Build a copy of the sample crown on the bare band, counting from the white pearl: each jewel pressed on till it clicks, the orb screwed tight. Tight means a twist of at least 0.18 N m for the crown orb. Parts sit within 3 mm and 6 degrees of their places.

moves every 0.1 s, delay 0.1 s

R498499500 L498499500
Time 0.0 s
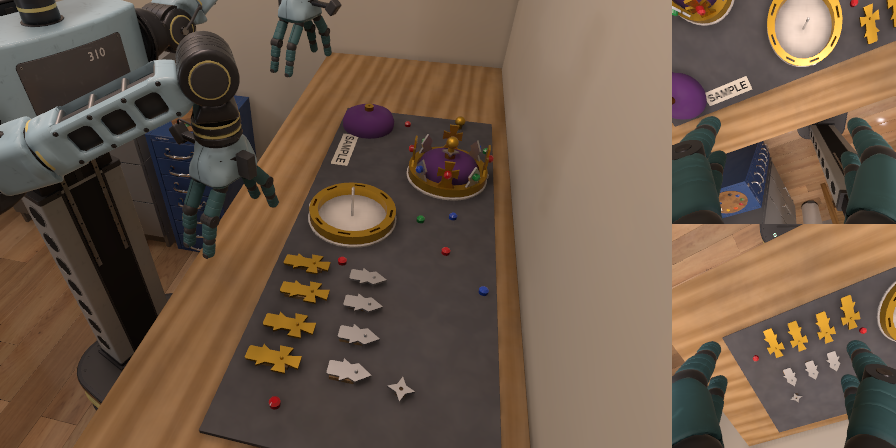C541 R464610379500600500557500582112t519434631i519566631m481566631r481434631e393580366 L483595490500600500443500418112t519566631i519434631m481434631r481566631e447554556

L500499501
L509498507499499499500
L523497518497499498500e497505506
L538497533495498496500e494509510
L551500550494497495500e492514514
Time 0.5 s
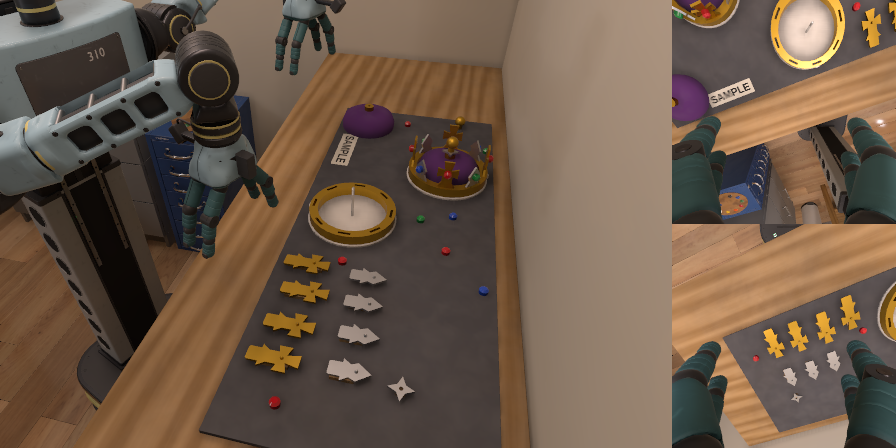C541 R464610379500600500557500582112t519434631i519566631m481566631r481434631e393580366 L487594493501600498444499417112t519566631i519434631m481434631r481566631e447555557

L558506568495496495500e493520515
L559516584497497495500e495524515
L553527594500498496500e496527514
L543538598503499498500e499528511
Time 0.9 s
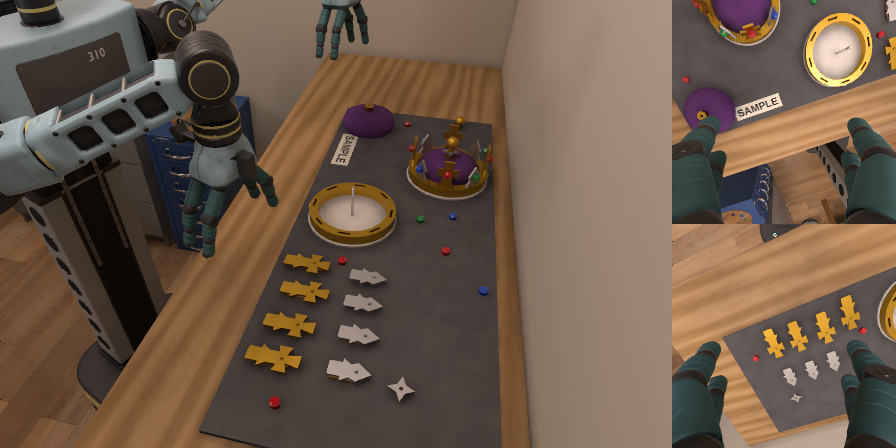C541 R464610379500600500557500582112t519434631i519566631m481566631r481434631e393580366 L507596514505599490447494416112t519566631i519434631m481434631r481566631e444563563

R498500499 L530545594506501501500e503528507
L518547585508503503500e505526504
L508543570508504504500e505522502
L502535553508503504500e503519501
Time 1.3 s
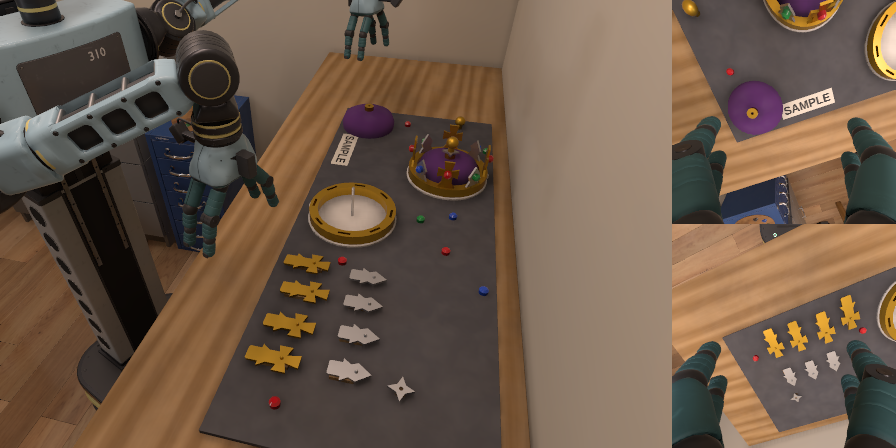C541 R464610379500600500557500582112t519434631i519566631m481566631r481434631e392580366 L521611548504600493446496416112t519566631i519434631m481434631r481566631e445572566

L498524536506503503500e504512500
L497513519e502507500
hold
hold
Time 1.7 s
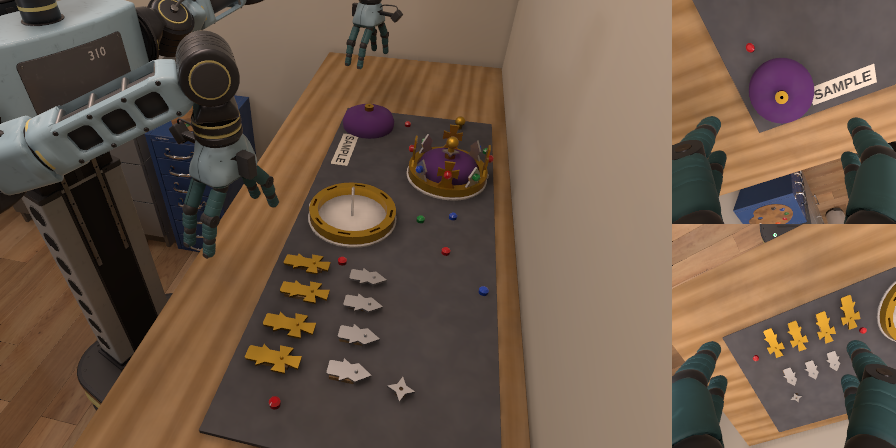C541 R464610379500600500557500582112t519434631i519566631m481566631r481434631e392580366 L522622564500600499443499418112t519566631i519434631m481434631r481566631e445577567

hold
L499499500
hold
Rt500507500i500493500m500493500r500507500 L499500500501502500500t500493500i500507500m500507500r500493500
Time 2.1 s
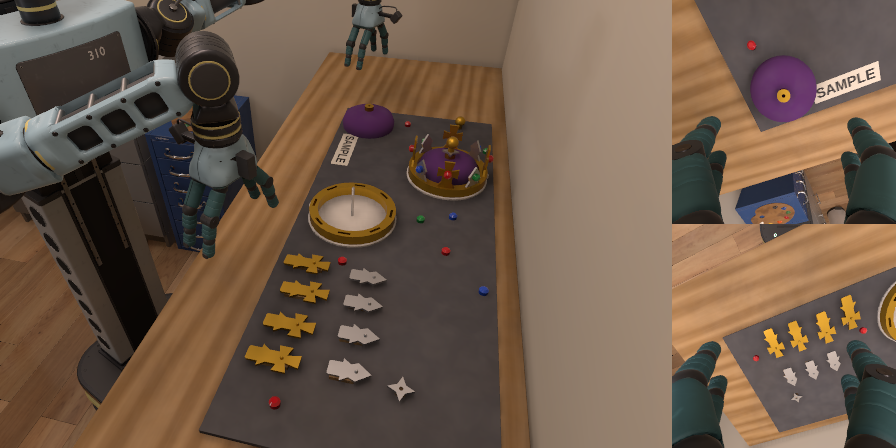C541 R464610379500600500557500582112t519434631i519566631m481566631r481434631e392580366 L522622564500600499443499418112t519566631i519434631m481434631r481566631e445577567

Rt500512500i500488500m500488500r500512500 L499503501501512500500t500488500i500512500m500512500r500488500
Rt500511500 L501507503500524500500t500488500i500512500m500512500r500488500
Rt500511499i500489499m500489499r500511499 L502511504500536499500t500489500i500511500m500511500r500489500
Rt500511500i500489500m500489500r500511500 L504513504500545499500t500489500i500511500m500511500r500489500
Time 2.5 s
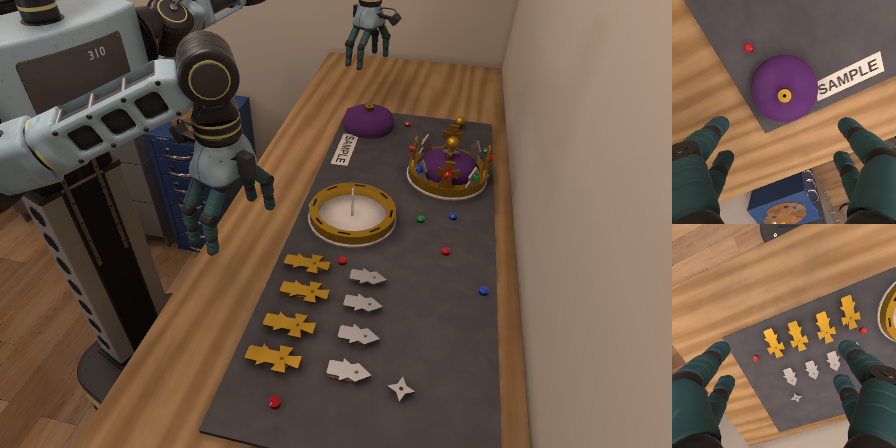C541 R464610379500600500557500582095t519445631i519556632m481556632r481444632e392580366 L522623565500600500432500426096t519555631i519444631m481444631r481556631e446578567

Rt500511500i500489500m500489500r500511500 L505514504500549499500t500489500i500511500m500511500r500489500
Rt500512500i500488500m500488500r500512500 L506515503500550500500t500489500i500511500m500511500r500489500
Rt500512500i500489500m500489500r500511500 L506515501500550500500t500489500i500511500m500511500r500489500
Rt500512500i500489500m500489500r500511500 L506515499500551499500t500489500i500511500m500511500r500489500
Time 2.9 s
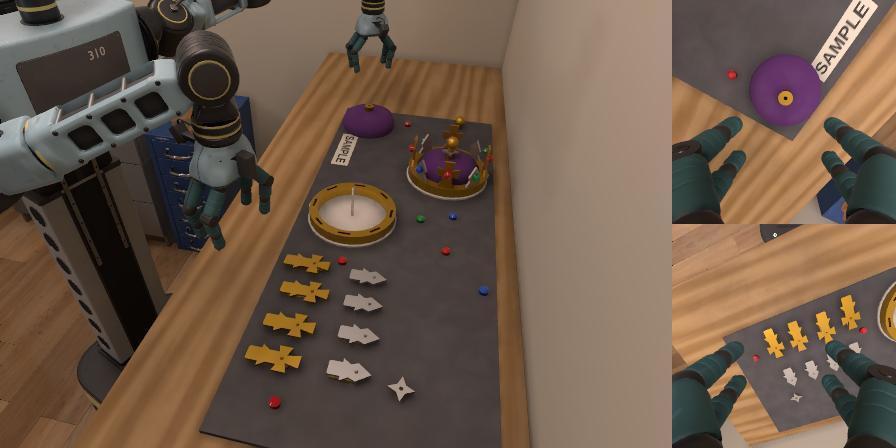C541 R464610379500600500557500582070t519457631i519544631m481544631r481456631e392580366 L525629566500600500403500476071t519543631i519455631m481456631r481544631e448579566

Rt500512500i500488500m500488500r500512500 L506514498500551499500t500489500i500511500m500511500r500489500
Rt500511500i500488500m500488500r500512500 L505515497500551499500t500495500i500510500m500510500r500490500
Rt500505500i500489500m500489500r500511500 L505515497500550499500t500495500i500505500m500505500r500495500
Rt500504500i500495500m500495500r500505500 L505515495501550499500t500498499i500502499m500502499r500498499
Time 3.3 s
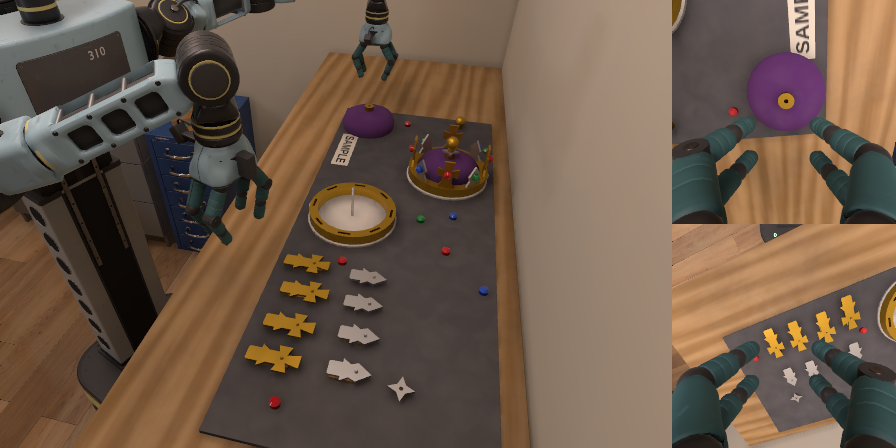C541 R464610379500600500557500582043t519472631i519531631m481531631r481469631e392580366 L527635566500600499408501540047t519530631i519467632m481467632r481533632e450582564

Ri500497499m500497499r500503499 L504515494501550500500t500493498i500507498m500507498r500493498
Rt500507499i500493498m500493498r500507498 L503514493501550500500t500499500i500502500m500502500r500498500
Rt500501500i500498500m500498500r500502500 L501515493500550500500t500497500i500507499m500507499r500493499
L500514493500549499500t500502501i500499501m500499501r500501501
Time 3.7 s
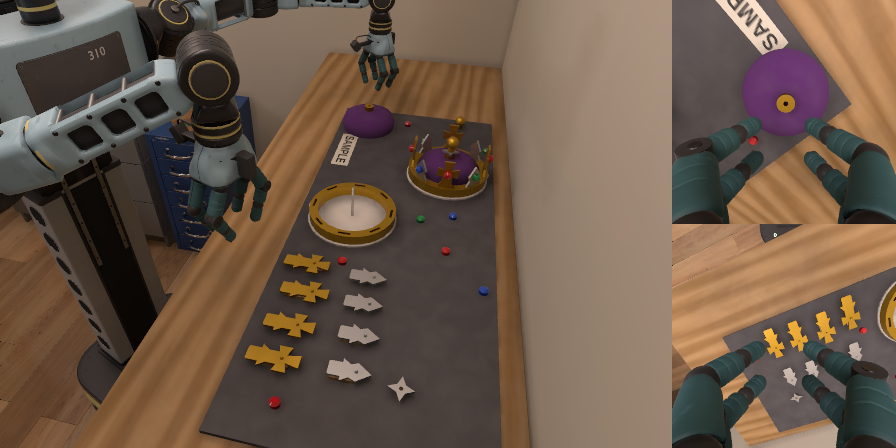C541 R464610379500600500557500582032t519477631i519525631m481525631r481475631e392580366 L530640564500600500450500586037t519526630i519473630m481473630r481527630e452584563

L499512493500542499500
L499508494500532500500
L499504496500518500500
Lt500501500
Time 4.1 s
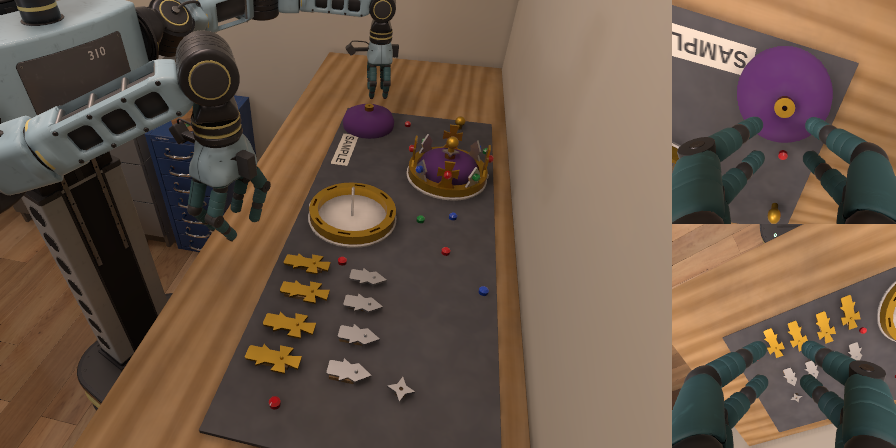C541 R464610379500600500557500582031t519477631i519524631m481524631r481476631e392580366 L530645561500600499501501600038t519527631i519473631m481473631r481527631e453585562

hold
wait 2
L498499500
R497499500 L497498500
L496498500
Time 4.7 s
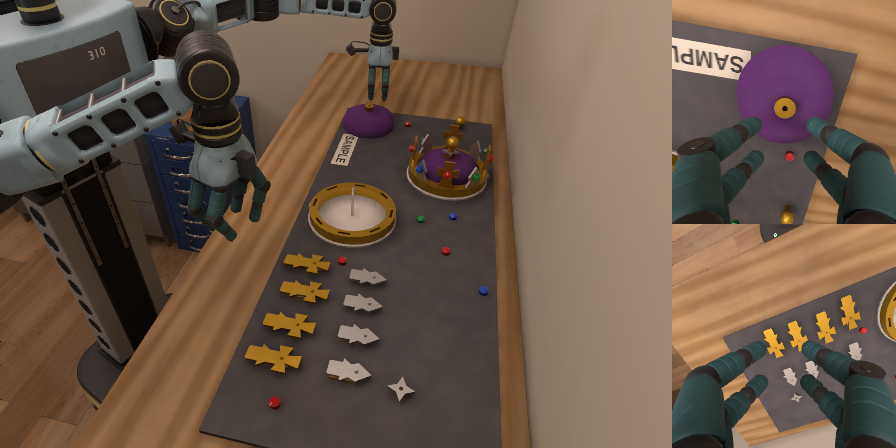C541 R464610379500600500557500582031t519476631i519524631m481524631r481476631e392580366 L530646561500600499508501600040t519528631i519472631m481472631r481528631e453585562

hold
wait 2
R498500499
hold
L498504499
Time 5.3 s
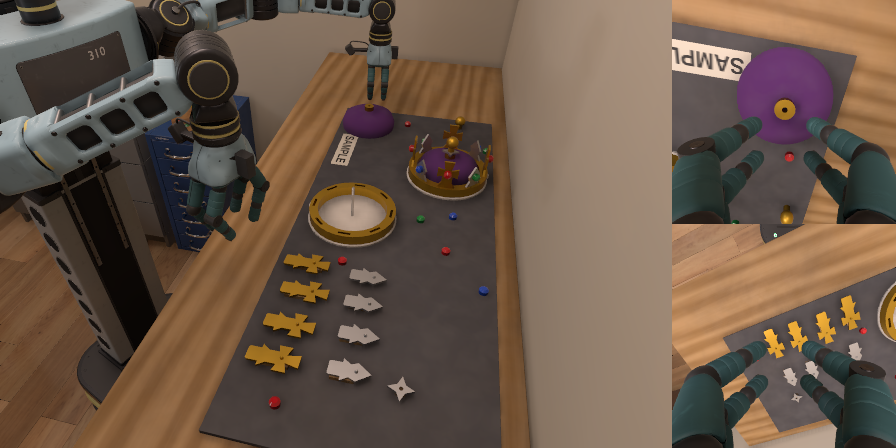C541 R463609379500600500557500582031t519476631i519524631m481524631r481476631e392580365 L530646561500600499508501600040t519528631i519472631m481472631r481528631e453585562

L497513499500501500500
L497520499
L498523499501501500500
L498521499
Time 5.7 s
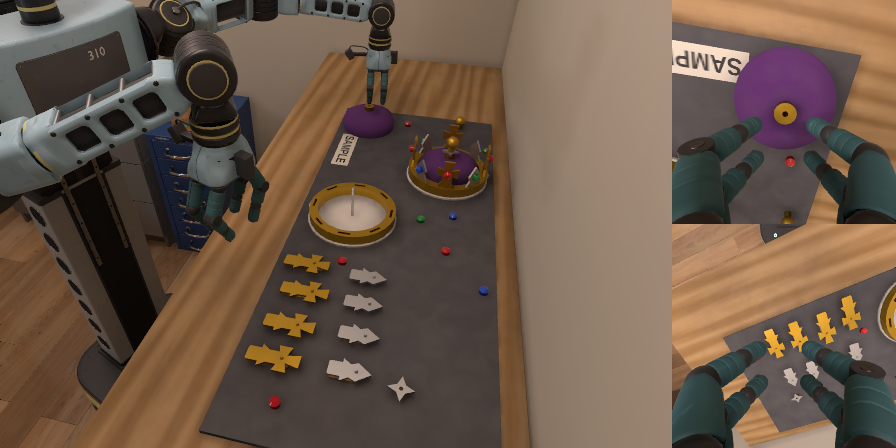C541 R463610379500600500557500582031t519476631i519524631m481524631r481476631e392580365 L529650561500600499508501600040t519528631i519472631m481472631r481528631e453585562

L498517500
L498511500
L498505500500500499500
hold
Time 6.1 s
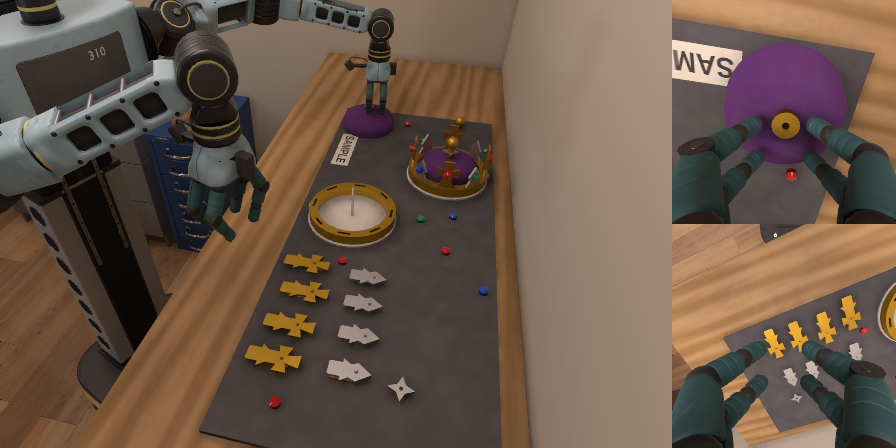C541 R463610379500600500557500582031t519476631i519524631m481524631r481476631e392580365 L529657561500600500509500600040t519528631i519472631m481472631r481528631e454587562

hold
hold
Lt500495500i500506500m500506500r500494500
hold
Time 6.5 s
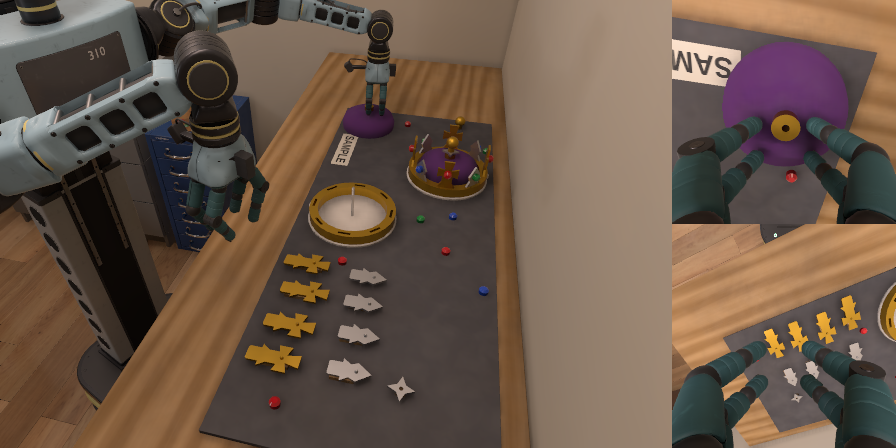C541 R463610379500600500557500582031t519476631i519524631m481524631r481476631e392580365 L529657561500600500509500600040t519528631i519472631m481472631r481528631e454587562

Lt500495500
Lt500495500i500506500m500506500r500494500
Lt500495500i500506500m500506500r500494500
Lt500495500i500506500m500506500r500494500
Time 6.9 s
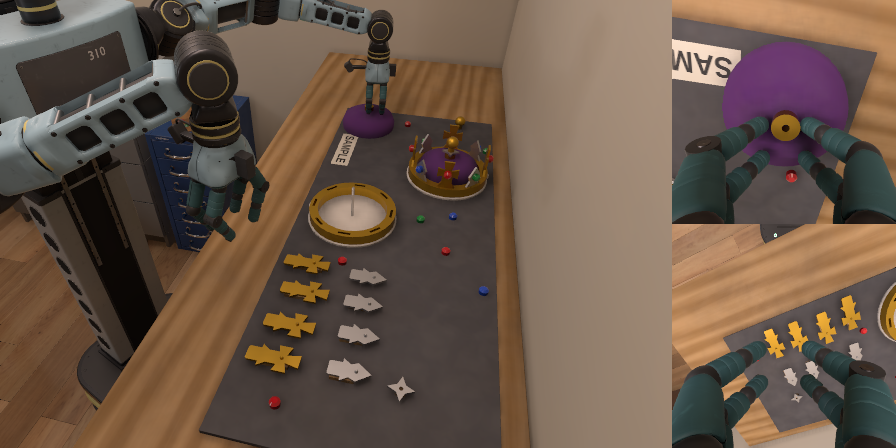C541 R463610379500600500557500582031t519476631i519524631m481524631r481476631e392580365 L529657561500600500509500600026t519522631i519479631m481479631r481521631e454587562

Lt500499500i500506500m500506500r500494500
Li500501500m500506500r500494500
Lm500506500r500494500
Lm500506500r500494500
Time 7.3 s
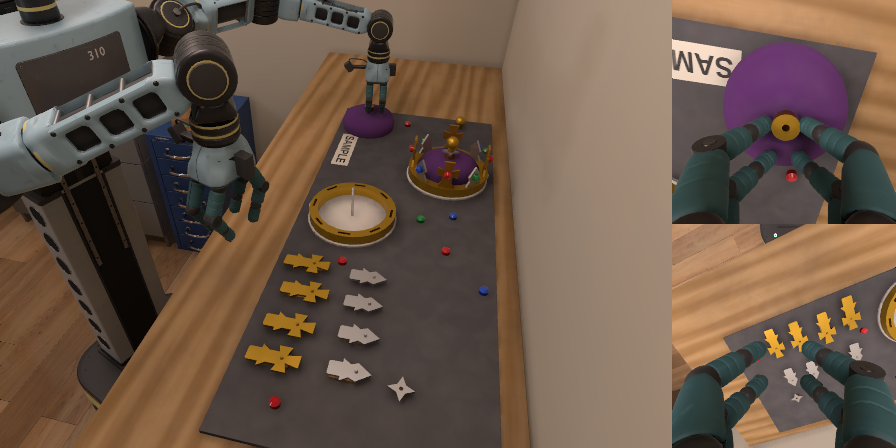C541 R463610379500600500557500582031t519476631i519524631m481524631r481476631e392580365 L529657561500600500509500600023t519521632i519482632m481486631r481514631e454587562

Lm500506500r500494500
Lm500506500r500494500
Lm500506500r500494500
Lt500496499i500506498m500504498r500496498
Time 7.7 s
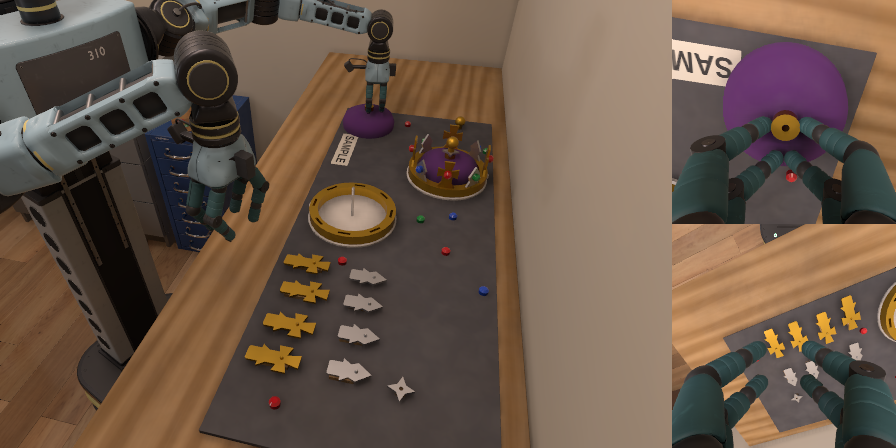C541 R463610379500600500557500582031t519476631i519524631m481524631r481476631e392580365 L529657561500600500509500600023t519521631i519481632m481492631r481508631e454587562

Lt500493497i500511496m500508495r500492495
Lt500490496i500515494m500512493r500488493
Lt500491497m500511494r500489494
Li500514495
L498498500
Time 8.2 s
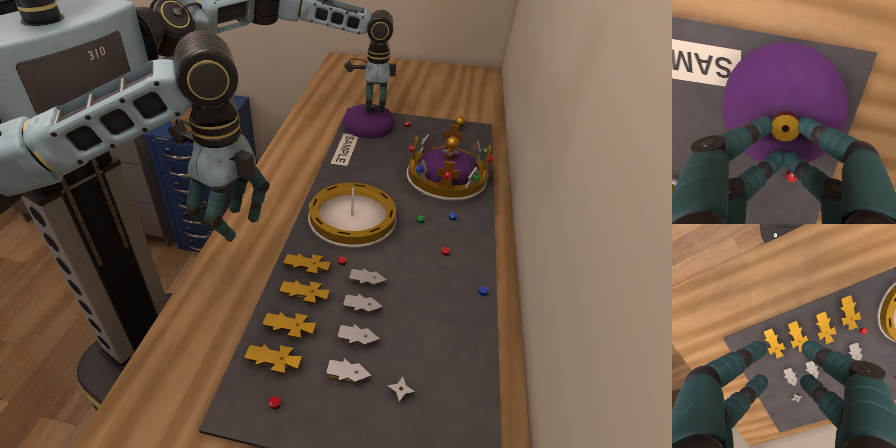C541 R463610379500600500557500582031t519476631i519524631m481524631r481476631e392580365 L529657561500600500509500600020t519519630i519483631m481494630r481506630e454587562

L499493500
L498487497
L496483482
L493481466
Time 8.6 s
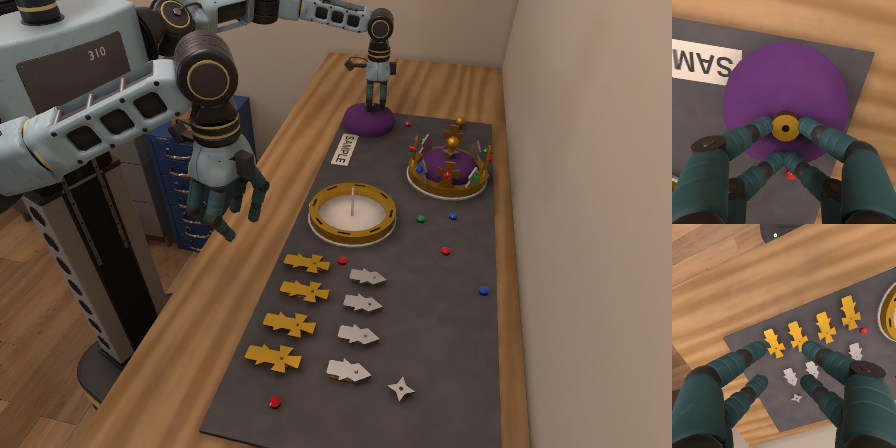C541 R463610379500600500557500582031t519476631i519524631m481524631r481476631e392580365 L529655561500600500509500600020t519519630i519483631m481494630r481506630e453586562

L491481452
L490481445
L490482442
L489483441
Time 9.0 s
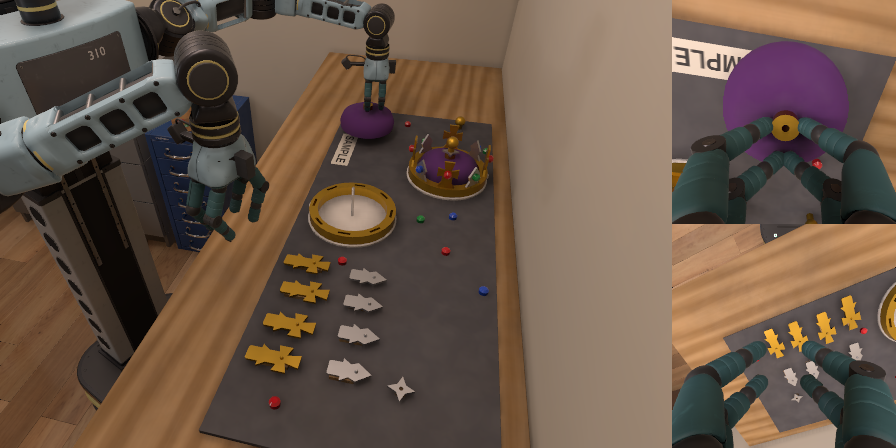C541 R463610379500600500557500582031t519476631i519524631m481524631r481476631e392580365 L527649546501600501509499600019t519519630i519483631m481494630r481506630e452584563

L489482441
L489482441
L490482441
L490482442
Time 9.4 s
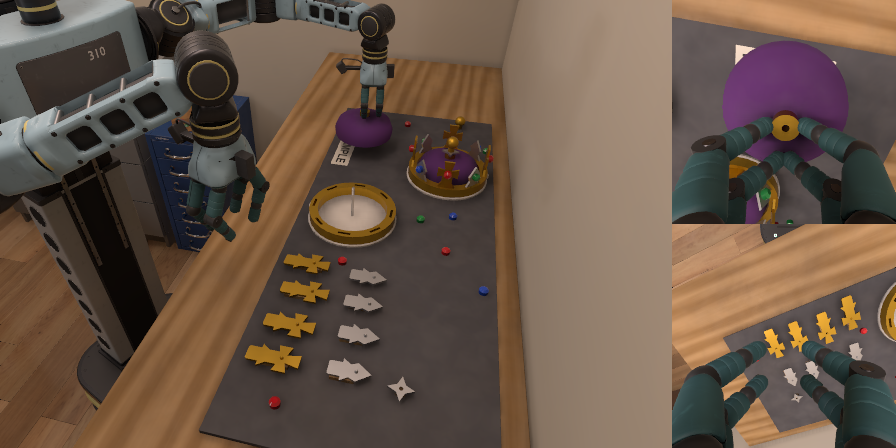C541 R463610379500600500557500582031t519476631i519524631m481524631r481476631e392580365 L524643525501600501509499600019t519519630i519483631m481494630r481506630e455587560

L490482442
L489483442
L489483442
L490483444e523511466
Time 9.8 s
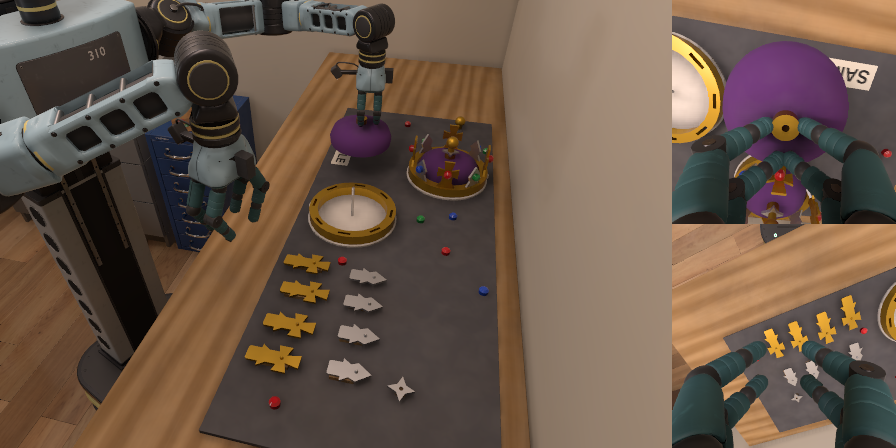C541 R463610379500600500557500582031t519476631i519524631m481524631r481476631e392580365 L520637503500600501509499600019t519519630i519483631m481494630r481506630e462594553

L491485452e519508469
L493488463
L495493479
hold
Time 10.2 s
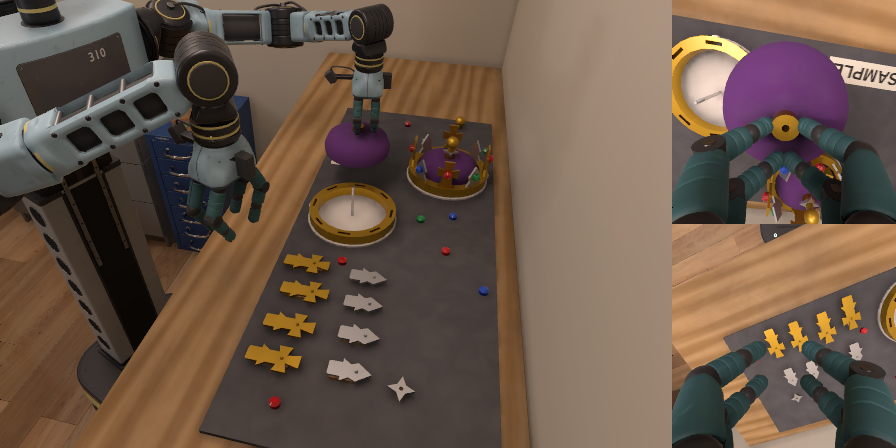C541 R463610379500600500557500582031t519476631i519524631m481524631r481476631e392580365 L517631485500600501509499600019t519519630i519483631m481494630r481506630e469597542

L498498498
hold
hold
L497499487
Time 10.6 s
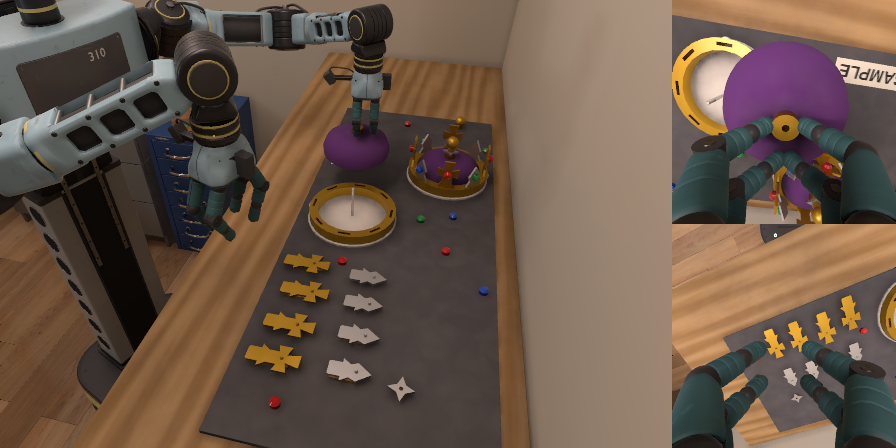C541 R463609379500600500557500582031t519476631i519524631m481524631r481476631e392580365 L517631483500600500509500600019t519519630i519483631m481494630r481506630e470597540

L496500474
L495501462
L495501456e512500468
L495500453e512497465
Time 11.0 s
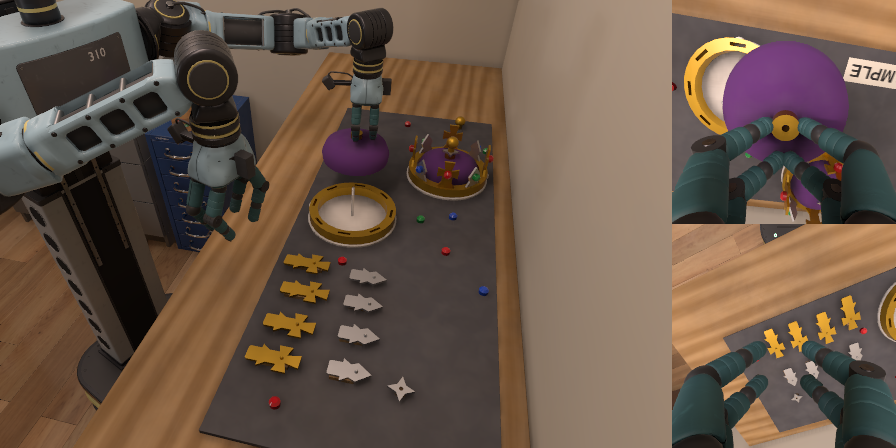C541 R463610379500600500557500582031t519476631i519524631m481524631r481476631e392580365 L516631476500600500509500600019t519519630i519483631m481494630r481506630e472599534

L494500453499500499500
L494503460
L495506470
L497508483
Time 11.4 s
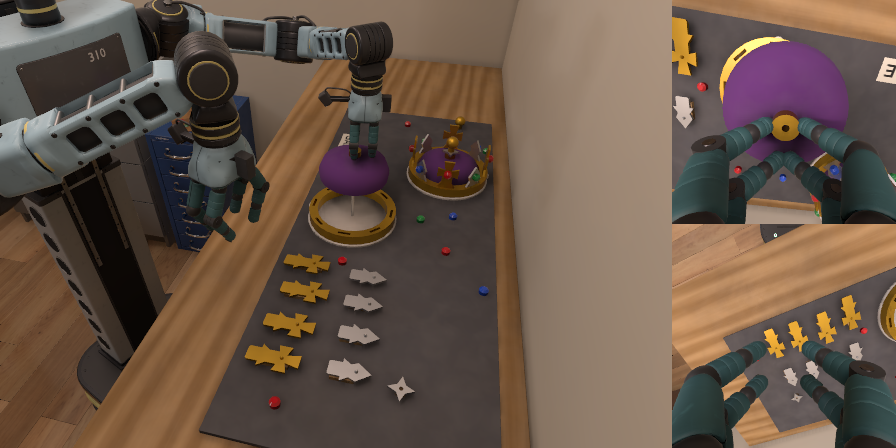C541 R463610379500600500557500582031t519476631i519524631m481524631r481476631e392580365 L515632459500600500509500600019t519519630i519483631m481494630r481506630e476599522

L498508492
L498508498
L498507500
hold
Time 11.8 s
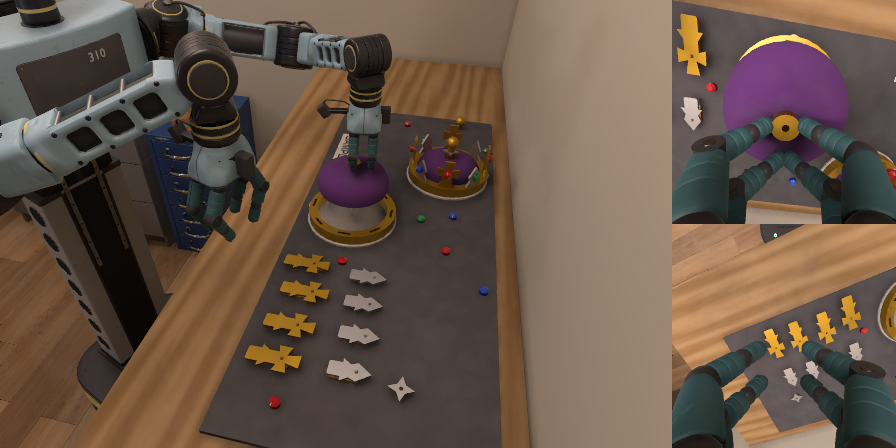C541 R463610379500600500557500582031t519476631i519524631m481524631r481476631e392580365 L515635455501600500509500600019t519519630i519483631m481494630r481506630e476600519

hold
hold
L499505500
L499510500
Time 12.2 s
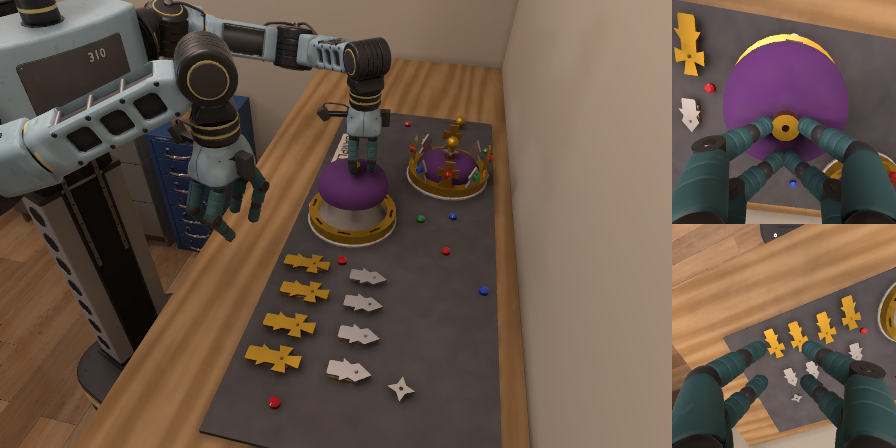C541 R463610379500600500557500582031t519476631i519524631m481524631r481476631e392580365 L515636455501600499509500600019t519519630i519483631m481494630r481506630e476600519

L499510500
L500506500
hold
L499500501
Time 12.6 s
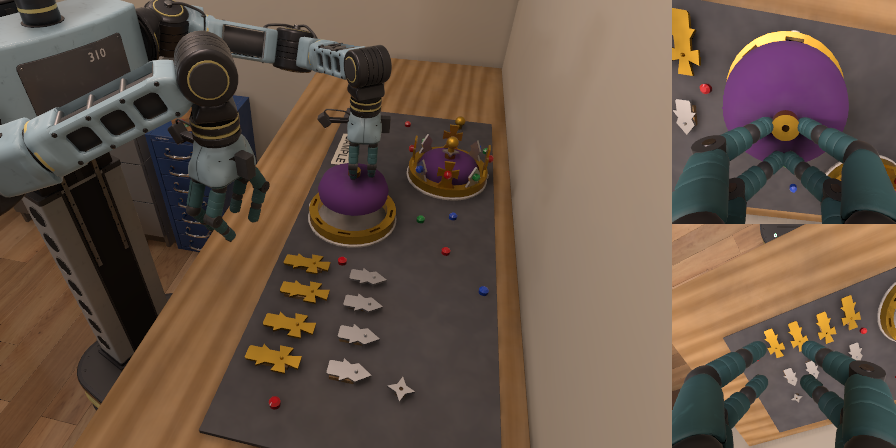C541 R463610379500600500557500582031t519476631i519524631m481524631r481476631e392580365 L515640455501600500509500600019t519519630i519483631m481494630r481506630e476602519

L497499502
L496499502
L496499500
L497500499
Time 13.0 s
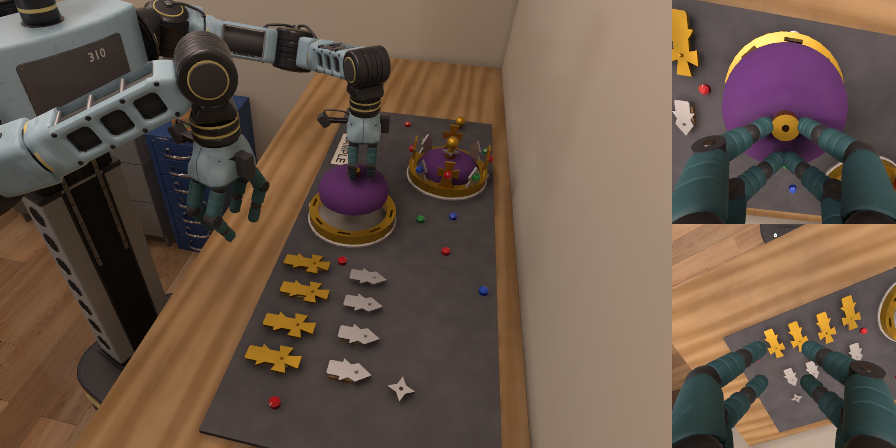C541 R463610379500600500557500582031t519476631i519524631m481524631r481476631e392580365 L514640455501600499509501600019t519519630i519483631m481494630r481506630e476602520

L498500498
L499500498
hold
L500499499
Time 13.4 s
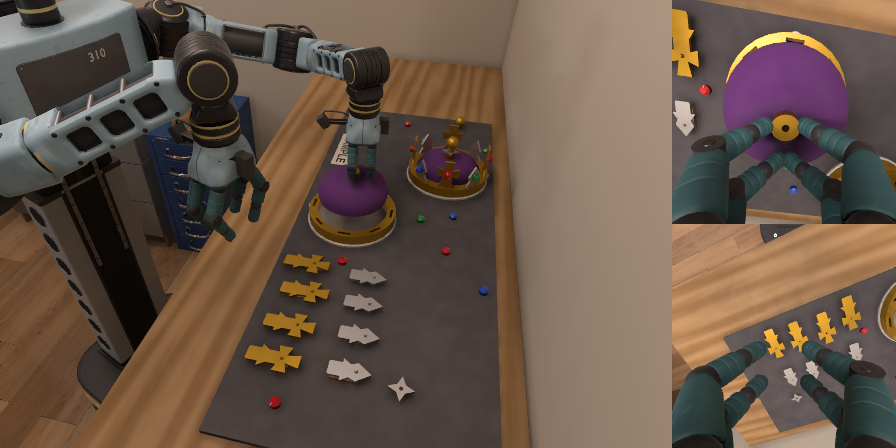C541 R463610379500600500557500582031t519476631i519524631m481524631r481476631e392580365 L514641454501600499509500600019t519519630i519483631m481494630r481506630e476602520

L499501500
L498502501
L498502501
hold
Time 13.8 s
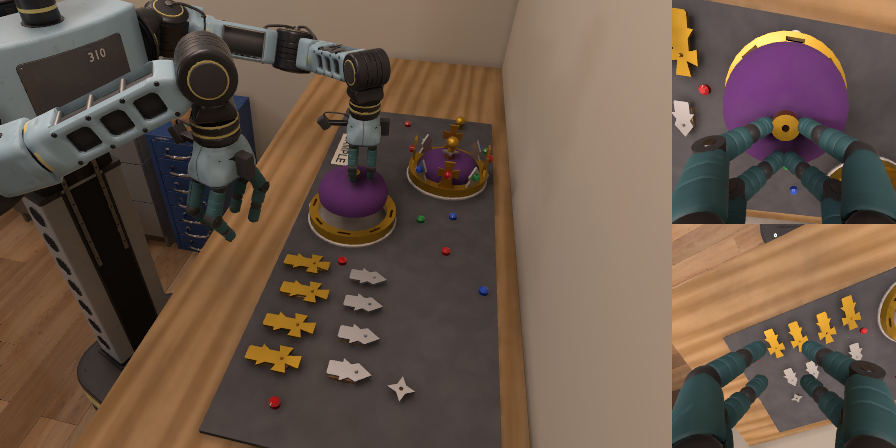C541 R463610379500600500557500582031t519476631i519524631m481524631r481476631e392580365 L515641455501600499509500600019t519519630i519483631m481494630r481506630e476602519

hold
hold
L498508500
L498516500
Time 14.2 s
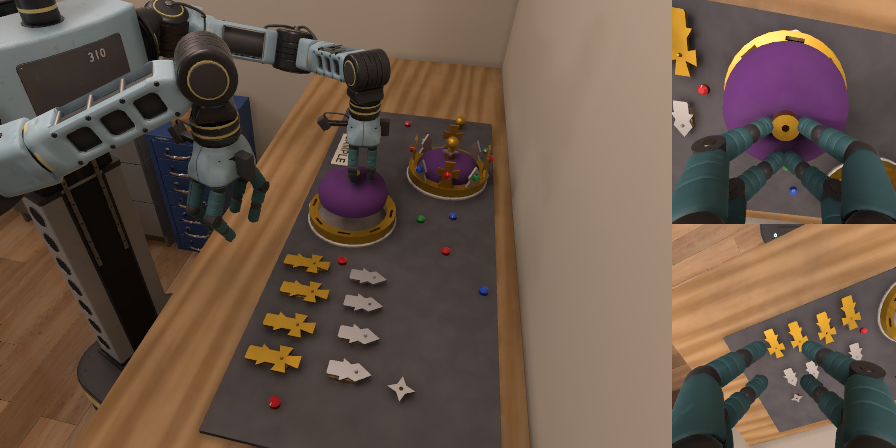C541 R463610379500600500557500582031t519476631i519524631m481524631r481476631e392580365 L515642455501600499509501600019t519519630i519483631m481494630r481506630e476602520

L498523500
L499523500
L498521500
L498518500
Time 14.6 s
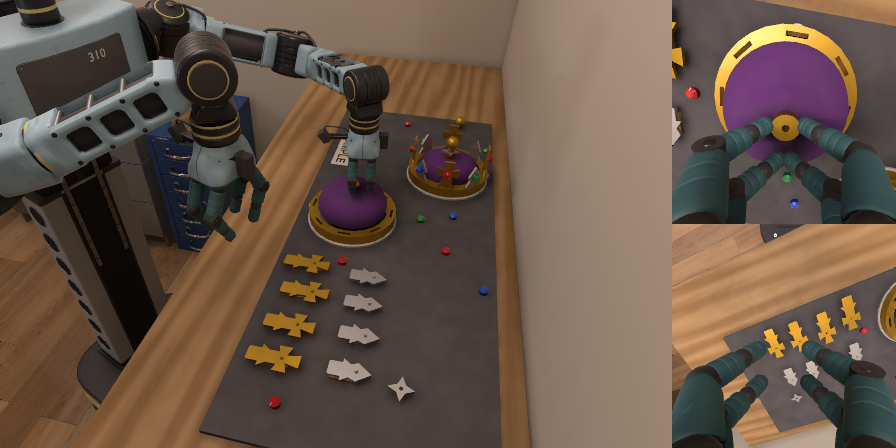C541 R463610379500600500557500582031t519476631i519524631m481524631r481476631e392580365 L515650455501600500509500600019t519519630i519483631m481494630r481506630e475605520

L498514500
L498510500
L498505500
hold
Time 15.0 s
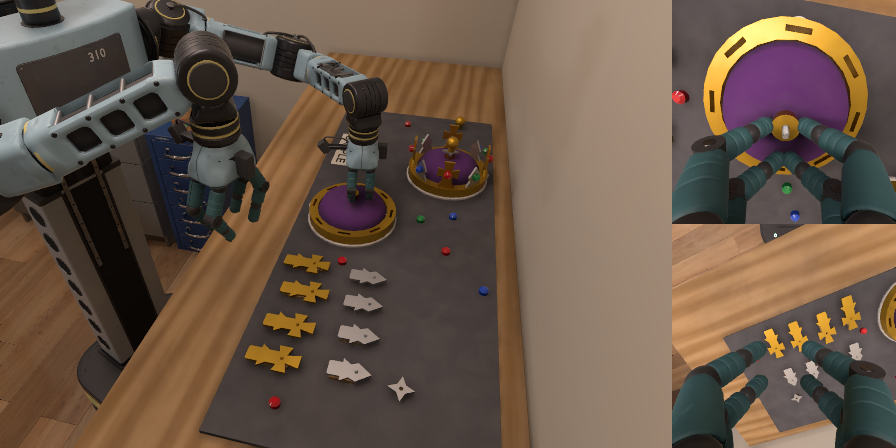C541 R463610379500600500557500582031t519476631i519524631m481524631r481476631e392580365 L514655455501600500509500600019t519519630i519483631m481494630r481506630e474607520

hold
Ri500499500m500499500r500501500 L499500500t500496499i500507498m500505498r500495498
Lt500501500i500501500m500499500r500499500
Lt500502500i500498500m500498500r500502500
Lt500504500i500496500m500496500r500504500
Lt500510500i500489500m500485500r500516500
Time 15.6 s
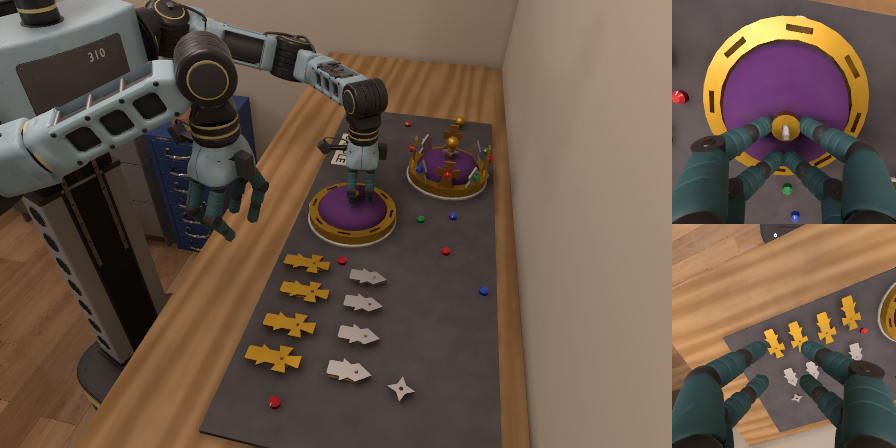C541 R463610379500600500557500582030t519476631i519523631m481523631r481477631e392580365 L514655455501600499509501600022t519521631i519482631m481492631r481507631e474607520

Lt500512500i500487500m500482500r500518500
Lt500511500i500487500r500516500
Lt500501500i500496500m500491500
R492502496 L498493500t500495500i500501500
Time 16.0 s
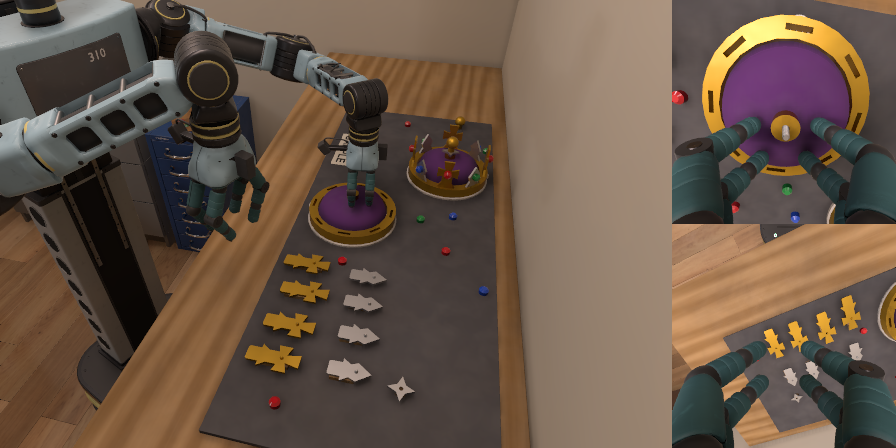C541 R463610379500600500557500582030t519476631i519523631m481523631r481477631e392580365 L515655455501600499509500600047t519533631i519470631m481476631r481524631e474607520

R482507487500502500500e482499483 L498482500i500504500
R470513477500503500500e468495472 L498468500
R459517467500504500500e457492466 L498457499
R452521462501504500500e451499466 L498455499
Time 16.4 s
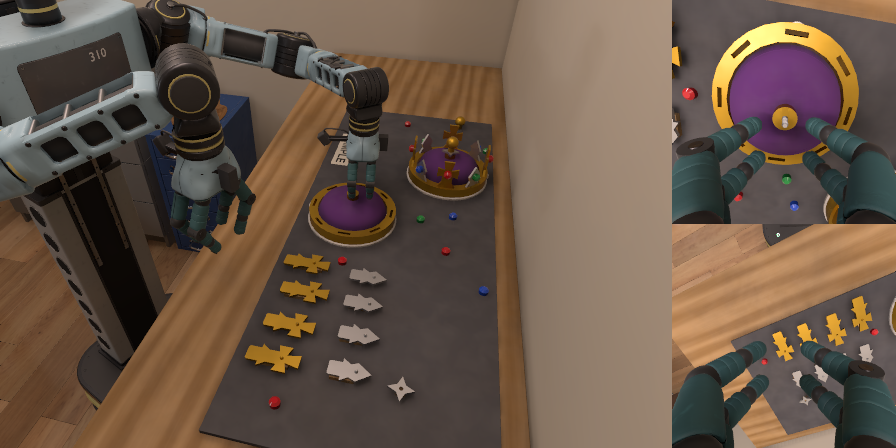C541 R457613374500600499559500581030t519476631i519523631m481523631r481477631e386580360 L515648455501600499509501600038t519527631i519472631m481474631r481526631e475605520

R449522460501504500500 L499460500500500501500
R449523461501504501500 L499472500
R450522461500505501500 L499485500
R451522461500505501500 L499494500
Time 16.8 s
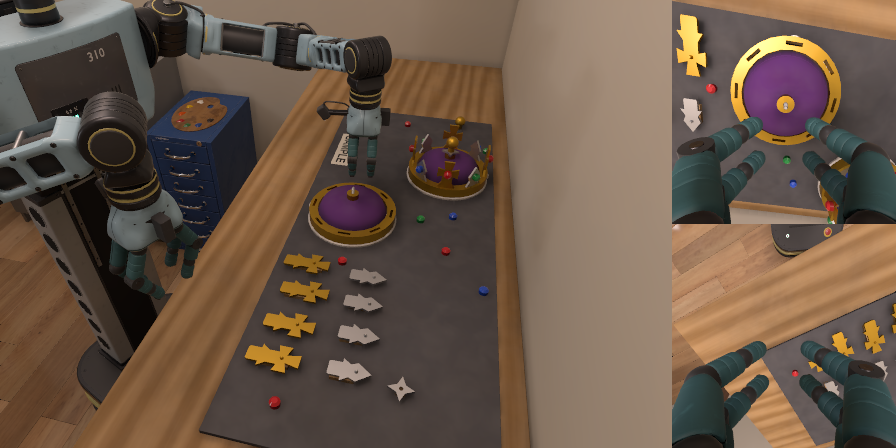C541 R439621360501600500563500578030t519476631i519523631m481523631r481477631e367581348 L514635455500600499509501600038t519527631i519473631m481474631r481526631e476601519

R451522460500505501500
R450522460501505501500
R450522461500504501500
R451523461500504501500
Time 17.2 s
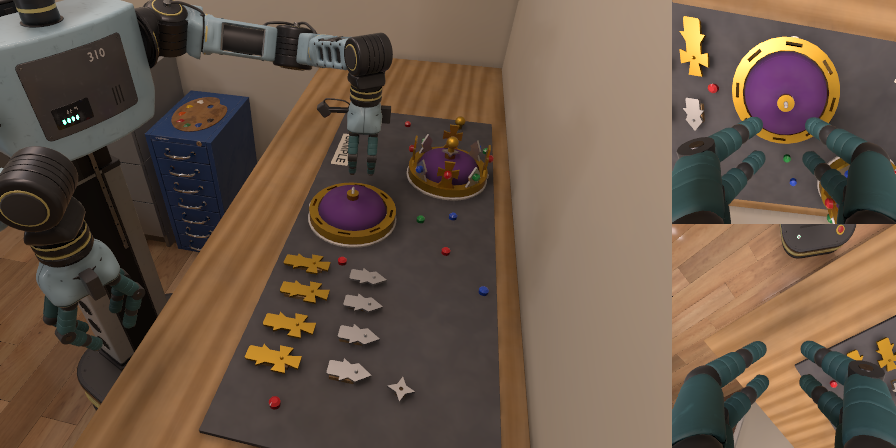C541 R422629345501600500568499573030t519476631i519523631m481523631r481477631e348585344 L514634454500600499509501600038t519527631i519473631m481474631r481526631e476600518

R451522461500504501500
R451522461500505500500
R451522462500505500500
R451522462499505500500
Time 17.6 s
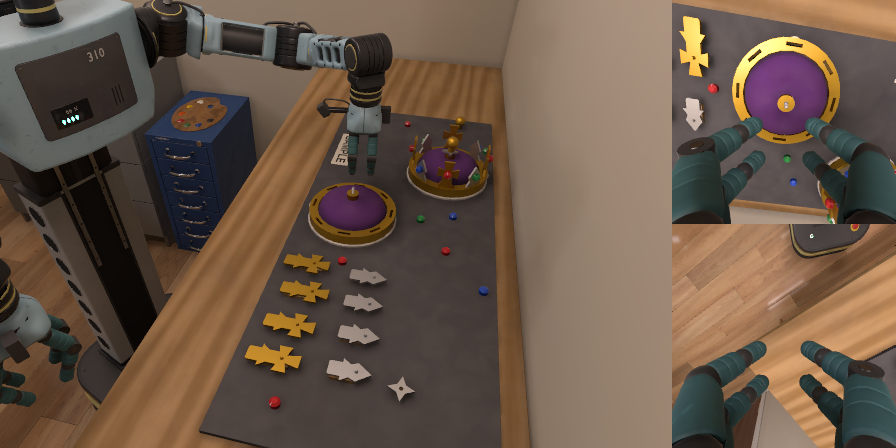C541 R404638330501600501572499570030t519476631i519523631m481523631r481477631e330588344 L514634454500600499509501600038t519527631i519473631m481474631r481526631e476600518

R451521462499505501500
R452522461499505501500
R452522461500504501500
R452522461500504500500
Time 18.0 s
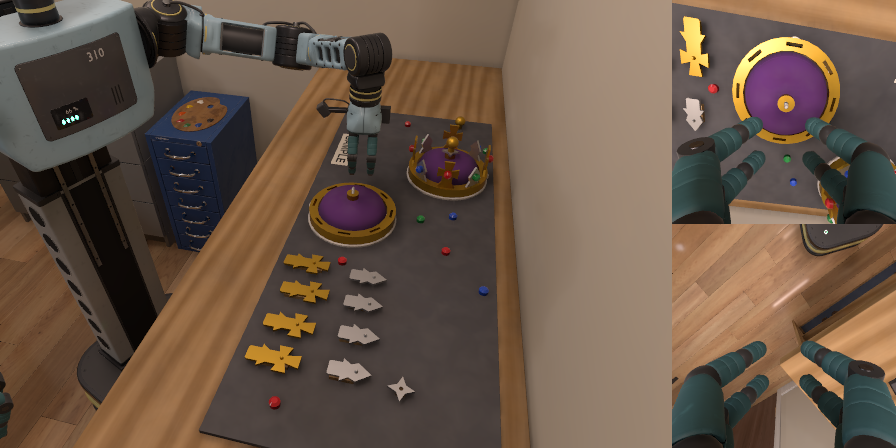C541 R386646316500600500576499565030t519476631i519523631m481523631r481477631e317588348 L514634454500600499509501600038t519527631i519473631m481474631r481526631e476600518

R451521462499505500500
R455519466499504500500
R463516472499504500500
R475511481
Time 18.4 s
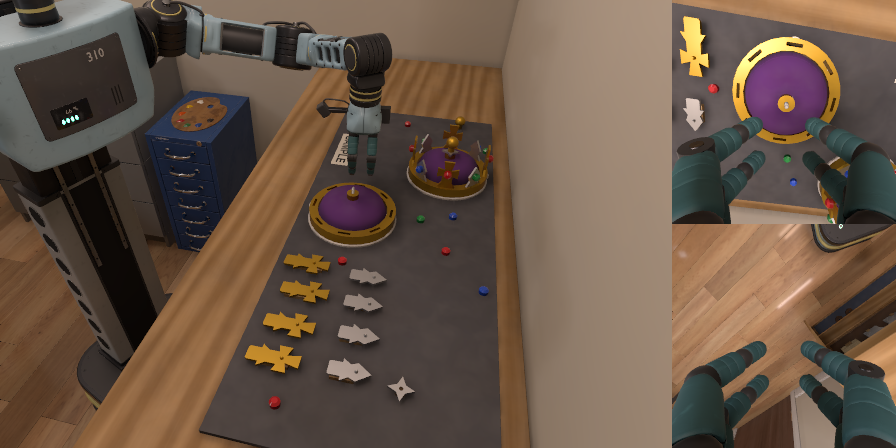C541 R369654302501600501579499561030t519476631i519523631m481523631r481477631e311588351 L514634454500600499509501600038t519527631i519473631m481474631r481526631e476600518

R487505491
hold
hold
hold
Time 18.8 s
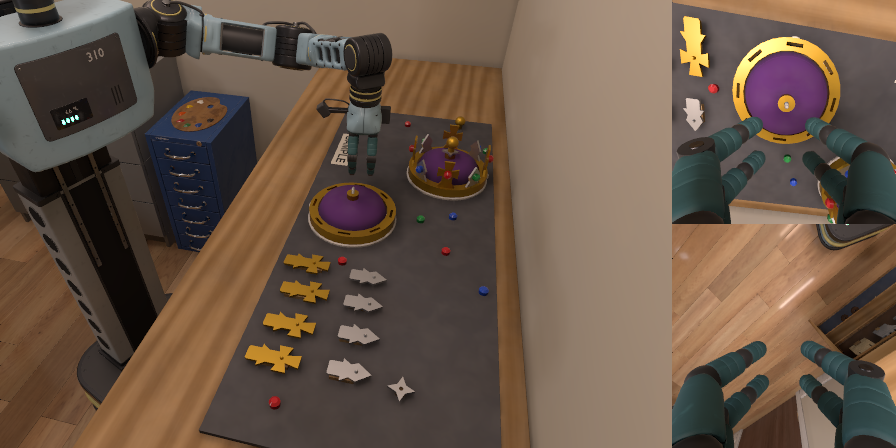C541 R364656299501600500580499560030t519476631i519523631m481523631r481477631e310588351 L514634454500600499509501600038t519527631i519473631m481474631r481526631e476600518

R500499501
hold
L501500503
hold
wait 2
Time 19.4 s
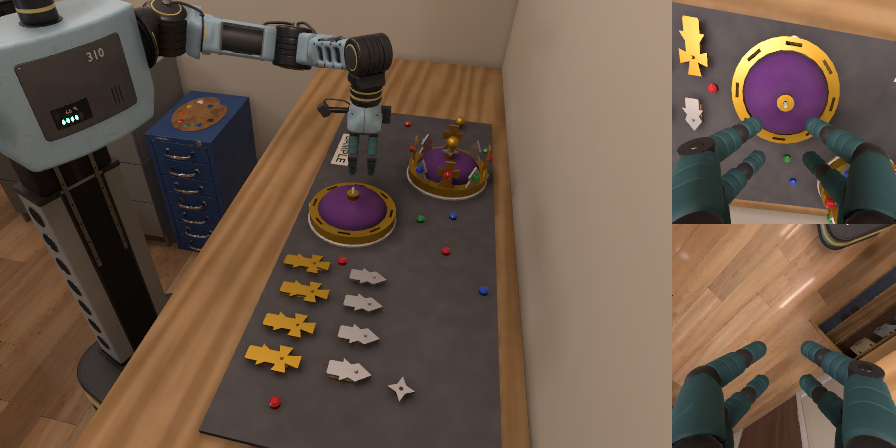C541 R365656299501600500580499560030t519476631i519523631m481523631r481477631e310588351 L515634455500600499509501600038t519527631i519473631m481474631r481526631e476600518

hold
B501500502
B505502510
B511505522
B518508535
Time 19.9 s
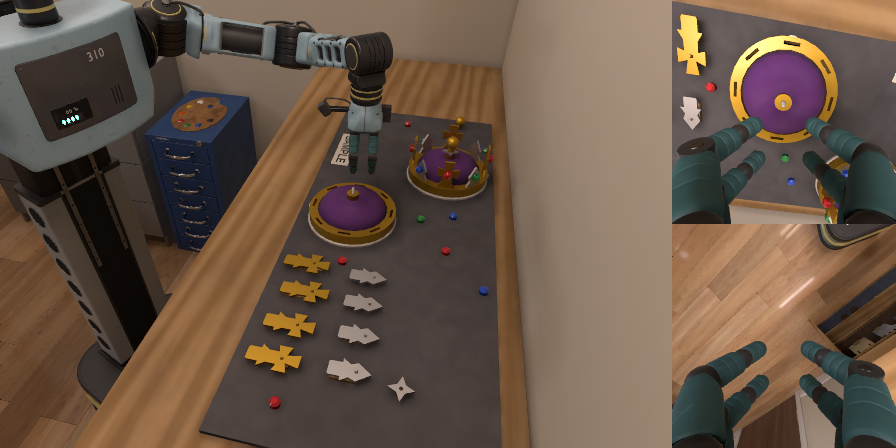C541 R367656298501600500579499561030t519476631i519523631m481523631r481477631e312588351 L515634456500600499508501600038t519527631i519473631m481474631r481526631e477600519

B523511546
B528513555
B532515563
B535516570
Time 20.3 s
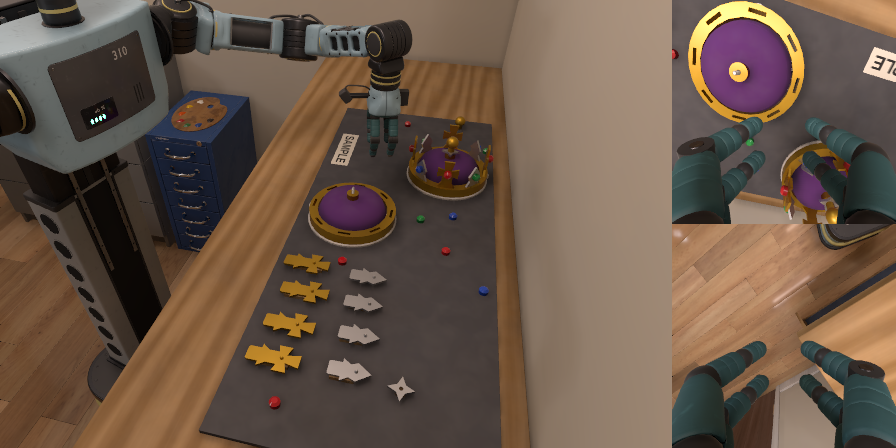C541 R401656299501600500571499571030t519476631i519523631m481523631r481477631e339588343 L527635475500600500494500600038t519527631i519473631m481474631r481526631e480600533

B536518574
L499500502 B537519576
B537518575
R499498502 B536517573
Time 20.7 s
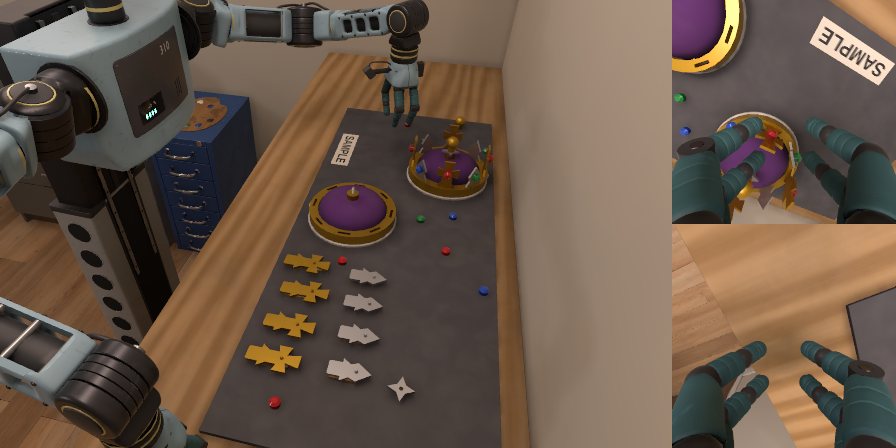C541 R455656310500600501553499585030t519476631i519523631m481523631r481477631e385588340 L539635510500600500472500596038t519527631i519473631m481474631r481526631e480600555

B534517569
B532515563
B528513554
B522510545
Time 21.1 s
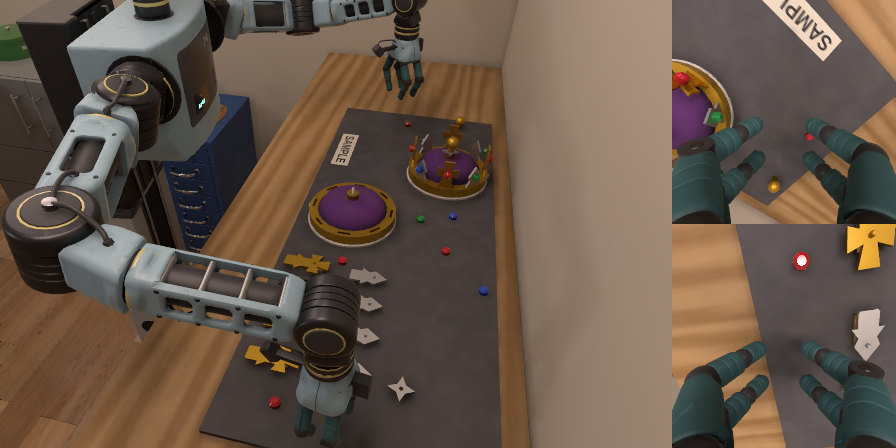C541 R504656332500600500534500594030t519476631i519523631m481523631r481477631e428588346 L544635544500600499453501588038t519527631i519473631m481474631r481526631e476600577

B516508534
B511505522
hold
hold
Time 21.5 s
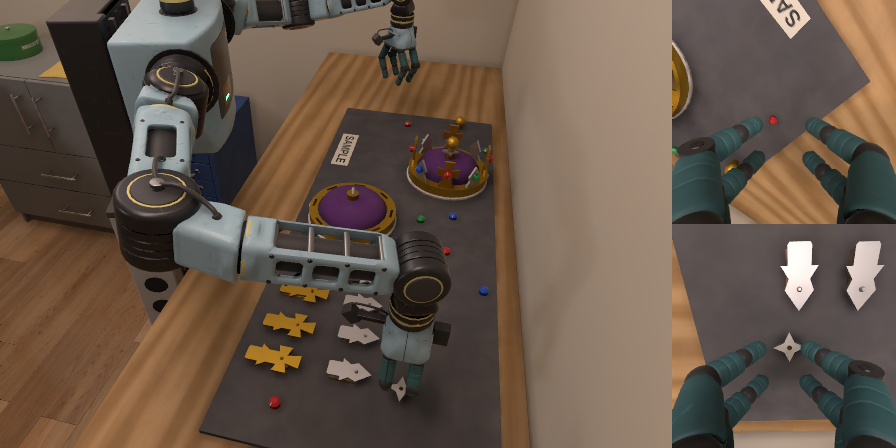C541 R526656347500600500524500597030t519476631i519523631m481523631r481477631e450588352 L543635563500600499444501583038t519527631i519473631m481474631r481526631e472600587

R499500499500500500500
R499500500
hold
hold
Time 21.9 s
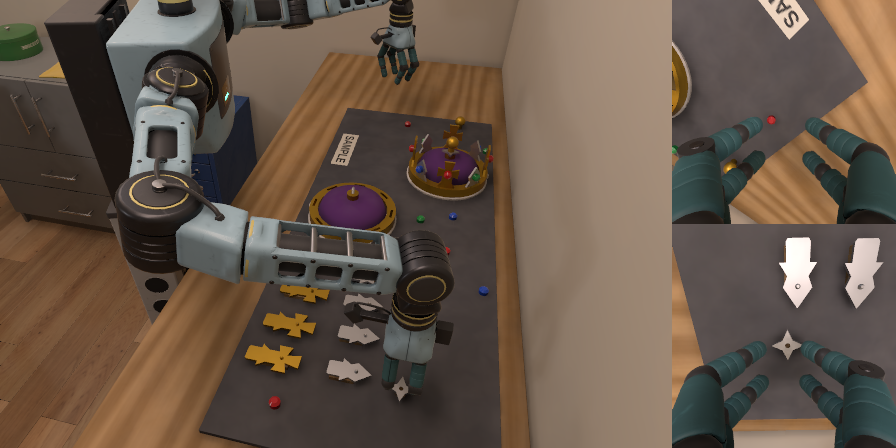C541 R526656346500600500524500597030t519476631i519523631m481523631r481477631e450588352 L542634562500600500443501582038t519527631i519473631m481474631r481526631e472600587

hold
hold
hold
R495501500
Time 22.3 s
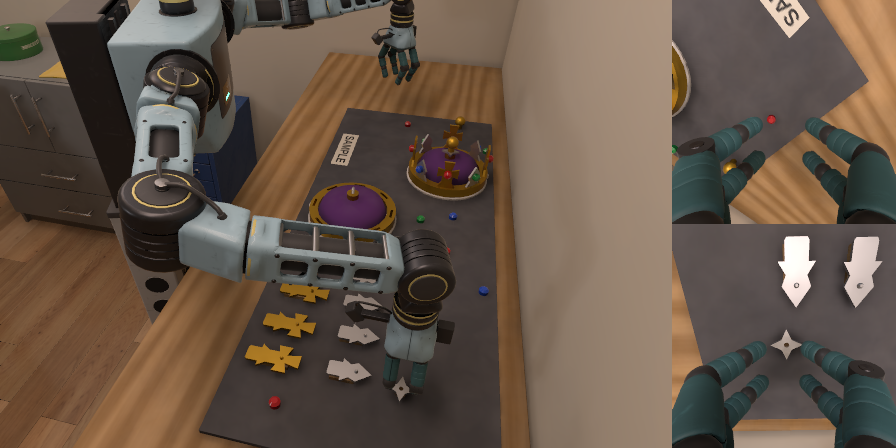C541 R526656347500600500524500597030t519476631i519523631m481523631r481477631e451588352 L543635563500600499443501582038t519527631i519473631m481474631r481526631e473600587

R492503501500501500500
hold
R496501501
hold
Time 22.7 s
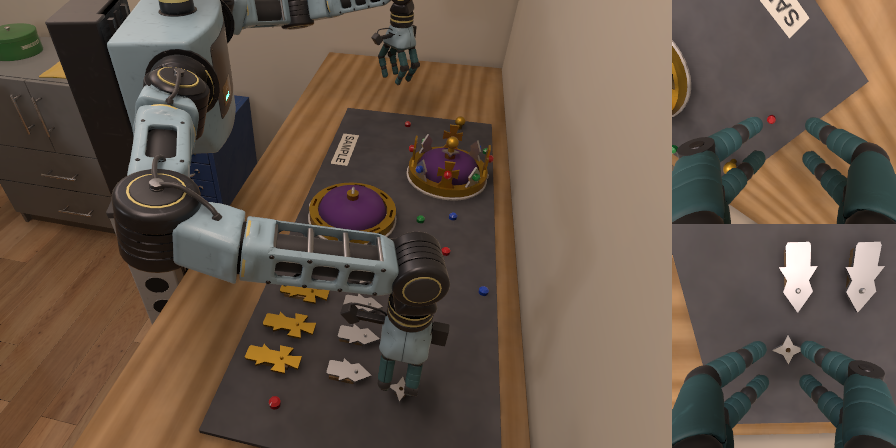C541 R525657347500600500525500597030t519476631i519523631m481523631r481477631e449588352 L543635562500600499443501582038t519527631i519473631m481474631r481526631e473600587

hold
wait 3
R499499502
hold
R499499502
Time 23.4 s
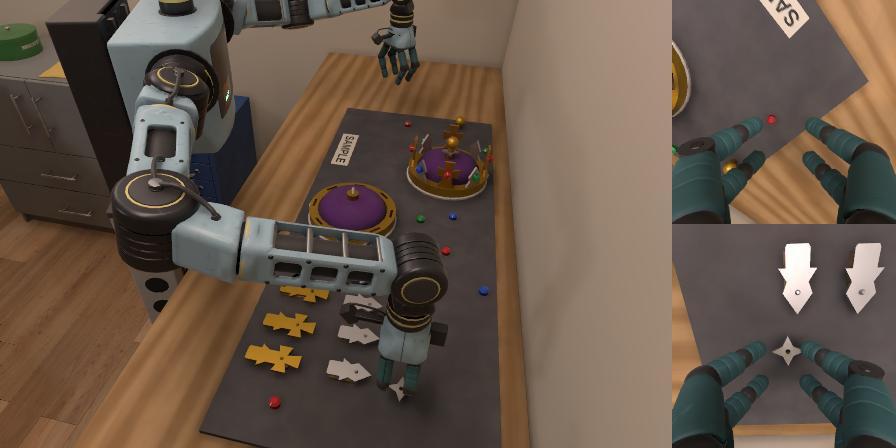C541 R524657347500600500525500597030t519476631i519523631m481523631r481477631e449588352 L543635562500600499443501582038t519527631i519473631m481474631r481526631e473600587

hold
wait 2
R501508501500499500500
R504518502
R505525503499498500500
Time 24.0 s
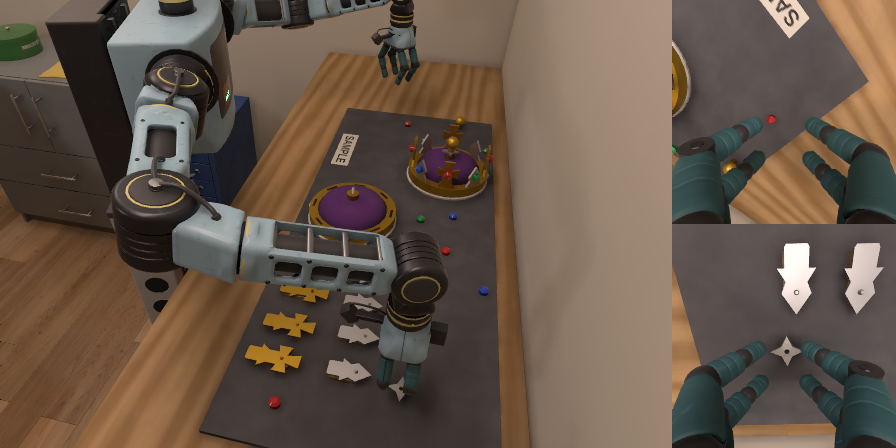C541 R525658347500600500524500597030t519476631i519523631m481523631r481477631e449588352 L543635562500600499443501582038t519527631i519473631m481474631r481526631e473600587

R505524502
R502520502
R499516501
R498509501
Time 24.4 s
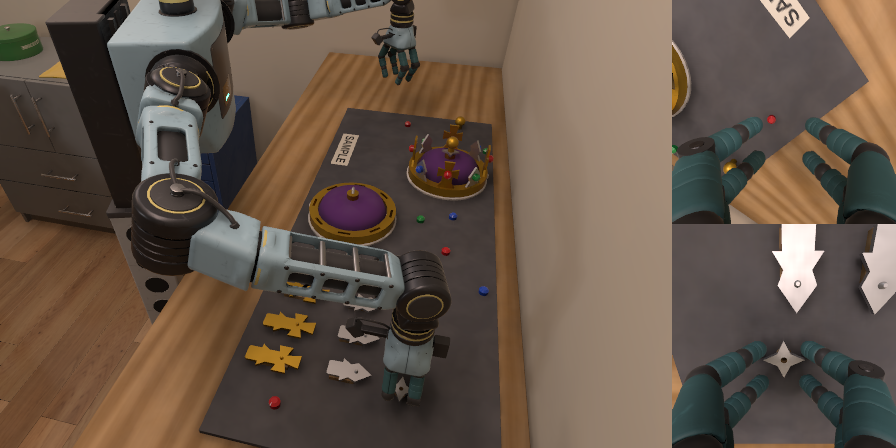C541 R527667348500600500523500597030t519476631i519523631m481523631r481477631e453590353 L543635562500600499443501582038t519527631i519473631m481474631r481526631e473600587

hold
hold
hold
Rt500505500i500495500m500495500r500505500
hold
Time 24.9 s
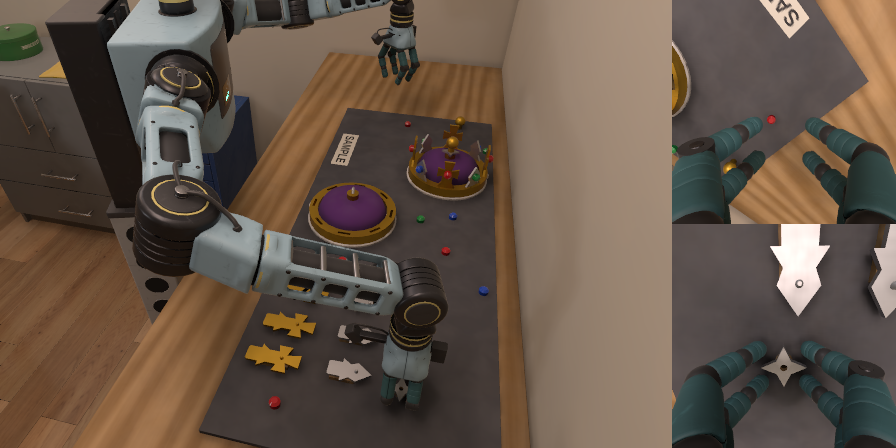C541 R526669348500600499523501597030t519477631i519523631m481523631r481477631e453590353 L543635562500600499443501582038t519527631i519473631m481474631r481526631e473600587

Rt500505500i500495500m500495500r500505500
Rt500505500i500495500m500495500r500505500
Rt500505500i500495500m500495500r500505500
Rt500505500i500495500m500495500r500505500
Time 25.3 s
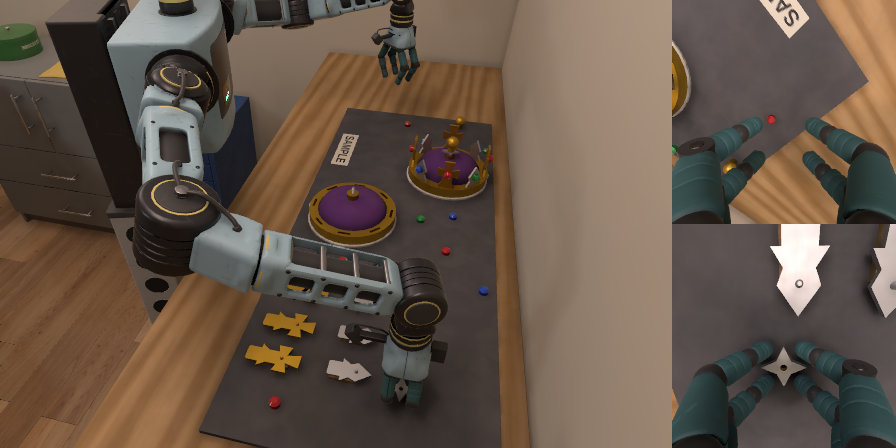C541 R526669348500600500523500597018t519483631i519517631m481517631r481483631e453590353 L543635562500600499443501582038t519527631i519473631m481474631r481526631e473600587

Rt500505500i500495500m500495500r500505500
Rt500505500i500495500m500495500r500505500
Rt500505500i500495500m500495500r500505500
Rt500505500i500495500m500495500r500505500
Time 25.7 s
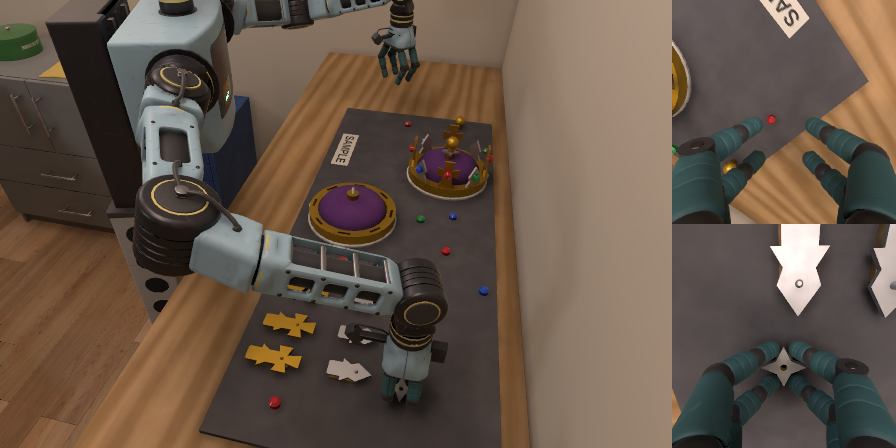C541 R526669348500600500523500597006t519489631i519511631m481511631r481489631e453590353 L543635562500600499443501582038t519527631i519473631m481474631r481526631e473600587

Rt500505500i500495500m500495500r500505500
Rt500501499i500498499m500498499r500502499
Rt500504498i500493497m500494497r500506497
Ri500492496m500493496r500507496
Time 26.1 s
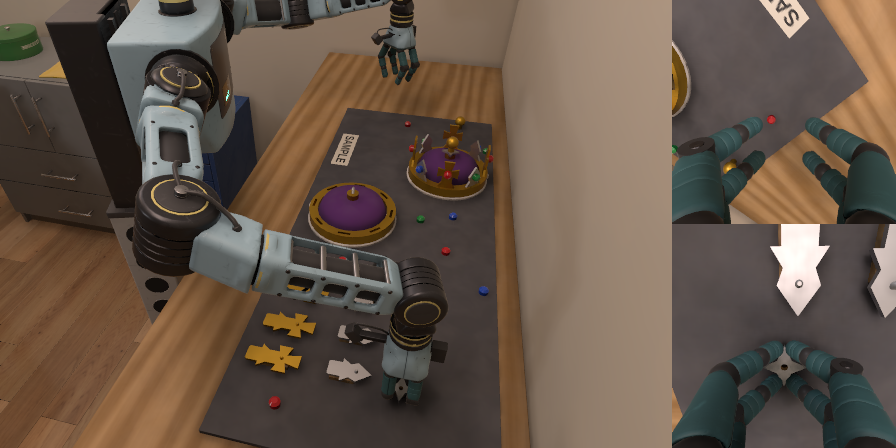C541 R526669348500600499523501597001t519492631i519509632m481509632r481491632e453590353 L543635562500600499443501582038t519527631i519473631m481474631r481526631e473600587

Ri500493497
Rt500504498
hold
hold
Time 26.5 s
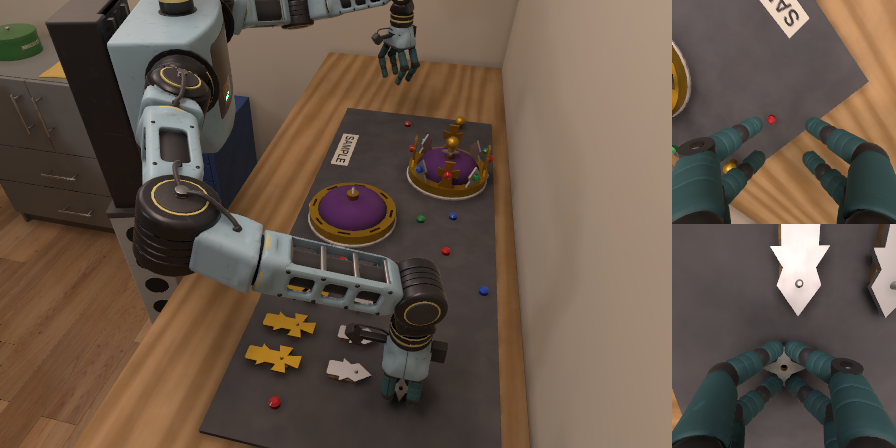C541 R526669348500600500523500597000t519492631i519508631m481509631r481491631e453590353 L543635562500600499443501582038t519527631i519473631m481474631r481526631e473600587

R499493500
R499485502
R498473509500496500500
R496464519500491500500
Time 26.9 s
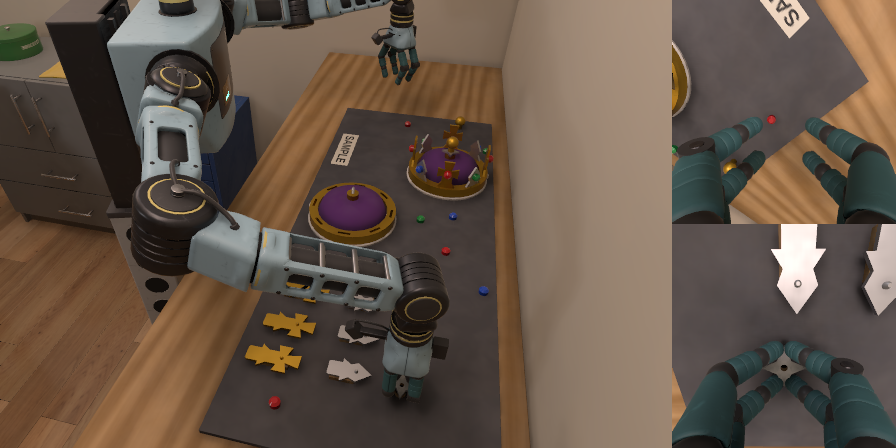C541 R527666348500600499522500597000t519492631i519508631m481509631r481491631e453590353 L543635562500600499443501582038t519527631i519473631m481474631r481526631e473600587

R494459531500484500500
R493458541500479500500
R492460548500476501500
R491463551501475501500
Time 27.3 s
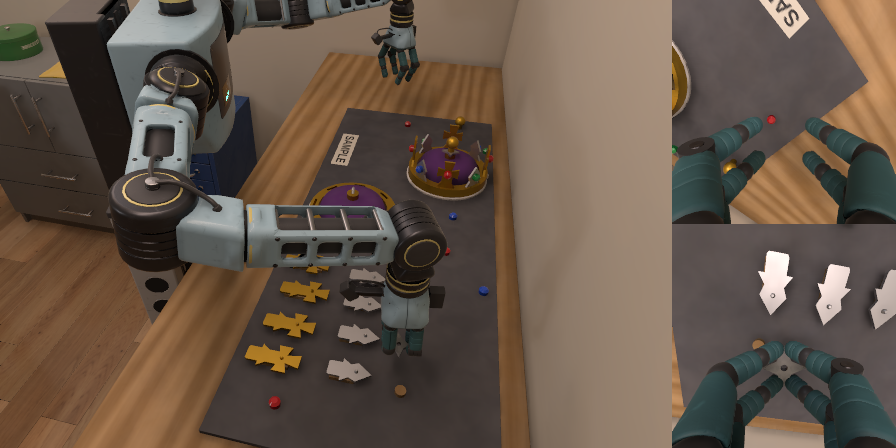C541 R525652360501600499502501600000t519492631i519508631m481509631r481491631e449587352 L543635562500600499443501582038t519527631i519473631m481474631r481526631e473600587

R491470555501475501500
R490479558501474501500
R489488561500474500500
R489494563500475500500
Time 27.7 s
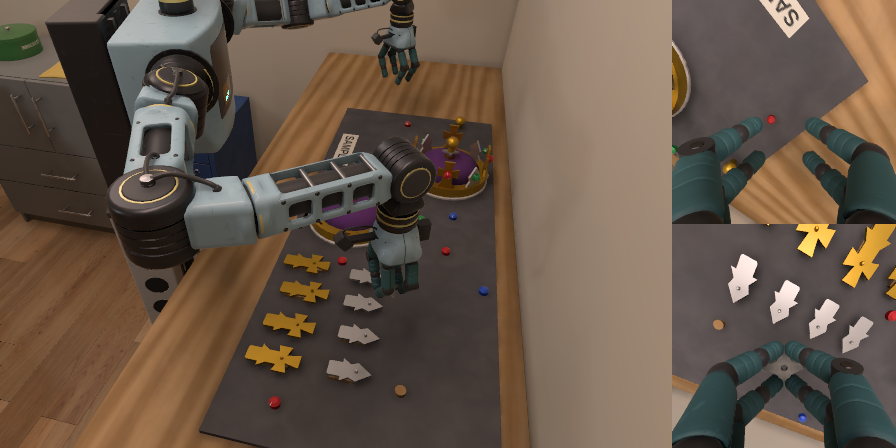C541 R522642379501600499471501596000t519492631i519508631m481509631r481491631e449586352 L543635563500600499443501582038t519527631i519473631m481474631r481526631e473600587

R489498564501475501500
R489500564501475501500
R489500564501475501500e534505511
R489500564501475500500
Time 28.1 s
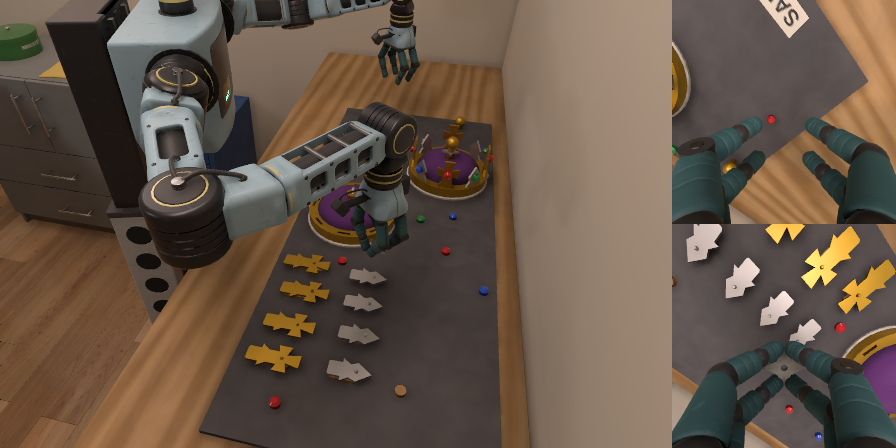C541 R519641402501600499443501582000t519492631i519508631m481509631r481491631e457589354 L543635563500600499443501582038t519527631i519473631m481474631r481526631e473600587

R489499564501475500500
R489500564501476500500
R489500563501476500500
R489500563501476500500
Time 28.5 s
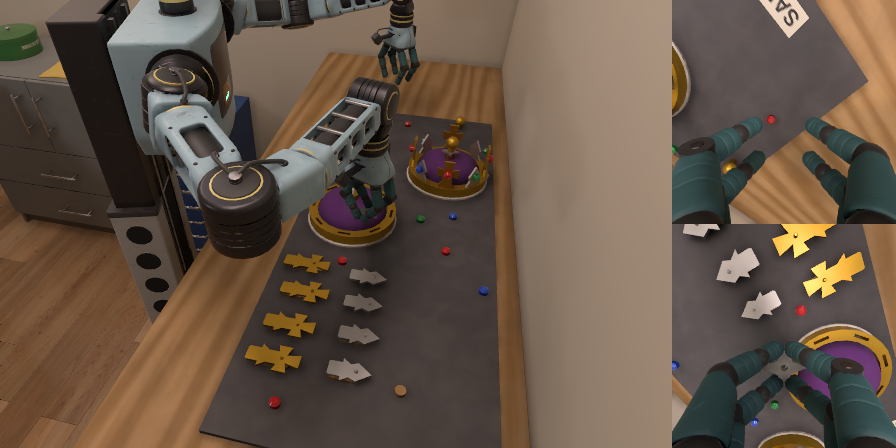C541 R515641425501600499421501561000t519492631i519508631m481509631r481492631e471591360 L543635563500600500443501582038t519527631i519473631m481474631r481526631e473600587

R490502562500475500500
R490506560500476500500e541506542
R491511550501479500500
R493514536501484500500
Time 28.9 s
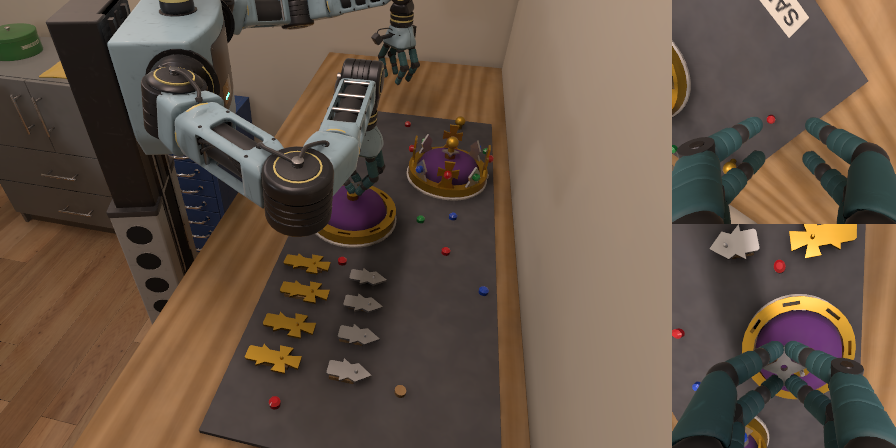C541 R512642448501600499406501534000t519492631i519508631m481509631r481492631e487594374 L543635563500600499443501582038t519527631i519473631m481474631r481526631e472600587

R495511520501490500500
hold
hold
hold
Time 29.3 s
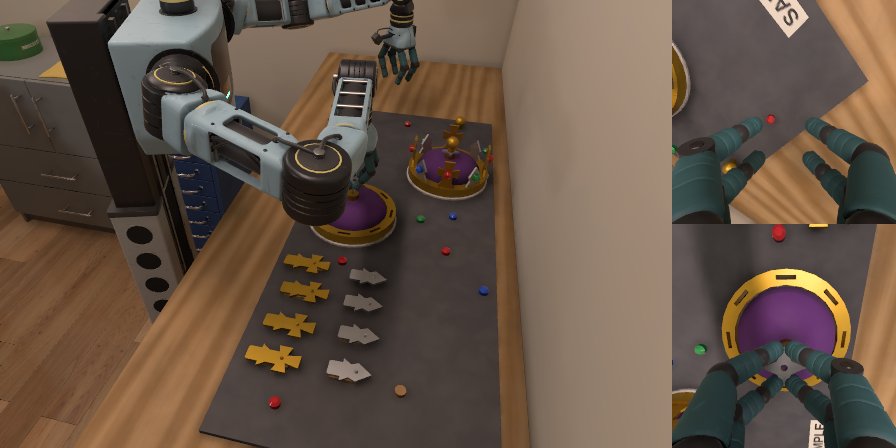C541 R511646455501600499403501523000t519492631i519508631m481509631r481492631e493596381 L543635563500600499443501582038t519527631i519473631m481474631r481526631e472600587

hold
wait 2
R500500499
hold
hold
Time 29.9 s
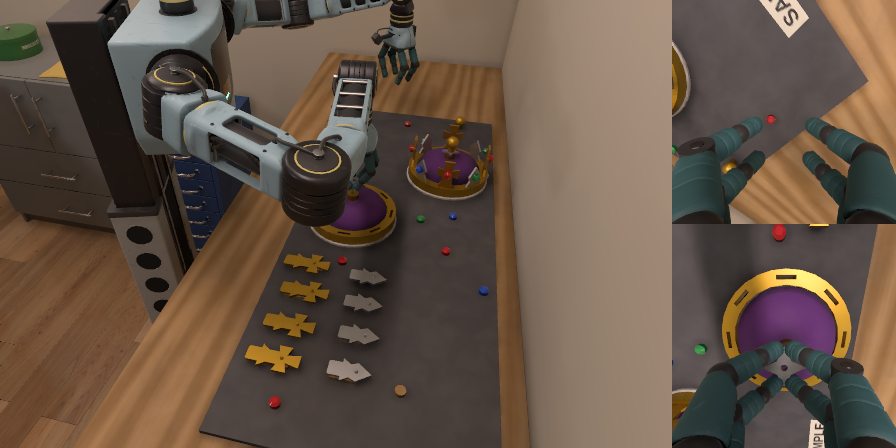C541 R511646455501600499403501523000t519492631i519508631m481509631r481492631e493596381 L543635563500600499443501582038t519527631i519473631m481474631r481526631e472600587

R499500499
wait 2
R498504500500499501500
R497509501500498502500
R497511501
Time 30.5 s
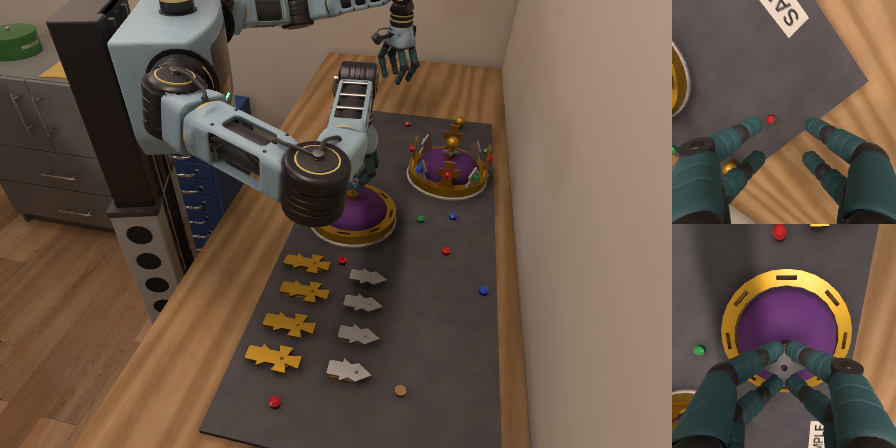C541 R511647455500600499402500522000t519492631i519508631m481509631r481492631e493596381 L543635563500600499443501582038t519527631i519473631m481474631r481526631e472600587

R497509501500499501500
R498508500
R498508499
R499509499
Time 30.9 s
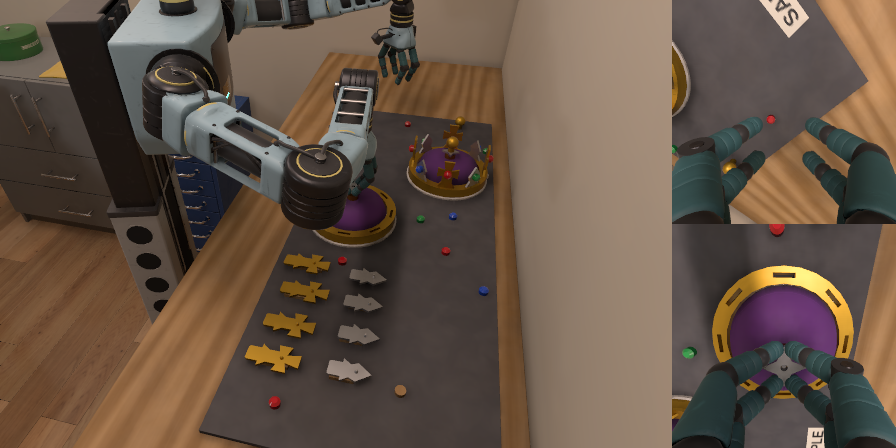C541 R510651455498600499402499521000t519492631i519508631m481509631r481492631e493598381 L543635563500600499443501582038t519527631i519473631m481474631r481526631e472600587

R499508499
R499505500
R499502500i500493497m500494498r500505498
hold
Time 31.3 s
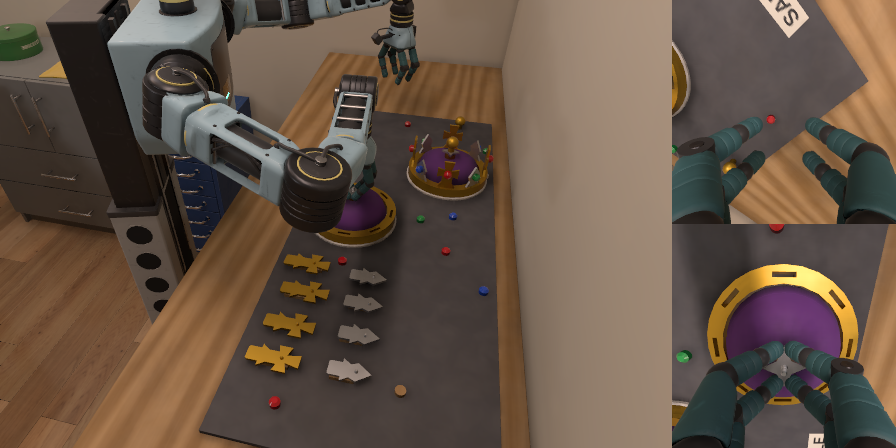C541 R510653455498600499402499521000t519492631i519508631m481509631r481491631e492599381 L543635563500600499443501582038t519527631i519473631m481474631r481526631e472600587

R499500499
hold
Rt500503499i500495497m500496498r500504498
Rt500501499i500498499m500499499r500501499
Rt500499500i500501500m500501500r500499500
Rt500497500i500503500m500503500r500497500
Rt500495500i500505500m500505500r500495500
Rt500483500i500517500m500517500r500483500
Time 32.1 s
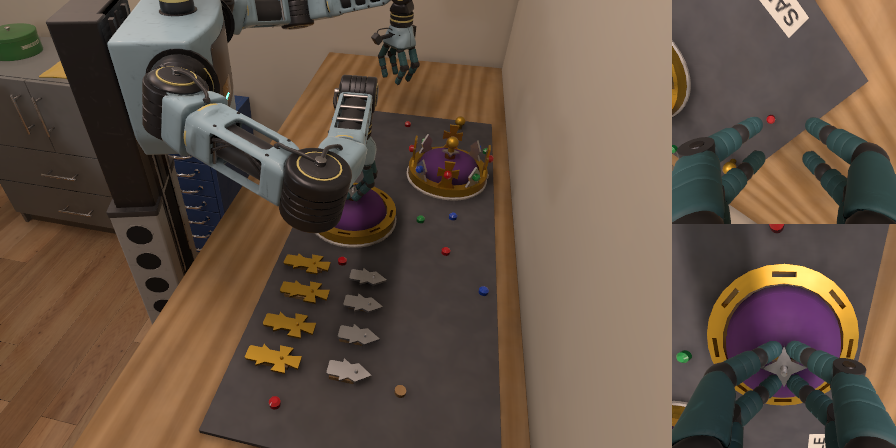C541 R510653455498600499402499521004t519490631i519510631m481511631r481489631e492599381 L543635563500600499443501582038t519527631i519473631m481474631r481526631e472600587

Rt500485500i500515500m500514500r500486500
Rt500490500i500511500r500490500
Rt500497500i500504500m500504500
hold
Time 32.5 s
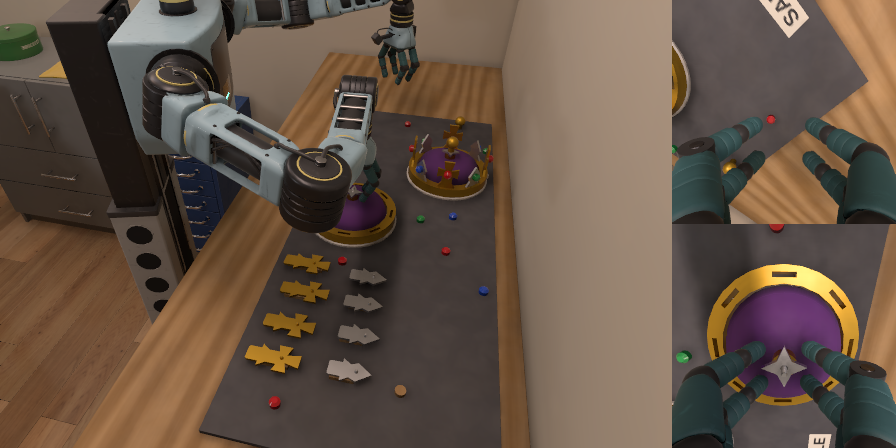C541 R510653455498600499402499521033t519475631i519524631m481524631r481476631e492599381 L543635563500600499443501582038t519527631i519473631m481474631r481526631e472600587

R499498500
R499487500
R502475500500502500500
R516471500500512499500
R533475499500525499500
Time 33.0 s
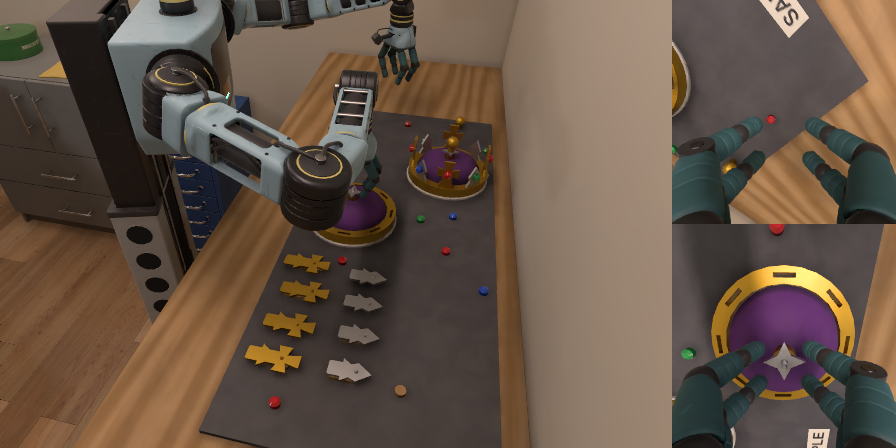C541 R511649455499600499402499521033t519475631i519525631m481525631r481475631e493597381 L543635563500600499443501582038t519527631i519473631m481474631r481526631e472600587

R550485499500538498500
R560494499500545498500
R562503497500549497500
R559511496501550497500
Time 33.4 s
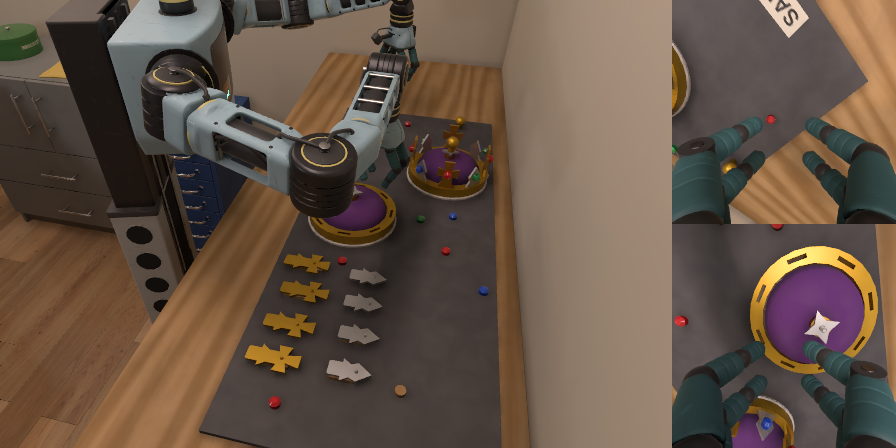C541 R526643455499600500419500558033t519475631i519525631m481525631r481475631e496595386 L543635563500600499443501582038t519527631i519473631m481474631r481526631e472600587

R553522495501551496500
R546531494501549496500
R536533494501543496500
R527528495501533496500
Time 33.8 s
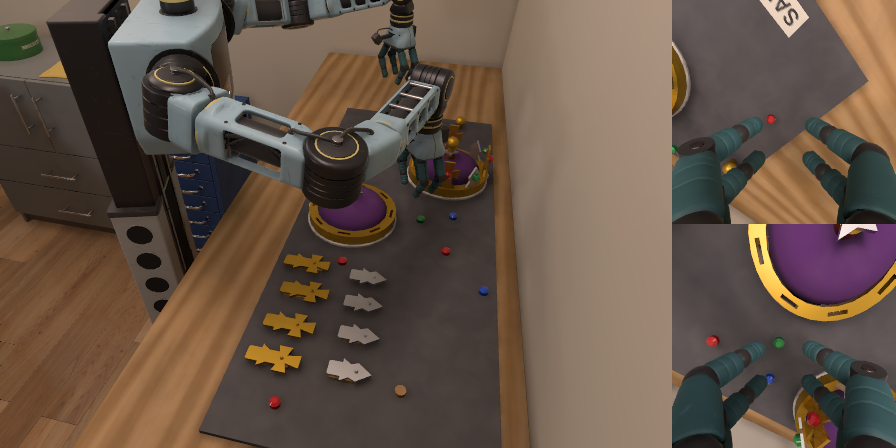C541 R547650454501600500469501595033t519475631i519525631m481525631r481475631e499597393 L543635563500600499443501582038t519527631i519473631m481474631r481526631e472600587

R515518496501520497500
hold
R500502499
hold
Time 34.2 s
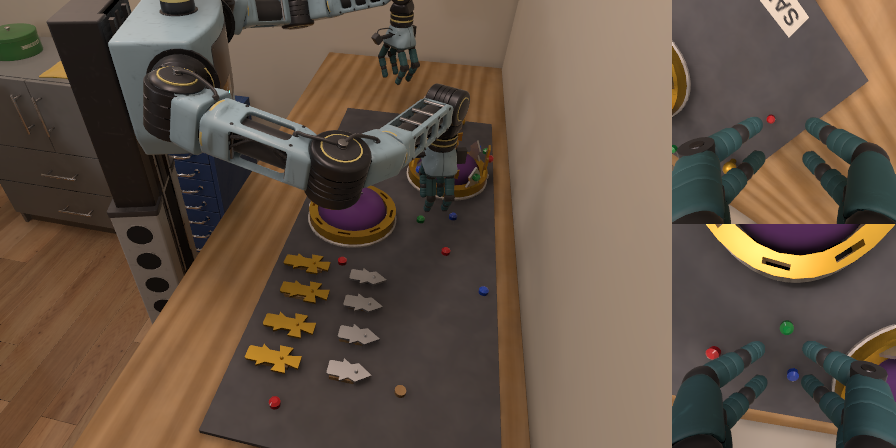C541 R554657452504600500499500600033t519475631i519525631m481525631r481475631e500601396 L543635563500600499443501582038t519527631i519473631m481474631r481526631e472600587

hold
R498510501i500499500m500499500
R498521502t500504499i500493498m500493498r500507498e500505504
R497527502t500503500i500497500m500497500r500503500
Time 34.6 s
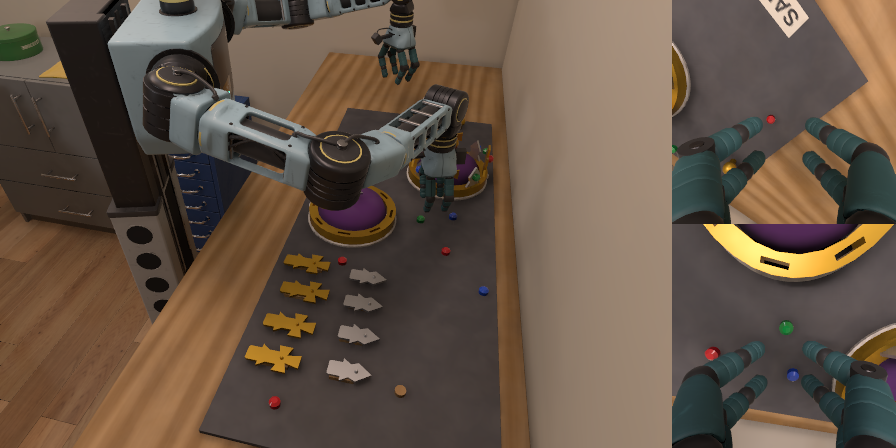C541 R554658453504600500499500600033t519475631i519525631m481525631r481475631e500601396 L543635563500600499443501582038t519527631i519473631m481474631r481526631e472600587

R497526502t500506499i500491498m500491498r500509498
R498522501t500499501i500501501m500501501r500498501
R498518499t500499501r500498501
R499510499
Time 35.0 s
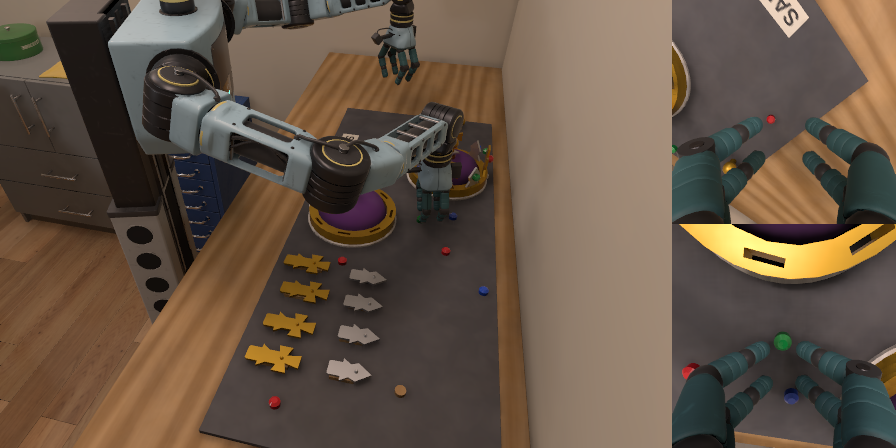C541 R554668454504600500499500600022t519480630i519518630m481519630r481481630e499604397 L543635563500600499443501582038t519527631i519473631m481474631r481526631e472600587

hold
hold
hold
Rt500505500i500496500m500495500r500505500
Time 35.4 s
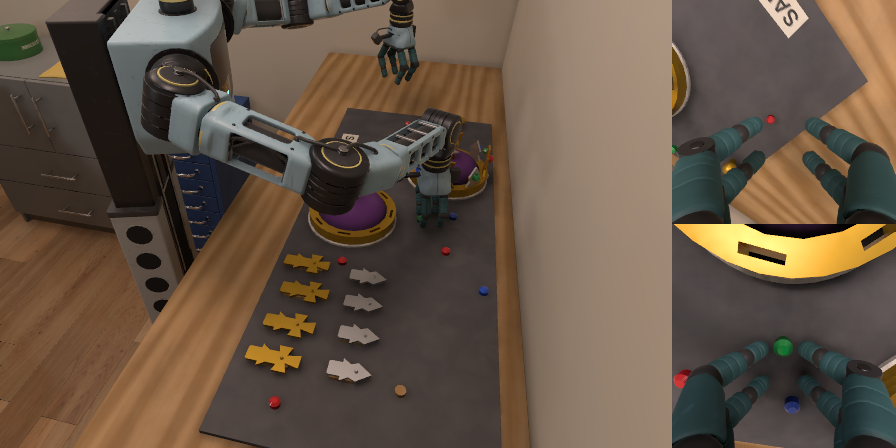C541 R554670453504600500499500600026t519478631i519521631m481522631r481478631e499605398 L543635563500600499443501582038t519527631i519473631m481474631r481526631e472600587

hold
Rm500495500r500505500
Rt500506500i500495500m500495500r500505500
Rm500495500r500505500
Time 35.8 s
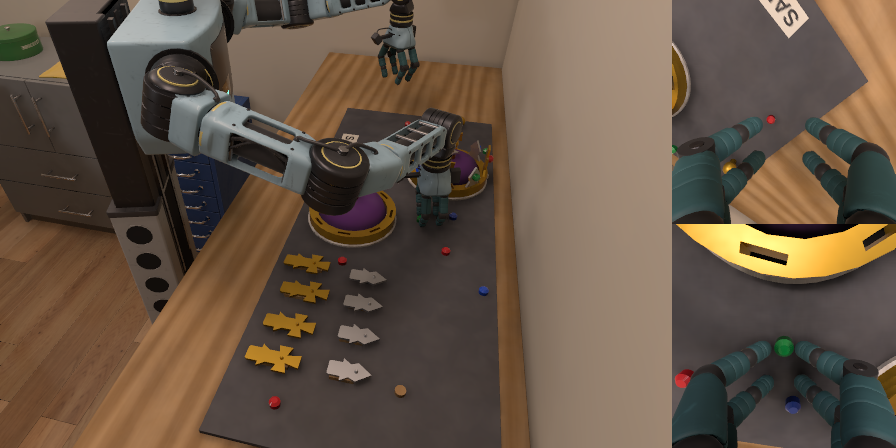C541 R554670453504600500499500600020t519481631i519518631m481517631r481483631e499605398 L543635563500600499443501582038t519527631i519473631m481474631r481526631e472600587

Rt500503500i500498500m500499500r500501500
Rt500503499i500498499m500497499r500503499
Ri500497499m500497499
hold
hold
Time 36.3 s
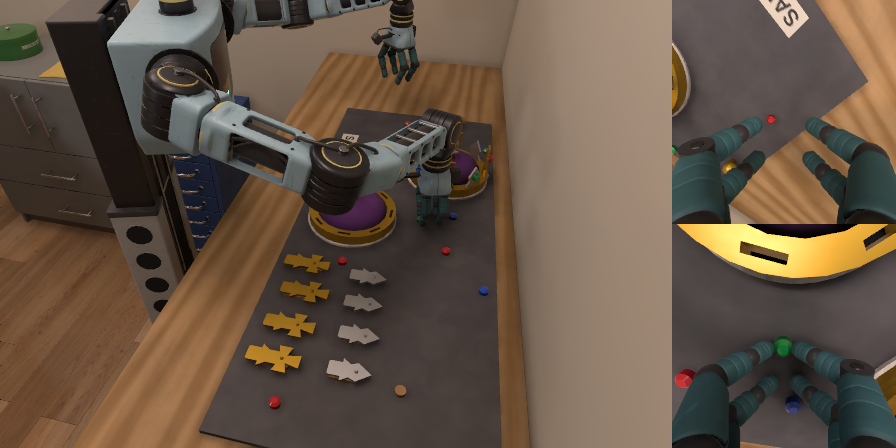C541 R554670453504600499499501600015t519483631i519515631m481512630r481487630e499605398 L543635563500600499443501582038t519527631i519473631m481474631r481526631e472600587

hold
R499495500i500498500
R498488498501501499500
R493480489501502499500
R487478476500503500500
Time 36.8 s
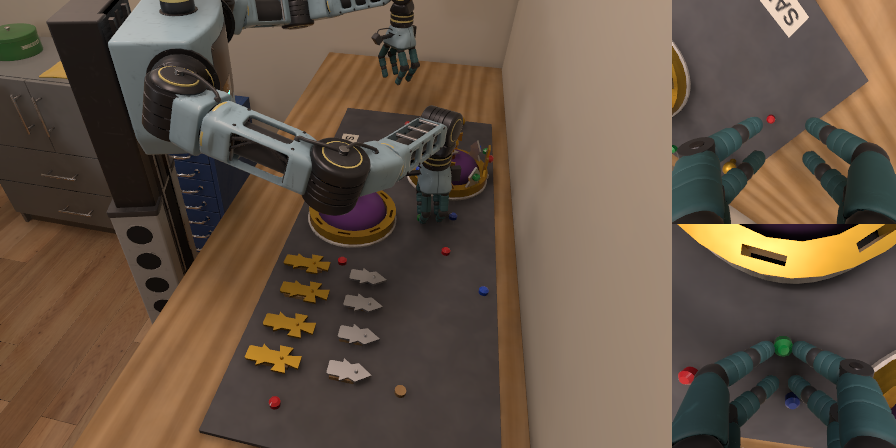C541 R553668453505600500499500600015t519484631i519515631m481511630r481487630e499604397 L543635563500600499443501582038t519527631i519473631m481474631r481526631e472600587

R479482460500505500500
R474489448500506500500
R471494442500506501500
R470495441500506501500
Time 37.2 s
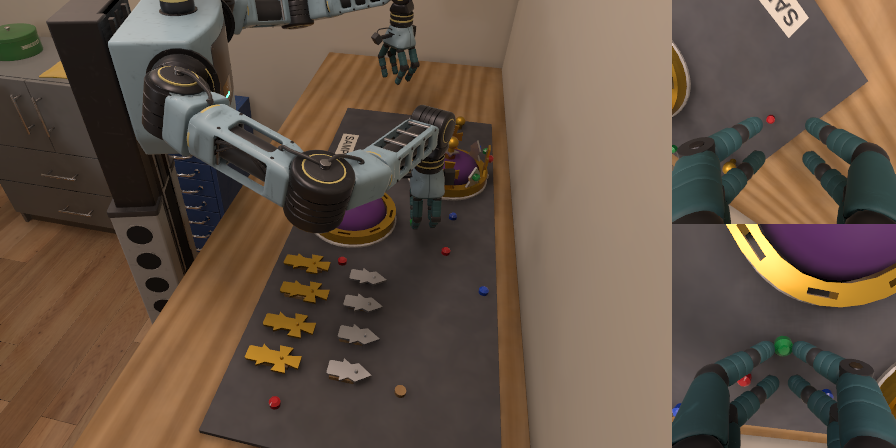C541 R546662439506600500505500600015t519484631i519515631m481511630r481487630e493601384 L543635563500600499443501582038t519527631i519473631m481474631r481526631e472600587

R470495441500507501500
R470496441500507501500
R470495441499507501500
R469496441499507501500
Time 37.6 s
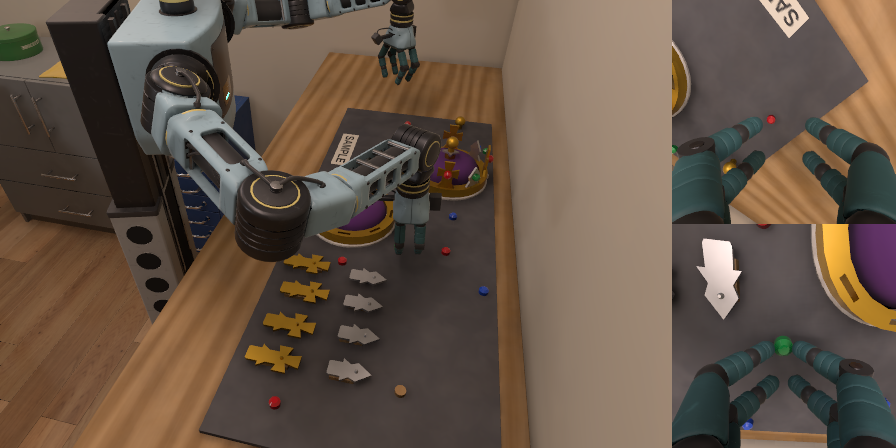C541 R536660418506600500513499599015t519484631i519515631m481511630r481487630e479598367 L543635563500600499443501582038t519527631i519473631m481474631r481526631e472600587

R469495441499506501500
R470495443500506501500
R475496451500506501500
R480497462
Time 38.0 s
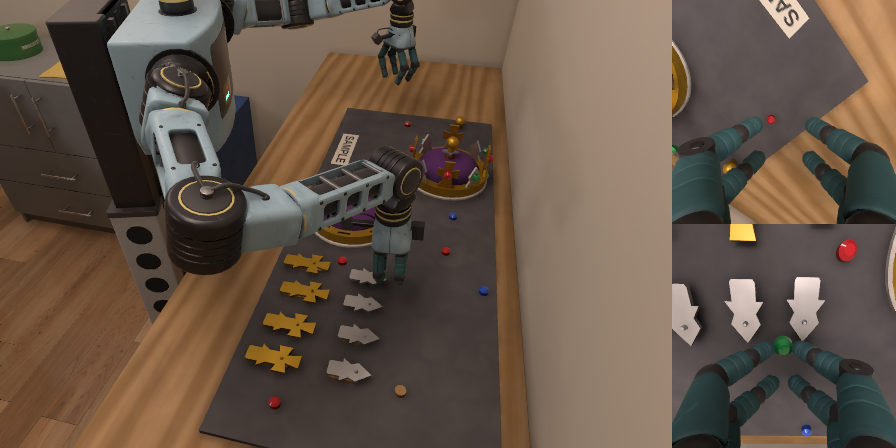C541 R525659397506600499521499598015t519484631i519515631m481511630r481487630e461593356 L543635563500600499443501582038t519527631i519473631m481474631r481526631e472600587

R488498477499503501500
hold
hold
hold
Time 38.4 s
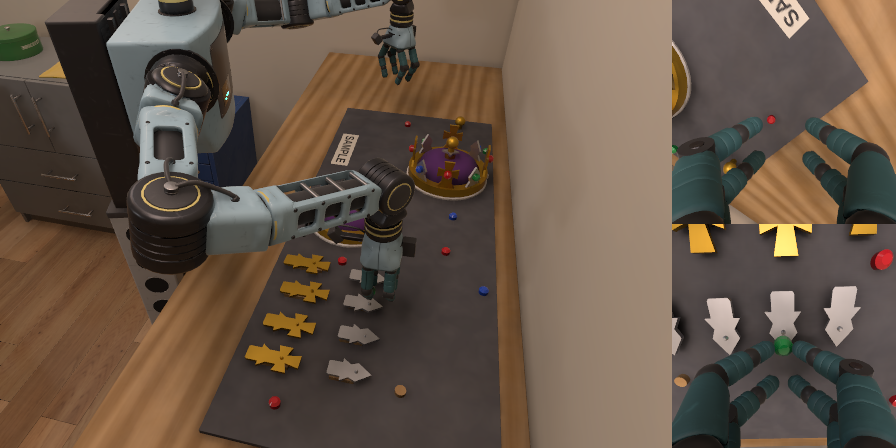C541 R521658389505600499524500597015t519484631i519515631m481511630r481487630e453589353 L543635563500600499443501582038t519527631i519473631m481474631r481526631e473600587

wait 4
R499500501
hold
hold
hold
R498507500
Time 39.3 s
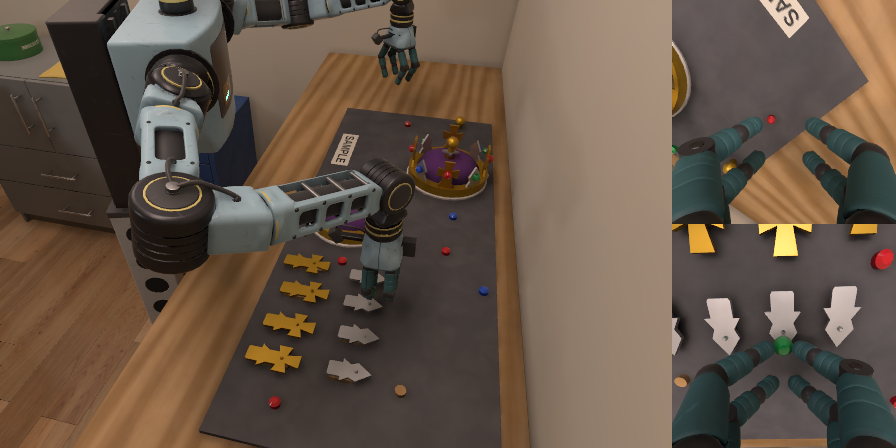C541 R521658389505600498525500597015t519484631i519515631m481511630r481487630e453589353 L543635563500600499443501582038t519527631i519473631m481474631r481526631e473600587

R498514500
R498517500
R499515500
R499512501
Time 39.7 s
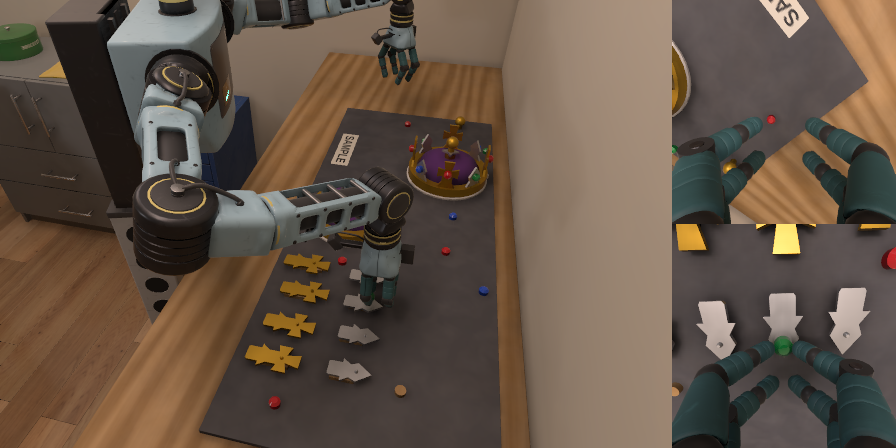C541 R521663389504600498525500597015t519484631i519515631m481511630r481487630e453590353 L543635563500600499443501582038t519527631i519473631m481474631r481526631e473600587

R499509501
hold
R499502500
hold
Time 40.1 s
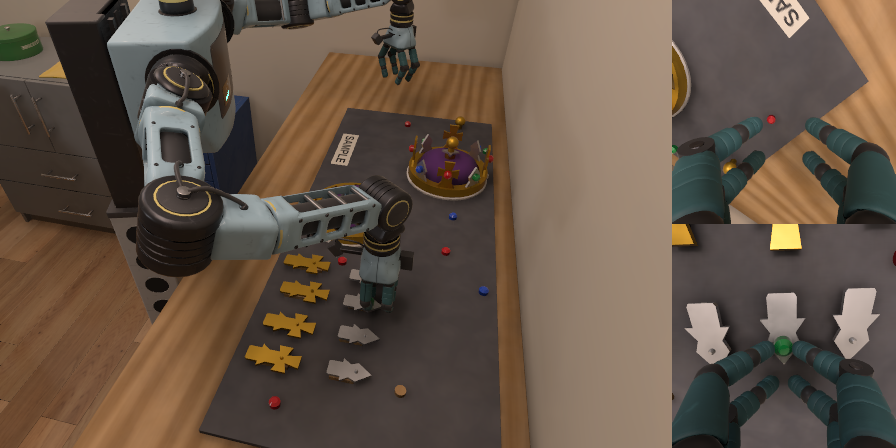C541 R521666389504600499525500597015t519484631i519515631m481511630r481487630e454591353 L543635563500600499443501582038t519527631i519473631m481474631r481526631e473600587

hold
hold
Rt500501500i500498499
Rt499500500i500499500
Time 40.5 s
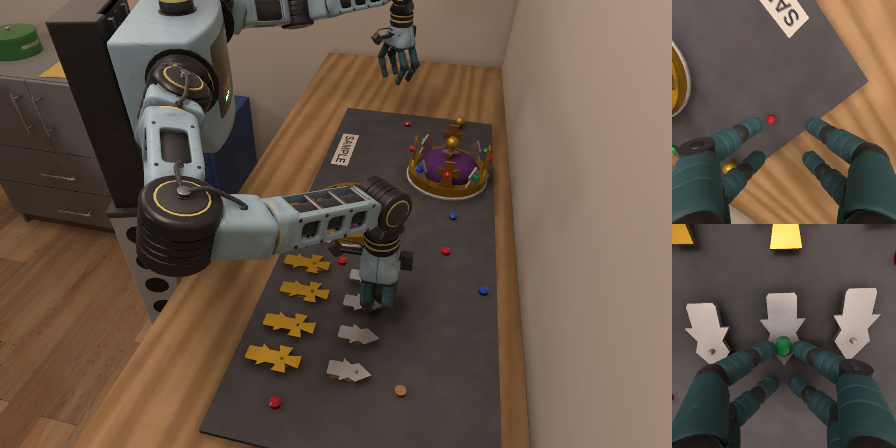C541 R521666389504600499525500597015t519484631i519515631m481511630r481487630e454591353 L543635563500600499443501582038t519527631i519473631m481474631r481526631e473600587

Rt500498500i500502500m500502500r500498500
Rt500496500i500505500m500505500r500495500
Rt500489500i500512500m500513501r500488501
Rt500491500m500513501r500488501
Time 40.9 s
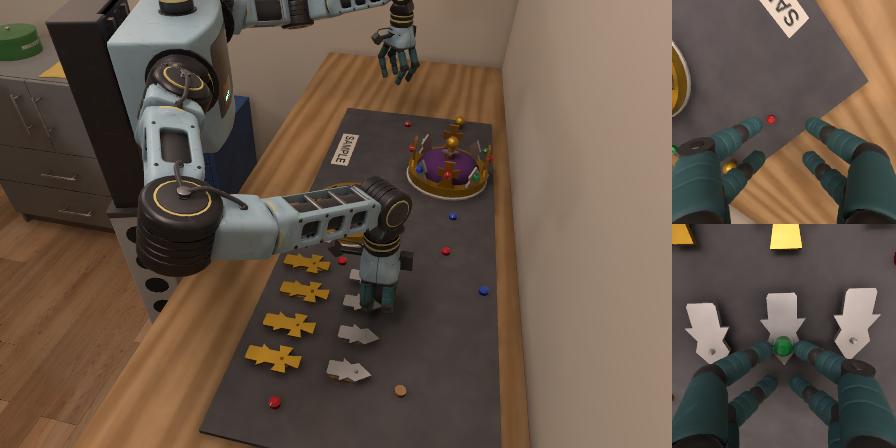C541 R521666389504600499525500597020t519481631i519518631m481514630r481485630e454591353 L543635563500600499443501582038t519527631i519473631m481474631r481526631e473600587

hold
Ri500503500m500506500r500494500
Rr500497500
hold
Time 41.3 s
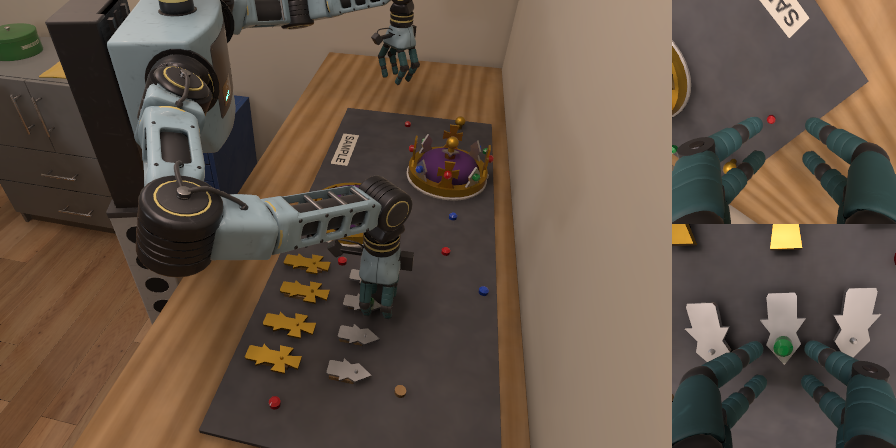C541 R521666389505600499525500597037t519473631i519527631m481526631r481474631e454591353 L543635563500600499443501582038t519527631i519473631m481474631r481526631e473600587

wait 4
R497494501501500501500
R493487502501499504500
R482485504503499512500
R466490508505499523500
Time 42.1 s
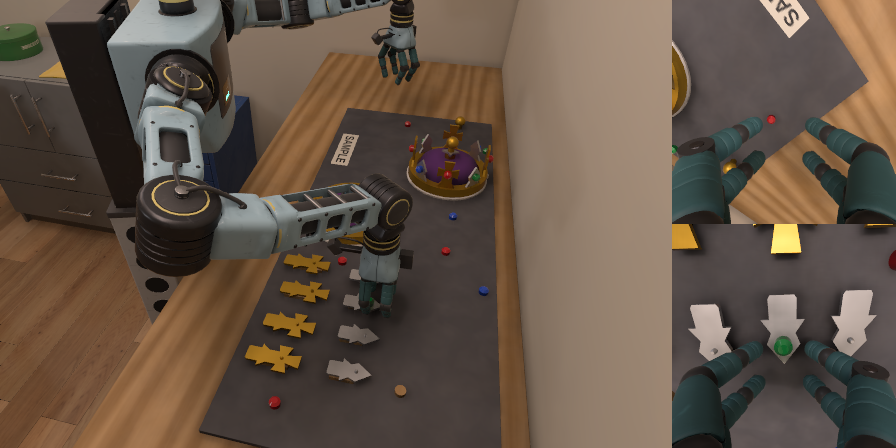C541 R520664389503600499524500597037t519473631i519527631m481527631r481473631e454591353 L543635563500600499443501582038t519527631i519473631m481474631r481526631e473600587

R459499510507498528500
R463507509506498526500
R475513506505499518500
R487516503
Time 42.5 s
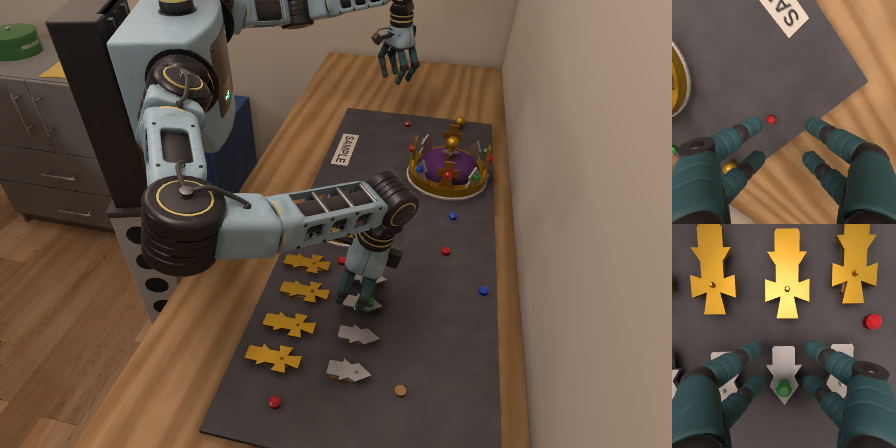C541 R507663392475597506522500597037t519473631i519527631m481527631r481473631e456592354 L543635563500600499443501582038t519527631i519473631m481474631r481526631e473600587

R494514501
R497508501500500501500
hold
hold
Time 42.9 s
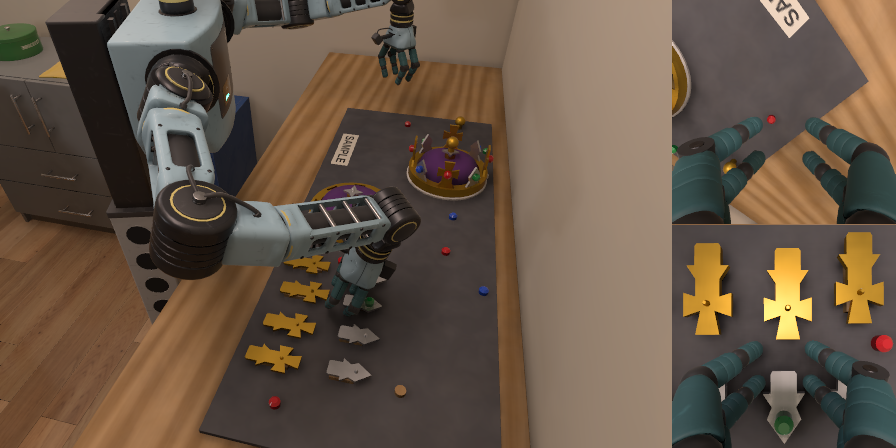C541 R504668393467594508522499597037t519473631i519527631m481527631r481473631e457593355 L543635563500600499443501582038t519527631i519473631m481474631r481526631e472600587

hold
Rt500512500i500488500m500488500r500512500 Lt500499500i500503500m500503500r500497500
Lt500492498i500513497m500513497r500488497
Rt500511500i500488500m500488500r500512500 Lt500498499i500505499m500504499r500496499
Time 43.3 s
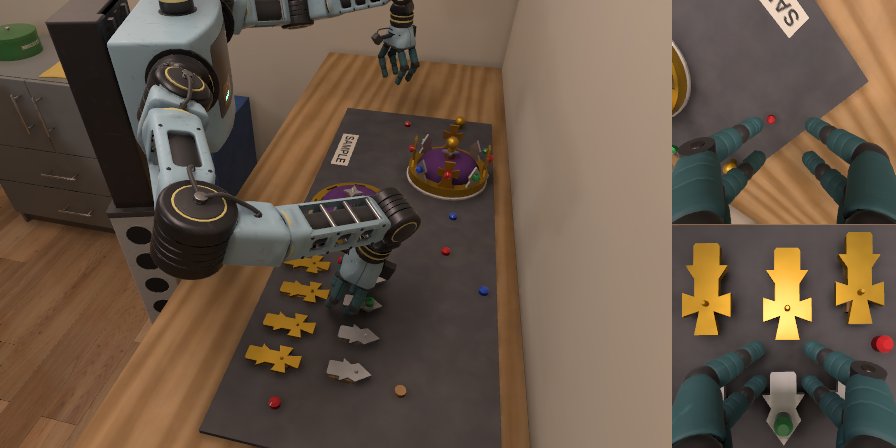C541 R504668393467594508522500597028t519479631i519523632m481522631r481477631e457594355 L543635563500600499443501582036t519526631i519474631m481475631r481525631e472600587

Rt500504498i500491497m500491497r500509497 Lt500490498i500514496m500514496r500486496
R499500500t500509495i500483492m500481491r500520491 Lt500502502i500496502m500495502r500504502
Rt500513493i500477487m500473486r500528486 Li500495502
Ri500482490m500474487r500526487
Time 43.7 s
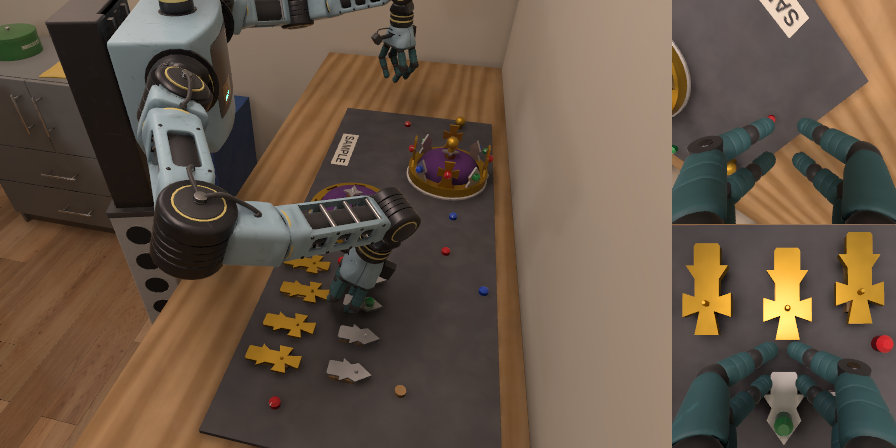C541 R504668393467594508522500597002t519489628i519507628m481518631r481482631e457594355 L543635563500600499443501582022t519521630i519482630m481483629r481518629e473600587

Rt500508496i500488493m500472486r500528486 Lt500502500
Li500498500m500498500
hold
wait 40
R499496500 L498498497499495500500
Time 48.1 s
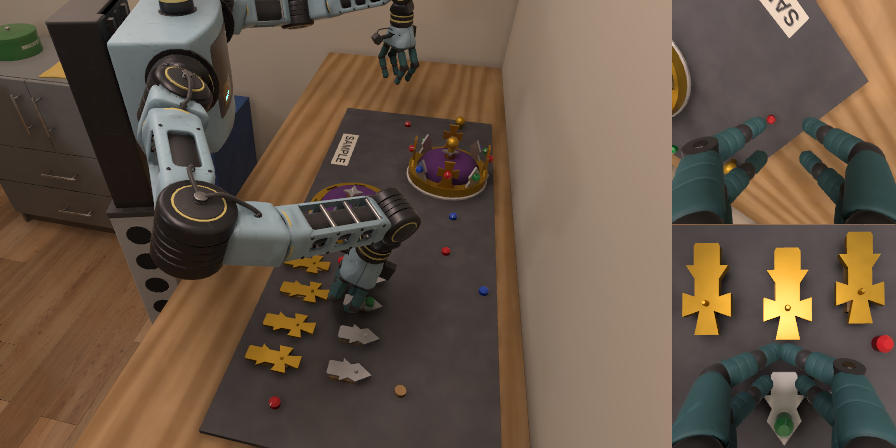C541 R504668393467594508522500597000t519492627i519503625m481518631r481482631e457594355 L543635563500600499443501582032t519524631i519476631m481476631r481523631e473600587

R499490500 L497496491496486500500
R500482504501497499500 L495494484493475501500e498497502
R501475511504493498500 L492492477491464502500e497497503
R503473523508487496500 L490491473489458503500
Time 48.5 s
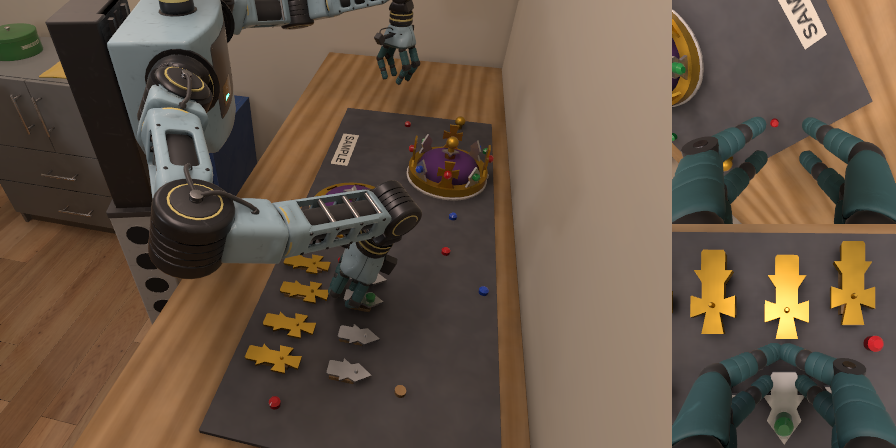C541 R504664394467594508520499598000t519492627i519503625m481518631r481482631e457593354 L542633558500600494428504569032t519524631i519476631m481476631r481523631e472600587

R505476534512481494500 L490491471488455504500
R507481541515476493500e515500505 L490491470488455506500
R509484544516474492500 L490491468487455508500
R510485545516474490500 L489491466487456510500
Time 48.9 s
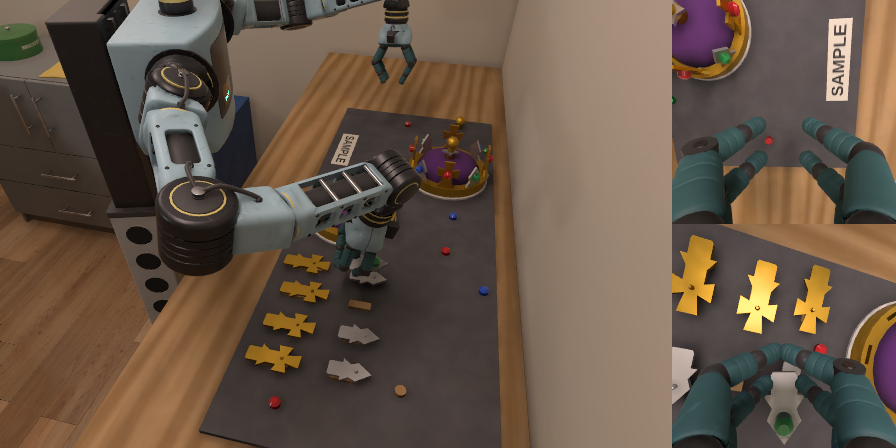C541 R507656406471595515495483598000t519492627i519503625m481518631r481482631e459592355 L538630547502598481402506519032t519524631i519476631m481476631r481523631e471601588

R511486545515474489500 L489490465487456511500
R512486546515474489500 L488490464487457513500
R513487547515474488500 L489489463487457514500
R515488548514474488500 L490489463486458516500e503504496
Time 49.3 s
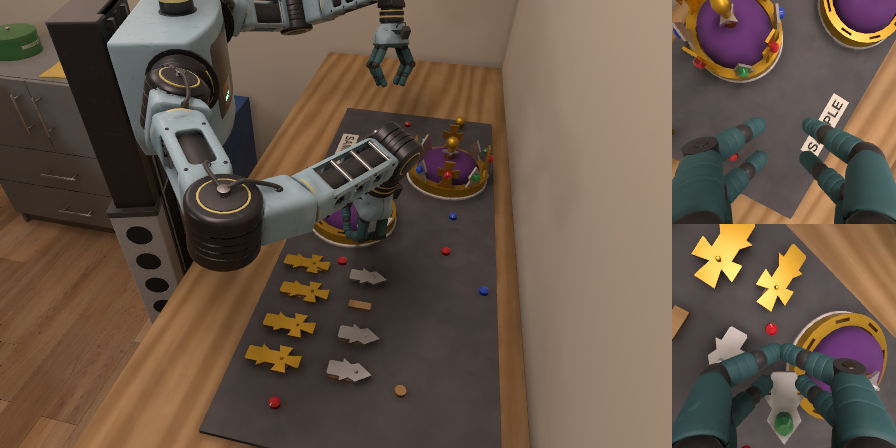C541 R511651423477594524461469586000t519492627i519503625m481518631r481482631e466594358 L535626534503594467407490465032t519524631i519476631m481476631r481523631e471604587

R516488548514474487500 L491488462486458517500
R517488549513474486500 L491488461486459519500
R518487550513474485500 L492487460486460520500
R519487551513475484500 L493487460486461522500
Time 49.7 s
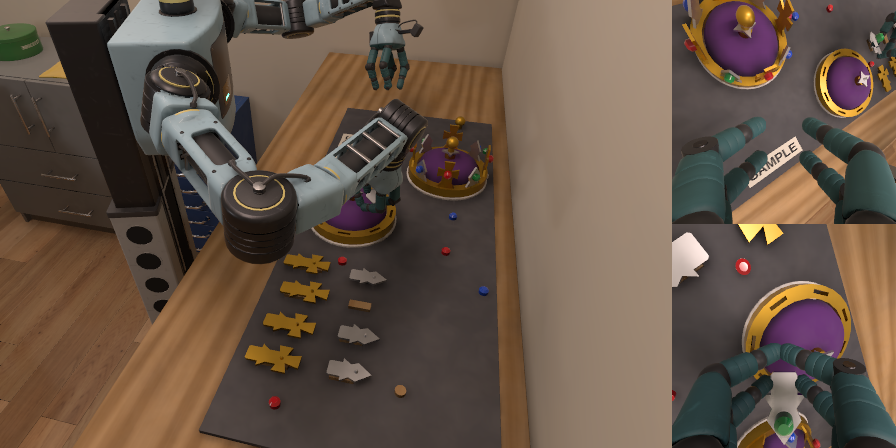C541 R518647441483593533430465562000t519492627i519503625m481518631r481482631e476596364 L532622520504589454442464427032t519524631i519476631m481476631r481523631e472605585

R519487552512475484500 L493486460486462523500
R520487553512475483500e528503529 L495487464488466522500
R521487555511475482500 L496489471490472518500
R521486556511476482500 L497492480493481513500
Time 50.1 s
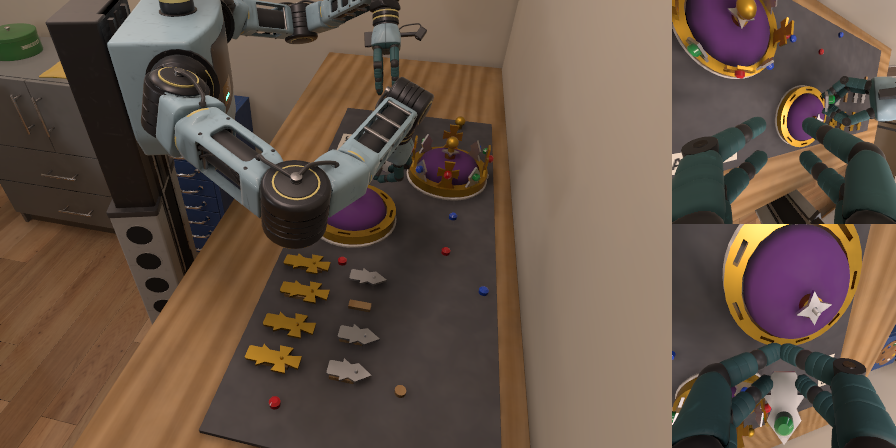C541 R526642460489590542408474531000t519492627i519503625m481518631r481482631e486599374 L530617506504582442491443418032t519524631i519476631m481476631r481523631e475608582

R522485557510477481500
R520486552509479482500
R516488543508483485500
R511491529506489489500
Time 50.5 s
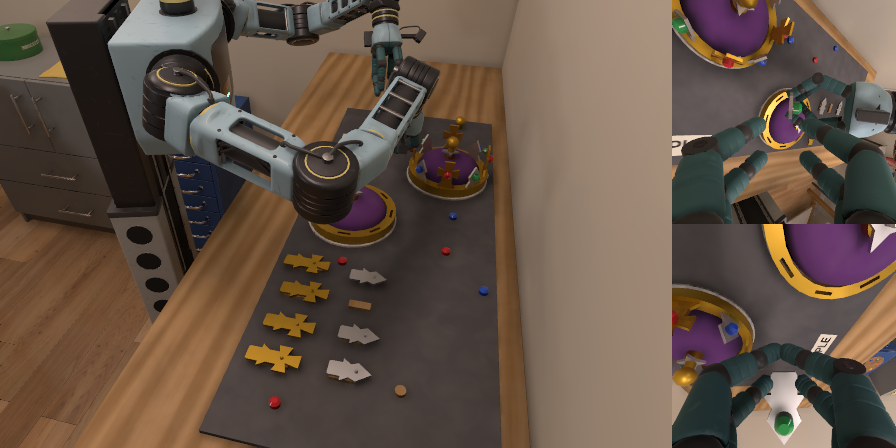C541 R534637480494587549400493500000t519492627i519503625m481518631r481482631e496600387 L530616502504579439506439421032t519524631i519476631m481476631r481523631e476608580

R505495514503495494500
hold
hold
hold
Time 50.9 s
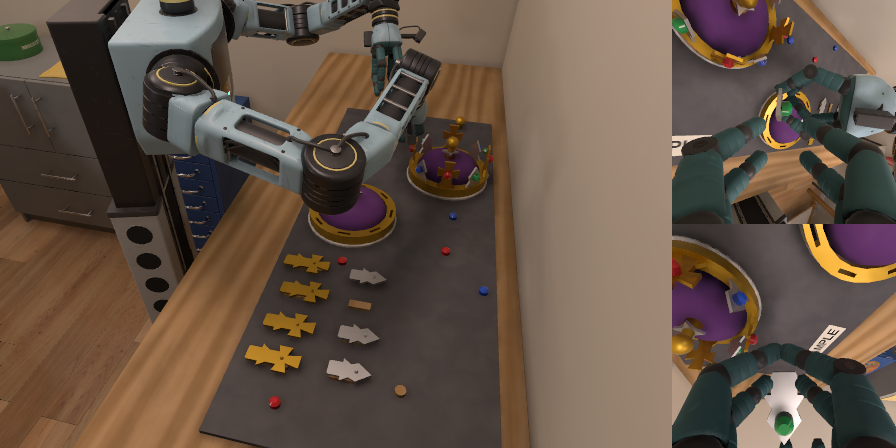C541 R536635486497585552400500493000t519492627i519503625m481518631r481482631e498600392 L530616502505579439506439421032t519524631i519476631m481476631r481523631e476608580

hold
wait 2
L499499499
R499499500 L499499498
hold
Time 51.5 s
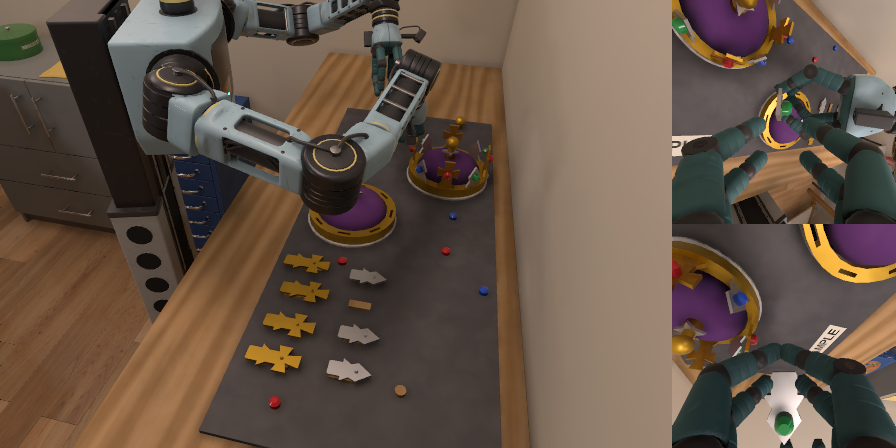C541 R536635486497585552400501493000t519492627i519503625m481518631r481482631e498600392 L530616502505579439506439421032t519524631i519476631m481476631r481523631e476608580

hold
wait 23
L499506497498500500500
L500513493497501499500
L500517490
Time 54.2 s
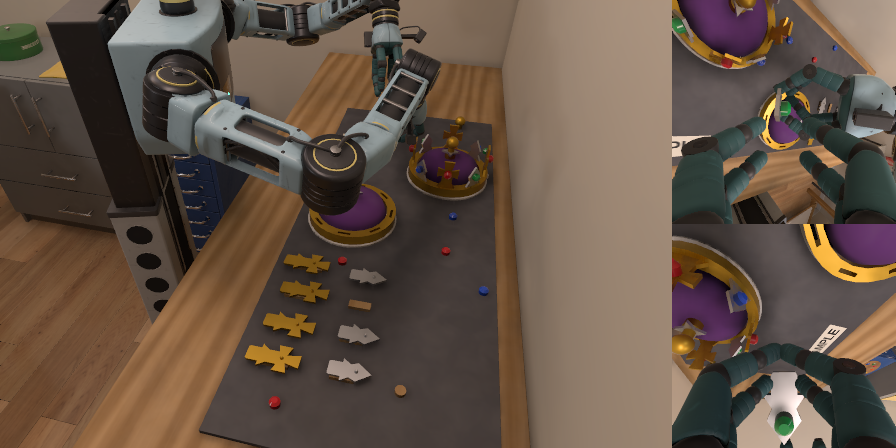C541 R536635486497585552400501493000t519492627i519503625m481518631r481482631e498600392 L530616501504579439506438422032t519524631i519476631m481476631r481523631e476609580

L500516488
L500514488
L499513489
L499509493
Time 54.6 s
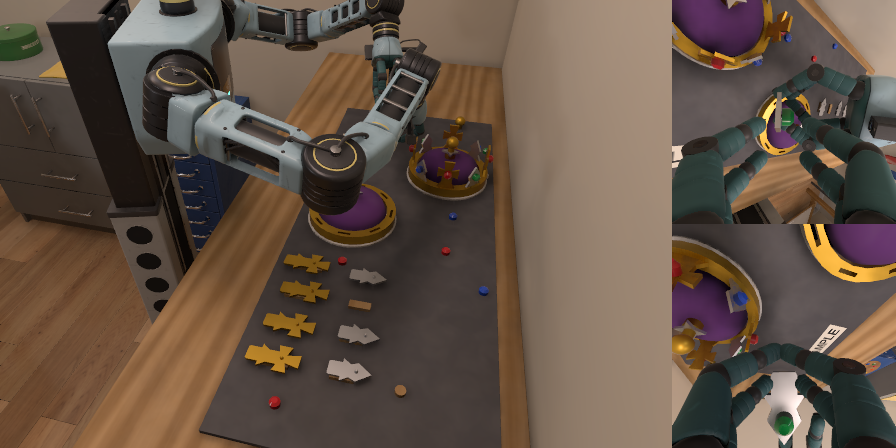C541 R536635486497585552400501493000t519492627i519503625m481518631r481482631e498600392 L530622497504577437505437423032t519524631i519476631m481476631r481523631e476612579

hold
L499500499
hold
hold
hold
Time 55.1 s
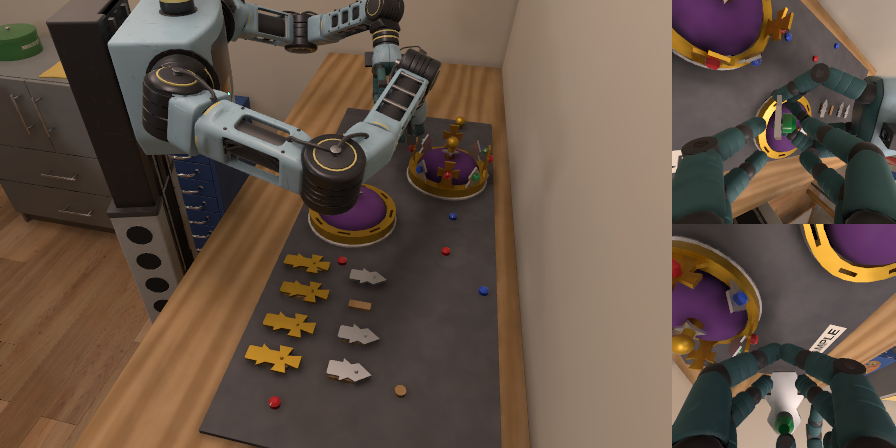C541 R536635486497585552400501493000t519492627i519503625m481518631r481482631e498600392 L531625496505577437505437423032t519524631i519476631m481476631r481523631e476613578

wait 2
Lt500493500i500507500m500507500r500495500
Lt500490500i500510500m500510500
Lt500496500i500505500m500505500r500494500
Lt500495500i500505500m500505500r500494500
Lt500499500i500501500m500501500r500499500
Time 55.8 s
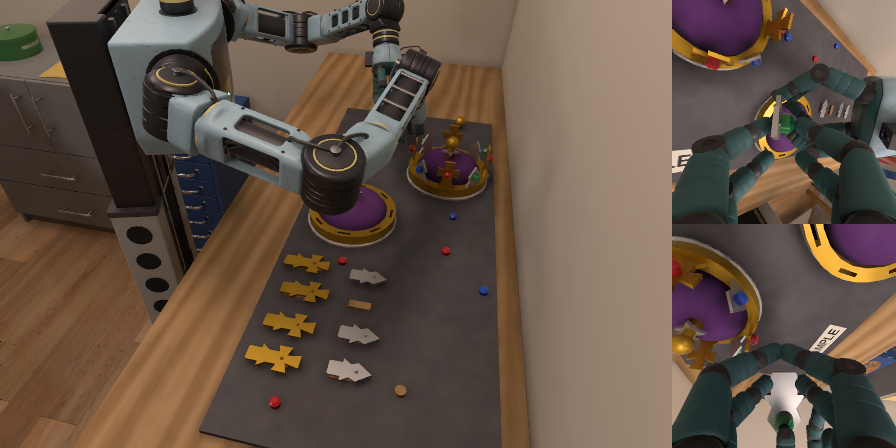C541 R536635486497585552400501493000t519492627i519503625m481518631r481482631e498600392 L531625496505577437505437423018t519517631i519483631m481483631r481519631e476613578

Lt500494498i500509497m500509497r500492497
Lt500488495i500518492m500518492r500483492
Lt500485494i500523489m500522490r500478490
Lt500487495i500520491m500515493r500485493
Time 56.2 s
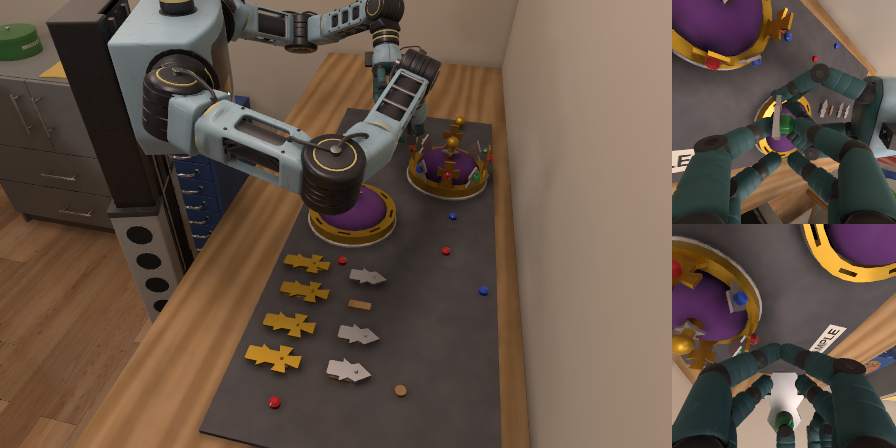C541 R536635486497585552400501493000t519492627i519503625m481518631r481482631e498600392 L530625496505577437505437423012t519514630i519486630m481494627r481508628e476613578

Lm500510496r500491496
Lt500490496i500518493m500508497r500493497
Lt500491497i500516494m500506498r500494498
Li500515494m500505498r500495498
Lt500492497i500513494m500504498r500496498
Lt500500501i500500501m500491503r500507503
hold
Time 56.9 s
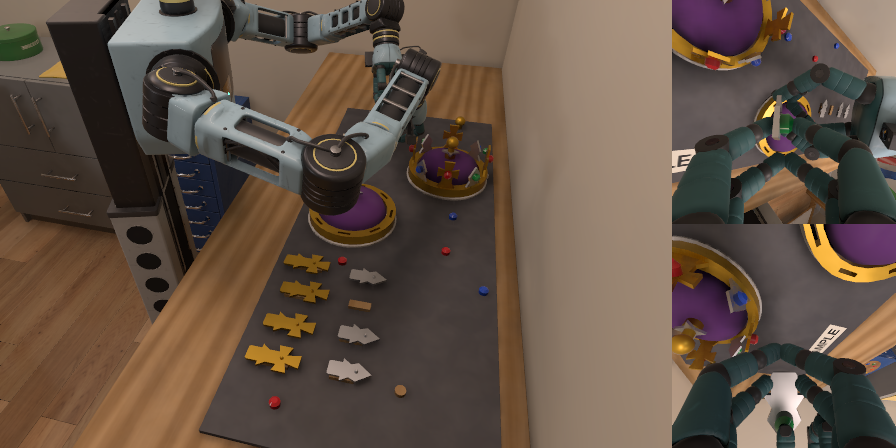C541 R536635486497585552400501493000t519492627i519503625m481518631r481482631e498600392 L531625496505577437505437423012t519514630i519486631m481495628r481507628e476613578

Lt500500501m500492503r500506503
hold
Li500502499
Lt500498500
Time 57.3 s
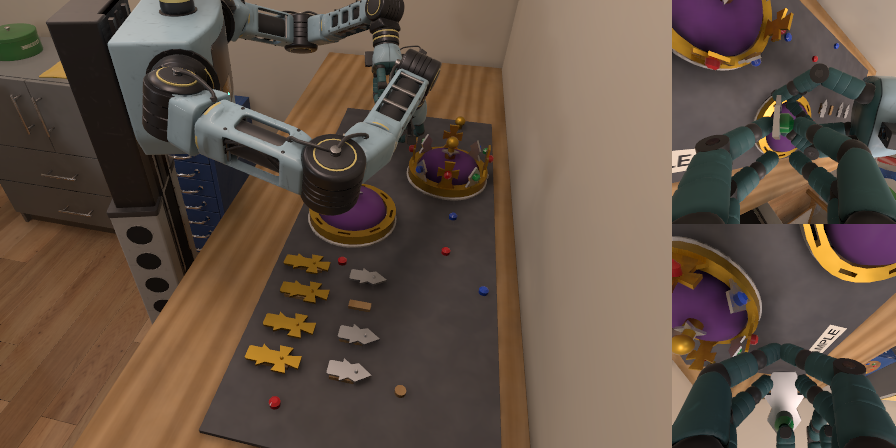C541 R536635486497585552400501493000t519492627i519503625m481518631r481482631e498600392 L531625496505577437505437423015t519515632i519484632m481487631r481513631e476613578

Li500503499
hold
Rt500507497i500490494m500473486r500527486 Lt500498499
Rt500500499i500498499m500481492r500518492 Lt500497499i500503499
Rt500489503i500513504m500498498r500502498
Rt500482504i500523506m500508500r500492500 Lt500497499i500504499
Ri500522505m500509500r500491500
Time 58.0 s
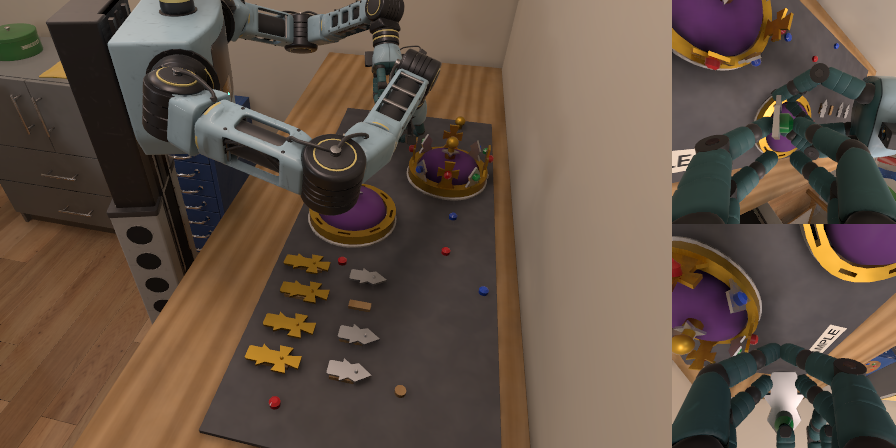C541 R536635486497585552400501493000t519490627i519505626m481518631r481481631e498600392 L531625496505577437505437423014t519515632i519485632m481486631r481514631e476613578

Rt500490502m500510501r500491501
Rm500505501r500495501 Li500505498
Rm500501500r500499500 Lt500497498
hold
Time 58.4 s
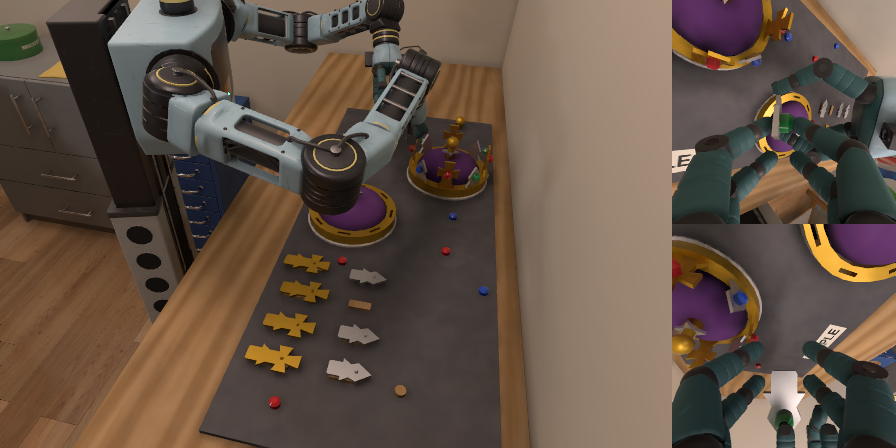C541 R536635486497585552400501493035t519474631i519525631m481528631r481472631e498600392 L531625496505577437505437423014t519514632i519485632m481486631r481514631e476613578

Li500505498
R499499499 Li500506498
hold
R499497498 L498498501
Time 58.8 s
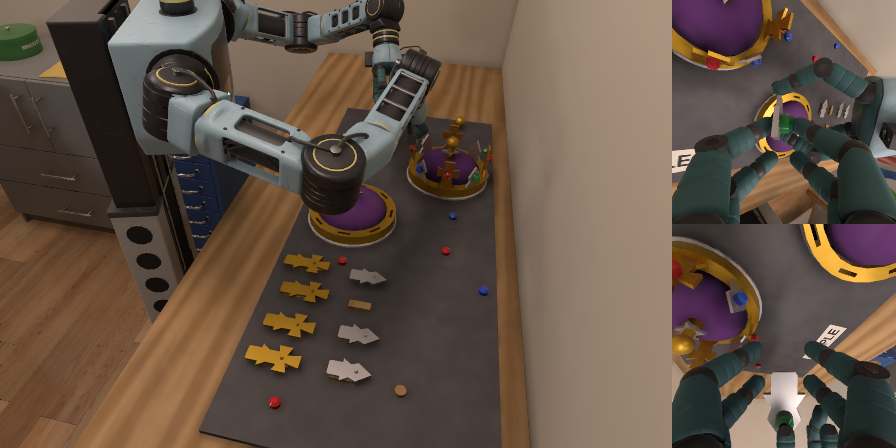C541 R536635485497585552400501493036t519473631i519526631m481527631r481473631e498600392 L531625496505577437505437423013t519514631i519485631m481486631r481514631e476613578

R499489493 L497493505500502499500
R502481487 L494491509501506495500
R510478480497500500500 L488499505504516486500t500497500i500507498
R520480475494501501500 L482511499506526477500
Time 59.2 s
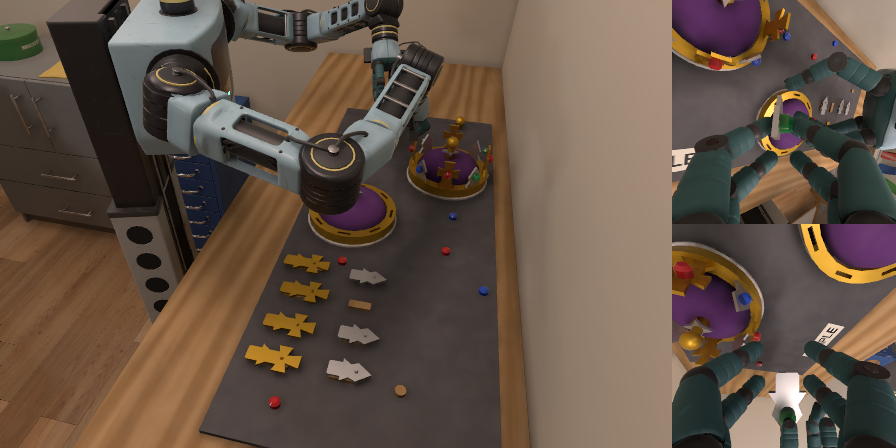C541 R537631482497585552400501493036t519473631i519526631m481527631r481473631e498598391 L529623498505578437499437422013t519514631i519485631m481486631r481514631e476612579

R533488472489503501500 L478519495508533472500
R542497471486504501500 L477522494510537471500t500496499
R546509472484505500500 L478522493511539471500
R543520474483505500500 L479521492511540471500
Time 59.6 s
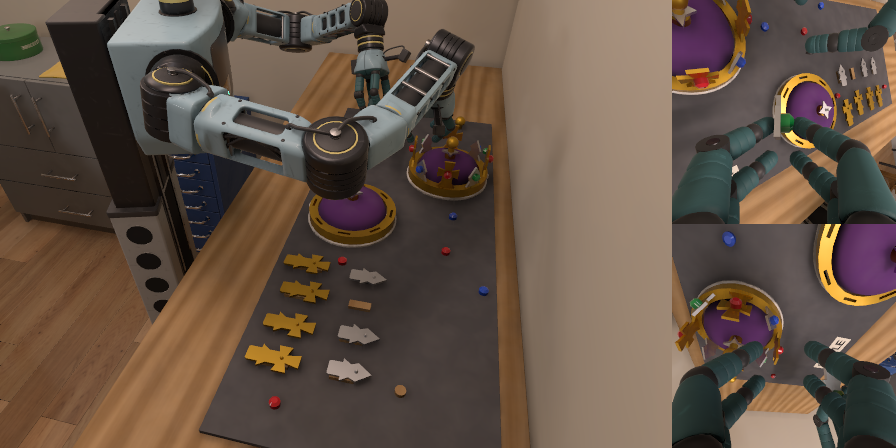C541 R549628472497591541400498497037t519473631i519526631m481527631r481473631e500593393 L522630496508582443448455428013t519515632i519486631m481486631r481514631e472614581

R536534478482506500500 L480520492511540472500t500495499
R528545482482506499500 L480520492511540472500t500495498i500507498
R522553486483506498500 L480519491511541473500e499499501
R518554489484505498500 L480518489512542474500
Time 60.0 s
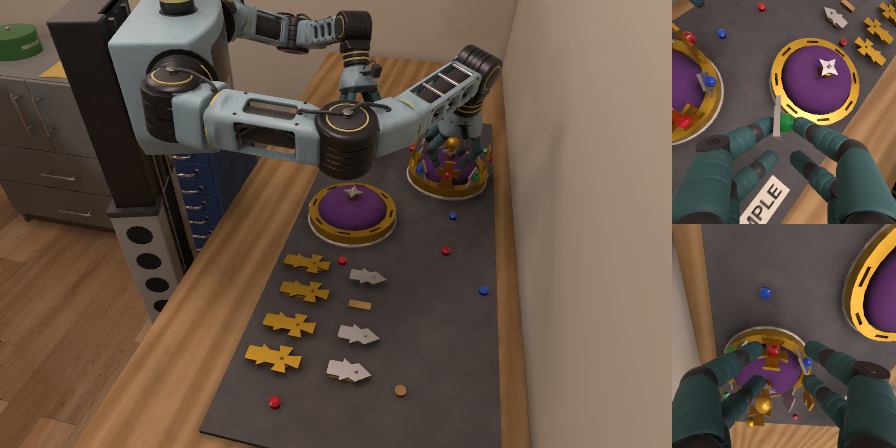C541 R562641464498598521400497504037t519473631i519526631m481527631r481473631e503592403 L515638494511586451408490462013t519514631i519485631m481486631r481514631e471615582

R514546492487504498500 L481516488513542476500
R510535494490503498500 L481516487513542477500i500508497
R505520496494502498500 L481515486513542477500
L480515484514543478500
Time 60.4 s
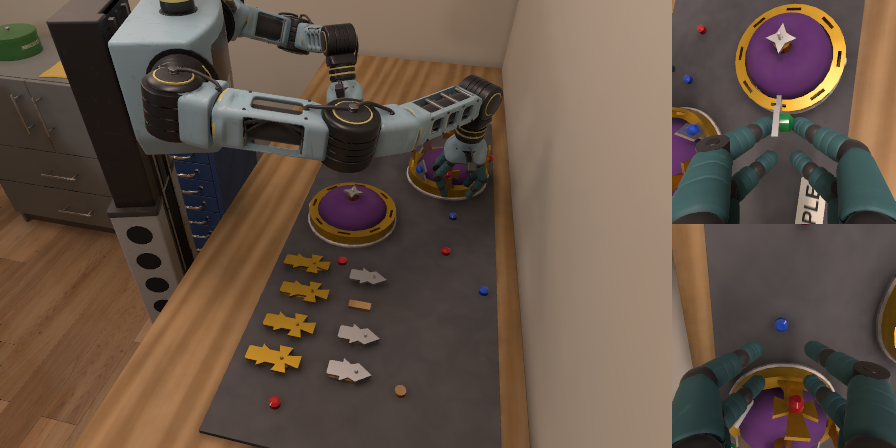C541 R568656461499600506400499509037t519473631i519526631m481527631r481473631e504596413 L509644489514590458404522515013t519514631i519485631m481486631r481514631e472615581

L480514483514543479500
L481513483514542481500
L483511486513536484500i500508497
L486508489510527488500
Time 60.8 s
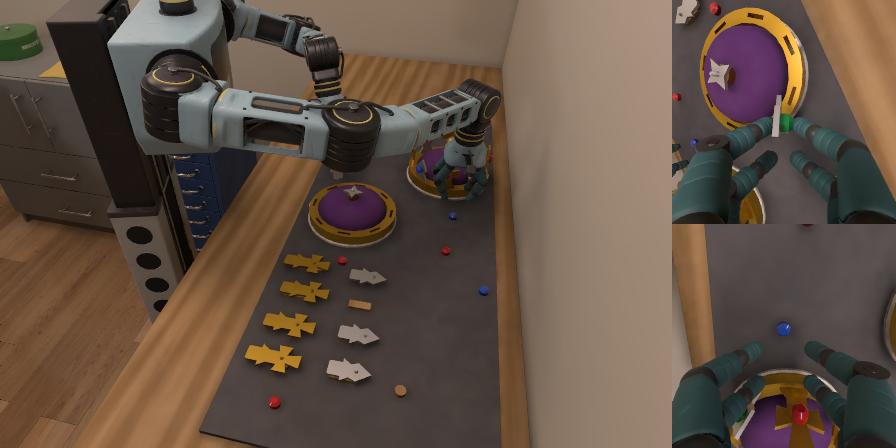C541 R568657461500600505400500509037t519473631i519526631m481527631r481473631e504596414 L502649484518592466434537565013t519514631i519485631m481486631r481514631e476615576

L491505493506516493500
Lt500495498
hold
hold
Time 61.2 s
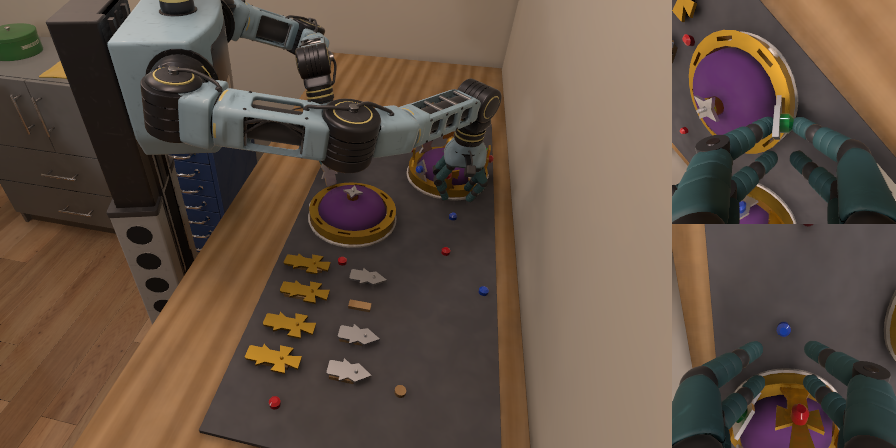C541 R568658461501600505400500509037t519473631i519526631m481527631r481473631e504596414 L499651481520593469451537579012t519514631i519486631m481486631r481514631e479614573

L501503500498499500500
L502507500496499500500i500509496
L501507500
L499505501
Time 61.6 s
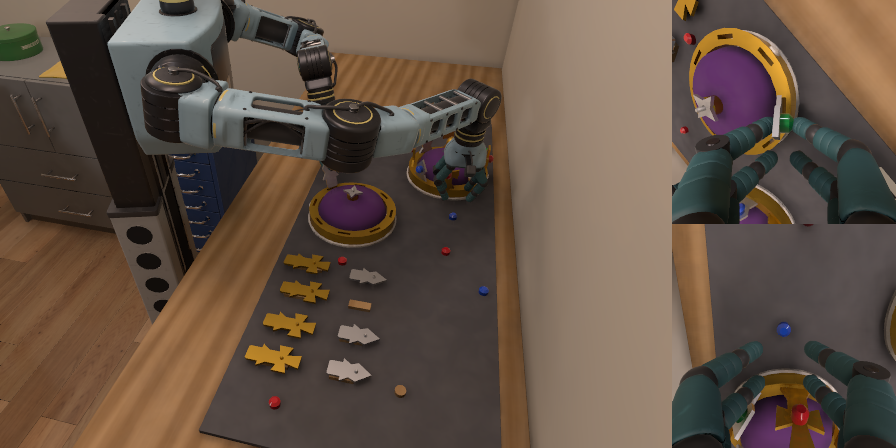C541 R568658461501600505400500509037t519473631i519526631m481527631r481473631e504596414 L500653481520592466451539578012t519514631i519486631m481486631r481514631e478615574

L498503502i500509497
L498502502501500500500
L499501500506500503500t500494499
L501500498511500507500e519491479
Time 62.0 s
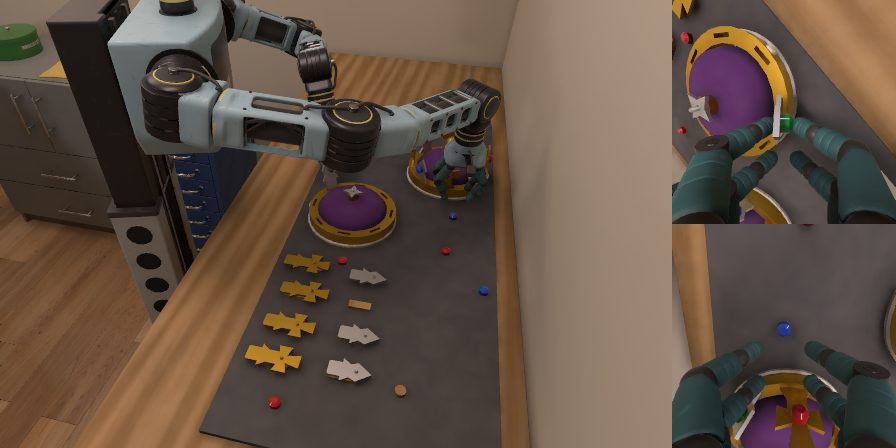C541 R568658461501600505400500509037t519473631i519526631m481527631r481473631e504596414 L500654482519592466450539578012t519514631i519486631m481486631r481514631e477616575

L502498494515500510500
L504498491517500510500
L505500489516500510500
L505505490515500509500
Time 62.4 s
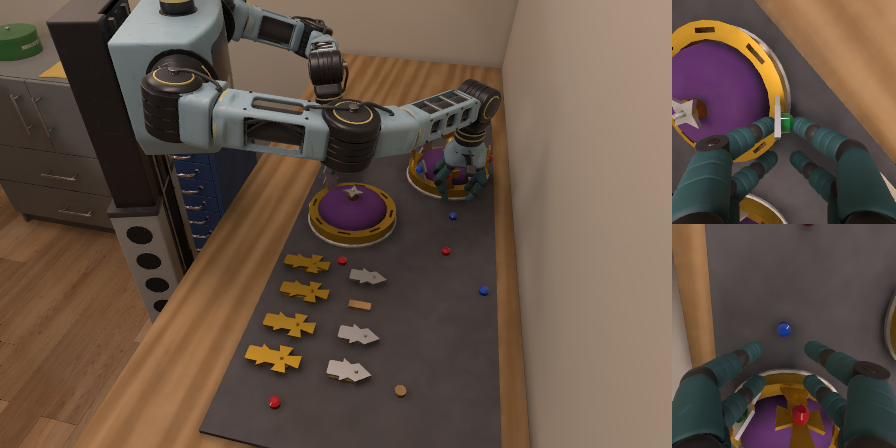C541 R568658461501600505400500509037t519473631i519526631m481527631r481473631e505596414 L501654480508598484447518583012t519514632i519486631m481486631r481514631e484613565

L503509493511500507500t500494497
L501512496507500504500
L500509498
hold
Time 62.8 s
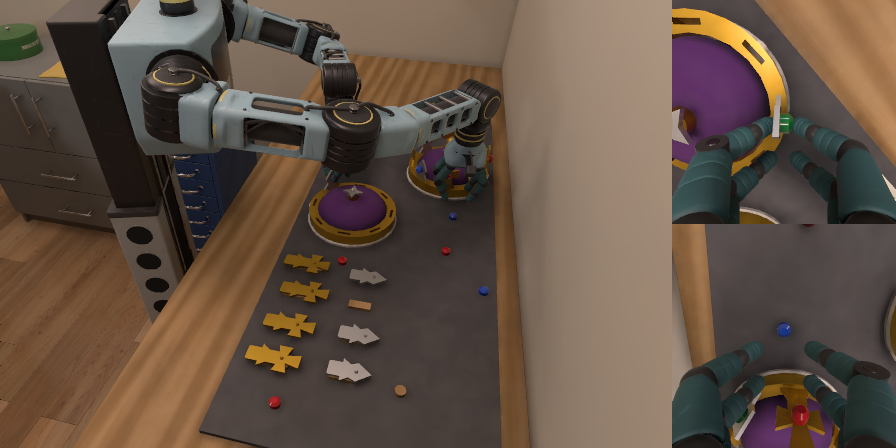C541 R568658460501600505400500509037t519473631i519526631m481527631r481473631e504596414 L502658478500600497446502584012t519514631i519486631m481486631r481514631e489612555

Li500510497
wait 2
Rt500505500i500496500m500495500r500505500 Lt501502499i500502498m500493500r500507500
R499499500 Lt501504499i500500498
Rt500501500i500499500m500499500r500501500 Lt500504499i500499498
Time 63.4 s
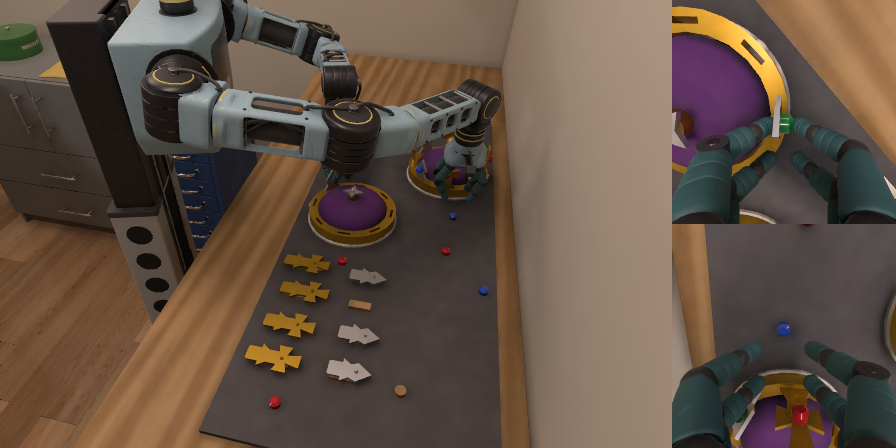C541 R568658461501600505400500509035t519474631i519526631m481526631r481474631e505596414 L502658478500600497446502584013t519515631i519486631m481485631r481515631e489612554

Rt500505499i500493499m500493499r500507499 Lt500503499i500498498
Rt500501500i500500501m500499500r500501500 Lt500503500i500496500
Rt500505499i500494499m500493499r500507499 Lt500502501i500495501r500501500
Rt500499500i500501500m500501500r500499500 Li500495502
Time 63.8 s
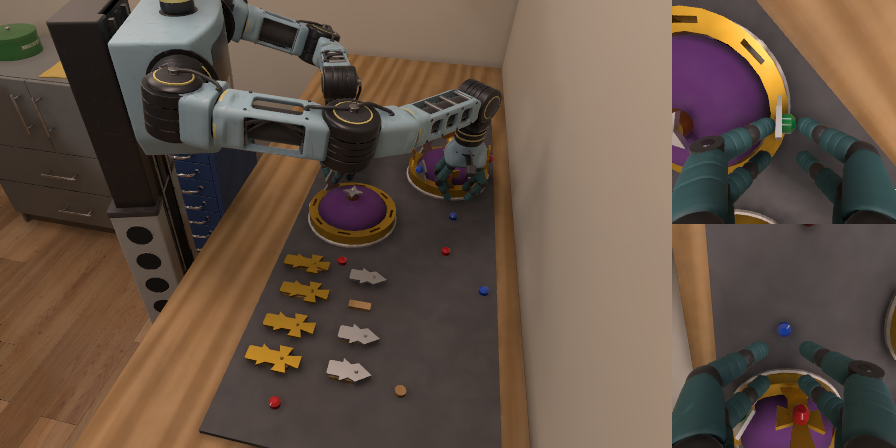C541 R568657461501600505400500509025t519479631i519521631m481521631r481479631e505596415 L502658478500600497446502584019t519519630i519484629m481479631r481520631e489612554

Ri500501500
Rr500497501 L499494500
R498499500499500500500 L499486500
L499476500
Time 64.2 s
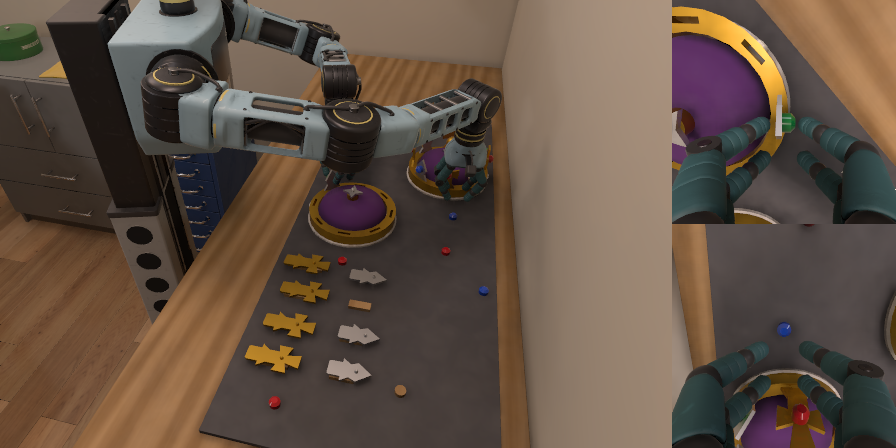C541 R568657461501600505400500509027t519479631i519522631m481521631r481479631e505596415 L502657478500600497446502584025t519521631i519480631m481479631r481521631e489612554

L499470500
L499464500501500500500e509474498
L499460500e510467497
L499460500502500501500e510461497
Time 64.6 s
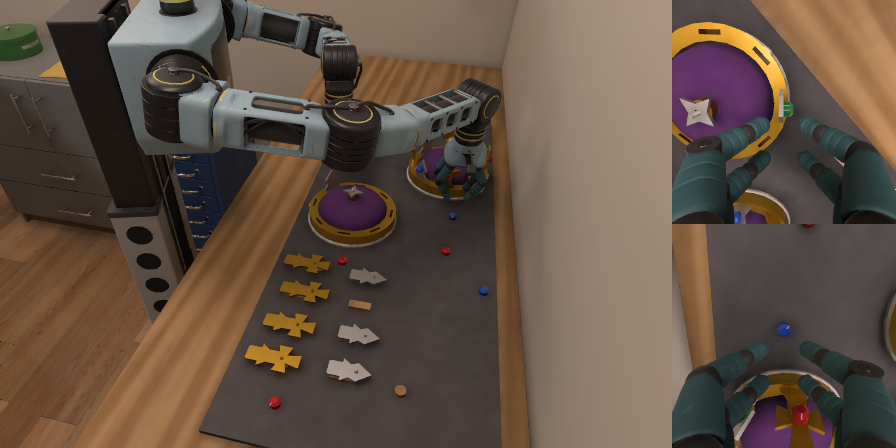C541 R568657461500600504400500509027t519478631i519522631m481522631r481478631e505596415 L502646478500600498446502584025t519520631i519479631m481479631r481521631e491607554

L499466500502500501500e507465498
L499477500e505472497
L499488500
hold
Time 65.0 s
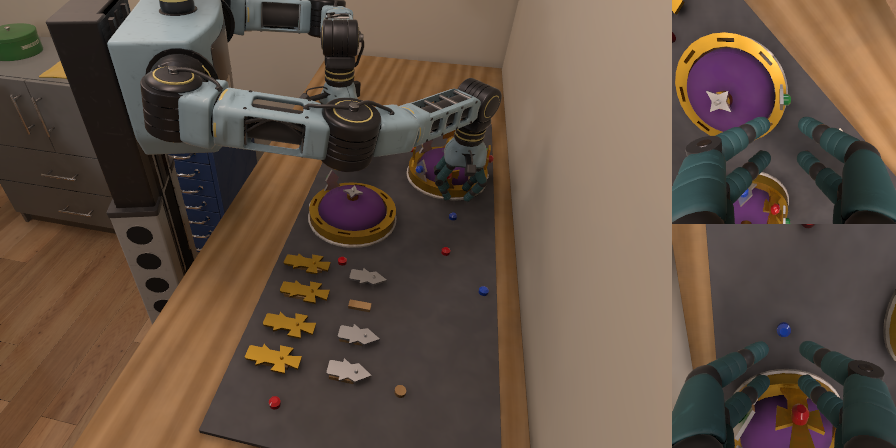C541 R568657460500600504400500509027t519478631i519522631m481522631r481478631e505596415 L502635478500600500446500584025t519520631i519479631m481479631r481521631e494594553

R499499501
hold
hold
hold
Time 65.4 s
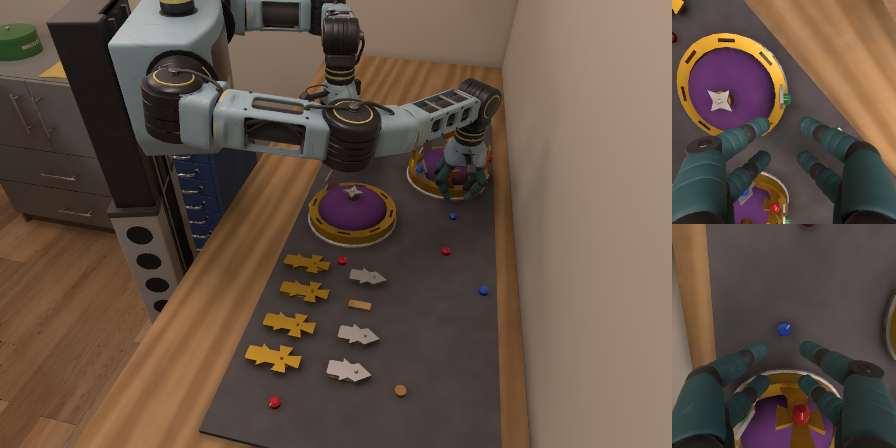C541 R568657461500600504400500509027t519478631i519522631m481522631r481478631e505596415 L502635478500600500446500584025t519520631i519479631m481479631r481521631e494593553

R498510500
R498520500500501500500
R497527500
R498526500
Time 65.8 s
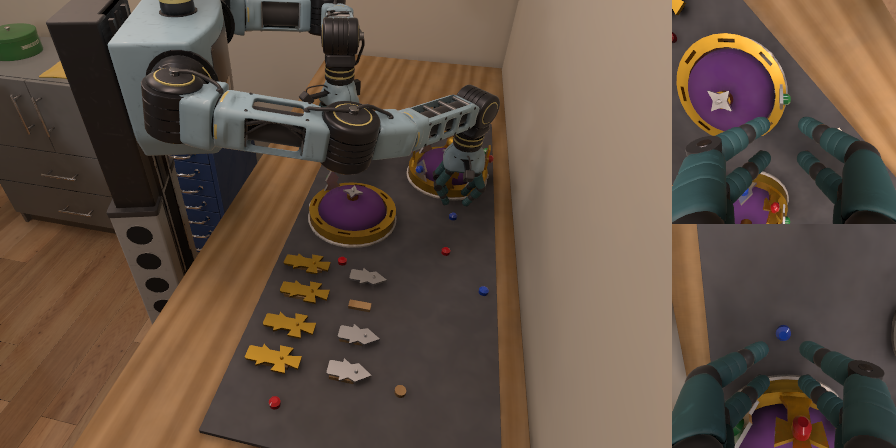C541 R568662461500600504400500510027t519478631i519522631m481522631r481478631e504598416 L502635478500600500446500584025t519520631i519479631m481479631r481521631e494593553

R498522499
R498517500
R498510500
R498504500
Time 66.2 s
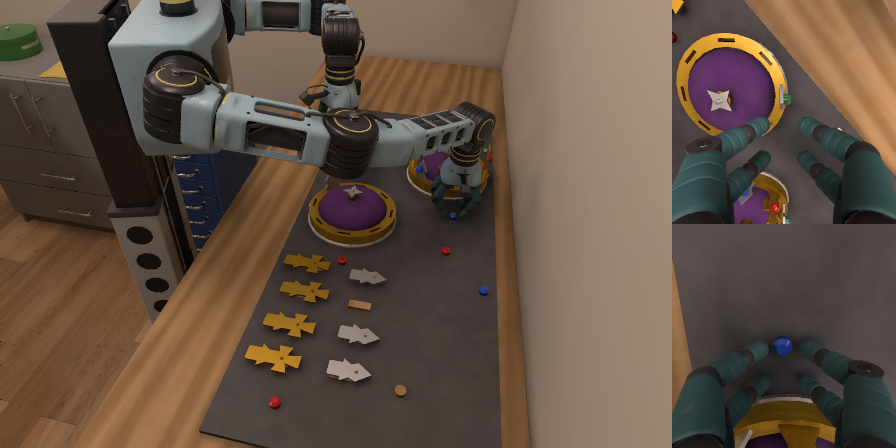C541 R568670461500600504401500510027t519478631i519522631m481522631r481478631e504602417 L502635478500600500446500584025t519520631i519479631m481479631r481521631e494593553

hold
Rt500500501
hold
Rt500504501i500496501m500496501r500506500
hold
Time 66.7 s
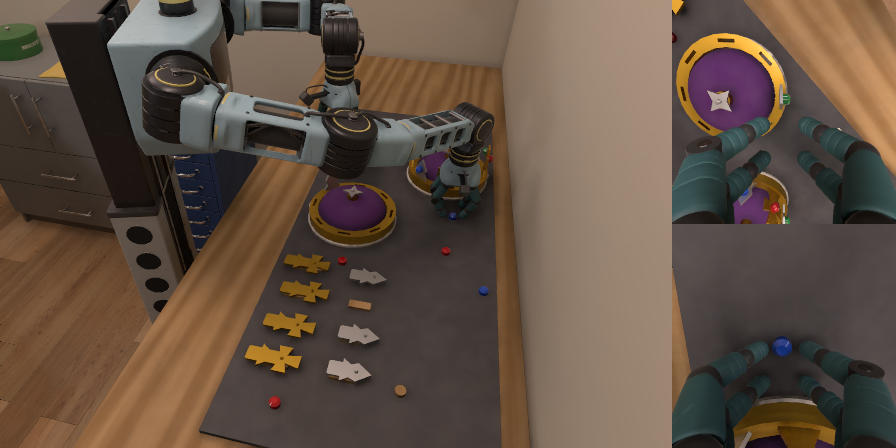C541 R568670461501600504401500510027t519479631i519522631m481522631r481478631e504602418 L502635478500600500446500584025t519520631i519479631m481479631r481521631e494593553

Rt500505500m500496500
Rt500506500i500495500m500495500r500506500
Rt500506500i500494500m500495500
Rt500505500
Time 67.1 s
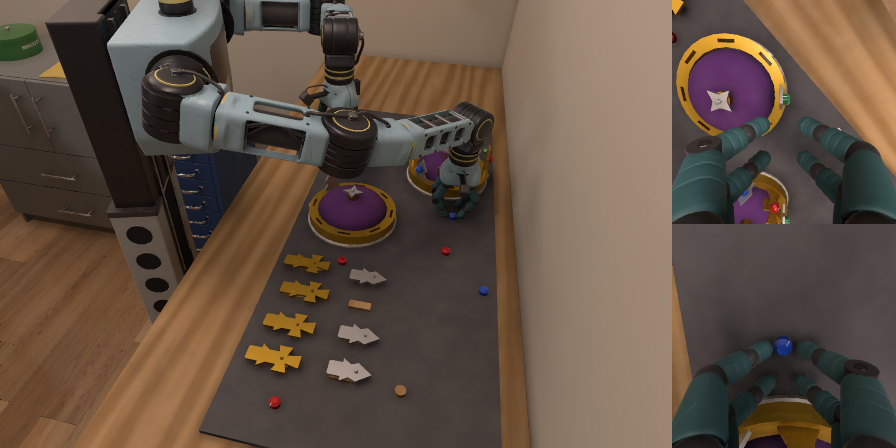C541 R568670461501600503401500510020t519483631i519519631m481517631r481485631e504602418 L502635478500600500446500584025t519520631i519479631m481479631r481521631e494593553

Rt500502499i500498499m500499499
Rt500503499i500497499m500497499r500503499
Rt500503499r500503499
hold
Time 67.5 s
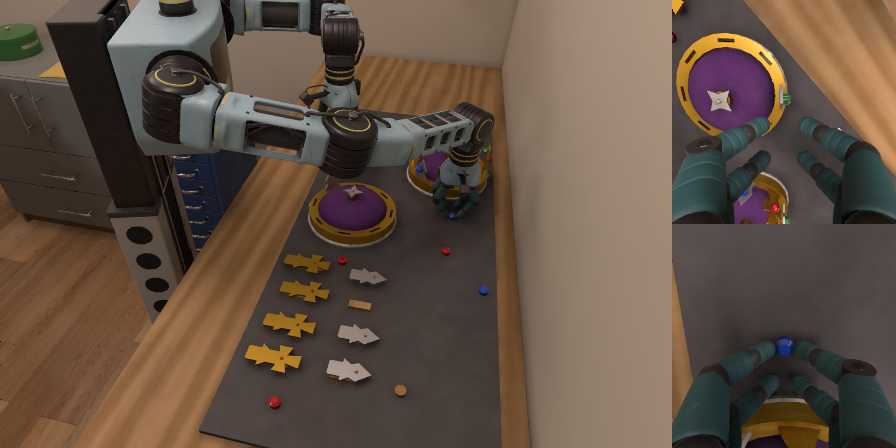C541 R568670461501600503401500510016t519485631i519517631m481513630r481488631e504602418 L502635478500600500446500584025t519520631i519479631m481479631r481521631e494593553

hold
R499496500
R498489498501501500500
R494481489501505500500i500497499
R487477477500511500500
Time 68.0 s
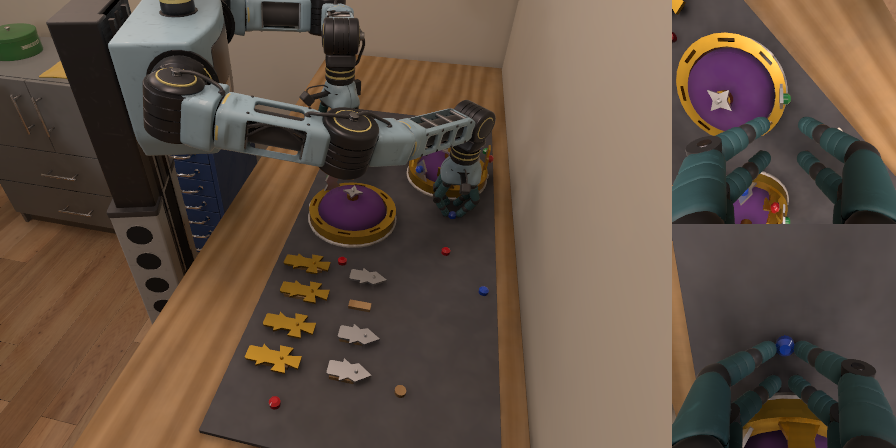C541 R568668460501600504401500511015t519486631i519517631m481512630r481489630e504601417 L503635478499600500446500584025t519520631i519479631m481479631r481521631e494593553

R479482462500518501500
R475489451500523501500
R472495444500526501500
R471497443500527501500
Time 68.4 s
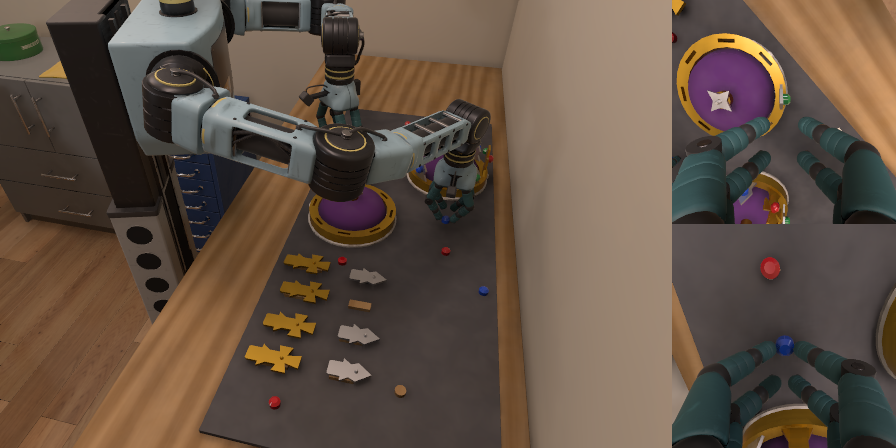C541 R561662447502600504406500533015t519486631i519516631m481512630r481490630e501599399 L502635478500600499446500584025t519520631i519479631m481479631r481521631e494593553

R471497443500527502500
R471497443499527502500
R470497442499527502500
R470497441499527501500
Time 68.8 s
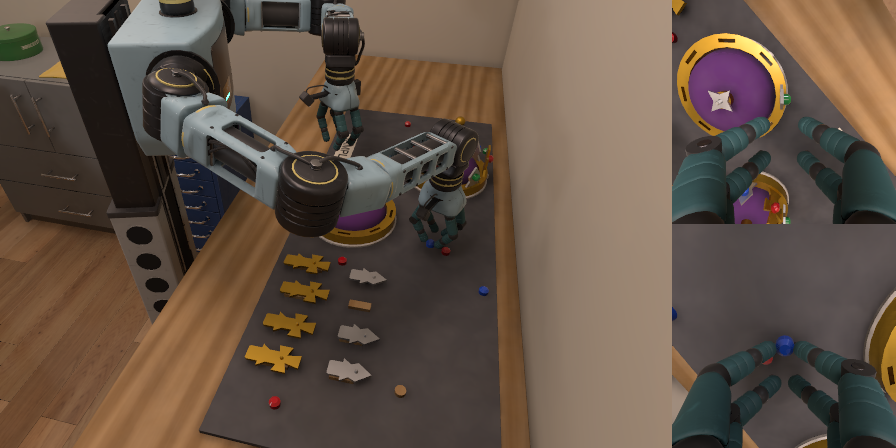C541 R551662426503600503422500563015t519486631i519516631m481512630r481490630e491598379 L502635478499600500446500584025t519520631i519479631m481479631r481521631e494593553

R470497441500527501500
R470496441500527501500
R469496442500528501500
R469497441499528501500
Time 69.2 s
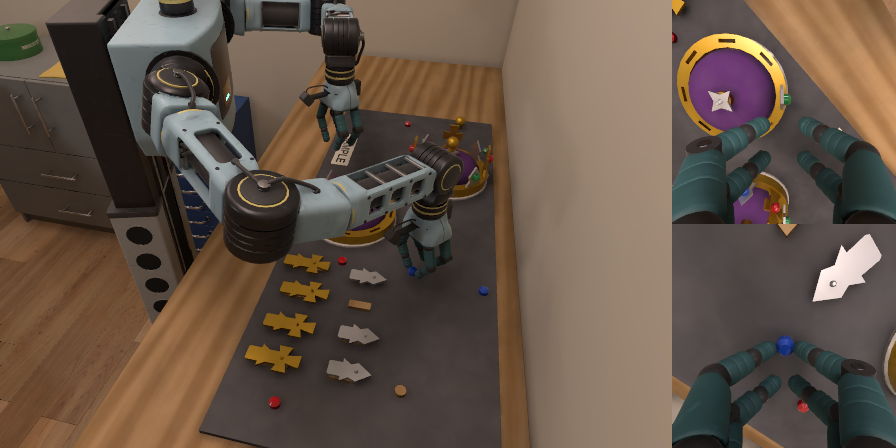C541 R540661404503600502447500585015t519486631i519516631m481512630r481490630e476596364 L502635478499600500446500584025t519520631i519479631m481479631r481521631e494593553

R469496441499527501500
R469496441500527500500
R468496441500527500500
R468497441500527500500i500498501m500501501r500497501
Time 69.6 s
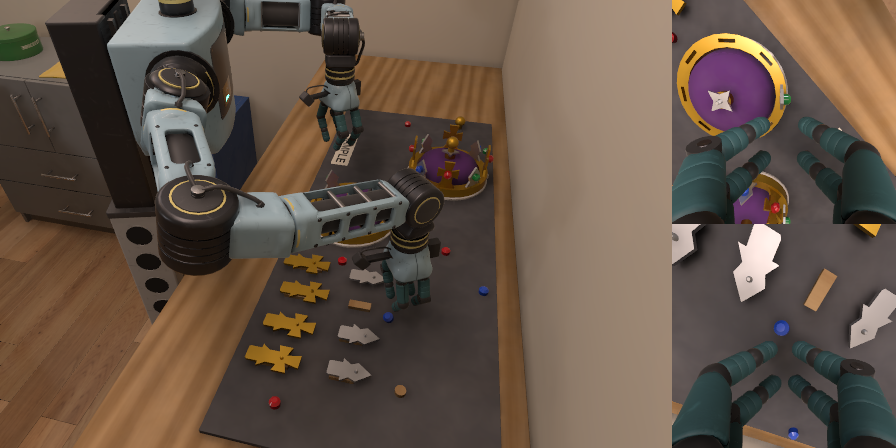C541 R529660383504600501479500598011t519487631i519515630m481512630r481490630e459591355 L502635478499600500446500584025t519520631i519479631m481479631r481521631e494593553

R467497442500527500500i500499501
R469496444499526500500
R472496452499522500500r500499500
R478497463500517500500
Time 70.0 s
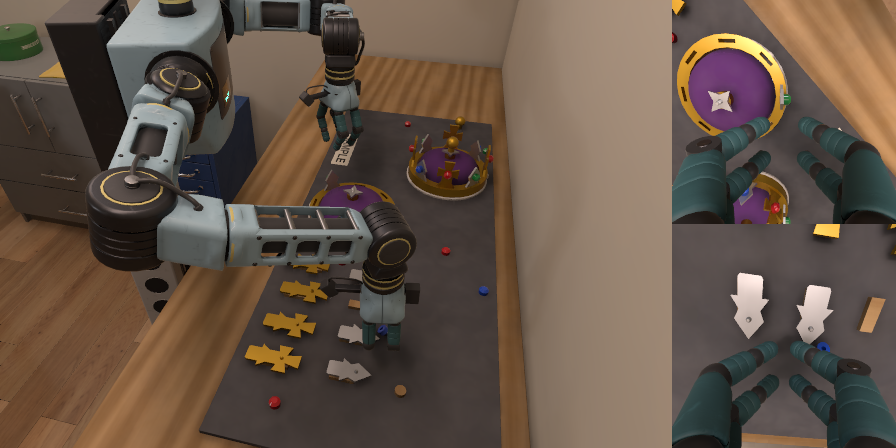C541 R518659362505600500513500599010t519487631i519513631m481513631r481487631e443586351 L502635478499600500446500584025t519520631i519479631m481479631r481521631e494593553

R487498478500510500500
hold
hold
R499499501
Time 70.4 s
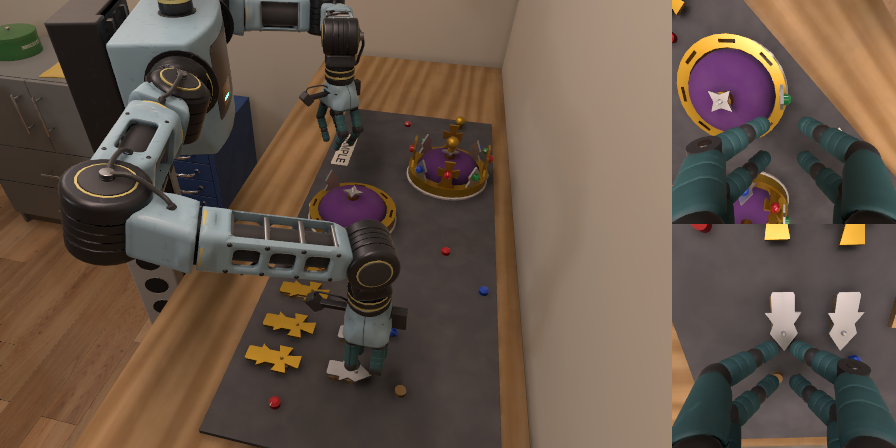C541 R514658354505600500524499597010t519487631i519513631m481513631r481487631e437583351 L502635478500600500446500584025t519520631i519479631m481479631r481521631e494593553

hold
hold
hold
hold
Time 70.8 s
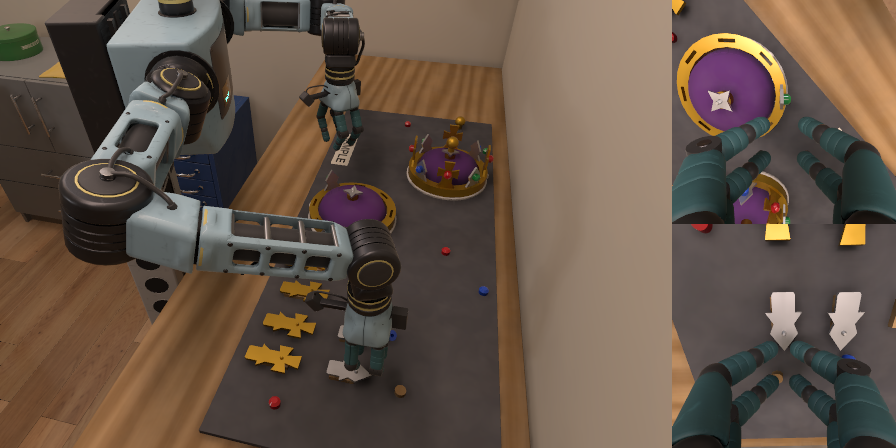C541 R514658354505600499524500597010t519487631i519513631m481513631r481487631e437583351 L502635478500600500446500584025t519520631i519479631m481479631r481521631e494593553

hold
hold
R500499503500501501500t500498500i500501500m500502500r500498500
R503499513502505505500t500492500i500507500m500508500r500492500
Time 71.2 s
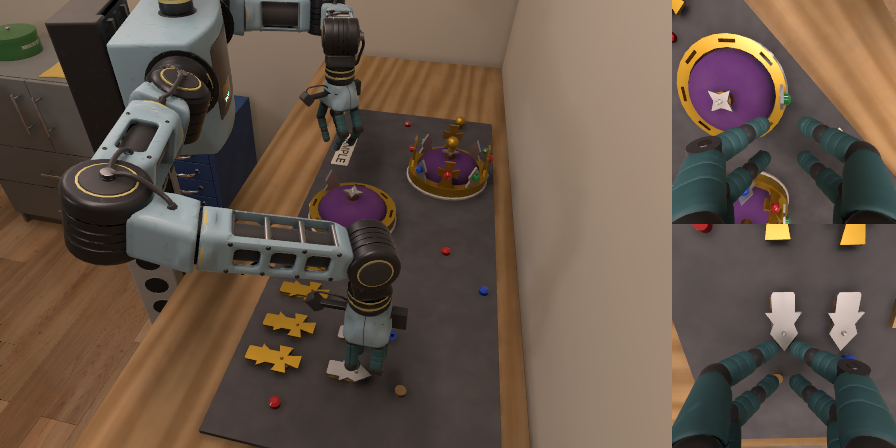C541 R514658354504600499524500597010t519487631i519513631m481513631r481487631e437583351 L502635478500600500446500584025t519520631i519479631m481479631r481521631e494593553

R507499526505510509500
R513498541507516514500
R517497549507520517500
R515498547506518517500
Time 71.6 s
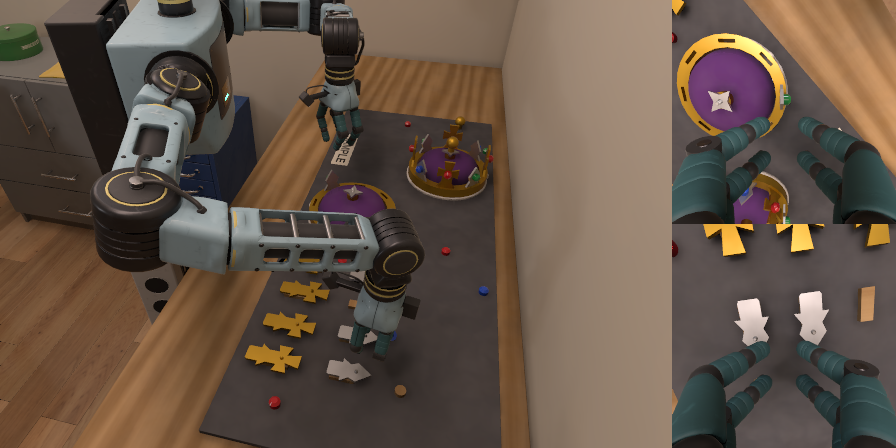C541 R517658364492600506538497592024t519480631i519520631m481520631r481480631e444586351 L502635478500600500446500584025t519520631i519479631m481479631r481521631e494593553

R512498538504514514500e539511510
R506498523503508509500e524504507
hold
hold
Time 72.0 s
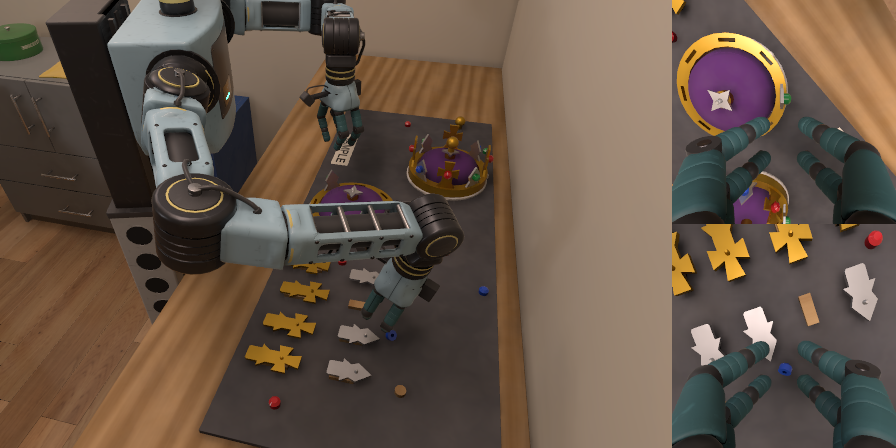C541 R521657376478597513553500585025t519479631i519520631m481521631r481479631e458591355 L503635478500600500446500584025t519520631i519479631m481479631r481521631e494593553

hold
hold
R499501499501490497500
R498502497503479495500
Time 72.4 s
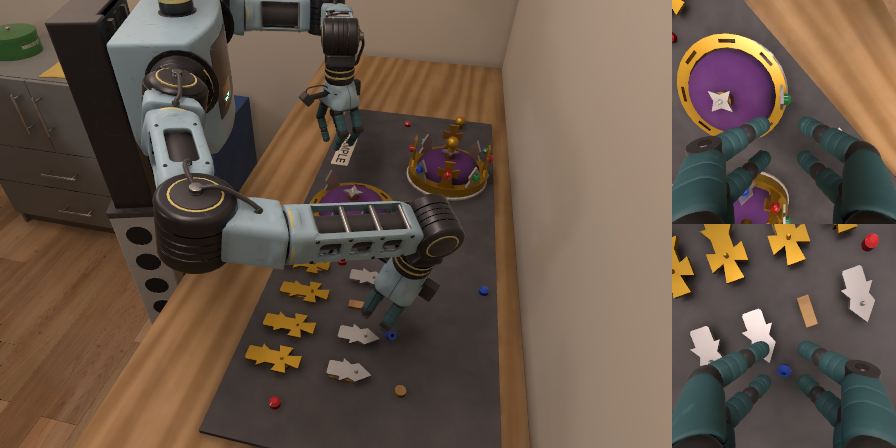C541 R521657376478596514552500585025t519479631i519520631m481521631r481479631e459591355 L502635478500600500446500584025t519520631i519479631m481479631r481521631e494593553

R497503495505467492500
R496503494507459491500
R497503494507454491500
R498504493506453491500
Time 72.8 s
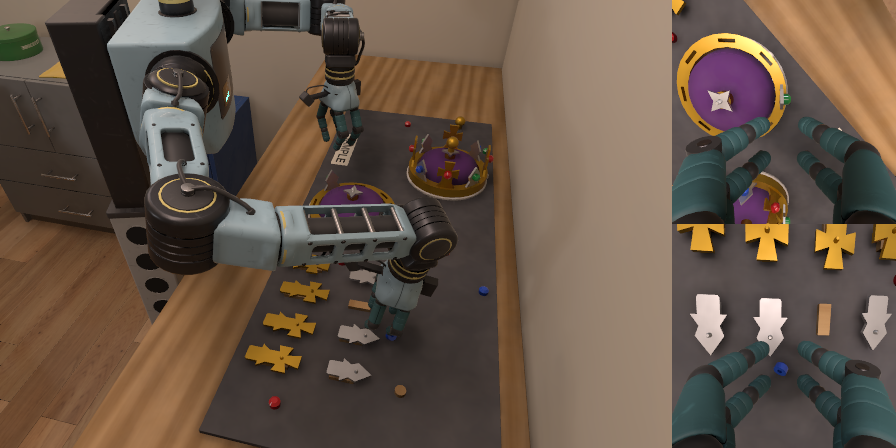C541 R520659374482598512512490599025t519479631i519520631m481521631r481479631e457590354 L502635478500600500446500584025t519520631i519479631m481479631r481521631e494593553

R500504494505452491500
R501504494505452491500
R503504494504452491500
R504504494503452492500
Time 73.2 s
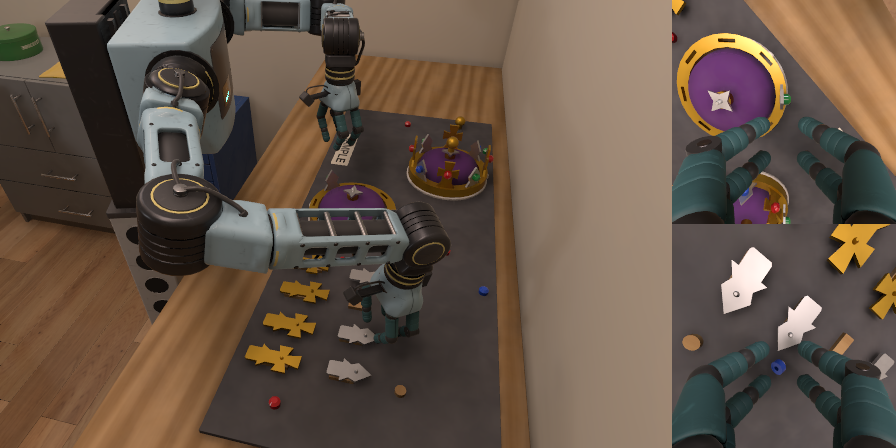C541 R521661371486599509453486587025t519479631i519520631m481521631r481479631e454590353 L502635478499600500446500584025t519520631i519479631m481479631r481521631e494593553

R504504495502452492500
R505503497502452493500
R506503498502452493500
R507503499501451494500
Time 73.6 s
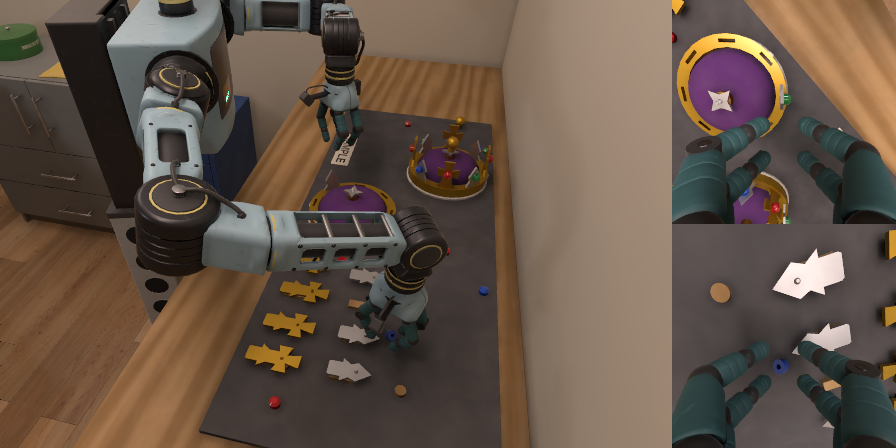C541 R523662369491599506411490543025t519479631i519520631m481521631r481479631e454590353 L502635478500600500446500584025t519520631i519479631m481479631r481521631e494593553

R506503499500451494500
R506502501499451494500
R506502502499452494500
R506502503498452495500
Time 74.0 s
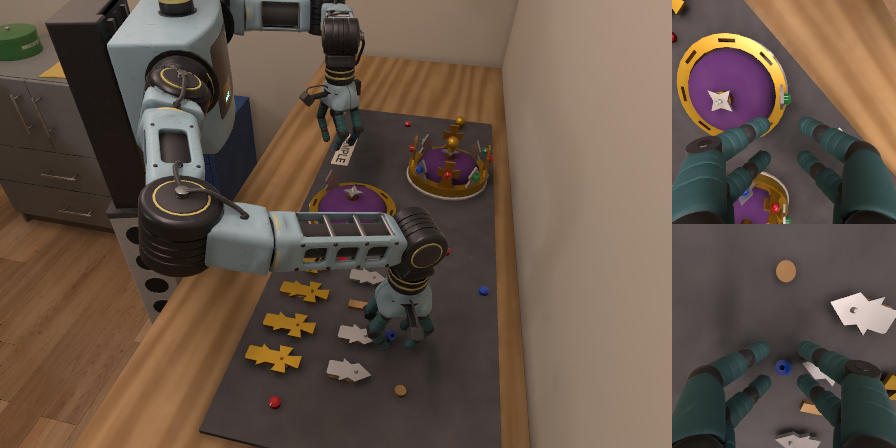C541 R526664369496600502401497483025t519479631i519520631m481521631r481479631e455591353 L502635478500600500446500584025t519520631i519479631m481479631r481521631e494593553

R506502504498452496500
R505502506497454496500
R504505505498464497500
R502509504498475498500
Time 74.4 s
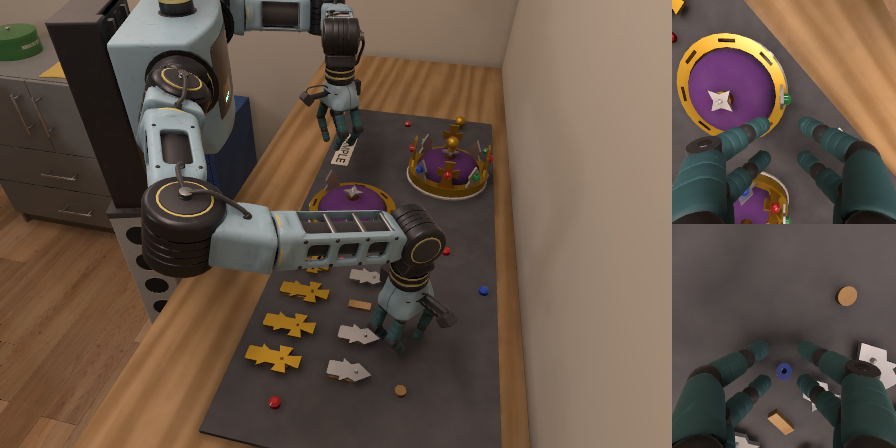C541 R528665370501600498428500431025t519479631i519520631m481521631r481479631e455591354 L502635478500600500446500584025t519520631i519479631m481479631r481521631e494593553

R500512502499487499500
R499512501
R499508501
hold
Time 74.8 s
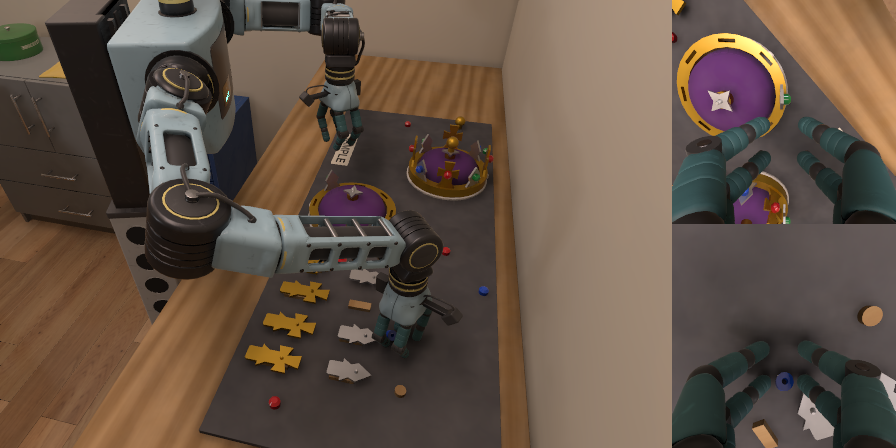C541 R529669371502600498440500420025t519479631i519520631m481521631r481479631e456592354 L502635478500600500446500584025t519520631i519479631m481479631r481521631e494593553

hold
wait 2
Rt500504500i500494500m500495500r500505500
hold
Rt500504500m500495500
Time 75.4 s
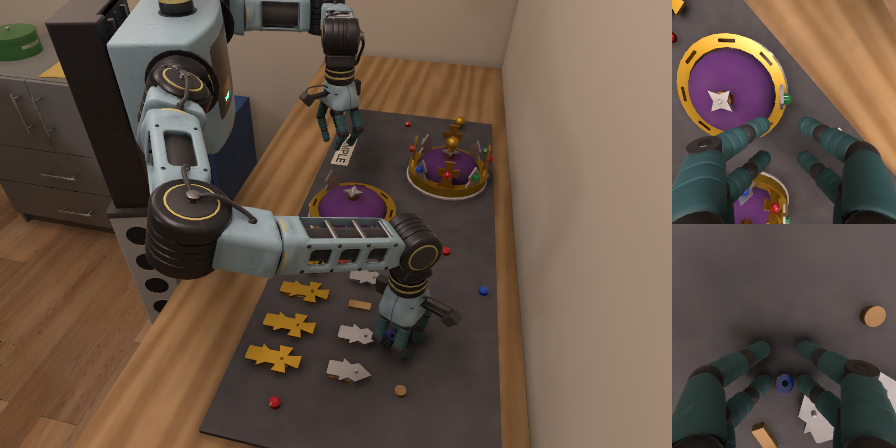C541 R529670371503600498440500420021t519481631i519518631m481519631r481481631e456592354 L502635478500600500446500584025t519520631i519479631m481479631r481521631e494593553

Rt500504500i500494500m500495500r500505500
Rt500504500i500494500m500495500r500505500
Rt500504500i500494500m500494500r500505500
Rt500504501i500494500m500499500r500499500
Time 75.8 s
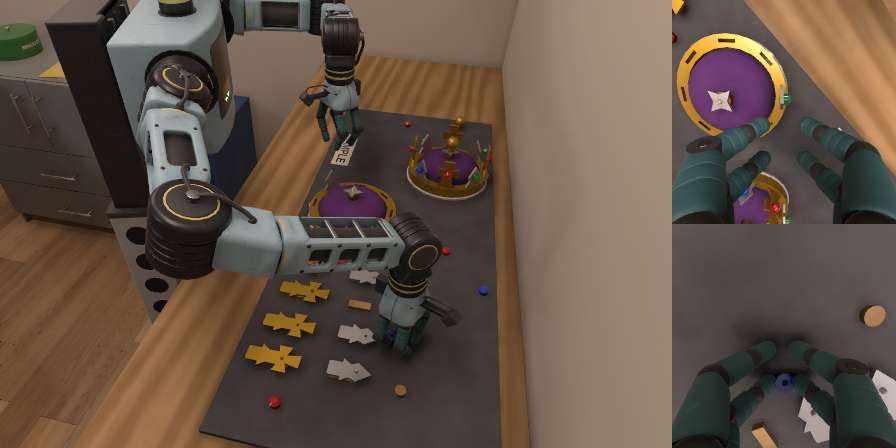C541 R529670371502600498440500420009t519486631i519511631m481516632r481485631e456592354 L502635478500600500446500584025t519520631i519479631m481479631r481521631e494593553

Rt500504500i500494499m500500499r500499499
Rt500505500i500495500
Rt500505500
Rt500505500
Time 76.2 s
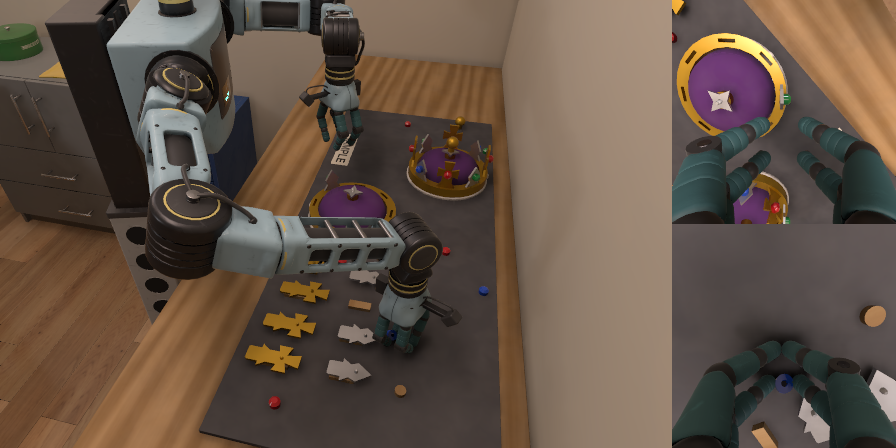C541 R529670371502600498440500420000t519491631i519506631m481516631r481484631e456592354 L502635478500600500446500584025t519520631i519479631m481479631r481521631e494593553

Rt500501500i500498499m500498500r500501500
Rt500502498i500494497m500495498r500505498
Rt500502498r500505499
Rt500504498i500493497m500494498r500506498
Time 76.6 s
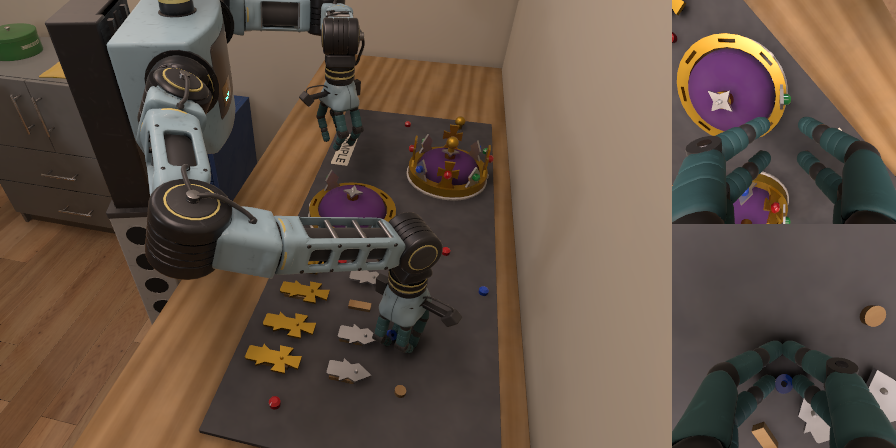C541 R529670371503600498440500420000t519492631i519505631m481515631r481484631e456592354 L502635478500600500446500584025t519520631i519479631m481479631r481521631e494593553

Rr500506499
Ri500494498m500495499
hold
hold
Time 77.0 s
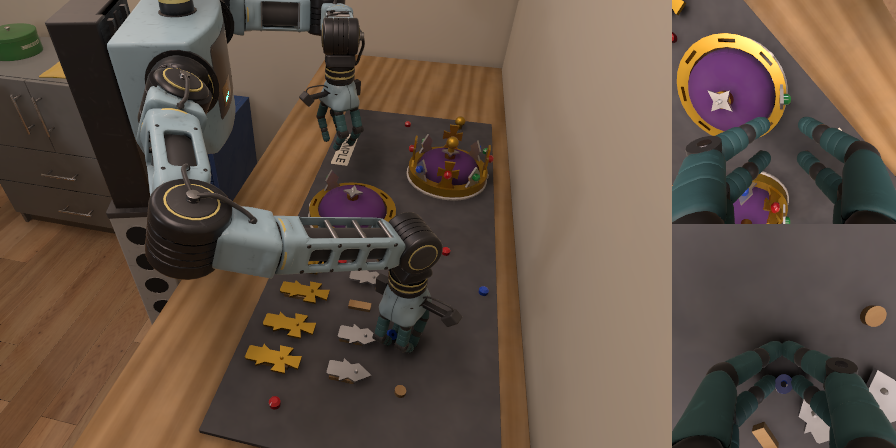C541 R529670371503600498440500420000t519492631i519505631m481514631r481485631e456592354 L502635478500600500446500584025t519520631i519479631m481479631r481521631e494593553

R499493500 L505497508493499492500t500501500i500499500m500499500
R499485502 L511495516485497484500
R500475510501500501500r500505498 L517492525476495475500
R500469520503501502500e505494500 L521491531470494469500
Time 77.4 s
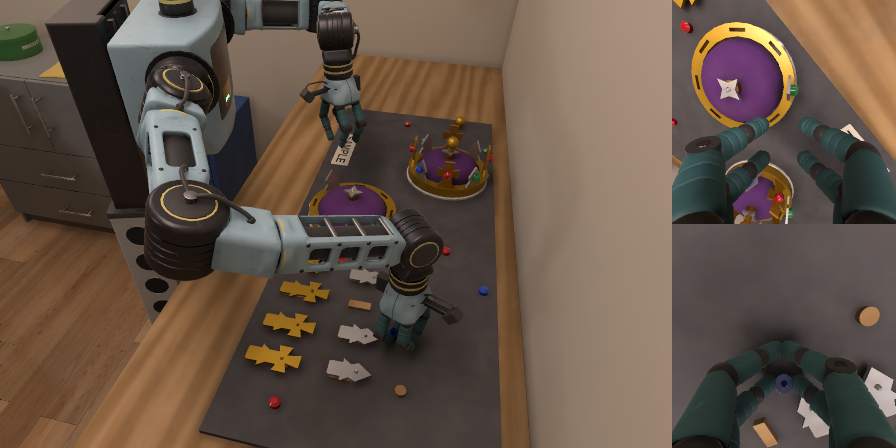C541 R529667371503600498440500420000t519492631i519504631m481514631r481485631e456592354 L506634480512599488445516582026t519521631i519479631m481479631r481521631e492593559

R501471535505502504500 L524491533467494466500
R503477548508503506500 L526491533466494466500
R504482556509503507500 L528492532465495466500
R505484558509503507500 L530493531465496467500
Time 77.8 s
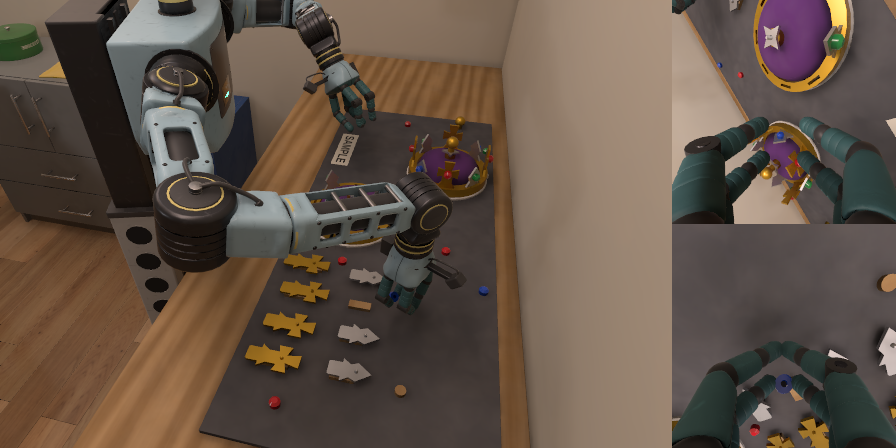C541 R530657384497600505437502422000t519492631i519504631m481514631r481485631e459591355 L516630491551573454457567560027t519522631i519478631m481478631r481521631e473600587

R504485553509503507500 L525495529467497469500
R503486548508502506500 L519496526471498473500
R503487545508502506500 L514498522474499476500
R503487550508503506500e526502516 L513499517476501479500
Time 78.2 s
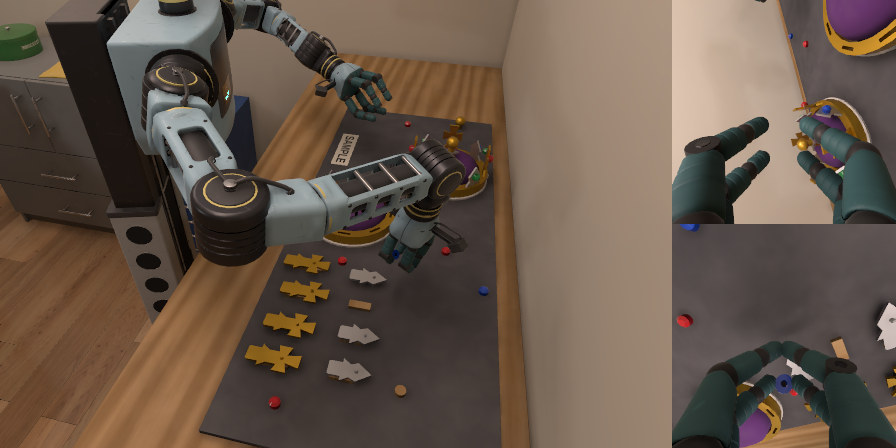C541 R532652404490598515435505424000t519492631i519504631m481514631r481485631e468593359 L526626500572528436486596525027t519522631i519478631m481478631r481521631e448606600

R504485555509503507500e530501520 L512502515481500483500
R504484559509503508500 L508504512488499490500
R504484559510503508500 L504504508
R504484560510504508500
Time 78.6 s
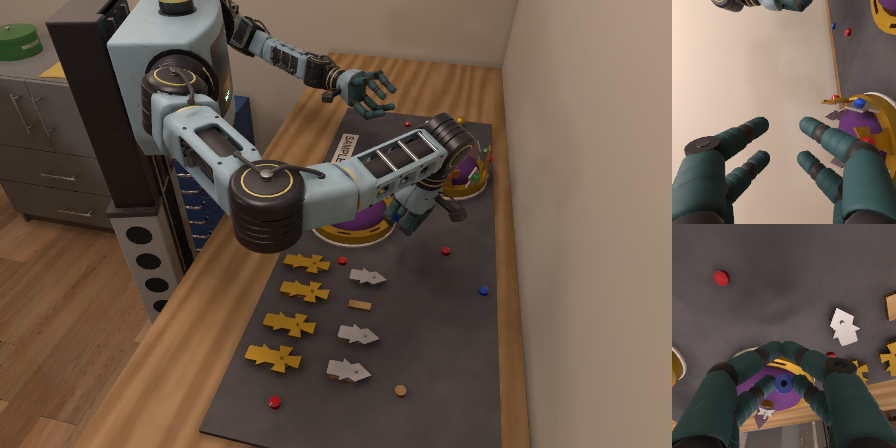C541 R533647424481595526431507428000t519492631i519504631m481514631r481485631e478593366 L530626505574501432504600505027t519522631i519478631m481478631r481521631e435621596

R503484559510504508500
R503483559509503508500 L500499500500499499500
R503483560509503507500
R504484560509503507500
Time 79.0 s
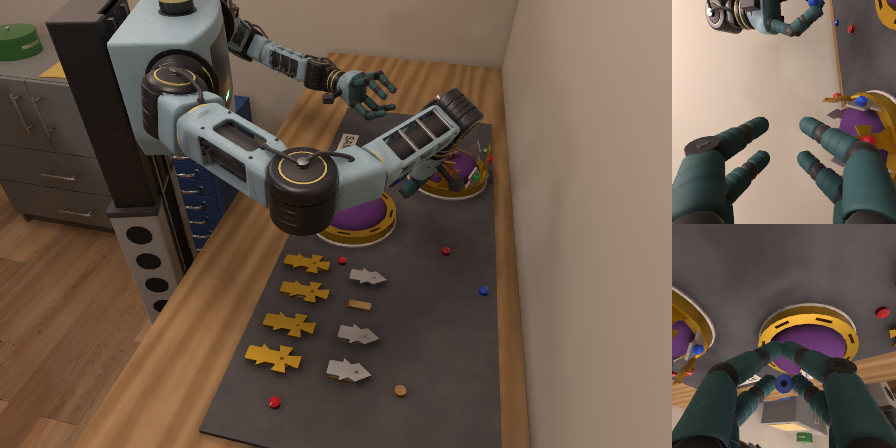C541 R535641446473589538428507431000t519492631i519504631m481514631r481485631e489595376 L530626505574499433505600504027t519522631i519478631m481478631r481521631e433624595

R504484560510503508500
R504484560510503508500
R503484560509504508500
R503484559509504508500 L499500500
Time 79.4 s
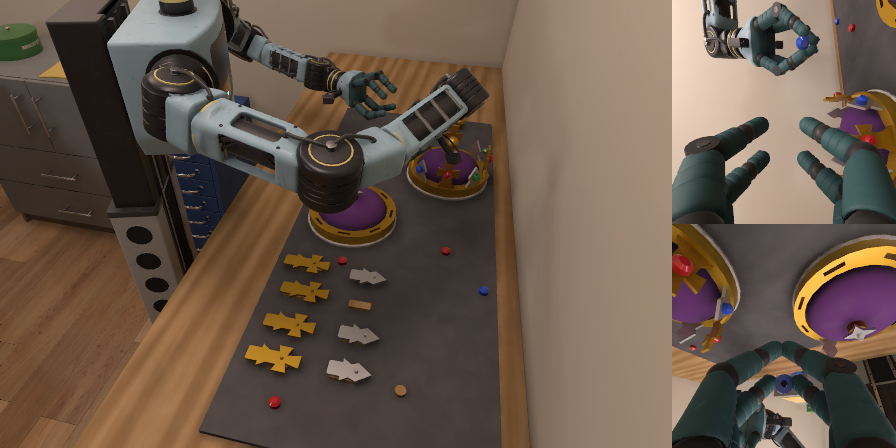C541 R537635468466581548425507435000t519492631i519504631m481514631r481485631e497597389 L530626505575499433505600504027t519522631i519478631m481478631r481521631e433624594

R503484556508503508500
R502487547507502506500
R501490535506502504500
R500494519504502502500
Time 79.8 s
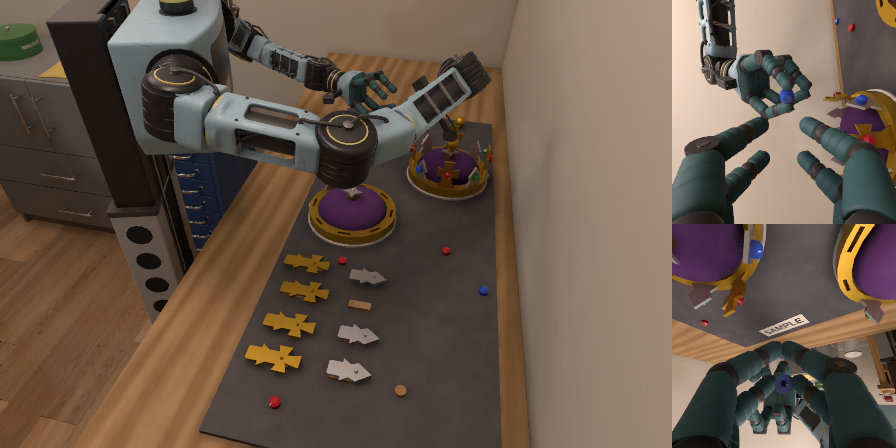C541 R538629488459572556422505437000t519492631i519504631m481514631r481485631e503597405 L530626505575499433505600504027t519522631i519478631m481478631r481521631e433624594

hold
R499499500
hold
hold
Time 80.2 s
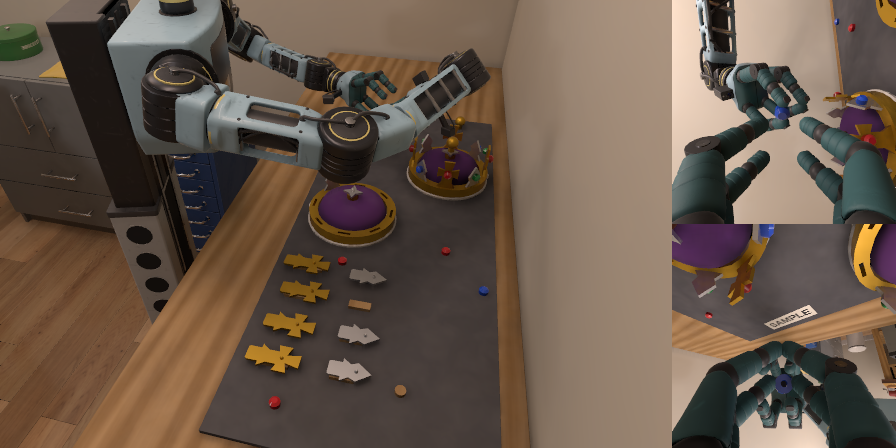C541 R538628491459570558421506439000t519492631i519504631m481514631r481485631e504597408 L530626505574499433505600504027t519522631i519478631m481478631r481521631e433624594

hold
hold
R499500498
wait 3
R499499499 L503499494499496500500e508503497
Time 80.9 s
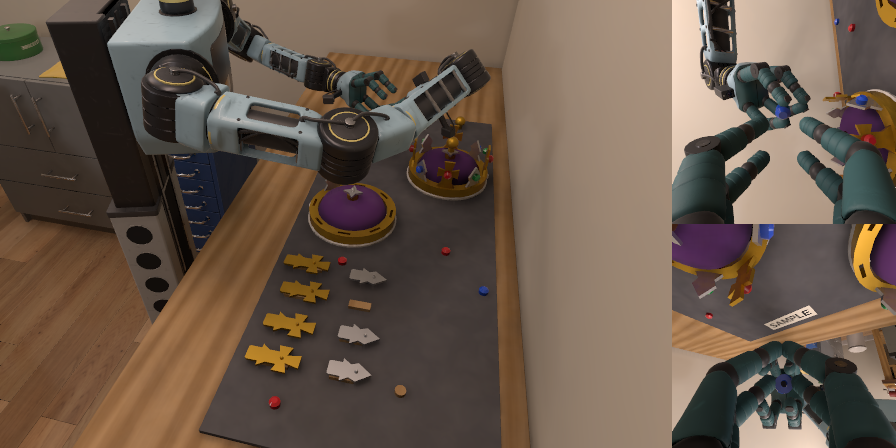C541 R538629491460570559421506439000t519492631i519504631m481514631r481485631e503597408 L530626505574499433505600504027t519522631i519478631m481478631r481521631e433624594

L507498489499493500500e514508492
L510498487499492500500e517511490
L510499488499494500500e516510490
L509499489e515507492
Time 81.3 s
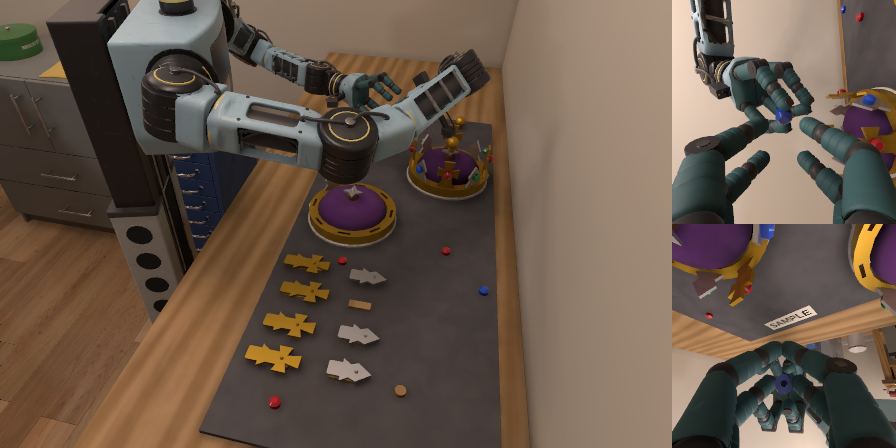C541 R538629491460570559421506439000t519492631i519504631m481514631r481485631e504597408 L533626502579498439504600503027t519522631i519478631m481478631r481521631e437627592

L508498491e513504493
L505499494e509501496
Le505500499
hold
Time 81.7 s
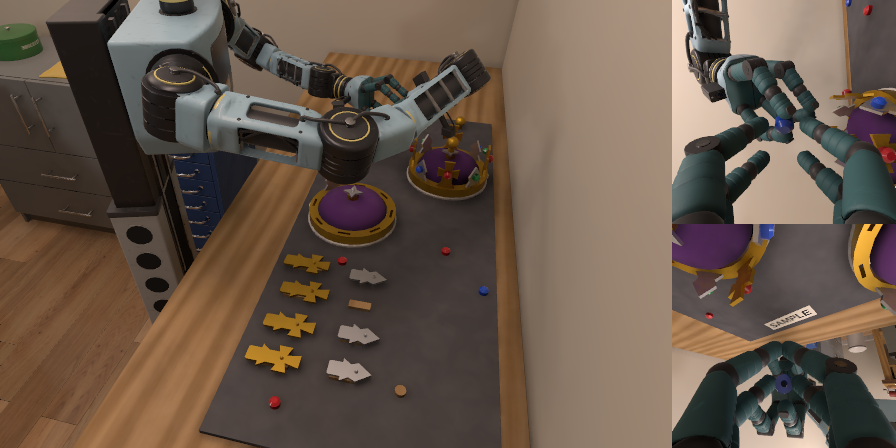C541 R538628491460570559421506439000t519492631i519504631m481514631r481485631e503597408 L536626500580498441505600503027t519522631i519478631m481478631r481521631e441629590

hold
hold
Lt500496500i500505500m500505500r500495500
hold
Lt500496500r500495500
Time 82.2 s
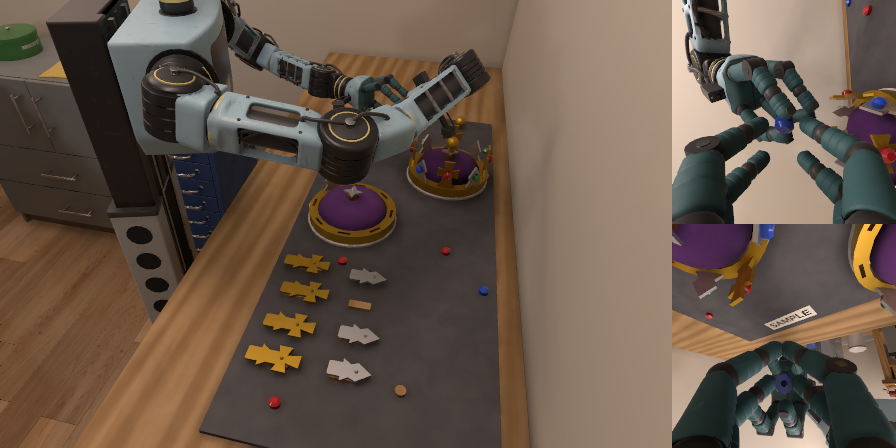C541 R538628491460570559421506439000t519492631i519504631m481514631r481485631e504597408 L536626499580498440505600503026t519521631i519479631m481479631r481521631e442629590

Lt499496500i500505500m500505500r500495500
Lt499496500i500505500m500505500r500495500
Lt500496500m500505500r500495500
Lt500501500i500499500m500505500r500495500
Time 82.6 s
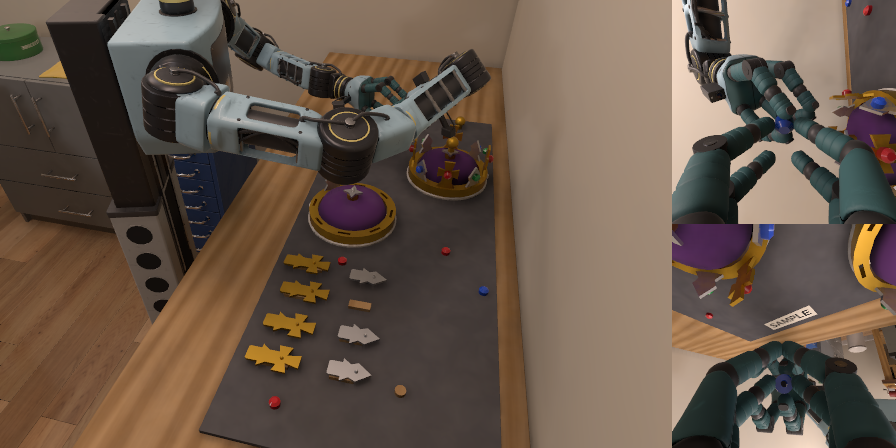C541 R538629491460570559421506439000t519492631i519504631m481514631r481485631e503597408 L536626499580498440505600503016t518516631i519484631m481485631r481514631e442629590

Lm500505500r500495500
Lm500505500r500495500
Lm500505500r500495500
Li500501500m500505500r500495500
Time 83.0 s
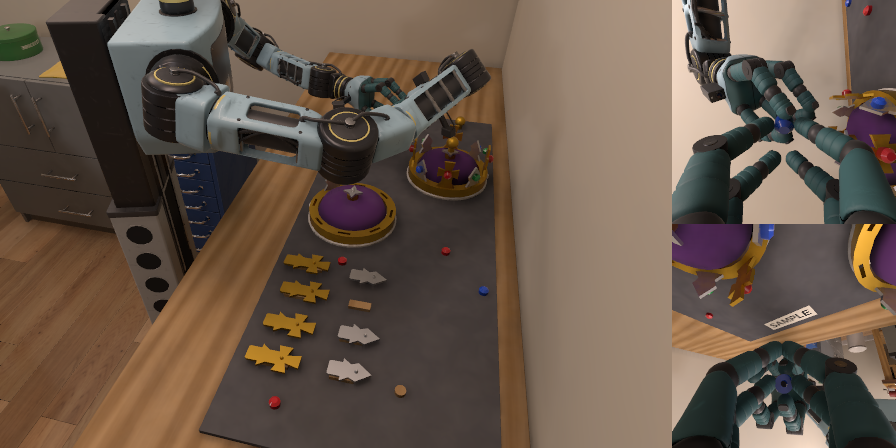C541 R538629491460570559421506439000t519492631i519504631m481514631r481485631e504597408 L536626499580498440505600503017t519517631i519483631m481490631r481509631e442629590

Lt500499499i500503499m500501499r500498499
Lt500496499i500506498m500504498r500496498
Lt500496500i500505500m500503500r500497500
Lt500500501i500502499m500503499r500497499
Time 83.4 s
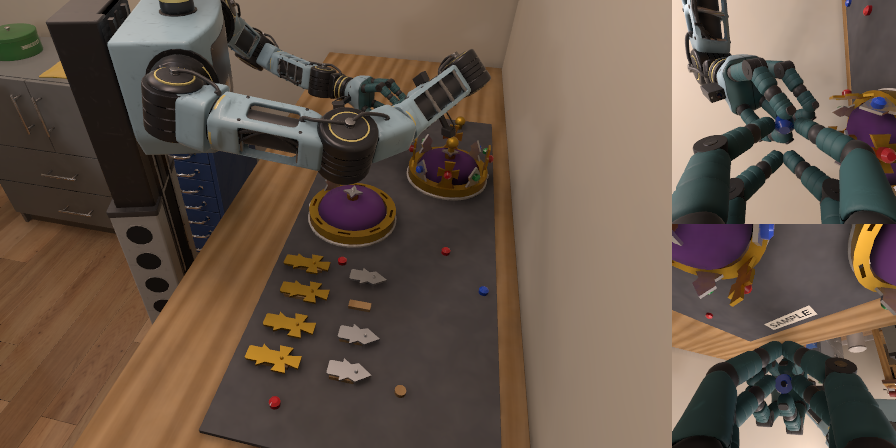C541 R538629491460570559421506439000t519492631i519504631m481514631r481485631e503597408 L536626499580498440505600503015t519516630i519485631m481492631r481506631e442629590

Rt500499500i500500499m500498499r500502499 Lt500499499i500504498m500505498r500495498
Rt500491500i500511500m500504500r500496500
Rt500486500i500518500m500508500r500493500 Lt500496498i500506498m500507497r500493497
Rt500487500i500517500m500508500r500492500 Li500505499
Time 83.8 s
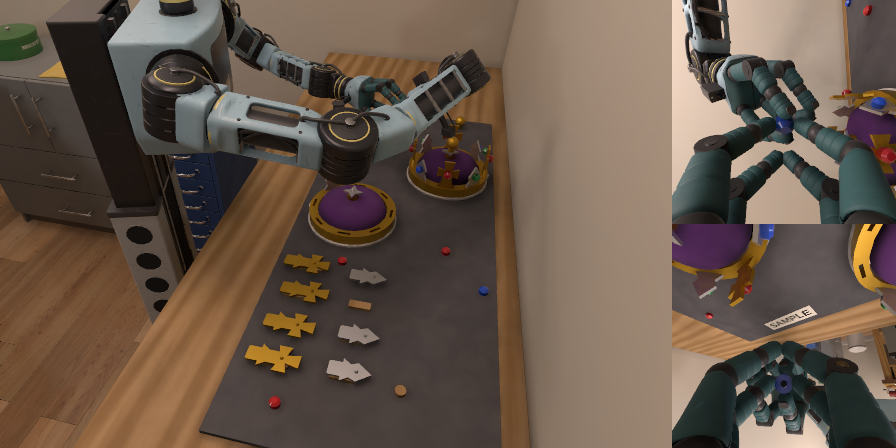C541 R538629491460570559421506439000t519490631i519506631m481515631r481484631e503597408 L536626499580498440505600503015t519516631i519486630m481493631r481506631e442629590

Rr500495500
hold
hold
hold
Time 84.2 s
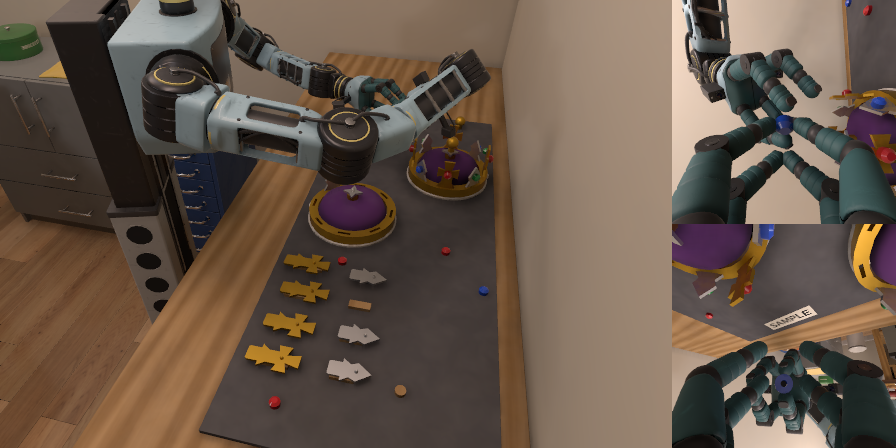C541 R538628491460570559421506439029t519477631i519523631m481523631r481477631e504597408 L536626499580498440505600503014t519516630i519486631m481493631r481506631e442629590

hold
R500498498
R503492493
R507486488
R509482484
R509482484
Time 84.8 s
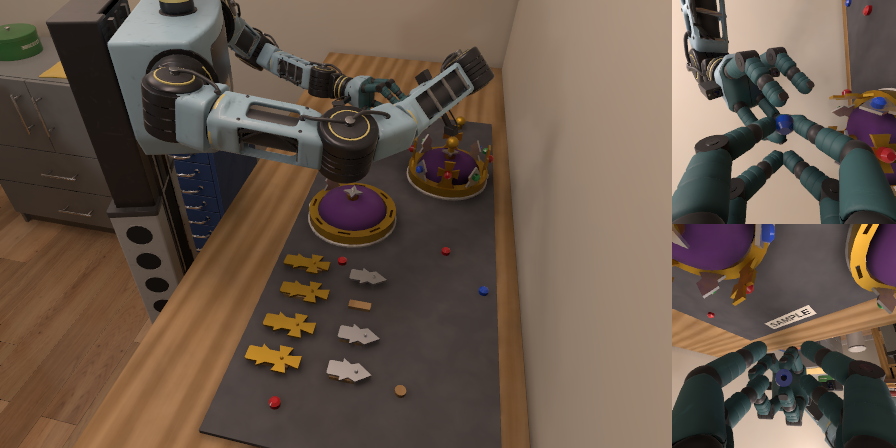C541 R540626489460570559421506439030t519477631i519523631m481523631r481477631e504596407 L536626500580498440505600503014t519516630i519486631m481493631r481506631e442629590

R506487489
hold
hold
hold
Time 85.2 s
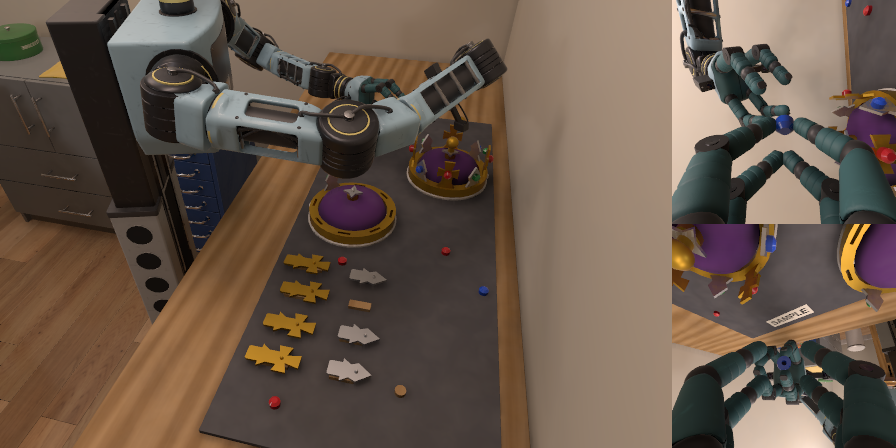C541 R543622485460570559421506439030t519477631i519523631m481523631r481477631e504594407 L536626499580498440505600503014t519516630i519486631m481493631r481506631e442629590

hold
hold
R496493493497500498500 L497506498510499505500
R492489485494500496500 L496515498521498512500
R486494469489500492500 L495526499532497519500
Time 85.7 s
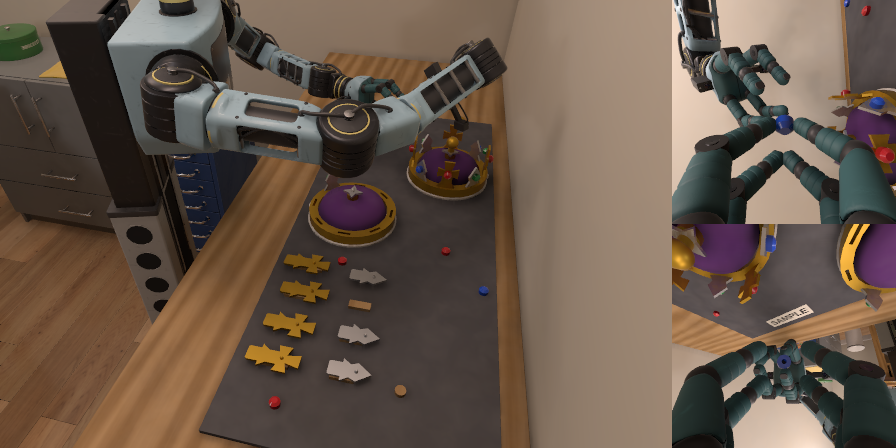C541 R542621484460571558421506439030t519477631i519523631m481523631r481477631e504593406 L536626499580501441503600505014t519516630i519486631m481493631r481506631e443627591

R481504455484500489500e488486458 L494534498540498525500
R477511447480500486500e484486454 L492538495545500528500
R475513444479499486500 L492540493546503530500
R475514444478499486500 L493541492545505532500
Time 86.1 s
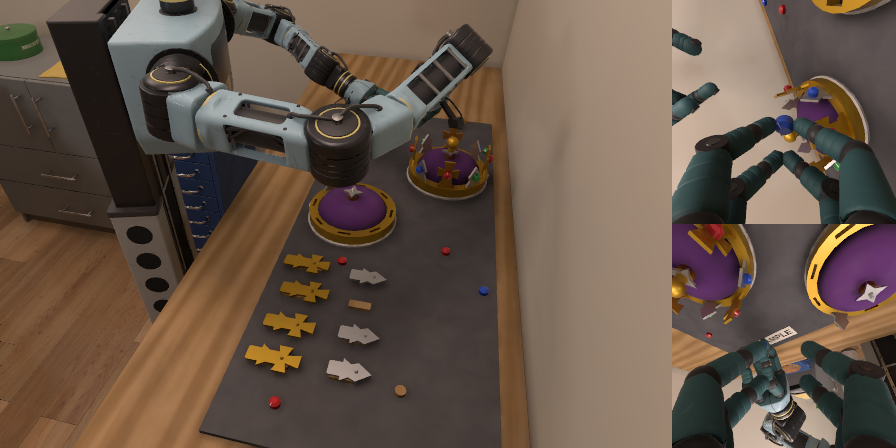C541 R537621471470585544422505438030t519477631i519523631m481523631r481477631e500589393 L535638499576546454478585547014t519516630i519486631m481493631r481506631e460611593

R476514445478499486500 L495541491544506533500
R476514445478500486500 L495540490542506533500
R476513447479500486500 L496539490539506531500
R479511455482500488500 L496534492529505524500
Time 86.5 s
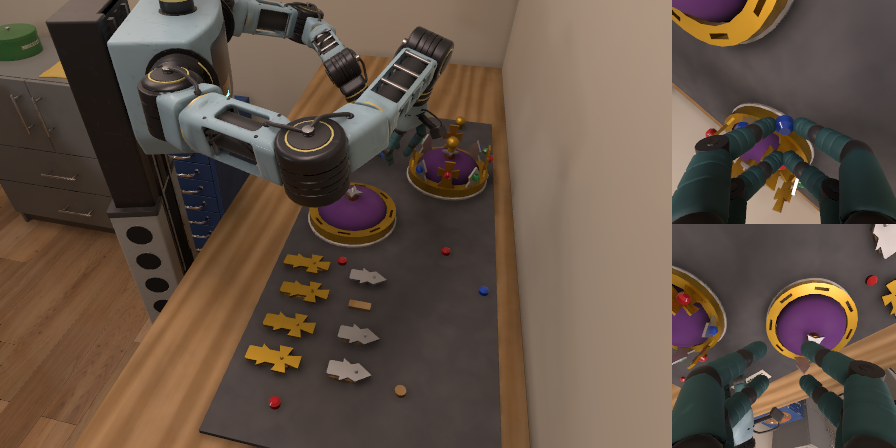C541 R528627450487597520422503437030t519477631i519523631m481523631r481477631e491586378 L533655497548587488458534584014t519516630i519486631m481493631r481506631e481606576

R483509465485499491500 L497528494517503515500
R489505480 L497522498507501507500
L499517500
R498500500498500500500 L499510501
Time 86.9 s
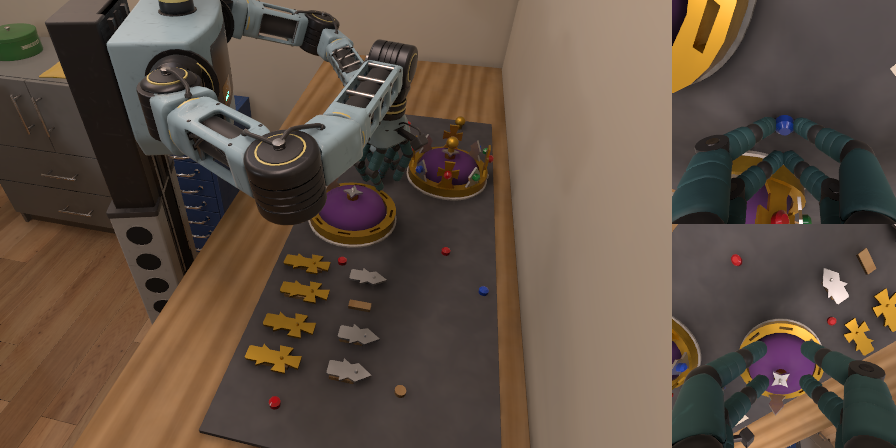C541 R523631436500600502423501437030t519477631i519523631m481523631r481477631e484585370 L531666495526596512459500591014t519516630i519486631m481493631r481506631e489607560

hold
hold
hold
hold
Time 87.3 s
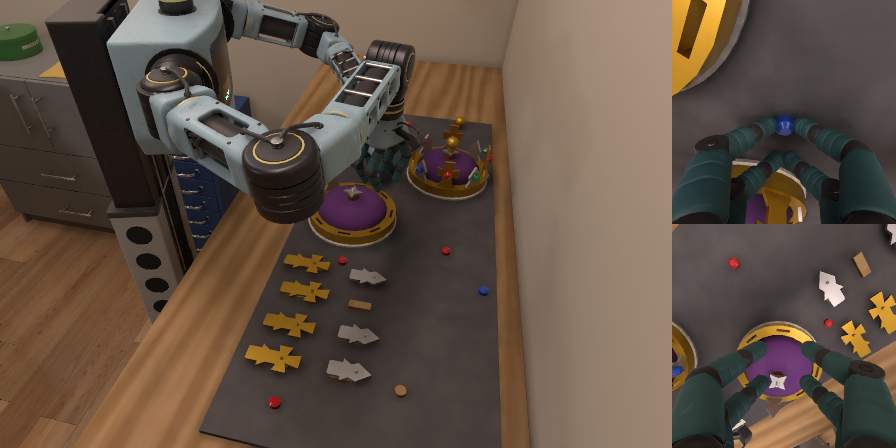C541 R522631436500600500423500437030t519477631i519523631m481523631r481477631e484585370 L531669495526596512458500591013t519516630i519486630m481493631r481506631e489608559

hold
R499499502
hold
hold
hold
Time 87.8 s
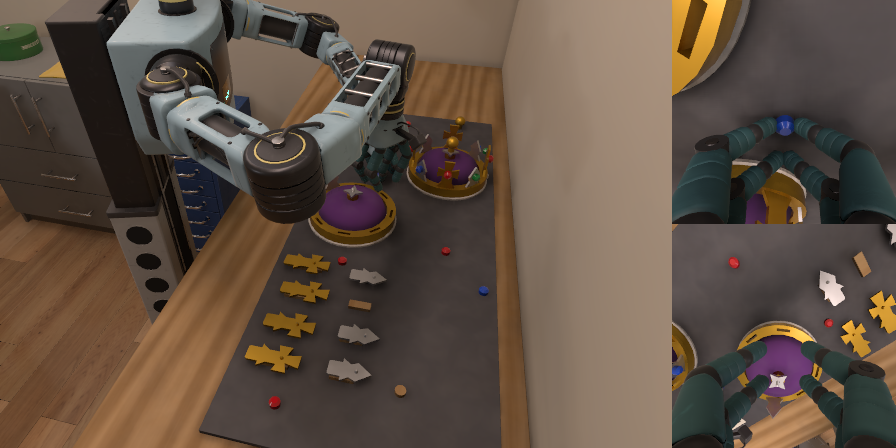C541 R522631436500600500423500437030t519477631i519523631m481523631r481477631e484585370 L531669495526596512458500591013t519516630i519486630m481493631r481506631e489608559

Ri500499500m500499500r500501500 Lt500497499i500503499m500505498r500495498
Rt500504499i500494499m500494499r500506499 Lt500499500i500501500m500502500r500498500
Rt500501500i500499500m500500501r500501500 Lt500501500i500499500m500499500r500501500
Rt500503499i500495499m500495499r500505499 Lt500504500i500497500m500497500r500503500
Rt500499500i500502500m500502500r500498500 Lt500506500i500494500m500495499r500505499
Rm500501500 Lt500510501i500490501m500486500r500515500
Rt500499501 Lt500511501i500488501r500514500
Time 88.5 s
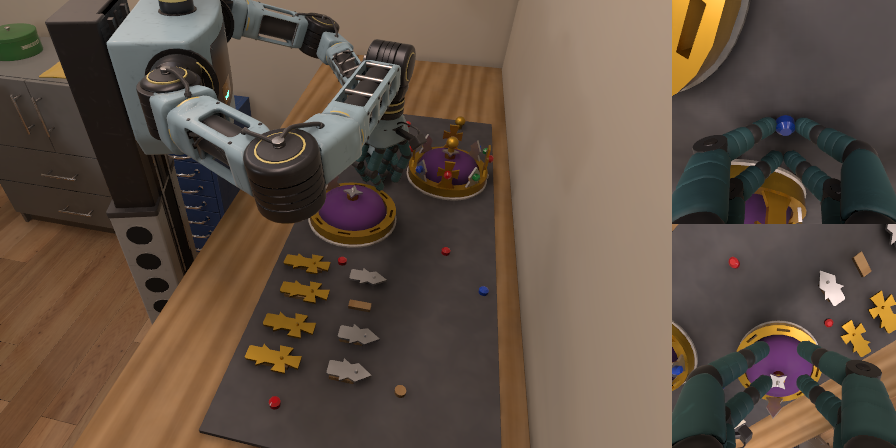C541 R522631436500600500423500437024t519479630i519520631m481520631r481481630e484585370 L531669495526596512458500591016t518518630i519485630m481491631r481508631e489608559

Lt500511501i500488501
Lt500509501i500490501
Lt500500501i500496501
R499501502500502500500 L499500500t500496500i500505500m500506498r500494498
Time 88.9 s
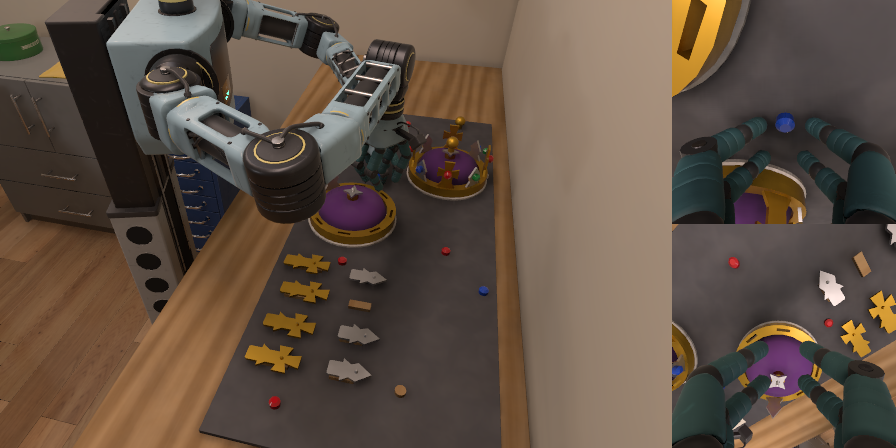C541 R522631436500600500423500437027t519478631i519522631m481521631r481478631e484585370 L531669495526596512458500591036t518528631i519476630m481479632r481521631e489608559

R501504512500510500500 L500491500t500489498i500516497m500515495r500485495
R503509523500519499500 L500481501t500484495i500525491m500523490r500477490
R505514536500530499500 L498471505t500486496i500522492m500519492r500481492
R506517545500539499500 L494467512499500502500t500503502i500491503m500488504r500512504
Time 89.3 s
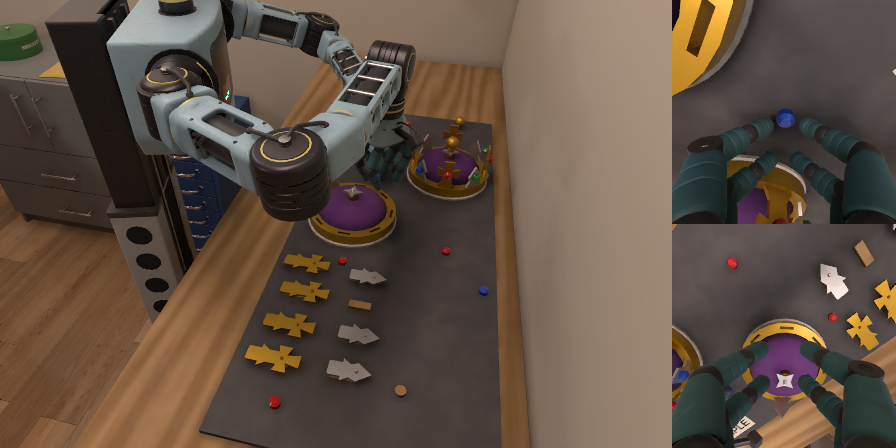C541 R523632439500600500416500445027t519478631i519522631m481522631r481478631e487585373 L532666495526596512459500591015t518519629i519487628m481490628r481510628e489607560

R506519550501544499500e527504537 L489466525498500505500m500484505
R507519550501545498500 L484466536497500507500r500515505
R507520549501546498500 L481467544496500508500
R507520548501546498500 L480467546496499509500e478483541
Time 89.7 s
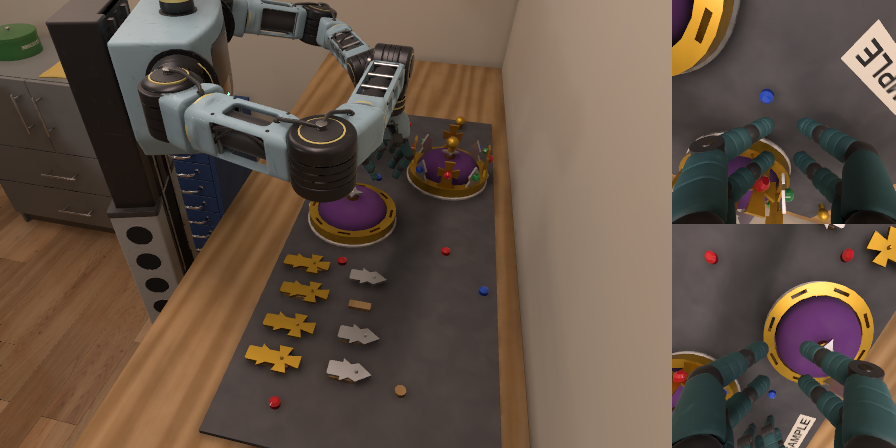C541 R526639456501600500400501494027t519478631i519522631m481522631r481478631e496587385 L528654503522597510459500591023t518521631i519481630m481481630r481519631e487602568

R507520547502546498500 L480467547496499510500
R507520545502545498500 L480467546496500510500
R507520544502545498500 L480467546497500510500
R506520543502546498500 L481468544497500509500
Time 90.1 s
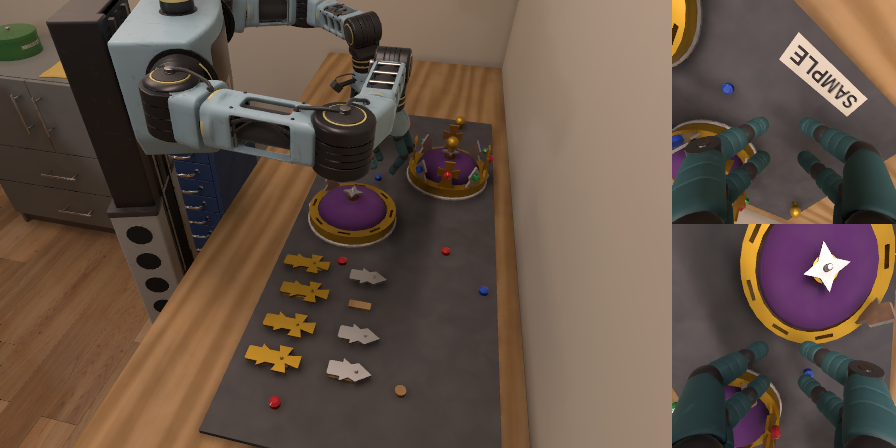C541 R529647473502600500413502549027t519478631i519522631m481522631r481478631e503590401 L521642519511599504458501591027t518521631i519478631m481478631r481522631e477596583

R505519542503546498500 L483473537497500508500
R504519539503544498500 L487479528498500507500
R503516532503537499500 L492488516
R502513524502529499500
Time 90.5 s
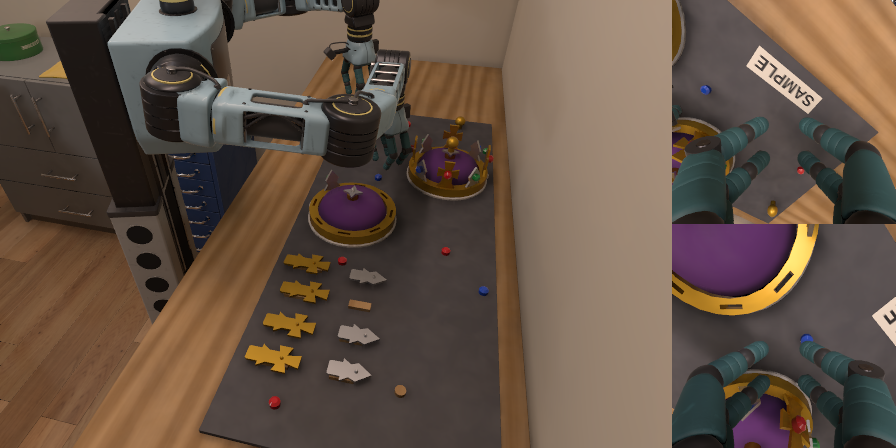C541 R532654488503600500454502589027t519478631i519522631m481522631r481478631e505595416 L515632533502600500459501591027t518521631i519478631m481478631r481522631e468593592

R501507513502517499500 L499498501500500501500
R500503505 L499499499
hold
hold
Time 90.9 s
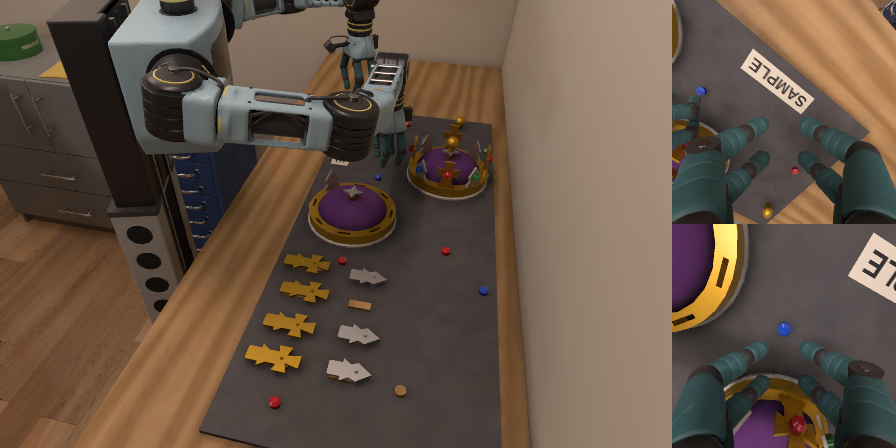C541 R533658495504600501478500598027t519478631i519522631m481522631r481478631e505597423 L515631535500600500459500591027t518521631i519478631m481478631r481522631e467592593

hold
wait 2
R499499498
R499499497
hold
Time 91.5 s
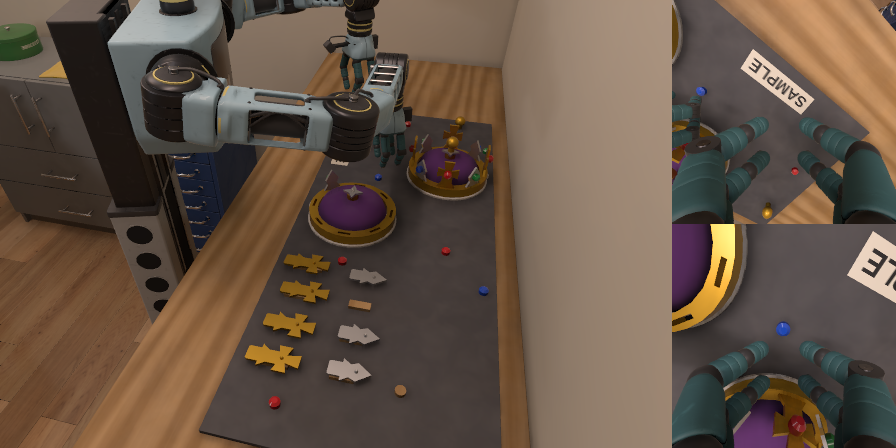C541 R532658495504600501478500598027t519478631i519522631m481522631r481478631e505597422 L514631535500600500458500591027t518521631i519478631m481478631r481522631e467592593

hold
hold
R498510500
R498521500
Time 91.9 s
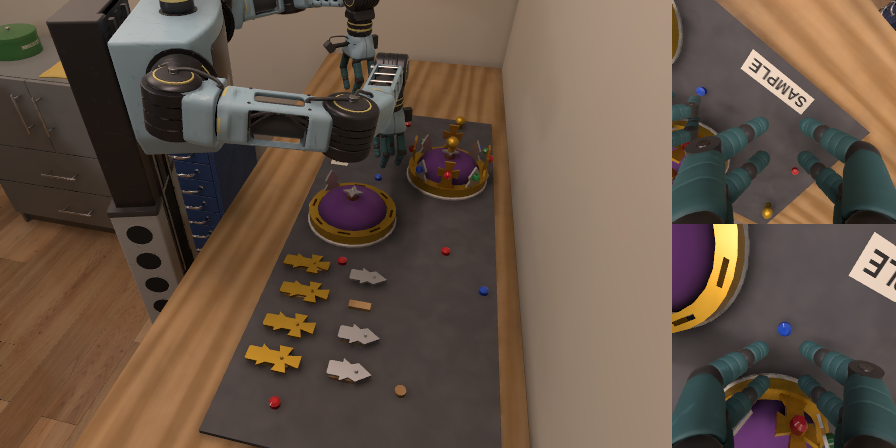C541 R533657495504600501478500598027t519478631i519522631m481522631r481478631e505597422 L514631535500600500459500591027t518521631i519478631m481478631r481522631e467592593

R498527500
R499526500
R499522499
R498517499
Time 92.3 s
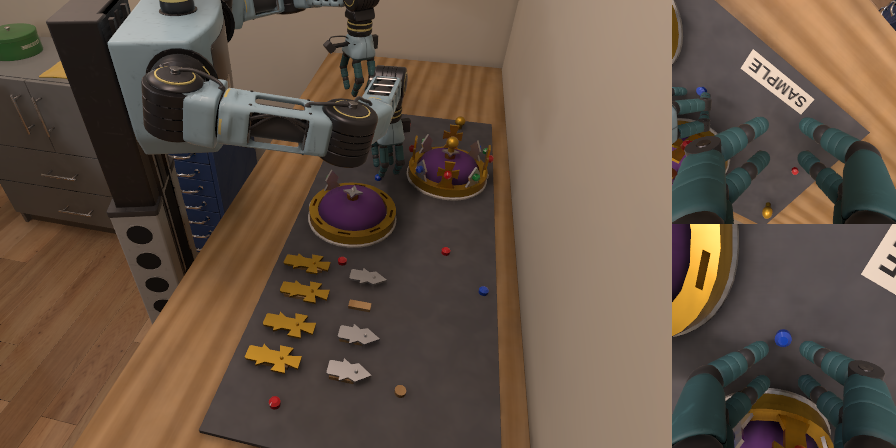C541 R532666495504600501478500598027t519478631i519522631m481522631r481478631e504601423 L514631535500600500458500591027t518521631i519478631m481478631r481522631e467592593

R498510499
hold
hold
Rt500499500
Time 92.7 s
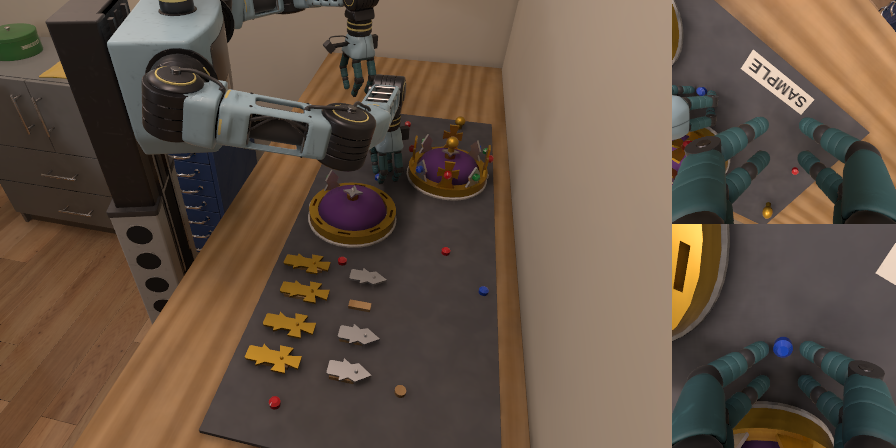C541 R532670495504600501478500598027t519479631i519522631m481522631r481478631e503603424 L514631535500600500459500591027t518521631i519478631m481478631r481522631e467592593

hold
Rt500504500i500495500m500495500r500504500
Ri500491500
Ri500496500
Rt500505500i500496500m500495500r500504500
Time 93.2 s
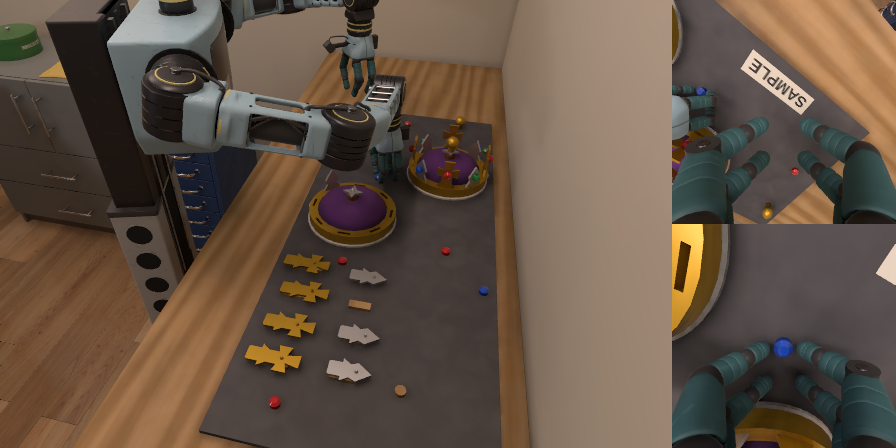C541 R532670495504600501478500598022t519480631i519518631m481518631r481481631e503603424 L514631535500600500459500591027t518521631i519478631m481478631r481522631e467592593

Ri500496500m500496500r500504500
Rt500505500r500504500
Rt500505500m500498500r500504500
Rt500505500
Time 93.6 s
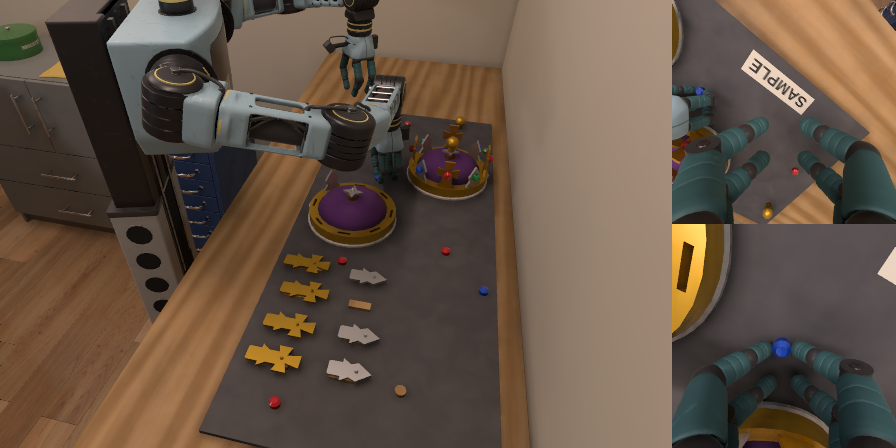C541 R532670495504600500478500598016t519482631i519514631m481514631r481486631e503603424 L514631535500600500459500591027t518521631i519478631m481478631r481522631e467592593

Rt500502499m500498499
Ri500498499
Rt500502499i500497499m500497499
Rm500498500
Rt500503500
R499501500
R499499500
R499492500
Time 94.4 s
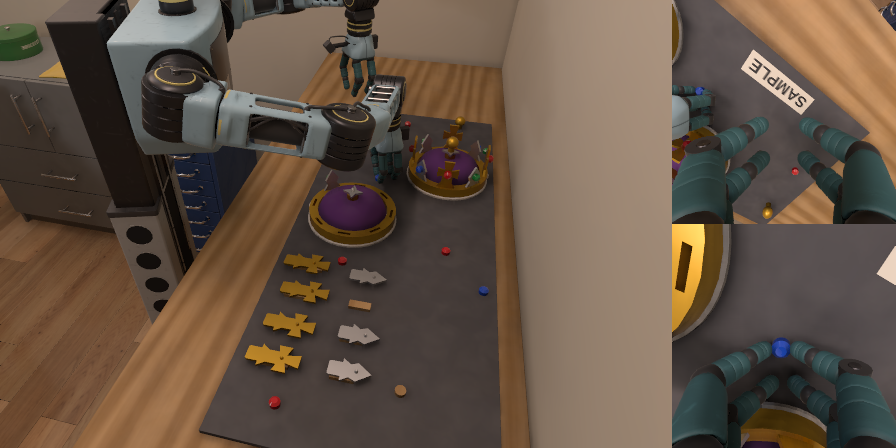C541 R532670495504600501478500598015t519482631i519513630m481511630r481487631e503603424 L514631535500600500458500591027t518521631i519478631m481478631r481522631e467592593

R499482498500501499500
R498469486500502499500
R496461472500503500500
R494459458500505500500
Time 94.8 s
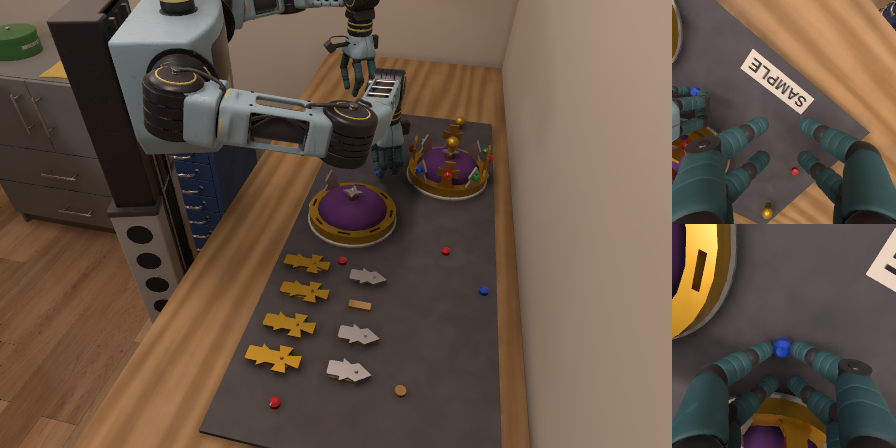C541 R532665494505600501479500598015t519483631i519514631m481511630r481487631e504600422 L515631536500600500458500591027t518521631i519478631m481478631r481522631e467592593

R493462448500506501500
R492471441500506501500
R492479437500506501500
R491489434499506501500e481491444
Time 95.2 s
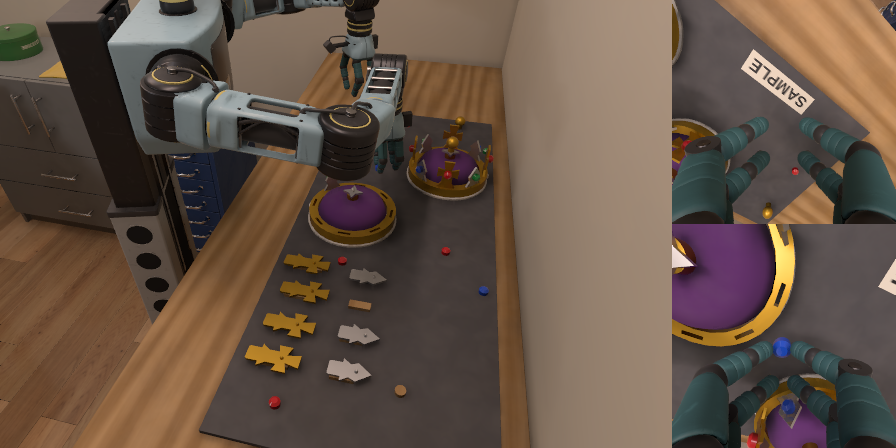C541 R530651477505600501485499599015t519483631i519514631m481511630r481487631e503594404 L514631535500600500459500591027t518521631i519478631m481478631r481522631e467592593

R491495433499506501500
R490498433499506501500
R490499432499506501500
R490500432499506501500
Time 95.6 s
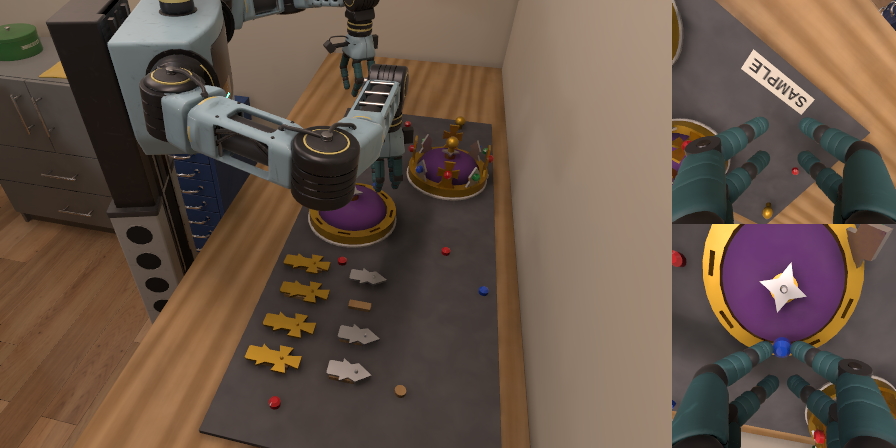C541 R527648454505600501493499600015t519483631i519514631m481511630r481487631e494592382 L514631535500600500459500591027t518521631i519478631m481478631r481522631e467592593

R491500432499506501500
R491500433499506501500
R490500433499506501500
R490500433499506501500
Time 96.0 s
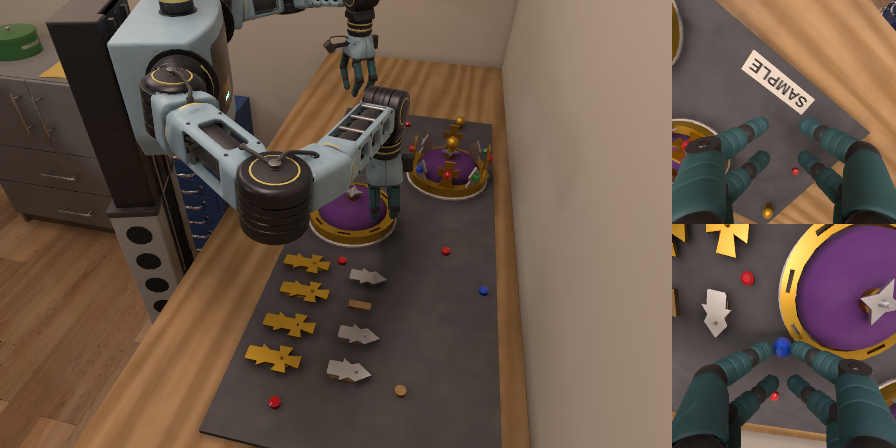C541 R524648429505600501500499600015t519483631i519514631m481511630r481487631e478591365 L514631535500600500459500591027t518521631i519478631m481478631r481522631e467592593

R490500432499506501500
R490499432499506500500
R490500433499506500500
R490500433499506500500
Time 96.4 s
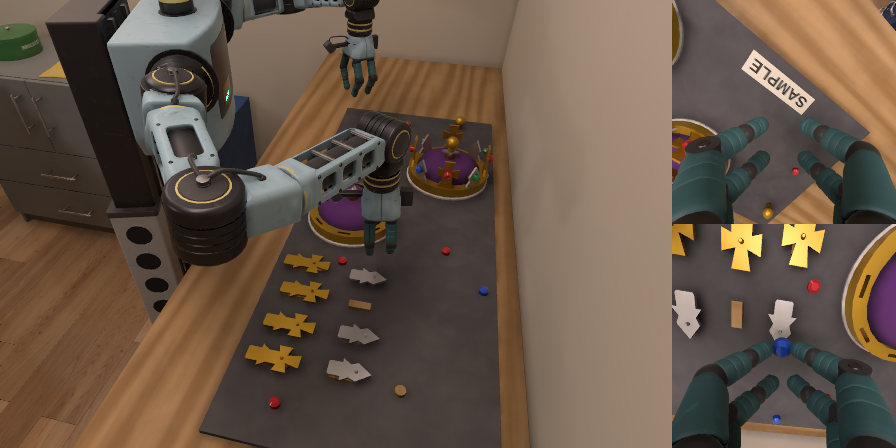C541 R521648405505600500507499600015t519483631i519514631m481511630r481487631e460589355 L514631535500600500459500591027t518521631i519478631m481478631r481522631e467592593

R491500433499506501500
R491501434499506500500
R491504435499507500500
R490511437499507500500
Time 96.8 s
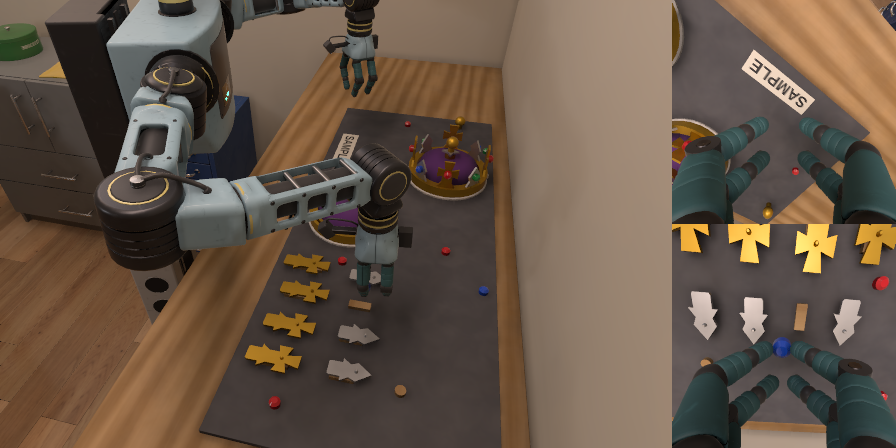C541 R517649381504600500515499599015t519483631i519514631m481511630r481487631e444586351 L514631535500600500459500591027t518521631i519478631m481478631r481522631e467592593

R491519440499506500500e483501499 Le500500500
R492523451499505500500
R494522464499504500500
R496514480
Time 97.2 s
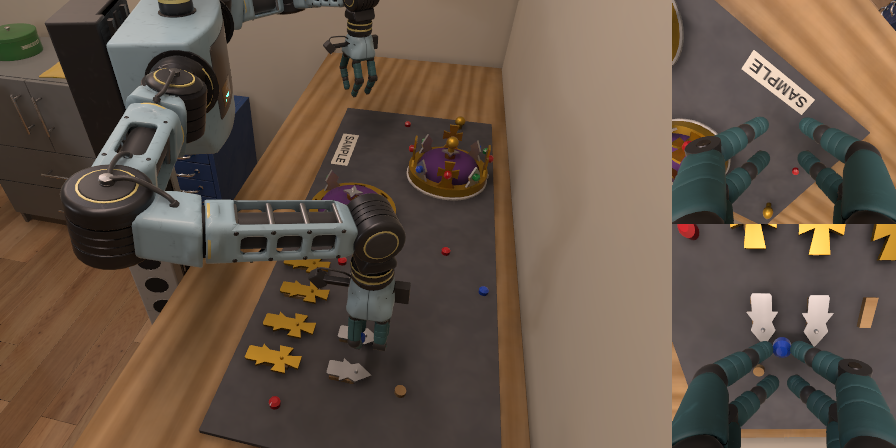C541 R514655359504600500522499597015t519483631i519514631m481511630r481487631e437586351 L514631535500600500459500591027t518521631i519478631m481478631r481522631e467592593

hold
hold
hold
hold
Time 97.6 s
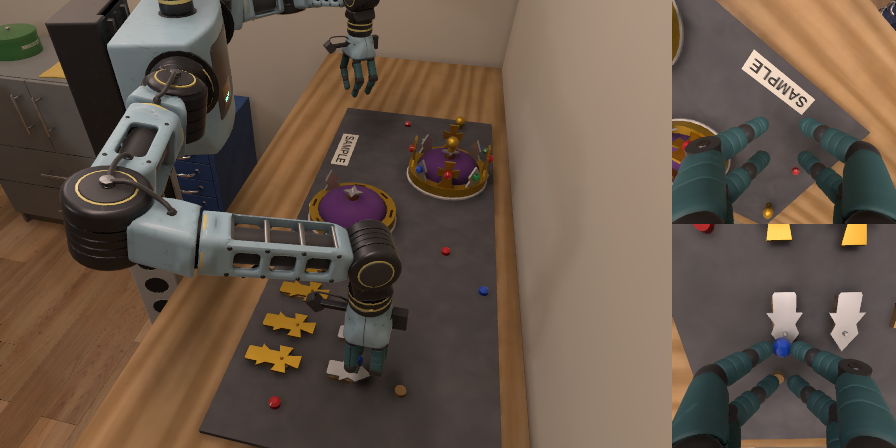C541 R514658353504600499524500597015t519483631i519514631m481511630r481487631e437586351 L514631535500600500458500591027t518521631i519478631m481478631r481522631e467592593

hold
R500500502
R500499503
R499499503
hold
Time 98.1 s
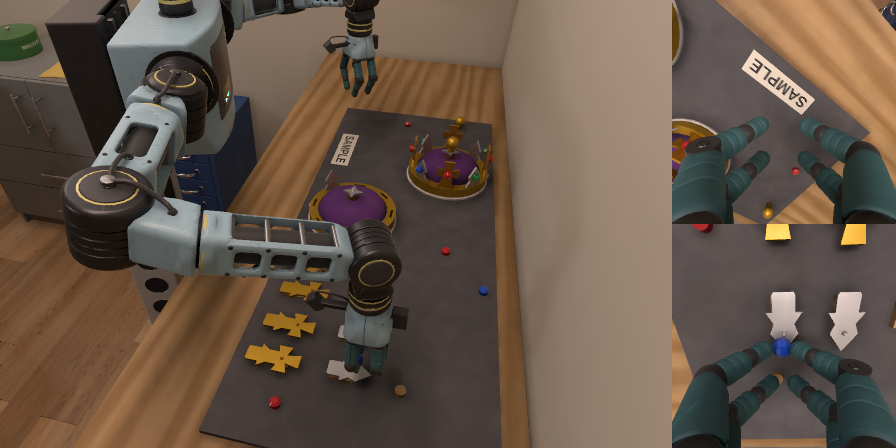C541 R514658354504600499524500597015t519483631i519514631m481511630r481487631e437586351 L514631535500600500458500591027t518521631i519478631m481478631r481522631e467592593

hold
hold
R499507501
R499514501
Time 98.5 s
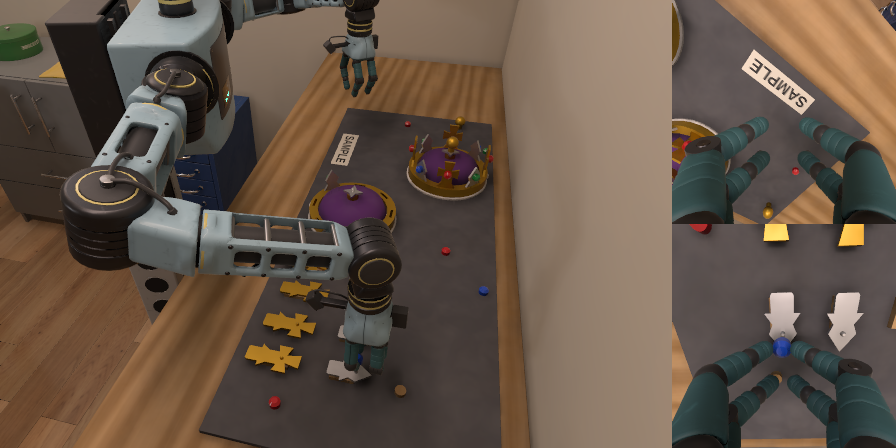C541 R514658354504600499524500597015t519483631i519514631m481511630r481487631e437586351 L514631535500600500459500591027t518521631i519478631m481478631r481522631e467592593

R499517501
R498515500
R498512500
R499509501
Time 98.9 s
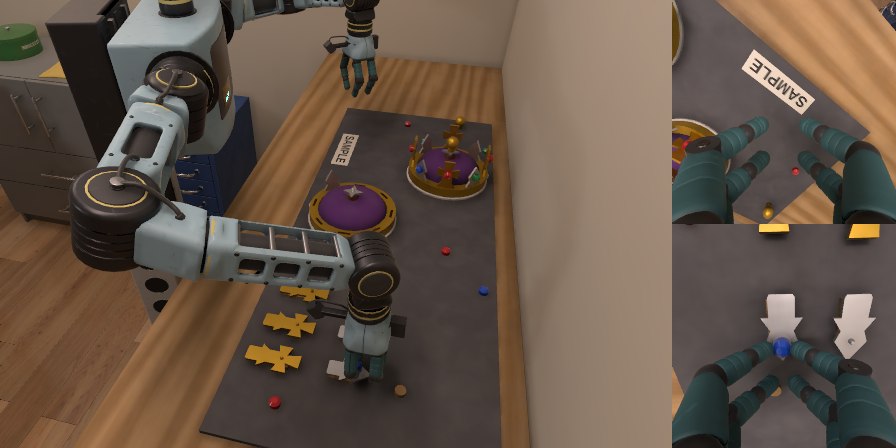C541 R514664354504600499524500597015t519483631i519514631m481511630r481487631e438586351 L515631535500600500458500591027t518521631i519478631m481478631r481522631e467592593

R499505501
hold
hold
hold
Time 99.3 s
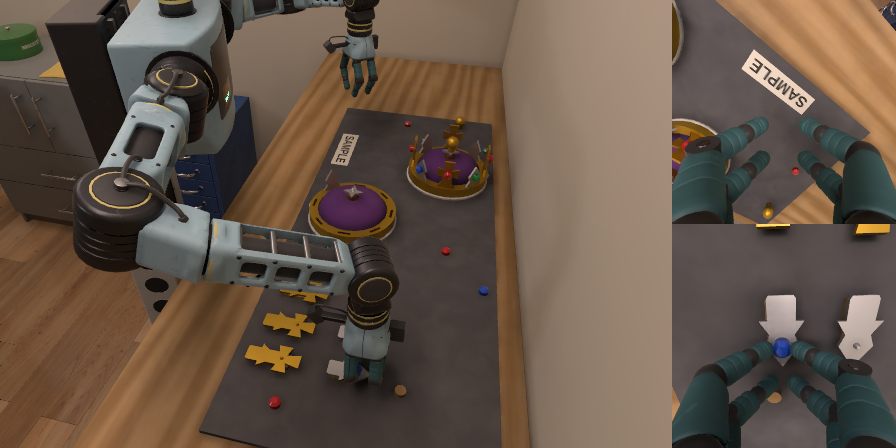C541 R514666354504600499524500597015t519483631i519514631m481511630r481487631e439586351 L514631535500600500458500591027t518521631i519478631m481478631r481522631e467592593

Rt500501500i500499500
Rt500501500i500501500
Rt500498500i500502500m500502500r500498500
Rt500495500i500504500m500505500r500495500
Rt500489500i500512500m500514500r500487500
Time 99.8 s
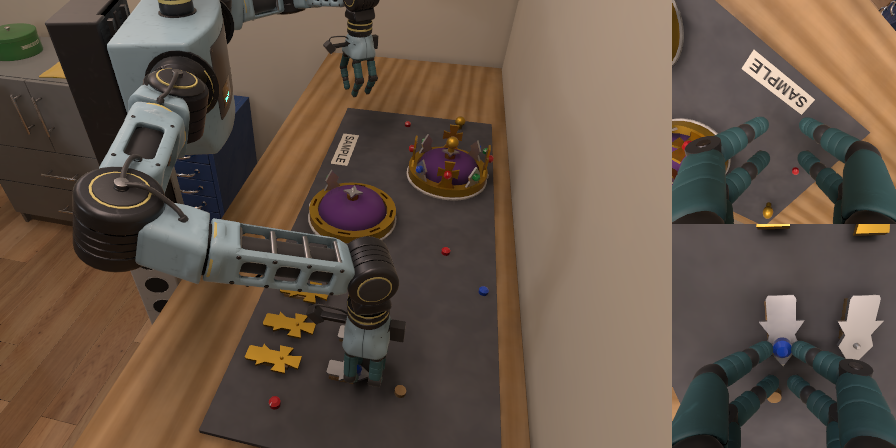C541 R514666354504600499524500597016t519482631i519515631m481511630r481487631e439586351 L514631535500600500458500591027t518521631i519478631m481478631r481522631e467592593

Rt500491500m500514500r500488500
Rt500495500m500511501
hold
Rr500498500
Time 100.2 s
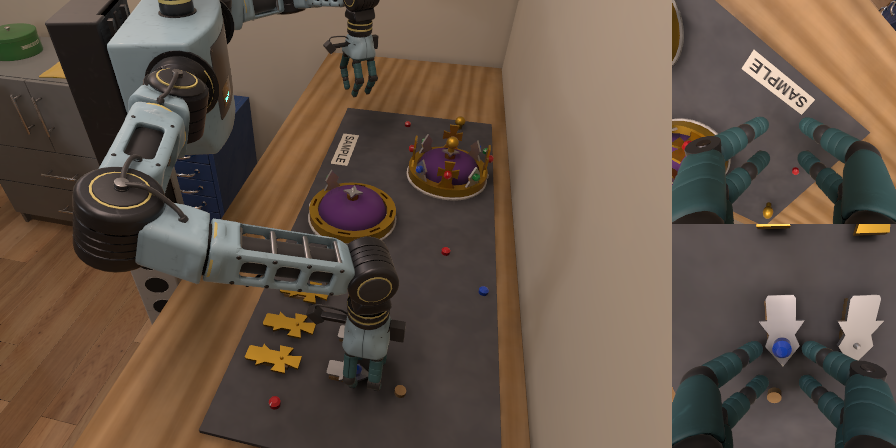C541 R514666354504600499524500597036t519473631i519525631m481524631r481476631e439586351 L514631535500600500459500591027t518521631i519478631m481478631r481522631e467592593

Rm500502500
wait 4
R497494501500500501500
R493487502501500504500
R482485504503500512500
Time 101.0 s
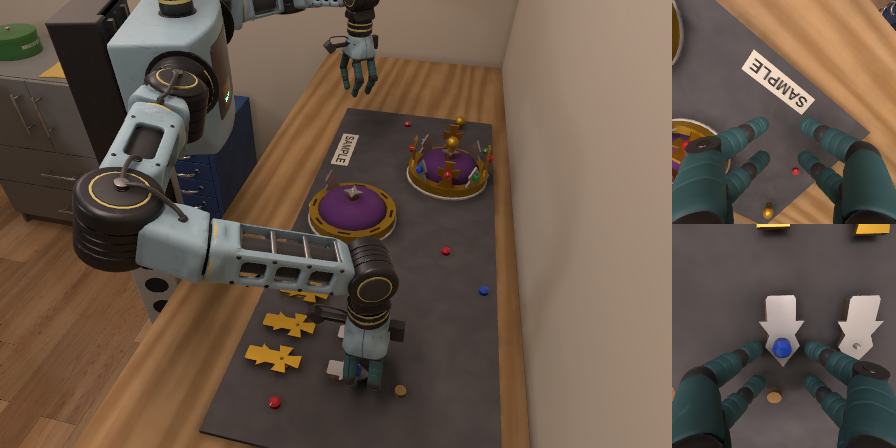C541 R513666354504600499524500597038t519473631i519527631m481527631r481474631e439586351 L514631535500600500458500591027t518521631i519478631m481478631r481522631e467592593

R467490508506499523500
R460498509507499527500
R465507508506499525500
R476513505504500518500
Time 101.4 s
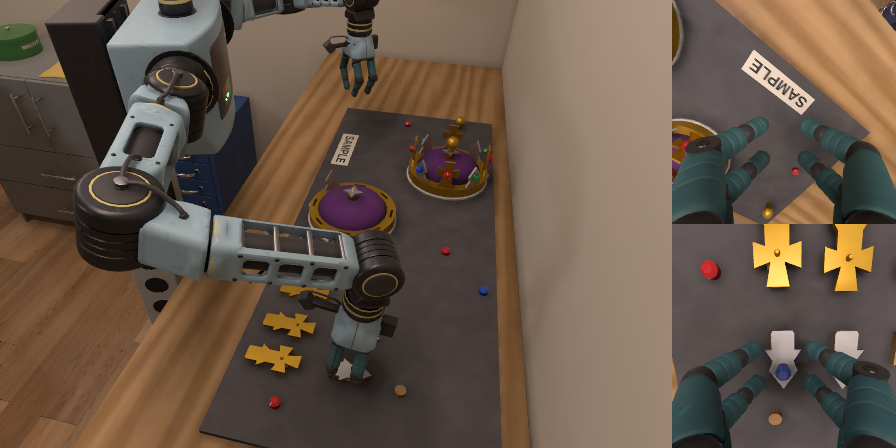C541 R504662357482598505523500597038t519473631i519527631m481527631r481474631e440586351 L514631535500600500458500591027t518521631i519478631m481478631r481522631e467592593

R487516503
R494513502
R497507501
R498502501
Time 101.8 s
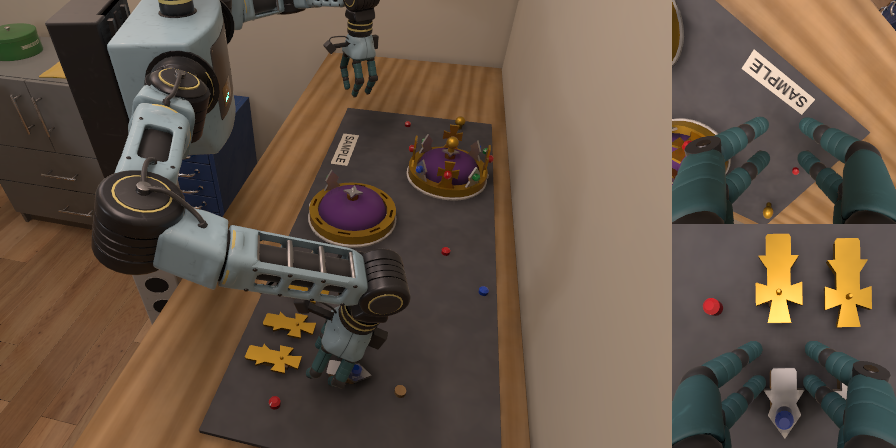C541 R497668358467594508523500597038t519473631i519527631m481527631r481474631e444588351 L515631535500600500459500591027t518521631i519478631m481478631r481522631e467592593

hold
hold
Rm500494500r500505501
Rm500493499r500508499
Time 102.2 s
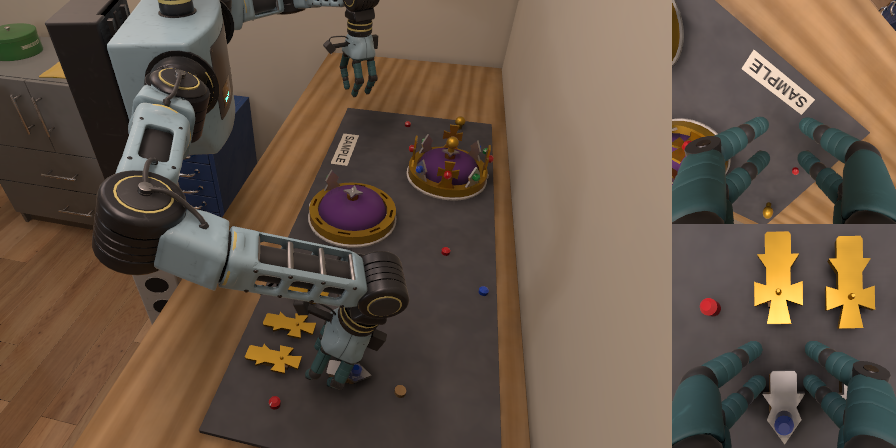C541 R497668358467594508523500597038t519473631i519527631m481527631r481474631e444588351 L514631535500600500458500591027t518521631i519478631m481478631r481522631e467592593

Rm500491498r500509498
Rm500491498r500509498
Rm500491497r500509497
Rm500491497r500509497
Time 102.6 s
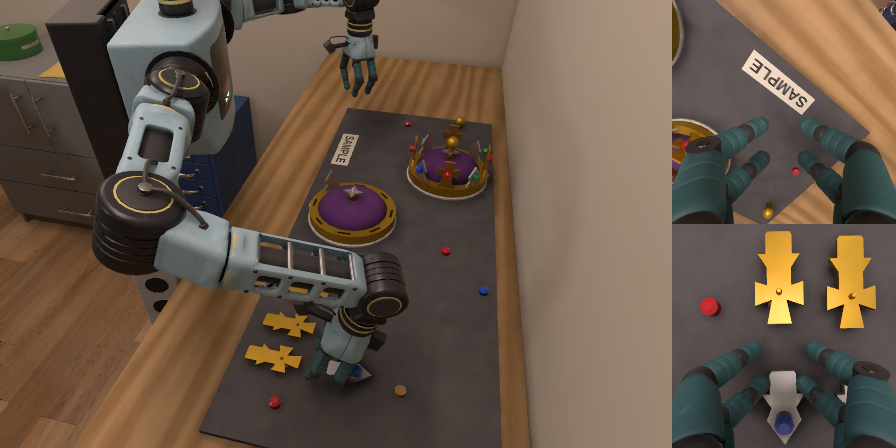C541 R497668358467594508524500597038t519473631i519527631m481519630r481479630e444588351 L514631535500600500459500591027t518521631i519478631m481478631r481522631e467592593

Rm500491497r500509497
hold
hold
R499492501 L506496492495502499500t500503500i500498500m500498500r500502500
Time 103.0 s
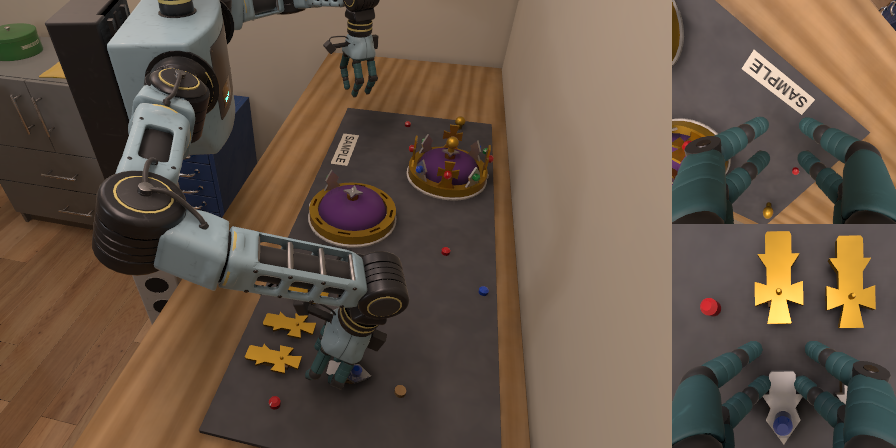C541 R497668358467594508524500597038t519473631i519527631m481517629r481480630e444588351 L514631535500600500459500591027t518521631i519478631m481478631r481522631e467592593

R500485503500499500500 L514491483489506498500
R501477512503495499500 L523486472482509497500t500502500r500502500
R503474523506490497500 L528483465478511496500
R506476536510485496500 L531482460475512494500
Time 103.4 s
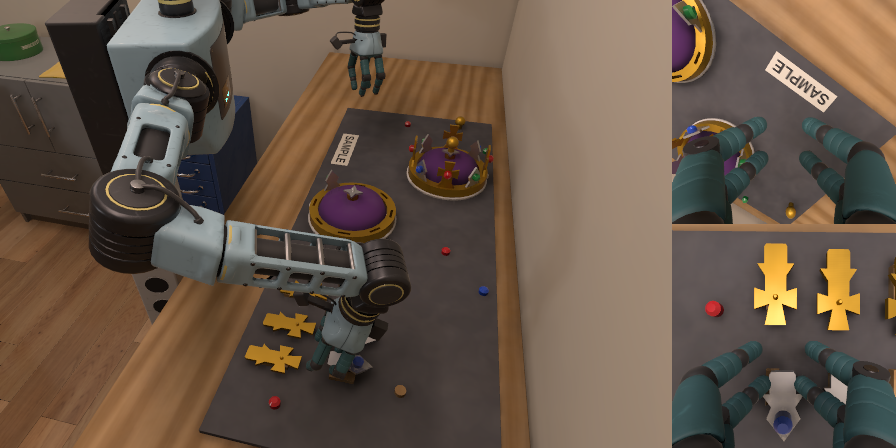C541 R498663360468594509520498598038t519473631i519527631m481517629r481480630e443587351 L520627527501599485466514593031t518524631i519476631m481477631r481523631e470593591

R508481546512481495500 L532481459474513493500
R509485552513479494500 L533480459474513492500e515507484
R510486554514478493500 L532481460475512491500
R511487554514478492500 L526484466479509491500
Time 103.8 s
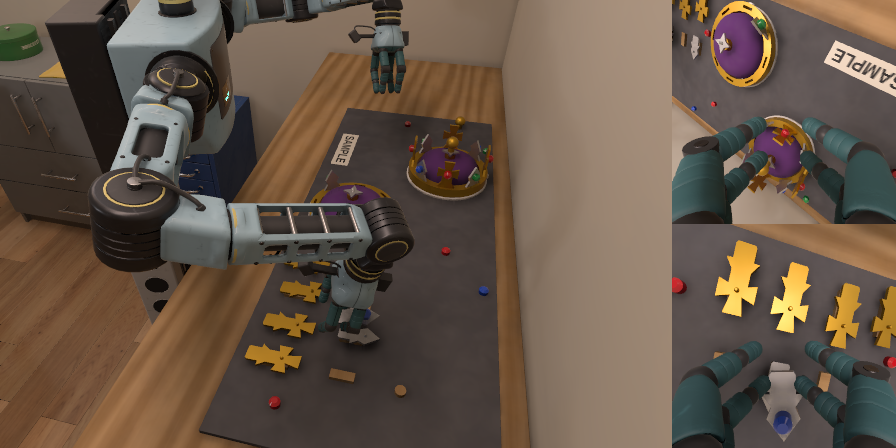C541 R501656376471595515496484599038t519473631i519527631m481517629r481480630e443587351 L532620512503589455483544588032t518524631i519476631m481476631r481524631e476595585

R512488554514478491500 L520488474483506492500
R513488555513478491500 L511492485490503495500
R514488556513479491500
R514489556512479490500 L500498500498500499500
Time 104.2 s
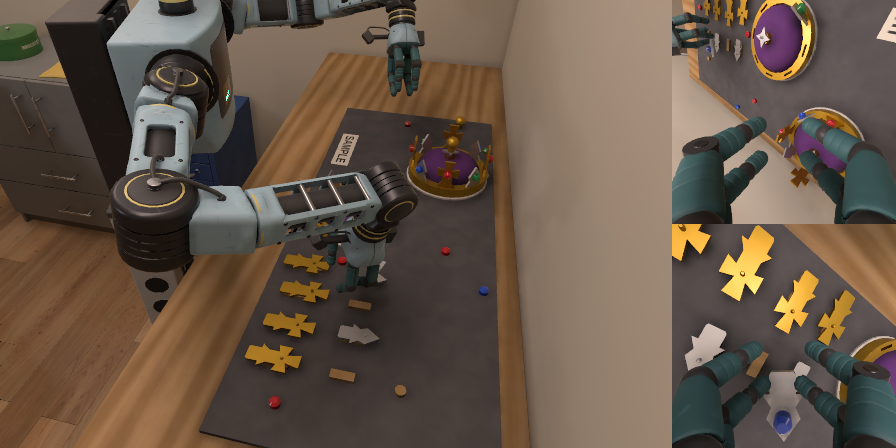C541 R506652396476595522467470590038t519473631i519527631m481517629r481480630e449587352 L540616502505580440493561579032t518524631i519476631m481476631r481524631e480598580

R515490556512479489500e529503507
R515490557512478489500e531501509 L498500501
R517489558512478489500
R517489558512478488500
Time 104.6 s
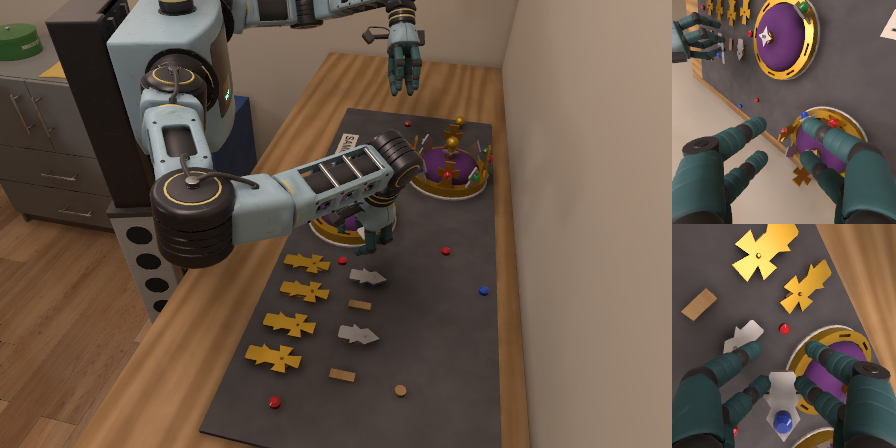C541 R512648416481594530440465572038t519473631i519527631m481517629r481480630e459589355 L539616502505579439493561579032t518524631i519476631m481476631r481524631e479598580

R518490559511479487500
R518490559511479487500
R519490560511479487500
R519489561511479486500
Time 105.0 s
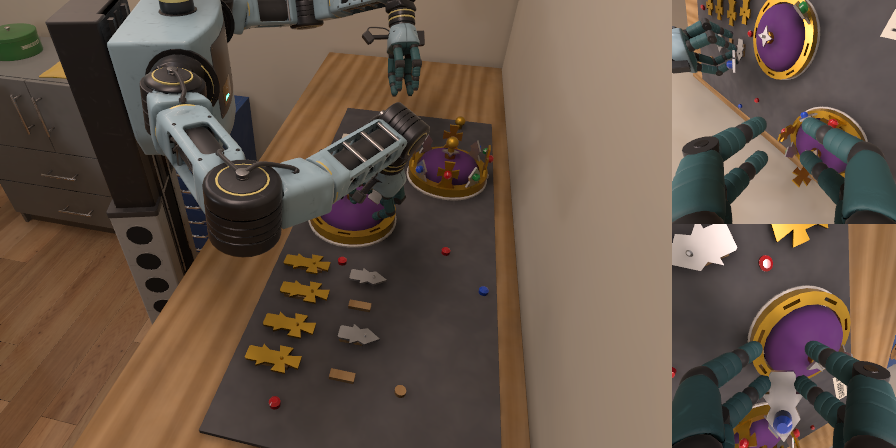C541 R519644437486592537419467548038t519473631i519527631m481517629r481480630e472590361 L539616502505579439493561579032t518524631i519476631m481476631r481524631e479598581

R520489562510480485500
R521488563510480485500e536502534
R521488564510480484500
R521487564509480484500
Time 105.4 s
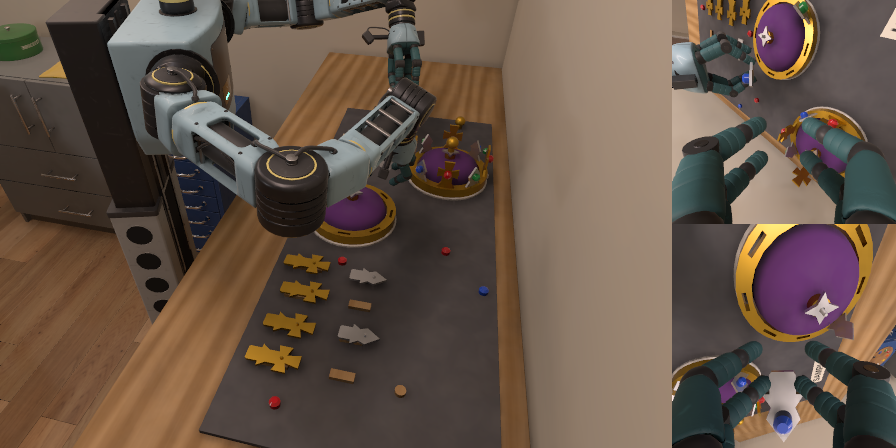C541 R527640460490589545405478521038t519473631i519527631m481517629r481480630e485592372 L540616502505579439493561579032t518524631i519476631m481476631r481524631e479598581

R520488563509481484500
R517489555508484486500
R513491543506488488500
R508494526504493492500
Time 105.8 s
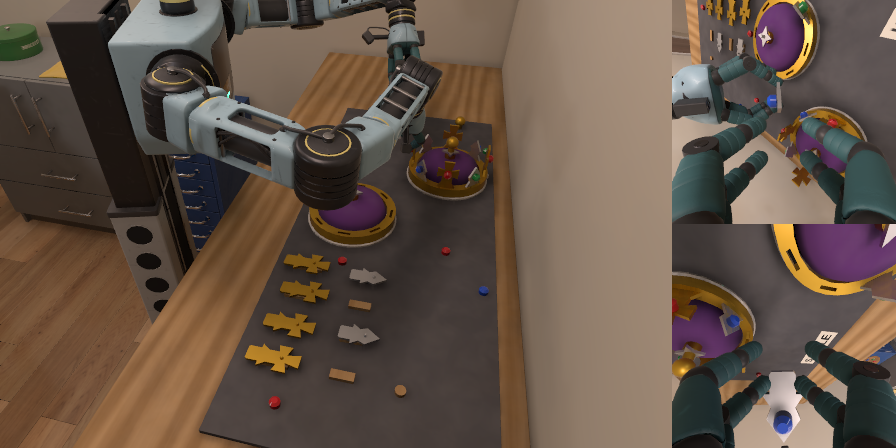C541 R535636481494585552400495497038t519473631i519527631m481517629r481480630e496592386 L540616503505579439493562579032t518524631i519476631m481476631r481524631e479598581

hold
hold
hold
hold
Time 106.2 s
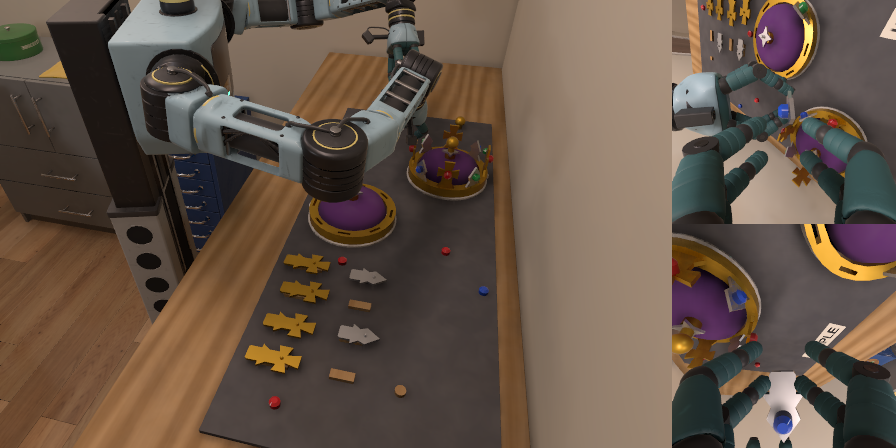C541 R536635486496584553400500493038t519473631i519527631m481517629r481480630e499593391 L539616502505579439493562579032t518524631i519476631m481476631r481524631e479598581

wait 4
R499500499
hold
hold
hold
L499506496498500500500
L500513493496500499500
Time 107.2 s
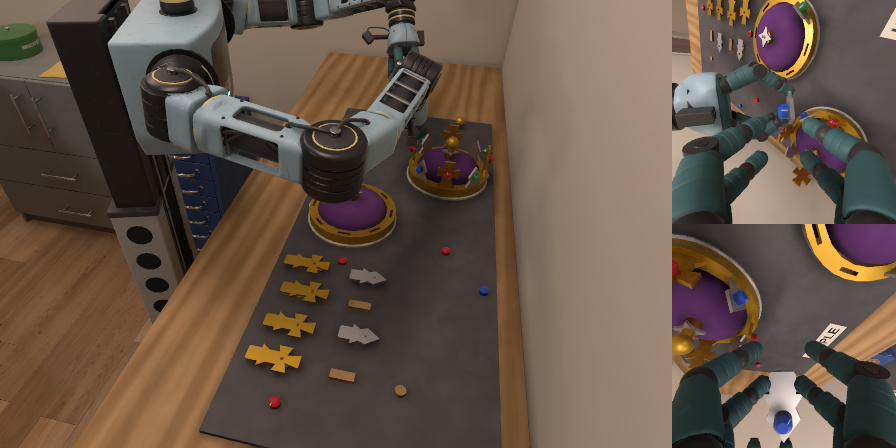C541 R536636486496584554400500493038t519473631i519527631m481517629r481480630e499593391 L539616502505579439493562579032t518524631i519476631m481476631r481524631e479598581

L500517490
L500516488
L500515487
R498499499 L500513488
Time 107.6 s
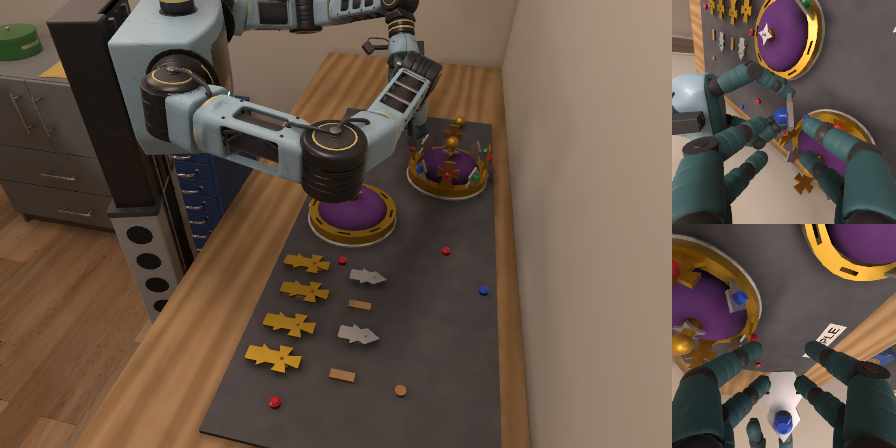C541 R536636486496584554400500493038t519473631i519527631m481517629r481480630e499593391 L540621499506577436494564576032t518524631i519476631m481476631r481524631e479601580

L499508492
hold
hold
hold
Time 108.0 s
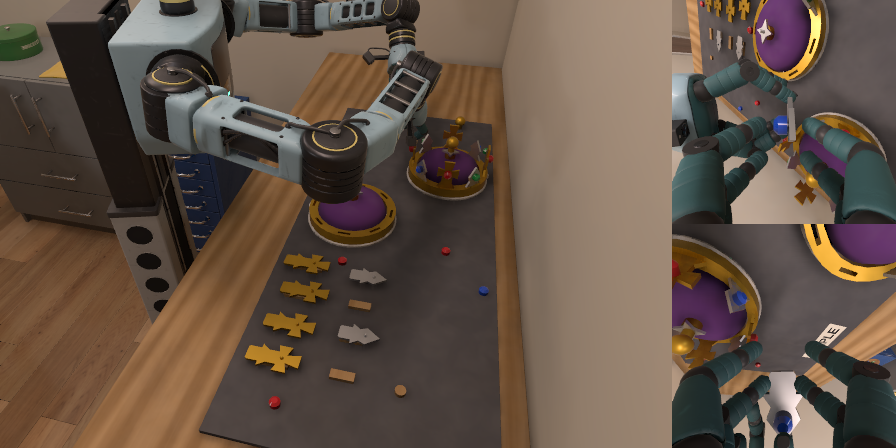C541 R536635486496584554400500493038t519473631i519527631m481517629r481480630e498593390 L540625496506577436494564576032t518524631i519476631m481476631r481524631e480603578

Lt500494500i500505500m500505500r500494500
Lt500490500m500510500
Lt500495500i500505500
Lt500495500i500505500m500504500r500494500
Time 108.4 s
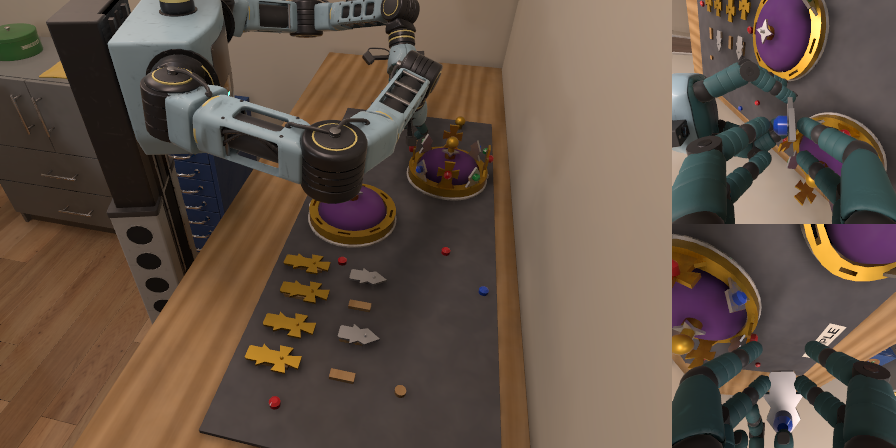C541 R536635486496584554400500493038t519473631i519527631m481517629r481480630e498593390 L540625496506577436494564576021t518517631i519480631m481482631r481520631e480603578

Li500505500m500503500r500495500
Lt500495499i500507498m500505499r500493498
L499500500t500490496i500515494m500514494r500486494
Lt500487495i500519492m500518492r500482492
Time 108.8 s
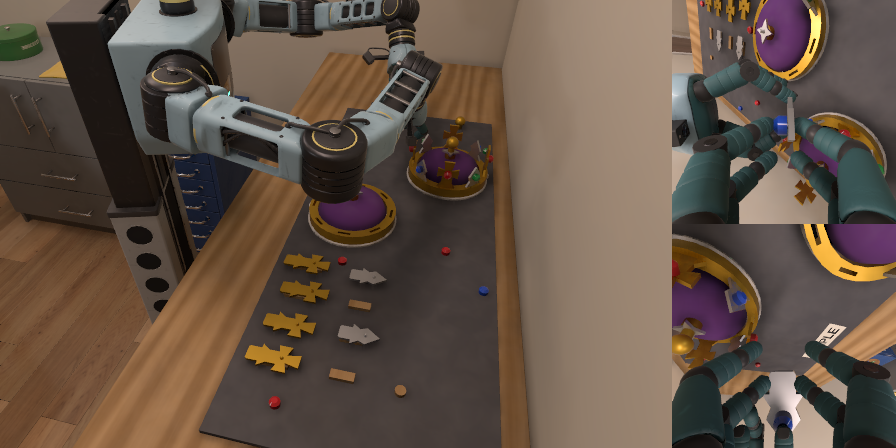C541 R536635486496584554400500493038t519473631i519527631m481517629r481480630e498593390 L540625496506577436494564576015t518515631i519484631m481487630r481513631e480603578

Lt500499500i500502500m500497501r500503501
L499499500t500501501
hold
Li500503500r500504502
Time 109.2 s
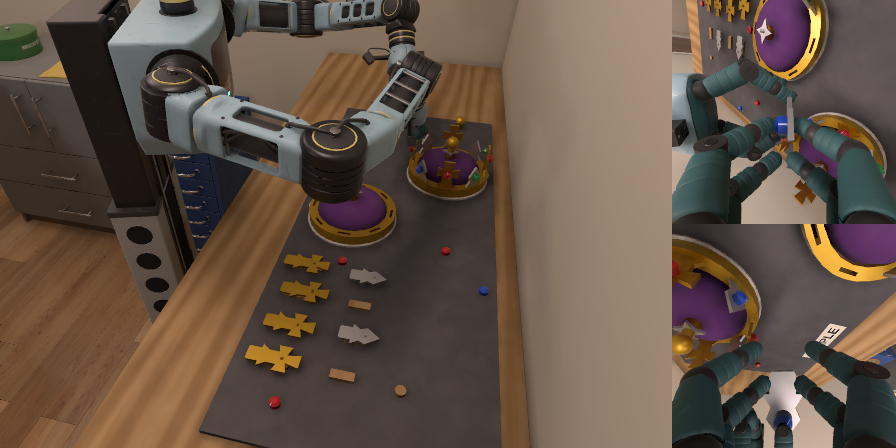C541 R536635486496584554400500493038t519473631i519527631m481517629r481480630e498593390 L540625496506577436494564576014t518515631i519484631m481489630r481512630e480603578

Lm500498501
Lt500499500
Rm500494498r500507498 Li500503499
R499499500m500498499r500502499 Lt500498499i500504499
Rt500499500i500501500m500501500r500499500
Rt500499500i500499500m500501500r500498500 Lt501497499
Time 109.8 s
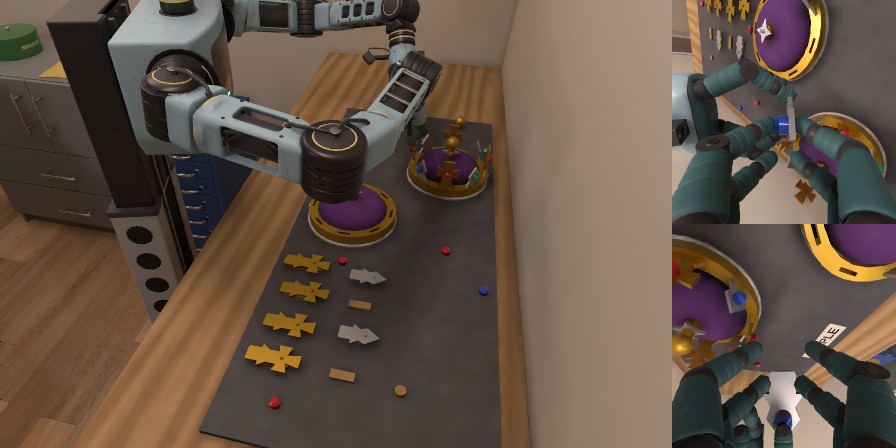C541 R536635486496584554400500493038t519473631i519527631m481518629r481479630e499593390 L540625496506577436494564576014t518515632i519485632m481486631r481514631e480603578

Rt500499500i500499500m500501500r500499500
Rt500501500i500499500 Li500504499
R499497498t500501500 L499499500500499500500t500497499
R499489493 L498494504500498502500
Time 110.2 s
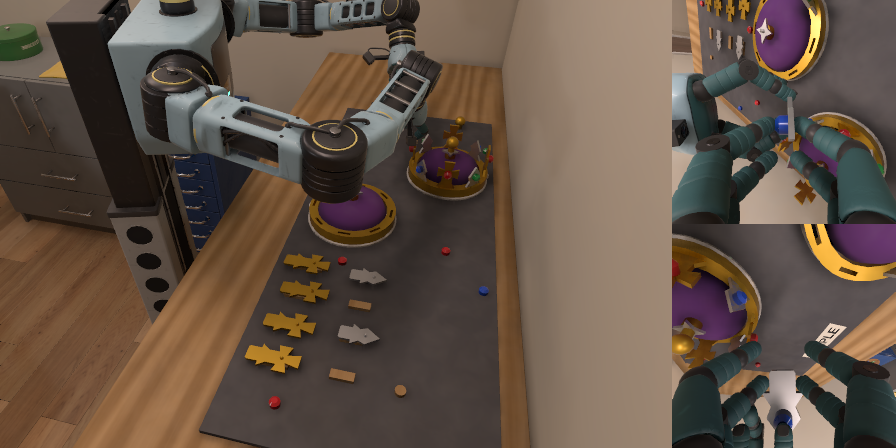C541 R536635486496584554400500493038t519472631i519526631m481519630r481477630e499593390 L540625496506577436494564576014t519515631i519485632m481486631r481514631e480603578

R501482486499501500500i500501500 L497491507501495506500
R506482476497506502500m500505501r500497500 L496500501504486516500i500505498
R512488467495513505500m500506501r500496501 L496514492507476526500t499497499e512492487
R518501458492522508500m500506501 L496524484510468532500
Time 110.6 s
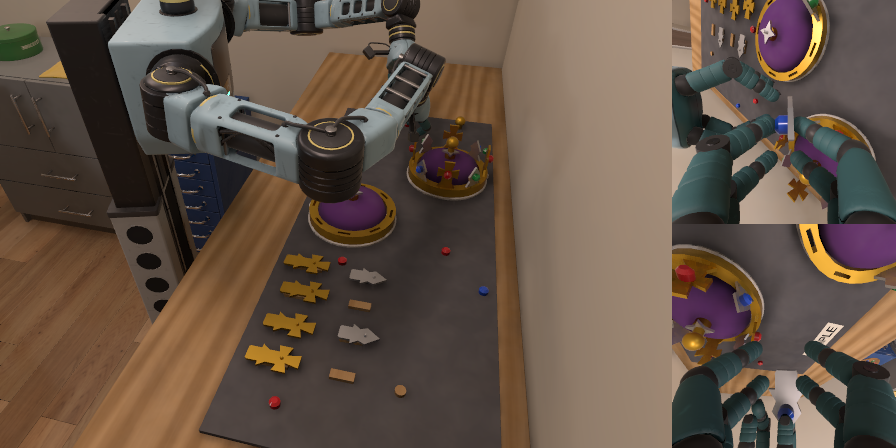C541 R537631481497585553400500496038t519473631i519527631m481520630r481477630e497591388 L540624498504578438483562576014t519515631i519485632m481486631r481514631e480602579

R524512452490528509500m500504501 L495527481512464534500t499496499i500505498
R527518449488532509500m500503501 L493526480514462534500
R527519448489534508500r500499500 L491525480515461533500i500506498
R527520448489535507500 L491523480516460531500
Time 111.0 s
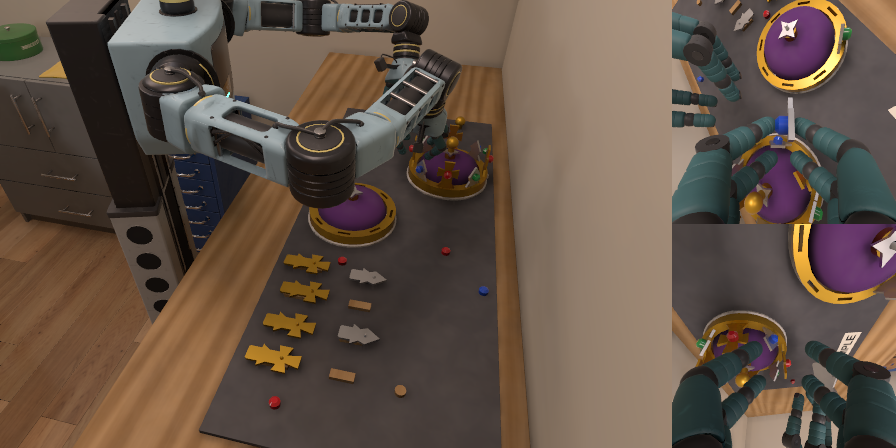C541 R545633465503590543404490528038t519473631i519527631m481526631r481474631e494589382 L538633492494586449431533564013t518514631i519485631m481486631r481514631e486600571

R526520447490536506500 L490523479518459529500t501496498
R526520446491536504500e495496492 L490522478519458528500
R526519446491536502500 L490521477521458526500e513496462
R526518445492536501500 L490520476522458524500i500507498e512494459
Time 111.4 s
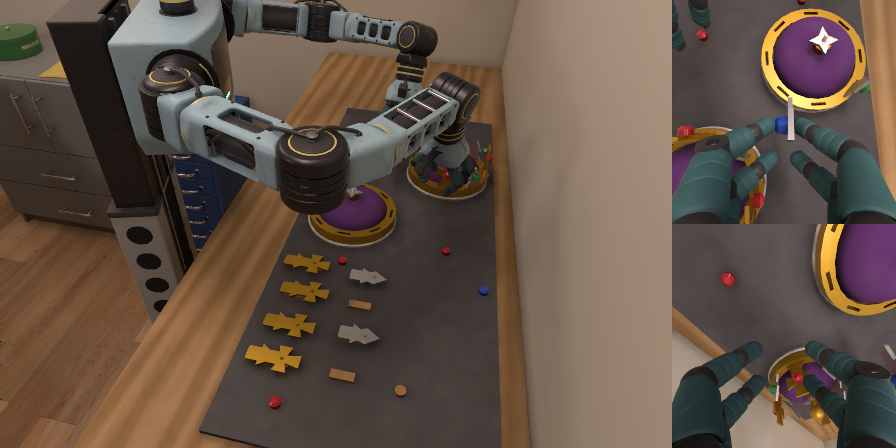C541 R556641445511595529427488567038t519473631i519527631m481527631r481473631e492588378 L535642484482591463403490522013t519514631i519485631m481486631r481514631e491600559

R525518445493537500500 L491518476523459522500
R524519445494537498500 L492515479520465517500
R524518445495537497500 L493511483516472513500t500496499i500507497
R523518445495537495500 L495506491510483507500
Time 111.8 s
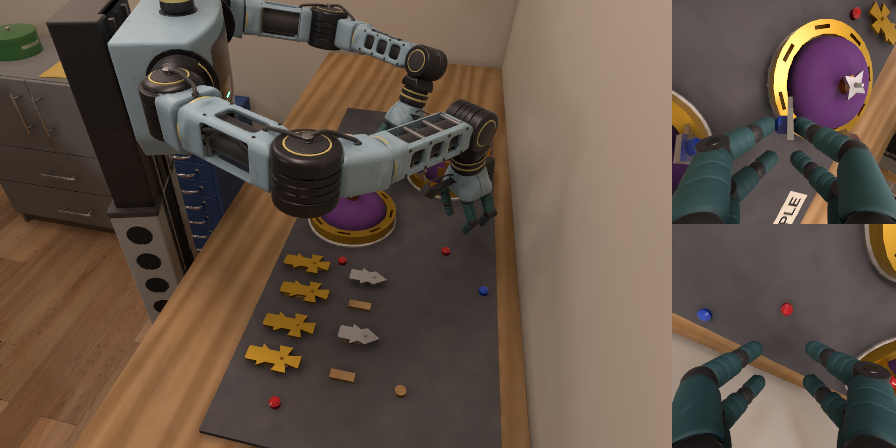C541 R565648424520597513465494593038t519473631i519527631m481527631r481473631e490588376 L532649476471593477413464467013t519514631i519485631m481486631r481514631e494598544

R521517447496535494500 L497503497i500508497
R517514455497530494500
R512510466498523495500
R507506480498514496500 L499499501t499495499
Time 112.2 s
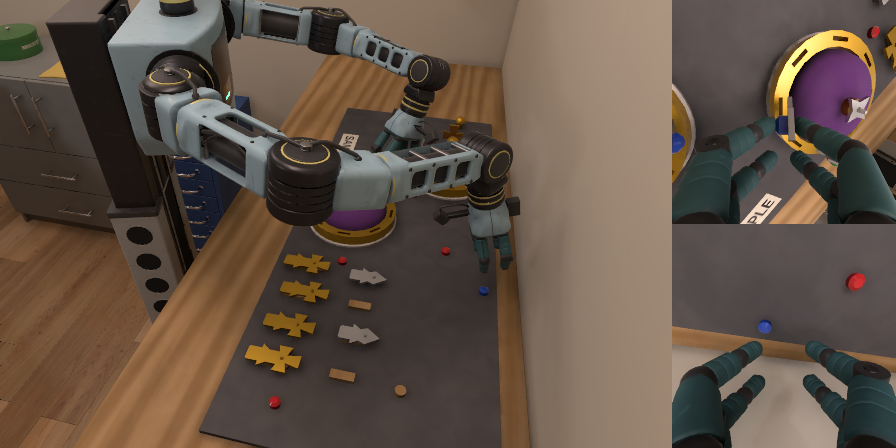C541 R574655404528596499507499600038t519473631i519527631m481527631r481473631e489590375 L531651473468593481421462451013t519515631i519486631m481486631r481514631e495598540

hold
hold
hold
hold
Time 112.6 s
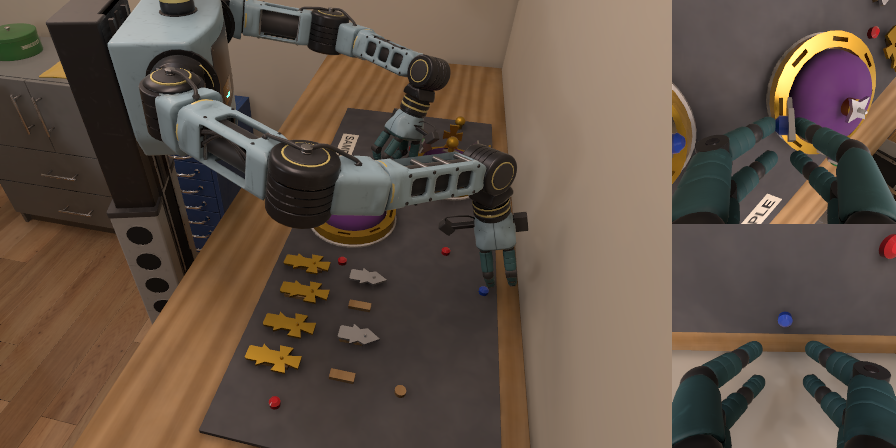C541 R576656399530595494520500598038t519473631i519527631m481527631r481473631e488591375 L531651473468593480421463452013t518514631i519485631m481486631r481514631e495598539

hold
Li500508497
R498498502 L498499502t501495498
R498498503
hold
Li500509497
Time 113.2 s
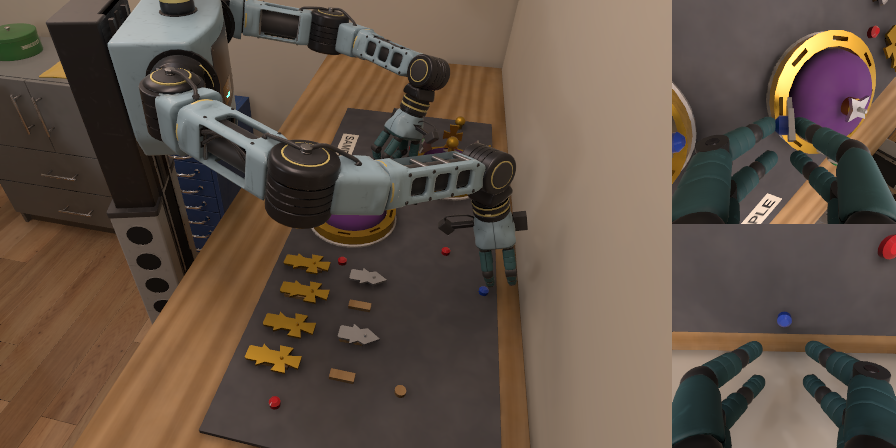C541 R576656399530595494520500598038t519473631i519527631m481527631r481473631e488590375 L531651473468593480421463452012t519514631i519485631m481486631r481514631e495598540

hold
hold
L499504501500501500500
L500508502
L501508502499501500500
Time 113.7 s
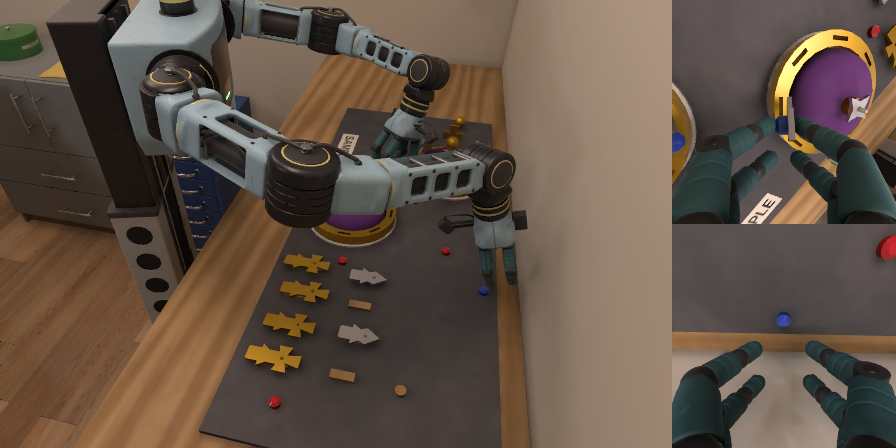C541 R576656400530595494520500598038t519473631i519527631m481527631r481473631e488590375 L531651474468593481421462452012t519514631i519486631m481486631r481514631e495598540

L501505502
L501503503
L501502503501500499500
L499501501504500494500
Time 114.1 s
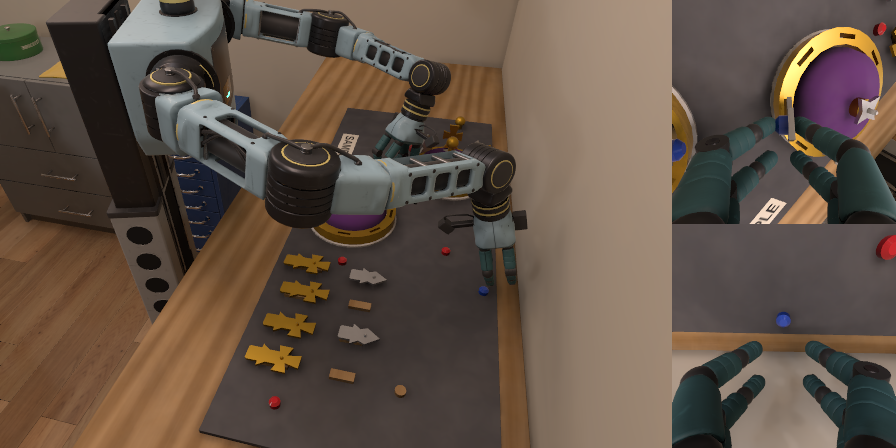C541 R576656400530595494520500598038t519473631i519527631m481527631r481473631e488590375 L532654474468592480420462453012t519514631i519486631m481486631r481514631e495600539

L496499499507500489500t499495498
L493498497509500485500i500510497
L491498497510500483500
L489501495510500484500t500495498
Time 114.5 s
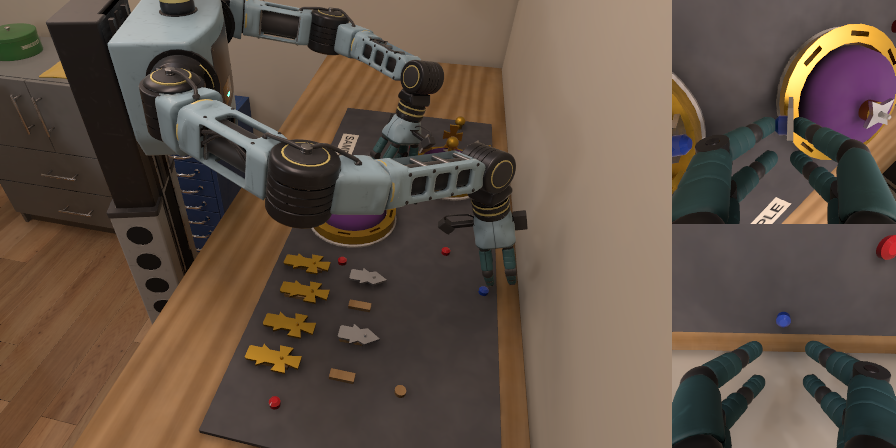C541 R576656400530595494520500598038t519473631i519527631m481527631r481473631e488590375 L531654474478597487417475451012t518514631i519485631m481486631r481514631e495598541

L489505495509500485500e502491497
L491510496507500489500
L494512498504500494500t500494498
L496509500
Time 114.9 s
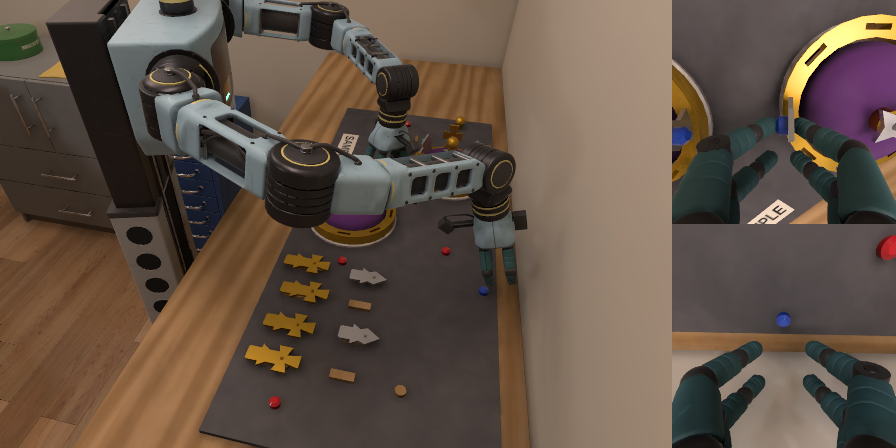C541 R576656400530595494520500598038t519473631i519527631m481527631r481473631e488590375 L528656472497600498414497449012t518514631i519486631m481486631r481514631e495595541

R499499501
L498501501500501499500
hold
L499500501500500500500i500510496
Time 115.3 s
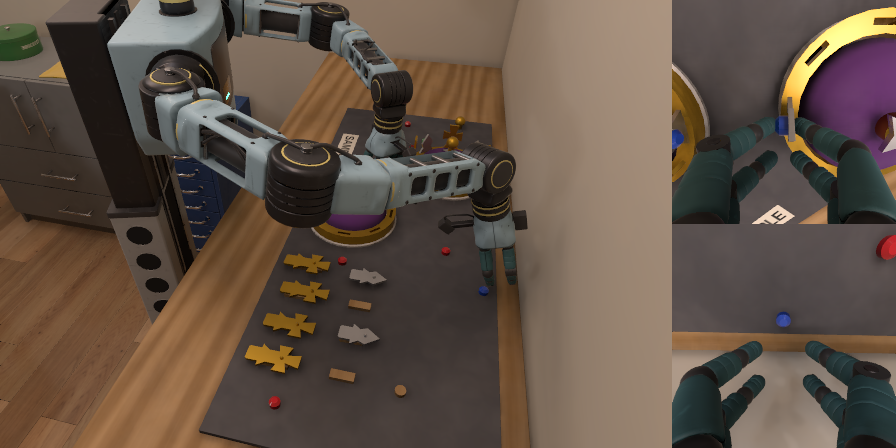C541 R576656400530595494520500598038t519473631i519527631m481527631r481473631e488590375 L528658472499600500414499449012t518514631i519486631m481486631r481514631e495596541

Rt500505500i500495500m500495500r500505500 Lt500500499i500503497m500494500r500506500
Lt501503499i500501497m500493500r500507500
Rt500501500i500499500m500498500r500501500 Lt501504499i500500497
Rt500505498i500493498m500492498r500508498 Lt500504499i500499498
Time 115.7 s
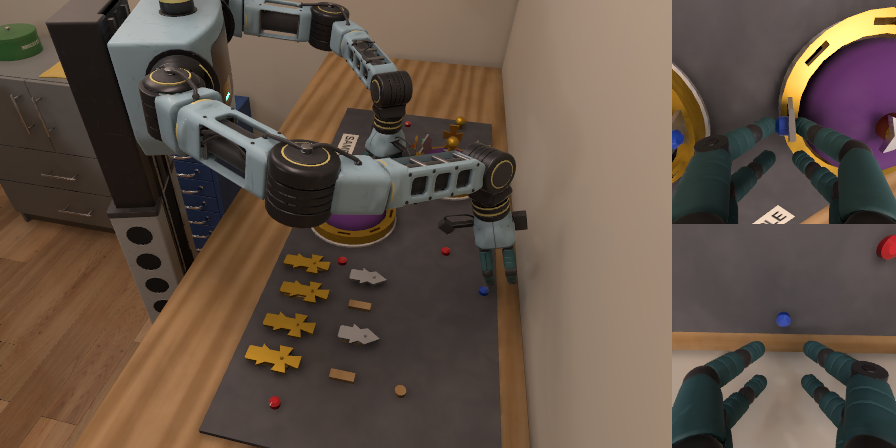C541 R576656399530595494520500598032t519476631i519524631m481524631r481476631e488590375 L528658472499600500414499449014t518516631i519486630m481483631r481518631e495596541

Rt500501500i500498500m500499500r500501500 Lt500503500i500498500
Lt500503501i500495502
Ri500501501 Lt500502501i500494502
Li500495502
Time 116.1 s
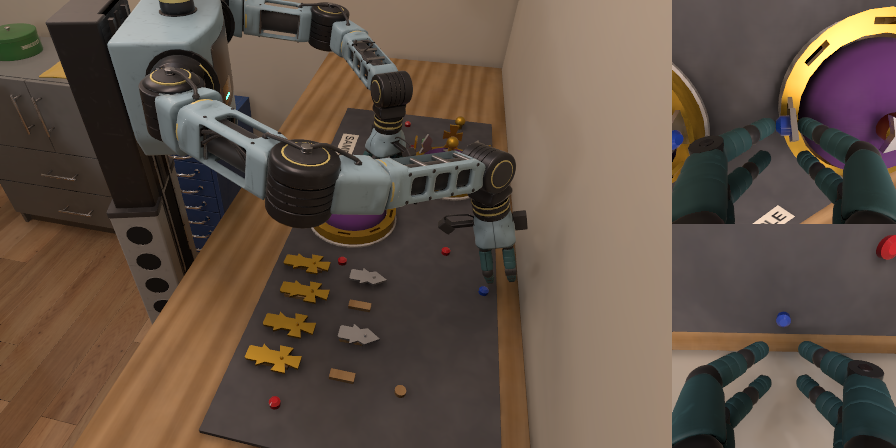C541 R576656400530595494520500598026t519478631i519521631m481520631r481479631e488590375 L528658472499600500414499449020t519520630i519484629m481479631r481521631e495596541

L499497501
R499500501 L499486501
R499500501501500500500 L499473501
L498459501
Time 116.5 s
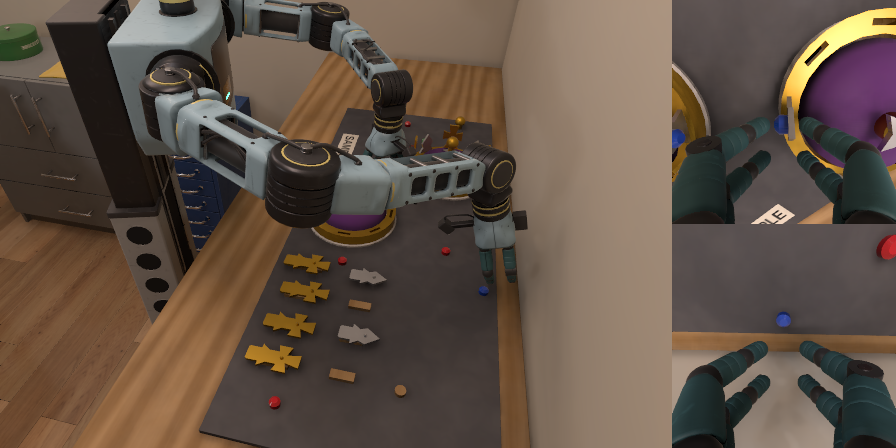C541 R576656399530595494520500598028t519478631i519522631m481521631r481478631e488590375 L528657472499600500414499449025t519521631i519479631m481479631r481521631e495595541

L498452501
L498452501e502477498
L499459501500500500500e500479499
L499474501
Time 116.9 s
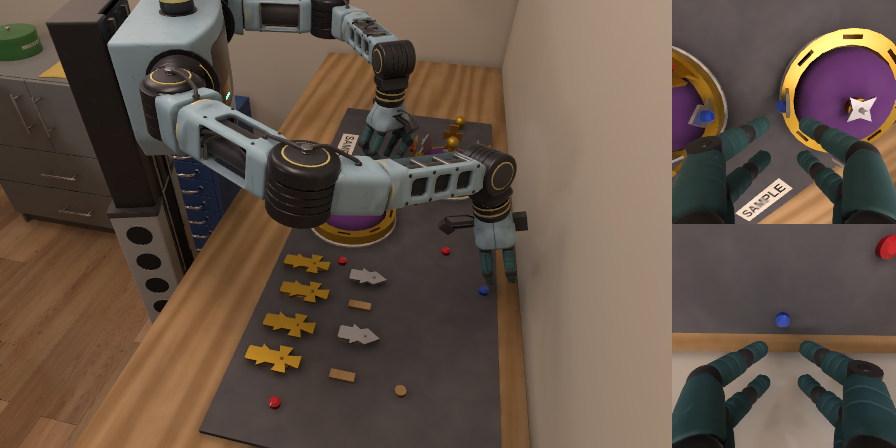C541 R576656400530595495520499598028t519478631i519522631m481521631r481478631e488591375 L528641472499600500414499449026t519521631i519479631m481479631r481521631e496588542

L499488501
hold
hold
hold
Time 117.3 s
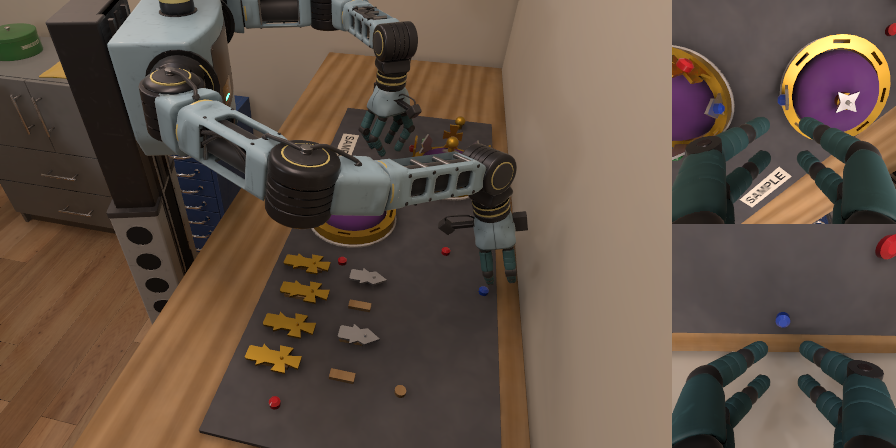C541 R576656400530595495520499598028t519478631i519522631m481521631r481478631e488591375 L528635472499600500414499449026t519521631i519479631m481479631r481521631e496585541

R499509500499500500500
R499520500
R499526500
R499526501
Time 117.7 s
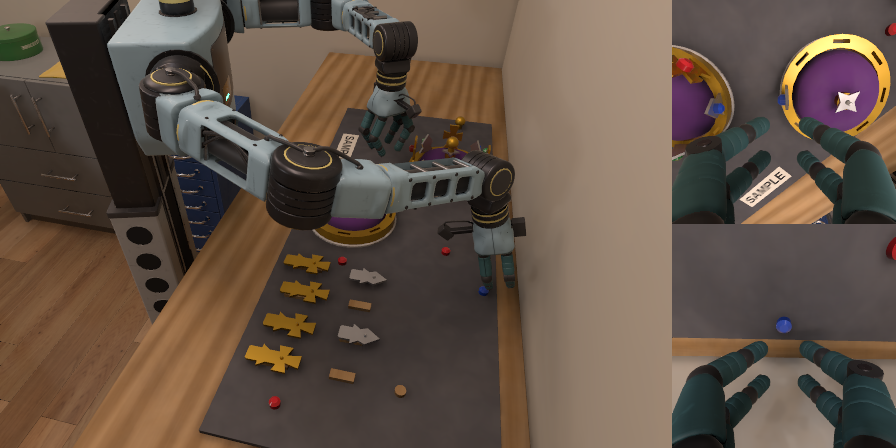C541 R576662399530595494520500598028t519478631i519522631m481521631r481478631e489593376 L528635472499600500414499449026t519521631i519479631m481479631r481521631e496585541

R499521501
R499517501
R499509501
R498504501
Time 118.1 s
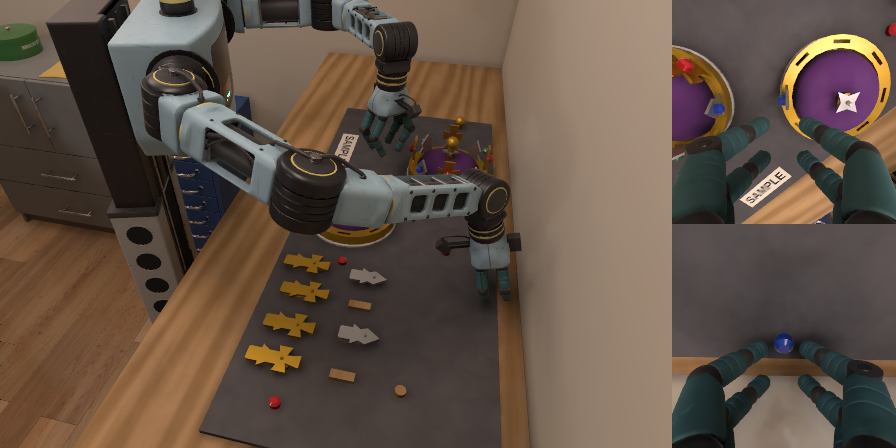C541 R576668399530595494520500598028t519478631i519522631m481521631r481478631e490595377 L528635472499600500414499449026t519521631i519479631m481479631r481521631e496585541

hold
hold
Rt500505500i500495500m500495500r500505500
hold
Rm500495500r500505500
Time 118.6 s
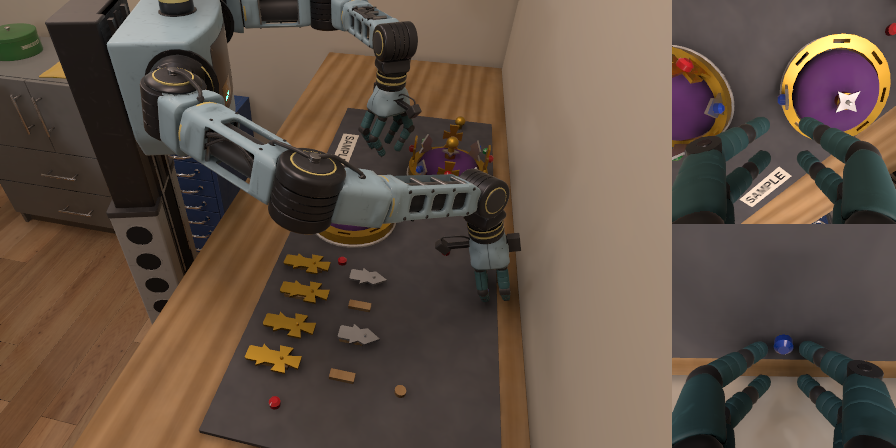C541 R576668399530595494520500598026t518478631i519521631m481520631r481480631e490596377 L528635472499600500414499449026t519521631i519479631m481479631r481521631e496585541

Rt501506500i500495500m500495500r500505500
Rt501506500i500495500m500496500r500505500
Ri500495500
Rt500503499i500498499m500498499r500502499
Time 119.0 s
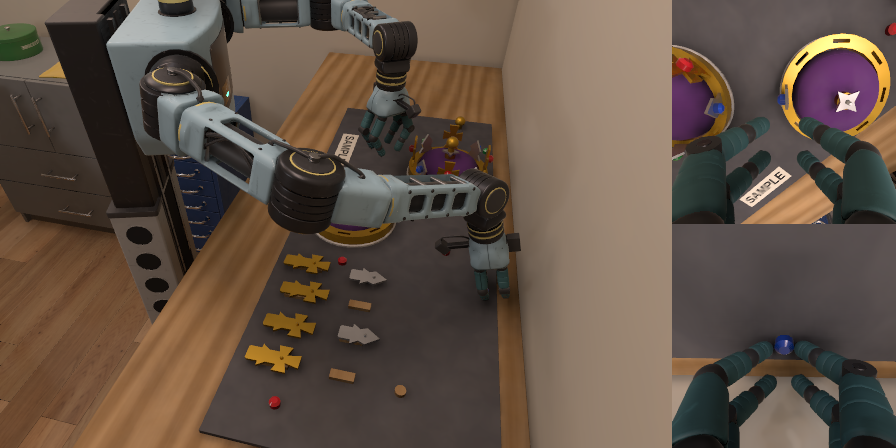C541 R576668399530595494520500598017t518483632i519517631m481514631r481486631e490596377 L527635472499600500414499449026t519521631i519479631m481479631r481521631e496585541

Rt500503499i500497499m500497499r500503499
Rm500497499
hold
hold
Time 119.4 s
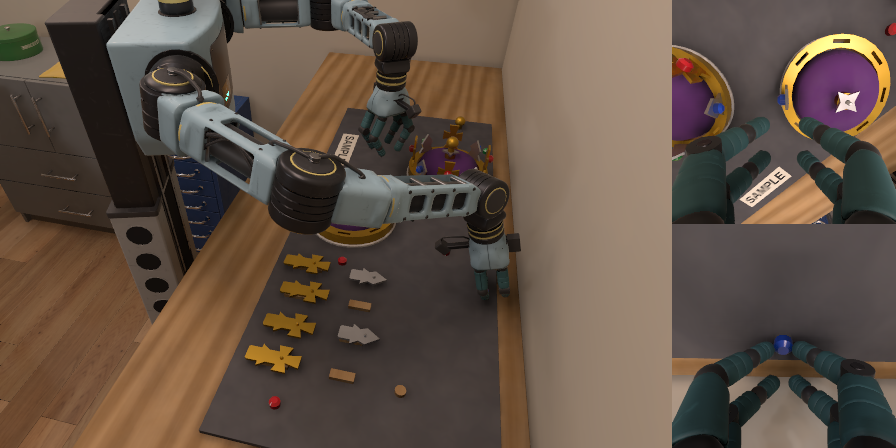C541 R576669399530595494520501598015t518484631i519515631m481511630r481489630e490596377 L528635472499600500414499449026t519521631i519479631m481479631r481521631e496585541

R499497501
R498490501
R491481497500501499500
R480476492
R465480485 L497499501500500499500
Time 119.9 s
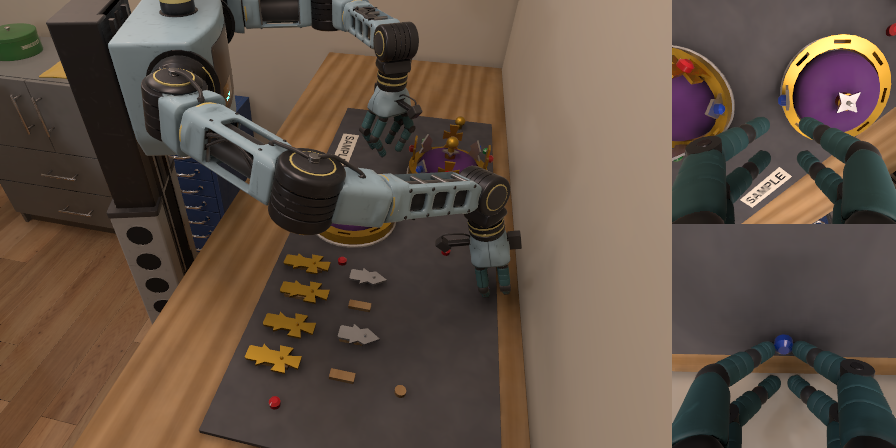C541 R575666399530595494520500598014t518485631i519515631m481511630r481489630e489594376 L528635472499600500414499449026t519521631i519479631m481479631r481521631e496585541

R454487479500501500500
R447493475
R445495475500501501500
R445495475500501501500
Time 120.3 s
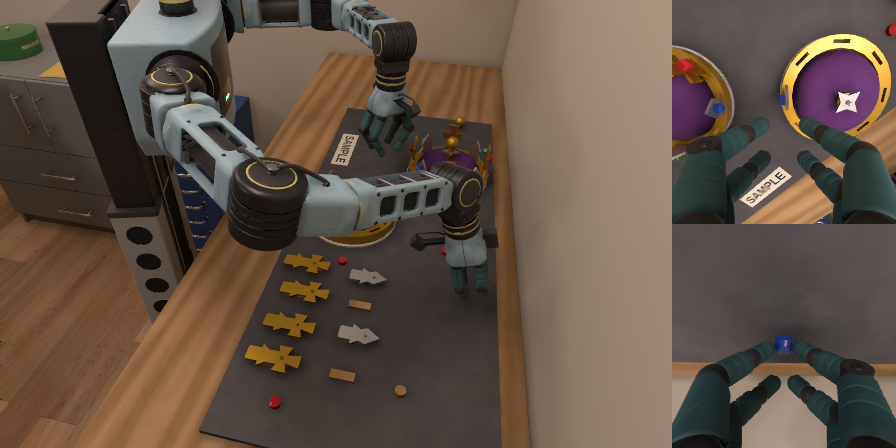C541 R561660392531595493521500598014t518485631i519515631m481511630r481489630e476591364 L527635472500600500414500449026t519521631i519479631m481479631r481521631e496585542

R445495475500501501500
R445495475500502501500 L499499501
R445495475 L499499501
R445495474
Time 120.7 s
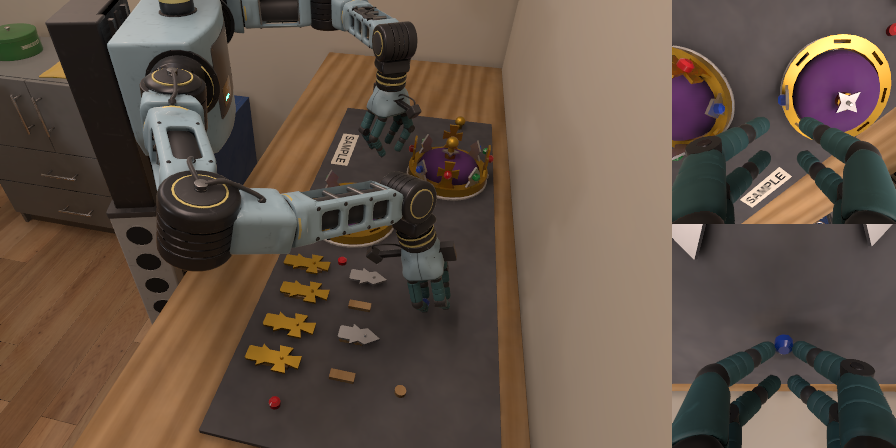C541 R541659383531595492522500597014t518485631i519515631m481511630r481489630e457589354 L528635472500600500414500449026t519521631i519479631m481479631r481521631e496585542

R447495475500501501500
R454496479e452497497 Le501500499
R465497485
R479498492
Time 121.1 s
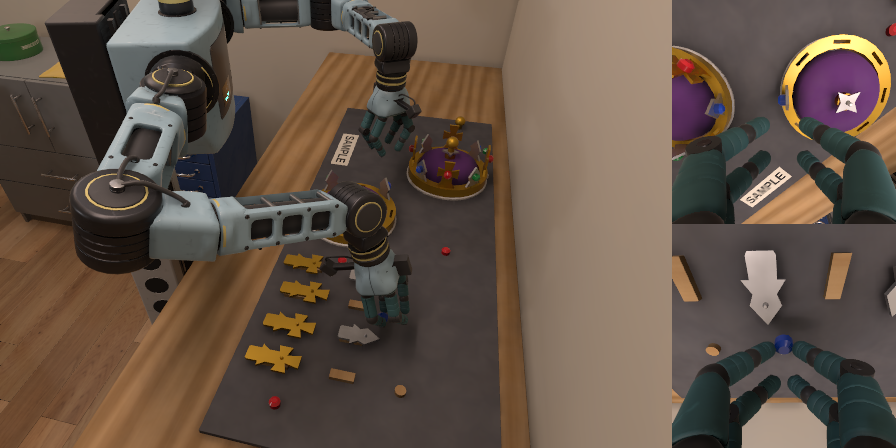C541 R523657374531595492524501597014t518485631i519515631m481511630r481489630e436587351 L528635472500600500414500449026t519521631i519479631m481479631r481521631e496585541

hold
hold
R499500500500501501500
hold
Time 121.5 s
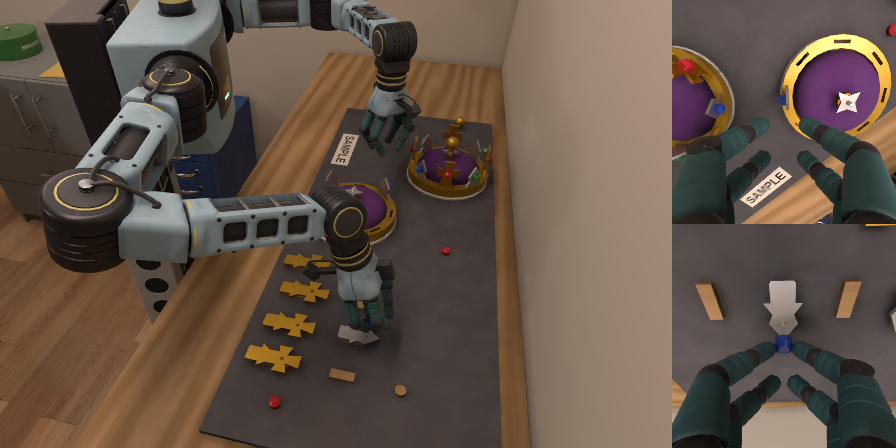C541 R518657372531595492524501597014t518485631i519515631m481511630r481489630e431587351 L528635472500600500414500449026t519521631i519479631m481479631r481521631e496585541

hold
hold
hold
R498507501
R498514501
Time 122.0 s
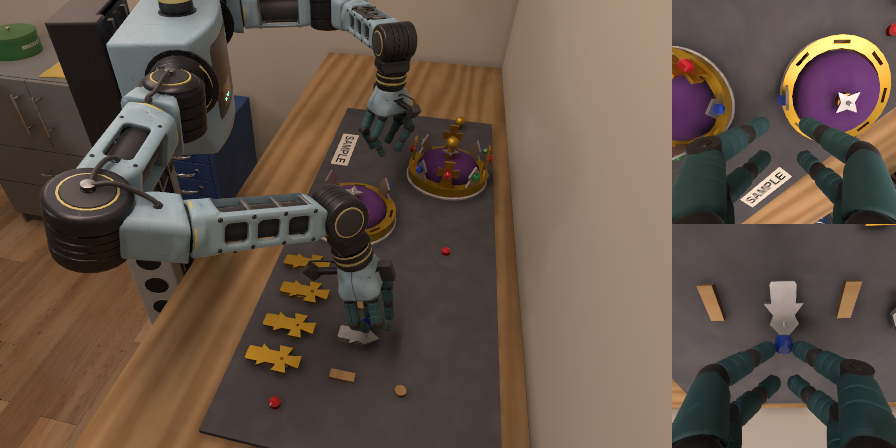C541 R518657371530595492525501597014t518485631i519515631m481511630r481489630e431587351 L528635472500600500414500449026t519521631i519479631m481479631r481521631e496585541

R498517501
R498514502
R498512502
R499509501
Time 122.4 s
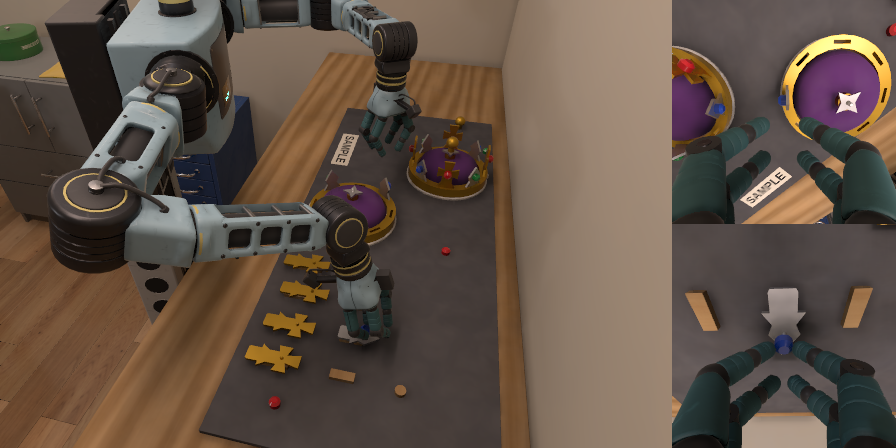C541 R518663371530595492525501597014t518485631i519515631m481511630r481489630e432587351 L528635472500600500414500449026t519521631i519479631m481479631r481521631e496585541

hold
hold
R499500501
hold
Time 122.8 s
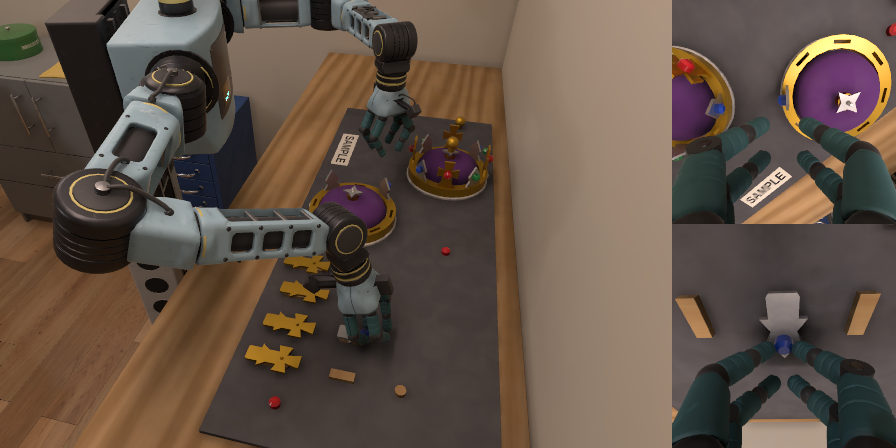C541 R518665372530595492525501597014t518485631i519515631m481511630r481489630e433587351 L528635472500600500414500449026t519521631i519479631m481479631r481521631e496585541

hold
hold
hold
Rt500501500i500499500
R499499501t500499500i500501500m500501500r500499500
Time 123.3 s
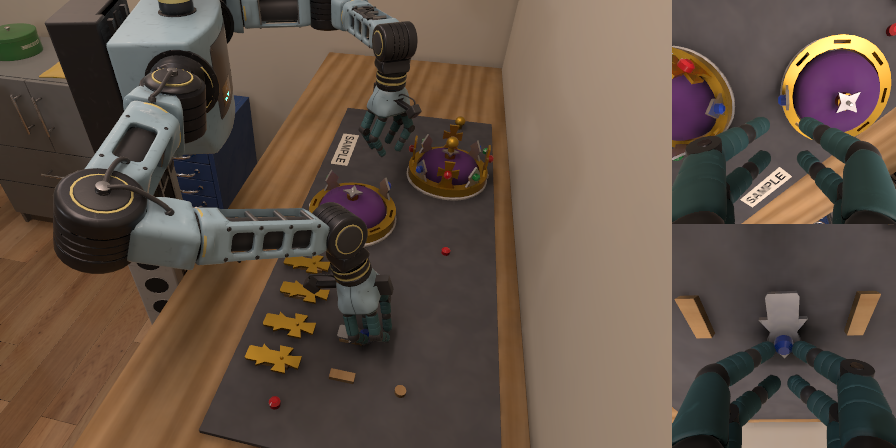C541 R518665372530595492525501597014t518485631i519515631m481511630r481489630e433587351 L528635472500600500414500449026t519521631i519479631m481479631r481521631e496585541

Rt500497500i500504500m500504500r500496500
Rt500494500i500506500m500506500r500494500
Rt500488500i500512500m500514501r500486501
Rt500491500i500509500
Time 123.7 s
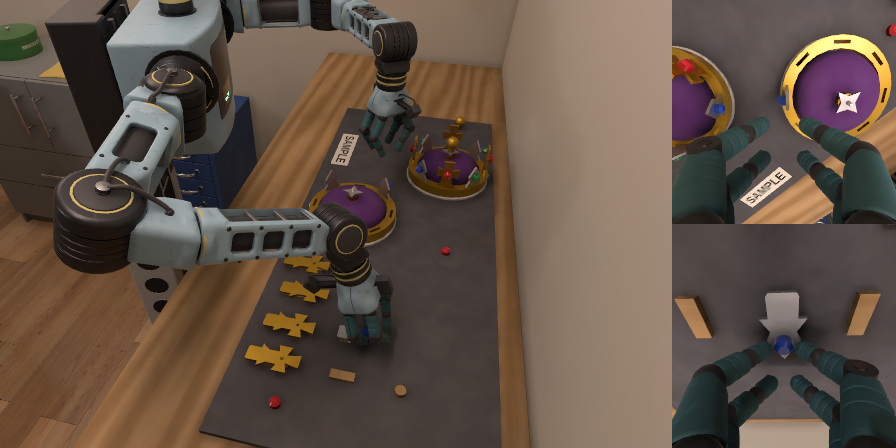C541 R518665372530595492525501597022t518481631i519519631m481515630r481485630e433587351 L528635472500600500414500449026t519521631i519479631m481479631r481521631e496585541

Ri500506500m500510501r500490501
Rm500505500r500495500
hold
hold
Rm500501500
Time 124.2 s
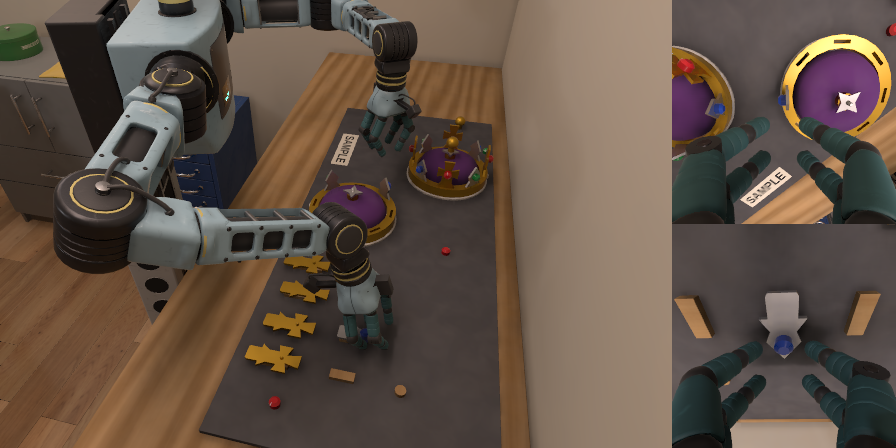C541 R518665372530595492525501597037t518473631i519527631m481526631r481474631e433587351 L528635472500600500414500449026t519521631i519479631m481479631r481521631e496585541

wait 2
R498497501
R497491501501499502500
R493485502502499507500
R484488504504500518500
R475494507507500530500
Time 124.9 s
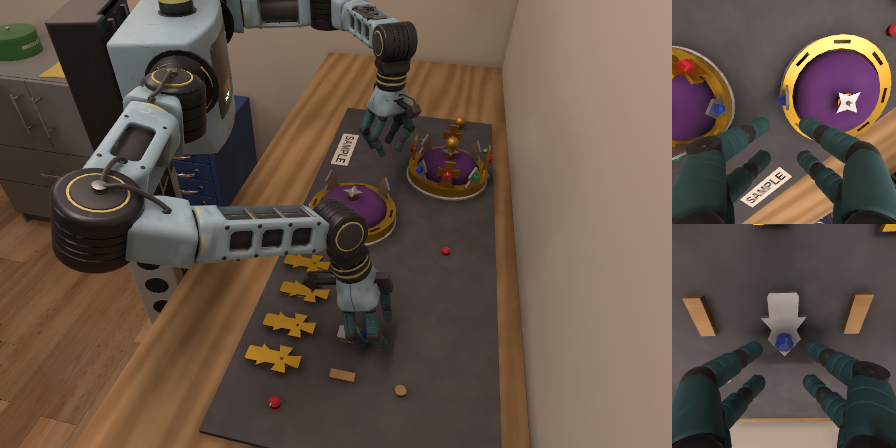C541 R517663372527596493524500597038t518473631i519527631m481527631r481474631e433587351 L528635472500600500414500449026t519521631i519479631m481479631r481521631e496585541

R470499509509499538500
R470502509510498539500
R475507508508498532500
R482512506506499523500
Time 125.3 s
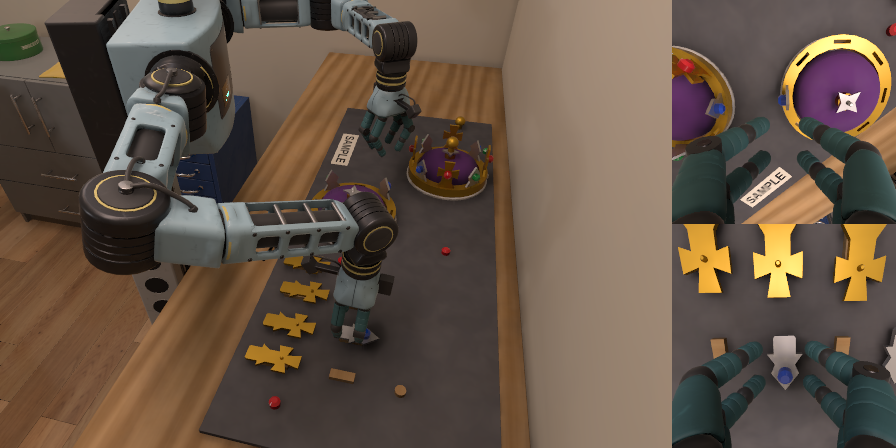C541 R506662374487599503523500597038t518473631i519527631m481527631r481474631e442587351 L528635472500600500414500449026t519521631i519479631m481479631r481521631e496585541

R490515504
R495515502501500505500
hold
R499504501
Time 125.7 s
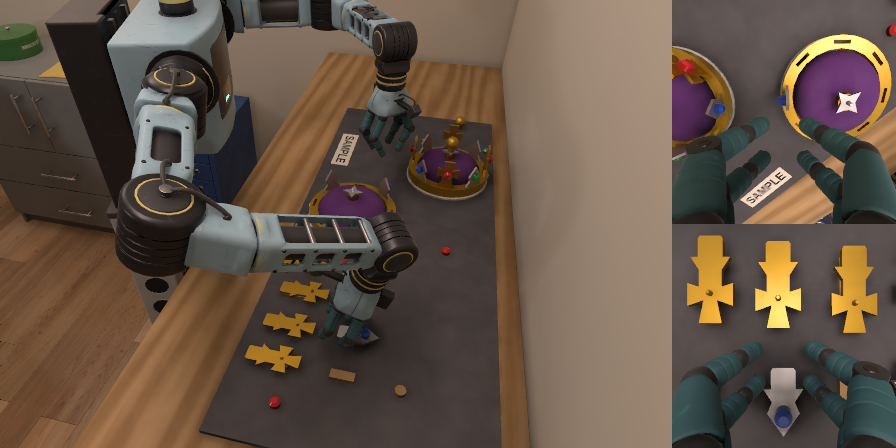C541 R501667376467594508522499597038t518473631i519527631m481527631r481474631e450589352 L528635472500600500414500449026t519521631i519479631m481479631r481521631e496585542

hold
hold
hold
Rm500494500r500505500
Rm500492499r500508499
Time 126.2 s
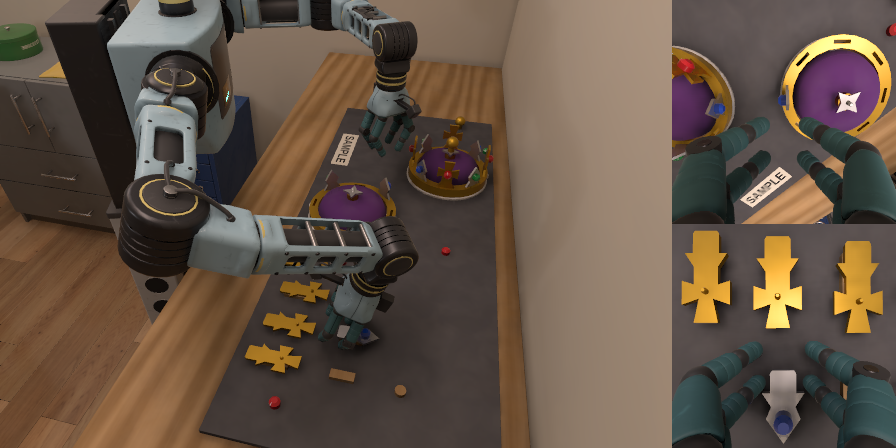C541 R501668376467594508522499597038t518473631i519527631m481527631r481474631e450589352 L528635472500600500414500449026t519521631i519479631m481479631r481521631e496585541

Rm500491498r500509498
Rm500491498r500509498
Rm500491497r500509497
Rm500491497r500509497
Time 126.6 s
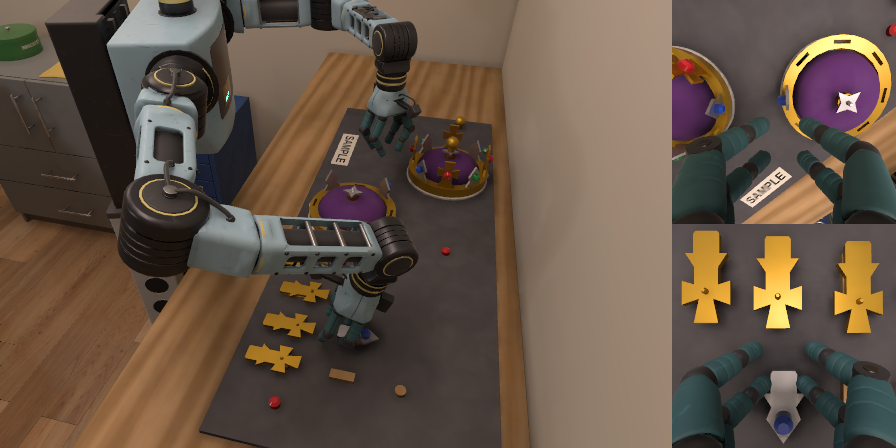C541 R501668376467594508522499597038t518473631i519527631m481519630r481480630e450589352 L528635472500600500414500449026t519521631i519479631m481479631r481521631e496585541

Rm500491497
hold
hold
R499493501
R498485501
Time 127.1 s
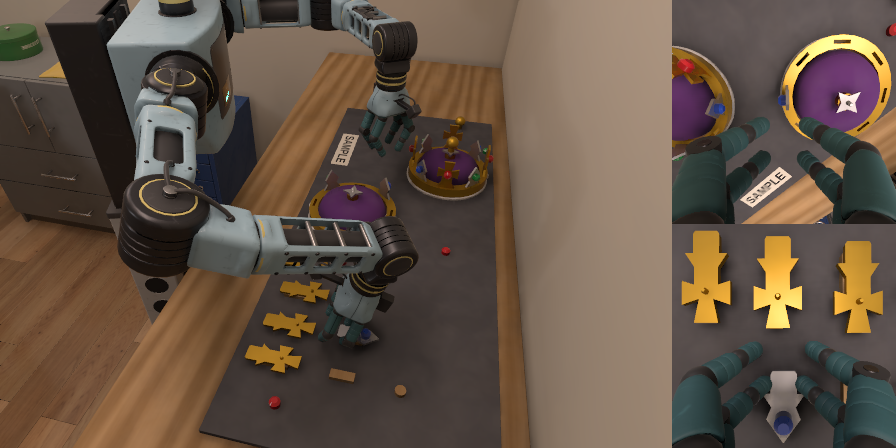C541 R501668376467594508522499597038t518473631i519527631m481519630r481481630e450589352 L528635472500600500414500449026t519521631i519479631m481479631r481521631e496585541

R498473501499500498500
R498461501498500495500
R498450501497500490500
R497444501497500485500
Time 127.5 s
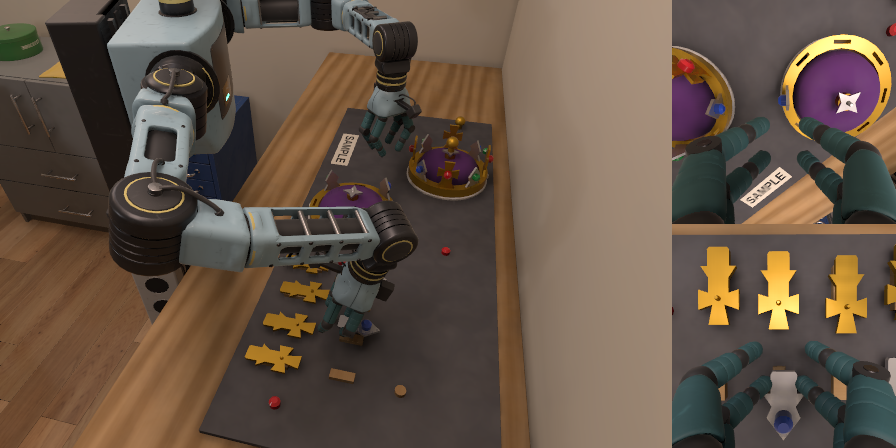C541 R501660376470595507522500597038t518473631i519527631m481519630r481481630e446588352 L528635472500600500414500449026t519521631i519479631m481479631r481521631e496585541

R496441501496500483500e465499498 Le501500499
R496443501496500483500
R497451502496500485500
R498463501497500489500
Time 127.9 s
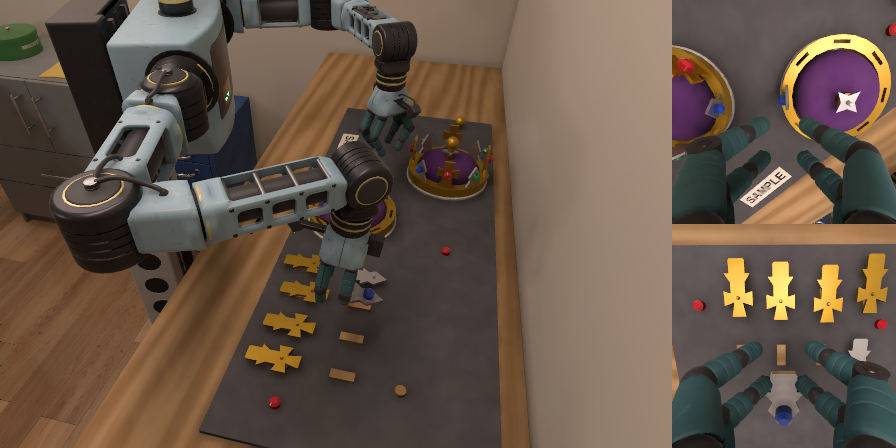C541 R501639376490599502522500597038t518473631i519527631m481518630r481481630e434587351 L528635472500600500414500449026t519521631i519479631m481479631r481521631e496585541

R499478501498500494500
R499490501
hold
hold
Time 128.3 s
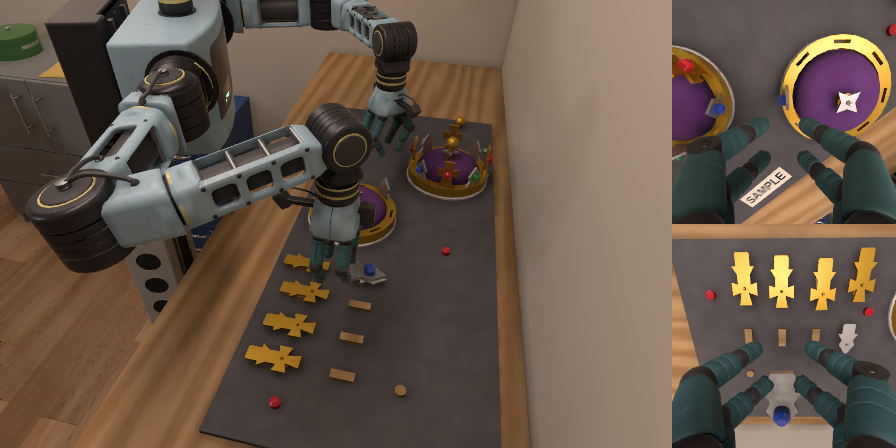C541 R501630376500600499522501597038t518473631i519527631m481517629r481482629e430587351 L528635472500600500414500449026t519521631i519479631m481479631r481521631e496585541

hold
B500500497
B500499488
B500498475
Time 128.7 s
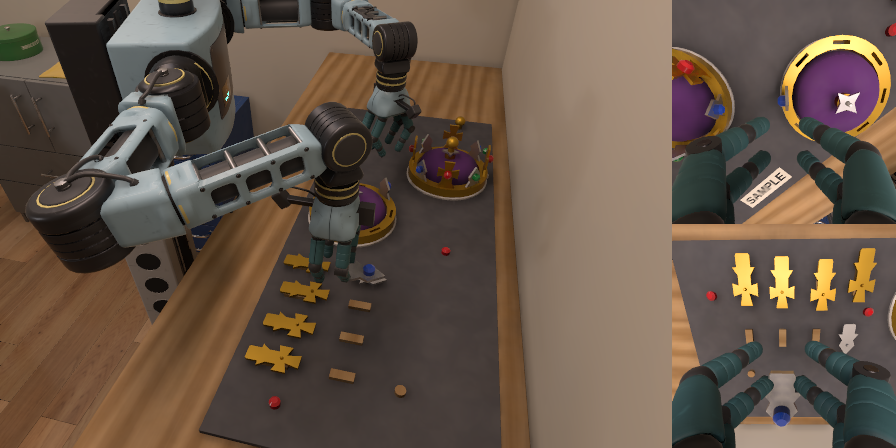C541 R500630375499600499523501597038t518473631i519527631m481517629r481482629e429587351 L528635471500600500414500450026t519521631i519479631m481479631r481521631e496585541

B500497462
B500497451
B500496442
R498499501500500499500 B500495434
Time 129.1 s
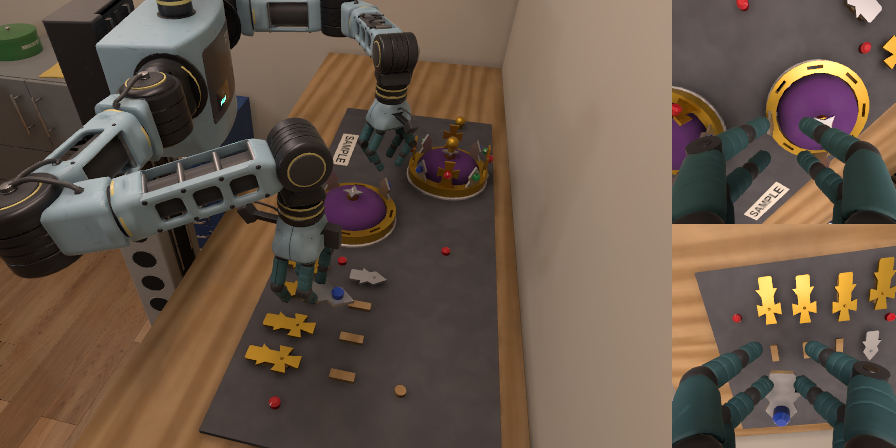C541 R487630364499600499535501594038t518473631i519527631m481517629r481482629e416587349 L526635455500600500408500461026t519521631i519479631m481479631r481521631e502585531

B500495429
B500495426
B499495425
B499495427
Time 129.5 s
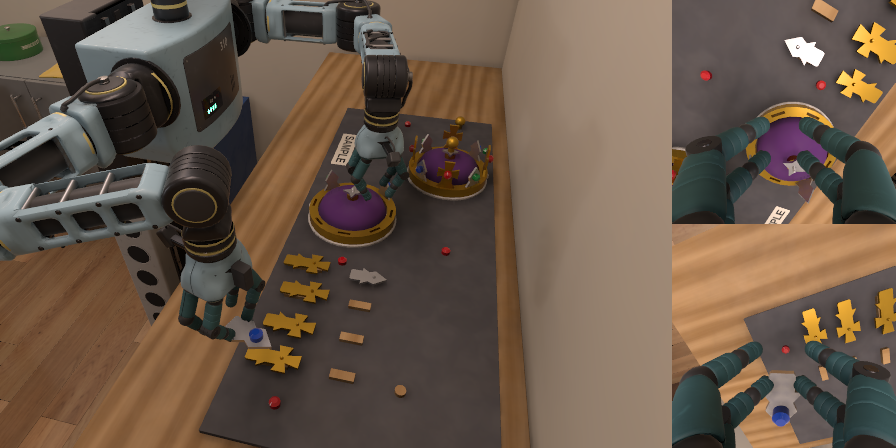C541 R460630348500600500555500584038t518473631i519527631m481517629r481482629e388587350 L519635429500600500402500482026t519521631i519479631m481479631r481521631e512585509

B500495432
B500496439
B500497448
B500497459
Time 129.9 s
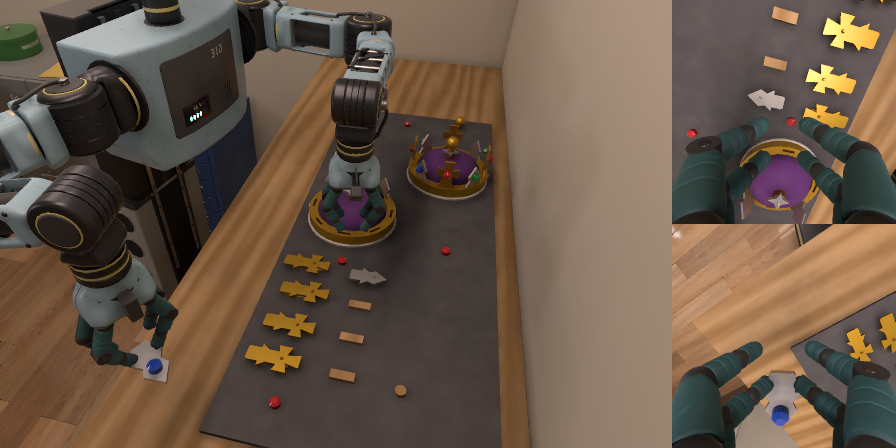C541 R431630339500600500572500570038t518473631i519527631m481517629r481482629e358587358 L506635406500600500400500504026t519521631i519479631m481479631r481521631e517585482

B500498471
B500499484
hold
hold
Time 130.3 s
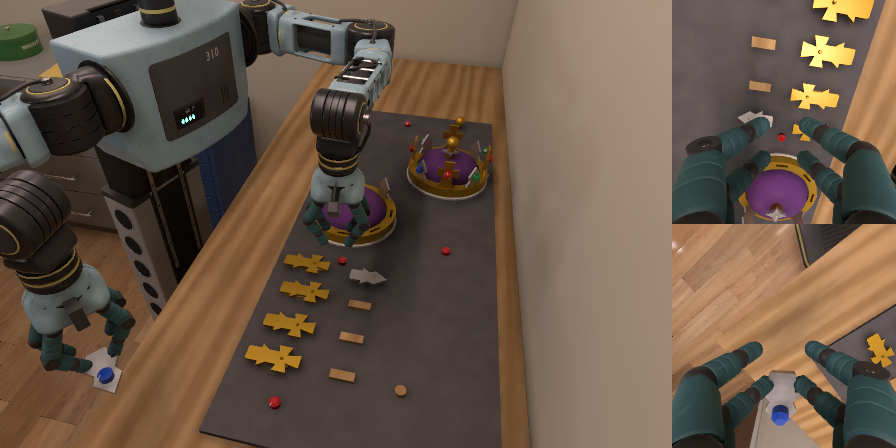C541 R423630338500600500575500566038t518473631i519527631m481517629r481482629e351587361 L501635400500600500400500509026t519521631i519479631m481479631r481521631e517585476

hold
hold
hold
R507500510502494499500 L504499506497509501500t500503500i500497500m500497500r500503500
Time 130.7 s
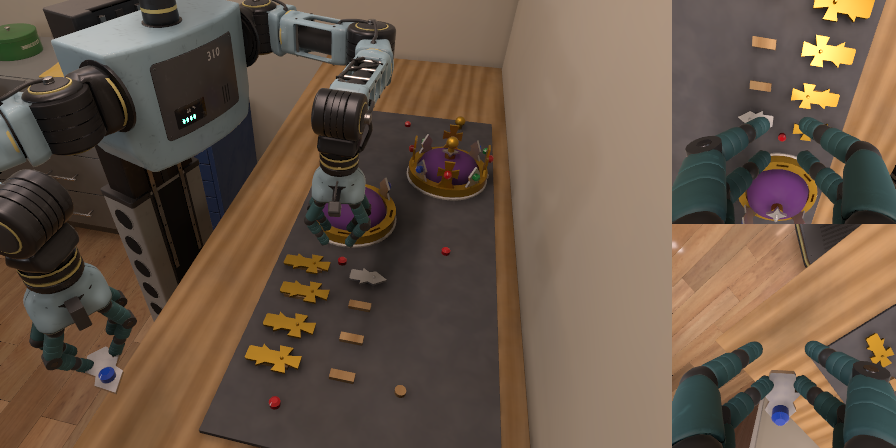C541 R424630338500600500575500566038t518473631i519527631m481517629r481482629e351587361 L502635400500600500400500509026t519521631i519479631m481479631r481521631e517585476

R517502520503486498500 L509498511494520503500
R527503531505479496500 L516498517490532504500
R533505536506474495500 L519498521487539504500
R537506539507472493500 L520498522485543502500
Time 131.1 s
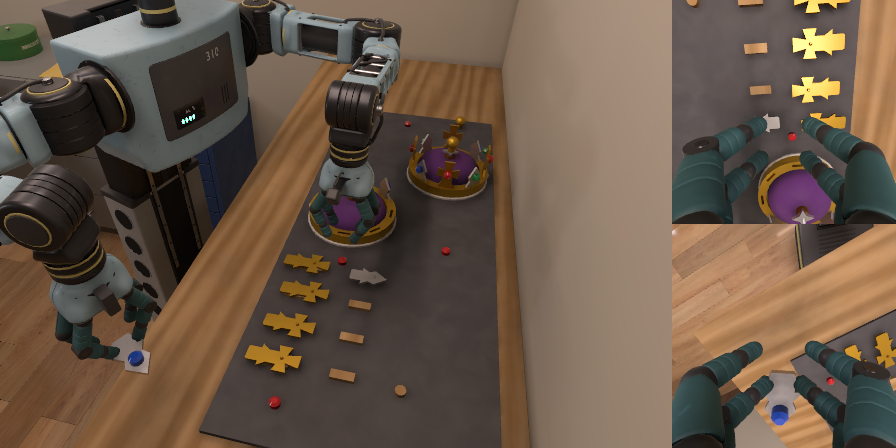C541 R430631345502600504562495578038t518473631i519527631m481517629r481482629e354587358 L505634404495600492407499536031t519524631i519477631m481477631r481524631e520586482

R538507539507471492500 L519497520484544501500
R539507538506471492500 L519496519483544499500e510509539
R540508538506471491500 L518496518482543497500
R542509538506471490500 L518496518480542495500
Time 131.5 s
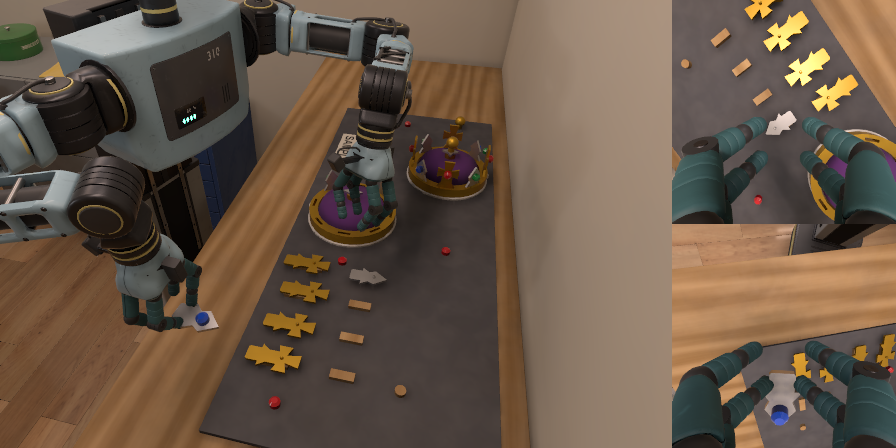C541 R445633359508599514529485594038t518473631i519527631m481517629r481482629e363586352 L512633410486596477440511579031t519524631i519476631m481476631r481524631e526591497

R544510538505471489500 L516496518479542494500
R545510539505472488500 L516495518479542492500
R546510539504472488500e544502486 L515494517478541491500
R547511538504472487500e547502489 L514494517477539489500
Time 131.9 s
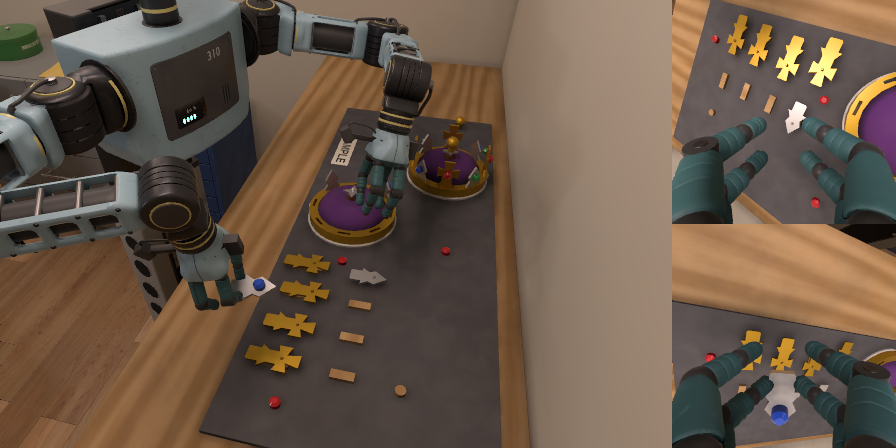C541 R461637373513596524492477597038t518473631i519527631m481517629r481482629e377587346 L518631416477590462489537592031t519524631i519476631m481476631r481524631e527595511

R548511538504472486500e548503493 L512493517476537488500
R549511539503473485500 L510494515479531489500
R550511540503473484500 L507495512484524491500
R551511540502474483500 L504497507491514494500
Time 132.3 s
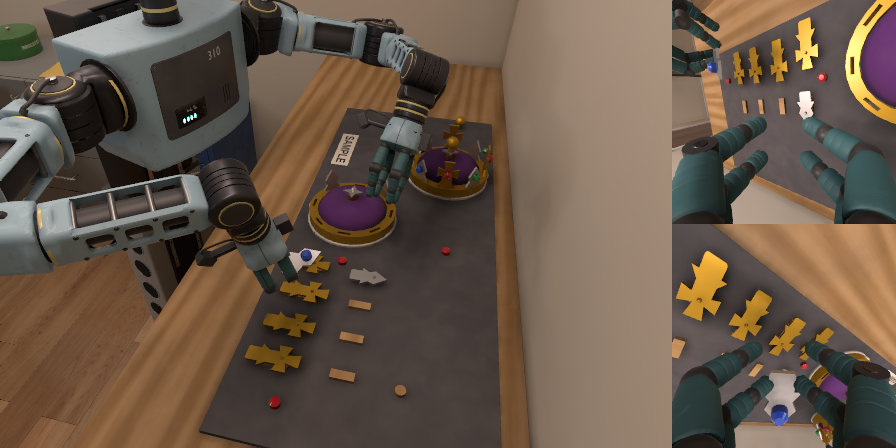C541 R479641387518593534455477586038t518473631i519527631m481517629r481482629e394588343 L523629421469581449533559574031t519524631i519476631m481476631r481524631e526599522

R552511540502474483500 L501498503496506497500
R553510541501475482500 L499499501
R553510541501476482500
R546509536501479484500e543512516
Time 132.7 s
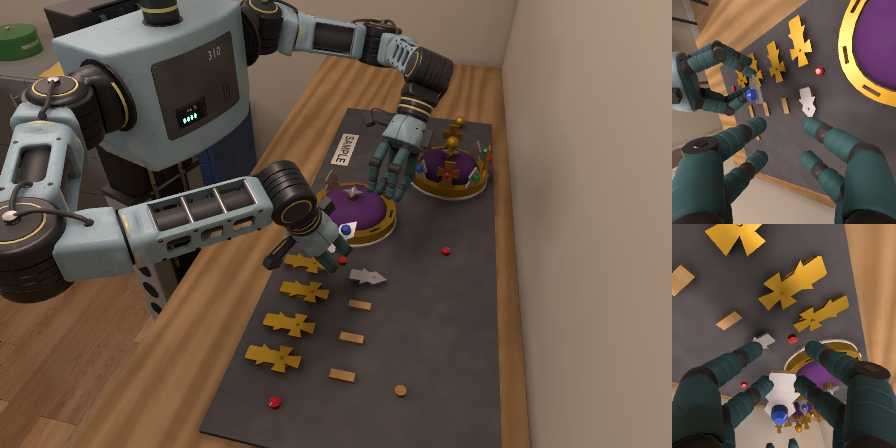C541 R498646401523588543426487566038t518473631i519527631m481517629r481482629e414592345 L524629422468579448541561567031t519524631i519476631m481476631r481524631e525600525

R536506529501484487500
R521503517500491491500
hold
R501500501
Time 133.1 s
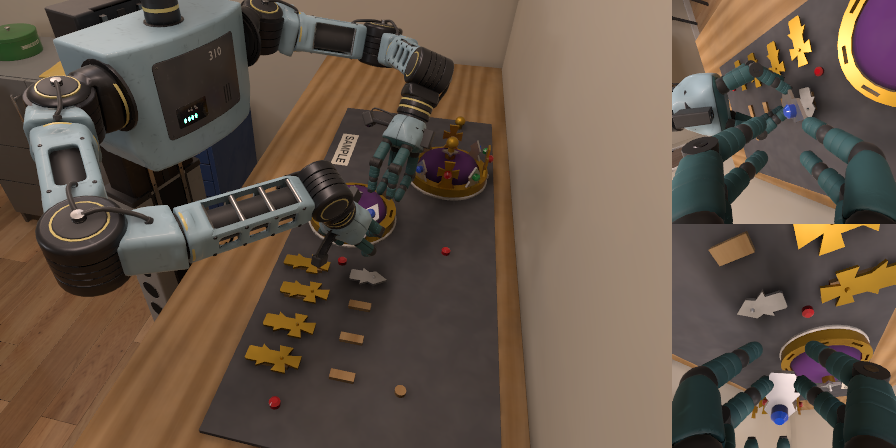C541 R511648411526584548414498551038t518473631i519527631m481517629r481482629e427596350 L524629422468579448541561567031t519524631i519476631m481476631r481524631e525600525

hold
hold
hold
hold
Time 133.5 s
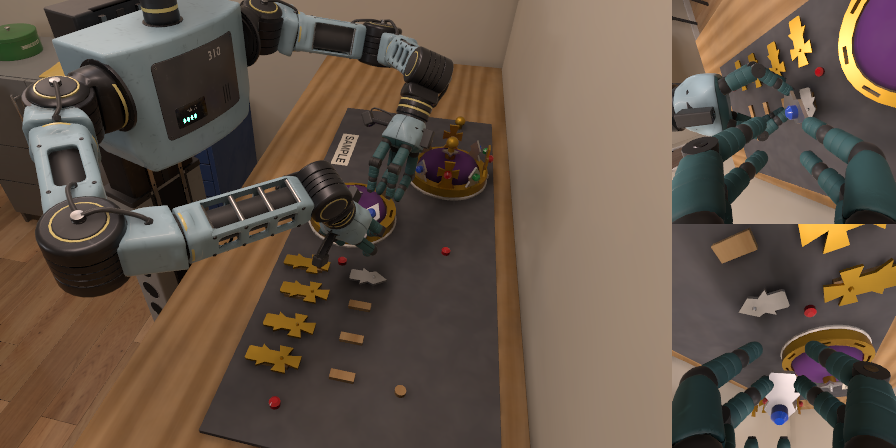C541 R511648411527584548414499551038t518473631i519527631m481517629r481482629e427596350 L524629422468579448541561568031t519524631i519476631m481476631r481524631e525600525

R499499499
R498500498 L498499499
hold
hold
L499500500
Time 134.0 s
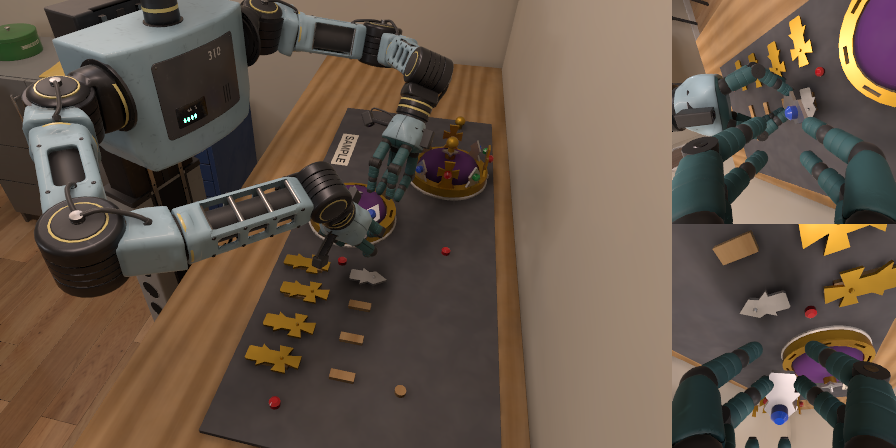C541 R511648410527583548414499551038t518473631i519527631m481517629r481482629e427596350 L523629422468579448541561567031t519524631i519476631m481476631r481524631e525600524

hold
hold
L503506504492502507500
L507513507484503514500
L509519507480504518500
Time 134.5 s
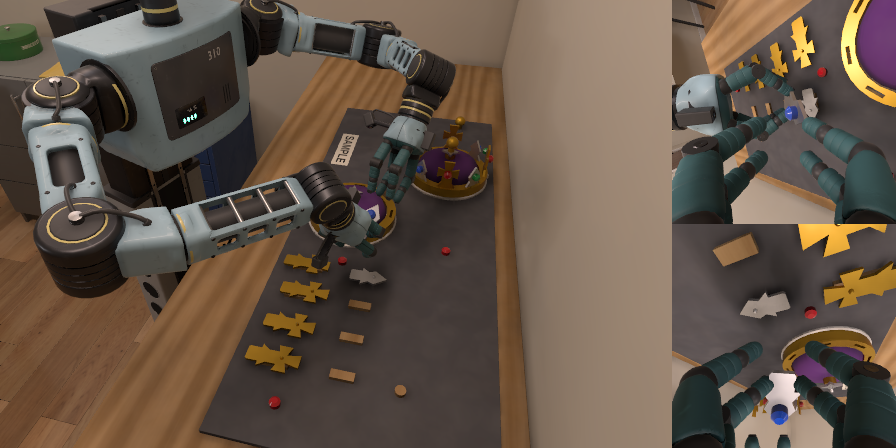C541 R511648410527583548414499551038t518473631i519527631m481517629r481482629e427596350 L524630422463574444539567564032t519524631i519476631m481476631r481524631e525601525

L507520503481503517500
L500518495487502512500e494519499
L492516488
L487513484
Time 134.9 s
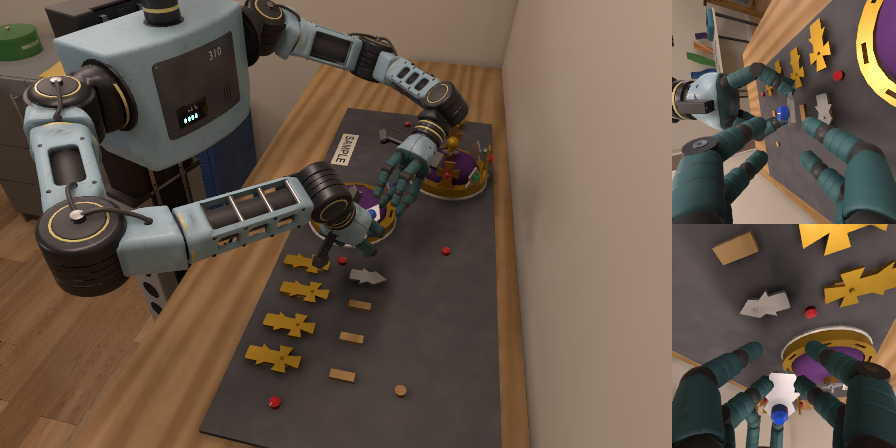C541 R511648410527584548414499551038t518473631i519527631m481517629r481482629e427596350 L526636422449553433526584547032t519524631i519476631m481476631r481524631e521611529

L486511485
L490507490
L495503496
hold
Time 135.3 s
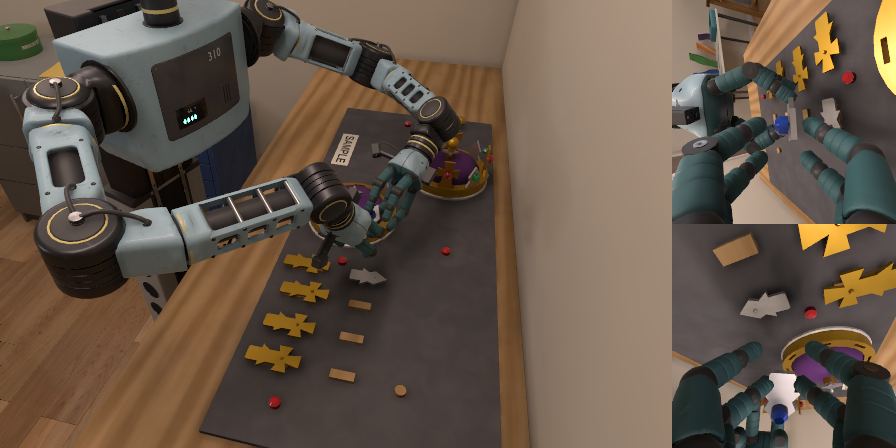C541 R511648410527584548414499551038t518473631i519527631m481517629r481482629e427597350 L522640417448553433526585546032t519524631i519476631m481476631r481524631e521613526

hold
hold
Lt500495500i500505500m500505500r500494500
Lt500490500
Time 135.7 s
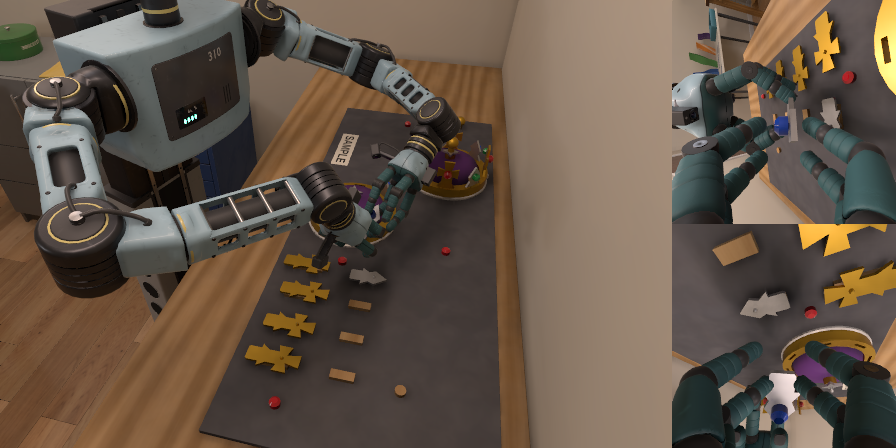C541 R511648410527584548414499551038t518473631i519527631m481517629r481482629e427597350 L522640417448553433526585546031t519524631i519476631m481476631r481524631e521613526

Li500505500m500505500
Lt500496500i500505500m500505500r500494500
Lt500498500i500505500m500505500r500495500
Lt499500500i500501500m500501500r500498500
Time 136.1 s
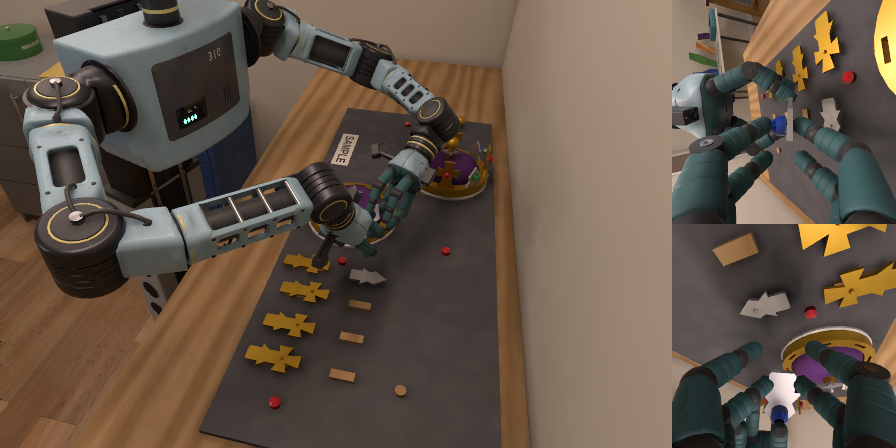C541 R511648410527584548414499551038t518473631i519527631m481517629r481482629e427597350 L522640417448553433526585547017t519515631i519482631m481482631r481517631e521613526

Lt500495499i500507498m500506498r500493498
Lt500490497i500513495m500513495r500487495
Lt500488495i500517493m500516493r500483492
Lt500491496i500514494m500511495r500489495
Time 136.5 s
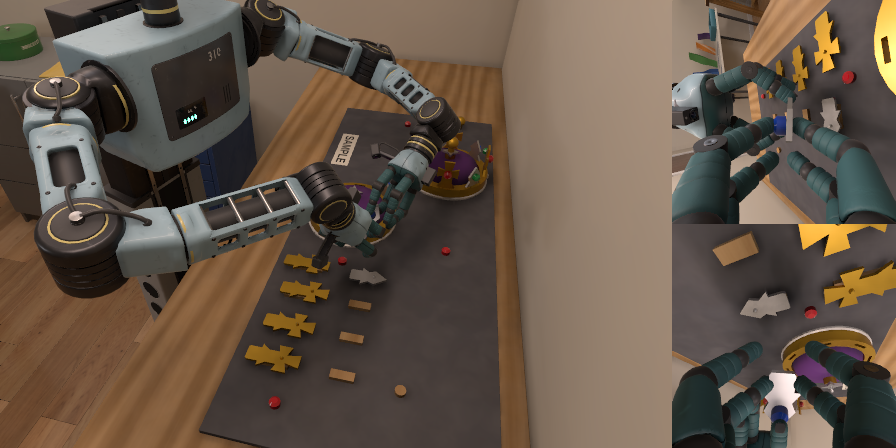C541 R511648410527583548414499551038t518473631i519527631m481517629r481482629e427597350 L522640417448553433526585547011t519513630i519486630m481490629r481508629e521613526

Lt500502501i500500501m500493503r500508503
hold
Lt500502501
hold
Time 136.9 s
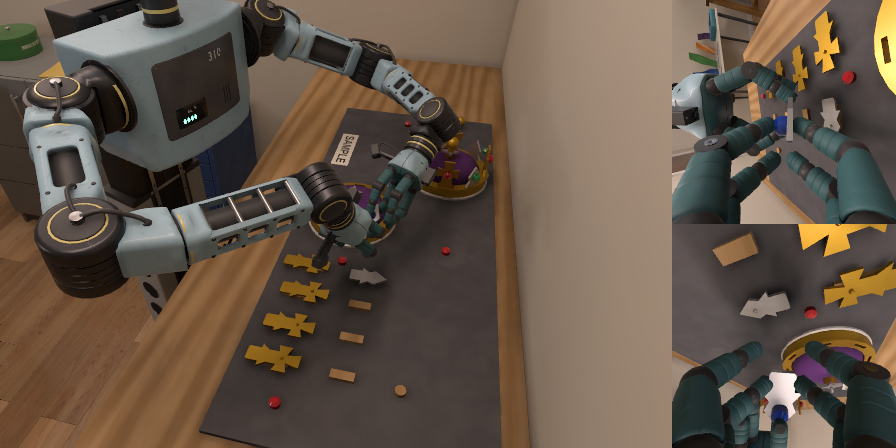C541 R511648410527584548414499551038t518473631i519527631m481517629r481481630e427597350 L522640417448553433526585547014t519515631i519484631m481488630r481511630e521613526

Rm500494498r500506498 Li500503500
Rm500498499r500502499
Rt500499500i500501500m500501500r500499500 Lt500499500
Rt500499500i500499500m500501500 Li500503499
Rt500501500i500499500 Lt500498500
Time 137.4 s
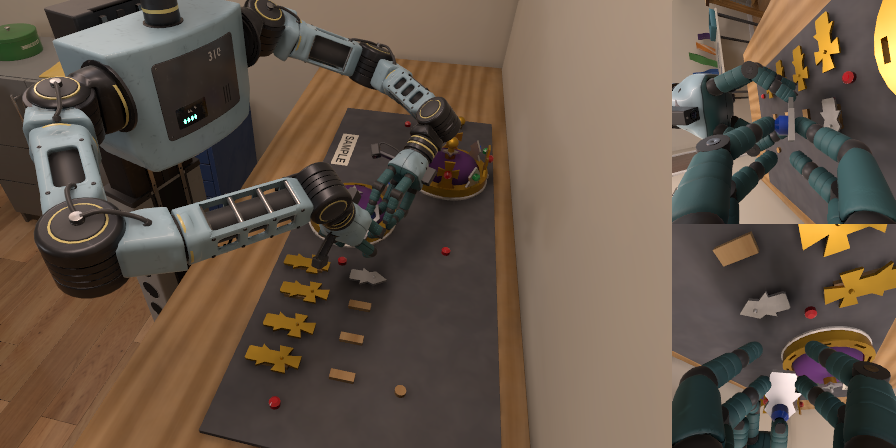C541 R511648410527584548414499551038t518473631i519527631m481518630r481479630e427597350 L522640417448553433526585547014t519516632i519485632m481486631r481514631e521613526

R499498500t500501500i500499500 Li500503499
R498497499 L499499501i500503499
R496489495 L501495507501500498500t500497499
R492480489 L501492513503501494500
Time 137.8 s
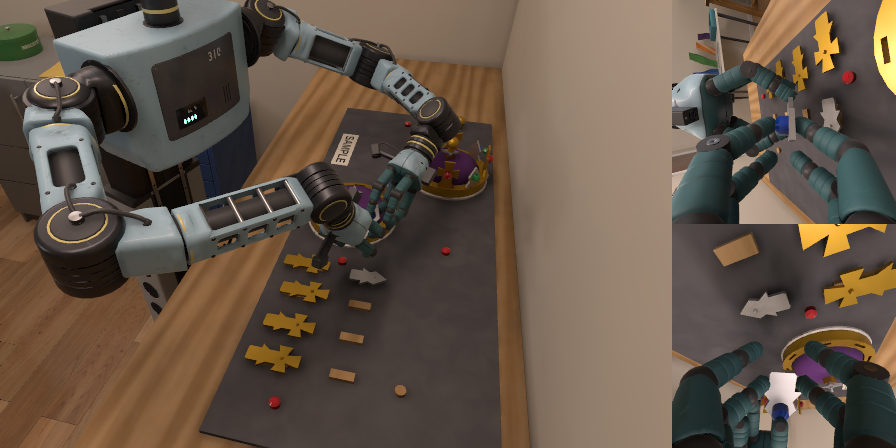C541 R511648410527584548414499551037t518473631i519526631m481519630r481479630e427596350 L522640417448553433526585547014t519515632i519485632m481486631r481514631e521613526

R484475480496500502500 L490495517511503484500
R476475473492499505500i500501500m500505501r500496501 L474501518520506473500i500504498
R467479466487499508500m500507501r500495501 L462506518527508466500t500497498
R462483461483500510500r500495501 L458508518530510463500
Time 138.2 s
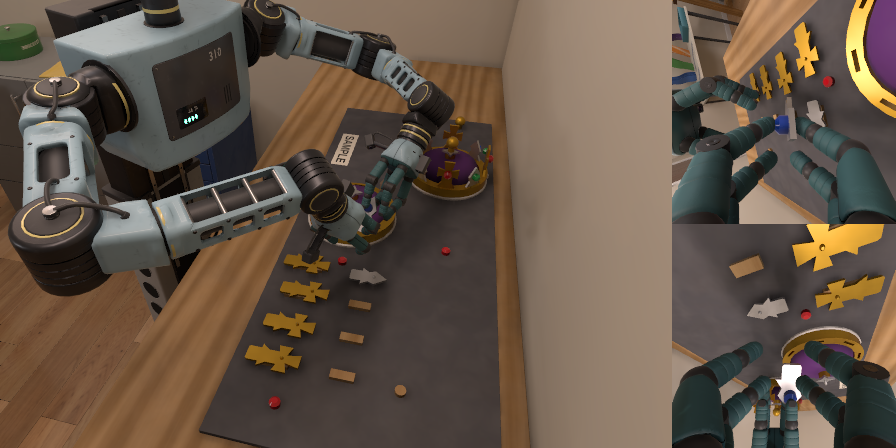C541 R506640404526586544414499551037t518473631i519526631m481520630r481479630e422592348 L519639423457569442541573555014t519515632i519485632m481486631r481514631e522608529

R459486459481500511500 L456510518532511463500t500497498
R458488458480500512500r500498500 L456512518533512463500t500497499e510475440
R458488459480499512500m500502500 L456514518535513465500i500505498
R460488460480499512500 L458514517536513467500t500496499e495474413
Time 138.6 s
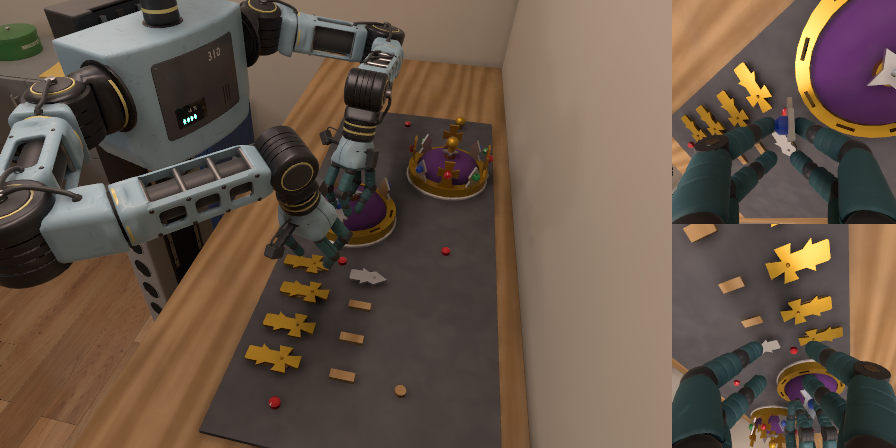C541 R492635389515596524414500552038t518473631i519527631m481526631r481474631e413586345 L504644430491597477572522566013t519515631i519485631m481486631r481514631e526599517

R465490466483500511500 L463513515532511472500e487471417
R473492474486500509500 L472510512526508478500i500506498e483469431
R484495486 L483506509516505487500t500497499e486478458
R493497495 Lt500497500
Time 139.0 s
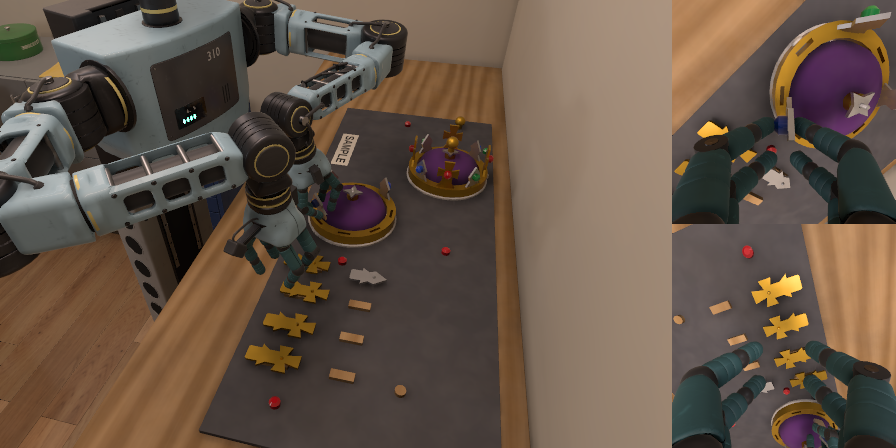C541 R479631375503600504414500551038t518473631i519527631m481527631r481474631e407582344 L492649436526595515579470553013t519514631i519485631m481486631r481514631e523589489

hold
R500500502499500501500 Li500507498
L500500501500500500500t500496499
hold
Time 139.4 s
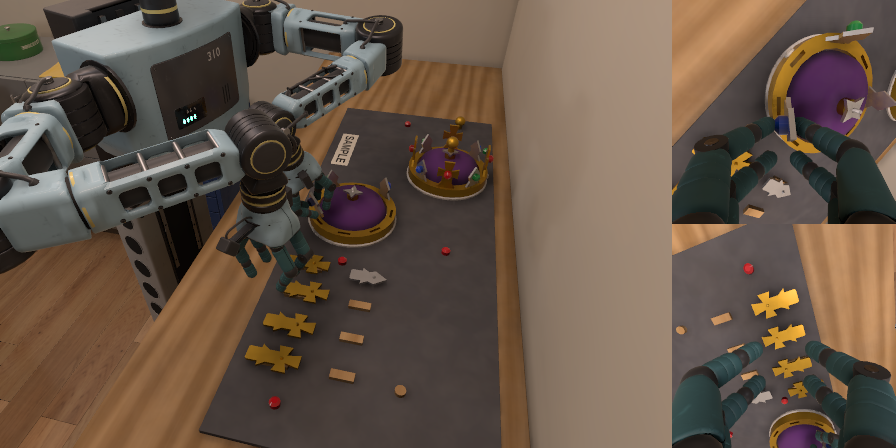C541 R477631374500600501414500551038t518473631i519527631m481527631r481474631e407581344 L490650438531593520578463550013t519514632i519485631m481486631r481514631e521586484

hold
R499499501 Li500507498
hold
hold
Li500508498
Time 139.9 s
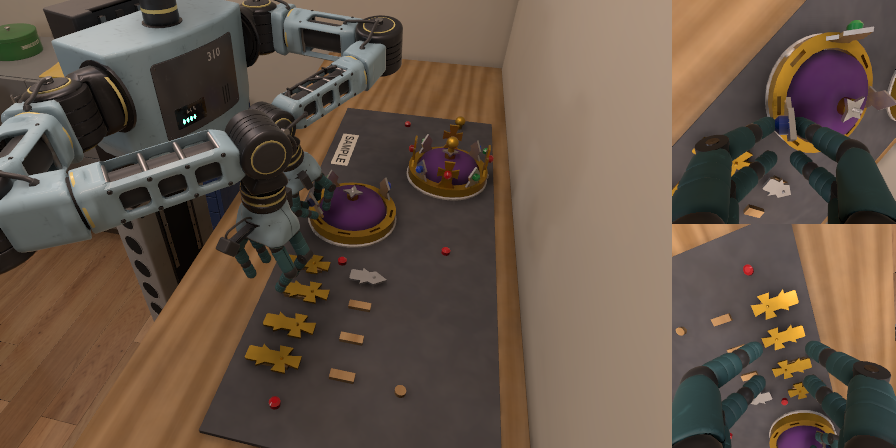C541 R477631374500600500414500551038t518473631i519527631m481527631r481474631e407581344 L490650437532593520578463550013t519514632i519485631m481486631r481514631e521586484

L499500502
R500499502
Lt500495498
hold
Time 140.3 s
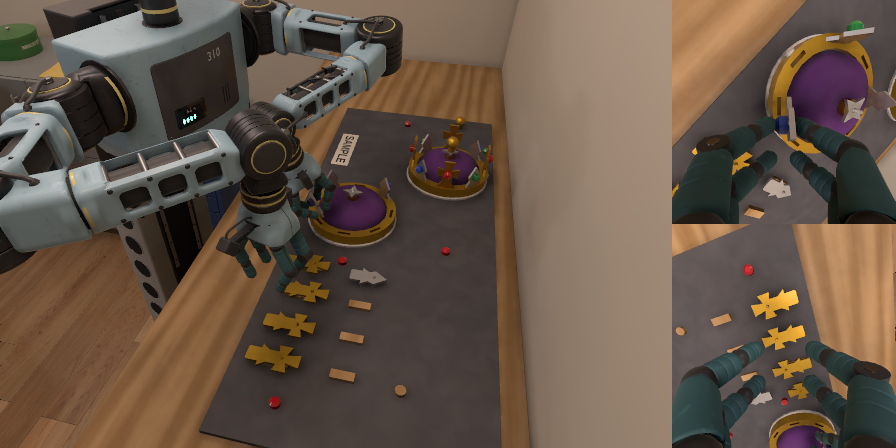C541 R477631374500600500414500551038t518473631i519527631m481527631r481474631e407581344 L490650438532593520578463550013t519514632i519485632m481486631r481514631e521586484

hold
R499500502 Li500508497
L499501501
L499507500501501500500e498497496
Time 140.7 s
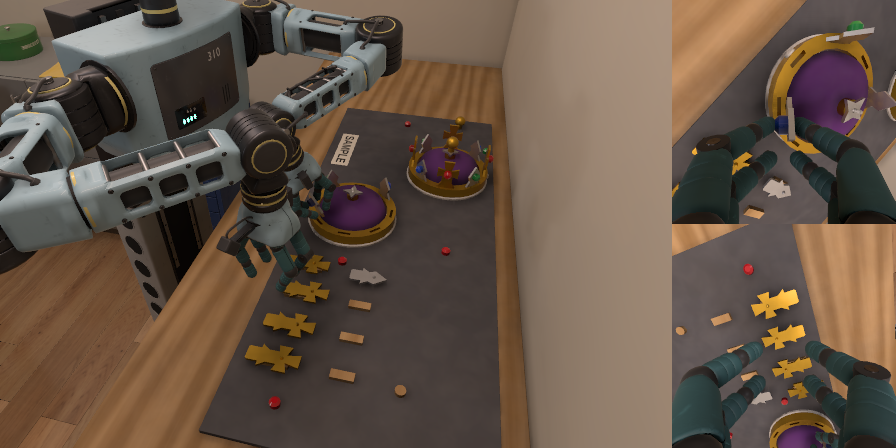C541 R477631374500600500414500551038t518473631i519527631m481527631r481474631e407581344 L490650438532593520578463550013t519514631i519485632m481486631r481514631e521586484

Re501497500 L498512499502503500500e495492492
L497511499i500509496
L497507499
L497504500
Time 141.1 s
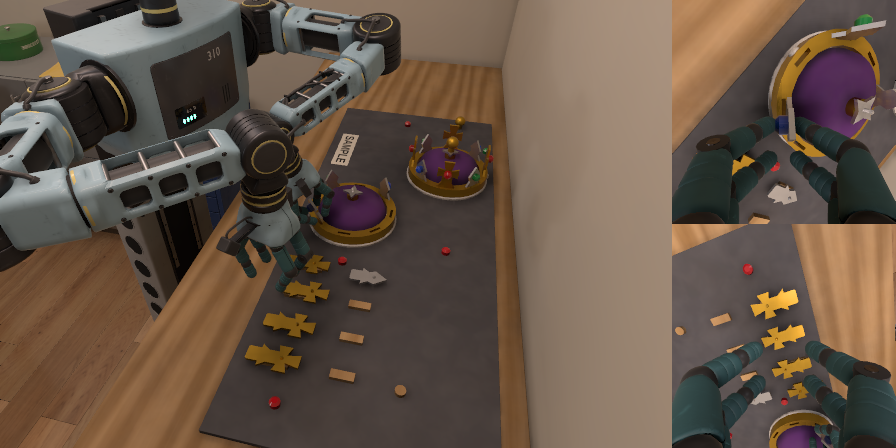C541 R477631374500600500414500551038t518473631i519527631m481527631r481474631e407580344 L490653437532592521580461547012t519514631i519486631m481486631r481514631e520585482

L498502500499500501500
L499500501496500506500
L502499503493500511500
L505498505490500515500
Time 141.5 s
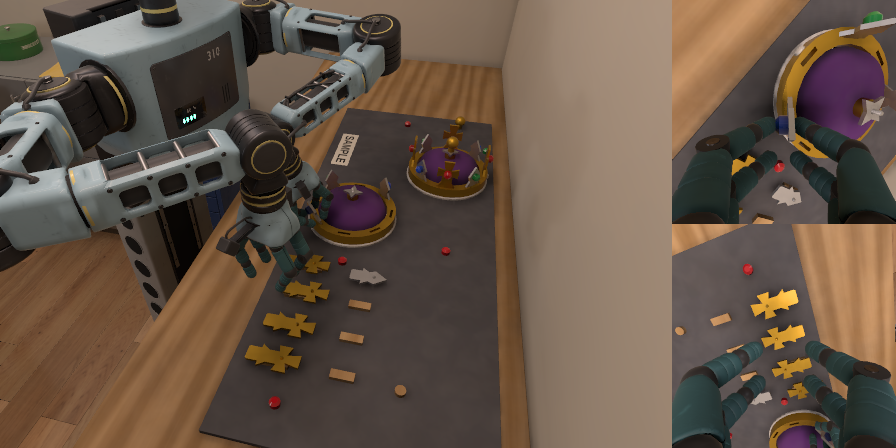C541 R477631374500600500414500551038t518473631i519527631m481527631r481474631e407580344 L489654436528594519581466548012t519514631i519486631m481486631r481514631e520585482

L508499507489500517500e514511544
L509502507489500516500e513515548
L510506507490500515500e508516543
L507511506493500511500e504512530
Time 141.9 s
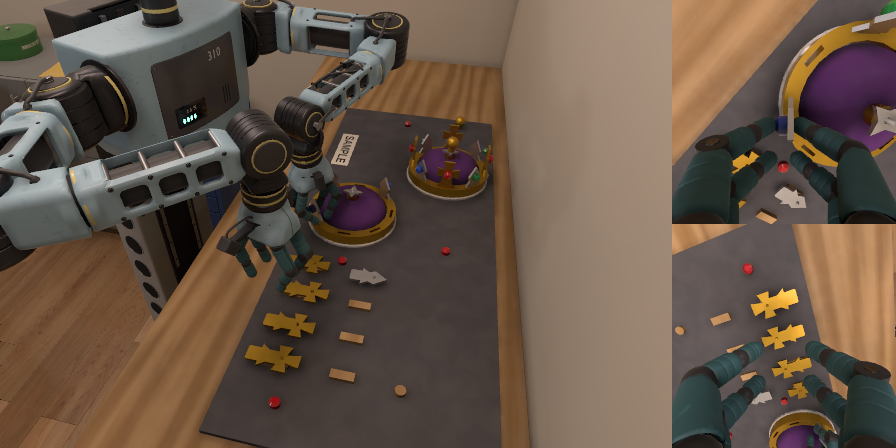C541 R477631374500600500414500551038t518473631i519527631m481527631r481474631e407580344 L491655438509599506586489550012t519514631i519486631m481486631r481514631e526588497

L504513504496500507500i500510496
L501510502
hold
L500501501t499495498
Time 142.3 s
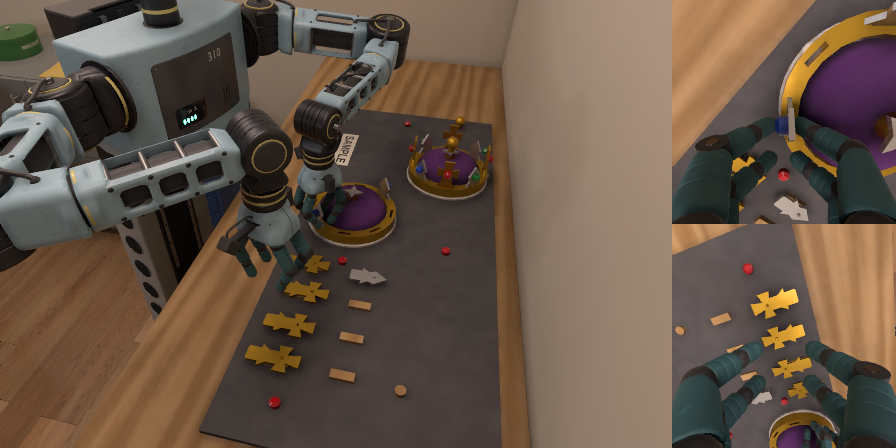C541 R477631374500600500414500551038t518473631i519527631m481527631r481474631e407581344 L493658439500600501586499551012t519514631i519486631m481486631r481514631e527592506

hold
hold
hold
Lt500503499i500502497m500493500r500507500
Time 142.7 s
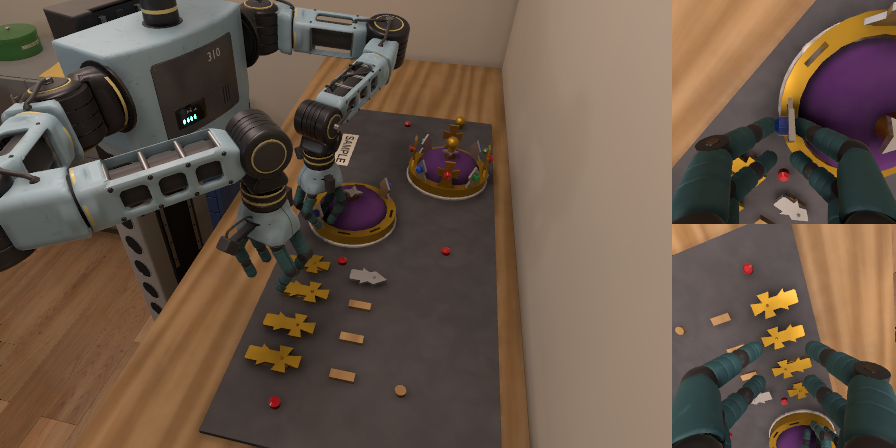C541 R477631374500600500414500551038t518473631i519527631m481527631r481474631e407581344 L493658439500600501586499551012t518514631i519486631m481486631r481514631e527592506

Lt500504499i500500497
Lt501505499i500499498
Lt501504499i500498499
Lt501503500i500497500
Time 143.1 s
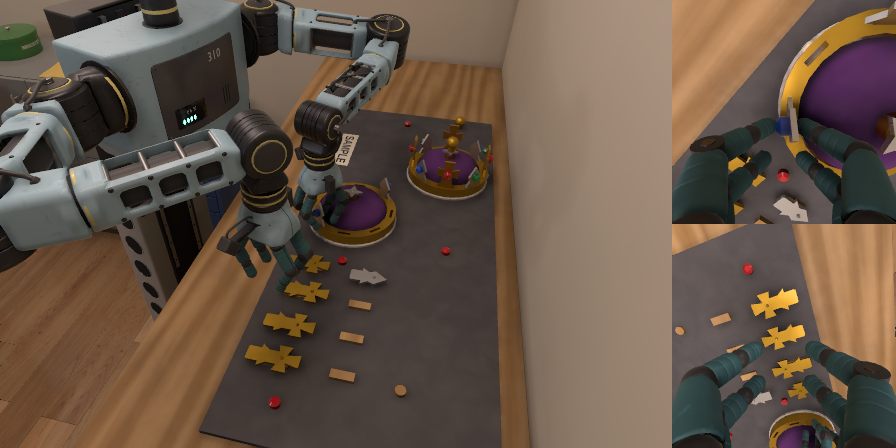C541 R477631374500600500414500551038t518473631i519527631m481527631r481474631e407581344 L493659439500600501586499551017t518519630i519485629m481480631r481520631e527592506

Lt500502501i500495502
Li500495502
Lt500500501i500496502
L499493501
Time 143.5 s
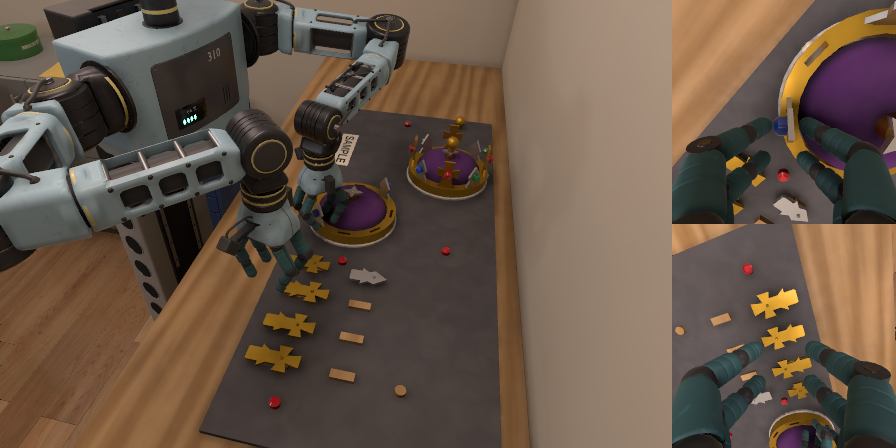C541 R477631374500600500414500551038t518473631i519527631m481527631r481474631e407581344 L493659439500600501586499551025t519521631i519480630m481479631r481521631e527592506

L499481501
L502469503500499500500
L506461506500498500500
L516459513500496499500
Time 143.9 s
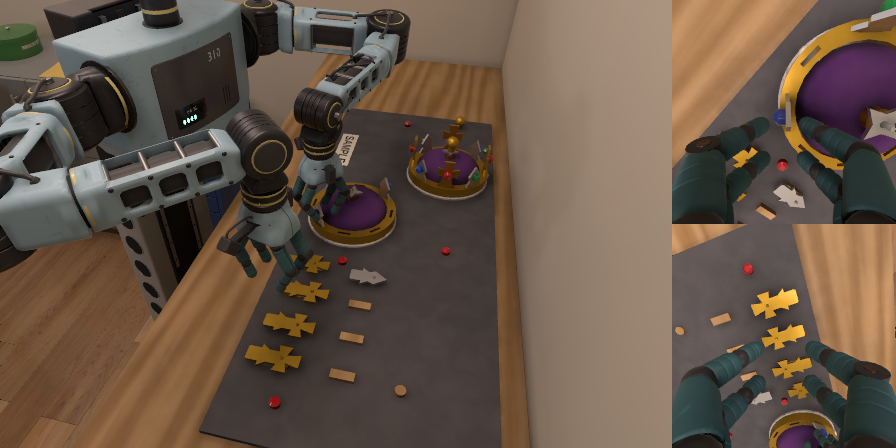C541 R477631374500600500414500551038t518473631i519527631m481527631r481474631e407581344 L493651440500600501586499551025t519521631i519479631m481479631r481521631e527590507

L528461523499493497500
L539469531499491496500
L546480537499489496500
L550489539499489496500e490494552
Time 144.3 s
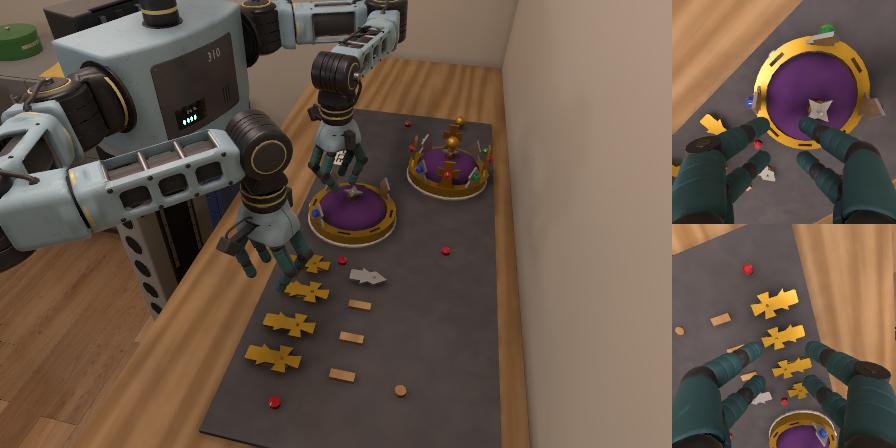C541 R477631374500600500414500551038t518473631i519527631m481527631r481474631e407581344 L504638447504600499581497559025t519521631i519479631m481479631r481521631e527584518

L551495541500489496500
L551498541500490496500
L551499541499490496500
L551500541499490496500
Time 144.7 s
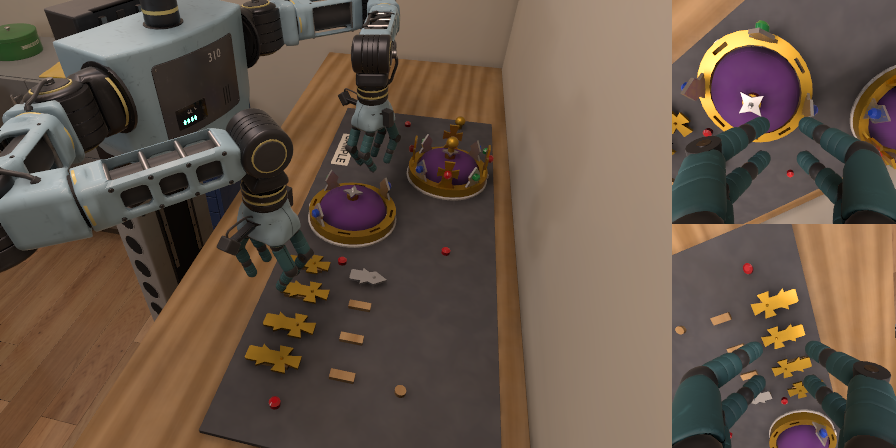C541 R477631374500600500414500551038t518473631i519527631m481527631r481474631e407581344 L523636461508600499572495569025t519521631i519479631m481479631r481521631e523583537

L551500541499489496500
L551499541499489495500
L551499541499489495500e484500524
L551499541498490495500
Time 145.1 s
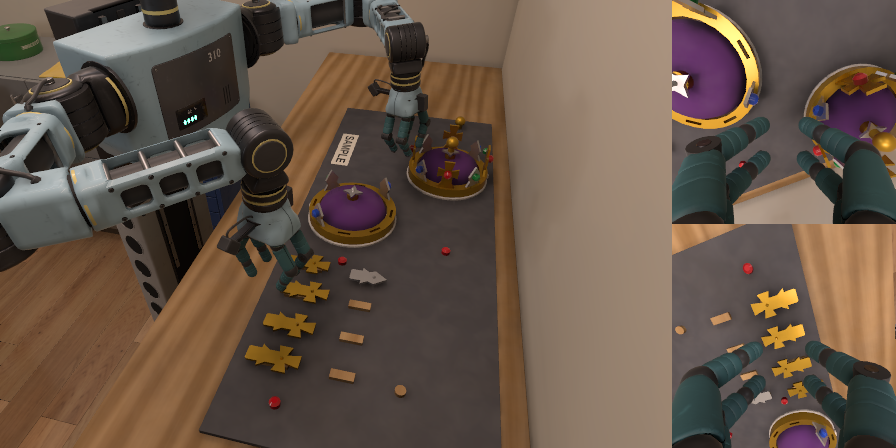C541 R477631374500600500414500551038t518473631i519527631m481527631r481474631e407581344 L542636476512599498563494578025t519521631i519479631m481479631r481521631e516585550

L551500541498490496500
L551500541498490496500
L551499541498489496500
L551499541498489495500
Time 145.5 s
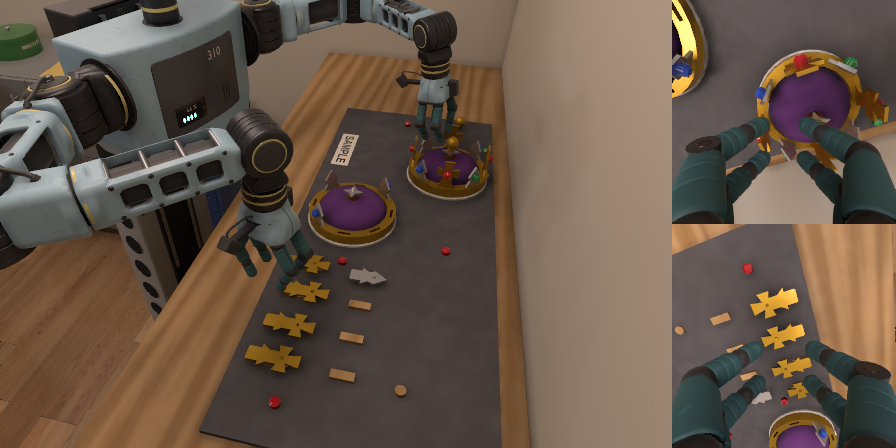C541 R477631374500600500414500551038t518473631i519527631m481527631r481474631e407580344 L561636490516599496552495585025t519521631i519479631m481479631r481521631e511585557

L550499541498489495500
L550503541498490495500
L549508541498490495500
L547517539497489495500
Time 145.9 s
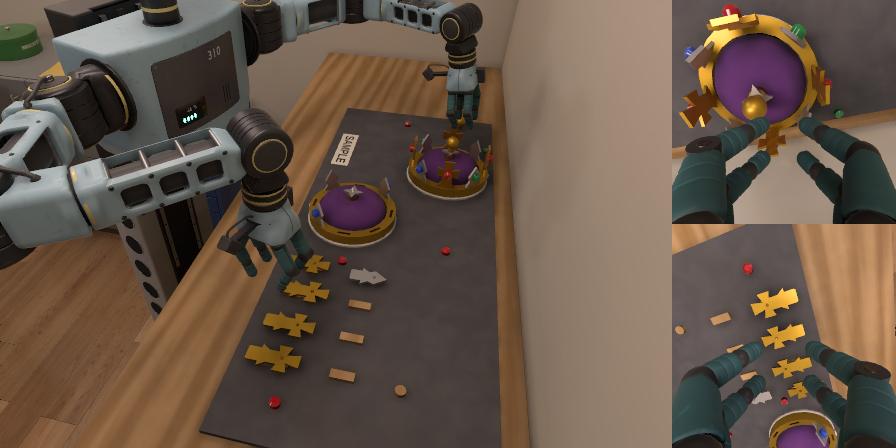C541 R477631374500600500414500551038t518473631i519527631m481527631r481474631e407580344 L580636504521598495540496591025t519521631i519479631m481479631r481521631e510586558

L544526537497489495500
L541533535497489495500
L539537534497490495500e512507486
L534535530498491496500e513506483
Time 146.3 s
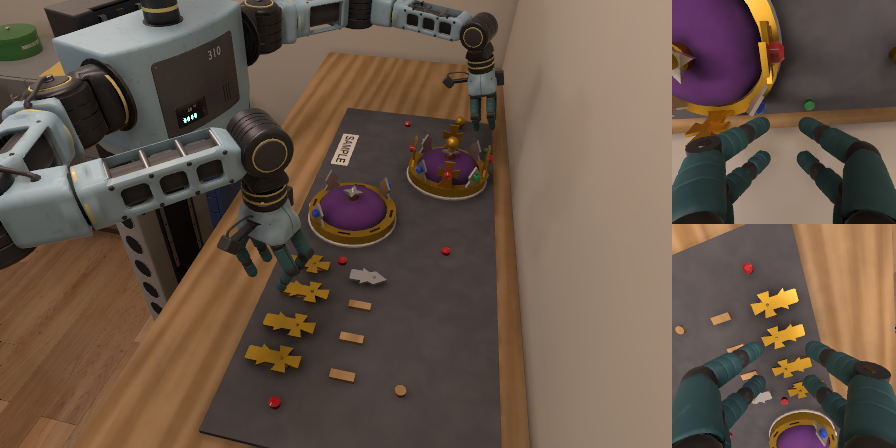C541 R477631374500600500414500551038t518473631i519527631m481527631r481474631e407580344 L596646517526596494528499596025t519521631i519479631m481479631r481521631e513588555

L528529525498492496500
L519519517499494496500
L509509509
hold
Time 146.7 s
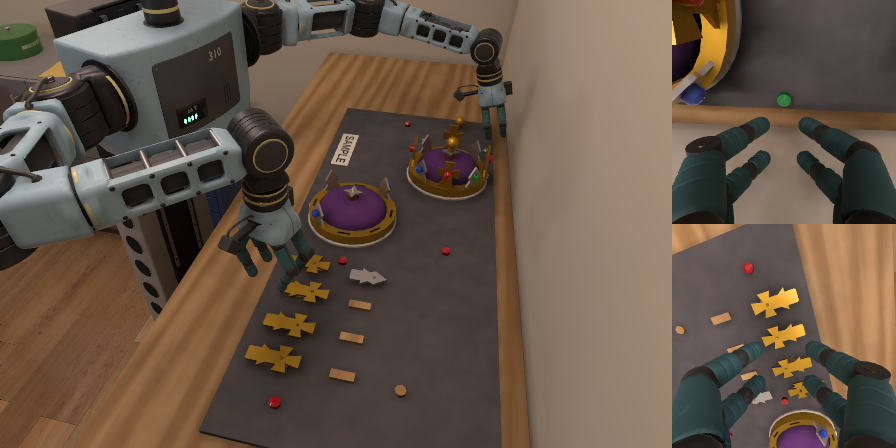C541 R477631374500600500414500551038t518473631i519527631m481527631r481474631e407581344 L606656525530595493519501598025t519521631i519479631m481479631r481521631e517590550

L499500501
hold
hold
L499510498
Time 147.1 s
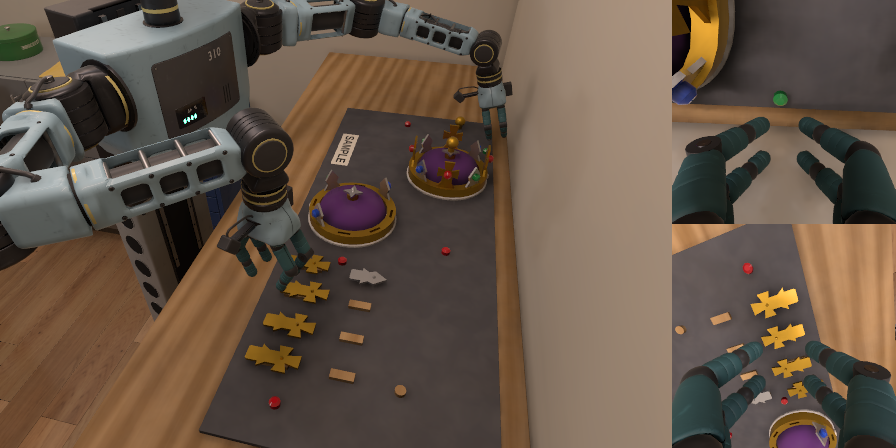C541 R477631374500600500414500551038t518473631i519527631m481527631r481474631e407581344 L606656526530595494519500598025t519521631i519479631m481479631r481521631e517591550

L500520496
L500526495
L500526496
L499522498
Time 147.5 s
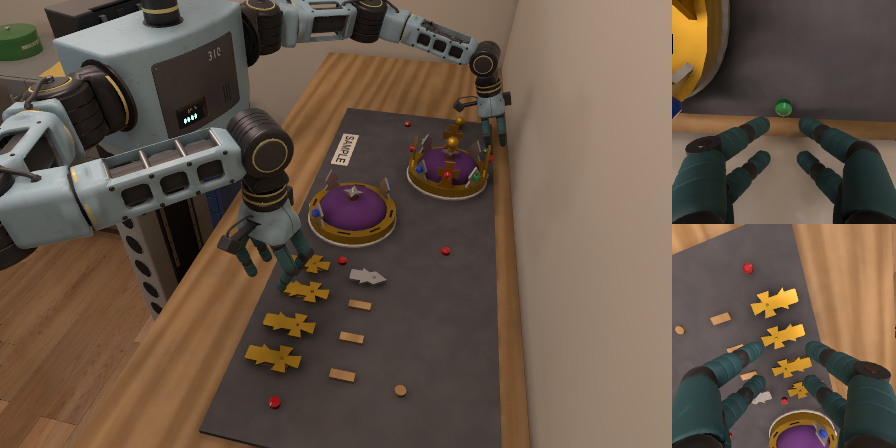C541 R477631374500600500414500551038t518473631i519527631m481527631r481474631e407581344 L607664524530595494519500598025t519521631i519479631m481479631r481521631e518593548

L499517499
L498509500
L498504500
hold
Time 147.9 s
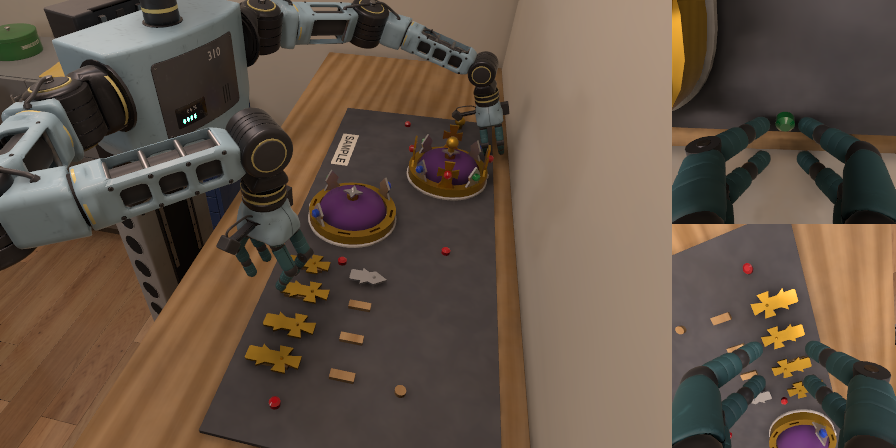C541 R477631374500600500414500551038t518473631i519527631m481527631r481474631e407580344 L607668524531595494519500598025t519521631i519479631m481479631r481521631e518595546

hold
Lt500496500i500504500m500504500r500495500
hold
hold
Lt500496500m500504500r500495500
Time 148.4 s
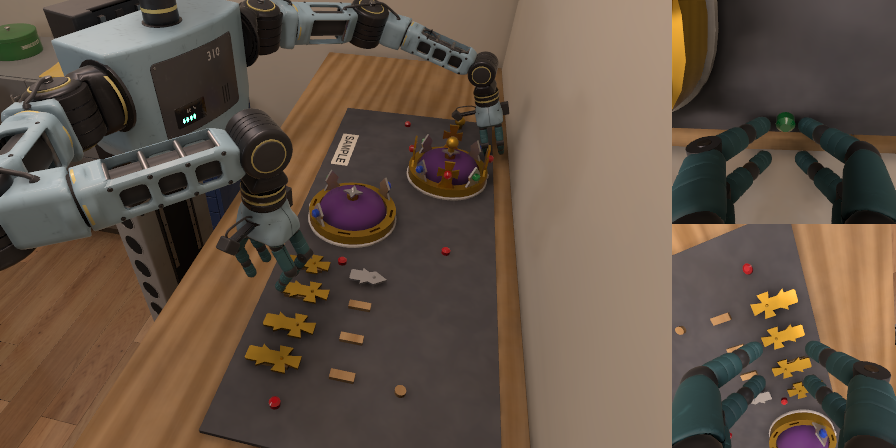C541 R477631374500600500414500551038t518473631i519527631m481527631r481474631e407581344 L607668524531595494519500598023t518520631i519480631m481481631r481518631e519595545

Lt500496500i500504500m500504500
Lm500504500
Lt500496500i500499500
Lt501500500i500501500m500501500r500499500
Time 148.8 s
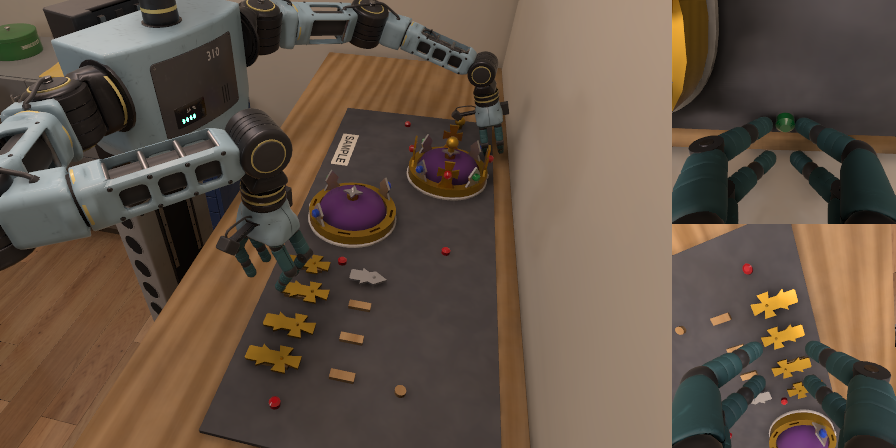C541 R477631374500600500414500551038t518473631i519527631m481527631r481474631e407581344 L607668524530595494519500598019t518517631i519482631m481485631r481514631e519595545

Lt500499500i500502500m500501500r500498500
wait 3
L500503500
L500497500
L500488500
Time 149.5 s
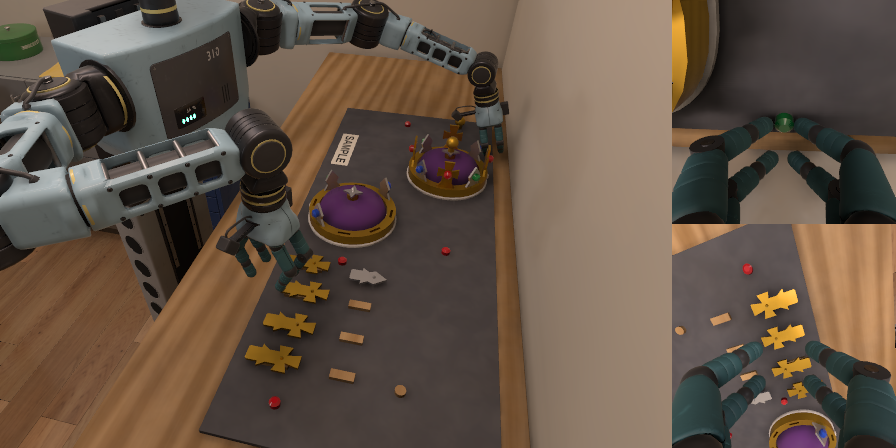C541 R477631374500600500414500551038t518473631i519527631m481527631r481474631e407581344 L607668524530595494519500598018t518517631i519482631m481487631r481511631e519595545

L500471500i500502500m500501500r500499500
L498455500t501499500i500502500
L497442500500501500500t501497500i500503500m500500501r500502500
L496438499t500499500i500501500m500501500r500500499
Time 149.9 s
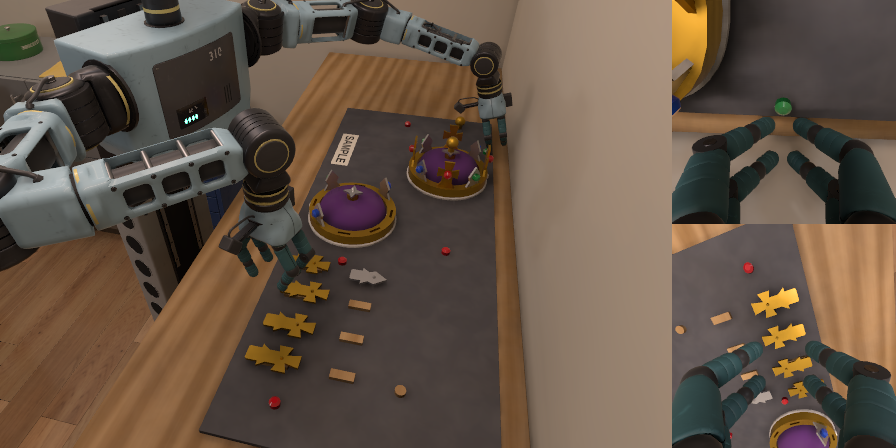C541 R477631374500600500414500551038t518473631i519527631m481527631r481474631e407581344 L607660524531595494519500598015t518516631i519484631m481487631r481511631e518592548

L493439491t500498500i500502500m500499500r500502500
L487445482e497483504
L477461468
L469478457
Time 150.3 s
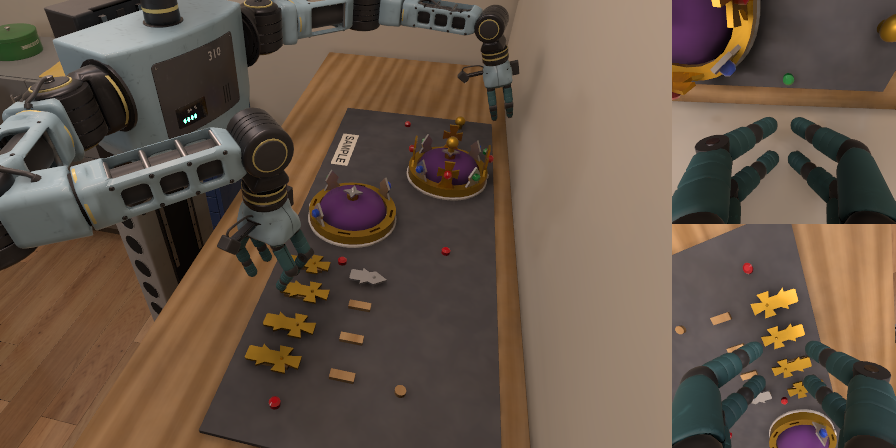C541 R477631374500600500414500551038t518473631i519527631m481527631r481474631e407580344 L605639521530595494520500598011t519513631i519486631m481487631r481512631e516587551

L464491449500501500500
L462496446
L461499446500501501500
Re501500501 L461500446e506497491
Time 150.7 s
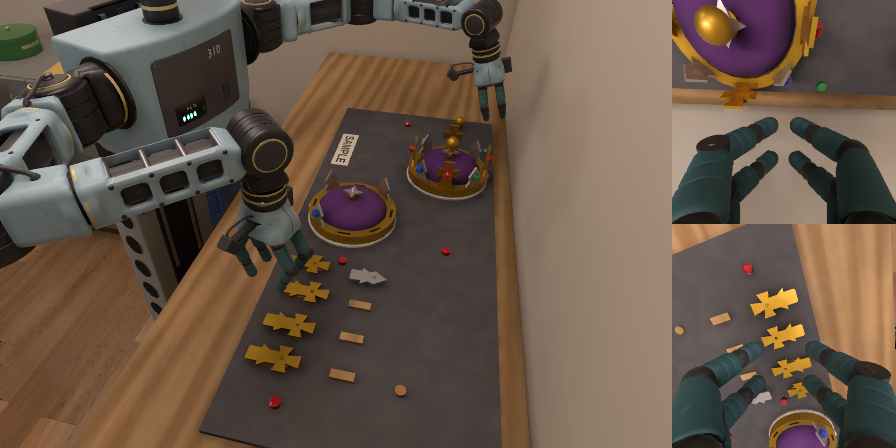C541 R477631374500600500414500551038t518473631i519527631m481527631r481474631e407580344 L594633505531595494520499598010t519513631i519487631m481487631r481513631e514585553

L461500446
L461499446
L461499446
L462500446
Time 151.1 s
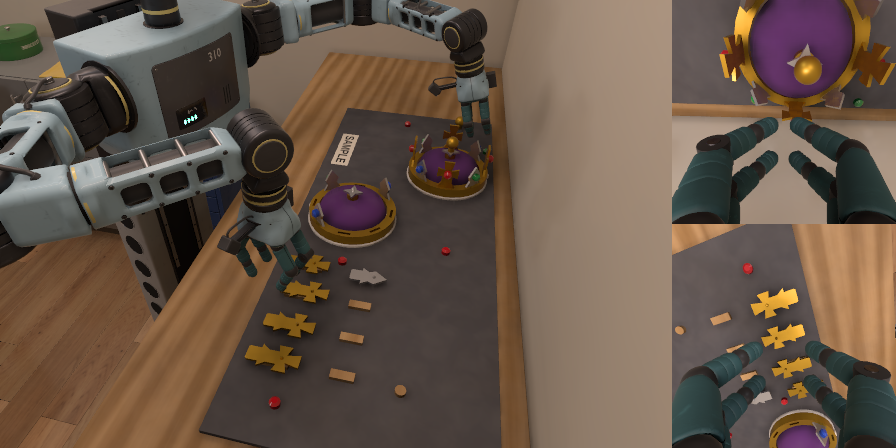C541 R477631374500600500414500551038t518473631i519527631m481527631r481474631e407580344 L578633483531595494520499598010t519513631i519487631m481487631r481513631e518584548

L462500446
L461500446499501501500
L461500447e514496467
L462500448e514495461
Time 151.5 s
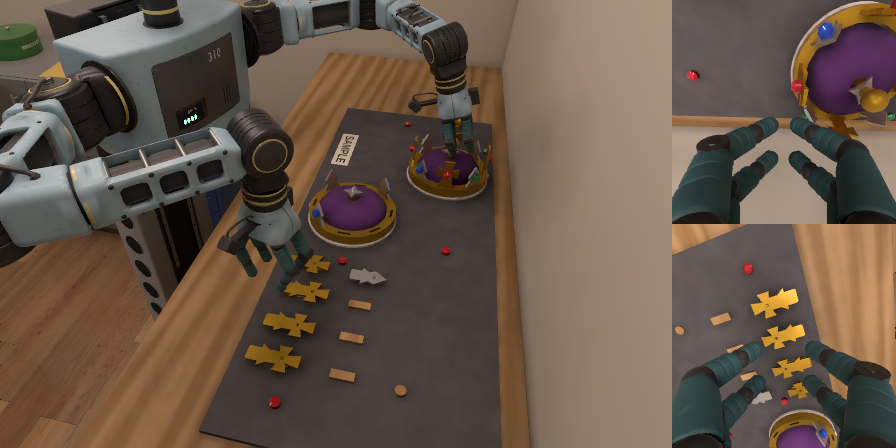C541 R477631374500600500414500551038t518473631i519527631m481527631r481474631e407580344 L566633466531595494520499598010t519513631i519487631m481487631r481513631e522584540

Re502501500 L462499448500501500500e512494459
L462499447e511497454
L462499447e508496453
L463499447
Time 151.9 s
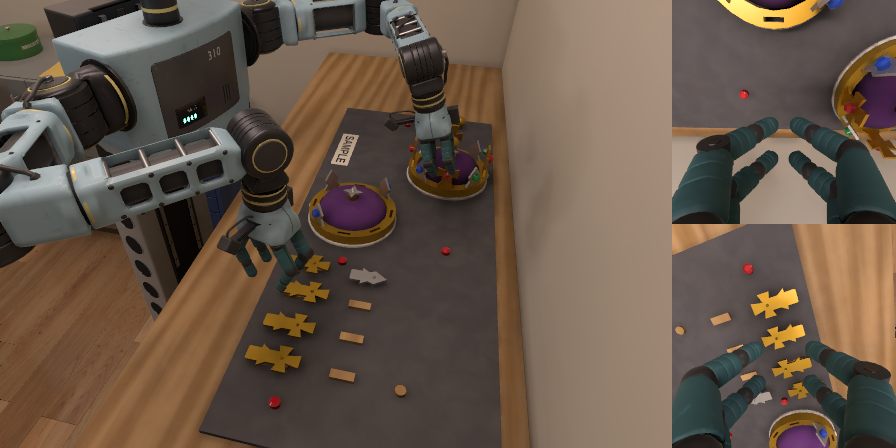C541 R477631374500600500414500551038t518473631i519527631m481527631r481474631e407580344 L553633447530595494521499598010t519513631i519487631m481487631r481513631e526582526

L463500448499501500500
L462499448
L462500448499501500500
L463501449
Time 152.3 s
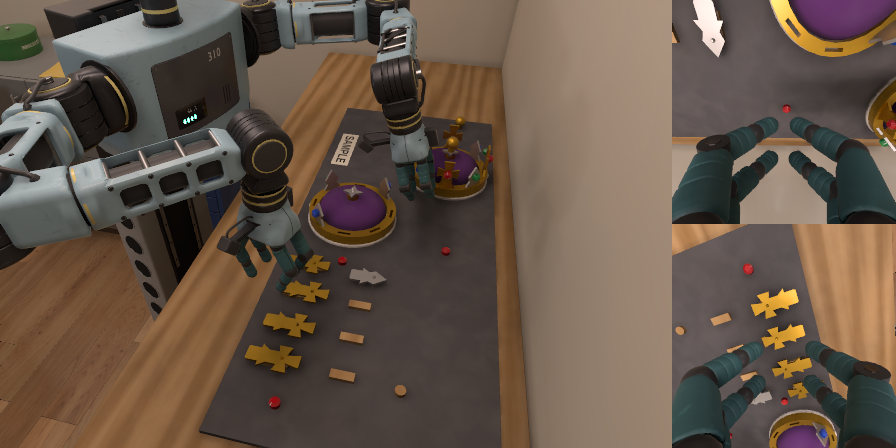C541 R477631374500600500414500551038t518473631i519527631m481527631r481474631e407580344 L539633427530595494522499598010t519513631i519487631m481487631r481513631e527581507

L465511452e487502448
L469523458499501500500
L479540472
L489551487499501500500
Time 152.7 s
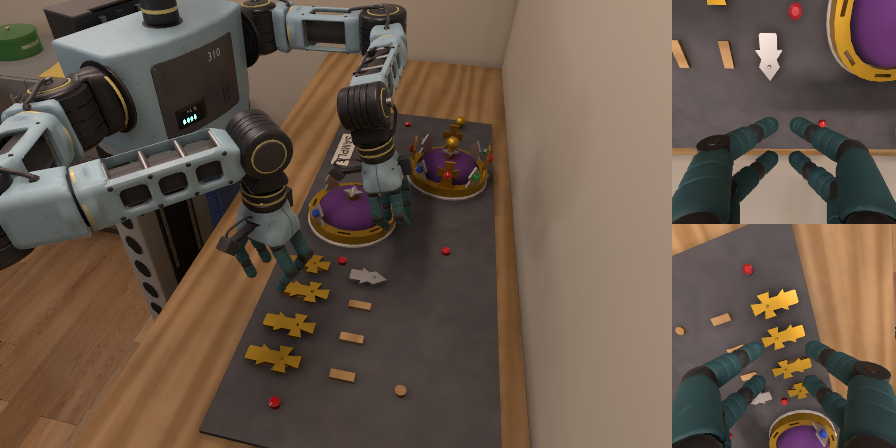C541 R477631374500600500414500551038t518473631i519527631m481527631r481474631e407580344 L526637409530595494522499598010t519513631i519487631m481487631r481513631e523582488

L496551497
L500541502
L501525503
hold
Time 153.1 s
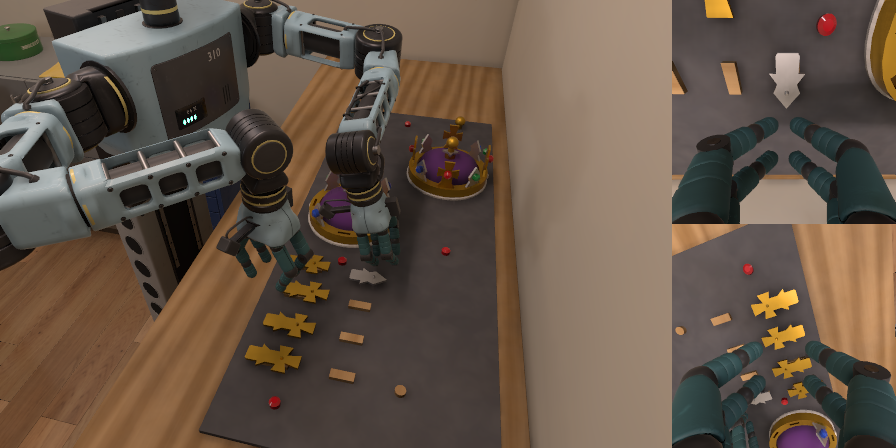C541 R477631374500600500414500551038t518473631i519527631m481527631r481474631e407580344 L524654405530595494523499597009t519513631i519487631m481487631r481513631e521590483

hold
hold
hold
hold
L505491510t500507500i500493500m500494500r500507500
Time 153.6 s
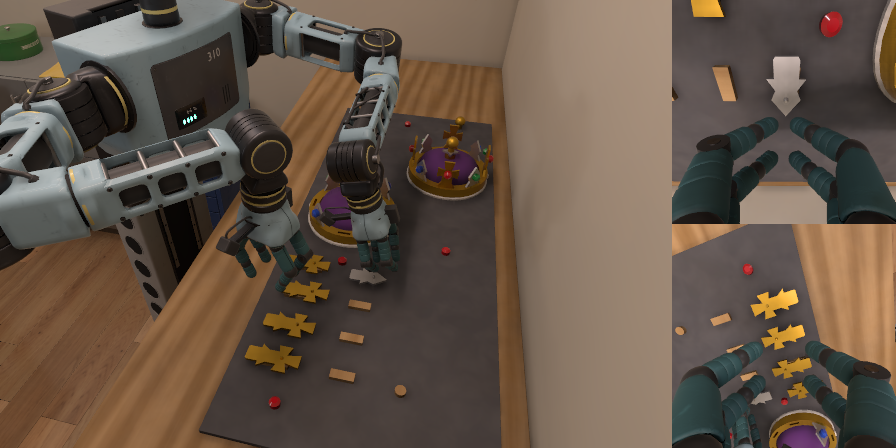C541 R477631374500600500414500551038t518473631i519527631m481527631r481474631e407580344 L524657405530595493523500597009t519513631i519487631m481487631r481513631e521592483

L511481519t500509500i500491500m500491500r500509500
L519470529500500499500m500492500e512483530
Re501499500 L524464536e512479536
L526461540500499499500
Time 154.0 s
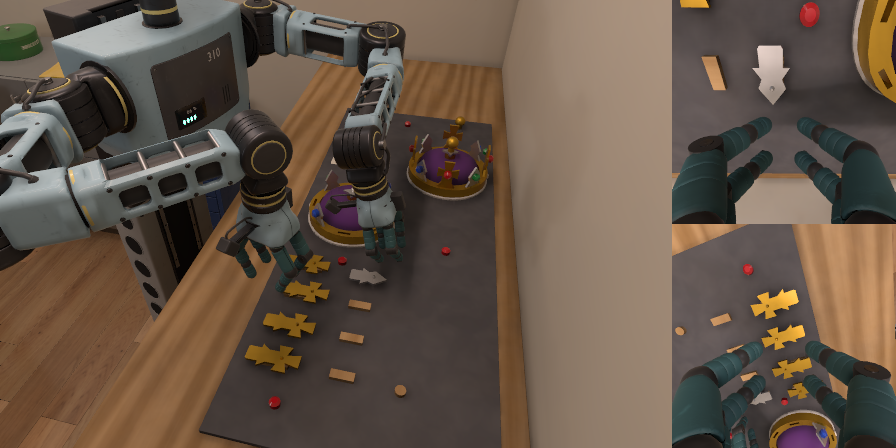C541 R477631374500600500414500551038t518473631i519527631m481527631r481474631e407580344 L527652410531595493523500597024t519520631i519480631m481480631r481520631e523589489

L527461542500499499500
L528464543
L531470546500499499500
L532479549
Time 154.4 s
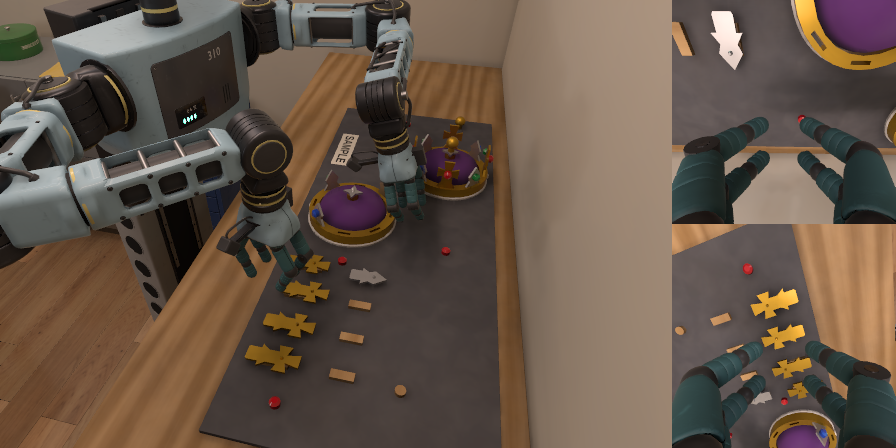C541 R477631374500600500414500551038t518473631i519527631m481527631r481474631e407580344 L537638425532594492523500597027t519522631i519478631m481478631r481521631e527582505

L534488551501499498500e497494548
L535494552
L535497553
L534499553500499499500
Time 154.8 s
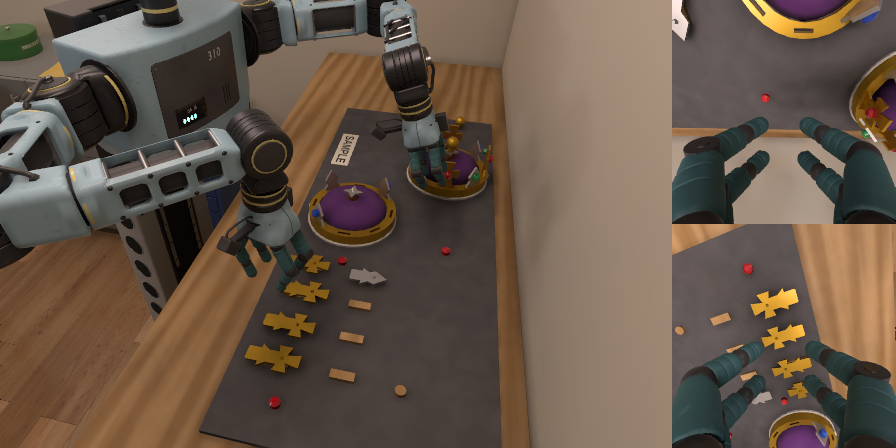C541 R477631374500600500414500551038t518473631i519527631m481527631r481474631e407580344 L550632442533594492522500598027t519522631i519478631m481478631r481521631e526580523

L534500552
L534500552500499498500
L534499552
L534499552
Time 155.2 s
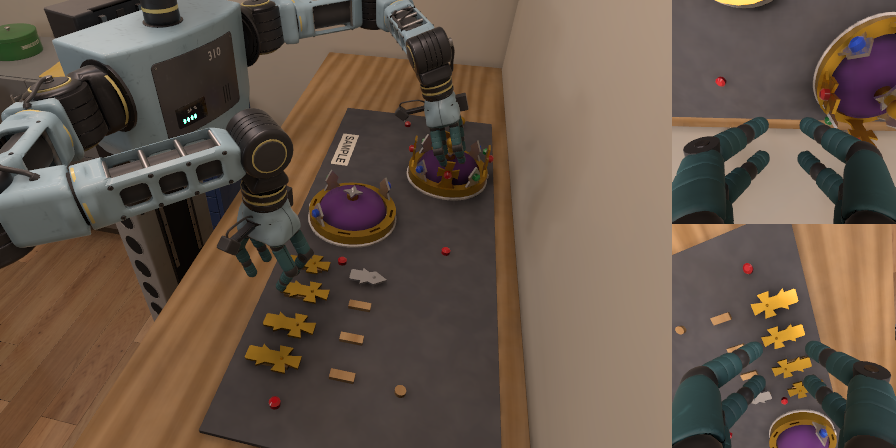C541 R477631374500600500414500551038t518473631i519527631m481527631r481474631e407580344 L563632461534594492521500598027t519522631i519478631m481478631r481521631e522582539

L534499552500499499500
L534499552500499498500
L534499552e486500520
L534501552
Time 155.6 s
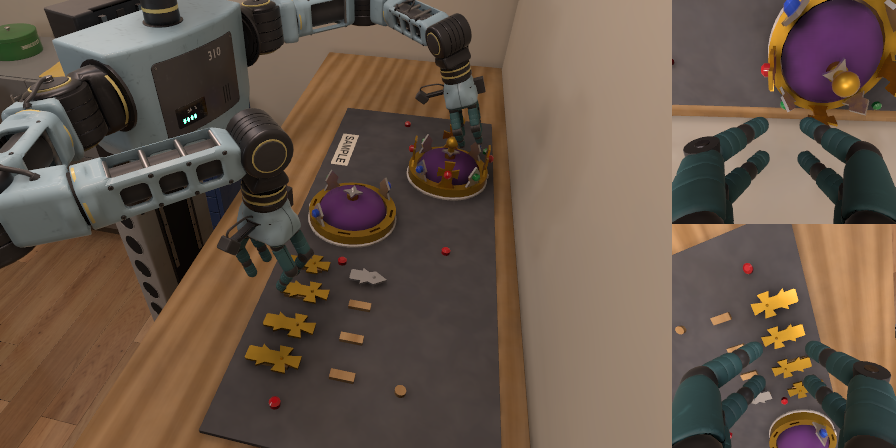C541 R477631374500600500414500551038t518473631i519527631m481527631r481474631e407580344 L576632480535593492521501598027t519522631i519478631m481478631r481522631e516584550

L533503551500499498500
L532511549
L531519547500499498500
L529528544
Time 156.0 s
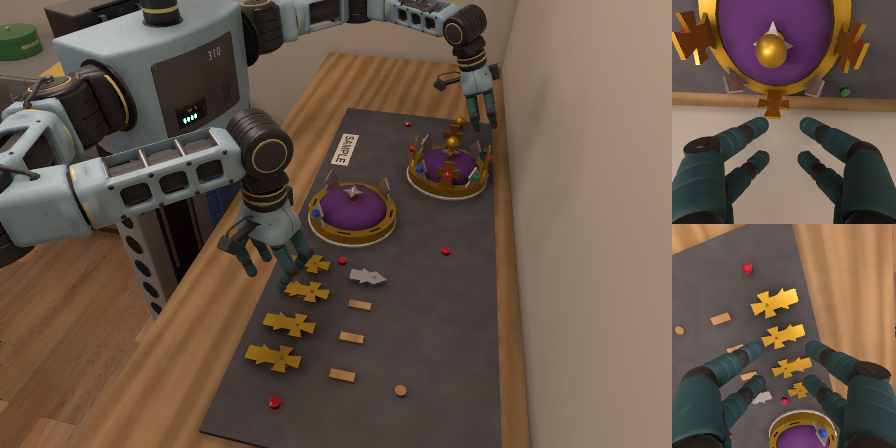C541 R477631374500600500414500551038t518473631i519527631m481527631r481474631e407580344 L589634499537593492520501598027t519522631i519478631m481478631r481522631e512585556

L527534542500499498500
L526537540
L525537538500500497500
L521532532
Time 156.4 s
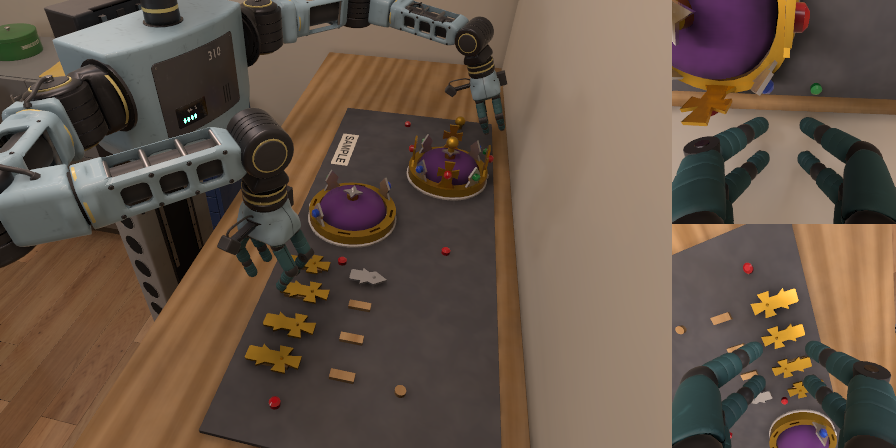C541 R477631374500600500414500551038t518473631i519527631m481527631r481474631e407580344 L600646514538592492520501598027t519522631i519478631m481478631r481522631e512588556

L515524525
L508514514
L503505505501499499500
hold
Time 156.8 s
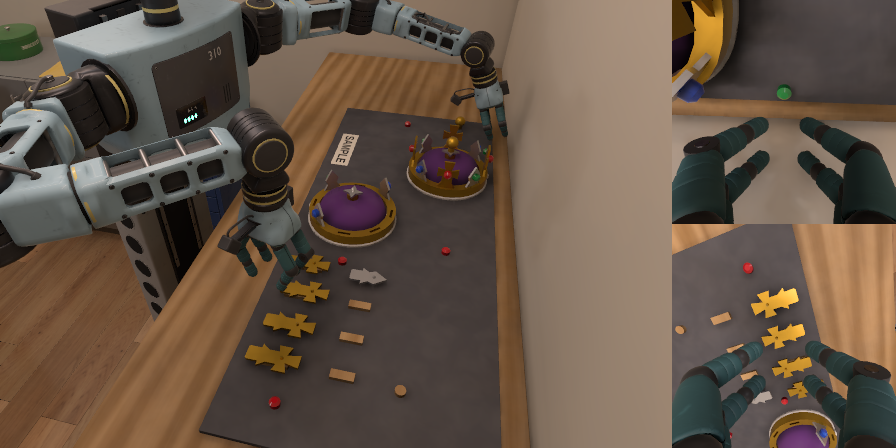C541 R477631374500600500414500551038t518473631i519527631m481527631r481474631e407580344 L606655525539592491520501598027t519522631i519478631m481478631r481522631e513590554

hold
L498499499
L498501499
L498509498
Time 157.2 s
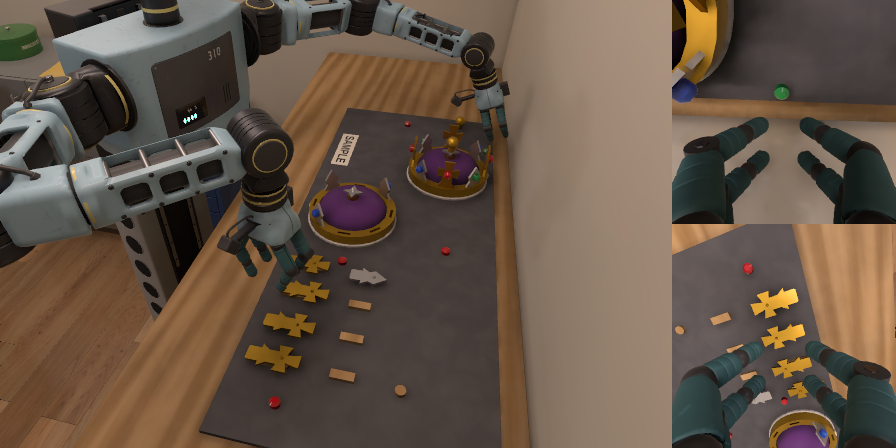C541 R477631374500600500414500551038t518473631i519527631m481527631r481474631e407580344 L607656525540592492519500598027t519522631i519478631m481478631r481522631e514590554

L498519497499500499500e505502495
L498524497
L498524498
L498520499
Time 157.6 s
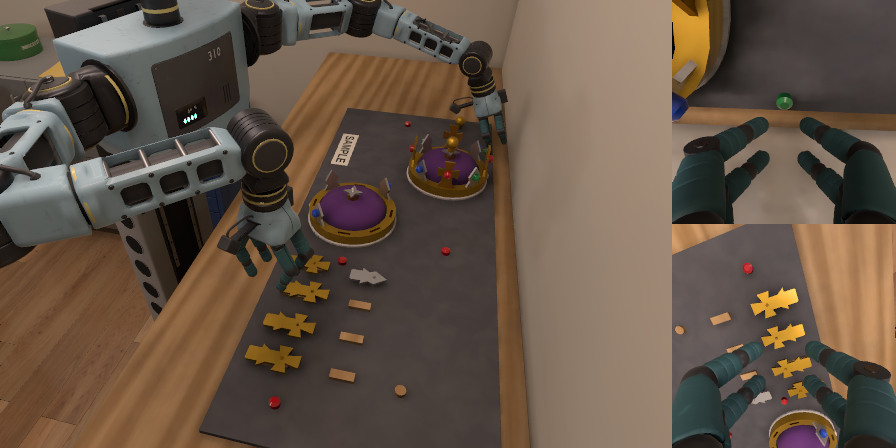C541 R477631374500600500414500551038t518473631i519527631m481527631r481474631e407580344 L607662524540591492519500598027t519522631i519478631m481478631r481522631e514591553

L498516499
L498509499
hold
hold
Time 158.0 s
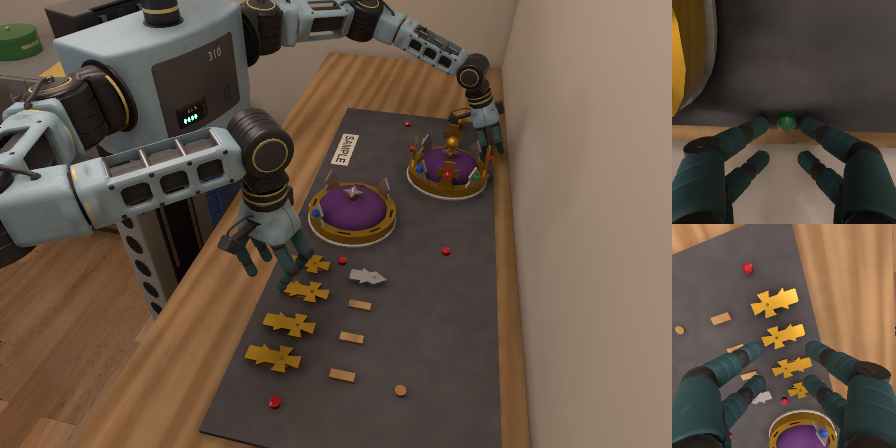C541 R477631374500600500414500551038t518473631i519527631m481527631r481474631e407580344 L607668523540591492519501598027t519522631i519478631m481478631r481522631e515593551

hold
hold
Lt500496500i500504500m500505500r500496500
hold
Lr500496500
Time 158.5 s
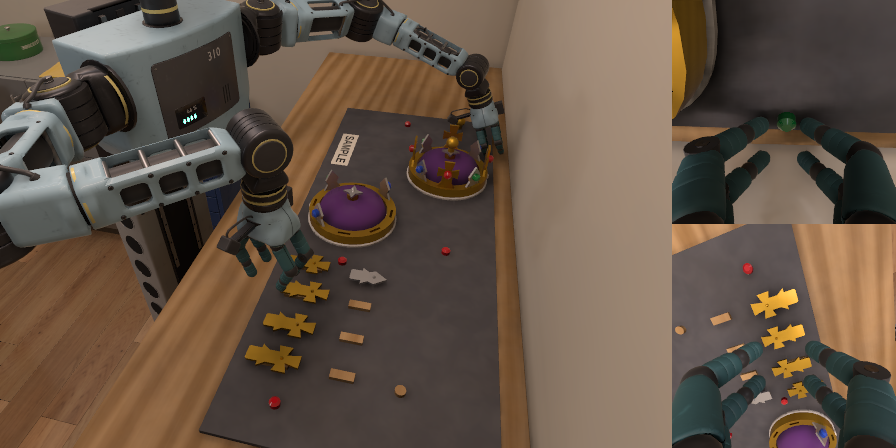C541 R477631374500600500414500551038t518473631i519527631m481527631r481474631e407580344 L606668523540591492519500598026t518521631i519479631m481480631r481520631e515593551

Lt500496500i500504500m500504500r500496500
Lt500496500m500504500r500496500
Li500504500m500504500r500496500
Lt501496500i500504500
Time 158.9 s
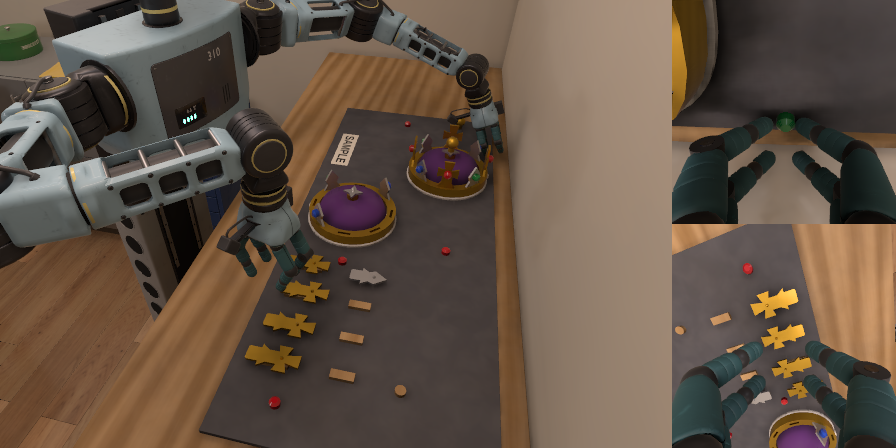C541 R477631374500600500414500551038t518473631i519527631m481527631r481474631e407580344 L606668523540591492519500598019t518517631i519483631m481485631r481516631e515593551

Lt501496500
Lt501499500i500502500m500502500r500498500
hold
Lt500499499i500502499m500502499r500498499
hold
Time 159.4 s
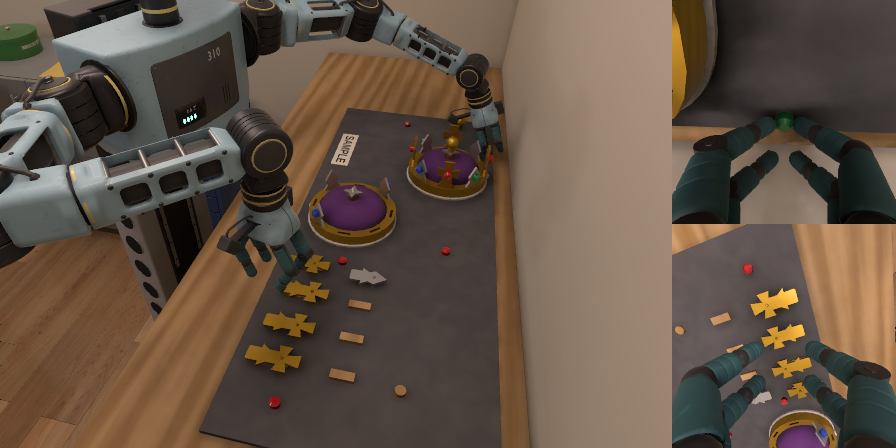C541 R477631374500600500414500551038t518473631i519527631m481527631r481474631e407580344 L606668523540591492519500598015t518516631i519485631m481488631r481513631e515593551

L499498500
L499491500
L499477500
L499462500t500498500i500501500
L498449500
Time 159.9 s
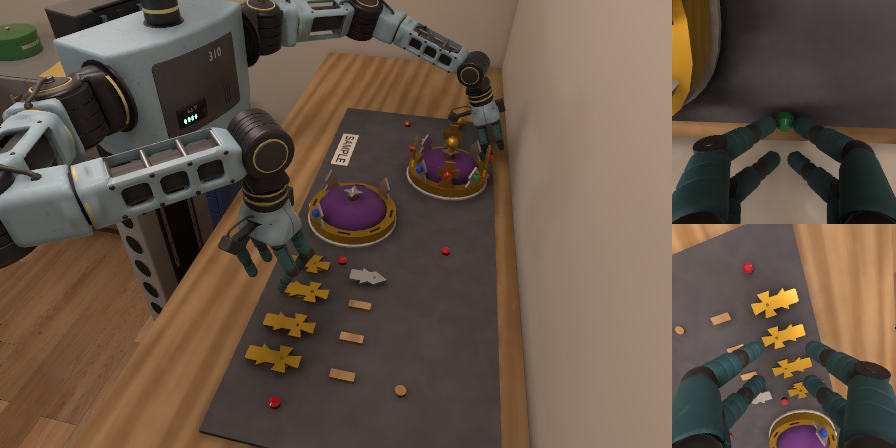C541 R477631374500600500414500551038t518473631i519527631m481527631r481474631e407580344 L607665523540591492519500598015t518516630i519485630m481489630r481511630e515592552

L498441500
L495439495
L490441487t500499500i500502499
L482453474
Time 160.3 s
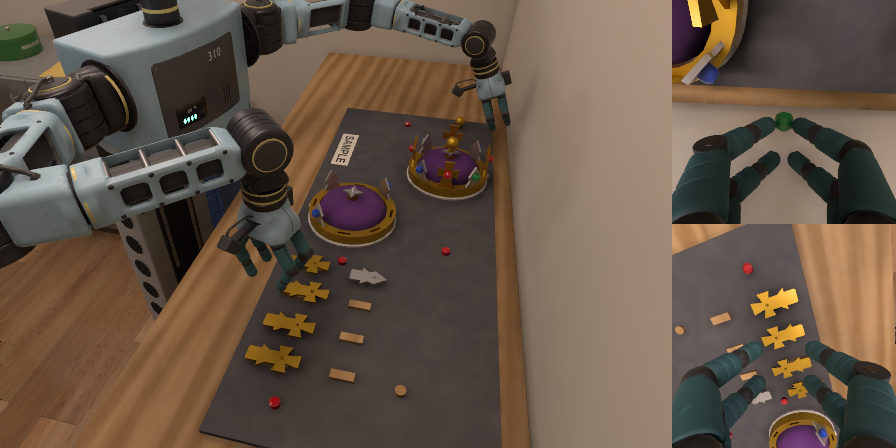C541 R477631374500600500414500551038t518473631i519527631m481527631r481474631e407580344 L606646523541591492519501598014t518515631i519484631m481489630r481511630e512588556

L473471461
L466486451500501501500
L462495447i500502500e501495497
L461498446
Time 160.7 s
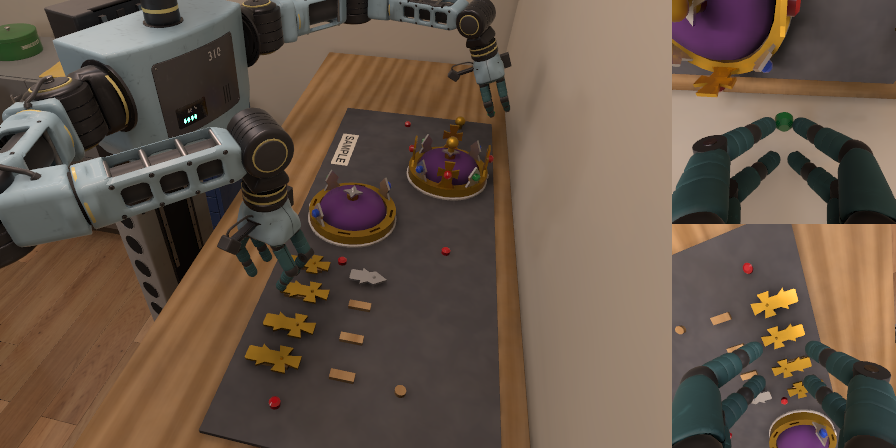C541 R477631374500600500414500551038t518473631i519527631m481527631r481474631e407580344 L598633511541591492519500598014t518515631i519485630m481489630r481511630e511586557

L461500446500501500500
L461500446
L461500447
L462500447
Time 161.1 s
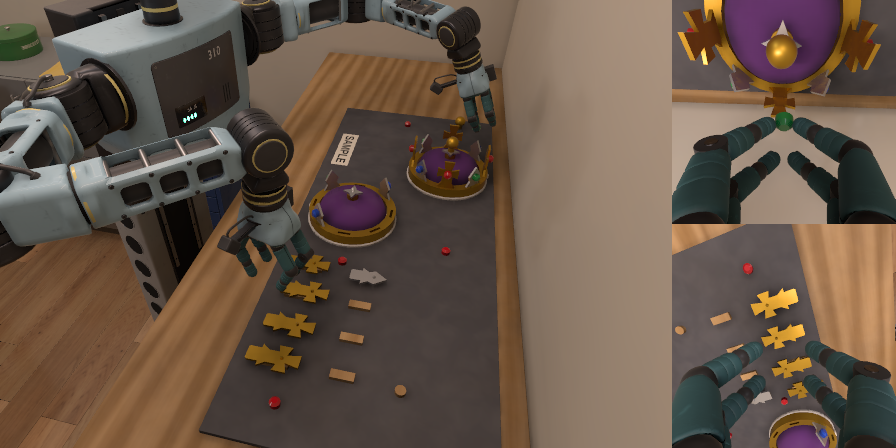C541 R477631374500600500414500551038t518473631i519527631m481527631r481474631e407580344 L584633492541591492520500598014t518515631i519485631m481489630r481511630e513585555

L462500447500501501500e516496476
L462500447e517495473
L462499447e518493467
L462499447
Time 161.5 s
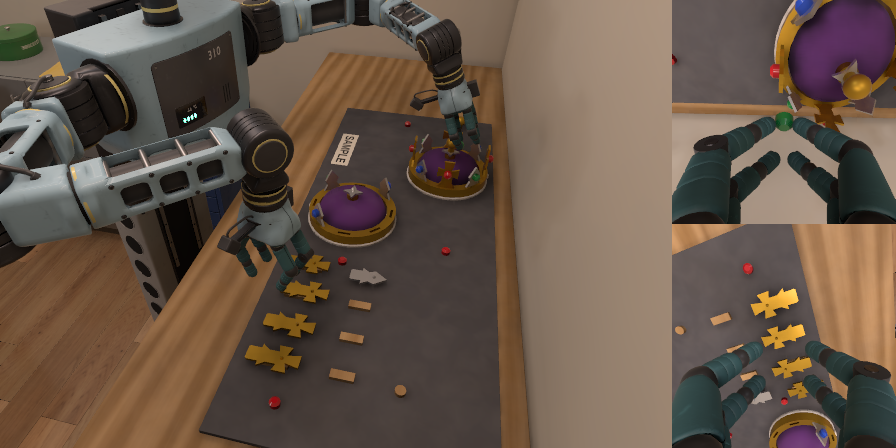C541 R477631374500600500414500551038t518473631i519527631m481527631r481474631e407580344 L571633473541591492521500598014t518515631i519485631m481489630r481511630e518583548

L462499447
L462500448
L462500448499501501500
L462500448
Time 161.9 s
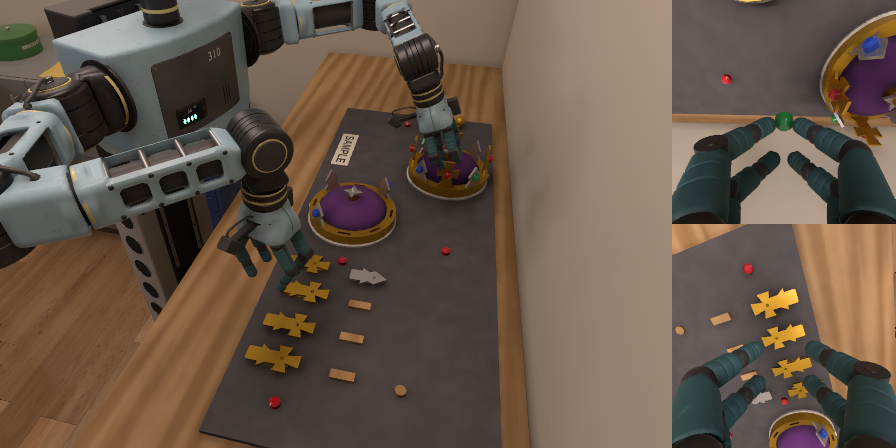C541 R477631374500600500414500551038t518473631i519527631m481527631r481474631e407580344 L556633451540591492521500598014t518515631i519485631m481489630r481511630e525582529

L462499448e508496449
L462499448e504493445
L463499448500501500500
L463499448
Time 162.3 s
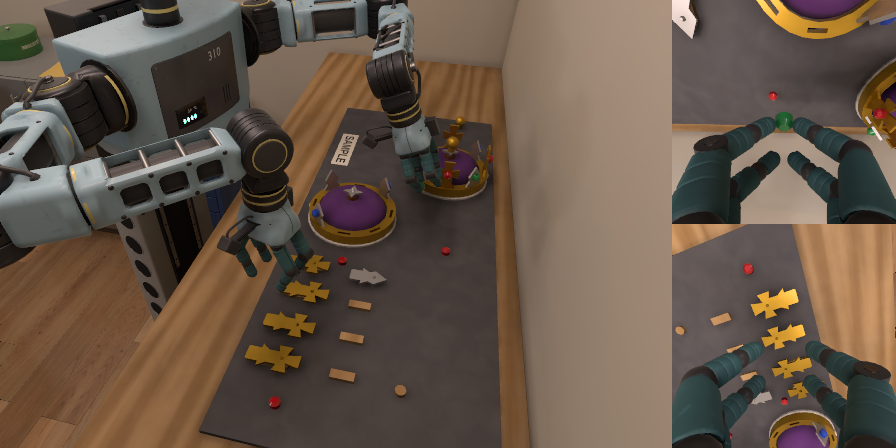C541 R477631374500600500414500551038t518473631i519527631m481527631r481474631e407580344 L544633434540591491521500598014t518515631i519485631m481489630r481511630e527580515

L463499449
L464506451499501500500
L466517455
L474532465
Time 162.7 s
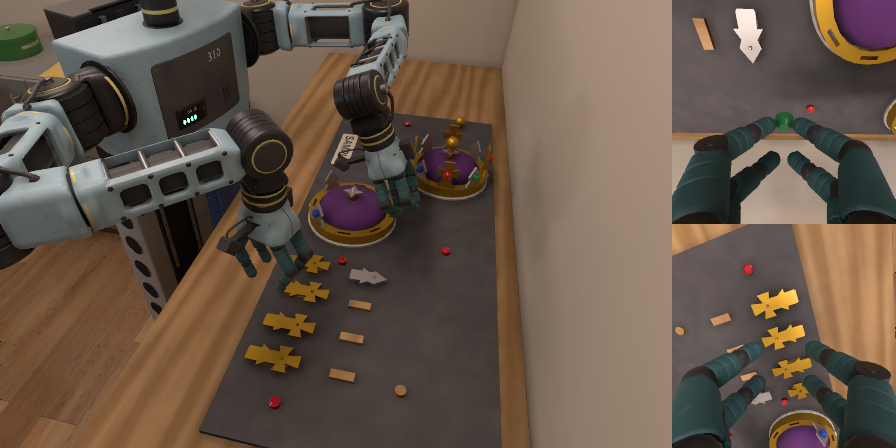C541 R477631374500600500414500551038t518473631i519527631m481527631r481474631e407580344 L530633415540591492522499598014t518515631i519485631m481489630r481511630e525580494

L484547480e492521477
L493552493e495522488
L498547500
R500499502 L500533502499501500500
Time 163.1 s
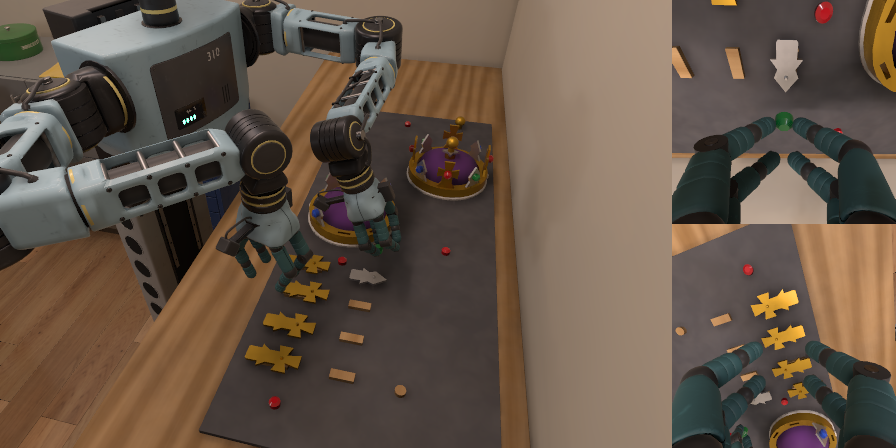C541 R477631374500600500414500551038t518473631i519527631m481527631r481474631e407580344 L523648405540591492522499598014t518515631i519485631m481489630r481511630e521587483

L500518503
hold
hold
hold
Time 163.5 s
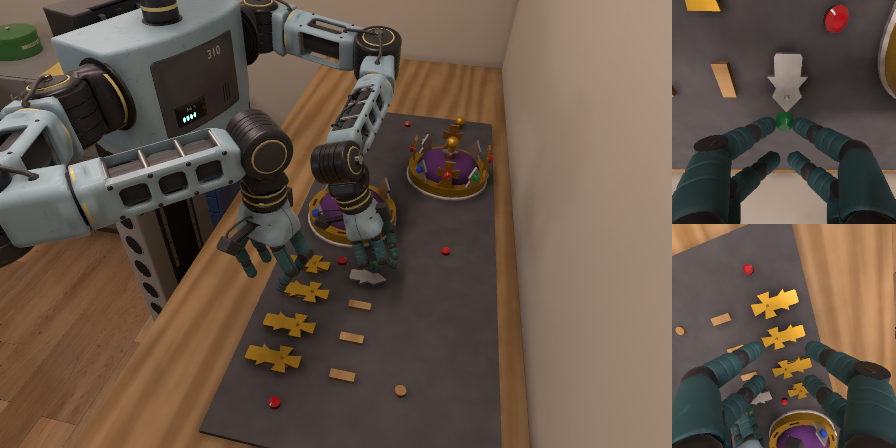C541 R477631374500600500414500551038t518473631i519527631m481527631r481474631e407579344 L523657405540591491523500597014t518515631i519485631m481489630r481511630e520591483

hold
L500499501
L499503502
L499511503
L498516504
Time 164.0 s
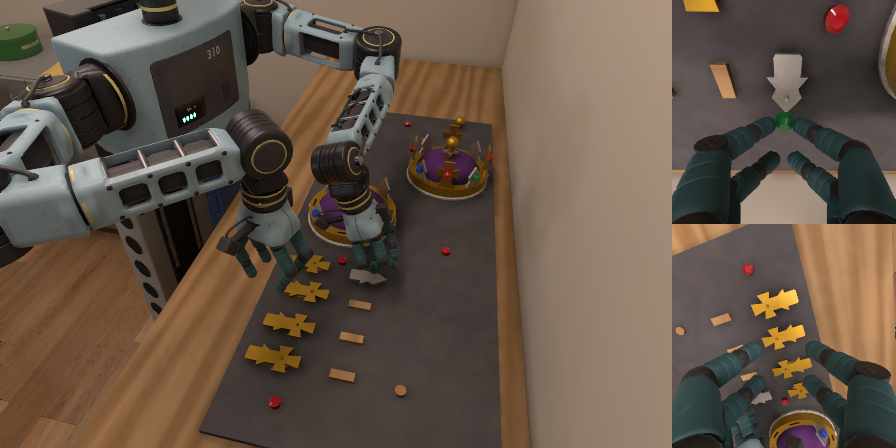C541 R477631374500600500414500551038t518473631i519527631m481527631r481474631e407579344 L523657405540591491523500597014t518515631i519485631m481489630r481511630e521591483

L499517503
L499514502
L499511502
L499507502
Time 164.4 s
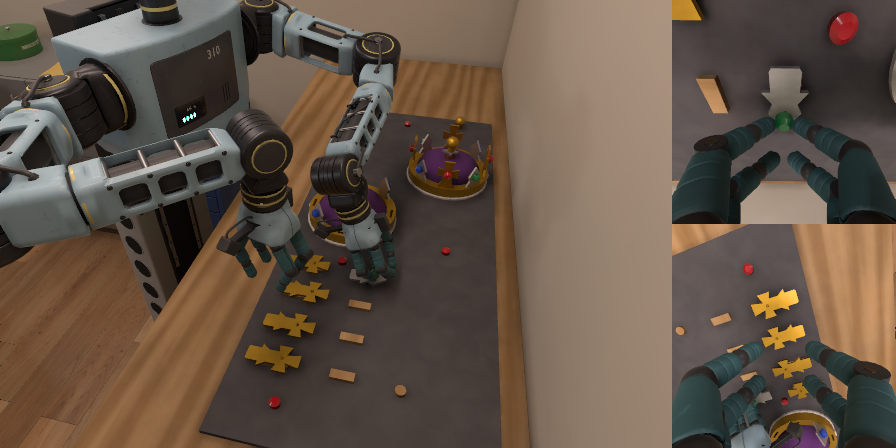C541 R477631374500600500414500551038t518473631i519527631m481527631r481474631e407579344 L523663406540591491523500597014t518515631i519485631m481489630r481511630e520594483

hold
hold
L500501501
hold
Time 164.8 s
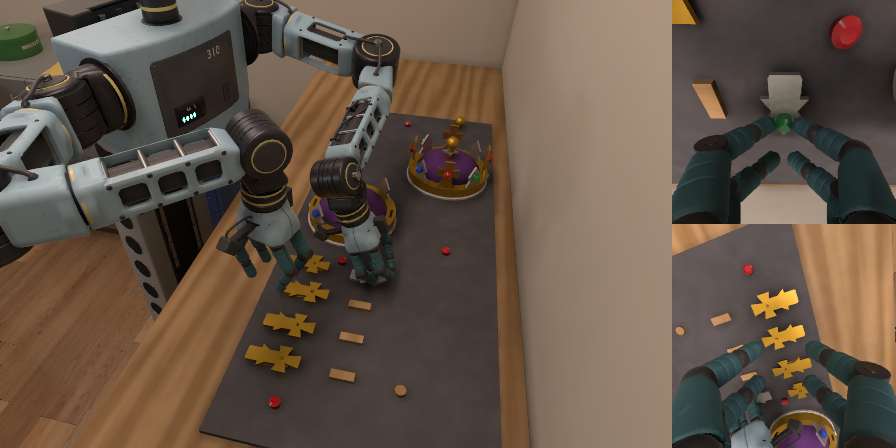C541 R477631374500600500414500551038t518473631i519527631m481527631r481474631e407579344 L523665406540591491523500597014t518515631i519485631m481489630r481511630e520595483

hold
hold
Lt500499500i500501500
Lt500501500i500500499
Lt500502500i500498500m500498500r500502500
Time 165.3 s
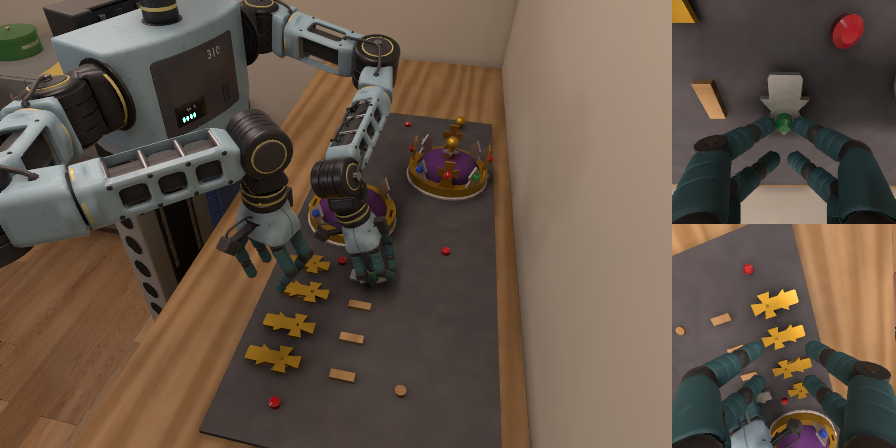C541 R477631374500600500414500551038t518473631i519527631m481527631r481474631e407579344 L523665406540591491523500597015t518515631i519485631m481489630r481511630e520595483

Lt500504500i500496500m500495500r500505500
Lt500511500i500489501m500487501r500512501
Li500490500m500487501r500513501
Lt500507500m500489501
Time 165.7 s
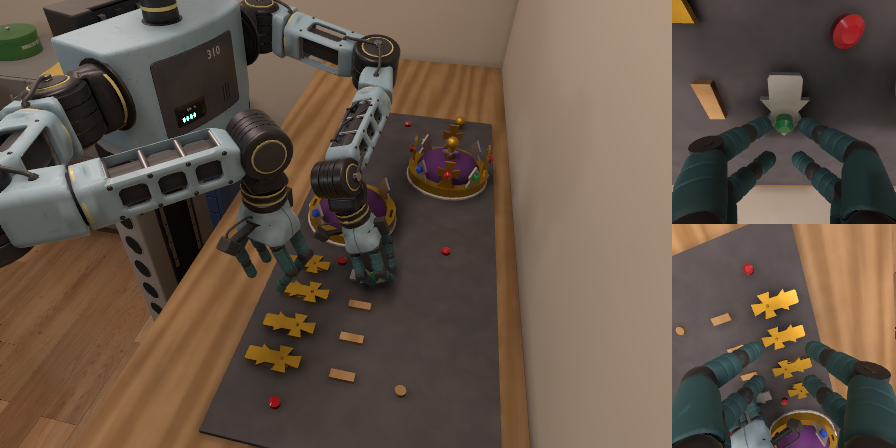C541 R477631374500600500414500551038t518473631i519527631m481527631r481474631e407579344 L523665406540591491523500597028t518523631i519479631m481482630r481518630e520595483

Lr500506501
Lr500503500
Lr500502500
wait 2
R503503506500504501500 L500493503
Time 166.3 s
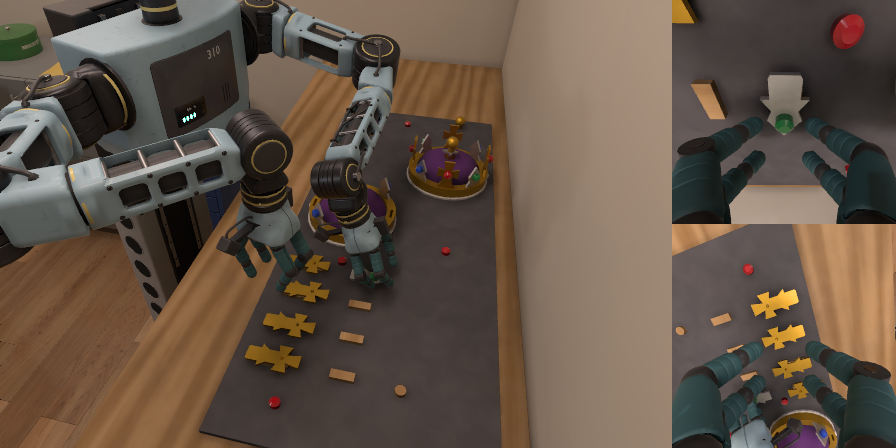C541 R477631374500600500414500551038t518473631i519527631m481527631r481474631e407579344 L523665406540591491523500597037t518527631i519473631m481474631r481526631e520595483

R509508513500512503500 L500484506500500501500
R517515522500522506500 L502476517500500503500
R524521530500531509500 L504473532501500507500
R529525537499536511500 L506471545502500510500e516483544
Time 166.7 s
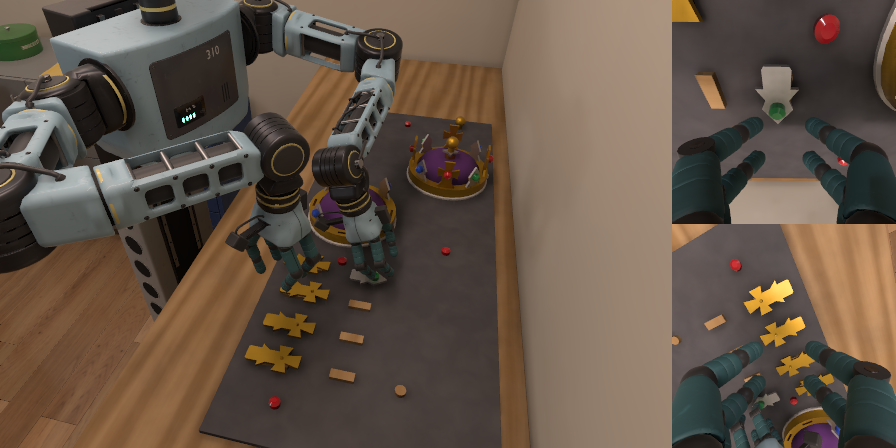C541 R481635379495600501425495566038t518473631i519527631m481527631r481474631e413580345 L523659409538592491523500597037t518527631i519473631m481474631r481527631e521593485

R531527540498538511500 L507470551503500511500
R532527540496539511500 L506470553503500512500
R532527540495539511500 L506470553503500512500
R533527540494539511500 L506470553504500512500
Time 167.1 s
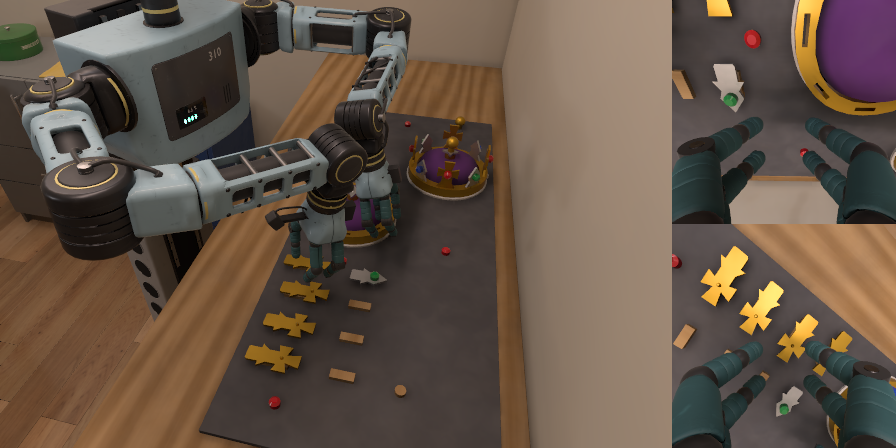C541 R492644392481598504465489593038t518473631i519527631m481527631r481474631e433583353 L525649427525597493523501597037t518527631i519473631m481474631r481527631e527587503

R534526540493538511500 L506470553504500512500
R531524536492534510500 L506471553504499512500
R525519529493528508500 L506471552504499512500
R516513519495519505500 L505474547503500511500e490491541
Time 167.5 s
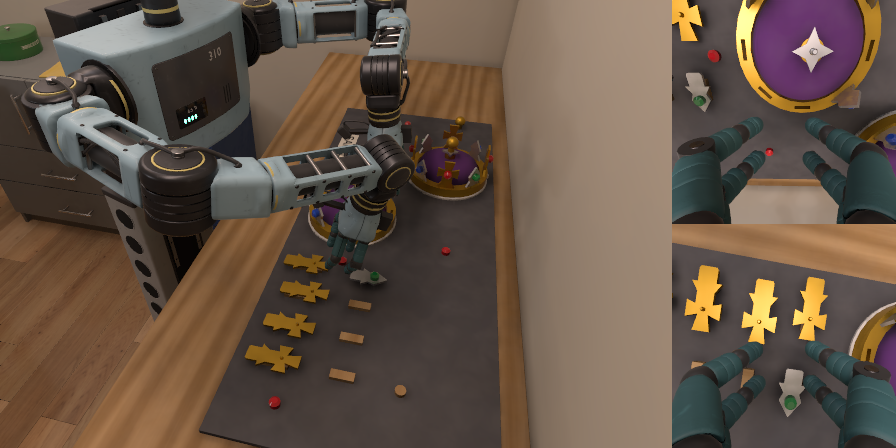C541 R504654406468595507511496599038t518473631i519527631m481527631r481474631e451589368 L528638446511599496523501597037t518527631i519473631m481474631r481527631e527584522

R507507509 L503478538503500509500
L502485525502500506500
L500491512
R499499499
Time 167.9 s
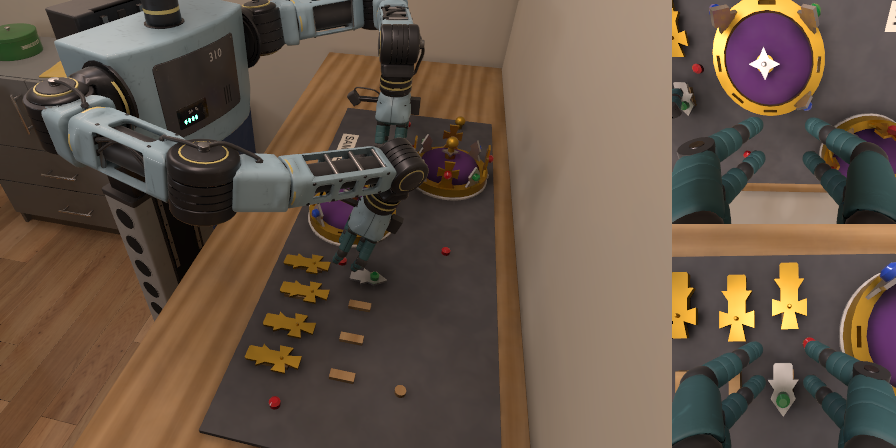C541 R507656410466594508523500597038t518473631i519527631m481527631r481474631e456592376 L529631459501600498523502597037t518527631i519473631m481474631r481527631e523582535

L499499501501500501500
hold
hold
hold
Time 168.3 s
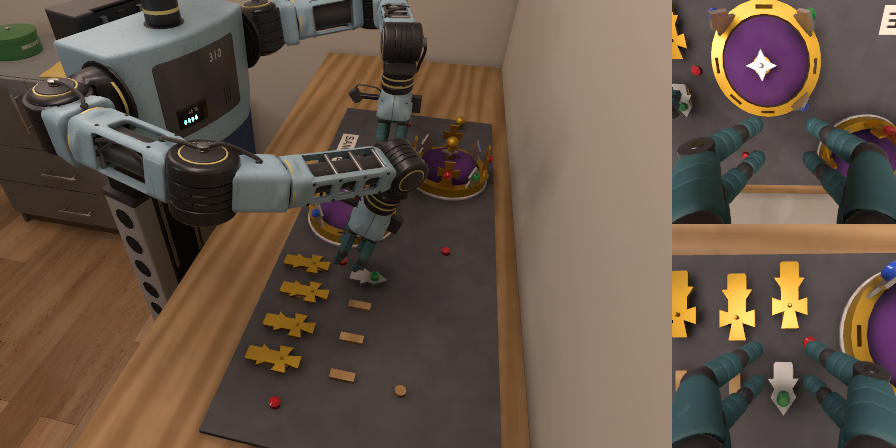C541 R508656410466594508523500597038t518473631i519527631m481527631r481474631e456591376 L529631460500600499523501597037t518527631i519473631m481474631r481527631e523582536

hold
R498500497 L498499498
hold
hold
hold
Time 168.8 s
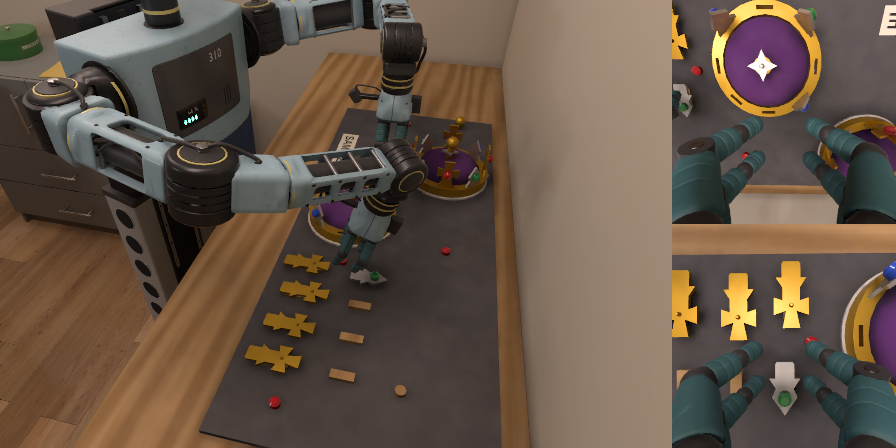C541 R508656409466594508523500597038t518473631i519527631m481527631r481474631e456591376 L529631459500600499523501597037t518527631i519473631m481474631r481527631e523582536

hold
R498509500
R498519501500501500500
R499524501
R499524501
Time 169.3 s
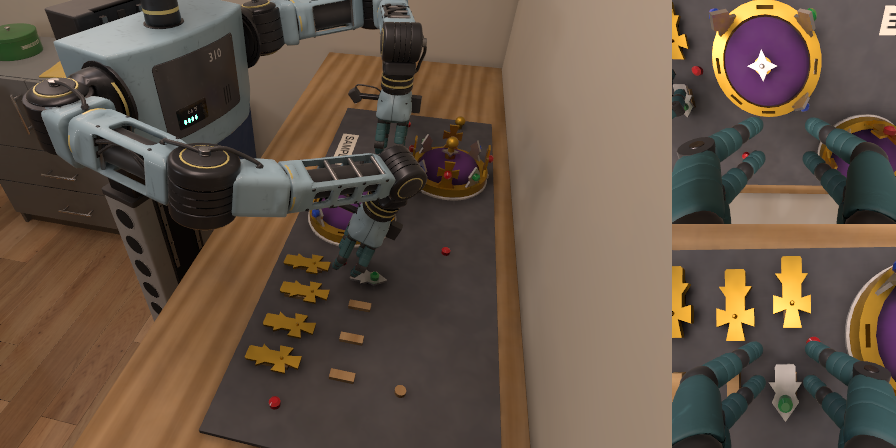C541 R507661409466594508524500597038t518473631i519527631m481527631r481474631e456593376 L529631459500600499523501597037t518527631i519473631m481474631r481527631e523582536

R499520500
R498516500
R498509500
R498504500
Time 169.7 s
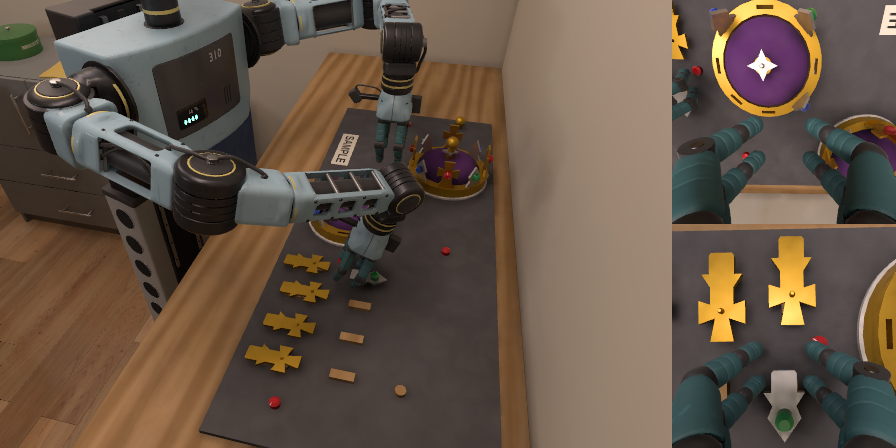C541 R508668410466594508524500597038t518473631i519527631m481527631r481474631e457597378 L529631459500600499523501597037t518527631i519473631m481474631r481527631e523582536

hold
hold
Rt500506500i500494500m500495500r500505500 Lm500501500
Rt500512500i500488500m500489500r500511500 Lt500495499i500507499m500507499r500493499
Rt500512500i500488500 Lt500497500i500503500m500502500r500497500
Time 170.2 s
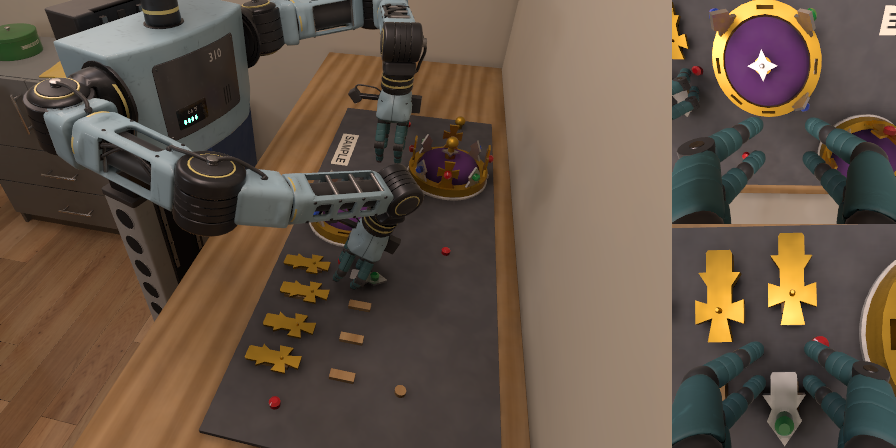C541 R507668410466594508524500597033t518476631i519525631m481525631r481475631e457597378 L529631459500600499523501597037t518527631i519473631m481474631r481527631e523582536

Rt500505500i500495500m500490500r500510500 Lt500494499i500509498m500509498r500491498
Rt500504500i500495500m500501500r500501500 Lt500500501i500499500m500499500r500501500
Rt500504498i500493497m500492497r500507497
Rt500511495i500484493m500483493r500517493 Li500497501r500503501
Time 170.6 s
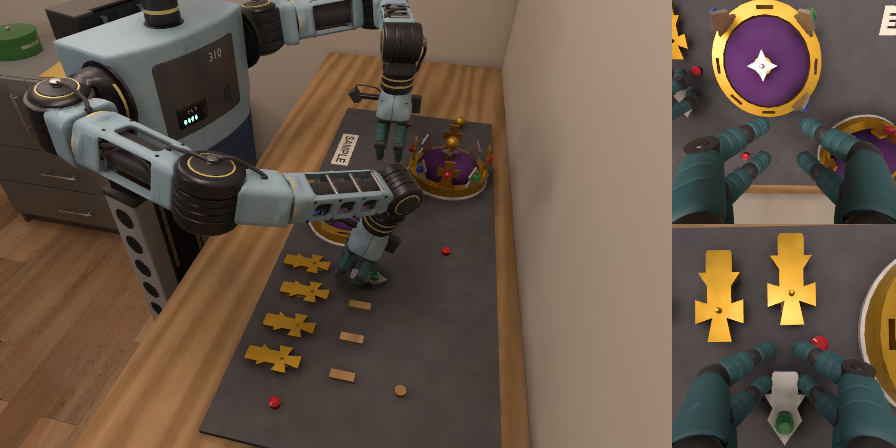C541 R508668410467594508524500597014t518485631i519516631m481521631r481481631e457597378 L529631459500600499523501597028t518523631i519479630m481479630r481521630e523582536

Rt500515493i500478489m500474489r500525489 Lt500501500i500498501r500502501
Rm500474489r500524489
Rt500507497i500488494
Rt500506497i500490495m500476490r500522490
Rt500505497i500491495m500477490r500521490
Rt500505498i500491496m500478491r500520491
Ri500492496
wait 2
Rt500505498
Rm500479492r500519492
Ri500493496
Rt500504498
hold
Ri500493497m500480492r500518492
hold
Rm500479492r500519492
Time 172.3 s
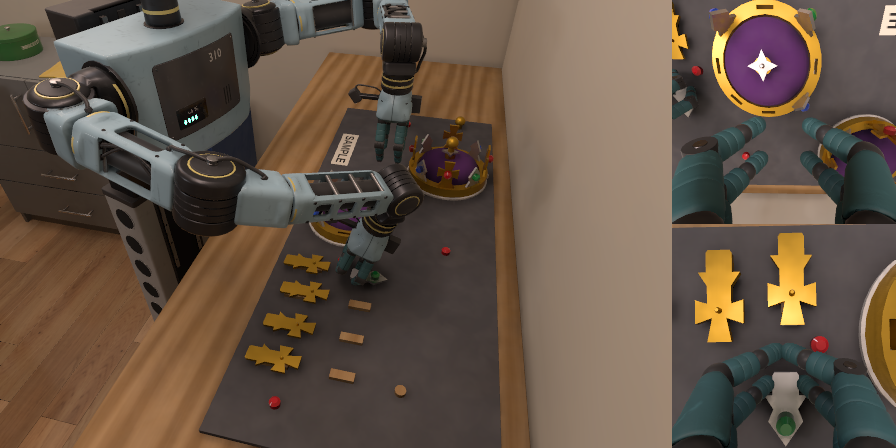C541 R507668410466594508524500597000t518493628i519505627m481520631r481483630e457597378 L529631459500600499523501597032t518524631i519476631m481477631r481524631e523582536

Ri500493496
hold
hold
Rm500480492r500518492
hold
Rm500479492r500519492
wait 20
R499499499 L498499497
R499494499 L497498486494503503500
R498487499500499499500 L495498471487507507500
R497478499503494496500 L493497456479511510500
R495473498508488491500 L491497445474514512500
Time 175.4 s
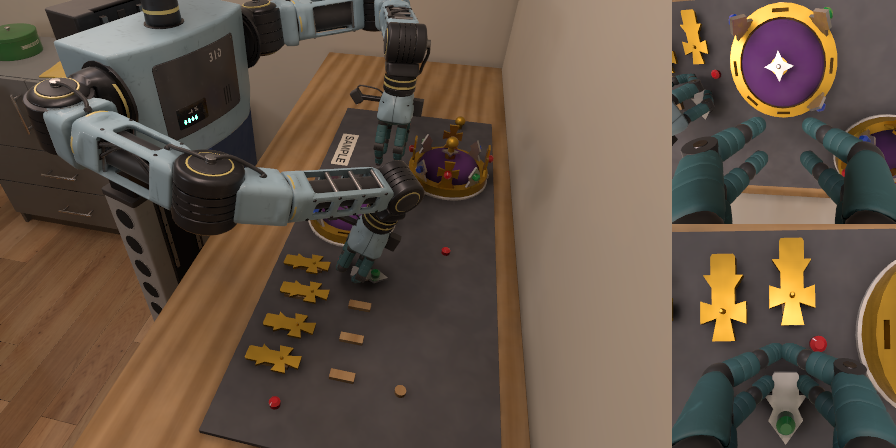C541 R507666409467594508523499597000t518493628i519505627m481520631r481483630e456596377 L528630452494599490528511595032t518524631i519476631m481476631r481524631e524582534

R493474497514478485500 L490496439470514512500
R493479496518470479500 L490496439469514511500e504519485
R494484496519466475500 L492496447472511509500e503517486
R496487497517464473500 L493497459477509507500
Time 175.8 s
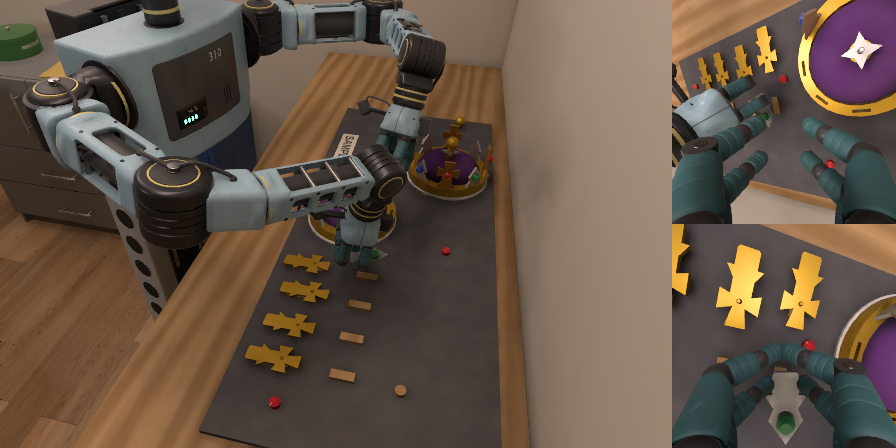C541 R506657409483597517492481598000t518493628i519505627m481520631r481483630e449592367 L525629431475588460539547579032t518524631i519476631m481476631r481524631e526588529

R499487499515464471500 L495499476485505504500
R502487500512465470500 L497499489
R505487502510466468500
R507486503508467468500
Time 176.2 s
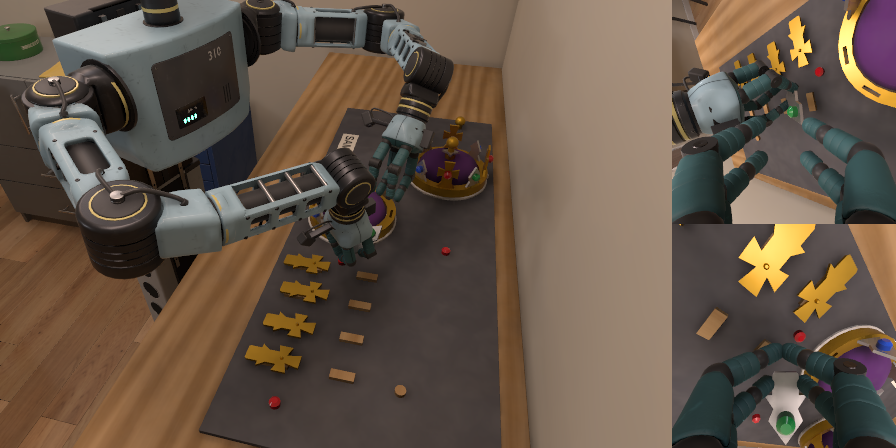C541 R507653409508594532443477579000t518493628i519505627m481520631r481483630e437594356 L523629422468579448541561568032t518524631i519476631m481476631r481524631e526592526

R507487503505473472500
R506489503503479478500
R504494502501488486500
R501497501
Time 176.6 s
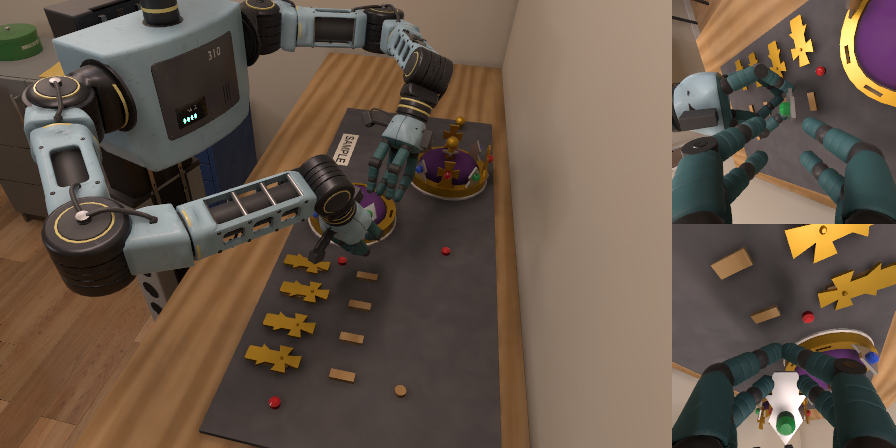C541 R510648410525587543416497554000t518493628i519505627m481520631r481483630e429597351 L523628422468579447541562567032t518524631i519476631m481476631r481524631e526592526

hold
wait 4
R499500501
R499500502
hold
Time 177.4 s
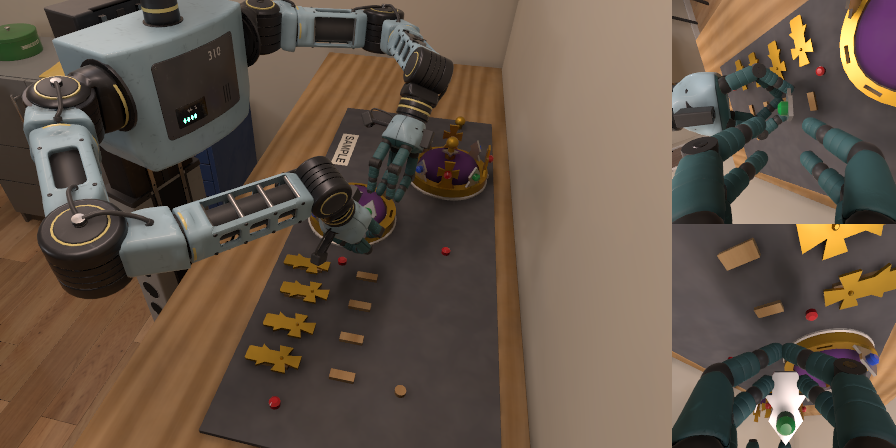C541 R511648410527586544415500553000t518493628i519505627m481520631r481483630e427597351 L523629422468579447541562568032t518524631i519476631m481476631r481524631e526592526

hold
hold
L496506498499501500500
L493512495497503501500
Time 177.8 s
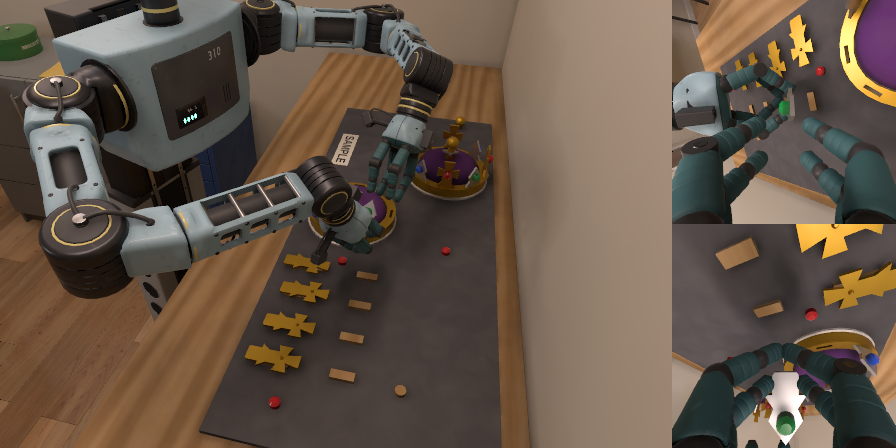C541 R511648410527586544415500553000t518493628i519505627m481520631r481483630e428597351 L523629422468579447541562567032t518524631i519476631m481476631r481524631e526592526

L491516492
L491516490
L492516490
L492514491
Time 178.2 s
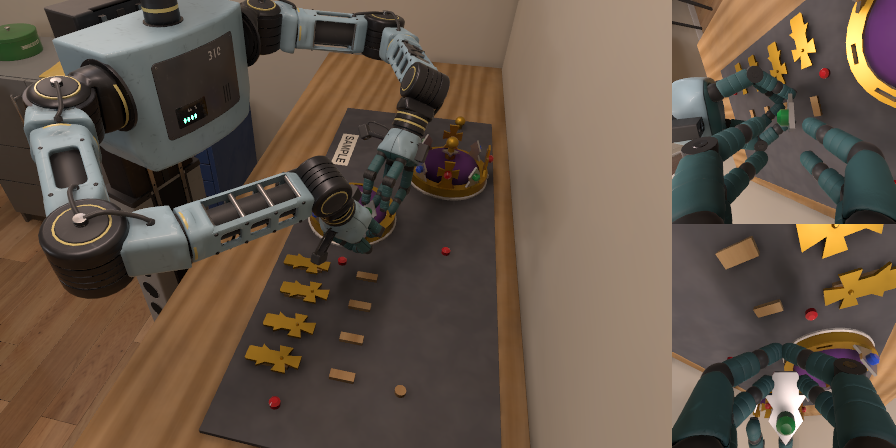C541 R511648410527586544415500553000t518493628i519505627m481520631r481483630e428597351 L521634419466577446542564565032t518524631i519476631m481476631r481524631e526595524

L494508494
hold
hold
L499500501
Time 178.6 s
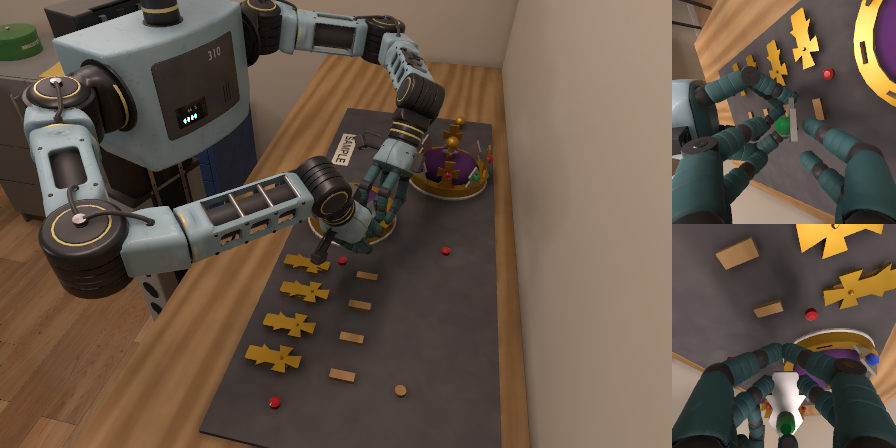C541 R511648410527586544415500553000t518493628i519505627m481520631r481483630e428597351 L519637416466577446542564565032t518524631i519476631m481476631r481524631e526597522

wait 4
L499499501
hold
hold
hold
Lt500494500i500510500m500510501r500490500
hold
Li500505500m500504500r500495500
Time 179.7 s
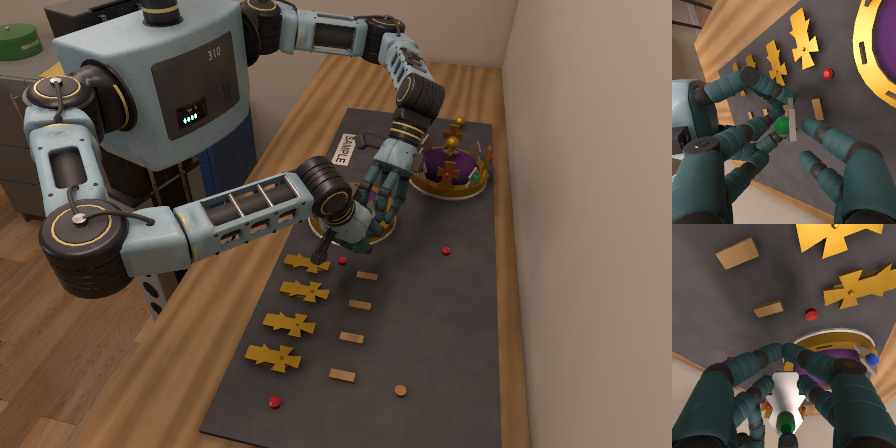C541 R511648410527586544415500553000t518493628i519505627m481520631r481483630e428597351 L519637417466577446542564565026t518522631i519479631m481480631r481521631e526597522

Lt500494500i500504500m500504500r500496500
Lt500497499i500504499m500505498r500496499
Lt500492497i500513495m500514495r500487495
Lt500497499i500504499m500504499r500496499
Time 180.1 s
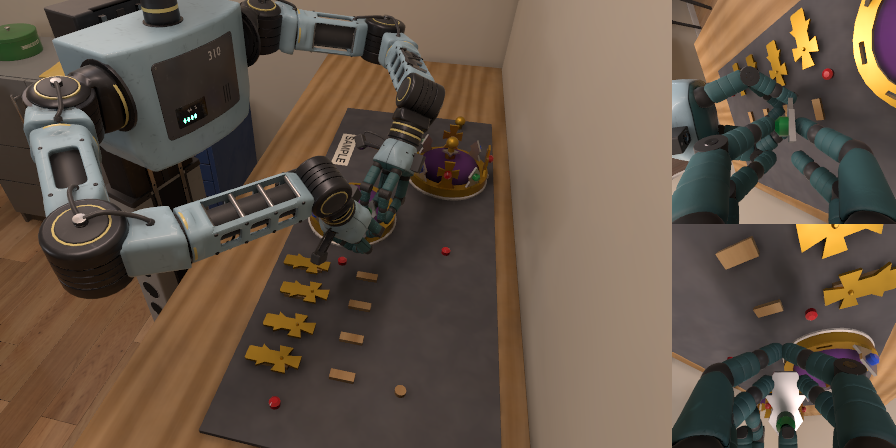C541 R511648410527586544415500553000t518493628i519505627m481520631r481483630e428597351 L519637417466577446542564565015t518516631i519485631m481486631r481514631e526597522

Lt500492497i500510496m500508496r500491496
Lt500488496i500516493m500511495r500489495
Lt500489496i500515493m500510495r500490495
Lt500491497i500514494m500507497r500493497
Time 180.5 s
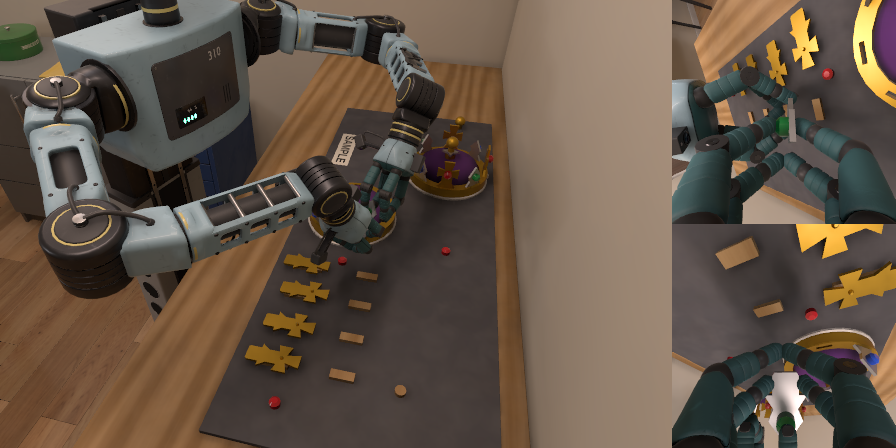C541 R511648410527586544415500553000t518493628i519505627m481520631r481483630e428597351 L519637417466577446542564565012t518514630i519486631m481494628r481506628e526597522

Lt500500501i500500501m500492504r500508504
hold
Lr500507503
hold
Lt501498500m500498500
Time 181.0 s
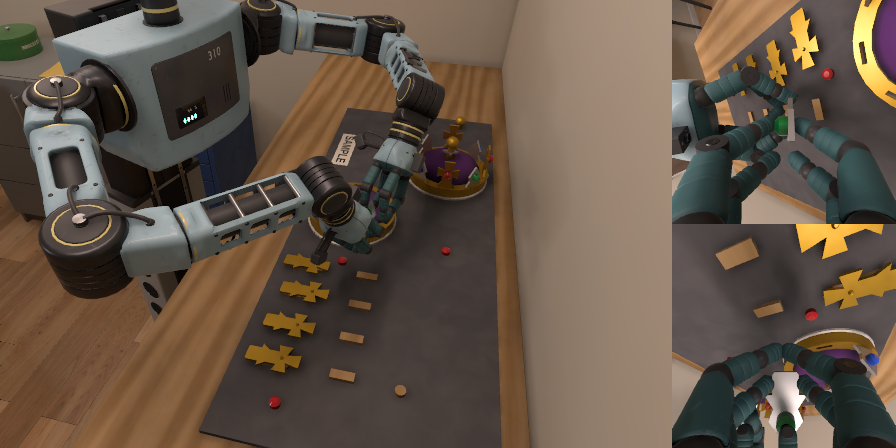C541 R511648410527586544415500553000t518493628i519505627m481520631r481483630e428597351 L519637417466577446542564565015t518515631i519484632m481488631r481512631e526597522

R499499500t500502499i500496498m500482493r500516493
Rt500494501i500506501m500492497r500506497 Li500503499
Rt500484503i500518504m500503500r500494500
Rt500481503i500521504m500507500r500490501 Lt500498499
Rm500508500r500490501 Li500504498
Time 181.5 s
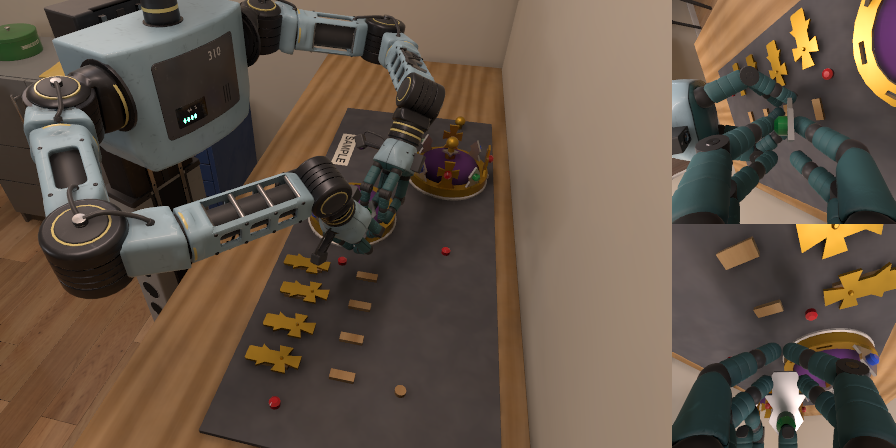C541 R511648410527586544415500553006t518487629i519509628m481520631r481481630e428597351 L519637417466577446542564565014t519515632i519484632m481486631r481514631e526597522

hold
Rm500503500r500497500
Li500504498
Rm500499500r500501500 Lt499497499
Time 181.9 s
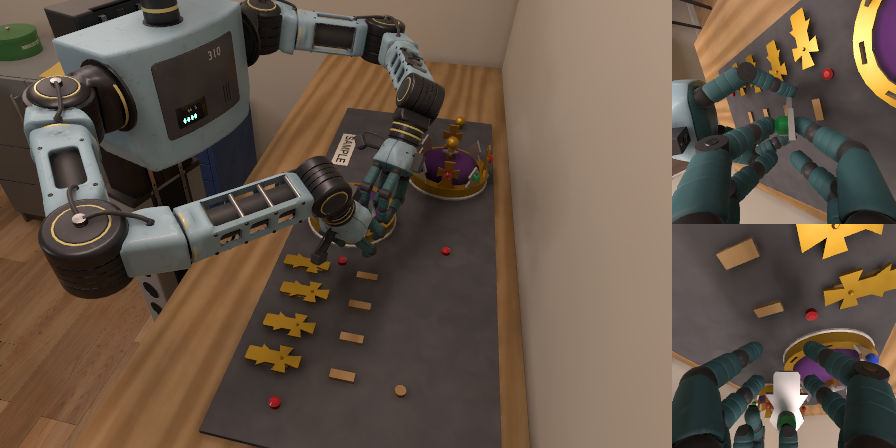C541 R511648410527586544415500553036t518473631i519526631m481528631r481472631e428597351 L519637417466577446542564565014t519515632i519485631m481486631r481514631e526597522

Li500505499
Li500505499
R499499500
R497493498 L501497503501500501500
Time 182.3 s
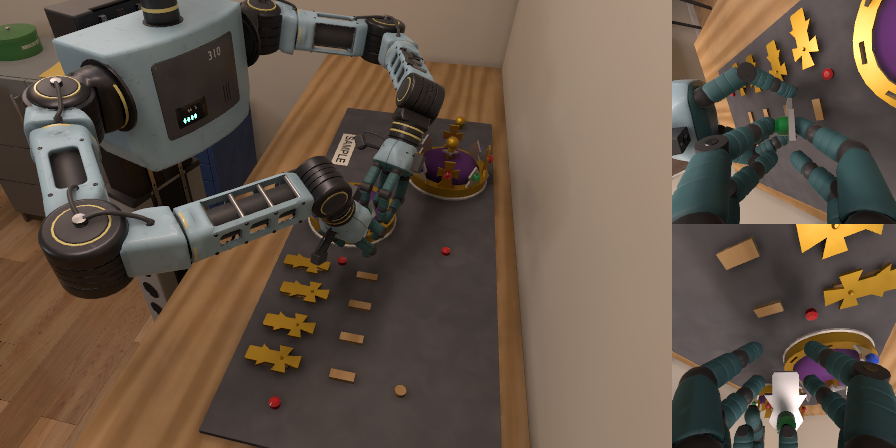C541 R511648410527586544415500553037t518473631i519526631m481527631r481473631e428597351 L519637417466577446542564565013t518515631i519485631m481486631r481514631e526597522

R494484493 L504491509503498501500t500497498
R488477485499500501500 L507493513511493503500i500506498
R480474477495500503500 L508503515523485506500
R472477469491500506500 L508514515534477508500t500496499e505481473
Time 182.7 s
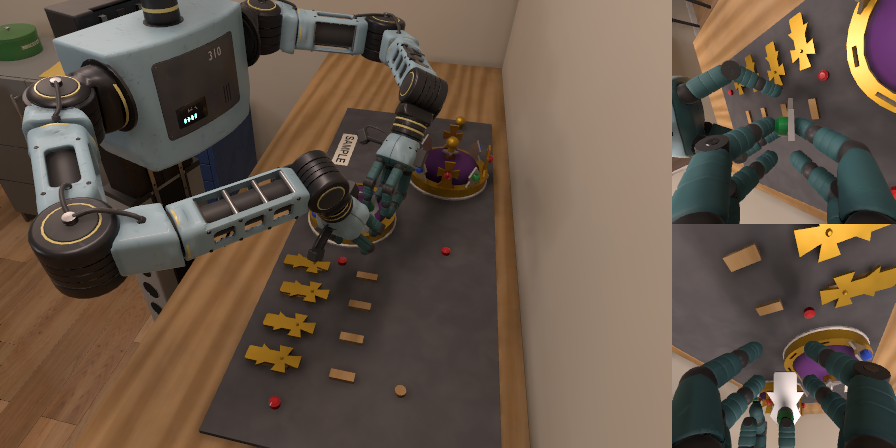C541 R509643408527586544415500553037t518473631i519526631m481527631r481473631e425596349 L521636419466579449539561569013t518515631i519485631m481486631r481514631e526595523

R465482463486500509500e480480491 L508520515540472507500
R461485459484500511500e480479492 L509520516543469504500
R459486458482499512500e480479494 L508519517543467500500t501496499e501487472
R458488458481499512500 L507519518543467496500e498493456
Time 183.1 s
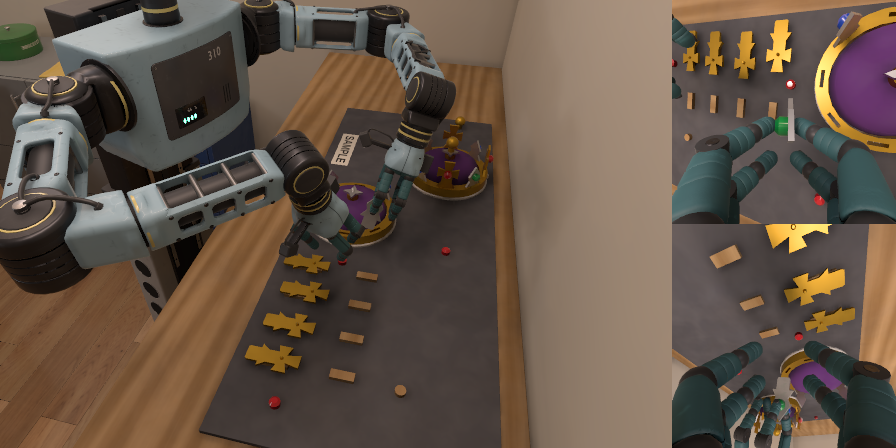C541 R497636395519593531415500553037t518473631i519526631m481527631r481473631e417589346 L524642425470593479507525597013t518514631i519485631m481486631r481514631e527588513

R458488459481500512500 L507518518542466493500i500507498e495494453
R462489463483500511500 L506515515538469491500t500496499
R469491469486500510500 L504512513531475490500
R478494479490500507500 L502508509522483491500
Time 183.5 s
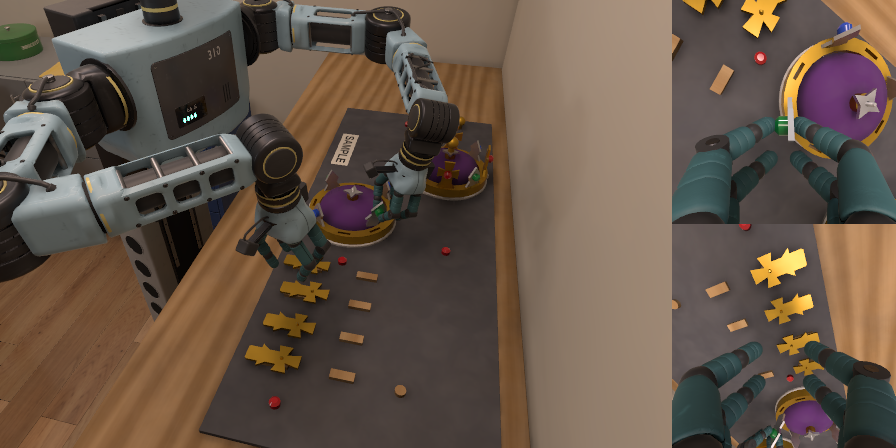C541 R482632380507599509415501553037t518473631i519526631m481527631r481473631e409582344 L527649432476596517467476591013t519514631i519485631m481486631r481514631e526586498

hold
hold
R499499501 L500500502
L500500502500500500500i500508497
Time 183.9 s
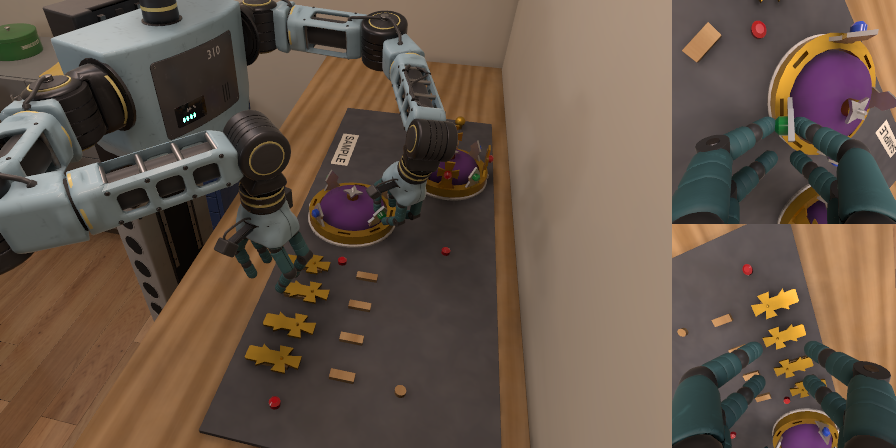C541 R477631374501600501415500553037t518473631i519526631m481527631r481473631e406581344 L528651434480593532451462579013t519514631i519485631m481486631r481514631e524586491

Lt500495499
hold
hold
L499499501
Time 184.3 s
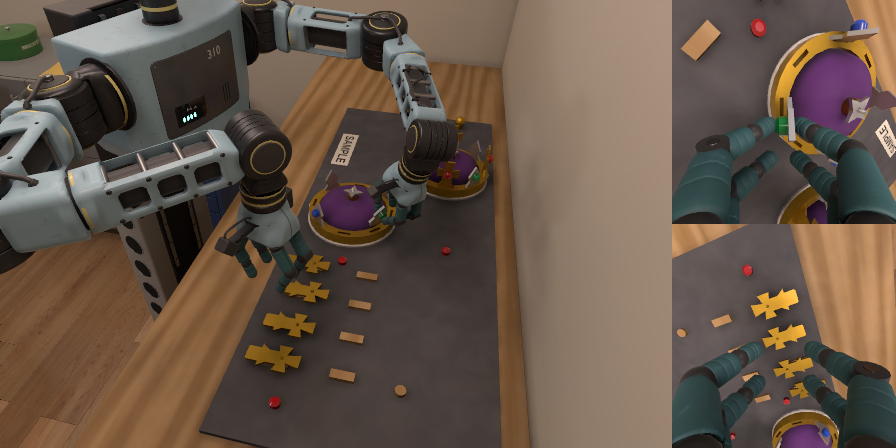C541 R477631374500600501415500553037t518473631i519526631m481527631r481473631e406581344 L528651435480593532451462579013t519514631i519485631m481486631r481514631e524586491

L499501501t499495498
L499505501500502500500
L500508500i500508497
L501507499
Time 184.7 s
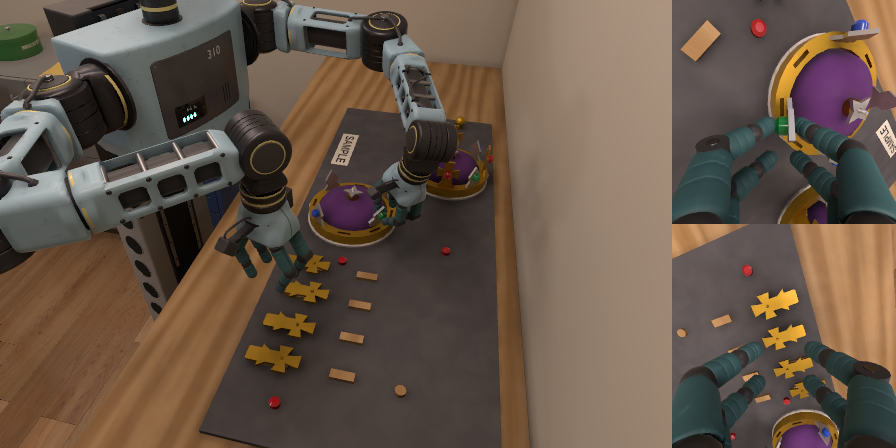C541 R477631374500600501415500553037t518473631i519526631m481527631r481473631e406581344 L528652435480593532452462579012t518514631i519485631m481486631r481514631e524587491

L501504499
L501503499
L500501500497500498500t501495498i500509497
L499500502491500494500
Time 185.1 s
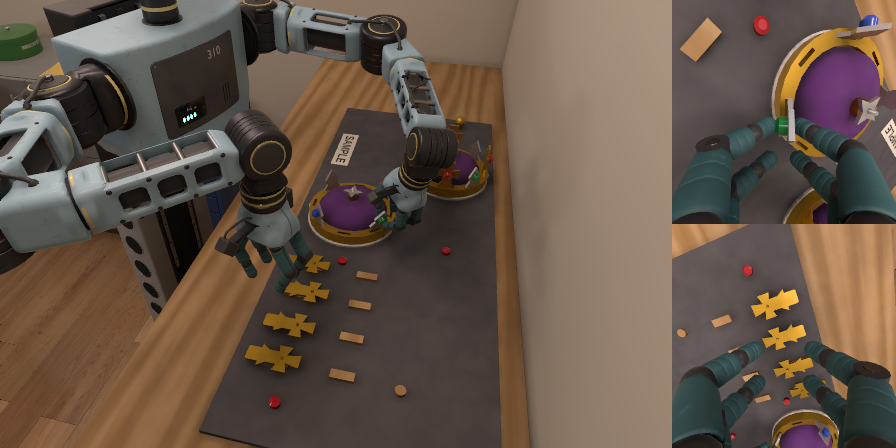C541 R477631374500600501415500553037t518473631i519526631m481527631r481473631e406581344 L529654434480592533453462579012t518514631i519485631m481486631r481514631e524588490

L497498505486500491500
Re502500501 L495498509484500490500e509490538
L494499511483500490500i500509496
L493503512484500491500
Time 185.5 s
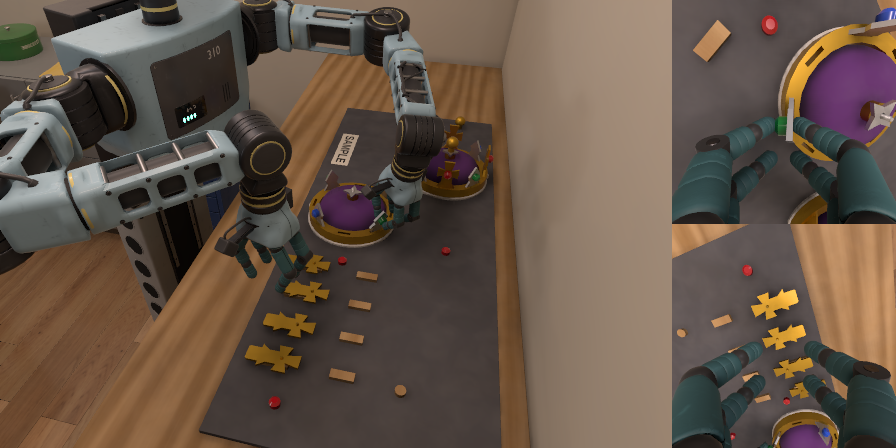C541 R477631374500600501415500553037t518473631i519526631m481527631r481473631e406581344 L528654435490598519450478584012t519514631i519485631m481486631r481514631e526586499

L494507510487500493500i500510496
L495512507491500495500
L497512503
hold
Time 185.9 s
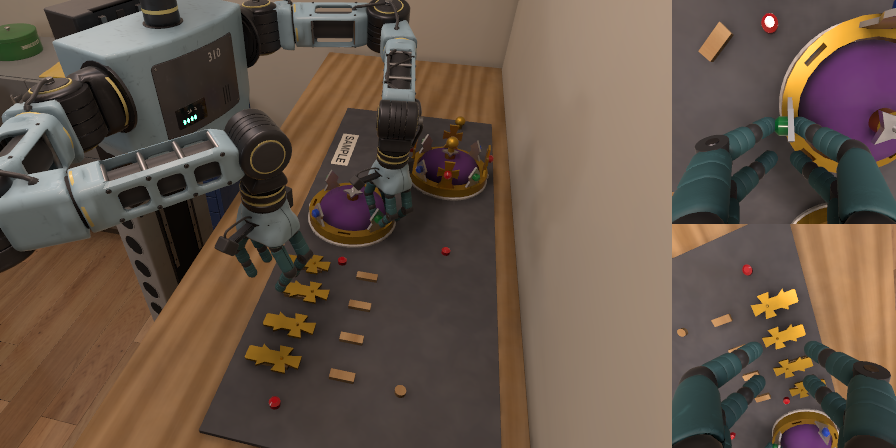C541 R477631374500600501415500553037t518473631i519526631m481527631r481473631e406581344 L527656438500600502449498586012t519514631i519485631m481486631r481514631e527585511

L499502501
hold
hold
L499500501
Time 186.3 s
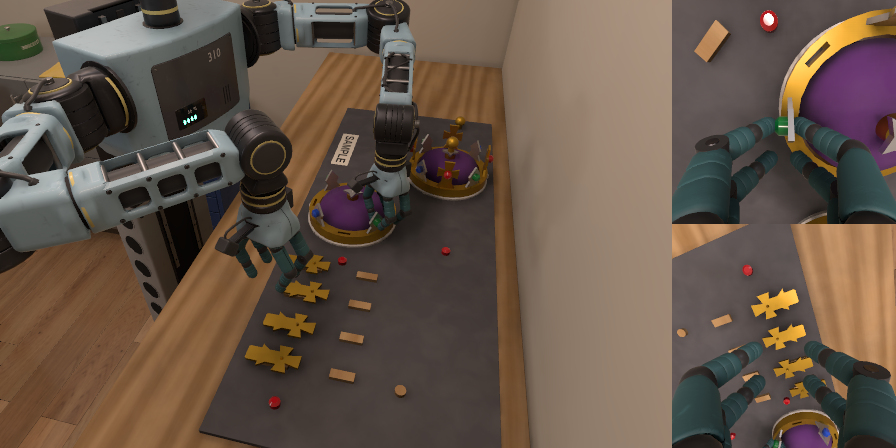C541 R477631374500600501415500553037t518473631i519526631m481527631r481473631e406581344 L526658438500600501449499586012t519514631i519485631m481486631r481514631e528586512

Rt500505500i500496500m500496500r500505500 Lt499502499i500504497m500494500r500506500
Lt499504499i500502497m500493500r500507500
Rt500502500i500499500m500499500r500501500 Lt499505499i500500498
Rt500504499i500493499m500493499r500507498 Li500498499
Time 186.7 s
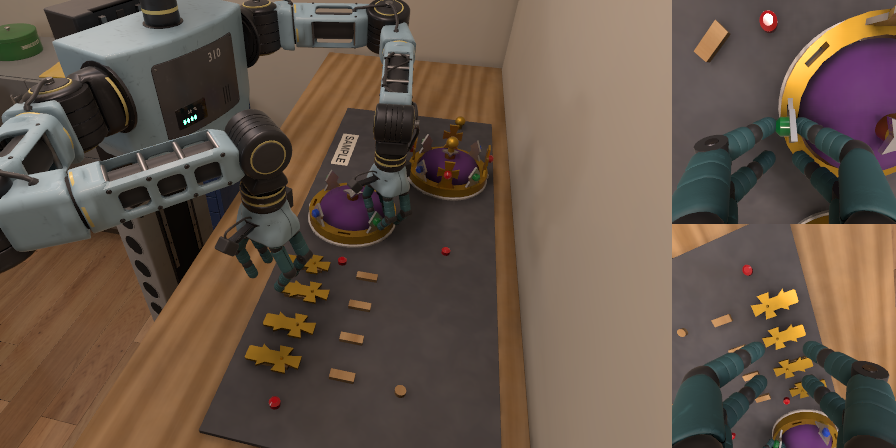C541 R477631374500600501415500553031t518476631i519524631m481524631r481476631e406581344 L526658438500600501449499586014t518517631i519486630m481482631r481517631e528586512

Rt501500500i500500501m500500501r500501500 L499499501t500503500i500497500
Rt500505499i500493499m500493499r500508498 Lt501502501i500495501
Rt500499500i500500501m500500501r500499500 Li500495502
Rt500500501i500501500r500498500 Li500495502
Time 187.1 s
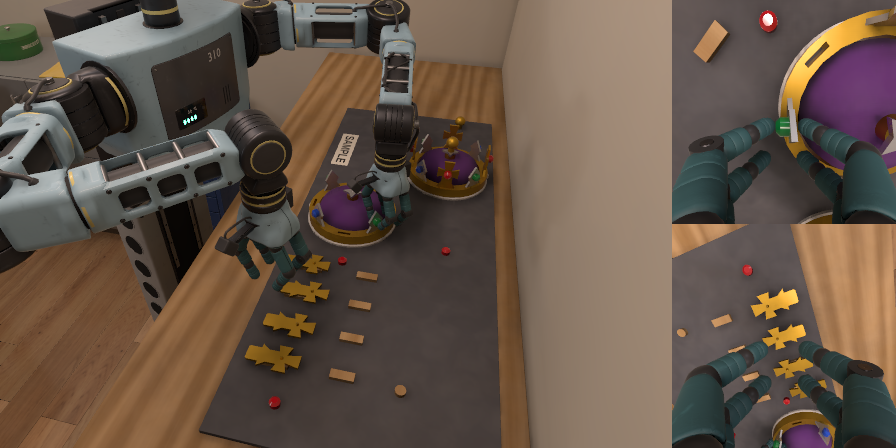C541 R477631374500600501415500553026t519478631i519521631m481521631r481480630e406581344 L526658438500600501449499586021t518520630i519484629m481479631r481521631e527586512

R500501502m500502500r500496501 L500497501
R505505510500505500500r500498501 L499487501
R512510519500511500500m500501500 L500475502
R520516530500518500500 L502466509
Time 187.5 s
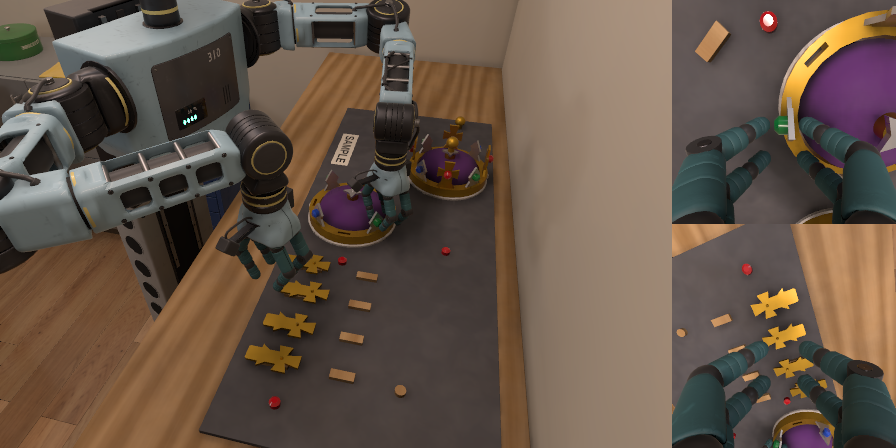C541 R477631375500600501416500554027t519478631i519522631m481521631r481478631e407581344 L526657438500600501449499586026t519521631i519479631m481479631r481521631e527585512

R526520538500522499500 L505464519e498483521
R528522543500525499500 L509468536500500500500
R528523545500526498500 L513473549
R528523545500526498500 L515476557
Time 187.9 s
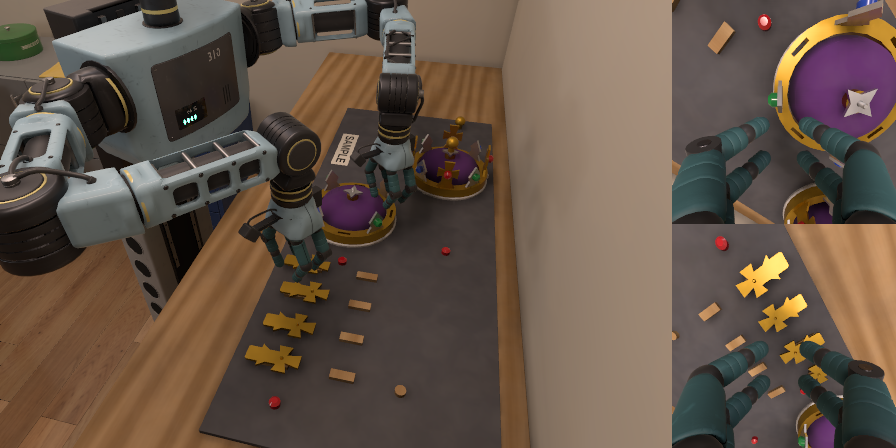C541 R486638386500600500433500574027t519478632i519522631m481522631r481478631e420583347 L528645444501600500449500586026t519521631i519479631m481479631r481521631e527580520

R528523544501526498500 L515478560
R528524543501526498500 L515478560
R527524542501526498500 L515479557
R527523542501525498500 L513482549
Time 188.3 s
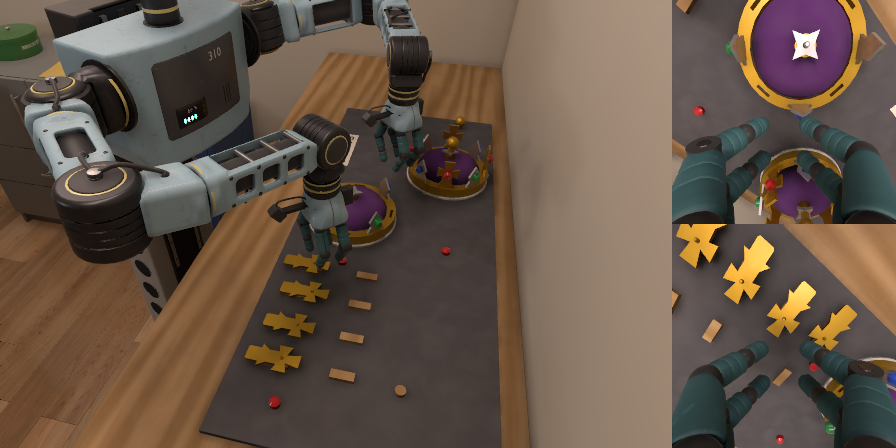C541 R497647402501600500460500592027t519478632i519522631m481522631r481478631e436586355 L534636465501600500449501586026t519521631i519479631m481479631r481521631e521580540

R525522540501525498500 L509487538501500501500
R521519534501521498500 L505492523
R515515525501516498500 L502496510
R508509514501509498500
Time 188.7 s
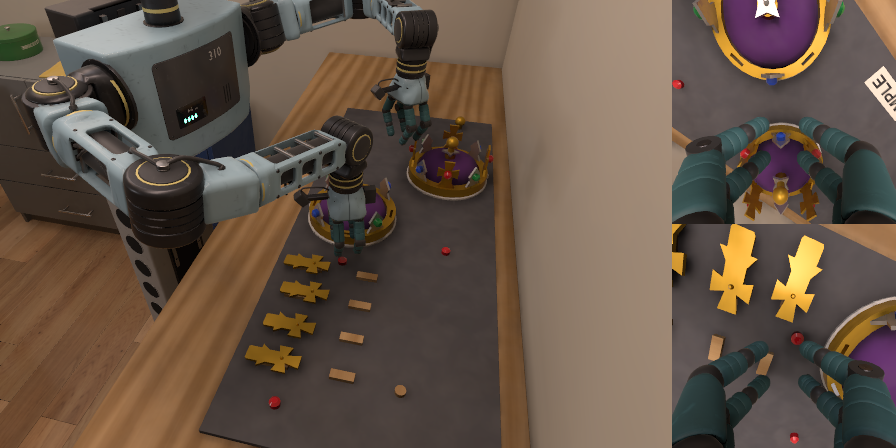C541 R507655417502600500490500599027t519478632i519522631m481522631r481478631e449591366 L538631479500600499449501586026t519521631i519479631m481479631r481521631e515581552

hold
R500500501 L498499499
hold
hold
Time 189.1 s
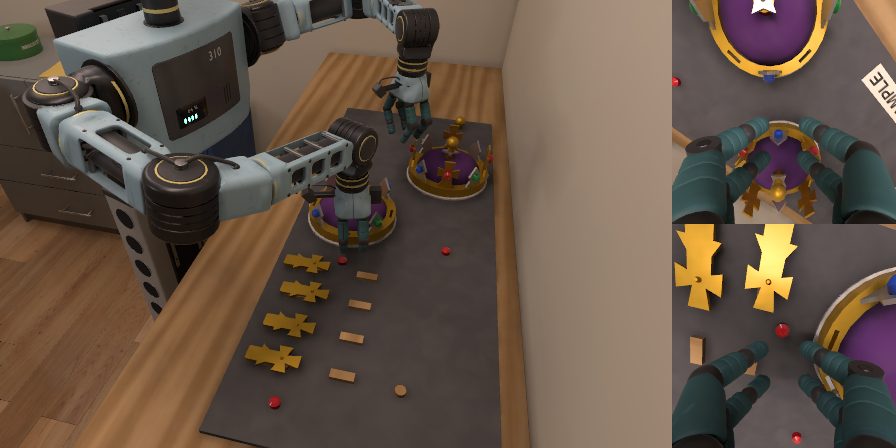C541 R509658420503600501498499600027t519478632i519522631m481522631r481478631e451593369 L539631480500600500449500586026t519521631i519479631m481479631r481521631e515581552

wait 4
R498499499 L498499499
hold
hold
hold
R499510498499509500500
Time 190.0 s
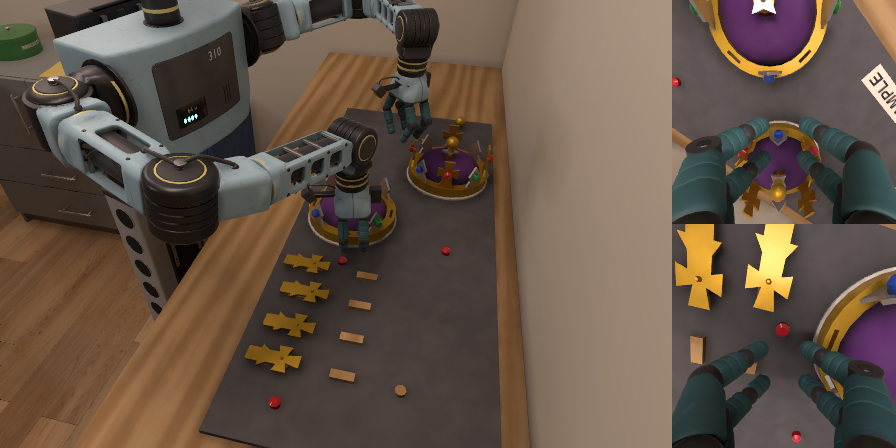C541 R509657420504600501497499600027t519478632i519522631m481522631r481478631e451592369 L539631480500600500449500586026t519521631i519479631m481479631r481521631e515581552

R498521496499516499500
R498527496499518499500
R497527497500514499500
R498522498500508499500
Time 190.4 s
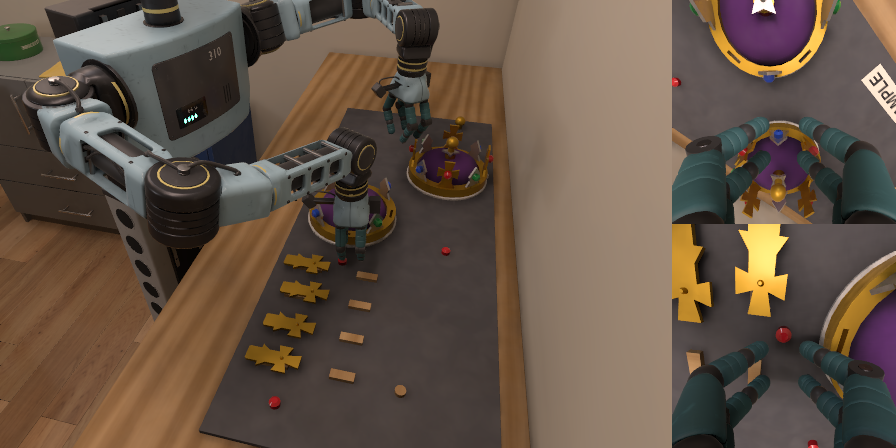C541 R509663419504600499512500599027t519478632i519522631m481522631r481478631e451595369 L539631480500600500449500586026t519521631i519479631m481479631r481521631e515581552

R498517499
R499510500500501500500
Rr500498501
Rr500496501
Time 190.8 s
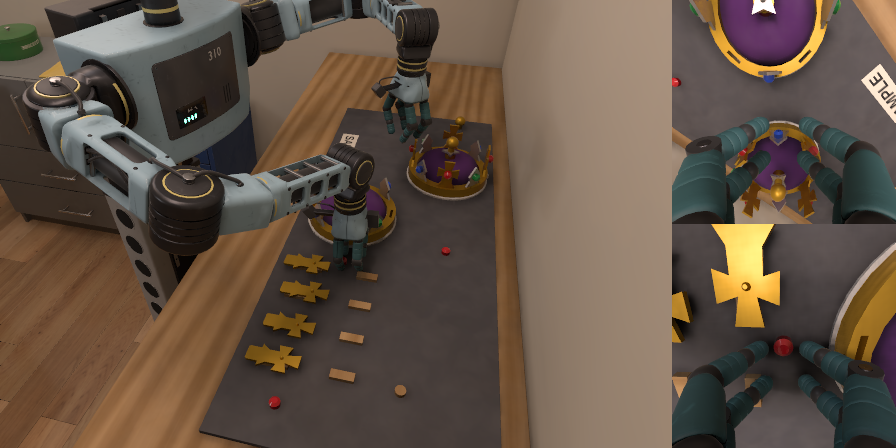C541 R509670419505600499519501598027t519478631i519522631m481522631r481481630e451598370 L538631480500600500449500586026t519521631i519479631m481479631r481521631e515581552

R498503499r500495502
hold
Rt500506500i500496501m500495500r500501502 L499499499
Ri500496500r500503501
Rm500495500r500504501
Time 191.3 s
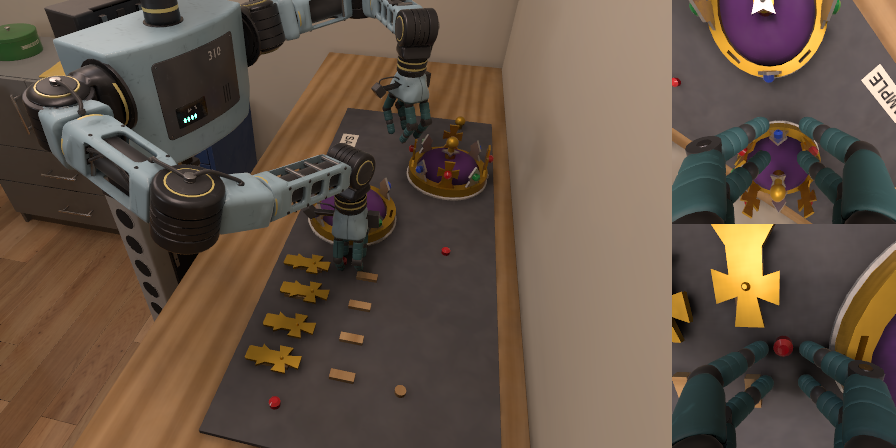C541 R509670419504600498519501598027t519479631i519522631m481521631r481482631e451598370 L538631480500600500449500586026t519521631i519479631m481479631r481521631e515581552

Rt500506500i500495500m500495500r500504500
Ri500495500m500495500
Ri500495500
Ri500495500
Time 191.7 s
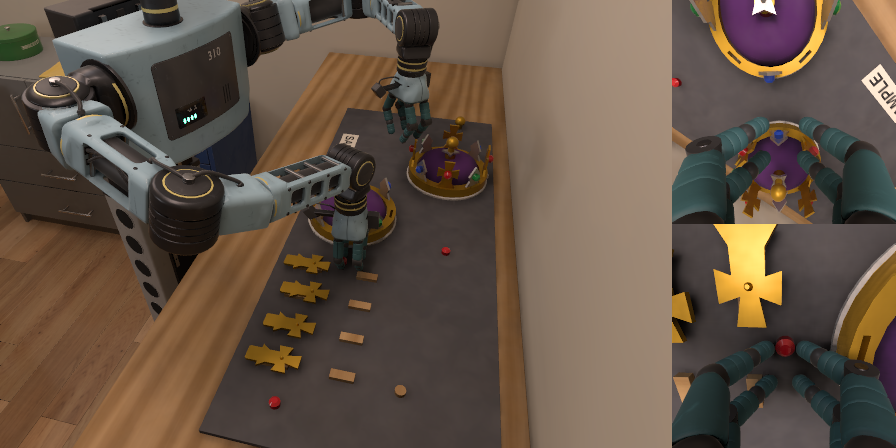C541 R509670419504600498520501598017t519485632i519518631m481514631r481486631e451598370 L538631480500600500449500586026t519521631i519479631m481479631r481521631e515581552

Rt500503499i500497499m500498499r500503499
Rr500504499
Rt500504499m500498499
hold
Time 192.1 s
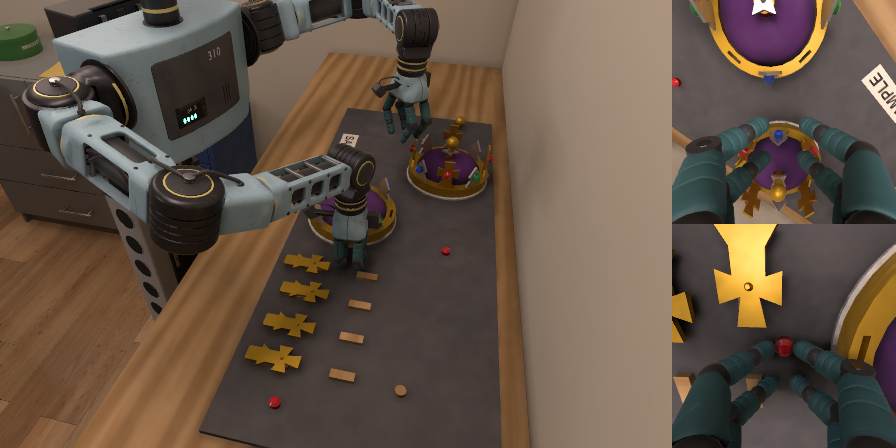C541 R509670419504600498519501598015t519485631i519516631m481512631r481488631e451598370 L538631480500600500449500586026t519521631i519479631m481479631r481521631e515581552

hold
R499496501
R498489499
R494481490
R487477478501501499500
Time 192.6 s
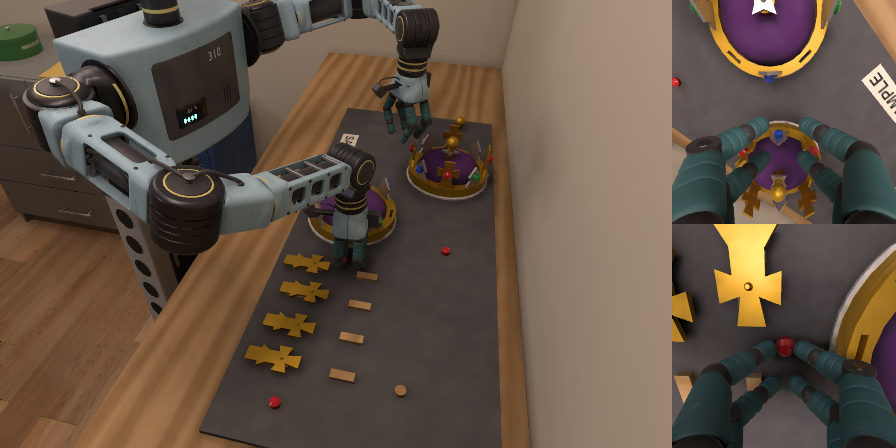C541 R509669419504600499519501598014t519486631i519517631m481511630r481490630e451598370 L539631480500600500449500586026t519521631i519479631m481479631r481521631e515581552

R480480462
R475487451500502500500
R473492444
R472493443
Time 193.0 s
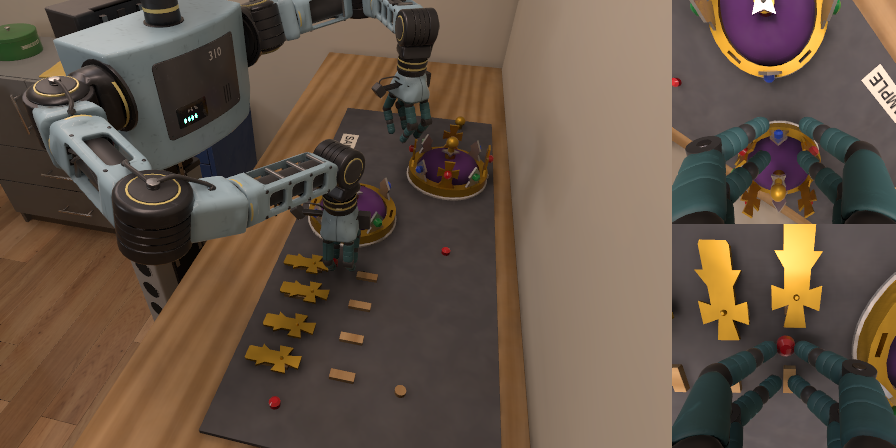C541 R503662407505600499521500598014t519486631i519517631m481511630r481490630e442594360 L538631480500600500449500586026t519521631i519479631m481479631r481521631e515581552

R472493443500502501500
R472493444
R476494452
R481496463499501501500
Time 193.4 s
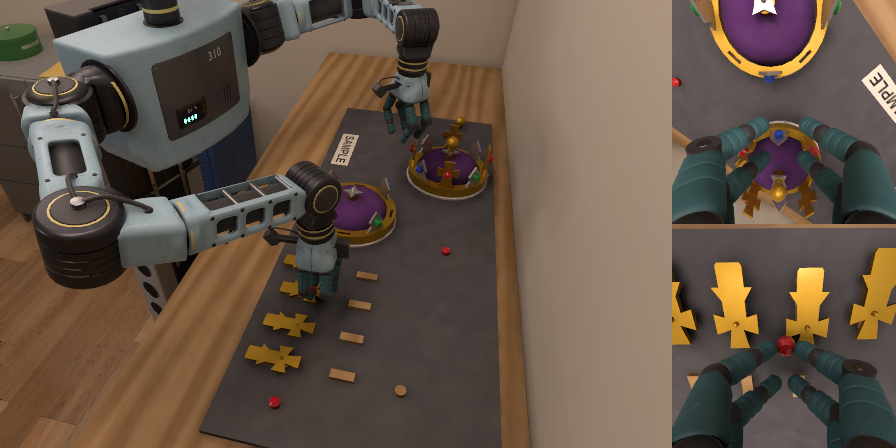C541 R493659387505600499523500597014t519486631i519517631m481511630r481490630e425592349 L539631480500600500449500586026t519521631i519479631m481479631r481521631e515581552

R489498478
R495499490
hold
R499499500
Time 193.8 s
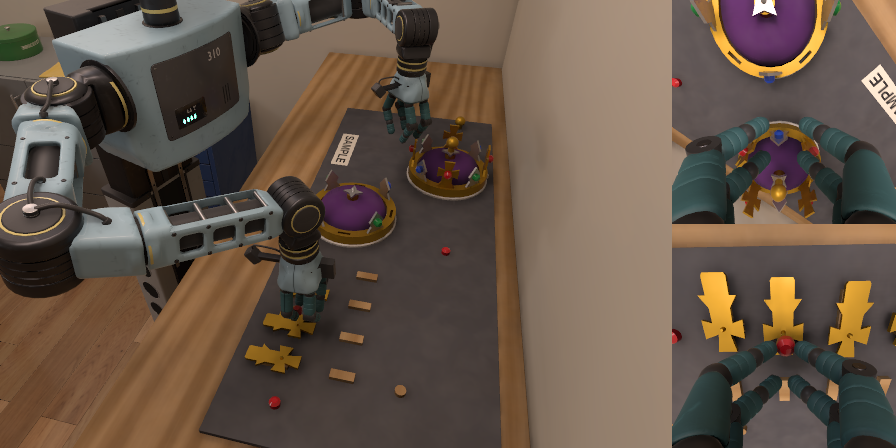C541 R489658377504600499524500597014t519486631i519517631m481511630r481490630e417591346 L538631480500600500449500586026t519521631i519479631m481479631r481521631e515581552

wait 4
R499500501
hold
hold
hold
R499507499
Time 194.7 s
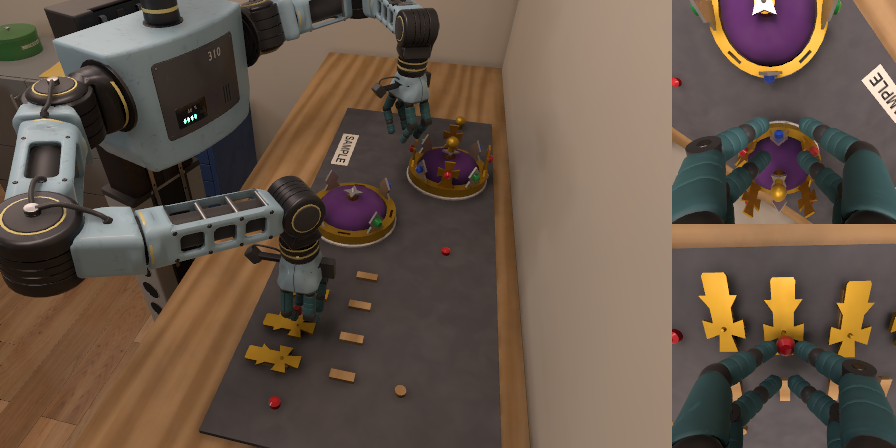C541 R489658377504600498524501597014t519486631i519517631m481511630r481490630e418591346 L538631480500600500449500586026t519521631i519479631m481479631r481521631e515581552

R499514499
R499518499
R498516499
R498513500
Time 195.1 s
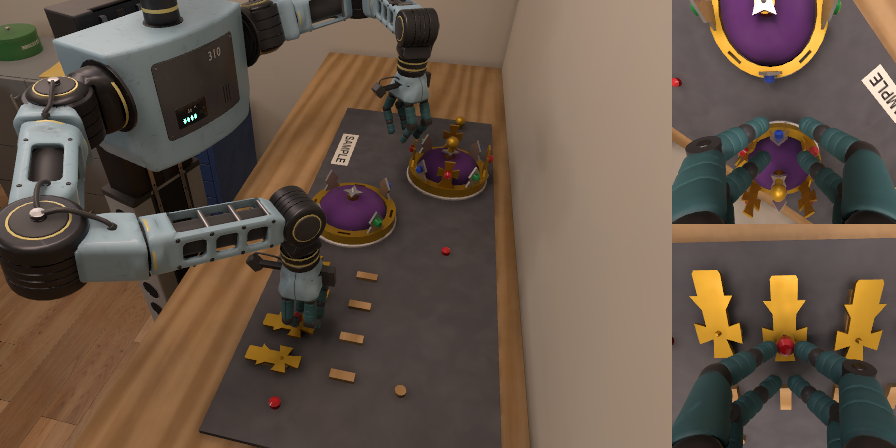C541 R489663377504600498524501597014t519486631i519517631m481511630r481490630e418593346 L539631480500600500449500586026t519521631i519479631m481479631r481521631e515581552

R499510500
hold
hold
hold
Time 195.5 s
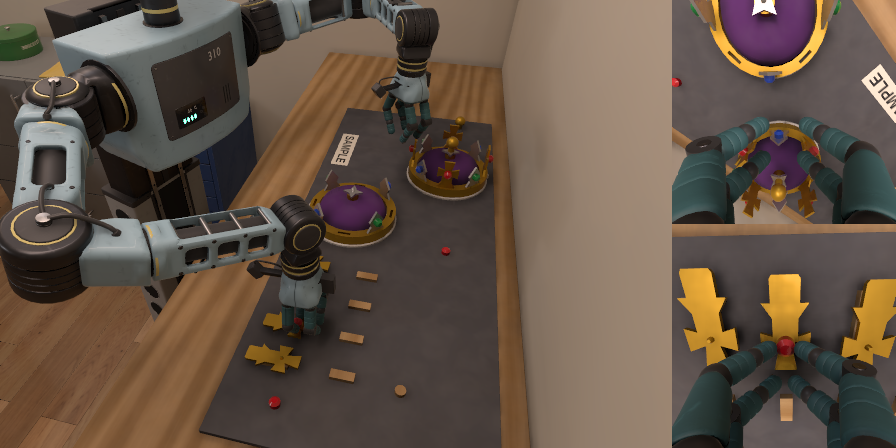C541 R489666377504600498524501597014t519486631i519517631m481511630r481490630e418595347 L538631480500600500449500586026t519521631i519479631m481479631r481521631e515581552

Rt500501500
Ri500499500
Rt500499500i500501500m500501500r500499500
Rt500497500i500504500m500504500r500496500
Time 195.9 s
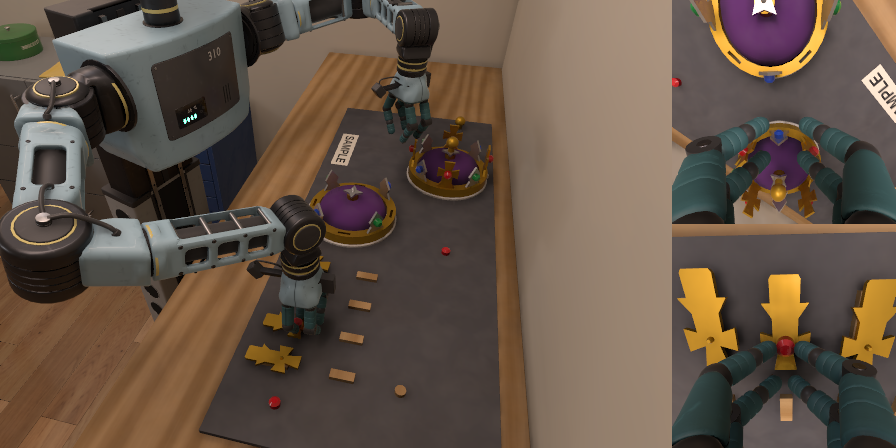C541 R489666377504600498524501597015t519486632i519517631m481511630r481490630e418595347 L538631480500600500449500586026t519521631i519479631m481479631r481521631e515581552

Rt500495500i500506500m500506500r500494500
Rt500486500i500513500m500514501r500485501
Rt500485499i500511500r500486501
Rt500486499
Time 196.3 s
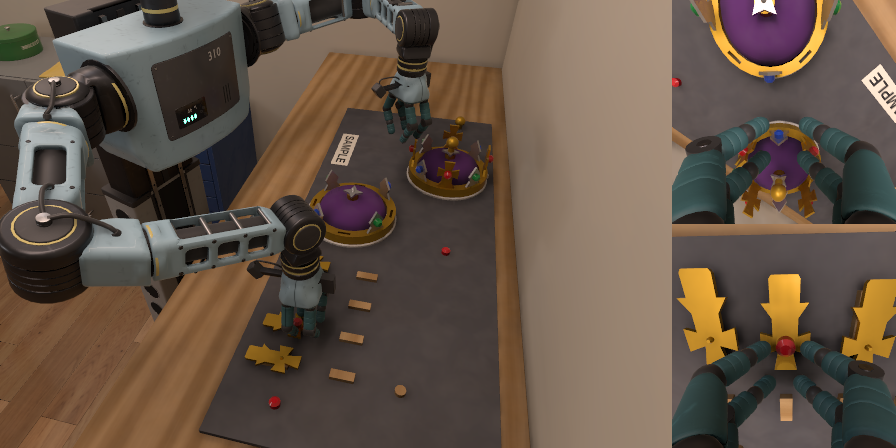C541 R489667377504600498524501597031t519477632i519525631m481519631r481481631e418595347 L538631480500600500449500586026t519521631i519479631m481479631r481521631e515581552

Rt500497499i500501500m500505500
Rt500502500i500497500
Ri500497500
Rt500503501
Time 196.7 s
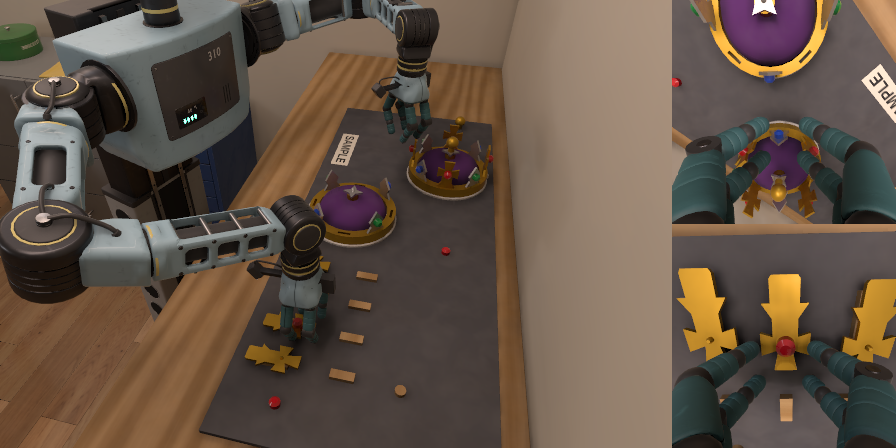C541 R489667377504600498524501597041t519471631i519528631m481526631r481474631e418595347 L538631480500600500449500586026t519521631i519479631m481479631r481521631e515581552

hold
Rt500501500
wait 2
R498498500
R493491502501500503500
R486485504502500507500
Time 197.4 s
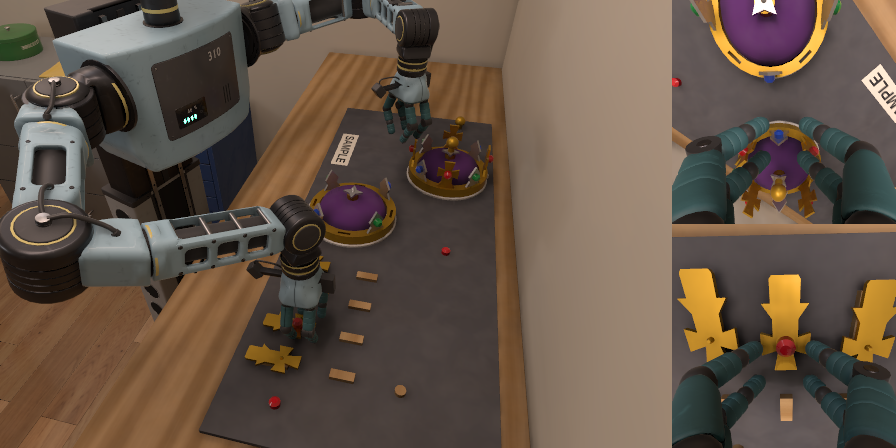C541 R488666377504600498524501597038t519473631i519527631m481527631r481474631e418595347 L539631480500600500449500586026t519521631i519479631m481479631r481521631e515581552

R470487508504500516500e502492500
R456494511506500525500e504496501
R454503511507499526500e506500502
R461509510506499523500e507507503
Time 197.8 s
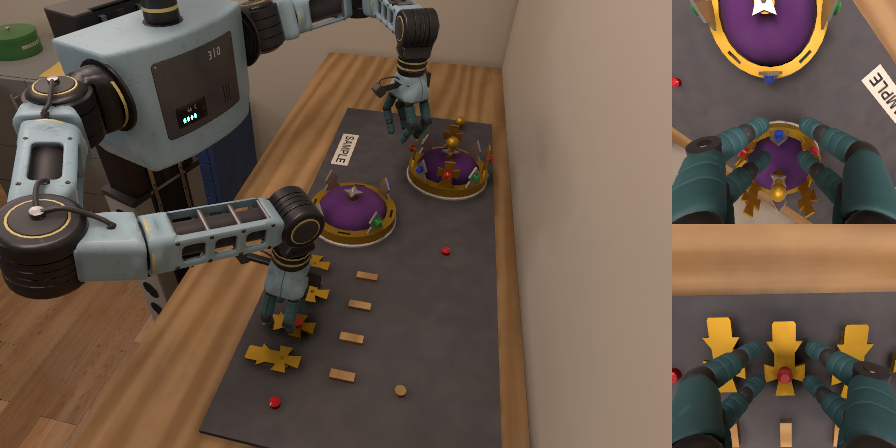C541 R477663380483599504524500597038t519473631i519527631m481527631r481474631e418592346 L538631480500600500449500586026t519521631i519479631m481479631r481521631e515581552

R476514506504500515500e507507503
R488516503e506508503
R495512501
hold
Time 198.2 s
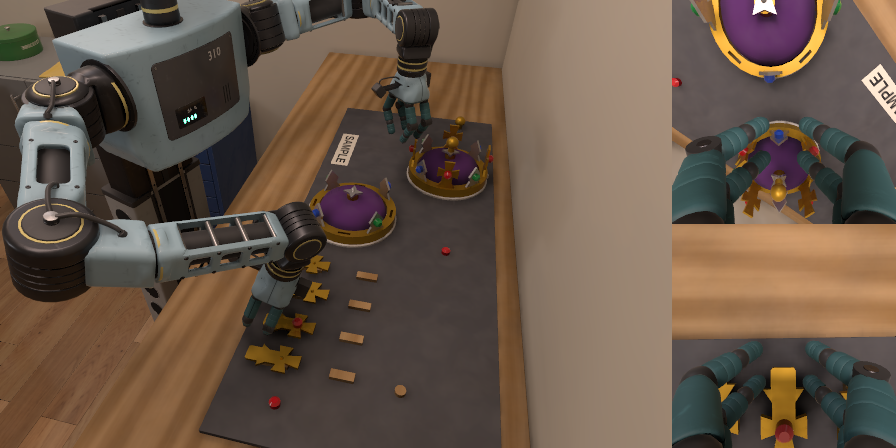C541 R469667382467594508524500597038t519473631i519527631m481527631r481474631e419594347 L539631480500600500449500586026t519521631i519479631m481479631r481521631e515581552

hold
hold
Rt500512500i500488500m500488500r500513500 Lt500503500i500497500m500497500r500503500
hold
Rt500511500i500488500m500488500
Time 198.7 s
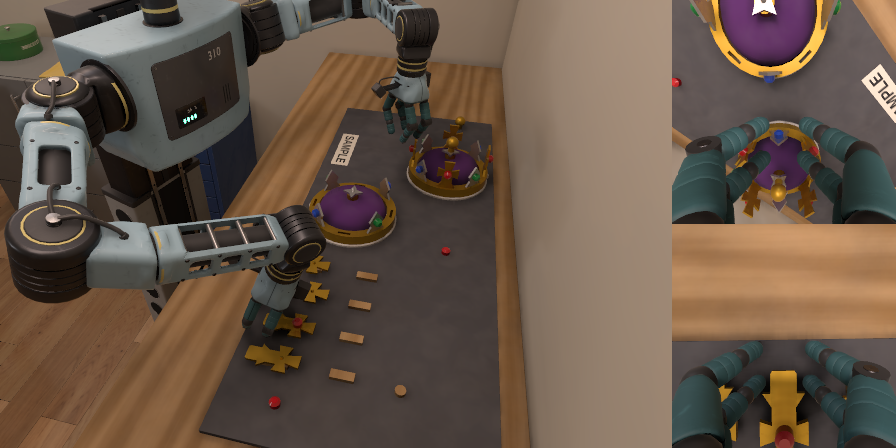C541 R468668382467594508523500597034t519475631i519526631m481525631r481475631e420595347 L538631480500600500449500586027t519522631i519479631m481479631r481521631e515581552

Rt500504498i500492497m500492497r500509497
Rt500509495i500484492m500481492r500520491
Rt500513492i500477487m500473486r500529485
Ri500481490
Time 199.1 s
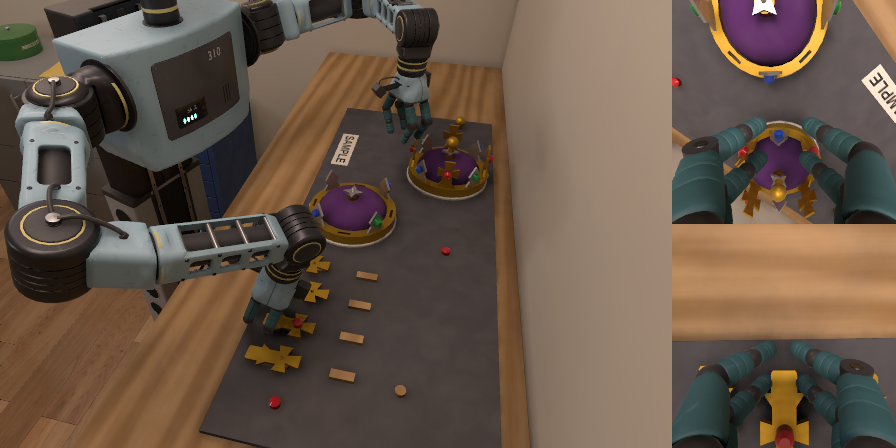C541 R468668382467594508524500597009t519487629i519512629m481519631r481481632e420595347 L538631480500600500449500586032t519524631i519476631m481476631r481524631e515581552

Rt500508496i500486492m500470484r500530484
Rt500508497m500469484r500531483
Rt500509496i500486492m500468483r500532482
hold
Ri500487492m500469483
Ri500487493m500470484r500531483
Rt500508496i500488493r500530483
Rr500530484
Rm500471484
Ri500489493m500471484
Rm500471485
Rr500529484
hold
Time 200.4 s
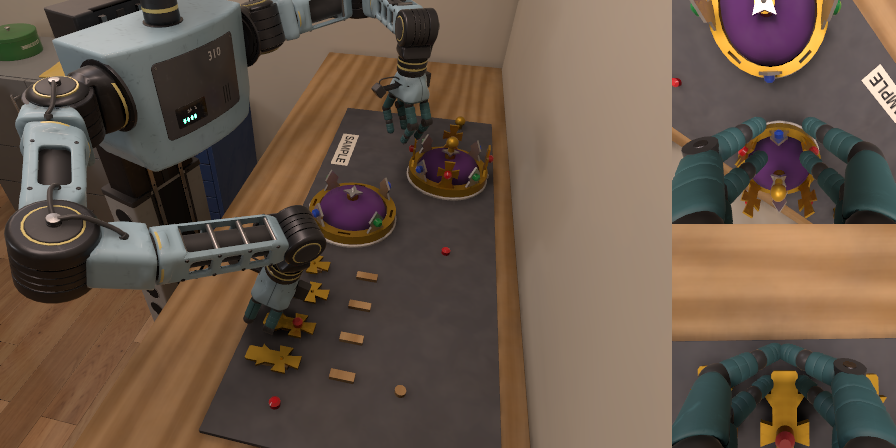C541 R468668382467594508523500597000t519492626i519503625m481518631r481482631e420595347 L538631480500600500449500586032t519524631i519476631m481476631r481524631e515581552

Ri500488493r500530484
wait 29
R499496500 L497499493498504501500
R499490500 L495499481494510502500e505496492
R502483502502497498500 L492499466489519504500e509494485
R506476505506491494500 L489498453484526506500
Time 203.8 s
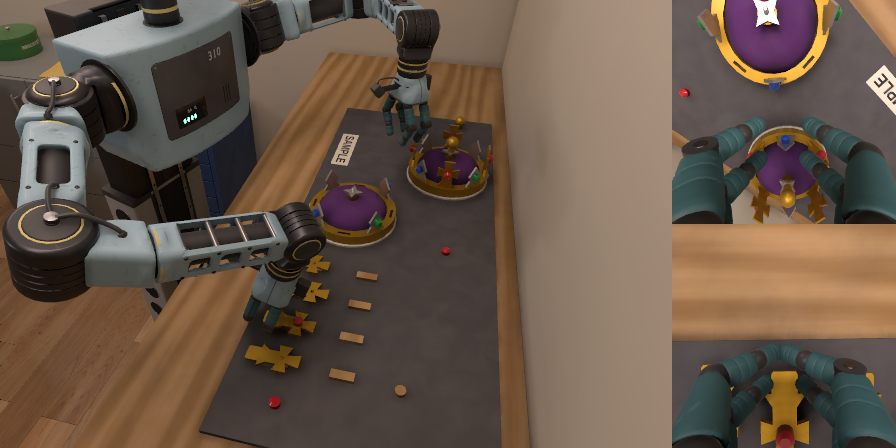C541 R469666382467594508523500597000t519492626i519503625m481518631r481482631e419595347 L538631475498600496456503590032t519524631i519476631m481476631r481524631e515580551

R514475511511483488500 L487497445481531506500
R522480517516474481500 L485497441478532504500
R530486522518468477500 L485496439476532502500
R535489525518465473500 L484496439475532501500
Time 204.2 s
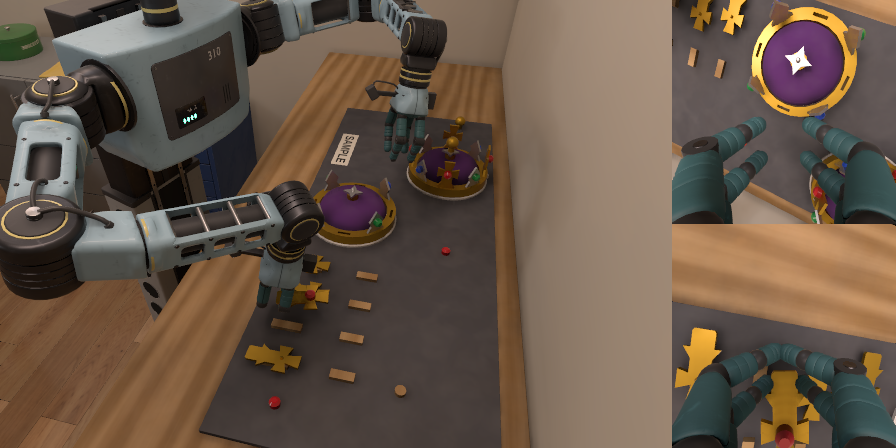C541 R475658387480597516498483599000t519492626i519503625m481518631r481482631e417592346 L533630455486596477491522597032t519524631i519476631m481476631r481524631e520580543

R540490527516464471500 L484496440474531499500
R543491528514465469500 L483495440473530497500e510509473
R546491530512465468500 L484495446475526496500e509510473
R549490532510466466500 L486495456479521496500
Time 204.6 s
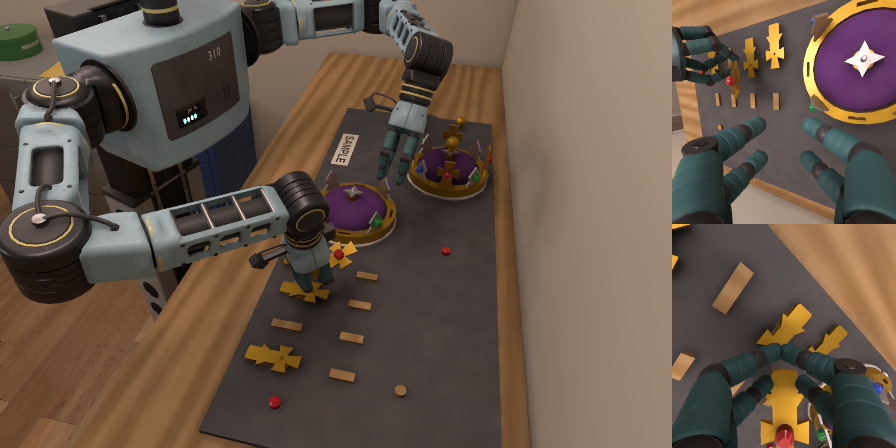C541 R493654398507594533443476578000t519492626i519503625m481518631r481482631e420596347 L526628430472585455531553579032t519524631i519476631m481476631r481524631e525584530

R547489530507470468500 L490496471485513497500
R540490526505476472500 L494498486491507498500
R527492519503484480500 L498499496
R514496511
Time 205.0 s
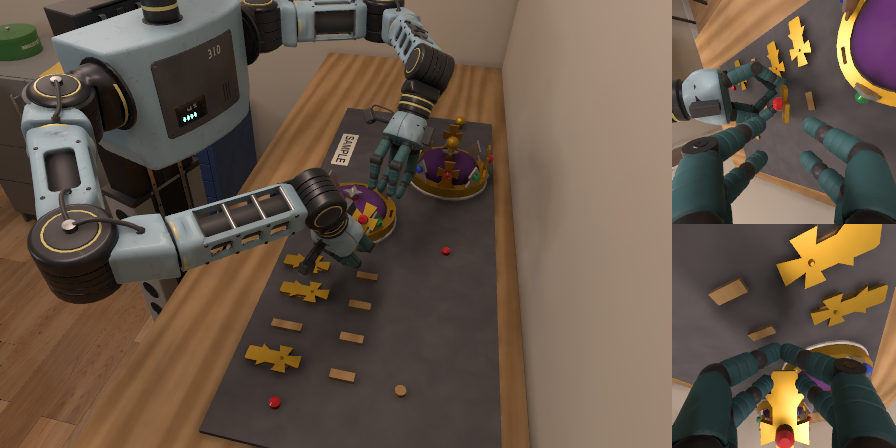C541 R507651407523587544417494555000t519492626i519503625m481518631r481482631e425598350 L524627423468579448541561568032t519524631i519476631m481476631r481524631e526586527

R504498504500498495500
R500500500500500498500
hold
R499500500
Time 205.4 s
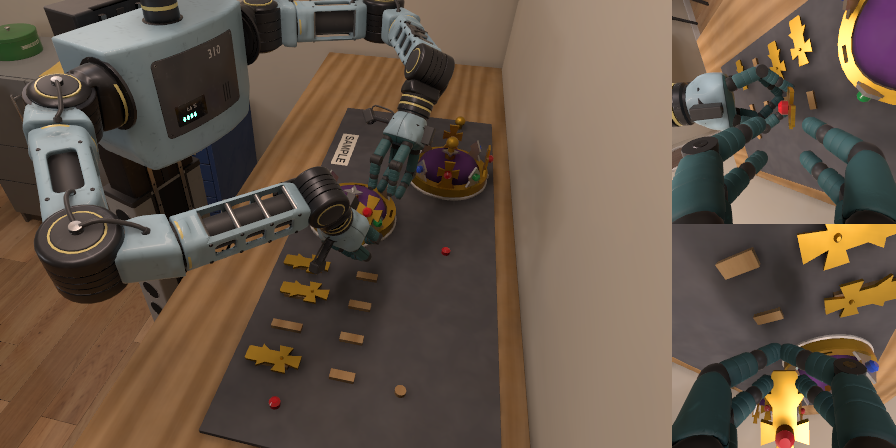C541 R510650408527585546415499552000t519492626i519503625m481518631r481482631e426599350 L524627423468579447541562567032t519524631i519476631m481476631r481524631e526586527

hold
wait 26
L496507497499500501500
L493515493498501502500
L492519490
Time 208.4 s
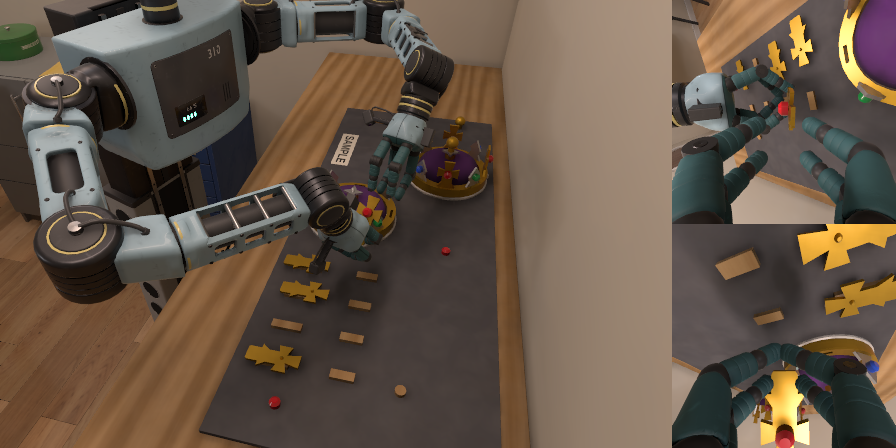C541 R510650409527585546415500552000t519492626i519503625m481518631r481482631e426600350 L523629422468578447541562567032t519524631i519476631m481476631r481524631e526587527

L491518489499500501500
L491517489
L491515490
L494510494500500500500
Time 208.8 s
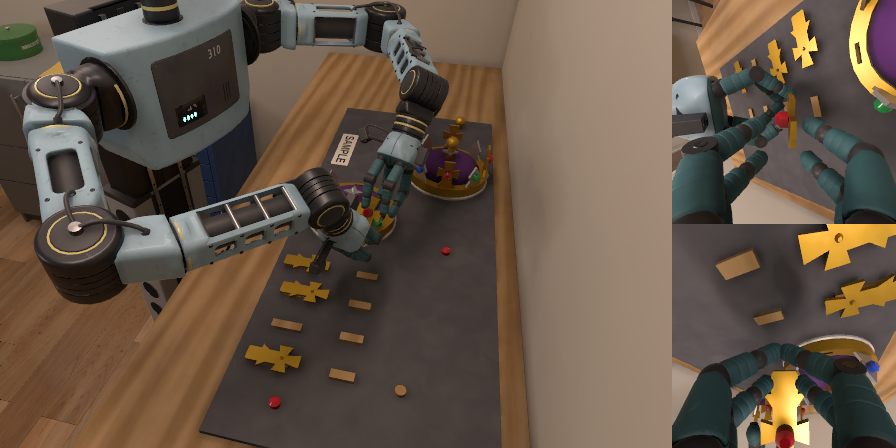C541 R510651408527585546415500552000t519492626i519503625m481518631r481482631e426600350 L520636417466577446540564566032t519524631i519476631m481476631r481524631e527591523

hold
hold
L499499500
hold
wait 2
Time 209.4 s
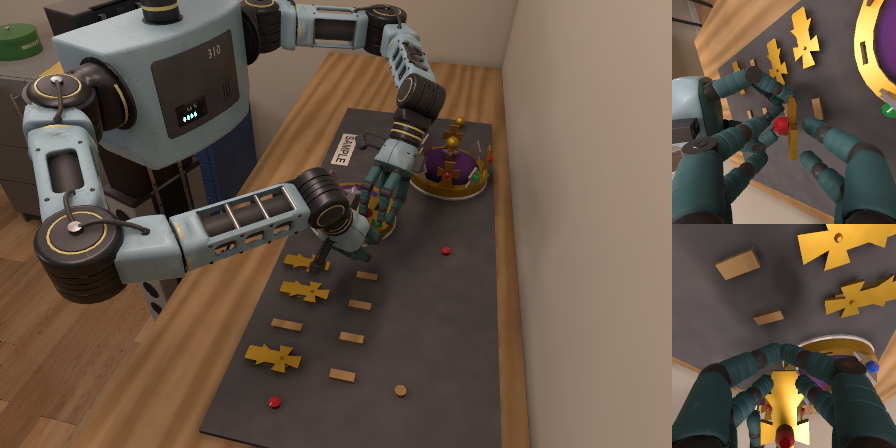C541 R510651408527585546415500552000t519492626i519503625m481518631r481482631e426600350 L520637416466577446540564566032t519524631i519476631m481476631r481524631e527591522

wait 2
Lt500490500i500505500m500505500r500494500
hold
Lt500495500i500505500m500505500
Lt500497500i500505500m500505500r500494500
Li500505500m500505500
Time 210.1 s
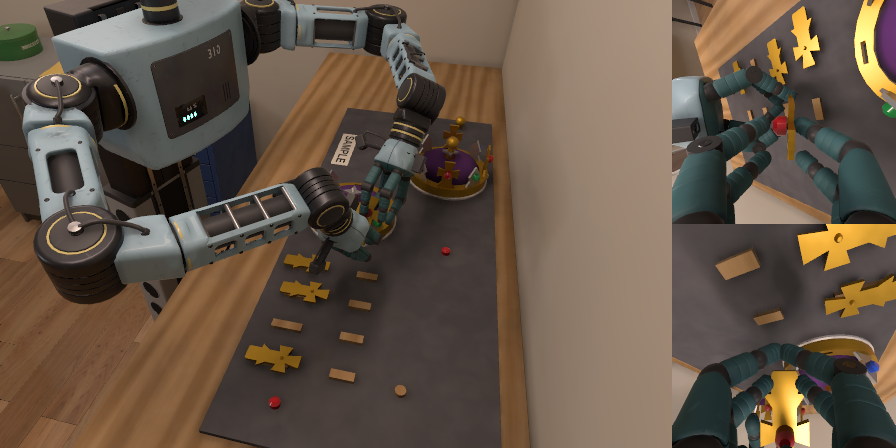C541 R510651408527585546415500552000t519492626i519503625m481518631r481482631e426600350 L520637416466577446540564566019t519516631i519480631m481480631r481519631e527591522

Lt500499500i500503500m500502500r500498500
Lt500495499i500507498m500506498r500493498
Lt500491496i500512495m500511495r500488495
Lt500489495i500515493m500514494r500485493
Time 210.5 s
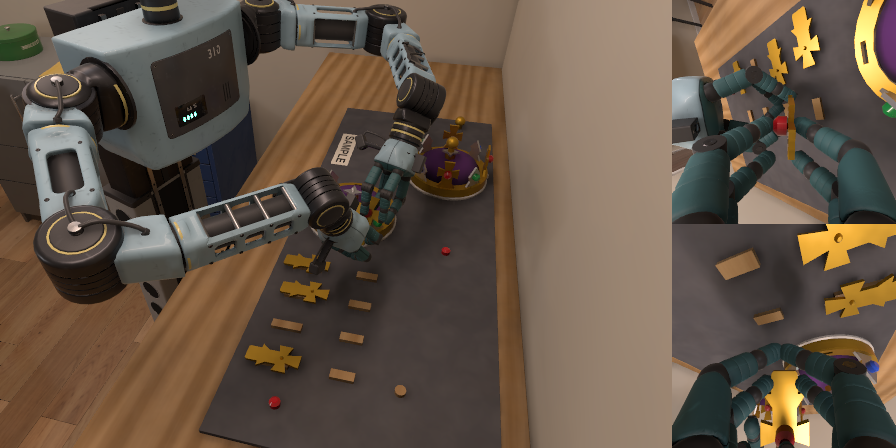C541 R510651408527585546415500552000t519492626i519503625m481518631r481482631e425600350 L520637416466577446540564566016t519515631i519483631m481484631r481515631e527591522

Lt499500500i500502500m500499501r500503501
Lt500501501
Li500502501
Lm500496502
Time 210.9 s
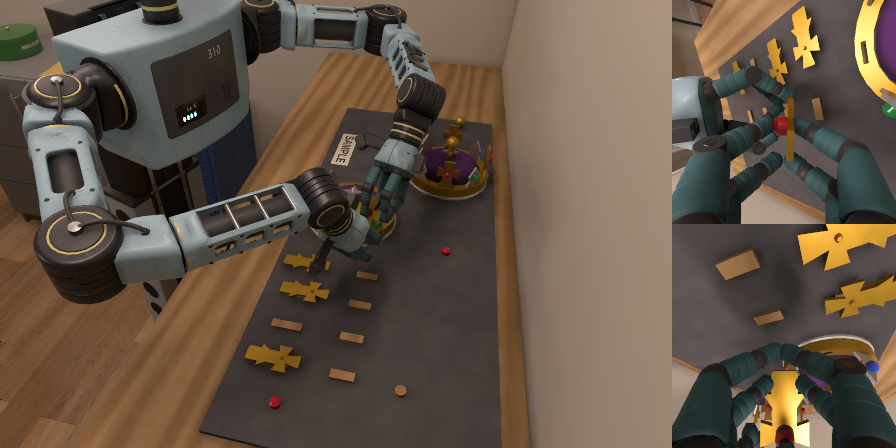C541 R510651408527585546415500552000t519492626i519503625m481518631r481482631e425600350 L520637416466577446540564566014t518515631i519484631m481490629r481510629e527591522

Li500503500
hold
Li500503499
Lt500498499
Li500504499
Lt500497499
hold
Rt500505498i500492496m500474488r500526487
Rt500495502i500505502m500488495r500512495
Rt500484504i500519505m500504499r500496499 Li500504498
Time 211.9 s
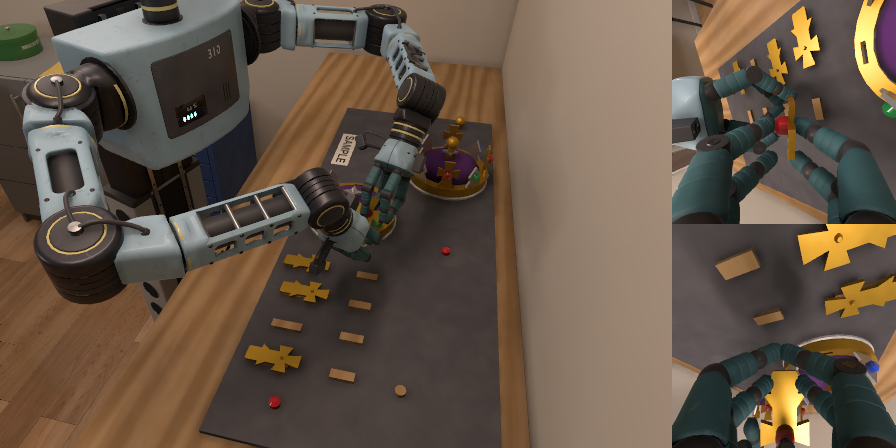C541 R510651408527585546415500552000t519492626i519503625m481518631r481482631e426600350 L520637416466577446540564566014t519515631i519485632m481486631r481514631e527591522

Rt500482504i500523506m500509500r500491500
Rm500509500r500490500 Lt499497499i500505498
Ri500511502m500507501 Lt499496499
Rm500503500r500497500
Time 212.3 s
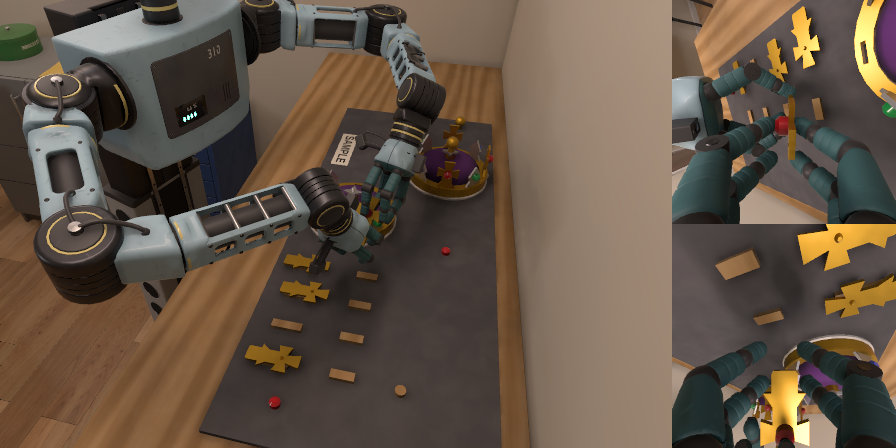C541 R510651408527585546415500552030t519475631i519522631m481525631r481476631e426600350 L520637416466577446540564566013t519515631i519485631m481486631r481514631e527591522

hold
hold
Lt501496499
Li500506498
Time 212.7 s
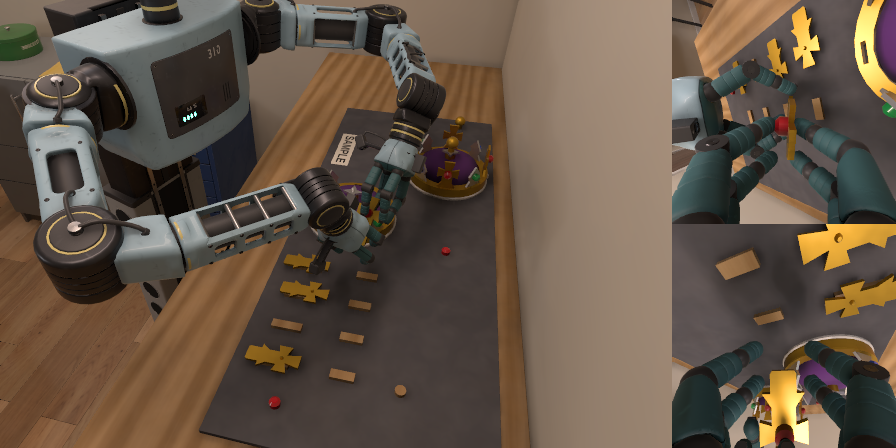C541 R510650408527585546415500552037t519474631i519527631m481527631r481472631e425600350 L520637416466577446540564566013t518515631i519485631m481486631r481514631e527591522

R498499500
R497493497 L501496504
R494484492 L503490508
R490480483499503502500 L498494517504496499500e499490511
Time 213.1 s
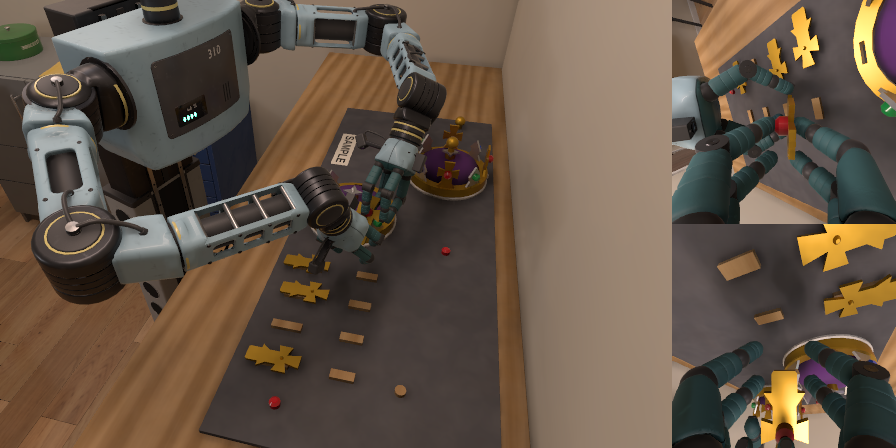C541 R509649408528585546415500552037t519474631i519527631m481527631r481472631e425599350 L520637417466577446540564566013t519514631i519485631m481486631r481514631e527591522

R486482473499508506500 L489505525510490497500
R483491462498515511500 L480517533515484495500i500507498
R480501454496522515500 L475523537518481493500
R479509448495527518500e485488494 L476523534516481493500t500495498
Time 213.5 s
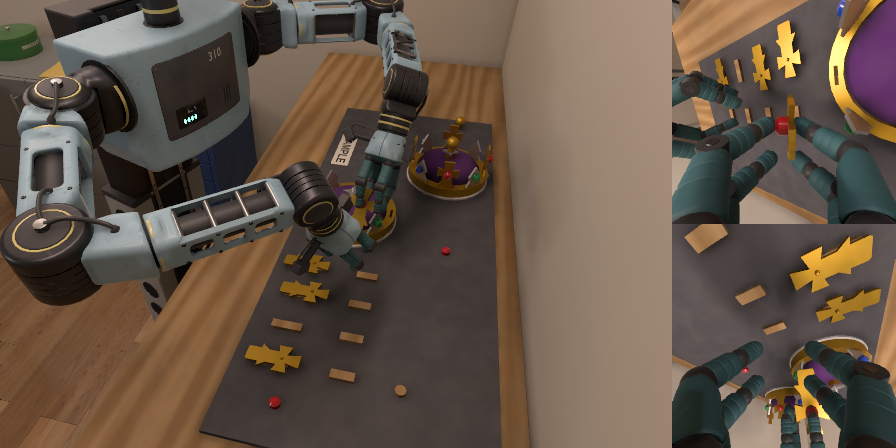C541 R505644397526588541422494562037t519473631i519527631m481527631r481472631e420596347 L517640427477585452533553578013t519514631i519485631m481486631r481514631e526587528

R479513446494529518500 L480519528513484494500
R479514445493530517500 L487512518508490496500
R477514444492531516500 L493506509505495498500i500507497
R476514444491531514500
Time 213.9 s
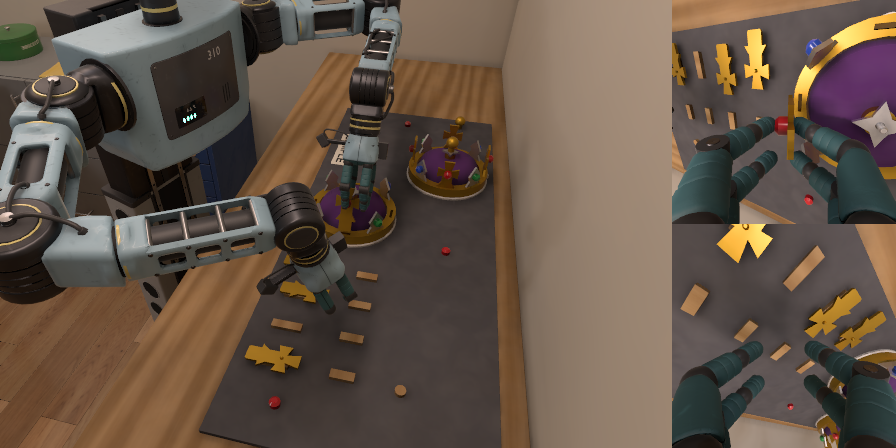C541 R497649377518595527452485586037t519473631i519527631m481527631r481472631e413593345 L511646436491592462521539590013t519514631i519485632m481486631r481514631e525584532

R476514444491532513500 Li500508497
R476514444490532512500
R476513444490532510500
R478511450490528508500
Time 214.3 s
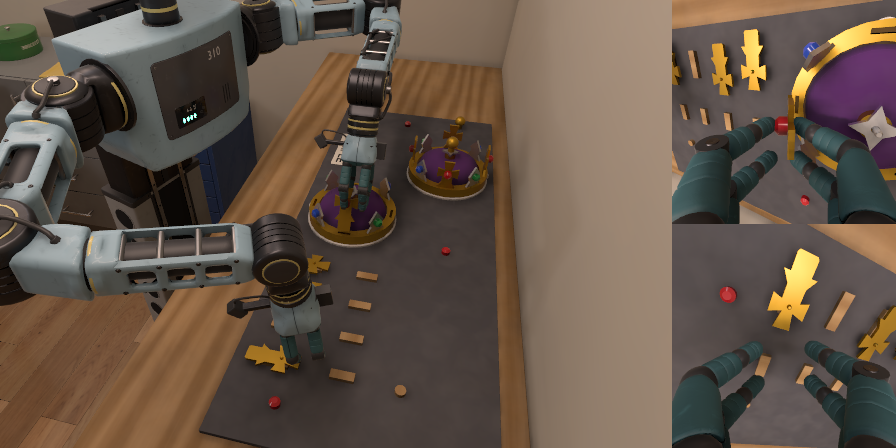C541 R488654356510599511491490599037t519473631i519527631m481527631r481473631e407592344 L510646436491593463520538590013t519514631i519485631m481486631r481514631e525584532

R481509460491523506500
R486506474494516504500 Lt499496499
R493503487 Li500509497
hold
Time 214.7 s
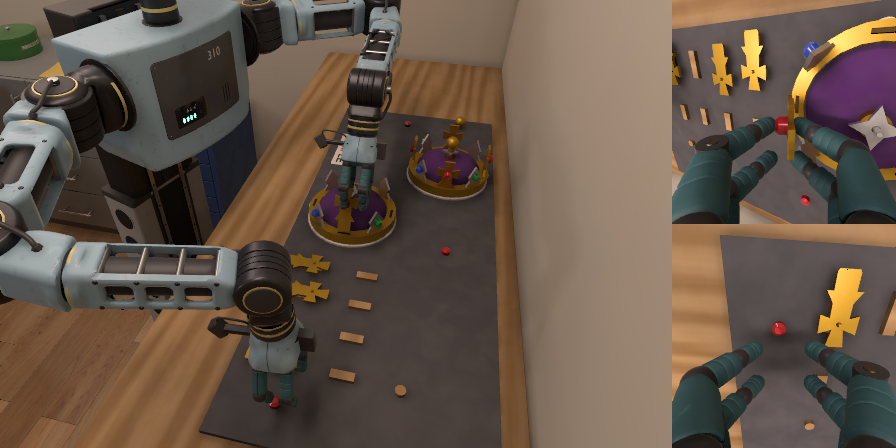C541 R482657343505600500518499598037t519473631i519527631m481527631r481473631e403592343 L510646436491593463520538590013t518514631i519485631m481486631r481514631e525584532

hold
hold
Lt501495498
hold
hold
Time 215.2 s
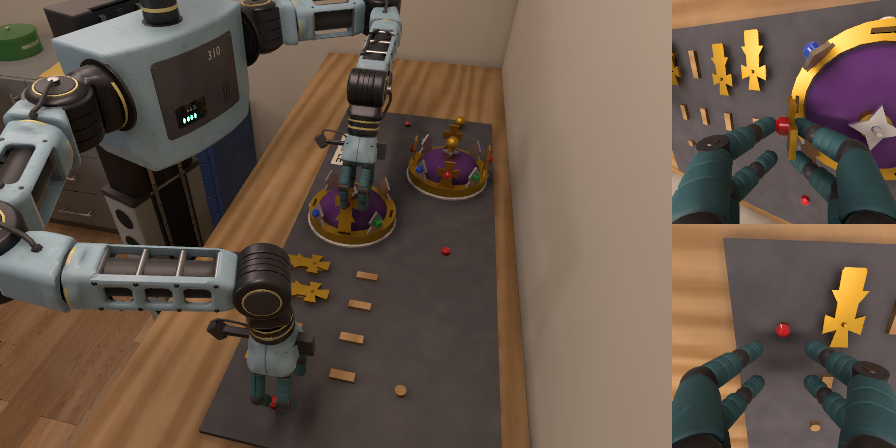C541 R482658342504600499519500598037t519473631i519527631m481527631r481473631e403592343 L510646436491593463520538590013t518515631i519486631m481486631r481514631e525584532

R500499502 Li500509497
hold
hold
R499499501 Lt500494498
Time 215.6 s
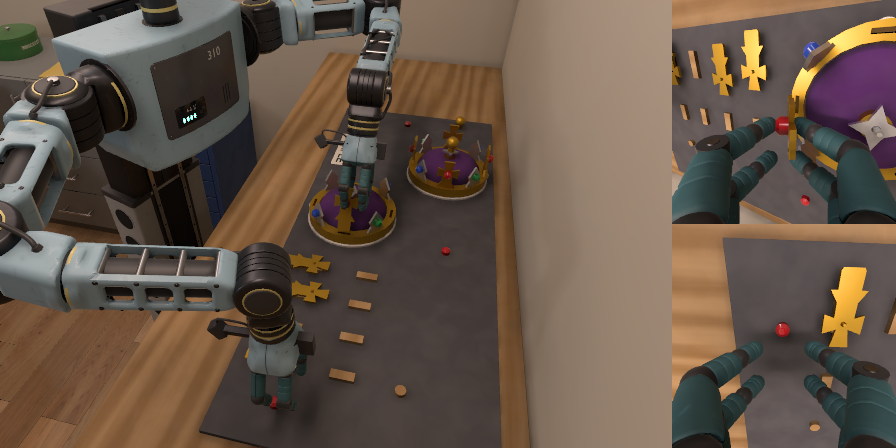C541 R482658342505600499519500598037t519473631i519527631m481527631r481473631e403592343 L510646436491593463520538590012t519514631i519486631m481486631r481514631e525584532

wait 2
L499502502499501500500
L499507504
L500509505499501500500
L500507505
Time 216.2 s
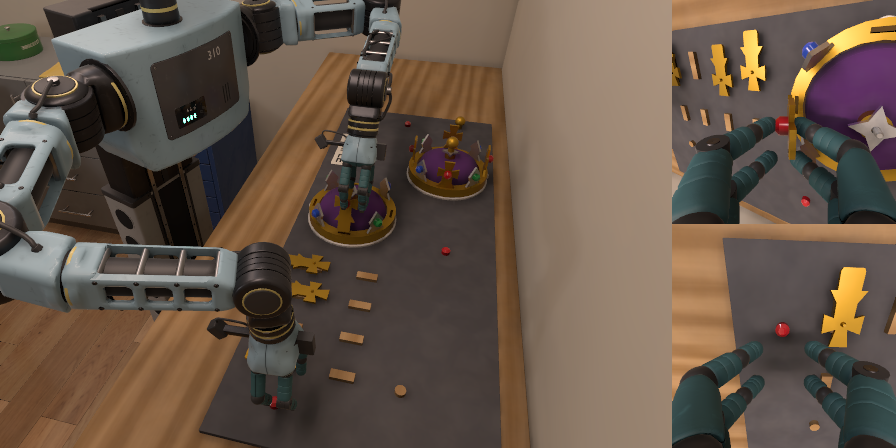C541 R482657342505600499519500598037t519473631i519527631m481527631r481473631e403592343 L510647436491592463521538590012t519514631i519486631m481486631r481514631e525585532

L500504504
L500502504
L499501502503500499500
L499500500509500498500
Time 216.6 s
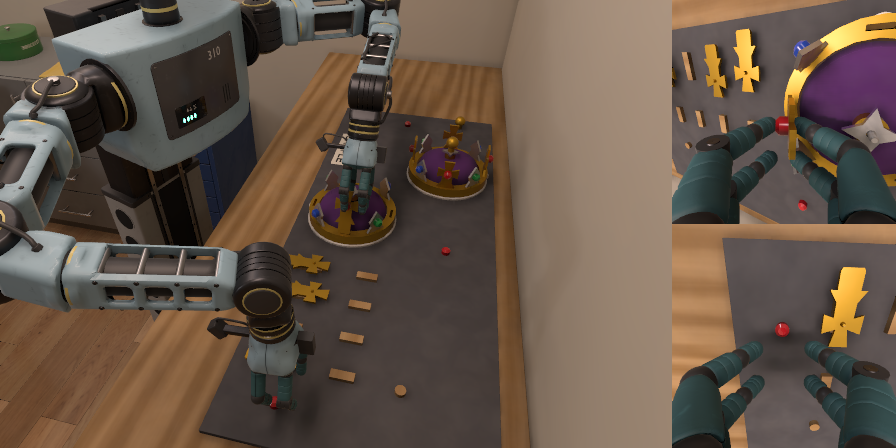C541 R482657342505600499519500598037t519473631i519527631m481527631r481473631e403592343 L511650438491592462521539590012t519514631i519486631m481486631r481514631e524586534

L498499496514500497500t499493498
L497498492517500496500
L496499489517501496500
L496501488516500496500e504490454
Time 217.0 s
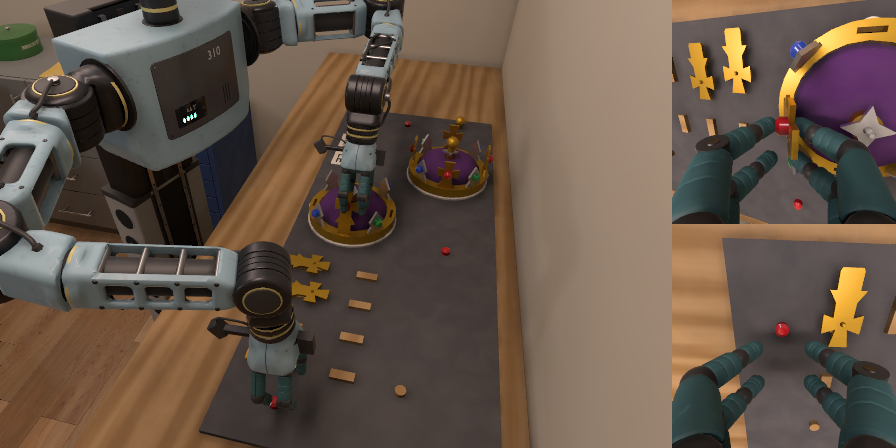C541 R482657342504600499519500598037t519473631i519527631m481527631r481473631e403592343 L510650437494597476522525594012t518514631i519486631m481486631r481514631e526583524

L497501491512500497500i500510496e501491463
L498501496507500498500
Lt501493497
hold
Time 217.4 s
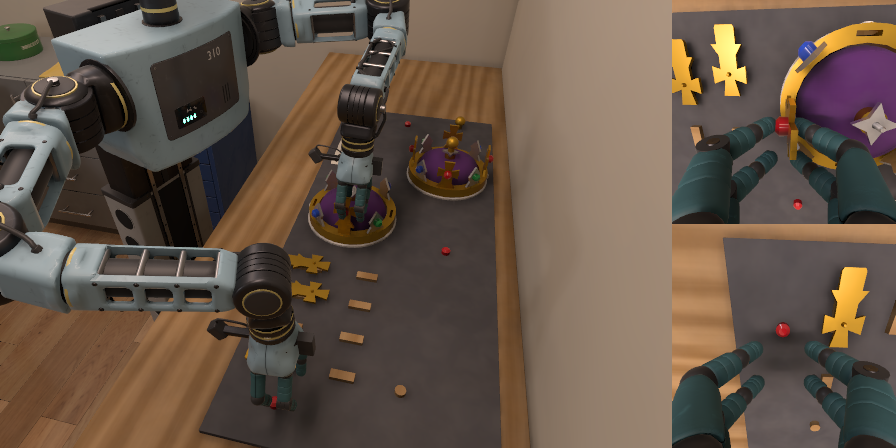C541 R482658342505600499519500598037t519473631i519527631m481527631r481473631e403592343 L510650433497600492523508597012t518514631i519486631m481486631r481514631e527580511

hold
hold
hold
hold
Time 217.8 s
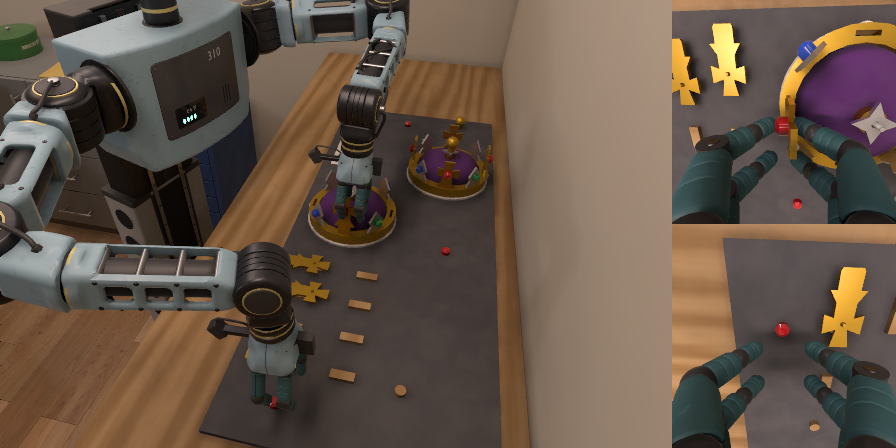C541 R482657342505600499519500598037t519473631i519527631m481527631r481473631e403592343 L510650433498600493523508597012t519514631i519486631m481486631r481514631e527580511

L500500502
hold
hold
Lt500494497
hold
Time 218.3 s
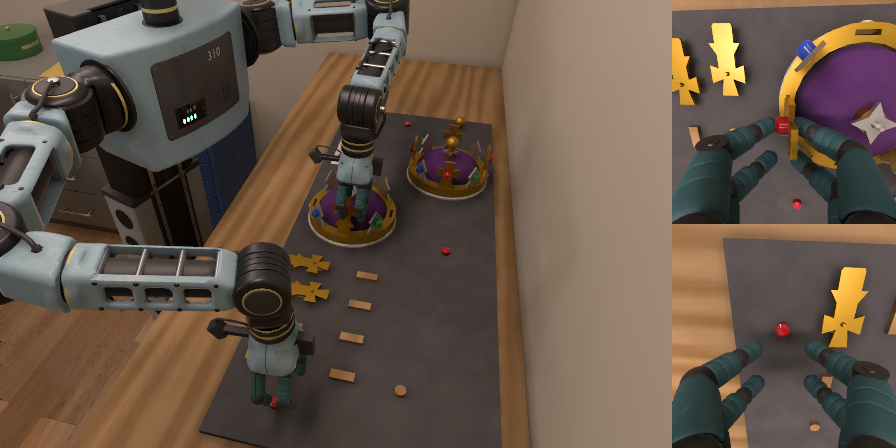C541 R482657342505600499519500598037t519473631i519527631m481527631r481473631e403592343 L510650434498600492523508597012t519514631i519486631m481486631r481514631e527580511

hold
L499504498505500499500i500510497
L498508495509501498500
L498511495509501497500t499493498
L499512497506501498500
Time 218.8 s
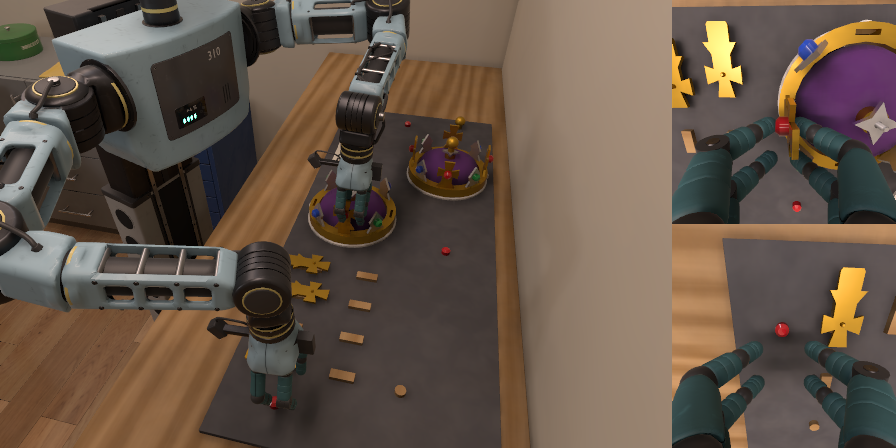C541 R482657342505600499519500598037t519473631i519527631m481527631r481473631e403592343 L509652432499600499524501597012t519514631i519486631m481486631r481514631e527580507

L499508500503500499500
Lt500493498
Li500511497
hold
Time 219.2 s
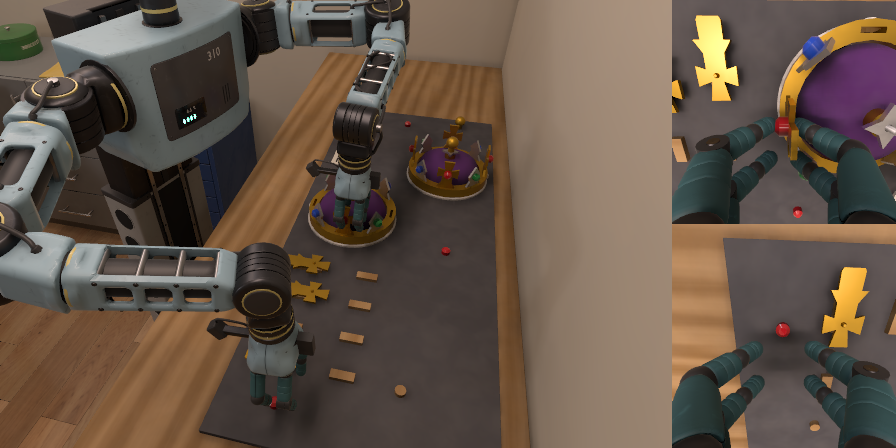C541 R482657342505600499519500598037t519473631i519527631m481527631r481473631e403592343 L509655432500600503524497597012t518514631i519486631m481486631r481514631e527581503

hold
Rt500505500i500495500m500496500r500504500 Lt500501498i500503497m500493500r500507500
Lt500502498i500501497
Rt500504500r500504500 Lt500503498i500500497
Rt500501500i500498500m500499500r500501500 L500500501t500503499i500499498
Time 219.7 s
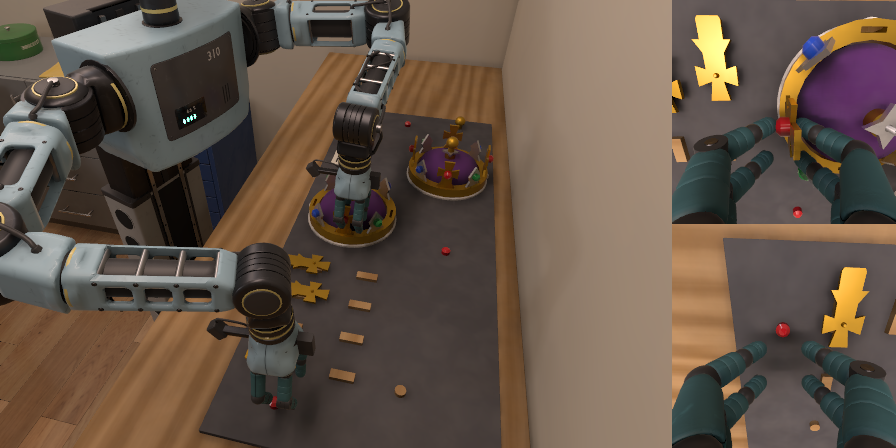C541 R482658342505600499519500598029t519478631i519523631m481525631r481475631e403592343 L509655432500600503524497597015t518517630i519486630m481481631r481519631e527581503

Rt500504499i500493498m500494499r500506499 Li500498499
Rt500500501i500499500m500498500r500502500 Lt500503501i500497500
Rt500503499i500496499m500496499r500504499 Lt500502502i500495502
Rt500498501i500503501m500501501r500499501 Li500495502
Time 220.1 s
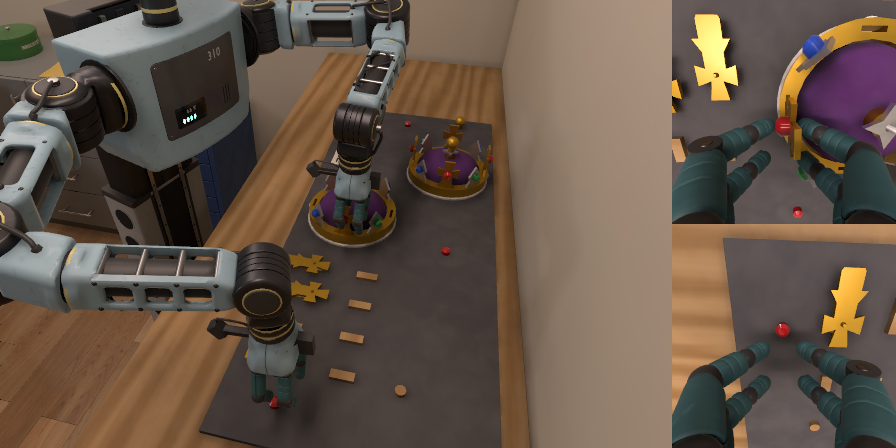C541 R482657342505600499519500598023t519479631i519519630m481521630r481479630e403592343 L509655432500600503524497597020t518520630i519484629m481479631r481521631e527582502

Rt500499500 L500493501t500501501i500496502
Rm500501501 L499482502
R499499500499500501500 L499469502
L499460501499500500500
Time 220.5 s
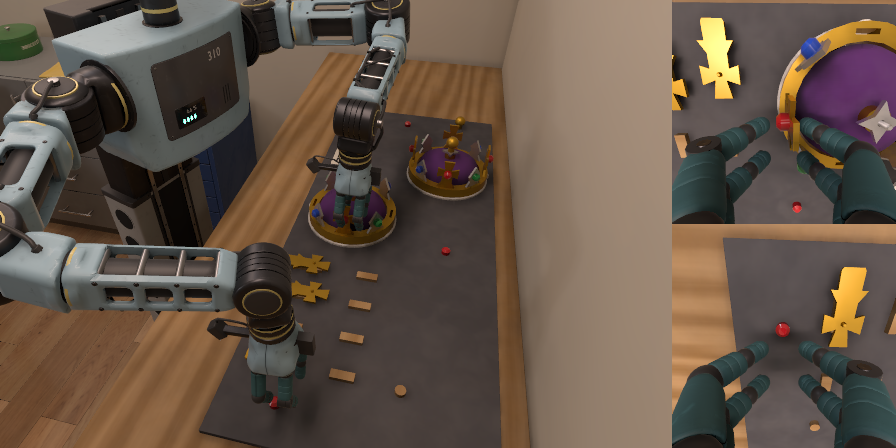C541 R482658342504600499519500598026t519479631i519521631m481522631r481478631e403592343 L509651432500600503524497597025t518521631i519479631m481479631r481521631e527581503

L500459501498500500500e498482506
Re502497500 L500462502497500500500e498483508
L500472502
L499485502
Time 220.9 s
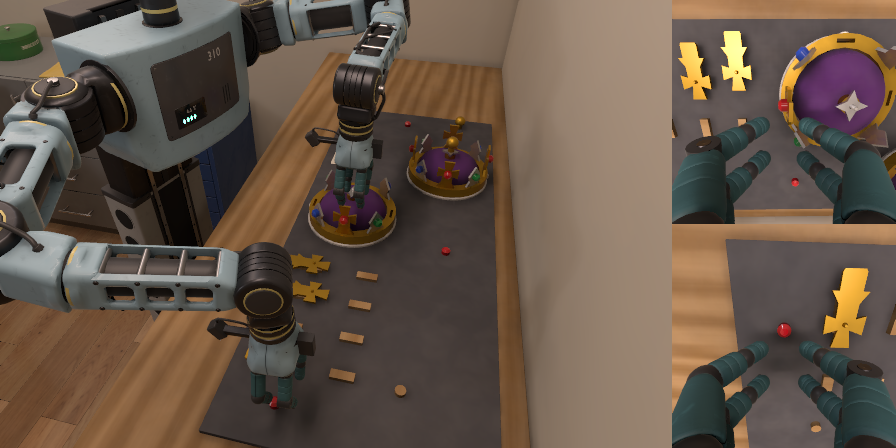C541 R482658342504600499519501598027t519478631i519522631m481522631r481478631e404592343 L509637432500600500524500597026t518521631i519479631m481479631r481521631e526574506

L499494501
hold
hold
hold
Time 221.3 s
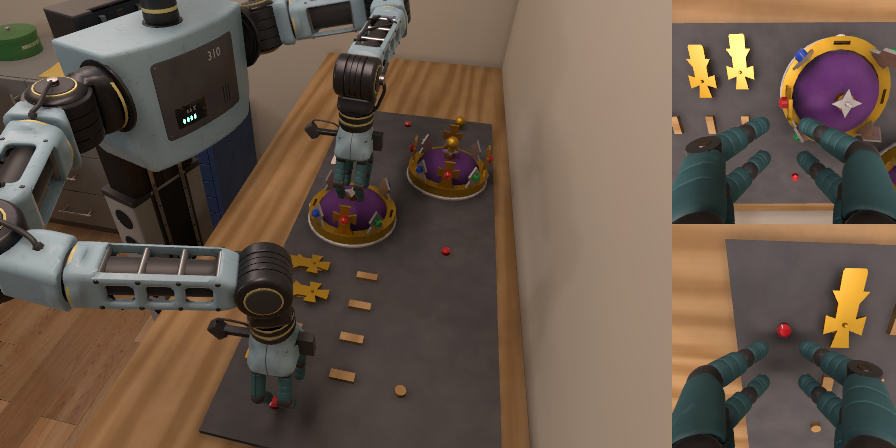C541 R482657342504600499519501598027t519478631i519522631m481522631r481478631e404591343 L509635432500600500524500597026t518521631i519479631m481479631r481521631e526573506

R499509502
R500520502501501499500
R500526502 L500500501
R499526501
R499522501
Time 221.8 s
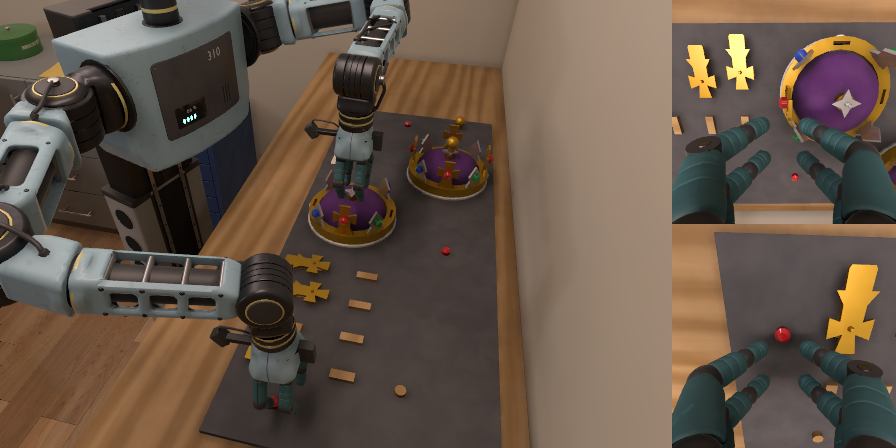C541 R482663342504600500520500598027t519478631i519522631m481522631r481478631e404593344 L509635432500600500524500597026t518521631i519479631m481479631r481521631e526573506

R499517501
R499509501
hold
hold
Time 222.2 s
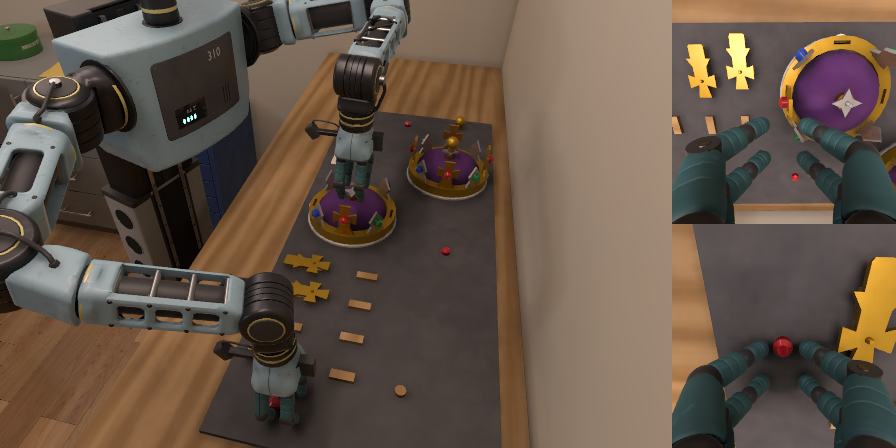C541 R482670342504600500520500598027t519479631i519522631m481522631r481478631e405595344 L509635432500600500524500597026t518521631i519479631m481479631r481521631e526573506

hold
Rt500505500i500495500m500495500r500506500
hold
Rm500495500
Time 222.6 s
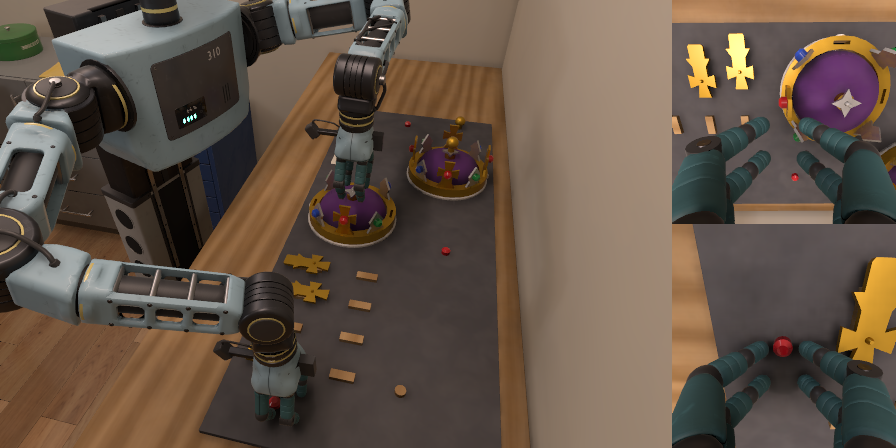C541 R482670342504600499520500598025t519480631i519521631m481520631r481480631e405595344 L509635432500600500524500597026t518521631i519479631m481479631r481521631e526573506

Rt500505500i500495500m500495500r500506500
Rt500505500i500495500m500495500
Rt500502499i500497499m500498499r500503499
Rt500502499i500497499m500498499r500503499
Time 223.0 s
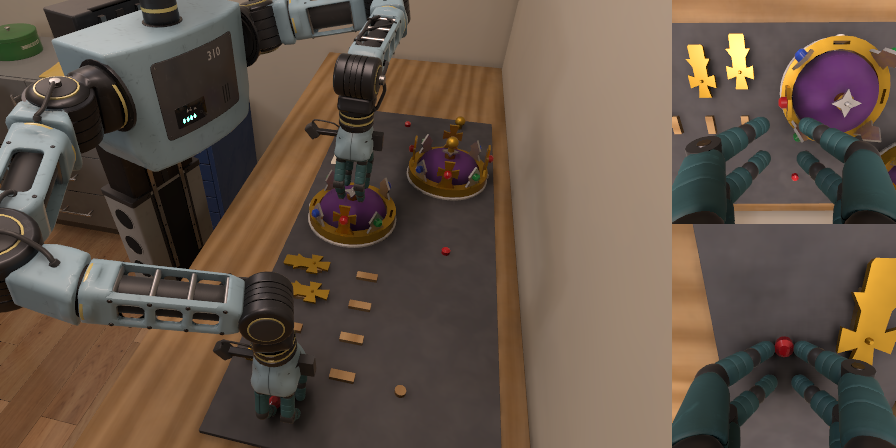C541 R482670342504600499520500598016t519484631i519517631m481514631r481486631e405595344 L509635432500600500524500597026t518521631i519479631m481479631r481521631e526573506

Ri500496499m500498499r500503499
Rt500502500
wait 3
R500496501
R500490502
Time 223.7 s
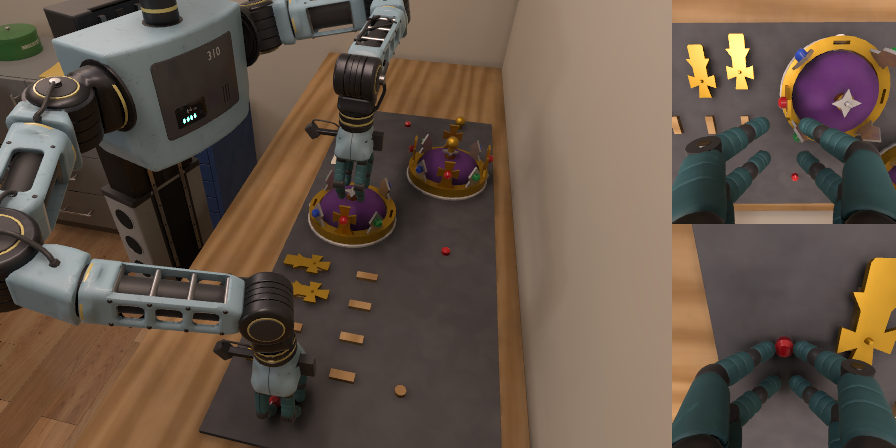C541 R482670342504600500520500598015t519485631i519516631m481513630r481489630e405595344 L509635432500600500524500597026t518521631i519479631m481479631r481521631e526573506

R500480508
R500474517
R501475532500502500500
R502480542500503500500
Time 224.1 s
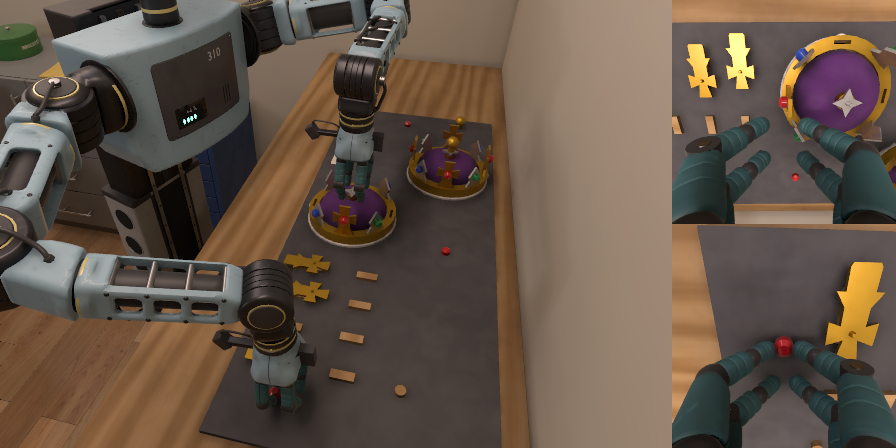C541 R482664344505600500520500598015t519485631i519516631m481512630r481489630e404594344 L509635432500600500524500597026t518521631i519479631m481479631r481521631e526573506

R502486542500503500500
R502490534500502500500
R501494521
hold
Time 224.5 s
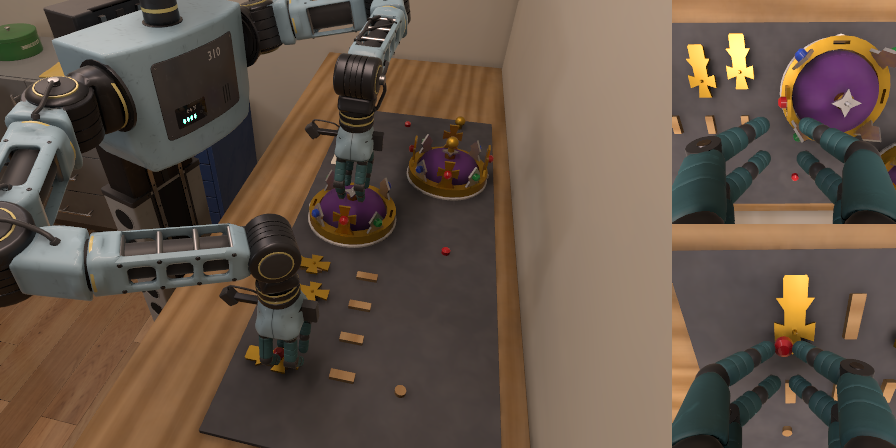C541 R483659358505600499523500597015t519485631i519515631m481512630r481489630e406593344 L509635432500600500524500597026t518521631i519479631m481479631r481521631e526573506

hold
hold
R499508500
R499515500e504503501
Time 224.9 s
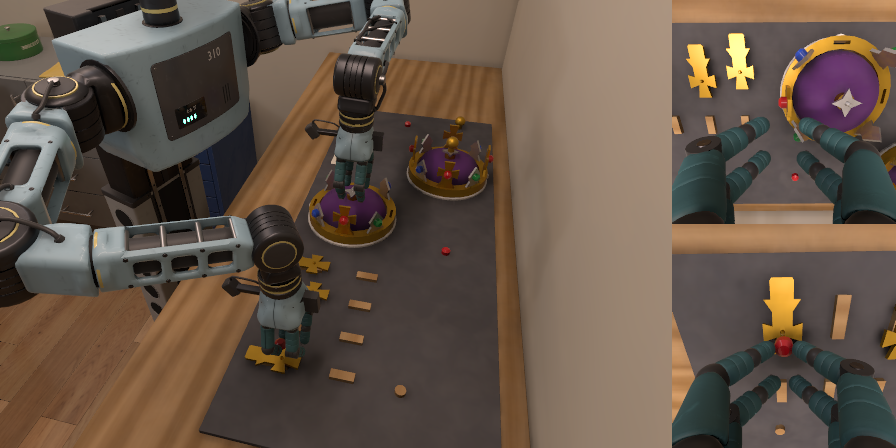C541 R483658360505600499523500597015t519485631i519515631m481512630r481489630e406593344 L509635432500600500524500597026t518521631i519479631m481479631r481521631e526573506

R498518500e504504501
R499516500e504504501
R499513500e503505501
R499510501e503504501
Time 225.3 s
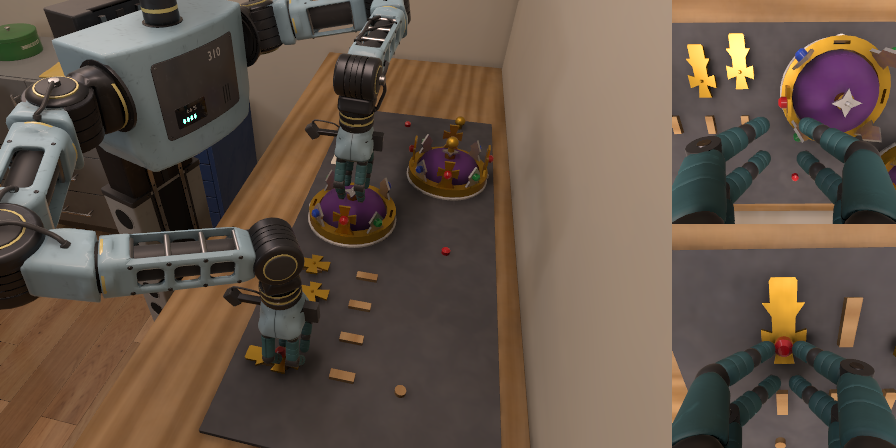C541 R483664360504600499523500597015t519485631i519515631m481512630r481489630e407594344 L509635432500600500524500597026t518521631i519479631m481479631r481521631e526573506

R499506501e503503501
Re501499500
hold
hold
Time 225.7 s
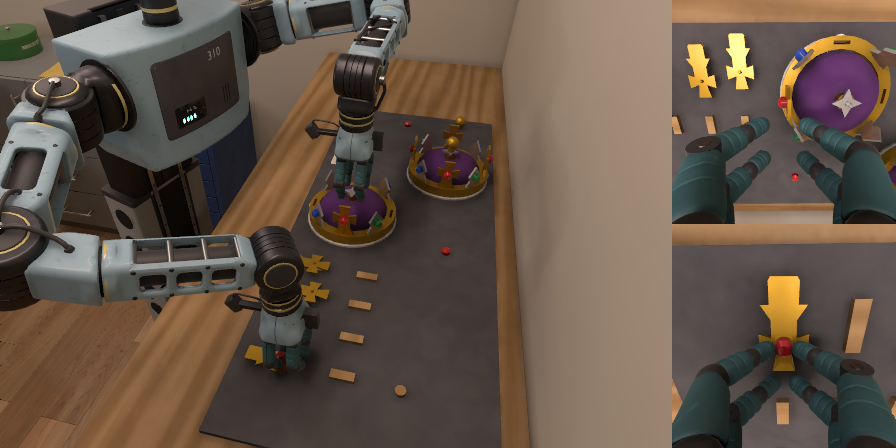C541 R483667360505600499523500597015t519485631i519515631m481512630r481489630e407595344 L509635432500600500524500597026t518521631i519479631m481479631r481521631e526573506

hold
Ri500498500
Rt500501500i500499500
Rt500499500i500501500m500501500r500499500
Rt500496500i500503500m500504500r500496500
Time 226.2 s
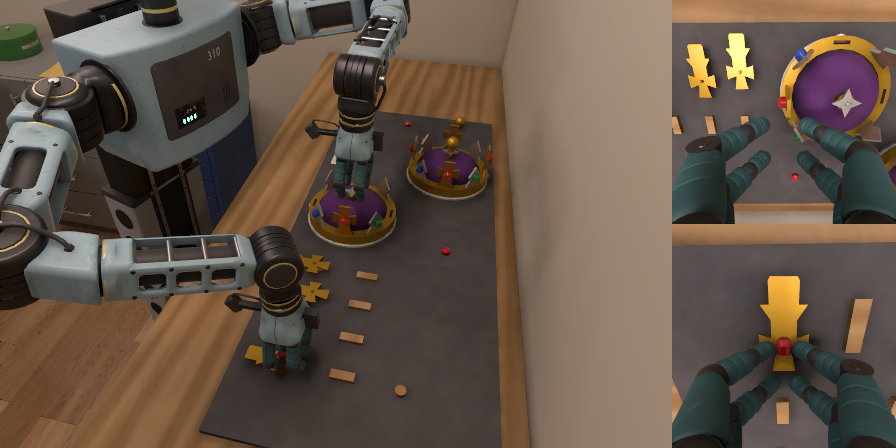C541 R483666360505600499523500597015t519485631i519516631m481512630r481489630e407594344 L509635432500600500524500597026t518521631i519479631m481479631r481521631e526573506

Rt500494500i500505500m500506500r500494500
Rt500487500i500513500m500512501r500486501
Rt500487500i500514500m500511501r500487501
Rt500489499i500513499
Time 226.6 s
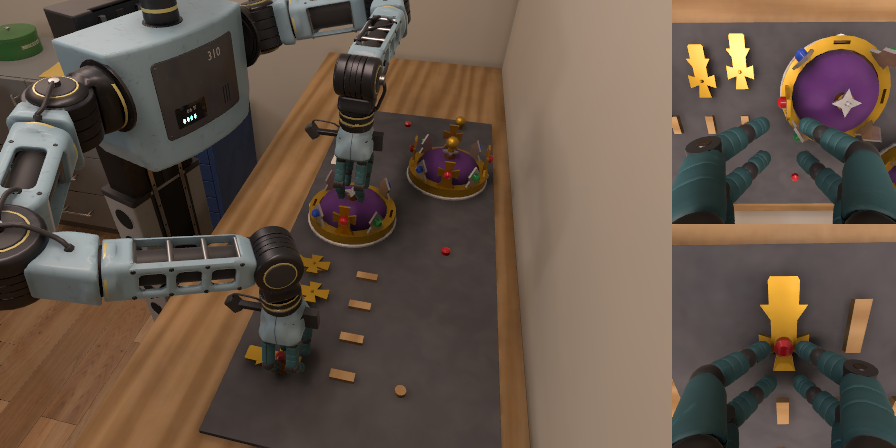C541 R483667360505600499523500597025t519479631i519520631m481518630r481483631e407594344 L509635432500600500524500597026t518521631i519479631m481479631r481521631e526573506

Rt500498500i500503500
Rt500503500i500498500
Rm500502500
hold
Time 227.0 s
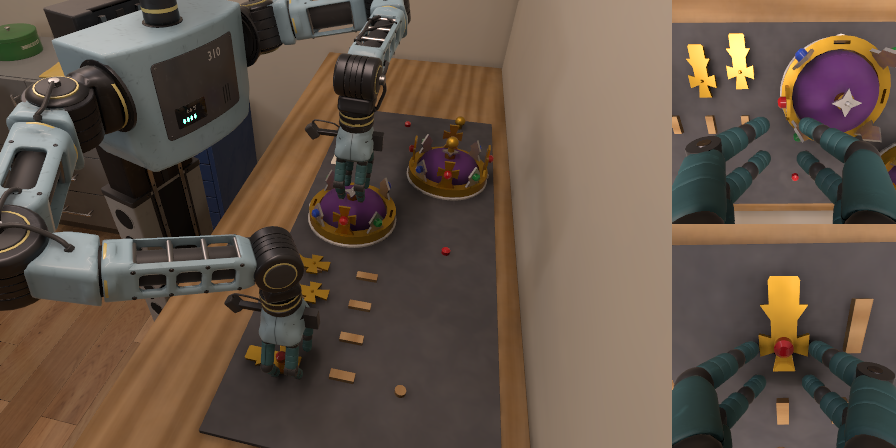C541 R483667360505600499523500597043t519470631i519530631m481526631r481474631e407594344 L509635432500600500524500597026t518521631i519479631m481479631r481521631e526573506

Rm500501500
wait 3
R498497502500501501500
R494491503501501503500
R487485504502500507500
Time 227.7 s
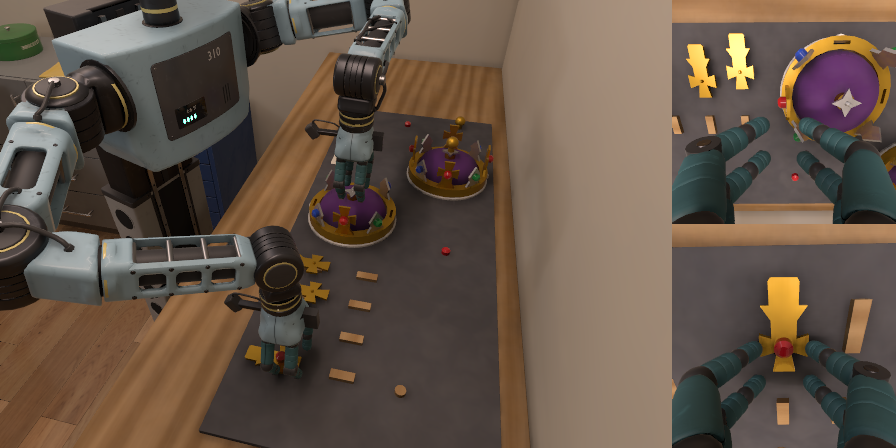C541 R483666360504600499524500597038t519473631i519527631m481527631r481474631e407594344 L509635432500600500524500597026t518521631i519479631m481479631r481521631e526573506

R471486508504500517500
R457493511505500525500
R455503511506501527500
R462510510505501523500
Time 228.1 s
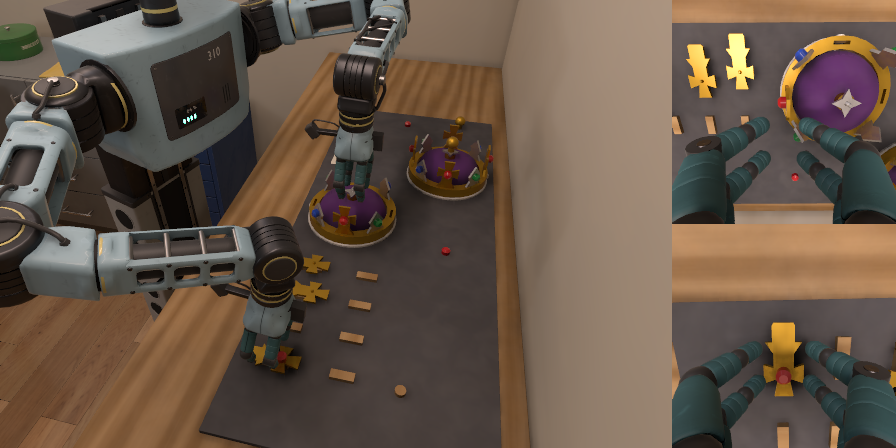C541 R471662363483598504524500597038t519473631i519527631m481527631r481474631e407593344 L509635432500600500524500597026t518521631i519479631m481479631r481521631e526573506

R476514506504500515500
R488515504
R496511502
hold
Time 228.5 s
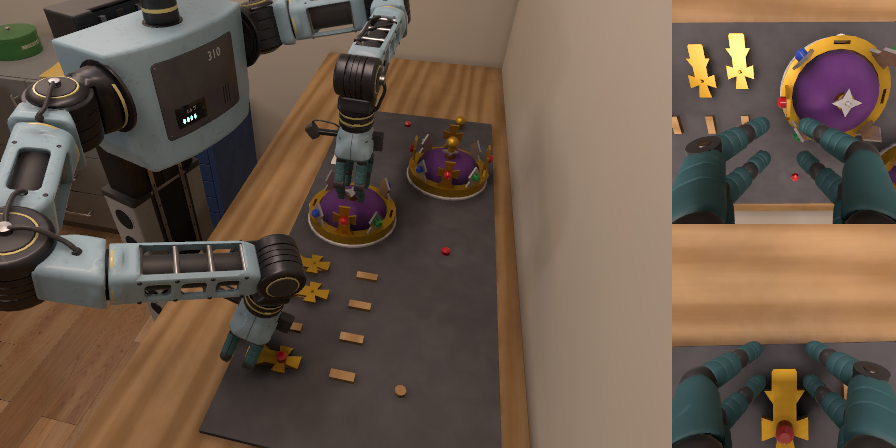C541 R463667365467594509524500597038t519473631i519527631m481527631r481474631e409595344 L509635432500600500524500597026t518521631i519479631m481479631r481521631e526573506

R500501501
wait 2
Rt500512500i500488500m500488500r500512500 Lt500503500i500497500m500497500r500503500
hold
Rt500512500i500488500m500488500r500512500 Lr500503500
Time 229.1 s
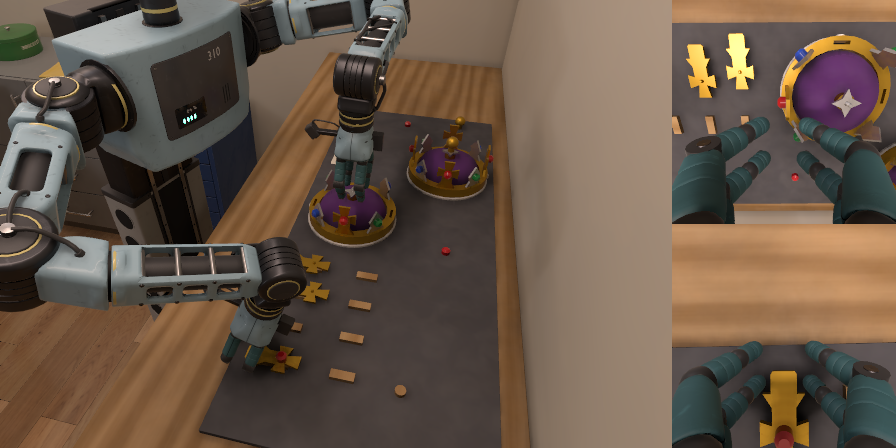C541 R463668365467594509524500597035t519475631i519526631m481525631r481475631e409596344 L509635432500600500524500597027t518522631i519479631m481479631r481521631e526573506

Rt500504498i500492497m500492497r500509497
Rt500509495i500483492m500481491r500521491
Rt500514492i500476486m500472485r500530484
Ri500480489m500472486
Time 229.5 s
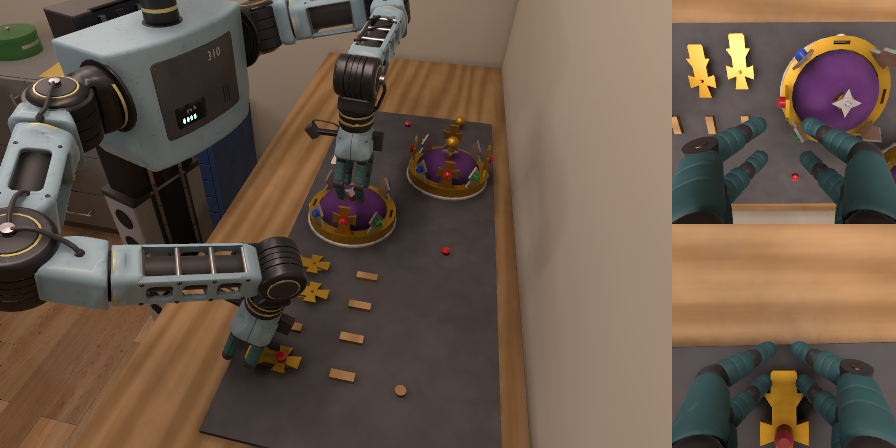C541 R463668365467594509524500597008t519487629i519512629m481519631r481481632e409595344 L509635432500600500524500597031t518524631i519476631m481476631r481524631e526573506

Rt500510495i500485491m500469483r500532482
Rt500509496
hold
hold
hold
Ri500487493m500469484r500531483
hold
Rt500508496m500470484
hold
Ri500488493r500530484
Rm500471485
hold
hold
hold
Rt500507496
Ri500489493
hold
Rt500508497i500488493m500470485
Rt500509496i500487492m500469483r500531483
Ri500486492m500468483r500532482
Ri500487492m500469483
Rm500469484r500531483
Ri500488493m500470484
Rt500508496r500530484
hold
Rm500471485
hold
hold
Ri500489493
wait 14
R499496501 L502499500496502502500
R499489501 L508496497491505505500
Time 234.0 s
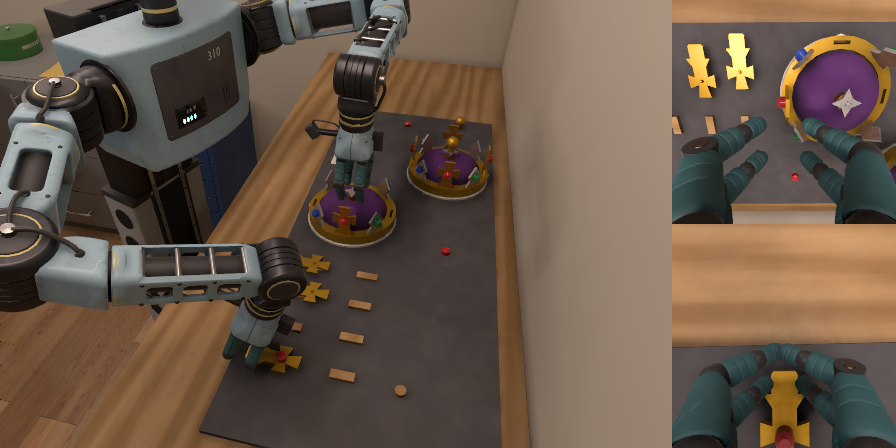C541 R463668365467594509524500597000t519492627i519503625m481518631r481482631e409596344 L509635432500600500524500597032t518524631i519476631m481476631r481524631e526573506

R502481504502497498500 L515493494483508509500
R508475511505492495500 L521490491476512513500
R515476520510485490500 L526489489470514514500
R523481528514478484500 L528488488468514513500
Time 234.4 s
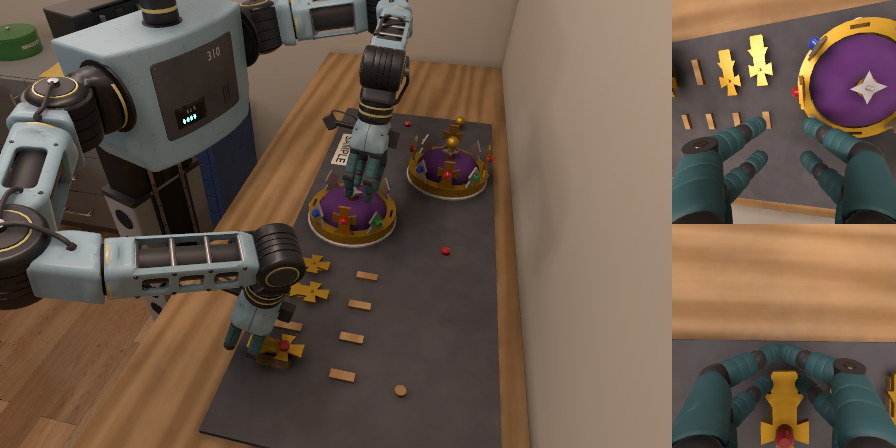C541 R465662367470595510518495598000t519492627i519503625m481518631r481482631e408594344 L515632428486597479534525591032t518524631i519476631m481476631r481524631e527577515

R529487533516473481500 L526489489470512510500
R533491535516471478500 L520491491475509507500e497519520
R535492536515471477500 L513494494482506505500e498511511
R538493538513471475500 Le500505505
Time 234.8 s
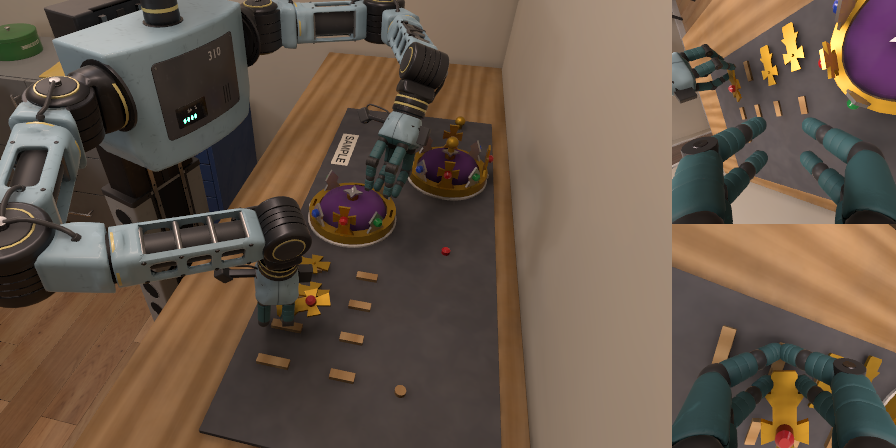C541 R476657379488597522482476595000t519492627i519503625m481518631r481482631e410594344 L523628424469582451541558571032t518524631i519476631m481476631r481524631e526586525

R540493539511471474500e517507505
R543493540510471473500e519506506
R545492541508471472500
R547491543507472471500
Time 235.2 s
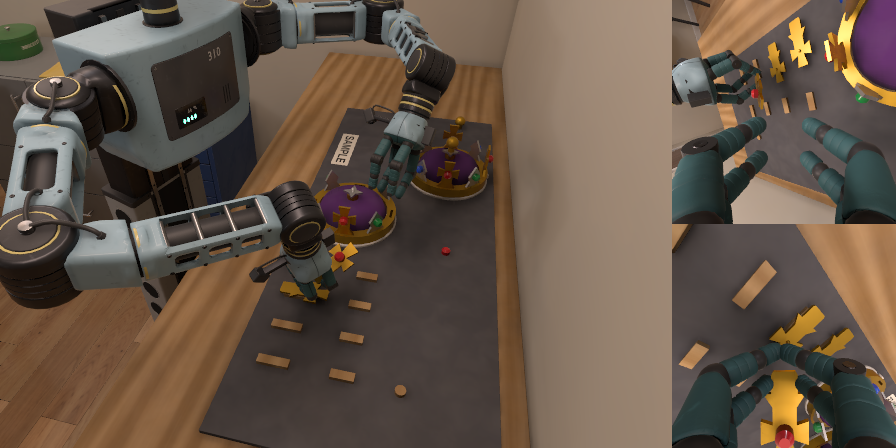C541 R492654393508594534441477578000t519492627i519503625m481518631r481482631e415596346 L524628423467579447541562567032t518524631i519476631m481476631r481524631e526587527

R544491540505476472500
R537492534504480476500
R526493524502487483500 L499499500
R513496513501493491500 L499499500
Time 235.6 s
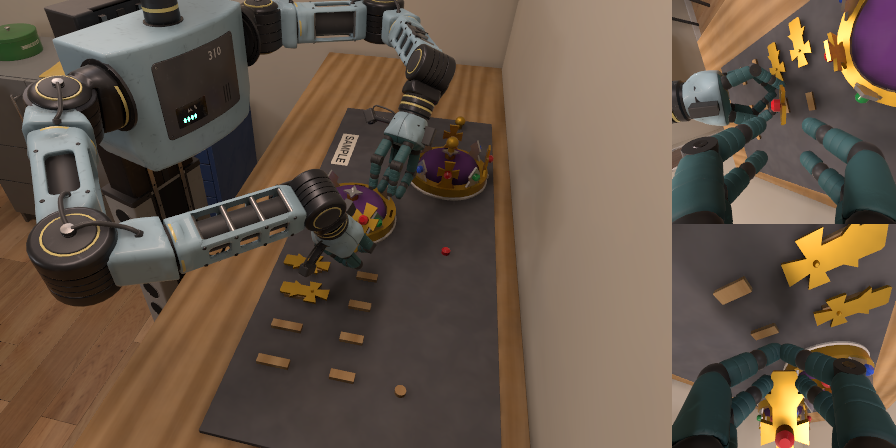C541 R509651407525586544416497554000t519492627i519503625m481518631r481482631e425600350 L524628423467579447541562567032t518524631i519476631m481476631r481524631e526587527

hold
R500500501
hold
hold
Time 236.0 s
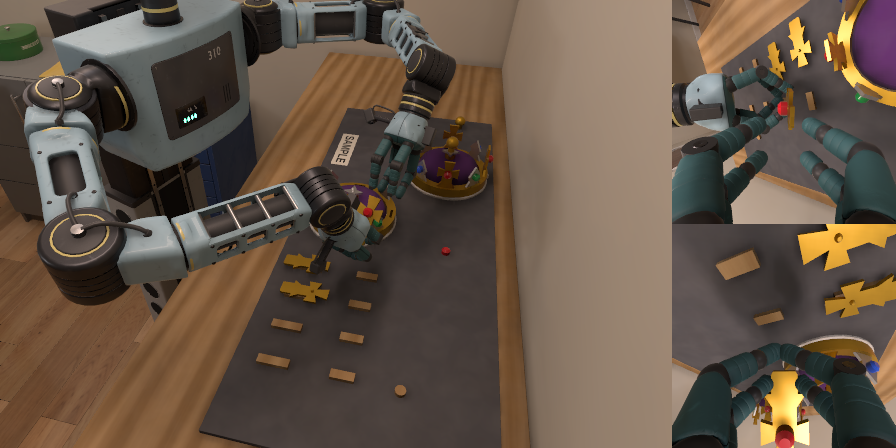C541 R510651409527585545415499552000t519492627i519503625m481518631r481482631e426601351 L524628423467579447541562567032t518524631i519476631m481476631r481524631e526587527

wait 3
L498499500
R498499499
hold
hold
R499500501
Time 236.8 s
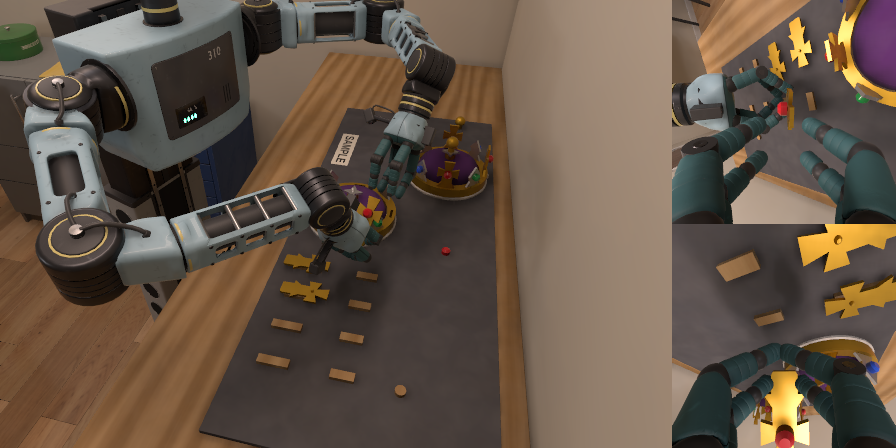C541 R510651408527585545415499552000t519492627i519503625m481518631r481482631e426601351 L524628423467579447541562567032t518524631i519476631m481476631r481524631e526587527

hold
hold
hold
hold
hold
R499499500
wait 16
L496507496499500500500
L494514492497500501500
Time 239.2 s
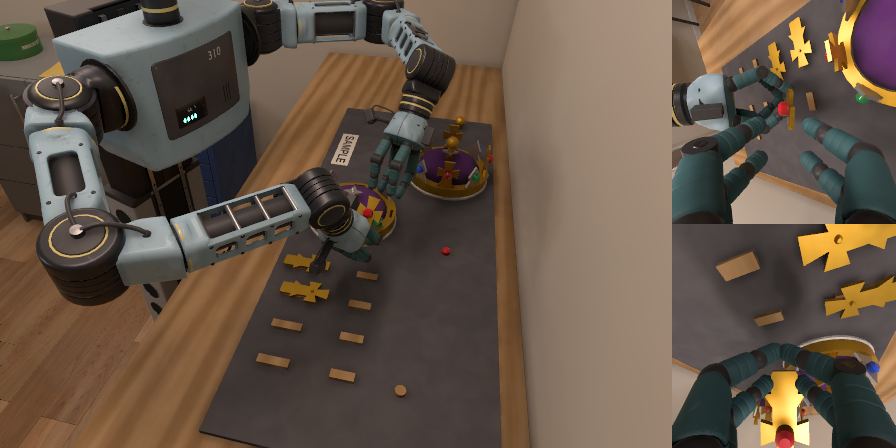C541 R510651408527585545415499552000t519492627i519503625m481518631r481482631e426601351 L524628423467579447541562567032t518524631i519476631m481476631r481524631e526587527

L492519489
L492519488
L491518488
L491516489
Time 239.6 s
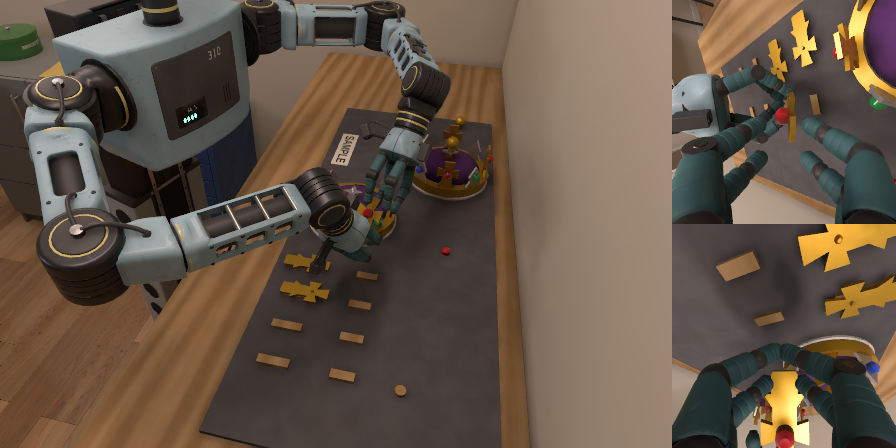C541 R510651408527585545415499552000t519492627i519503625m481518631r481482631e426601351 L522634419466577446540564566032t518524631i519476631m481476631r481524631e526590525

L494510493500500500500
hold
hold
hold
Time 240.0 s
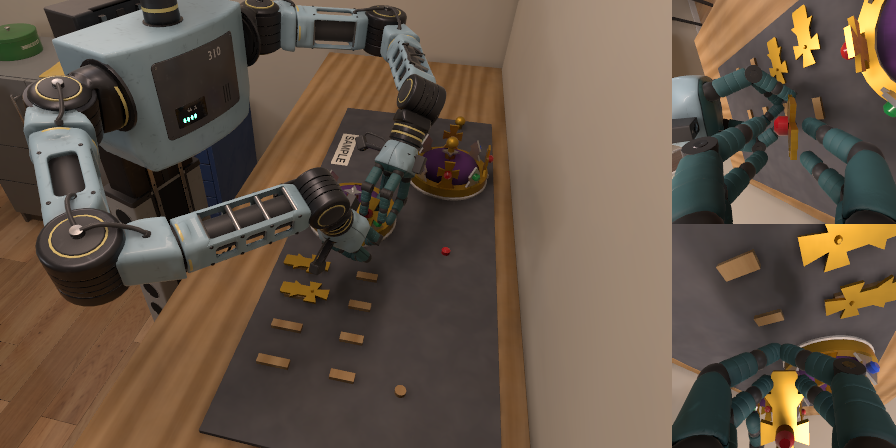C541 R510651408527585545415499552000t519492627i519503625m481518631r481482631e426601351 L520638416466577446540564566032t518524631i519476631m481476631r481524631e527592522

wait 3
Lt500499500i500501500m500501500r500499500
Lt500495500i500510500m500505500r500490500
hold
Lt500495500i500505500m500505500r500495500
Lt500495500i500504500m500505500r500496500
Lt500495500m500505500
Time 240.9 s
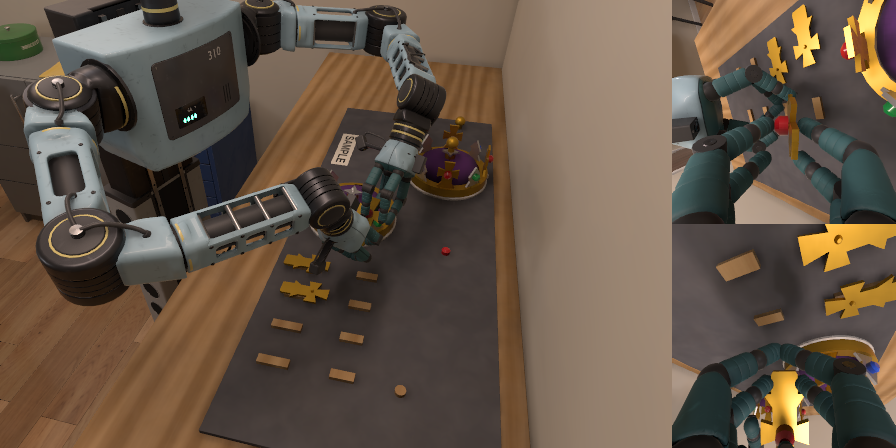C541 R510651408527585545415499552000t519492627i519503625m481518631r481482631e426601351 L520638416466577446540564566019t518519631i519484631m481480631r481516631e527592522

Lt500498499i500504499m500504499r500496499
Lt500493497i500513495m500512495r500488495
Lt500488494i500521490m500518491r500481491
Lt500488495i500519491m500516493
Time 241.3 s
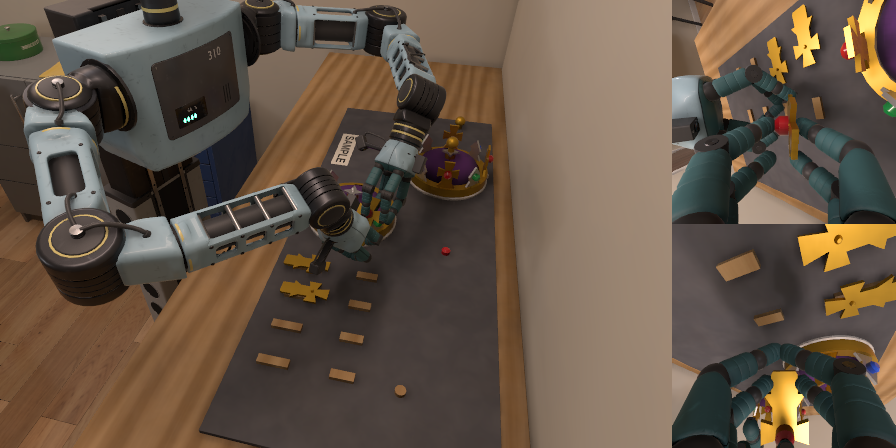C541 R510651408527585545415499552000t519492627i519503625m481518631r481482631e426601351 L520638416466577446540564566014t518516631i519486631m481486630r481512630e527592522

Lt500488495i500518492r500489495
Lt500489496i500517493m500508497r500491496
hold
Lr500492496
Lt500490497i500516493m500507497r500493497
Lt500491497i500515494m500506497r500494497
Li500514494m500506498
Lt500492497i500513495m500505498r500495498
Li500512495m500504498r500496498
Lm500504498
Lt500493498m500503499r500497499
Rt500505498i500492496m500474488r500526487 Li500511496
Rt500495502i500505502m500488495r500512495 Lm500502499
Rt500484504i500520506m500504500r500496500 Lt500493498i500510496r500497499
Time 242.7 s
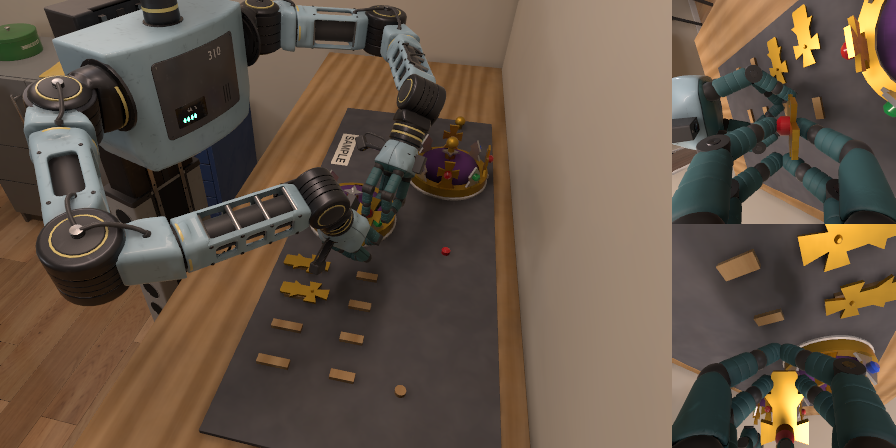C541 R510651408527585545415499552000t519492627i519503625m481518631r481482631e426601351 L520638416466577446540564566012t518516631i519487631m481492628r481505628e527592522

Rt500482504i500523506m500509500r500491500 Lt500494498m500502499r500498499
Rm500509500r500490500 Lt500498500i500499500m500494503r500509503
Li500499501
Ri500505500m500503500r500497500 Lt501498501i500499501
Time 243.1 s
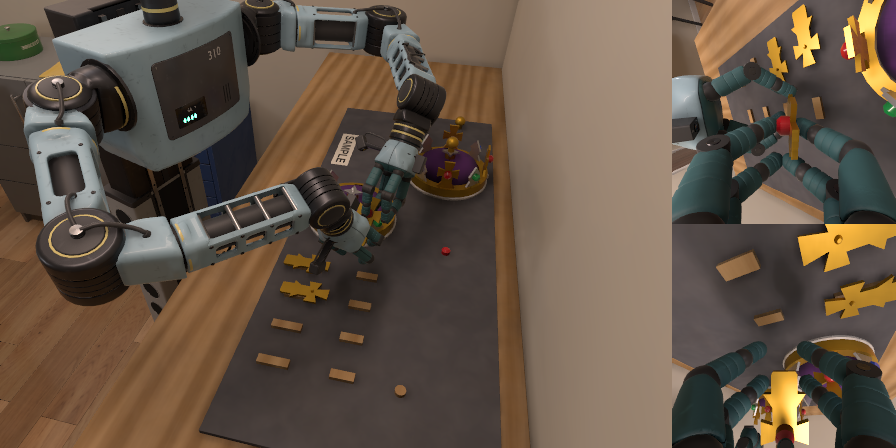C541 R510651408527585545415499552030t519475631i519522631m481525631r481476631e426601351 L520638416466577446540564566013t518516631i519487631m481492628r481506628e527592522

Lt501497500
Rr500501500
Li500502499
hold
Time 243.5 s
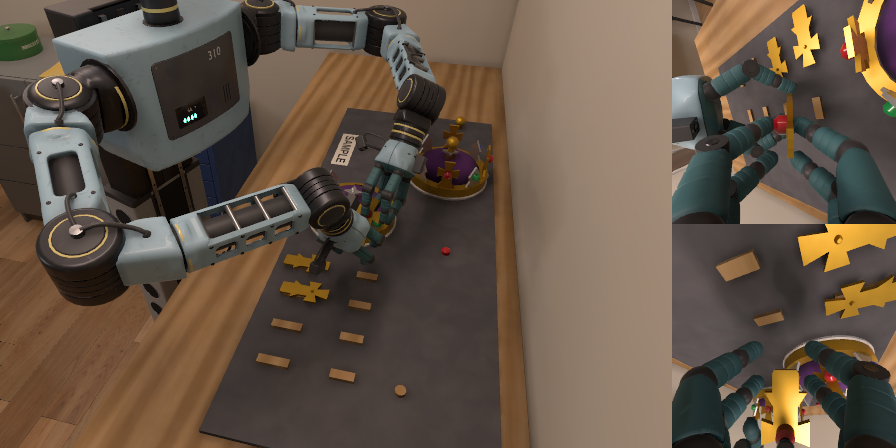C541 R510651408527585545415499552037t519473631i519527631m481527631r481472631e426601351 L520638416466577446540564566014t519514632i519484632m481487631r481514631e527592522

R499499500 Li500503498
R497493497 L501495504t499498499i500504498
R494485493 L504489509501498501500
R493476492496500502500 L509489517508491506500i500504499
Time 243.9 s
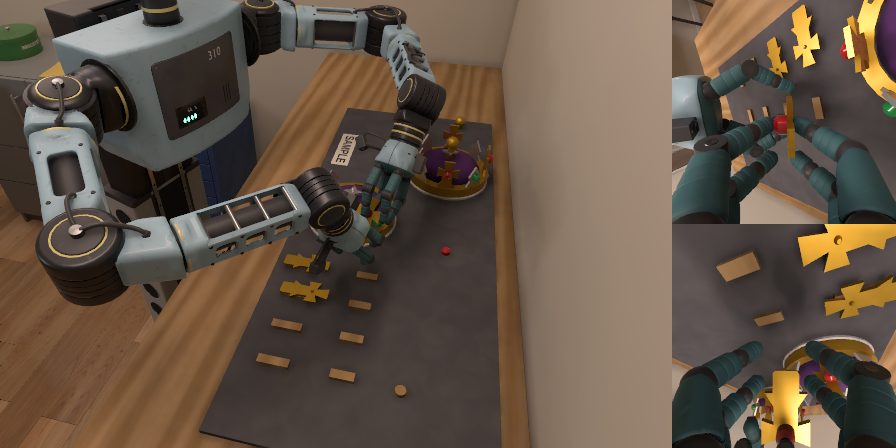C541 R510650408527585545415499552037t519473631i519527631m481527631r481473631e425601350 L520637417466577446540564566014t519514632i519484631m481487631r481514631e527591522

R495471494489500506500 L514494524517482513500i500505499
R500471501480500512500 L518500529525473517500
R505474510471500517500 L520503532530468519500
R507479514469500518500 L520503534532465518500t500497499
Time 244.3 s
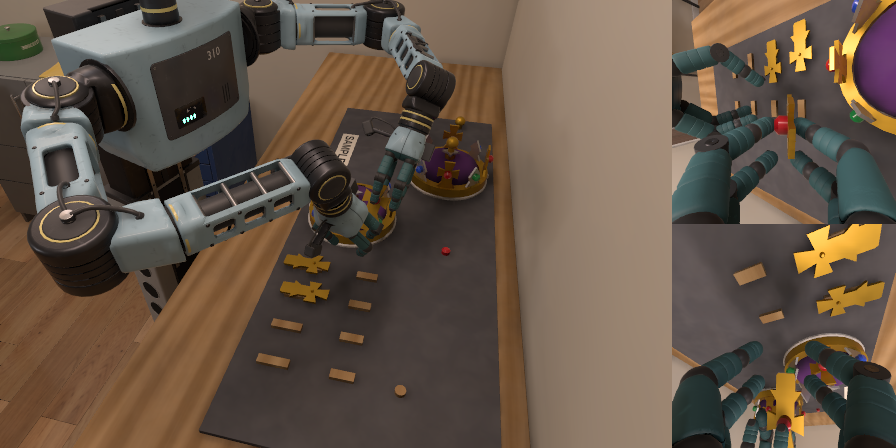C541 R508641405521591535415500552037t519473631i519527631m481527631r481473631e429594351 L525635424466581453518555582014t518514631i519485631m481486631r481514631e526589525

R507483513472500516500e537478529 L519502535533463517500i500505498e500485497
R503489509481500511500e533478531 L516502534533462514500e500484496
L514504532533462512500i500506498
R499498501496500502500 L511509529533461509500
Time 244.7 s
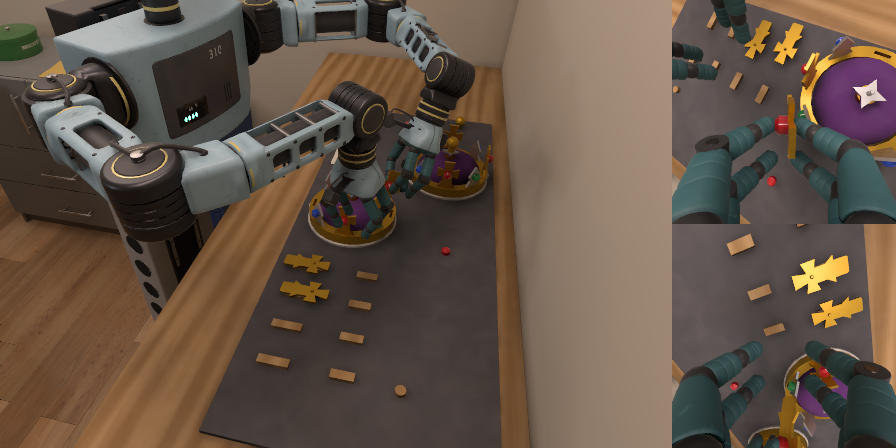C541 R510635409502600504415500552037t519473631i519527631m481527631r481473631e446584363 L532636437464589471469518593013t518515631i519485631m481486631r481514631e526584525

L510513526534461507500
L508518523534461505500t501497499
L507521521533461503500e502496482
L504520517529465501500i500506498e502495481
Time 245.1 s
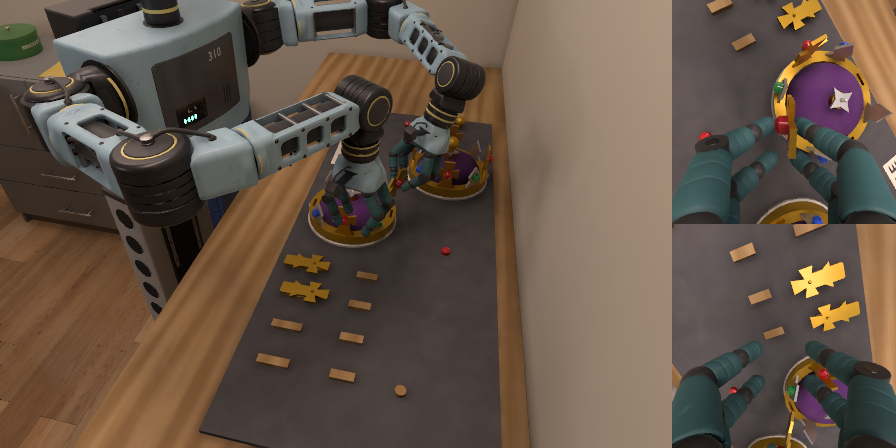C541 R510635409500600500415500552037t519473631i519527631m481527631r481473631e447582365 L537641447464593492428478566013t518515631i519485631m481486631r481514631e527581522

L503516514524471499500t500496498e502498483
R498499500 L501510509517481498500i500507498
hold
L499501501503497499500t500496499
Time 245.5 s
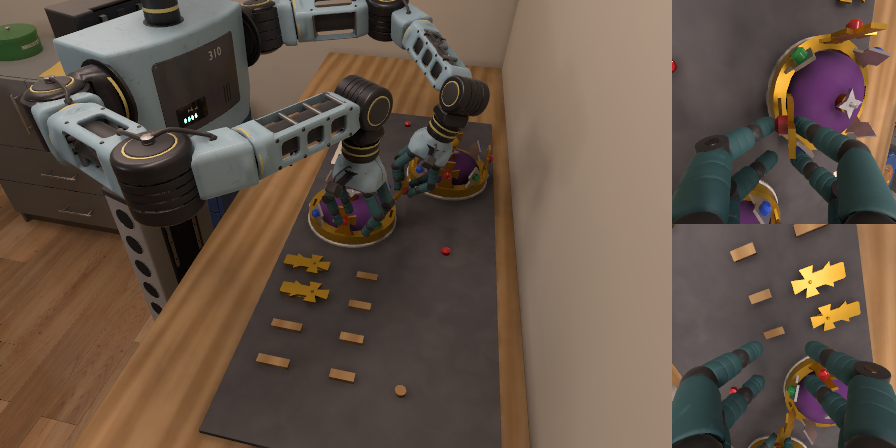C541 R510635409500600500415500552037t519473631i519527631m481527631r481473631e447581365 L538647453463593508411463525013t519514631i519485631m481486631r481514631e527580517

hold
hold
Li500507498
L499500500
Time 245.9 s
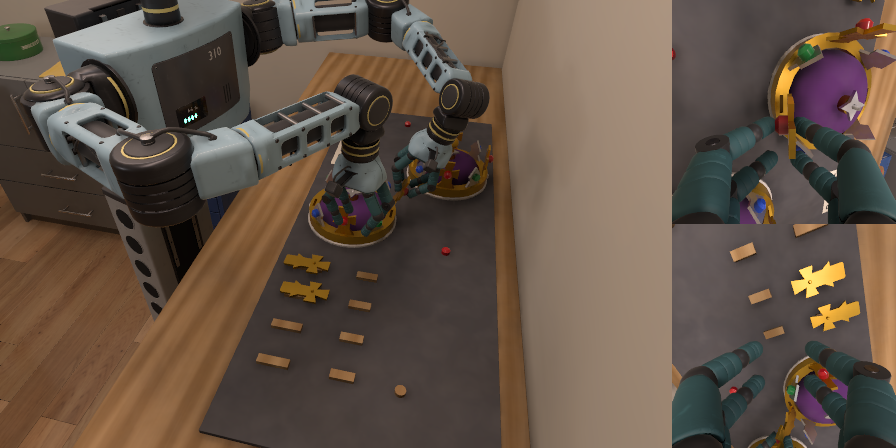C541 R510635409500600500415500552037t519473631i519527631m481527631r481473631e447581365 L539648453464593509410463522013t519514631i519485631m481486631r481514631e527580517

L500503500499502499500t499496499
L501506500498503498500i500508498
L501506500
L501504500
L501502499t500495498
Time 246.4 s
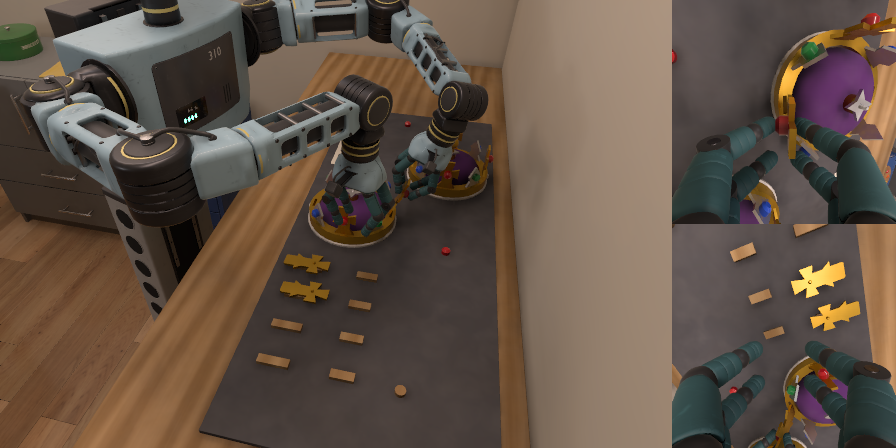C541 R510635409500600500415500552037t519473631i519527631m481527631r481473631e447581365 L539650453466593509410464524013t518515631i519486632m481486631r481514631e527581517

L501502499499500498500i500508497
L499500500498500493500
L496499501497500488500
L492497502497500484500
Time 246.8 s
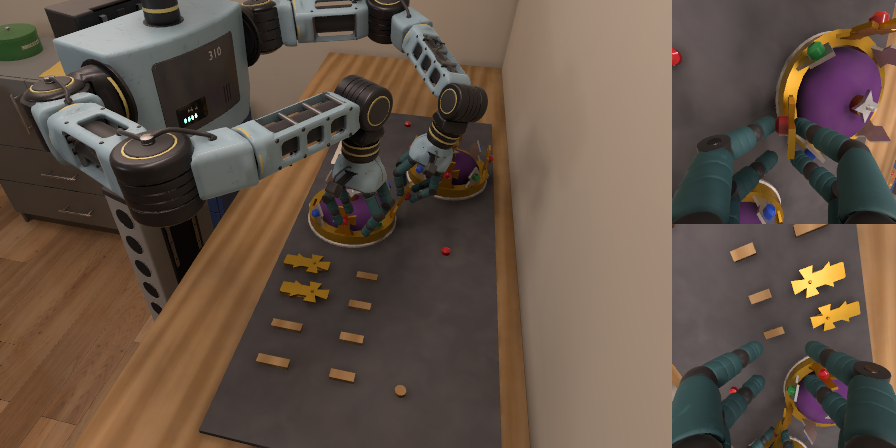C541 R510635409500600500415500552037t519473631i519527631m481527631r481473631e447581365 L540651453468595508409467525012t518514631i519486632m481486631r481514631e527581517

L489497502496500483500i500508496
L487498503496500483500t501495499
L487499502496500486500
L491500502498500491500
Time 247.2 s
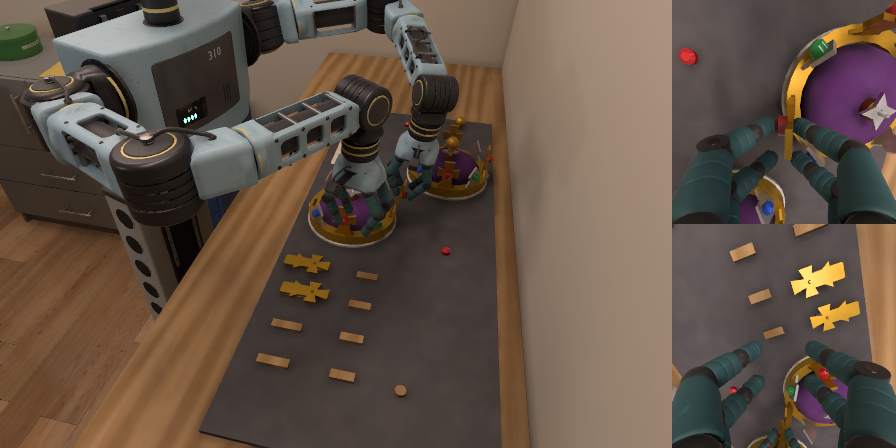C541 R510635409500600500415500552037t519473631i519527631m481527631r481473631e447581365 L537650454489599503404488526013t518514631i519485631m481486631r481514631e526578525

hold
L498500500
hold
Li500509496
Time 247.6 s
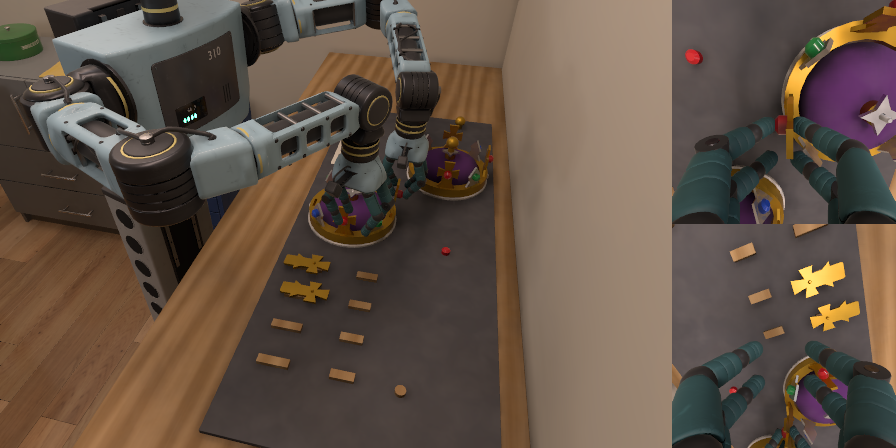C541 R510635409500600500415500552037t519473631i519527631m481527631r481473631e447581365 L536650454497600501404496526013t519514631i519485631m481486631r481514631e525577527

hold
hold
L497501501499500497500
L494505501497500492500e498495506
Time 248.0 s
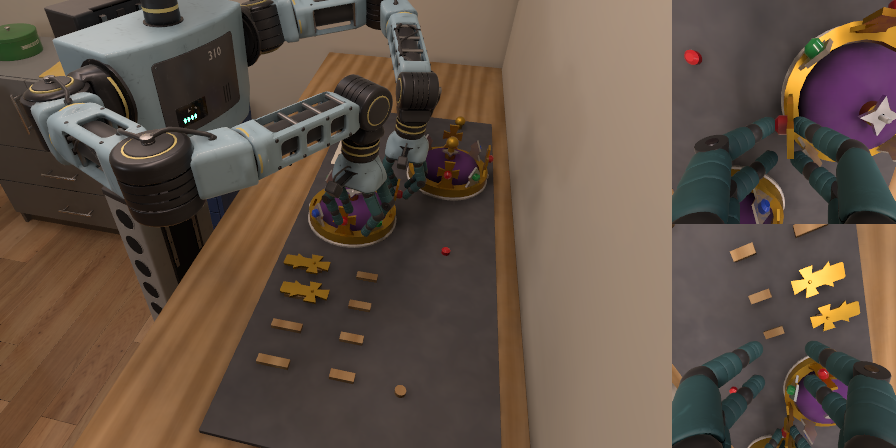C541 R510635409500600500415500552037t519473631i519527631m481527631r481473631e447581365 L536650454496600501404496526013t519514631i519485631m481486631r481514631e525577527

L493508501497500490500i500510497e498496506
L494511501498500492500
L496509501499500496500t499495498
hold
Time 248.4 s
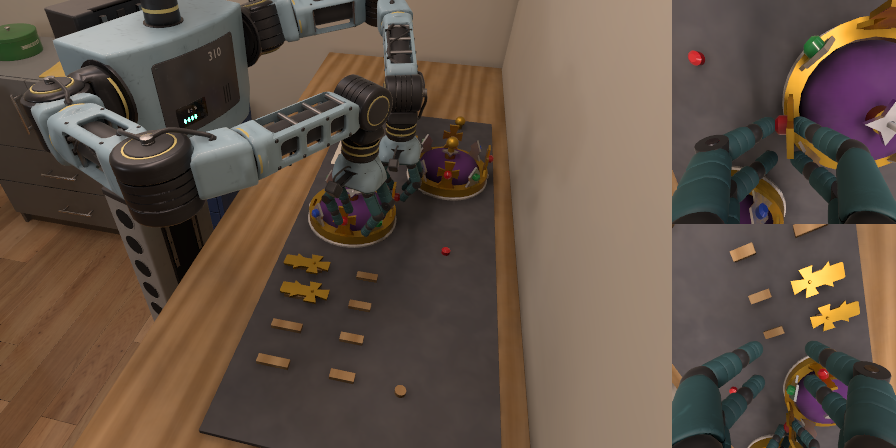C541 R510635409500600500415500552037t519473631i519527631m481527631r481473631e447582365 L534653454506600498404506526012t519514631i519485631m481486631r481514631e525576529

hold
L499500500
hold
hold
Lt500496498i500509496m500498500r500501500
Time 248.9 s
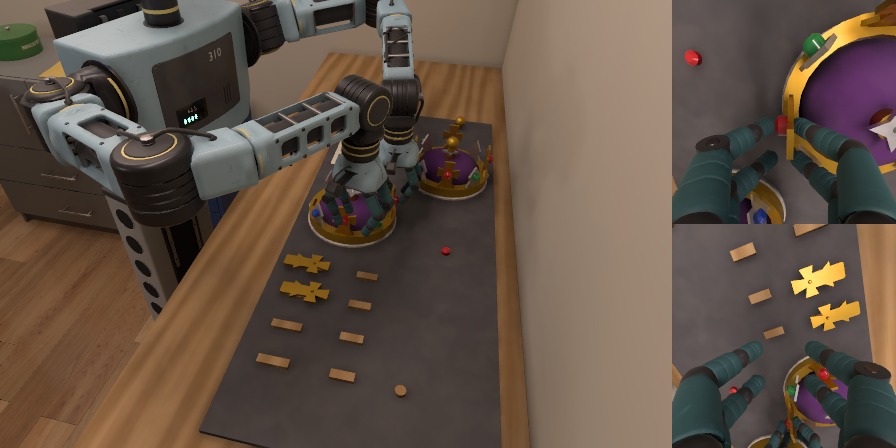C541 R510635409500600500415500552037t519473631i519527631m481527631r481473631e447582365 L534655454507600498404507526012t518514631i519485631m481486631r481514631e525577529

Lt500503499i500502497m500493500r500507500
Lt501504499i500501497m500493500
Lt501504499i500500497
Lt501503500i500498499
Lt500503500i500497500
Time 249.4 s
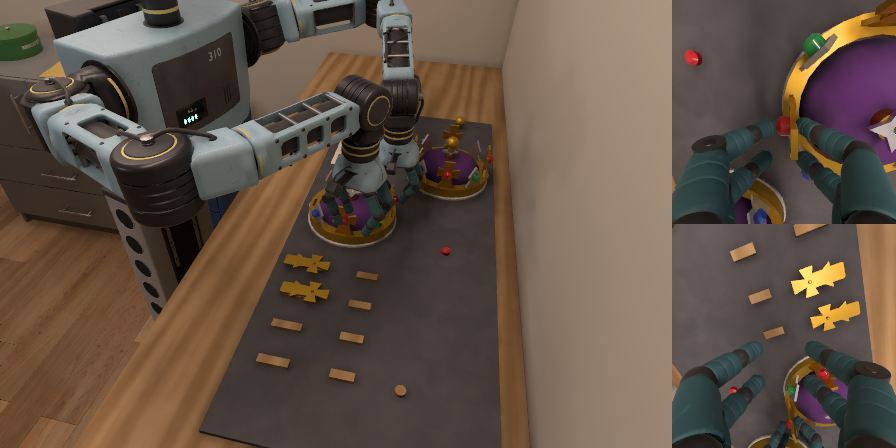C541 R510635409500600500415500552037t519473631i519527631m481527631r481473631e447582365 L534655454507600498404507526016t519518630i519486629m481480631r481520631e525577529

Lt500502501i500495502
Li500495502
L499499500
L499491500i500497501
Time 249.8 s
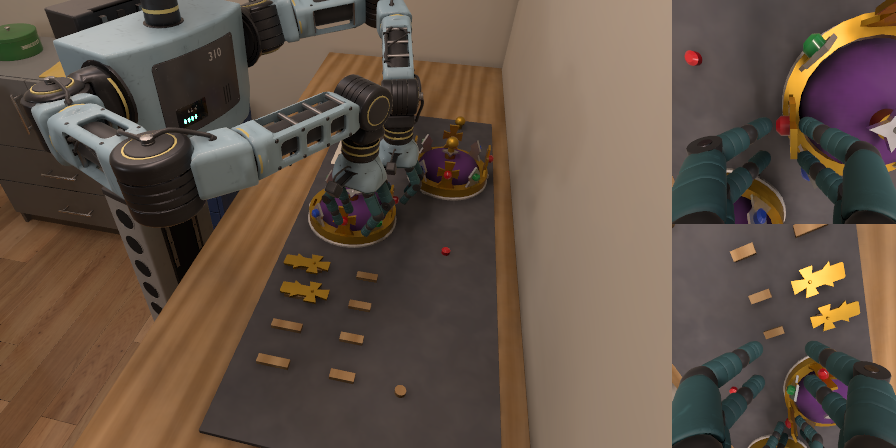C541 R510635409500600500415500552037t519473631i519527631m481527631r481473631e447582365 L534655454507600498404507526024t519521631i519481630m481479631r481521631e525577529

L499479500
L502467497500501500500
L506460493501504500500
L519463483502508500500
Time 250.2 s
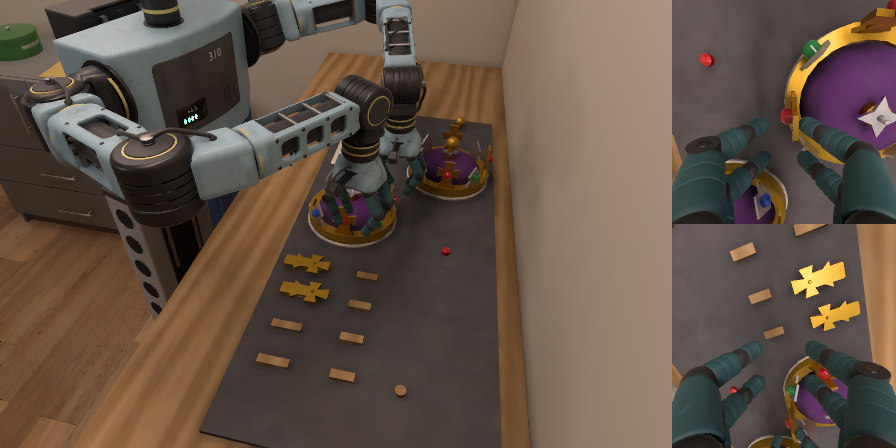C541 R510635409500600500415500552037t519473631i519527631m481527631r481473631e447582365 L535647454507600498404507527025t519521631i519479631m481479631r481521631e524575530

L533474471503513501500e505490465
L543490462503516502500
L546506458503518501500
L541524462502519501500
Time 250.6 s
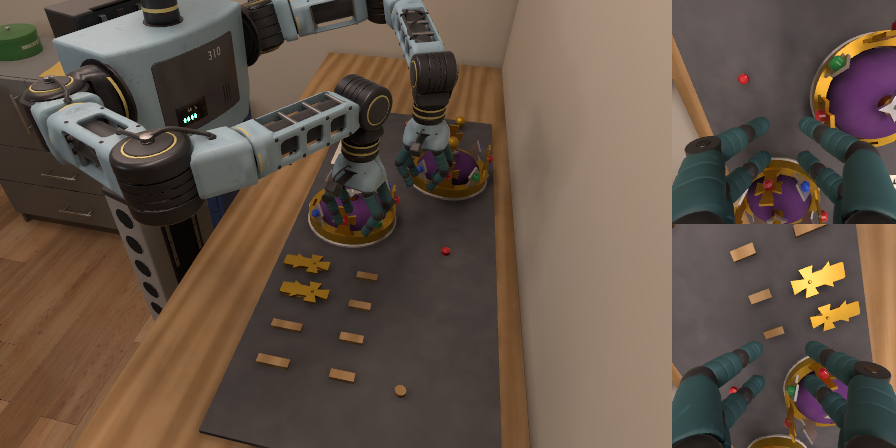C541 R510635409500600500415500552037t519473631i519527631m481527631r481473631e447581365 L547639444504600500409504542026t519521631i519479631m481479631r481521631e526572519

L534540470502519501500
L525545478502516500500
L518541484501513499500
L511528490500509499500
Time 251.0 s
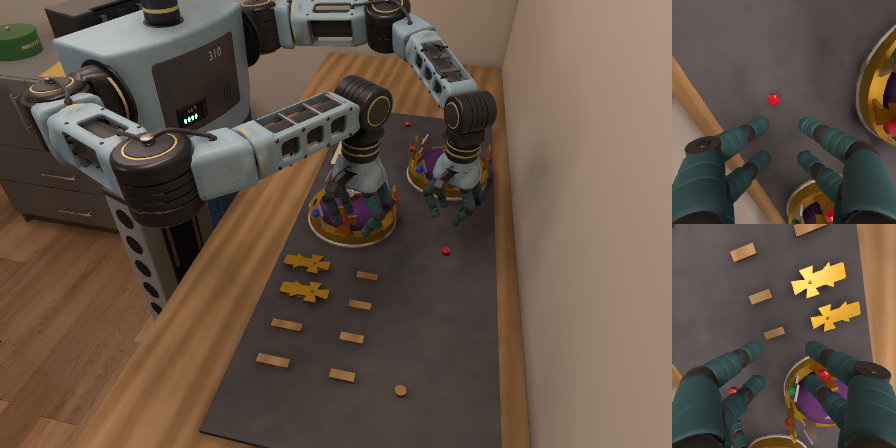C541 R510635409500600500415500552037t519473631i519527631m481527631r481473631e447581365 L559652433502600503421499561026t519521631i519479631m481479631r481521631e526580501

L505515496
hold
hold
hold
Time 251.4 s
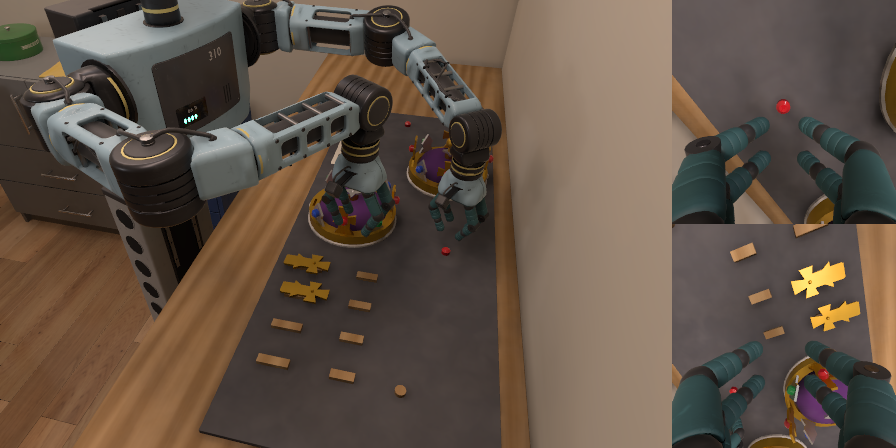C541 R510635409500600500415500552037t519473631i519527631m481527631r481473631e447581365 L561657431502600503425500566026t519521631i519479631m481479631r481521631e525585496

L499501500e499499495
L499510500
L499520499
L499526500500500499500
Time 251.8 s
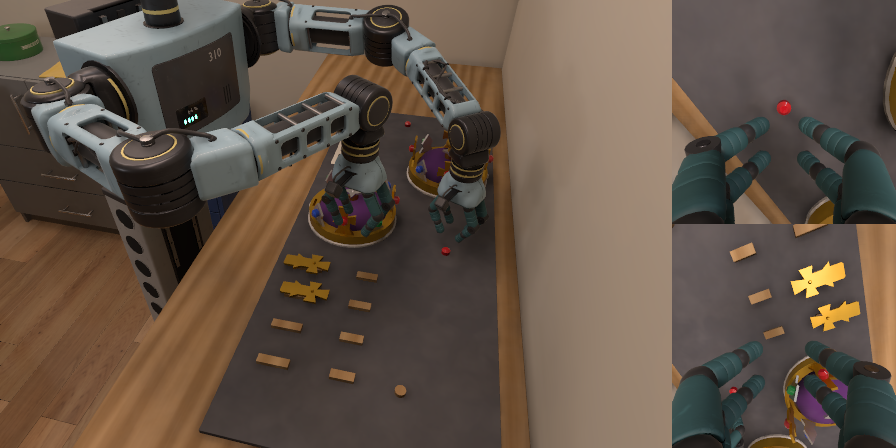C541 R510635409500600500415500552037t519473631i519527631m481527631r481473631e447582365 L562660431503600503424500566026t519521631i519479631m481479631r481521631e525585495

L499526500
L498522500
L498517500
L499510501
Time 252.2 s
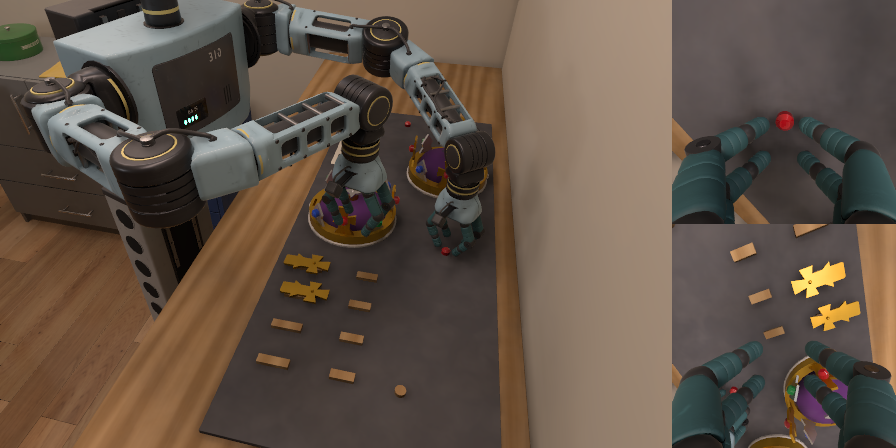C541 R510635409500600500415500552037t519473631i519527631m481527631r481473631e447582365 L561669430503600503425500566026t519521631i519479631m481479631r481521631e525590494

hold
hold
hold
Lt499496500i500504500m500505500r500495500
hold
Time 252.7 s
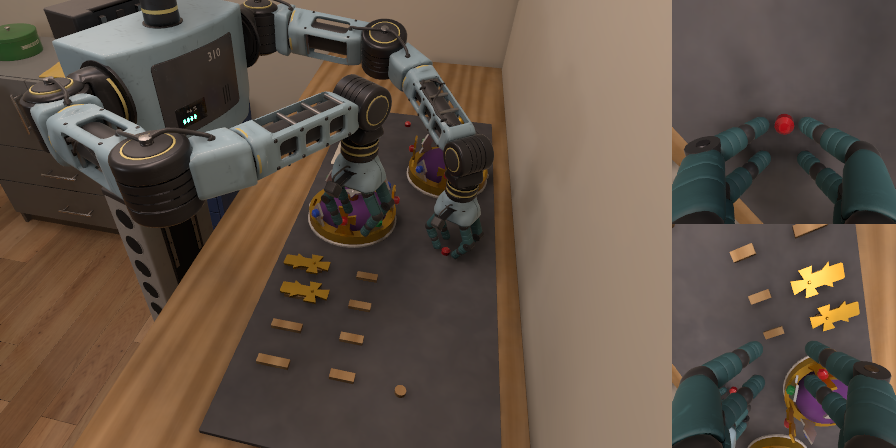C541 R510635409500600500415500552037t519473631i519527631m481527631r481473631e447582365 L561670431503600503425501566026t519521631i519479631m481479631r481521631e525591493

Lm500505500
Lt500496500i500504500m500505500r500495500
Lt500496500i500504500
Li500504500
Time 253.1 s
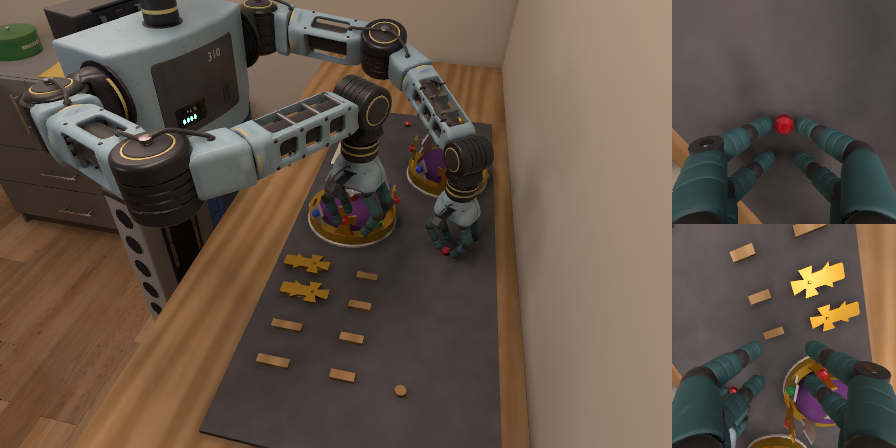C541 R510635409500600500415500552037t519473631i519527631m481527631r481473631e447582365 L561670431503600503425500566019t518518631i519482631m481485631r481515631e525591493

Lt500496500i500504500
Lt500499500i500502499m500503499r500498499
Lr500498499
Lr500497499
Lt500499500r500498500
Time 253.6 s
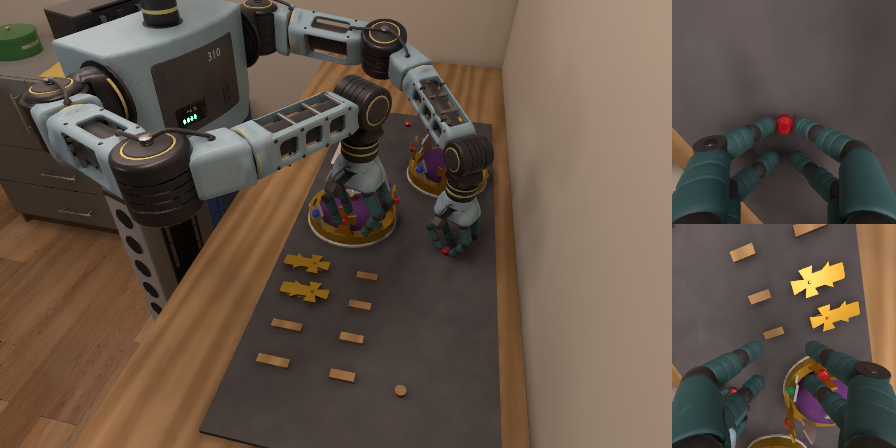C541 R510635409500600500415500552037t519473631i519527631m481527631r481473631e447582365 L561670431503600503425500566016t519516631i519484631m481488631r481513630e525591493

hold
R498500498 L499502500i500501500
R490499490 L499497500
R481498479 L498490499
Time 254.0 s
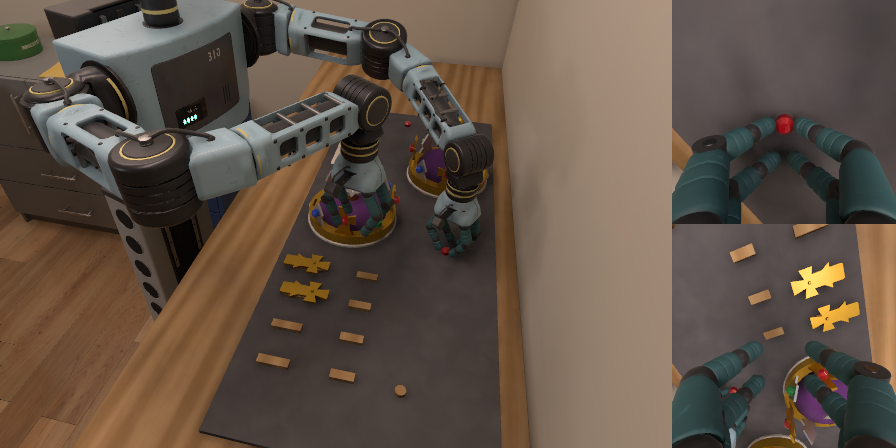C541 R510635409500600500415500552037t519473631i519527631m481527631r481473631e447582365 L561670431503600503425500566016t519516631i519484630m481489630r481511630e525591493

R470497466 L491482496500503499500i500502500
R461496458 L481476491500508500500e501484500
R456496453 L466480485500515500500m500501500
R456496452 L455488479500520500500
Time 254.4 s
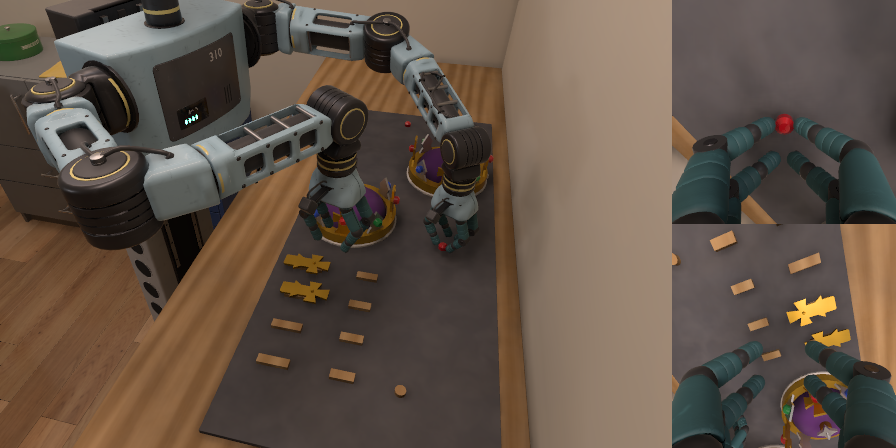C541 R499634396501600500415501552037t519473631i519527631m481527631r481473631e437582355 L558664428504600502429501570015t519516631i519484631m481489630r481511630e525588494

R457496452 L449494475500524500500t500498500
R457496452 L448496473500525501500
R457496453 L448496473500525501500
R457497453 L447496474500524501500i500503499m500501500r500499500e492495478
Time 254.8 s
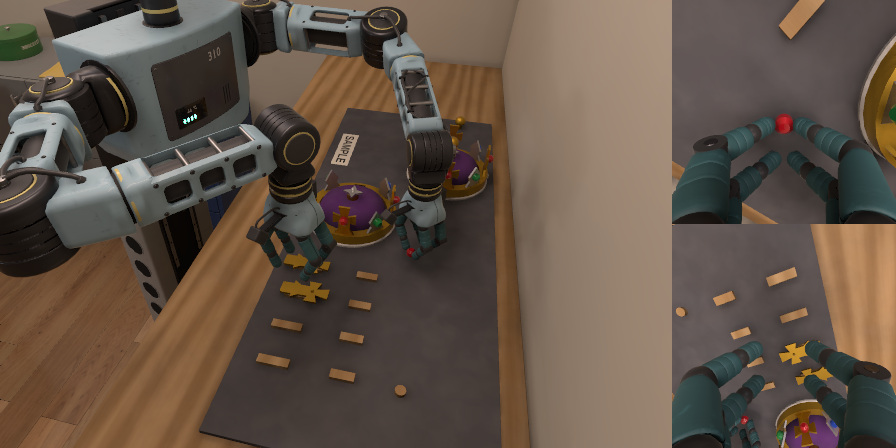C541 R484632379501600501415501552037t519473631i519527631m481527631r481473631e417582346 L540661419504600501452501588015t519516631i519484631m481490630r481511630e524585492

R457497453 L446496474500524501500
R458496454 L446496474500525500500
R464496461 L446495474500525500500
R472497470 L446495474500525500500
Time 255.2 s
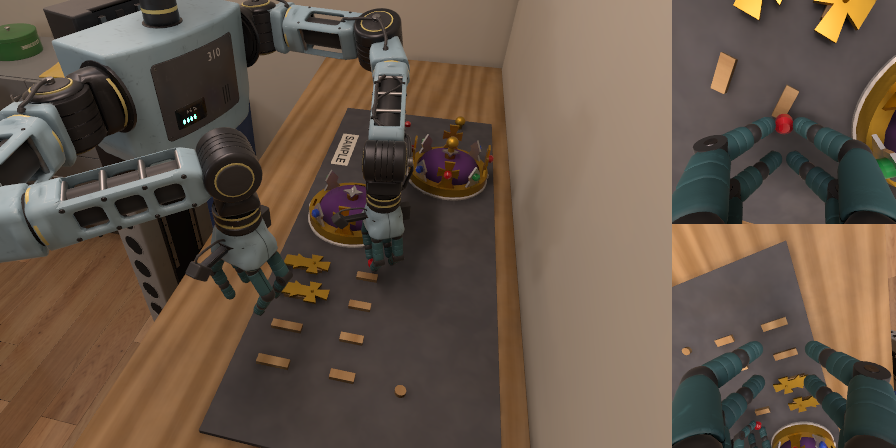C541 R468631362501600501415501552037t519473631i519527631m481527631r481473631e396584343 L520660409505600501482500598015t519516631i519485631m481491630r481510630e521583484

R483498483 L447495474500524501500
L449496475499523501500e481499470
R498499500499500501500 L456497480499520500500e483499476
L465497485499516500500
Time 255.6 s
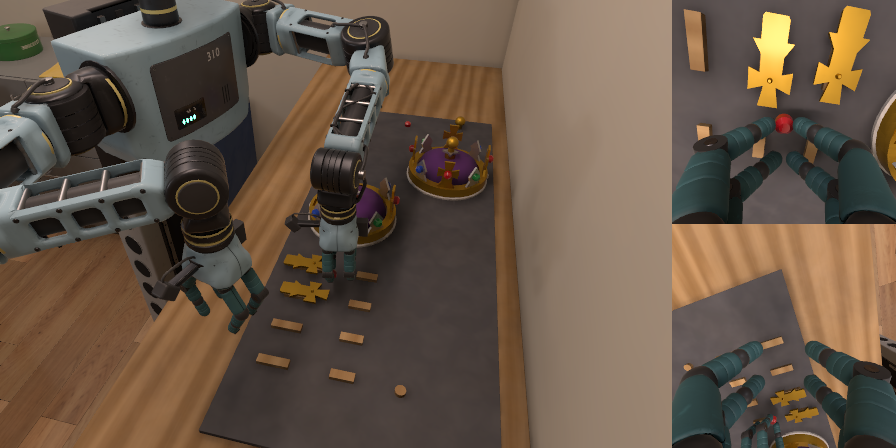C541 R463631356501600501415500552037t519473631i519527631m481527631r481473631e387584344 L501659399504600499512500599015t519516631i519485631m481491630r481510630e515584473

R500500502 L479498492
L491499497500504500500
hold
hold
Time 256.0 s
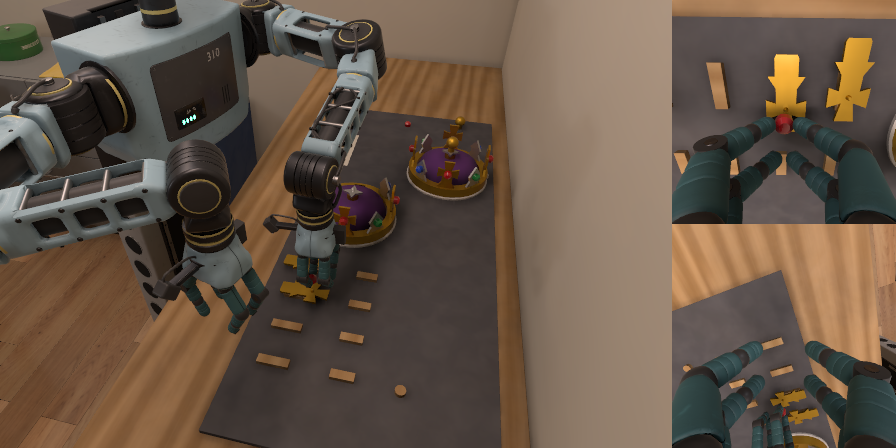C541 R463631356500600500415500552037t519473631i519527631m481527631r481473631e388584344 L494658396505600499523500597015t519516631i519485631m481491630r481510630e511584468

R500499501
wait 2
R500499502 L500499502
hold
L501499502
R500499502
hold
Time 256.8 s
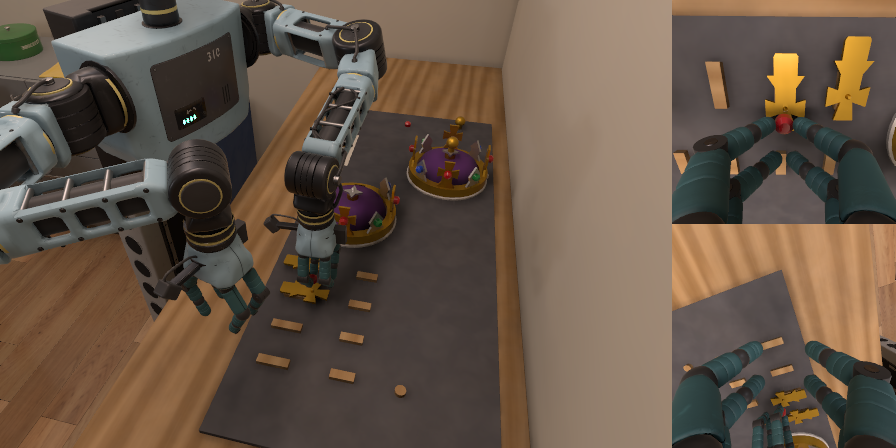C541 R463631356500600500415500552037t519473631i519527631m481527631r481473631e388584344 L494658396505600499523500597015t519516631i519485631m481491630r481510630e511584468

hold
L499507503
L498514503
L498518503
L498516502
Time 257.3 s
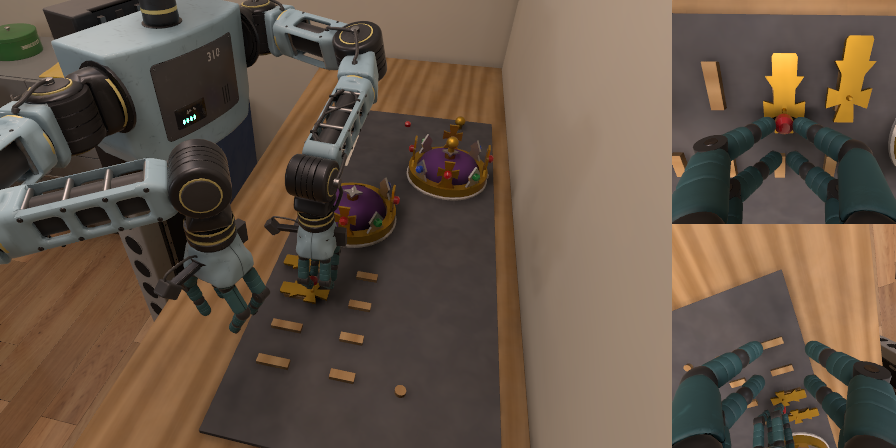C541 R463631356500600500415500552037t519473631i519527631m481527631r481473631e388584344 L494661397505600499523500597015t519516631i519485631m481491630r481510630e511585468

L499513502
L499510502
hold
hold
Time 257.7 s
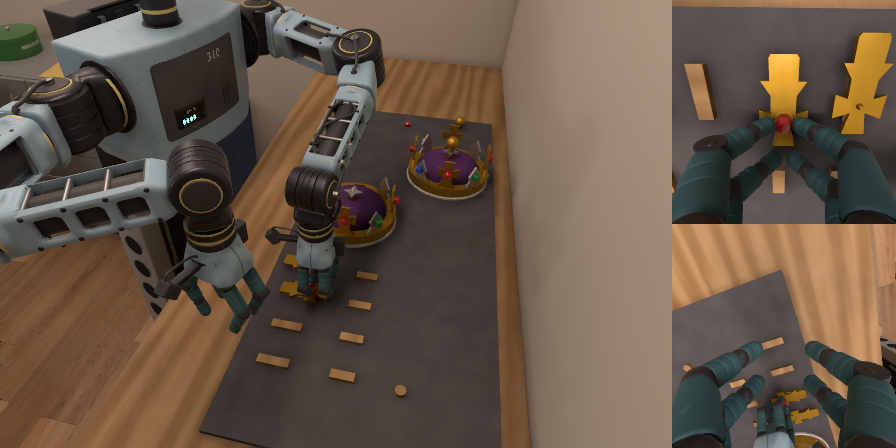C541 R463631356500600500415500552037t519473631i519527631m481527631r481473631e388584344 L494666397505600499523500597015t519516631i519485631m481491630r481510630e511588468

hold
Li500502500
Lt500499500i500501500
Lt500501500i500499500m500499500r500501500
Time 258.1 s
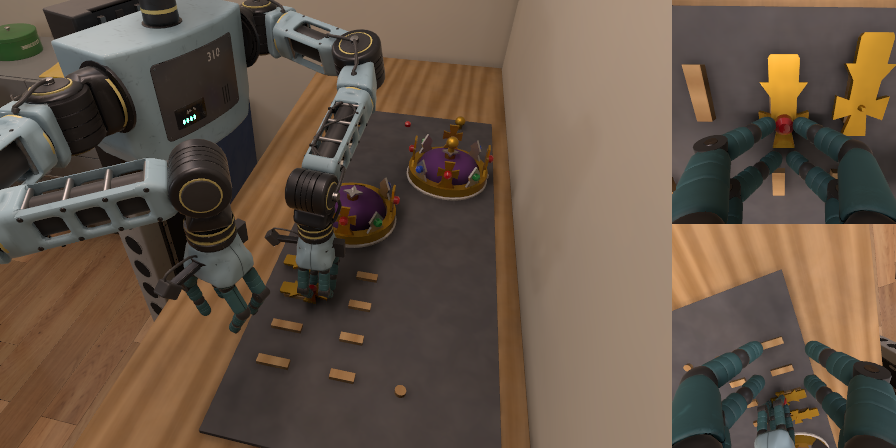C541 R463631356500600500415500552037t519473631i519527631m481527631r481473631e388584344 L494666397505600499523500597015t519516631i519485631m481491630r481510630e511588468

Lt500504500i500497500m500496500r500504500
Lt500506500i500495500m500494500r500506500
Lt500512500i500487500m500484501r500515501
Li500489500r500514501
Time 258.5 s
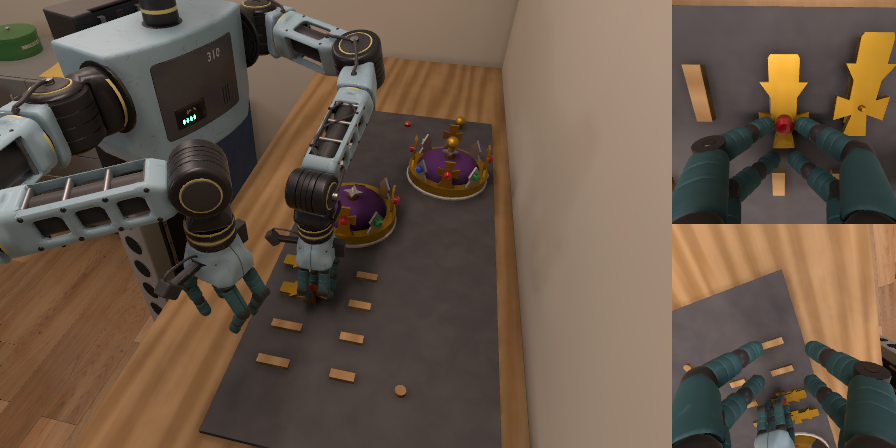C541 R463631356500600500415500552037t519473631i519527631m481527631r481473631e388584344 L494666397505600499523500597020t519519631i519482631m481488630r481513630e511588468

Lt500508500i500491500
Lt500501500i500498500m500494500
hold
hold
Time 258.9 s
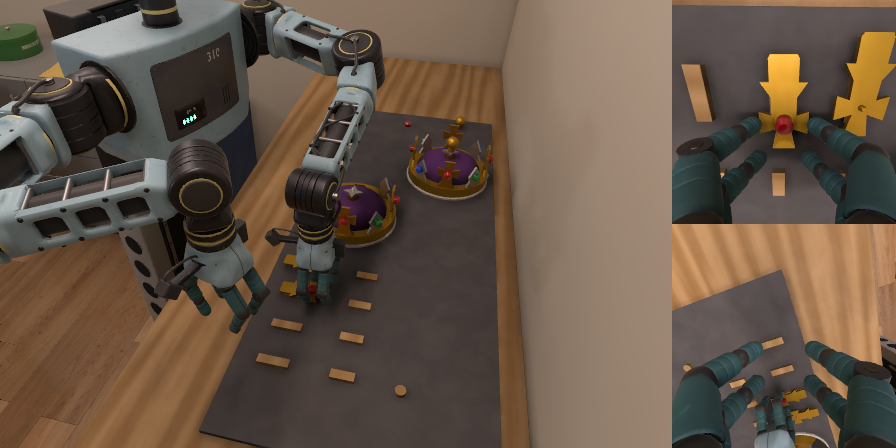C541 R463631356500600500415500552037t519473631i519527631m481527631r481473631e388584344 L494666397505600499523500597041t519529631i519472631m481475631r481526631e511588468

Li500501500
L500498502
L501488503
R500500503500502500500 L502477506
R502506514500511503500 L507464515500500501500e511478515
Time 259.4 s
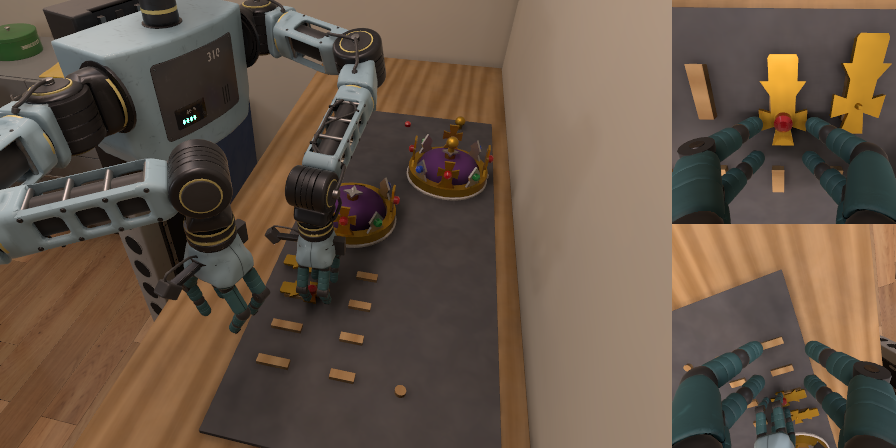C541 R463631356500600500415500552037t519473631i519527631m481527631r481473631e388584344 L494664397505600499523500597038t519527631i519473631m481473631r481526631e511587468

R505514528500521506500 L512456524e516473525
R509523543500533510500e536500498 L516450530e518472532
R511529553499541512500 L518450533e516474534
R513532558497545513500 L519451535501500502500e514475536
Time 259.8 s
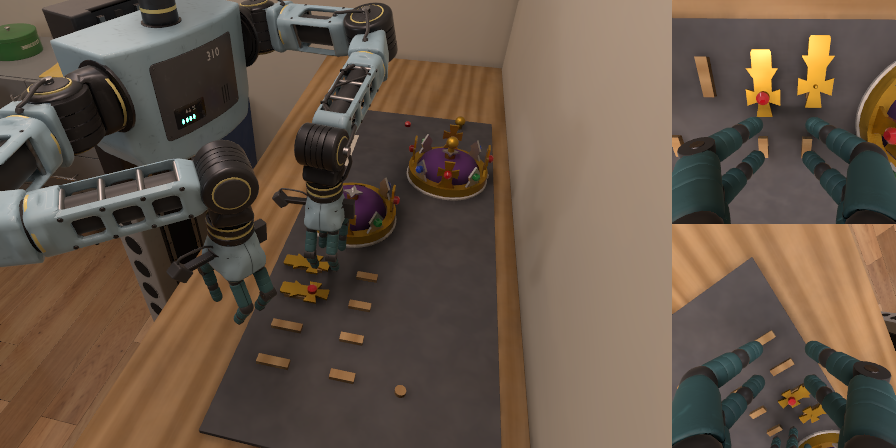C541 R465637366492600501434494575037t519473631i519527631m481527631r481473631e395585343 L498648405504600498523501597038t519527631i519473631m481473631r481526631e517578477

R513532561496546514500 L519454537
R514532561494546514500 L522464543
R515531560492545514500 L525475548501500501500
R514527552492539513500 L528487553
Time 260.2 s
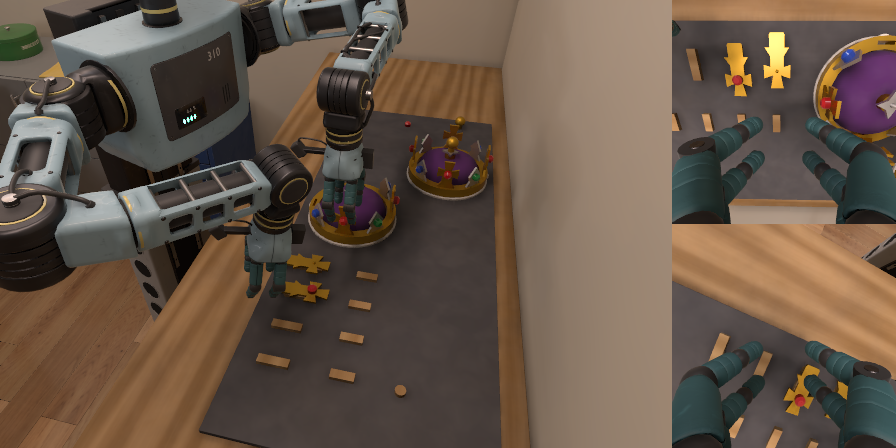C541 R470649388475597504487492599037t519473631i519527631m481527631r481473631e416587345 L506633419503600498523501597038t519527631i519473631m481473631r481526631e522570492

R512521541493530510500 L530494555501500501500e508502555
R507512525496518505500 L530498556502500502500e504503556
L529499556e500505555
R499501503 L528500555e496507554
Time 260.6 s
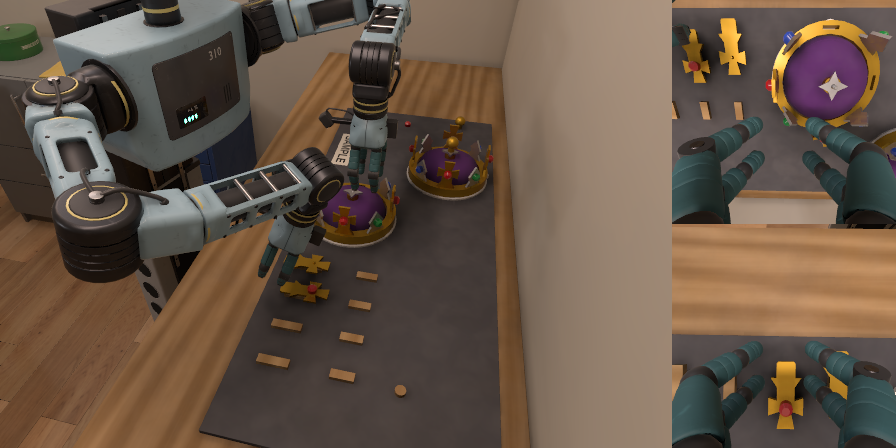C541 R474656401466594507521501598037t519473631i519527631m481527631r481473631e431592352 L517631438501600498523502597038t519527631i519473631m481473631r481526631e526570512

L527500553e493509551
L524500546501499501500e491507542
R500500500500500500500 L519500536
L511500521
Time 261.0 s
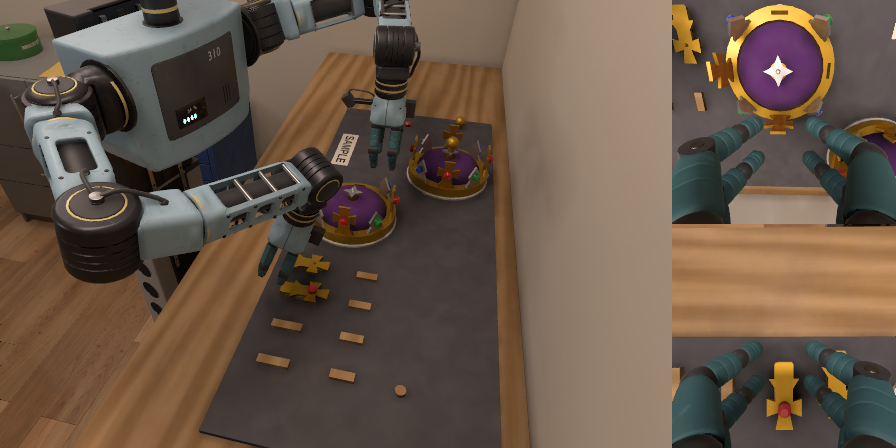C541 R474656401467594507522500597037t519473631i519527631m481527631r481473631e432592352 L527631456500600498523502597038t519527631i519473631m481473631r481526631e523573532

L504500509
hold
hold
hold
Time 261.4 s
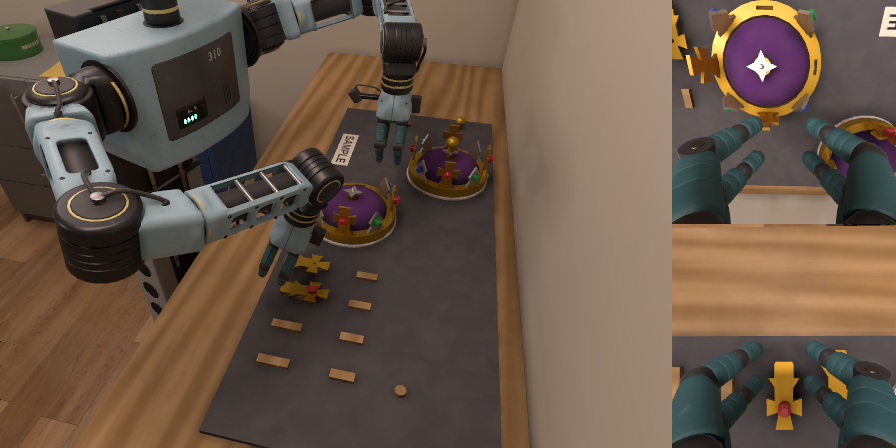C541 R474656401466594507522500597037t519473631i519527631m481527631r481473631e432592352 L529631460500600499523501597038t519527631i519473631m481473631r481526631e522574536

hold
hold
R498500499
L498499499
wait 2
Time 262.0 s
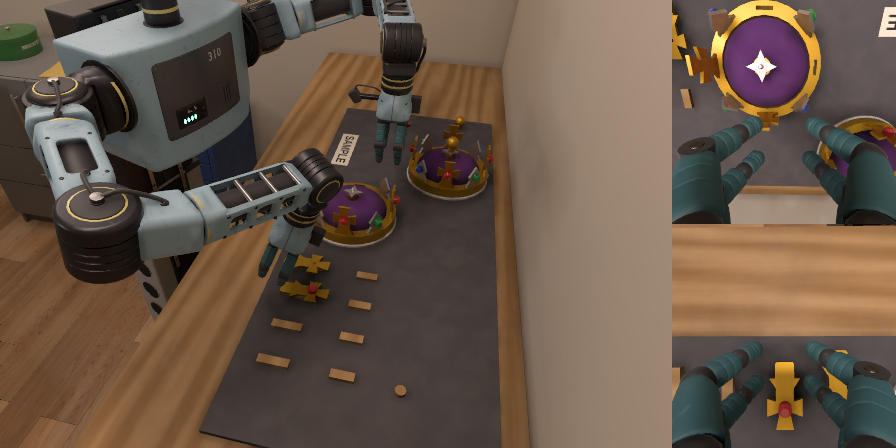C541 R474656401466594507522501597037t519473631i519527631m481527631r481473631e432592352 L529631460500600499522501597038t519527631i519473631m481473631r481526631e522574536

L499500500
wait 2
R499509500
R500519501
R500525501501500500500
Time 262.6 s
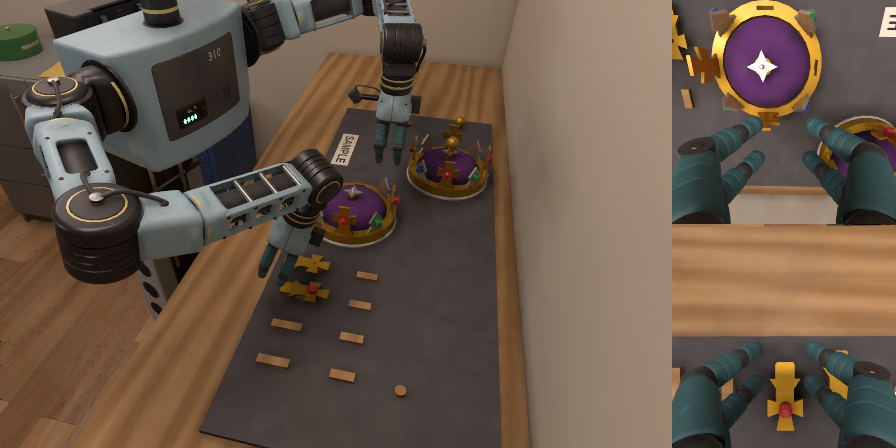C541 R474657401466594507522501597037t519473631i519527631m481527631r481473631e432593352 L529631459500600499522501597038t519527631i519473631m481473631r481526631e522574536

R499524501
R499520500
R498516500
R499509500
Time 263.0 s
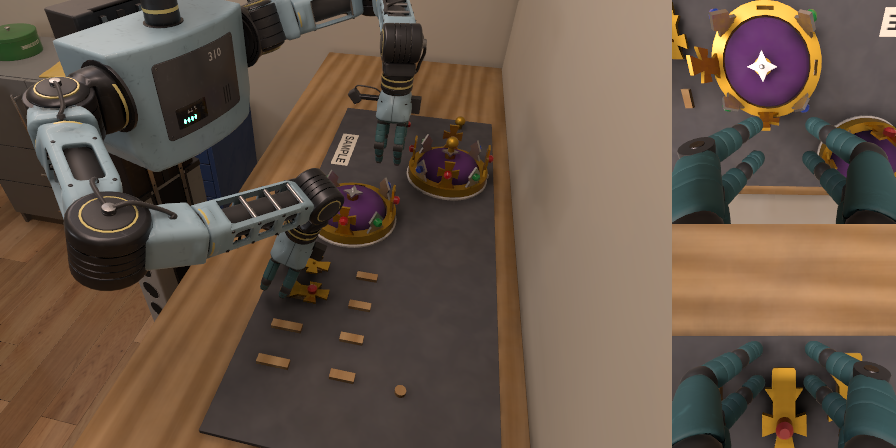C541 R474666401466594508522500597037t519473631i519527631m481527631r481473631e432597353 L529631459500600499522501597038t519527631i519473631m481473631r481526631e522574536

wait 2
R499500501
hold
Rt500506500i500494500m500495500r500506500 Lt500499500r500499500
Rt500512500i500488500m500489500r500512500 Lt500495499i500507499m500507499r500493499
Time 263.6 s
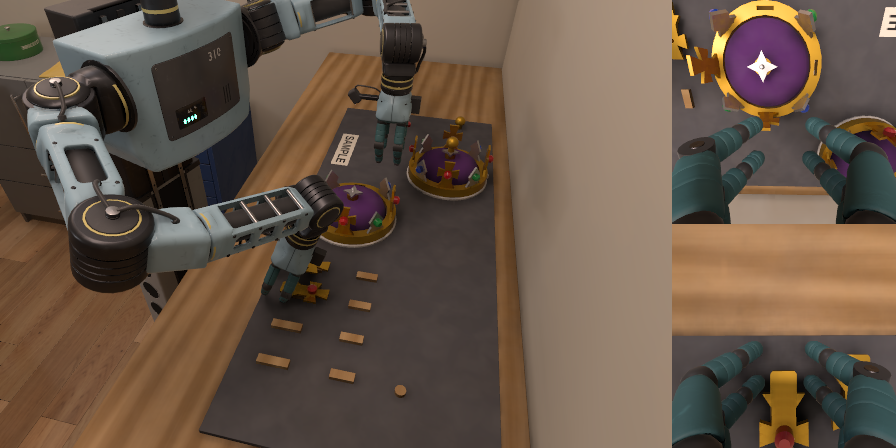C541 R474668401466594508522500597037t519473631i519527631m481527631r481473631e432598353 L529631459500600499522501597038t519527631i519473631m481473631r481526631e522574536

Rt500512500m500489500r500512500 Lt500497500i500503500m500503500r500498500
Rt500505500i500494500m500490500r500507500 Lt500494498i500509498m500509498r500491498
R499500500t500504500i500495500m500499500r500500499 Lt500500501i500499500m500500501r500501500
Rt500502499i500497499m500496499r500506498 Lt500501500i500499500
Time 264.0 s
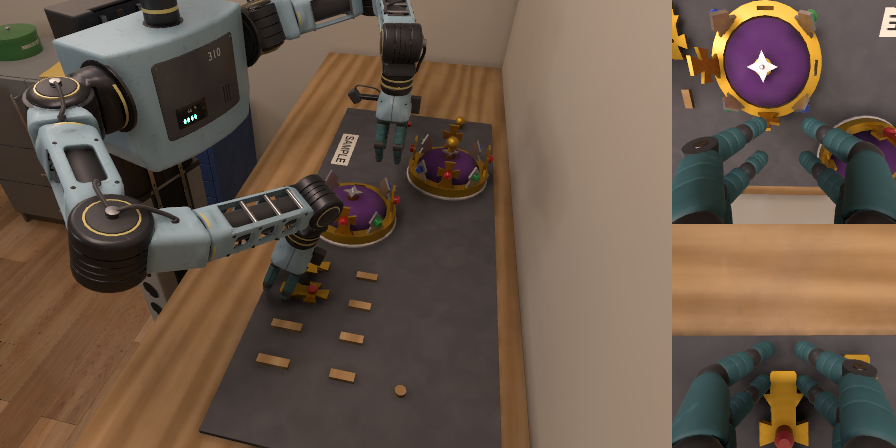C541 R474668401466594508522500597016t519485631i519517631m481519631r481480632e432598353 L529631459500600499522501597030t519523631i519477631m481477631r481523631e522574536

Rt500508497i500489496m500488495r500515495 Li500497501m500497501
Rt500512494i500482491m500479491r500524491
Rt500513494i500480490m500476489r500526489
Rt500508496i500487493m500477490
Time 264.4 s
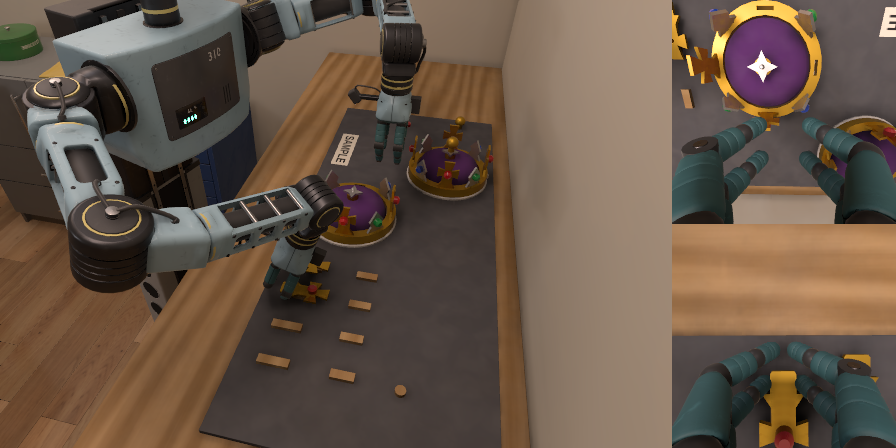C541 R474668401466594508522500597000t519491628i519508628m481518631r481481631e432598353 L529631459500600499522501597032t519524631i519476631m481477631r481523631e522574536

Rt500505498i500491496m500479491r500523490
Ri500492496
Rt500504498i500493497m500480492r500522491
Rm500481492
Ri500494497r500521491
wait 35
R499499501 L499499500500499500500
R499494501 L499499498498490501500
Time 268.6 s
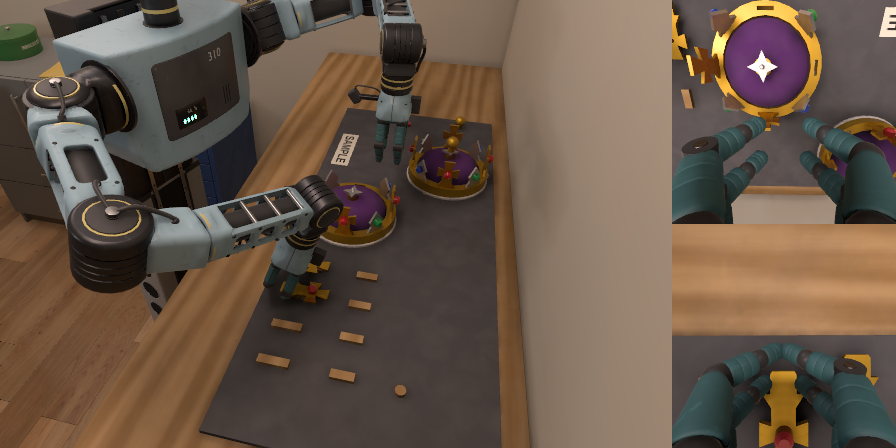C541 R474668401466594508522500597000t519493627i519505627m481517631r481481631e432598353 L529631459500600499522501597032t519524631i519476631m481476631r481524631e522574536

R500487501501499499500 L498499495496479503500
R503479500504494496500 L498499492494466506500
R507474500508488492500 L497499490494458508500
R514476501513479485500 L495499488494453510500e499500504
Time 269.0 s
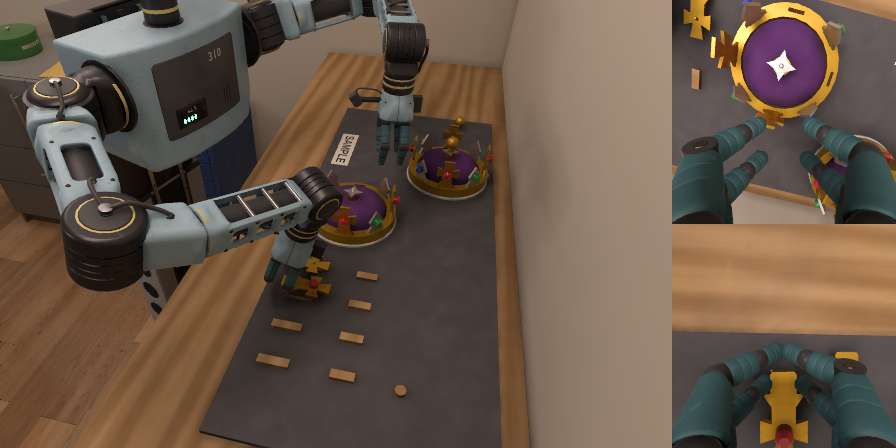C541 R475663401469595509518496598000t519493627i519505627m481518631r481481631e432596353 L529631457496600494493506600032t519524631i519476631m481476631r481524631e522574536

R521482502518471479500 L494499487494452511500
R527488503519466475500 L493499486495452513500
R531490504518464472500 L492499486495453514500
R535491505515464470500e490504496 L491500485496453516500
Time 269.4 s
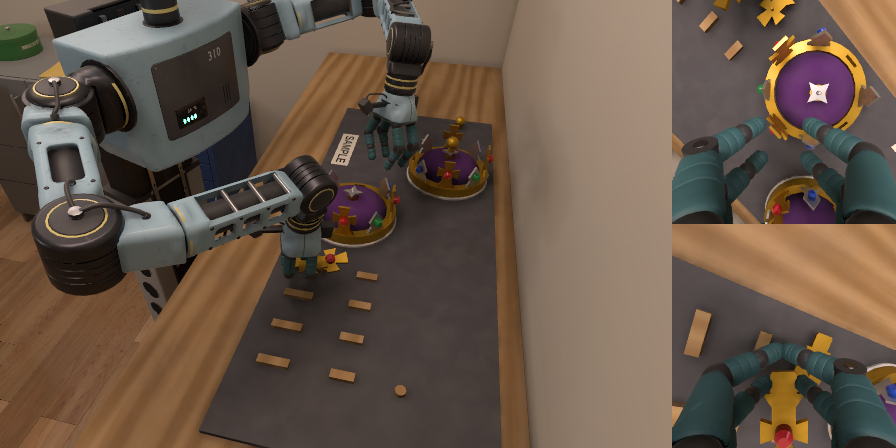C541 R484657403488597522479476595000t519493627i519505627m481518631r481481631e427595350 L526631452488598482437506577032t519524631i519476631m481476631r481524631e522575537

R539491507513465468500 L490500484497453517500
R542490509510466467500 L490499483498454519500
R543489511508468467500 L489498482499455520500e501500498
R538490511505473471500 L489498481500455522500e501498497
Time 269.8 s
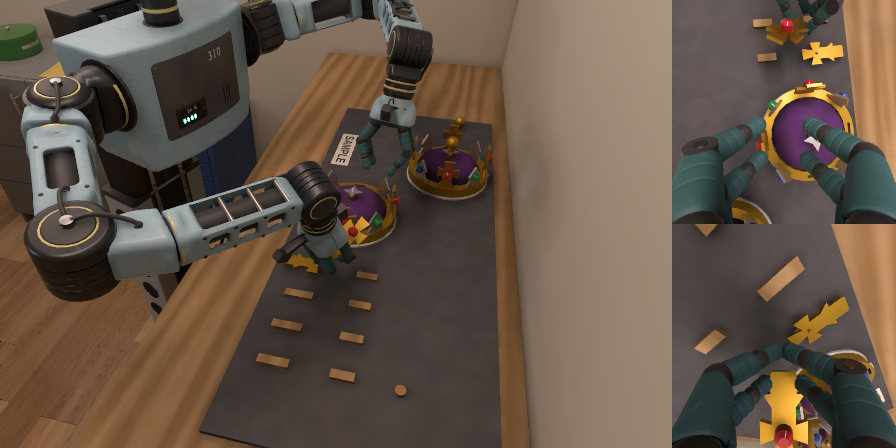C541 R499653405512592537432481570000t519493627i519505627m481518631r481481631e424597349 L523631446481594470405490529032t519524631i519476631m481476631r481524631e522576538

R530491509504480476500 L489498480501456523500e501497497
R518495506502489485500 L489497479501456524500
L489495478502457525500
R501499501 L490495477503458527500
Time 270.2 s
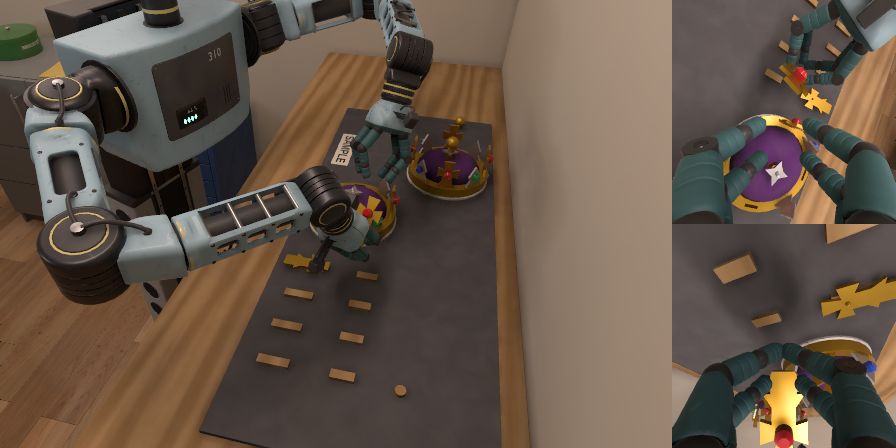C541 R510651408526586545415498552000t519493627i519505627m481518631r481481631e426600351 L519630438474588459411462475032t519524631i519476631m481476631r481524631e522575536

R499499500500500499500 L491495477503461527500
L493495480503467524500
L495496485503474519500
L496497491502484512500
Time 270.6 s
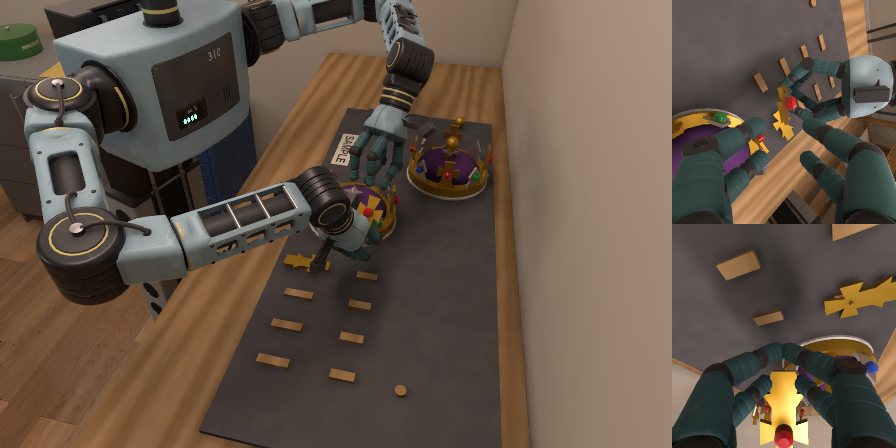C541 R510650408527585545414499552000t519493627i519505627m481518631r481481631e426600351 L516628429469580450448441438032t519524631i519476631m481476631r481524631e523576533

hold
hold
hold
hold
L497508497497500502500
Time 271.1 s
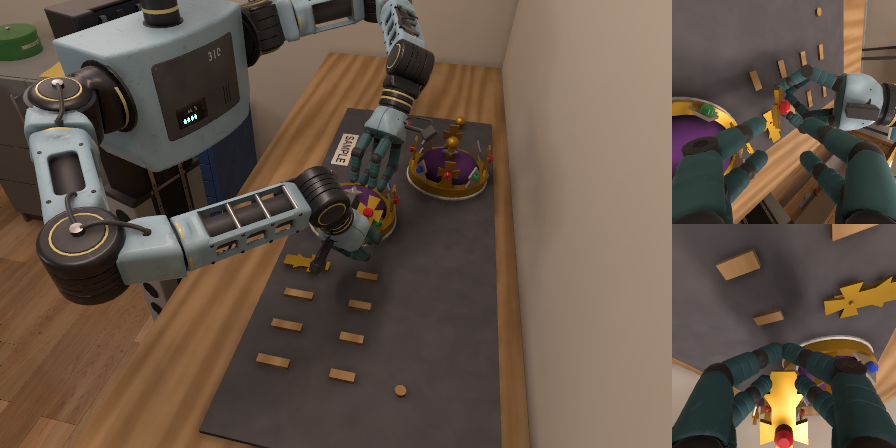C541 R510650408527585545414499552000t519493627i519505627m481518631r481481631e426600350 L516627428468579447459438433032t519524631i519476631m481476631r481524631e524576532

L495516494496500503500e502506497
L494520491e504507491
L493519489498500501500
L492517488
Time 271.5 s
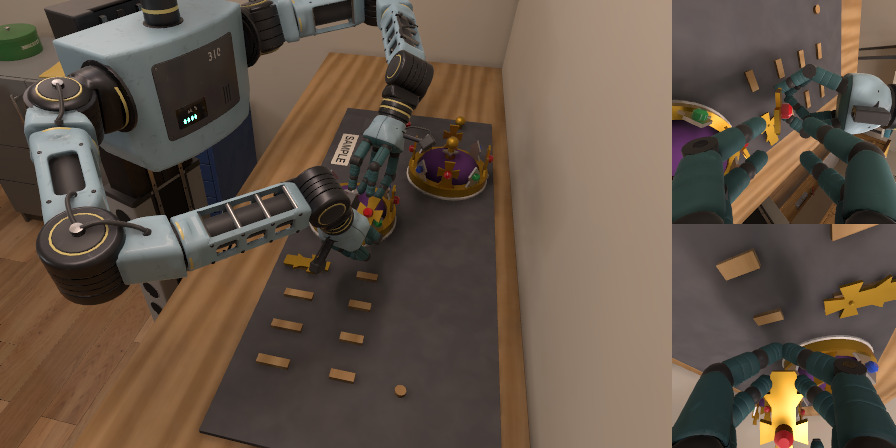C541 R510650408527585545414499552000t519493627i519505627m481518631r481481631e426600350 L515632426466576445461435435032t519524631i519476631m481476631r481524631e524578531

L492515489
L494510493
hold
hold
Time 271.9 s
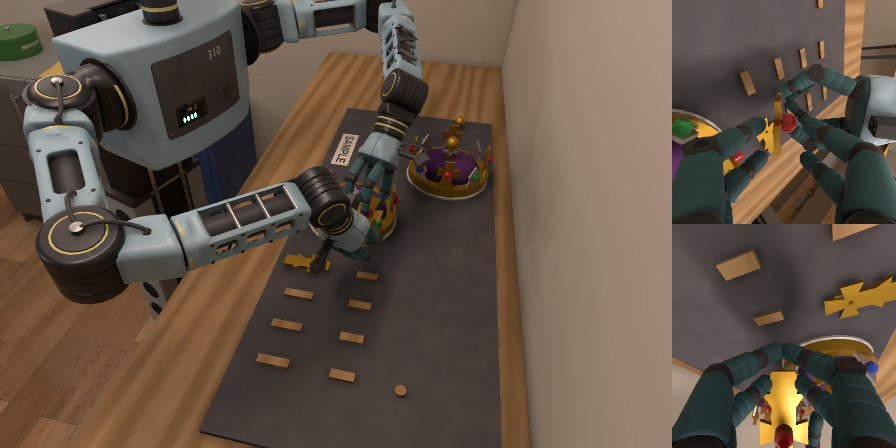C541 R510650408527585545414499552000t519493627i519505627m481518631r481481631e426600351 L513638422465576444461435435032t519524631i519476631m481476631r481524631e526580527

L498499500
hold
Lt500494500i500505500m500505500r500494500
Lt500490500r500490500
Lt500493500i500505500m500505500r500495500
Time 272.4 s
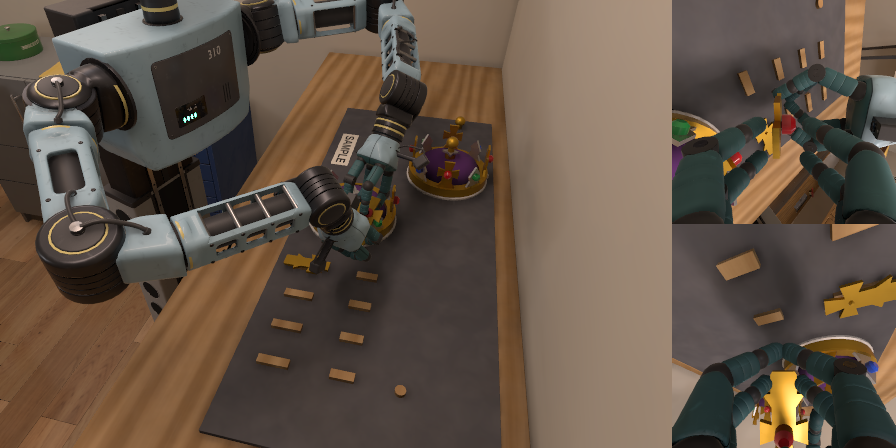C541 R510650408527585545414499552000t519493627i519505627m481518631r481481631e426600351 L512638421465576444461434435031t519523631i519477631m481477631r481523631e526580527

Lt500495500i500505500m500505500r500495500
Lt500497500i500505500m500505500r500497500
Lt500499500i500501500m500501500r500499500
Lt500495499i500507498m500507498r500493498
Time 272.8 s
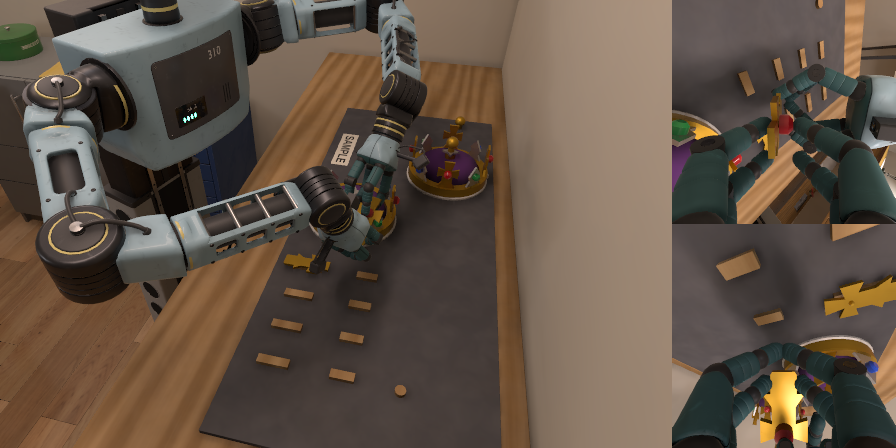C541 R510650408527585545414499552000t519493627i519505627m481518631r481481631e426600351 L512638421465576444461434435016t519515631i519483631m481484631r481515631e526580527

Lt500491497i500514495m500513495r500487495
Lt500489495i500517493m500515493r500484493
Lt500501500i500502500m500498501r500503501
hold
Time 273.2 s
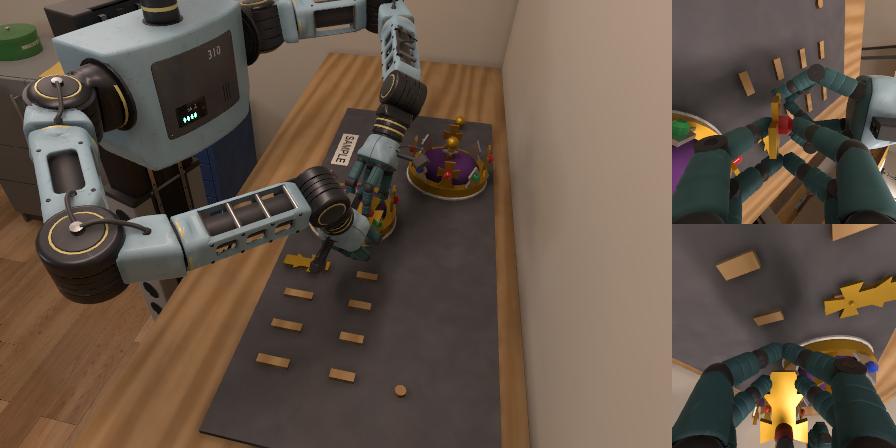C541 R510650408527585545414499552000t519493627i519505627m481518631r481481631e426600351 L512638421465576444461434435012t519513630i519485631m481493628r481506627e526580527

Lt500501501i500502500
Li500503500
Lr500502501
Lt500498500i500503500
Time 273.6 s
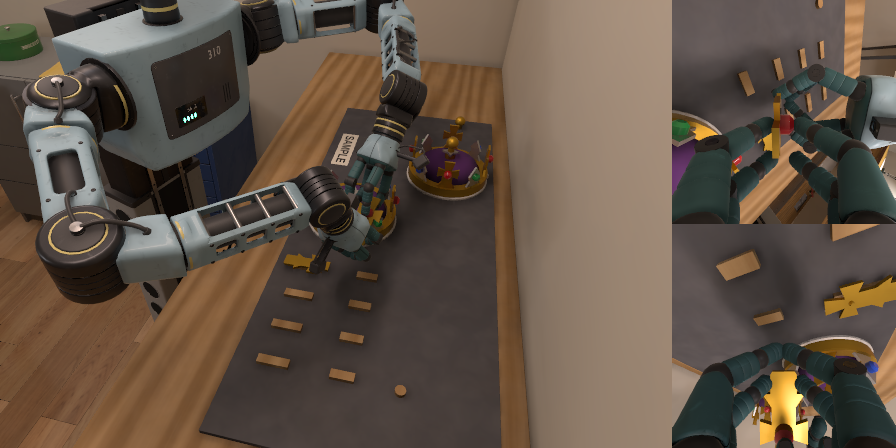C541 R510650408527585545414499552000t519493627i519505627m481518631r481481631e426600351 L512638421465576444461434435014t519516632i519485631m481487631r481513630e526580527

Rt500498500i500500499m500488495r500514494
Rt500488503i500512503m500500499r500502499 Li500503499
Rt500481503i500521504m500508500r500493500
Rt500483503i500520504m500509500r500492500 Lt500497499
Rm500509500r500491500 Li500504499
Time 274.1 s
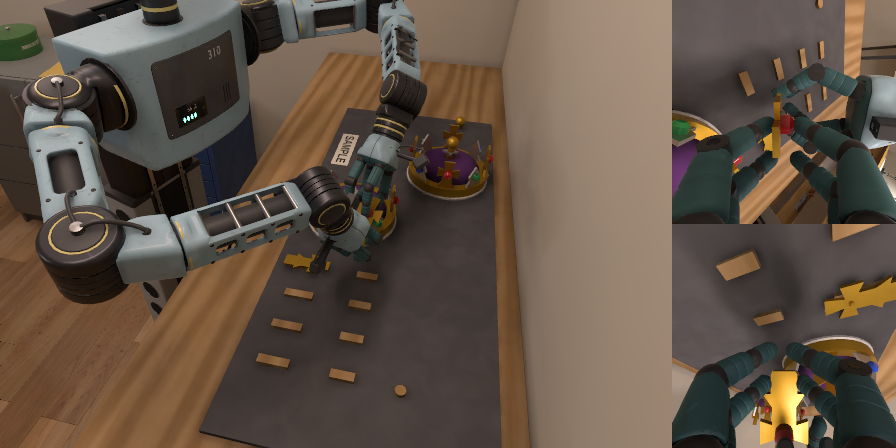C541 R510650408527585545414499552013t519483630i519513629m481520631r481480631e426600351 L512638421466576444461434435014t519515632i519485632m481486631r481514631e526580527

Rm500505500r500495500
Rm500501500r500499500
Lt500497498i500504498
Li500505498
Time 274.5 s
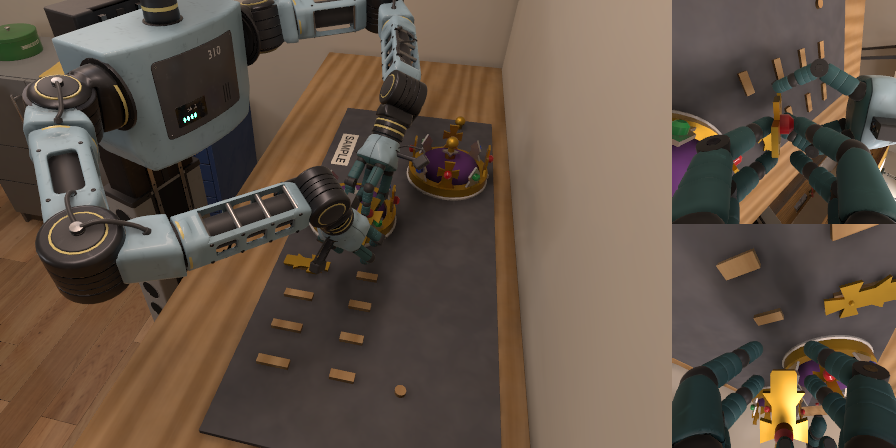C541 R510650408527585545414499552036t519473631i519526631m481528631r481472631e426600351 L512638421465576444461434435014t519515632i519485632m481486631r481514631e526580527

hold
Lt500497499i500505498
R498498499 L500498502
R496490495 L502493507499500499500
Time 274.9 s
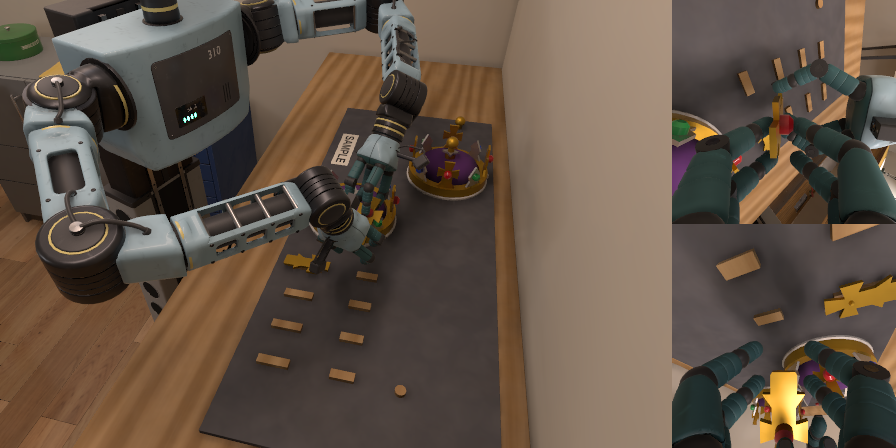C541 R510650408527585545414499552037t519473631i519526631m481527631r481473631e426600351 L512638421465576444461434435013t519515631i519485631m481486631r481514631e526580527

R494481492499500500500 L504488514499503497500t500496499i500505498
R494473493493500504500 L504491525496512489500i500506498
R496470497486500509500 L503497535493523480500
R502473505476500515500 L503502542490531474500
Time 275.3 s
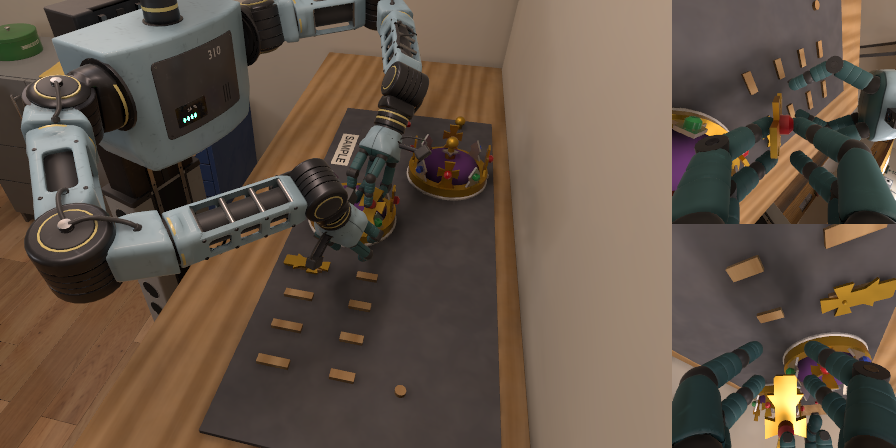C541 R508645406526587543414500552037t519473631i519526631m481527631r481473631e425597349 L514635426467576444454435439013t519514631i519485631m481486631r481514631e524579532

R506477512470500518500 L504503546490535472500
R508482514470500517500 L505504547490537471500
R506486512475500513500 L505503546491538471500
R502491507485500508500 L504502544492539471500i500507497
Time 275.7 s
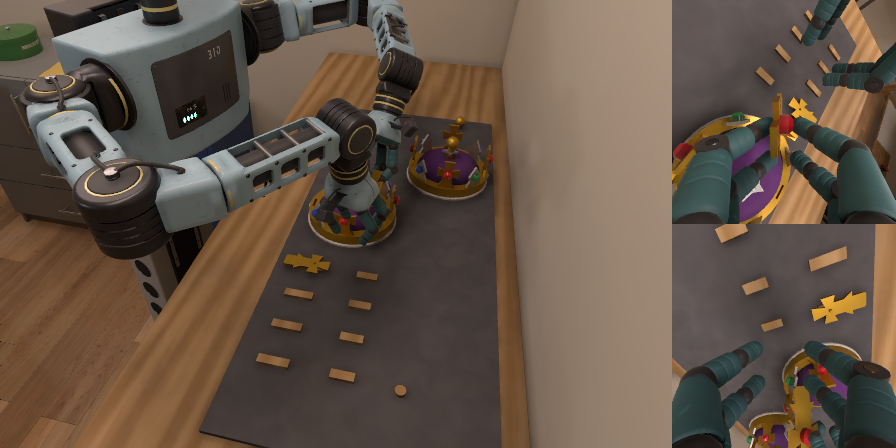C541 R509637408507599514415499552037t519473631i519526631m481527631r481473631e441585359 L516636442471580447416452473013t519514631i519485631m481486631r481514631e519582546

L503501542493539471500
R498498499 L504500540493539472500t500496499
L505500540494540472500t500496500i500507498
L505499540495541473500
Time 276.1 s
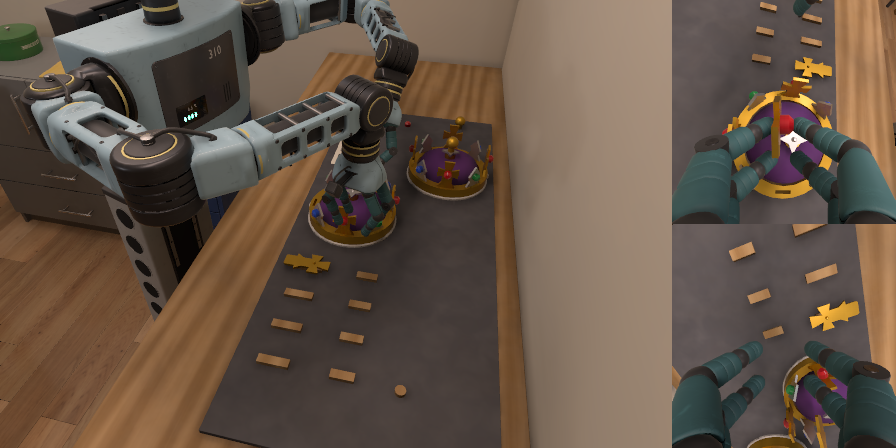C541 R510635409500600501415500552037t519473631i519526631m481527631r481473631e447582365 L518637458477584451403486522013t519514631i519485631m481486631r481514631e510585558

L504499540495541474500t500495499
L504498539496541474500
L503498537496541475500e475506518
L502502531497542475500e478507514
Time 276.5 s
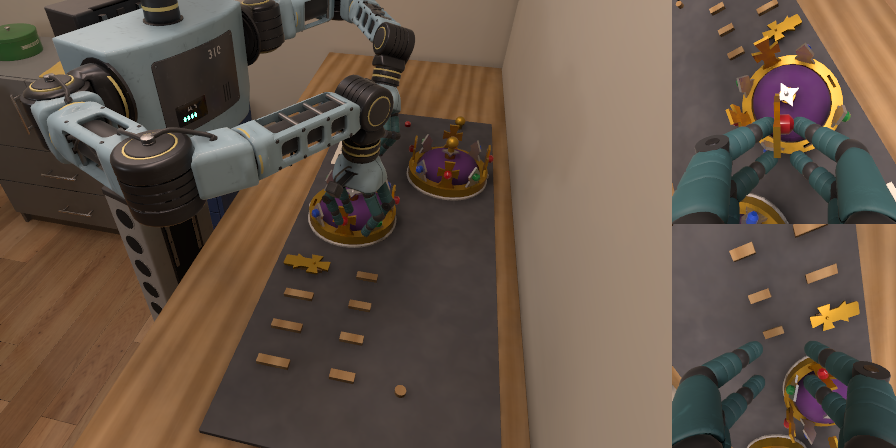C541 R510635409500600501415500552037t519473631i519526631m481527631r481473631e448582365 L520636472482587455427519566013t519514632i519485631m481486631r481514631e500586567

L501508524498542475500i500508497e483507510
L500517514499542476500e492504504
L500524506500541477500t500495498e499501500
L499525500500535481500e505500497
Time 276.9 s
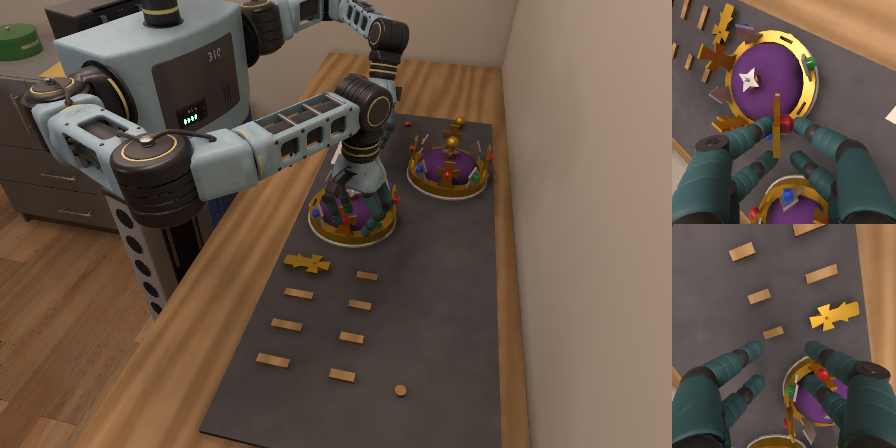C541 R510635409500600501415500552037t519473631i519526631m481527631r481473631e447582365 L521639482488591460479537590013t519514632i519485631m481486631r481514631e493589572

L498522497500528486500e507499495
L497513497500516491500e505500497
L498505499501507496500i500509497e502500498
Lt500495497
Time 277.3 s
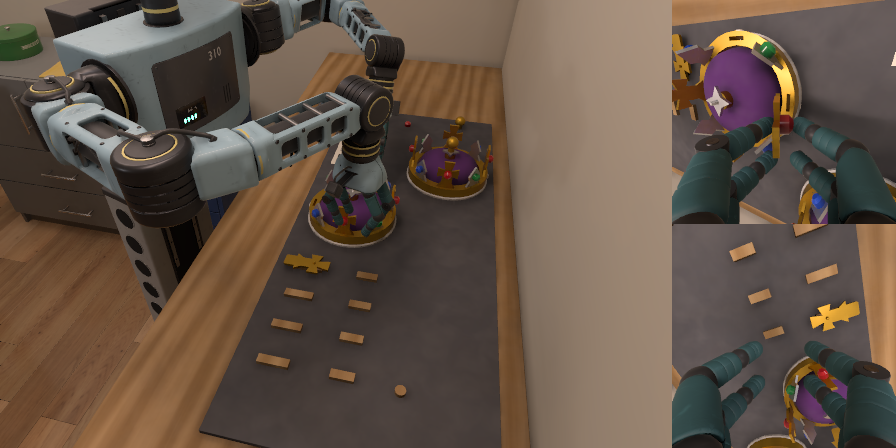C541 R510635409500600501415500552037t519473631i519526631m481527631r481473631e448582365 L521648482491593463520538590012t519514632i519485631m481486631r481514631e495589571

hold
L499500499500500500500
hold
hold
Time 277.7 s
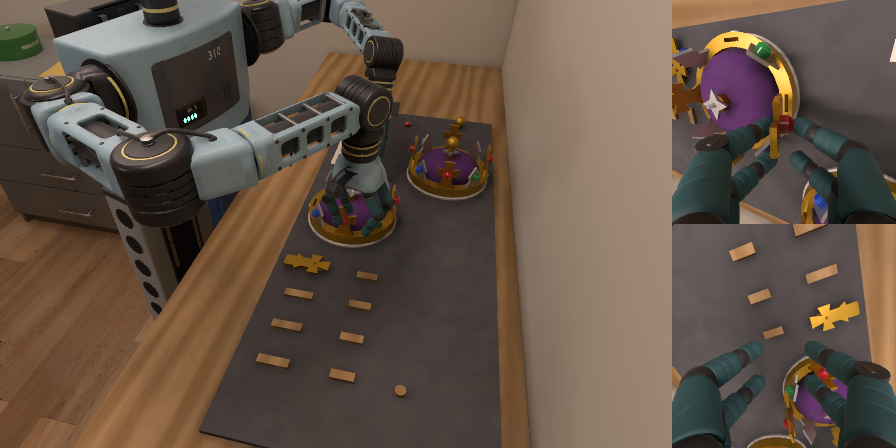C541 R510635409500600501415500552037t519473631i519526631m481527631r481473631e448582365 L521648482492593464522537590012t519514630i519485631m481486631r481514631e495589571

L498499500
R498499499 Lt500495499
Li500510497
hold
hold
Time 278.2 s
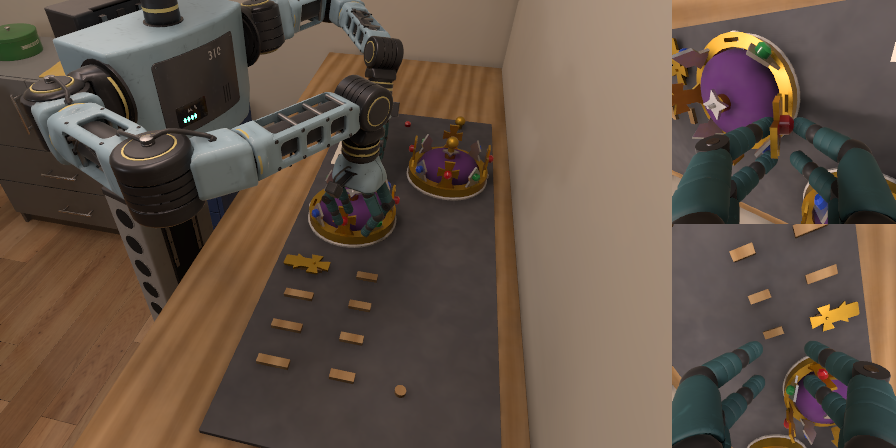C541 R510635409500600501415500552037t519473631i519526631m481527631r481473631e447582365 L521648482491593464522537590012t519514631i519486631m481486631r481514631e495589571

L499504500499500500500
L499508501
L499508502499499501500
L499505502
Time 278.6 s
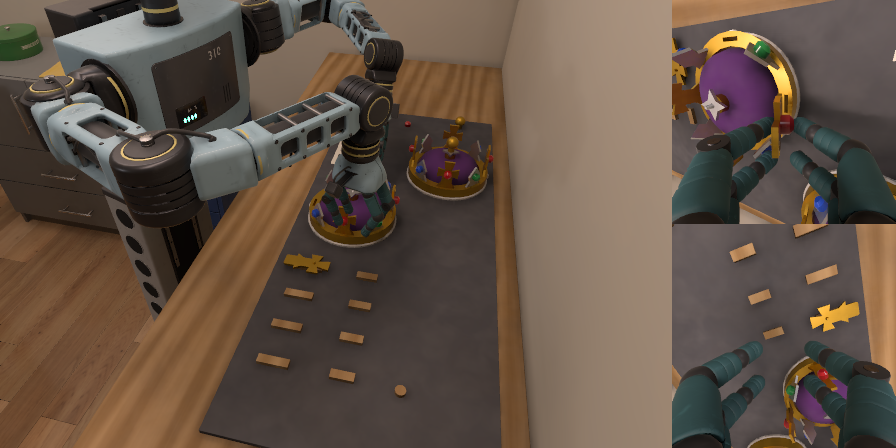C541 R510635409500600501415500552037t519473631i519526631m481527631r481473631e447582365 L521649482491593463522538590012t519515631i519486631m481486631r481514631e495589571

L499503502
L499502502501500499500
L499500500506500498500t500494498
L499498498512500497500
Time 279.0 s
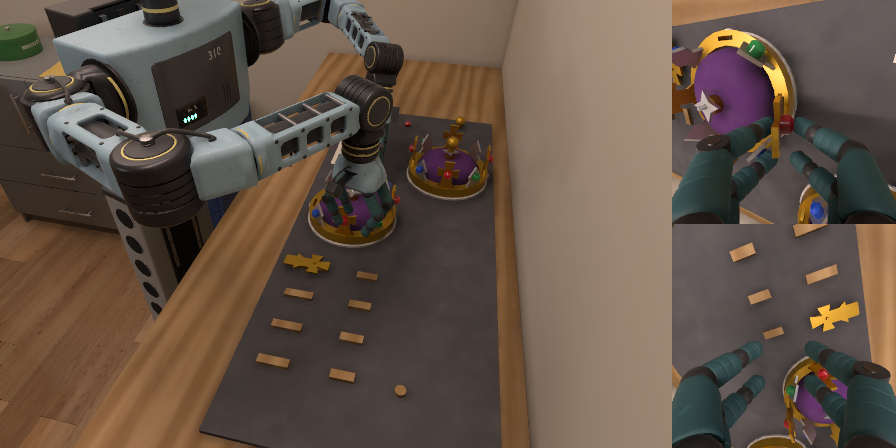C541 R510635409500600501415500552037t519473631i519526631m481527631r481473631e447582365 L522651483491592463521538590012t519515631i519486631m481486631r481514631e494589572

L498497494516500497500
L497497491517500496500t500493498
L496498488517500496500
L496499488515500496500
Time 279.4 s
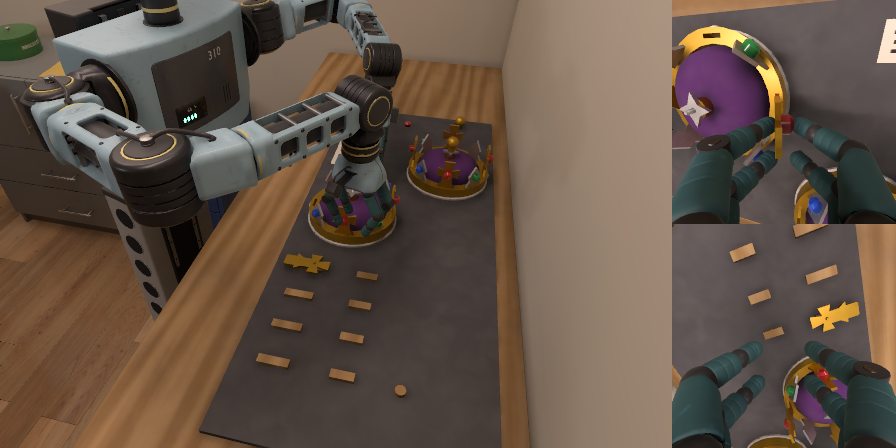C541 R510635409500600501415500552037t519473631i519526631m481527631r481473631e447582365 L521651481494598479522522595012t519515631i519486631m481486631r481514631e502587566

L496500492510500497500t500493498
L498500496i500509496
hold
hold
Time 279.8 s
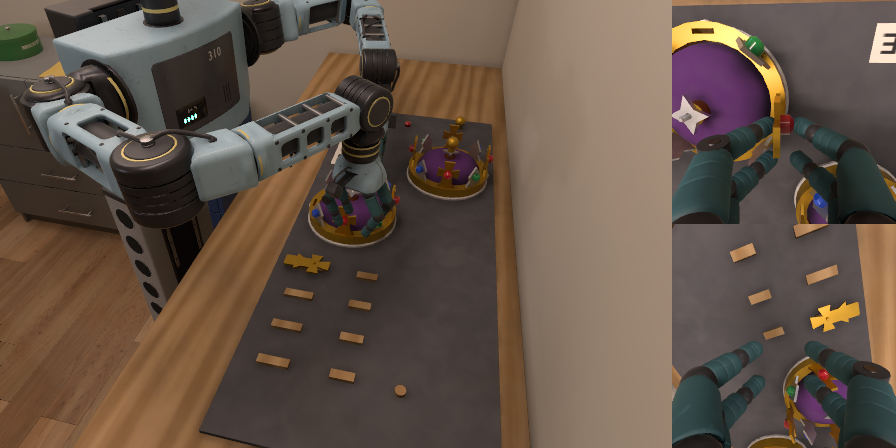C541 R510635409500600501415500552037t519473631i519526631m481527631r481473631e447582365 L521651478498600493523507597012t519514631i519486631m481486631r481514631e511586558

hold
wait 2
L498499499i500510496
hold
hold
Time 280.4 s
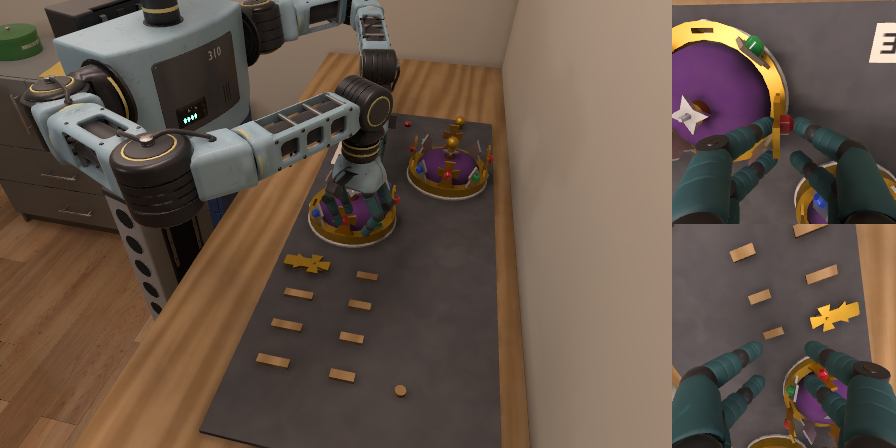C541 R510635409500600501415500552037t519473631i519526631m481527631r481473631e447582365 L521651478498600493523507597012t519514631i519486631m481486631r481514631e511586557

hold
L498503496505501500500
L499506493509502499500t500493497e518493476
L499510493509501498500
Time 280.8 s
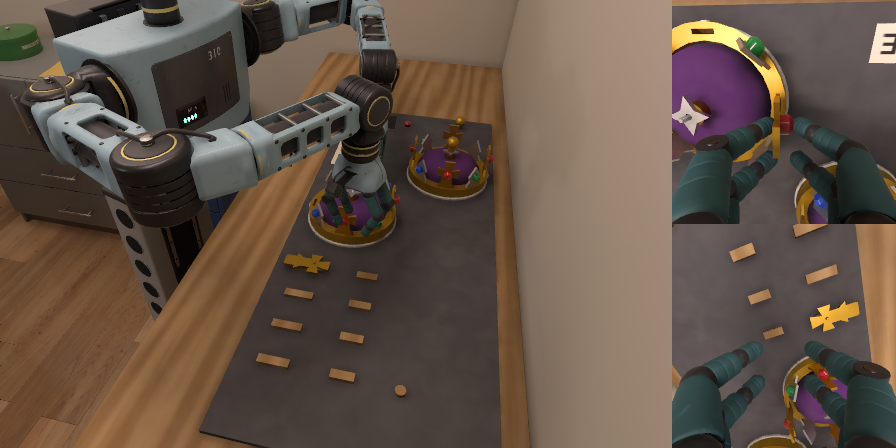C541 R510635409500600500415500552037t519473631i519526631m481527631r481473631e447582365 L521651478498600494523506597012t519514631i519486631m481486631r481514631e512586556

L499511495506500498500i500511496
L498508498503500499500
hold
Lt500494498
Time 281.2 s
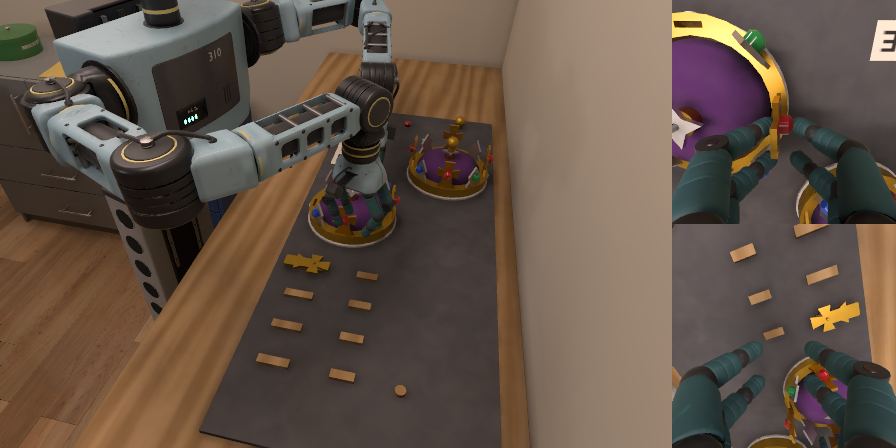C541 R510635409500600501415500552037t519473631i519526631m481527631r481473631e447582365 L521655476500600503524497597012t519514631i519485631m481486631r481514631e517584549

hold
hold
Lt500502498i500504497m500493500r500507500
Lt500504498i500502497
Lt500504498i500501497
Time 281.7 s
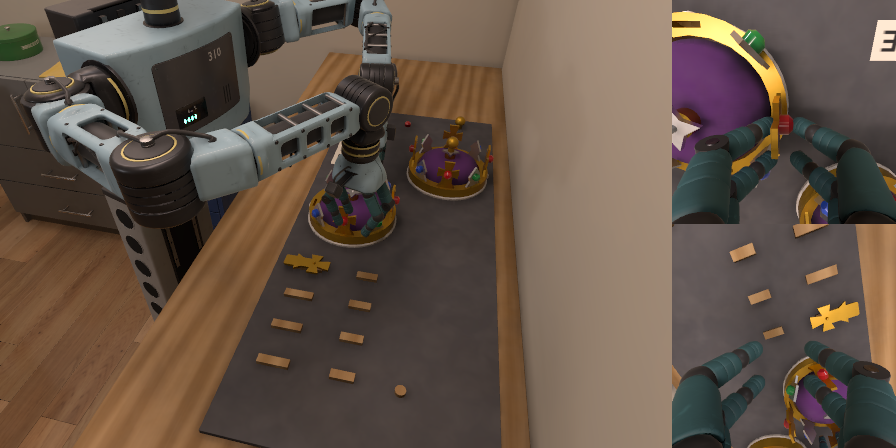C541 R510635409500600501415500552037t519473631i519526631m481527631r481473631e447582365 L521655476500600503524497597013t519514631i519486631m481485631r481515631e517584549

Lt500503500i500499499
Lt500503500i500498500
Lt500502501i500495501
Lt500502501i500494502
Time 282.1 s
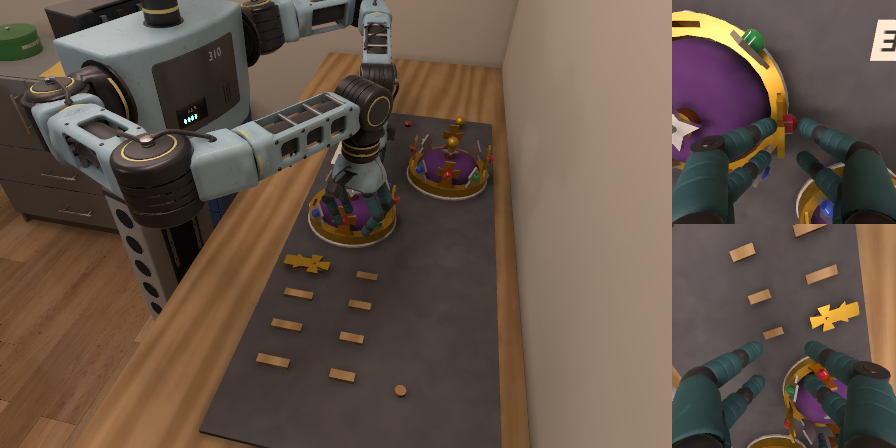C541 R510635409500600501415500552037t519473631i519526631m481527631r481473631e447582365 L521655476500600503524497597017t519519630i519486629m481480631r481521631e517584549

hold
L499492500
L499481500t500500501i500498501
L500470502
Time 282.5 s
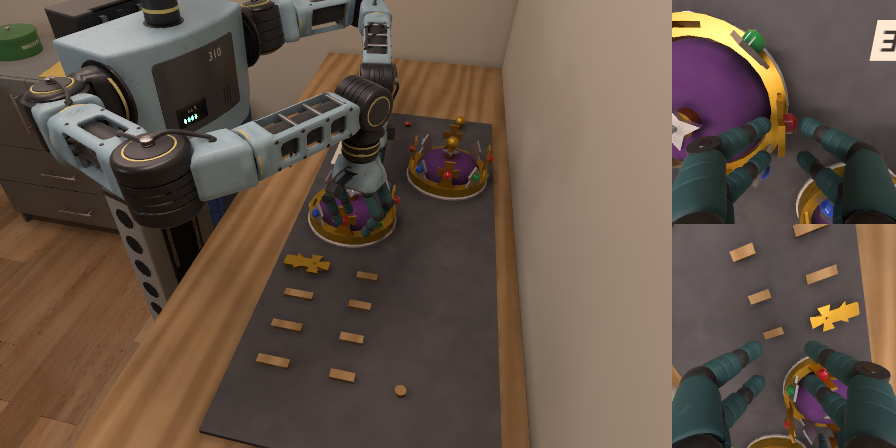C541 R510635409500600501415500552037t519473631i519526631m481527631r481473631e447582365 L521655476500600503524497597025t519521630i519480630m481479631r481521631e517584549

L501462506
L506463518
L513471533500499500500
L519482547500499499500
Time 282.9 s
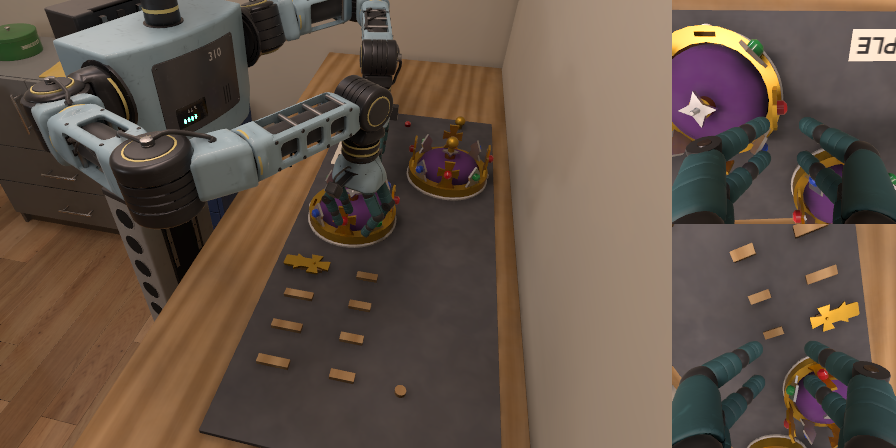C541 R510635409500600501415500552037t519473631i519526631m481527631r481473631e447582365 L522642479500600503524497597026t519521631i519479631m481479631r481521631e514582553

L523491554500499499500
L524497557500499499500
L524500557500499499500
L524500557
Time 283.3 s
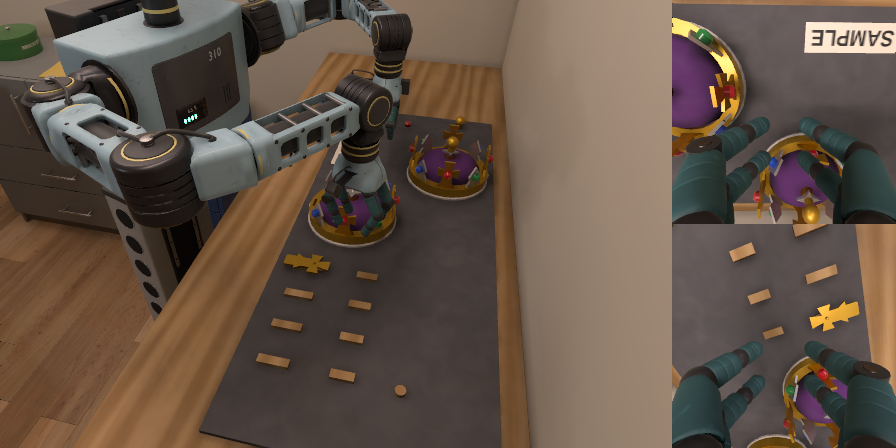C541 R510635409500600501415500552037t519473631i519526631m481527631r481473631e447582365 L530638497501600501523499597026t519521631i519479631m481479631r481521631e501586567

L524499557501499499500
L524499558501499499500
L524500558500499498500e474510511
L524503558e479510508
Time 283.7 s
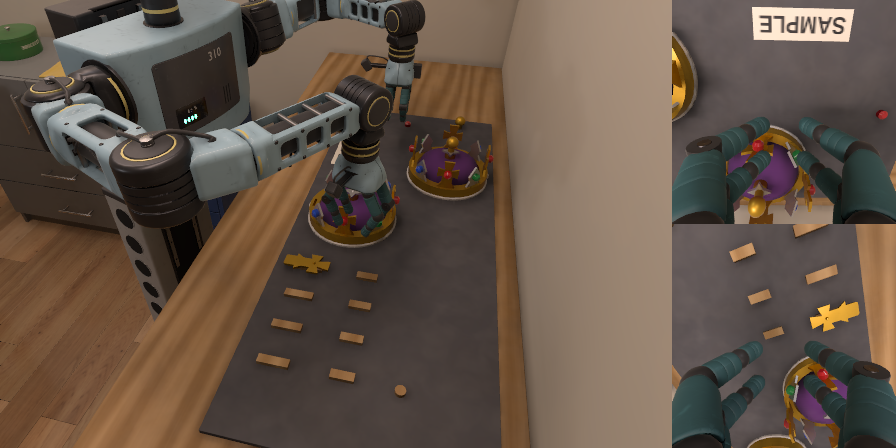C541 R510635409500600501415500552037t519473631i519526631m481527631r481473631e447582365 L539638517501600500522499598026t519521631i519479631m481479631r481521631e488590575

L523507557500499498500e484509505
L522515555
L521523552501498498500
L520531549
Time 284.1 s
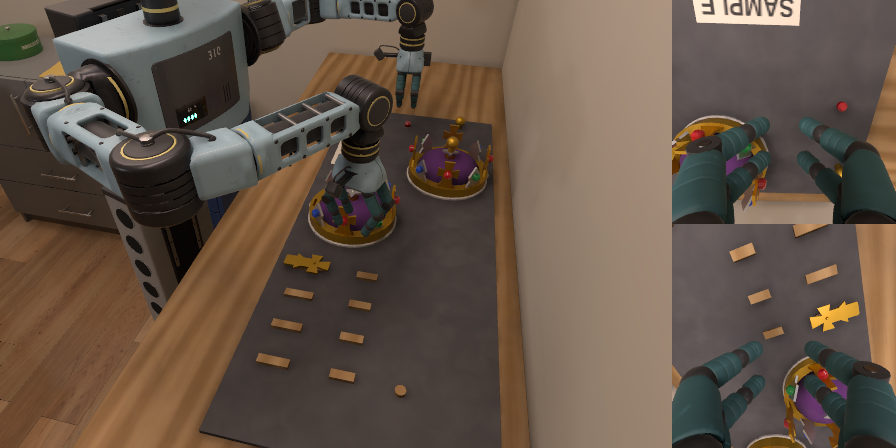C541 R510635409500600501415500552037t519473631i519526631m481527631r481473631e447582364 L548640538502600499521501598026t519521631i519479631m481479631r481521631e481593577

L519536546
L516534541501499498500
L513529534
L508519524
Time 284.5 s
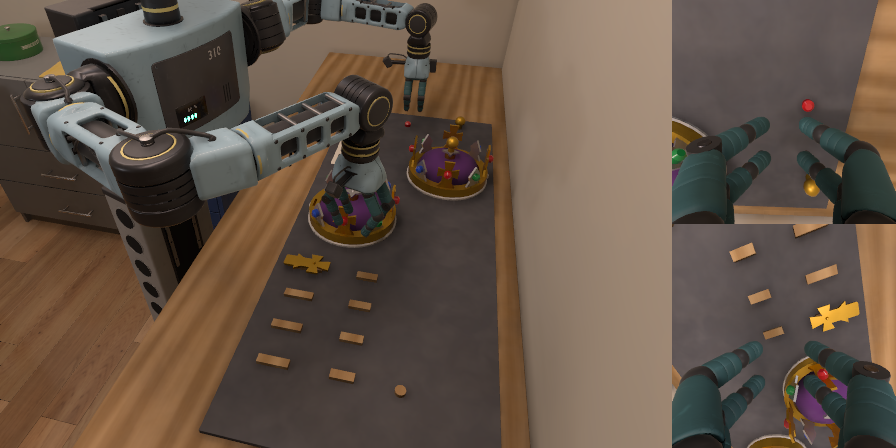C541 R510635409500600501415500552037t519473631i519526631m481527631r481473631e447582364 L556652554503600499519500598026t519521631i519479631m481479631r481521631e481593577

L503510512
L500503504500500499500
hold
hold
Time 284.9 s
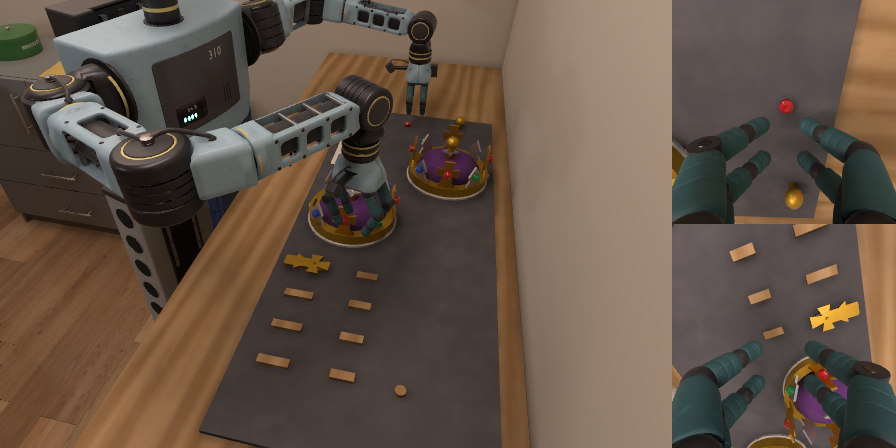C541 R510635409500600501415500552037t519473631i519526631m481527631r481473631e447582364 L558657560504600499519500598026t519521631i519479631m481479631r481521631e481592577

hold
L499510501e502503499
L499520501501500500500e505503498
L499526501
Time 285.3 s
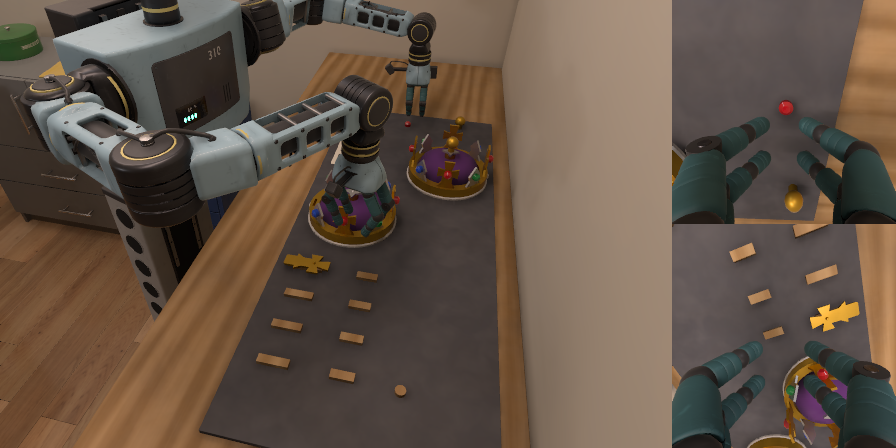C541 R510635409500600501415500552037t519473631i519526631m481527631r481473631e447582364 L558660561504600499519500598026t519521631i519479631m481479631r481521631e481593577

L499525501
L498521500
L498516500
L498509500
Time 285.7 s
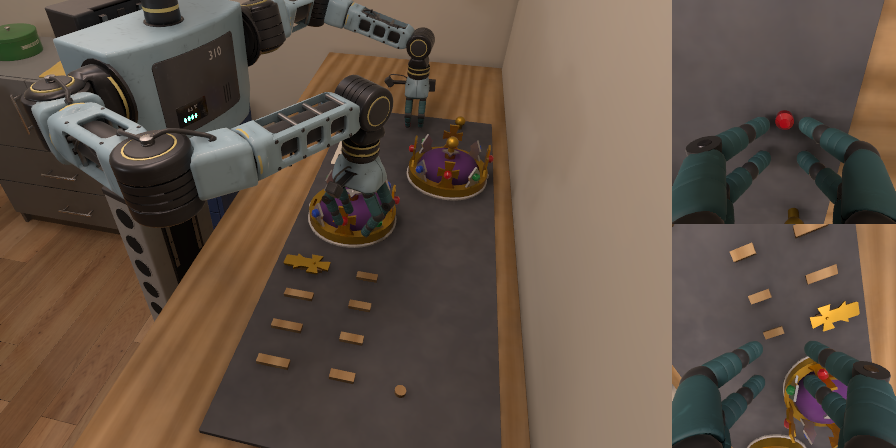C541 R510635409500600501415500552037t519473631i519526631m481527631r481473631e447582364 L559669561504600500519500598026t519521631i519479631m481479631r481521631e483593576

hold
hold
hold
Lt500495500i500504500m500504500r500495500
hold
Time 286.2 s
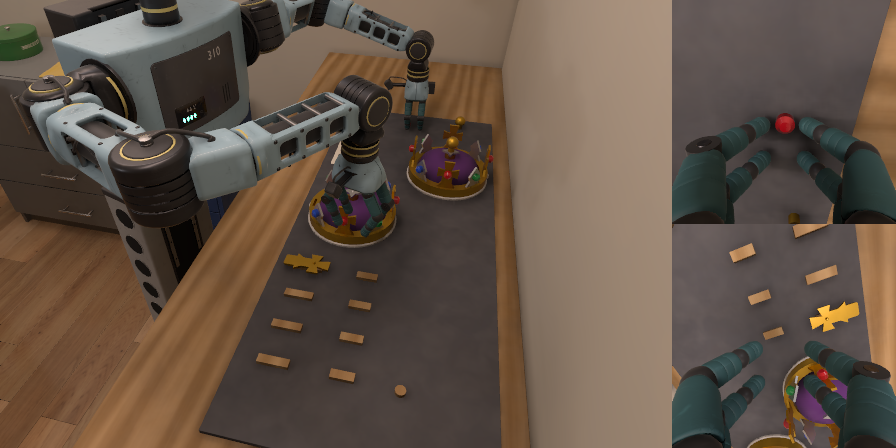C541 R510635409500600501415500552037t519473631i519526631m481527631r481473631e447582365 L559670561504600500519499598026t519521631i519479631m481479631r481521631e484593576

Lt500495500
Lt500494500i500505500m500504500r500495500
Li500504500m500504500
Lt500497499i500502499m500502499r500498499
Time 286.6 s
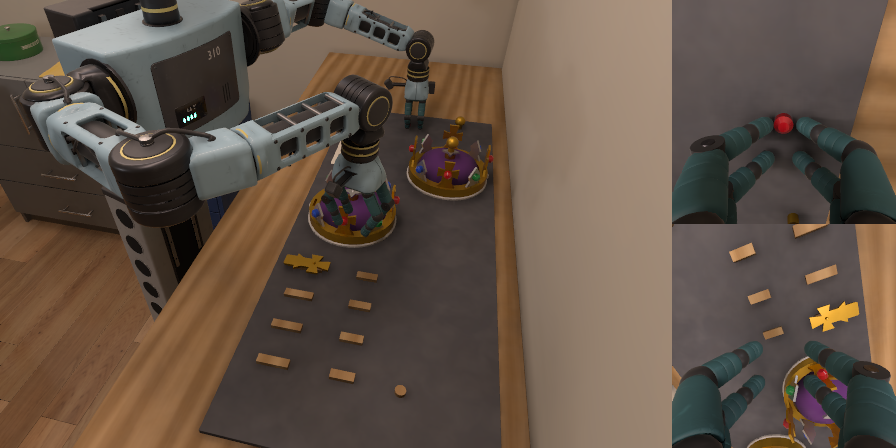C541 R510635409500600501415500552037t519473631i519526631m481527631r481473631e447582365 L559670561504600500519499598019t519519631i519483631m481483631r481516631e484593576

Lt500497499i500502499m500502499r500498499
Lt500497499
Li500502500m500501500r500498500
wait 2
R489499490 L498495499
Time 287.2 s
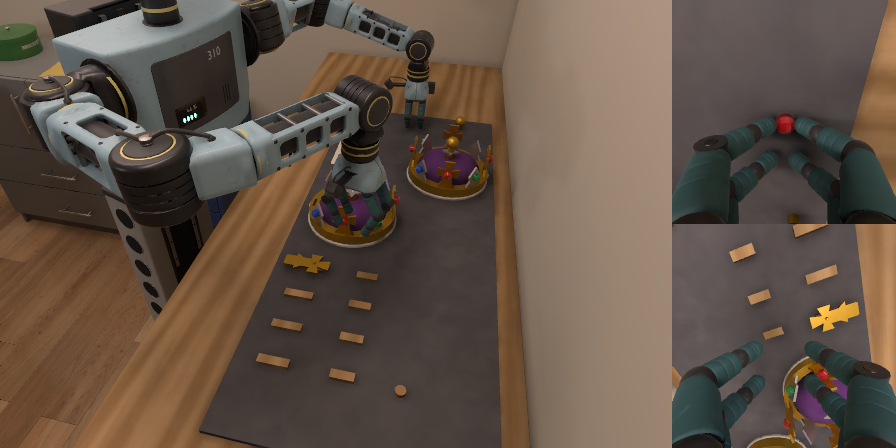C541 R510635409500600501415500552037t519473631i519526631m481527631r481473631e447582365 L559670561504600500519499598016t519517631i519485630m481487630r481512630e484593576

R479498479 L499486499
R467496466 L499469499
R459494457499500500500 L498454499
R455494453 L497443499e494502502
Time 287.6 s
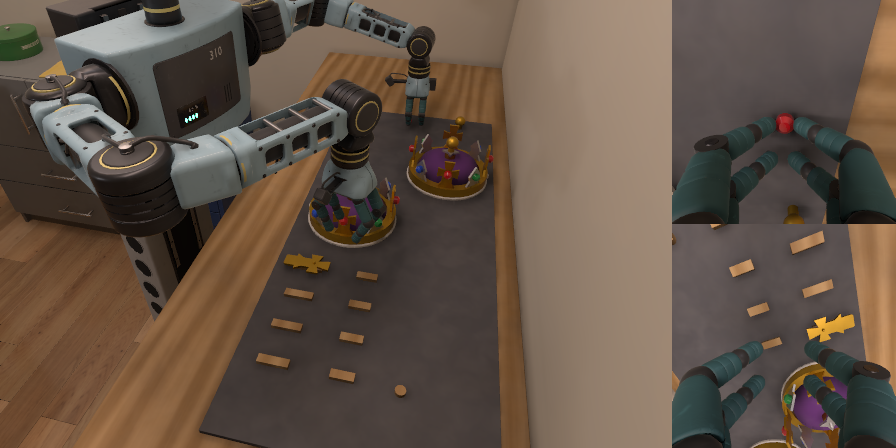C541 R504634403500600500415500552037t519473631i519526631m481527631r481473631e441582358 L559665561504600500519499598015t519516631i519485631m481487630r481512630e483593577

R454494453e449497472 L497438498e497502501
R455495453e446497476 L495439490
R457495454 L491446479500501501500
R462496461 L483462462
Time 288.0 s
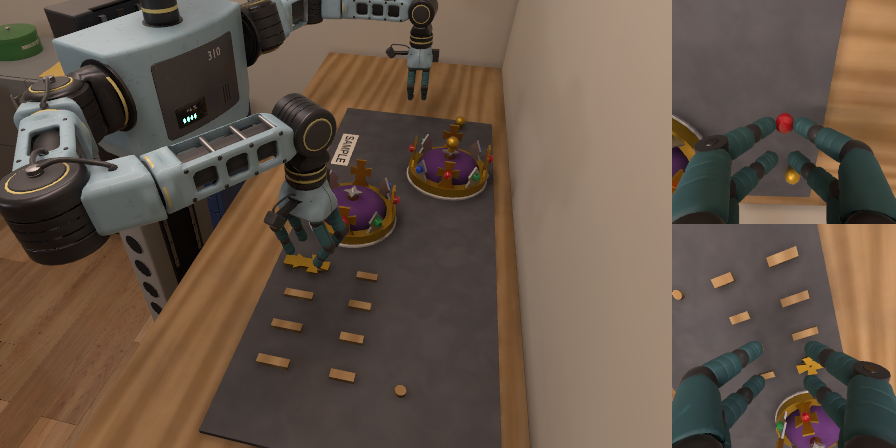C541 R488632386501600500415501552037t519473631i519526631m481527631r481473631e422581347 L558644560505600499519500598015t519516631i519485631m481487630r481512630e480593577

R470497469 L477479449
R481498481 L474492442
L473497440e508500497
L473499440e511501496
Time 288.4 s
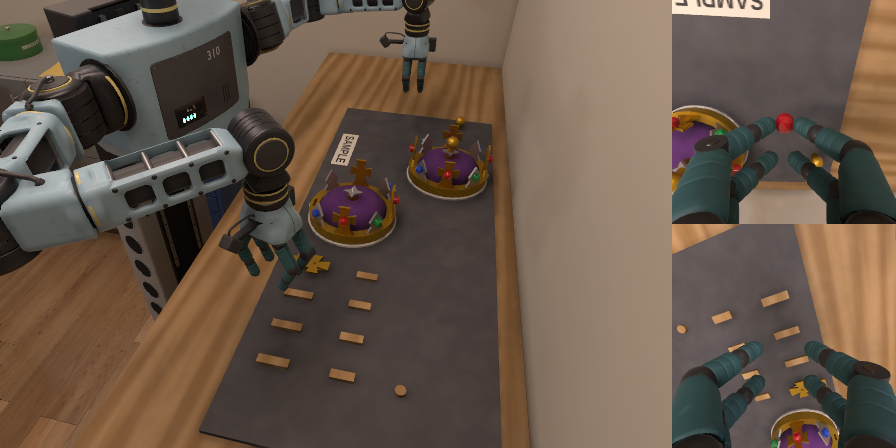C541 R477631374501600500415501552037t519473631i519526631m481527631r481473631e406582344 L550634541505600500520499598015t519516631i519485631m481487630r481512630e481592577

L473500440
L472500440499501501500
L472499439
L472499439
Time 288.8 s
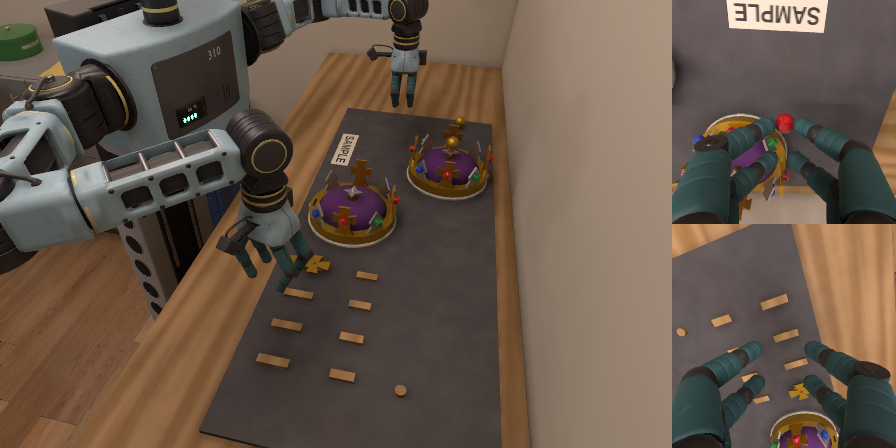C541 R477631374500600500415500552037t519473631i519526631m481527631r481473631e407582344 L542635522505600501520499598015t519516631i519485631m481487630r481512630e486591576

L472499439
L472500440
L472500439
L472500439499501500500
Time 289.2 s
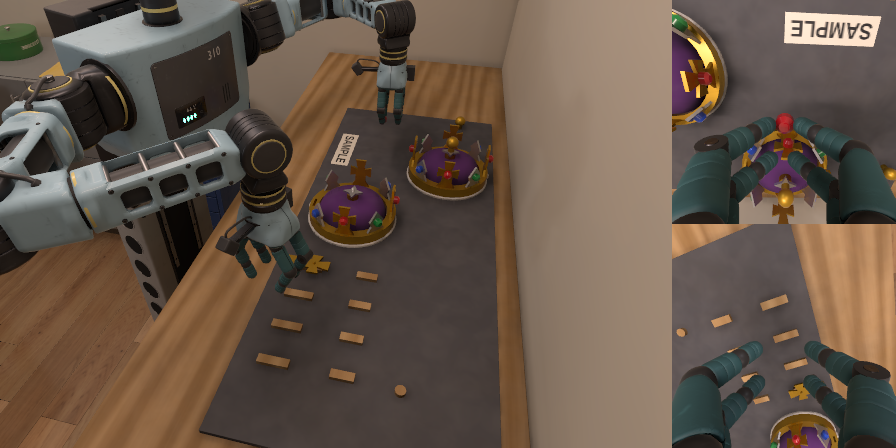C541 R477631374500600499415500552037t519473631i519526631m481527631r481473631e407582344 L532634500505600501520498598015t519516631i519485631m481487630r481512630e498587569

L472499439e542481457
L472499439
L472499440
L472499440499501501500
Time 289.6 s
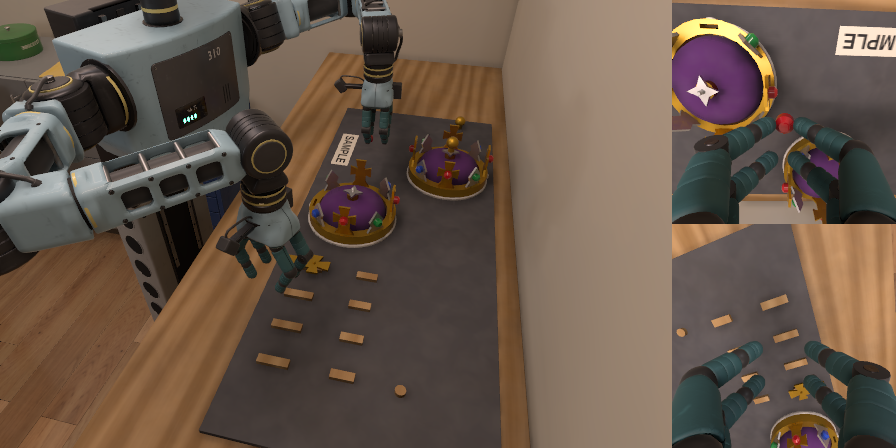C541 R477631374500600499415500552037t519473631i519526631m481527631r481473631e407582344 L523634478505600501521498598015t519516631i519485631m481487630r481512630e513580554

L472500440
L472500440e521485433
L472500440
L472499440
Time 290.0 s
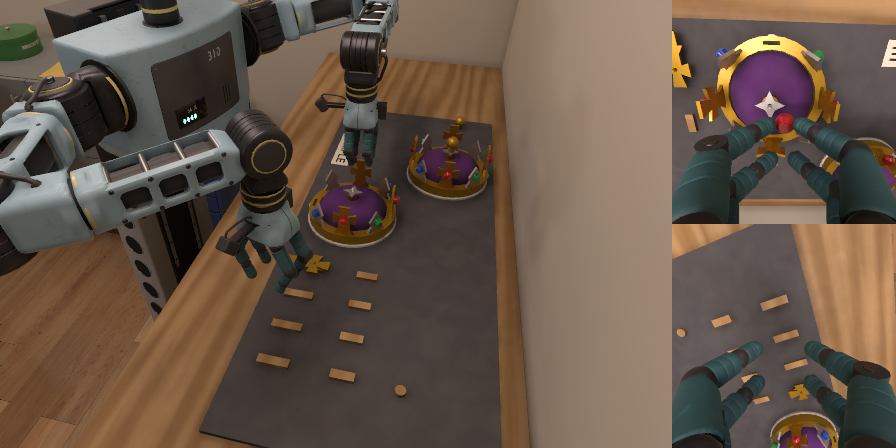C541 R477631374500600499415500552037t519473631i519526631m481527631r481473631e407582344 L513635457504600501521498598015t519516631i519485631m481487630r481512630e524575531

L472499440498501500500
L472499439
L473501440e492498435
L474511444e488503439
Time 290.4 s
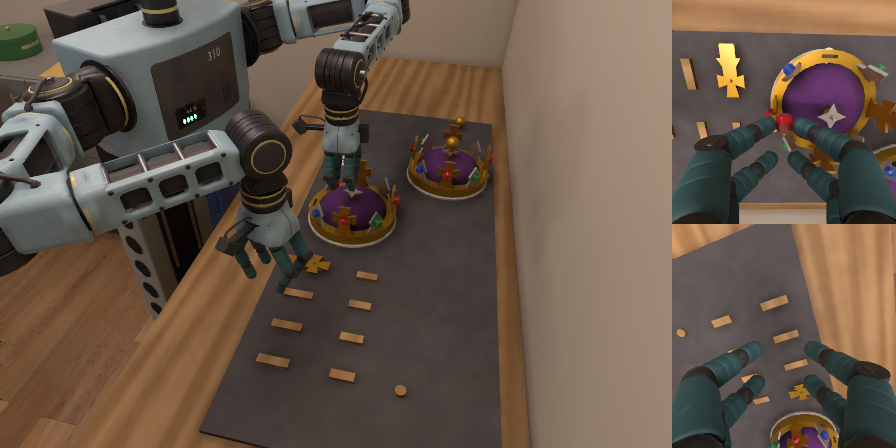C541 R477631374500600499415500552037t519473631i519526631m481527631r481473631e407582344 L504634435504600501522498598015t519516631i519485631m481487630r481512630e526572506

L477523451e487510447
L483540467e490519461
L491552483498501500500
L496551495
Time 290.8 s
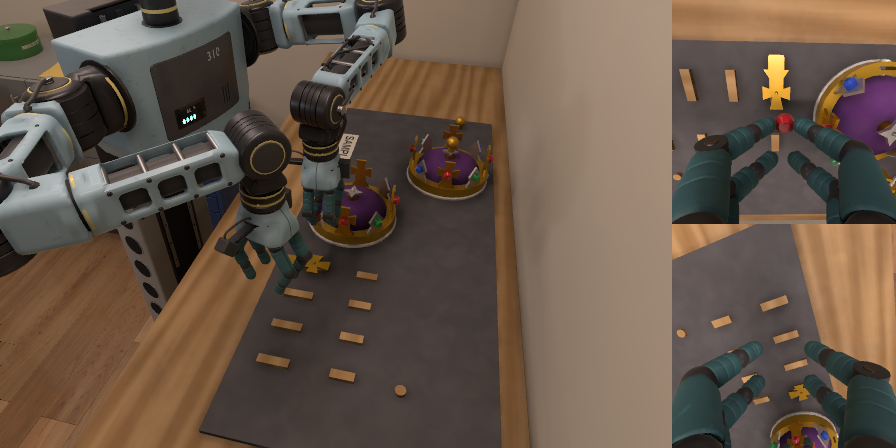C541 R477631373500600500415500552037t519473631i519526631m481527631r481473631e407582344 L495642416504600501522498598015t519516631i519485631m481487630r481511630e521575486

L499541500
L499525501
hold
hold
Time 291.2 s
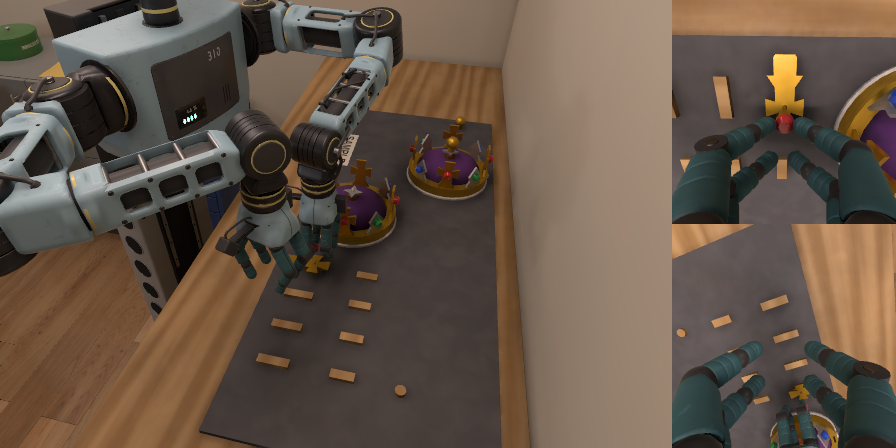C541 R477631374500600500415500552037t519473631i519526631m481527631r481473631e407582344 L495657415504600500523499597015t519516631i519485631m481487630r481511630e521583483

hold
hold
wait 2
R500499502 L501500502
R501499503 L501499503
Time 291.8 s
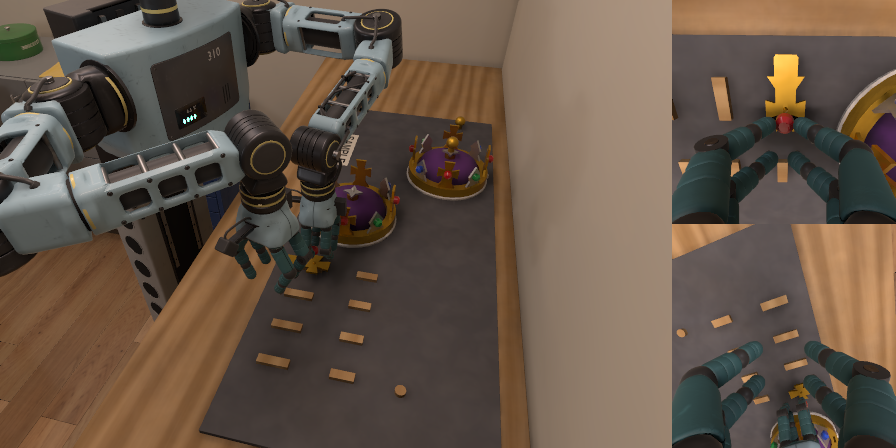C541 R477631373500600500415500552037t519473631i519526631m481527631r481473631e406582344 L494658415504600499523500597015t519516631i519485631m481487630r481511630e521583483

hold
hold
hold
hold
L499508501
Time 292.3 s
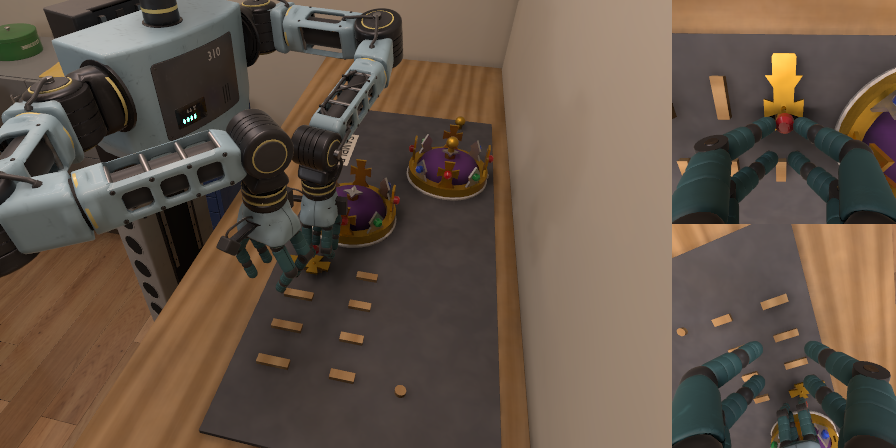C541 R477631374500600500415500552037t519473631i519526631m481527631r481473631e407582344 L495658415504600499523500597015t519516631i519485631m481487630r481511630e521583484

L498515501
L498518501
L499516501
L500513501
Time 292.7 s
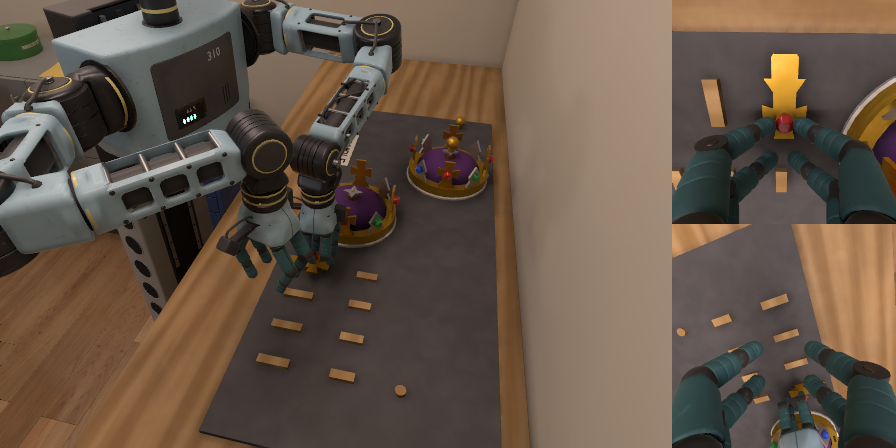C541 R477631374500600500415500552037t519473631i519526631m481527631r481473631e407582344 L494663415504600499523500597015t519516631i519485631m481487630r481511630e521585483

L499510501
L499506502
hold
hold
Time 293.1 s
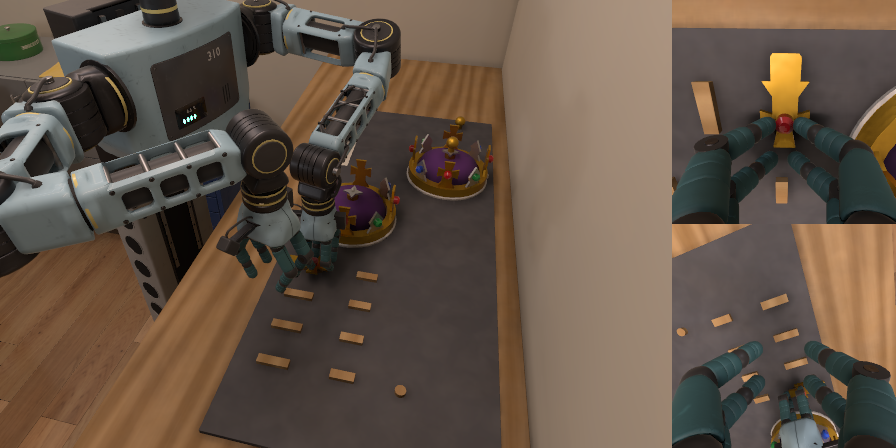C541 R477631374500600500415500552037t519473631i519526631m481527631r481473631e407582344 L494666415504600499523500597015t519516631i519485631m481487630r481511630e521588482

L500500501
hold
Lt500499500
Li500501500
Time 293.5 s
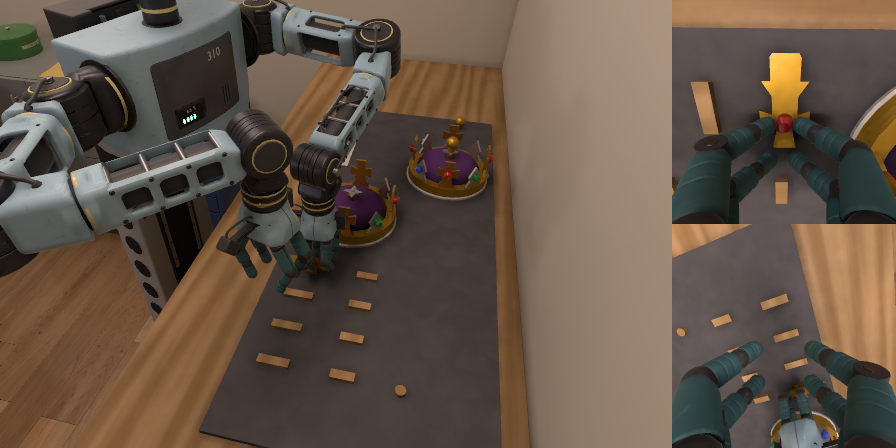C541 R477631374500600500415500552037t519473631i519526631m481527631r481473631e407582344 L494666415504600499523500597015t519516631i519485631m481487630r481511630e521588482

Lt500501500i500499500m500499500r500501500
Lt500503500i500496500m500496500r500504500
Lt500506500i500494500m500494500r500506500
Lt500512500i500487500m500489501r500514501
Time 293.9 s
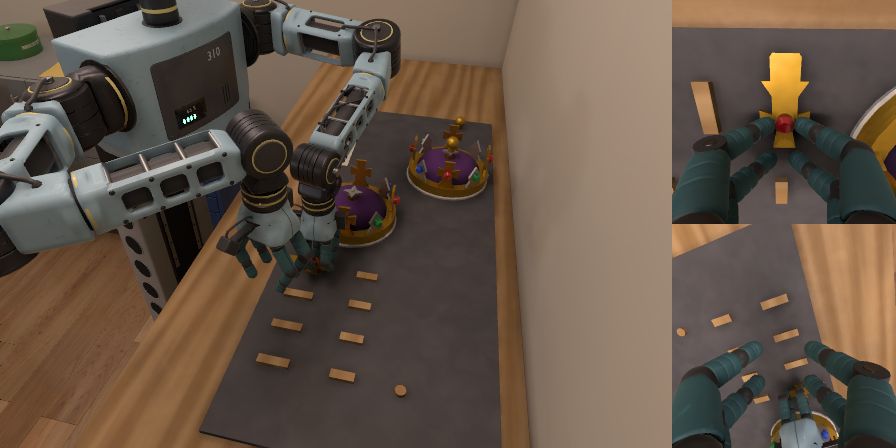C541 R477631374500600500415500552037t519473631i519526631m481527631r481473631e407582344 L494666415504600499523500597018t519518631i519483631m481485630r481513630e521588482

Lt500513500i500487500m500490501
Lt500511500i500488500m500492501
Lt500502500i500496500r500505500
Lt500497500i500501500
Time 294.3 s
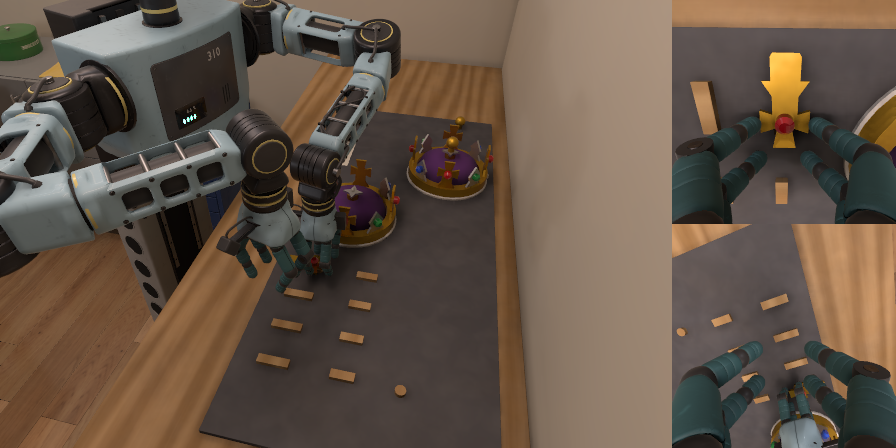C541 R477631374500600500415500552037t519473631i519526631m481527631r481473631e407582344 L494667415504600499523500597045t519531631i519470631m481475631r481525631e521588482

Li500503500
hold
L500497501
Re501501500 L500488501i500501500e500491500
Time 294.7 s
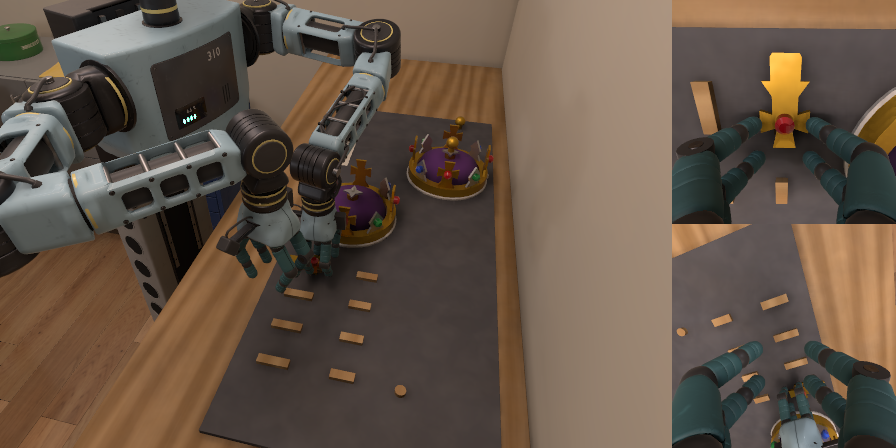C541 R477631374500600500415500552037t519473631i519526631m481527631r481473631e407582344 L494667415504600499523500597039t519527631i519472631m481474631r481527631e521588482

R499500503500502501500 L499476501
R497506509500510503500 L499461502
R495513516501521506500 L499450502
R494521524500533509500 L501443502501500501500
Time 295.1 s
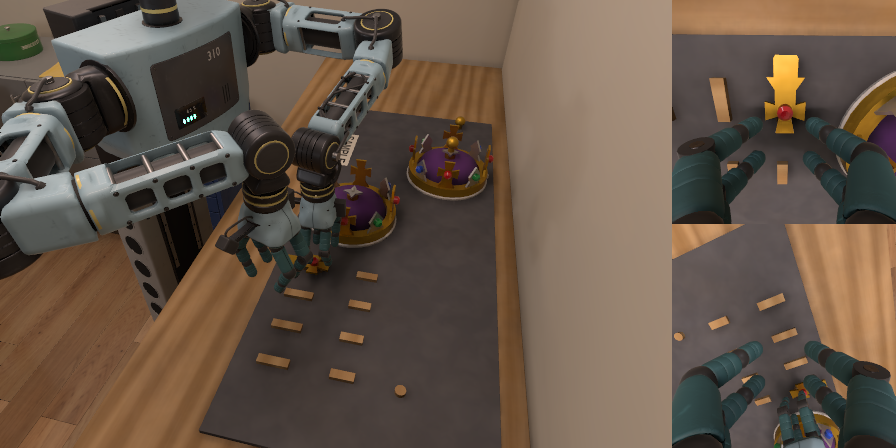C541 R476632375498600500419498558037t519473631i519526631m481527631r481473631e408582344 L494657415504600499523500597038t519527631i519473631m481474631r481527631e521583483

R493527529499542512500 L502442504e500475508
R492530532497546513500e526506506 L509446512e502475516
R491530533496548514500 L517454523500500501500e506480528
R491529534494547514500 L525470535501500502500e510489540
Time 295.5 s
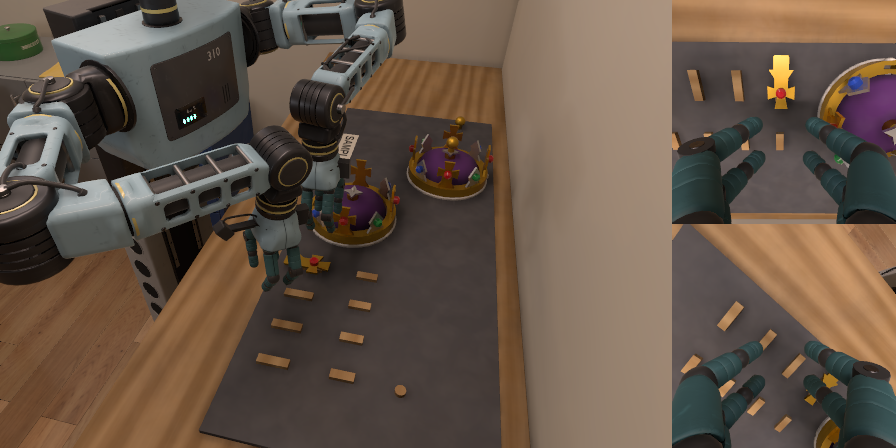C541 R474642385484599503459490591037t519473631i519526631m481527631r481473631e415585345 L496637417504600499523500597038t519527631i519473631m481474631r481527631e521574487

R492529533492546515500 L532485544e511497548
R493525529492539513500 L535495548e509501551
R494520522493530510500 L536499549501500501500
R495511513496518506500 L536500549
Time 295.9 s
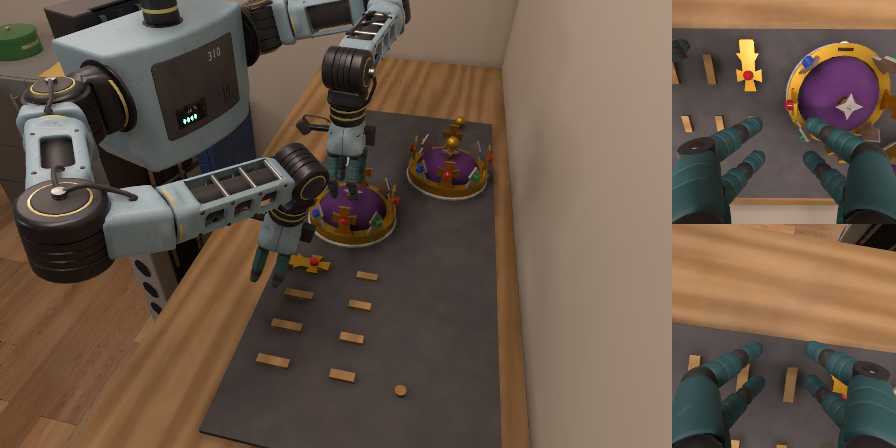C541 R471652397469595507513497599037t519473631i519526631m481527631r481473631e425588349 L508631432502600499523500597038t519527631i519473631m481474631r481527631e525571504

L536500549501500501500
L535500549
R499500500 L534500547
L529500540e492505536
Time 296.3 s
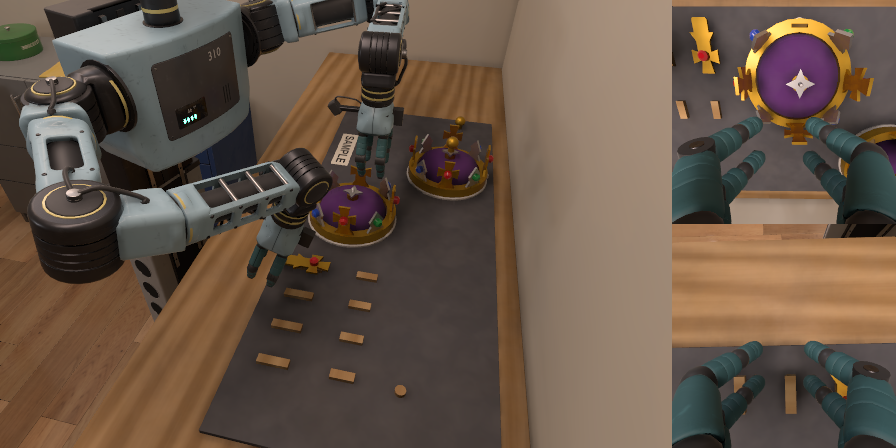C541 R470654399466594508524500597037t519473631i519526631m481527631r481473631e427590350 L521631449501600499523501597038t519527631i519473631m481474631r481527631e525574524

L523500531e492501528
L513500519501500500500e495501515
R499500500
hold
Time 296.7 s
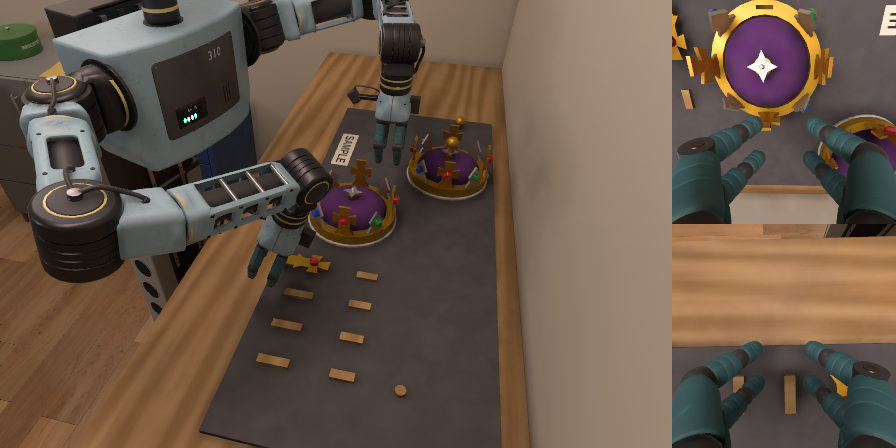C541 R470654399466594508524500597037t519473631i519526631m481527631r481473631e427590350 L529631460500600499523500597038t519527631i519473631m481474631r481527631e523576536

hold
hold
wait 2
R498500499 L498499499
hold
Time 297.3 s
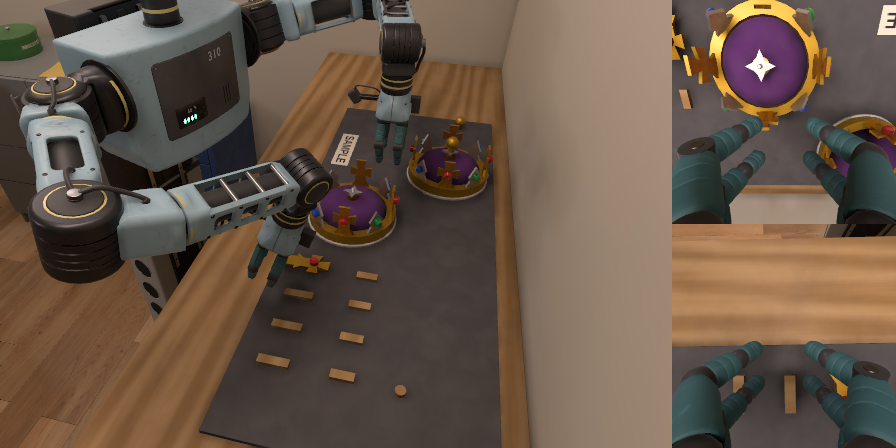C541 R470654399467594508524500597037t519473631i519526631m481527631r481473631e427590350 L529631460500600500523500597038t519527631i519473631m481474631r481527631e522576536

hold
L499500500
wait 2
B498504500
B494516501
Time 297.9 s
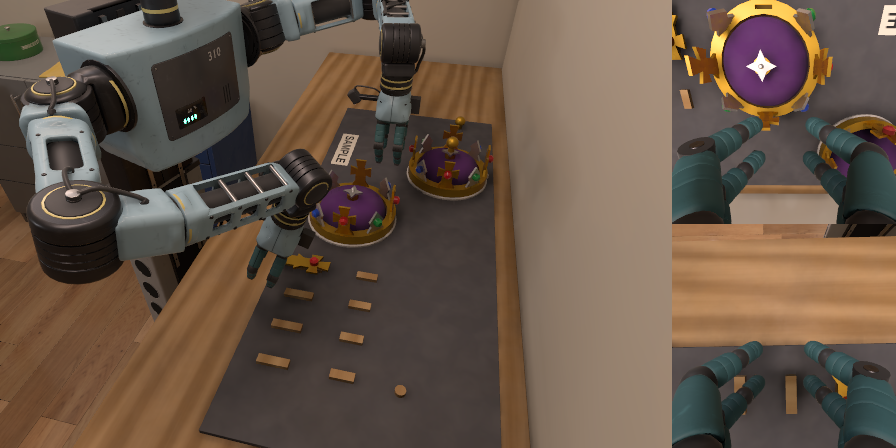C541 R470655398467594508524500597037t519473631i519526631m481527631r481473631e427590350 L529631459500600500523500597038t519527631i519473631m481474631r481527631e523576536

B488530502
B485538502
B485538502
B488530502
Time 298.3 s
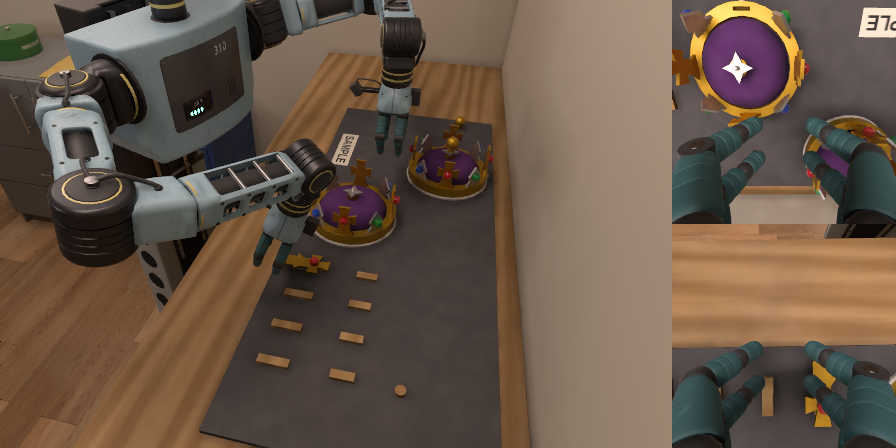C541 R472655410467594508524500597037t519473631i519526631m481527631r481473631e430590362 L531631471501600500523500597038t519527631i519473631m481474631r481527631e524576548

B493516501
hold
hold
hold
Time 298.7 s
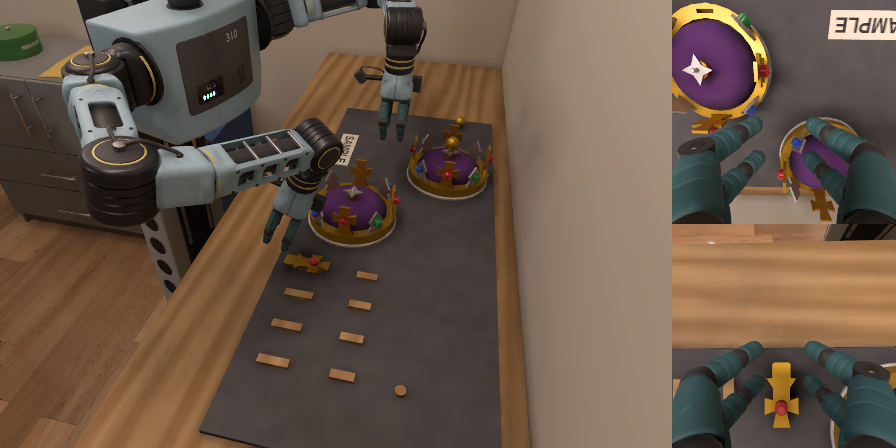C541 R474654420466594507523501597037t519473631i519526631m481527631r481473631e431590370 L533631482500600500523500597038t519527631i519473631m481474631r481527631e526576556

hold
hold
hold
hold
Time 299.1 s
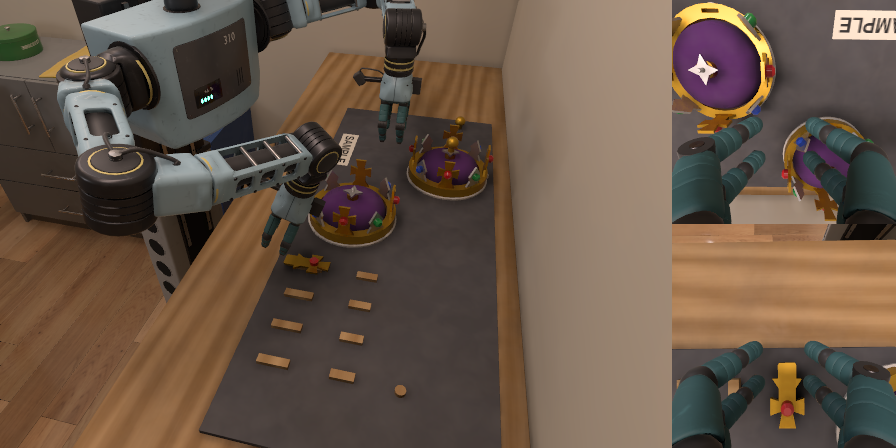C541 R474654419466594508523500597037t519473631i519526631m481527631r481473631e431590370 L532631481500600500523500597038t519527631i519473631m481474631r481527631e525576557

hold
R500504498
R500506499
R500505500
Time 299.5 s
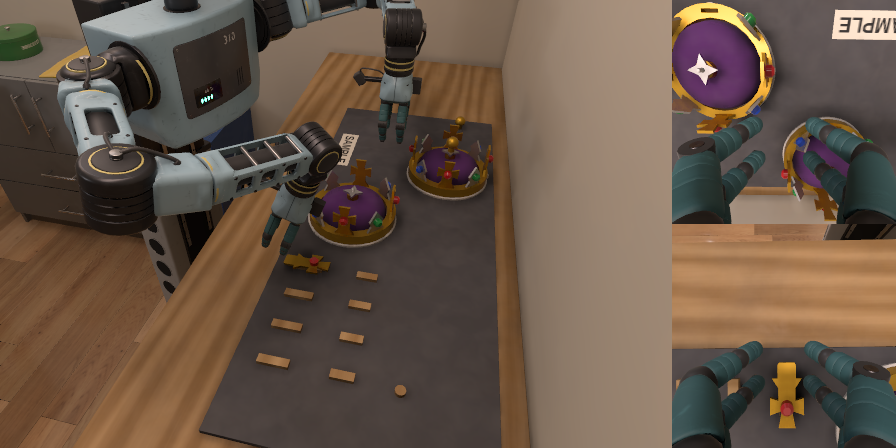C541 R474655419466594508523500597037t519473631i519526631m481527631r481473631e431590370 L532631480500600500523500597038t519527631i519473631m481474631r481527631e525576557

R500502500
hold
hold
hold
R499509501
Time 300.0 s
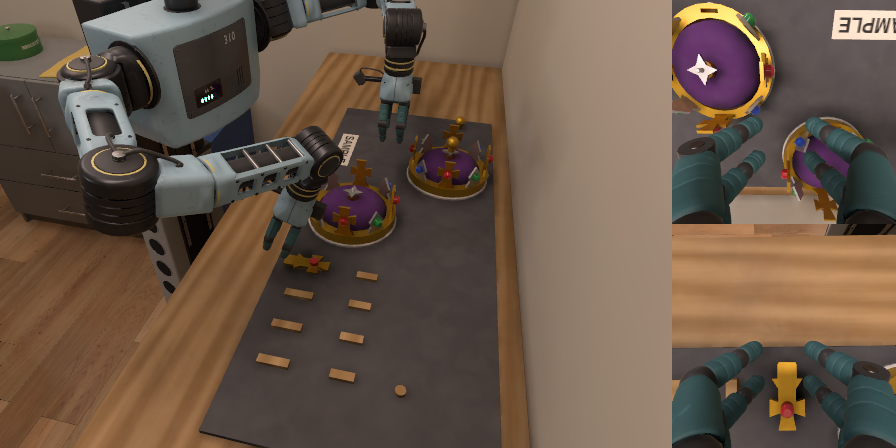C541 R474656419466594508523500597037t519473631i519526631m481527631r481473631e432591370 L532631481500600500523500597038t519527631i519473631m481474631r481527631e525576557

R500519502500500499500
R500524503
R500524503
R499520501
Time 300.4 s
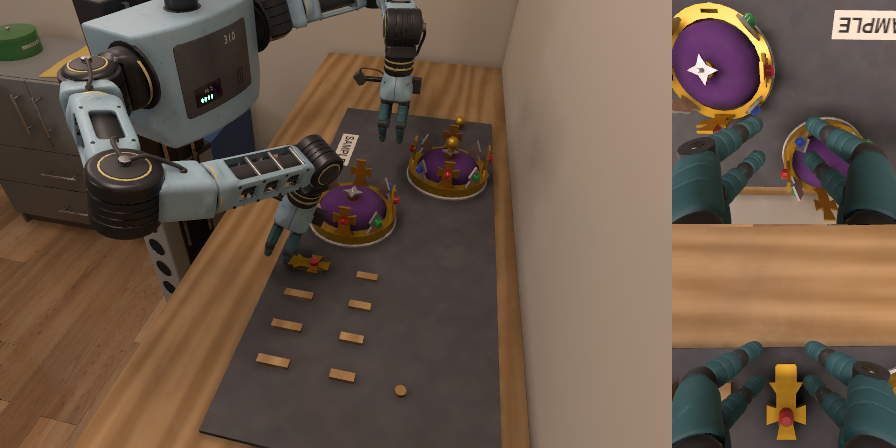C541 R475662419467594508523500597037t519473631i519526631m481527631r481473631e432593371 L532631481500600500523500597038t519527631i519473631m481474631r481527631e525576557

R499516501
R499509500
hold
hold
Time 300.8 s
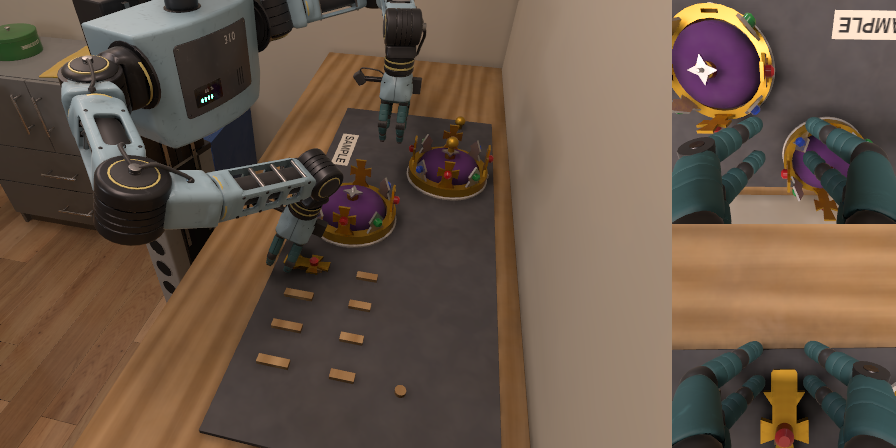C541 R475668420467594508523500597037t519473631i519526631m481527631r481473631e433596372 L532631481500600500523500597038t519527631i519473631m481474631r481527631e525576557

hold
Rt500506500i500495500m500495500r500506500 Lt500499500m500501500r500499500
Rt500512500i500489500m500489500r500512500 Lt500495499i500507498m500508498r500493498
Rt500512500i500488500m500489500r500512500 Lt500497500i500503500m500502500r500497500
Rt500501500i500498500m500497500r500502500 Lt500494499i500509498m500509498r500491498
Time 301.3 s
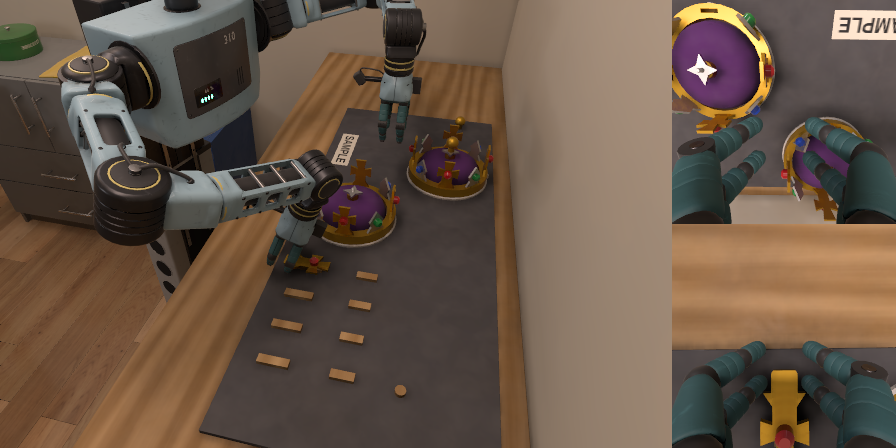C541 R475668420467594508523500597028t519478631i519523631m481523631r481477631e433596372 L532631481500600500523500597036t519526631i519474631m481475631r481526631e525576557

Rt500504498i500492497m500491497r500509497 Lt500500501i500499501m500499501r500501501
Rt500511495i500483492m500480492r500520491 Li500499501m500498501
Rt500520491i500472485m500469485r500531484 Lt500502500i500497501m500496501
Rt500517491i500475486m500468483r500532482
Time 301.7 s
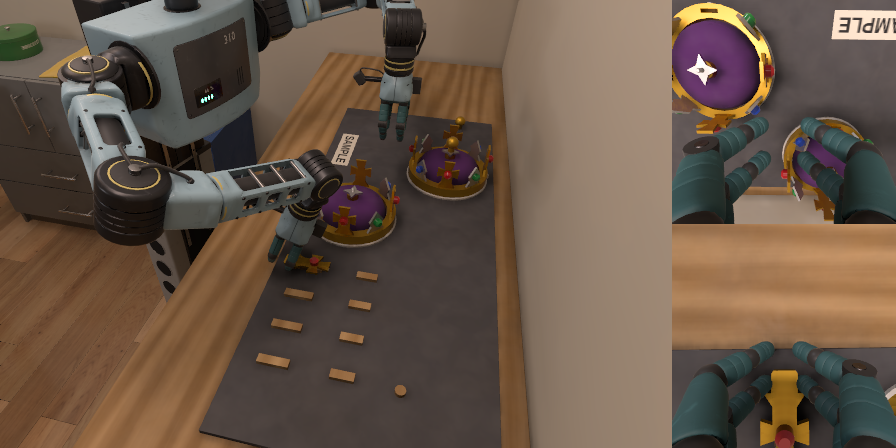C541 R475668420467594508523500597010t519486629i519512629m481519631r481482631e433596372 L532631481500600500523500597030t519523631i519477631m481479631r481522631e525576557

Rt500510495i500485491r500531483
Rt500508495i500487492m500470484r500530484
Rt500508496i500487493
Rm500471485
Rt500508496
Rr500529485
Ri500488493
hold
hold
hold
Rm500472485
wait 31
R498499500 L498499498499500500500
R499494500 L495499488496502502500
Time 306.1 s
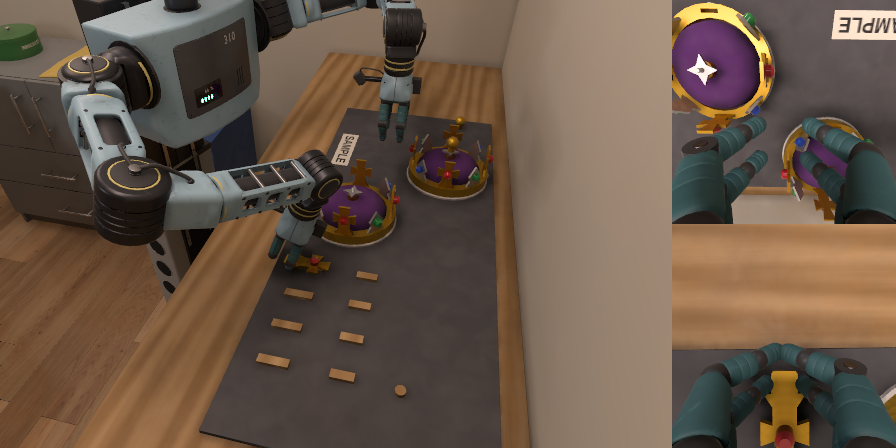C541 R475668420467594508523500597000t519493627i519503625m481518630r481482630e433596372 L532631481500600500523500597032t519524631i519476631m481476631r481524631e525576557

R499487500501500499500 L492498475492504504500
R501478498505495496500 L488497460488507507500
R504474494509487491500 L485497450484508508500
R509477490514477485500 L482496443482509509500
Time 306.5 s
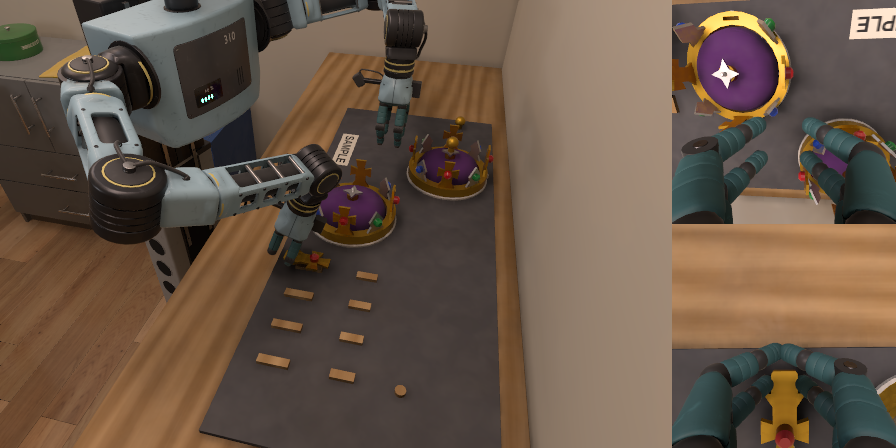C541 R475664420469594509522498598000t519493627i519503625m481518630r481482630e432594371 L530631473496600492527509596032t519524631i519476631m481476631r481524631e527577553

R514483487518470479500 L482496441480509508500e507508474
R518488486519466475500 L482496441480509508500e506509472
R522490486517465472500 L482496442479509508500e505512472
R526491488515464470500 L482496442479509507500e504515472
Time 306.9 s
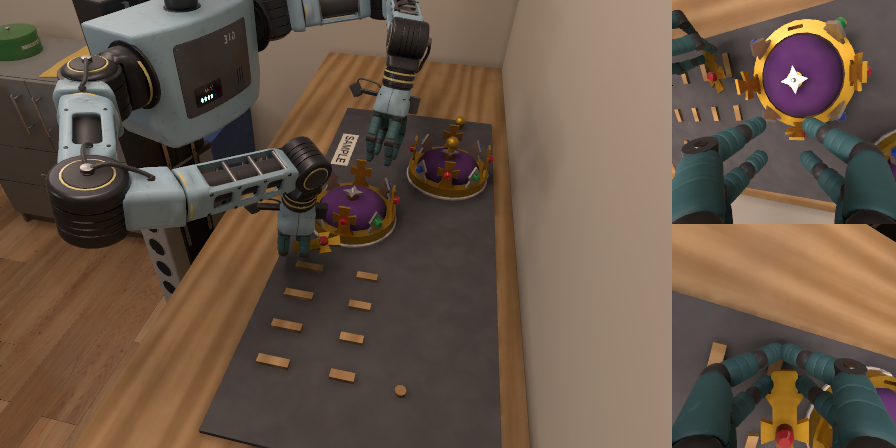C541 R480657416486597521485477596000t519493627i519503625m481518630r481482630e422593367 L524629451483594472535532588032t519524631i519476631m481476631r481524631e529579543

R530490490513464468500 L483496444479508506500e503517472
R533490492510465467500 L485496453481506505500e502516477
R535489494507468466500 L488497464485504504500e501514482
R531490497505473470500 L493498479490502502500e500508490
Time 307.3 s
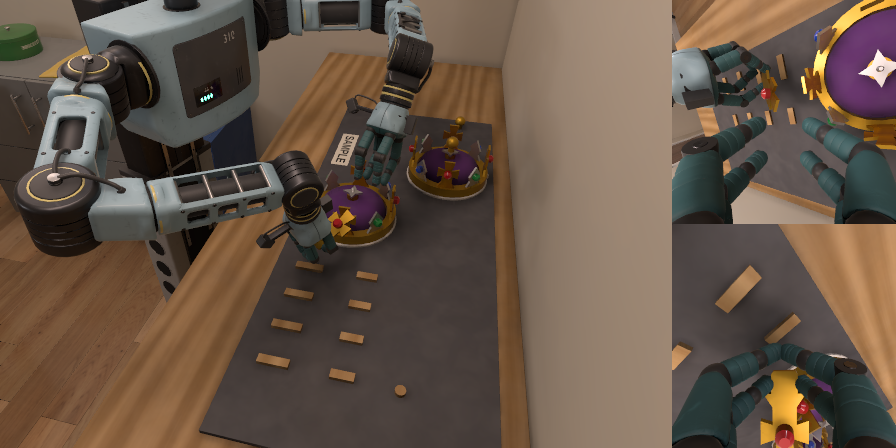C541 R491654412510592537436477573000t519493627i519503625m481518630r481482630e414594365 L517628431471584453540555574032t519524631i519476631m481476631r481524631e530584533

R525491499503480476500 L497499491495501501500
R515494501502488485500
hold
hold
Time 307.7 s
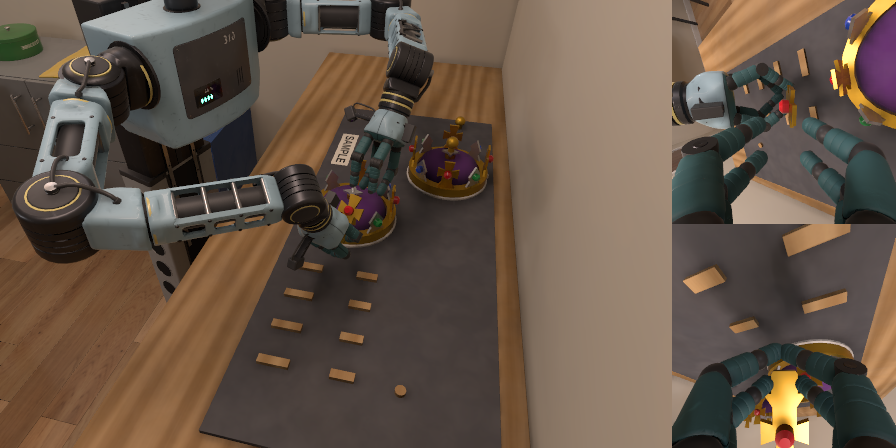C541 R501651411526585546414498552000t519493627i519503625m481518630r481482630e413597365 L516627425468579447540561568032t519524631i519476631m481476631r481524631e530586530

hold
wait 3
L499500502
R500499502
hold
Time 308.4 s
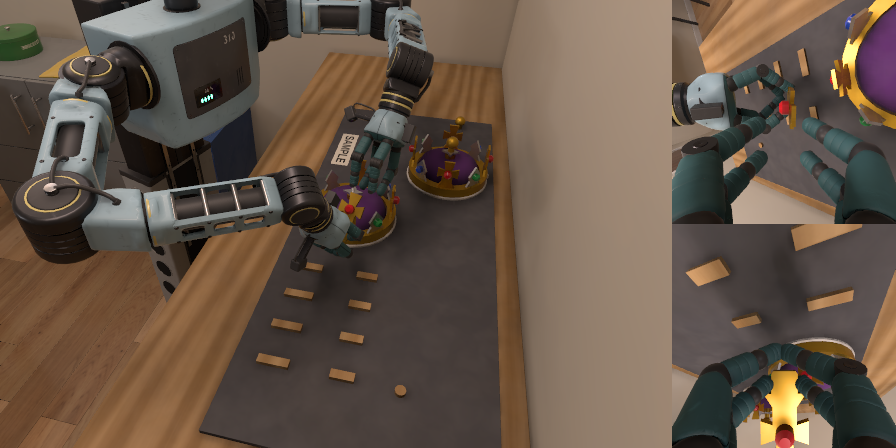C541 R502651411527584547414499551000t519493627i519503625m481518630r481482630e413597365 L516627425468579447540562568032t519524631i519476631m481476631r481524631e530586531

hold
hold
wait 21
L499500501
L497507498499500501500
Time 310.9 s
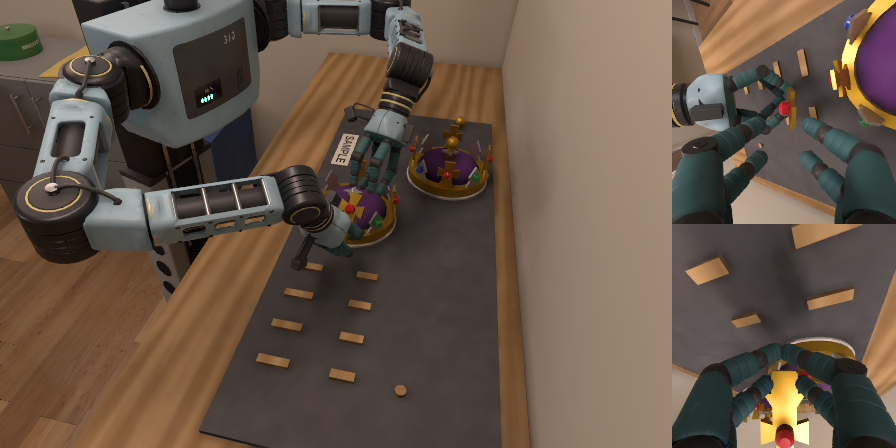C541 R502650411527584547414499551000t519493627i519503625m481518630r481482630e413597365 L516628425468579447540561568032t519524631i519476631m481476631r481524631e530586531

L495514495498500502500
L493518491
L492518490
L492517489
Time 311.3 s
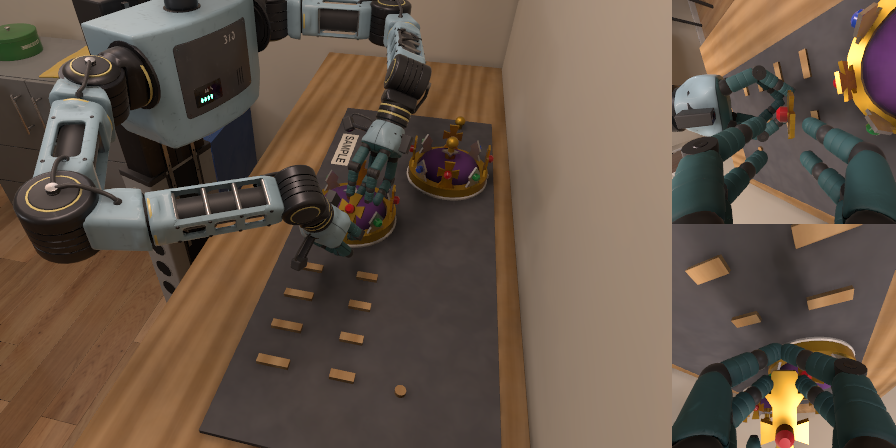C541 R502650411527584547414499551000t519493627i519503625m481518630r481482630e413597365 L514633422467577446539563567032t519524631i519476631m481476631r481524631e530589529

L493515491
L495509494
hold
hold
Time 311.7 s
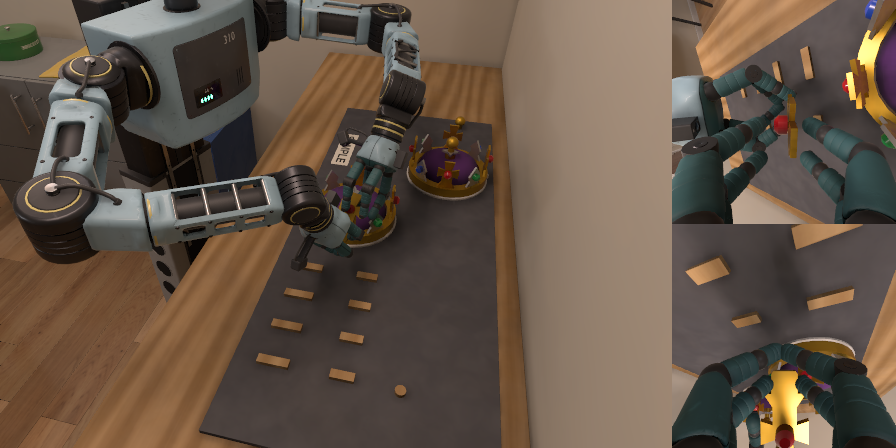C541 R502651411527584547414499551000t519493627i519503625m481518630r481482630e413597365 L512637419467577446539563567032t519524631i519476631m481476631r481524631e530592526

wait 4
Li500501500m500502500r500498500
Lt500490500i500510500m500505500r500495500
Lm500505500r500495500
Lt500496500i500505500m500505500r500495500
Lt500497500i500504500m500505500r500495500
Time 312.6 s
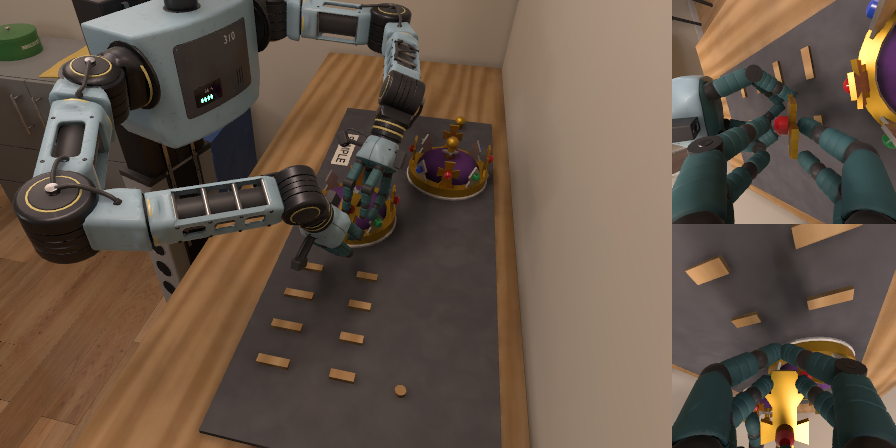C541 R502651411527584547414499551000t519493627i519503625m481518630r481482630e413597365 L512637419467577446539563567019t519517631i519482631m481479631r481521631e530592526

L499500501t500501500i500501500m500505500r500495500
Lt500496499i500506498m500505498r500495498
Lt500491497i500515494m500512495r500488495
Lt500485494i500522490m500519491r500481491
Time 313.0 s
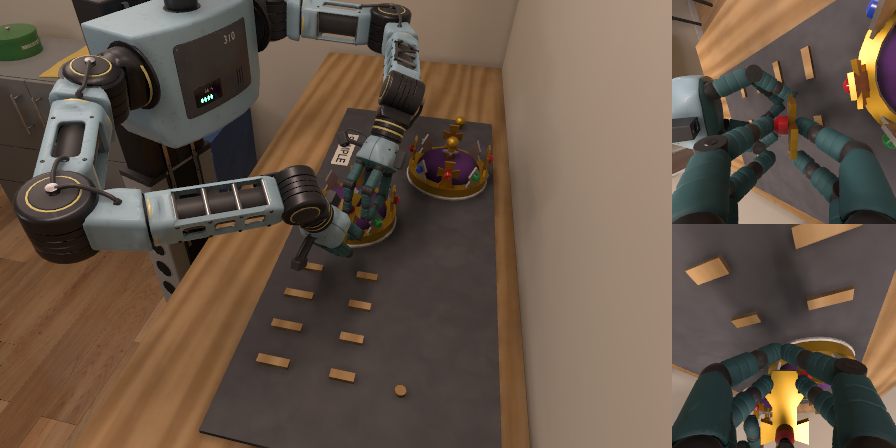C541 R502651411527584547414499551000t519493627i519503625m481518630r481482630e413597365 L512637419467577446539563567016t519516631i519484631m481485631r481515631e530592526

hold
Li500520491m500511495r500489495
Lt500488496i500518492m500507497r500493497
Lt500489496i500516493m500505498r500495498
Lt500490497i500515494m500504498r500496498
Lt500491497i500514495m500503499r500497499
Lt500492497i500513495m500502499r500498499
Lt500500501i500500501m500492504r500508504
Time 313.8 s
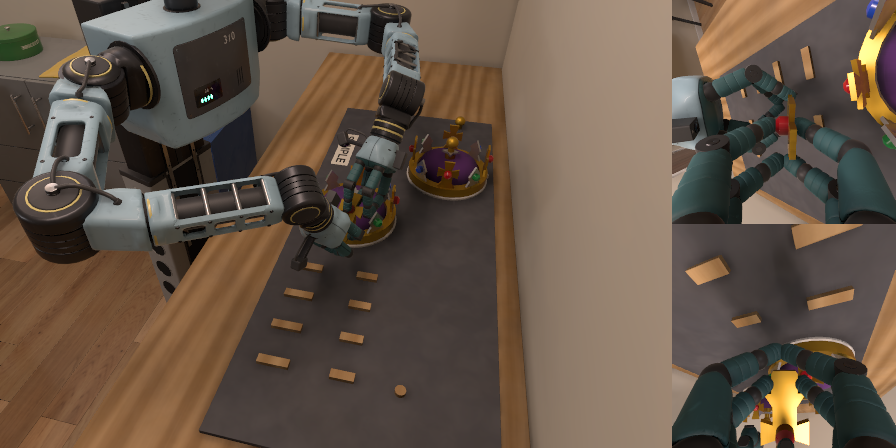C541 R502651411527584547414499551000t519493627i519503625m481518630r481482630e413597365 L512637419467577446539563567012t519514631i519486631m481494627r481506627e530592526

hold
hold
hold
Li500502499
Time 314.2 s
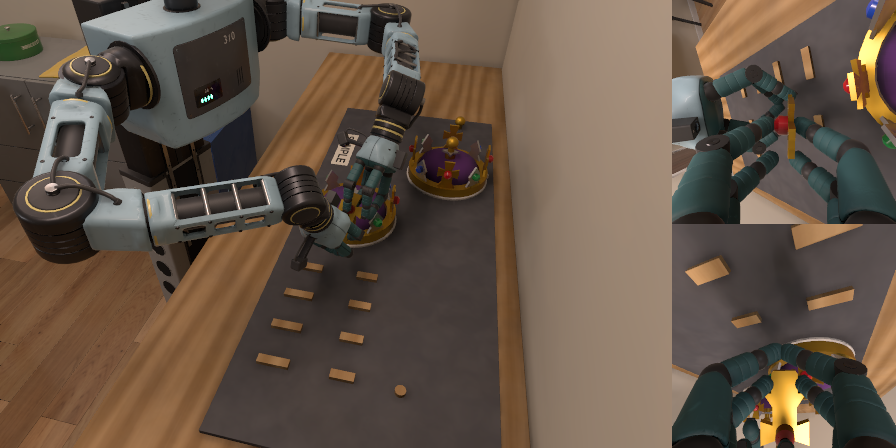C541 R502651411527584547414499551000t519493627i519503625m481518630r481482630e413597365 L512637419467577446539563567014t519515632i519484632m481486631r481514631e530592526

Lt500498499
hold
Rt500506497i500490495m500474487r500527487 Li500503499
Rt500497501i500502500m500486494r500515494
Rt500486504i500517505m500501500r500498500 Li500504498
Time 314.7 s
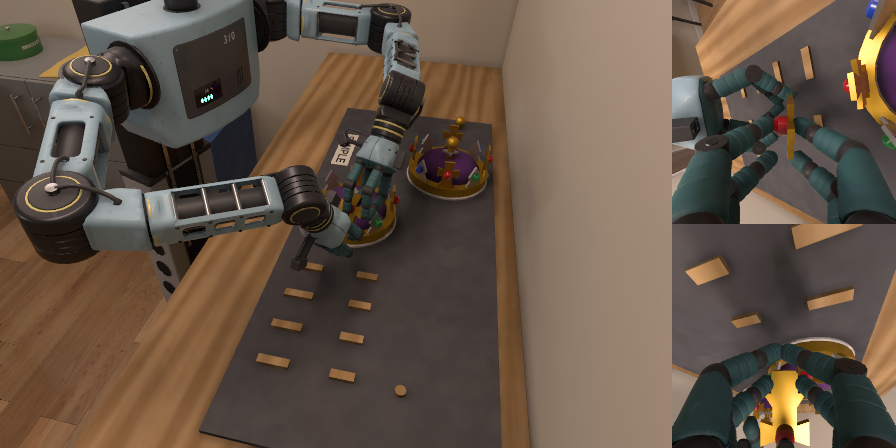C541 R502651411527584547414499551000t519492627i519504625m481518630r481482630e413597365 L512637419467577446539563567014t519515631i519484632m481486631r481514631e530592526

Rt500481504i500523506m500508501r500491501 Lt500498499
Rm500509501r500490501
Rm500509500r500490500 Li500504499
Rm500504500r500496500
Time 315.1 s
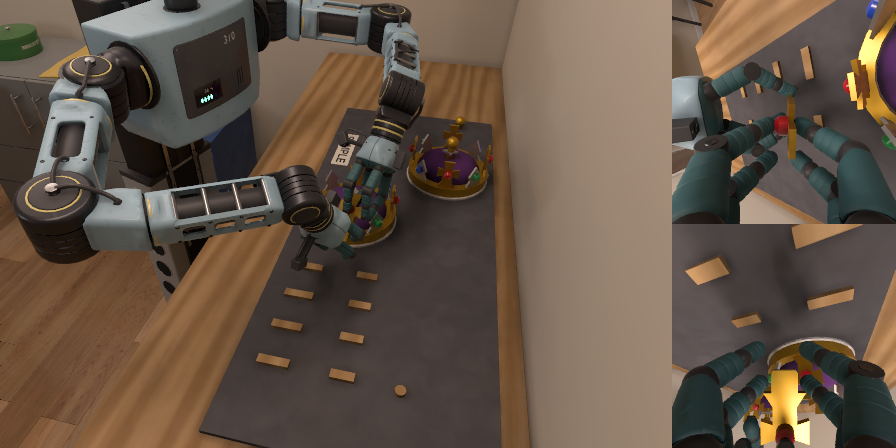C541 R502650411527584547414499551032t519475631i519523631m481525631r481475631e413597365 L512638419467577446539563567014t519515631i519485631m481486631r481514631e530592526

Rm500501500r500499500 Lt500497500i500505499
Rm500499500r500501500
hold
R499499500
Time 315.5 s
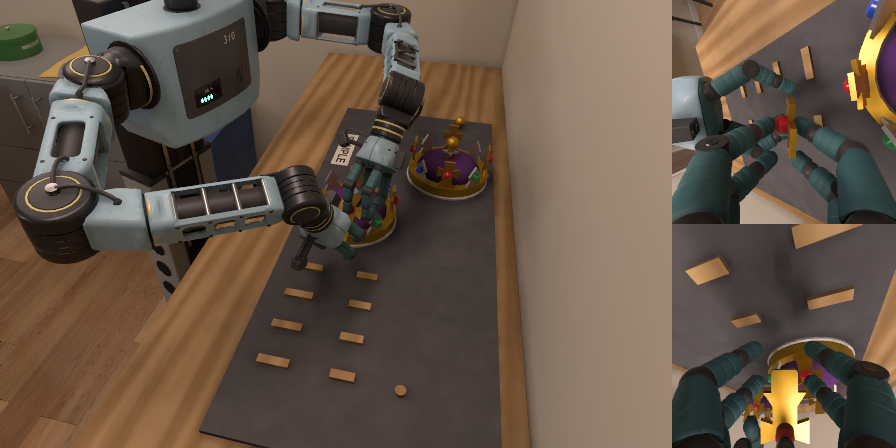C541 R502650411527584547414499551037t519473631i519526631m481528631r481472631e413597365 L512637419467577446539563567013t519515632i519485631m481486631r481514631e530592526

Li500505498
R498495498 L501496504
R495487494 L503490508500501499500t500496498i500506498
R494478492496500502500 L498486516500505493500
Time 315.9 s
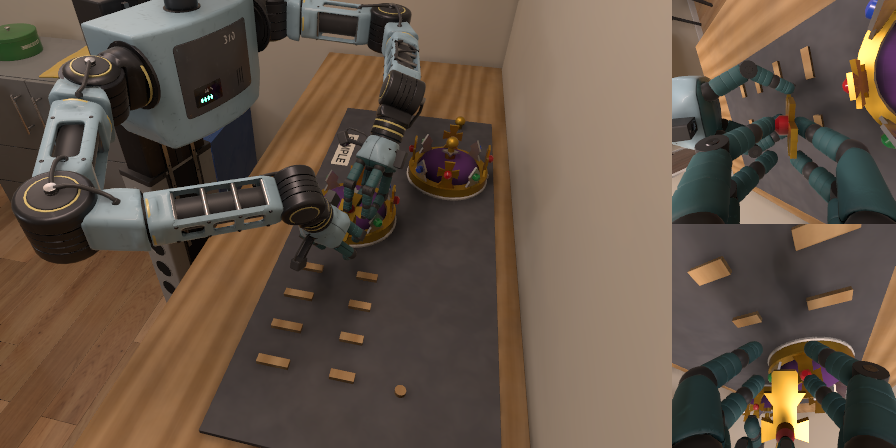C541 R502650410527584547414499551037t519473631i519526631m481527631r481472631e413597365 L512637420467577446539563567013t519515632i519485631m481486631r481514631e530592526

R495472494489500506500 L486487525502512482500
R499470501480500511500 L475491533504520472500e500472509
R504473509472500516500e550471512 L467493537506525466500i500506498e499467505
R507478513468500518500 L464496539509529465500e497466497
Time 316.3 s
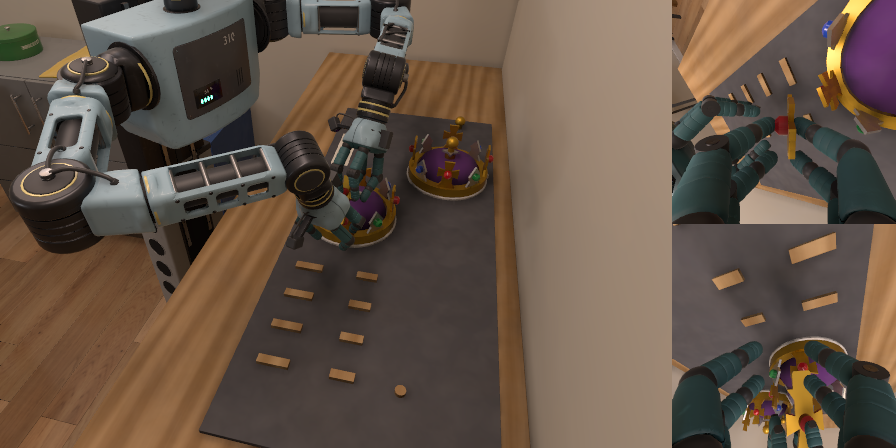C541 R500640408519592533414499551037t519473631i519526631m481527631r481472631e415592365 L507633429478585453564549560013t519514631i519485631m481486631r481514631e530586530

R508482513471500516500 L463498540512530465500
R505488510478500511500 L462504539514532466500i500507498
R502493506488500506500 L462511537517532467500
L463520534519533469500
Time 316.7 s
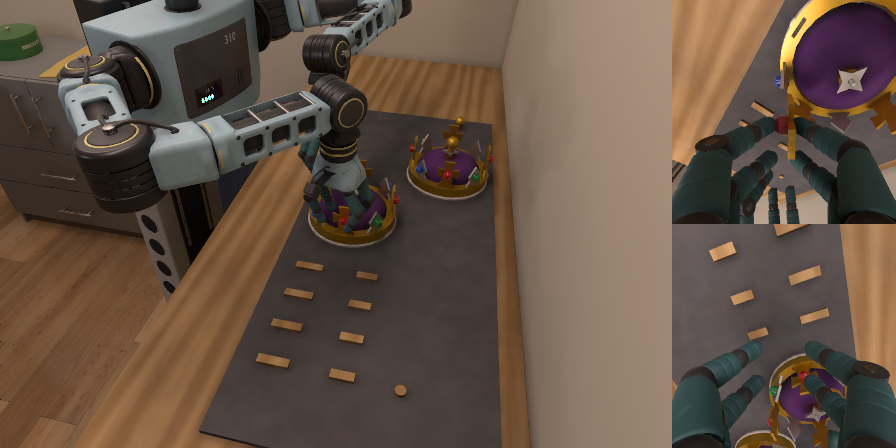C541 R502635412501600502414500551037t519473631i519526631m481527631r481472631e434582372 L495633443503595468594508532013t519514631i519485631m481486631r481514631e529574528

L466529531521532470500
L471532527521530474500t500496499e479487443
L477529523519524479500e479493448
L484521517514517486500t500495499i500507498e483498462
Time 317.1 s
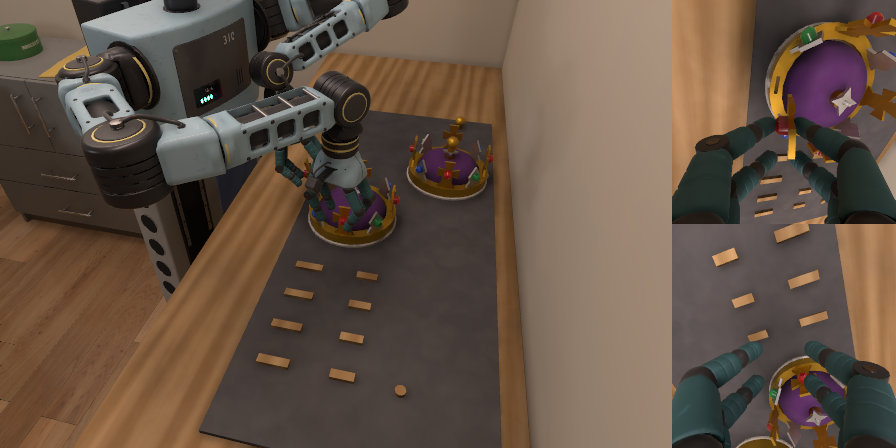C541 R502635412500600500414500551037t519473631i519526631m481527631r481472631e436581373 L484644454529595486595469492013t519515631i519485631m481486631r481514631e524567511

L491511510
L497504505503503498500
Li500508497
hold
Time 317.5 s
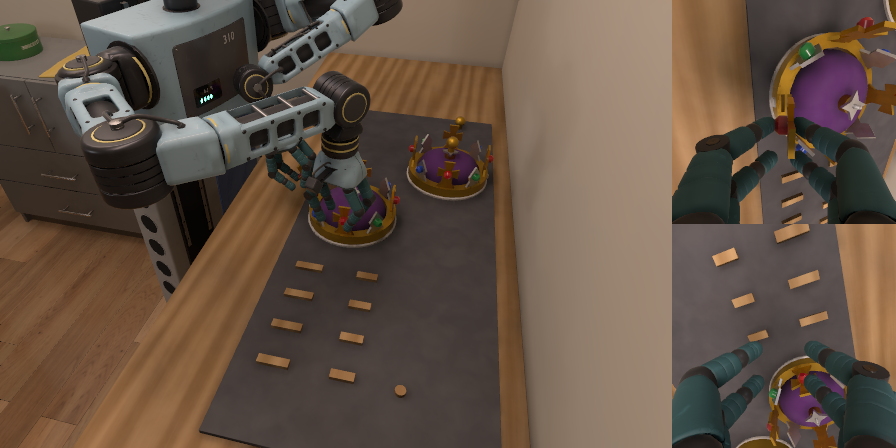C541 R502635412500600500414500551037t519473631i519526631m481527631r481472631e436581373 L481648458537593491590462478013t519514631i519485632m481486631r481514631e519567502

Lt499496498
hold
L499501500i500509497
L499505501t500495498
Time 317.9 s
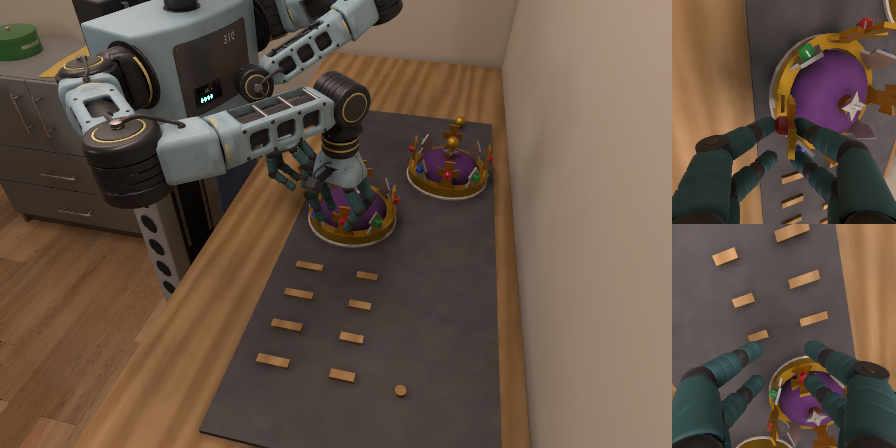C541 R502635412500600500414500551037t519473631i519526631m481527631r481472631e436581373 L481648458536593491590463478013t518514631i519485631m481486631r481514631e519567502

L499507501500500501500
L498506501t501495498
L497503501
L497502501
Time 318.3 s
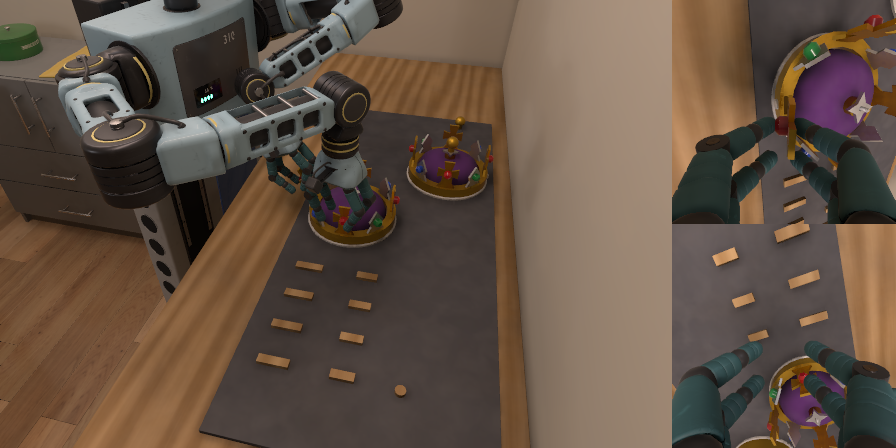C541 R502635412500600500414500551037t519473631i519526631m481527631r481472631e436581373 L481650458536593491590463478012t518514631i519486631m481486631r481514631e520568501

L498501501501500502500
L500500501502500508500
L503499500503500513500
L507498500503500517500
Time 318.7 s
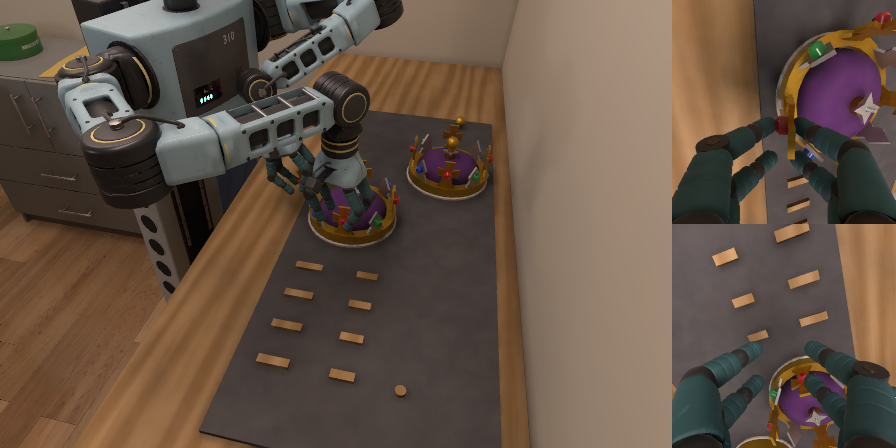C541 R502635412500600500414500551037t519473631i519526631m481527631r481472631e436581373 L481650457530595493592469478012t519514631i519486631m481486631r481514631e520569502

R500500501499500500500 L510499499504500517500
R499500501 L512500498503500516500t500495499i500509496
L510501498503500513500
hold
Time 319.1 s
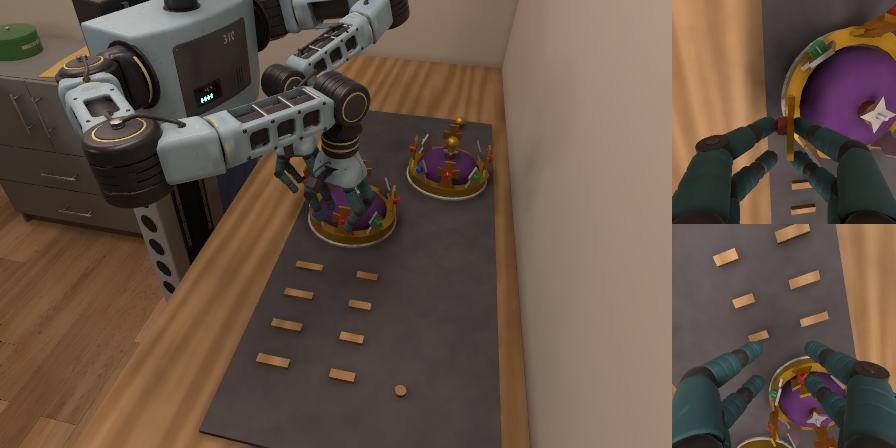C541 R502635412500600499414501551037t519473631i519526631m481527631r481472631e436581373 L484650457510599497597490477012t519514631i519486631m481486631r481514631e526573512

L503502500
L501502501500500501500i500509497
L500502501
hold
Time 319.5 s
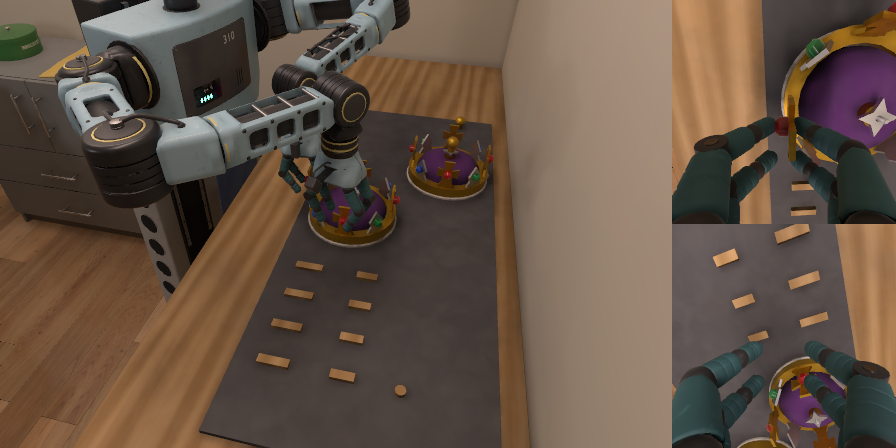C541 R502635412500600499414501551037t519473631i519526631m481527631r481472631e436581373 L485650457505600499597495477012t519514631i519486630m481486631r481514631e527574515

L499499501
L499494501499500499500i500510498
L497492502498500494500
L493494503497500485500
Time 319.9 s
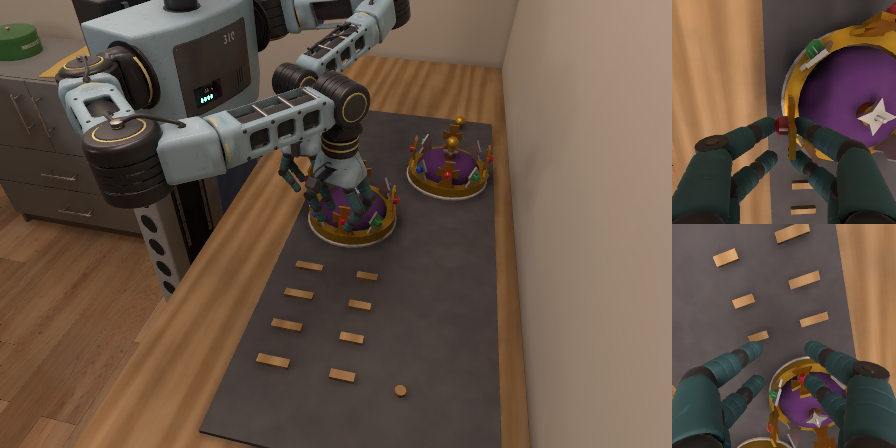C541 R502635412500600499414500551037t519473631i519526631m481527631r481472631e436581373 L485649457506600498597494477012t519515631i519486631m481486631r481514631e527574515

L489498503496500478500t500494498e484480468
L488500503495500477500e480481463
L491500502496500482500t500493498
L495500501497500490500i500509496
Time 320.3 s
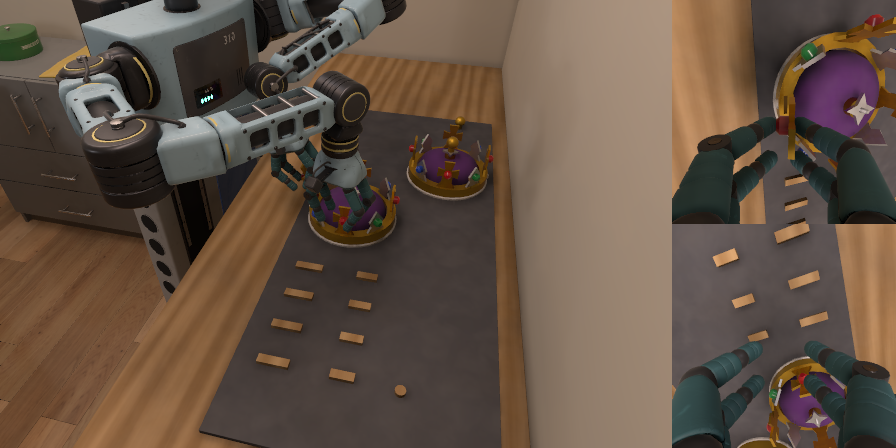C541 R502635412500600499414500551037t519473631i519526631m481527631r481472631e436581373 L482648457530595493592469478012t519515632i519486632m481486631r481514631e522568506

hold
hold
hold
Lt500493497
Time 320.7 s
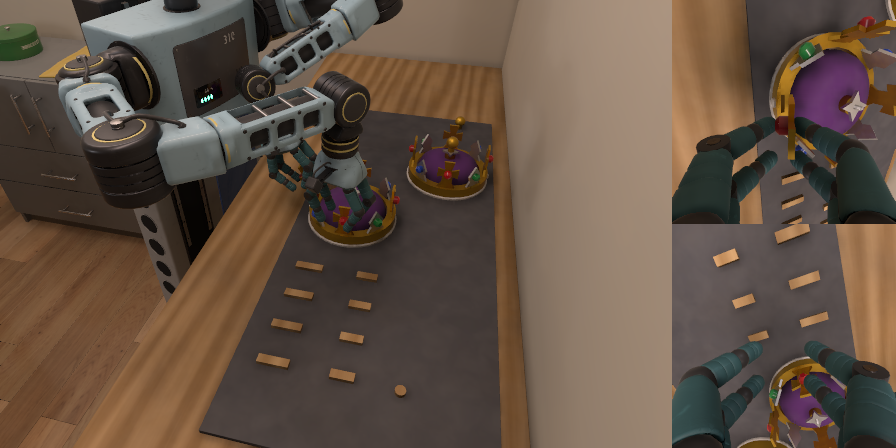C541 R502635412500600499414500551037t519473631i519526631m481527631r481472631e436581373 L482648457535593492591464478012t519514632i519486631m481486631r481514631e519567502

R499499501
L499501501
L499504502501500502500i500510496
L499506503
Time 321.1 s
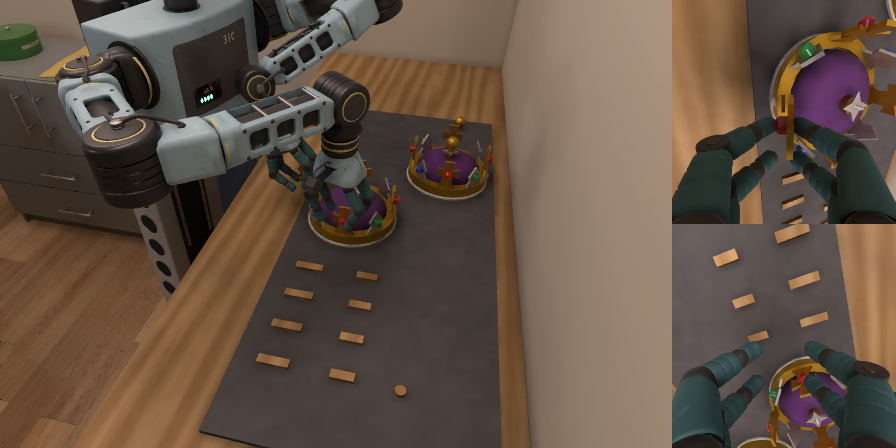C541 R502635412500600499414500551037t519473631i519526631m481527631r481472631e436581373 L482648457535593492591464478012t519514631i519485631m481486631r481514631e520567502

L498506502501501502500
L497504502
L496503502
L497502501500500503500
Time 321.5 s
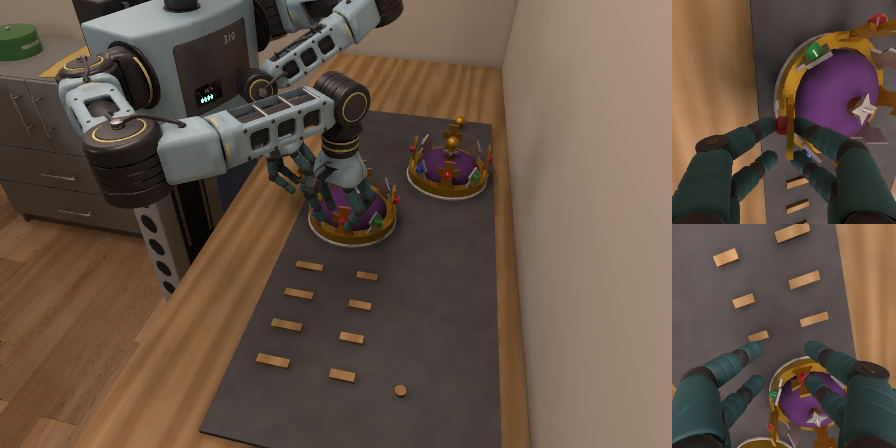C541 R502635412500600499414500551037t519473631i519526631m481527631r481472631e436581373 L481650458533594492591466477012t519514631i519485631m481486631r481514631e520568502

L500500500502500508500
L504498500503500513500
L507498500503500516500i500511495
L510499499503500517500
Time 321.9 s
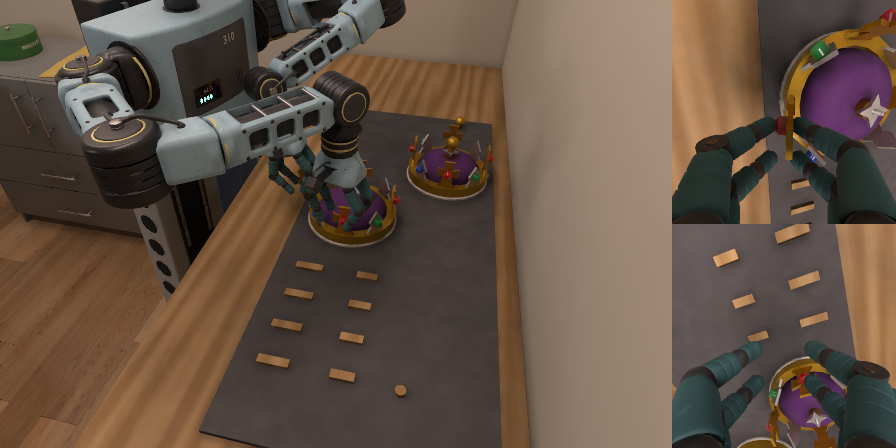C541 R502635412500600499414501551037t519473631i519526631m481527631r481472631e436581373 L481651458523597495594477476012t519514631i519485631m481486631r481514631e522570505

L512500498504500516500
L510501498503500513500t499495498
L506502499502500508500
Li500512496
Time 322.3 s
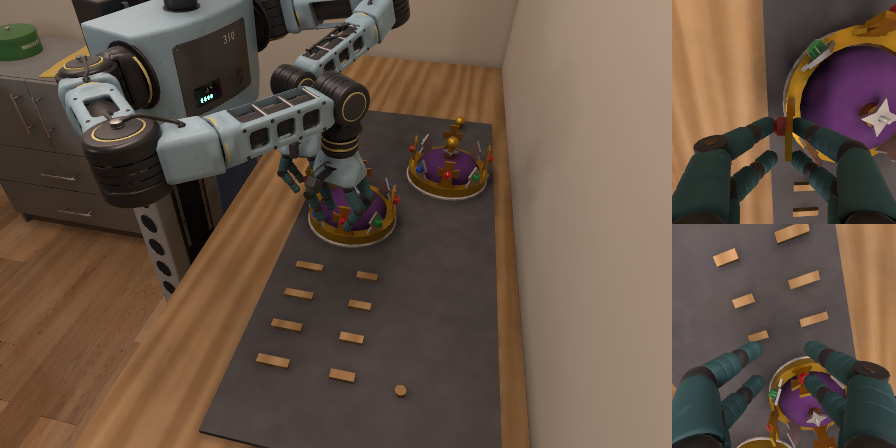C541 R502635412500600499414501551037t519473631i519526631m481527631r481472631e436581373 L484650457504600500597496476012t518513630i519485631m481486631r481514631e527574515

L501502501t500495499
hold
L500502501499500500500
hold
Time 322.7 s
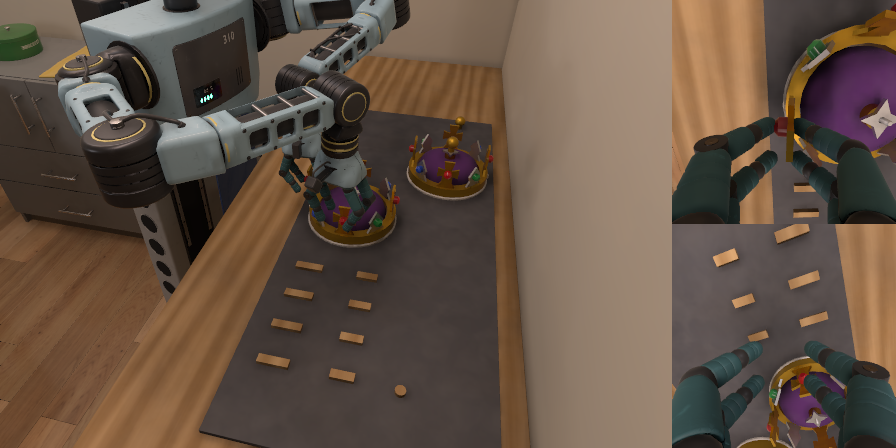C541 R502635412500600499414501551037t519473631i519526631m481527631r481472631e436581373 L485650457503600500597498476012t518514631i519486630m481486631r481514631e527574516

hold
L499497501500500499500t501495499i500512497
L498492502500500497500
L495492502497499489500
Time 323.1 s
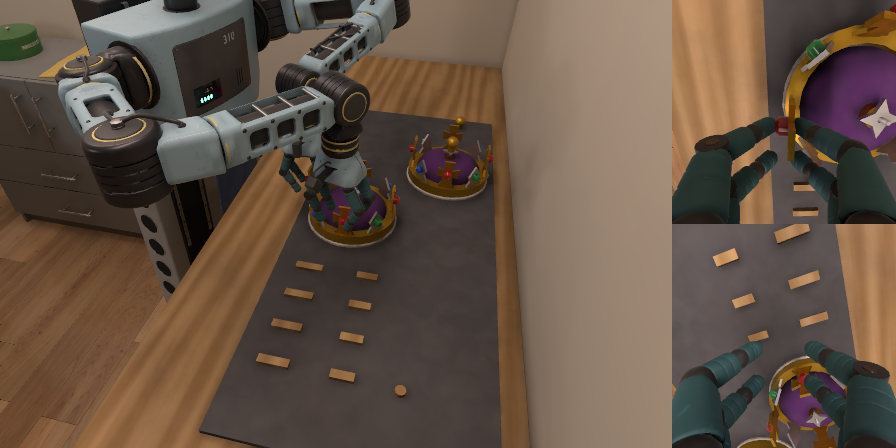C541 R502635412500600499414500551037t519473631i519526631m481527631r481472631e436581373 L485649457503600500597497476012t518515631i519486631m481486631r481514631e527574516

L491495503495499482500e488479478
L489499503495499478500t500493498e485481469
L490500503495499480500e483485469
L493500502497500487500t500492497i500510496e489491479
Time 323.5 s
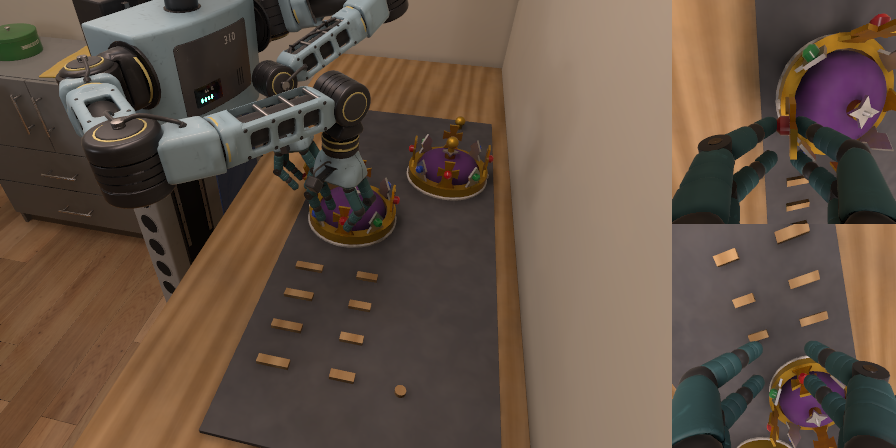C541 R502635412500600499414500551037t519473631i519526631m481527631r481472631e436581373 L483648458524597495594476478012t519515632i519487631m481486631r481514631e524569510

hold
hold
Li500510496
Lt499492497
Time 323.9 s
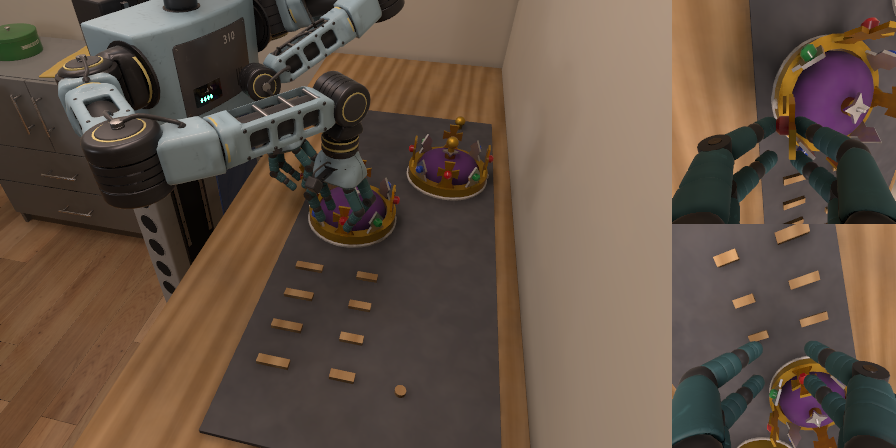C541 R502635412500600499414500551037t519473631i519526631m481527631r481472631e436581373 L482648458532595493592468478012t519515632i519487631m481486631r481514631e521566504

hold
L499500501
L498504501500501500500t500492497
L497507501499502499500i500510495
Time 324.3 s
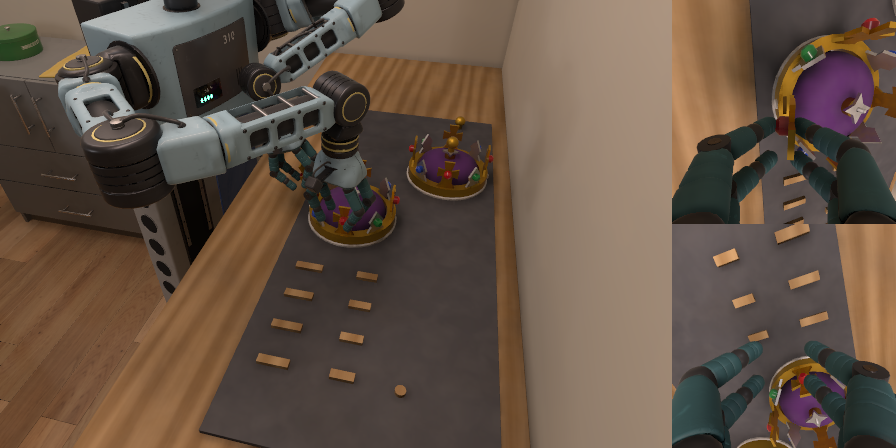C541 R502635412500600499414500551037t519473631i519526631m481527631r481472631e436581373 L482648458532595493592468478012t518514631i519486631m481486631r481514631e521566504

L496507501
L496505501t500492497
L496503501500501500500
L497502501500501501500
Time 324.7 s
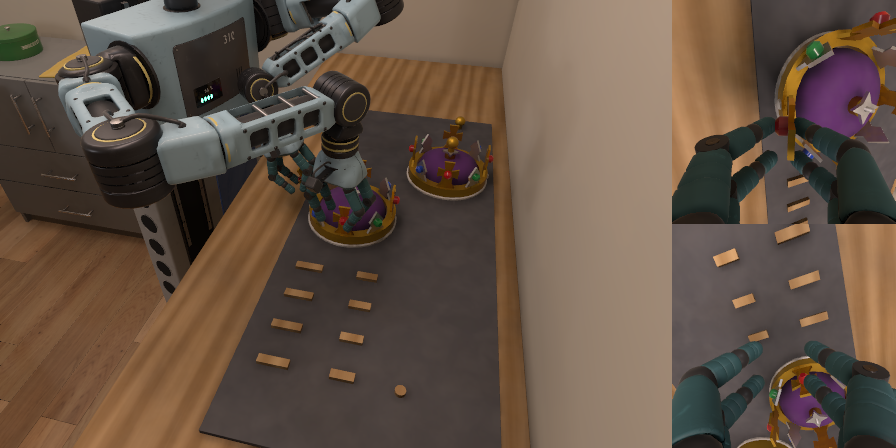C541 R502635412500600499414500551037t519473631i519526631m481527631r481472631e436581373 L481650458532594491591467477012t518514631i519486631m481486631r481514631e520567502

L499501501501500506500
L502500501503500511500
L506498500504500516500
L509498499504500517500t501492497i500511496
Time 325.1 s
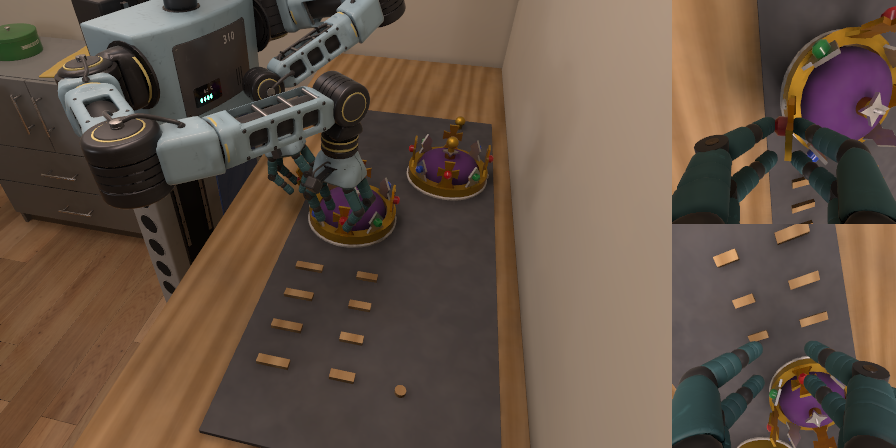C541 R502635412500600499414501551037t519473631i519526631m481527631r481472631e436581373 L481651458524597494594475476012t518514631i519485631m481486631r481514631e522569505

L511499498503500517500
L511501498503500515500
L508501499502500510500t500493498i500512496
L504502500
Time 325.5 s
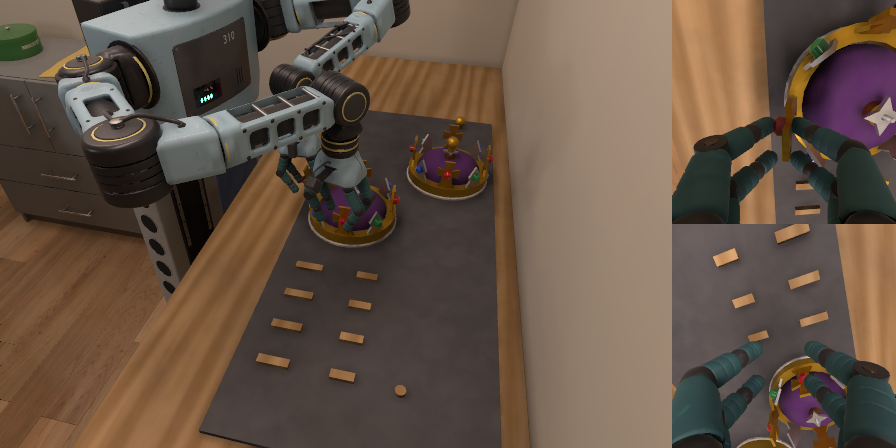C541 R502635412500600499414501551037t519473631i519526631m481527631r481472631e436581373 L484650457504600498597496475012t519513630i519485631m481486631r481514631e527573515

Lt500494499
Li500513496
Lt500495499
L500502501
L500498502i500514496
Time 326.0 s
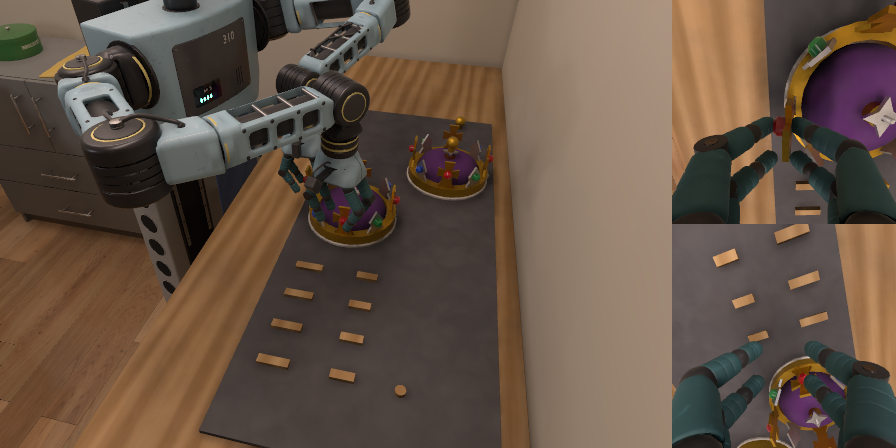C541 R502635412500600499414501551037t519473631i519526631m481527631r481472631e436581373 L485650457502600499597498475012t519513631i519485631m481486631r481514631e527574516

L499493502499500498500
L496493502498499491500t500495498i500514495
L492495503496498484500
L491498503496498481500e487482474
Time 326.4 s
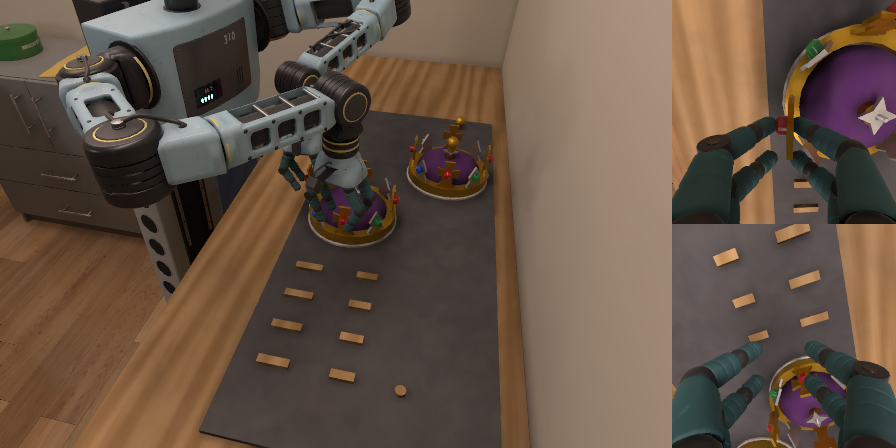C541 R503635412500600499414500551037t519473631i519526631m481527631r481472631e436581373 L485648457505600498597495475012t519514632i519486632m481486631r481514631e527572516

L491499503496499483500e486484475
L495499502498499489500
hold
hold
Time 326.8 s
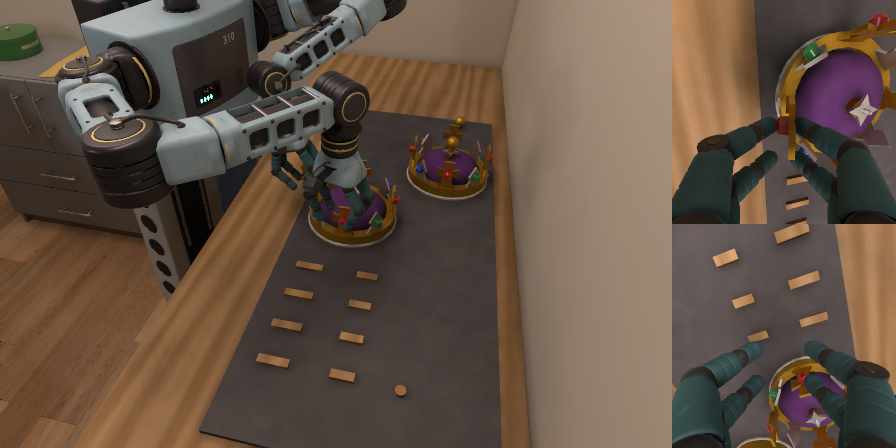C541 R502635412500600499414500551037t519473631i519526631m481527631r481472631e436581373 L482648457525597494594474478012t519515632i519487631m481486631r481514631e522567507

Li500512495
L499500501t500493497
hold
Lt499492497
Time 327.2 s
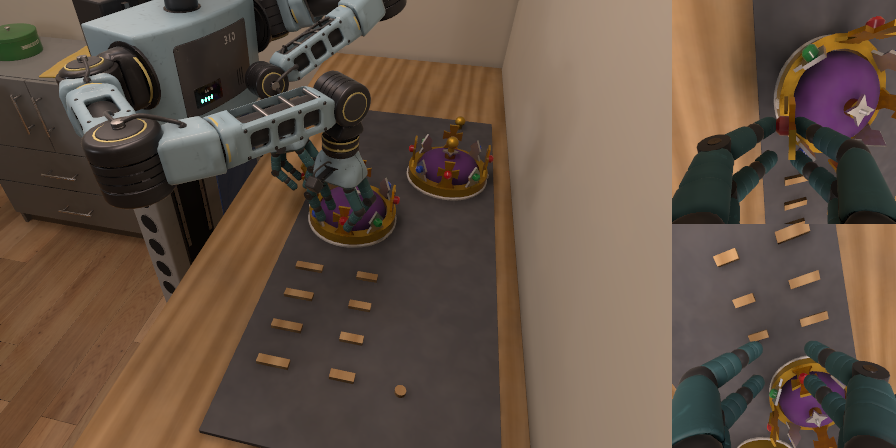C541 R502635412500600499414500551037t519473631i519526631m481527631r481472631e436581373 L483648458526596494594473478012t519515631i519487631m481486631r481514631e522567507

hold
L499500501i500511495
Lt500492497
hold
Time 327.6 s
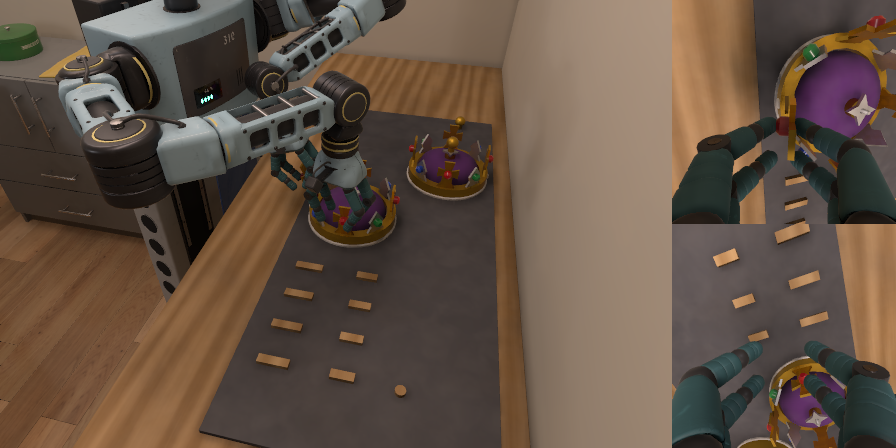C541 R502635412500600499414500551037t519473631i519526631m481527631r481472631e436581373 L482648458526596494594473478012t518515631i519487631m481486631r481514631e522567507

hold
L498504501499499496500t501492497
L497508501499498494500
L496508501499498494500t501491497
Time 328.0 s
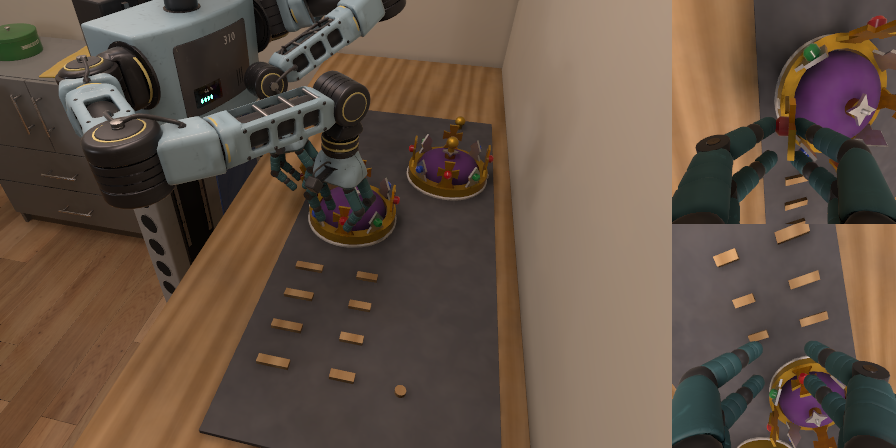C541 R502635412500600499414500551037t519473631i519526631m481527631r481472631e436581373 L482648458527596494594472479012t518515631i519486631m481486631r481514631e521567506

L496505501
L496503502
L497502502500500501500
L499501501501500506500
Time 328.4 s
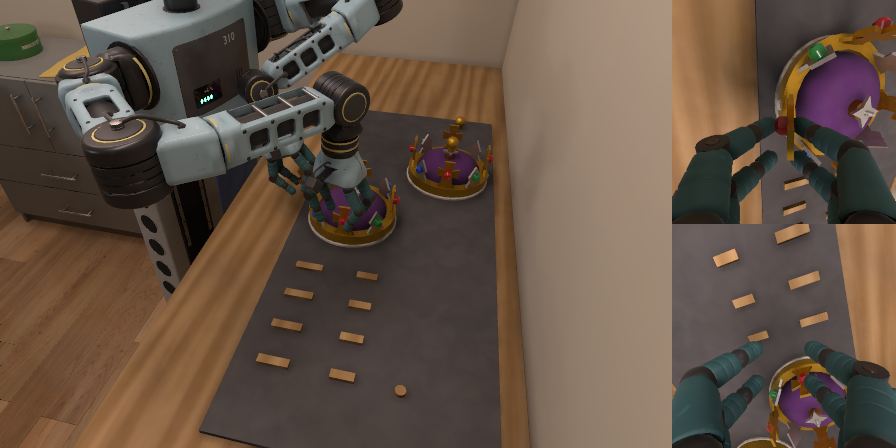C541 R502635412500600499414500551037t519473631i519526631m481527631r481472631e436581373 L481651458533594493592467481012t519514631i519486631m481486631r481514631e519567502

L502499500502500512500t499492497
L505498500503500516500
L508498499504500517500
L510499499504500517500t500492498
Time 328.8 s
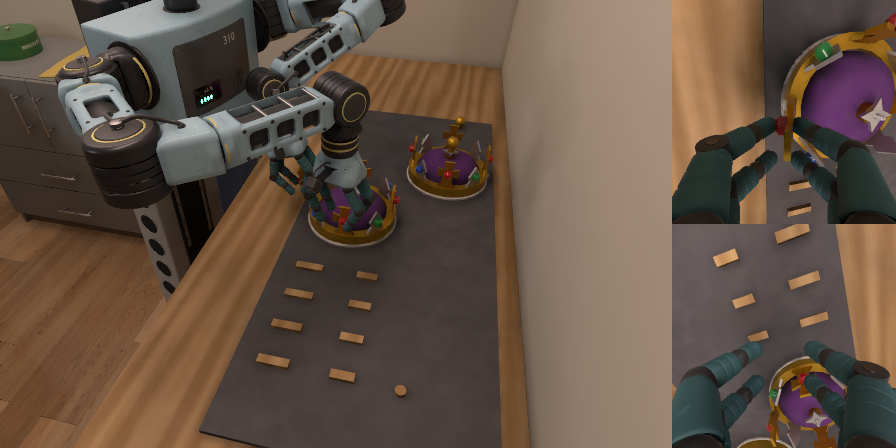C541 R502635412500600499414500551037t519473631i519526631m481527631r481472631e436581373 L481651458521598496596478480012t518514631i519486631m481486631r481514631e523569507

L511500498503500515500
L508501499502500510500
hold
hold
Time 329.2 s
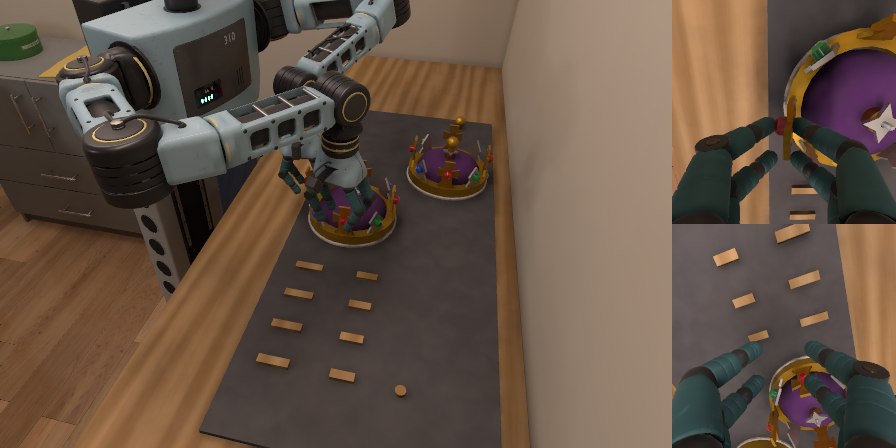C541 R502635412500600499414500551037t519473631i519526631m481527631r481472631e436581373 L485651457503600500598497479012t518514631i519485631m481486631r481514631e527574515

hold
L502502500501500506500i500513495
L506505499503501511500t500493497
L506510499503501511500
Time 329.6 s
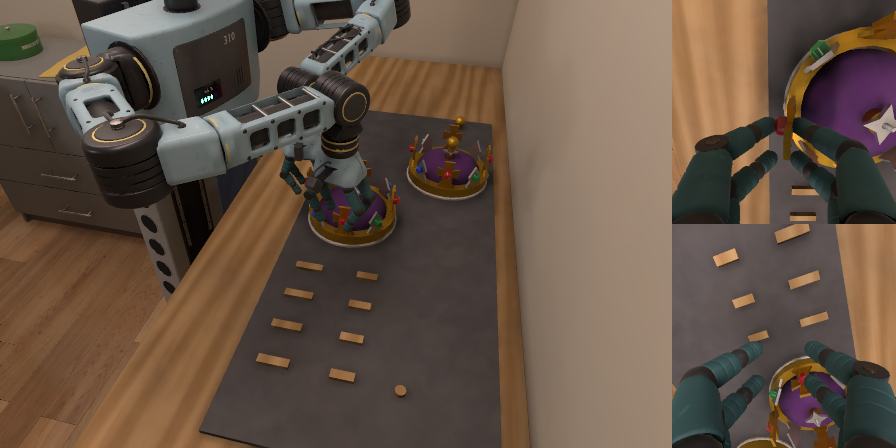C541 R502635412500600499414501551037t519473631i519526631m481527631r481472631e436581373 L485651457500600501598500479012t518514631i519485631m481486631r481514631e527575516

L504512500
L501509500501500503500
L499504500500500501500
Li500514495
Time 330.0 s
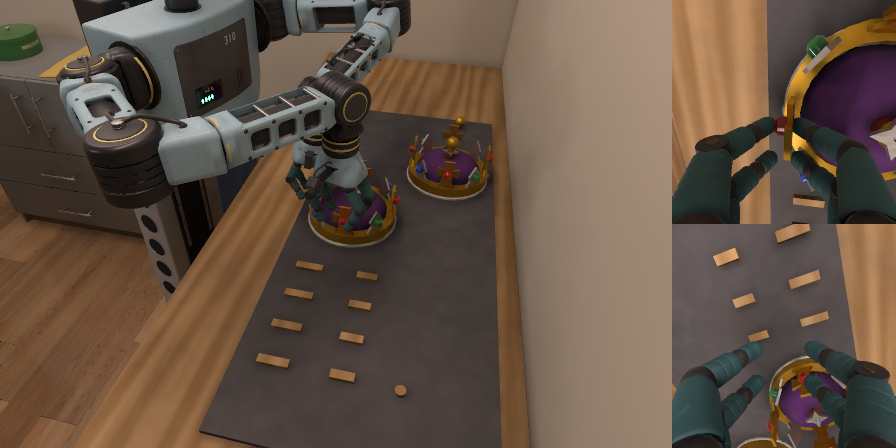C541 R503635412500600499414500551037t519473631i519526631m481527631r481472631e436581373 L487655456490599504597511478012t518514631i519485631m481486631r481514631e528579518

L499500501t501493498
hold
Lt501500498i500508495m500494500r500506500
Lt500502499i500505496m500493500r500507500
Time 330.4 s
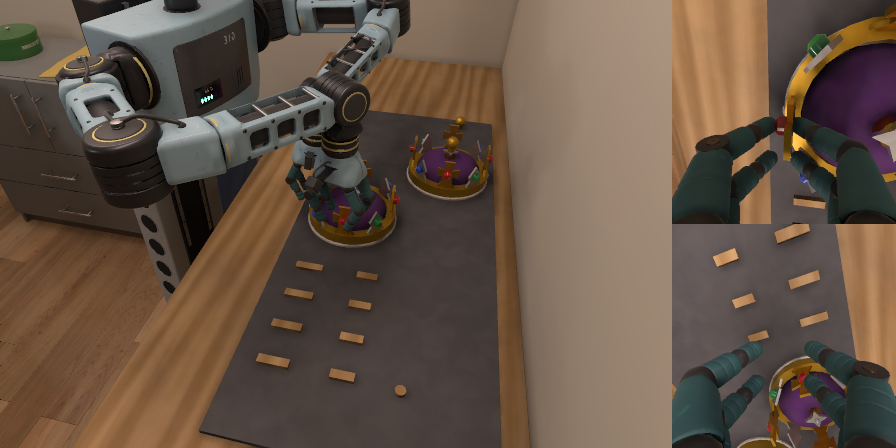C541 R502635412500600499414500551037t519473631i519526631m481527631r481472631e436581373 L487655456489599504597511478012t519514631i519486631m481486631r481514631e528579518

Lt500503499i500504496
Lt500502499i500502497
Lt500502499i500500498
Lt500502500i500498500
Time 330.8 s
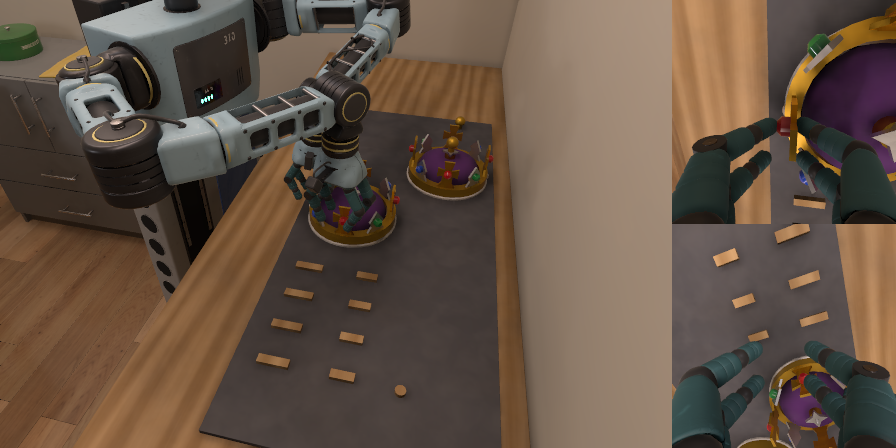C541 R502635412500600499414500551037t519473631i519526631m481527631r481472631e436581373 L487655456489599504597511478015t519518630i519487628m481479631r481521631e528580518

L500499500t499502501i500497501
Li500496502
L500497501t500501501i500494502e499495499
L499487501i500495502
L499475502500499500500
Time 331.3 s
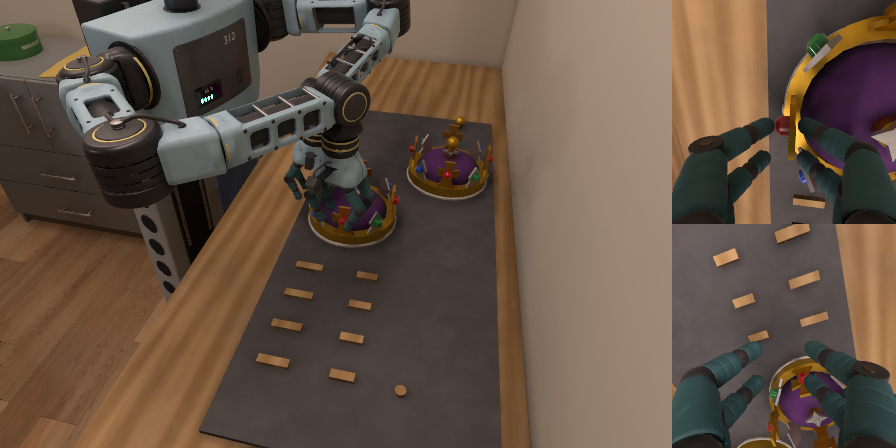C541 R502635412500600499414500551037t519473631i519526631m481527631r481472631e436581373 L487655456489599504597511478021t518520631i519483630m481479631r481521631e528579518

L503464506501493500500i500498501
L511460512502485499500
L523467523503472498500
L534478535504461497500e500487549
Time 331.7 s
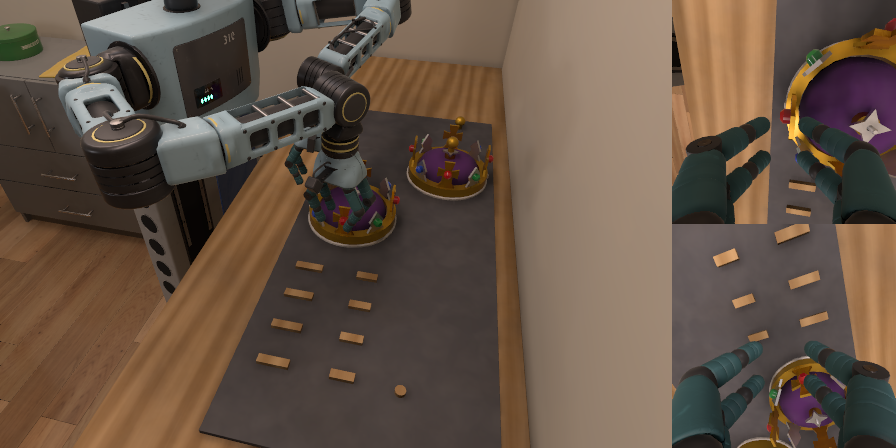C541 R502635412500600499414500551037t519473631i519526631m481527631r481472631e436581373 L489644458490599504598511486025t519521631i519479631m481479631r481521631e528573523

L541489543505453497500e498492557
L545496547505451497500e494497559
L546499547505450497500
L546500547505450497500
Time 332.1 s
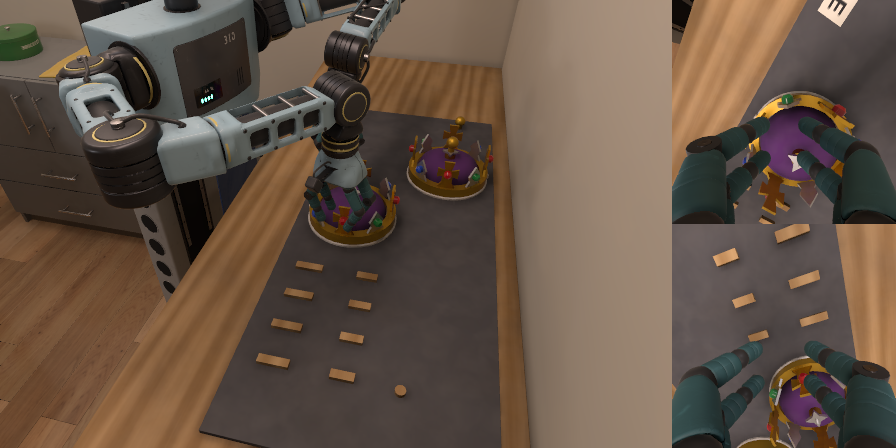C541 R502635412500600499414500551037t519473631i519526631m481527631r481472631e436581373 L503638471491600503592507538025t519521631i519479631m481479631r481521631e528570542

L545500547504450497500
L545500547504450497500
L545500547504450497500
L546500547505450497500e480510538
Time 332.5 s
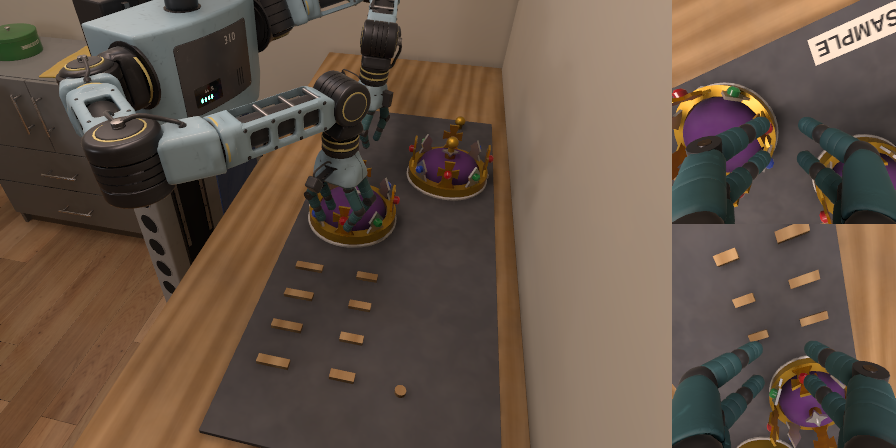C541 R502635412500600499414500551037t519473631i519526631m481527631r481472631e436581373 L520638488492600502552502585025t519521631i519479631m481479631r481521631e522574563

L546501547505450497500
L546500547504450497500
L545500547503450497500
L545500548503450497500
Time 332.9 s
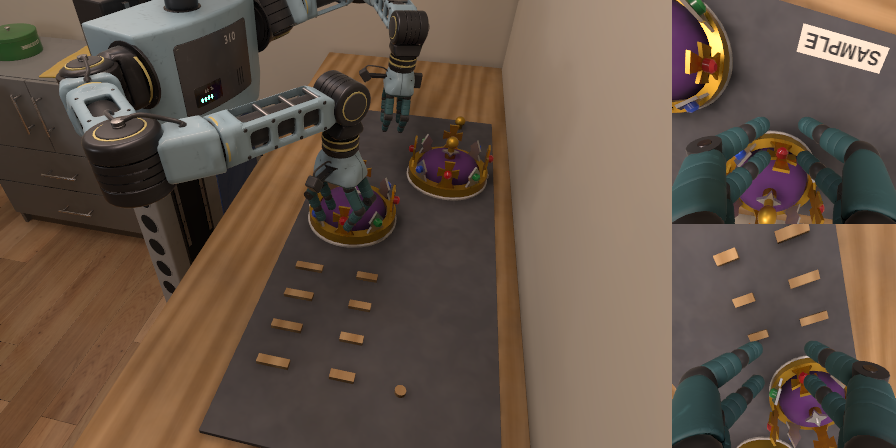C541 R502635412500600499414500551037t519473631i519526631m481527631r481472631e436581373 L537638505494600502493498600025t519521631i519479631m481479631r481521631e515579576

L546500548503450497500
L546500547503450498500
L546500547503449498500
L545501547503449498500
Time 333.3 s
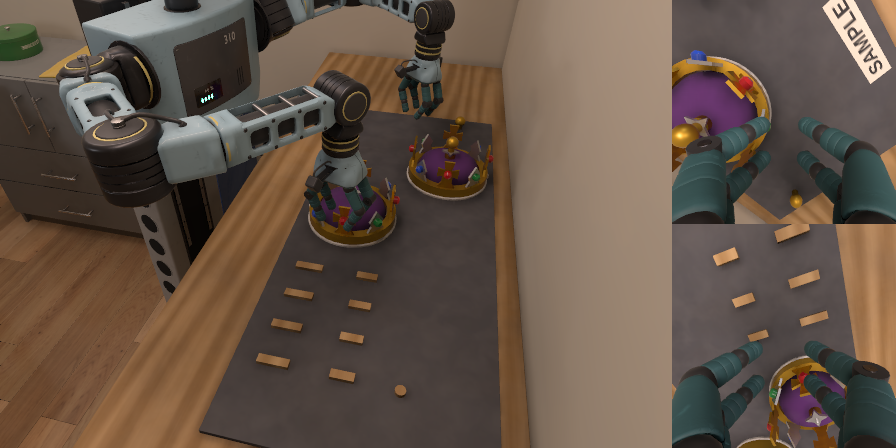C541 R502635412500600499414501551037t519473631i519526631m481527631r481472631e436581373 L554638521495600500436497576025t519521631i519479631m481479631r481521631e510582582

L544502547503449497500
L544505546503450497500e504497495
L542513544502450497500e506496493
L540521542502449497500
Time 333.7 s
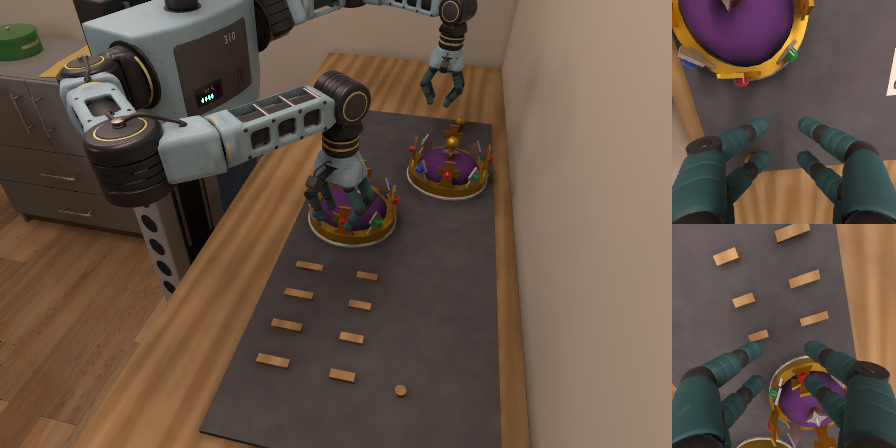C541 R503635412500600499414501551037t519473631i519526631m481527631r481472631e436581373 L571639538496600500403496523025t519521631i519479631m481479631r481521631e510583582

L538530540502449497500
L535535537502451497500
L529533532501458497500
L522526525501467497500
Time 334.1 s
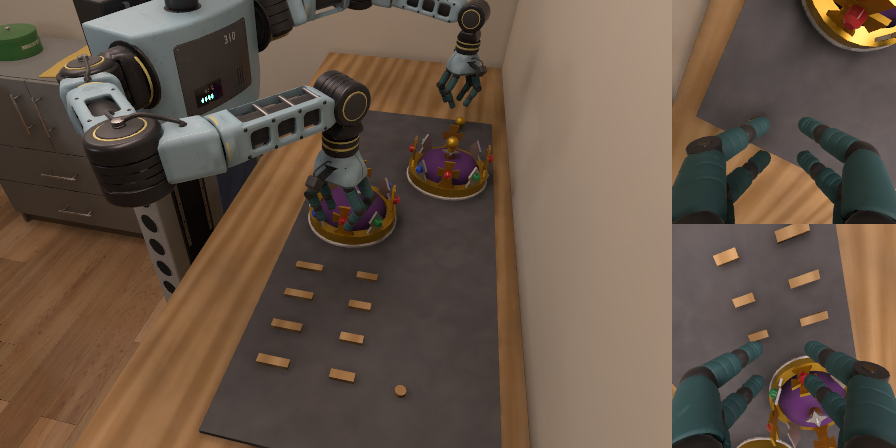C541 R503635412500600499414501551037t519473631i519526631m481527631r481472631e436581373 L585649552497600500408497462025t519521631i519479631m481479631r481521631e514583577

L512515515501480498500
hold
L500501502
hold
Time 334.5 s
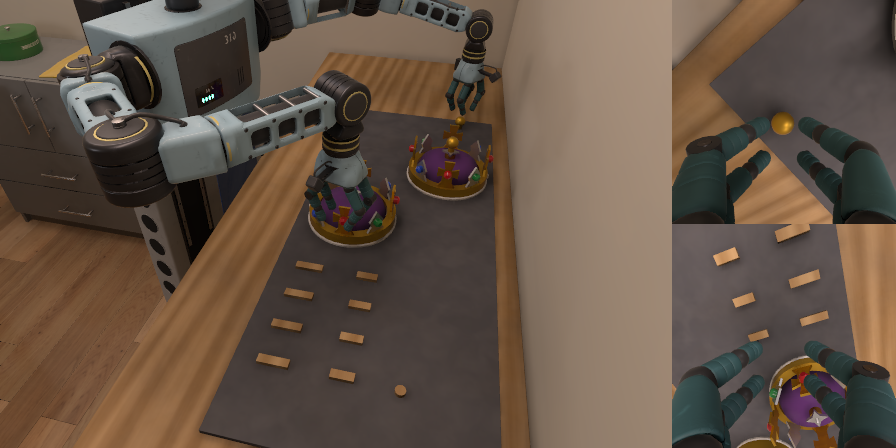C541 R503635412500600499414501551037t519473631i519526631m481527631r481472631e436581373 L591656558499600500423499436025t519521631i519479631m481479631r481521631e518584573

L499500500500500499500
hold
hold
hold
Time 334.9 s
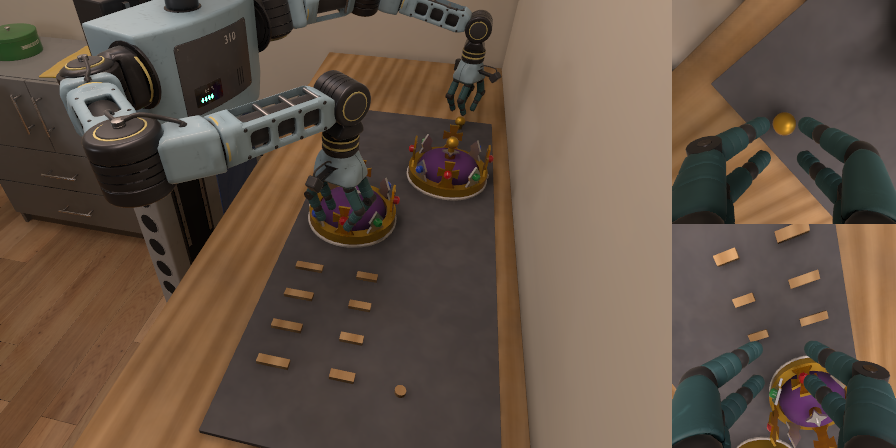C541 R503635412500600499414500551037t519473631i519526631m481527631r481472631e436581373 L591656559500600500423500436025t519521631i519479631m481479631r481521631e518585573

hold
L498498499
L498497499
hold
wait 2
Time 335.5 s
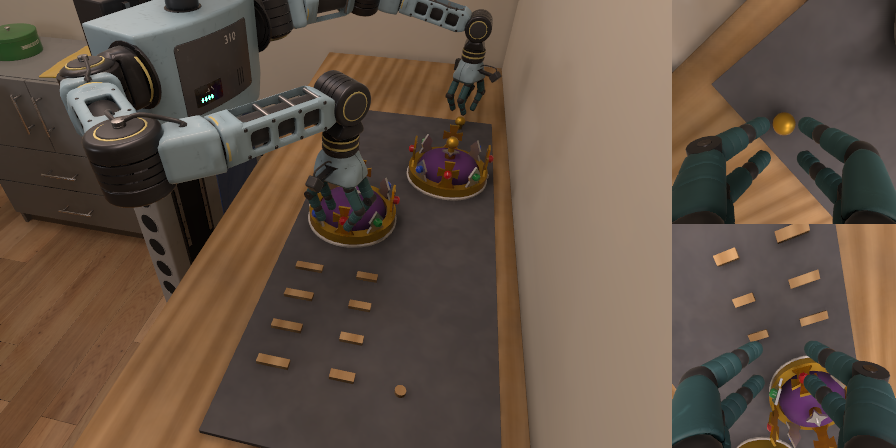C541 R503635412500600499414500551037t519473631i519526631m481527631r481472631e436581373 L591656558500600500423500436025t519521631i519479631m481479631r481521631e518584573

L497508499t500506500i500494500m500494500r500506500
L497518499t500508500i500493500m500493500r500507500
L498523500
L498522500t500503500
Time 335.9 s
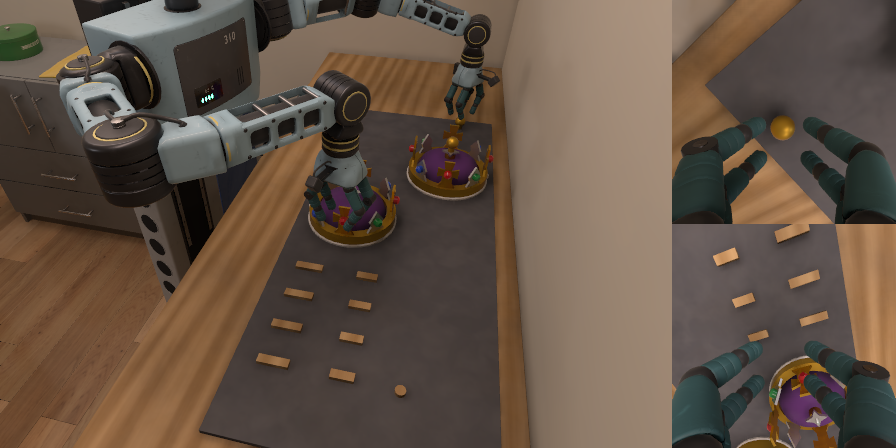C541 R502635412500600499414500551037t519473631i519526631m481527631r481472631e436581373 L591660558500600500423500436036t519526631i519474631m481474631r481526631e518585573

L498518500e505503494
L498514500i500499500
L498508500
hold
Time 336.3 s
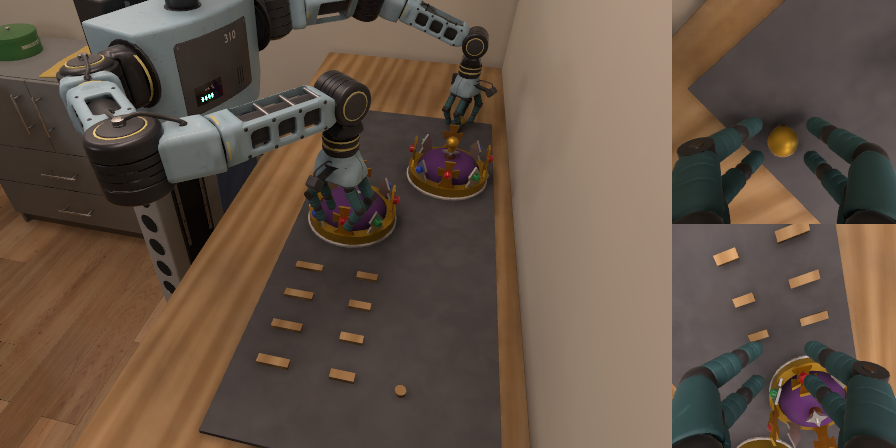C541 R503635412500600499414500551037t519473631i519526631m481527631r481472631e436581373 L591667558499600500423499436039t519528631i519472631m481472631r481528631e519587571

hold
hold
Lt500495500i500505500m500505500r500495500
hold
Lt500495500i500505500m500505500r500495500
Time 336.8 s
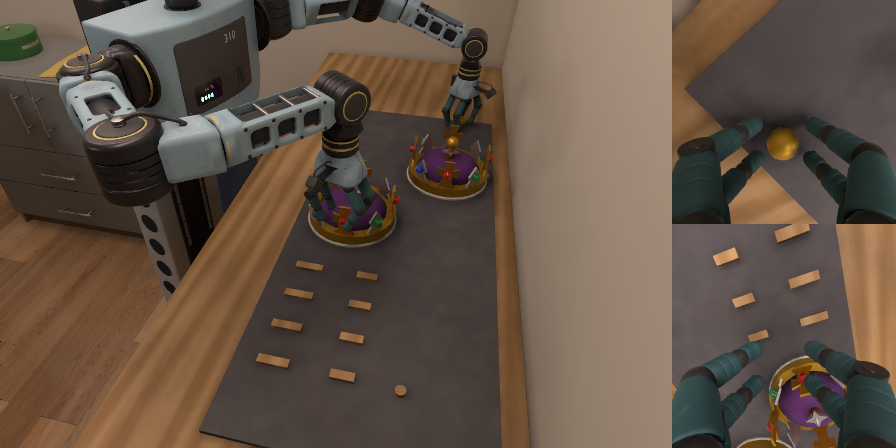C541 R503635412500600499414500551037t519473631i519526631m481527631r481472631e436581373 L591667558500600500423500436036t519526631i519474631m481474631r481526631e519587571

Lt500495500i500505500m500505500r500495500
Lt500495500i500505500m500505500r500495500
Lt500495500i500505500m500505500r500495500
Lt500495500i500505500m500505500r500495500
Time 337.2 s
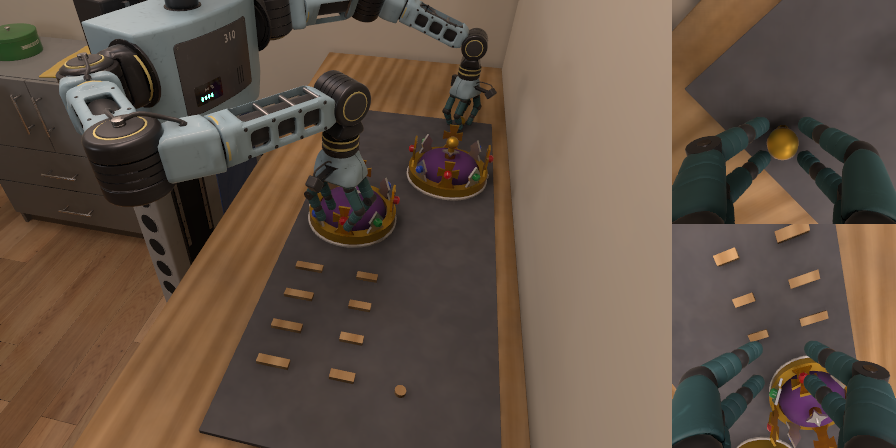C541 R503635412500600499414500551037t519473631i519526631m481527631r481472631e436581373 L591667558500600500423500436024t519520631i519480631m481480631r481520631e519587571

Lt500495500i500505500m500505500r500495500
Lt500495500i500505500m500505500r500495500
Lt500495500i500505500m500505500r500495500
Lt500495500i500505500m500505500r500495500
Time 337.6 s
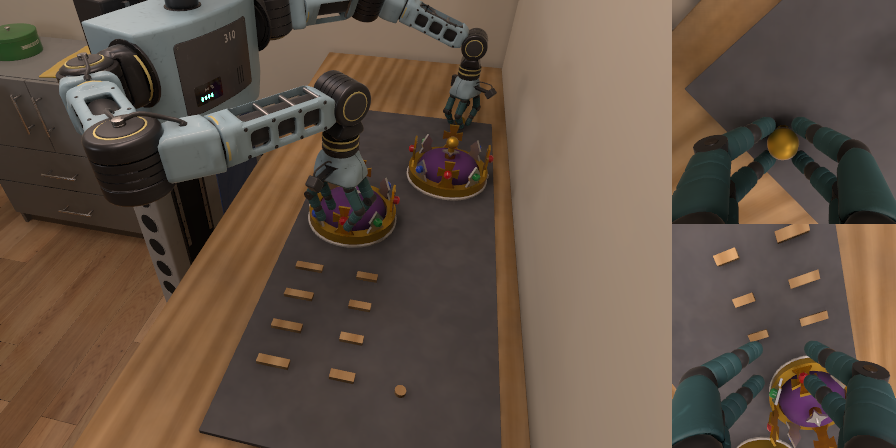C541 R503635412500600499414500551037t519473631i519526631m481527631r481472631e436581373 L591667558500600500423500436012t519514631i519485631m481485631r481515631e519587571

Lt500499500i500502500m500502500r500498500
Lt500493497i500511496m500511496r500489496
Lt500488494i500519491m500519491r500481491
Lt500487494i500520490m500520490r500480490
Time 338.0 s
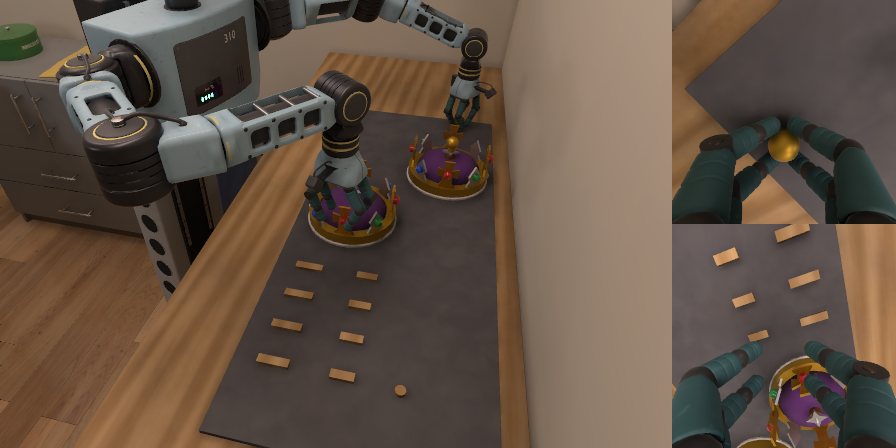C541 R503635412500600499414500551037t519473631i519526631m481527631r481472631e436581373 L591667558500600500423500436002t519509630i519491630m481491630r481509630e519587571

Lt499491496i500515492m500515492r500485492
Lt499493497i500512494m500512494r500487494
Lt499494498i500510495m500510495r500489495
Lt499495498r500490495
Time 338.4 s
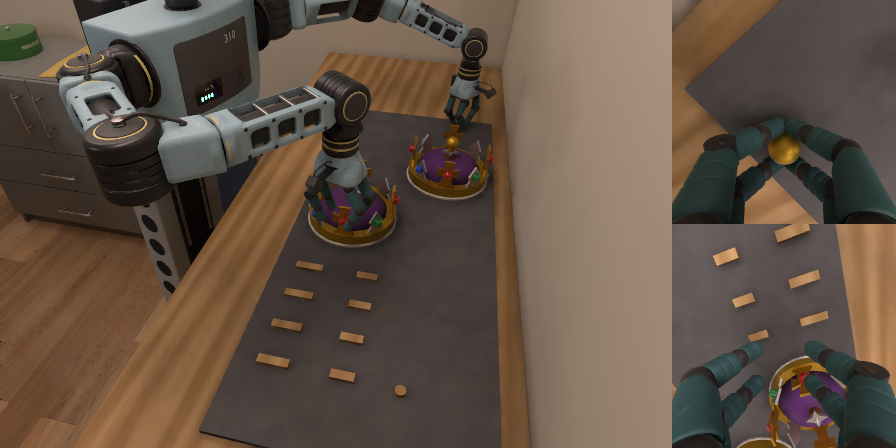C541 R503635412500600499414500551037t519473631i519526631m481527631r481472631e436581373 L591667558500600500423500436000t519506629i519494629m481494629r481506629e519587571

Li500509496m500509496r500490496
R500500500501499500500t500496500i500505500m500504500r500496500 L499497500t500496499i500507497m500507497r500492497
R506504503503491501500 L499492500r500493497
R513510506506482503500i500504500r500497500 L498484498i500506497m500506497
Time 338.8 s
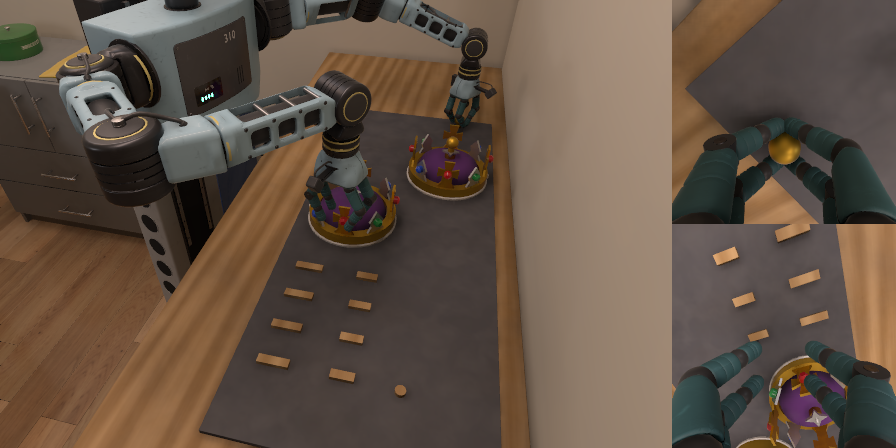C541 R503635412500600500413500550040t519471631i519528631m481529631r481471631e436581373 L591667559500600500423500436000t519507629i519494629m481494629r481507630e519587571

R522516511510471504500 L493473492t499497499i500505498m500505498r500494498
R528520515513464504500 L487464484501501500500t499498499i500504498m500504498r500495498
R532522517515460502500 L479459475500502500500t499499500i500503499m500503499r500497499
R533524518517459500500 L473457467500503500500i500502499m500502499r500498499
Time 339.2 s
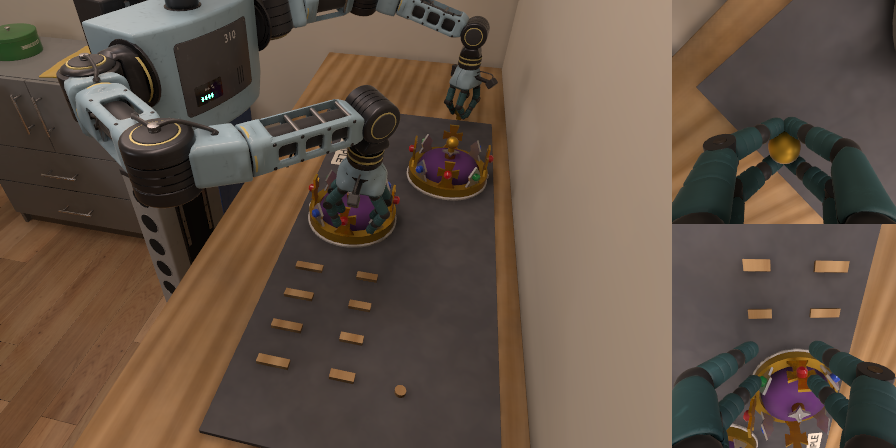C541 R512641417492599512402490515045t519469631i519531631m481531631r481469631e444585378 L589657555500600500423500436000t519507630i519493629m481493629r481507630e517585574

R533524519518459498500 L469457462t499500500i500502500m500502500
R532524520519461497500 L467459460500503501500i500501500m500501500r500499500
R526520518516468496500 L466463458500503501500t499501500
R519515514513476496500 L464469455500503501500i500500501m500500501r500500501
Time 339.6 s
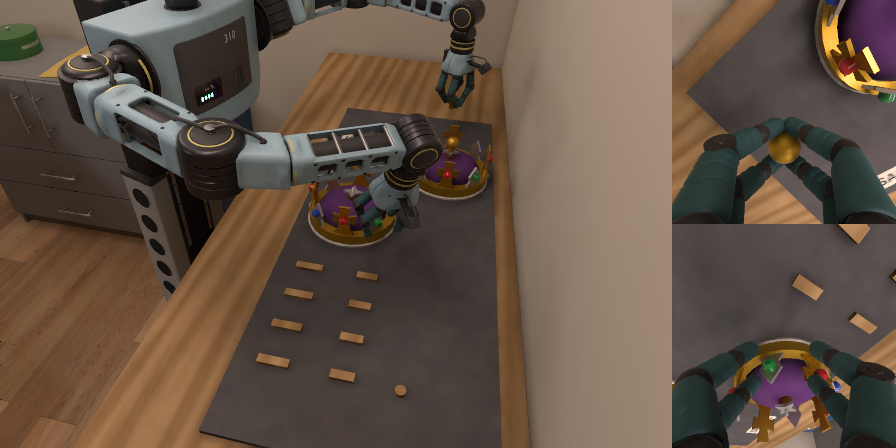C541 R524649424482594528407493463045t519469631i519531631m481531631r481469631e456593391 L578642542501600500421501439000t519507630i519493630m481493630r481507630e511583581

R510508508507486497500 L461478453500503501500i500499500m500499500e502492496
R503504503503493498500 L459487450500503502500r500501500
L458494449500503502500t500501501i500499500
L458498448500503501500
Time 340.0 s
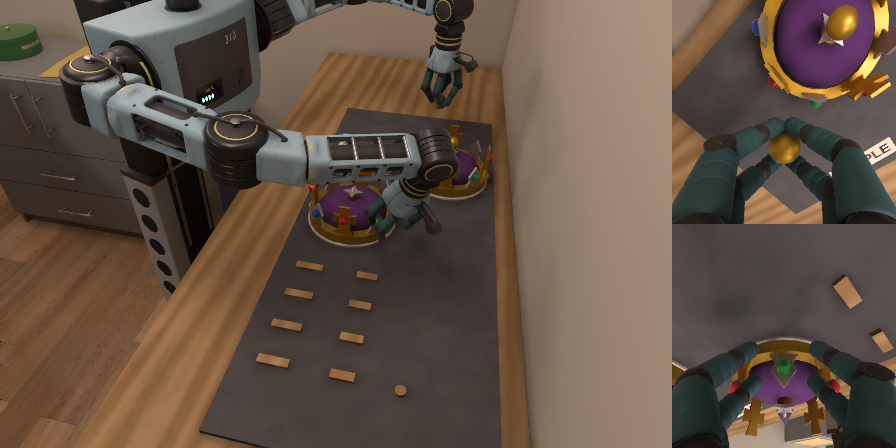C541 R528652427479592533415500447045t519469631i519531631m481531631r481469631e463596402 L565635525501600501419501442000t519508630i519493630m481492630r481507630e511581581

L459499449499503501500
L458500449499503501500
L458500449499503501500e516486476
L458500448499504501500e517483472
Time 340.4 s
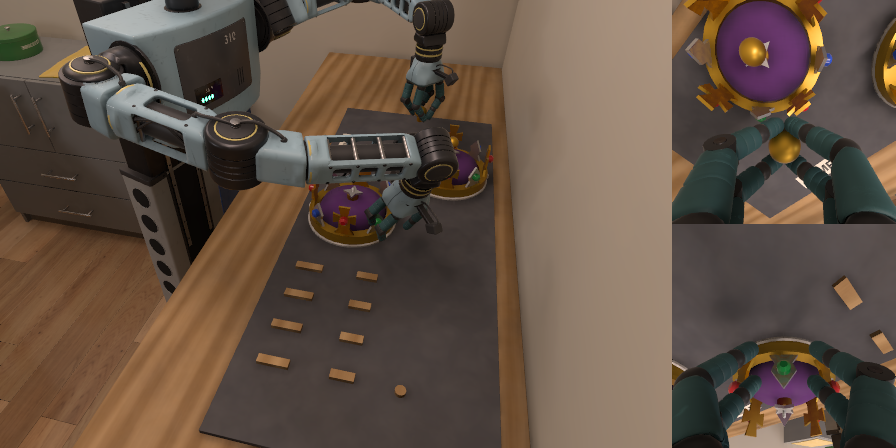C541 R528652427479592533415500447045t519469631i519531631m481531631r481469631e463596402 L550635507501600501416501445000t519508631i519492630m481493630r481508630e515578576

L458499449m500499501
L458499449499503501500i500499501
L458500448499503501500
L458500448499503501500
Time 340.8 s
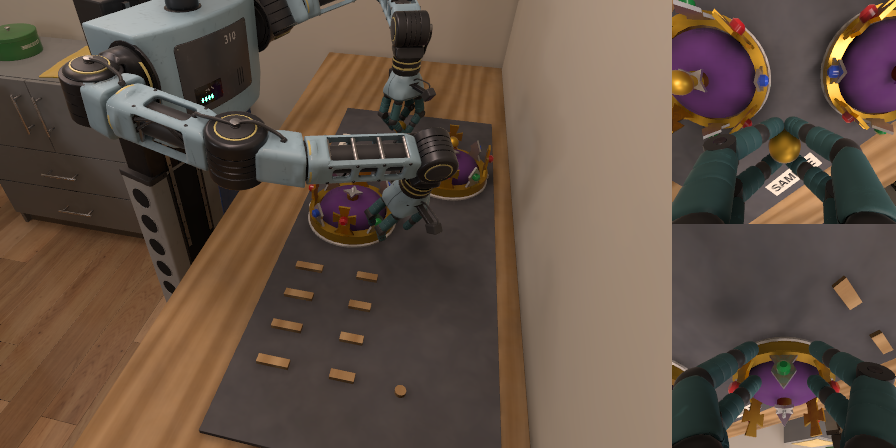C541 R528652427479592533415500447045t519469631i519531631m481531631r481469631e463596402 L536635488501600501414501448000t519508631i519492630m481492630r481508630e521572565

L458500448499503501500e513485450
R498499500 L458500449499503501500
L458502449499504501500
L459506451
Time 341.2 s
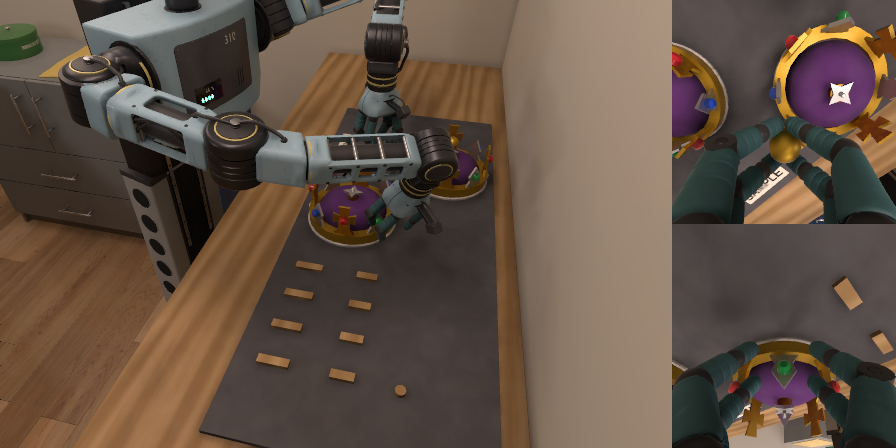C541 R528652427479592533415500447045t519469631i519531631m481531631r481469631e463596402 L522635470501600501412501452000t519508631i519492631m481492631r481508630e526567547

L466511459499503500500
L474515470499502500500
L484511483
L492506493
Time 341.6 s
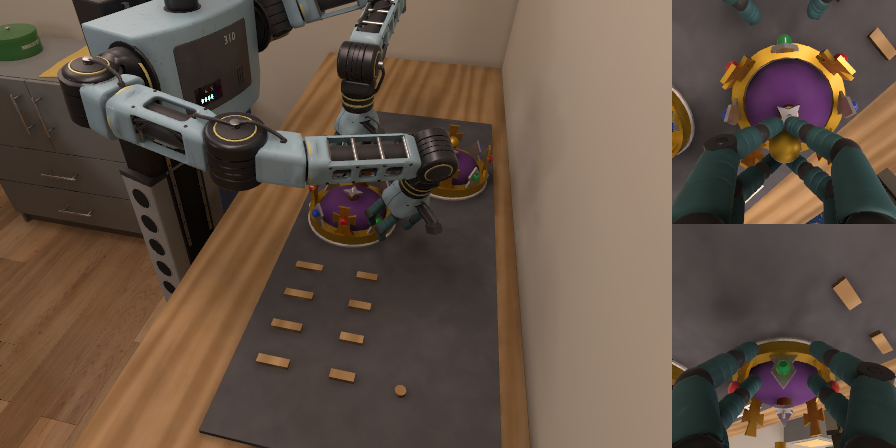C541 R528652427479592533415500447045t519469631i519531631m481531631r481469631e463596402 L511639456501600501411501455000t519508631i519492631m481492631r481508630e527566529

hold
hold
hold
hold
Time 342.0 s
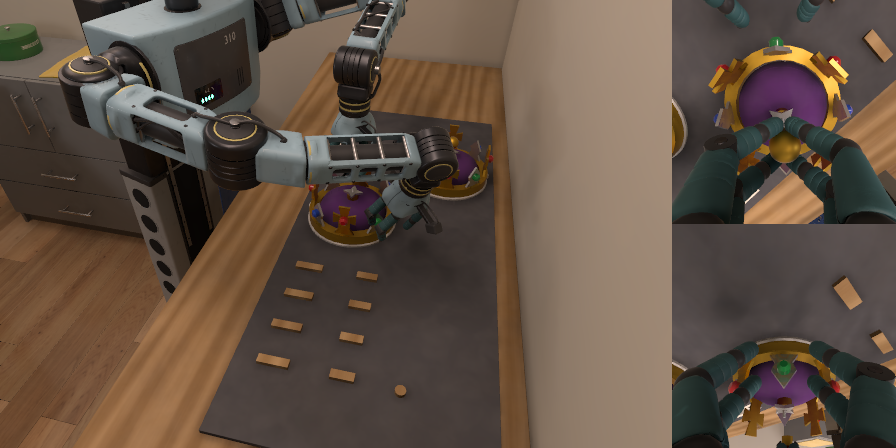C541 R528652427480592533415500447045t519469631i519531631m481531631r481469631e463596402 L510640455500600500411500455000t519508631i519492631m481492631r481508630e527567527

hold
L500500500
R497499500
L500500501
hold
R498499500
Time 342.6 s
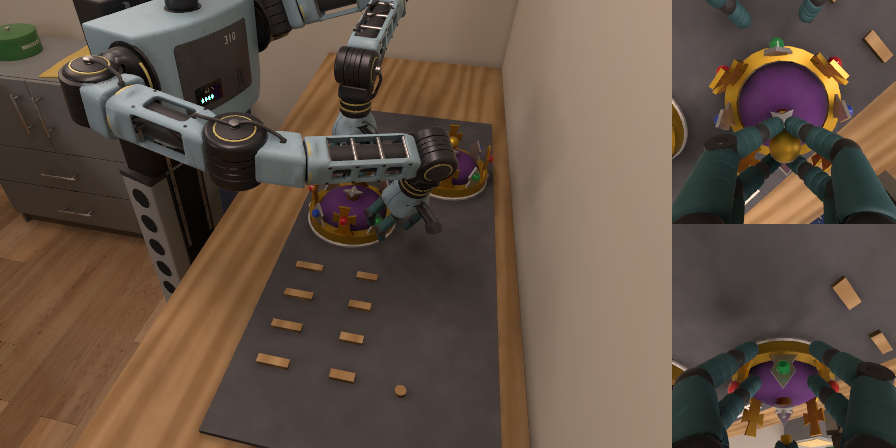C541 R528652427480592533415500447045t519469631i519531631m481531631r481469631e462596402 L510640455500600500411500455000t519508631i519492631m481492631r481508630e527567527

hold
hold
R495507506
R493515511
R490521516
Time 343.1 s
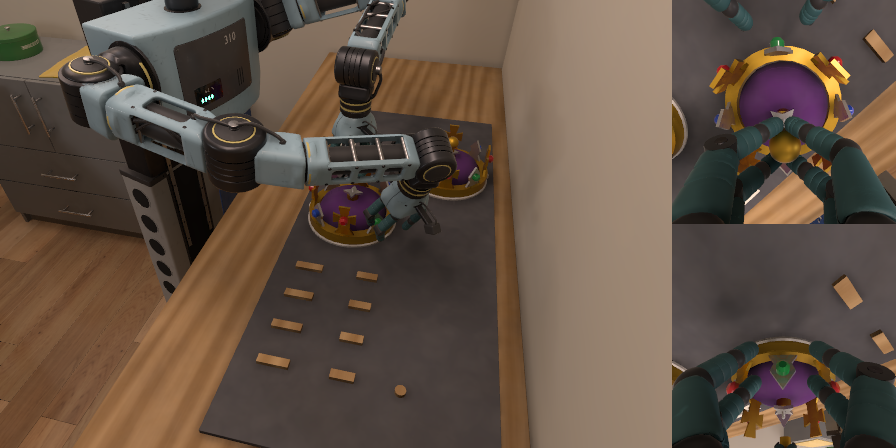C541 R527654428479592533415500447045t519469631i519531631m481531631r481469631e462596401 L510640455500600500411500455000t519508631i519492631m481492631r481508630e527567527

R490523516
R491521513
R494517509
R496513504
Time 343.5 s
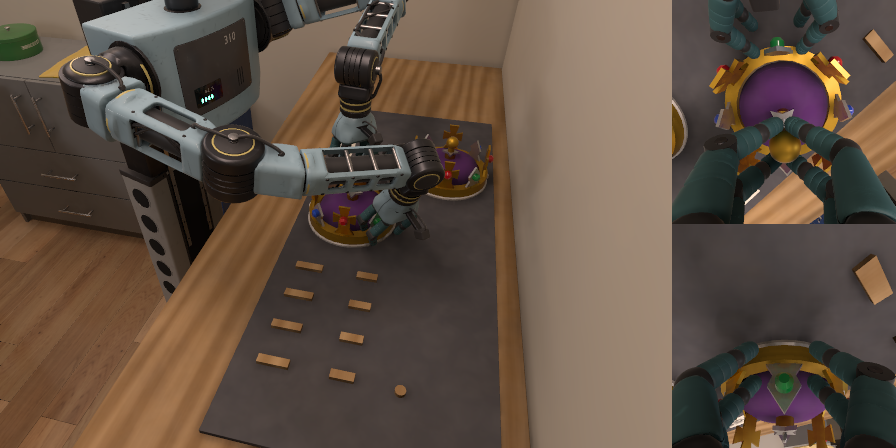C541 R524662433479592533415500447045t519469631i519531631m481531631r481469631e461600400 L510640455500600500411500455000t519508631i519492631m481492631r481508630e527567527

R497510502
R498508500
R498508500
R499509500
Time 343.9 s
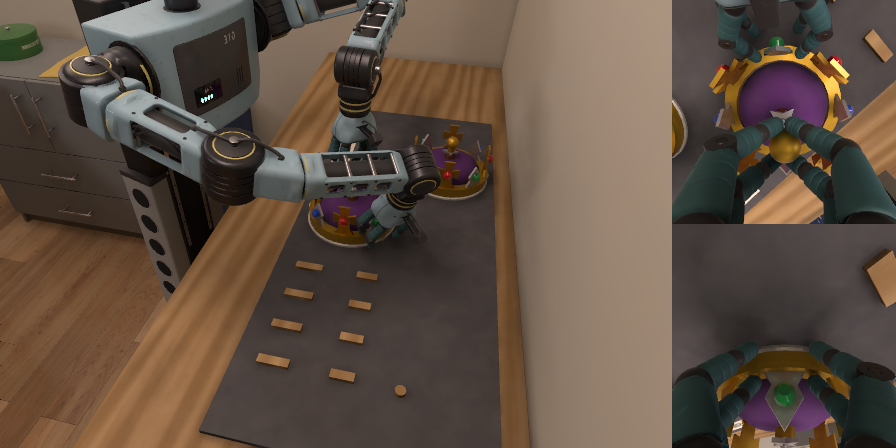C541 R524664434479592533415500447045t519469631i519531631m481531631r481469631e461602401 L510640455500600500411500455000t519508631i519492631m481492631r481508630e527567527

hold
hold
hold
Rm500500502r500499501 L501505499
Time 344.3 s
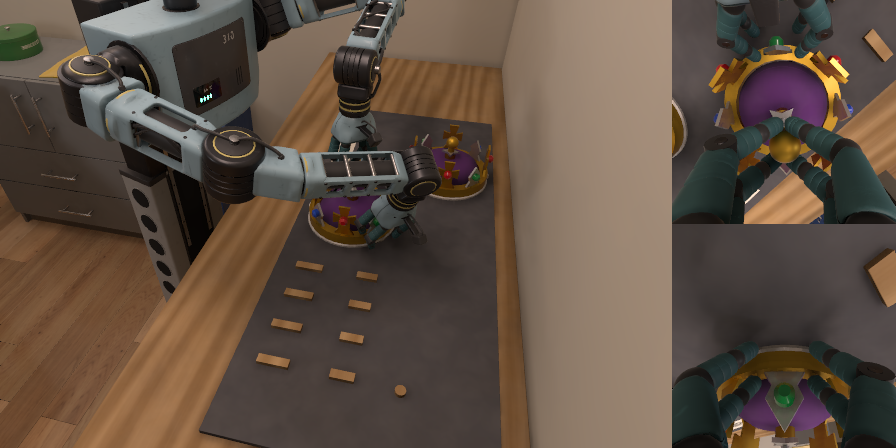C541 R524665434479592534415500447045t519469631i519531631m481531630r481469630e461602402 L510640455500600500411500455000t519508631i519492631m481492631r481508630e527567527

L502509499e500501497
Rr500499502 L502511499
L502509500
L501507500
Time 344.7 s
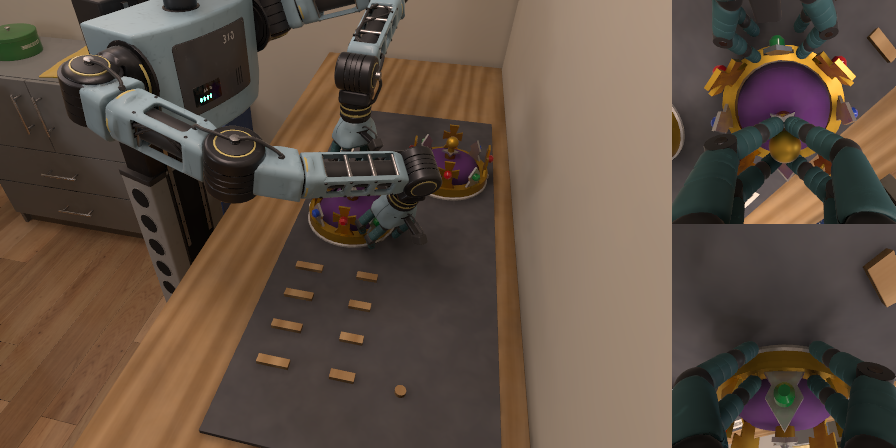C541 R524664434479592534415500447045t519469631i519531631m481531631r481469631e461602402 L510643455500600500411500455000t519508631i519492631m481492631r481508630e527568527

Rm500500502 L501506500500499500500
L500504500500491500500
L500503500500482500500
L500502500500471500500
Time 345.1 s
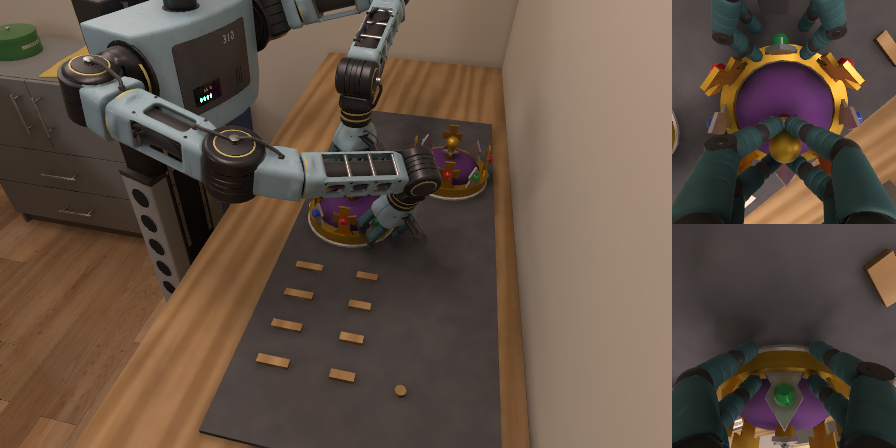C541 R524664434479592534415500447045t519469631i519531631m481531631r481469631e461602402 L510645455500600500414500449000t519508631i519492631m481492631r481508630e528569526

Rr500498501 L500502499500465500500
L500502499500467500500e499496499
Rm500501501 L500501499500473500500
L500501500500484500500
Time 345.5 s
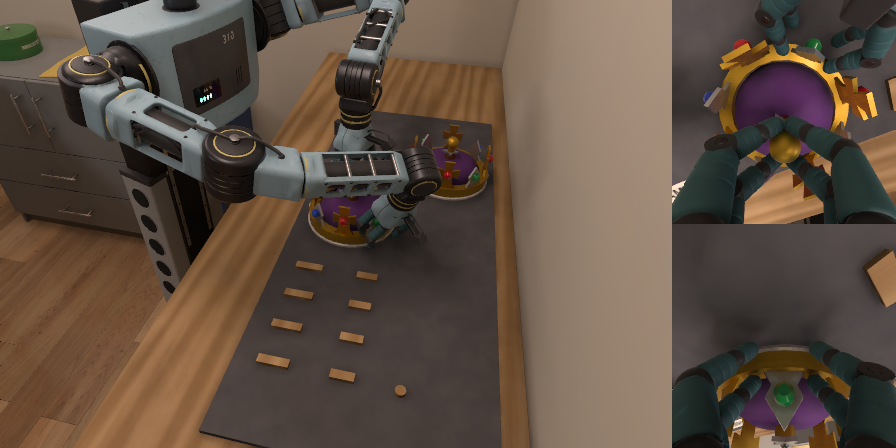C541 R524664433479592534415500447045t519469631i519531631m481531631r481469631e461602402 L510646455500600500441500420000t519508631i519492631m481492631r481508630e528568526

hold
hold
hold
L500498500500509500500
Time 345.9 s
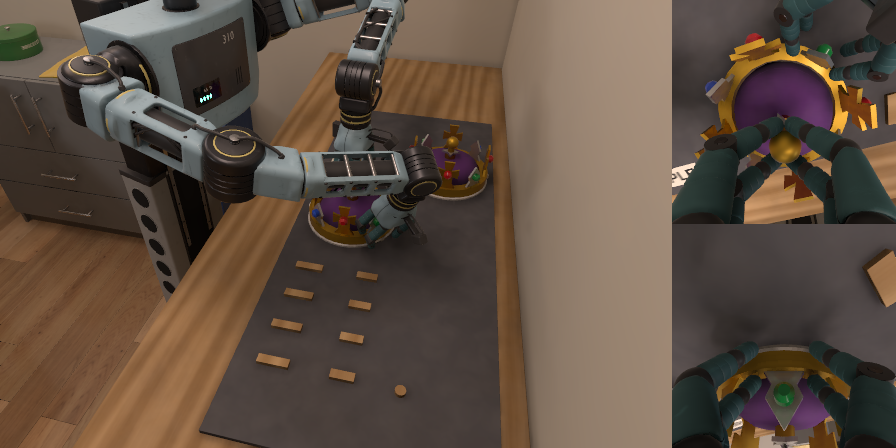C541 R524664434479592534415500447045t519469631i519531631m481531631r481469631e461602402 L510646455500600500449500414000t519508631i519492631m481492631r481509630e527568526

L500495500500519500500
L500491500500530500500
L500489500500536500500e500499503
L500490500500534501500e499497501
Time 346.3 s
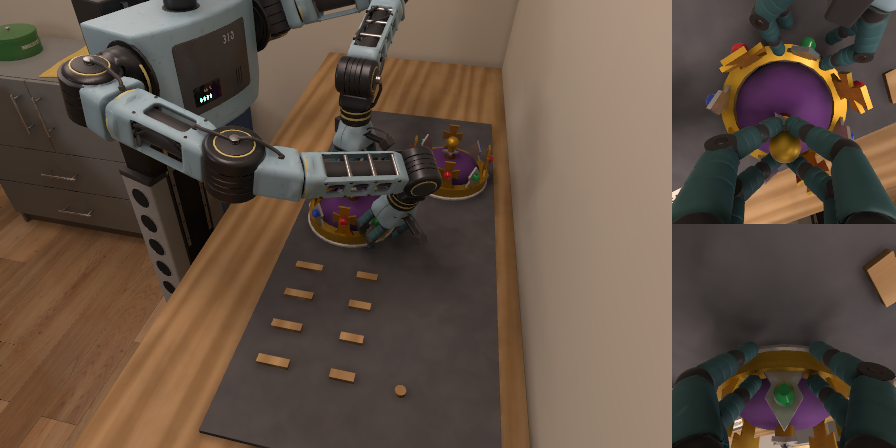C541 R524664434479592534415500447045t519469631i519531631m481531631r481469631e461602402 L510644455500600500428500430000t519508631i519492631m481492631r481509630e527568526

L501492500500526501500e499497501
L501495500500515500500e500500501
Rm500502501 L501498499500507500500
hold
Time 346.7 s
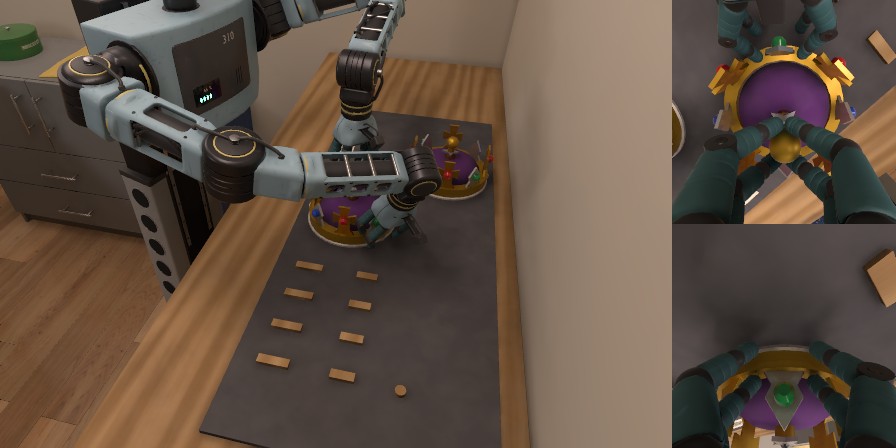C541 R524664434479592534415500447045t519469631i519531631m481531631r481469631e461602402 L510641455500600500411500454000t519508631i519492631m481492631r481509630e527567527

L500500500
hold
L500501500
Rr500497500 L499505500
L499509500
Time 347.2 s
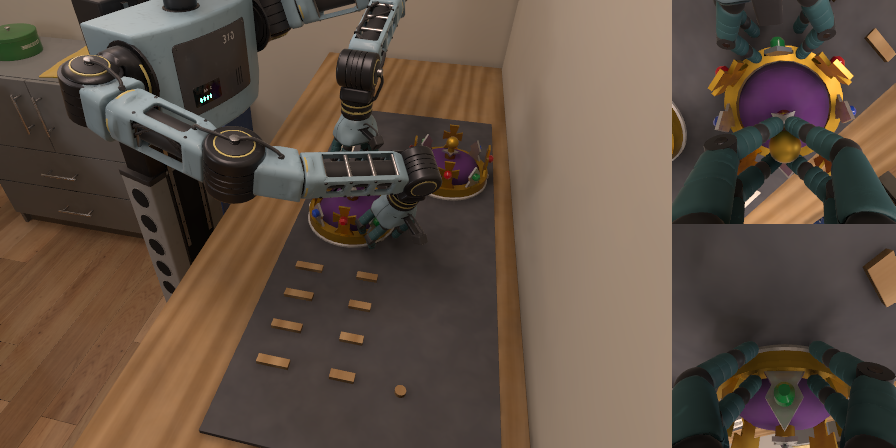C541 R524664434479592534415500447045t519469631i519531631m481531631r481469631e461602402 L510642455500600500411500455000t519508631i519492631m481492631r481509630e527568527

L499510500
Rr500497501 L500509499
L500507499
L500506500500498500500
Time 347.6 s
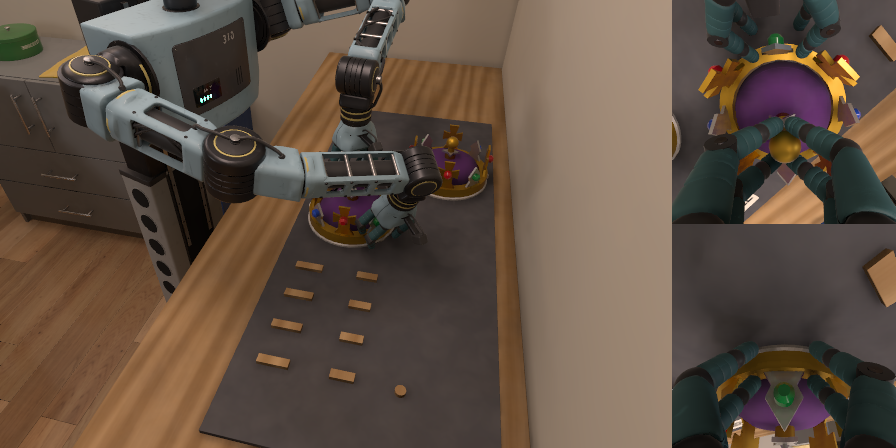C541 R524664434479592534415500447045t519469631i519531631m481531631r481469631e461602402 L510645455500600500411500455000t519508631i519492631m481492631r481509630e528569526

L500505500500490500500
L500504500500481500500
L500503500500470500500
L500503500500463500500e499496499
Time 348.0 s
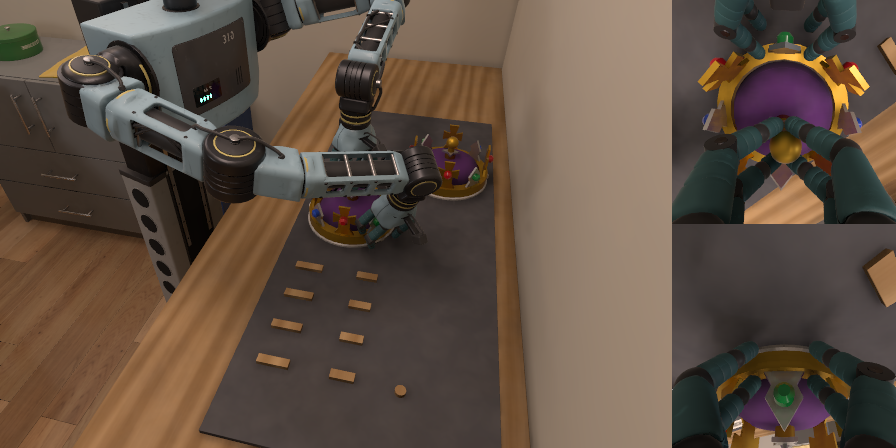C541 R524664434479592534415500447045t519469631i519531631m481531631r481469631e461602402 L510647455500600500419500442001t519508631i519492631m481492631r481509630e528570526

Rr500497502 L500503500500465500500t499500500
L500502500500472500500
Rm500502502 L500501500500484500500
L500500500500493500500
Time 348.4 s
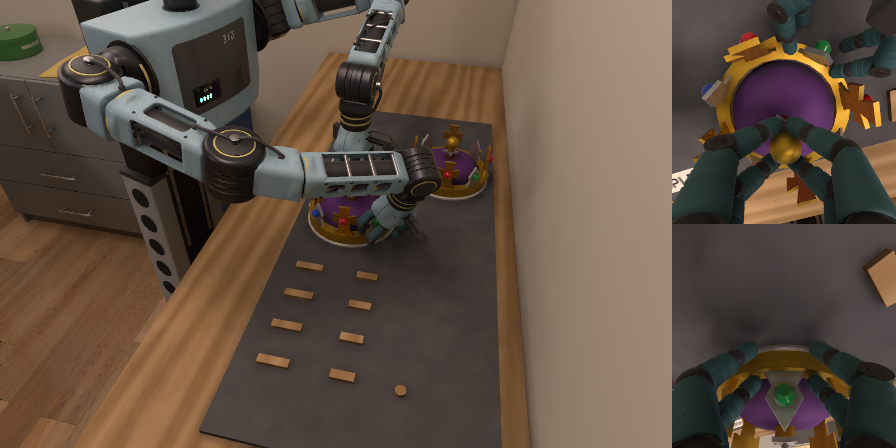C541 R524664434479592534415500447045t519469631i519531631m481531631r481469631e461602402 L510648455500600500448500415001t519509631i519491631m481491631r481509630e528569526

hold
hold
Rm500503501r500496501
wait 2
L501500499
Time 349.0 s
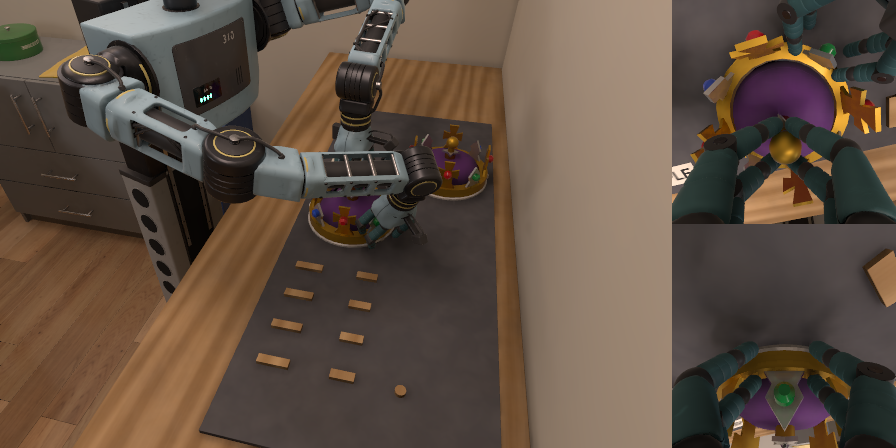C541 R524664434479592534415500447045t519469631i519531631m481531631r481469631e461602402 L510647455500600500451500413001t519509631i519491631m481491631r481509630e528569526

hold
hold
hold
L500501500500522500500
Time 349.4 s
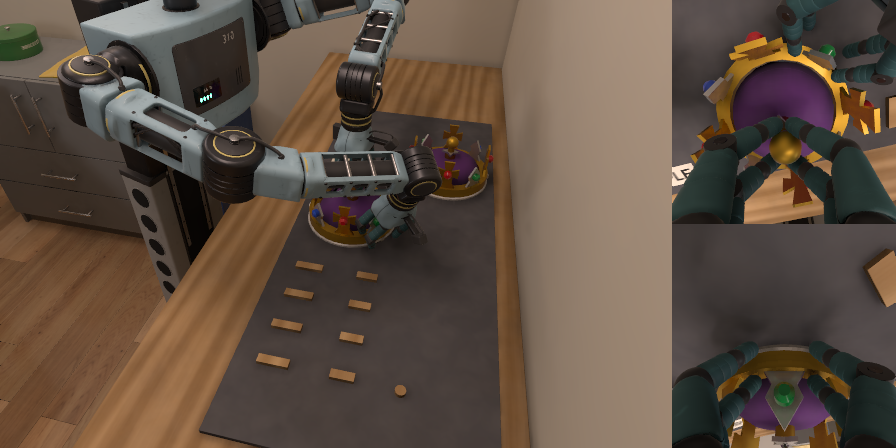C541 R524664434479592534415500447045t519469631i519531631m481531631r481469631e461602402 L510647455500600500451500413001t519509631i519491631m481491631r481509630e528569526

L500501500500544500500e501503501
L500501500500558500500
L500500500500561500500
Rr500495500 L500500500500562500500e501504500
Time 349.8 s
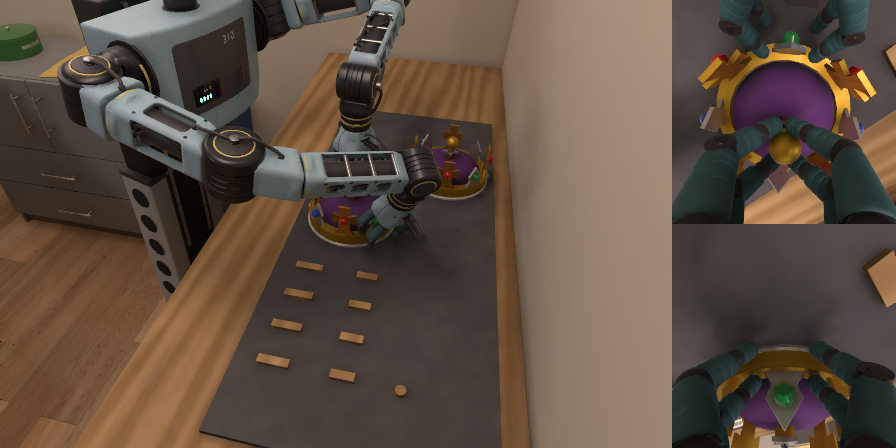C541 R524664434479592534415500447045t519469631i519531631m481531631r481469631e461602402 L510648455500600500414500449001t519509631i519491631m481491631r481509630e528570526

L501500500500563500500
L501500500500563500500
Rr500495501 L500500500500562500500
L500500500500562500500e501505501
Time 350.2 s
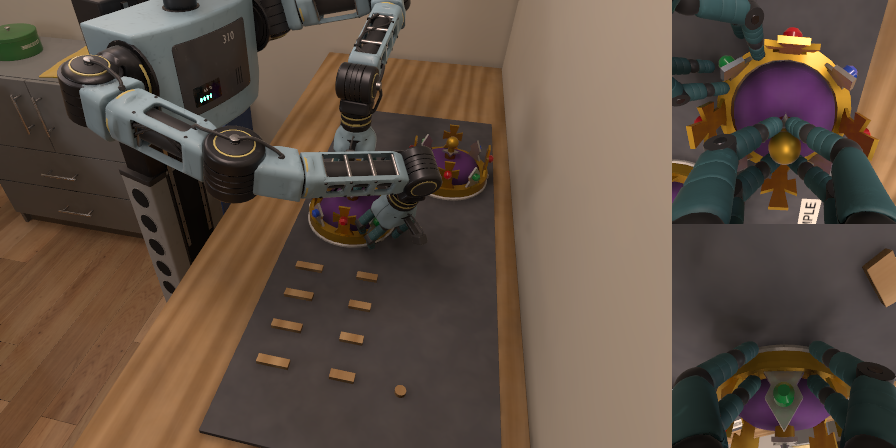C541 R524664434479592534415500447045t519469631i519531631m481530631r481469631e461602402 L510648455500600500403500526002t519509631i519491631m481491631r481509630e528572526

L500501500500562500500
L500501500500563500500e501503502
Rm500504502 L500500500500563500500
L500500500500563500500
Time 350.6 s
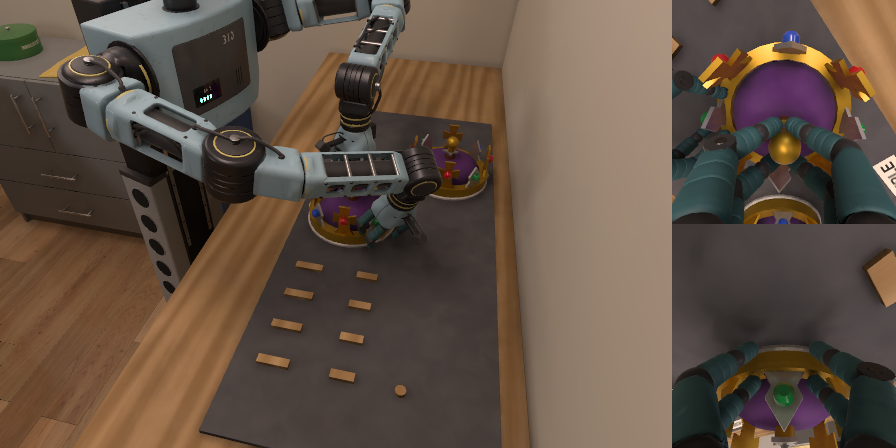C541 R524664434479592534415500447045t519469631i519531631m481531631r481469631e461602402 L510648455501600500450500587002t519509631i519491631m481491631r481509630e529573527

L500500499500562500500e501504501
L501501499500562500500
Rr500496502 L500501499500562500500e500501499
L500500500500563500500
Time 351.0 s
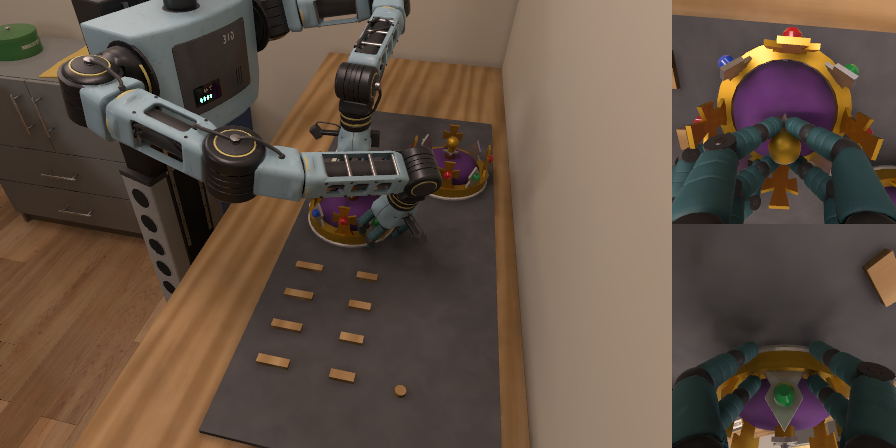C541 R524664434479592534415500447045t519469631i519531631m481530631r481469631e461602402 L510648455500600500526500596002t519509631i519491631m481491631r481509630e529575527

L500500500500563500500
L500500500500563500500
L500500499500562500500e500502498
Rr500495501 L500500499500562500500
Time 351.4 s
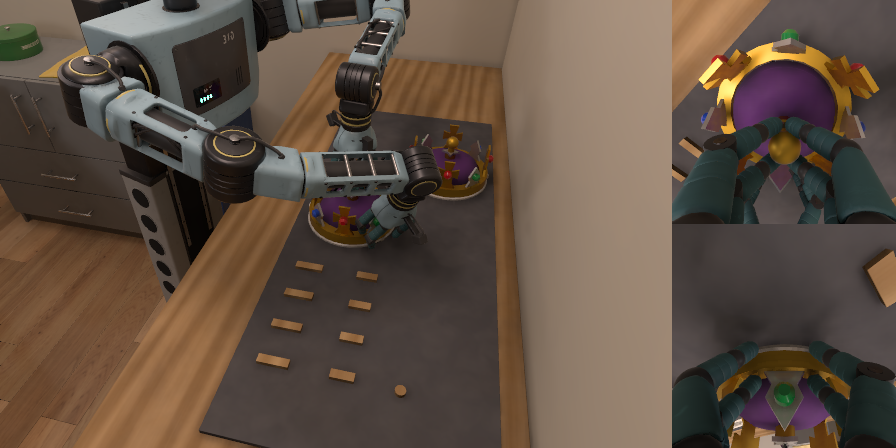C541 R524664434479592534415500447045t519469631i519531631m481531631r481469631e461602402 L510648455500600500587500549002t519509631i519491631m481491631r481509630e529576528

L500500499500562500500
Rm500504501 L500501500500563500500e500502499
L500501500500563500500
L500500500500563500500
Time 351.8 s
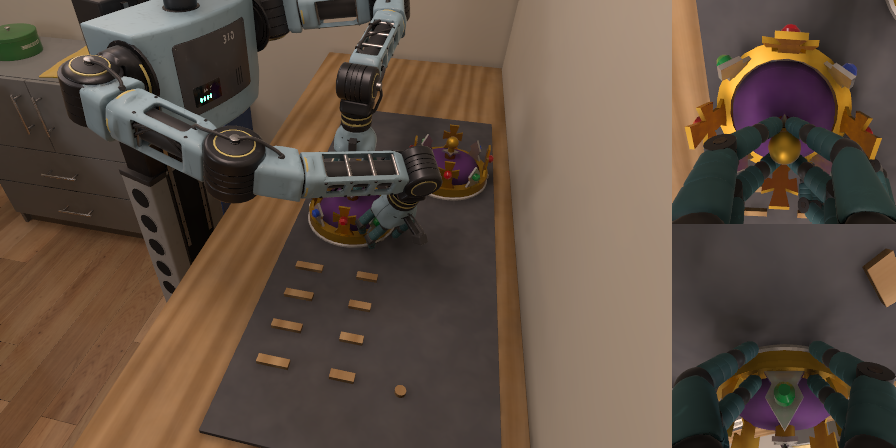C541 R524664434479592534415500447045t519469631i519531631m481531631r481469631e461602402 L510648455500600500596500472002t519509631i519491631m481491631r481509630e530577528

Rr500494501 L500500500500562500500
L500500500499562500500e500502500
L500501500499562500500
L500500500499563500500
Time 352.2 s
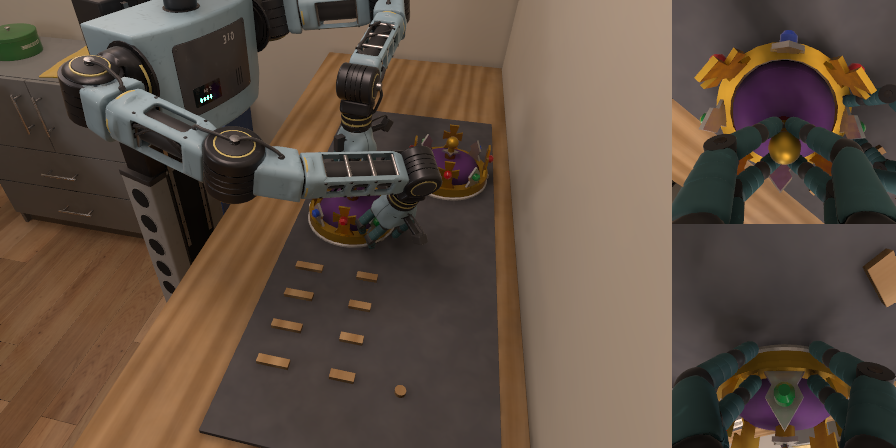C541 R524664434479592534415500447045t519469631i519531631m481531631r481469631e461602402 L510648455499600500548500412002t519509631i519491631m481491631r481509630e530578528

L500500500500559499500e500501499
L500500500500541500500
L500500499500520500500
hold
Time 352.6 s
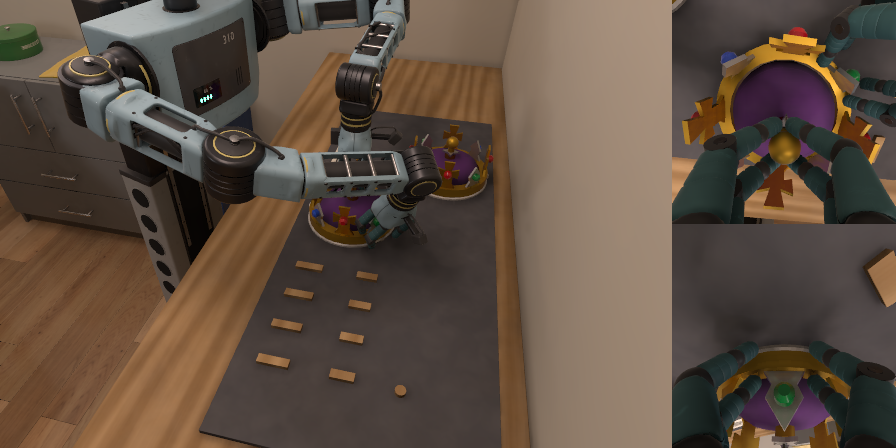C541 R524664434479592534415500447045t519469631i519531631m481531631r481469631e461602402 L510648455500600500486500401002t519509631i519491631m481491631r481509630e530579528

hold
Rr500494501
Rm500505502 L500500500500500500500t500501500
Lt500503500i500498500m500498500r500502501
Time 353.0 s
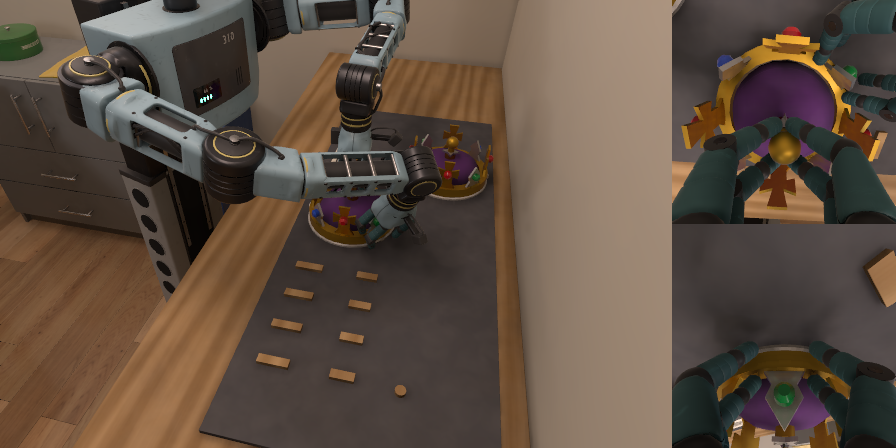C541 R524664434479592534415500447045t519469631i519531631m481531631r481469631e461602402 L510648455500600500484500401002t519509631i519491631m481491631r481509630e530579528

Lt500506500i500494500m500494500r500506501
Lt500508500i500492500m500491500r500509501
Lt500507500i500493500r500508500
hold
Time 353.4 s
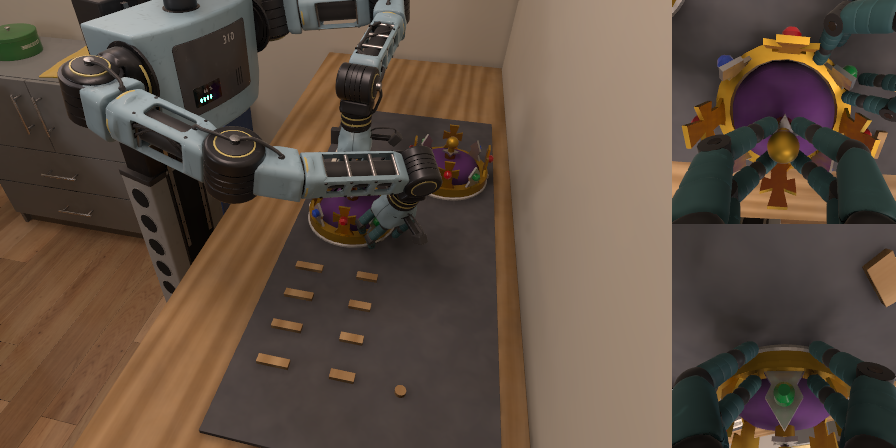C541 R524664434479592534415500447045t519469631i519531631m481531631r481469631e461602402 L510648455500600500484500401014t519515631i519485631m481485631r481515631e530579528

hold
hold
L500500500500497500500
L500500500500478500500
Rr500493501 L500500500500457500500
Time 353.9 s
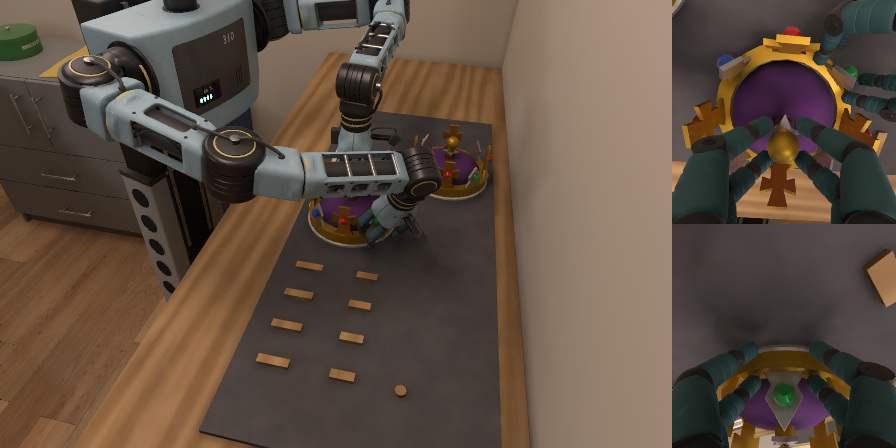C541 R524664434479592534415500447045t519469631i519531631m481531631r481469631e461602402 L510648455500600500485500401020t519518631i519482631m481482631r481518631e530579528

L500500500500443500500e500497501
Rm500506501 L500500500500439500500
L500500500500438500500
L500500500501438500500e500497500
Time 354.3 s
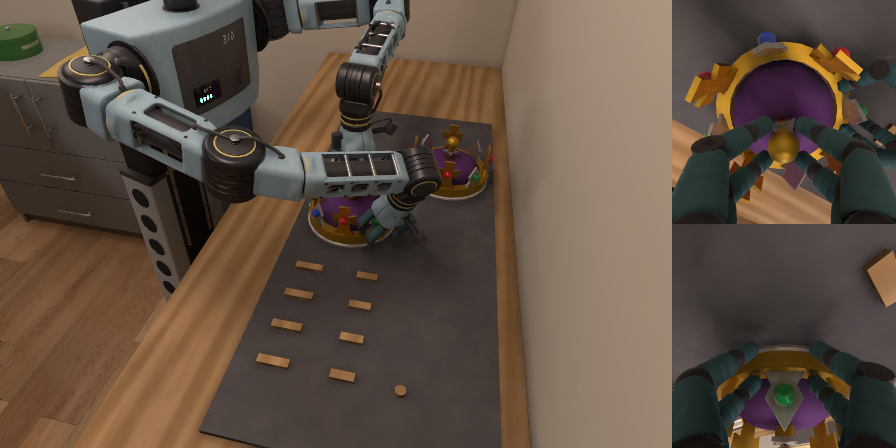C541 R524664434479592534415500447045t519469631i519531631m481531631r481469631e461602402 L510648455500600499545500411020t519518631i519482631m481482631r481518631e530578528

L500500500501438500500
L500500499500438500500e499495498
L501500499500438500500
L501500500500437500500
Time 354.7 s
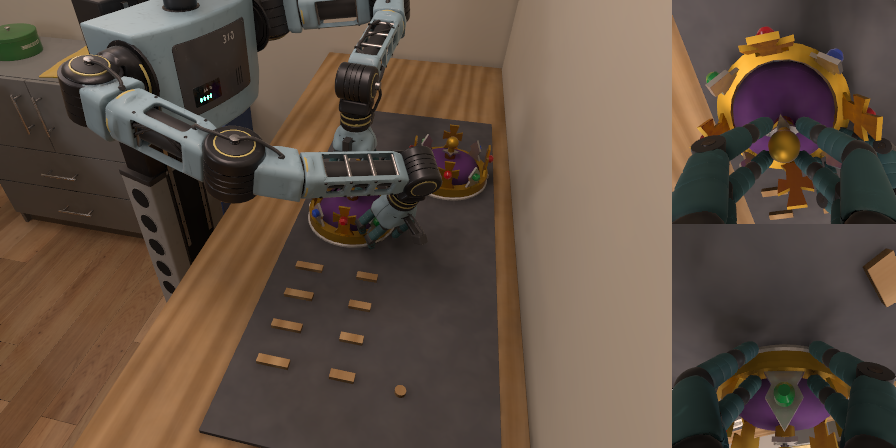C541 R524664434479592534415500447045t519469631i519531631m481531631r481469631e461602402 L510648455500600500595500469020t519518631i519482631m481482631r481518631e530577528

L500499500500437501500e499497498
L500500500500438500500
L500500500500438500500
L500500500500438500500e499495498
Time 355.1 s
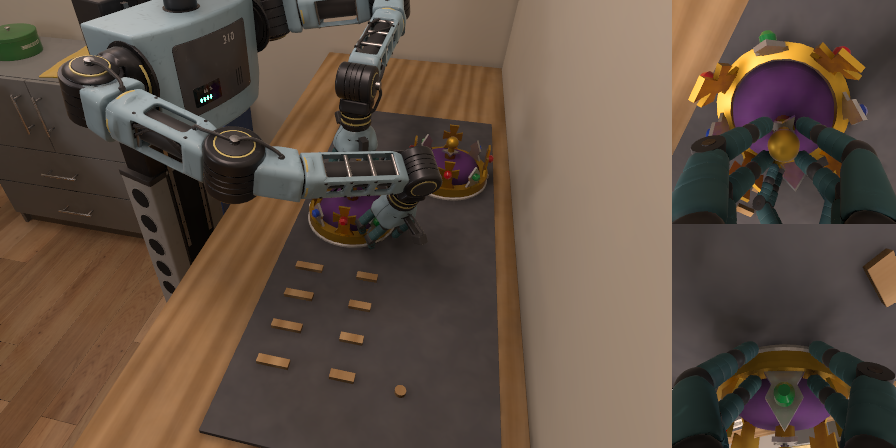C541 R524664434479592534415500447045t519469631i519531631m481531631r481469631e461602402 L510647455500600500589500545020t519518631i519482631m481482631r481518631e529576527

L500499500500438501500
L500499500500438500500
Rm500506502 L500500500500437500500
Rr500493502 L500500500500437500500e499496498
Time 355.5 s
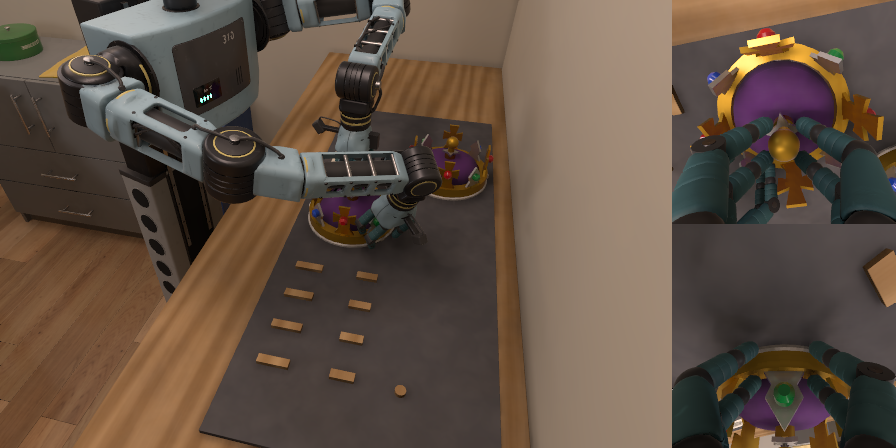C541 R524664434479592534415500447045t519469631i519531631m481531631r481469631e461602402 L510647455500600500531500595020t519518631i519482631m481482631r481518631e529575527

L500500500500438500500
L500500499500438500500
L500500500500438500500e499495499
Rr500492501 L500500500500438500500
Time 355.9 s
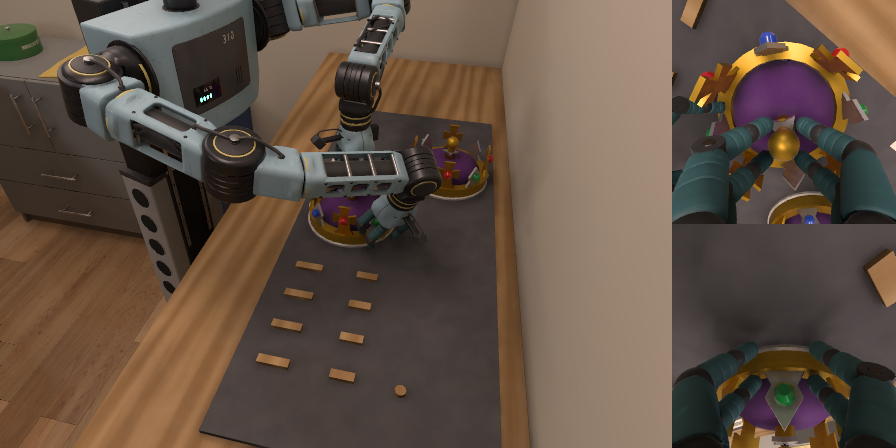C541 R524664434479592534415500447045t519469631i519531631m481531631r481469631e461602402 L510647455501600500454500589020t519518631i519482631m481482631r481518631e529574527

L500499500500438500500
L500500500500437500500e499495500
L500500500500437500500
L500500500500438500500
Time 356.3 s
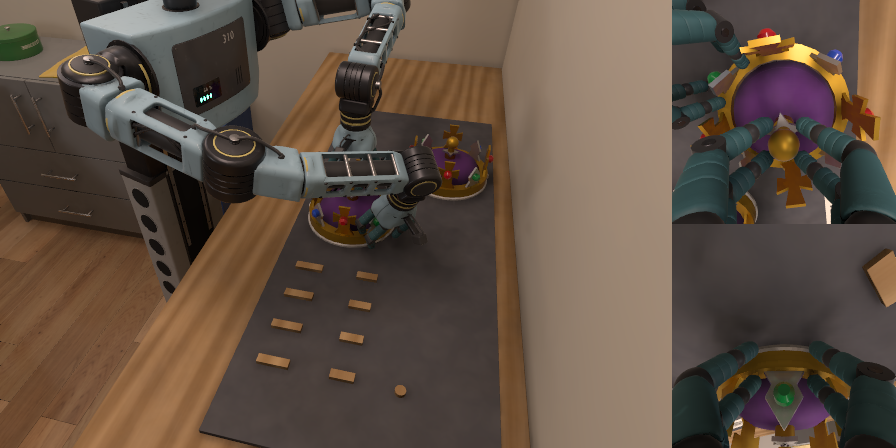C541 R524664434479592534415500447045t519469631i519531631m481531631r481469631e461602402 L510647455500600501405500530020t519518631i519482631m481482631r481518631e529572526

L500499500500438500500e498494499
Rm500507501 L500499500500438500500
L500500500500438500500
L500500500500441500500e498493498
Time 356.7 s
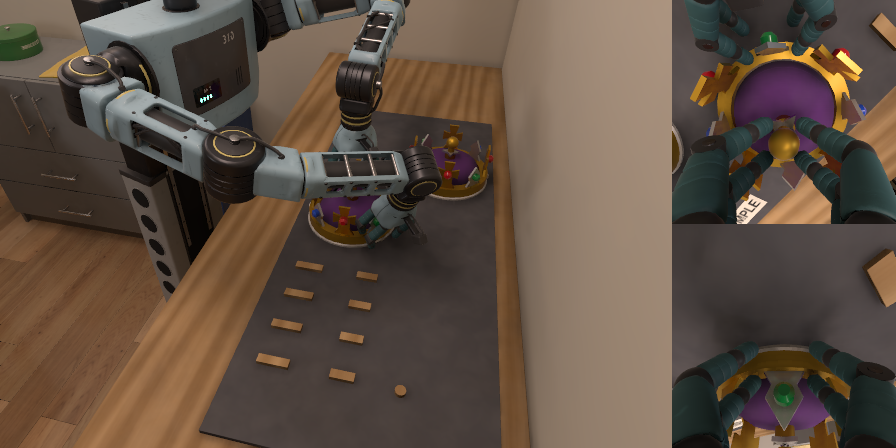C541 R524664434479592534415500447045t519469631i519531631m481531631r481469631e461602402 L510647456500600500411500454020t519518631i519482631m481482631r481518631e528570526

L500500500500459500500
hold
hold
hold
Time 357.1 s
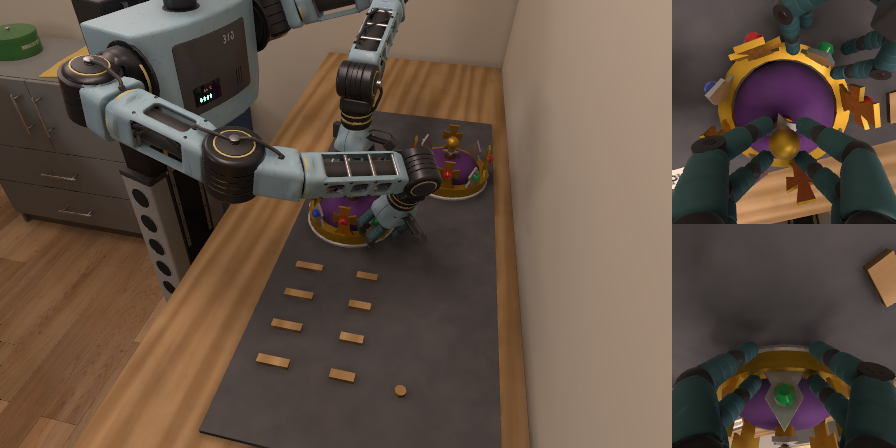C541 R524664434479592534415500447045t519469631i519531631m481531631r481469631e461602402 L510647456500600500449500414020t519518631i519482631m481482631r481518631e527568526

L501500499500500500500
hold
L500500500t500495500i500506500m500505500r500495500
hold
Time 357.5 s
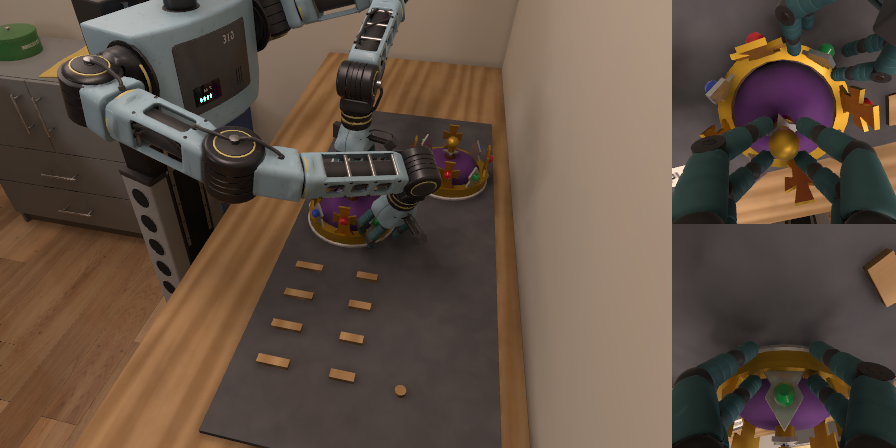C541 R524664434479592534415500447045t519469631i519531631m481531631r481469631e461602402 L510647455500600500449500414020t519518631i519482631m481482631r481518631e527568526

Lt500495500m500505500r500495500
Rr500491501 Lt500495500i500504500m500505500r500495500
Lt500495498i500509497m500508497r500492497
Lt500489495i500518491m500517492r500483492
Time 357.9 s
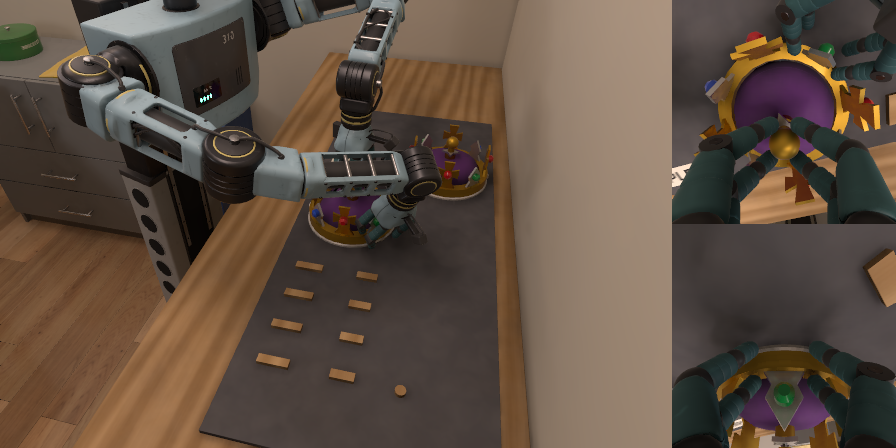C541 R524664434479592534415500447045t519469631i519531631m481531631r481469631e461602402 L510647456500600500449500414009t519513631i519488631m481487631r481513631e527568526

L500500500500504500500i500517492m500515493r500485493
L500500499500522500500t500492497i500513494m500511495r500489495
Rm500507502 L500499499500542500500m500509496
L500499499500556500500t499494498r500491496e501505499
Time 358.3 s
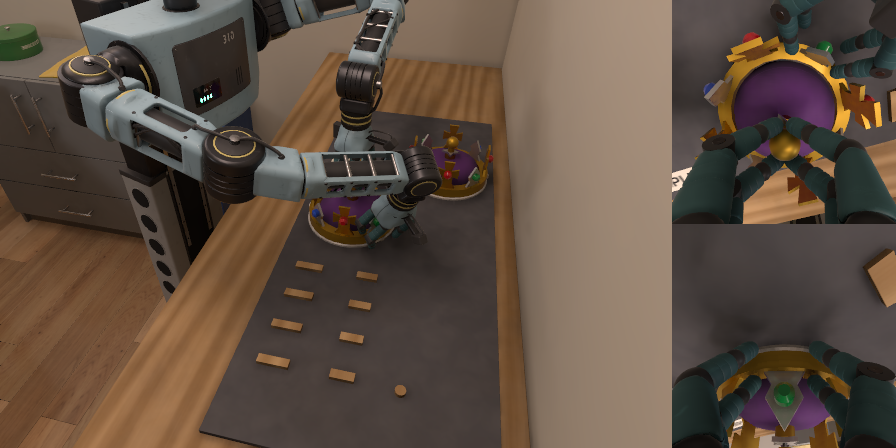C541 R524664434479592534415500447045t519469631i519531631m481531631r481469631e461602402 L510647456500600500442500419001t519509629i519492630m481493629r481508629e528568526

L500499500500561500500t499494498r500490496
L500499500500562500500t499493497i500513494m500510495r500489495
L500499500500563500500i500514494m500511495r500488495e501505500
L500499500500563500500i500513494m500510495r500489495
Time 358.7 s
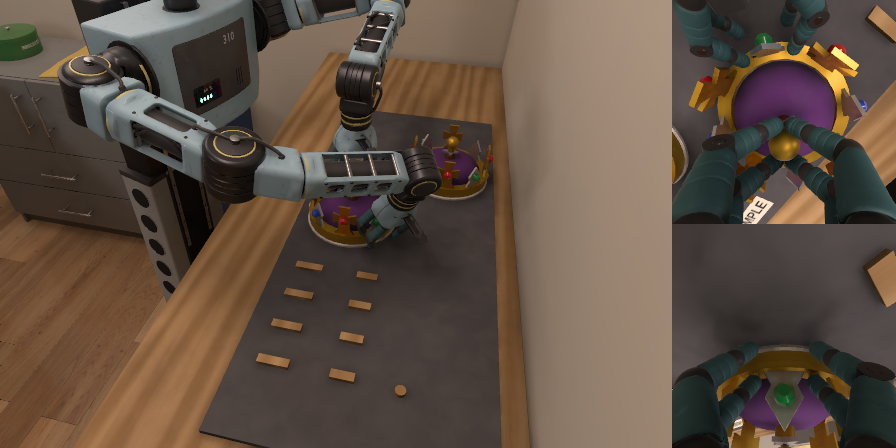C541 R524664434479592534415500447045t519469631i519531631m481531631r481469631e461602402 L510647455500600500402500478001t519509630i519491630m481493629r481508629e528571526

L500499500500563500500t500494498i500512495m500509496r500490496
Rr500491501 L500499500500562500500i500511495m500508497r500491496e501504501
L500499500500562500500t499495498i500510496r500492497
L500499500500562500500m500507497
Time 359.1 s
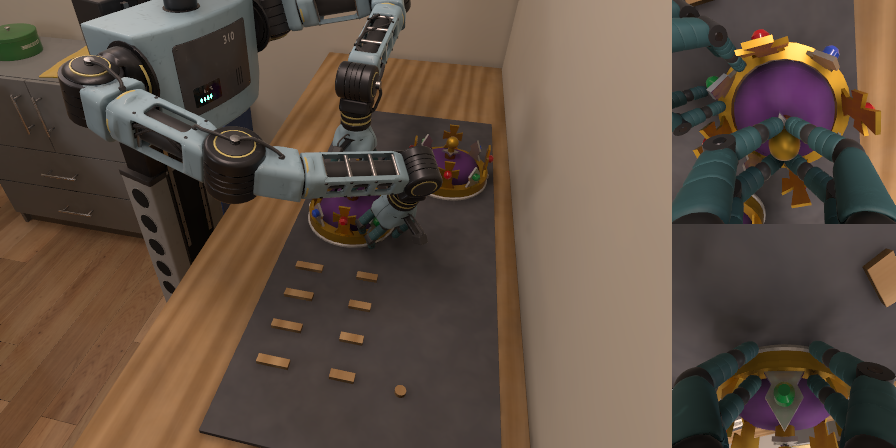C541 R524664434479592534415500447045t519469631i519531631m481531631r481469631e461602402 L511647455500600500416500554001t519508630i519491630m481493629r481508630e529573527

L500500500500562501500t499496499i500508497m500506498r500494498e501503502
L500500500500563501500t499497499i500507497m500505498r500495498
L500500500500563500500i500506497m500504498r500496498
Rm500508501 L500500500500562500500t499498499i500505498m500503499r500497499e501504501
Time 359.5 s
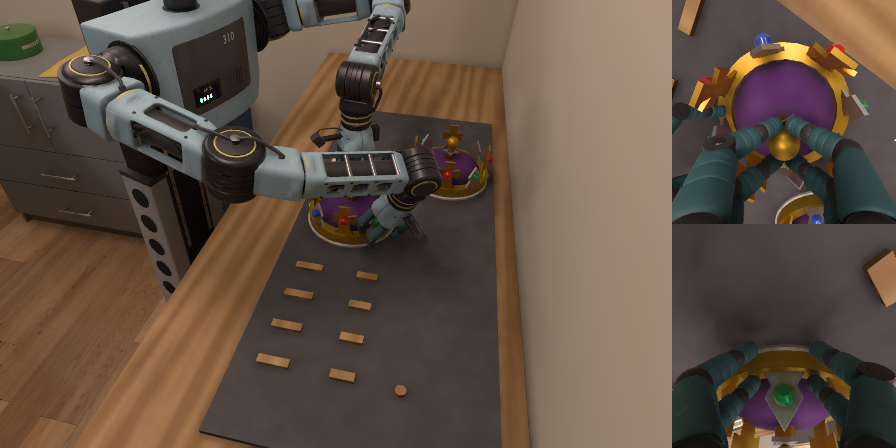C541 R524664434479592534415500447045t519469631i519531631m481531631r481468631e461602402 L510647455500600500479500598002t519509630i519491631m481492630r481508630e529574527

L500500500500562500500i500504498m500502499r500498499
L500500500500562500500t500499500i500504499m500501500
L500500500500563500500i500505499r500498500e500502499
Rm500508502r500492501 L500500500500563500500
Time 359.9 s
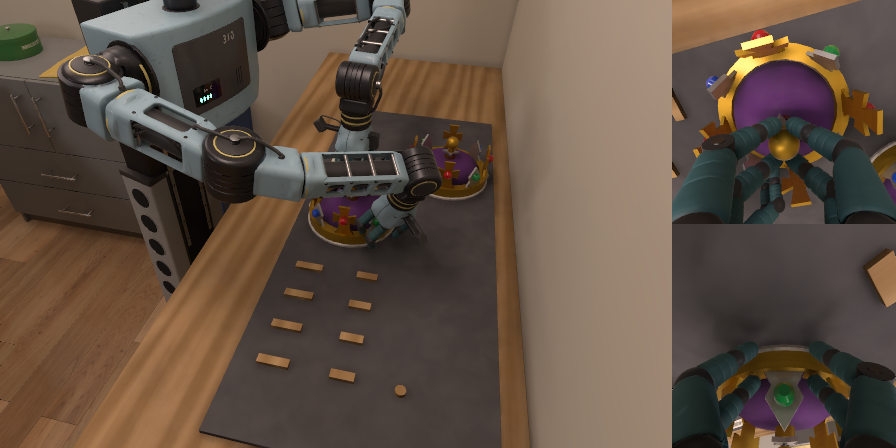C541 R524664434479592534415500447045t519469631i519531631m481531631r481468631e461602402 L510647455500600500554500584003t519509630i519490631m481492630r481509630e529576528

L500500500500562500500r500498500
L500500501500562500500t499499500i500504499m500501500r500499500e501504502
L500500500500562500500t499500500i500503499m500500499
Rr500493501 L500500500500563500500m500499500r500500499e500501499
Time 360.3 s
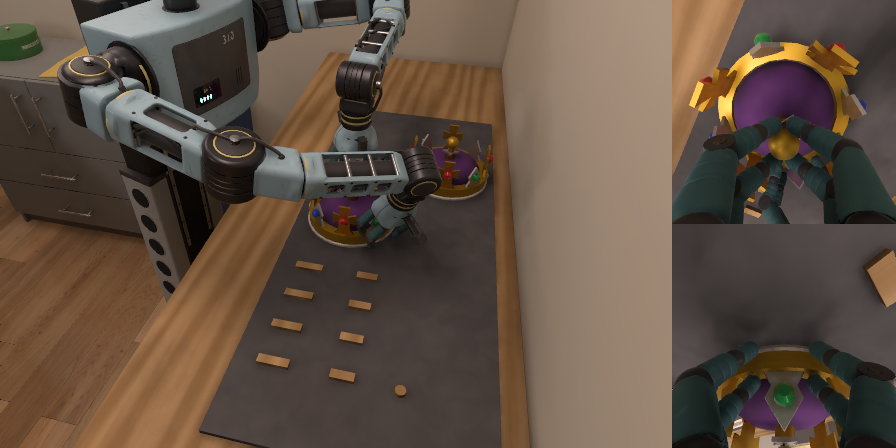C541 R524664434479592534415500447045t519469631i519531631m481531631r481468631e461602402 L510647455500600500598500521003t519509631i519490632m481491630r481509631e529577528

L500501500500563500500i500503499
Rr500493502 L500500500499562500500i500502499
L500500500499562500500r500501500e500501500
L501500500499562500500
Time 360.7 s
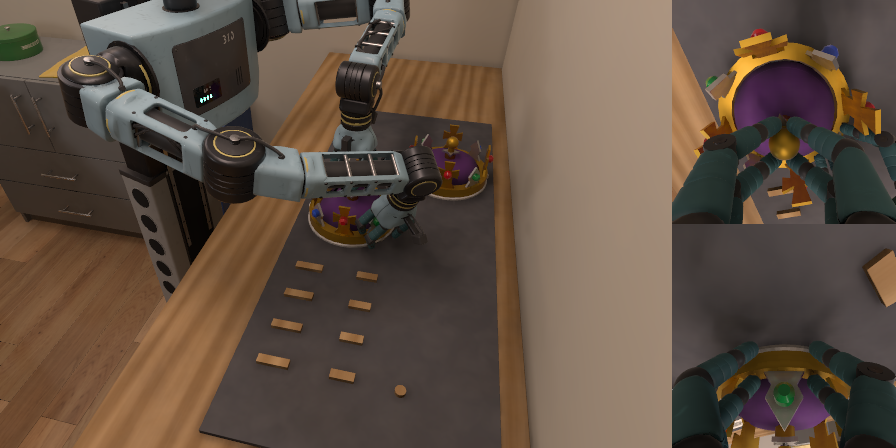C541 R524664434479592534415500447045t519469631i519531631m481531631r481468631e461602402 L510647455500600500584500445004t519510631i519490632m481491630r481510630e530578528

L501500500500563500500
Rr500493501 L500500500500563500500
L500500500500559500500e500501499
L500500500499540500500
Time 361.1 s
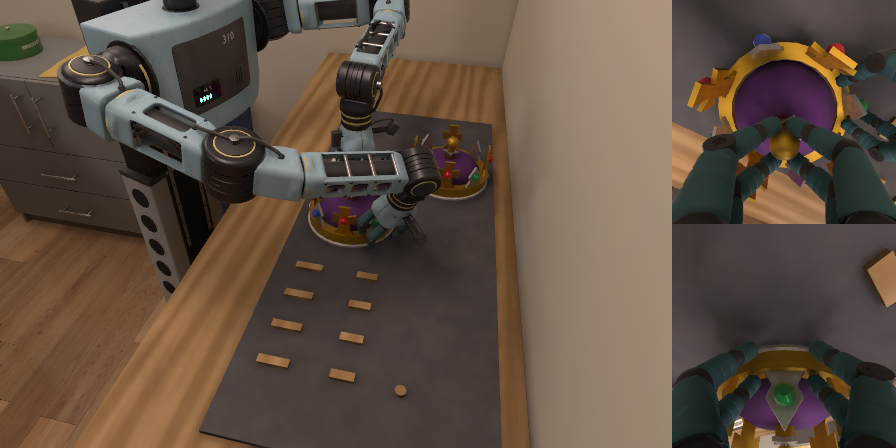C541 R524664434479592534415500447045t519469631i519531631m481531631r481469631e461602402 L510647455499600500520501402004t519510631i519490632m481491630r481511630e530579528

L500500500499520500500
Li500501499
L500500499500501500500
Rm500508501
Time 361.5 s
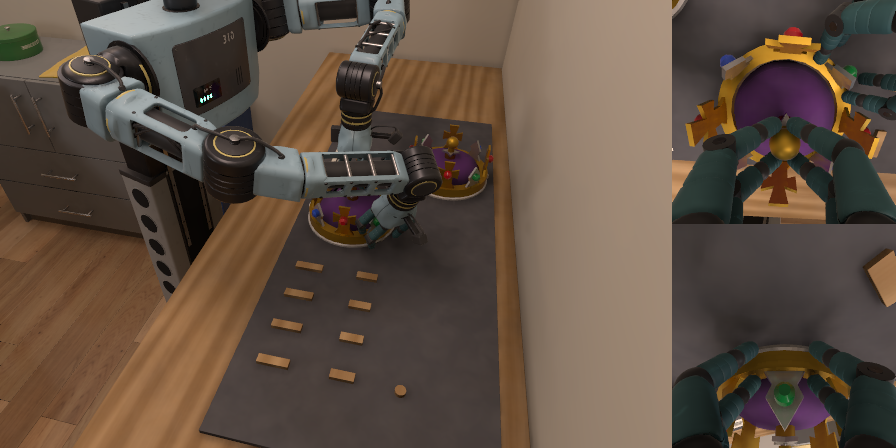C541 R524664434479592534415500447045t519469631i519531631m481531631r481469631e461602402 L510647456500600500484500401004t519510631i519490631m481491630r481511631e530579528

Lr500499500
Li500502499m500501500r500498500
Lt500502500i500500499m500498500r500501500
Lt500506500i500496500m500494500r500505500
Lt500508500i500493500m500492500r500507500
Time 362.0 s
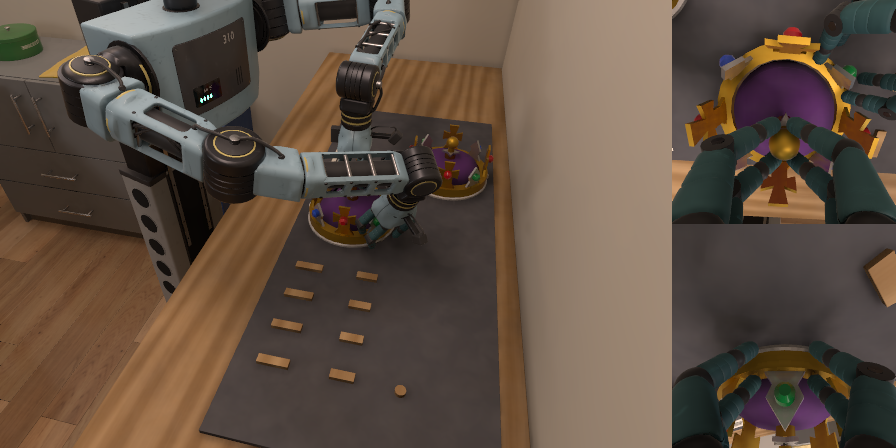C541 R524664434479592534415500447045t519469631i519531631m481531631r481469631e461602402 L510647455500600500484500401005t519510631i519489631m481490630r481511631e530579528

Lt500507500i500493500m500492500r500508500
hold
L500500500500496500500r500502500
L500501500500478500500i500499500
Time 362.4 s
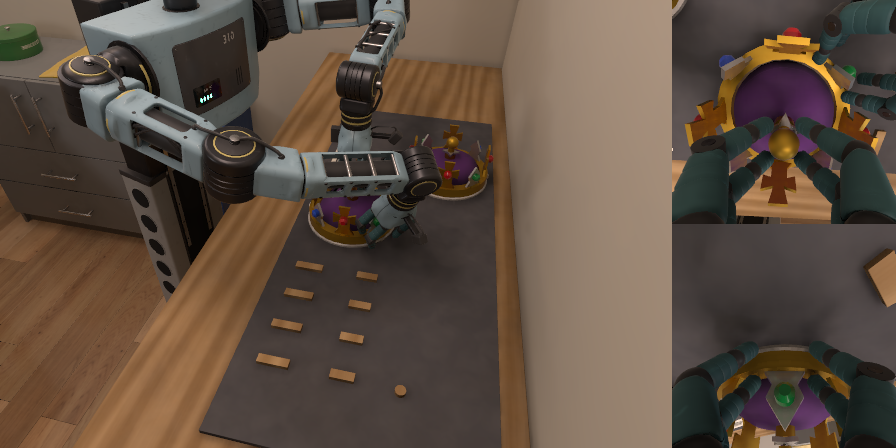C541 R524664434479592534415500447045t519469631i519531631m481531631r481469631e461602402 L510647455500600500484500401020t519518631i519482631m481482630r481518631e530579528

L500501500500457500500
L500500500500444500500e500499500
L500500500500439500500
L500500500501438500500e499495497
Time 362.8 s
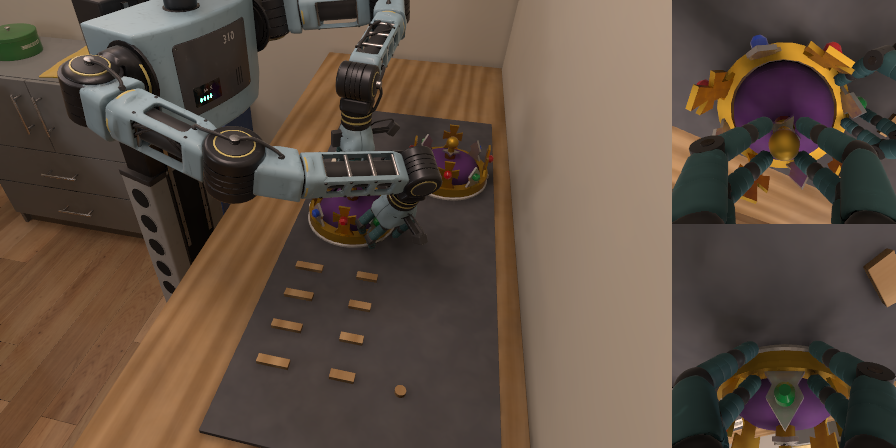C541 R524664434479592534415500447045t519469631i519531631m481531631r481469631e461602402 L510647455500600499536499407020t519518631i519482631m481481630r481518631e530579528

L500501500501437500500
L500500499500438500500
L500500499500438500500e499496498
L500500500500438500500
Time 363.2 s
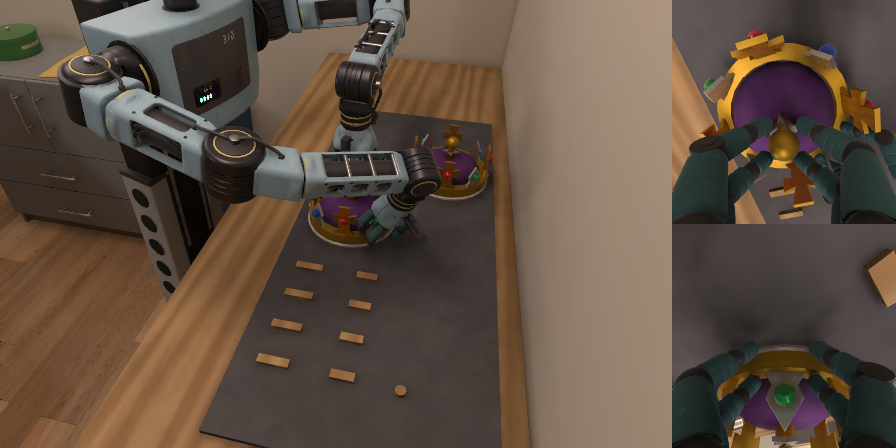C541 R524664434479592534415500447045t519469631i519531631m481531631r481469631e461602402 L510647455500600499592500460020t519518631i519482631m481481630r481518631e530578528

Rm500507501 L500500500500437500500
L500500500500437501500
L500500500500438501500e500498500
Rm500507502r500493501 L500500500500438501500
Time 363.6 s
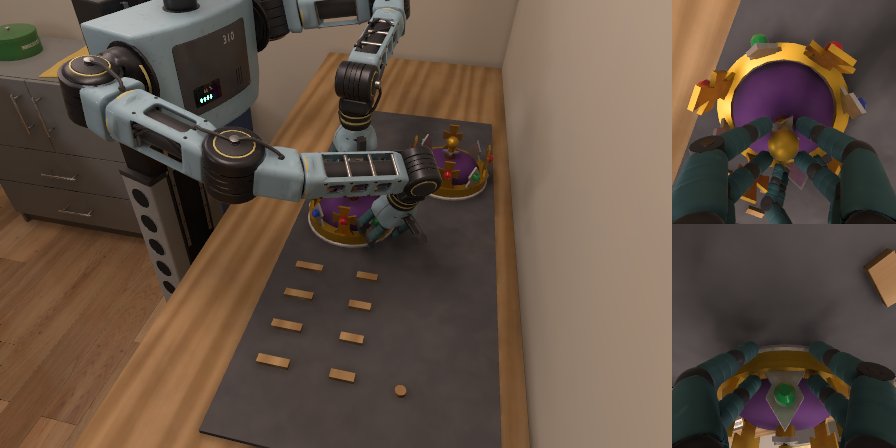C541 R524664434479592534415500447045t519469631i519531631m481531631r481469631e461602402 L510647456500600499593500537020t519518631i519482631m481481630r481518631e530577528

L500500499500438500500e499495497
L500500499501438500500
L500500500501438500500
L500500500500437500500e499496499
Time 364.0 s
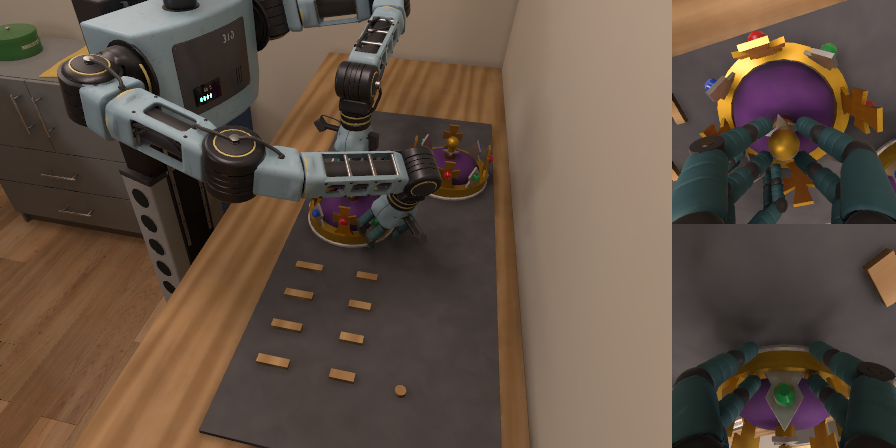C541 R524664434479592534415500447045t519469631i519531631m481531631r481469631e461602402 L510647455500600500540500592020t519518631i519482631m481481630r481518631e529575527

L500500500500437500500
Rr500494500 L500500500500438500500
L500500500500438500500e499495499
L500501500500438500500
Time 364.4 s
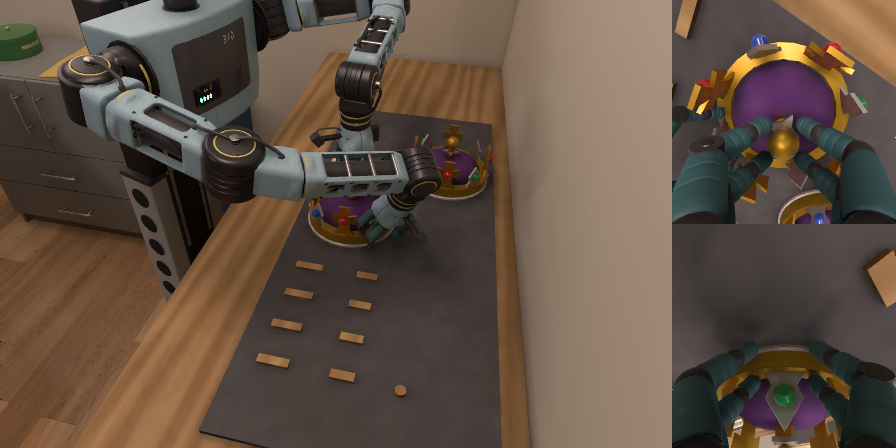C541 R524664434479592534415500447045t519469631i519531631m481531631r481468631e461602402 L510647456500600500463500593020t519518631i519482631m481481630r481518631e529574527

Rr500495501 L500500499500438500500
L500500499500438500500e499495499
Rr500496501 L500500500500437500500
L500500500500437500500
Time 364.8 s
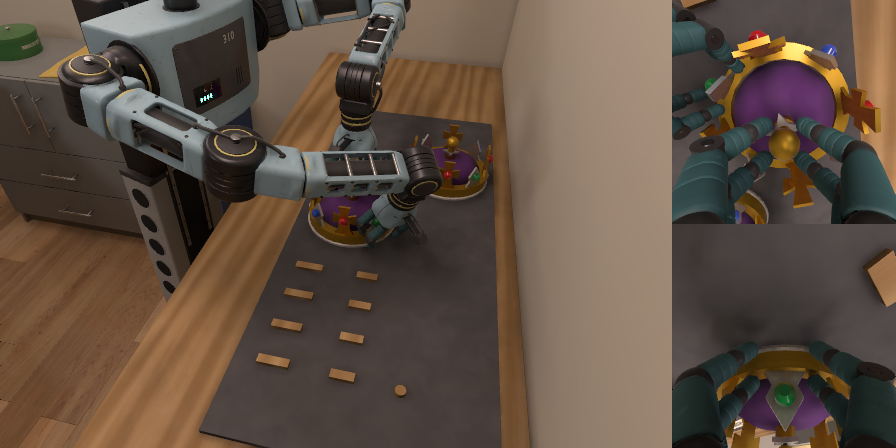C541 R524664434478592534415500447045t519469631i519531631m481531631r481468631e461602402 L510647455500600500408500539020t519518631i519482631m481481630r481518631e529573527

L500500500500437500500e498494498
Rr500497501 L500500499500438500500
L500500500500438500500
L500500500500438500500
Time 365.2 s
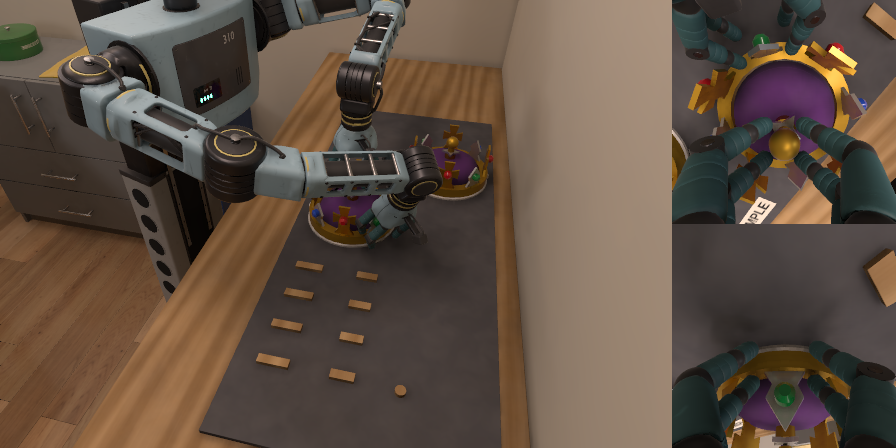C541 R524664434479592534415500447045t519469631i519531631m481531631r481468631e461602402 L510647455500600500407500462020t519518631i519482631m481481630r481518631e528570526

L500500500500441500500e498494498
L500500499500459500500
Rr500498502
hold
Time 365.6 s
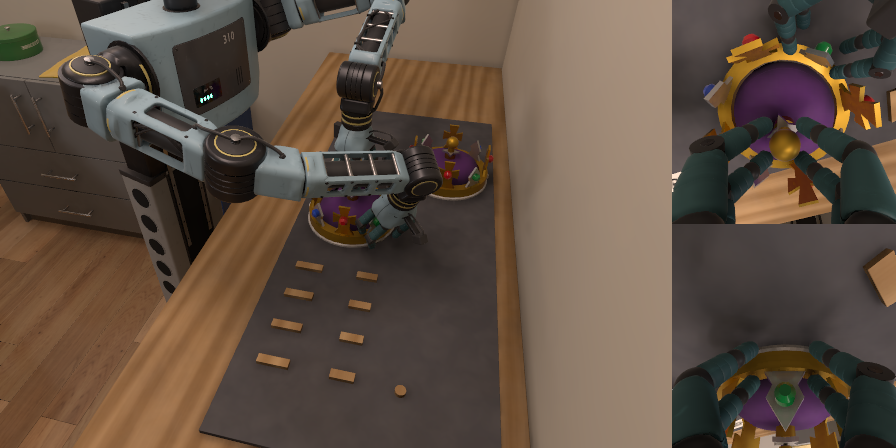C541 R524664434479592534415500447045t519469631i519531631m481531631r481468631e461602402 L511647455500600500448499414020t519518631i519482631m481481630r481518631e528569526

hold
Rm500506501
Lt500495500i500505500m500504500r500496500
Rr500498501
hold
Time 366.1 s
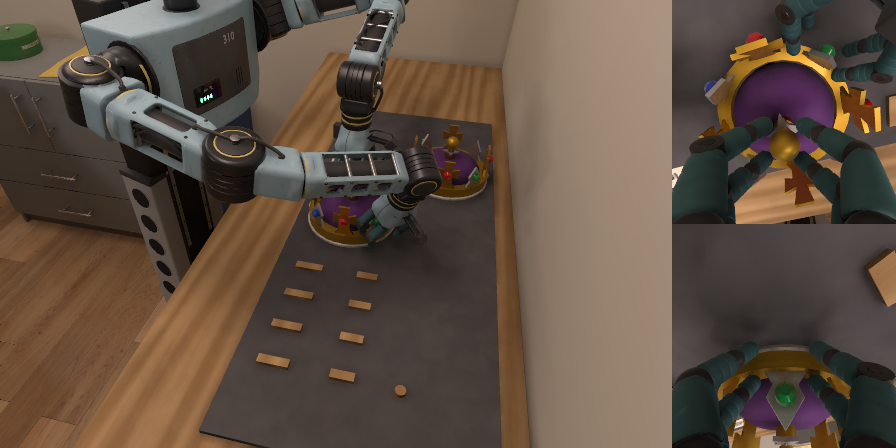C541 R524664434479592534415500447045t519469631i519531631m481532631r481469631e461602402 L511647455500600500450499414019t519518631i519482631m481482630r481518631e528568526

Lt500495500i500505500m500504500r500496500
Rm500505501 Lr500496500
Lm500504500
Lt499500500i500501500m500499500r500499500
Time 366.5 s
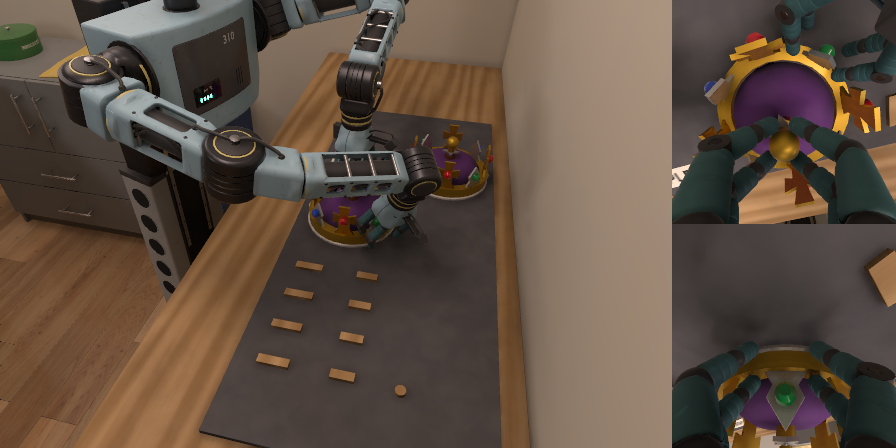C541 R524664434479592534415500447045t519469631i519531631m481532631r481469631e461602402 L511647455500600500450499414007t519511631i519488631m481486630r481513631e528568526

Lt500497499i500506498m500505499r500495498
L500501500500503500500t500496498i500507497m500506498r500493497
Rm500504501 L500501500500522500500i500506497r500494497
Rr500499500 L499500500500543500500t500495498i500506497m500506497r500493497
L500500500500557500500i500507497m500506497r500492497e501505499
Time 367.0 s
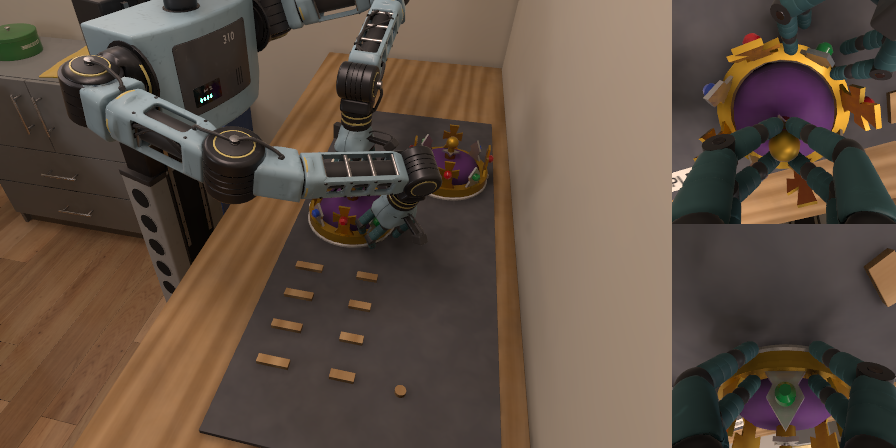C541 R524664434479592534415501448045t519469631i519531631m481532631r481468631e461602402 L511647455500600500443500418001t519509630i519491630m481489630r481511630e528569526

L500500500500561500500t500495498i500509497m500507497r500491497
Rm500504502 L500499500500562500500t500495498i500510496m500508497r500490496
L500499500500562500500t499494498i500511496m500509497r500489496e501504500
Rm500504502 L500500500500562500500
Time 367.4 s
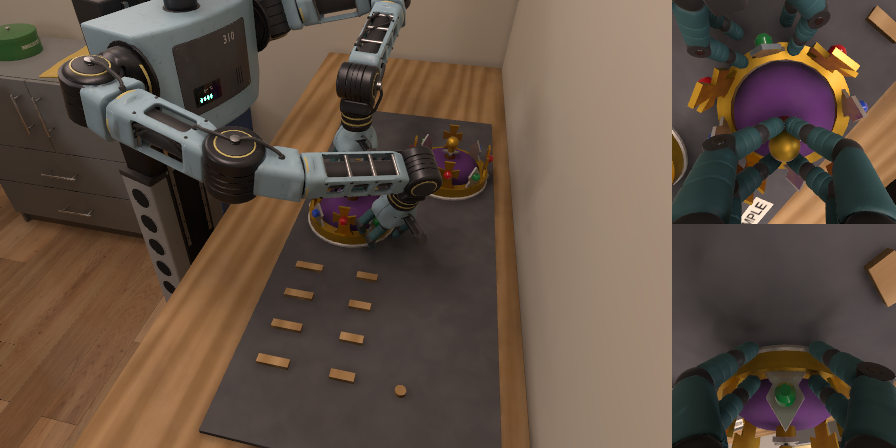C541 R524664434479592534415500447045t519469631i519531631m481532631r481468631e461602402 L511647455500600500402500478000t519508630i519492630m481491629r481510630e528571526

Rr500500501 L499500500500562500500i500509496r500491496
Rm500504502 L499500500500563500500t500496498i500508496m500506497r500492497
L500500500500563500500t500497499i500506497m500504498r500495498e501503501
L500500500500563500500t500498499i500504498m500502499r500496498
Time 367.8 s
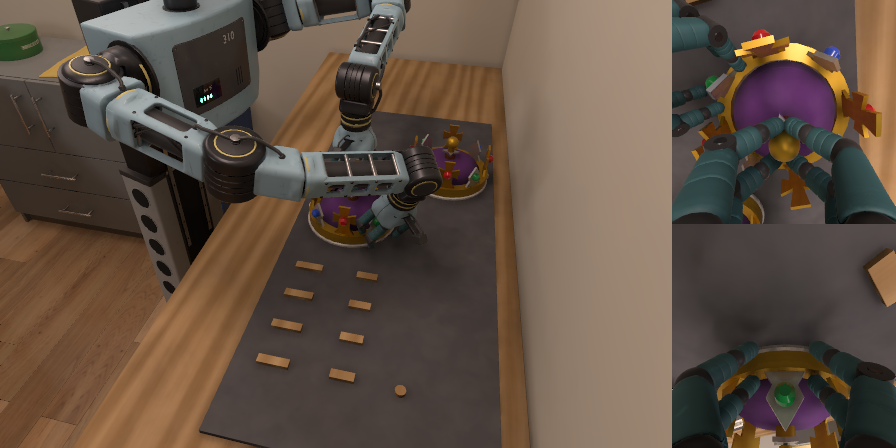C541 R524664434479592534415500447045t519469631i519531631m481531631r481468631e461602402 L510648455500600500416500554000t519507630i519492630m481491630r481509630e529573527

R498509500r500501501 L500500500500562500500t499499500i500503499m500501500r500497499
Rm500504501 L500500500500562500500r500498499e501504502
L500500500500562500500i500503499
L500500500500563500500t500499500m500501500
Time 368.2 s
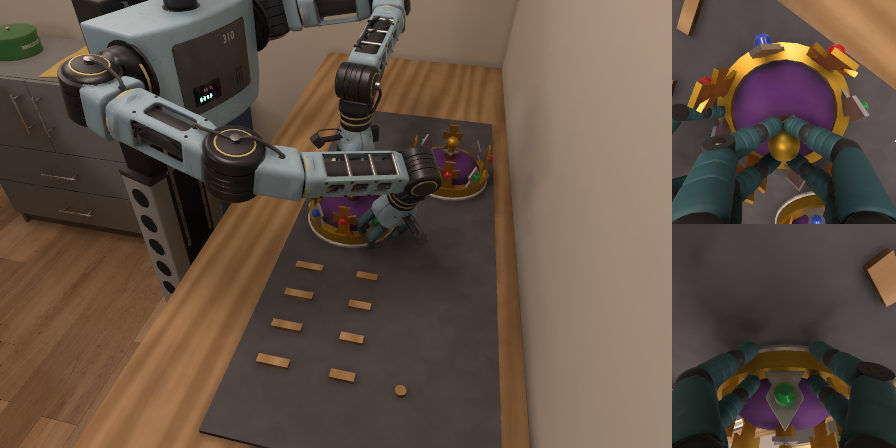C541 R524664434479592534415500447045t519469631i519531631m481531631r481468631e461602402 L510647455500600500479500598000t519508630i519491630m481490630r481510630e529574527

L500500500500563500500i500502499r500499500e500502500
Rm500503501r500502501 L500500500500563500500t499500500m500499500
L500500500500562500500t499501500i500501500r500499500
L500500500500562500500m500499500r500501500
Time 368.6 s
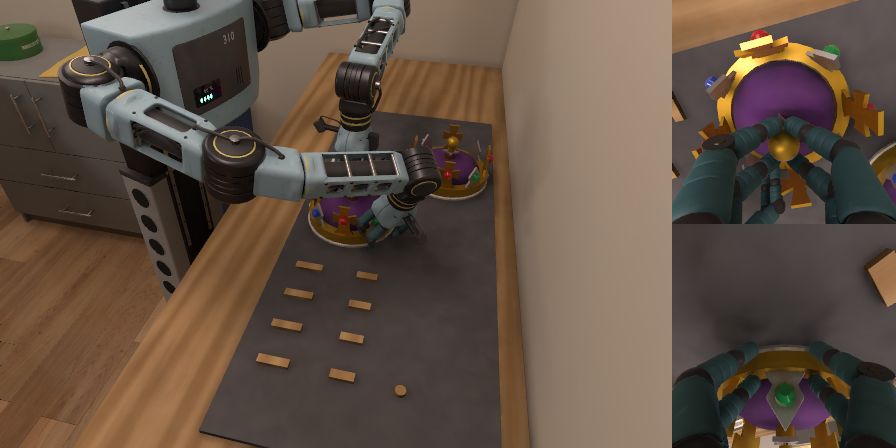C541 R524664434479592534415500447045t519469631i519531631m481532631r481468631e461602402 L510647455500600500555500584001t519508630i519490631m481490630r481510630e529575527

L500500500500562500500t500501500i500501500m500499500e500501499
L500500500500563500500
Rr500502501 L500500500500563500500i500502499r500499500
Rm500502502 L500500500500562500500t500499499i500503498m500502499r500497499
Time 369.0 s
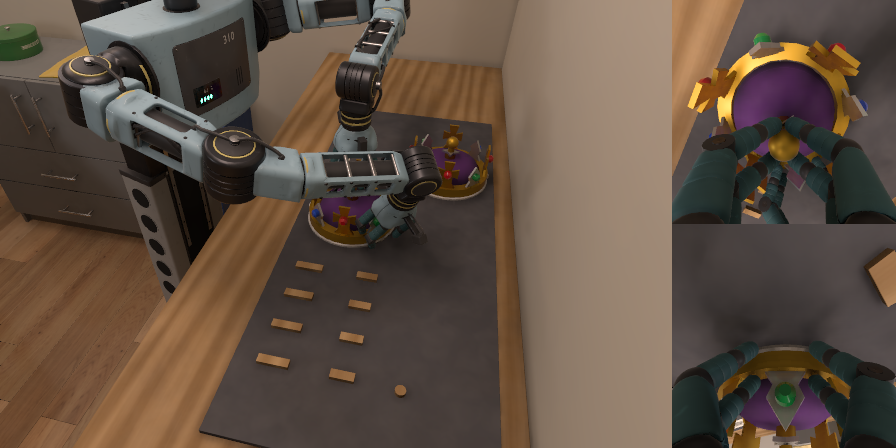C541 R524664434479592534415500448045t519469631i519531631m481532631r481468631e461602402 L510647455500600500598500521002t519509630i519490631m481489630r481511631e529576528

L500500500500562500500t500498499i500504498m500503499r500496499e500501499
L500500500500562499500i500504498
L500500499499563499500t499497499i500506498m500505498r500494498
Rm500502501r500503500 L500500499499563500500i500507497m500506498r500493497
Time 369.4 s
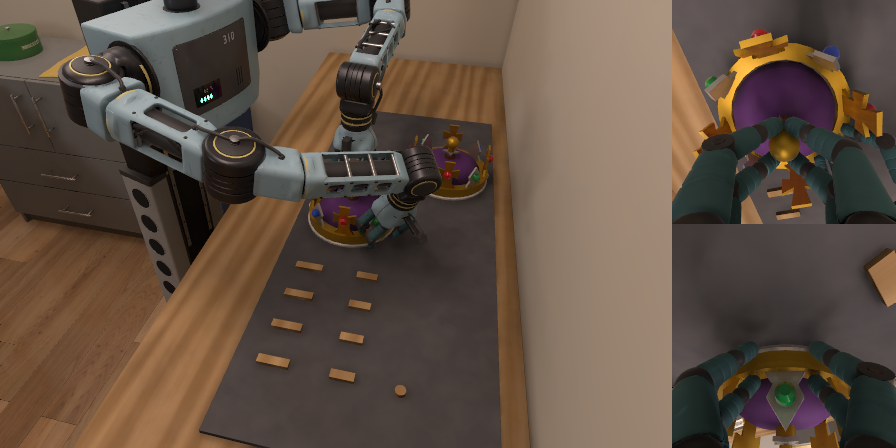C541 R524664434479592534415500447045t519469631i519531631m481532631r481468632e461602402 L510648456500600500584500445001t519508630i519491630m481489630r481511631e530577528

L500500500500563500500m500505498e500501499
L500500500500562500500t500498499i500506498r500494498
L500500499500559500500i500505498m500504498r500495498
Rm500501501 L500500500500541500500m500503499
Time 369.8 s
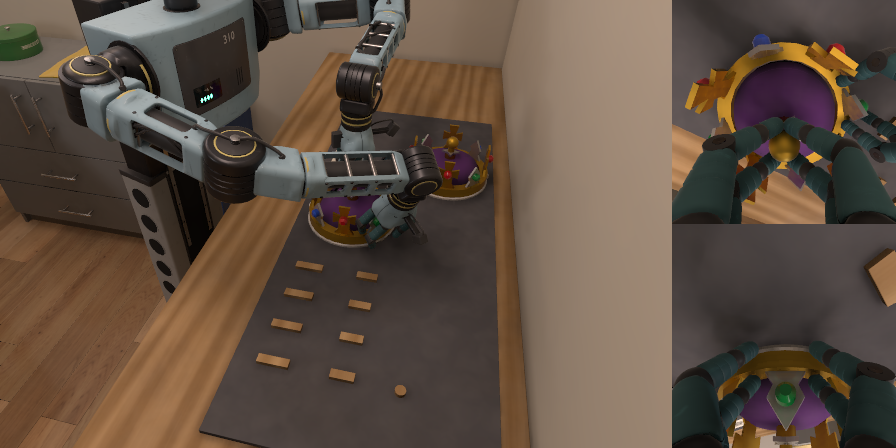C541 R524664434479592534415500447045t519469631i519531631m481532631r481469631e461602402 L510648456500600500520500402000t519507630i519492630m481490630r481510630e530578528

Li500504499r500496498
hold
hold
Rr500504500
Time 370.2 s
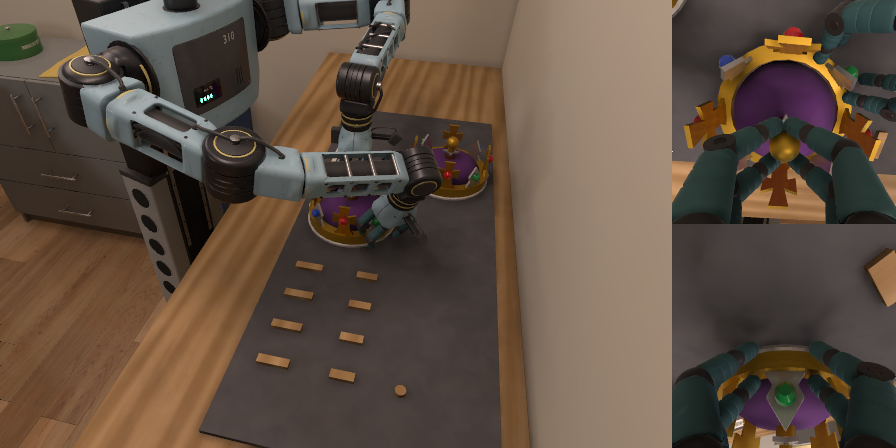C541 R524664434479592534415500447045t519469631i519531631m481532631r481468631e461602402 L511648456500600500484500401000t519507630i519492630m481490630r481511630e530579528

Rm500501501 Lt499499500i500504498
Lt499501500i500501499m500500499r500498499
Lt500507501i500495500m500496501r500503500
Lt500510501i500491501m500492501r500507501
Lt500510501i500490501m500492501r500507501
Rm500500501 Lm500494501r500507501
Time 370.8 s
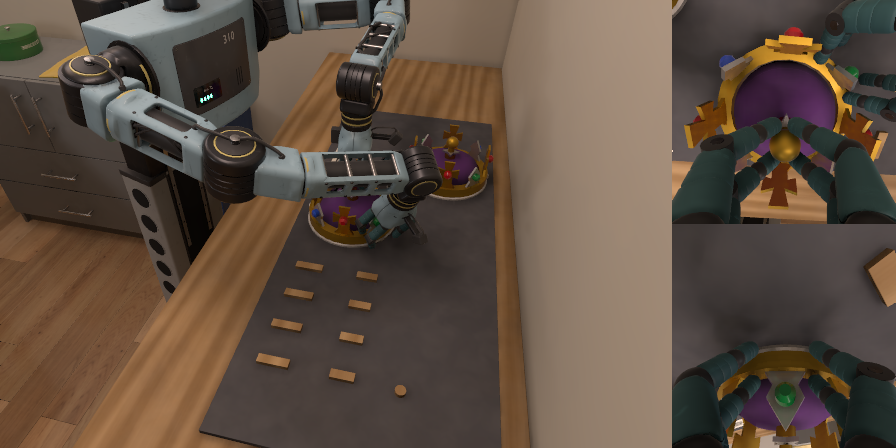C541 R524664434479592534415500447045t519469631i519531631m481532631r481468631e461602402 L511648456500600500484500401008t519513631i519489630m481487630r481513631e530579528

Lt500502500r500503500
Li500499500m500499500r500501500
Rr500505500 L499500499500497500500
L499500499500478500500
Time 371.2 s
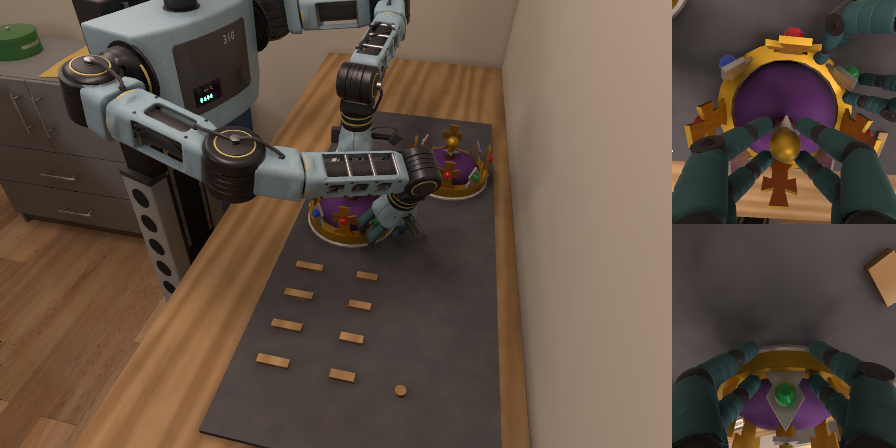C541 R524664434479592534415500447045t519469631i519531631m481532631r481468631e461602402 L511648456500600500484500401021t519519631i519482631m481482631r481519631e530579528

L500500499500458500500e500497500
L500500500500444500500
Rm500499501 L500500500500439500500
L499500500500438500500e499496499
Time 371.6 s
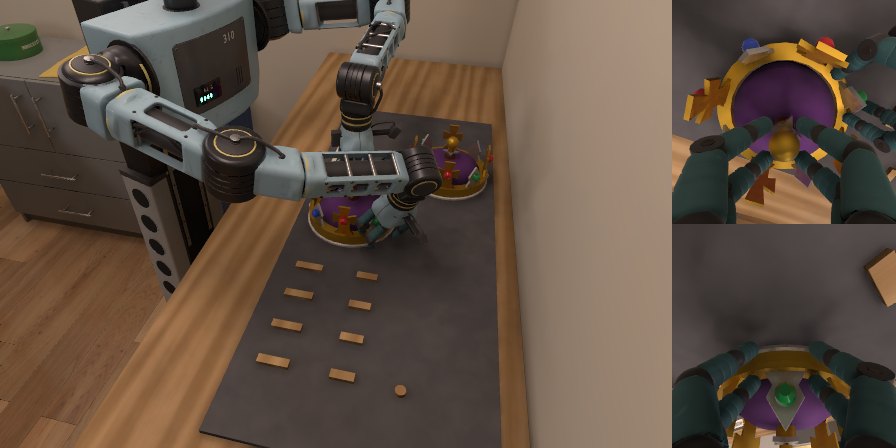C541 R524664434479592534415500447045t519469631i519531631m481532631r481468631e461602402 L511648456500600500526500404021t519519631i519482631m481482631r481519631e530579528

L500500499500437500500
L500500499501437500500
L500500499501438500500e500498499
Rr500506500 L500500500500438500500
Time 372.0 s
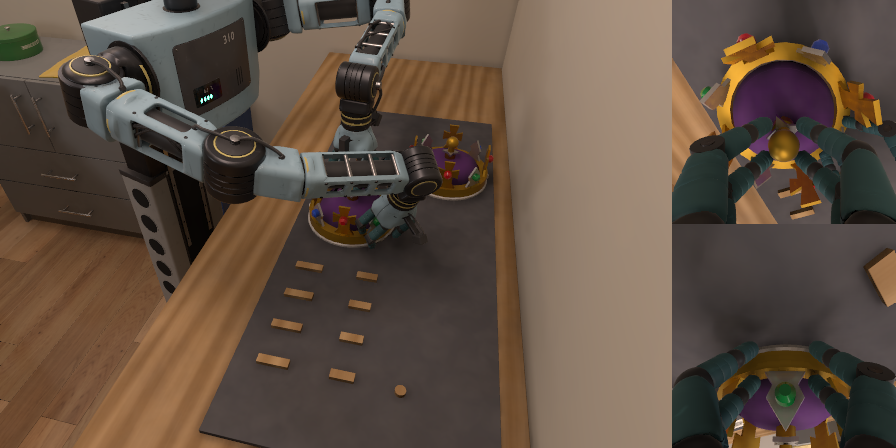C541 R524664434479592534415500447045t519469631i519531631m481532631r481468631e461602402 L511648456500600499587500451021t519519631i519482631m481482631r481519631e530578528

L500500500500438500500e499495498
L500500500500438500500
Rm500498501 L499500499500438500500
L499500499500437501500e499496498
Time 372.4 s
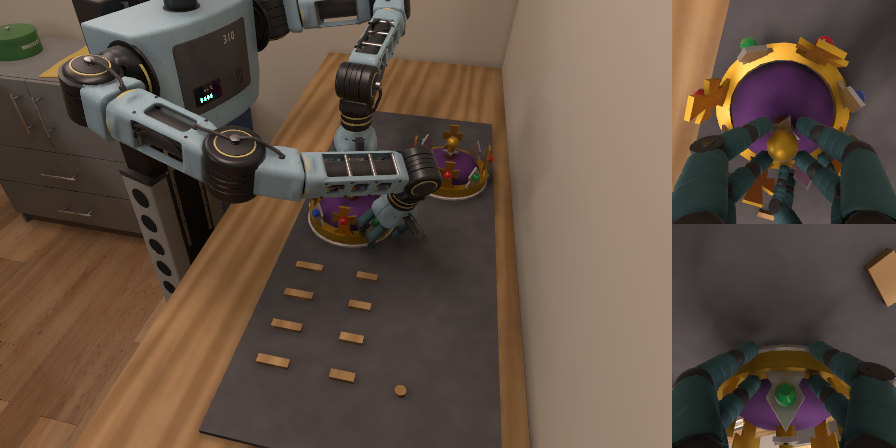C541 R524664434479592534415500447045t519469631i519531631m481532631r481468631e461602402 L511648456501600500596500527021t519519631i519482631m481482631r481519631e529576528

L499500499500437501500
L500500500500438500500
L500500500500438500500
L500500500500438500500e499496498
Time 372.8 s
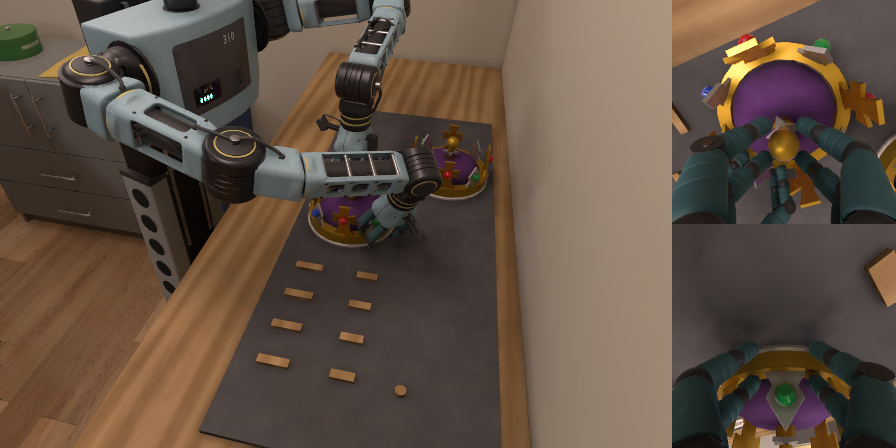C541 R524664434479592534415500447045t519469631i519531631m481532631r481468631e461602402 L510648455500600500549500587021t519519631i519482631m481482631r481519631e529575527

Rr500507500 L500500499500438501500
L500500499500438500500
L500500500500437500500
L500500500500437500500e499495499
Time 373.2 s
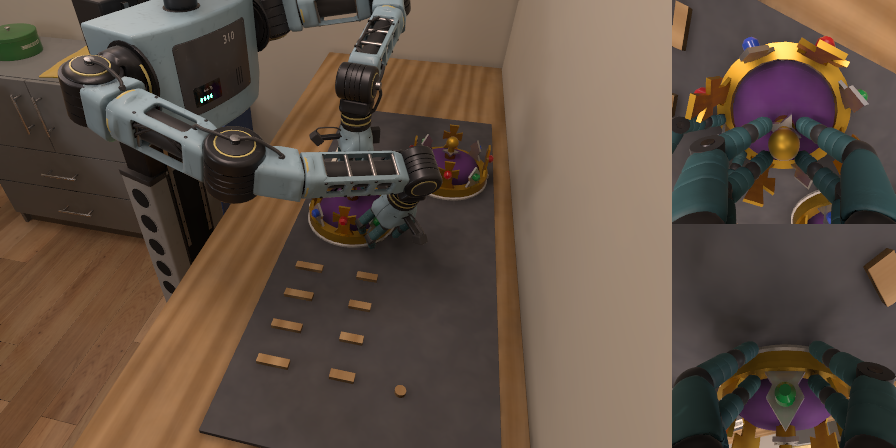C541 R524664434479592534415500447045t519469631i519531631m481532631r481468631e461602402 L510648455500600500473500596021t519519631i519482631m481482631r481519631e529574527

Rm500497501 L500500500500438500500
L500500499500438500500
L499500499500438500500e499496498
L499500500500438500500
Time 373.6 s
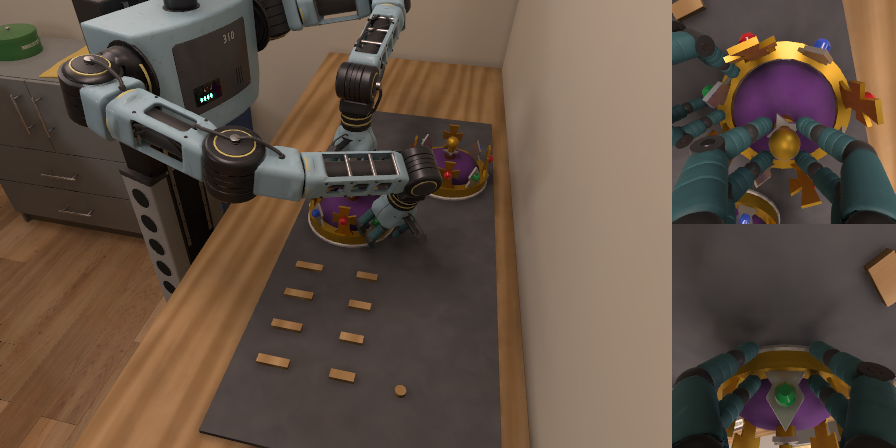C541 R524664434479592534415500447045t519469631i519531631m481531631r481469631e461602402 L511648455500600500412500548021t519519631i519482631m481481631r481519631e529573527

L500500500500438500500
L500500500500438500500e498494498
L500500499500437500500
L500500500500437500500
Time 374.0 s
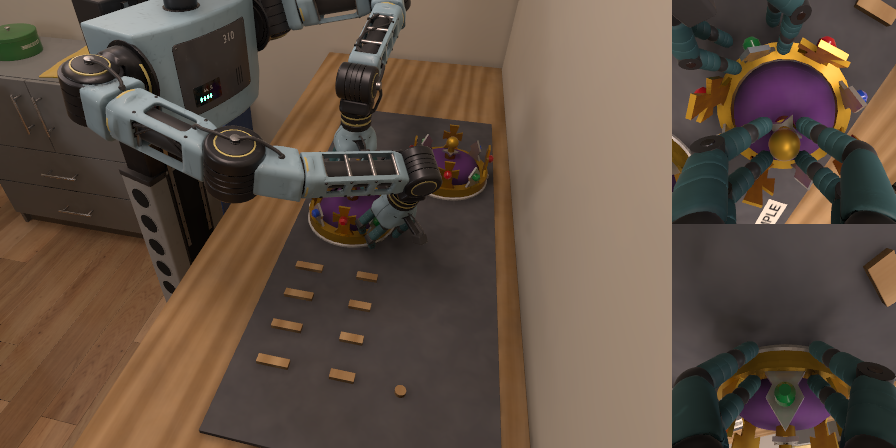C541 R524664434479592534415500447045t519469631i519531631m481531631r481469631e461602402 L511648456500600500404500472021t519519631i519482631m481481631r481519631e528571526

Rr500507500 L500499500500441500500e498494498
L500500500500460500500
L500500499500480500500
hold
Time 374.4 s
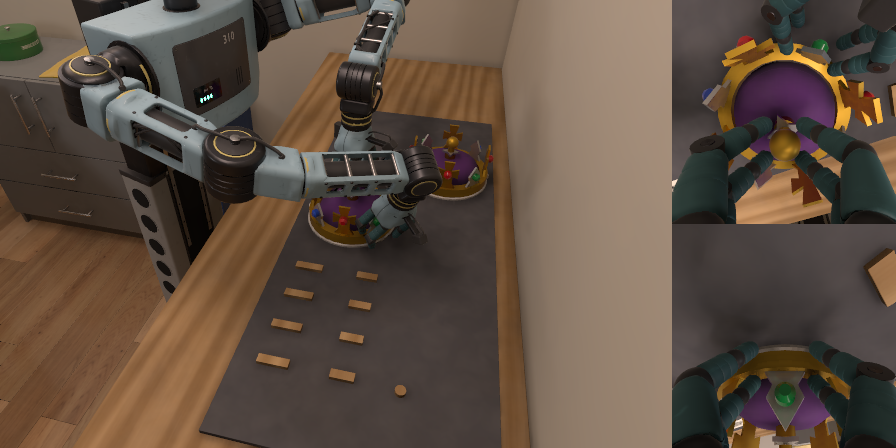C541 R524664434479592534415500447045t519469631i519531631m481531631r481469631e461602402 L511648456500600500445500416021t519519631i519482631m481481631r481519631e528569526

hold
L499500500
Rm500496500r500508499 Lt500495500i500505500m500505500r500495500
hold
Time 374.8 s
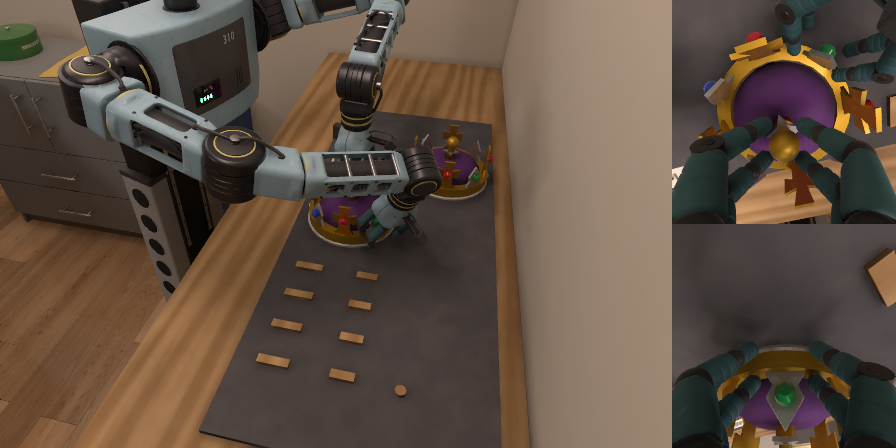C541 R524664434479592534415500447045t519469631i519531631m481531631r481469631e461602402 L510648455500600500450500414021t519519631i519482631m481482631r481518631e528569526

Lt500495500i500505500r500495500
Lt500495500i500505500m500505500r500495500
Rr500506500 Lt500497499i500505498m500504499r500495498
Rm500497501 Lt500491496i500514494m500514494r500486494
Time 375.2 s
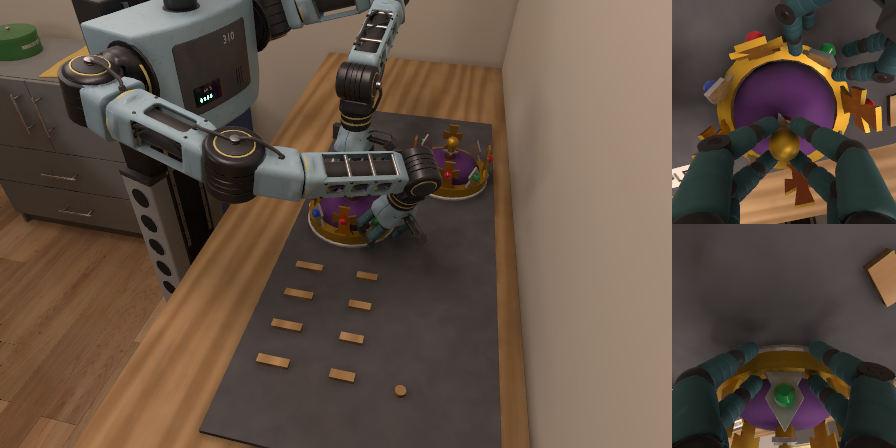C541 R524664434479592534415500447045t519469631i519531631m481531631r481470631e461602402 L510648455500600500450500414008t519512631i519488631m481487631r481513631e528569526

Rr500505500 L500500500500504500500t500498499i500503499m500502499r500497499
L500500500500522500500t500496499i500506498m500505498r500494498
L500499500500543500500t500494498i500510496m500509496r500490496
Rr500504500 L500500500500557500500t500492497i500514494m500512495r500487494e501505500
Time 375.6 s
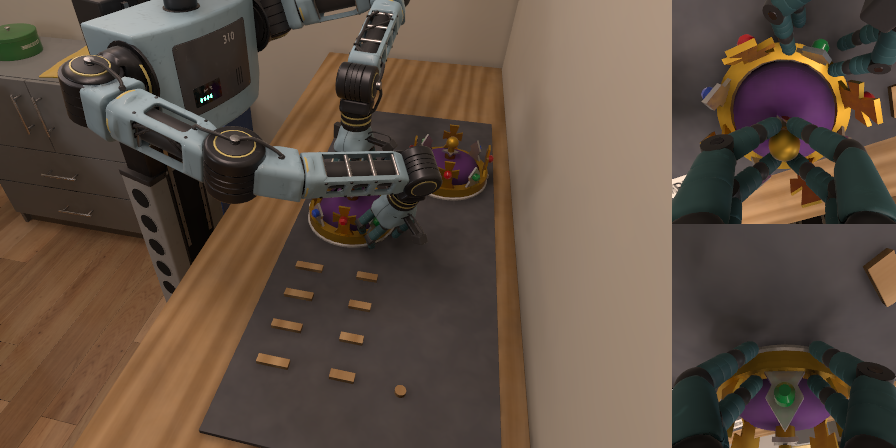C541 R524664434479592534415500447045t519469631i519531631m481531631r481471631e461602402 L510648456500600500437500423003t519510630i519490630m481491630r481510630e528569526

Rr500504501 L500500499500561500500t499492497i500514494m500512495r500487494
Rr500503501 L500499499500562500500r500487494
L500499500500562500500m500510496r500488495e501505500
Rm500496501 L500499500500563500500t499495498i500510496m500508497r500490496
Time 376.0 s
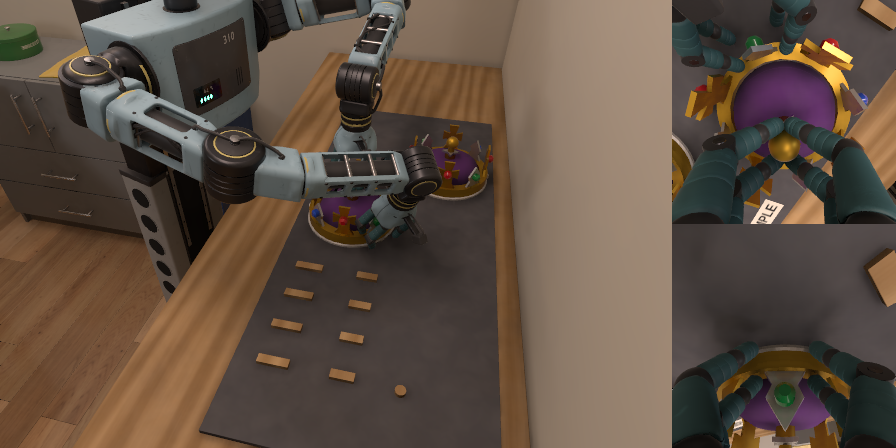C541 R524664434479592534415500447045t519469631i519531631m481531631r481471631e461602402 L510648455500600500401500488000t519508630i519492630m481493629r481508630e528571526

Rr500502501 L500499500500563500500i500508497m500506498r500492497
L500499500500563500500t500497499i500507497m500505498r500493497e501504501
Rr500502501 L500500500500562500500i500506498m500504498r500495498
Rr500501501 L500500500500562500500t500498500i500504498m500503499r500496499
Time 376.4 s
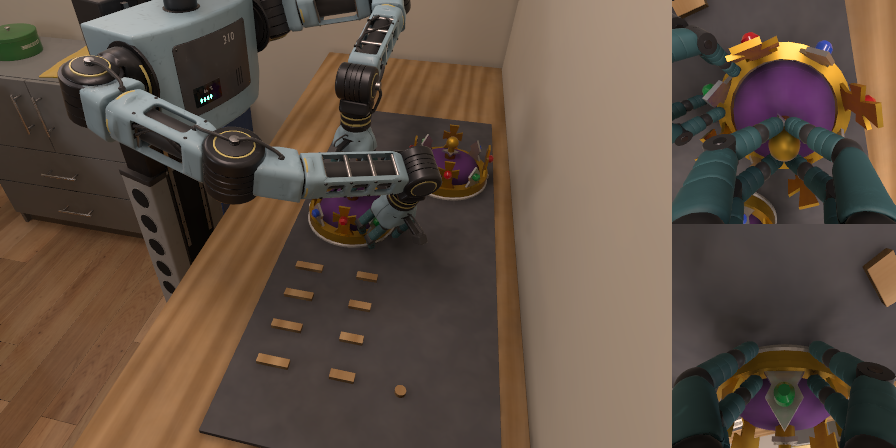C541 R524664434479592534415500447045t519469631i519531631m481531631r481470631e461602402 L510648455500600500422500562000t519508630i519492630m481492630r481508630e529573527

Rm500497501 L500500500500562500500t499499500i500503499m500501499r500497499e501504501
L500500500500563500500t499500500i500502499m500501500r500498499
L500500500500563500500m500501500r500499499e500501499
Rr500501500 L500500500500563500500t499500500i500502499m500500501r500499500
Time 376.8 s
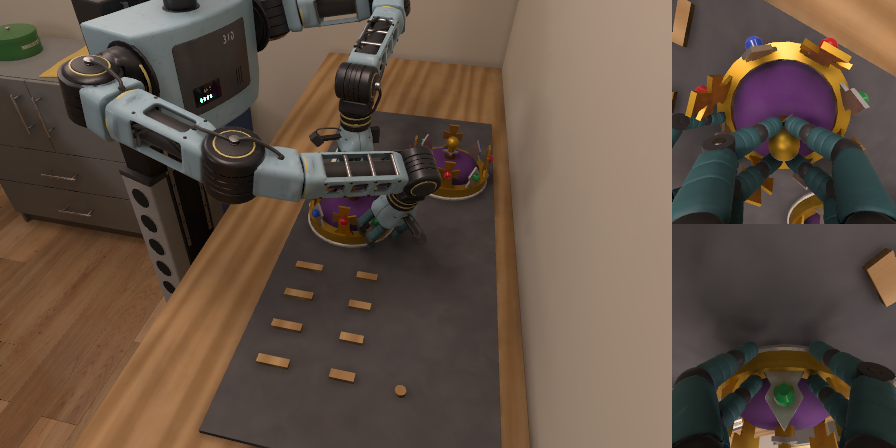C541 R524664434479592534415500447045t519469631i519531631m481531631r481470631e461602402 L510648455501600500489500599002t519508630i519491631m481492630r481509630e529575527

L500500500500562500500i500501500
Rr500500501 L500500500500562500500t500501500m500499500r500499500
L500500500500563500500e500502499
L500500500500563500500
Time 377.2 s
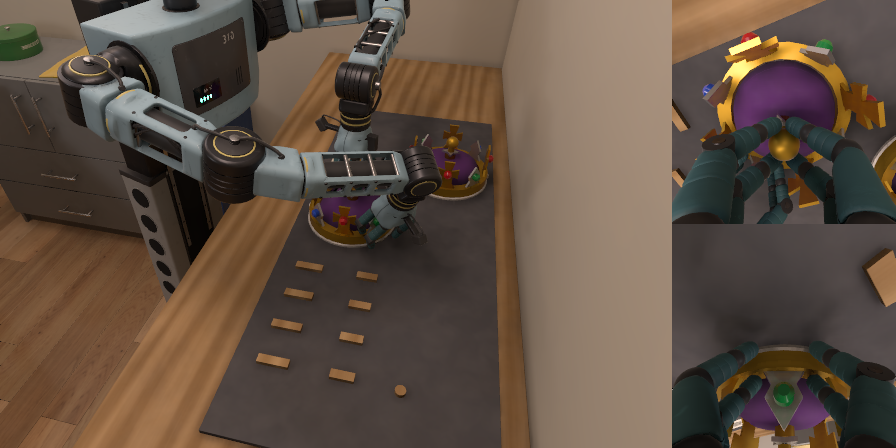C541 R524664434479592534415500447045t519469631i519531631m481530631r481470631e461602402 L510648455500600499563500578003t519509630i519490631m481491631r481509631e529576528

Rm500498501 L500500500500563500500r500499500
Rr500499500 L500500500500562500500i500501500r500500499e500502499
L500500500500562500500
L500500500500562500500t499500500i500501499r500499499
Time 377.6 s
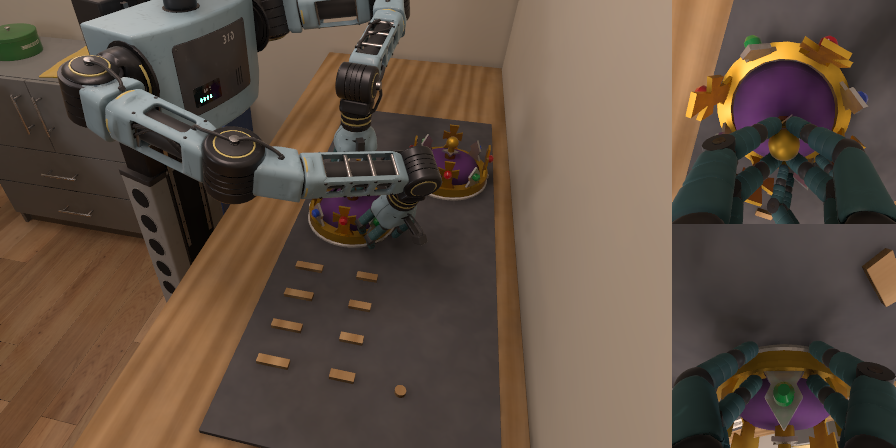C541 R524664434479592534415500447045t519469631i519531631m481530631r481470631e461602402 L510648455500600500599500510003t519509630i519490631m481491630r481509631e530577528

L500500500500563500500t499499500i500502499m500501500r500498500
Rm500499501r500499501 L501500500500563499500i500503498m500502499r500497499e500500499
L501500500500563499500t500498499i500504498m500503499r500496499
L500500500500562500500t500499500m500502500r500497499
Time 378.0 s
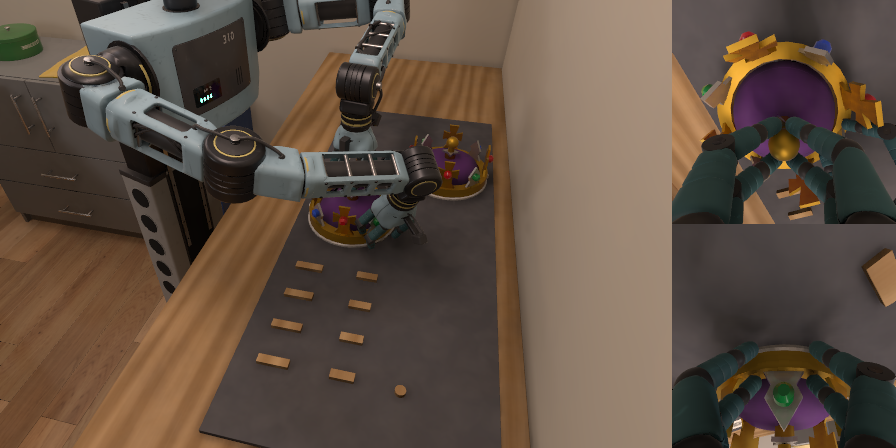C541 R524664434478592534415500447045t519469631i519531631m481530631r481470631e461602402 L510648455500600500577500436002t519509630i519490631m481491630r481509631e530578528

L500500500500562500500i500503499m500501500r500498499
L500500500499562500500i500502500e500503500
Rm500500501r500498501 L500500500499559500500t499500500r500499500
L500500500500541500500i500501500m500499500
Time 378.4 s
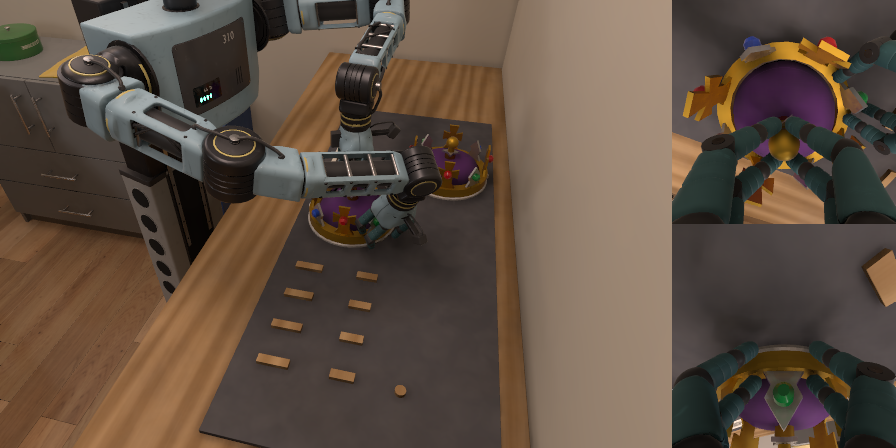C541 R524664434479592534415500447045t519469631i519531631m481530631r481470631e461602402 L510648455500600500510500400002t519509631i519490631m481492631r481509631e530579528

L500500500500520500500r500499500
hold
Rm500500501
hold
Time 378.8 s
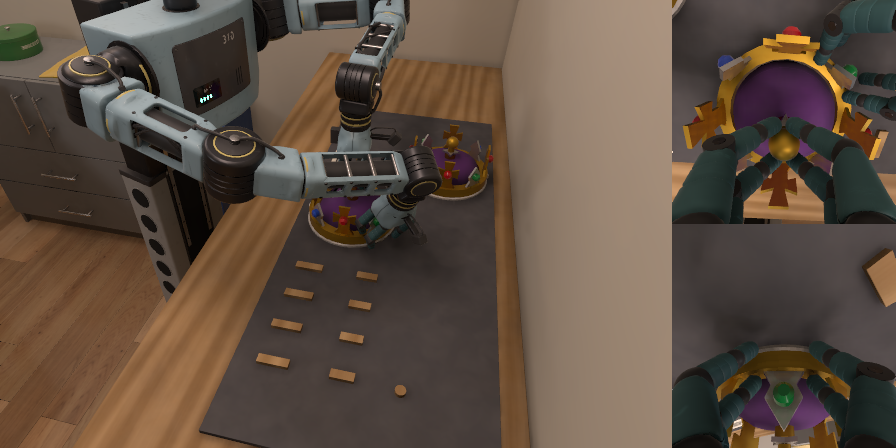C541 R524664434479592534415500447045t519469631i519531631m481530631r481470631e461602402 L510648455500600500483500401003t519509631i519490631m481491630r481510631e530580528

Rr500497501 Lt500501500r500499500
Rm500501501 Lt500503500i500499500m500497500r500502500
Lt500506500i500495500m500494500r500506500
Lt500508501i500492500m500492501r500508500
Lt499507500i500492500m500492501r500508500
Lm500495500r500505500
Rr500496501 Li500498500r500502500
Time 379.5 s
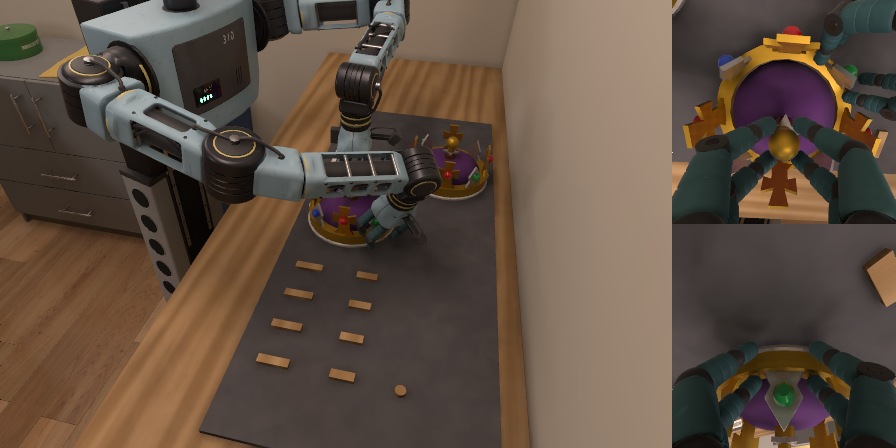C541 R524664434479592534415500447045t519469631i519531631m481530631r481470631e461602402 L510648455500600500483500401016t519517631i519484631m481484631r481516631e530580528

hold
L501500500500497500500
Rr500496502 L501500500500478500500e500498500
Rm500502502 L500500500500458500500
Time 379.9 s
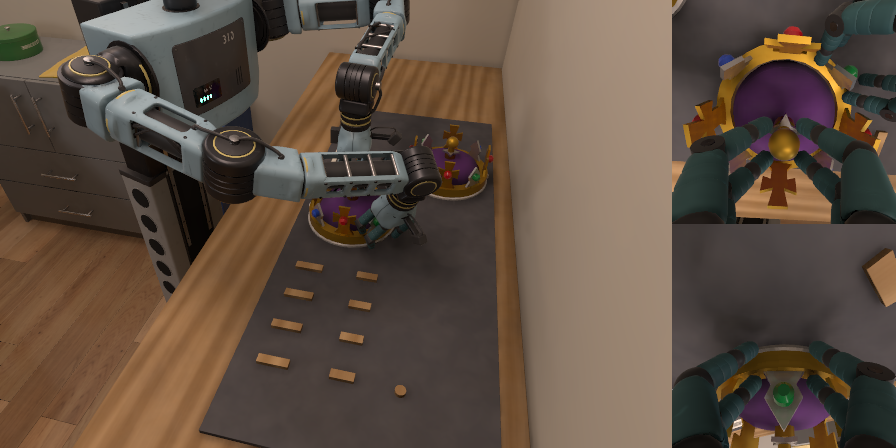C541 R524664434479592534415500447045t519469631i519531631m481530631r481470631e461602402 L510648455500600500486500401020t518519631i519482631m481482631r481518631e530580528

Rr500495502 L500500500500444500500e499495498
L500501500500439500500
L500500499500437500500
L500500500500437501500
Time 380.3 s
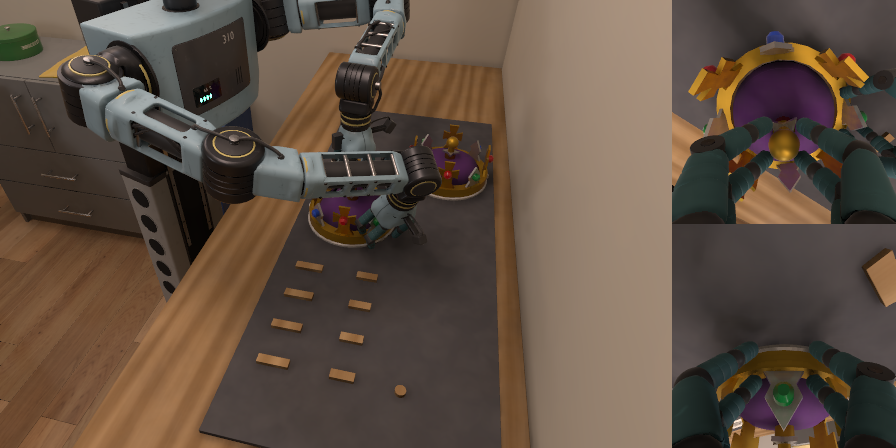C541 R524664433479592534415500447045t519469631i519531631m481530631r481470631e461602402 L510648455500600500553499415020t518519631i519482631m481482631r481518631e530578528

L500500500500438501500e499497498
Rm500503501r500494501 L500500500500438500500
L500500500501438500500
L500500500501437500500e500498499
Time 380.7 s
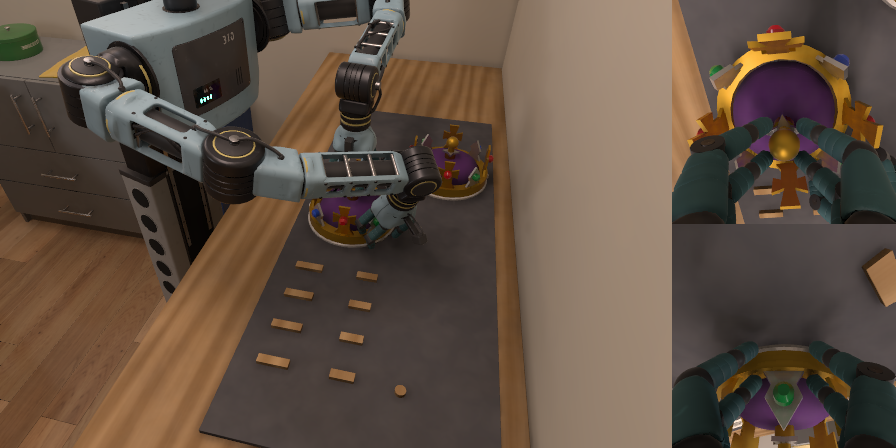C541 R524664433479592534415500447045t519469631i519531631m481530631r481470631e461602402 L510648455500600499597499477020t518519631i519482631m481482631r481518631e530577528

L501501500500437501500
L501501500500438500500e499495498
L500500500500438500500
Rm500503501r500493501 L500500499500438500500
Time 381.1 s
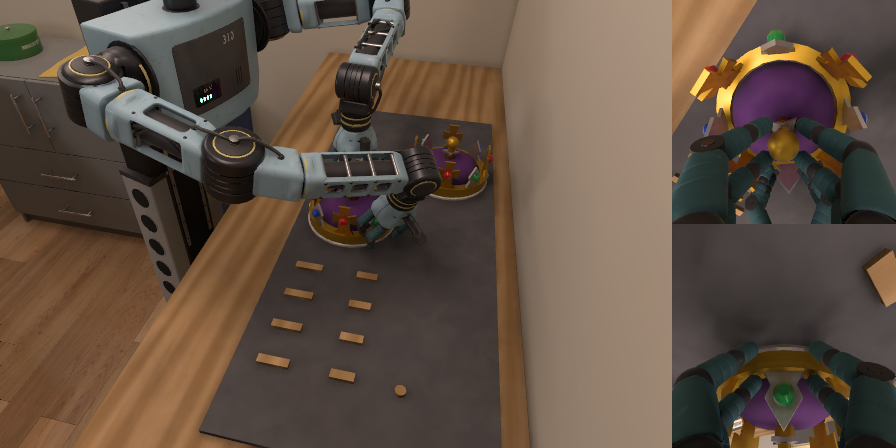C541 R524664434479592534415500447045t519469631i519531631m481530631r481470631e461602402 L510648456500600500585500553020t518519631i519482631m481482631r481518631e530577528

L500500500500438500500
Rm500504501 L501500500500438500500e499495498
L500500500500437500500
L500500500500437500500
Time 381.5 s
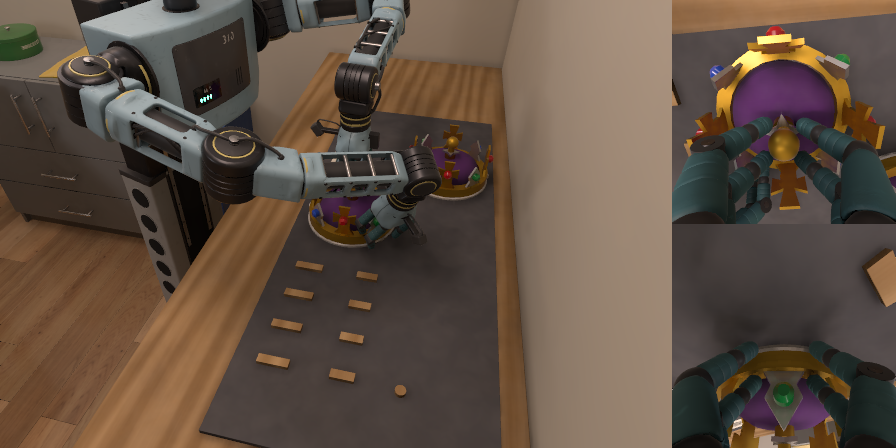C541 R524664434479592534415500447045t519469631i519531631m481530631r481470631e461602402 L510648455501600500522500598020t518519631i519482631m481482631r481518631e529576527

Rr500492501 L500500500500438500500
L500500500500438500500e499496498
L500500500500438500500
L500500500500437500500
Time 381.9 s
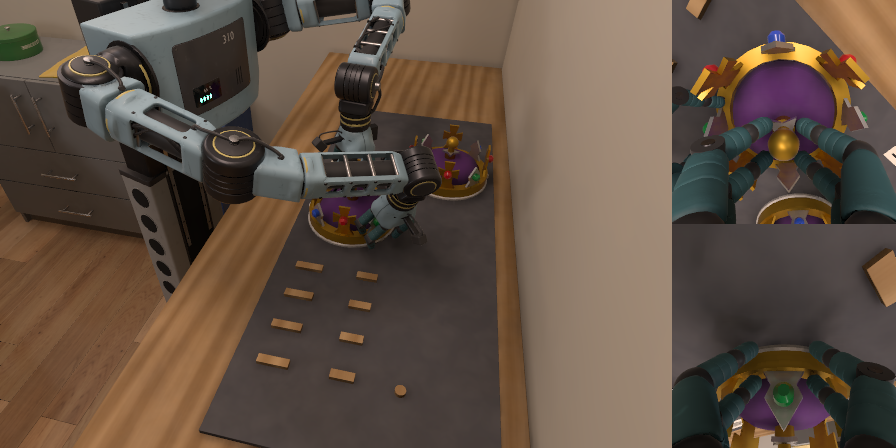C541 R524664434479592534415500447045t519469631i519531631m481530631r481470631e461602402 L510648455501600501446500584020t518519631i519482631m481482631r481518631e529574527

Rm500505501r500492501 L501500500499437500500e499496500
L501500500499438500500
L500500500500438500500
Rr500491501 L500500500500438500500e499496499
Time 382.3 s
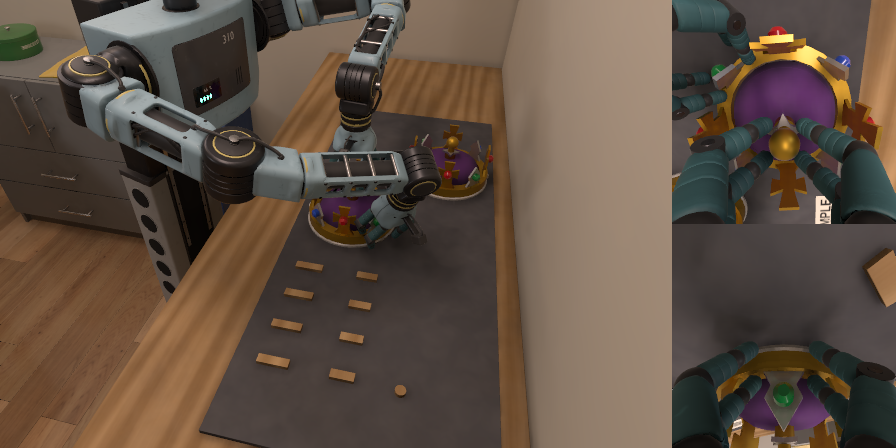C541 R524664434479592534415500447045t519469631i519531631m481530631r481470631e461602402 L510648455500600500402500521020t518519631i519482631m481482631r481518631e529573527

L500500500500438500500
L500500500500438500500e498493498
Rm500505502 L500500500500437500500
L500501500500441500500
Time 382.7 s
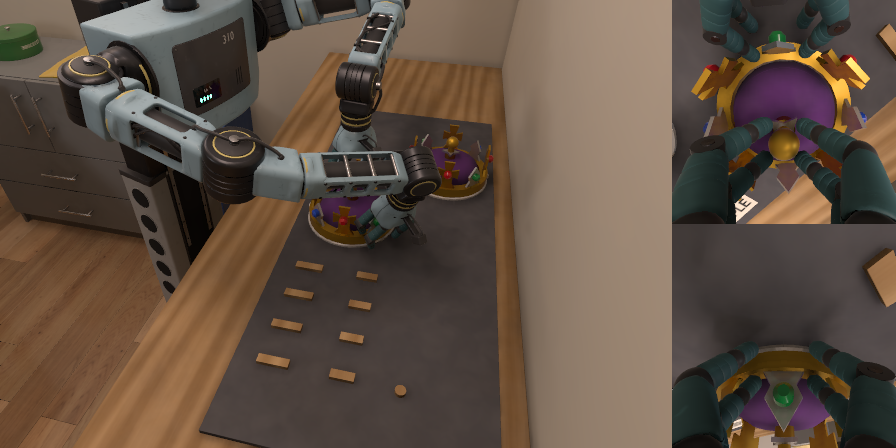C541 R524664434479592534415500447045t519469631i519531631m481530631r481470631e461602402 L510648455500600500416500446020t518519631i519482631m481482631r481518631e528571526

Rm500506502 L500500500500459500500
hold
hold
Rr500491502
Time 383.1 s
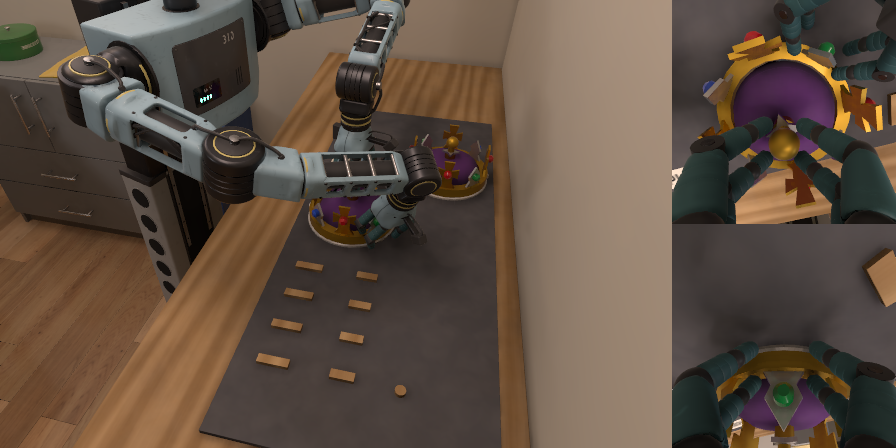C541 R524664434479592534415500447045t519469631i519531631m481530631r481469631e461602402 L510648456500600500449500414020t518519631i519482631m481482631r481518631e528570526

hold
Rr500490502 Lt500496500i500505500m500504500r500495500
Rm500507502
Lt500496500i500505500r500495500
Lt500496500i500505500m500504500r500495500
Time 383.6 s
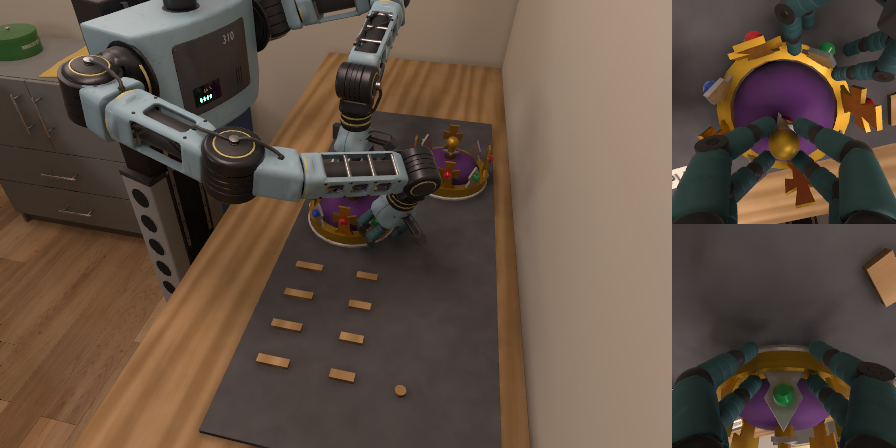C541 R524664434479592534415500447045t519469631i519531631m481530631r481469631e461602402 L510648456500600500449500414014t518515631i519486631m481484631r481515631e528570526

Lt501496500m500504500
Lm500504500
Lt500497498i500507497m500505498r500494497
Lt500492496i500515492m500513494r500486493
Rm500508502 L500501500500503500500t500490495i500519490m500516492r500482491
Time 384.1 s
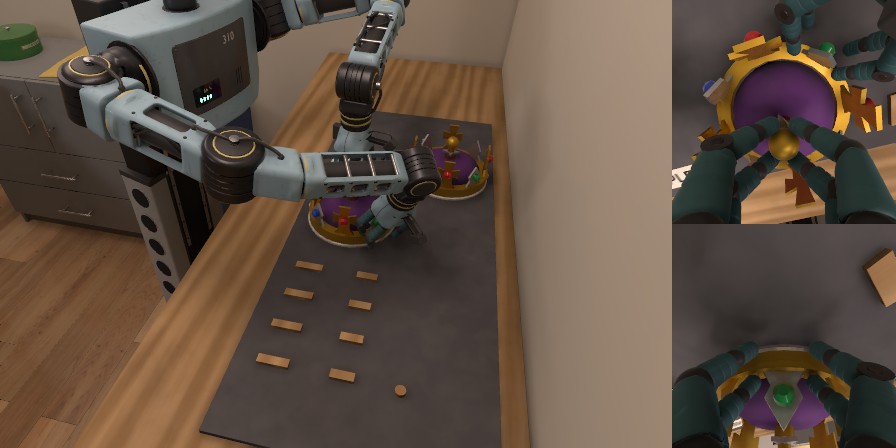C541 R524664434479592534415500447045t519469631i519531631m481530631r481469631e461602402 L510648456500600500449500414007t519512631i519489631m481489631r481511631e528570526

L500500500500521500500t500492496i500515492m500512494r500486493e500499500
L500499499500542500500i500514494m500511495r500487494
L500499499500557500500t499493497i500515493m500511495r500488494
L500499499500562500500t499492497i500517492m500513494r500486493e501504501
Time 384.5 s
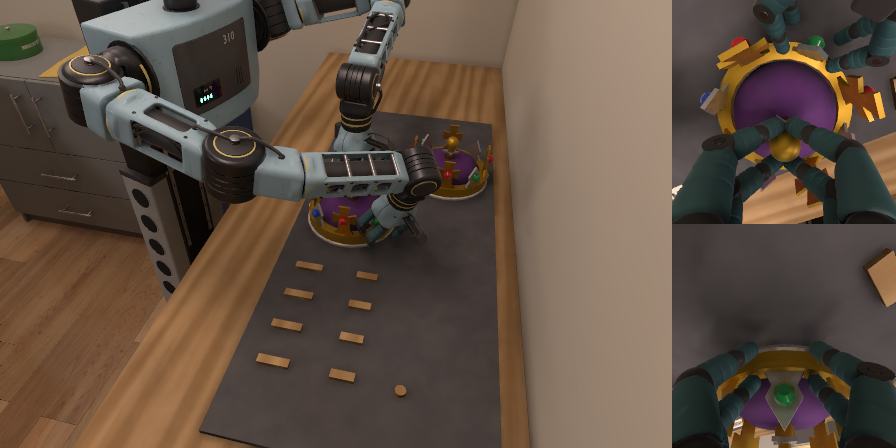C541 R524664434479592534415500447045t519469631i519531631m481531631r481469631e461602402 L510648456500600500430500428000t519509629i519492629m481493628r481506629e528570526

Rr500491501 L500499499500563500500t499490496i500519490m500515492r500484491
L500499499500562500500r500483491
L500499499500562500500i500518491m500514493r500484492e501504501
L500499500500562501500t499492497i500516492m500512494r500486493
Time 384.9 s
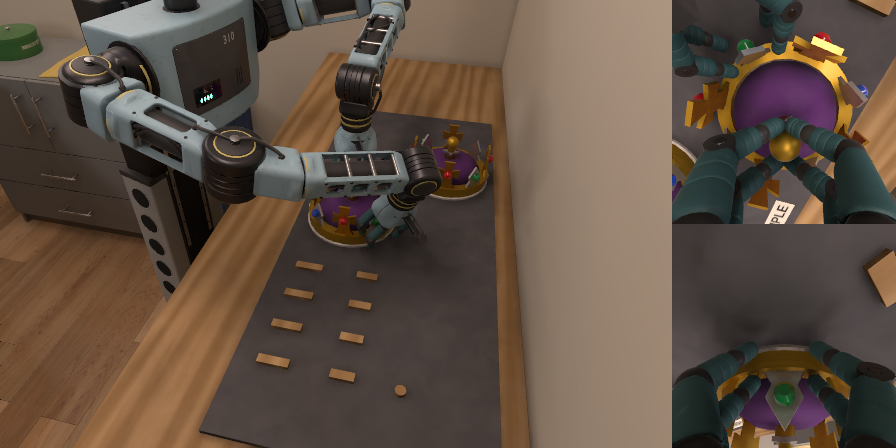C541 R524664434479592534415500447045t519469631i519531631m481531631r481469631e461602402 L511648456500600500400500498000t519508629i519493630m481494628r481506629e529572526

L499499500500563501500t499493497i500515492m500511494
Rm500508501 L499499500500563500500i500515493m500510495r500488494e501503501
L499499500500563500500t499494497i500513493m500509495r500489494
L499499500500562500500t499495498i500513494m500508496r500490495
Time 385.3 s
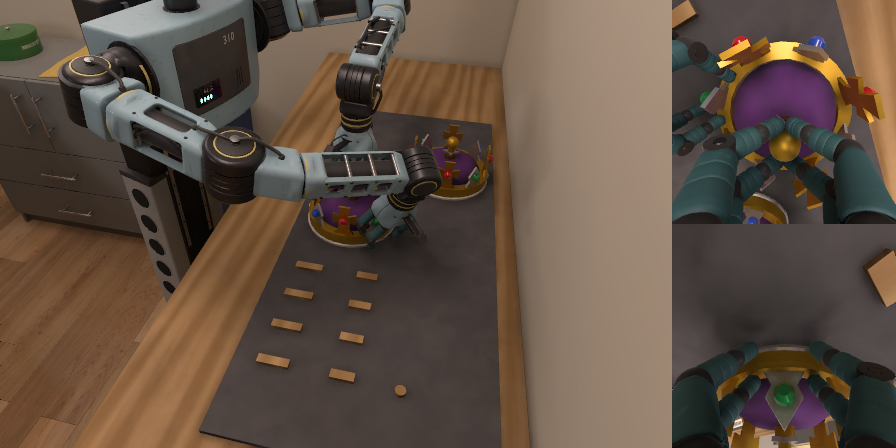C541 R524664434479592534415500447045t519469631i519531631m481531631r481469631e461602402 L511648455500600500428500570000t519508629i519492630m481493629r481506629e529574527

L500499500500562500500i500512494e500502499
L500499500500562500500r500491495
Rr500492501 L500499500500563500500m500507497r500491496
L500499501500563500500t499496498i500511495
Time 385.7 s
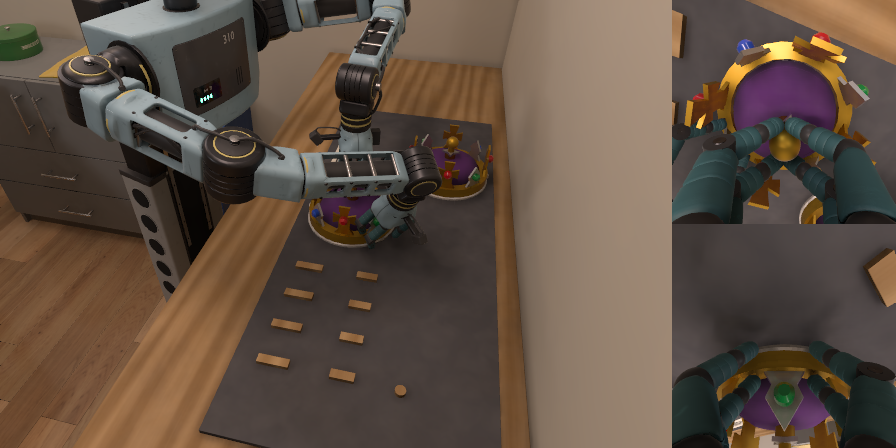C541 R524664434479592534415500447045t519469631i519531631m481531631r481468631e461602402 L510648455500600500499500600000t519508629i519492630m481493629r481506629e529575527

L500499501500563500500e500501500
L500499501500562500500r500491496
L500499501500562499500m500507497r500492496
L500499501500562499500
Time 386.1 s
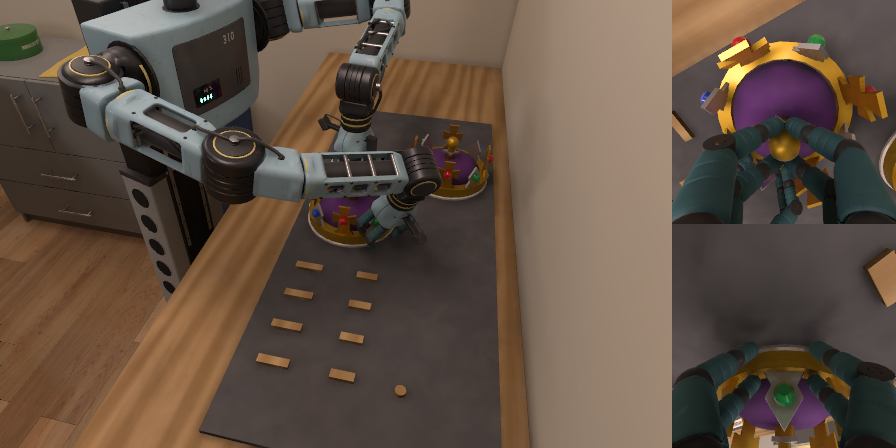C541 R524664434479592534415500447045t519469631i519531631m481531631r481468631e461602402 L510648455500600500570500571000t519509629i519492630m481493629r481506629e529576528

L500499501500563500500e500502499
L501499500500563500500
L501499500500562500500
Rr500493500 L501499500500562500500e500501499
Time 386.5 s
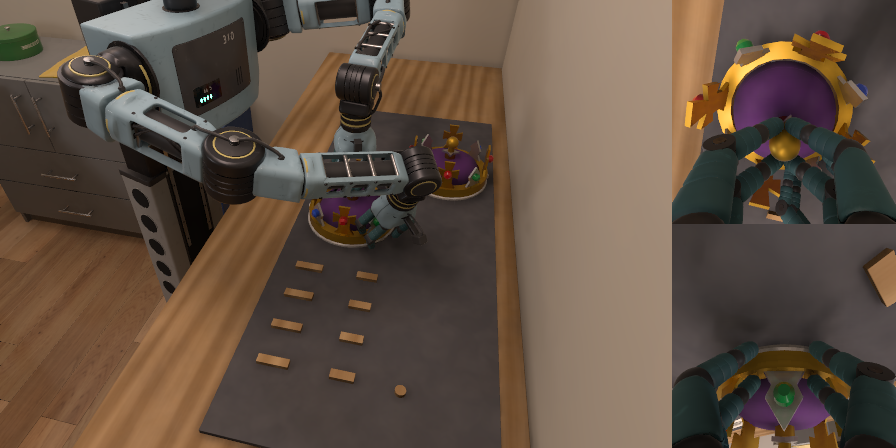C541 R524664434479592534415500447045t519469631i519531631m481531631r481468631e461602402 L510648455500600500600500500001t519509629i519492630m481493629r481506629e530577528

L501500500500562500500
L501499500499563500500
Rr500494501 L501499500499563500500e500501500
L501499500499563499500
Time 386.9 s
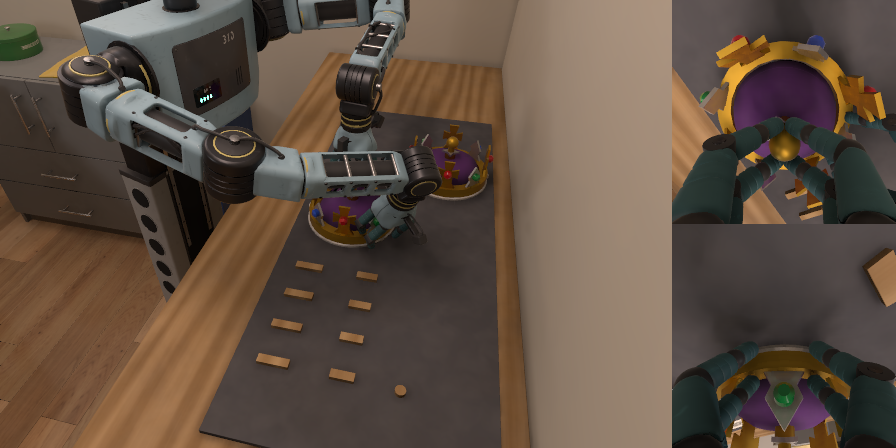C541 R524664434479592534415500447045t519469631i519531631m481531631r481467631e461602402 L510648455499600500571501429000t519509629i519492630m481493629r481506629e530579528

Rr500495501 L501499500499562499500
L500499500500558500500
Rm500509502r500496502 L500499499500540500500
L500499499500520500500
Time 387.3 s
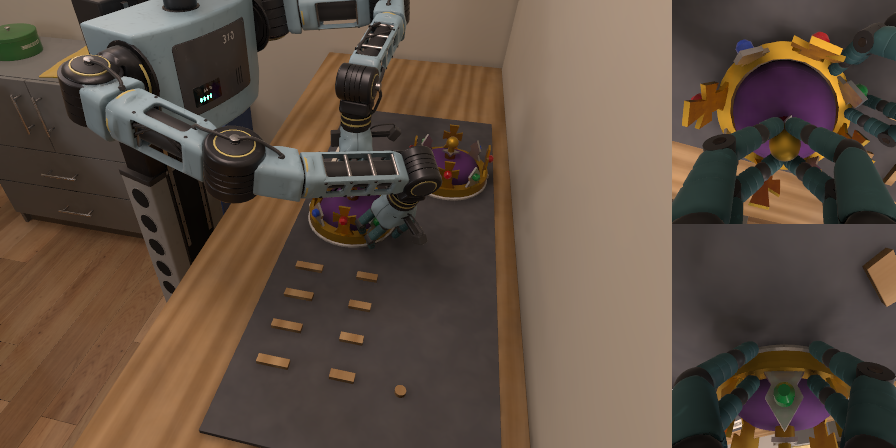C541 R524664434479592534415500447045t519469631i519531631m481531631r481468631e461602402 L510648456500600500501500400001t519509629i519492630m481493629r481507629e530580528

Lm500508496r500491495
Rm500508502
hold
hold
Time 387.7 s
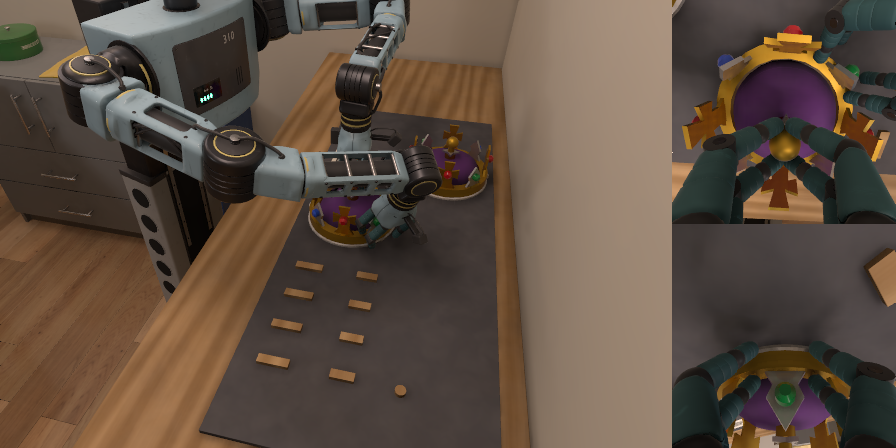C541 R524664434479592534415500447045t519469631i519531631m481531631r481468631e461602402 L510648456500600500483500401001t519509629i519492630m481493629r481506629e530580528

Rr500496501 Lt500499499i500507496m500503498r500495497
Lt500505501i500497500m500495501r500505501
Rm500507501 Lt499509502i500491501m500490502r500511502
Lt499509502i500490501m500489502r500512502
Lt499508502i500490501m500489502r500512502
Lt500503501i500495501m500495501r500507501
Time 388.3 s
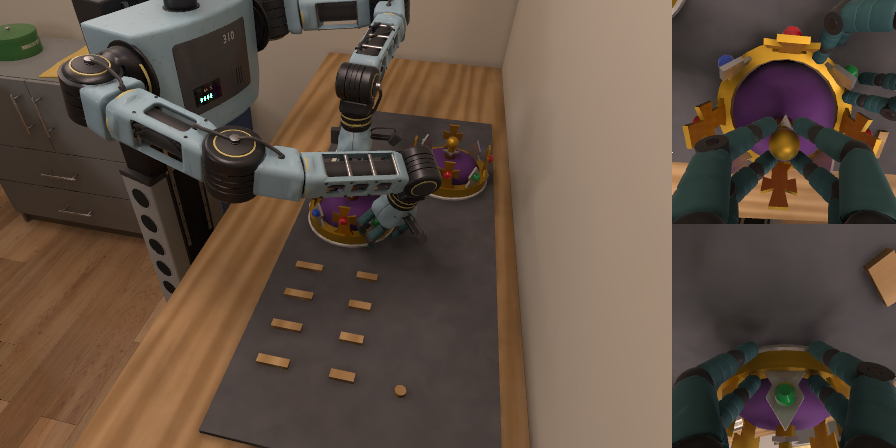C541 R524664434479592534415500447045t519469631i519531631m481531631r481468631e461602402 L510648455500600500483500401017t518517631i519484631m481484630r481516631e530580528

Lt501500500i500499500m500499500r500502500
Rr500497501 L500501500500497500500t500499500m500501500r500499500
L500501500500478500500e500497501
L500500500500458500500
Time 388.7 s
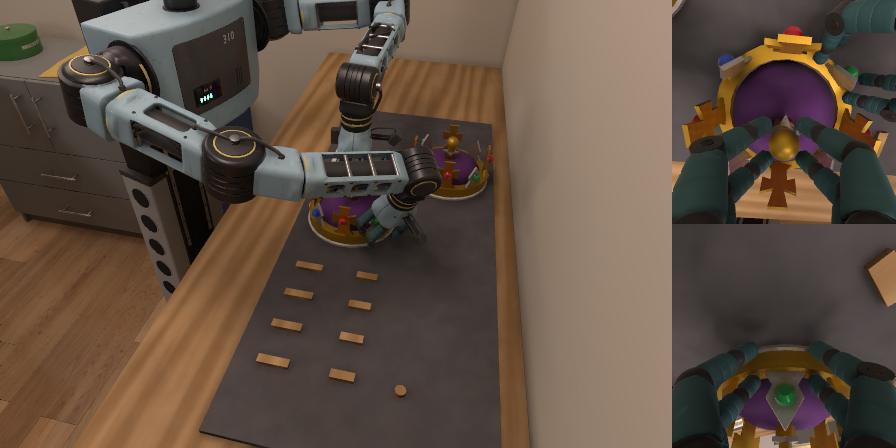C541 R524664434479592534415500447045t519469631i519531631m481532631r481468631e461602402 L510648456500600500486500401021t519519631i519481631m481481631r481519631e530580528

L500500499500443500500
L500500499500439500500e499495498
Rm500506502 L500500499500438500500
L500499500500438500500
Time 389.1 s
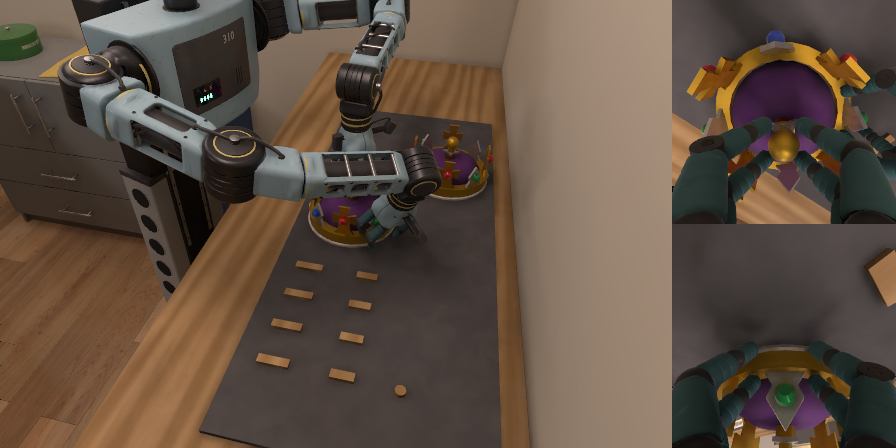C541 R524664434479592534415500447045t519469631i519531631m481532631r481468631e461602402 L511648455500600499553500415021t518518632i519482631m481482631r481518631e530579528

L499500500500437500500
Rr500498501 L500500500500437501500e500499500
L500500500501438501500
L500500500501438501500e499496497
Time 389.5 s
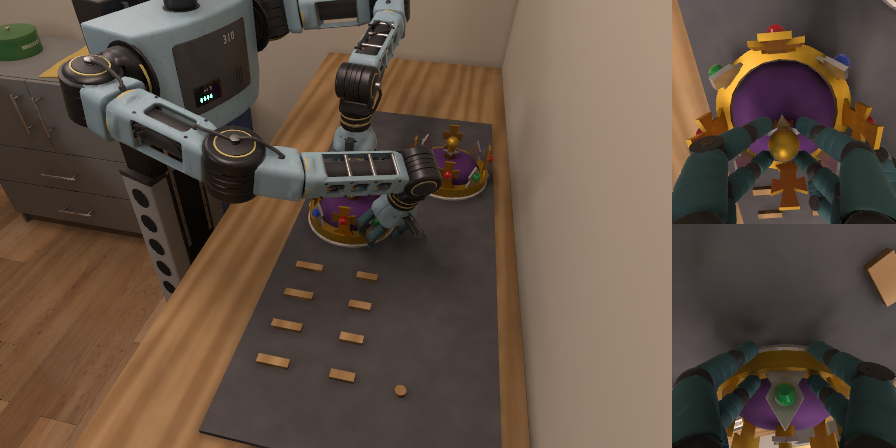C541 R524664434479592534415500447045t519469631i519531631m481531631r481468631e461602402 L511648456500600499598500478021t518518632i519482631m481482631r481518631e530578528

L499500499501438500500
L500500499500437500500
Rm500506501 L500500499500437500500e499496498
Rr500499500 L500500500500438500500
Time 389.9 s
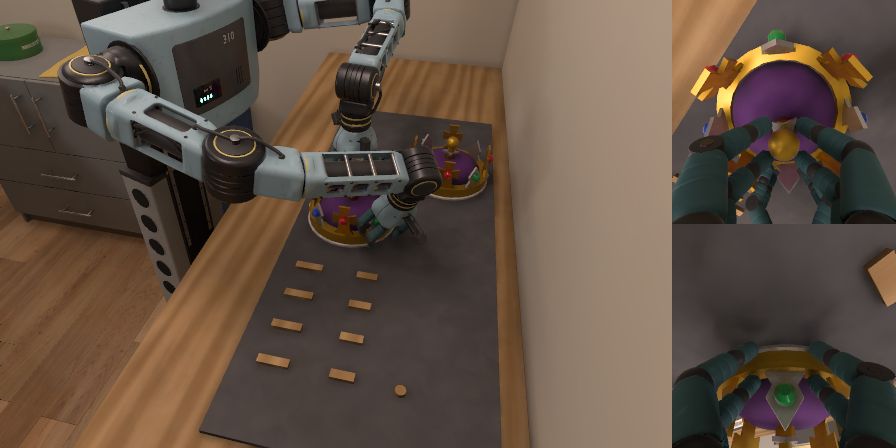C541 R524664434479592534415500447045t519469631i519531631m481531631r481468631e461602402 L510648455500600500584500554021t518518632i519482631m481482631r481518631e530577528

L500500500500438500500
L500500500500438500500
Rr500499501 L500500499500438500500e499495498
L500500499500438500500
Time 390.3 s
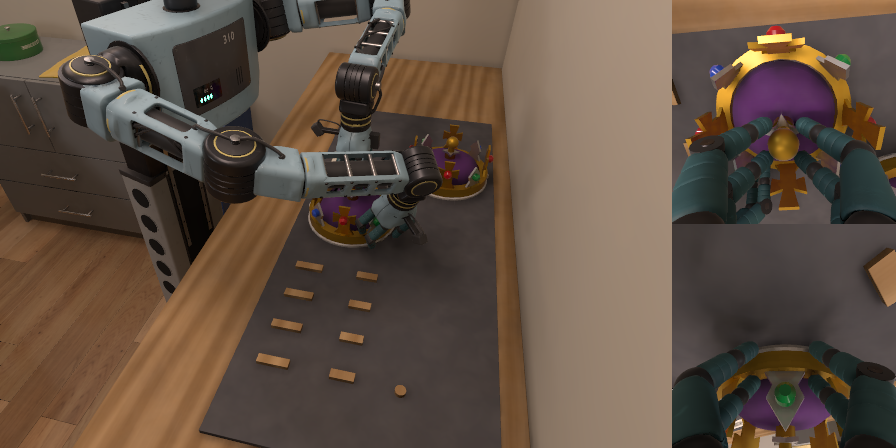C541 R524664434479592534415500447045t519469631i519531631m481532631r481468631e461602402 L511648456500600500512500599021t518518632i519482631m481482631r481518631e529575527

L499500499500437500500
Rr500499501 L499500500500437500500
Rm500505502 L500500500500438500500e499496499
L500500500500438500500
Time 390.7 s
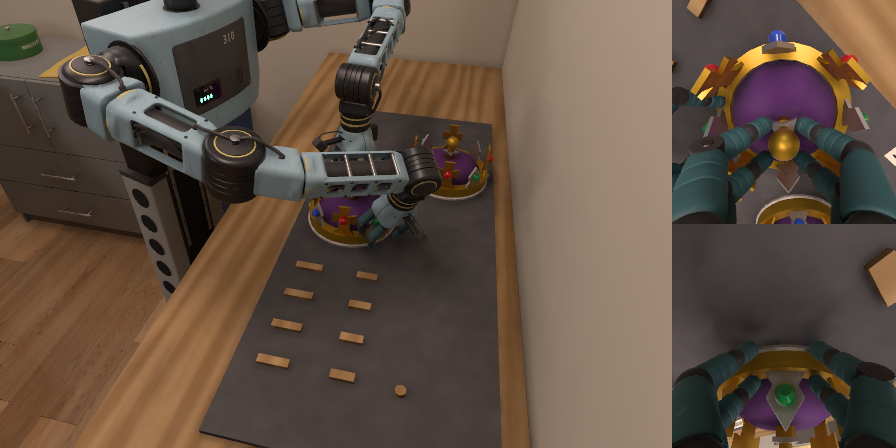C541 R524664434479592534415500447045t519469631i519531631m481532631r481468631e461602402 L510648456500600500446500584021t518518632i519482631m481482631r481518631e529575527

Rr500500501 L500500499500438500500
L499500499500437500500e499495499
L500500500500437500500
Rm500504501 L500500500500438500500
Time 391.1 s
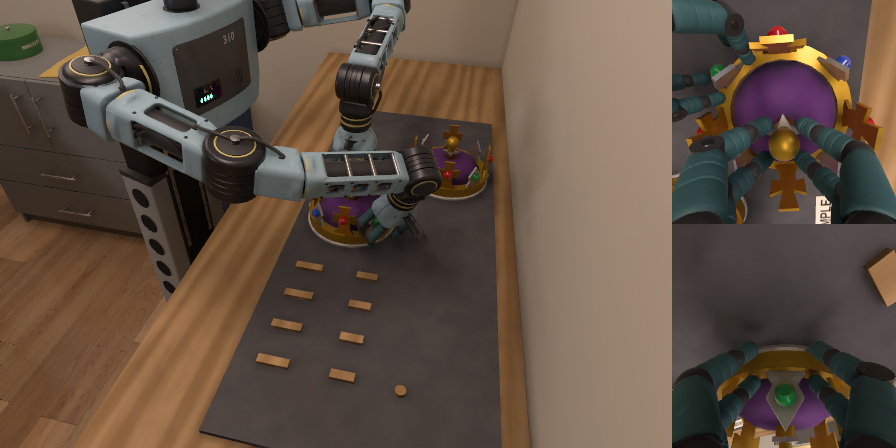C541 R524664434479592534415500447045t519469631i519531631m481531631r481468631e461602402 L510648455500600500402500521021t518518632i519482631m481482631r481518631e529573526

L500500500500438500500e499495499
L500500499500438500500
L500500499500438500500
L499500500500441500500e498494498
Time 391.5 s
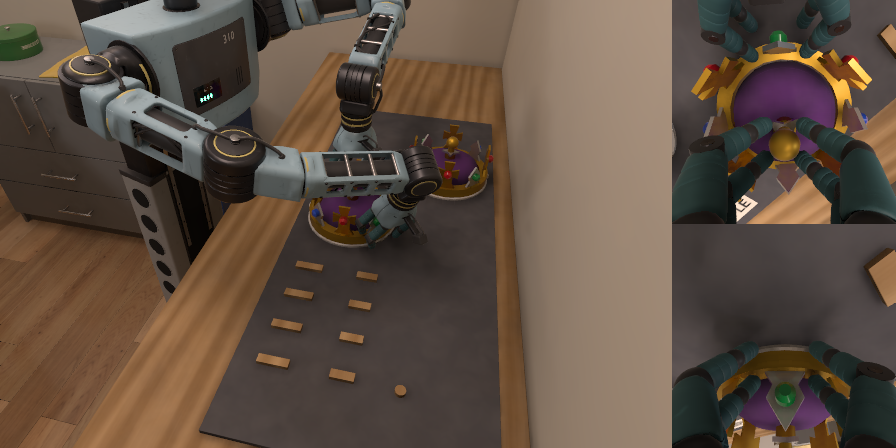C541 R524664434479592534415500447045t519469631i519531631m481532631r481468631e461602402 L511648455500600500416500446021t518518632i519482631m481482631r481518631e528571526

Rr500501501 L499500500500459500500
Rm500504502 L500500500500480500500
hold
hold
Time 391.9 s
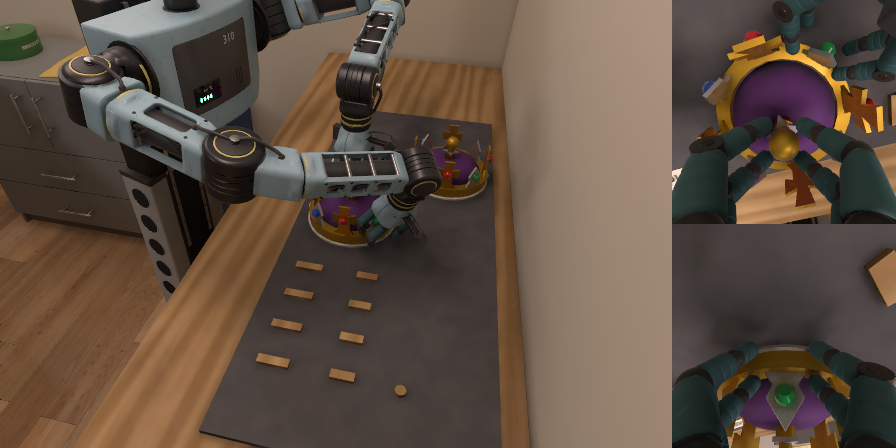C541 R524664434479592534415500447045t519469631i519531631m481532631r481468631e461602402 L510648456500600500449500414021t518518632i519482631m481482631r481518631e528570526

hold
Rm500503501 Lt500494500i500505500m500505500r500495500
L499500499
Lt500494500i500505500r500495500
Lt500496500i500505500m500505500r500495500
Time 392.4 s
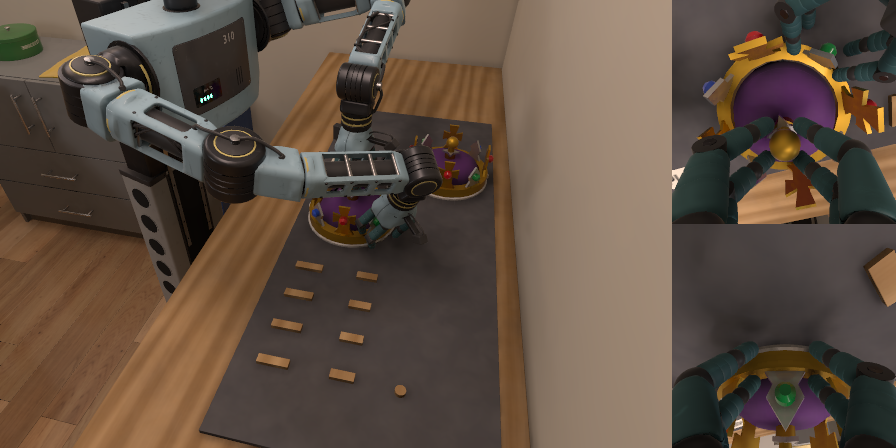C541 R524664434479592534415500447045t519469631i519531631m481532631r481469631e461602402 L511648456500600500449500414014t518514632i519484631m481485631r481515631e528570526

Lt500496499i500504499m500504499r500495499
Rr500502501 Lt500492497i500511496m500511496r500489496
L500500500500504500500t500494497i500507497m500507497r500493497
L500500500500523500500t500495498i500506498m500505498
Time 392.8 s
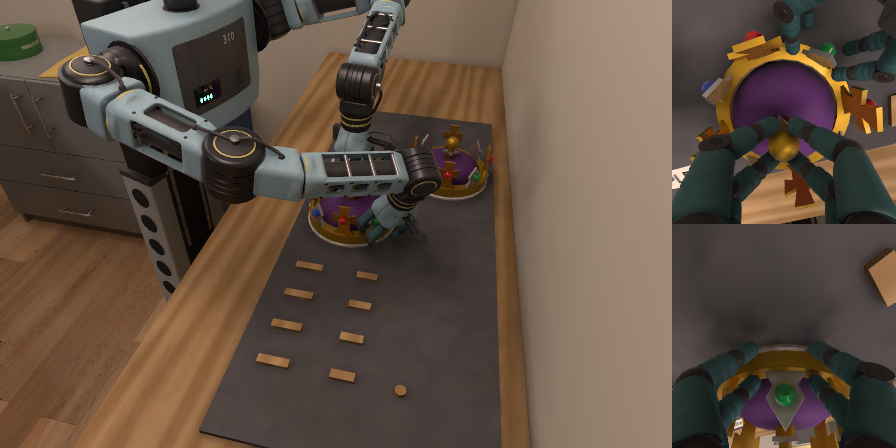C541 R524664434479592534415500447045t519469631i519531631m481532631r481469631e461602402 L510648455500600500449500414005t518510631i519489631m481489630r481510631e528570526

L500499500500544500500t500497499i500503499m500503499r500497499
Rm500502501 L500499500500559500500e501505500
L500499500500564500500i500504499m500503499r500496499
Rr500502500 L500500500500565500500
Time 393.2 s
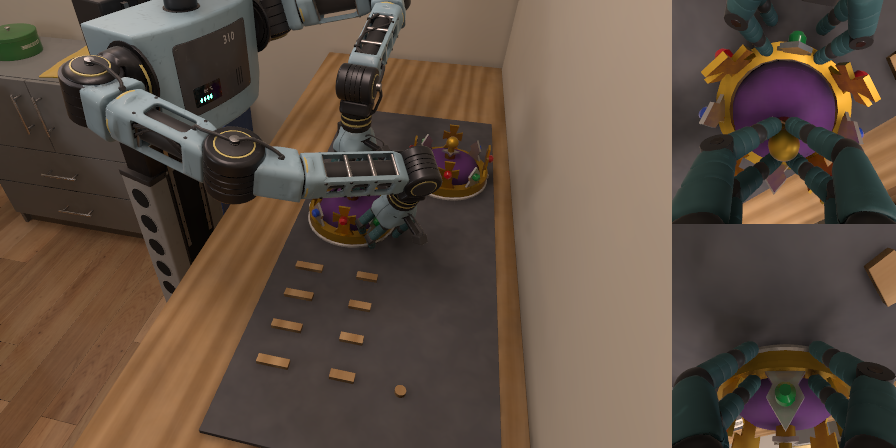C541 R524664434479592534415500447045t519469631i519531631m481532631r481469631e461602402 L510648455500600500417500445003t519509631i519490630m481491630r481509630e528571526

L500500500500565500500e501504501
L500500499500566500500t500498499m500502499r500497498
L500500499500566500500t500499500i500502499m500501500r500498499
L500500500500566500500r500499499e501504501
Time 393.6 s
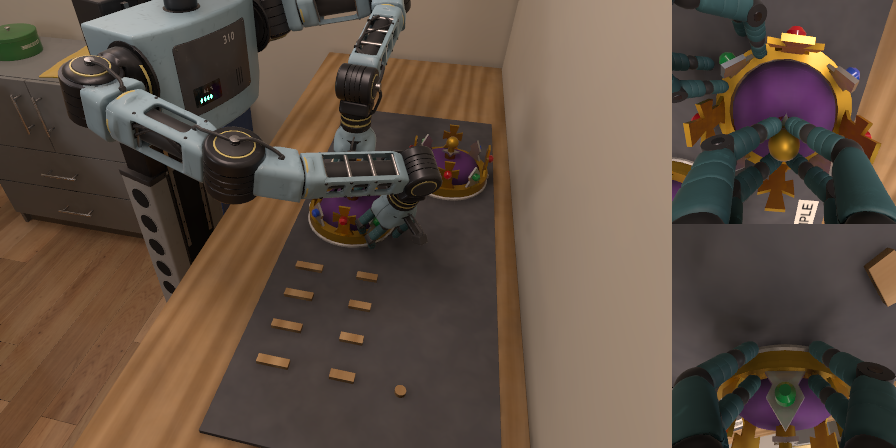C541 R524664434479592534415500447045t519469631i519531631m481532631r481469631e461602402 L510648456500600500403500523002t519509631i519490631m481491630r481509631e529573526

Rm500501501 L500499500500565500500i500501500
Rm500501502 L500500500500565500500t499500500m500501500r500499500
L500500499500565500500m500499500e501504501
L500500499500565500500i500501500
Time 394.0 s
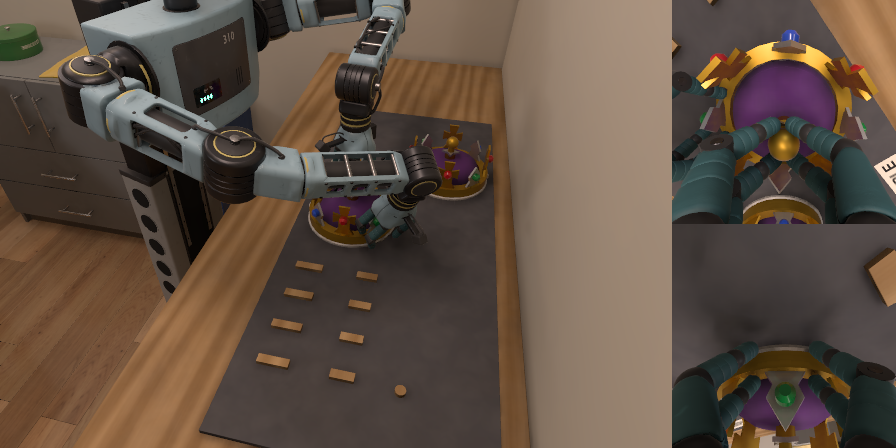C541 R524664434479592534415500447045t519469631i519531631m481532631r481468631e461602402 L510648456501600500451500587003t519509631i519489631m481491630r481510630e529575527

L500500500500566500500r500499500
L500500500500566500500e500503499
Rr500503500 L500500500500566500500t500499500
Rm500501501 L500500499500565500500
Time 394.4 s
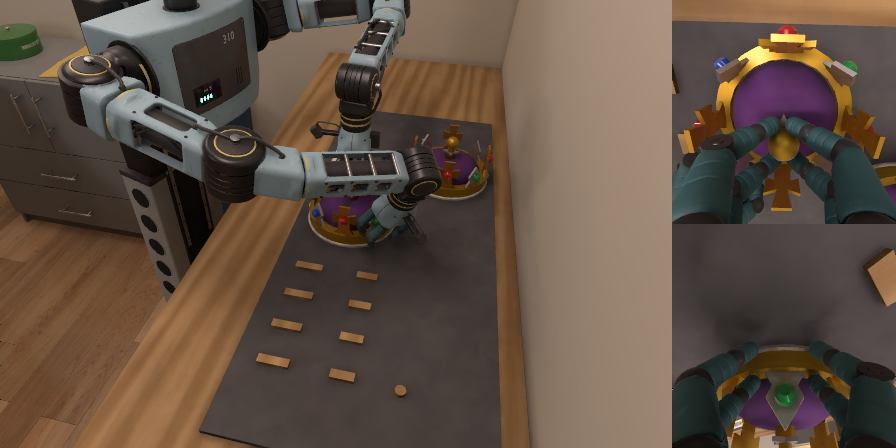C541 R524664434479592534415500447045t519469631i519531631m481531631r481468631e461602402 L511648456500600499531500595004t519508631i519489631m481491630r481510631e529576528

Rr500504500 L500500499500562500500r500499500e500502499
L500500500501543500500t499503501m500499501
Rr500504501 Lt499501500
Lt499503500
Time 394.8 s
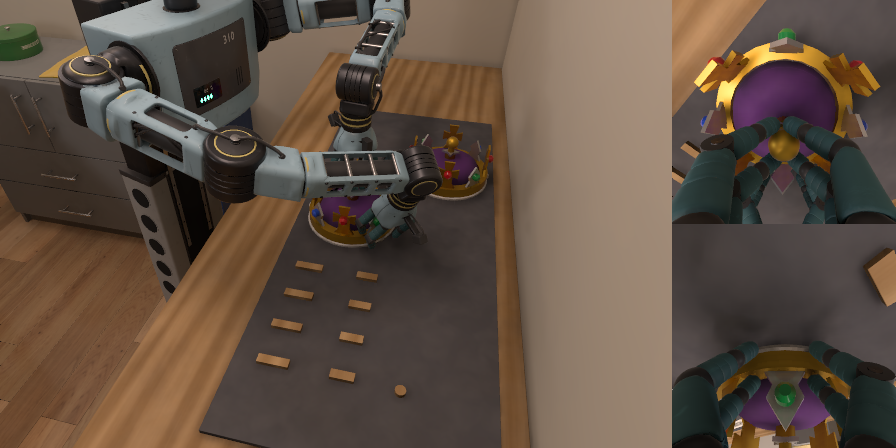C541 R524664434479592534415500447045t519469631i519531631m481531631r481468631e461602402 L510648455500600500587500549002t519507630i519489631m481491630r481511631e529577528

L499500500500501500500
hold
Lt500497499i500505498m500502499r500495498
Rm500500501r500504500 Lt500489496i500516493m500514494r500484493
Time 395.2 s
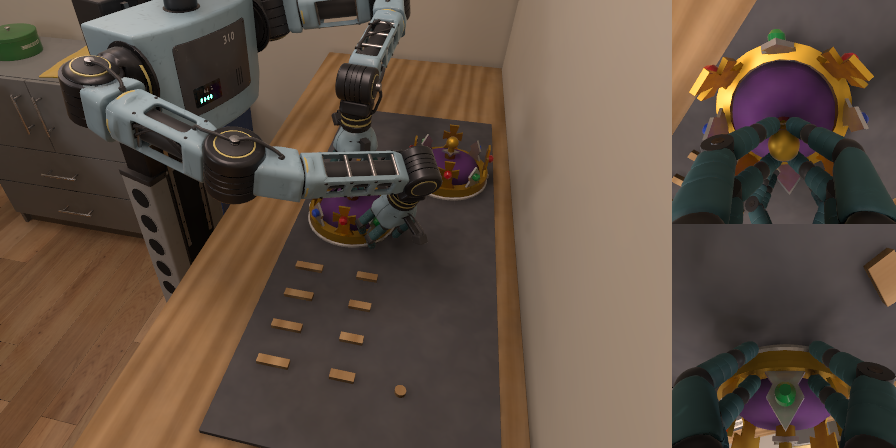C541 R524664434479592534415500447045t519469631i519531631m481532631r481469631e461602402 L510648455500600500590500545004t519509630i519489631m481491630r481511631e529577528

Lt500481490i500528483m500526484r500472483
Lt500476486i500535475m500533476r500465475
L500499500500503500500r500468476
L500498500500520500500i500531477
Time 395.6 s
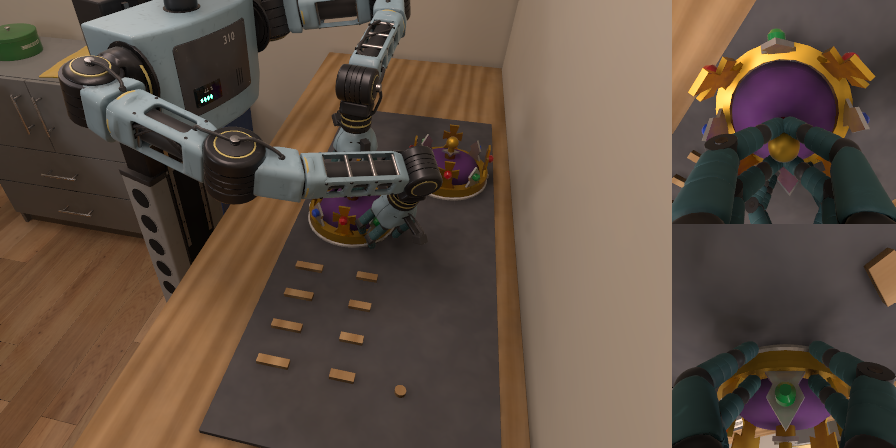C541 R524664434479592534415500447045t519469631i519531631m481532631r481469631e461602402 L510649455500600500590500544000t520505629i519494629m481494629r481505629e529577527

L500498500500540500500
Rm500499501 L500498500500554500500e500500500
Rr500505500 L500498500499558500500
L500498500499559500500m500530478
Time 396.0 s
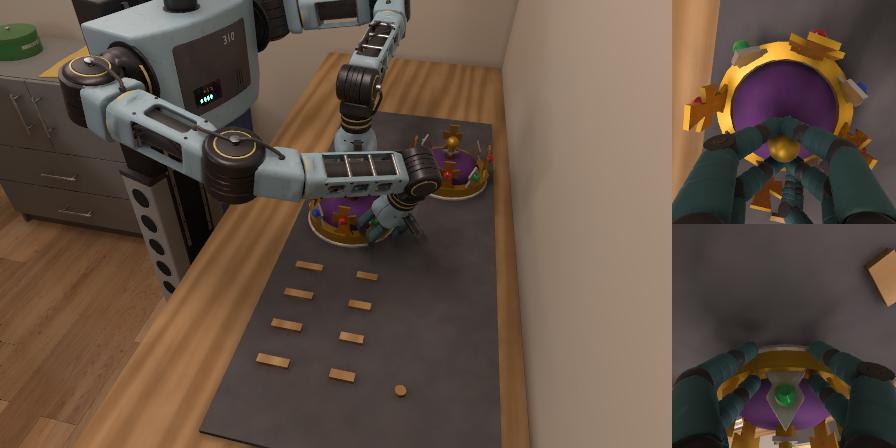C541 R524664434479592534415500448045t519469631i519531631m481532631r481469631e461602402 L510649455500600500600500497000t520502628i519493630m481495629r481506629e530578527

L500498500499560500500
L501498500499560499500i500533476e500501500
L501499499499556499500t498482488
L500498499500539499500r500467476
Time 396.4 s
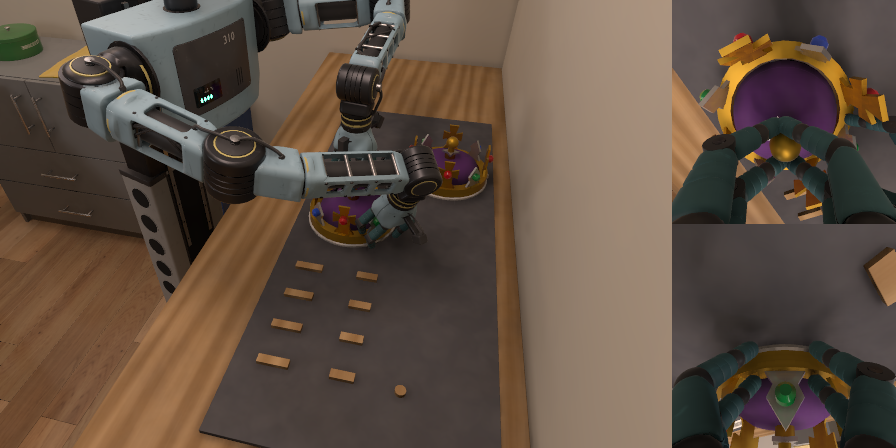C541 R524664434479592534415500448045t519469631i519531631m481532631r481469631e461602402 L510649456500600500572500431000t521501628i519492630m481497628r481507630e530579528

L500498499500520500500
hold
Rm500498501
Rr500503501
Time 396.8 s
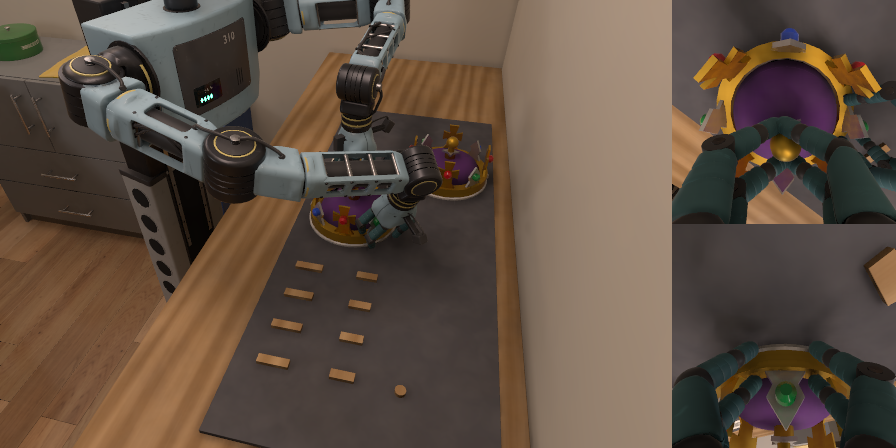C541 R524664434479592534415500448045t519469631i519531631m481532631r481470631e461602402 L511649456500600500553500415000t521500627i519491630m481498628r481507630e530579528

Lt498484490m500527480r500467476
Lt498493495i500524485m500517488r500477485
Lt498511502i500502497m500495499r500499497
Rr500502500 Lt498520504i500485501m500479503r500517501
Lt499526503i500483501m500477503r500518501
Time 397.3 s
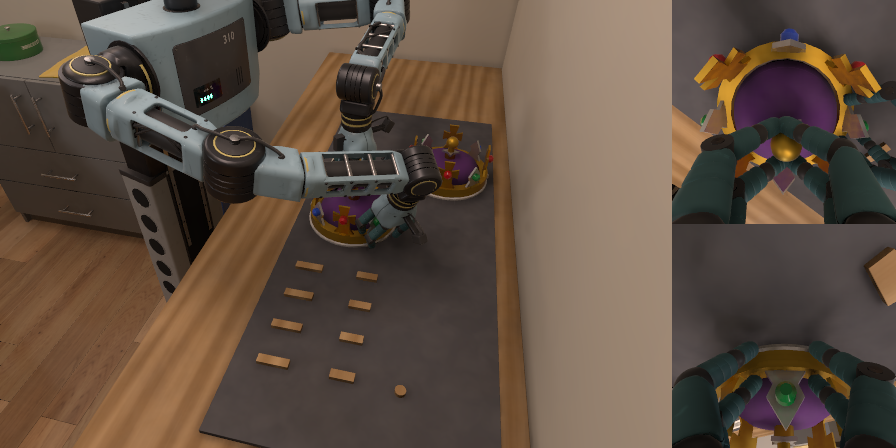C541 R524664434479592534415500448045t519469631i519531631m481532631r481470631e461602402 L511648456500600500552500415000t521503627i519491629m481496628r481509630e530579528

Lt499527504m500477503r500519502
L499500498t498516501m500488501r500511501
Rr500502500 Lt499503500m500496500r500504500
Lt499497500
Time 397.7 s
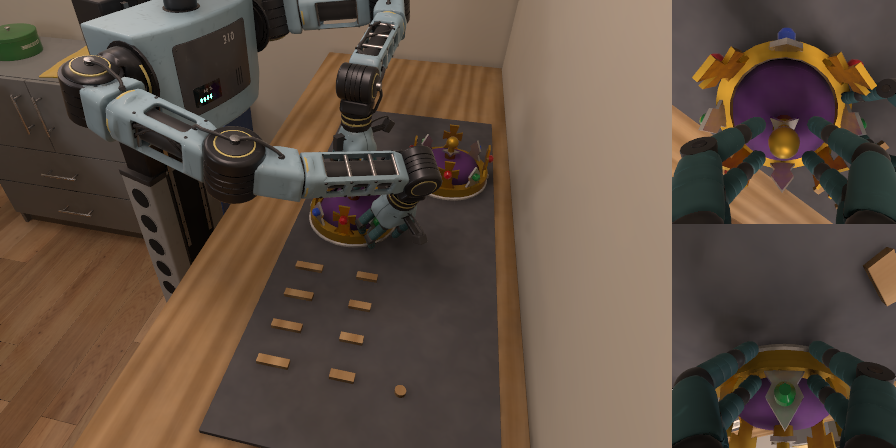C541 R524664434479592534415500447045t519469631i519531631m481531631r481469631e461602402 L511648455500600500552500415039t519530631i519475631m481473631r481527631e530579528

Rr500502501 Lr500499500
hold
hold
hold
hold
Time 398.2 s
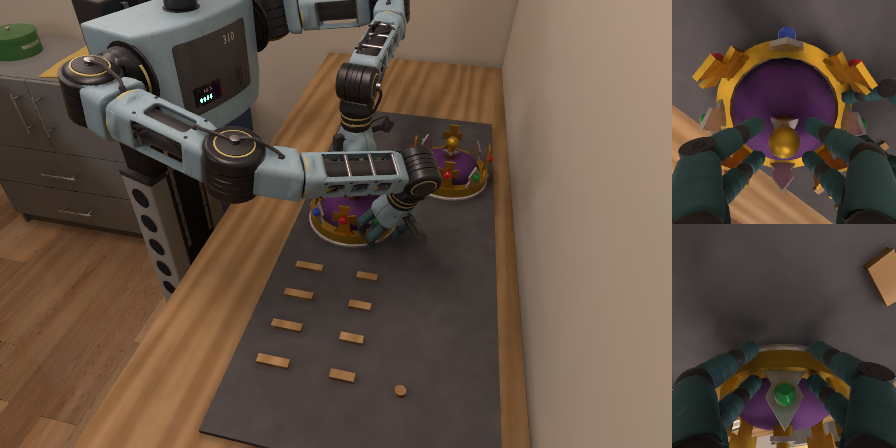C541 R524664434479592534415500447045t519469631i519531631m481531631r481469631e461602402 L510648455500600500552500415036t518526631i519474631m481473631r481526631e530579528

Rm500498500
hold
R499507499 L500498500
R499500498r500501501 L500488500
R501491495 L501476501
R508480485m500499501 L509469507500498500500
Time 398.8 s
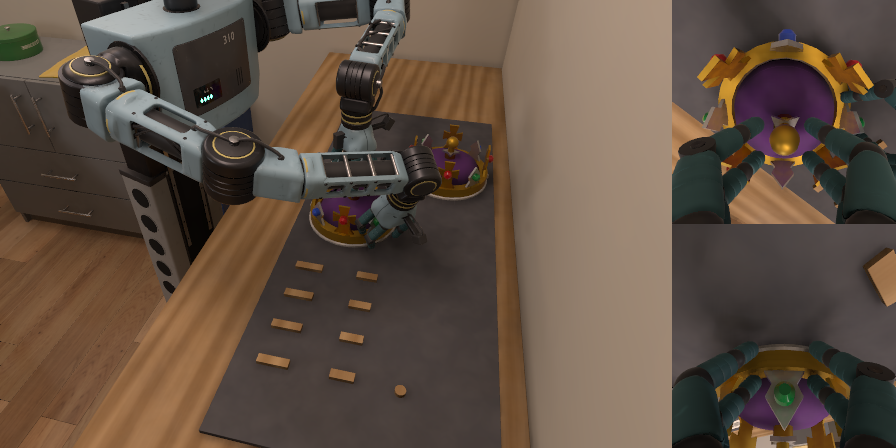C541 R524664433479592534415500447045t519469631i519531631m481530631r481469632e461602401 L511646456500600500552500415036t518526631i519474631m481473631r481526631e530578528

R511471476499500499500m500501500 L517469516500495500500
R499467473497500498500r500499499 L529476527500493500500e498491532
R482467475494500496500 L539484535501491500500e497495538
R463469478492500495500m500501500 L545489538501490500500e495499540
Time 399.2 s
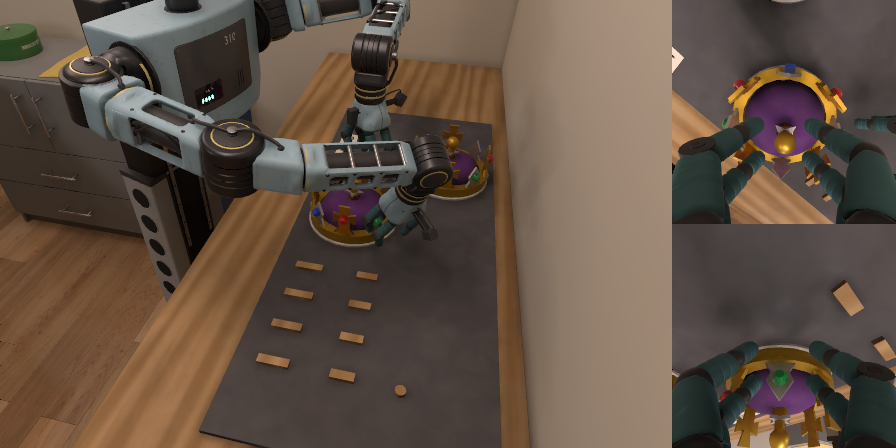C541 R526654425481593532415500447045t519469631i519531631m481530631r481470632e461597400 L519636462500600499557499418036t518526631i519474631m481473631r481526631e529574536

R450471481491500494500 L546491539501489500500e494503537
R442472483491500494500 L546491540501489499500e492503536
R440472484490500495500 L547491540501489499500
R441473485490500495500 L547491540501489499500
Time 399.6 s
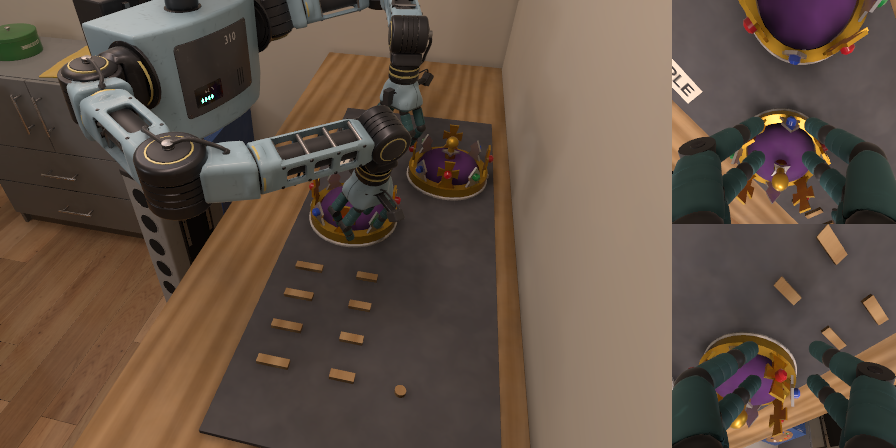C541 R509644418490597520415502448045t519469631i519531631m481531631r481469631e446591380 L536632476499600499568500427036t518526631i519474631m481473631r481526631e527575551

R442473485490500496500 L547491539501489500500
R443473485490500496500 L540493534501491499500
R444474485491499496500 L530495526501493499500
R451478488492499496500 L517497516
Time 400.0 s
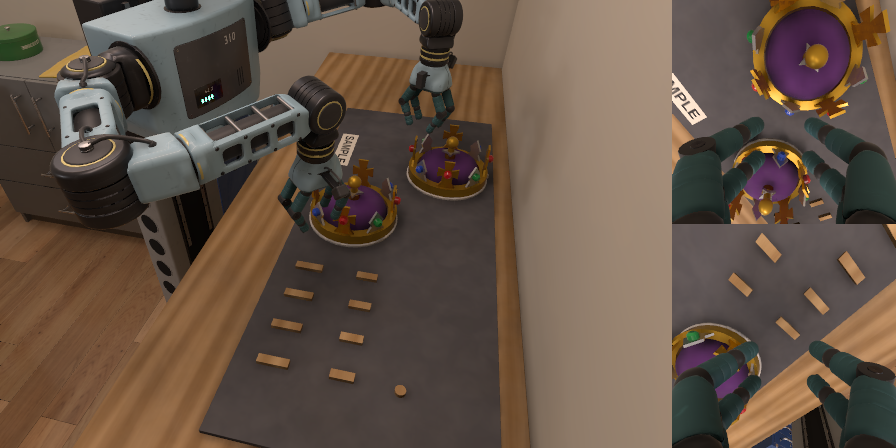C541 R489634412497600507415501448045t519469631i519531631m481531631r481469631e428586369 L552629489499600499576500436036t518526631i519474631m481473631r481526631e524576560

R461483490494500498500 L507498507501498499500
R477490494496500499500
hold
hold
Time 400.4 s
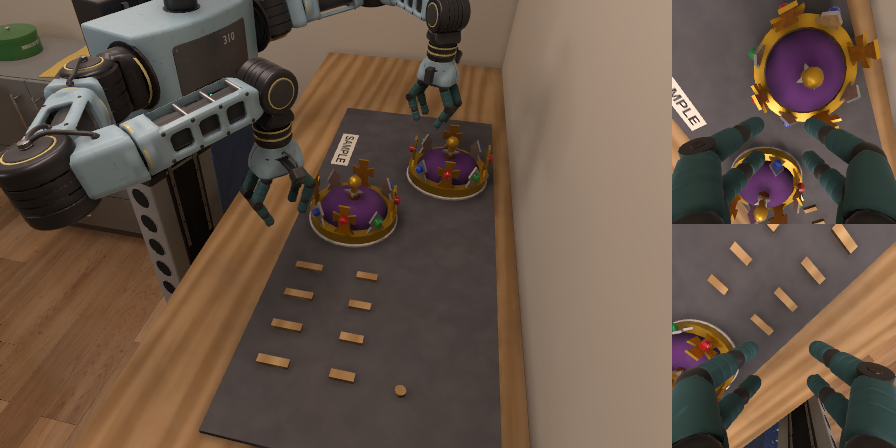C541 R477628409502600500415501447045t519469631i519531631m481531631r481469631e415583365 L555628492500600500578500438036t518526631i519474631m481473631r481526631e523577562

hold
R498500501
hold
hold
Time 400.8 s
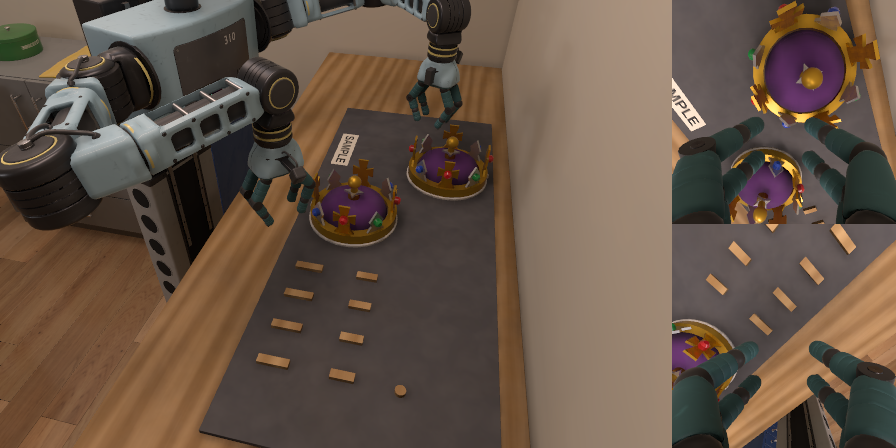C541 R477628409501600500415501447045t519469631i519531631m481531631r481469631e414583365 L555628492500600500578500438036t518526631i519474631m481473631r481526631e524577562

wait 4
R499500500
R500500500 L498499500
hold
hold
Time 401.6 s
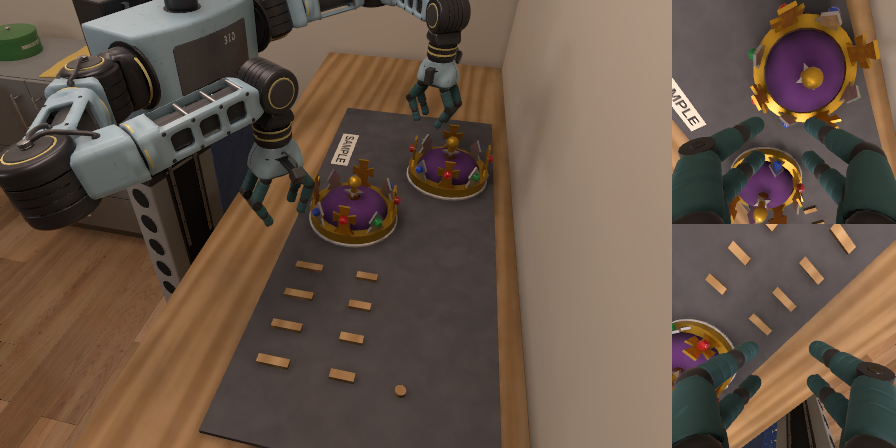C541 R477628409501600500415501447045t519469631i519531631m481531631r481469631e414583365 L555628492500600500578500438036t518526631i519474631m481473631r481526631e524577562

hold
hold
hold
hold
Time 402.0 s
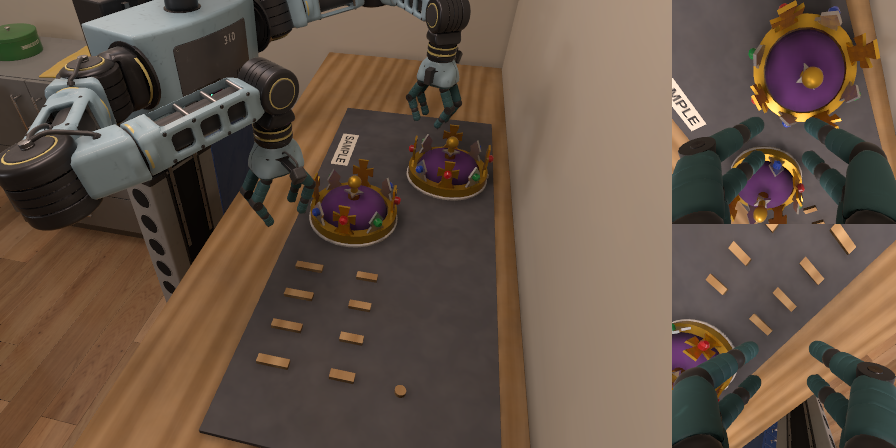C541 R477628409501600500415501447045t519469631i519531631m481531631r481469631e415583365 L555628492500600500578500438036t518526631i519474631m481473631r481526631e524577562

hold
hold
hold
hold
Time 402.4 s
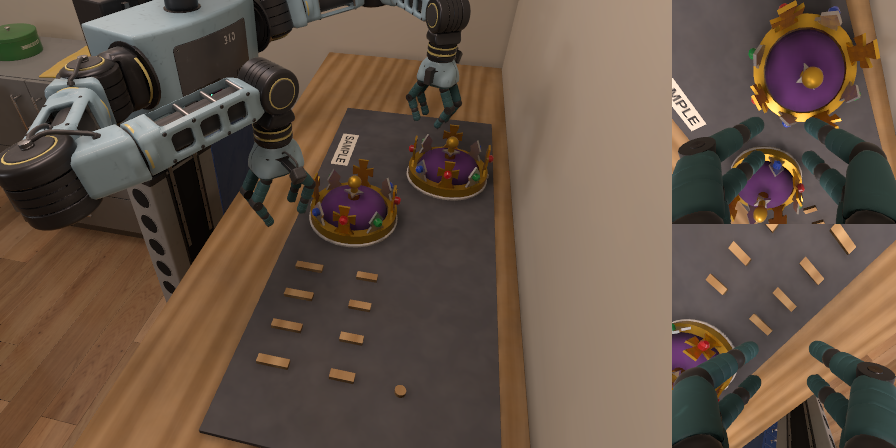C541 R477628409501600500415501447045t519469631i519531631m481531631r481469631e415583365 L555628492500600500578500438036t518526631i519474631m481473631r481526631e524577562

done
